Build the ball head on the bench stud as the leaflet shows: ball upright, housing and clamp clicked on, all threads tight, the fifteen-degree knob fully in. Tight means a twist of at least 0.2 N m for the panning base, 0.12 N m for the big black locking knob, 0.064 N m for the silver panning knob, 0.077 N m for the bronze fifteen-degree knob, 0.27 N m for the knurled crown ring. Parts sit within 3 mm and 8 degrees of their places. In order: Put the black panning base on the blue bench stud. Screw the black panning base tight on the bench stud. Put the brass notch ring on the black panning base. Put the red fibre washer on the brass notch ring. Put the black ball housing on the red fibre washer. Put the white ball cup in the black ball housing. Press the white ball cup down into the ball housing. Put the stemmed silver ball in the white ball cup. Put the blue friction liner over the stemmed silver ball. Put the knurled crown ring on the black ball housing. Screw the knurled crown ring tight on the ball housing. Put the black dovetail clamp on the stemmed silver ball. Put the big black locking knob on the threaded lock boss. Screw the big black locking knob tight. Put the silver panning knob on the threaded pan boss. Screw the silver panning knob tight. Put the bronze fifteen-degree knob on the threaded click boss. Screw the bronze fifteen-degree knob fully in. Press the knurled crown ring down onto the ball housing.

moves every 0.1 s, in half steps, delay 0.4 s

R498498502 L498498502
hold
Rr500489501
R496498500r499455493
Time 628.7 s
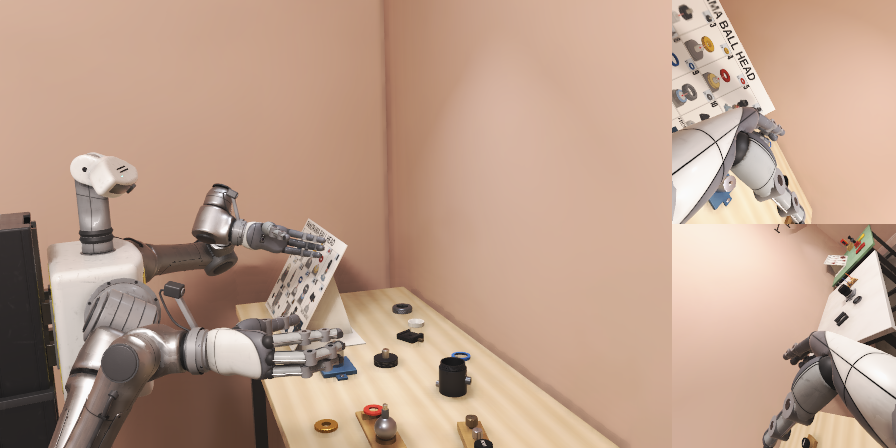C511 R485583484585495553553503415104t509490633i525612635m507613635r489613631e384656458 L475583637576503435440464428104t509510633i525388635m507387635r489387631e406609724

Ri501500500r499437468
Rr500446443
Rr501475449
Rr501495472
hold
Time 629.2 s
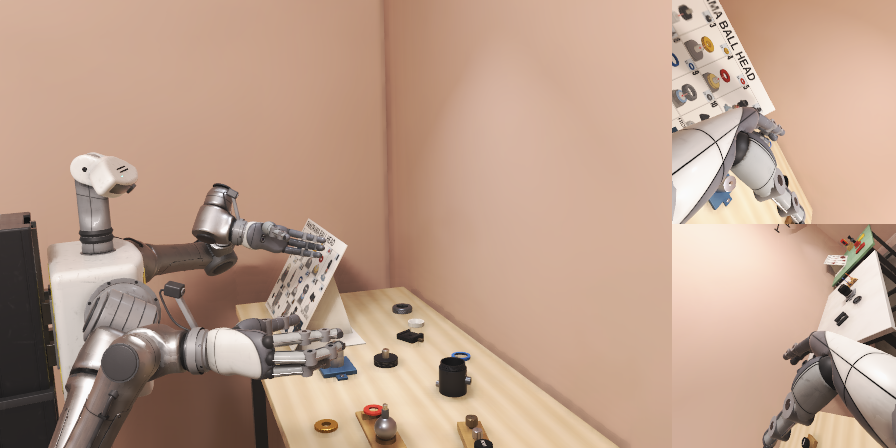C511 R485583484585495553553503415104t509490633i525612635m507613635r488568623e384656459 L475583637576503435440464428104t509510633i525388635m507387635r489387631e406609724

hold
R498496502 L496496500
R498490502e502492500 L496490500e500494500
R498480500e500484500 L498482500e500484500
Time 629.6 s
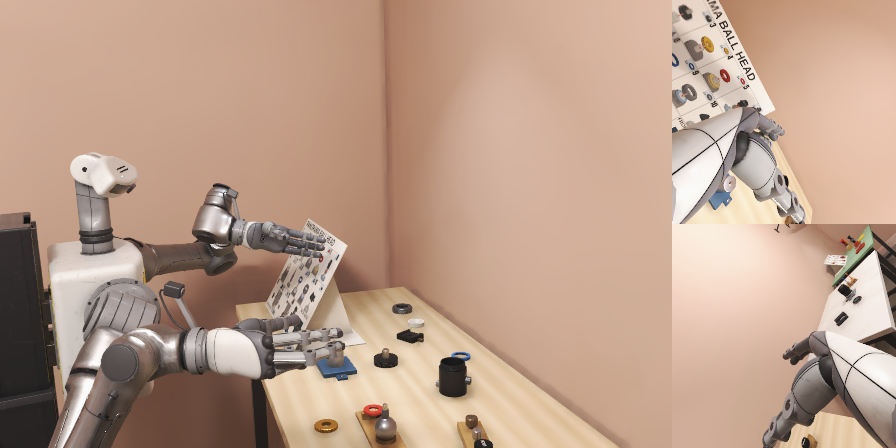C511 R485583484585495553553503415104t509490633i526612635m507613635r489543572e384656459 L475583637576504435440464428104t509510633i525388635m507387635r489387631e406609724

R496472500e500474502 L498474502e498476500
R496466502e500468500 L496468502e498470500
R496458502e502460498 L496458502e500462500
R498452500e505454494 L498452500e502454500
R498448500e507450493 L498448500e502450500
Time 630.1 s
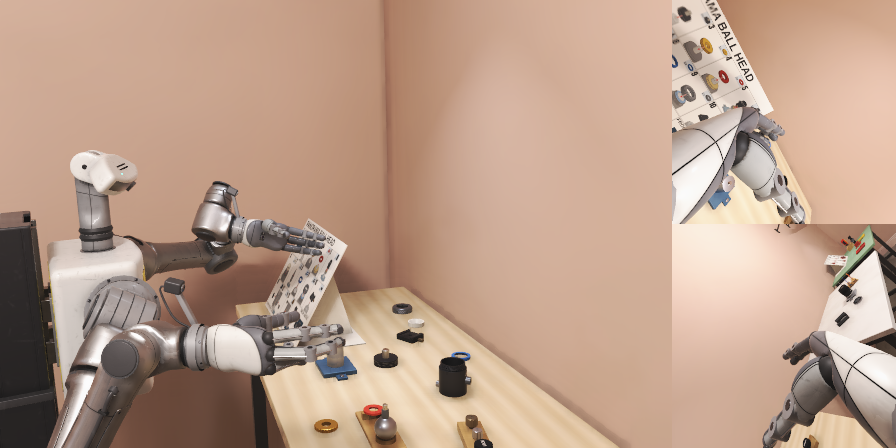C511 R485581484585495553553503415104t509490633i526612635m507613635r489543572e384653458 L475580637576503435440464428104t509510633i525388635m506387635r489387631e406606724

R498450502e505452494 L498452500e502454500
R496452502e502456498 L496452502e500456500
R496456502e500458500 L496456502e500458500
R498456500e502458500 L498456502e500460500
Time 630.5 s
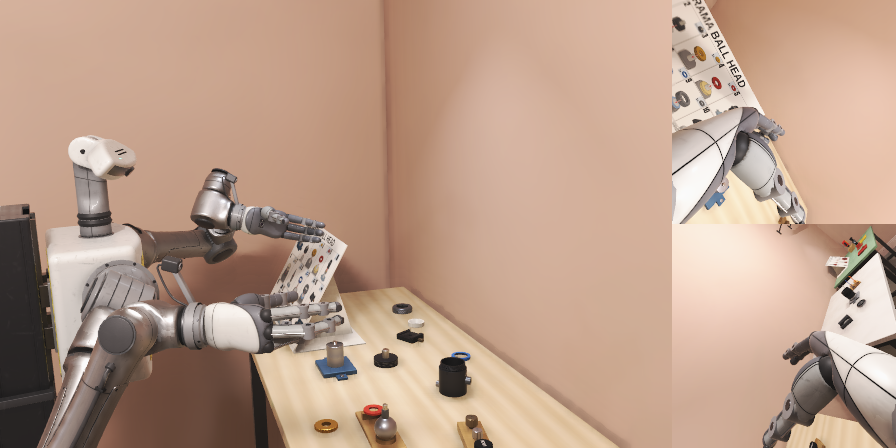C511 R485571484585495553553503415104t509490633i526612635m507613635r489543572e385643457 L475571637576503435440464428104t509510633i525388635m507387635r489387631e406596724

R498456500e502458500 L498456500e500460500
R498454502e502458500 L498454500e500458500
R496454502e500456500 L496454502e498456500
R496456502e500460502 L496458502e498458502
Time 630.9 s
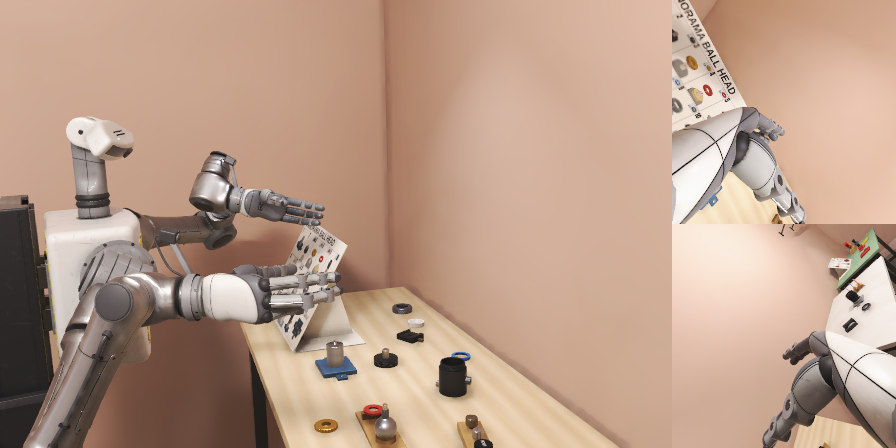C511 R485561484585495553553503415104t509490633i526612635m507613635r489543572e385633457 L475561637576504435440464428104t509510633i525388635m506387635r489387631e406587724

R496456502e500458500 L496456502e498458500
R498456502e500458500 L498456500e500460500
R498456500e500458500 L498456500e500458500
R496454500e502456498 L496454502e500456500
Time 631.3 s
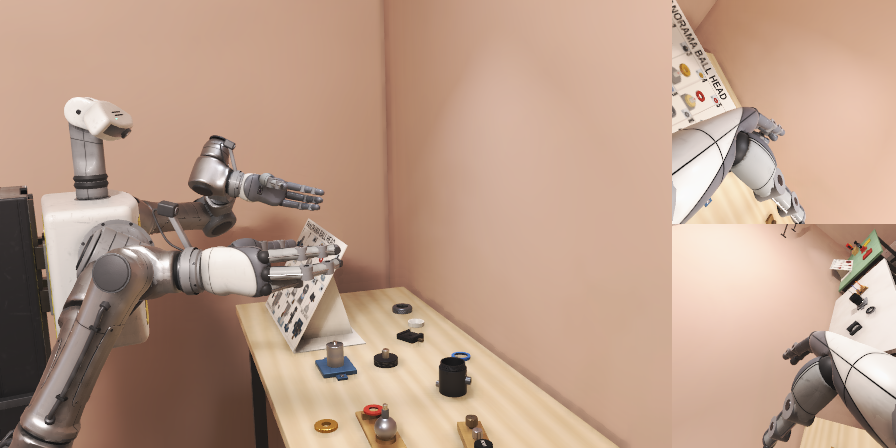C511 R485552484585495553553503415104t509490633i526612635m507613635r489543572e385624457 L475551637576504435440464428104t509510633i525388635m507387635r489387631e406577724

R496456500e502458498 L496456502e500460500
R496458502e502460500 L496460502e498462500
R498456502e502460500 L498458500e500460500
R498454502e502458500 L498456500e500458500
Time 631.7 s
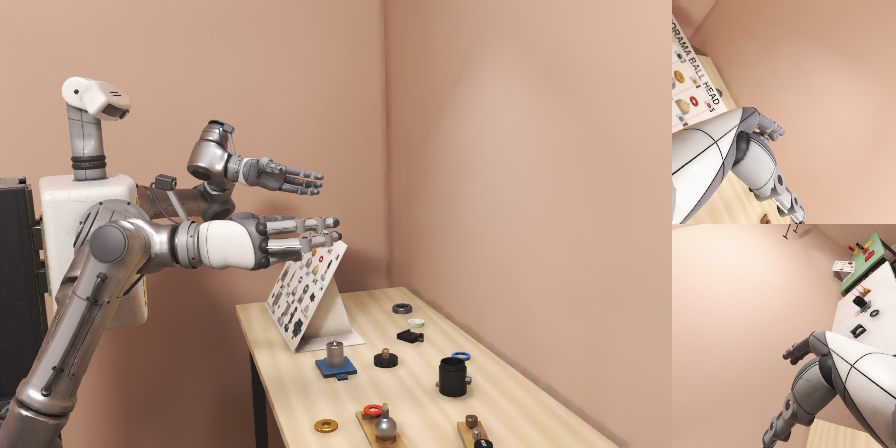C511 R485543484585495553553503415104t509490633i526612635m507613635r489543572e385615457 L475542636576504435440464428104t509510633i525388635m507387635r489387631e406568724

R496454500e500456500 L496454502e498456500
R496458502e500458502 L496456502e498458502
R496456502e502458500 L496456502e500458500
R496456502e502460500 L496458502e500460500
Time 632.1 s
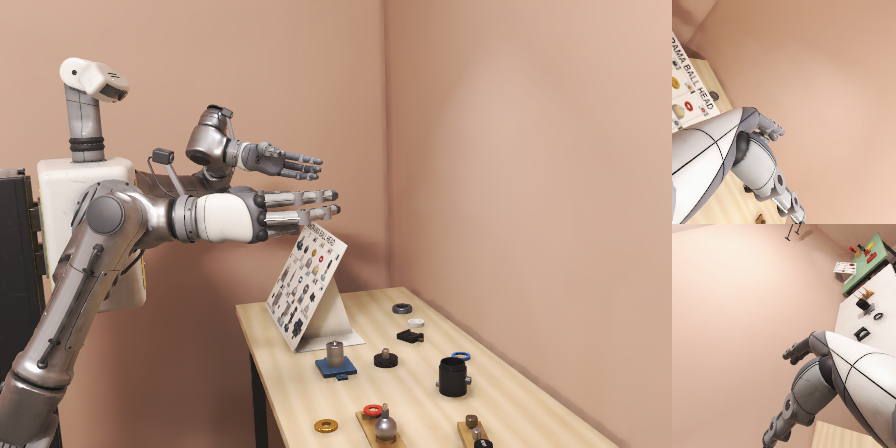C511 R485533484585495553553503415104t509490633i526612635m507613635r489543572e385605457 L475533636576503435440464428104t509510633i525388635m507387635r489387631e407559724

R498456500e500460500 L498458500e500460500
R498456500e500458500 L498456500e500458500
R496456502e500456500 L496454502e500458500
R496454502e502456498 L496454502e498458500
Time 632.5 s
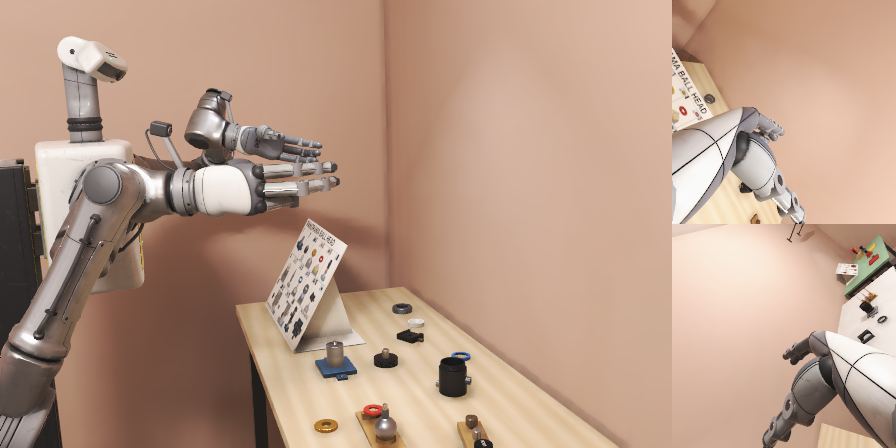C511 R485524484585495553553503415104t509490633i526612635m507613635r489543572e385596457 L475524637576504435440464428104t509510633i525388635m507387635r489387631e406550724

R496458502e500460502 L496460502e498462500
R496464502e495468508 L496466502e496466502
R496474502e495476510 L496474502e496474502
R496482500e497484506 L496482502e498484500
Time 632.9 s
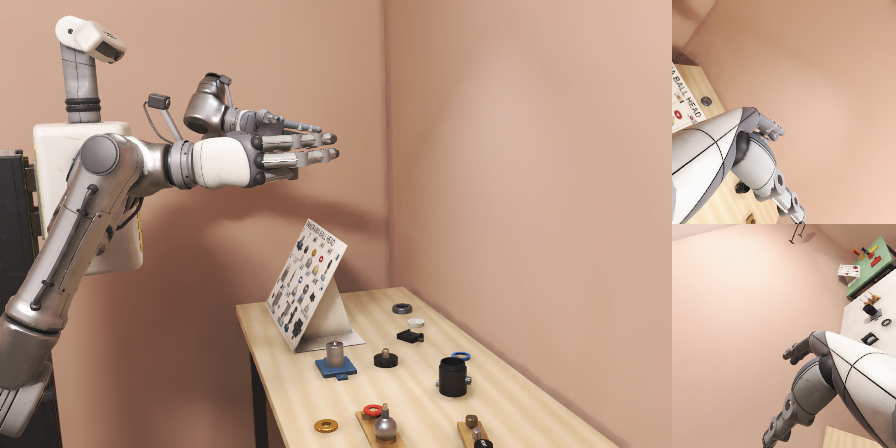C511 R485515484585495553553503415104t509490633i526612635m507613635r489543572e385587457 L475514637576504435440464428104t509510633i525388635m507387635r489387631e406540724

R496490500 Le500494498
L498496500
hold
R498496502
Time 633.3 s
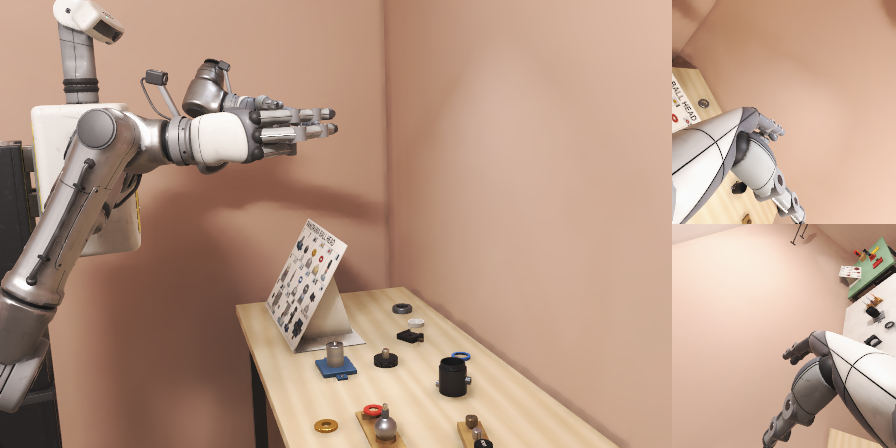C511 R485509484585495553553503415104t509490633i526612635m507613635r489543572e384582459 L475508637576504435440464428104t509510633i525388635m507387635r489387631e406535724

hold
hold
Le489470511
Le478438522
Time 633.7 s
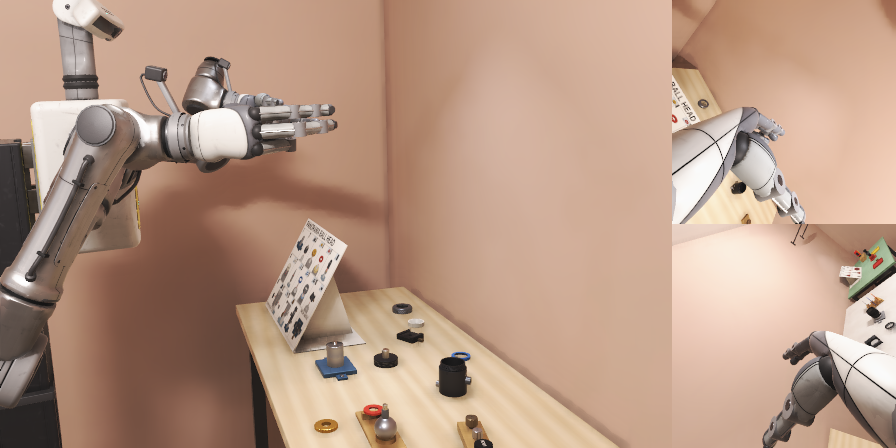C511 R485508484585495553553503415104t509490633i526612635m507613635r489543572e384581458 L475508637576504435440464428104t509510633i525388635m507387635r489387631e406534724

Le474426522
Rt500503501i500499501m500499500 L494498501e474426520
R501494514508490497500t501506501i500495501m500496500 L491510493489506505500e477464514
R505490531519478494500t501509501i500492501m500492500 L486530483477512514500
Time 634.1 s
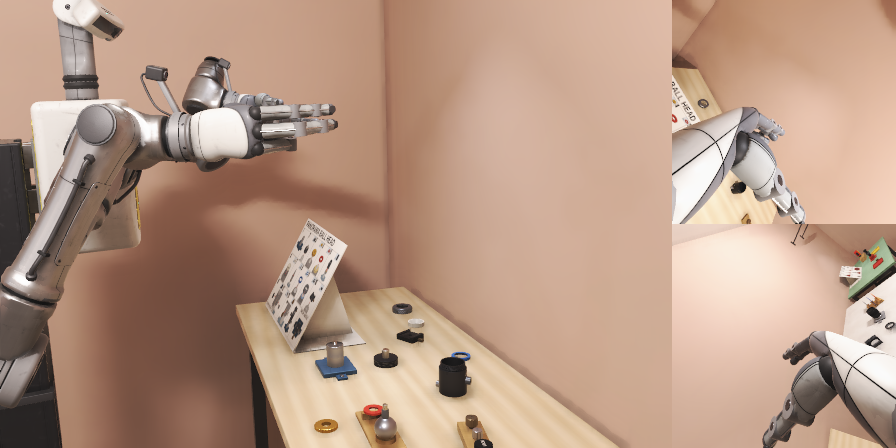C511 R485508484585495553553503415104t509490633i526612635m507613635r489543572e384581459 L475508637576503435440464428104t509510633i525388635m507387635r489387631e404528726

R510484543529466489500t502510500i500491500m500490500 L482546472464516521500
R512474549537458485500t502509499m500489500 L477552466455520526500
R510468545546454484500t501508500m500489500 L467552461447522529500
R505462539550454482500t500503500i500497499m500495500 L461546460441522531500
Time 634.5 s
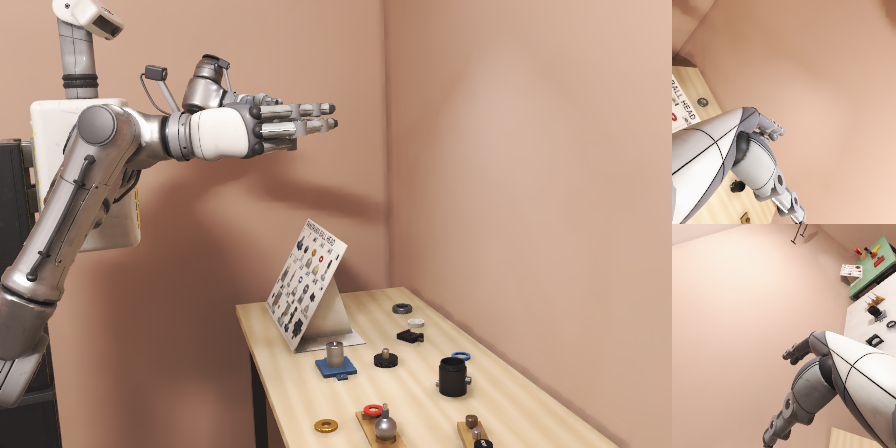C511 R485508486582492557557506418098t509494634i526607637m507610635r489543572e386583460 L474509635574501433439459432104t509510633i525388635m507387635r489387631e400522729

R504458526554454483500t500503500i500498499m500496500 L459538464439520533500
R505456516556456483500i500497500 L459530470439518533500
R508458501560460485500i500497500 L460522474437514532500e459582490
R513462489561462488500t500505500m500497500r500500499 L462516478437512532500
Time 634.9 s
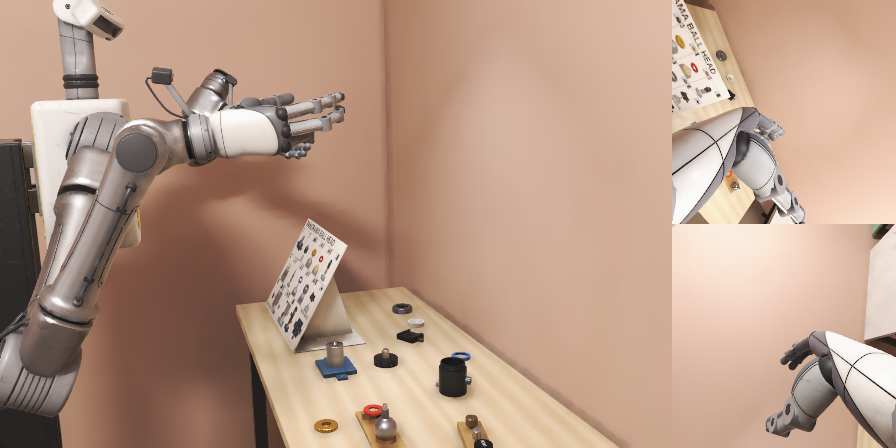C511 R488501497560465572580519443077t511506634i526600636m506596635r489543572e399591466 L469520627565490425443428461104t509510633i525388635m506387635r489387631e396538728

R522470478561462490500t500499500m501500500 L463508485437512534500
R529474470563464494500t500499500 L467504489437510534500
R542484462565468496500m500501500 L470500495437508534500
R550494456564470500500 L472496501437508532500
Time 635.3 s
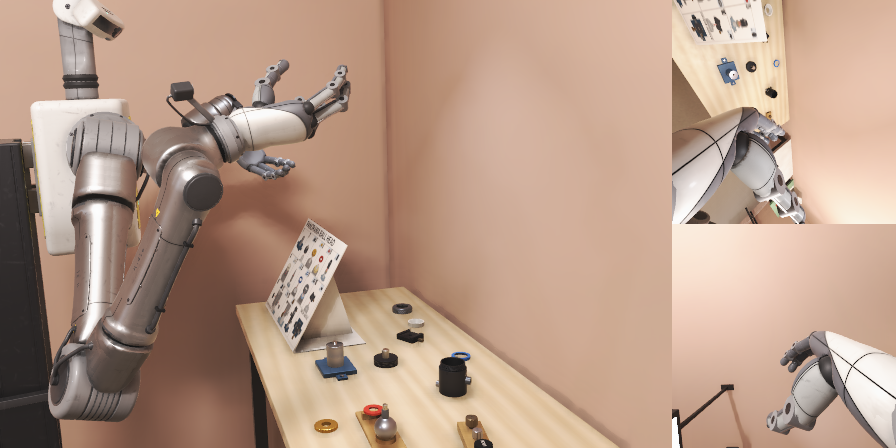C511 R488491498531429563595526482071t512508634i526596636m506594635r489543572e415599477 L460526620562470427462408506104t509510633i525388635m506387635r489387631e389556726

R564506458564470504500 L475492510437506532500
R574516461566470508500e553508561 L479492514437504534500
R583528467563472512500e543506552 L482492520437504534500
R587538474557474515500e531502537 L486492525437502532500
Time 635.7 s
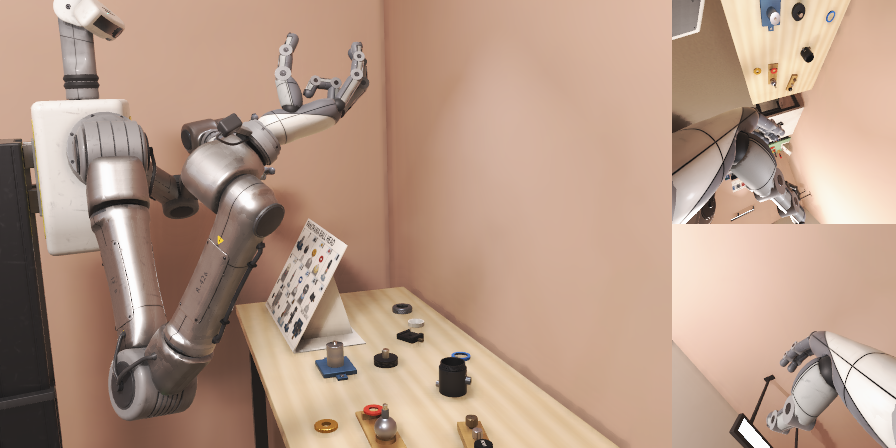C511 R496485489515406530596521519071t512508634i526595636m507594635r489543571e430604491 L454526619567456441488414551104t509510633i525388635m506387635r489387631e379573720

R588544484551478519500e520500524 L489494531437500532500
R587548492548480520500 L493496535435500532500
R586552502544480520500 L494500542435498532500
R583556510540480522500 L498504548437498532500
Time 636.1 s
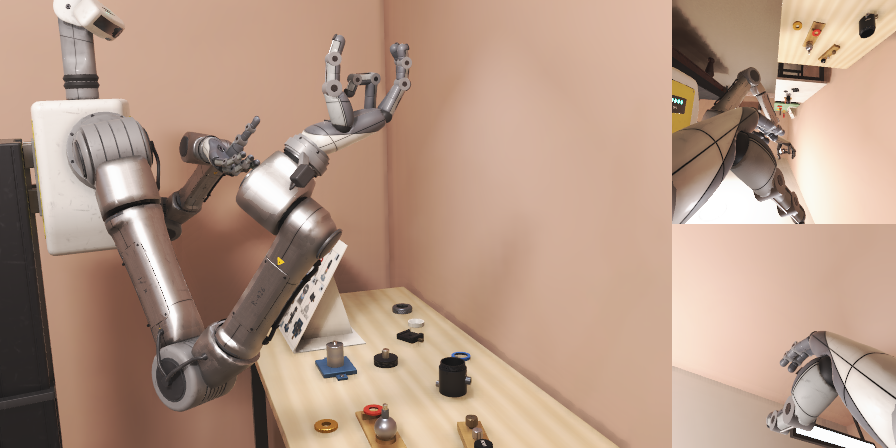C511 R514490480519403487587511548071t512507634i526595636m507594635r489543571e440605502 L451524623579452461509447584104t509510633i525388635m506387635r489387631e368586711

R583558520536480523500 L499508554435498532500
R578560525532482525500e502492478 L499512556435496532500
R574562531530482525500e512494497 L499520558435494530500
R573562539528482525500 L498526564435492530500
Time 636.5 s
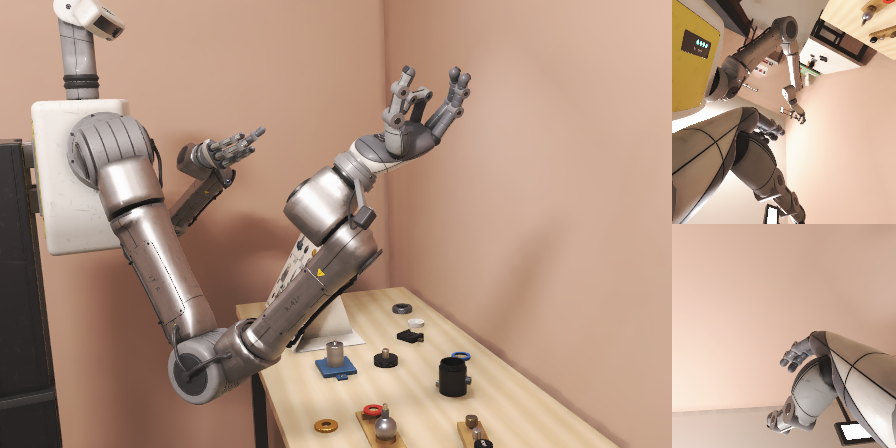C511 R534501478536416460577503563071t512507634i526595636m507594635r489543571e443604505 L451524632590460483517495598104t509510633i525388635m506387635r489387631e355597701

R570562547526482524500 L498532568435492530500
R566562550524482526500 L498540570435490528500
R561562556522482526500 L496548570433488528500
R557562557520482526500 L492554570433488528500
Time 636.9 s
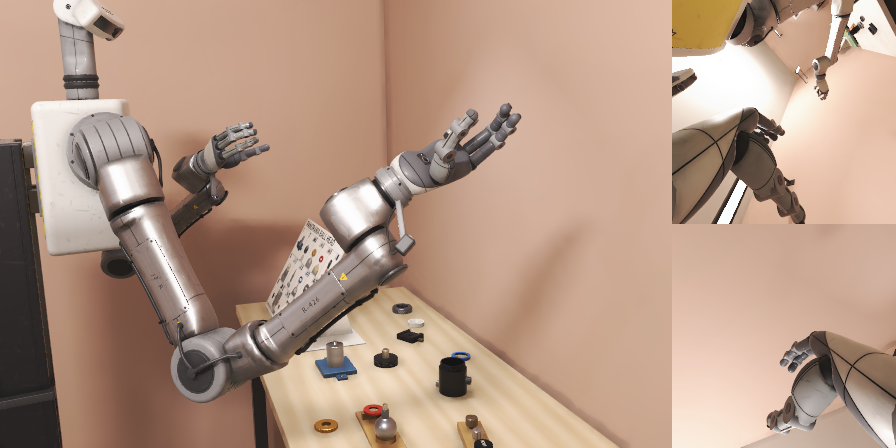C511 R552515483555435447568498573071t512507634i526595636m507594635r489543571e446603506 L452529645598480500509545589104t509510633i525388635m506387635r489387631e342603692

R553562561520482526500 L488560569435486526500
R548560565520482528500 L484568569435484526500
R544560570518482528500 L478574566436484524500
R539560574516482528500 L474580564438482524500
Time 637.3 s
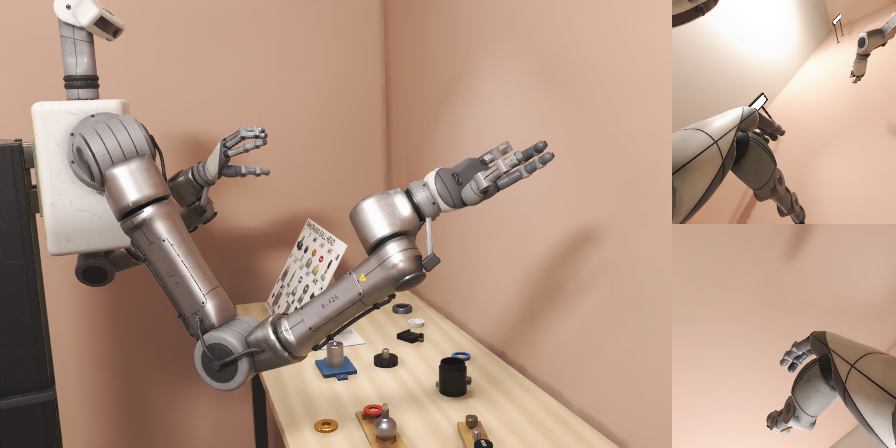C511 R568530495571456446559495581071t512507634i526595636m507594635r489543571e453603520 L452539661599505510490582557104t509510633i525388635m506387635r489387631e328603685

R535558578514482525500e514492527 L471584558440480525500
R529556579514482525500e509494507 L465584553442478523500
R525556581512482527500e509494511 L459586549444478521500
R521556582510482527500e510492501 L456588542444478521500
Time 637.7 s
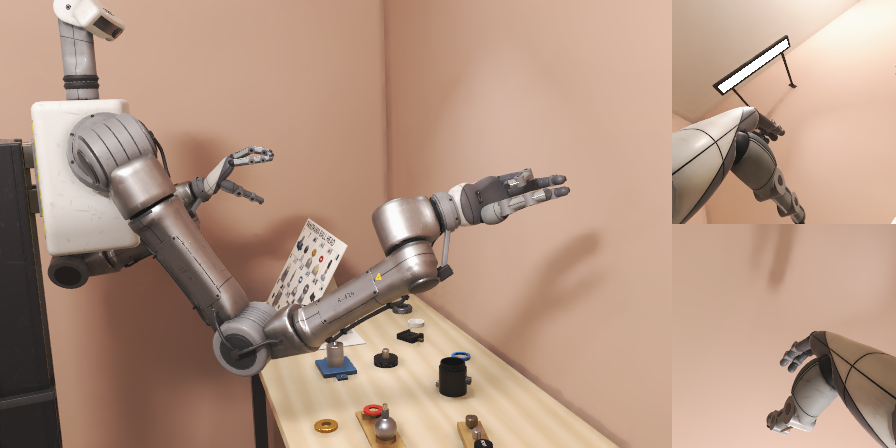C511 R579544510585478451549494587071t512507634i526595636m507594635r489543571e457602531 L448555675595529511470595511104t509510633i525388635m506387635r489387631e314602677

R516556586510482527500e510492501 L452588538446476521500e453480470
R510556585510480527500 L447588533450474520500e454478472
R506554587508480527500e513492515 L443588527452474520500
R502552589506480527500e514490499 L440586523452474518500
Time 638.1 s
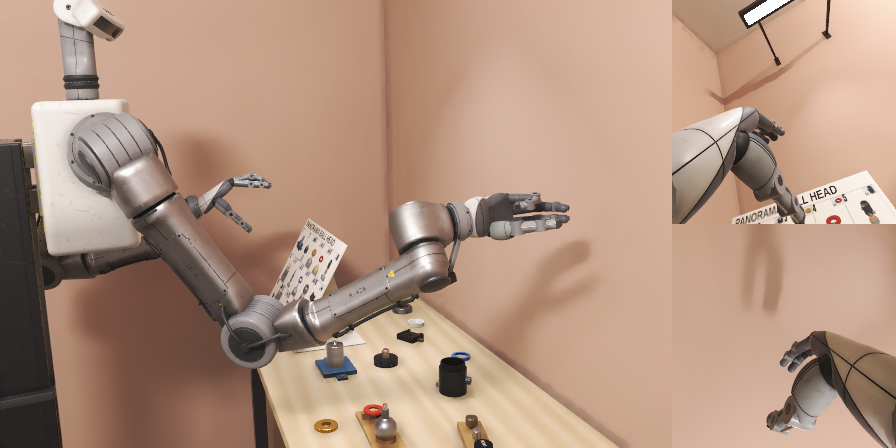C511 R586558527592499462538494592071t512507634i526595636m507594635r489543571e459600533 L440575686587549506456583466104t509510633i525388635m506387635r489387631e302599668

R498552588505480529500e514490503 L434584516454474518500
R492552588505482529500e513490515 L433582510456474518500
R486550589504480526500e514490501 L433576506460474518500
R482550589504480526500e516488497 L433570504462474517500
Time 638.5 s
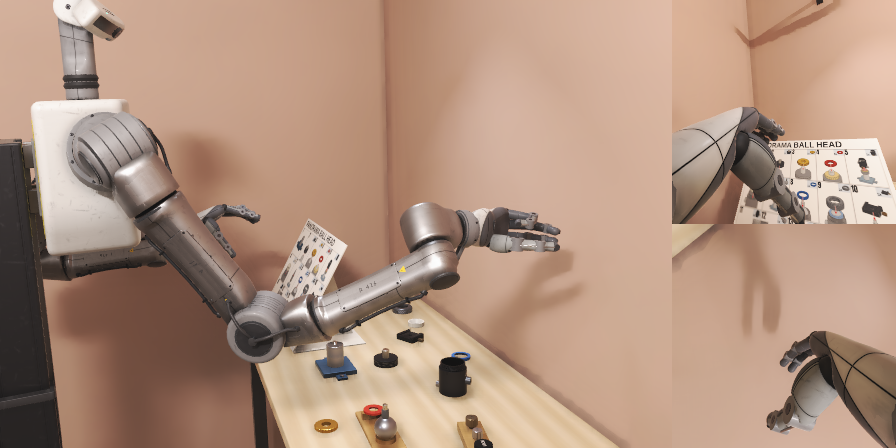C511 R589571547595519475527495596071t512507634i526595636m507594635r489543571e461599535 L429594693579562500456556430104t509510633i525388635m506387635r489387631e292594661

R478550586501480528500 L440560499468478515500
R472548586499478528500 L448550497475482512500
R466548587499478528500 L456542496479484510500
R462546585499478528500e520484504 L460534494481486510500
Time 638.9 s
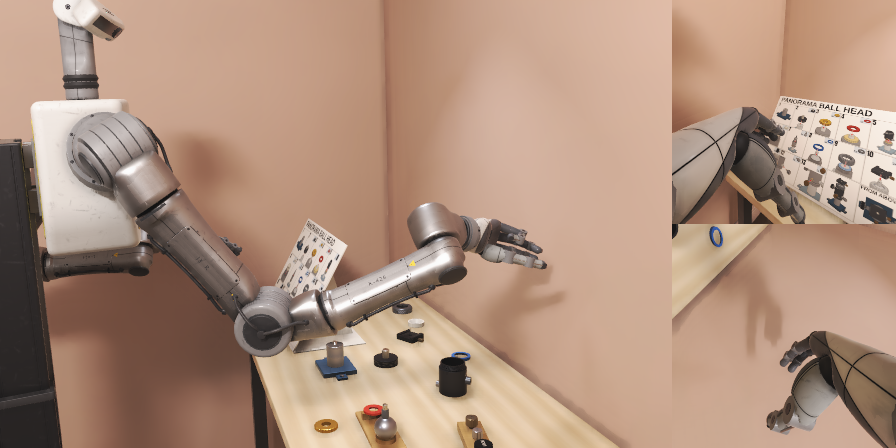C511 R587584567591539488514496599071t512507634i526595636m507594635r489543571e463597537 L415612695571570493466525409104t509510633i525388635m506387635r489387631e285589652

R456544582497478530500 L472522495487490507500
R451544578495478530500
R445542577495476530500
R441542577495474532500e521482514
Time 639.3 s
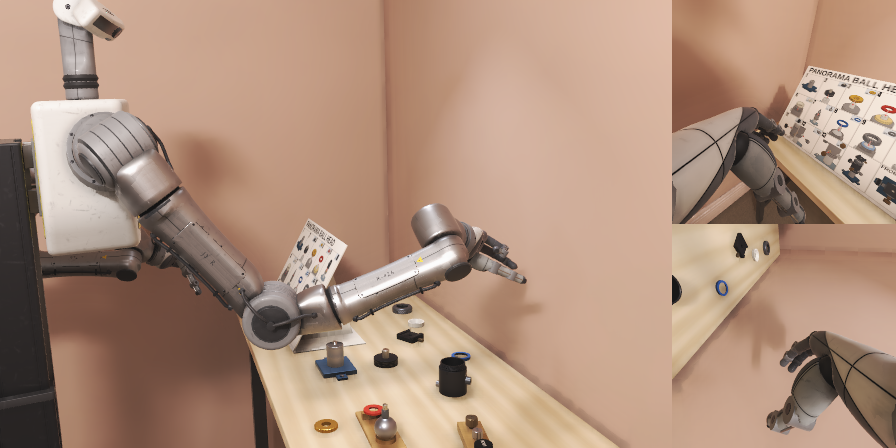C511 R580595587582557502500498600071t512507634i526595636m507594635r489543571e466595540 L404623694567573488478504402104t509510633i525388635m506387635r489387631e281586647

R435540572493474532500e521480510
R432538566491476531500
R424536559489474531500
R420534557487472531500e518480522
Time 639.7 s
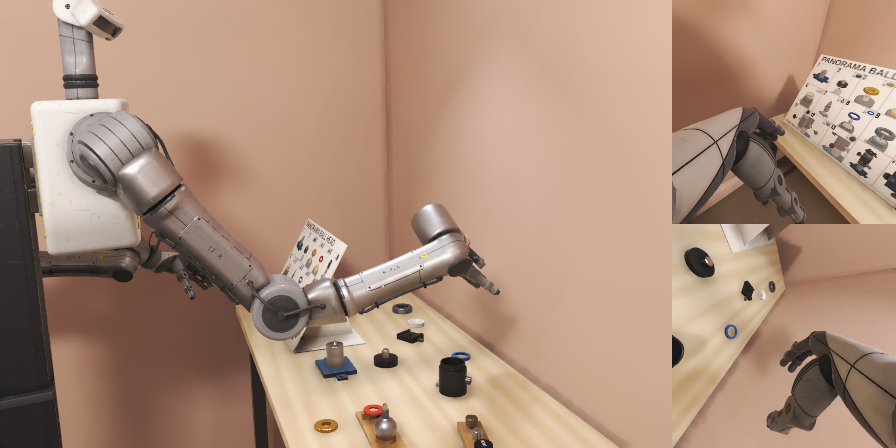C511 R569606605567573512483500599071t512507634i526595636m507594635r489543571e469592544 L402625694566574487481500402104t509510633i525388635m506387635r489387631e280586646

R415532552487472533500e520476520
R411530546485472535500e518476528
R410524536483470533500e520474526
R413520526483470531500e518476524
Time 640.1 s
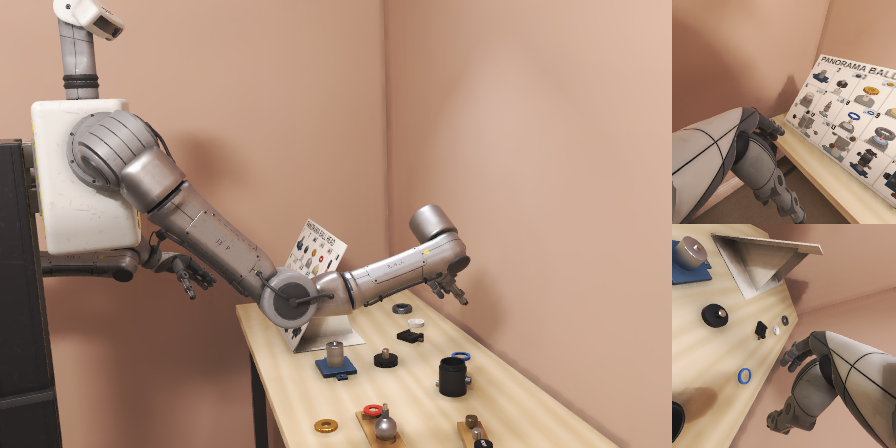C511 R553615619546587516465502594071t512507634i526595636m507594635r489543571e472589548 L402625694566574487481500402104t509510633i525388635m506387635r489387631e280586646

R424514517483474529500e514478525
R433510510486478527500e516478522
R443506505486480523500e513478515
R452502502488484519500
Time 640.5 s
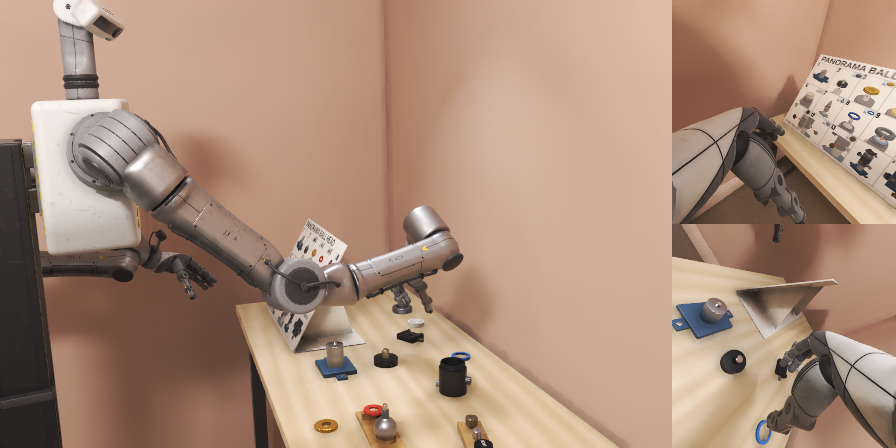C511 R533622628522597511445503584071t512507634i526595636m507594635r489543571e475584552 L402625694566574487481500402104t509510633i525388635m506387635r489387631e280586646

R470500499493490511500
hold
R498498498
hold
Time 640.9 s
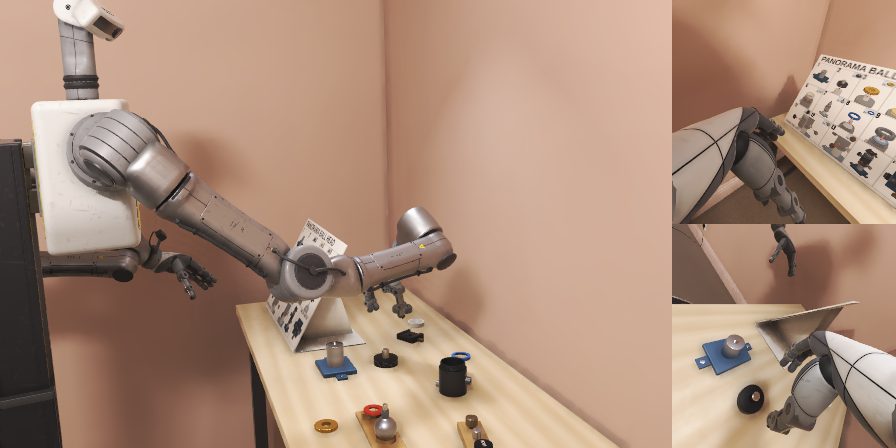C511 R519625630503600502432501573071t512507634i526595636m507594635r489543571e477581556 L402625694566574487481500402104t509510633i525388635m506387635r489387631e280586646

hold
hold
R498498498 L498498498
R496496498
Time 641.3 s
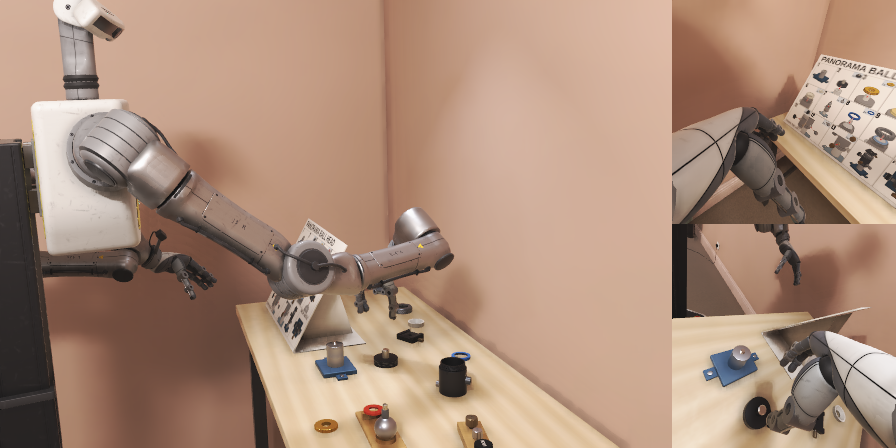C511 R516625630500600500430500572071t512507634i526595636m507594635r489543571e477581557 L402625694566574487481500402104t509510633i525388635m506387635r489387631e280586646

hold
L498498498
hold
L498498498
R498498498501492492500
R494498497500472474500
R488498495502454458500
R486498495501446450500
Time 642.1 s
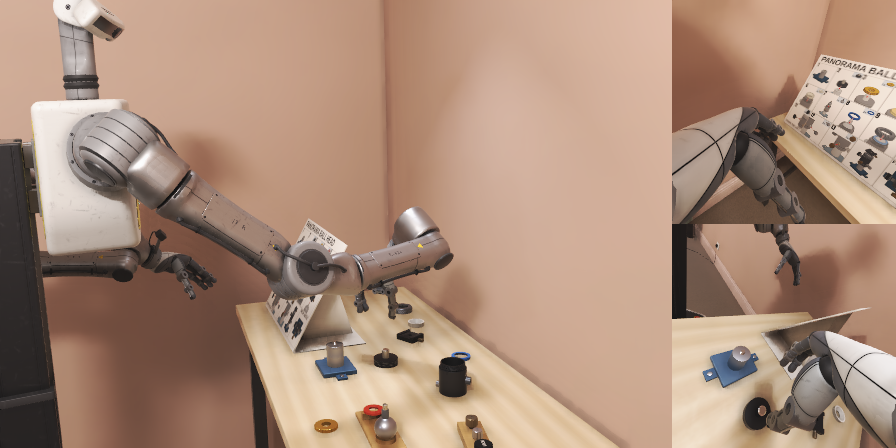C511 R516625630500600500430500572071t512507634i526595636m507594635r489543571e477581557 L401625694566574487481500402104t509510633i525388635m506387635r489387631e280586646

R489498493499442446500
R489500493499436442500
R491502491497432442500e500510458
R493500491493428443500e504502458
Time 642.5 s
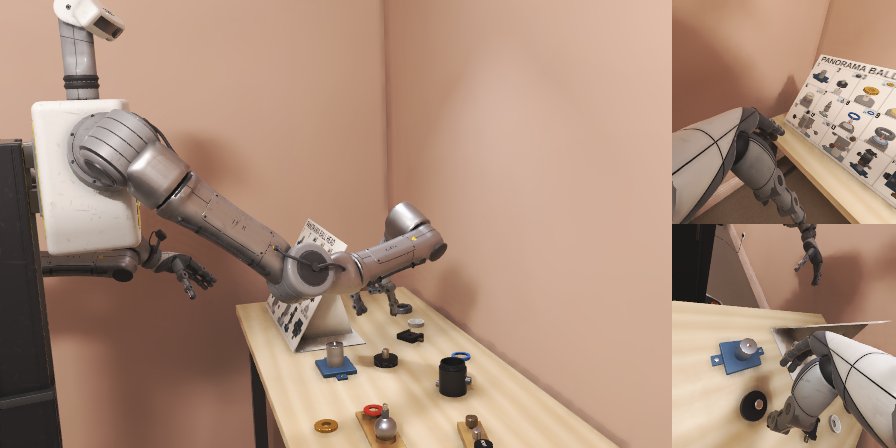C511 R515625630522597503417517553071t512507634i526595636m507594635r489543571e476583552 L401625694566574487481500402104t509510633i525388635m506387635r489387631e280586646

R493500491489426445500
R495500491487424449500
R497500492486422451500
R501498492484422454500
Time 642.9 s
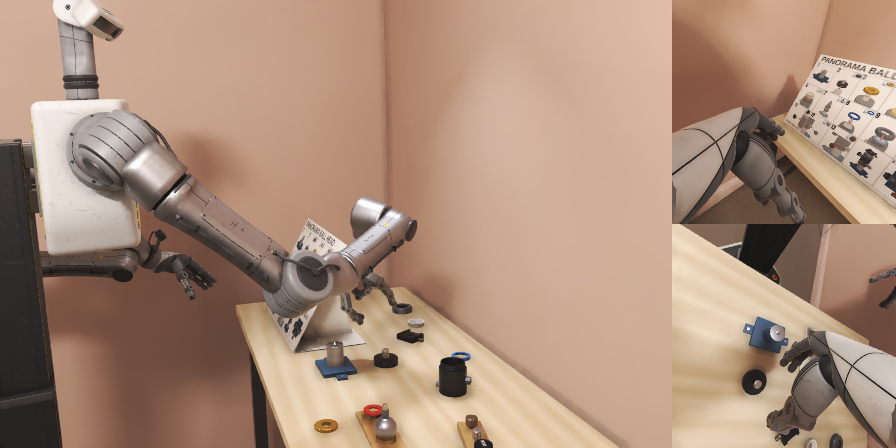C511 R515624630556580522417555510071t512507634i526595636m507594635r489543571e476585543 L401625694566574487481500402104t509510633i525388635m506387635r489387631e280586646

R503498490482420456500
R505498490480420458500
R505496492482418460500
R507496493487416463500
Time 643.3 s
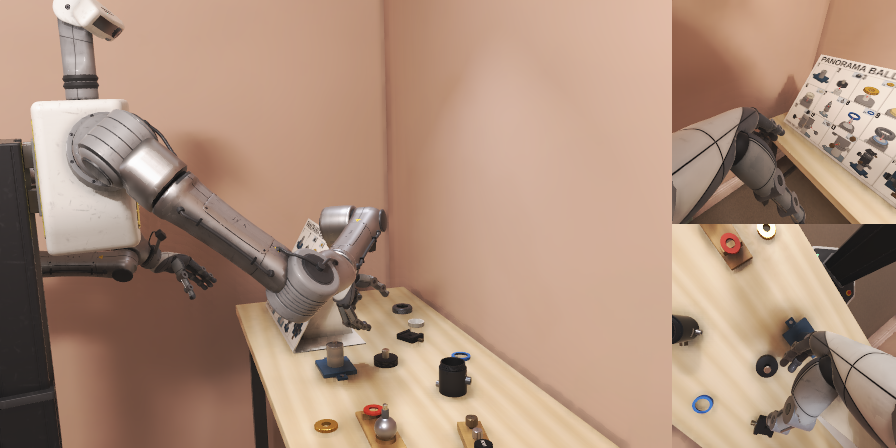C511 R515624630563559551453581464071t512507634i526595636m507594635r489543571e481580533 L401625694566574487481500402104t509510633i525388635m506387635r489387631e280586646

R511498495501418472500
R512502495525426490500
R514504495545448514500
R515502493555492539500
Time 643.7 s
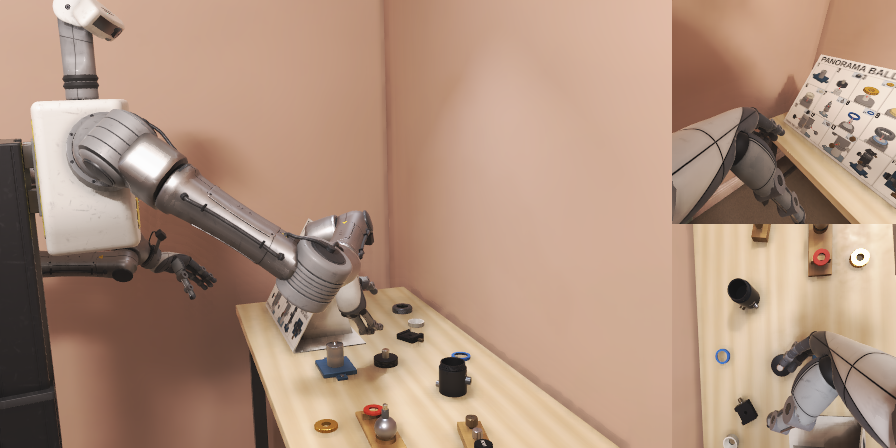C511 R515623629541551576510580441071t512507634i526595636m507594635r489543571e486571522 L401625694566574487481500402104t509510633i525388635m506387635r489387631e280586646

R511502495553528559500
R502504498544544570500
R500504502537548576500
R498504502537548578500
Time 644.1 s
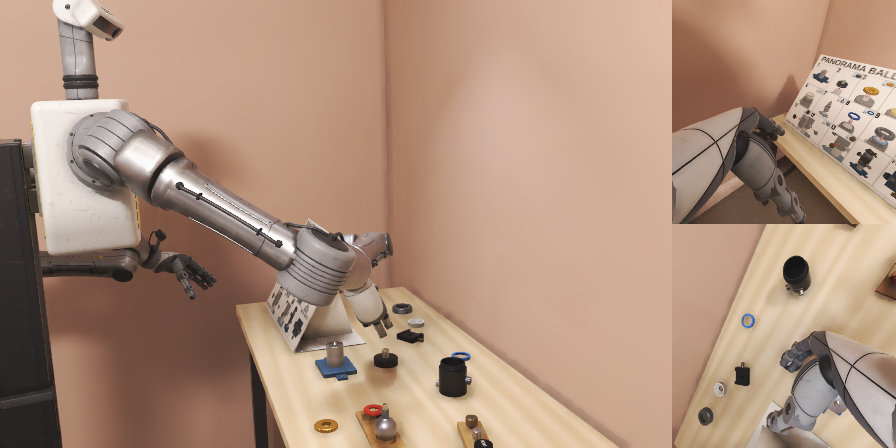C511 R516624630504532595532589469071t512507634i526595636m507594635r489543571e484569508 L401625694566574487481500402104t509510633i525388635m506387635r489387631e280586646

R496502502537546578500
R496502502537544578500
R496502504539544578500e432568514
R496502504539542578500
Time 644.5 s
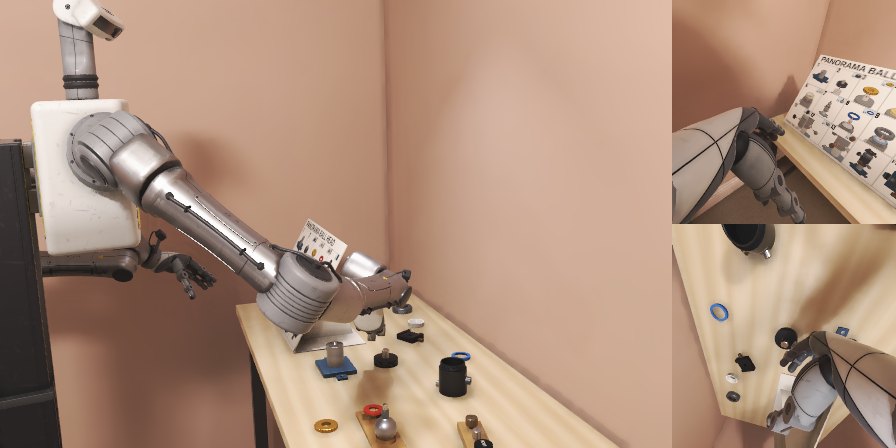C511 R518624630524509597477597497071t512507634i526595636m507594635r489543571e475581506 L401625694566574487481500402104t509510633i525388635m506387635r489387631e280586646

R496500504541540576500
R496498504545540576500
R498498502547538577500
R498498502549536577500
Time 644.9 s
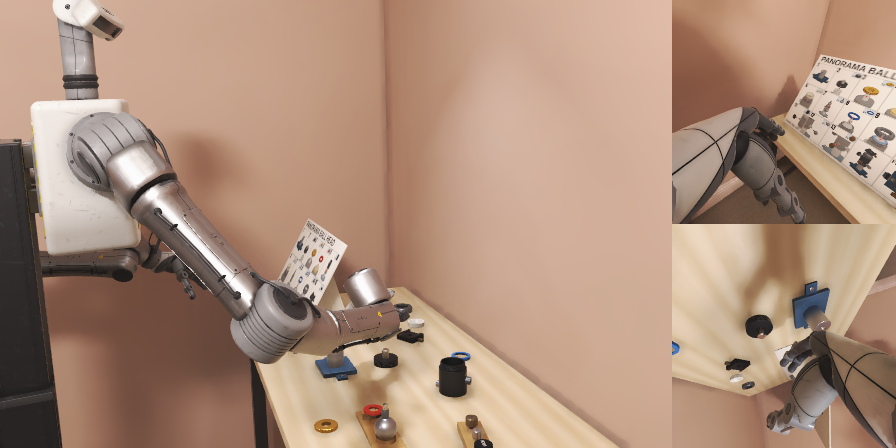C511 R518624630551506586433566535071t512507634i526595636m507594635r489543571e463593509 L402625694566574487481500402104t509510633i525388635m506387635r489387631e280586646

R498500502549534575500
R500500502551532575500
R500500500553530575500
R500500500555528575500
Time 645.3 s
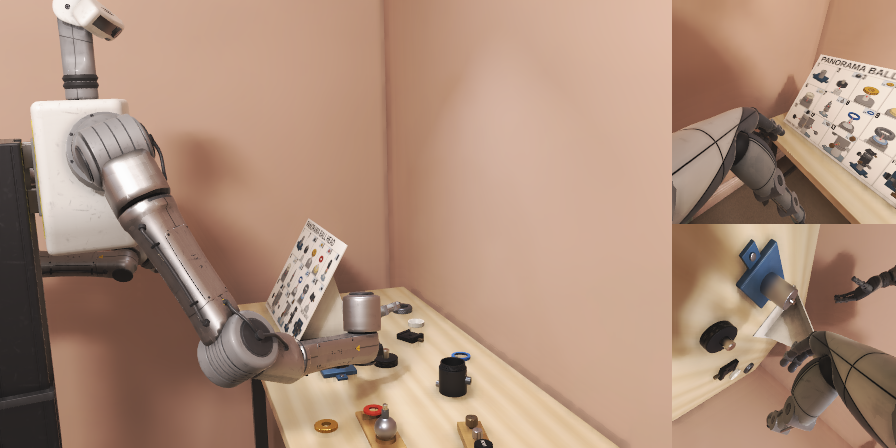C511 R519624631567515573426507567071t512507634i526595636m507594635r489543571e447605515 L401625694566574487481500402104t509510633i525388635m506387635r489387631e280586646

R502502500553526575500
R506504501549524579500
R508504499541522582500
R510504499528518587500
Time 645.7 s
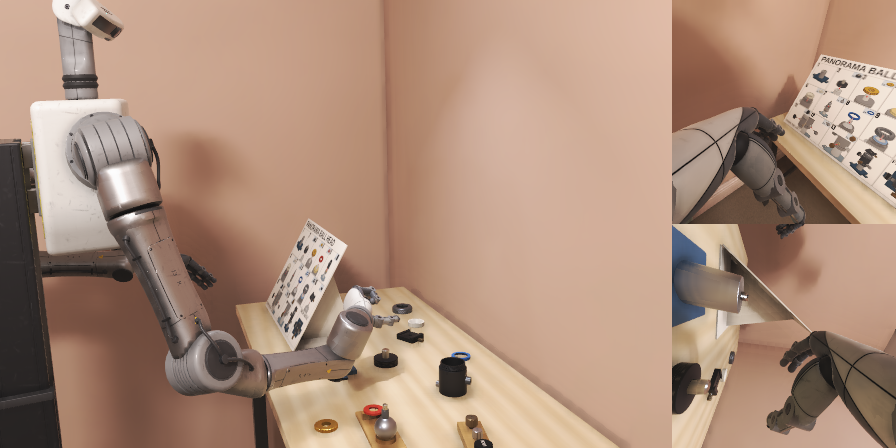C511 R519625631570529566456445571071t512507634i526595636m507594635r489543571e431613526 L401625694566574487481500402104t509510633i525388635m506387635r489387631e280586646

R510506501516518592500
R512510501508524591500
R510512503489522577500
R505514509457500548500
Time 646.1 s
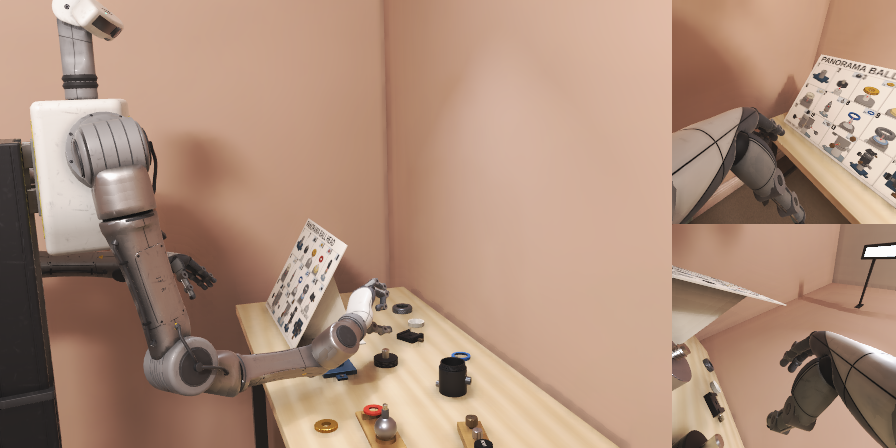C511 R520627631558547567509415551071t512507634i526595636m507594635r489543571e424615532 L401625694566574487481500402104t509510633i525388635m506387635r489387631e280586647

R503520508433478528500
R506528501427472525500
R504526496431476526500
R500520500442478523500
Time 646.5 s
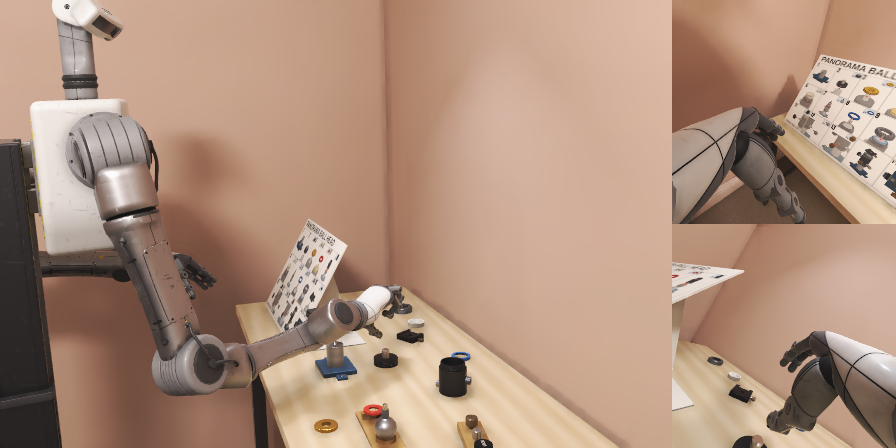C511 R521631633530575558562438548071t512507634i526595636m507594635r489543571e444608520 L401625694566574487481500402104t509510633i525388635m506387635r489387631e280586646

R496514502456480518500
R496512502473488510500
R498512502488494505500
R500508500
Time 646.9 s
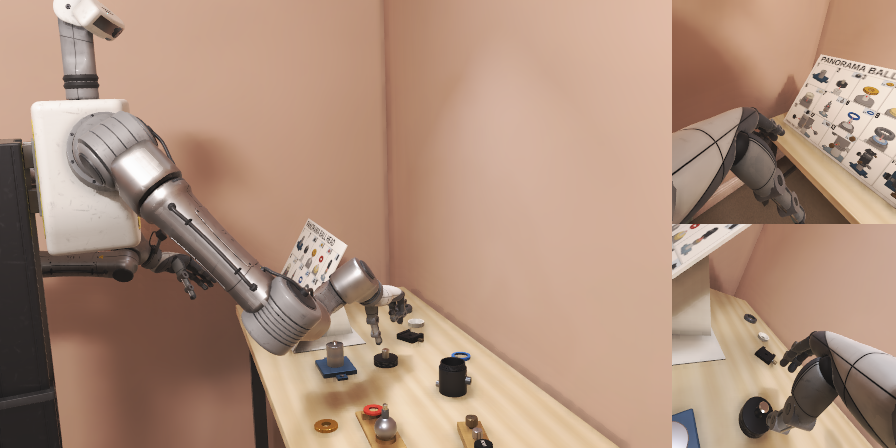C511 R522638632508598518557481580071t512507634i526595636m507594635r489543571e480579520 L402625694566574487481500402104t509510633i525388635m506387635r489387631e280586646

R500504500
R498500500500500500500
R498498500
hold
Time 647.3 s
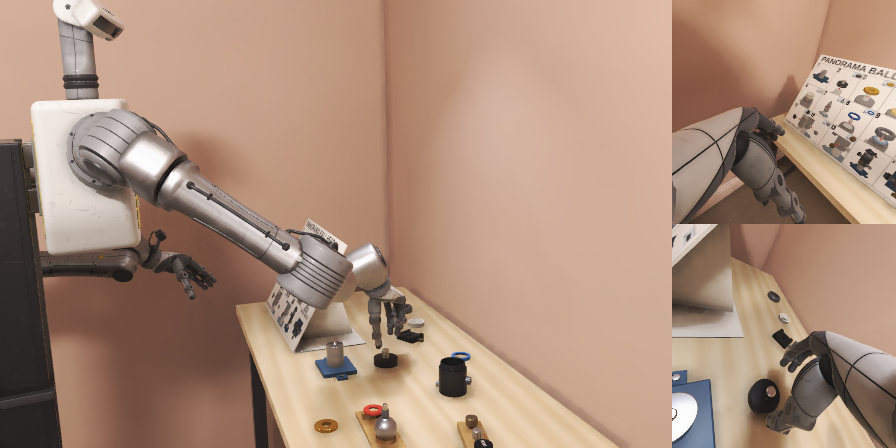C511 R521642631500600500551499586071t512507634i526595636m507594635r489543571e485573526 L401625694566574487481500402104t509510633i525388635m506387635r489387631e280585646

hold
R498510502
R498524502
R496532500
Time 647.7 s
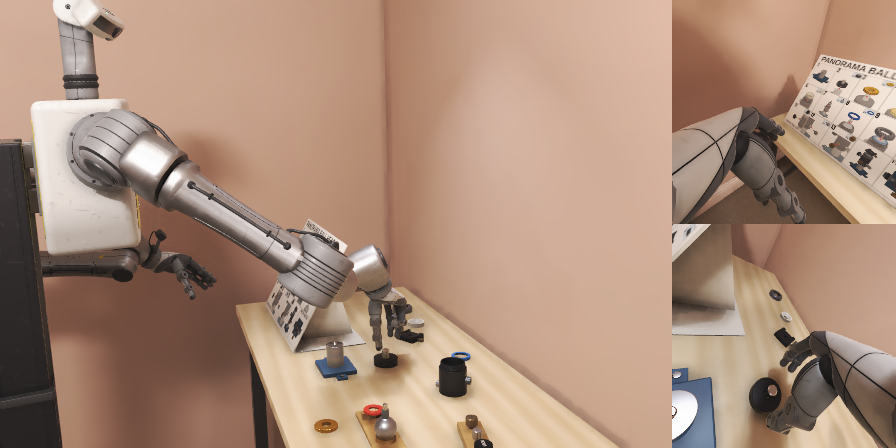C511 R521643631500600500551500586071t512507634i526595636m507594635r489543571e485573526 L401625694566574487481500402104t509510633i525388635m506387635r489387631e280585646

R496532500500500500500
R498532500
R498530498500500500500
R498524498
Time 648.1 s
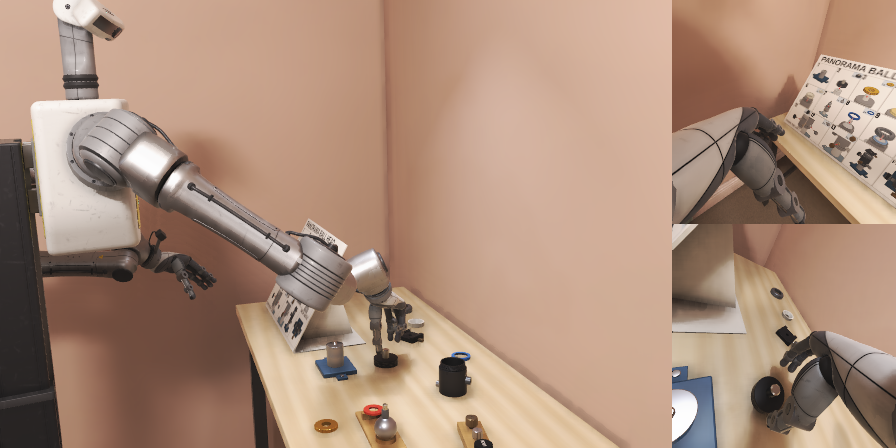C511 R521647632500600500551500586071t512507634i526595636m507594635r489543571e484576527 L401625694566574487481500402104t509510633i525388635m506387635r489387631e280586646

R498516498
R498508500
hold
hold
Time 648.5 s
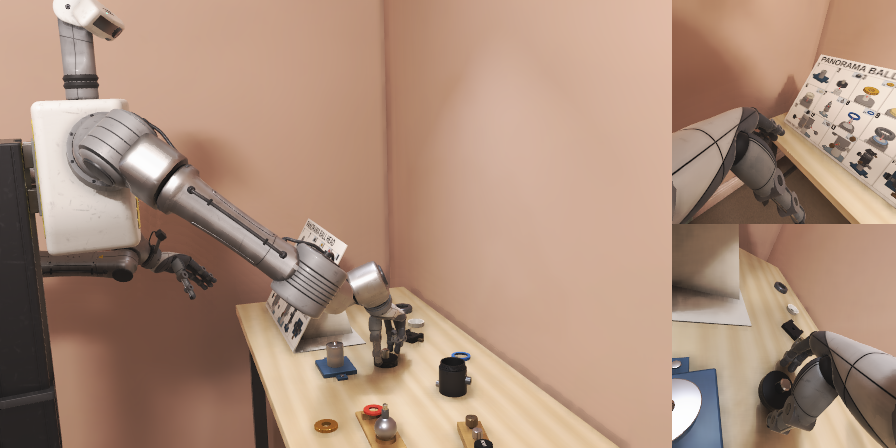C511 R521654632500600500551500586071t512507634i526595636m507594635r489543571e482579529 L401625694566574487481500402104t509510633i525388635m506387635r489387631e280586646

hold
Rt501504500i500498500m500497500
Rt501505500i500496500m500495500
Rt501505500m500495500
Rt501505500i500496500m500495500
Rt501504500i500496500m500495500
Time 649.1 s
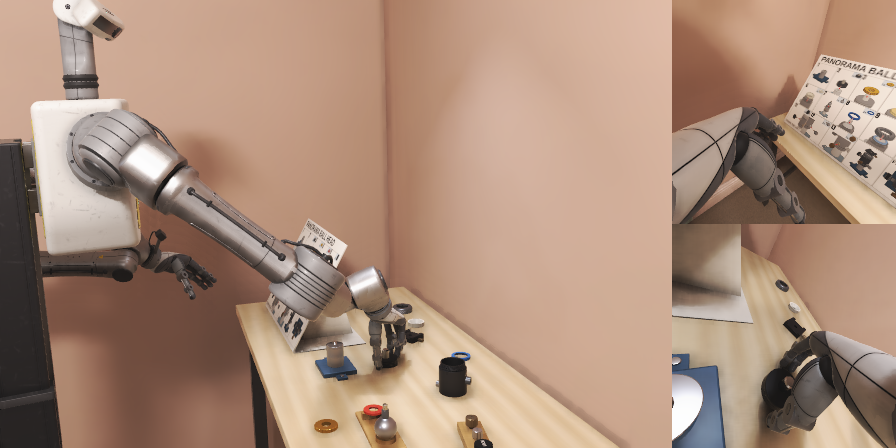C511 R521655632500600500551500586070t512508634i526594636m507594635r489543571e481579530 L401625694566574487481500402104t509510633i525388635m506387635r489387631e280586646

Rt501504500i500496500m500495500
Rt500499500i500495500m500495500
Ri500495500m500499500
Ri500495500
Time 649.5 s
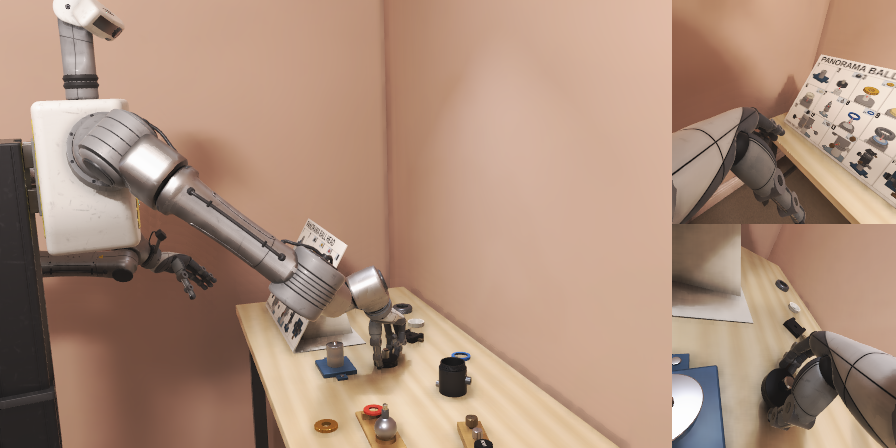C511 R521655632500600500551500586058t513514634i525589636m507587635r489543571e481579530 L401625694566574487481500402104t509510633i525388635m506387635r489387631e280586646

Ri500494500m500501500
Rt500502500i500499500m500499500
Rt501510499i500496499m500495499r500500499
R498496498t501519498i499493498m500491498r501500497
R498492498t502523497i499489498m500490497
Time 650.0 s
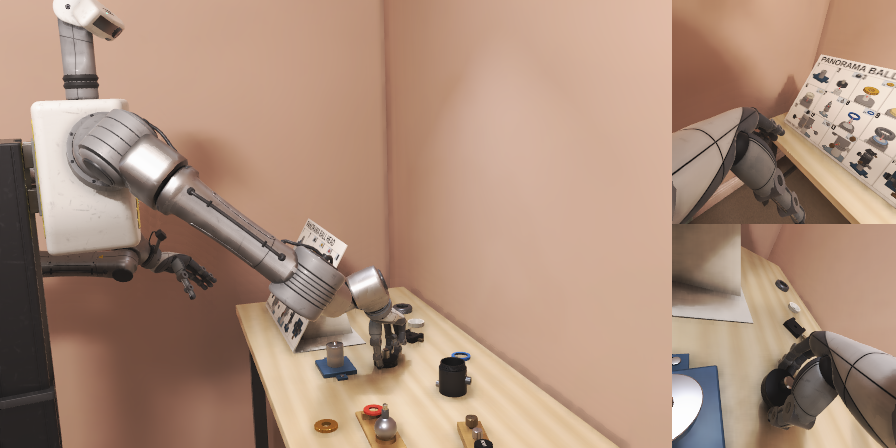C511 R521655632500600500551500586055t512513634i526583636m507585635r489543571e481579530 L401625694566574487481500402104t509510633i525388635m506387635r489387631e280586646

R500482498t501522497r500500497
R500472498500498500500t501522496i499487498m500489497r500500497
R498462500500484500500t501522497r500500497
R494456499500468500500t501522496r500500497
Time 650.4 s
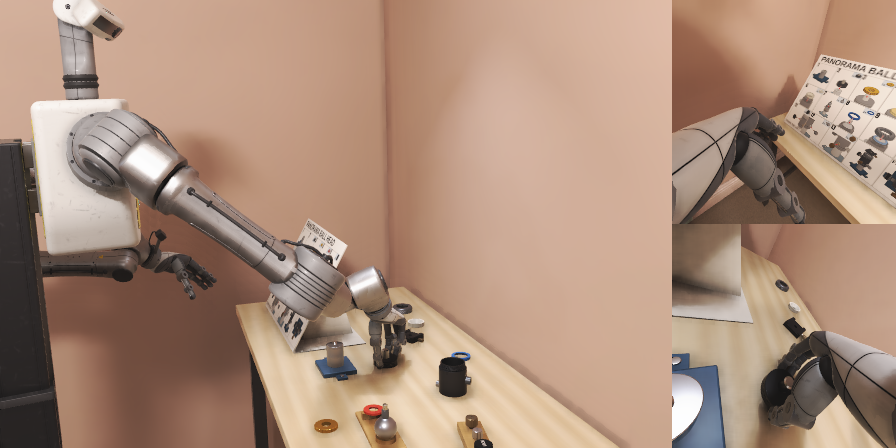C511 R520655632500600500551500586051t513515634i526583635m507583635r489543569e481579529 L401625694566574487481500402104t509510633i525388635m506387635r489387631e280586646

R490452497500452500500t501522496r500501497
R484452495500438502500t501523496m500490498r500501497
R476454494500430502500t501523496r500501497
R472456493500430502500t501523496r500501498
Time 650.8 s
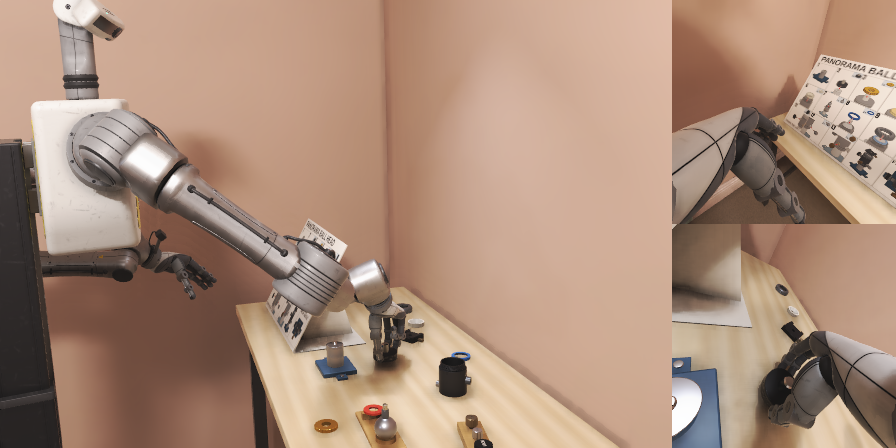C511 R520649632500600500544500590050t513516634i526582635m507582635r489543565e486573527 L401625694566574487481500402104t509510633i525388635m506387635r489387631e280585646

R467458491500430502500t501523496
R463462491500430502500t501523496r500502499
R457466490500428502500t501523496
R455470490500428502500t501523496
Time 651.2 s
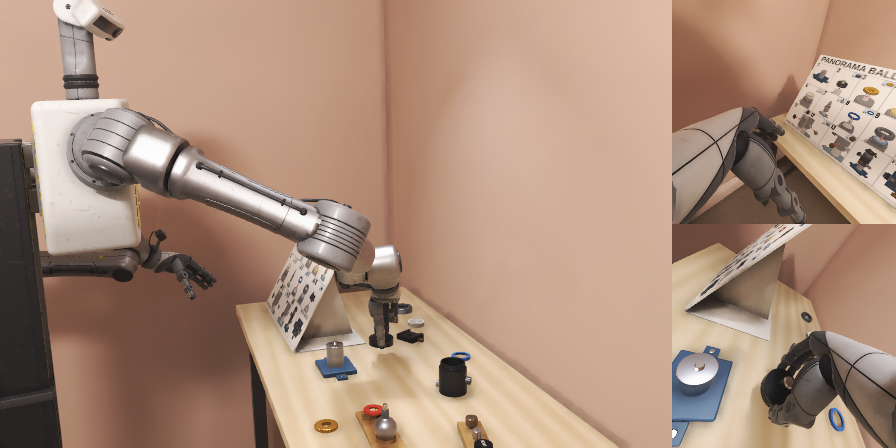C511 R517640631501600500500500600050t513516634i526582635m507582635r489544562e497551530 L402625694566574487481500402104t509510633i525388635m506387635r489387631e280586646

R453474490498428502500t501523496
R453480490498428502500t501523496
R451484491498428502500t501523496e499500550
R451488489498430502500t501523496e499498552
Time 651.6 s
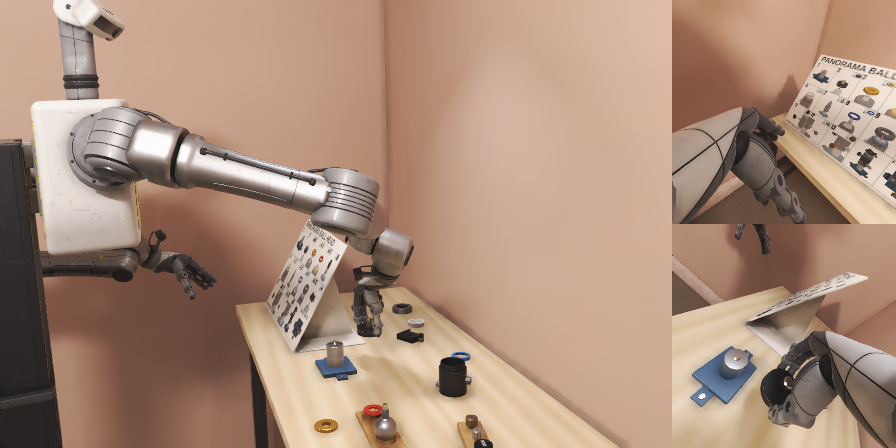C511 R509633629501600501450500587050t513516634i526582635m507582635r489546560e499546533 L401625694566574487481500402104t509510633i525388635m506387635r489387631e280585646

R455496490498436502500t501523496e496500548
R461502490498442502500t501523496e494504546
R471510491498450500500t501523496e492508543
R480516494500460500500t501523496e491512537
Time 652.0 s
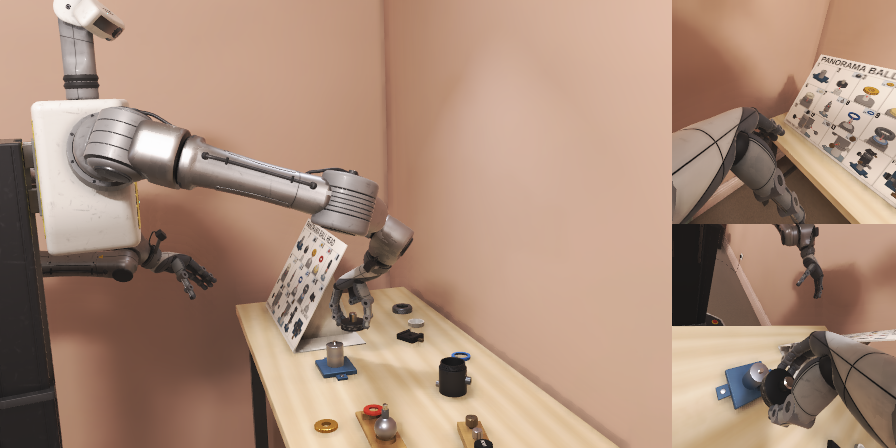C511 R499630627501600500413500549050t513516634i526582635m507582635r489547560e498546541 L401625694566574487481500402104t509510633i525388635m506387635r489387631e280586646

R488518497500476500500t501523496e493512533
R494520497498490500500t501523496
R498512498498496500500t501523496
R498506498t501523496
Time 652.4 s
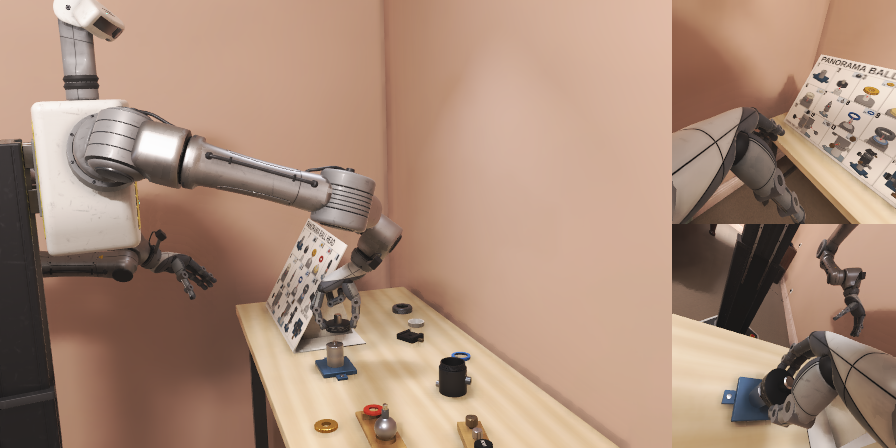C511 R492631625500600500401500511050t513516634i526582635m507582635r489547560e497548549 L401625694566574487481500402104t509510633i525388635m506387635r489387631e280585646

Rt502523496
Rt502523496
Rt502523496
Rt502523496
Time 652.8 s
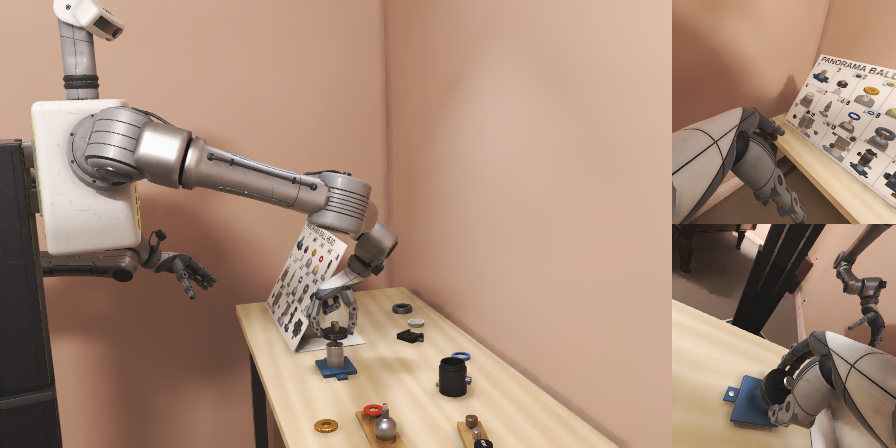C511 R491635625500600499400500503050t513516634i526582635m507582635r489547560e496550552 L401625694566574487481500402104t509510633i525388635m506387635r489387631e280586646

Rt502523496
Rt502523496
Rt502523496
R498500498t502523496
R498502498t502523496
R498502500t502523496
R498502500t502523496
R498504498t502523496
R498506498t502523496
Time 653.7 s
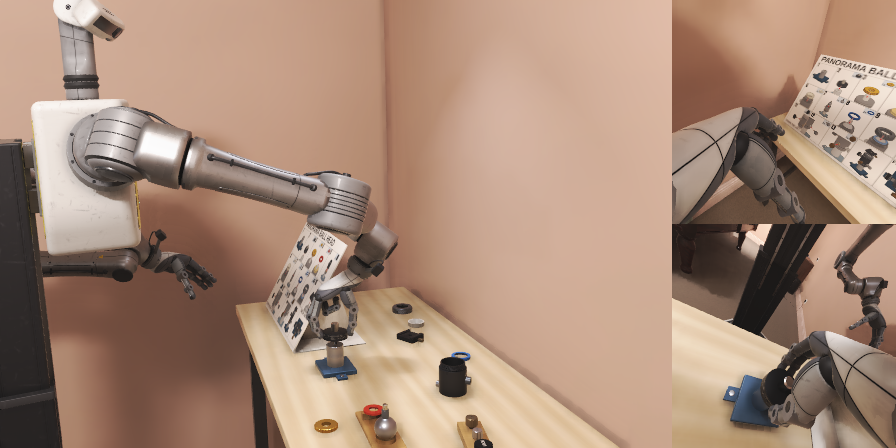C511 R491635625500600499400500503050t513516634i526582635m507582635r489547560e496550552 L401625694566574487481500402104t509510633i525388635m506387635r489387631e280586646

R498508498t502523496
R498508498t502523496
R498508498t502523496
R500506498t502522496m499489497
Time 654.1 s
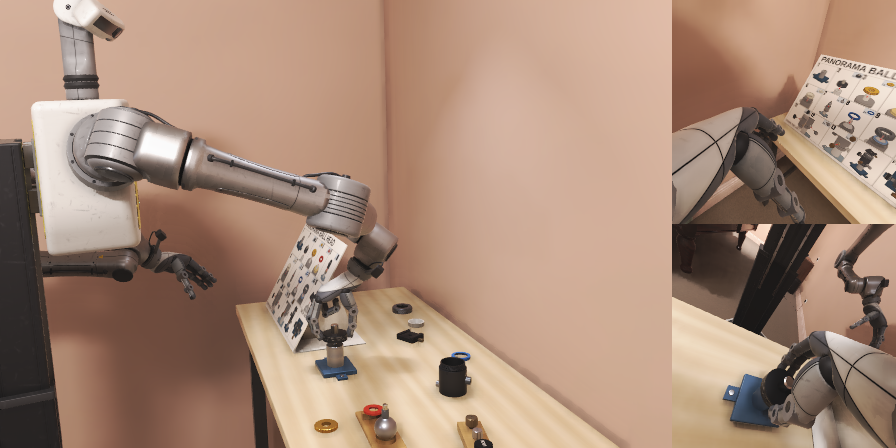C511 R491637625500600499400500503050t513516634i526582635m507582635r489547560e495551553 L401625694566574487481500402104t509510633i525388635m506387635r489387631e280586646

Rt502522496
R500498498t502522496
Rt502522496
Rt502522496
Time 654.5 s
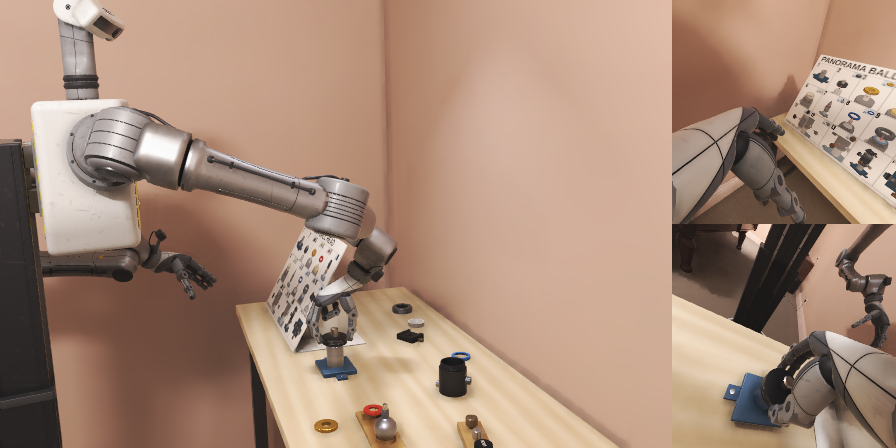C511 R490638625500600499400500503050t513516634i526582635m507582635r489547560e495552553 L401625694566574487481500402104t509510633i525388635m506387635r489387631e280585646

Rt502522496
Rt502522496
Rt502522496
Rt501521497i498489499m500490498
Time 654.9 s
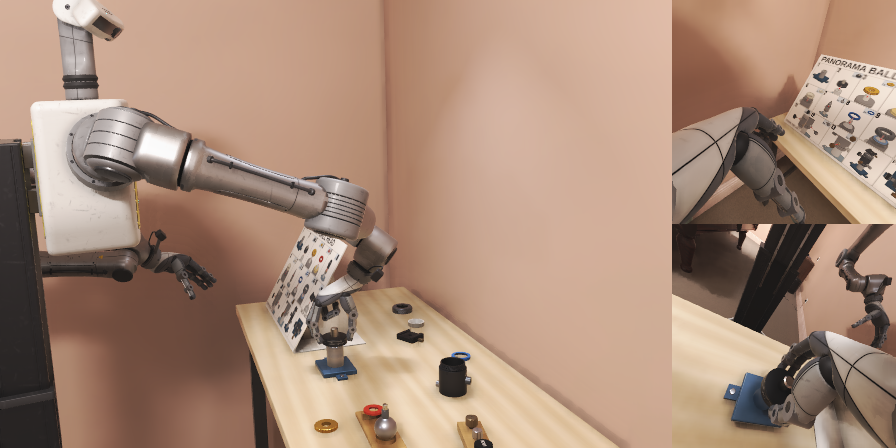C511 R490638625500600499400500503050t513516634i526582635m506582635r489547560e495552553 L401625694566574487481500402104t509510633i525388635m506387635r489387631e280586646

R500500498t501519497m500491498
R500502498502508500500t501517497i498490498m500492498
R500502498502536500500t501516498
R500502498500568500500t501515498i499490498m500492498
R500502498500594500500t501515499i499491499e510498411
R500502498502606498500t501514498m500493498
R502502496502602498500t501514499m500493499
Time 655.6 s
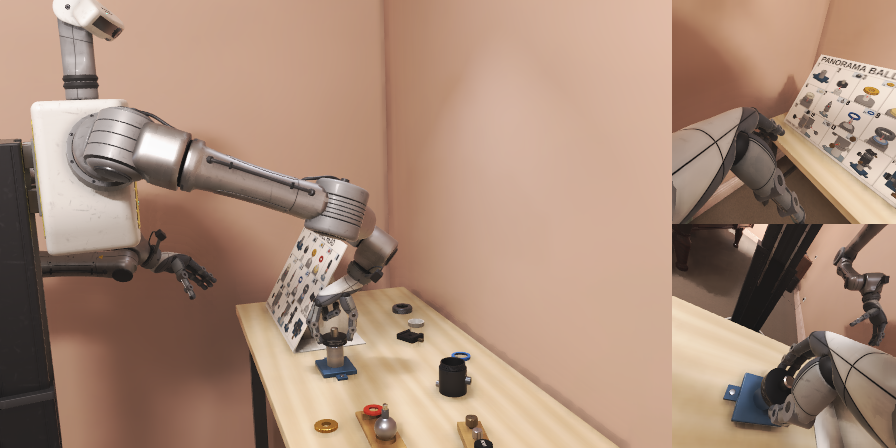C511 R491638625500600500401500514050t513516634i526583635m507582635r489547560e495552550 L401625694566574487481500402104t509510633i525388635m506387635r489387631e280586646

R500502496502592500500t500513499e495504423
R498502498504582502500t500513499e477540426
R498502498504574500500t500513498
R498502496502578498500t501514498e443596439
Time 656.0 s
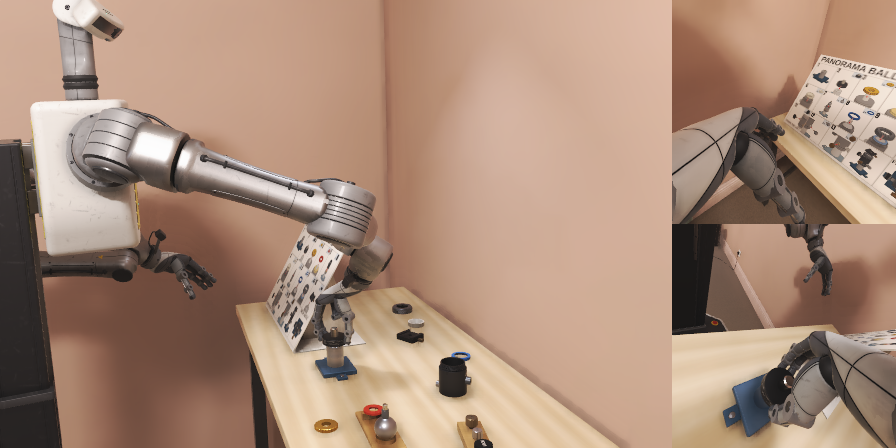C511 R491639626501600498435502576051t513516634i526583636m507583635r489547560e497551531 L401625694566574487481500402104t509510633i525388635m506387635r489387631e280586646

R496502498502586498500t501514498
R498502498502598498500t501514498
R498502498502608498500t501514498
R498502498502614496500t501514498
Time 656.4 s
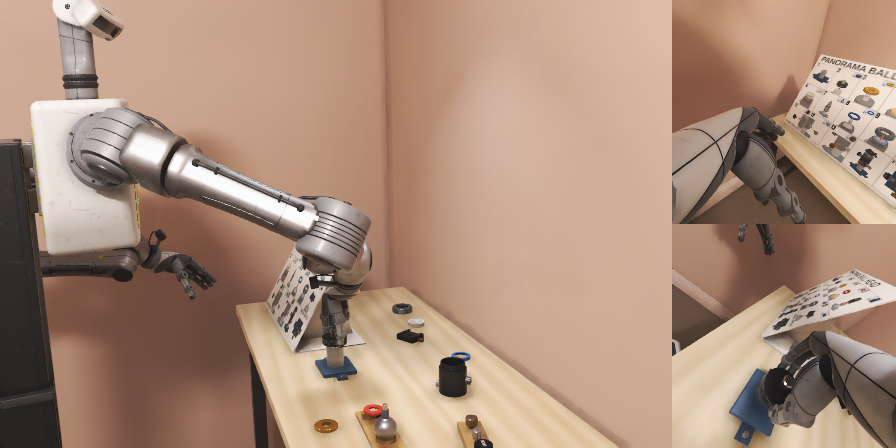C511 R491639626500600498487502599051t513516634i526582636m507582635r489547560e490563518 L401625694566574487481500402104t509510633i525388635m506387635r489387631e280585646

R498502498500614496500t501514499
R498502498500614498500t501514499e410586582
R498502498500614498500t501514499i499492499
R498502498498604496500t501514498m500494498
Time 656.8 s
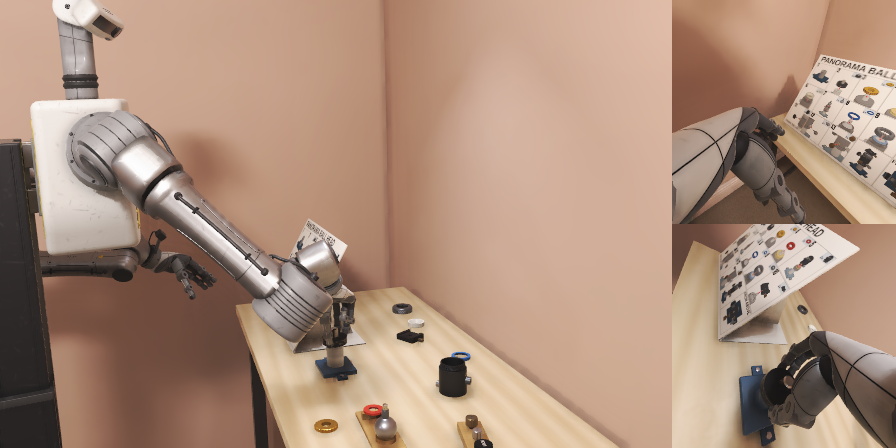C511 R491639626499600500560501580051t513515634i526582636m507582635r489547560e470589517 L401625694566574487481500402104t509510633i525388635m506387635r489387631e280585646

R496502498496588498500t501515498e455522592
R496502498496556498500t501515498
R498500500498524498500t501514499
Rt501514498
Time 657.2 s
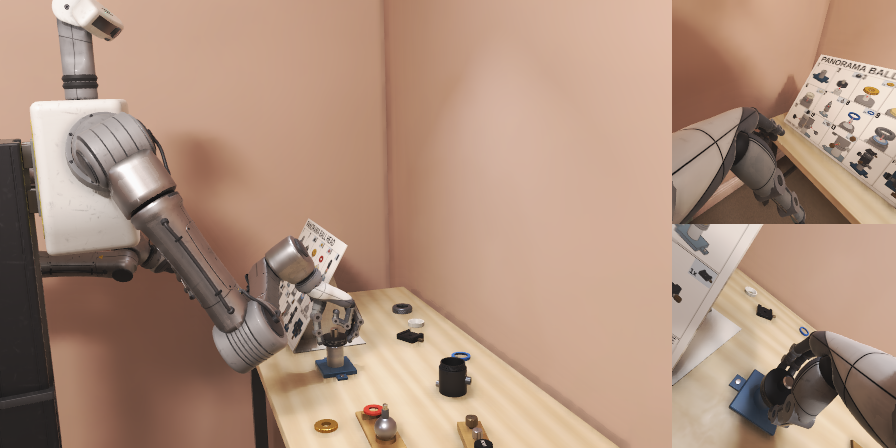C511 R491639625499600501599501512051t513515634i526581636m507581635r489547560e452604536 L401625694566574487481500402104t509510633i525388635m506387635r489387631e280586647

R498500498t501514498m500494499
Rt501514498
Rt501514499
R498502498t501512499i499493499m500495499
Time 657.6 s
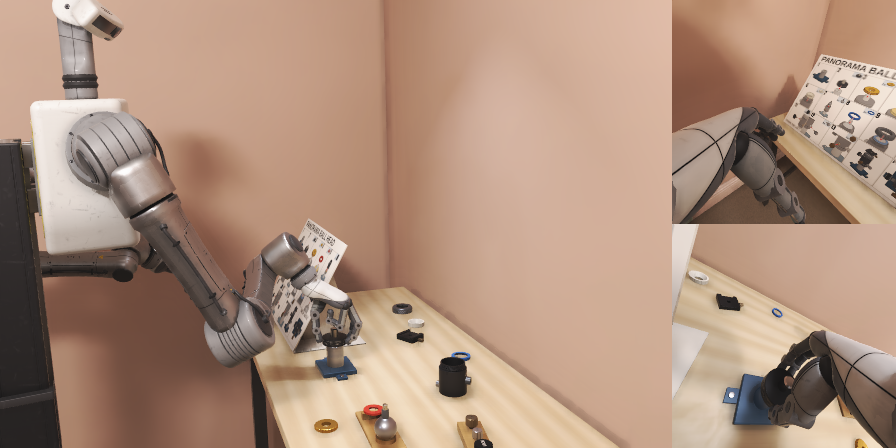C511 R491639625499600501599501486051t513515634i526582636m507582635r489547560e449605543 L401625694566574487481500402104t509510633i525388635m506387635r489387631e280586646

Rt500505500i499497500m500498500
R498502498500498500500t500499500i500501500m500501500
hold
R498500500500498500500t500499500i500501500m500501500
R498498500500476500500t500499500m500501500e520492474
R498498500500446498500t500498500i500502500m500502500
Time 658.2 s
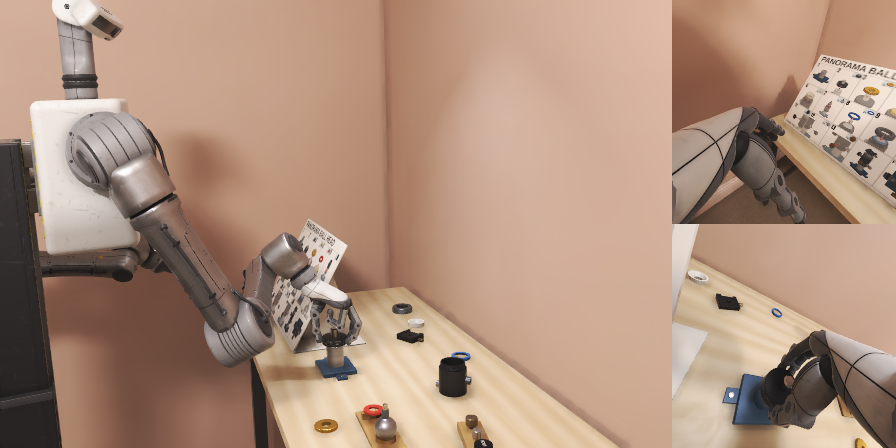C511 R491639625500600500599500487052t513514634i526583636m507583636r489547560e449605543 L401625694566574487481500402104t509510633i525388635m506387635r489387631e280586646

R498498498500420500500t499495500i500507500m500507500r500499502
R500498498502404500500t499494500i500509500m500508500r500499505e565456406
R500496498502398500500t499497500r500499506
R498496498502396502500i500502500r500499506e578424417
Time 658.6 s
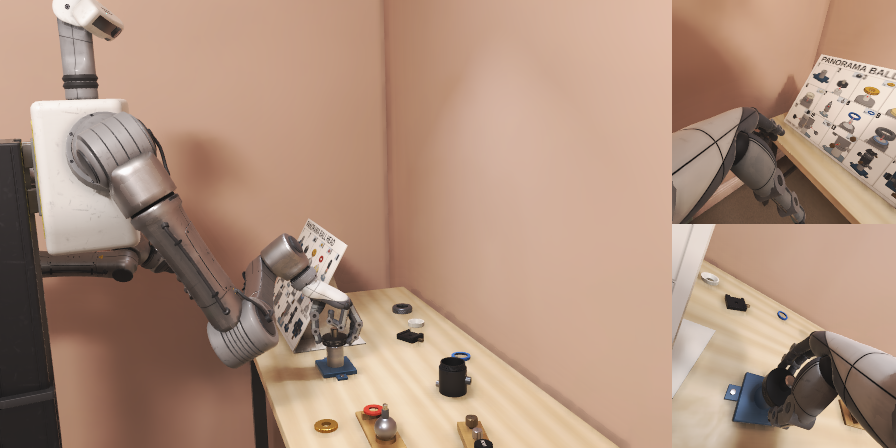C511 R491639626500600499600500506056t512513634i526584636m507585636r489547560e453604538 L401625694566574487481500402104t509510633i525388635m506387635r489387631e280586646

R496496498502396504500t500501500r500499505
R498496498504396502500r500498504
R498496498504396502500r500499503
R498494498502396504500
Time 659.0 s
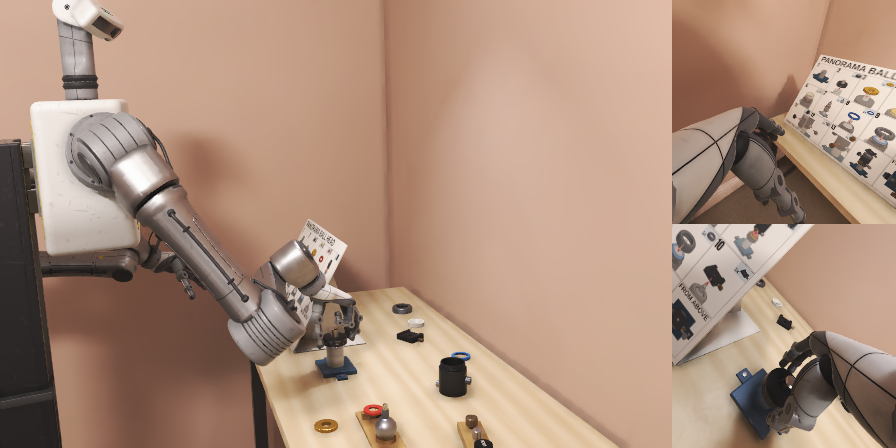C511 R491639626501600498570500572068t512508634i526593636m507593636r489545567e468592520 L401625694566574487481500402104t509510633i525388635m506387635r489387631e280586646

R500494498502404504500
R502494496502416504500
R504494496500422502500
R502492498500422502500
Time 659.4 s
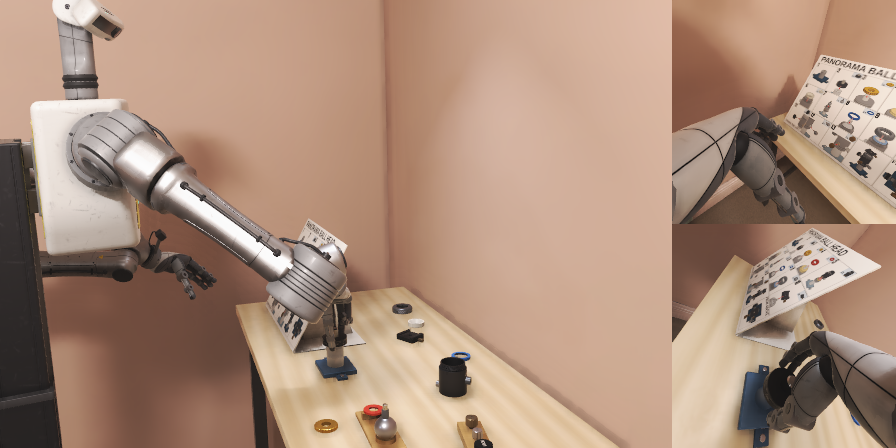C511 R490640626501600499499501600068t512509634i526592636m507593636r489543571e487567516 L401625694566574487481500402104t509510633i525388635m506387635r489387631e280586646

R496492500500418504500
R494494501500418504500
R496494502500422502500
R498496502500446502500
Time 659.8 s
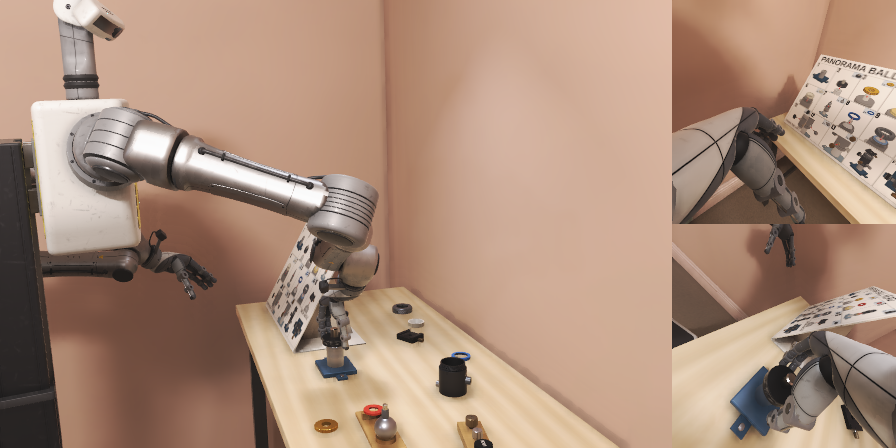C511 R491640625502600500443501582068t512509634i526592636m507593636r489544571e498547530 L402625694566574487481500402104t509510633i525388635m506387635r489387631e280586646

hold
hold
hold
R498496496498500500500t500501500i500501500m500499500
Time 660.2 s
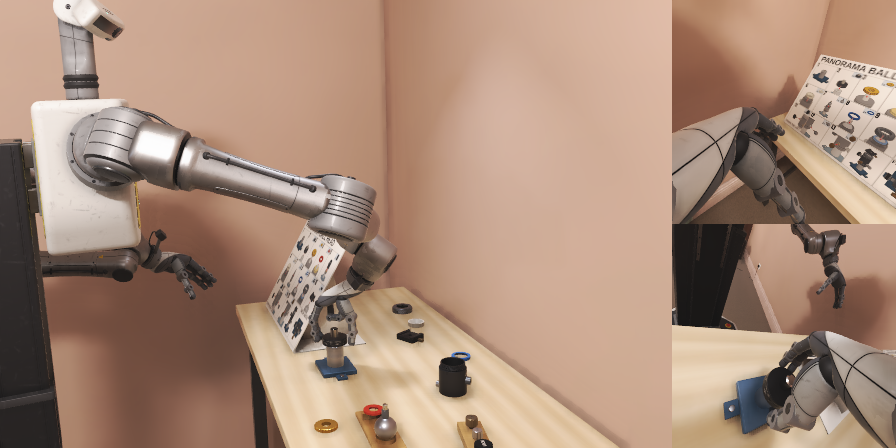C511 R491639625500600501409499542068t512509634i526592636m507593636r489544571e497550541 L402625694566574487481500402104t509510633i525388635m506387635r489387631e280585646

Rt501504500i500497500m500496500
R498496498498500500500t501505500m500495500
Rt501505500m500495499
R498496498t501504500i500496499m500495499
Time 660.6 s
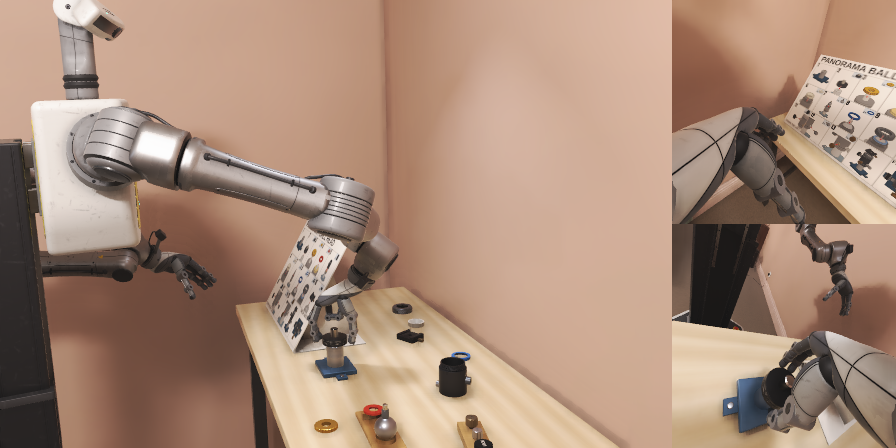C511 R491639625500600500409499541067t512509634i526593636m507593636r489544571e497550542 L401625694566574487481500402104t509510633i525388635m506387635r489387631e280585646

R498498498500502500500t501504500m500495500
Rt501504500i500495499m500496500
R498498498500506500500t500499500i500495500m500501500
R498498498500534498500e506490474
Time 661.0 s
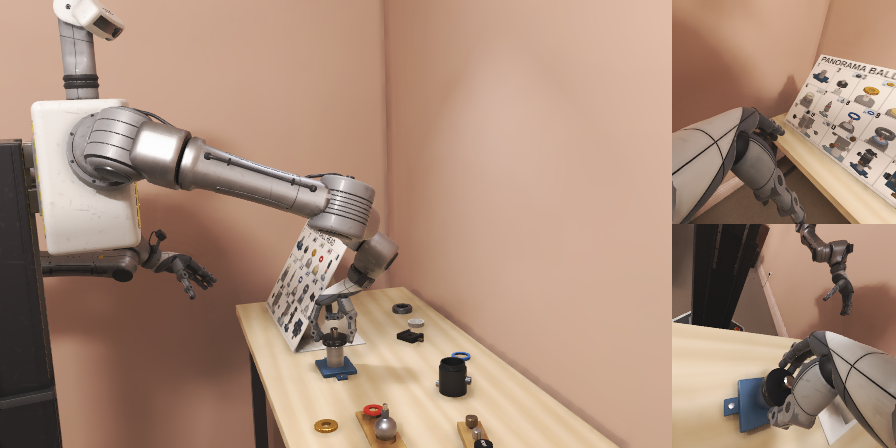C511 R491638625500600499409500541057t513514634i526589636m507587635r489544571e497550543 L401625694566574487481500402104t509510633i525388635m506387635r489387631e280585646

R498500498500564498500t500501500i499500500m500499500
R500498496500578498500t501507500i499499500m500496500r500500499
R500498496502582500500t501512499i499496500m500494499r500500497
R500498498502578500500t501514499i499493500m500493499
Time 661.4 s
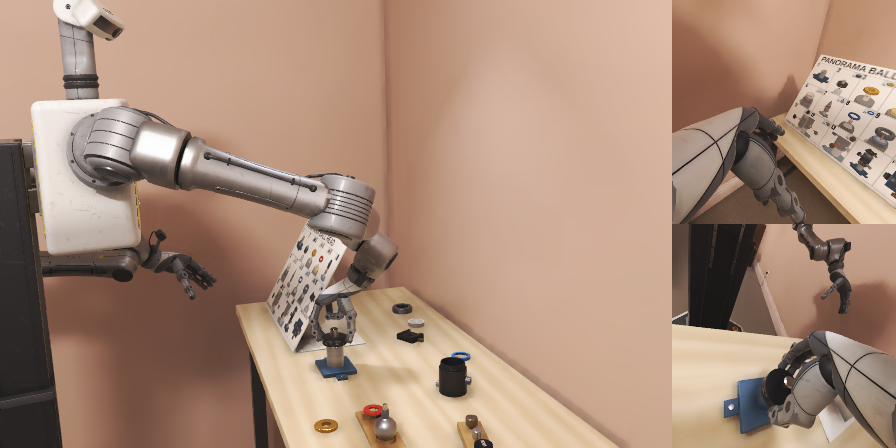C511 R490638625500600499414501551055t513514634i526584635m507586635r489544571e498549540 L401625694566574487481500402104t509510633i525388635m506387635r489387631e280585646

R498498498502570500500t500512498r500500497
R494500499504570500500t500512499i499491499m500492499r500500497
R494500499504580498500t500512499r500500497
R496500498502592498500t501513498i499494499r500500497
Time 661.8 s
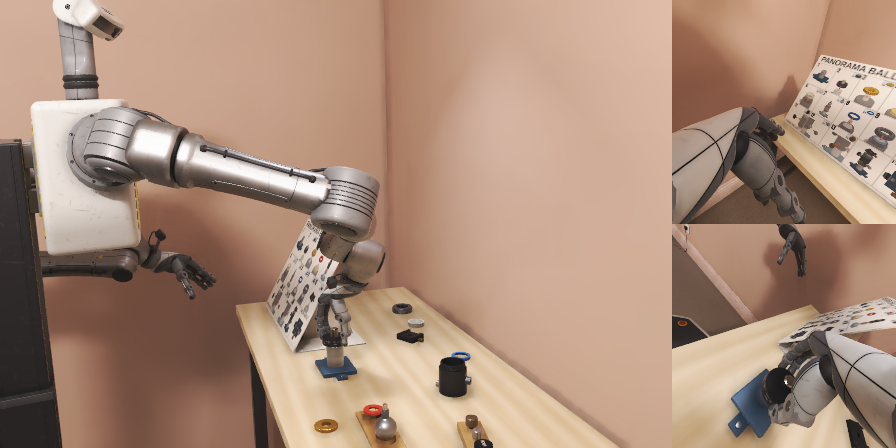C511 R491638625500600498456502590052t513517634i526585636m507585635r489544569e499545529 L401625694566574487481500402104t509510633i525388635m506387635r489387631e280586646

R498500498502606498500t501514498r500501497
R498500498502614496500t501513498m500493498r500501497
R498500500500618496500t500513498i499493499r500501497
R498500500500618496500t500512498i499492499
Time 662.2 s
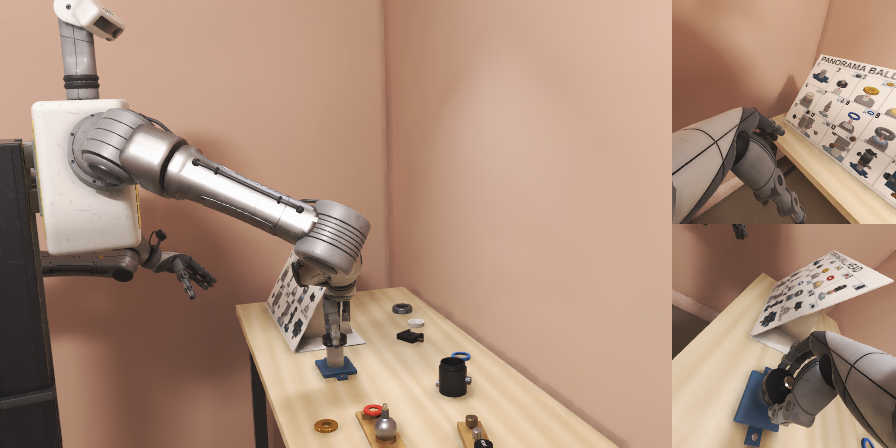C511 R490638625498600498513502599051t513517634i526584636m507584636r489544565e488565516 L402625694566574487481500402104t509510633i525388635m506387635r489387631e280585646

R500500500498618496500t500512498r500501498e417584591
R498500498498610498500t500512498
R498498498498596498500t500513498i499493499r499502499
R498498498496568498500t500513498e459526575
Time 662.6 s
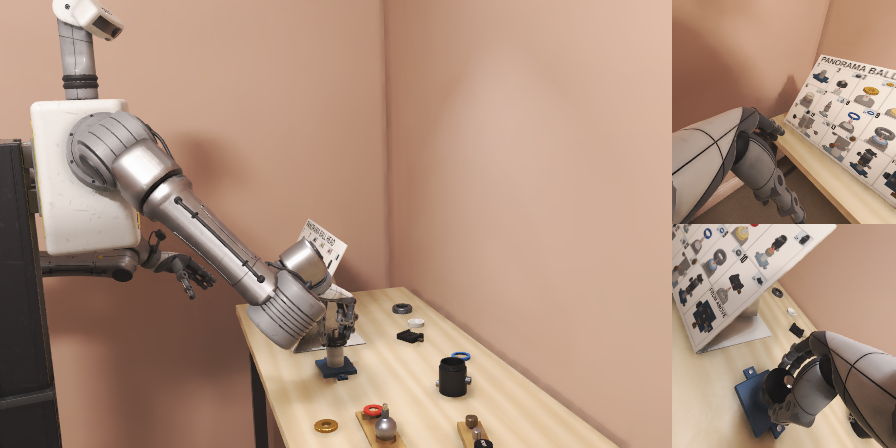C511 R491638626498600501583501556051t513517634i526584635m507585635r489545562e468592522 L401625694566574487481500402104t509510633i525388635m506387635r489387631e280586646

R496498498496532498500t500513498
R498498496t500512498
Rt500512499
Rt500512499
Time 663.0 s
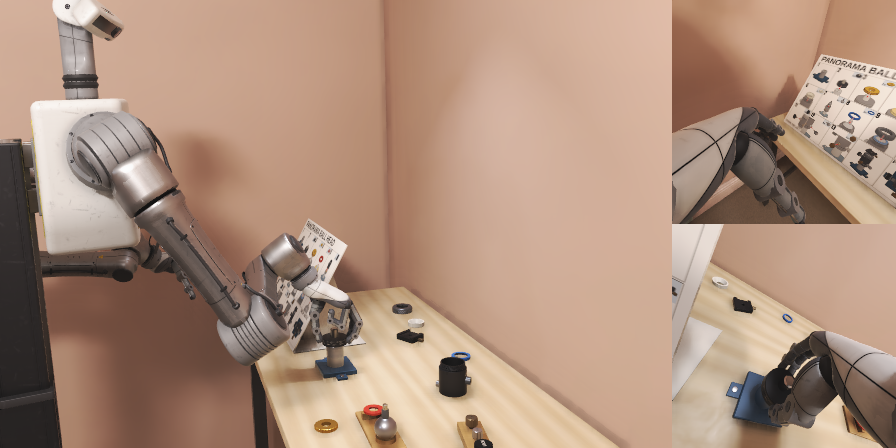C511 R491638626498600501600502491051t513517634i526584635m507585635r489547560e455602540 L401625694566574487481500402104t509510633i525388635m506387635r489387631e280586646

Rt500506500i499496500m500496500
Rt500500499i499500500m500499500
Rt500499500i500501500m500501500
hold
R498498498500482498500t500499500i500501500m500501500
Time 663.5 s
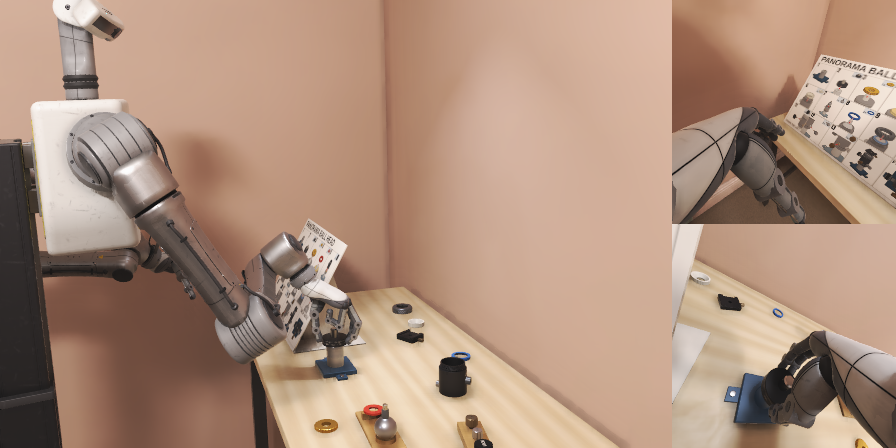C511 R491638626499600501599501487052t513517634i526585636m507585636r488547560e455603542 L401625694566574487481500402104t509510633i525388635m506387635r489387631e280586646

R498498498500454498500t500499500i500501500m500501500
R500498498500428500500t499496500i500505500m500505500e549468426
R500498496502410500500t499494500i500506500m500507499r500498505
R498498496502400500500m500505500r500499505e569438408
R498498496502396502500m500502500r501499506
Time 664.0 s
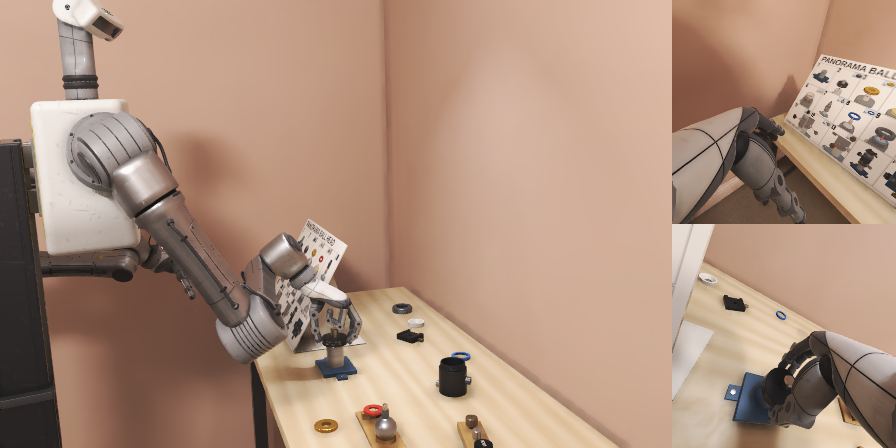C511 R490638626500600500600500503056t513515634i526587636m507587636r488547560e457601537 L401625694566574487481500402104t509510633i525388635m506387635r489387631e280586646

R500498496502396502500r501499506
R500496498502398502500e580396455
R498496498502398502500r500498504
R498496498502396504500
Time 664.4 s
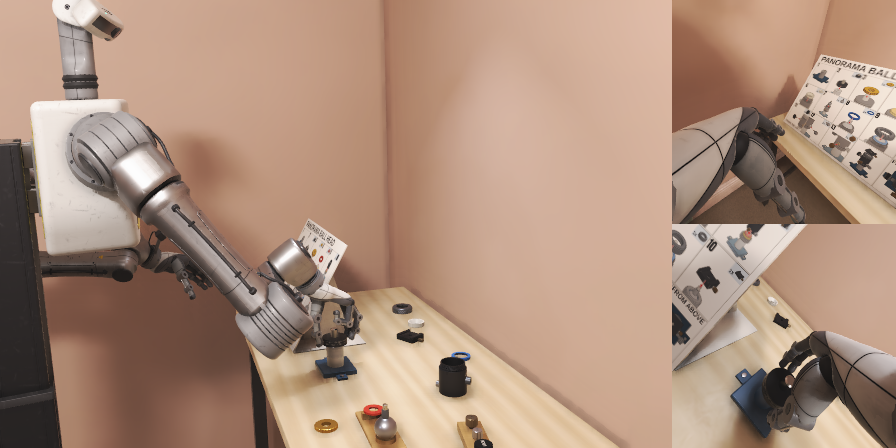C511 R490639625501600499574500568067t512509634i526592636m507593635r489546565e471589520 L401625694566574487481500402104t509510633i525388635m506387635r489387631e280586646

R500496498504406504500
R504494498504424504500
R506494497502438502500e551378577
R506494497500440500500e528430569
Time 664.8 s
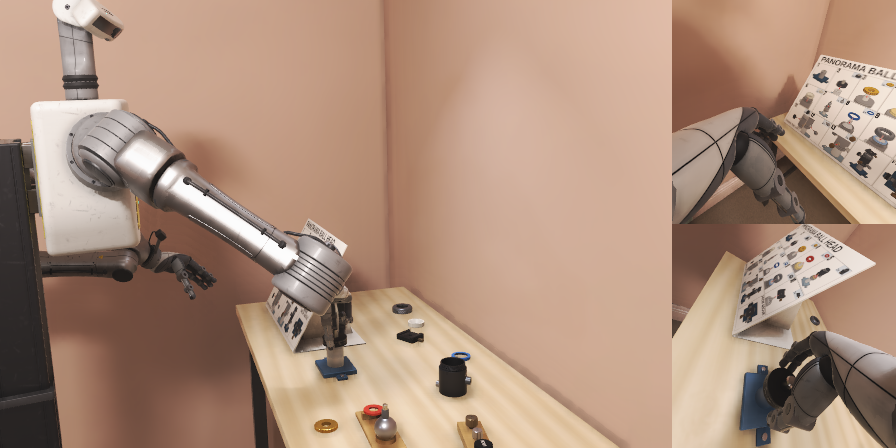C511 R490639625501600499505501600068t512509634i526592636m507593635r489543571e489565516 L401625694566574487481500402104t509510633i525388635m506387635r489387631e280586646

R502494498498434500500e504500547
R494496499498426502500
R494496499500422504500
R496494502500424504500
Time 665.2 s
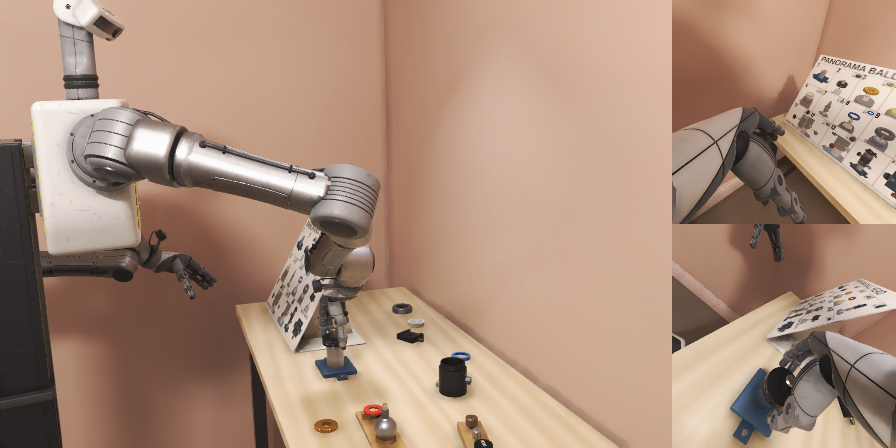C511 R491639625501600501455500589068t512509634i526592635m507593635r489543571e500542529 L402625694566574487481500402104t509510633i525388635m506387635r489387631e280586646

R496496502498440502500
R498496500498470502500
hold
R498498498500498500500
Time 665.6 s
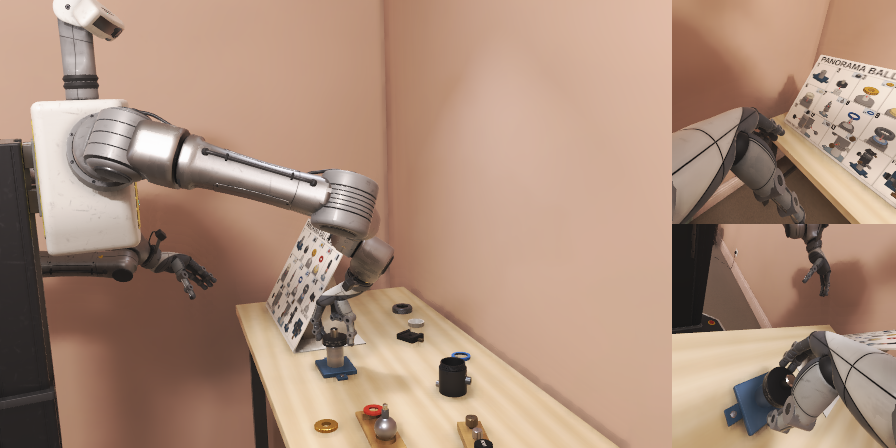C511 R491639625500600502415499553068t512509634i526592635m507593635r489543571e498548538 L402625694566574487481500402104t509510633i525388635m506387635r489387631e280586646

hold
hold
R498500498498502500500t501504500i500497500m500497500
Rt501506500i500495500m500495500
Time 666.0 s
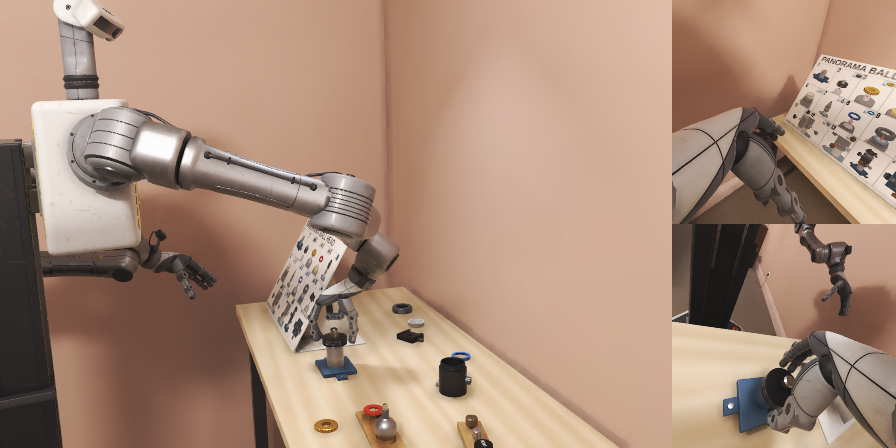C511 R491638625499600501409499541068t512509634i526592635m507593635r489543571e497549542 L401625694566574487481500402104t509510633i525388635m506387635r489387631e280586646

R498498500498500498500m500495500
R498498500498500498500t501505500i500495500m500495500
Rt501504500i500495500m500495500
R498498498500502500500t500499500i500495500m500495500
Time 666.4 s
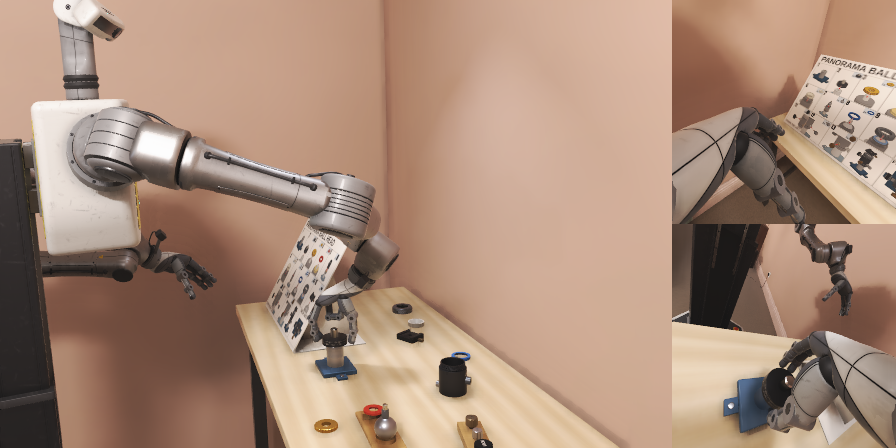C511 R491639625499600500409499541062t512512634i526590636m507590636r489543571e497549543 L401625694566574487481500402104t509510633i525388635m506387635r489387631e280586646

Ri500495500m500498500
R498498498500506500500t500504500i499499500
R500498498500530500500t501510500i499497500m500496499r500501498
R500500498500558500500t501515499i499495499m500494498r500500497e506488452
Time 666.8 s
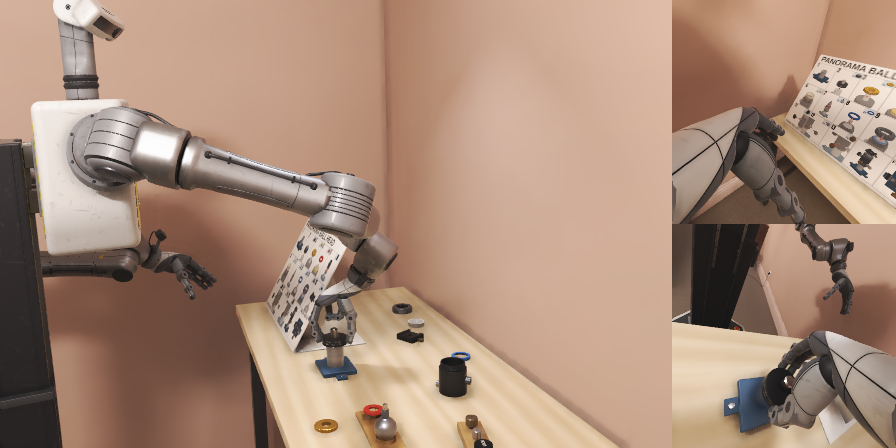C511 R491639625500600499409500542054t513515634i526584636m507585636r489543571e497549543 L401625694566574487481500402104t509510633i525388635m506387635r489387631e280586646

R500500496500574498500t501513499i499493499r500500497
R500500496500580498500t501513498i499491498m500493498r500500497
R498498496502576500500t500512499i499491499r500500497
R498498498504566500500t500512498r500500497
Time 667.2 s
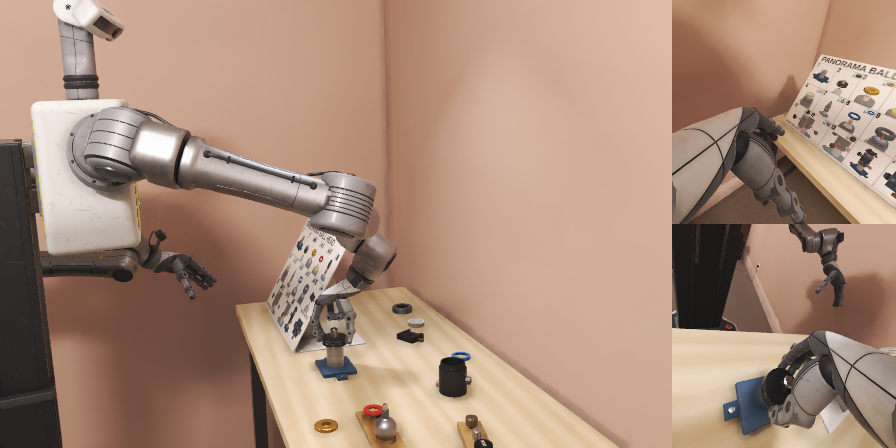C511 R491639625500600498420501560052t513516634i526584636m507584635r489544569e498548538 L401625694566574487481500402104t509510633i525388635m506387635r489387631e280586646

R496500498504560500500t500512498r500501497e477554440
R494498497502562500500t500513498r500501497
R496500498502572498500t500514498r500501497
R496500498502584498500t500513498m500493499r500501497
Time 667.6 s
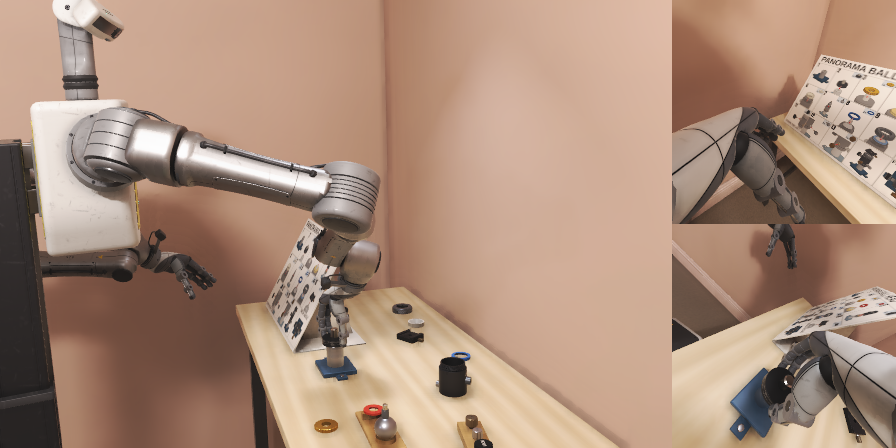C511 R491639625500600498463502593051t513517634i526584635m507584635r489544566e499544528 L401625694566574487481500402104t509510633i525388635m506387635r489387631e280586646

R496498498502596498500t500514498
R498500498502602496500t500513499r500501499
R498500498500606496500t500513499r500501499
R498500500500606498500t500513499e422594557
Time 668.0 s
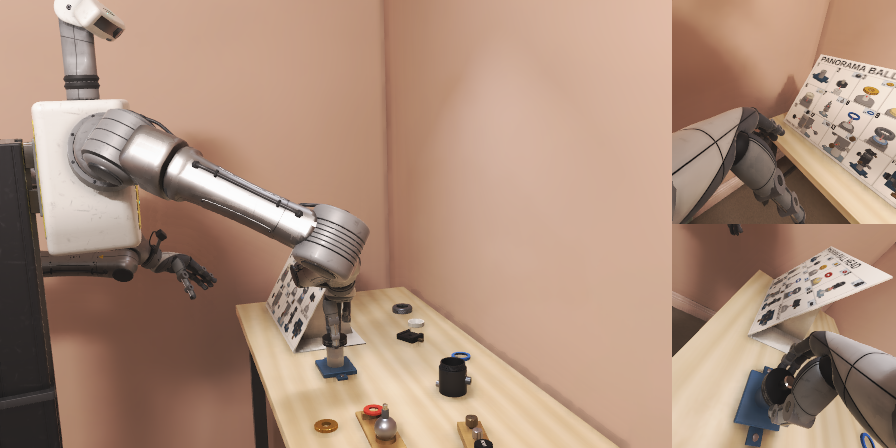C511 R491639625498600499515502599051t513516634i526583636m507584635r489545562e488567516 L402625694566574487481500402104t509510633i525388635m506387635r489387631e280586646

R498500500498604498500t500513498
R498500500498604498500t500513498
R498500498498596498500t500513498e435550594
R496500498498582498500t500514498i499493499
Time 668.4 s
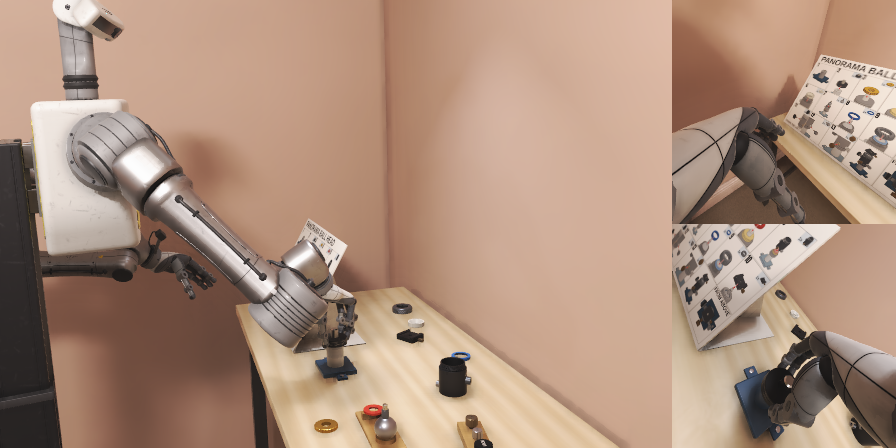C511 R491639626498600501579501561051t513516634i526583636m507584635r489546560e470590521 L401625694566574487481500402104t509510633i525388635m506387635r489387631e280586646

R496500498496554498500t500514498m500494499
R496498498496524498500t500514498
Rt499513499i499492499
Rt499513499
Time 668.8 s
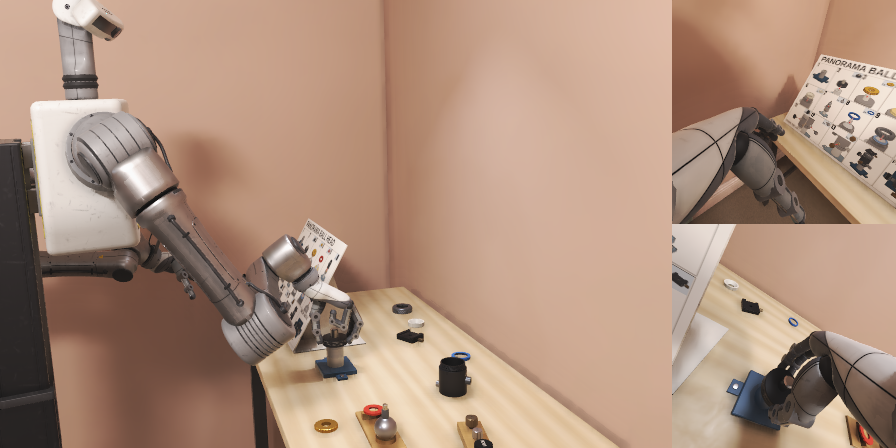C511 R491639625499600502600501496051t513516634i526583636m507583635r489546560e456601538 L401625694566574487481500402104t509510633i525388635m506387635r489387631e280586646

Rt499512499i499493499
Rt500505499i499497499m500497499
R498500500t500500499i499500500m499500500
R498500500500498500500t500499500i500501500m500501500
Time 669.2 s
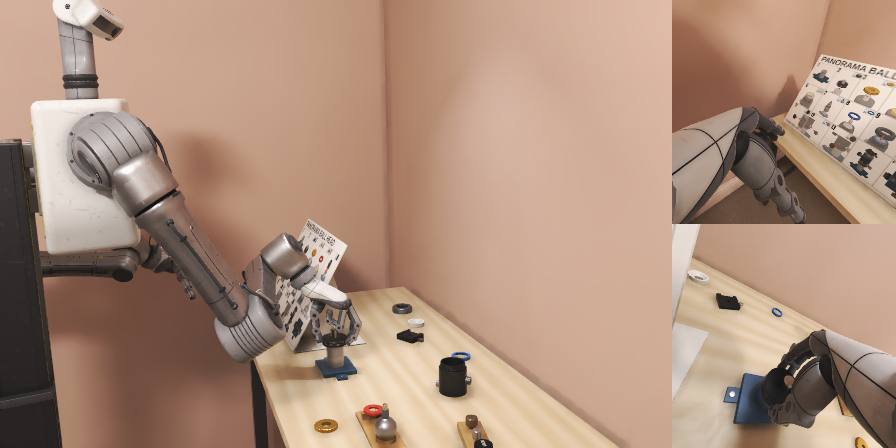C511 R491639625500600500599501486051t513517634i526583636m507584636r489546560e454602542 L401625694566574487481500402104t509510633i525388635m506387635r489387631e280586646

R498498498t500499500
R498498498502478500500t500499500i500501500m501501500
R498498498502448500500t500498500i500502500m500502500e537482445
R500498496500424500500t499495500i500506500m500506500r500499502
R500498496500406500500t499494500i500507500m500507499r500499505e564450409
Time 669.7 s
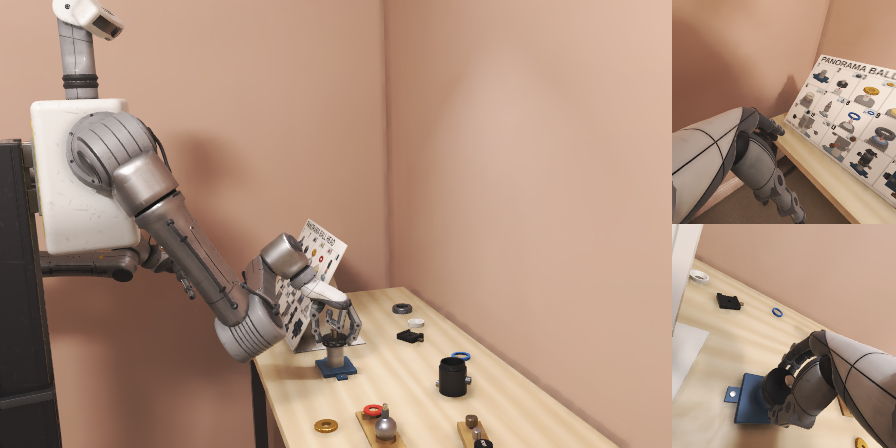C511 R491639626499600500599501487054t513515634i526585636m507585636r489546560e455602542 L401625694566574487481500402104t509510633i525388635m506387635r489387631e280585646

R500498498502398500500t499496500m500505500r500499506
R498498496502396502500m500502500r500499506e572420420
R498496496502396502500r500499505
R500494496504396502500r500499505e582392457
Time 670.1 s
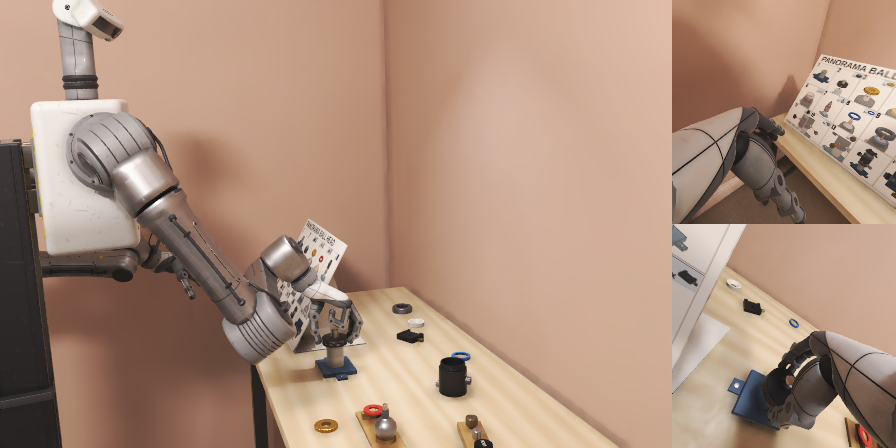C511 R491639626500600499596501529061t512512634i526589636m507590636r489546561e465596528 L401625694566574487481500402104t509510633i525388635m506387635r489387631e280586647

R500496498504396504500r500499503
R500496498502398504500
R502494498502410502500
R502492498502428502500
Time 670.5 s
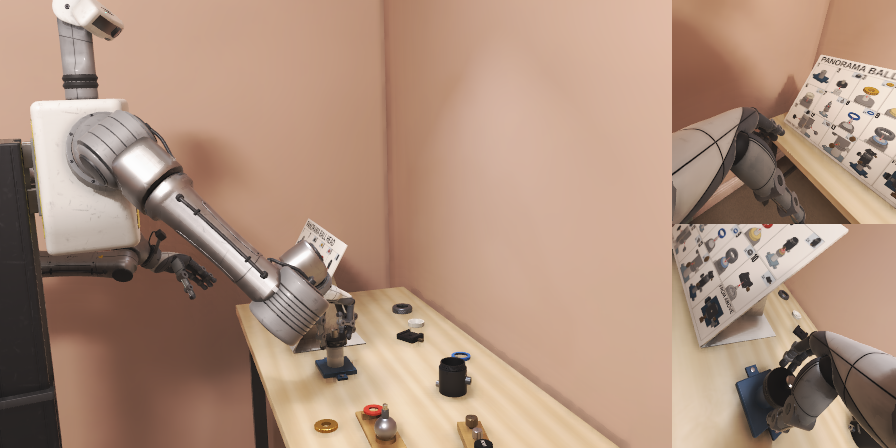C511 R490639626501600498548501588068t512509634i526593636m507593636r489544569e481577515 L401625694566574487481500402104t509510633i525388635m506387635r489387631e280586646

R504494496502440504500
R506494499500442502500e527424573
R504494500498434500500e504494549
R496496500498426502500
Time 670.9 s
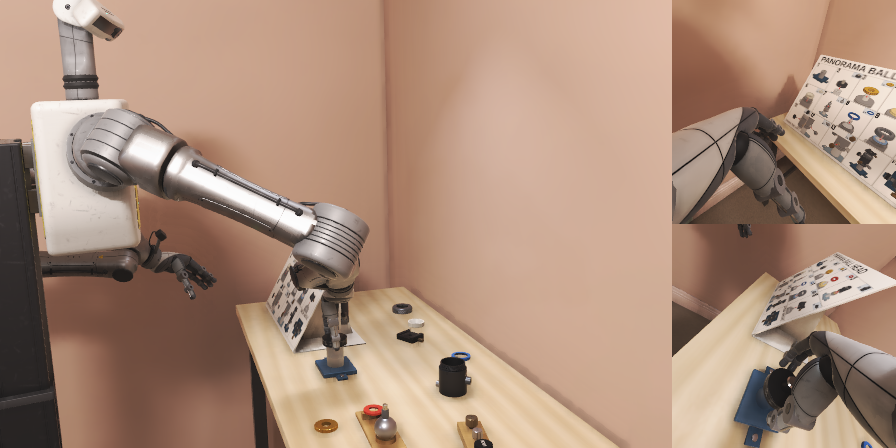C511 R490640625501600499479501598068t512509634i526593636m507593636r489543571e497549523 L402625694566574487481500402104t509510633i525388635m506387635r489387631e280586646

R494496497500424504500
R496496500500424502500
R496496500498442502500
R498496500498472502500
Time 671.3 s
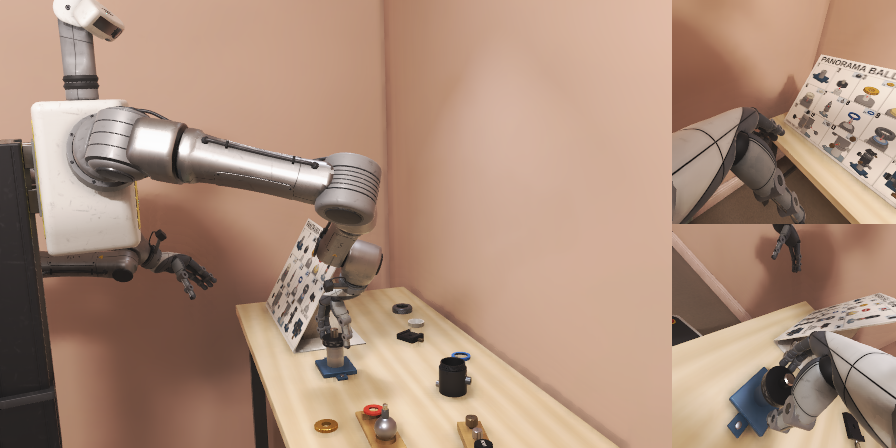C511 R491639625501600500437501578068t512509634i526593636m507593636r489543571e499544535 L401625694566574487481500402104t509510633i525388635m506387635r489387631e280586646

hold
R498498498
hold
Rt501504500i499497500m500496500
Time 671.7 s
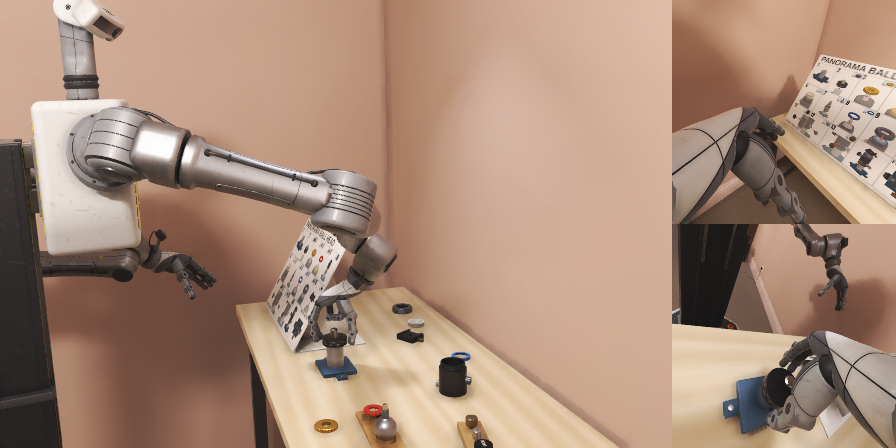C511 R491639625500600501409499542068t512509634i526593636m507593636r489543571e498548543 L402625694566574487481500402104t509510633i525388635m506387635r489387631e280586646

Rt501505500i499495500m500495500
R498498498498500498500t501505500m500495500
Rt501504500i500495500m500495500
Rt501504500i500495500m500495500
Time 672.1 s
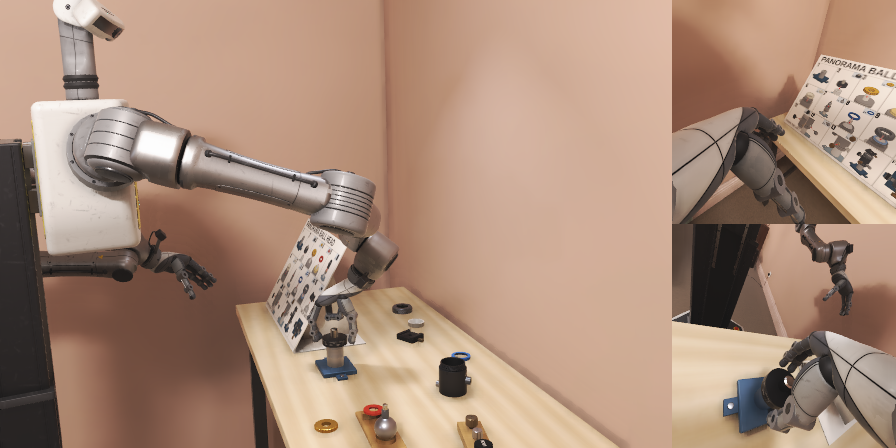C511 R491639625499600500409499541068t512509634i526593636m507593636r489543571e498548543 L401625694566574487481500402104t509510633i525388635m506387635r489387631e280586646

R498498498500502500500t501504500i500495500m500495500
Rt500499500i500495500m500498500
Rt500501500i500499500
R500498498500516500500t500506500i500498500m500497499e503492490
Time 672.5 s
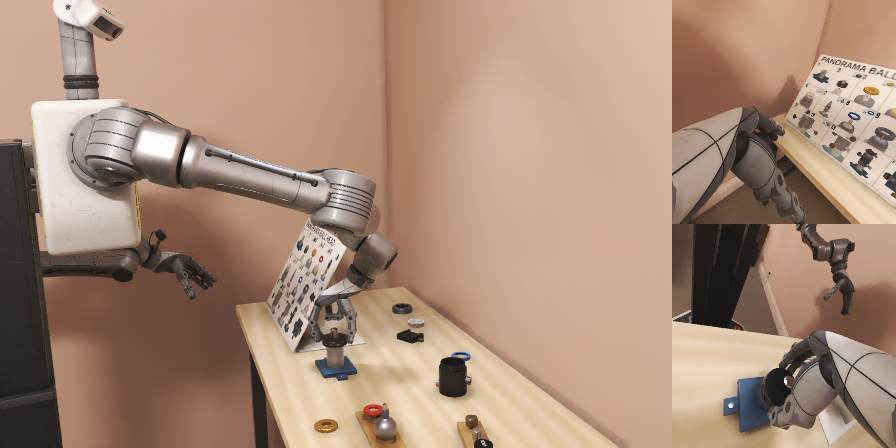C511 R491639625500600499409501541056t513514634i525587636m507587636r489543571e498548544 L401625694566574487481500402104t509510633i525388635m506387635r489387631e280586646

R500498498500546500500t501512499i500496499m500494498r500500497
R500498498500568500500t501514498i499494499m500493498
R500500496500578498500t501513498i499494499r500500497e511466451
R500500496502578498500t501513498i499493499m499492498r500500497
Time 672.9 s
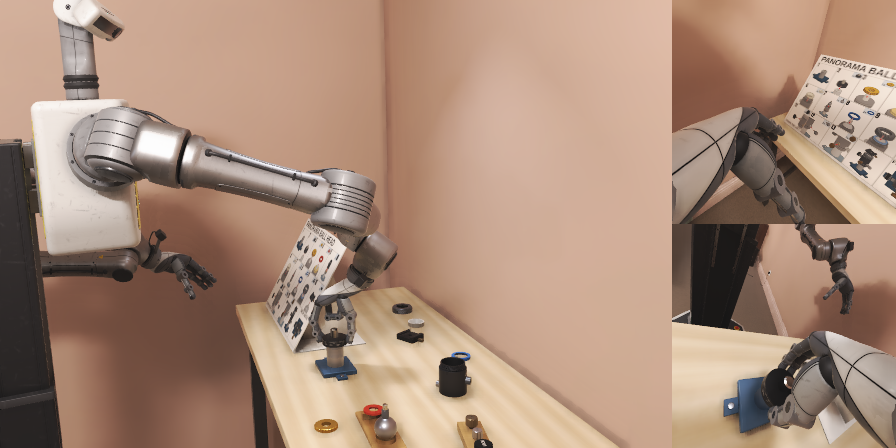C511 R490639625500600499410501543054t513514634i525584636m507585636r489543571e498547543 L401625694566574487481500402104t509510633i525388635m506387635r489387631e280586646

R500498498502568500500t501512499i499492499r500500497
R496498498502560500500t500512499r500500497
R496498498504558500500t501512499m500492499r500501497
R496498498504564498500t501513498r500501497
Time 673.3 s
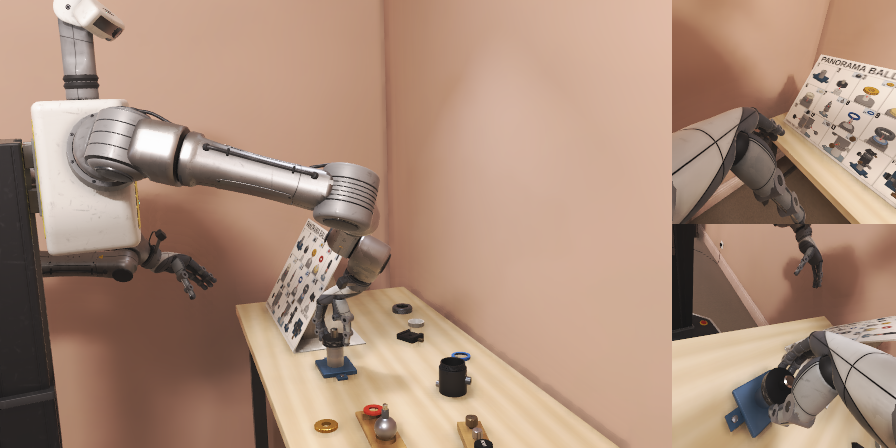C511 R491639625501600498441502581051t513517634i526584635m507585635r489543568e500540534 L401625694566574487481500402104t509510633i525388635m506387635r489387631e280586646

R496498498502578498500t501514498r500501497
R498498498502592498500t501514498r500501498
R498500498502600498500t501513498r500501498
R498500500500604496500t500513498r500501499
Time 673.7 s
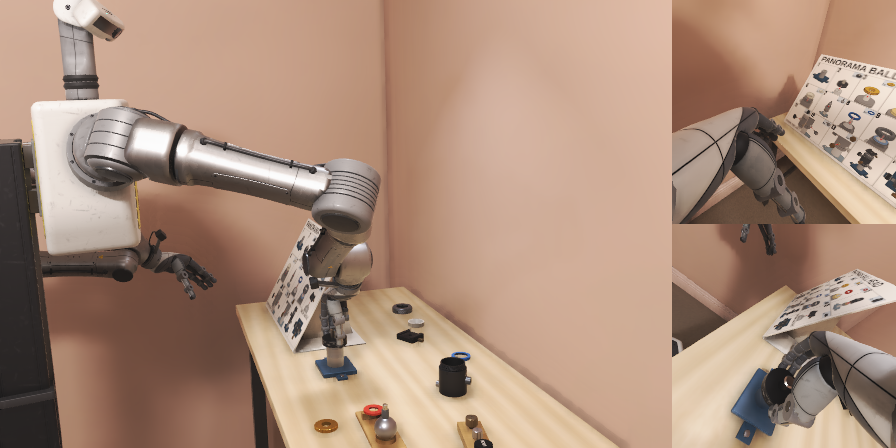C511 R490639625499600498483502599051t513516634i526583635m506584635r489544564e496552521 L402625694566574487481500402104t509510633i525388635m506387635r489387631e280586646

R498500500500606496500t500513498r500501499e420606541
R498500500500606498500t500513498
R500498500498606498500t500513498
R498498498496602498500t500513498e435564594
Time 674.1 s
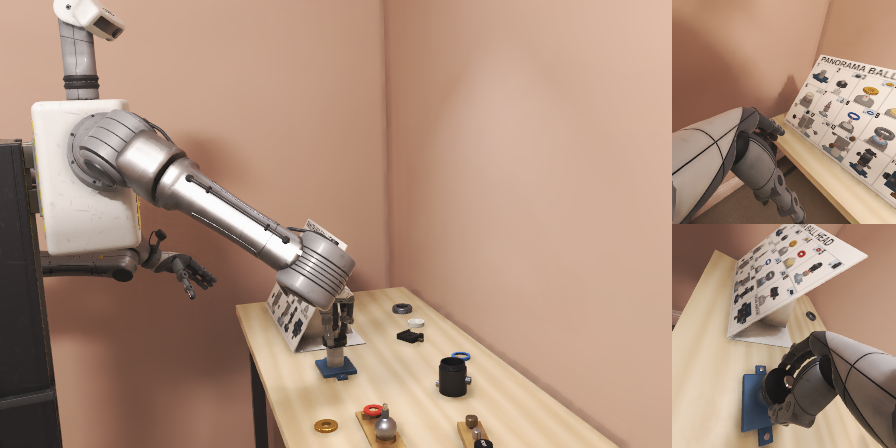C511 R491639625498600500549501587051t513517634i526584635m507584636r489545561e479580516 L401625694566574487481500402104t509510633i525388635m506387635r489387631e280586646

R498498498496590498500t500514498
R498498498498572498500t500514498
R496498498498538498500t500514498
R496498498496512498500t500514498
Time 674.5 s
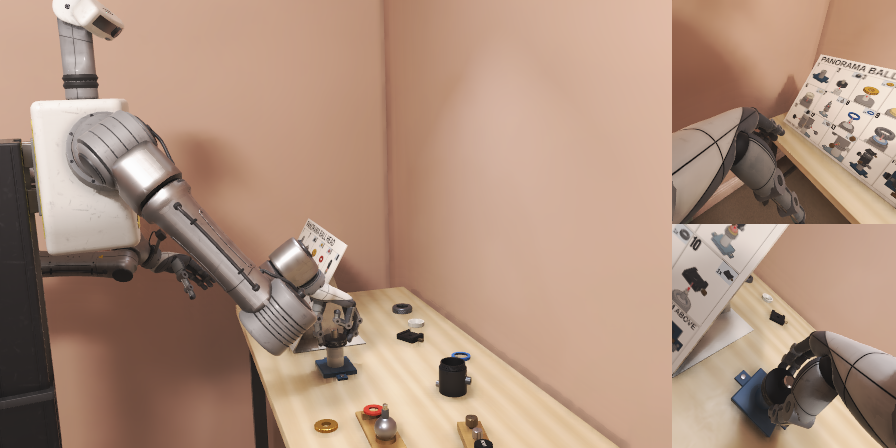C511 R491639626498600501596502528051t513516634i526583635m507584636r489546560e464597531 L401625694566574487481500402104t509510633i525388635m506387635r489387631e280586646

R498498498t500513498
Rt500513498
R498498498500500500500t500509499i499495499m500495499
Rt500502500i500499500m500499500
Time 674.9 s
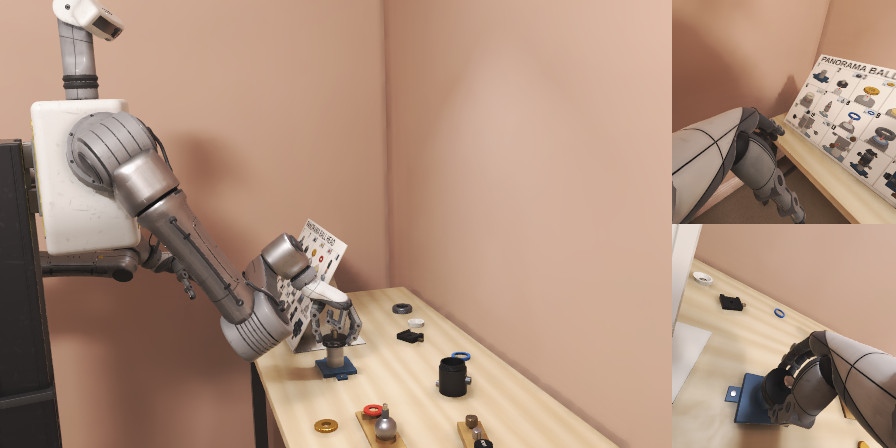C511 R491639626499600501599501487051t513516634i526583635m507584636r489546560e457601541 L401625694566574487481500402104t509510633i525388635m506387635r489387631e280586646

Rt500499500i500501500m500501500
hold
R498498498500490500500t500499500i500501500m500501500e513492489
R498498498500462500500t500499500i500501500m500501500e530482461
R500498498500436500500t499496500i500504500m500503500
R500498496500414500500t499493500i500507500m500507499r500498504e556456417
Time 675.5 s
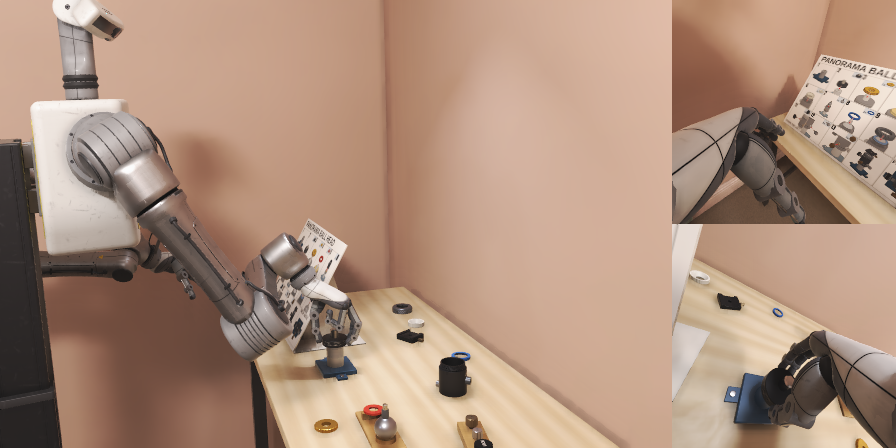C511 R491639626499600500599501487054t513515634i526585635m507585636r489546560e457601541 L401625694566574487481500402104t509510633i525388635m506387635r489387631e280586646

R498498496502402500500t499495500r500497507
R498498496502398502500m500504500r500497507e568426416
R498498498502396502500r500499506
R498496498502396502500r500500504
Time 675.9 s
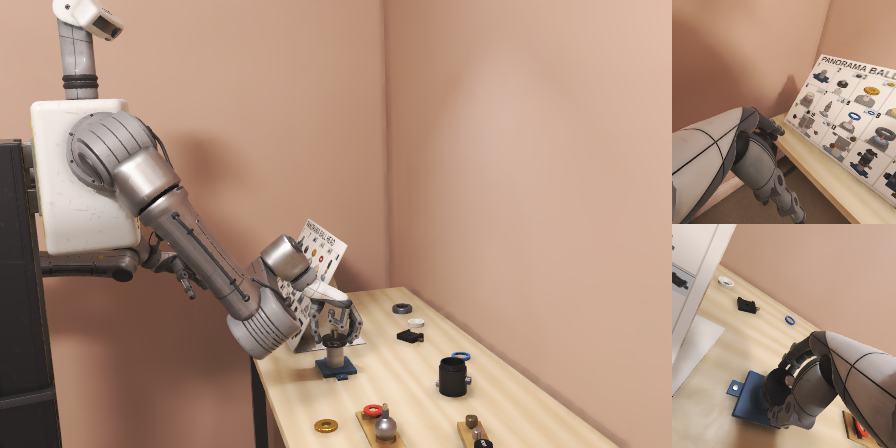C511 R491639626500600499598500521059t512513634i526588635m507588636r489546560e466595530 L401625694566574487481500402104t509510633i525388635m506387635r489387631e280586646

R498496498502396504500r500501503e579384475
R498496498502396504500
R500494498504404504500r500500501
R502494496504424504500e569360561
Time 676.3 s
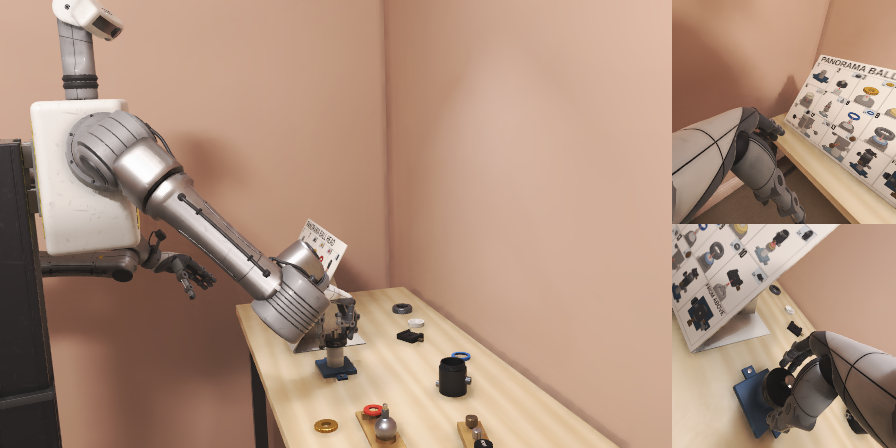C511 R490639626501600498557501582068t512509634i526592635m507593636r489543569e480578516 L401625694566574487481500402104t509510633i525388635m506387635r489387631e280586646

R504494498502442502500
R504494498500450502500e537390584
R504496496500450500500e518440566
R500496498498442500500e499510534
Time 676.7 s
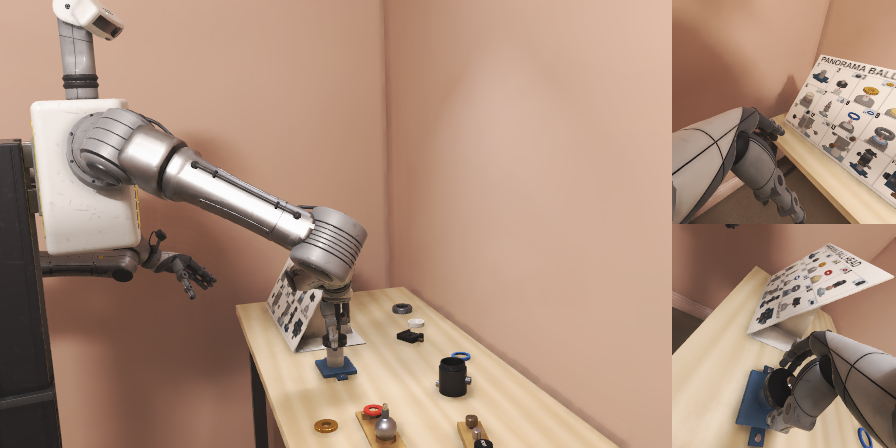C511 R490639626501600499487501599068t512509634i526592635m507593636r489544571e497550523 L402625694566574487481500402104t509510633i525388635m506387635r489387631e280586646

R496494500498432502500
R494496499500428504500
R496496500500426502500
R496496500500436502500
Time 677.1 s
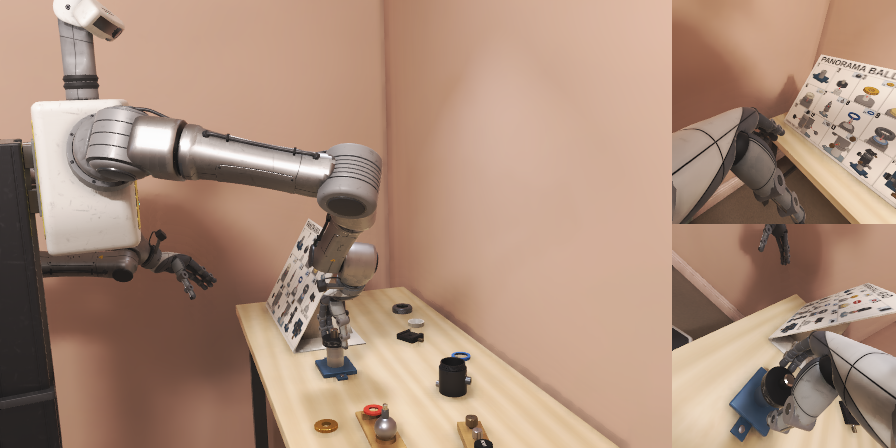C511 R491639625502600500450501587068t512509634i526592635m507593636r489543571e501538534 L401625694566574487481500402104t509510633i525388635m506387635r489387631e280586646

R496496502498464502500
R496498500498488500500
hold
hold
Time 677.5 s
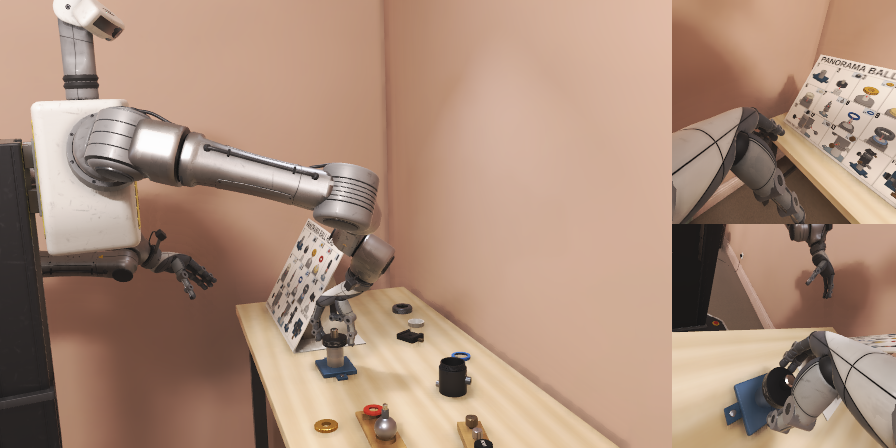C511 R491639625501600501413500550068t512509634i526592635m507593636r489543571e498546542 L402625694566574487481500402104t509510633i525388635m506387635r489387631e280586646

R500500498t500503500i500497500m500497500
Rt501506500i500495500m500495499
Ri500495500m500495499
Rt501505500i500495500m500495500
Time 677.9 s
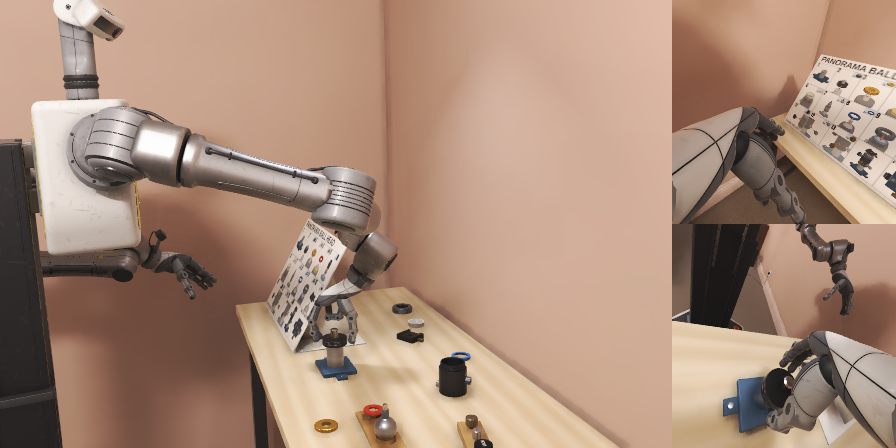C511 R491639625500600500409500541068t512509634i526592635m507593636r489543571e498546544 L401625694566574487481500402104t509510633i525388635m506387635r489387631e280586646

Rt501504500i500495500m500495500
Rt501504500i500495500
R498498498500502500500t500499500i500495500m500495500
R498498498500506500500t500503500i500499500m500499500
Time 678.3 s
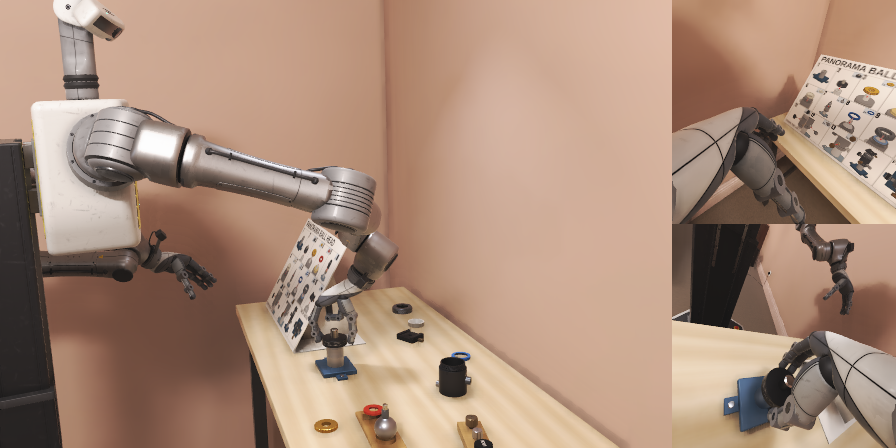C511 R491639625500600500409500541058t513514634i526588635m507588635r489543571e498547544 L401625694566574487481500402104t509510633i525388635m506387635r489387631e280586646

R500498498500532500500t500509499i499497499m500497499r500500498e506488478
R500500498498560500500t501515499i499496500m500495499r500500497
R500500496500576500500t501513499i499494500r500500497
R500498496502582498500t501513498i499492499m500493499r500500497e513448465
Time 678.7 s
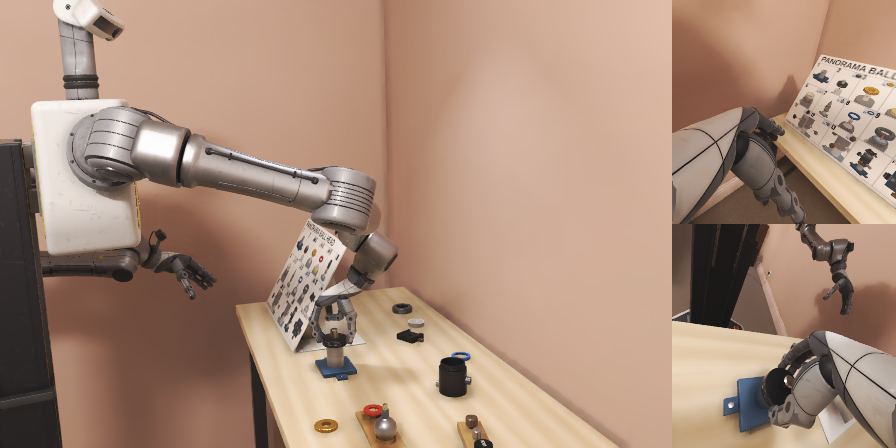C511 R491639625500600500409500542054t513514634i526584636m507585635r489543571e498547543 L401625694566574487481500402104t509510633i525388635m506387635r489387631e280586646

R500498496502574498500t500512499r500500497
R496498498502560502500t500512499r500500497e501490466
R494498499504552502500t500511499i499491499r500500497e481570426
R494498497504556500500t500513498r500501497
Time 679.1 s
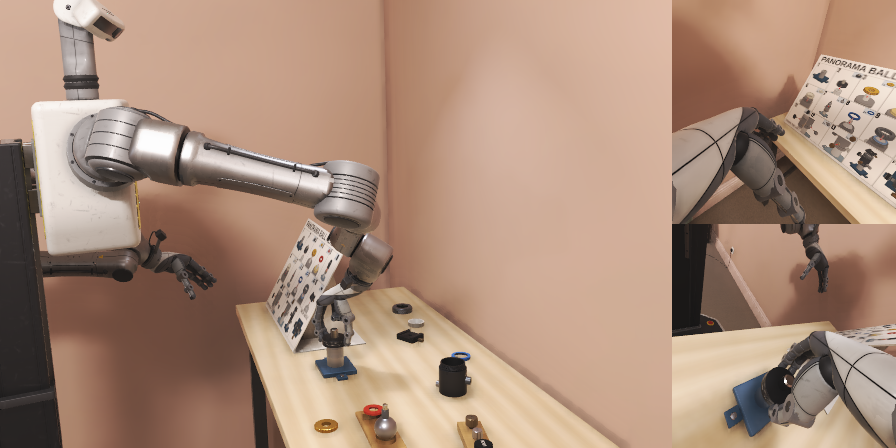C511 R491639625500600499436501577051t513518634i526585636m507585635r489543568e501539535 L401625694566574487481500402104t509510633i525388635m506387635r489387631e280585646

R494498495502568498500t501514498i499494499m500495499r500501497
R496500498502584498500t501514498
R496500500504598498500t500513498i499493499r500501498
R498498500502606498500t500513498
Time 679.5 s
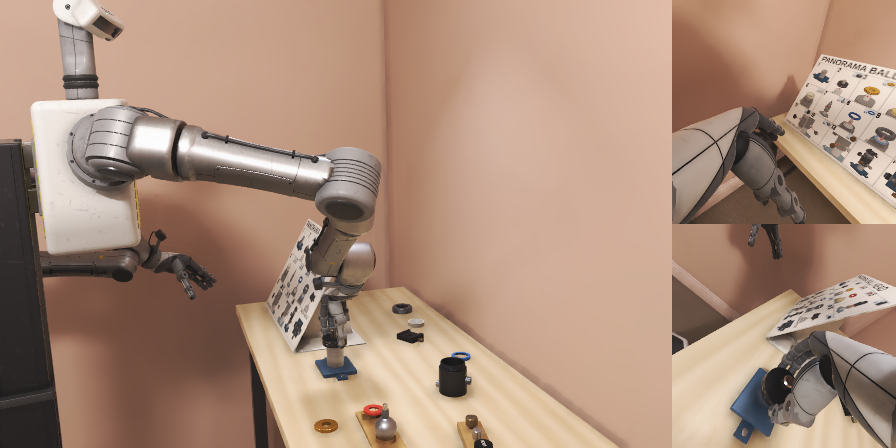C511 R491639625499600498476502597051t513516634i526583635m506583635r489543564e497548524 L402625694566574487481500402104t509510633i525388635m506387635r489387631e280586647

R498498500502608496500t500513498i499492499r500501499
R498500500500608496500t500512498r500502499e421600551
R498498500500606496500t500513498
R500498502500606496500t500513498
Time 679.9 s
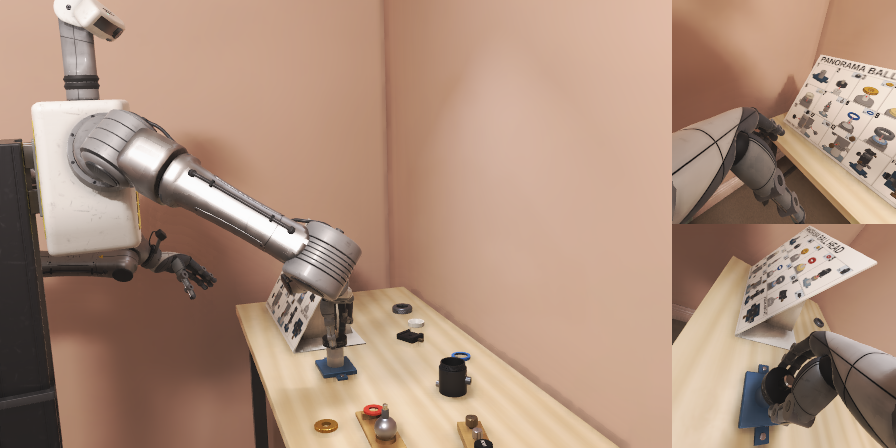C511 R491639625498600499538501592051t513517634i526584635m506584636r489545561e481577515 L401625694566574487481500402104t509510633i525388635m506387635r489387631e280586646

R500498500498598498500t500513498e437556595
R498498500498584498500t500514498i499493499
R498498500498556498500t500514498
R498498500498524498500t500514498
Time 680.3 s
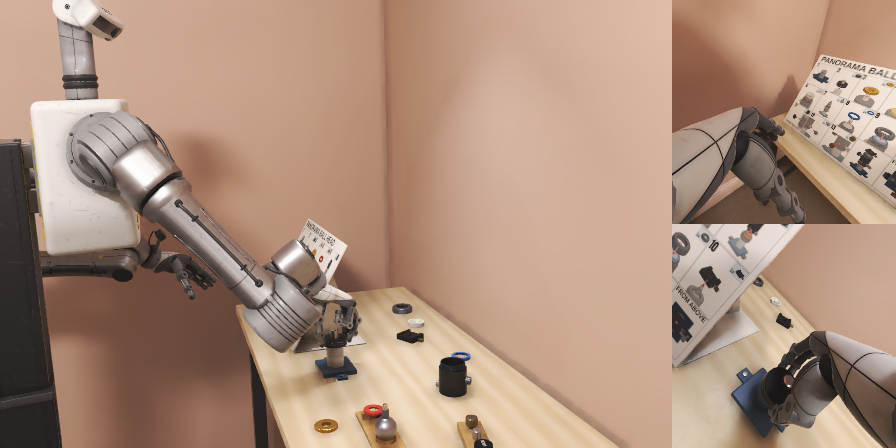C511 R491639625499600501592501538051t513516634i526584635m506584635r489547560e465596529 L401625694566574487481500402104t509510633i525388635m506387635r489387631e280586646

Rt500513498
Rt500513498
Rt500512499i499494500
Rt500505500i500497500m500498500
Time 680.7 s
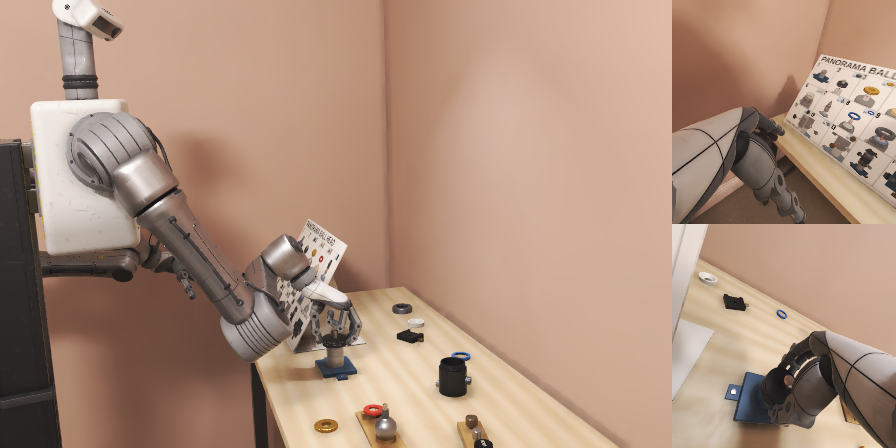C511 R491639625499600501599501487051t513516634i526583635m506584635r489547560e457601541 L401625694566574487481500402104t509510633i525388635m506387635r489387631e280586647

Rt500499500i500500499m500501500
Ri500501500
R500498498500498498500i500501500m500501500
R500498498500478498500t500499500i500501500m500501500
R498498498500450500500t500499500i500502500m500502500e537476449
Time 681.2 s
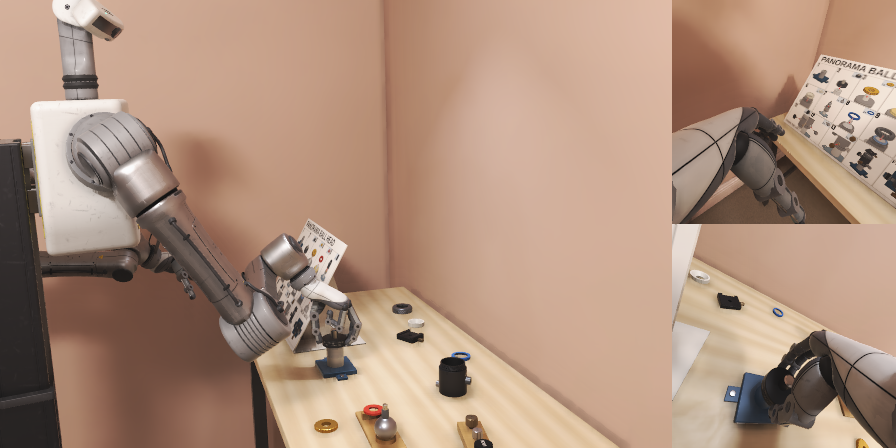C511 R491639626500600500599501487053t513515634i526584635m506585636r489547560e457601541 L401625694566574487481500402104t509510633i525388635m506387635r489387631e280586646

R498498498500422500500t499495500i500506500m500506500r500499502
R500498496500406500500t499494500i500507500m500507500r500498505
R500498496502398502500t499496500m501505500r500499506e568432412
R498496496502396502500r500499506
R498496496502396502500r500499505e574406438
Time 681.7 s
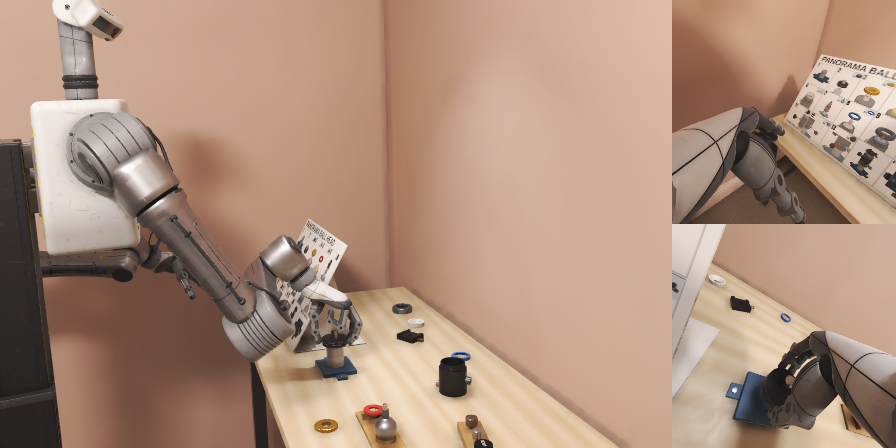C511 R491639626500600500599500512057t513514634i526586635m506587636r489547560e463597532 L401625694566574487481500402104t509510633i525388635m506387635r489387631e280586646

R498496498502396502500r500498504
R498496498504396502500r500499503
R498496498504398504500e590350526
R500494498502414504500r500500501
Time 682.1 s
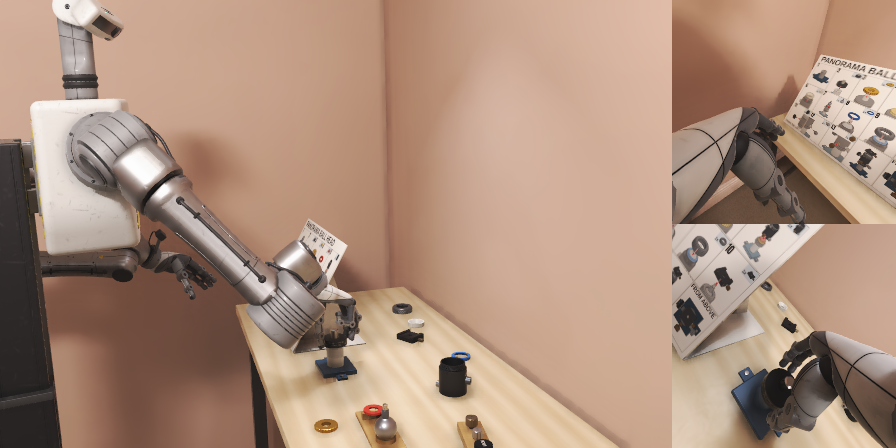C511 R491639626501600499564500577068t512509634i526593635m507593636r489545567e478581517 L401625694566574487481500402104t509510633i525388635m506387635r489387631e280586646

R504492498502438502500
R502494498502452502500
R502496496500456502500e529400579
R504496496498456500500e513452557
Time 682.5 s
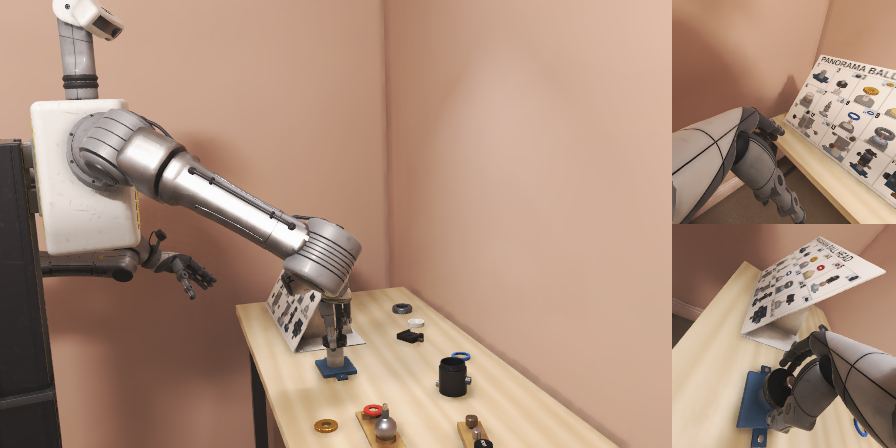C511 R490640626501600500494500600068t512509634i526593635m507593636r489544571e495553521 L401625694566574487481500402104t509510633i525388635m506387635r489387631e280586646

R498498498498444500500e496522524
R496496498498434502500
R494496497500428504500
R496496500500426502500
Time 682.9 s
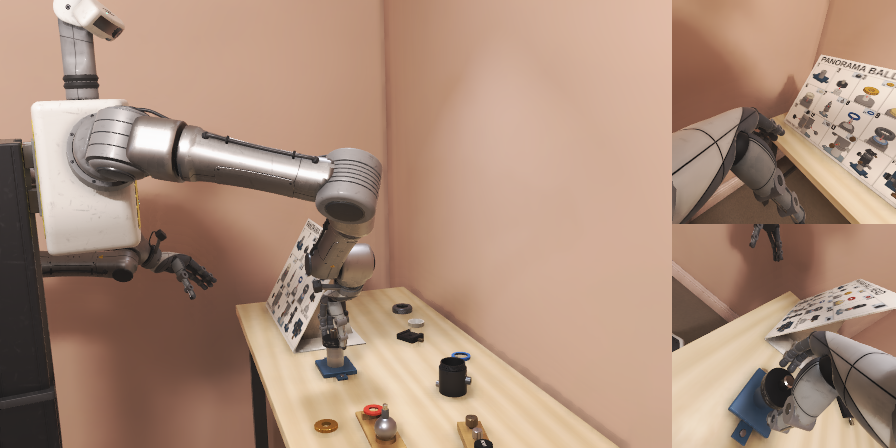C511 R491639625501600501458499591068t512509634i526593635m507593636r489544571e501535534 L401625694566574487481500402104t509510633i525388635m506387635r489387631e280586646

R496496500498436502500
R496496500498464502500
R496498500
hold
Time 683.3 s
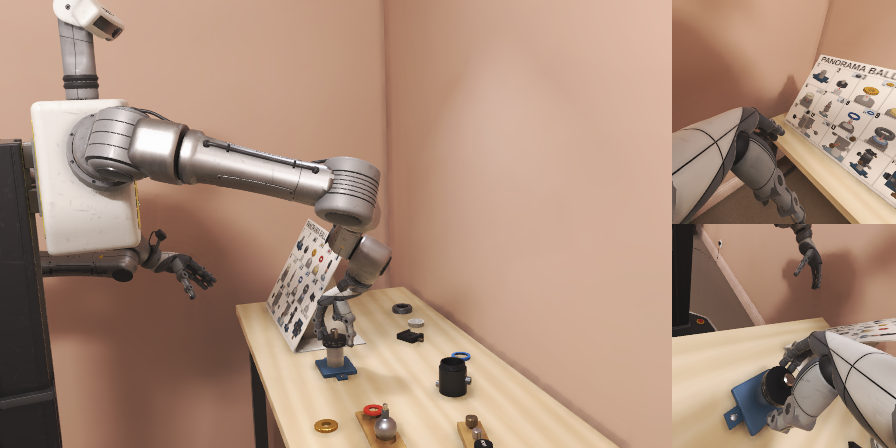C511 R491639625500600502421499561068t512509634i526593635m507593636r489544571e499545540 L401625694566574487481500402104t509510633i525388635m506387635r489387631e280586646

hold
Rt500503500i499497500m500497499
R498498498498500498500t501506500i499495500m500495499
Ri500495500m500495500
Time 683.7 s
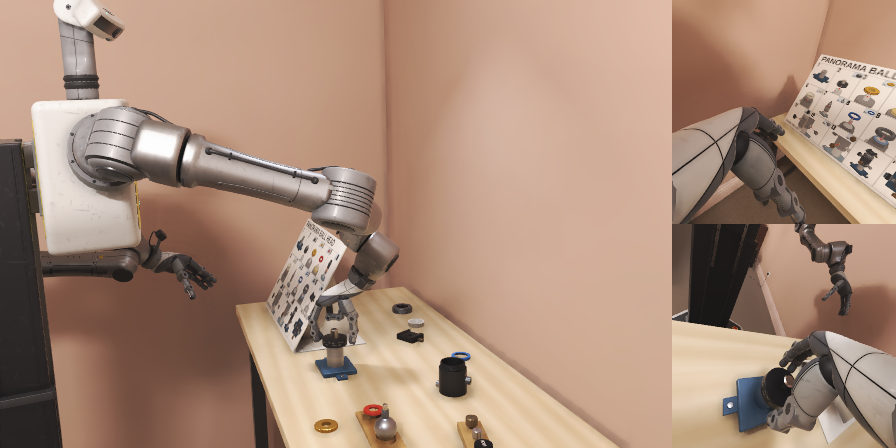C511 R491639625499600501409499541068t512509634i526593635m507593636r489544571e498547544 L401625694566574487481500402104t509510633i525388635m506387635r489387631e280586646

R498500498t501505500i500495500m500495500
Rt501504500i500495500m500495500
Rt501504500i500495500m500495500
Rt500499500i500499500m499500500
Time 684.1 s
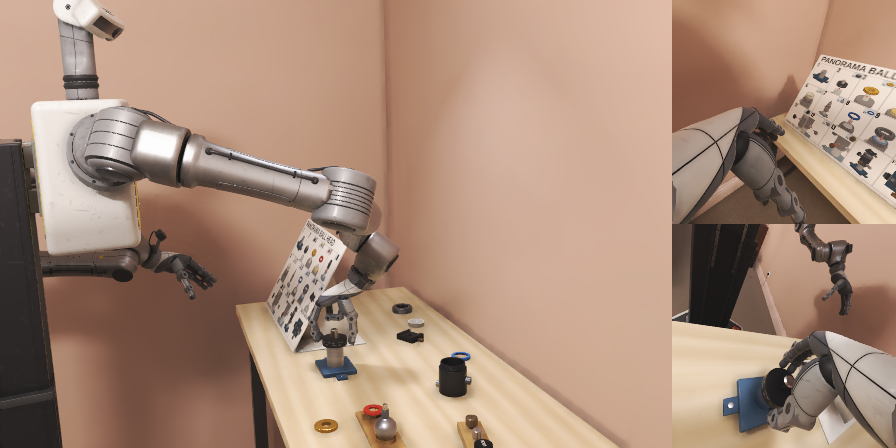C511 R491639625500600500409500541060t512513634i525589635m507589635r489544571e498546544 L401625694566574487481500402104t509510633i525388635m506387635r489387631e280586646

R498498498498506500500t500504500i500498500m500498500e502492502
R498498498498532500500t500510499i500496500m500496499r500500497e506486480
R500498498500560500500t501514499i499494500m500494499
R500498496502576498500t501513499r500500497
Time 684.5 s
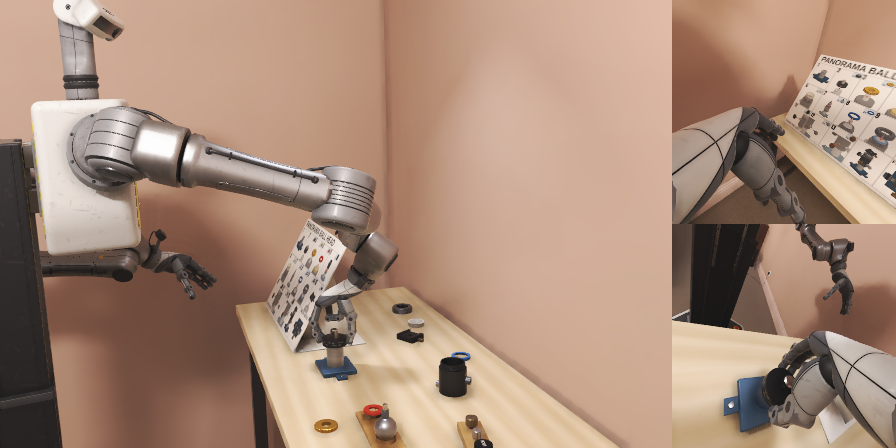C511 R491639625500600500409500541054t513515634i526585635m507585635r489544571e498546544 L401625694566574487481500402104t509510633i525388635m506387635r489387631e280586646

R500498498502582498500t501514499i499493499m500493499r500500497e515444471
R500498498502572500500t501513499i499492499r500500497
R496498498502556500500t500513498m500492498r500500497e503484472
R494498499502550500500t500512498r500501497e484562430
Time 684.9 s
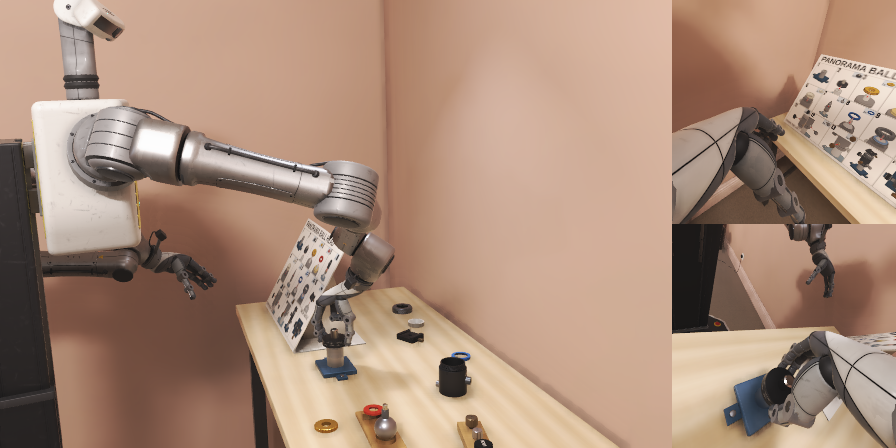C511 R491639625501600499430501572051t513517634i526585636m507585635r489544568e500542537 L401625694566574487481500402104t509510633i525388635m506387635r489387631e280585646

R494498497504552500500t500513498r500501497
R496498498504566500500t501515498i499494499m500494499r500501497
R496498498502582498500t501515498
R496498498502596496500t501515498r500501498
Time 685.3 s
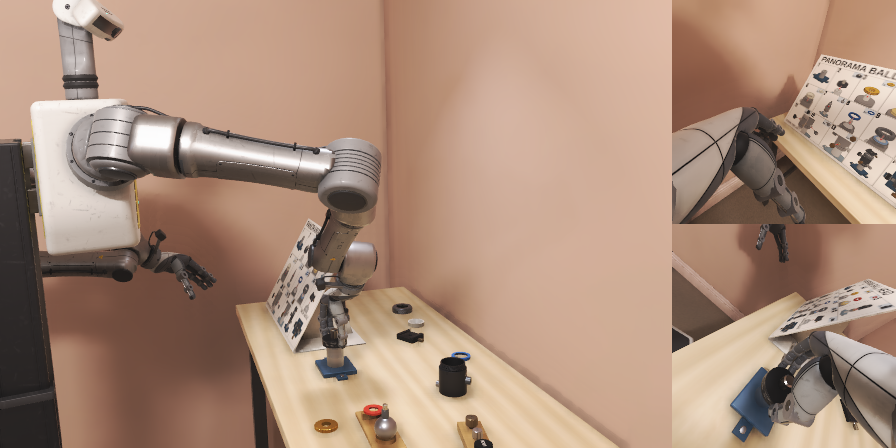C511 R491639625500600498469502595051t513516634i526583636m507583635r489544564e500540530 L401625694566574487481500402104t509510633i525388635m506387635r489387631e280586646

R498498500502606496500t500514498
R498498500502608498500t500513498r500501499e414622518
R498498500502608498500t500513498
R500498500500610496500t500513498e427588572
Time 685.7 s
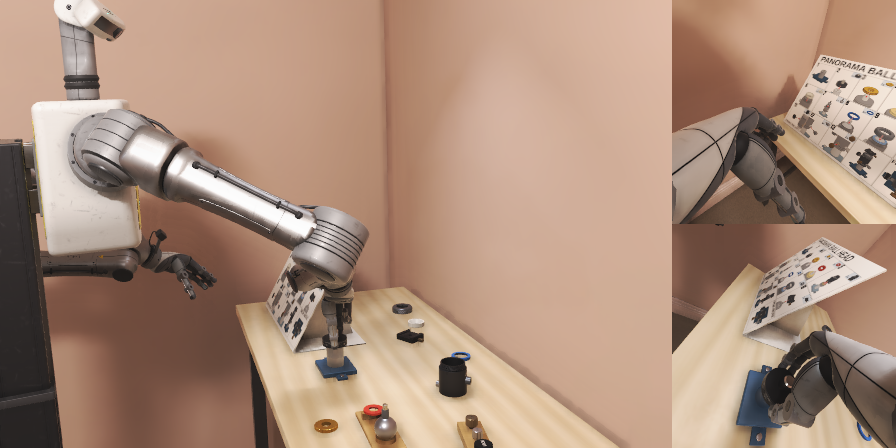C511 R491639625499600498526502597051t513517634i526584636m506584635r489545561e487568516 L402625694566574487481500402104t509510633i525388635m506387635r489387631e280586646

R500498500498608496500t500514498
R498498500498600496500t500514498
R498498500498586498500t500514498e446542589
R498498498496560498500t500514498
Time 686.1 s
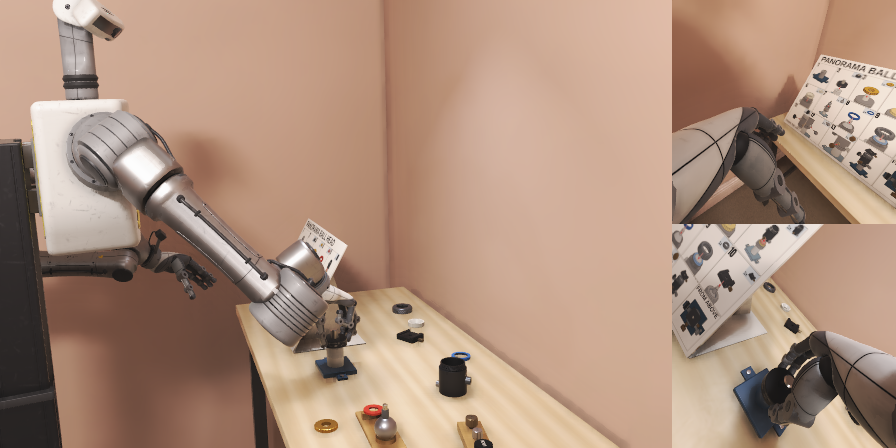C511 R491639625498600501587501549051t513517634i526584636m507584635r489546560e470591523 L401625694566574487481500402104t509510633i525388635m506387635r489387631e280586646

Rt500514498
R498498498498508498500t500514498
Rt500514498
Rt500513498
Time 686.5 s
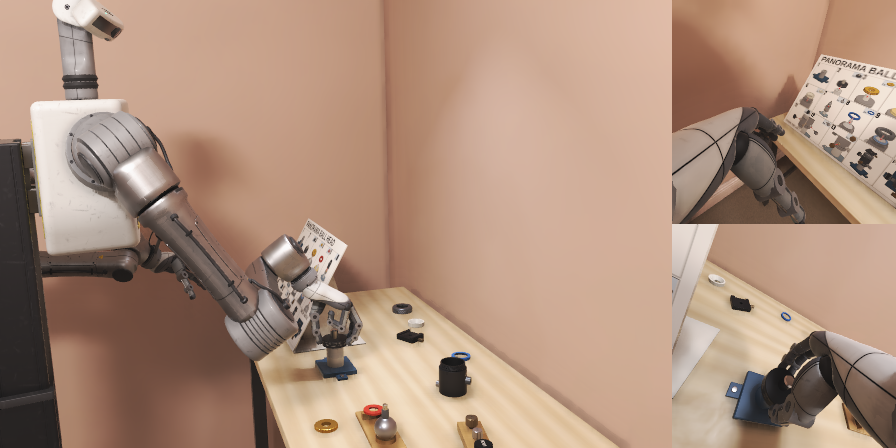C511 R491639625499600501599501490051t513517634i526584635m506584635r489546560e459600540 L401625694566574487481500402104t509510633i525388635m506387635r489387631e280586646

Rt500506500i500497500m500497500
Rt500499500i499500500m500500501
R500498498500498500500i500501500m500501500
Rt500499500
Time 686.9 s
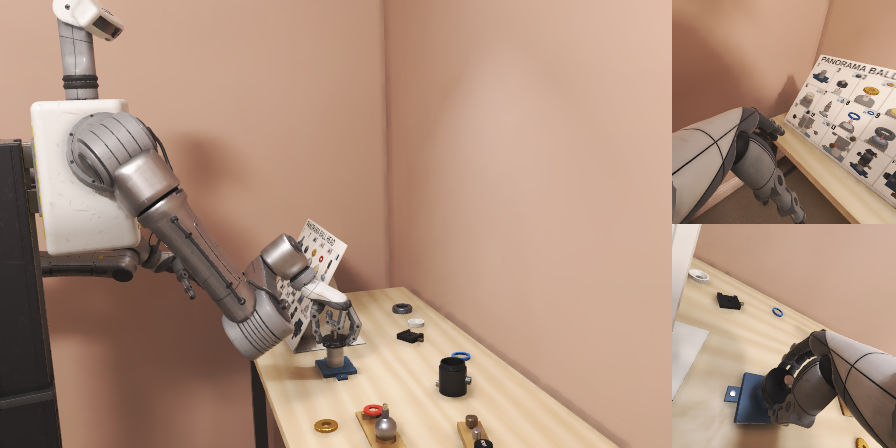C511 R491639625500600500599500487051t513517634i526584636m506584636r489546560e458600541 L401625694566574487481500402104t509510633i525388635m506387635r489387631e280586646

R500498498500480500500i500501500m500501499
R498498498500452500500t500499500i500502500m500502500
R498498498502426500500t499495500i500505500m500505500r500500501e551464424
R500498496502408500500t499493500i500507500m500507500r500498505
R500498496502398500500t499495500r500499506e568430410
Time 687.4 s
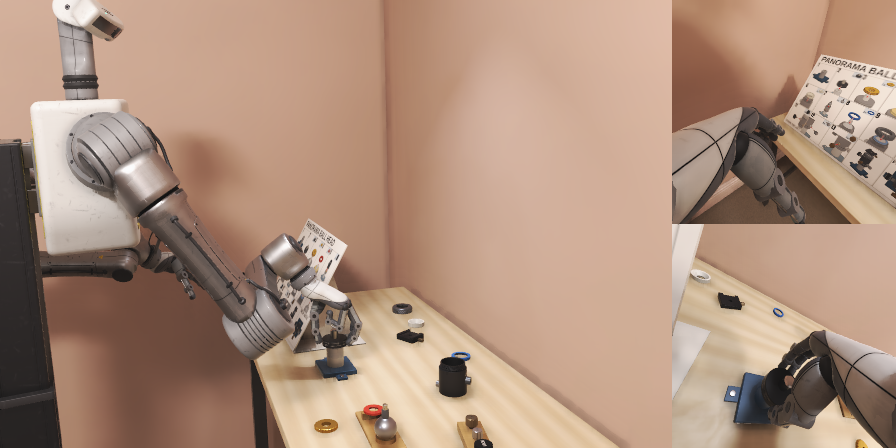C511 R491639626499600500600500493055t513514634i526585636m506586636r489546560e459600540 L401625694566574487481500402104t509510633i525388635m506387635r489387631e280586646

R498498496502396502500t500498500m500502500r500499506
R498496496502396502500r500499506
R498496496504396502500t500501500e574394459
R498496498504396504500r500499503
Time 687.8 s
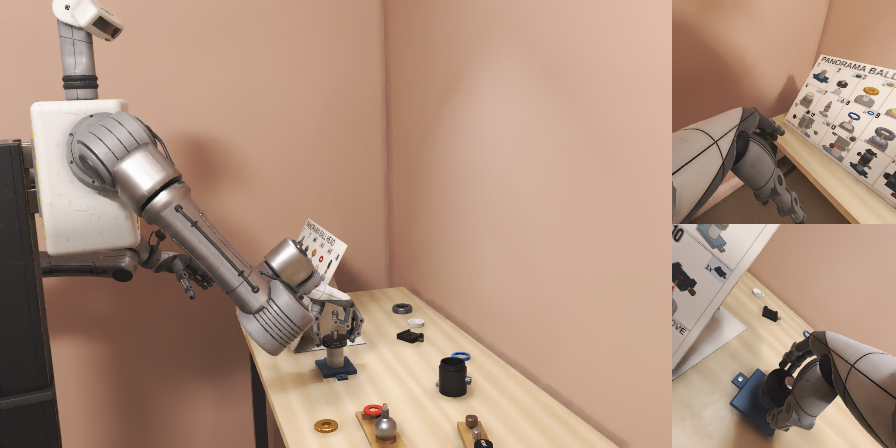C511 R491640626501600499584500554068t512509634i526592636m506592636r489544565e471590524 L401625694566574487481500402104t509510633i525388635m506387635r489387631e280586647

R498496498502396504500
R502494498502412502500
R504492498502440502500
R500494498502456504500
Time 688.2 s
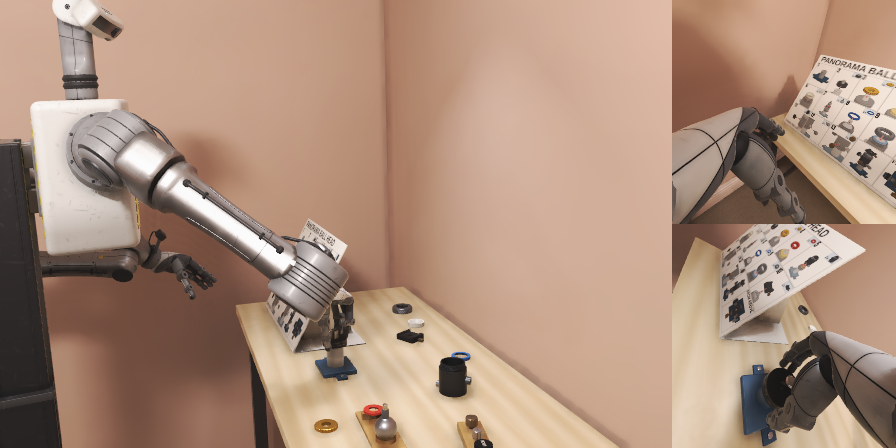C511 R490640626501600499523501597067t512509634i526593636m506592636r489543570e487568516 L401625694566574487481500402104t509510633i525388635m506387635r489387631e280586646

R500496496500458504500
R504496496498460500500e519420576
R504496500498452498500e499502528
R496496498498438502500
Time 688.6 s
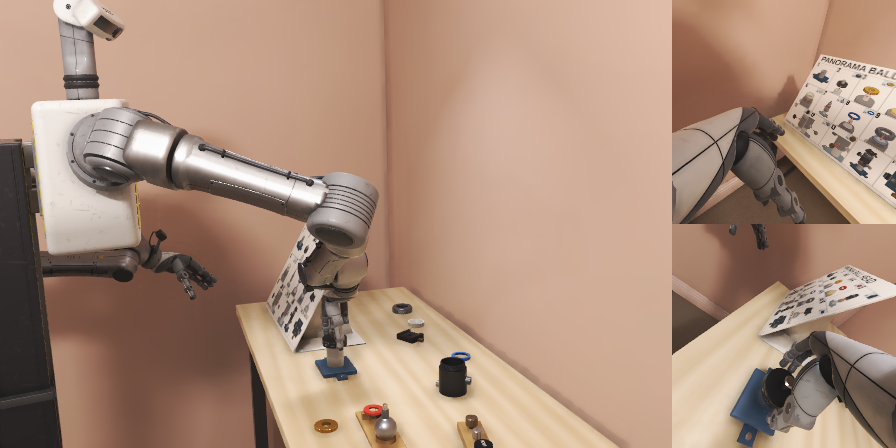C511 R490640626500600500472500596067t512509634i526593636m506592636r489543571e499543528 L402625694566574487481500402104t509510633i525388635m506387635r489387631e280586646

R494494495500428504500
R496496498500426502500
R496498500498428502500
R496498502498452502500
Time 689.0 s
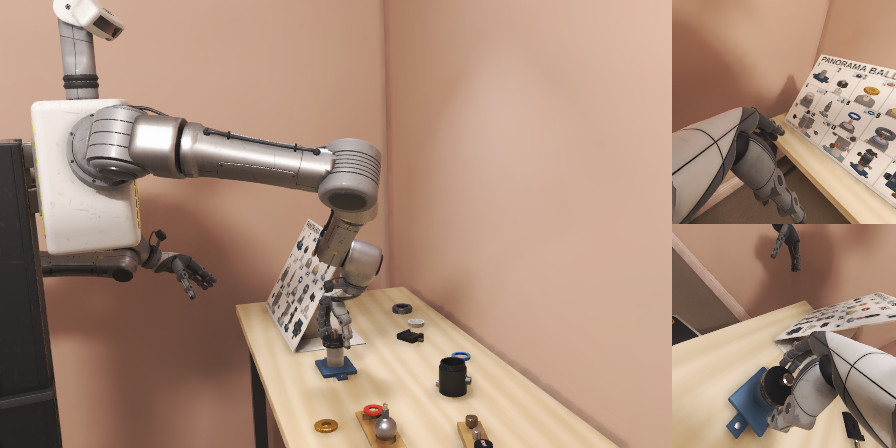C511 R491640625501600500439500579067t512509634i526593636m506592636r489543571e501538536 L401625694566574487481500402104t509510633i525388635m506387635r489387631e280585646

R498496502498480502500
hold
R500498496
hold
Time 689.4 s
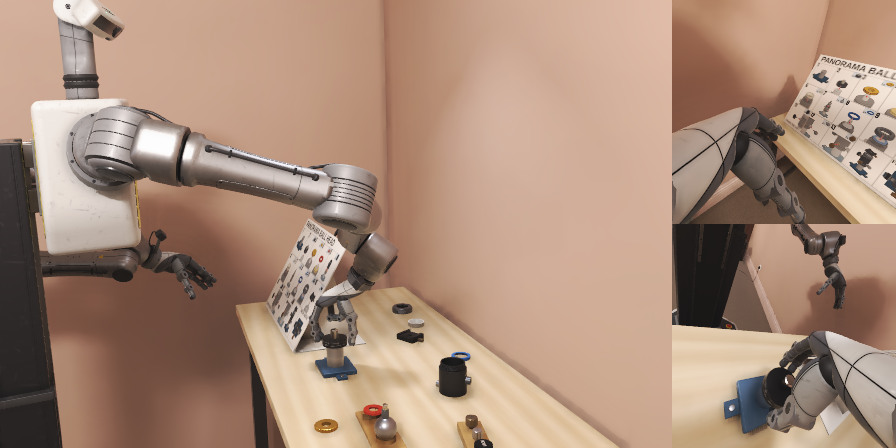C511 R491639625499600501409499542067t512509634i526593636m506592636r489543571e498546544 L401625694566574487481500402104t509510633i525388635m506387635r489387631e280585646

hold
R498500498500500498500t500502500i500498500m500497500
Rt501505500i500496500m500495500
R498498498500502498500i500496500m500495500
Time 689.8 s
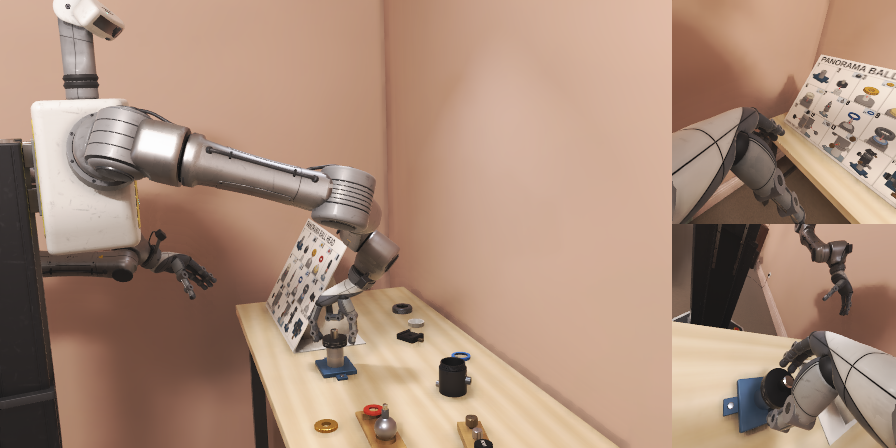C511 R491639625499600500409499541067t512509634i526593636m506592636r489543571e498546545 L401625694566574487481500402104t509510633i525388635m506387635r489387631e280585646

R498498498500502498500t501504500i500495500m500495500
Rt501504500i500495500m500494500
Rt501504500i500495500m500494500
Rt500499500i500495500m500499500
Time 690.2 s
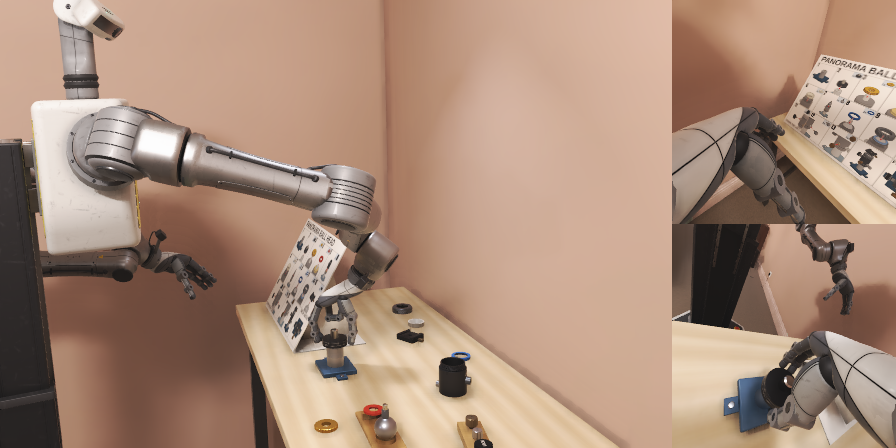C511 R491639625500600500409500541060t512513634i526589636m506588636r489543571e498546545 L401625694566574487481500402104t509510633i525388635m506387635r489387631e280585646

R498498498500506500500i500499500
R498498498500532500500t500505500i500498500m500496499e506488478
R500500498500558500500t501511499i499496499m500494498r500501497
R500500496500572498500t501515498i499494499m500492498r500500497
R500500496500578498500t500512498i499493499r500500497e513446467
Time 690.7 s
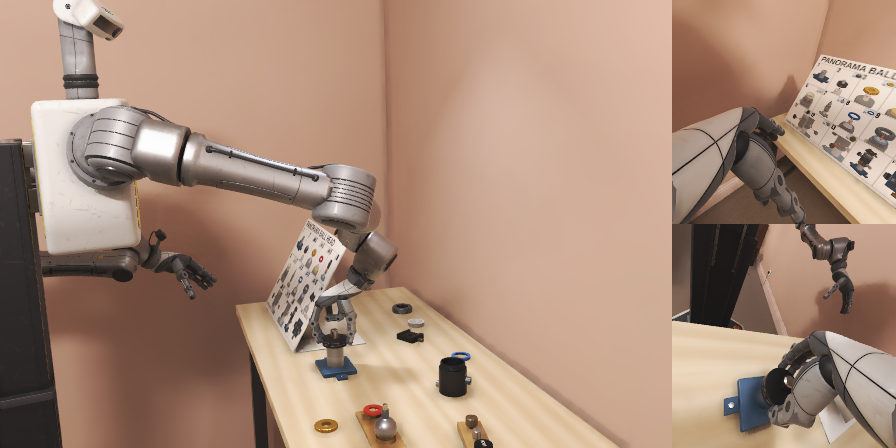C511 R491639625500600500409501542054t513514634i526584636m506585636r489543571e498546544 L401625694566574487481500402104t509510633i525388635m506387635r489387631e280585646

R500498498502572498500t500512498i499491499m500492498r500500497e514432495
R498498498504556500500t500512499r500500497e506470482
R494496497504546502500t500512499r500500497
R494498497502546500500t500512499i499492499r500501497
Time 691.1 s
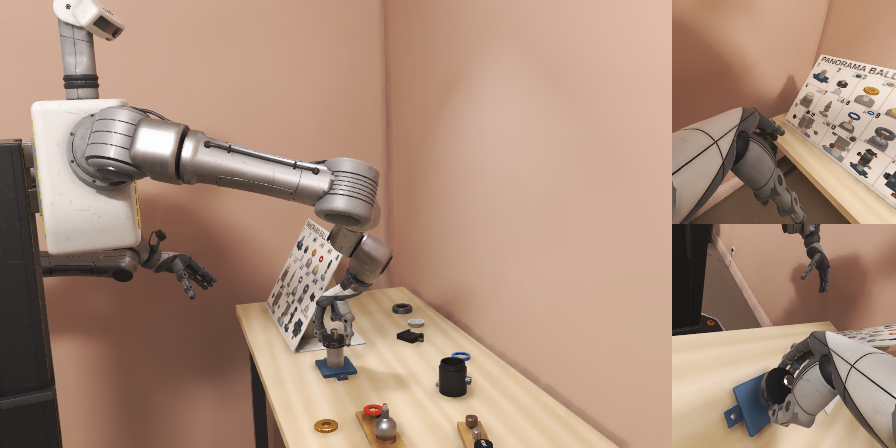C511 R491640625501600498435502576051t513517634i526584635m506584635r489544568e501538537 L401625694566574487481500402104t509510633i525388635m506387635r489387631e280585646

R496498498502558500500t500514498i499494499m500493499r500501497
R496498496502574498500t500514498r500501497
R496498496502590498500t500514498
R498498498502598498500t500513498i499493499r500501498
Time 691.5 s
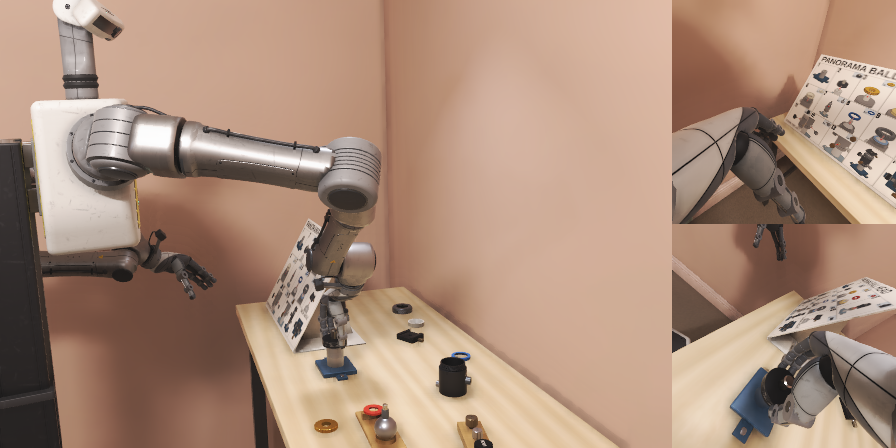C511 R491640626500600498471502596051t513516634i526583635m506583635r489544565e500542528 L402625694566574487481500402104t509510633i525388635m506387635r489387631e280585646

R498498500502604496500t500512498i499492499e421622503
R498498500500604496500t500512498r500502499
R498498500500596496500t500512499
R498498500500584498500t500512499
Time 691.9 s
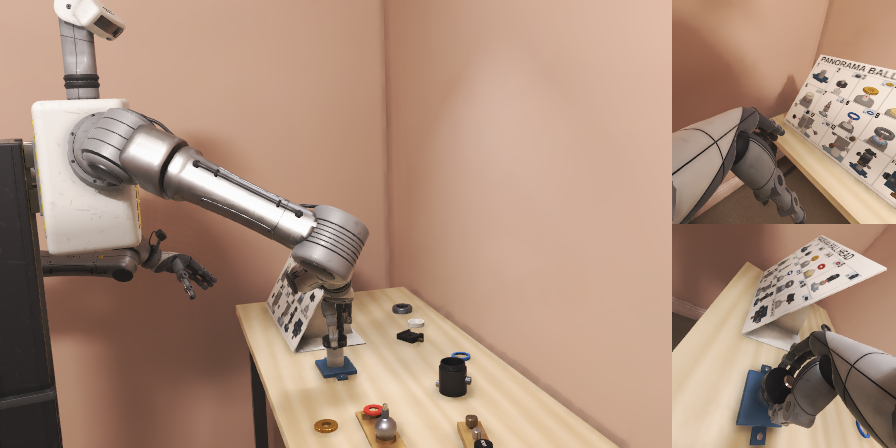C511 R491639625499600498527502596051t513517634i526584635m506584636r489545561e485571516 L401625694566574487481500402104t509510633i525388635m506387635r489387631e280585646

R496498500500558498500t500513498e464542545
R496498498498528498500t500514498
Rt500514498i499494499
Rt500513498
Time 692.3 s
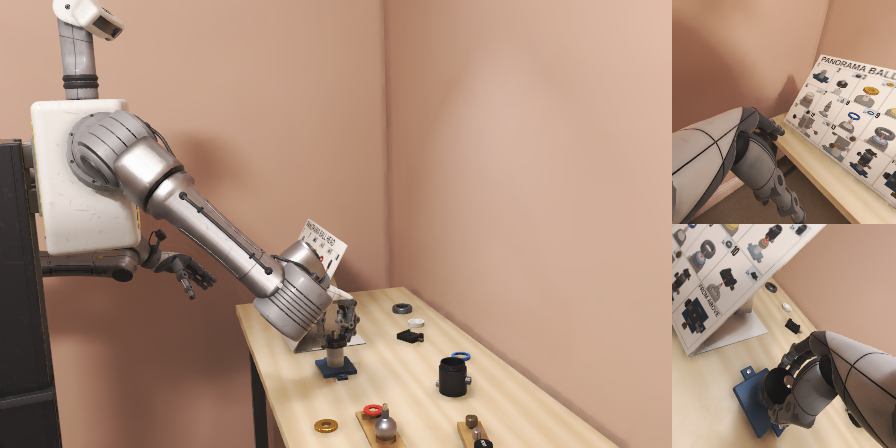C511 R491639625498600500584501554051t513516634i526583635m507583636r489547560e471590524 L401625694566574487481500402104t509510633i525388635m506387635r489387631e280586646

Rt500513498
R498496496500502498500t500522496i498489498m500487496r500499501
Rt501531493i498484497m500482494
R498496496500510496500t502531493
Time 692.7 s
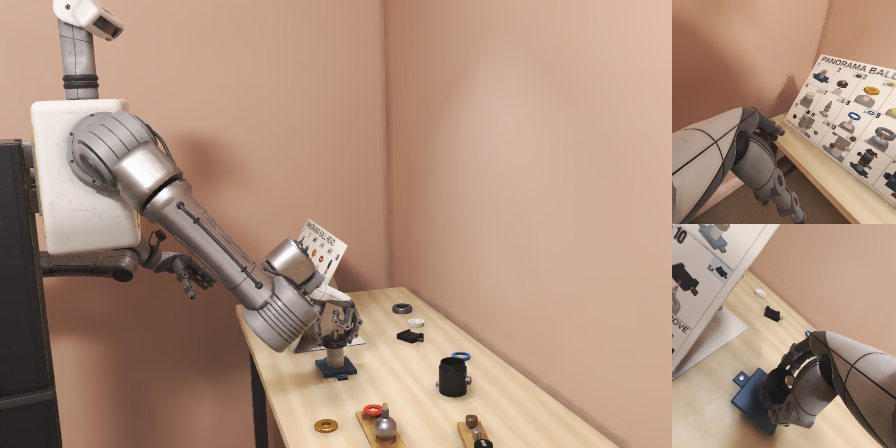C511 R491640626499600500592501538051t513516634i526583635m507584636r489547560e469592527 L401625694566574487481500402104t509510633i525388635m506387635r489387631e280586646

R498494496500520496500t502532492i498483497m499481494
R500494496500532498500t502532492r500501499
R500494498500538498500t502532492i497484497
R498494498500542498500t502532492
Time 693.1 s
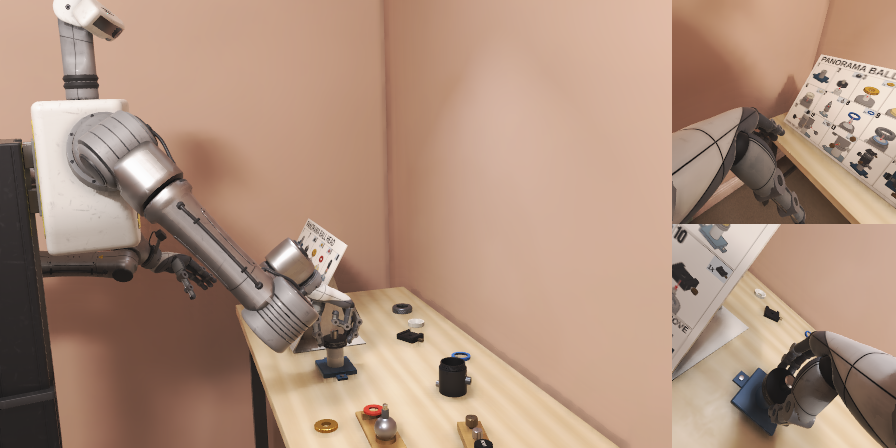C511 R491640626499600500593501537050t513517634i526582635m508584636r489546561e469592527 L401625694566574487481500402104t509510633i525388635m506387635r489387631e280586646

R498496496500544498500t502532492e476518544
R498496496498540498500t502532492
R499496494498536498500t502532492
R499496494498526498500t502532492m498480494
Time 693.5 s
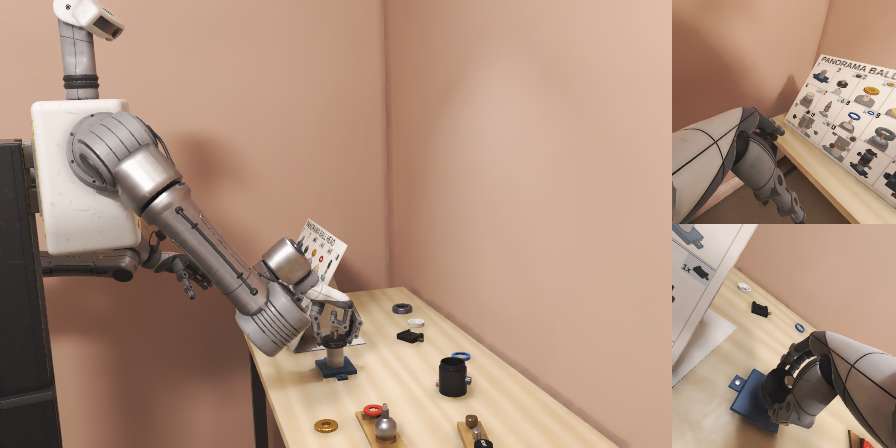C511 R491639626500600500599500515049t513517634i527582635m507584636r489547560e464597534 L401625694566574487481500402104t509510633i525388635m506387635r489387631e280586646

Rt502533492
R499498494500506500500t503532492
Rt503532492
R498498496500500500500t503532492
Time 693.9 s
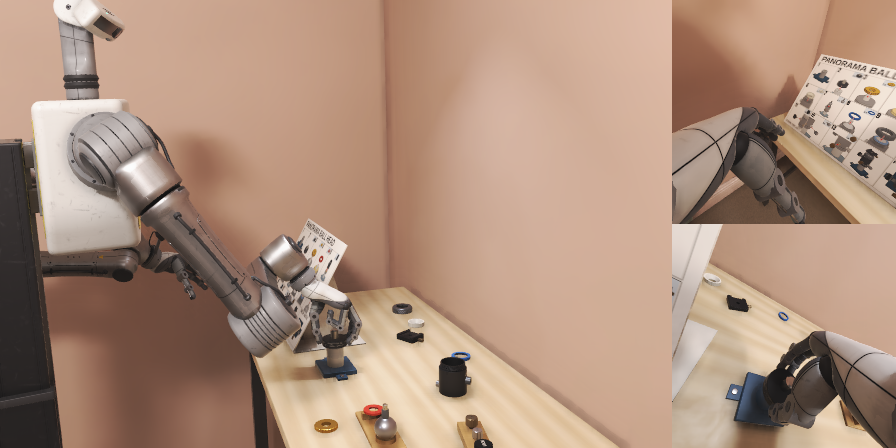C511 R491639626500600500599499490050t513517634i528582635m508584636r489547560e460599541 L401625694566574487481500402104t509510633i525388635m506387635r489387631e280586646

Rt503532492
Rt503532492
Rt503532492
Rt503532492
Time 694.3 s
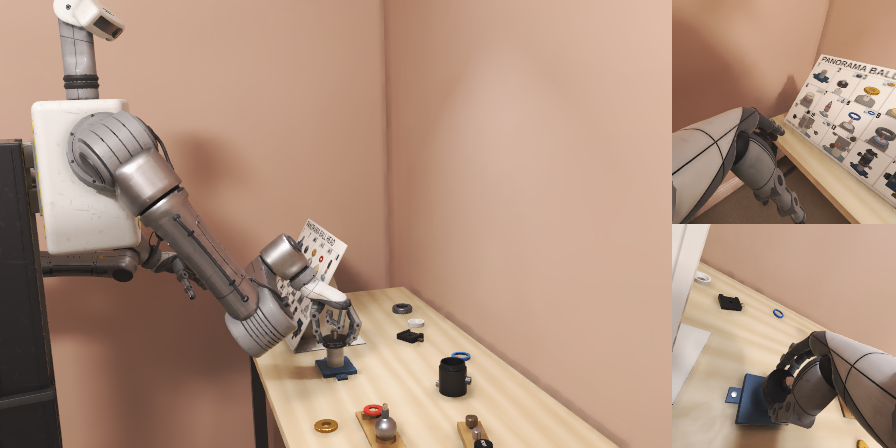C511 R491639626501600500599499487049t513517634i528581635m507584636r489547560e459600541 L401625694566574487481500402104t509510633i525388635m506387635r489387631e280586646

Rt501518497i498492498m500489497
R499498492500504500500t500502500i500499500m500499500
Rt500499500i500501500m500501500
hold
R499498494t500500499i499500500m500501500
Ri499500500m500501500
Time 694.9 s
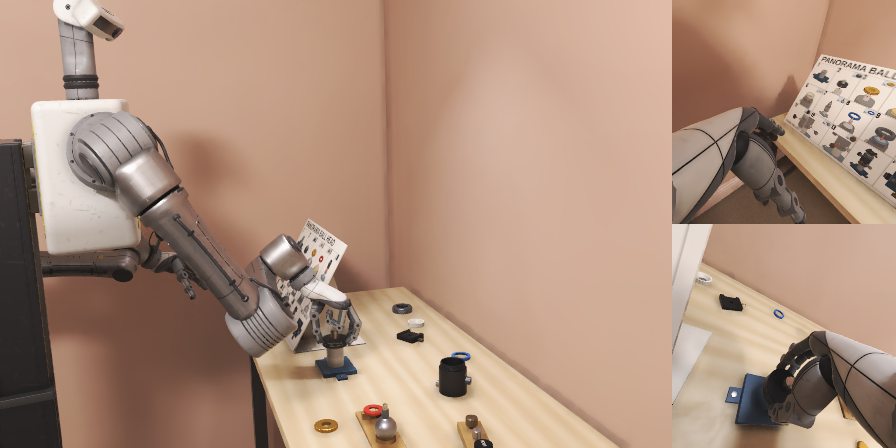C511 R491639626501600500599499488050t513517634i528582635m507584636r489547560e459600541 L401625694566574487481500402104t509510633i525388635m506387635r489387631e280586646

R498492498t499497500i500504500m500504500
R498478500t499494500i499509500m500507500r500498505
R500464498t499493501i498510500m500507500r500497507
R500454498t499496500i498506500m500504499r500498508
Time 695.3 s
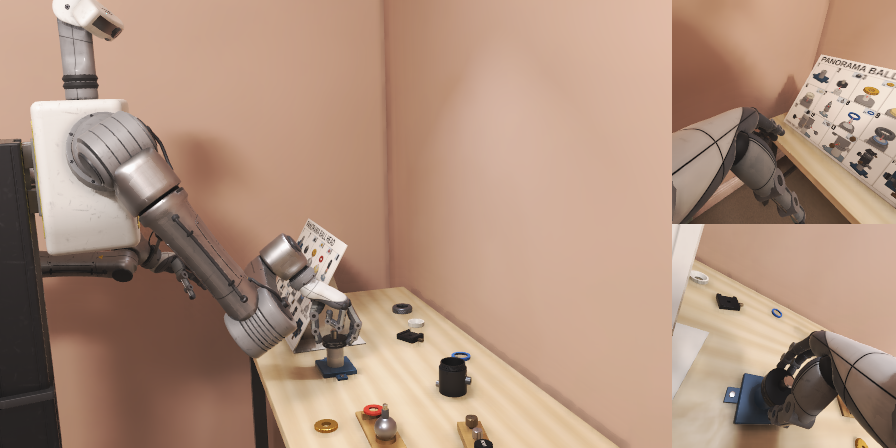C511 R491639625501600500599499486054t513514634i528584635m507586636r489547560e459600541 L401625694566574487481500402104t509510633i525388635m506387635r489387631e280586646

R500452498t500499500i499501500m500501499r500499506
R498458500t500501500r500499504
R498470498t500501500e513490507
R498484498r500500501e510492505
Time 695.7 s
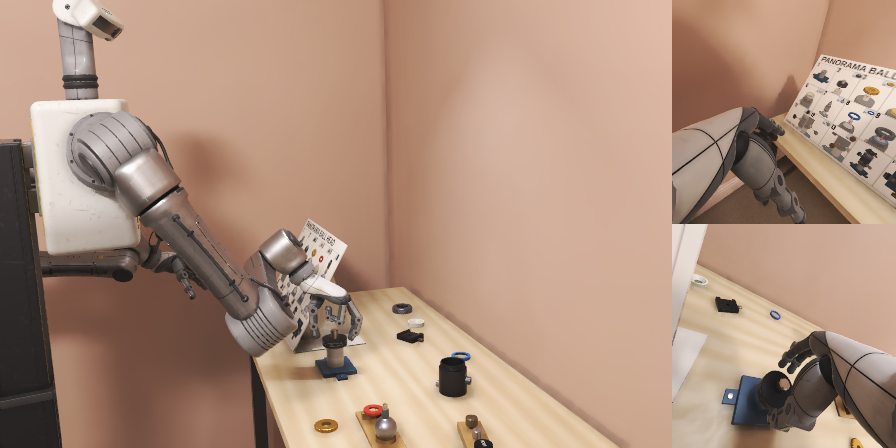C511 R491634625501600500599499486069t512508634i526593636m507593636r489544566e460599542 L401625694566574487481500402104t509510633i525388635m506387635r489387631e280586646

hold
hold
hold
Ri499500500m500499500
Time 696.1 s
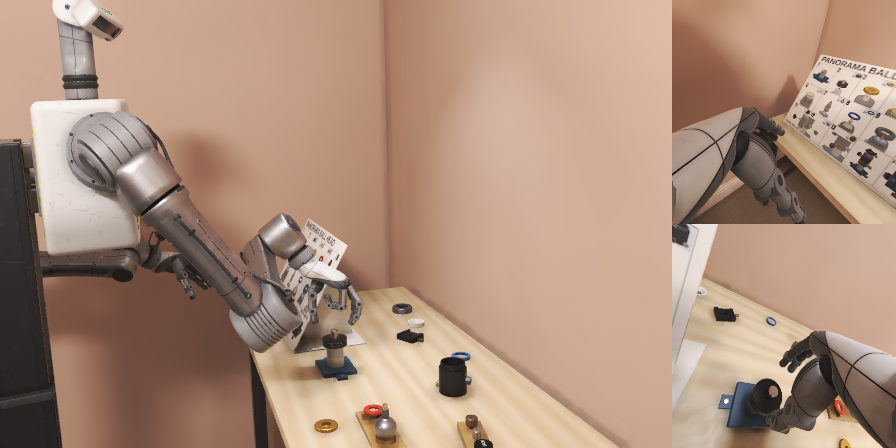C511 R491626625501600500599499486068t512508634i526593636m507593635r489543571e462597543 L401625694566574487481500402104t509510633i525388635m506387635r489387631e280586646

Rt500497501i498505501m499487496
Rt498490501i494512501m498468482
Rt497484500i493516499m499460462
Rt498485498i493513497m501469452
Ri496507498
hold
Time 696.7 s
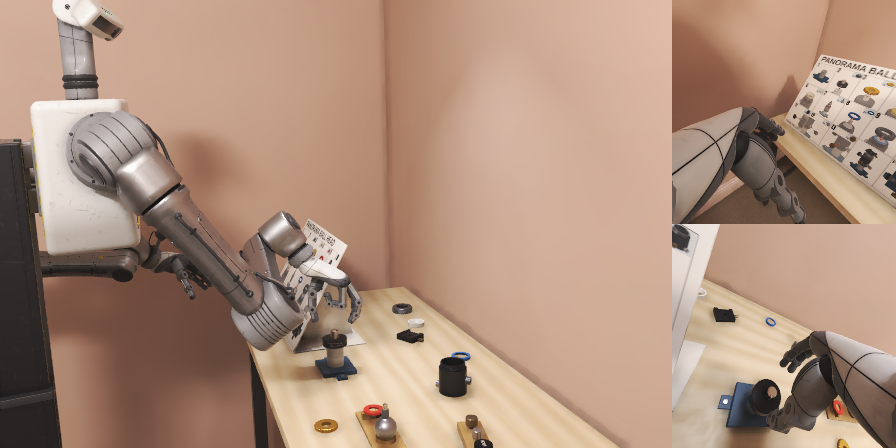C511 R491626626501600500599499486068t511507634i525596636m506585633r489544571e462597543 L401625694566574487481500402104t509510633i525388635m506387635r489387631e280586646

Rm500500495
hold
R499500488502502500500t501506501i500497501m500500499
R497500472504508498500t502510501i500494501
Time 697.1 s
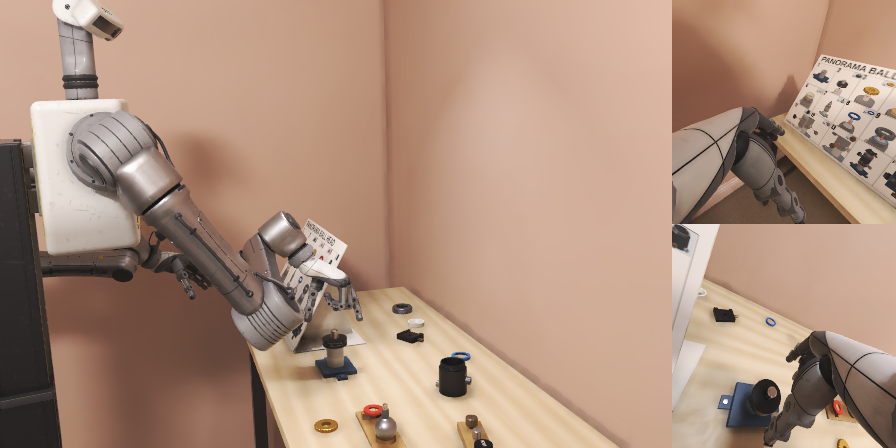C511 R491626626501600500599499486073t509491633i517613634m507547583r489544571e462597543 L401625694566574487481500402104t509510633i525388635m506387635r489387631e280586646

R492502451510516499500t502512501i500491501
R490506431514522497500t502511500i500490500
R490508415516526495500t502510497i500490500e465524424
R488510407519530494500t502510494i499490497e458522414
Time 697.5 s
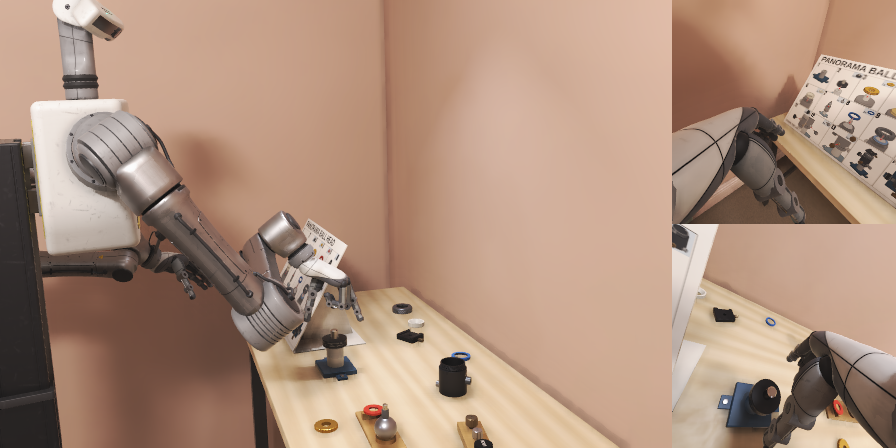C511 R491626624501600501599499485070t509493633i517611635m507547580r489544571e461598541 L401625694566574487481500402104t509510633i525388635m506387635r489387631e280586646

R487512402519532494500t503510491i500489494e448520413
R487512402519532492500t502505495i500490491e442518412
R485514404519532492500t501504495i500496495e438512412
R485516404517532490500t501503497i500496495e435508416
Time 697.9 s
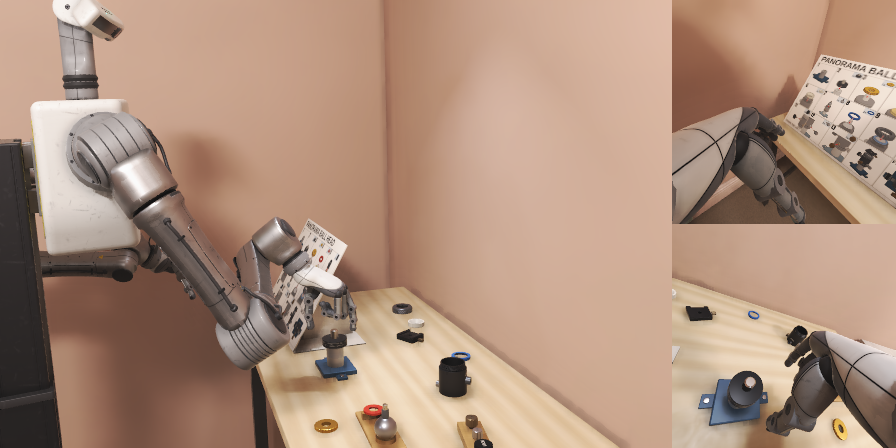C511 R489627610504599512595500468048t512508632i517597635m507547580r489544571e453603525 L401625694566574487481500402104t509510633i525388635m506387635r489387631e280586647

R485518404515532487500t500502501i500498500e431502417
R484520406515532487500t500508501i501490499m500500498r500500498e429498419
R484522408515532487500t500499500i500499498m499500500r500500501e427492423
R484526408515532485500t500501500i500498499m499500500r500500501e424488427
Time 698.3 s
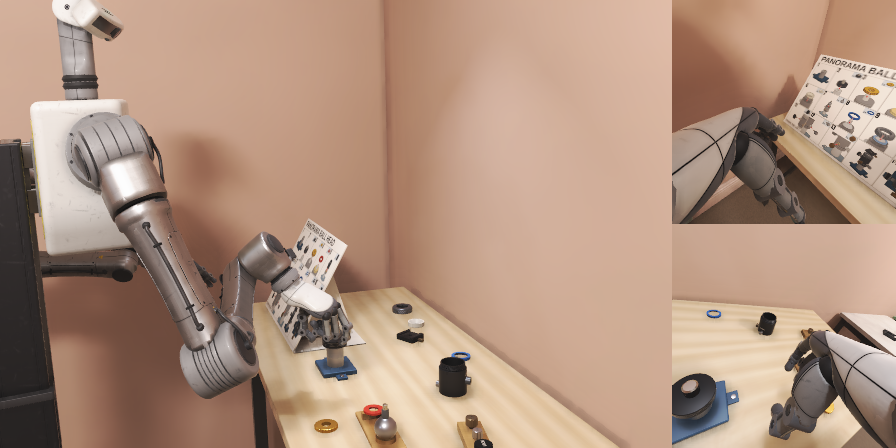C511 R487630589514596524585501447034t514516625i516586627m507547580r489544571e440606506 L401625694566574487481500402104t509510633i525388635m506387635r489387631e280586647

R486530414513530485500t500508499i501492497m500500498r500500499e427486437
R487534422511528485500t500499498i499502499m501500501r500500501e434486448
R490536437509526487500t500505497i500496497m501500499r500500499e443488463
R490540453507522489500t499494498i499507500m500500502r500500501e445496483
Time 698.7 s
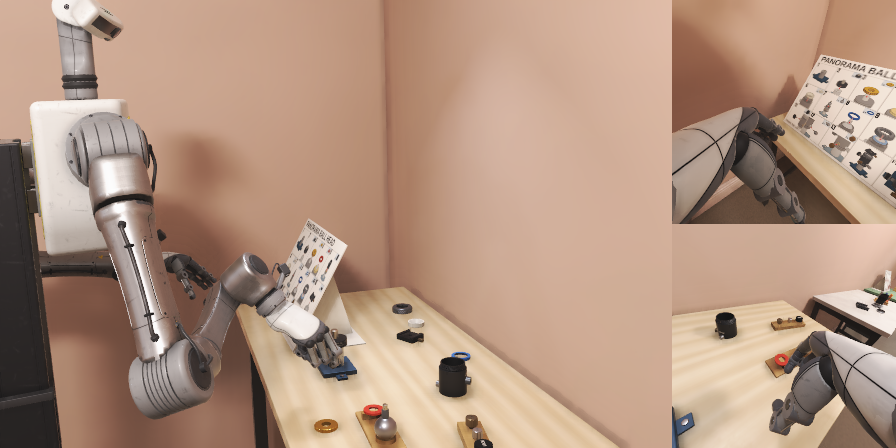C511 R484634570529591530570502428028t514520625i517580625m506547579r489544571e424604489 L401625694566574487481500402104t509510633i525388635m506387635r489387631e280586647

R493540471505516490500e448506501
R495532488503510494500e459512510
R498522496e475510512
R500514500
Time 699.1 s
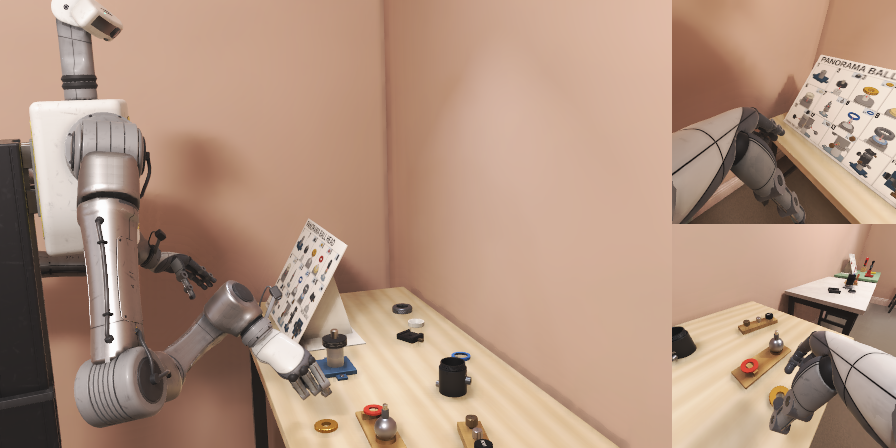C511 R482642554544584531554502416024t515523623i517578623m507547579r489544571e411602481 L401625694566574487481500402104t509510633i525388635m506387635r489387631e280586647

R500508500
hold
hold
hold
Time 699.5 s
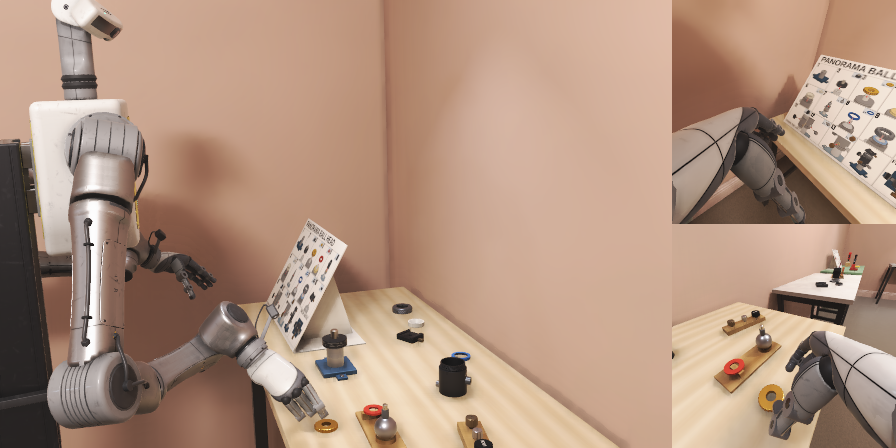C511 R482648551549582529549502413030t514518622i516583624m507547580r489544571e405604483 L401625694566574487481500402104t509510633i525388635m506387635r489387631e280586647

hold
hold
hold
R502500502
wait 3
R506510505
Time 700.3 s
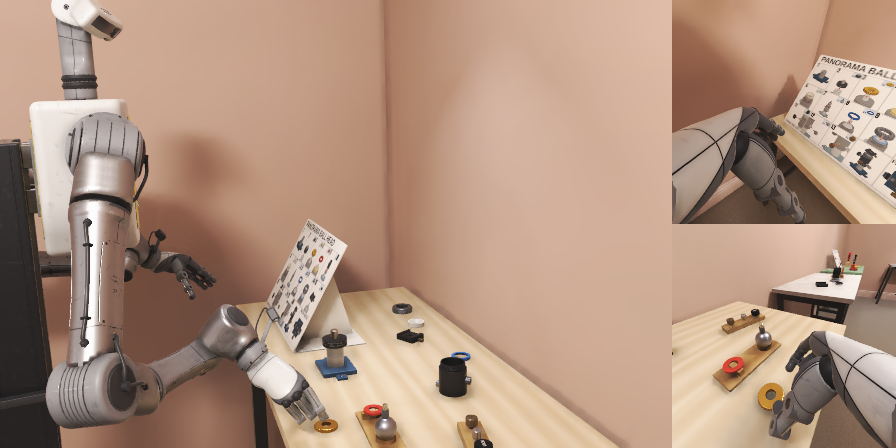C511 R482649551549582529549502413030t514518622i516583624m507547580r489544571e405604483 L401625694566574487481500402104t509510633i525388635m506387635r489387631e280586647

R513522509500500498500
R517528512
R517528510
R513524507502500500500
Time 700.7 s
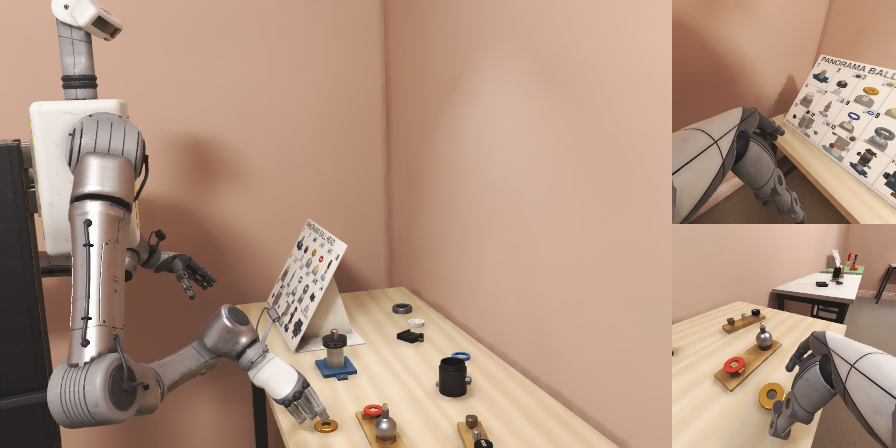C511 R483650552549582529549502413030t514518622i516583624m507547580r489544571e406604484 L401625694566574487481500402104t509510633i525388635m506387635r489387631e280586647

R510518505
R506508503
hold
hold
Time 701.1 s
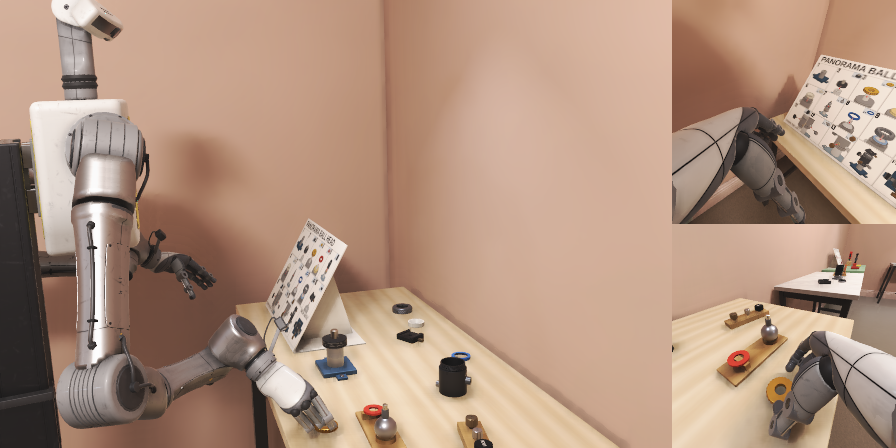C511 R486656554550582530549502413030t514518622i516583624m507547580r489544571e407606487 L401625694566574487481500402104t509510633i525388635m506387635r489387631e280586647

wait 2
Rt500502500i500498500
Rt501506500i501495500
Rt501505500
Ri501495500
Rt499496500i500495500
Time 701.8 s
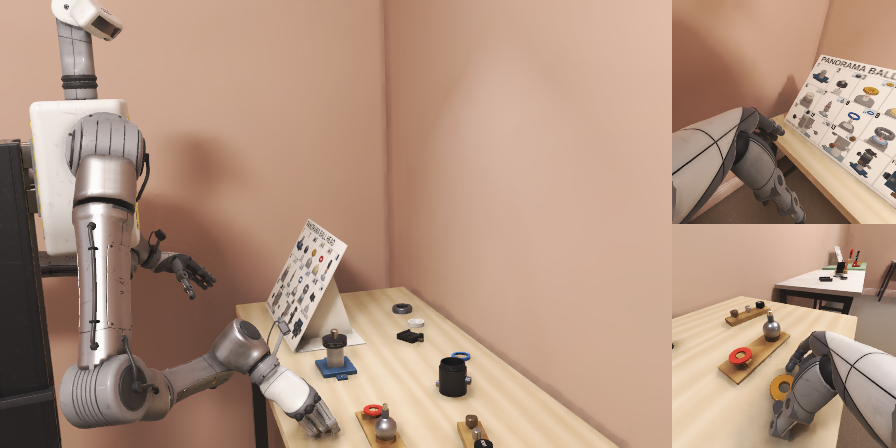C511 R487657555550582530549502413030t514518622i516582624m507547580r489544571e408606488 L401625694566574487481500402104t509510633i525388635m506387635r489387631e280586647

Rt500499500i500499500
Rt500505499i500496498m500500498r500500499
Rt500506499m500500497r500500497
Rt500506499i500496499m500500496
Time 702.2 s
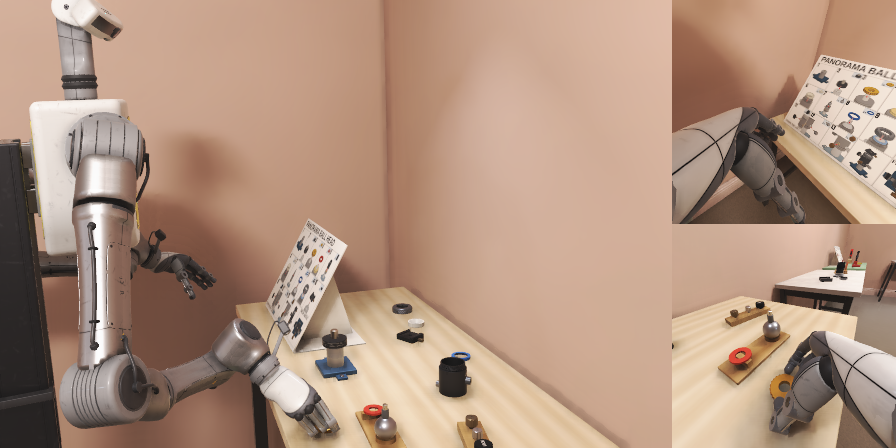C511 R487657555550582530549502413024t515522622i517577624m507547580r489544571e408606488 L401625694566574487481500402104t509510633i525388635m506387635r489387631e280586647

Rt500505499m500500497r500500497
Rt500506499i501495499m500500497r500500497
Rt500507499i501494499m500500497r500500497
R500498500t500507499m500500497r500500497e506498499
R500494500t500509499i501492498m500500497r500501497e506498499
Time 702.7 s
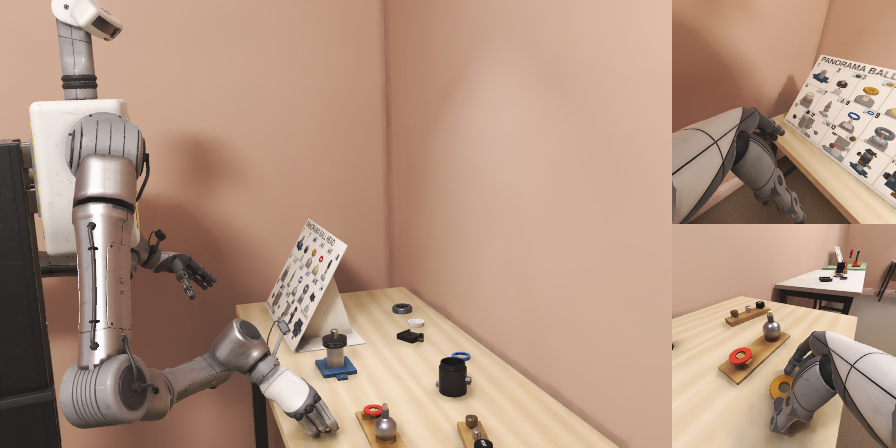C511 R487657555550582530549502413023t515522622i517576623m507547577r489544568e408606488 L401625694566574487481500402104t509510633i525388635m506387635r489387631e280586647

R500484500t500507499i501494498m500500497r500501497e504498498
R500470502t500506499i501493498m500500497r500501497e502498496
R499450506500494500500t500506499m500500497e509494489
R501432516500486500500t500507498m500501497r500501498e517490486
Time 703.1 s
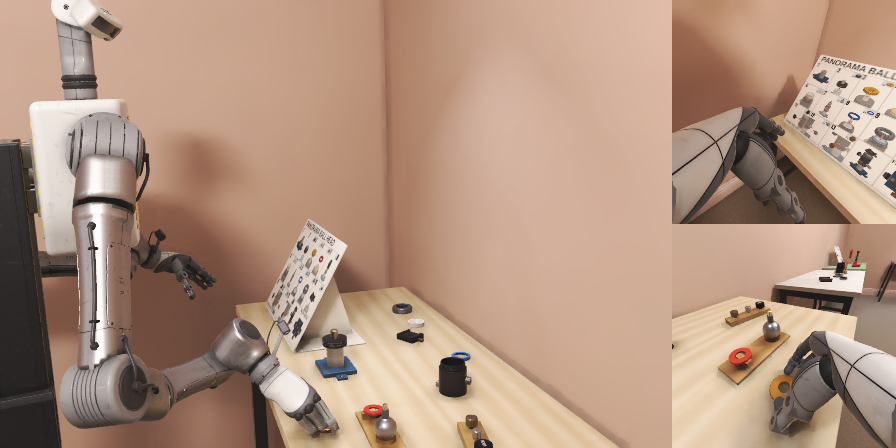C511 R487656555550582530549502413022t515523622i517576624m507547573r489544565e408606487 L401625694566574487481500402104t509510633i525388635m506387635r489387631e280586647

R504422541500478500500t500509498i501491497e530494497
R506422565500472500500t500511497i501490496r499502499e543502514
R506430585500470498500t501512497i502488496e553508531
R508440593500470498500t501514497i502487495e556512543
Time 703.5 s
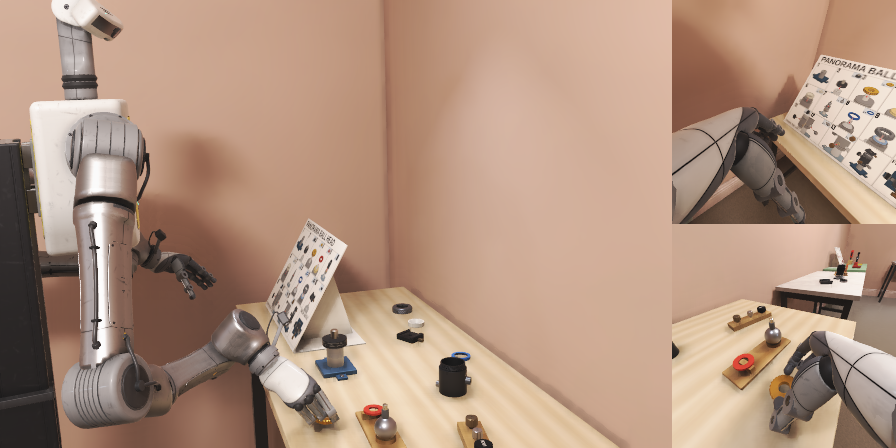C511 R487648556548582531552502414022t515523623i518575624m507547569r489545561e410605485 L401625694566574487481500402104t509510633i525388635m506387635r489387631e280586647

R507450599500470500500t501515496i503485494e559512554
R509458601500470500500t501515496e559510558
R509464603500470500500t501515496e559506562
R506470607502470500500t501515496e558504564
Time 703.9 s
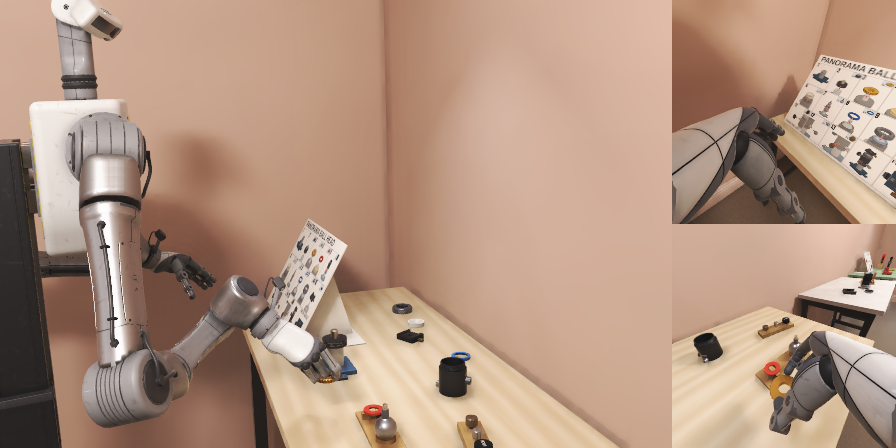C511 R488633571542582540568502427023t515523622i517575624m507548568r489547560e421606491 L401625694566574487481500402104t509510633i525388635m506387635r489387631e280586647

R506478607502470500500t501515496e554502565
R508484605500470500500t501515496e552498565
R507492599502472500500t501515496e547494558
R506504589502474500500t501515496
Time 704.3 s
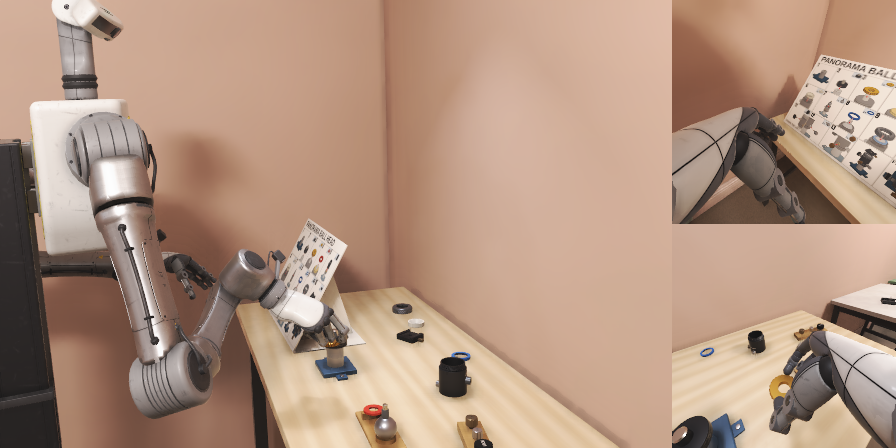C511 R489624594532582548582501443023t515523623i518575624m507548568r488547560e434608505 L401625694566574487481500402104t509510633i525388635m506387635r489387631e280586646

R506518571502478500500t501515496
R504528549502482500500t501515496
R500532524502488500500t501515496
R499528506t501515496
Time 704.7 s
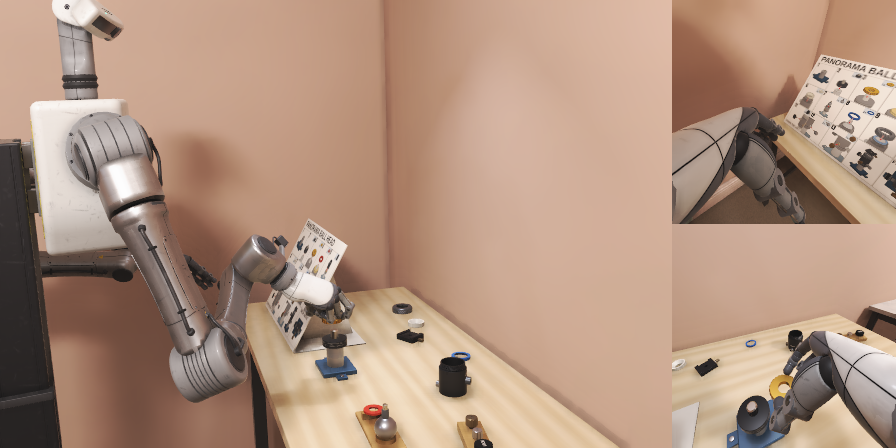C511 R491622617521582553592501462023t515523623i518575624m507548568r488547560e444607518 L401625694566574487481500402104t509510633i525388635m506387635r489387631e280586647

R500518496t501515496e501498492
R498508496t501515496
R500504496t501515496
Rt501515496
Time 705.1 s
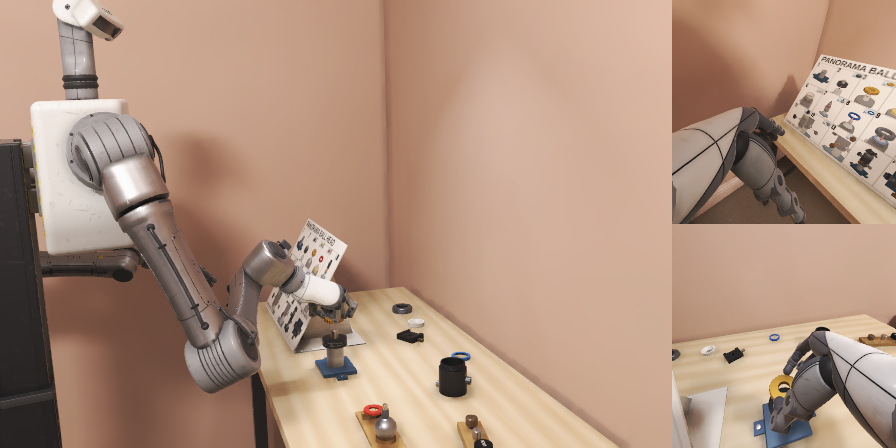C511 R491628626515582556596501472023t515523623i518575624m507548568r488547560e445607521 L401625694566574487481500402104t509510633i525388635m506387635r489387631e280586646

R498498498t501515496
Rt501515496
R498498498t501515496
Rt501515496
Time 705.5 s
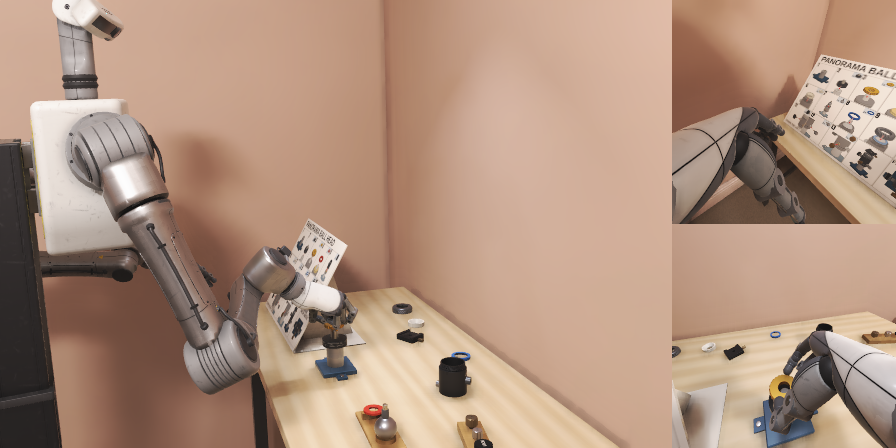C511 R491630626515581556596501472023t515523623i518575624m507548568r488547560e445607520 L401625694566574487481500402104t509510633i525388635m506387635r489387631e280586647

hold
hold
R498498496
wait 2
R498498498
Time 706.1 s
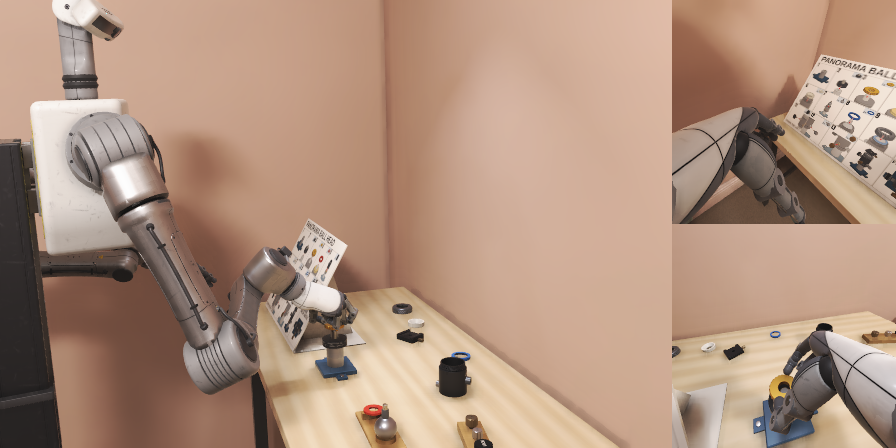C511 R491630626515581556596501472023t515523623i518575624m507548568r488547560e445607520 L401625694566574487481500402104t509510633i525388635m506387635r489387631e280586647

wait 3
R498500498
R498502498498500502500
R498504498
R498504498
R498506498
R498506498
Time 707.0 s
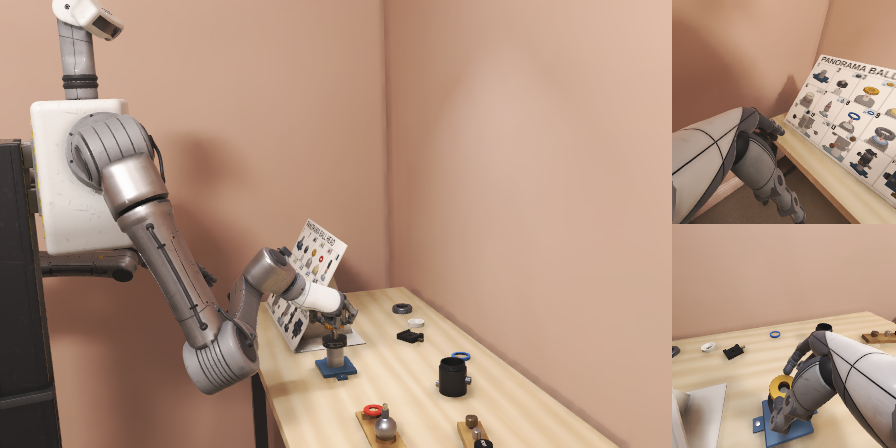C511 R491631626515582556596502472023t515523623i518575624m507548568r488547560e445607520 L401625694566574487481500402104t509510633i525388635m506387635r489387631e280586647

R498508498
R498510498
R498510498
R498508498
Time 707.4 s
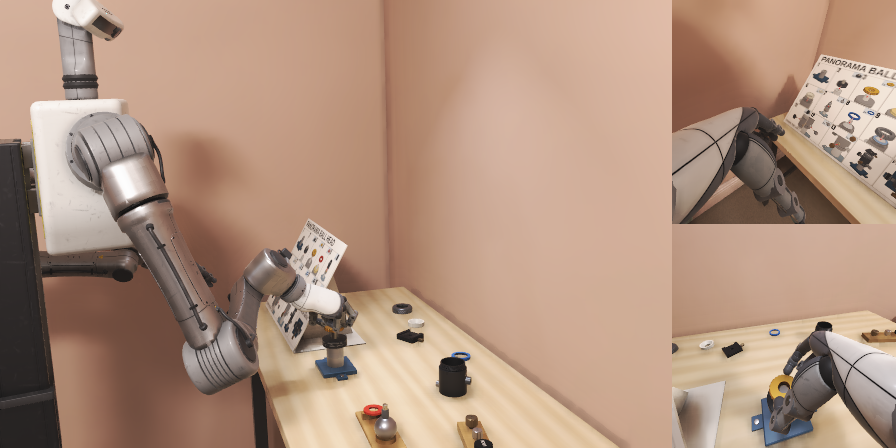C511 R491632626514582555596502472023t515523623i518575624m507548568r488547560e444607520 L401625694566574487481500402104t509510633i525388635m506387635r489387631e280586647

R498508498
R498508498i501486495
R498508498
R498506498
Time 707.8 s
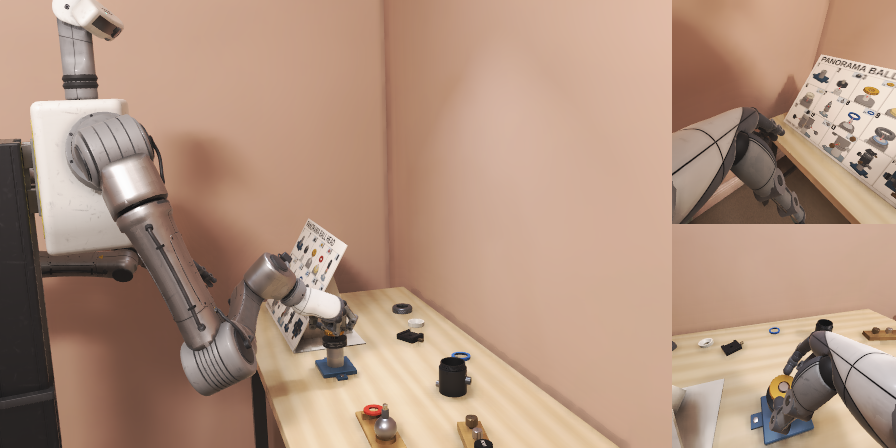C511 R491635626514582555596502472023t515523623i518575624m507548568r488547560e443608520 L401625694566574487481500402104t509510633i525388635m506387635r489387631e280586647

hold
hold
R498498498
hold
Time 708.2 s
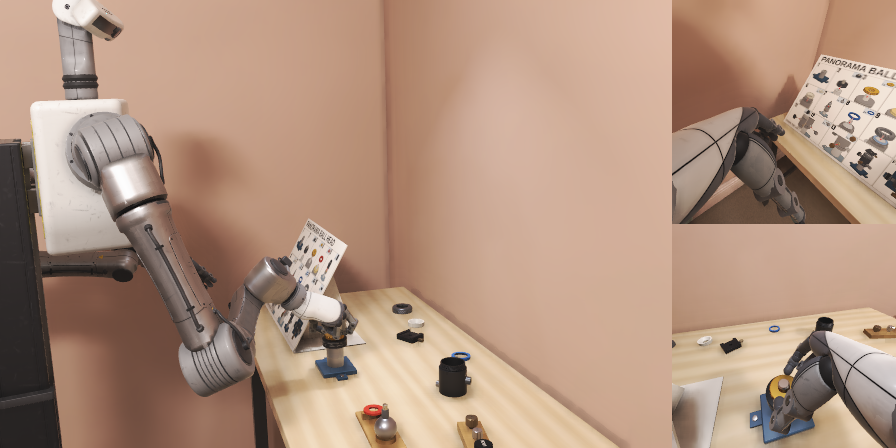C511 R491637626514582555596502472023t515523623i517576624m507548568r488547560e443608520 L401625694566574487481500402104t509510633i525388635m506387635r489387631e280586647

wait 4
R498498498500498500500t501508498i501492497
Rt500499500i500499500
Ri500501500
hold
Rt500498500i500502500
R500496498t500498500i500502500
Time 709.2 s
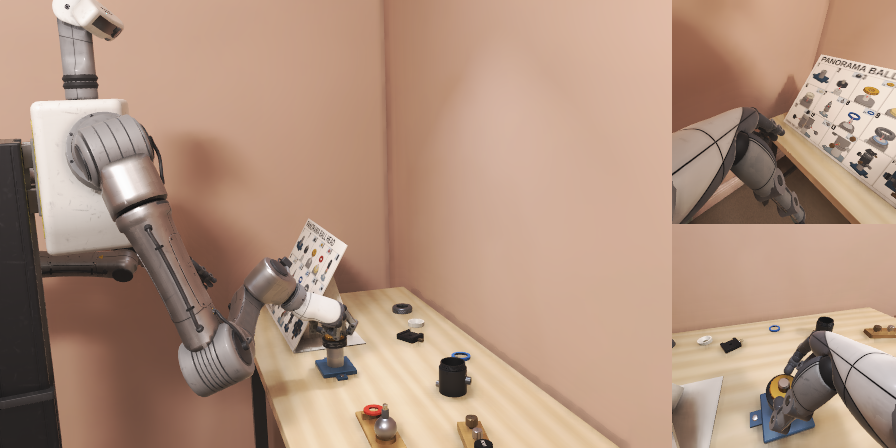C511 R491637626514582555596502473023t515523623i517576624m507548568r488547560e443608519 L401625694566574487481500402104t509510633i525388635m506387635r489387631e280586646

R500480498t499495501i499505500m500500501
R498458496t499496500i499506500m500499506r500498505
R500442482500508500500t499498500i499504500r500499505
R505438464502516498500m500500507r500499506e500500496
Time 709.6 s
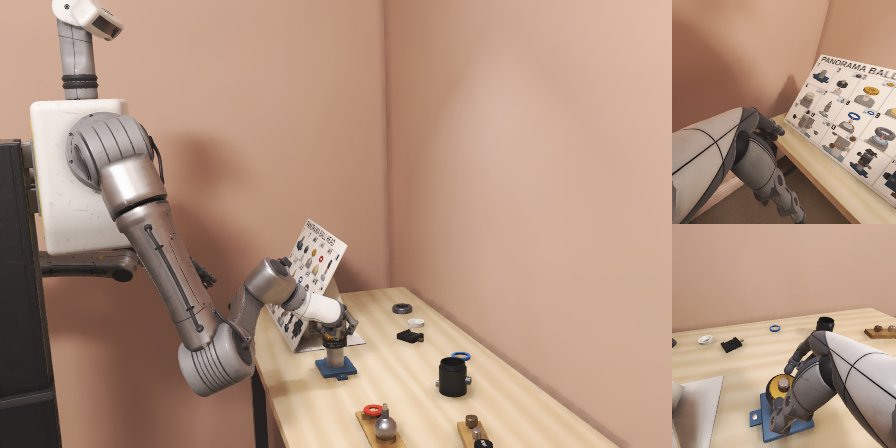C511 R491637626514582555596502473025t515521622i517578624m507548568r488547560e443608519 L401625694566574487481500402104t509510633i525388635m506387635r489387631e280586647

R510454435502522498500m500500506r501499506e492500475
R514474409502528500500m500500506e480500456
R517490397502530500500r501498504e469500447
R518502395500530498500r500499502e465500445
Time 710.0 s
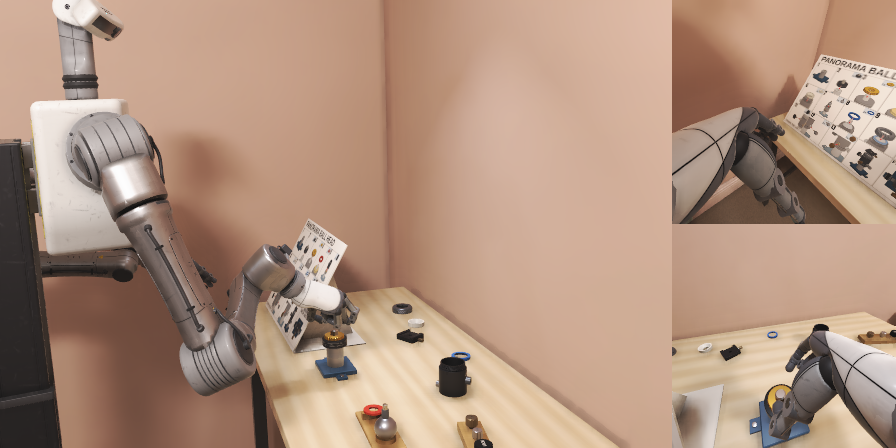C511 R492626622517582555595502468031t514518623i516583624m507547574r488546565e443608519 L401625694566574487481500402104t509510633i525388635m506387635r489387631e280586647

R518510395500532498500e463498444
R518514395500532498500e463496446
R517520397500532498500e461494448
R517526399500532498500e460494452
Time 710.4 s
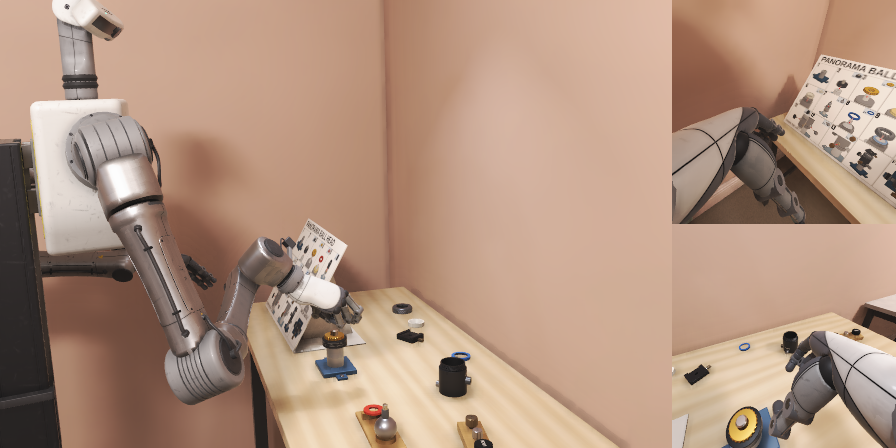C511 R496623602528581551586502449030t514518623i516583624m507547580r490544571e438608508 L401625694566574487481500402104t509510633i525388635m506387635r489387631e280586647

R517530401500530498500e460494456
R517534407500530498500e461494460
R514538415500528498500e467494469
R511542429500526498500e470498479
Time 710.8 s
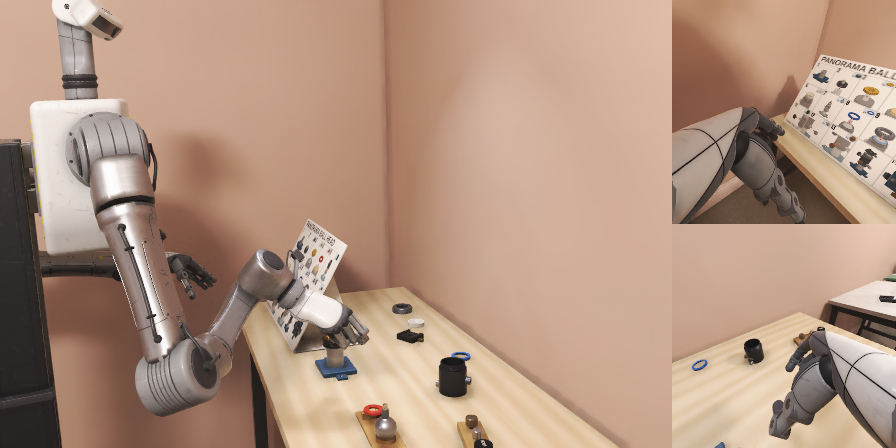C511 R500627580540580544572502431030t514518623i516583624m507547580r489544571e429606497 L401625694566574487481500402104t509510633i525388635m506387635r489387631e280586647

R507544448500522498500e475502492
R505542464500518498500
R502534482
R501526494498504500500
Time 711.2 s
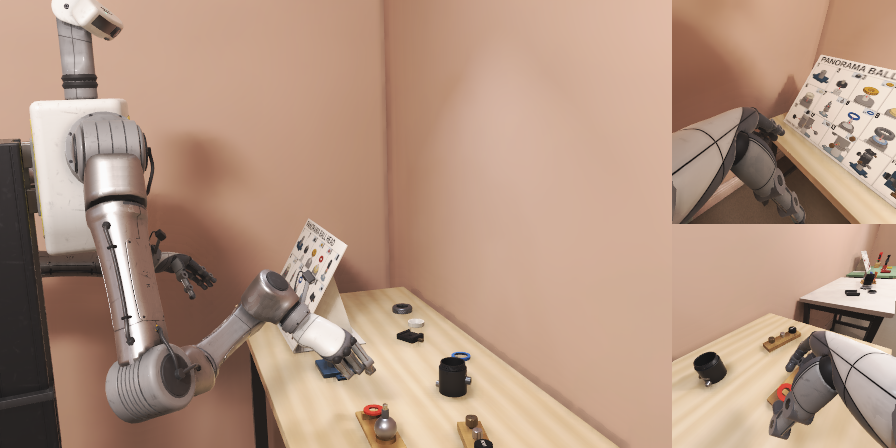C511 R504635561549579536557502418030t514518623i516583624m507547580r489544571e422605489 L401625694566574487481500402104t509510633i525388635m506387635r489387631e280586647

R498516498
R498510500
hold
hold
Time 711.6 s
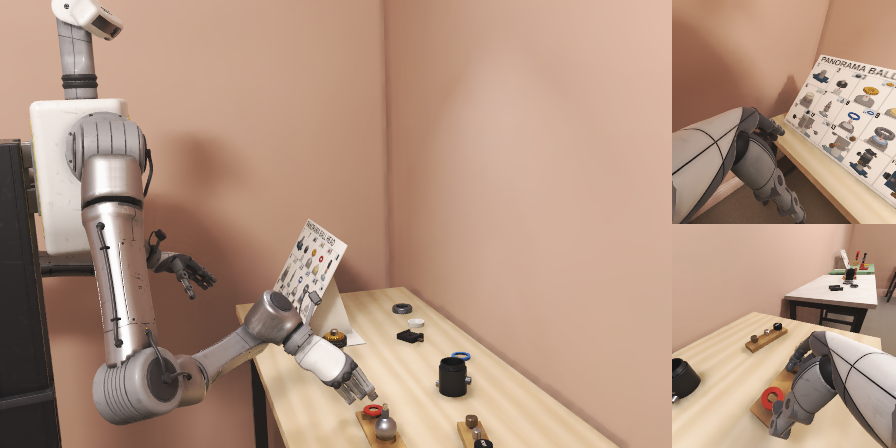C511 R505643556552579532550502413030t514518623i516583624m507547580r489544571e419606490 L401625694566574487481500402104t509510633i525388635m506387635r489387631e280586646

hold
hold
hold
R500498502
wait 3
R508510503502502500500
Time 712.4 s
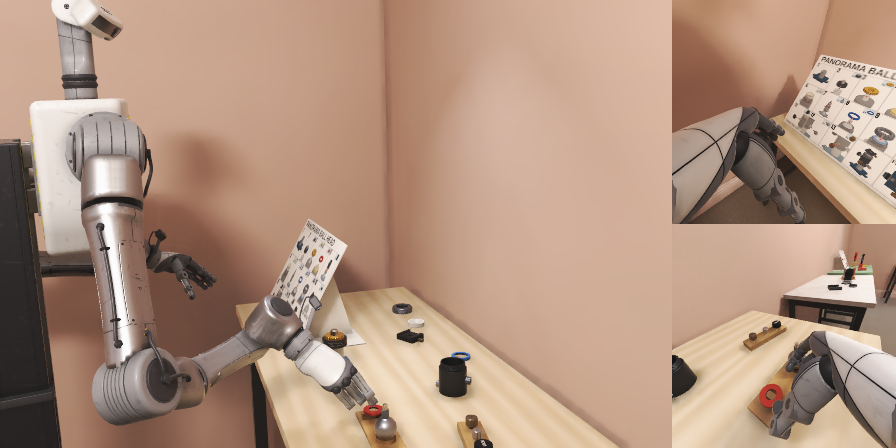C511 R505644556552579531550501413030t514518623i516583624m507547580r489544571e419606491 L401625694566574487481500402104t509510633i525388635m506387635r489387631e280586646

R515522507
R519528512e517504516
R519528512
R515524507
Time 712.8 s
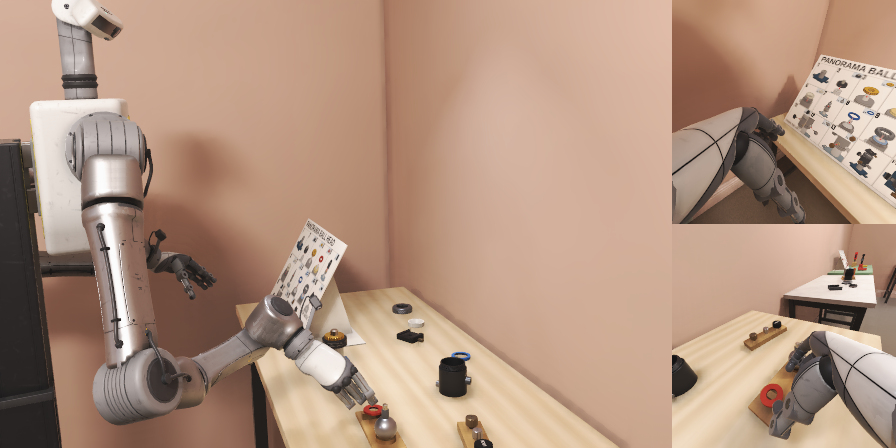C511 R506645557552579531549502413030t514518623i516583624m507547580r489544571e419607491 L401625694566574487481500402104t509510633i525388635m506387635r489387631e280586646

R510516505
R504506502
hold
hold
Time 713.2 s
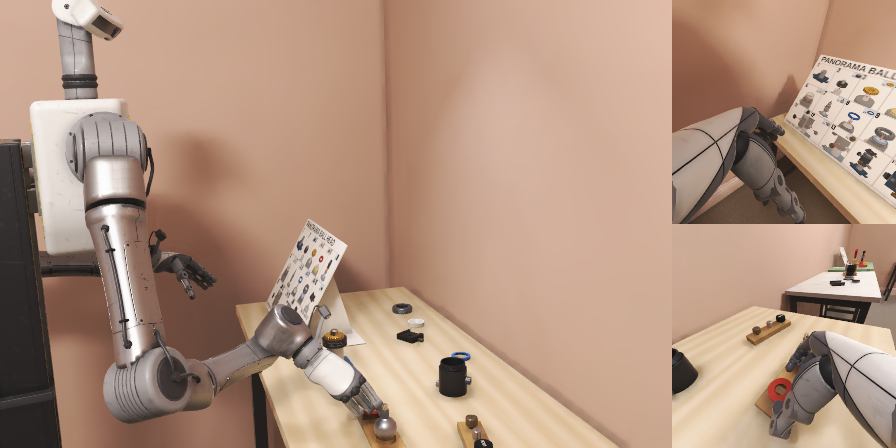C511 R510651559552579531549502413030t514518623i516583624m507547580r489544571e422608495 L401625694566574487481500402104t509510633i525388635m506387635r489387631e280586646

Rt500501500i500499500
Rt501505500i501495500
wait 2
Ri500495500
Ri500495500
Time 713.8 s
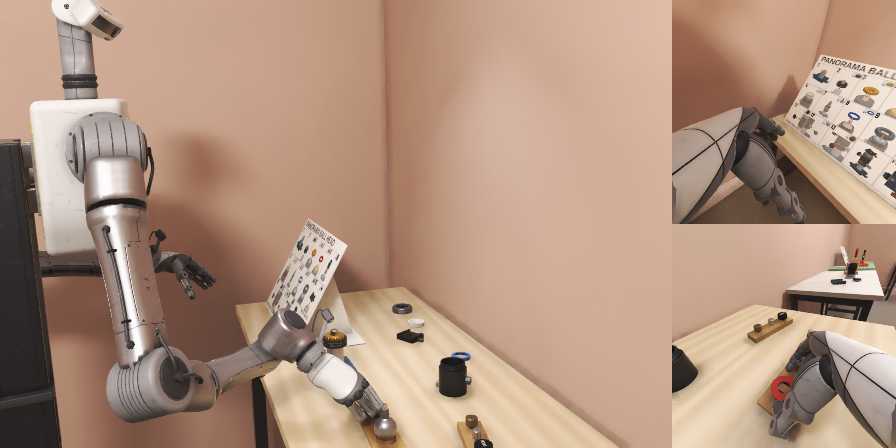C511 R510652560552579532549502413030t514519623i516582624m507547580r489544571e422608495 L401625694566574487481500402104t509510633i525388635m506387635r489387631e280586647

Rt499495500i500494500
Ri501494500
Ri501494500
Ri501494500
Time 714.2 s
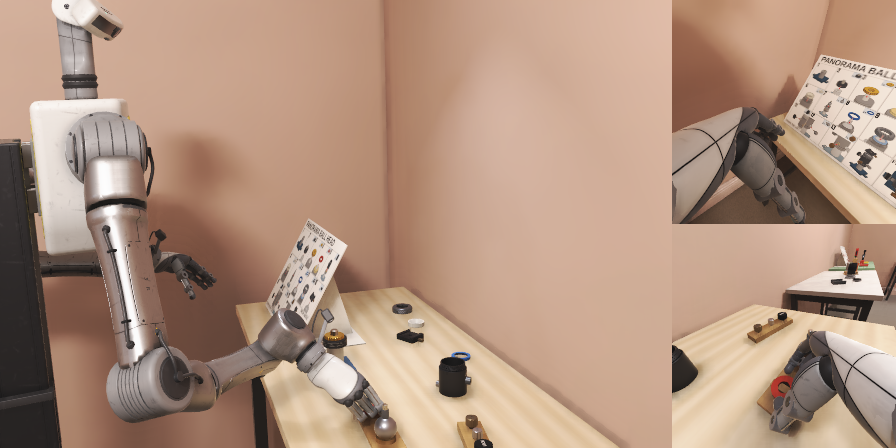C511 R510652560552579532549502413022t515523623i517576624m507547580r489544571e422608495 L401625694566574487481500402104t509510633i525388635m506387635r489387631e280586647

Ri501494500
Ri500494500
R500496500t501505499i500498498
R500492500t501507499i500498498m500500497r500500497
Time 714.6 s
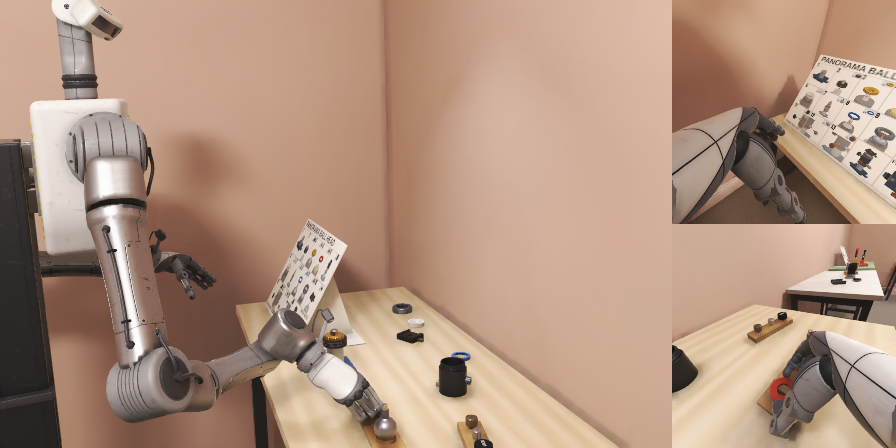C511 R510652560552579532549502413024t514518623i518569624m507547580r489544571e422608495 L401625694566574487481500402104t509510633i525388635m506387635r489387631e280586647

R500484500
R498474500t501506499i501496499m500500496r500500497
R495456506500494500500m500500497r500500497e511494489
R494438518500486500500t500505499m500500497e517490486
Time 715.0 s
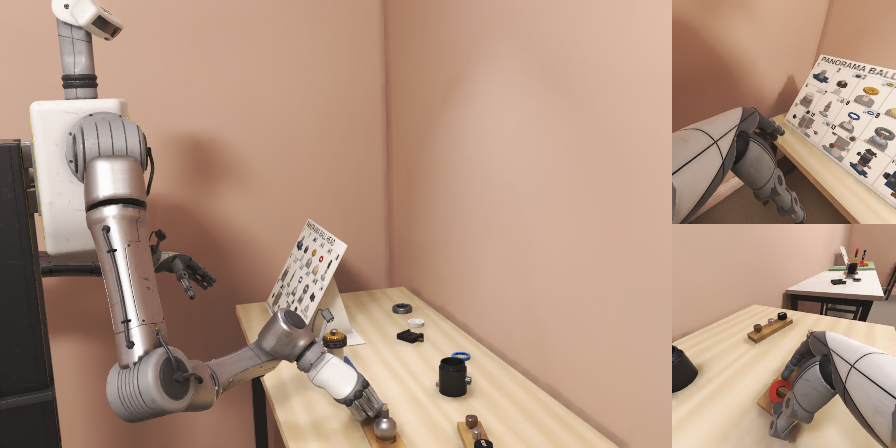C511 R510652560552579532549502413021t514519622i518566624m507547580r489544571e422608495 L401625694566574487481500402104t509510633i525388635m506387635r489387631e280586647

R488432541500478500500t500505499i500494498m500500497r500501497e523492494
R482434565500474500500t500506499m500500497e527496509
R479442580500472500500t500505499r500501498e532500521
R476450590500470500500t500506499i501494497m500501498e533502529
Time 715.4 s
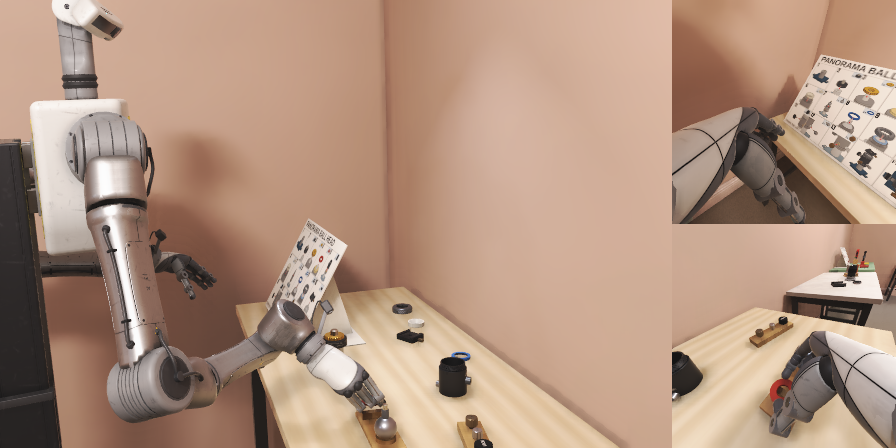C511 R510644561551579533552502415021t515520622i519567624m507547575r489544567e424607493 L401625694566574487481500402104t509510633i525388635m506387635r489387631e280586647

R473458594500468500500t500507499i501493497m500501498r500501498e533504537
R473464596500468500500t500508499i501492496m500501498r500501498e532504541
R473472596502470500500t501509499i502491496m500500498r500501498e532504543
R471476598502470502500t501510498m500500498r500501498e532504547
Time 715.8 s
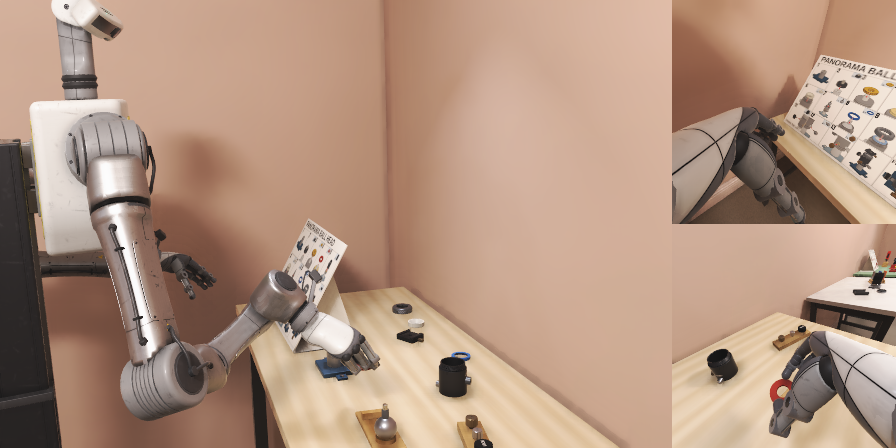C511 R506631576544579542567502426021t515520622i518567625m507547572r489545564e430607497 L401625694566574487481500402104t509510633i525388635m506387635r489387631e280586647

R471482598500468502500t501510498e532502549
R473488598500470500500t500510498e530500549
R476498588502472500500t500510498e526500545
R477508578502474500500t500510498m500500499e521500538
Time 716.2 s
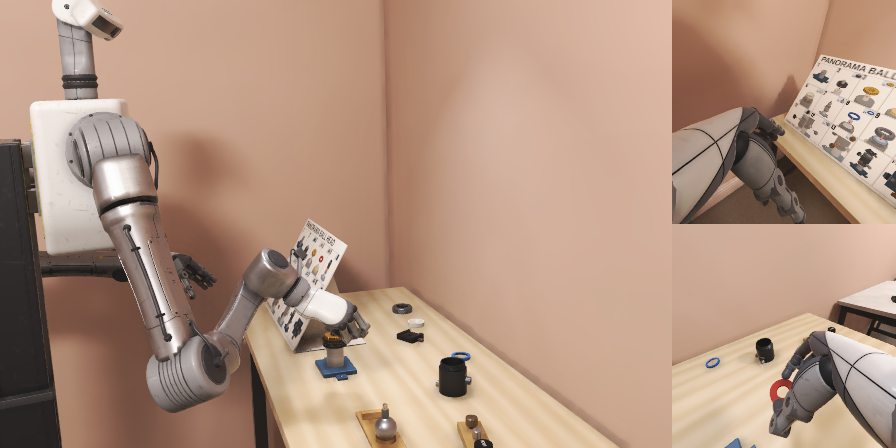C511 R500624597533579551582502443021t515520623i518567624m507548569r489546562e437608507 L401625694566574487481500402104t509510633i525388635m506387635r489387631e280586647

R482520561502478500500t500510498e512498523
R486530541502482500500t500510498e507498511
R494530520502490500500t500510498e502500500
R498526504
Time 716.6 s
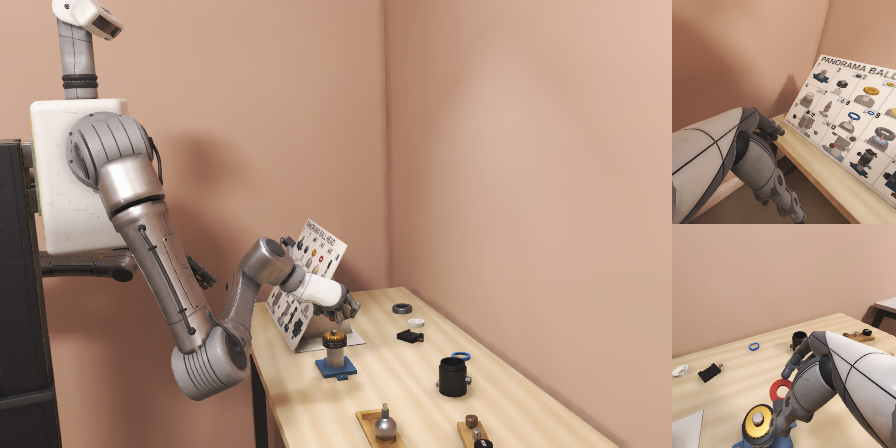C511 R494623618522580556592502462021t515520623i519567624m507548568r489547561e443608518 L401625694566574487481500402104t509510633i525388635m506387635r489387631e280586647

R498518496500498502500t501508498i501492496
R498510496t500506499i500494498m500500501
Rt500505499i500495498m500500502r500499501
Rt500505499m500500503r500499502
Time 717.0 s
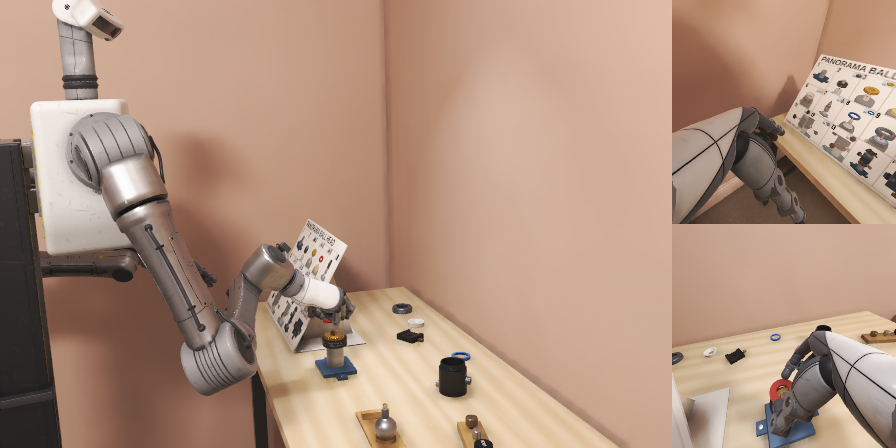C511 R491629626516579559596502472021t515520623i519567624m507548568r489547561e444608519 L401625694566574487481500402104t509510633i525388635m506387635r489387631e280586647

Rt500505499
Rt500505499m500499502r500499502
hold
hold
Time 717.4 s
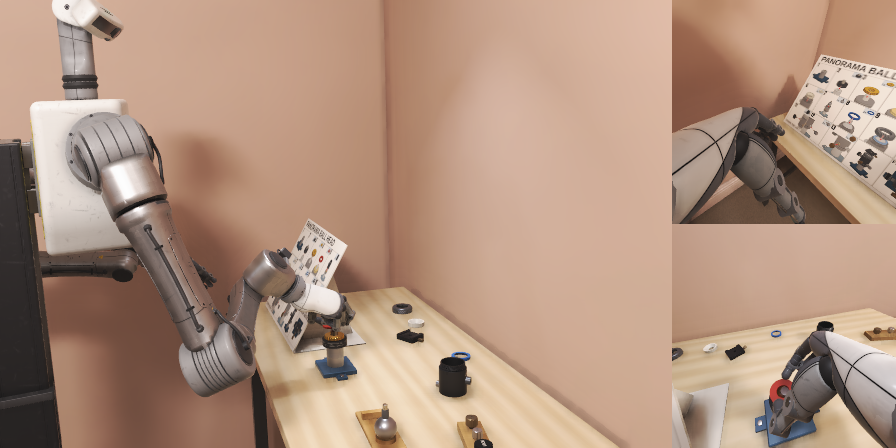C511 R491631626514580559596503473021t515520623i518567624m507548569r489546561e443608519 L401625694566574487481500402104t509510633i525388635m506387635r489387631e280586647

hold
hold
R498498496
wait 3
R500500498
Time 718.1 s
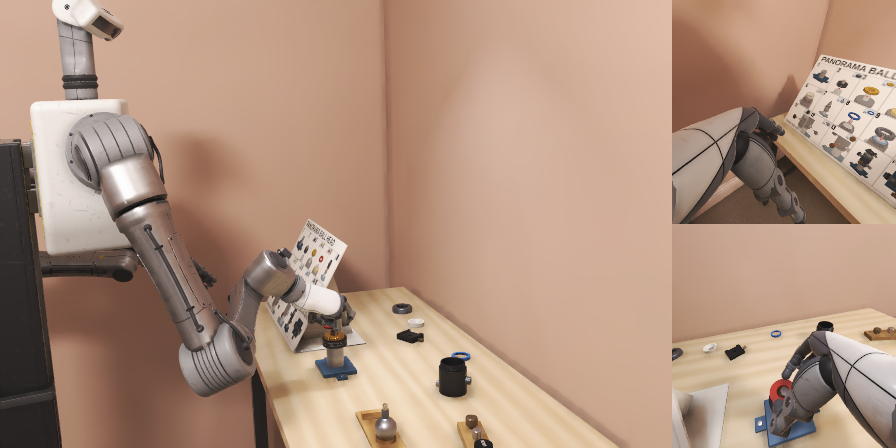C511 R491631626515580559596503472021t515520623i518567624m507547571r489545563e443608519 L401625694566574487481500402104t509510633i525388635m506387635r489387631e280586647

R502500498
R502500496
R502502496
R502502496
R502500496
R502502496
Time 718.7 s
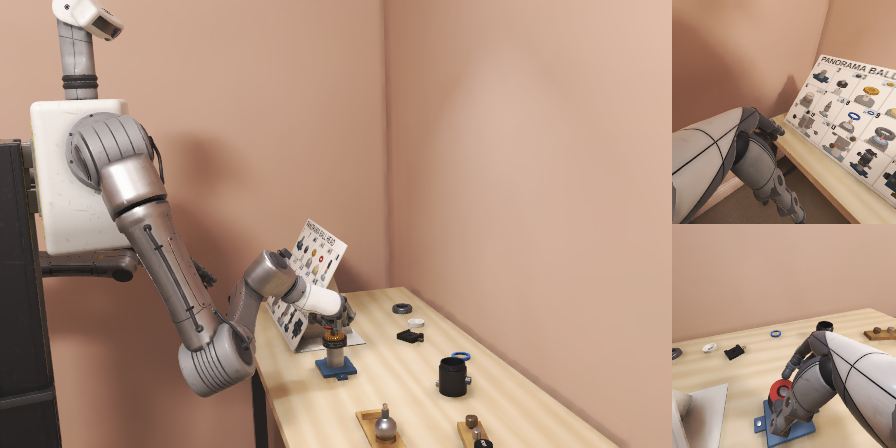C511 R492631626515580559596503472021t515520623i518567624m507547571r489545563e443608518 L401625694566574487481500402104t509510633i525388635m506387635r489387631e280586647

R500506498t500505499m500500501r500500501
R498508498t500505499
R498508498t499505499
R498506498t499505499
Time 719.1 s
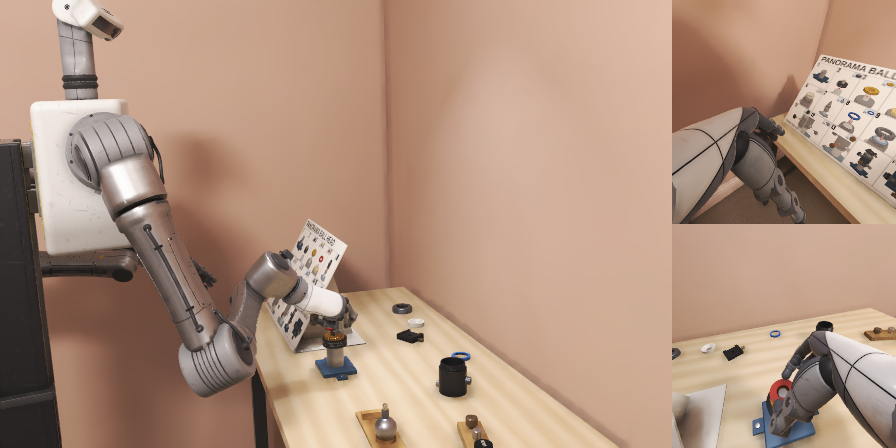C511 R493632625515580559596503472021t515520623i518567624m507547571r489545563e443608518 L401625694566574487481500402104t509510633i525388635m506387635r489387631e280586647

R498506498t499505499
R498508498t499505499
R498510498t499506499
R498510498t499507499i501494497m500501499r500500499
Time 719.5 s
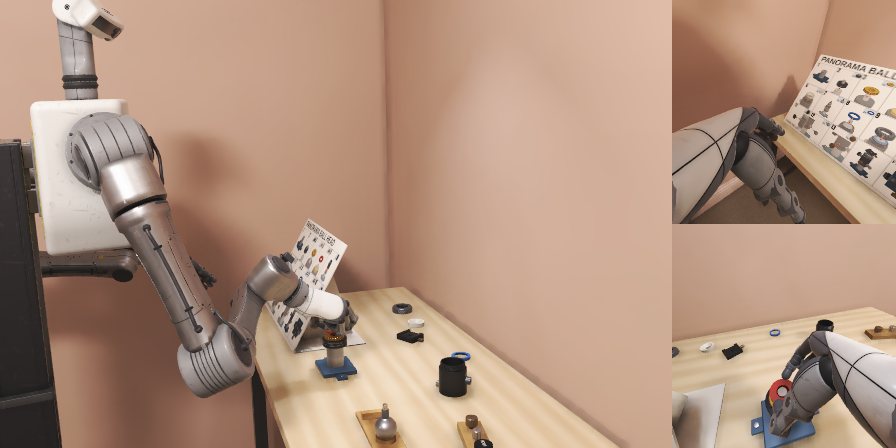C511 R493634625514580559596503472021t515520623i518567624m507547572r489545564e443608518 L401625694566574487481500402104t509510633i525388635m506387635r489387631e280586647

Rt499506499r500501499
Rt499505499i501495498
Rt499505499
Rt499505499m500500501
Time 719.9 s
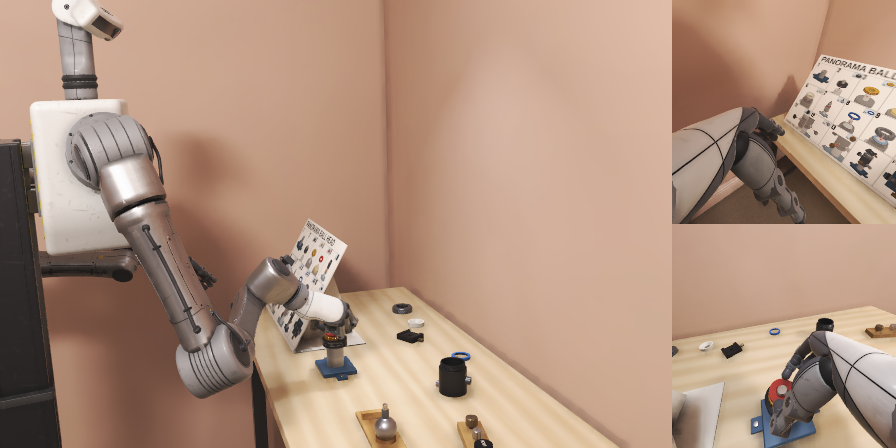C511 R493636625515580559596503472021t515520622i518567624m507547572r489545564e442608518 L401625694566574487481500402104t509510633i525388635m506387635r489387631e280586647

Rt499503500i500497499
Rt500500501i499500500m500500499
Rt500499500i500501500m500500499
hold
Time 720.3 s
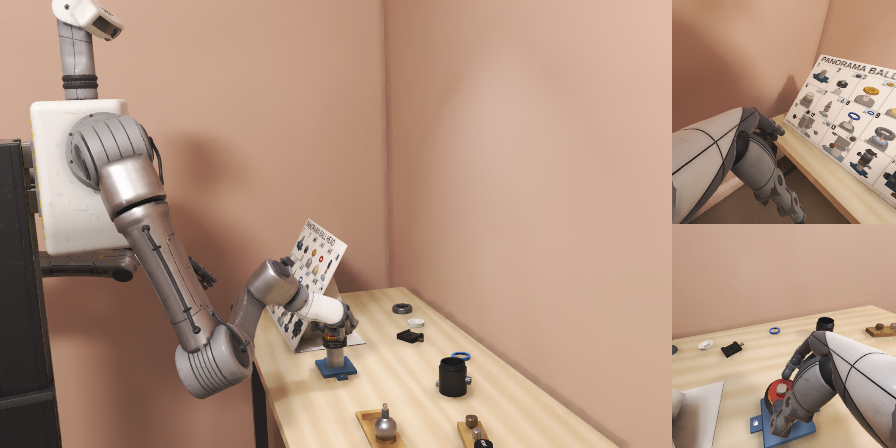C511 R493636625514580559596503472021t515520622i518567624m507548571r489546563e442608518 L401625694566574487481500402104t509510633i525388635m506387635r489387631e280586647

Rt500498500i500502500
Rt500498500
R500492498t499494504i499505500m500500501
R498480498t498491507i499511499m500499505r500499504e510494499
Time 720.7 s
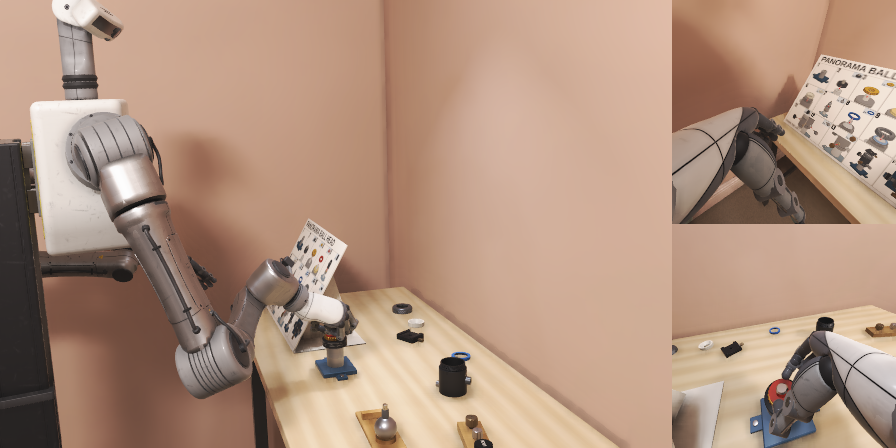C511 R493636625514580559596503472022t515519623i518567624m507548571r489546563e442608518 L401625694566574487481500402104t509510633i525388635m506387635r489387631e280586647

R498468500t498494506i498513500m500500506r500499505
R498460500t500499502i499510500m500500506r500499505
R500458500t500503498m500500504r500499504
R498462498t501504497m500499503r500499503
R498472498t501503497
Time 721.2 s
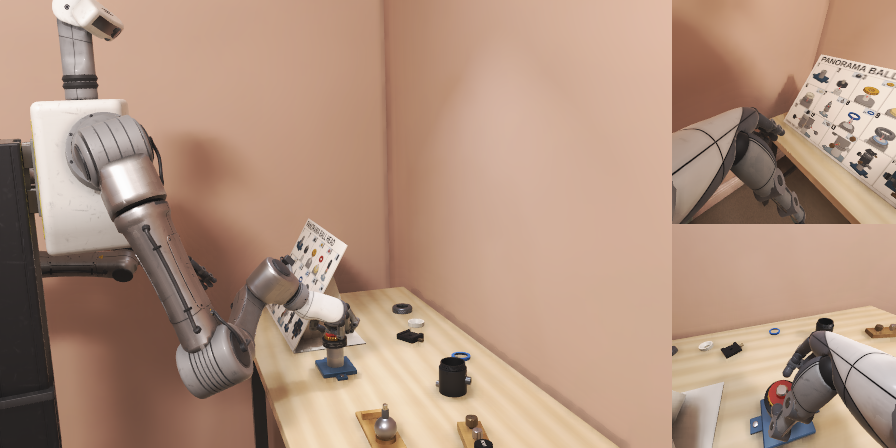C511 R493633625515580559596503472034t513512628i517576624m507547574r489545565e444607518 L401625694566574487481500402104t509510633i525388635m506387635r489387631e280586647

Rt501503497m500500501e510496499
hold
Rt501502498
Rt501502498
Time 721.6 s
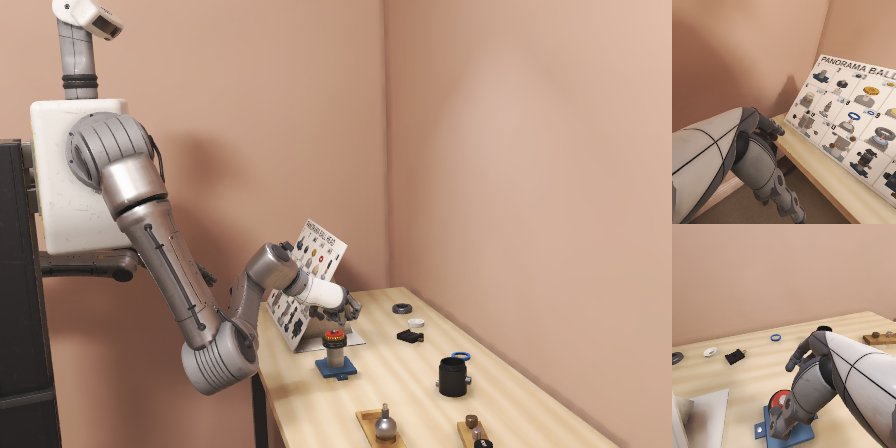C511 R493625625514580559596503472034t513515627i516583624m507547579r489544571e445607519 L401625694566574487481500402104t509510633i525388635m506387635r489387631e280586647

Rt500501499i500501501m500500501
Rt499496505i501508507m499501512
Rt497485511i503519512m498512535
Rt495476510i507524509m499543550
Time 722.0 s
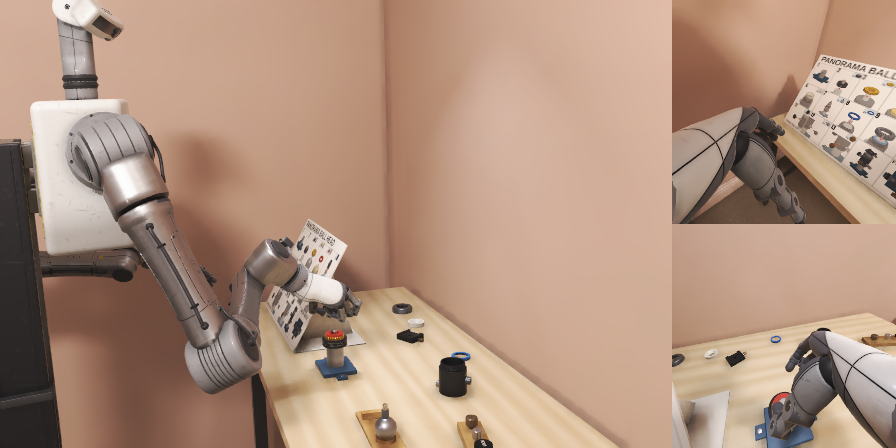C511 R493625625515580559596503472031t514518623i516583624m507547580r489544571e446606519 L401625694566574487481500402104t509510633i525388635m506387635r489387631e280586647

Rt496479504i507516504m501557540
Rt498488500i506506500m502551519
Rt499494498i503504499m502529503
hold
Rm500504500
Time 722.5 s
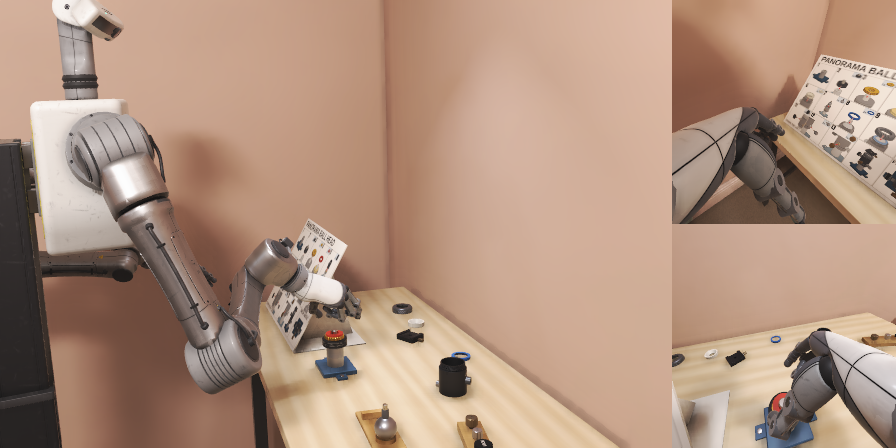C511 R493625625514580559596503472074t510499635i521606636m505571626r489544571e446606519 L401625694566574487481500402104t509510633i525388635m506387635r489387631e280586647

Rt500499500
hold
R504498496t501507501i500494501m500496500
R519494488496500502500t502511501i500491501m500493500
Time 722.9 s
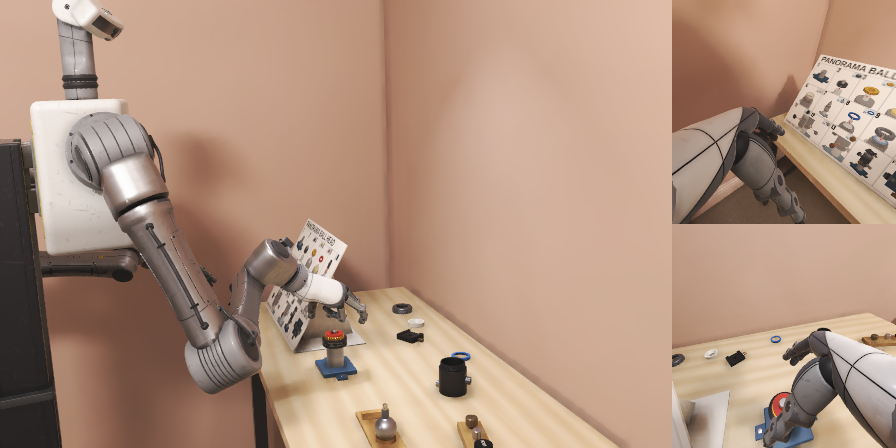C511 R493625625515580559596503472104t509490633i525612635m507612635r489544571e446606519 L401625694566574487481500402104t509510633i525388635m506387635r489387631e280586647

R538492477490502503500t502512501i500489501m500490500
R555490467484504505500t502509500i500490500m500490500
R570490460479504506500t501504500i500496500m500495500e551470497
R580488455477504506500t501503500i500497500m500495500e560462497
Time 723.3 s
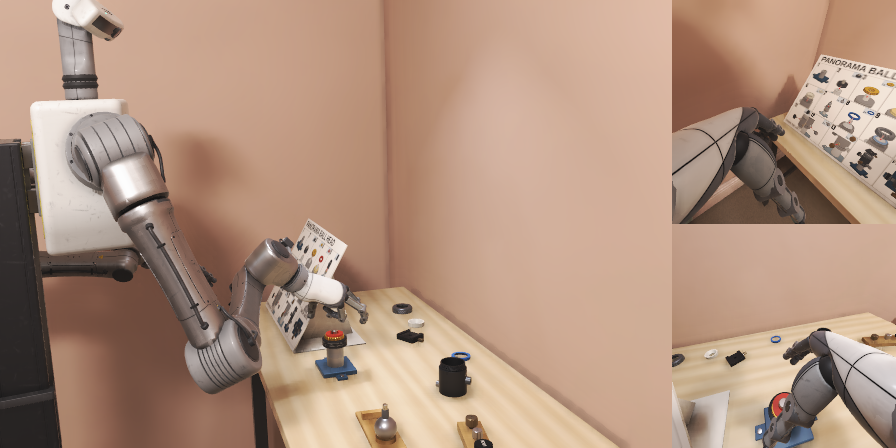C511 R494625625514580558596503472100t509494634i525609635m507610635r489544571e447606519 L401625694566574487481500402104t509510633i525388635m506387635r489387631e280586647

R587490450475506506500t500504500i501500500m500498500e558460499
R589492450473506508500t500501500i500501500m500499500e556460503
R589492450473506508500m500499500e554458505
R589494450475506508500t500504500i500498500m500497500e552458507
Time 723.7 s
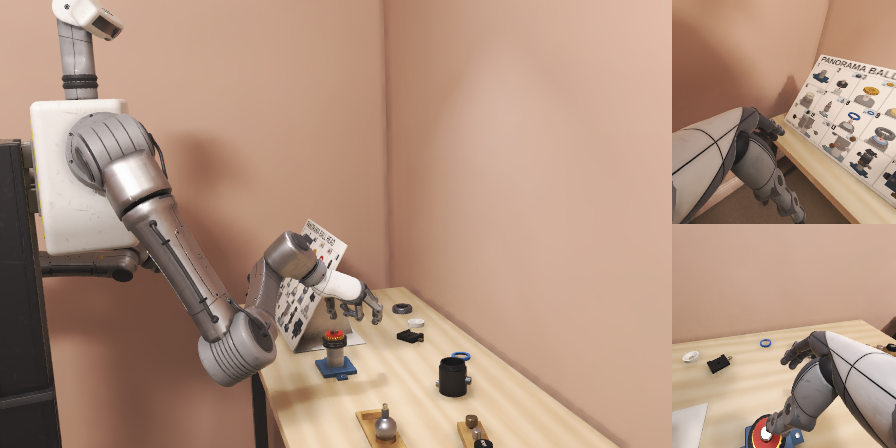C511 R507623617512587547595503470079t511504634i525598636m507600635r489544571e457600518 L401625694566574487481500402104t509510633i525388635m506387635r489387631e280586647

R587498452475504508500t500499500i500501500m500499500e549458509
R587504452475504508500t500499500i500498500m500499500e547458514
R583508453475506506500e541460518
R574514459477506506500e534466521
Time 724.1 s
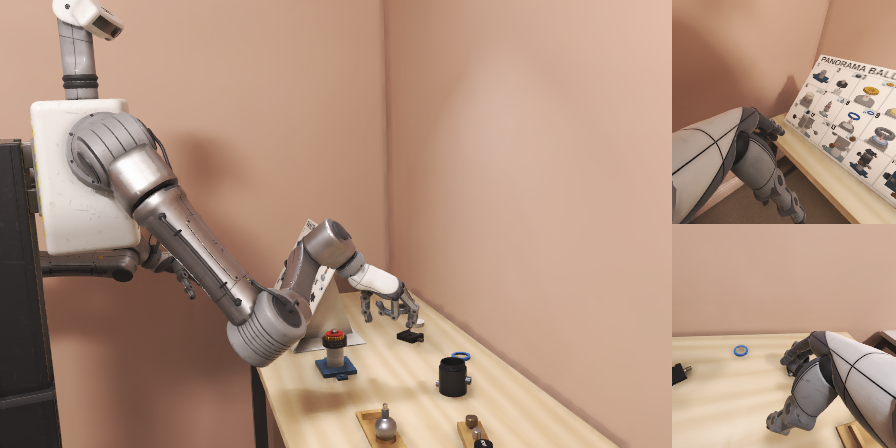C511 R526623606509595529594502465077t511506634i525599636m507598635r489544571e469591519 L401625694566574487481500402104t509510633i525388635m506387635r489387631e280586646

R561522465482504504500
R542530476486502505500
R526532484488502503500
R511528493
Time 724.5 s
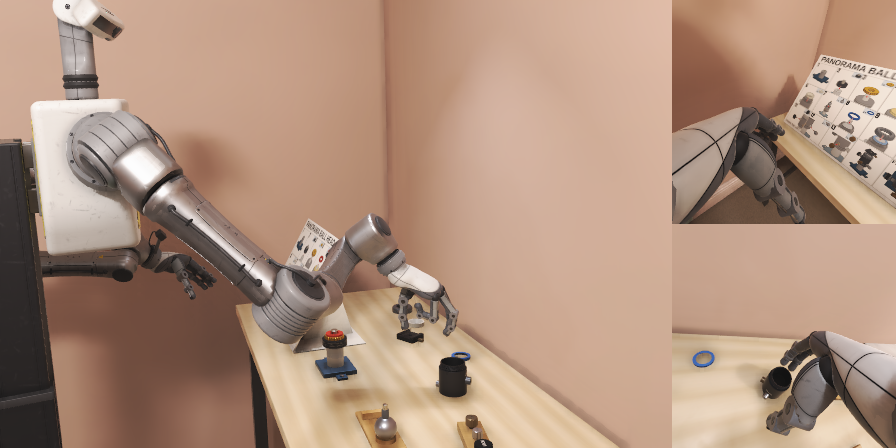C511 R545625595503599512592502462075t511506634i526597636m507597635r489544571e478583522 L402625694566574487481500402104t509510633i525388635m506387635r489387631e280585646

R500522498
R498514498498500500500
R498506500
hold
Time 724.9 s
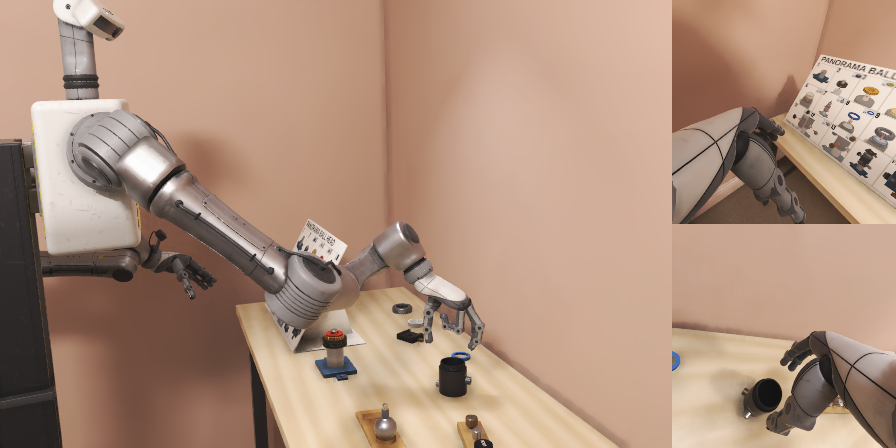C511 R553631590499600501592501460075t511506634i525597636m507597635r489544571e480581526 L402625694566574487481500402104t509510633i525388635m506387635r489387631e280586646

hold
hold
R498510498
R498522498
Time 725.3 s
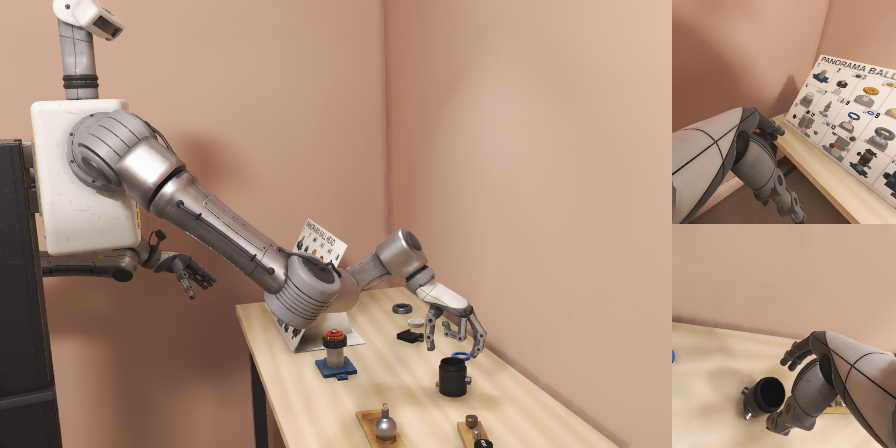C511 R553634590499600500592501460075t511506634i525597636m507597635r489544571e479581527 L401625694566574487481500402104t509510633i525388635m506387635r489387631e280585646

R498528500500500498500
R498530500
R498530500
R498526498
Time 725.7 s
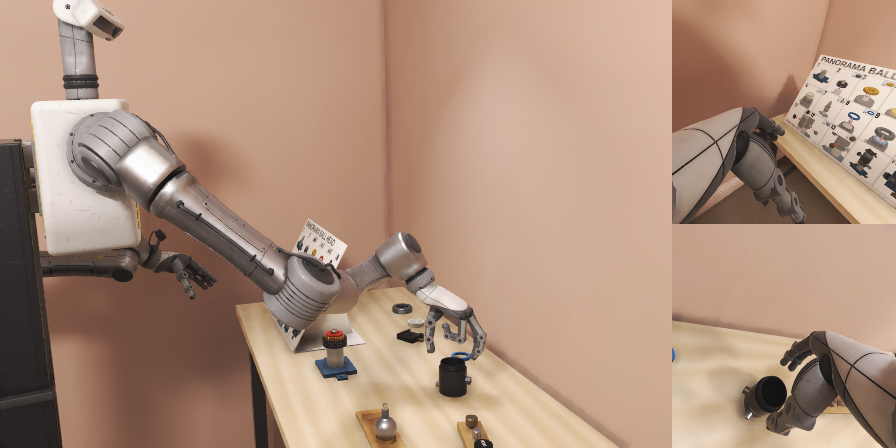C511 R553636590499600500592501460075t511506634i525597636m507597635r489544571e479582527 L401625694566574487481500402104t509510633i525388635m506387635r489387631e280586646

R498520498
R498516498e500500502
R498508500
hold
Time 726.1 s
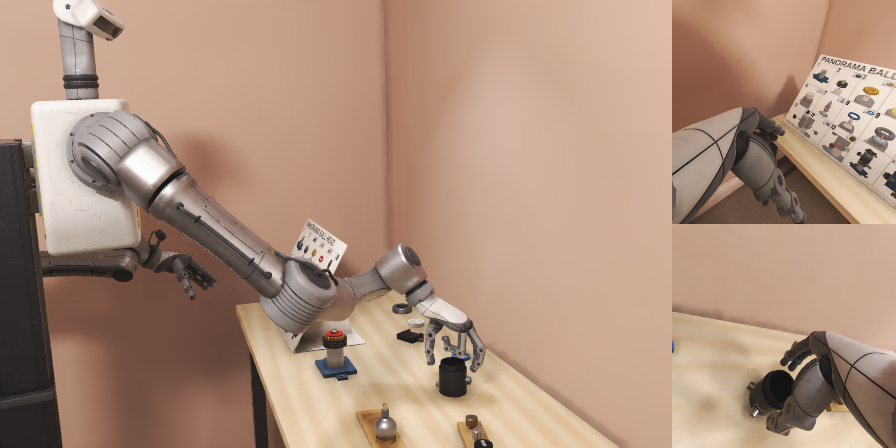C511 R554643590500600500592500460075t511506634i525597636m507597635r489544571e477584529 L401625694566574487481500402104t509510633i525388635m506387635r489387631e280586646

hold
Rt500501500m500498500
Rt501504500i500496500m500495500
Rm500495500
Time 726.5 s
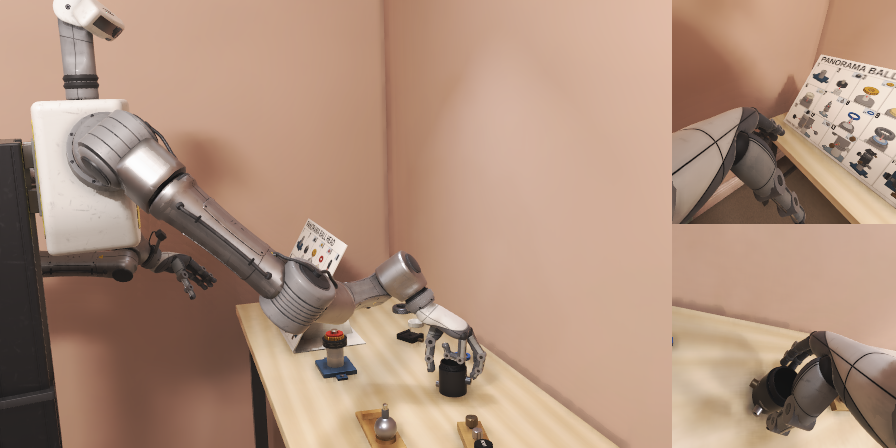C511 R553645590500600500592500460075t511506634i525597636m507597635r489544571e477584529 L401625694566574487481500402104t509510633i525388635m506387635r489387631e280586646

Rt501504500m500495500
Rt501504500i500496500m500495500
Rt501504500i500496500m500495500
Rt501504500i500496500m500495500
Rt501504500i500496500m500495500
Rt501504500i500495500m500495500
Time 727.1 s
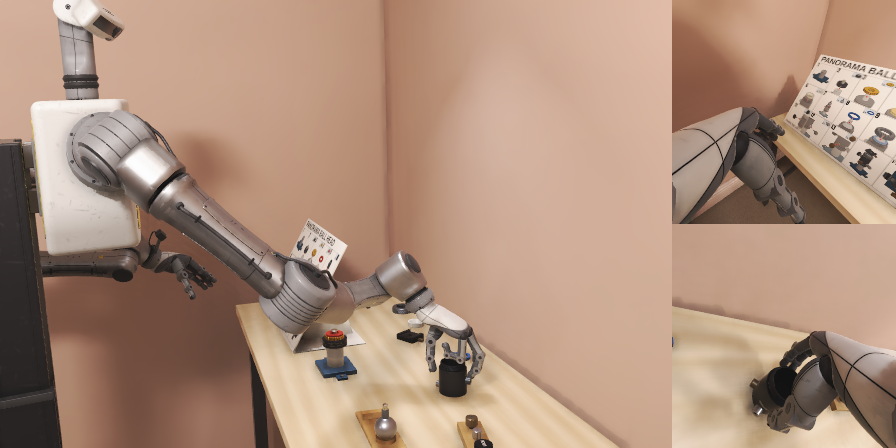C511 R554645590500600500592500460066t512510634i525593636m507591635r489544571e477584529 L401625694566574487481500402104t509510633i525388635m506387635r489387631e280586646

Rt501504500m500500499
Rt500499500i500495500m500501500
Ri500499500
Rt501519497i499491498m500490498r500500499
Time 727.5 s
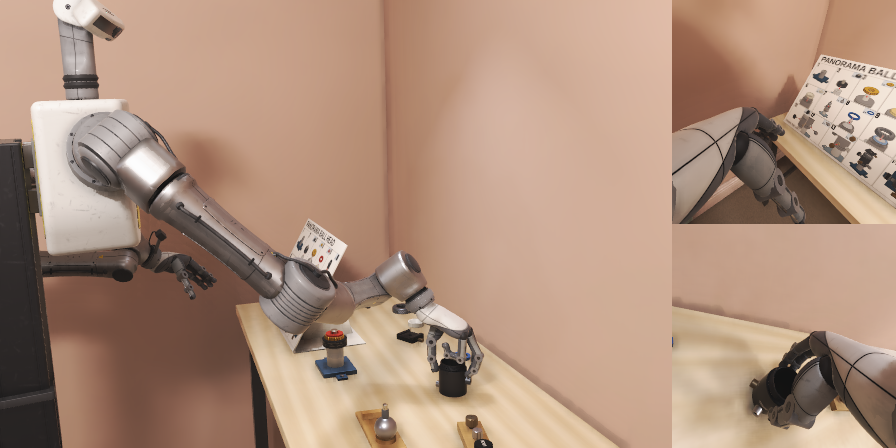C511 R554645590500600500592500460055t513514634i525586636m507585636r489544571e477584529 L401625694566574487481500402104t509510633i525388635m506387635r489387631e280586646

Rt504539490i498481496m499480494r500500497
Rt506552481i498473493m499474491
Rt505550482r500500497
R498494500t506551481i497472493m500474491r500500497
R498490500t505550481i497472493r500500497
R498480498t505551481r500500497
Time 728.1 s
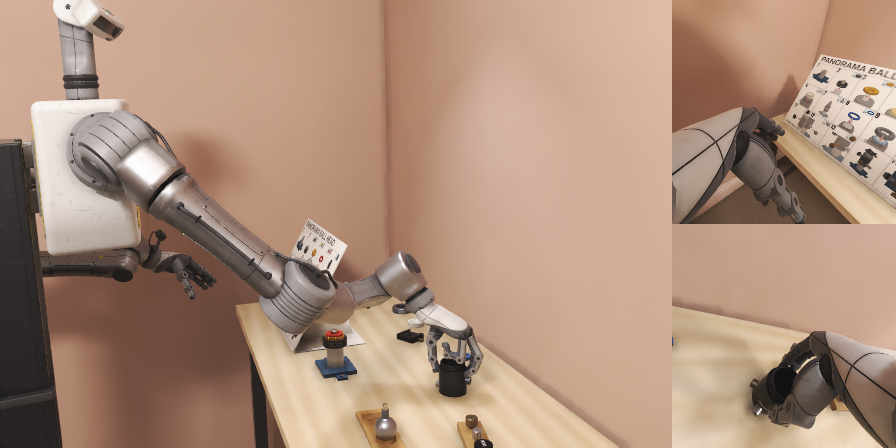C511 R553645590500600500592500460050t513517634i526584635m506584635r489544569e477584529 L401625694566574487481500402104t509510633i525388635m506387635r489387631e280586646

R498470498500498500500t506551481r500501497
R494450501500482500500t506551480r500501497
R485432507500464500500t506551480r500501497
R468424515500444500500t506551480r500501498e514468433
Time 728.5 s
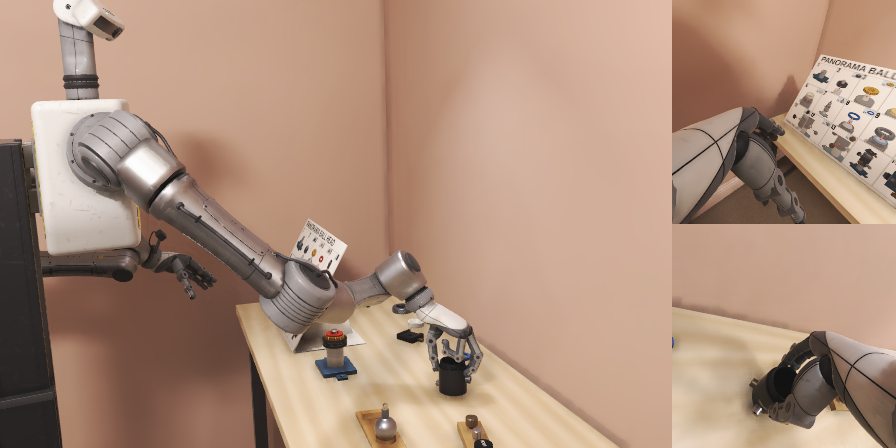C511 R553644590500600500592500460050t513517634i526583635m507583635r489544565e477584529 L402625694566574487481500402104t509510633i525388635m506387635r489387631e280586646

R449426526500432500500t506551480e515462427
R435432532502426500500t506551481r500502499e512462433
R426442537502426502500t506551481e509464443
R422452541500424502500t506551481e512462455
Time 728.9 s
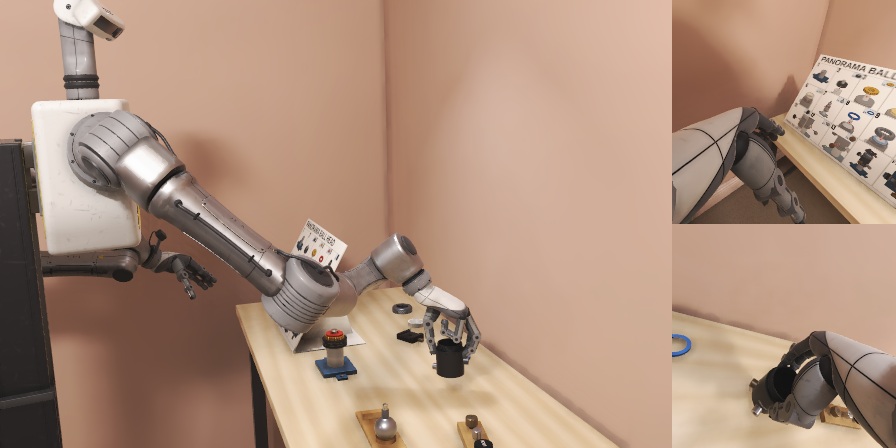C511 R550631592501600500599499483050t513517634i527583635m507583635r489545561e479580519 L402625694566574487481500402104t509510633i525388635m506387635r489387631e280585646

R420456545500424502500t506551480e513460463
R418462545502424502500t506551480e516460473
R415466546502426502500t506551480e518458482
R413472546502426502500t506551481
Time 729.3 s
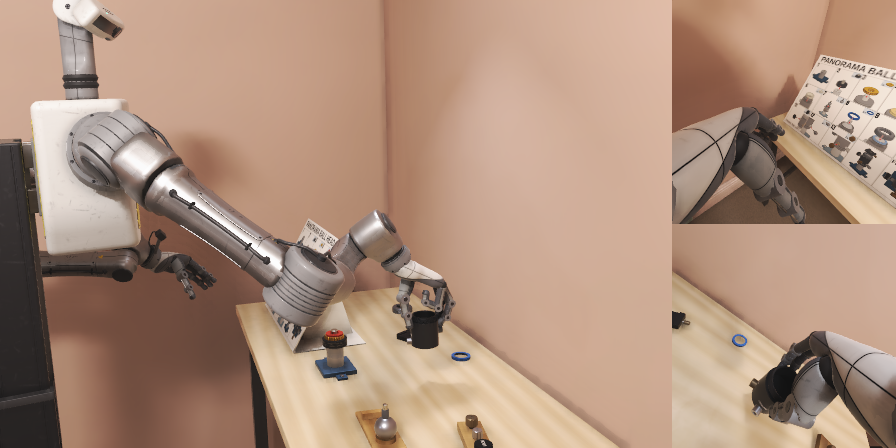C511 R536619600501600500593499537050t513517634i527583635m507583635r489547560e482572507 L401625694566574487481500402104t509510633i525388635m506387635r489387631e280585646

R413474546502424502500t506551480
R413482546500424502500t506551480
R413488548500426502500t506551480
R417496547502430504500t506551480
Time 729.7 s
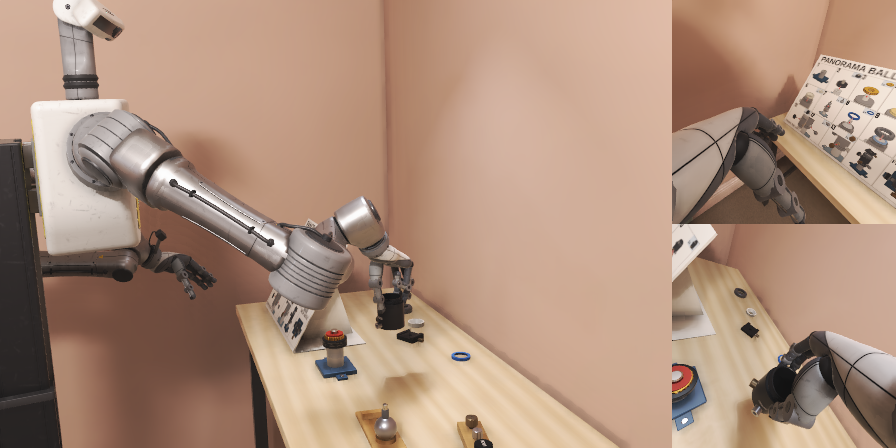C511 R518612610501600500559499581050t513517634i527583635m507583635r489547560e485564503 L402625694566574487481500402104t509510633i525388635m506387635r489387631e280585646

R426506539502438504500t506551480
R441518531502446502500t506551480m499474492
R458526522500456502500t506551480
R477528512500472502500t506551481
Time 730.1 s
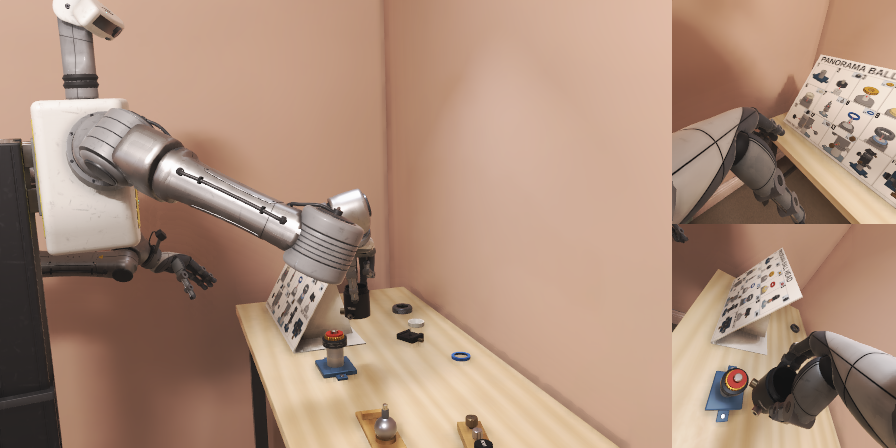C511 R500610620501600500509500600050t513517634i527583635m507583635r489547560e491556508 L402625694566574487481500402104t509510633i525388635m506387635r489387631e280585646

R490524503502488502500t506551480m498474491
R496514500502496500500t506551480
R498506498500498500500t506551480
R498502498t506551480
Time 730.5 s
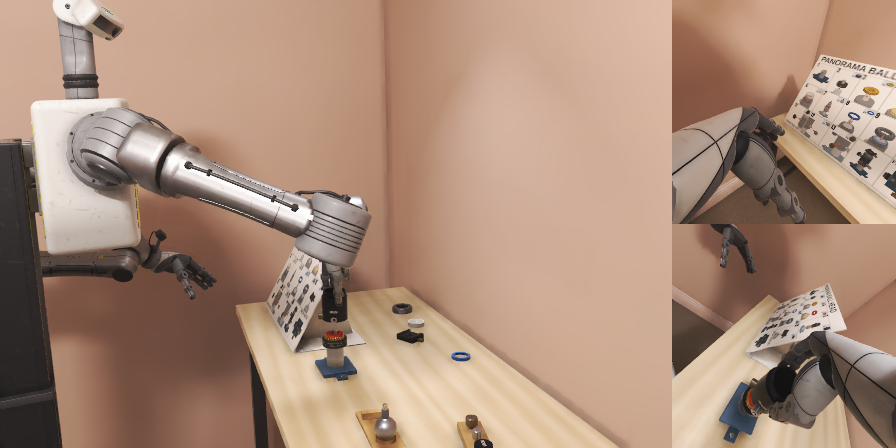C511 R491616625500600500477500597050t513517634i527583635m508584635r489547560e494554515 L401625694566574487481500402104t509510633i525388635m506387635r489387631e280585646

Rt506551480
Rt506551480
Rt506551480
Rt506551480
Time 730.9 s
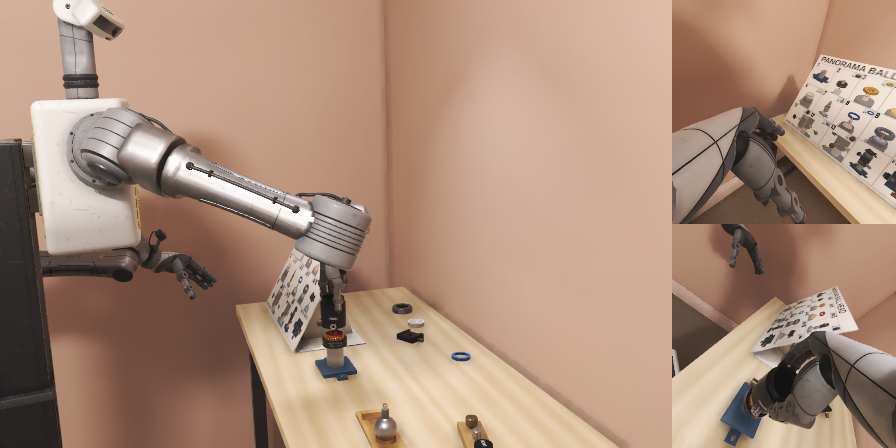C511 R491618625500600500474500597050t513517634i526583635m507583635r489547560e493555515 L401625694566574487481500402104t509510633i525388635m506387635r489387631e280585646

Rt506551480
Rt506551480
R498500500t506551480
R498502500500498498500t506551480
R498502498500496498500t506551480
R500500498t506551480
R500502500498498500500t506551480
R498506500t506551480
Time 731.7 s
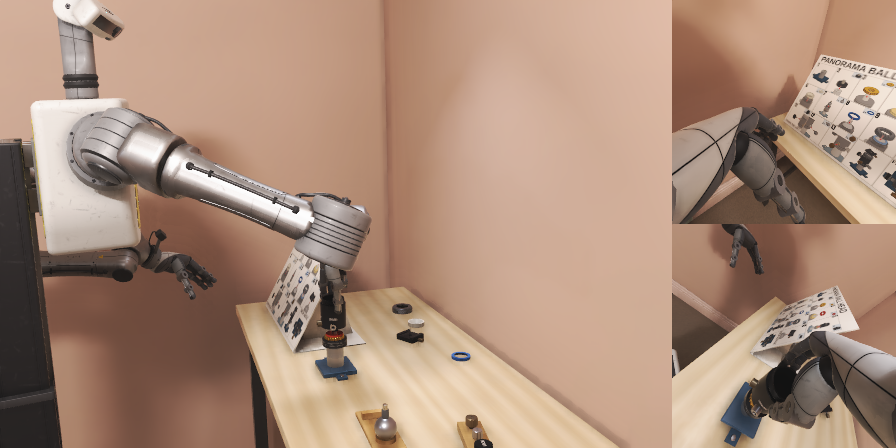C511 R491619625500600500474500597050t513517634i526583635m507583635r489547560e493555515 L401625694566574487481500402104t509510633i525388635m506387635r489387631e280585646

R498508498t506551480
R498508498t506551480
R498508498t506551480
R498508498t506551480
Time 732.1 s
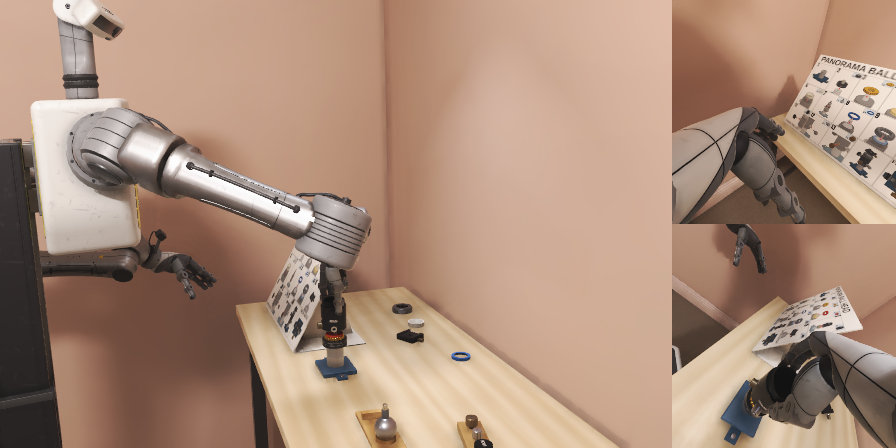C511 R491620625500600499472501596050t513517634i526583635m507583635r489547560e493555516 L401625694566574487481500402104t509510633i525388635m506387635r489387631e280585646

R498506498t506551480
R498506500t506551480
R498508500t506551480
R498508498t506551480
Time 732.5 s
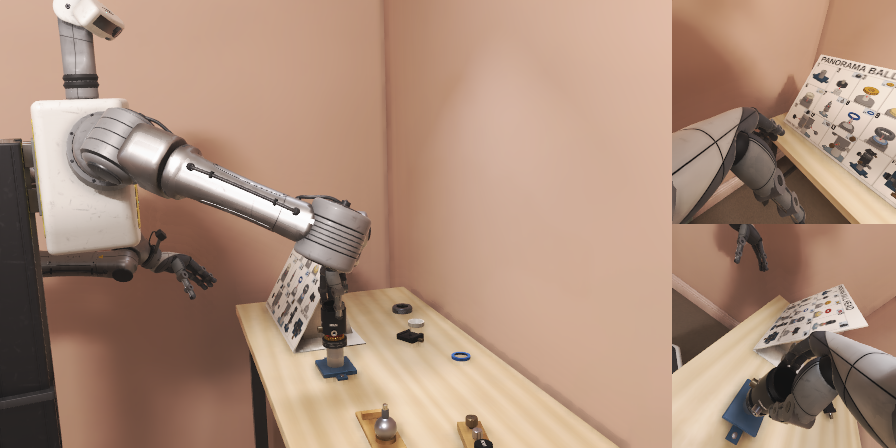C511 R491622625500600499472501596050t513517634i526583635m507583635r489547560e493556516 L401625694566574487481500402104t509510633i525388635m506387635r489387631e280585646

R498508498t506551480
R498508498t506551480
R498508500t506551480
R498508498t505551480
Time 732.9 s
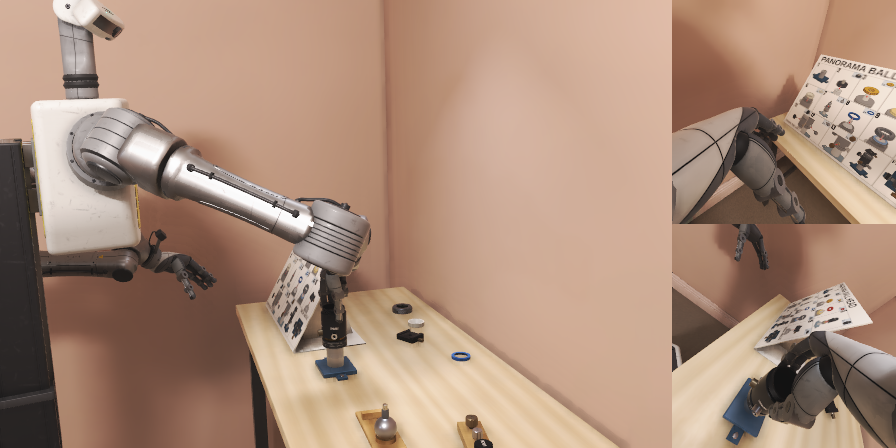C511 R491625625500600499472501596050t513517634i526583635m507583635r489547560e492558516 L401625694566574487481500402104t509510633i525388635m506387635r489387631e280585646

R498512498t505551480
R498516498500500500500t505551480
R498520498t505551480
R498524498t506551480i497474493
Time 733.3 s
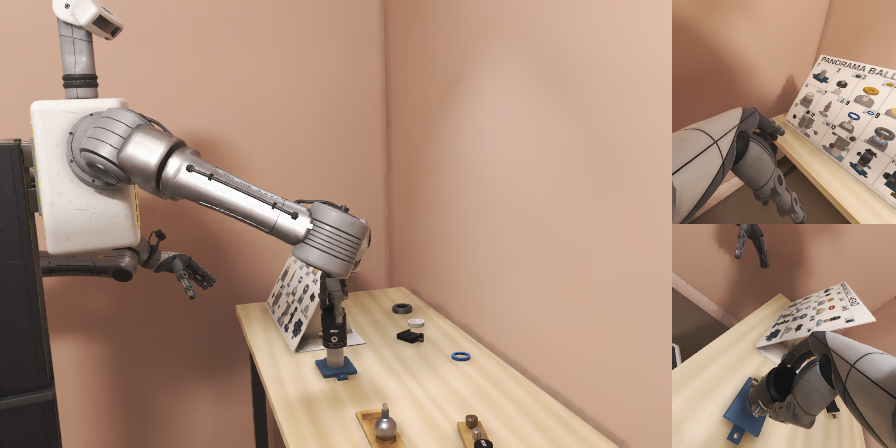C511 R491626625500600499472501596050t513517634i526583635m507583635r489547560e492558517 L401625694566574487481500402104t509510633i525388635m506387635r489387631e280585646

R498528498t506552480
R498528498t506552481
R500498498t506553480
Rt506553480
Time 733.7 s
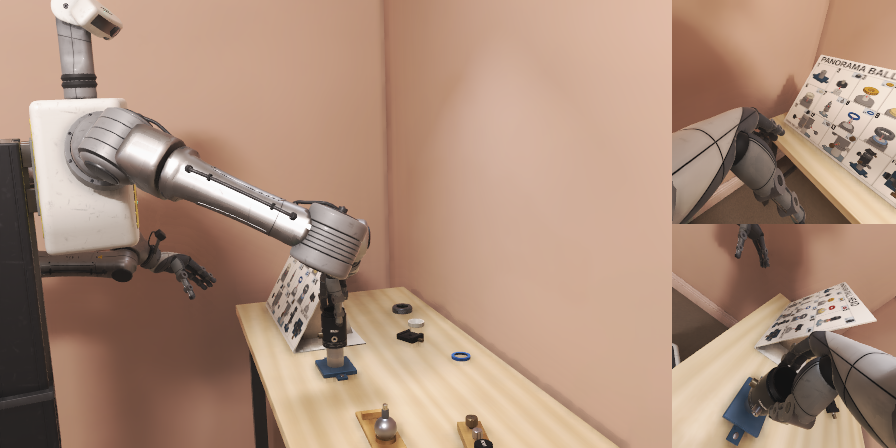C511 R491626626501600500472500596050t513516634i526582635m507582634r489547560e492559517 L401625694566574487481500402104t509510633i525388635m506387635r489387631e280585646

R500500498500500500500t506552481
Rt506553480
R498500498t506552481
Rt506552481
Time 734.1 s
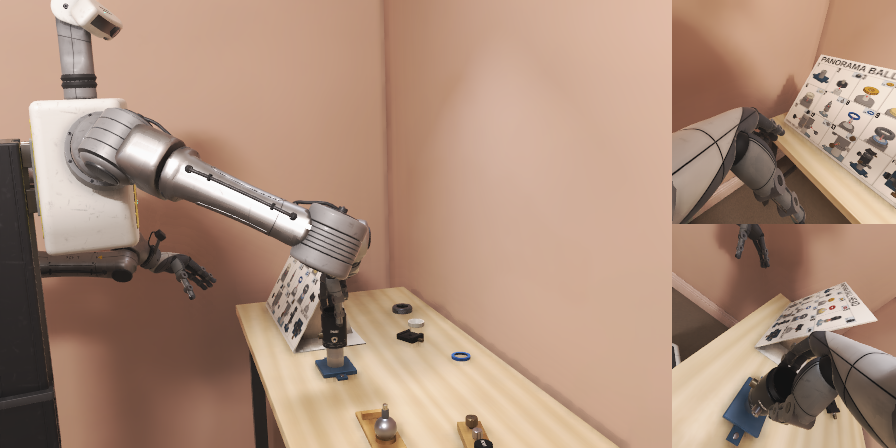C511 R491626626500600500472500596050t513516634i527582635m507582634r489547560e492559517 L402625694566574487481500402104t509510633i525388635m506387635r489387631e280586646

R498498498t506552481
R498496498t506552481
Rt506552481
R498496498t506552481
Rt506552481
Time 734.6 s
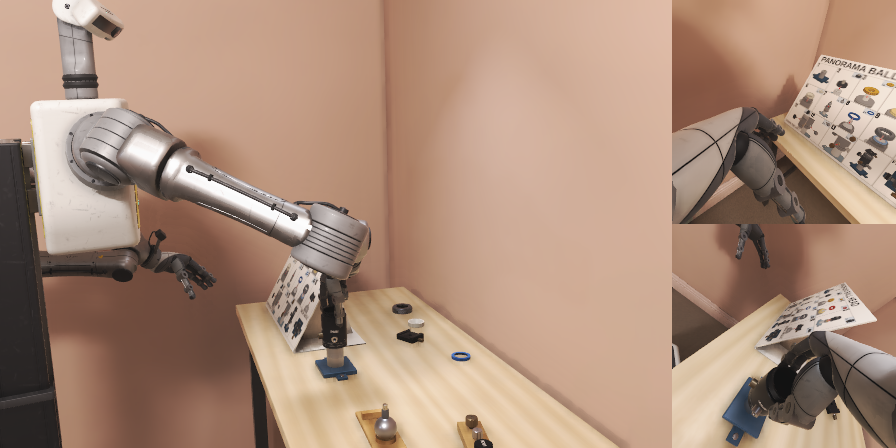C511 R491626626500600500472500596050t513516634i527582635m507582634r489547560e492559516 L401625694566574487481500402104t509510633i525388635m506387635r489387631e280585646

Rt506552480
Rt506552480
Rt506552480
Rt506552481
Rt503534492i498484497m500485496
Rt500506500i500497500m500497500
R498496498498500500500t500499500i500501500m500501500
hold
Ri500501500
Rt500500499m500500499
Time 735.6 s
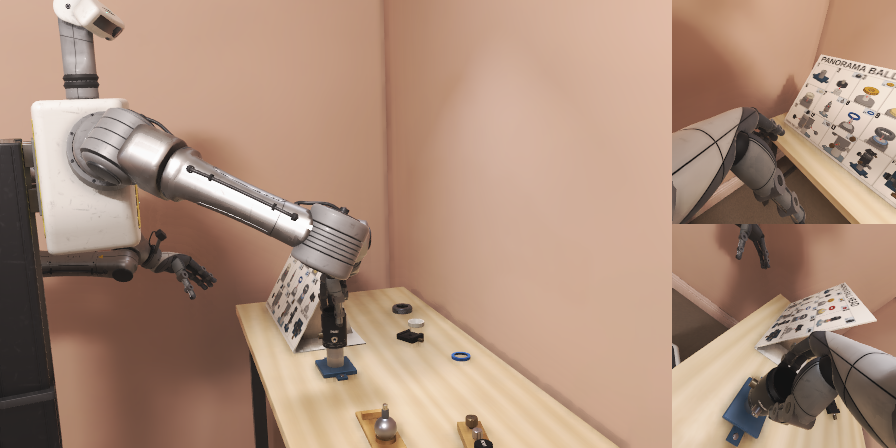C511 R491626626500600500472500596051t513515634i527582635m507583635r489547560e492559516 L401625694566574487481500402104t509510633i525388635m506387635r489387631e280585646

R498492498t500497499i500503500m500503500
R498474498t499493499i499508500m500508500r500498504
R498454498t499493500i499511500m500512501r500499505
R498434498t499494500i499510500m500511500r500499506
R486424495t500498501i500505500m500505500r500499506
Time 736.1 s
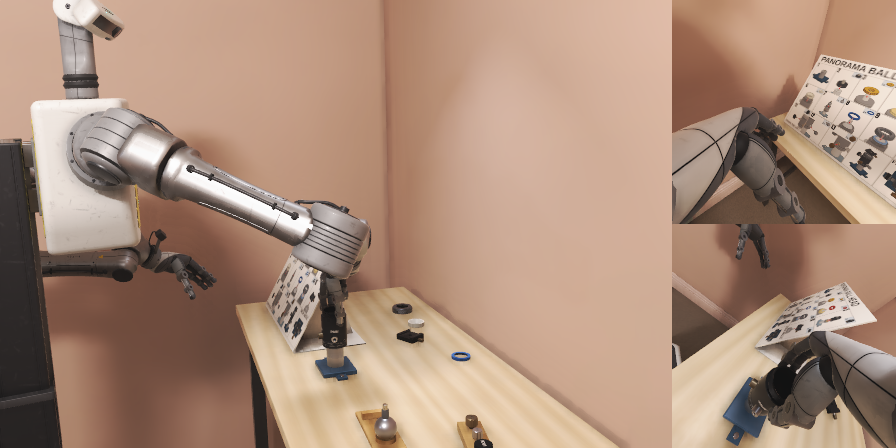C511 R491626625500600500472501596055t513513634i527585635m507585635r489547560e492558517 L401625694566574487481500402104t509510633i525388635m506387635r489387631e280585646

R459428490i500501500
R433444484i500498500m500498500r500498504
R418462478
R416480476i500499500
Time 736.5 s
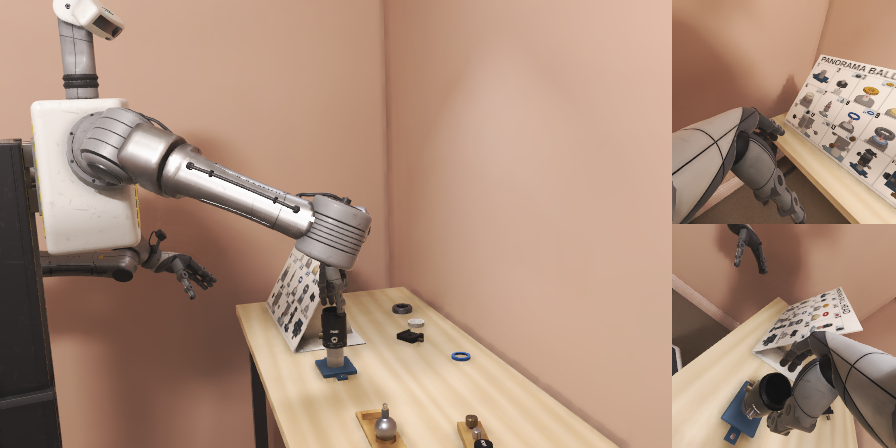C511 R491615625501600500472500596075t511506633i526596635m507597635r489545566e494552515 L401625694566574487481500402104t509510633i525388635m506387635r489387631e280585646

R424490479
R435494484
R445498487
R459498490
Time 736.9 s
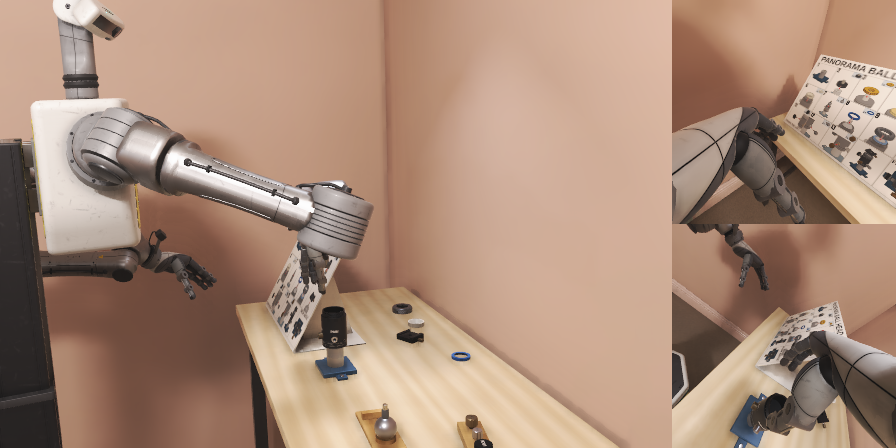C511 R476604622501600500472500596073t511506634i526595635m507596635r489543571e493552511 L401625694566574487481500402104t509510633i525388635m506387635r489387631e280585646

R478498494
R492500497
hold
hold
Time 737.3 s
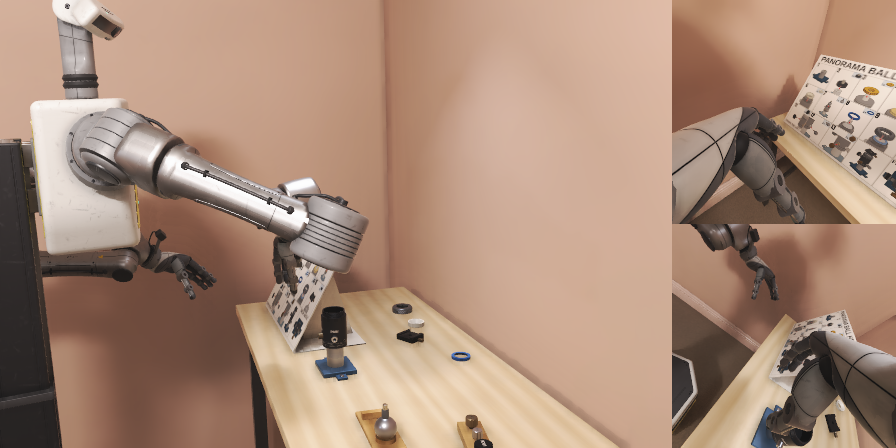C511 R463603618501600500472500596073t511506634i526595635m507596635r489543571e491556510 L401625694566574487481500402104t509510633i525388635m506387635r489387631e280585646

B502501500
B511507500
B524515499
L503504506 B536522499
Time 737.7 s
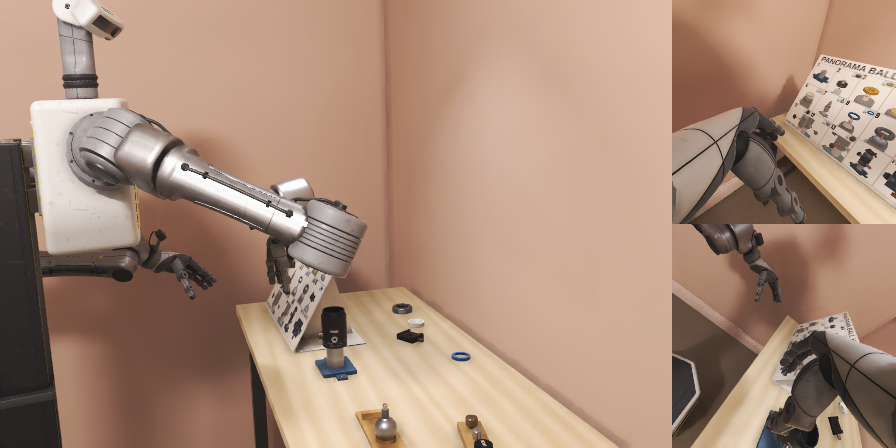C511 R462603618500600499472501596073t511506634i526595635m507596635r489543571e491556510 L401625694566574487481500402104t509510633i525388635m506387635r489387631e280585646

B543527499
B546528499
B542526499
B533521499
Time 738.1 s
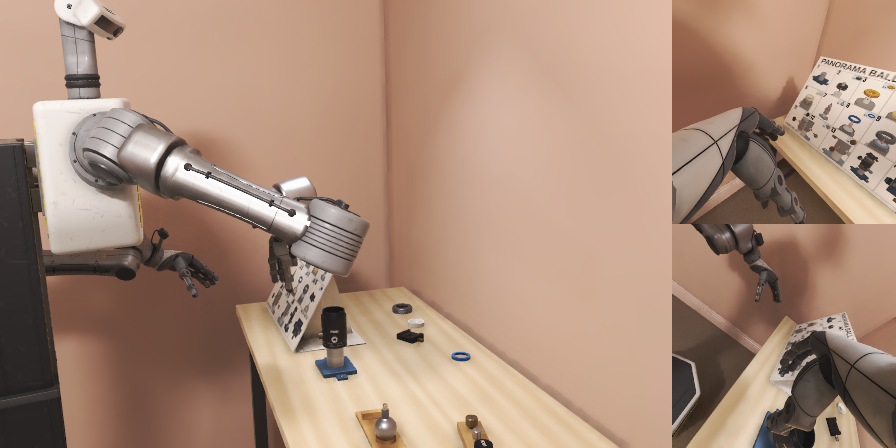C511 R465603623501600500472500596073t511506634i526595635m507596635r489543571e497556518 L405624699566574488481501402104t509510633i525388635m506387635r489387631e287586655

B520513499
hold
hold
hold
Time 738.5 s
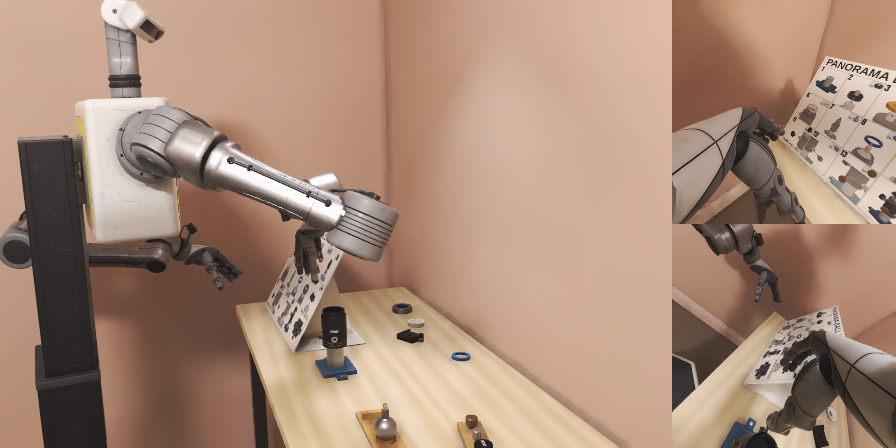C511 R479604643500600499472501596073t511506634i526595635m507596635r489543571e508556535 L419626719566574487481500402104t509510633i525388635m506387635r489387631e298585673

hold
hold
hold
hold
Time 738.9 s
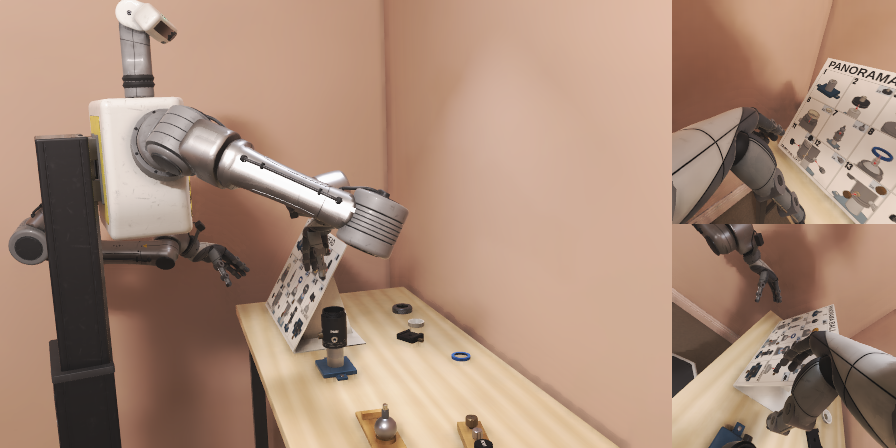C511 R480603645500600500472500596073t511506634i526595635m507596635r489543571e510556537 L420625721566574487480500402104t509510633i525388635m506387635r489387631e299585674

hold
hold
hold
Rm500499500
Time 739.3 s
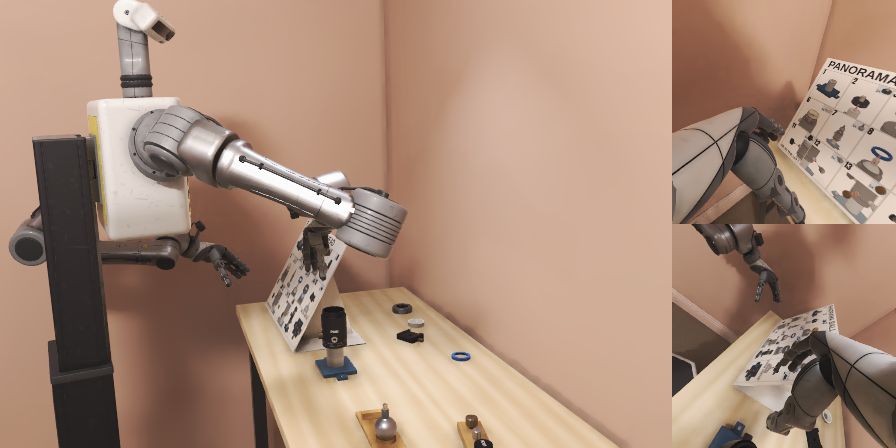C511 R481604646500600499472501596073t511506634i526595635m507596635r489543571e510556537 L421625722566574487480500402104t509510633i525388635m506387635r489387631e299585675

Rt500497501i498504501m499489498
Rt499492501i495510501m499468484
Rt498487500i493514500m499458464
Rt498487498i493512498m501465452
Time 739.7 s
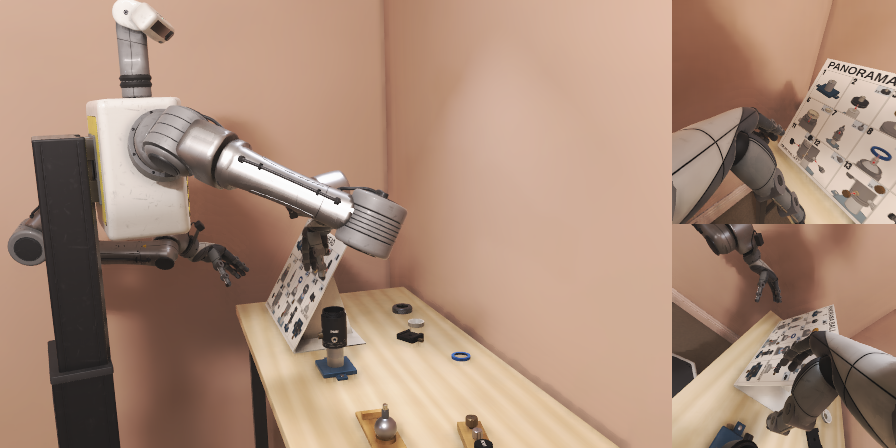C511 R480603645500600500472501596073t511506634i526595635m507596635r489543571e510556537 L421625721566574487481500402104t509510633i525388635m506387635r489387631e299586675

Rm501483464
hold
Ri499500500m500499494
Rm500500497
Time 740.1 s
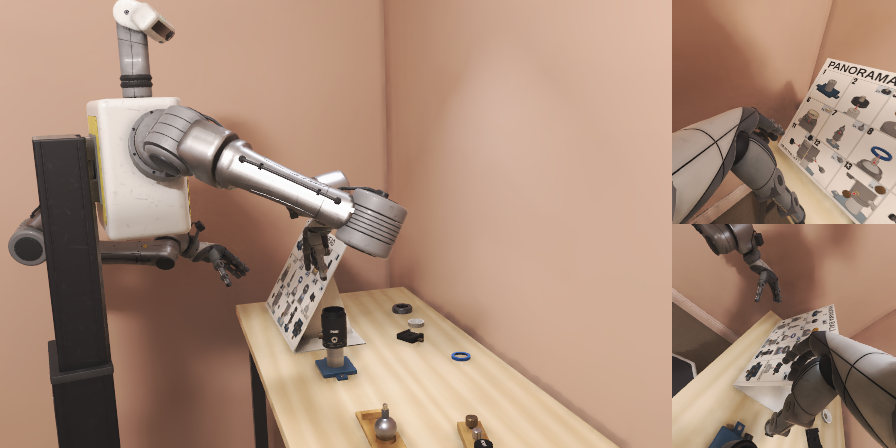C511 R481603645500600499472501596071t509495635i520608636m505557609r489543571e510556537 L421625721566574487480500402104t509510633i525388635m506387635r489387631e299585675

R498490500500502500500t501506501i500497501
R500472500500508504500t502509501i500494501
R506452503497512506500t502512501i500491501
R517434510497518508500t502511500i500490500
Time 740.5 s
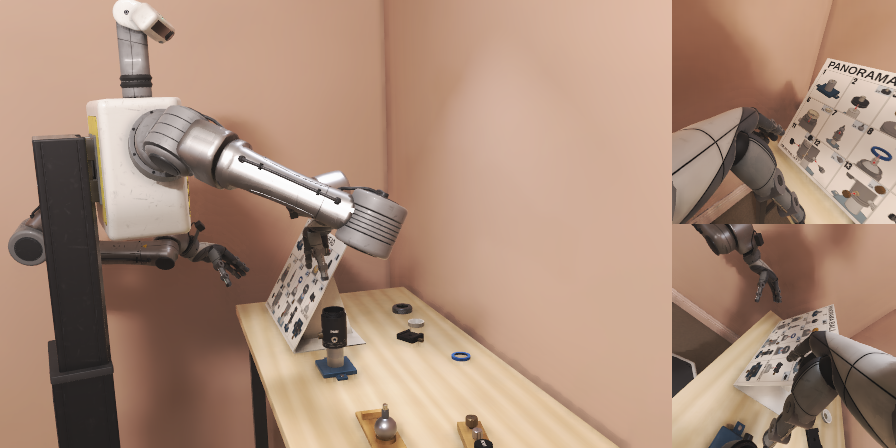C511 R481603645500600499472501596074t509490633i517612634m506547581r489543571e510556537 L421625721566574487481500402104t509510633i525388635m506387635r489387631e299585675

R530426521499524512500t502510498i500490500
R549428534499526514500t502510494i499490497
R567440544499528514500t503510491i500490494
R578460553499528514500t502508493i500490491
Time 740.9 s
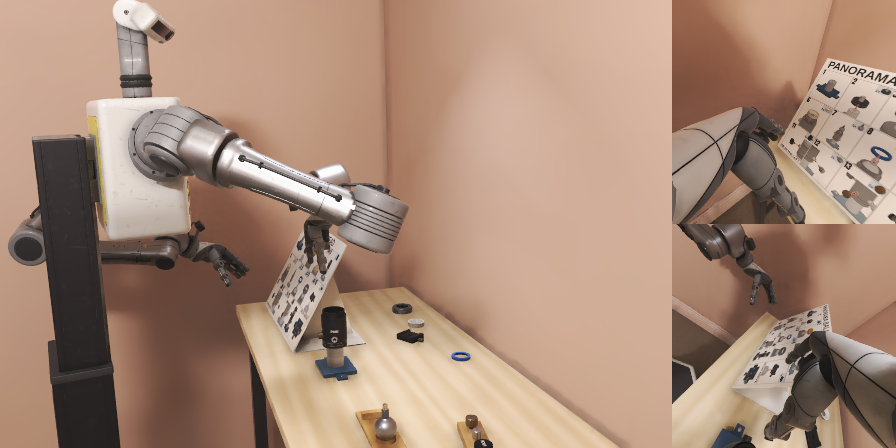C511 R482596646497600498479501598059t510501634i517604636m507547580r489543571e512551538 L421625721566574487481500402104t509510633i525388635m506387635r489387631e299585675

R584482555499528514500t501504495i500495495
R585498557501530514500t501503497i500496495
R586514555503530512500t500505501i501494500
R584528553505528510500t499498502i500500499
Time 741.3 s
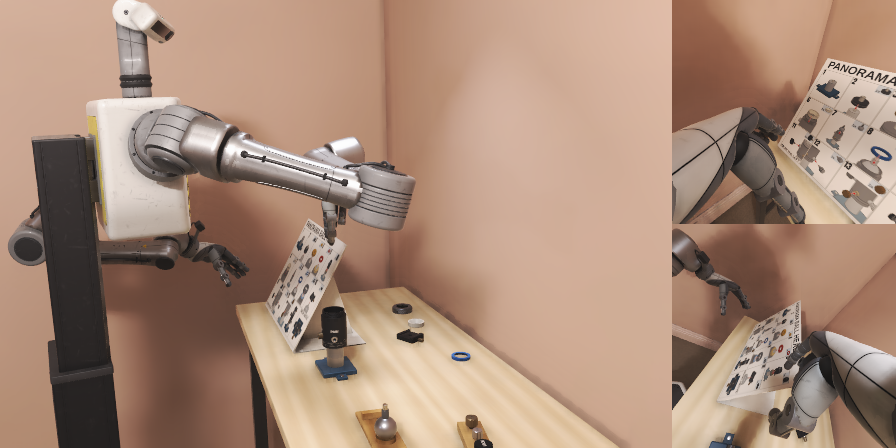C511 R493582654486599499499501600038t513514627i516590631m507547580r489543571e516543544 L421625721566574487481500402104t509510633i525388635m506387635r489387631e299586675

R582540551505530510500t500500499i500499498
R578548549505530512500t500508500i501490497m500500499r500500499
R574556546505530510500t500499500i500501500m500500501r500500501
R570564544507530511500t500502499i500499499m500500501r500500501
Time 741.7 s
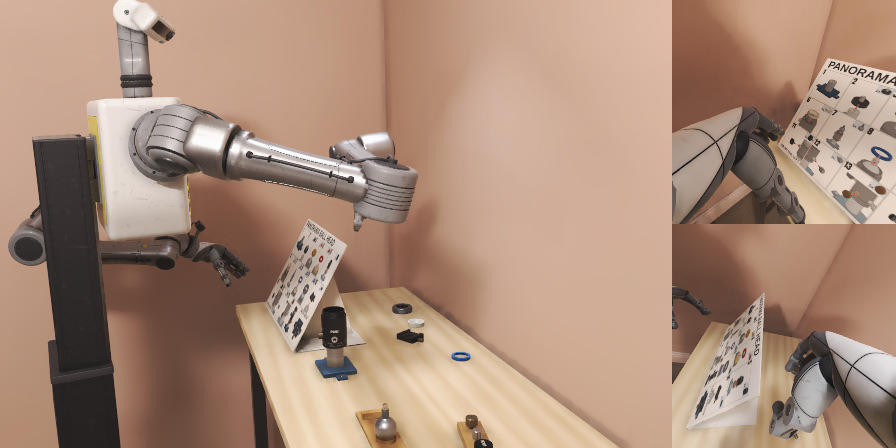C511 R512583667476597503520502598029t514519625i517582626m507547580r489543571e517546554 L421625721566574487481500402104t509510633i525388635m506387635r489387631e299585674

R565570542507530511500t500496497i499506499m500500501r500500501
R559578537507530509500t500499498
R553584533509530509500
R548590528509530509500e472548542
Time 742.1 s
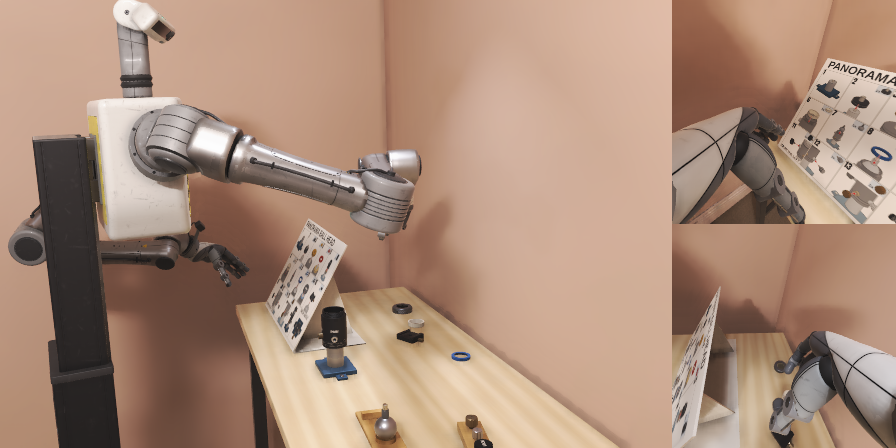C511 R528594678467594512540502592027t515521625i517580625m507547580r489543571e515553564 L421625721566574487481500402104t509510633i525388635m506387635r489387631e299585674

R542596524509530507500e468548541
R535598519509530507500
R525598512509530507500
R517592508510528505500
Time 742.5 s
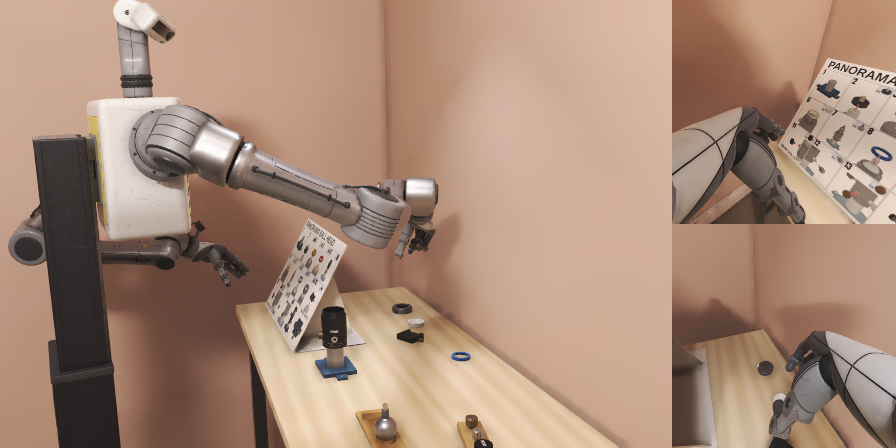C511 R541610687462589525558503581030t514519623i516583623m507547581r489543572e510562574 L421625721566574487481500402104t509510633i525388635m506387635r489387631e299585674

R510584503510524505500
R504574500508520503500
R500558498506516501500
R498542496
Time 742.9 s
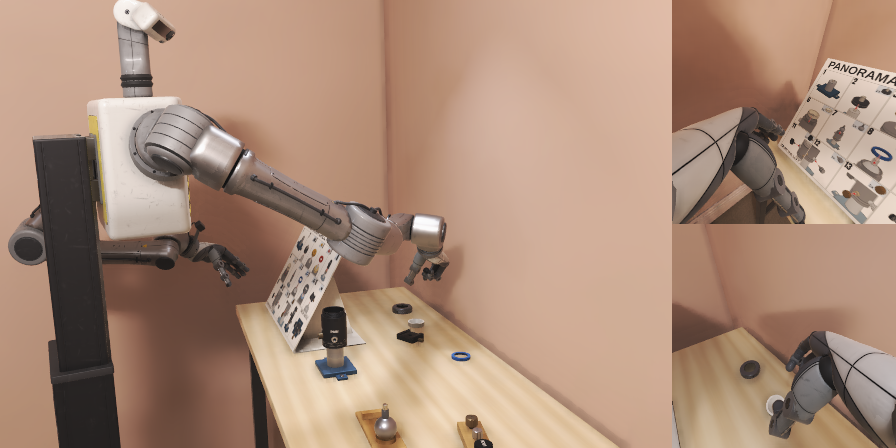C511 R548630692462584538574503567030t514519623i516583623m507547581r489543572e502572582 L421625721566574487481500402104t509510633i525388635m506387635r489387631e299585674

R496528496500504498500
R498516498
R498508498
R498500498
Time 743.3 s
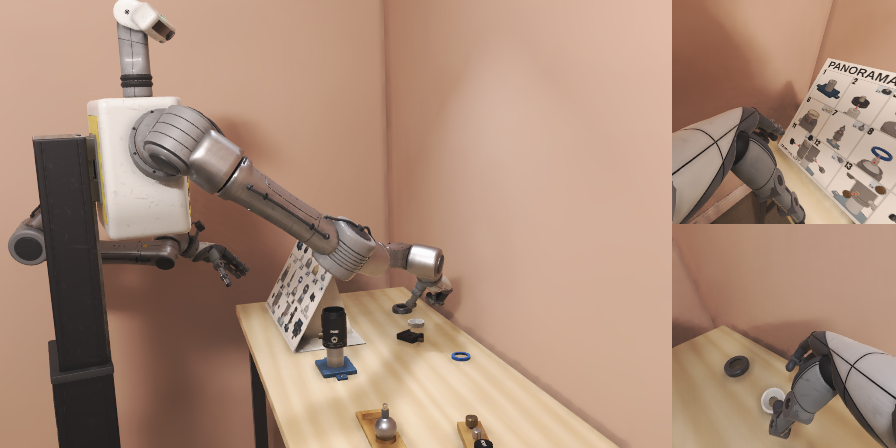C511 R549644693465581547582502557030t514519623i516583623m507547581r489543572e496579586 L421625721566574487481500402104t509510633i525388635m506387635r489387631e299585674

hold
hold
R494510503502500500500
R489522511
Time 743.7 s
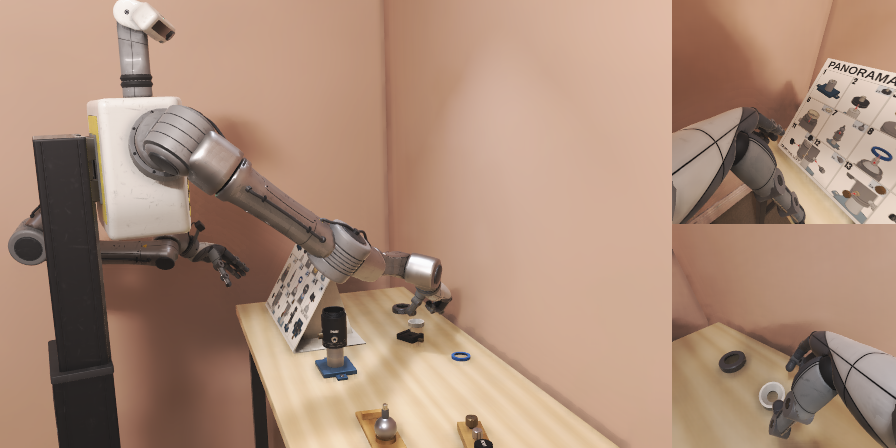C511 R550648693466581547583502556030t514519623i516583623m507547581r489543572e495579588 L421625722566574487481500402104t509510633i525388635m506387635r489387631e299585674

R487526515
R487524517500502500500
R489520513
R491514507
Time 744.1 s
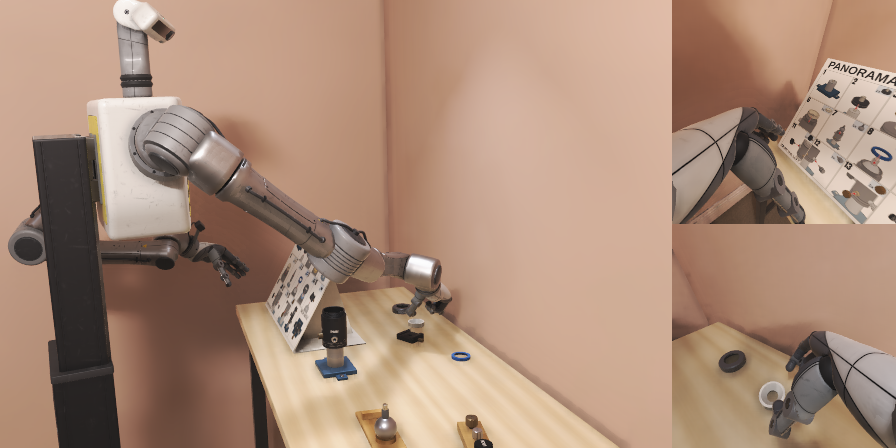C511 R549649694466581548583502556030t514519623i516583623m507547581r489543572e494580590 L421625721566574487481500402104t509510633i525388635m506387635r489387631e299585674

R494508501
hold
R498498498
hold
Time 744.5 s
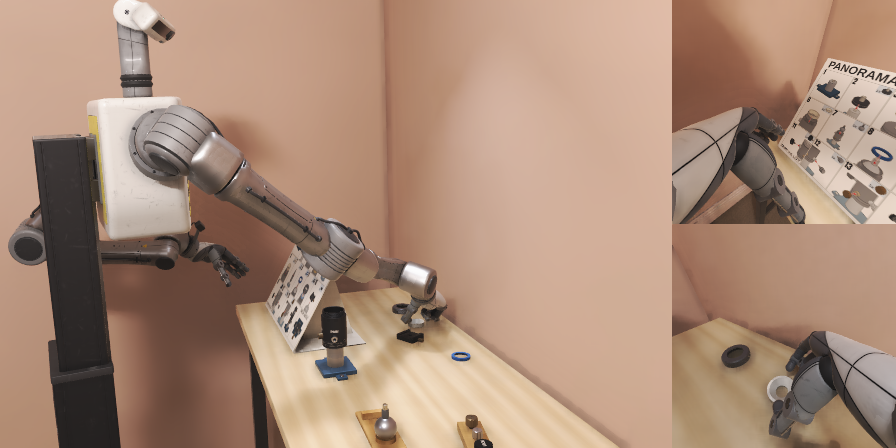C511 R547655698466581548583502556030t514519623i516583623m507547581r489543572e491580596 L421625722566574487481500402104t509510633i525388635m506387635r489387631e299585674

Rt500501499i500497500
Rt501504499i501494500
Rt501504500
Ri501495500
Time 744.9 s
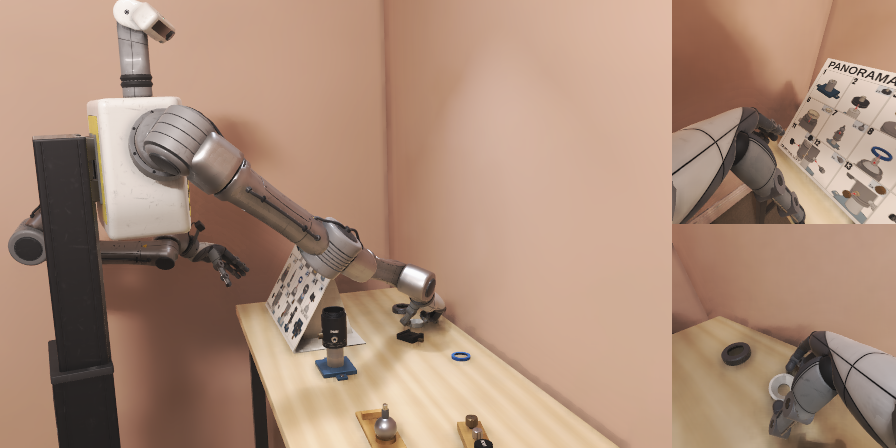C511 R546656698466581548583502556030t514519623i516583623m507547581r489543572e491579597 L421625721566574487481500402104t509510633i525388635m506387635r489387631e299585674

Rt500502500i500495500
Rt500498500i500499500m500500499
Rt500501500i500497499m500500498r500501498
Rt500503500m500500496r500500497
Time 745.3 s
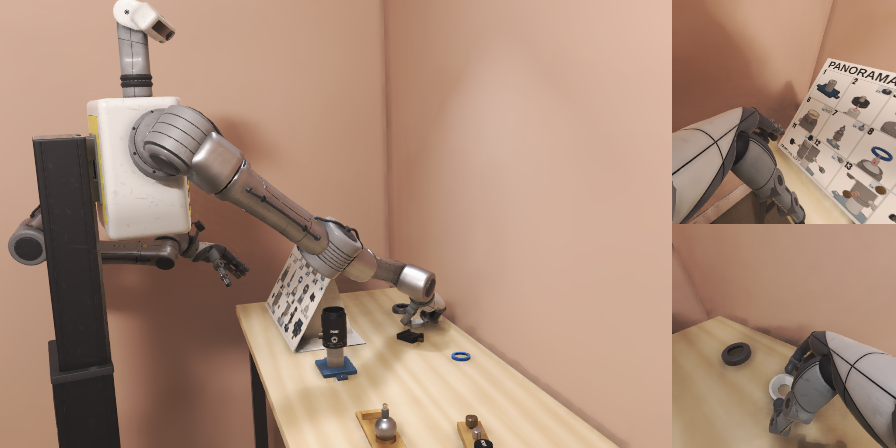C511 R546656698466581548583502556024t515522622i517578623m507547581r489543572e491579597 L421625722566574487481500402104t509510633i525388635m506387635r489387631e299585674

Rt500505499i501495499r500500497
Rt500505499i501495499m500500497r500500497
Rt500505499m500500497r500500497
Rt500505499i500494499m500500497r500500497
Rt500506499m500500497r500501497
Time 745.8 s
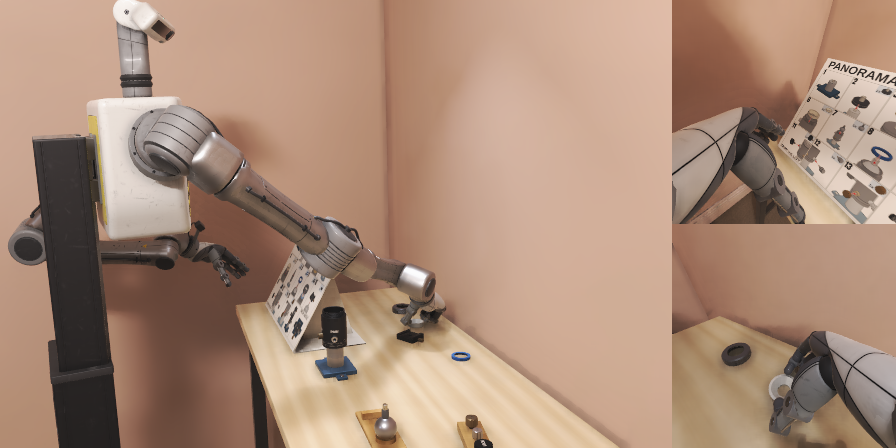C511 R546656698466581548583502556023t515522622i517576623m507547578r489544569e491579597 L421625721566574487481500402104t509510633i525388635m506387635r489387631e299585674

R498496498t501507499i501492498m500500497r500501497
R498492498t500508499m500500497r500501497
R496482498t500507499m500500497r500501497
R498468496t500505499i500495499m500501497
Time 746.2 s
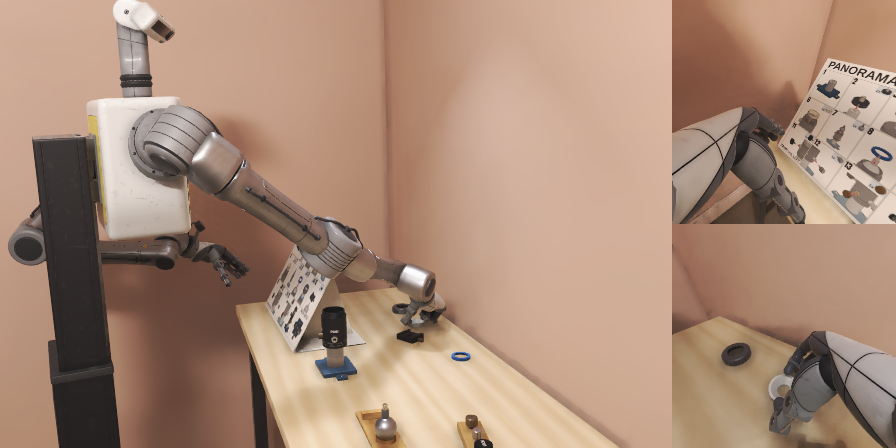C511 R546655698466581548583502556023t515522622i517575623m507547574r489544566e491579597 L421625721566574487481500402104t509510633i525388635m506387635r489387631e299585674

R508448497500506500500i500496499m500501499r500501500e517498467
R516428495500512500500t500504499m500500501
R515412483502518500500t501505499
R507402466502522502500i501495498
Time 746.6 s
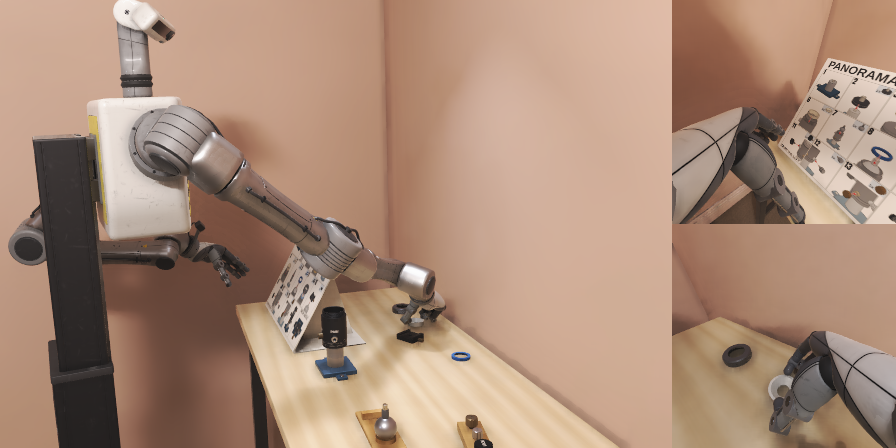C511 R546653698466581548583502556023t515522623i517575623m507547570r489545562e492580594 L421625722566574487480500402104t509510633i525388635m506387635r489387631e299585674

R492402449502524500500t500506499i501494498m500501499r500500499
R475410436502524500500t500507499i501493498m500501498
R462422425500524500500t500508499i501492498r500501498
R453432420500524502500t500508498m500500498
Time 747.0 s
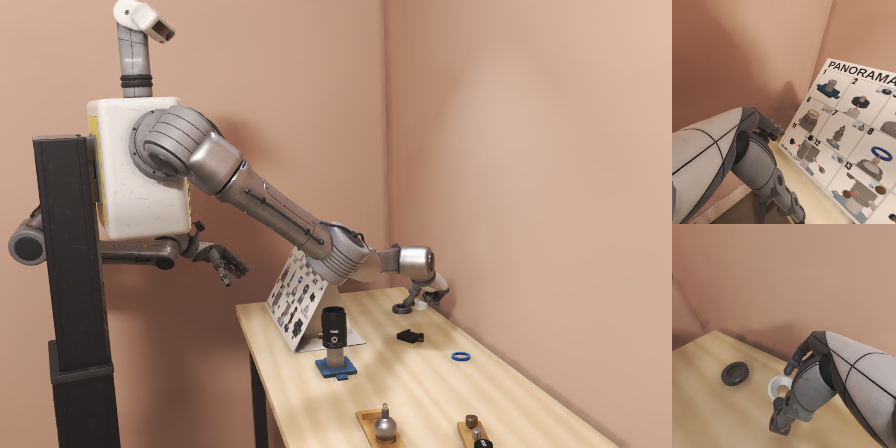C511 R550637696471581551588502547023t515522622i517575624m507548571r489546562e494583582 L421625722566574487480500402104t509510633i525388635m506387635r489387631e299585674

R445442419500524502500t501509498i502491497
R439450416500524502500t501509498e461532434
R435458416500524500500e457530438
R431464416500524500500e453532444
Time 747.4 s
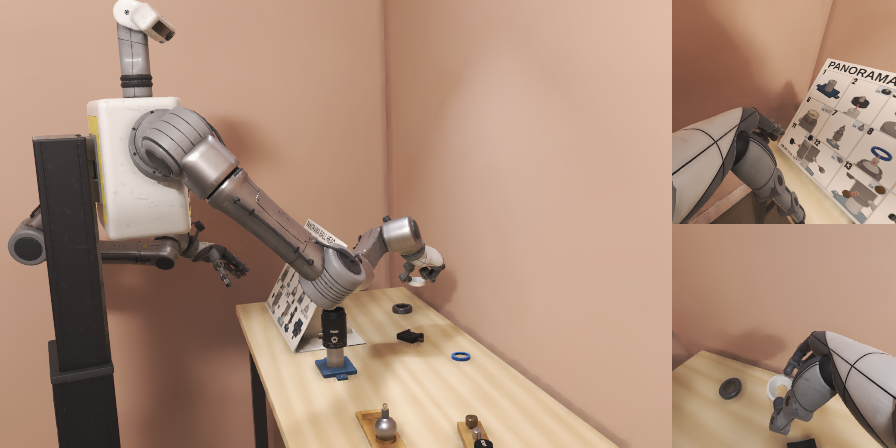C511 R545619682482581556596501529023t515523623i517574624m507549569r489546561e489591565 L421625721566574487480500402104t509510633i525388635m506387635r489387631e299585675

R427472413500524502500e446532449
R425478415498524502500e442532455
R421486417498522502500t500507499i500494499e435530458
R419494419498522502500t500505500i500496500e429530460
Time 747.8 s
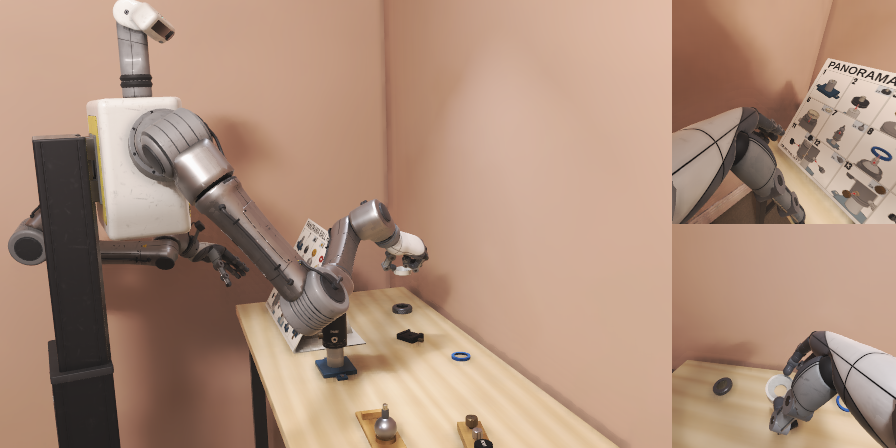C511 R532608664493580559600501510022t515523622i518574624m507548568r489547560e479598552 L421625721566574487480500402104t509510633i525388635m506387635r489387631e299585675

R431502436498520502500t500500502i499502503m500499513r500497511e438524471
R463504469t500501502i500500503e467512489
Rt500503501i500498502
Rt501505500
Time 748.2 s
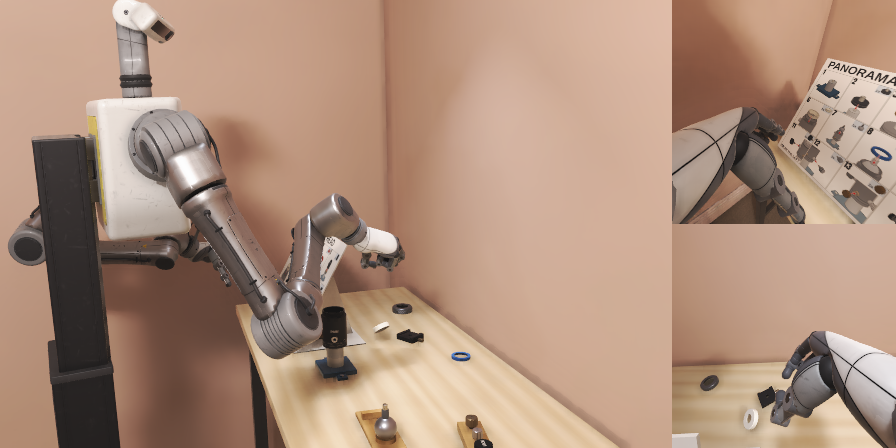C511 R517604646504580560600501491008t517532621i519565621m507548568r489547560e464605541 L421625721566574487480500402104t509510633i525388635m506387635r489387631e299585675

Rt501506500i500495500
Rt501505500i500495500
Rt501505500i501495500
R498498498t501505500i501494500
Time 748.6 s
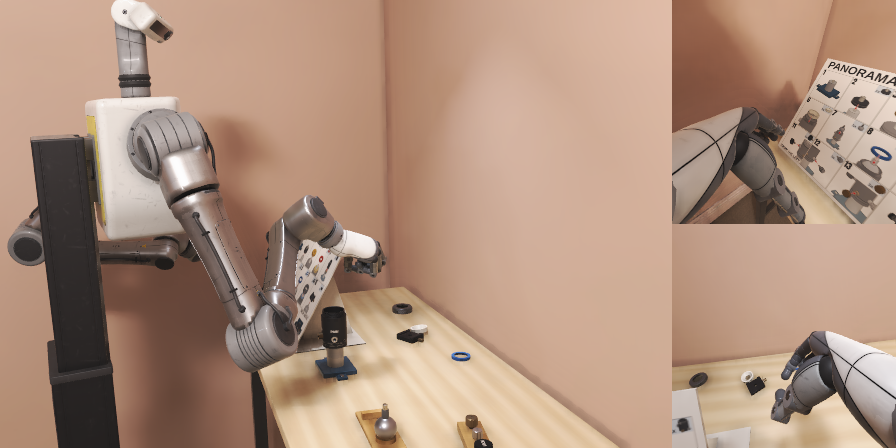C511 R510604640508581559599502484004t517535623i519564624m507547580r489544571e460607540 L421625721566574487481500402104t509510633i525388635m506387635r489387631e300585675

R500498500500498500500t500499500i500503500
R507504507496488500500t499494500i499508500
R515510515492476499500t498490499i498511499
R524514526486462499500t498489500i498511500
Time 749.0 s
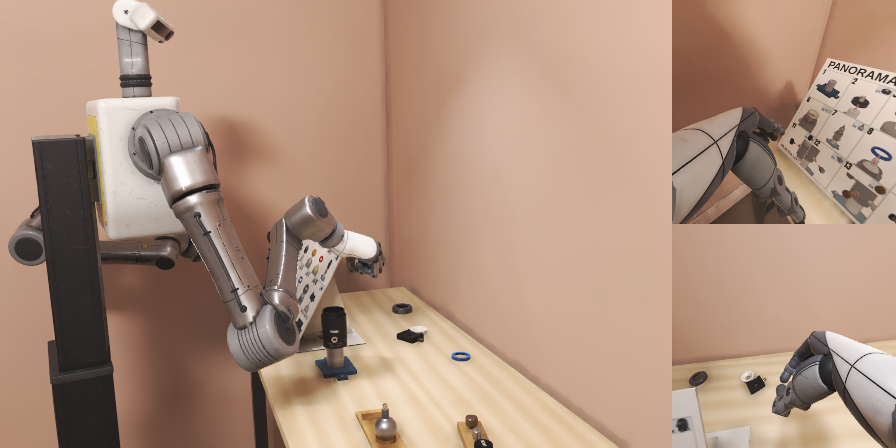C511 R510604640507581558599502485000t518541622i520558624m507547580r489544571e460607540 L421625721566574487480500402104t509510633i525388635m506387635r489387631e300585675

R531518535482452498500t498489500i498511500
R537522541478442496500t498489500i498511500
R538524545476436494500t498489500i499511500e598428500
R538526545479434492500i499508500e595424510
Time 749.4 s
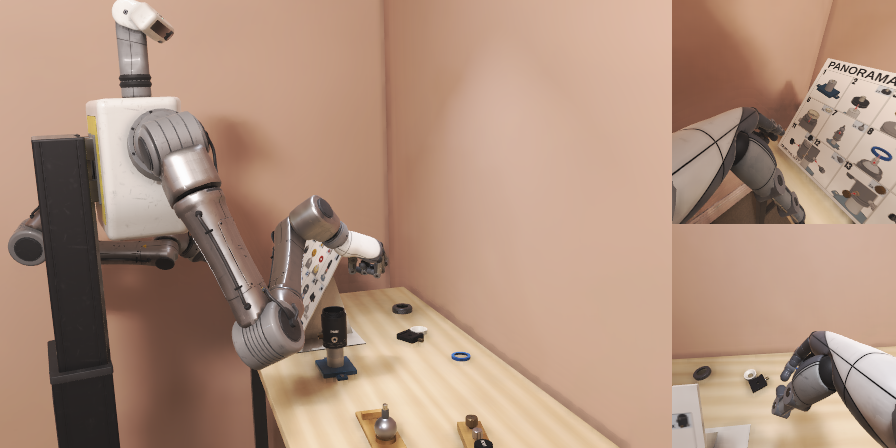C511 R512606642501583555600501497006t517535622i519566624m507547581r489544571e468603539 L421625721566574487480500402104t509510633i525388635m506387635r489387631e300585675

R538526545481436488500t499495500e584428521
R536526545481436484500
R534526545483436483500
R534528545486434481500
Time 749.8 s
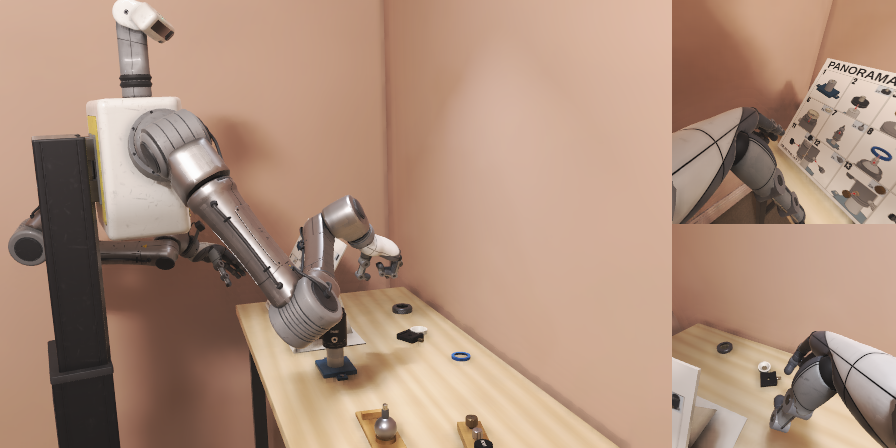C511 R520612651483592536592501539026t515522622i517580624m507547581r489544571e487589540 L421625721566574487481500402104t509510633i525388635m506387635r489387631e300585675

R534530545488434479500
R532530543492436477500
R529532541494436477500
R527536540496434476500
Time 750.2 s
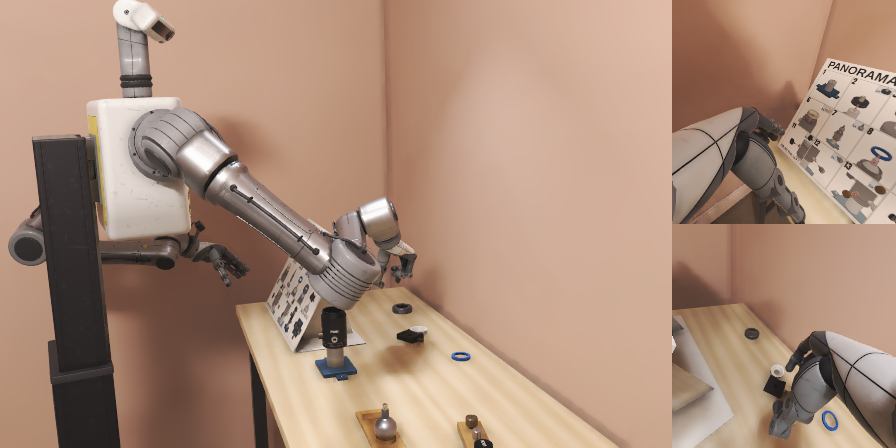C511 R527619660482597514563501577031t514518622i516583624m507547581r489544571e502575549 L421625721566574487481500402104t509510633i525388635m506387635r489387631e299585674

R529536539498434474500
R527538536502436474500
R523540532506438476500
R520540526508442479500
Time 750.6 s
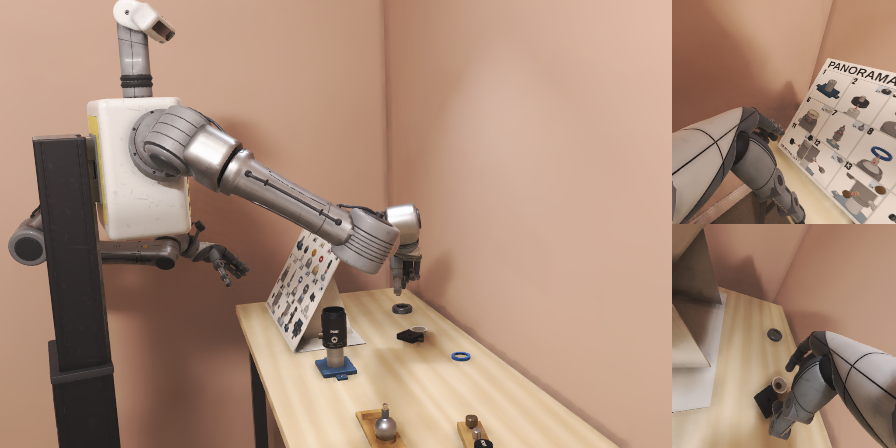C511 R535627669495600501520500598031t514518622i516583624m507547581r489544571e510564562 L421625721566574487481500402104t509510633i525388635m506387635r489387631e299585674

R516540519508448481500
R511536513508456483500
R505532506507464487500
R502526500505478490500
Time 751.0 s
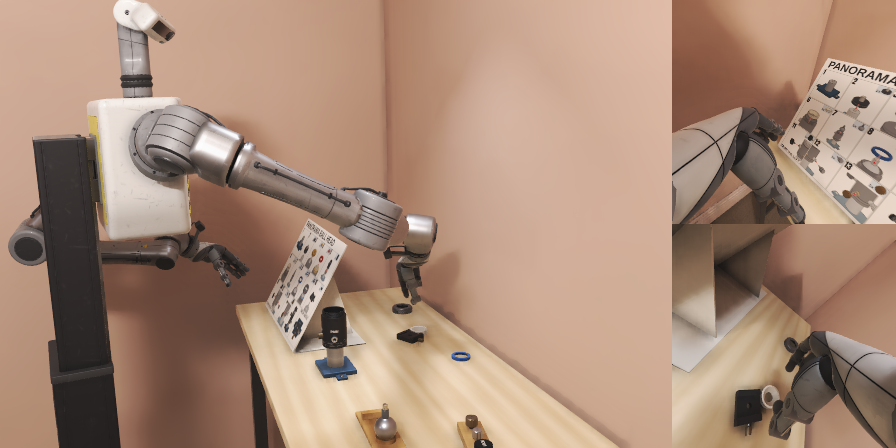C511 R541636677512599504472499596031t514518622i516583624m507547581r489544571e510561577 L421625721566574487481500402104t509510633i525388635m506387635r489387631e299585674

R498520498502490496500
R498512496500496498500
R498506498
hold
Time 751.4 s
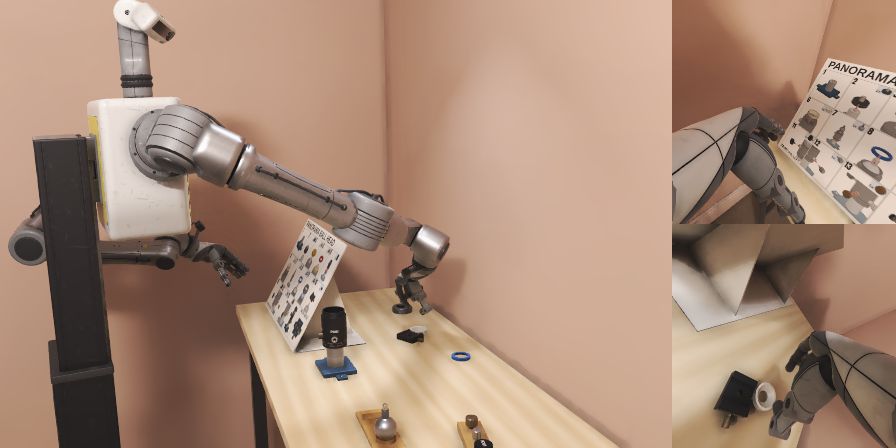C511 R544644680520597515445498583031t514518622i516583624m507547581r489544571e506564585 L421625722566574487481500402104t509510633i525388635m506387635r489387631e299585674

hold
hold
R502512498
R506528501
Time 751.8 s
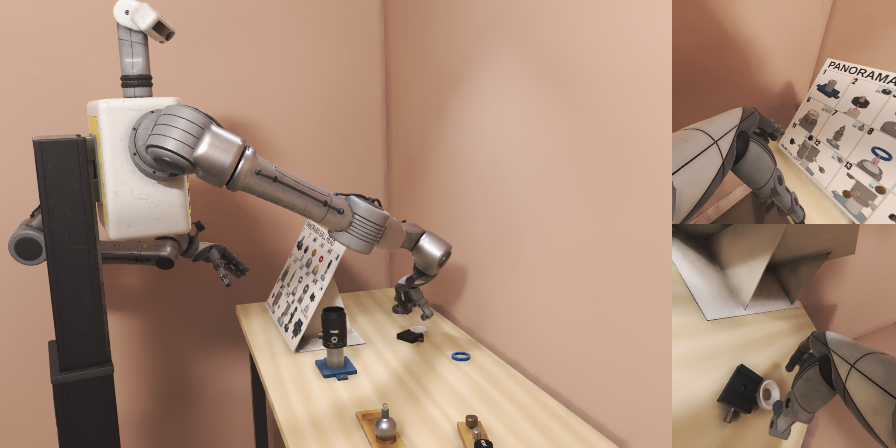C511 R544647681520597516442499582031t514518622i516583624m507547581r489544571e505565587 L421625721566574487481500402104t509510633i525388635m506387635r489387631e299585674

R506534503
R506532504
R506528503
R502520500
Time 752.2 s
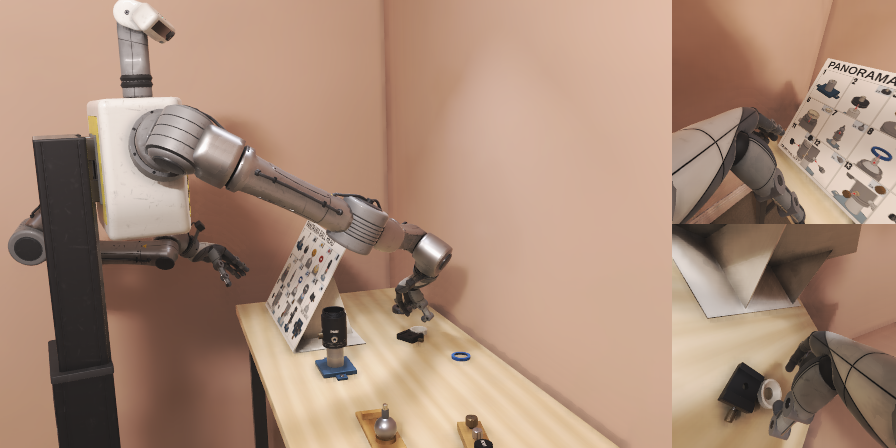C511 R545650681520597516442499582031t514518622i516583624m507547581r489544571e504566590 L421625721566574487481500402104t509510633i525388635m506387635r489387631e299585674

hold
R498500498
hold
hold
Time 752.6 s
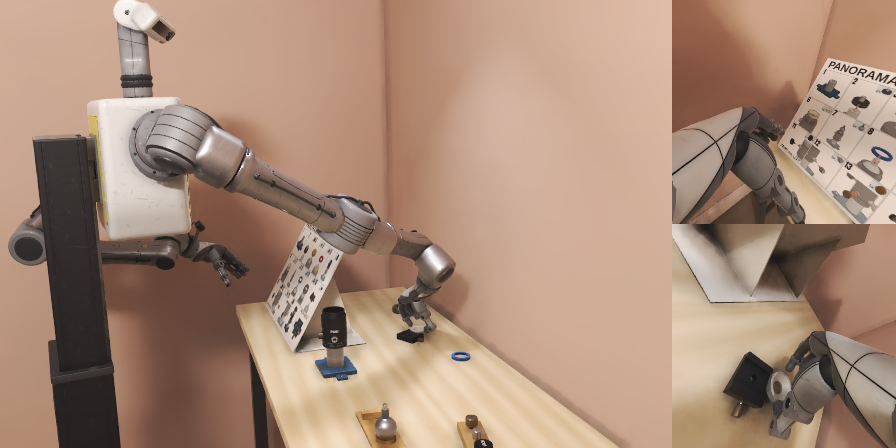C511 R546656682520597516442499582031t514518622i516583624m507547581r489544571e499567600 L421625722566574487481500402104t509510633i525388635m506387635r489387631e299585674

hold
hold
hold
R496494496
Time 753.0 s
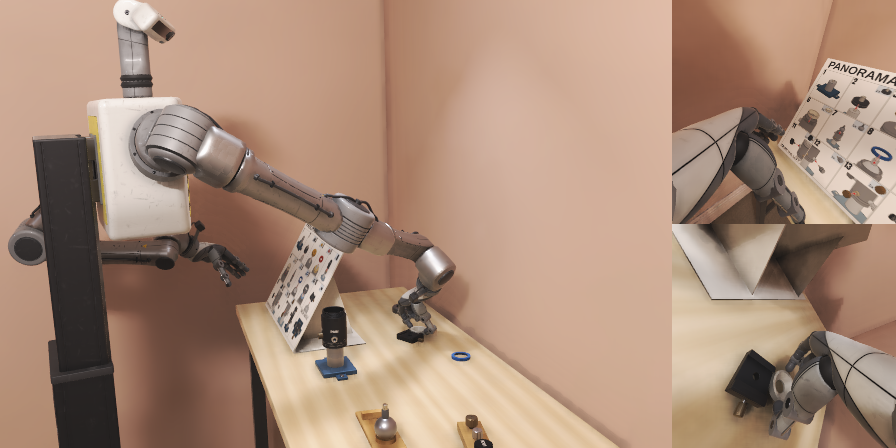C511 R546657682520597516442499582031t514518622i516583624m507547581r489544571e498567601 L421625722566574487481500402104t509510633i525388635m506387635r489387631e299585674

hold
hold
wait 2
Rt501504500i501497500
Rt501506500i501495500
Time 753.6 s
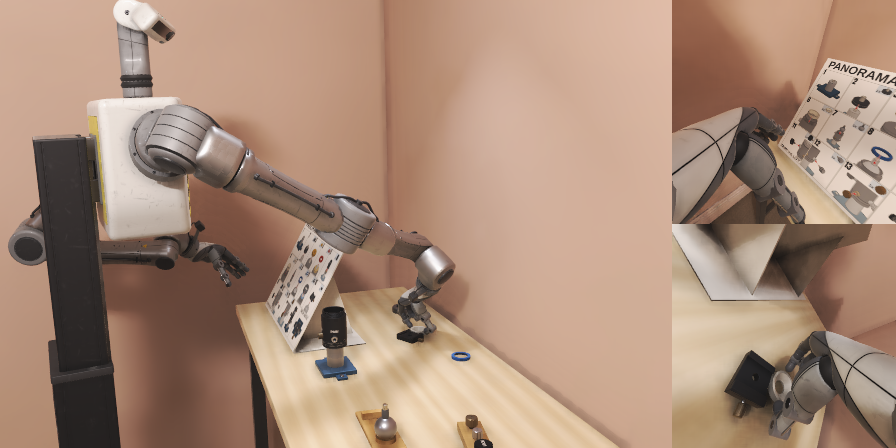C511 R546657682521597515442499582031t514518622i516583624m507547581r489544571e499567600 L421625721566574487480500402104t509510633i525388635m506387635r489387631e299585674

hold
Rt500502500i500496500
Rt499499500i500497499m500500499
Rt500503499i501493497m500500497r500500498
Rt500508498i501490496m500500496r500500497
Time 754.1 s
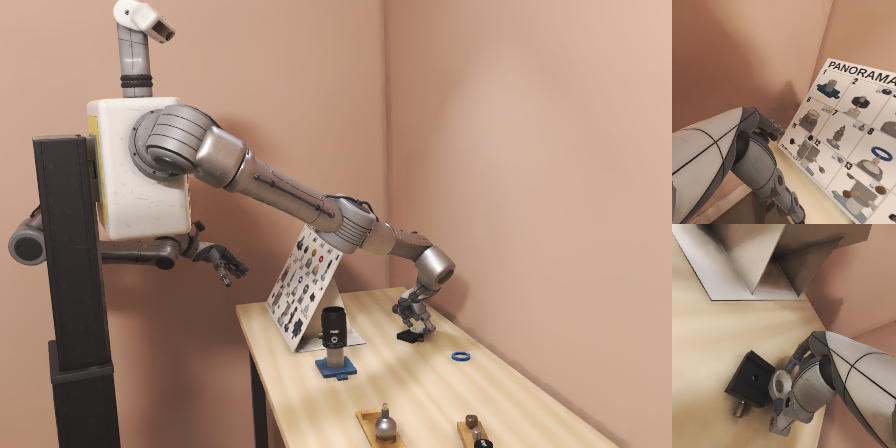C511 R546656682520597516442499582025t515522622i517580624m507547581r489544571e499567600 L421625721566574487480500402104t509510633i525388635m506387635r489387631e299585674

Rt500509498r500500497
Rt500511498i501491498m500500497r500500497
Rt500510499i501492499m500500497r500500497
Rt500510498m500500497r500500497
Rt500510498i501491498m500500497r500500497
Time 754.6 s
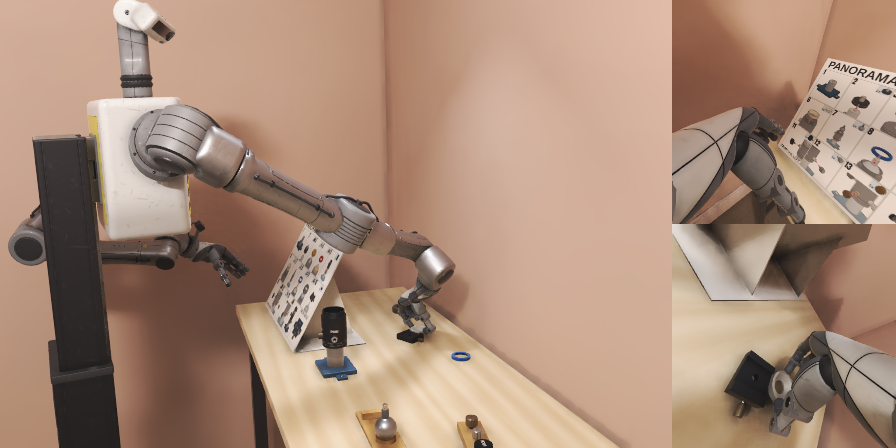C511 R546656682520597516442499582024t515522622i517576622m507547577r489544569e499567600 L421625722566574487481500402104t509510633i525388635m506387635r489387631e299585674

Rt500510498m500500497r500501497
R498494498t500510498m500500497r500501497
R498488498t500510498m500500497r500501497
R498480496t500510498m500500497r500501498
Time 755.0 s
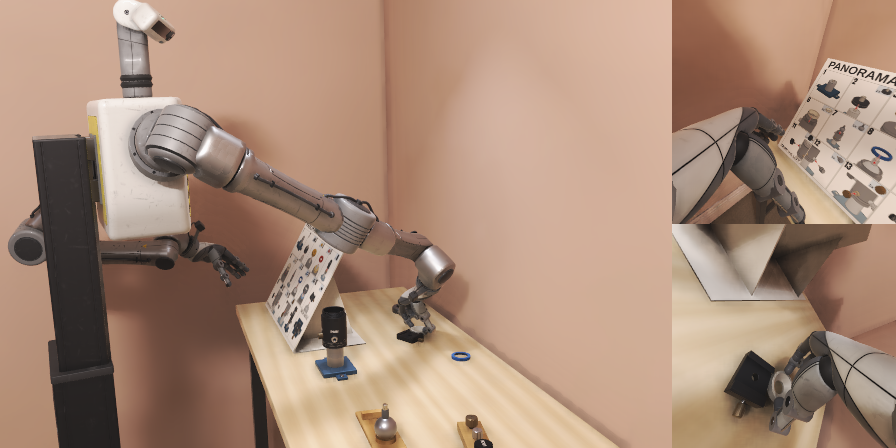C511 R546656682521597515442499582023t515522622i517576623m507548574r489544565e499567600 L421625721566574487481500402104t509510633i525388635m506387635r489387631e299585674

R498470496t501511498i502490497m500501497
R498462496t501511498r500501499e523484470
R498462498t501510498
R498466498t500510498
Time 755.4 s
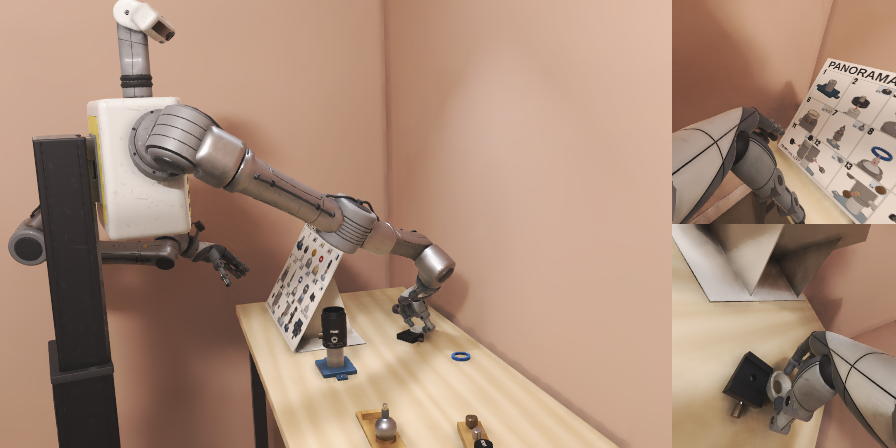C511 R546655682520597515442499582022t515523622i517576623m507548570r489545562e500567597 L421625722566574487480500402104t509510633i525388635m506387635r489387631e299585674

R496482496t500510498
Rt501510498
R498498498
hold
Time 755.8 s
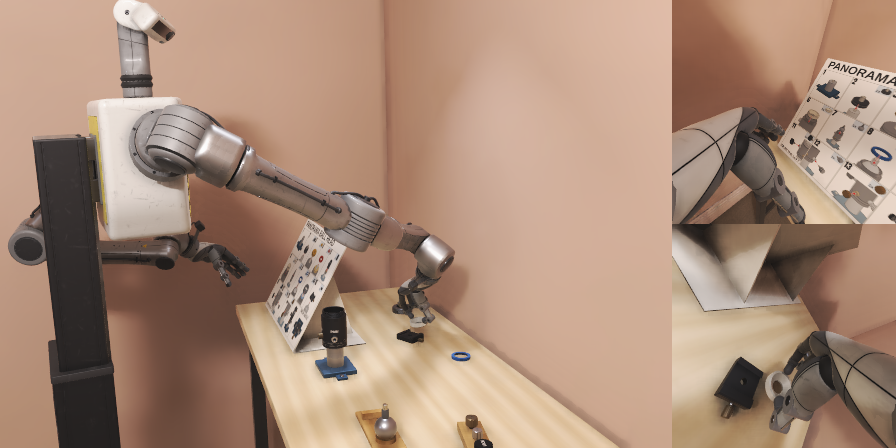C511 R546648682521597515443499582022t515524622i518576624m507549568r489546560e505564591 L421625721566574487480500402104t509510633i525388635m506387635r489387631e299585674

hold
hold
R510484497500510500500t501509498i501490497
R523466494500520498500
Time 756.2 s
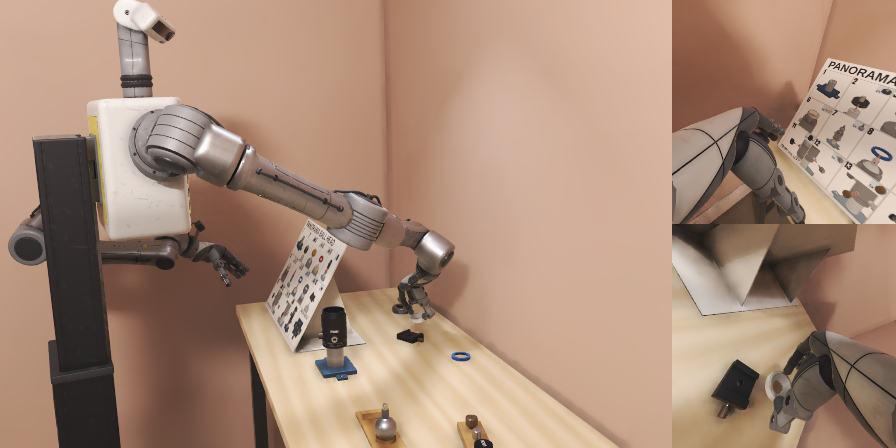C511 R546646682521597515442499582022t515524622i518576624m507549568r489546560e505564590 L421625721566574487480500402104t509510633i525388635m506387635r489387631e299585674

R516446477502528496500t501509498i501491497
R500432458502536496500t501509498
R473426439502544496500t501509498
R451428434502546496500t501508498
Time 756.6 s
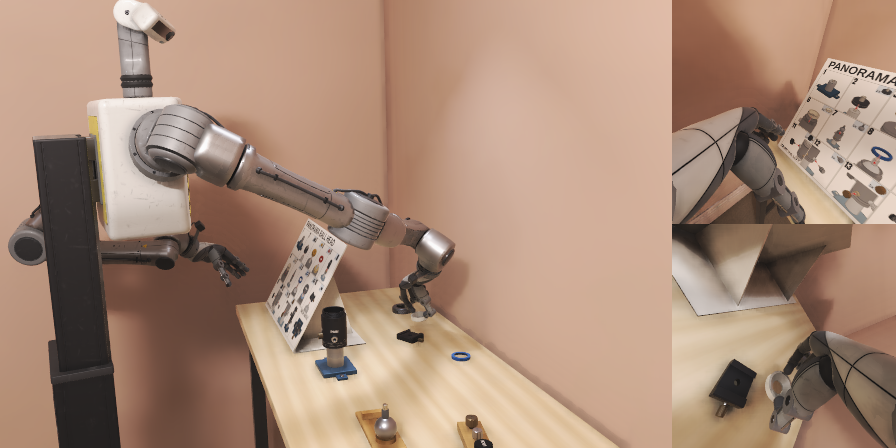C511 R549643682522597514449500586022t515524622i517576624m507549568r489546560e507563588 L421625722566574487480500402104t509510633i525388635m506387635r489387631e299585674

R440434433502546496500e481534388
R437440434502548496500e468550407
R436446432502550496500
R434450432501550494500
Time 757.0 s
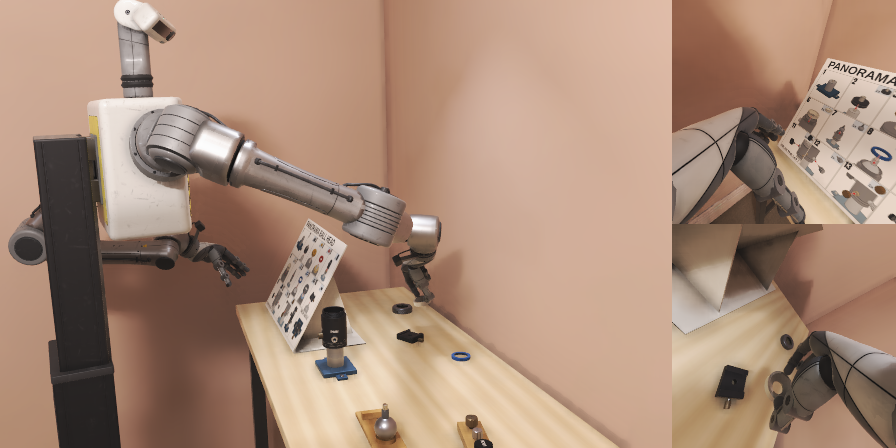C511 R545629670528596506477500597022t515524622i517576624m507549568r489546560e512559562 L421625721566574487480500402104t509510633i525388635m506387635r489387631e299585674

R430454432499550494500
R426458431498550496500
R424464431496550496500
R419472433494550496500
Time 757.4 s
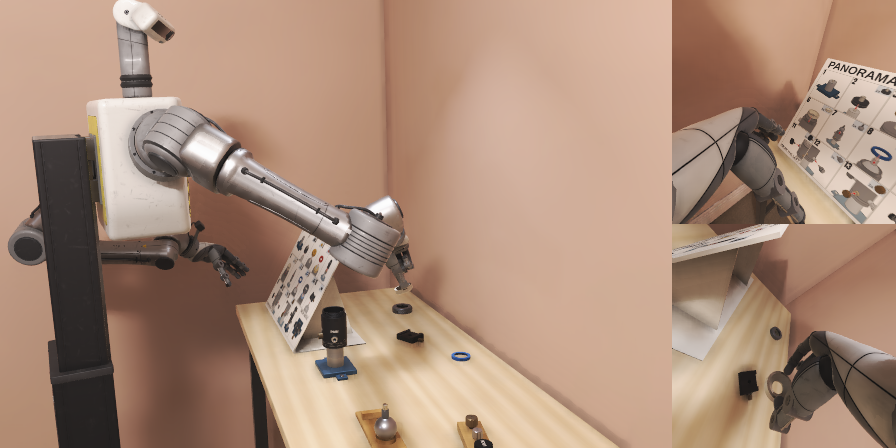C511 R531616656532595497513499599022t515524622i517576624m507549568r489546560e505569545 L421625721566574487480500402104t509510633i525388635m506387635r489387631e299585675

R415482435494550496500
R415492439494548496500e460552523
R420506445494546497500e457552528
R428518456492542497500e455552534
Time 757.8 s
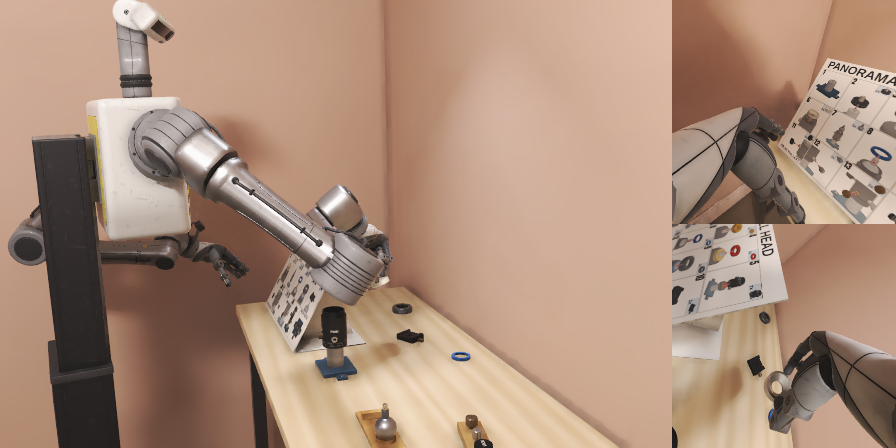C511 R515609640531594486547498588022t515524622i517575624m507549568r489546560e496579540 L421625721566574487480500402104t509510633i525388635m506387635r489387631e299585675

R444524469492532497500t501508498i501493498
R461524485494522499500e456544526
R471524491496516500500t500508499i501491498e381590532
R479524490496512500500t500505500i501494499e363592526
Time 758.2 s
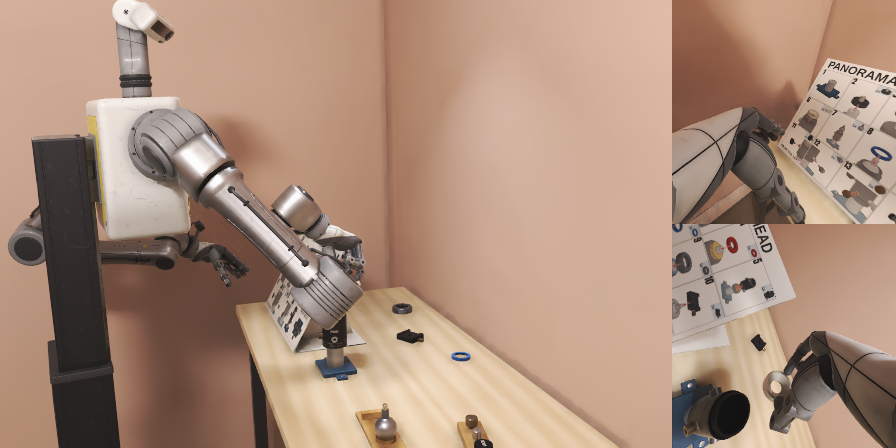C511 R498609628527593475574498568022t515524622i517575624m507549568r489546560e487590544 L421625721566574487480500402104t509510633i525388635m506387635r489387631e299585675

R485524491496508500500t499498502i499502502m500498509r500498508e413550511
R494516496t500500501i500501502m500498513r500497511e470514501
Rt500503501i500499502m500499511
hold
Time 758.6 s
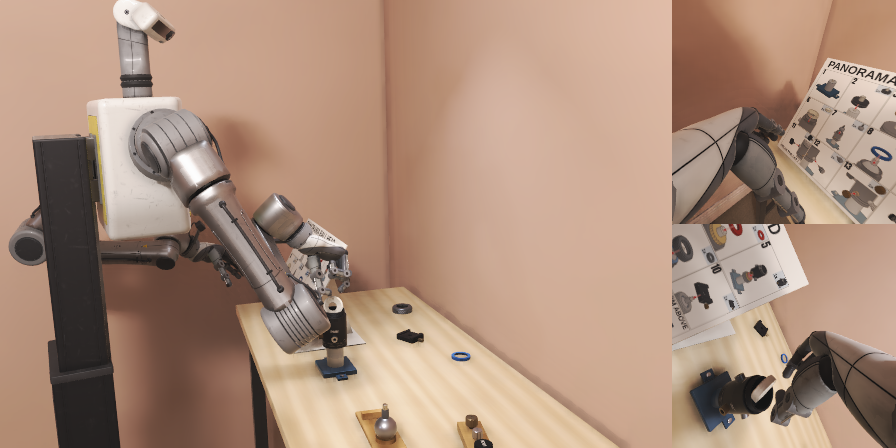C511 R492614626523593470582499557009t517532621i519566621m507549568r489546560e467605549 L421625721566574487480500402104t509510633i525388635m506387635r489387631e300585675

Rt500504500i500495500
Rt501505500i501495500
Ri501495500
Rt501504500i501495500
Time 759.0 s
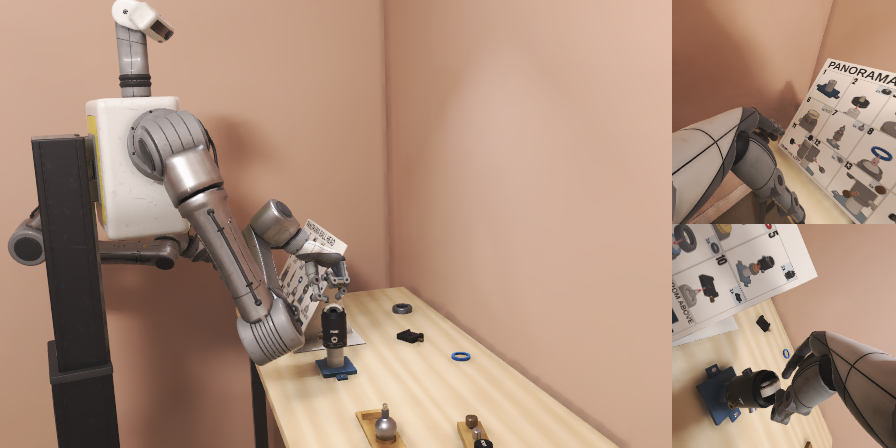C511 R491617625523592468583499556005t517535622i519565624m507546580r489543571e463607549 L421625721566574487480500402104t509510633i525388635m506387635r489387631e300585675

Rt501504500i500495500
Rt501504500i500495500
R500498496504502500500t500501500i499502500
R501496494510506503500t500499500
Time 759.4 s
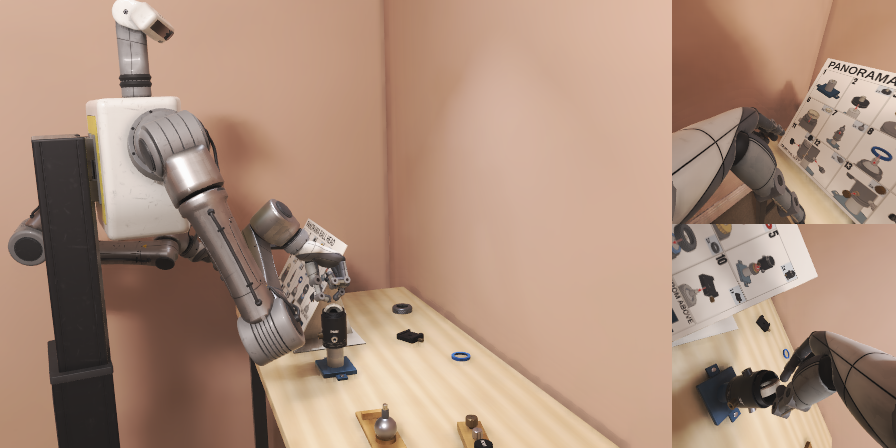C511 R491616625523592468583499556000t518539622i520560624m507547580r489543571e463607549 L421625721566574487480500402104t509510633i525388635m506387635r489387631e300585675

R499496490516512505500
R501494486521518508500
R501494484525522508500
R501494484527522510500
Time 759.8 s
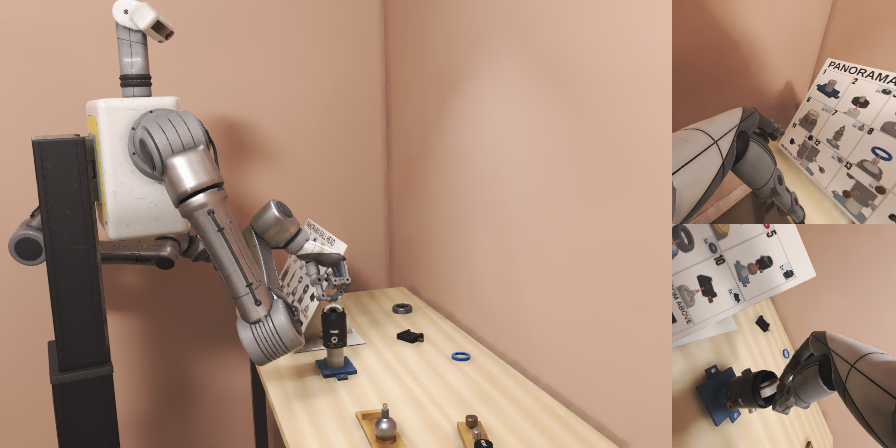C511 R491616625521593471584498555000t518542622i519559624m507547580r489543571e462607548 L421625721566574487480500402104t509510633i525388635m506387635r489387631e300585675

R501496484529524511500
R499496484531524509500
R499498486531524509500e454510476
R499500486529524511500e456508478
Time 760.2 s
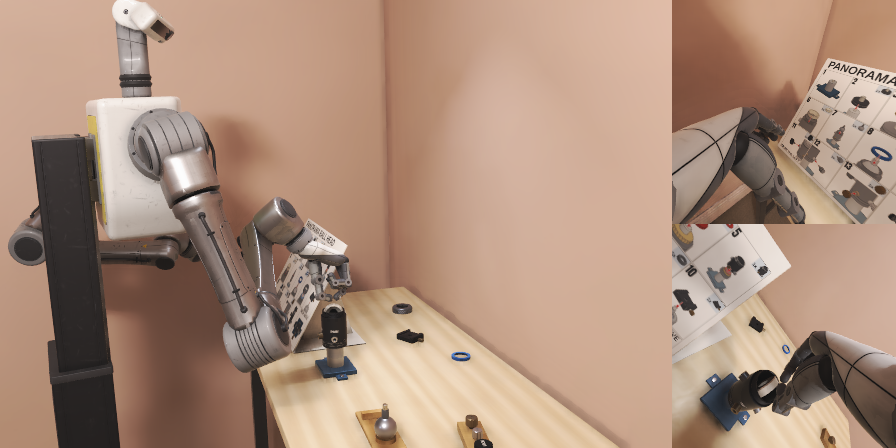C511 R491616623511598485591496541000t518541622i519560624m507547580r489543571e455610544 L421625721566574487480500402104t509510633i525388635m506387635r489387631e300585675

R501504488527522510500
R501504490525520508500
R499506492522518506500
R499508492518514506500
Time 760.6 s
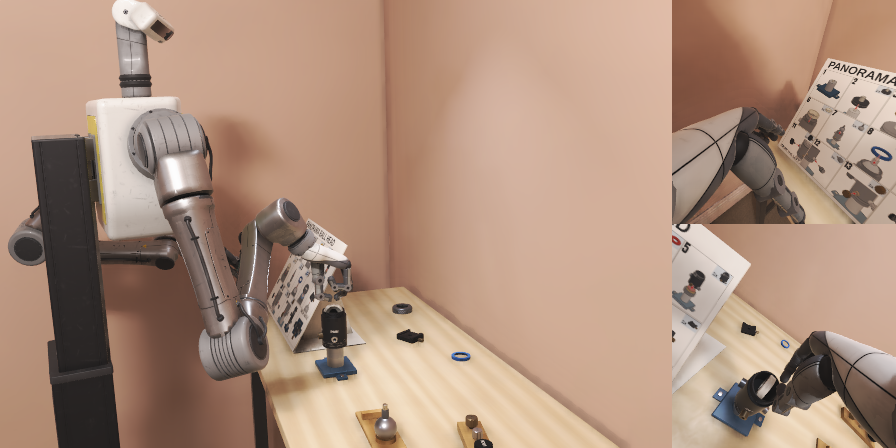C511 R491615621502600507597496523000t518541622i519560624m507547580r489543571e445612540 L421625721566574487480500402104t509510633i525388635m506387635r489387631e300585675

R499512494512510503500
R498518498
R498518500
R498510500
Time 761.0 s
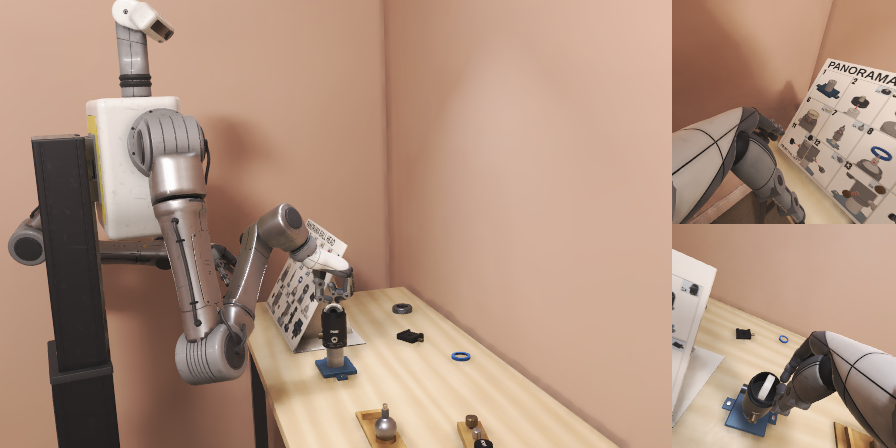C511 R491617620498597523600500510000t518541622i519560624m507547580r489543571e435613537 L421625721566574487480500402104t509510633i525388635m506387635r489387631e300585675

hold
hold
hold
hold
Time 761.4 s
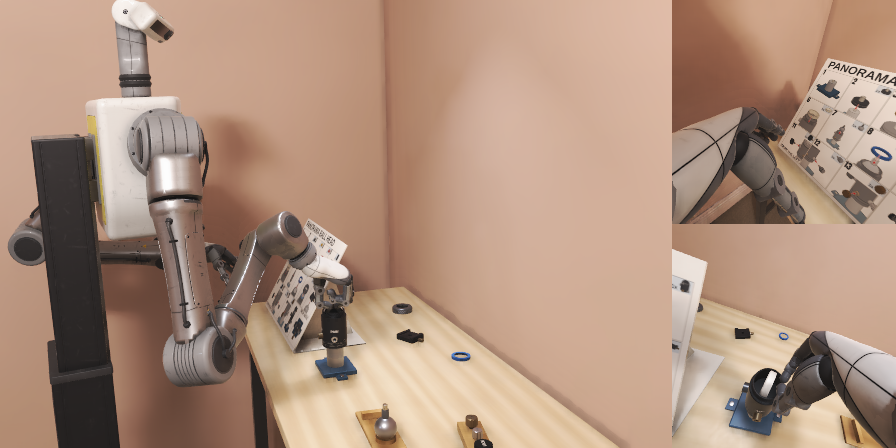C511 R491620620498597525600500508000t518541622i519560624m507547580r489543571e432613536 L421625721566574487481500402104t509510633i525388635m506387635r489387631e300585675

hold
R502500500
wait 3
R500500500
R500500504
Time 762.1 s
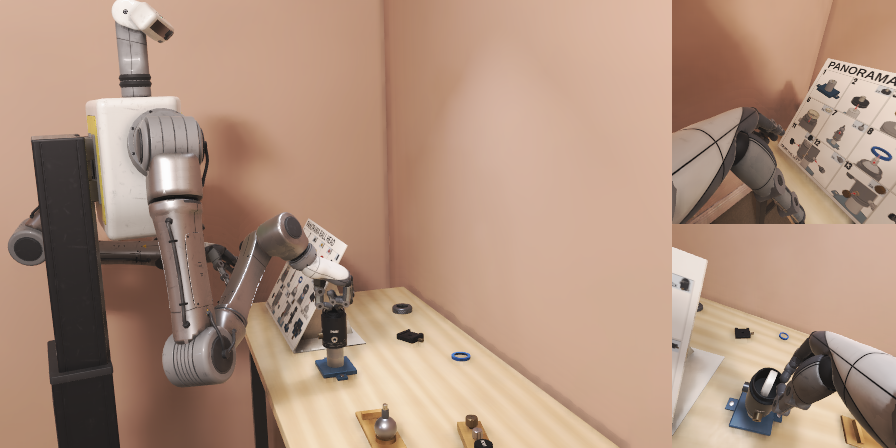C511 R491620620498597525600500508000t518541622i519560624m507547580r489543571e432613536 L421625721566574487481500402104t509510633i525388635m506387635r489387631e300585675

R499500506
R497500506
R498500504
R500500504
R500500504
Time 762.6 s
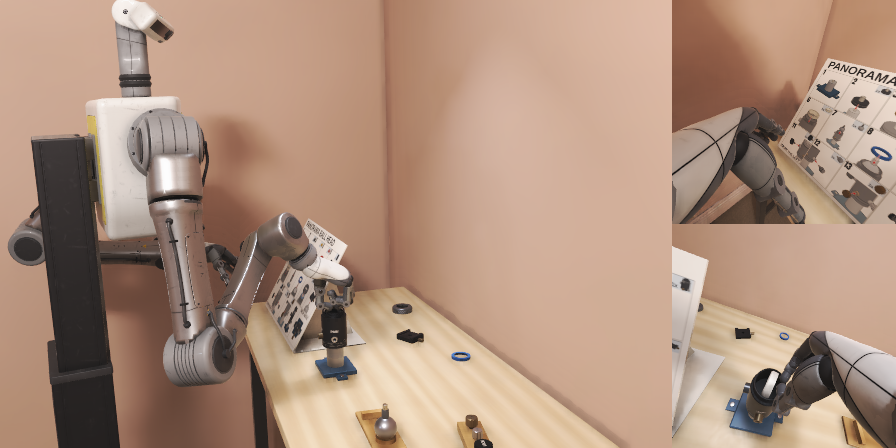C511 R491620621498597525600500508000t518541622i519560624m507547580r489543571e432613537 L421625721566574487481500402104t509510633i525388635m506387635r489387631e300585675

R500498504
R499498506
R499500506
R498500504
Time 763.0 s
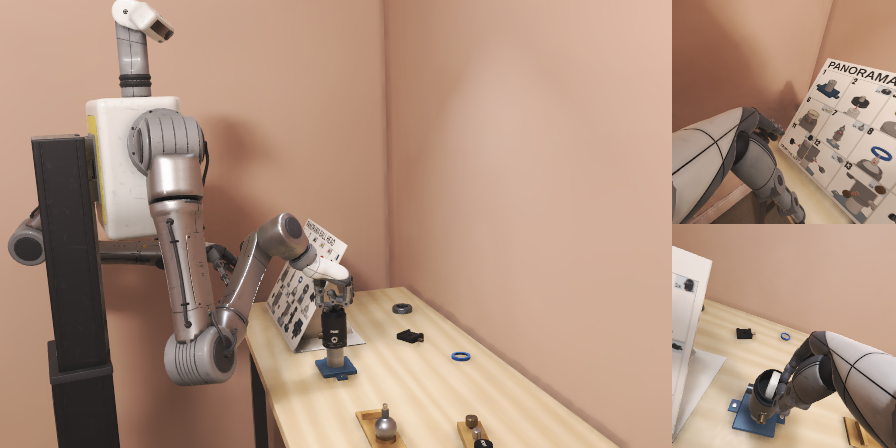C511 R491621623498597525600500508000t518541622i519560624m507547580r489543571e433614538 L421625721566574487481500402104t509510633i525388635m506387635r489387631e300585675

R498500504
R500498504
R500498504
R500500504
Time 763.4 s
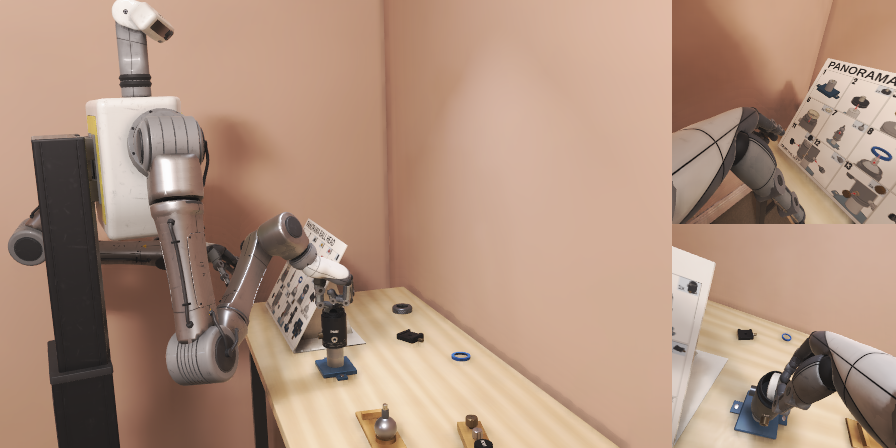C511 R491621624498597525600500508000t518541622i519560624m507547580r489543571e433614539 L421625721566574487481500402104t509510633i525388635m506387635r489387631e300585675

R498500504e506500501
R498498504
R500498504
R500500504
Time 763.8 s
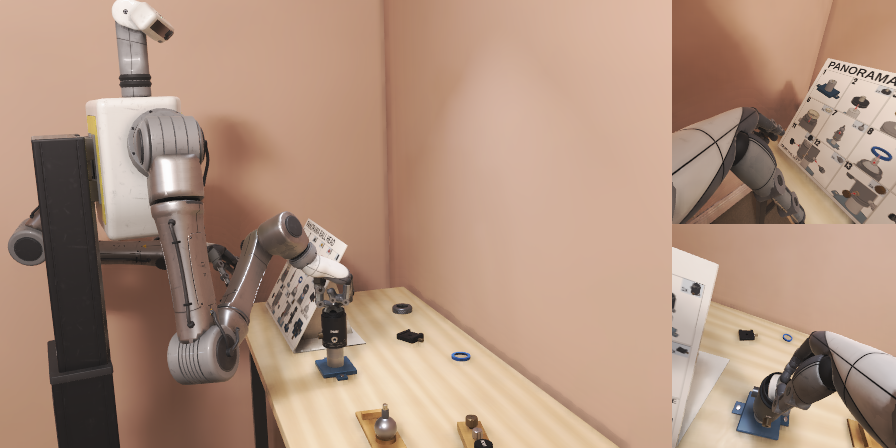C511 R491621625498597525600500508000t518541622i519560624m507547580r489543571e433614541 L421625721566574487481500402104t509510633i525388635m506387635r489387631e300585675

R500500504
R500498504
hold
hold
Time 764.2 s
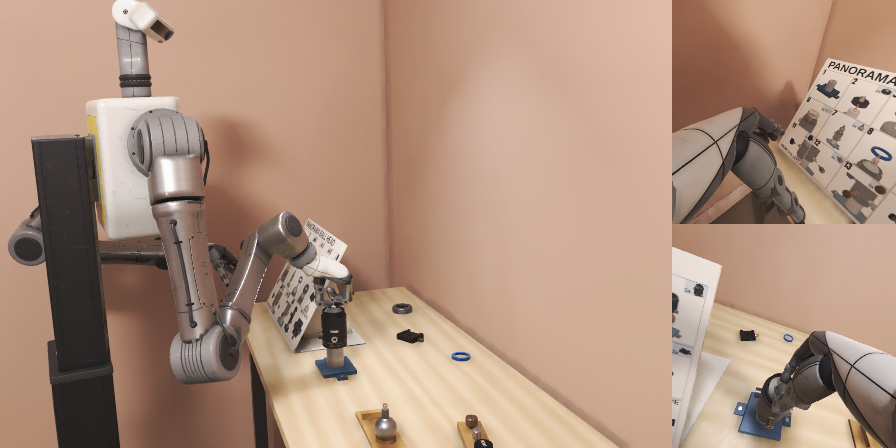C511 R491621626498597525600500507000t518541622i519560624m507547580r489543571e434614541 L421625721566574487481500402104t509510633i525388635m506387635r489387631e300585675

hold
R498484498502504500500
R498472498502510500500
R498470500502516500500
R496476500502520500500
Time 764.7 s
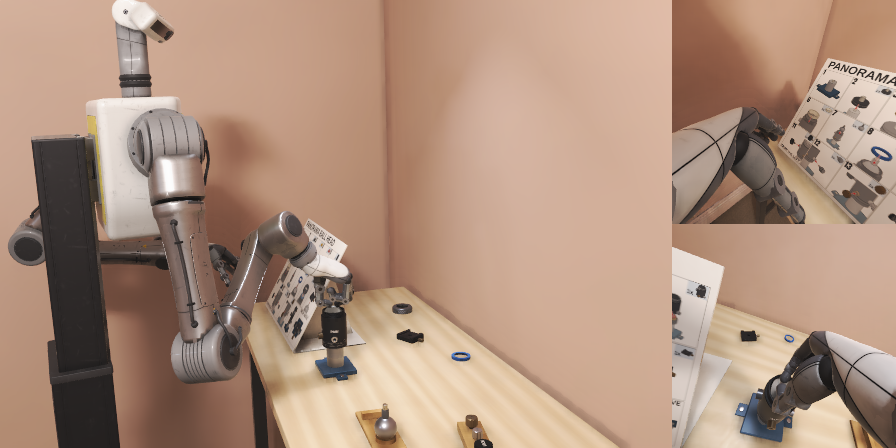C511 R491620627498597525600500508000t518541622i519560624m507547580r489543571e434614542 L421625721566574487481500402104t509510633i525388635m506387635r489387631e300585675

R496484502502520500500
R498492500502516500500
hold
R500498498
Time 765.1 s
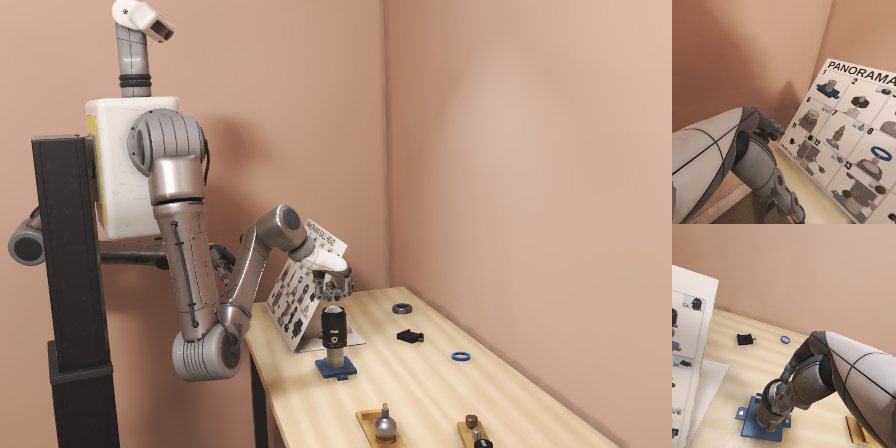C511 R491615627501596527600500499000t518541622i519560624m507547580r489543571e433616548 L421625721566574487481500402104t509510633i525388635m506387635r489387631e300585675

hold
hold
Ri500501500
Rt501508501i499513505m500500503r500500501
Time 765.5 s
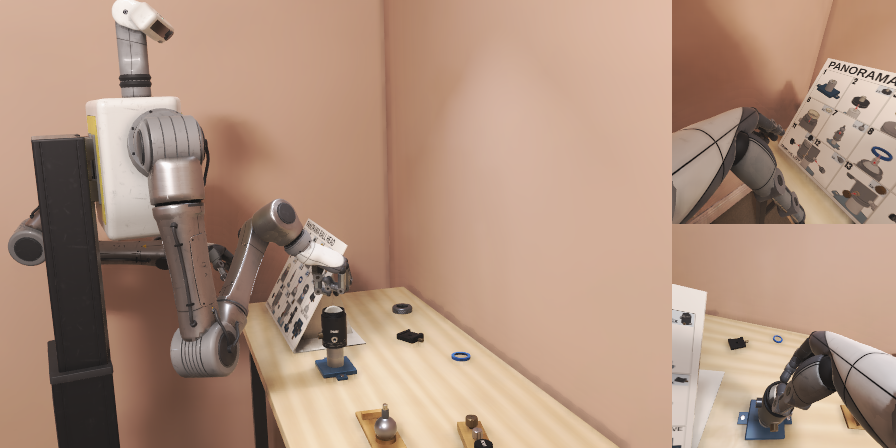C511 R491614627503596528599500490000t518541622i519560624m507547580r489543571e432616552 L421625721566574487481500402104t509510633i525388635m506387635r489387631e300585675

Rt504524501i496545507m498512535r500499517
Rt509549490i504575494m496560555r496527551
Rt510549484i509576477m495607531r493582551
Rt508538480i511548476m500605494r492606520
Rt505520485i507519485m502562474r495587482
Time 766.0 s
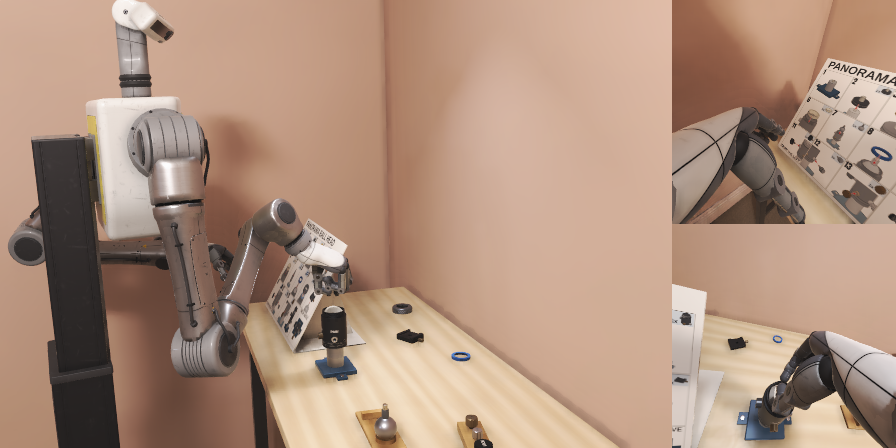C511 R491614627503596528599500490000t519545623i518568627m507547583r489543572e432616552 L421625721566574487481500402104t509510633i525388635m506387635r489387631e300585675

Rt502509491i503504496m503512491r499531484
Rt500498501i498490509m501491507r500506494
Rt498486500i491458527m499453522r501478513
Rt495468495i490423529m500406502r504426513
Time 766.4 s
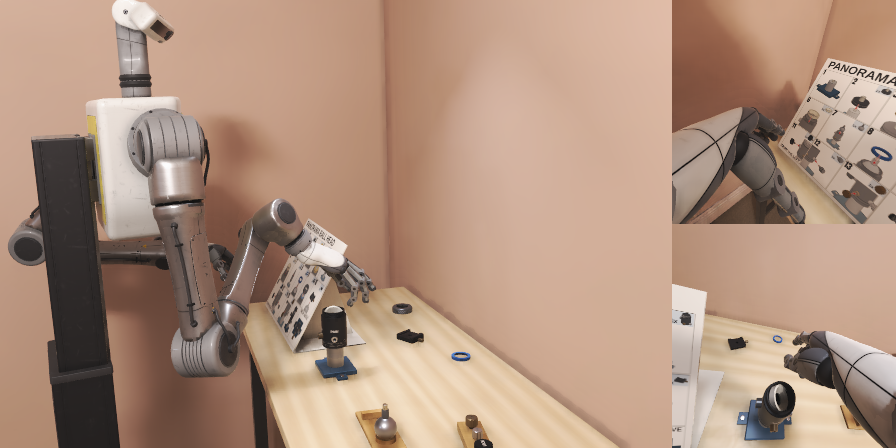C511 R491614627503596528599500490039t529598608i526651609m503656620r482633624e432616552 L421625721566574487481500402104t509510633i525388635m506387635r489387631e300585675

Rt494454485i495413515m502401463r507399477
Rt495458484i499444502m503436450r507421450
Rt497477488i501471497m502480465r504467449
Rt499492493
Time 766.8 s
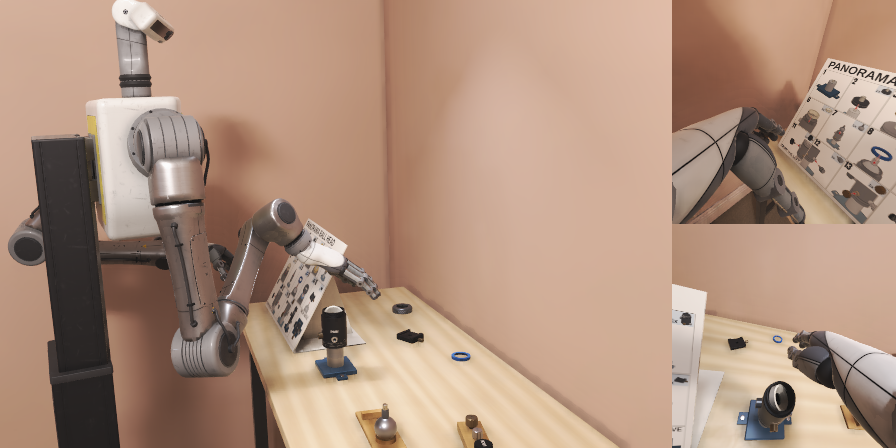C511 R491614627503596528599500490017t529596604i521627627m504631632r482637620e432616552 L421625721566574487481500402104t509510633i525388635m506387635r489387631e300585675

Rt500496498i500495499m500499497r500500492
R498500498i501495499m500499497
R498504498
R496508498m500501496
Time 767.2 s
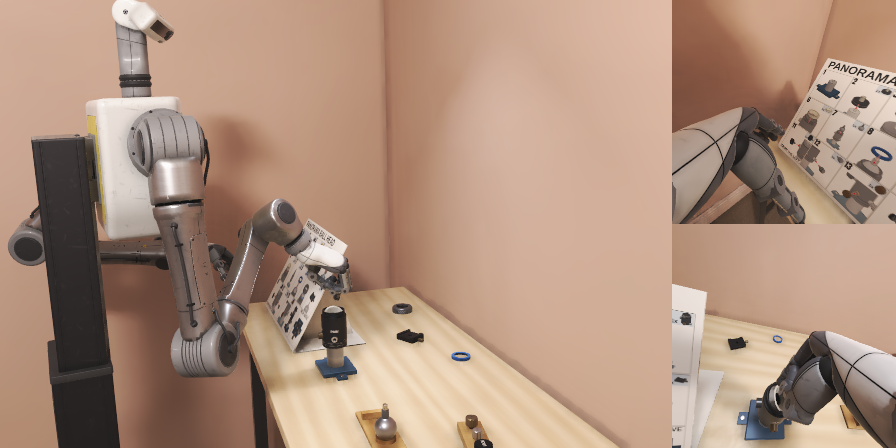C511 R491614627503596528599500490000t523550589i518557636m507547586r489543576e432616552 L421625721566574487481500402104t509510633i525388635m506387635r489387631e300585675

R496510498e499500492
R496510500e501498492
R498510500
R498510498
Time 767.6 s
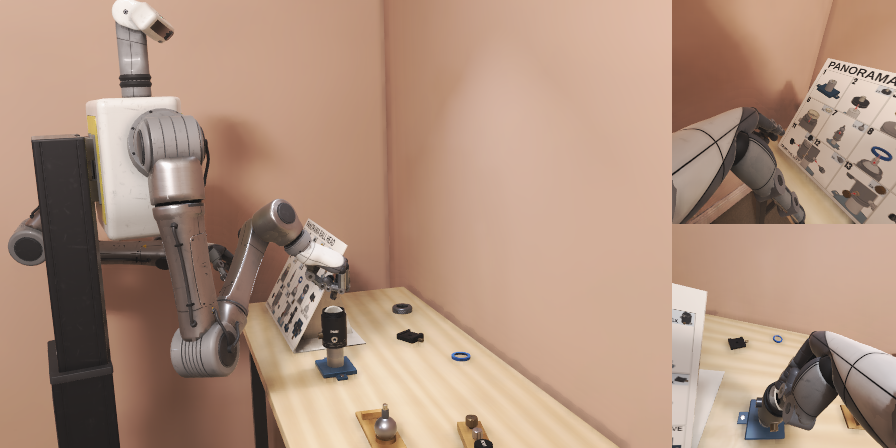C511 R490614627503596528599500490000t522548587i519551634m507546583r489543572e431616551 L421625721566574487480500402104t509510633i525388635m506387635r489387631e300585675

R498508498
R498506498
R498506498
R500506498
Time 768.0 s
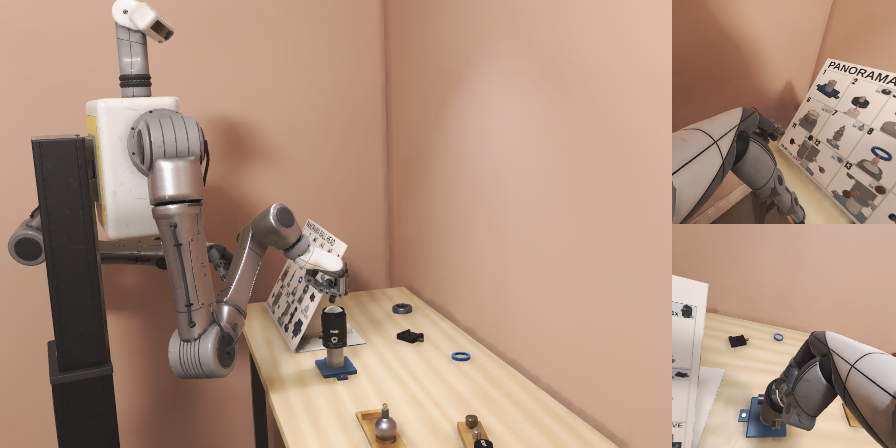C511 R490617628503596528599500490000t522547587i519551634m507547580r489543572e430616549 L421625721566574487480500402104t509510633i525388635m506387635r489387631e300585675

R500506498
R500506498
R498506498
R498506498
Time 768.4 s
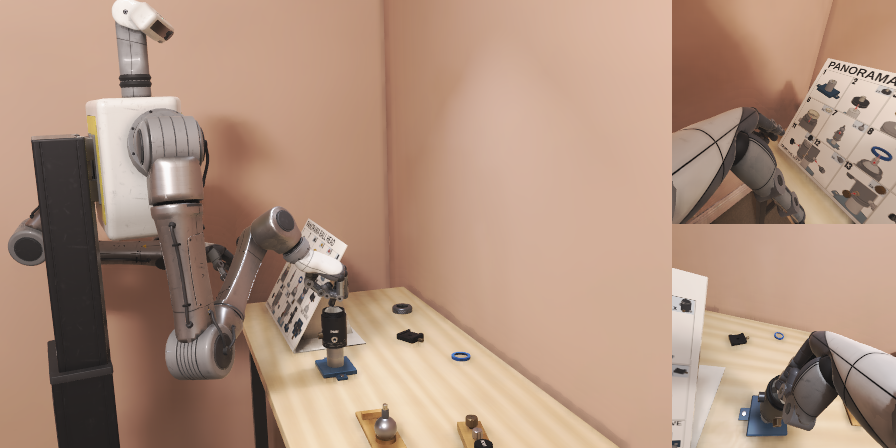C511 R490619628503596528599500490000t522547587i519551634m507547580r489543572e430616549 L421625721566574487481500402104t509510633i525388635m506387635r489387631e300585675

R498508498
R500508498i499500500
R500508498
R500508500i500499500
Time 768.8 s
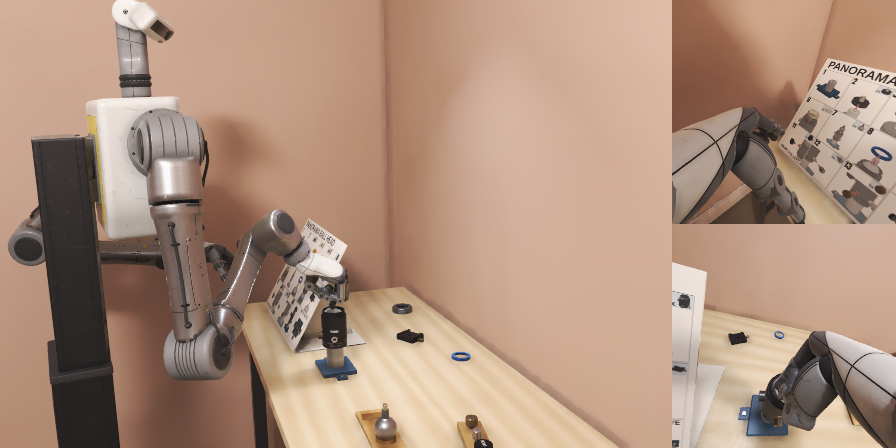C511 R490620628503596528599500490000t522547587i519551634m507547580r489543572e429616548 L421625721566574487480500402104t509510633i525388635m506387635r489387631e300585675

R500508500i499500500
R498510502i500501500
R498510502
R500510502
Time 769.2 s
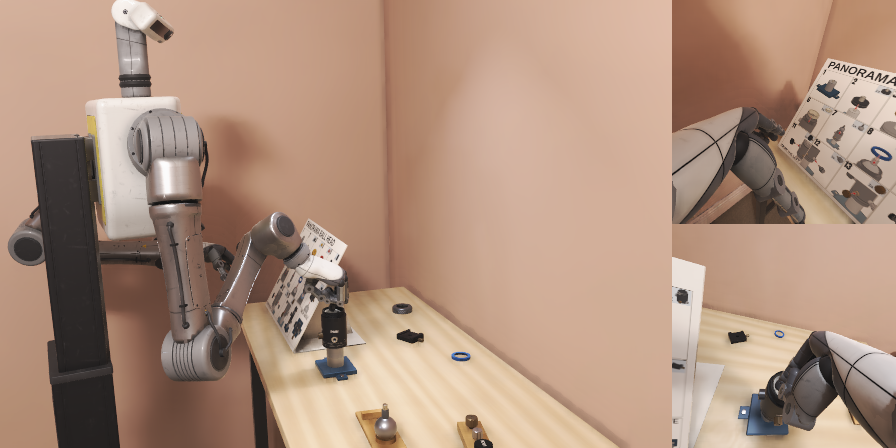C511 R490621627503596528599500490000t522547587i519551634m507547580r489543572e428616547 L421625721566574487480500402104t509510633i525388635m506387635r489387631e300585675

R500498502i499502501
Ri499501500
Ri499503501
hold
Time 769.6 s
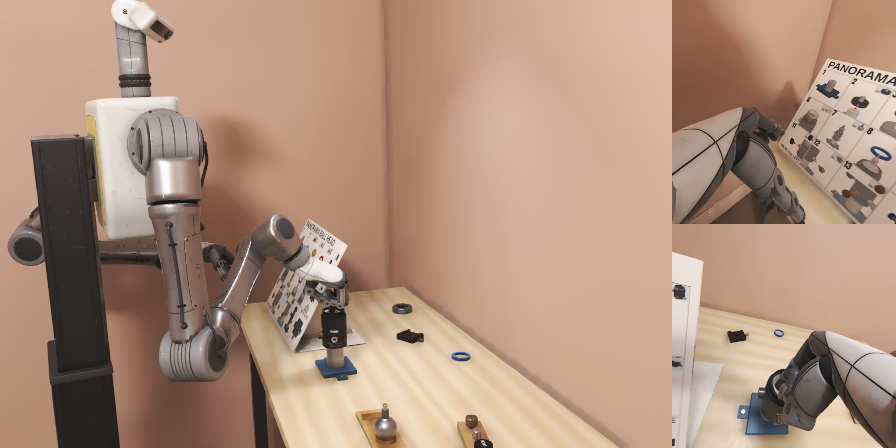C511 R490622627503596528599500489000t522547587i519550634m507547580r489543572e428616546 L421625721566574487480500402104t509510633i525388635m506387635r489387631e300585675

hold
hold
R500498504
R499496506
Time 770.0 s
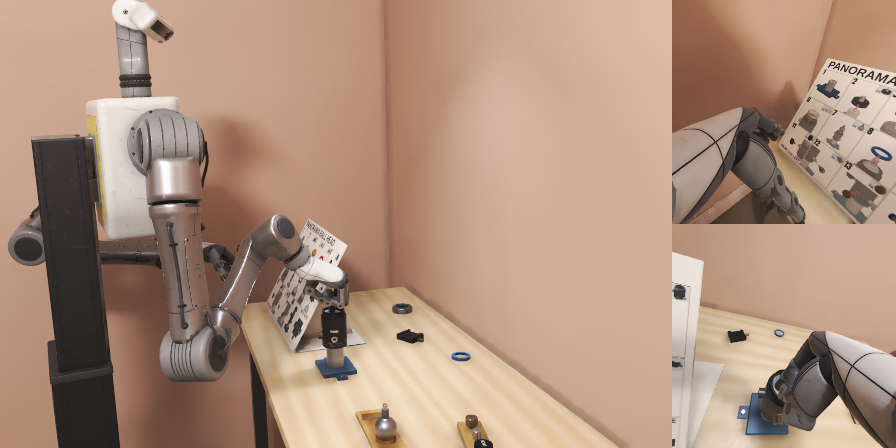C511 R490622627503596528599500490000t522547587i519551634m507547580r489543572e428616547 L421625721566574487481500402104t509510633i525388635m506387635r489387631e300585675

R501494508
R501494508
hold
R500502504i500499500
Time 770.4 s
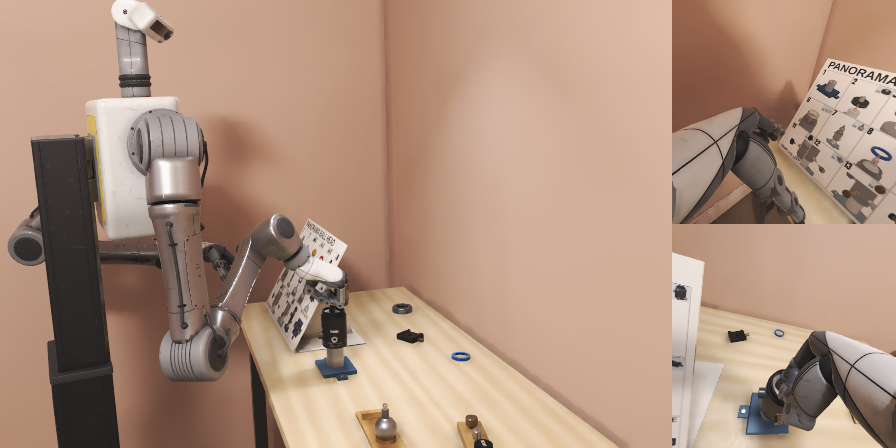C511 R490622627503596528599500490000t522547587i518553635m507547580r489543572e428616547 L421625721566574487481500402104t509510633i525388635m506387635r489387631e300585675

R500506502
hold
R498510500i500499500
R498512500
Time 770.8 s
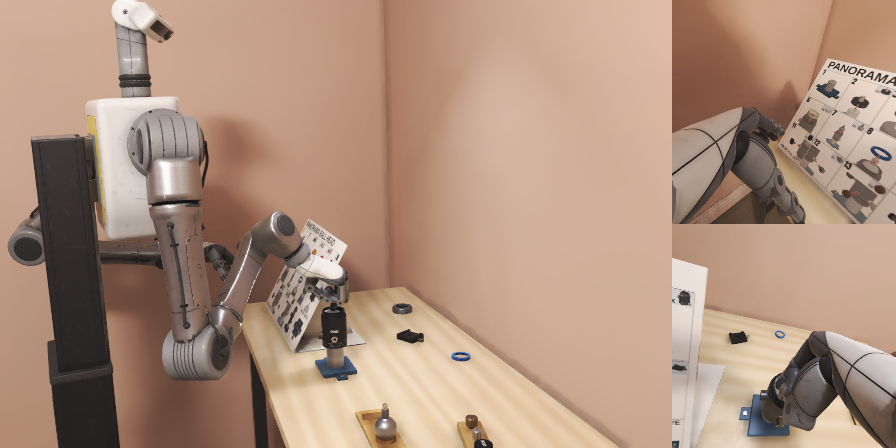C511 R490621628503596528599500490000t522547587i518553635m507547580r489543572e429616549 L421625721566574487481500402104t509510633i525388635m506387635r489387631e300585675

R498510500i500498499
R500506500
R500506500
R498506500i500501501
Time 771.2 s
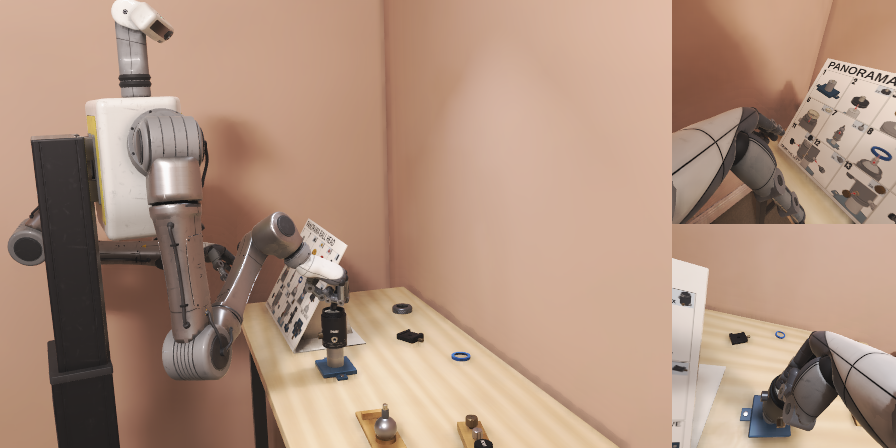C511 R490622629503596528599500490000t522547587i518553635m507547580r489543572e428616548 L421625721566574487481500402104t509510633i525388635m506387635r489387631e300585675

R498508500
R498510500i499502501
R498512500i499500500
R498512500i499501500
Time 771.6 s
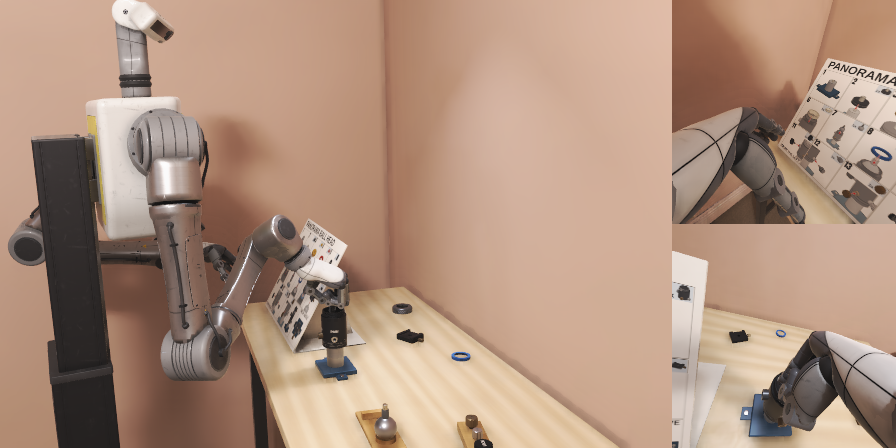C511 R490623629503596528599500490000t522547587i519550634m507547580r489543572e428616548 L421625721566574487480500402104t509510633i525388635m506387635r489387631e300585675

R498514500i499502501
R498516500
hold
Ri499503501
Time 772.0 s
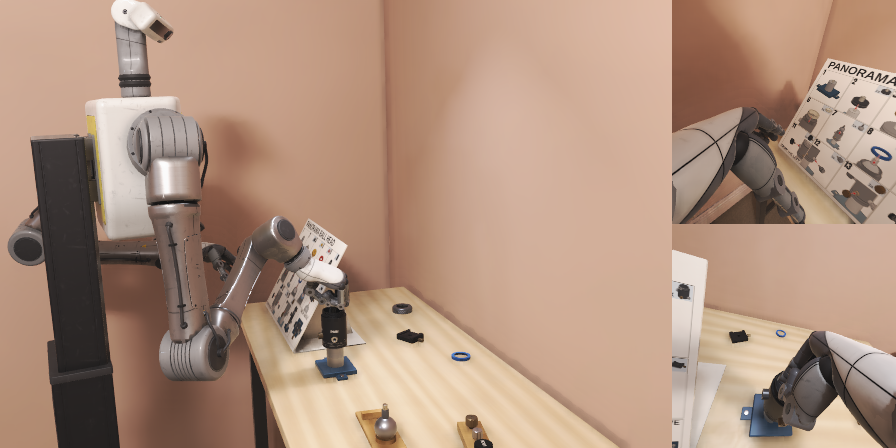C511 R490623629504596529599499490000t522547587i519550634m507547580r489543572e427616547 L421625721566574487480500402104t509510633i525388635m506387635r489387631e300585675

Ri499502501
hold
Ri499503501
R500502496
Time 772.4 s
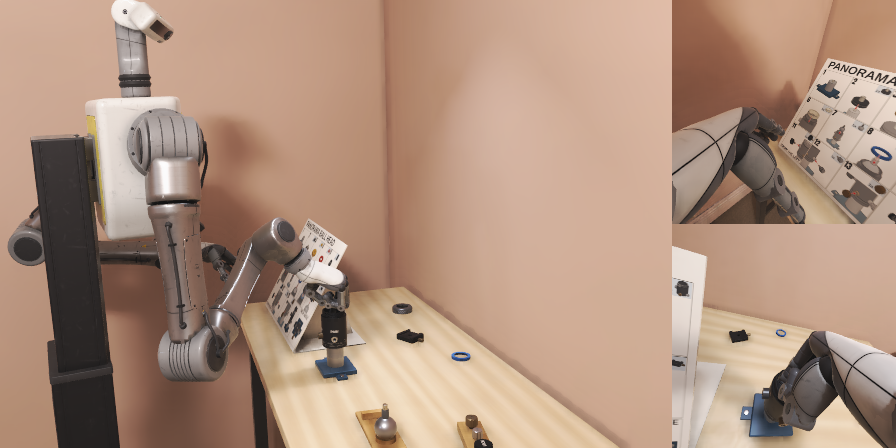C511 R490624629504596529599499490000t522547587i519551634m507547580r489543572e427616547 L421625721566574487481500402104t509510633i525388635m506387635r489387631e300585675

R501486492
R503466484i499503501
R504450474i500499500e522498502
R505452466
R505466464
R505480470
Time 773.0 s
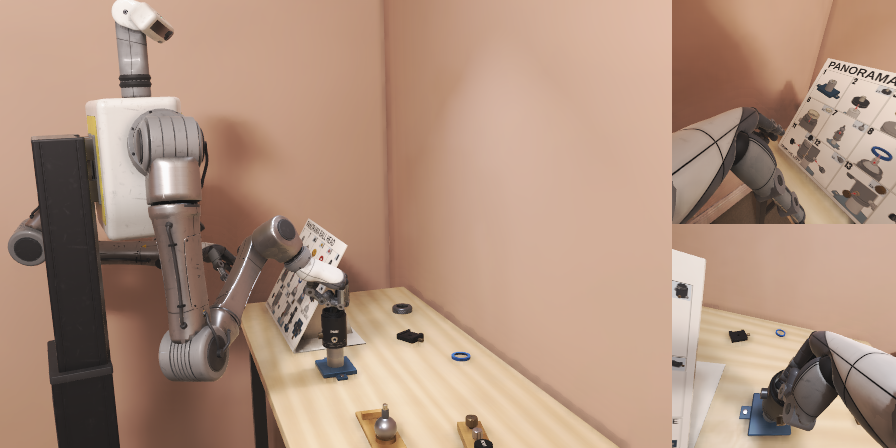C511 R490621627503596528599500490000t522547587i518553635m507547580r489543572e428616548 L421625721566574487481500402104t509510633i525388635m506387635r489387631e299585675

hold
hold
hold
hold
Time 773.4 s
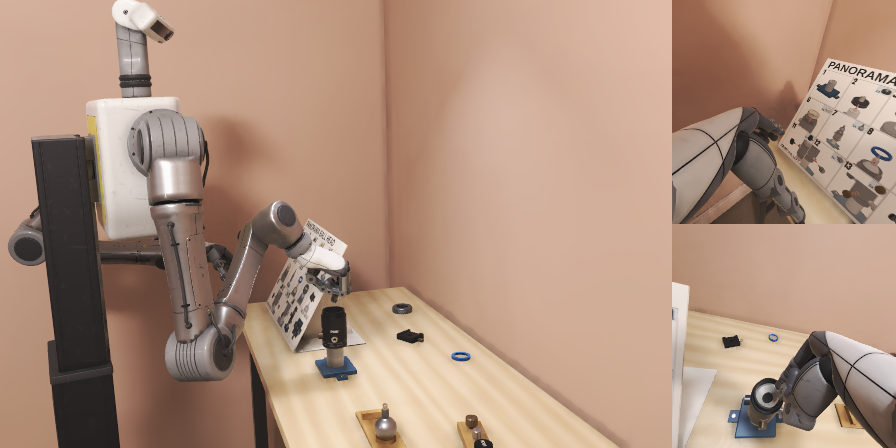C511 R491613620503596528599500490000t522547587i518552635m507547580r489543572e431616545 L421625721566574487480500402104t509510633i525388635m506387635r489387631e299585675

hold
R498502502494496501500
R497504506488490501500
R497508506488488501500
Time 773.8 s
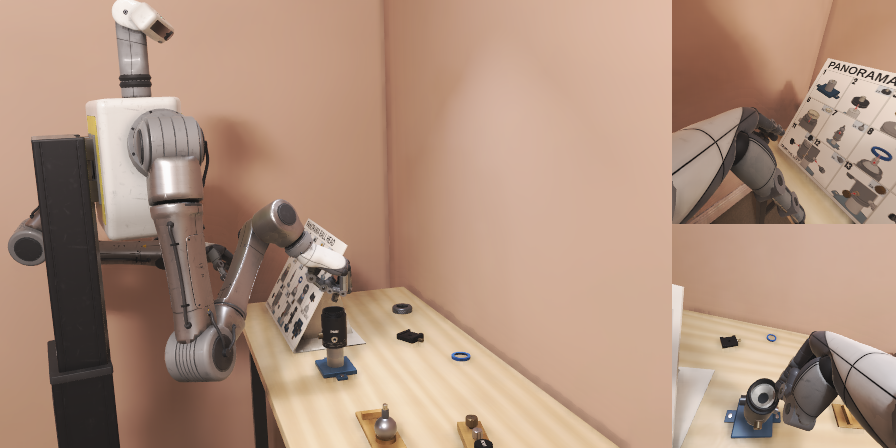C511 R491613620503596528599500490000t522547587i519552635m507547580r489543572e431615545 L421625721566574487480500402104t509510633i525388635m506387635r489387631e299585675

R499508506488488499500
R498510504488488499500
R498510504490490501500
R498510504490490501500
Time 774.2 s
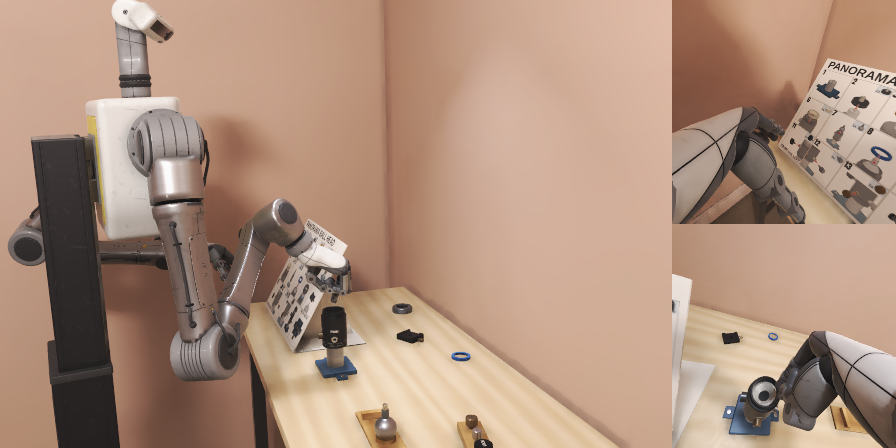C511 R491614621501598522600500495000t522547587i519552635m507547580r489543572e434615546 L421625721566574487481500402104t509510633i525388635m506387635r489387631e300585675

R498510504492490501500
R498510502494494499500
R500510500496496500500
R500510500
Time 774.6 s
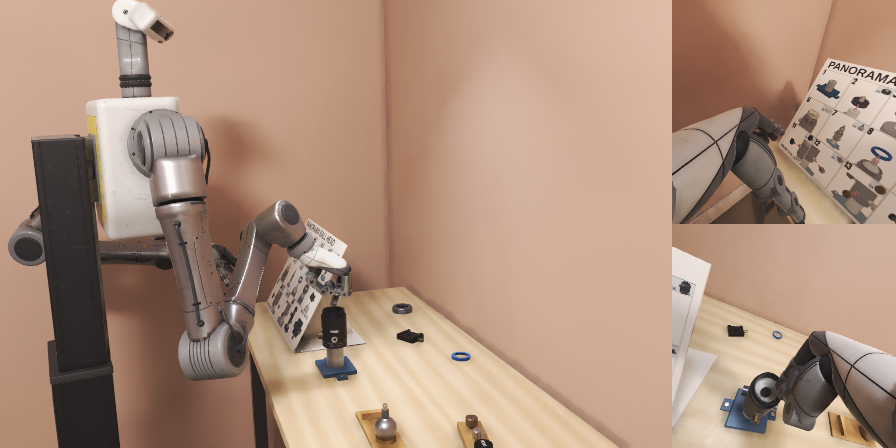C511 R491617622500599513600500504000t522547587i518552635m507547580r489543572e437615547 L421625721566574487481500402104t509510633i525388635m506387635r489387631e300586675

R498510500
R498510498
R498510498e499498490
R498508498e501498490
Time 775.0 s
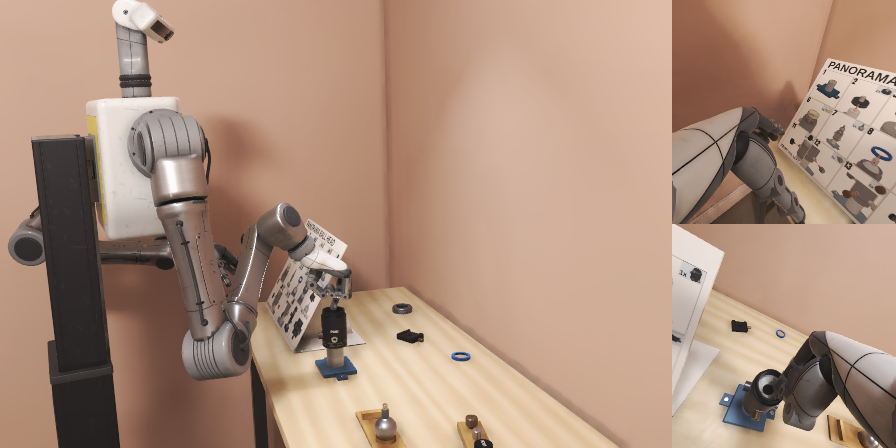C511 R491619623499600510600500507000t522547587i519552635m507547580r489543572e438615546 L421625721566574487481500402104t509510633i525388635m506387635r489387631e300585675

R500504498
R500502498
R500502498
R498502498
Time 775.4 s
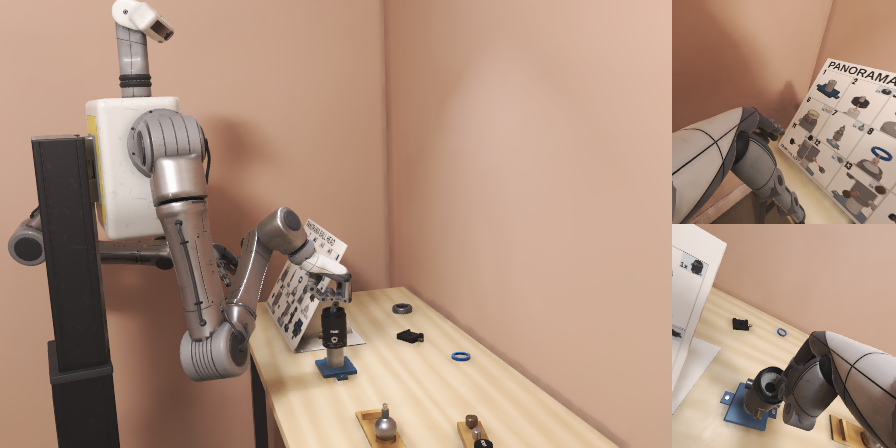C511 R490621623499600510600500507000t522547587i519552635m507547580r489543572e438614544 L421625721566574487480500402104t509510633i525388635m506387635r489387631e300585675

R498502498
Ri500499500
R500502500
hold
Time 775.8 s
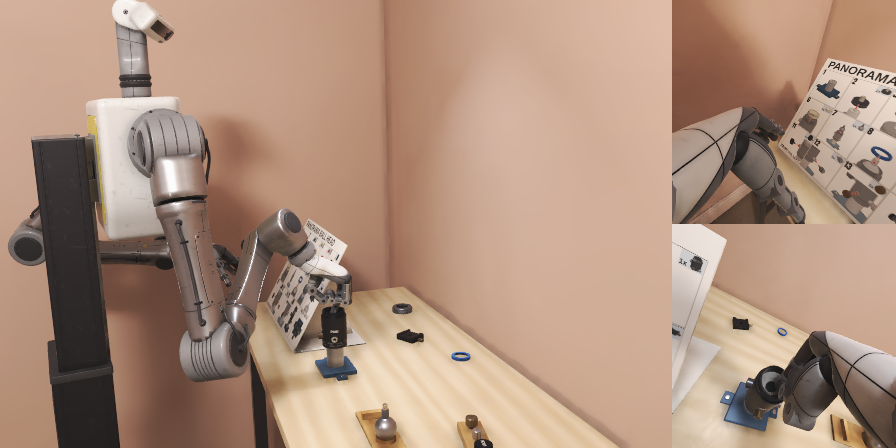C511 R490622622499600510600500507000t522547587i519552635m507547580r489543572e437614544 L421625721566574487481500402104t509510633i525388635m506387635r489387631e300585675

R500502498i500501500
R498502498
R498502498
R498504498
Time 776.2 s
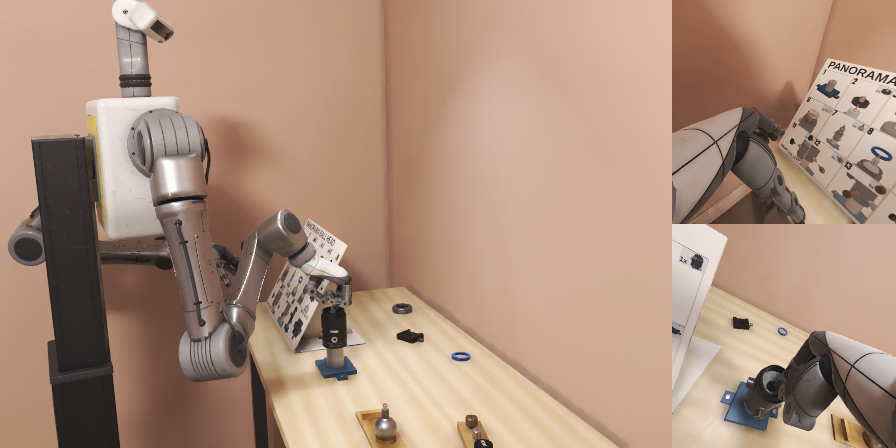C511 R490623623499600510600500507000t522547587i519550634m507547580r489543572e437614544 L421625721566574487481500402104t509510633i525388635m506387635r489387631e300585675

hold
R500504498
Ri499503501
R498504498
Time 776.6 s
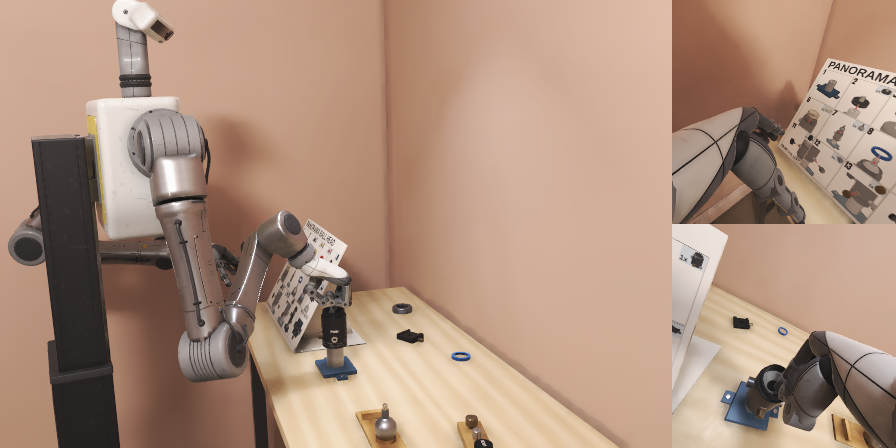C511 R490623623499599510600500507000t522547587i519549634m507547580r489543572e437614544 L421625721566574487481500402104t509510633i525388635m506387635r489387631e300585675

Ri499504501
R498504496i499504501
R500506496i499504501
Ri499505502
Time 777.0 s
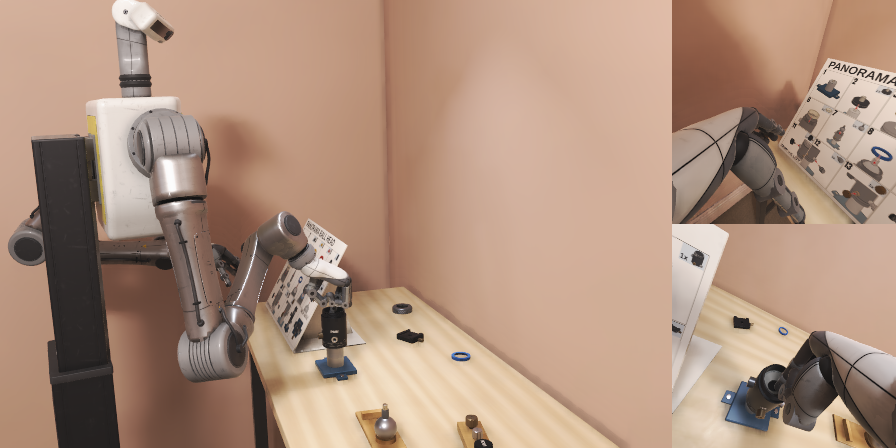C511 R490624623499599510600500507000t522547587i519549634m507547580r489543572e437614544 L421625721566574487481500402104t509510633i525388635m506387635r489387631e300585675

R500504496
hold
Ri499505502
Ri499504501
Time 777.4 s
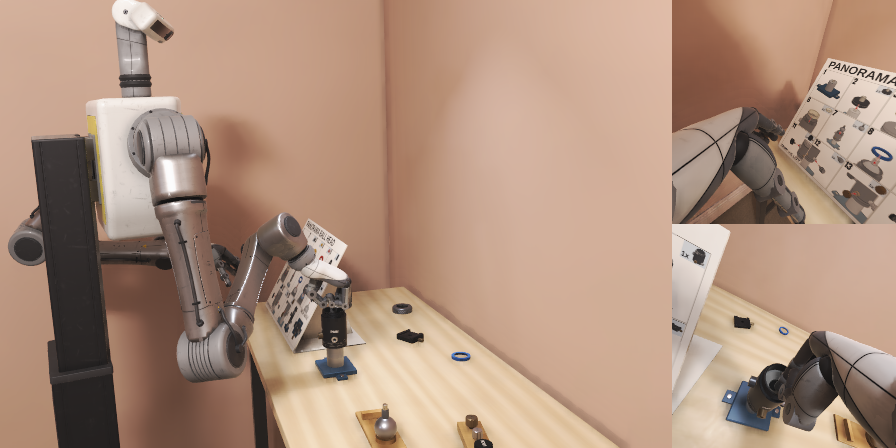C511 R490624623499599510600500507000t522547587i519550634m507547580r489543572e436614543 L421625722566574487481500402104t509510633i525388635m506387635r489387631e300585675

Ri499504501
Ri499505501
R501500494i499506502
R499502494
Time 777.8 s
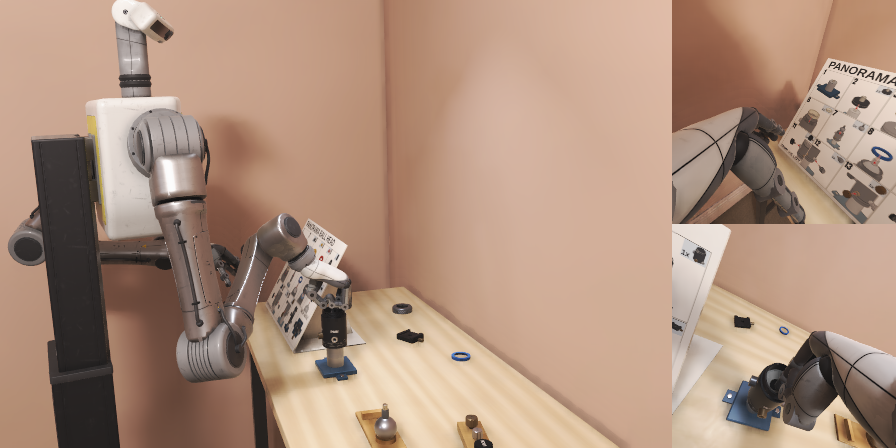C511 R490625623499599510600500507000t522547587i519551634m507547580r489543572e436614543 L421625722566574487481500402104t509510633i525388635m506387635r489387631e300585675

hold
R501504492
hold
R501506492
hold
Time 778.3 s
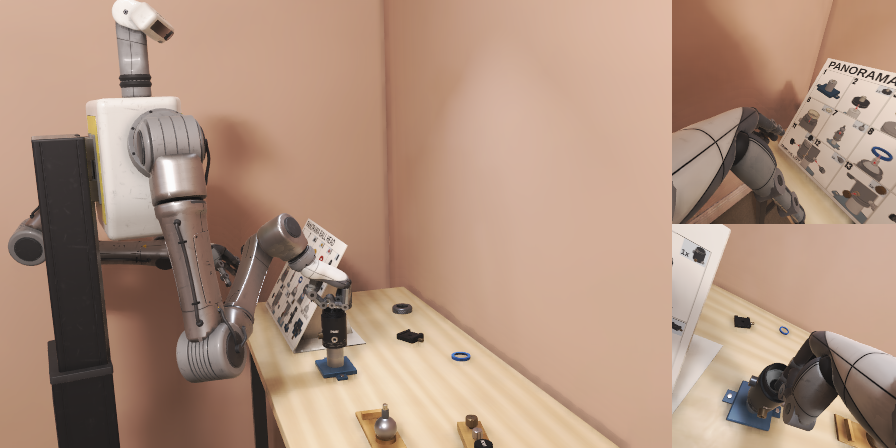C511 R490625623499599510600500507000t522547587i519552635m507547580r489543572e436614543 L421625722566574487481500402104t509510633i525388635m506387635r489387631e300585675

Ri498505501
hold
hold
R501502490i498506502
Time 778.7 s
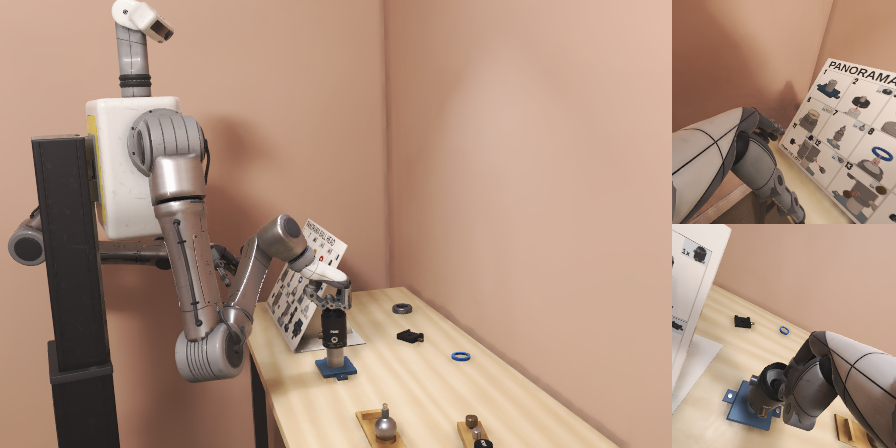C511 R490625623499599510600500508000t522547587i519552635m507547580r489543572e436614543 L421625722566574487481500402104t509510633i525388635m506387635r489387631e300585675

R499496492i498507502
R499492494
R500490496
R501488494i499503501
R501488494i499502500
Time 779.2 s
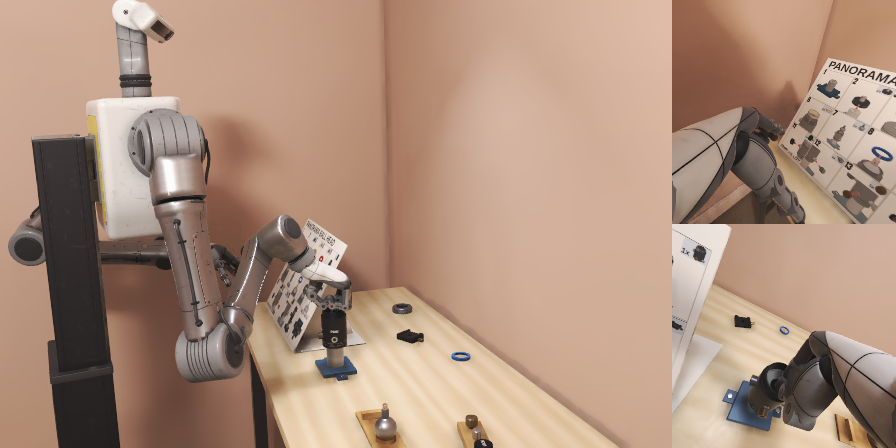C511 R490625623499599510600500507000t522547587i518552635m507547580r489543572e436614543 L421625722566574487481500402104t509510633i525388635m506387635r489387631e300586675

R501488494i499501500
R501486494i499502500
R499488492i499503501
R499494490i499500500
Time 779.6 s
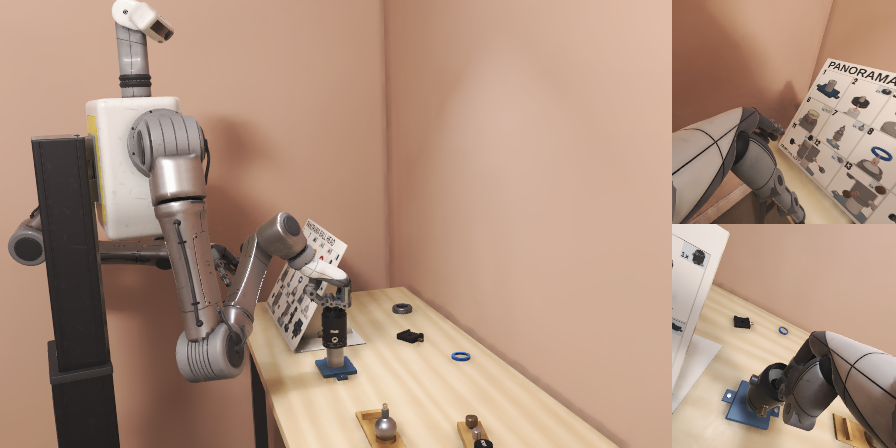C511 R490623623499599510600500507000t522547587i518556636m507547580r489543572e436614544 L421625722566574487480500402104t509510633i525388635m506387635r489387631e300585675

R499498490
hold
R501502494i500499500
R500504496i500498500
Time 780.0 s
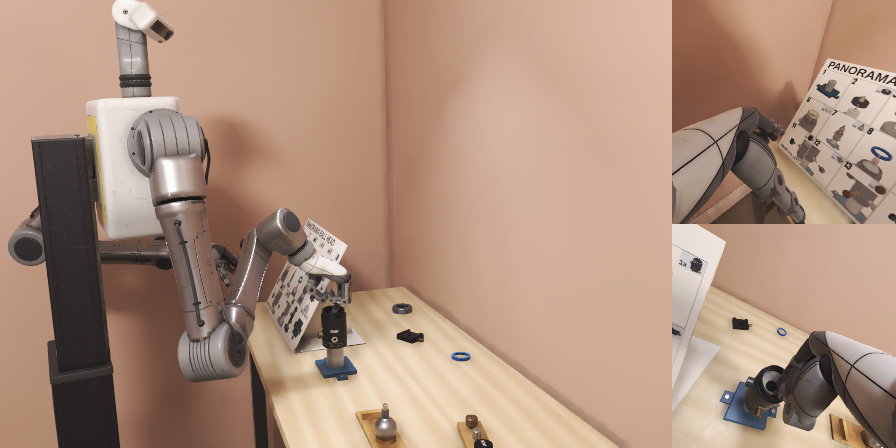C511 R490621622499599510600500507000t522547587i518557636m507547580r489543572e437614544 L421625721566574487480500402104t509510633i525388635m506387635r489387631e300585675

R498504496
R498506496i500498499
Ri500497499
R498506496i500497499
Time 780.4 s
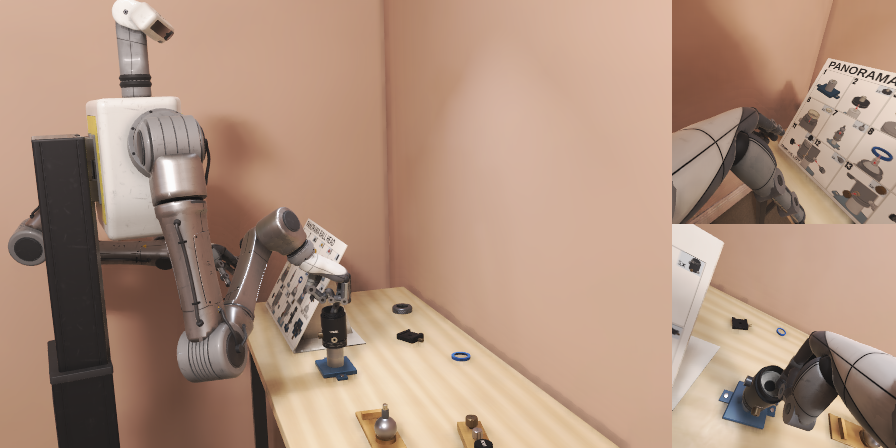C511 R490621621499599510600500507000t522547587i518554635m507547580r489543572e437614543 L421625722566574487481500402104t509510633i525388635m506387635r489387631e300585675

hold
R498506496
Ri500499500
R498506496
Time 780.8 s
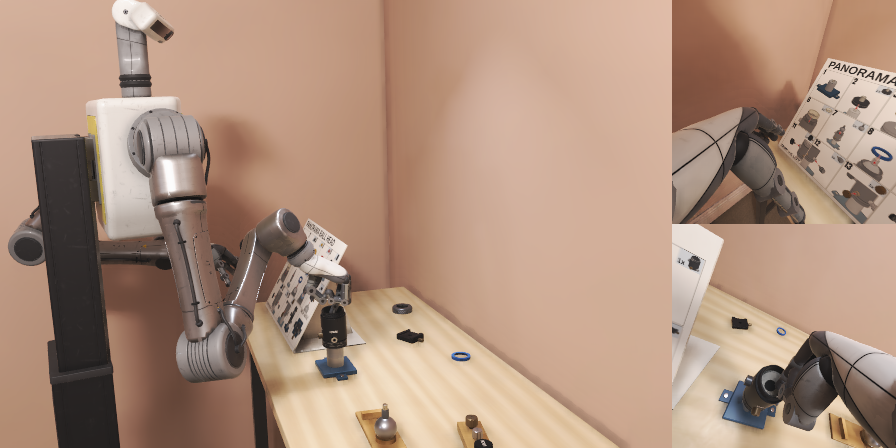C511 R490622621499599510600500507000t522547587i519551634m507547580r489543572e436614543 L421625722566574487481500402104t509510633i525388635m506387635r489387631e300585675

R498508496i499501500
hold
R499508494
R499508494
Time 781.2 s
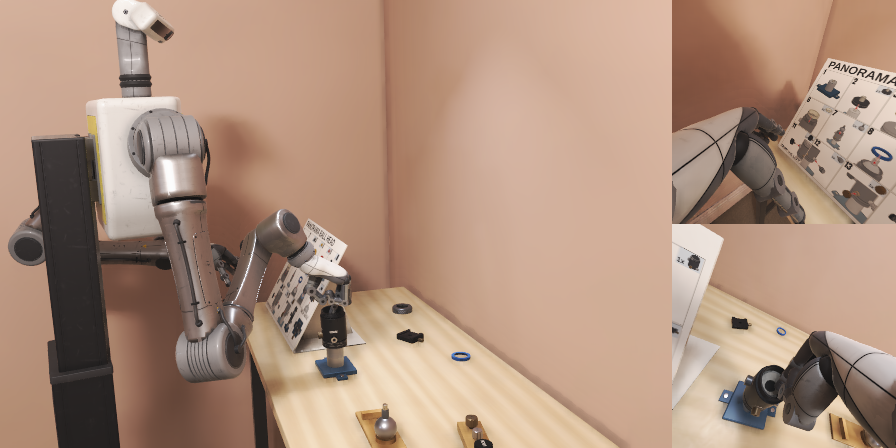C511 R490622621499599510600500507000t522547587i519550634m507547580r489543572e436614543 L421625722566574487481500402104t509510633i525388635m506387635r489387631e300585675

R499508494
R497510494i499503501
Re501498490
hold
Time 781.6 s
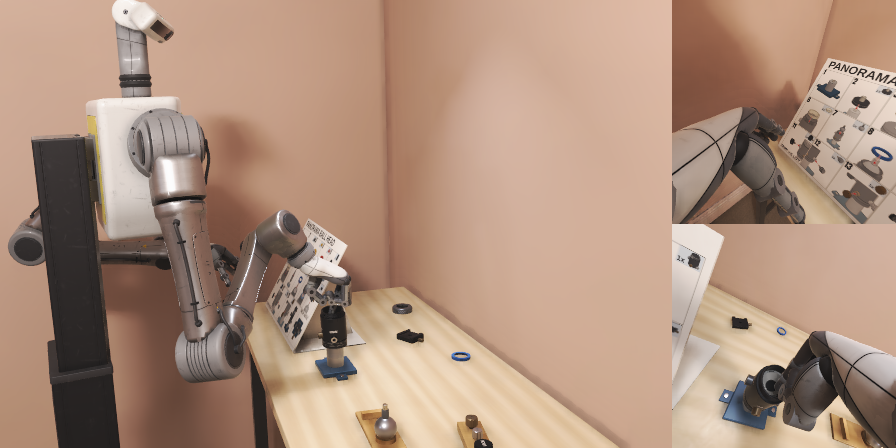C511 R490622621499599510600500507000t522547587i519549633m507547580r489543572e436614543 L421625722566574487481500402104t509510633i525388635m506387635r489387631e300585675

Ri499504501
hold
hold
R500504498i499505502
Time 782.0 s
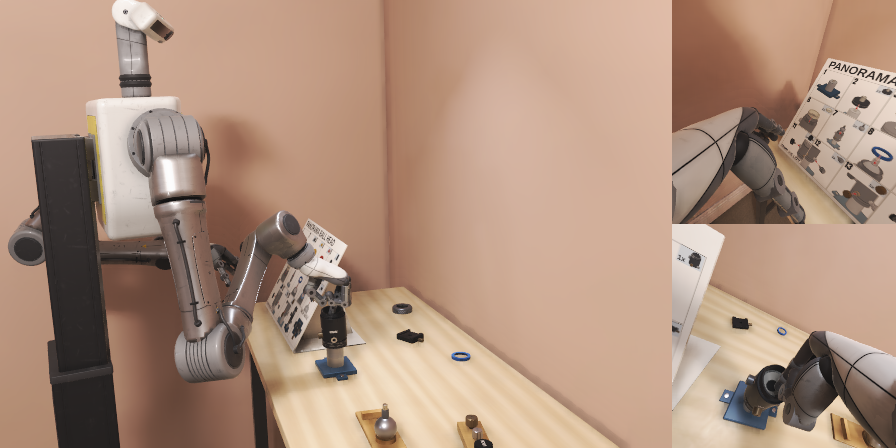C511 R490623622500599511600500507000t522547587i519549634m507547580r489543572e436614542 L421625722566574487481500402104t509510633i525388635m506387635r489387631e300585675

R500500502
R500496504
R501490508i499505502
R501480510i499504501
R501472510i500501500
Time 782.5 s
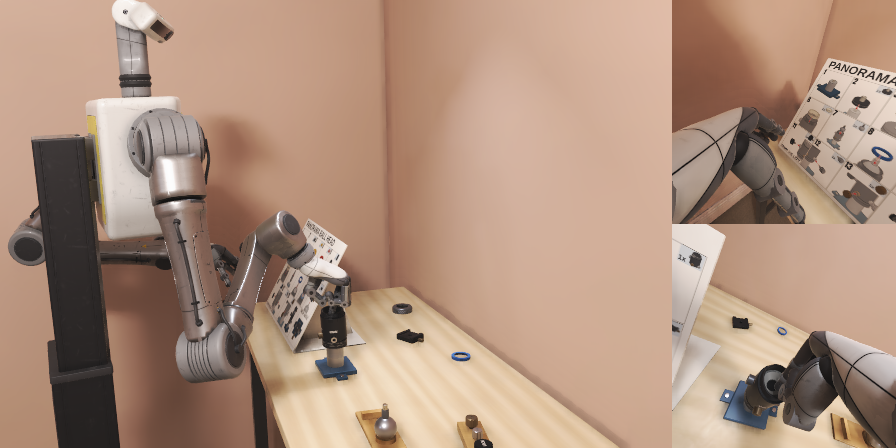C511 R490623622499599510600500507000t522547587i519550634m507547580r489543572e437614543 L421625722566574487481500402104t509510633i525388635m506387635r489387631e300585675

R501470508494490499500i500498499
R499474506488482499500i501497499
R500476504486478499500
R500478504488478499500i500499500
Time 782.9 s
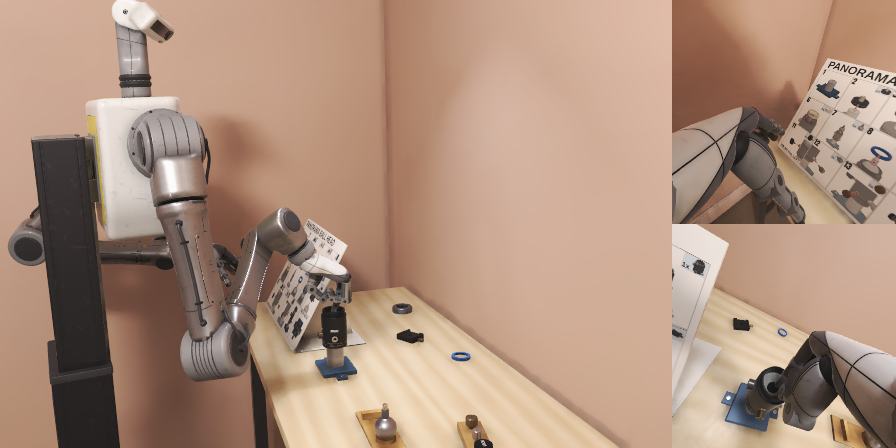C511 R490620624499599510600500507000t522547587i518555635m507547580r489543572e439615547 L421625721566574487480500402104t509510633i525388635m506387635r489387631e300585675

R500484502492486499500
Ri500498500
Ri500499500
hold
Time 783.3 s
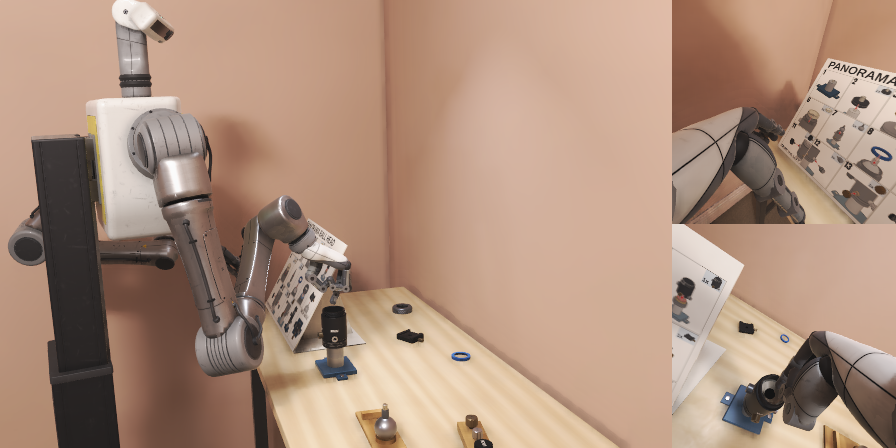C511 R491614625499600502598500520000t522547587i519552634m507547580r489543572e446613550 L421625721566574487480500402104t509510633i525388635m506387635r489387631e300585675

hold
R500502496500484500500e512494473
R501506494500468500500
R501510492502454500500
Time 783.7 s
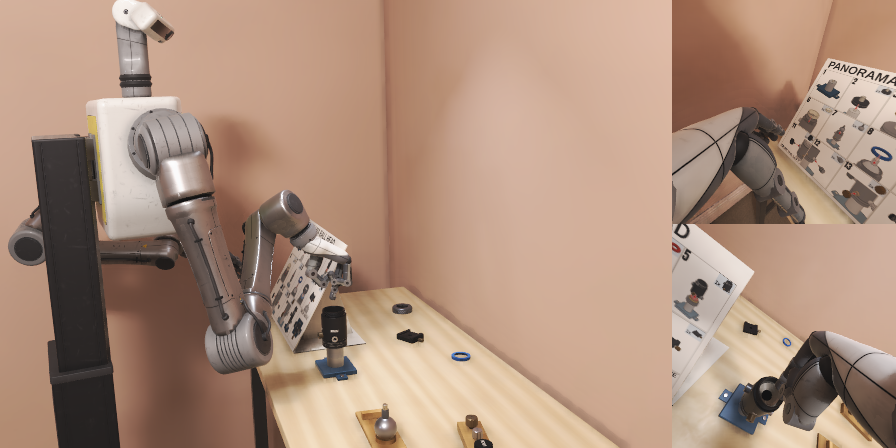C511 R491613625499600499597501524000t522547587i519551634m507547580r489543572e448613551 L421625721566574487481500402104t509510633i525388635m506387635r489387631e300585675

R499512490502446500500
R499510488502442500500
R501510488502442500500e537458415
R501510490504446500500
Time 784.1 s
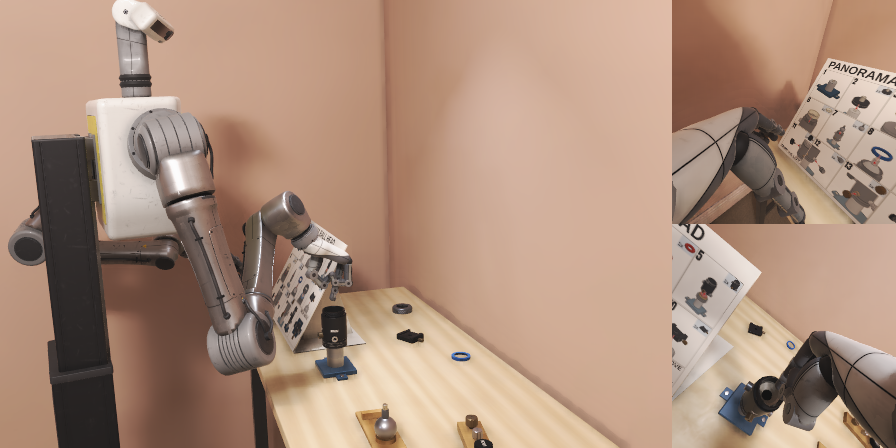C511 R491614625500600499592501539000t522547587i519551634m507547580r489543572e451611542 L421625722566574487480500402104t509510633i525388635m506387635r489387631e300585675

R501508492504450500500
R501506494502458500500
R501506494502466500500
R499508494502480502500
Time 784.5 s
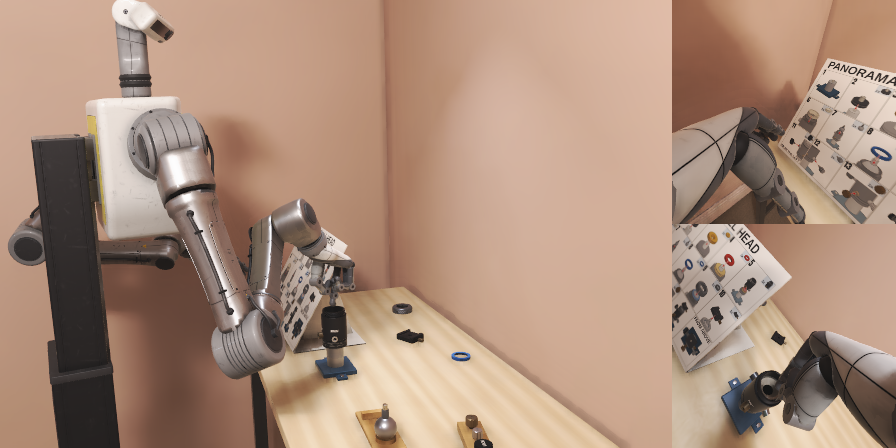C511 R491617623500600499568501573000t522547587i519551634m507547580r489543572e458603526 L421625721566574487480500402104t509510633i525388635m506387635r489387631e300585675

R499510494502492502500
R497512494
R496512496
R498508496
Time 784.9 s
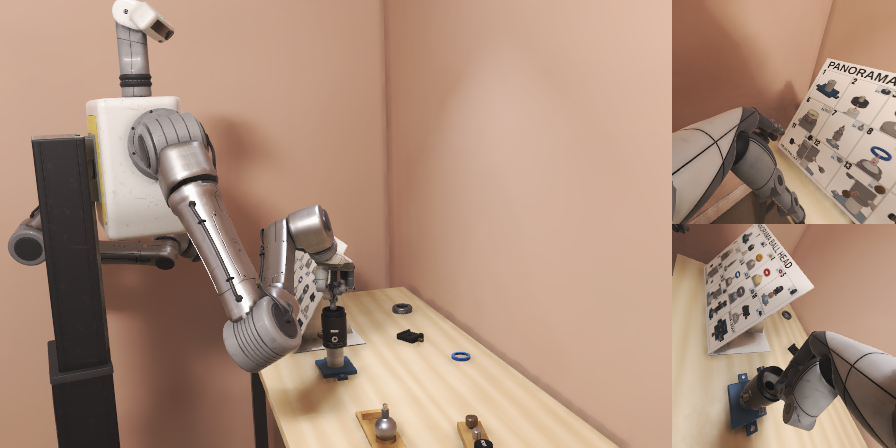C511 R491619622501600500545500589000t522547587i519551634m507547580r489543572e463596518 L421625721566574487480500402104t509510633i525388635m506387635r489387631e300585675

R500506498
R500506498
R498506498i500501500
R498508498
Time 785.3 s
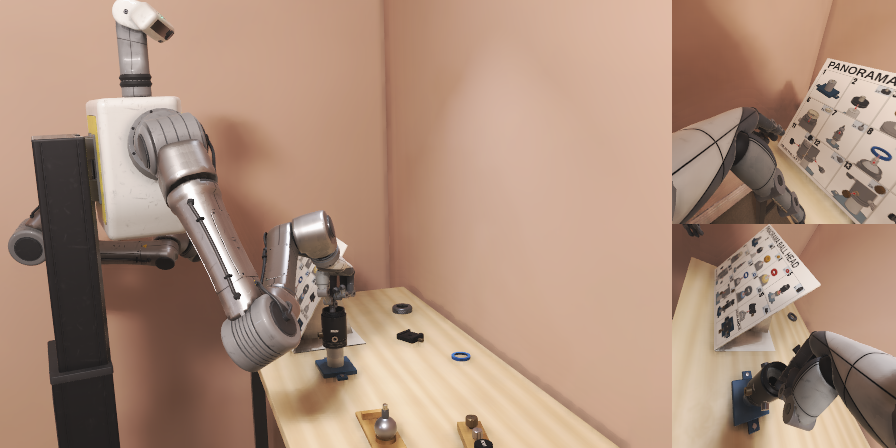C511 R491621621500600500543500590000t522547587i519551634m507547580r489543572e462596516 L421625721566574487481500402104t509510633i525388635m506387635r489387631e300585675

Ri500501500
R498508498i499503501
R498508496i499504502
R498508496i499504501
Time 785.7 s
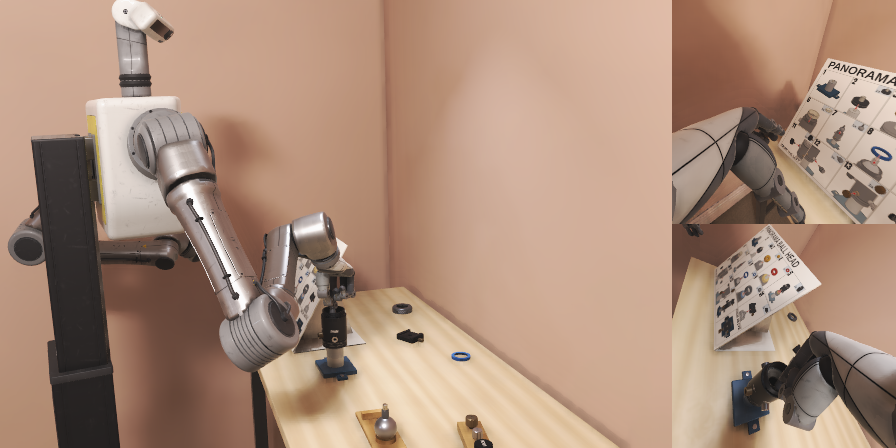C511 R491622621500600501543500590000t522547587i519551634m507547580r489543572e462596516 L421625721566574487481500402104t509510633i525388635m506387635r489387631e300585675

R500506498i500499500
Ri501496499
R498506498i501496499
R498506496
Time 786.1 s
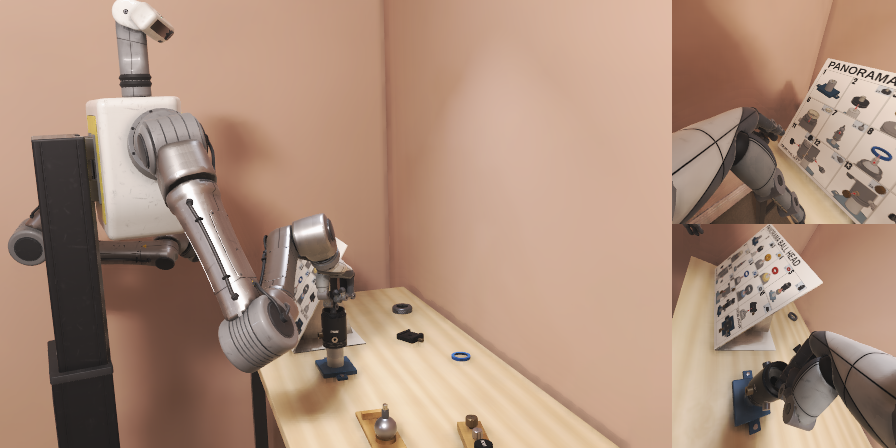C511 R491623621500600500543500590000t522547587i518556636m507547580r489543572e461596516 L421625721566574487481500402104t509510633i525388635m506387635r489387631e300585675

R498506496i500496498
R498508496i500495498
hold
R499508494i501493498
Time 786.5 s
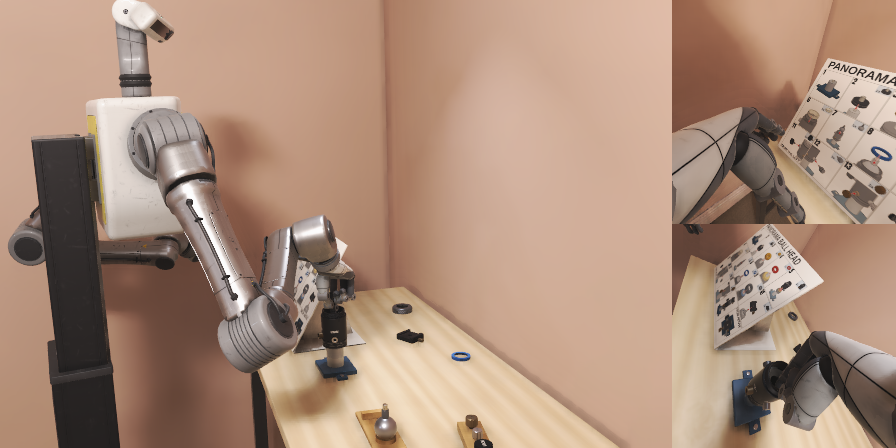C511 R491623621500600501543500590000t522547587i519554635m507547580r489543572e461597516 L421625721566574487481500402104t509510633i525388635m506387635r489387631e300585675

Ri501492497
Ri501494498
hold
Ri501494498
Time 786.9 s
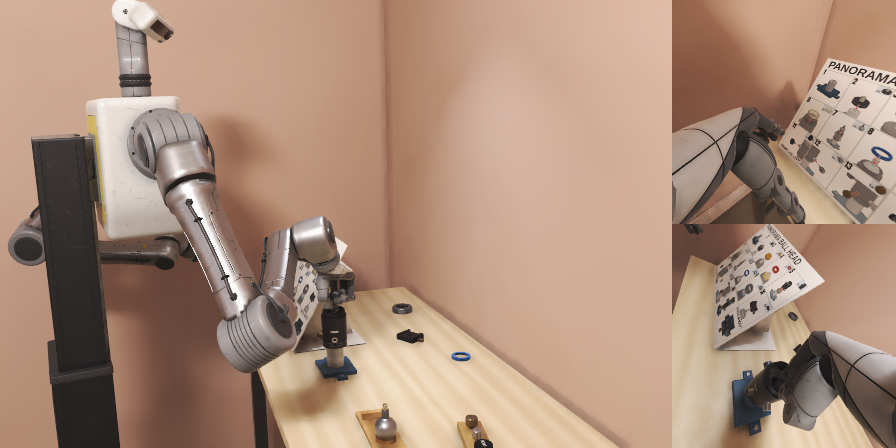C511 R491624622500600501543499590000t522547587i518554635m507547580r489543572e461597516 L421625722566574487481500402104t509510633i525388635m506387635r489387631e300585675

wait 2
R499502494
R499498492i501494498
R499496492
R499494494i501493497
R499492492
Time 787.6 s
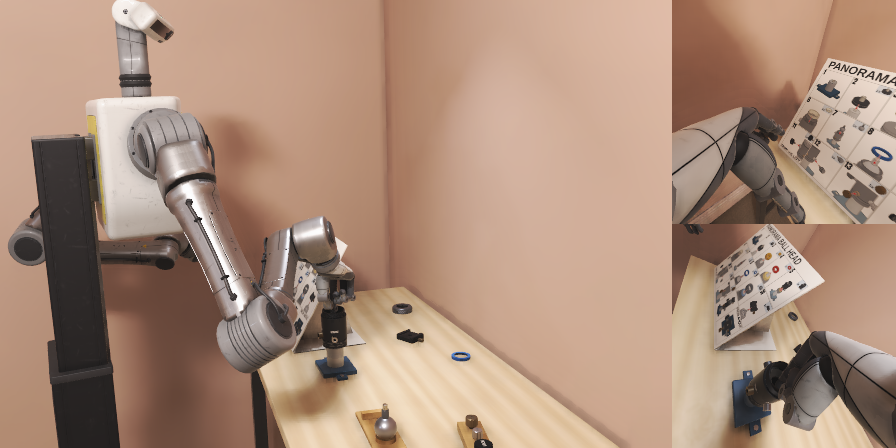C511 R491624622500600501543499590000t522547587i518553635m507547580r489543572e461597516 L421625722566574487481500402104t509510633i525388635m506387635r489387631e300585675

R499492492
R499494490i501492497
R499498490i501493498
R499500490
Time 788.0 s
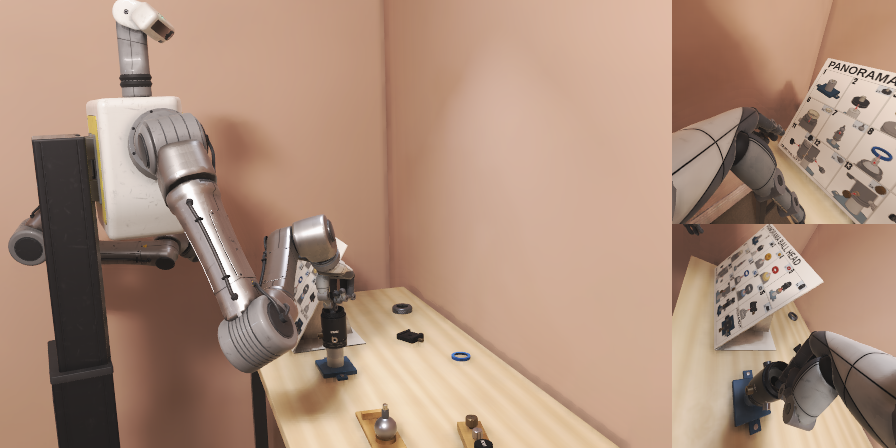C511 R491623621500600501543500590000t522547587i519552634m507547580r489543572e461596516 L421625721566574487480500402104t509510633i525388635m506387635r489387631e300585675

R499502490
Ri501495498
Ri501496498
hold
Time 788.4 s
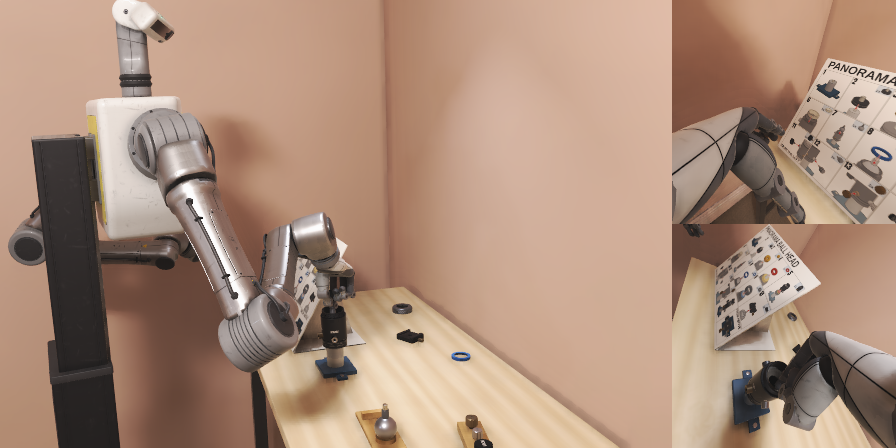C511 R491621620500600501543500590000t522547587i519551634m507547580r489543572e461596515 L421625721566574487480500402104t509510633i525388635m506387635r489387631e300585675

hold
R499504494
R499506494i500497499
hold
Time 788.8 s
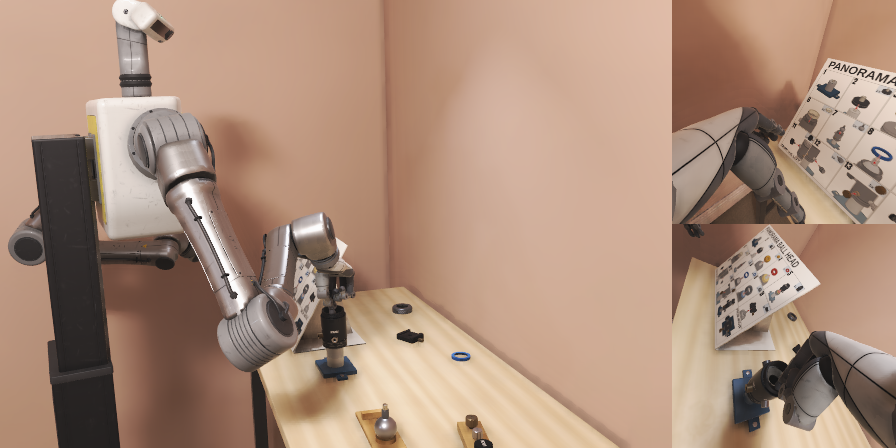C511 R491621620500600501543499590000t522547587i519550634m507547580r489543572e461596515 L421625722566574487481500402104t509510633i525388635m506387635r489387631e300585675

R499508494
Ri500497499
R499510494
hold
R499512492
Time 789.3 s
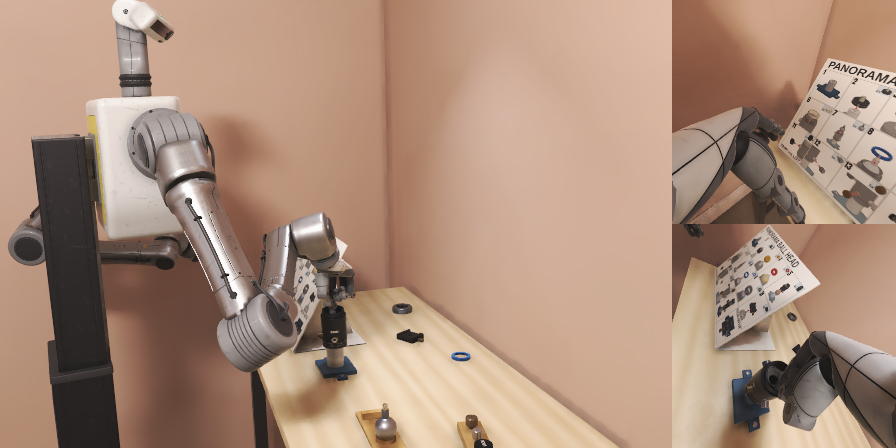C511 R491621620500600501543499590000t522547587i519550634m507547580r489543572e461596515 L421625721566574487480500402104t509510633i525388635m506387635r489387631e300585675

R499512492i500498499
R499512494
R499512494
R499512494i500498499
Ri500498499
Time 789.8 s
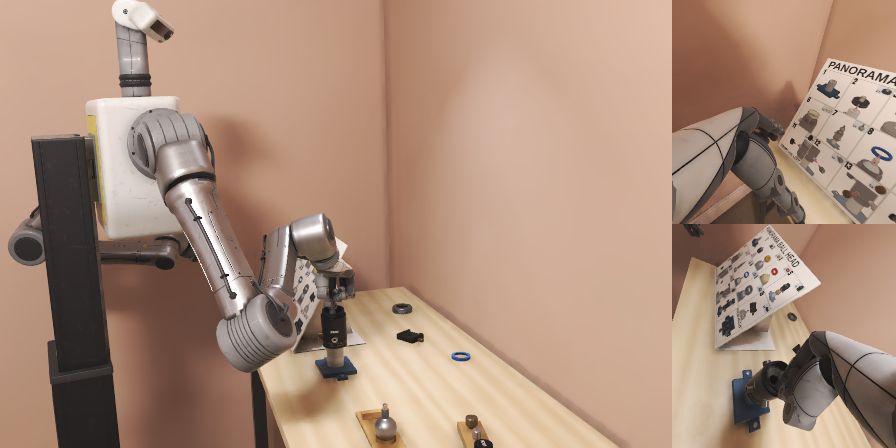C511 R491622620500600501543499590000t522547587i519551634m507547580r489543572e461596515 L421625721566574487481500402104t509510633i525388635m506387635r489387631e300585675

hold
R499512492
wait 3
R499514492
hold
R499516492
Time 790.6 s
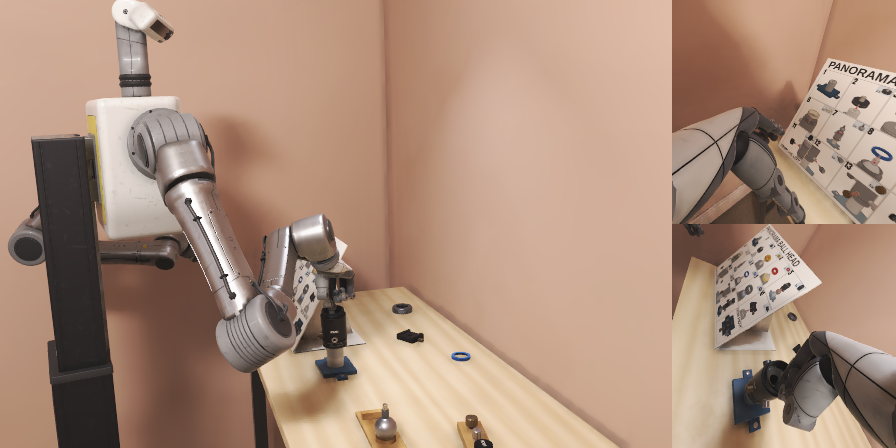C511 R491622620500600501543499590000t522547587i519549633m507547580r489543572e461596515 L421625722566574487481500402104t509510633i525388635m506387635r489387631e300585675

R498510496
R498508496i499500500
R498508496
Ri499502501
Ri499503501
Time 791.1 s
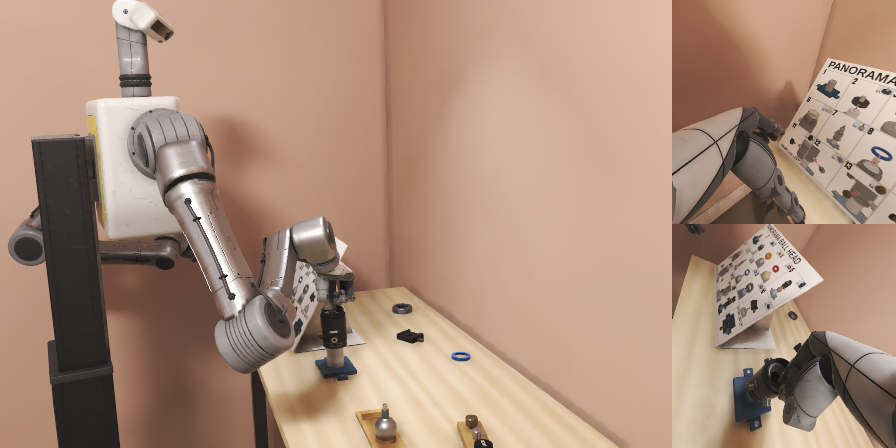C511 R491624620500600501543499590000t522547587i519549633m507547580r489543572e460596515 L421625721566574487480500402104t509510633i525388635m506387635r489387631e300585675

Ri499504501
hold
hold
R500504500i499504501
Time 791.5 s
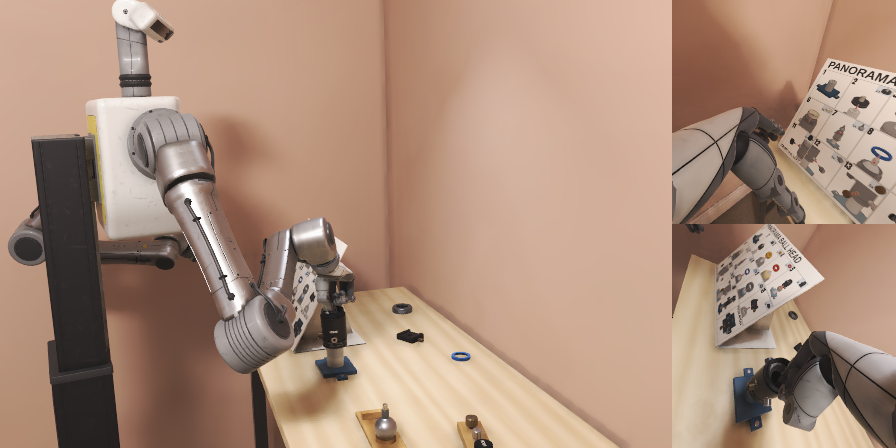C511 R491624620500600501543500590000t522547587i519550634m507547580r489543572e460596515 L421625721566574487480500402104t509510633i525388635m506387635r489387631e300585675

R500502502i498505502
R499496506
R499492508i498505501
R499482508i500497499
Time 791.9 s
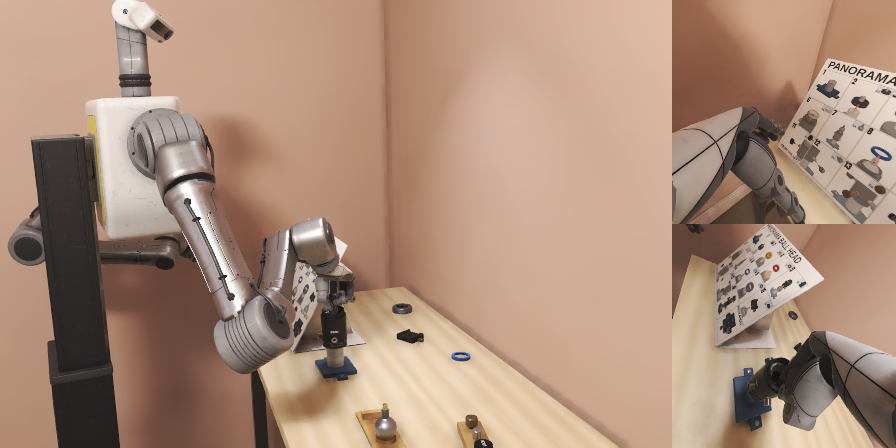C511 R491624620500600501543499590000t522547587i519552634m507547580r489543572e460596515 L421625721566574487480500402104t509510633i525388635m506387635r489387631e300585675

R499472508500498500500i501495499
R500466502500486500500i500497500
R498468496500474500500i500497499
R499478490500470500500
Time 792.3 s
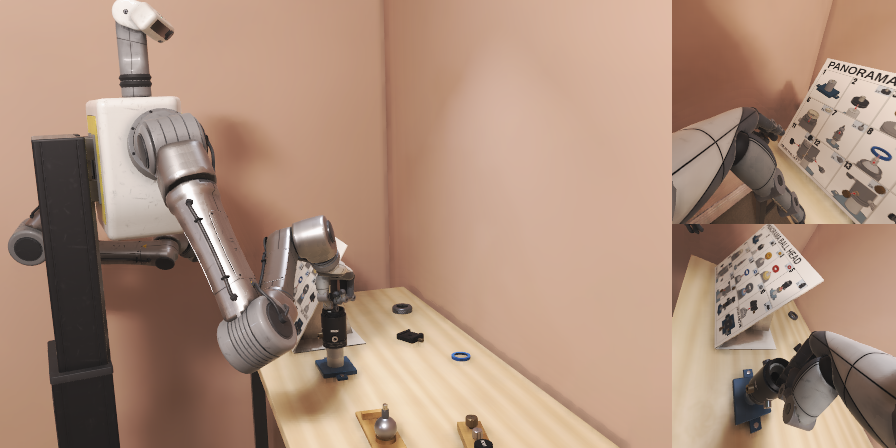C511 R491623621500600500543500590000t522547587i518557636m507547580r489543572e462596517 L421625721566574487481500402104t509510633i525388635m506387635r489387631e300585675

R499490486500472500500i500499500
R497494484500472500500
R497494486502472500500
R497494486502472500500
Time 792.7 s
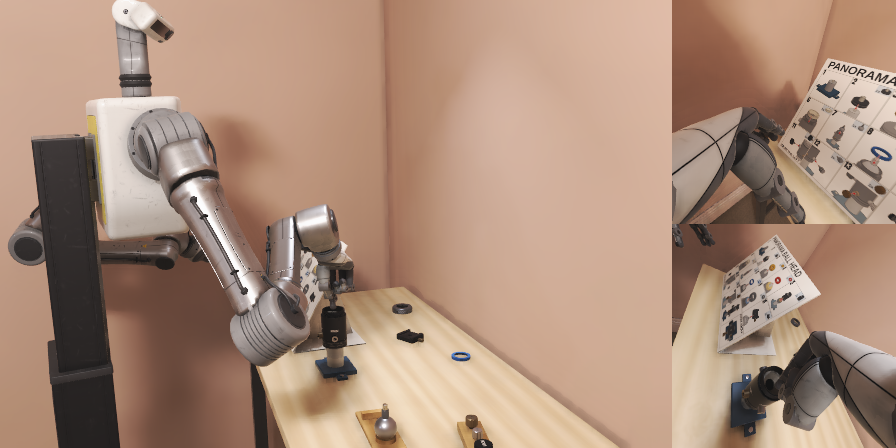C511 R491616622500600500532500595000t522547587i518553635m507547580r489543572e469591515 L421625721566574487480500402104t509510633i525388635m506387635r489387631e300585675

R497496486500474502500
R499496492500484502500
hold
R498498500
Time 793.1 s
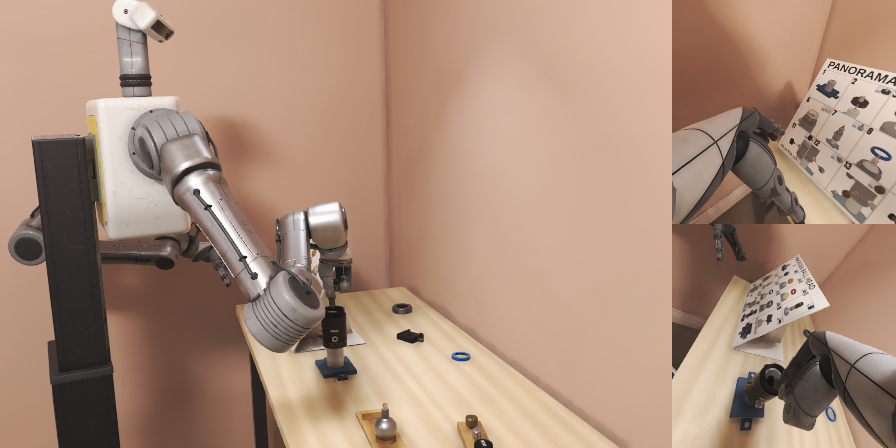C511 R491615619501600500511500599000t522547587i518552635m507547580r489543572e475582509 L421625721566574487480500402104t509510633i525388635m506387635r489387631e300585675

hold
hold
hold
hold
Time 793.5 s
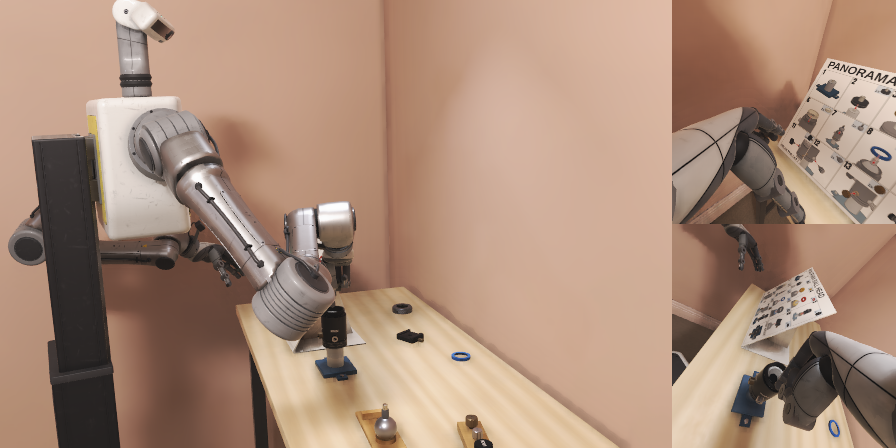C511 R491615617500600500502500600000t522547587i518552635m507547580r489543572e477579507 L421625721566574487481500402104t509510633i525388635m506387635r489387631e300585675

R496500500
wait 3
Ri500502501m499499501
Rm499501503
Ri500502501m499501503
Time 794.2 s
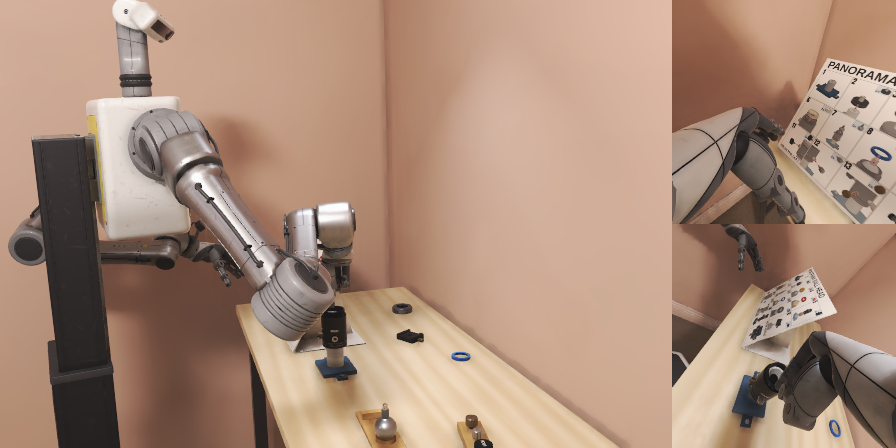C511 R491615617500600500502500600000t522547587i518552635m507547580r489543572e477579507 L421625721566574487480500402104t509510633i525388635m506387635r489387631e300585675

Rm499501503
Ri500502501m499501503
Ri501502501m500501503
Ri501502501m500501503
Ri501502501m500501503
Ri501502501m500501503
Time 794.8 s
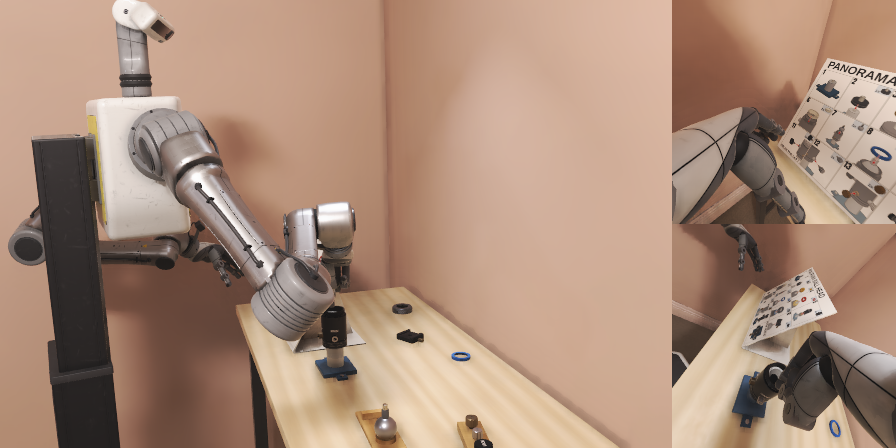C511 R491615617500600500502500600000t522547587i519554635m505548584r489543572e477579507 L421625721566574487480500402104t509510633i525388635m506387635r489387631e300585675

Ri501502501m500501503
Ri501502501m500501503
Ri501502501m500502503
Ri501502501m500502503
Ri501502501m500502503
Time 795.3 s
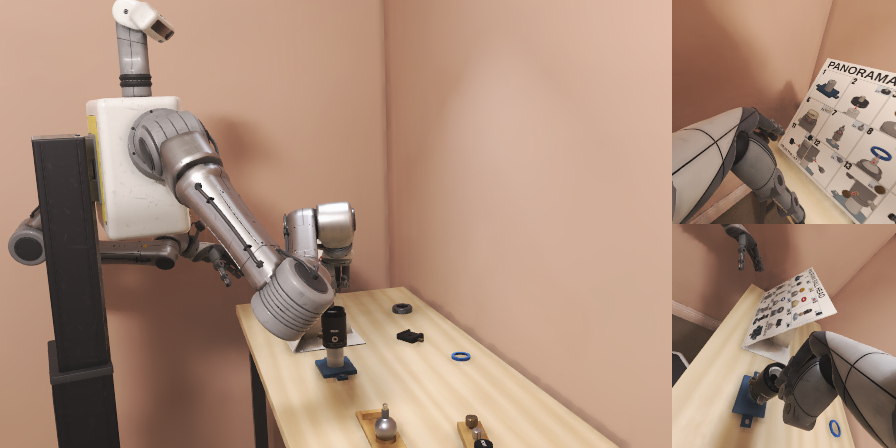C511 R491615617500600500502500600000t522547587i520558636m505550590r489543572e477579507 L421625721566574487481500402104t509510633i525388635m506387635r489387631e300585675

Ri501502501m500502503
Ri501502501m500502503
Ri501502501m500502503
Ri501502501m500502503
Ri500502500m500502503
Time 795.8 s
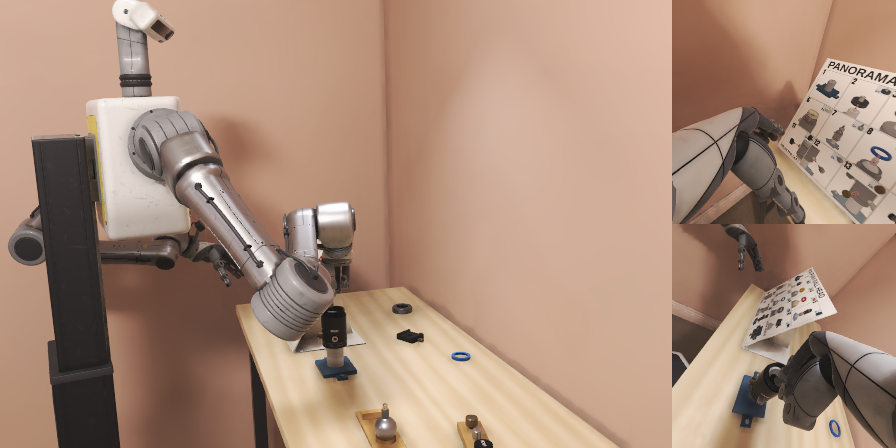C511 R491615617500600500502500600000t522547587i522560637m505552593r489543572e477579507 L421625721566574487481500402104t509510633i525388635m506387635r489387631e300585675

Ri500502500m500502503
Rm501502503
Ri500502500m501502503
Ri500502500m501502503
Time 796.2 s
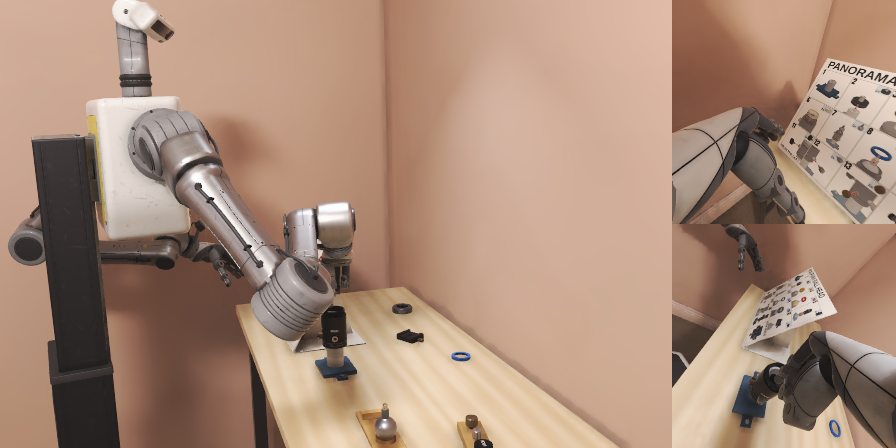C511 R491615617500600500502500600000t522547587i523562638m505554597r489543572e477579507 L421625721566574487481500402104t509510633i525388635m506387635r489387631e300585675

Ri500502500m501502503
Ri500502500m501503503
Ri500502500m501503503
Ri500502500m501503503
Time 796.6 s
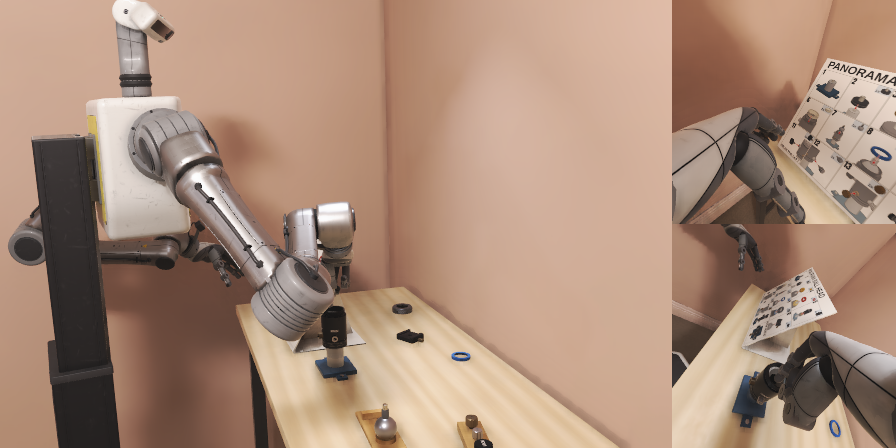C511 R491615617500600500502500600000t522547587i523564638m506557601r489543572e477579507 L421625721566574487481500402104t509510633i525388635m506387635r489387631e300585675

Ri500502500
Rt499501507i500508501m501503504
Rt496492531i501522502m502508513
Rt490467546i501526501m504526524
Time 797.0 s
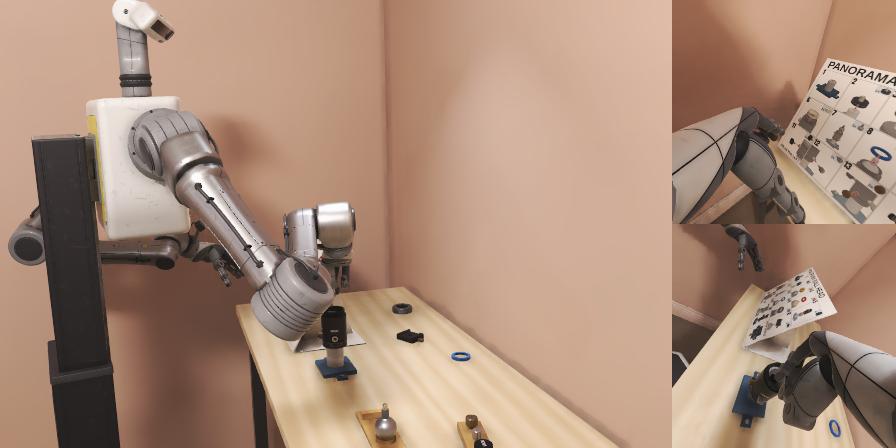C511 R491615617500600500502500600000t522547587i523567638m506560604r489543572e477579507 L421625721566574487481500402104t509510633i525388635m506387635r489387631e300585675

Rt488448537i502529498m502538525
Rt491454517i501519497m498536516
Rt495472500i500512497m499522506
Rt498489498i500510498m497514501
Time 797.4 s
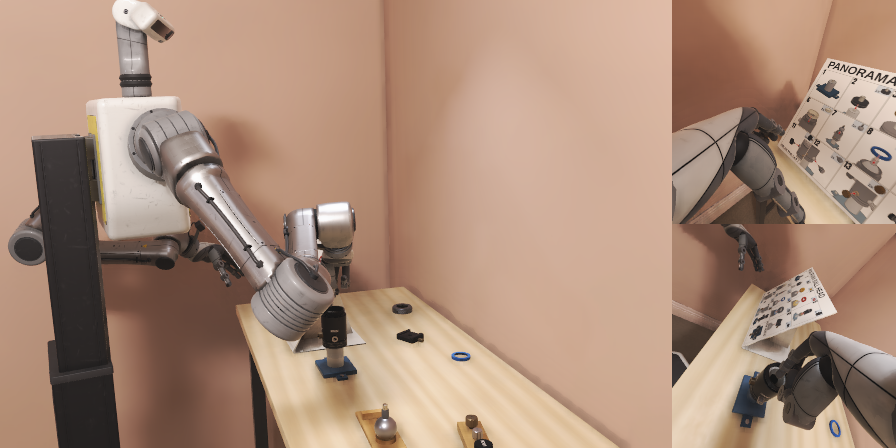C511 R491615617500600500502500600012t520545607i525582640m508566614r489543572e477579507 L421625721566574487481500402104t509510633i525388635m506387635r489387631e300585675

Rt499495499i500507498
R498500498t500502500i500505498m498498499
R499504494t501507501i500497500m500491500
R497508490t502510501i500492501m500489500
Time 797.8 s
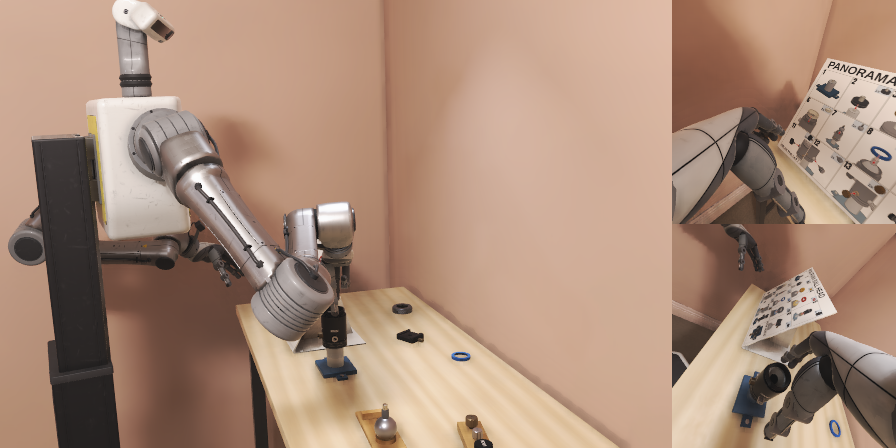C511 R491615617500600500502500600095t509494634i526605637m508606636r489543572e477579507 L421625721566574487480500402104t509510633i525388635m506387635r489387631e300585675

R497510488t502510500i500490500m500489500
R499510488t502509500i500490500m500495500
Rt501503500i500490500m500495500
R498500498t500503500i500496500m500497500
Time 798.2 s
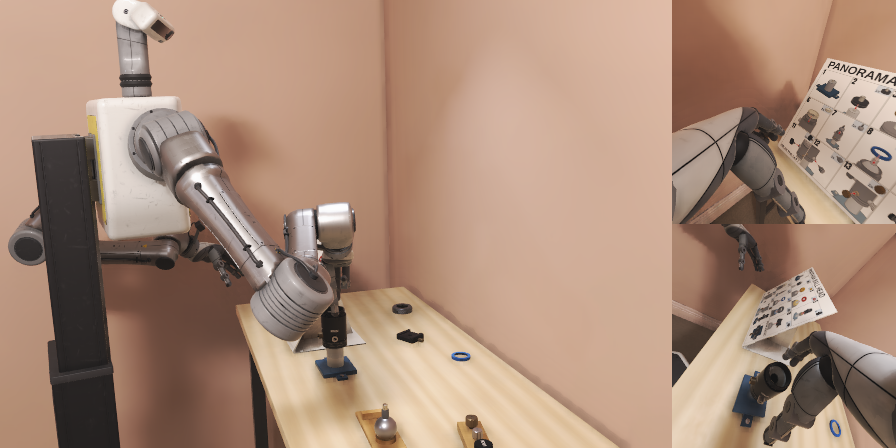C511 R491616617500600500502500600094t510496634i526609635m507604635r489543572e476579506 L421625721566574487480500402104t509510633i525388635m506387635r489387631e300585675

Rt500499500i500501500m500499500
Rt500513500i500496500m500495499r500500498
Rt500499500i500499500m500499500r500500499
Rt500499500i500501500
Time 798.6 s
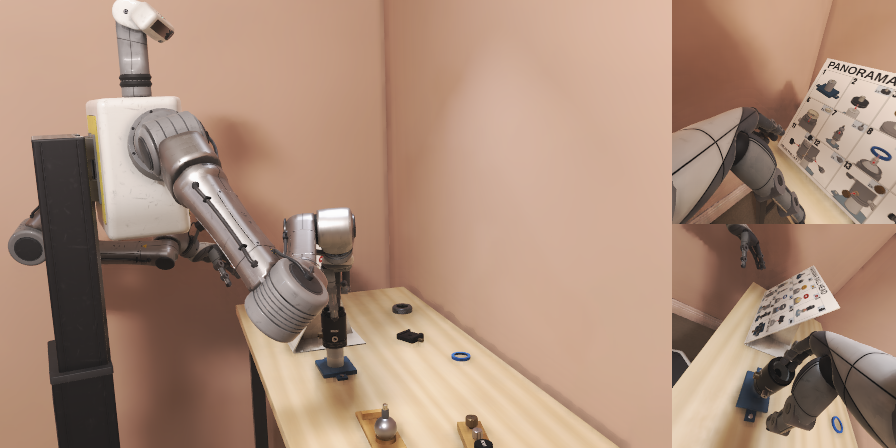C511 R491618615500600500502500600075t511505634i526596636m507596635r489543572e475579505 L421625721566574487480500402104t509510633i525388635m506387635r489387631e300585675

R498500500t499496500i500500499r500500501
R498506500i500499500
R498514500
R500516500t500501499
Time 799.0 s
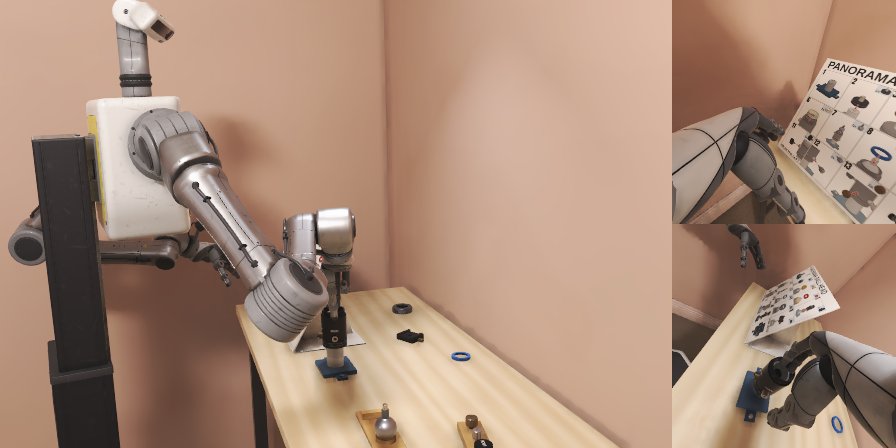C511 R490618615500600500502500600067t512510634i526594636m507593635r489543571e475579505 L421625721566574487480500402104t509510633i525388635m506387635r489387631e300585675

R500516500
R498518502
R498516502
R498510500
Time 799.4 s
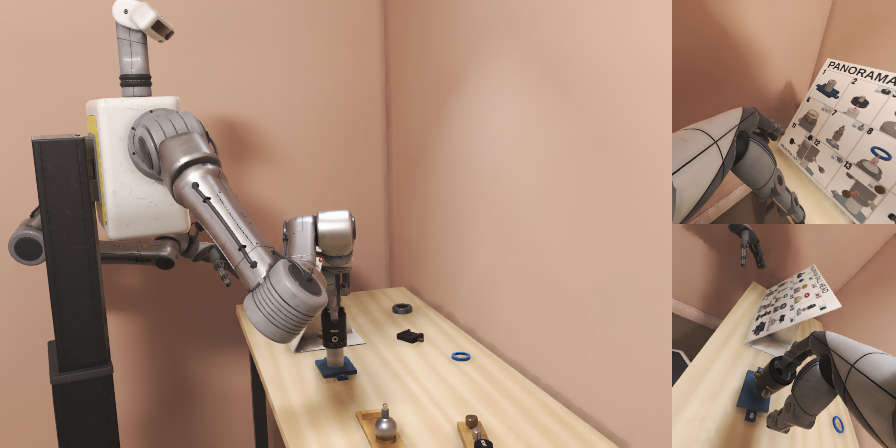C511 R491620615499600500502500600070t511507634i526594636m507593635r489543571e474580505 L421625721566574487481500402104t509510633i525388635m506387635r489387631e300585675

R498508498
R498508500
R498510500
R498510500m499502500
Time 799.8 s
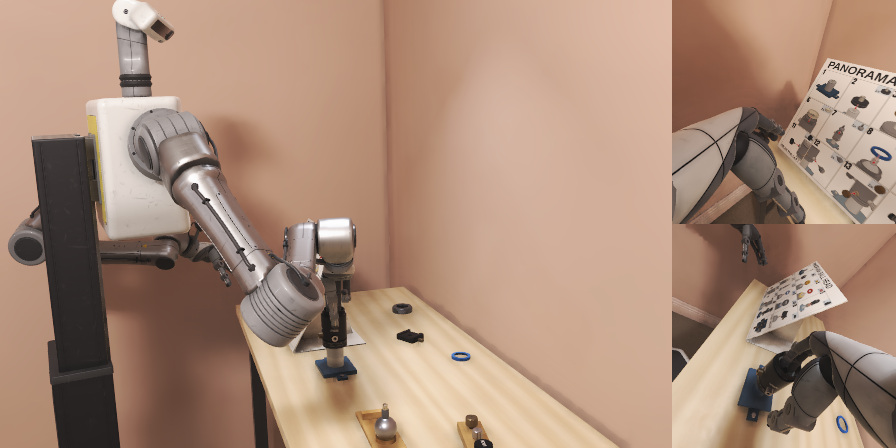C511 R491623615500600501502499600069t512508634i525593636m507593635r489543571e472581505 L421625721566574487480500402104t509510633i525388635m506387635r489387631e300585675

R498508500
R500506500
R500508500m499503500
R500510500i501501499
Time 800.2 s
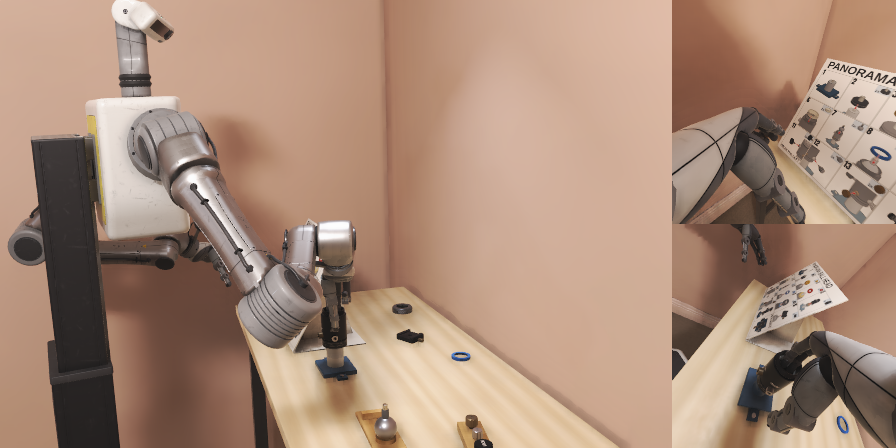C511 R491625615500600501502499600069t512508634i525593636m507593635r489543571e472582505 L421625721566574487480500402104t509510633i525388635m506387635r489387631e300585675

R500512500i502502499
R500512500
R500514500m498504501
R500516498i502502501m498504502
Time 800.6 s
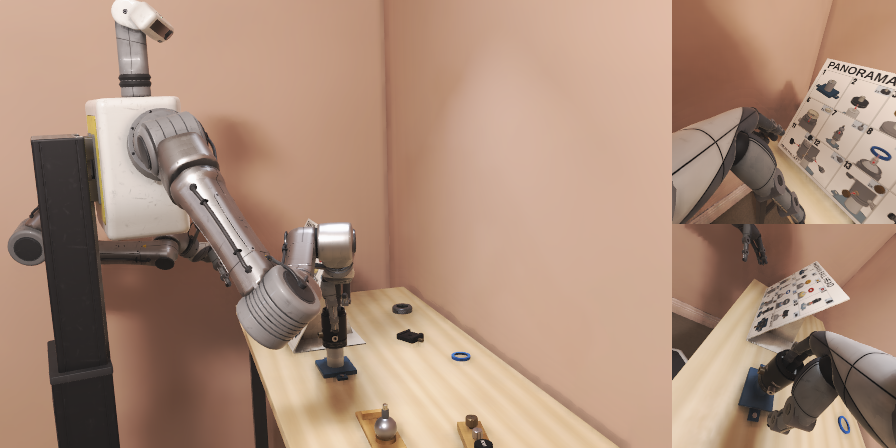C511 R491625615500600502502498600068t512508633i525593636m507593635r489543571e471582505 L421625721566574487480500402104t509510633i525388635m506387635r489387631e300585675

R500516498i503503501
Rm498505502
hold
R500516502i503504501m497506502
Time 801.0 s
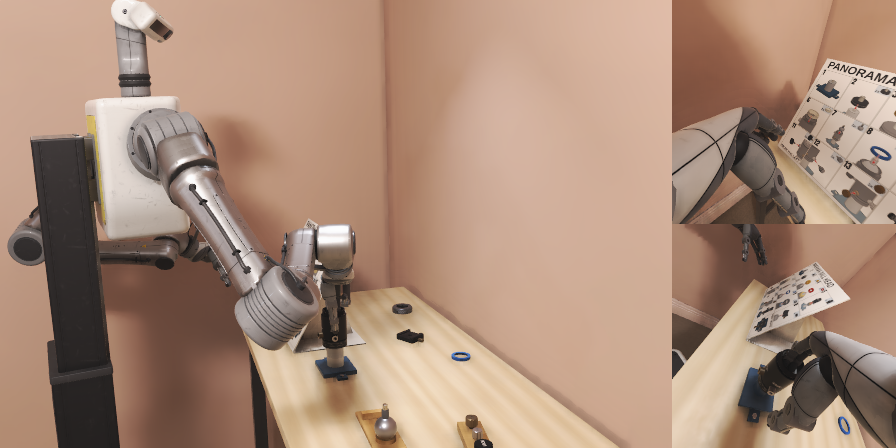C511 R491625615500600503501497600068t512508633i525592634m508592634r489543571e471582505 L421625721566574487480500402104t509510633i525388635m506387635r489387631e300585675

hold
Ri504505500
Rm497508501
R500516500i504506500
R500512500m496509501
R500506500i505506500
R500500500i505506500
R500490500
R500478502
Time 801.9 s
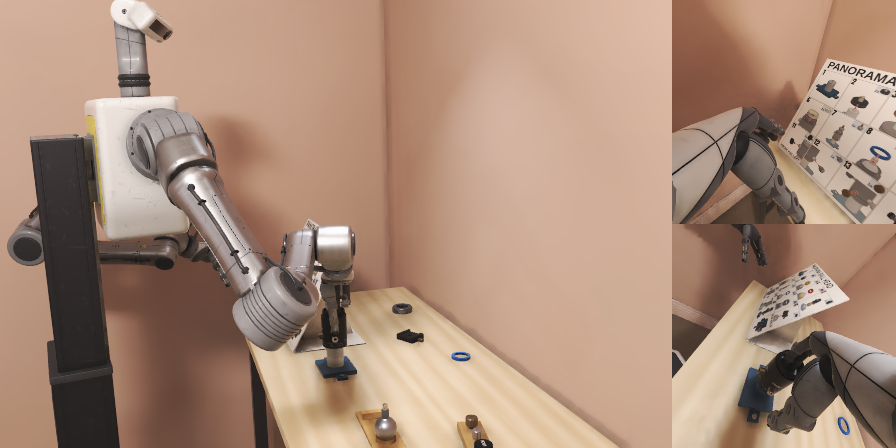C511 R491625615500600503502497600068t512508633i525592635m508592635r489543571e470582504 L421625721566574487480500402104t509510633i525388635m506387635r489387631e300585675

R500466502
R500454502i499499500
R500450496i497496500m501497500
R504450478i497496500m503494499e514470481
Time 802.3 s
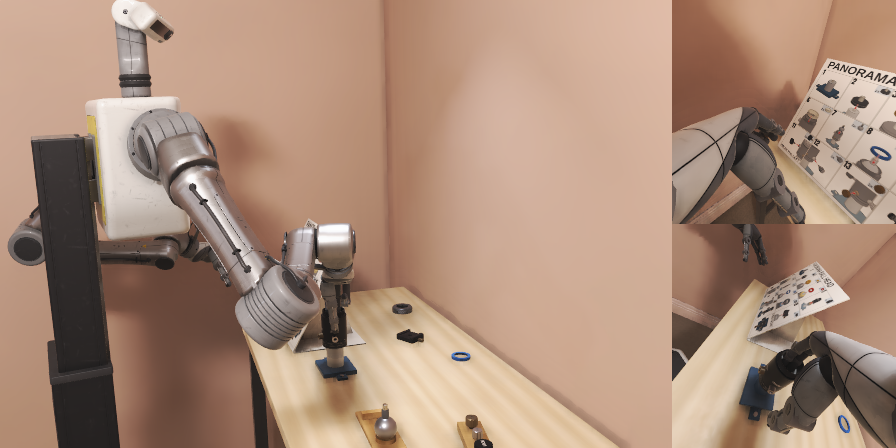C511 R490624614500600501502499600072t512508633i528596636m506596636r489543571e472581504 L421625721566574487481500402104t509510633i525388635m506387635r489387631e300585675

R507458462i498497500
R508470458
R507478470500498498500e460528495
R507488470500498500500e406618540
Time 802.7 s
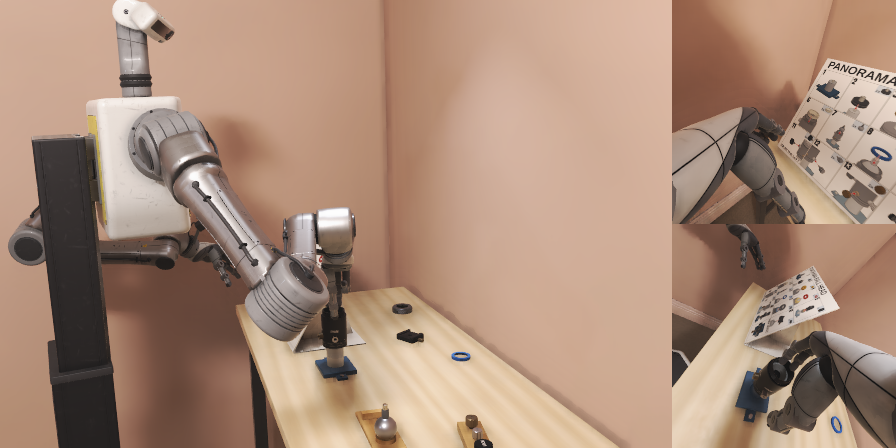C511 R491615614500600500502500600073t512508633i527596636m504598636r489544571e476576503 L421625721566574487481500402104t509510633i525388635m506387635r489387631e300585675

R502498476498500502500e416606543
R497502488e466542521
hold
R500500500
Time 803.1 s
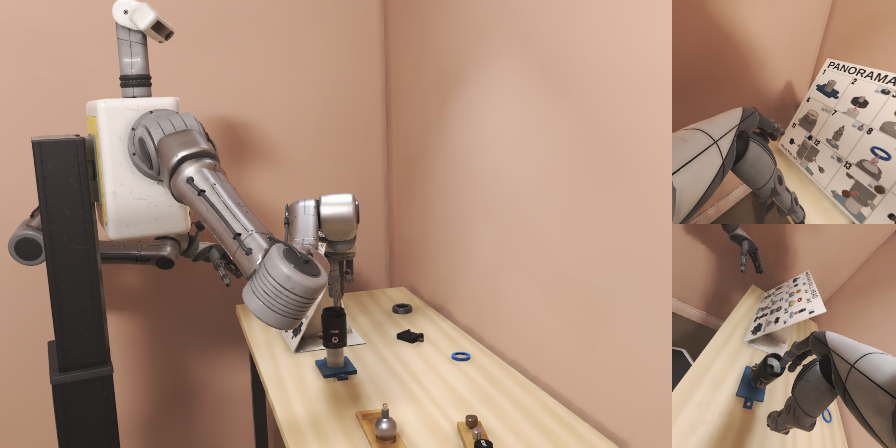C511 R493608606501600501501499600070t512508633i526594636m507594635r489544571e466583502 L421625721566574487480500402104t509510633i525388635m506387635r489387631e299585675

hold
hold
Rt500499500i499501500m500498500
Rt499495501i497506501m499483494
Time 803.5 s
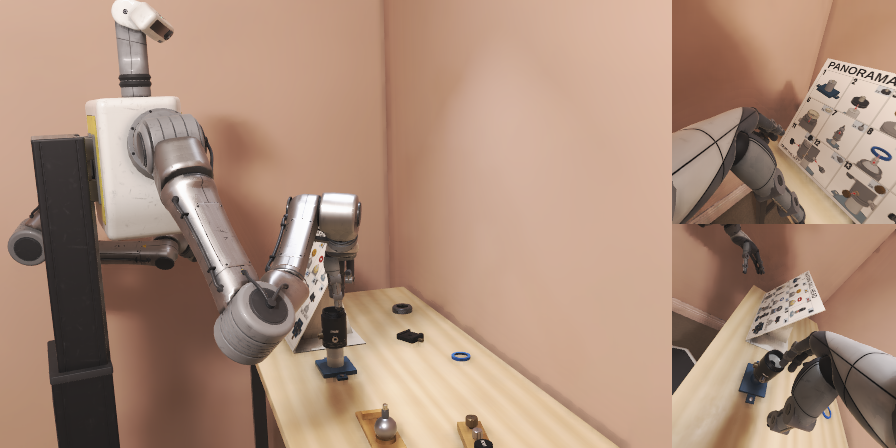C511 R493609604500600500501500600070t512508633i526594636m507594635r489544571e462588504 L421625721566574487480500402104t509510633i525388635m506387635r489387631e300585675

Rt498489501i494513500m499466479
Rt498485500i493515499m500458456
Rt498487499i493511498m501471454
hold
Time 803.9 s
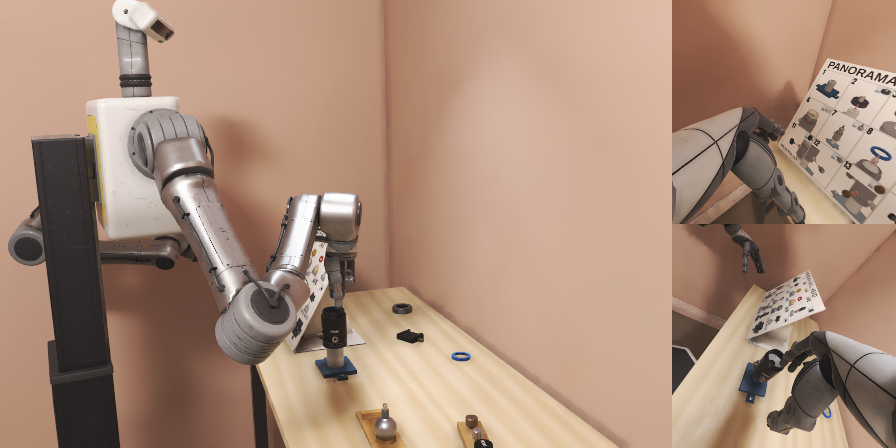C511 R493609604500600500501500600070t511507634i525596636m506589634r489544571e462588504 L421625721566574487480500402104t509510633i525388635m506387635r489387631e300585675

hold
Rm500500496
Rt500502500
R508494501502508502500t501506501i500496501
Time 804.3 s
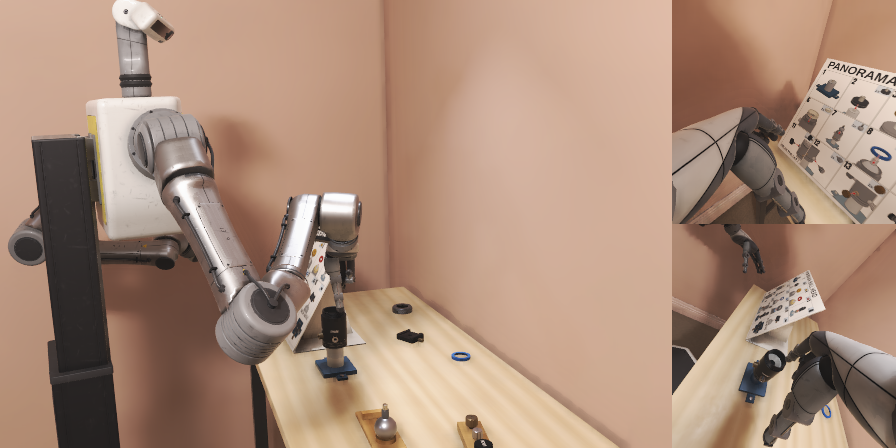C511 R493609604500600500501500600073t509490633i517612634m507547584r489544571e462588504 L421625721566574487480500402104t509510633i525388635m506387635r489387631e300585675

R522488500502520504500t501509501i500493501
R539482489501534508500t501510501i500491501
R553480472501546512500t502510500i500490500
R554484452505556514500t502510500i500490500
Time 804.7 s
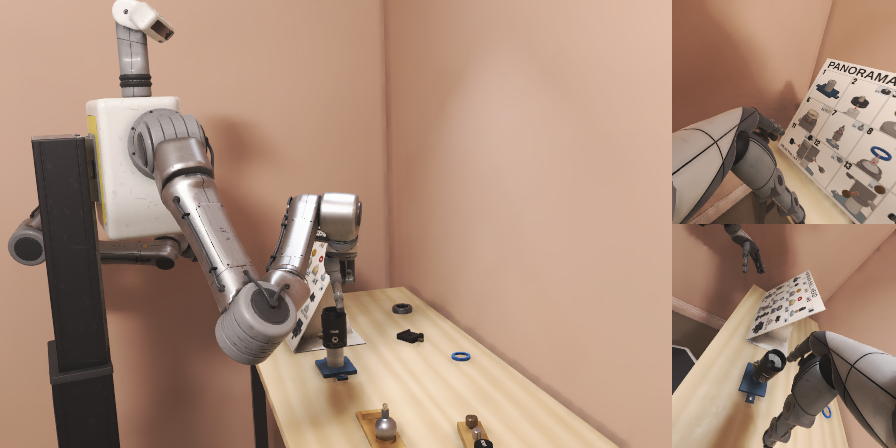C511 R494608604499600500503500600070t509493633i516611635m507547581r489544571e462588505 L421625721566574487481500402104t509510633i525388635m506387635r489387631e300585675

R552490434507562515500t501509500i500490500e452508478
R545498420509564515500t501509500i500490500e436514476
R538502413509566515500t502510500i500489500e426516478
R530506412511566513500t501509500i500490500
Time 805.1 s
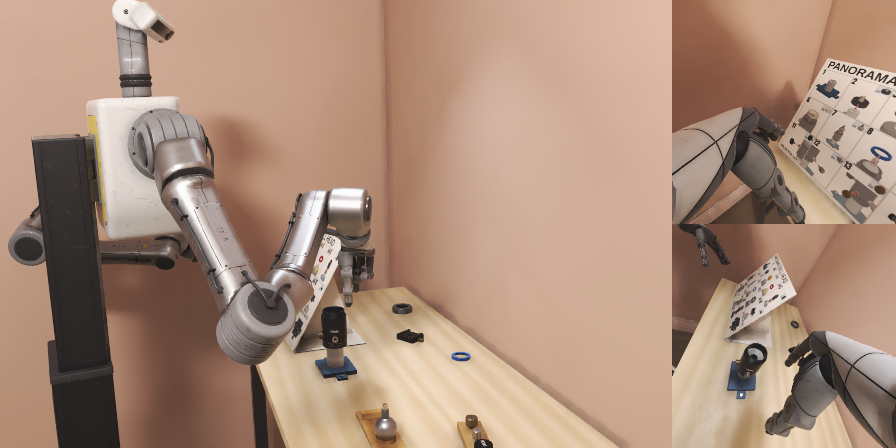C511 R504605599491599504535499594051t511505634i516598636m507547581r489544571e460588503 L421625721566574487480500402104t509510633i525388635m506387635r489387631e300585675

R524510412511568511500t500504499m500500499
R518516409513568507500t501521496i502478496m500500497r500500497
R514520409514566505500t500498500i500499500m500499500r501500500
R508524410516566505500t500498501m500500501e401534530
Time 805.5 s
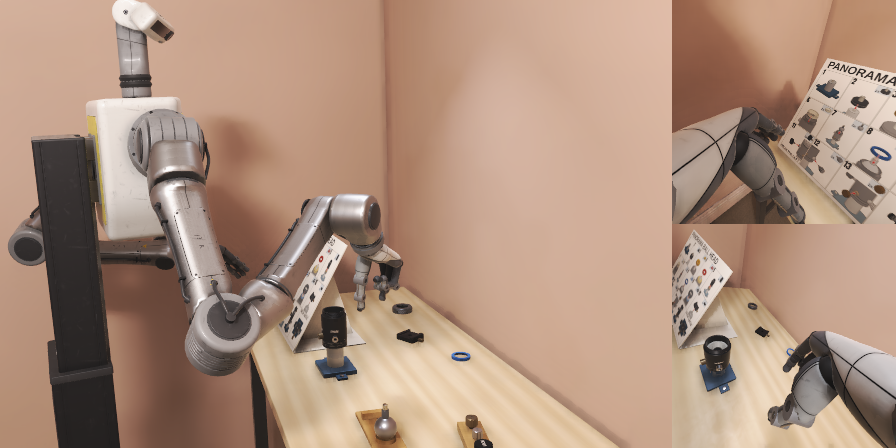C511 R513605581484597518575500566033t513517634i516585636m507547581r489544571e445591499 L421625721566574487480500402104t509510633i525388635m506387635r489387631e299585675

R504528410516566503500t499493501i499509501r500500502e400538546
R497532413516566501500t500498500i500503500e401538558
R491536415516568499500i500501500e404538570
R485542420516568495500e404540588
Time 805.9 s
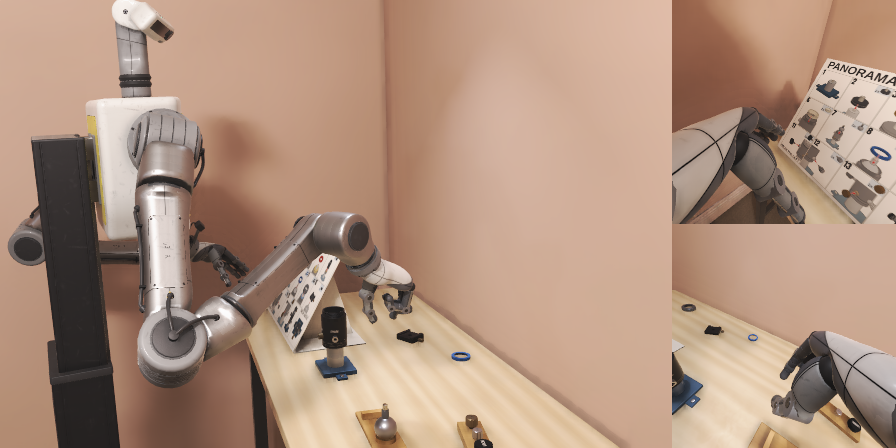C511 R517608563492593536598500522024t514522634i517578635m507547580r490543571e425597501 L421625721566574487480500402104t509510633i525388635m506387635r489387631e300585675

R478548428515566493500e407534598
R471552439513562493500e412518587
R466554453511556493500e417504575
R465550467509550493500e428502572
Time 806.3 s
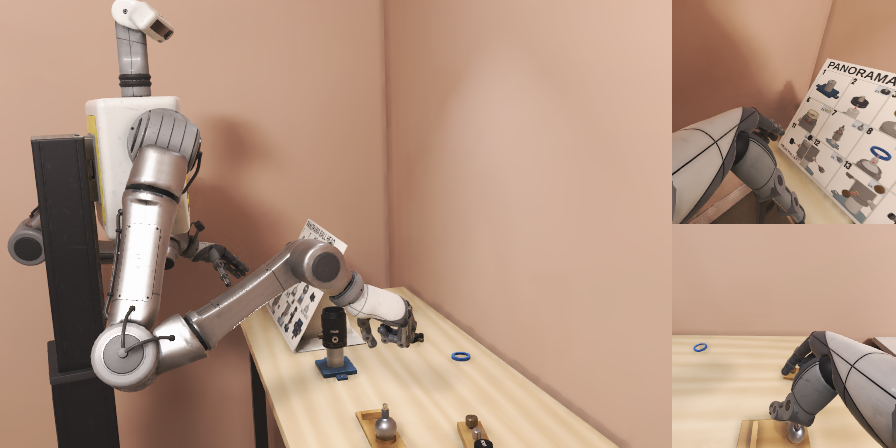C511 R517616545513587548596500473028t514520634i516581635m507547580r489544572e404605515 L421625721566574487481500402104t509510633i525388635m506387635r489387631e300585675

R468544479507542493500e442502573
R477536492504528494500e459500557
R486528499500514496500e476498528
R496520502500506498500e488498505
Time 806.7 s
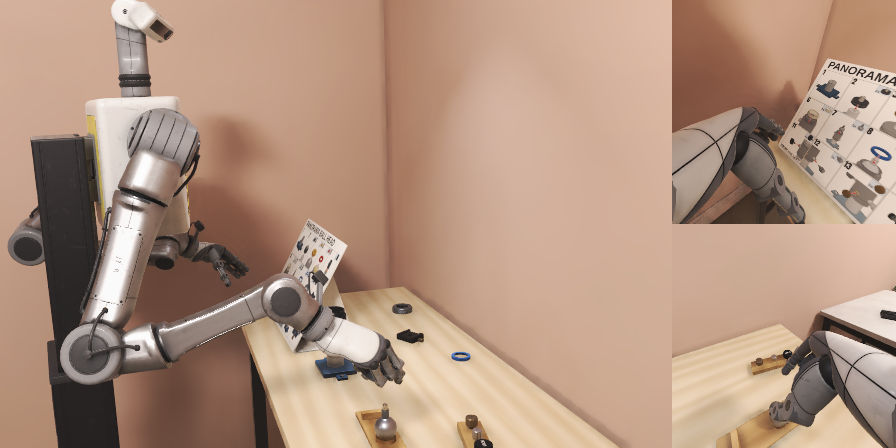C511 R511626533537581545577500436028t514520634i516581635m507547580r489544572e387607531 L421625721566574487481500402104t509510633i525388635m506387635r489387631e300585675

R500512500e495496492
Re497496490
R500502500
hold
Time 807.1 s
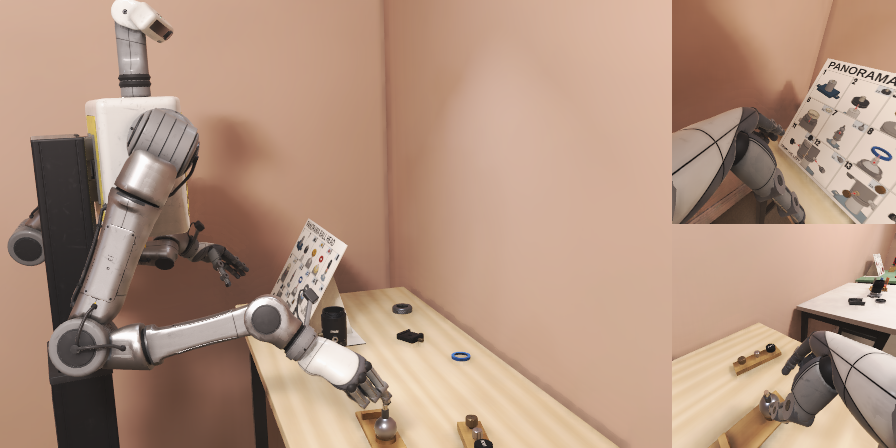C511 R508632532546579541567500426028t514520634i516581635m507547580r489544572e381606538 L421625721566574487481500402104t509510633i525388635m506387635r489387631e300586675

hold
hold
hold
hold
hold
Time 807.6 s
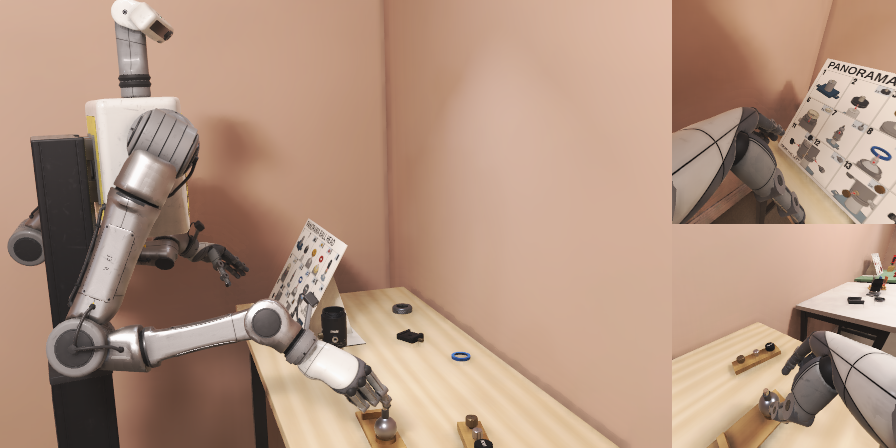C511 R508633532546579541567500426028t514520634i516581635m507547580r489544572e381606537 L421625721566574487481500402104t509510633i525388635m506387635r489387631e300585675

R502500500
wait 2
R502502500
R506510504t501503500i500496500e504500496
R509518509t501504500i500495500e507500493
R513522511t501504500i500495500e509500485
R515524511t501504500i500495500e512500479
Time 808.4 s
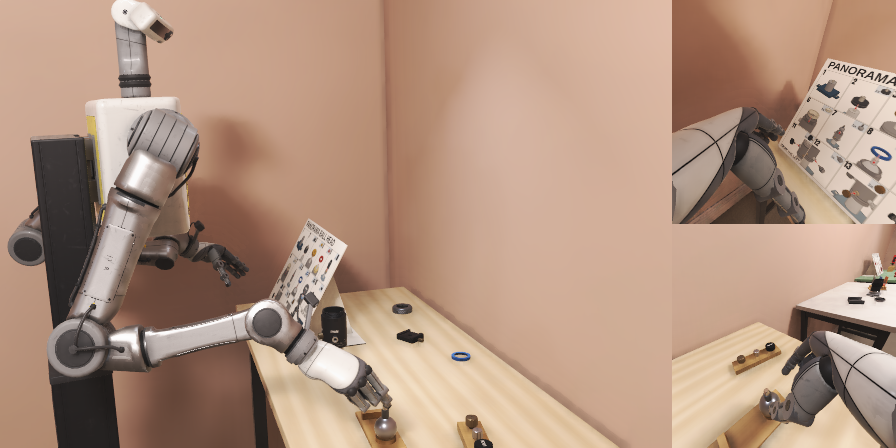C511 R508633532546579541567500426028t514520634i516581635m507547580r489544572e381606537 L421625721566574487481500402104t509510633i525388635m506387635r489387631e300585675

R515524511i500495500e514498477
R513522511t501503501e514498477
R511518509t500503501e512498481
R507514507t500502500i500496499e509498487
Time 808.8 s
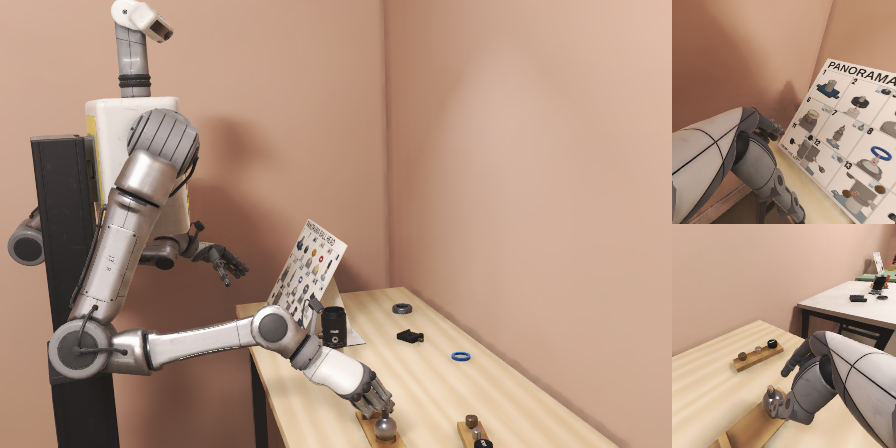C511 R511638534546579541567500426021t514524634i517576636m507547580r489544572e383606534 L421625721566574487481500402104t509510633i525388635m506387635r489387631e300586675

Rt500502500i499500500
hold
hold
Rt500503500i500497500e503498490
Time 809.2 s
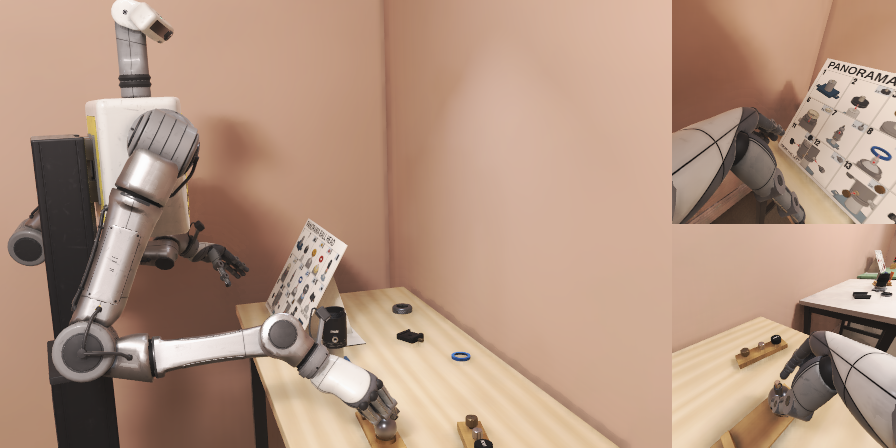C511 R513642536546579541567500426016t515528635i517572635m507547580r489544572e385606530 L421625721566574487480500402104t509510633i525388635m506387635r489387631e300585675

Rt501505500i501494500
Rt501505500e504492480
Rt501505500i501494500
Rt501505500i500495500
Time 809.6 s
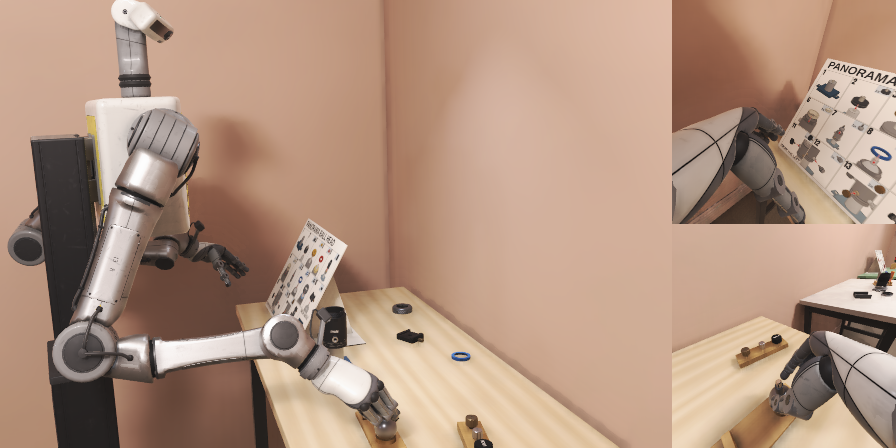C511 R513642536546579541567500426014t515529634i516572636m507547580r489544572e385605529 L421625721566574487481500402104t509510633i525388635m506387635r489387631e300585675

Rt501505500i500495500
Rt501505500i500494500
Rt500502499i500498499
Rt500507497i501493497m500500499r500500498
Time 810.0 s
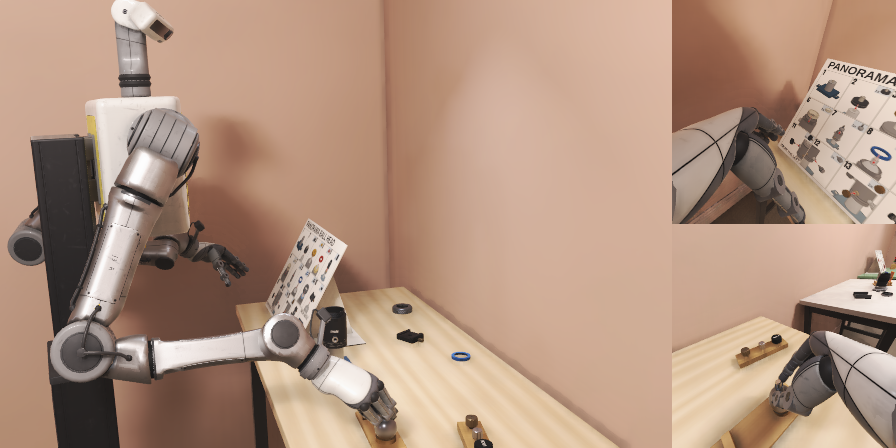C511 R513642536546579541567500426005t516535635i517565636m507547580r489544572e386604527 L421625721566574487480500402104t509510633i525388635m506387635r489387631e300585675

Rt501512496i502488495m500500496r500500497
Rt501515495i502485495r500500497
Rt501514495i502486495m500500497r500500497
R500496500t501514495m500500497r500500497
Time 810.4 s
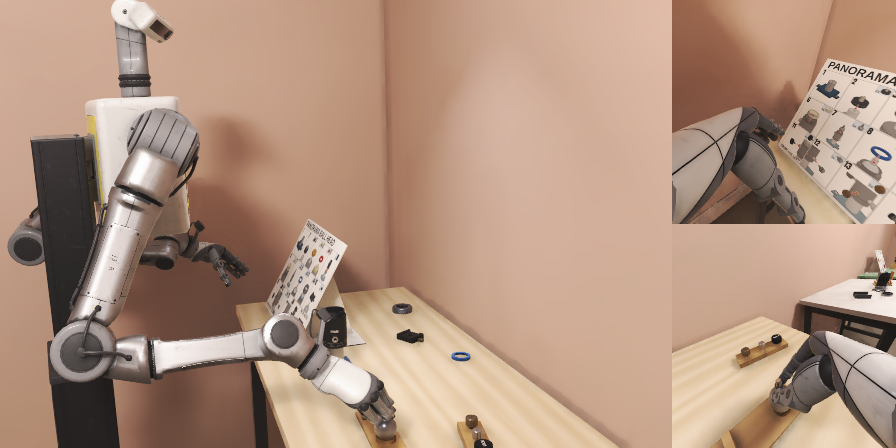C511 R513642536546579541567500426002t516537634i517563636m507547580r489544571e385604527 L421625721566574487481500402104t509510633i525388635m506387635r489387631e300585675

R500492500t501514496m500500497r500500497
R500482500t501514496m500500497r500500497e503496484
R502472502500500502500t501514496m500500497r500501497
R511454507t501514495m500500497r500501497
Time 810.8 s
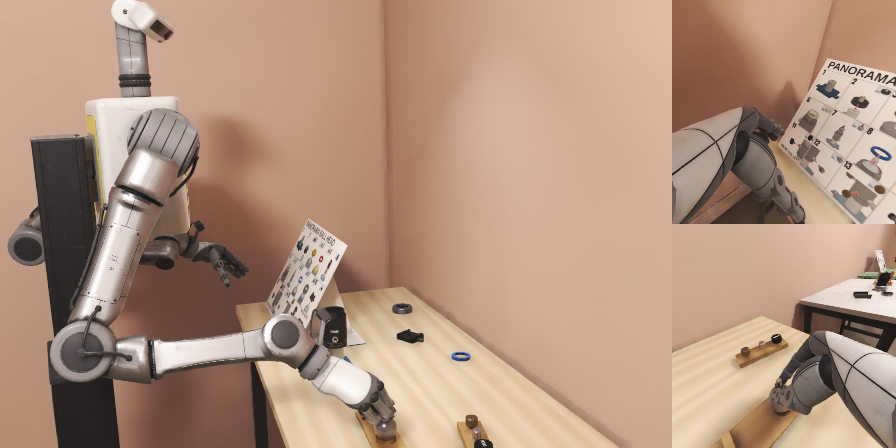C511 R513642536546579541567500426001t516537634i517562635m507547576r489544567e385604527 L421625721566574487481500402104t509510633i525388635m506387635r489387631e300585675

R523436516t501514495m500500497r500501497
R529422535t501514495m500500497
R530418553500500500500t501514495m500500497r500501498e558518503
R524418568t501514496m500501497e563522515
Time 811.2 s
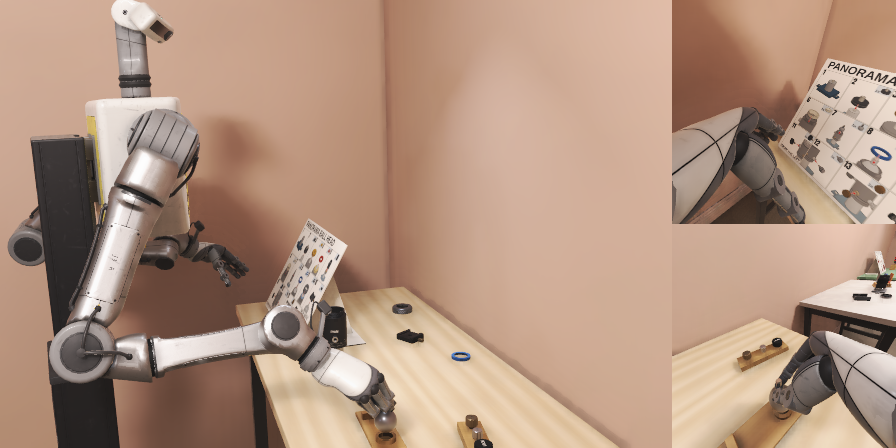C511 R514636537545579541567500426001t516537634i517562635m507548572r489544563e387604523 L421625721566574487481500402104t509510633i525388635m506387635r489387631e300586675

R515424580t501514496r500502499e564526532
R505432587t501514496e560528545
R498438594t501514495e559528557
R492444598t501514495e565522544
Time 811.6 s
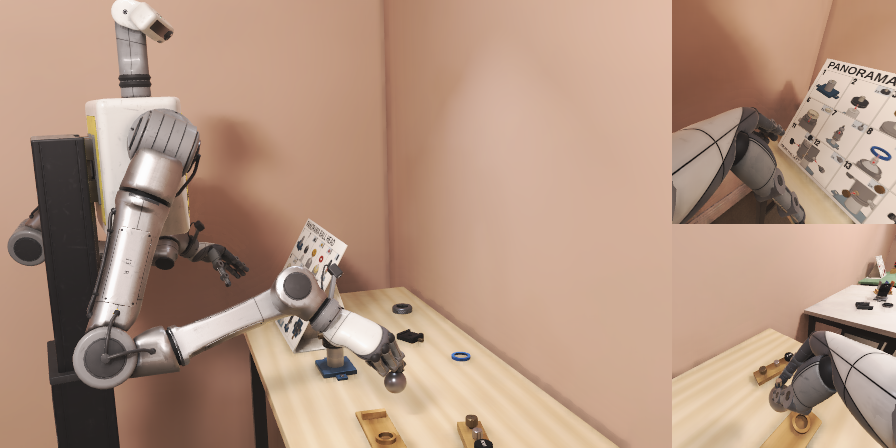C511 R520619547546579541567500426001t516537634i517562635m507548569r489546561e399608524 L421625721566574487481500402104t509510633i525388635m506387635r489387631e300585675

R487448599500496500500t501514495e568514528
R484454599500484500500t501514496e560510525
R482462599502472502500t501514496e550508528
R475466600502468502500t501514496e544506530
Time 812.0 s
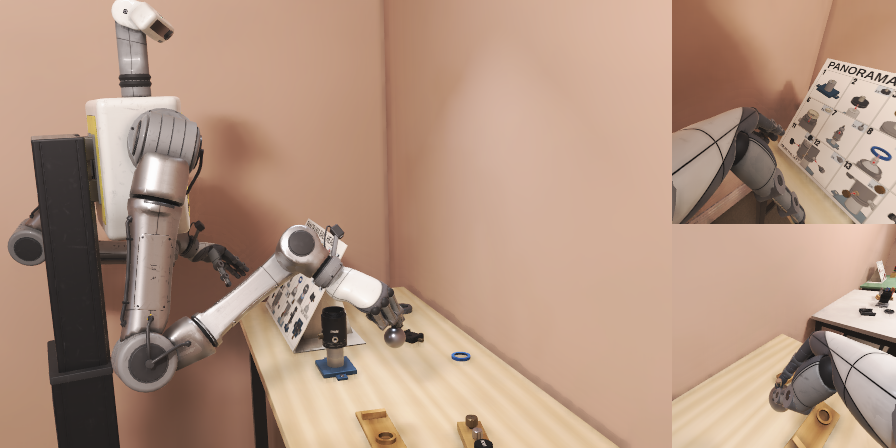C511 R520606567546579541567500425002t516537634i517562635m507549568r489547560e412613534 L421625721566574487481500402104t509510633i525388635m506387635r489387631e300585675

R471470602502468500500t501514495e514512575
R465478601502466500500t501514495e473516630
R461484601500466500500t501514495e468508614
R455490599500468500500t501514496e499500530
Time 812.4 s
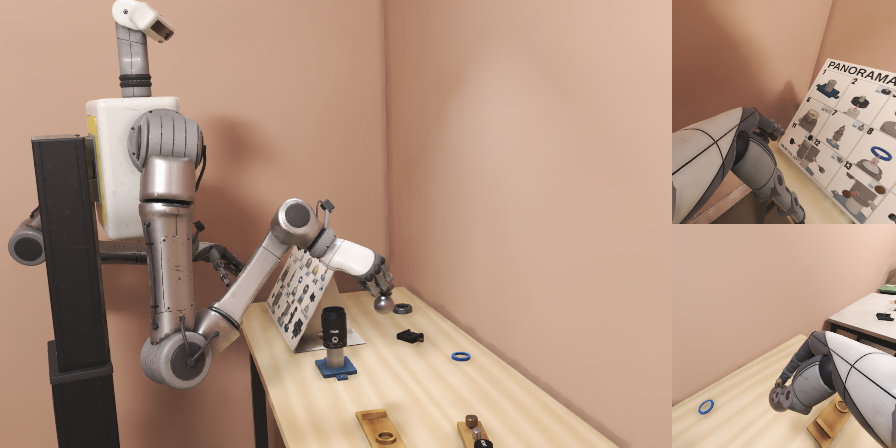C511 R515597589539579547577500437002t516537634i517562635m507549568r489547560e423615541 L421625721566574487481500402104t509510633i525388635m506387635r489387631e300585675

R450502590502468500500t501514496e530498458
R446520572502470502500t501514496e539496419
R443532553502472502500t501514495e523492420
R449540532502476502500t501514495e490492433
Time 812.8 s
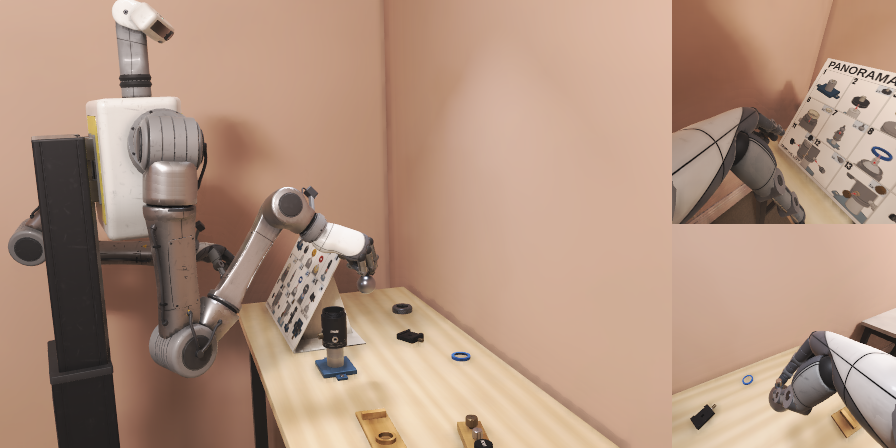C511 R507593611527579555590499457002t516537634i517562635m507549568r489547560e420617559 L421625722566574487481500402104t509510633i525388635m506387635r489387631e300585675

R457540514502480502500t501514495e469492443
R470534503502488502500t501514495e468492455
R486528497502494500500t501514496e476494470
R496518496t501514496e488496481
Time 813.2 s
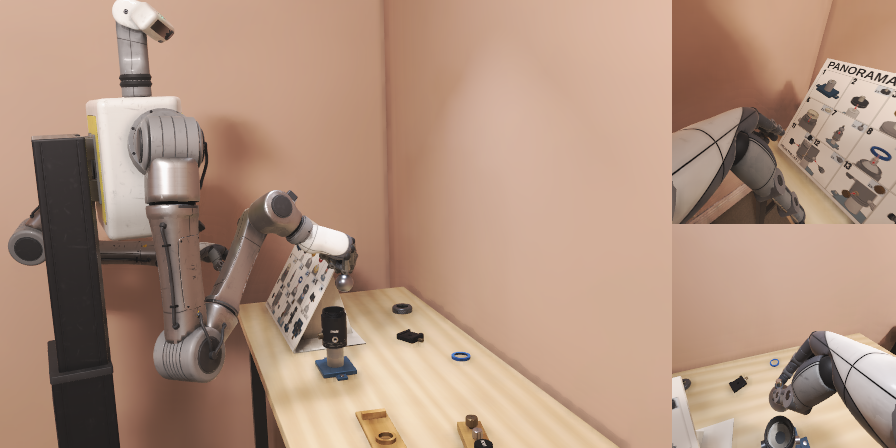C511 R495599624515579559597500475002t516537634i517562635m507549568r489547560e424616545 L421625721566574487480500402104t509510633i525388635m506387635r489387631e300585675

R500510498t500514496
Rt501514495
R498500498t501514495
Rt500514495
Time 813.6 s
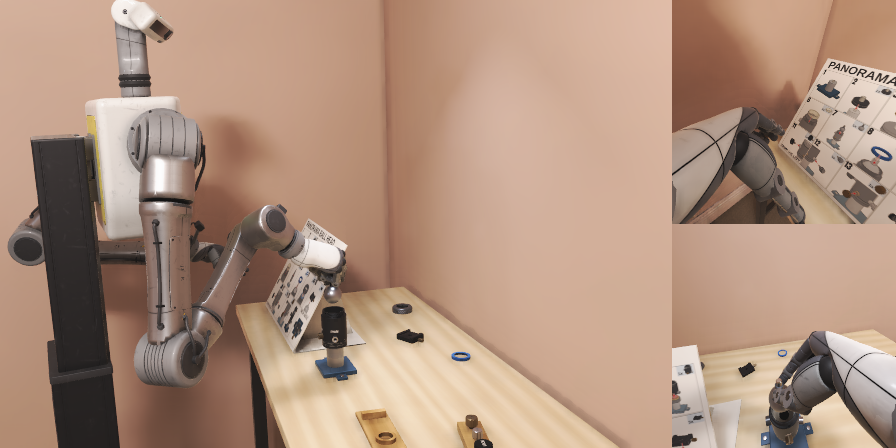C511 R491605624512579560598500481002t516537634i517561635m507549568r489547560e418615538 L421625721566574487481500402104t509510633i525388635m506387635r489387631e300585675

Rt500514496
Rt500514496
Rt500514496
Rt500514495
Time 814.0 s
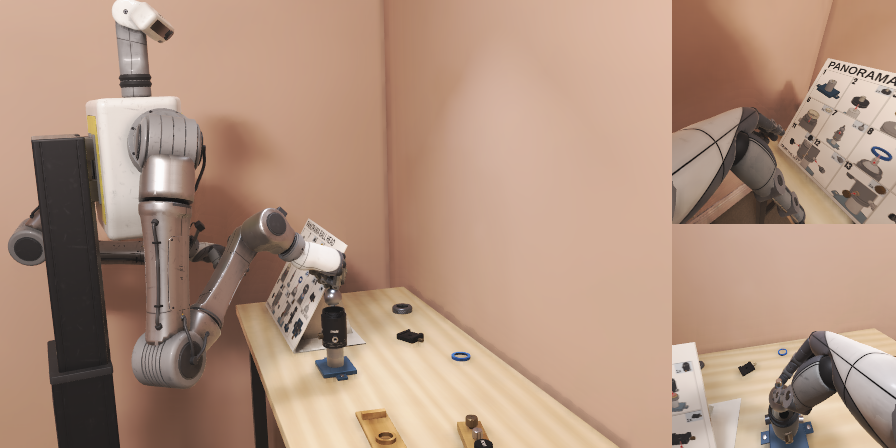C511 R491606624512579560598500481002t516537634i517562635m507549568r489547560e418614538 L421625721566574487480500402104t509510633i525388635m506387635r489387631e300585675

R500500498t500514495
R500502498500500498500t500514495
R500504496500500496500t500514495
R498504496500500496500t500514496
R498506498t500514496
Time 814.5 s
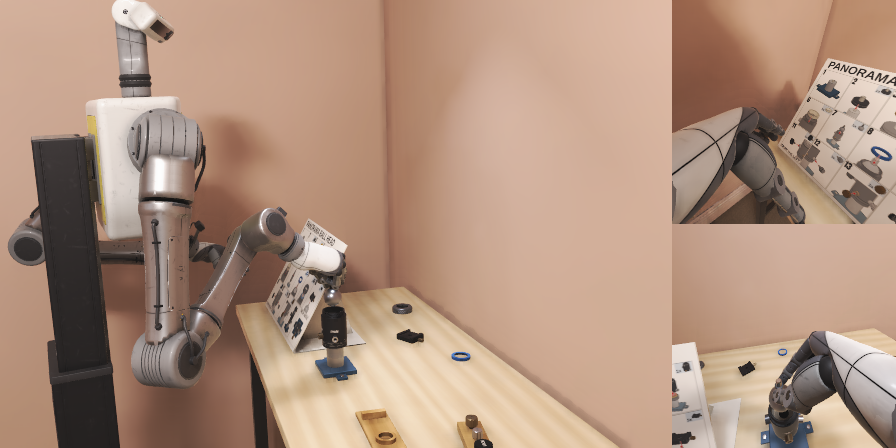C511 R491606624512579560598500481002t516537634i517562635m507549568r489547560e418614538 L421625721566574487481500402104t509510633i525388635m506387635r489387631e300585675

R500508498t500514496
R500510498t500514495
R500510498t500514495
R500510498t500514495
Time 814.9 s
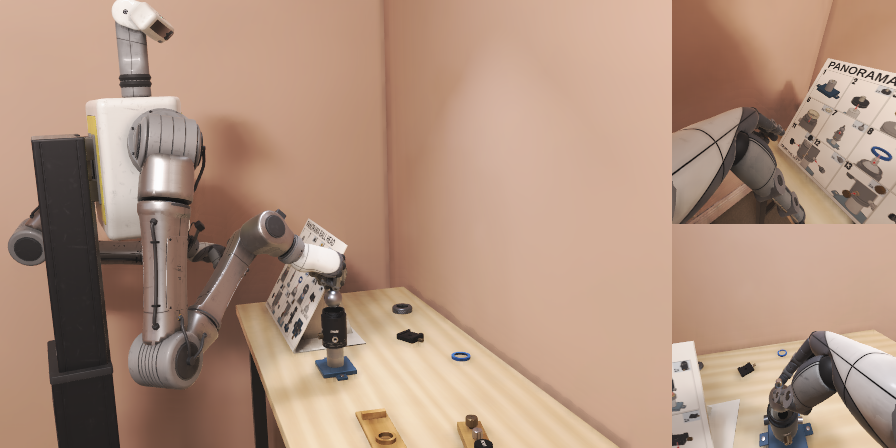C511 R491607624513579560598498481002t516537634i517561635m507549568r489547560e416614536 L421625721566574487481500402104t509510633i525388635m506387635r489387631e300585675

R500510498t500514495
R498508498t500514496
R498508498t500514496
R500510500t500514496
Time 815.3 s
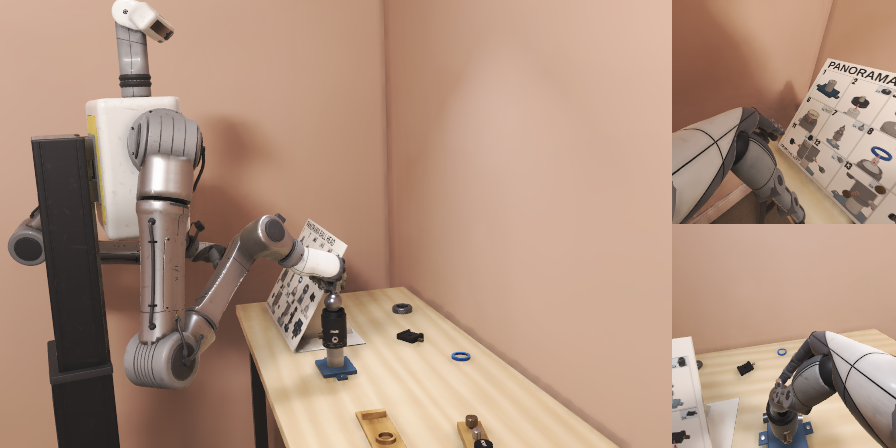C511 R491609624513579560598498481002t516537634i517561635m507549568r489547560e415614535 L421625721566574487481500402104t509510633i525388635m506387635r489387631e300585675

R500510500t500514495
R500508498t500514495
R500508498t500514495
R500510498t500514495
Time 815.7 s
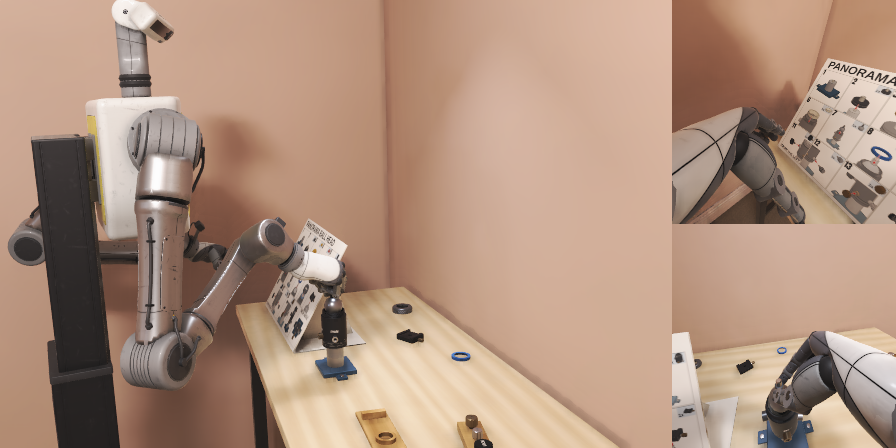C511 R491612624513579560598498481002t516537634i517561635m507549568r489547560e414613535 L421625721566574487480500402104t509510633i525388635m506387635r489387631e300585675

R500510498t500514496
R498510498t500514496
R498508498t500514496
Rt500514495
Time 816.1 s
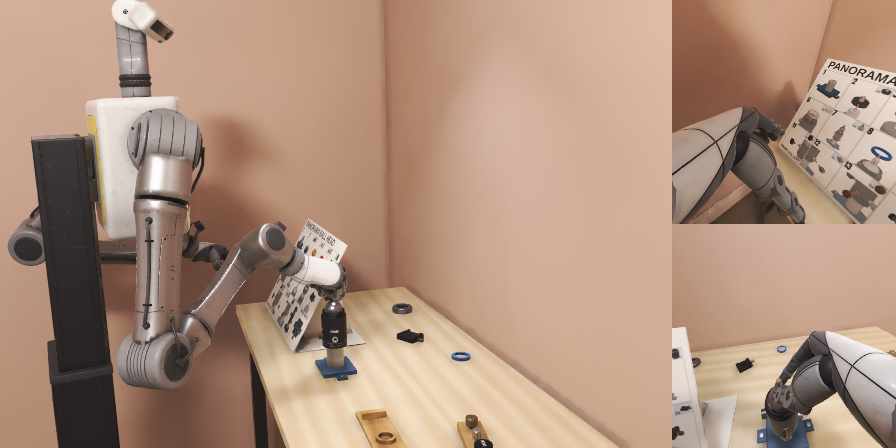C511 R491614624513579560598498481002t516537634i517561635m507549568r489547560e413613534 L421625721566574487480500402104t509510633i525388635m506387635r489387631e300585675

R500502498t500514495
Rt500514495
Rt500514496
Rt500511497i502490497
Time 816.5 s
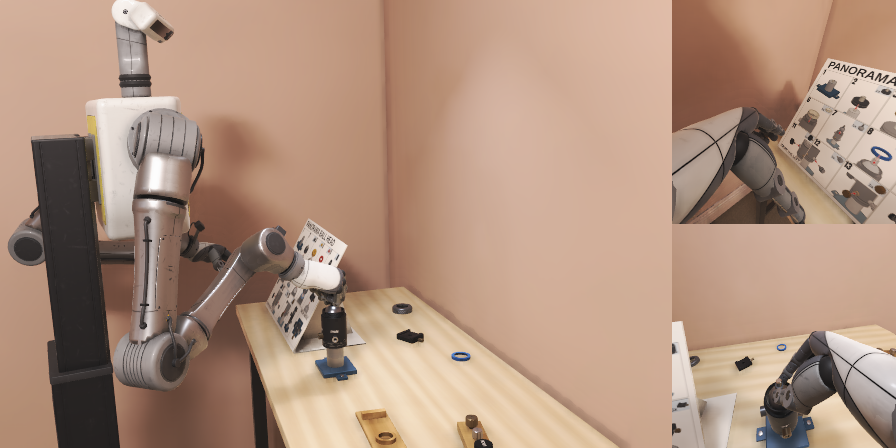C511 R491616624513579560598498481002t516537634i517561635m507549568r489547560e412613533 L421625721566574487481500402104t509510633i525388635m506387635r489387631e300585675

Rt500504499i501497499
R500502500500498500500t500499500i500501500
hold
R502500500500500500500t500499500
Rt500499500i500501500
R500496498t499497500i499503500
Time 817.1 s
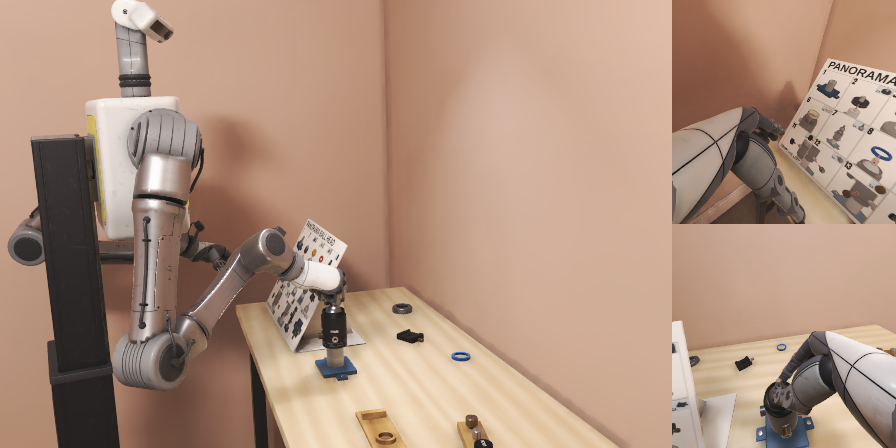C511 R491616624513579560598498481003t516537634i518563636m507549568r489547560e412613533 L421625721566574487481500402104t509510633i525388635m506387635r489387631e300585675

R498484498t499493500i499508500m500499503r500499503e510500497
R500470498t499493500i499508500m500499505r500497506
R500464500t499496500m500499509r500497507
R500464500t500499500i500503500m500500505r500498507
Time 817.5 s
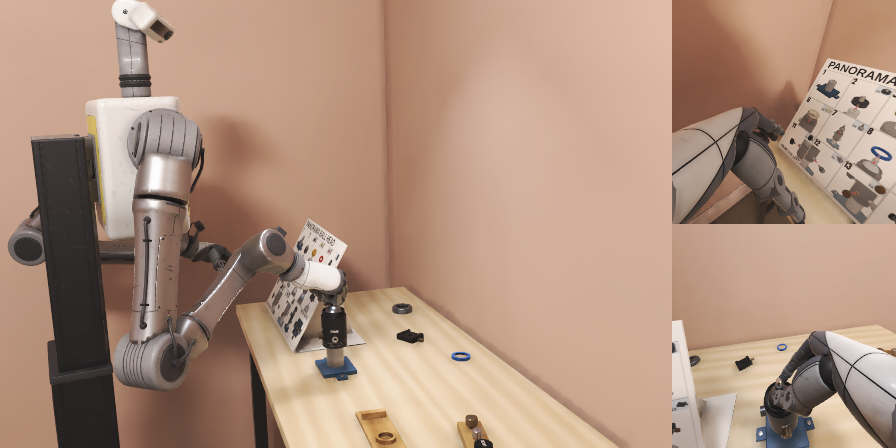C511 R491616624513579560598498481006t516534634i517564635m507549568r489547560e412613533 L421625721566574487481500402104t509510633i525388635m506387635r489387631e300585675

R500478500m500501504
Rm500500502r500500503
hold
Rm499500502r500500501
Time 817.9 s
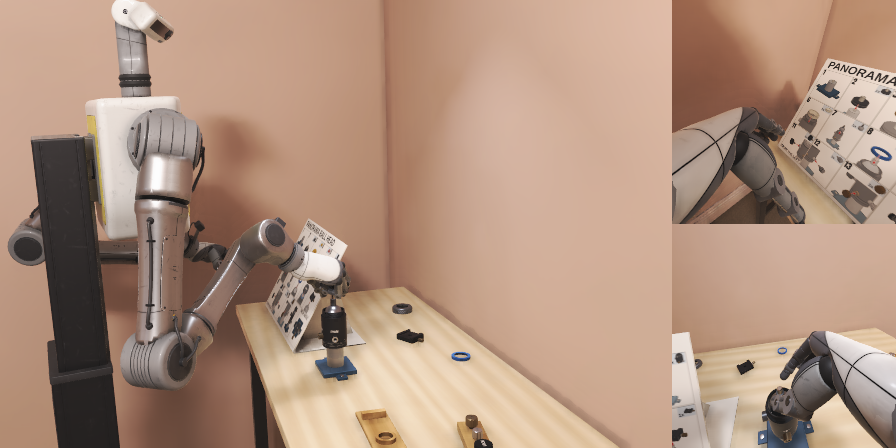C511 R491609624513579560598498481015t515528634i516572636m507547575r489544568e415614535 L421625721566574487480500402104t509510633i525388635m506387635r489387631e300585675

Rm499500502
Rt499496501i499506501m500500502
Rt497485502i499518502m500500502
Rt495472501i499530501
Rt495468498i501532498
Rt496476496i501521496
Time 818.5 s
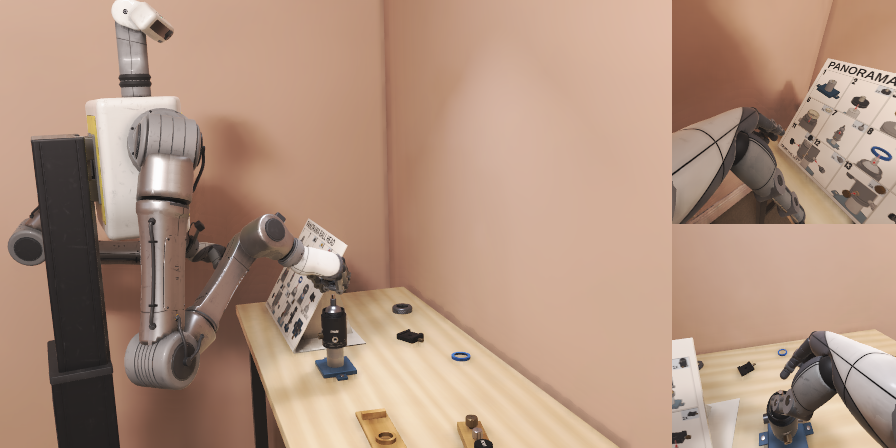C511 R491608624513579560598498481016t515528634i517573636m506547578r489544571e416614536 L421625721566574487481500402104t509510633i525388635m506387635r489387631e300585675

Rt498487497
hold
hold
R504480500498496500500t501505501i500501500
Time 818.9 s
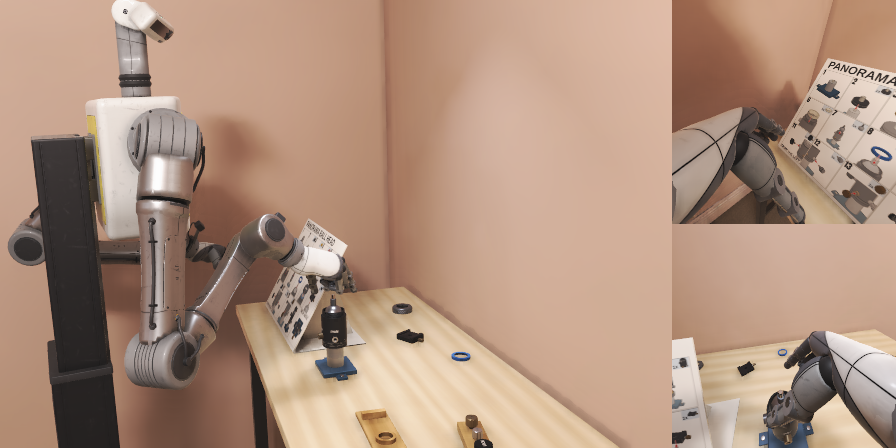C511 R491608624513579560598498481063t510498635i516606636m507547580r489544571e416614536 L421625721566574487480500402104t509510633i525388635m506387635r489387631e300585675

R516462501494492501500t501508501i499498500
R542462506488488503500t502511501i500494500e598504526
R569470512484486503500t502510500i500491500e626496527
R591488516482484502500t502510499i500490499e631486521
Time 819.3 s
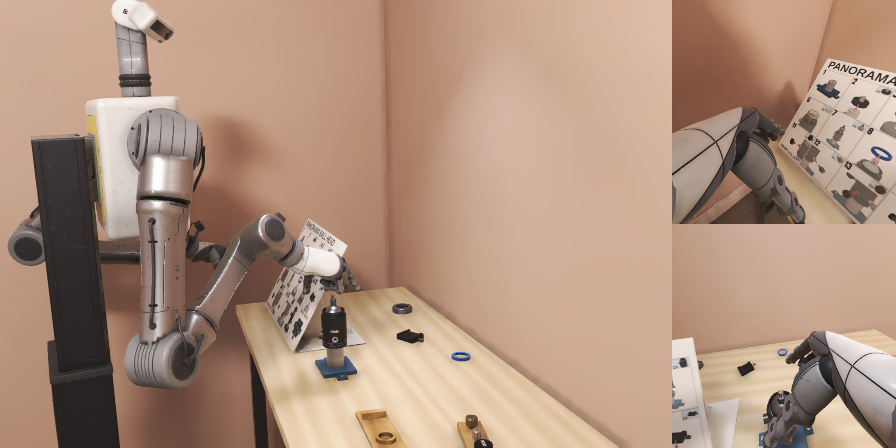C511 R491608624513579560598498482072t509490633i517608636m507547580r489544571e417614536 L421625721566574487480500402104t509510633i525388635m506387635r489387631e300585675

R601506517480482502500t502510496i500490496e619476512
R599522516480482500500t502510493i500490493e604472505
R597530514480482500500t503510490i500490490
R595538514480482498500t501504495i500496495
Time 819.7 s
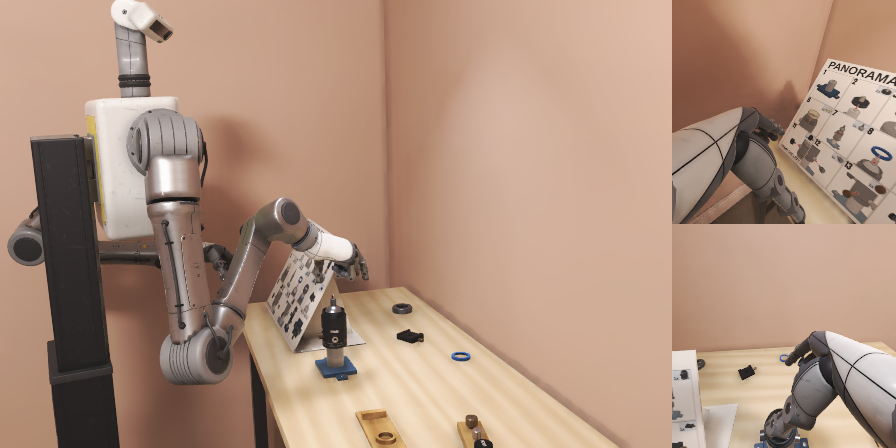C511 R501601626506584554600498491055t511503634i516600636m507547580r489544571e441613541 L421625721566574487481500402104t509510633i525388635m506387635r489387631e300585675

R593542516480482498500t501503496i500496495
R591548516480482496500t499500502i500498500
R589550514480482496500t500504501i501494499m500500498r500500498
R585556513480482494500t500500499i500499499m500499500r500500501
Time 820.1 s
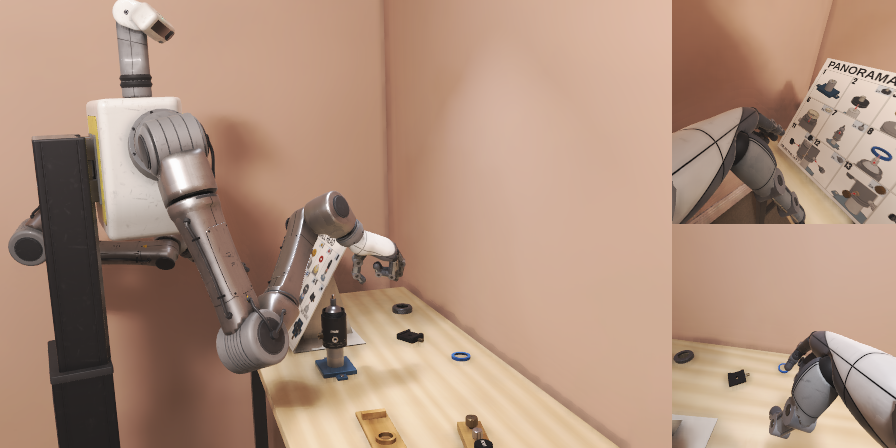C511 R523607629498592540600499505034t514516625i516585627m507547580r489544571e462607543 L421625721566574487481500402104t509510633i525388635m506387635r489387631e300586675

R581560515480482494500t500501500i500500499r500500501e555466519
R577564515481482492500t500503500i500497499m500500499r500500499
R573566512483484492500t500500499i500501500m500500501r500500501
R561568511485484493500t500503499i500497499m500501500r500500499
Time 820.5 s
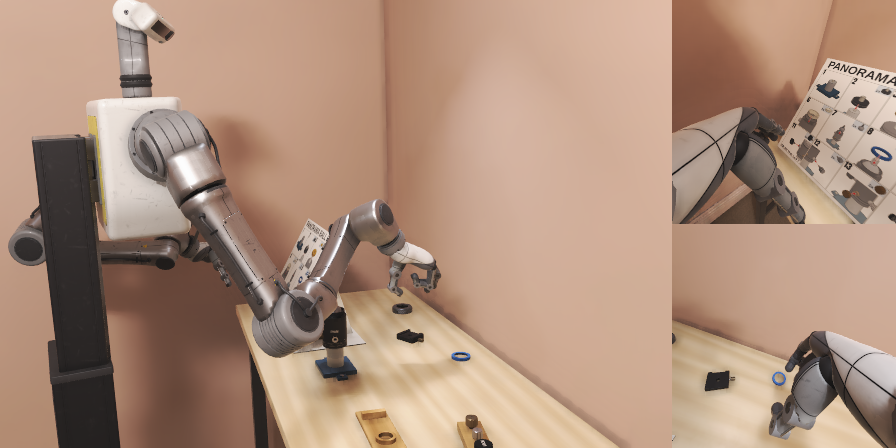C511 R543618632495597525598500520030t514518626i517581625m507548579r489544570e476599546 L421625721566574487481500402104t509510633i525388635m506387635r489387631e299585675

R549566508485484493500t500499498i500503500m500500501r500500501
R534560505487488493500
R518554504491490493500
R506542503494494496500t500499499
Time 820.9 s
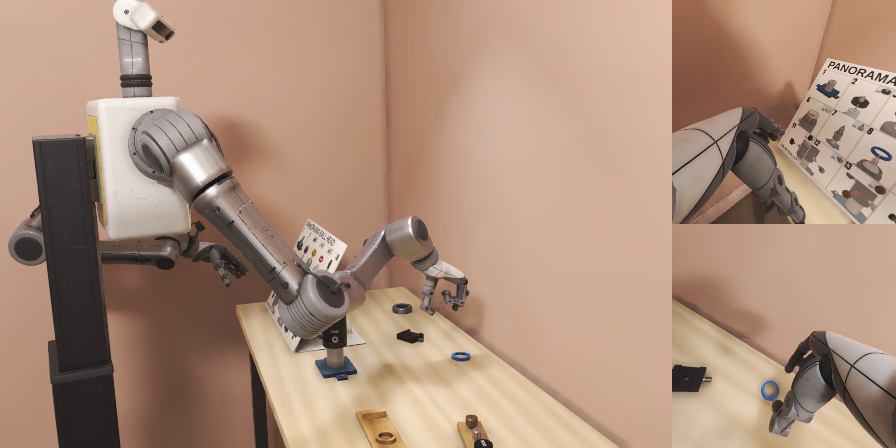C511 R559632635496599510595501532028t514519624i517581624m507547579r489543571e485593552 L421625721566574487481500402104t509510633i525388635m506387635r489387631e299585674

R498530500
R496518498
R496510498500498498500
R498504500
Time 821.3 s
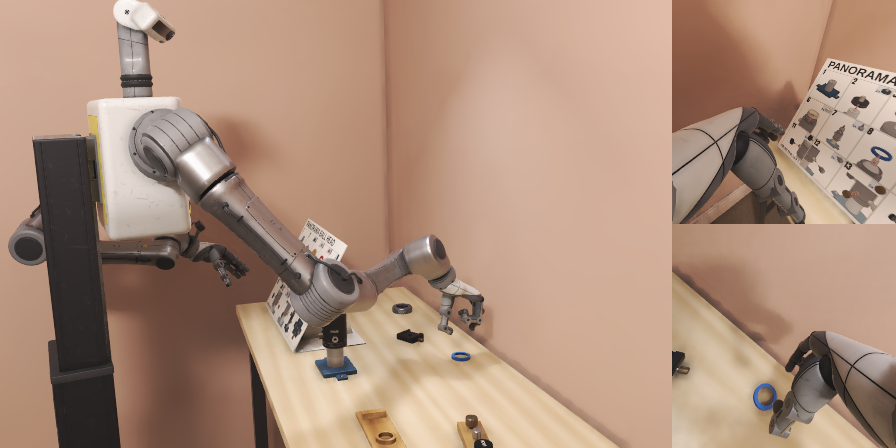C511 R567644636499600501591501541030t514519623i517583624m507547580r489544571e488592558 L421625721566574487481500402104t509510633i525388635m506387635r489387631e299585674

hold
hold
hold
hold
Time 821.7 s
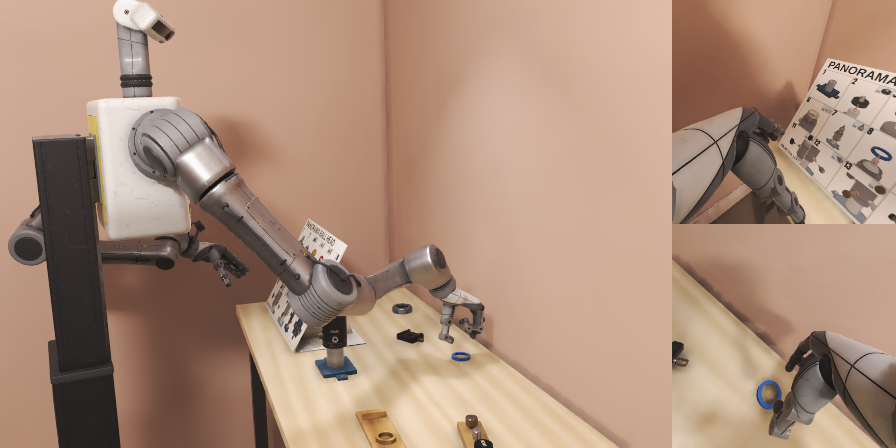C511 R567648636500600500591500542030t514518622i517583624m507547580r489544571e487592558 L421625721566574487481500402104t509510633i525388635m506387635r489387631e299585674

R498498498
R496498498
R496496498
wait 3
R500514498
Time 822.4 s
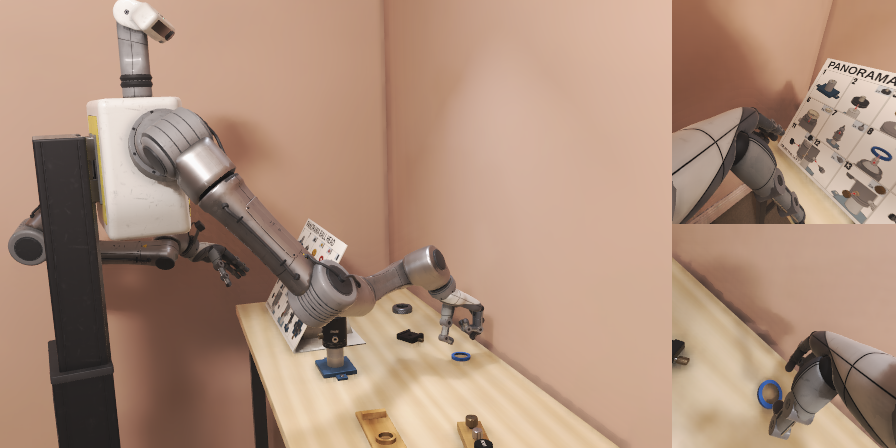C511 R566648636500600500591500542030t514518622i517583624m507547580r489544571e486593558 L421625721566574487480500402104t509510633i525388635m506387635r489387631e299585674

R500528498500502500500
R500534498
R500534500
R498528500
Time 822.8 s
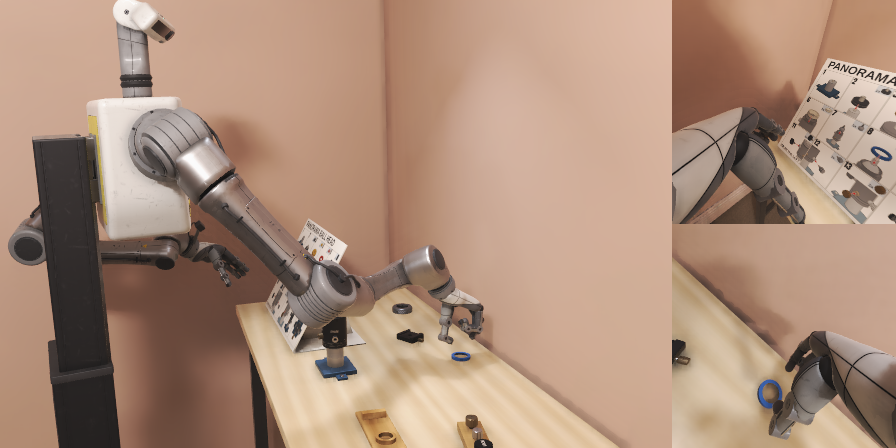C511 R566649636500600500591500542030t514518622i517583624m507547580r489544571e486593558 L421625721566574487480500402104t509510633i525388635m506387635r489387631e299585674

R498520498
R498510498
hold
hold
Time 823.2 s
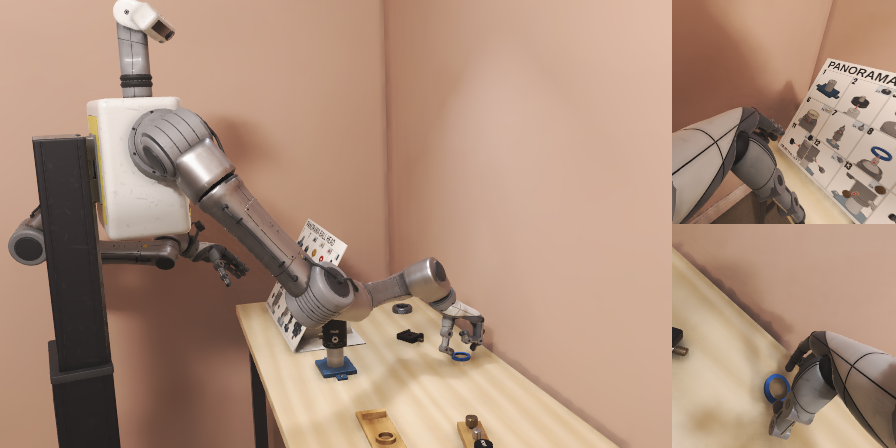C511 R567656636499600500591501541030t514518622i517583624m507547580r489544571e485594561 L421625721566574487481500402104t509510633i525388635m506387635r489387631e299585674

Rt500502500i499499500
Rt501505500i500495500
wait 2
Rt499497500i500498499
Rt500501500i501496499m500500499r500500499
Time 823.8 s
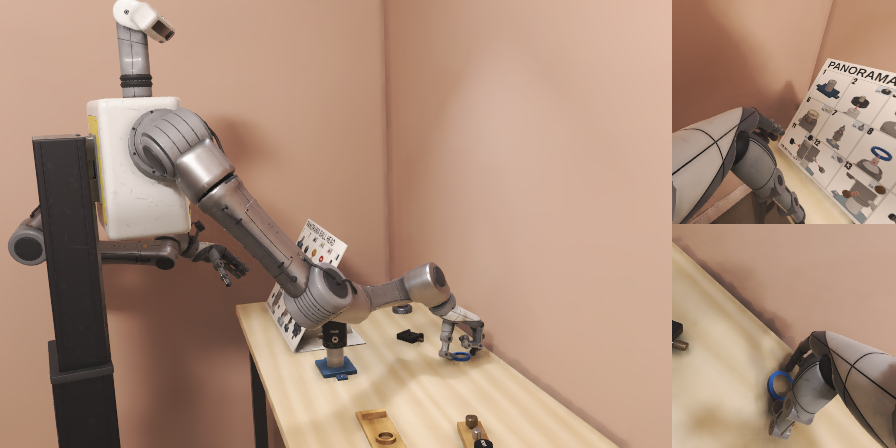C511 R567658636500600500591500541029t515519622i516582624m507547580r489544571e484595561 L421625721566574487481500402104t509510633i525388635m506387635r489387631e299585674

Rt500502499i501494498m500500497r500500497
Rt501505499m500500496
Rt500506499i500495499r500500497
Rm500500497r500500497
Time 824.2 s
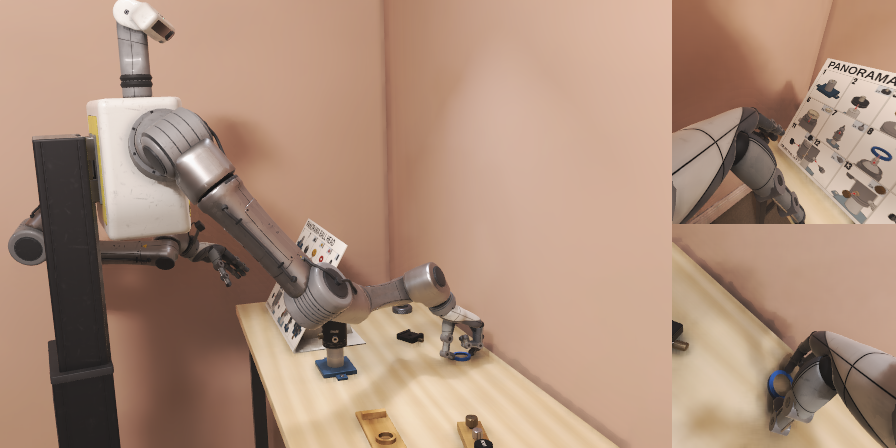C511 R567658636500600500591500541026t515521622i517579624m507547580r489544571e484595561 L421625721566574487481500402104t509510633i525388635m506387635r489387631e299585674

Rm500500497
Rr500501498
R498498498r500501498
R498494498
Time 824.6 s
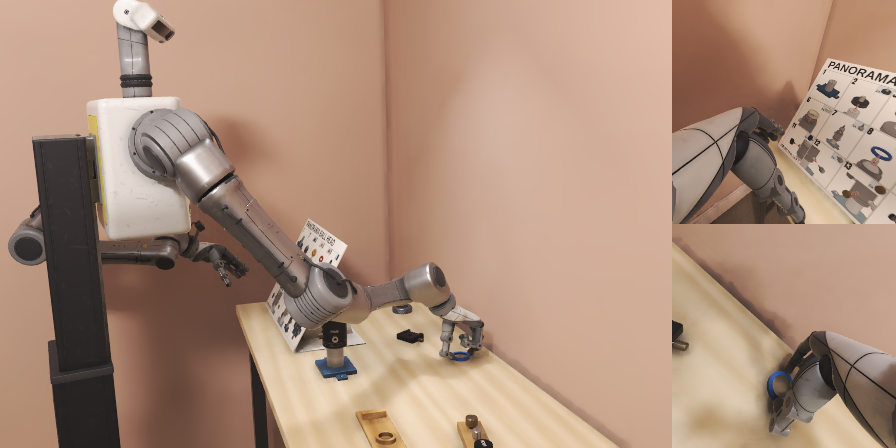C511 R567658636500600500591500541024t515522622i517577623m507547576r489544568e484594561 L421625721566574487481500402104t509510633i525388635m506387635r489387631e299585674

R500486498
R500478500t501506499i501494499m500500499e509492493
R498468500
R498464498t501508498i501493498m500501497r500501498
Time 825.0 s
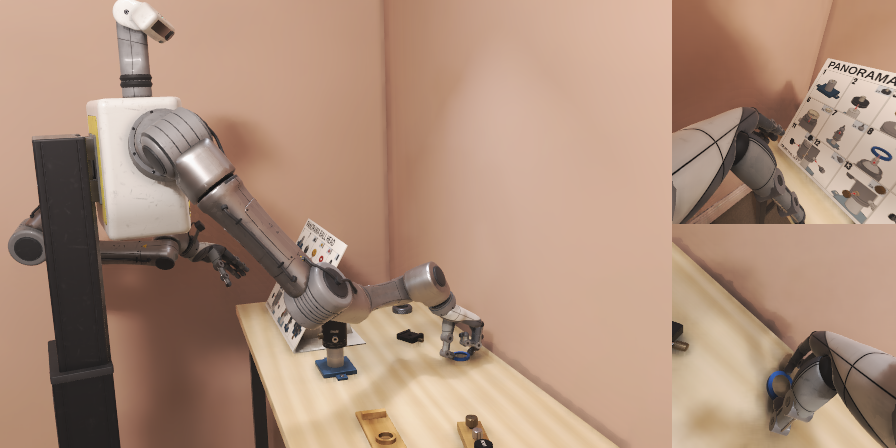C511 R567657636499600500591500541023t515522622i517576623m507547573r489545565e485594561 L421625721566574487481500402104t509510633i525388635m506387635r489387631e299585674

R498476498t501509498i501492498
hold
Rt500508499i501492498m500501498r500501498
Rt500505500i501494499r500501498
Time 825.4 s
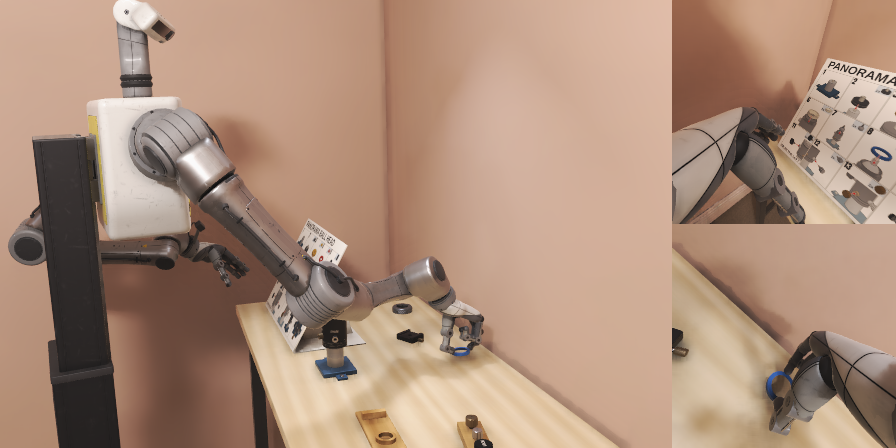C511 R567652636500600500591500541023t515522622i517576624m507547572r489545564e486593559 L421625721566574487480500402104t509510633i525388635m506387635r489387631e299585674

Rt500498502i500502502m500499510r500498509
Rt500500501i500500502r500497510
Rt500503501i500498502
Rm500500503
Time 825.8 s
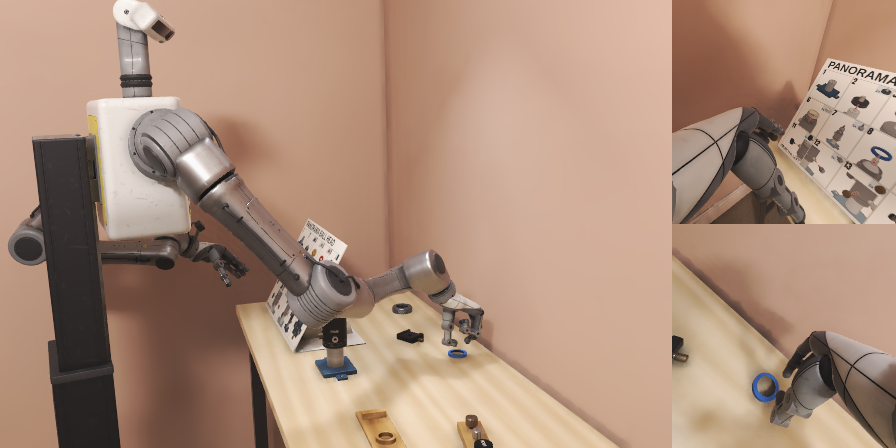C511 R567650636500600500591500541011t517531621i518567621m507549569r489546562e486593559 L421625721566574487481500402104t509510633i525388635m506387635r489387631e299585674

Rt501504500i500495500
Rt500504500i500495500
Rt501504500i501495500
Rt501504500i501495500
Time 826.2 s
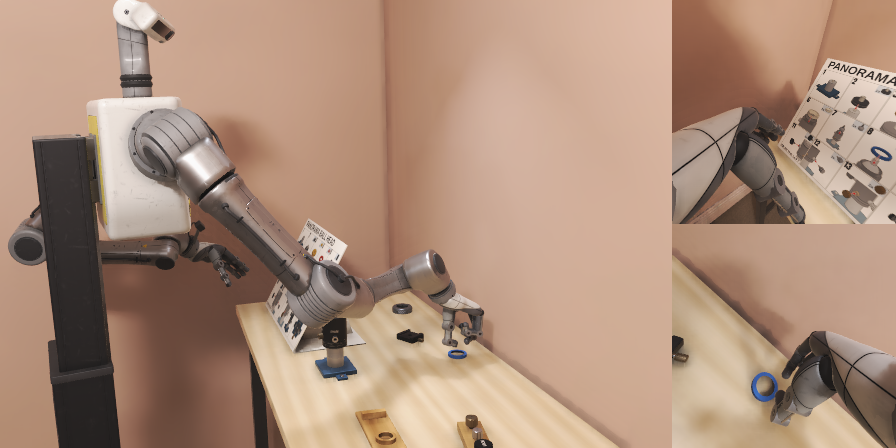C511 R567650636500600500591500541007t517533622i519566624m507547579r489543571e486593559 L421625721566574487480500402104t509510633i525388635m506387635r489387631e299585674

Rt501504500i501495500
Rt501504500i500496500
Rt500500503i500500502m500500504
Rt497485510i498521511m499501518
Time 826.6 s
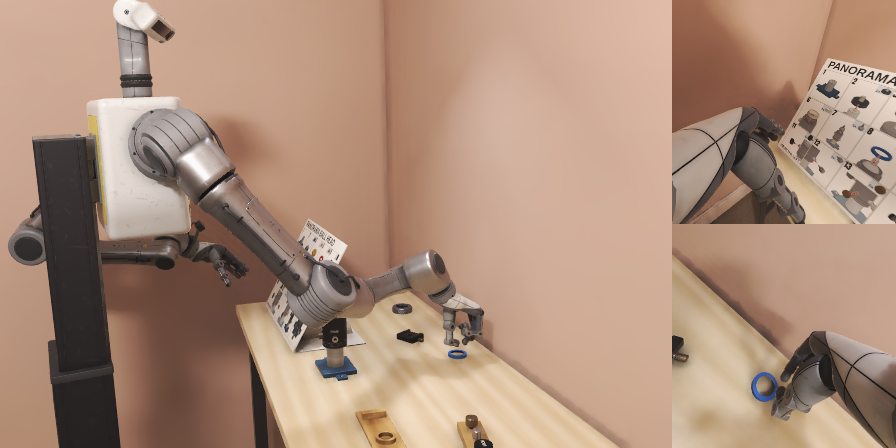C511 R567650636500600500591500541000t518538622i519560624m507547580r489543571e486593559 L421625721566574487481500402104t509510633i525388635m506387635r489387631e299585674

Rt493466513i500537513m498520542
Rt493460509i505542509m498551549
Rt494467502i504530501m499562534
Rt497479498i506520497m502545513
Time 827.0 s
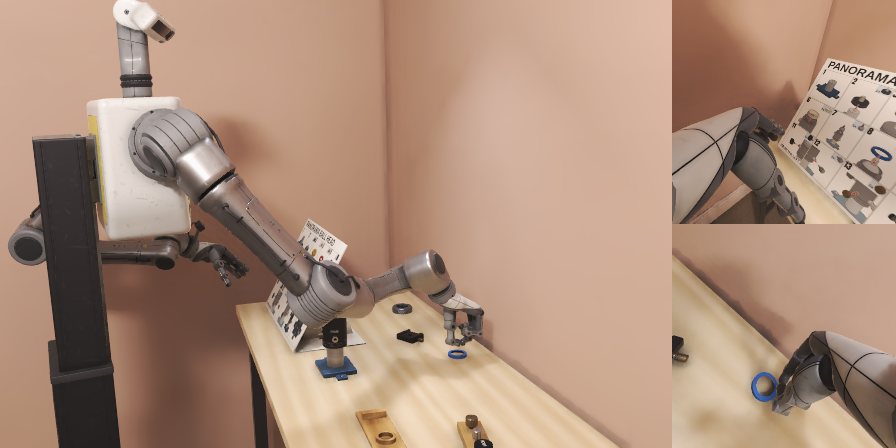C511 R567650636500600500591500541000t518540624i520558626m507547582r489543571e486593559 L421625721566574487481500402104t509510633i525388635m506387635r489387631e299585674

Rm502521501
Rt499495499m502507500
Rt500499500i501501500m501499500
R498500502500500498500t500503500i500496500m500494500
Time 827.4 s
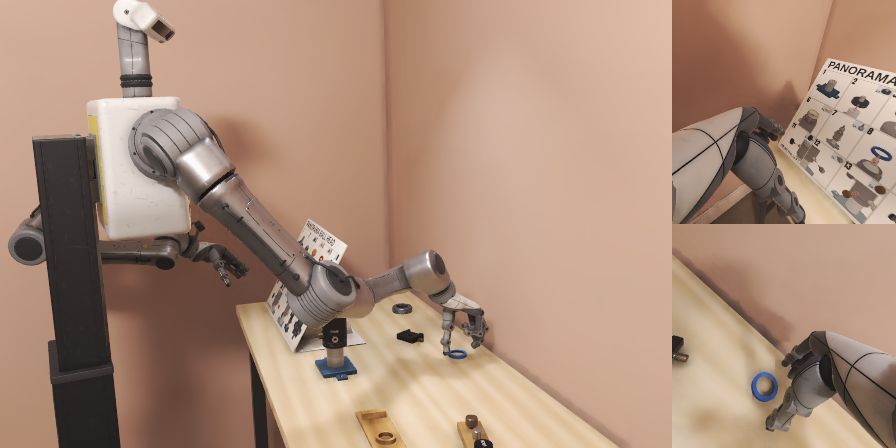C511 R567650636500600500591500541088t510498635i523604637m505600635r489543571e486593559 L421625721566574487481500402104t509510633i525388635m506387635r489387631e299585674

R496504506t501507501i500492501m500490500
R493508507500500498500t502510501i500491500m500489500
R493508507i500490500m500489500
R494508505500500498500t501504499i500490500m500489500
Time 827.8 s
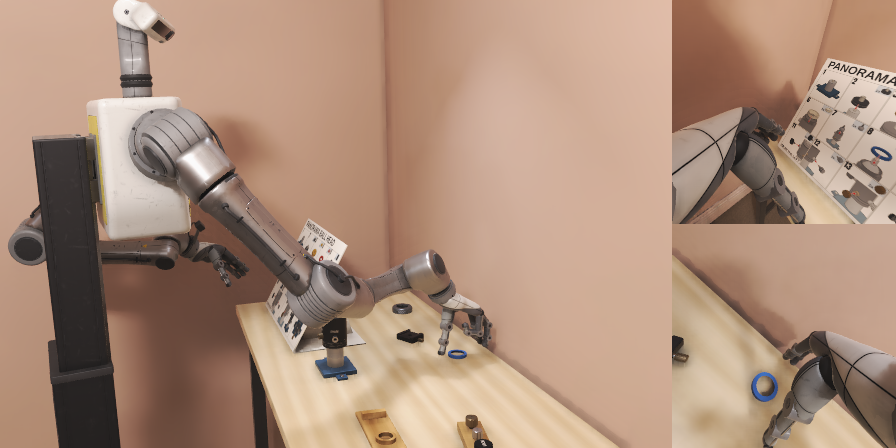C511 R567650636500600500591500541104t509491633i526611635m507611636r489543571e486593559 L421625721566574487480500402104t509510633i525388635m506387635r489387631e299585674

R493506507t501503499i500490500m500489500
R491506507502500498500t501506500i500490500m500494500
R493506507502500496500t501509500i500491500m500495500
R496504504t501509500i500497500m500496500
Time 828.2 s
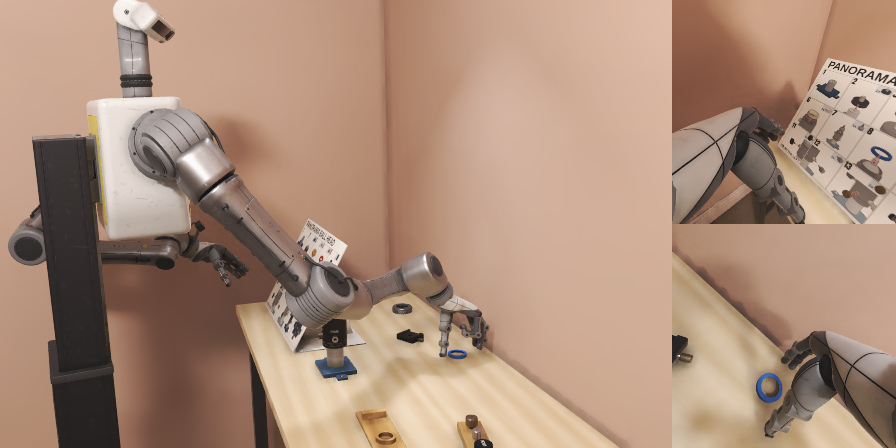C511 R566652638501600500591499541080t510502635i526599636m507597636r489543571e485594560 L421625721566574487481500402104t509510633i525388635m506387635r489387631e299585674

Rt501508500i500497500
Rt500501499i500497499m500497499
Rt501515498i499489498m500491497r500500498
Rt500501500i500500499m500500499r500500501
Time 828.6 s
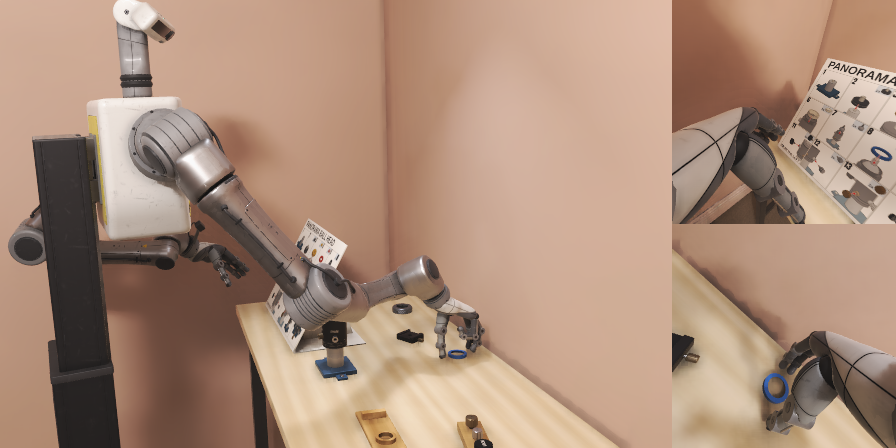C511 R565654640503600501591497541062t512509634i526587636m507588636r489543571e484595561 L421625721566574487481500402104t509510633i525388635m506387635r489387631e299585674

Rt500503500i500501500m500501500r500500501
Rt499497501i501505501m500504502r500500501
Rt499497500i500505501m500504501
hold
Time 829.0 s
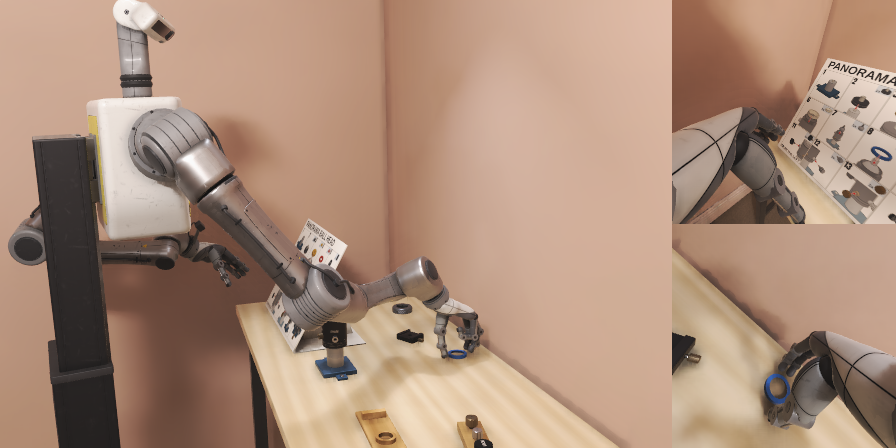C511 R565654640503600501591497541045t513519634i525580635m507581634r489543570e484595561 L421625721566574487481500402104t509510633i525388635m506387635r489387631e299585674

hold
hold
R498500500
R498502500
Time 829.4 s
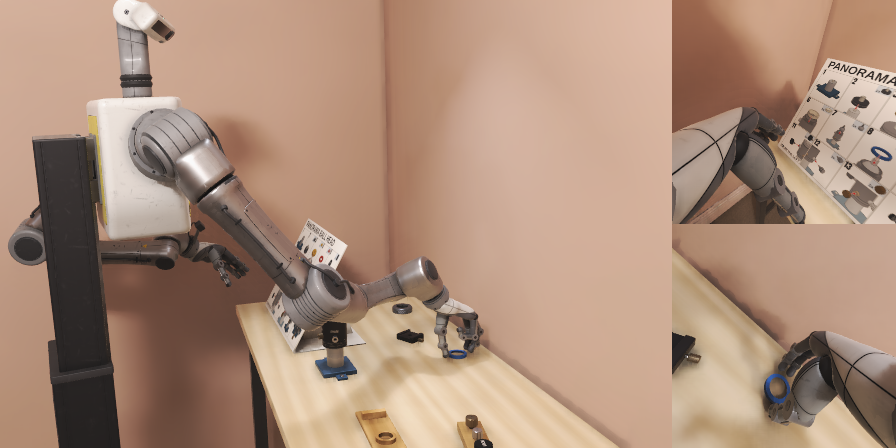C511 R565654640503600501591497541053t513516634i526586636m507586635r489543571e484595561 L421625721566574487481500402104t509510633i525388635m506387635r489387631e299585674

R498504498
R500504498
R500504498
R500506498
R498506498
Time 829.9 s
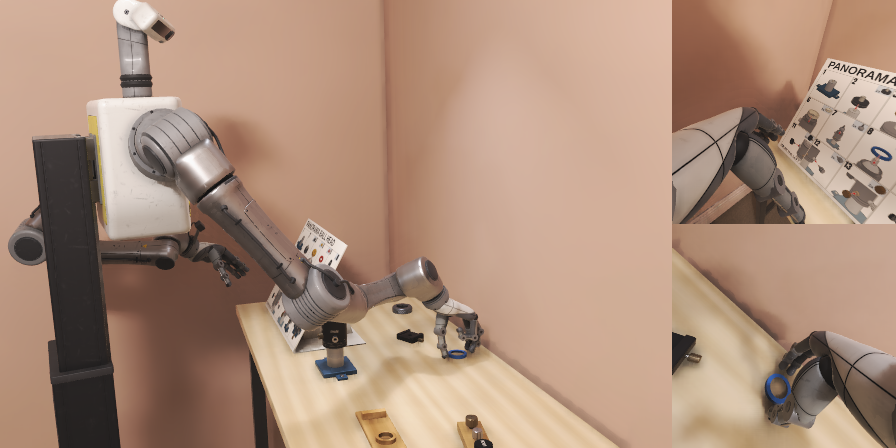C511 R565655640503600501591497541056t513515634i525587636m507587635r489543571e483595562 L421625721566574487481500402104t509510633i525388635m506387635r489387631e299585674

hold
hold
R500504498502500502500t500502500i500499500m500499500
R500504496504500504500t501506500i500495500m500495500
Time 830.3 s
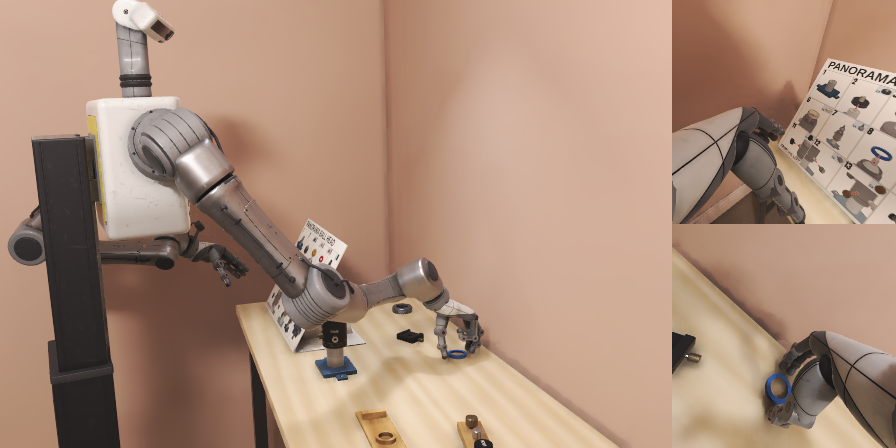C511 R565655640503600501591497541057t513514634i525587636m507587635r489543571e484595562 L421625721566574487481500402104t509510633i525388635m506387635r489387631e299585675

R500502496504500502500
Ri500495500m500495500
R498502498i500495500m500495500
Rt501505500i500494500m500495500
Ri500494500m500495500
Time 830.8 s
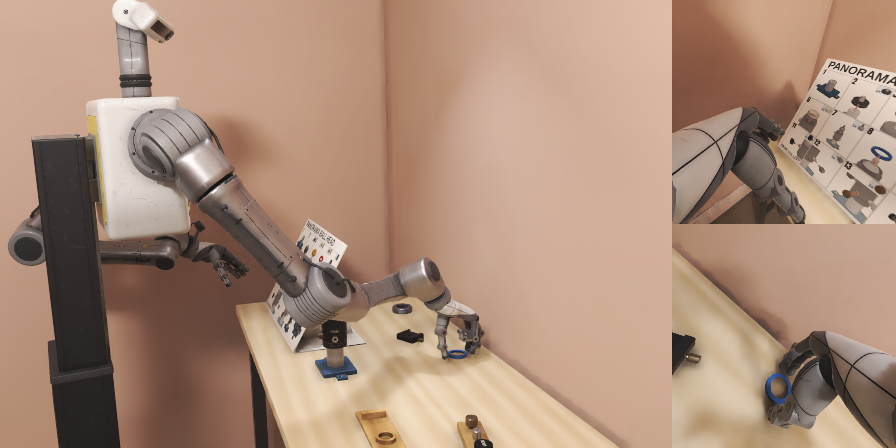C511 R565655640500600502591499541053t513515634i525585636m507585635r489543571e484595562 L421625721566574487480500402104t509510633i525388635m506387635r489387631e299585675

Ri500494500m500495500
Rt501505500i500494500m500495500
Rt501506500i500494500m500495500
Rt500501500i500499500m500495500
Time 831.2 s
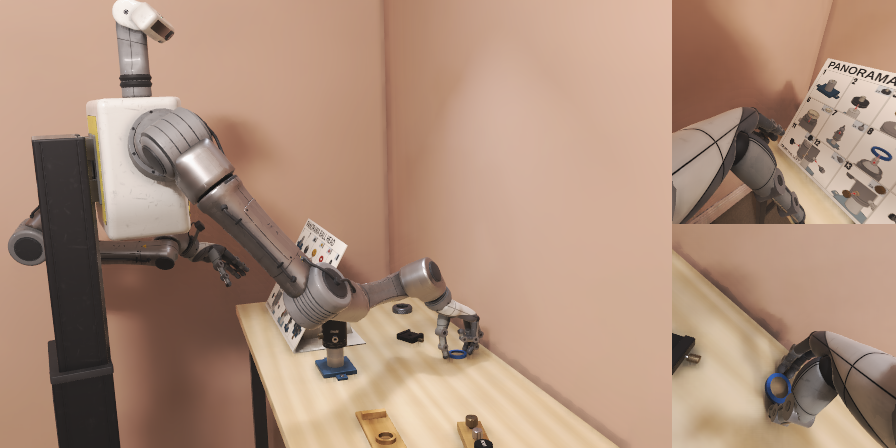C511 R565655640500600503591499541045t513517634i525578636m507578635r489543571e484595562 L421625721566574487480500402104t509510633i525388635m506387635r489387631e299585675

Rt501506499i500498499m500499499
Rt501511499i500496499m500498499r500500497
Rt501515498i499494498m500497498
Rt501515498r500500497
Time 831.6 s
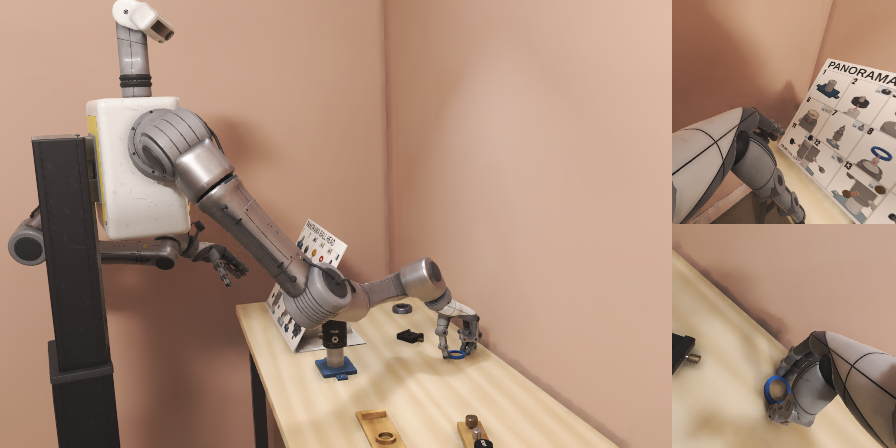C511 R565655640500600503591499541040t513517634i526573636m507573636r489543571e484595562 L421625721566574487481500402104t509510633i525388635m506387635r489387631e299585675

Rt501513499i499494499m500495499r500500497
Rt501509499i500495499m500497499r500500497
Rt501509499r500500497
Rt501509499m500497499r500501498
hold
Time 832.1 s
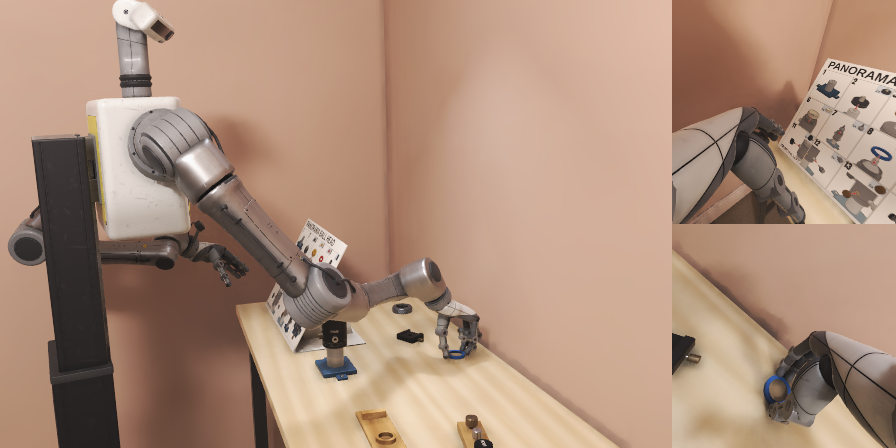C511 R565655640500600503591499541038t513519634i525572635m507573635r489543568e484595562 L421625721566574487481500402104t509510633i525388635m506387635r489387631e299585675

R498500498
hold
R498496498
R498494498
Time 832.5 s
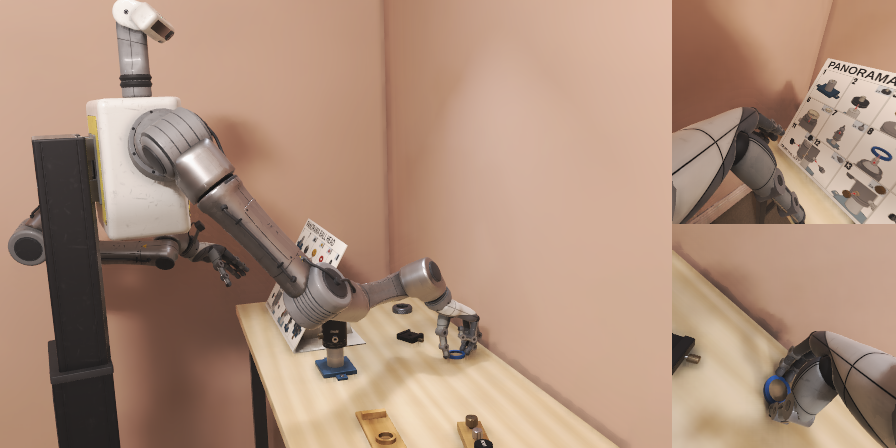C511 R565655640500600503591499541038t513518634i526572636m507573635r489544564e484595562 L421625721566574487481500402104t509510633i525388635m506387635r489387631e299585675

R498490498t501509499i499495499
R498490500t500507499i499495499m500497500r500501500
R500486500t500506499r500501499
R500480500t500506499i500496500m500496500
R498480498t500498501i500503501m500501501r500498507
R498484498t500499501i500500501m500498501
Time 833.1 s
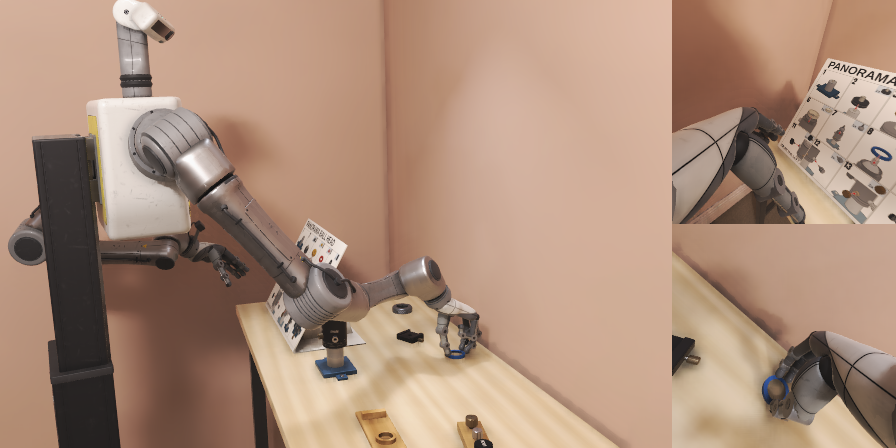C511 R565654640500600503591499541027t515526633i525568635m507571634r489544564e484595561 L421625721566574487480500402104t509510633i525388635m506387635r489387631e299585674

R498490500t500501502i500498501m500496501
Rt501504500
R500498498t501505500i500495500m500494500
R498498498t501506500i500494500m500494500
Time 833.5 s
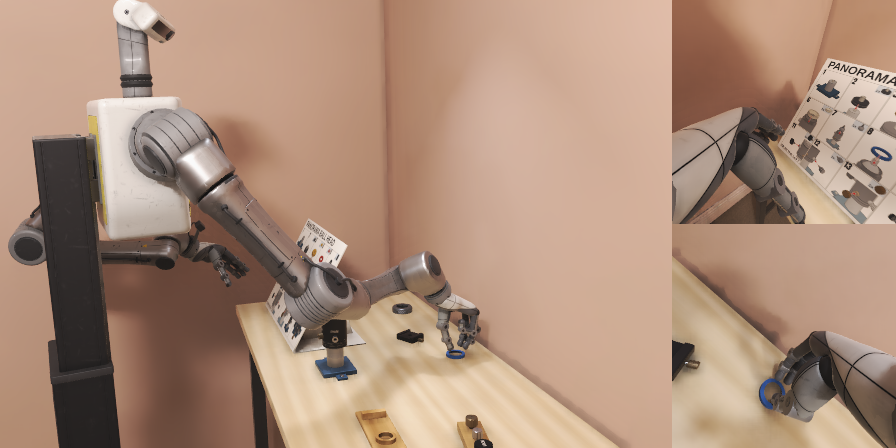C511 R565650640500600503591499541022t515529633i525566635m507568635r489544567e485594560 L421625721566574487480500402104t509510633i525388635m506387635r489387631e299585674

Ri500494500m500494500
Rt501504501i500494500m500494500
Rt501505500
Rt501506500i500497500
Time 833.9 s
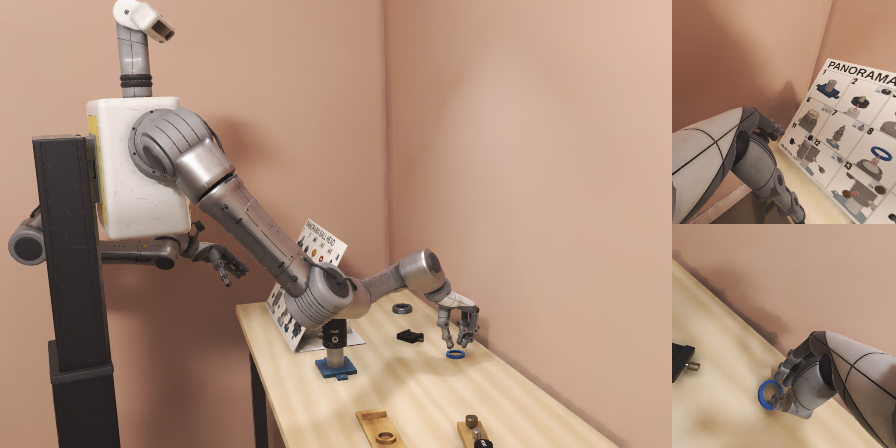C511 R565650640500600503591499541014t516533634i525562636m507562636r489543571e485594560 L421625721566574487481500402104t509510633i525388635m506387635r489387631e299585674

Rt501504500i501501500m500498499
Rt498492502i501514503m499494494
Rt496473503i500533504m498486475
Rt494462501i494545501m499489457
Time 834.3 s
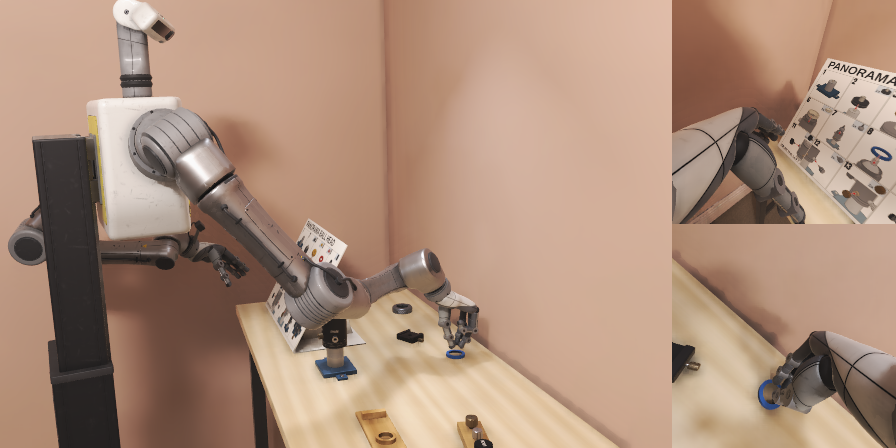C511 R565650640500600503591499541001t516538635i525556636m507556636r489543571e485594560 L421625721566574487480500402104t509510633i525388635m506387635r489387631e299585674

Rt494463497i492536497m501498456
Rt496472495i494524495m501504474
Ri495514496m501503491
Rm500502496
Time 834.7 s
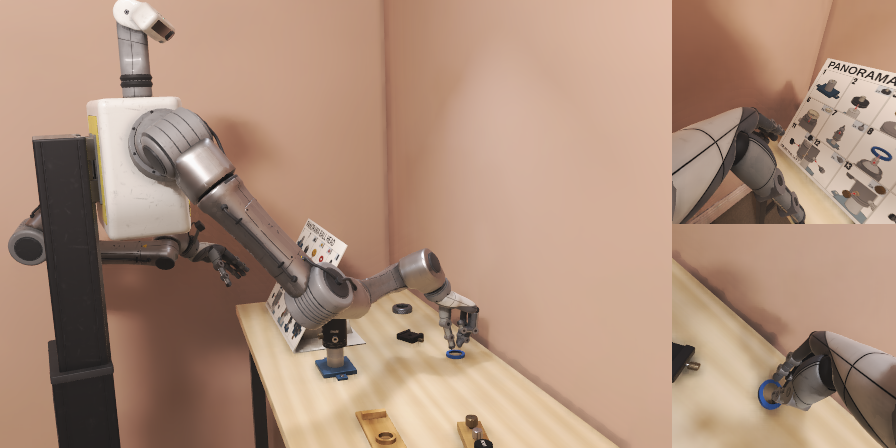C511 R565650640500600503591499541020t514524638i526578640m505544619r489543571e485594560 L421625721566574487481500402104t509510633i525388635m506387635r489387631e299585674

hold
R500498496506502503500t501506501i499498500
R501494492515504507500t501509501i499493501
R501492486529508513500t502512501i500491501
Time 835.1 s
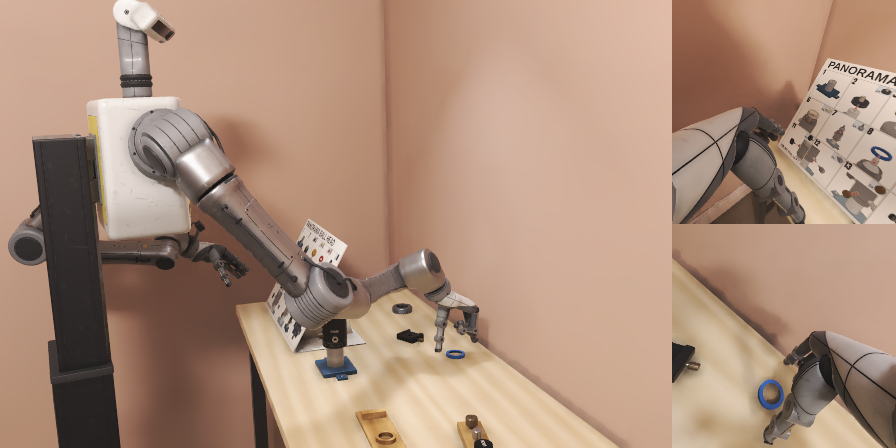C511 R565650640500600503591499541069t509491633i518608636m506545584r489543571e485594560 L421625721566574487481500402104t509510633i525388635m506387635r489387631e299585674

R504490478541512518500t502511500i500494499
R504490476548514520500t502510498
R504492474550514520500t502510495
R502492476549512518500t503510492i500498499
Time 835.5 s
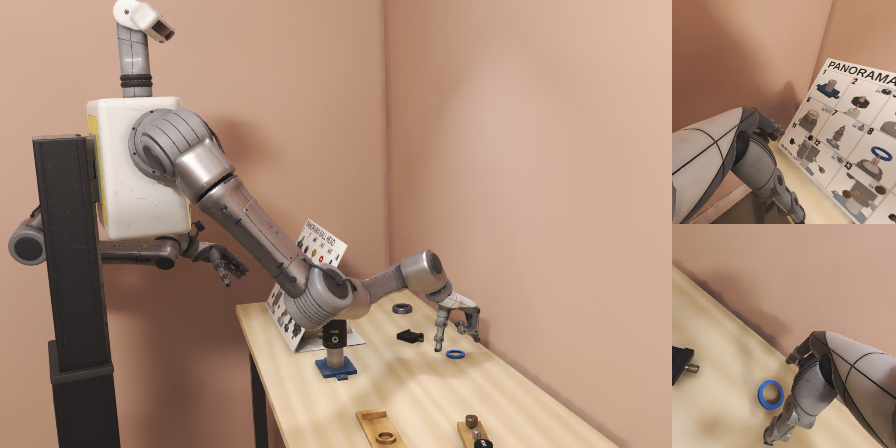C511 R565649640497599511592499539061t510497634i516602637m506547581r489543571e484595557 L421625721566574487480500402104t509510633i525388635m506387635r489387631e299585674

R502496480543512516500t502508491i500493496
R501502484531508511500t501503495i500490493
R501510490516504505500t501502496i500490490
R498514496506502501500t500500502i500498500
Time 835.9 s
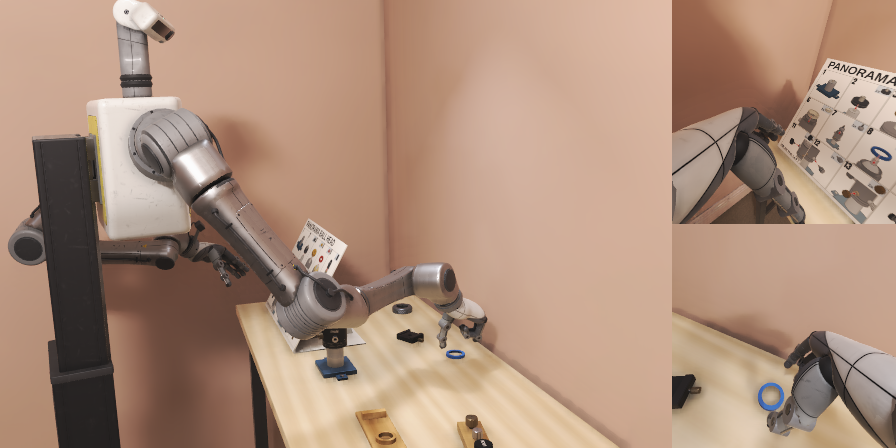C511 R565647636485588544596501529045t512511631i516598636m506547581r489543571e480597549 L421625721566574487480500402104t509510633i525388635m506387635r489387631e299585674

R498510500t500505500i500497502m500500498r500501499
R498506500t500500501i500498497m500500499r500500501
R498500500500500500500t500501498i500498495r500500501
Rt500499498i500499495r500500501
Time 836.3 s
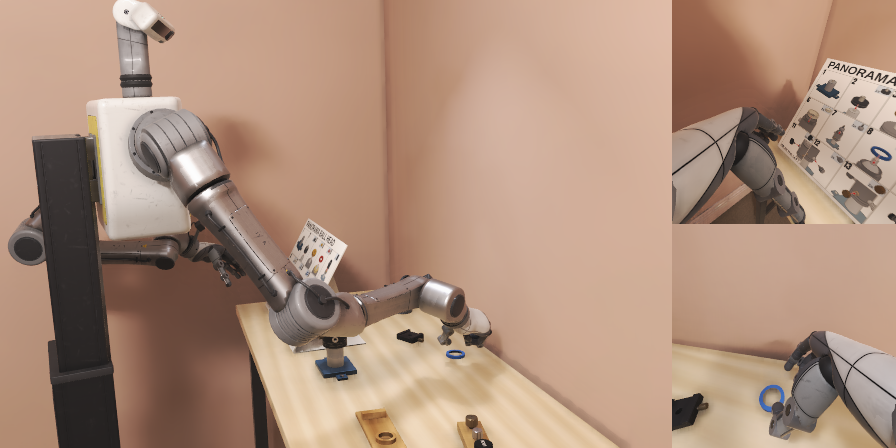C511 R566648634482577561597502525033t514517623i516586627m506547581r489543571e478598546 L421625721566574487481500402104t509510633i525388635m506387635r489387631e299585675

Rt500501500i500500501
Rt500504500i500496500m500500498r500500498
Rt500500499i500499499m500500501r500500499
Rt499500501i500499499m500500501
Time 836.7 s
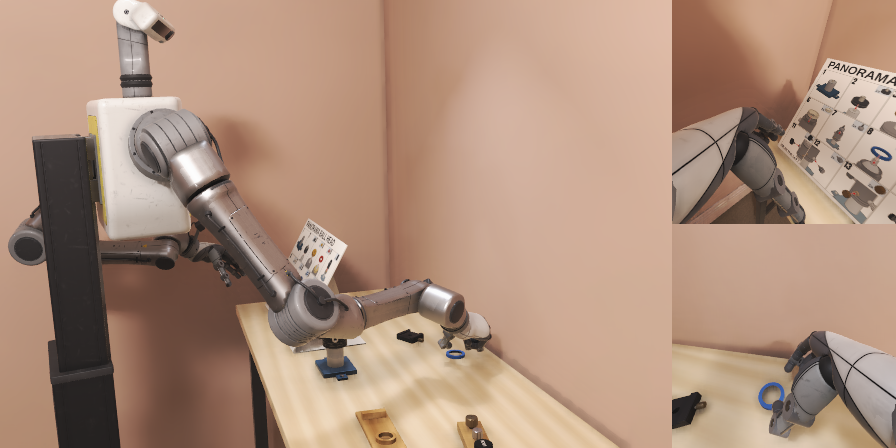C511 R566649634483577562597502525031t514519624i516584626m506547580r489543572e478598546 L421625721566574487480500402104t509510633i525388635m506387635r489387631e299585675

Rt500502500i501496498m500500499r500500498
Rt500499500i500501499m500501500r500500501
hold
hold
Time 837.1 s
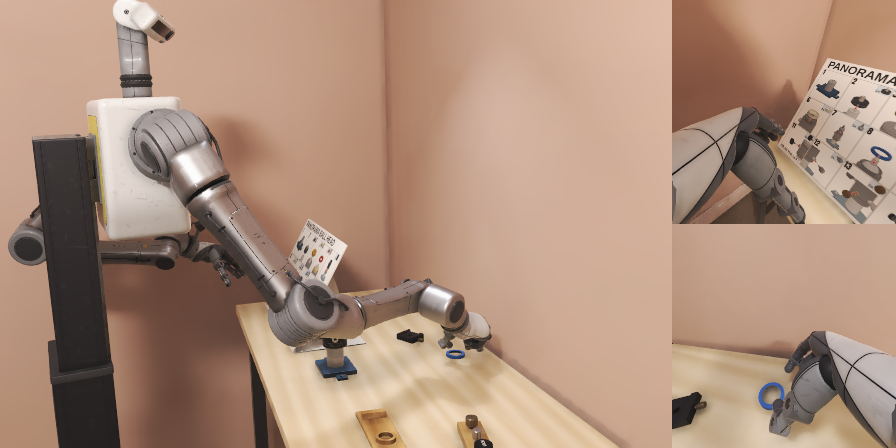C511 R566649634483577562597502525028t515520623i516582625m506546580r489543570e478598546 L421625721566574487481500402104t509510633i525388635m506387635r489387631e299585674

hold
R495508508
R492520517
R492526523502500500500
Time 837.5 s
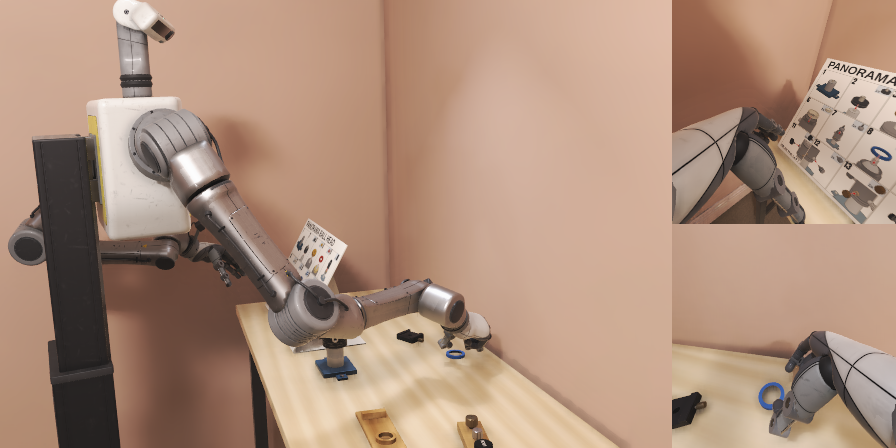C511 R566649634483577562597502525030t514519623i517583624m506547580r489543571e478598546 L421625721566574487481500402104t509510633i525388635m506387635r489387631e299585674

R492526523
R492522517
R493514511
R496506506
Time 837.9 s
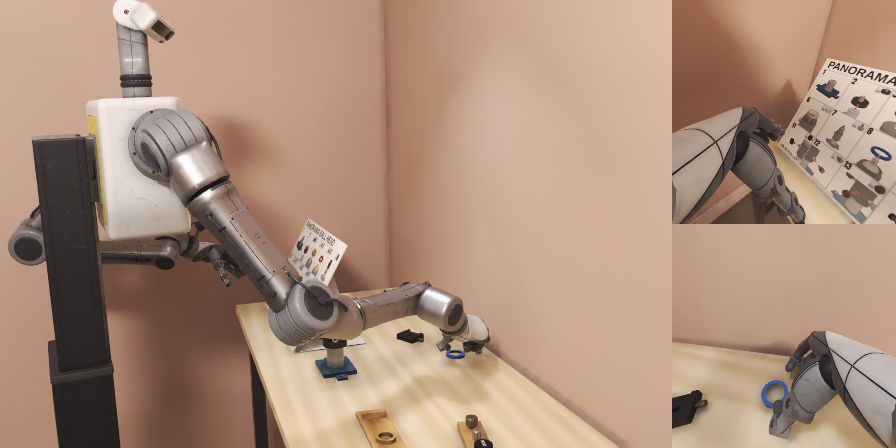C511 R565653638482576562597502525030t514519623i517583624m506547580r489543571e478599550 L421625721566574487481500402104t509510633i525388635m506387635r489387631e299585674

hold
hold
hold
Rt500503499i500497499
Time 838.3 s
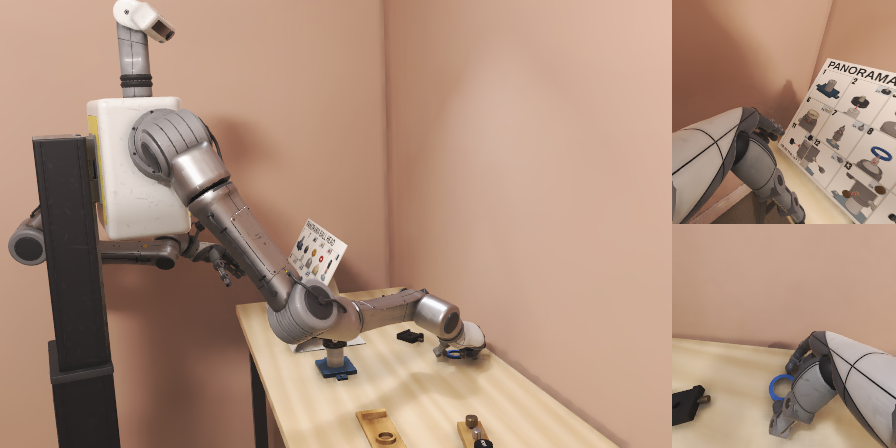C511 R564657641482576562597502525030t514519623i517583624m506547580r489543571e477599553 L421625721566574487480500402104t509510633i525388635m506387635r489387631e299585674

Rt501504499i501495499
hold
Ri500496501
Rt500501500i500496501
Rt500503500i500496500
Rt500499500i500499500
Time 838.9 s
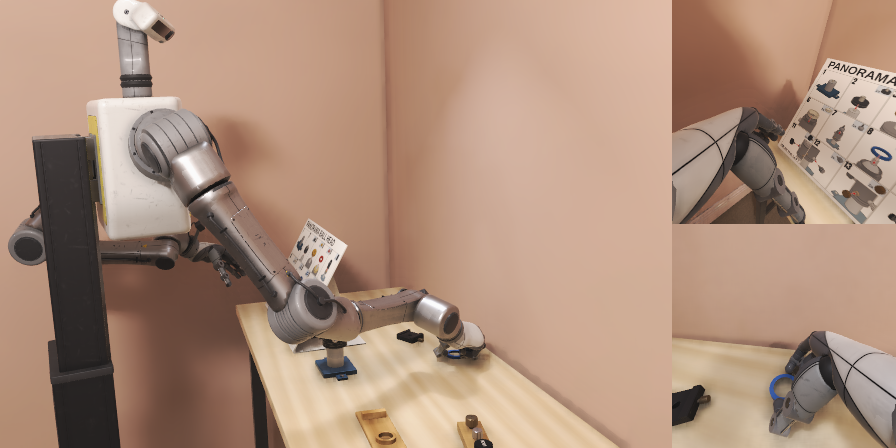C511 R564657641483576562597502525025t515522622i517579623m506547580r489543571e477599553 L421625721566574487481500402104t509510633i525388635m506387635r489387631e299585674

Rt500502500i500497499r500500499
Rt500504499i501496498m500500496r500500497
hold
Rt500505499i500496499r500500497
Rt500504500m501500497r500500497
Rm501500497r500500497
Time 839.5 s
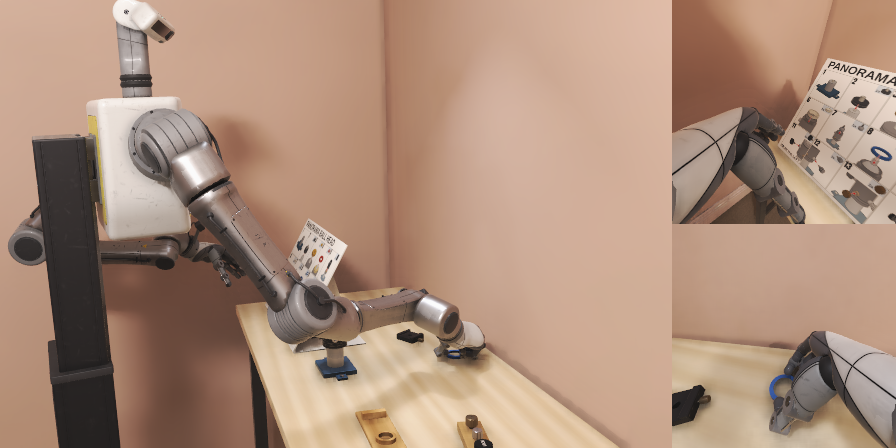C511 R564657641483576562597502525023t515522622i517576623m506547579r489543570e477599553 L421625721566574487481500402104t509510633i525388635m506387635r489387631e299585674

Rm500500497r500501497
R500498500t500504499
hold
hold
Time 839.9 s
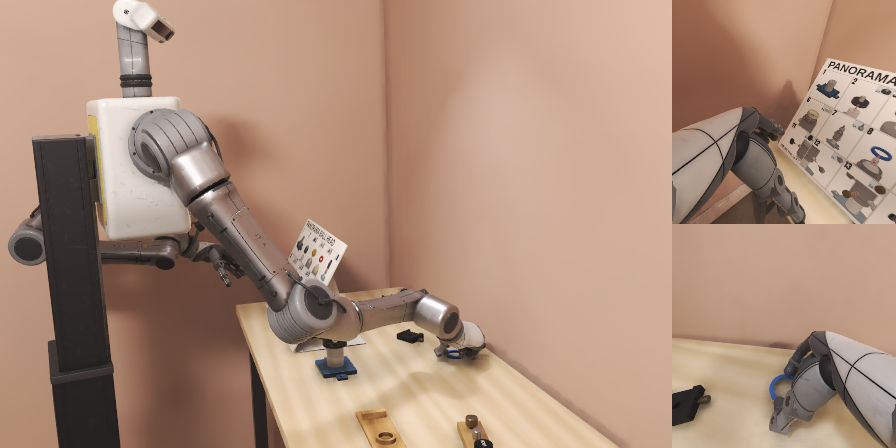C511 R564657641483576562597502525023t515523622i517576623m507548574r489544566e477599553 L421625721566574487480500402104t509510633i525388635m506387635r489387631e299585674

hold
hold
hold
R498496498
R498494498
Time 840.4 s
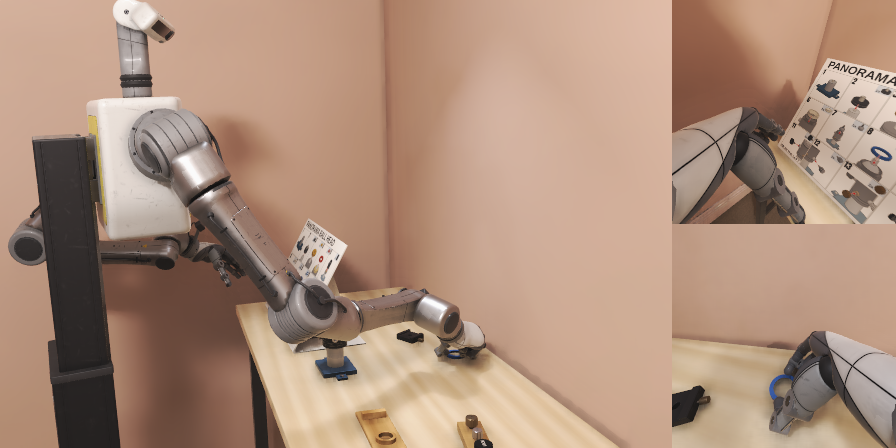C511 R564657641483576562597502525023t515523622i517576623m507548573r489544564e477599553 L421625721566574487480500402104t509510633i525388635m506387635r489387631e299585675

R498490498
R498486500
R498484500
R498482500
R498482498
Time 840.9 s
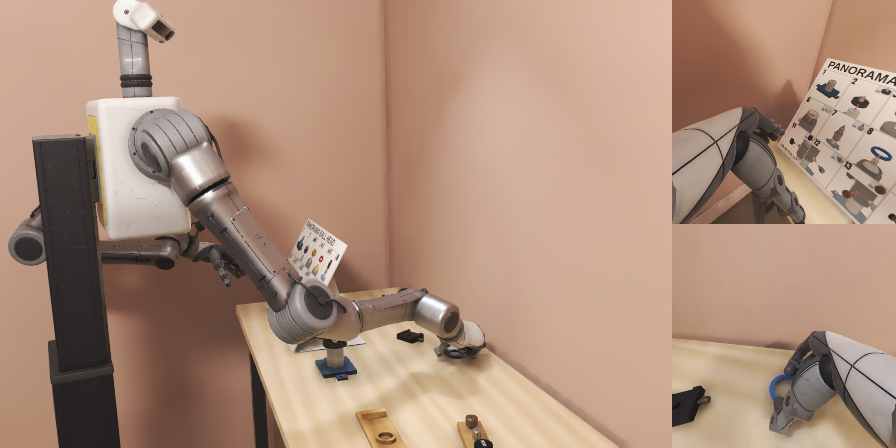C511 R564656640483576562597502525023t515523622i517576624m507548573r489544564e477599553 L421625721566574487480500402104t509510633i525388635m506387635r489387631e299585674

R500486500
R500492500
hold
hold
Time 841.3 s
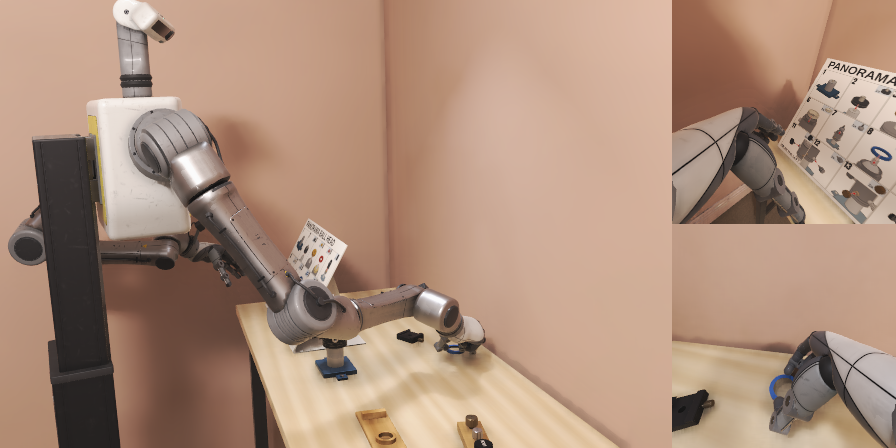C511 R564652641483576562597502525023t515523622i517576624m507548573r489544564e477599552 L421625721566574487480500402104t509510633i525388635m506387635r489387631e299585674

hold
R494492497500502500500
R492484497
R488476497
R482468494500502500500
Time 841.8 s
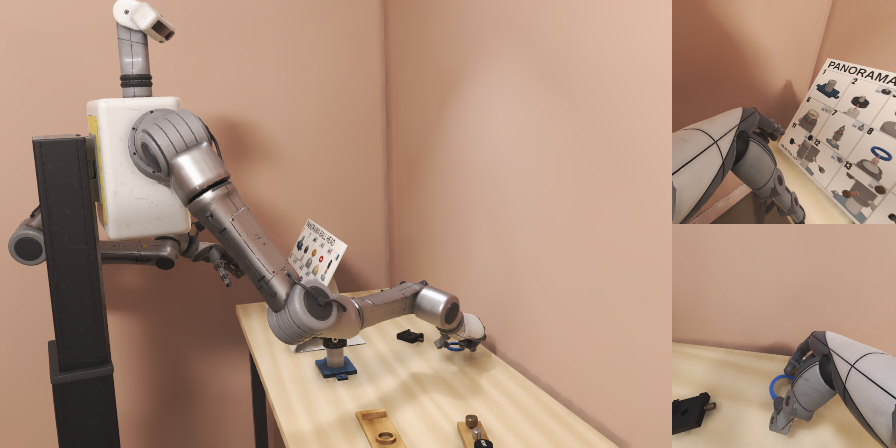C511 R564652641483576562597502525023t515523622i517576624m507548573r489544564e477599552 L421625721566574487481500402104t509510633i525388635m506387635r489387631e299585674

R472460494
R464454493500502500500t501505499m500500499
R457448490500504500500t501506499i501495499r500501499
R451446490i501494499m500501497r500501498e469512469
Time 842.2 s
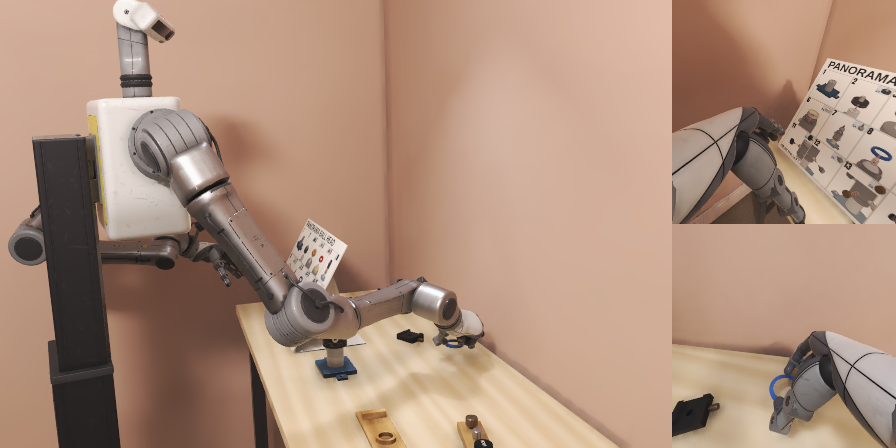C511 R562648640483576562597502523023t515523622i517576624m507548573r489544564e475601550 L421625721566574487480500402104t509510633i525388635m506387635r489387631e299585674

R447448489502502500500t501507498i501493498r500501497e469510469
R443452489502502500500t501508498i501492497m500501497
R441454489500502502500t501508498r500501498
R441454489500502502500t501508498
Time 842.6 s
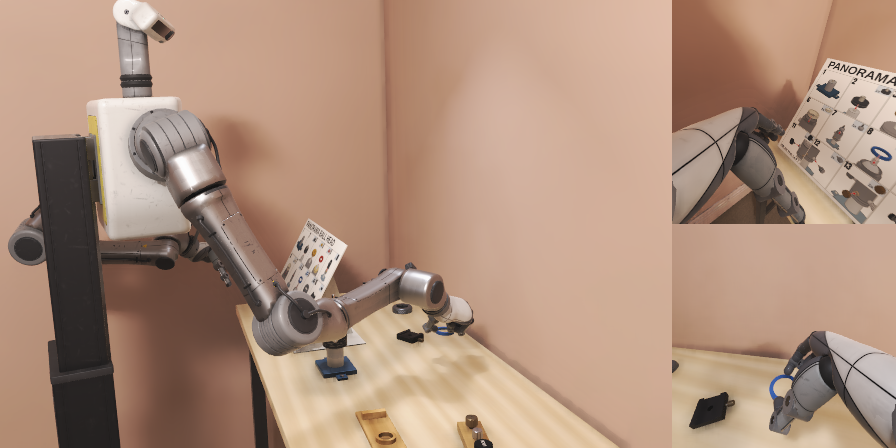C511 R554638638485577562598502520022t515523622i517576624m507548572r489545564e468604544 L421625721566574487480500402104t509510633i525388635m506387635r489387631e299585675

R441456489t501508498
R439458489502502500500
R437458489
R435460488500500502500
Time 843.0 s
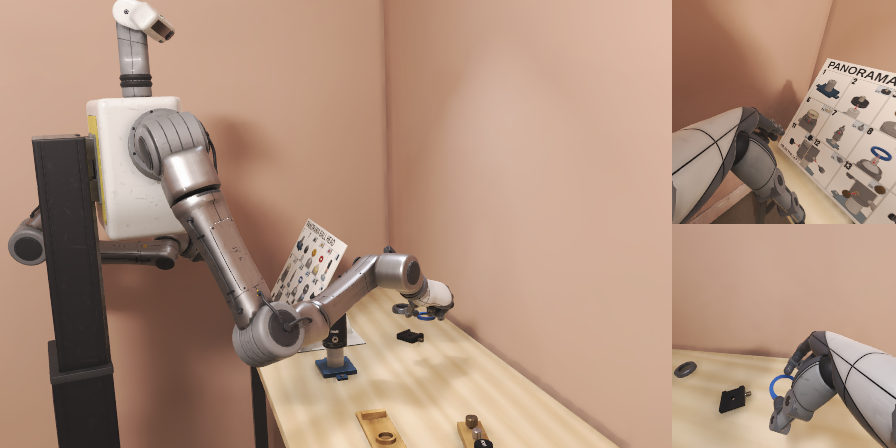C511 R543628636487577563598502518023t515523622i517576624m507549568r489546561e459607539 L421625721566574487480500402104t509510633i525388635m506387635r489387631e299585675

R435462488500502502500
R435464488
R433466488500502500500
R433468488
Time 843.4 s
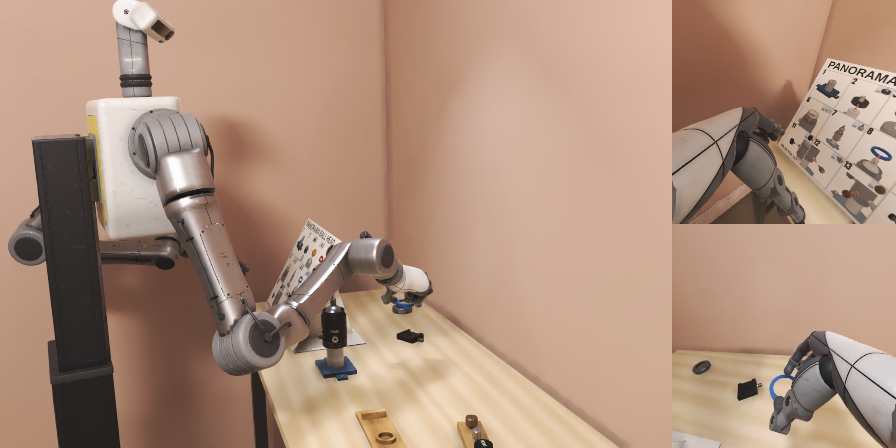C511 R530618633488576564599502516023t515523622i517576624m507549568r489546561e451609536 L421625721566574487480500402104t509510633i525388635m506387635r489387631e300585675

R431470488500502502500e463506489
R431472488500502502500
R433478488500502500500
R437482489500502500500
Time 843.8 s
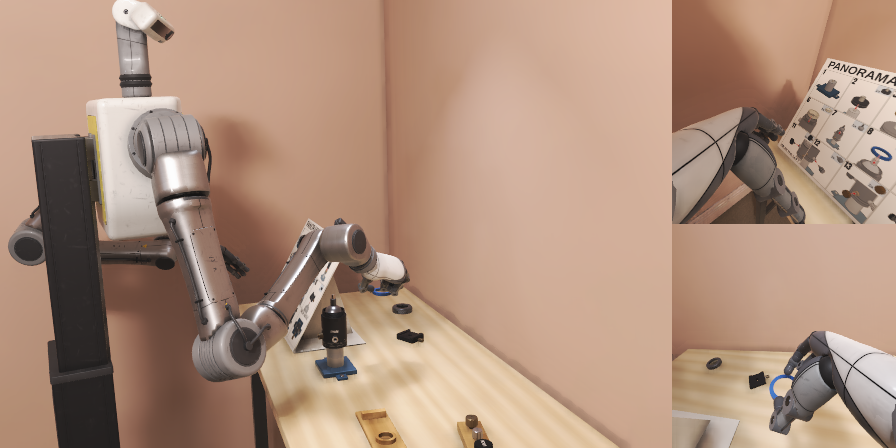C511 R516611631490576564599502513023t515523622i517576624m507549568r489546561e442611534 L421625721566574487480500402104t509510633i525388635m506387635r489387631e300585675

R441490489500502502500
R447498491500502502500
R458512492500504500500
R472524496500504500500t501507499i501493498
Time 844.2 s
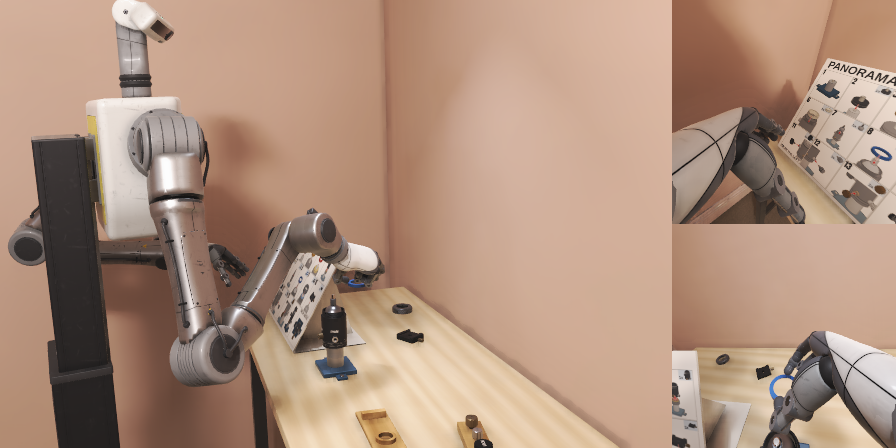C511 R502605628492576564599502511023t515523622i517576624m507549568r489546561e432612533 L421625721566574487480500402104t509510633i525388635m506387635r489387631e300585675

R486530497t501506499m500500499
R494528499t500503500i500496499m501500500
R498528498m500499502r500499502
R500524498m500499503
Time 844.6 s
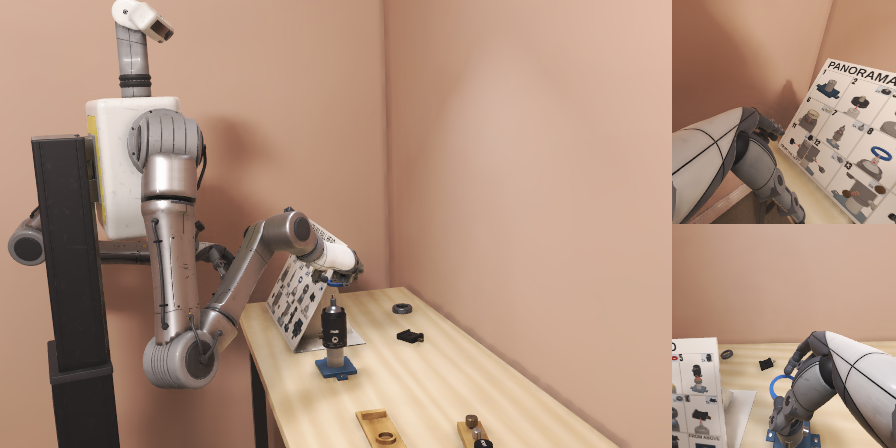C511 R492606626494576564600502507023t515523622i517576624m507549568r489546561e421613532 L421625721566574487480500402104t509510633i525388635m506387635r489387631e300585675

R500518498m500499503r500499503
R500514500
R500510500
R500506500
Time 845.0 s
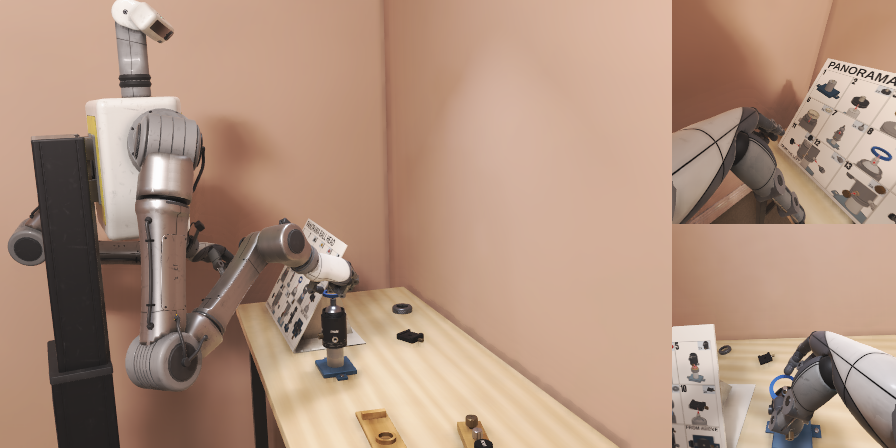C511 R491612626494576564600502507023t515523622i517576624m507548569r489546561e416613531 L421625721566574487480500402104t509510633i525388635m506387635r489387631e300585675

R500504498
Re503498494
hold
hold
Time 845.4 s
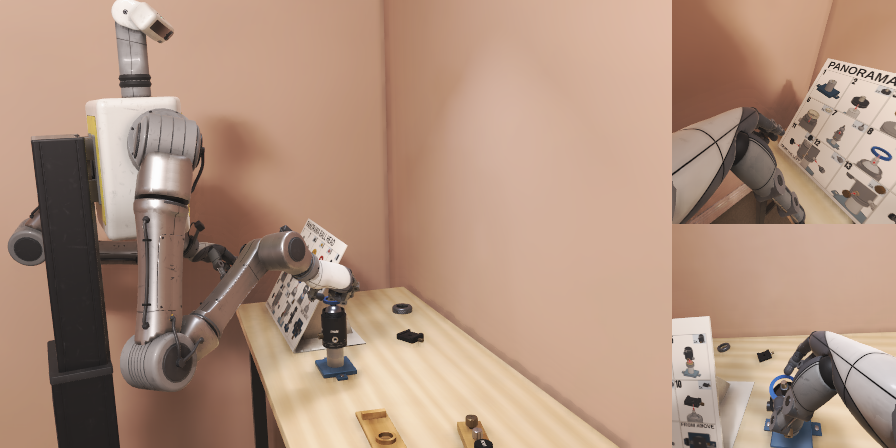C511 R491615626494576564600502507023t515523622i517576624m507547571r489545564e415612531 L421625721566574487481500402104t509510633i525388635m506387635r489387631e300585675

hold
hold
R500498500
hold
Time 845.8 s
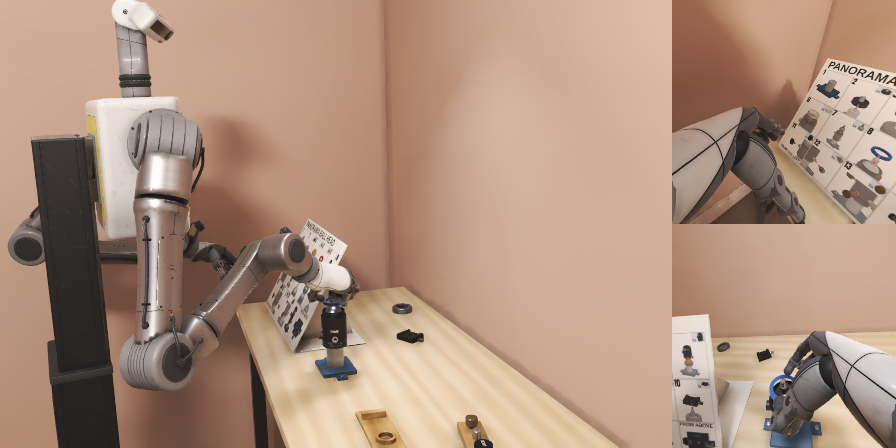C511 R491616626494576564600502507023t515523622i517576624m507547571r489545564e415612530 L421625721566574487481500402104t509510633i525388635m506387635r489387631e300585675

R500500500
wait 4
R500502498498500498500
hold
R500504500498500498500
R500506500
R500506498
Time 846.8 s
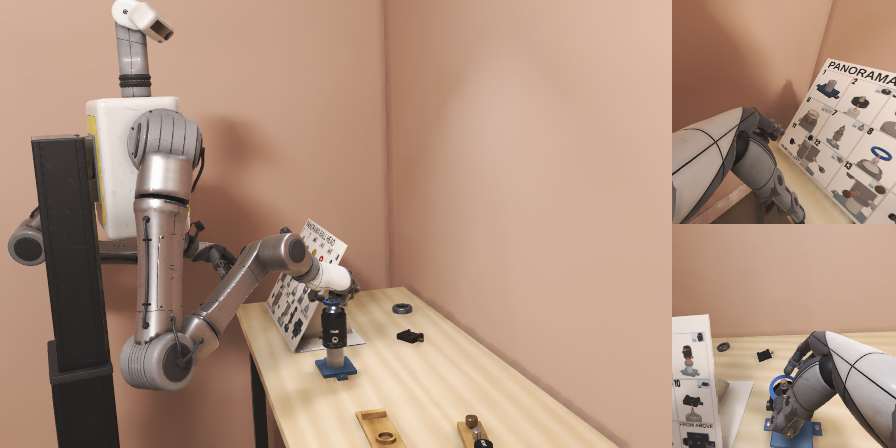C511 R491616626494577564600502507023t515523622i517576624m507547571r489545564e415612530 L421625721566574487481500402104t509510633i525388635m506387635r489387631e300585675

R500508498
R500508498
R500508500
R500508500
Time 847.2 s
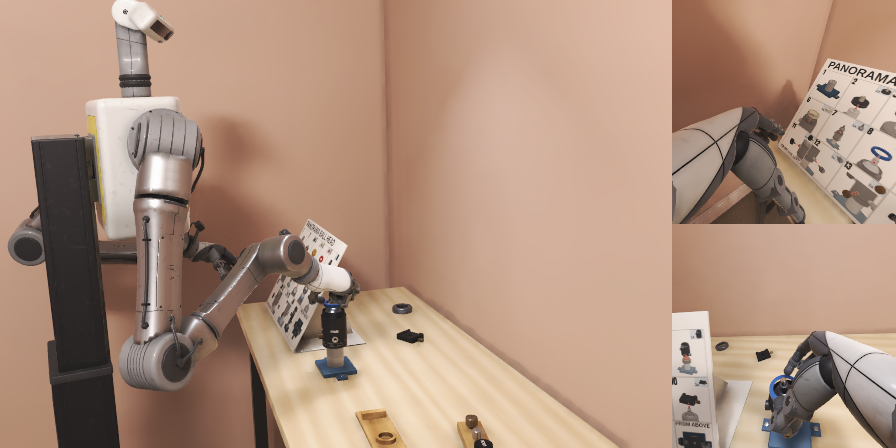C511 R491617626495577563600501507023t515523622i517576624m507547571r489545564e415612530 L421625721566574487481500402104t509510633i525388635m506387635r489387631e300585675

R498508498
R498508498
R500506498
hold
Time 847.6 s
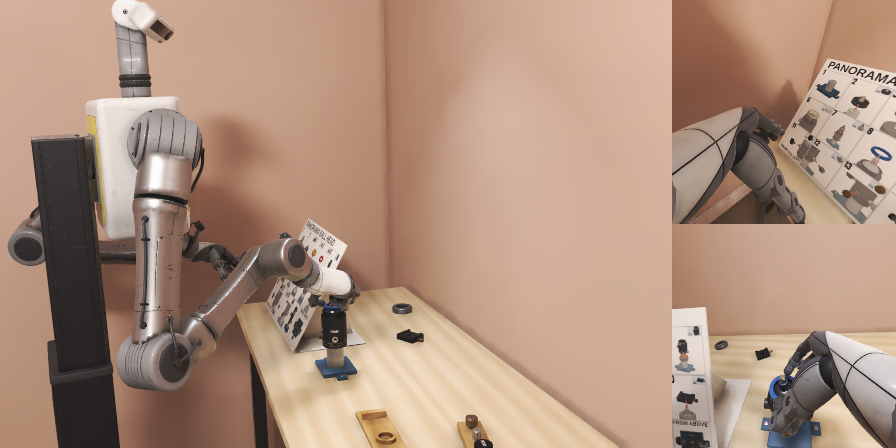C511 R491619626495577563600501507023t515523622i517576624m507547571r489545564e414612530 L421625721566574487481500402104t509510633i525388635m506387635r489387631e300585675

hold
Rt500502500i500498500
Rt500501500i500500501
Rt500499500i500501500
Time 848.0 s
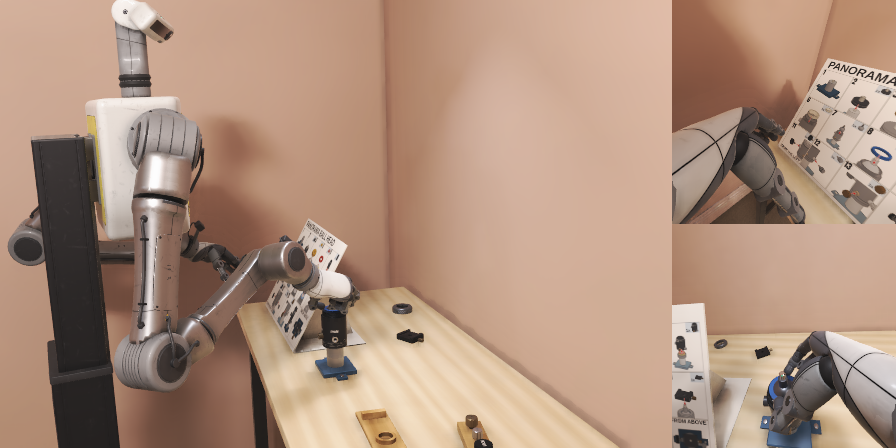C511 R491621626495577563600501507023t515523622i517575624m507547571r489545564e413612530 L421625721566574487481500402104t509510633i525388635m506387635r489387631e300585675

hold
Rt500498500i500502500
R500498500t500498500i500502500
R500482500t499494502i499506500
R500462500i499506500m500500504r500499504
R508442505500498500500t499498500m500500506r500499505
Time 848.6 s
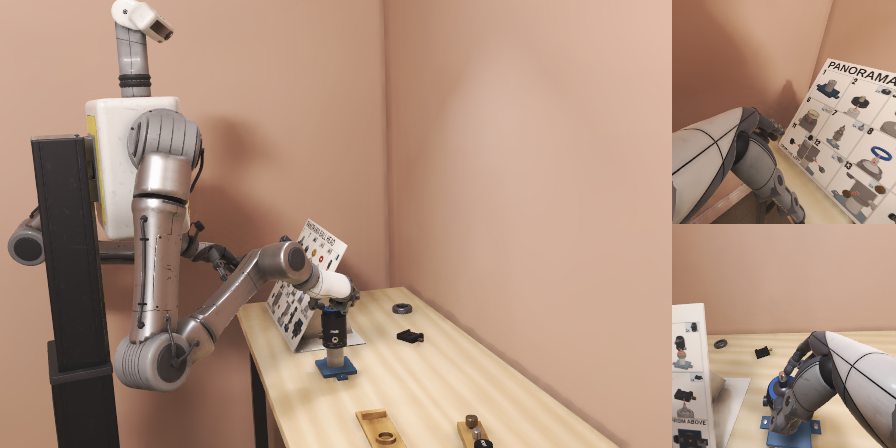C511 R491621626495577563600501507024t515522622i517576624m507547571r489545564e413612530 L421625721566574487481500402104t509510633i525388635m506387635r489387631e300585675

R521430512496494498500m500500506r500499505
R540438522487472489500m500500505r500499504e635492497
R555456533478450480500t500501499e681468475
R565470538472438478500
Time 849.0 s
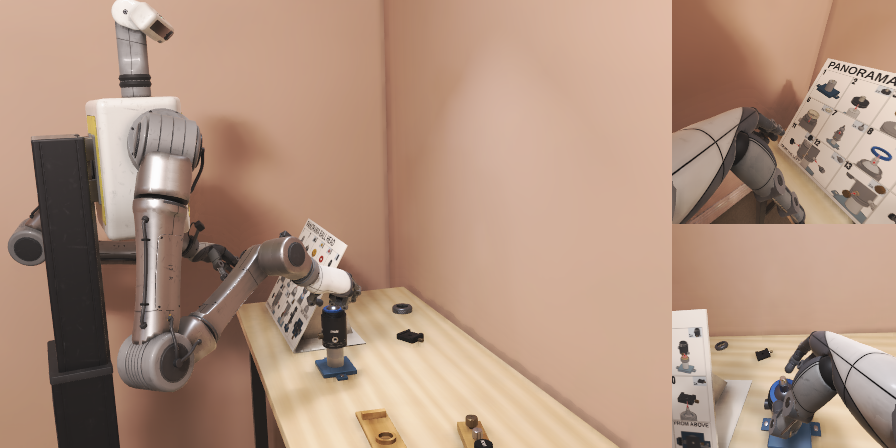C511 R491615626495577563600501507032t514517624i516582624m507547573r489545566e417613532 L421625721566574487481500402104t509510633i525388635m506387635r489387631e300585675

R567476540470436475500
R565480540472436476500
R563480539472436476500
R563482539472438476500
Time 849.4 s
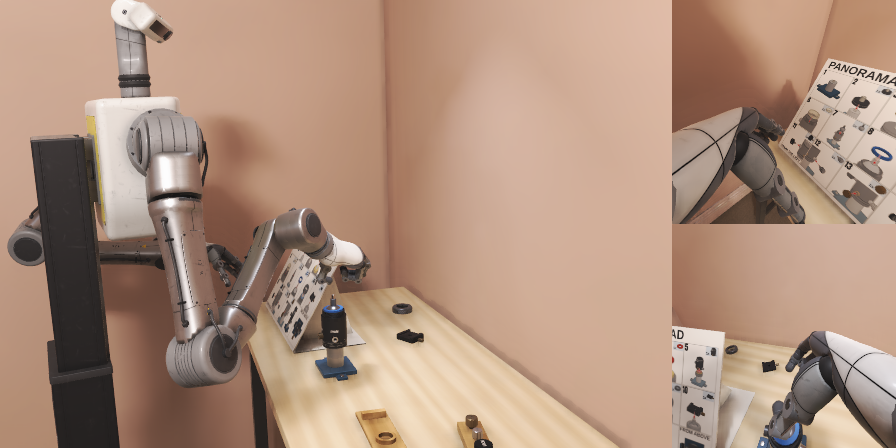C511 R500604631489585552594493532031t514518623i516583624m507547579r489543571e451607530 L421625721566574487481500402104t509510633i525388635m506387635r489387631e300586675

R561484539474440476500
R553488535478446478500
R546490528479454482500
R536490523483462485500
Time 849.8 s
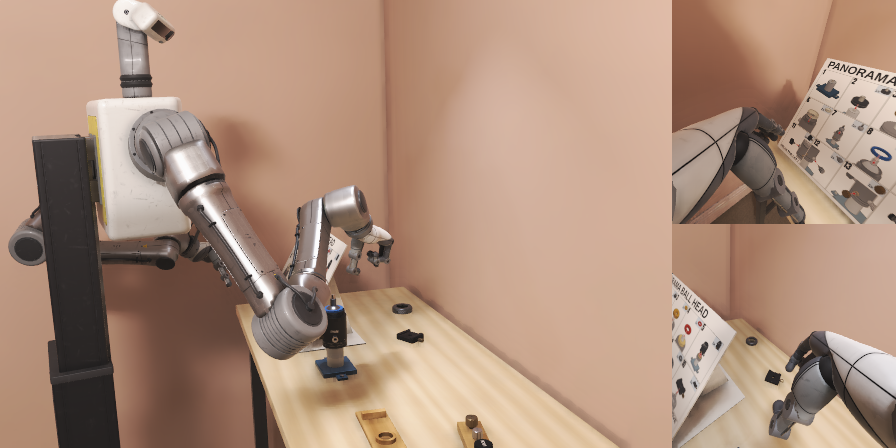C511 R514601639487596525567490573031t514519622i516583624m507547580r489543571e484589531 L421625721566574487481500402104t509510633i525388635m506387635r489387631e300586675

R529492518489470489500
R515494509495484494500
hold
hold
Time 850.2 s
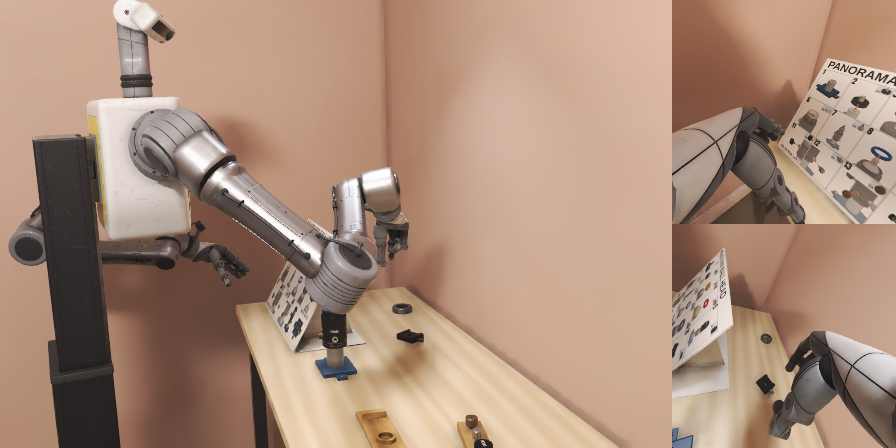C511 R526599646496600504534497594031t514519622i516583624m507547580r489543571e500574539 L421625721566574487481500402104t509510633i525388635m506387635r489387631e299585674

hold
hold
hold
Rt500499501i500501501m500500501
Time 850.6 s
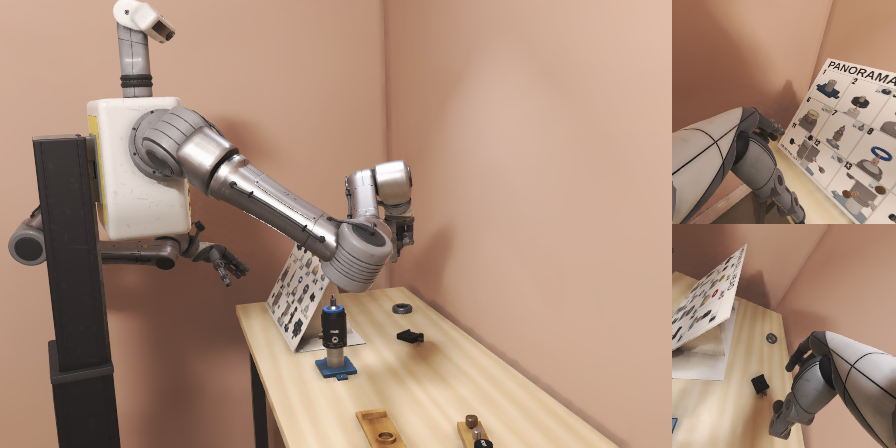C511 R529598648500600500524500597031t514519622i516583624m507547580r489543571e503571541 L421625721566574487481500402104t509510633i525388635m506387635r489387631e299585674

Rt499495506i501508507m499501513
Rt497485511i503518511m498512535
Rt495477510i507524509m499543550
Rt496479505i506520503m501557540
Ri506509500m502545520
Rt499494498i504503499m501527503
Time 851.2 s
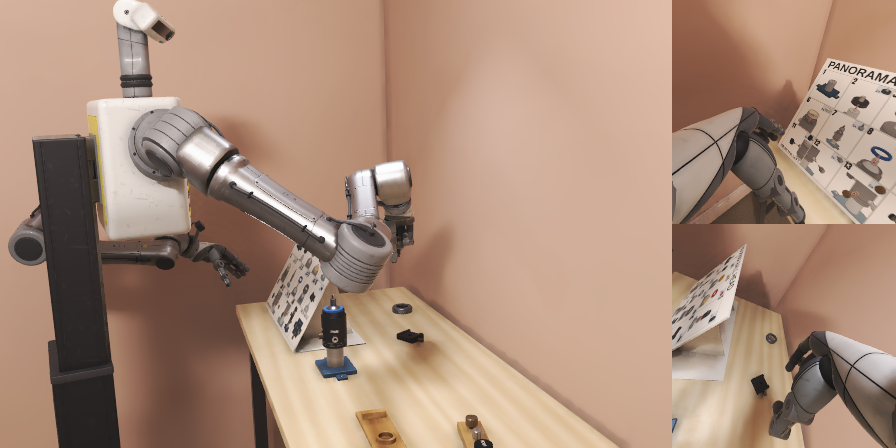C511 R529598647500600500524500597036t514515626i516589629m507547588r489543571e503571541 L421625721566574487481500402104t509510633i525388635m506387635r489387631e299585675

Rm500513500
Ri501501500
Rt500499500 B500500501
B506497509
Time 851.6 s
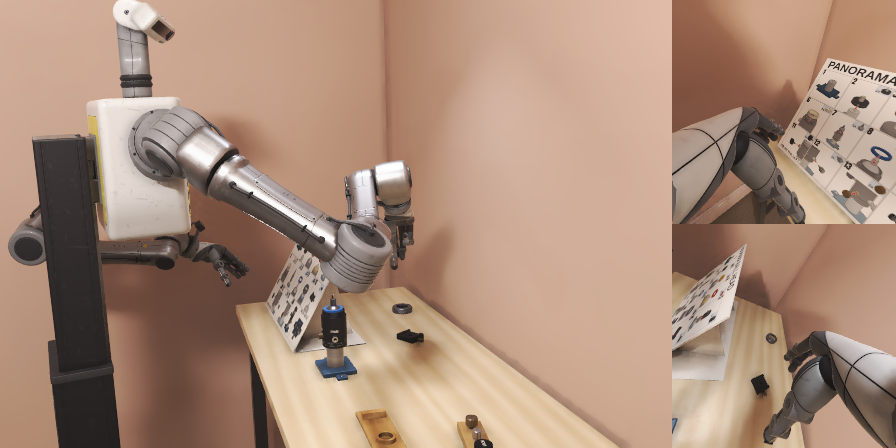C511 R529598647500600500524500597099t509492634i524612635m507603636r489543571e503571541 L421625721566574487480500402104t509510633i525388635m506387635r489387631e299585675

B517493525
B529489542
B537486554
B540485559
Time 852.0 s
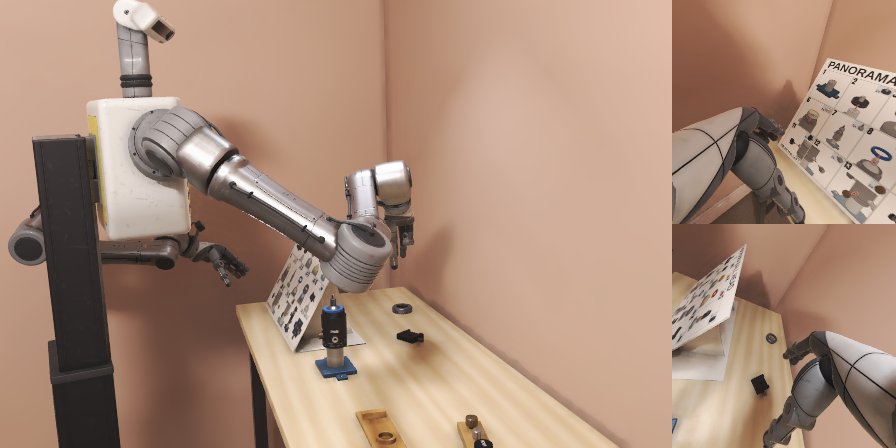C511 R529598648500600500524500597104t509490633i526613635m507612635r489543571e504571542 L421625721566574487481500402104t509510633i525388635m506387635r489387631e300585674

B537486555
B529489545
B518493529
hold
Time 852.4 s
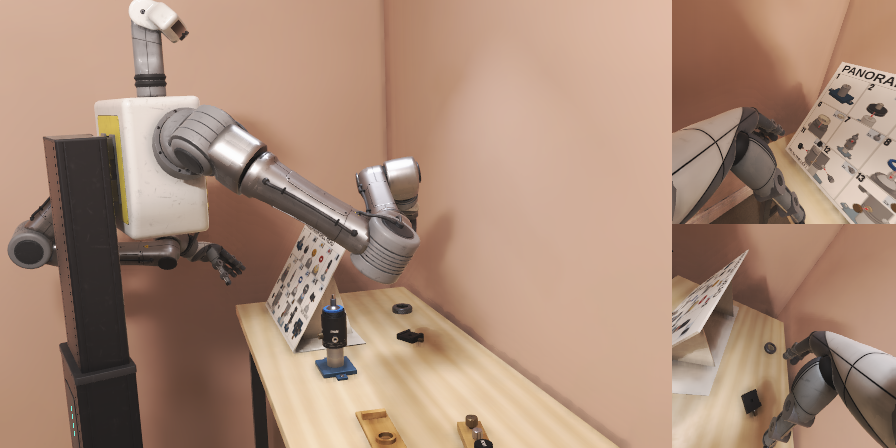C511 R536598668500600500511500599104t509490633i526613635m507613635r489543571e528571563 L419625727567574496494500400104t509510633i525388635m506387635r489387631e306586662

hold
hold
hold
hold
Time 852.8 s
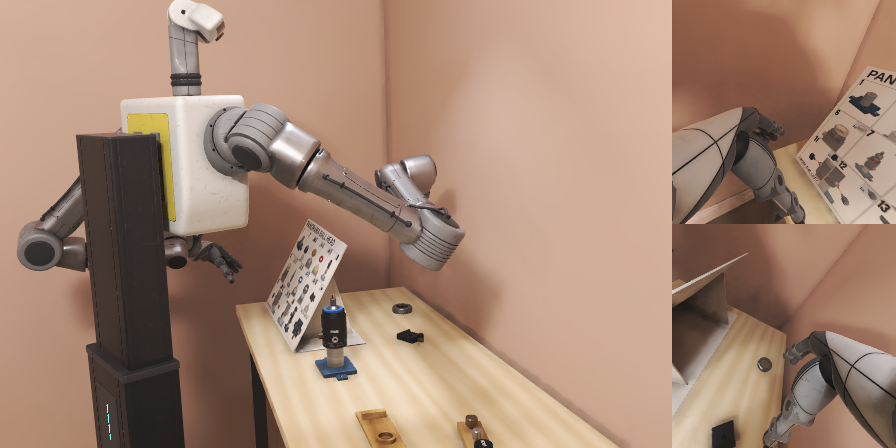C511 R540599687500600500499500600104t509490633i526613635m507613635r489543571e541571576 L417625731567574504505500400104t509510633i525388635m506387635r489387631e310585655

hold
hold
hold
R497498497
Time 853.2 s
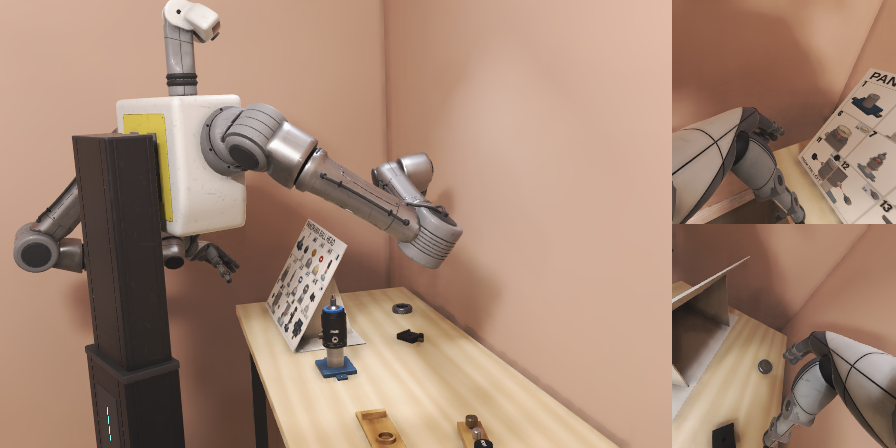C511 R539598686500600500499500600104t509490633i526613635m507613635r489543571e540571577 L416625731567574504505500400104t509510633i525388635m506387635r489387631e311585656

hold
R501502504t501505501i500496501m500497500
R500512519t501508501i500493501m500494500
R498524535500498500500t502511501i500490501m500491500
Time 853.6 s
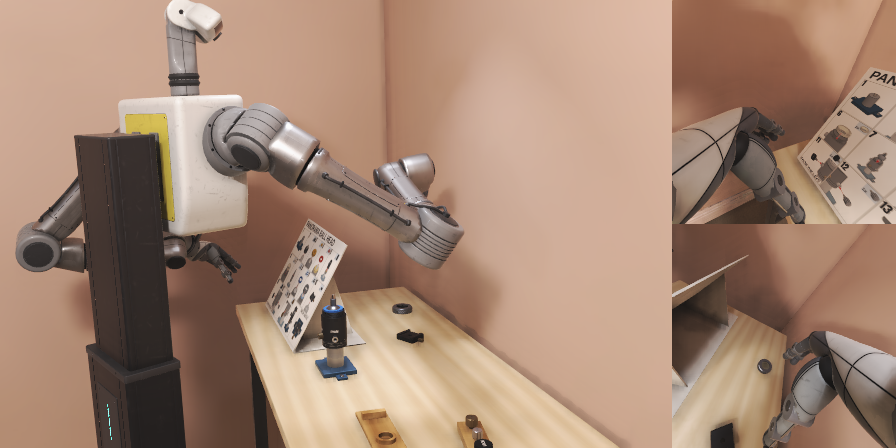C511 R540598686500600500499500600104t509490633i526613635m507613635r489543571e540571576 L417625731567574504505500400104t509510633i525388635m506387635r489387631e310585656

R497536552500496500500t502511500i500490500m500490500
R497546564t501508500i500490500m500489500
R496556573501496498500t500501500i500501500m500498500
R496562577501494498500t500499500i500502500m501500500
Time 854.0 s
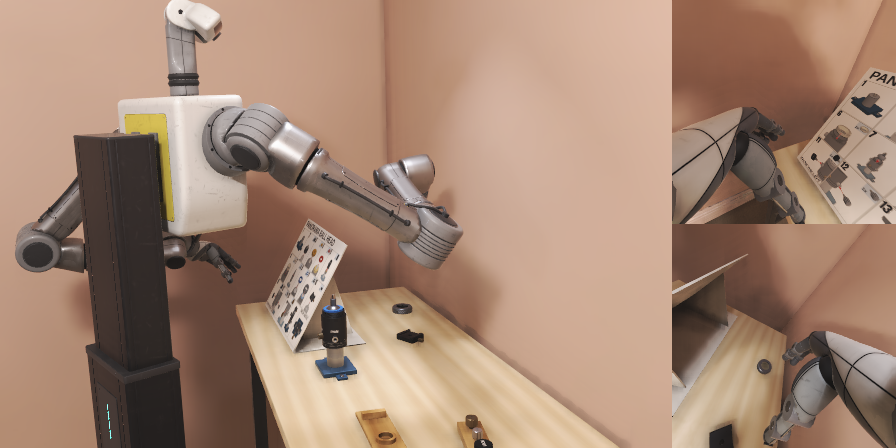C511 R540601689500600500499500600095t510496634i526607636m507608635r489543571e540572580 L417625731567574504505500400104t509510633i525388635m506387635r489387631e311585656

R496564577t500502500i500499500m500498500
R497566575503496499500i500498499m500496500
R498570571503496499500i500498500m500496500
R499570565503496499500t500499500i500502500m500499500
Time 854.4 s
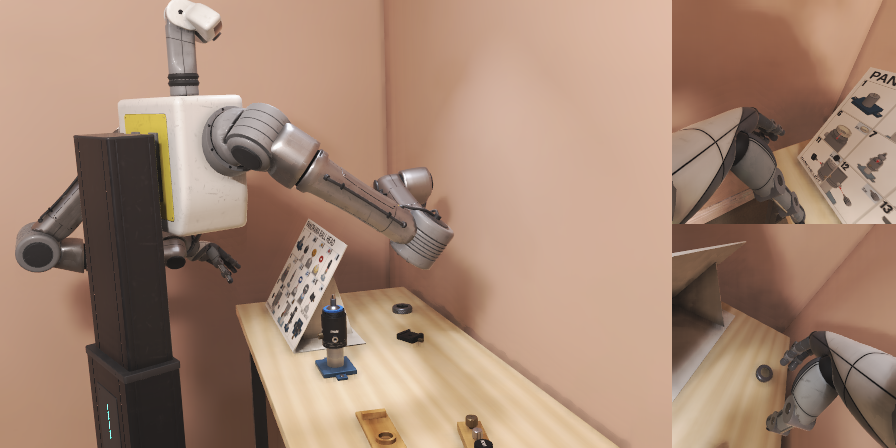C511 R539612704500600499496501600079t511504634i526599636m507599635r489543571e536575595 L417625731567574504505500400104t509510633i525388635m506387635r489387631e311585656

R498566554503496497500t500504500i500499500m500498500
R498562542t500499500i500501500m500499500
R499556527503498499500t500500499i500497500
R499546515503498499500t500501500i500499500m500499500
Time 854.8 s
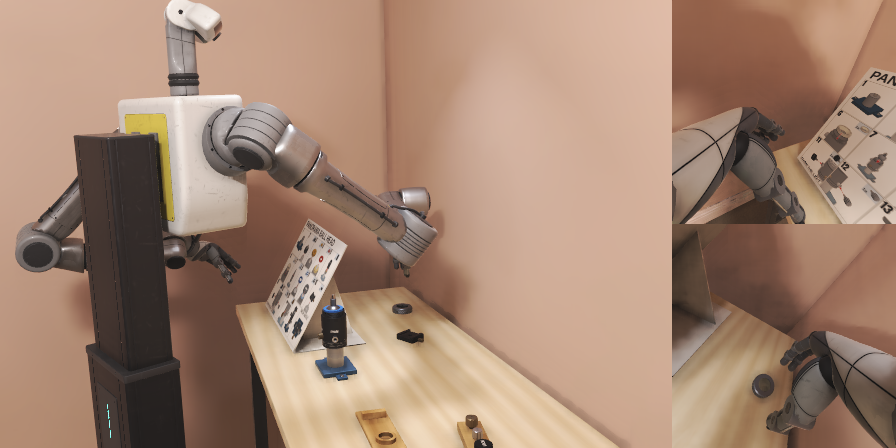C511 R539627720499600499492501600074t511506634i526598636m507596635r489543571e529577611 L417625731567574504505500400104t509510633i525388635m506387635r489387631e311585656

R501534504t500499500i500501500m500501500
R498522499i500499500
R499512497t500499500m500501500
hold
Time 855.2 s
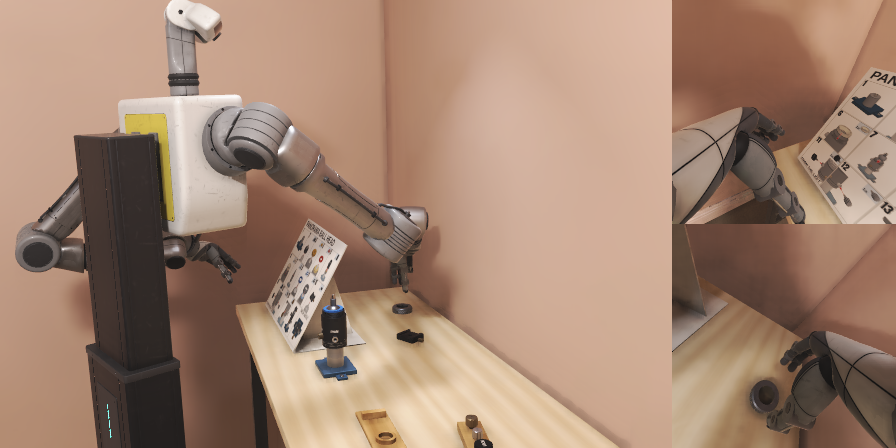C511 R539640729499600499490501599073t511507634i526597636m507595635r489543571e523577620 L417625731567574504505500400104t509510633i525388635m506387635r489387631e310585656

R501500498
hold
hold
hold
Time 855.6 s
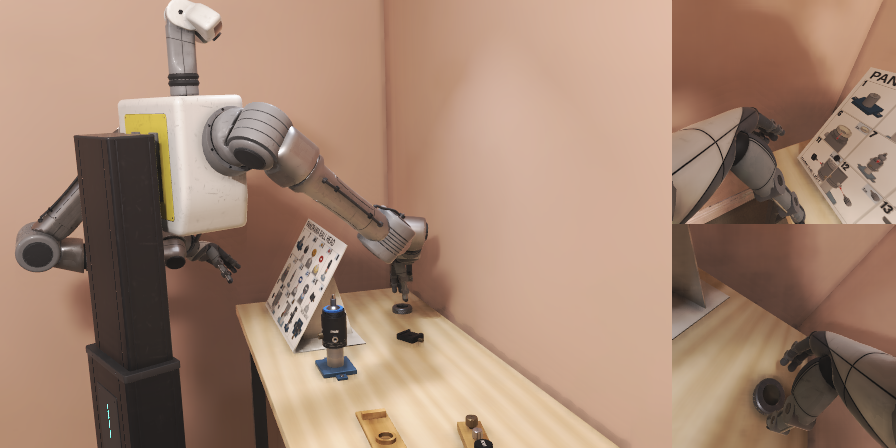C511 R539645729500600500490500599073t511506634i526596636m507596635r489543571e522578621 L417625731567574504505500400104t509510633i525388635m506387635r489387631e310585656

hold
R499498496
R499496496
R499496496
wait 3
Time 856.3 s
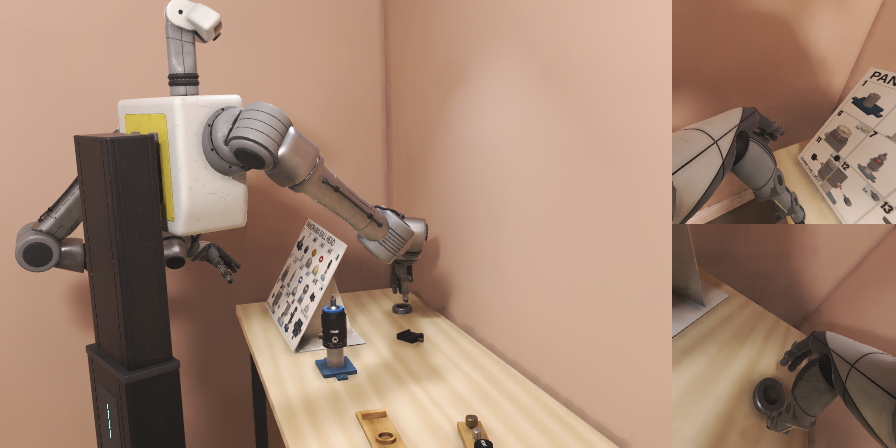C511 R539645729500600500490500599073t511507634i526596636m507596635r489543571e522579621 L417625731567574504505500400104t509510633i525388635m506387635r489387631e310585656

hold
Lr499517501
Lr499546491
Li501500500r500566460
Lr501550443
Lr502522452
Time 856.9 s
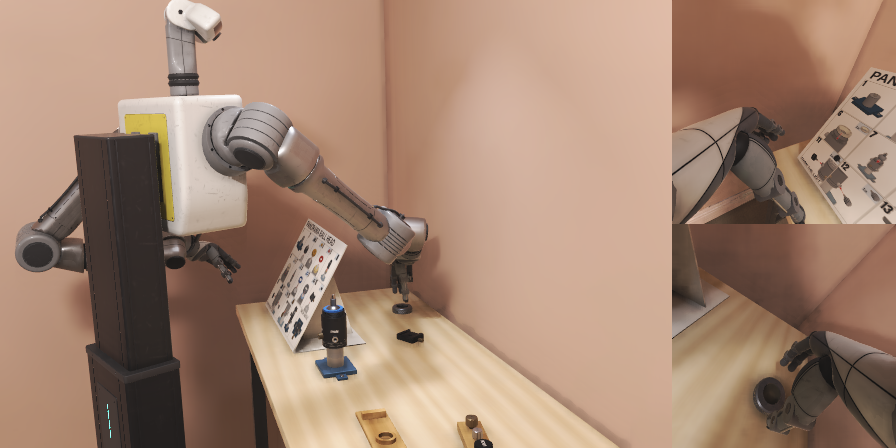C511 R539645729500600500490500599073t511507634i526596636m507596635r489543571e522579621 L417625731567574504505500400104t509510633i525388635m506387635r488390632e310585656

hold
hold
hold
hold
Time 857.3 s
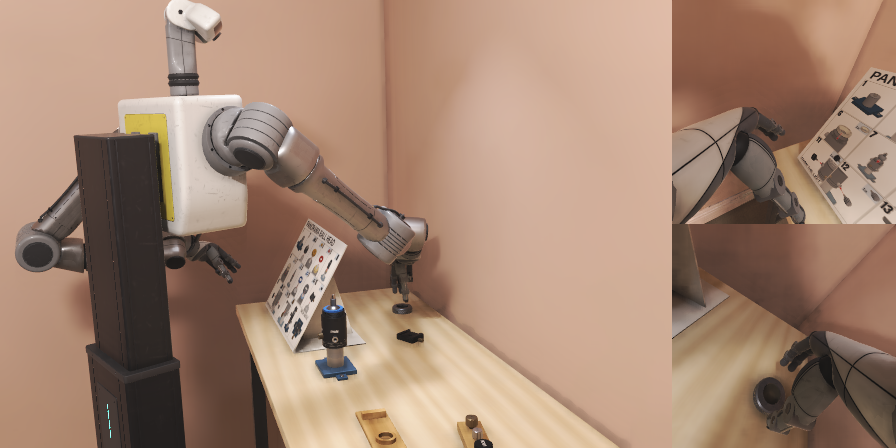C511 R539645729500600500490500599073t511507634i526596636m507596635r489543571e522579621 L417625731567574504505500400104t509510633i526388635m506387635r489457578e310585656

Lr500499499
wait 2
R501512498
R503526499
R502534501
R500534500
R499528497
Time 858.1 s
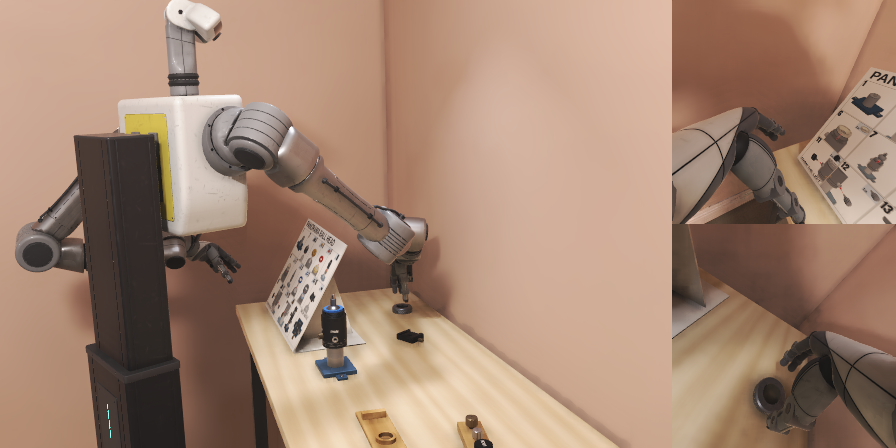C511 R539645729500600500490500599073t511507634i526596636m507596635r489543571e521579621 L417625731567574504505500400104t509510633i526388635m506387635r490456571e310585656

R499518496500498500500
R499508496
hold
hold
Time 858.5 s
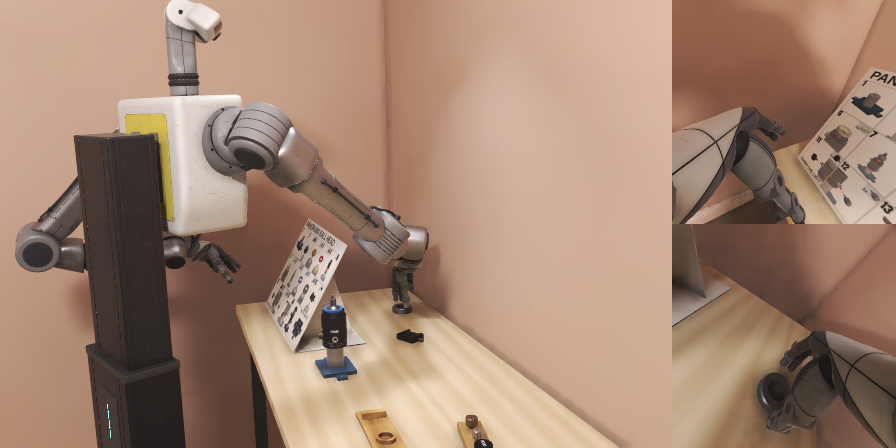C511 R540653729500600500490500599073t511507634i526596636m507596635r489543571e518580624 L417625731567574504505500400104t509510633i526388635m506387635r490456571e310585656

hold
R501498498t500503500i500498500m500497500
Rt501504500i500497500m500495500
Rt501504500i500497500m500495500
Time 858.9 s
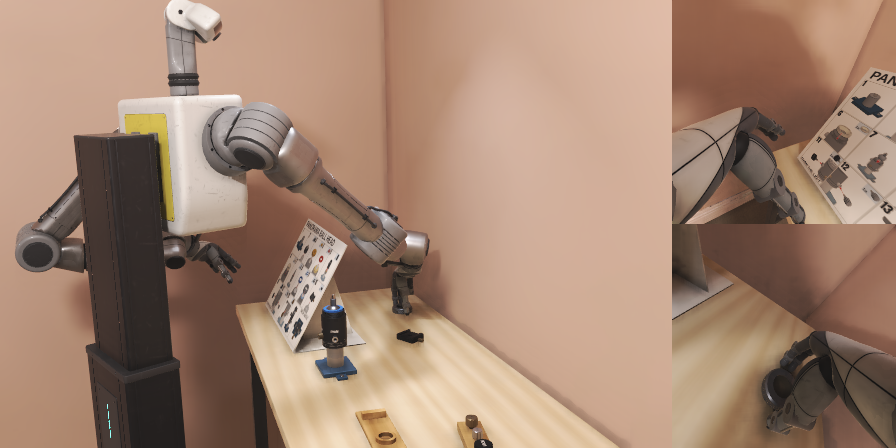C511 R539655729500600500489500599073t511507634i526596636m507596635r489543571e518579625 L417625731567574504505500400104t509510633i526388635m506387635r490456571e310585656

Rt501504500i500497500m500495500
Rt501504500i500497500m500495500
Rt501504500i500496500m500495500
Rt501504500i500496500m500495500
Rt501504500i500496500m500495500
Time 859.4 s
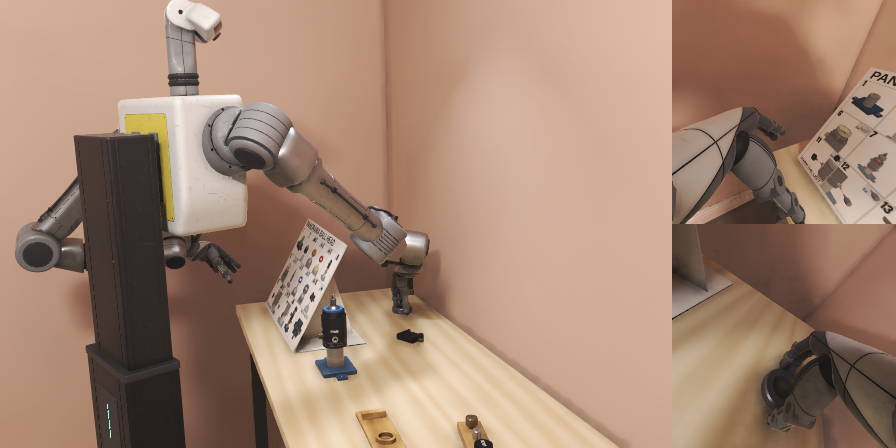C511 R540655729500600500489500599065t512511634i526593636m507590635r489543571e518579625 L417625731567574504505500400104t509510633i526388635m506387635r490456571e310585656

Rt500499500i500496500m500500499
Ri500495500
Ri500495500
Ri500495499
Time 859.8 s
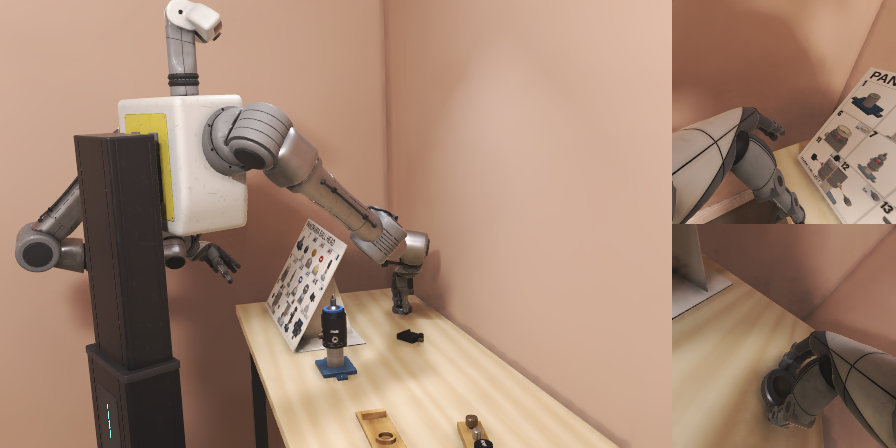C511 R540655729500600500489500599057t513514634i525588636m507586636r489543571e518579625 L417625731567574504505500400104t509510633i526388635m506387635r490456571e310585656

R499494497t500506499i500499499m500498500
R499490497t501513499i500497499m500496500r500501497
R499482497t501518498i499495499m500494499r500500497
R499472497t501514499i499493500m500494499r500500497
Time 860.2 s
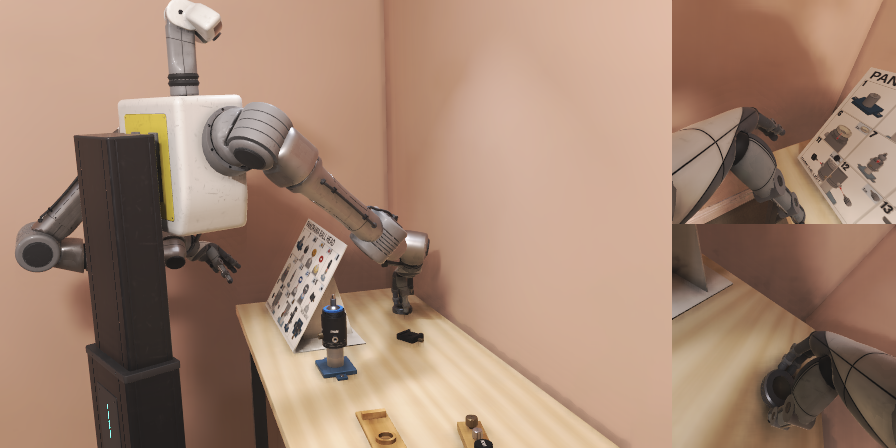C511 R540655729500600500489500599057t512512634i526584636m507586635r489543571e518579625 L417625731567574504505500400104t509510633i526388635m506387635r490456571e310585656

R499454497t501514498i499491499m500492498r500500497
R499438497t501514499m500492499r500500497
R501430496t501514499r500500497
R499432497t501515498r500501497
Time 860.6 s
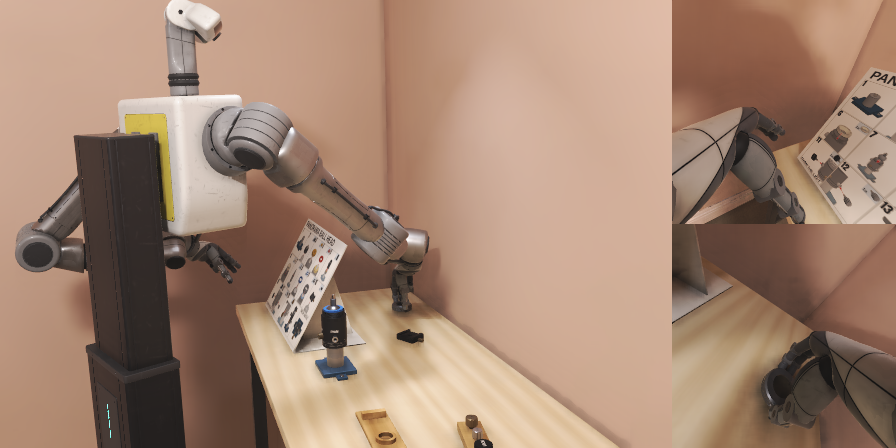C511 R540651729500600500489500599053t513516634i526585635m507585635r489544568e519579624 L417625731567574504505500400104t509510633i526388635m506387635r490456571e310585656

R499440497t501515498r500501497
R499452497t501515498r500501497
R501474498t501515498
R501490498t501515498r500501498
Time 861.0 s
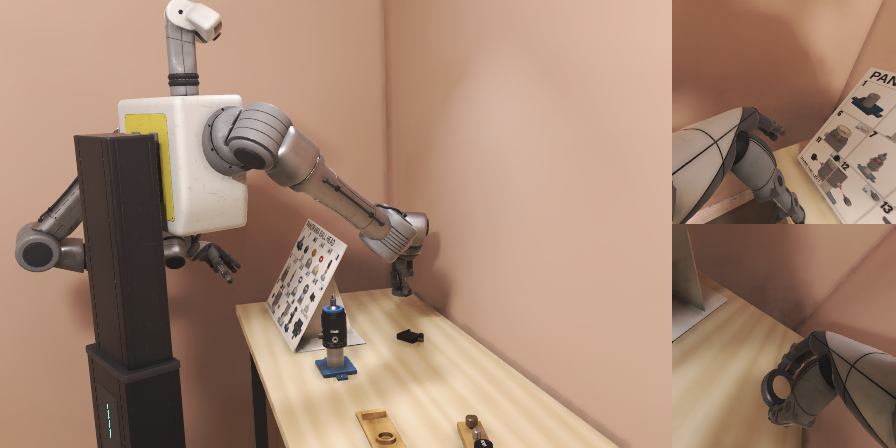C511 R540638729500600500489500599053t513515634i526584635m507584635r489544564e524577620 L417625731567574504505500400104t509510633i526388635m506387635r490456571e310585656

Rt501515498
Rt501515498r500502499
Rt501515498
Rt501515498 B495496498
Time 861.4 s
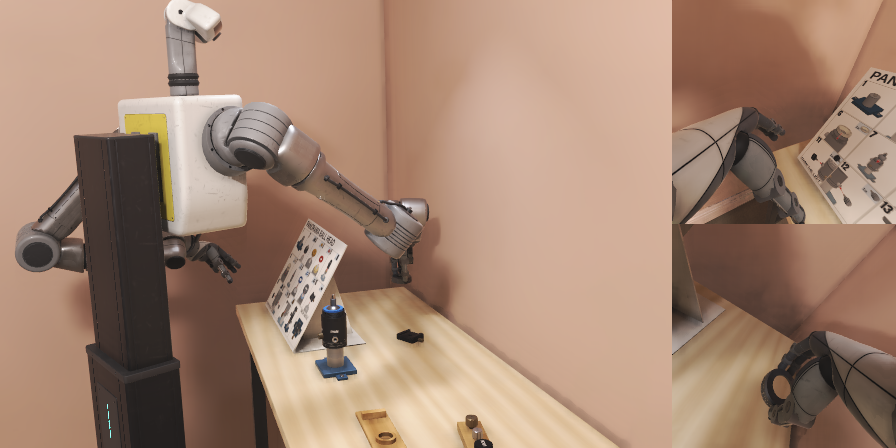C511 R540632729500600500489500599053t513515634i526584635m507584635r489545561e526575619 L417625731567574504505500400104t509510633i526388635m506387635r490456571e310585656

Rt501515498 B485489493
Rt501515498 B473482488
Rt501515498 B464475484
Rt501515498 B456470481
Rt501515498 B451467478
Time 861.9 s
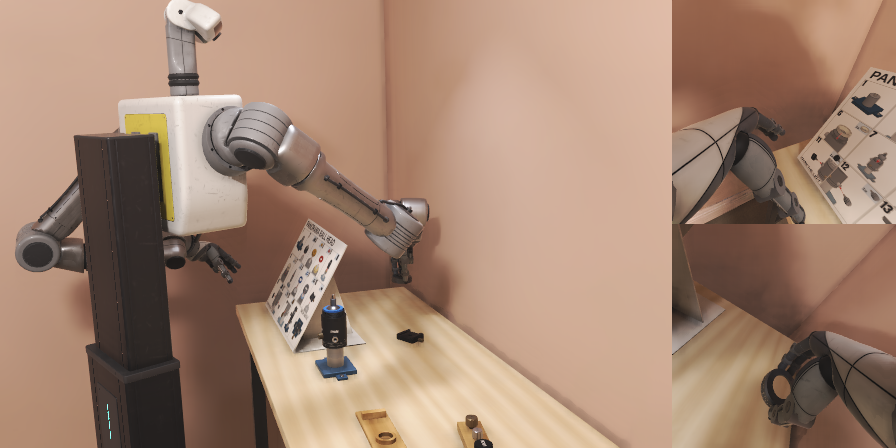C511 R540632728500600499489501599053t513515634i526584635m507584635r489547560e525575615 L417626730567574503505500400104t509510633i526388635m506387635r490456571e310585653

Rt500515498 B448465477
Rt500515498 B449464477
Rt500515498 B451466478
Rt500515498m500493498 B455470480
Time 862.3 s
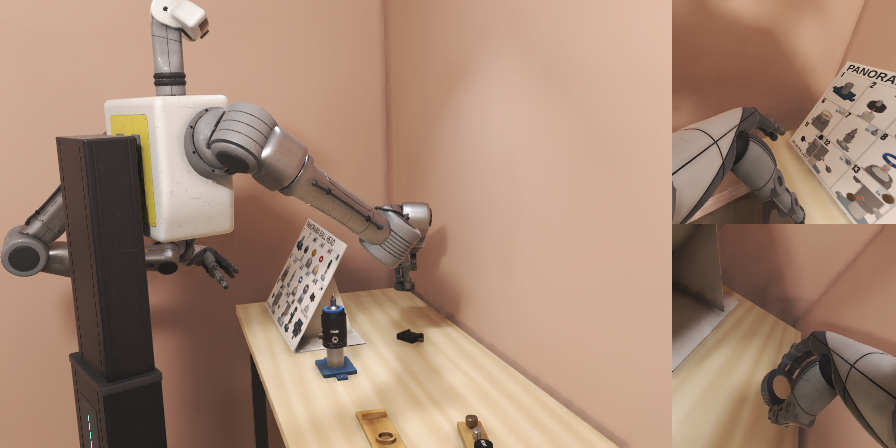C511 R539631700500600500494500600053t513515634i526584635m507584635r489547560e518575587 L416625709567574500500500400104t509510633i526388635m506387635r490456571e305585637

Rt500515498 B463475483
Rt500515498 B472480487
Rt500515498 B483488492
Rt500515498 B493495497
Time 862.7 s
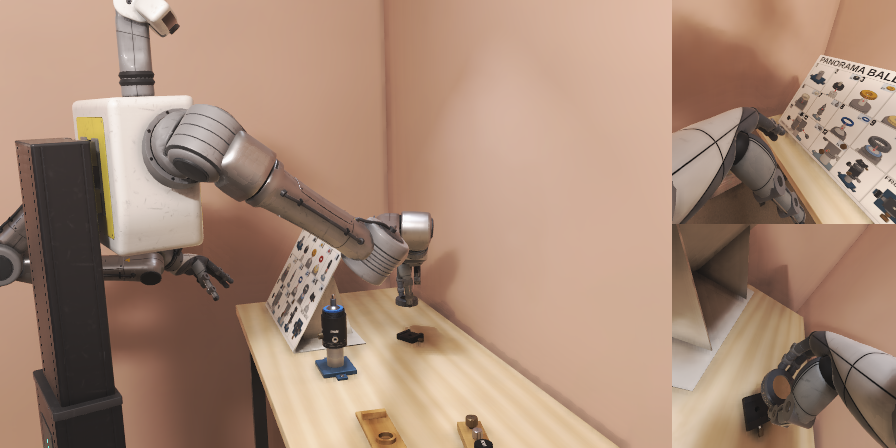C511 R537631666500600500501500600053t513515634i526584635m507584635r489547560e509575556 L415625683567574495493500400104t509510633i526388635m506387635r490456571e300585620

Rt500515498
R499502504t500515498
Rt500515498
Rt500515498
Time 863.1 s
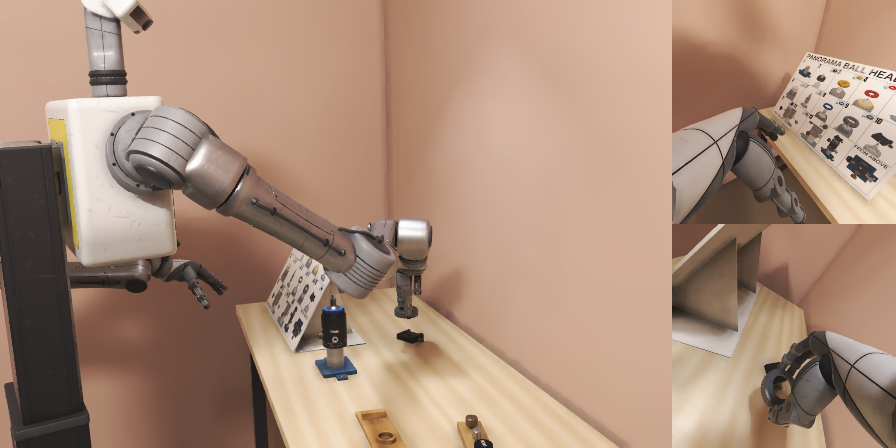C511 R535631649500600500505500600053t513515634i526584635m507584635r489547560e504575544 L414625670567574494490501401104t509510633i526388635m506387635r490456571e297586613

Rt500515498
Rt500515498
Rt500515498
Rt500515498
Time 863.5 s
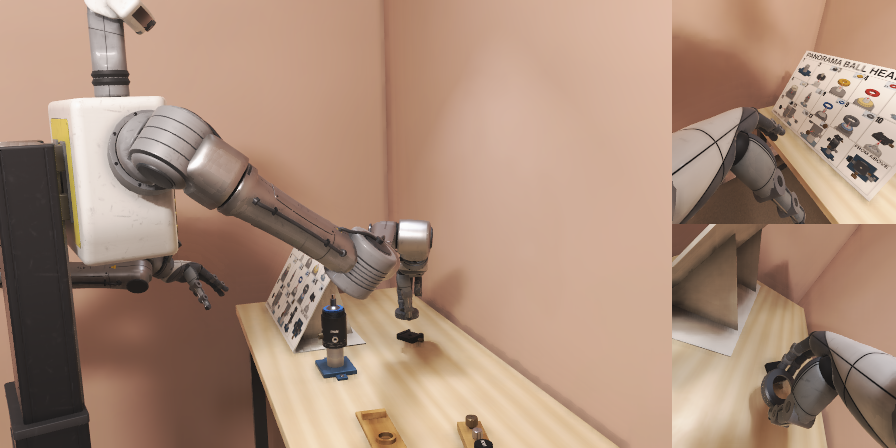C511 R535632651500600500505501600053t513515634i526584635m507584635r489547560e504575544 L414625672567574493490500401104t509510633i526388635m506387635r490456571e297585613

Rt500515498
R495494495500496500500t500515498 L501498494t501496501i500503501m500502500
R486486489500484500500t500515498 L513498486499504496500t501493501i500506501m500506500
R475476483500470500500t500515498 L529498477496510489500i500509500m500509500
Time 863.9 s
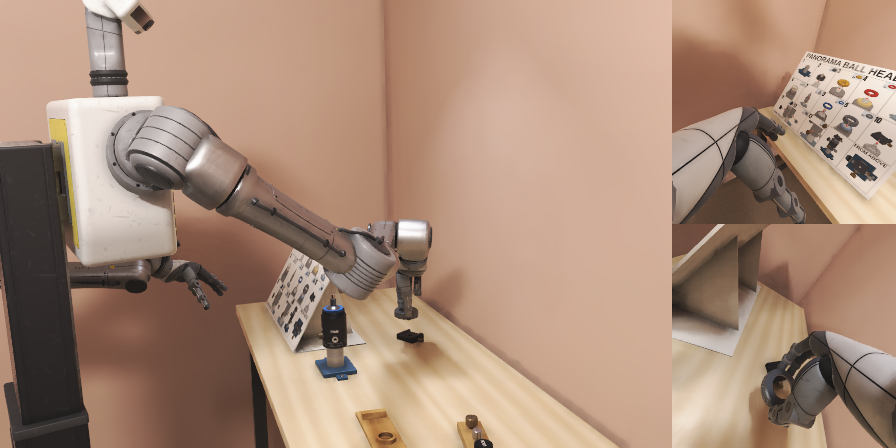C511 R535632650500600500505500600053t513515634i526584635m507584635r489547560e504575544 L414625671567574493490500401104t509510633i526388635m506387635r490456571e297585613

R462464475500454500500t500515498 L546498468493514482500t501496500i500509500m500505500
R451454469500442500500t500515498 L558500460492516478500t501497499i500502499m500505500
R442450463500434502500t500515498 L567500453490518474500t501497500i500502500m500504500
R436446462500426502500t500515498 L574500448489520472500t500499500m500501500
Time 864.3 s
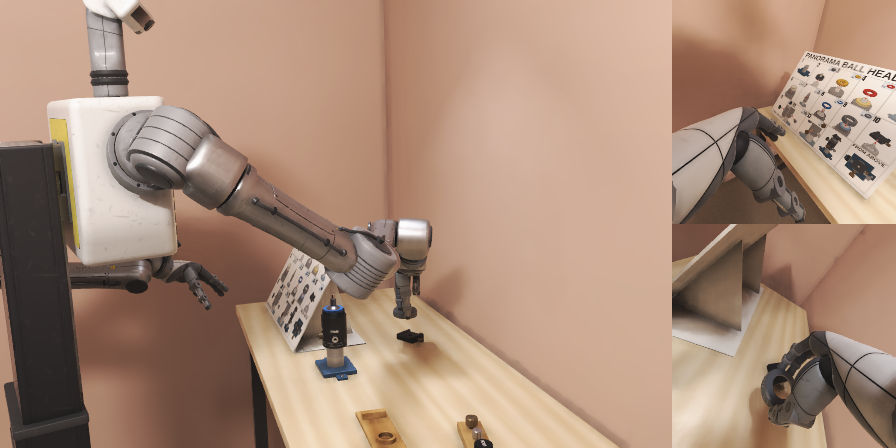C511 R533630649500600500496500600053t513515634i526584635m507584635r489547560e506574542 L416625670568573491488499401097t510505634i526393636m506391635r490456571e298586613

R436444462500424502500t500515498 L577502447489520470500t500494501i500505500m500504500r500500499e541536507
R434446462499424504500t500515498 L581504445492518468500t500498500i500501500m500501500r500501500e549540499
R434448460497426504500t500515498 L583504446492516468500t500495500i500501500m500503500
R432452459498426502500t500515498 L583504444491514470500t500501499i500498500m500499500r500500501
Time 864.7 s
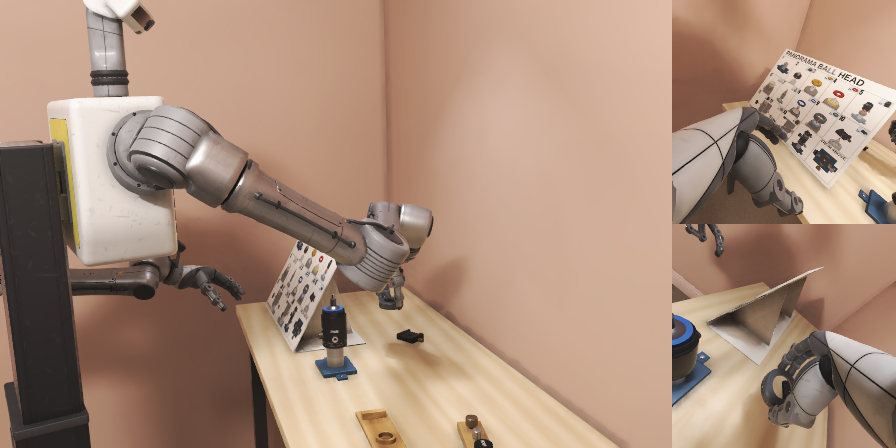C511 R522621643501600500454500589053t513515634i526584635m507584635r489547560e512568538 L430625660578559478475496403086t510501634i526398635m506398635r490456571e304592614

R430454459498424502500t500515498 L579506447491512472500
R428462459497424504500t500515498 L571508454492508474500
R432480461498430502500t500515498 L560508462494506479500t500501500
R443500467498440502500t500515498 L550506468495504483500
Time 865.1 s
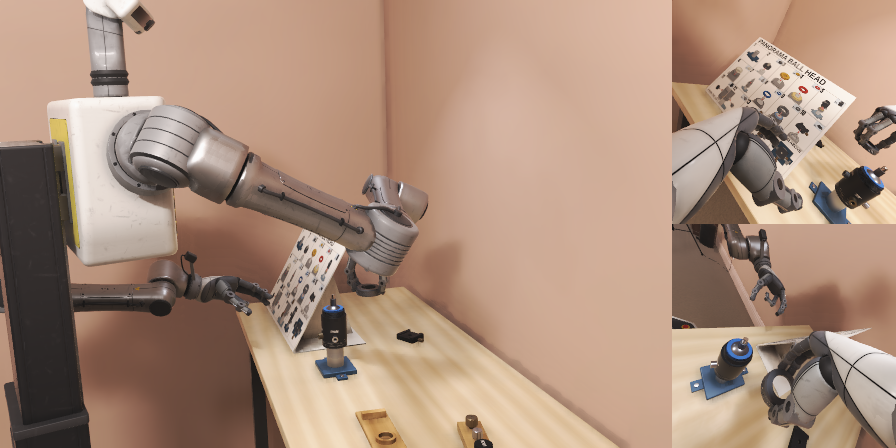C511 R508610635501600501414501552053t513515634i526584635m507584635r489547560e515561540 L448625649585539464462497408080t511496634i526401636m506400635r490457571e316601611

R465526479496460501500t500515498 L536504478496502489500
R485546491498480502500t500515498 L525504486
R496544497498492502500t500515498 L514502492
R498530498t500515498 L507500493
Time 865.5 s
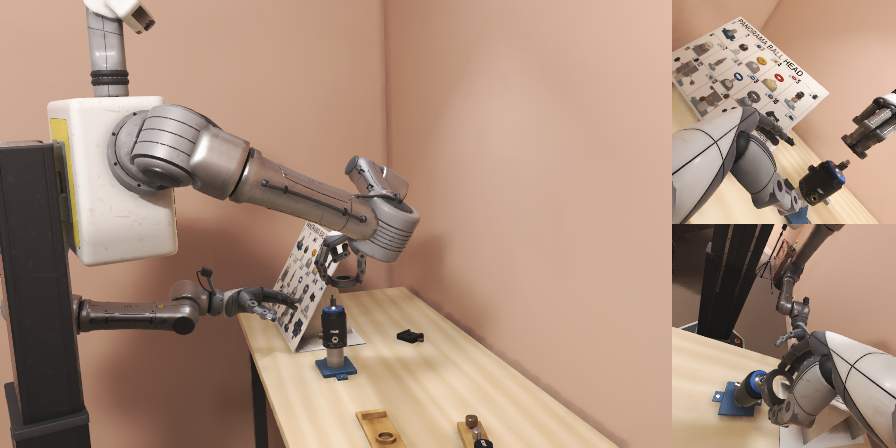C511 R494604627501600502400501501053t513515634i526584635m507584635r489547560e515558544 L463626639588521457456500410083t511498633i526400635m506399635r490456572e329608606

R496516497t500515498 L501500496
R496508497t500515498
R498502498t500515498
Rt500515498
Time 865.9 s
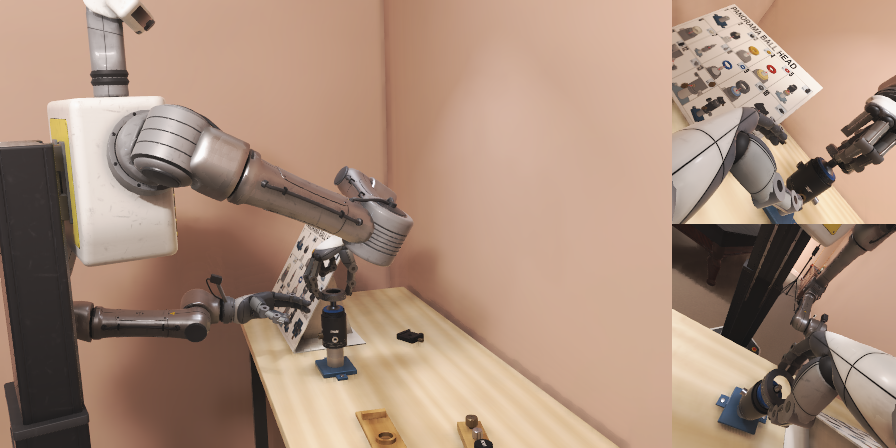C511 R491613625500600500401500487053t513515634i526584635m507584635r489547560e512562547 L468627637588518457456500410083t511498634i526400635m506399635r490456572e333609604

Rt500515498
Rt500515498
Rt500515498
Rt500515498
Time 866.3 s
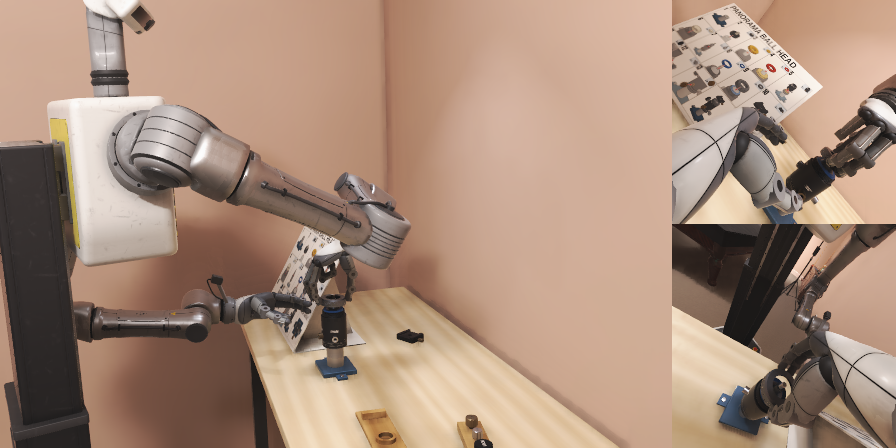C511 R491615625500600500401500487053t513515634i526584635m507584635r489547560e512562547 L468627637588518457456500410083t511498634i526400635m506399635r490456572e333609604

Rt500515498 L503498496t500499500i500501500m500501500
Rt500515498 L516502489
Rt500515498 L532506481
Rt500515498i499493500 L543506477
Rt500515498 L549506474
Rt500515498 L550508472500500498500
Rt500515498i499492499 L548508472
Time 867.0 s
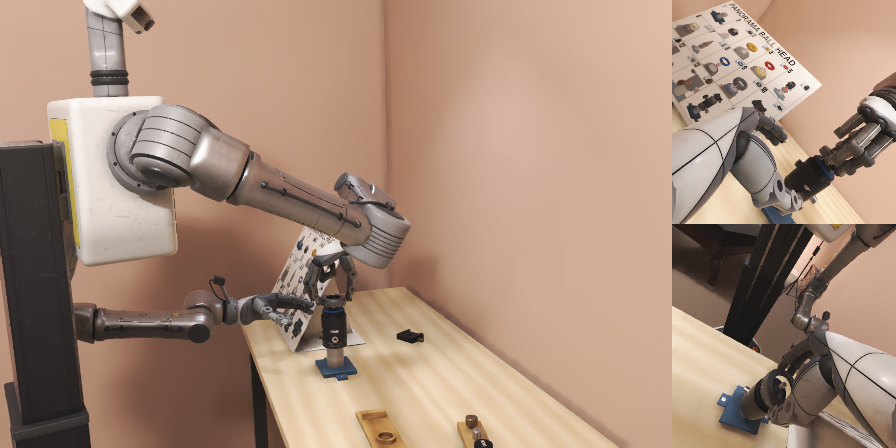C511 R491615625500600500401500487053t513515634i526584635m507584635r489547560e512562546 L472628635588518457456500410082t511498634i526400635m506400635r490456572e336610602

Rt500515498 L543508475
Rt500515498 L538506478
Rt500515498 L529504483
Rt500515498 L523502488
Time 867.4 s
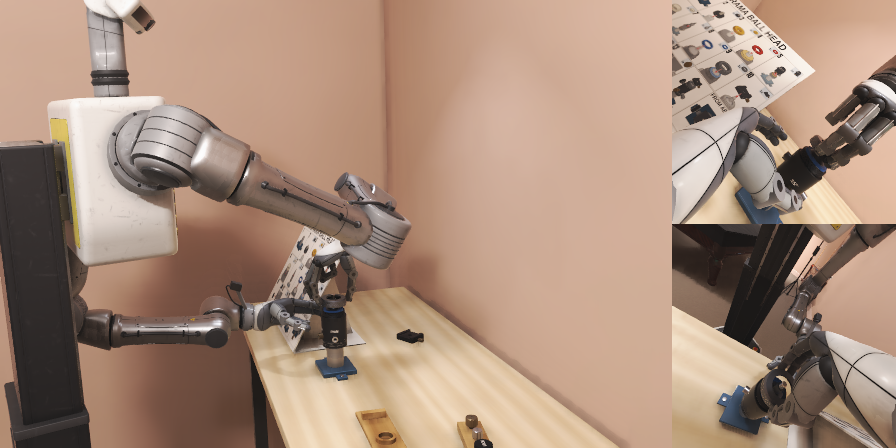C511 R491615625500600500401500487053t513515634i526584636m507584635r489547560e512562546 L483630629589517457456500410082t511498634i526400635m506400635r490456572e347613597

Rt500515498 L511500494
Rt500515498
Rt500515498
Rt500515498
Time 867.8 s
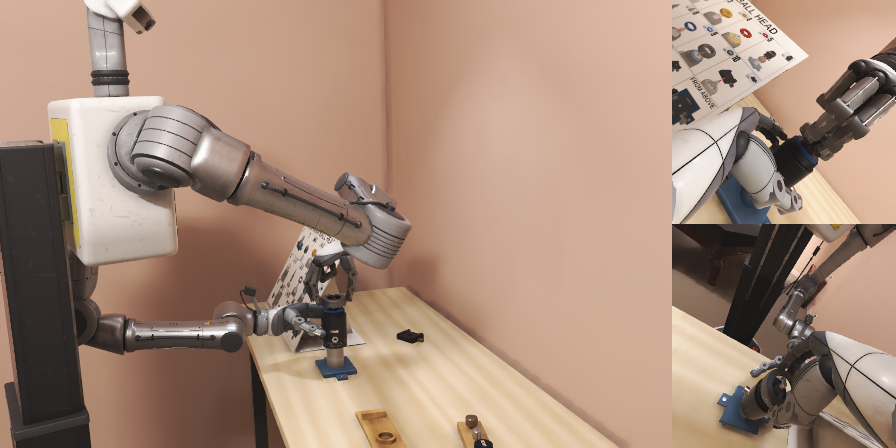C511 R491615625500600500401500487053t513515634i526584636m507584635r489547560e512562546 L490631626589517457456500410082t511498634i526400635m506400635r490456572e354614594

Rt500515498
Rt500515498 Lt500498500
Rt500515498 Lt501495500i500504500m500504500
R498502500t500515498 Lt501494500i500505500m500505500
Rt500515498 Lt501494500i500505500m500505500
R498502498t500515498 Lt501494500i500505500m500505500
R498504498t500515498 Lt501495500i500505500m500505500
R498506498t500515498 Lt501495500i500505500m500505500
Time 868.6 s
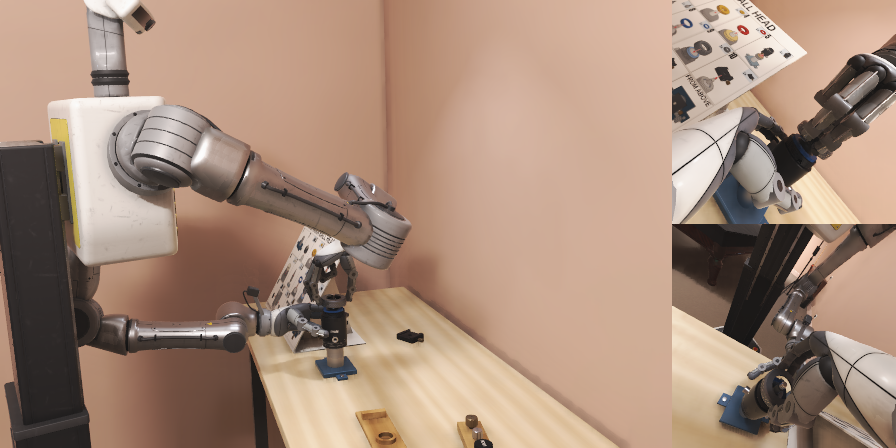C511 R491615625500600500401500487053t513515634i526584636m507584635r489547560e512562546 L490631626588517457456500410076t511495634i526402635m506402635r490456572e355614594

R498508500t500515498 Lt501495501i500505500m500505500
R498508500t500515498 Li500505500m500505500
R498506500t500515498 Lt500501500i500505500m501505500
R498506498t500515498 Li500505500m501505500
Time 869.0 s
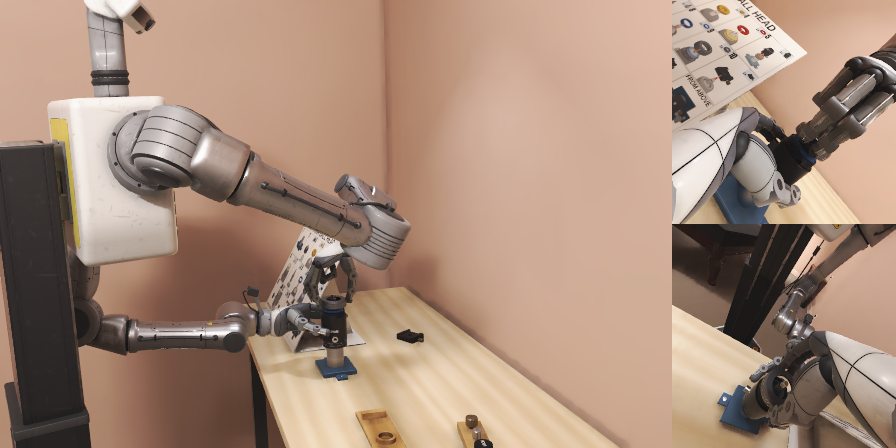C511 R491616625500600500401500487053t513515634i526584636m507584635r489547560e511563546 L490631626588517457456500410063t512488634i526409635m506408635r490456572e355614594

R498506498t500515498 Lt500499500i500501500m500501500
R498506500t500515498 Lt501479497i499509499m500509498r500500498
R498508500t500515498 Lt503461491i498518497m499517495r500500497
R498508498t500515498 Lt505452484i498524494m499523492r500500497
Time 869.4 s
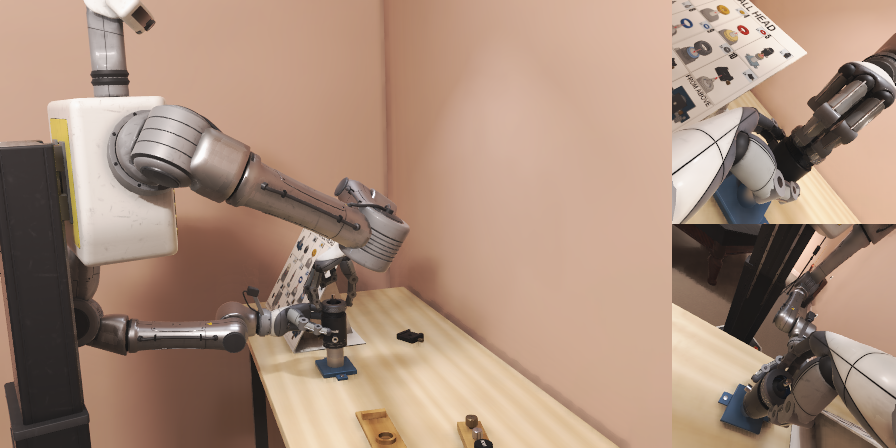C511 R491618625500600500401500487053t513515634i526584636m507584635r489547560e511564547 L490631626588517457456500410057t513486634i526414636m507413635r490456572e355614594

R498498500t500515498m500492498 Lt504455485i498524494r500500497
Rt500515498 Lt505453484i498527494m499526492r500500497
Rt500515498 L498498500t505453484r500500497
Rt500515498i498492499 Lt505453483r500500497
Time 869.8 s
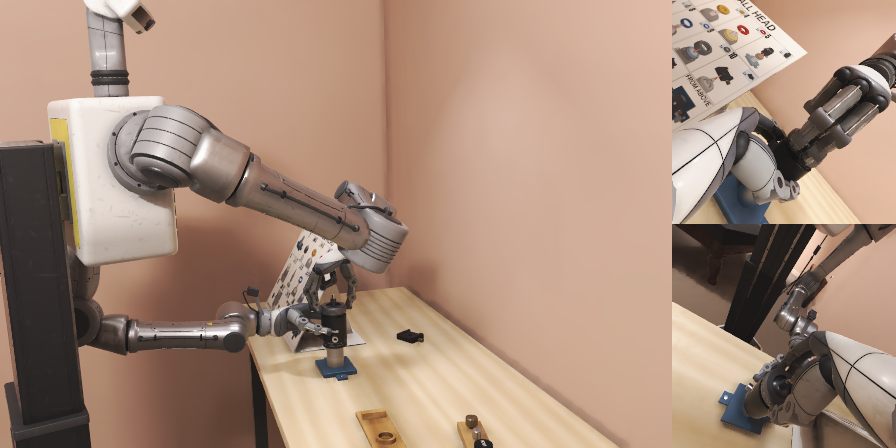C511 R491619625500600500401500487053t513515634i526584636m507584635r489547560e510564547 L490631625588517457456500410052t513483634i525415635m507415635r490456569e355614593

Rt500515498 Lt505453483r500500497
Rt500515498 Lt505453483r500499497
Rt500515498 Lt504453484r500499497
R500500498t500515498 L498500500t504453484
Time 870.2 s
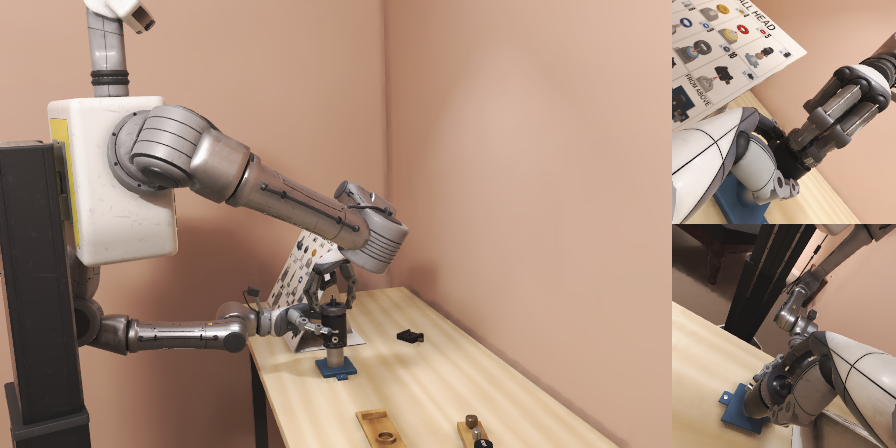C511 R491619625500600500401500487053t513515634i526584636m507584635r489547560e510564547 L490631626588517456456500410051t513483634i526416635m507415635r490456566e355614594

Rt500515498 L498504500t504453483r500499498
R498502498500502500500t499514498 L498506500t504453483
Rt499514498 L498508500t504453483r499498499
R500500500500518500500t499515498i499492499 Lt504453483m499525492
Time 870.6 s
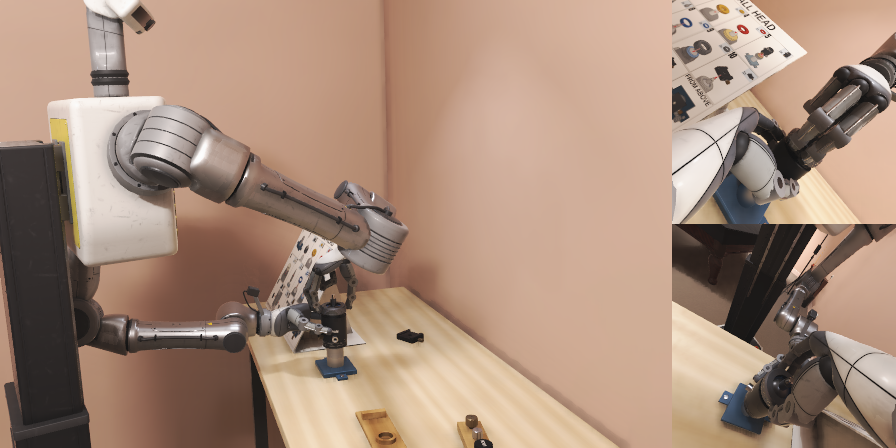C511 R491619625500600500401500487053t513515634i526584636m507584635r489547560e510564547 L490631626588517456456500410051t513483634i526416635m507415635r490455562e355614594

R500500500500538500500t499515498 Lt504453483
R500502498502558500500t499515498 Lt504453483
R500502498502570500500t499515498 Lt504453483
R500502498500576500500t499515498 Lt504453483
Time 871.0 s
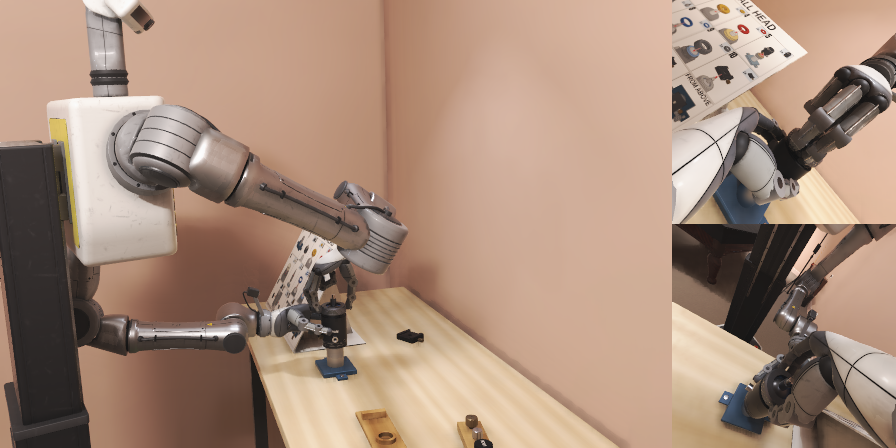C511 R491619625500600500401500489053t513515634i525584636m507584635r489547560e510565545 L490632625589516456456500410051t513483634i526416635m507415635r489454560e355614594

R500502500500576500500t499515498 Lt504453483
R500502500502576500500t499514498 Lt504453483
R500502500502578500500t499514498 Lt504453483
R500502498502578500500t499514498 Lt504453483
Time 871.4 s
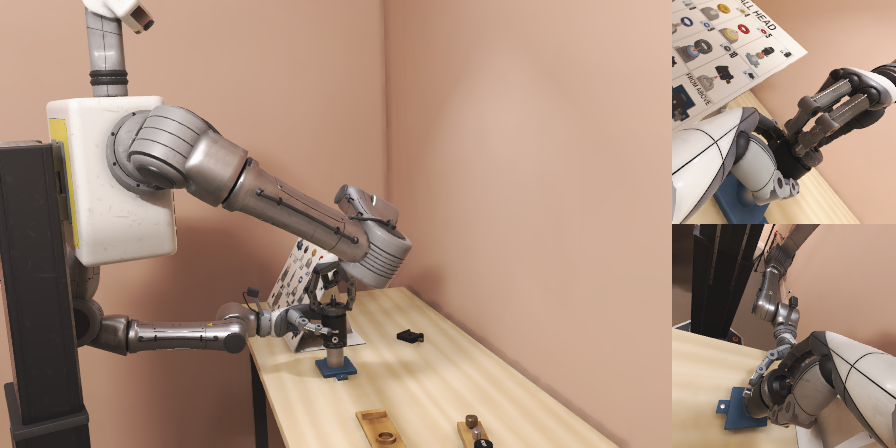C511 R491619625501600500405501533053t513516634i526584636m507585635r489547560e511571533 L490632625589516456456500410051t513483634i526416635m507415635r489453560e355614594

R498502500502576500500t499514498e455558459 Lt504453483
R498502500502576498500t499514498 Lt504453483
R498502500500578498500t499514498 Lt504453483
R500502500500578500500t499514498 Lt503453483
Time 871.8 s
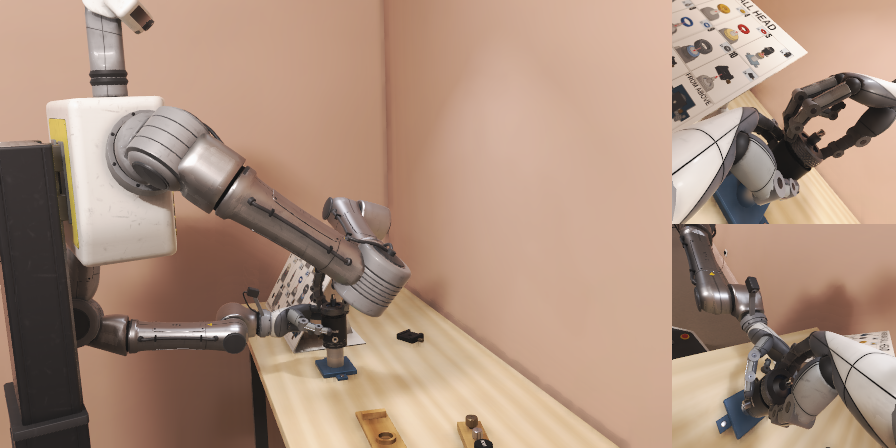C511 R491620625500600499438501579053t513516634i526584636m507584635r489547560e506580520 L490632625589516456456500410051t513483634i526416635m507415635r489453560e355614594

R500502500500576498500t499514498 Lt503453483
R498502500500578498500t499515498 Lt503453483
R498502500500578498500t499514498 Lt503453483
R500502500498578498500t499514498 Lt503453483
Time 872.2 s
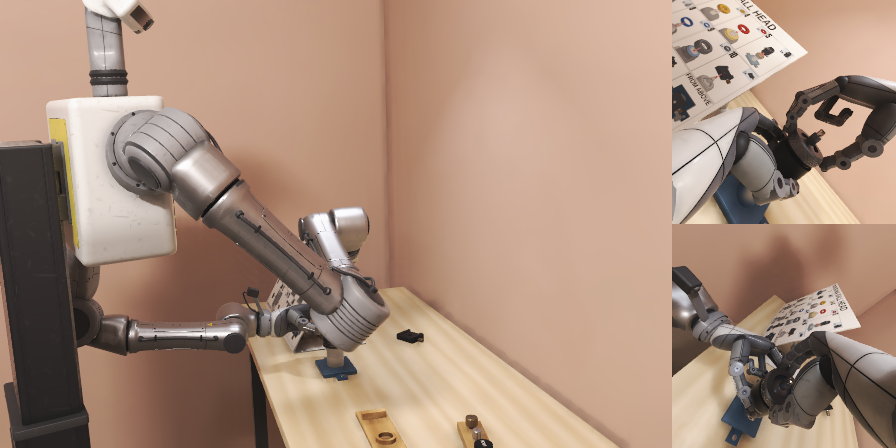C511 R491620625500600500490500600053t513516634i526584636m507584635r489547560e494593517 L490632625589516456456500410051t513483634i526416635m507415635r489453560e355614594

R498502500498578498500t499515498e462518542 Lt503453483
R498502500498576498500t499515498e509490538 Lt503453483
R500502498498576498500t499515498e510486546 Lt503453483
R500502498498570498500t499515498 Lt503453483
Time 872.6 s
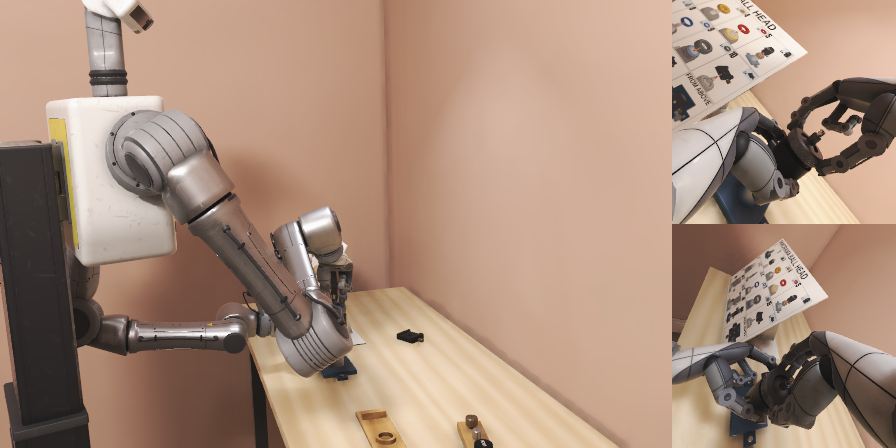C511 R491620626499600501546500589053t513515634i526584636m507584635r489547560e478604523 L490632625589516456456500410051t513483634i526416635m507415635r489453560e355614594

R498502500498562500500t499515498 Lt503453483
R498502500498540500500t499515498e473504536 Lt503453483
Rt499515498 Lt503453483
Rt499515498 Lt503453483
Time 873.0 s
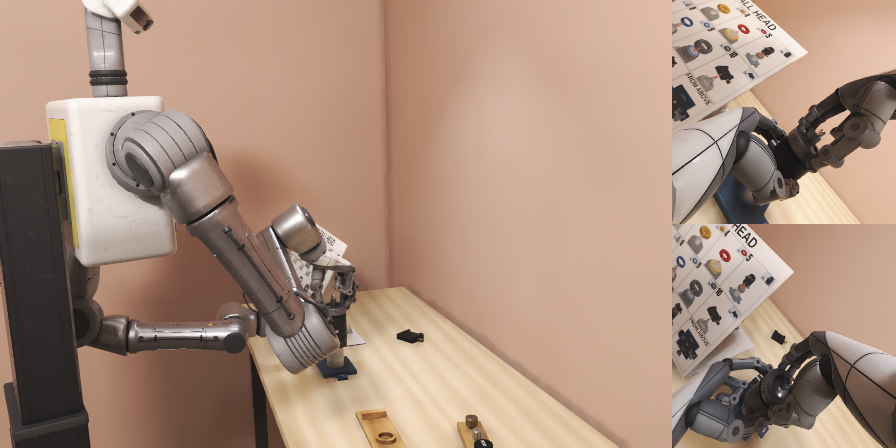C511 R491620626500600501586500551053t513515634i526584636m507584635r489547560e476603532 L490632625589516457456500410051t513483634i526416635m507415635r489453560e355614594

Rt499515498 Lt503453483
Rt499515498 Lt503453483
R498502498500502500500t499515498 Lt503453483
Rt499515498 Lt503453484
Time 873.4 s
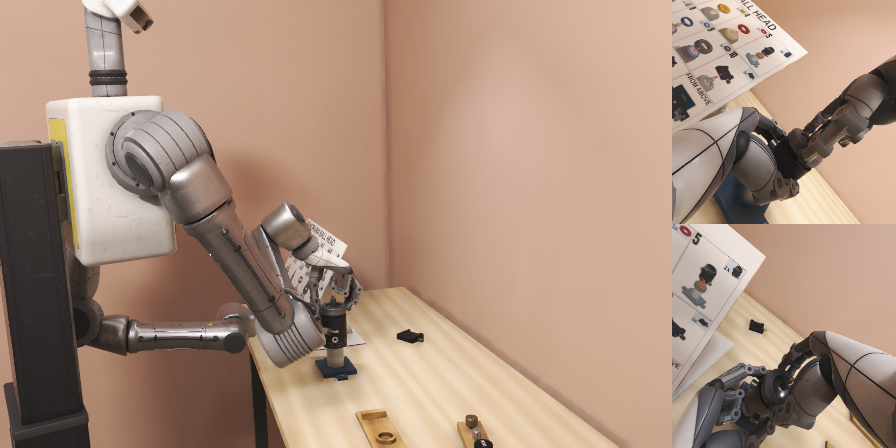C511 R491620626500600500596500530053t513515634i526584636m507584635r489547560e473603537 L490632625589516456456500410051t513483634i526416635m507415635r489453560e355614594

Rt499513498i499493499m500493498 Lt503453484
Rt499506500i500497500m500497500 Lt503453483
R498502500500498500500t500499500i500501500m500501500 Lt503453483
Lt503453483
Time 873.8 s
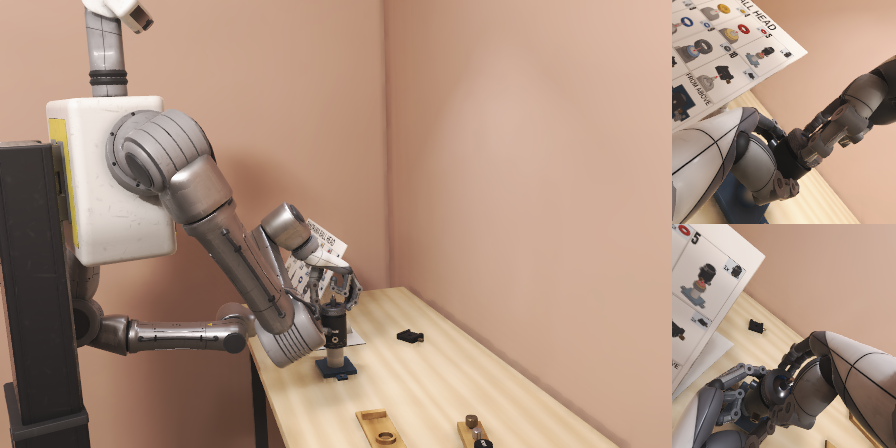C511 R491620626500600500596500529053t513515633i526584636m507584635r489547560e473603537 L490632626589516456456500410051t513483634i526416635m507415635r489453560e355614594

R498502498498498500500m500501500 Lt503453484m499524493
R498500498498478500500t500499500i500501500m500501500 Lt503453484
R498500500500448500500t500498500i500502500m500502500 Lt503453484
R500498500502422500500t499495500i500507500m500506500r500499502 Lt503453483
R500498498502404500500t499494500i500508500m500508500r500498505e585462422 Lt503453483
R498498498502396502500t499496500m500506500r500499506 Lt503453483
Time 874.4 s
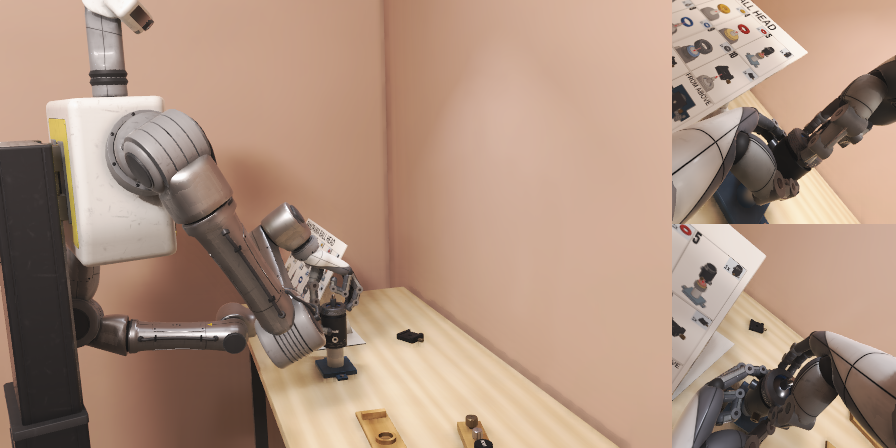C511 R491620626500600500595500532056t513513634i526586636m507586635r489547560e474603536 L490632626589516456456500410051t513483634i526416635m507415635r489453560e355614594

R498498498502394502500t500499500m500502500r500499506 Lt503453483
R498496498502396502500r500499505 Lt503453483
R498494498502394502500r500498504 Lt503453483
R500494498501396504500r500499503 Lt503453483
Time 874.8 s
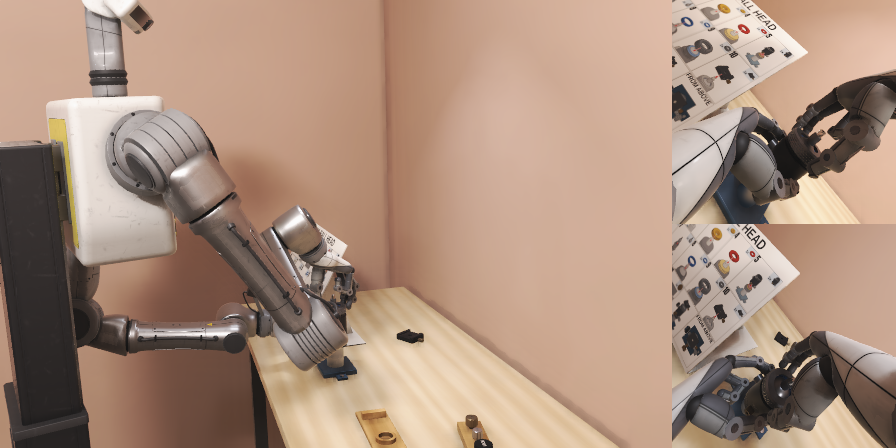C511 R491620626501600499560500580068t512508634i526593636m507593635r489545563e490596521 L490632625589516457456500410051t513483634i526416635m507415635r489453560e355614594

R502494500501396504500 Lt503453483
R502496500501396504500r500500501e561400546 Lt503453483
R500494500501396504500 Lt502453483
R498494502499406504500 Lt502453483
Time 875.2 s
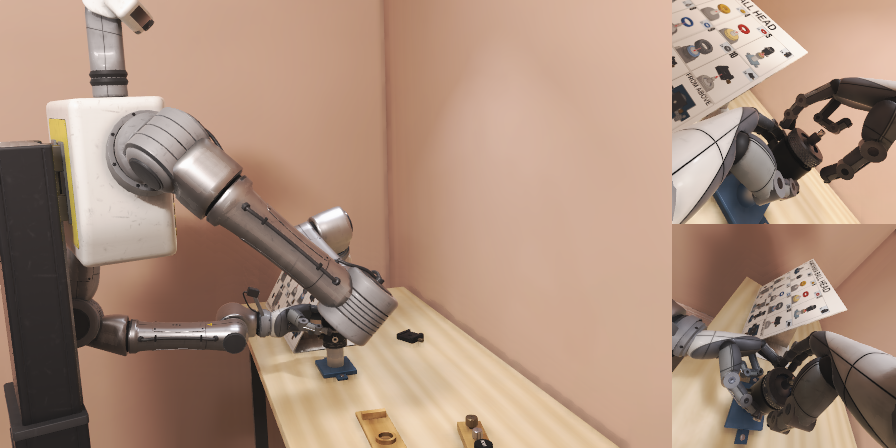C511 R490620625502600499486501599070t512508634i526594636m507594635r489544570e509577515 L490632625589516457456500410051t513483634i526416635m507415635r489453560e355614593

R500494502500418502500 Lt502453483
R498494502500444502500 Lt502453483
R498494502500476502500 Lt502453483
Lt502453484
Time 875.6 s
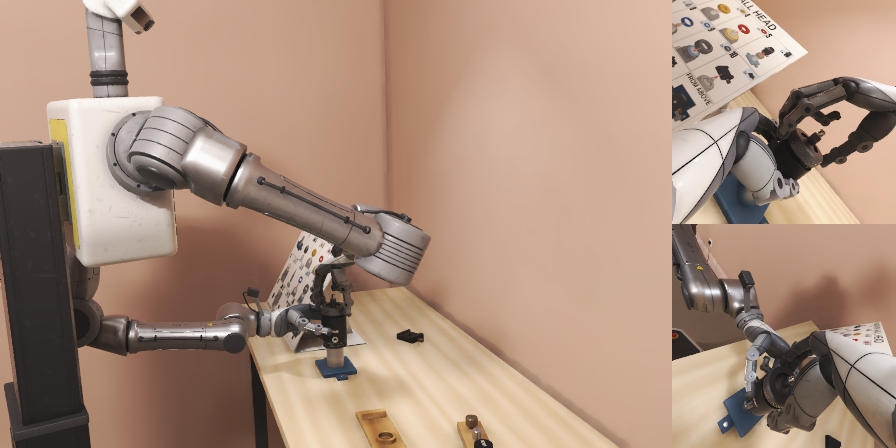C511 R491620625501600501421501562070t512508634i526594636m507594635r489544571e519559527 L490632625589516457456500410051t513483634i526416635m507415635r489453560e355614593

Lt502453483
Lt502453483
R498500500 Lt502453483
Lt502453484
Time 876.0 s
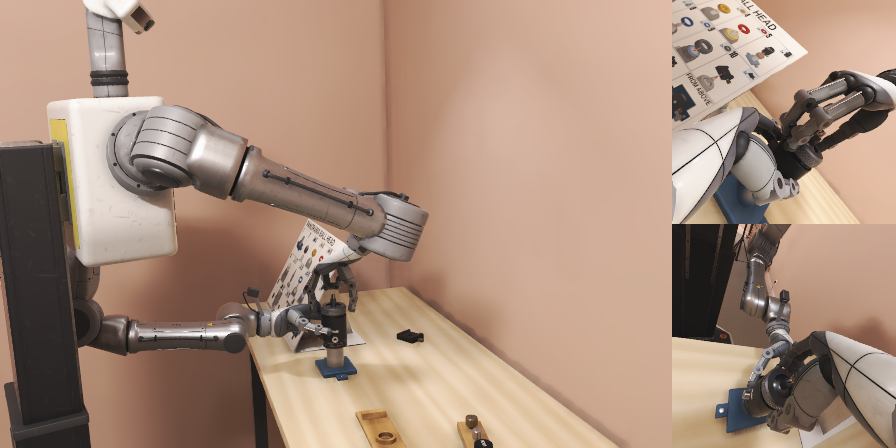C511 R491620625500600501406500533070t512508634i526594636m507594635r489544571e518557534 L490632625589516457456500410051t513483634i526416635m507415635r489453560e355614593

R498502502 Lt502453484
R498502502 Lt502453483
Lt502453483
Lt502453483
Lt502453484
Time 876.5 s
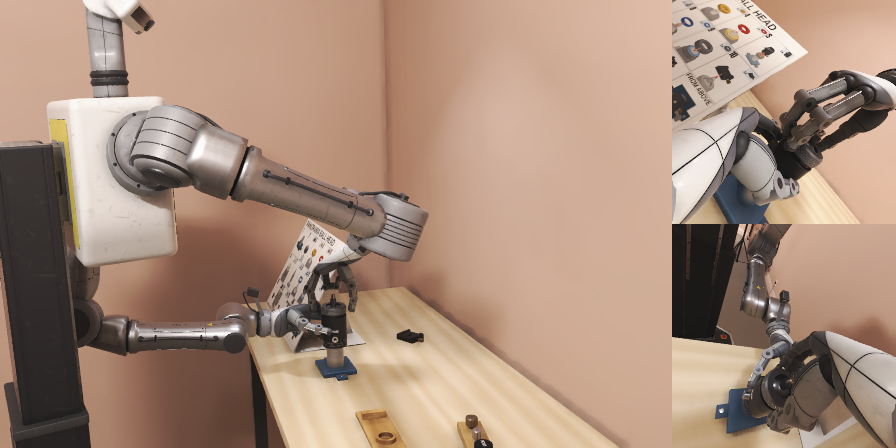C511 R491620625500600501406500533070t512508634i526594636m507594635r489544571e518557534 L490632625589516457456500410051t513483634i526416635m507415635r489453560e355614593

Rt501503501i500498500m500498501 Lt502453484
R500498500t501506501i500496500m500495501 Lt502453484
R500496498498500500500t501505500i500496500m500495500 Lt502453483
R500494498t501504500i500496500m500495500 Lt502453483
Rt501503500i500495500m500495500 Lt502453484
R498498500500502500500t501504500i500495500m500495500 Lt502453484
Rt500499500i500495500m500499500 Lt502453484
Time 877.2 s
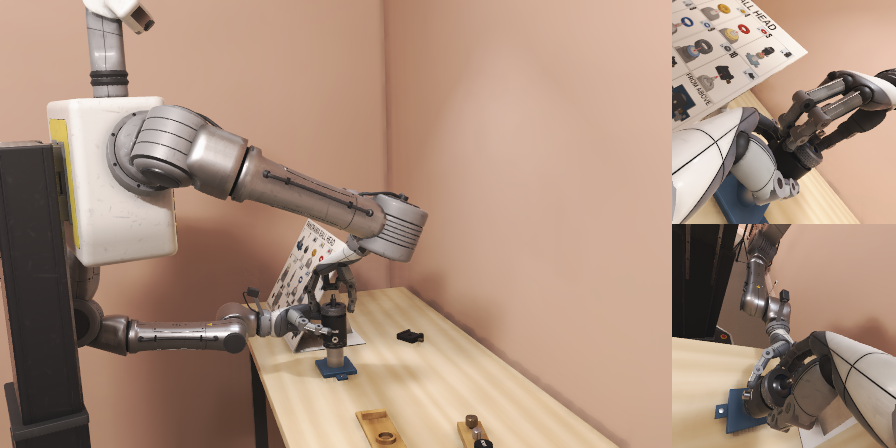C511 R491620625500600500406500533063t512512634i526592636m507590636r489544571e518557534 L490632625589516457456500410051t513483634i526416635m507415635r489453560e355614593

Ri500495500 Lt502453483
R498498500500508500500t500501500i500499500m500499500 Lt502453483
R500500500500532500500t500507499i499497499m500496499r500500499 Lt502453484m499524493
R500500500500556500500t501512499i499495499m500493498r500500497 Lt502453484
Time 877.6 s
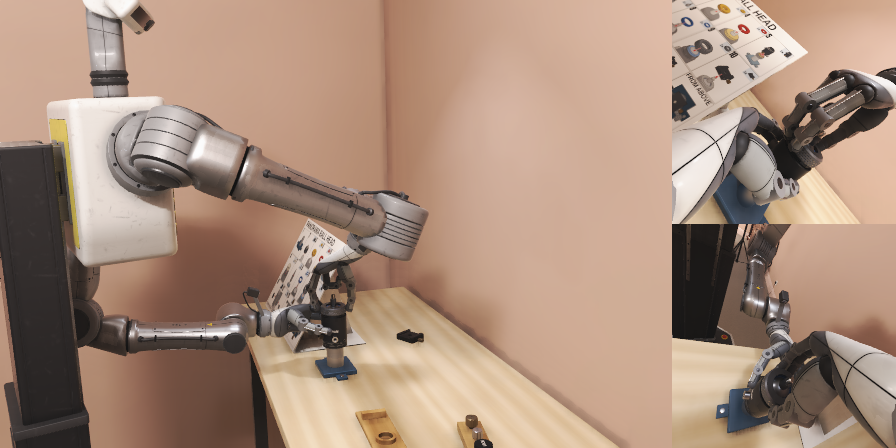C511 R491620625500600500406500534056t513514634i526586636m507586636r489544571e518557534 L490632625589516457456500410051t513483634i526416635m507415635r489453560e355614593

R500500498500576500500t501514498i499493499m500493498 Lt502453484
R498500498500586500500t500512499r500500497e488540431 Lt502453484
R498500500502590498500t500512499i499492499m500493499r500500497 Lt502453484
R498500500502590498500t500512499r500500497 Lt502453484
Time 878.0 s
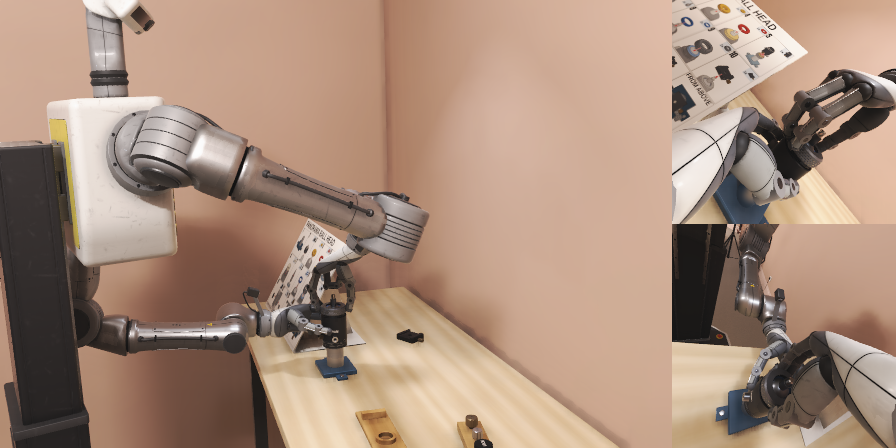C511 R491620625500600499413500549054t513515634i526585635m507586635r489544571e519559529 L490632626589516457456500410051t513483634i526416635m508415635r489453560e355614593

R496500499502590498500t500512499r500500497e443590467 Lt502453484
R498500500502592498500t500512498r500501497 Lt502453483
R498500500500592498500t500513498r500501497 Lt502453484
R498500502500592498500t500513498r500501497 Lt502453484
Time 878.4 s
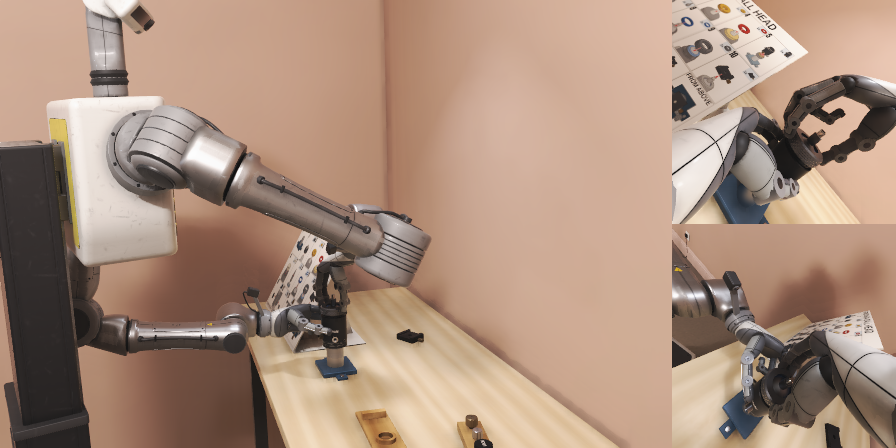C511 R491620625500600499458501591053t513516634i526585635m507585635r489544566e514569517 L490632625589516457456500410051t513483634i527416635m508415635r489453560e355614593

R498500502500590498500t500512499 Lt502453484
R498500500500590498500t500513499r500501498 Lt502453484
R498500502498592498500t500513499 Lt502453483
R498500502498588498500t500513499r500502499e430536575 Lt502453484
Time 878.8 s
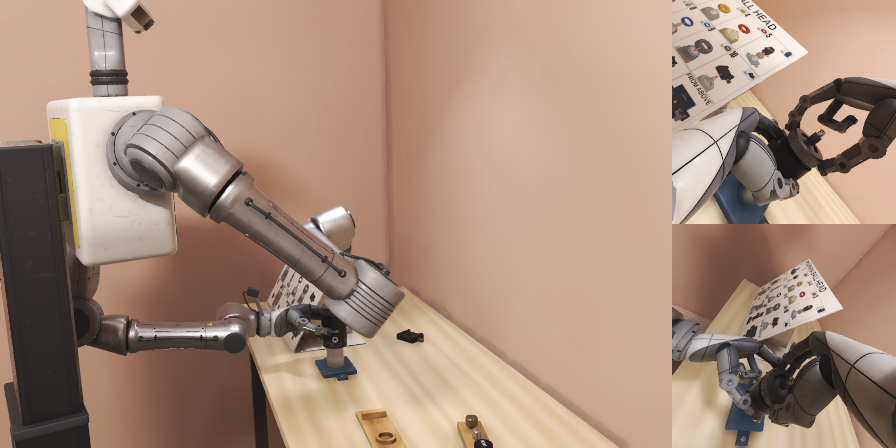C511 R491620625499600500524501597053t513516634i526585635m507585635r489545563e499589517 L490632625589516457456500410051t513483634i527416635m508415635r489453560e355614593

R498500500498578498500t500514498 Lt502453483
R498500500498560498500t500514498 Lt502453484
R498500500496534497500t500514498 Lt502453484
Rt500514499 Lt502453484
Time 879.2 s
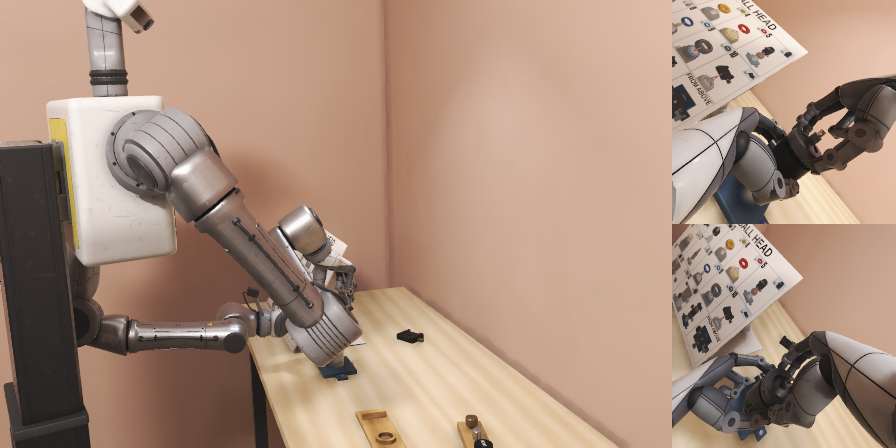C511 R491620626498600501579501561053t513515634i526584635m507585635r489546560e482600529 L490632625589516457456500410051t513483634i527416635m508415635r489453560e355614593

Rt500514499 Lt502453483i496526493
Rt500513499 Lt502453484
Rt500509499i499496500m500496499 Lt502453484
Rt500502500i500499500m500499500 Lt502453484
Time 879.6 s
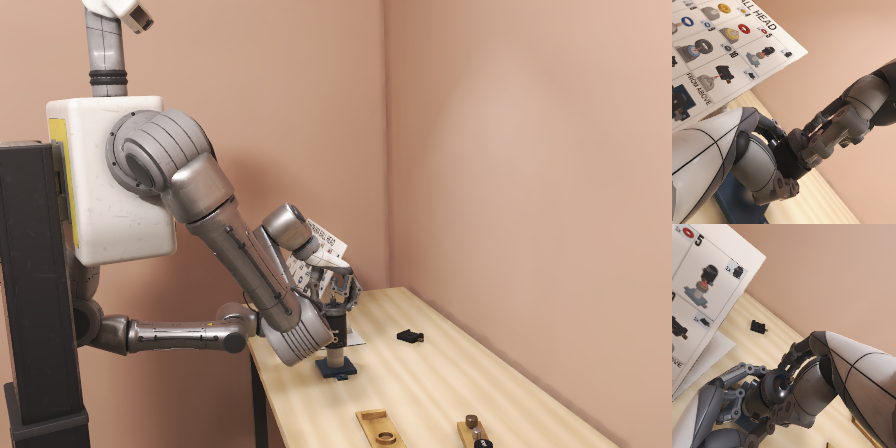C511 R491620625500600500596500529053t513515634i526584635m507584635r489547560e476602537 L490632626589516457456500410051t513483634i527416635m508415635r489453560e355614593

R498500500500498500500t500499500i500501500m500501500 Lt502453484
Lt502453484
R498500500500490500500t500499500i500501500m500501500 Lt502453484
R498498500500464500500t500499500i500501500m500501500e534490468 Lt502453484
R500498500502434500500t499496500i500504500m500504500 Lt502453484
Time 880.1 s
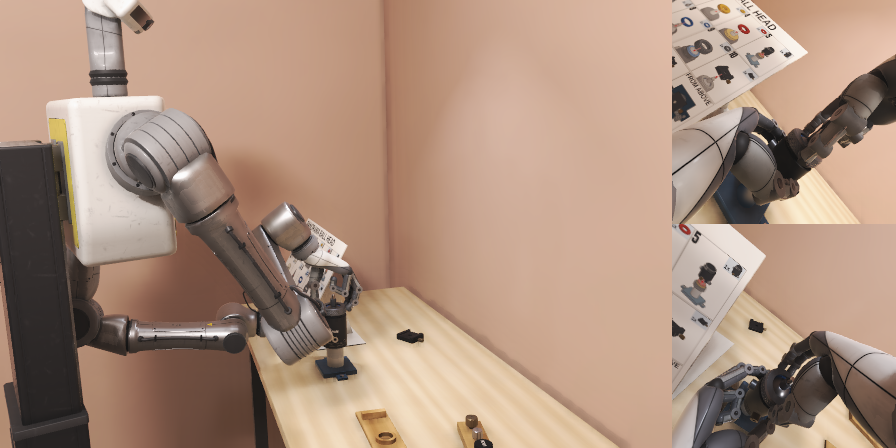C511 R491620626500600500595500530055t513514634i526585635m507585635r489547560e476602537 L490632626589516457456500410051t513483634i525416635m508415635r489453560e355614594

R500498498502412500500t499494500i500507500m500508500r500498504 Lt502453484
R498498498502400500500m500507500r500497507e587450422 Lt502453484
R498498498502396502500i499504500m500504500r500497507 Lt502453484
R500496498502396502500r500499506 Lt502453484
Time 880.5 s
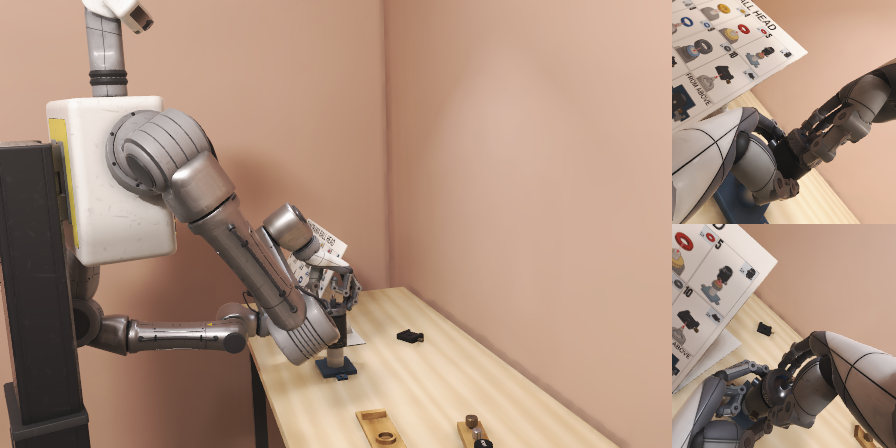C511 R491620626500600499585500553059t512512634i526587635m507588636r489547560e482600530 L490632626589516456456500410051t513483634i525416635m508415635r489453560e355614594

R500496498502394502500r500499504 Lt502453484
R500496498502394502500r500500503 Lt502453484
R500496498501396504500t500501500r500500502 Lt502453484
R502496498501396504500e564390538 Lt502453484
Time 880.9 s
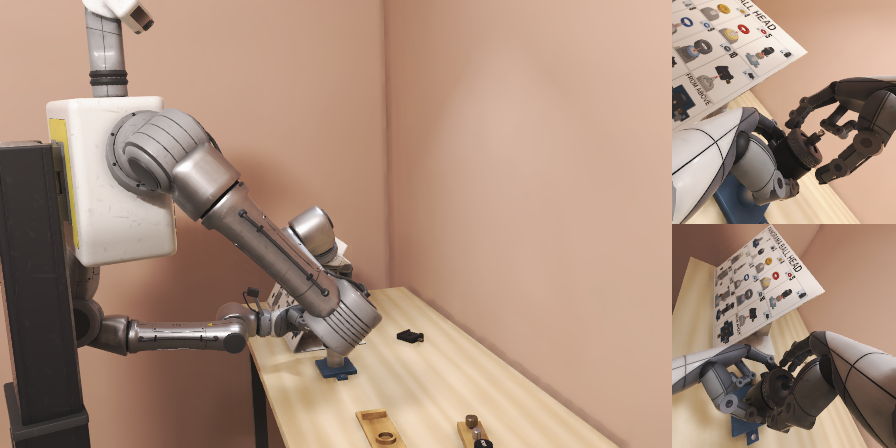C511 R490620626501600499525501597070t512508634i526593635m507594636r489544568e501587517 L490632625589516457456500410051t513483634i525416635m508415635r489453560e355614594

R504496501499396504500 Lt502453484
R502494502499400504500 Lt502453484i498526494
R498492502499412504500 Lt502453484
R498492502500430502500 Lt502453484
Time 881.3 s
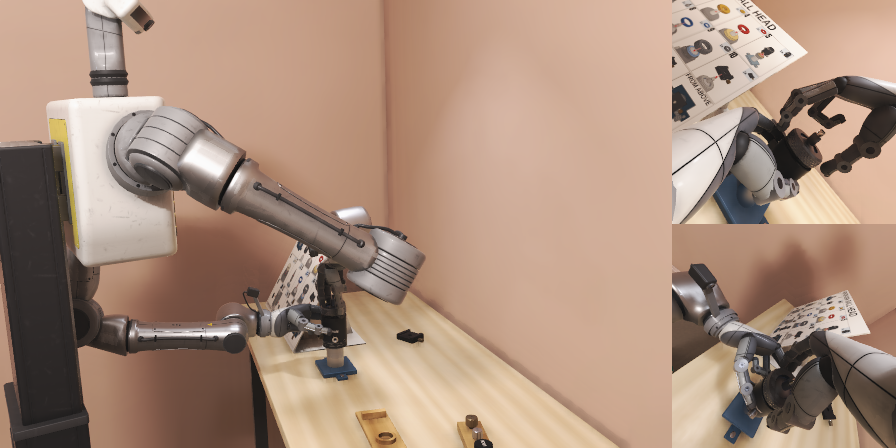C511 R490620625501600499449501586070t512508634i525593635m507594636r489544571e517564519 L490632625589516457456500410051t513483634i525416635m508415635r489453560e355614594

R498494502500462502500 Lt502453484
Lt502453484
Lt502453484
Lt502453484
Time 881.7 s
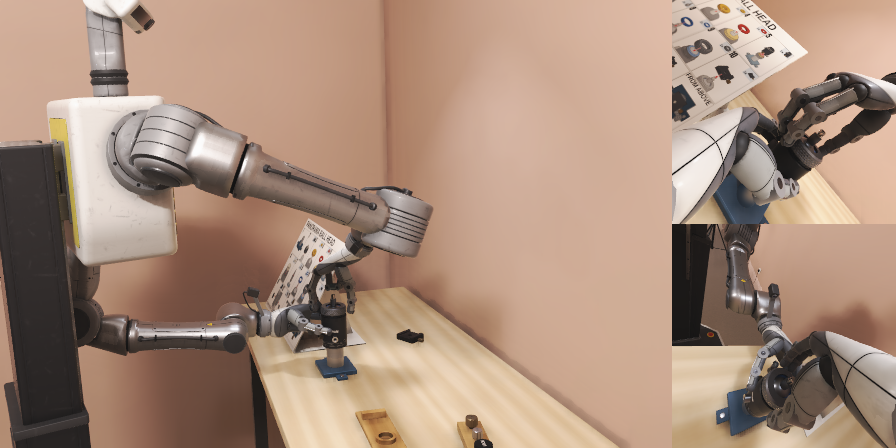C511 R491620625501600500407500538070t512508634i525593635m507594636r489544571e520554533 L490632626589516457456500410051t513483634i526416635m508415635r489453560e355613593

Ri500497500m500497500 Lt502453484
R500500498t501503500i500495500m500495500 Lt502453484
Ri500495500m500495500 Lt502453484
Ri500495500m500495500 Lt502453484
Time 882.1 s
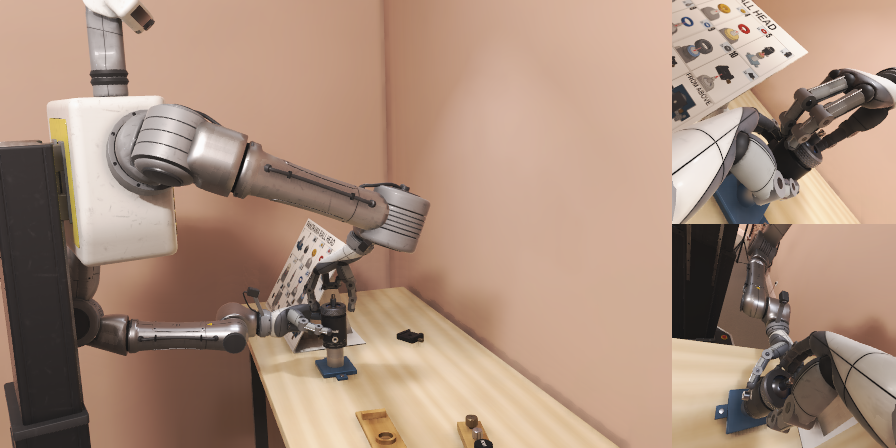C511 R490620625500600500406500533070t512508634i525593635m507594636r489544571e519554535 L490632626589516457456500410051t513483634i526416635m508415635r489453560e355613593

R498500500500502500500t501503500i500495500m500495500 Lt502453484
Rt501504500i500495500m500495500 Lt502453484
Ri500495500m500495500 Lt502453484
Rt501504500i501500500m500499500 Lt502453484
R500498500500510500500i500499500m500498499 Lt502453483
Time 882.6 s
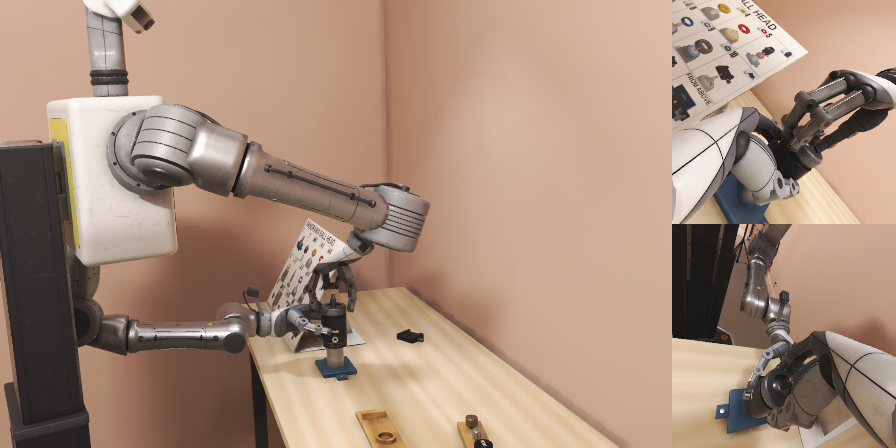C511 R491620625500600500406500533061t512511634i525587635m507588636r489544571e519554535 L490632626589516457456500410051t513483634i526416635m508415635r489453560e355613593

R500498498500532500500t500509499i500496499m500496498r500500497 Lt502453483
R500500498500556500500t501513498i499493499m500493498 Lt502453483
R500500498500576498500t500512499r500500497 Lt502453483
R500500498500586498500t500512499i499492500m500491499r500500497e492538431 Lt502453484
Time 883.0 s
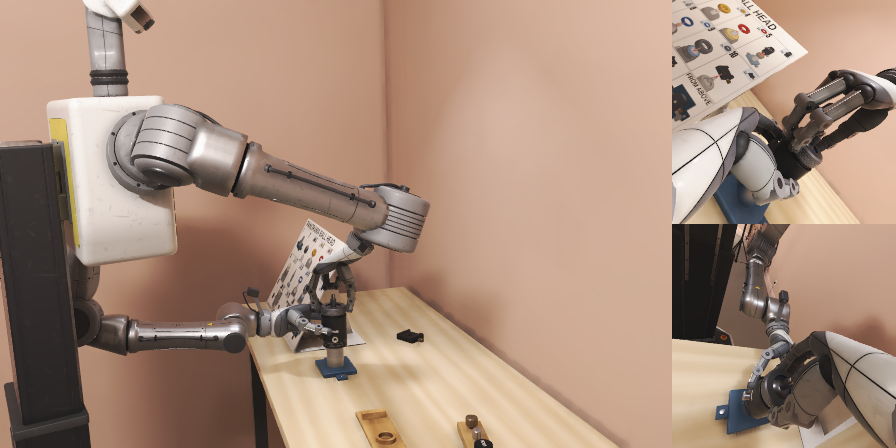C511 R490620625500600500406500535056t512513634i526585635m507585636r489544571e520554534 L490632626589516457456500410051t513483634i526416635m508415635r489453560e355613593

R498500500502590500500t500512499r500500497 Lt502453484
R498500500502590500500t500511499i499491499r500500497 Lt502453484
R498500498502590498500t500512499r500501497 Lt502453483
R498500500500592498500t500512499r500501497 Lt502453483
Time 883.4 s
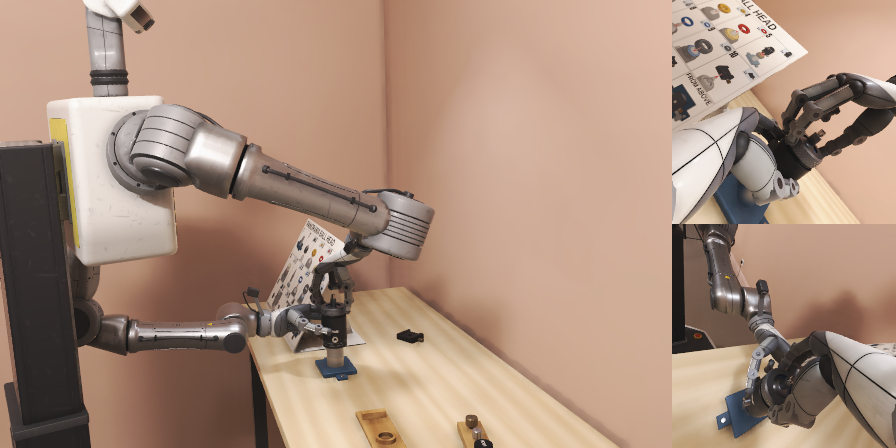C511 R491620625500600499431501572053t513516634i526585635m507585635r489544568e520558522 L490632625589516457456500410051t513483634i526416635m508415635r489453560e355614593

R498500500500592498500t501512498r500501497 Lt502453483
R498502500500592498500t501513498r500501497 Lt502453483
R498502500500592498500t501513498 Lt502453483
R498500500498592498500t501513498r500501499 Lt502453483
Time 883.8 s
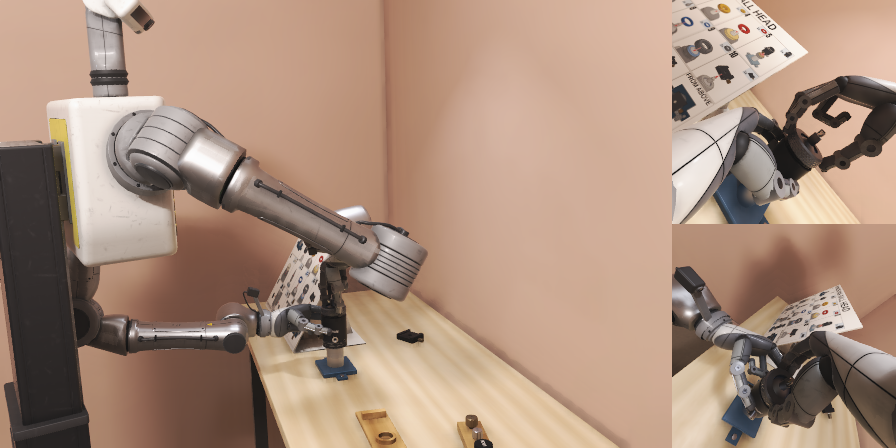C511 R491620625499600500490500599053t513515634i526584635m507585636r489544564e510576515 L490632626589516456456500410051t513483634i526416635m508415635r489453560e355614594

R498500500498592498500t501513499r500501499 Lt502453483
R498500500498588498500t501513499 Lt502453484
R498500500498578498500t501513498i498493499 Lt502453483
R498500500498562498500t501513498e451516558 Lt502453483
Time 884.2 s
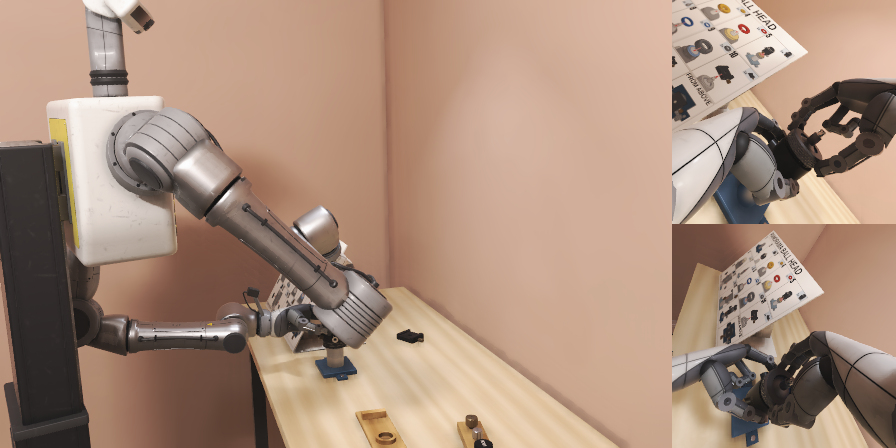C511 R491620625499600501554500584053t513515634i526584635m507584635r489546561e494593522 L490632625589516457456500410051t513483634i526416635m508415635r489453560e355614593

R496500499498534500500t501514498m500493498 Lt502453483
Rt501514499 Lt502453483
Rt501513499 Lt502453483
Rt501513499 Lt502453483
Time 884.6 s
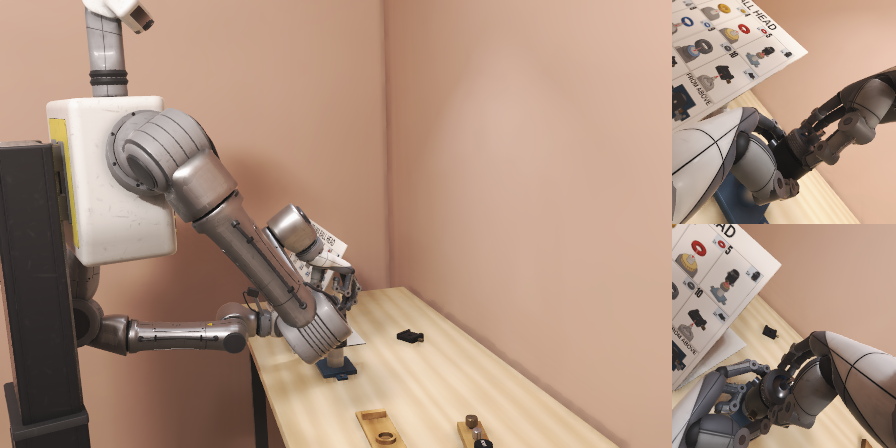C511 R491620626499600501592500538053t513515634i526583635m507584635r489546560e480600534 L490632626589516457456500410051t513483634i526416635m508415635r489453560e355614593

Rt500508499i499495499m500495499 Lt502453483
Rt500502500i500499500m500499500 Lt502453483
R498500500498498500500t500499500i500501500m500501500 Lt502453483
Lt502453483
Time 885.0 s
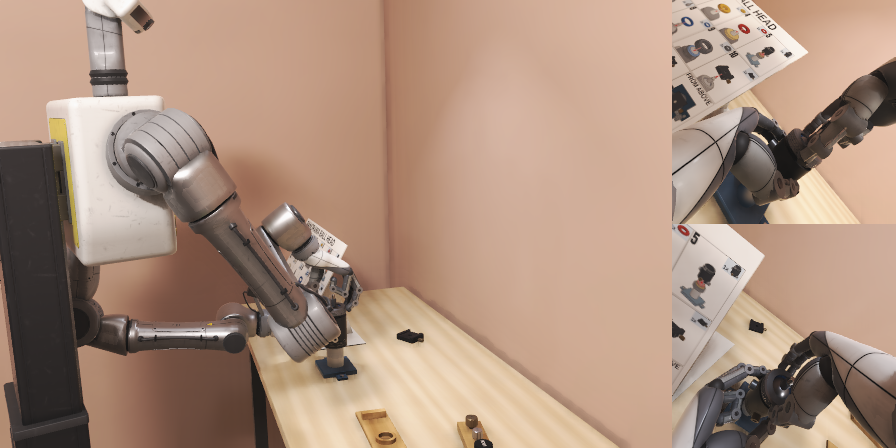C511 R491620626500600501596500529053t513515634i526584635m507584635r489546560e479600536 L490632626589516457456500410051t513483634i526416635m508415635r489453560e355613593

R498500500500490500500t500499500i500501500m500501500 Lt502453483
R498500500500464500500t500499500 Lt502453483
R498500498500434500500t499496500i500504500m500503500 Lt502453483
R500498498500412500500t499494500i500508500m500508500r500498504e576462426 Lt502453483
R500498498502400500500t499495500m500507500r500499506 Lt502453483
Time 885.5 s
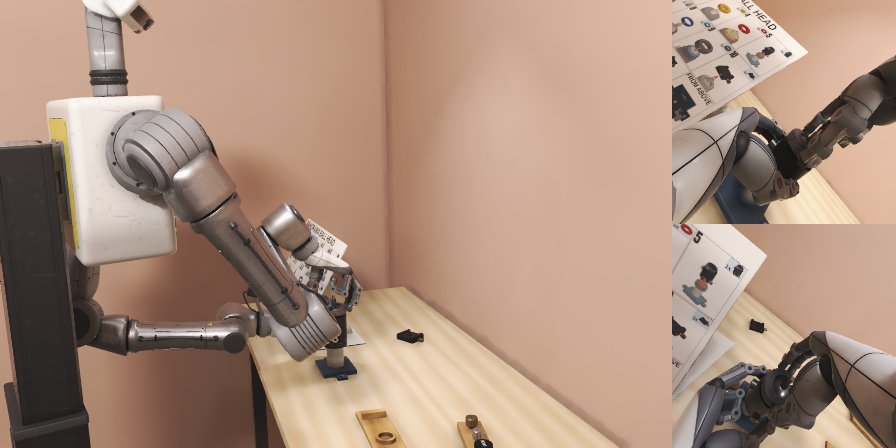C511 R491620626500600500595500532057t512513634i526586635m507587635r489546560e480600535 L490632626589516457456500410051t513483634i526416635m508415635r489453560e355613593

R500496498502396502500t500498500m500504500r500499507 Lt502453483
R498496498502394502500r500499506e591416445 Lt502453483
R498496498502396502500r500499505 Lt502453483
R500496498502396502500r500499504 Lt502453483
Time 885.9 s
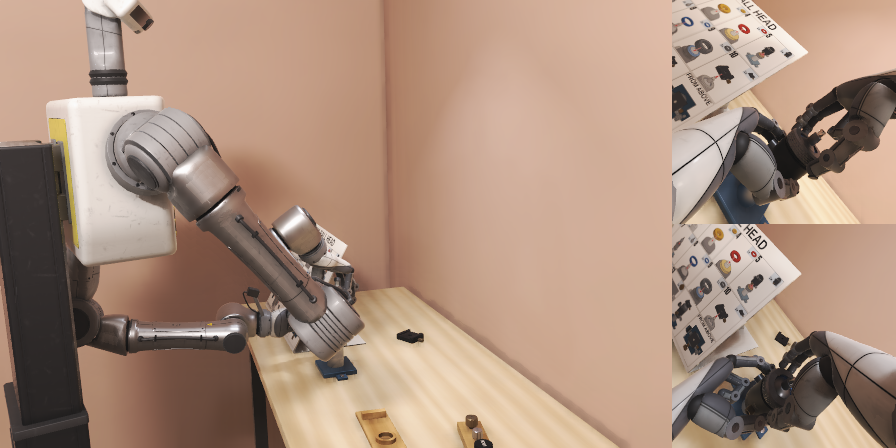C511 R490620626501600499560500580069t512508634i526593635m507593635r489545563e494593522 L490632625589516457456500410051t513483634i526416635m508415635r489453560e355614593

R500494498501394504500 Lt502453483
R502494498501394504500e564380540 Lt502453483
R504496501501396504500 Lt502453483
R502496500500400502500 Lt502453483
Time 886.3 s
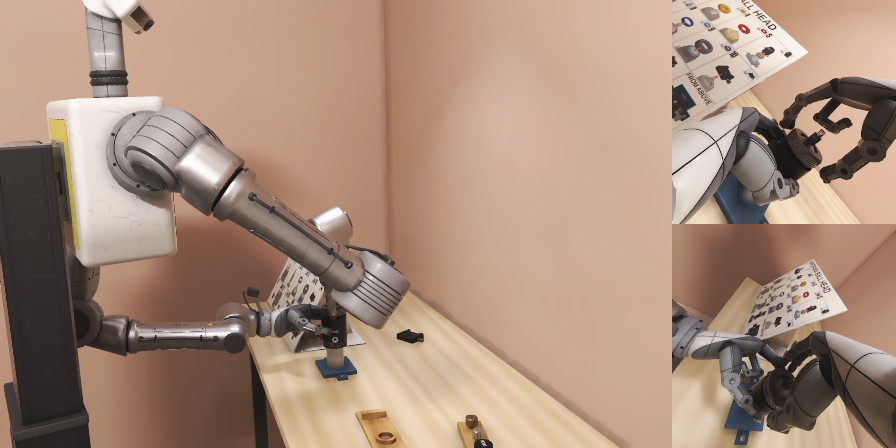C511 R490621625502600499486501599070t512508634i526594635m507594635r489544570e512573515 L490632625589516457456500410051t513483634i526416635m508415635r489453560e355614593

R500492502500412502500 Lt502453483
R498492502499432504500 Lt502453483
R498494502499462504500 Lt502453483
Lt502453483
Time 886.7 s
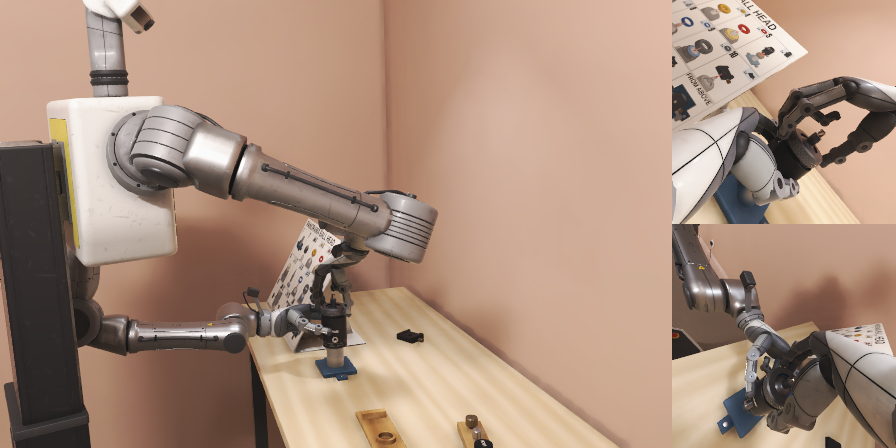C511 R491621625502600501421501561070t512508634i526594635m507594635r489544571e522552527 L490632625589516457456500410051t513483634i526416635m508415635r489453560e355614593

Lt502453483
Lt502453483
R498500500 Lt502453483
Rt500501500i500499500m500499500 Lt502453483
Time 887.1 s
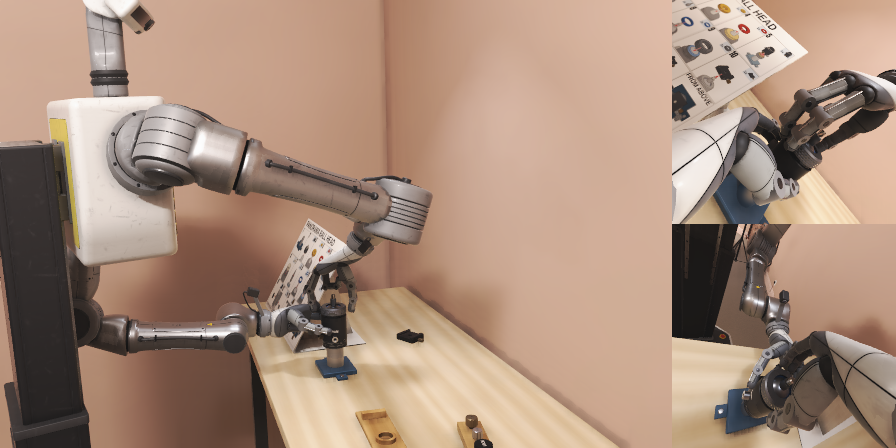C511 R491620625500600501406499533070t512508634i526594635m507594635r489544571e521551535 L490632625589516457456500410051t513483634i526416635m508415635r489453560e355614593

Rt501504500i500495500m500496500 Lt502453483
R500500500498500498500t501505500i500494500m500495500 Lt502453483
Rt501505500i500494500m500495500 Lt502453483
Rt501505500i500495500m500495500 Lt502453483
Ri500495500m500495500 Lt502453483
Rt500499500i500495500m500495500 Lt502453483
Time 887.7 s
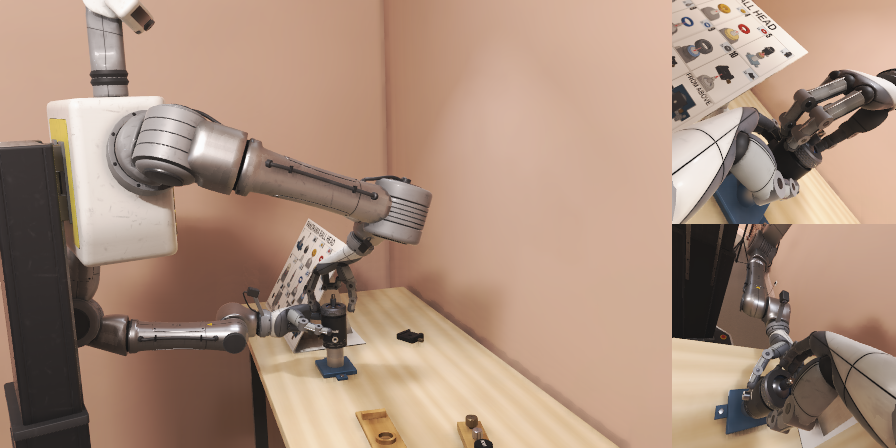C511 R490620625500600501406500533065t512510634i526591635m507592635r489544571e521551535 L490632625589516457456500410051t513483634i526416635m508415635r489453560e355614593

R498498500500502500500i499500500m500498500 Lt502453483
Rt500505500i499498500r500500499 Lt502453483
R500500498500520500500t501512499i499497500m500497499r500500497 Lt502453483
R500500500500546500500t501515498i500494499m500494498 Lt502453483
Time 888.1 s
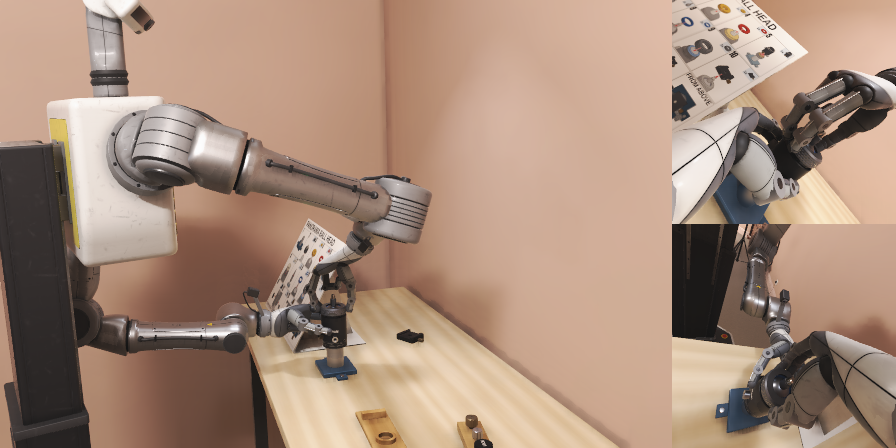C511 R491620625501600500406500533056t513514634i526585635m506586636r489544571e521550536 L490632625589516457456500410051t513483634i526416635m508415635r489453560e355614593

R498500498500568500500t500512499i500493499m500493498r500500497 Lt502453483
R498500498500582500500t500513499i499491499m500492498r500500497 Lt502453483
R498500498500588500500t500512499r500500497e491540435 Lt502453483
R496500499502590500500t500512499r500500497 Lt502453483
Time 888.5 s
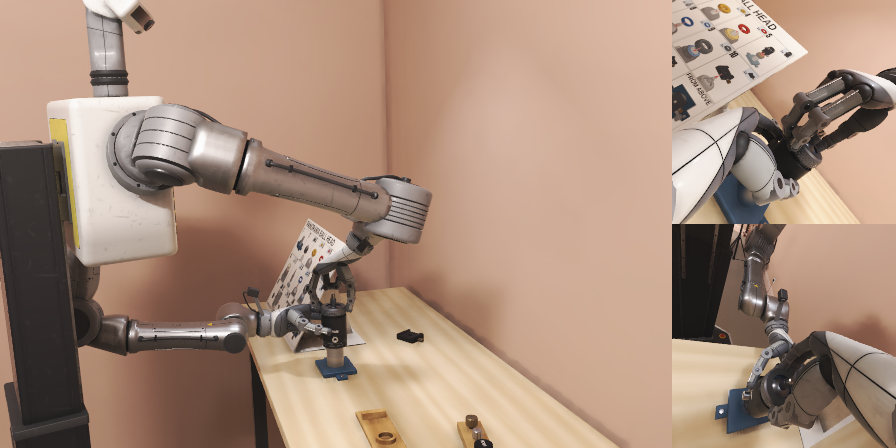C511 R491620625501600500410501543054t513515634i525585635m507585635r489544569e521551531 L490632626589516457456500410051t513483634i526416635m508415635r489453560e355614593

R496500499502590500500t500512499r500501497 Lt502453483
R496500499502590498500t500513498r500501497 Lt502453483
R496500499502592498500t500513498i500492499r500501497 Lt502453483
R496500499502592498500t500513498m500493499 Lt502453483
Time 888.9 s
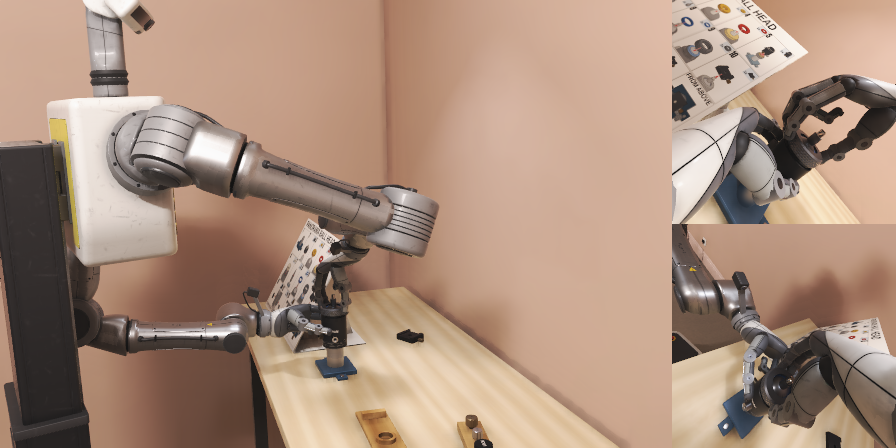C511 R491620625500600498450502587053t513516634i526585635m507585635r489544566e520559519 L490632625589516457456500410051t513483634i526416635m508415635r489453560e355614593

R496500501500590498500t500513499r500501498 Lt502453483
R496500501498590498500t500513499 Lt502453483
R496500501498592498500t500513499r500502499 Lt502453483
R496500501498592498500t500513498 Lt502453483
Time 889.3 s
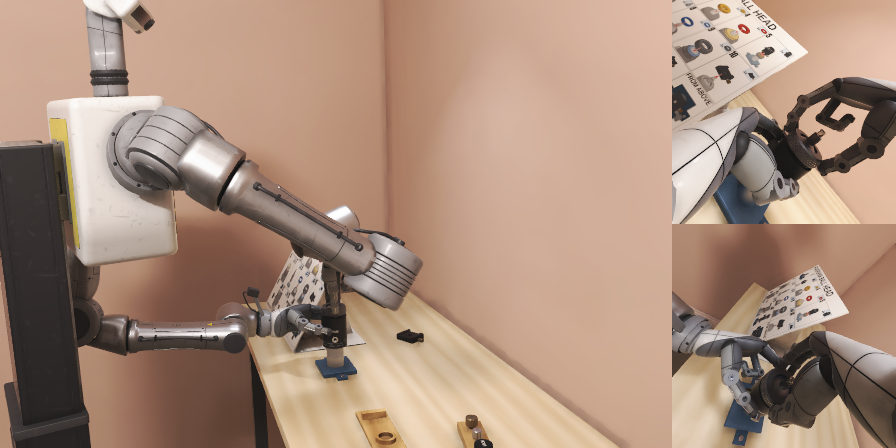C511 R491620625499600499515501599053t513515634i526584635m507585635r489545562e507579516 L490632625589516457456500410051t513483634i526416635m508415635r489453560e355614593

R498500502498584498500t500513498 Lt502453483
R496500501498572498500t500514498i499493499e444526565 Lt502453483
R496500501498546498500t500514499 Lt502453483
R496500501498520498500t500514499 Lt502453483
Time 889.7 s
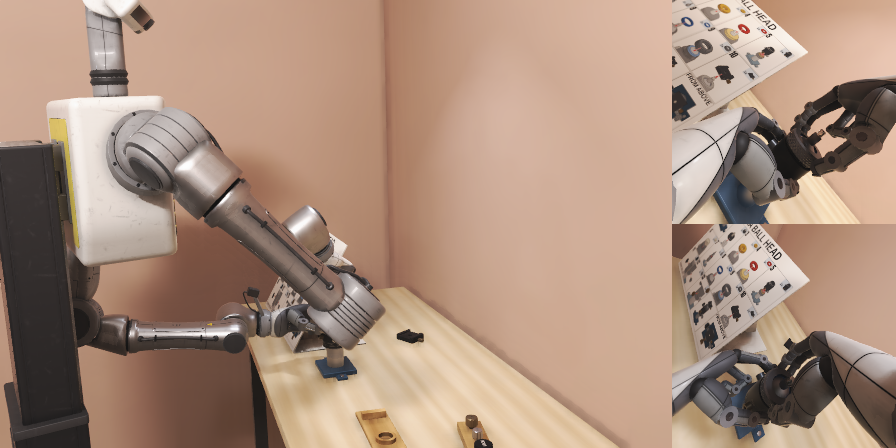C511 R491620625499600500574501568053t513515634i526584635m507585635r489546560e491594527 L490632625589516457456500410051t513483634i526416635m508415635r489453560e355614593

Rt500514499 Lt502453483
Rt500513498 Lt502453483
Rt500512499 Lt502453483
Rt500505500i500497500m500497500 Lt502453483
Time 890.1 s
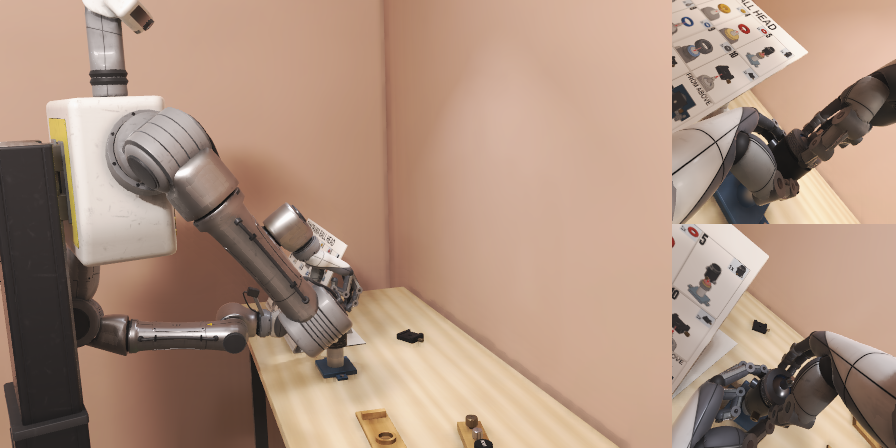C511 R491620625499600500595501530053t513515634i526584635m507584635r489547560e483598536 L490632625589516457456500410051t513483634i526416635m508415635r489453560e355614593

R498500502500498500500t500500501i500501500m500501500 Lt502453483
Rt500499500 Lt502453483
R498500502500498500500i500501500m500501500 Lt502453483
R498500502500478500500t500499500i500501500m500501500 Lt502453483
R498498500500448500500t500498500i500502500m500502500 Lt502453483
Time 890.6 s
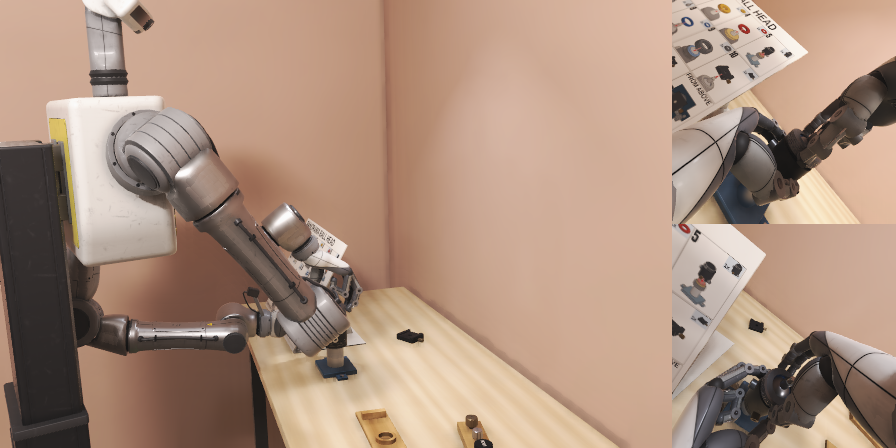C511 R491620625500600500595500530055t513514634i526585635m507585636r489547560e483598536 L490632625589516457456500410051t513483634i526416635m508415635r489453560e355614593

R500498498500422500500t499495500i500506500m500506500r500499502e567466435 Lt502453483
R500498498500404500500i500507500m500507500r500498505 Lt502453483
R500498498502396502500r500499506 Lt502453483
R498496498502394502500r500499506e584418438 Lt502453483
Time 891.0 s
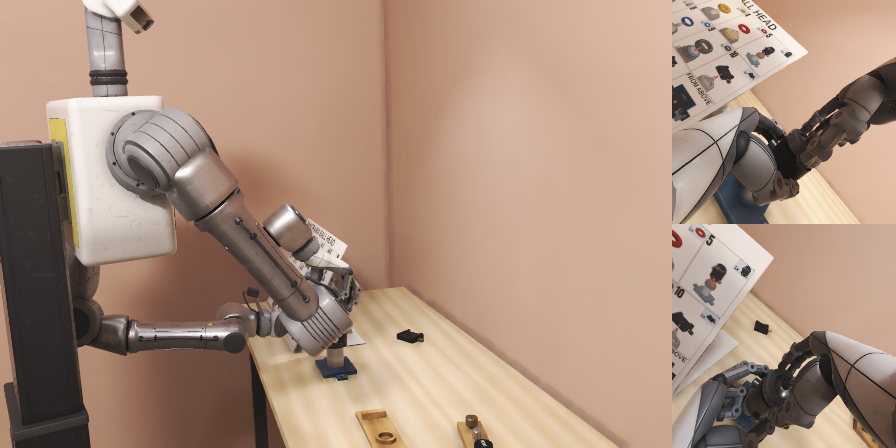C511 R490620626500600499588500547058t512512634i526586635m507587636r489547560e487596532 L490632626589516457456500410051t513483634i526416635m508415635r489453560e355614593

R498496498502394502500r500499505 Lt502453483
R498496500501394504500r500498504 Lt502453483
R498496500501396504500r500499503 Lt502453483
R500496498501396504500 Lt502453483
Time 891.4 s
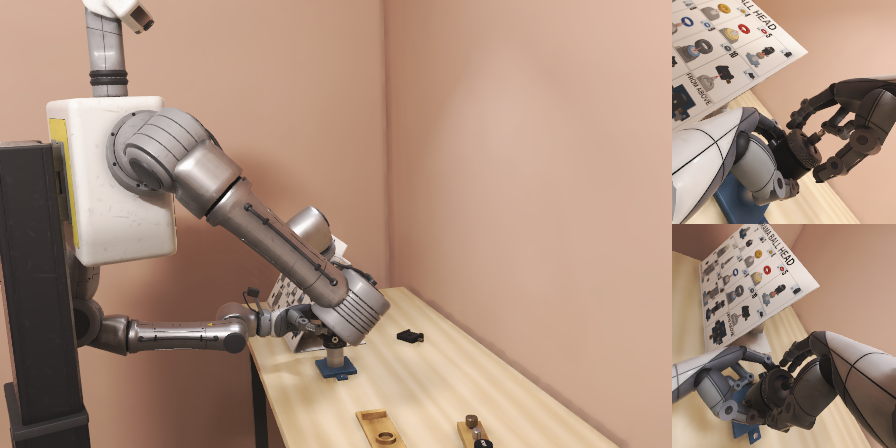C511 R490621626501600498534501594069t512508634i526593635m507594636r489545566e504583518 L490632625589516457456500410051t513483634i526416635m508415635r489453560e355614593

R502496498501396504500r500500501e549384558 Lt502453483
R504494501499396504500 Lt502453483
R500492502500406502500 Lt502453483
R496492501501418504500 Lt502453483
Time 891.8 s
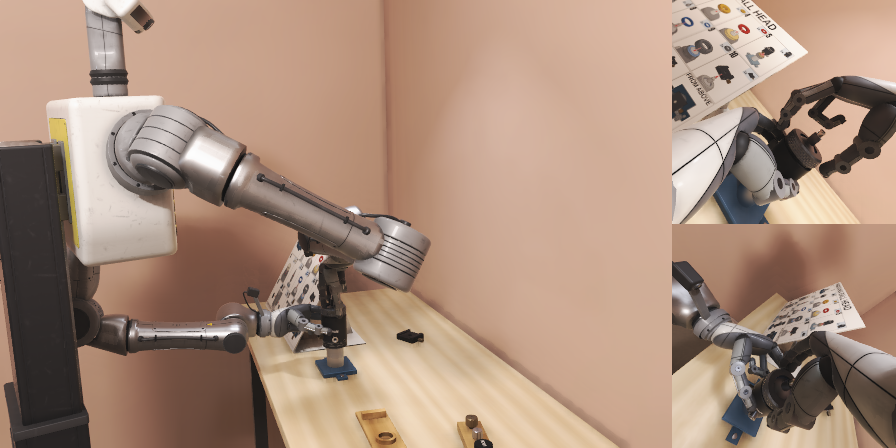C511 R490621625502600499457502590070t512508634i526593635m507594636r489544571e520558519 L490632625589516457456500410051t513483634i526416635m508415635r489453560e355613593

R496494501499446504500 Lt502453483
R496496501498476502500 Lt502453483
R498498500 Lt502453483
Lt502453483
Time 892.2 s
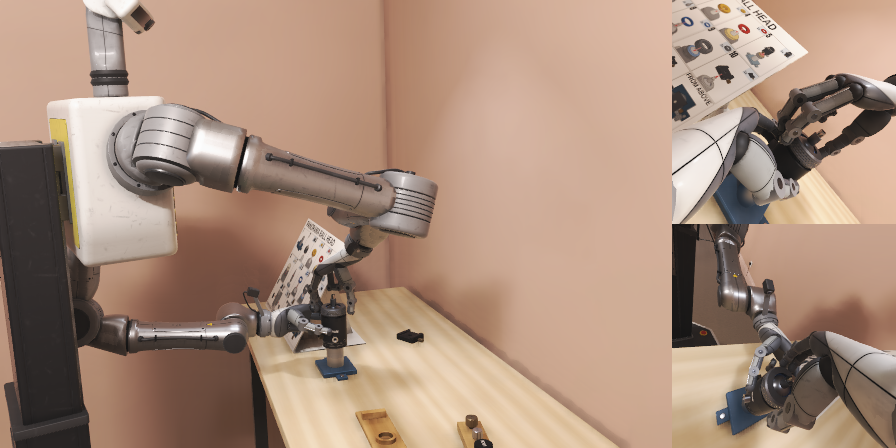C511 R491620625501600501409501542070t512508634i526593635m507594636r489544571e522547534 L490632625589516457456500410051t513483634i526416635m508415635r489453560e355614593

Lt502453483
Lt502453483
Rt500501500i500497500m500497500 Lt502453483
R498498500500502500500t501503500i500494500m500495500 Lt502453483
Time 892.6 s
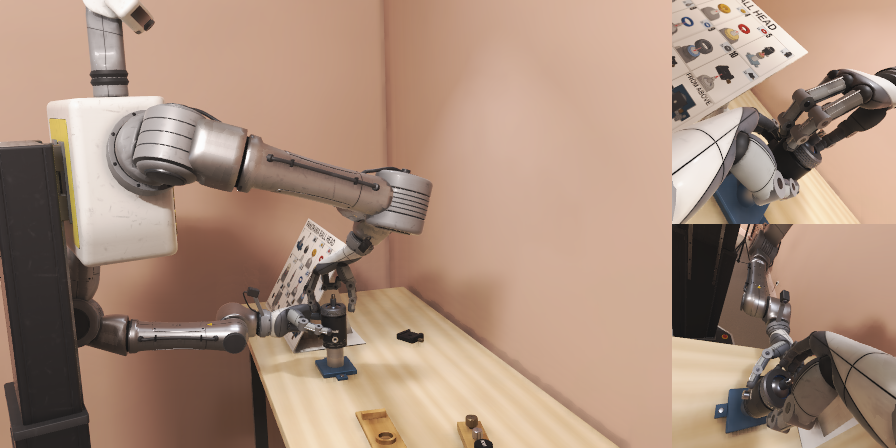C511 R491620625500600500405500532070t512508634i526593635m507594636r489544571e521547537 L490632625589516457456500410051t513483634i526416635m508415635r489453560e355614593

R500498498m500495500 Lt502453483
R500500498500502500500t501504500i500495500m500495500 Lt502453483
Rt501503500i500495500m500495500 Lt502453483
R498500500500502500500t501504500i500495500m500495500 Lt502453483
Rt501504500i499500500m500494500 Lt502453483
Rt501504500m500494500 Lt502453483
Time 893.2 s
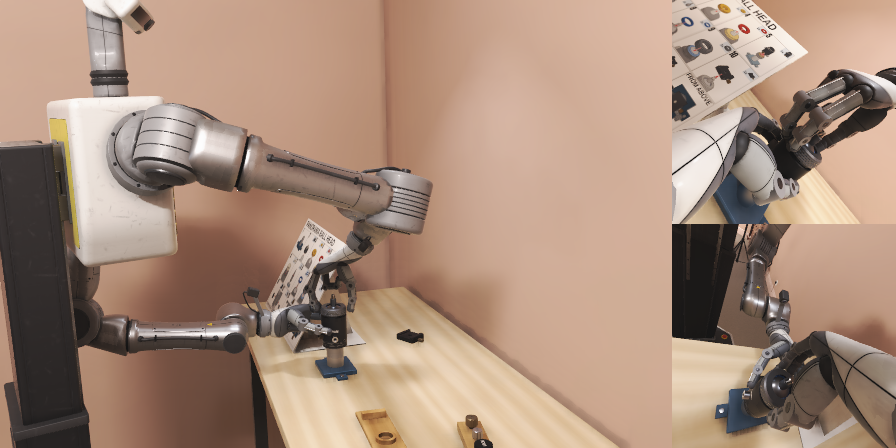C511 R491620625500600500406500534061t512511634i526587635m507589636r489544571e522547537 L490632625589516457456500410051t513483634i526416635m508415635r489453560e355614593

R500498498500508500500t500503500i499498500m500498499 Lt502453483
R500498498500532500500t500508499i500494499m500496498r500500498 Lt502453483
R500500500500558500500t501513498i500492499m500494497r500500497 Lt502453483
R500500498500576498500t500512498m500493498r500500497 Lt502453483
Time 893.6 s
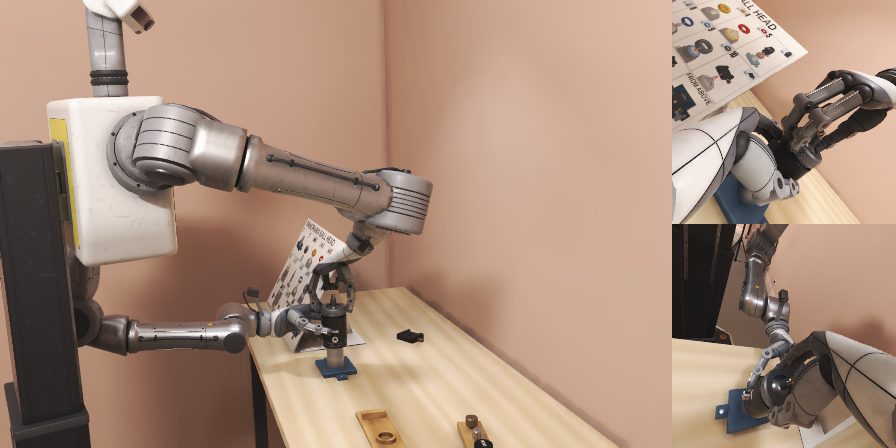C511 R491620625500600500406500534055t513514634i525586635m507584636r489544571e522547536 L490632625589516457456500410051t513483634i526416635m508415635r489453560e355614593

R498500498500586498500t501513499i499492500m500492499r500500497 Lt502453483
R498500498502588500500t500512499r500500497e487554435 Lt502453483
R496500497502586500500t500512499r500500497 Lt502453483
R496500499502590498500t500513498r500500497 Lt502453483
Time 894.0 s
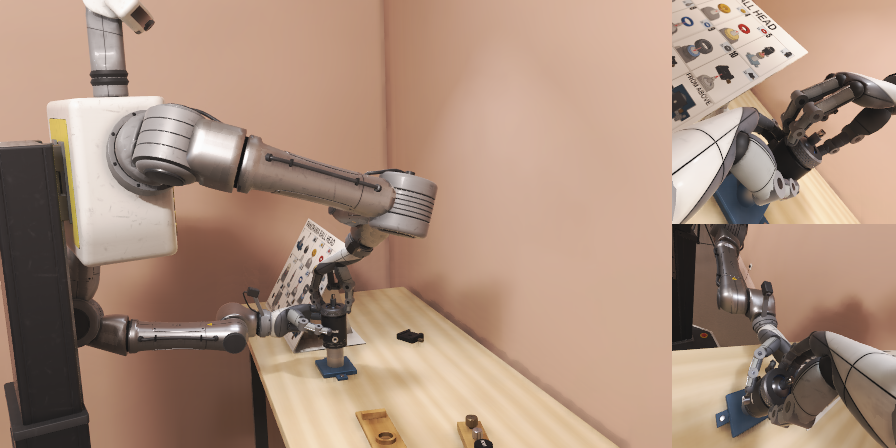C511 R491620625501600499425501567053t513516634i526585635m507585635r489544569e523548528 L490632625589516457456500410051t513483634i526416635m508415635r489453560e355614593

R496500499502592498500t500512499i499492499r500501497 Lt502453483
R496500499502592498500t501513499r500501497 Lt502453483
R496500499500592498500t500513499r500501497 Lt502453483
R496500501500592498500t501513498r500501498 Lt502453483
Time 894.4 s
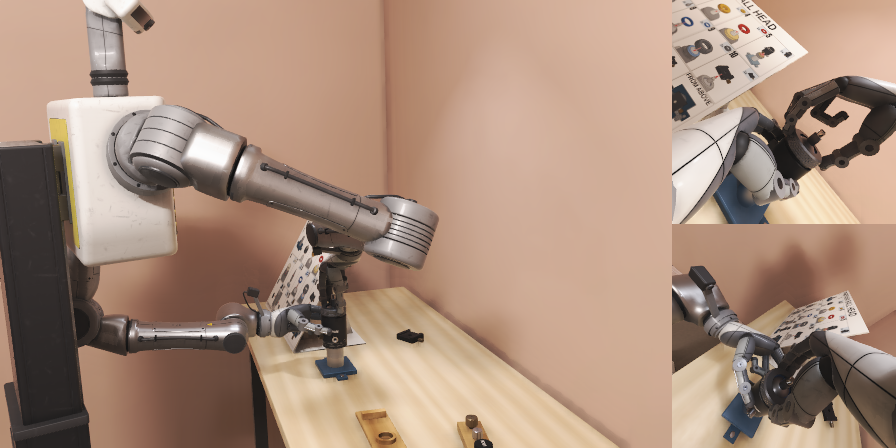C511 R491620625500600499481501598053t513515634i526584636m507584635r489544565e518562517 L490632626589516457456500410051t513483634i526416635m508415635r489453560e355614593

R498502502498592498500t501513498 Lt502453483
R498500502498592498500t501513498r500502499 Lt502453483
R496500501498590498500t501513498e432550573 Lt502453483
R496500501498580498500t501514498 Lt502453483
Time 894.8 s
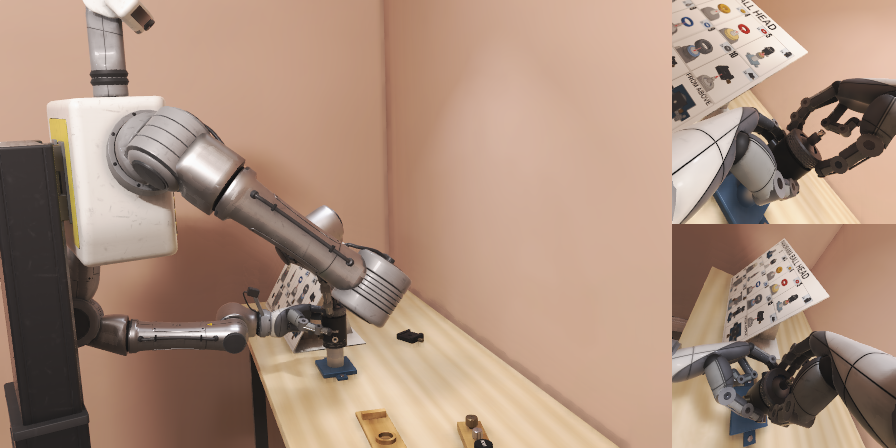C511 R491620625499600500547500588053t513515634i526584636m507584636r489545561e504583519 L490632625589516457456500410051t513483634i526416635m508415635r489453560e355614593

R496500501498560498500t501514498 Lt502453483
R496500501498534498500t501514499 Lt502453483
Rt501513499 Lt502453483
Rt501513499 Lt503453483
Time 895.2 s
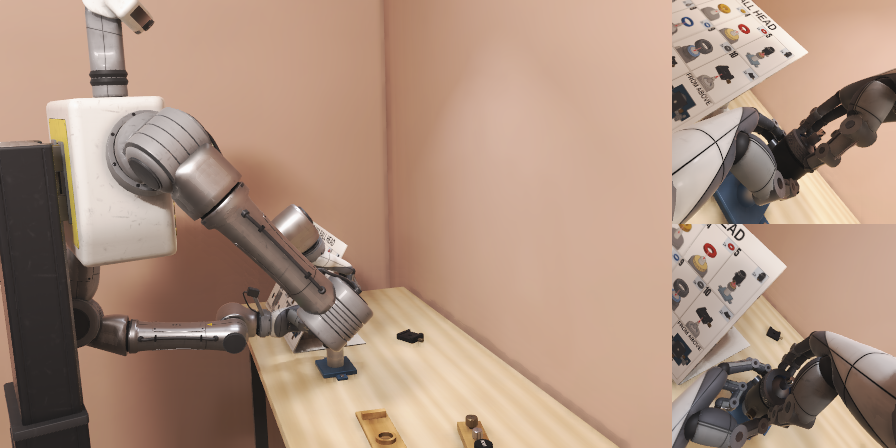C511 R491620625499600501590500543053t513515634i526584636m507584636r489547560e490594532 L490632625589516457456500410051t513483634i526416635m508415635r489453560e355614593

Rt501513498 Lt503453483
Rt500509499i500495499m500495499 Lt503453483
Rt500502500i500499500m500499500 Lt503453483
Rt500499500i500501500m500501500 Lt503453483
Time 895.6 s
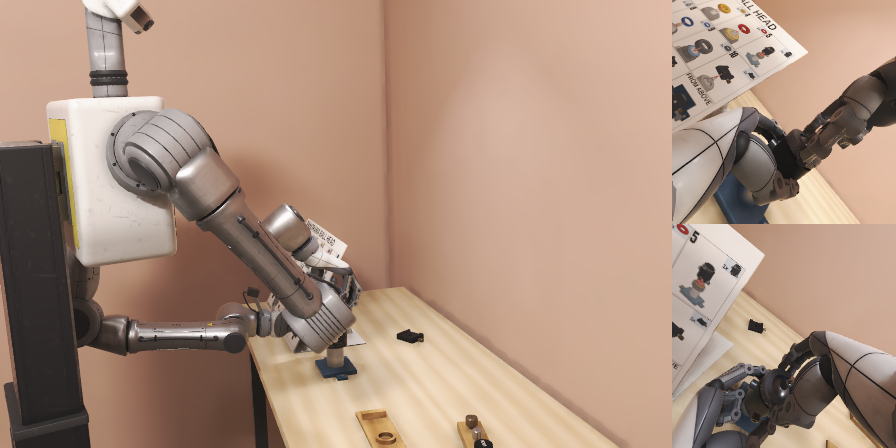C511 R491620625500600501596500529053t513515634i525584636m507584636r489547560e486596536 L490632625589516457456500410051t513483634i526416635m508415635r489453560e355614593

R498500502500498500500 Lt503453483
R498500502500488500500t500499500i500501500m500501500 Lt503453483
R498500500498462500500t500499500i500501500 Lt503453483
R498498500500434502500t499496500i500504500m500503500e558468447 Lt503453483
R498498500500412502500t499494500i500508500m500509500r500498504 Lt503453483
R498498498500400500500t499495500r500497507e581436425 Lt503453483
R498498498502396502500t500498500m500505500r500497507 Lt503453483
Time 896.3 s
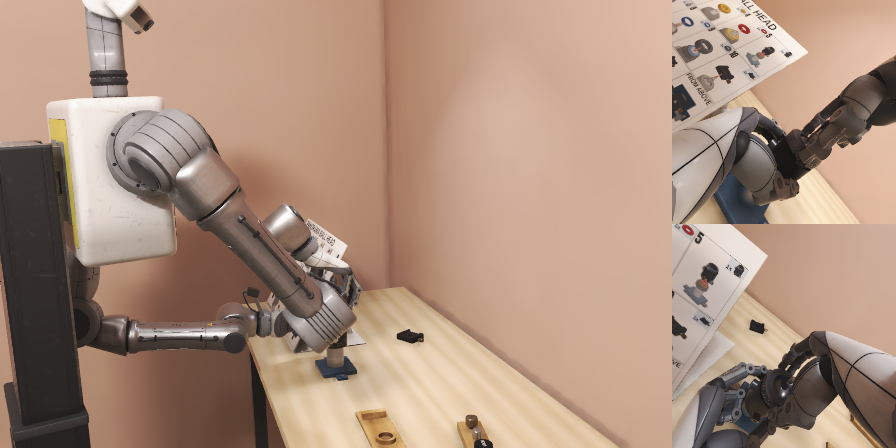C511 R491620626500600500593500536057t512513634i526586636m507586636r489547560e488595533 L490632626589516457456500410051t513483634i526416635m508415635r489453560e355614593

R500498498502394502500r500499506 Lt503453483
R498496500502394502500r500500504 Lt503453483
R500496500501396504500r500500503 Lt503453483
R500496498501398504500 Lt503453483
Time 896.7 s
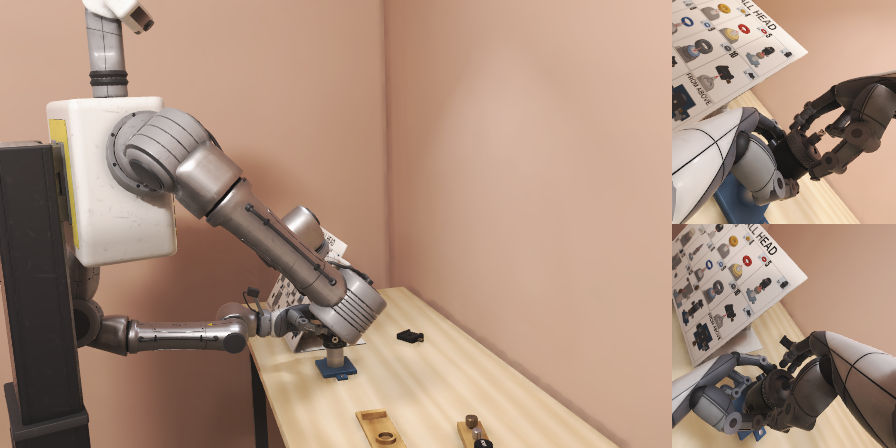C511 R490621626501600498552501586070t512508634i526593636m507594636r489544565e505582520 L490632625589516457456500410051t513483634i526416635m508415635r489453560e355614593

R502496498502400502500 Lt503453483
R502496500500404502500 Lt503453483
R502494500500406502500e511436575 Lt503453483
R500494502499414504500 Lt503453483
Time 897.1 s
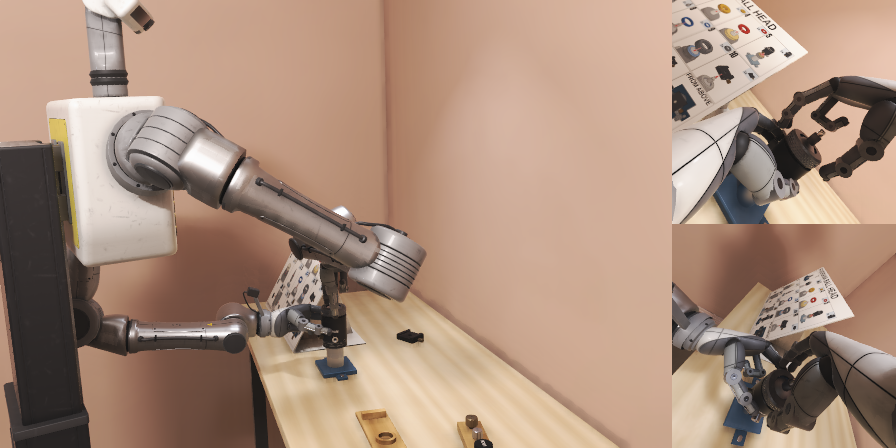C511 R490621625502600499476502597070t512508634i526594636m507594636r489544571e520559518 L490632625589516457456500410051t513483634i526416635m508415635r489453560e355614593

R496494501499424504500 Lt503453483
R496494501500452502500 Lt503453483
R496496501498482502500 Lt503453483
Lt503453483
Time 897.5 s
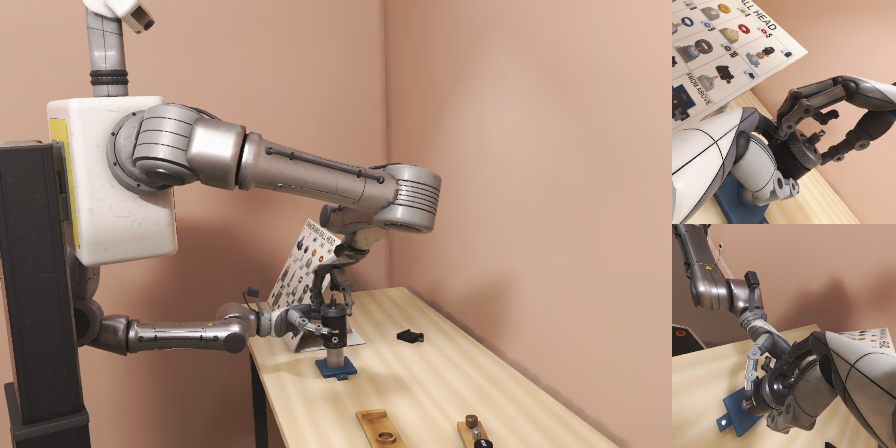C511 R491621625502600501419501558070t512508634i526594636m507594636r489544571e524544532 L490632625589516457456500410051t513483634i526416635m508415635r489453560e355613593

Lt503453483
R498500500500500500500t500502500i500499500m500498500 Lt503453483
R500500498t501505500i500496500m500495499 Lt503453483
Lt503453483
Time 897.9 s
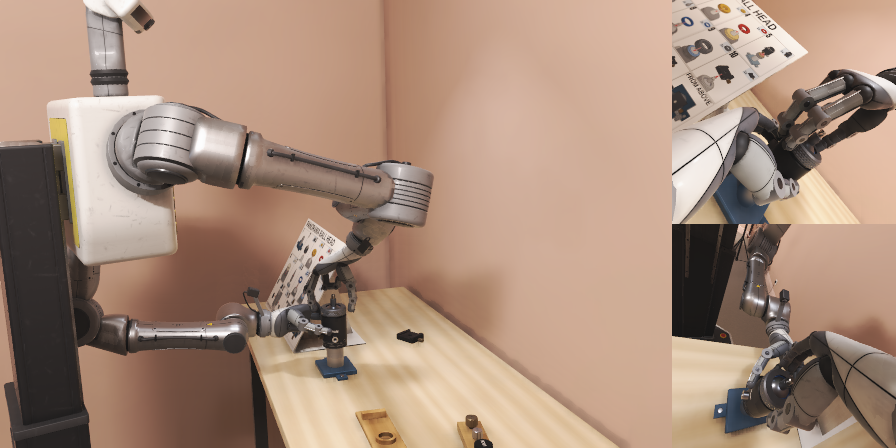C511 R490620625500600501406500533070t512508634i526594636m507594636r489544571e522544537 L490632625589516457456500410051t513483634i526416635m508415635r489453560e355613593

R500500498498502500500t501505500i500496500m500495500 Lt503453483
Rt501504500i500495500m500495500 Lt503453483
Rt501504500i500495500m500495500 Lt503453483
Rt500499500i500495500m500495500 Lt503453483
R498498500500502500500t500499500i500495500m501500500 Lt503453483
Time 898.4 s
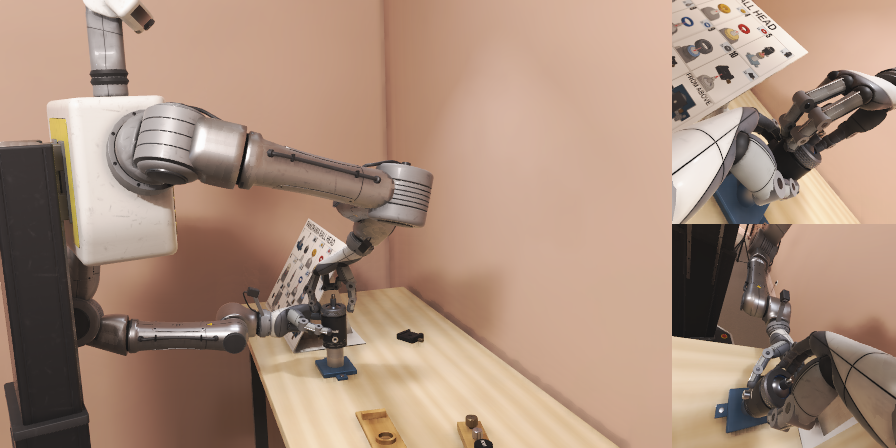C511 R491620625500600501406500533062t512512634i526590636m507590635r489544571e522544537 L490632625589516457456500410051t513483634i526416635m508415635r489453560e355613593

R498498500500504500500t500503500i500499500m500499500 Lt503453483
R500498498500524500500t501510499i500498499m500497499r500500498 Lt503453483
R500500498500550500500t501515499i499496500m500494499r500500497e511494459 Lt503453483
R500500498500572500500t501514499i499494500r500500497 Lt503453483
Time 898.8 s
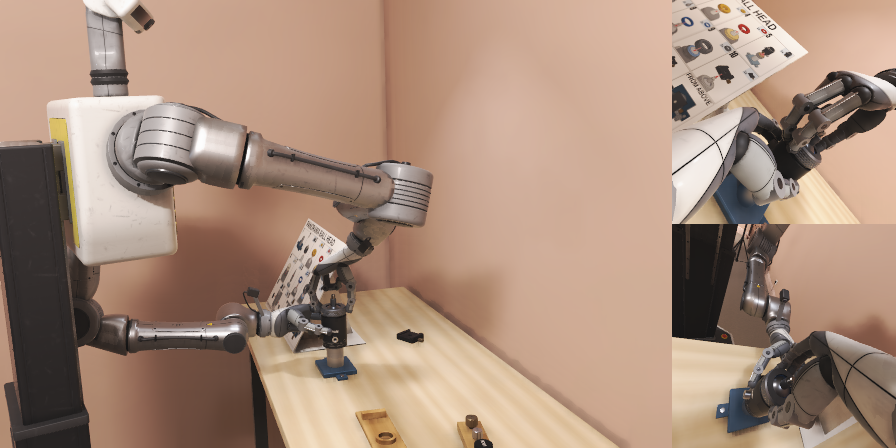C511 R491620625500600500406500534056t512513634i526585636m507586635r489544571e522544537 L490632625589516457456500410051t513483634i526416635m508415635r489453560e355613593

R500500498500584498500t501513499i499492500m500493499r500500497 Lt503453483
R498500500502586500500t501512499i499491499m499492499r500500497 Lt503453483
R496500499502584500500t500512498r500500497e483574438 Lt503453483
R496500499502584498500t501513498r500500497 Lt503453483
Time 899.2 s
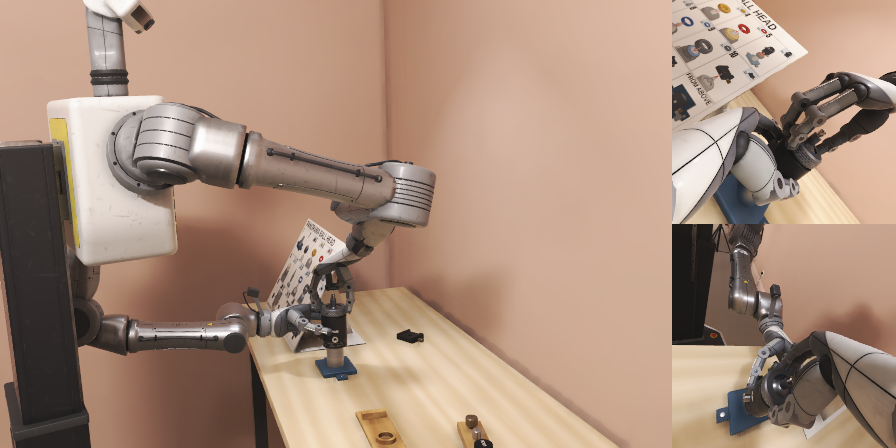C511 R491620625500600499418501557053t513516634i526586636m507585635r489544569e524543530 L490632625589516457456500410051t513483634i526416635m508415635r489453560e355614593

R498500500502590498500t501513498r500501497 Lt503453483
R498500500502594498500t501513499r500501497 Lt503453483
R498500502500594498500t501513499 Lt503453483
R498500502500592498500t500513498r500501498 Lt503453483
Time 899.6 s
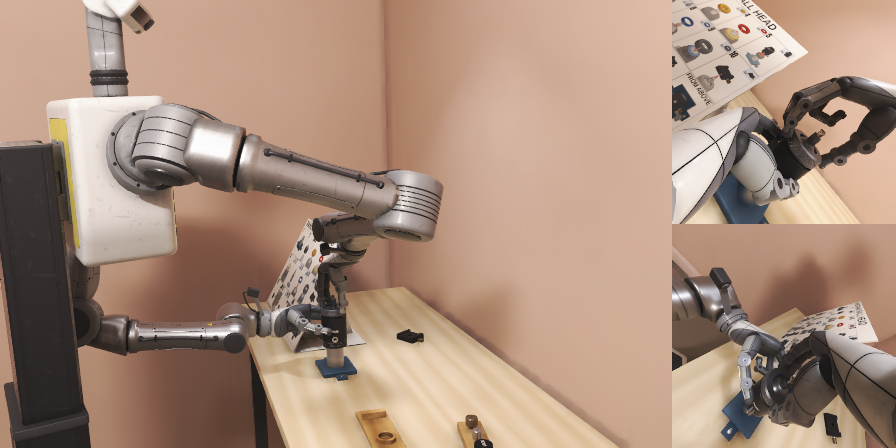C511 R491620625500600498467501594053t513516634i526585636m506585635r489544565e521556518 L490632625589516457456500410051t513483634i526416635m508415635r489453560e355614593

R498500502500594498500t501514498i499493499 Lt503453483
R498500500498594498500t501514498r499501499e434568561 Lt503453483
R498500500498592498500t500514498r499501499 Lt503453483
R498500502498582498500t500514498m501494498 Lt503453483
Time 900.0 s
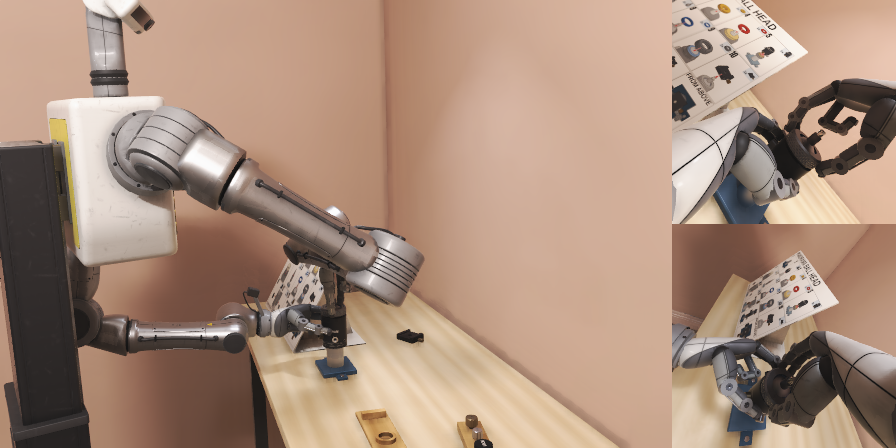C511 R491620625499600500533501594053t513516634i526585636m506585636r489545562e508578518 L490632625589516457456500410051t513483634i526416635m508415635r489453560e355614593

R498500502496568497500t500514498 Lt503453483
R498500500496542497500t500514498 Lt503453483
R498500500498516498500t500514498m500494499 Lt503453483
Rt500513498 Lt503453483
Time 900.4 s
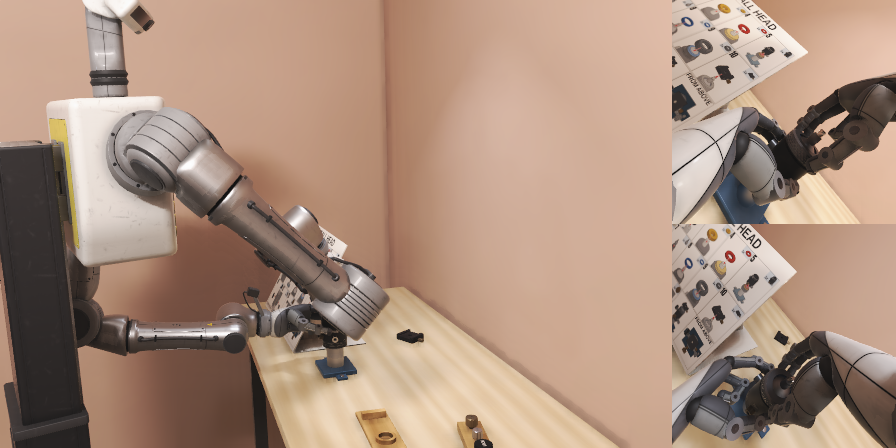C511 R491620625498600501585501553053t513516634i526585636m506584635r489546560e494591530 L490632625589516457456500410051t513483634i526416635m508415635r489453560e355614593

Rt500513498 Lt503453483
Rt500511499i499494499m500495499 Lt503453483
Rt500504500i500498500m500498500 Lt503453483
Rt500499500i500501500m500501500 Lt503453483
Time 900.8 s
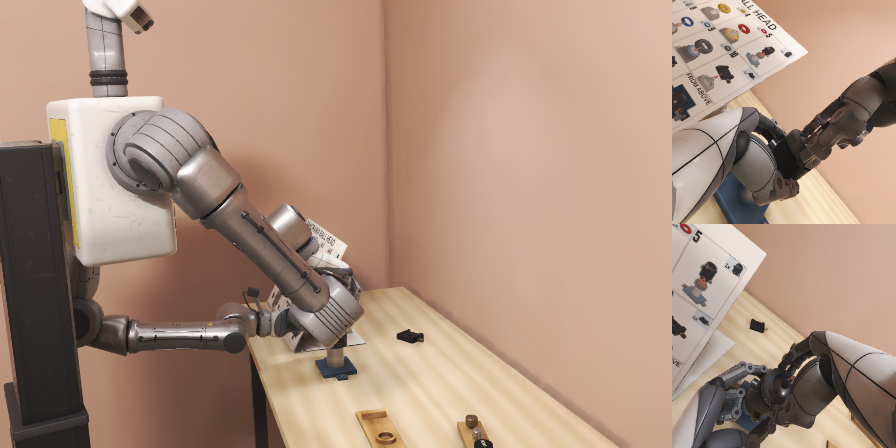C511 R491620625499600501595501530053t513516634i526585636m507585635r488546560e489593535 L490632625589516457456500410051t513483634i526416635m508415635r489453560e355614593

Lt503453483
R498500500500496500500i500501500m500501500 Lt503453483
R498498500500472500500t500499500i500501500m500501500e531482477 Lt503453483
R500498500500442500500t500498500i500503500m500503500 Lt503453483
R500498500500418500500t499494500i500506500m500506500r500499503 Lt503453483
R500498498500404500500t499493500i500507500m500507500r501498506e574438428 Lt503453483
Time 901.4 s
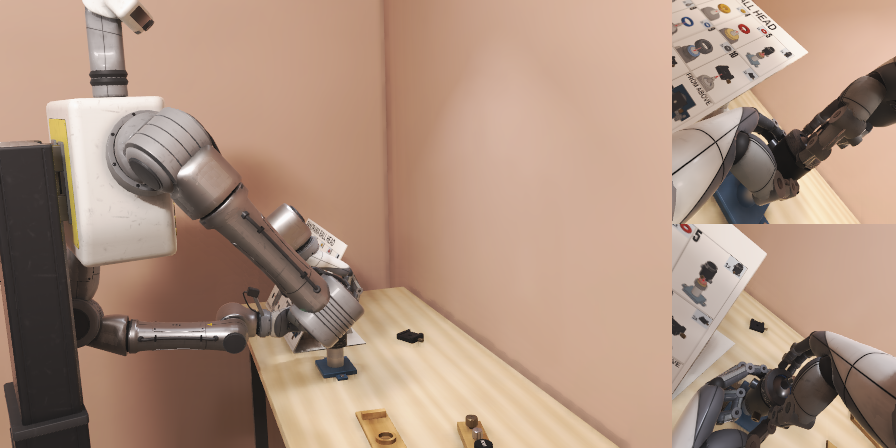C511 R491621626500600500595500531056t513514634i526586636m507586635r488546560e489593535 L490632626589516457456500410051t513483634i526416635m508415635r489453560e355614593

R500498498502396500500t499496500i500504500m500504500r501498508 Lt503453483
R500498498502394502500r501498507 Lt503453483
R498496498502394502500r500499505 Lt503453483
R498496500502396502500e572380493 Lt503453483
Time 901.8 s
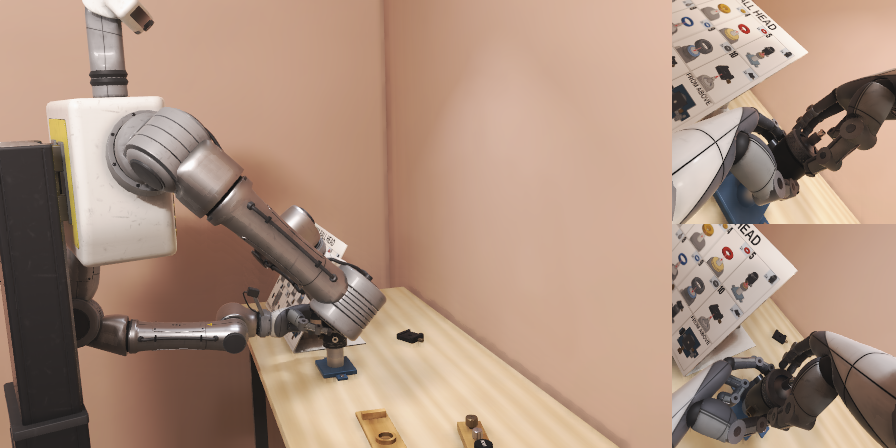C511 R491621626501600499565501576067t512509634i526592636m507592635r489545563e503584524 L490632625589516457456500410051t513483634i526416635m508415635r489453560e355614593

R500496500501398504500r500500502 Lt503453483
R502496498501404504500 Lt503453483
R504494499502408502500e533378565 Lt503453483
R504494501500412502500 Lt503453483
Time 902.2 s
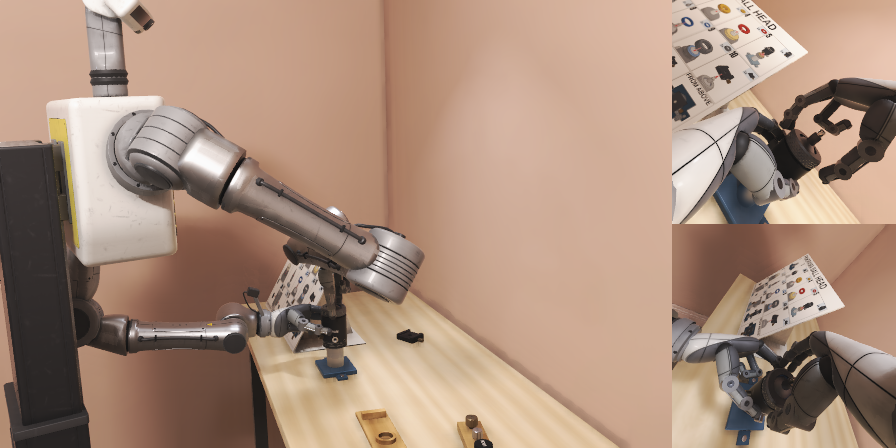C511 R490621625502600499492501600070t512508634i526593636m507594635r489543570e518563517 L490632625589516457456500410051t513483634i526416635m508415635r489453560e355614593

R500494502500416502500 Lt503453483
R496494501499420504500 Lt503453483
R496494501499434504500 Lt503453483
R496496501500464502500 Lt503453483
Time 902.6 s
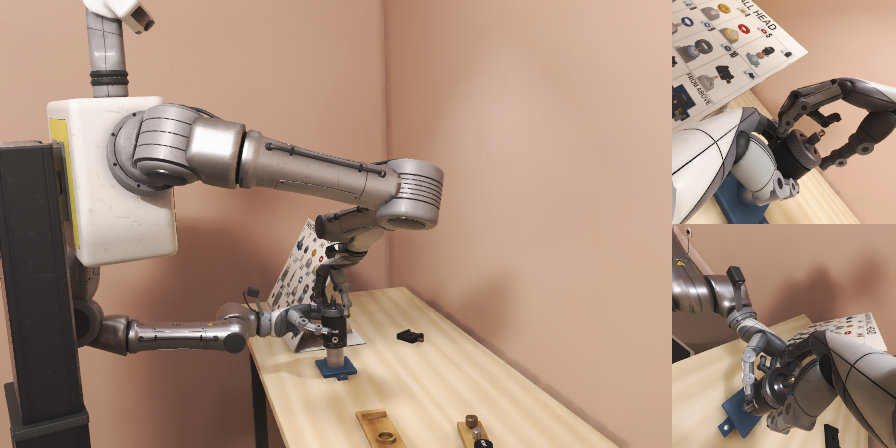C511 R491621625502600500430501571070t512508634i526593636m507594635r490543571e525539529 L490632625589516457456500410051t513483634i526416635m508415635r489453560e355614593

Lt503453483
Lt503453483
Lt503453483
R498500498498500500500t501503500i500498500m500497500 Lt503453483
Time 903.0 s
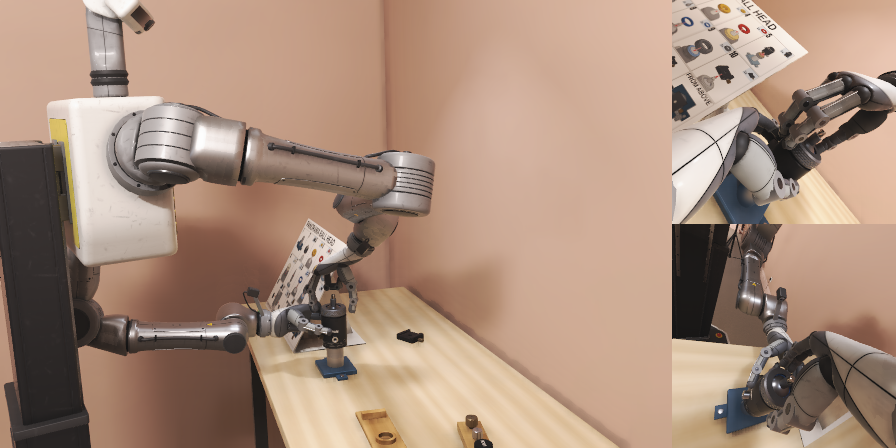C511 R491620625500600502406499534070t512508634i526593636m507594635r490543571e523540538 L490632626589516457456500410051t513483634i526416635m508415635r489453560e355614593

Rt501505500i500495500m500495500 Lt503453483
R498500500498502500500t501505500m500495500 Lt503453483
R498500500498502500500t501505500i500495500m500495500 Lt503453483
Rt501504500i500495500m500495500 Lt503453483
R498498498498500500500t501504500i500495500m500495500 Lt503453483
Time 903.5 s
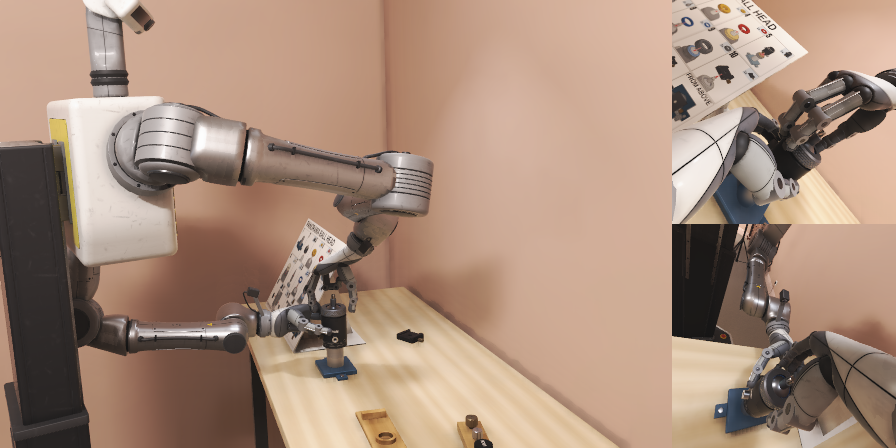C511 R491620625500600501406500533067t512509634i526592636m507592635r490543571e523540539 L490632625589516457456500410051t513483634i526416635m508415635r489453560e355614593

Rt500499500i500495500m500495500 Lt503453483
R500500500500502500500t500501500i500499500m500499500 Lt503453483
R500500500500512500500t500506500i499498500m500497499r500500499 Lt503453483
R500498498500534500500t501512499i499496499m500496498r500500497 Lt503453483
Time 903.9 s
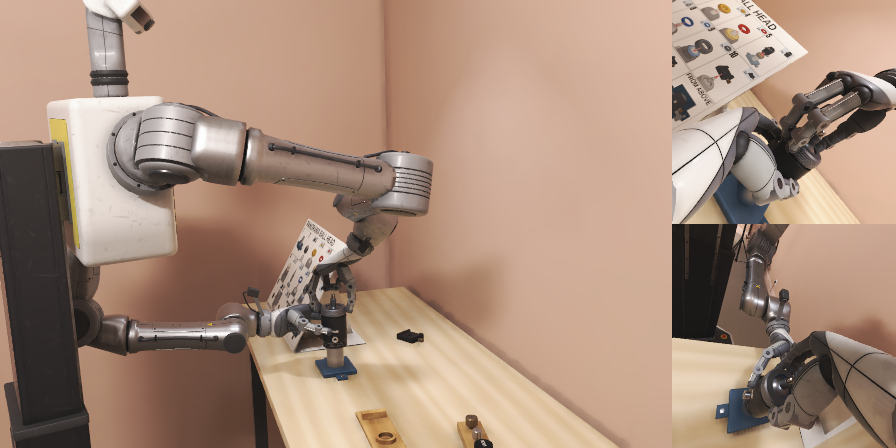C511 R491620625500600500406500534056t513514634i526586636m507586635r490543571e523540539 L490632625589516457456500410051t513483634i526416635m508415635r489453560e355614593

R500500498500556500500t501514499i499494499m500494498 Lt503453483
R500500498500572498500t501513499r500500497 Lt503453483
R500500498502578498500t501513499i499492499m499492499r500500497 Lt503453483
R498500500502574500500t500512498r500500497 Lt503453483i497526493
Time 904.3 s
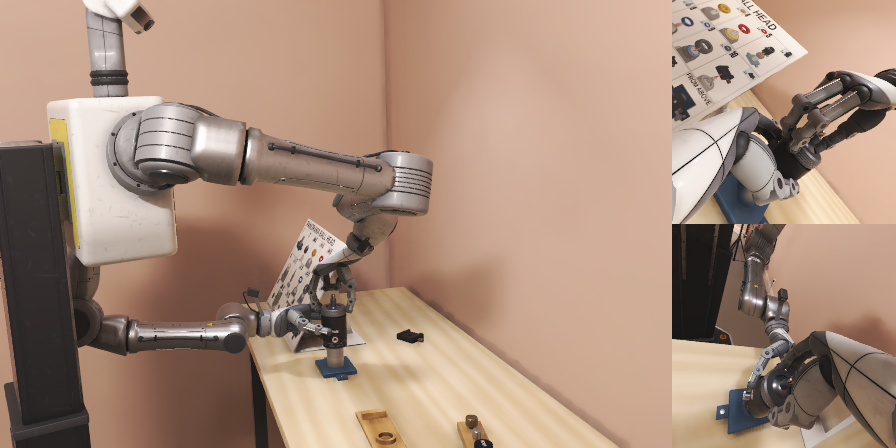C511 R491620625500600499409501540055t513514634i526585636m507585635r490543571e524539537 L490632626589516457456500410051t513483634i526416635m508415635r489453560e355614593

R496500499502570502500t500512498r500500497 Lt503453483
R496500499502576500500t500512499r500500497 Lt503453483
R498500500502584498500t500513499m500493499r500501497 Lt503453484m498523494
R498500500502588498500t500513499r500501497 Lt503453484
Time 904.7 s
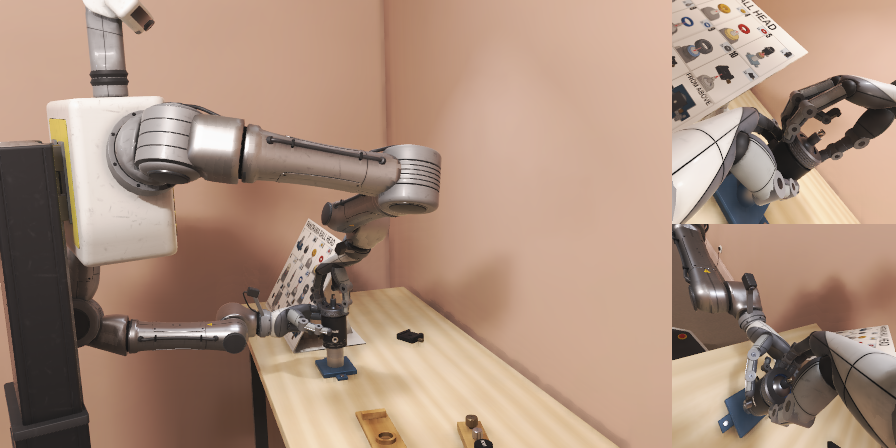C511 R491621625500600498441502581053t513516634i526585635m507585635r490543567e526539527 L490632625589516457456500410051t513483634i526416635m508415635r489453560e355614593

R500500500502586498500t500513498 Lt503453483
R500500500502576498500t500514498r500501498 Lt503453483m499524493
R500500500501558496500t500513498 Lt503453483
R500500500498532498500t500513498r499502499 Lt503453483
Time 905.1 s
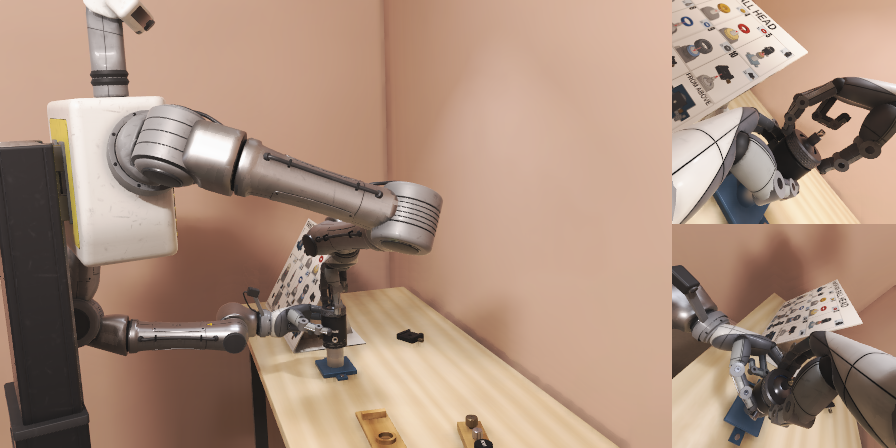C511 R490620625499600499494501600053t513515634i526584635m507585635r490544563e519560517 L490632625589516456456500410051t513483634i527416635m508415635r489453560e355614594

Rt500513498m500492498 Lt503453483
Rt500513498 Lt503453483
R500498498500502498500t500514498 Lt503453483
Rt500514499 Lt503453483
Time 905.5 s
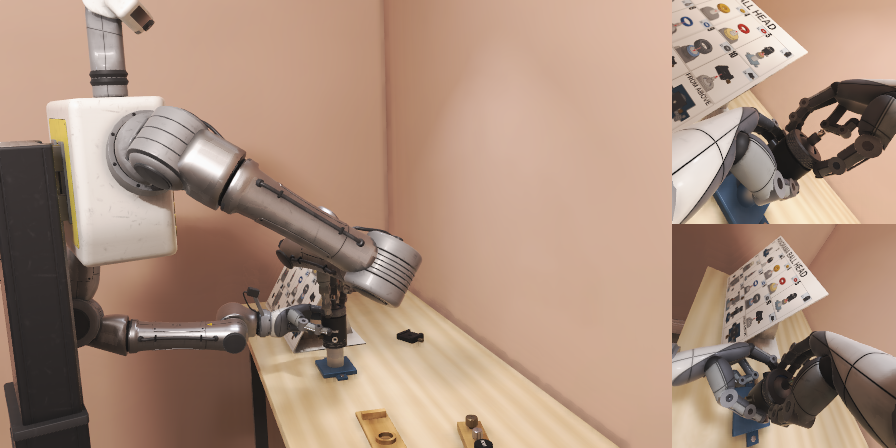C511 R490620626498600500540500591053t513515634i527584635m507585636r489545561e512573519 L490632625588516456456500410051t513483634i527416635m508415636r489453560e355614594

Rt500514499 Lt503453483
Rt501520497i498490499m500490498 Lt503453483
Rt502530493i498485498m500485496r500500501 Lt503453483
R500500498500506498500t502532492i498484497m499484495 Lt503453483
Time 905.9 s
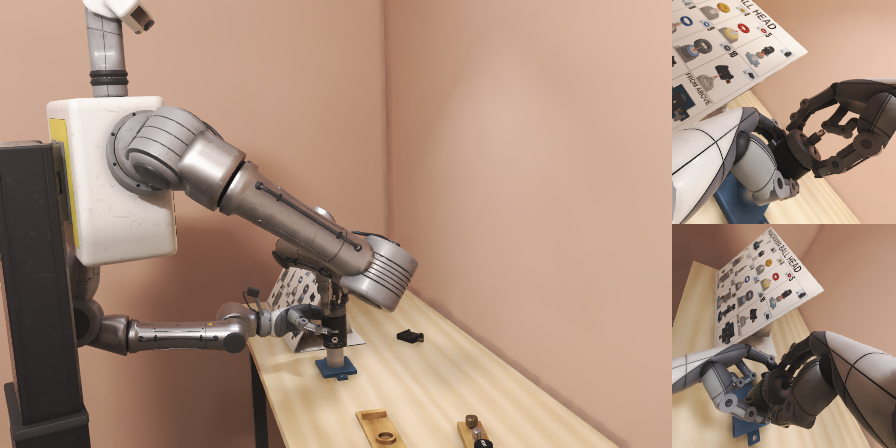C511 R490620626499600500542500591053t513515634i526584635m507585635r489546560e511574519 L490632625588516456456500410051t513483634i527416635m508415636r489453560e355614594

R500498498500518498500t503533492i498482497m499483495r501500500 Lt503453483
R500498500498528498500t502533492i497482497r500500499 Lt503453483
R500500500498536500500t502533492 Lt503453483m498524493
R500500500500542500500t503533492 Lt503453483
R498498500500544498500t503533492e474526532 Lt503453483
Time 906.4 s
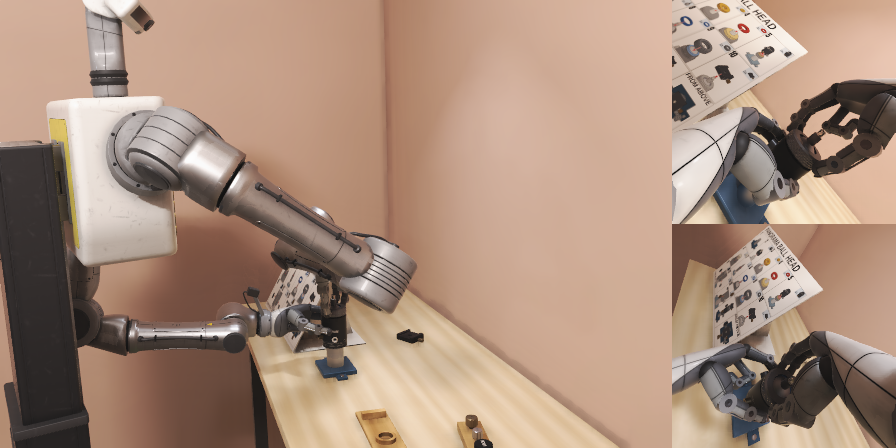C511 R491620625500600500547500588052t513516634i527584635m507585635r489546561e510575519 L490632625588516456456500410051t513483634i527416635m508415636r489453560e355614594

R498498500498544498500t503533492 Lt503453483
R500500500498544500500t503533492 Lt503453484
R498500500500544500500t503533492 Lt503453484
R498500500500544500500t503534492 Lt503453484
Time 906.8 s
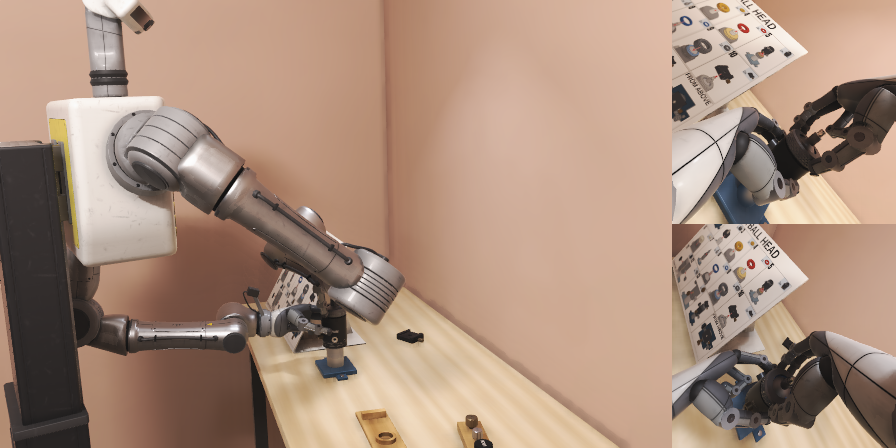C511 R491620625500600500569500572052t513516634i527583635m507584635r489546560e505581524 L490632625588516456455500411051t513483634i527416635m508415636r489453560e355614594

R498500500498542500500t503534492 Lt503453484
R498500502498538500500t503534492e473516536 Lt503453484
R498500502498530498500t503534492 Lt503453484
Rt503534492m500485496 Lt503453484
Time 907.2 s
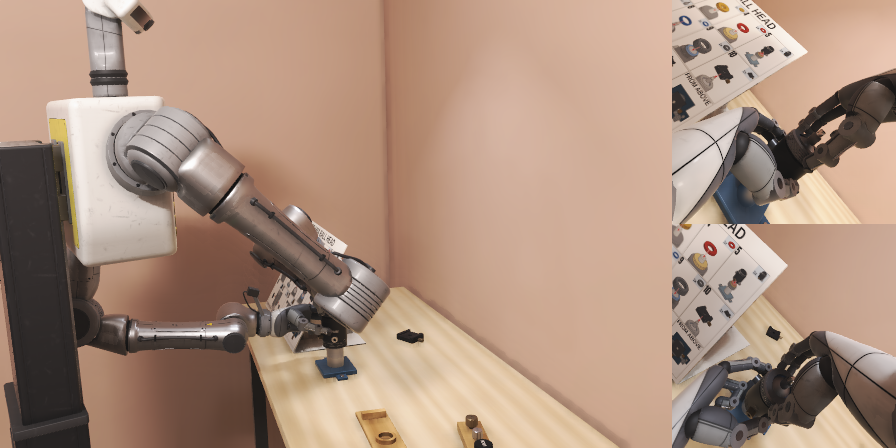C511 R491620625499600500588500548052t513516634i527583636m508584635r489546560e498587531 L490632625588516456455500411051t513483634i527416635m508415636r489453560e355614595

R498498502500508500500t503534492 Lt503453484
R498498500t503534492 Lt503453484
Rt503534492m499484496 Lt503453484
Rt502521496i497490498m499490498 Lt503453484
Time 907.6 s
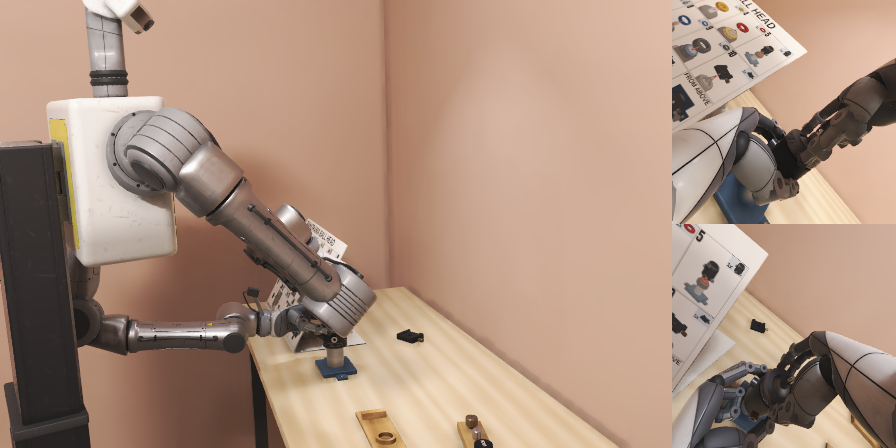C511 R491621625500600500595500531051t513516634i528583636m507584635r489546560e494589536 L490632625588516455455500411051t513483634i527416635m508415636r489453560e355614595

R498498502500502500500t500503500i499498500m500498500 Lt503453484
Rt500499500i500501500m501500500 Lt503453484
Rm500501500 Lt503453484
Rt500500499i500501500 Lt504453484
Rt500500499i500501500m500501500 Lt504453484
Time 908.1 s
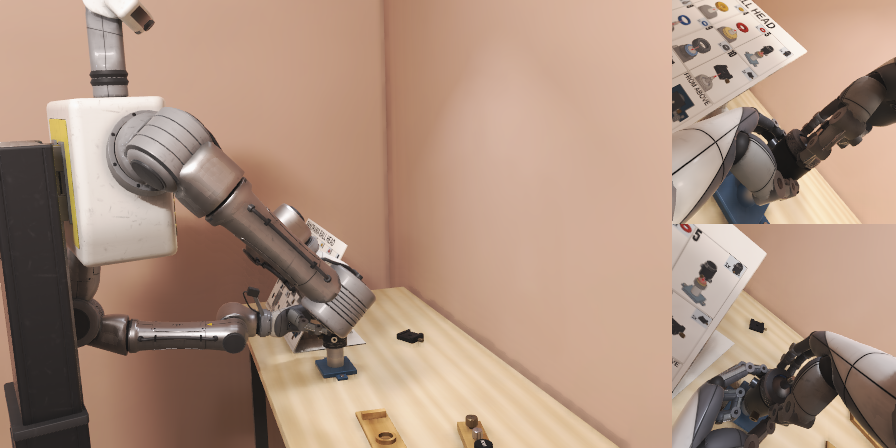C511 R491620625500600500595500530052t513516634i528583635m507584635r489546560e494589536 L490632625588517455455500411051t513483634i527416635m508415636r489453560e355614595

R498494498t499497500i500504500m500503500 Lt504453484
R500482498t499494500i499508499m500508499r500498504 Lt504453484
R500468500t499493501i498509500m500510500r501497507 Lt504453484
R498458500t499496500i498505500m500506500r501497507 Lt504453484
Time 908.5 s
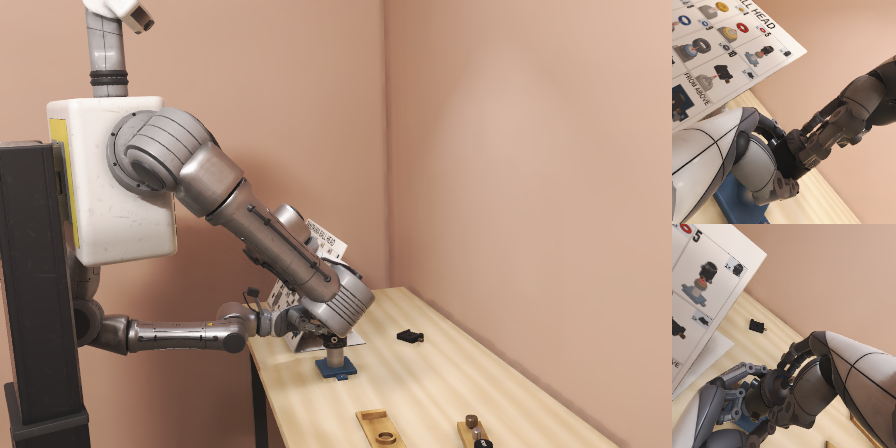C511 R491620626500600500596500529056t513513634i528585636m507586635r489546560e494589536 L490632625588516456455500411051t513483634i527416635m508415636r489453560e355614595

R498454500t500499500m500501500r500499506 Lt504453484
R498458500t500501500r500500504 Lt504453484
R498468500t500501500r500500503e510486512 Lt504453484
Rt500501500r500500502 Lt504453484
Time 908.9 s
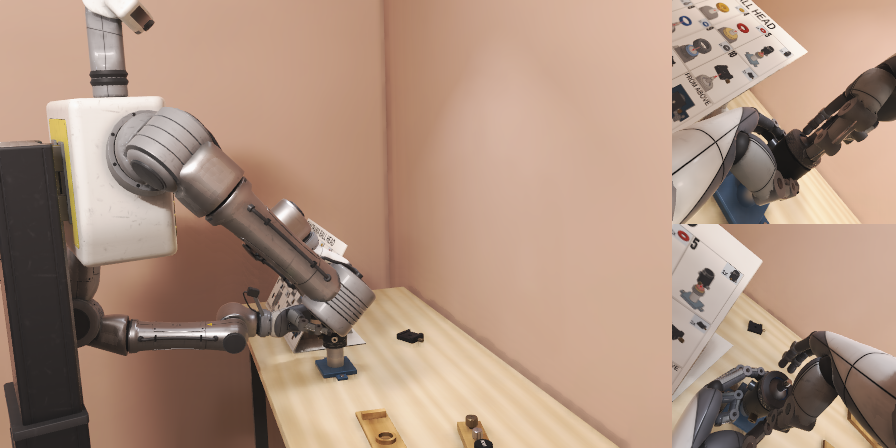C511 R491616625500600500596500529071t511507634i526593635m507595635r489544565e495588538 L490632625588516456455500411051t513483634i527416635m508415636r489453560e355614594

R500494500 Lt504453484
Lt504453484
Lt504453484
Lt504453484
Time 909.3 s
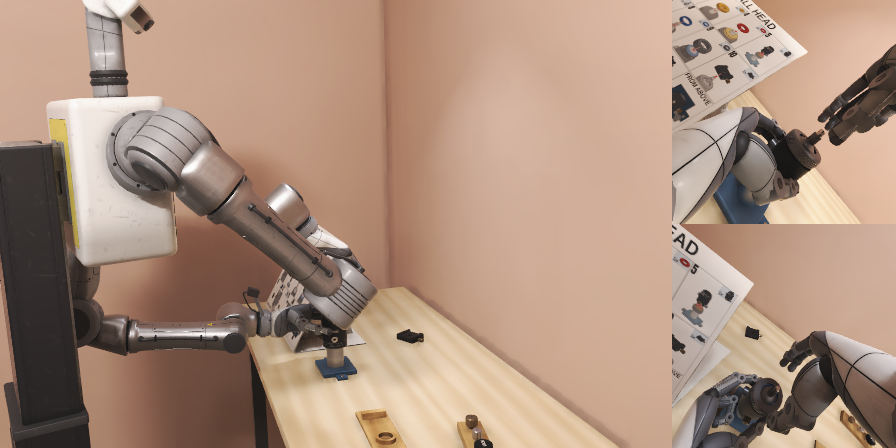C511 R491608625500600500596500529071t512507634i526594635m507594635r489543570e496586540 L490632625588516456455500410051t513483634i527416635m508415636r489453560e355614594

Rt500501500i500499500m499499500 Lt503459488i497522495m499521494
Rt501504500i500496500m499496500 L498504500t501482497i499510499m499509498
Rt500507500i500497500m500497500 L498500500t500501500i500499500m500500501
Rt500501500i500499500m500499500 Lm500499500
Rt500501500i500499500m500499500 Li500499500
R502486500500492500500t500499500 Lt500499500m500499500
R510470502500484500500 Lt500501500i500498500m500498500
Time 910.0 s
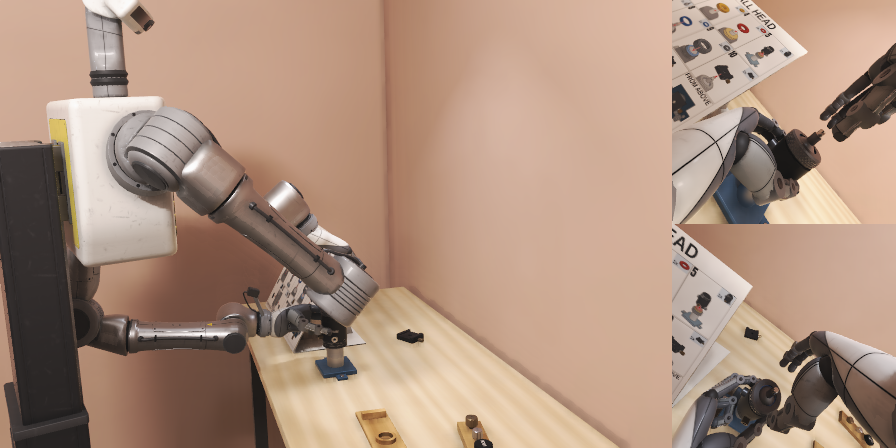C511 R491608626500600500596500529066t512510634i526591635m507592635r489543571e496586540 L490632626588517456456500410052t513484634i527416636m508415636r489453560e355614594

R531468506502476500500m500499500 Lt499505500i500494500m499494500r500501502
R555476512502472500500 L496498499t499508499i499490499m499492499r500502506
R571488515502472502500 L485496503t499509500i499490500m499491499r501503507
R574502515502474502500e539466462 L470494511t499508500i499490500m500491499r501502507
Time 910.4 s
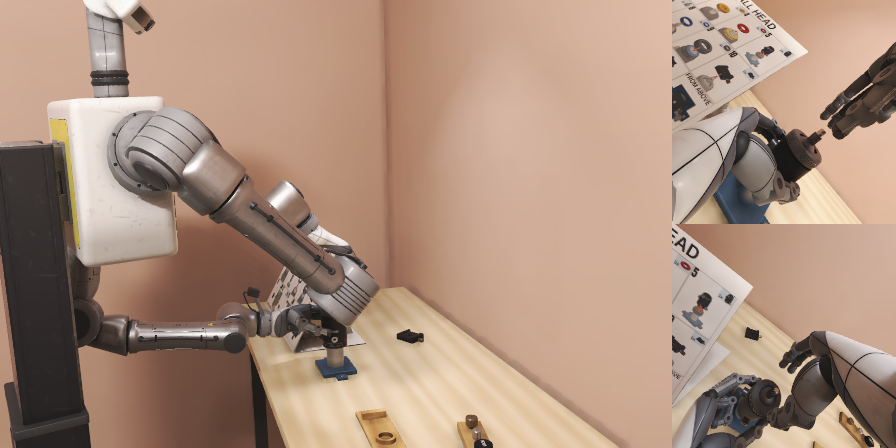C511 R491606626500600500594500533063t512512634i526590635m507591635r489543571e498584539 L490632626588517456456500410056t513486634i527414636m508413636r489453560e355614593

R574512517504478501500e533468465 L448490519m500493500r500501505
R572518517504480501500 L430484526i500497500m500497500
R570524517504480501500 L414484535502502502500i500501500r500500502
R570528517504482501500 L407484542505504507500m500501500
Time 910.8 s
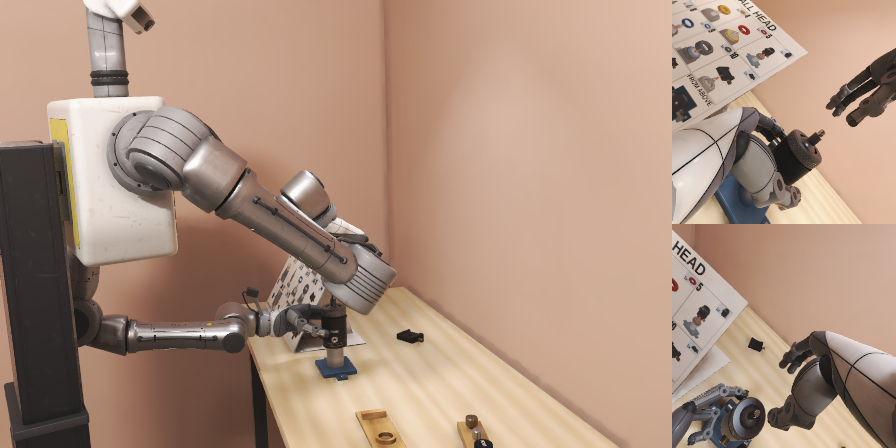C511 R504603629499600500586501551062t512512634i526590635m507590635r489543571e507577533 L488632626588517457456500410074t511494633i526403635m507404635r489456566e352613594

R567530514502484498500 L404486548506508511500
R561530513502486498500 L403490552508510512500
R549528511504490501500 L407494556510512514500
R537522507504492501500 L410496559510512514500
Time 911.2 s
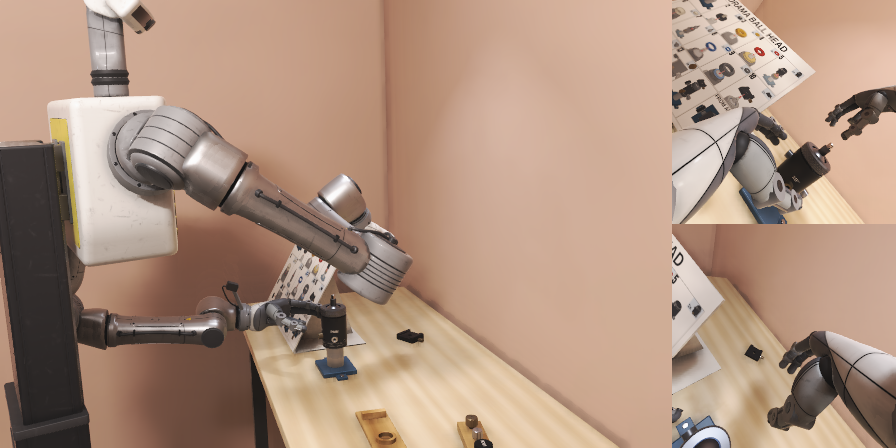C511 R519607633498600501577501564062t512512634i526590635m507590635r489543571e511572529 L473629633588519456455500411082t511498634i526399635m507399635r489457571e334610603

R522512502 L422498563510512514500
L433502565510510514500
L452500564508510514500
L467500559508508512500
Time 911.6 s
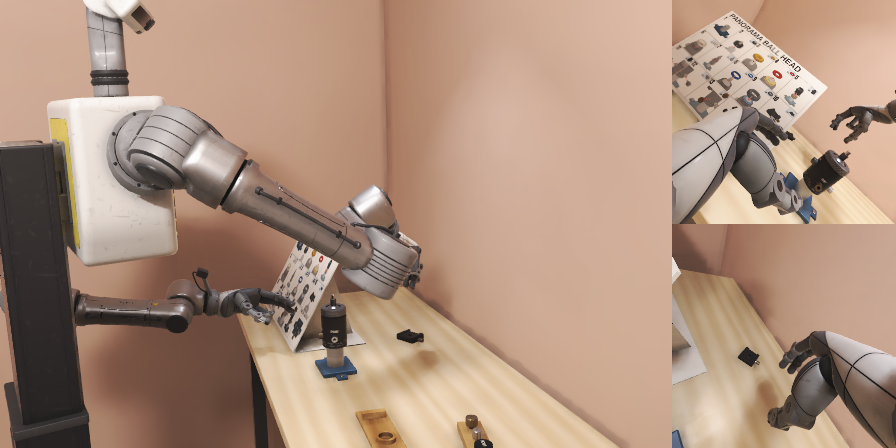C511 R531613636497600502571501571062t512512634i526590635m507590635r489543571e512571528 L452628644582531451449501414082t511498634i526400635m507400635r489456571e314599624

L483498550506506509500
L493498539505506507500
L498498524503504505500
hold
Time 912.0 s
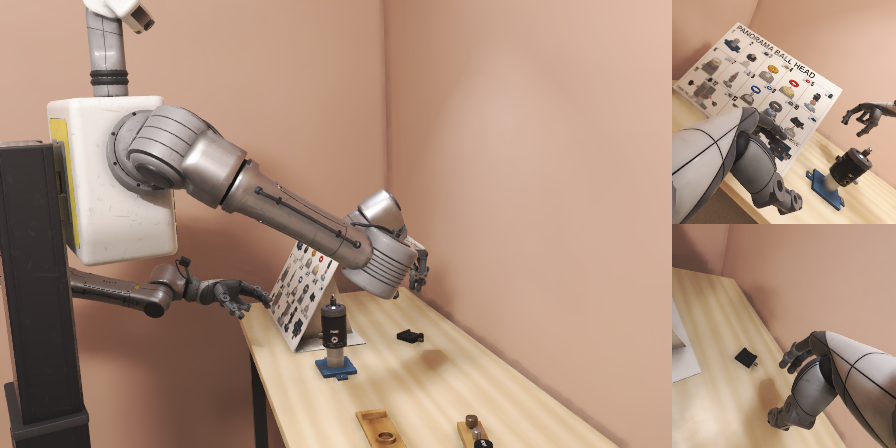C511 R533614636497600502570500571062t512512634i526590635m507590635r489543571e512571528 L439628658574542448442500419082t511498634i526400635m507400635r489456571e305586644

hold
hold
hold
hold
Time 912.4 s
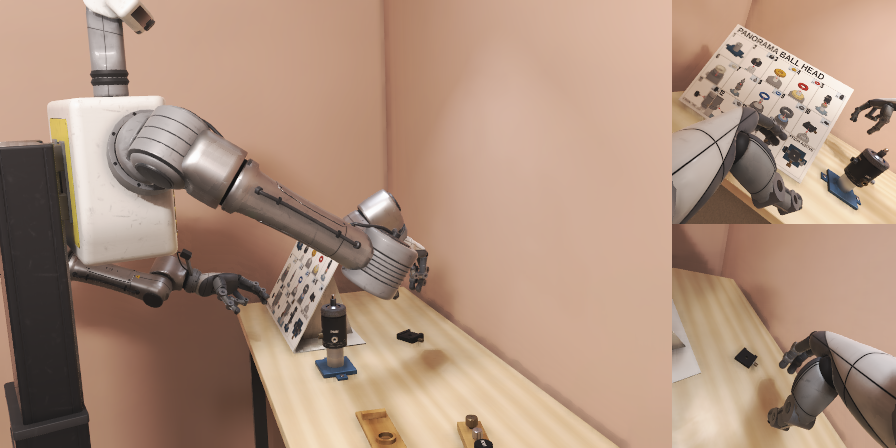C511 R533615636497600502570500571062t512512634i526590635m507590635r489543571e512571528 L437629666570547446439500421082t511498634i526400635m507400635r489456571e305582653

hold
hold
hold
B501503499
B506513494
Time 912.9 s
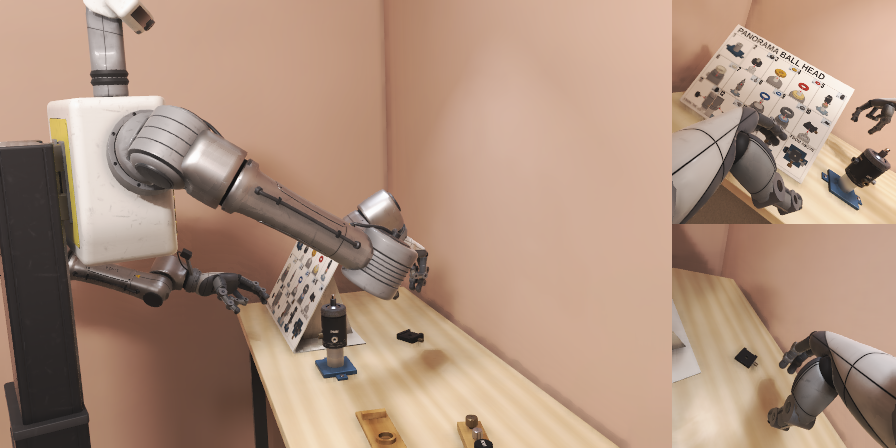C511 R533615636497600502570500571062t512512634i526590635m507590635r489543571e512571528 L437629666570547447439500420082t511498634i526400635m507400635r489456571e305582652

B514526487
R499500506 B519535482
R500502510498498500500 B519537481
B515530485
B508516492
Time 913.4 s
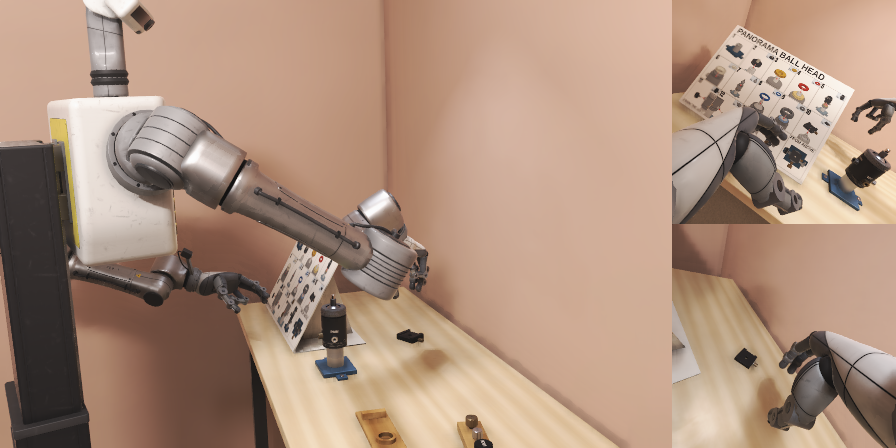C511 R534614637497600503571500570062t512512634i526590635m507590635r489543571e511571531 L438628668570547446438501421082t511498634i526400635m507400635r489456571e307582660

hold
hold
R499496492
hold
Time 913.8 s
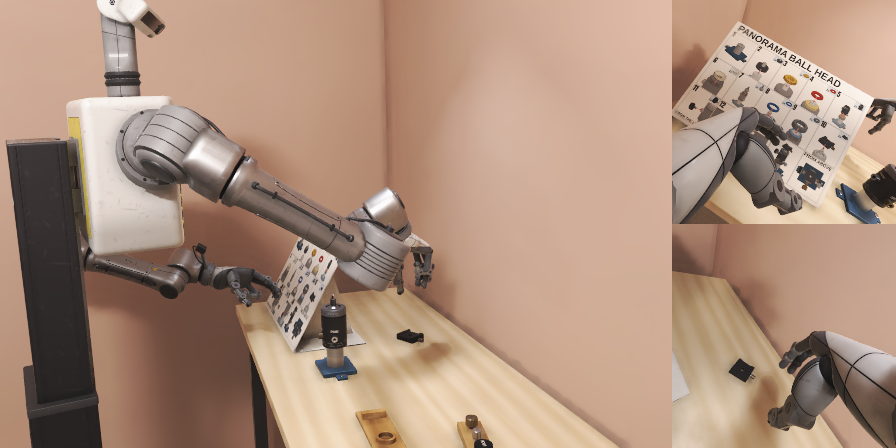C511 R538615649498600501574501568062t512512634i526590635m507590635r489543571e510571539 L444630684567547442435500424082t511498634i526400635m507400635r489456571e311582677

hold
hold
hold
hold
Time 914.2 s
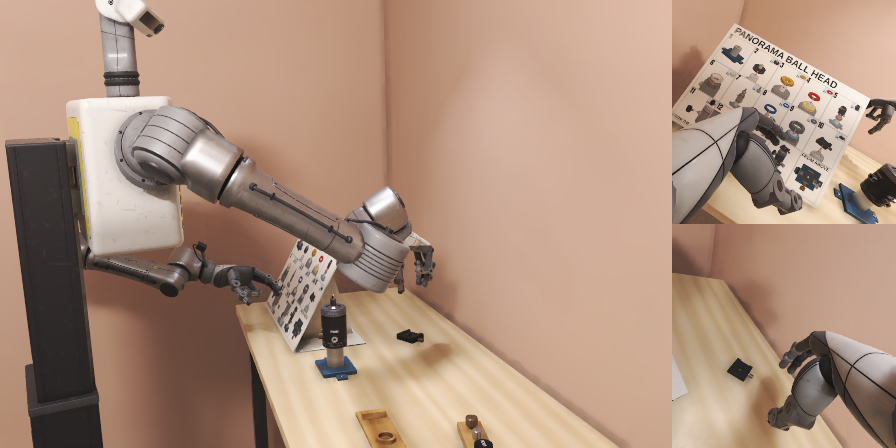C511 R538614645498600503574500567062t512512634i526590635m507590635r489543571e510571539 L444628681567547442435501424082t511498634i526400635m507400635r489456571e311582677

hold
R518490504t500501500i500499500m500499500
R536484516t500503500
R555486533t501511500i500495500m500495500r500500498
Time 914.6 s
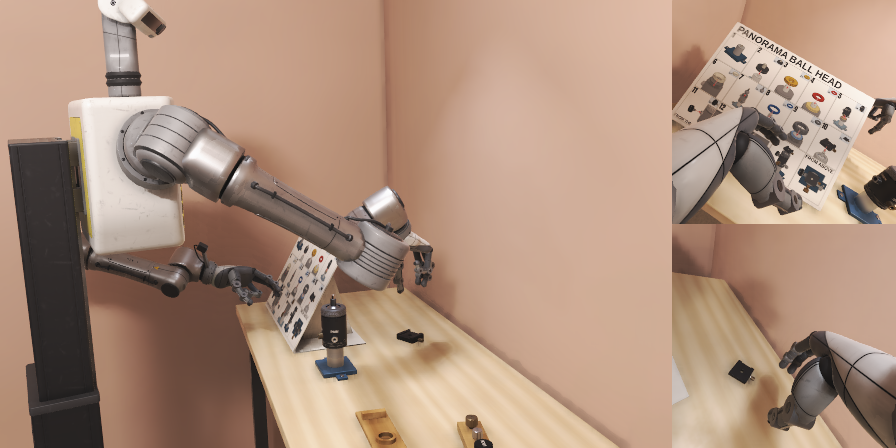C511 R538614647498600502574500568062t512512634i526590635m507590635r489543571e510571539 L444629682567547442435500424082t511498634i526400635m507400635r489456571e311582677

R563498548t500502500i500499500m500499500r500501500
R553522565t500498500r500500501
R532548574r500500501
R504570569
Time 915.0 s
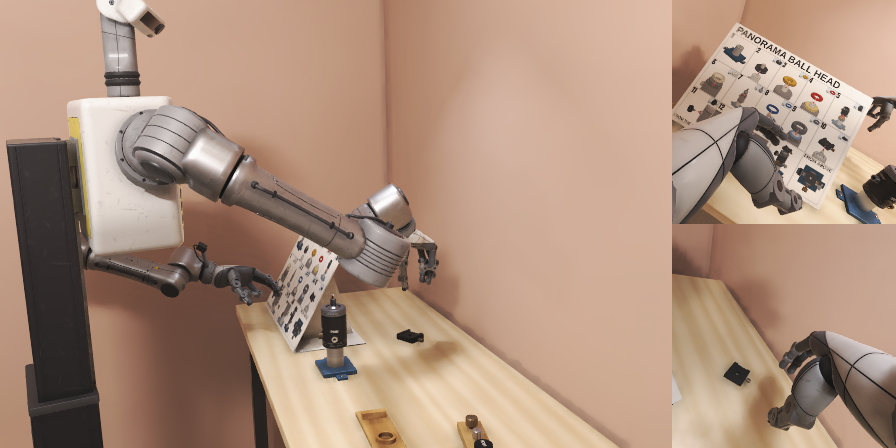C511 R543612649497600502574501568060t512513634i526589635m507589635r489543571e511567544 L444629682567547442435500424082t511498634i526400635m507400635r489456571e311582677

R479580556
R462580536e456532545
R454574517e463536524
R453564503e467538508
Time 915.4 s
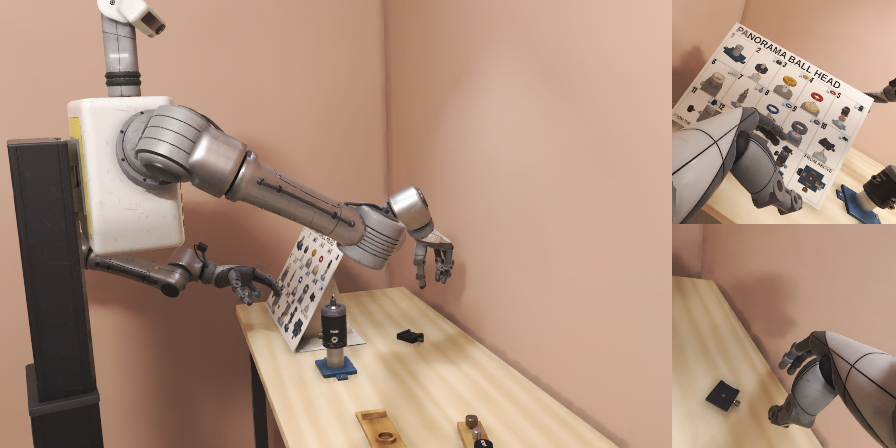C511 R553620664496600501574502568058t513514634i526588635m507588635r489543571e507566563 L444629682567547442435500424082t511498634i526400635m507400635r489456571e311582677

R456550497e474532499
R470536495
R484526496
R494516497
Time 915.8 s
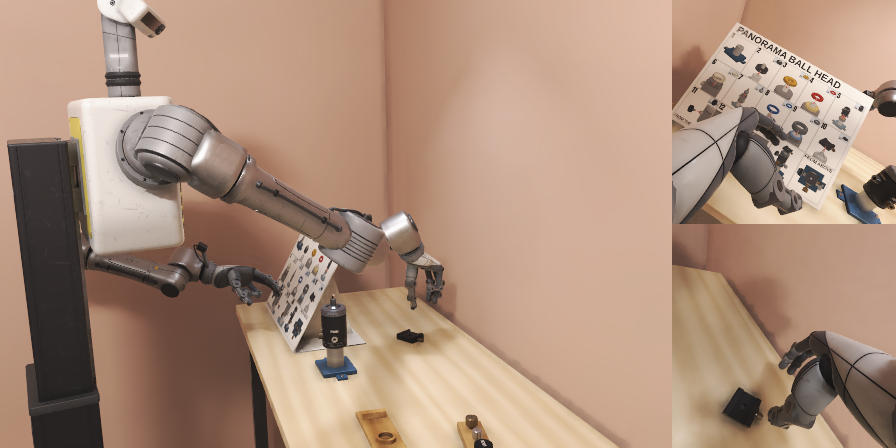C511 R545636671497600502574501568059t512513634i526588635m507589635r489543571e499573569 L444629682567547442435500424082t511498634i526400635m507400635r489456571e311582677

R498506498
R498500496
hold
hold
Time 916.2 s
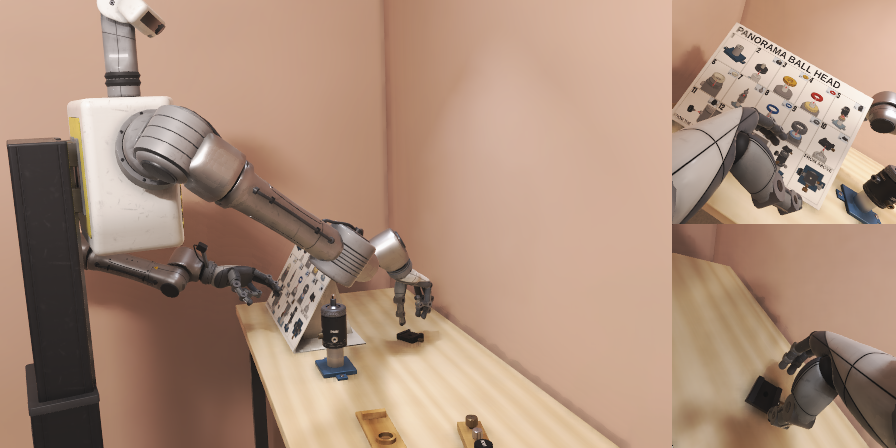C511 R540644670498600502574500568059t512513634i526588635m507589635r489543571e496577569 L444629682567547442435500424082t511498634i526400635m507400635r489456571e311582677

hold
hold
R500498498
hold
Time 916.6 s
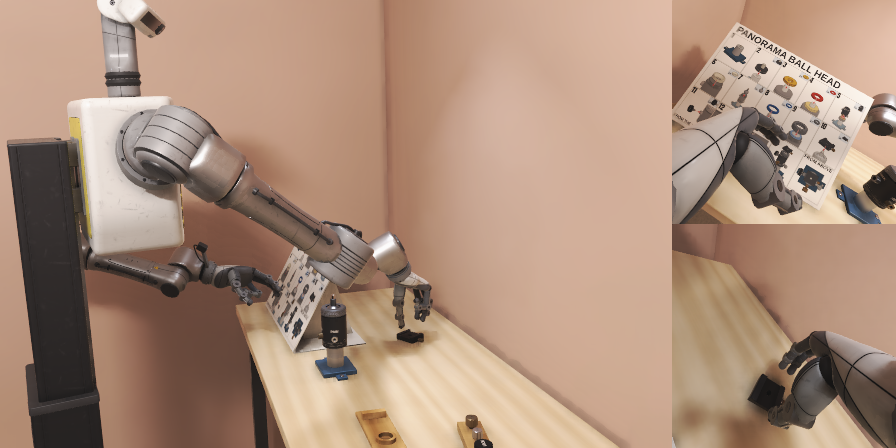C511 R540645670498600502574500568059t512513634i526588635m507589635r489543571e496577568 L444629682567547442435500424082t511498634i526400635m507400635r489456571e311582677

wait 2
R498512500
R498526504
R496534504502502500500
R496534502
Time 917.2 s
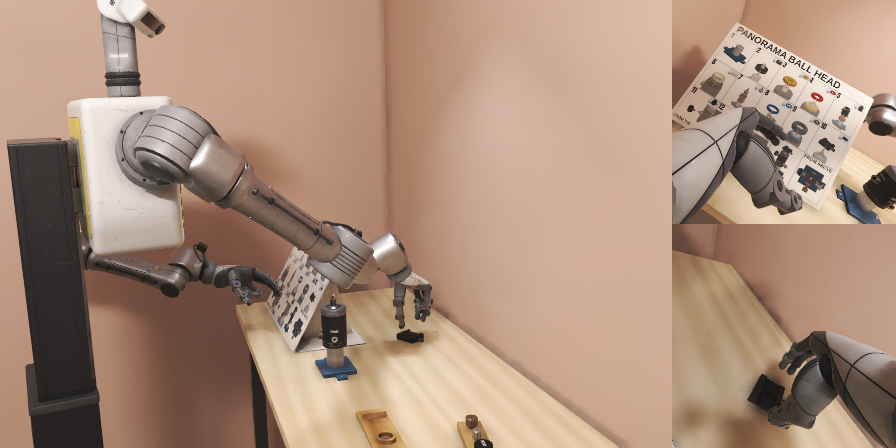C511 R540645670498600502574500568059t512513634i526588635m507589635r489543571e496577569 L444629682567547442435500424082t511498634i526400635m507400635r489456571e311582677

R496528498
R498520498
hold
R498500498
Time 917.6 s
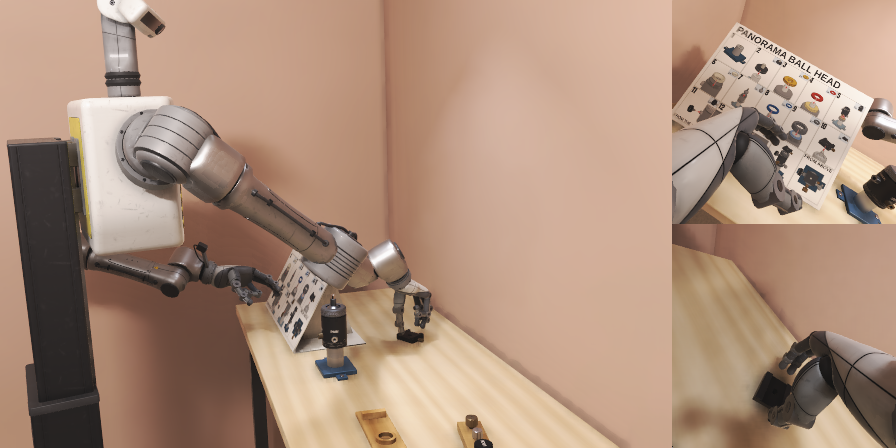C511 R540652672497600503574500567059t512513634i526588635m507589635r489543571e492579572 L444629682567547442435500424082t511498634i526400635m507400635r489456571e311582677

hold
hold
hold
hold
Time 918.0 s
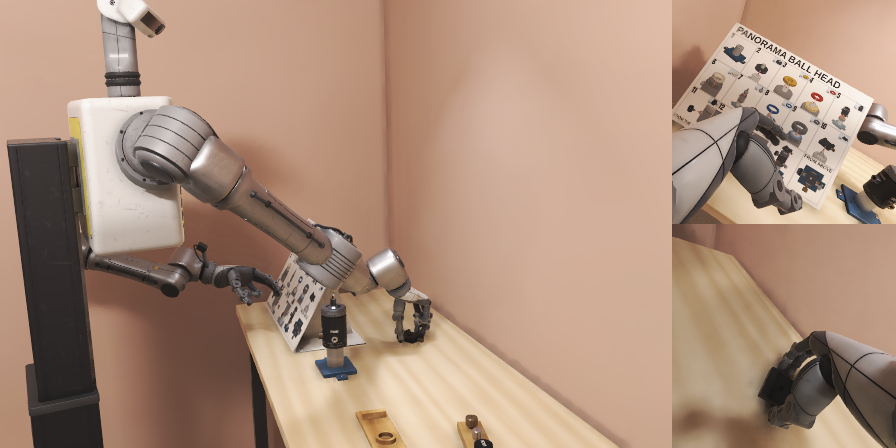C511 R539655672497600503574500567059t512513634i526588635m507589635r489543571e490579574 L444629682567547442435500424082t511498634i526400635m507400635r489456571e311582677

Rt501504500i500496500m500497500
R498498498t501505500i500495500m500495500
R498500498t501505500i500495500
Rt501504500i500495500m500495500
Rt501504500i500495500m500495500
Ri500495500
Rt501504500i500495500m500496500
Rt500499500i500499500m500496500
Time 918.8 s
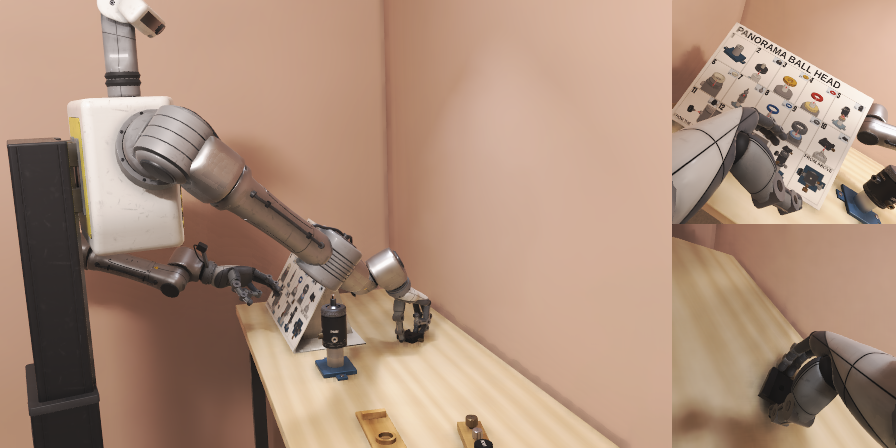C511 R539655672498600503574500567050t513518634i526583636m507584635r489543571e490579574 L444629682567547442435500424082t511498634i526400635m507400635r489456571e311582677

Rm500499500
Rt502519496i499490498m500493498r500500499
Rt504539488i498481495m500484495r500500497
Rt506551479i497473492m499477491
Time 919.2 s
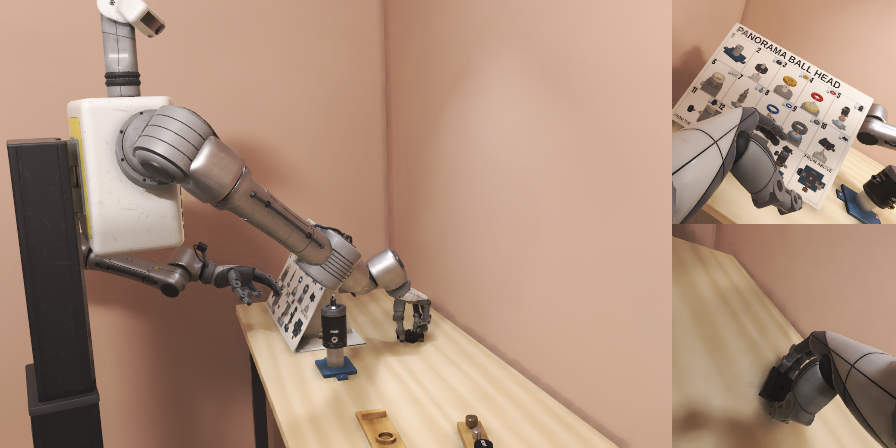C511 R539655672498600503574500567044t514520634i526579636m507580635r489543571e490579574 L444629682567547442435500424082t511498634i526400635m507400635r489456571e311582677

Rt506549479i497473491m499477491r500500497
R498498498500498500500t506549479i497472491m499475490r500500497
Rt506549479r500500497
Rt506549479r500500497
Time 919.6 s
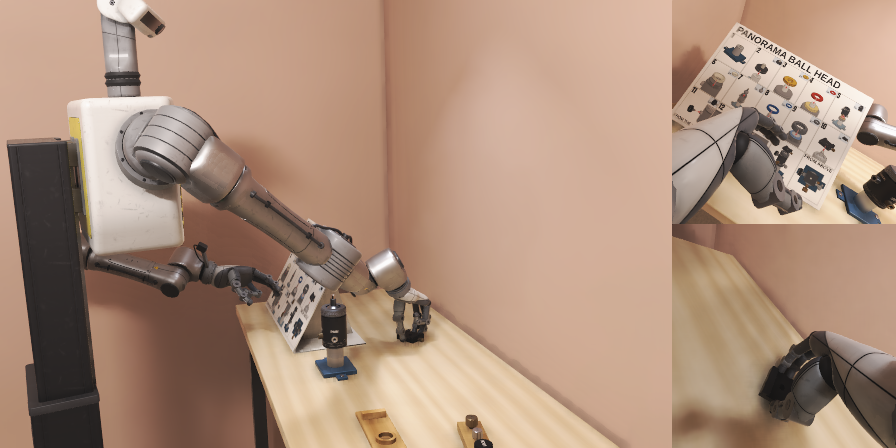C511 R539655672498600503574500567040t514523634i526578635m507579635r489543569e490579574 L444629682567547442435500424082t511498634i526400635m507400635r489456571e311582677

Rt506549479r500501497
Rt506550478r500501497
Rt506550478r500501497
Rt506550478
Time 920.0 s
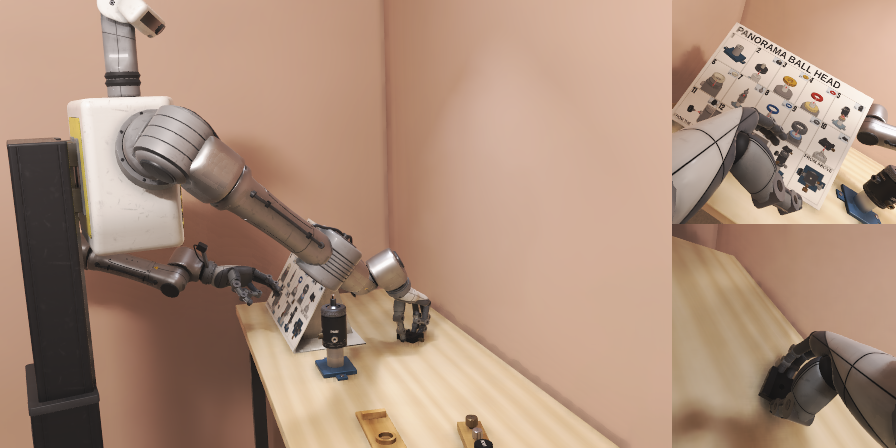C511 R539655672498600503574500568039t514523634i527577635m508578635r489544565e490579574 L444629682567547442435500424082t511498634i526400635m507400635r489456571e311582677

Rt506550478r500501498
Rt506550478
R498496496t506550478r500502499
R498494496t507550478
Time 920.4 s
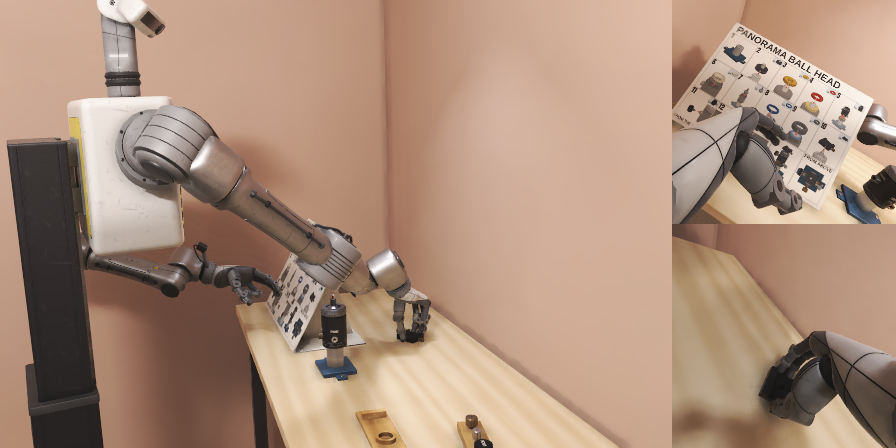C511 R539655672498600503574500568039t514523634i527577635m508578635r489545561e490579574 L444629682567547442435500424082t511498634i526400635m507400635r489456571e311582677

R500490498t507550478
R500486498t507550478
R498482498t507550478
R498478498t507550478
R500476496t507550478
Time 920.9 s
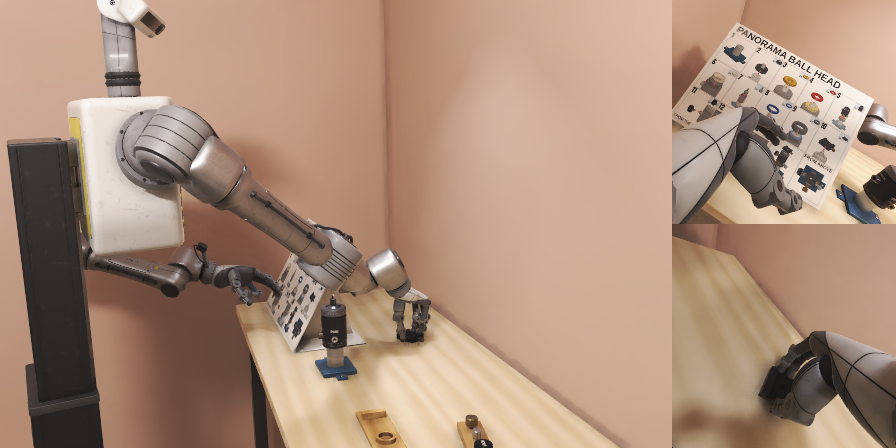C511 R539654672498600503574500567039t514523634i527577635m508578635r489547560e491579573 L444629682567547442435500424082t511498634i526400635m507400635r489456571e311582677

R498476496t507550478
R498482498t507550478
Rt507550478
Rt507550478
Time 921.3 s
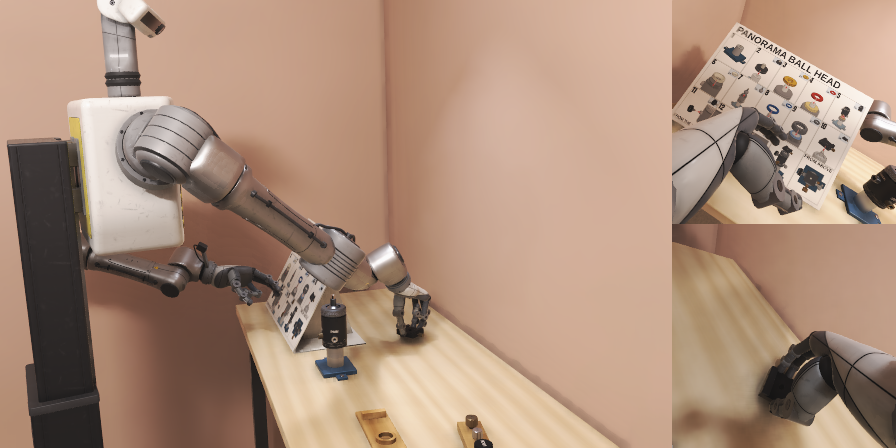C511 R540650672498600503574500567039t514523634i527577635m508578635r489547560e492579571 L444629682567547442435500424082t511498634i526400635m507400635r489456571e311582677

Rt507550478
Rt507550478
R506488499500502500500t507550478
R520474500500504500500t507550478
R532452500500506500500t507550478e521470509
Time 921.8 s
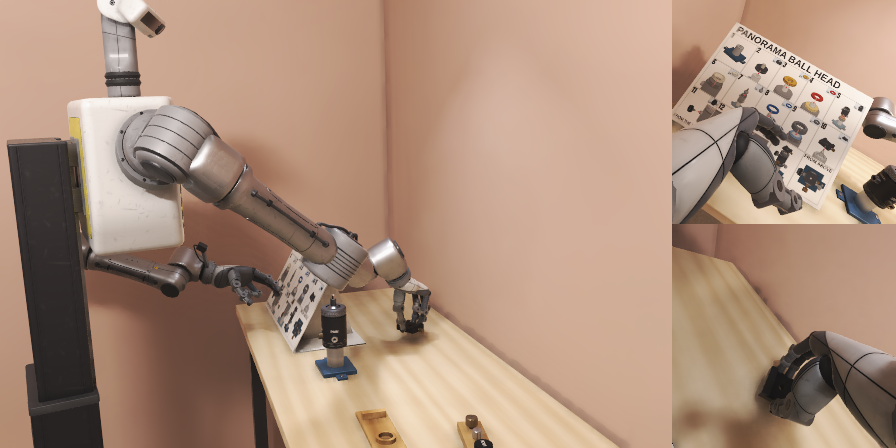C511 R539648672498600503574500568039t514523634i527577635m508578635r489547560e493578571 L444629682567547442435500424082t511498634i526400635m507400635r489456571e311582677

R539430494500510500500t507550478e530464500
R532412484500512500500t508550478e534468484
R515398472500512500500t508550478e538472466
R499396460500514500500t508550478e538478454
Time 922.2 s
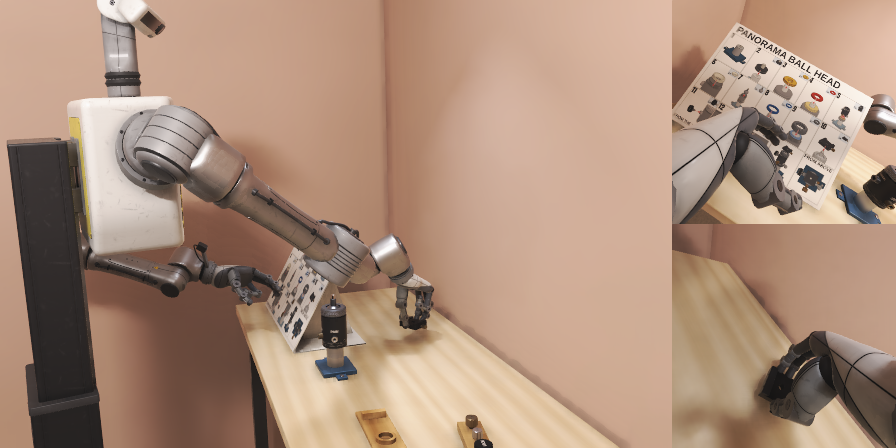C511 R543643672498600503576500565039t514523634i527577635m508578635r489547560e495575572 L444629682567547442435500424082t511498634i526400635m507400635r489456571e311582677

R481398454500514500500t508550478e534484452
R466406448500512500500t508550478
R456412443498512502500t508550478
R447420439498514502500t508550478
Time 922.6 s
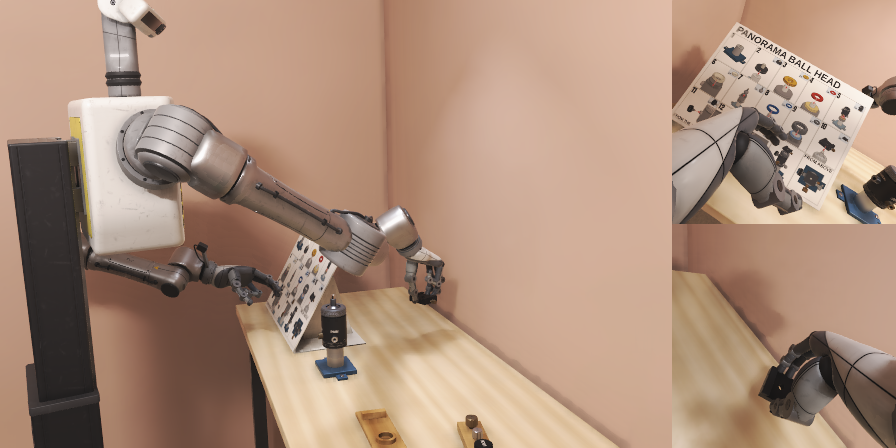C511 R548623667498600504582499558039t514523634i527577635m508578635r489547560e504570564 L444629682567547442435500424082t511498634i526400635m507400635r489456571e311582677

R439428438498514502500t508550478
R429438435498514502500t508550478e506504468
R423446435498514502500t508550478e501506472
R417458434496512502500t508550478e494514479
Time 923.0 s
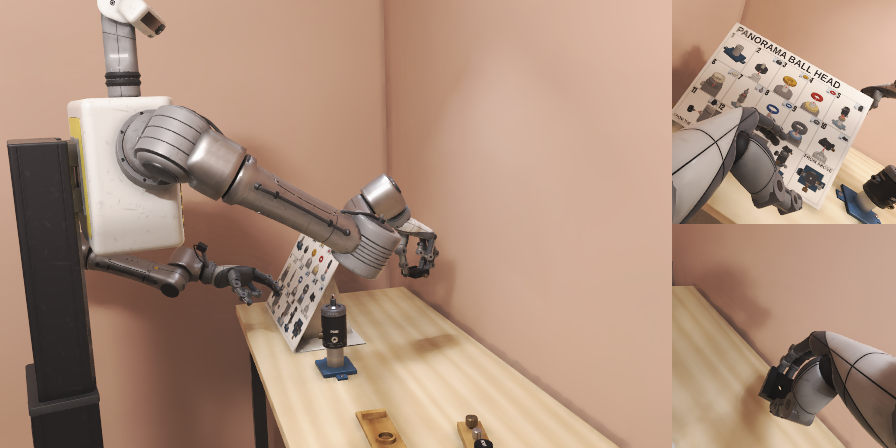C511 R539604656499600505587498549039t514523634i527577635m508578635r489547560e508569553 L444629682567547442435500424082t511498634i526400635m507400635r489456571e311582677

R411472435496512502500t508550478e488524484
R406488439498514502500t508550478e479532489
R404508442498514504500t508550478e471540493
R409524449496512502500t508550478e479530493
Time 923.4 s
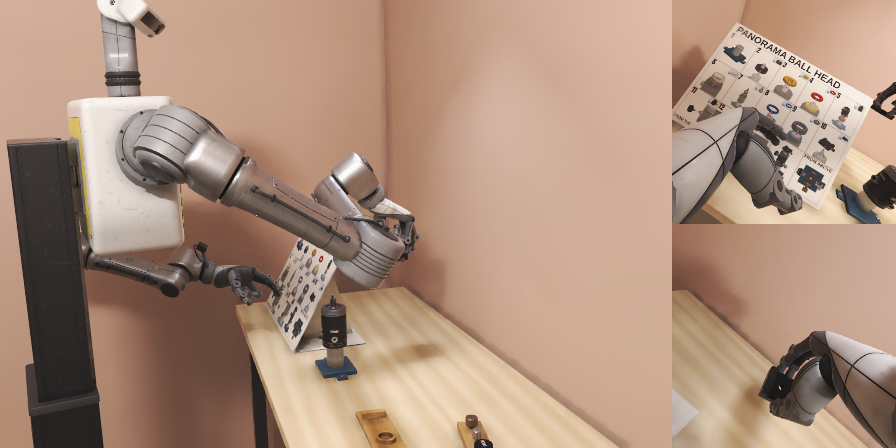C511 R523593642500600505592498540039t514523634i527577635m508578635r489547560e508572545 L444629682567547442434500424082t511498634i526400635m507400635r489456571e311582677

R418538460496512502500t508550478e511490489
R431546470498510502500t509550478e529464491
R446548476498510502500t509550478e523472497
R464544484t509550478e508490501
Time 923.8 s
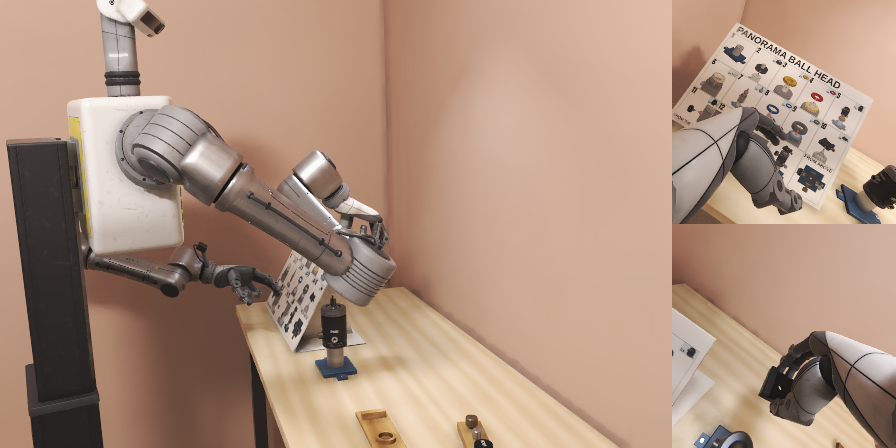C511 R504593630500600505595498531039t514523634i527577635m508578635r489547560e503579542 L444629682567547442435500424082t511498634i526400635m507400635r489456571e311582677

R479532491t509550478e498502500
R490522497500502502500t509550478e496506498
R494512497t509550478
R498506496500500502500
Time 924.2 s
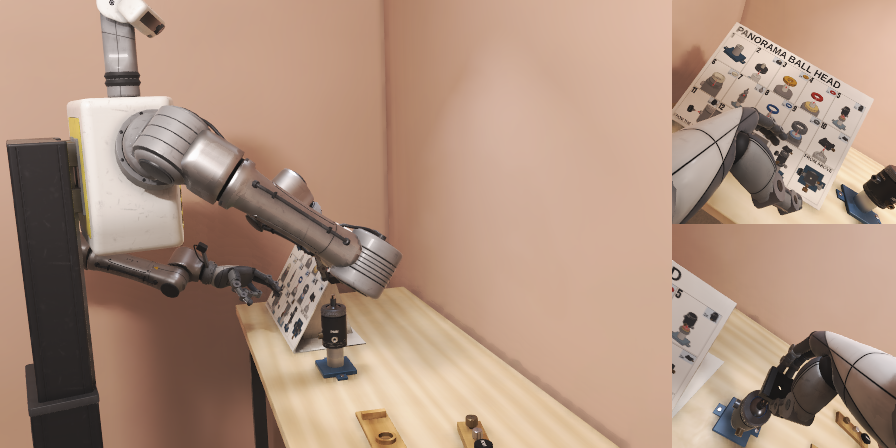C511 R492603625501600504597498524039t514523634i527577635m508578635r489547560e507574541 L444629682567547442435500424082t511498634i526400635m507400635r489456571e311582677

hold
hold
hold
hold
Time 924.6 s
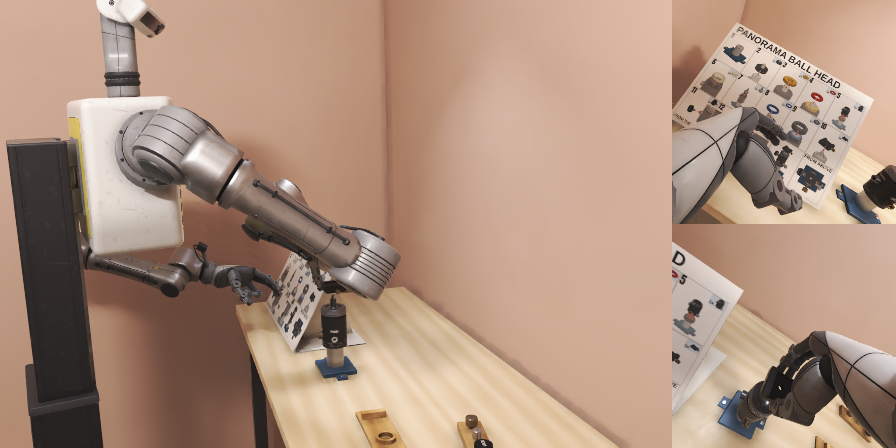C511 R491607625499600504597500524039t514523634i527577635m508578635r489547560e507575540 L444629682567547442435500424082t511498634i526400635m507400635r489456571e311582677

hold
R498498498
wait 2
R498498498502500500500
R498500498506502503500
R498502496507502505500
R498502496509502505500
R498504496507502505500
R498506498
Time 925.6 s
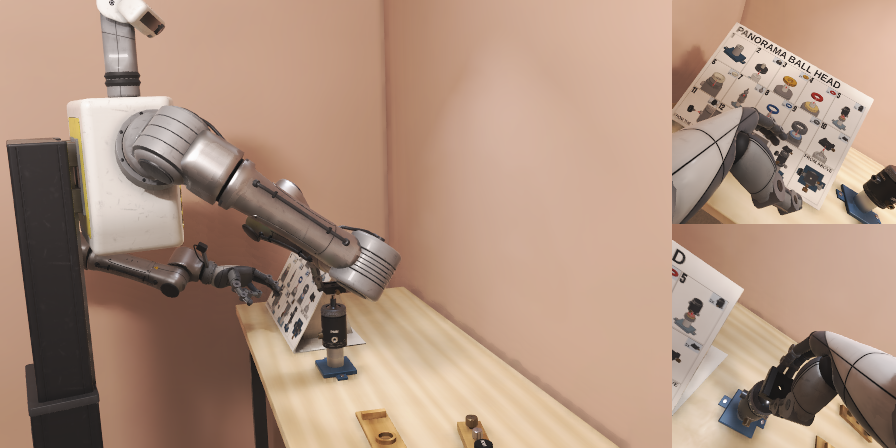C511 R491607625499600505597500524039t514523634i527577635m508578635r489547560e506576539 L444629682567547442435500424082t511498634i526400635m507400635r489456571e311582677

R498508498502500500500
R498508498
R500508498
R500508498
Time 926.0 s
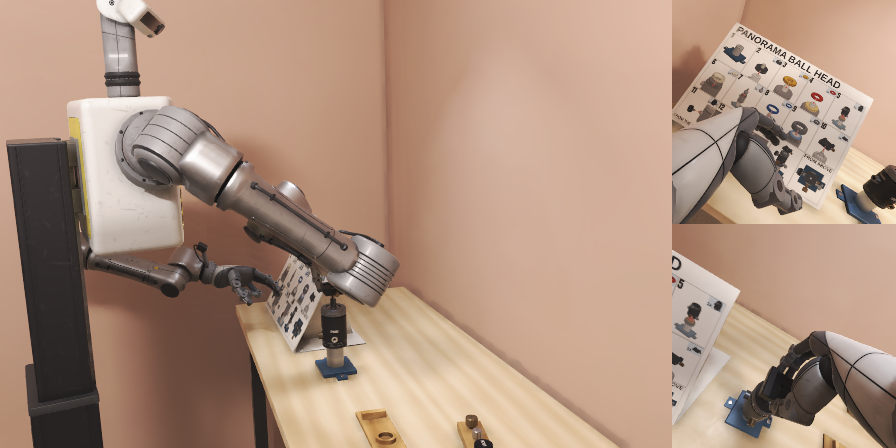C511 R491608625495599510597503522039t514523634i527577635m508578635r489547560e505578536 L444629682567547442435500424082t511498634i526400635m507400635r489456571e311582677

R498510496
R498510498
R498508498
R498508498
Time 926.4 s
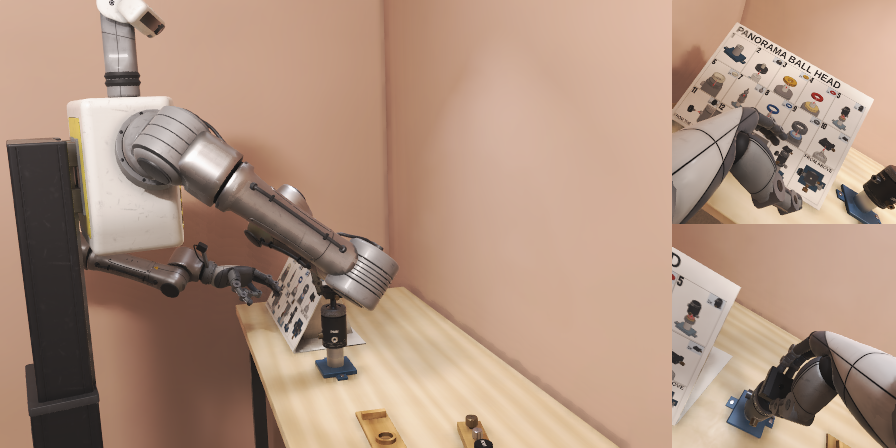C511 R491610625495599511597502522039t514523634i527577635m508578635r489547560e505578536 L444629682567547442435500424082t511498634i526400635m507400635r489456571e311582677

R498510498
R498514498
R498518498
R498520498
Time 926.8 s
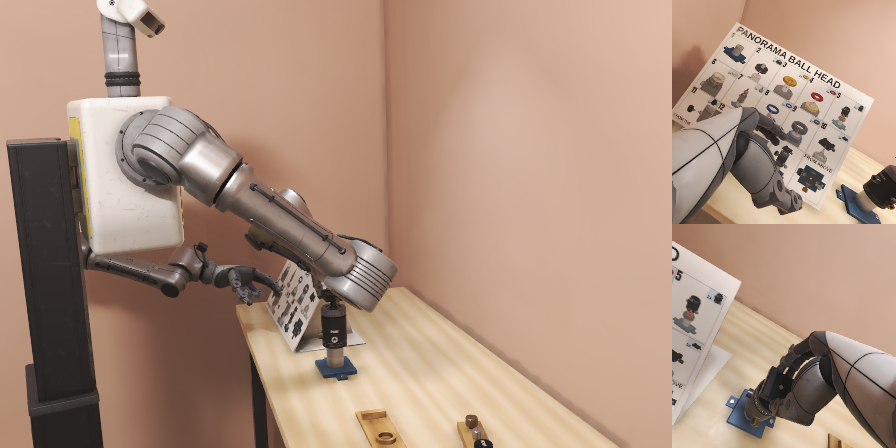C511 R491612625495599511597502522039t514523634i527577635m508578634r489547560e504579535 L444629682567547442435500424082t511498634i526400635m507400635r489456571e311582677

R498524498t506550478m498476491
R496526498t506550478
R496526496t506550478m498477492e498502496
R498498498t506550478
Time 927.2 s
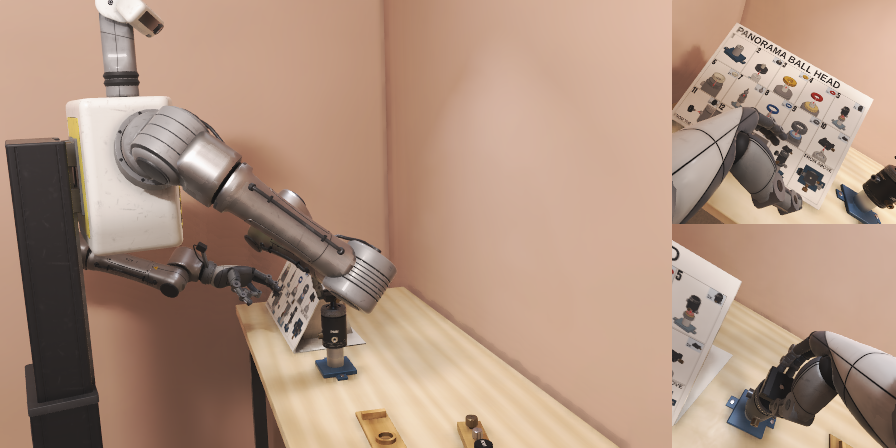C511 R491612625496599511598502522039t514522634i527577635m508578634r489547560e504579535 L443629682567547442435500424082t511498634i526400635m507400635r489456571e311582677

Rt506550478
Rt506550478
Rt506550478
Rt506550478
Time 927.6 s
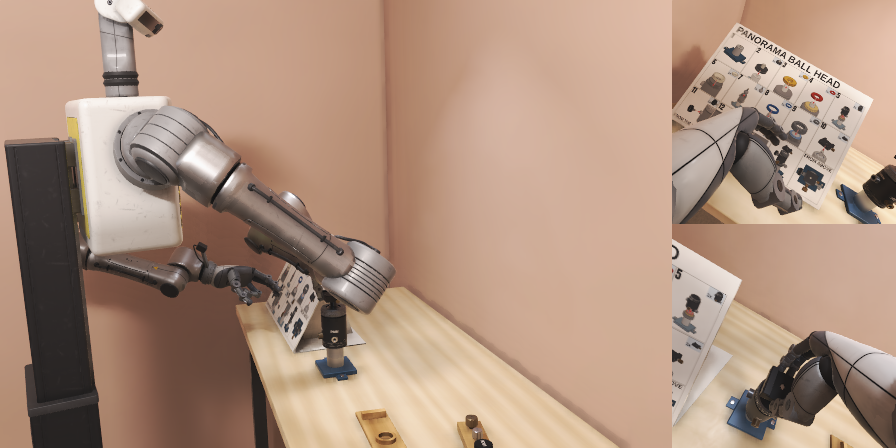C511 R491613625496599511598501522039t514522634i527577635m508578634r489547560e505579535 L443629682567547442435500424082t511498634i526400635m507400635r489456571e311582677

Rt506550478
R496500496t506550478
R496496496t506550478
Rt506550478
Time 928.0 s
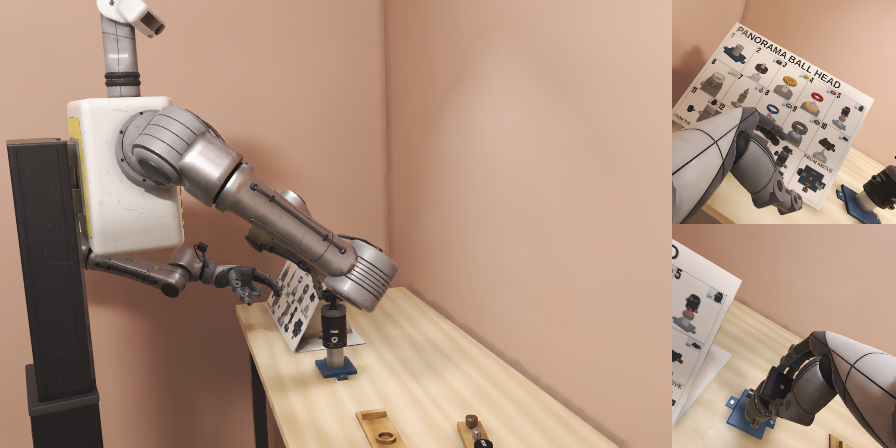C511 R491612626496599511598502522039t514522634i527577635m507578634r489547560e505579535 L444629682567547442435500424082t511498634i526400635m507400635r489456571e311582677

R496496498t506550478
Rt506550478
Rt506550478m498476491
Rt506550478
Rt506550478
Rt506550478
Rt503530492i498485497m500486496
Rt500503500i500498500m500498500
Rt500499500i500501500m500501500
hold
Rt500500499
Rt500499500i500500499m500500499
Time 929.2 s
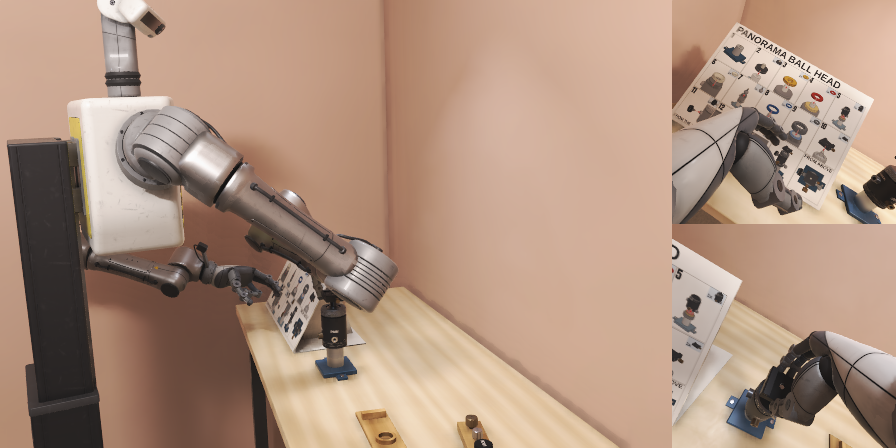C511 R491612625496599511597502522041t514522634i527578636m507579635r489547560e505579535 L444629682567547442435500424082t511498634i526400635m507400635r489456571e311582677

R498496498t499496500i500503500m500503500
R498490498t499493500i499507500m500508500r500498505
R498480496t499493500i499510500m500512501r500497507
R500472496t499496500i499506500m500507501r500497507
R502462496498494502500t500499500i500501500m500502500r500499506
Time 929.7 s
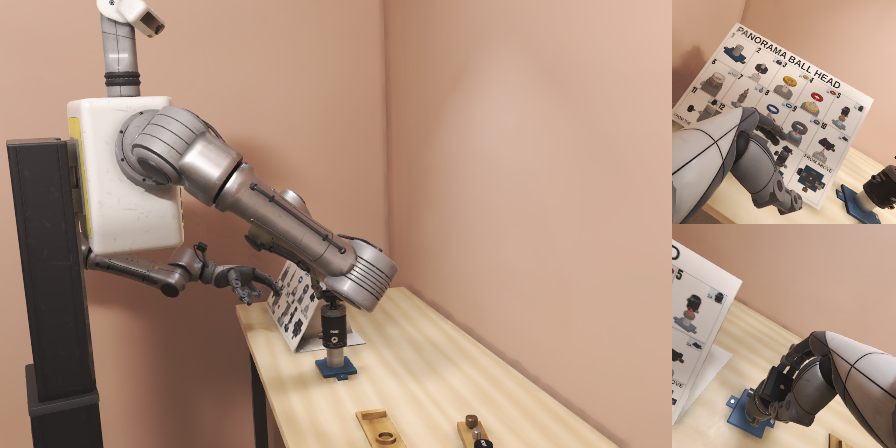C511 R491612625495599510597502522045t514520634i527580635m507581635r489547560e504579535 L444629682567547442435500424082t511498634i526400635m507400635r489456571e311582677

R509452495494480503500t500501500i500498500m500497500
R522450482491464505500m500497500r500500503
R540458464489448507500m500497500
R555468444493440509500
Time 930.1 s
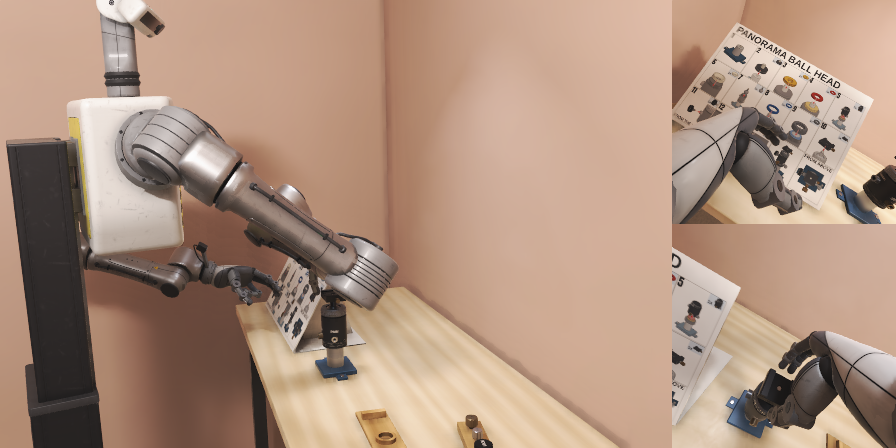C511 R491607625495599510597502523062t512513634i526589635m507592636r489544567e506577536 L444629682567547442435500424082t511498634i526400635m507400635r489456571e311582677

R561480425503442510500
R561490410511448505500
R560498402517452494500e472438330
R554504404516454480500
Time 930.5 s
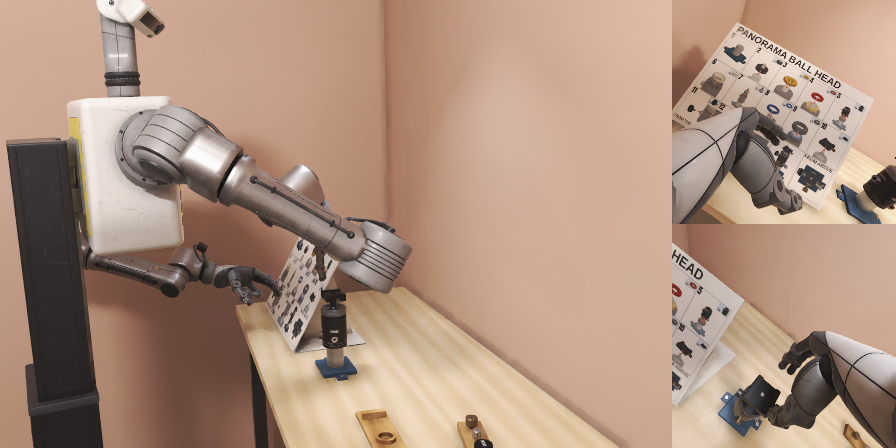C511 R497598620490599501586509550058t513514634i526587635m507588635r489543571e514564522 L444629682567547442435500424082t511498634i526400635m507400635r489456571e311582677

R547510405514452467500
R541514408511450457500
R537518410506448452500
R534520413500448452500
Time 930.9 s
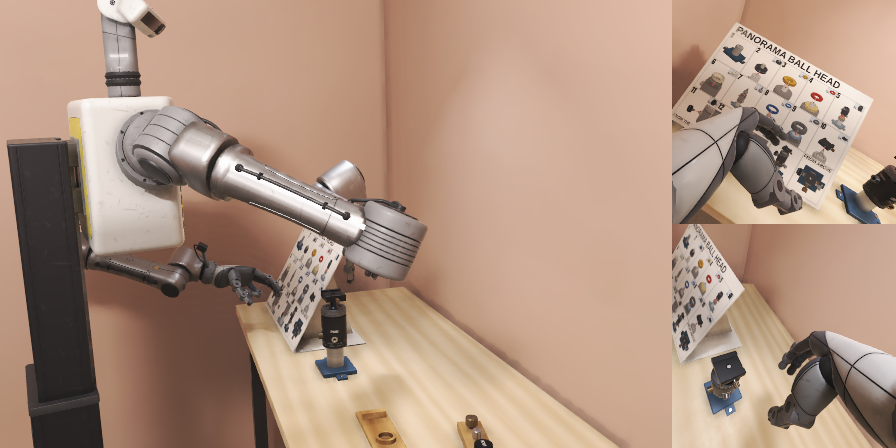C511 R510597602490599503560503580058t513514634i526587635m507588635r489543571e510551488 L444629682567547442435500424082t511498634i526400635m507400635r489456571e311582677

R534524415495448453500
R535526411493448457500
R535528405491444461500
R535528403490442465500
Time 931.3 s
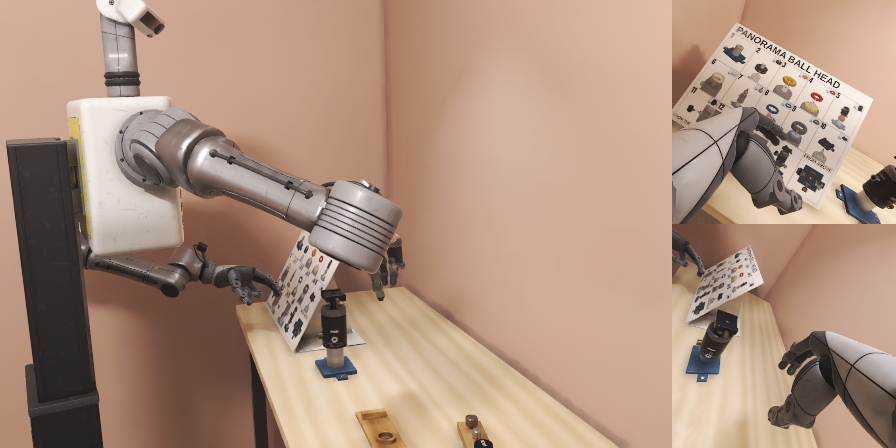C511 R520600583519598511524485596058t513514634i526587635m507588635r489543571e497540465 L444629682567547442434500424082t511498634i526400635m507400635r489456571e311582677

R538530400494442467500
R538532398499444472500
R536536396503446472500e502462504
R532540397505448474500
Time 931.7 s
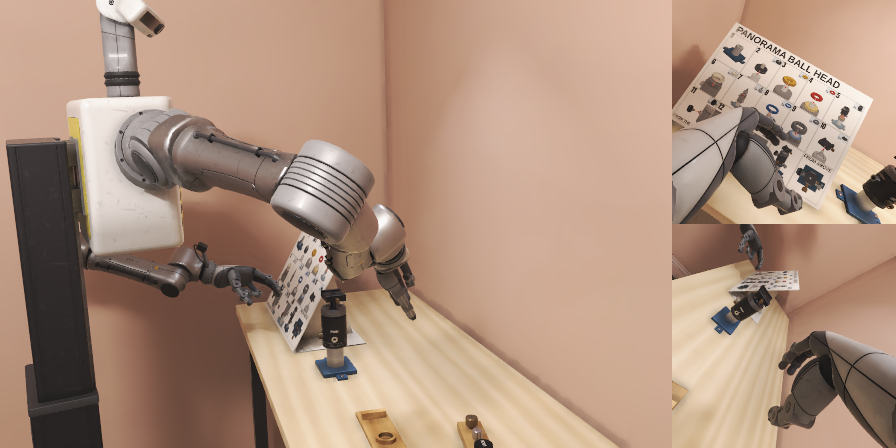C511 R529605565543588519479489597058t513514634i526587635m507588635r489543571e490523455 L444629682567547442435500424082t511498634i526400635m507400635r489456571e311582677

R528546397507452475500
R528552401511460473500
R523558406519472472500 L498500500
R520562414530486471500
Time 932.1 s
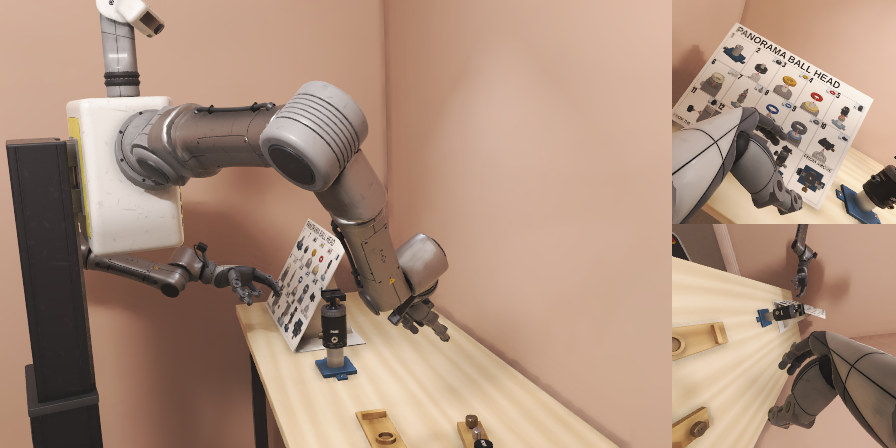C511 R537612544551576540440498580057t513514634i526587635m507588635r489543571e489514455 L444629682567547442435500424082t511498634i526400635m507400635r489456571e311582677

R515564425535502472500
R509560441537514472500
R503552458533520476500
R499540472524522481500
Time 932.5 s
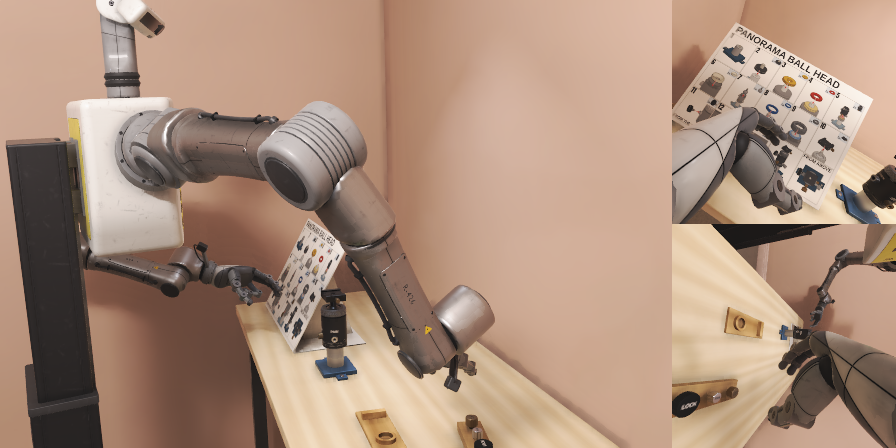C511 R543622523551559562421504561057t513514634i526587635m507588635r489543571e488525454 L444629682567547442435500424082t511498634i526400635m507400635r489456571e311582677

R498528484518520484500e484548502
R497516492511514489500
R496510498507510495500
hold
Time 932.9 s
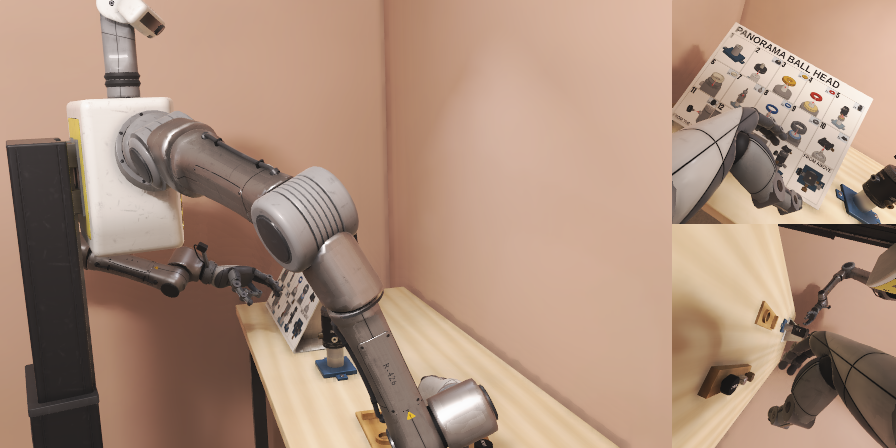C511 R546633512565531569427502568057t513514634i526587635m507588635r489543571e483543454 L444629682567547442435500424082t511498634i526400635m507400635r489456571e311582677

R498502502
hold
R498498502
hold
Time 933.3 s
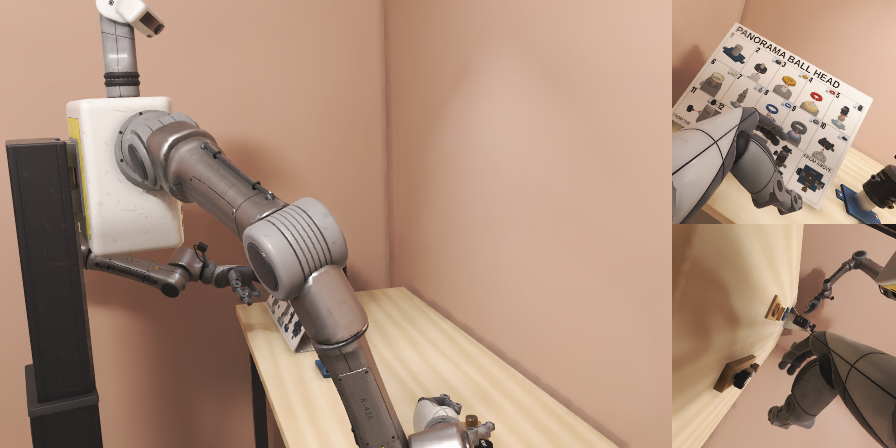C511 R546636510573522565433501575057t513514634i526587635m507588635r489543571e482548454 L444629682567547442435500424082t511498634i526400635m507400635r489456571e311582677

Ri499501500m500499500
Rt499495501i498507501m499488495
Rt498487501i495515501m499472481
Rt497480500i494519500m499465461
Rt497482498i493517498m500475456
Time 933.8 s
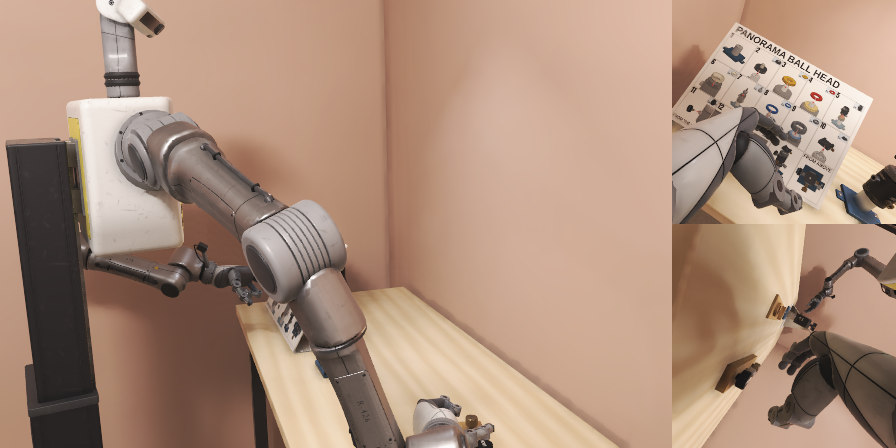C511 R546636510573522565434501575057t513514634i526587635m507588635r489543571e482548454 L444629682567547442435500424082t511498634i526400635m507400635r489456571e311582677

Rt498489498m501487470
Rm501496487
Rm501498493
hold
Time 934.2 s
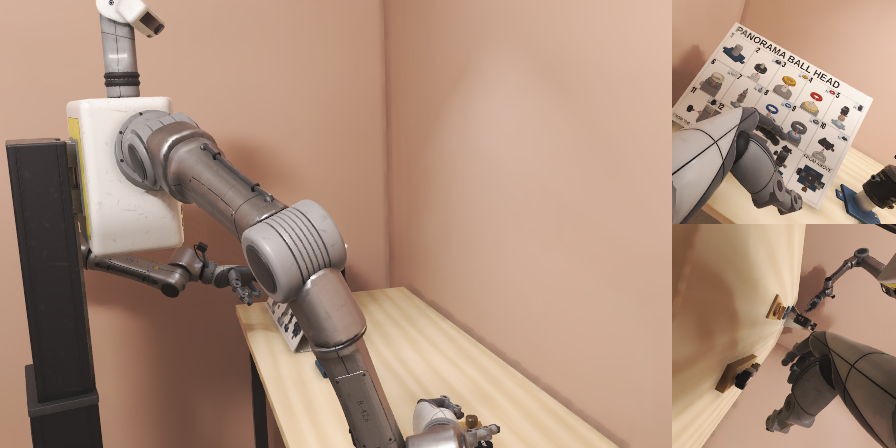C511 R546636510573522565434501575066t510497635i520606636m505554606r489543571e482548454 L444629682567547442435500424082t511498634i526400635m507400635r489456571e311582677

R498502502t500502501i499497501
R498512502502500498500t501506501i500494501
R498518502t502509501i500491501
R500520502t502509500i500490500
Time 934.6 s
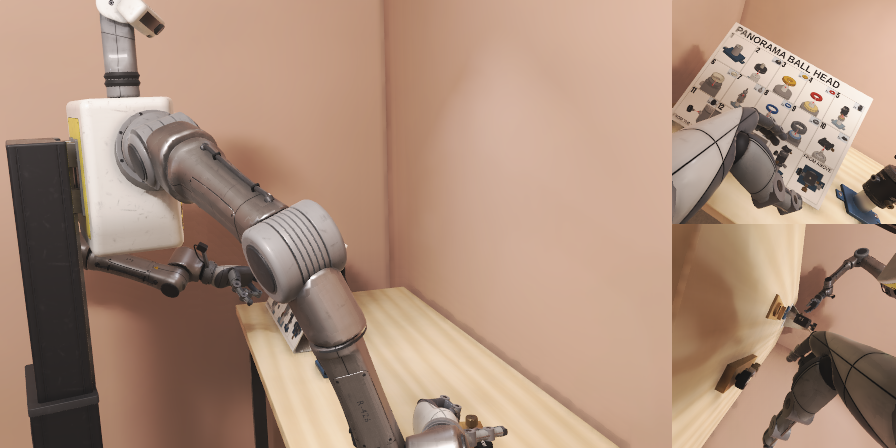C511 R546636510573522565434501575073t509490633i517612634m507547582r489543571e482548454 L444629682567547442435500424082t511498634i526400635m507400635r489456571e311582677

R502522502i500490500
R502522504i500490500
R501520506t501502499i500490500
R503518506t501506500i500489500
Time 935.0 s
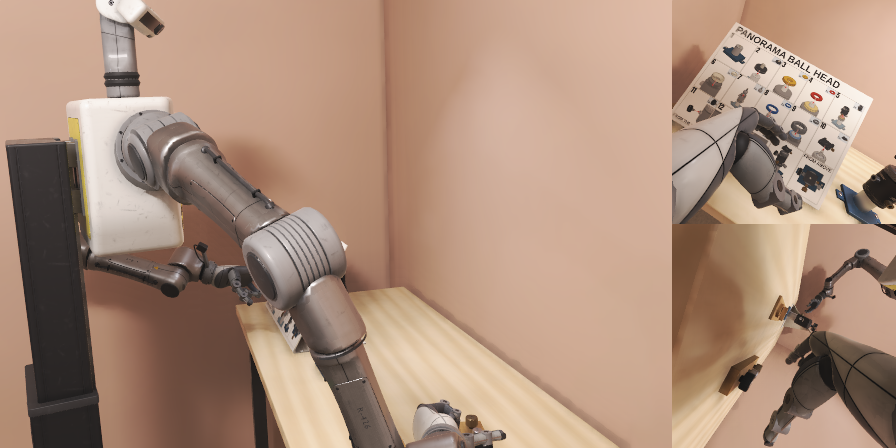C511 R546639510573520565434500575062t510497634i517603636m507547581r489543571e482552456 L444629682567547442435500424082t511498634i526400635m507400635r489456571e311582677

R505518509t502509500i500489500
R507516511t502510500i500496500
R509516513t502510500i500496500
R511514513t502510500
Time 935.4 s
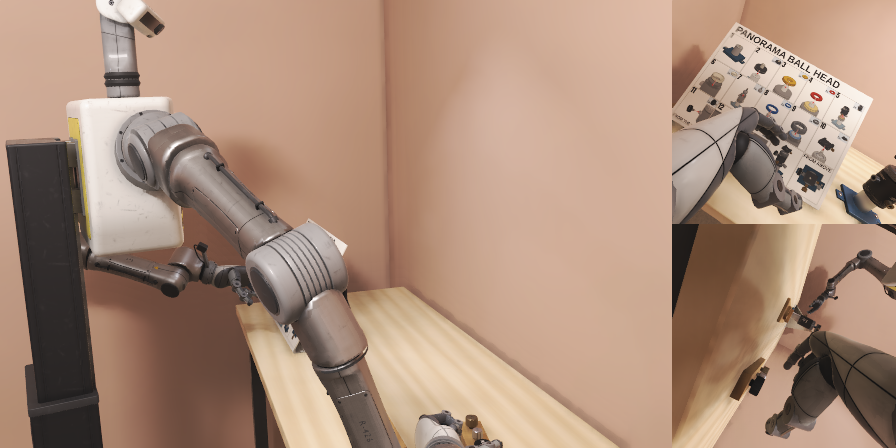C511 R547644511573520565433500575050t511503634i517591636m507547581r489543571e482558459 L444629682567547442435500424082t511498634i526400635m507400635r489456571e311582677

R511512513t500508499i501487498m500500498r500500499
R513508514t500497500i500499500m500500499r500500501
R513506514t500497500
R513504512t500501501r500500501
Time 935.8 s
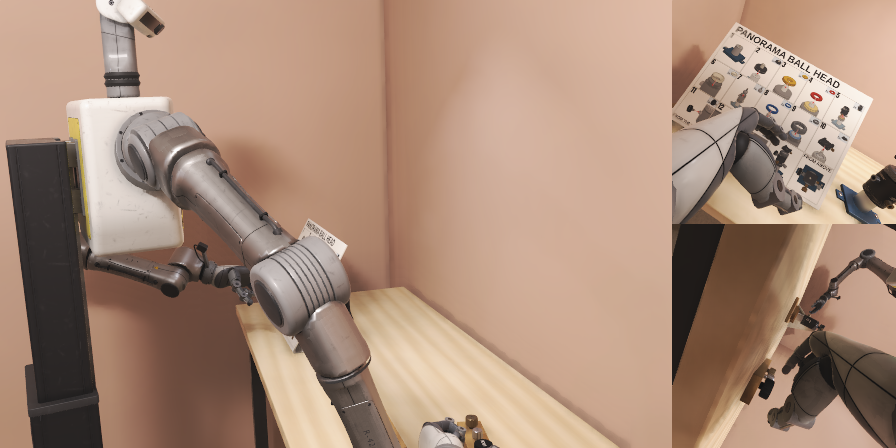C511 R549648513573520565433500575034t513515634i517583636m507547581r489543571e483562462 L444629682567547442435500424082t511498634i526400635m507400635r489456571e311582677

R509502511t501504500
hold
hold
hold
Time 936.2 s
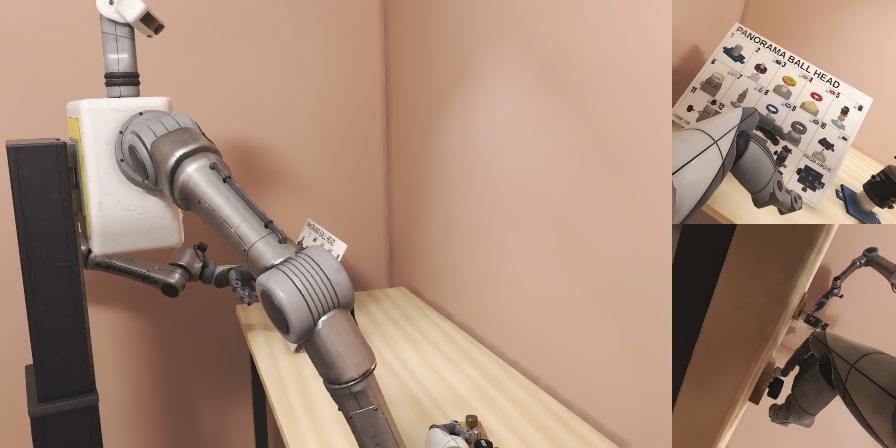C511 R552650516573520565433500575031t513516634i517580636m507547580r489543572e484565465 L444629682567547442435500424082t511498634i526400635m507400635r489456571e311582677

hold
hold
R498498502
hold
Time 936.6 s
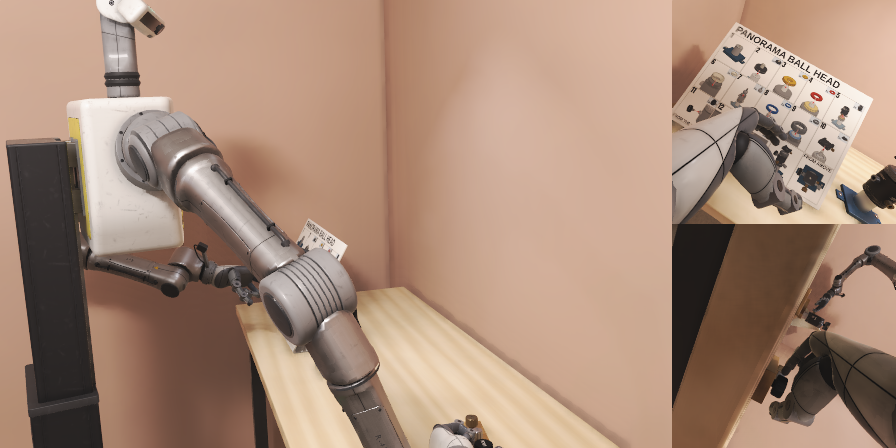C511 R553651517573521565434500575027t514520634i517581636m507547580r489543572e485566466 L444629682567547442435500424082t511498634i526400635m507400635r489456571e311582677

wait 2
R496500500505500505500t501502500i500496500
R496502498509502507500t501504500i500494500
hold
R498500502502500502500t501504500i500494499
Rt501503500i500494499
Rt501503500i500495500
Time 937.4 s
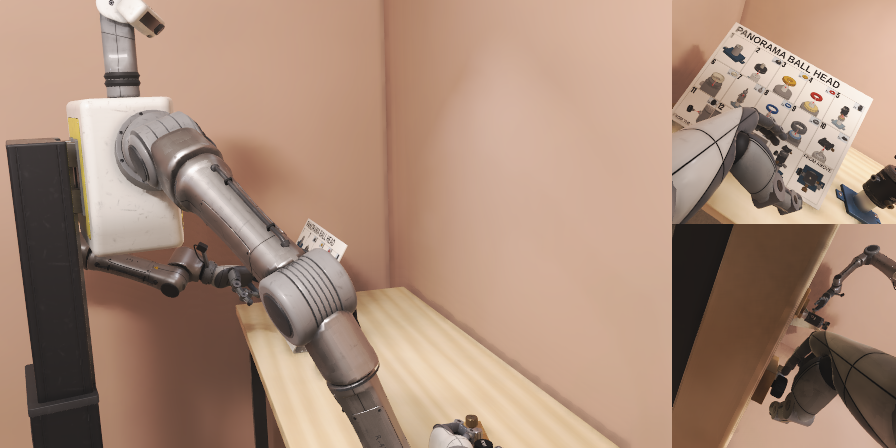C511 R553651517573521565434497575026t514521634i517579636m507547580r489543572e484568467 L444629682567547442435500424082t511498634i526400635m507400635r489456571e311582677

Rt501503500
Rt501504500i500502500
Rt500505499i500495498r500500499
Rt500510498i501488497m500500497r500500497
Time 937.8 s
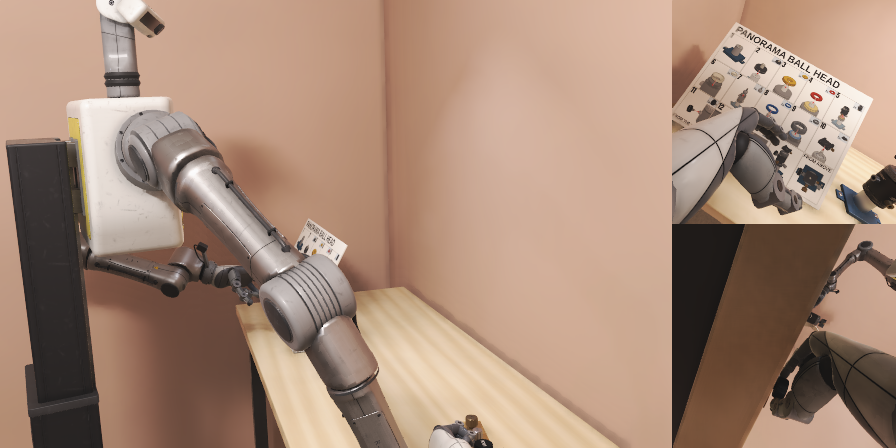C511 R553651517573521565434494575018t514525634i517572635m507547580r489543572e485568467 L444629682567547442435500424082t511498634i526400635m507400635r489456571e311582677

Rt501515496i502482495
R498496500t501515496m500500496r500500497
Rt501517496i503483495m500500497r500500497
R498494500t501516496m500500497r500500497
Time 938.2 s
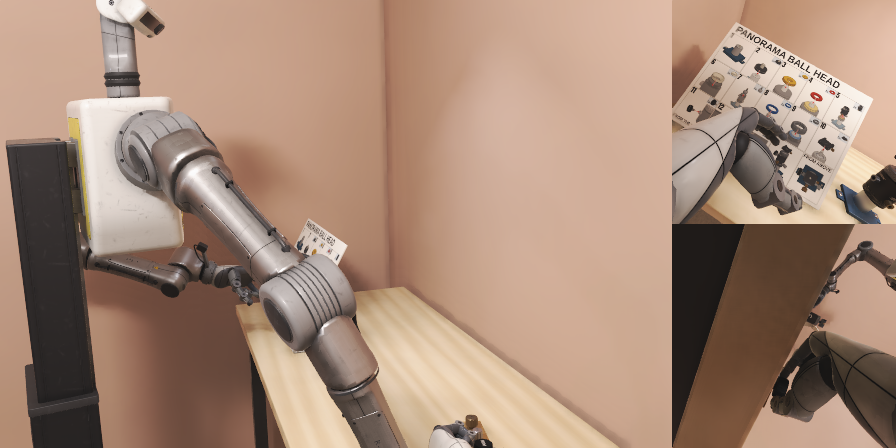C511 R553651517573521565434495575015t515528634i517572635m507547580r489543571e485568467 L444629682567547442435500424082t511498634i526400635m507400635r489456571e311582677

R498490500t501516496m500500497r500500497
R498486500t501516496i502484495m500500497r500501497
R498482502t501517496m500500497r500501497
R498478500t501517496m500500497r500501497
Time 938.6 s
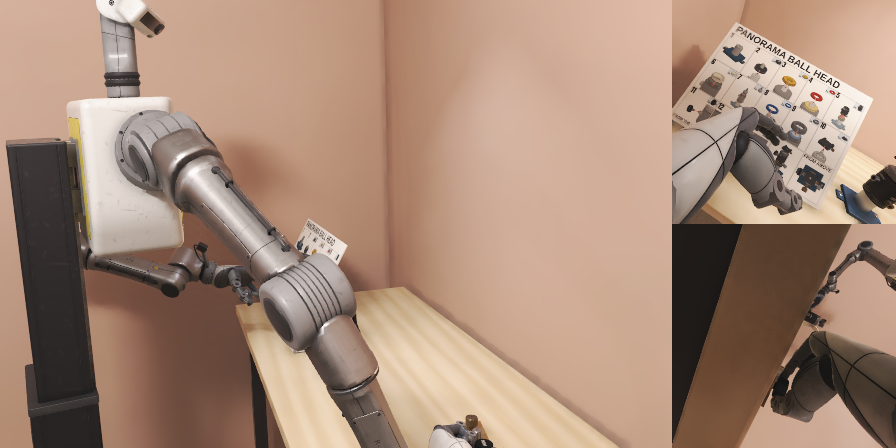C511 R553651517573521565434495575014t515528634i517570635m507547575r489544567e485568467 L444629682567547442435500424082t511498634i526400635m507400635r489456571e311582677

R498472500t501517496m500500497r500501497e507472489
R496470502t501516496m500501498
R498470500t501516496m500501498r500501498
R498474500t501516496m500502499r500501499
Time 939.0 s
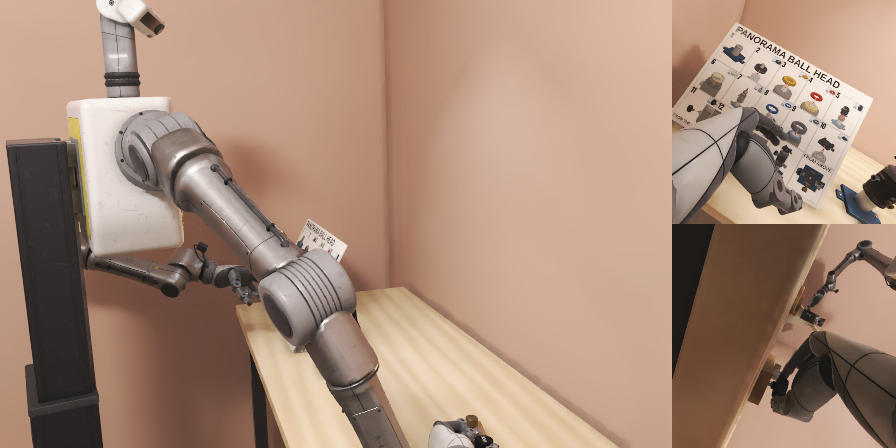C511 R553648517573521565434495575014t515528634i517569635m507547571r489544563e485564465 L444629682567547442435500424082t511498634i526400635m507400635r489456571e311582677

R498482500t501517496
Rt501517496
Rt501516496
Rt501516496
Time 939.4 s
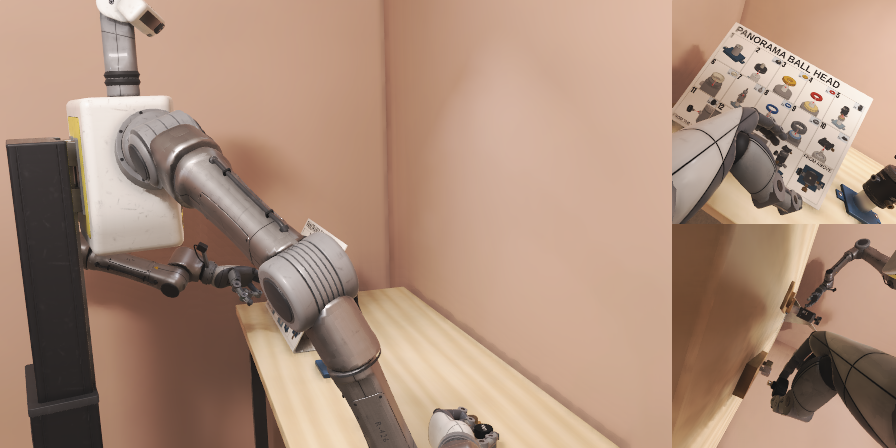C511 R553643517573521565434495575015t515528634i517569635m507548568r489546560e485558462 L444629682567547442435500424082t511498634i526400635m507400635r489456571e311582677

R498494502t501516496
R494480503496496498500t501516496
R489464509492492497500t501516496
R475452523483484492500t501517496
R461444538471476487500t501517496
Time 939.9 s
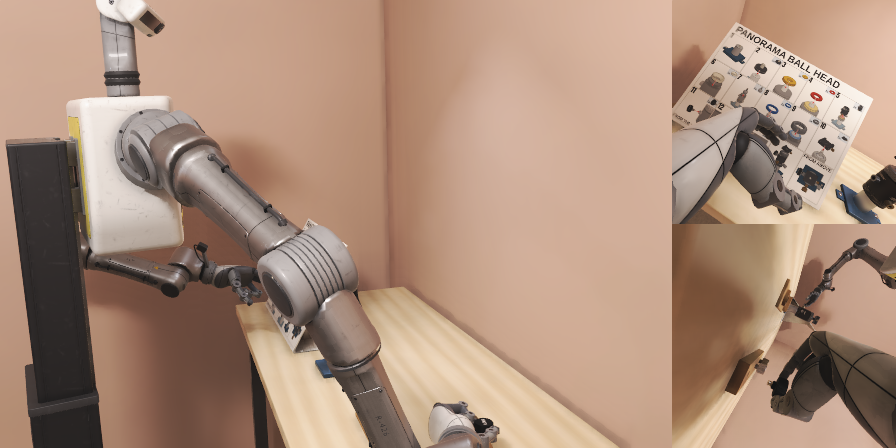C511 R553641517573521565434495575015t515528634i517569635m507549568r489546560e485557461 L444629682567547442435500424082t511498634i526400635m507400635r489456571e311582677

R447444554468472482500t501516496
R438452567470472480500t501516496
R435464577474472481500t501516496e507440493
R432474581478474481500t501517496
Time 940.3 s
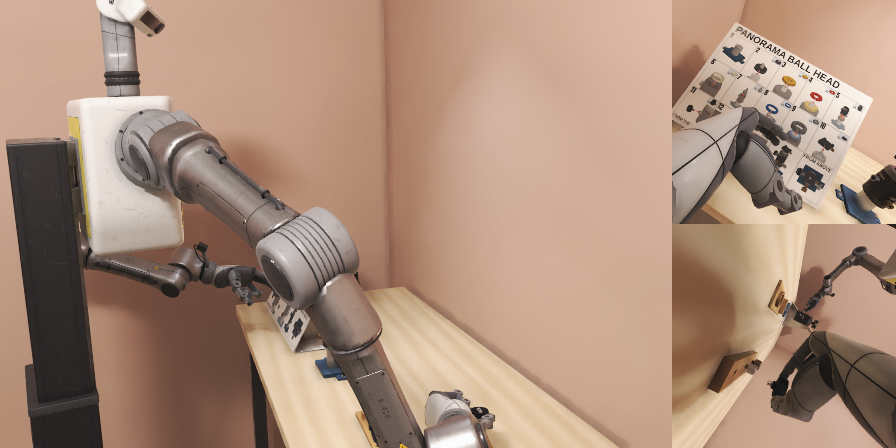C511 R549634521568524569428505569015t515528634i517569635m507549568r489546560e486543456 L444629682567547442435500424082t511498634i526400635m507400635r489456571e311582677

R432484583482476482500t501517496
R432490583486478482500t501516496
R430496580490480483500t501516496
R430500580492480481500t501516496
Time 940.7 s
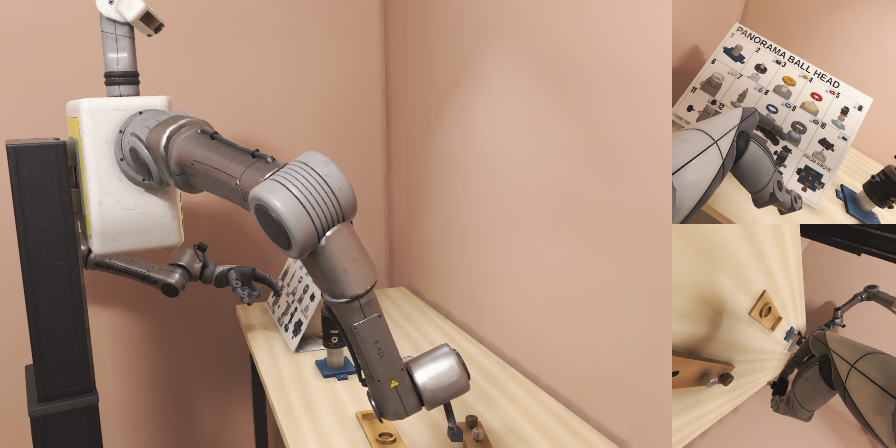C511 R536626535558530575419529551015t515528634i517569635m507549568r489546560e486531453 L444629682567547442435500424082t511498634i526400635m507400635r489456571e311582677

R430502580496480481500t501516496
R430506580498484486500t501516496
R428508580497490490500t501516496
R428508578499494492500t501517495
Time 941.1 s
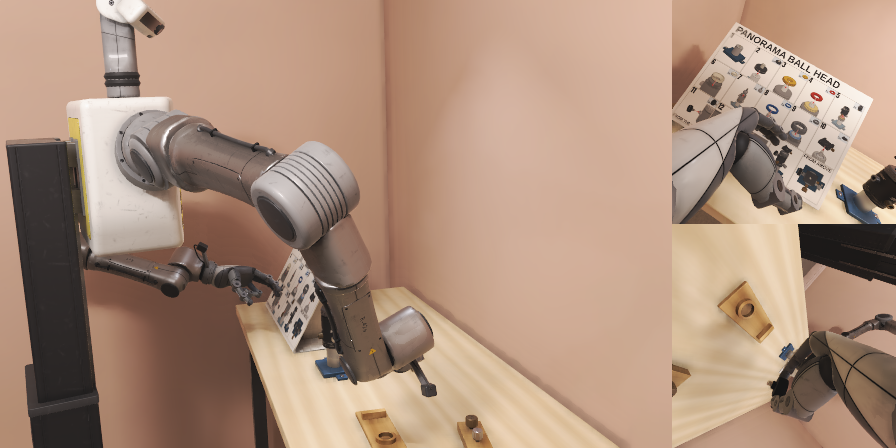C511 R521624553551530581418545535015t515528634i517569635m507549568r489546560e486533454 L444629682567547442435500424082t511498634i526400635m507400635r489456571e311582677

R426508578498498498500t501517495
R426508578495502505500t501516496
R426506578488506519500t501516496
R426504578482510530500t501516496e537548563
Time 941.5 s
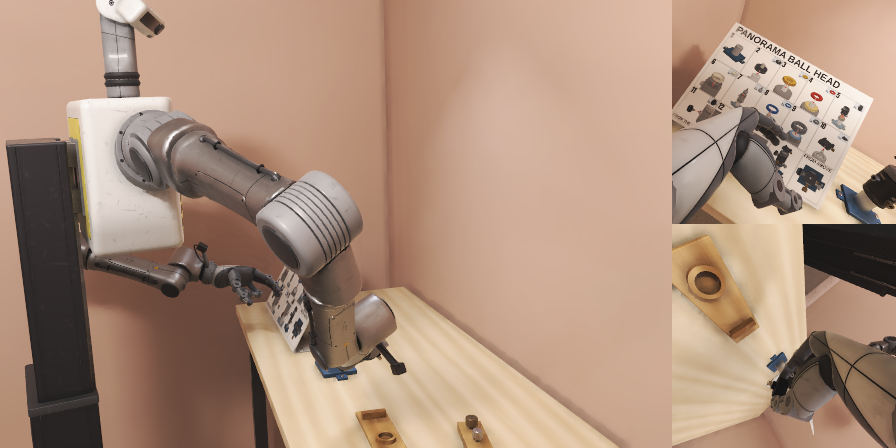C511 R506626571546527585420554526015t515528634i517569635m507549568r489546560e486545457 L444629682567547442435500424082t511498634i526400635m507400635r489456571e311582677

R429504574479520542500t501516496e527558566
R431502571478532552500t501516496
R438500569475538556500t501516496
R442500570472536553500t501516496
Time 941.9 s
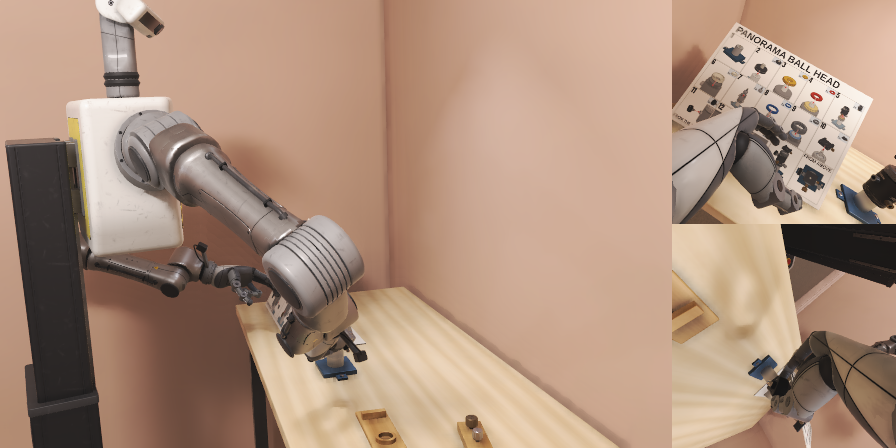C511 R491628588546535582417549525015t515528634i517570635m507549568r489546560e490559467 L444629682567547442435500424082t511498634i526400635m507400635r489456571e311582677

R441498576464530546500t501516496
R440500584456520535500t501516496
R445498588450498512500t501516496
R454494585449476492500t501516496
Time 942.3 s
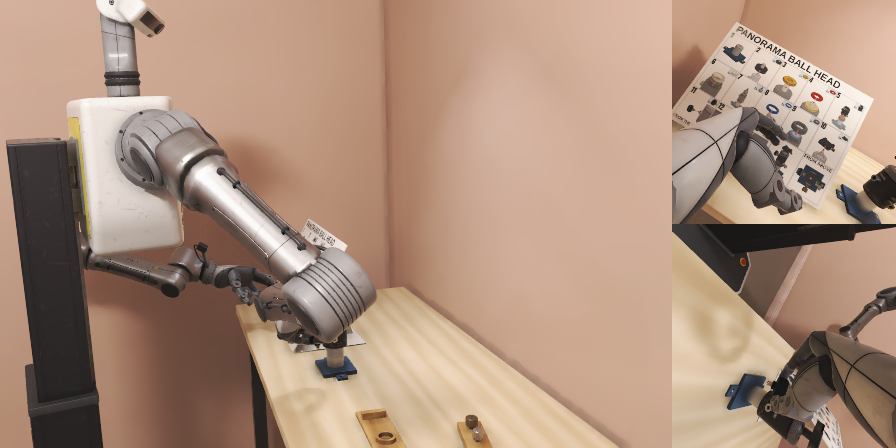C511 R477630603544565562411522540015t515528634i517570635m507549568r489546560e493574483 L444629682567547442435500424082t511498634i526400635m507400635r489456571e311582677

R469490577448464480500t501516496
R484486567448462476500t501516496e538428710
R506482553450464476500t501516496e517422681
R521478543452470478500t501516496
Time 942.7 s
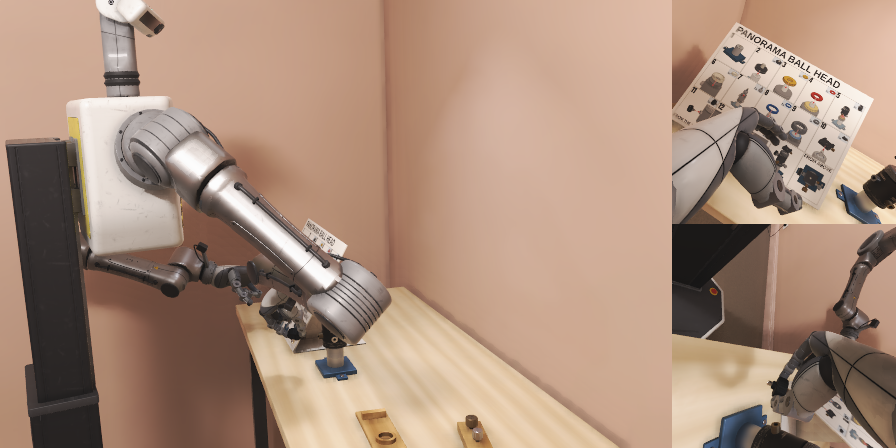C511 R465631620535588533411520540015t515528634i517570635m507549568r489546560e505578521 L444629682567547442435500424082t511498634i526400635m507400635r489456571e311582677

R536476534457478487500t501516496
R543476527464484496500t501516496
R540480519476492501500t501516496
R531484510484496502500t501516496
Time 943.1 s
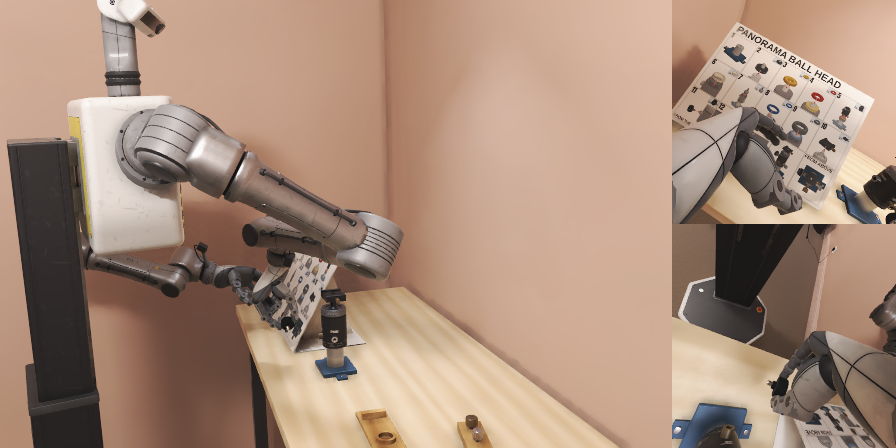C511 R464629633545589510411545503015t515528634i517570635m507549568r489546560e509563561 L444629682567547442435500424082t511498634i526400635m507400635r489456571e311582677

R518490504492498503500t501516496
R510494501496500502500t500516496
Rt500516496
Rt500516496
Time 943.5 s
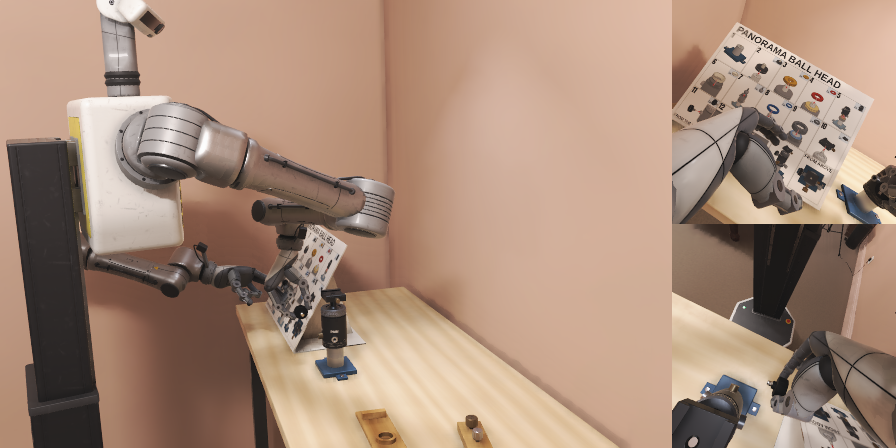C511 R472625638548588494413546483015t515528634i517570635m507549568r489546560e508553573 L444629682567547442435500424082t511498634i526400635m507400635r489456571e311582677

Rt500516496
Rt500516496
Rt500516496
Rt500516496
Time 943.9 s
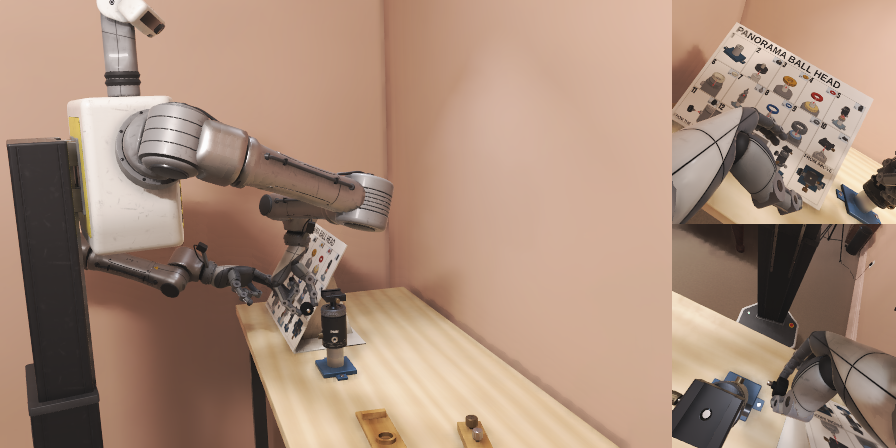C511 R474624638547588491412545481015t515528634i517570635m507549568r489546560e508553574 L444629682567547442435500424082t511498634i526400635m507400635r489456571e311582677

Rt500516496
Rt500516496
R500498496t500516496
Rt500516496
R500500496t500516496
Rt500516496
Rt500516496
Rt500516496
R504500498t500516496
R516506502t500516496
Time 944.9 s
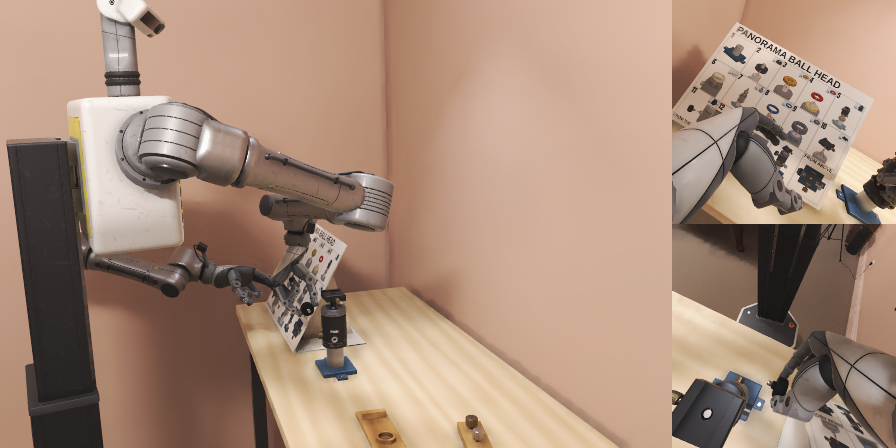C511 R474624638547588492412545482015t515528634i517570635m507549568r489546560e508553573 L444629682567547442435500424082t511498634i526400635m507400635r489456571e311582677

R526514503t500516496
R534518506t500516496
R536518506t500516496
R530516505t500516496
R524512505t500516496
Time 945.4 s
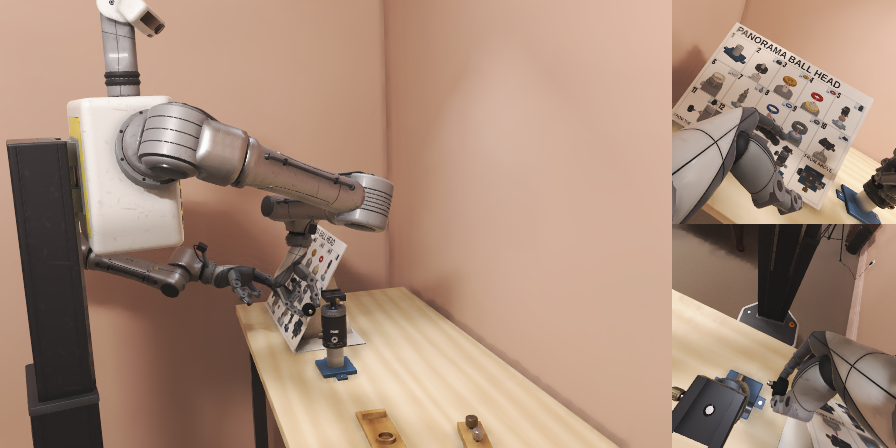C511 R476625638547588491412545482015t515528634i517570635m507549568r489546560e508553573 L444629682567547442435500424082t511498634i526400635m507400635r489456571e311582677

R516508502t500516496
R508504499t500516496
R502500498t500516496
Rt500516496
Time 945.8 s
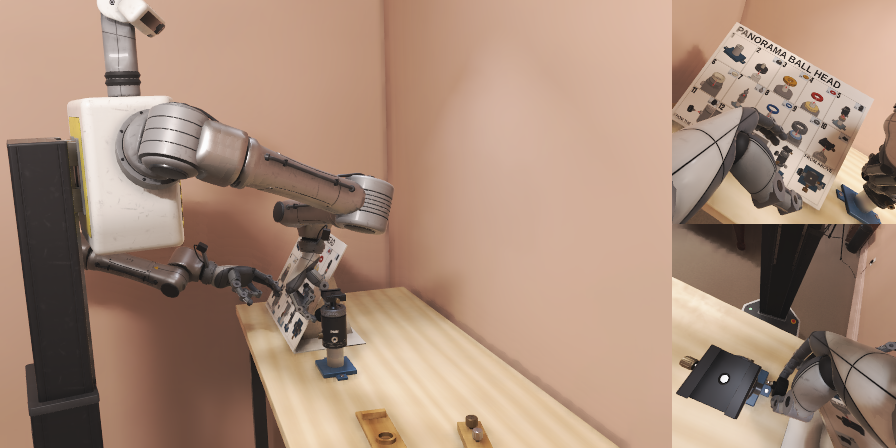C511 R483629640546588491412544482015t515528634i517570635m507549568r489546560e508554573 L444629682567547442435500424082t511498634i526400635m507400635r489456571e311582677

Rt500516496
Rt500516496
Rt500516496
Rt500516496
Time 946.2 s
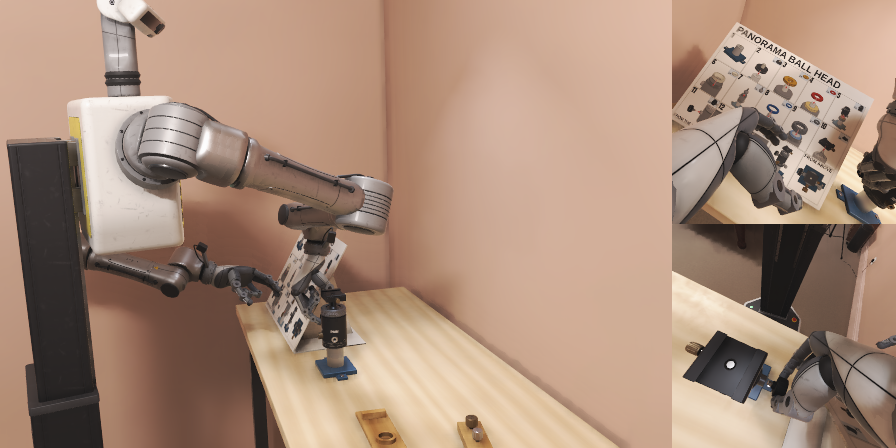C511 R485630641547588492412545482015t515528634i517570635m507549568r489546560e508554573 L444629682567547442435500424082t511498634i526400635m507400635r489456571e311582677

R500498496t500516496
R501498494t500516496
R501498494t500516496
R501498492t500516496
Rt500516496
R499498494t500516496
R499498494t500516496
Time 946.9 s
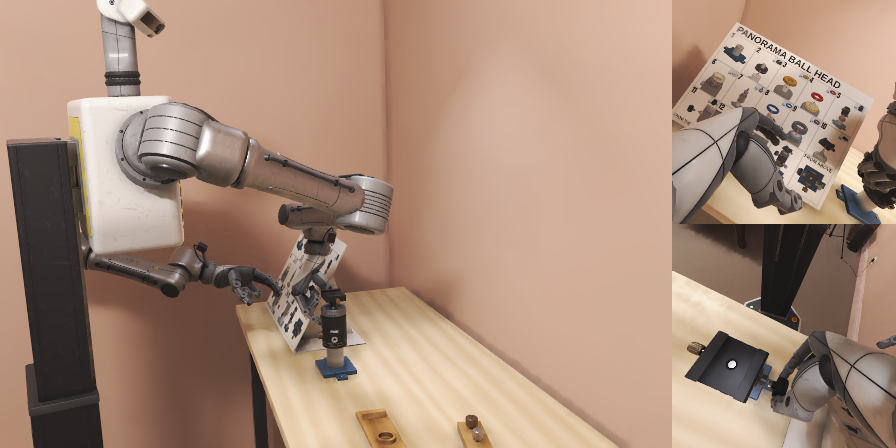C511 R485630640547588492412545482015t515528634i517570635m507549568r489546560e508554573 L444629682567547442435500424082t511498634i526400635m507400635r489456571e311582677

R501498492t500516496
Rt500516496
R501500494t500516496
Rt500516496
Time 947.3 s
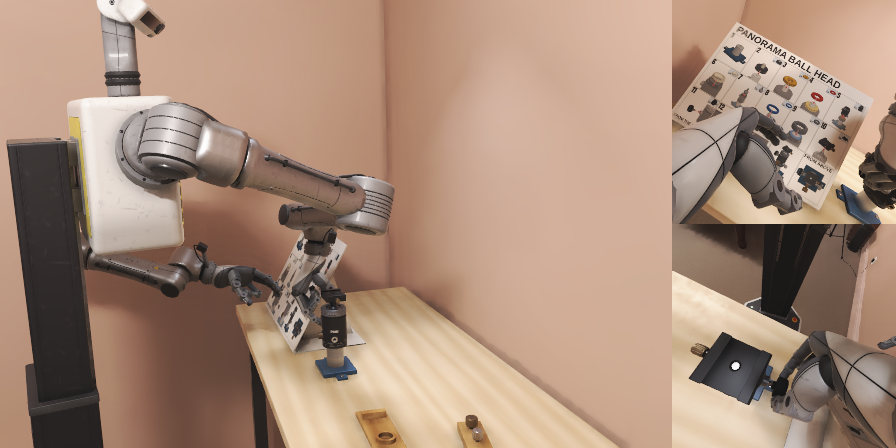C511 R486630639547588492412545482015t515528634i517570635m507549568r489546560e509554572 L444629682567547442435500424082t511498634i526400635m507400635r489456571e311582677

Rt500516496
Rt500516496
Rt500516496
Rt500516496
Rt500516496i502485496
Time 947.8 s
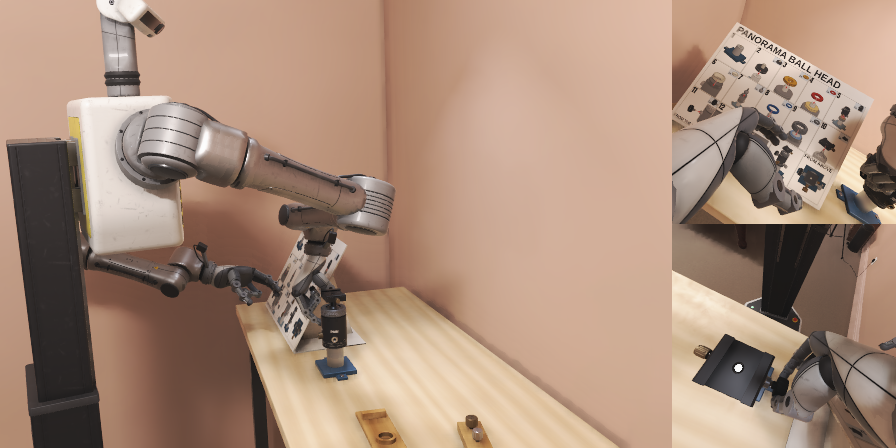C511 R486630639547588492412545481015t515528634i517570635m507549568r489546560e509554571 L444629682567547442435500424082t511498634i526400635m507400635r489456571e311582677

Rt500515496
R499500494503500492500t500515496i502486496
R497502494506500481500t500514497
R495504493508500469500t500514497
R495504493511500459500t500514497
R495506493513500455500t500514497
R495506493513500455500t500514497
R495508493511500455500t500514496
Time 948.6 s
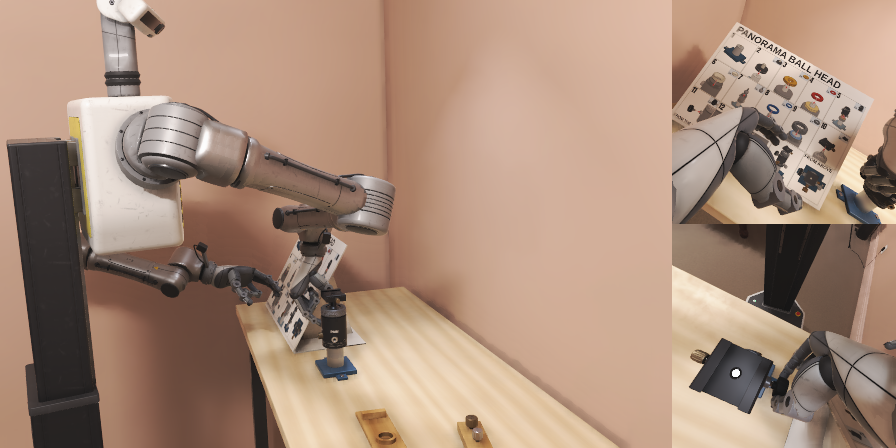C511 R486631639558582495419556483015t515528634i517570635m507549568r489546560e509554572 L444629682567547442435500424082t511498634i526400635m507400635r489456571e311582677

R497508494512500453500t500514496
R497508494514500453500t500514496
R497508494514500453500t500514496i502487496
R499508494514500453500t500514497
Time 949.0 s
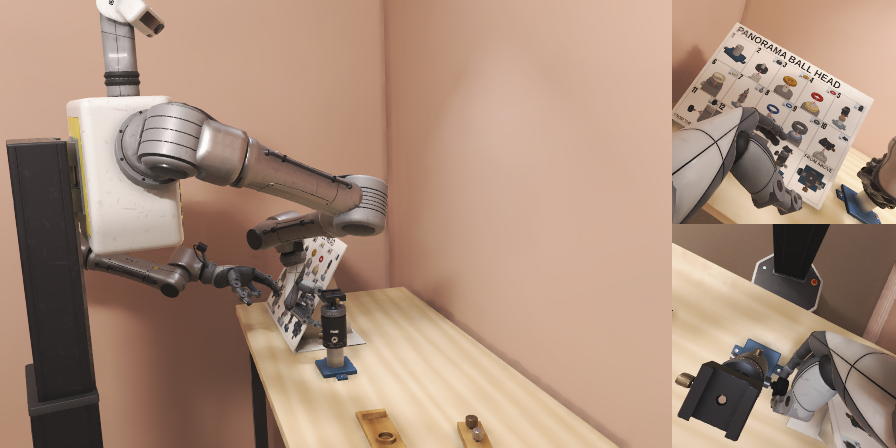C511 R485631639581559501441580489015t515528634i517569635m507549568r489546560e506555576 L444629682567547442435500424082t511498634i526400635m507400635r489456571e311582677

R499508494514500453500t500514497
R501508494511500455500t500514497
R500510496511500455500t500514497e454544519
R500508496511500457500t500514497e453558503
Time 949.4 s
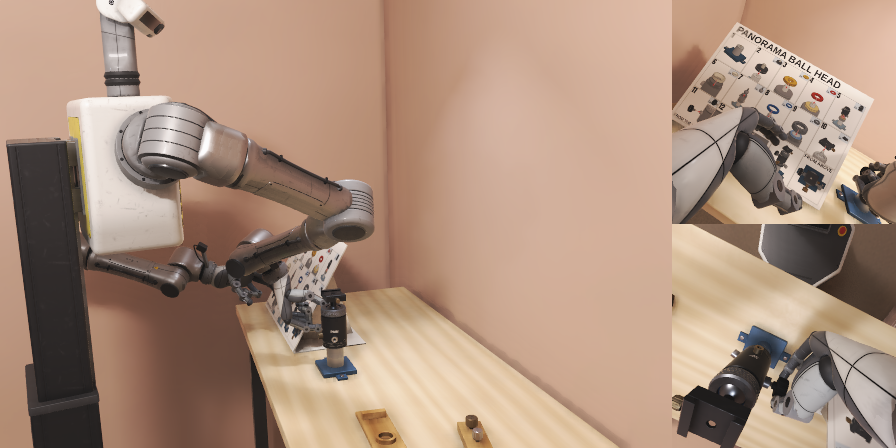C511 R485632639596528505472596498016t515527634i517569635m507549568r489546560e499559583 L444629682567547442435500424082t511498634i526400635m507400635r489456571e311582677

R503506494511500461500t500514497e459558493
R501504494507500473500t500515497
R501502494504500486500t500515497
Rt500515497
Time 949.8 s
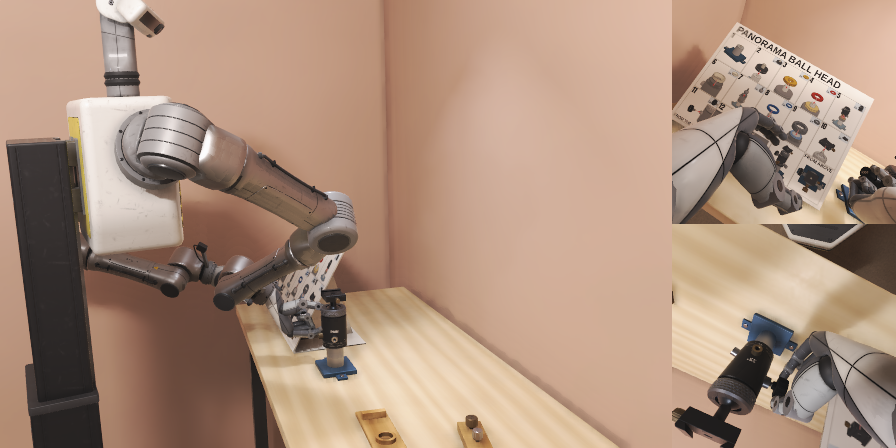C511 R485632639600496506504600506016t515527634i517569635m507549568r489546560e490568587 L444629682567547442435500424082t511498634i526400635m507400635r489456571e311582677

Rt500515496i501488497
Rt500515496
Rt500515496
R500498496t500515496
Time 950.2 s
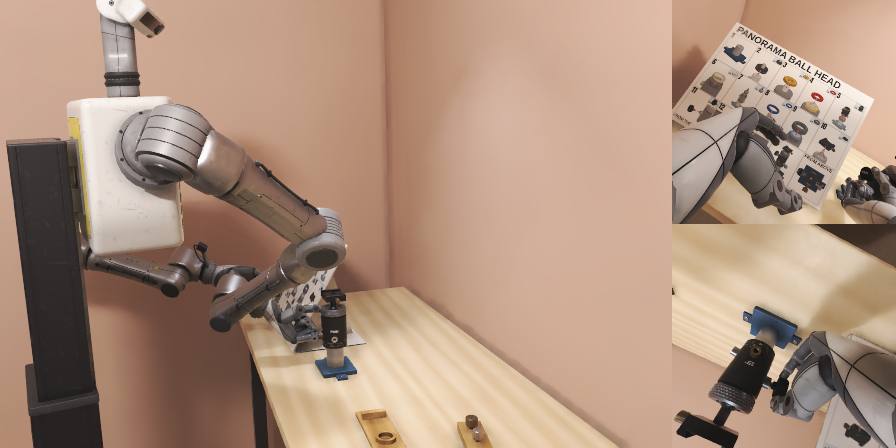C511 R485633639598483505516598510016t515527634i517569635m507549568r489546560e486573587 L444629682567547442435500424082t511498634i526400635m507400635r489456571e311582677

R500498498t500515496
Rt500515496i502487496
Rt500514496
Rt499514496
Rt499515496
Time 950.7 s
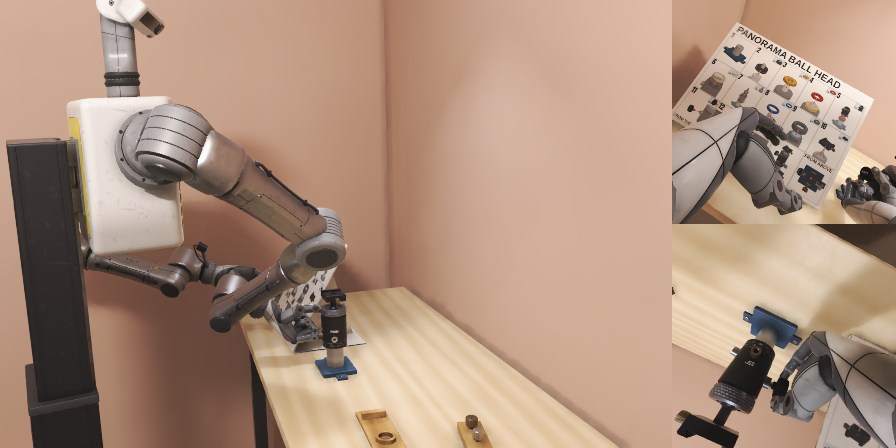C511 R485633639598483505516598510016t515527634i516569635m507549568r489546560e486573587 L444629682567547442435500424082t511498634i526400635m507400635r489456571e311582677

Rt499515497
R498498498t499515497
Rt499515497
Rt500510498i502491498
R500498496t500503499i501497499e501506494
R501498494499498506500t500499500i499500500e508510483
R501492494493496525500i499500500e529492475
R501488494486494549500t500499500i500501500e552470470
R500484496482494564500e567460460
R502482498481494576500t499497500i500503500e569460448
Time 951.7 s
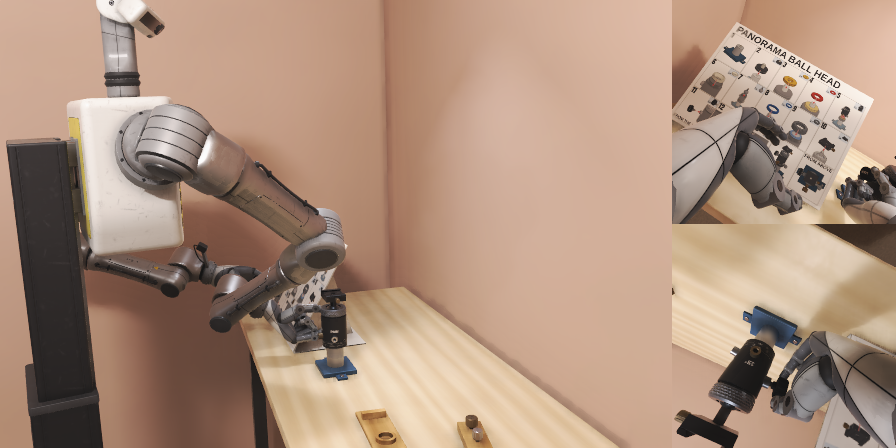C511 R485633639599484505516598510017t515527634i517570635m507549568r489546560e486574585 L444629682567547442435500424082t511498634i526400635m507400635r489456571e311582677

R506480499483494581500t500497500i500504500e565460441
R508480499485494581500m500500501e557464440
R510482499484492583500t500500499i500503500m500499505r500498505e547472445
R512484501484494583500t500501500i500502500m500499506r500499506
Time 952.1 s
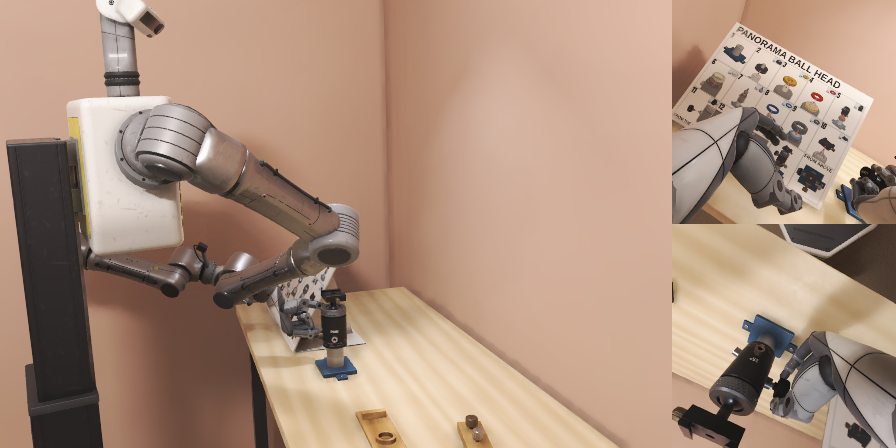C511 R485632638597523509477597499020t514524634i516571635m507549568r489546560e499567576 L444629682567547442435500424082t511498634i526400635m507400635r489456571e311582677

R514486502486496583500t500502500i500502500m500500506r500500507
R514488504487498581500m499500506r500499506
R512492503489498573500m499499505
R508494501493500560500m500499504r500499503
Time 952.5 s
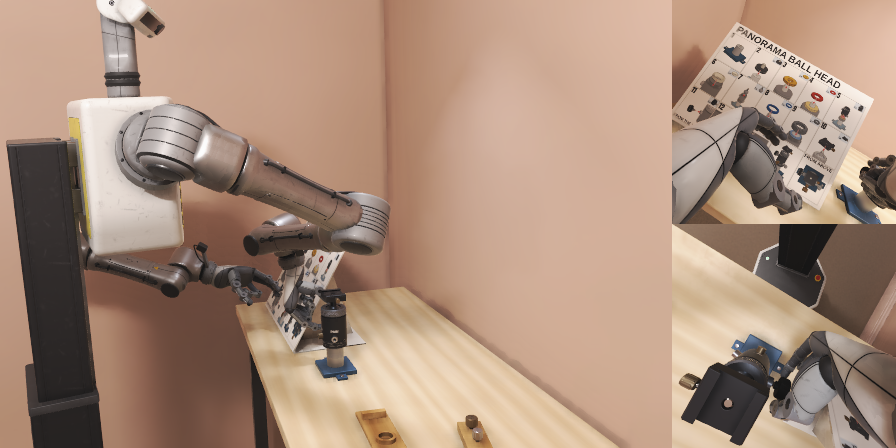C511 R486631638567574507427567485023t514523634i516576635m507548571r489545563e509560565 L444629682567547442435500424082t511498634i526400635m507400635r489456571e311582677

R504496500496500534500m500500502
R500498498499500512500m500500502r500500501
hold
hold
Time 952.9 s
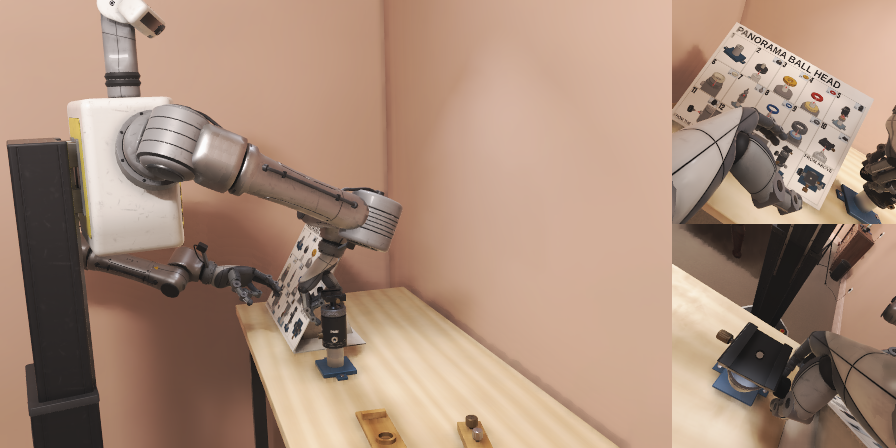C511 R487630639518598500404517479022t514524634i516578635m506547578r489544570e510560563 L444629682567547442435500424082t511498634i526400635m507400635r489456571e311582677

Rt500502500i500498500
Rt501504500i500495500
R500500498498500498500t501504500
Rt501504500i500495500
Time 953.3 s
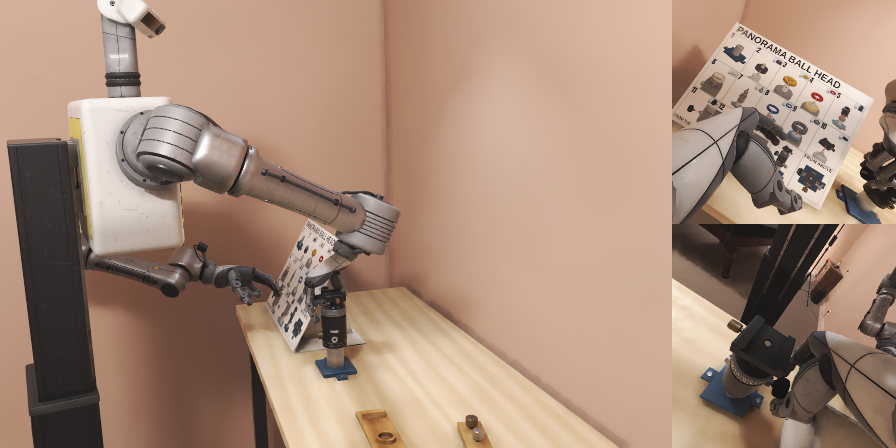C511 R487630639508600499402507479022t514524634i516578635m507547580r489544571e509561564 L444629682567547442435500424082t511498634i526400635m507400635r489456571e311582677

R498498500500500498500t501503500i500495500
R496498498502500496500t500499500i500495500
R494498497506500485500t500503499i500496499
R493500495508500469500t501508498i501493498m500500497r500500498
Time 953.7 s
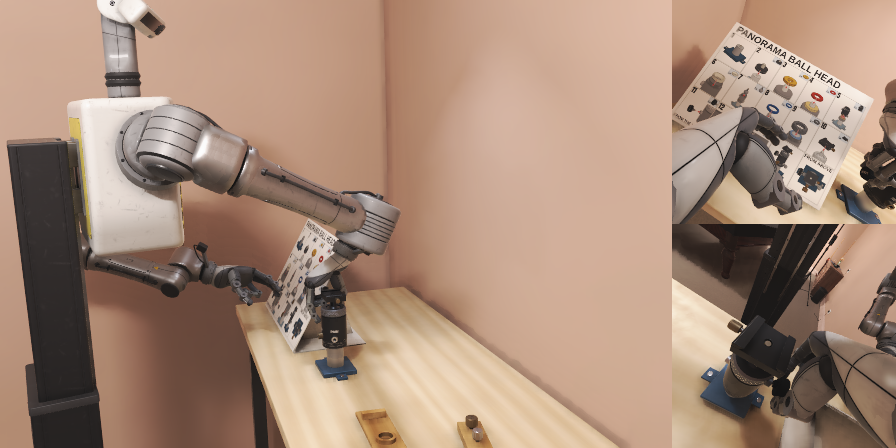C511 R487630639508600498403508479017t515528634i517574635m507547580r489544571e509561564 L444629682567547442435500424082t511498634i526400635m507400635r489456571e311582677

R493500495511500457500t501513497i501490497r500500497
R491502495514500451500t501511497m500500496r500500497
R489504495514500447500t501511498i501489497m500500497r500500497
R489504495514500447500t500511498m500500497r500500497
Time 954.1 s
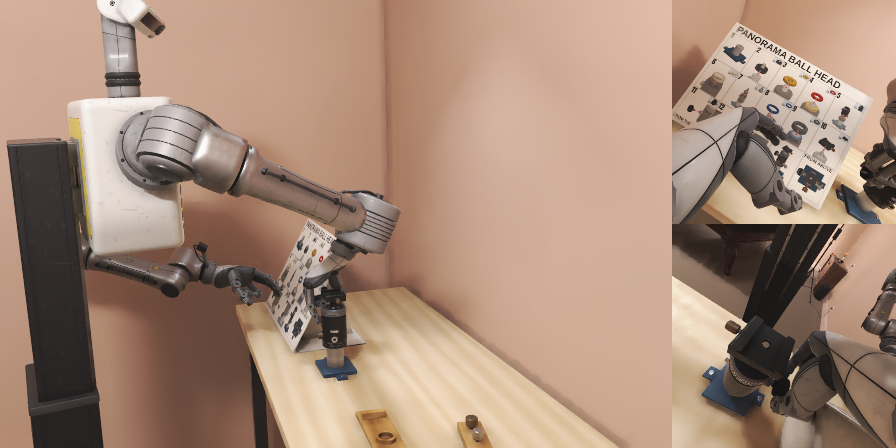C511 R487630639517599501404516479016t515528634i517572636m507547580r489544571e510560563 L444629682567547442435500424082t511498634i526400635m507400635r489456571e311582677

R491506495516500448500t500511498m500500497r500500497
R491506495516498448500t501511497m500500497r500501497
R493508495514498447500t501511497m500500497r500501497
R495508495514500447500t501512497m500500497r500501497
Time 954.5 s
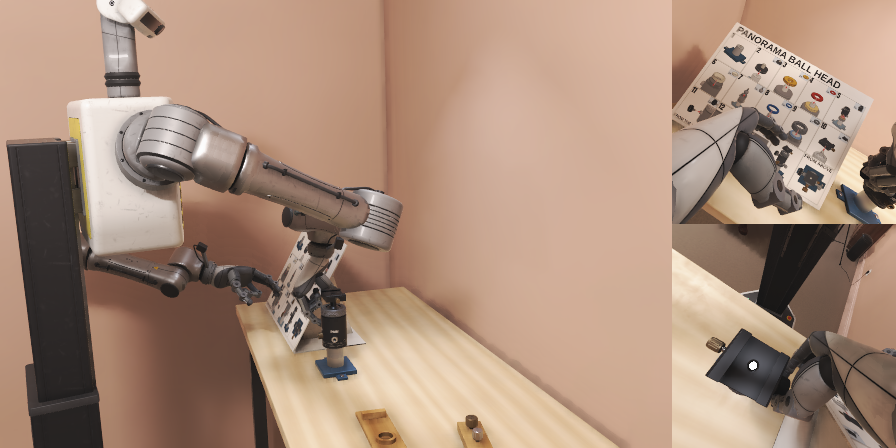C511 R486631639551585509416552483014t515529634i516571635m507547576r489544567e510559563 L444629682567547442435500424082t511498634i526400635m507400635r489456571e311582677

R495508495514500447500t500511498m500500497r500501497
R495510495514500447500t501511498m500500497
R496510496514500445500t501512498m500501498r500501498
R496510496514500445500t501512497m500501498r500501499
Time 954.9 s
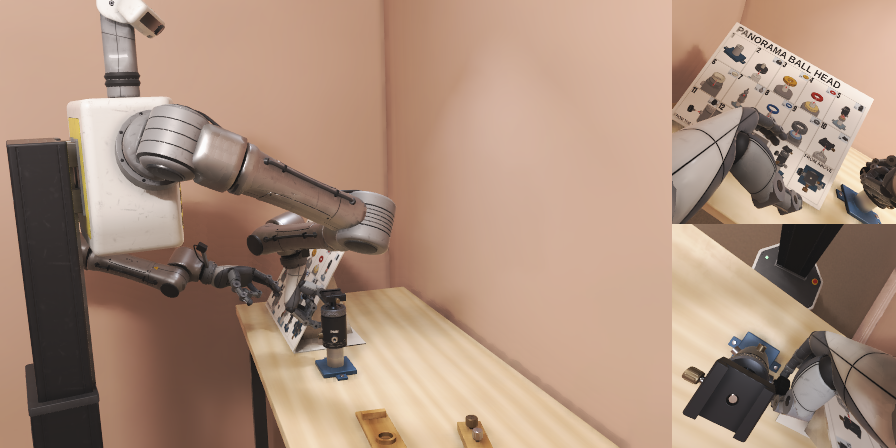C511 R486631639579558518443581490014t515529634i516571635m507547572r489545563e507563568 L444629682567547442435500424082t511498634i526400635m507400635r489456571e311582677

R498510498514500447500t501512497m500501499
R500510498514500449500t501512497
R500508498512500453500t500511497
R500508498510498463500t500511497
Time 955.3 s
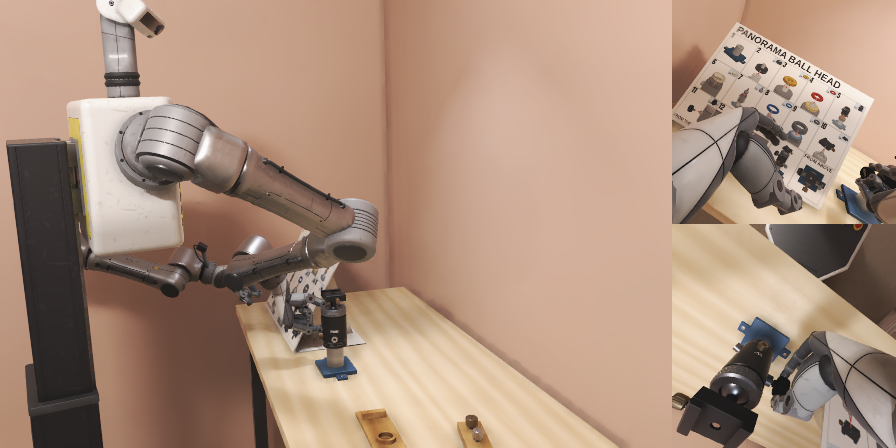C511 R486632638595521522479598500014t515529634i516571635m507548569r489546560e498568575 L444629682567547442435500424082t511498634i526400635m507400635r489456571e311582677

R500504498507498479500t500512497
Rt500512498
Rt500512497
R498498498t500512497
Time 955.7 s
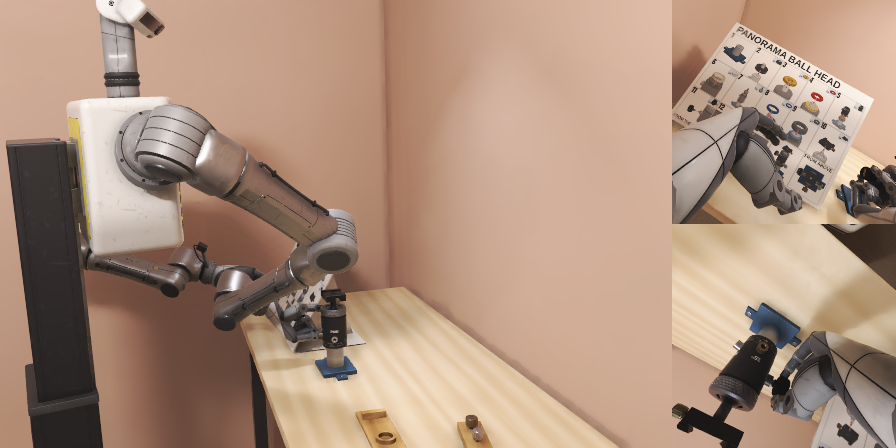C511 R486632639596483522515598509015t515529634i516571635m507548568r489546560e489574581 L444629682567547442435500424082t511498634i526400635m507400635r489456571e311582677

Rt500509498i501493499
Rt500503500i500497500
R498498498498500504500t500499500i500500499
R498494496493500525500i500500499
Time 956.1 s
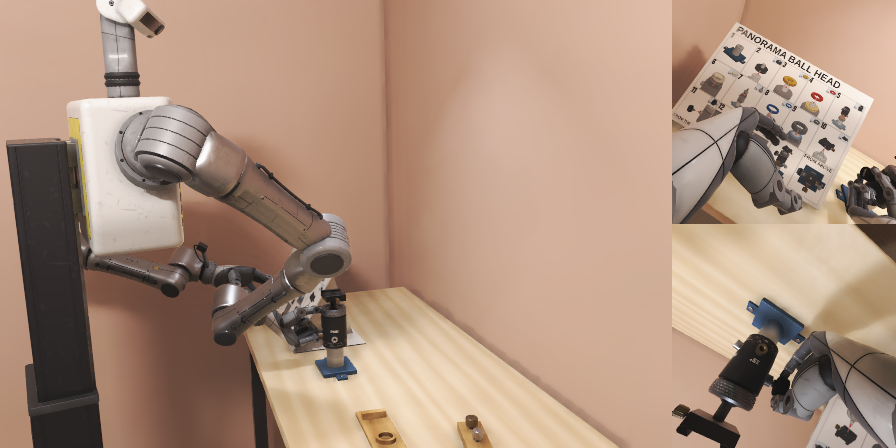C511 R486632639595477522521597511015t515529634i516571635m507548568r489546560e488575582 L444629682567547442435500424082t511498634i526400635m507400635r489456571e311582677

R500490496486502549500t500499500i500501500
R502486498482502568500t500499500
R502482498479500578500t500498500i500503500
R506480499478500584500t500498500
R508480501478500586500
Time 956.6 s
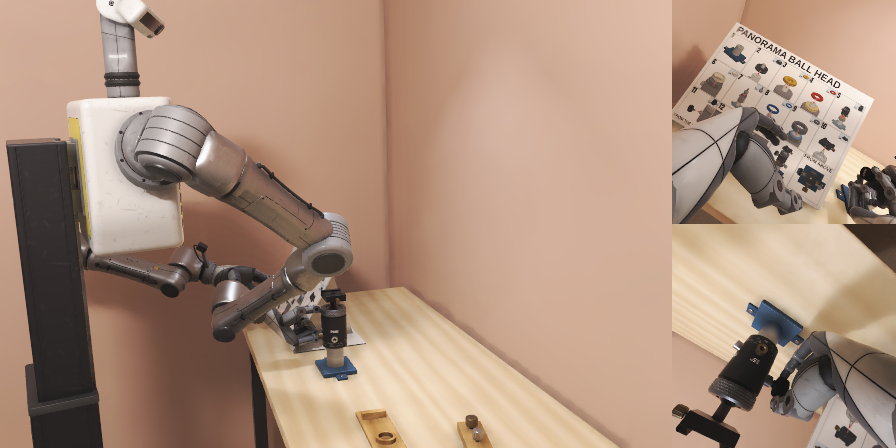C511 R485632638597490523508599507018t515527634i516572635m507548568r489546560e493572579 L444629682567547442435500424082t511498634i526400635m507400635r489456571e311582677

R510482501478500586500i500502500m500499505r500498504
R512484503478500586500t500501500m500498508r500497507
R514486504478502586500m500498508r500498508
R514488504478502584500m500500507r500499506
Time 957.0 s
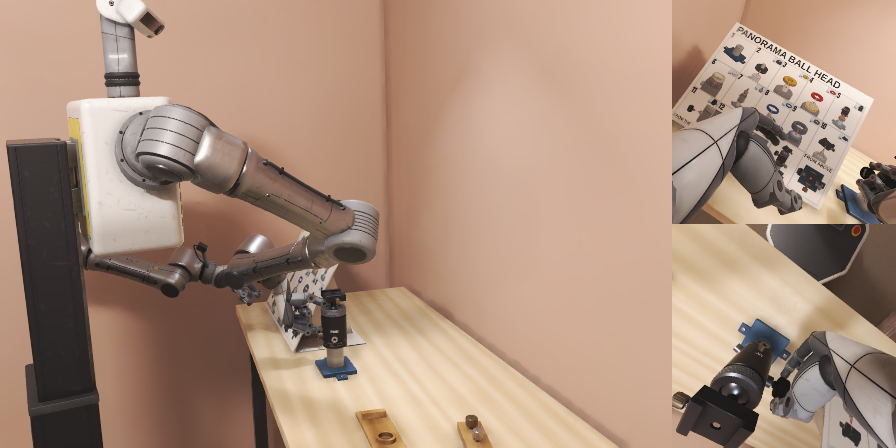C511 R486632638585548519452588492022t514524634i516575635m507548568r489546560e506563567 L444629682567547442435500424082t511498634i526400635m507400635r489456571e311582677

R514492504481502576500m500501504r500500504
R510494501484502565500m500500502r500500503
R504496500492500537500m500500502
R500498498496500514500
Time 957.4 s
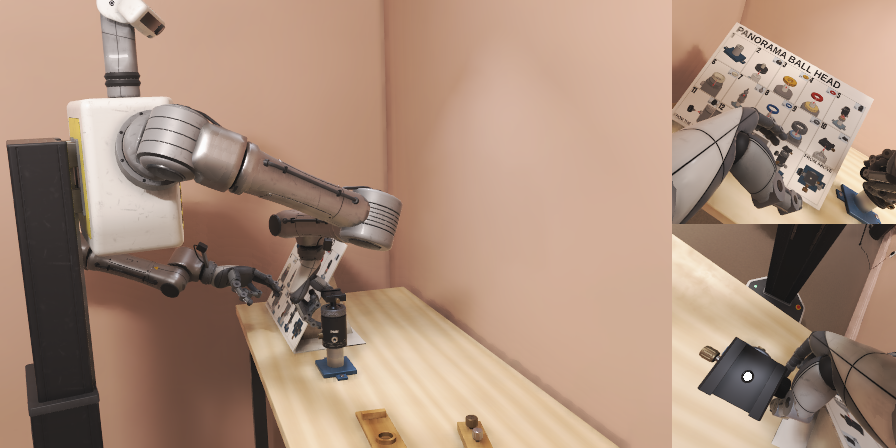C511 R486631638541591507411541480021t514524634i516577635m507546576r489544568e511558562 L444629682567547442435500424082t511498634i526400635m507400635r489456571e311582677

hold
hold
R500498498500500498500t500503500
R500498498500500496500t501506500i500497501
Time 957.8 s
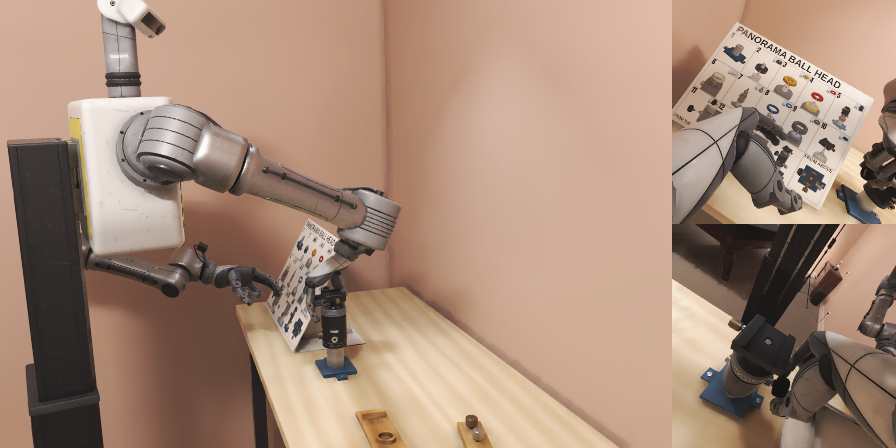C511 R487630639504600498402504478021t514525634i516577635m507546579r489544571e509560565 L444629682567547442435500424082t511498634i526400635m507400635r489456571e311582677

R498498498
R498498498500502498500t500502500i500496500
Rt500500499i500493500
R496498498502500496500i500493500
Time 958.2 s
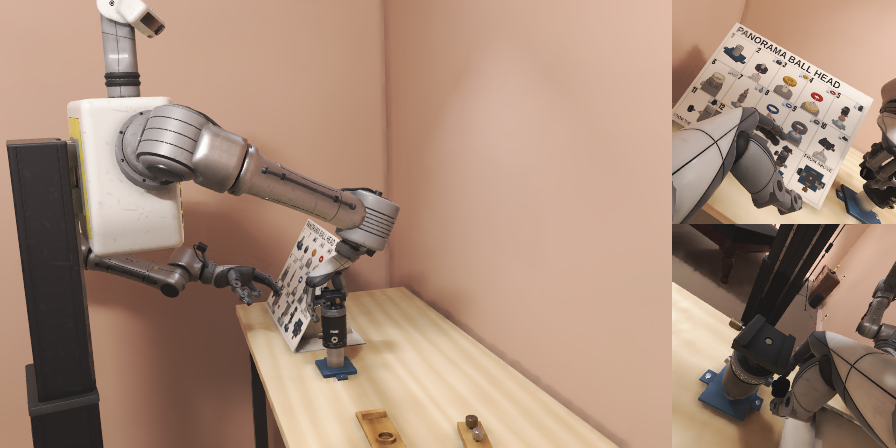C511 R487630639504600497402504478020t514526634i516577635m507547580r489544571e509559565 L444629682567547442435500424082t511498634i526400635m507400635r489456571e311582677

R494498497506500483500t500503499i500498499
R493500495510500467500t501509499i501496498m500500499r500500499
R493500493511500455500t501513498i501492497m500500497r500500497
R489502493514500447500t501514497i501489497
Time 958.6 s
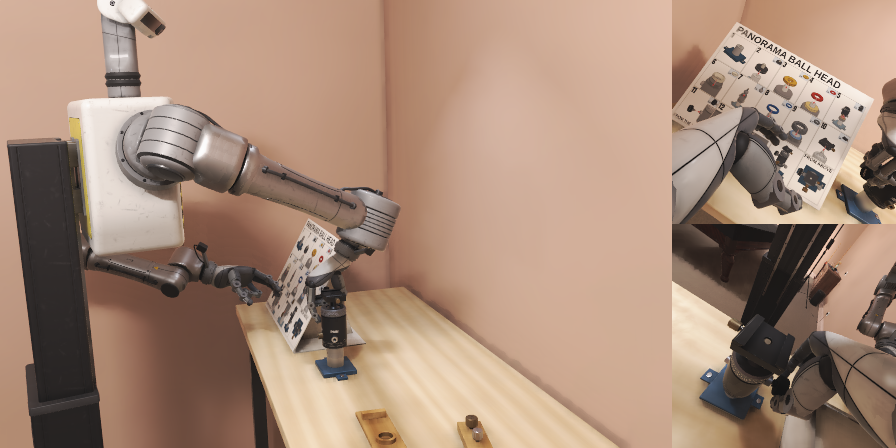C511 R487630639506600497402505479016t515527634i516572636m507547580r489544571e510559565 L444629682567547442435500424082t511498634i526400635m507400635r489456571e311582677

R489504493515500443500t501512497m500500496r500500497
R489504495517500444500t501512497i502489497m500500497r500500497
R489506495516500446500t501512497m500500497r500500497
R489506495517500444500t501512497m500500497r500500497e482520520
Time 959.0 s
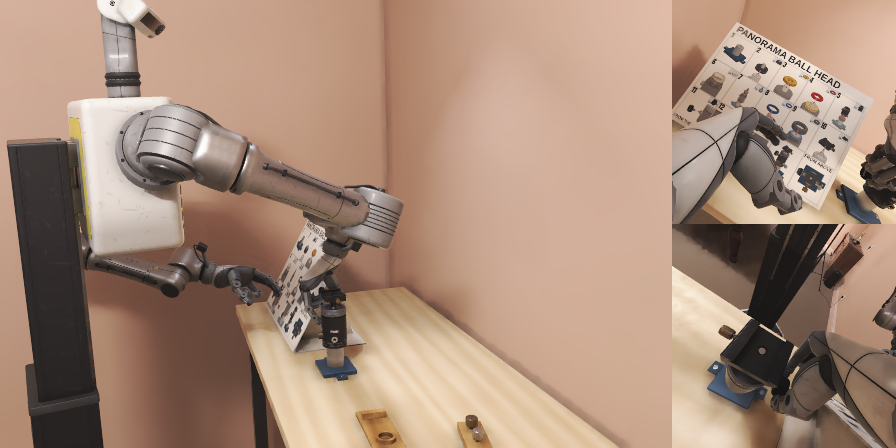C511 R486630639532595504407532480014t515529634i516572635m507547578r489544569e512557562 L444629682567547442435500424082t511498634i526400635m507400635r489456571e311582677

R491508495515498443500t501512497m500500497r500501497e475526527
R493508495515498443500t501512497m500500497r500501497
R493510495515500443500t501512497m500500497r500501497
R495510495517500444500t501512497m500500497
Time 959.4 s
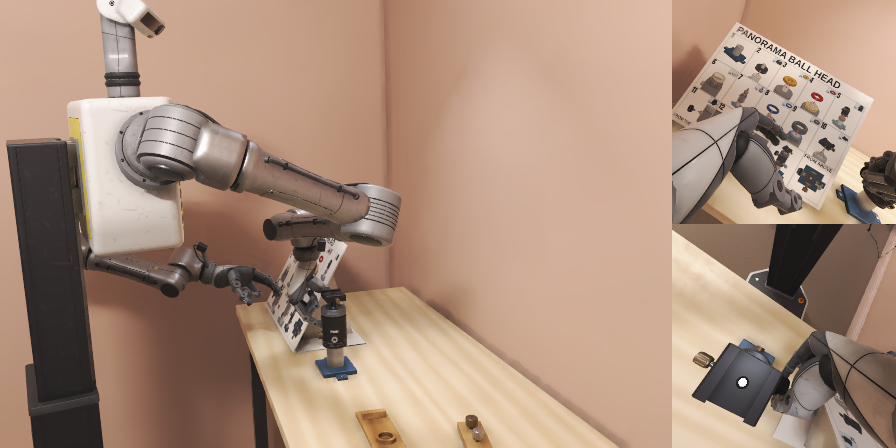C511 R486631639567573514428568486014t515529634i517571635m507547574r489544566e510559565 L444629682567547442435500424082t511498634i526400635m507400635r489456571e311582677

R495510495517500442500t501512497m500501497r500501498
R496512496515500441500t501512497
R498512496515500441500t501512497m500501499r500502499
R498512496515500443500t501512497
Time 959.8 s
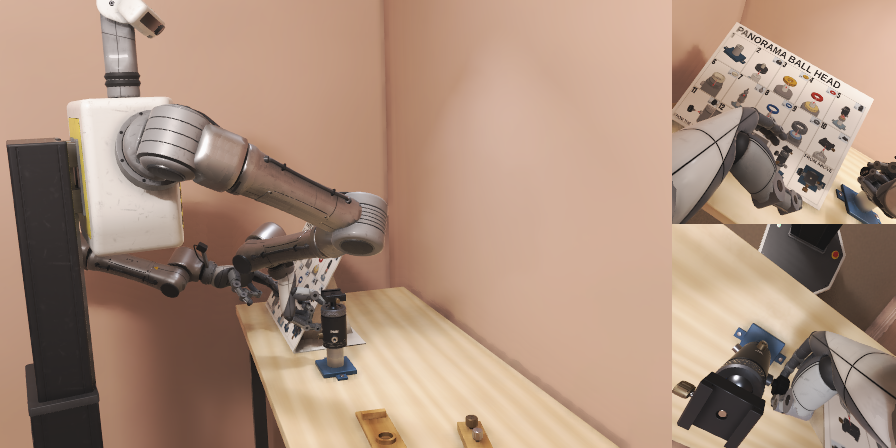C511 R486631639590538521462593495014t515529634i517571635m507547571r489545562e503565573 L444629682567547442435500424082t511498634i526400635m507400635r489456571e311582677

R500510496514500451500t501512497i501490498
R500506498511500459500t501513497e455542505
R500504496505500474500t501513497
R498500496t501513497
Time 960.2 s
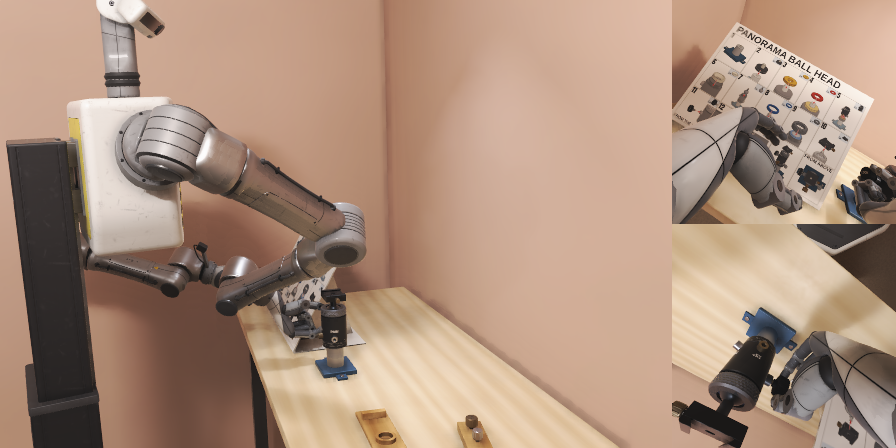C511 R485632639597495523504600507014t515529634i517571635m507548568r489546560e492572581 L444629682567547442435500424082t511498634i526400635m507400635r489456571e311582677

Rt501513497
Rt501512497i502489497
Rt500509498i501492498
Rt500503499i500497499e499508492
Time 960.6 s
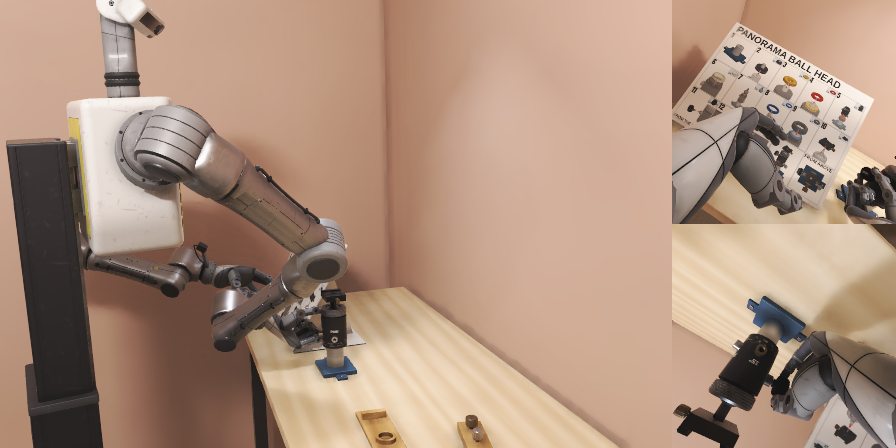C511 R486632639593470522528595513014t515529634i516571635m507548568r489547560e486578582 L444629682567547442435500424082t511498634i526400635m507400635r489456571e311582677

R498498496499500506500t500499500i500501500e502512482
R498494496493500527500e522504470
R498490496486500551500t500499500i500501500
R502484498482500570500i500501500e563462461
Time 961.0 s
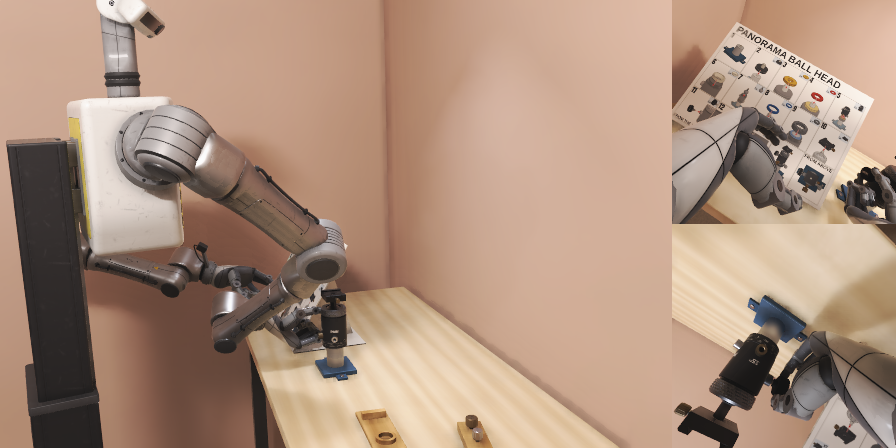C511 R485632639593470522528595513015t515529634i516572635m507548568r489547560e486578581 L444629682567547442435500424082t511498634i526400635m507400635r489456571e311582677

R504480498478500584500t500498500i500503500e571448458
R506480501475500590500t500498500i500503500
R508480501475502590500t500497500i500503500
R510482501475502590500t500499500
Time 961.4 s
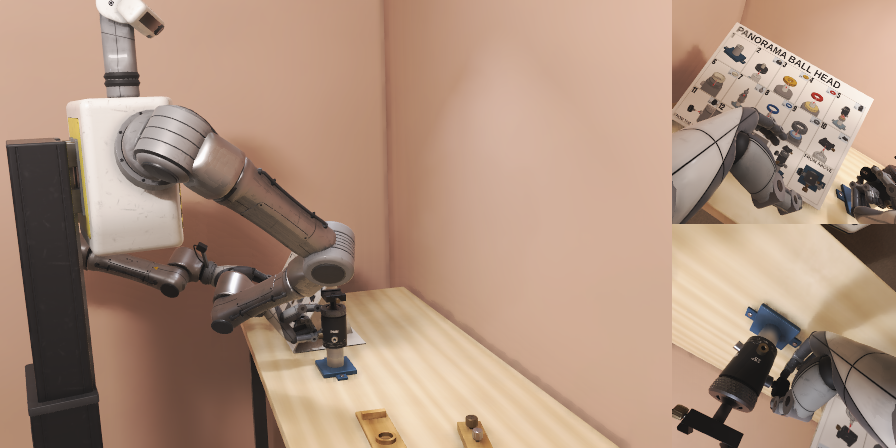C511 R485632638597505523494600504019t514526634i516573635m507548568r489547560e494575573 L444629682567547442435500424082t511498634i526400635m507400635r489456571e311582677

R512484501475500592500m500499505r500498504
R514486504477500592500m500498508r500499505
R516488504477502590500m500498508r500499506
R514492504478502582500m499500506r500499506
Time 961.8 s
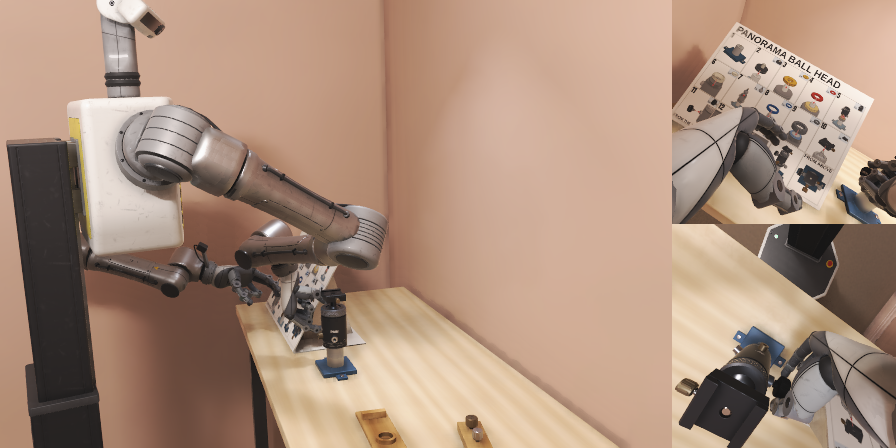C511 R486631638573567515435575487023t514524634i516577635m507548568r489547560e506566563 L444629682567547442435500424082t511498634i526400635m507400635r489456571e311582677

R510494503482502568500m499501504
R504496500491502539500m500500502r500498504
R500498498496500514500m500501502
hold
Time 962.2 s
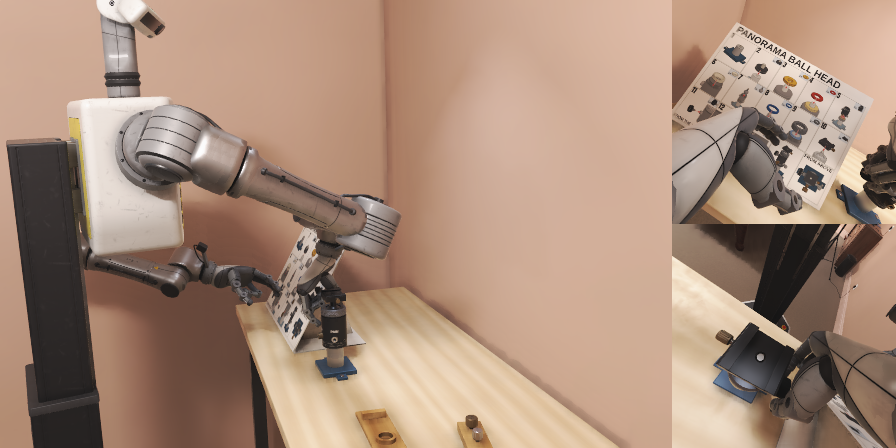C511 R487631639518598501404518479022t514524634i516577635m507546577r489545567e509562562 L444629682567547442435500424082t511498634i526400635m507400635r489456571e311582677

Rr500500501
Rt500502500i500498500
Rt501506500i500495500
R498498496502500498500
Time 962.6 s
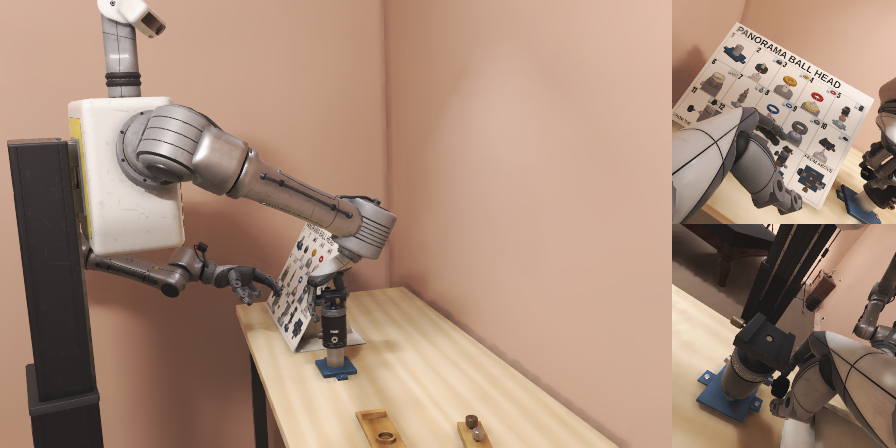C511 R487630639500600496402500478022t514524634i516577635m507547580r489543571e507563565 L444629682567547442435500424082t511498634i526400635m507400635r489456571e311582677

Rt501505500i500495500
R498498496502502498500t500500499i500495500
R498498498500502498500t500502500i500499500
R498498498501500494500t501507499i501495499m500500499r500500499
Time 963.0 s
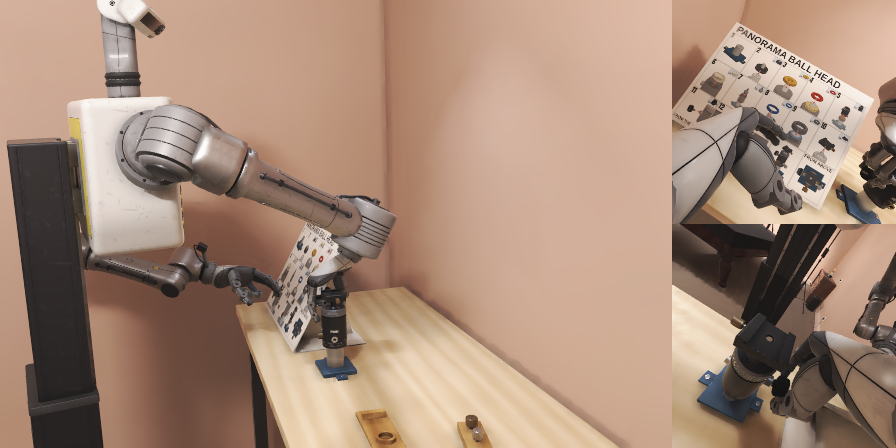C511 R487630639501600497402500478017t515527634i516574635m507547580r489543571e507563565 L444629682567547442435500424082t511498634i526400635m507400635r489456571e311582677

R496498496506500483500t501512498i501491498m500500497r500500497
R493498495510500467500t501514497i501489497
R489500493512500453500t501512497m500500497r500500497
R489502493514500445500t501513497i501488497m500500497r500500497
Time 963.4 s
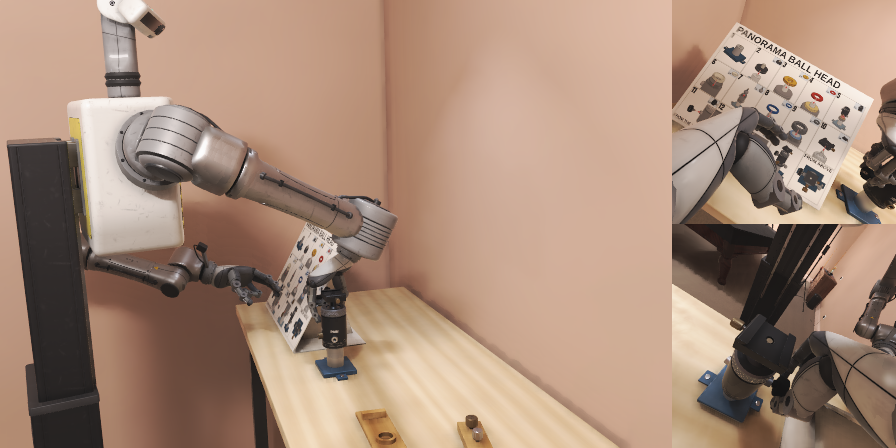C511 R487630639503600497402503479016t515527635i517573636m507547580r489543571e508563564 L444629682567547442435500424082t511498634i526400635m507400635r489456571e311582677

R487502492517498442500t501513497m500500497r500500497e499504494
R489504495517500442500t501513497m500500497r500500497
R489506495517500442500t501513497i502488497m500500497r500501497
R489506495517500442500t501513497m500500497r500501497
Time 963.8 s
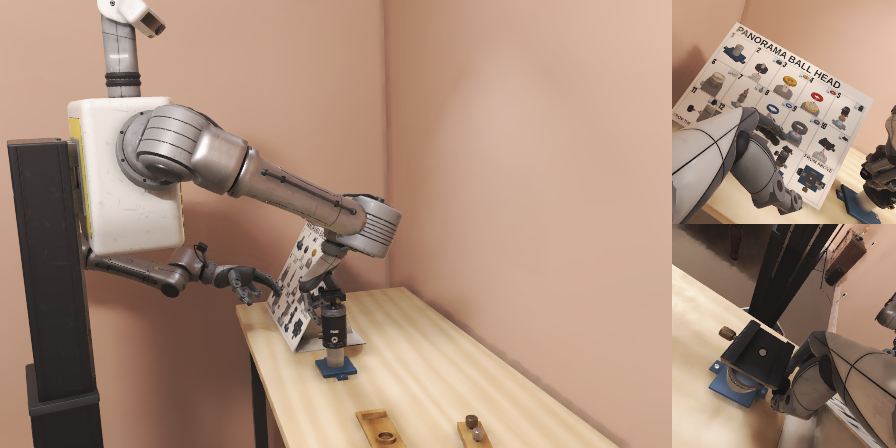C511 R486631639534594505408535481015t515529634i516572635m507547576r489544567e510562561 L444629682567547442435500424082t511498634i526400635m507400635r489456571e311582677

R491508495517500442500t501513497m500500497r500501497
R491508495515500441500t501513497m500500497
R493510495515500441500t501513497m500500497r500501498
R495510495517500442500t501514497m500501498
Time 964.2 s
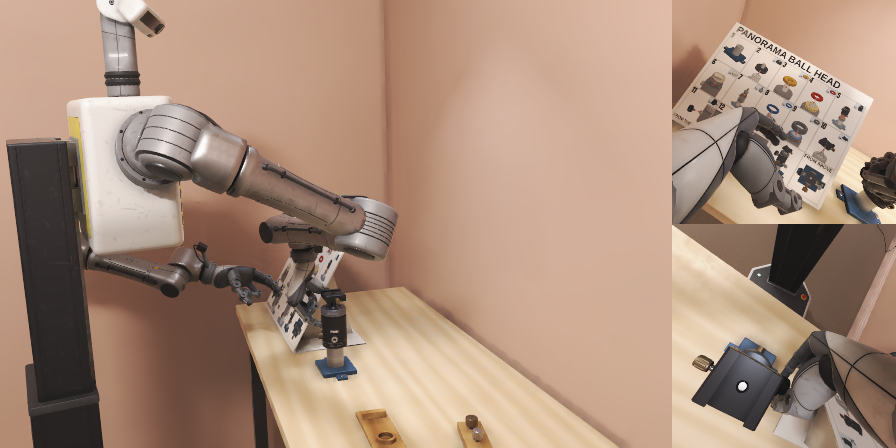C511 R486631638570569516432572487015t515529635i516571635m507548572r489544563e508564563 L444629682567547442435500424082t511498634i526400635m507400635r489456571e311582677

R495510495515498441500t501514497m500501498r500502499
R496512496515500439500t501514497
R498512496515500439500t501514496
R500512496515500441500t501514496
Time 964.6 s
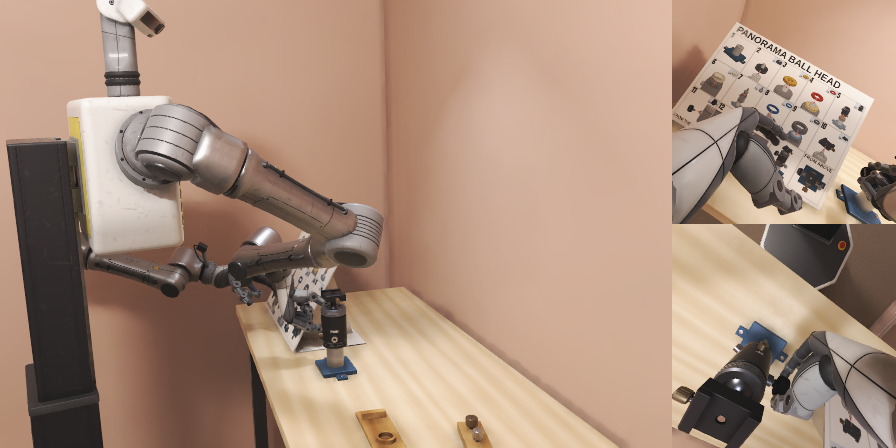C511 R486631638592532521468595497015t515529635i516571635m507548569r489545561e501569570 L444629682567547442435500424082t511498634i526400635m507400635r489456571e311582677

R500510498514500447500t501514496e449536524
R500508498511500457500t501514497e453544507
R500504496507500475500t501514497e470532497
Rt501514497
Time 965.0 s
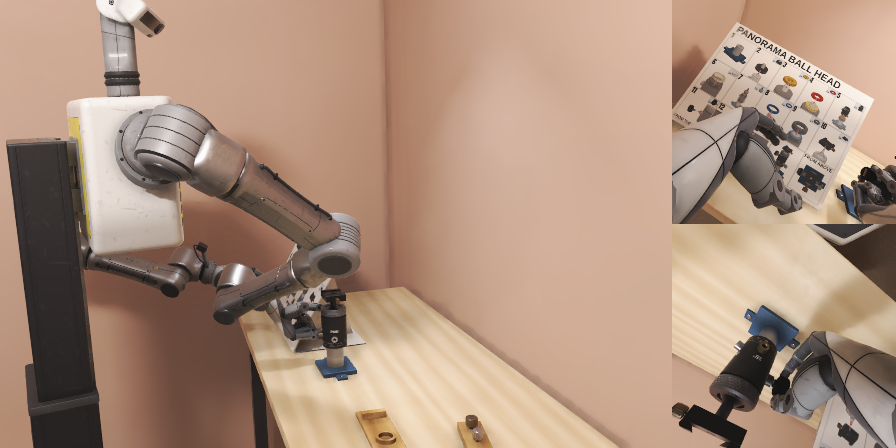C511 R486632638597488523511599508015t515528635i516571635m507549567r489547560e491575578 L444629682567547442435500424082t511498634i526400635m507400635r489456571e311582677

Rt501514496
Rt501514496
Rt500510498i501492498
Rt500504499i500497499e496506496
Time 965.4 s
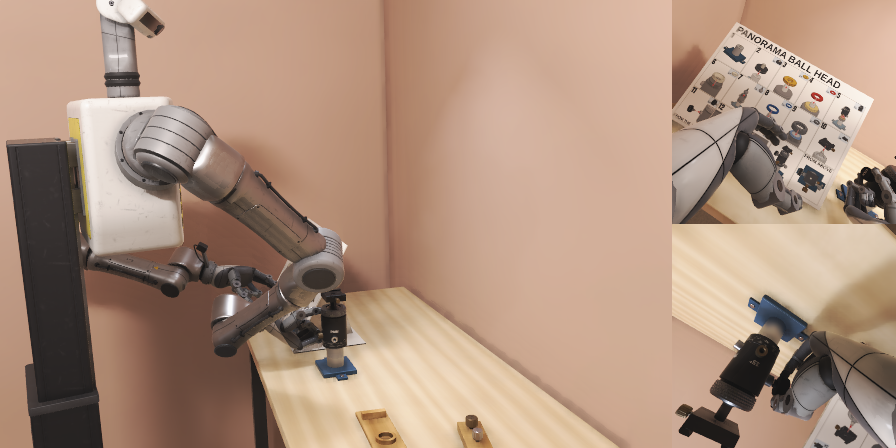C511 R486632638592467521530594515015t515528635i516571635m507549567r489547560e484581578 L444629682567547442435500424082t511498634i526400635m507400635r489456571e311582677

R498498496498500504500t500499500i500501500e500510486
R498494496493500523500e515506474
R496490496487500545500t500499500i500501500
R498486498483500560500i500501500
R500484500482500570500t499498500i500503500e558462469
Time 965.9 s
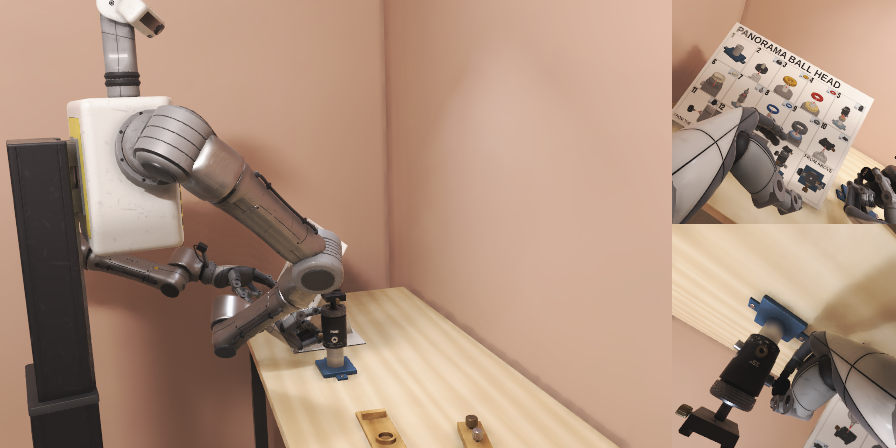C511 R486632638592468522529595514017t515527635i516572635m507549567r489547560e485582577 L444629682567547442435500424082t511498634i526400635m507400635r489456571e311582677

R502482500481500576500t499496500i500504500e558458467
R504482500479500576500i500503500
R508482499479502576500t500498500m500499503r500499503
R508484501479502578500t500501500m500498507r500499505
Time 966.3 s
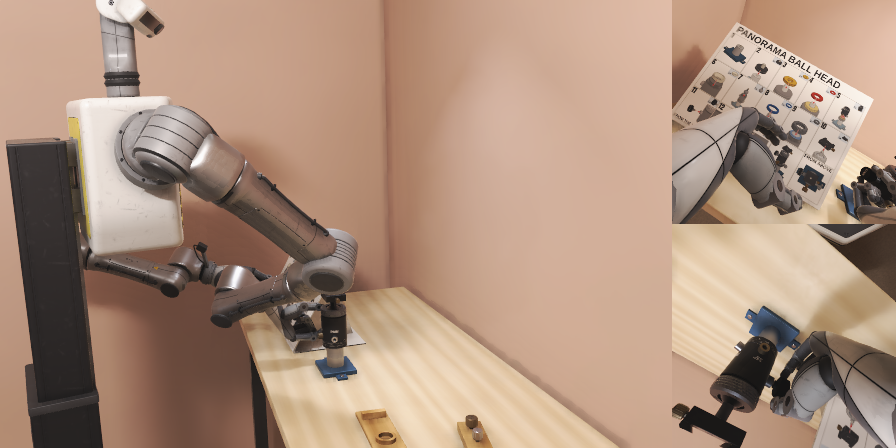C511 R485632638597511523488599502020t514525635i516574635m507549567r489547560e494578569 L444629682567547442435500424082t511498634i526400635m507400635r489456571e311582677

R510486501479500578500m500498508r500499506
R512486501479500578500m500499508r500499506
R514488504479500578500m500501506r500499505
R514492504479502576500r500498504
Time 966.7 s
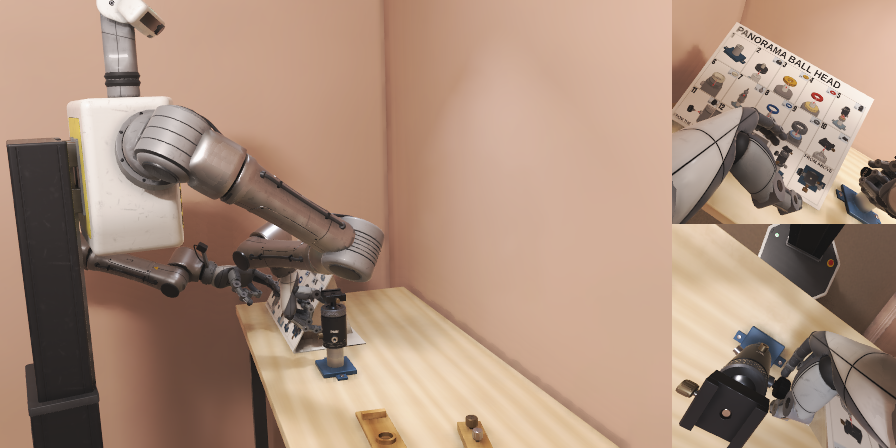C511 R486631638574565516437576487023t514522635i516577635m507547570r489546563e504572561 L444629682567547442435500424082t511498634i526400635m507400635r489456571e311582677

R512494501482502570500
R510496501485500557500
R504496500492500533500m500500501r500500501
R500498498
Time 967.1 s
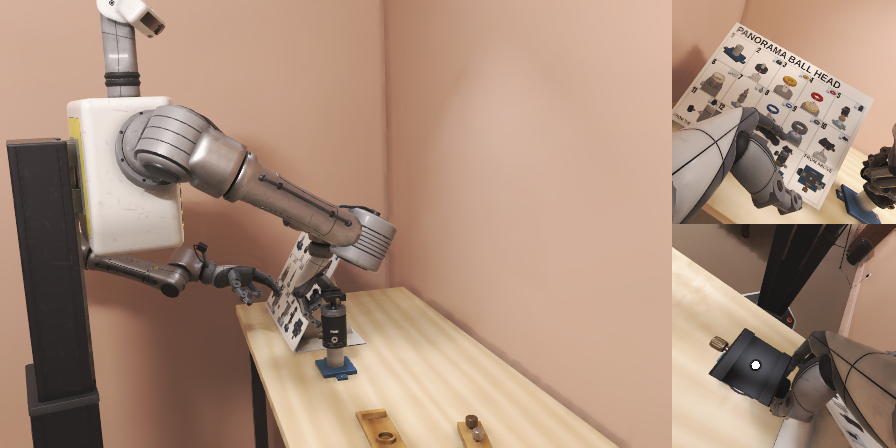C511 R486631638528596503406528479022t514524635i516577635m507547579r489544570e507567561 L444629682567547442435500424082t511498634i526400635m507400635r489456571e311582677

hold
hold
Rt501503500i500498500
Rt501507500i500495500
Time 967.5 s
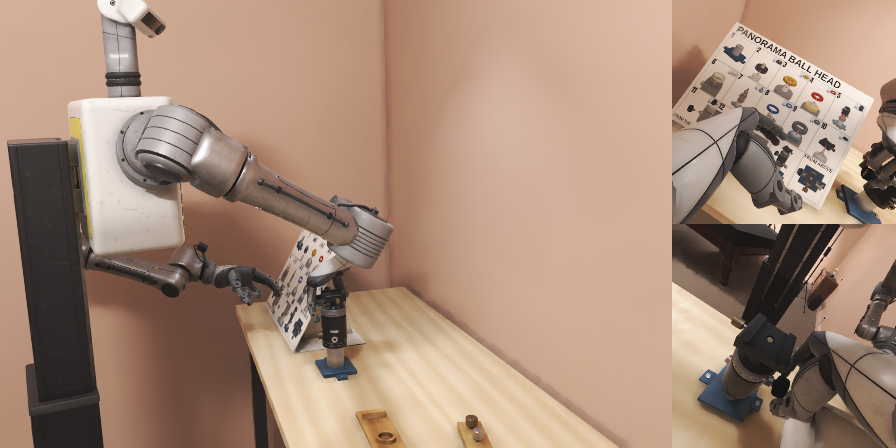C511 R487630639501600497402500478022t514524635i516577635m507547580r489544571e505567564 L444629682567547442435500424082t511498634i526400635m507400635r489456571e311582677

R500498498500502498500
Rt501506500i500495500
Rt500500499i500495500
R496498496500500496500t500505499i500496499
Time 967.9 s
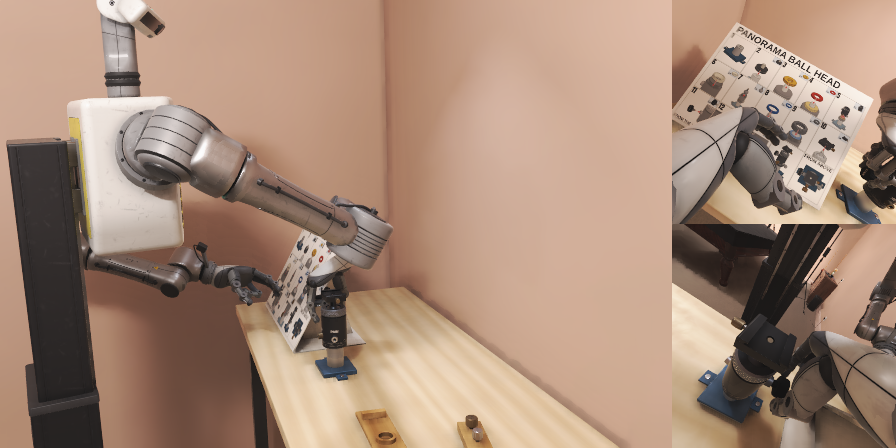C511 R487630639501600497402500478019t515526635i516575635m507547580r489544572e505567564 L444629682567547442435500424082t511498634i526400635m507400635r489456571e311582677

R495498495504500482500t501510498i501493498m500500498r500500498
R493498495510500467500t502515497i502490497m500500496r500500497
R491500493514500453500t501514496r500500497
R487502492514500445500t501514496i501489497m500500497r500500497
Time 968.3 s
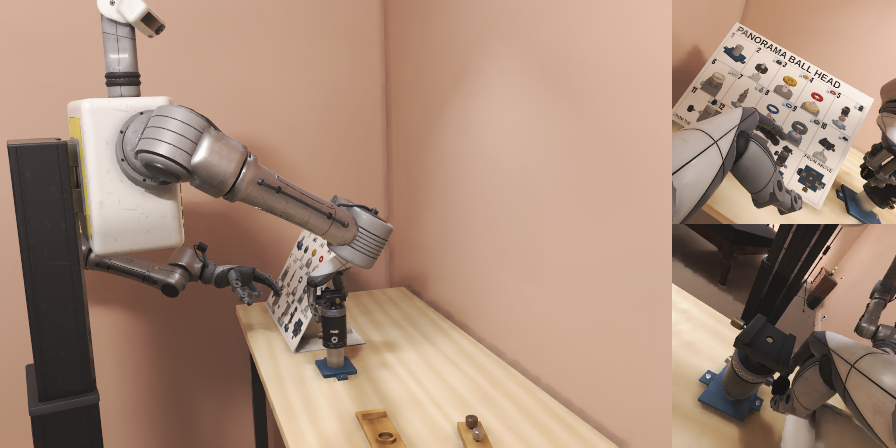C511 R487630639503600497402502479016t515527635i516572636m507547580r489544572e505567564 L444629682567547442435500424082t511498634i526400635m507400635r489456571e311582677

R487504492515500441500t501513497m500500497r500500497e497508492
R487504492517500442500t501513497m500500497r500500497
R489506495517500442500t501513497m500500497r500500497
R489506495517500440500t501514497m500500497r500501497
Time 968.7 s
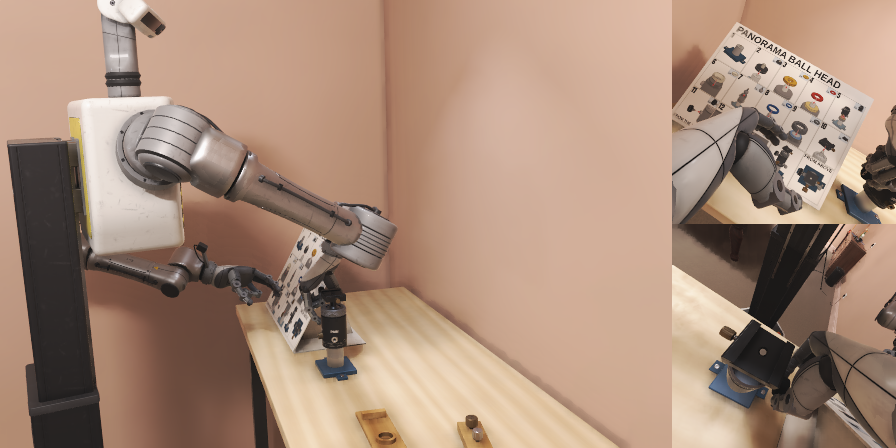C511 R486630639534594505408535480014t515529634i517571635m507547576r489544568e507567560 L444629682567547442435500424082t511498634i526400635m507400635r489456571e311582677

R489508495517500440500t501514497m500500497r500501497
R491510495517500442500t501514497m500500497r500501497
R493510495517498442500t501514497m500500497
R495510495515500439500t501514497m500501498r500501498
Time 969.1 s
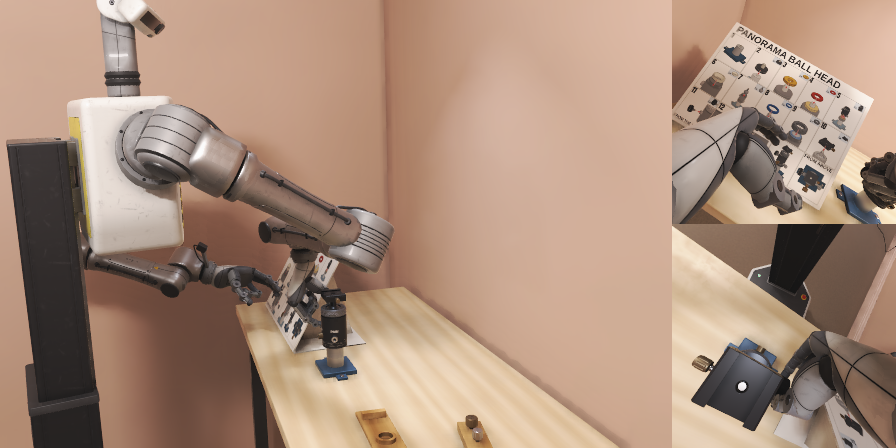C511 R486631638571569515432572487014t515529634i516571635m507547572r489544564e505569561 L444629682567547442435500424082t511498634i526400635m507400635r489456571e311582677

R495512495515500439500t501514497m500501498
R496512496517500440500t501514496r500502499
R498512496517500440500t501514496
R498512496515500441500t501514496
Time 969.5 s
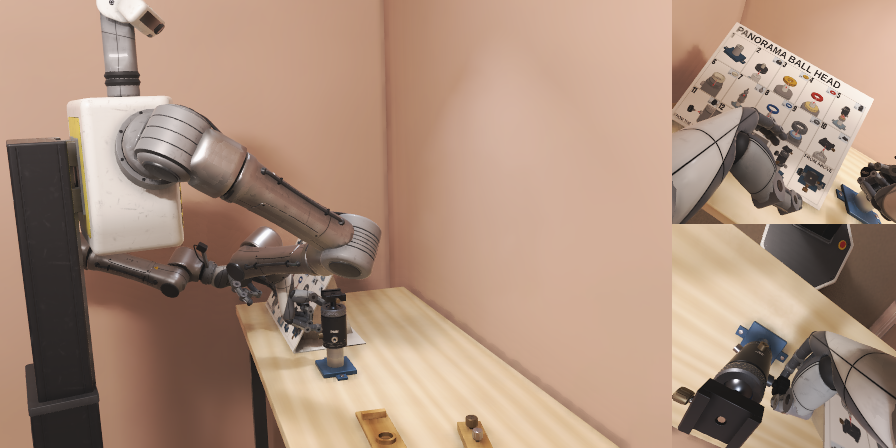C511 R486631638593531521469595497014t515529635i516571635m507548569r489545561e499573567 L444629682567547442435500424082t511498634i526400635m507400635r489456571e311582677

R500510498512500447500t501514497e451532524
R500508498511500457500t501514497e453540507
R500504496507500475500t501514497e470528497
Rt501514497
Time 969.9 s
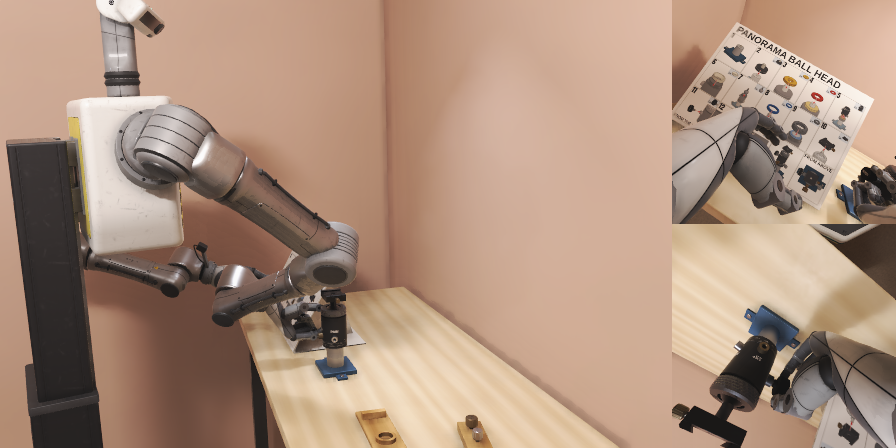C511 R486632638597486522512599509015t515529635i516571635m507548568r489547560e489579575 L444629682567547442435500424082t511498634i526400635m507400635r489456571e311582677

Rt501514496
Rt501514496
Rt500510497i501492498
Rt500503499i500497499e498506496
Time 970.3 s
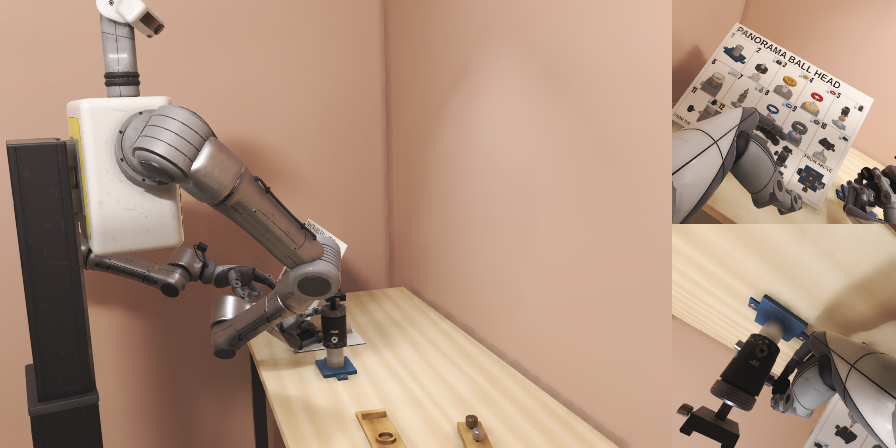C511 R486632638592466521532594514014t515529635i516571635m507548568r489547560e483584576 L444629682567547442435500424082t511498634i526400635m507400635r489456571e311582677

R498500496500500504500t500500501i500501500e500510486
R496496496493500523500t500499500e513508473
R496490496487500545500i500501500
R498486498483500560500t500500499i500502500
R502482500482500570500t500498500i500503500e554468466
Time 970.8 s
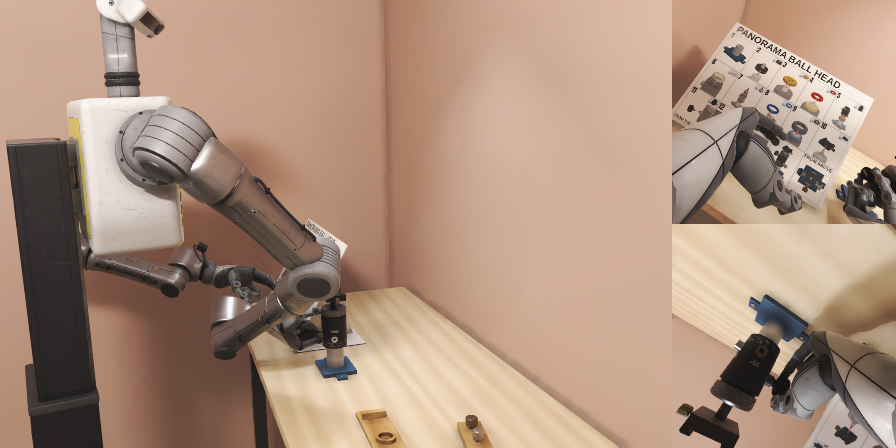C511 R486633638592467521530594514017t515527635i516572635m507548568r489547560e483586574 L444629682567547442435500424082t511498634i526400635m507400635r489456571e311582677

R504482500481500576500t500497500i500504500e554462466
R504482500481500578500i500502500
R506482501479500578500m500499506r500498505
R508484501479500578500r500497507
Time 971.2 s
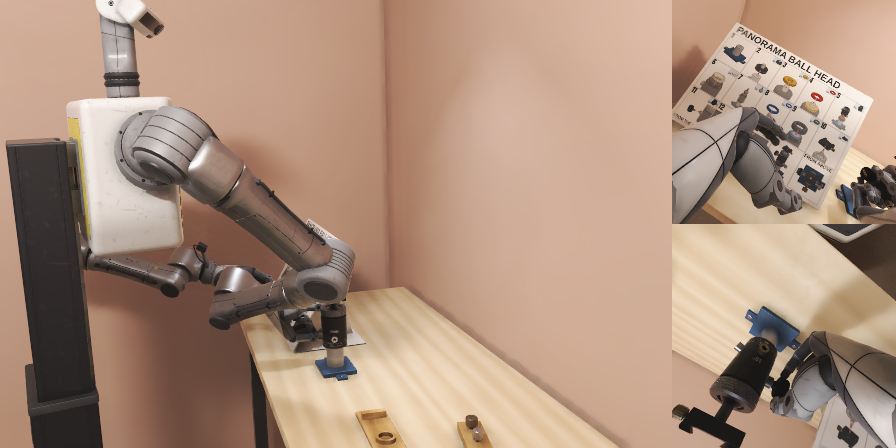C511 R485632638597510523489599502020t514525635i516574635m507548568r489547560e492582566 L444629682567547442435500424082t511498634i526400635m507400635r489456571e311582677

R510486501479500578500t500501499i500501500m499501508r500497507
R512486501479502578500m499500507r500499506
R514488502479502578500t500501500r500499504
R514490502481500578500m500499504r500500503e502490518
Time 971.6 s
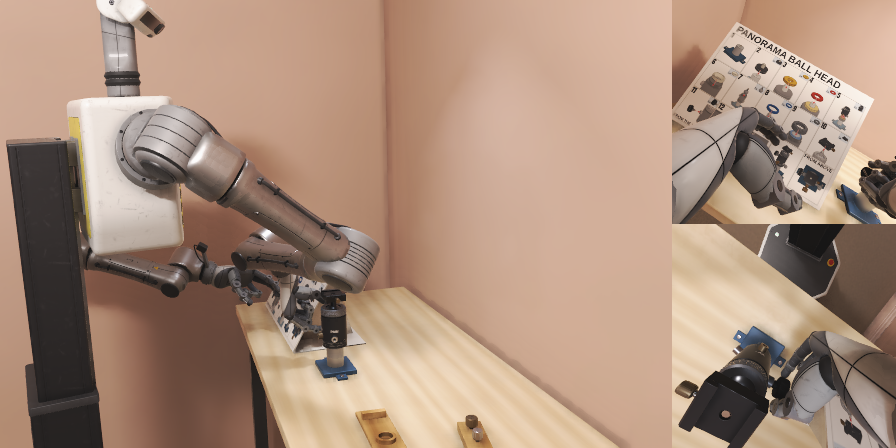C511 R486631638575564517437577488022t514523635i516576635m507547572r489545564e501576559 L444629682567547442435500424082t511498634i526400635m507400635r489456571e311582677

R512494501482500570500
R510496501485502559500
R504496500492502535500
hold
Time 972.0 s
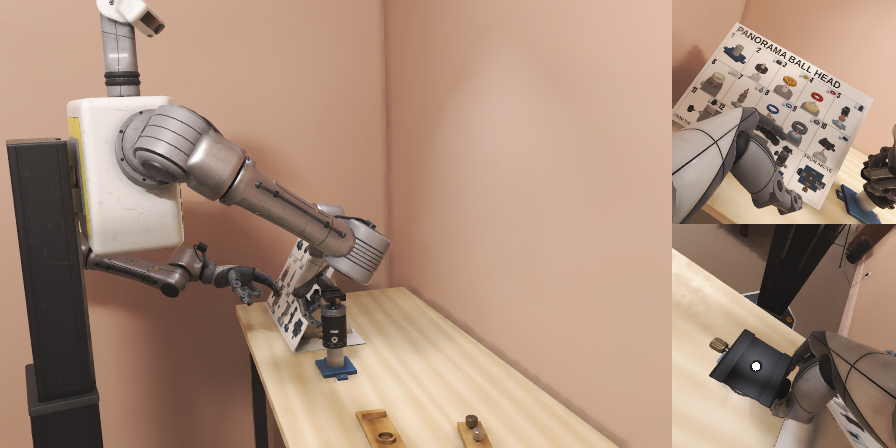C511 R487631638528596504406529479022t514524634i516578635m507547579r489543570e504573559 L444629682567547442435500424082t511498634i526400635m507400635r489456571e311582677

R498498498
hold
Rt500503500
Rt501506500i500496501
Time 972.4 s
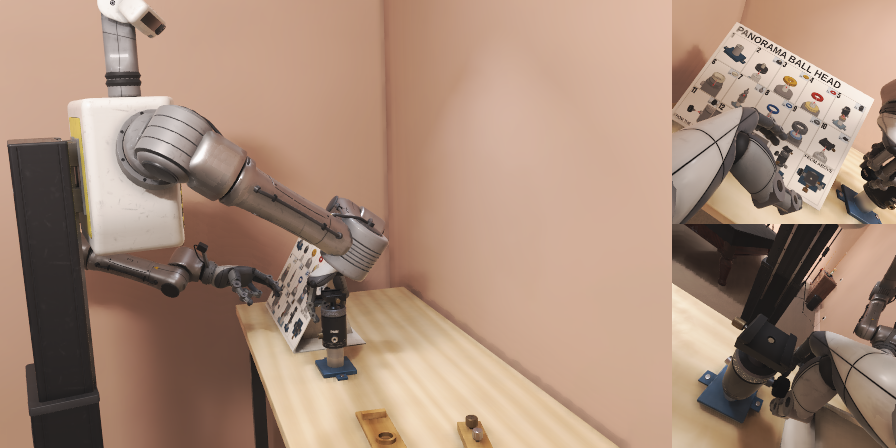C511 R487630639500600497402500479022t514524634i516578635m507547580r489544571e502572564 L444629682567547442435500424082t511498634i526400635m507400635r489456571e311582677

R500498498500500498500
Rt500501500i500495500
R498498498500500498500i500494499
R498498498500500498500i500493499
R498498498501500494500t500503499i500498499
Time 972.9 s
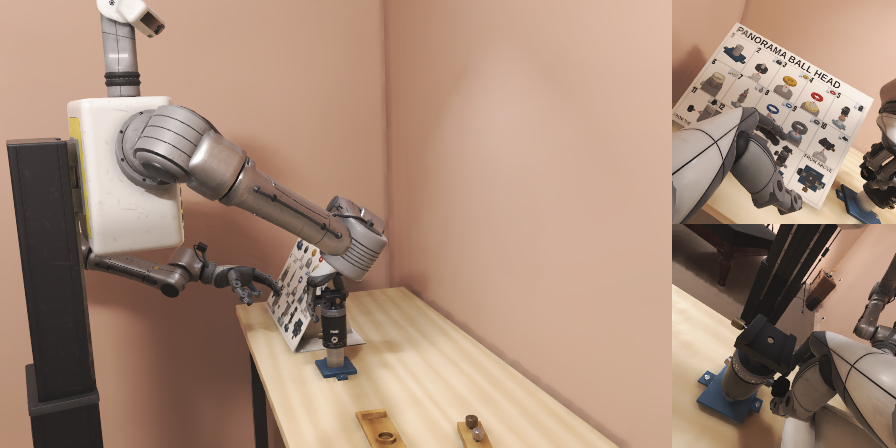C511 R487630639501600497402500479018t515527635i516576636m507547580r489544571e502572564 L444629682567547442435500424082t511498634i526400635m507400635r489456571e311582677

R496498496504500480500t501509498i501495499m500500499r500500499
R493498495510500467500t501513497i501490497m500500496r500500497
R491500495514500453500t501513497i502488497
R489502493514500445500t501512497m500500496r500500497
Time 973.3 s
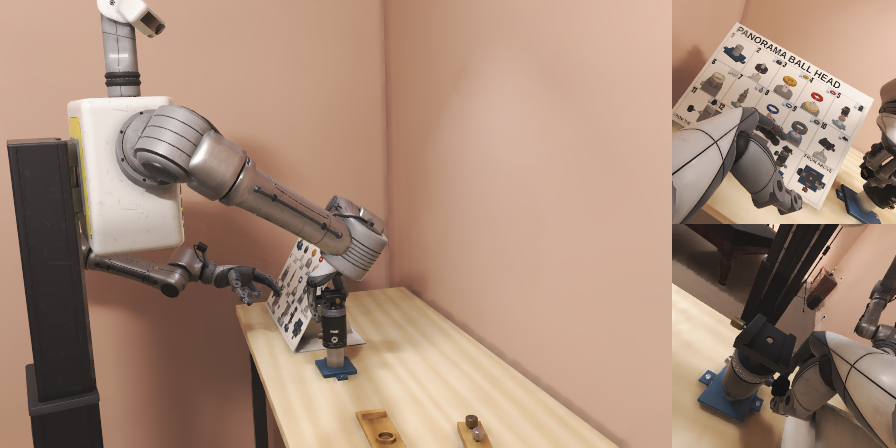C511 R487630639502600497402502479017t515526635i516572636m507547580r489544571e502572564 L444629682567547442435500424082t511498634i526400635m507400635r489456571e311582677

R487502492515500441500t501511497m500500497r500500497
R489504495517500442500t500511497m500500497r500500497
R489506495517500442500t501511497m500500497r500500497
R489506493517500442500t501511497m500500497r500501497
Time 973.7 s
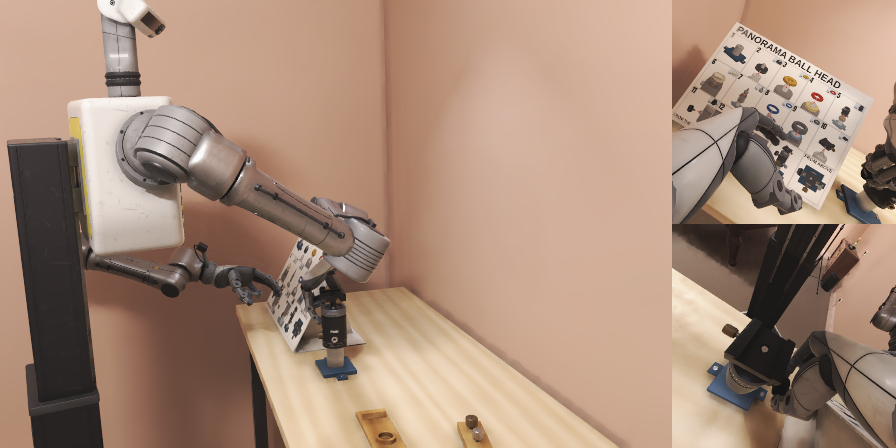C511 R487630639530595504407530480014t515529634i516572635m507547576r489544568e504572559 L444629682567547442435500424082t511498634i526400635m507400635r489456571e311582677

R491508495517498442500t501511497m500500497r500501497
R491510495515498441500t501512497m500500497r500501497
R493510495515500441500t501511498m500501497
R495512495515500439500t501512498r500501498
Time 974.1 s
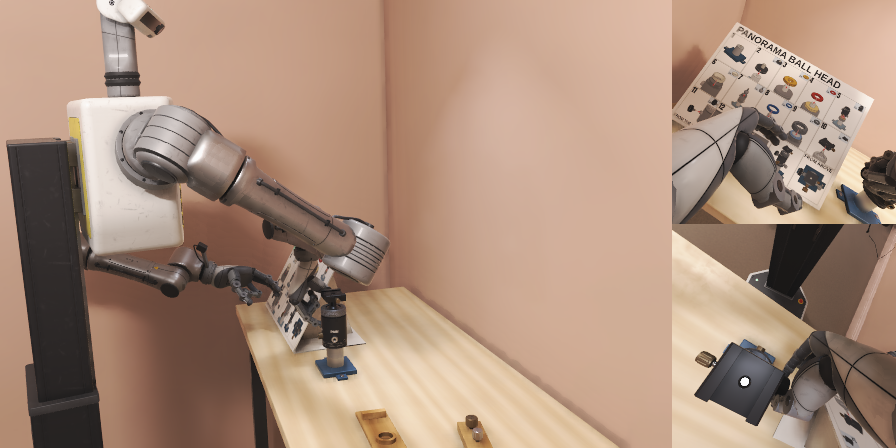C511 R486631638567573514429569486014t515529634i517572635m507547573r489544565e502574559 L444629682567547442435500424082t511498634i526400635m507400635r489456571e311582677

R496512496515500439500t501512498
R496512496515500439500t501512497m500501499r500501499
R498512496515500441500t501512497
R500512496515500441500t501512497
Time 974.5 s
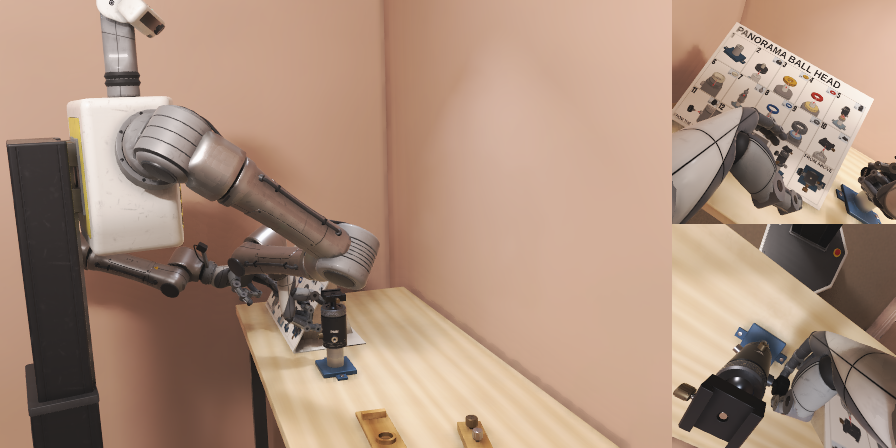C511 R486631638591536521464593496015t515529634i517571635m507548569r489545561e497578565 L444629682567547442435500424082t511498634i526400635m507400635r489456571e311582677

R502510498514500447500e453530521
R502508498511500457500e455536503
R500504496507500475500e470526497
hold
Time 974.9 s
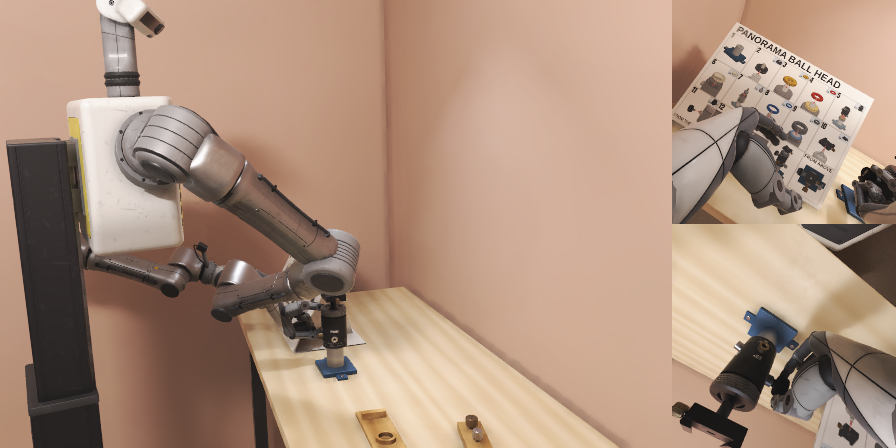C511 R486632638597491522507599508015t515529634i517571635m507549568r489546560e488582572 L444629682567547442435500424082t511498634i526400635m507400635r489456571e311582677

hold
R498500498498500502500t501509498i501492498e498504496
R498498496497500506500t500503499i500497499e498510486
R498494496493500523500t500499500i500501500e511508473
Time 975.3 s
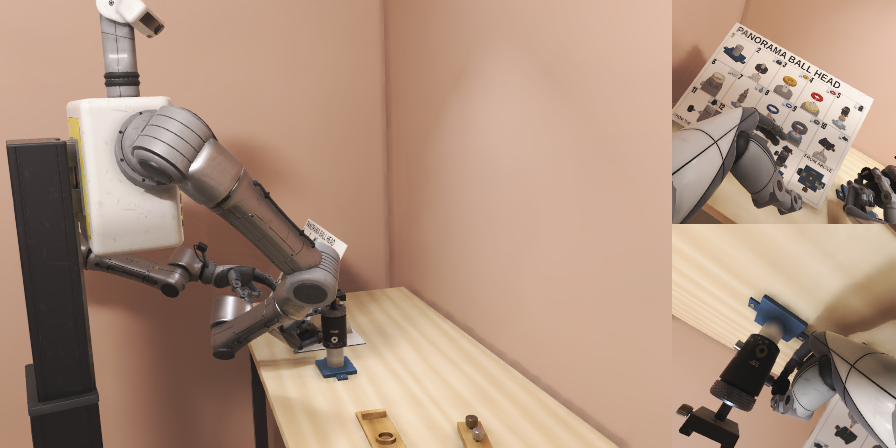C511 R486632638591465521532593515015t515529634i517571635m507549567r489546560e482588573 L444629682567547442435500424082t511498634i526400635m507400635r489456571e311582677

R498490496487500543500
R498486496483500560500i500501500
R500484498481500572500t500500499i500501500e548474469
R502482500479500576500t500498500i500503500e550468472
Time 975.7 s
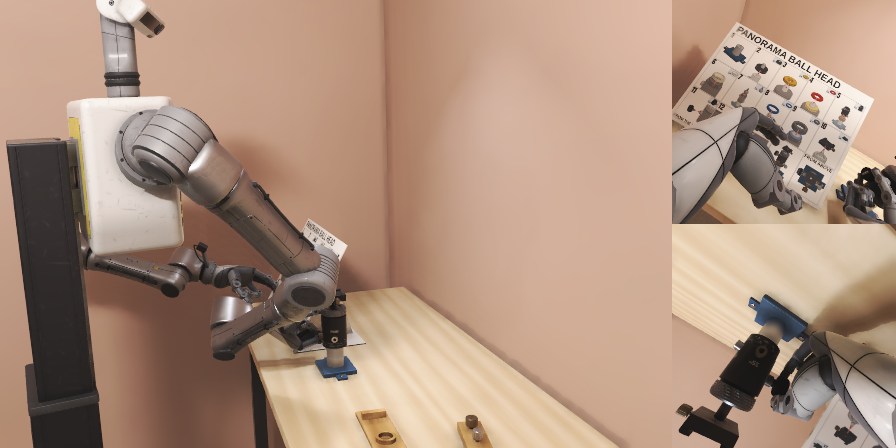C511 R486632638593469521528595513016t515528634i516572635m507549567r489546560e483589569 L444629682567547442435500424082t511498634i526400635m507400635r489456571e311582677

R504482500479500578500i500502500
R508482501479502578500t499498500
R510484499479502578500m500500501r500499501
R510486499479500578500i500501500m500499506r500498505
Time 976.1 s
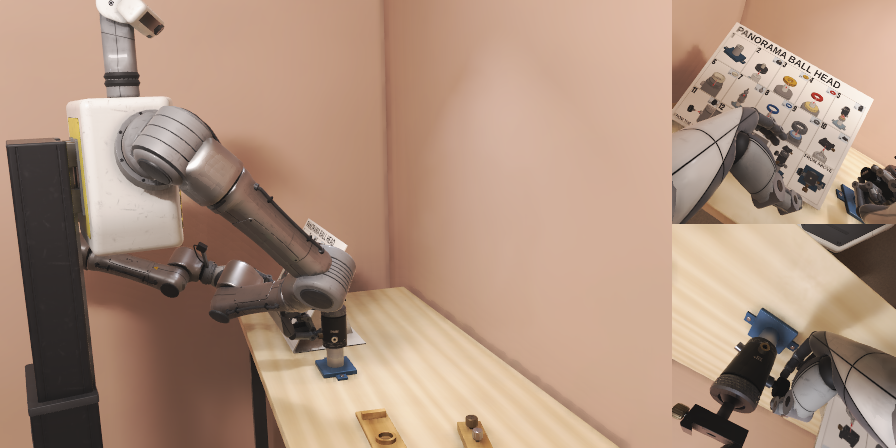C511 R485632638596518523482598500019t515526634i517573635m507549567r489546560e492584562 L444629682567547442435500424082t511498634i526400635m507400635r489456571e311582677

R512488501479500578500m500498508r500498508
R514488504479500578500t500501500i500502500m500498508r500499508
R514490504481502578500m500500506r500499506
R510494501481502572500m500500505e508474531
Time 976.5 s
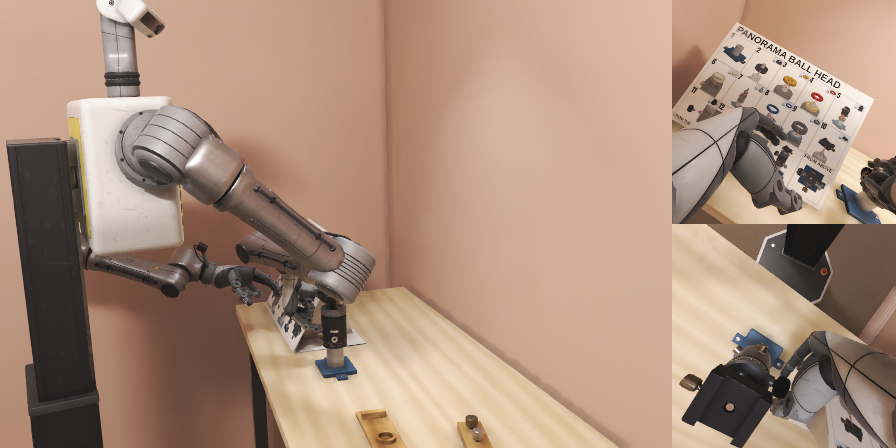C511 R486631638570570515432572486022t514524634i517575635m507549568r489546561e498580557 L444629682567547442435500424082t511498634i526400635m507400635r489456571e311582677

R508496501485500559500m500500502r500500502e514460536
R506496501492500533500m500500502e513468526
R502496498
hold
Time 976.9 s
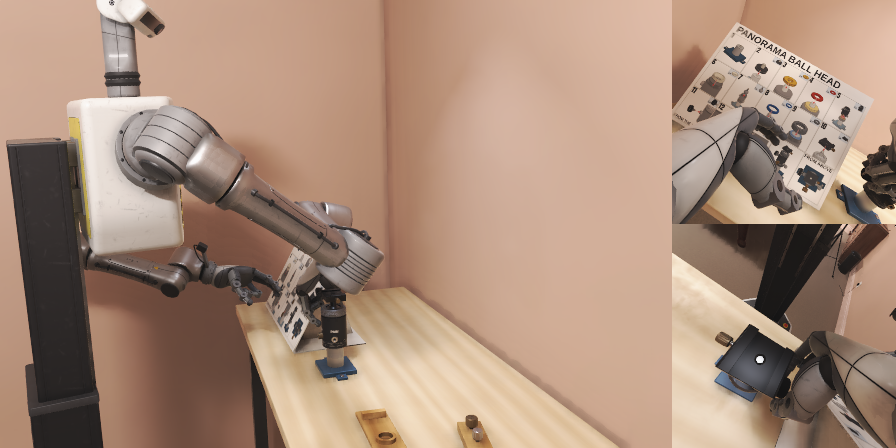C511 R487630638522598502405522479022t514524634i517577635m507547578r489543570e501575561 L444629682567547442435500424082t511498634i526400635m507400635r489456571e311582677

R498498496500500502500
hold
hold
hold
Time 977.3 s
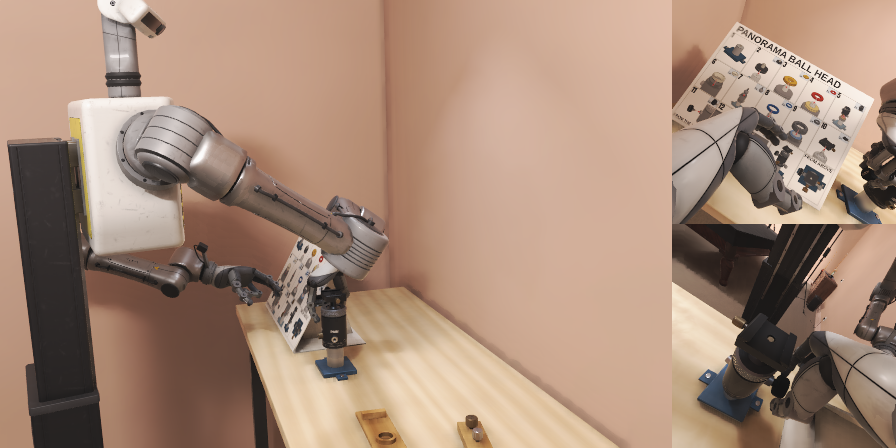C511 R487630639501600497402500478021t514524634i517577635m507547580r489544571e503571564 L444629682567547442435500424082t511498634i526400635m507400635r489456571e311582677

hold
R498498498500502498500t501503500i500498500
R498498498500502496500t501505500i500496500
hold
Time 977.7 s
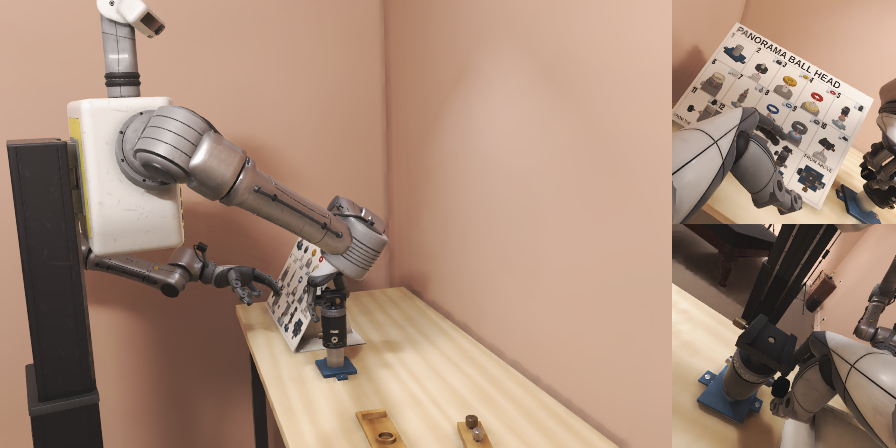C511 R487630639500600497402499478021t514524634i517577635m507547580r489544571e503572564 L444629682567547442435500424082t511498634i526400635m507400635r489456571e311582677

R498498496500500498500t500501500i499496500
Rt500499500i500496500
R498498496500502496500i500496500
R496498496504502482500t500501500i500501500
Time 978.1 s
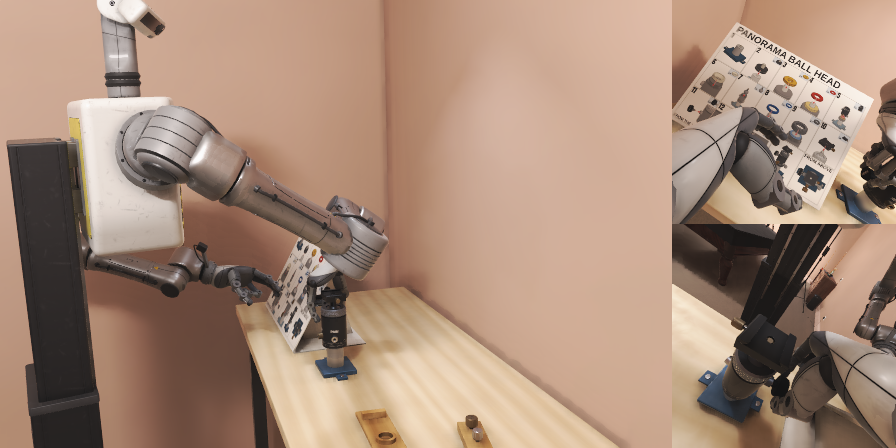C511 R487630639502600497402501479017t515527634i517574635m507547580r489544571e503572564 L444629682567547442435500424082t511498634i526400635m507400635r489456571e311582677

R493500495510500465500t500506499i500496499m500500499
R491502495514500451500t501510498i501492498m500500497r500500497
R489502495514500445500t501512497i502488497m500500496
R489502495515500443500t501511497r500500497
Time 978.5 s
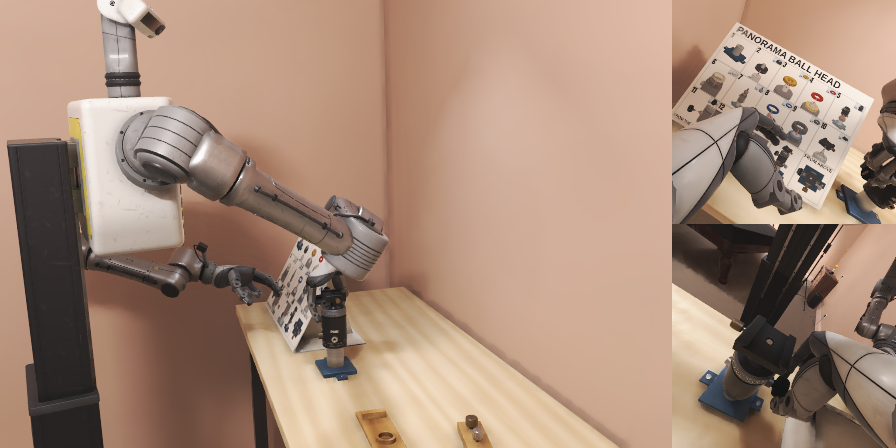C511 R487630638508600498402507480017t515526634i516572635m507547580r489544571e503572562 L444629682567547442435500424082t511498634i526400635m507400635r489456571e311582677

R489504495517498442500t501511497m500500497r500500497
R489504495517498442500t501511498m500500497r500500497
R489506495517500442500t501511498m500500497r500500497
R489508495517500442500t501511498m500500497r500501497
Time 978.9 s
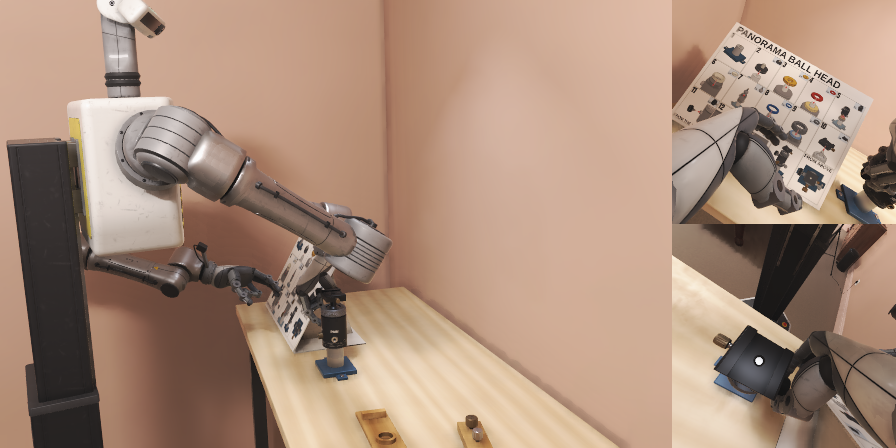C511 R486631638545589508413545482015t515529634i517572635m507547577r489544568e504573559 L444629682567547442435500424082t511498634i526400635m507400635r489456571e311582677

R491508495515500439500t501511497m500500497r500501497
R493510495515500439500t501512497m500500497r500501497
R493510495515500439500
R495510495515498441500t501512498i501490498m500501497r500501498
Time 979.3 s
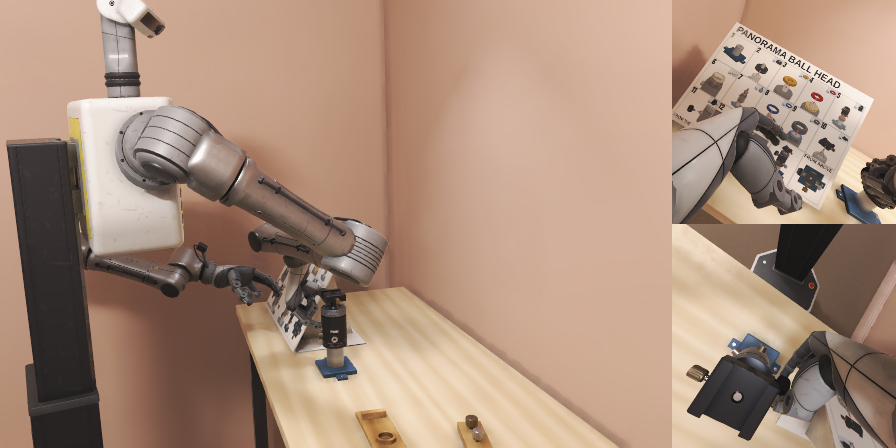C511 R486631638578561517440580490015t515528634i517571635m507547573r489544565e502575560 L444629682567547442435500424082t511498634i526400635m507400635r489456571e311582677

R496512496515498441500t501512498
R498512496517500440500t501512497r500501499
R500512498515500441500
R500510498512500447500e451530522
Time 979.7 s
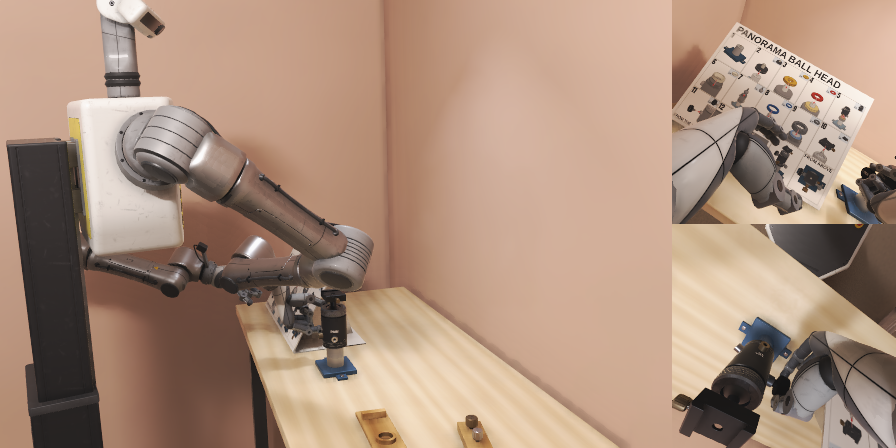C511 R486632638596519522480598500015t515528634i517571635m507547570r489545561e496579567 L444629682567547442435500424082t511498634i526400635m507400635r489456571e311582677

R500508498511500457500e453536505
R500504498507500475500e468526496
hold
hold
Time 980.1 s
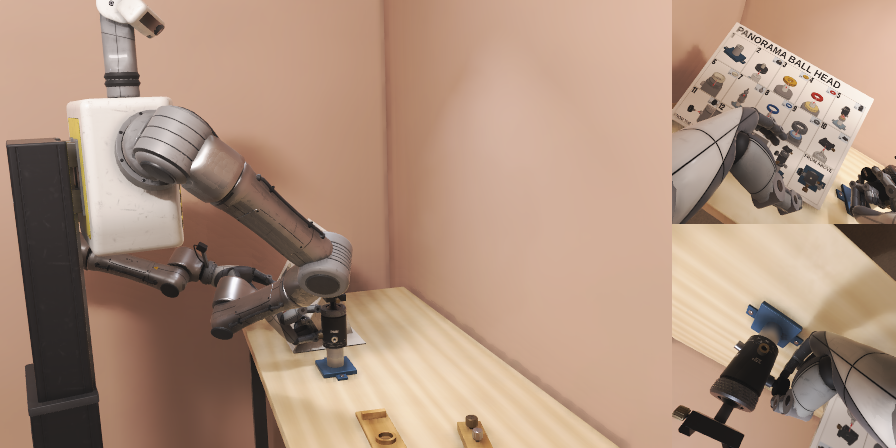C511 R486632638595476522521597512015t515528634i517571635m507548568r489546561e486584573 L444629682567547442435500424082t511498634i526400635m507400635r489456571e311582677

hold
Rt501506499i501495499
R498498496498500504500t500501500i500501500e497512488
R498494496493500523500t500499500e509512471
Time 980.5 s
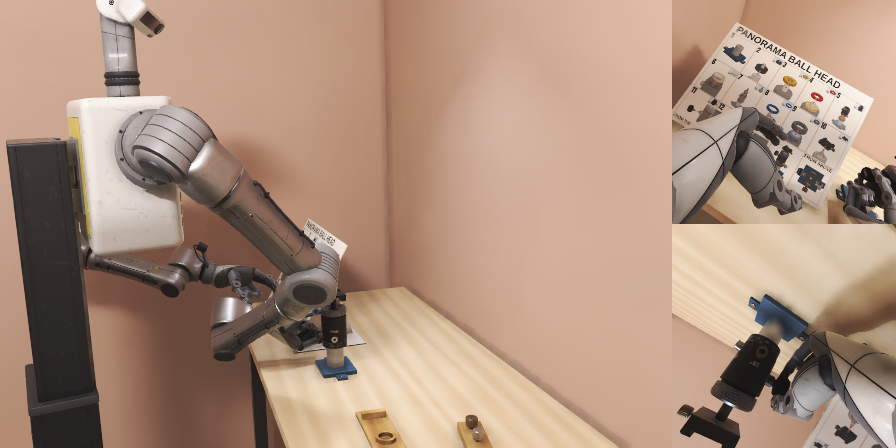C511 R486632638591465521532594515015t515528634i517571635m507548568r489546561e482587572 L444629682567547442435500424082t511498634i526400635m507400635r489456571e311582677

R498490496489500545500
R498486496483500560500t500500499i500501500
R500484498480500570500t500499500i500501500e548474469
R502482500479502576500t499497500i500504500e548470471
R504482500479502578500i500503500e542474471
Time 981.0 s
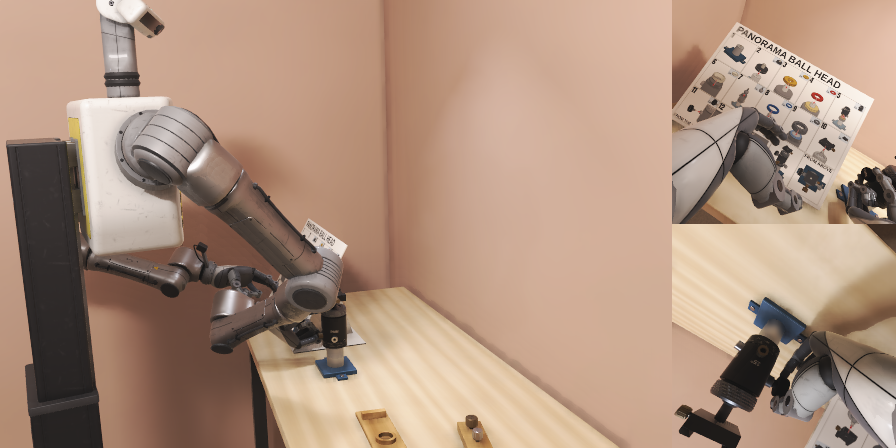C511 R486632638596483523515598510018t515526634i517573635m507548568r489546561e485588567 L444629682567547442435500424082t511498634i526400635m507400635r489456571e311582677

R506484501479500578500
R510484499479500578500t500500499i500501500m500499505r500498504
R512486499479502578500t500501500m500498508r500497507
R512488501479502578500m500498508r500498508
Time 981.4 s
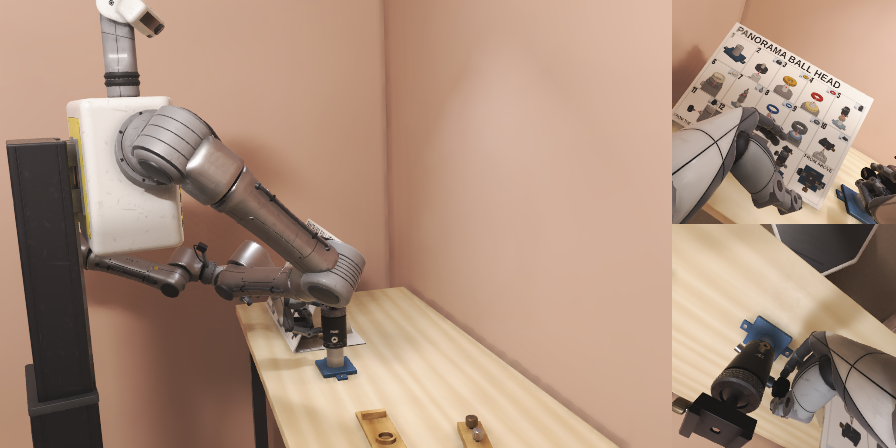C511 R486632638590539521461592495022t514524634i517576635m507548568r489546561e494583560 L444629682567547442435500424082t511498634i526400635m507400635r489456571e311582677

R514490504479500578500m499500507r500499506
R514490502479500578500r500500504e501486524
R512494501482500570500e504478531
R508496501485500559500e516458534
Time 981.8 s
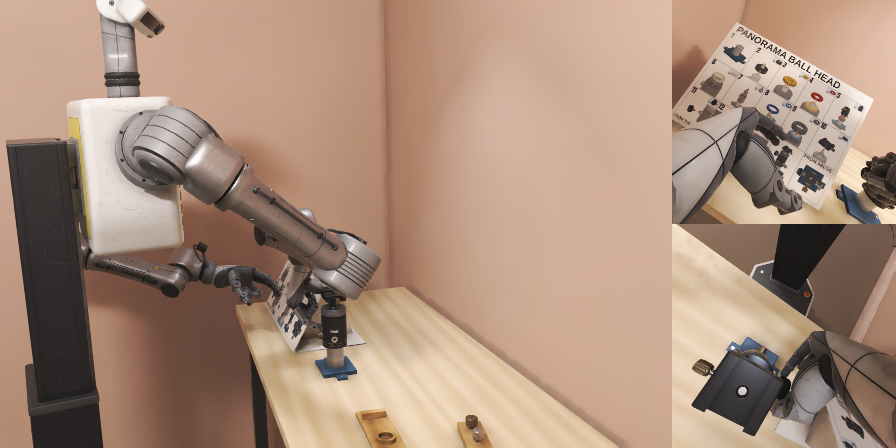C511 R486631638554584511418555483021t514524634i517577635m507546575r489543567e500579557 L444629682567547442435500424082t511498634i526400635m507400635r489456571e311582677

R506496501492502533500e515464524
R502496498497502512500m500500501
hold
hold
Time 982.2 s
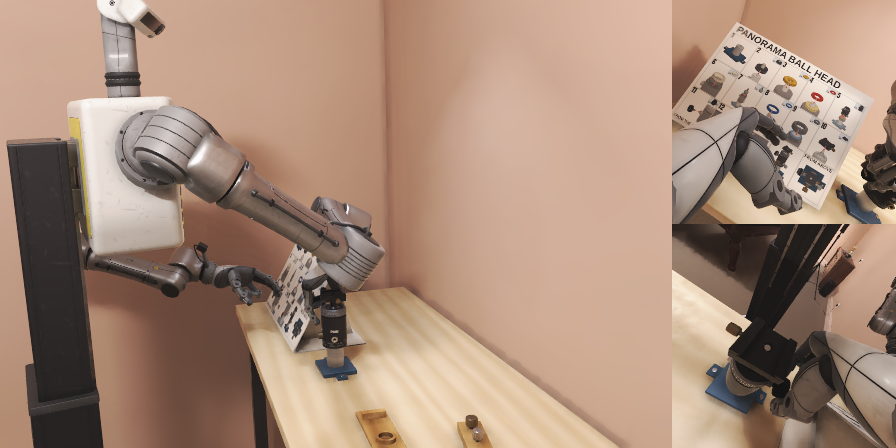C511 R487630638506600498403505478021t514524634i517577635m506547579r489543571e502573563 L444629682567547442435500424082t511498634i526400635m507400635r489456571e311582677

Rt500502500i499498500
R500500496500500498500t501505500i500495500
hold
R498500498500502498500t501505500i500494500
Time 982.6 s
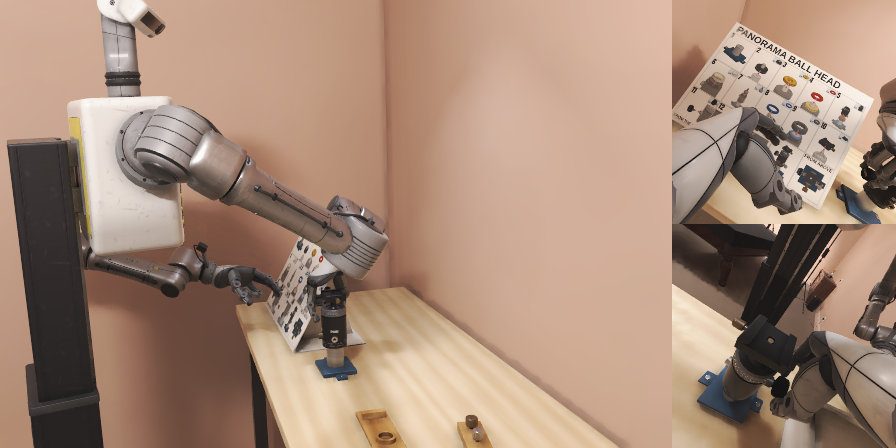C511 R487630638501600497402500478021t514524634i517577635m507546580r489543571e503571564 L444629682567547442435500424082t511498634i526400635m507400635r489456571e311582677

Rt500499500i500495500
R498498496500500496500t500501500i500498500
R495498495504500482500t501507498i501495498m500501499r500500499
R493500495510500465500t501513497i501490497m500500497r500500497
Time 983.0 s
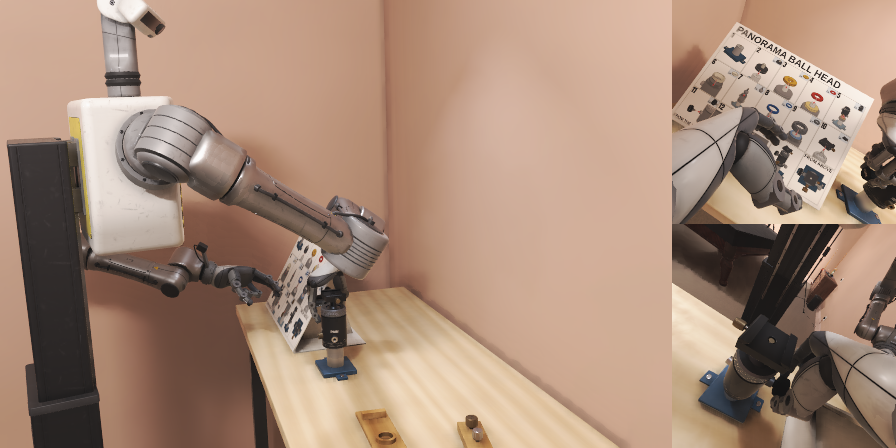C511 R487630638502600497402501479016t515528634i517573636m507546580r489543571e503571564 L444629682567547442435500424082t511498634i526400635m507400635r489456571e311582677

R491502495514500451500t501515496i501488496m500500496
R489502495514500445500t501513497i501488497r500500497
R489504495517500442500t501513497m500500497r500500497
R489504495517500442500t501513497m500500497r500500497
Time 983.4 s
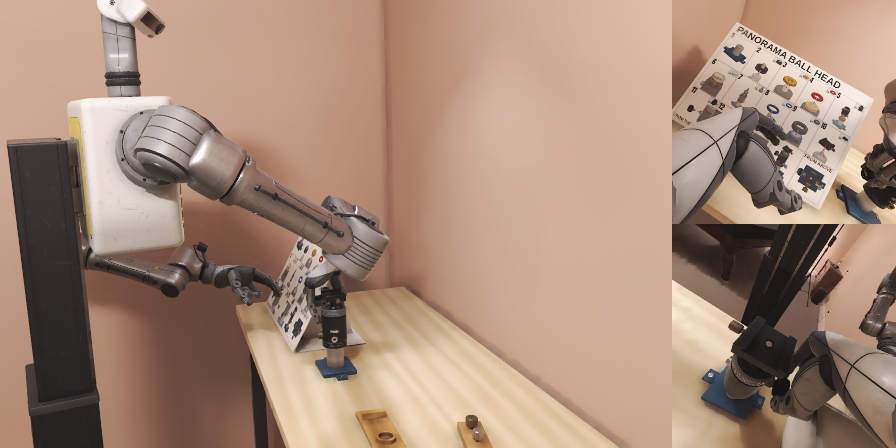C511 R487631638515599500403515479015t515529634i517571635m507547579r489543570e504572561 L444629682567547442435500424082t511498634i526400635m507400635r489456571e311582677

R489506495517500442500t501513497m500500497r500500497
R489508495517498442500t501513497m500500497r500501497
R491508495515498441500t501513497m500500497r500501497
R493508495515500441500t501513497m500500497
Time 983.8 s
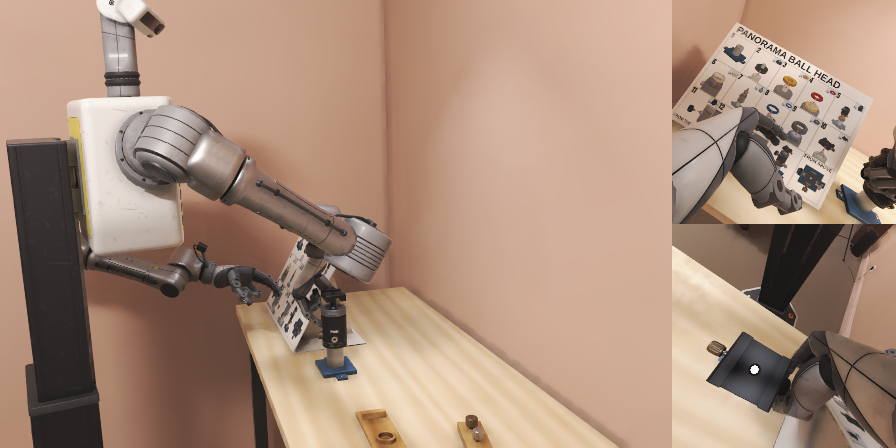C511 R486631638554583510418555484014t515529634i516571635m507547575r489543566e504573558 L444629682567547442435500424082t511498634i526400635m507400635r489456571e311582677

R493510495517500440500t501513497m500500497r500501498
R495512495517500440500t501514497m500501498
R495512495515500439500t501514497m500501498r500501499
R496512496515500441500t501514497m500501499r499502499
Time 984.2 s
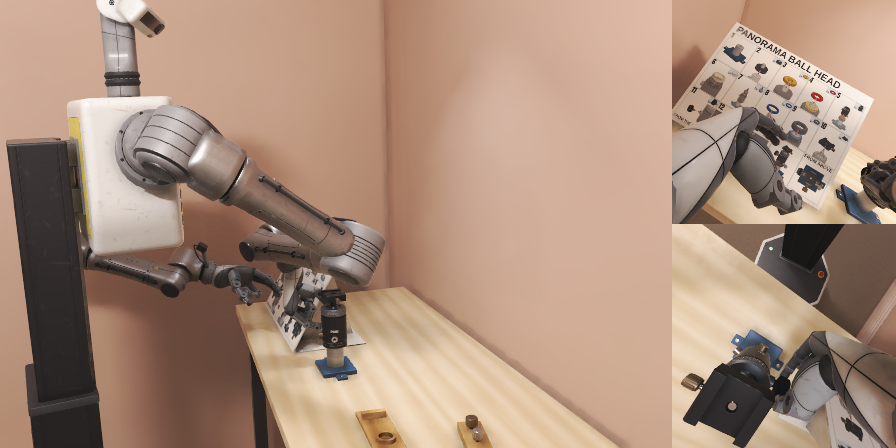C511 R486631638584551519449586492014t515529634i516571635m507547571r489544562e501575562 L444629682567547442435500424082t511498634i526400635m507400635r489456571e311582677

R498512498515500441500t501514496m500501499
R498512498515500441500t501514496
R500510498514500447500t501514496e451530522
R500508498511500457500t501514497e455536505
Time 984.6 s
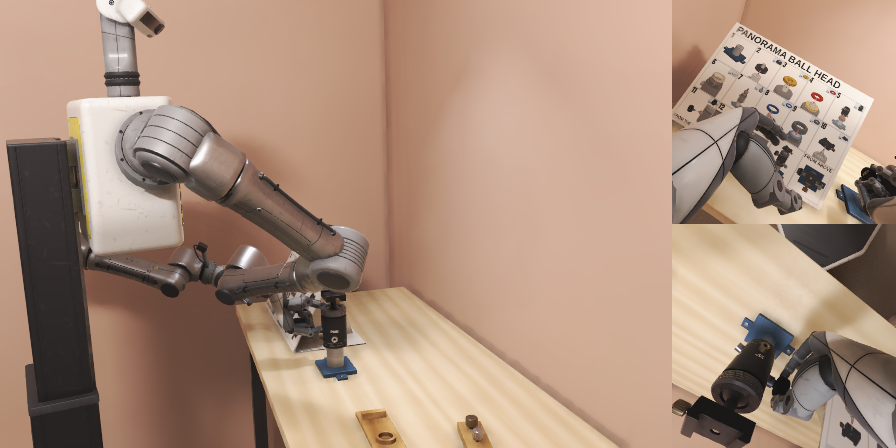C511 R486632638597508522491600503015t515528634i516570635m507548568r489546561e493580568 L444629682567547442435500424082t511498634i526400635m507400635r489456571e311582677

R498504496507500475500t501514497e470526499
Rt501514497
R498500498t501514497
Rt500514497
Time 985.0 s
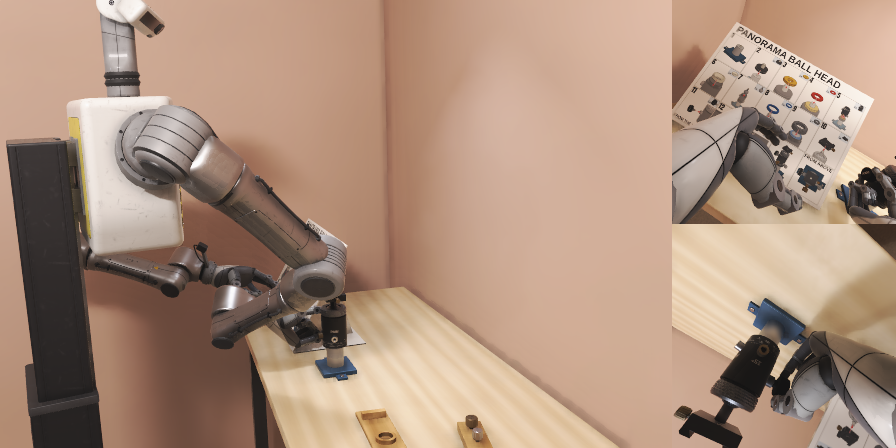C511 R486633638593469521528595514015t515528634i516571635m507549568r488547560e484586573 L444629682567547442435500424082t511498634i526400635m507400635r489456571e311582677

Rt500511498i501491498
Rt500504499i500497499e496506496
R498500498498500504500t500500499i500501500e497512488
R498496496491500523500t500499500e509508473
R496490496487500545500i500501500
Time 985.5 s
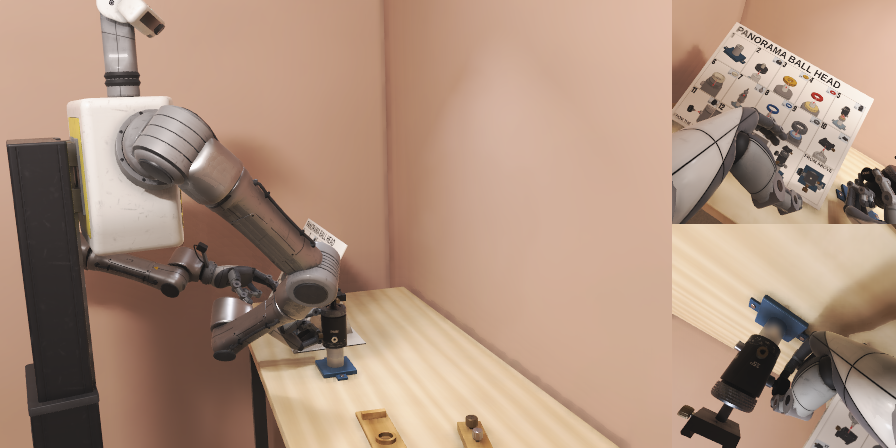C511 R486633638592466521532594515015t515528635i516571635m507549568r488547560e482587573 L444629682567547442435500424082t511498634i526400635m507400635r489456571e311582677

R498486496485500561500t500499500i500501500
R502484498482500570500t500498500i500503500e550474470
R504482498479500576500t499497499i500504500e552468472
R504480500479500578500
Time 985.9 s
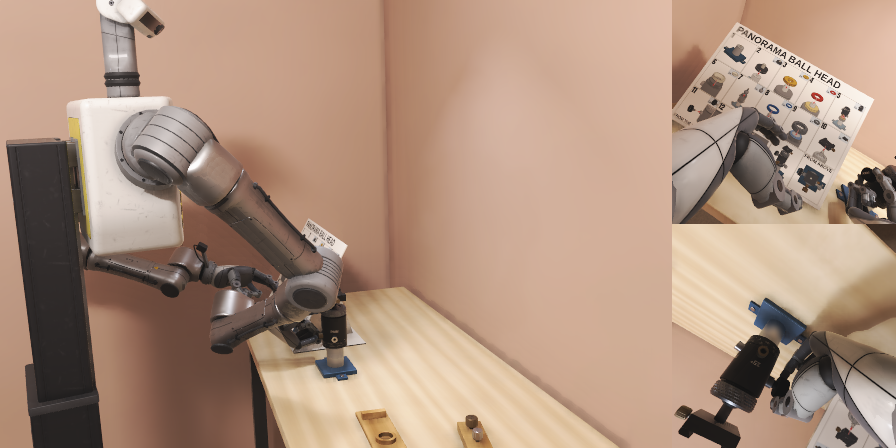C511 R485633638596483522515598509018t514526635i516572635m507549568r488547560e485588567 L444629682567547442435500424082t511498634i526400635m507400635r489456571e311582677

R506482501479500578500t500499500m500500501r500499501
R508484501479502578500t500501500i500501500m500499506r500498505
R512486501479502578500r501497507
R514488502479500578500m500500506r501497507
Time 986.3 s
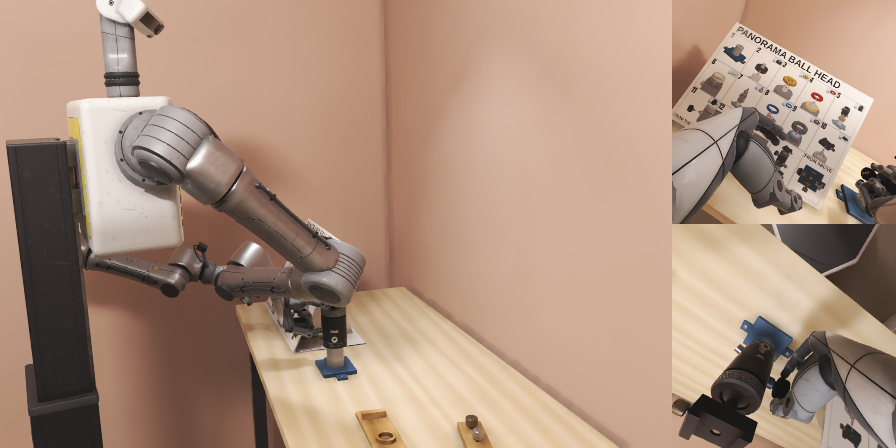C511 R486632638590539521462592494023t514523634i516576635m507549568r488547560e495583560 L444629682567547442435500424082t511498634i526400635m507400635r489456571e311582677

R514488502479500580500m500500506r501499506e509484511
R514490502479500578500m500499505r500500504
R512494501482500570500m500499504
R510496501485500557500m500500502e512466538
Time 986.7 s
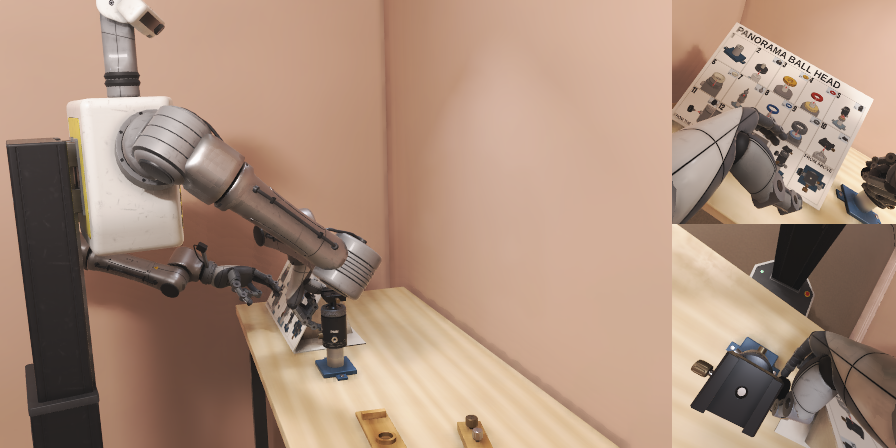C511 R486631638554583511418555482022t514524634i516577635m507548574r489544567e500578557 L444629682567547442435500424082t511498634i526400635m507400635r489456571e311582677

R504496500490502533500m500500502e513468526
hold
R498498496500500502500
hold
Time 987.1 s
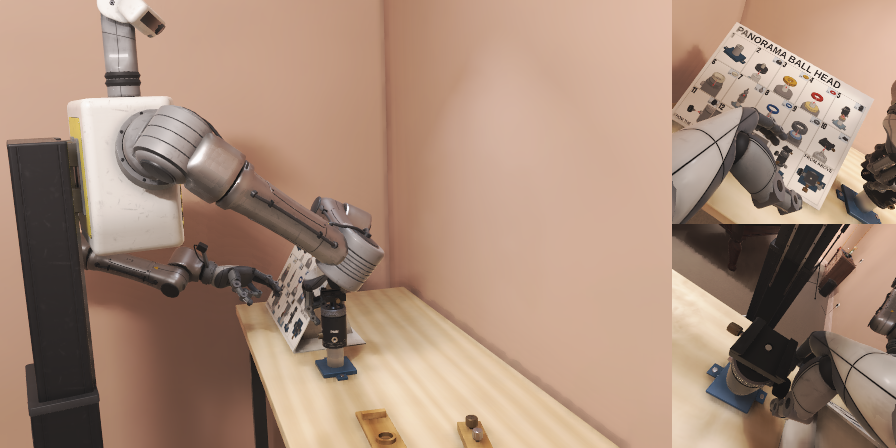C511 R487631638506600499403506477022t514524634i516577635m507547579r489544571e501574563 L444629682567547442435500424082t511498634i526400635m507400635r489456571e311582677

hold
Rt500501500i500498500
R500498500500502498500t501504500i500495500e508488503
Re512480503
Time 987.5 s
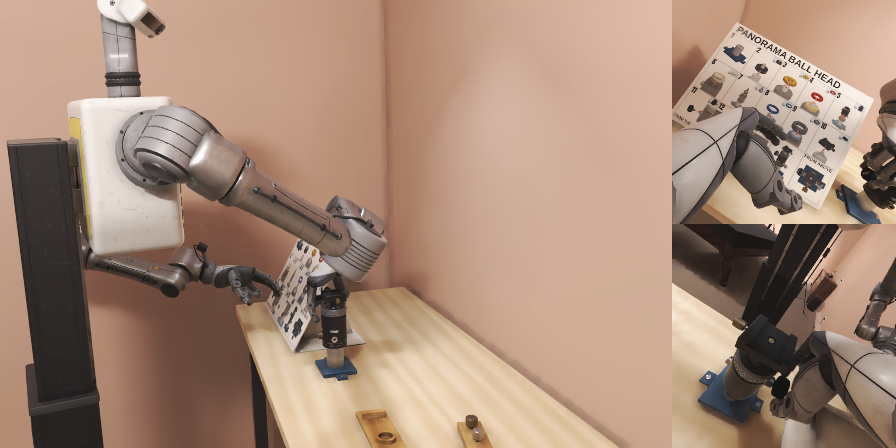C511 R487630638501600497402500478022t514524634i516577635m507547580r489544571e502572564 L444629682567547442435500424082t511498634i526400635m507400635r489456571e311582677

Rt501504500i500495500
R498498496t501503500i500500499e506490501
R498498496500500496500i500496499
R496498496504500482500t500507498i501492498m500500497r500500498
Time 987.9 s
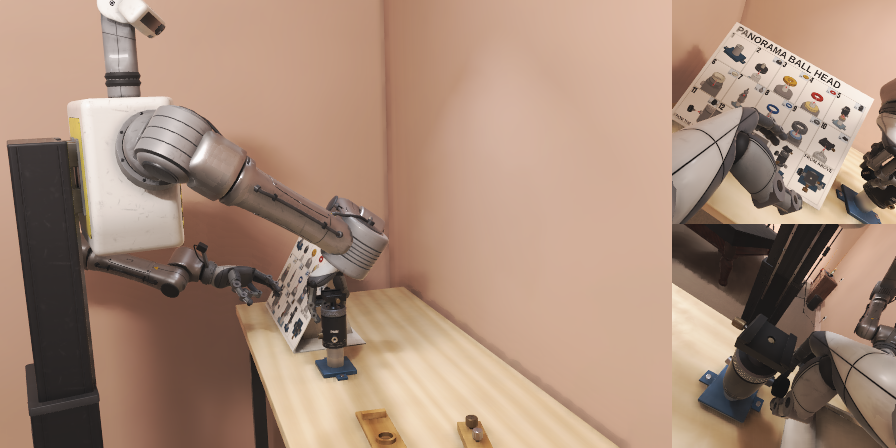C511 R487630639502600497402501479017t515527634i516574635m507547580r489544571e503570564 L444629682567547442435500424082t511498634i526400635m507400635r489456571e311582677

R493500495510500467500t501512497i502487497r500500497
R489502493514500451500t501511497m500500496r500500497
R489502493515500443500t501511497m500500497r500500497
R489504495517500444500t500511497m500500497r500500497
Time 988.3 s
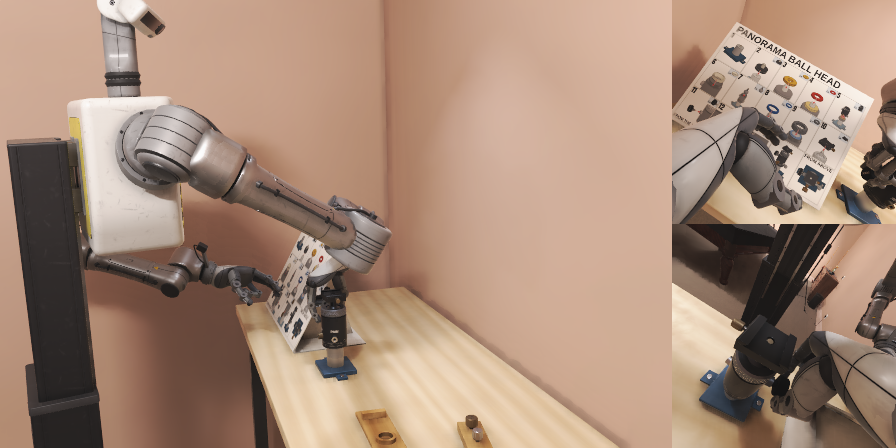C511 R487630638507600498402507479015t515528634i516573635m507547580r489544570e505569563 L444629682567547442435500424082t511498634i526400635m507400635r489456571e311582677

R489504495517500444500t500512497m500500497r500500497
R489506493517500442500t500512498m500500497r500501497
R491506495517500440500t501512498m500500497r500501497
R491508495517500440500t501512497m500500497r500501497
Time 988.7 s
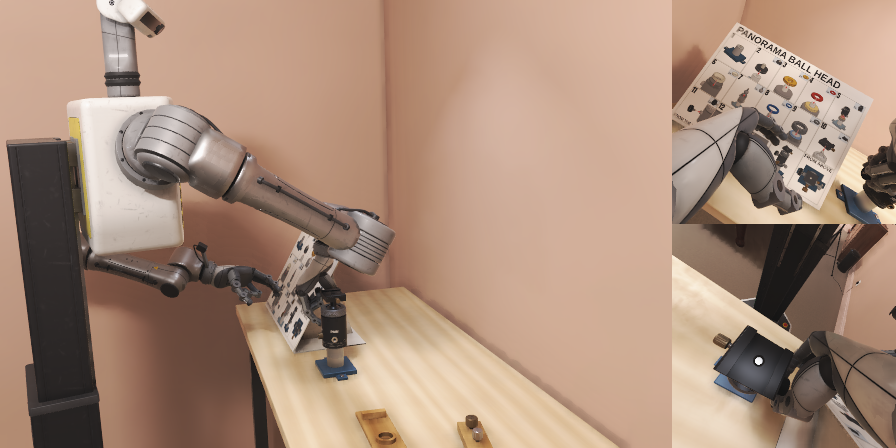C511 R486631638544589508413545482014t515529634i517571635m507547575r489544566e506569559 L444629682567547442435500424082t511498634i526400635m507400635r489456571e311582677

R493510495515500441500t501512497m500500497r500501497
R493510495515500441500t501512497m500501497
R495510495515498439500t501512497r500501499
R496512496517498440500t501512497r500501499e458532529
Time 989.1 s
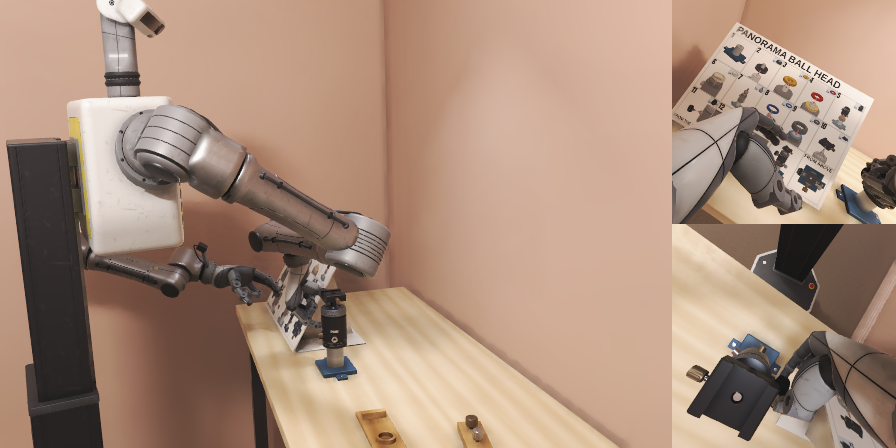C511 R486631638578561517440580490014t515529634i517571635m507547571r489545563e503572561 L444629682567547442435500424082t511498634i526400635m507400635r489456571e311582677

R496512496517500440500t501512497i501490498m500501499e451540524
R498512496515500441500t501512497e448536528
R500512498515500441500t501513497e450528532
R500510498514500447500t501513497e453528525
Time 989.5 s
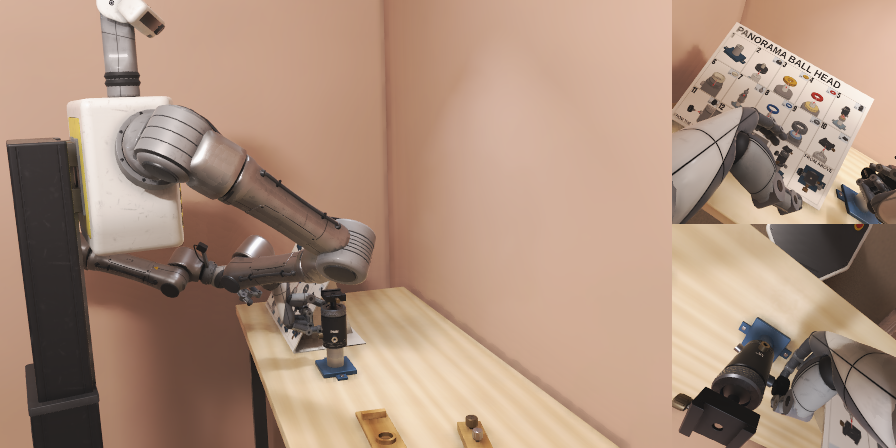C511 R486632638595520523480598500015t515528634i517571635m507548568r489546560e496577568 L444629682567547442435500424082t511498634i526400635m507400635r489456571e311582677

R500508498511500457500t501512497e455534507
R500504496505500474500t501513497e470526499
Rt501513497
Rt501513497
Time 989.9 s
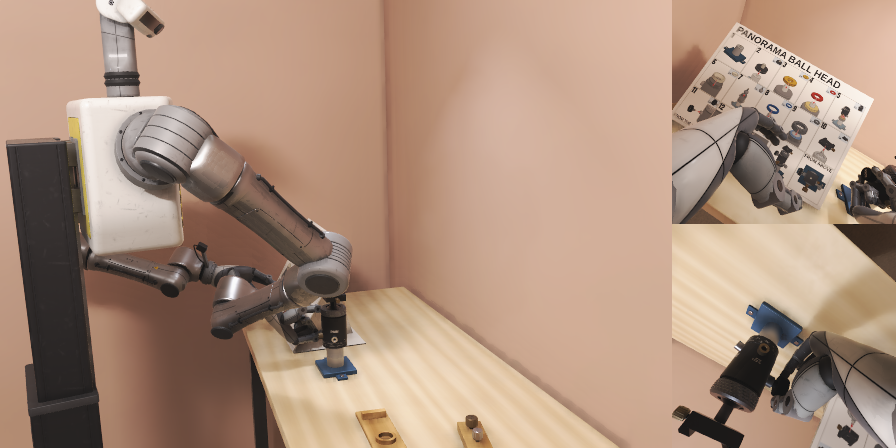C511 R486632638595477522521597512015t515528634i517571635m507549568r489546560e486584573 L444629682567547442435500424082t511498634i526400635m507400635r489456571e311582677

Rt501513497
Rt501510498i501492498
Rt500503499i500497499
R498498498500500504500t500499500i500501500e497510488
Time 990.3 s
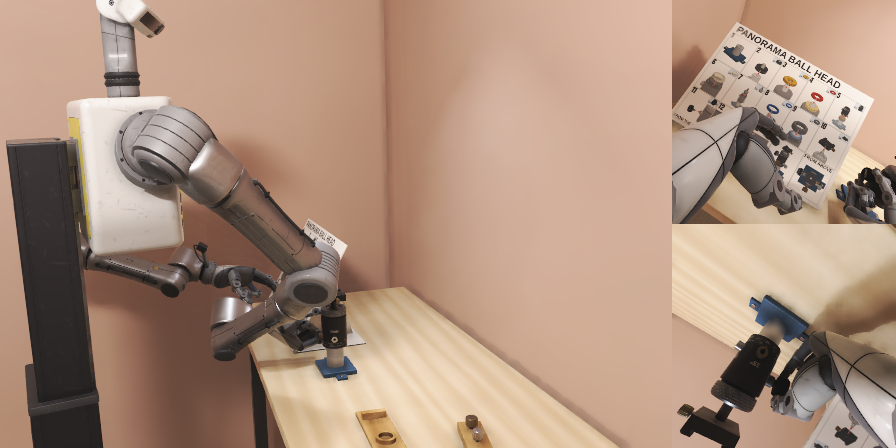C511 R486633638592466521532594514015t515528634i516571635m507549568r489546560e482587573 L444629682567547442435500424082t511498634i526400635m507400635r489456571e311582677

R498496498493500523500e509512471
R496490496489500545500t500499500i500501500
R496486496485500561500i500501500
R500482498481500572500t500498500i500503500e550472468
R504482498479500576500e550466470
R504482500479500576500
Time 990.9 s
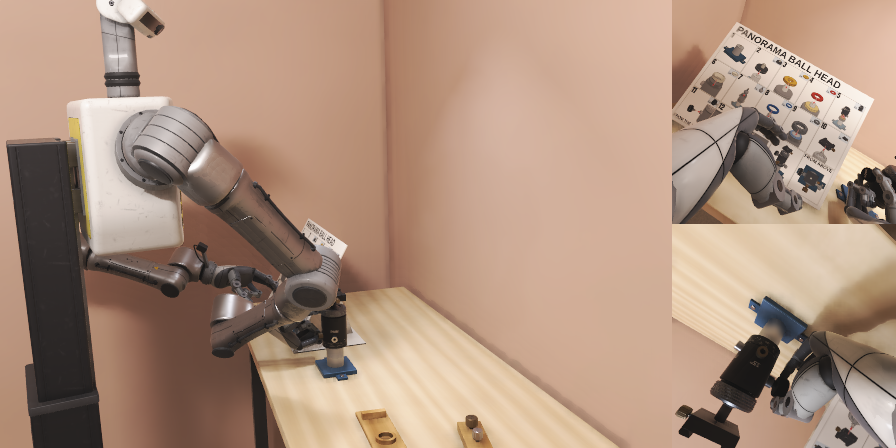C511 R486633638595478522520597511019t514526634i516572635m507549568r489546560e485588568 L444629682567547442435500424082t511498634i526400635m507400635r489456571e311582677

R506482501479500578500i500502500m500499505r500498505
R508484501479502578500t500501500m500499506
R510486501479502578500m500500506r500499507
R512488499479502578500m499500507r500499506
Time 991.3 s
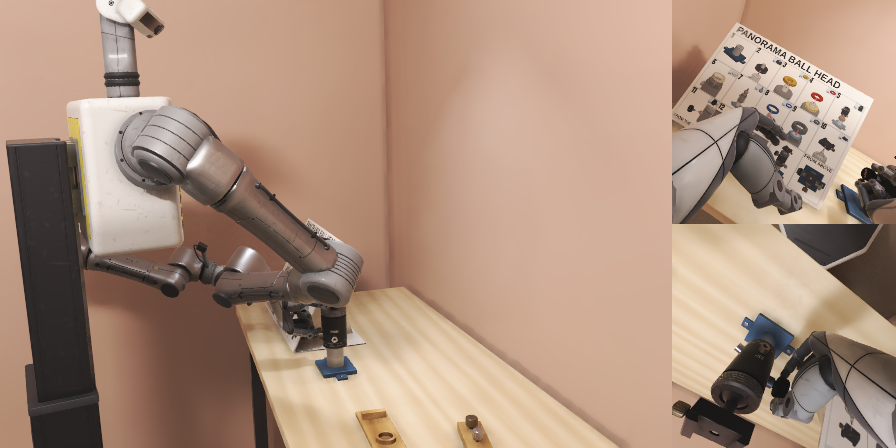C511 R486632638592532522468595496022t514524634i516575635m507549568r489546560e495582560 L444629682567547442435500424082t511498634i526400635m507400635r489456571e311582677

R514488502479500580500r500499506
R514490502479500578500m500500502
R512494501482502570500m500500502
R508496501485502559500m500500502e506474535
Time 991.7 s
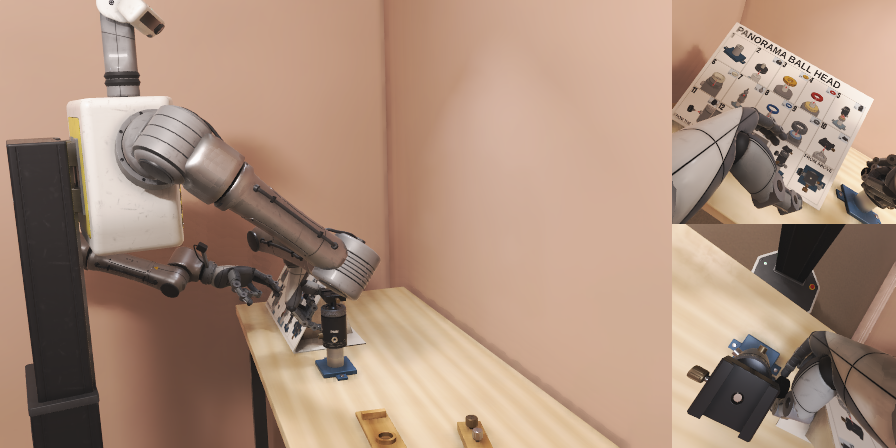C511 R486631638560579512422561484021t514525634i516577635m507548574r489545566e500578557 L444629682567547442435500424082t511498634i526400635m507400635r489456571e311582677

R504496500492500533500e509476525
R502496500
R498498496500500502500m500500501
hold
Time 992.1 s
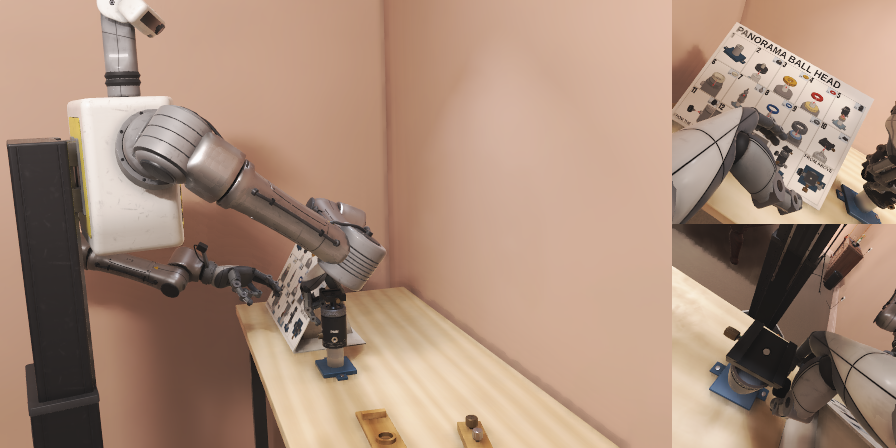C511 R487631638510599499403510479021t514525634i516577635m507547578r489543571e502574563 L444629682567547442435500424082t511498634i526400635m507400635r489456571e311582677

hold
Rt500502500
R500498500500502498500t501505500i500496500
hold
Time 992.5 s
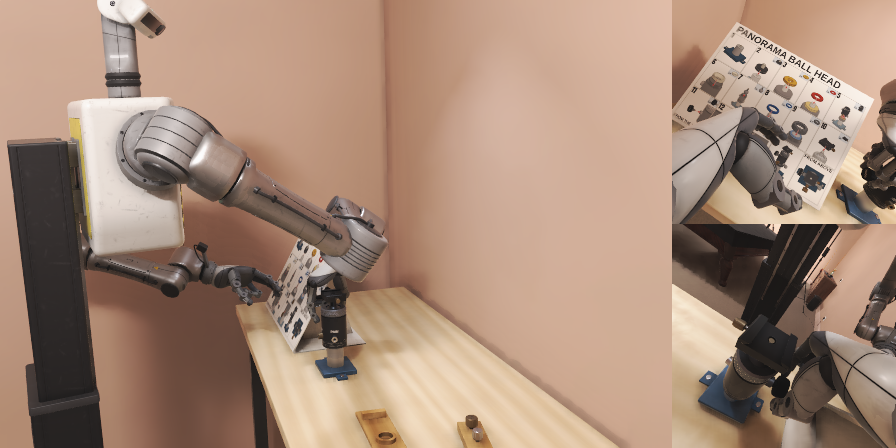C511 R487630638501600497402500479021t514525634i516577635m507547580r489543571e502572563 L444629682567547442435500424082t511498634i526400635m507400635r489456571e311582677

R500498498500500498500t501504500i500496500
Rt500499500i500496500
R498498498502500496500i500499500
R495498495506500481500t500505499i500496499m500500499
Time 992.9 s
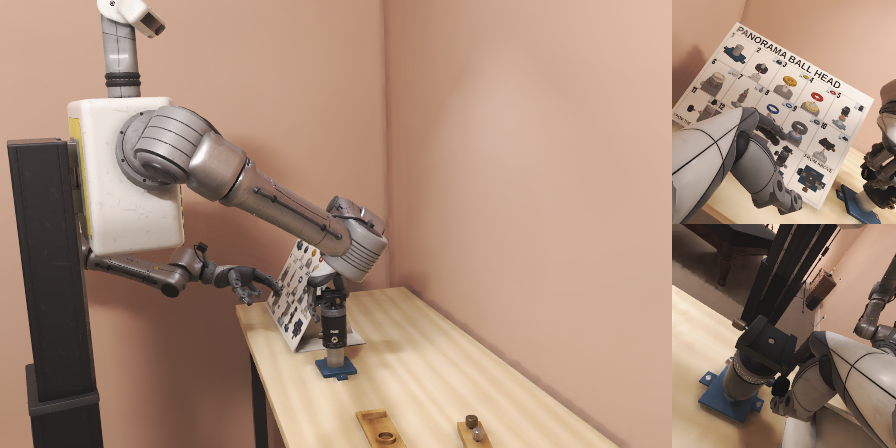C511 R487630638501600497402501479017t515528634i516574635m507547580r489543571e502572564 L444629682567547442435500424082t511498634i526400635m507400635r489456571e311582677

R491500495510500465500t501511498i501492498m500500497r500500497
R491502493512500453500t501514497i501488497m500500496
R489504493514500445500t501513497r500500497
R489504493515500441500t501513497i502488497m500500497r500500497
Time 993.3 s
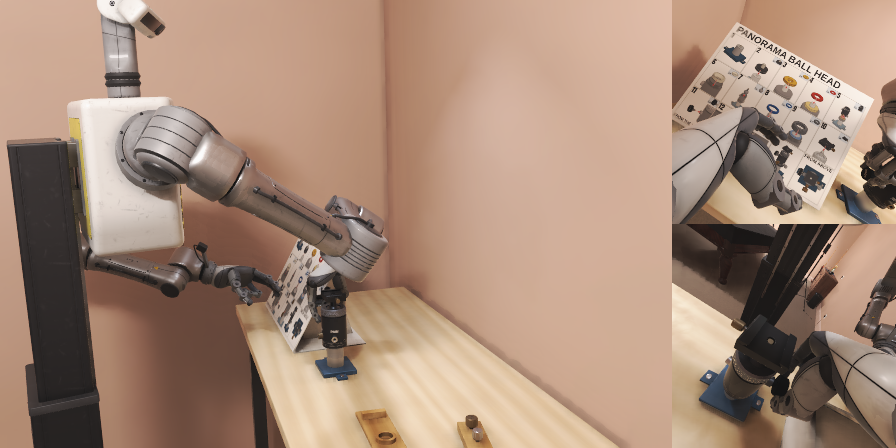C511 R487630638508600498402507479016t515528634i517573635m507547580r489543571e503572562 L444629682567547442435500424082t511498634i526400635m507400635r489456571e311582677

R489506495517500442500t501512497i502488497m500500497r500500497
R489508495517500442500t501512497m500500497r500500497
R489508493517500442500t500512497m500500497r500501497
R491510495515500441500t500513497m500500497r500501497
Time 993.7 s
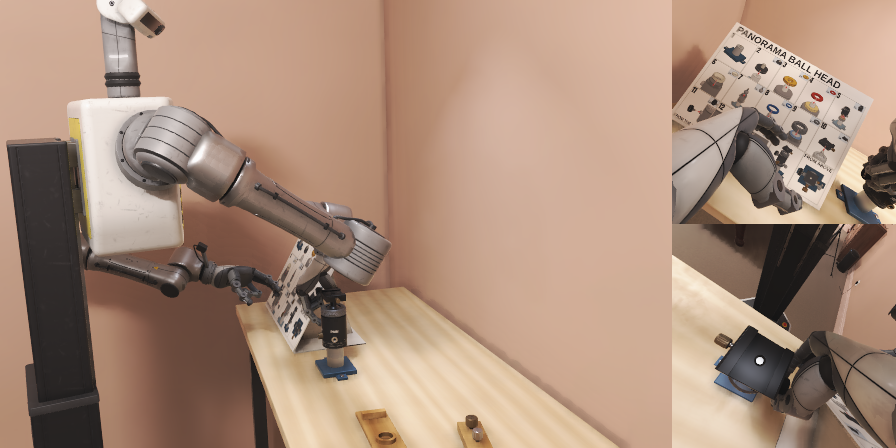C511 R486630638545589508413546482014t515530634i516572635m507547576r489544567e504573558 L444629682567547442435500424082t511498634i526400635m507400635r489456571e311582677

R493510495515500441500t501513497m500500497r500501497
R495512495515498441500t501513496m500500497
R495512495515498439500t501513496m500501497r500501498
R496512496517500440500t501513497
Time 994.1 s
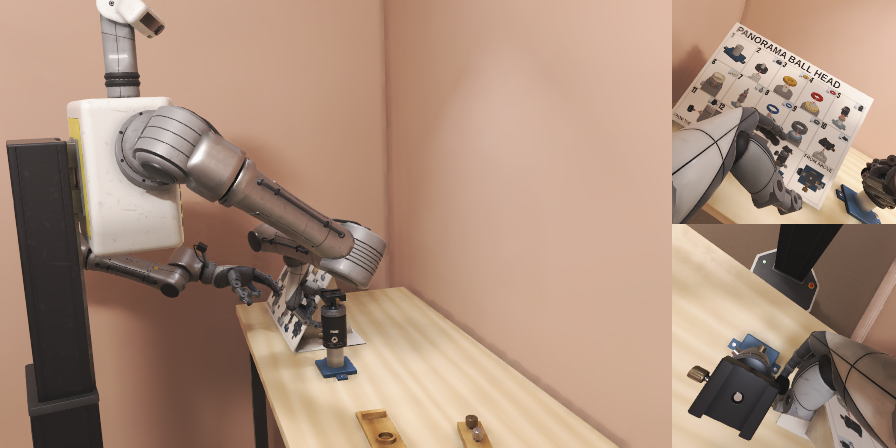C511 R486631638578560517440580490014t515529634i517572635m507547572r489544563e501576560 L444629682567547442435500424082t511498634i526400635m507400635r489456571e311582677

R498514496517500440500t501513497r500502499
R498514496515500441500t501513497
R500512496515500441500t501514497
R502510498514500447500t501514497i501490498e451528520
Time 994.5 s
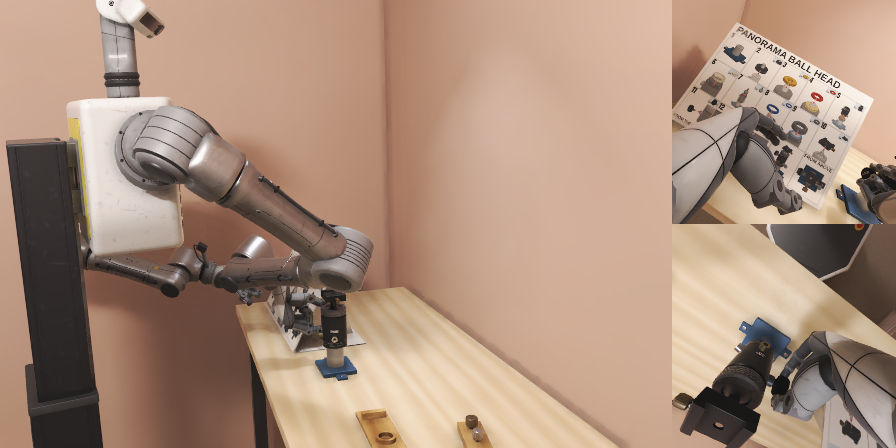C511 R486632638596519522480598501014t515529634i517572635m507548568r489545561e495579566 L444629682567547442435500424082t511498634i526400635m507400635r489456571e311582677

R502508498511500457500t501514497e453536505
R502504496505500474500t501514497e470526499
Rt501514496
Rt501514496i502489497
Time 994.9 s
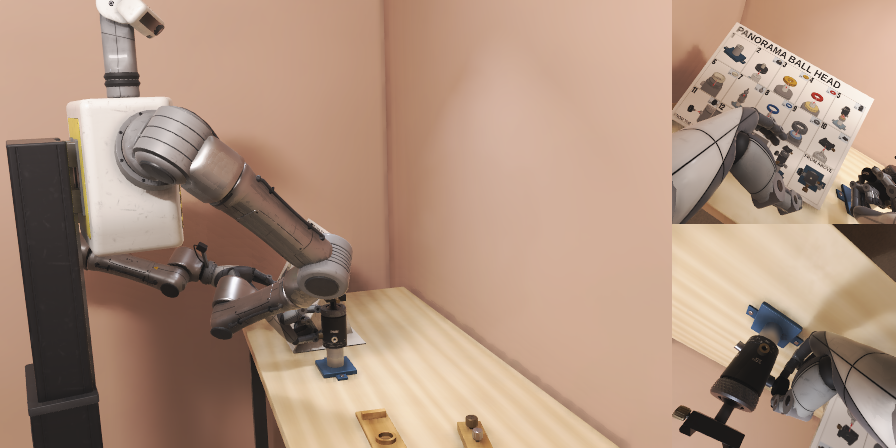C511 R486632638595477522521597512015t515529634i517571635m507548568r489547560e486585572 L444629682567547442435500424082t511498634i526400635m507400635r489456571e311582677

R500500498500500500500t501514496
Rt500510498i501492498
Rt500504499i500497499
R500500496498500504500t500500501i500501500e498510486
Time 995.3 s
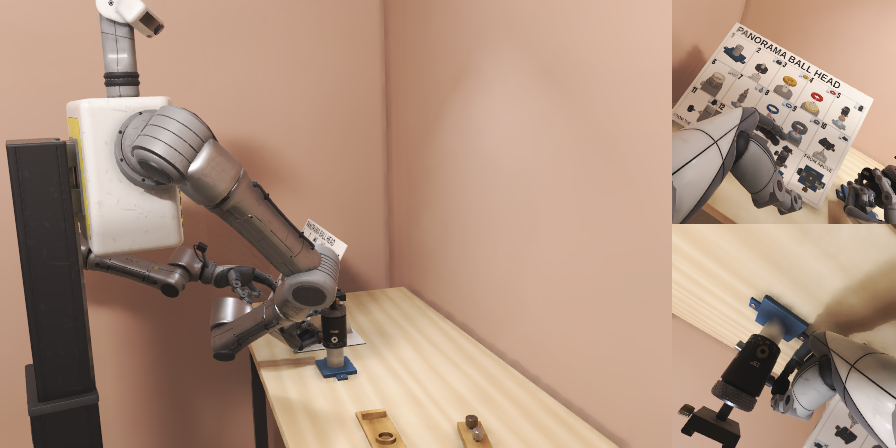C511 R486632638591466521532594515015t515529634i517571635m507548568r489547560e482588572 L444629682567547442435500424082t511498634i526400635m507400635r489456571e311582677

R498494496493500525500t500499500i500501500e510510469
R498490496488500547500i500501500
R500486498482500564500t500500499i500502500
R502482498479502576500t500498499i500504500e548474467
R504480498478502582500e550470470
R504480500478500582500t500499500
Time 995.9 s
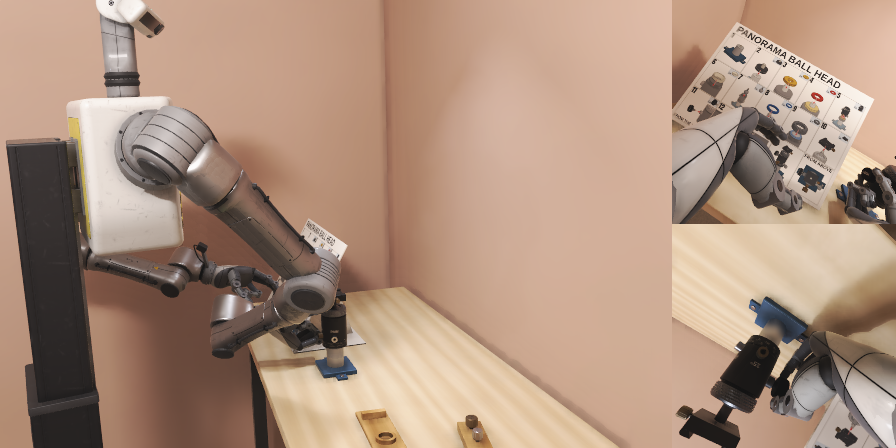C511 R486633638595478522519597511018t515526635i516572635m507548568r489547560e485589566 L444629682567547442435500424082t511498634i526400635m507400635r489456571e311582677

R506482501478500582500m500499505r500498504
R510484501478500582500m500499506r500499505
R512486501478500582500m500500506r500499506
R512488501478502582500m500500507r500499506
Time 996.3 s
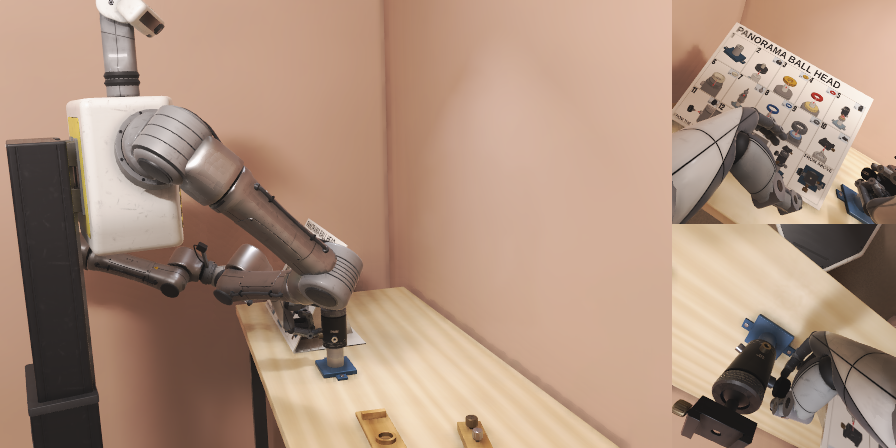C511 R486632638591536521465593496021t514524634i516576635m507548568r489547560e495584559 L444629682567547442435500424082t511498634i526400635m507400635r489456571e311582677

R512488501479502574500m500500506e504486517
R510490501485500561500t500501500m500500502r500498504
R504494500492500537500m500500502
hold
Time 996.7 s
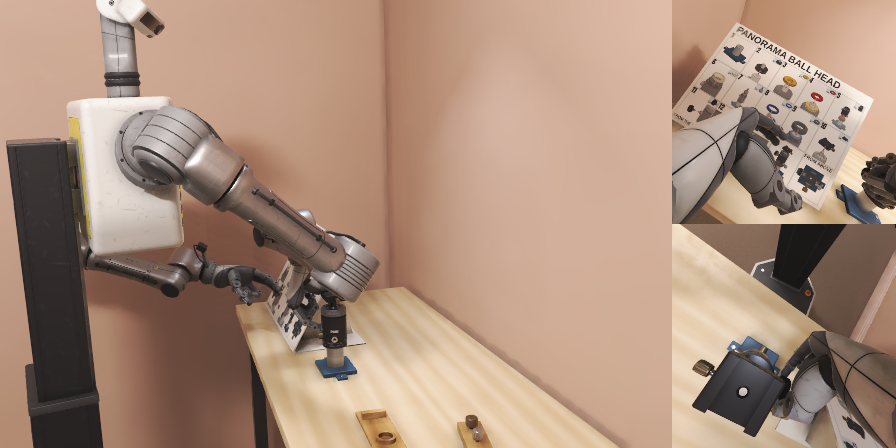C511 R487631638554583511419556483022t514524634i516576635m507547574r489545566e499579557 L444629682567547442435500424082t511498634i526400635m507400635r489456571e311582677

hold
hold
R498500496t501503500i500498500
R498500496500500498500t501505500i500496500
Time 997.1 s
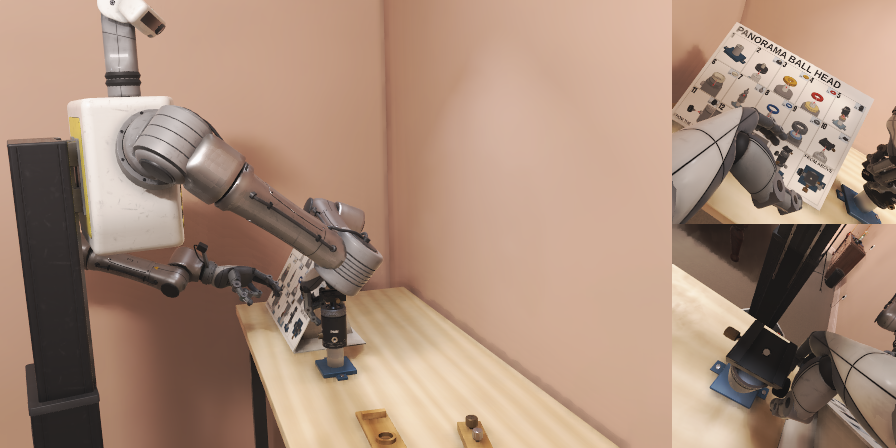C511 R487630638521598502404521479021t514524634i516577635m507547579r489543571e499578560 L444629682567547442435500424082t511498634i526400635m507400635r489456571e311582677

hold
R498498498500500498500t500501500i500496500
Rt500499500i500496500
R496498498501500494500i500496500
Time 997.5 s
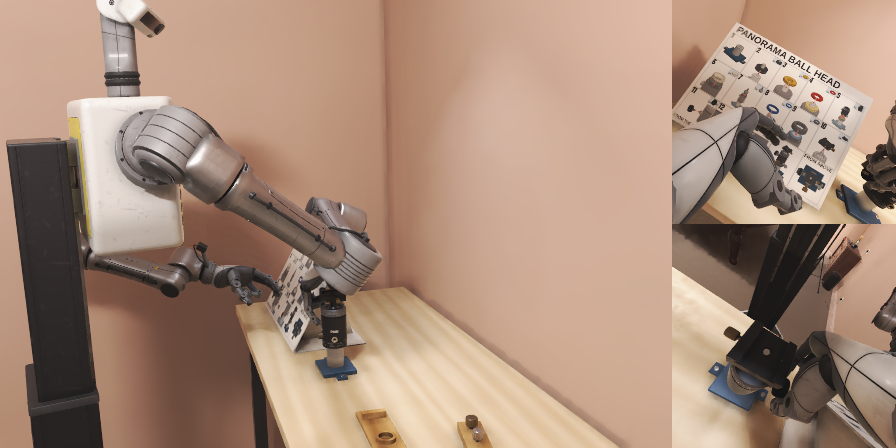C511 R487630638521598502404521479019t515526634i516576635m507547580r489543571e499578560 L444629682567547442435500424082t511498634i526400635m507400635r489456571e311582677

R495500495504500480500t500505499i500498499
R493502495510500467500t501510498i501493498m500500498r500501498
R491504495514500453500t501514497i501489497m500500496r500500497
R489504495515500443500t501513497r500500497
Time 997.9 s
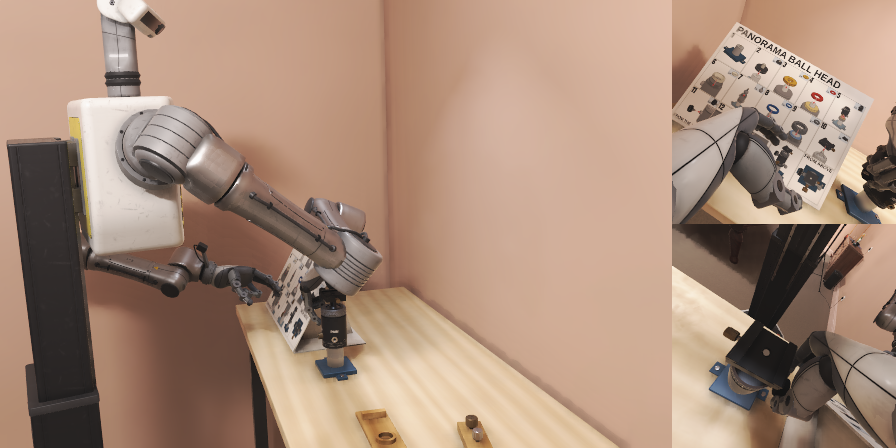C511 R487630638522597502405522479017t515527634i517572635m507547580r489543571e499578560 L444629682567547442435500424082t511498634i526400635m507400635r489456571e311582677

R489504495517500440500t501513497m500500497r500500497
R489506495517500442500t501513497m500500497r500500497
R491508495517500442500t501513497i502489497m500500497r500500497
R491510495517500440500t501513497m500500497r500501497
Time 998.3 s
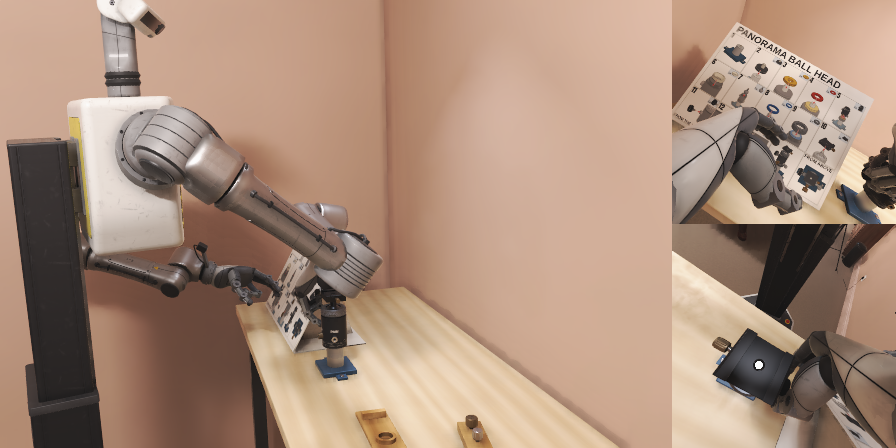C511 R486631638548587509415549482014t515528634i516571635m507547577r489544569e499579557 L444629682567547442435500424082t511498634i526400635m507400635r489456571e311582677

R493510495517500440500t501513497m500500497r500501497
R495510495515500439500t501513497m500500497r500501497
R495512495515500439500t501513497m500500497r500501497
R496512496517498440500t501513497m500501497
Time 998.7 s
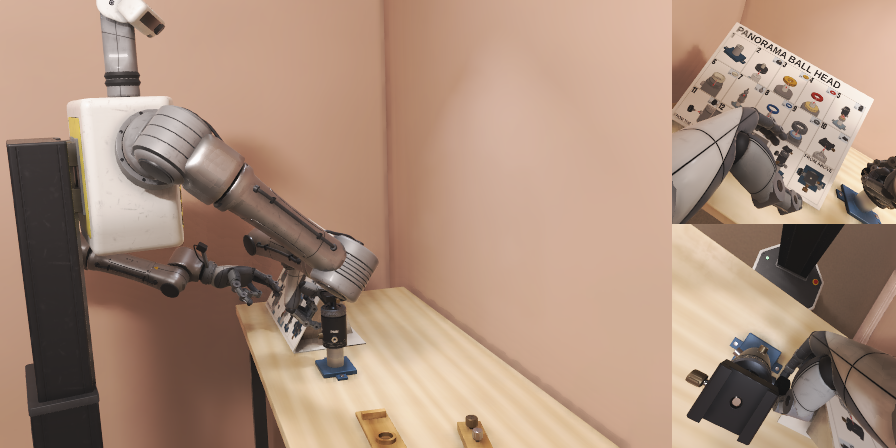C511 R486631638580557518444582490014t515528634i517571635m507547573r489544565e496582559 L444629682567547442435500424082t511498634i526400635m507400635r489456571e311582677

R496512496517498440500t501514497r500501499
R498512496515500441500t501514497r500501499
R500510498514500447500t501514497m500501499e455526523
R500508498511500457500t501514497i501490498e455532507
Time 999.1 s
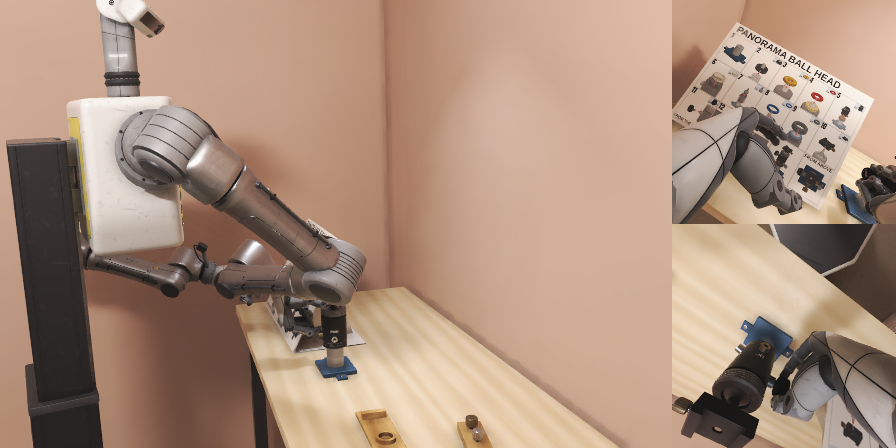C511 R486632638597514522485599501015t515528634i517570635m507547570r489545561e491585564 L444629682567547442435500424082t511498634i526400635m507400635r489456571e311582677

R498504496507500475500t501514497e470524499
Rt501514496i501491498
Rt501514496i502490497
Rt501514496
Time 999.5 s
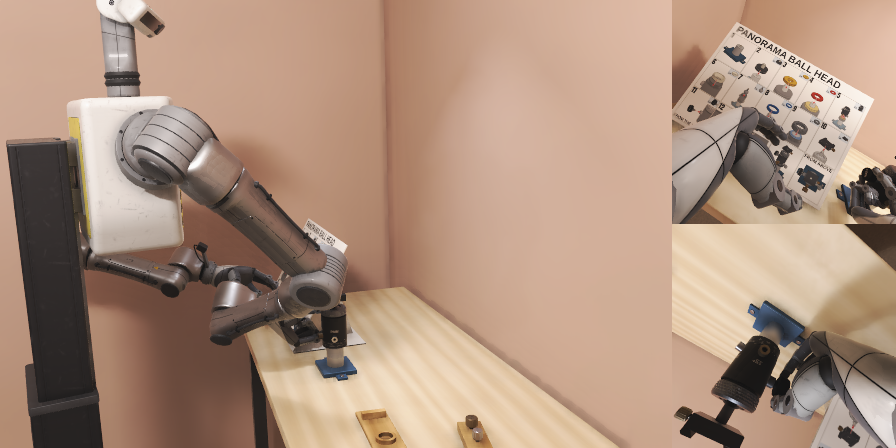C511 R486633638594473521525596513015t515528635i517570635m507549568r489546560e482590569 L444629682567547442435500424082t511498634i526400635m507400635r489456571e311582677

Rt500511497i501492498
Rt500504500i500498500
Rt500500501i500501500e493510491
Rt500499500i500501500
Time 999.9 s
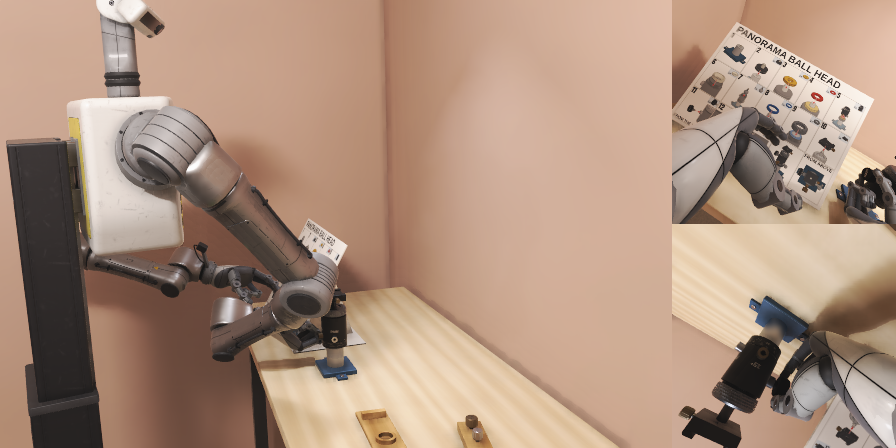C511 R486633638592466521531594515016t515528634i517570635m507549567r489546560e480591568 L444629682567547442435500424082t511498634i526400635m507400635r489456571e311582677

R498498498498500502500i500501500e492512485
R498496498494500517500t500499499i500501500e496518469
R498492498490500533500t500497499i500503500
R498488496486500547500
R498486498486498553500t500498500m500500501r500499501
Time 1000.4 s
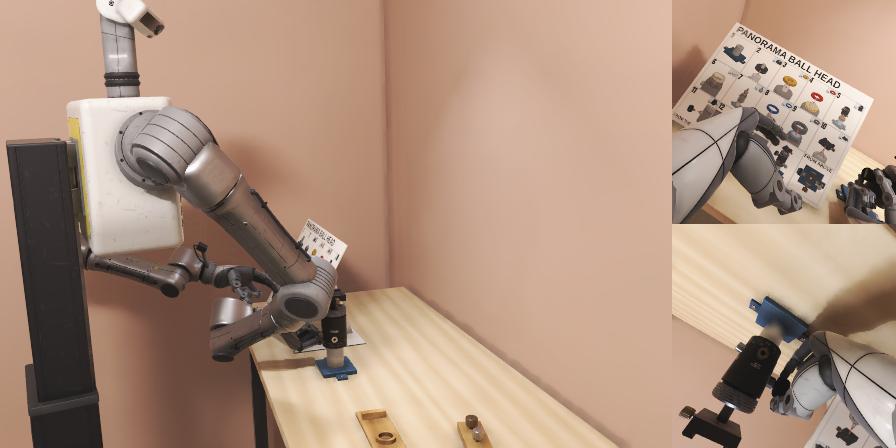C511 R486633638592467521531594514018t514526635i516572635m507549567r489546560e479593566 L444629682567547442435500424082t511498634i526400635m507400635r489456571e311582677

R500488498488498549500t500500501i500501500m500499506r500498505
R500490498489500541500t500501500m500498508r500498508
R500492498493500523500i500501500m499498508r500498508e514488498
Rm499500506r500499506
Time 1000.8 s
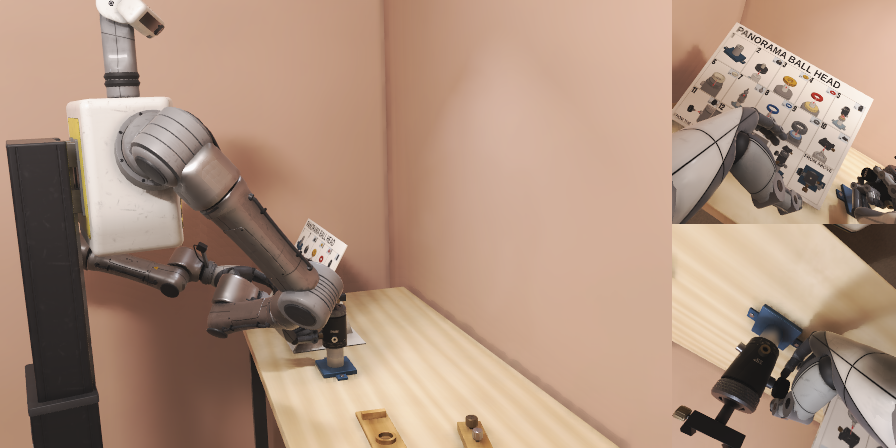C511 R485632637597500523499600504023t514523634i516575635m507549567r489546560e483594559 L444629682567547442435500424082t511498634i526400635m507400635r489456571e311582677

Rm500500505
Rm500500502r500500502
R498498498t500501500m500500502
R498498498500502502500t501504500i500496500
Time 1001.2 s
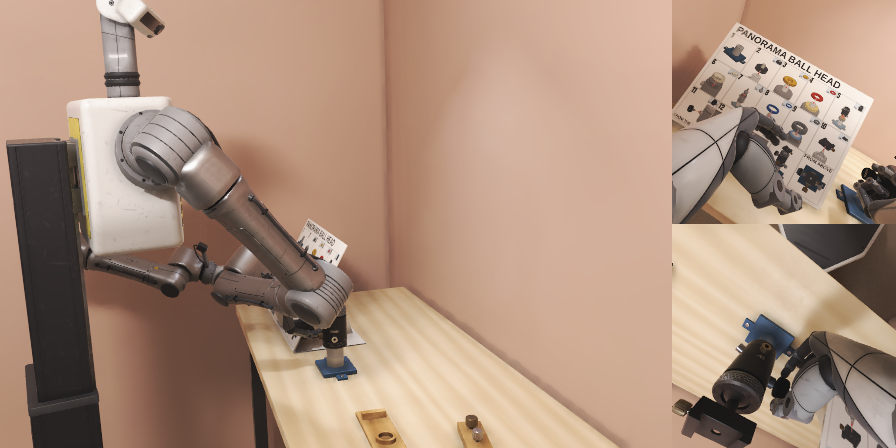C511 R486632638595520523480598499021t514524634i516576635m507547577r489543569e486592557 L444629682567547442435500424082t511498634i526400635m507400635r489456571e311582677

hold
R498498498502502500500t501504500
Rt500499500i500496500
Ri500496500
Ri500496500
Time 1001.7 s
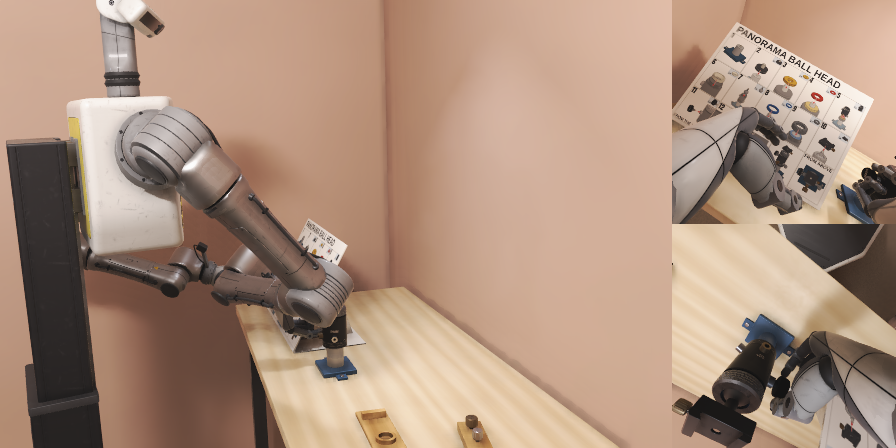C511 R486632638595521522479598499019t515526634i516575635m507547580r489543571e486592558 L444629682567547442435500424082t511498634i526400635m507400635r489456571e311582677

R500498498500500498500t500505499i500497499
R500498498500500496500t501514497i501488497m500500498r500501498
R498500498503500490500t502523494i503480493m500500496r500500497
R498502498506500483500t502524493i504477492r500500497
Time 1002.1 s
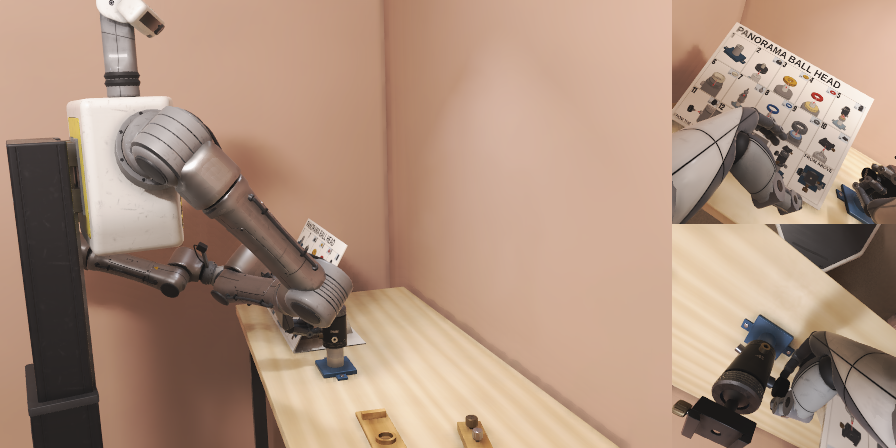C511 R485632638595520522479598500018t514525634i517571636m507547580r489543571e485592558 L444629682567547442435500424082t511498634i526400635m507400635r489456571e311582677

R498504498507500477500t502524493i504477492m500500497r500500497
R498504498507500471500t502524493m500500497r500500497
R498504498508500469500t502525493m500500497r500500497
R498504498509498471500t502525492m500500497r500500497
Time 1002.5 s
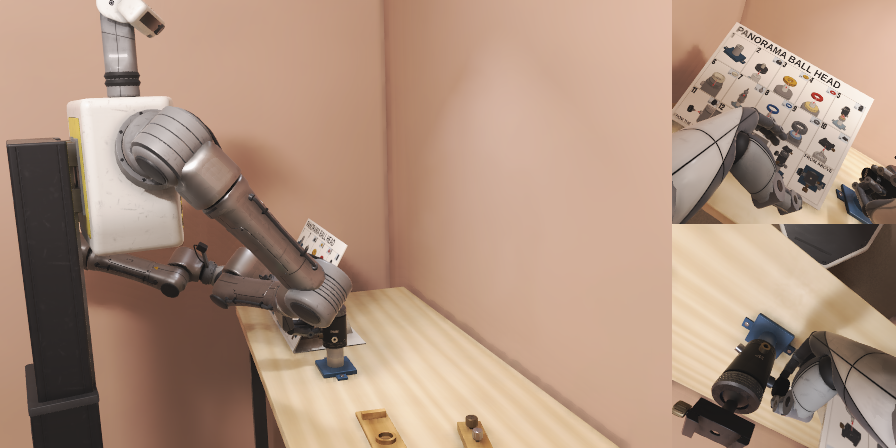C511 R486632638597513522486599502015t515528634i517570635m507547577r489543568e485593558 L444629682567547442435500424082t511498634i526400635m507400635r489456571e311582677

R500504496509498471500t502524492m500500497r500501497
R502504498507500471500t502524492m500500497r500501497
R502502498507500473500t502524493m500500497e477512509
R500502498507500477500t502524493i502479493m500501497r500501498e474518499
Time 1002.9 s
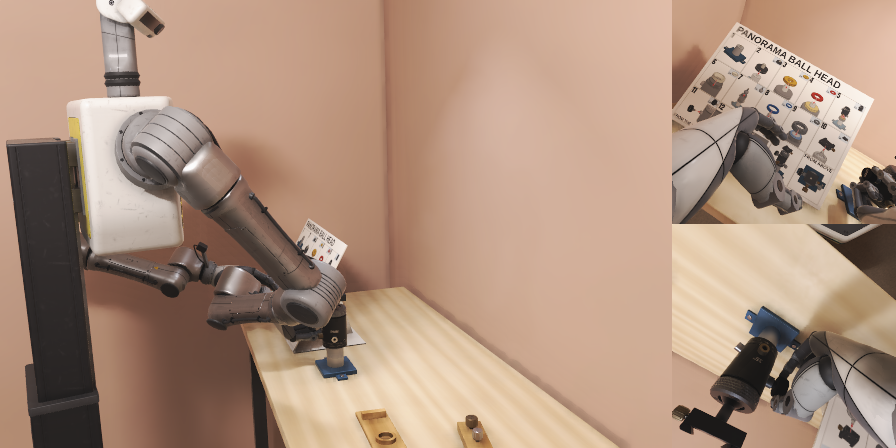C511 R485632638597491522507599508014t515528634i518570635m507547573r489544565e482593561 L444629682567547442435500424082t511498634i526400635m507400635r489456571e311582677

Rt502524493
Rt502524493r500501499
R498498498500500498500t502524492m500501499r500501499
Rt502524492
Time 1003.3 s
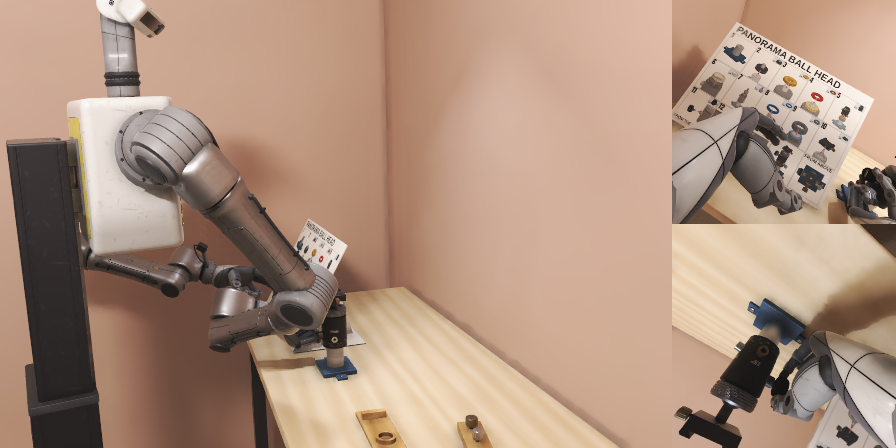C511 R486633638593471521526596513014t515528634i518569635m507547569r489545562e477596562 L444629682567547442435500424082t511498634i526400635m507400635r489456571e311582677

Rt502524492
Rt502519495i503484495
Rt501506499i501494499
Rt500499500i499500500
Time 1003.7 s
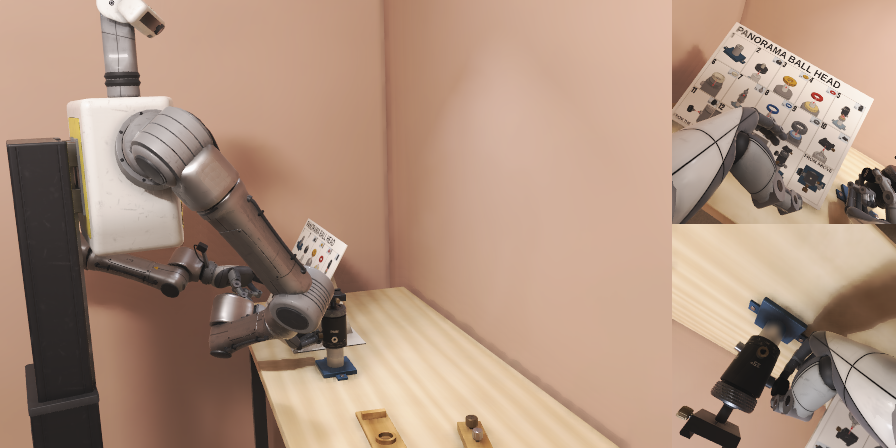C511 R486633638593470521528595513015t515528634i517569635m507549568r489546560e477596562 L444629682567547442435500424082t511498634i526400635m507400635r489456571e311582677

Ri499501500
Rt500499500
Rt500499500i501500500
Rt500497500i501502500
Rt499494500i500507500m500499504r500499503
R500498496i499510500m500498507r500499506
Rt499497500i499506500m500498508r500499506
Rm500499508r500499506
Rr500499505
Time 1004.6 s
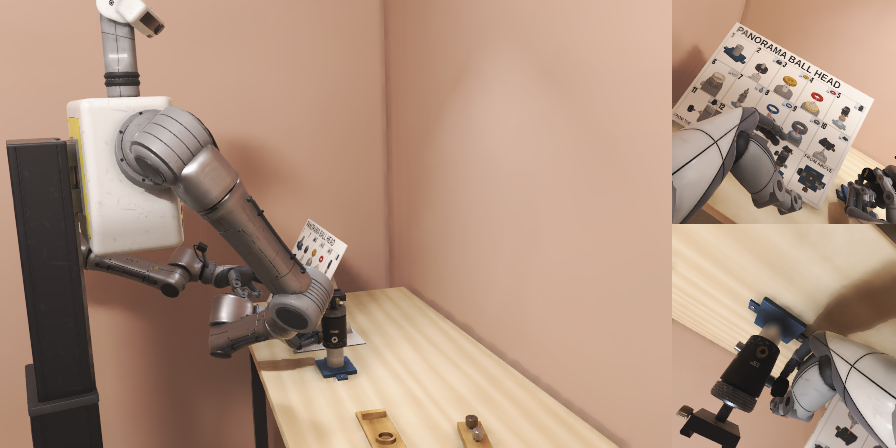C511 R486633638593469521528595513021t514524634i517574635m507548568r489546561e477596562 L444629682567547442435500424082t511498634i526400635m507400635r489456571e311582677

Rm500501504r500499504
hold
hold
Rr500500501
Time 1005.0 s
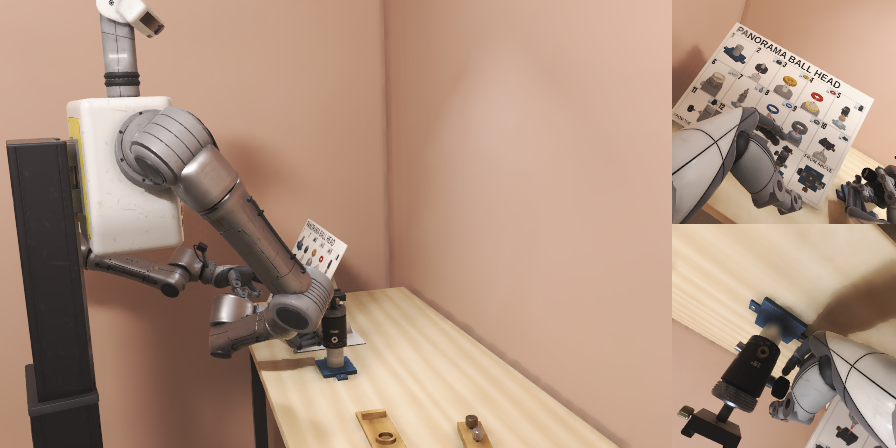C511 R486633638593469521528595513027t514521634i516580635m507546578r489544569e477596562 L444629682567547442435500424082t511498634i526400635m507400635r489456571e311582677

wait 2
R481500494500498502500t500499499i500502500e481516490 L490486499504492502500
R461502489497496506500e468528478 L478474501509484507500
R447498486493490521500t500499500e470532460 L455474503514474514500
R445492488488482537500e487522454 L439480507516466520500
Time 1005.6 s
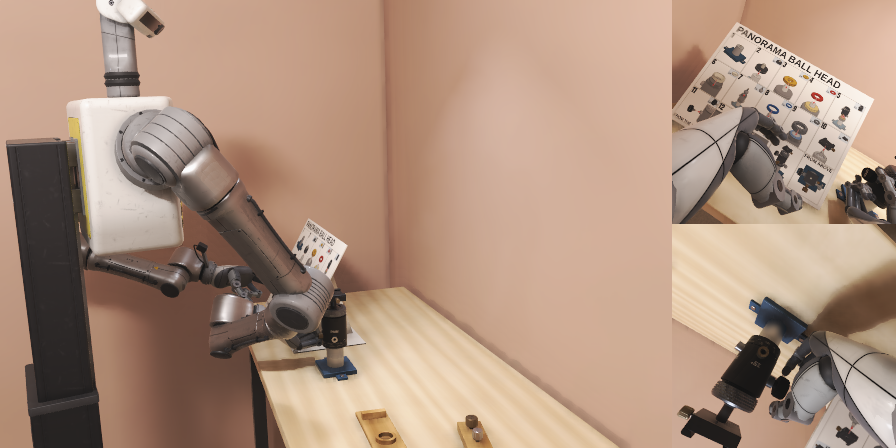C511 R486633638593469521528595513027t514521634i516580635m507547580r489544571e477596562 L444629682567547442435500424082t511498634i526400635m507400635r489456571e311582677

R450488494487478541500 L434488510513460524500
R458486499486480537500 L440494511509460523500
R467486504487484529500 L450500512508466521500
R475488505490488521500 L456502511506472519500
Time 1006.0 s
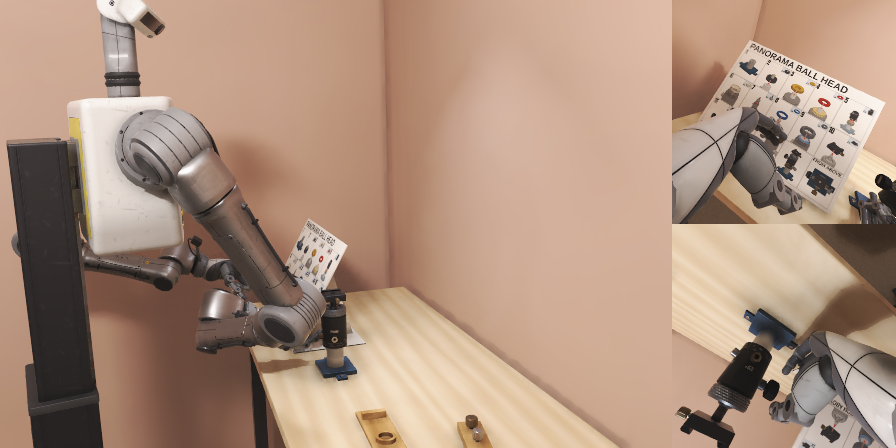C511 R476633636594486530512599510029t513519634i516582635m507547580r489544571e472602555 L435625685570558459449502414082t511498634i526400635m507400635r489457571e303582663

R486492502495494511500 L467502506502478514500
L478500501501484510500
L486500498501490506500
R500498498 L492500499
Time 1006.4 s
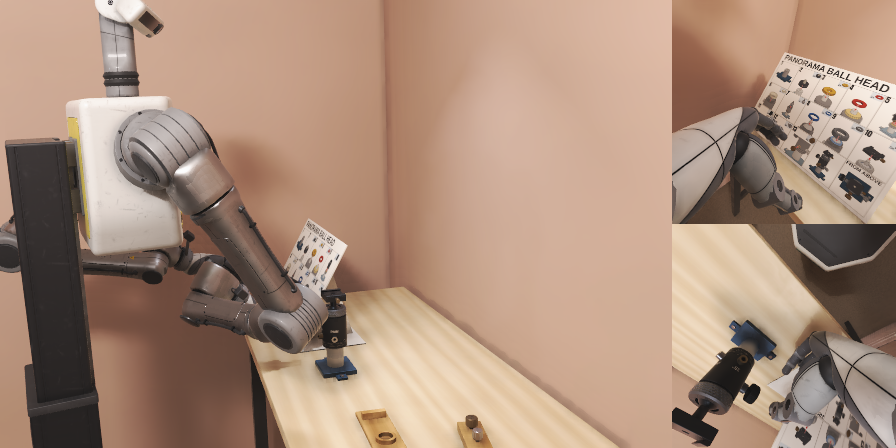C511 R468632637590511542488599500029t513519634i516582635m507547580r489544571e473602552 L424625688568571481472500404082t511498634i526400635m507400635r489457571e300583646

hold
hold
hold
Rt500499500i500502501m500500501
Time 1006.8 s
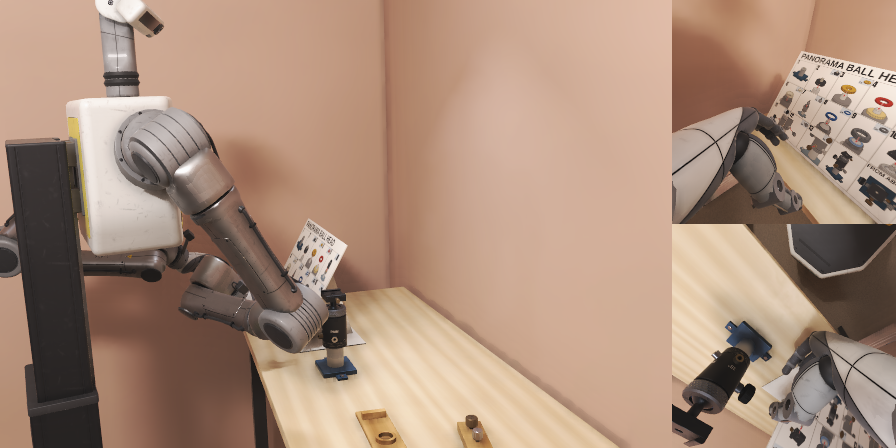C511 R468631638590512542487599499029t513519634i516582635m507547580r489544571e473602552 L420625689566574487480500402082t511498634i526400635m507400635r489457571e300584641

Rt499493501i502509502m499501512
Rt497483501i505516502m498513536
Rt496475499i508523499m499545550
Rt497478498i507521498m501560541
Rt498486498i505513498m502549519
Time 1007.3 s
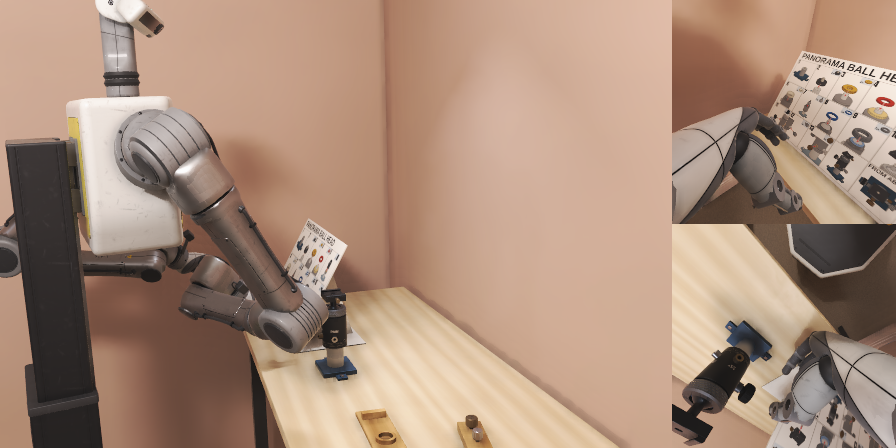C511 R468631638590512542487599499030t513519634i516584636m507547581r489544571e473602552 L420625689566574487480500402082t511498634i526400635m507400635r489457571e300584641

Rm501527503
hold
Rm500504499
B499503498
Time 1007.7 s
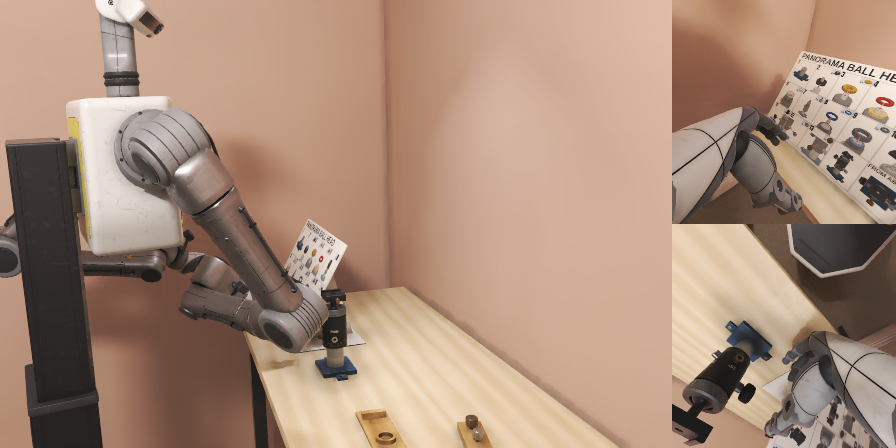C511 R468631638590512542487599499094t509493634i524610635m506596636r489544571e473602552 L420625689566574486480500402082t511498634i526400635m507400635r489457571e300584641

B497512494
B493526487
B490538481
B488548477
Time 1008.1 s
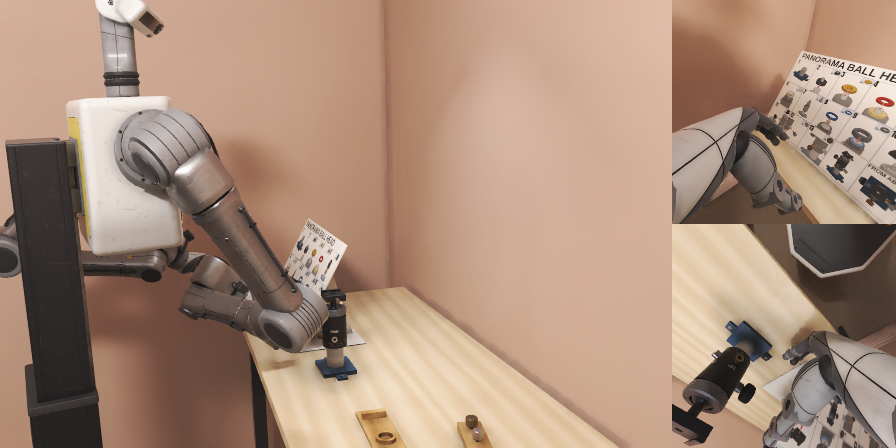C511 R468631638590512542487599499104t509490633i526611635m507613636r489544571e473602552 L420625689566574486480500402082t511498634i526400635m507400635r489457571e299584642

B486554474
B485557472
B486555472
B487550475
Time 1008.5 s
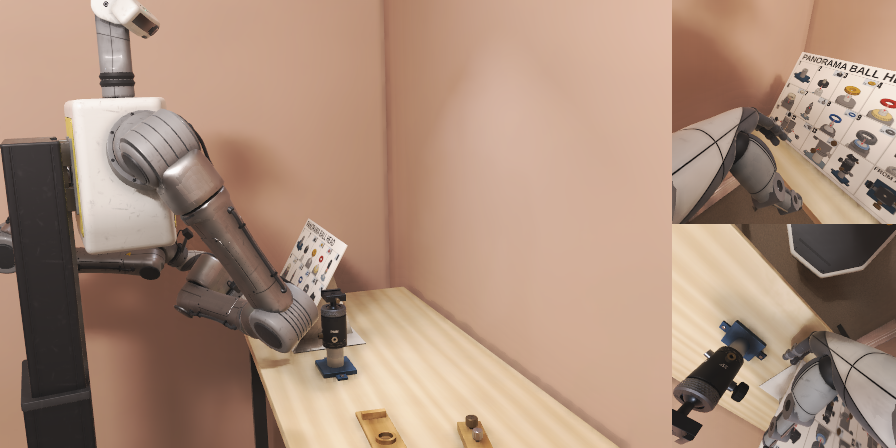C511 R462631643592512538487599500104t509490633i526611635m507613635r489544571e462602560 L417625697565574484476500403082t511498634i526400635m507400635r489457571e293584657

B489542479
B492531484
B496518491
hold
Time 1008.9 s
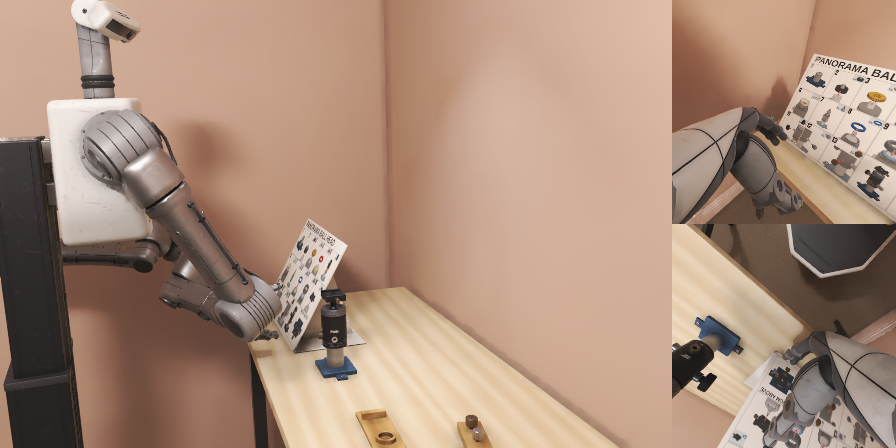C511 R451631657594512530487599501104t509490633i526611635m507613635r489544571e445602572 L411625714563574478468500405082t511498634i526400635m507400635r489457571e285584683

hold
hold
hold
hold
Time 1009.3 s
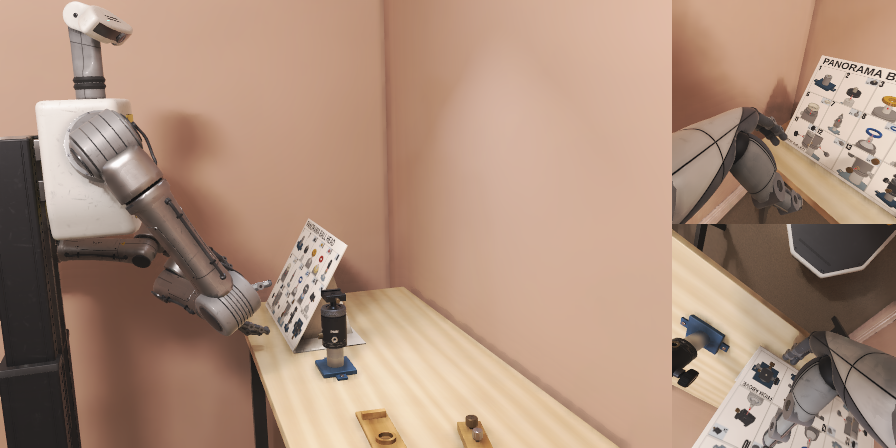C511 R447631663596512527487599501104t509490633i526611635m507613635r489544571e439602576 L409625722563574476464500407082t511498634i526400635m507400635r489457571e283584693

hold
hold
hold
R491488482506500508500t500503501i500499500m500499500
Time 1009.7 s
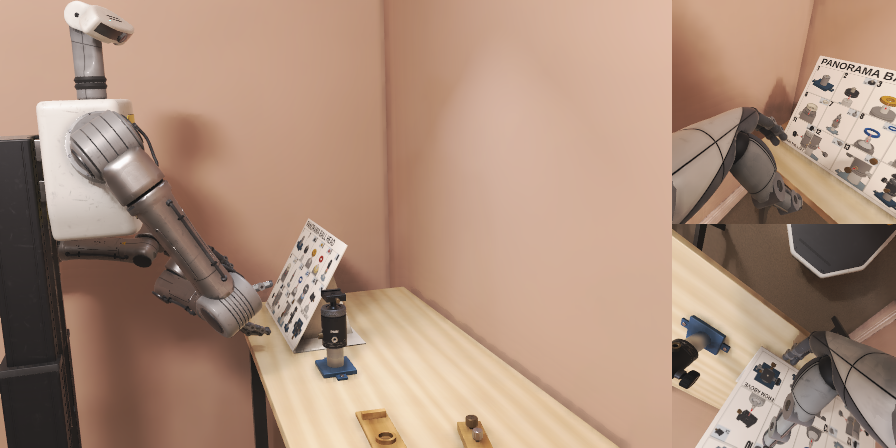C511 R448631662596512527487599502104t509490633i526611635m507613635r489544571e439602577 L410625721562574476464500407082t511498634i526400635m507400635r489457571e283584693

R482476467511502515500t501507501i500496500m500495500
R495472444513510519500t502510501i500494500m500492500
R516474423515516519500t502511500i500494499m500490500 L498498498
R534478410513522517500t502509499m500489500
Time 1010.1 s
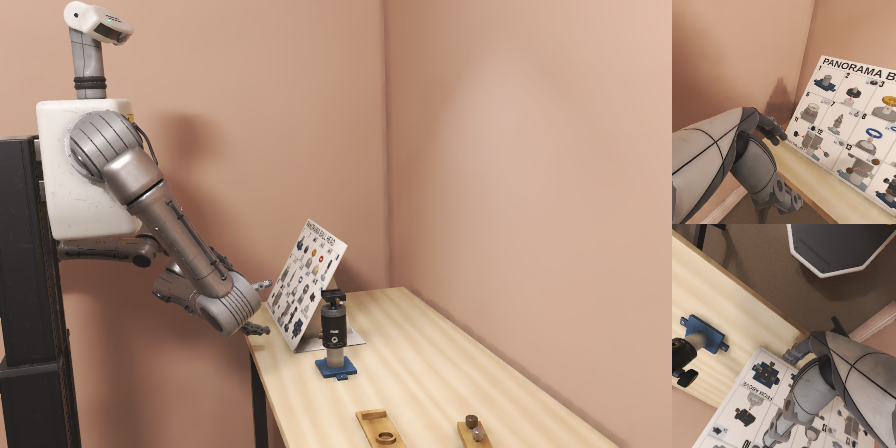C511 R448631662596513527486599502104t509490633i526611635m507613635r489544571e439602575 L409625721562574476464500407082t511498634i526400635m507400635r489457571e283584693

R545482406511526513500t501509500i500494499m500489500
R552484407508528510500t501509500i500493500m500489500
R554486411506530506500t502510500i500490500m500489500
R558490411504530502500t502510500i500490500m500489500
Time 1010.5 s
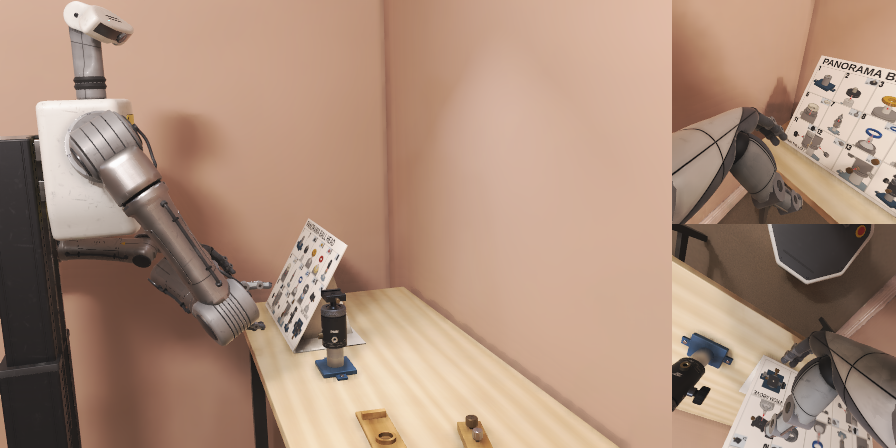C511 R448626649595525521472595514084t511502634i525602636m507603635r489544571e440603560 L409625721562574476464500407082t511498634i526400635m507400635r489457571e283584693

R560492411502530500500t501509500i500489500m500495500
R562492413500532498500t500503500i500495500m500495500
R562494413498532496500t500502500i500495500m500496500
R564496415496530494500i500499500m500498500
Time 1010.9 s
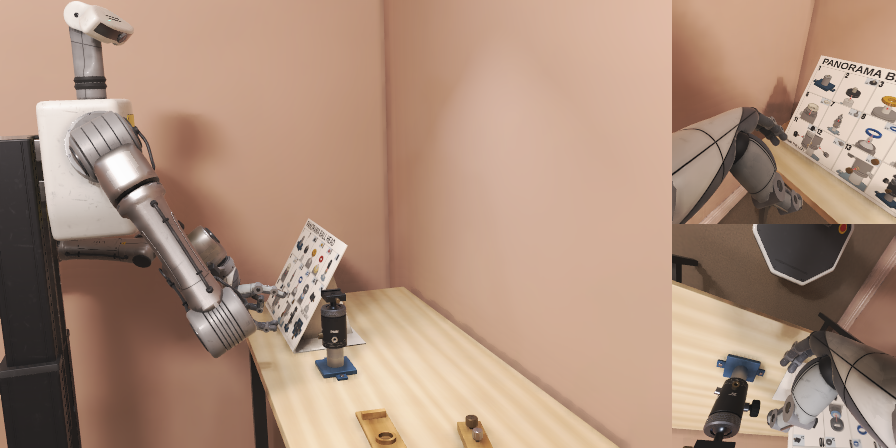C511 R460623629595531503469592525061t512513634i525592636m507589635r489544571e440600542 L409625721562574476464500407082t511498634i526400635m507400635r489457571e283584693

R564496417496532494500t500509499i500494499m500496499r500500498
R566496419504536494500t500501500i500498500m500499500r500499500
R568498419516540495500t500506499i500496499m500496499r500500499
R568498419530546495500t499497500i500501500m500501500r500500501
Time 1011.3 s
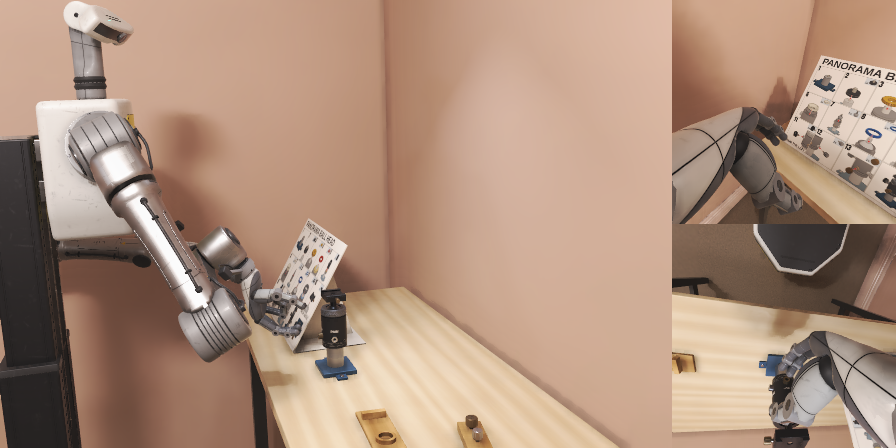C511 R474622609594530482477592531048t513519634i525584636m507582635r489544571e441596530 L409625721562574476464500407082t511498634i526400635m507400635r489457571e283584693

R570498418542550494500
R572498420548552494500m500502501
R572498420548554494500
R572498420546556492500
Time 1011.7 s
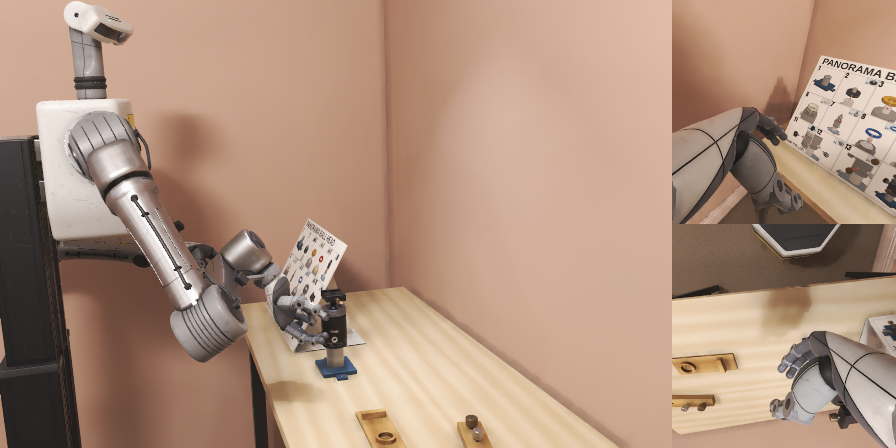C511 R488622591586529458490590542040t514524634i525580635m507579635r489543571e438592519 L409625721562574476464500407082t511498634i526400635m507400635r489457571e283584693

R572498424546554492500
R573500426546554492500
R573504426546554494500
R571504430546554494500
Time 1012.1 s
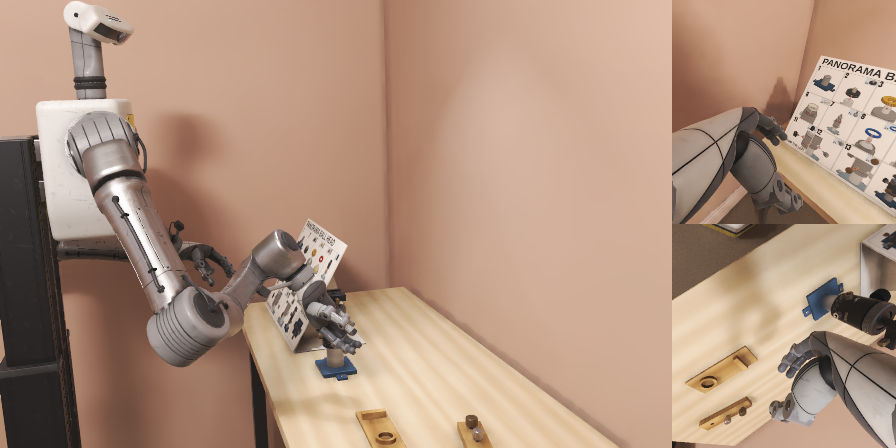C511 R504622572566544439516571569044t514521634i525581635m507581636r489544571e432591510 L409625721562574476464500407082t511498634i526400635m507400635r489457571e283584693

R569506433546556494500
R569508435546556494500
R567510439548554494500
R563510441546554494500
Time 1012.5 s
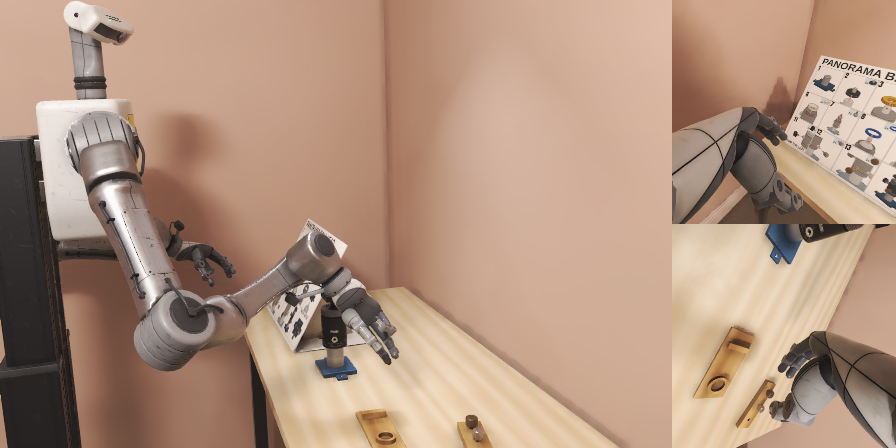C511 R519624556541564435549545575044t514521634i525581635m507581636r489544571e428592509 L409625721562574476464500407082t511498634i526400635m507400635r489457571e283584693

R561514445546554494500
R562518449546554496500
R560522455546554496500
R554524465544550498500
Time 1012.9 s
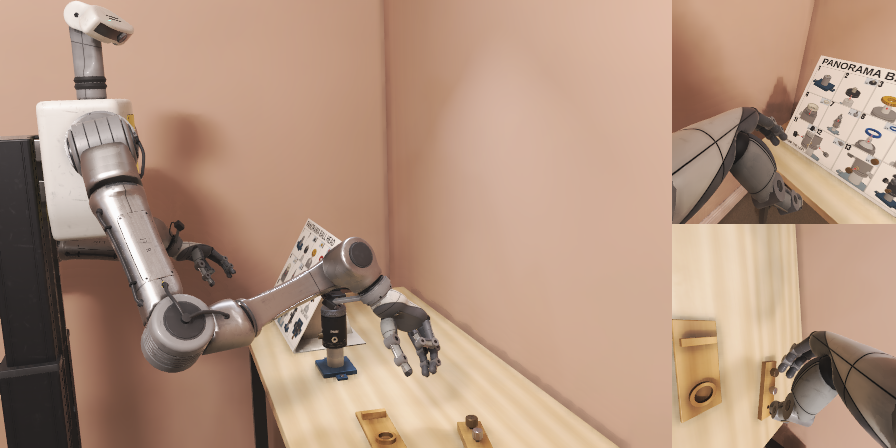C511 R533627542519584448579519559044t514521634i525581635m507581636r489544571e430594514 L410625721562574476464500407082t511498634i526400635m507400635r489457571e283584693

R547526474538546498500
R537526484532538498500
R528526495526530499500
R516524499516518499500
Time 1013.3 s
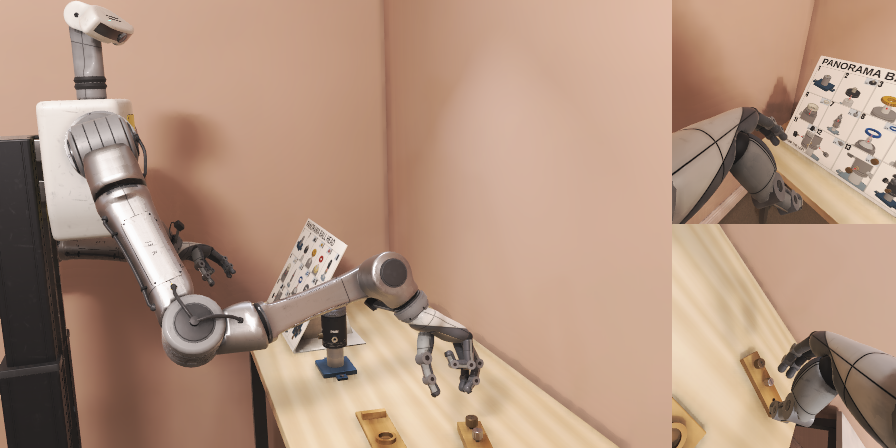C511 R546632532504597475597502526044t514521634i525581635m507581636r489544571e437595523 L410625721562574476464500407082t511498634i526400635m507400635r489457571e282584693

R506520504508508500500
R500512504
R500506502500502498500
R500502502
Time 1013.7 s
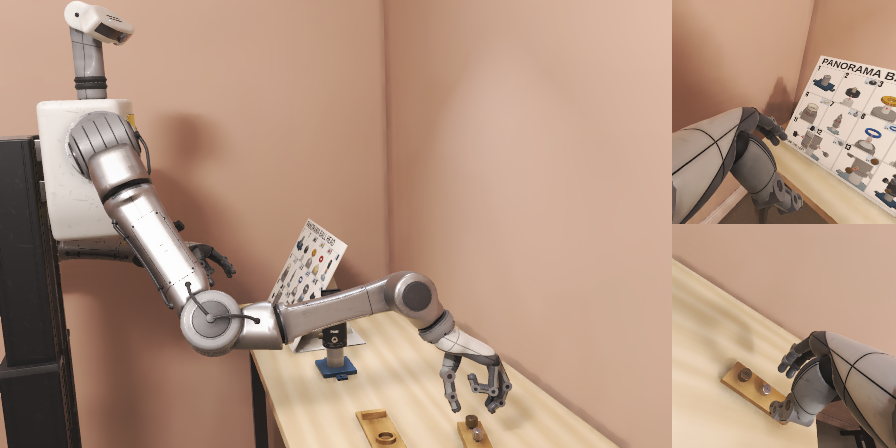C511 R553638529500600498600500500044t514521634i525581635m507581636r489544571e442595529 L410625721562574476464500407082t511498634i526400635m507400635r489457571e282584693

R498500502500500500500
R498498502
hold
hold
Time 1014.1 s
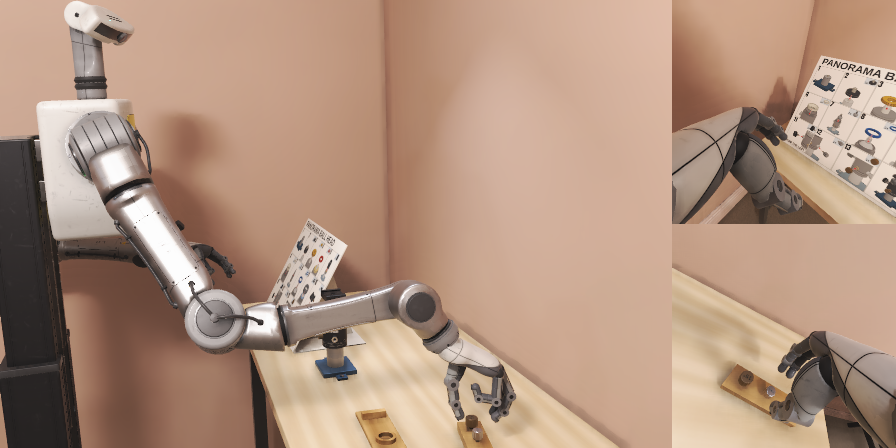C511 R554641530500600500600500497044t514521634i525581635m507581636r489544571e442595530 L409625721562574476464500407082t511498634i526400635m507400635r489457571e282584693

hold
hold
hold
R496496504
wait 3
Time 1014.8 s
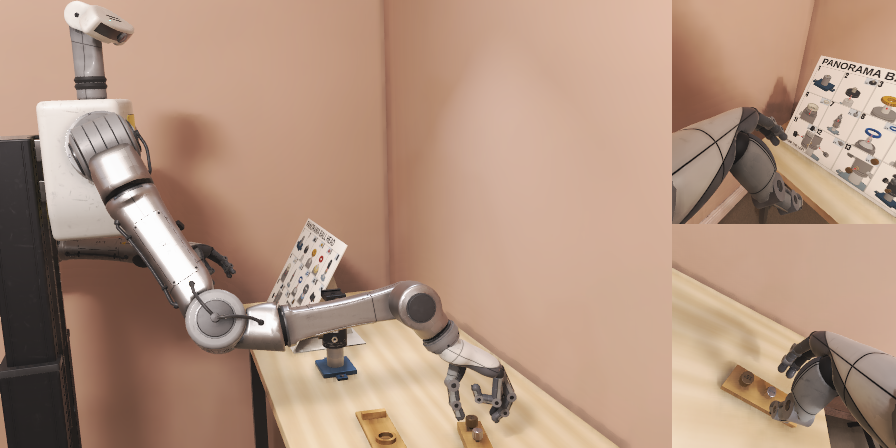C511 R554641530500600500600500498044t514521634i525581635m507581636r489544571e442595530 L409625721562574476464500407082t511498634i526400635m507400635r489457571e282584693

R498512500t500503501i500497501m500496500
R498524500t501504501i500496501m500495500
R496530500t501505500i500495500m500494500
R498530500t501505500i500494500m500495500
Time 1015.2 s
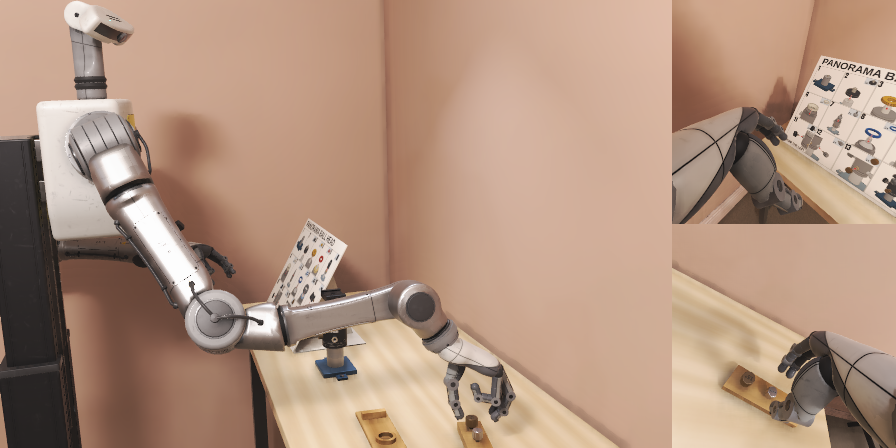C511 R554641530500600500600500497044t514521634i525581635m507581636r489544571e442595530 L409625721562574476464500407082t511498634i526400635m507400635r489457571e282584693

R498526500t501507499i500495499m500497499r500500499
R498516500t500501500i500498500m500499500r500499500
R496506500t500501500i500498500m500499500r500499500
Ri501500500r500500501
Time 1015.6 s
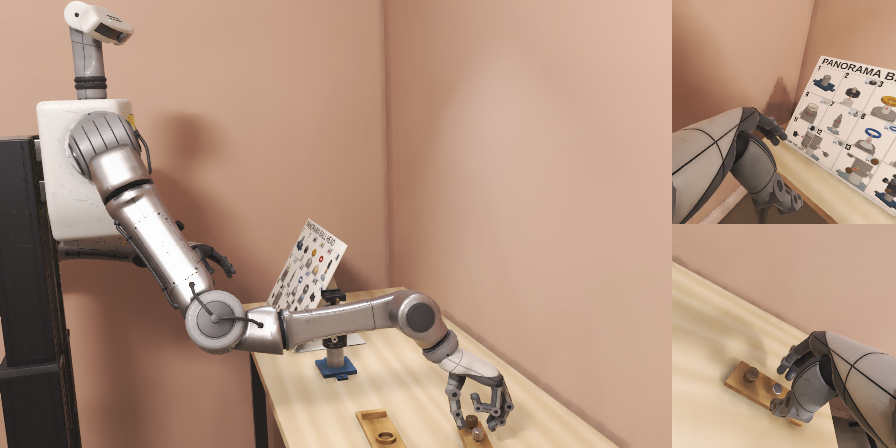C511 R554647530500600500600500498034t514526634i525576636m507575636r489544571e442596531 L410625721562574476464500407082t511498634i526400635m507400635r489457571e282584693

hold
hold
R500498500t500501500i500498500m500498500
R500498500500498500500t501505500i500495500m500495500
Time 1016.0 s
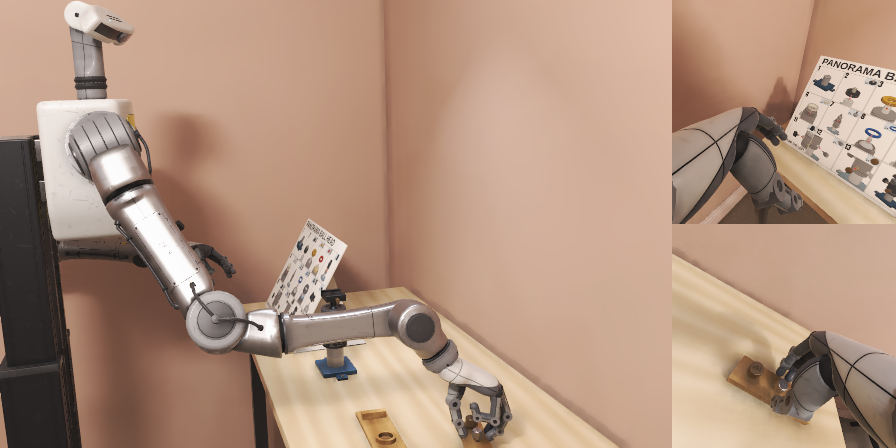C511 R554649530500600500600500498028t515528634i526573635m506573635r489543572e441596532 L409625721562574476464500407082t511498634i526400635m507400635r489457571e282584693

hold
Rt501504500i500495500m500495500
Rt501504500i500495500m500495500
Rt501504500i500495500m500495500
Rt501504500i500495500m500495500
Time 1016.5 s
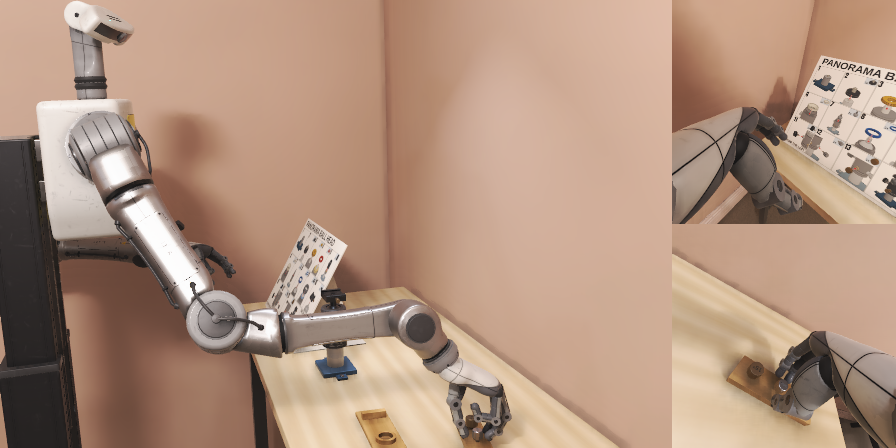C511 R554649530500600500600500498021t515532634i526569635m506569635r489543572e442596532 L410625721562574476464500407082t511498634i526400635m507400635r489457571e282584693

Rt500499500i500495500m500500499
Rt500503499i499498499m500498499
Rt501510497i499497498m500495497r500500498
Rt502515496i498496498m500493498r500500497
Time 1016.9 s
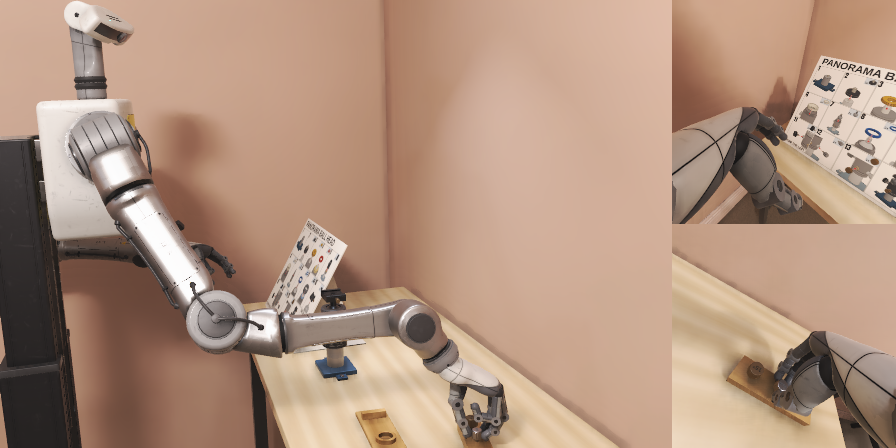C511 R554649530500600500600500498013t516535634i526564636m506564636r489543572e442596532 L409625721562574476464500407082t511498634i526400635m507400635r489457571e282584693

Rt501513496m500494498r500500497
R498494500t501511497r500500497
R498490500t501511497i499494498r500500497
R498482500t501510497m500493497r500500497
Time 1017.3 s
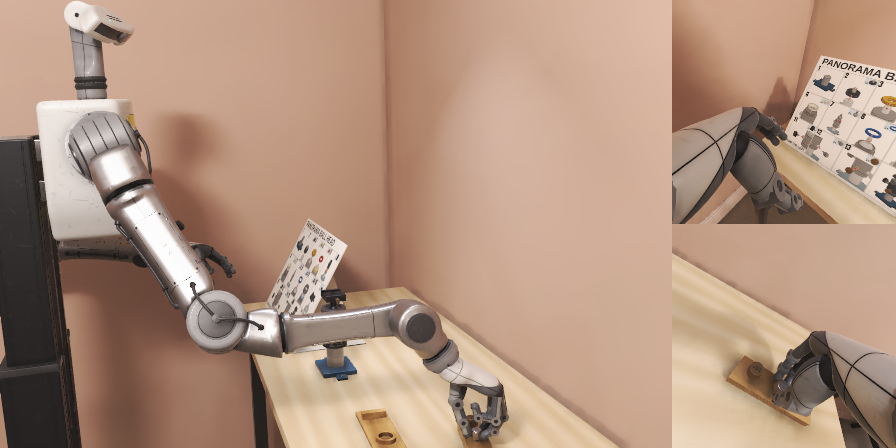C511 R554649530500600500600500498011t516536634i526563635m507564635r489543570e442596532 L410625721562574476464500407082t511498634i526400635m507400635r489457571e282584693

R496474502502500498500t500511497r500500497
R484458509508498490500t500511497r500501497
R471446519513494479500t500511497r500501497
R450452536521490475500t501512496r500501497
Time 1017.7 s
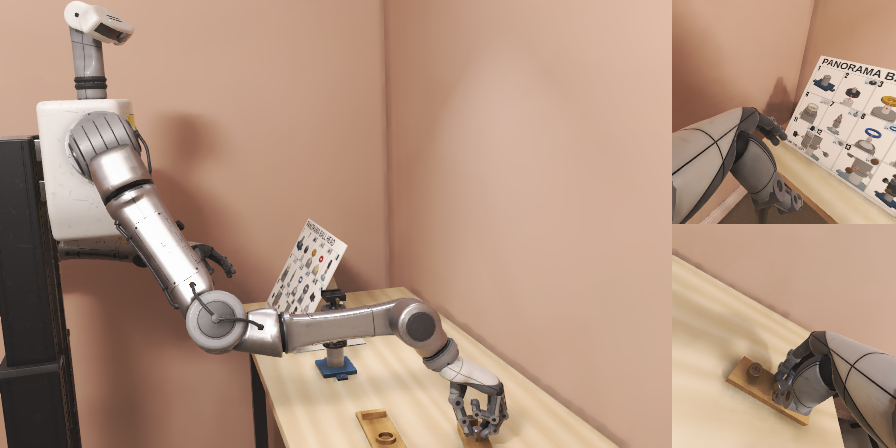C511 R554648530500600500600500498011t516537634i526563635m507564636r489543566e442596531 L410625721562574476464500407082t511498634i526400635m507400635r489457571e282584693

R431466553531486478500t501514496i499493498m499492497
R421478562537484486500t501515495m499491496r500501498
R421488568540486492500t501516495i498492497
R423494568544490500500t501516495r500502499
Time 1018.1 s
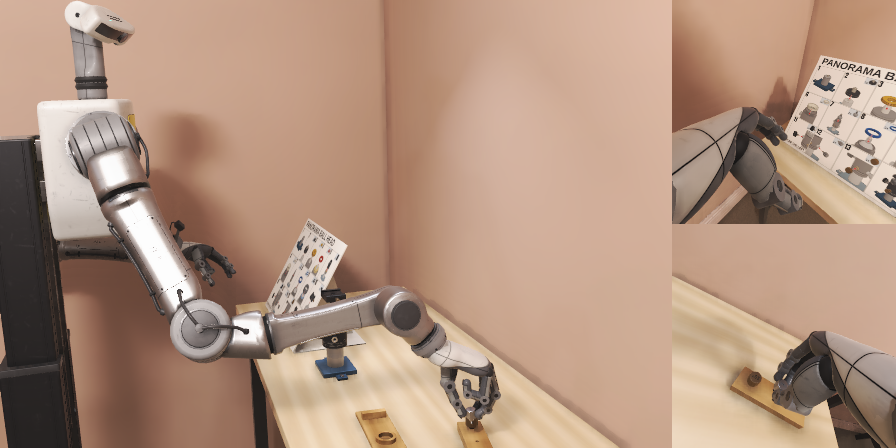C511 R549638535512599509599488502011t516536634i526563635m507564636r489545563e431601528 L410625721562574476464500407082t511498634i526400635m507400635r489457571e282584693

R423498570546492508500t501516495
R425500570549494514500t501516495
R425502570551496518500t501516495
R425504572553498521500t501516495
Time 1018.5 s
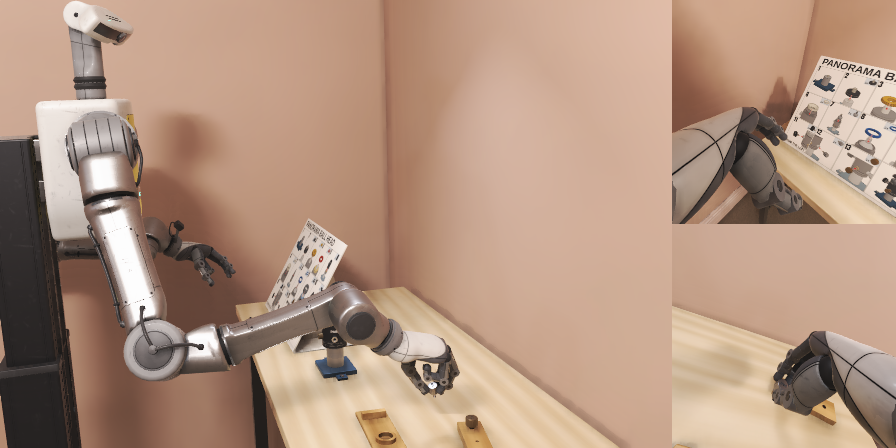C511 R532635550517591537598480506010t516537634i526563635m506563635r489546561e413607527 L409625721562574476464500407082t511498634i526400635m507400635r489457571e283584693

R425506574555500525500t500516495
R427510574558504531500t500516495
R430512576558506535500t500516495
R434512577558508537500t500516495e447510531
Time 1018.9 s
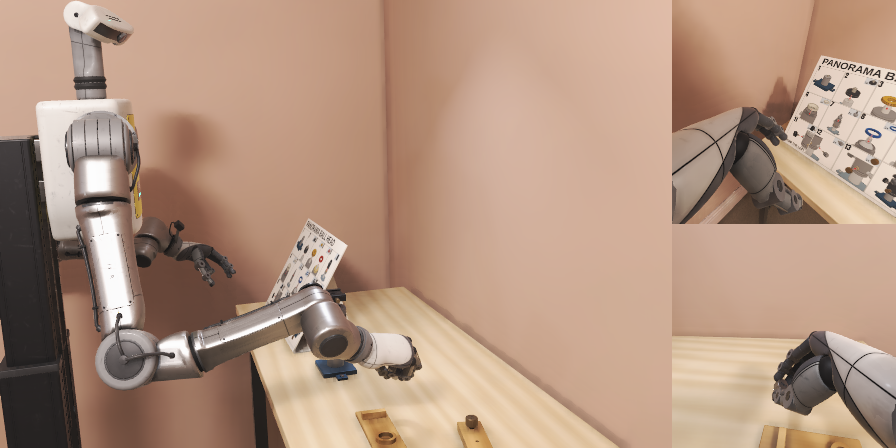C511 R516635567506573568599489503010t516537634i526563635m506563635r489547560e401611530 L409625721562574476464500407082t511498634i526400635m507400635r489457571e283584693

R438512577556510537500t500515495e447504515
R445512573552510538500t500515495e452500500
R453512568546510534500t500516495e462498496
R469510558535510526500t500516495e476498497
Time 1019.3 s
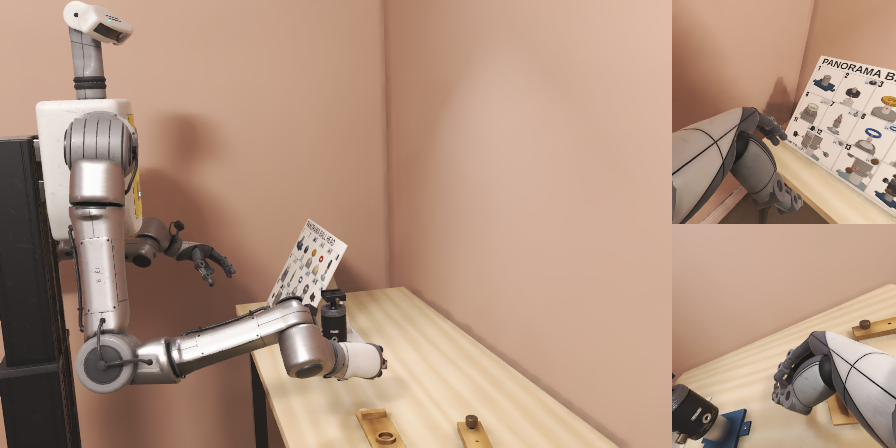C511 R501636584496539592599514498010t516537634i526563635m506563635r489547560e390614537 L409625721562574476464500407082t511498634i526400635m507400635r489457571e283584693

R482506551527508519500t500516495e488498499
R492502540515504511500t499513496i499494498m500493497e500500498
R497500528t499510497i499495499m500495498e504500496
R499498516t499510497
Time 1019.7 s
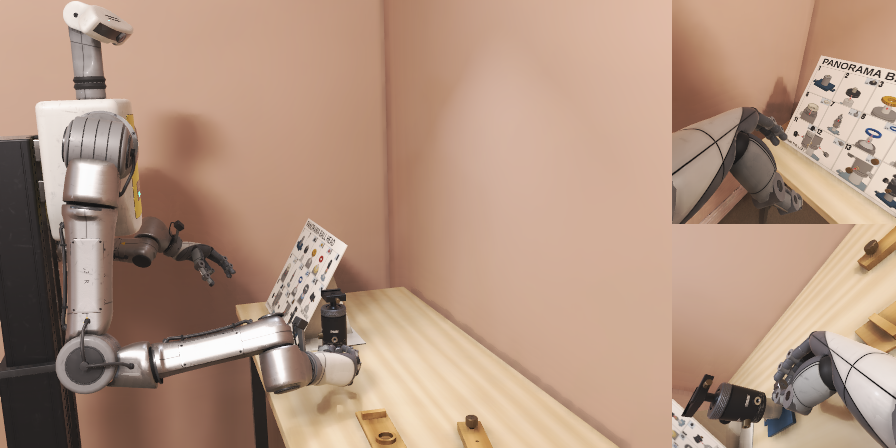C511 R492637599498506600593538499010t516537634i526563635m506563635r489547560e382614538 L409625721562574476464500407082t511498634i526400635m507400635r489457571e283584693

R498500508t499510496
R500500504t499510497i499494498
Rt499511497
Rt499511497
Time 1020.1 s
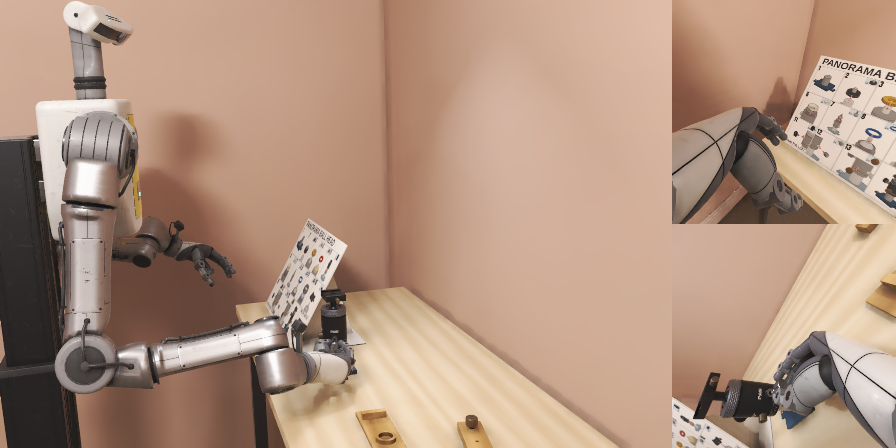C511 R491637606500500600591542500010t516537634i526563636m506564635r489547560e382614537 L409625721562574476464500407082t511498634i526400635m507400635r489457571e283584693

Rt499511497i499495498
Rt498511497
Rt498511497
Rt498511496
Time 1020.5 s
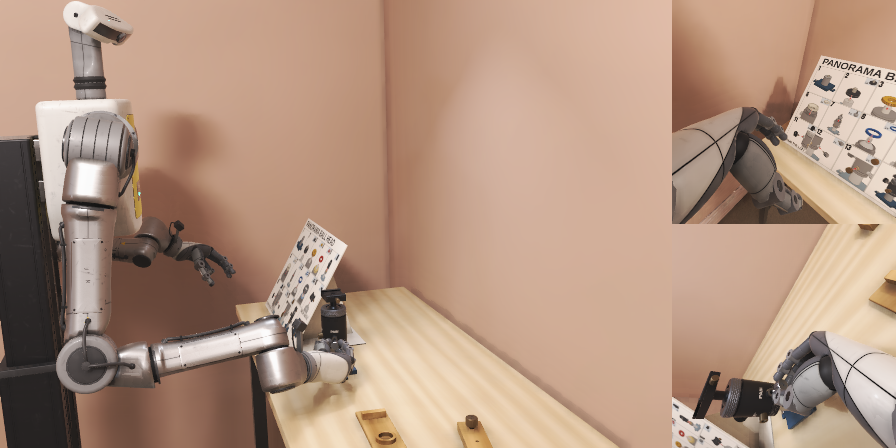C511 R491637607500500600591542500010t516537634i526563636m506563635r489547560e382614538 L409625721562574476464500407082t511498634i526400635m507400635r489457571e283584693

Rt498511496
Rt498511496
R500500498t498510497
Rt498510497
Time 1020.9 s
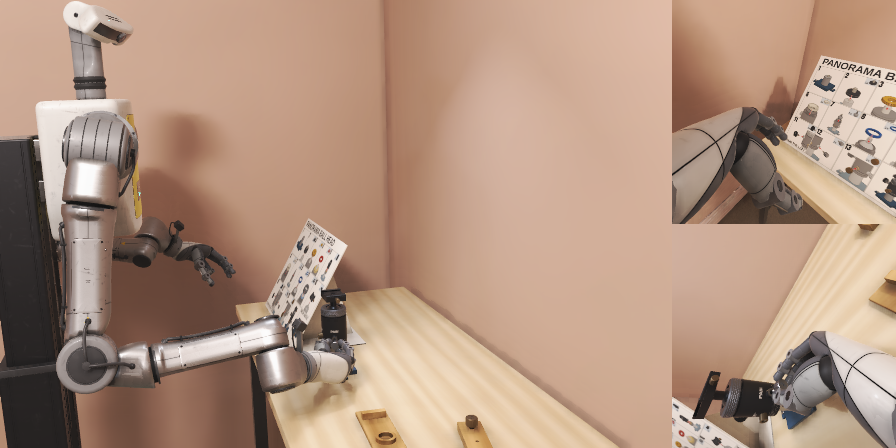C511 R491637607500500600591542500010t516537634i526563635m506564635r489547560e382614538 L409625721562574476464500407082t511498634i526400635m507400635r489457571e283584693

Rt498510497
Rt498510497
Rt498510497
R498498500t498510497
R498498502t498510497
R498498504t498510497
R498498504t498510497
R498498504t498510497
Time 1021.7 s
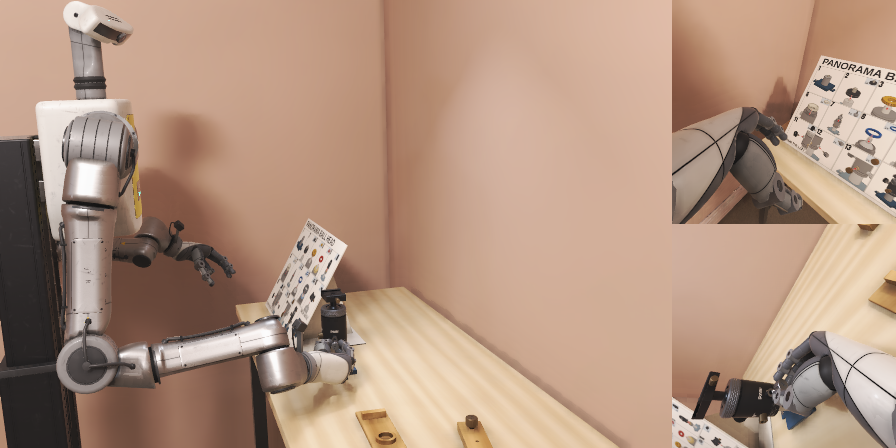C511 R491637606500500600591542500010t516537634i526563635m506563635r489547560e382614538 L409625721562574476464500407082t511498634i526400635m507400635r489457571e283584693

R498498506t498510497
R500500508t498510497
R500500508t498510497
R498498506t497510497
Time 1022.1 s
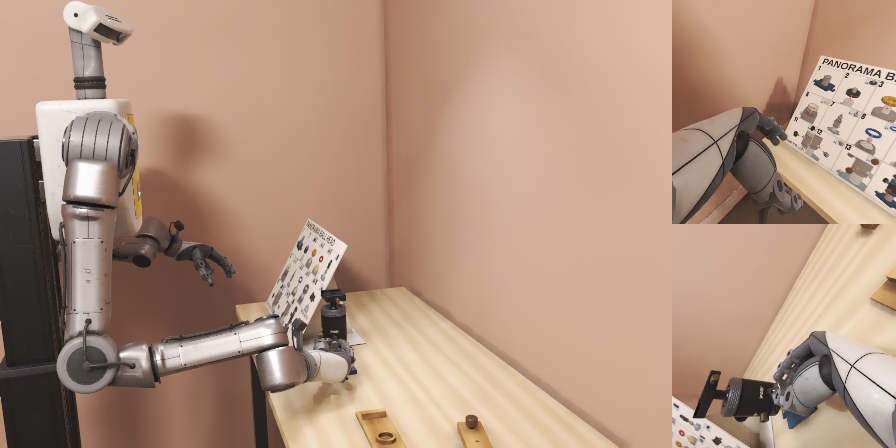C511 R491637607500500600591542500010t516537634i526563635m506563635r489547560e382614538 L409625721562574476464500407082t511498634i526400635m507400635r489457571e283584693

R498498506t497510497e504498492
R498500506t497510497e505498488
Rt498512496i498494498m500494497
Rt498514496i498493498m500493497
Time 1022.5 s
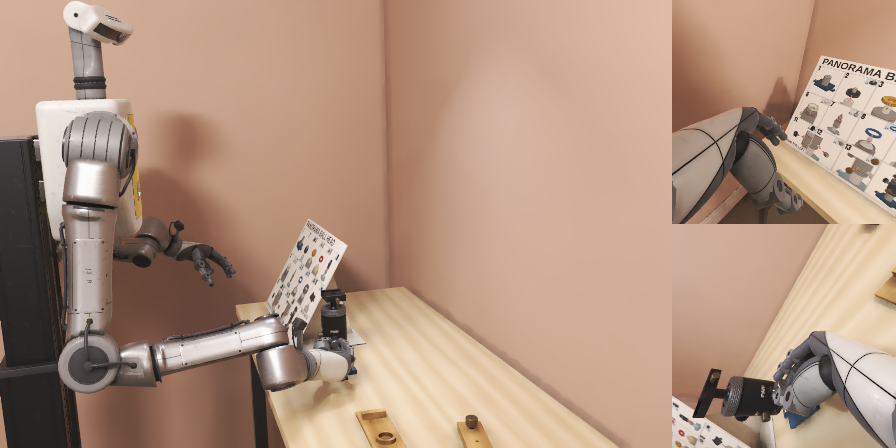C511 R491637609500500600591542500010t516537634i526563635m506564635r489547560e382615539 L409625721562574476464500407082t511498634i526400635m507400635r489457571e283584693

Rt498515495i498492497
Rt498515495
Rt498514495i499493497
R498500504t497512496i499494498m500494498
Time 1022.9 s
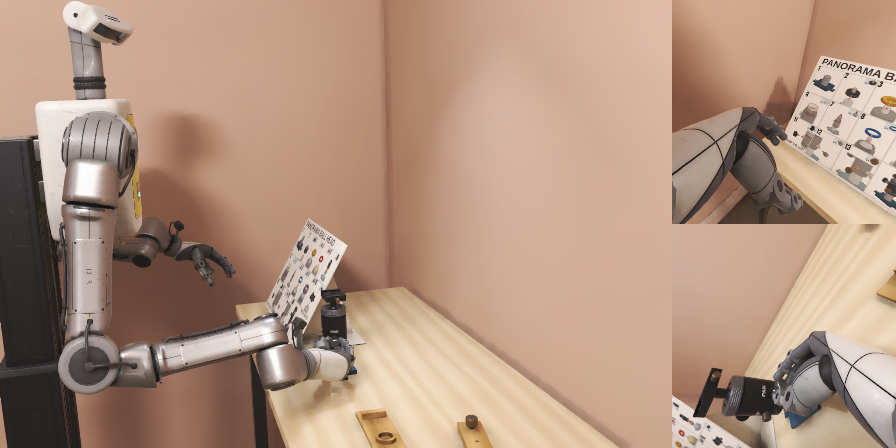C511 R491637610500500600591542500010t516537634i526562635m506563635r489547560e383614538 L409625721562574476464500407082t511498634i526400635m507400635r489457571e283584693

R498498506501500516500t497511497
R498498506500500544500t497511497m500495498
R500498506500498572500t497510497i498495498
R500498506498498590500t497510497
R500498506499500600500t497510497
R500498506499500602500t497510497
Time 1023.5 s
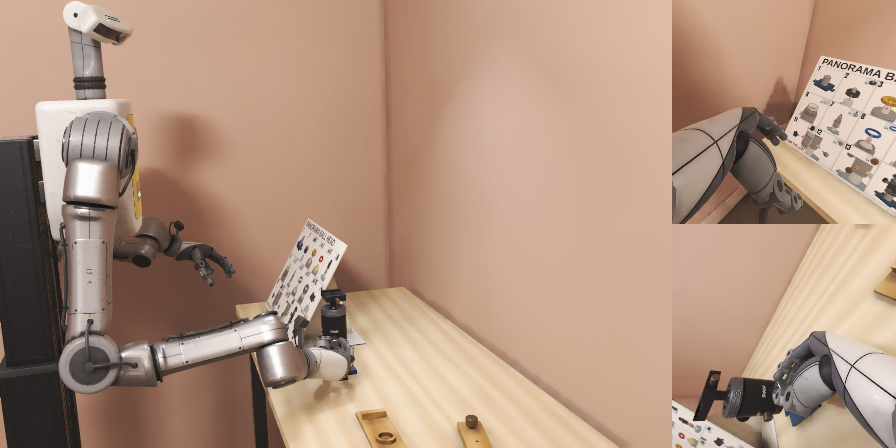C511 R491637610500500600583555500010t516537634i526563635m506563635r489547560e383614538 L409625721562574476464500407082t511498634i526400635m507400635r489457571e283584693

R500498506497498604500t497510497
R500498504497498604500t497510497i499495499
R500496506499498602500t497510497m500496499
R500496506499498602500t496510497
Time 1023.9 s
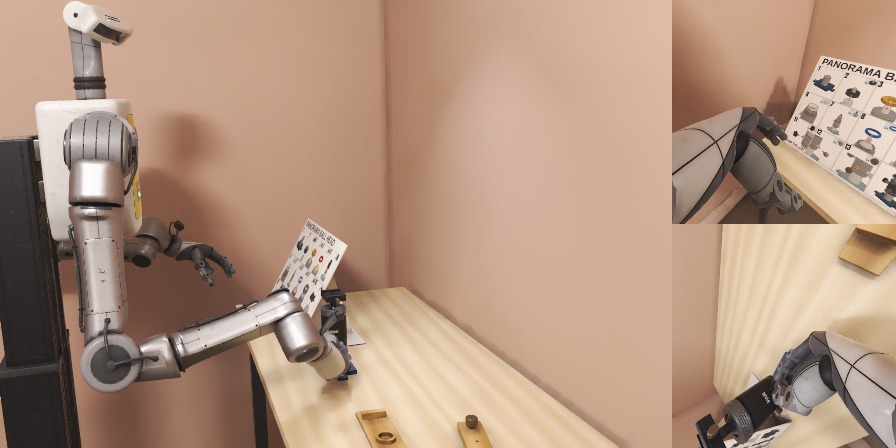C511 R491637610500499600528596500010t516537634i526563635m506563635r489547560e396614537 L409625721562574476464500407082t511498634i526400635m507400635r489457571e283584693

R500496506499496604500t496510497e606462493
R500496508499496604500t496510497e614442462
R500496504499496594500t496510497m500495498e608436459
R500496502498498582500t496510497e593442477
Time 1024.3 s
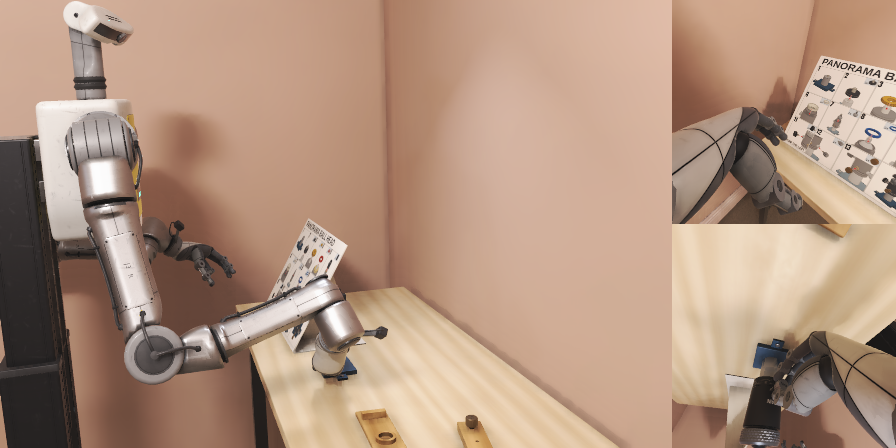C511 R491637610501500600454589500010t516536634i526562635m506563635r489547560e416610538 L409625721562574476464500407082t511498634i526400635m507400635r489457571e283584693

R500496502499500558500t496510497e566460495
R500496502499500528500t496509497
Rt496509497
Rt496509497
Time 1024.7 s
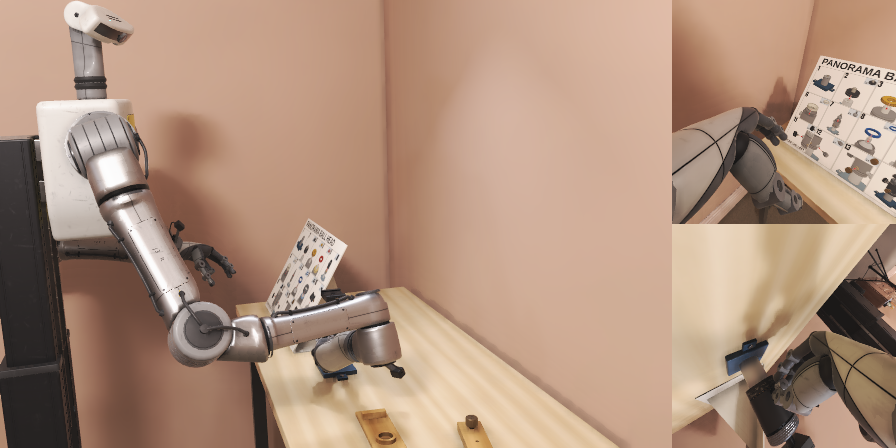C511 R491637610499501600407538498010t516537634i526563635m506564635r489547560e438599531 L410625721562574476464500407082t511498634i526400635m507400635r489457571e282584693

Rt496509497
Rt496509497
Rt496509497
Rt498504499i499497499m500497499
Rt500500501i500500501m500499500e508492494
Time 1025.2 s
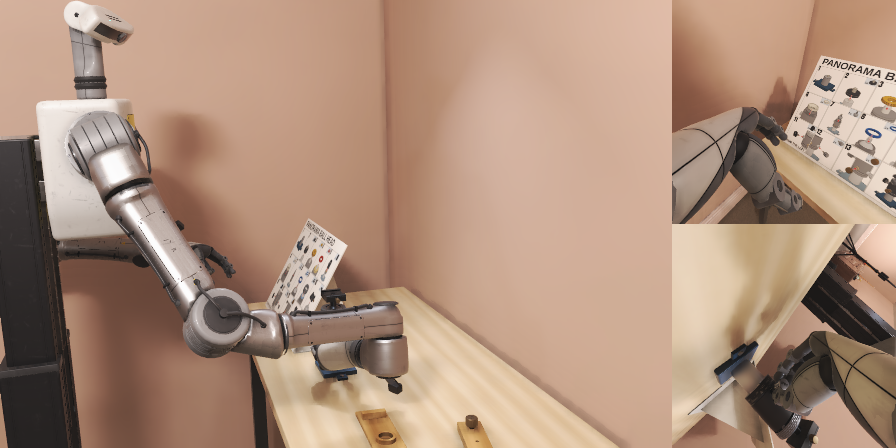C511 R491637610498501600403526498010t516537634i526563635m506564635r489547560e441596531 L409625721562574476464500407082t511498634i526400635m507400635r489457571e282584693

R500496502501500482500t500499500i500501500m500501500e505486476
R500496502502500450500
R498498500502500422500t500499499i500500499m500501499
R498498498501500404500t500498500i500500499m500501500
R498496498501500394500t499495500i500504500m500504500
R498496498503502390500t499496500m500504500
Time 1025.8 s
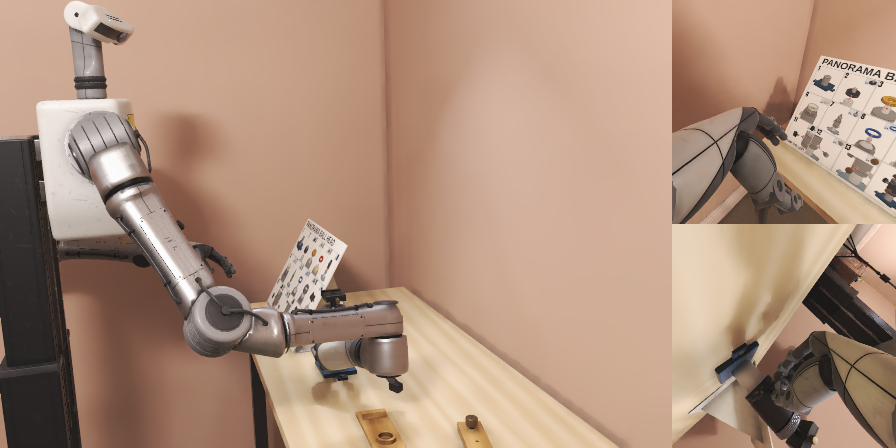C511 R492637610498501600407536498013t516536634i526565636m506565636r489547560e440595526 L410625721562574476464500407082t511498634i526400635m507400635r489457571e282584693

R496498496503502388500t500498500
R496498496503502388500i500502500r500499502
R496498498503502390500r500498505
R496500498503502390500i499501500r500499506
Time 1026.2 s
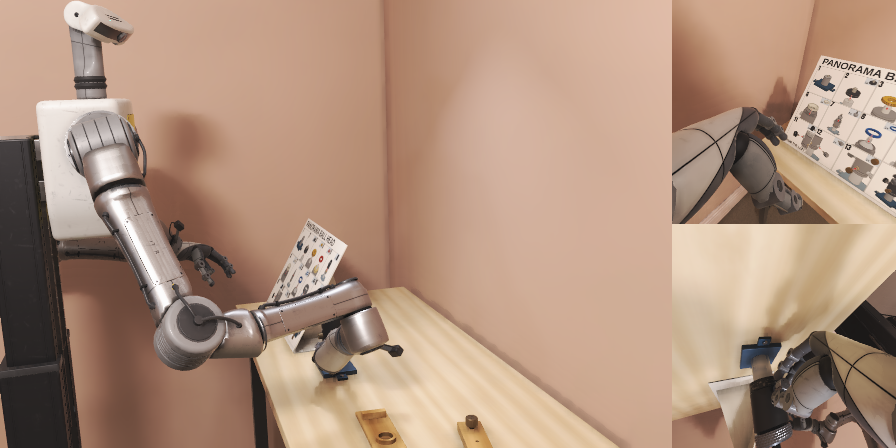C511 R492637610498501600454589498019t516533634i526567636m506568636r489547560e425598516 L409625721562574476464500407082t511498634i526400635m507400635r489457571e282584693

R494500498503502398500r500499506
R494502498504504410500t500499501r500499505
R496504498501504438500r500498504
R500504498501504472500r500499503
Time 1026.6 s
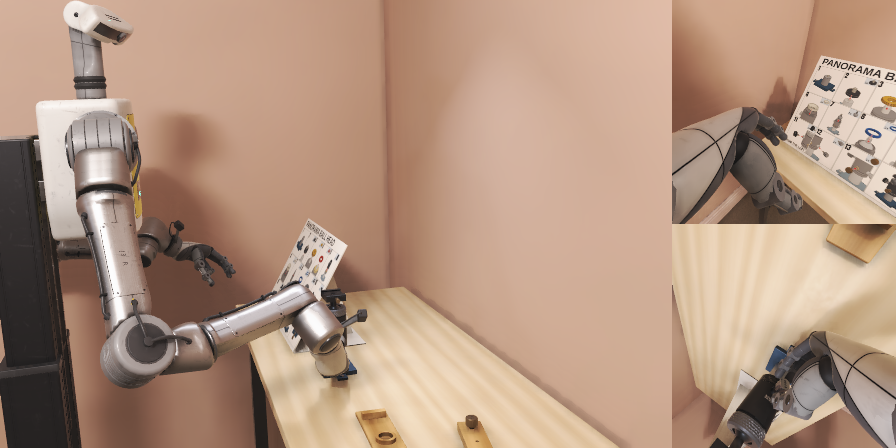C511 R492636610497501600535594501022t515532634i526570636m506570635r489545564e404603514 L409625721562574476464500407082t511498634i526400635m507400635r489457571e283584693

R500504498
hold
hold
R498500500t501505500i500496500m500496500
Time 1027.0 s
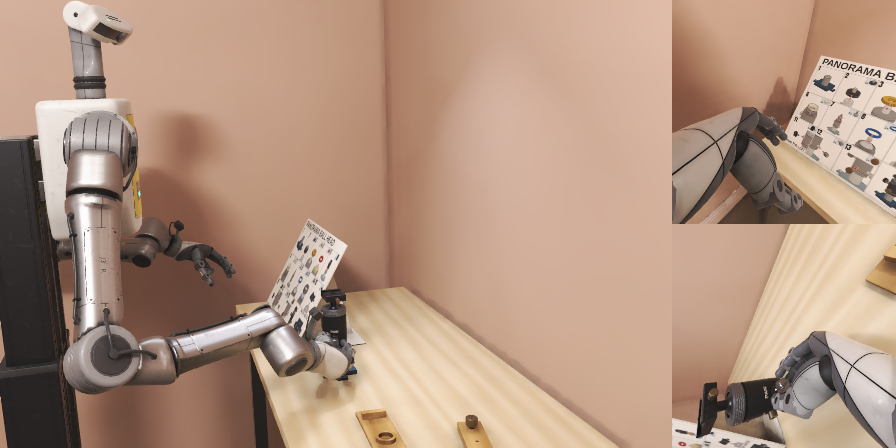C511 R491636610498501600580560501023t515531635i525570636m506570635r489544570e396605515 L409625721562574476464500407082t511498634i526400635m507400635r489457571e283584693

R496502498502500502500t501506500i500494500m500495500
Rt501506500i500494500m500495500
Rt501506500i500494500m500495500
R500500500500500502500t500501500i500499500m501495500
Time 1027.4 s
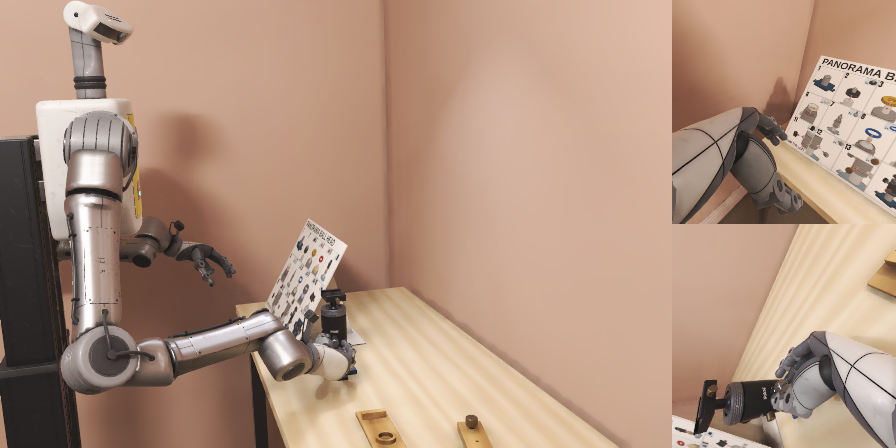C511 R491637610499501600581559501023t515531635i525570636m506570635r489544571e396605515 L409625721562574476464500407082t511498634i526400635m507400635r489457571e283584693

R498500500500500508500i500499499m501495500
R498498500500500532500t501507498i499495498m500499499
R498498502499500562500t502512497i499493498m499497498r500500497
R500498502498500588500t502512496i499492498m499496497e558490493
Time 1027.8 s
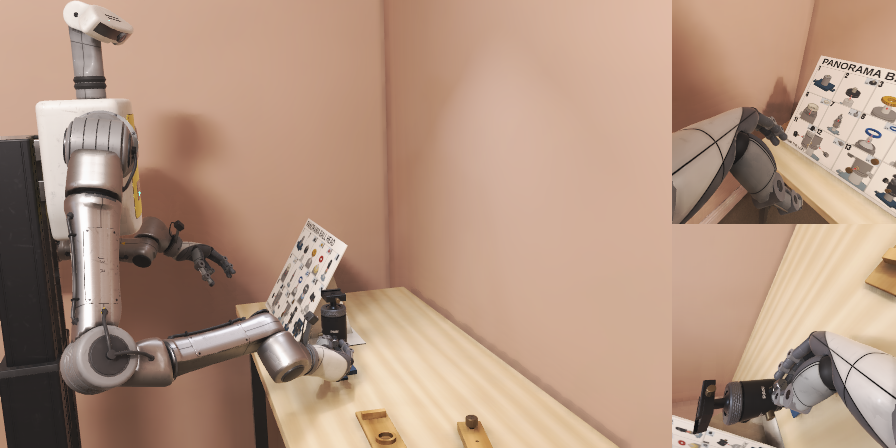C511 R491637609499500600580560501013t516536635i526565637m506564636r489544571e396605514 L409625721562574476464500407082t511498634i526400635m507400635r489457571e283584693

R502498500499498604500t501513496r500500497
R502498500499498610500t502513496i498492498m500496498r500500497
R502498500497498612500t502514496r500500497
R502498500497498610500t502514496r500500497
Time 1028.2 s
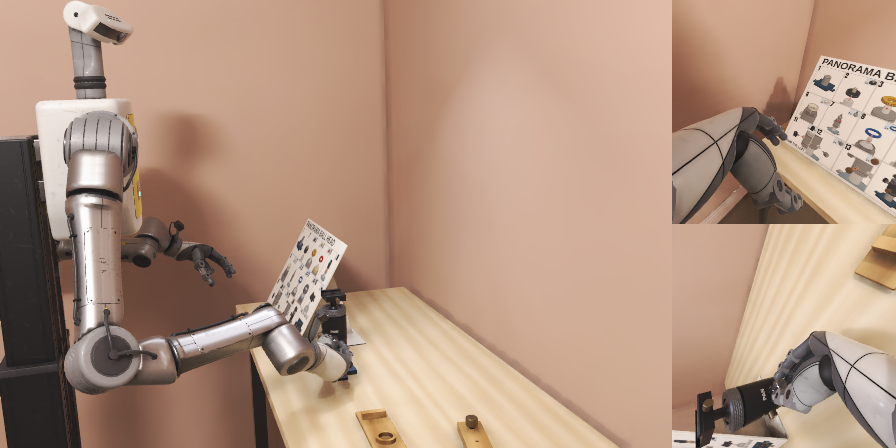C511 R491637610500499600556583501011t516537635i526564636m507563635r489544570e401604515 L409625721562574476464500407082t511498634i526400635m507400635r489457571e283584693

R502498500497498610500t502515496m500498499r500501497
R502500500499496610500t502515496r500501497
R502500500499496608500
R502500500499498598500t502515495r500501497
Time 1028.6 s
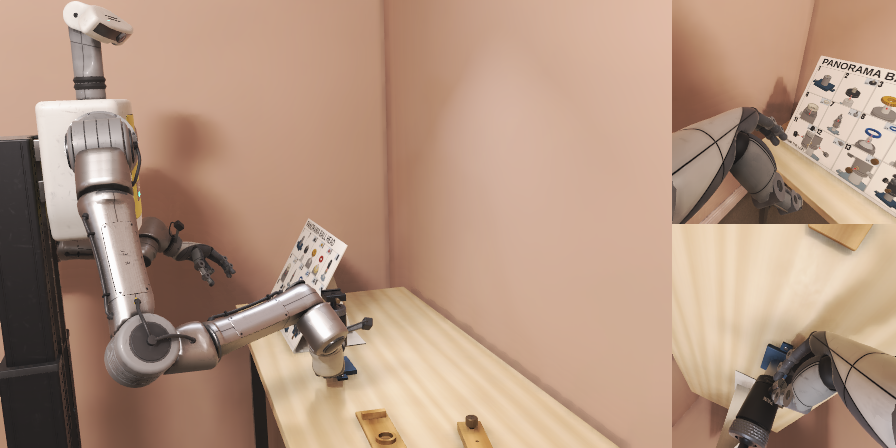C511 R491637610500499600478598501010t516536635i526563636m506562634r489544566e422599515 L409625721562574476464500407082t511498634i526400635m507400635r489457571e283584693

R502500500500498580500
R500500500500498546500
R500500500499498516500t502514496r500501499
hold
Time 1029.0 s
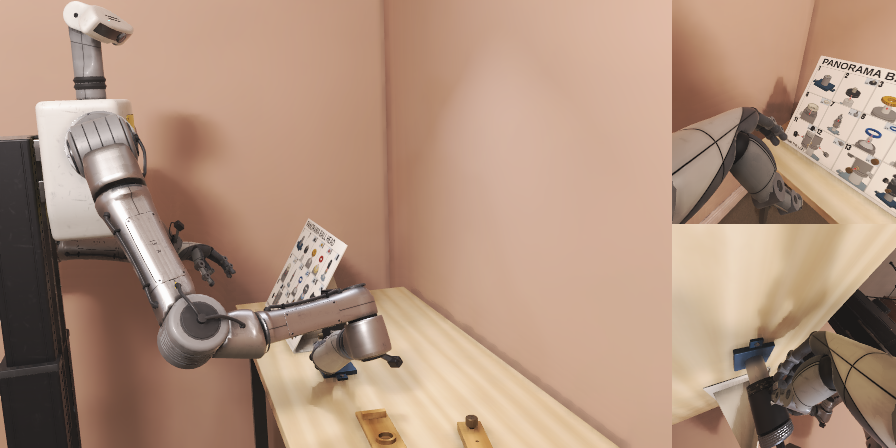C511 R491637610500500600415552500010t516536635i526563636m506562635r489545563e439595524 L409625721562574476464500407082t511498634i526400635m507400635r489457571e283584693

hold
Rt501510497i499494498
R498502500502502494500t500504499i500498499m500499500
R498502500502502466500t500499500i500501500m500501500
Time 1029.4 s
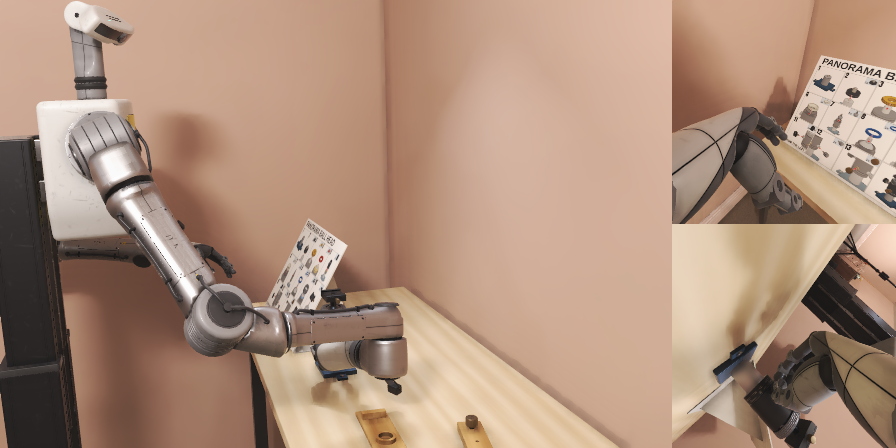C511 R491637610499500600403525499010t516537635i526564636m506563635r489546560e443594528 L409625721562574476464500407082t511498634i526400635m507400635r489457571e282584693

R498502500501500434500
R500500500500500408500i500501500m500501500
R498498500501500392500t500500499i500501500m500501500e423518450
R498498498502502386500t500498500i500504500m500503500
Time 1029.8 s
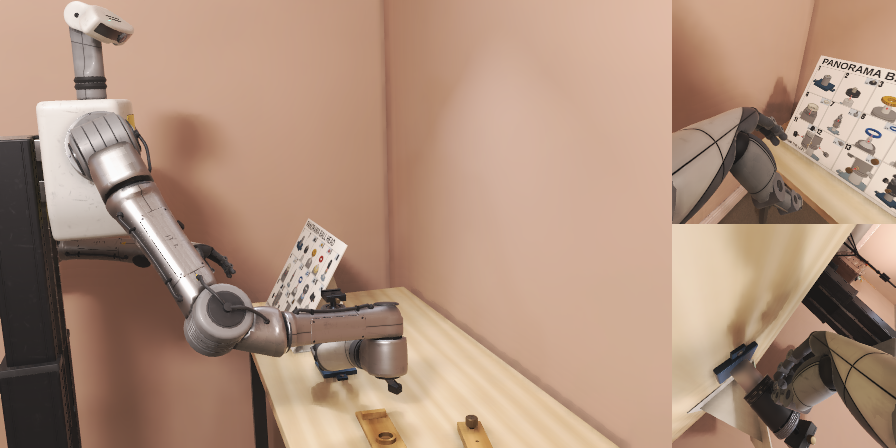C511 R491637610499500600406535499012t516536635i526564636m506563635r489546560e441594526 L410625721562574476464500407082t511498634i526400635m507400635r489457571e282584693

R496498498502502386500t499495500i500507500m500507500r500499503
R496498500502502386500t499495499i500505499m500506500r500499506
R496496500502502384500m500503500r500499507
R498498500502502384500t500500499r500499506
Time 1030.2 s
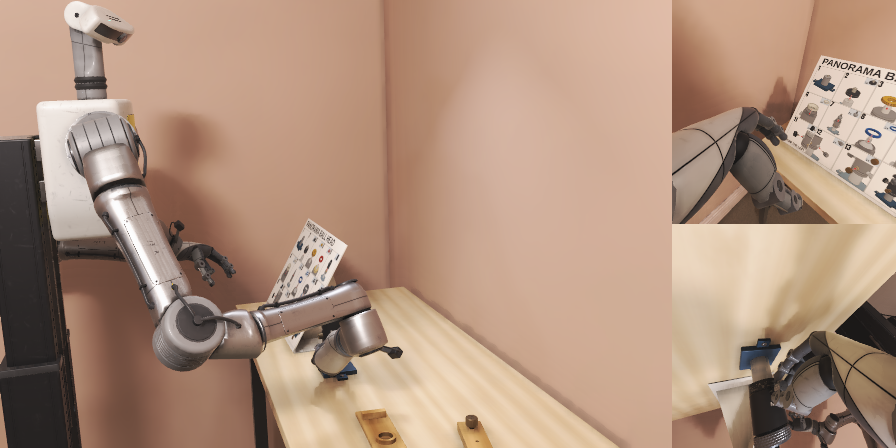C511 R491637610498500600455589499016t516533635i526566636m506565635r489546560e427597516 L409625721562574476464500407082t511498634i526400635m507400635r489457571e282584693

R496498500503502388500t500502500r500499505
R496500500503502400500r500499504
R496500498502502418500
R498502496502504452500
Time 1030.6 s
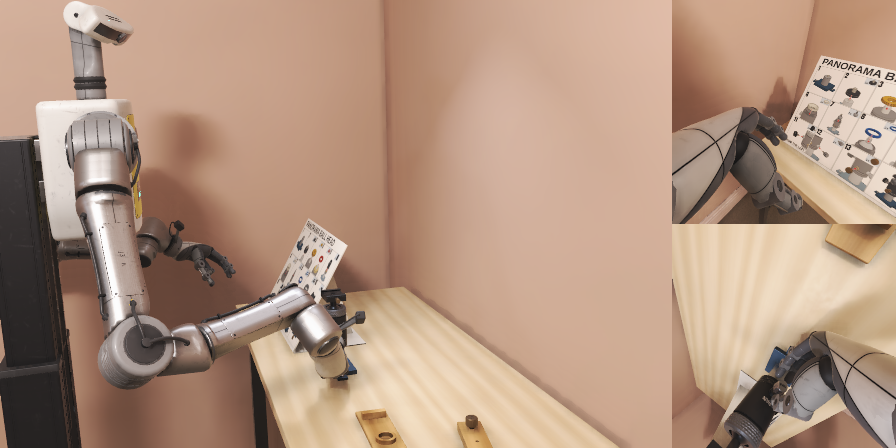C511 R491637610497500600538593501026t515529634i526571635m506571635r489545567e406603514 L409625721562574476464500407082t511498634i526400635m507400635r489457571e283584694

Ri500499500
R500500498502502498500
hold
hold
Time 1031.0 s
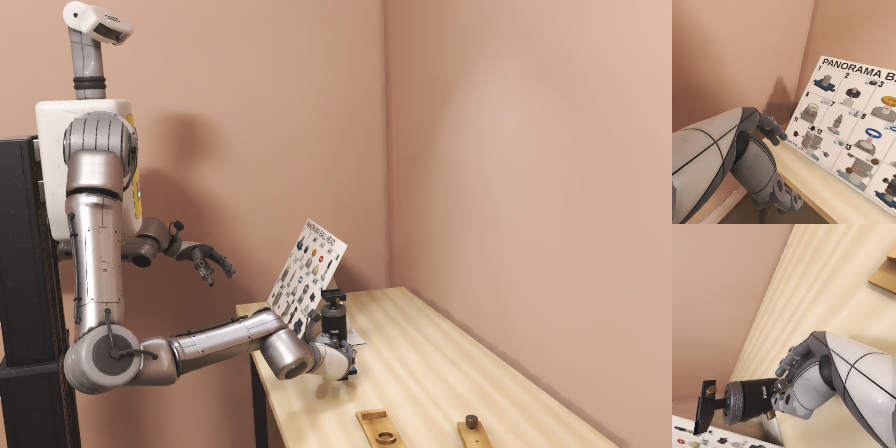C511 R491637610498501600583556501024t515531634i526571635m506571635r489544571e397604514 L409625721562574476464500407082t511498634i526400635m507400635r489457571e283584694

R498500500t500501500i500499500m501499500
R498498500t501504500i500496500m501496500
Ri500496500m500495500
R498498500t501504500i500495500m500495500
Rt501504500i500495500m500495500
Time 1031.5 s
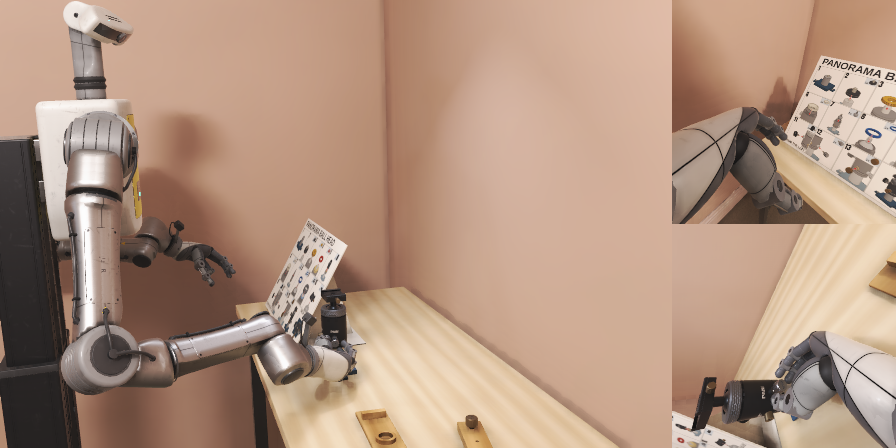C511 R491637610499500600583556501023t515531634i526570635m506571635r489544571e396604514 L409625721562574476464500407082t511498634i526400635m507400635r489457571e283584693

R498498500500500506500i500495500m500495500
R498498500500500534500t500500499i499499500m500499500
R498498502499500564500t500504499i499498499m500498499r500500499
R500498502498500590500t501509497i498496498m500497498r500500497
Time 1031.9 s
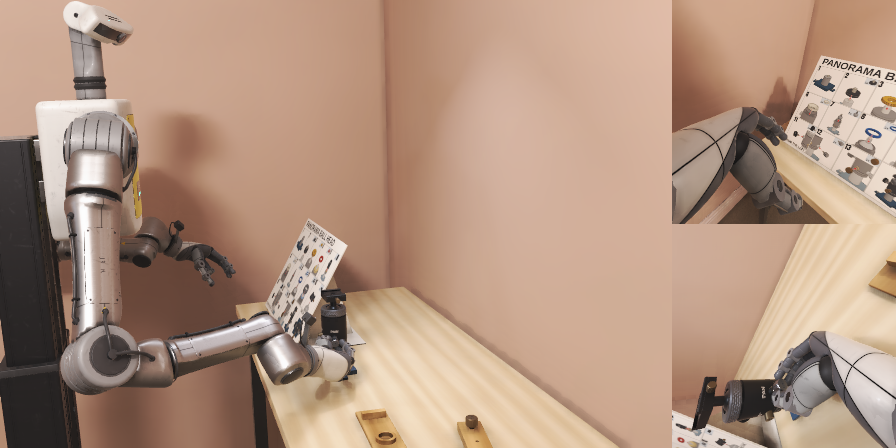C511 R491637610499500600583556501014t516535634i526565636m507565635r489544571e396605514 L409625721562574476464500407082t511498634i526400635m507400635r489457571e283584693

R500498500499500606500t501511497i499494498m499495498
R502498500499498612500t501510497r500500497
R502498500497498612500t501510497i499494498r500500497
R502498500497498612500t501511497r500500497
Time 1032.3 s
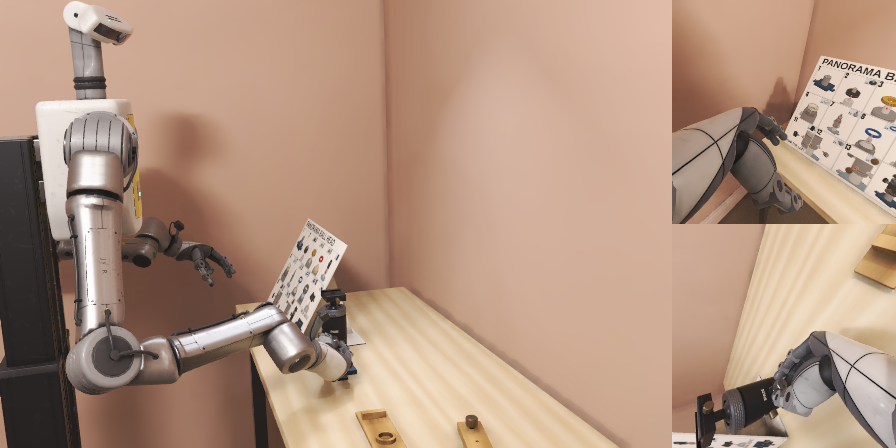C511 R491637610499499600552585501012t516536634i526564636m507564635r489544570e400605516 L409625721562574476464500407082t511498634i526400635m507400635r489457571e283584693

R502500500497496612500t501511497r500500497
R502500500500496614500t501511497r500501497
R502498500499498612500t501511497r500501497
R502498500499498600500t500512497r500501497
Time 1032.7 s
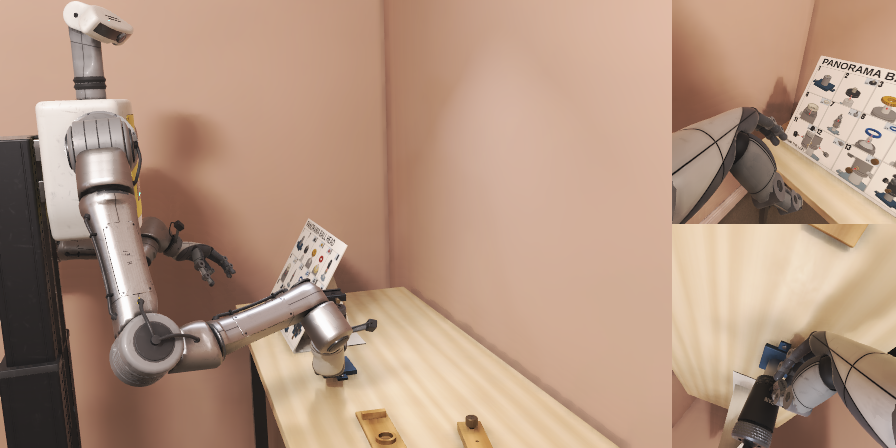C511 R491637610501499600472596501011t516536634i526563635m506562635r489544566e420600516 L409625721562574476464500407082t511498634i526400635m507400635r489457571e283584693

R500500500500498580500t500511497
R500500500500498546500t500511497r500501498
Rt500511496
Rt500511496r499501499
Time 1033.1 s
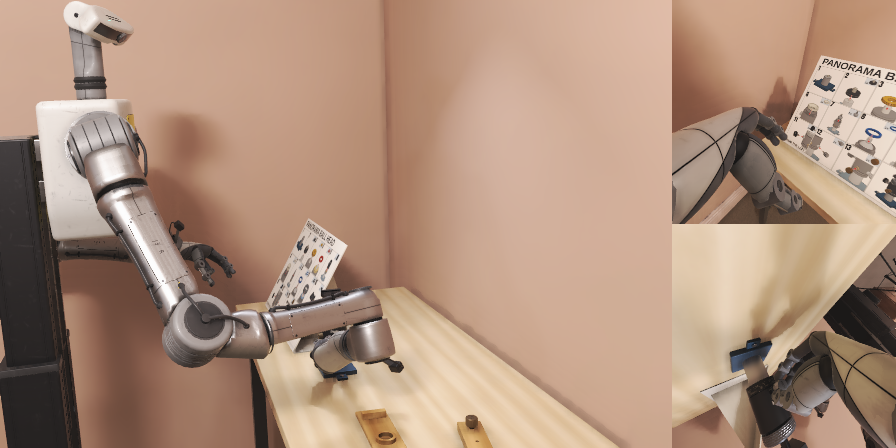C511 R491637610500500600411546500011t516536634i526564635m506562635r489545562e438595525 L410625721562574476464500407082t511498634i526400635m507400635r489457571e283584693

R498500500500500500500t500511497
Rt500510497
Rt500508498i499496499m500498499
Rt500503499i500499499m500499499
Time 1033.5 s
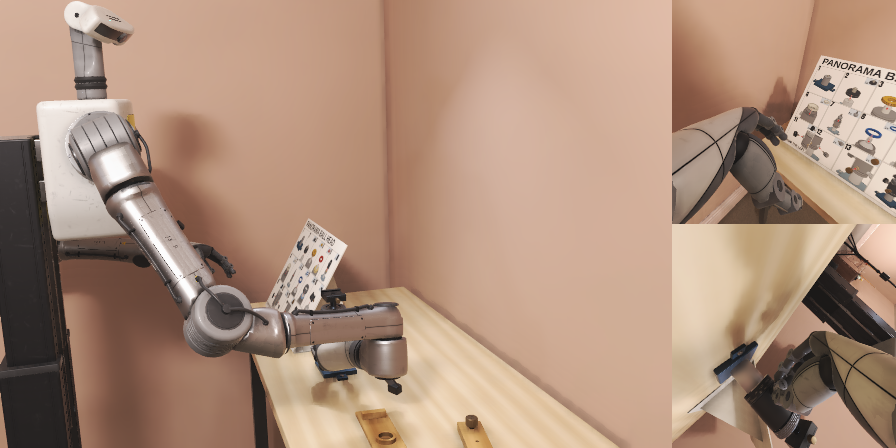C511 R491637610499500600404527499011t516536634i526564635m506563635r489546560e442595529 L409625721562574476464500407082t511498634i526400635m507400635r489457571e282584693

R500500500500500494500t500500499i500501500m500501500
R500500500501500470500t500499500
R498500500501500440500i500501500m500501500
R498498498502500418500t500499500i500501500m500501500
R498498498501502406500t500497500i500503500m500503500
R498498498501502398500t499496500i500504500m500504500
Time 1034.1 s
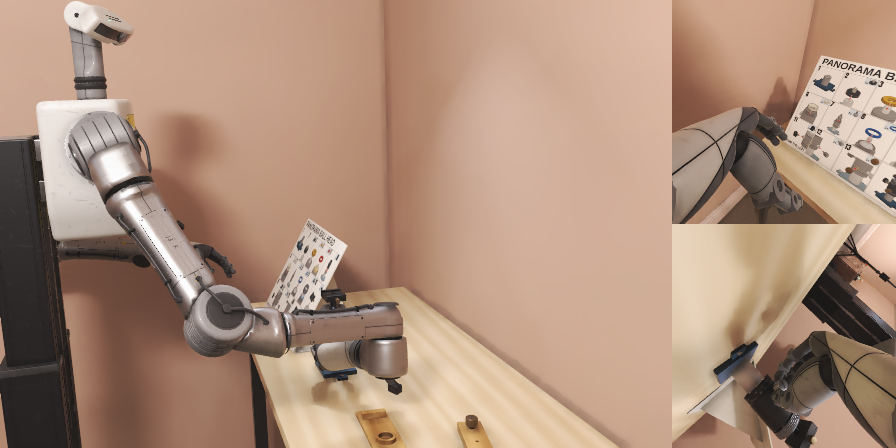C511 R491637610499500600405530499013t516535634i526565635m506563635r488546560e441595527 L409625721562574476464500407082t511498634i526400635m507400635r489457571e282584693

R498496498501502398500i500503500
R498496500501500398500t500499500i500502500m500503500r501499503
R496498500503502398500i500501500r501499506
R496498500503502398500m501501500
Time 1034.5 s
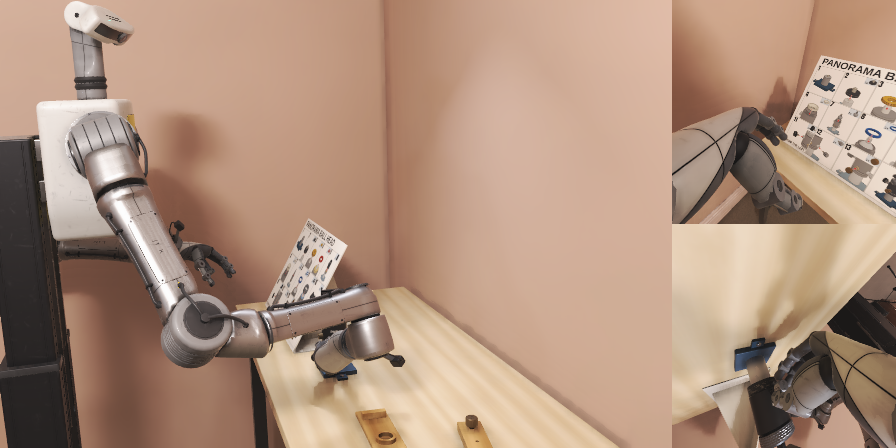C511 R491637610498500600441580499018t516533634i526567635m506566635r488546560e428597517 L409625721562574476464500407082t511498634i526400635m507400635r489457571e282584693

R496498500503502398500i500501500m501501500r500499506
R496500500503502398500r500499505
R496502500503504400500r500498504
R496500500504504412500r500499503
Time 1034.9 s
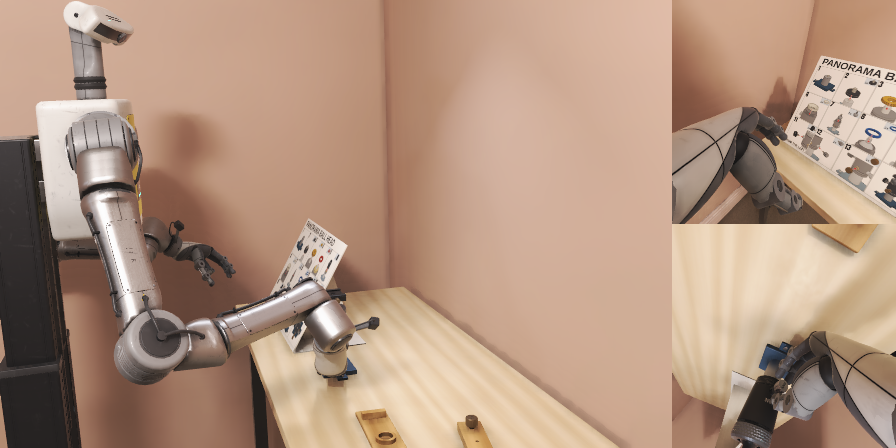C511 R491637610498500600512599500023t515531634i526569635m506570635r489545564e410602513 L410625721562574476464500407082t511498634i526400635m507400635r489457571e283584694

R496500498502502428500
R498504496502502458500
R502504496501504486500
R500502498500502498500
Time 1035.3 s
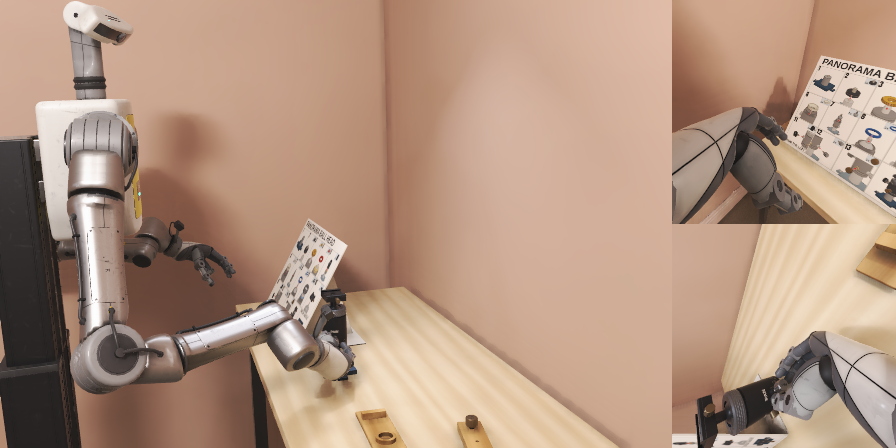C511 R491637610497500600576565502023t515531634i526570635m507570635r489544570e397605514 L409625721562574476464500407082t511498634i526400635m507400635r489457571e283584694

hold
hold
Rt500501500i500499500m500499500
Rt501504500i500496500m500495500
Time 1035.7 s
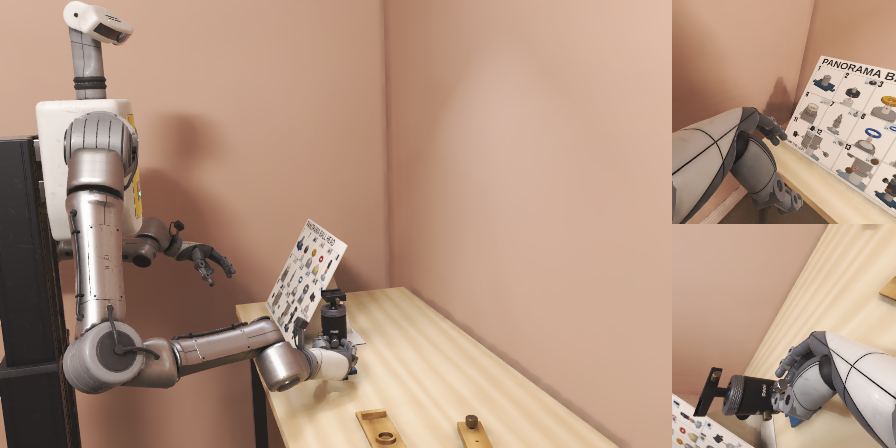C511 R491637610499500600591542501023t515531634i526570635m507570635r489543571e399602511 L410625721562574476464500407082t511498634i526400635m507400635r489457571e283584693

R500498500502500502500
Ri500496500m500495500
R498498500500500502500t500503500i500496500m500495500
R498498500498500506500i500496500m500495500
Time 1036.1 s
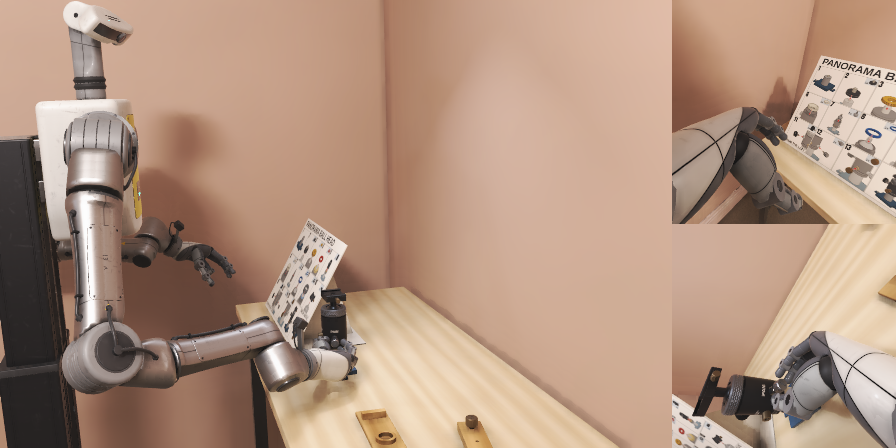C511 R491637610499500600591542501021t516532634i526569635m507569635r489543571e399602511 L409625721562574476464500407082t511498634i526400635m507400635r489457571e283584693

R498498502499500528500t500503500i500498500m500500499
R498498502501500552500t500502499m500498498
R498498500500500576500t500506498i499498499m500496498r500500498
R500498500499500594500t501510497i499495498m499493498r500500497
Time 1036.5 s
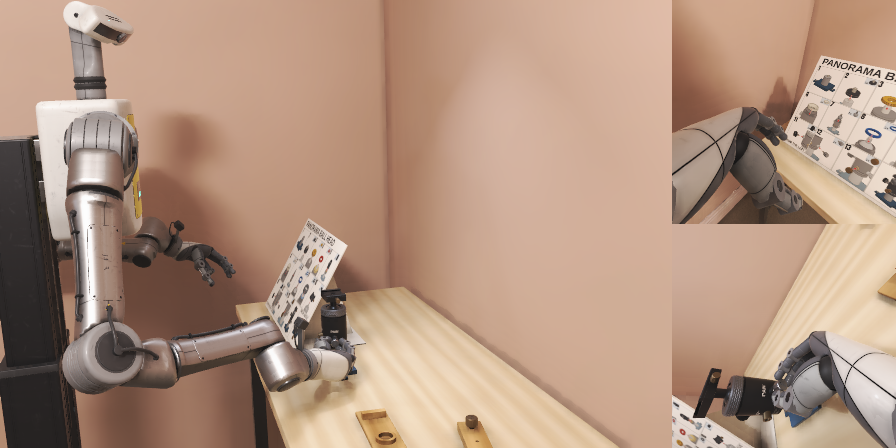C511 R491637610499500600589545501013t516535634i526565636m507564636r489543571e398603511 L409625721562574476464500407082t511498634i526400635m507400635r489457571e283584693

R502498500497500602500t500509498r500500497
R502498500497500602500t500509497i499494498r500500497
R502498500499498602500t501510497r500500497
R502498500499498602500t501510497i499496499r500500497
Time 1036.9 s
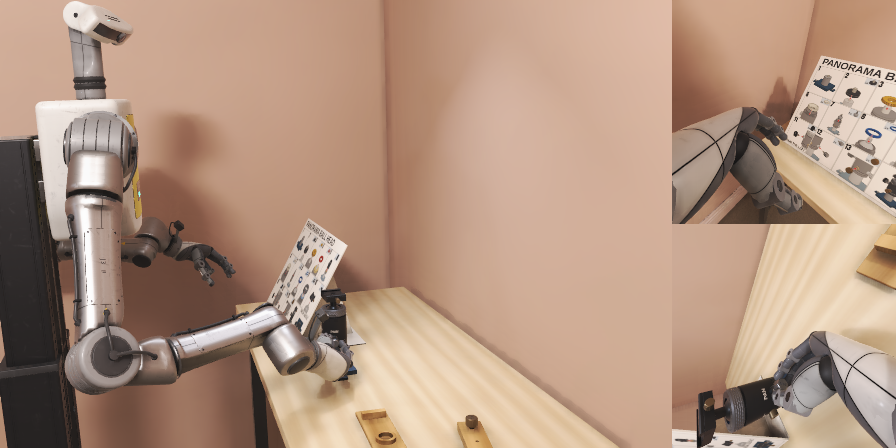C511 R491637610499499600554584501012t516536634i526564635m507564635r489543570e399605516 L409625721562574476464500407082t511498634i526400635m507400635r489457571e283584693

R502498500499498602500t501511497r500500497
R502498500499496602500t500511497r500501497
R502498500499496602500t500511497m501497499r500501497
R502498500499498602500t500511497r500501497
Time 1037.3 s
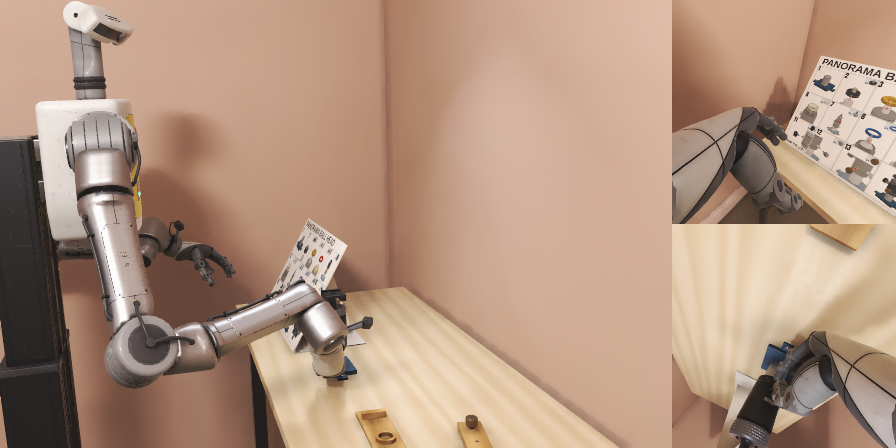C511 R491637610501499600481598501011t516536634i526563635m506562635r489543566e418601516 L409625721562574476464500407082t511498634i526400635m507400635r489457571e283584693

R502498500500498590500t500511497r500501498
R502498500500498572500t500510497m500496498r500501498e558482539
R500500500500498544500t500510497r500501499
Rt500510497r500502499
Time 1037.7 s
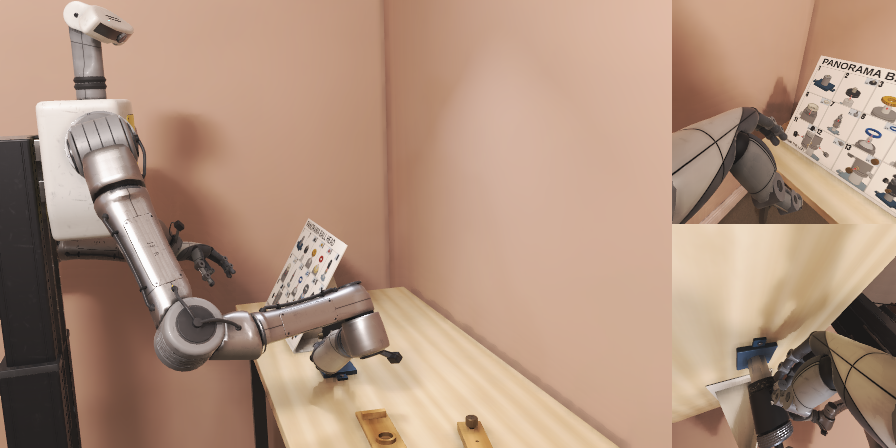C511 R491637610500500600418557500011t516536634i526563635m507563635r489544562e436596523 L409625721562574476464500407082t511498634i526400635m507400635r489457571e283584693

Rt500510497i499495498
Rt500510497
Rt500507498i499497499m500497499
Rt500502500i500499500m500499500
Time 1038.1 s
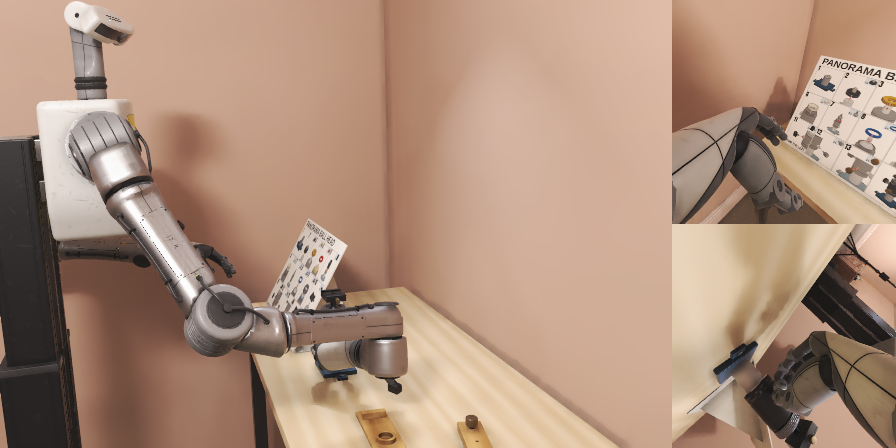C511 R491637610499500600403525499011t516536634i526564635m507563635r489546560e443594529 L410625721562574476464500407082t511498634i526400635m507400635r489457571e282584693

R500500500500502494500t500499500i500501500m500501500
R500500500500502468500
R500500500501500436500t500499500i500501500m500501500
R500498498500500412500t500499500i500501500
R498498498501502398500t500497499i500503500m500502499
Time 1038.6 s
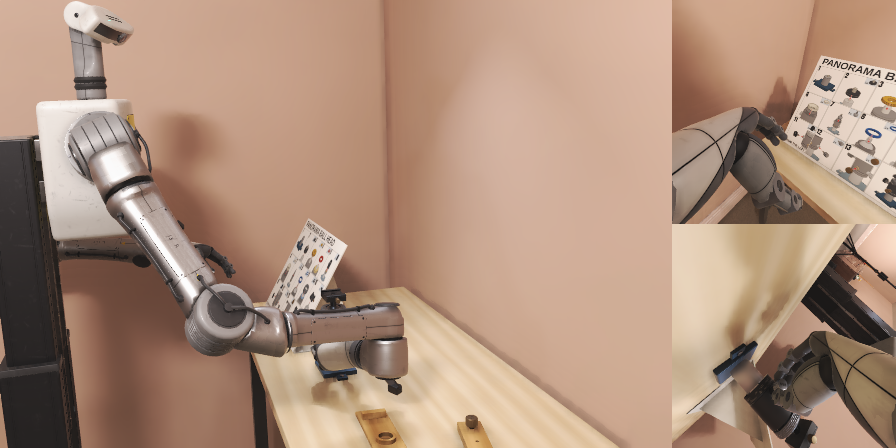C511 R491637610499500600403526499012t516536634i526564635m507563636r489547560e443594528 L409625721562574476464500407082t511498634i526400635m507400635r489457571e282584693

R496498498503502392500t499496500i500504500m500504499
R496496498503500390500
R498496500501502390500t500499500i500503500m500503500r500498504
R498498500503502390500r500497507
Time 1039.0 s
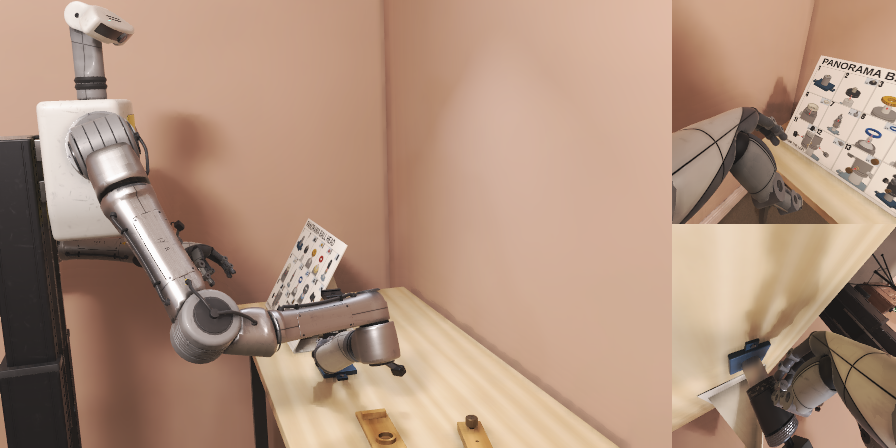C511 R492637610499500600428570499015t516534634i526565635m507566636r489547560e432596519 L410625721562574476464500407082t511498634i526400635m507400635r489457571e282584693

R496498500503502392500r500497507
R496498498503504394500r500499506
R496500498503504404500r500499504
R496502498502504422500r500500503
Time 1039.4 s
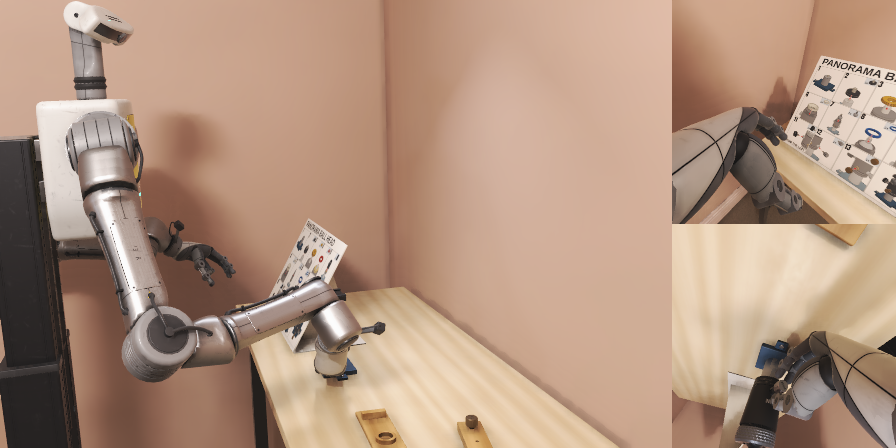C511 R492637610498500600502600500022t515531634i526570635m507570635r489546562e413601513 L409625721562574476464500407082t511498634i526400635m507400635r489457571e283584694

R498504498502504454500
Rr500500501
hold
hold
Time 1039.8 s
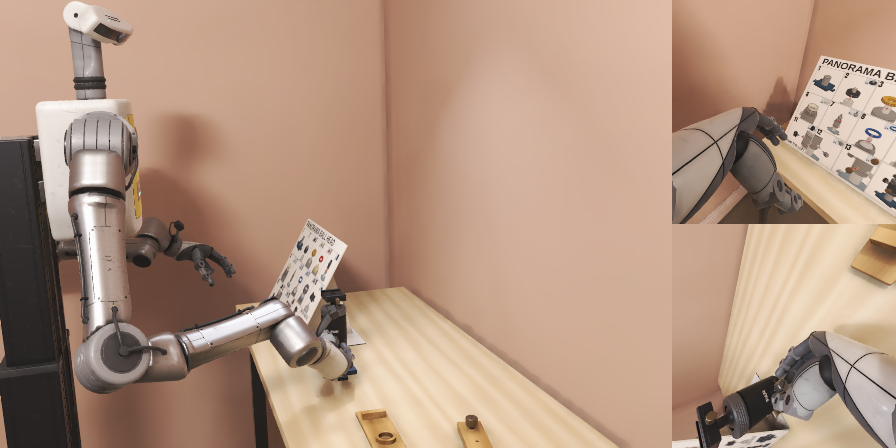C511 R491636610497500600569572502022t515532633i526570635m507570635r489543570e398605514 L409625721562574476464500407082t511498634i526400635m507400635r489457571e283584694

R498500500i500499500m500499500
R498498500500500502500t500503501i500496500m500496500
R498498500
R498498500500500502500i500496500m500496500
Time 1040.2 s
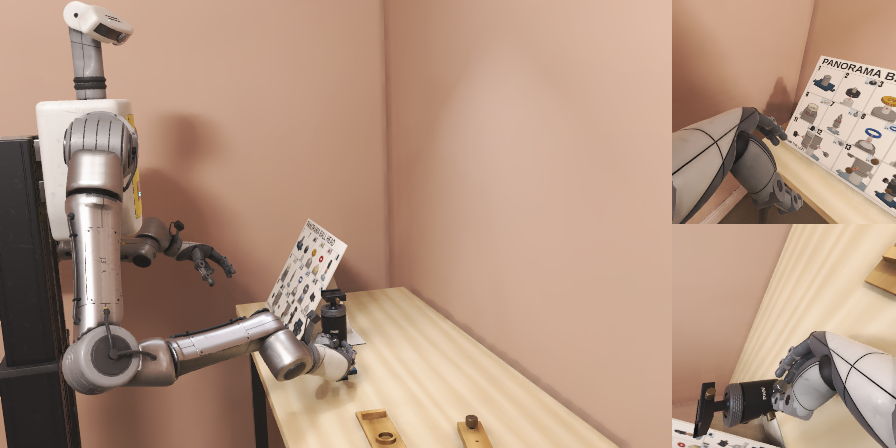C511 R491637610499500600578562501022t515532633i526570635m507570635r489543571e396605514 L409625721562574476464500407082t511498634i526400635m507400635r489457571e283584694

Rt501505500i500496500m500496500
R498498500500500506500t501505500i500496500m500496500
R498498502500500532500t501505500i499495500m500501500
R500498502501500562500t500503499i499499499m500499499
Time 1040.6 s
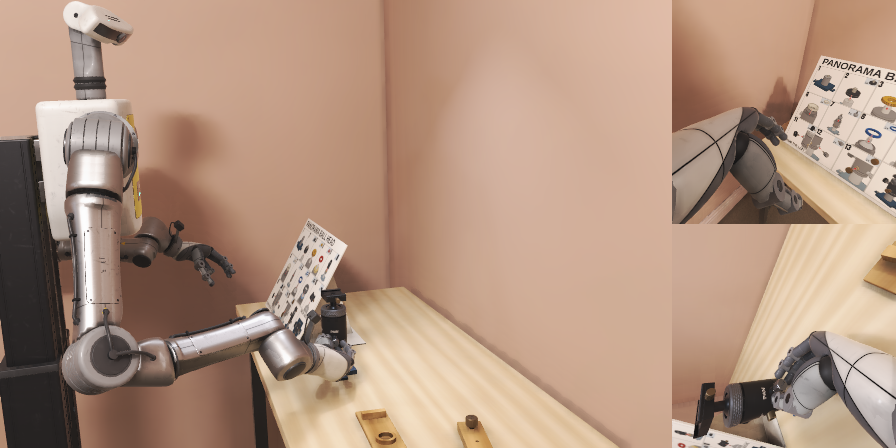C511 R491637610499500600578563501017t516534634i526567635m507566635r489543571e396605514 L409625721562574476464500407082t511498634i526400635m507400635r489457571e283584694

R500498502500500588500t501508497i499497498m500497498r500500498
R500498502499498602500t501512496i499495498m500494498r500500497
R502498500497498608500t501511496r500500497
R502500500497498608500t501511497r500500497
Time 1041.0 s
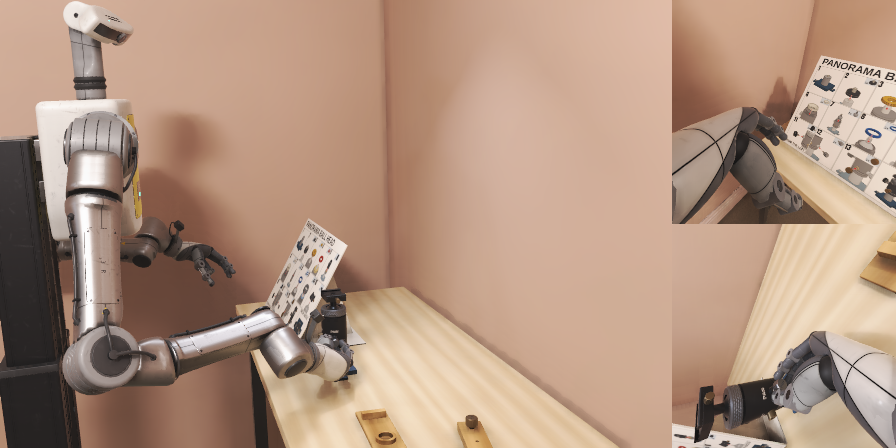C511 R491637610499499600566575501013t516536635i526564636m507565635r489543571e399605515 L409625721562574476464500407082t511498634i526400635m507400635r489457571e283584693

R502500500497498610500t501511497r500500497
R502498500497496610500t501512497m500497499r500500497
R502498500499496608500t501513496i499497499r500500497
R502498500499498606500t501513496r500501497
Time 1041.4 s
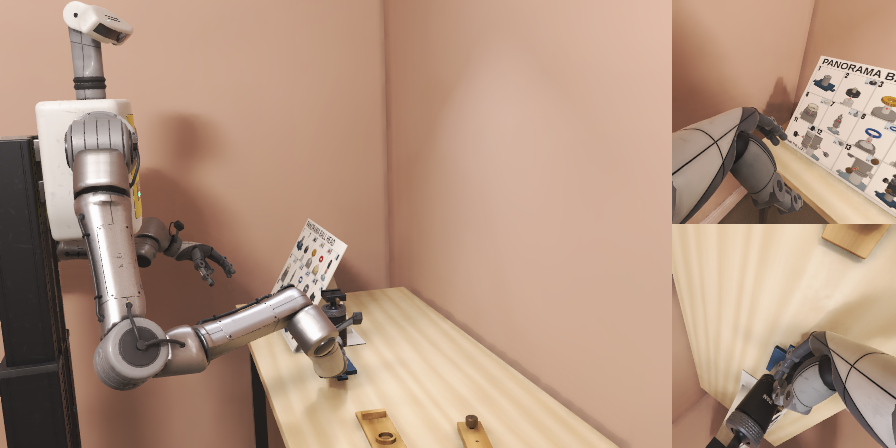C511 R491637610500499600497600501011t516536634i526564635m507563635r489543568e417600514 L409625721562574476464500407082t511498634i526400635m507400635r489457571e283584693

R502500500499498596500t501512496r500501497
R500500500500498578500t501512496
R500500500500498546500t501511496i499495498r500501498
Rt501511496
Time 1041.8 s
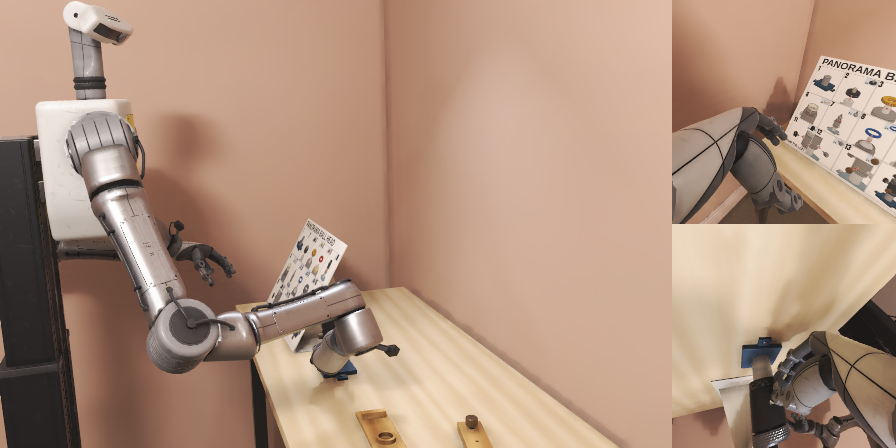C511 R491637610500500600426567501011t516536634i526563635m507563635r489544564e436596522 L409625721562574476464500407082t511498634i526400635m507400635r489457571e283584693

Rt500511496r500501499
Rt500511497r499502499
Rt500508498i499496499m500497499r500501499
Rt500503500i500499500m500499500r500499500
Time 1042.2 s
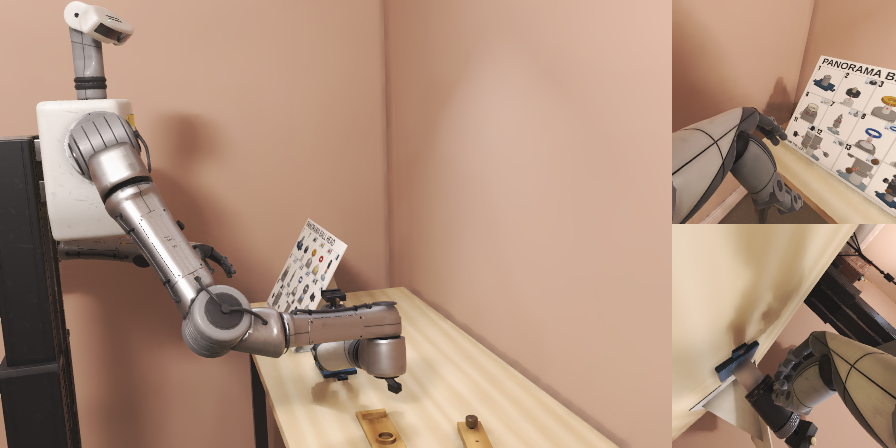C511 R492637610499500600403526500011t516537634i526564635m507564635r489545561e443594529 L410625721562574476464500407082t511498634i526400635m507400635r489457571e282584693

R498500500500500494500t500500499i500501500m500501500
R498500500499500470500t500499500
R498500500499500442500i500501500m500501500
R498498498500500418500t500499500i500501500m500501500
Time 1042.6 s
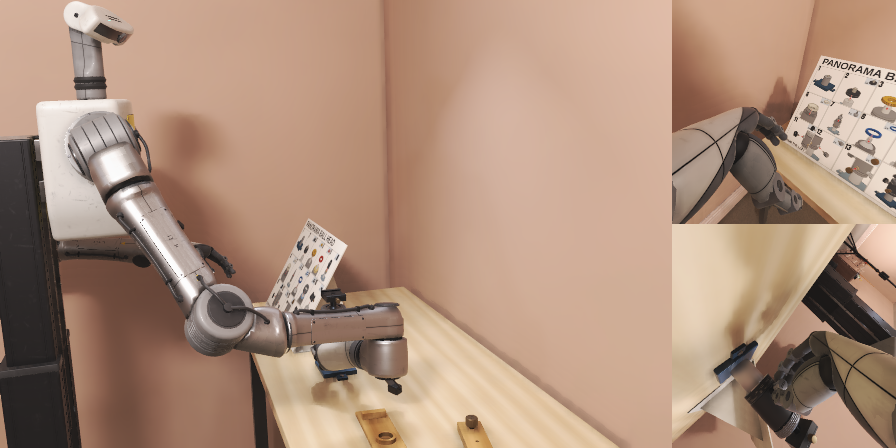C511 R491637610499500600403526499012t516536634i526564635m507564635r489546560e443594529 L409625721562574476464500407082t511498634i526400635m507400635r489457571e282584693

R498498498501500404500t500497500i500503500m500503500
R496496498501502398500t500497500i500503500m500504500
R496496500503502398500i500503500
R496498500503502398500i500502500r500499505
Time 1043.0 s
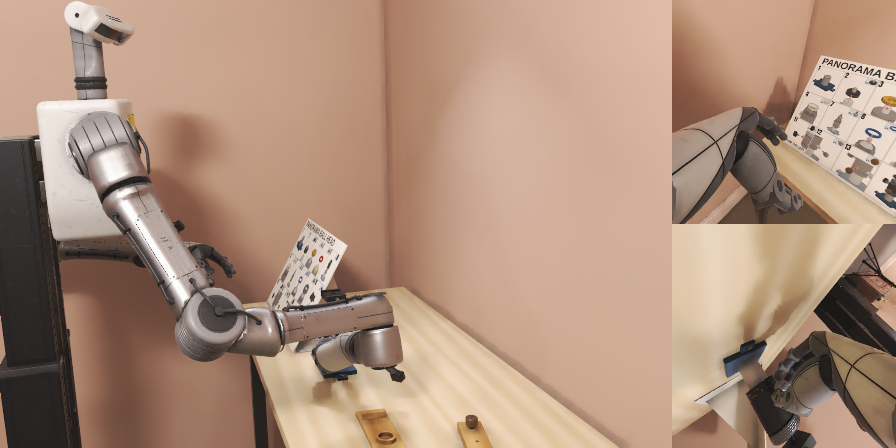C511 R492637610499501600420560499015t516534634i526565635m507566635r489545561e437595522 L410625721562574476464500407082t511498634i526400635m507400635r489457571e282584693

R496498500501502398500r500499506
R496498500501502398500i500501500r500500507
R496498500503502398500t500499500r500499506
R496500498503502398500
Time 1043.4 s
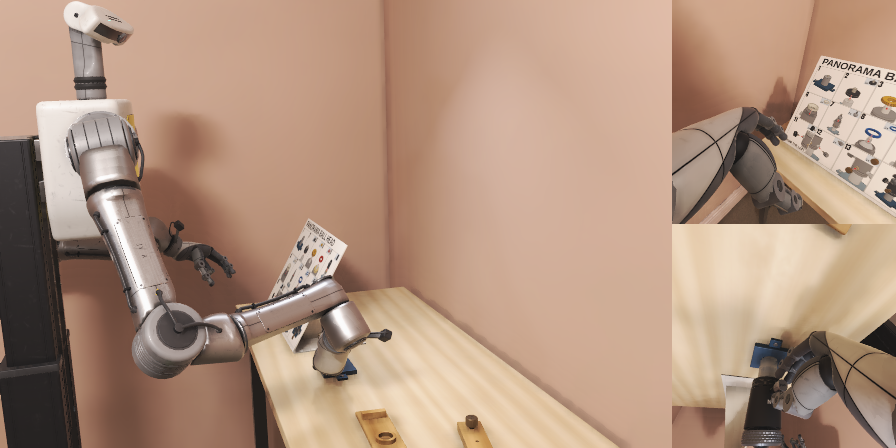C511 R491637610498500600484599500021t515532634i526569635m507570635r489545561e420599513 L409625721562574476464500407082t511498634i526400635m507400635r489457571e282584693

R496502498503504400500
R498502500504504412500r500500501
R498502500502502428500
R500504496502504458500
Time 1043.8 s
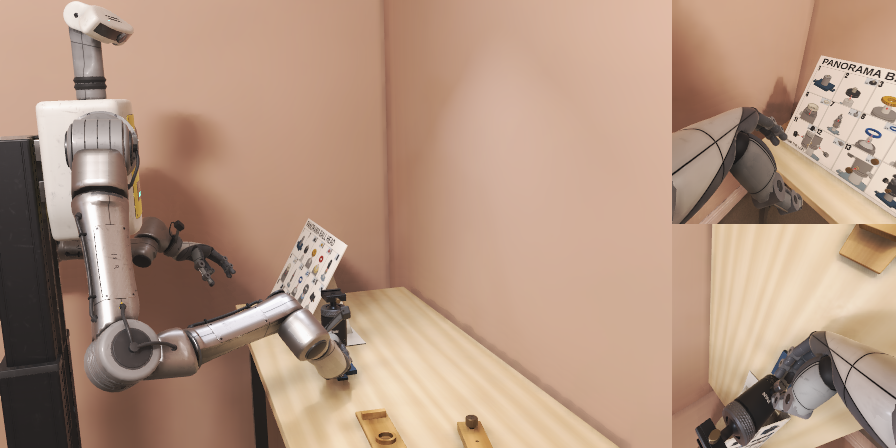C511 R491637610497500600557582501023t515531634i526570635m507570635r489543570e401604513 L409625721562574476464500407082t511498634i526400635m507400635r489457571e283584694

R500504494501504484500
hold
hold
hold
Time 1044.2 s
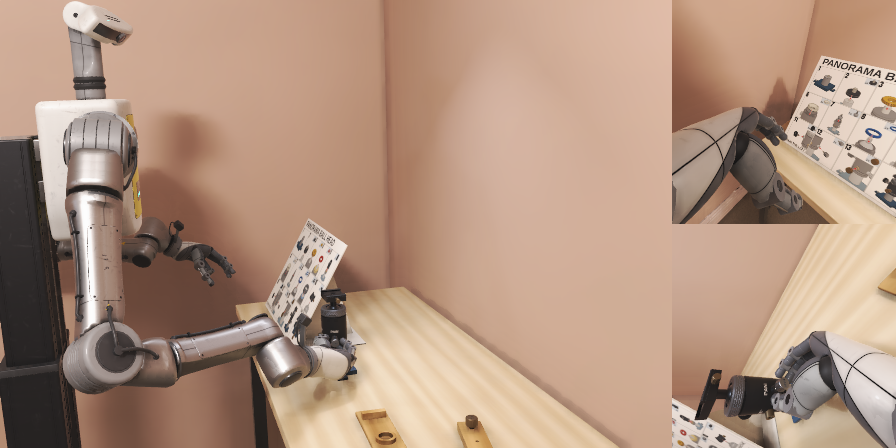C511 R491637610499500600590543501023t515531634i526570635m507570635r489543571e400602510 L409625721562574476464500407082t511498634i526400635m507400635r489457571e283584694

hold
R500498500500500502500t500503500i500498500m500496500
Rt501505500i500496500m500495500
R500498500498498502500m500495500
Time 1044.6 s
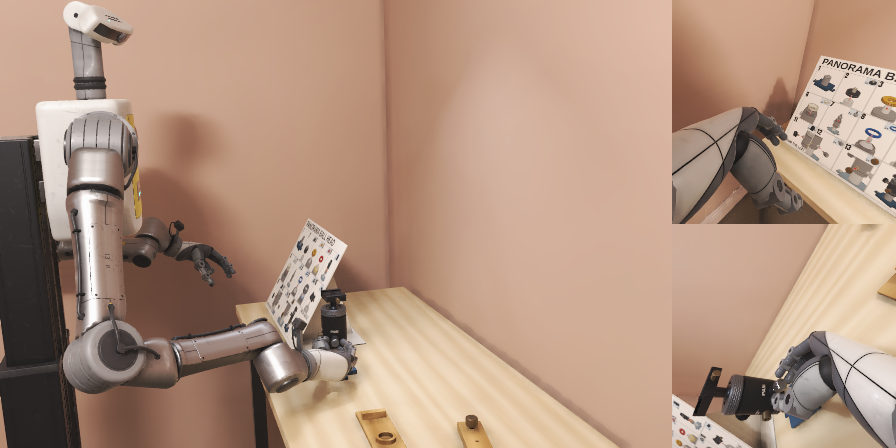C511 R491637610499499600591542501023t515531634i526570635m507570635r489543571e400602509 L409625721562574476464500407082t511498634i526400635m507400635r489457571e283584694

R500498500t501504500i500496500m500495500
R500498500500500502500t501504500i500496500m500495500
R500498502500500506500t500499500i500496500m500499500
R498498502499500526500t500502499i499500500m500498499
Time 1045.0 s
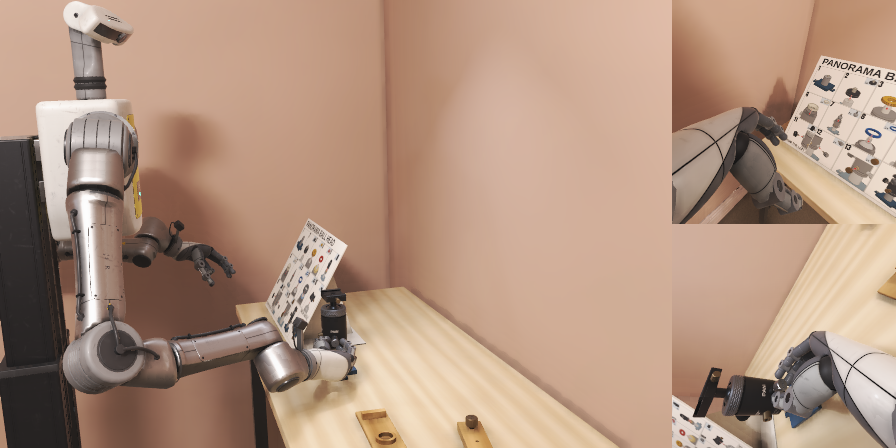C511 R491637610499500600590543501015t516535634i526567635m507566636r489543571e399602510 L409625721562574476464500407082t511498634i526400635m507400635r489457571e283584694

R498498502500500550500t501507498i499499499m500496498r500500499
R498498500500500576500t501512497i499497499m499494497r500500497
R500498500499500594500t501512497i499495498m499493497
R502498500497500602500t501511497r500500497e574482490
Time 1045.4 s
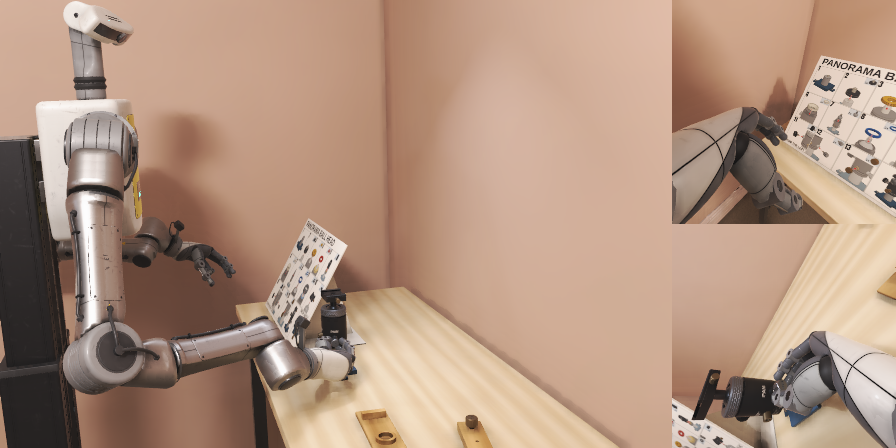C511 R491637610498500600586551501013t516534634i526564636m507564636r489543571e397604512 L410625721562574476464500407082t511498634i526400635m507400635r489457571e283584694

R502498500499498602500t501511497r500500497
R502498500499498604500t501511497r500500497
R502498500497498604500t501511497r500500497
R502498500497498604500t501512497r500501497
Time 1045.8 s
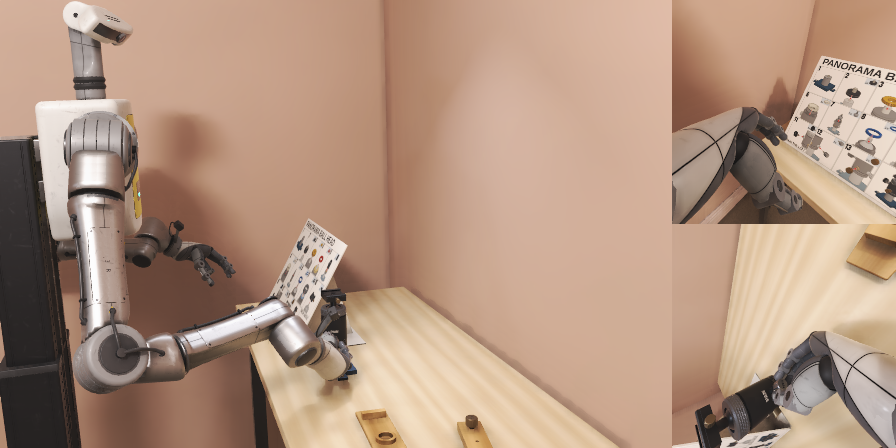C511 R491637610499499600538593501011t516537634i525564635m506563635r489543568e404604515 L409625721563574476464500407082t511498634i526400635m507400635r489457571e283584693

R502498500499498602500t500511497r500501497
R502498500499496602500t500512496
R502498500499496602500t500512496r500501498
R502498500500498590500t500512496
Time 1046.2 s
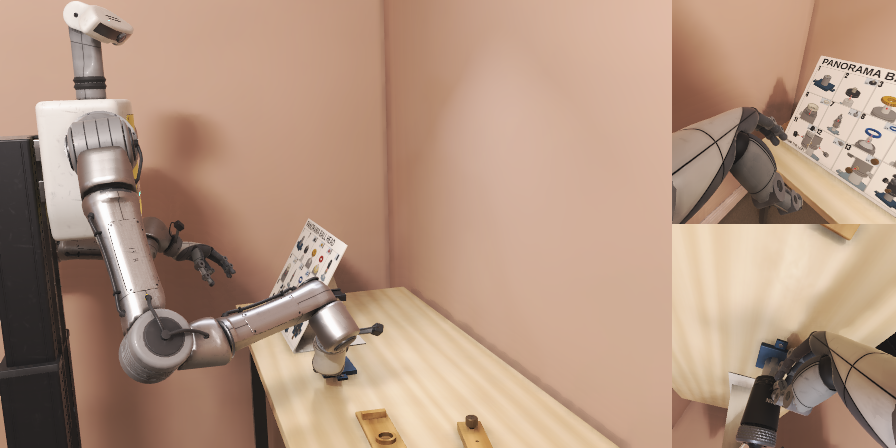C511 R491637610500500600462593500011t516536634i525564635m506563635r489544564e424598516 L409625721562574476464500407082t511498634i526400635m507400635r489457571e283584693

R502498500500498574500t500511497r500501499
R500498500500498542500t500511497r500502499
R500500500501500514500t500511497
R500500500500500502500t500510497
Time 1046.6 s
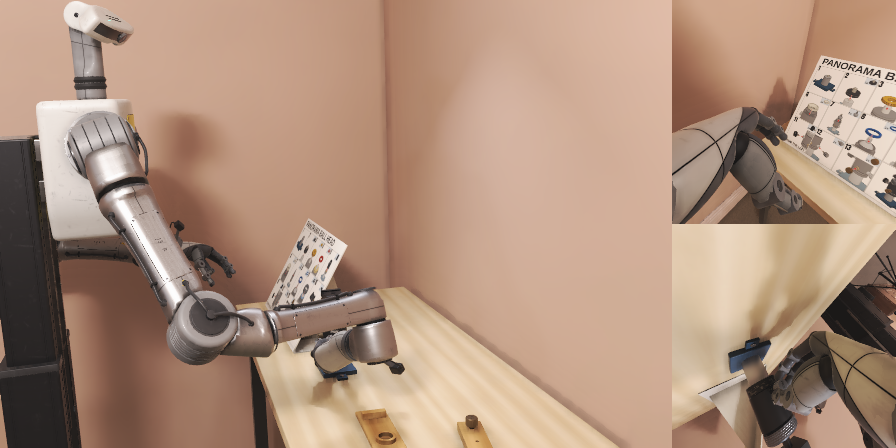C511 R491637610499500600410543500011t516537634i525564635m506563635r489545561e440595525 L410625721562574476464500407082t511498634i526400635m507400635r489457571e283584693

Rt499510497
Rt499508498i500496499m500495498
Rt500503499i500499499m500498499
R500500500500500494500t500499500i500501500m500501500
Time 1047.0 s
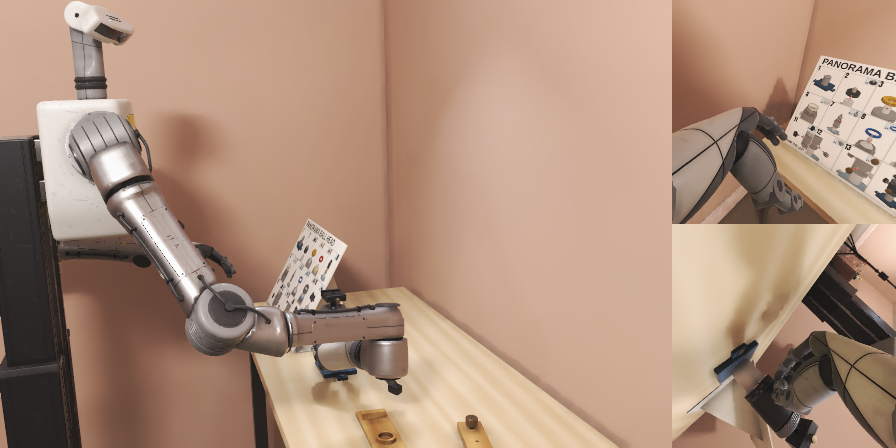C511 R492637610499500600403525499011t516537634i525564635m506563635r489547560e443594529 L409625721562574476464500407082t511498634i526400635m507400635r489457571e282584693

R500498500501500470500
R498498500501502442500t500499500i500501500m500501500
R498498498500502418500t500499500i500501500
R498498498499500404500t499497500i500503500m500502500
R496498498501500400500t499495500i500503500m500504499e424518456
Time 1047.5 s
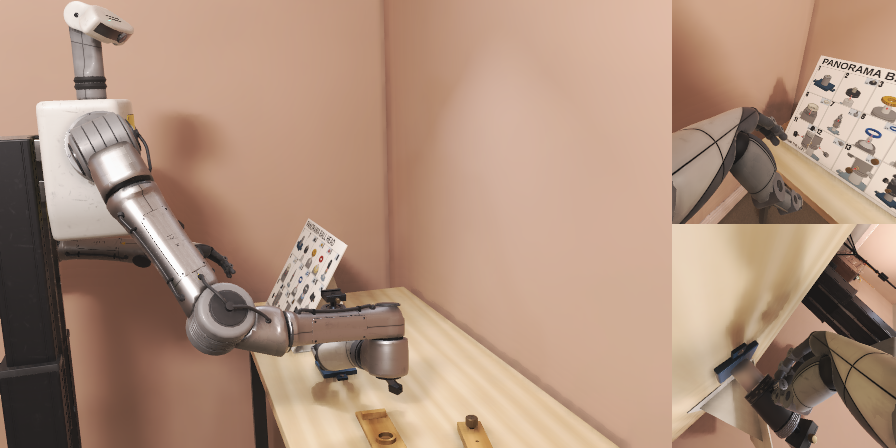C511 R492637610498500600405530499013t516536634i526566635m506565636r489547560e442594527 L409625721562574476464500407082t511498634i526400635m507400635r489457571e282584693

R496498500501502398500t499497500i500502500
R496498500501502398500m500503500r500499502
R496496498503502398500r500498506
R496498498503502398500i500501500r500497507
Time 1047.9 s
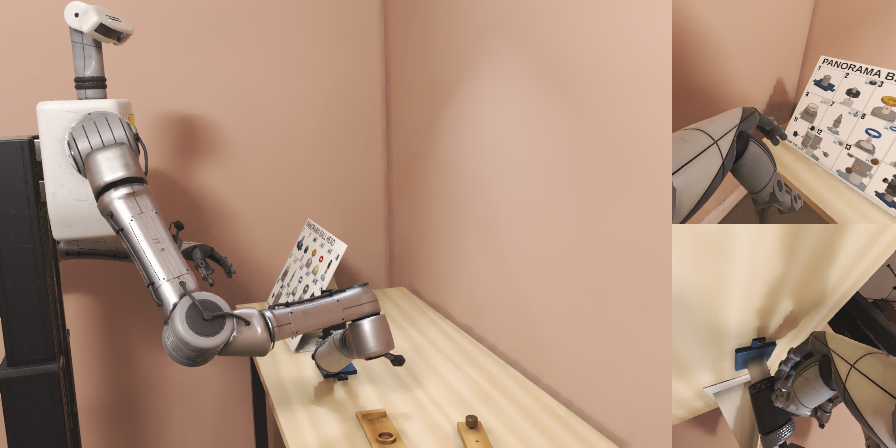C511 R492637610498500600440580499017t516534634i526568635m506567636r489547560e430596517 L409625721562574476464500407082t511498634i526400635m507400635r489457571e282584693

R496500500503502398500r500498507
R496500500503502398500r500499505
R496502500503504400500
R496502500504504412500r500500502
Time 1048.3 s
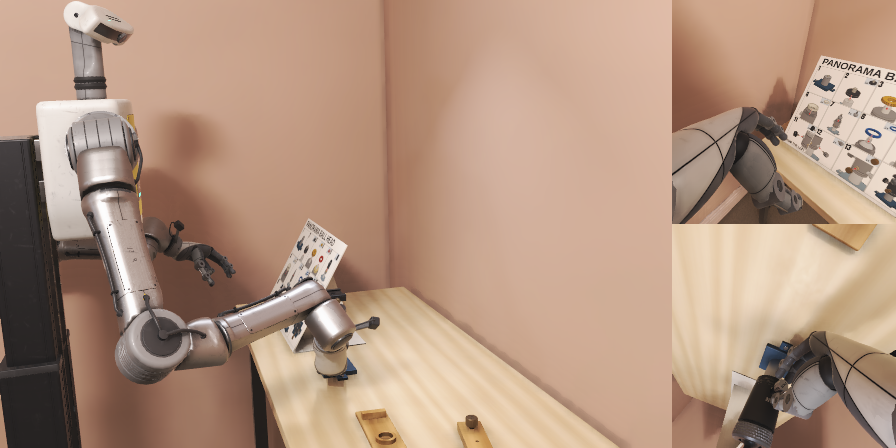C511 R491637610498500600512599500022t515531634i526569635m506570636r489545564e411601513 L409625721562574476464500407082t511498634i526400635m507400635r489457571e283584694

R496502498502502428500
R498504496502504458500
R500504496501504486500
hold
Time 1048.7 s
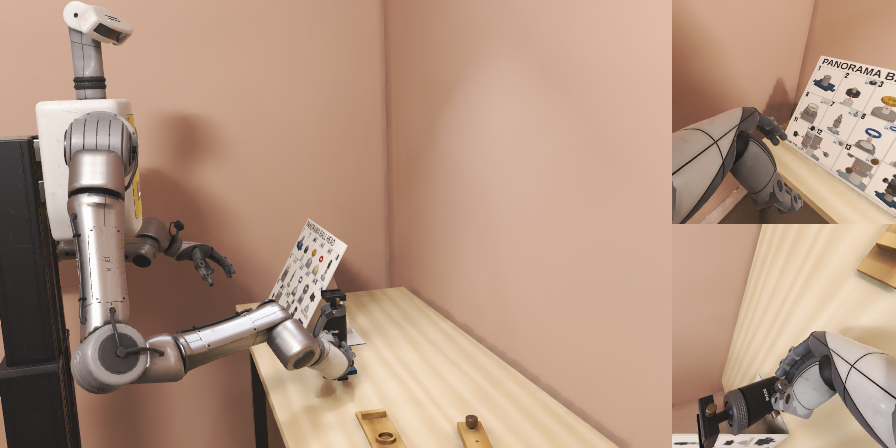C511 R491636610498500600576565502023t515531634i526570635m506570636r489544570e397604514 L409625721562574476464500407082t511498634i526400635m507400635r489457571e283584694

hold
R500500500
hold
Rt501504500i500498501m500496500
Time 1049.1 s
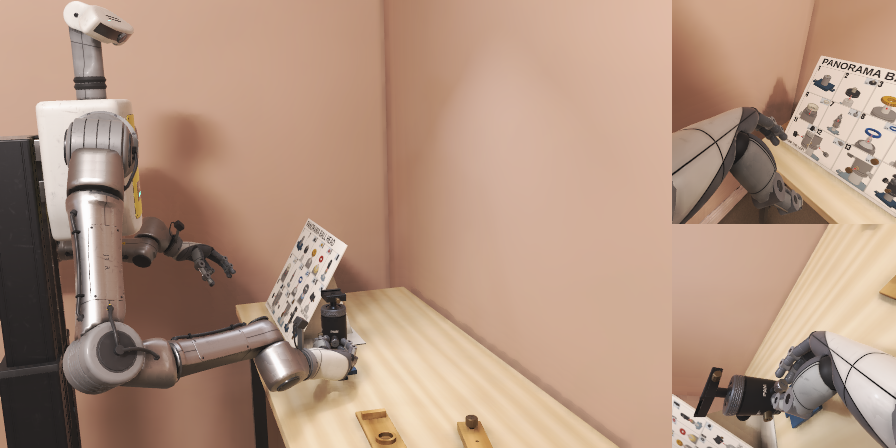C511 R491637610499500600591542501023t515531634i526570635m506570636r489544571e399602510 L410625721562574476464500407082t511498634i526400635m507400635r489457571e283584693

Rt501505500i500497501m500495500
Rt501505500i500496500m500494500
R498500500500498502500t501504500i500494500m500494500
Rt500499500i500494500m501494500
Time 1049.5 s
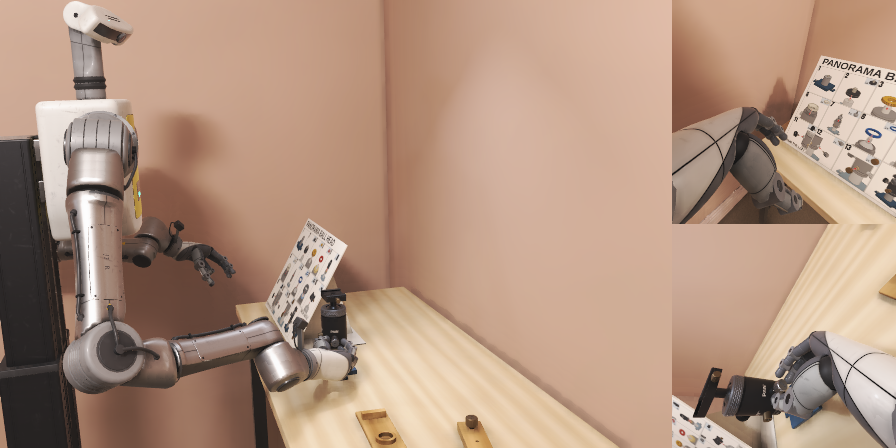C511 R491637610499500600591542501023t515531634i526570635m506570636r489544571e399602510 L409625721562574476464500407082t511498634i526400635m507400635r489457571e283584693

Ri500497500m500499500
R498498500499500514500t501506498m500498498
R498496502498500538500t501512497i499498498m500497497r500500498
R498498500499500564500t501514497i498495498m500494497r500500497
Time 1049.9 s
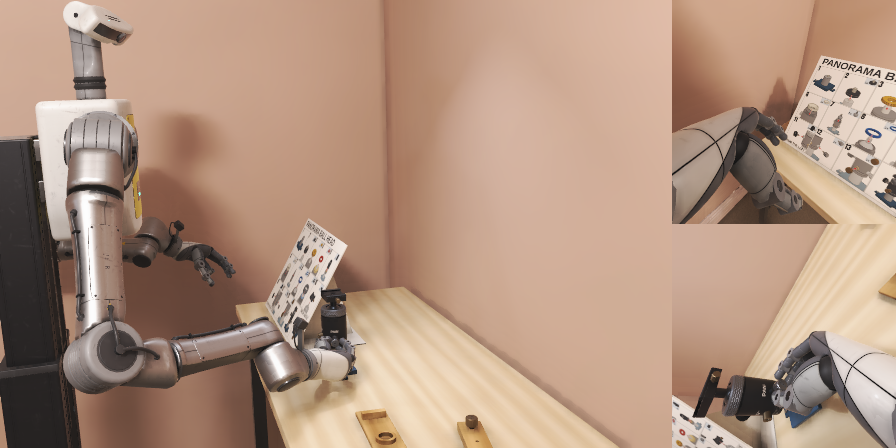C511 R491637610498500600590543502013t516535635i526565636m506564636r489544571e400602510 L409625721562574476464500407082t511498634i526400635m507400635r489457571e283584693

R500498500500500586500t501511497i498494498r500500497
R502498500499500600500t500510497i499493498r500500497
R502498500497500604500t500510497r500500497
R502498500497500604500t500511497r500500497
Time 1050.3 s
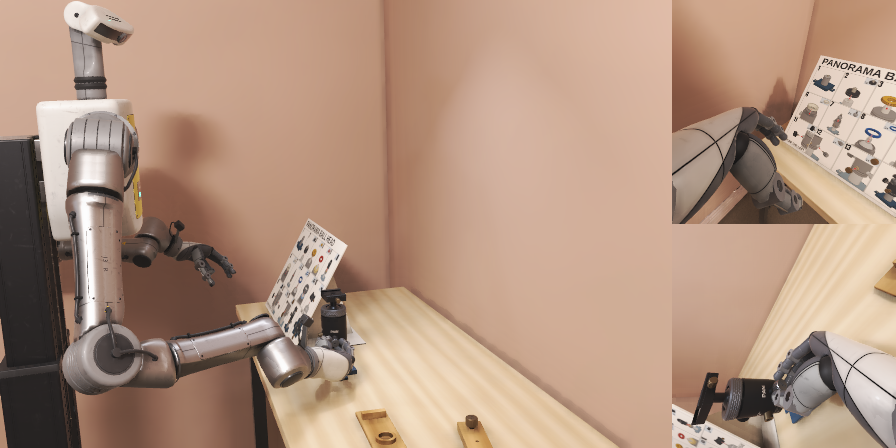C511 R491637610498500600580560502011t516536634i526565636m507563635r489544570e397605515 L409625721562574476464500407082t511498634i526400635m507400635r489457571e283584693

R502498500497498602500t500511497i499495498r500501497
R502498500499498602500t500512496r500501497
R502498500499498604500t501512496m500496498r500501497
R502500500499496604500t500512496r500501497
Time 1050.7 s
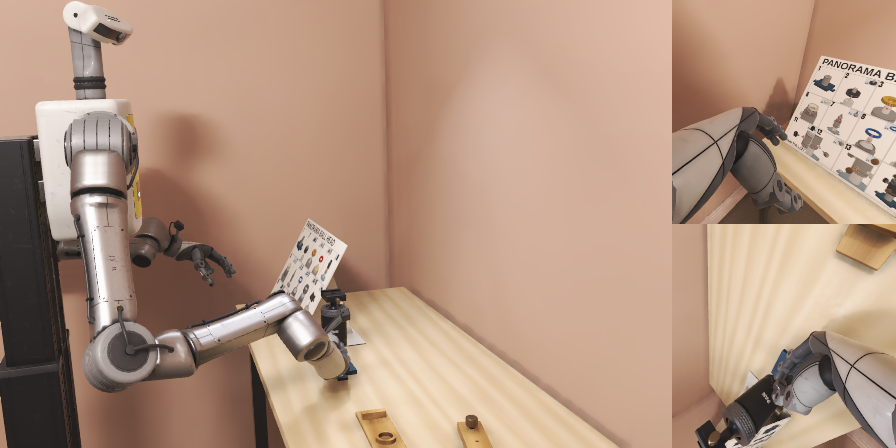C511 R491637610500499600519598501011t516536634i526564635m507562635r489544566e411602515 L409625721562574476464500407082t511498634i526400635m507400635r489457571e283584693

R504500500499496604500t500512496
R502500500499498596500t500513497i499496499r500501499
R502500500498498584500t500512497r500501499
R502500500499498560500t500512497
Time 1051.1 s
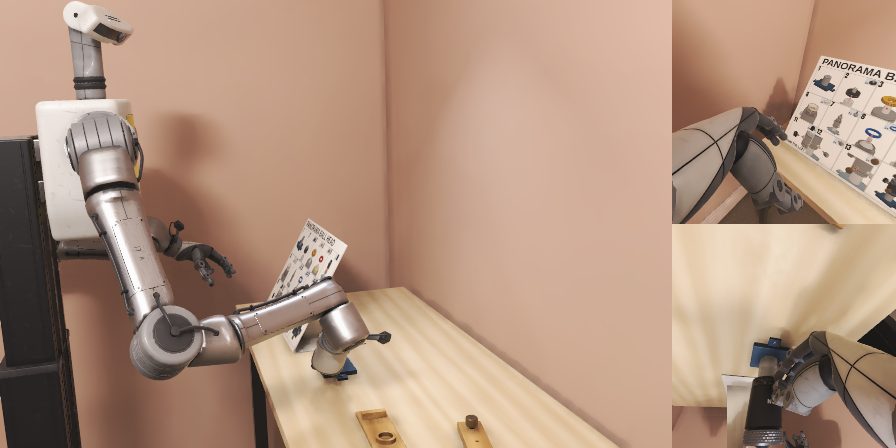C511 R491637610500499600446584501011t516536634i526563635m507562635r489545562e430597519 L409625721562574476464500407082t511498634i526400635m507400635r489457571e283584693

R502500500499500528500t500512496
R500500500t500511496
R500500500500500500500t500511497
Rt500511497
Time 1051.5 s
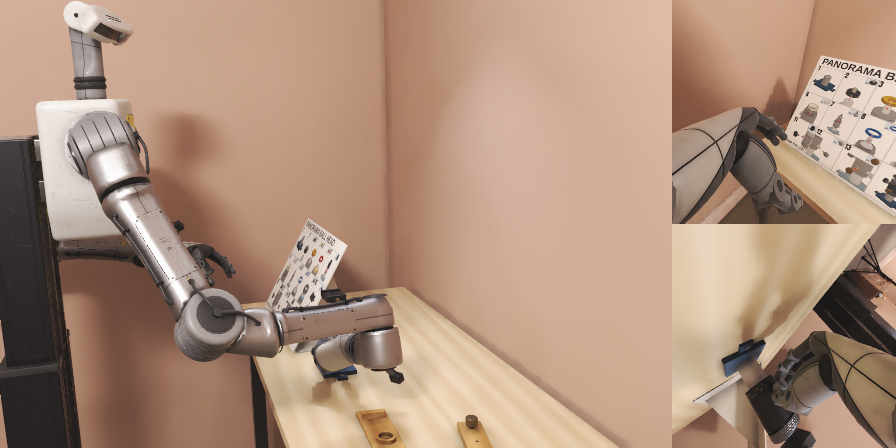C511 R491637610499500600405532499011t516536634i526564635m507563635r489546560e442594529 L409625721562574476464500407082t511498634i526400635m507400635r489457571e283584693

Rt500506499i499497499m500497499
Rt500500499i500499500m500499500
R500500500501500484500t500499500i500501500m500501500
R498500500500500456500
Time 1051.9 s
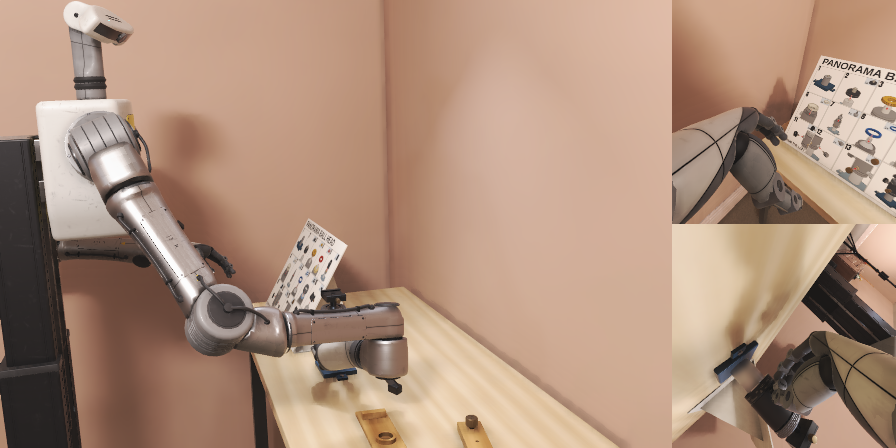C511 R492637610499500600403526499011t516536634i526564635m507563635r489546560e443594529 L409625721562574476464500407082t511498634i526400635m507400635r489457571e282584693

R498500500500502428500t500499500i500501500m500502500
R498498498502502410500i500502500
R498496498501500402500t499496500i500505500m500505500r500500501
R498496498501500398500m500505500r500498505
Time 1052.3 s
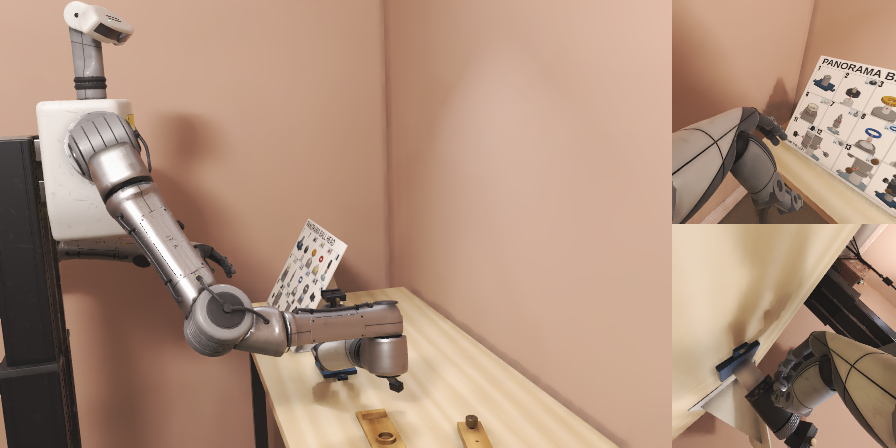C511 R492637610498500600408539498014t516535634i526565636m507565635r489546560e441595527 L410625721562574476464500407082t511498634i526400635m507400635r489457571e282584693

R496498500501502400500r500497507
R496498500503502400500t500499500m500501500r500497507
R496498500503502400500r500499506
R496498500503502398500r500500504
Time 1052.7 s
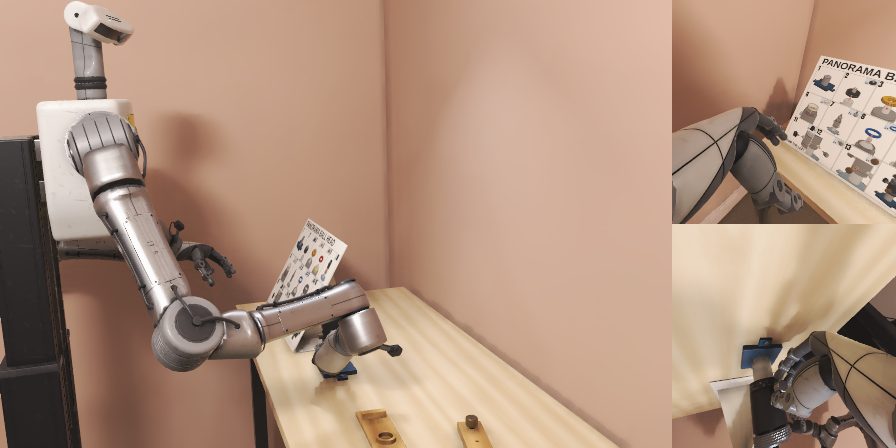C511 R492637610498500600456590499022t515531634i526569635m507569636r489546562e427597516 L409625721562574476464500407082t511498634i526400635m507400635r489457571e282584693

R496500500503502398500
R496500500503502398500r500500501
R496500498501504406500r500500501
R496502500502504418500
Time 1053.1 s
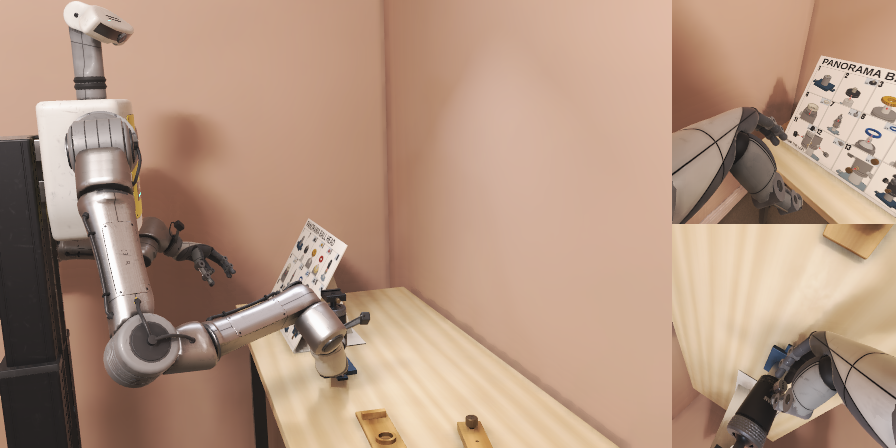C511 R491637610497500600529596501023t515530634i526570636m507570636r489543570e409602513 L409625721562574476464500407082t511498634i526400635m507400635r489457571e283584694

R498504500503502444500
R500504496501502474500
hold
hold
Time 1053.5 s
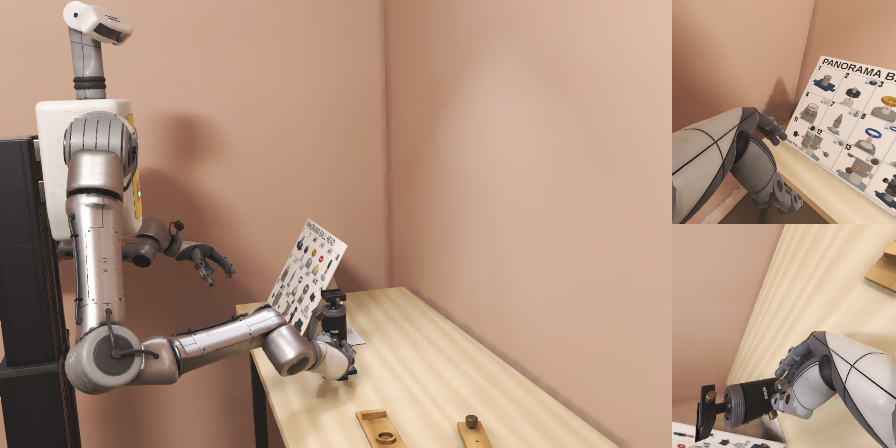C511 R491636611498501600584555502024t515530634i526570636m507570636r489543571e397604514 L409625721562574476464500407082t511498634i526400635m507400635r489457571e283584694

hold
Rt501504500i500496500m500496500
R498500500502502502500t501505500i500495500m500495500
Rt501505500i500494500m500494500
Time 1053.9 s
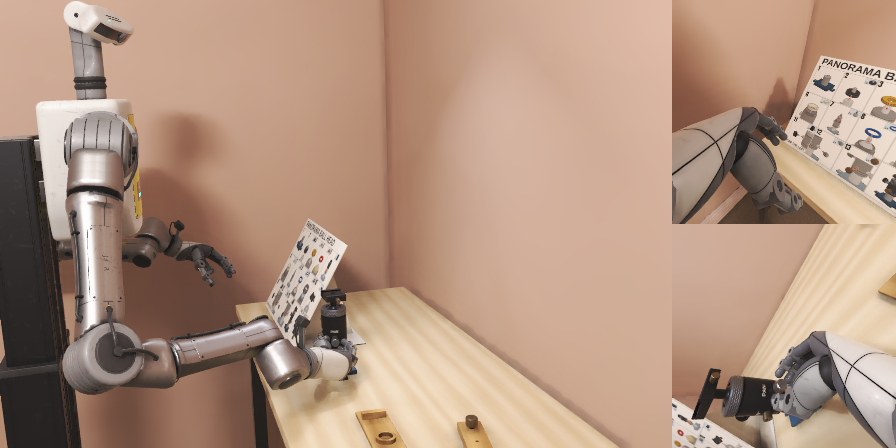C511 R491637610498501600589545501024t515530634i526570636m507570636r489543571e398603512 L409625721562574476464500407082t511498634i526400635m507400635r489457571e283584693

Rt501505500i500494500m500494500
R498498500500500502500t501504500i499499500m500494500
R498498500500500506500t500502499i499498499m500498499
R498498500501500528500t500506498i499496498m500497498r500500499
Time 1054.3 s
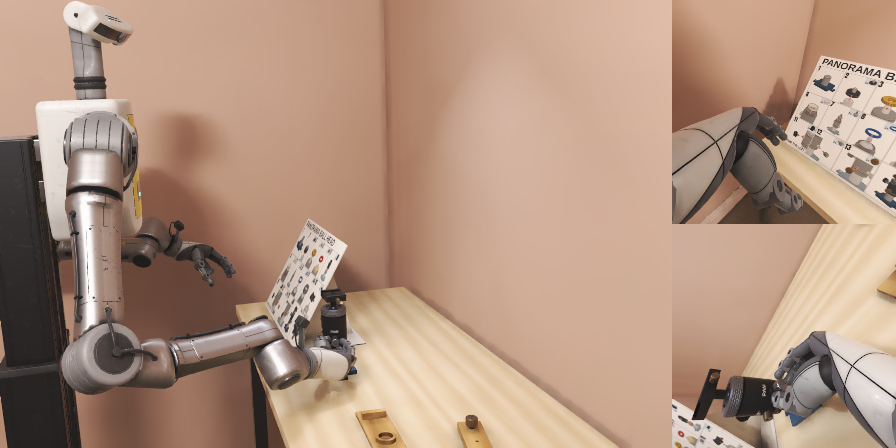C511 R491637610499500600589546501015t516535634i526566636m507566636r489543571e398603512 L409625721562574476464500407082t511498634i526400635m507400635r489457571e283584693

R498498502501500552500t501508497i499494498m500496497r500500497
R498496500500500576500t501508498
R500496500498500592500t501509497i499494498m499496498r500500497
R500498500499498600500t500509497i499493498m499495498r500500497e578480488
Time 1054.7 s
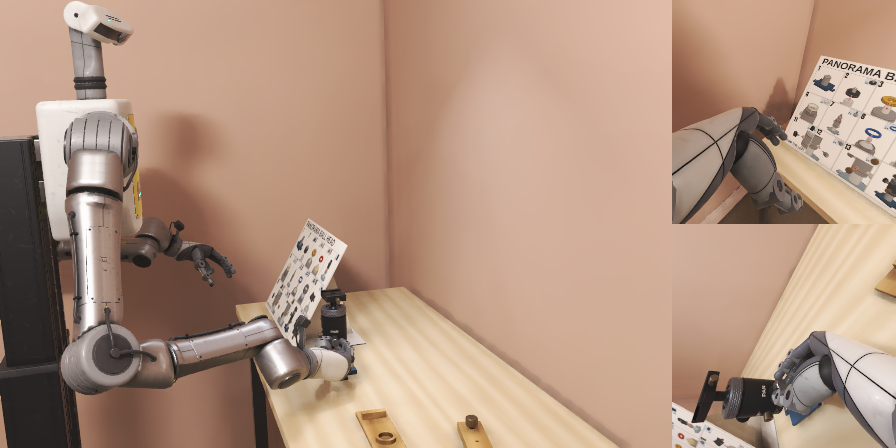C511 R491637610499499600584554501012t516536634i526565636m507564636r489543571e396605514 L409625721562574476464500407082t511498634i526400635m507400635r489457571e283584693

R502498500499498602500t501510497r500500497
R502498500497498600500t501510497r500500497
R502498500497498600500t501511497m500498499r500501497
R502498498499498602500t501512496r500501497
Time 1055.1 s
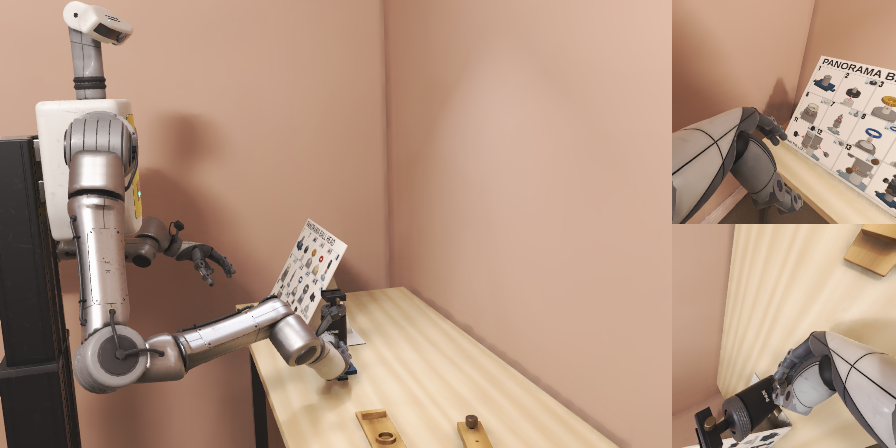C511 R491637610500499600535594501010t516537634i526564635m506562635r489543567e404604516 L409625721562574476464500407082t511498634i526400635m507400635r489457571e283584693

R502500500499498602500t501511497r500501497
R502500500499496602500t501512496
R502500498501496598500t501512497i498496499r500501498
R502500500500498588500t501512497
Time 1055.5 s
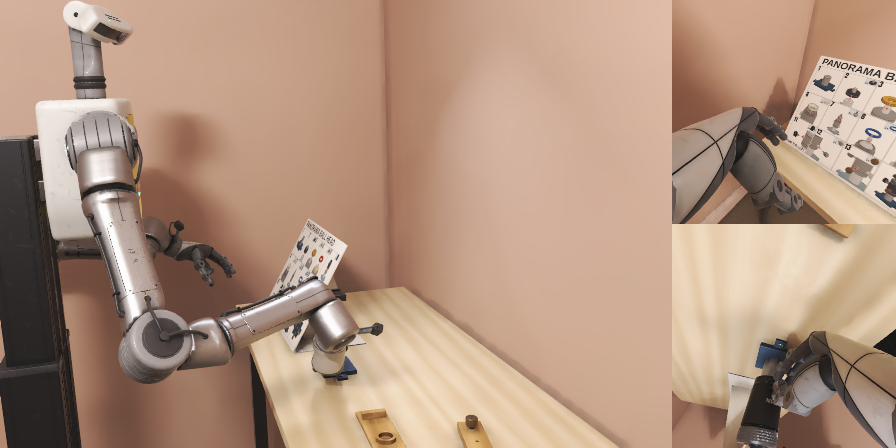C511 R491637610501500600461592500010t516536634i526563635m506562635r489544563e423599517 L409625721562574476464500407082t511498634i526400635m507400635r489457571e283584693

R500500500500498572500t501512496r500502499
R500500500500498542500t500512496i499495498e535488522
Rt500512496i499494498
R500500498500500502500t500512497
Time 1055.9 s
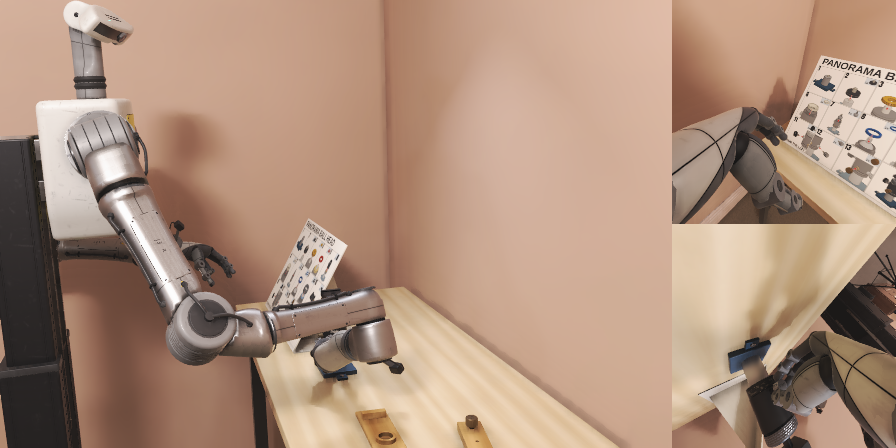C511 R491637610499500600410543499011t516536634i525563636m506562635r489545561e439595526 L410625721562574476464500407082t511498634i526400635m507400635r489457571e283584693

Rt500511497
Rt500509498i499495499
Rt500503499i500498500m500499500
R498500500500502492500t500500499i500501500m500501500
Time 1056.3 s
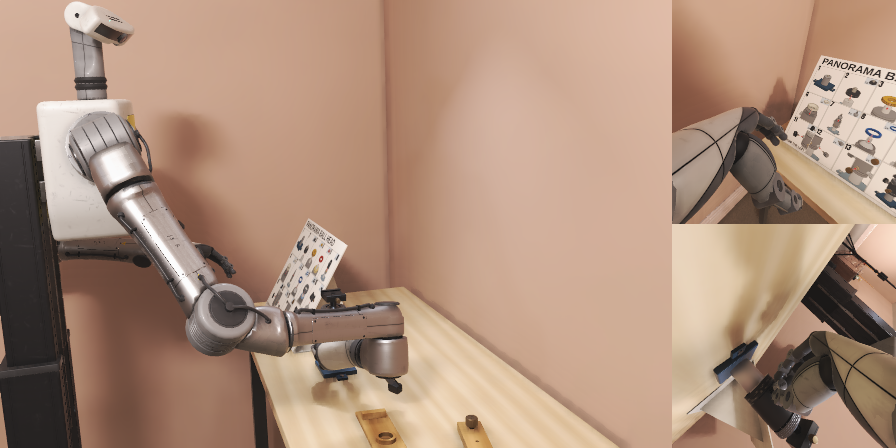C511 R491637610498501600403525498010t516536634i526564636m506562635r489547560e444594529 L409625721562574476464500407082t511498634i526400635m507400635r489457571e282584693

R498500500500502464500t500499500
R498502498501500434500m500502500
R498500498502500408500t500499500i500501500
R498498500503502392500t500498500i500504500m500503500
R498496500502502386500t500497499i500505500m500504500
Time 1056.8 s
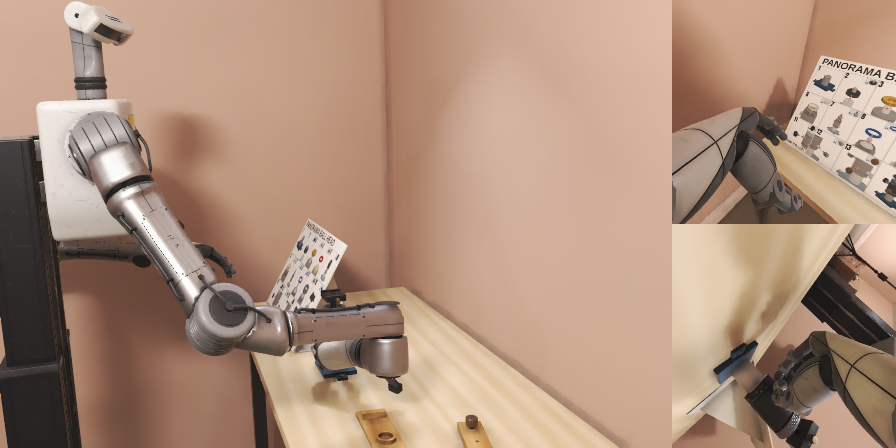C511 R491637610499501600405530498013t516535634i526564636m506563635r489547560e442594526 L410625721562574476464500407082t511498634i526400635m507400635r489457571e282584693

R496496500502500384500t500497499
R496498498502502384500t500498500
R498498500504502384500t500500501i500501500m500502500r500498505
R498498500504502384500
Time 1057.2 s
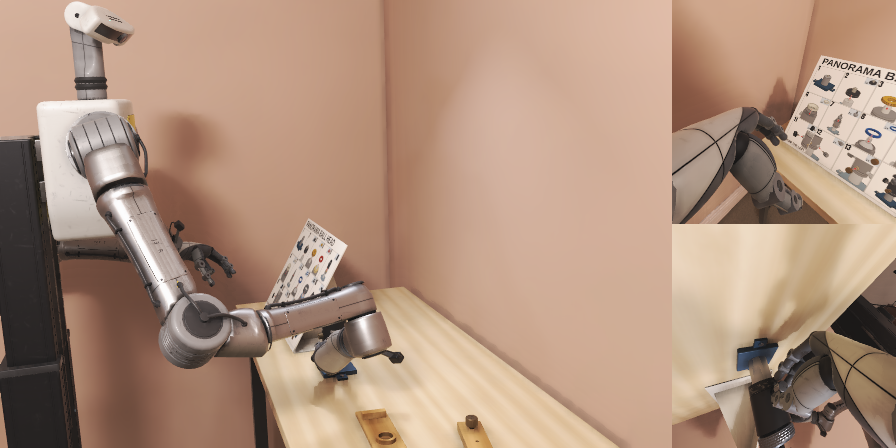C511 R491637610499500600447585499018t516532634i526567636m506566635r489547560e427597515 L410625721562574476464500407082t511498634i526400635m507400635r489457571e282584693

R496498500502502386500t500501500r500499506
R494500500503504398500r500499506
R496500500504504416500m501501500r500499505
R498502498502502450500r500499504
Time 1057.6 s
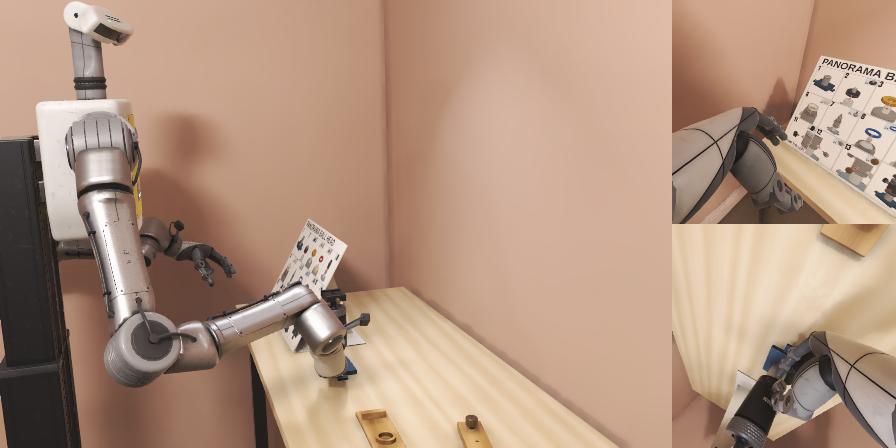C511 R491637610497500600529596501023t515530634i526570636m506569635r489545563e407602513 L409625721562574476464500407082t511498634i526400635m507400635r489457571e283584694

R500502496501502484500
hold
hold
Rt500501500i500497500m500499500
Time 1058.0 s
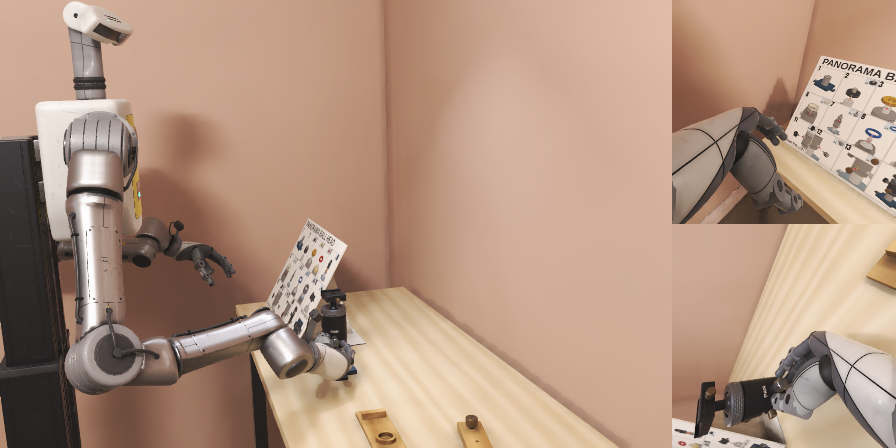C511 R491637611498500600584555502023t515531634i526570636m507570635r489544570e398603512 L409625721562574476464500407082t511498634i526400635m507400635r489457571e283584694

R498500500500502500500t501504500i500494500m500495500
hold
R498498500500502502500t501504500i500494499m500495500
Rt501504500i500499499m500495500
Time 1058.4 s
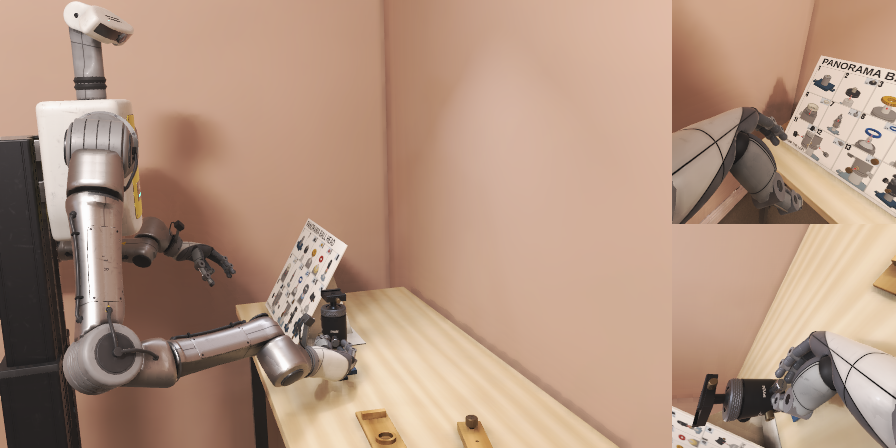C511 R491637610498499600585553502023t515531634i526570636m507571635r489544571e398603512 L409625721562574476464500407082t511498634i526400635m507400635r489457571e283584694

R498498502500500506500m500495500
R498498500499500528500t500499500i499498500m499500500
R498498500499500556500t500504499i499495499m499499499
R500498502498500580500t501508498i499494499m499496498r500500497
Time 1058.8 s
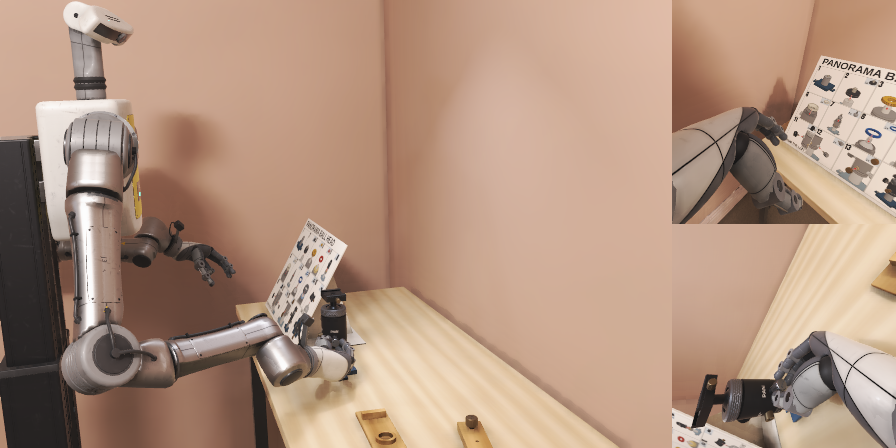C511 R491637610500500600584554501014t516535634i526565636m507565635r489544571e397604513 L409625721562574476464500407082t511498634i526400635m507400635r489457571e283584694

R500498502499498594500t501511497i499493498m500495498
R500498500499498598500t501510497r500500497
R502498500499498600500t501511497i499493498m500496499r500500497
R502498500499498600500t501512497r500500497
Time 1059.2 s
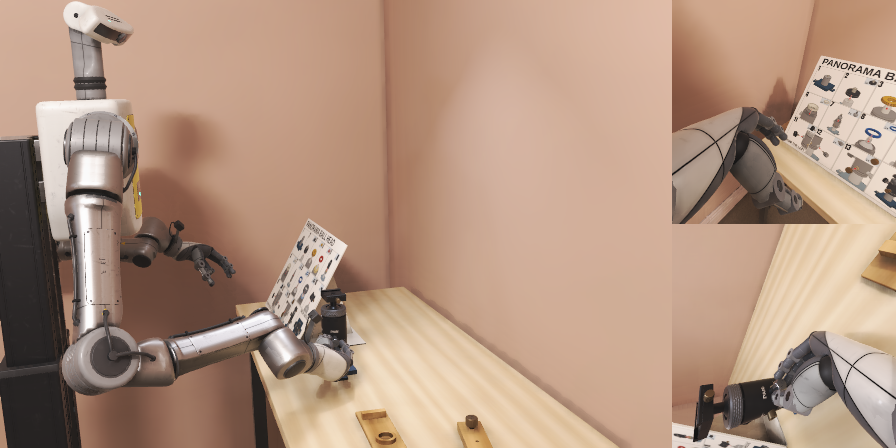C511 R491637610500500600565576500012t516536634i526565636m506564635r489544571e399606516 L409625721562574476464500407082t511498634i526400635m507400635r489457571e283584694

R502498500497498598500t501512496r500500497
R502498500498498588500t501512496m500498499r500501497
R502498500500496572500t501512496r500501497
R502498500500496542500
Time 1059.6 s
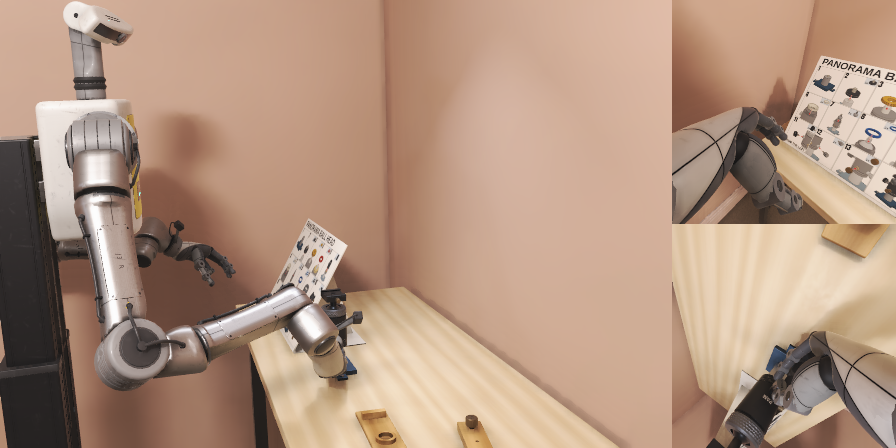C511 R491637610500500600497600500010t516536634i526563636m506561635r489544567e416601515 L409625721562574476464500407082t511498634i526400635m507400635r489457571e283584693

Rt501513496r500501497
Rt501512496
Rt501512496r500501498
R500500500500500500500t501515496i498493498m500495498
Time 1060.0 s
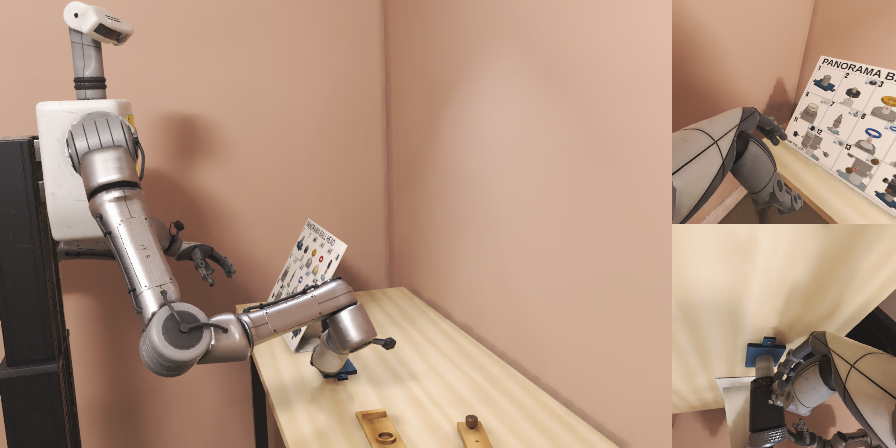C511 R491637610499500600442581499010t516536634i526563636m506562635r489545563e430597519 L409625721562574476464500407082t511498634i526400635m507400635r489457571e283584694

Rt502523492i497489496m500491496r500501500
R500500500500500502500t503526490i497488495m500490495
R500500500500502510500t503526490i497487495m499489495
R500500500501502520500t503526490m499489495
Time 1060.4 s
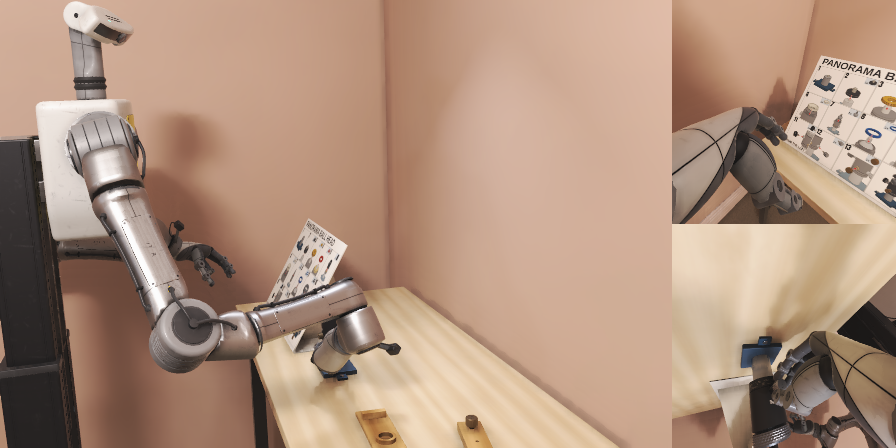C511 R491637610499500600440580499010t516536634i526563636m506562635r489546560e430597519 L409625721562574476464500407082t511498634i526400635m507400635r489457571e282584694

R502500500499500526500t503526490
R502500500499500530500t503526489m500490495
R500500500500500532500t503526489
R500500500500500534500t503526490
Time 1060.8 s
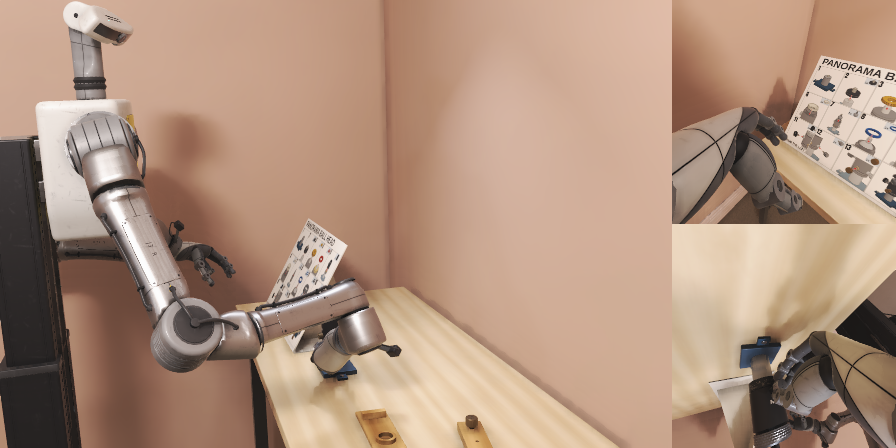C511 R491637610499500600434575499009t516537634i526563635m506561635r489547561e432597520 L409625721562574476464500407082t511498634i526400635m507400635r489457571e283584694

R500500500500500532500t503526490
R500502500500500532500t503526490
R500500500500500534500t503526490
R500500500500502532500t503526490
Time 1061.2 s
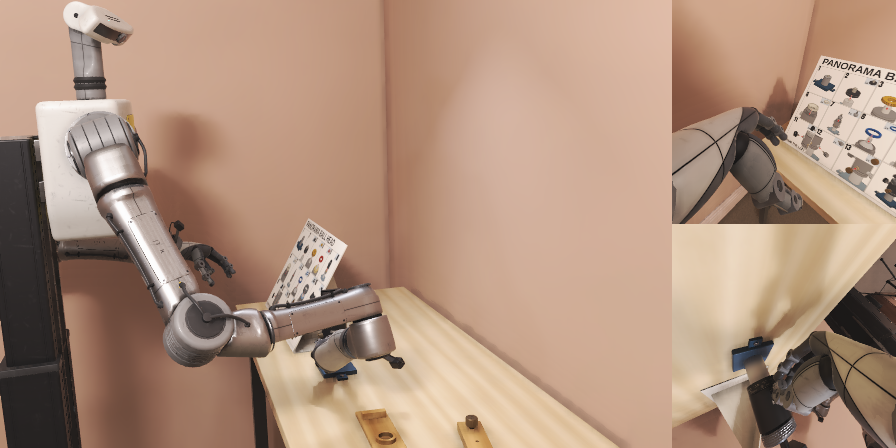C511 R491637610499501600419558499009t516537634i526563635m506562635r489547561e437596523 L409625721562574476464500407082t511498634i526400635m507400635r489457571e283584694

R498500502499502528500t503526490m500488494
R498500500501500524500t502525490
R498498500501500514500t503526490m499487494
Rt503526490
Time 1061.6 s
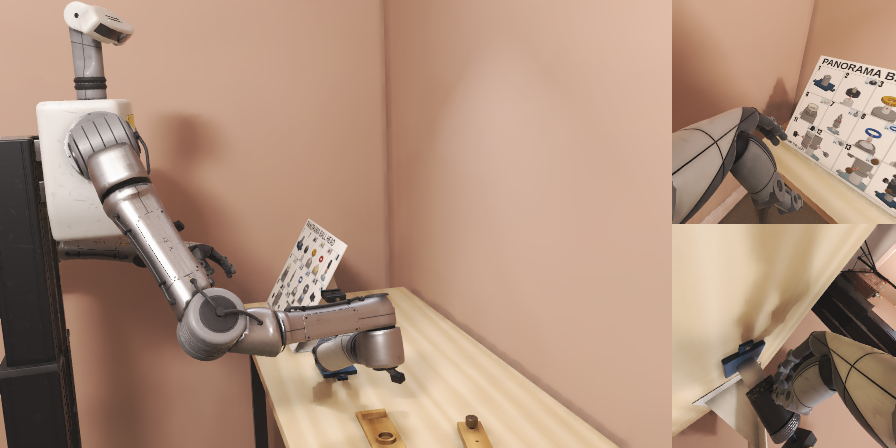C511 R492637610499501600407538499009t516537634i526562635m506563635r489547561e441595527 L410625721562574476464500407082t511498634i526400635m507400635r489457571e282584694

Rt503526490
Rt503526490
Rt502520493i498491497m500490496
Rt501507498i499497499m500497499
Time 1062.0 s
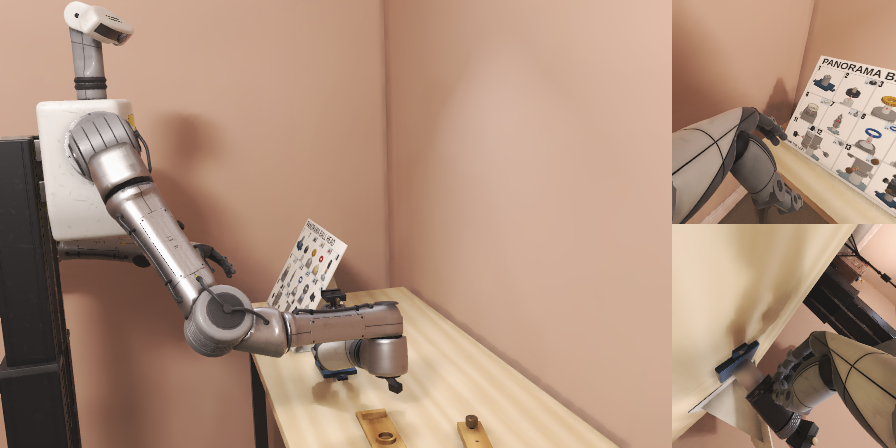C511 R492637610499501600404527499009t516537634i526562635m506563635r489547561e443595529 L410625721562574476464500407082t511498634i526400635m507400635r489457571e282584693

Rt500499500i500501500m500501500
hold
Ri500501500m500501500
Rt500500499m500501500
R500500498500498500500t500498500i500503500m500503500
R499500480t499494500i500508500m500508500r500499503e510486490
R500498462500500498500t499491500i499510500m501512500r500498506e509478470
R503496448499498482500t498490500i499511500m501511500r500497507e502478458
R507496442498494462500t498490500i499510500m501510500r500498507
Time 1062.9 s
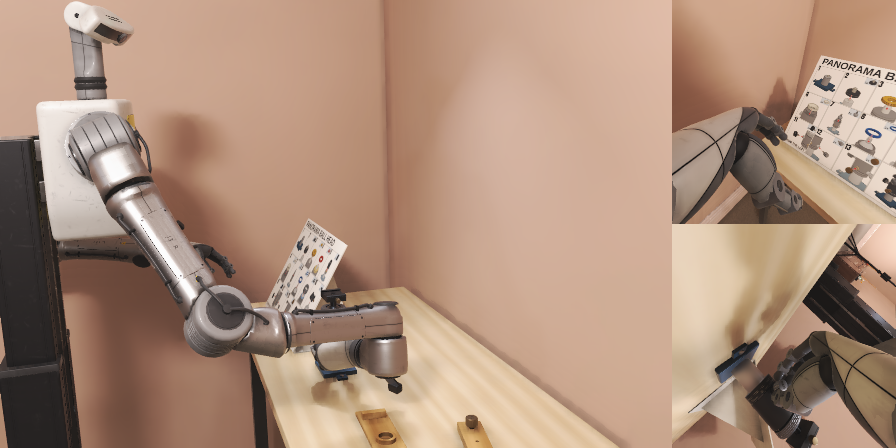C511 R492637610499500600404527499014t516534634i526564636m506565635r489547561e443594529 L409625721562574476464500407082t511498634i526400635m507400635r489457571e282584693

R517494443495490446500t499494500i500507500
R528490449493488436500m500503500r500500503
R536488450493486432500
R538488452493484432500
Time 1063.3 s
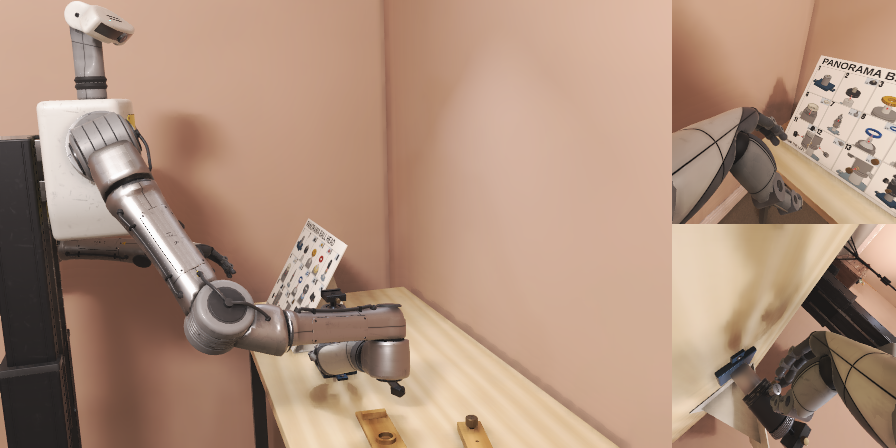C511 R493637602497501600407536497035t514525634i525576636m507577635r489544567e443590521 L410625721562574476464500407082t511498634i526400635m507400635r489457571e282584693

R542488454493482432500e491486472
R544488454491480432500e489490477
R546488454489478432500
R546486456489476434500
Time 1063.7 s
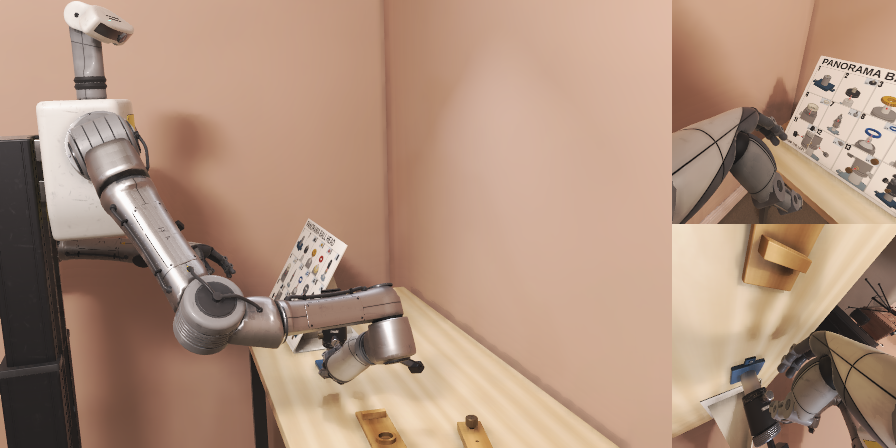C511 R499636590490508599434574487045t514521634i526581636m507582635r489543571e441585512 L409625721562574476464500407082t511498634i526400635m507400635r489457571e282584693

R548486458487474437500
R548486458483472439500
R550486458481470439500
R550486458479470441500
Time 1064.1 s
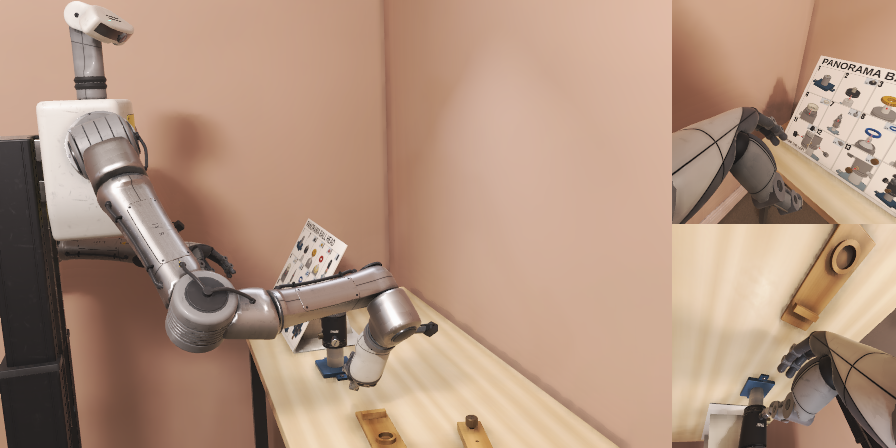C511 R508634580481523595481595474045t514520634i526581636m507582635r489543571e440582506 L409625721562574476464500407082t511498634i526400635m507400635r489457571e282584693

R550486460477468443500
R550488460473466445500
R552490459469466447500
R552490459467464448500
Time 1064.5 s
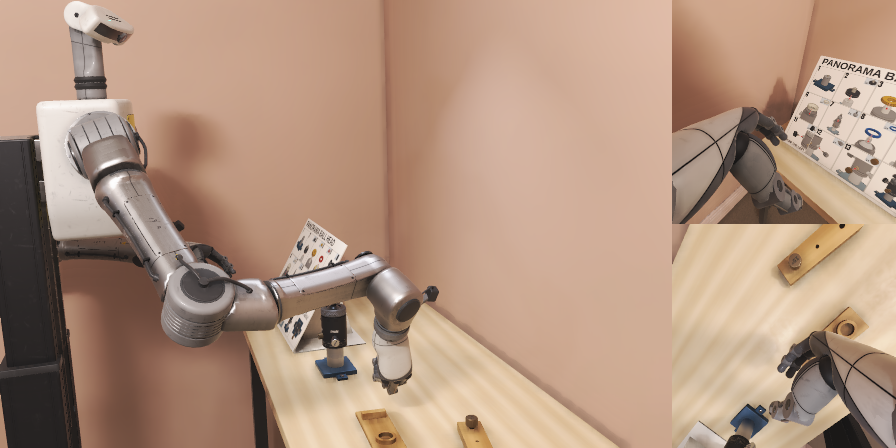C511 R519633570475544586531588464045t514520634i526581636m507582635r489543571e440577502 L410625721562574476464500407082t511498634i526400635m507400635r489457571e282584693

R554492459464464452500
R554494461460464454500
R554498461458464458500
R552502461456464462500
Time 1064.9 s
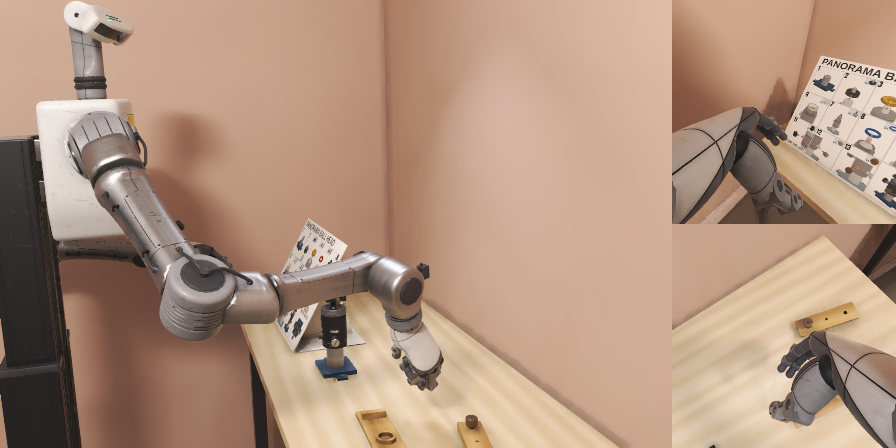C511 R531631560477570567572559463045t514520634i526581636m507582635r489543571e441574500 L410625721562574476464500407082t511498634i526400635m507400635r489457571e282584693

R550510466454468470500
R545516472457472476500
R533524480461474482500
R521528487467478488500
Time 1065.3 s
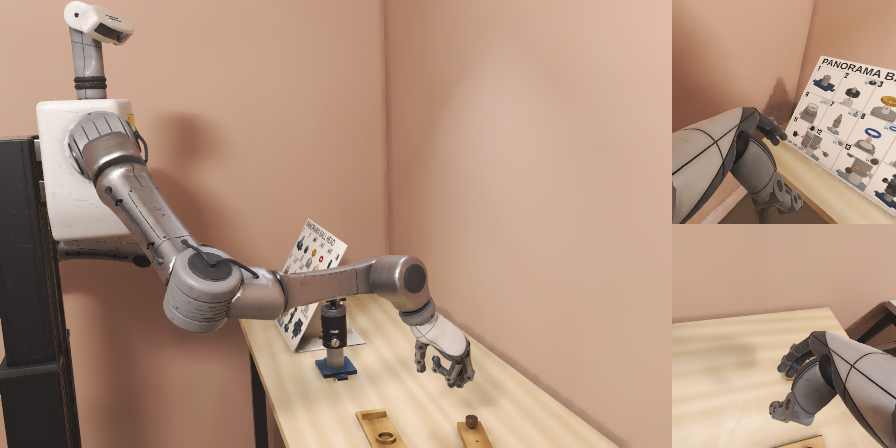C511 R543632550488592538594522475045t514520634i526581636m507582635r489543571e444571500 L410625721562574476464500407082t511498634i526400635m507400635r489457571e282584693

R510526494480488493500
R502522500492496498500
R498516500498498500500
R498508500
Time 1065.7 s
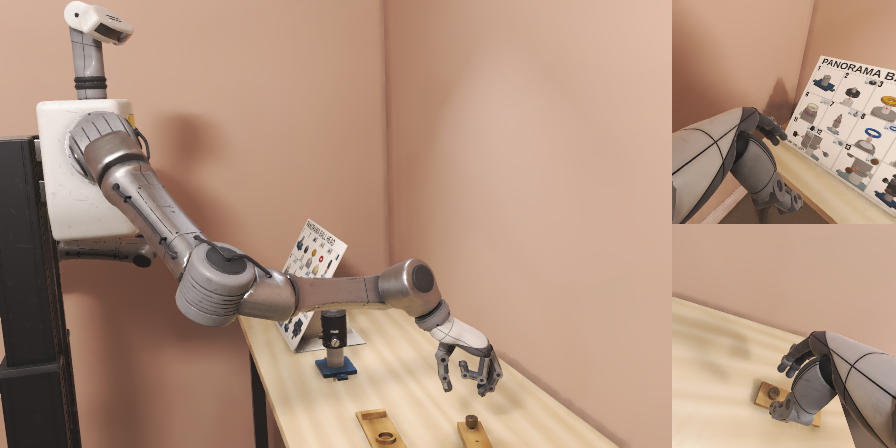C511 R553636543499600507600502493045t514520634i526581636m507582635r489543571e449571504 L410625721562574476464500407082t511498634i526400635m507400635r489457571e282584693

hold
hold
hold
hold
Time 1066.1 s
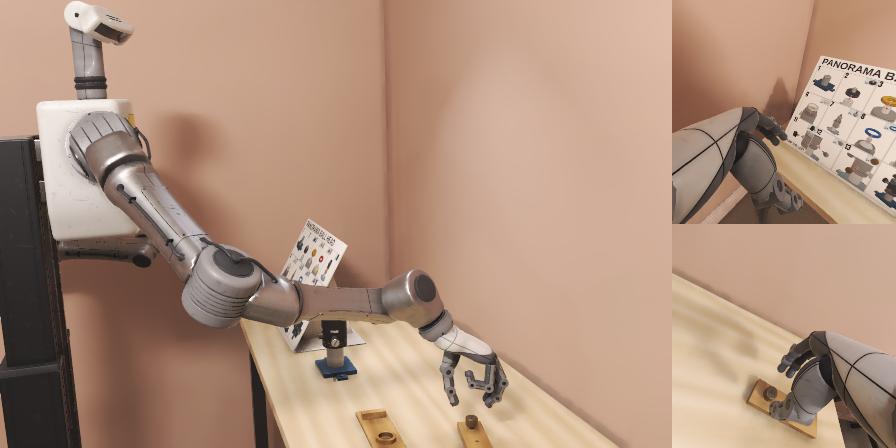C511 R554641542500600500600500497045t514520634i526581636m507582635r489543571e449573506 L410625721562574476464500407082t511498634i526400635m507400635r489457571e282584693

hold
R496496502
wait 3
R498510498t501504500i500496500m500496500
R498524498498500498500t501505500i500495500m500495500
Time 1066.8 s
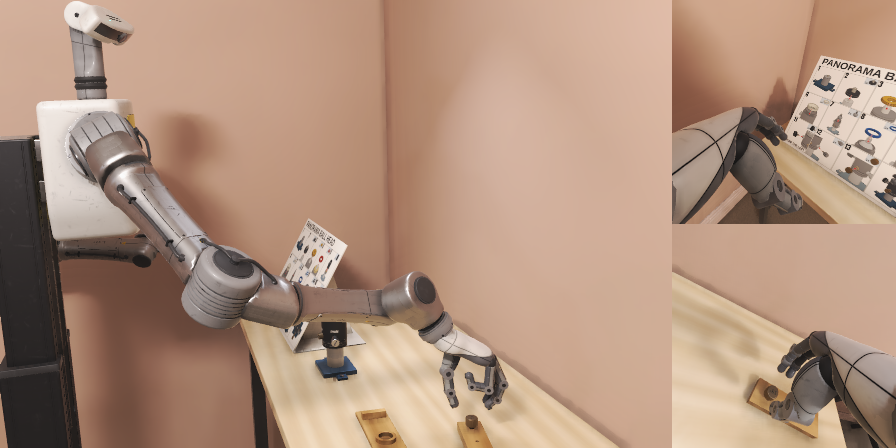C511 R554641543500600500600500497045t514520634i526581636m507582635r489543571e449573506 L410625721562574476464500407082t511498634i526400635m507400635r489457571e282584693

R496530500t501505500i500495500m500495500
R498530500t500506499i500497499m500497499
R498524500t500501500i500499500m500499500
R498516500t500503499i500497499m500498499
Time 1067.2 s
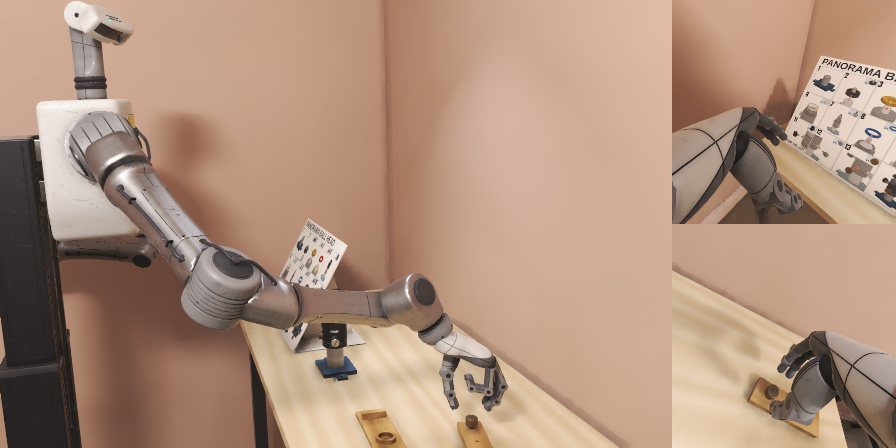C511 R554643542500600500600500497039t514523634i526578636m507578635r489543571e449574507 L409625721562574476464500407082t511498634i526400635m507400635r489457571e282584693

Rt500510498i499494499m500494499r500500498e504496502
R498500500t500499500i500501500m500500501r500500501
R498496500500498500500i500503501m500502501r500500501
hold
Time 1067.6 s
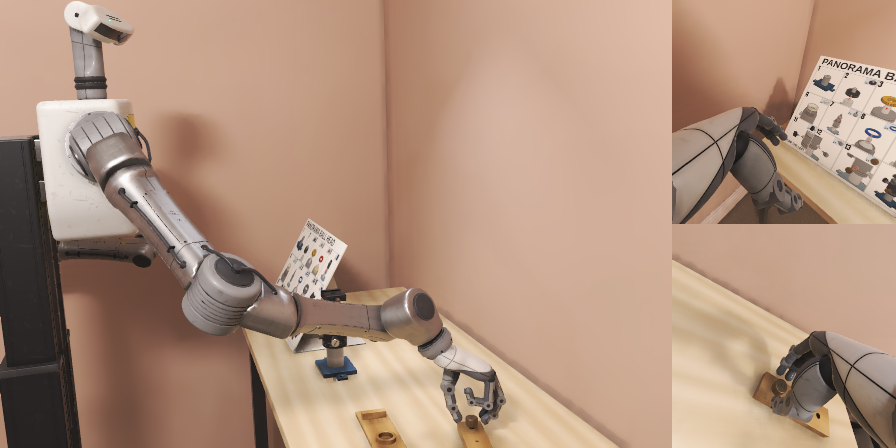C511 R553649542500600500600500497032t515527634i526575635m507576635r489543571e448577510 L410625721562574476464500407082t511498634i526400635m507400635r489457571e282584693

R498498500500500500500
R498498502t500500501i500498500m500497500
Rt501504501i500495500m500494500
Ri500495500
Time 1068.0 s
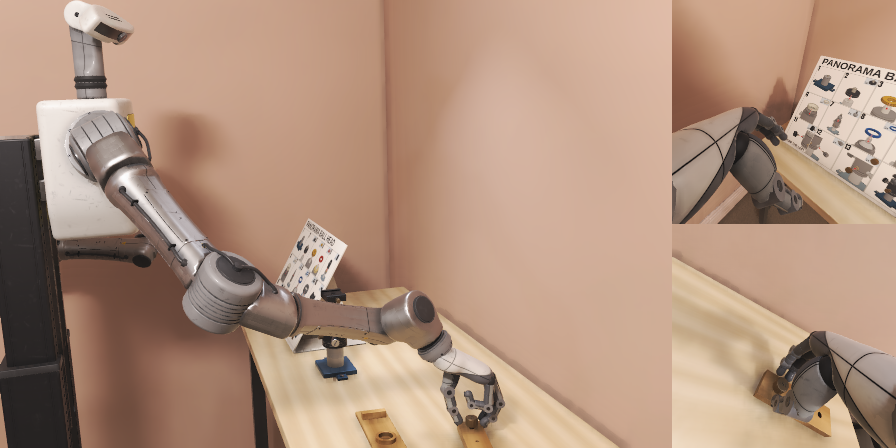C511 R553649542500600499600500498033t515527634i525575635m507576636r489543572e449576509 L409625721562574476464500407082t511498634i526400635m507400635r489457571e282584693

Rt501506500i500495500m500494500
R498498500t501505500i500495500m500494500
Rt501505500i500495500m500494500
Rt500501500i500495500m500499500
Rm500500499
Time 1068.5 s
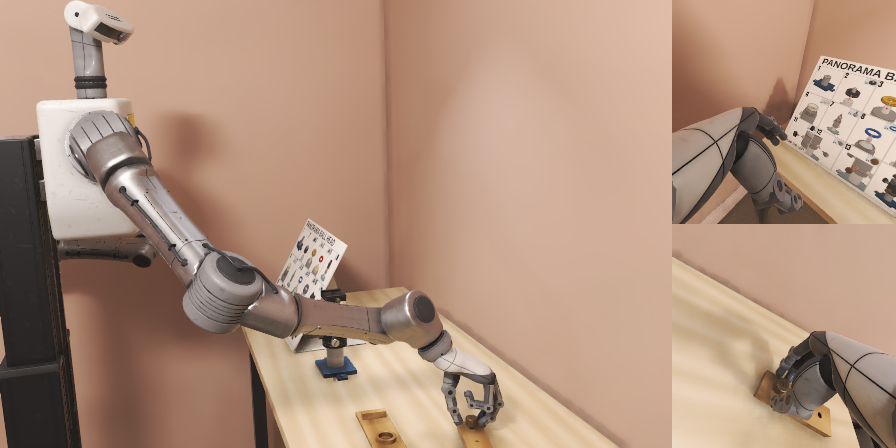C511 R553649542500600500600500498024t515530635i525571636m507570636r489543572e449576509 L410625721562574476464500407082t511498634i526400635m507400635r489457571e282584693

Rt501508498i500497499m500495498r500500499
Rt502515496i499495498m499492497r500500497
Rt502515496
Rt501514496i499494498r500500497
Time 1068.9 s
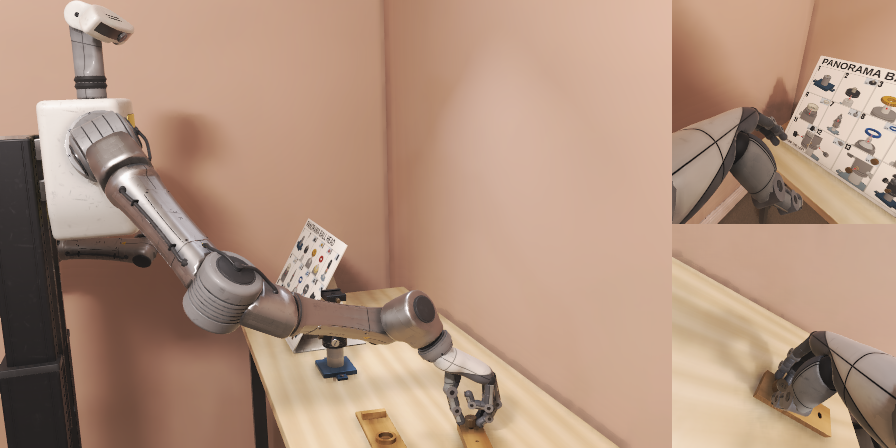C511 R554649542500600500600500498018t515532635i526566636m507567636r489543572e449576509 L409625721562574476464500407082t511498634i526400635m507400635r489457571e282584693

Rt501513496r500500497
R498494500t501513497r500500497
R498490500t501512497r500500497
R498482500t501512497r500501497
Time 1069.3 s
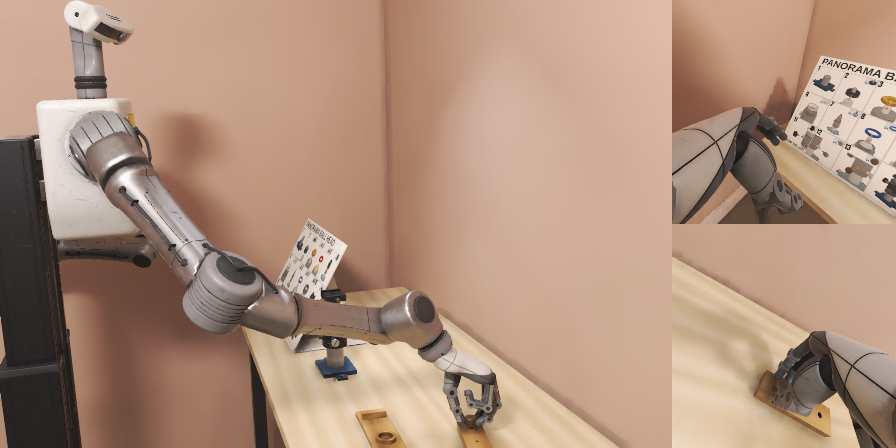C511 R553649542500600500600500498015t516534634i526566636m506566636r489543569e449576509 L410625721562574476464500407082t511498634i526400635m507400635r489457571e282584693

R496474502500498498500t501513496r500501497
R484464507494488492500t501513496r500501497
R469460512483474485500t501513496r500501497
R455462516475460479500t501513496i498493497m500493497
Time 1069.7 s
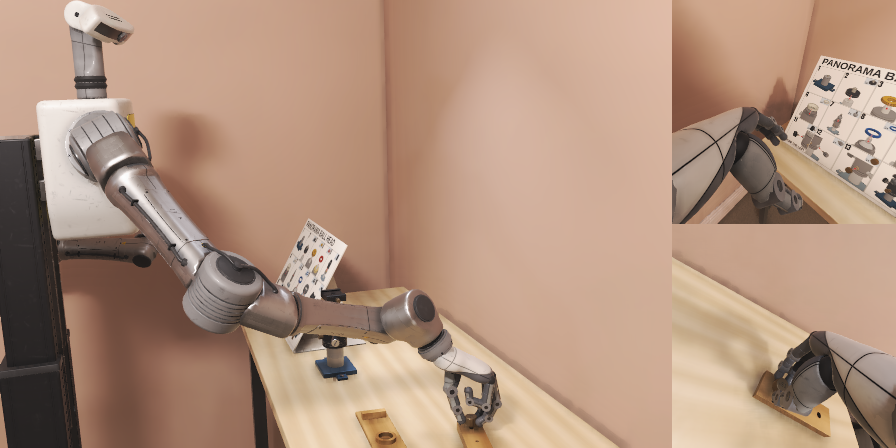C511 R553648542500600499600500498015t516535635i526566636m506566636r489544565e449575509 L410625721562574476464500407082t511498634i526400635m507400635r489457571e282584693

R443468523467450476500t501515495i498492497m500492497r500501499
R439472527461446476500t501517495i498491497m500491497r500501499
R439476527459446478500t501517494
R439478527457446480500t501517494m500491496
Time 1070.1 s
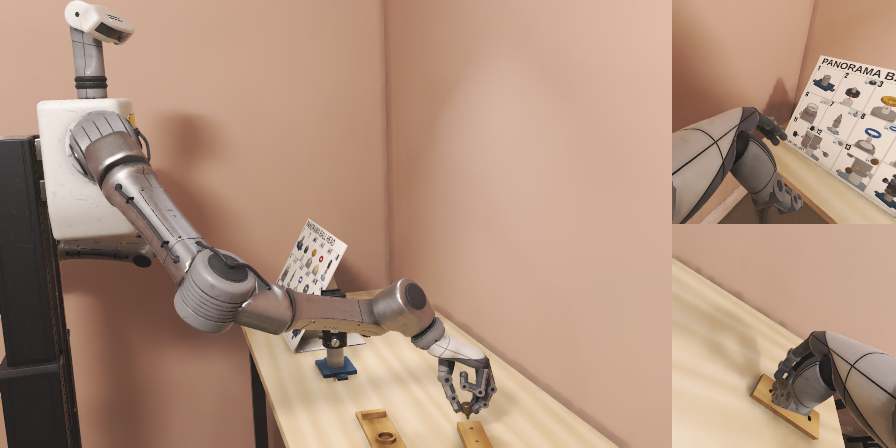C511 R550641544509599492599492511015t516535634i526566636m506566636r489545561e443573501 L410625721562574476464500407082t511498634i526400635m507400635r489457571e282584693

R439482527455448480500t501517494
R439486529455448482500t501517495i498490497e487472473
R439488529453448482500t501517495e491470474
R439488529453448482500t501517495e493472476
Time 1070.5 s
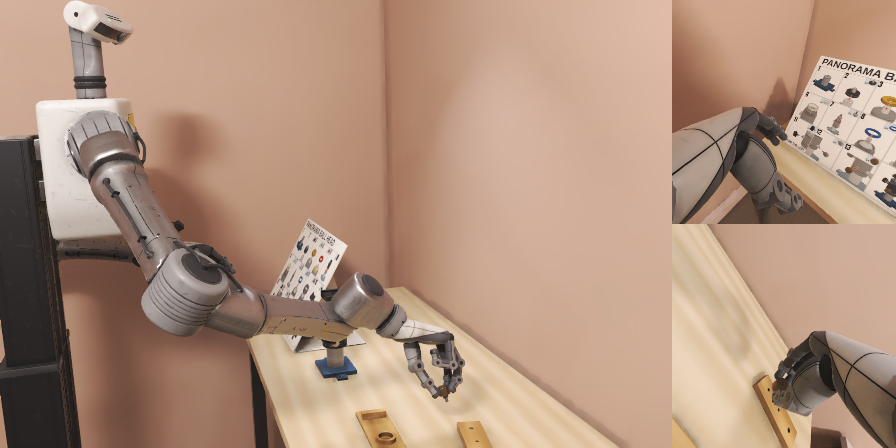C511 R538635548533590472584485552015t516535634i526566635m506565636r489546560e435570493 L409625721562574476464500407082t511498634i526400635m507400635r489457571e283584693

R437490529453448482500t501518495e493474480
R439492529453450480500t500518494e495476484
R441494527451450480500t500518494e497480488
R443498527449454478500t500518494e502488494
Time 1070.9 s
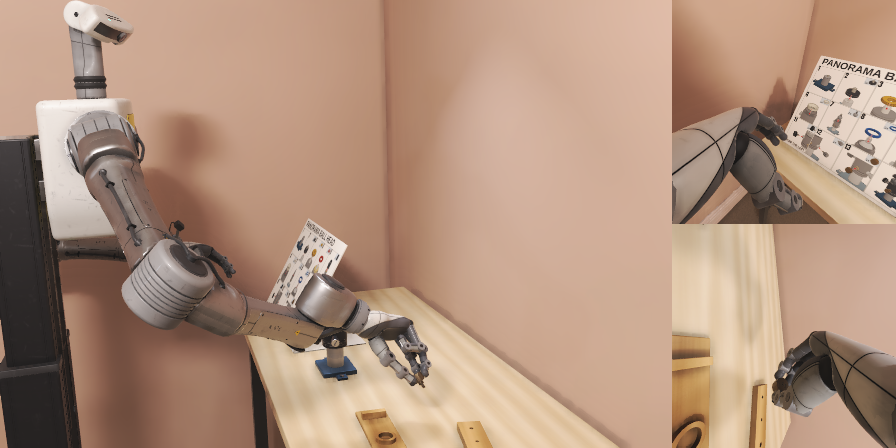C511 R526631554558571461557499582015t516535634i525566635m506565635r489546560e433565487 L409625721562574476464500407082t511498634i526400635m507400635r489457571e283584693

R449498525447458477500t500517494
R455498524445464473500t500517494
R459502522443468471500t500517495
R461504520443470471500t499512497i499493498m501494498
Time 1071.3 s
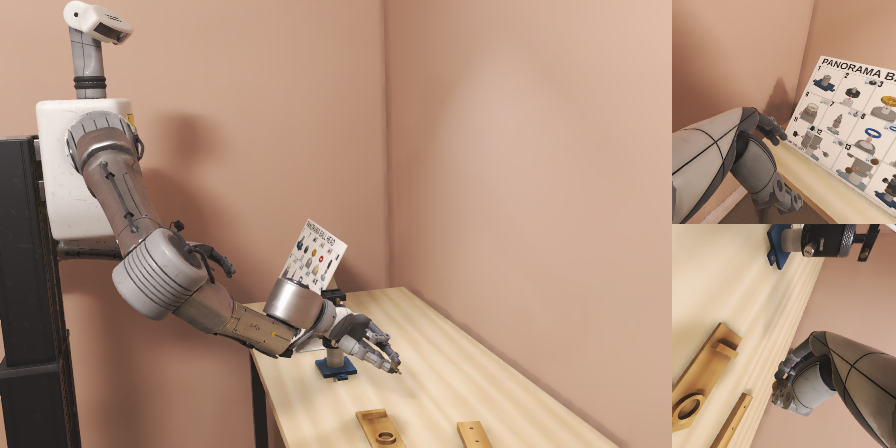C511 R514629560581547465525525593014t516535634i525566635m506565635r489546560e432561485 L410625721562574476464500407082t511498634i526400635m507400635r489457571e283584693

R461502520443472471500t499512497
R463502520440476469500t499513496e511528523
R467504520440480467500t499513496e511532527
R469506520440482467500t499514496e505538530
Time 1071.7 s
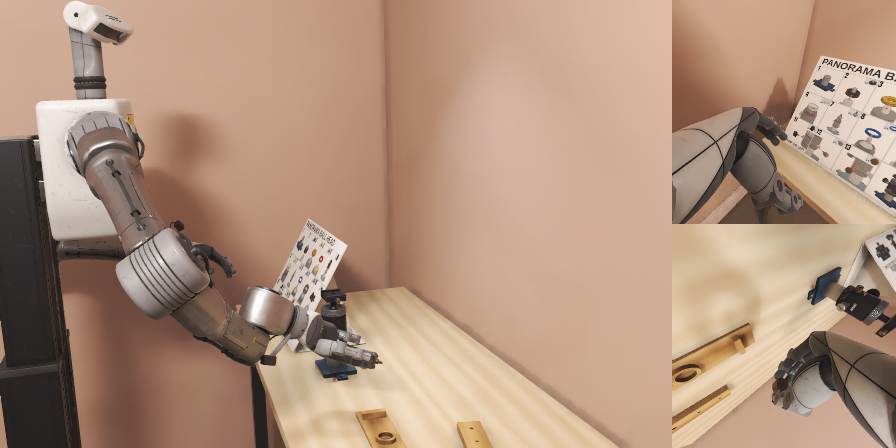C511 R506628565596516476510559580015t516535634i525566635m506565635r489546560e433563487 L409625721562574476464500407082t511498634i526400635m507400635r489457571e283584693

R469504520438486465500t499513497e504540532
R469504518438488465500t499515495
R471502519438490467500t500516495i498492497m499492497
R471504519438494467500t500518494i498491497
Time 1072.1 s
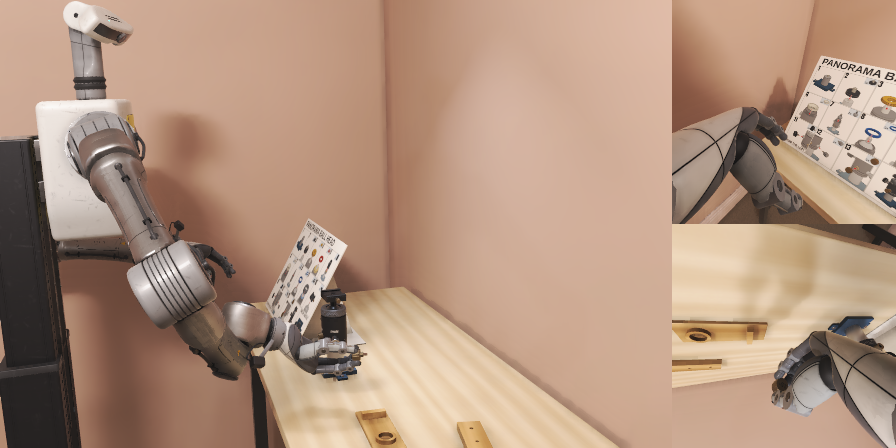C511 R499627570599485493516585550015t516534634i526566635m507565636r489546560e435570492 L409625721562574476464500407082t511498634i526400635m507400635r489457571e283584693

R471504519438496465500t500516495
R471504521436496467500t499514496i498492498m500493497e502538538
R471502523436498467500t499516495i498492497m500492496e504534538
R467502528436500469500t500517494i498491496m500491496e500534538
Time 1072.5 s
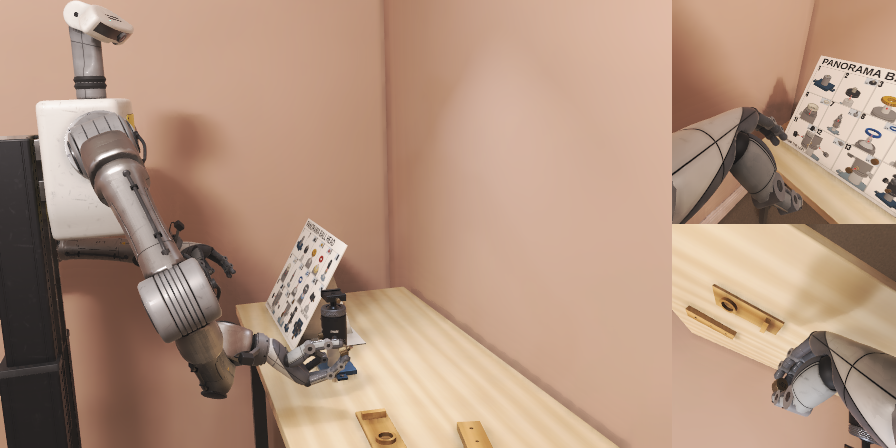C511 R492627575592463515536593510015t516535634i526566635m507565636r489546560e435578499 L409625721562574476464500407082t511498634i526400635m507400635r489457571e283584693

R464502534437502471500t500518494e498534538
R460502542435504473500t500518494i499491497m500492497e496534542
R456504550433506475500t499517495e490538545
R453508560433512479500t499517495e464554548
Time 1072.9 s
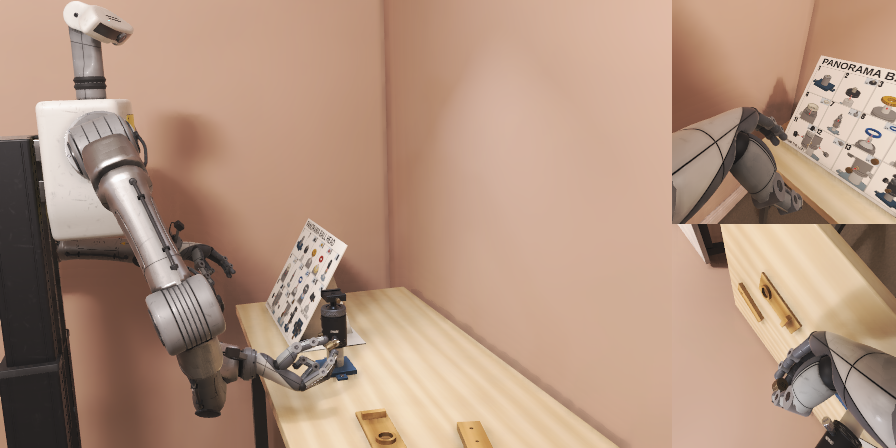C511 R486628580580454538558576470015t516535634i525566635m507565636r489546560e435585506 L409625721562574476464500407082t511498634i526400635m507400635r489457571e283584693

R453510566437522483500t499517494e433570553
R456512576441532489500t499517494e409580571
R460514582446540497500t499517494e398580593
R470516580454544506500t499517494e395570607
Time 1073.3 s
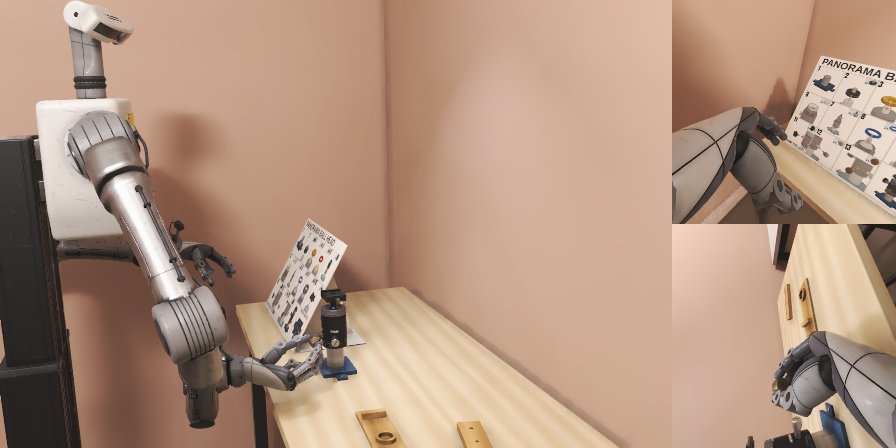C511 R477630591574463557568540438015t516535634i526566635m507565636r489546560e432594516 L409625721562574476464500407082t511498634i526400635m507400635r489457571e283584693

R482516575465542514500t499517495e399556615
R495514562475534517500t499517495e423536604
R506510550483524515500t499517495e450520585
R517506529490512508500t499517494e480508551
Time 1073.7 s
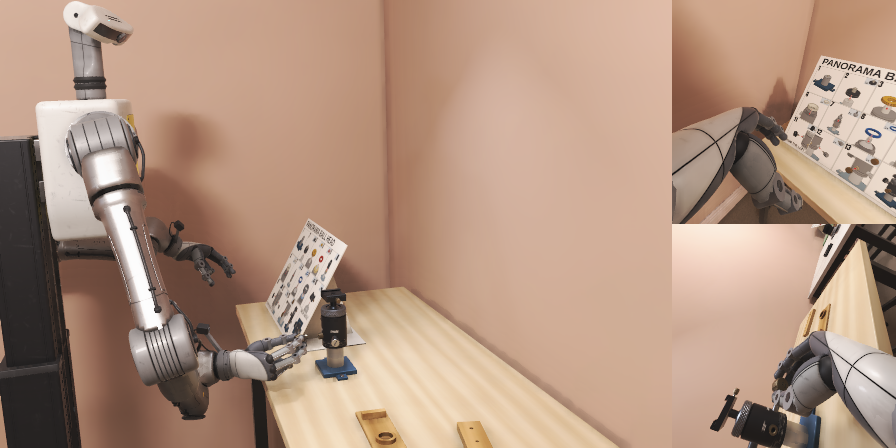C511 R469633607586482548550504413014t516535634i526566635m507565636r489546560e411611535 L409625721562574476464500407082t511498634i526400635m507400635r489457571e283584693

R521502511t499517494
R516500503500500502500t499515496i498492498m500493497
R510500500t499512497i498493498m500494497
R504498500t499512497
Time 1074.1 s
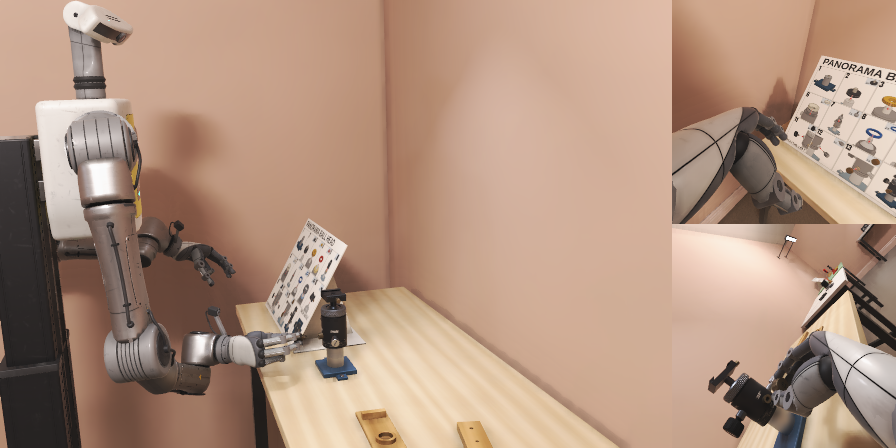C511 R469637620596499529529492405015t516535634i526566635m507565636r489546560e400616553 L409625721562574476464500407082t511498634i526400635m507400635r489457571e283584693

Rt499513497
Rt499513496m500494498
Rt499513496
Rt499513496
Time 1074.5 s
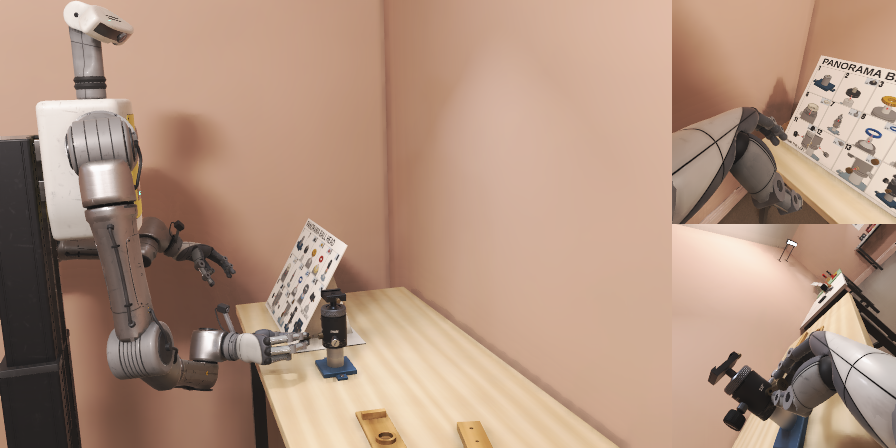C511 R472637620596500528528491404015t516534634i526565635m507565636r489546560e401616554 L409625721562574476464500407082t511498634i526400635m507400635r489457571e283584693

Rt499513496
Rt499513496
Rt499513496
R500500496t499513496
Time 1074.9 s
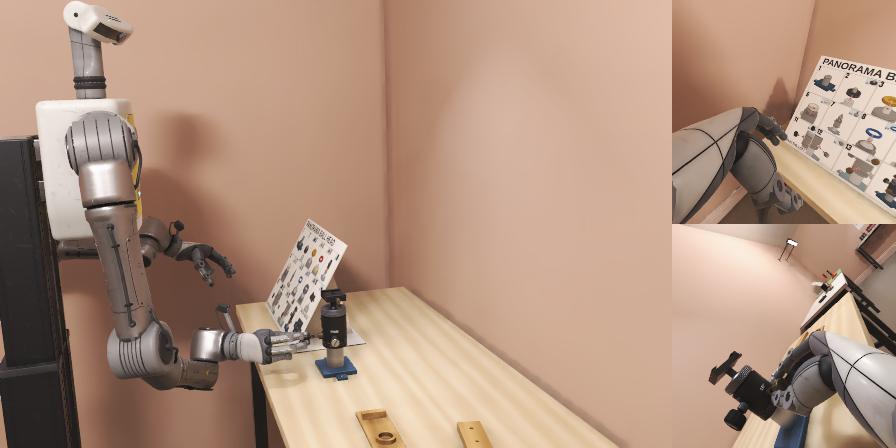C511 R472637621596500529528491405015t516534634i526566635m507565636r489546560e401616554 L409625721562574476464500407082t511498634i526400635m507400635r489457571e283584693

Rt499513497
R500500496t499513497
Rt499513496
Rt499513496
Rt499513496
Rt499513496
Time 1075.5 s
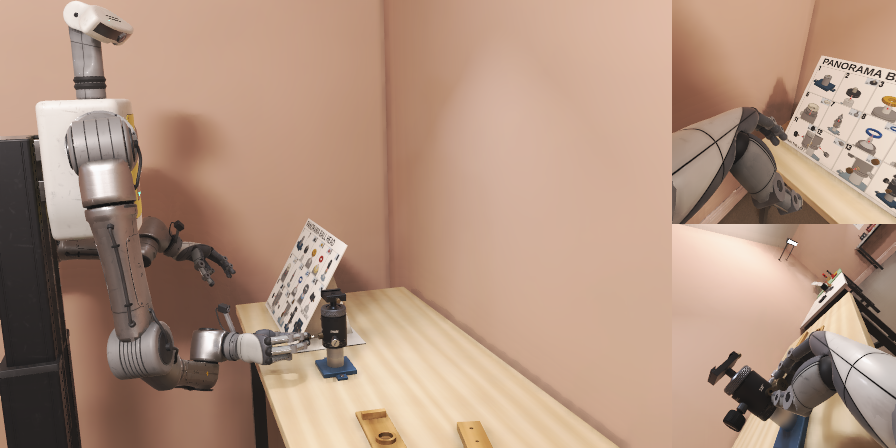C511 R472637620596500529528491405015t516534635i526565635m507565636r489546560e401616554 L409625721562574476464500407082t511498634i526400635m507400635r489457571e283584693

R502500498t499513496
R504500498t499513496
R504498500t499513496
R506498500t499513496
R508498500t499513496
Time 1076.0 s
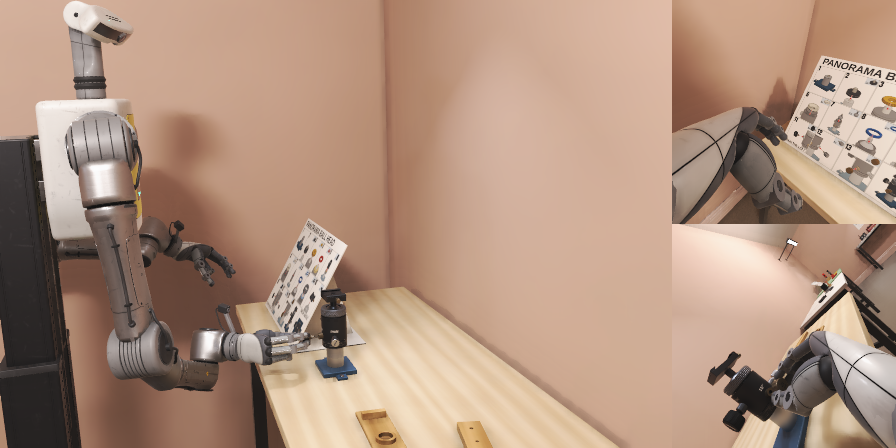C511 R472637620596500529528491405015t516534634i526566635m507565636r489546560e401616554 L409625721562574476464500407082t511498634i526400635m507400635r489457571e283584693

R510500500t499513496
R510500502t499513496
R508498502t499513496
Rt498513497
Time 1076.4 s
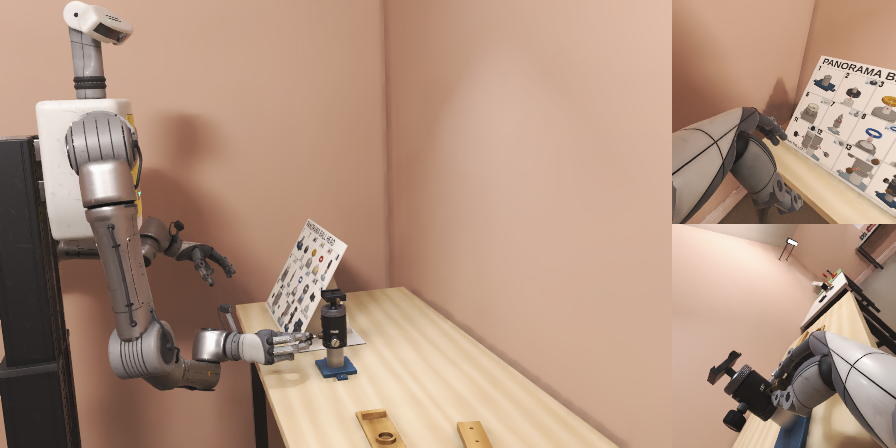C511 R474637620596500529528491405015t516534634i526566635m507565636r489546560e402616554 L409625721562574476464500407082t511498634i526400635m507400635r489457571e283584693

R500500498t499515495i498492497m500493497
Rt499515495
Rt499515495
Rt499515495i498491497
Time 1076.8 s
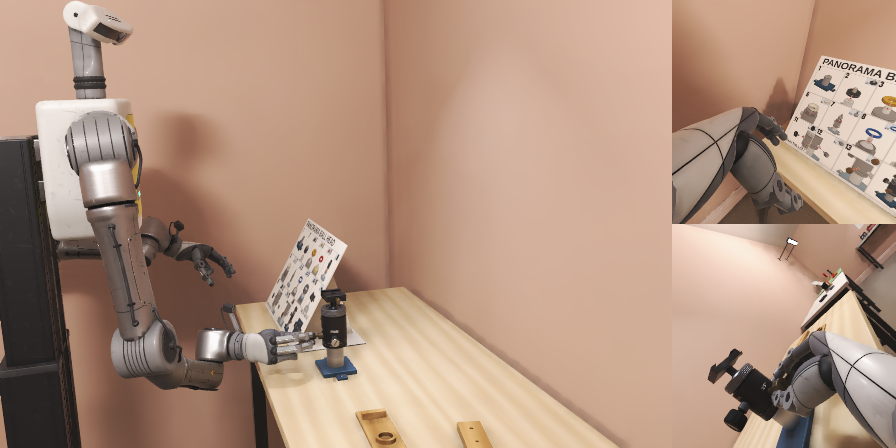C511 R475637621596500529528491405015t516534634i526566635m507565636r489546560e403616555 L409625721563574476464500407082t511498634i526400635m507400635r489457571e283584693

Rt499515496
Rt499515496
Rt498511497i499493498m500495498
Rt498510497
R502498500512500503500t498510497i499494498
R502498500539500510500t498509497
R502498500565500519500t498511497
R502498500587500526500t498512497i498493498
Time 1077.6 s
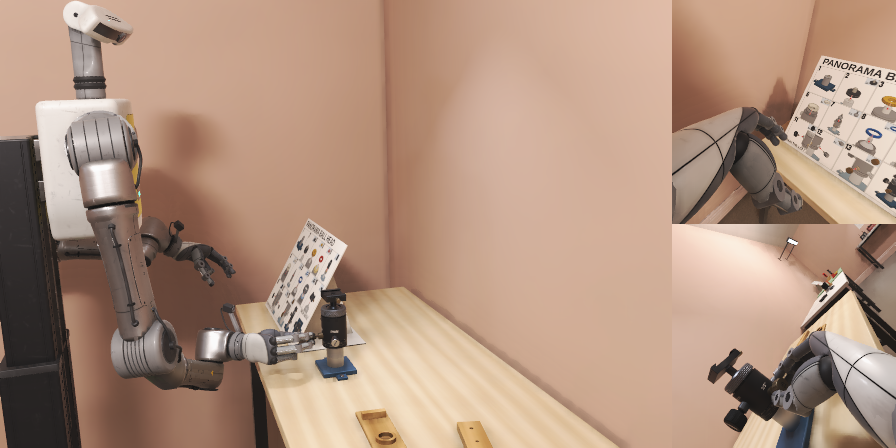C511 R475637621596500529529491405015t516534634i526566635m507566636r489546560e402616555 L409625721562574476464500407082t511498634i526400635m507400635r489457571e283584693

R502498500598500529500t498513497m499494498
R502496500600500531500t498512497
R502496500600500531500t498512497
R502498498600500529500t498512497
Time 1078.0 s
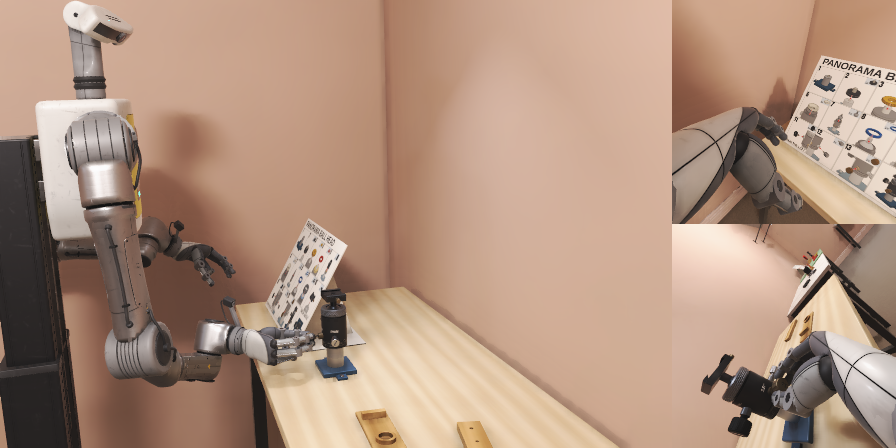C511 R475637621596500529528527408015t516534634i526566635m507565636r489546560e396616553 L409625721563574476464500407082t511498634i526400635m507400635r489457571e283584693

R502498498600500529500t498511497
R502498498602500529500t498512497
R502498498602500529500t498512497
R502498498600498529500t498511497
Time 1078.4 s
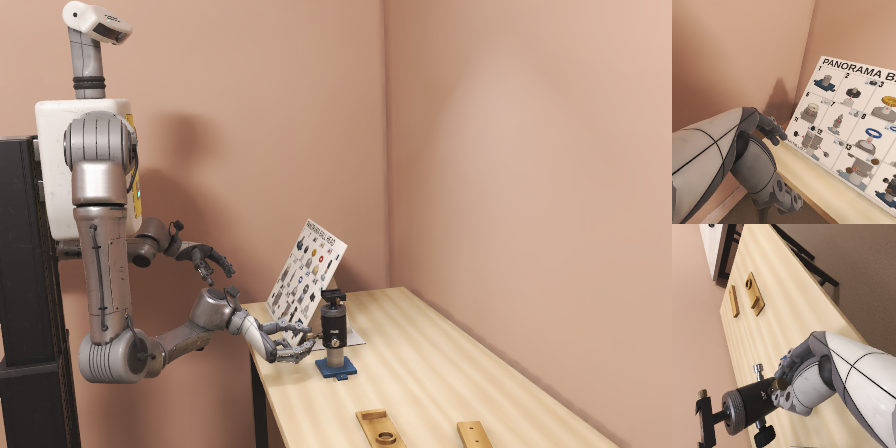C511 R475637621596501529514587453015t516535634i526566635m507566636r489546560e387616544 L409625721563574476464500407082t511498634i526400635m507400635r489457571e283584693

R502498498600498529500t498511497e465480448
R502498498600498529500t498511497
R502498498595498527500t498511497
R504498496583498524500t498511497
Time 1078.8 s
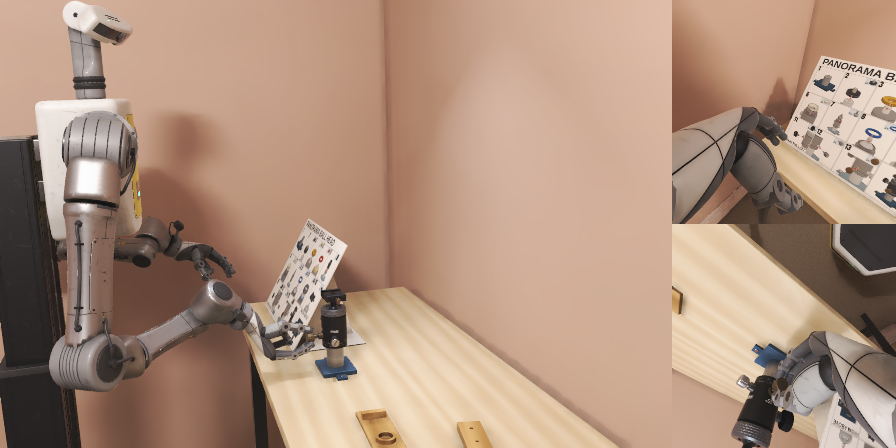C511 R475637621596500528492596527015t516535634i526566635m507566636r489546560e380612532 L409625721563574476464500407082t511498634i526400635m507400635r489457571e283584693

R502498496563498517500t498511497
R502498498532500508500t498511497
Rt497510497
Rt497510497
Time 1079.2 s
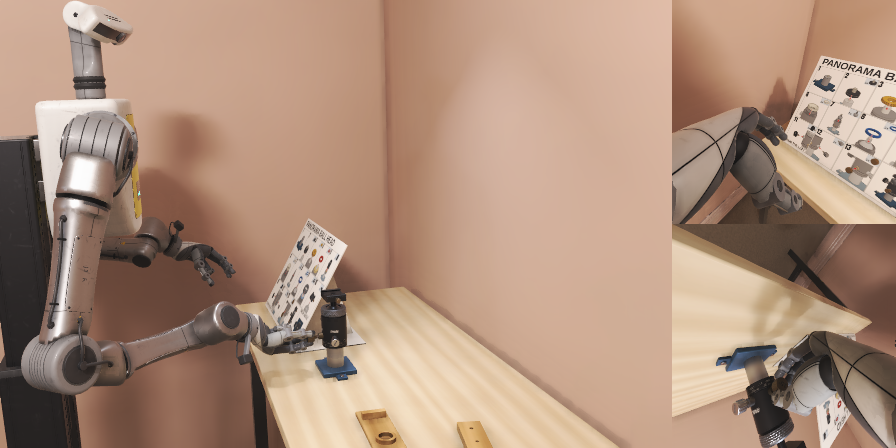C511 R475636620596501528475551582015t516535634i526567636m507566636r489546560e373609526 L409625721562574476464500407082t511498634i526400635m507400635r489457571e283584693

Rt497510497
Rt497510497
Rt497510497
R500500498500500500500t497510497
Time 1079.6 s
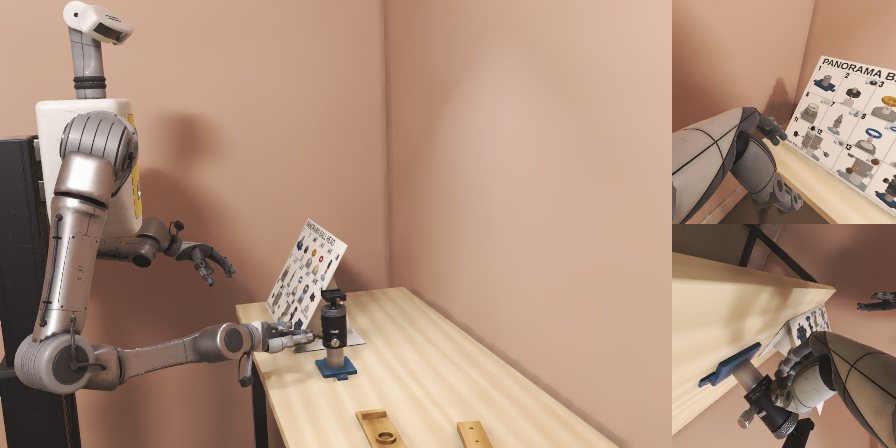C511 R475636620596501529472530591015t516536634i526567636m507565636r489546560e372609526 L409625721562574476464500407082t511498634i526400635m507400635r489457571e283584693

Rt497510497
Rt497510497i498491497
Rt497510497i498490497
R500498498500500500500t497510497
Rt497510496
Rt497510497i498491498
Rt497510497i498491497
Rt497508498i499493498m500495498
R500500498498500498500t499503499i500497499m500498499
R502500498494500496500t500500499i500501500m500501500
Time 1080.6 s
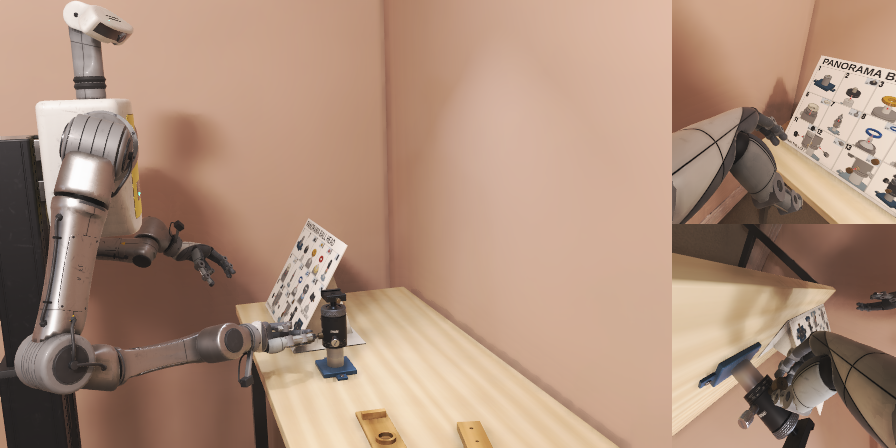C511 R475636620596501529472529591015t516535634i526567636m507565636r489546560e372609526 L409625721562574476464500407082t511498634i526400635m507400635r489457571e283584693

R502498498469500489500t500499500
R502500500437500481500i499501500m500501500
R500502502413500472500t500499500m500501500
R500500502396500469500t500497500i500502500m500503500e549512518
R500498500390500467500t499495500i500504500m500507500r500499503
R500498500388500467500t499495500m500506499r500499506e551520554
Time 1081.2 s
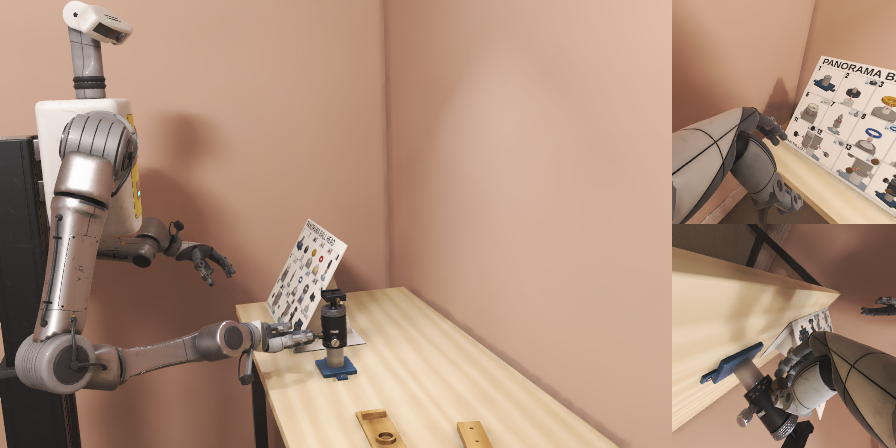C511 R475636620596500529474546585018t516534634i526569636m506567636r489546560e374609526 L409625721563574476464500407082t511498634i526400635m507400635r489457571e283584693

R500500502388502467500t500498500m500503499r500499506
R498500504388502467500r500499506
R498500504388502465500i500499499m500499500r500499505
R500500502390502467500r500499504
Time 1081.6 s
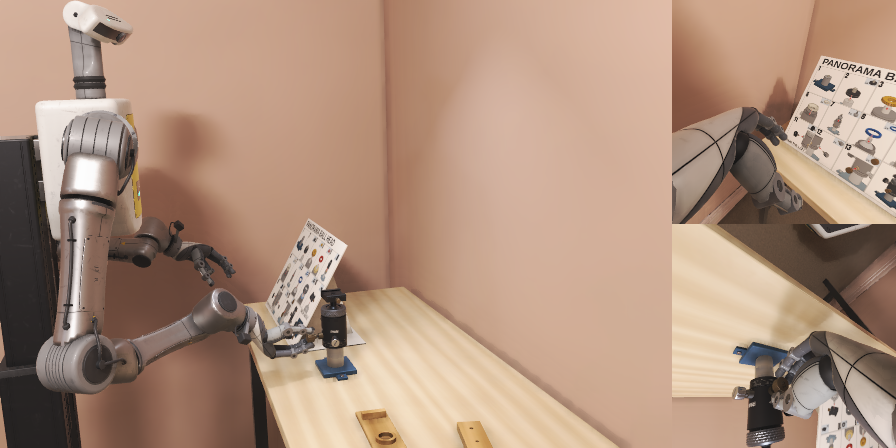C511 R476636620595499530492596527026t515530634i526572636m506572636r489546562e385612532 L409625721562574476464500407082t511498634i526400635m507400635r489457571e283584693

R500500500388502467500r500499503
R500502500390502467500
R500502500400500469500
R500502500417500476500
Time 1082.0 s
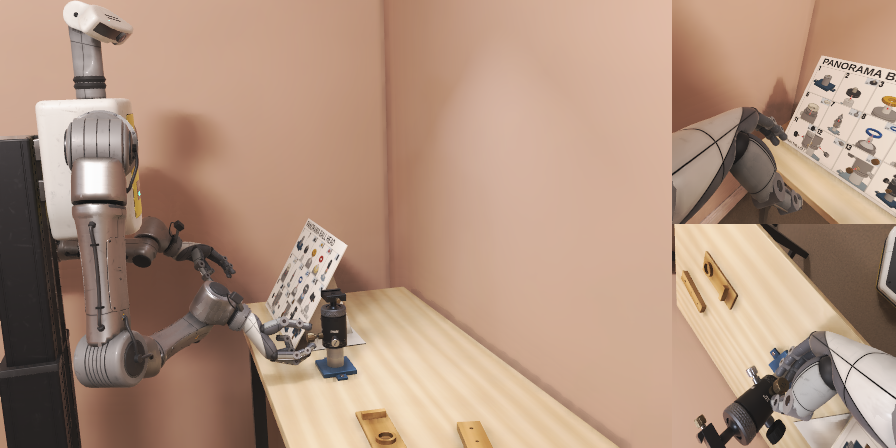C511 R475636621595500530517583447027t515529634i526572635m506573635r489544569e395615545 L409625721562574476464500407082t511498634i526400635m507400635r489457571e283584693

R500502500449502484500
R500500500
hold
hold
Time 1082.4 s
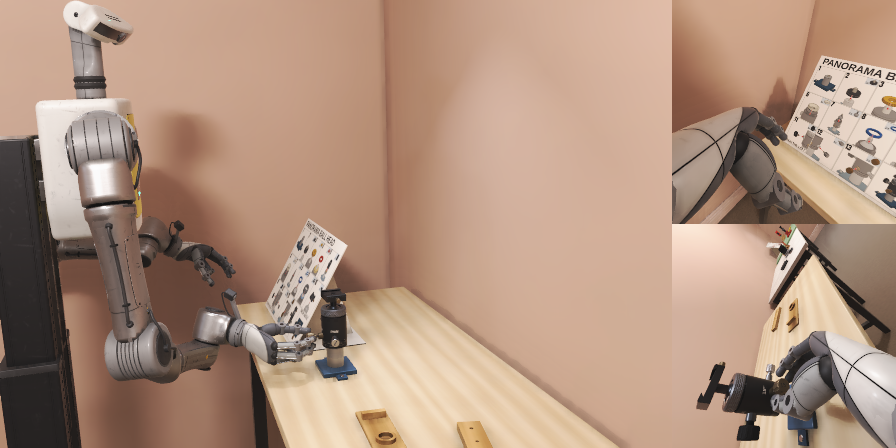C511 R475636621596501530529518406027t515529634i526572635m506573635r489543571e403615553 L409625721562574476464500407082t511498634i526400635m507400635r489457571e283584693

R498500498t500501500m500499500
R498500498502498502500t501504500i500497500m500495500
R498500498504498502500
R498500496t501504500i500496500m500495500
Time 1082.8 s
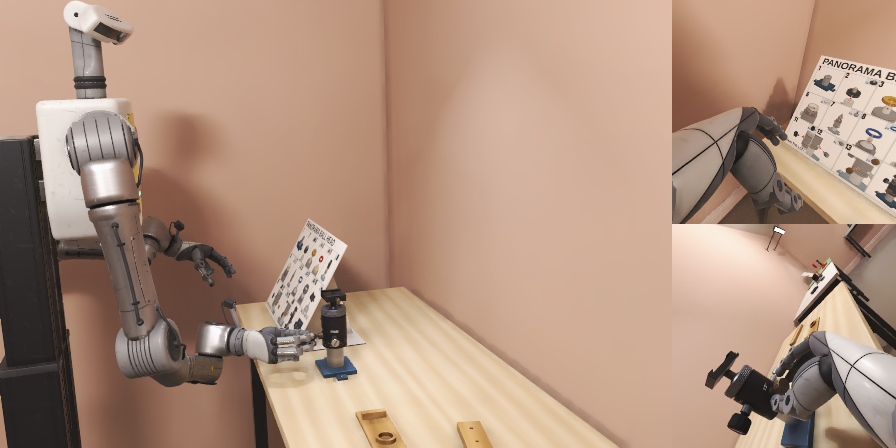C511 R475637621596500529529502404027t515529634i526572635m506573635r489543571e405615554 L409625721562574476464500407082t511498634i526400635m507400635r489457571e283584693

Rt501503500i500496500m500495500
R498500498506500502500t501503500m500495500
R498500498535500510500t500499500i500496500m500500499
R500498498565500519500t500502500i499500500m500498499
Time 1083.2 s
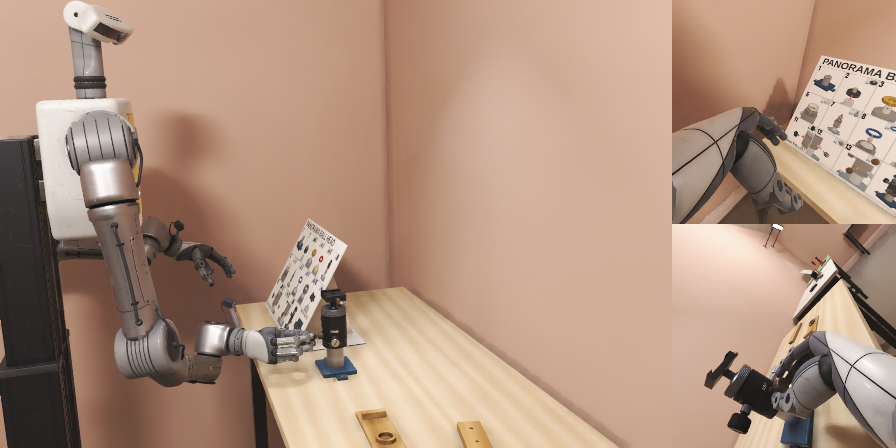C511 R475637621596501529529504405019t516533634i526569635m506568635r489543571e404615553 L409625721562574476464500407082t511498634i526400635m507400635r489457571e283584693

R500498498589500526500t501507498i499498499m500496498r500500498
R498498498604500531500t501512497i499497499m500494498r500500497
R498498498608500533500t501511497i499495499m500494498r500500497
R500498496610500535500t501511497m500494498r500500497
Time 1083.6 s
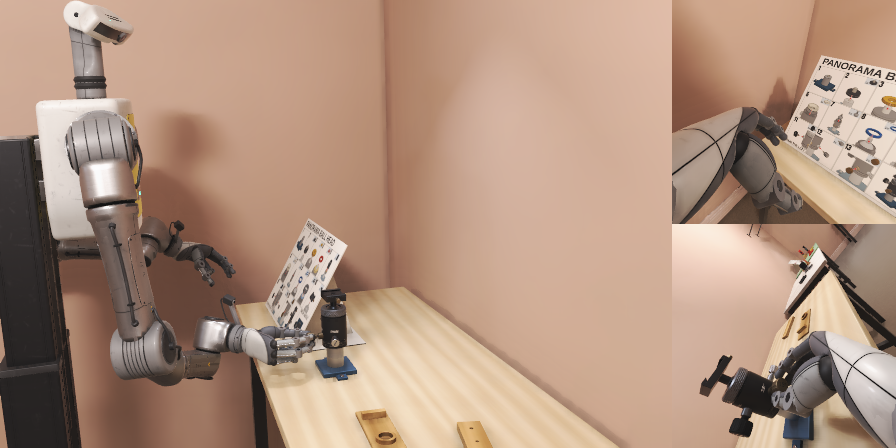C511 R475637621596500530528530409018t516533634i526567635m506567635r489543571e401616552 L409625721562574476464500407082t511498634i526400635m507400635r489457571e283584693

R500498496612500535500t501510497i499495498r500500497
R498498496612500533500t501511497r500500497
R500500496610498533500t501511497r500500497e458480428
R500500496610498533500t501511497r500501497
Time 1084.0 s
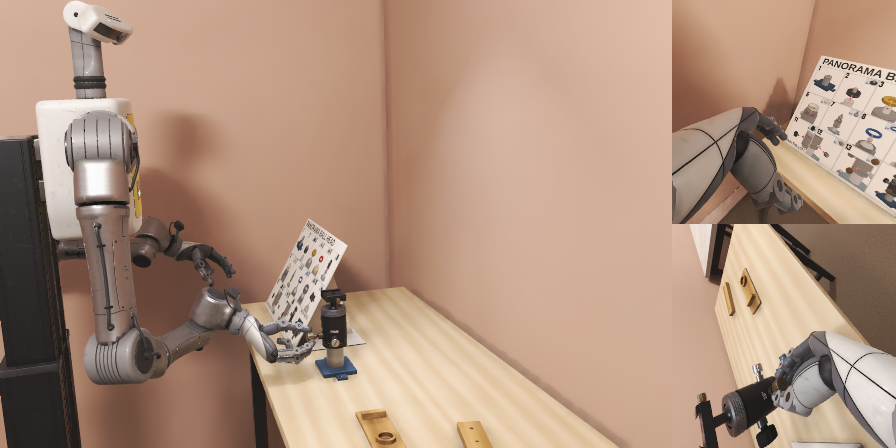C511 R475637621596500529512591460016t516535634i525567635m507566635r489543568e392615543 L409625721563574476464500407082t511498634i526400635m507400635r489457571e283584693

R498500496612498533500t501511497r500501497
R498500496610498531500t501511497r500501497
R498502496597498527500t501511497r500501498
R498502496577498522500t500511497
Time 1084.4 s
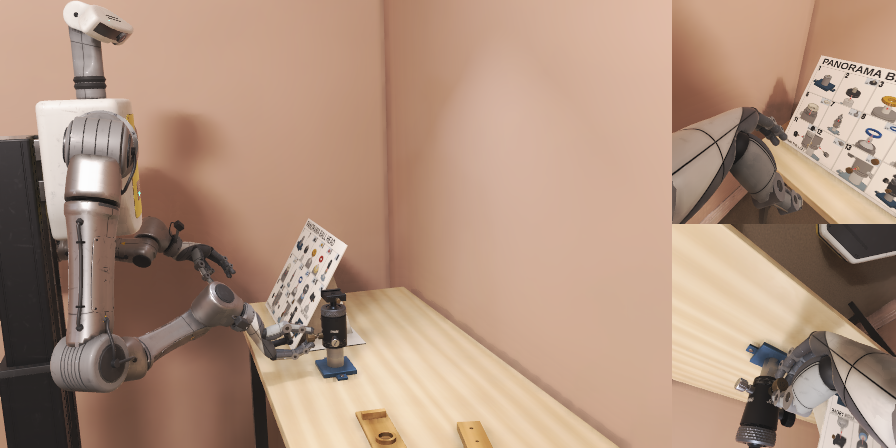C511 R475637621596500528488591541015t516535634i525567635m507566635r489544564e382611529 L409625721562574476464500407082t511498634i526400635m507400635r489457571e283584693

R498500496545500512500t500510497r500502499
R498500496516500503500t500510497
Rt500510497
Rt500509497m500493497
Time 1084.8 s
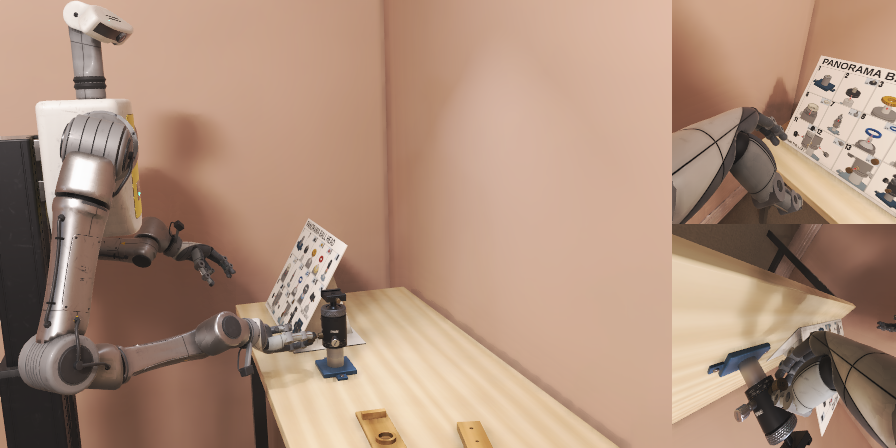C511 R475637620596500529473537589015t516535634i525567635m507566636r489545561e373609527 L409625721562574476464500407082t511498634i526400635m507400635r489457571e283584693

Rt500507498i500495499m500495498
R498502498t500502500i500498500m500498500
R498502498492500498500t500499500i499500500m499500500
R498502498470500491500i499501500m500501500
R500500500441500483500t500499500e522500491
R500500500419500476500i500501500m500501500
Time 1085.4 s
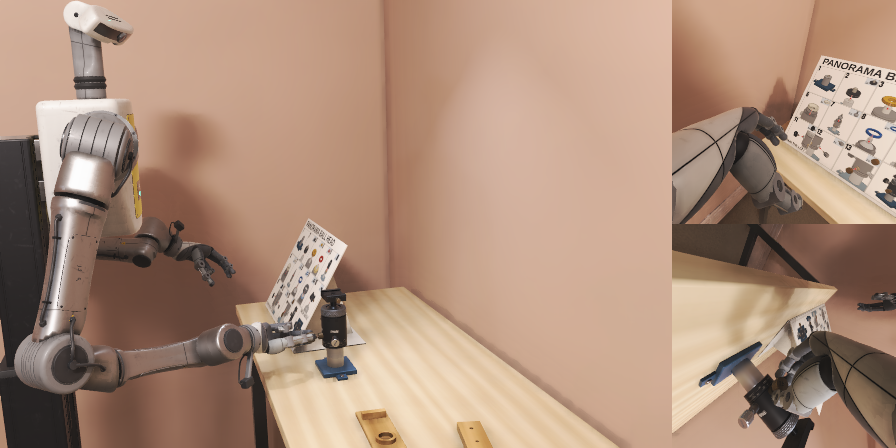C511 R475636620596500529473530592016t516535634i526568635m507567636r489547560e372609527 L409625721562574476464500407082t511498634i526400635m507400635r489457571e283584693

R500500502407500473500t500497500i500503500m500503500e556506501
R500500500402500471500t499496500i500504500m500504500e559512519
R500498500400500471500i500503500
R500498502400500471500i500501500m500502500r500498504e549520556
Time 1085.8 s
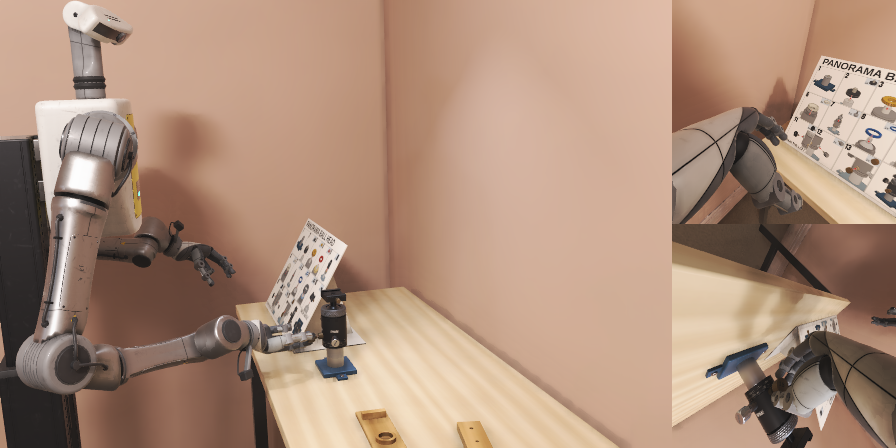C511 R475637620596500529477558578019t516533634i525569635m507568636r489547560e376610525 L409625721563574476464500407082t511498634i526400635m507400635r489457571e283584693

R500498502400502471500m500501499r500497507
R500500502400502471500r500497507
R500500504400502471500r500499506
R500500504400502471500r500500504
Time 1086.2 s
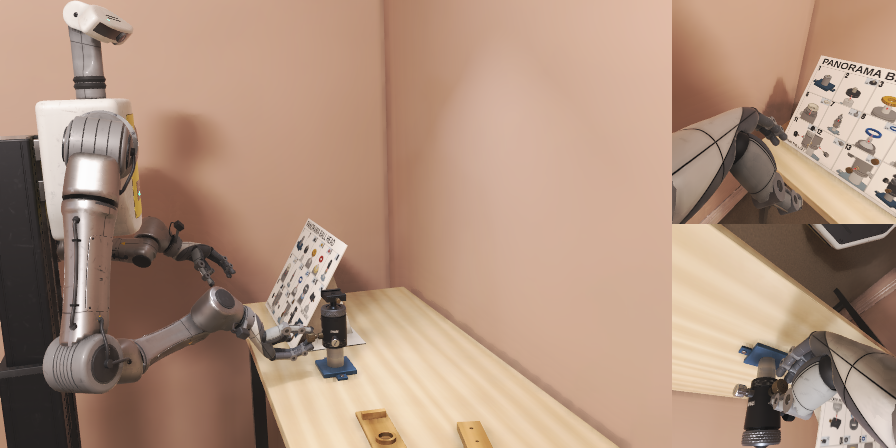C511 R475637620595499530495598518027t515530634i525573635m507572636r489547560e388612532 L409625721562574476464500407082t511498634i526400635m507400635r489457571e283584693

R500500502402502471500r500500503
R500500500402502469500
R500502502402502471500
R500502502413502474500
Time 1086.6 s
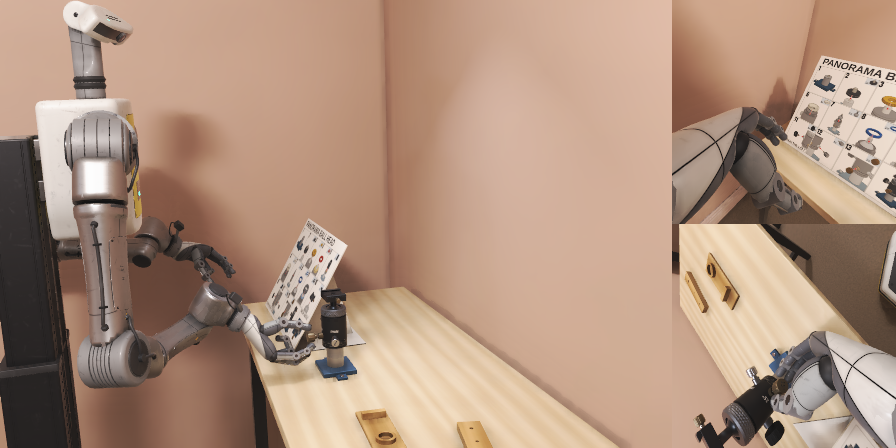C511 R475637621595500530516583447027t515529634i525572635m507573635r489543569e396615545 L409625721562574476464500407082t511498634i526400635m507400635r489457571e283584693

R500500500431500477500
R502500498459500486500
hold
hold
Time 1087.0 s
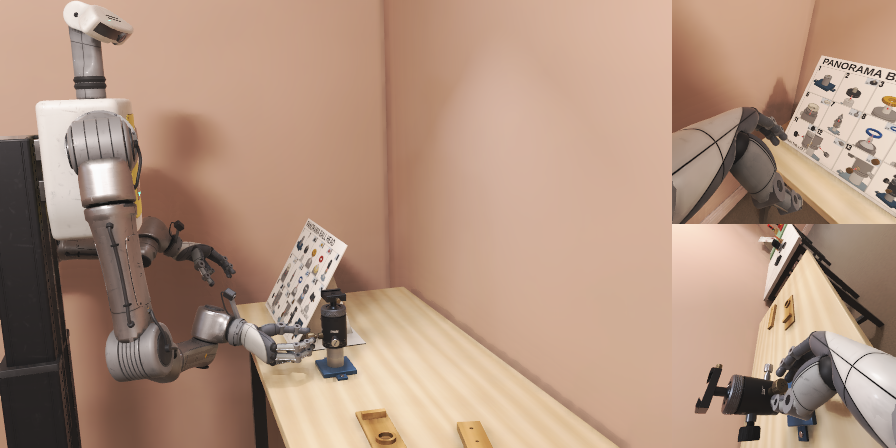C511 R475637621596501529528523407027t515529634i525572635m507573635r489543571e404615553 L409625721562574476464500407082t511498634i526400635m507400635r489457571e283584693

R498500498
hold
hold
Rt501504500i500497500m500497500
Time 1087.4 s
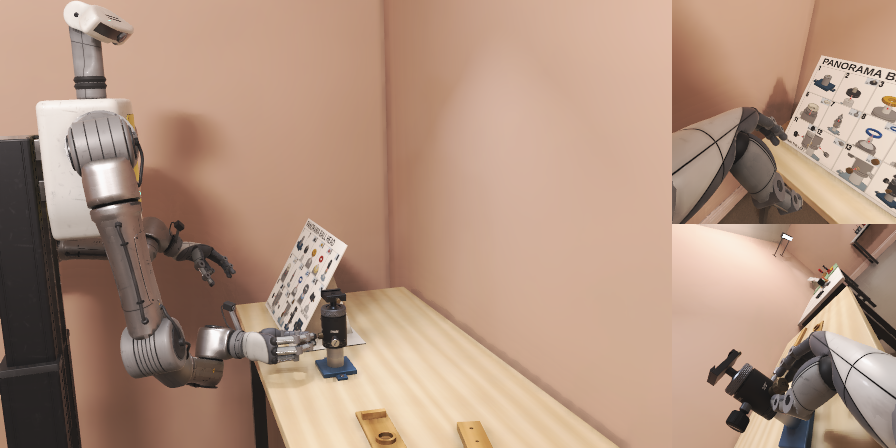C511 R475637621596500529529496404027t515529634i525572635m507573635r489543571e407615554 L409625721562574476464500407082t511498634i526400635m507400635r489457571e283584693

R500498496502500502500t501505500i500495500m500495500
Rt501505500
R500498498502500500500t501505500i500495500m500495500
R500498498502500500500t500499500i500495500m500495500
R500498498506500502500t500501500i500499500m500499500
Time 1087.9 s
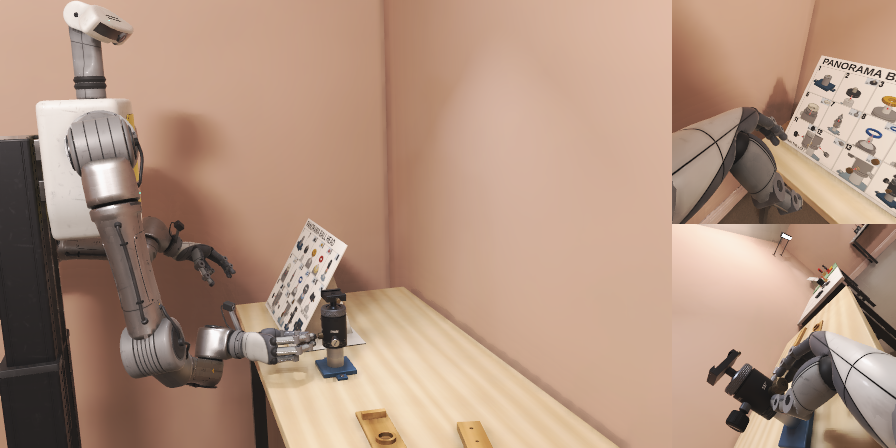C511 R475637621596500529529497404024t515531634i525571635m507571635r489543571e406615554 L409625721562574476464500407082t511498634i526400635m507400635r489457571e283584693

R500498498530500509500t501506498i500498499m500499499
R500498500557500517500t501511497i500497498m500498498r500500497
R500498500579500524500t501513496i499495498m500495498
R498498498591500528500t501511497r500500497
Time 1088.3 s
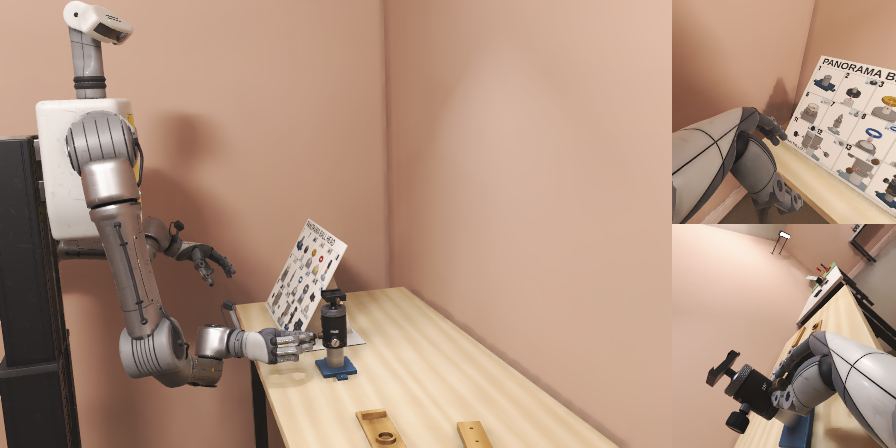C511 R475637621596501529529499404018t516533635i525566636m507566636r489543571e406615554 L409625721562574476464500407082t511498634i526400635m507400635r489457571e283584693

R498498496598500529500t501510497r500500497
R500498496598500529500t501510497r500500497
R500498496600500529500t501510497r500500497
R498498496598500529500t501510497r500501497
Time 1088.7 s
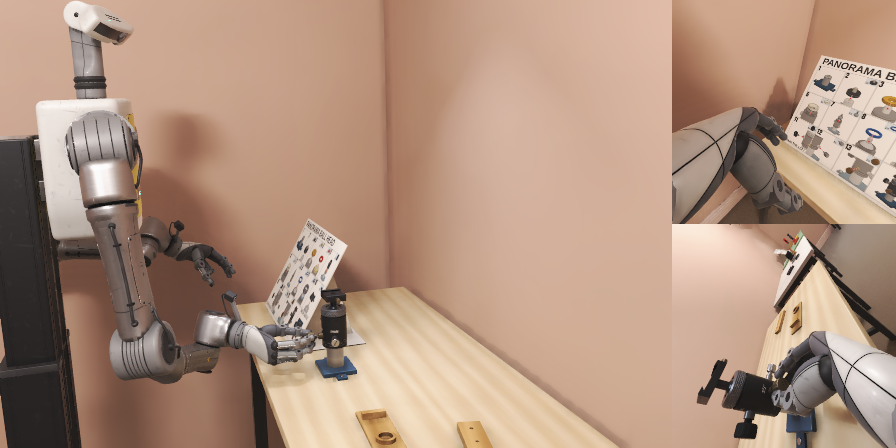C511 R475637621596501529525545415015t516535634i526567635m507567635r489543568e399616550 L409625721562574476464500407082t511498634i526400635m507400635r489457571e283584693

R498500496598498529500t501510497r500501497
R500500496597498527500t501510497r500501497
R500500496600498529500t501510497
R498500498598498529500t501511497r500501498
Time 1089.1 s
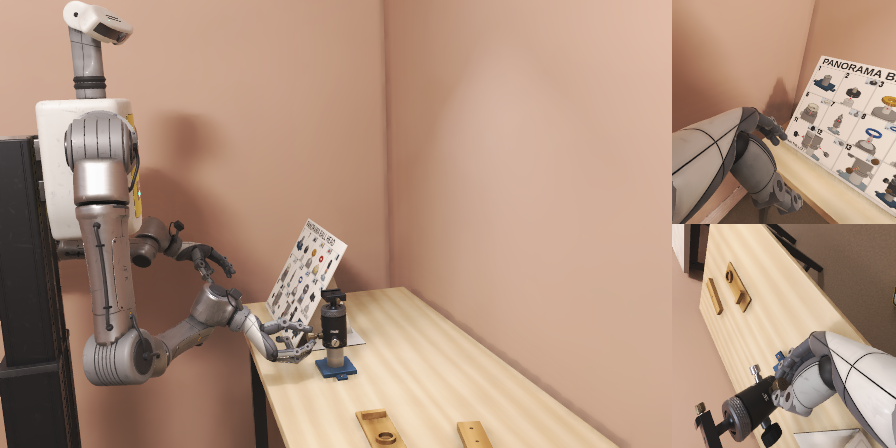C511 R476637621596500529509595469015t516535634i525567635m507567635r489543565e391614539 L409625721563574476464500407082t511498634i526400635m507400635r489457571e283584693

R498500498598498529500t501510497e442486469
R498500496595498527500t501510497r500502499
R498500496587500524500t501510497
R498500498571500519500t501510498
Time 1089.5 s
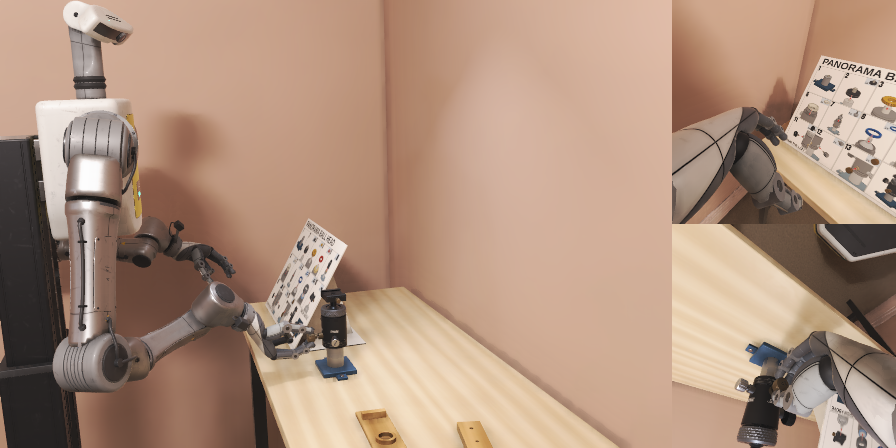C511 R476637621596500529488591541015t516535634i525567635m507567635r489545562e384611526 L409625721562574476464500407082t511498634i526400635m507400635r489457571e283584693

R500500498541500510500t500510497
Rt501510497
R498500498t500509497i499494498m499494497
Rt500509497
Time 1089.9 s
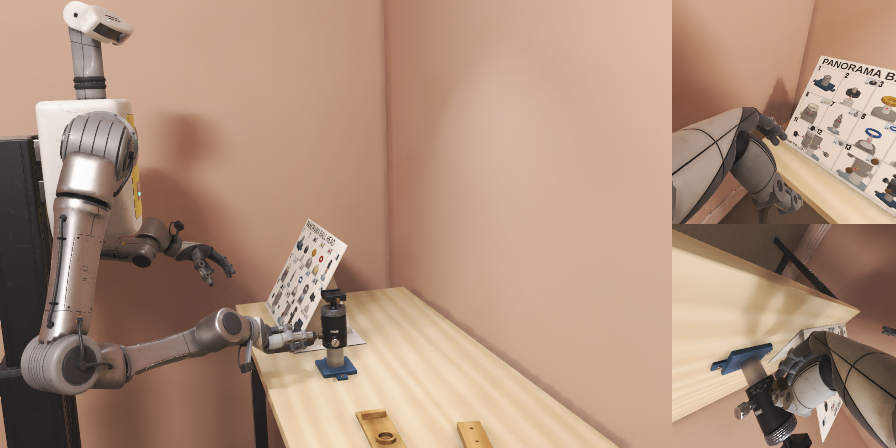C511 R476637620596500528474542587015t516536634i526567635m507567635r489547560e373610527 L409625721562574476464500407082t511498634i526400635m507400635r489457571e283584694

R498500498500500500500t500507498i499495499m500496498
Rt500503500i500499500m500499500
R498500498494500498500t500499500i500501500m501501500
R498500500470500491500m500501500
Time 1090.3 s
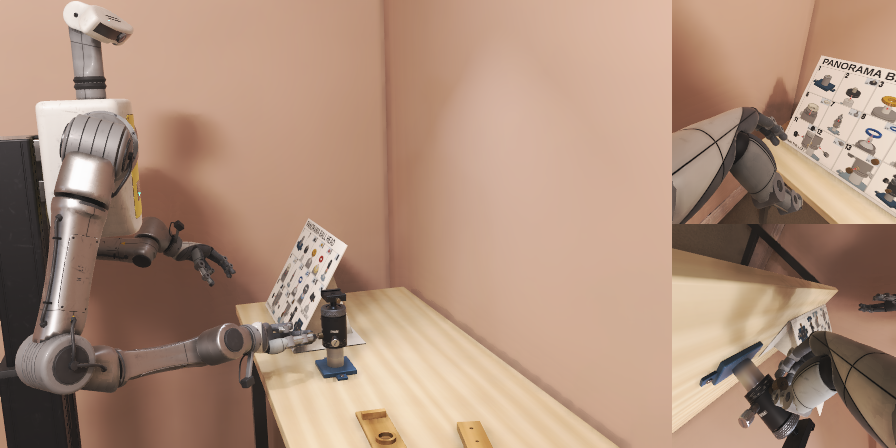C511 R476637620596500529473531591015t516536634i526567635m506567635r489547560e372610527 L409625721562574476464500407082t511498634i526400635m507400635r489457571e283584693

R500498500443498483500i500501500m500501500
R500498500421500476500t500500499i500501500m500501500e545500488
R500498500407500473500t500498500i500503500m500503500e558506501
R500498500400500471500t499496500i500504500m500504500
R500498502400500471500t499497500i500503500
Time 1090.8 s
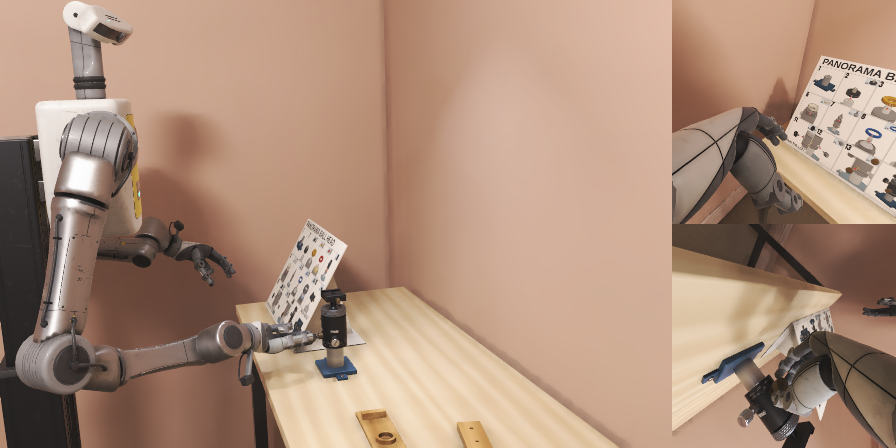C511 R475637620596500529474546585019t516533634i526568635m507568635r489547560e375609525 L409625721563574476464500407082t511498634i526400635m507400635r489457571e283584693

R500498502400502471500r500498504e547520560
R500498504400502471500t500499500r500497507
R500498504400502471500r500497507
R500500502400502471500r500499506
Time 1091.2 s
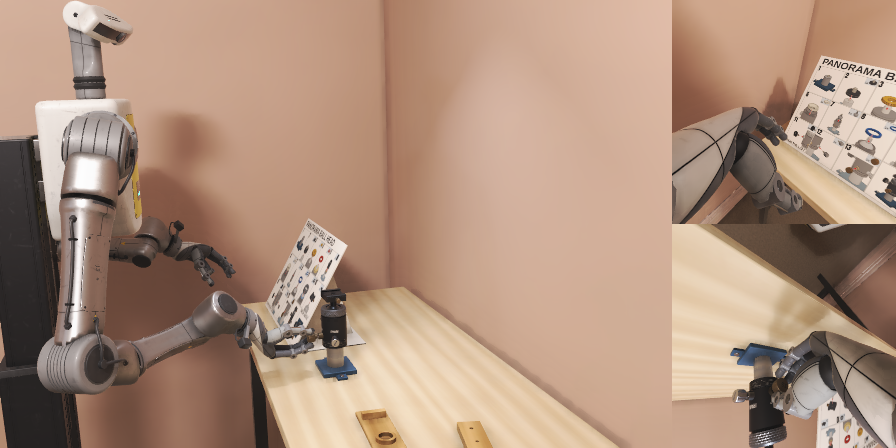C511 R475637620595499530490593535025t515531634i526572635m507572635r489547560e388611528 L409625721562574476464500407082t511498634i526400635m507400635r489457571e283584693

R498502502400502471500t500499500r500500504
R498502502400502471500r500500503
R500500502400502469500
R500502502402502471500
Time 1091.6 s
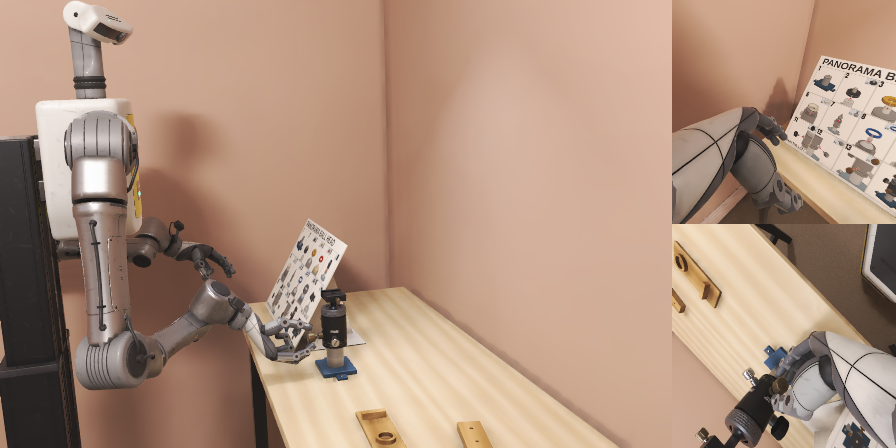C511 R475636621595500530512592462027t515530634i526572635m507573635r489543567e397615541 L409625721562574476464500407082t511498634i526400635m507400635r489457571e283584693

R500502500413502474500
R500500500429502477500
R502500498459500486500
hold
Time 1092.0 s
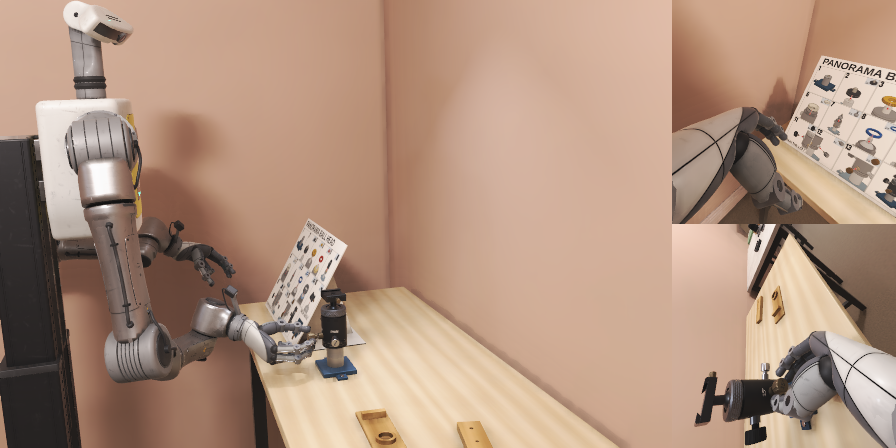C511 R475636621596500529527537411028t515529634i526572635m507573635r489543571e405615552 L409625721562574476464500407082t511498634i526400635m507400635r489457571e283584693

hold
R498500498
hold
hold
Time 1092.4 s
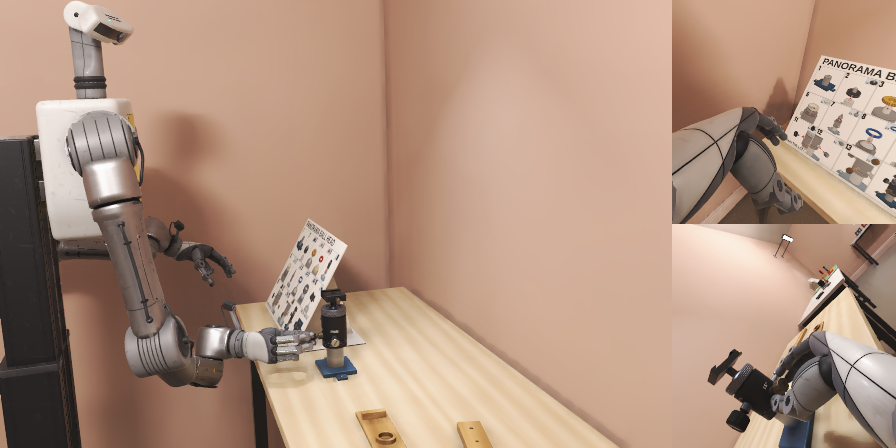C511 R475637621596500529529493404028t515529634i526572635m507573635r489543571e409615554 L409625721562574476464500407082t511498634i526400635m507400635r489457571e283584693

Rt500502500i500497500m500496500
Rt501504500i500495500m500495500
R500498498i500495500m500495500
Rt501503500i500495500m500495500
R500498498502500502500t500503501i500495500m500499500
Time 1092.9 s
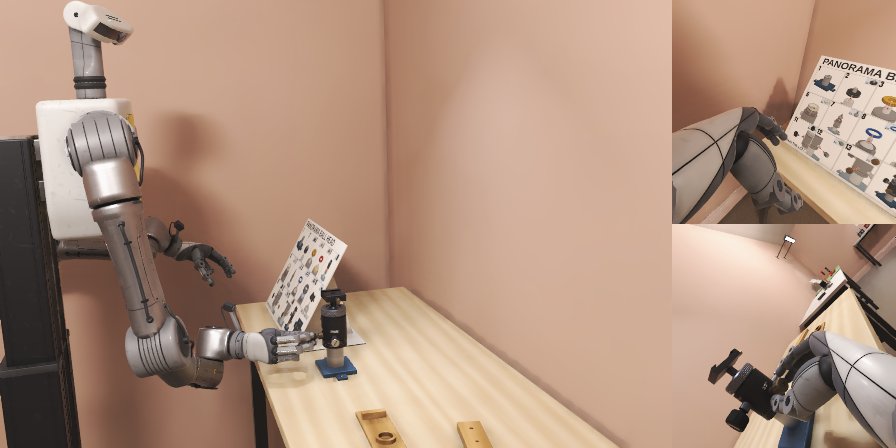C511 R475637621596500529529494404027t515529634i526572635m507573635r489543571e409615554 L409625721562574476464500407082t511498634i526400635m507400635r489457571e283584693

R500498500506500502500i500499500
R500498500530500509500t500501499i499498499m500498499
R500498500557500517500t500505498i499497499m500495498r500500499
R498498498579500524500t500507497i499495498m500493497r500500497
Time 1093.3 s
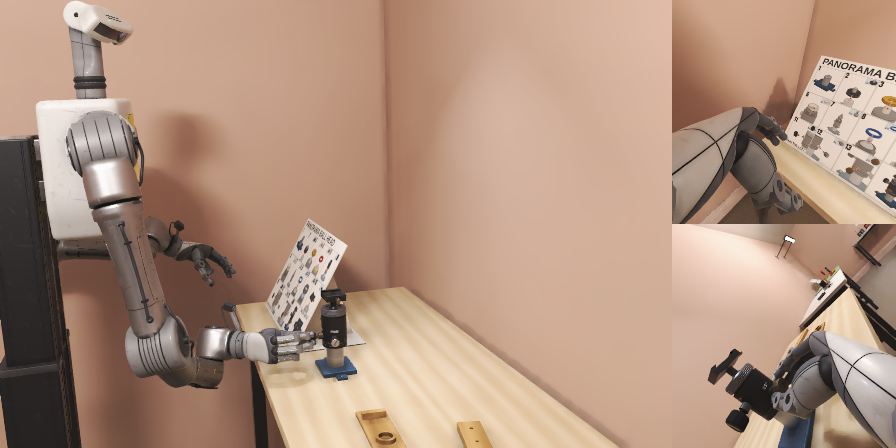C511 R475637621596500529529494404018t516533634i526567636m507568636r489543571e409615554 L409625721562574476464500407082t511498634i526400635m507400635r489457571e283584693

R498500498593500527500t500507498
R498498498600500529500t500508498i499494498r500500497
R496498498602500531500t500508498r500500497
R498498498600498529500t500508498r500500497
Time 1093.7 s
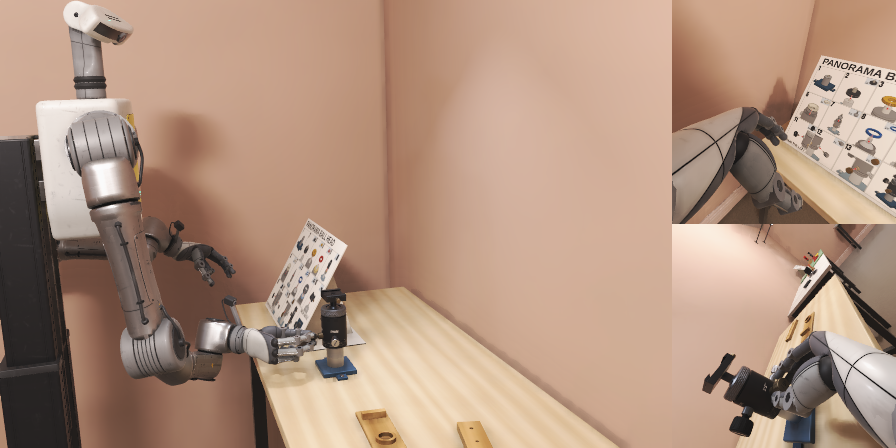C511 R476637621596501529528525407016t516534634i526566636m507567635r489543570e404615552 L409625721562574476464500407082t511498634i526400635m507400635r489457571e283584693

R498498498600498529500t500508497r500500497
R498498498600500529500t500508497r500501497
R498498498600500529500t500508498r500501497
R498498498600498529500t500508498r500501497
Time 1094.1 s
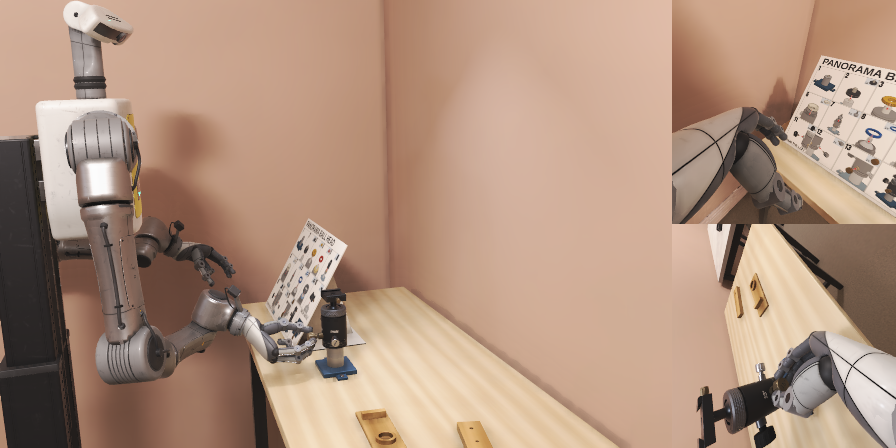C511 R476637621596500529515585450015t516535634i526566635m507567635r490543566e395615542 L409625721562574476464500407082t511498634i526400635m507400635r489457571e283584693

R498498498600498529500t500508498r500501498e451480444
R498498498600498529500t500509498
R496498498597498527500t500509498r499502499
R498498498587498524500t500509498
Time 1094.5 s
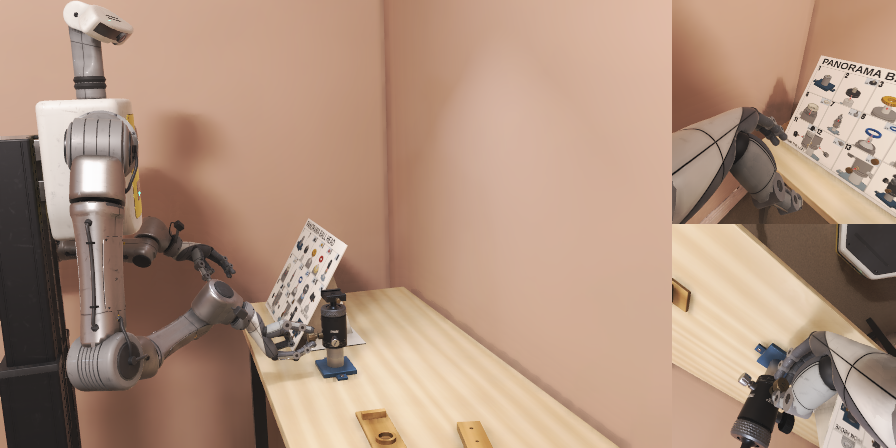C511 R476637621596500528494597522015t516535633i526565635m507567635r489544563e388611528 L409625721562574476464500407082t511498634i526400635m507400635r489457571e283584693

R498500498573498520500t500508498
R498500498543498510500t500508498
R498498498514500501500t500509497
R498498498502500500500t500507498i499496499m499496499
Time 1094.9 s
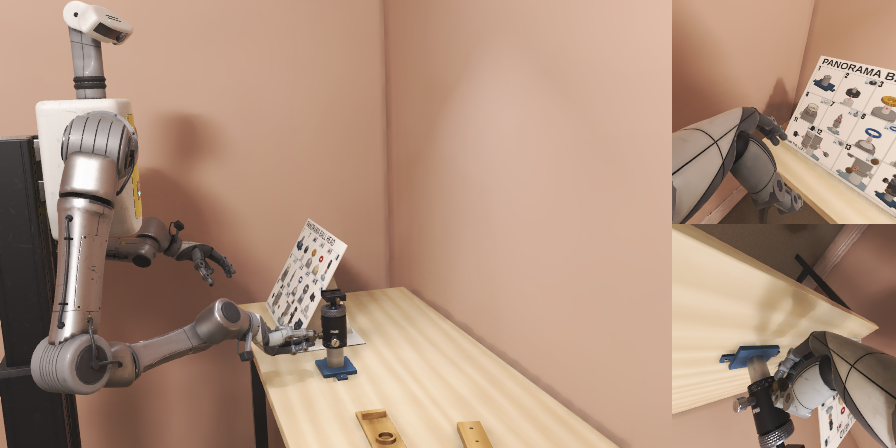C511 R476637621596501528476556580015t516535634i526566635m507566635r489546561e376609525 L409625721562574476464500407082t511498634i526400635m507400635r489457571e283584693

Rt500505498
Rt500504499i499497499m500497499
Rt500502500i500499500m501499500
R498498498494500498500t500500501i500500499m501500500
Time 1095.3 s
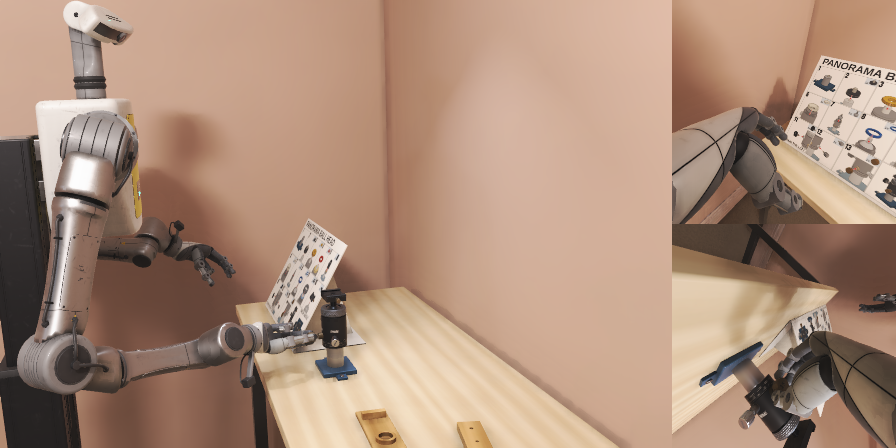C511 R476637621596500529473531591015t516535634i526566635m507567635r489547560e373610527 L409625721562574476464500407082t511498634i526400635m507400635r489457571e283584693

R498498498469500489500t500499500i500501500m500501500
R498498500443500483500e529498485
R500498500419500476500t500499499i500501500m500502499
R500498498405500473500t500497500i500502500m500503500e570504495
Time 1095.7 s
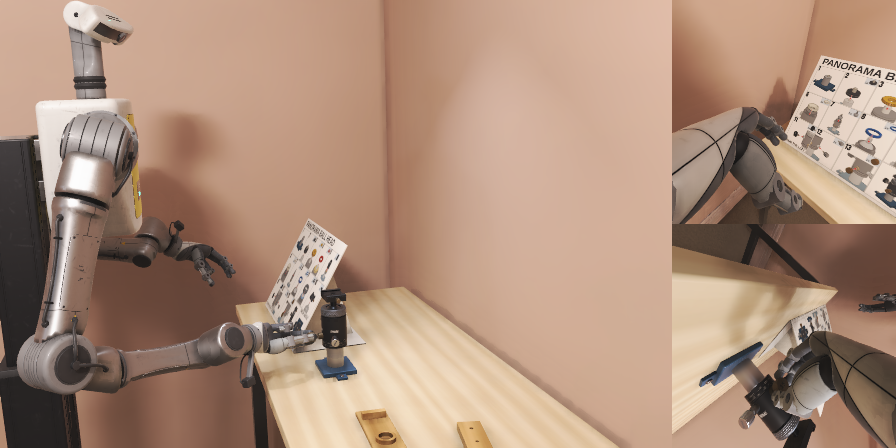C511 R476637621596500529473531591017t516534634i526567636m507567635r489547560e373609526 L409625721562574476464500407082t511498634i526400635m507400635r489457571e283584693

R502498498400500471500i500503500m500504500
R500498500400500471500t500498500e562516541
R500498502398502471500i500502500r500499503
R498498502398502471500t500499500i499502500r500499506
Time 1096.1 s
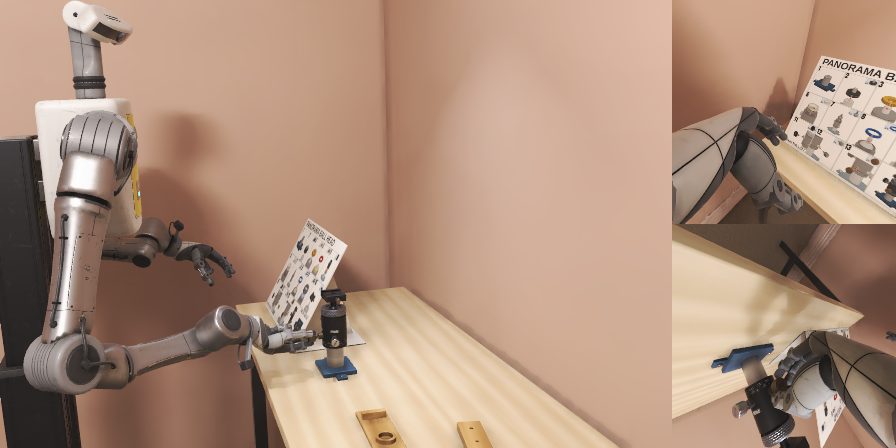C511 R476636621596499529480573566020t516533634i526568636m507569635r489547560e383609524 L409625721563574476464500407082t511498634i526400635m507400635r489457571e283584693

R498500502398502471500
R500500502400502469500r500499506
R500500502400502469500r501499505
R500500502400502469500t500499500r501498504
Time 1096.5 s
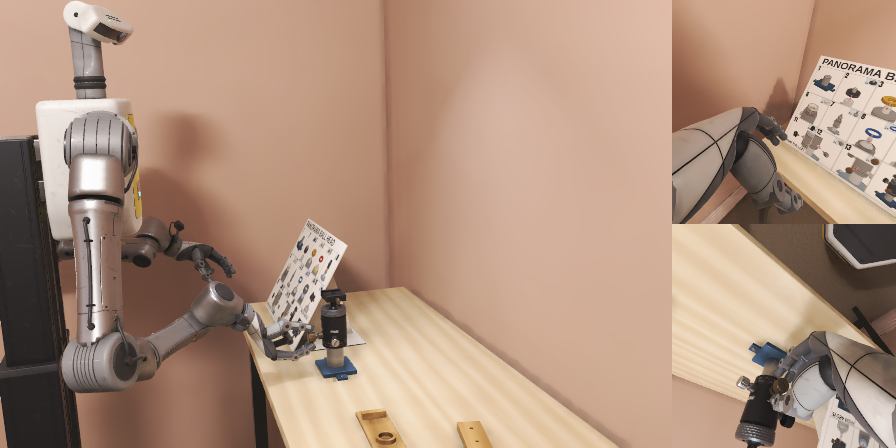C511 R476636621595500530501600497025t515530634i526571636m507572635r489546562e395613534 L409625721562574476464500407082t511498634i526400635m507400635r489457571e283584693

R498502502400502469500
R498502500400502471500r500499501
R500502500413502474500
R502500500429502477500
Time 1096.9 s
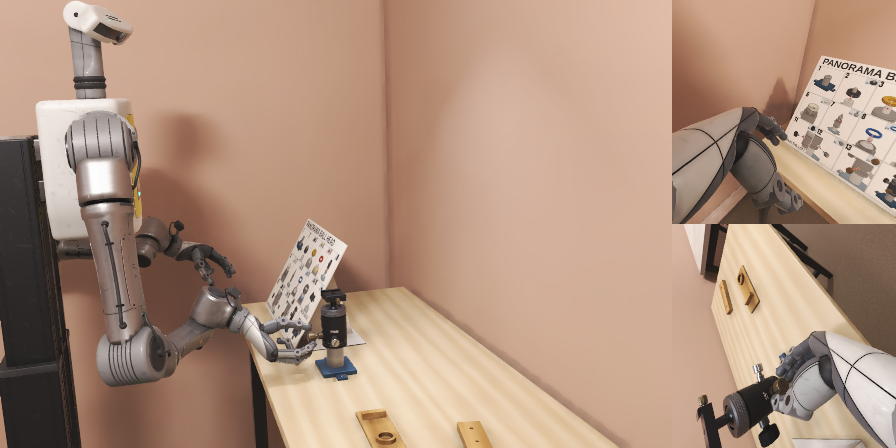C511 R475636621595500530522569431027t515530634i525573636m507572635r489544570e403615547 L409625721562574476464500407082t511498634i526400635m507400635r489457571e283584693

R500500500459502486500
R500500498
hold
hold
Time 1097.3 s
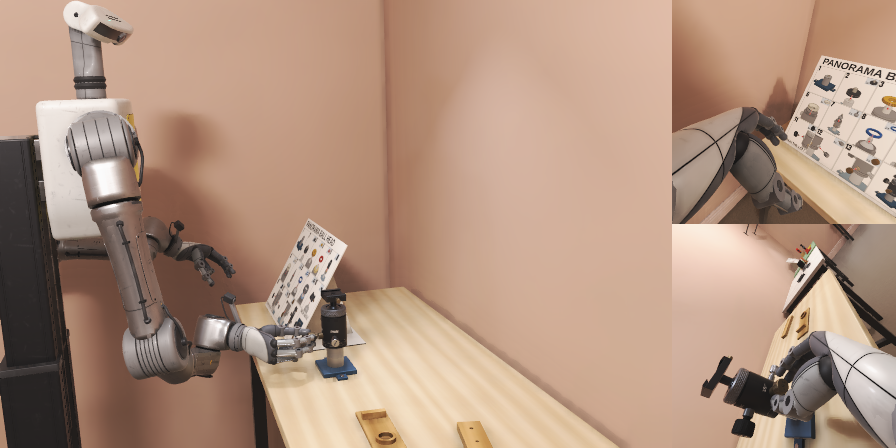C511 R475637621596500529529503404027t515529634i525573636m507572635r489543571e411614554 L409625721562574476464500407082t511498634i526400635m507400635r489457571e283584693

R500500498502498502500t500501500i500498500m500499500
Rt501504500i500495500m500495500
Ri500495500
R500500498502498500500t501504500i500494500m500495500
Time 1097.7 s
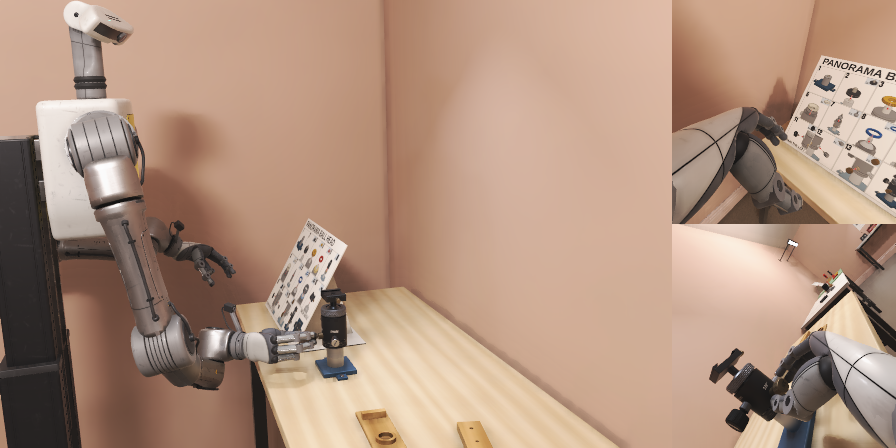C511 R475637621596500528528491404027t515529634i525573636m507572635r489543571e411614554 L409625721562574476464500407082t511498634i526400635m507400635r489457571e283584693

Rt500503501i500494500m499500500
R498498500506500502500i500496500
R498498500530500509500t500502499i500498499m500498499
R500498500559500517500t500506497i499496498m500495498r500501497
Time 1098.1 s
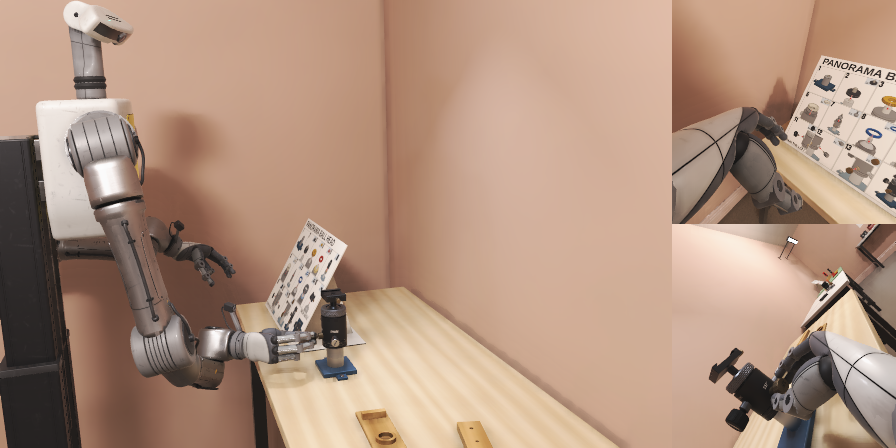C511 R476637621596500529529492405020t516532634i525568636m507568635r489543571e411614554 L409625721562574476464500407082t511498634i526400635m507400635r489457571e283584693

R500498498581500524500t500507497r500500497
R498498498594500529500t500507498i499495498m500495498r500500497
R498500498598500531500t500507498m500495498r500500497
R498500498600500531500t500508498i499494498m500494498r500500497
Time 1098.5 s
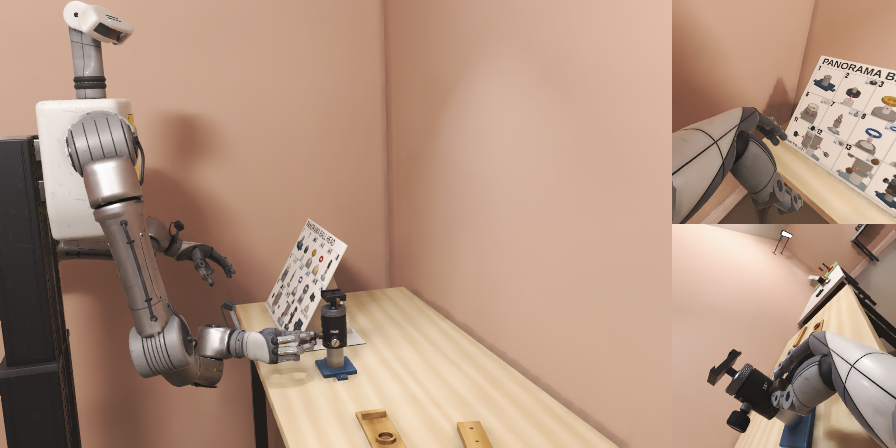C511 R476637621595500530530509405017t516534634i526566636m506568635r489543571e409615552 L409625721562574476464500407082t511498634i526400635m507400635r489457571e283584693

R498498498602500529500t500508498r500500497
R498498498602500529500t500508498m500495499r500501497
R498498498600498529500t500508498r500501497
R498498498600498529500t500508498r500501497
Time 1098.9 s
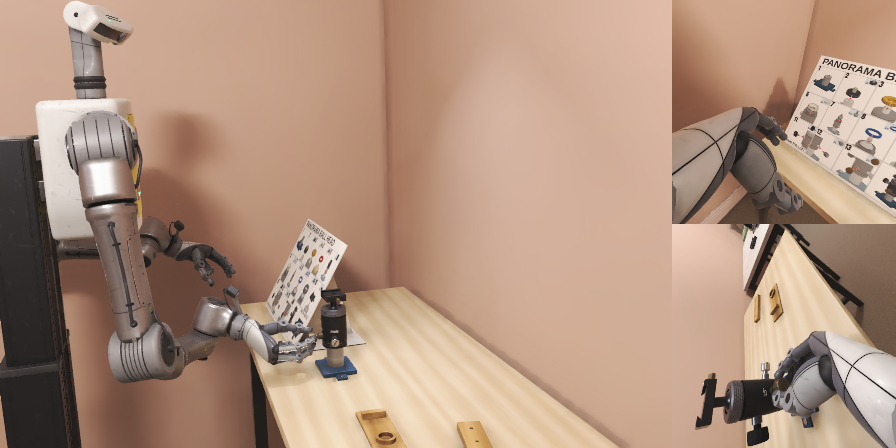C511 R476637621596500529520572434015t516535633i526566635m507567635r489544567e400615544 L409625721562574476464500407082t511498634i526400635m507400635r489457571e283584693

R498498498602498529500t500508497
R498498498602498529500t500508498r500501498e445480445
R498498498600498529500
R498498498597498527500
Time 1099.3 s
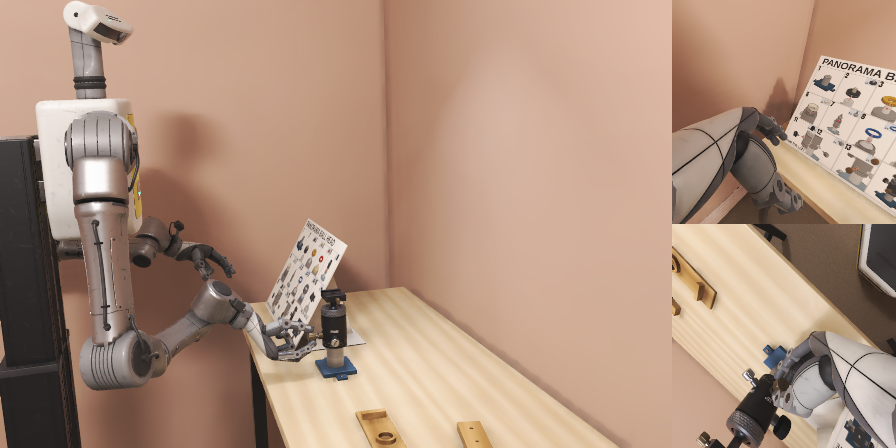C511 R476637621596499528500600503015t516535633i526565635m507567635r489545563e393612531 L409625721562574476464500407082t511498634i526400635m507400635r489457571e283584693

R498500498587498524500
R498498498571498519500
R498498498543500510500
hold
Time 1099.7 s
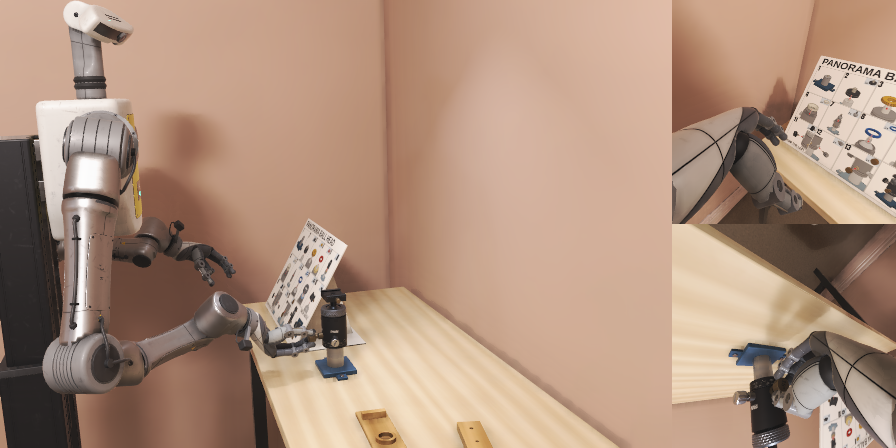C511 R476637621596500528480569570015t516535634i526566635m507567635r489546560e379609524 L409625721562574476464500407082t511498634i526400635m507400635r489457571e283584693

R498498498502500500500t500506498i498495498m500496498r500501500
Rt500504499i498496499
Rt500505499i498495499
Rt500504499i499496499m500497499
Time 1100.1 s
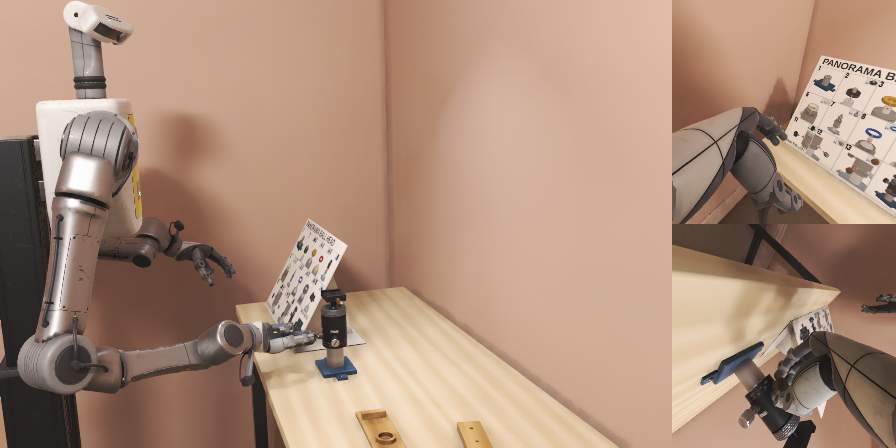C511 R476637621596500528473530592015t516535634i527566635m507567635r489546560e372610528 L409625721562574476464500407082t511498634i526400635m507400635r489457571e283584693

Rt500502500i500498500m500499500
R498498498494500496500t500500499i500500499m500501500
R498498500469500489500t500499500i500501500
R500498500441498483500m500501500e543496474
R500498498419500478500t500499500i500501500m500501500
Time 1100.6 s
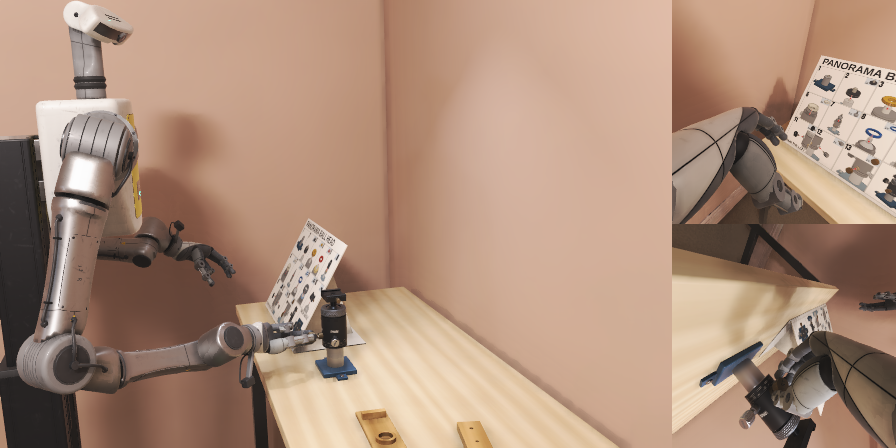C511 R476637621596500528473530591016t516535634i526567636m507567636r489547560e372610528 L409625721562574476464500407082t511498634i526400635m507400635r489457571e283584693

R500498498407500473500t500497500i500502499m500503500
R500498500402500471500m500503500
R502498500398500471500t500499500i500502500
R500498500398502471500t500499500i500502500m500502500r500499503e555520561
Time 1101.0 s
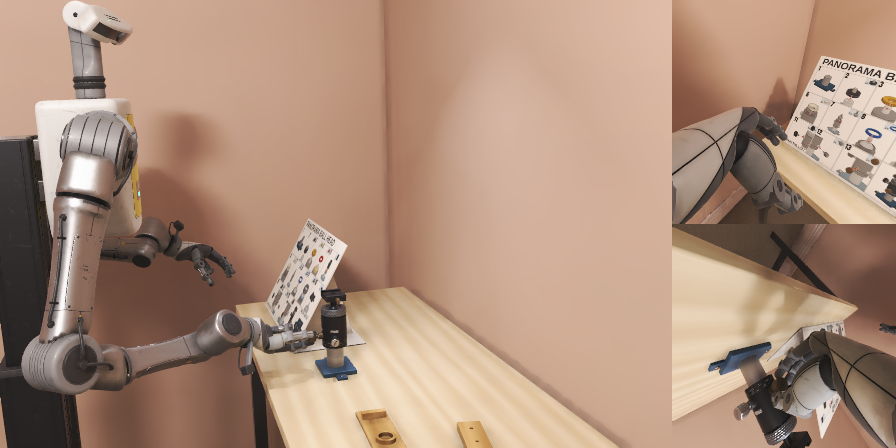C511 R476637621596499529479566572019t516533634i526568636m507569636r489547560e380609524 L409625721563574476464500407082t511498634i526400635m507400635r489457571e283584693

R500498502398502471500r500498506
R498498504398502471500t500499500r500497507
R498498502398502471500t500499501r500499506
R500502502400504471500r500499505
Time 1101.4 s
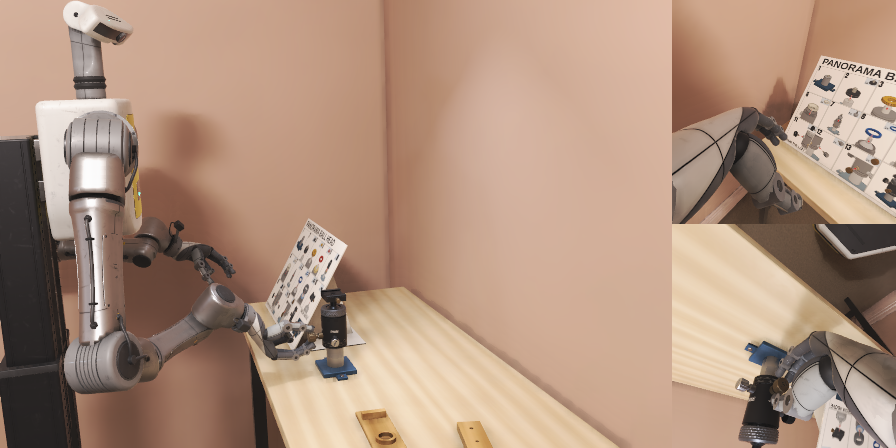C511 R476636620595499530499600507024t515531634i526571635m507572636r489546561e396611529 L409625721562574476464500407082t511498634i526400635m507400635r489457571e283584693

R500502502400502469500
R500500502400502469500t500499500
R500500500400502469500r500500501e520502547
R500502500411502472500e508502536
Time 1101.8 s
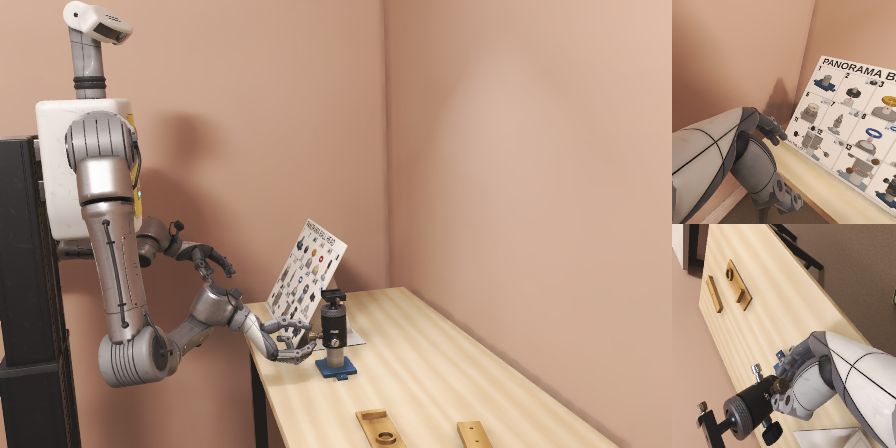C511 R476636621595500530519575437027t515530634i526572635m507573636r489544569e404614544 L409625721562574476464500407082t511498634i526400635m507400635r489457571e283584693

R498502500429502479500
R500500500459500488500
hold
R500500498
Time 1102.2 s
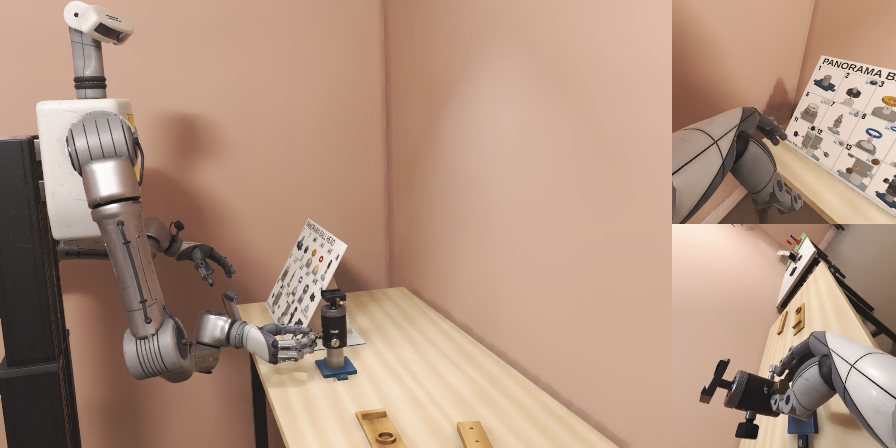C511 R476636621596500529529510405027t515529634i526572635m507573636r489543571e409615553 L409625721562574476464500407082t511498634i526400635m507400635r489457571e283584693

hold
Rt500502500m500498500
R500500498t501506500i499496501m500495500
R500500498502500500500m500495500
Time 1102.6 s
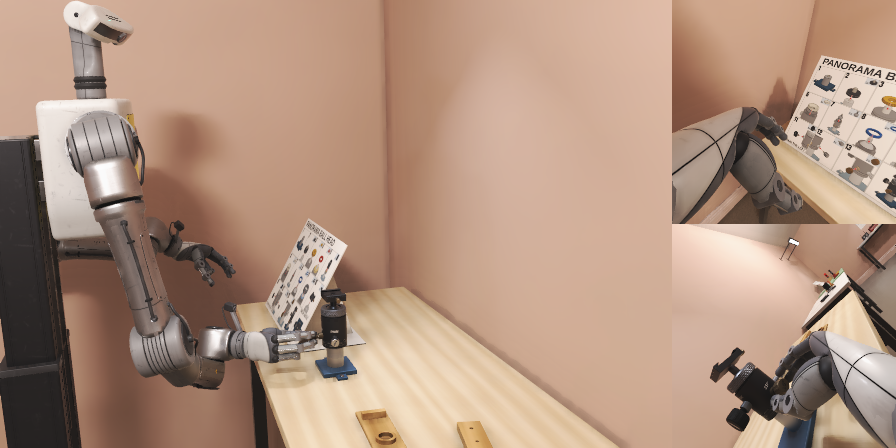C511 R476637621596501529529491405028t515529634i526572635m507573636r489543571e411614554 L409625721562574476464500407082t511498634i526400635m507400635r489457571e283584693

Rt501505500i499495500m500494500
R500500496502500500500t501505500i500494500m500494500
Rt500500499i500493500m500499500
R500500498508500502500t500502500i500499500m500498499
R500500500530500509500t501507498i500498499m500496498r500500499
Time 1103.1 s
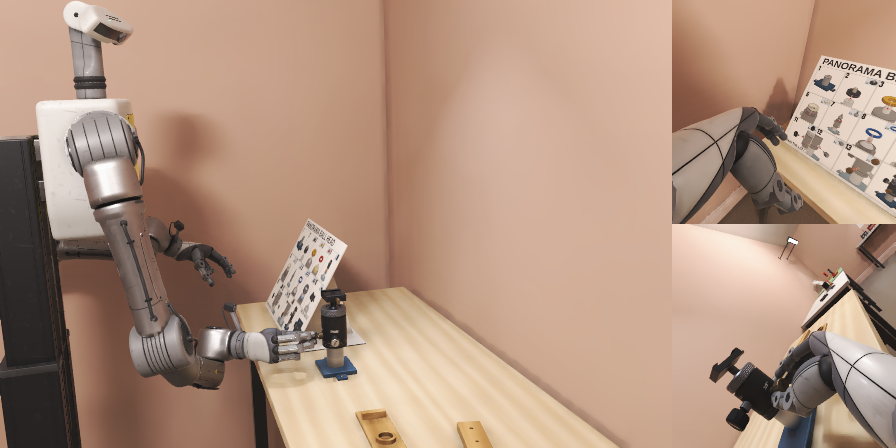C511 R476637621596500529529492405018t516534635i525568636m507568636r489543571e411614554 L409625721562574476464500407082t511498634i526400635m507400635r489457571e283584693

R498498500557500517500t501512497i499498498m500494498r500500497
R498498498579500524500t501511497i499496498
R500498498593500527500t501511497i499495498m499493497r500500497
R500498496600500531500t501512497i499494498r500500497
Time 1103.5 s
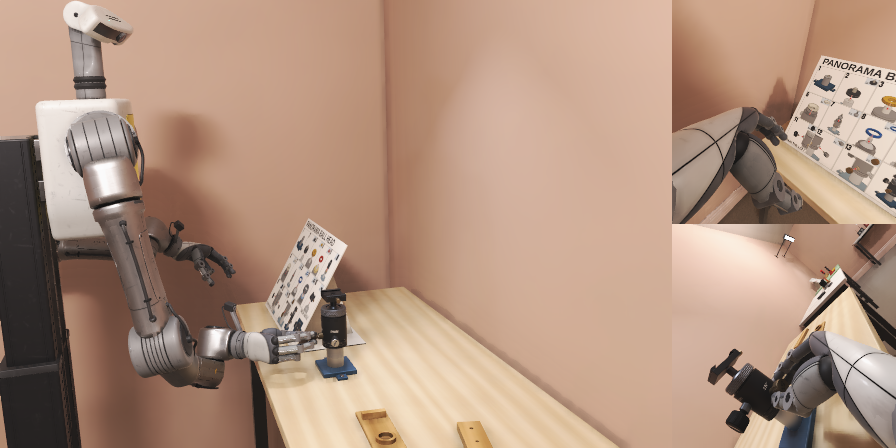C511 R476637621596500529529502404017t516533635i526566636m507567636r489543571e409615554 L409625721562574476464500407082t511498634i526400635m507400635r489457571e283584693

R498498496602500531500t501512497m499493497r500500497
R498498496600500529500t501512496r500500497
R500498496600500529500t501512496r500501497
R498498496600500529500t501512496r500501497
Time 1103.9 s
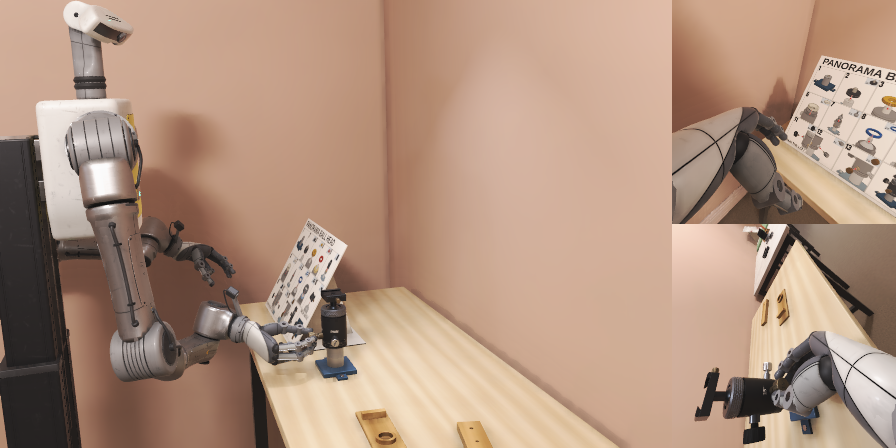C511 R476637621596500529522566428015t516535634i526566635m507566636r489543567e401615548 L409625721563574476464500407082t511498634i526400635m507400635r489457571e283584693

R498500496600498529500t501512497r500501497
R500500496600498529500t501511497i499494498
R498500496600498529500t501512497r500501498e449480444
R498500498600498529500t501512496
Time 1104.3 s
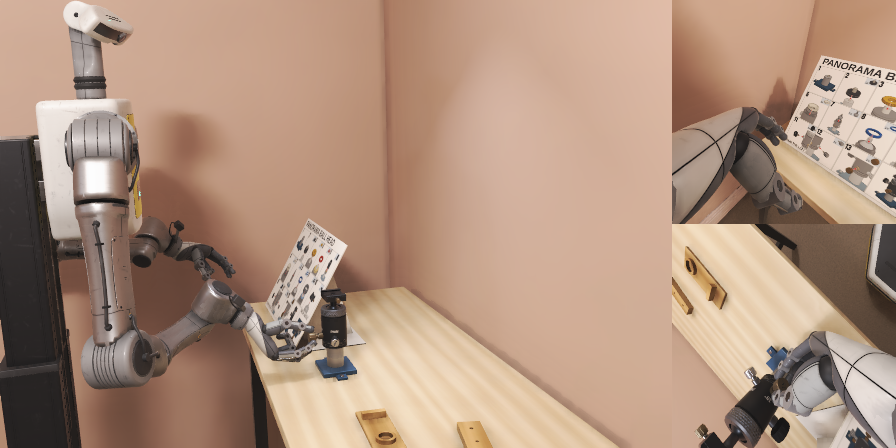C511 R476637621596500528502600494015t516535634i526566635m506567636r489544563e393613535 L409625721562574476464500407082t511498634i526400635m507400635r489457571e283584693

R498500498597498527500t501512496r500502499
R498500498587498524500t501512496
R498500498571498519500t501511497
R498500496541498510500t501511497
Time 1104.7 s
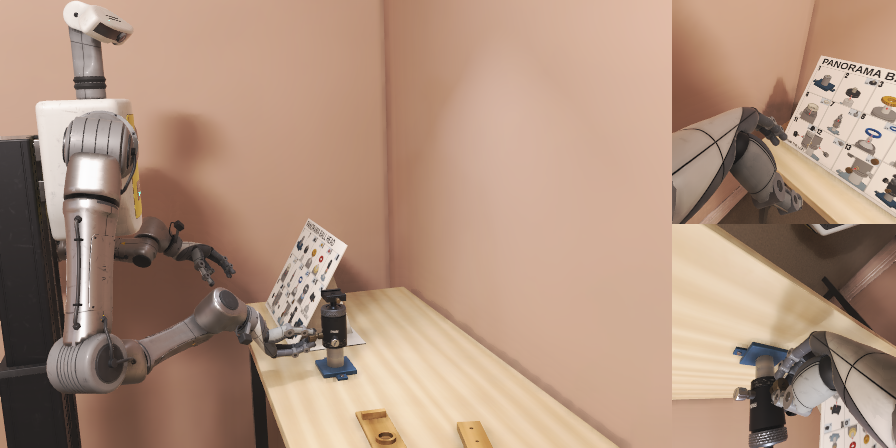C511 R476637621596501528481575563015t516535634i526566635m506566636r489545561e383610524 L409625721562574476464500407082t511498634i526400635m507400635r489457571e283584693

Rt500511497i498493498
R498500498502500500500t500511497
Rt500510497
R498500498498500498500t500508498i499494498m500494498
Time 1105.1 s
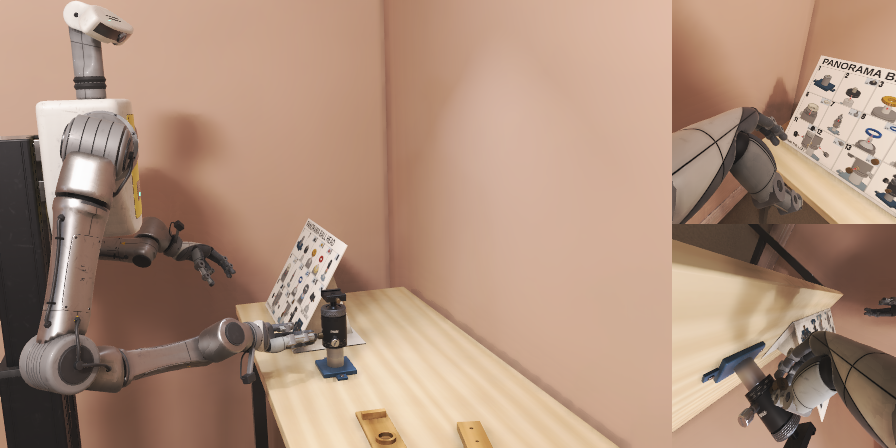C511 R476637621596501529472531591015t516536634i526566635m506567636r489547560e374610526 L409625721562574476464500407082t511498634i526400635m507400635r489457571e283584693

Rt500503499i500498499m500498499
R498500498492500496500t500499500i500501500m500501500
R498500500469500489500
R498500500441500483500t500499500m500501500e531498482
R500498500419500476500t500499500i500501500
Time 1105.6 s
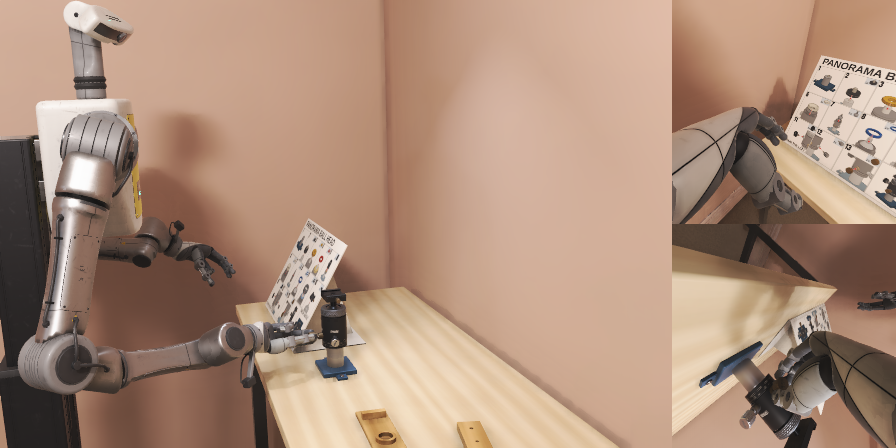C511 R476637621596500529472530591015t516536634i526567636m506567636r489547560e373610527 L409625721562574476464500407082t511498634i526400635m507400635r489457571e283584693

R500498500407500473500t500497500i500503500m500503500e572502492
R500498500402500471500t499495500i500505500m500504500r500499503
R500500500400500471500t499496500r500497506e564516539
R500498502400502471500i500501500r500497507
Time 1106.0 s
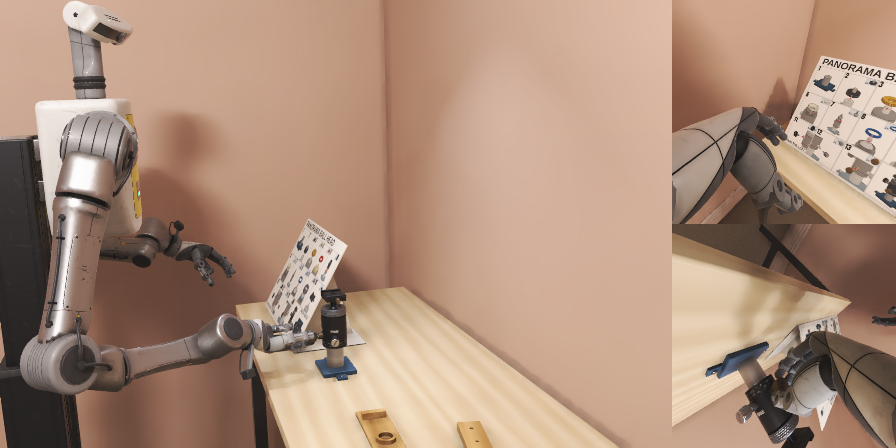C511 R476637621596500529476558578019t516534634i526569636m506569636r489547560e380609524 L409625721563574476464500407082t511498634i526400635m507400635r489457571e283584693

R500498502398502471500m501500499r500498507
R500500502400502471500
R500500504400502471500r500500503
R498500502400502471500r500500502
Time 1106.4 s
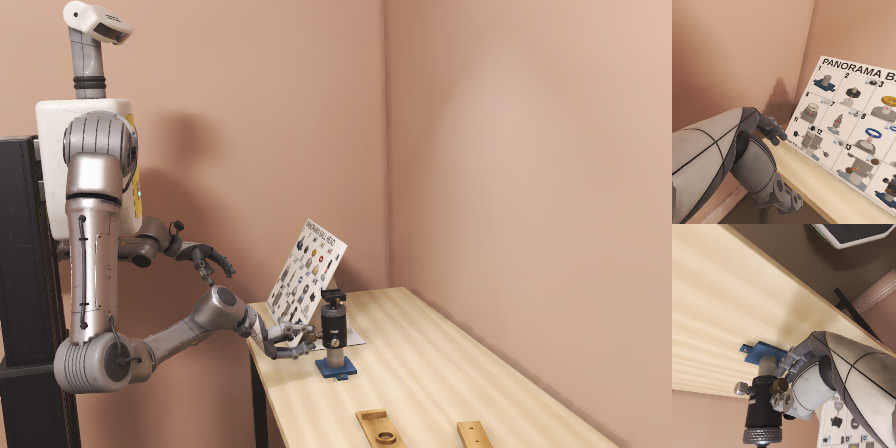C511 R476637620595499530495598518027t515529634i526573636m506572636r489545564e393612530 L409625721562574476464500407082t511498634i526400635m507400635r489457571e283584693

R498502502400502471500
R500502502400502469500
R500502502402500469500
R500502500413500474500
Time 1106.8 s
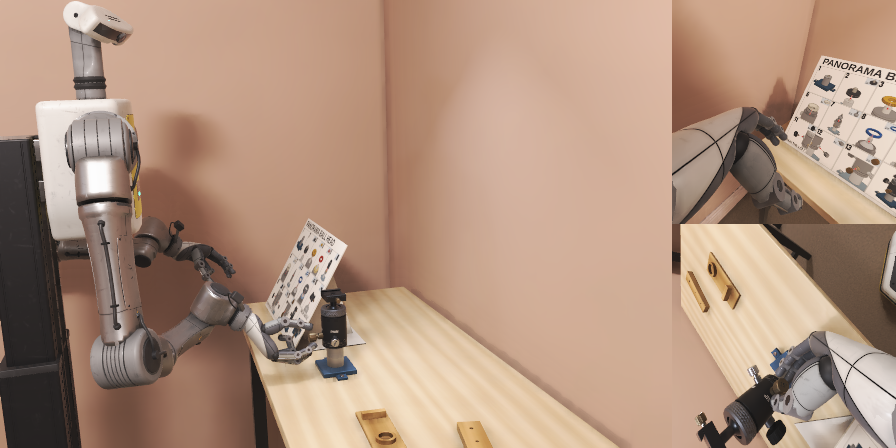C511 R476636621595500530517583447027t515529634i526572636m507572635r489543570e402615544 L409625721562574476464500407082t511498634i526400635m507400635r489457571e283584693

R500500498429502479500
R500500498459502488500
hold
hold
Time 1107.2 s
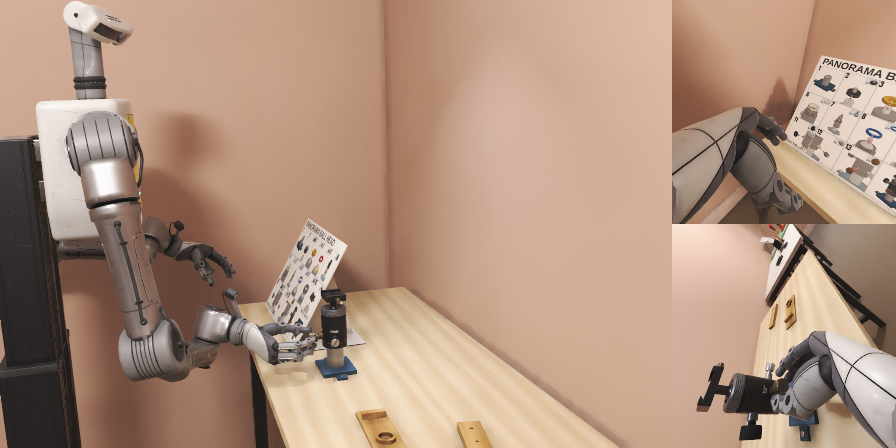C511 R476637621595500530529522407027t515529634i526572636m507572635r489543571e410614552 L409625721562574476464500407082t511498634i526400635m507400635r489457571e283584693

hold
Rt500502500i500497500m500499500
R500498498502498500500t501505500i500494500m500495500
R502498498i500494500
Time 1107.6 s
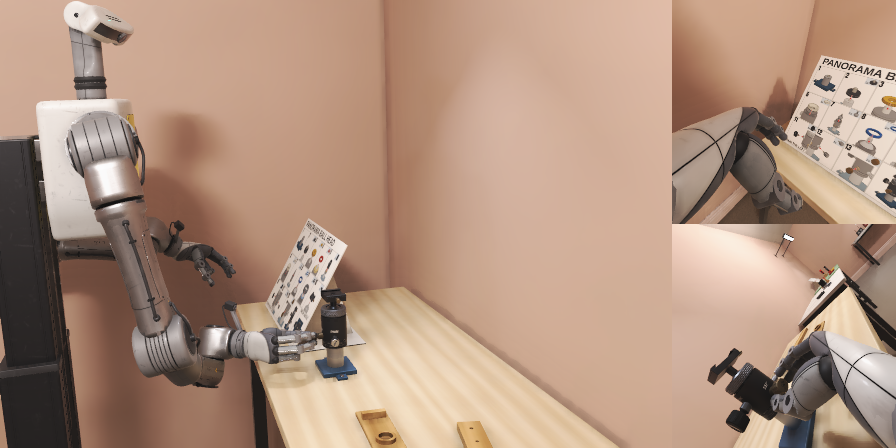C511 R476637621596501529529495404027t515529634i526572636m507572635r489543571e412614554 L409625721562574476464500407082t511498634i526400635m507400635r489457571e283584693

R502500498502500500500t501504500i500494499m500495500
R500500498t501504500i500494500m499500500
R498498498508500502500t500502500i499498500m500499500
R500498498532500508500t500506498i499497499m500497499r500500499
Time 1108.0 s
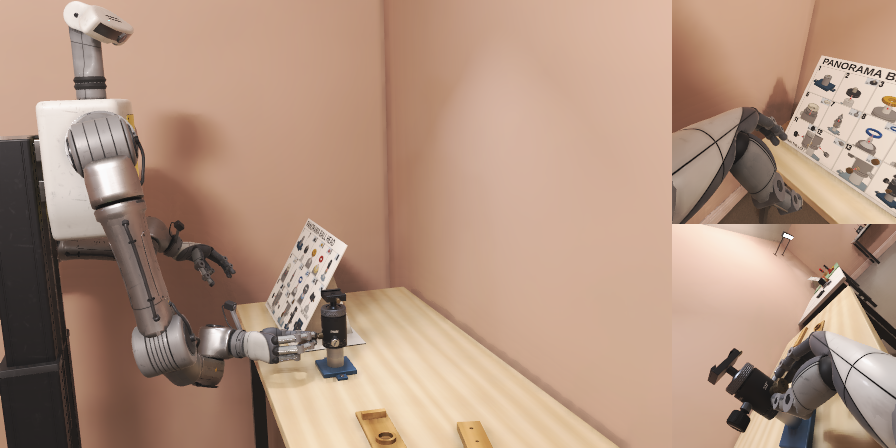C511 R476637621596500529529496405019t516533634i526567636m507569635r489543571e412614554 L409625721562574476464500407082t511498634i526400635m507400635r489457571e283584693

R500500498559500517500t501508497i499496498m500495498r500500497
R500498498583500526500t501508497i499496498
R498498498598500529500t500508497i499495498r500500497
R498498498604500531500t500509497r500500497
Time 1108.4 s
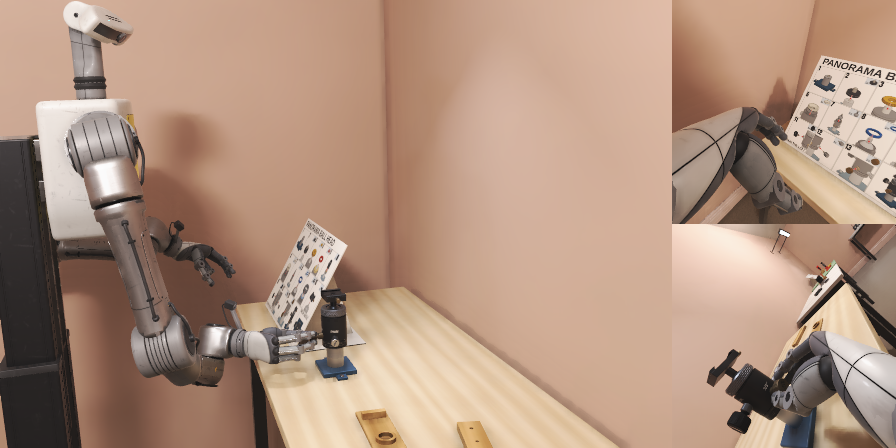C511 R476637621596500529529507405017t516534635i526565636m507568635r489543571e411614553 L409625721562574476464500407082t511498634i526400635m507400635r489457571e283584693

R498498498604500531500t500510497i499494498m500496498r500500497
R498498496604500531500t500509498r500500497
R498498496604498531500t500509498r500501497
R498498496604498531500t500509498r500501497
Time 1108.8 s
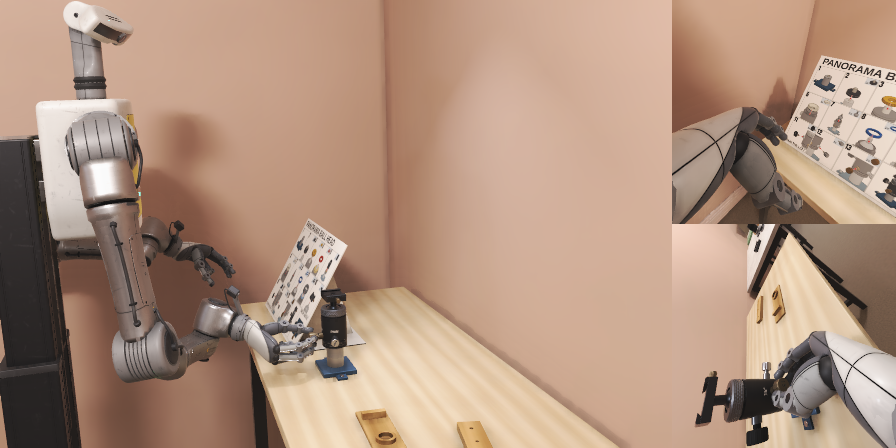C511 R476637621596500529520571433015t516535633i526565635m507567635r489543567e403615546 L409625721562574476464500407082t511498634i526400635m507400635r489457571e283584693

R498498496602498529500t500509498r500501497
R498498498589498526500t500509497
R498498498573498520500t500509497i498494498m500495498r500501498
R498498498545498512500t500508497
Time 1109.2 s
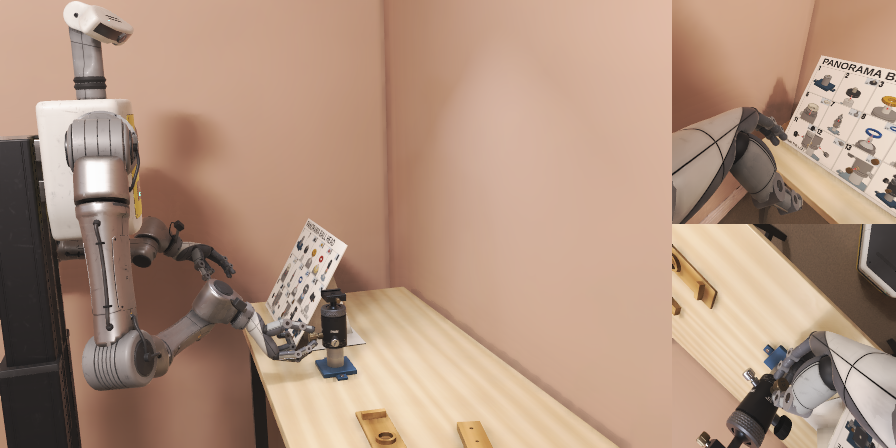C511 R477637621596500528499600503015t516535634i527565635m507567635r489544563e395613532 L409625721562574476464500407082t511498634i526400635m507400635r489457571e283584694

Rt500508498r500502499
Rt500508498m499493498
Rt500508498
Rt500511497i498492498m499492497
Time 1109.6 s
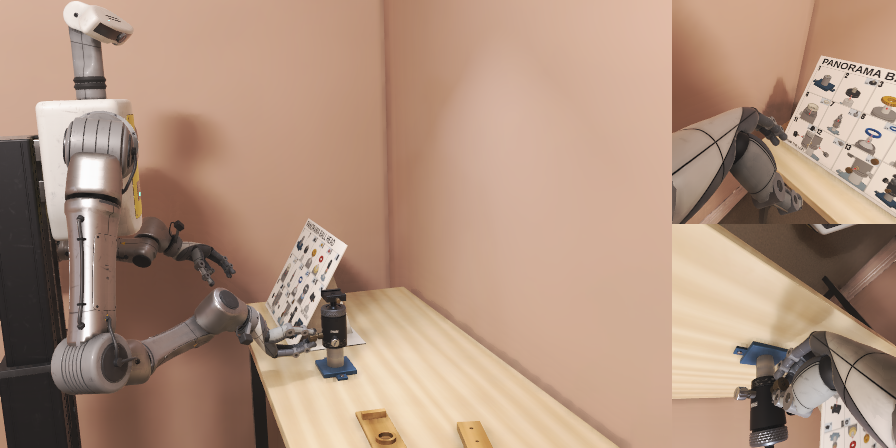C511 R477637621596500528484583553015t516536633i526566635m507568635r489545561e388610523 L409625721562574476464500407082t511498634i526400635m507400635r489457571e283584694

Rt501519493i497489496m499489495
R498498500502500500500t501522492i497487495m499487494
R496498500510498504500t501521492
R496498500518498505500t501521492m500488495
R496496500524500507500t501521492
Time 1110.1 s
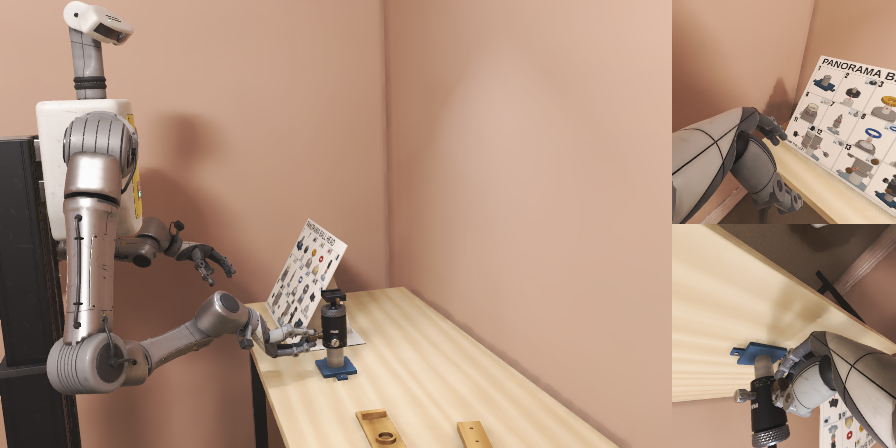C511 R477637621596500529484583554015t516536633i526565635m507568635r489547560e388609523 L409625721562574476464500407082t511498634i526400635m507400635r489457571e283584693

R496496500528500509500t501521492
R496498500530500509500t501521493
R496498500530500509500t500521493
R496496500532500508500t500521492
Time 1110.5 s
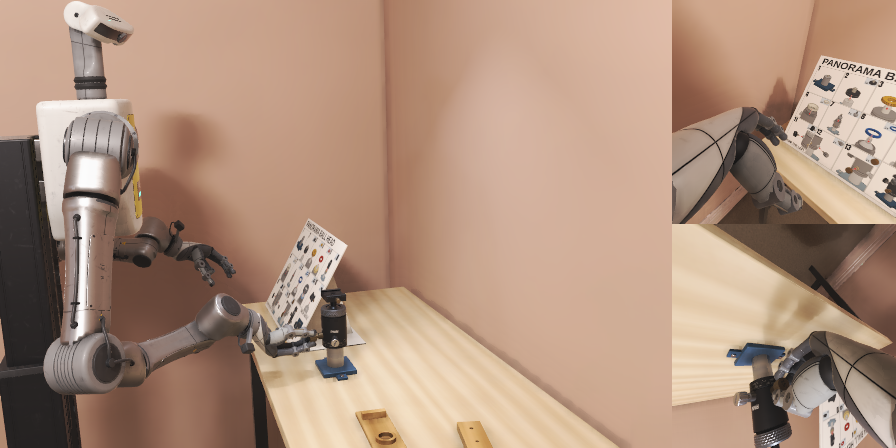C511 R477637621596500529481576563014t516536633i526565635m507568635r489547560e385609522 L410625721562574476464500407082t511498634i526400635m507400635r489457571e283584693

R496496500532500508500t500521492
R496496500530500509500t500521492i497488496
R496496500530500509500t500521492
R496496500528500507500t500520492m499487494
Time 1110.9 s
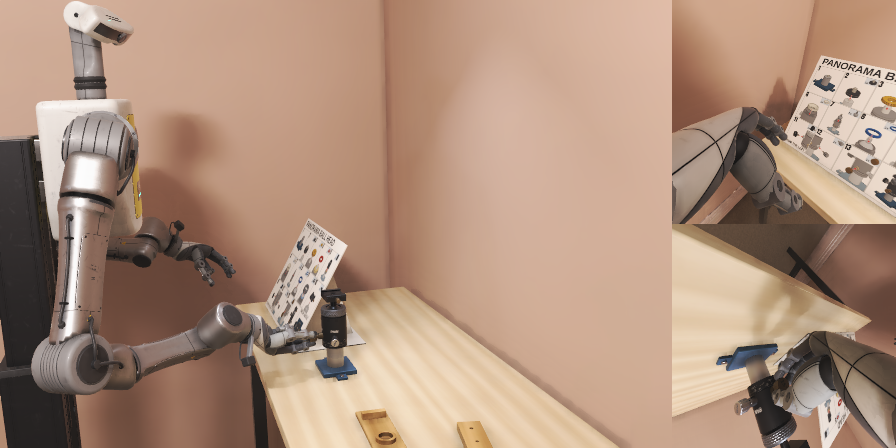C511 R477637621596500529477559578014t516536634i526565635m507568635r489547560e380609523 L409625721562574476464500407082t511498634i526400635m507400635r489457571e283584693

R496500498522500507500t500521492
R498500500514500503500t500521492
R498500498t500521492
Rt500521492
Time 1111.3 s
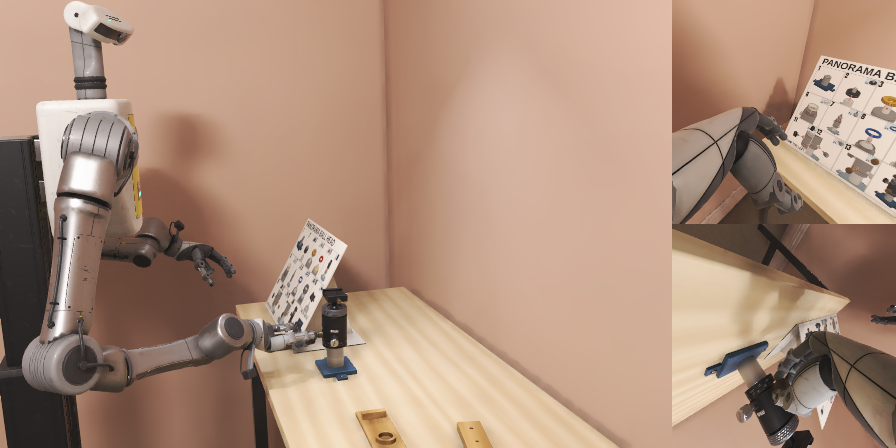C511 R476636621596500529474539588013t516536633i526563635m506568635r489547560e375610526 L409625721562574476464500407082t511498634i526400635m507400635r489457571e283584693

Rt499521492i498491497m500486494
Rt499516495i499493498m500490496
Rt500505499i500498500m500496499
Rt500499500i500501500m500501500
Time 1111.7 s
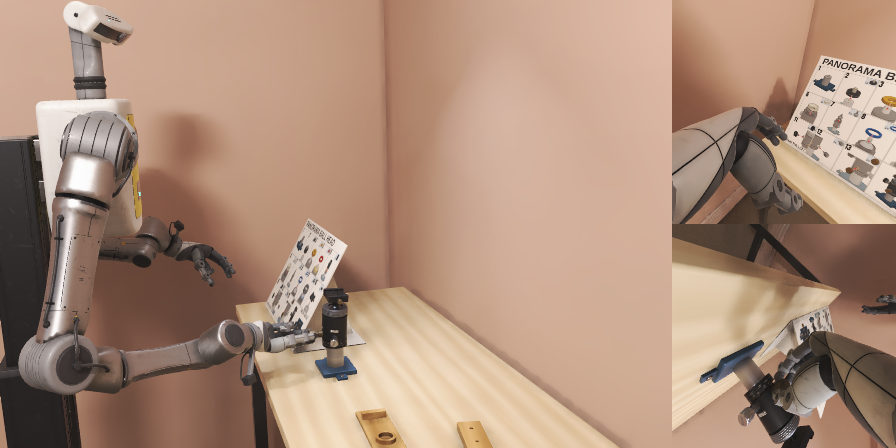C511 R477636621596499529473534590013t516536633i525563635m506568635r489547560e373610527 L409625721562574476464500407082t511498634i526400635m507400635r489457571e283584693

hold
Ri499501499m500501499
Rt500500499i499501499
R498498500500498500500t500497500i500503500m500502500
Rt499493500i500509500m500507500r500499503
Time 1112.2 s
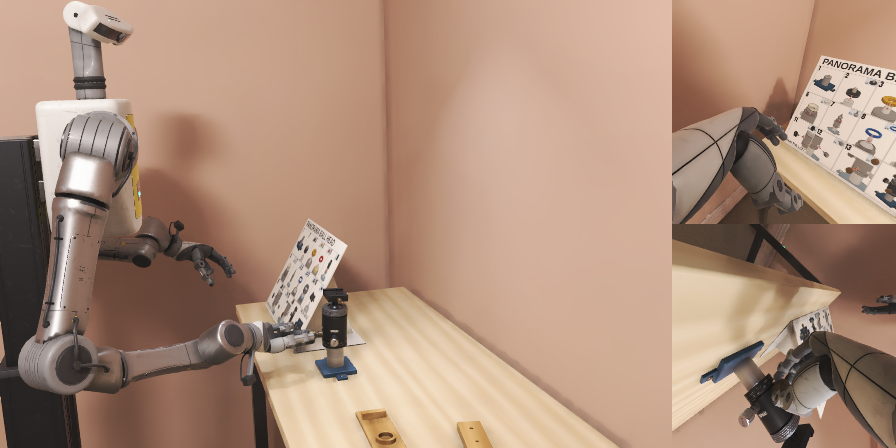C511 R476637621596500529473534590016t516534634i526564635m506570636r489547560e373610527 L409625721562574476464500407082t511498634i526400635m507400635r489457571e283584693

R500500498500500500500t498490500i500513500m500508500r500499505
Rt499493500m501505500r500499506
Ri500504500m501501500r500499506
R500498500t500499501i500500501r500499505
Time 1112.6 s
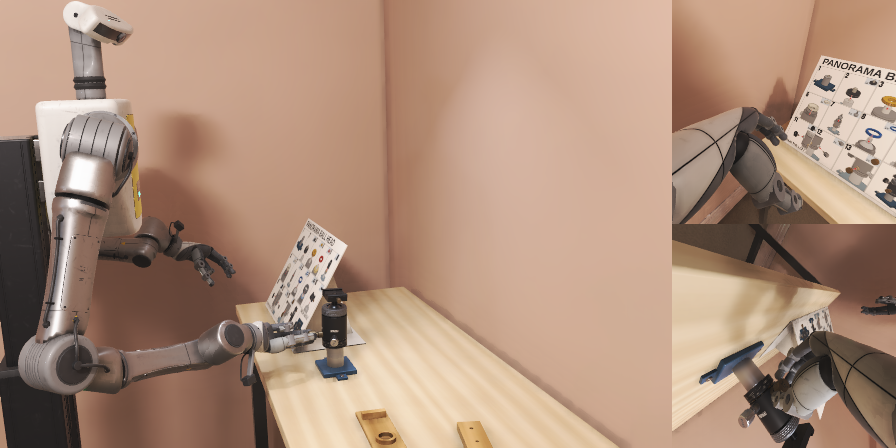C511 R476636621596500529472534590023t516532633i526569635m506573635r489547561e374610526 L409625721562574476464500407082t511498634i526400635m507400635r489457571e283584693

Rr500498504
hold
Ri500499500
Rr500500501
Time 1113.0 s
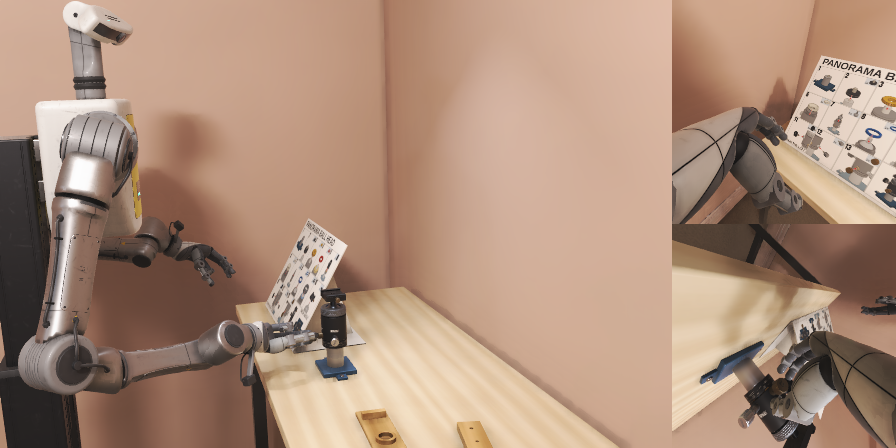C511 R476636621596500529473534590037t514525634i526578635m507577635r489545569e374610526 L409625721562574476464500407082t511498634i526400635m507400635r489457571e283584693

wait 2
Le496482540
Le496462580
Le501452596
Le507450600
Le517448603
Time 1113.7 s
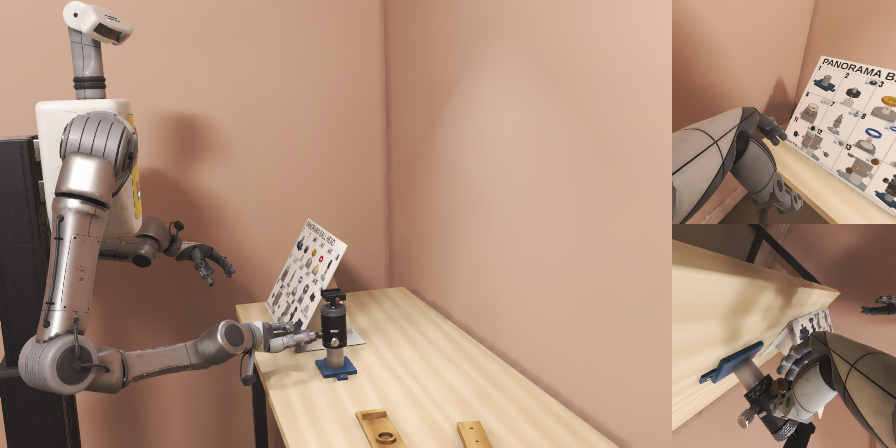C511 R476636621596500529473534590037t514524634i526577636m507577635r489544571e374610526 L409625721563574476464500407082t511498634i526400635m507400635r489457571e282583697

R500500498 Le525444605
Le535442602
Le545442600
Le555442597
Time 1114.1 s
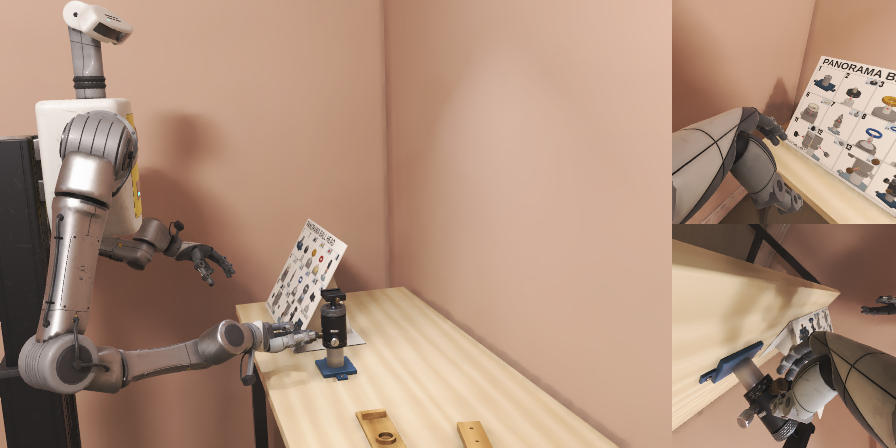C511 R476636621596500529473534590037t514524634i526577636m507577635r489544571e374610526 L409625721563574476465500406082t511498634i526400635m507400635r489457571e284572717

Le565442593
Le570444587
Le576448576
Rt500502500i500498500m500498500 L504498494500502502500t501497500i500502500m500502500e569460561
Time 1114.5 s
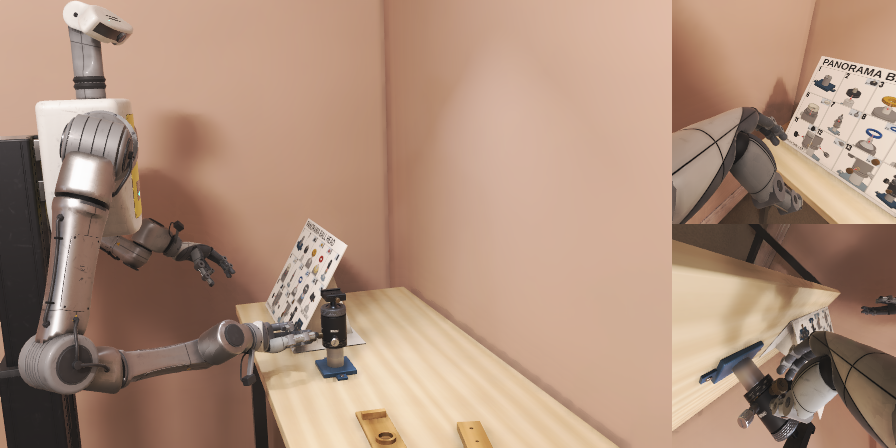C511 R476636621596500529473534590037t514524634i526577636m507577635r489544571e374610526 L409625721563574476465500406082t511498634i526400635m507400635r489457571e293560738

R500500496494500498500t500504500m500499500 L513492483500508504500t501493500i500505500m500506500e542484530
R500500496486500497500t501512498i499494499m500495499r500500498 L525486471502514506500t502490500i500509500m500509500e527504513
R500498498476500493500t500502500i500498500m500499500r499500500 L536480454504520510500t502489501i500510500m500510500e535516512
R500498498467500490500t500498500i500501500r500500501 L547476444505526512500t502489501i500511500m500511500e549524514
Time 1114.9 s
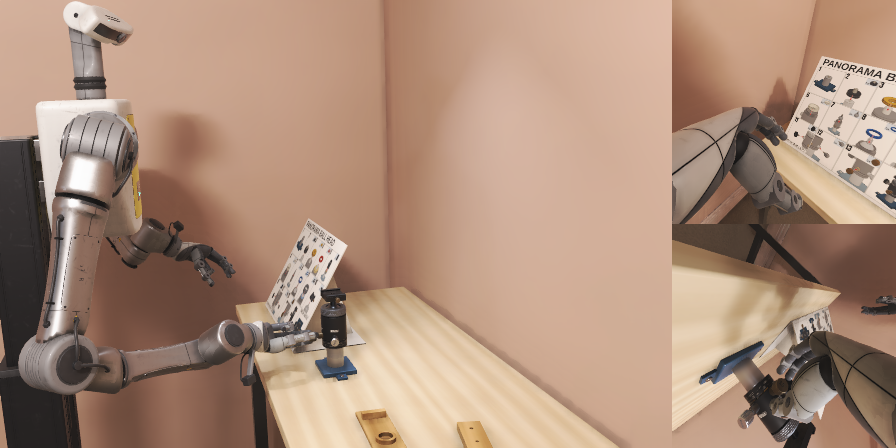C511 R476636621596500529473534590036t514524634i526577636m507577635r489544571e374610526 L409625721563574477465500406082t511498634i526400635m507400635r489457571e307550754

R500498498459500488500t499494501r500500501 L557472435507530514500t502489500i500511500m500511500e561532517
R500498498453500486500e537500488 L561470431509532514500t501491500i500511500m500511500e575540514
R500498498449500484500 L563470429509532512500t501491500i500511500m500511500e585544510
R500498498453500486500 L559472429506530510500t501491500i500511500m500511500e601532515
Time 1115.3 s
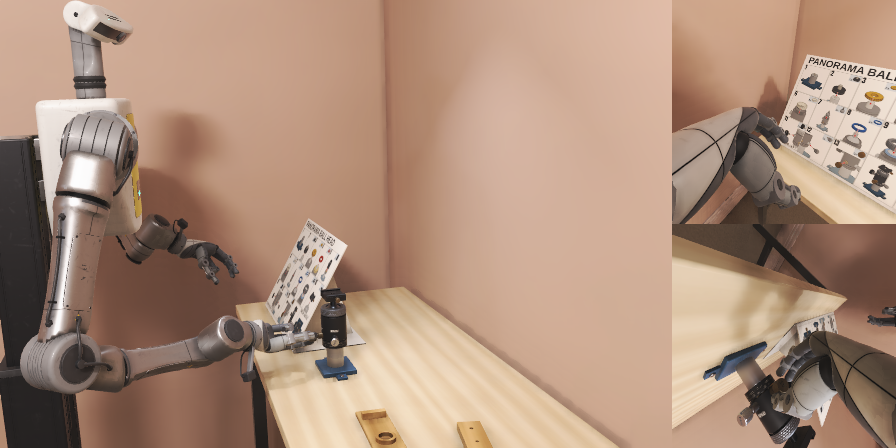C511 R476636621596500529474547585026t515531634i525573635m507574635r489544571e377609524 L415622714556578471454500411060t512487634i526410635m507410635r489457571e315554757

R500498498470500491500 L541482434502524508500t502490500i500511500m500511500e632486536
R500498498484500495500 L520490459502514504500t502490500i500511500m500511500e651430553
R498498498492502496500 L506492498504504502500t502490500i500506500m500506500e641394549
R496498500494500498500 L504492506502502504500t501497500i500506500m500506500e618402532
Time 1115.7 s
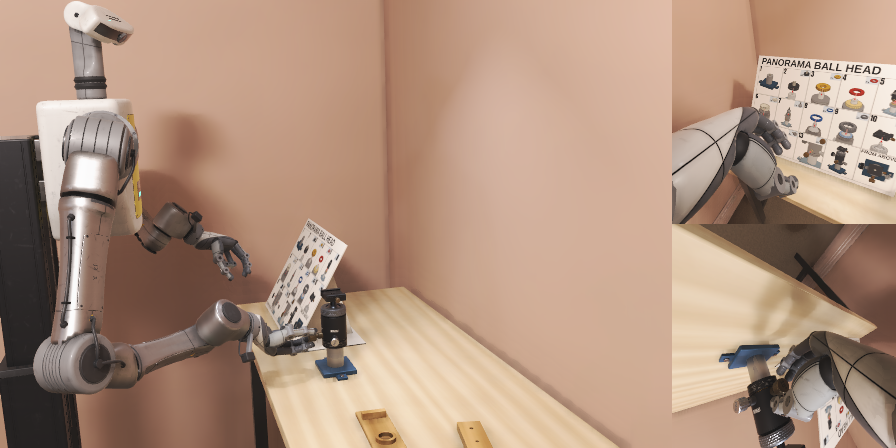C511 R476637621596500529481576563032t515527634i525575635m507575635r489544571e386609522 L428617699541584465435500424035t514475634i526424636m507424635r489457571e334562760

R496498500492500498500 L506494496500504504500t501496500e603426515
R498498498492500498500 L506494492502506504500t500496499i499504499m500503499e592438506
R500498496494500498500 L508494492t502483494i498509497m499508496r500500498e586448498
R500498498494500498500 L509494488500504504500t500499500i500501500m500501500r500500501e574456494
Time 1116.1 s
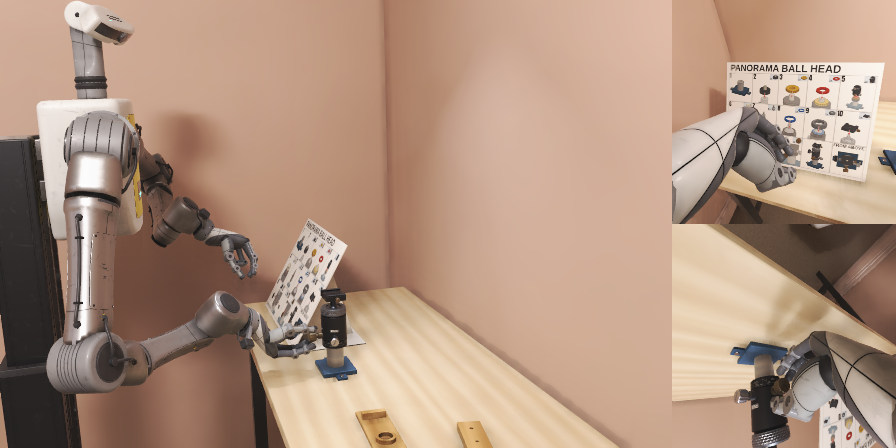C511 R477637621596500529485584552032t515527634i525575635m507575635r489544571e387609523 L433615693536586464429501430011t516463634i526436636m507435636r489457571e363546768

R500500498492500498500 L509494488502506504500t500495498i500503499m500503499r500500499e568460491
R498500498492500496500 L508494490t499498499m500501500r500500497e566462489
R498498498492500496500 L507494488502506502500t499503501i500499500m500499500r500500501e565464483
R498498498492500498500 L509494486502506502500t499505502i500497501m500497501r500500502e559468483
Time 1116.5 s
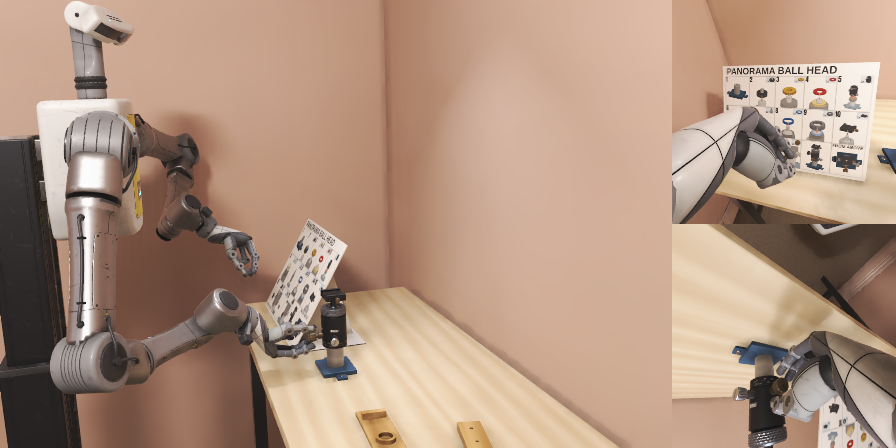C511 R476636621596500529486587548032t515527634i525575635m507575635r489544571e389609523 L434614692534587464427500432000t518454632i525442634m507442633r489456570e381536768

R500498500488500497500 L519490473504510504500t499505502m500496502e598446465
R500498500482500495500e518502509 L536484456508518508500m500498501e639420435
R500500498480502493500 L549478444512524509500e629420430
R500500496484500495500 L557474433514528509500e578454450
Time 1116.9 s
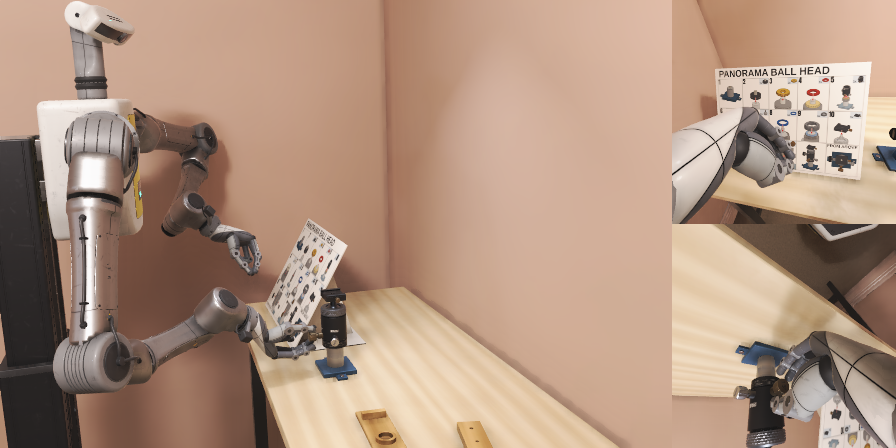C511 R476636621596500529487590542032t515527634i525575635m507575635r489544571e390610524 L436613689531588464424500435000t518456633i525442634m507442634r489457570e394529765

R498496498490500496500 L557472427514532509500e544480466
L556472425514532507500e541492470
R496500500498500500500 L558474425514532505500e539502470
L562474425514532503500e540502464
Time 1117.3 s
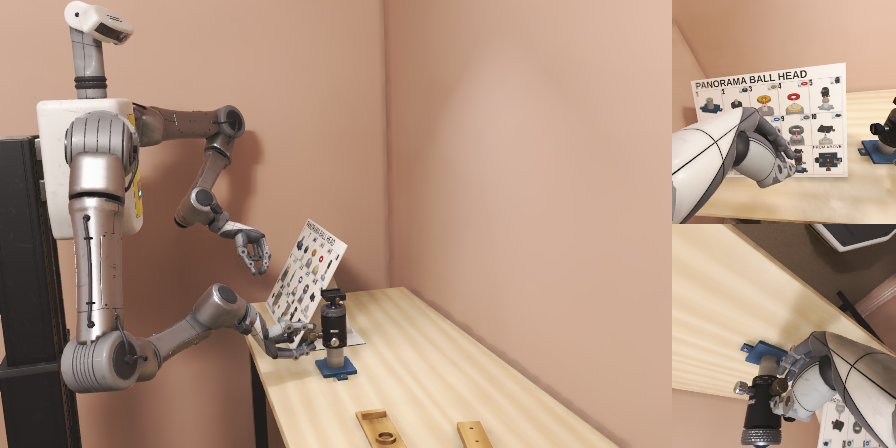C511 R477637621596500529491595530032t515527634i525575635m507575635r489544571e393611526 L444611680522591466415500447004t517460634i525440635m507439635r489456571e417516753

L562476423514532503500
L562476423514532501500
L560478423514532501500e560448425
L558478423514532501500e556446417
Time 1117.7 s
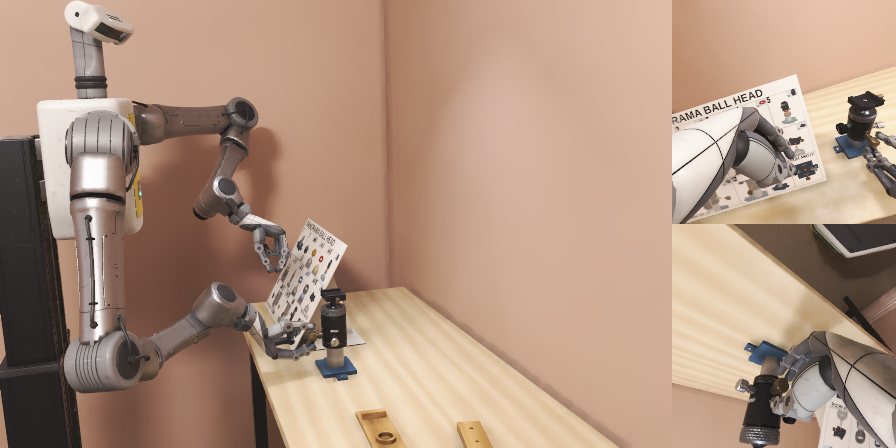C511 R476637621596500529492596526032t515527634i525575635m507575635r489544571e393611526 L457606665509596472405499468004t517460634i525440635m507439635r489456571e426515745

L558480425514532499500e550448413
R498498500 L559484427516532497500e544456414
L557488427516532497500
L551496433514528497500
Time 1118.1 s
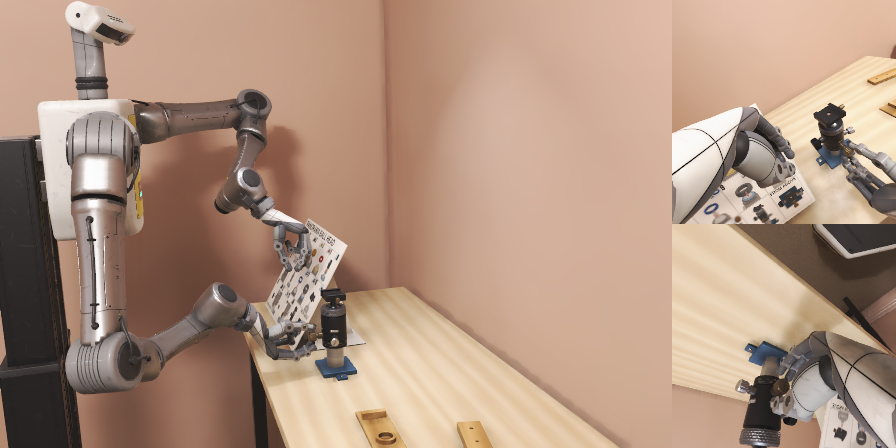C511 R477637621596500529492596526032t515527634i525575635m507575635r489544571e393611526 L470601649501598482400499492004t517460634i525440635m507439635r489456571e439505729

L543504442510524498500
L530518460508518496500e520508451
L517530479506514496500e514522467
L506530492e508530492
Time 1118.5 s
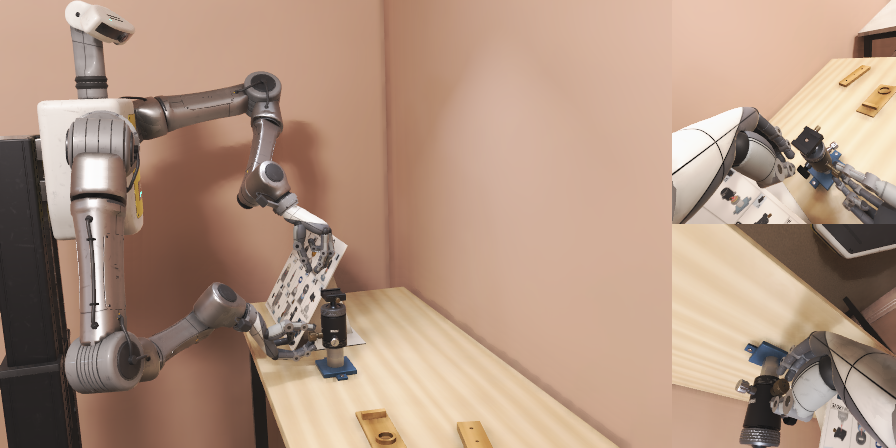C511 R477637621596500529492596526032t515527634i525575635m507575635r489544571e393610526 L483599633498600494401499516004t517460634i525440635m507439635r489456571e448497710

L498526500e504530502
L496516504e502518504
L498506502
L498502500
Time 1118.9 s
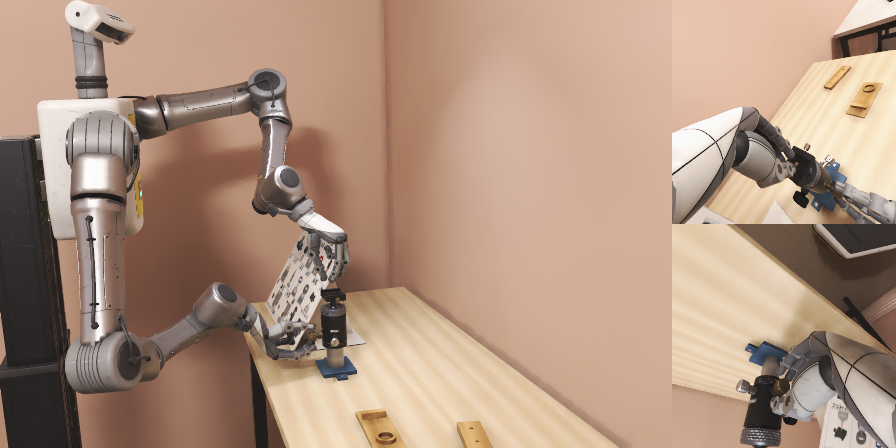C511 R477637620596500529492596527032t515527634i525575635m507575635r489544571e393611526 L489604625500600501404499528004t517460634i525440635m507439635r489456571e451500702

hold
hold
hold
hold
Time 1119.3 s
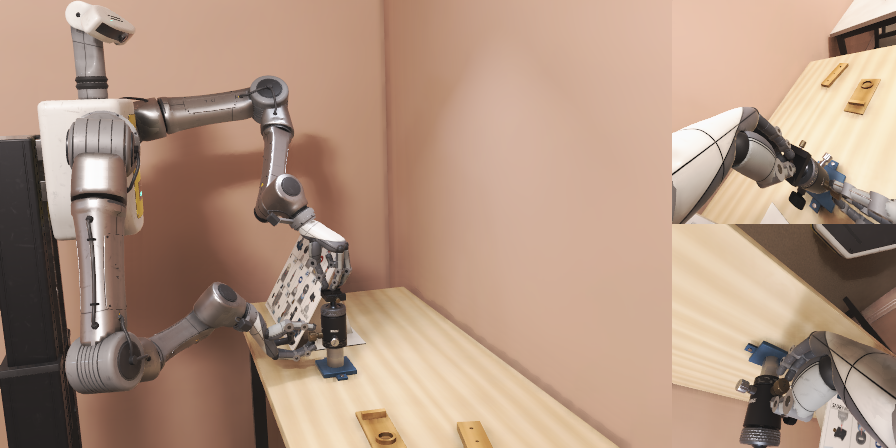C511 R477637621596500529492596526032t515527634i525575635m507575635r489544571e393610526 L489607626500600500404500528004t517460634i525440635m507439635r489456571e452503702

hold
R496498502 L496498502
hold
L496498502
R498498502
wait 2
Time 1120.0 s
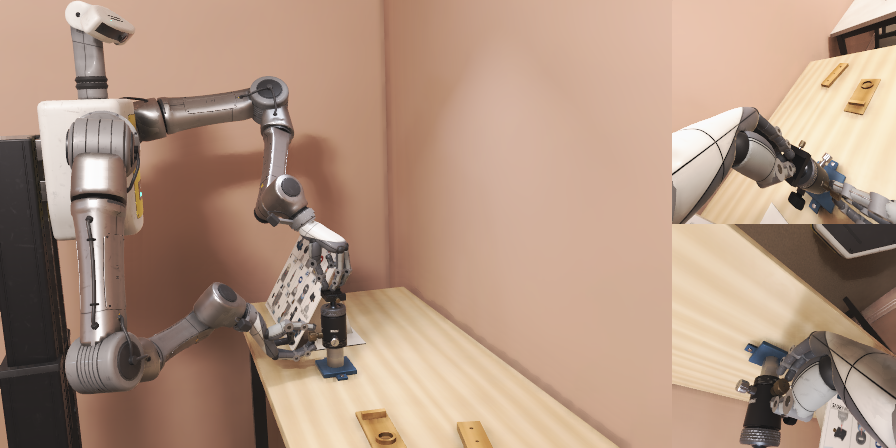C511 R476637621596500529492596526032t515527634i525575635m507575635r489544571e393611526 L489607626500600500404500528004t517460634i525440635m507439635r489456571e452503703

L498502502
L498508502
L498512500
L496514500
L498516500
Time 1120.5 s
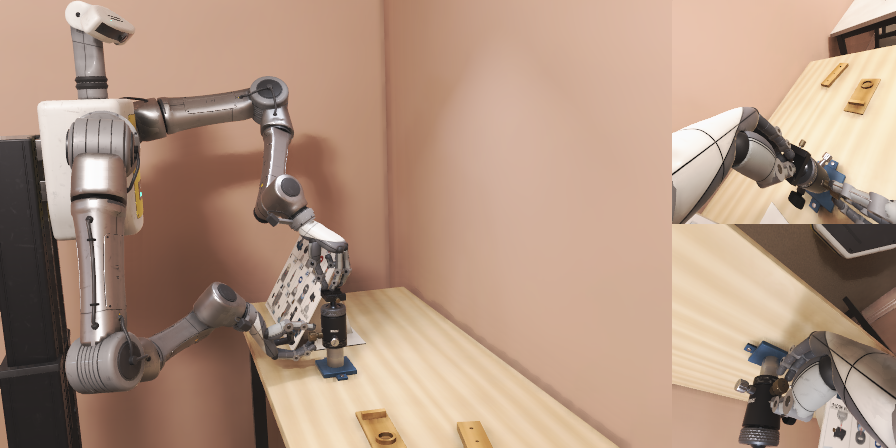C511 R476636621596500529492596526032t515527634i525575635m507575635r489544571e393611526 L489607626500600500404500528004t517460634i525440635m507439635r489456571e452503703

L500518502
L500520502t500500501
hold
L496514502i501497501
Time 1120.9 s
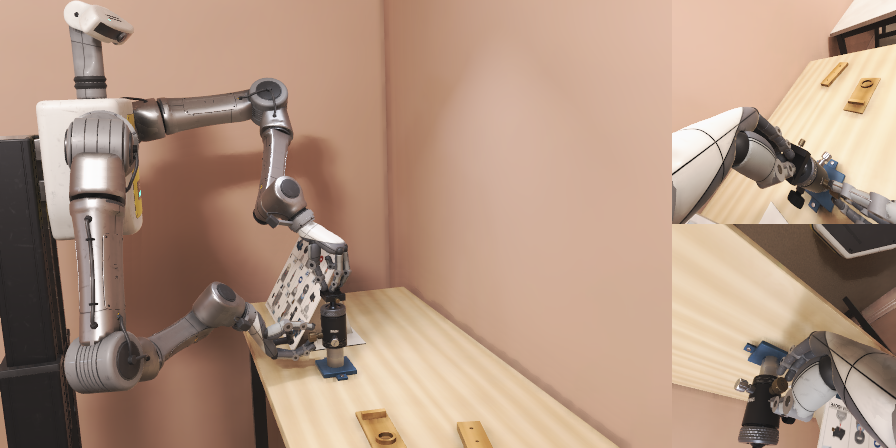C511 R476636621596500529492596526032t515527634i525575635m507575635r489544571e393610527 L489608626500600500404500528004t517460634i525440635m507439635r489456571e452504703

L498518502t500502501
L498518502i501497501
L498520502
Lt499503501i501496502
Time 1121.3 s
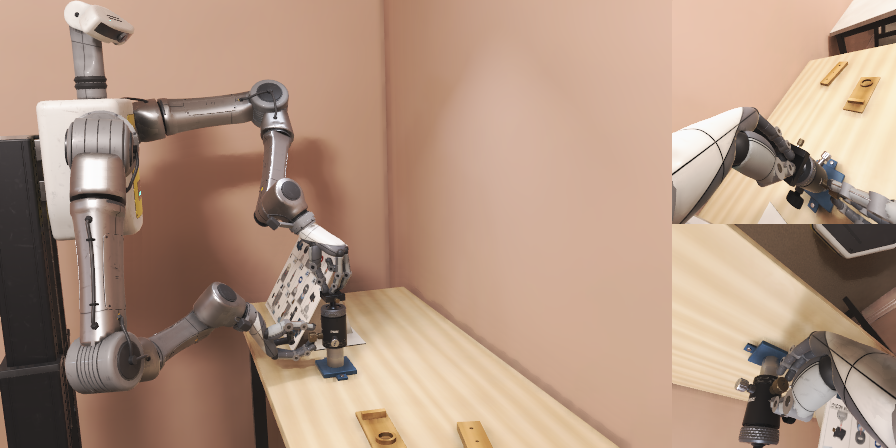C511 R476636621596500529492596526032t515527634i525575635m507575635r489544571e393611527 L489609626500600500404500528002t517458634i525441635m507439635r489456571e452505703

hold
Lt499504501m500499501
L498522502i502494501
hold
Li502493502
L500500500500500500500t499504501i502493502
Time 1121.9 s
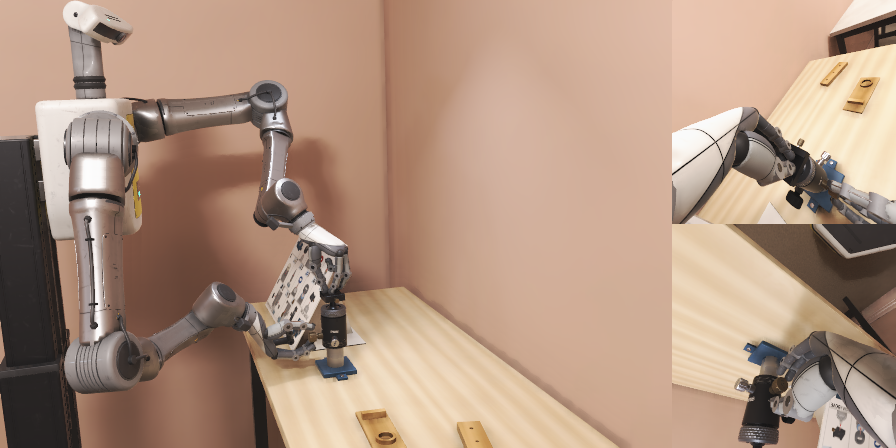C511 R476636621596500529492596526032t515527634i525575635m507575635r489544571e393611527 L489609626500600500404500528002t517459634i525442635m507440635r489456571e452506703

L500504500i502492502
L498510502
Li502491503
L496504502i502491503
L500502502504500510500i502491503
L506500504509500524500t499505501i502491503
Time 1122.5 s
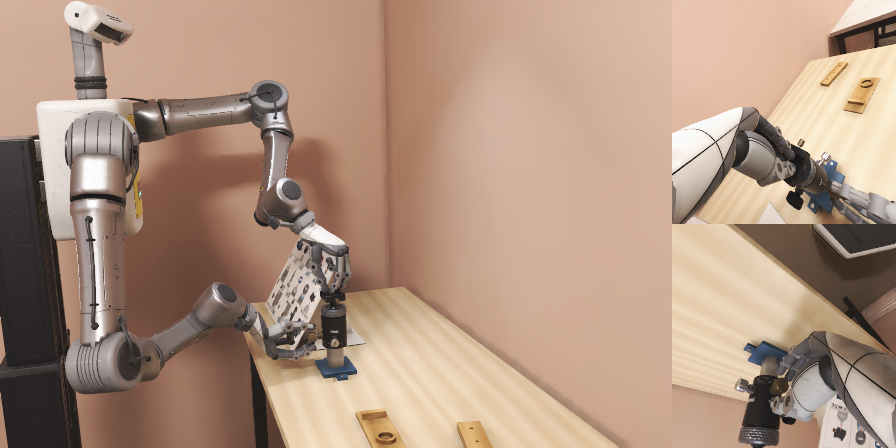C511 R477637621596500529492596526032t515527634i525575635m507575635r489544571e393611527 L490609626500600500404500528003t517460635i525442634m507440635r489456571e452506703

L506500502507500524500i502490503e504448456
L502500502
hold
L498500504i502489502
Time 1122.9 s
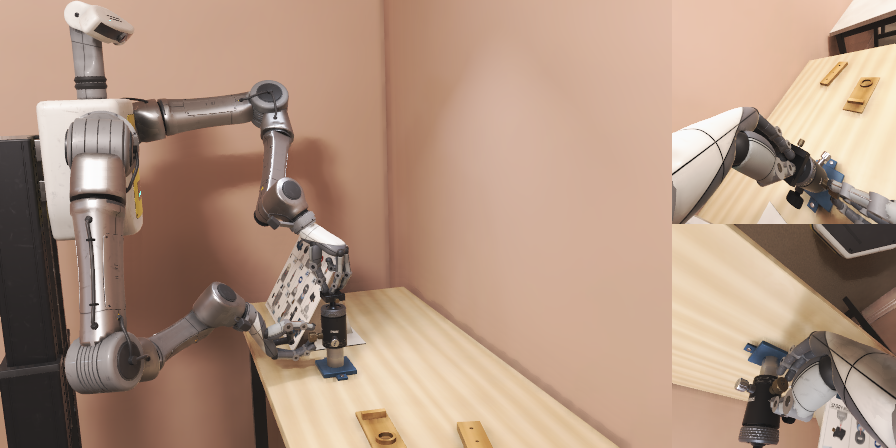C511 R476636621596500529492596526032t515527634i525575635m507575635r489544571e393611527 L489609626495600501404495528003t517459634i526441635m507439635r489456571e452501700

Lt499505500
hold
Lt499506501
L498504502t499503501i501494502m500501500
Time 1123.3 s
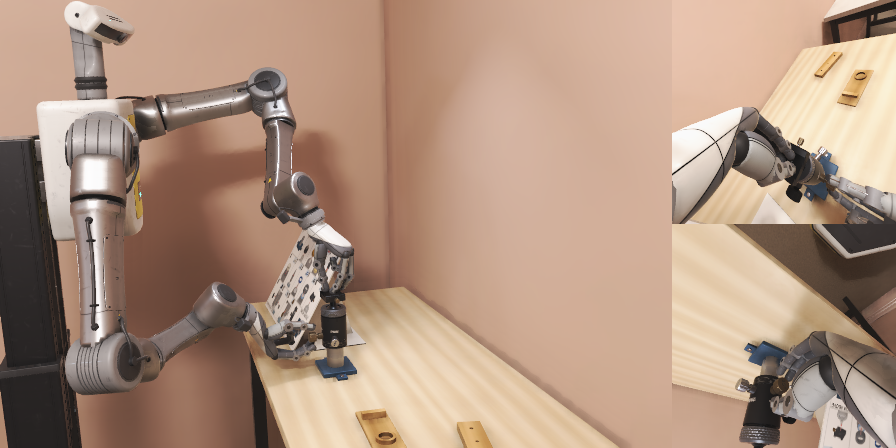C511 R476636621596500529492596527032t515527634i525575635m507575635r489544571e393611526 L490609626487599503405487528003t517459634i526441635m507439636r489456571e452498697

L498510502t501492498i499502499m500504498r500500498
L500516502t502484495i498507498m499508496r500500497
L500522502t502480493i498509497m499508496r500500497
L500524502t502481494i499506498r500500497
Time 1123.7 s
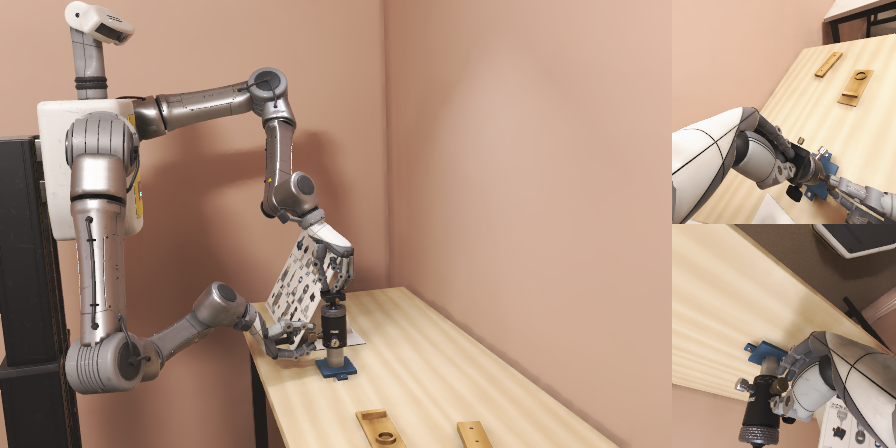C511 R476636621596500529492596526032t515527634i525575635m507575635r489544571e393611526 L490609626487599503405487528007t517461634i526438635m507439636r489456571e452497697

L500526500t502482494m500503498r500500497
L502528500t501484495i500499500r500500497
Lt501486496m500502499r500500497
L502530502t501487496i501498501r500499497
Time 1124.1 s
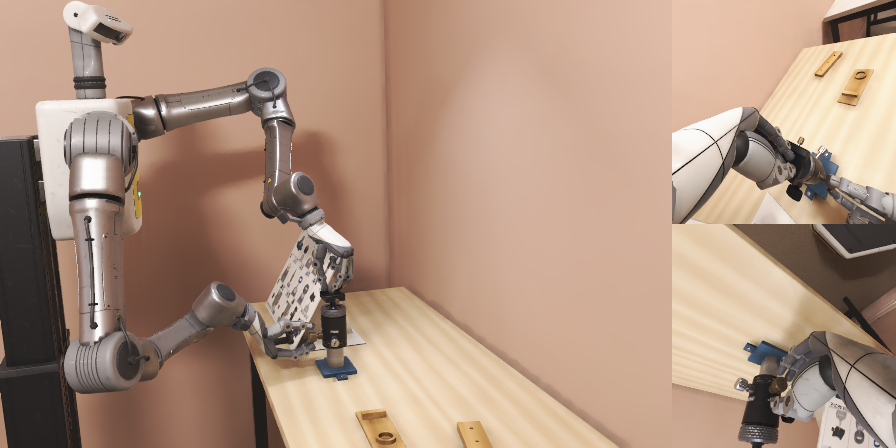C511 R476636621596500529492596526032t515527634i525575635m507575635r489544571e393611527 L489609626487599504405486528000t517461634i524446633m506444633r489456569e452498696

Lt501488497i501498501m500501500r500499497
L502526500t501488497i501498501m500498501r500499497
L502522500t501493499i502491504m501494503r500501506
L502522500t502490498i502489504m501492503r500501506
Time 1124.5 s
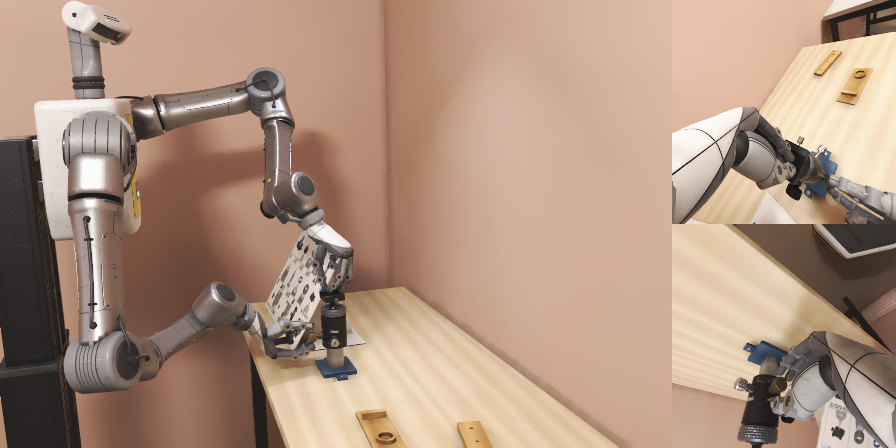C511 R476636621596500529492596526032t515527634i525575635m507575635r489544571e394611527 L489609626486599504405486528000t516462634i524446633m506445633r489456565e453498696

Lt502489498i503487505m501490504r500501506
Lt502487497i503485505m501489504r500500504
Lt503486497i503483506m501488505
L502500500500500500500t503485497i504482506m501487506
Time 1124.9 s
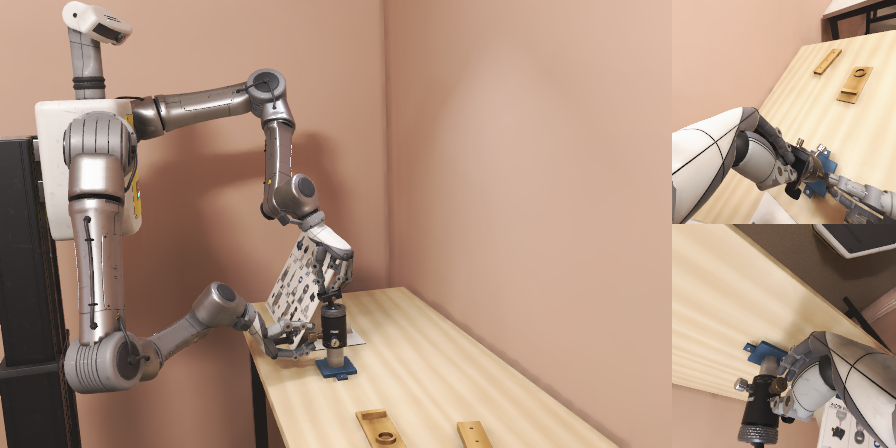C511 R476636621596500529492596526032t515527634i525575635m507575635r489544571e394611527 L489610626486599504405485528004t515467636i524448632m506446632r489456565e453499696

L502504500t503484496i504480506m501487506
L502512498t501494498i504481505m501489505
L498512500t500503500
L498504500t499504501i504480505
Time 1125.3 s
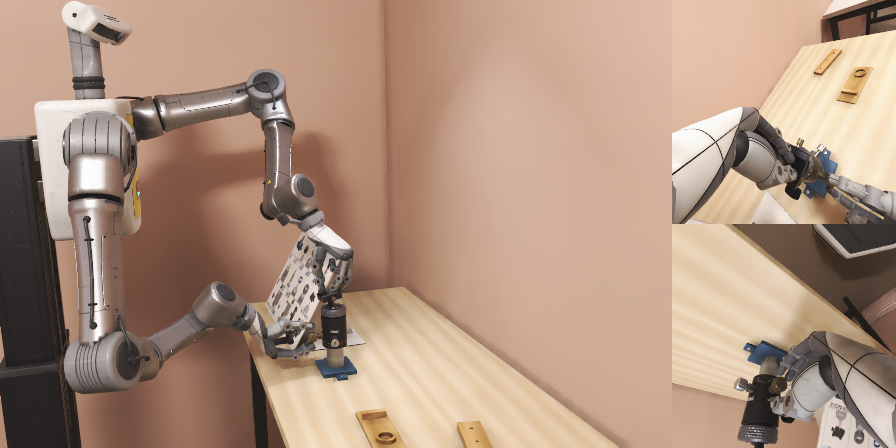C511 R476636621596500529492596526032t515527634i525575635m507575635r489544571e394611527 L489610626486599504405485528003t516465635i524447633m507443633r489457571e452498696

L500498500t499504501i504480504
L500494500i504481504
L500492500
L498492500i502491501m500498501
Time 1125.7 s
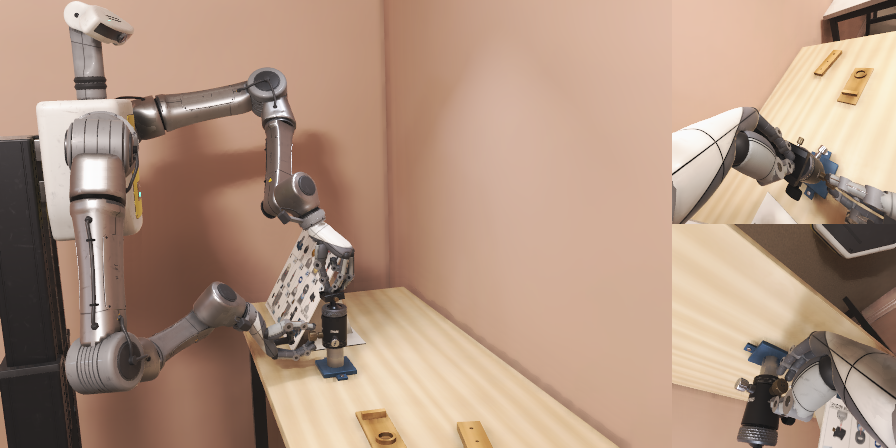C511 R476636621596500529492596526032t515527634i525575635m507575635r489544571e393611527 L490609626486599504405486528000t517457633i525443634m507439635r489457571e452497696

L496494500500500498500i502495500m499500500
Li501499500m499503499
Li500503500m499506498
Li499505499m500507497
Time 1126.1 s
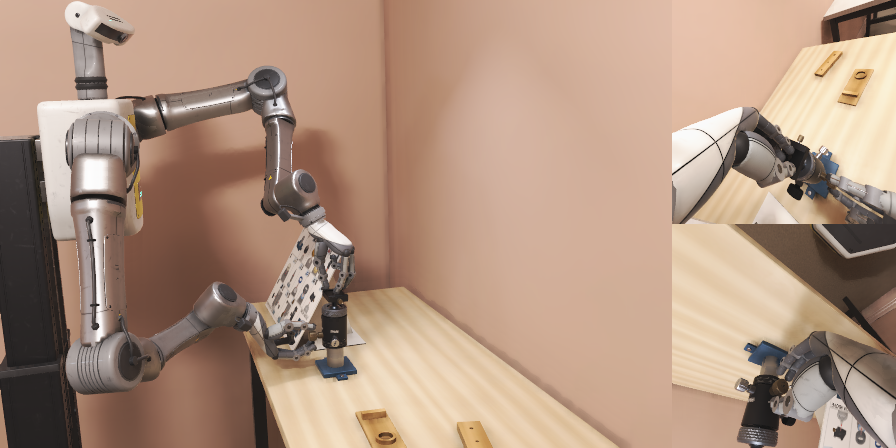C511 R477636621596500529492596526032t515527634i525575635m507575635r489544571e393611526 L490607626486599504405485528013t517459634i527429638m508431638r489457571e452496697

Li499506499
L498498500i499505499
Li499505499
Li499505499
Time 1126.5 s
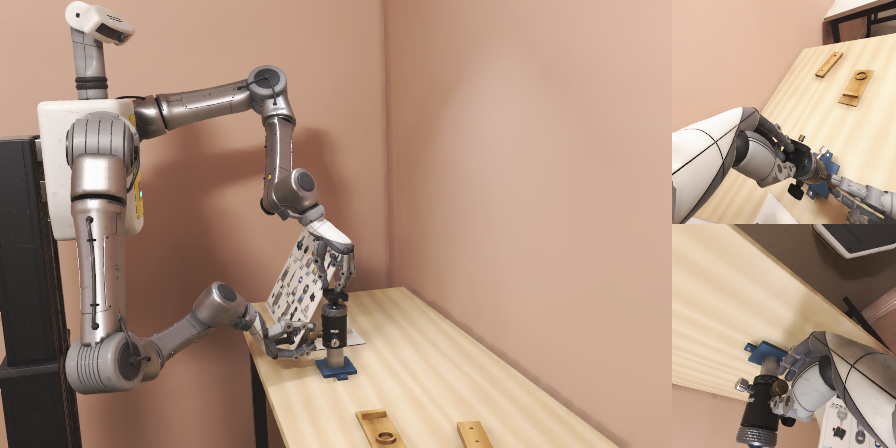C511 R476636621596500529492596526032t515527634i525575635m507575635r489544571e393611526 L490607626487599504405486528011t517460634i528430638m507435637r489457571e452496697

hold
R492498498 L498494500
R486498497 L498488498500498500500
R480500495 L498484498500492498500
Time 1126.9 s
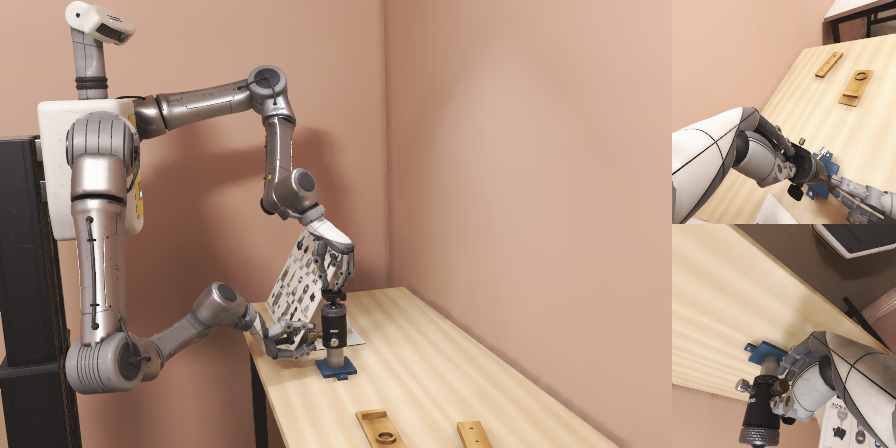C511 R476636621596500529492596526032t515527634i525575635m507575635r489544571e393611526 L490607626487599504405486528006t517460634i526437636m507439635r489457571e452496697

R476500495 L498486496498484494500e500496498
R474498493 L498490496498474490500
R474498493 L498492496499468488500
R478498495 L498494496499466488500
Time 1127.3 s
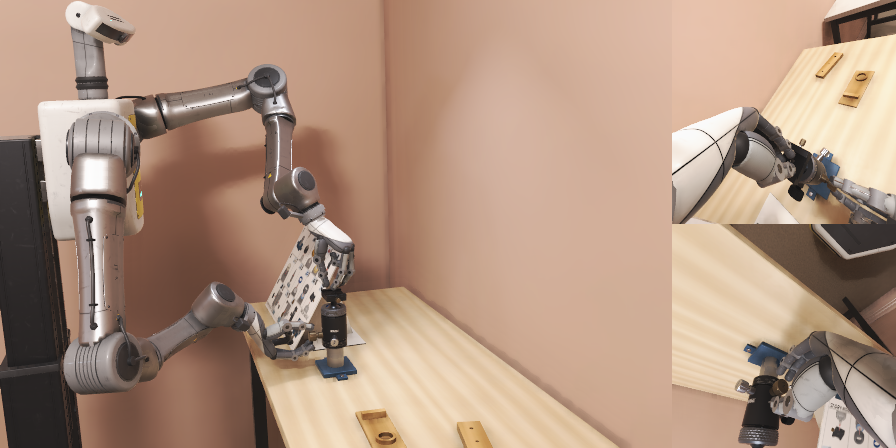C511 R475636620596500529492596526032t515527634i525575635m507575635r489544571e391610525 L490605626487599504405486527005t517460634i526439636m507439635r489457571e452494697

R484500497 L500494494499466488500
L500496496500474490500
R496500500 L498498496500484492500e505506480
L498498500500492496500
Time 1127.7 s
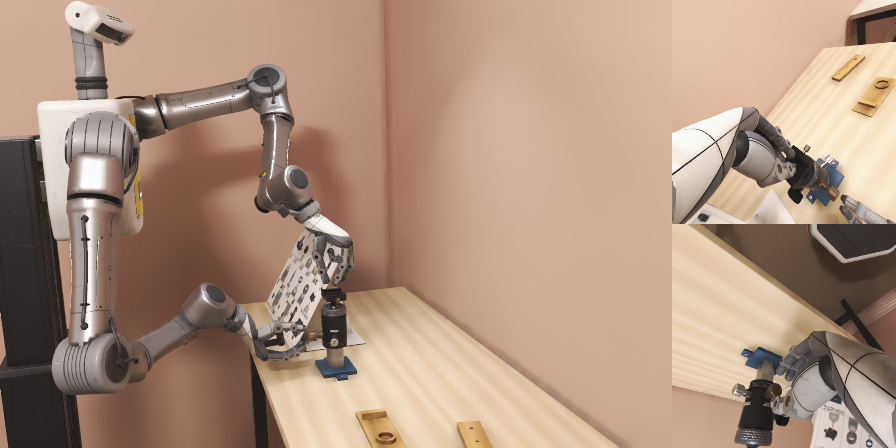C511 R470636619596500529492596526032t515527634i525575635m507575635r489544571e387610524 L490603625493600501400493507005t517460634i526439636m507439635r489457571e453497695

hold
hold
L496498500
Lt499504501i500494501m500498500r500500501
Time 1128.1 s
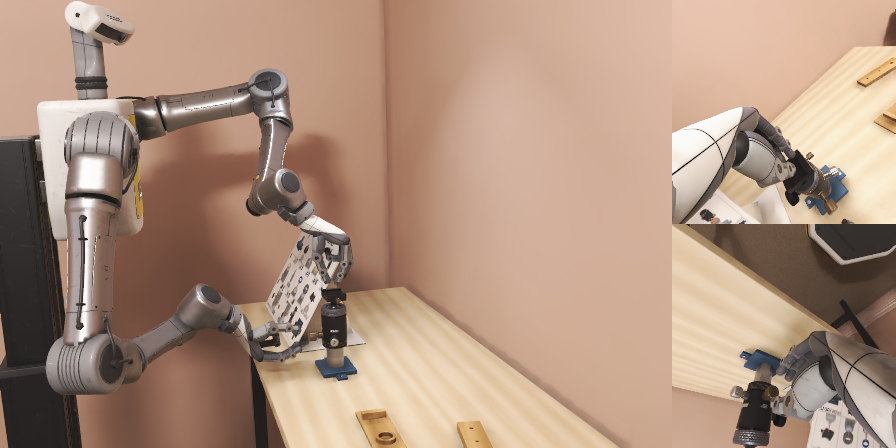C511 R468636618596500529492596527032t515527634i525575635m507575635r489544571e386609523 L491603624500600499400500490005t517460634i526439636m507439635r489457571e453498692

Lt497518503i501478504m500486503r500502512
Lt494536502i501461502m500474504r498492538
Lt493543498i499458498m500462502r498455557
Lt495533496i498470495m499464498r498438546
Lm499475496r499446521
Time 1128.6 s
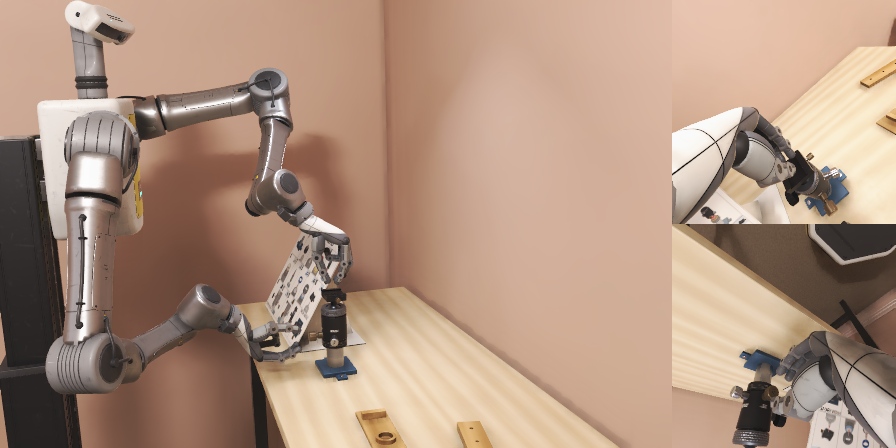C511 R468636618596500529492596527032t515527634i525575635m507575635r489544571e386609523 L491603623500600499401500490009t516462635i526436636m507438635r489457572e454498691

Lm500487497r502468502
Lr502485499
L498500502t500497501i500502501m500501500r502499499
L498510502t501494501i500505501m500505500r500508499
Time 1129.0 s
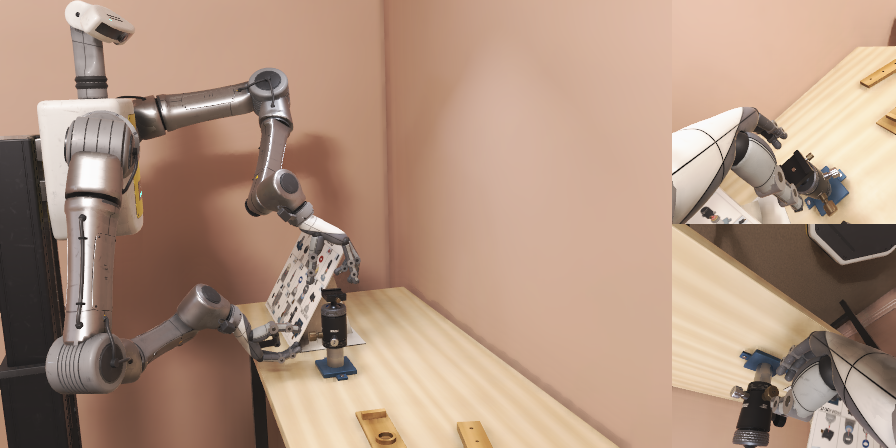C511 R468636618596500529492596527032t515527634i525575635m507575635r489544571e386609523 L491603623500600499401500490097t509506634i525390636m507395638r487409632e454498691

L498520502t501491501i500509501m500509500r500510499
L498526502t502490500i500509500m500510500r500509500
L498530502t501491500m500511500r500505500
L496530502t501492500i500505499m500505500r500505500
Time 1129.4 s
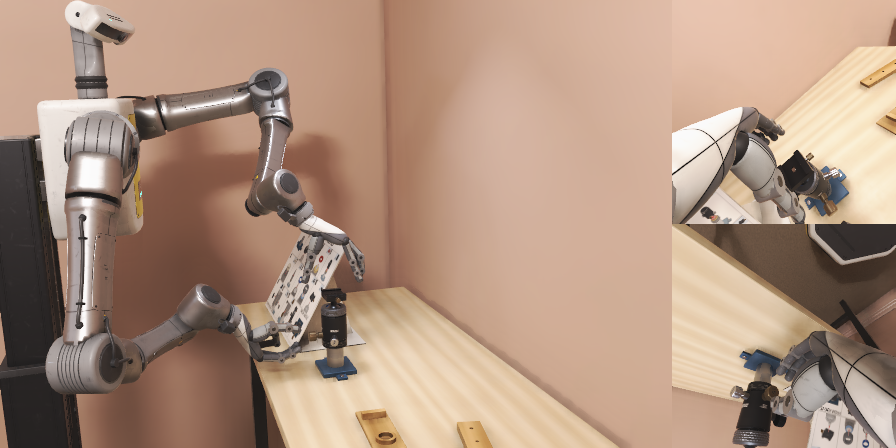C511 R468636618596500529492596527032t515527634i525575635m507575635r489544571e386609523 L491603624500600499401500490103t509508634i525389635m507389636r489391632e454499691

L496530502t500498500i500502500m500505500r500504500
L498528502t500498500i500503500m500504500e504522490
L496530502i500503500e503520488
L498528502e502530494
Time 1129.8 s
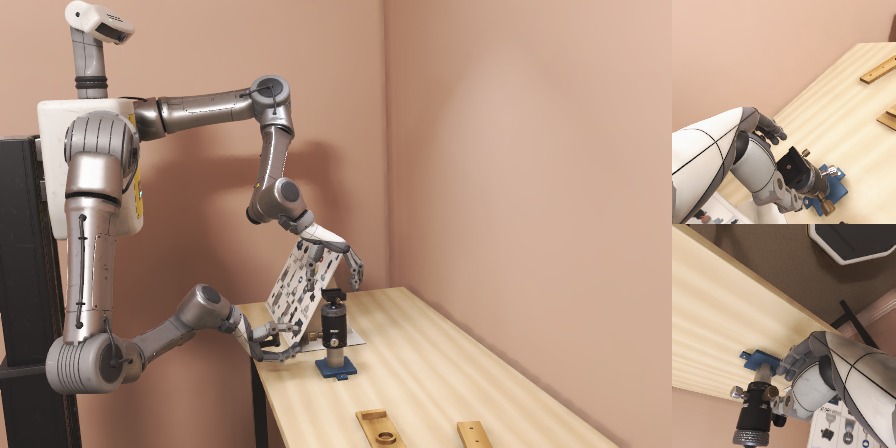C511 R468637618596500529492596526032t515527634i525575635m507575635r489544571e386609524 L491609624500600499401500490079t511496634i525400636m507401635r489402631e455505691

L498528502502500500500t500502500i500498500
L498524502t500493500i500502500m500503500
L498518500t500502500i500499500m500500499
L496510500t500502500i500498500m500499500
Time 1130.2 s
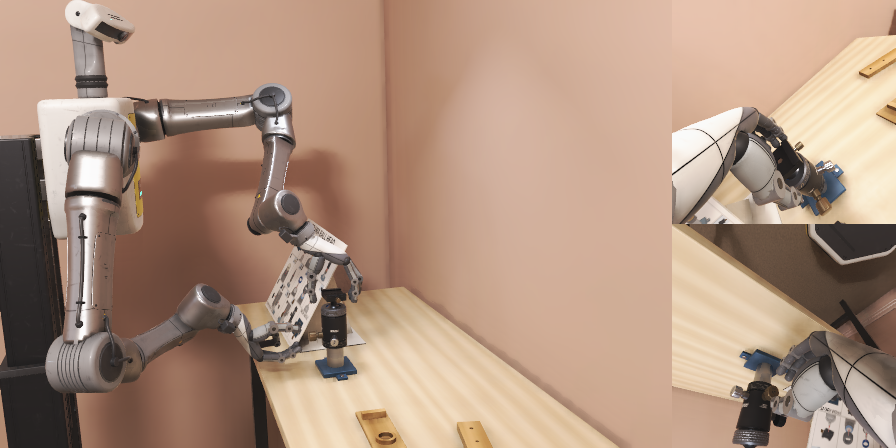C511 R468636618596500529492596527032t515527634i525575635m507575635r489544571e386609524 L491616624500600500401500490072t511493634i525404636m507406635r489405631e455510690

Lt500490499i500506500m500502500
Lt501475497i499514499m500507499
Lt503462493i499522498m500511498
Lt499509500i500496500m500497501
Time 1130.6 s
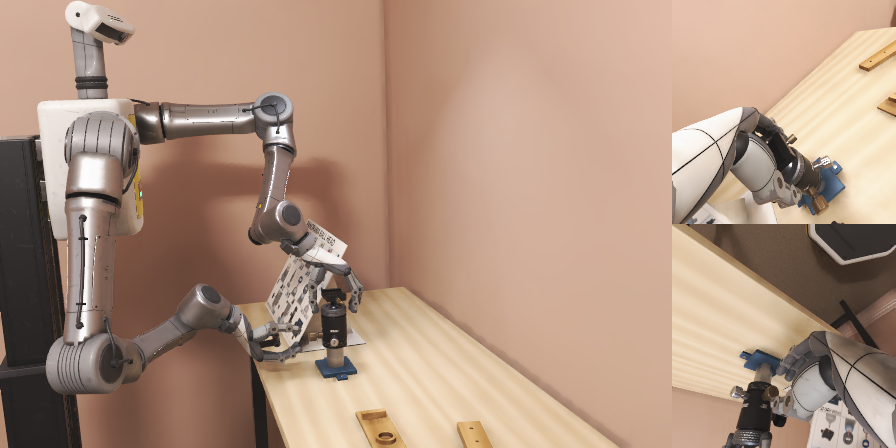C511 R468636618596500529492596526032t515527634i525575635m507575635r489544571e386610523 L491621624500600501401500490070t512492635i525404636m507407635r489405631e455514689

Lt498514500i500491500m500495501
Lt497516500i500490500m500494501
Lt499509500i500496500m500497500
Lt500499500i501500500m500501500
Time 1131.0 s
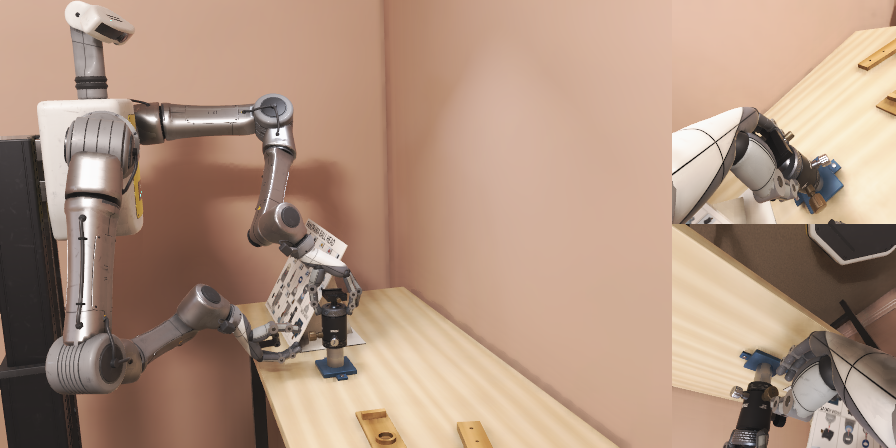C511 R468636618596500529492596527032t515527634i525575635m507575635r489544571e386610523 L491621624500600500401500490052t513481634i525414635m506410635r489405631e455514689

Lt501495500i500504500m500505500r500504500
Li500504500r500505500
Lt501495500i500504500m500505500r500505500
Lt501496500i500505500m500505500r500505500
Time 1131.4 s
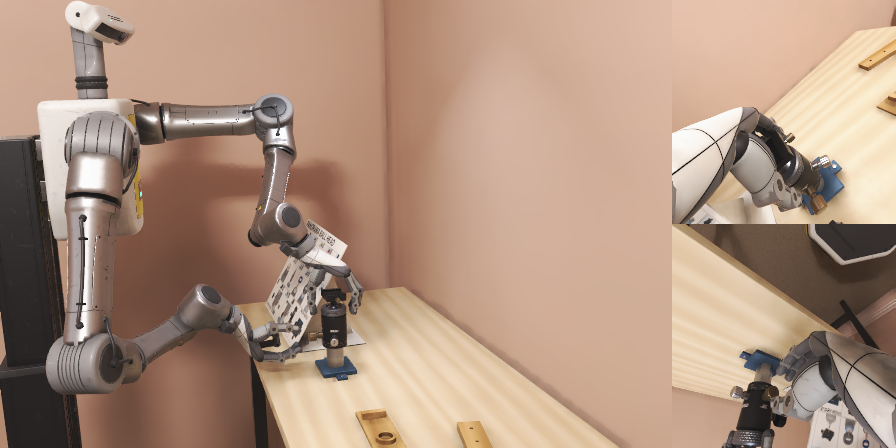C511 R468637618596500529492596527032t515527634i525575635m507575635r489544571e386610523 L491621624500600501401500490076t511496634i525404636m507405636r489405631e455514689

Lt501496500m500505500r500505500
Lt501496500i500505500m500506500r500505500
Lt501496500i500505500m500501499r500505500
Lt501496500i500505500r500505500
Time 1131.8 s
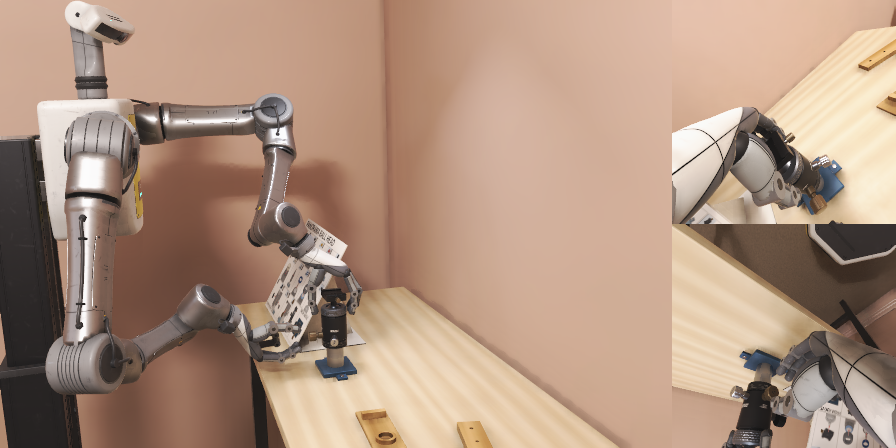C511 R468636618596500529492596527032t515527634i525575635m507575635r489544571e386610523 L491621624500600501401500490064t512490634i525409636m506410636r489410631e455514689

Lt500501500i500505500r500505500
Lt500497500i500502500r500503500
Lt502477497i499512498m500507499
Lt504457489i498522495m500513498
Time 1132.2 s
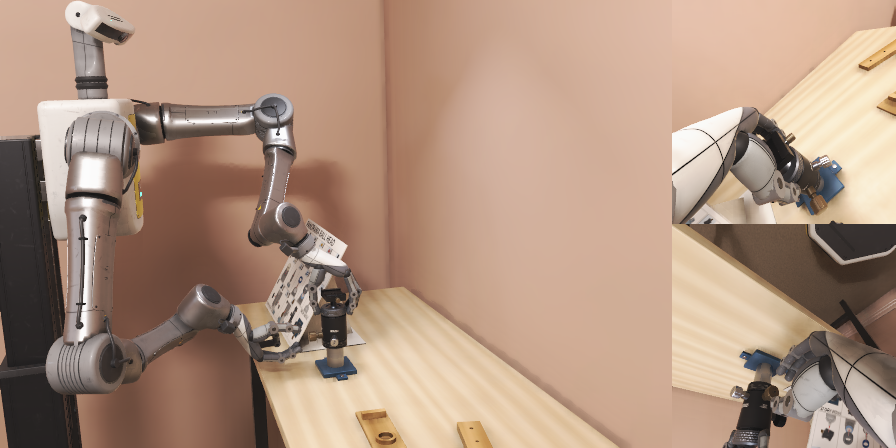C511 R468637618596500529492596527032t515527634i525575635m507575635r489544571e386610523 L491621624500600501401500490056t513486634i525415636m506413636r489416631e455514689

Lt506449482i498529492m500516496r500507498
Lt505451482m500517496r500509498
Lt506450481i497531491m500520495
Lt506450481
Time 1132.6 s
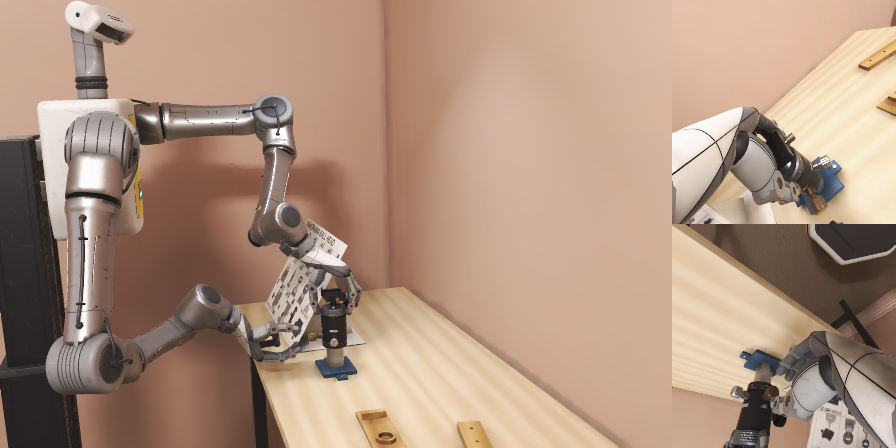C511 R468637618596500529492596527032t515527634i525575635m507575635r489544571e386610523 L491621624500600500401500490052t513484634i525417636m506413635r489420632e455514689

Lt506450480
Lt506449480
Lt506449480
Lt506449480
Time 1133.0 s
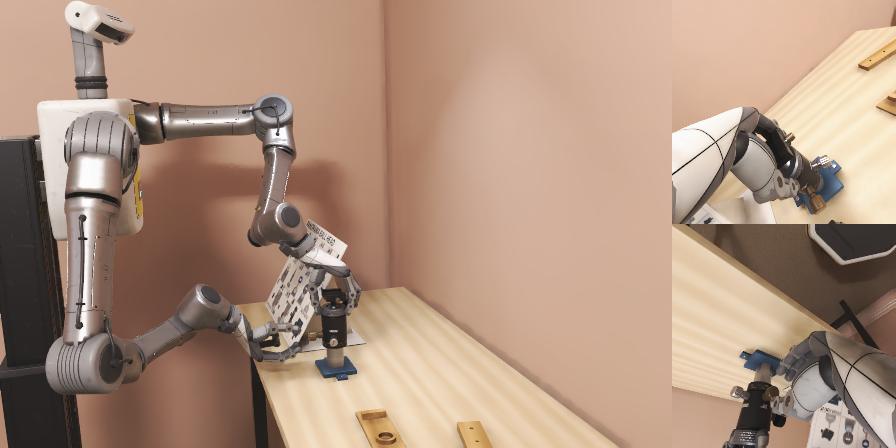C511 R468636618596500529492596527032t515527634i525575635m507575635r489544571e386610523 L491621624500600500401500490050t513482634i527419635m507414635r489421631e455514689

L498498502t506449480
L498496502t506449480
L498492502t506449480
L498488502t506449480
L498482500t506449480
L498480500t506449480
L498480500t506449480
L498482502t506449480i495530491
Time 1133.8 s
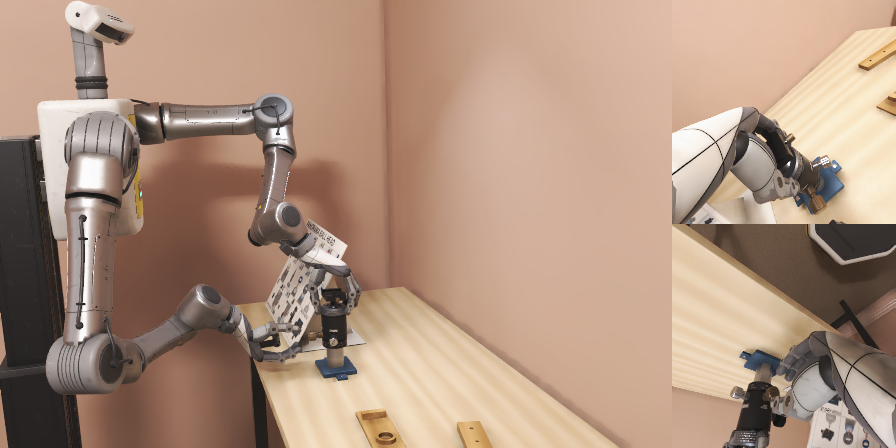C511 R468637618596500529492596527032t515527634i525575635m507575635r489544571e386610523 L491621624499600500401499490050t513482634i527419635m507414635r488421631e455514690

L498480502t506449480
L496484502t506449480e500484496
L496488500t506449480
L496494500t506449480
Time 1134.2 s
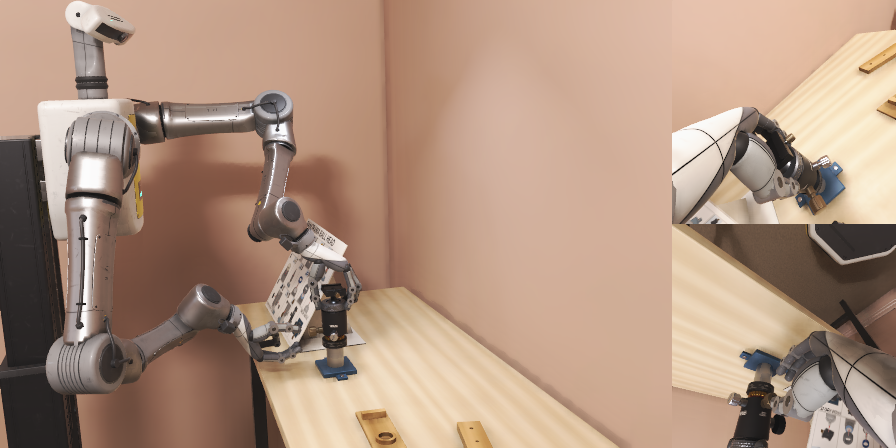C511 R468636618596500529492596527032t515527634i525575635m507575635r489544571e386610523 L491617624500600500401500490050t513482634i527419635m507414635r488421631e455511690

Lt506449480
Lt506449480
Lt506449480
Lt506449480
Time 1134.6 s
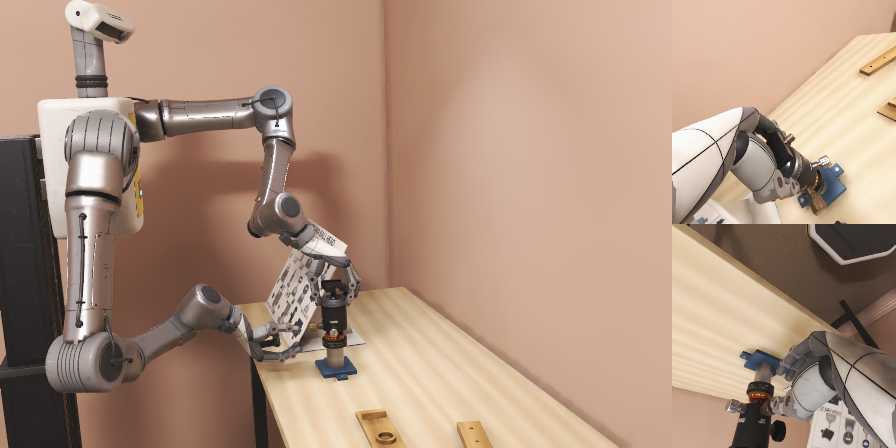C511 R468637618596500529492596527032t515527634i525575635m507575635r489544571e386609524 L491616624500600500401500490050t513482634i526419635m507414635r488421631e455509690

Lt506449480
L496496500500498500500t506449480
L496496500500496500500t506449480r501508498
L496500500t505449480
L496504500500498498500t505449480
L496506502t505449480
L498506502t505449480
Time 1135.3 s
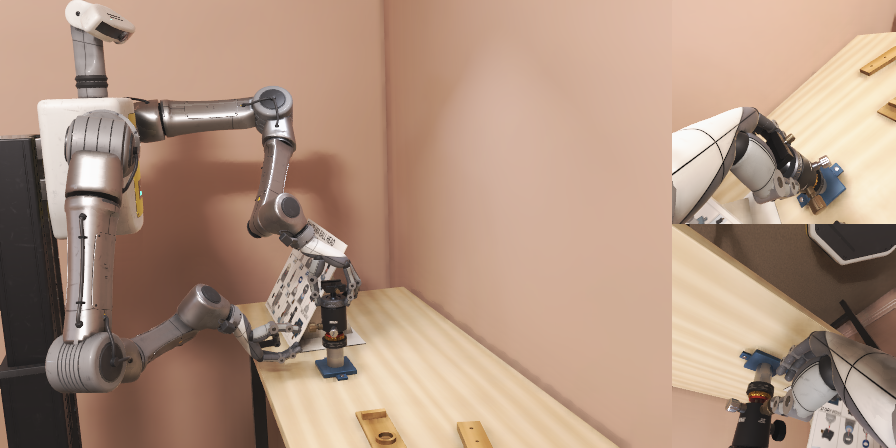C511 R468637618596500529492596527032t515527634i525575635m507575635r489544571e386609524 L491616624500600500401500488050t513482634i526419635m507414635r488421631e455509689

L498506502t505449480
L498506500t505449480
L498506500t505449480
L496506500t505449480
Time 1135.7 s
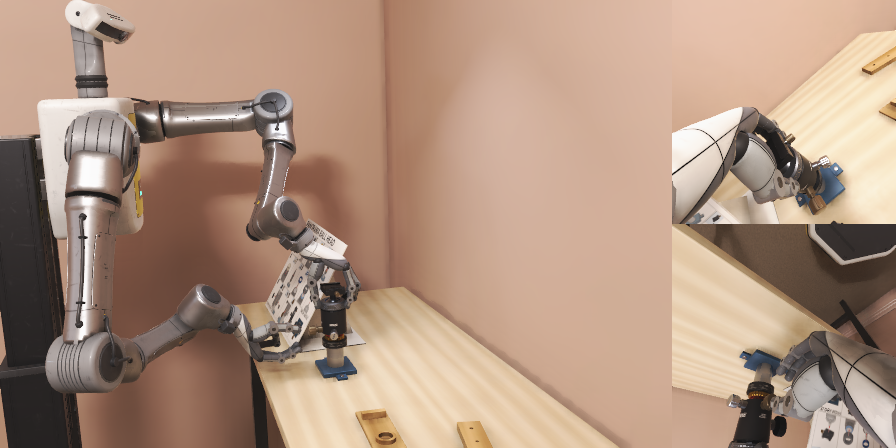C511 R468637618596500529492596526032t515527634i525575635m507575635r489544571e386609524 L491618624500600500401500488050t513483634i526419635m507414635r488421631e455512689

L496506502t505449480
L498506502t505449480
L498506502t505449480
L496510502t505449480e500506496
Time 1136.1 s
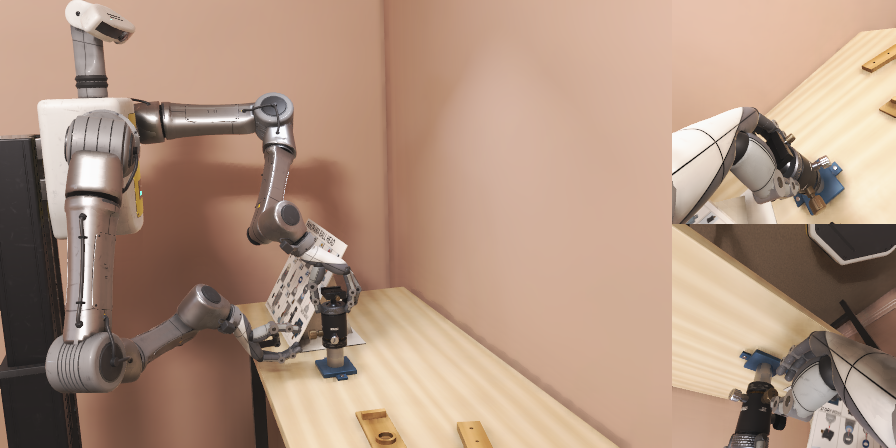C511 R468637618596500529492596527032t515527634i525575635m507575635r489544571e386609524 L491620624500600500401500488050t513483634i526419635m507414635r488421631e455514689

L496514502t505449480
L496518502t505449480
L496522502t505449480
L496524504t506448480m500518496r500507499
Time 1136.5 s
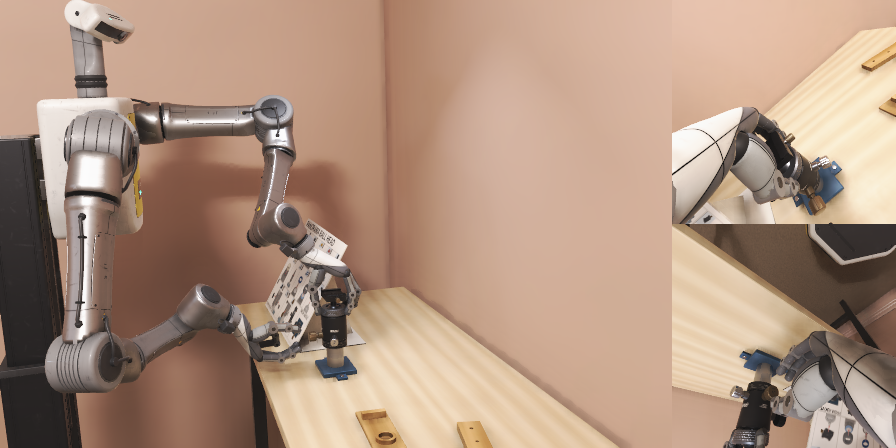C511 R468636618596500529492596527032t515527634i525575635m507575635r489544571e386609524 L491621624501600500401501488050t513482634i526419635m507414635r488421631e455515689

L494524502t506448480i497529491r500506499
Lt506448480
Lt506448480
Lt506448480
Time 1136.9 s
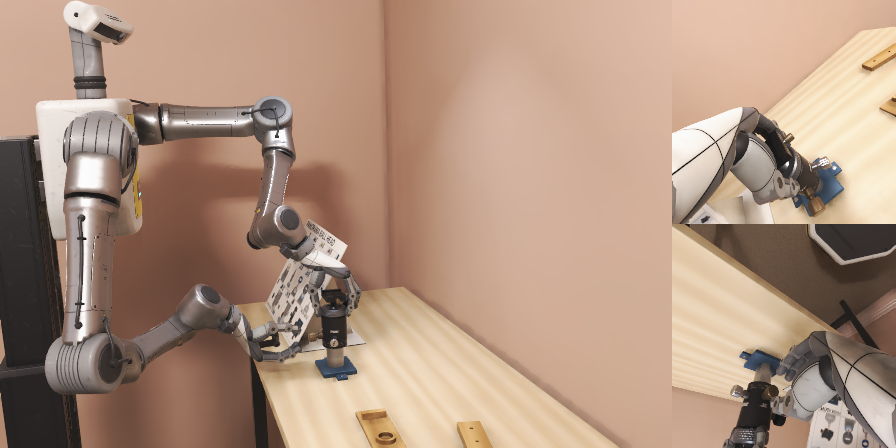C511 R468636618596500529492596526032t515527634i525575635m507575635r489544571e386609524 L491622623501600500401501487049t513483634i525420635m506415635r488421631e456516688

Rt500501500i500499500 L494520504t506448480
R508498506500502500500m500499500 Lt506448480
R518498509500504500500i500498500 L494518504t506448480
R527498513500506500500t500501500 Lt506448480
R529500513500506500500m500499500 L494516504t506448480
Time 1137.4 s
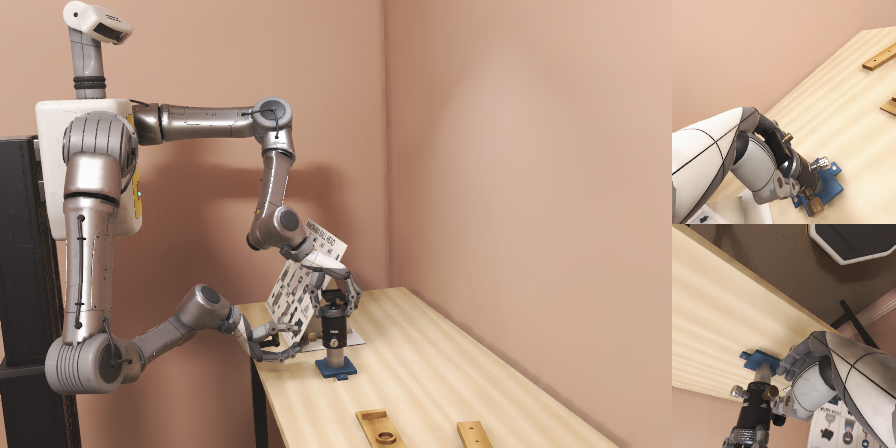C511 R468636618596500529492596527032t515527634i525575635m507575635r489544571e387610524 L491623623502600500401502487049t513483634i526421635m506414635r488421631e456516688

R525500511 Lt506448480
R518498509500504500500 Lt506448480
R512498507 Lt506448480
Lt506448480
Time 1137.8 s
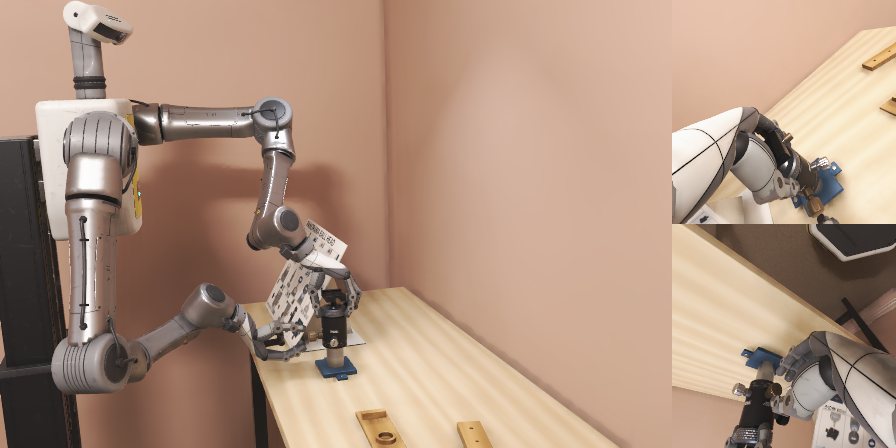C511 R472636620597500526493596527030t515528634i525573635m507574635r489544571e390611528 L491622623502600500401502487049t513483634i526421635m506414635r488421631e456516688

Lt506448480
Lt506448480
Rt500501500i500499500 Lt506448480
R498500500t501505500i500496500m500497500 Lt506448480
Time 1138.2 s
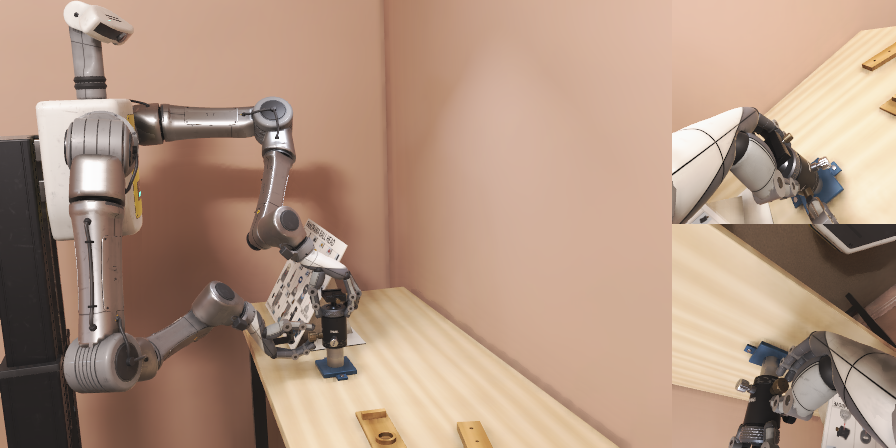C511 R476636622597500524494596527029t515528634i525573635m507573635r489544571e392612530 L491622623502600500401502487049t513483634i526421635m506414635r488421631e456516688

Rt501506500i500495500m500496500 Lt506448480
R498500500t501505500i500495500m500496500 Lt506448480
Rt501505500i500495500m500496500 Lt506448480
Rt501505500i500495500m500496500 Lt506448480
Rt500500499i500497500m500501500 Lt506448480
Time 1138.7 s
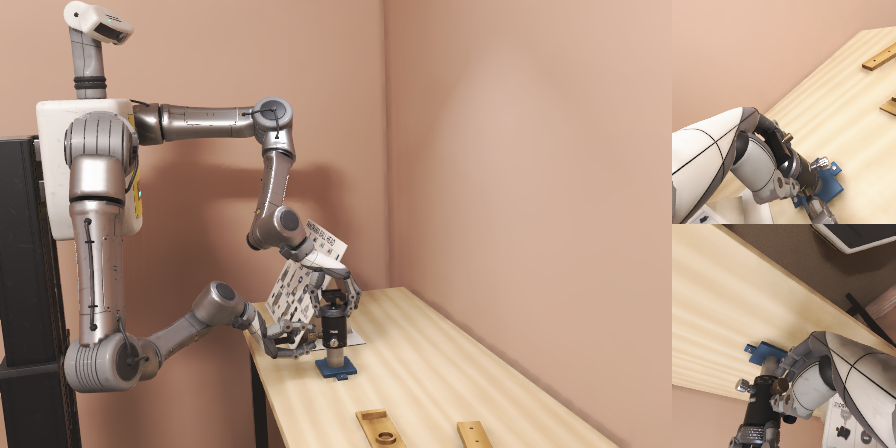C511 R476637621597500524493596527022t515532634i525570635m507571635r489544571e392612530 L491622623502600500401502487049t513483634i526421635m506414635r488421631e456516688

R500500500502500502500t501508498i499496499m500497499r500500499 Lt506448480
Rt502517494i499492497m499492497r500500497 Lt506448480
R498498502506500502500t502522492i498490496m499490496 Lt506448480
R498498502514500503500t502518494i499492497m500492497r500500497 Lt506448480
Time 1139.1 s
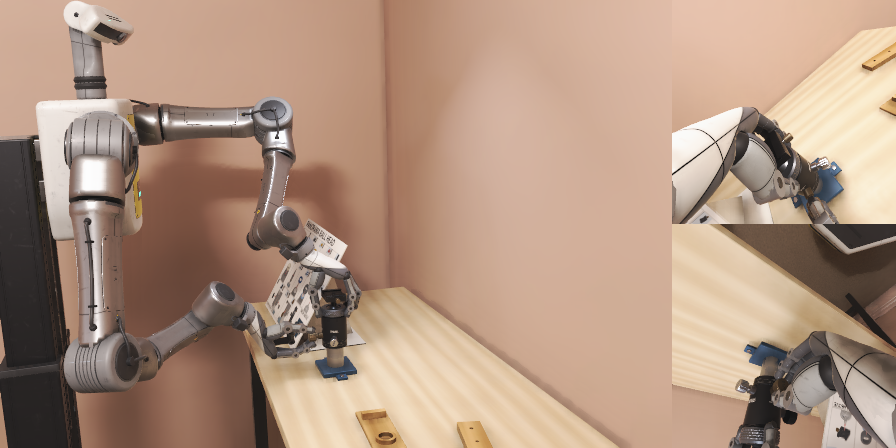C511 R476637621597500524493596527017t516534635i526566636m507569636r489544571e391612530 L491622623502600500401502487049t513483634i526421635m506414635r488421631e456516688

R498500500520500505500t502519494i498491497m500491497r500500497 Lt506448480
R498500500524500505500t502521493i498490497m500490496r500500497 Lt506448480
R498500500528500507500t502522492m499489495r500500497 Lt506448480
R498498502528500507500t501517494i499493497m499491496r500501497 Lt506448480
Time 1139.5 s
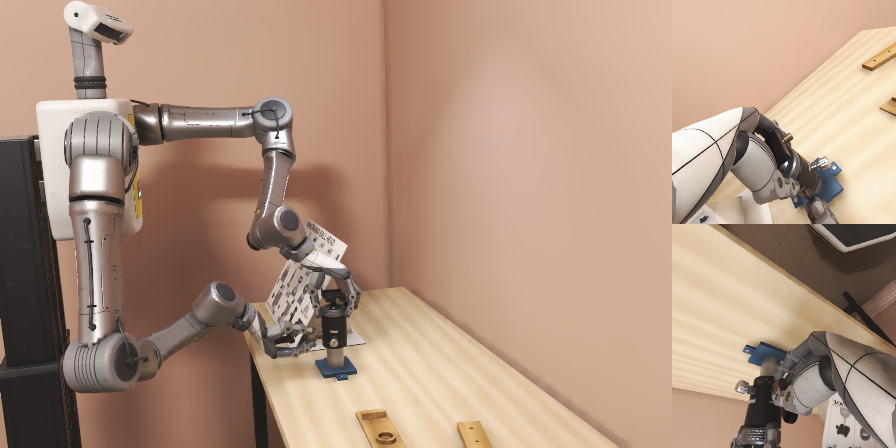C511 R476637621597500524492594533014t516536634i526565635m506568635r489544568e391612529 L491622623501600500401502487049t513483634i526421635m506414635r488421631e456516688

R498498502528500507500t501519493i499492497m499489495r500501497 Lt506448480
R498498502528498507500t502521492i498491497m500488495r500501497 Lt506448480
R498500502526498505500t502524491i497490496m500487494 Lt506448480
R498500502522500505500t502524491m500486494r500501498 Lt506448480
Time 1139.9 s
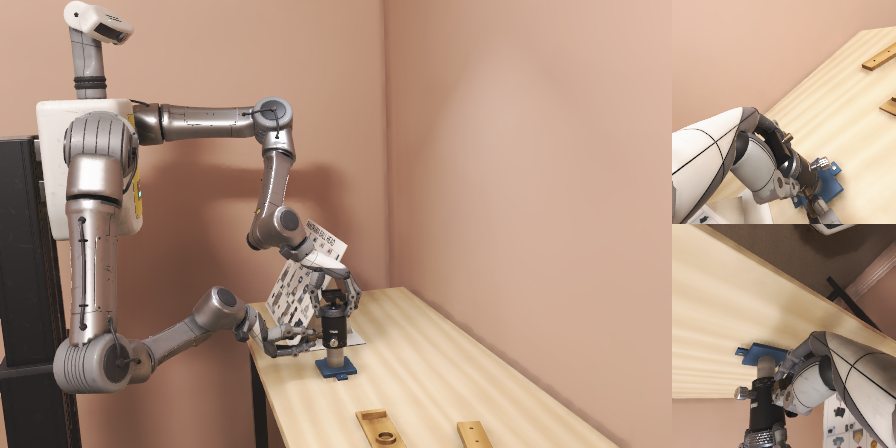C511 R476637621597501524487586550013t516537634i526564635m506569635r489544564e388611526 L491622623501600500401502487049t513483634i526421635m506414635r488421631e456516688

R498498502514500503500t502524491 Lt506448480
Rt502524491i498491497r500501499 Lt506448480
Rt502524491r500501499 Lt506448480
Rt502523491 Lt506448480
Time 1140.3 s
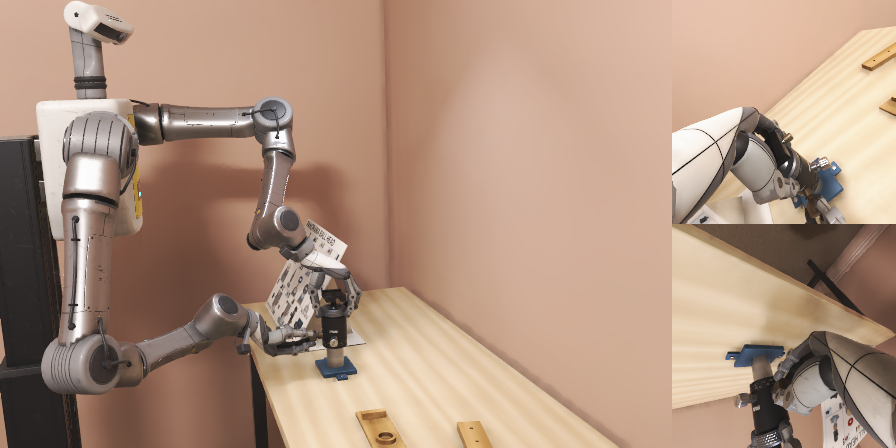C511 R476637621597500524484574565013t516537634i526563635m507569635r489545561e383610525 L491622623501600501401502488049t513483634i526421635m506414635r488421631e456516688

Rt501521492i498492497m499487494 Lt506448480
Rt500510497i499497499m500494498 Lt506448480
Rt500499500i500501500m500499500 Lt506448480
Rm500501500 L494514504t506448480
Rt500499500i500501500 L494512504t506448480
Rm500501500 L496508504t506448480
Rt500499500i499501500m500502500 L494506504t506448480
R498498502t499494500i499507500m500505500r500499502 L494506504t506448480
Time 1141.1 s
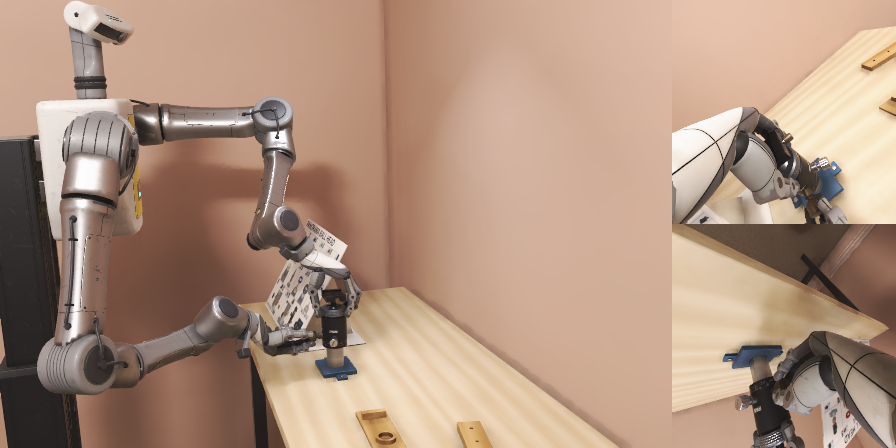C511 R476637621597500524483572567016t516535634i527565635m507571636r489547560e383610525 L491622623501600500401501488049t513483634i527421635m507414635r488421631e456516688

Rt498488500i500512500m500508500r500499505 Lt506448480
Rt498488500i499515500m500508500r500499506 Lt506448480
Rt499493500i499508500m500504500r500499506 L496506504t506448480
Ri499502500r500499505 Lt506449480
Rm500499500r500499505 Lt506448480
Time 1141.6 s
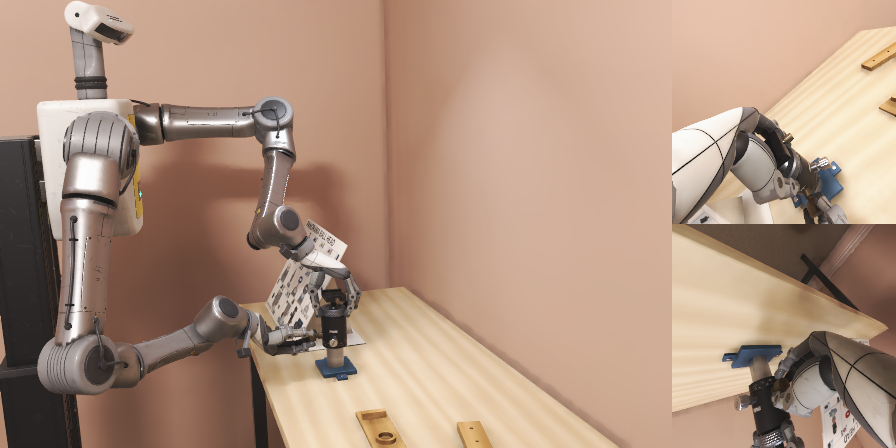C511 R476637621597500524483572567028t515530634i526571635m507576636r489546562e382610525 L491622623501600500401501488049t513483634i527421635m507414635r488421631e455516689

Rr500499503 Lt506448480
Rr500499502 Lt506448480
L498496502500500500500t506448480
Lt506448480
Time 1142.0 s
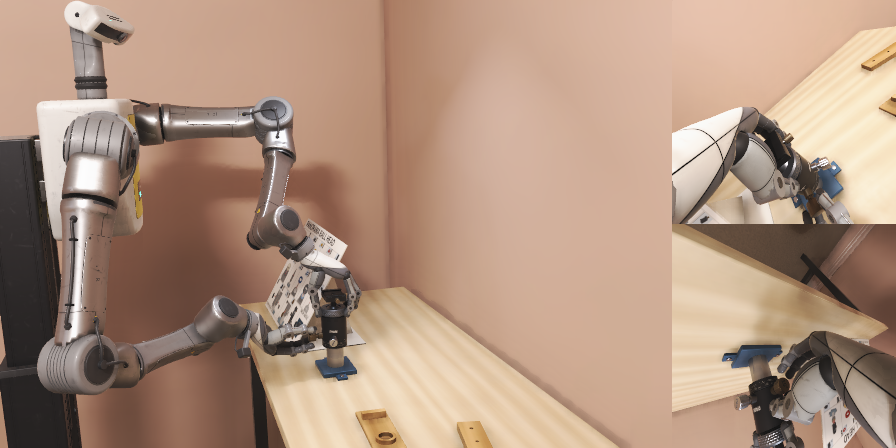C511 R476637621597500524483572567041t514523634i525579635m507580636r489544569e382610525 L491622623501600500401501488049t513483634i527421635m507414635r488421631e455516689

Lt506448480r501507499
Lt506448480
Lt506448480
L496494502t506448480
Lt506448480
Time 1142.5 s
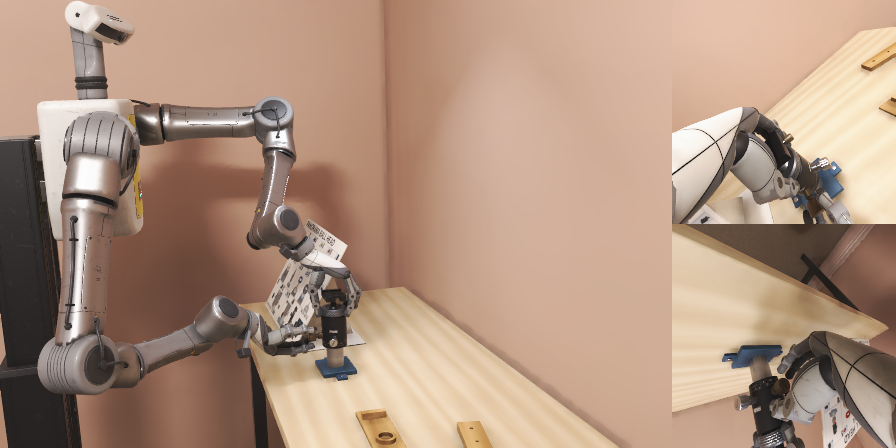C511 R476637621597500524483572567040t514523634i525579635m507579636r489543571e382610525 L491622623501600500401501488049t513483634i527421635m507414635r488421631e455516689

L498496500t506449480
Lt506448480
R490498500 L496500502t503467492i497517496m500511498r501505499
R476498493 L496506504t500494500i499503500m500502500r500501500
R461492484500500502500 L496510504500500502500t500501500i500499500m500499500r500499500
R448484468498500508500
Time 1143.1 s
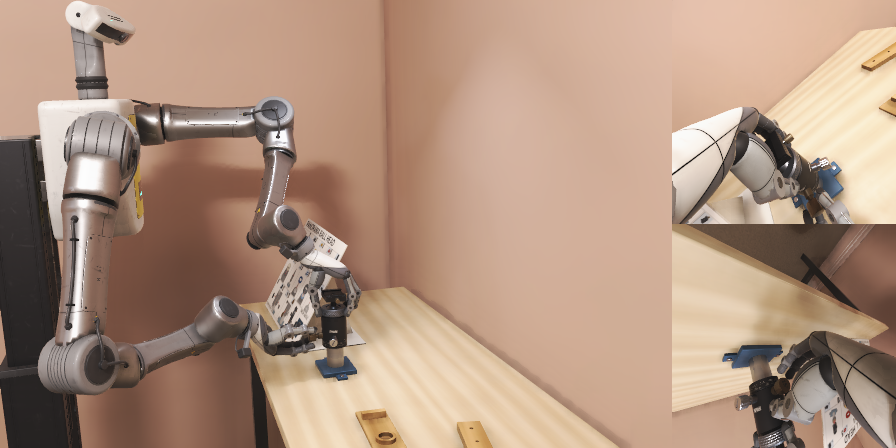C511 R476637621597500524483572567040t514523634i525579635m507579636r489543571e382610525 L491622623501600500401501488049t513483634i527421635m507414635r488421631e455516689

R448474451497500516500 Li500499500m500499500r500498500
R461466436495500520500 Lt500500499m500499500
R479464429493500520500 Lt500503499i500497500m500496500r500496500
R493468432495500518500 L496500502t499507500i499493500m500492500r500492500
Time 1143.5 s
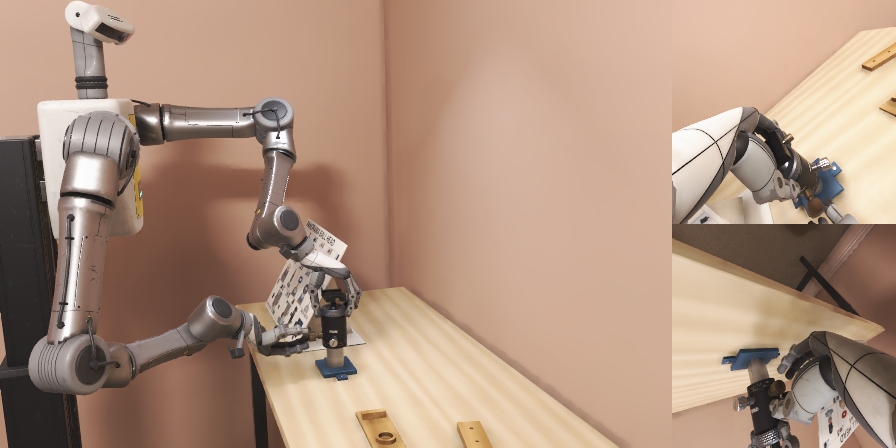C511 R470636618597502524482572567040t514523634i525579635m507579636r489543571e377607520 L491623623501600501401501488053t513485634i527419635m507413635r488420631e455517689

R501474442497500516500 Lt499508500i498488500m500490500r501490500
R506480454497502514500 Lt499507500i498489500m500490500r501489500
R506484468496502510500e525472469 Lt499507500i499490500m500490500r501489500
R503492486 Lt499507500i500491500m500490500r500489500
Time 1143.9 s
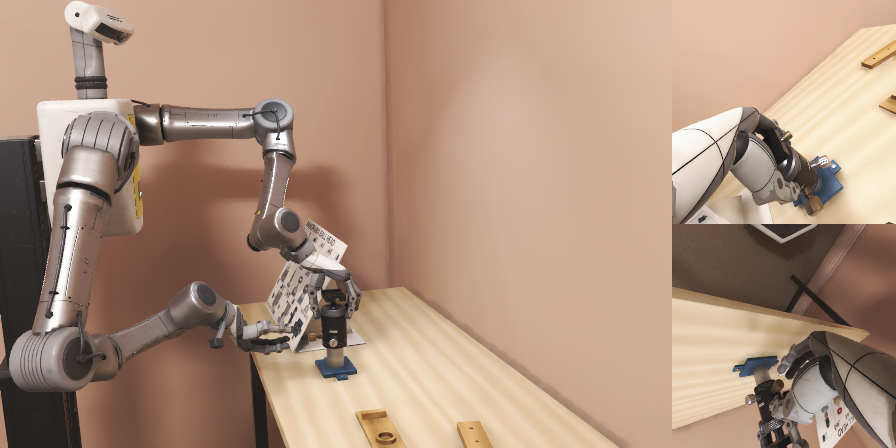C511 R463630604596517524471571564040t514523634i525579635m507579636r489543571e383597502 L491624624501600501401501488057t513487633i527416635m507410635r488417631e455517689

Li500494500m500494500r500493500
Lm500498500
Lm500502500
hold
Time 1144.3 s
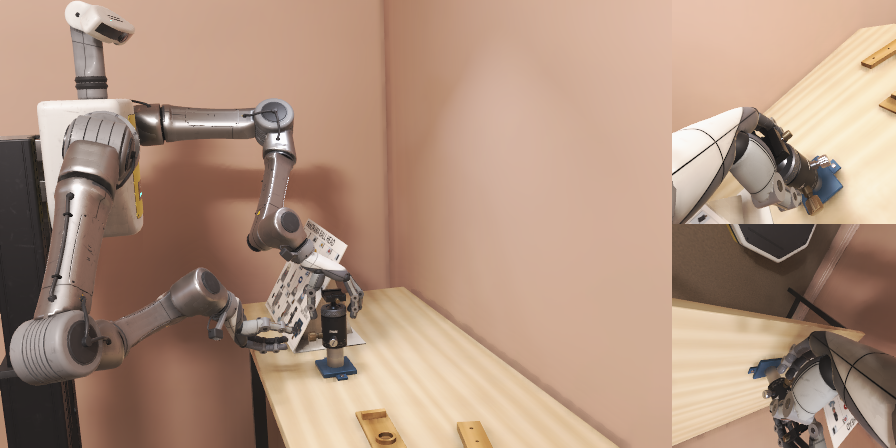C511 R465627595594526523465569563040t514523634i525579635m507579636r489543571e388590494 L491624624500600501401501488080t511496634i525403636m507397635r489403631e455517689

Lm500503500
Lm500503500
Lm500503500
hold
L498492502
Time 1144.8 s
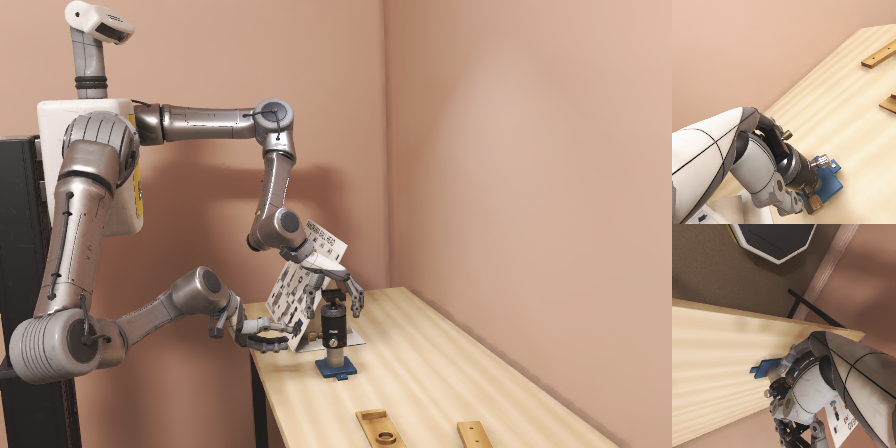C511 R465627595594526523465569563040t514523634i525579635m507579636r489543571e388591494 L491624624501600501401501488087t510500634i525398636m507396635r489398631e455517689

L498474502
L496452502e498462506
L496432502e496440510
L490418508498502502500e491426522
L477408521492510502500e482426547
R496498502 L462416538488516501500e472434579
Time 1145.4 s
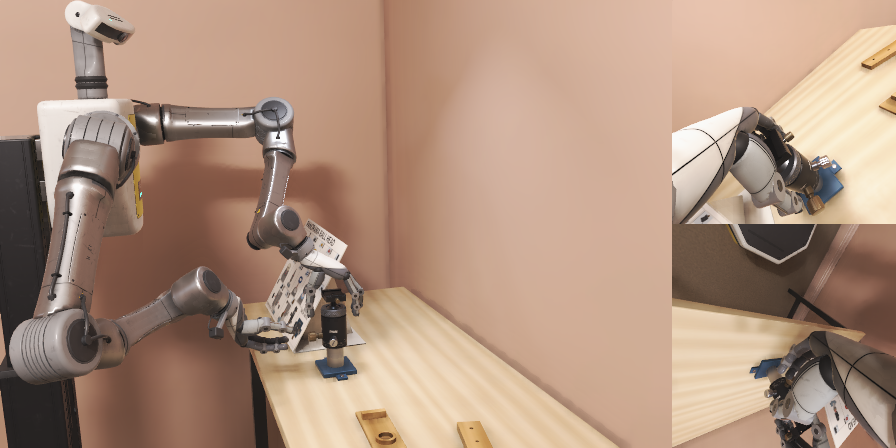C511 R465627595594526523465569563040t514523634i525579635m507579636r489543571e388591494 L491620624500600500401501488086t510500634i525398636m507398635r489398631e455513690

L447440555486518501500e463460604
L437466561484520503500e457486608
L441484557486518503500
L448496549488516503500
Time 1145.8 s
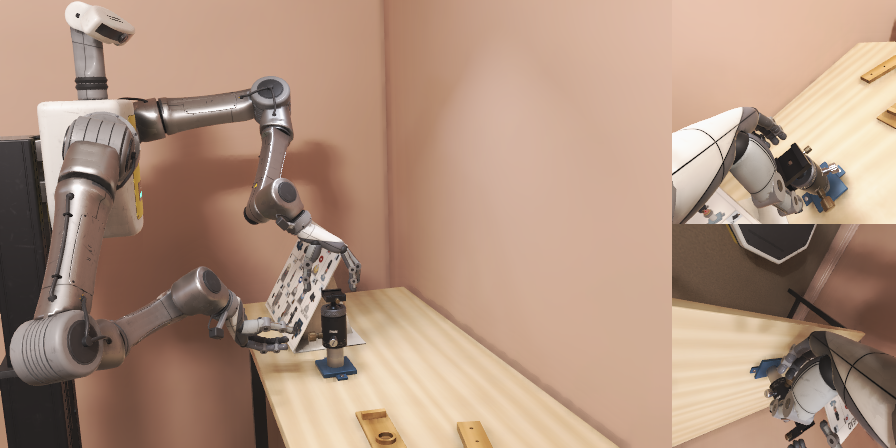C511 R465627595594526523465569563040t514523634i525579635m507579636r489543571e388590495 L488602626500600497400500492086t510500634i525398636m507398635r489398631e451498700

L458502538490512502500
L469502528494508502500
L485500515496504500500
L494500504
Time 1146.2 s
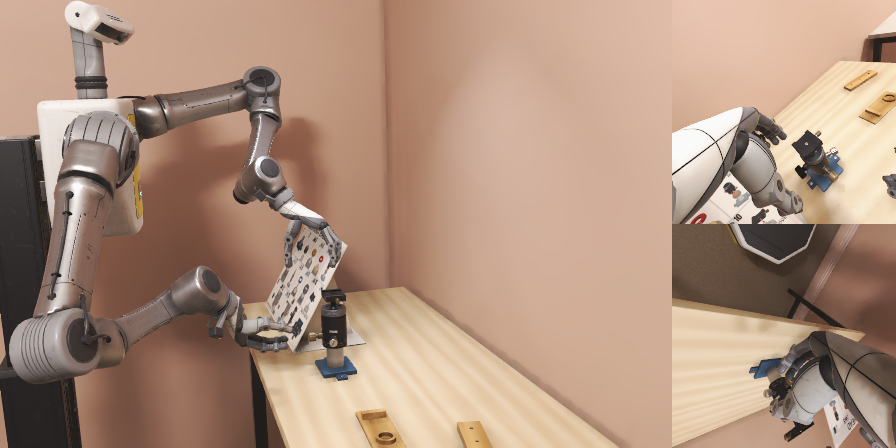C511 R465627595594526523465570563040t514523634i525579635m507579636r489543571e388590494 L476596638499599487400500506086t510500634i525398636m507398635r489398631e443497722

hold
hold
hold
hold
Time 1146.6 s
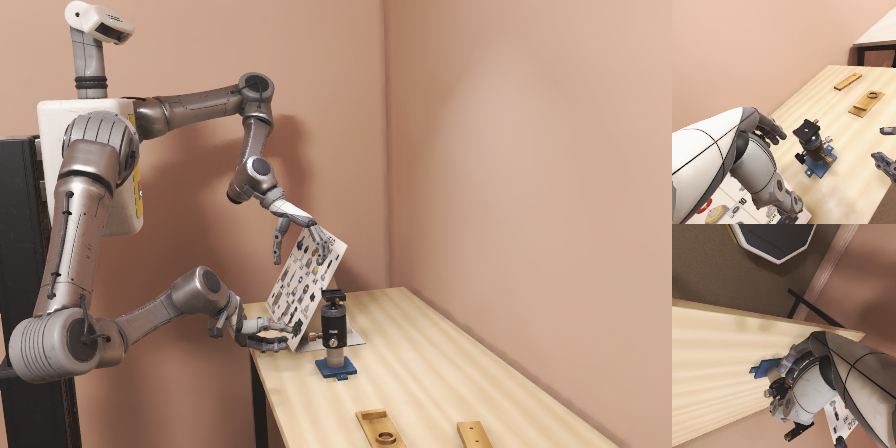C511 R465627595594526523465570563040t514523634i525579635m507579636r489543571e388590494 L471596642498598483401500511086t510500634i525398636m507398635r489398631e439499729

hold
hold
hold
hold
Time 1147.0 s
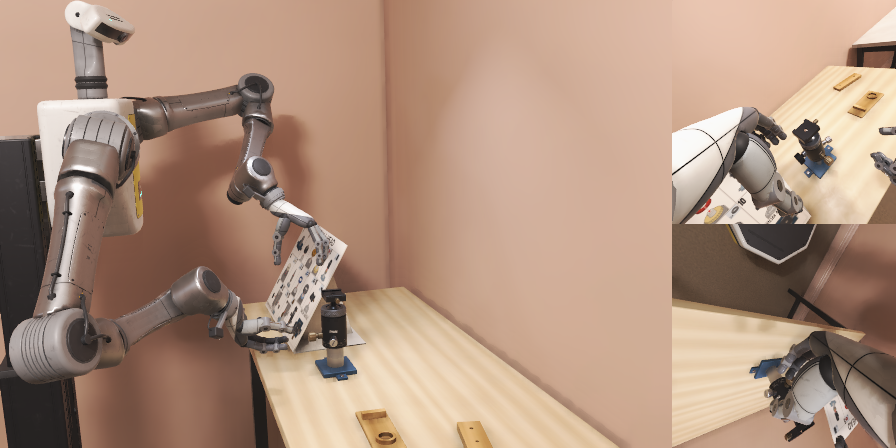C511 R465627595594526523465570563040t514523634i525579635m507579636r489543571e388590494 L471596642497598482401499511086t510500634i525398636m507398635r489398631e439499729

hold
hold
hold
hold
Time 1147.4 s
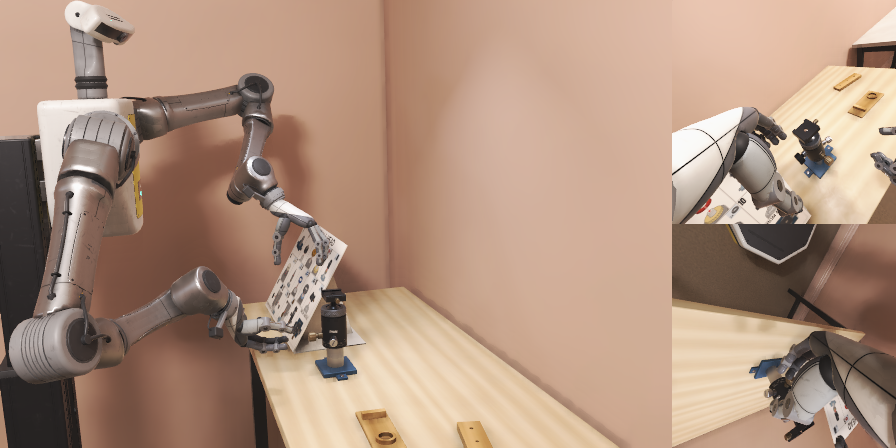C511 R465627595594526523465570563040t514523634i525579635m507579636r489543571e387590494 L471596642497598482401499511086t510500634i525398636m507398635r489398631e439499729

hold
hold
hold
hold
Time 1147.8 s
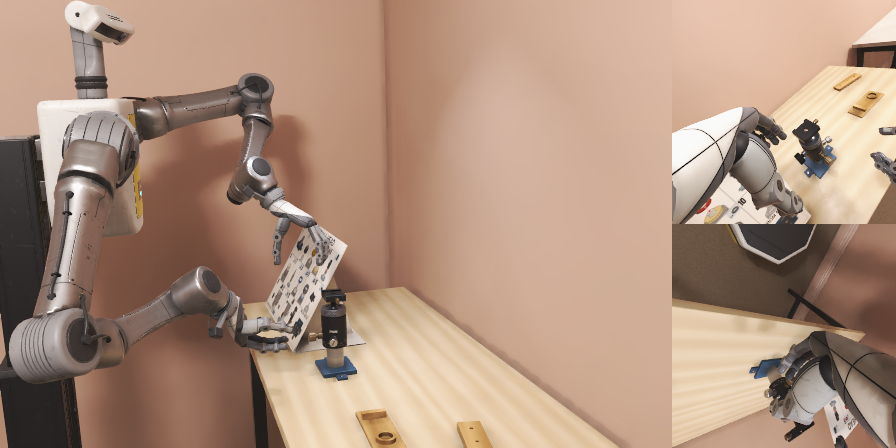C511 R465627595594526523465570563040t514523634i525579635m507579636r489543571e387590494 L471596642497598482401499511086t510500634i525398636m507398635r489398631e439499729

done
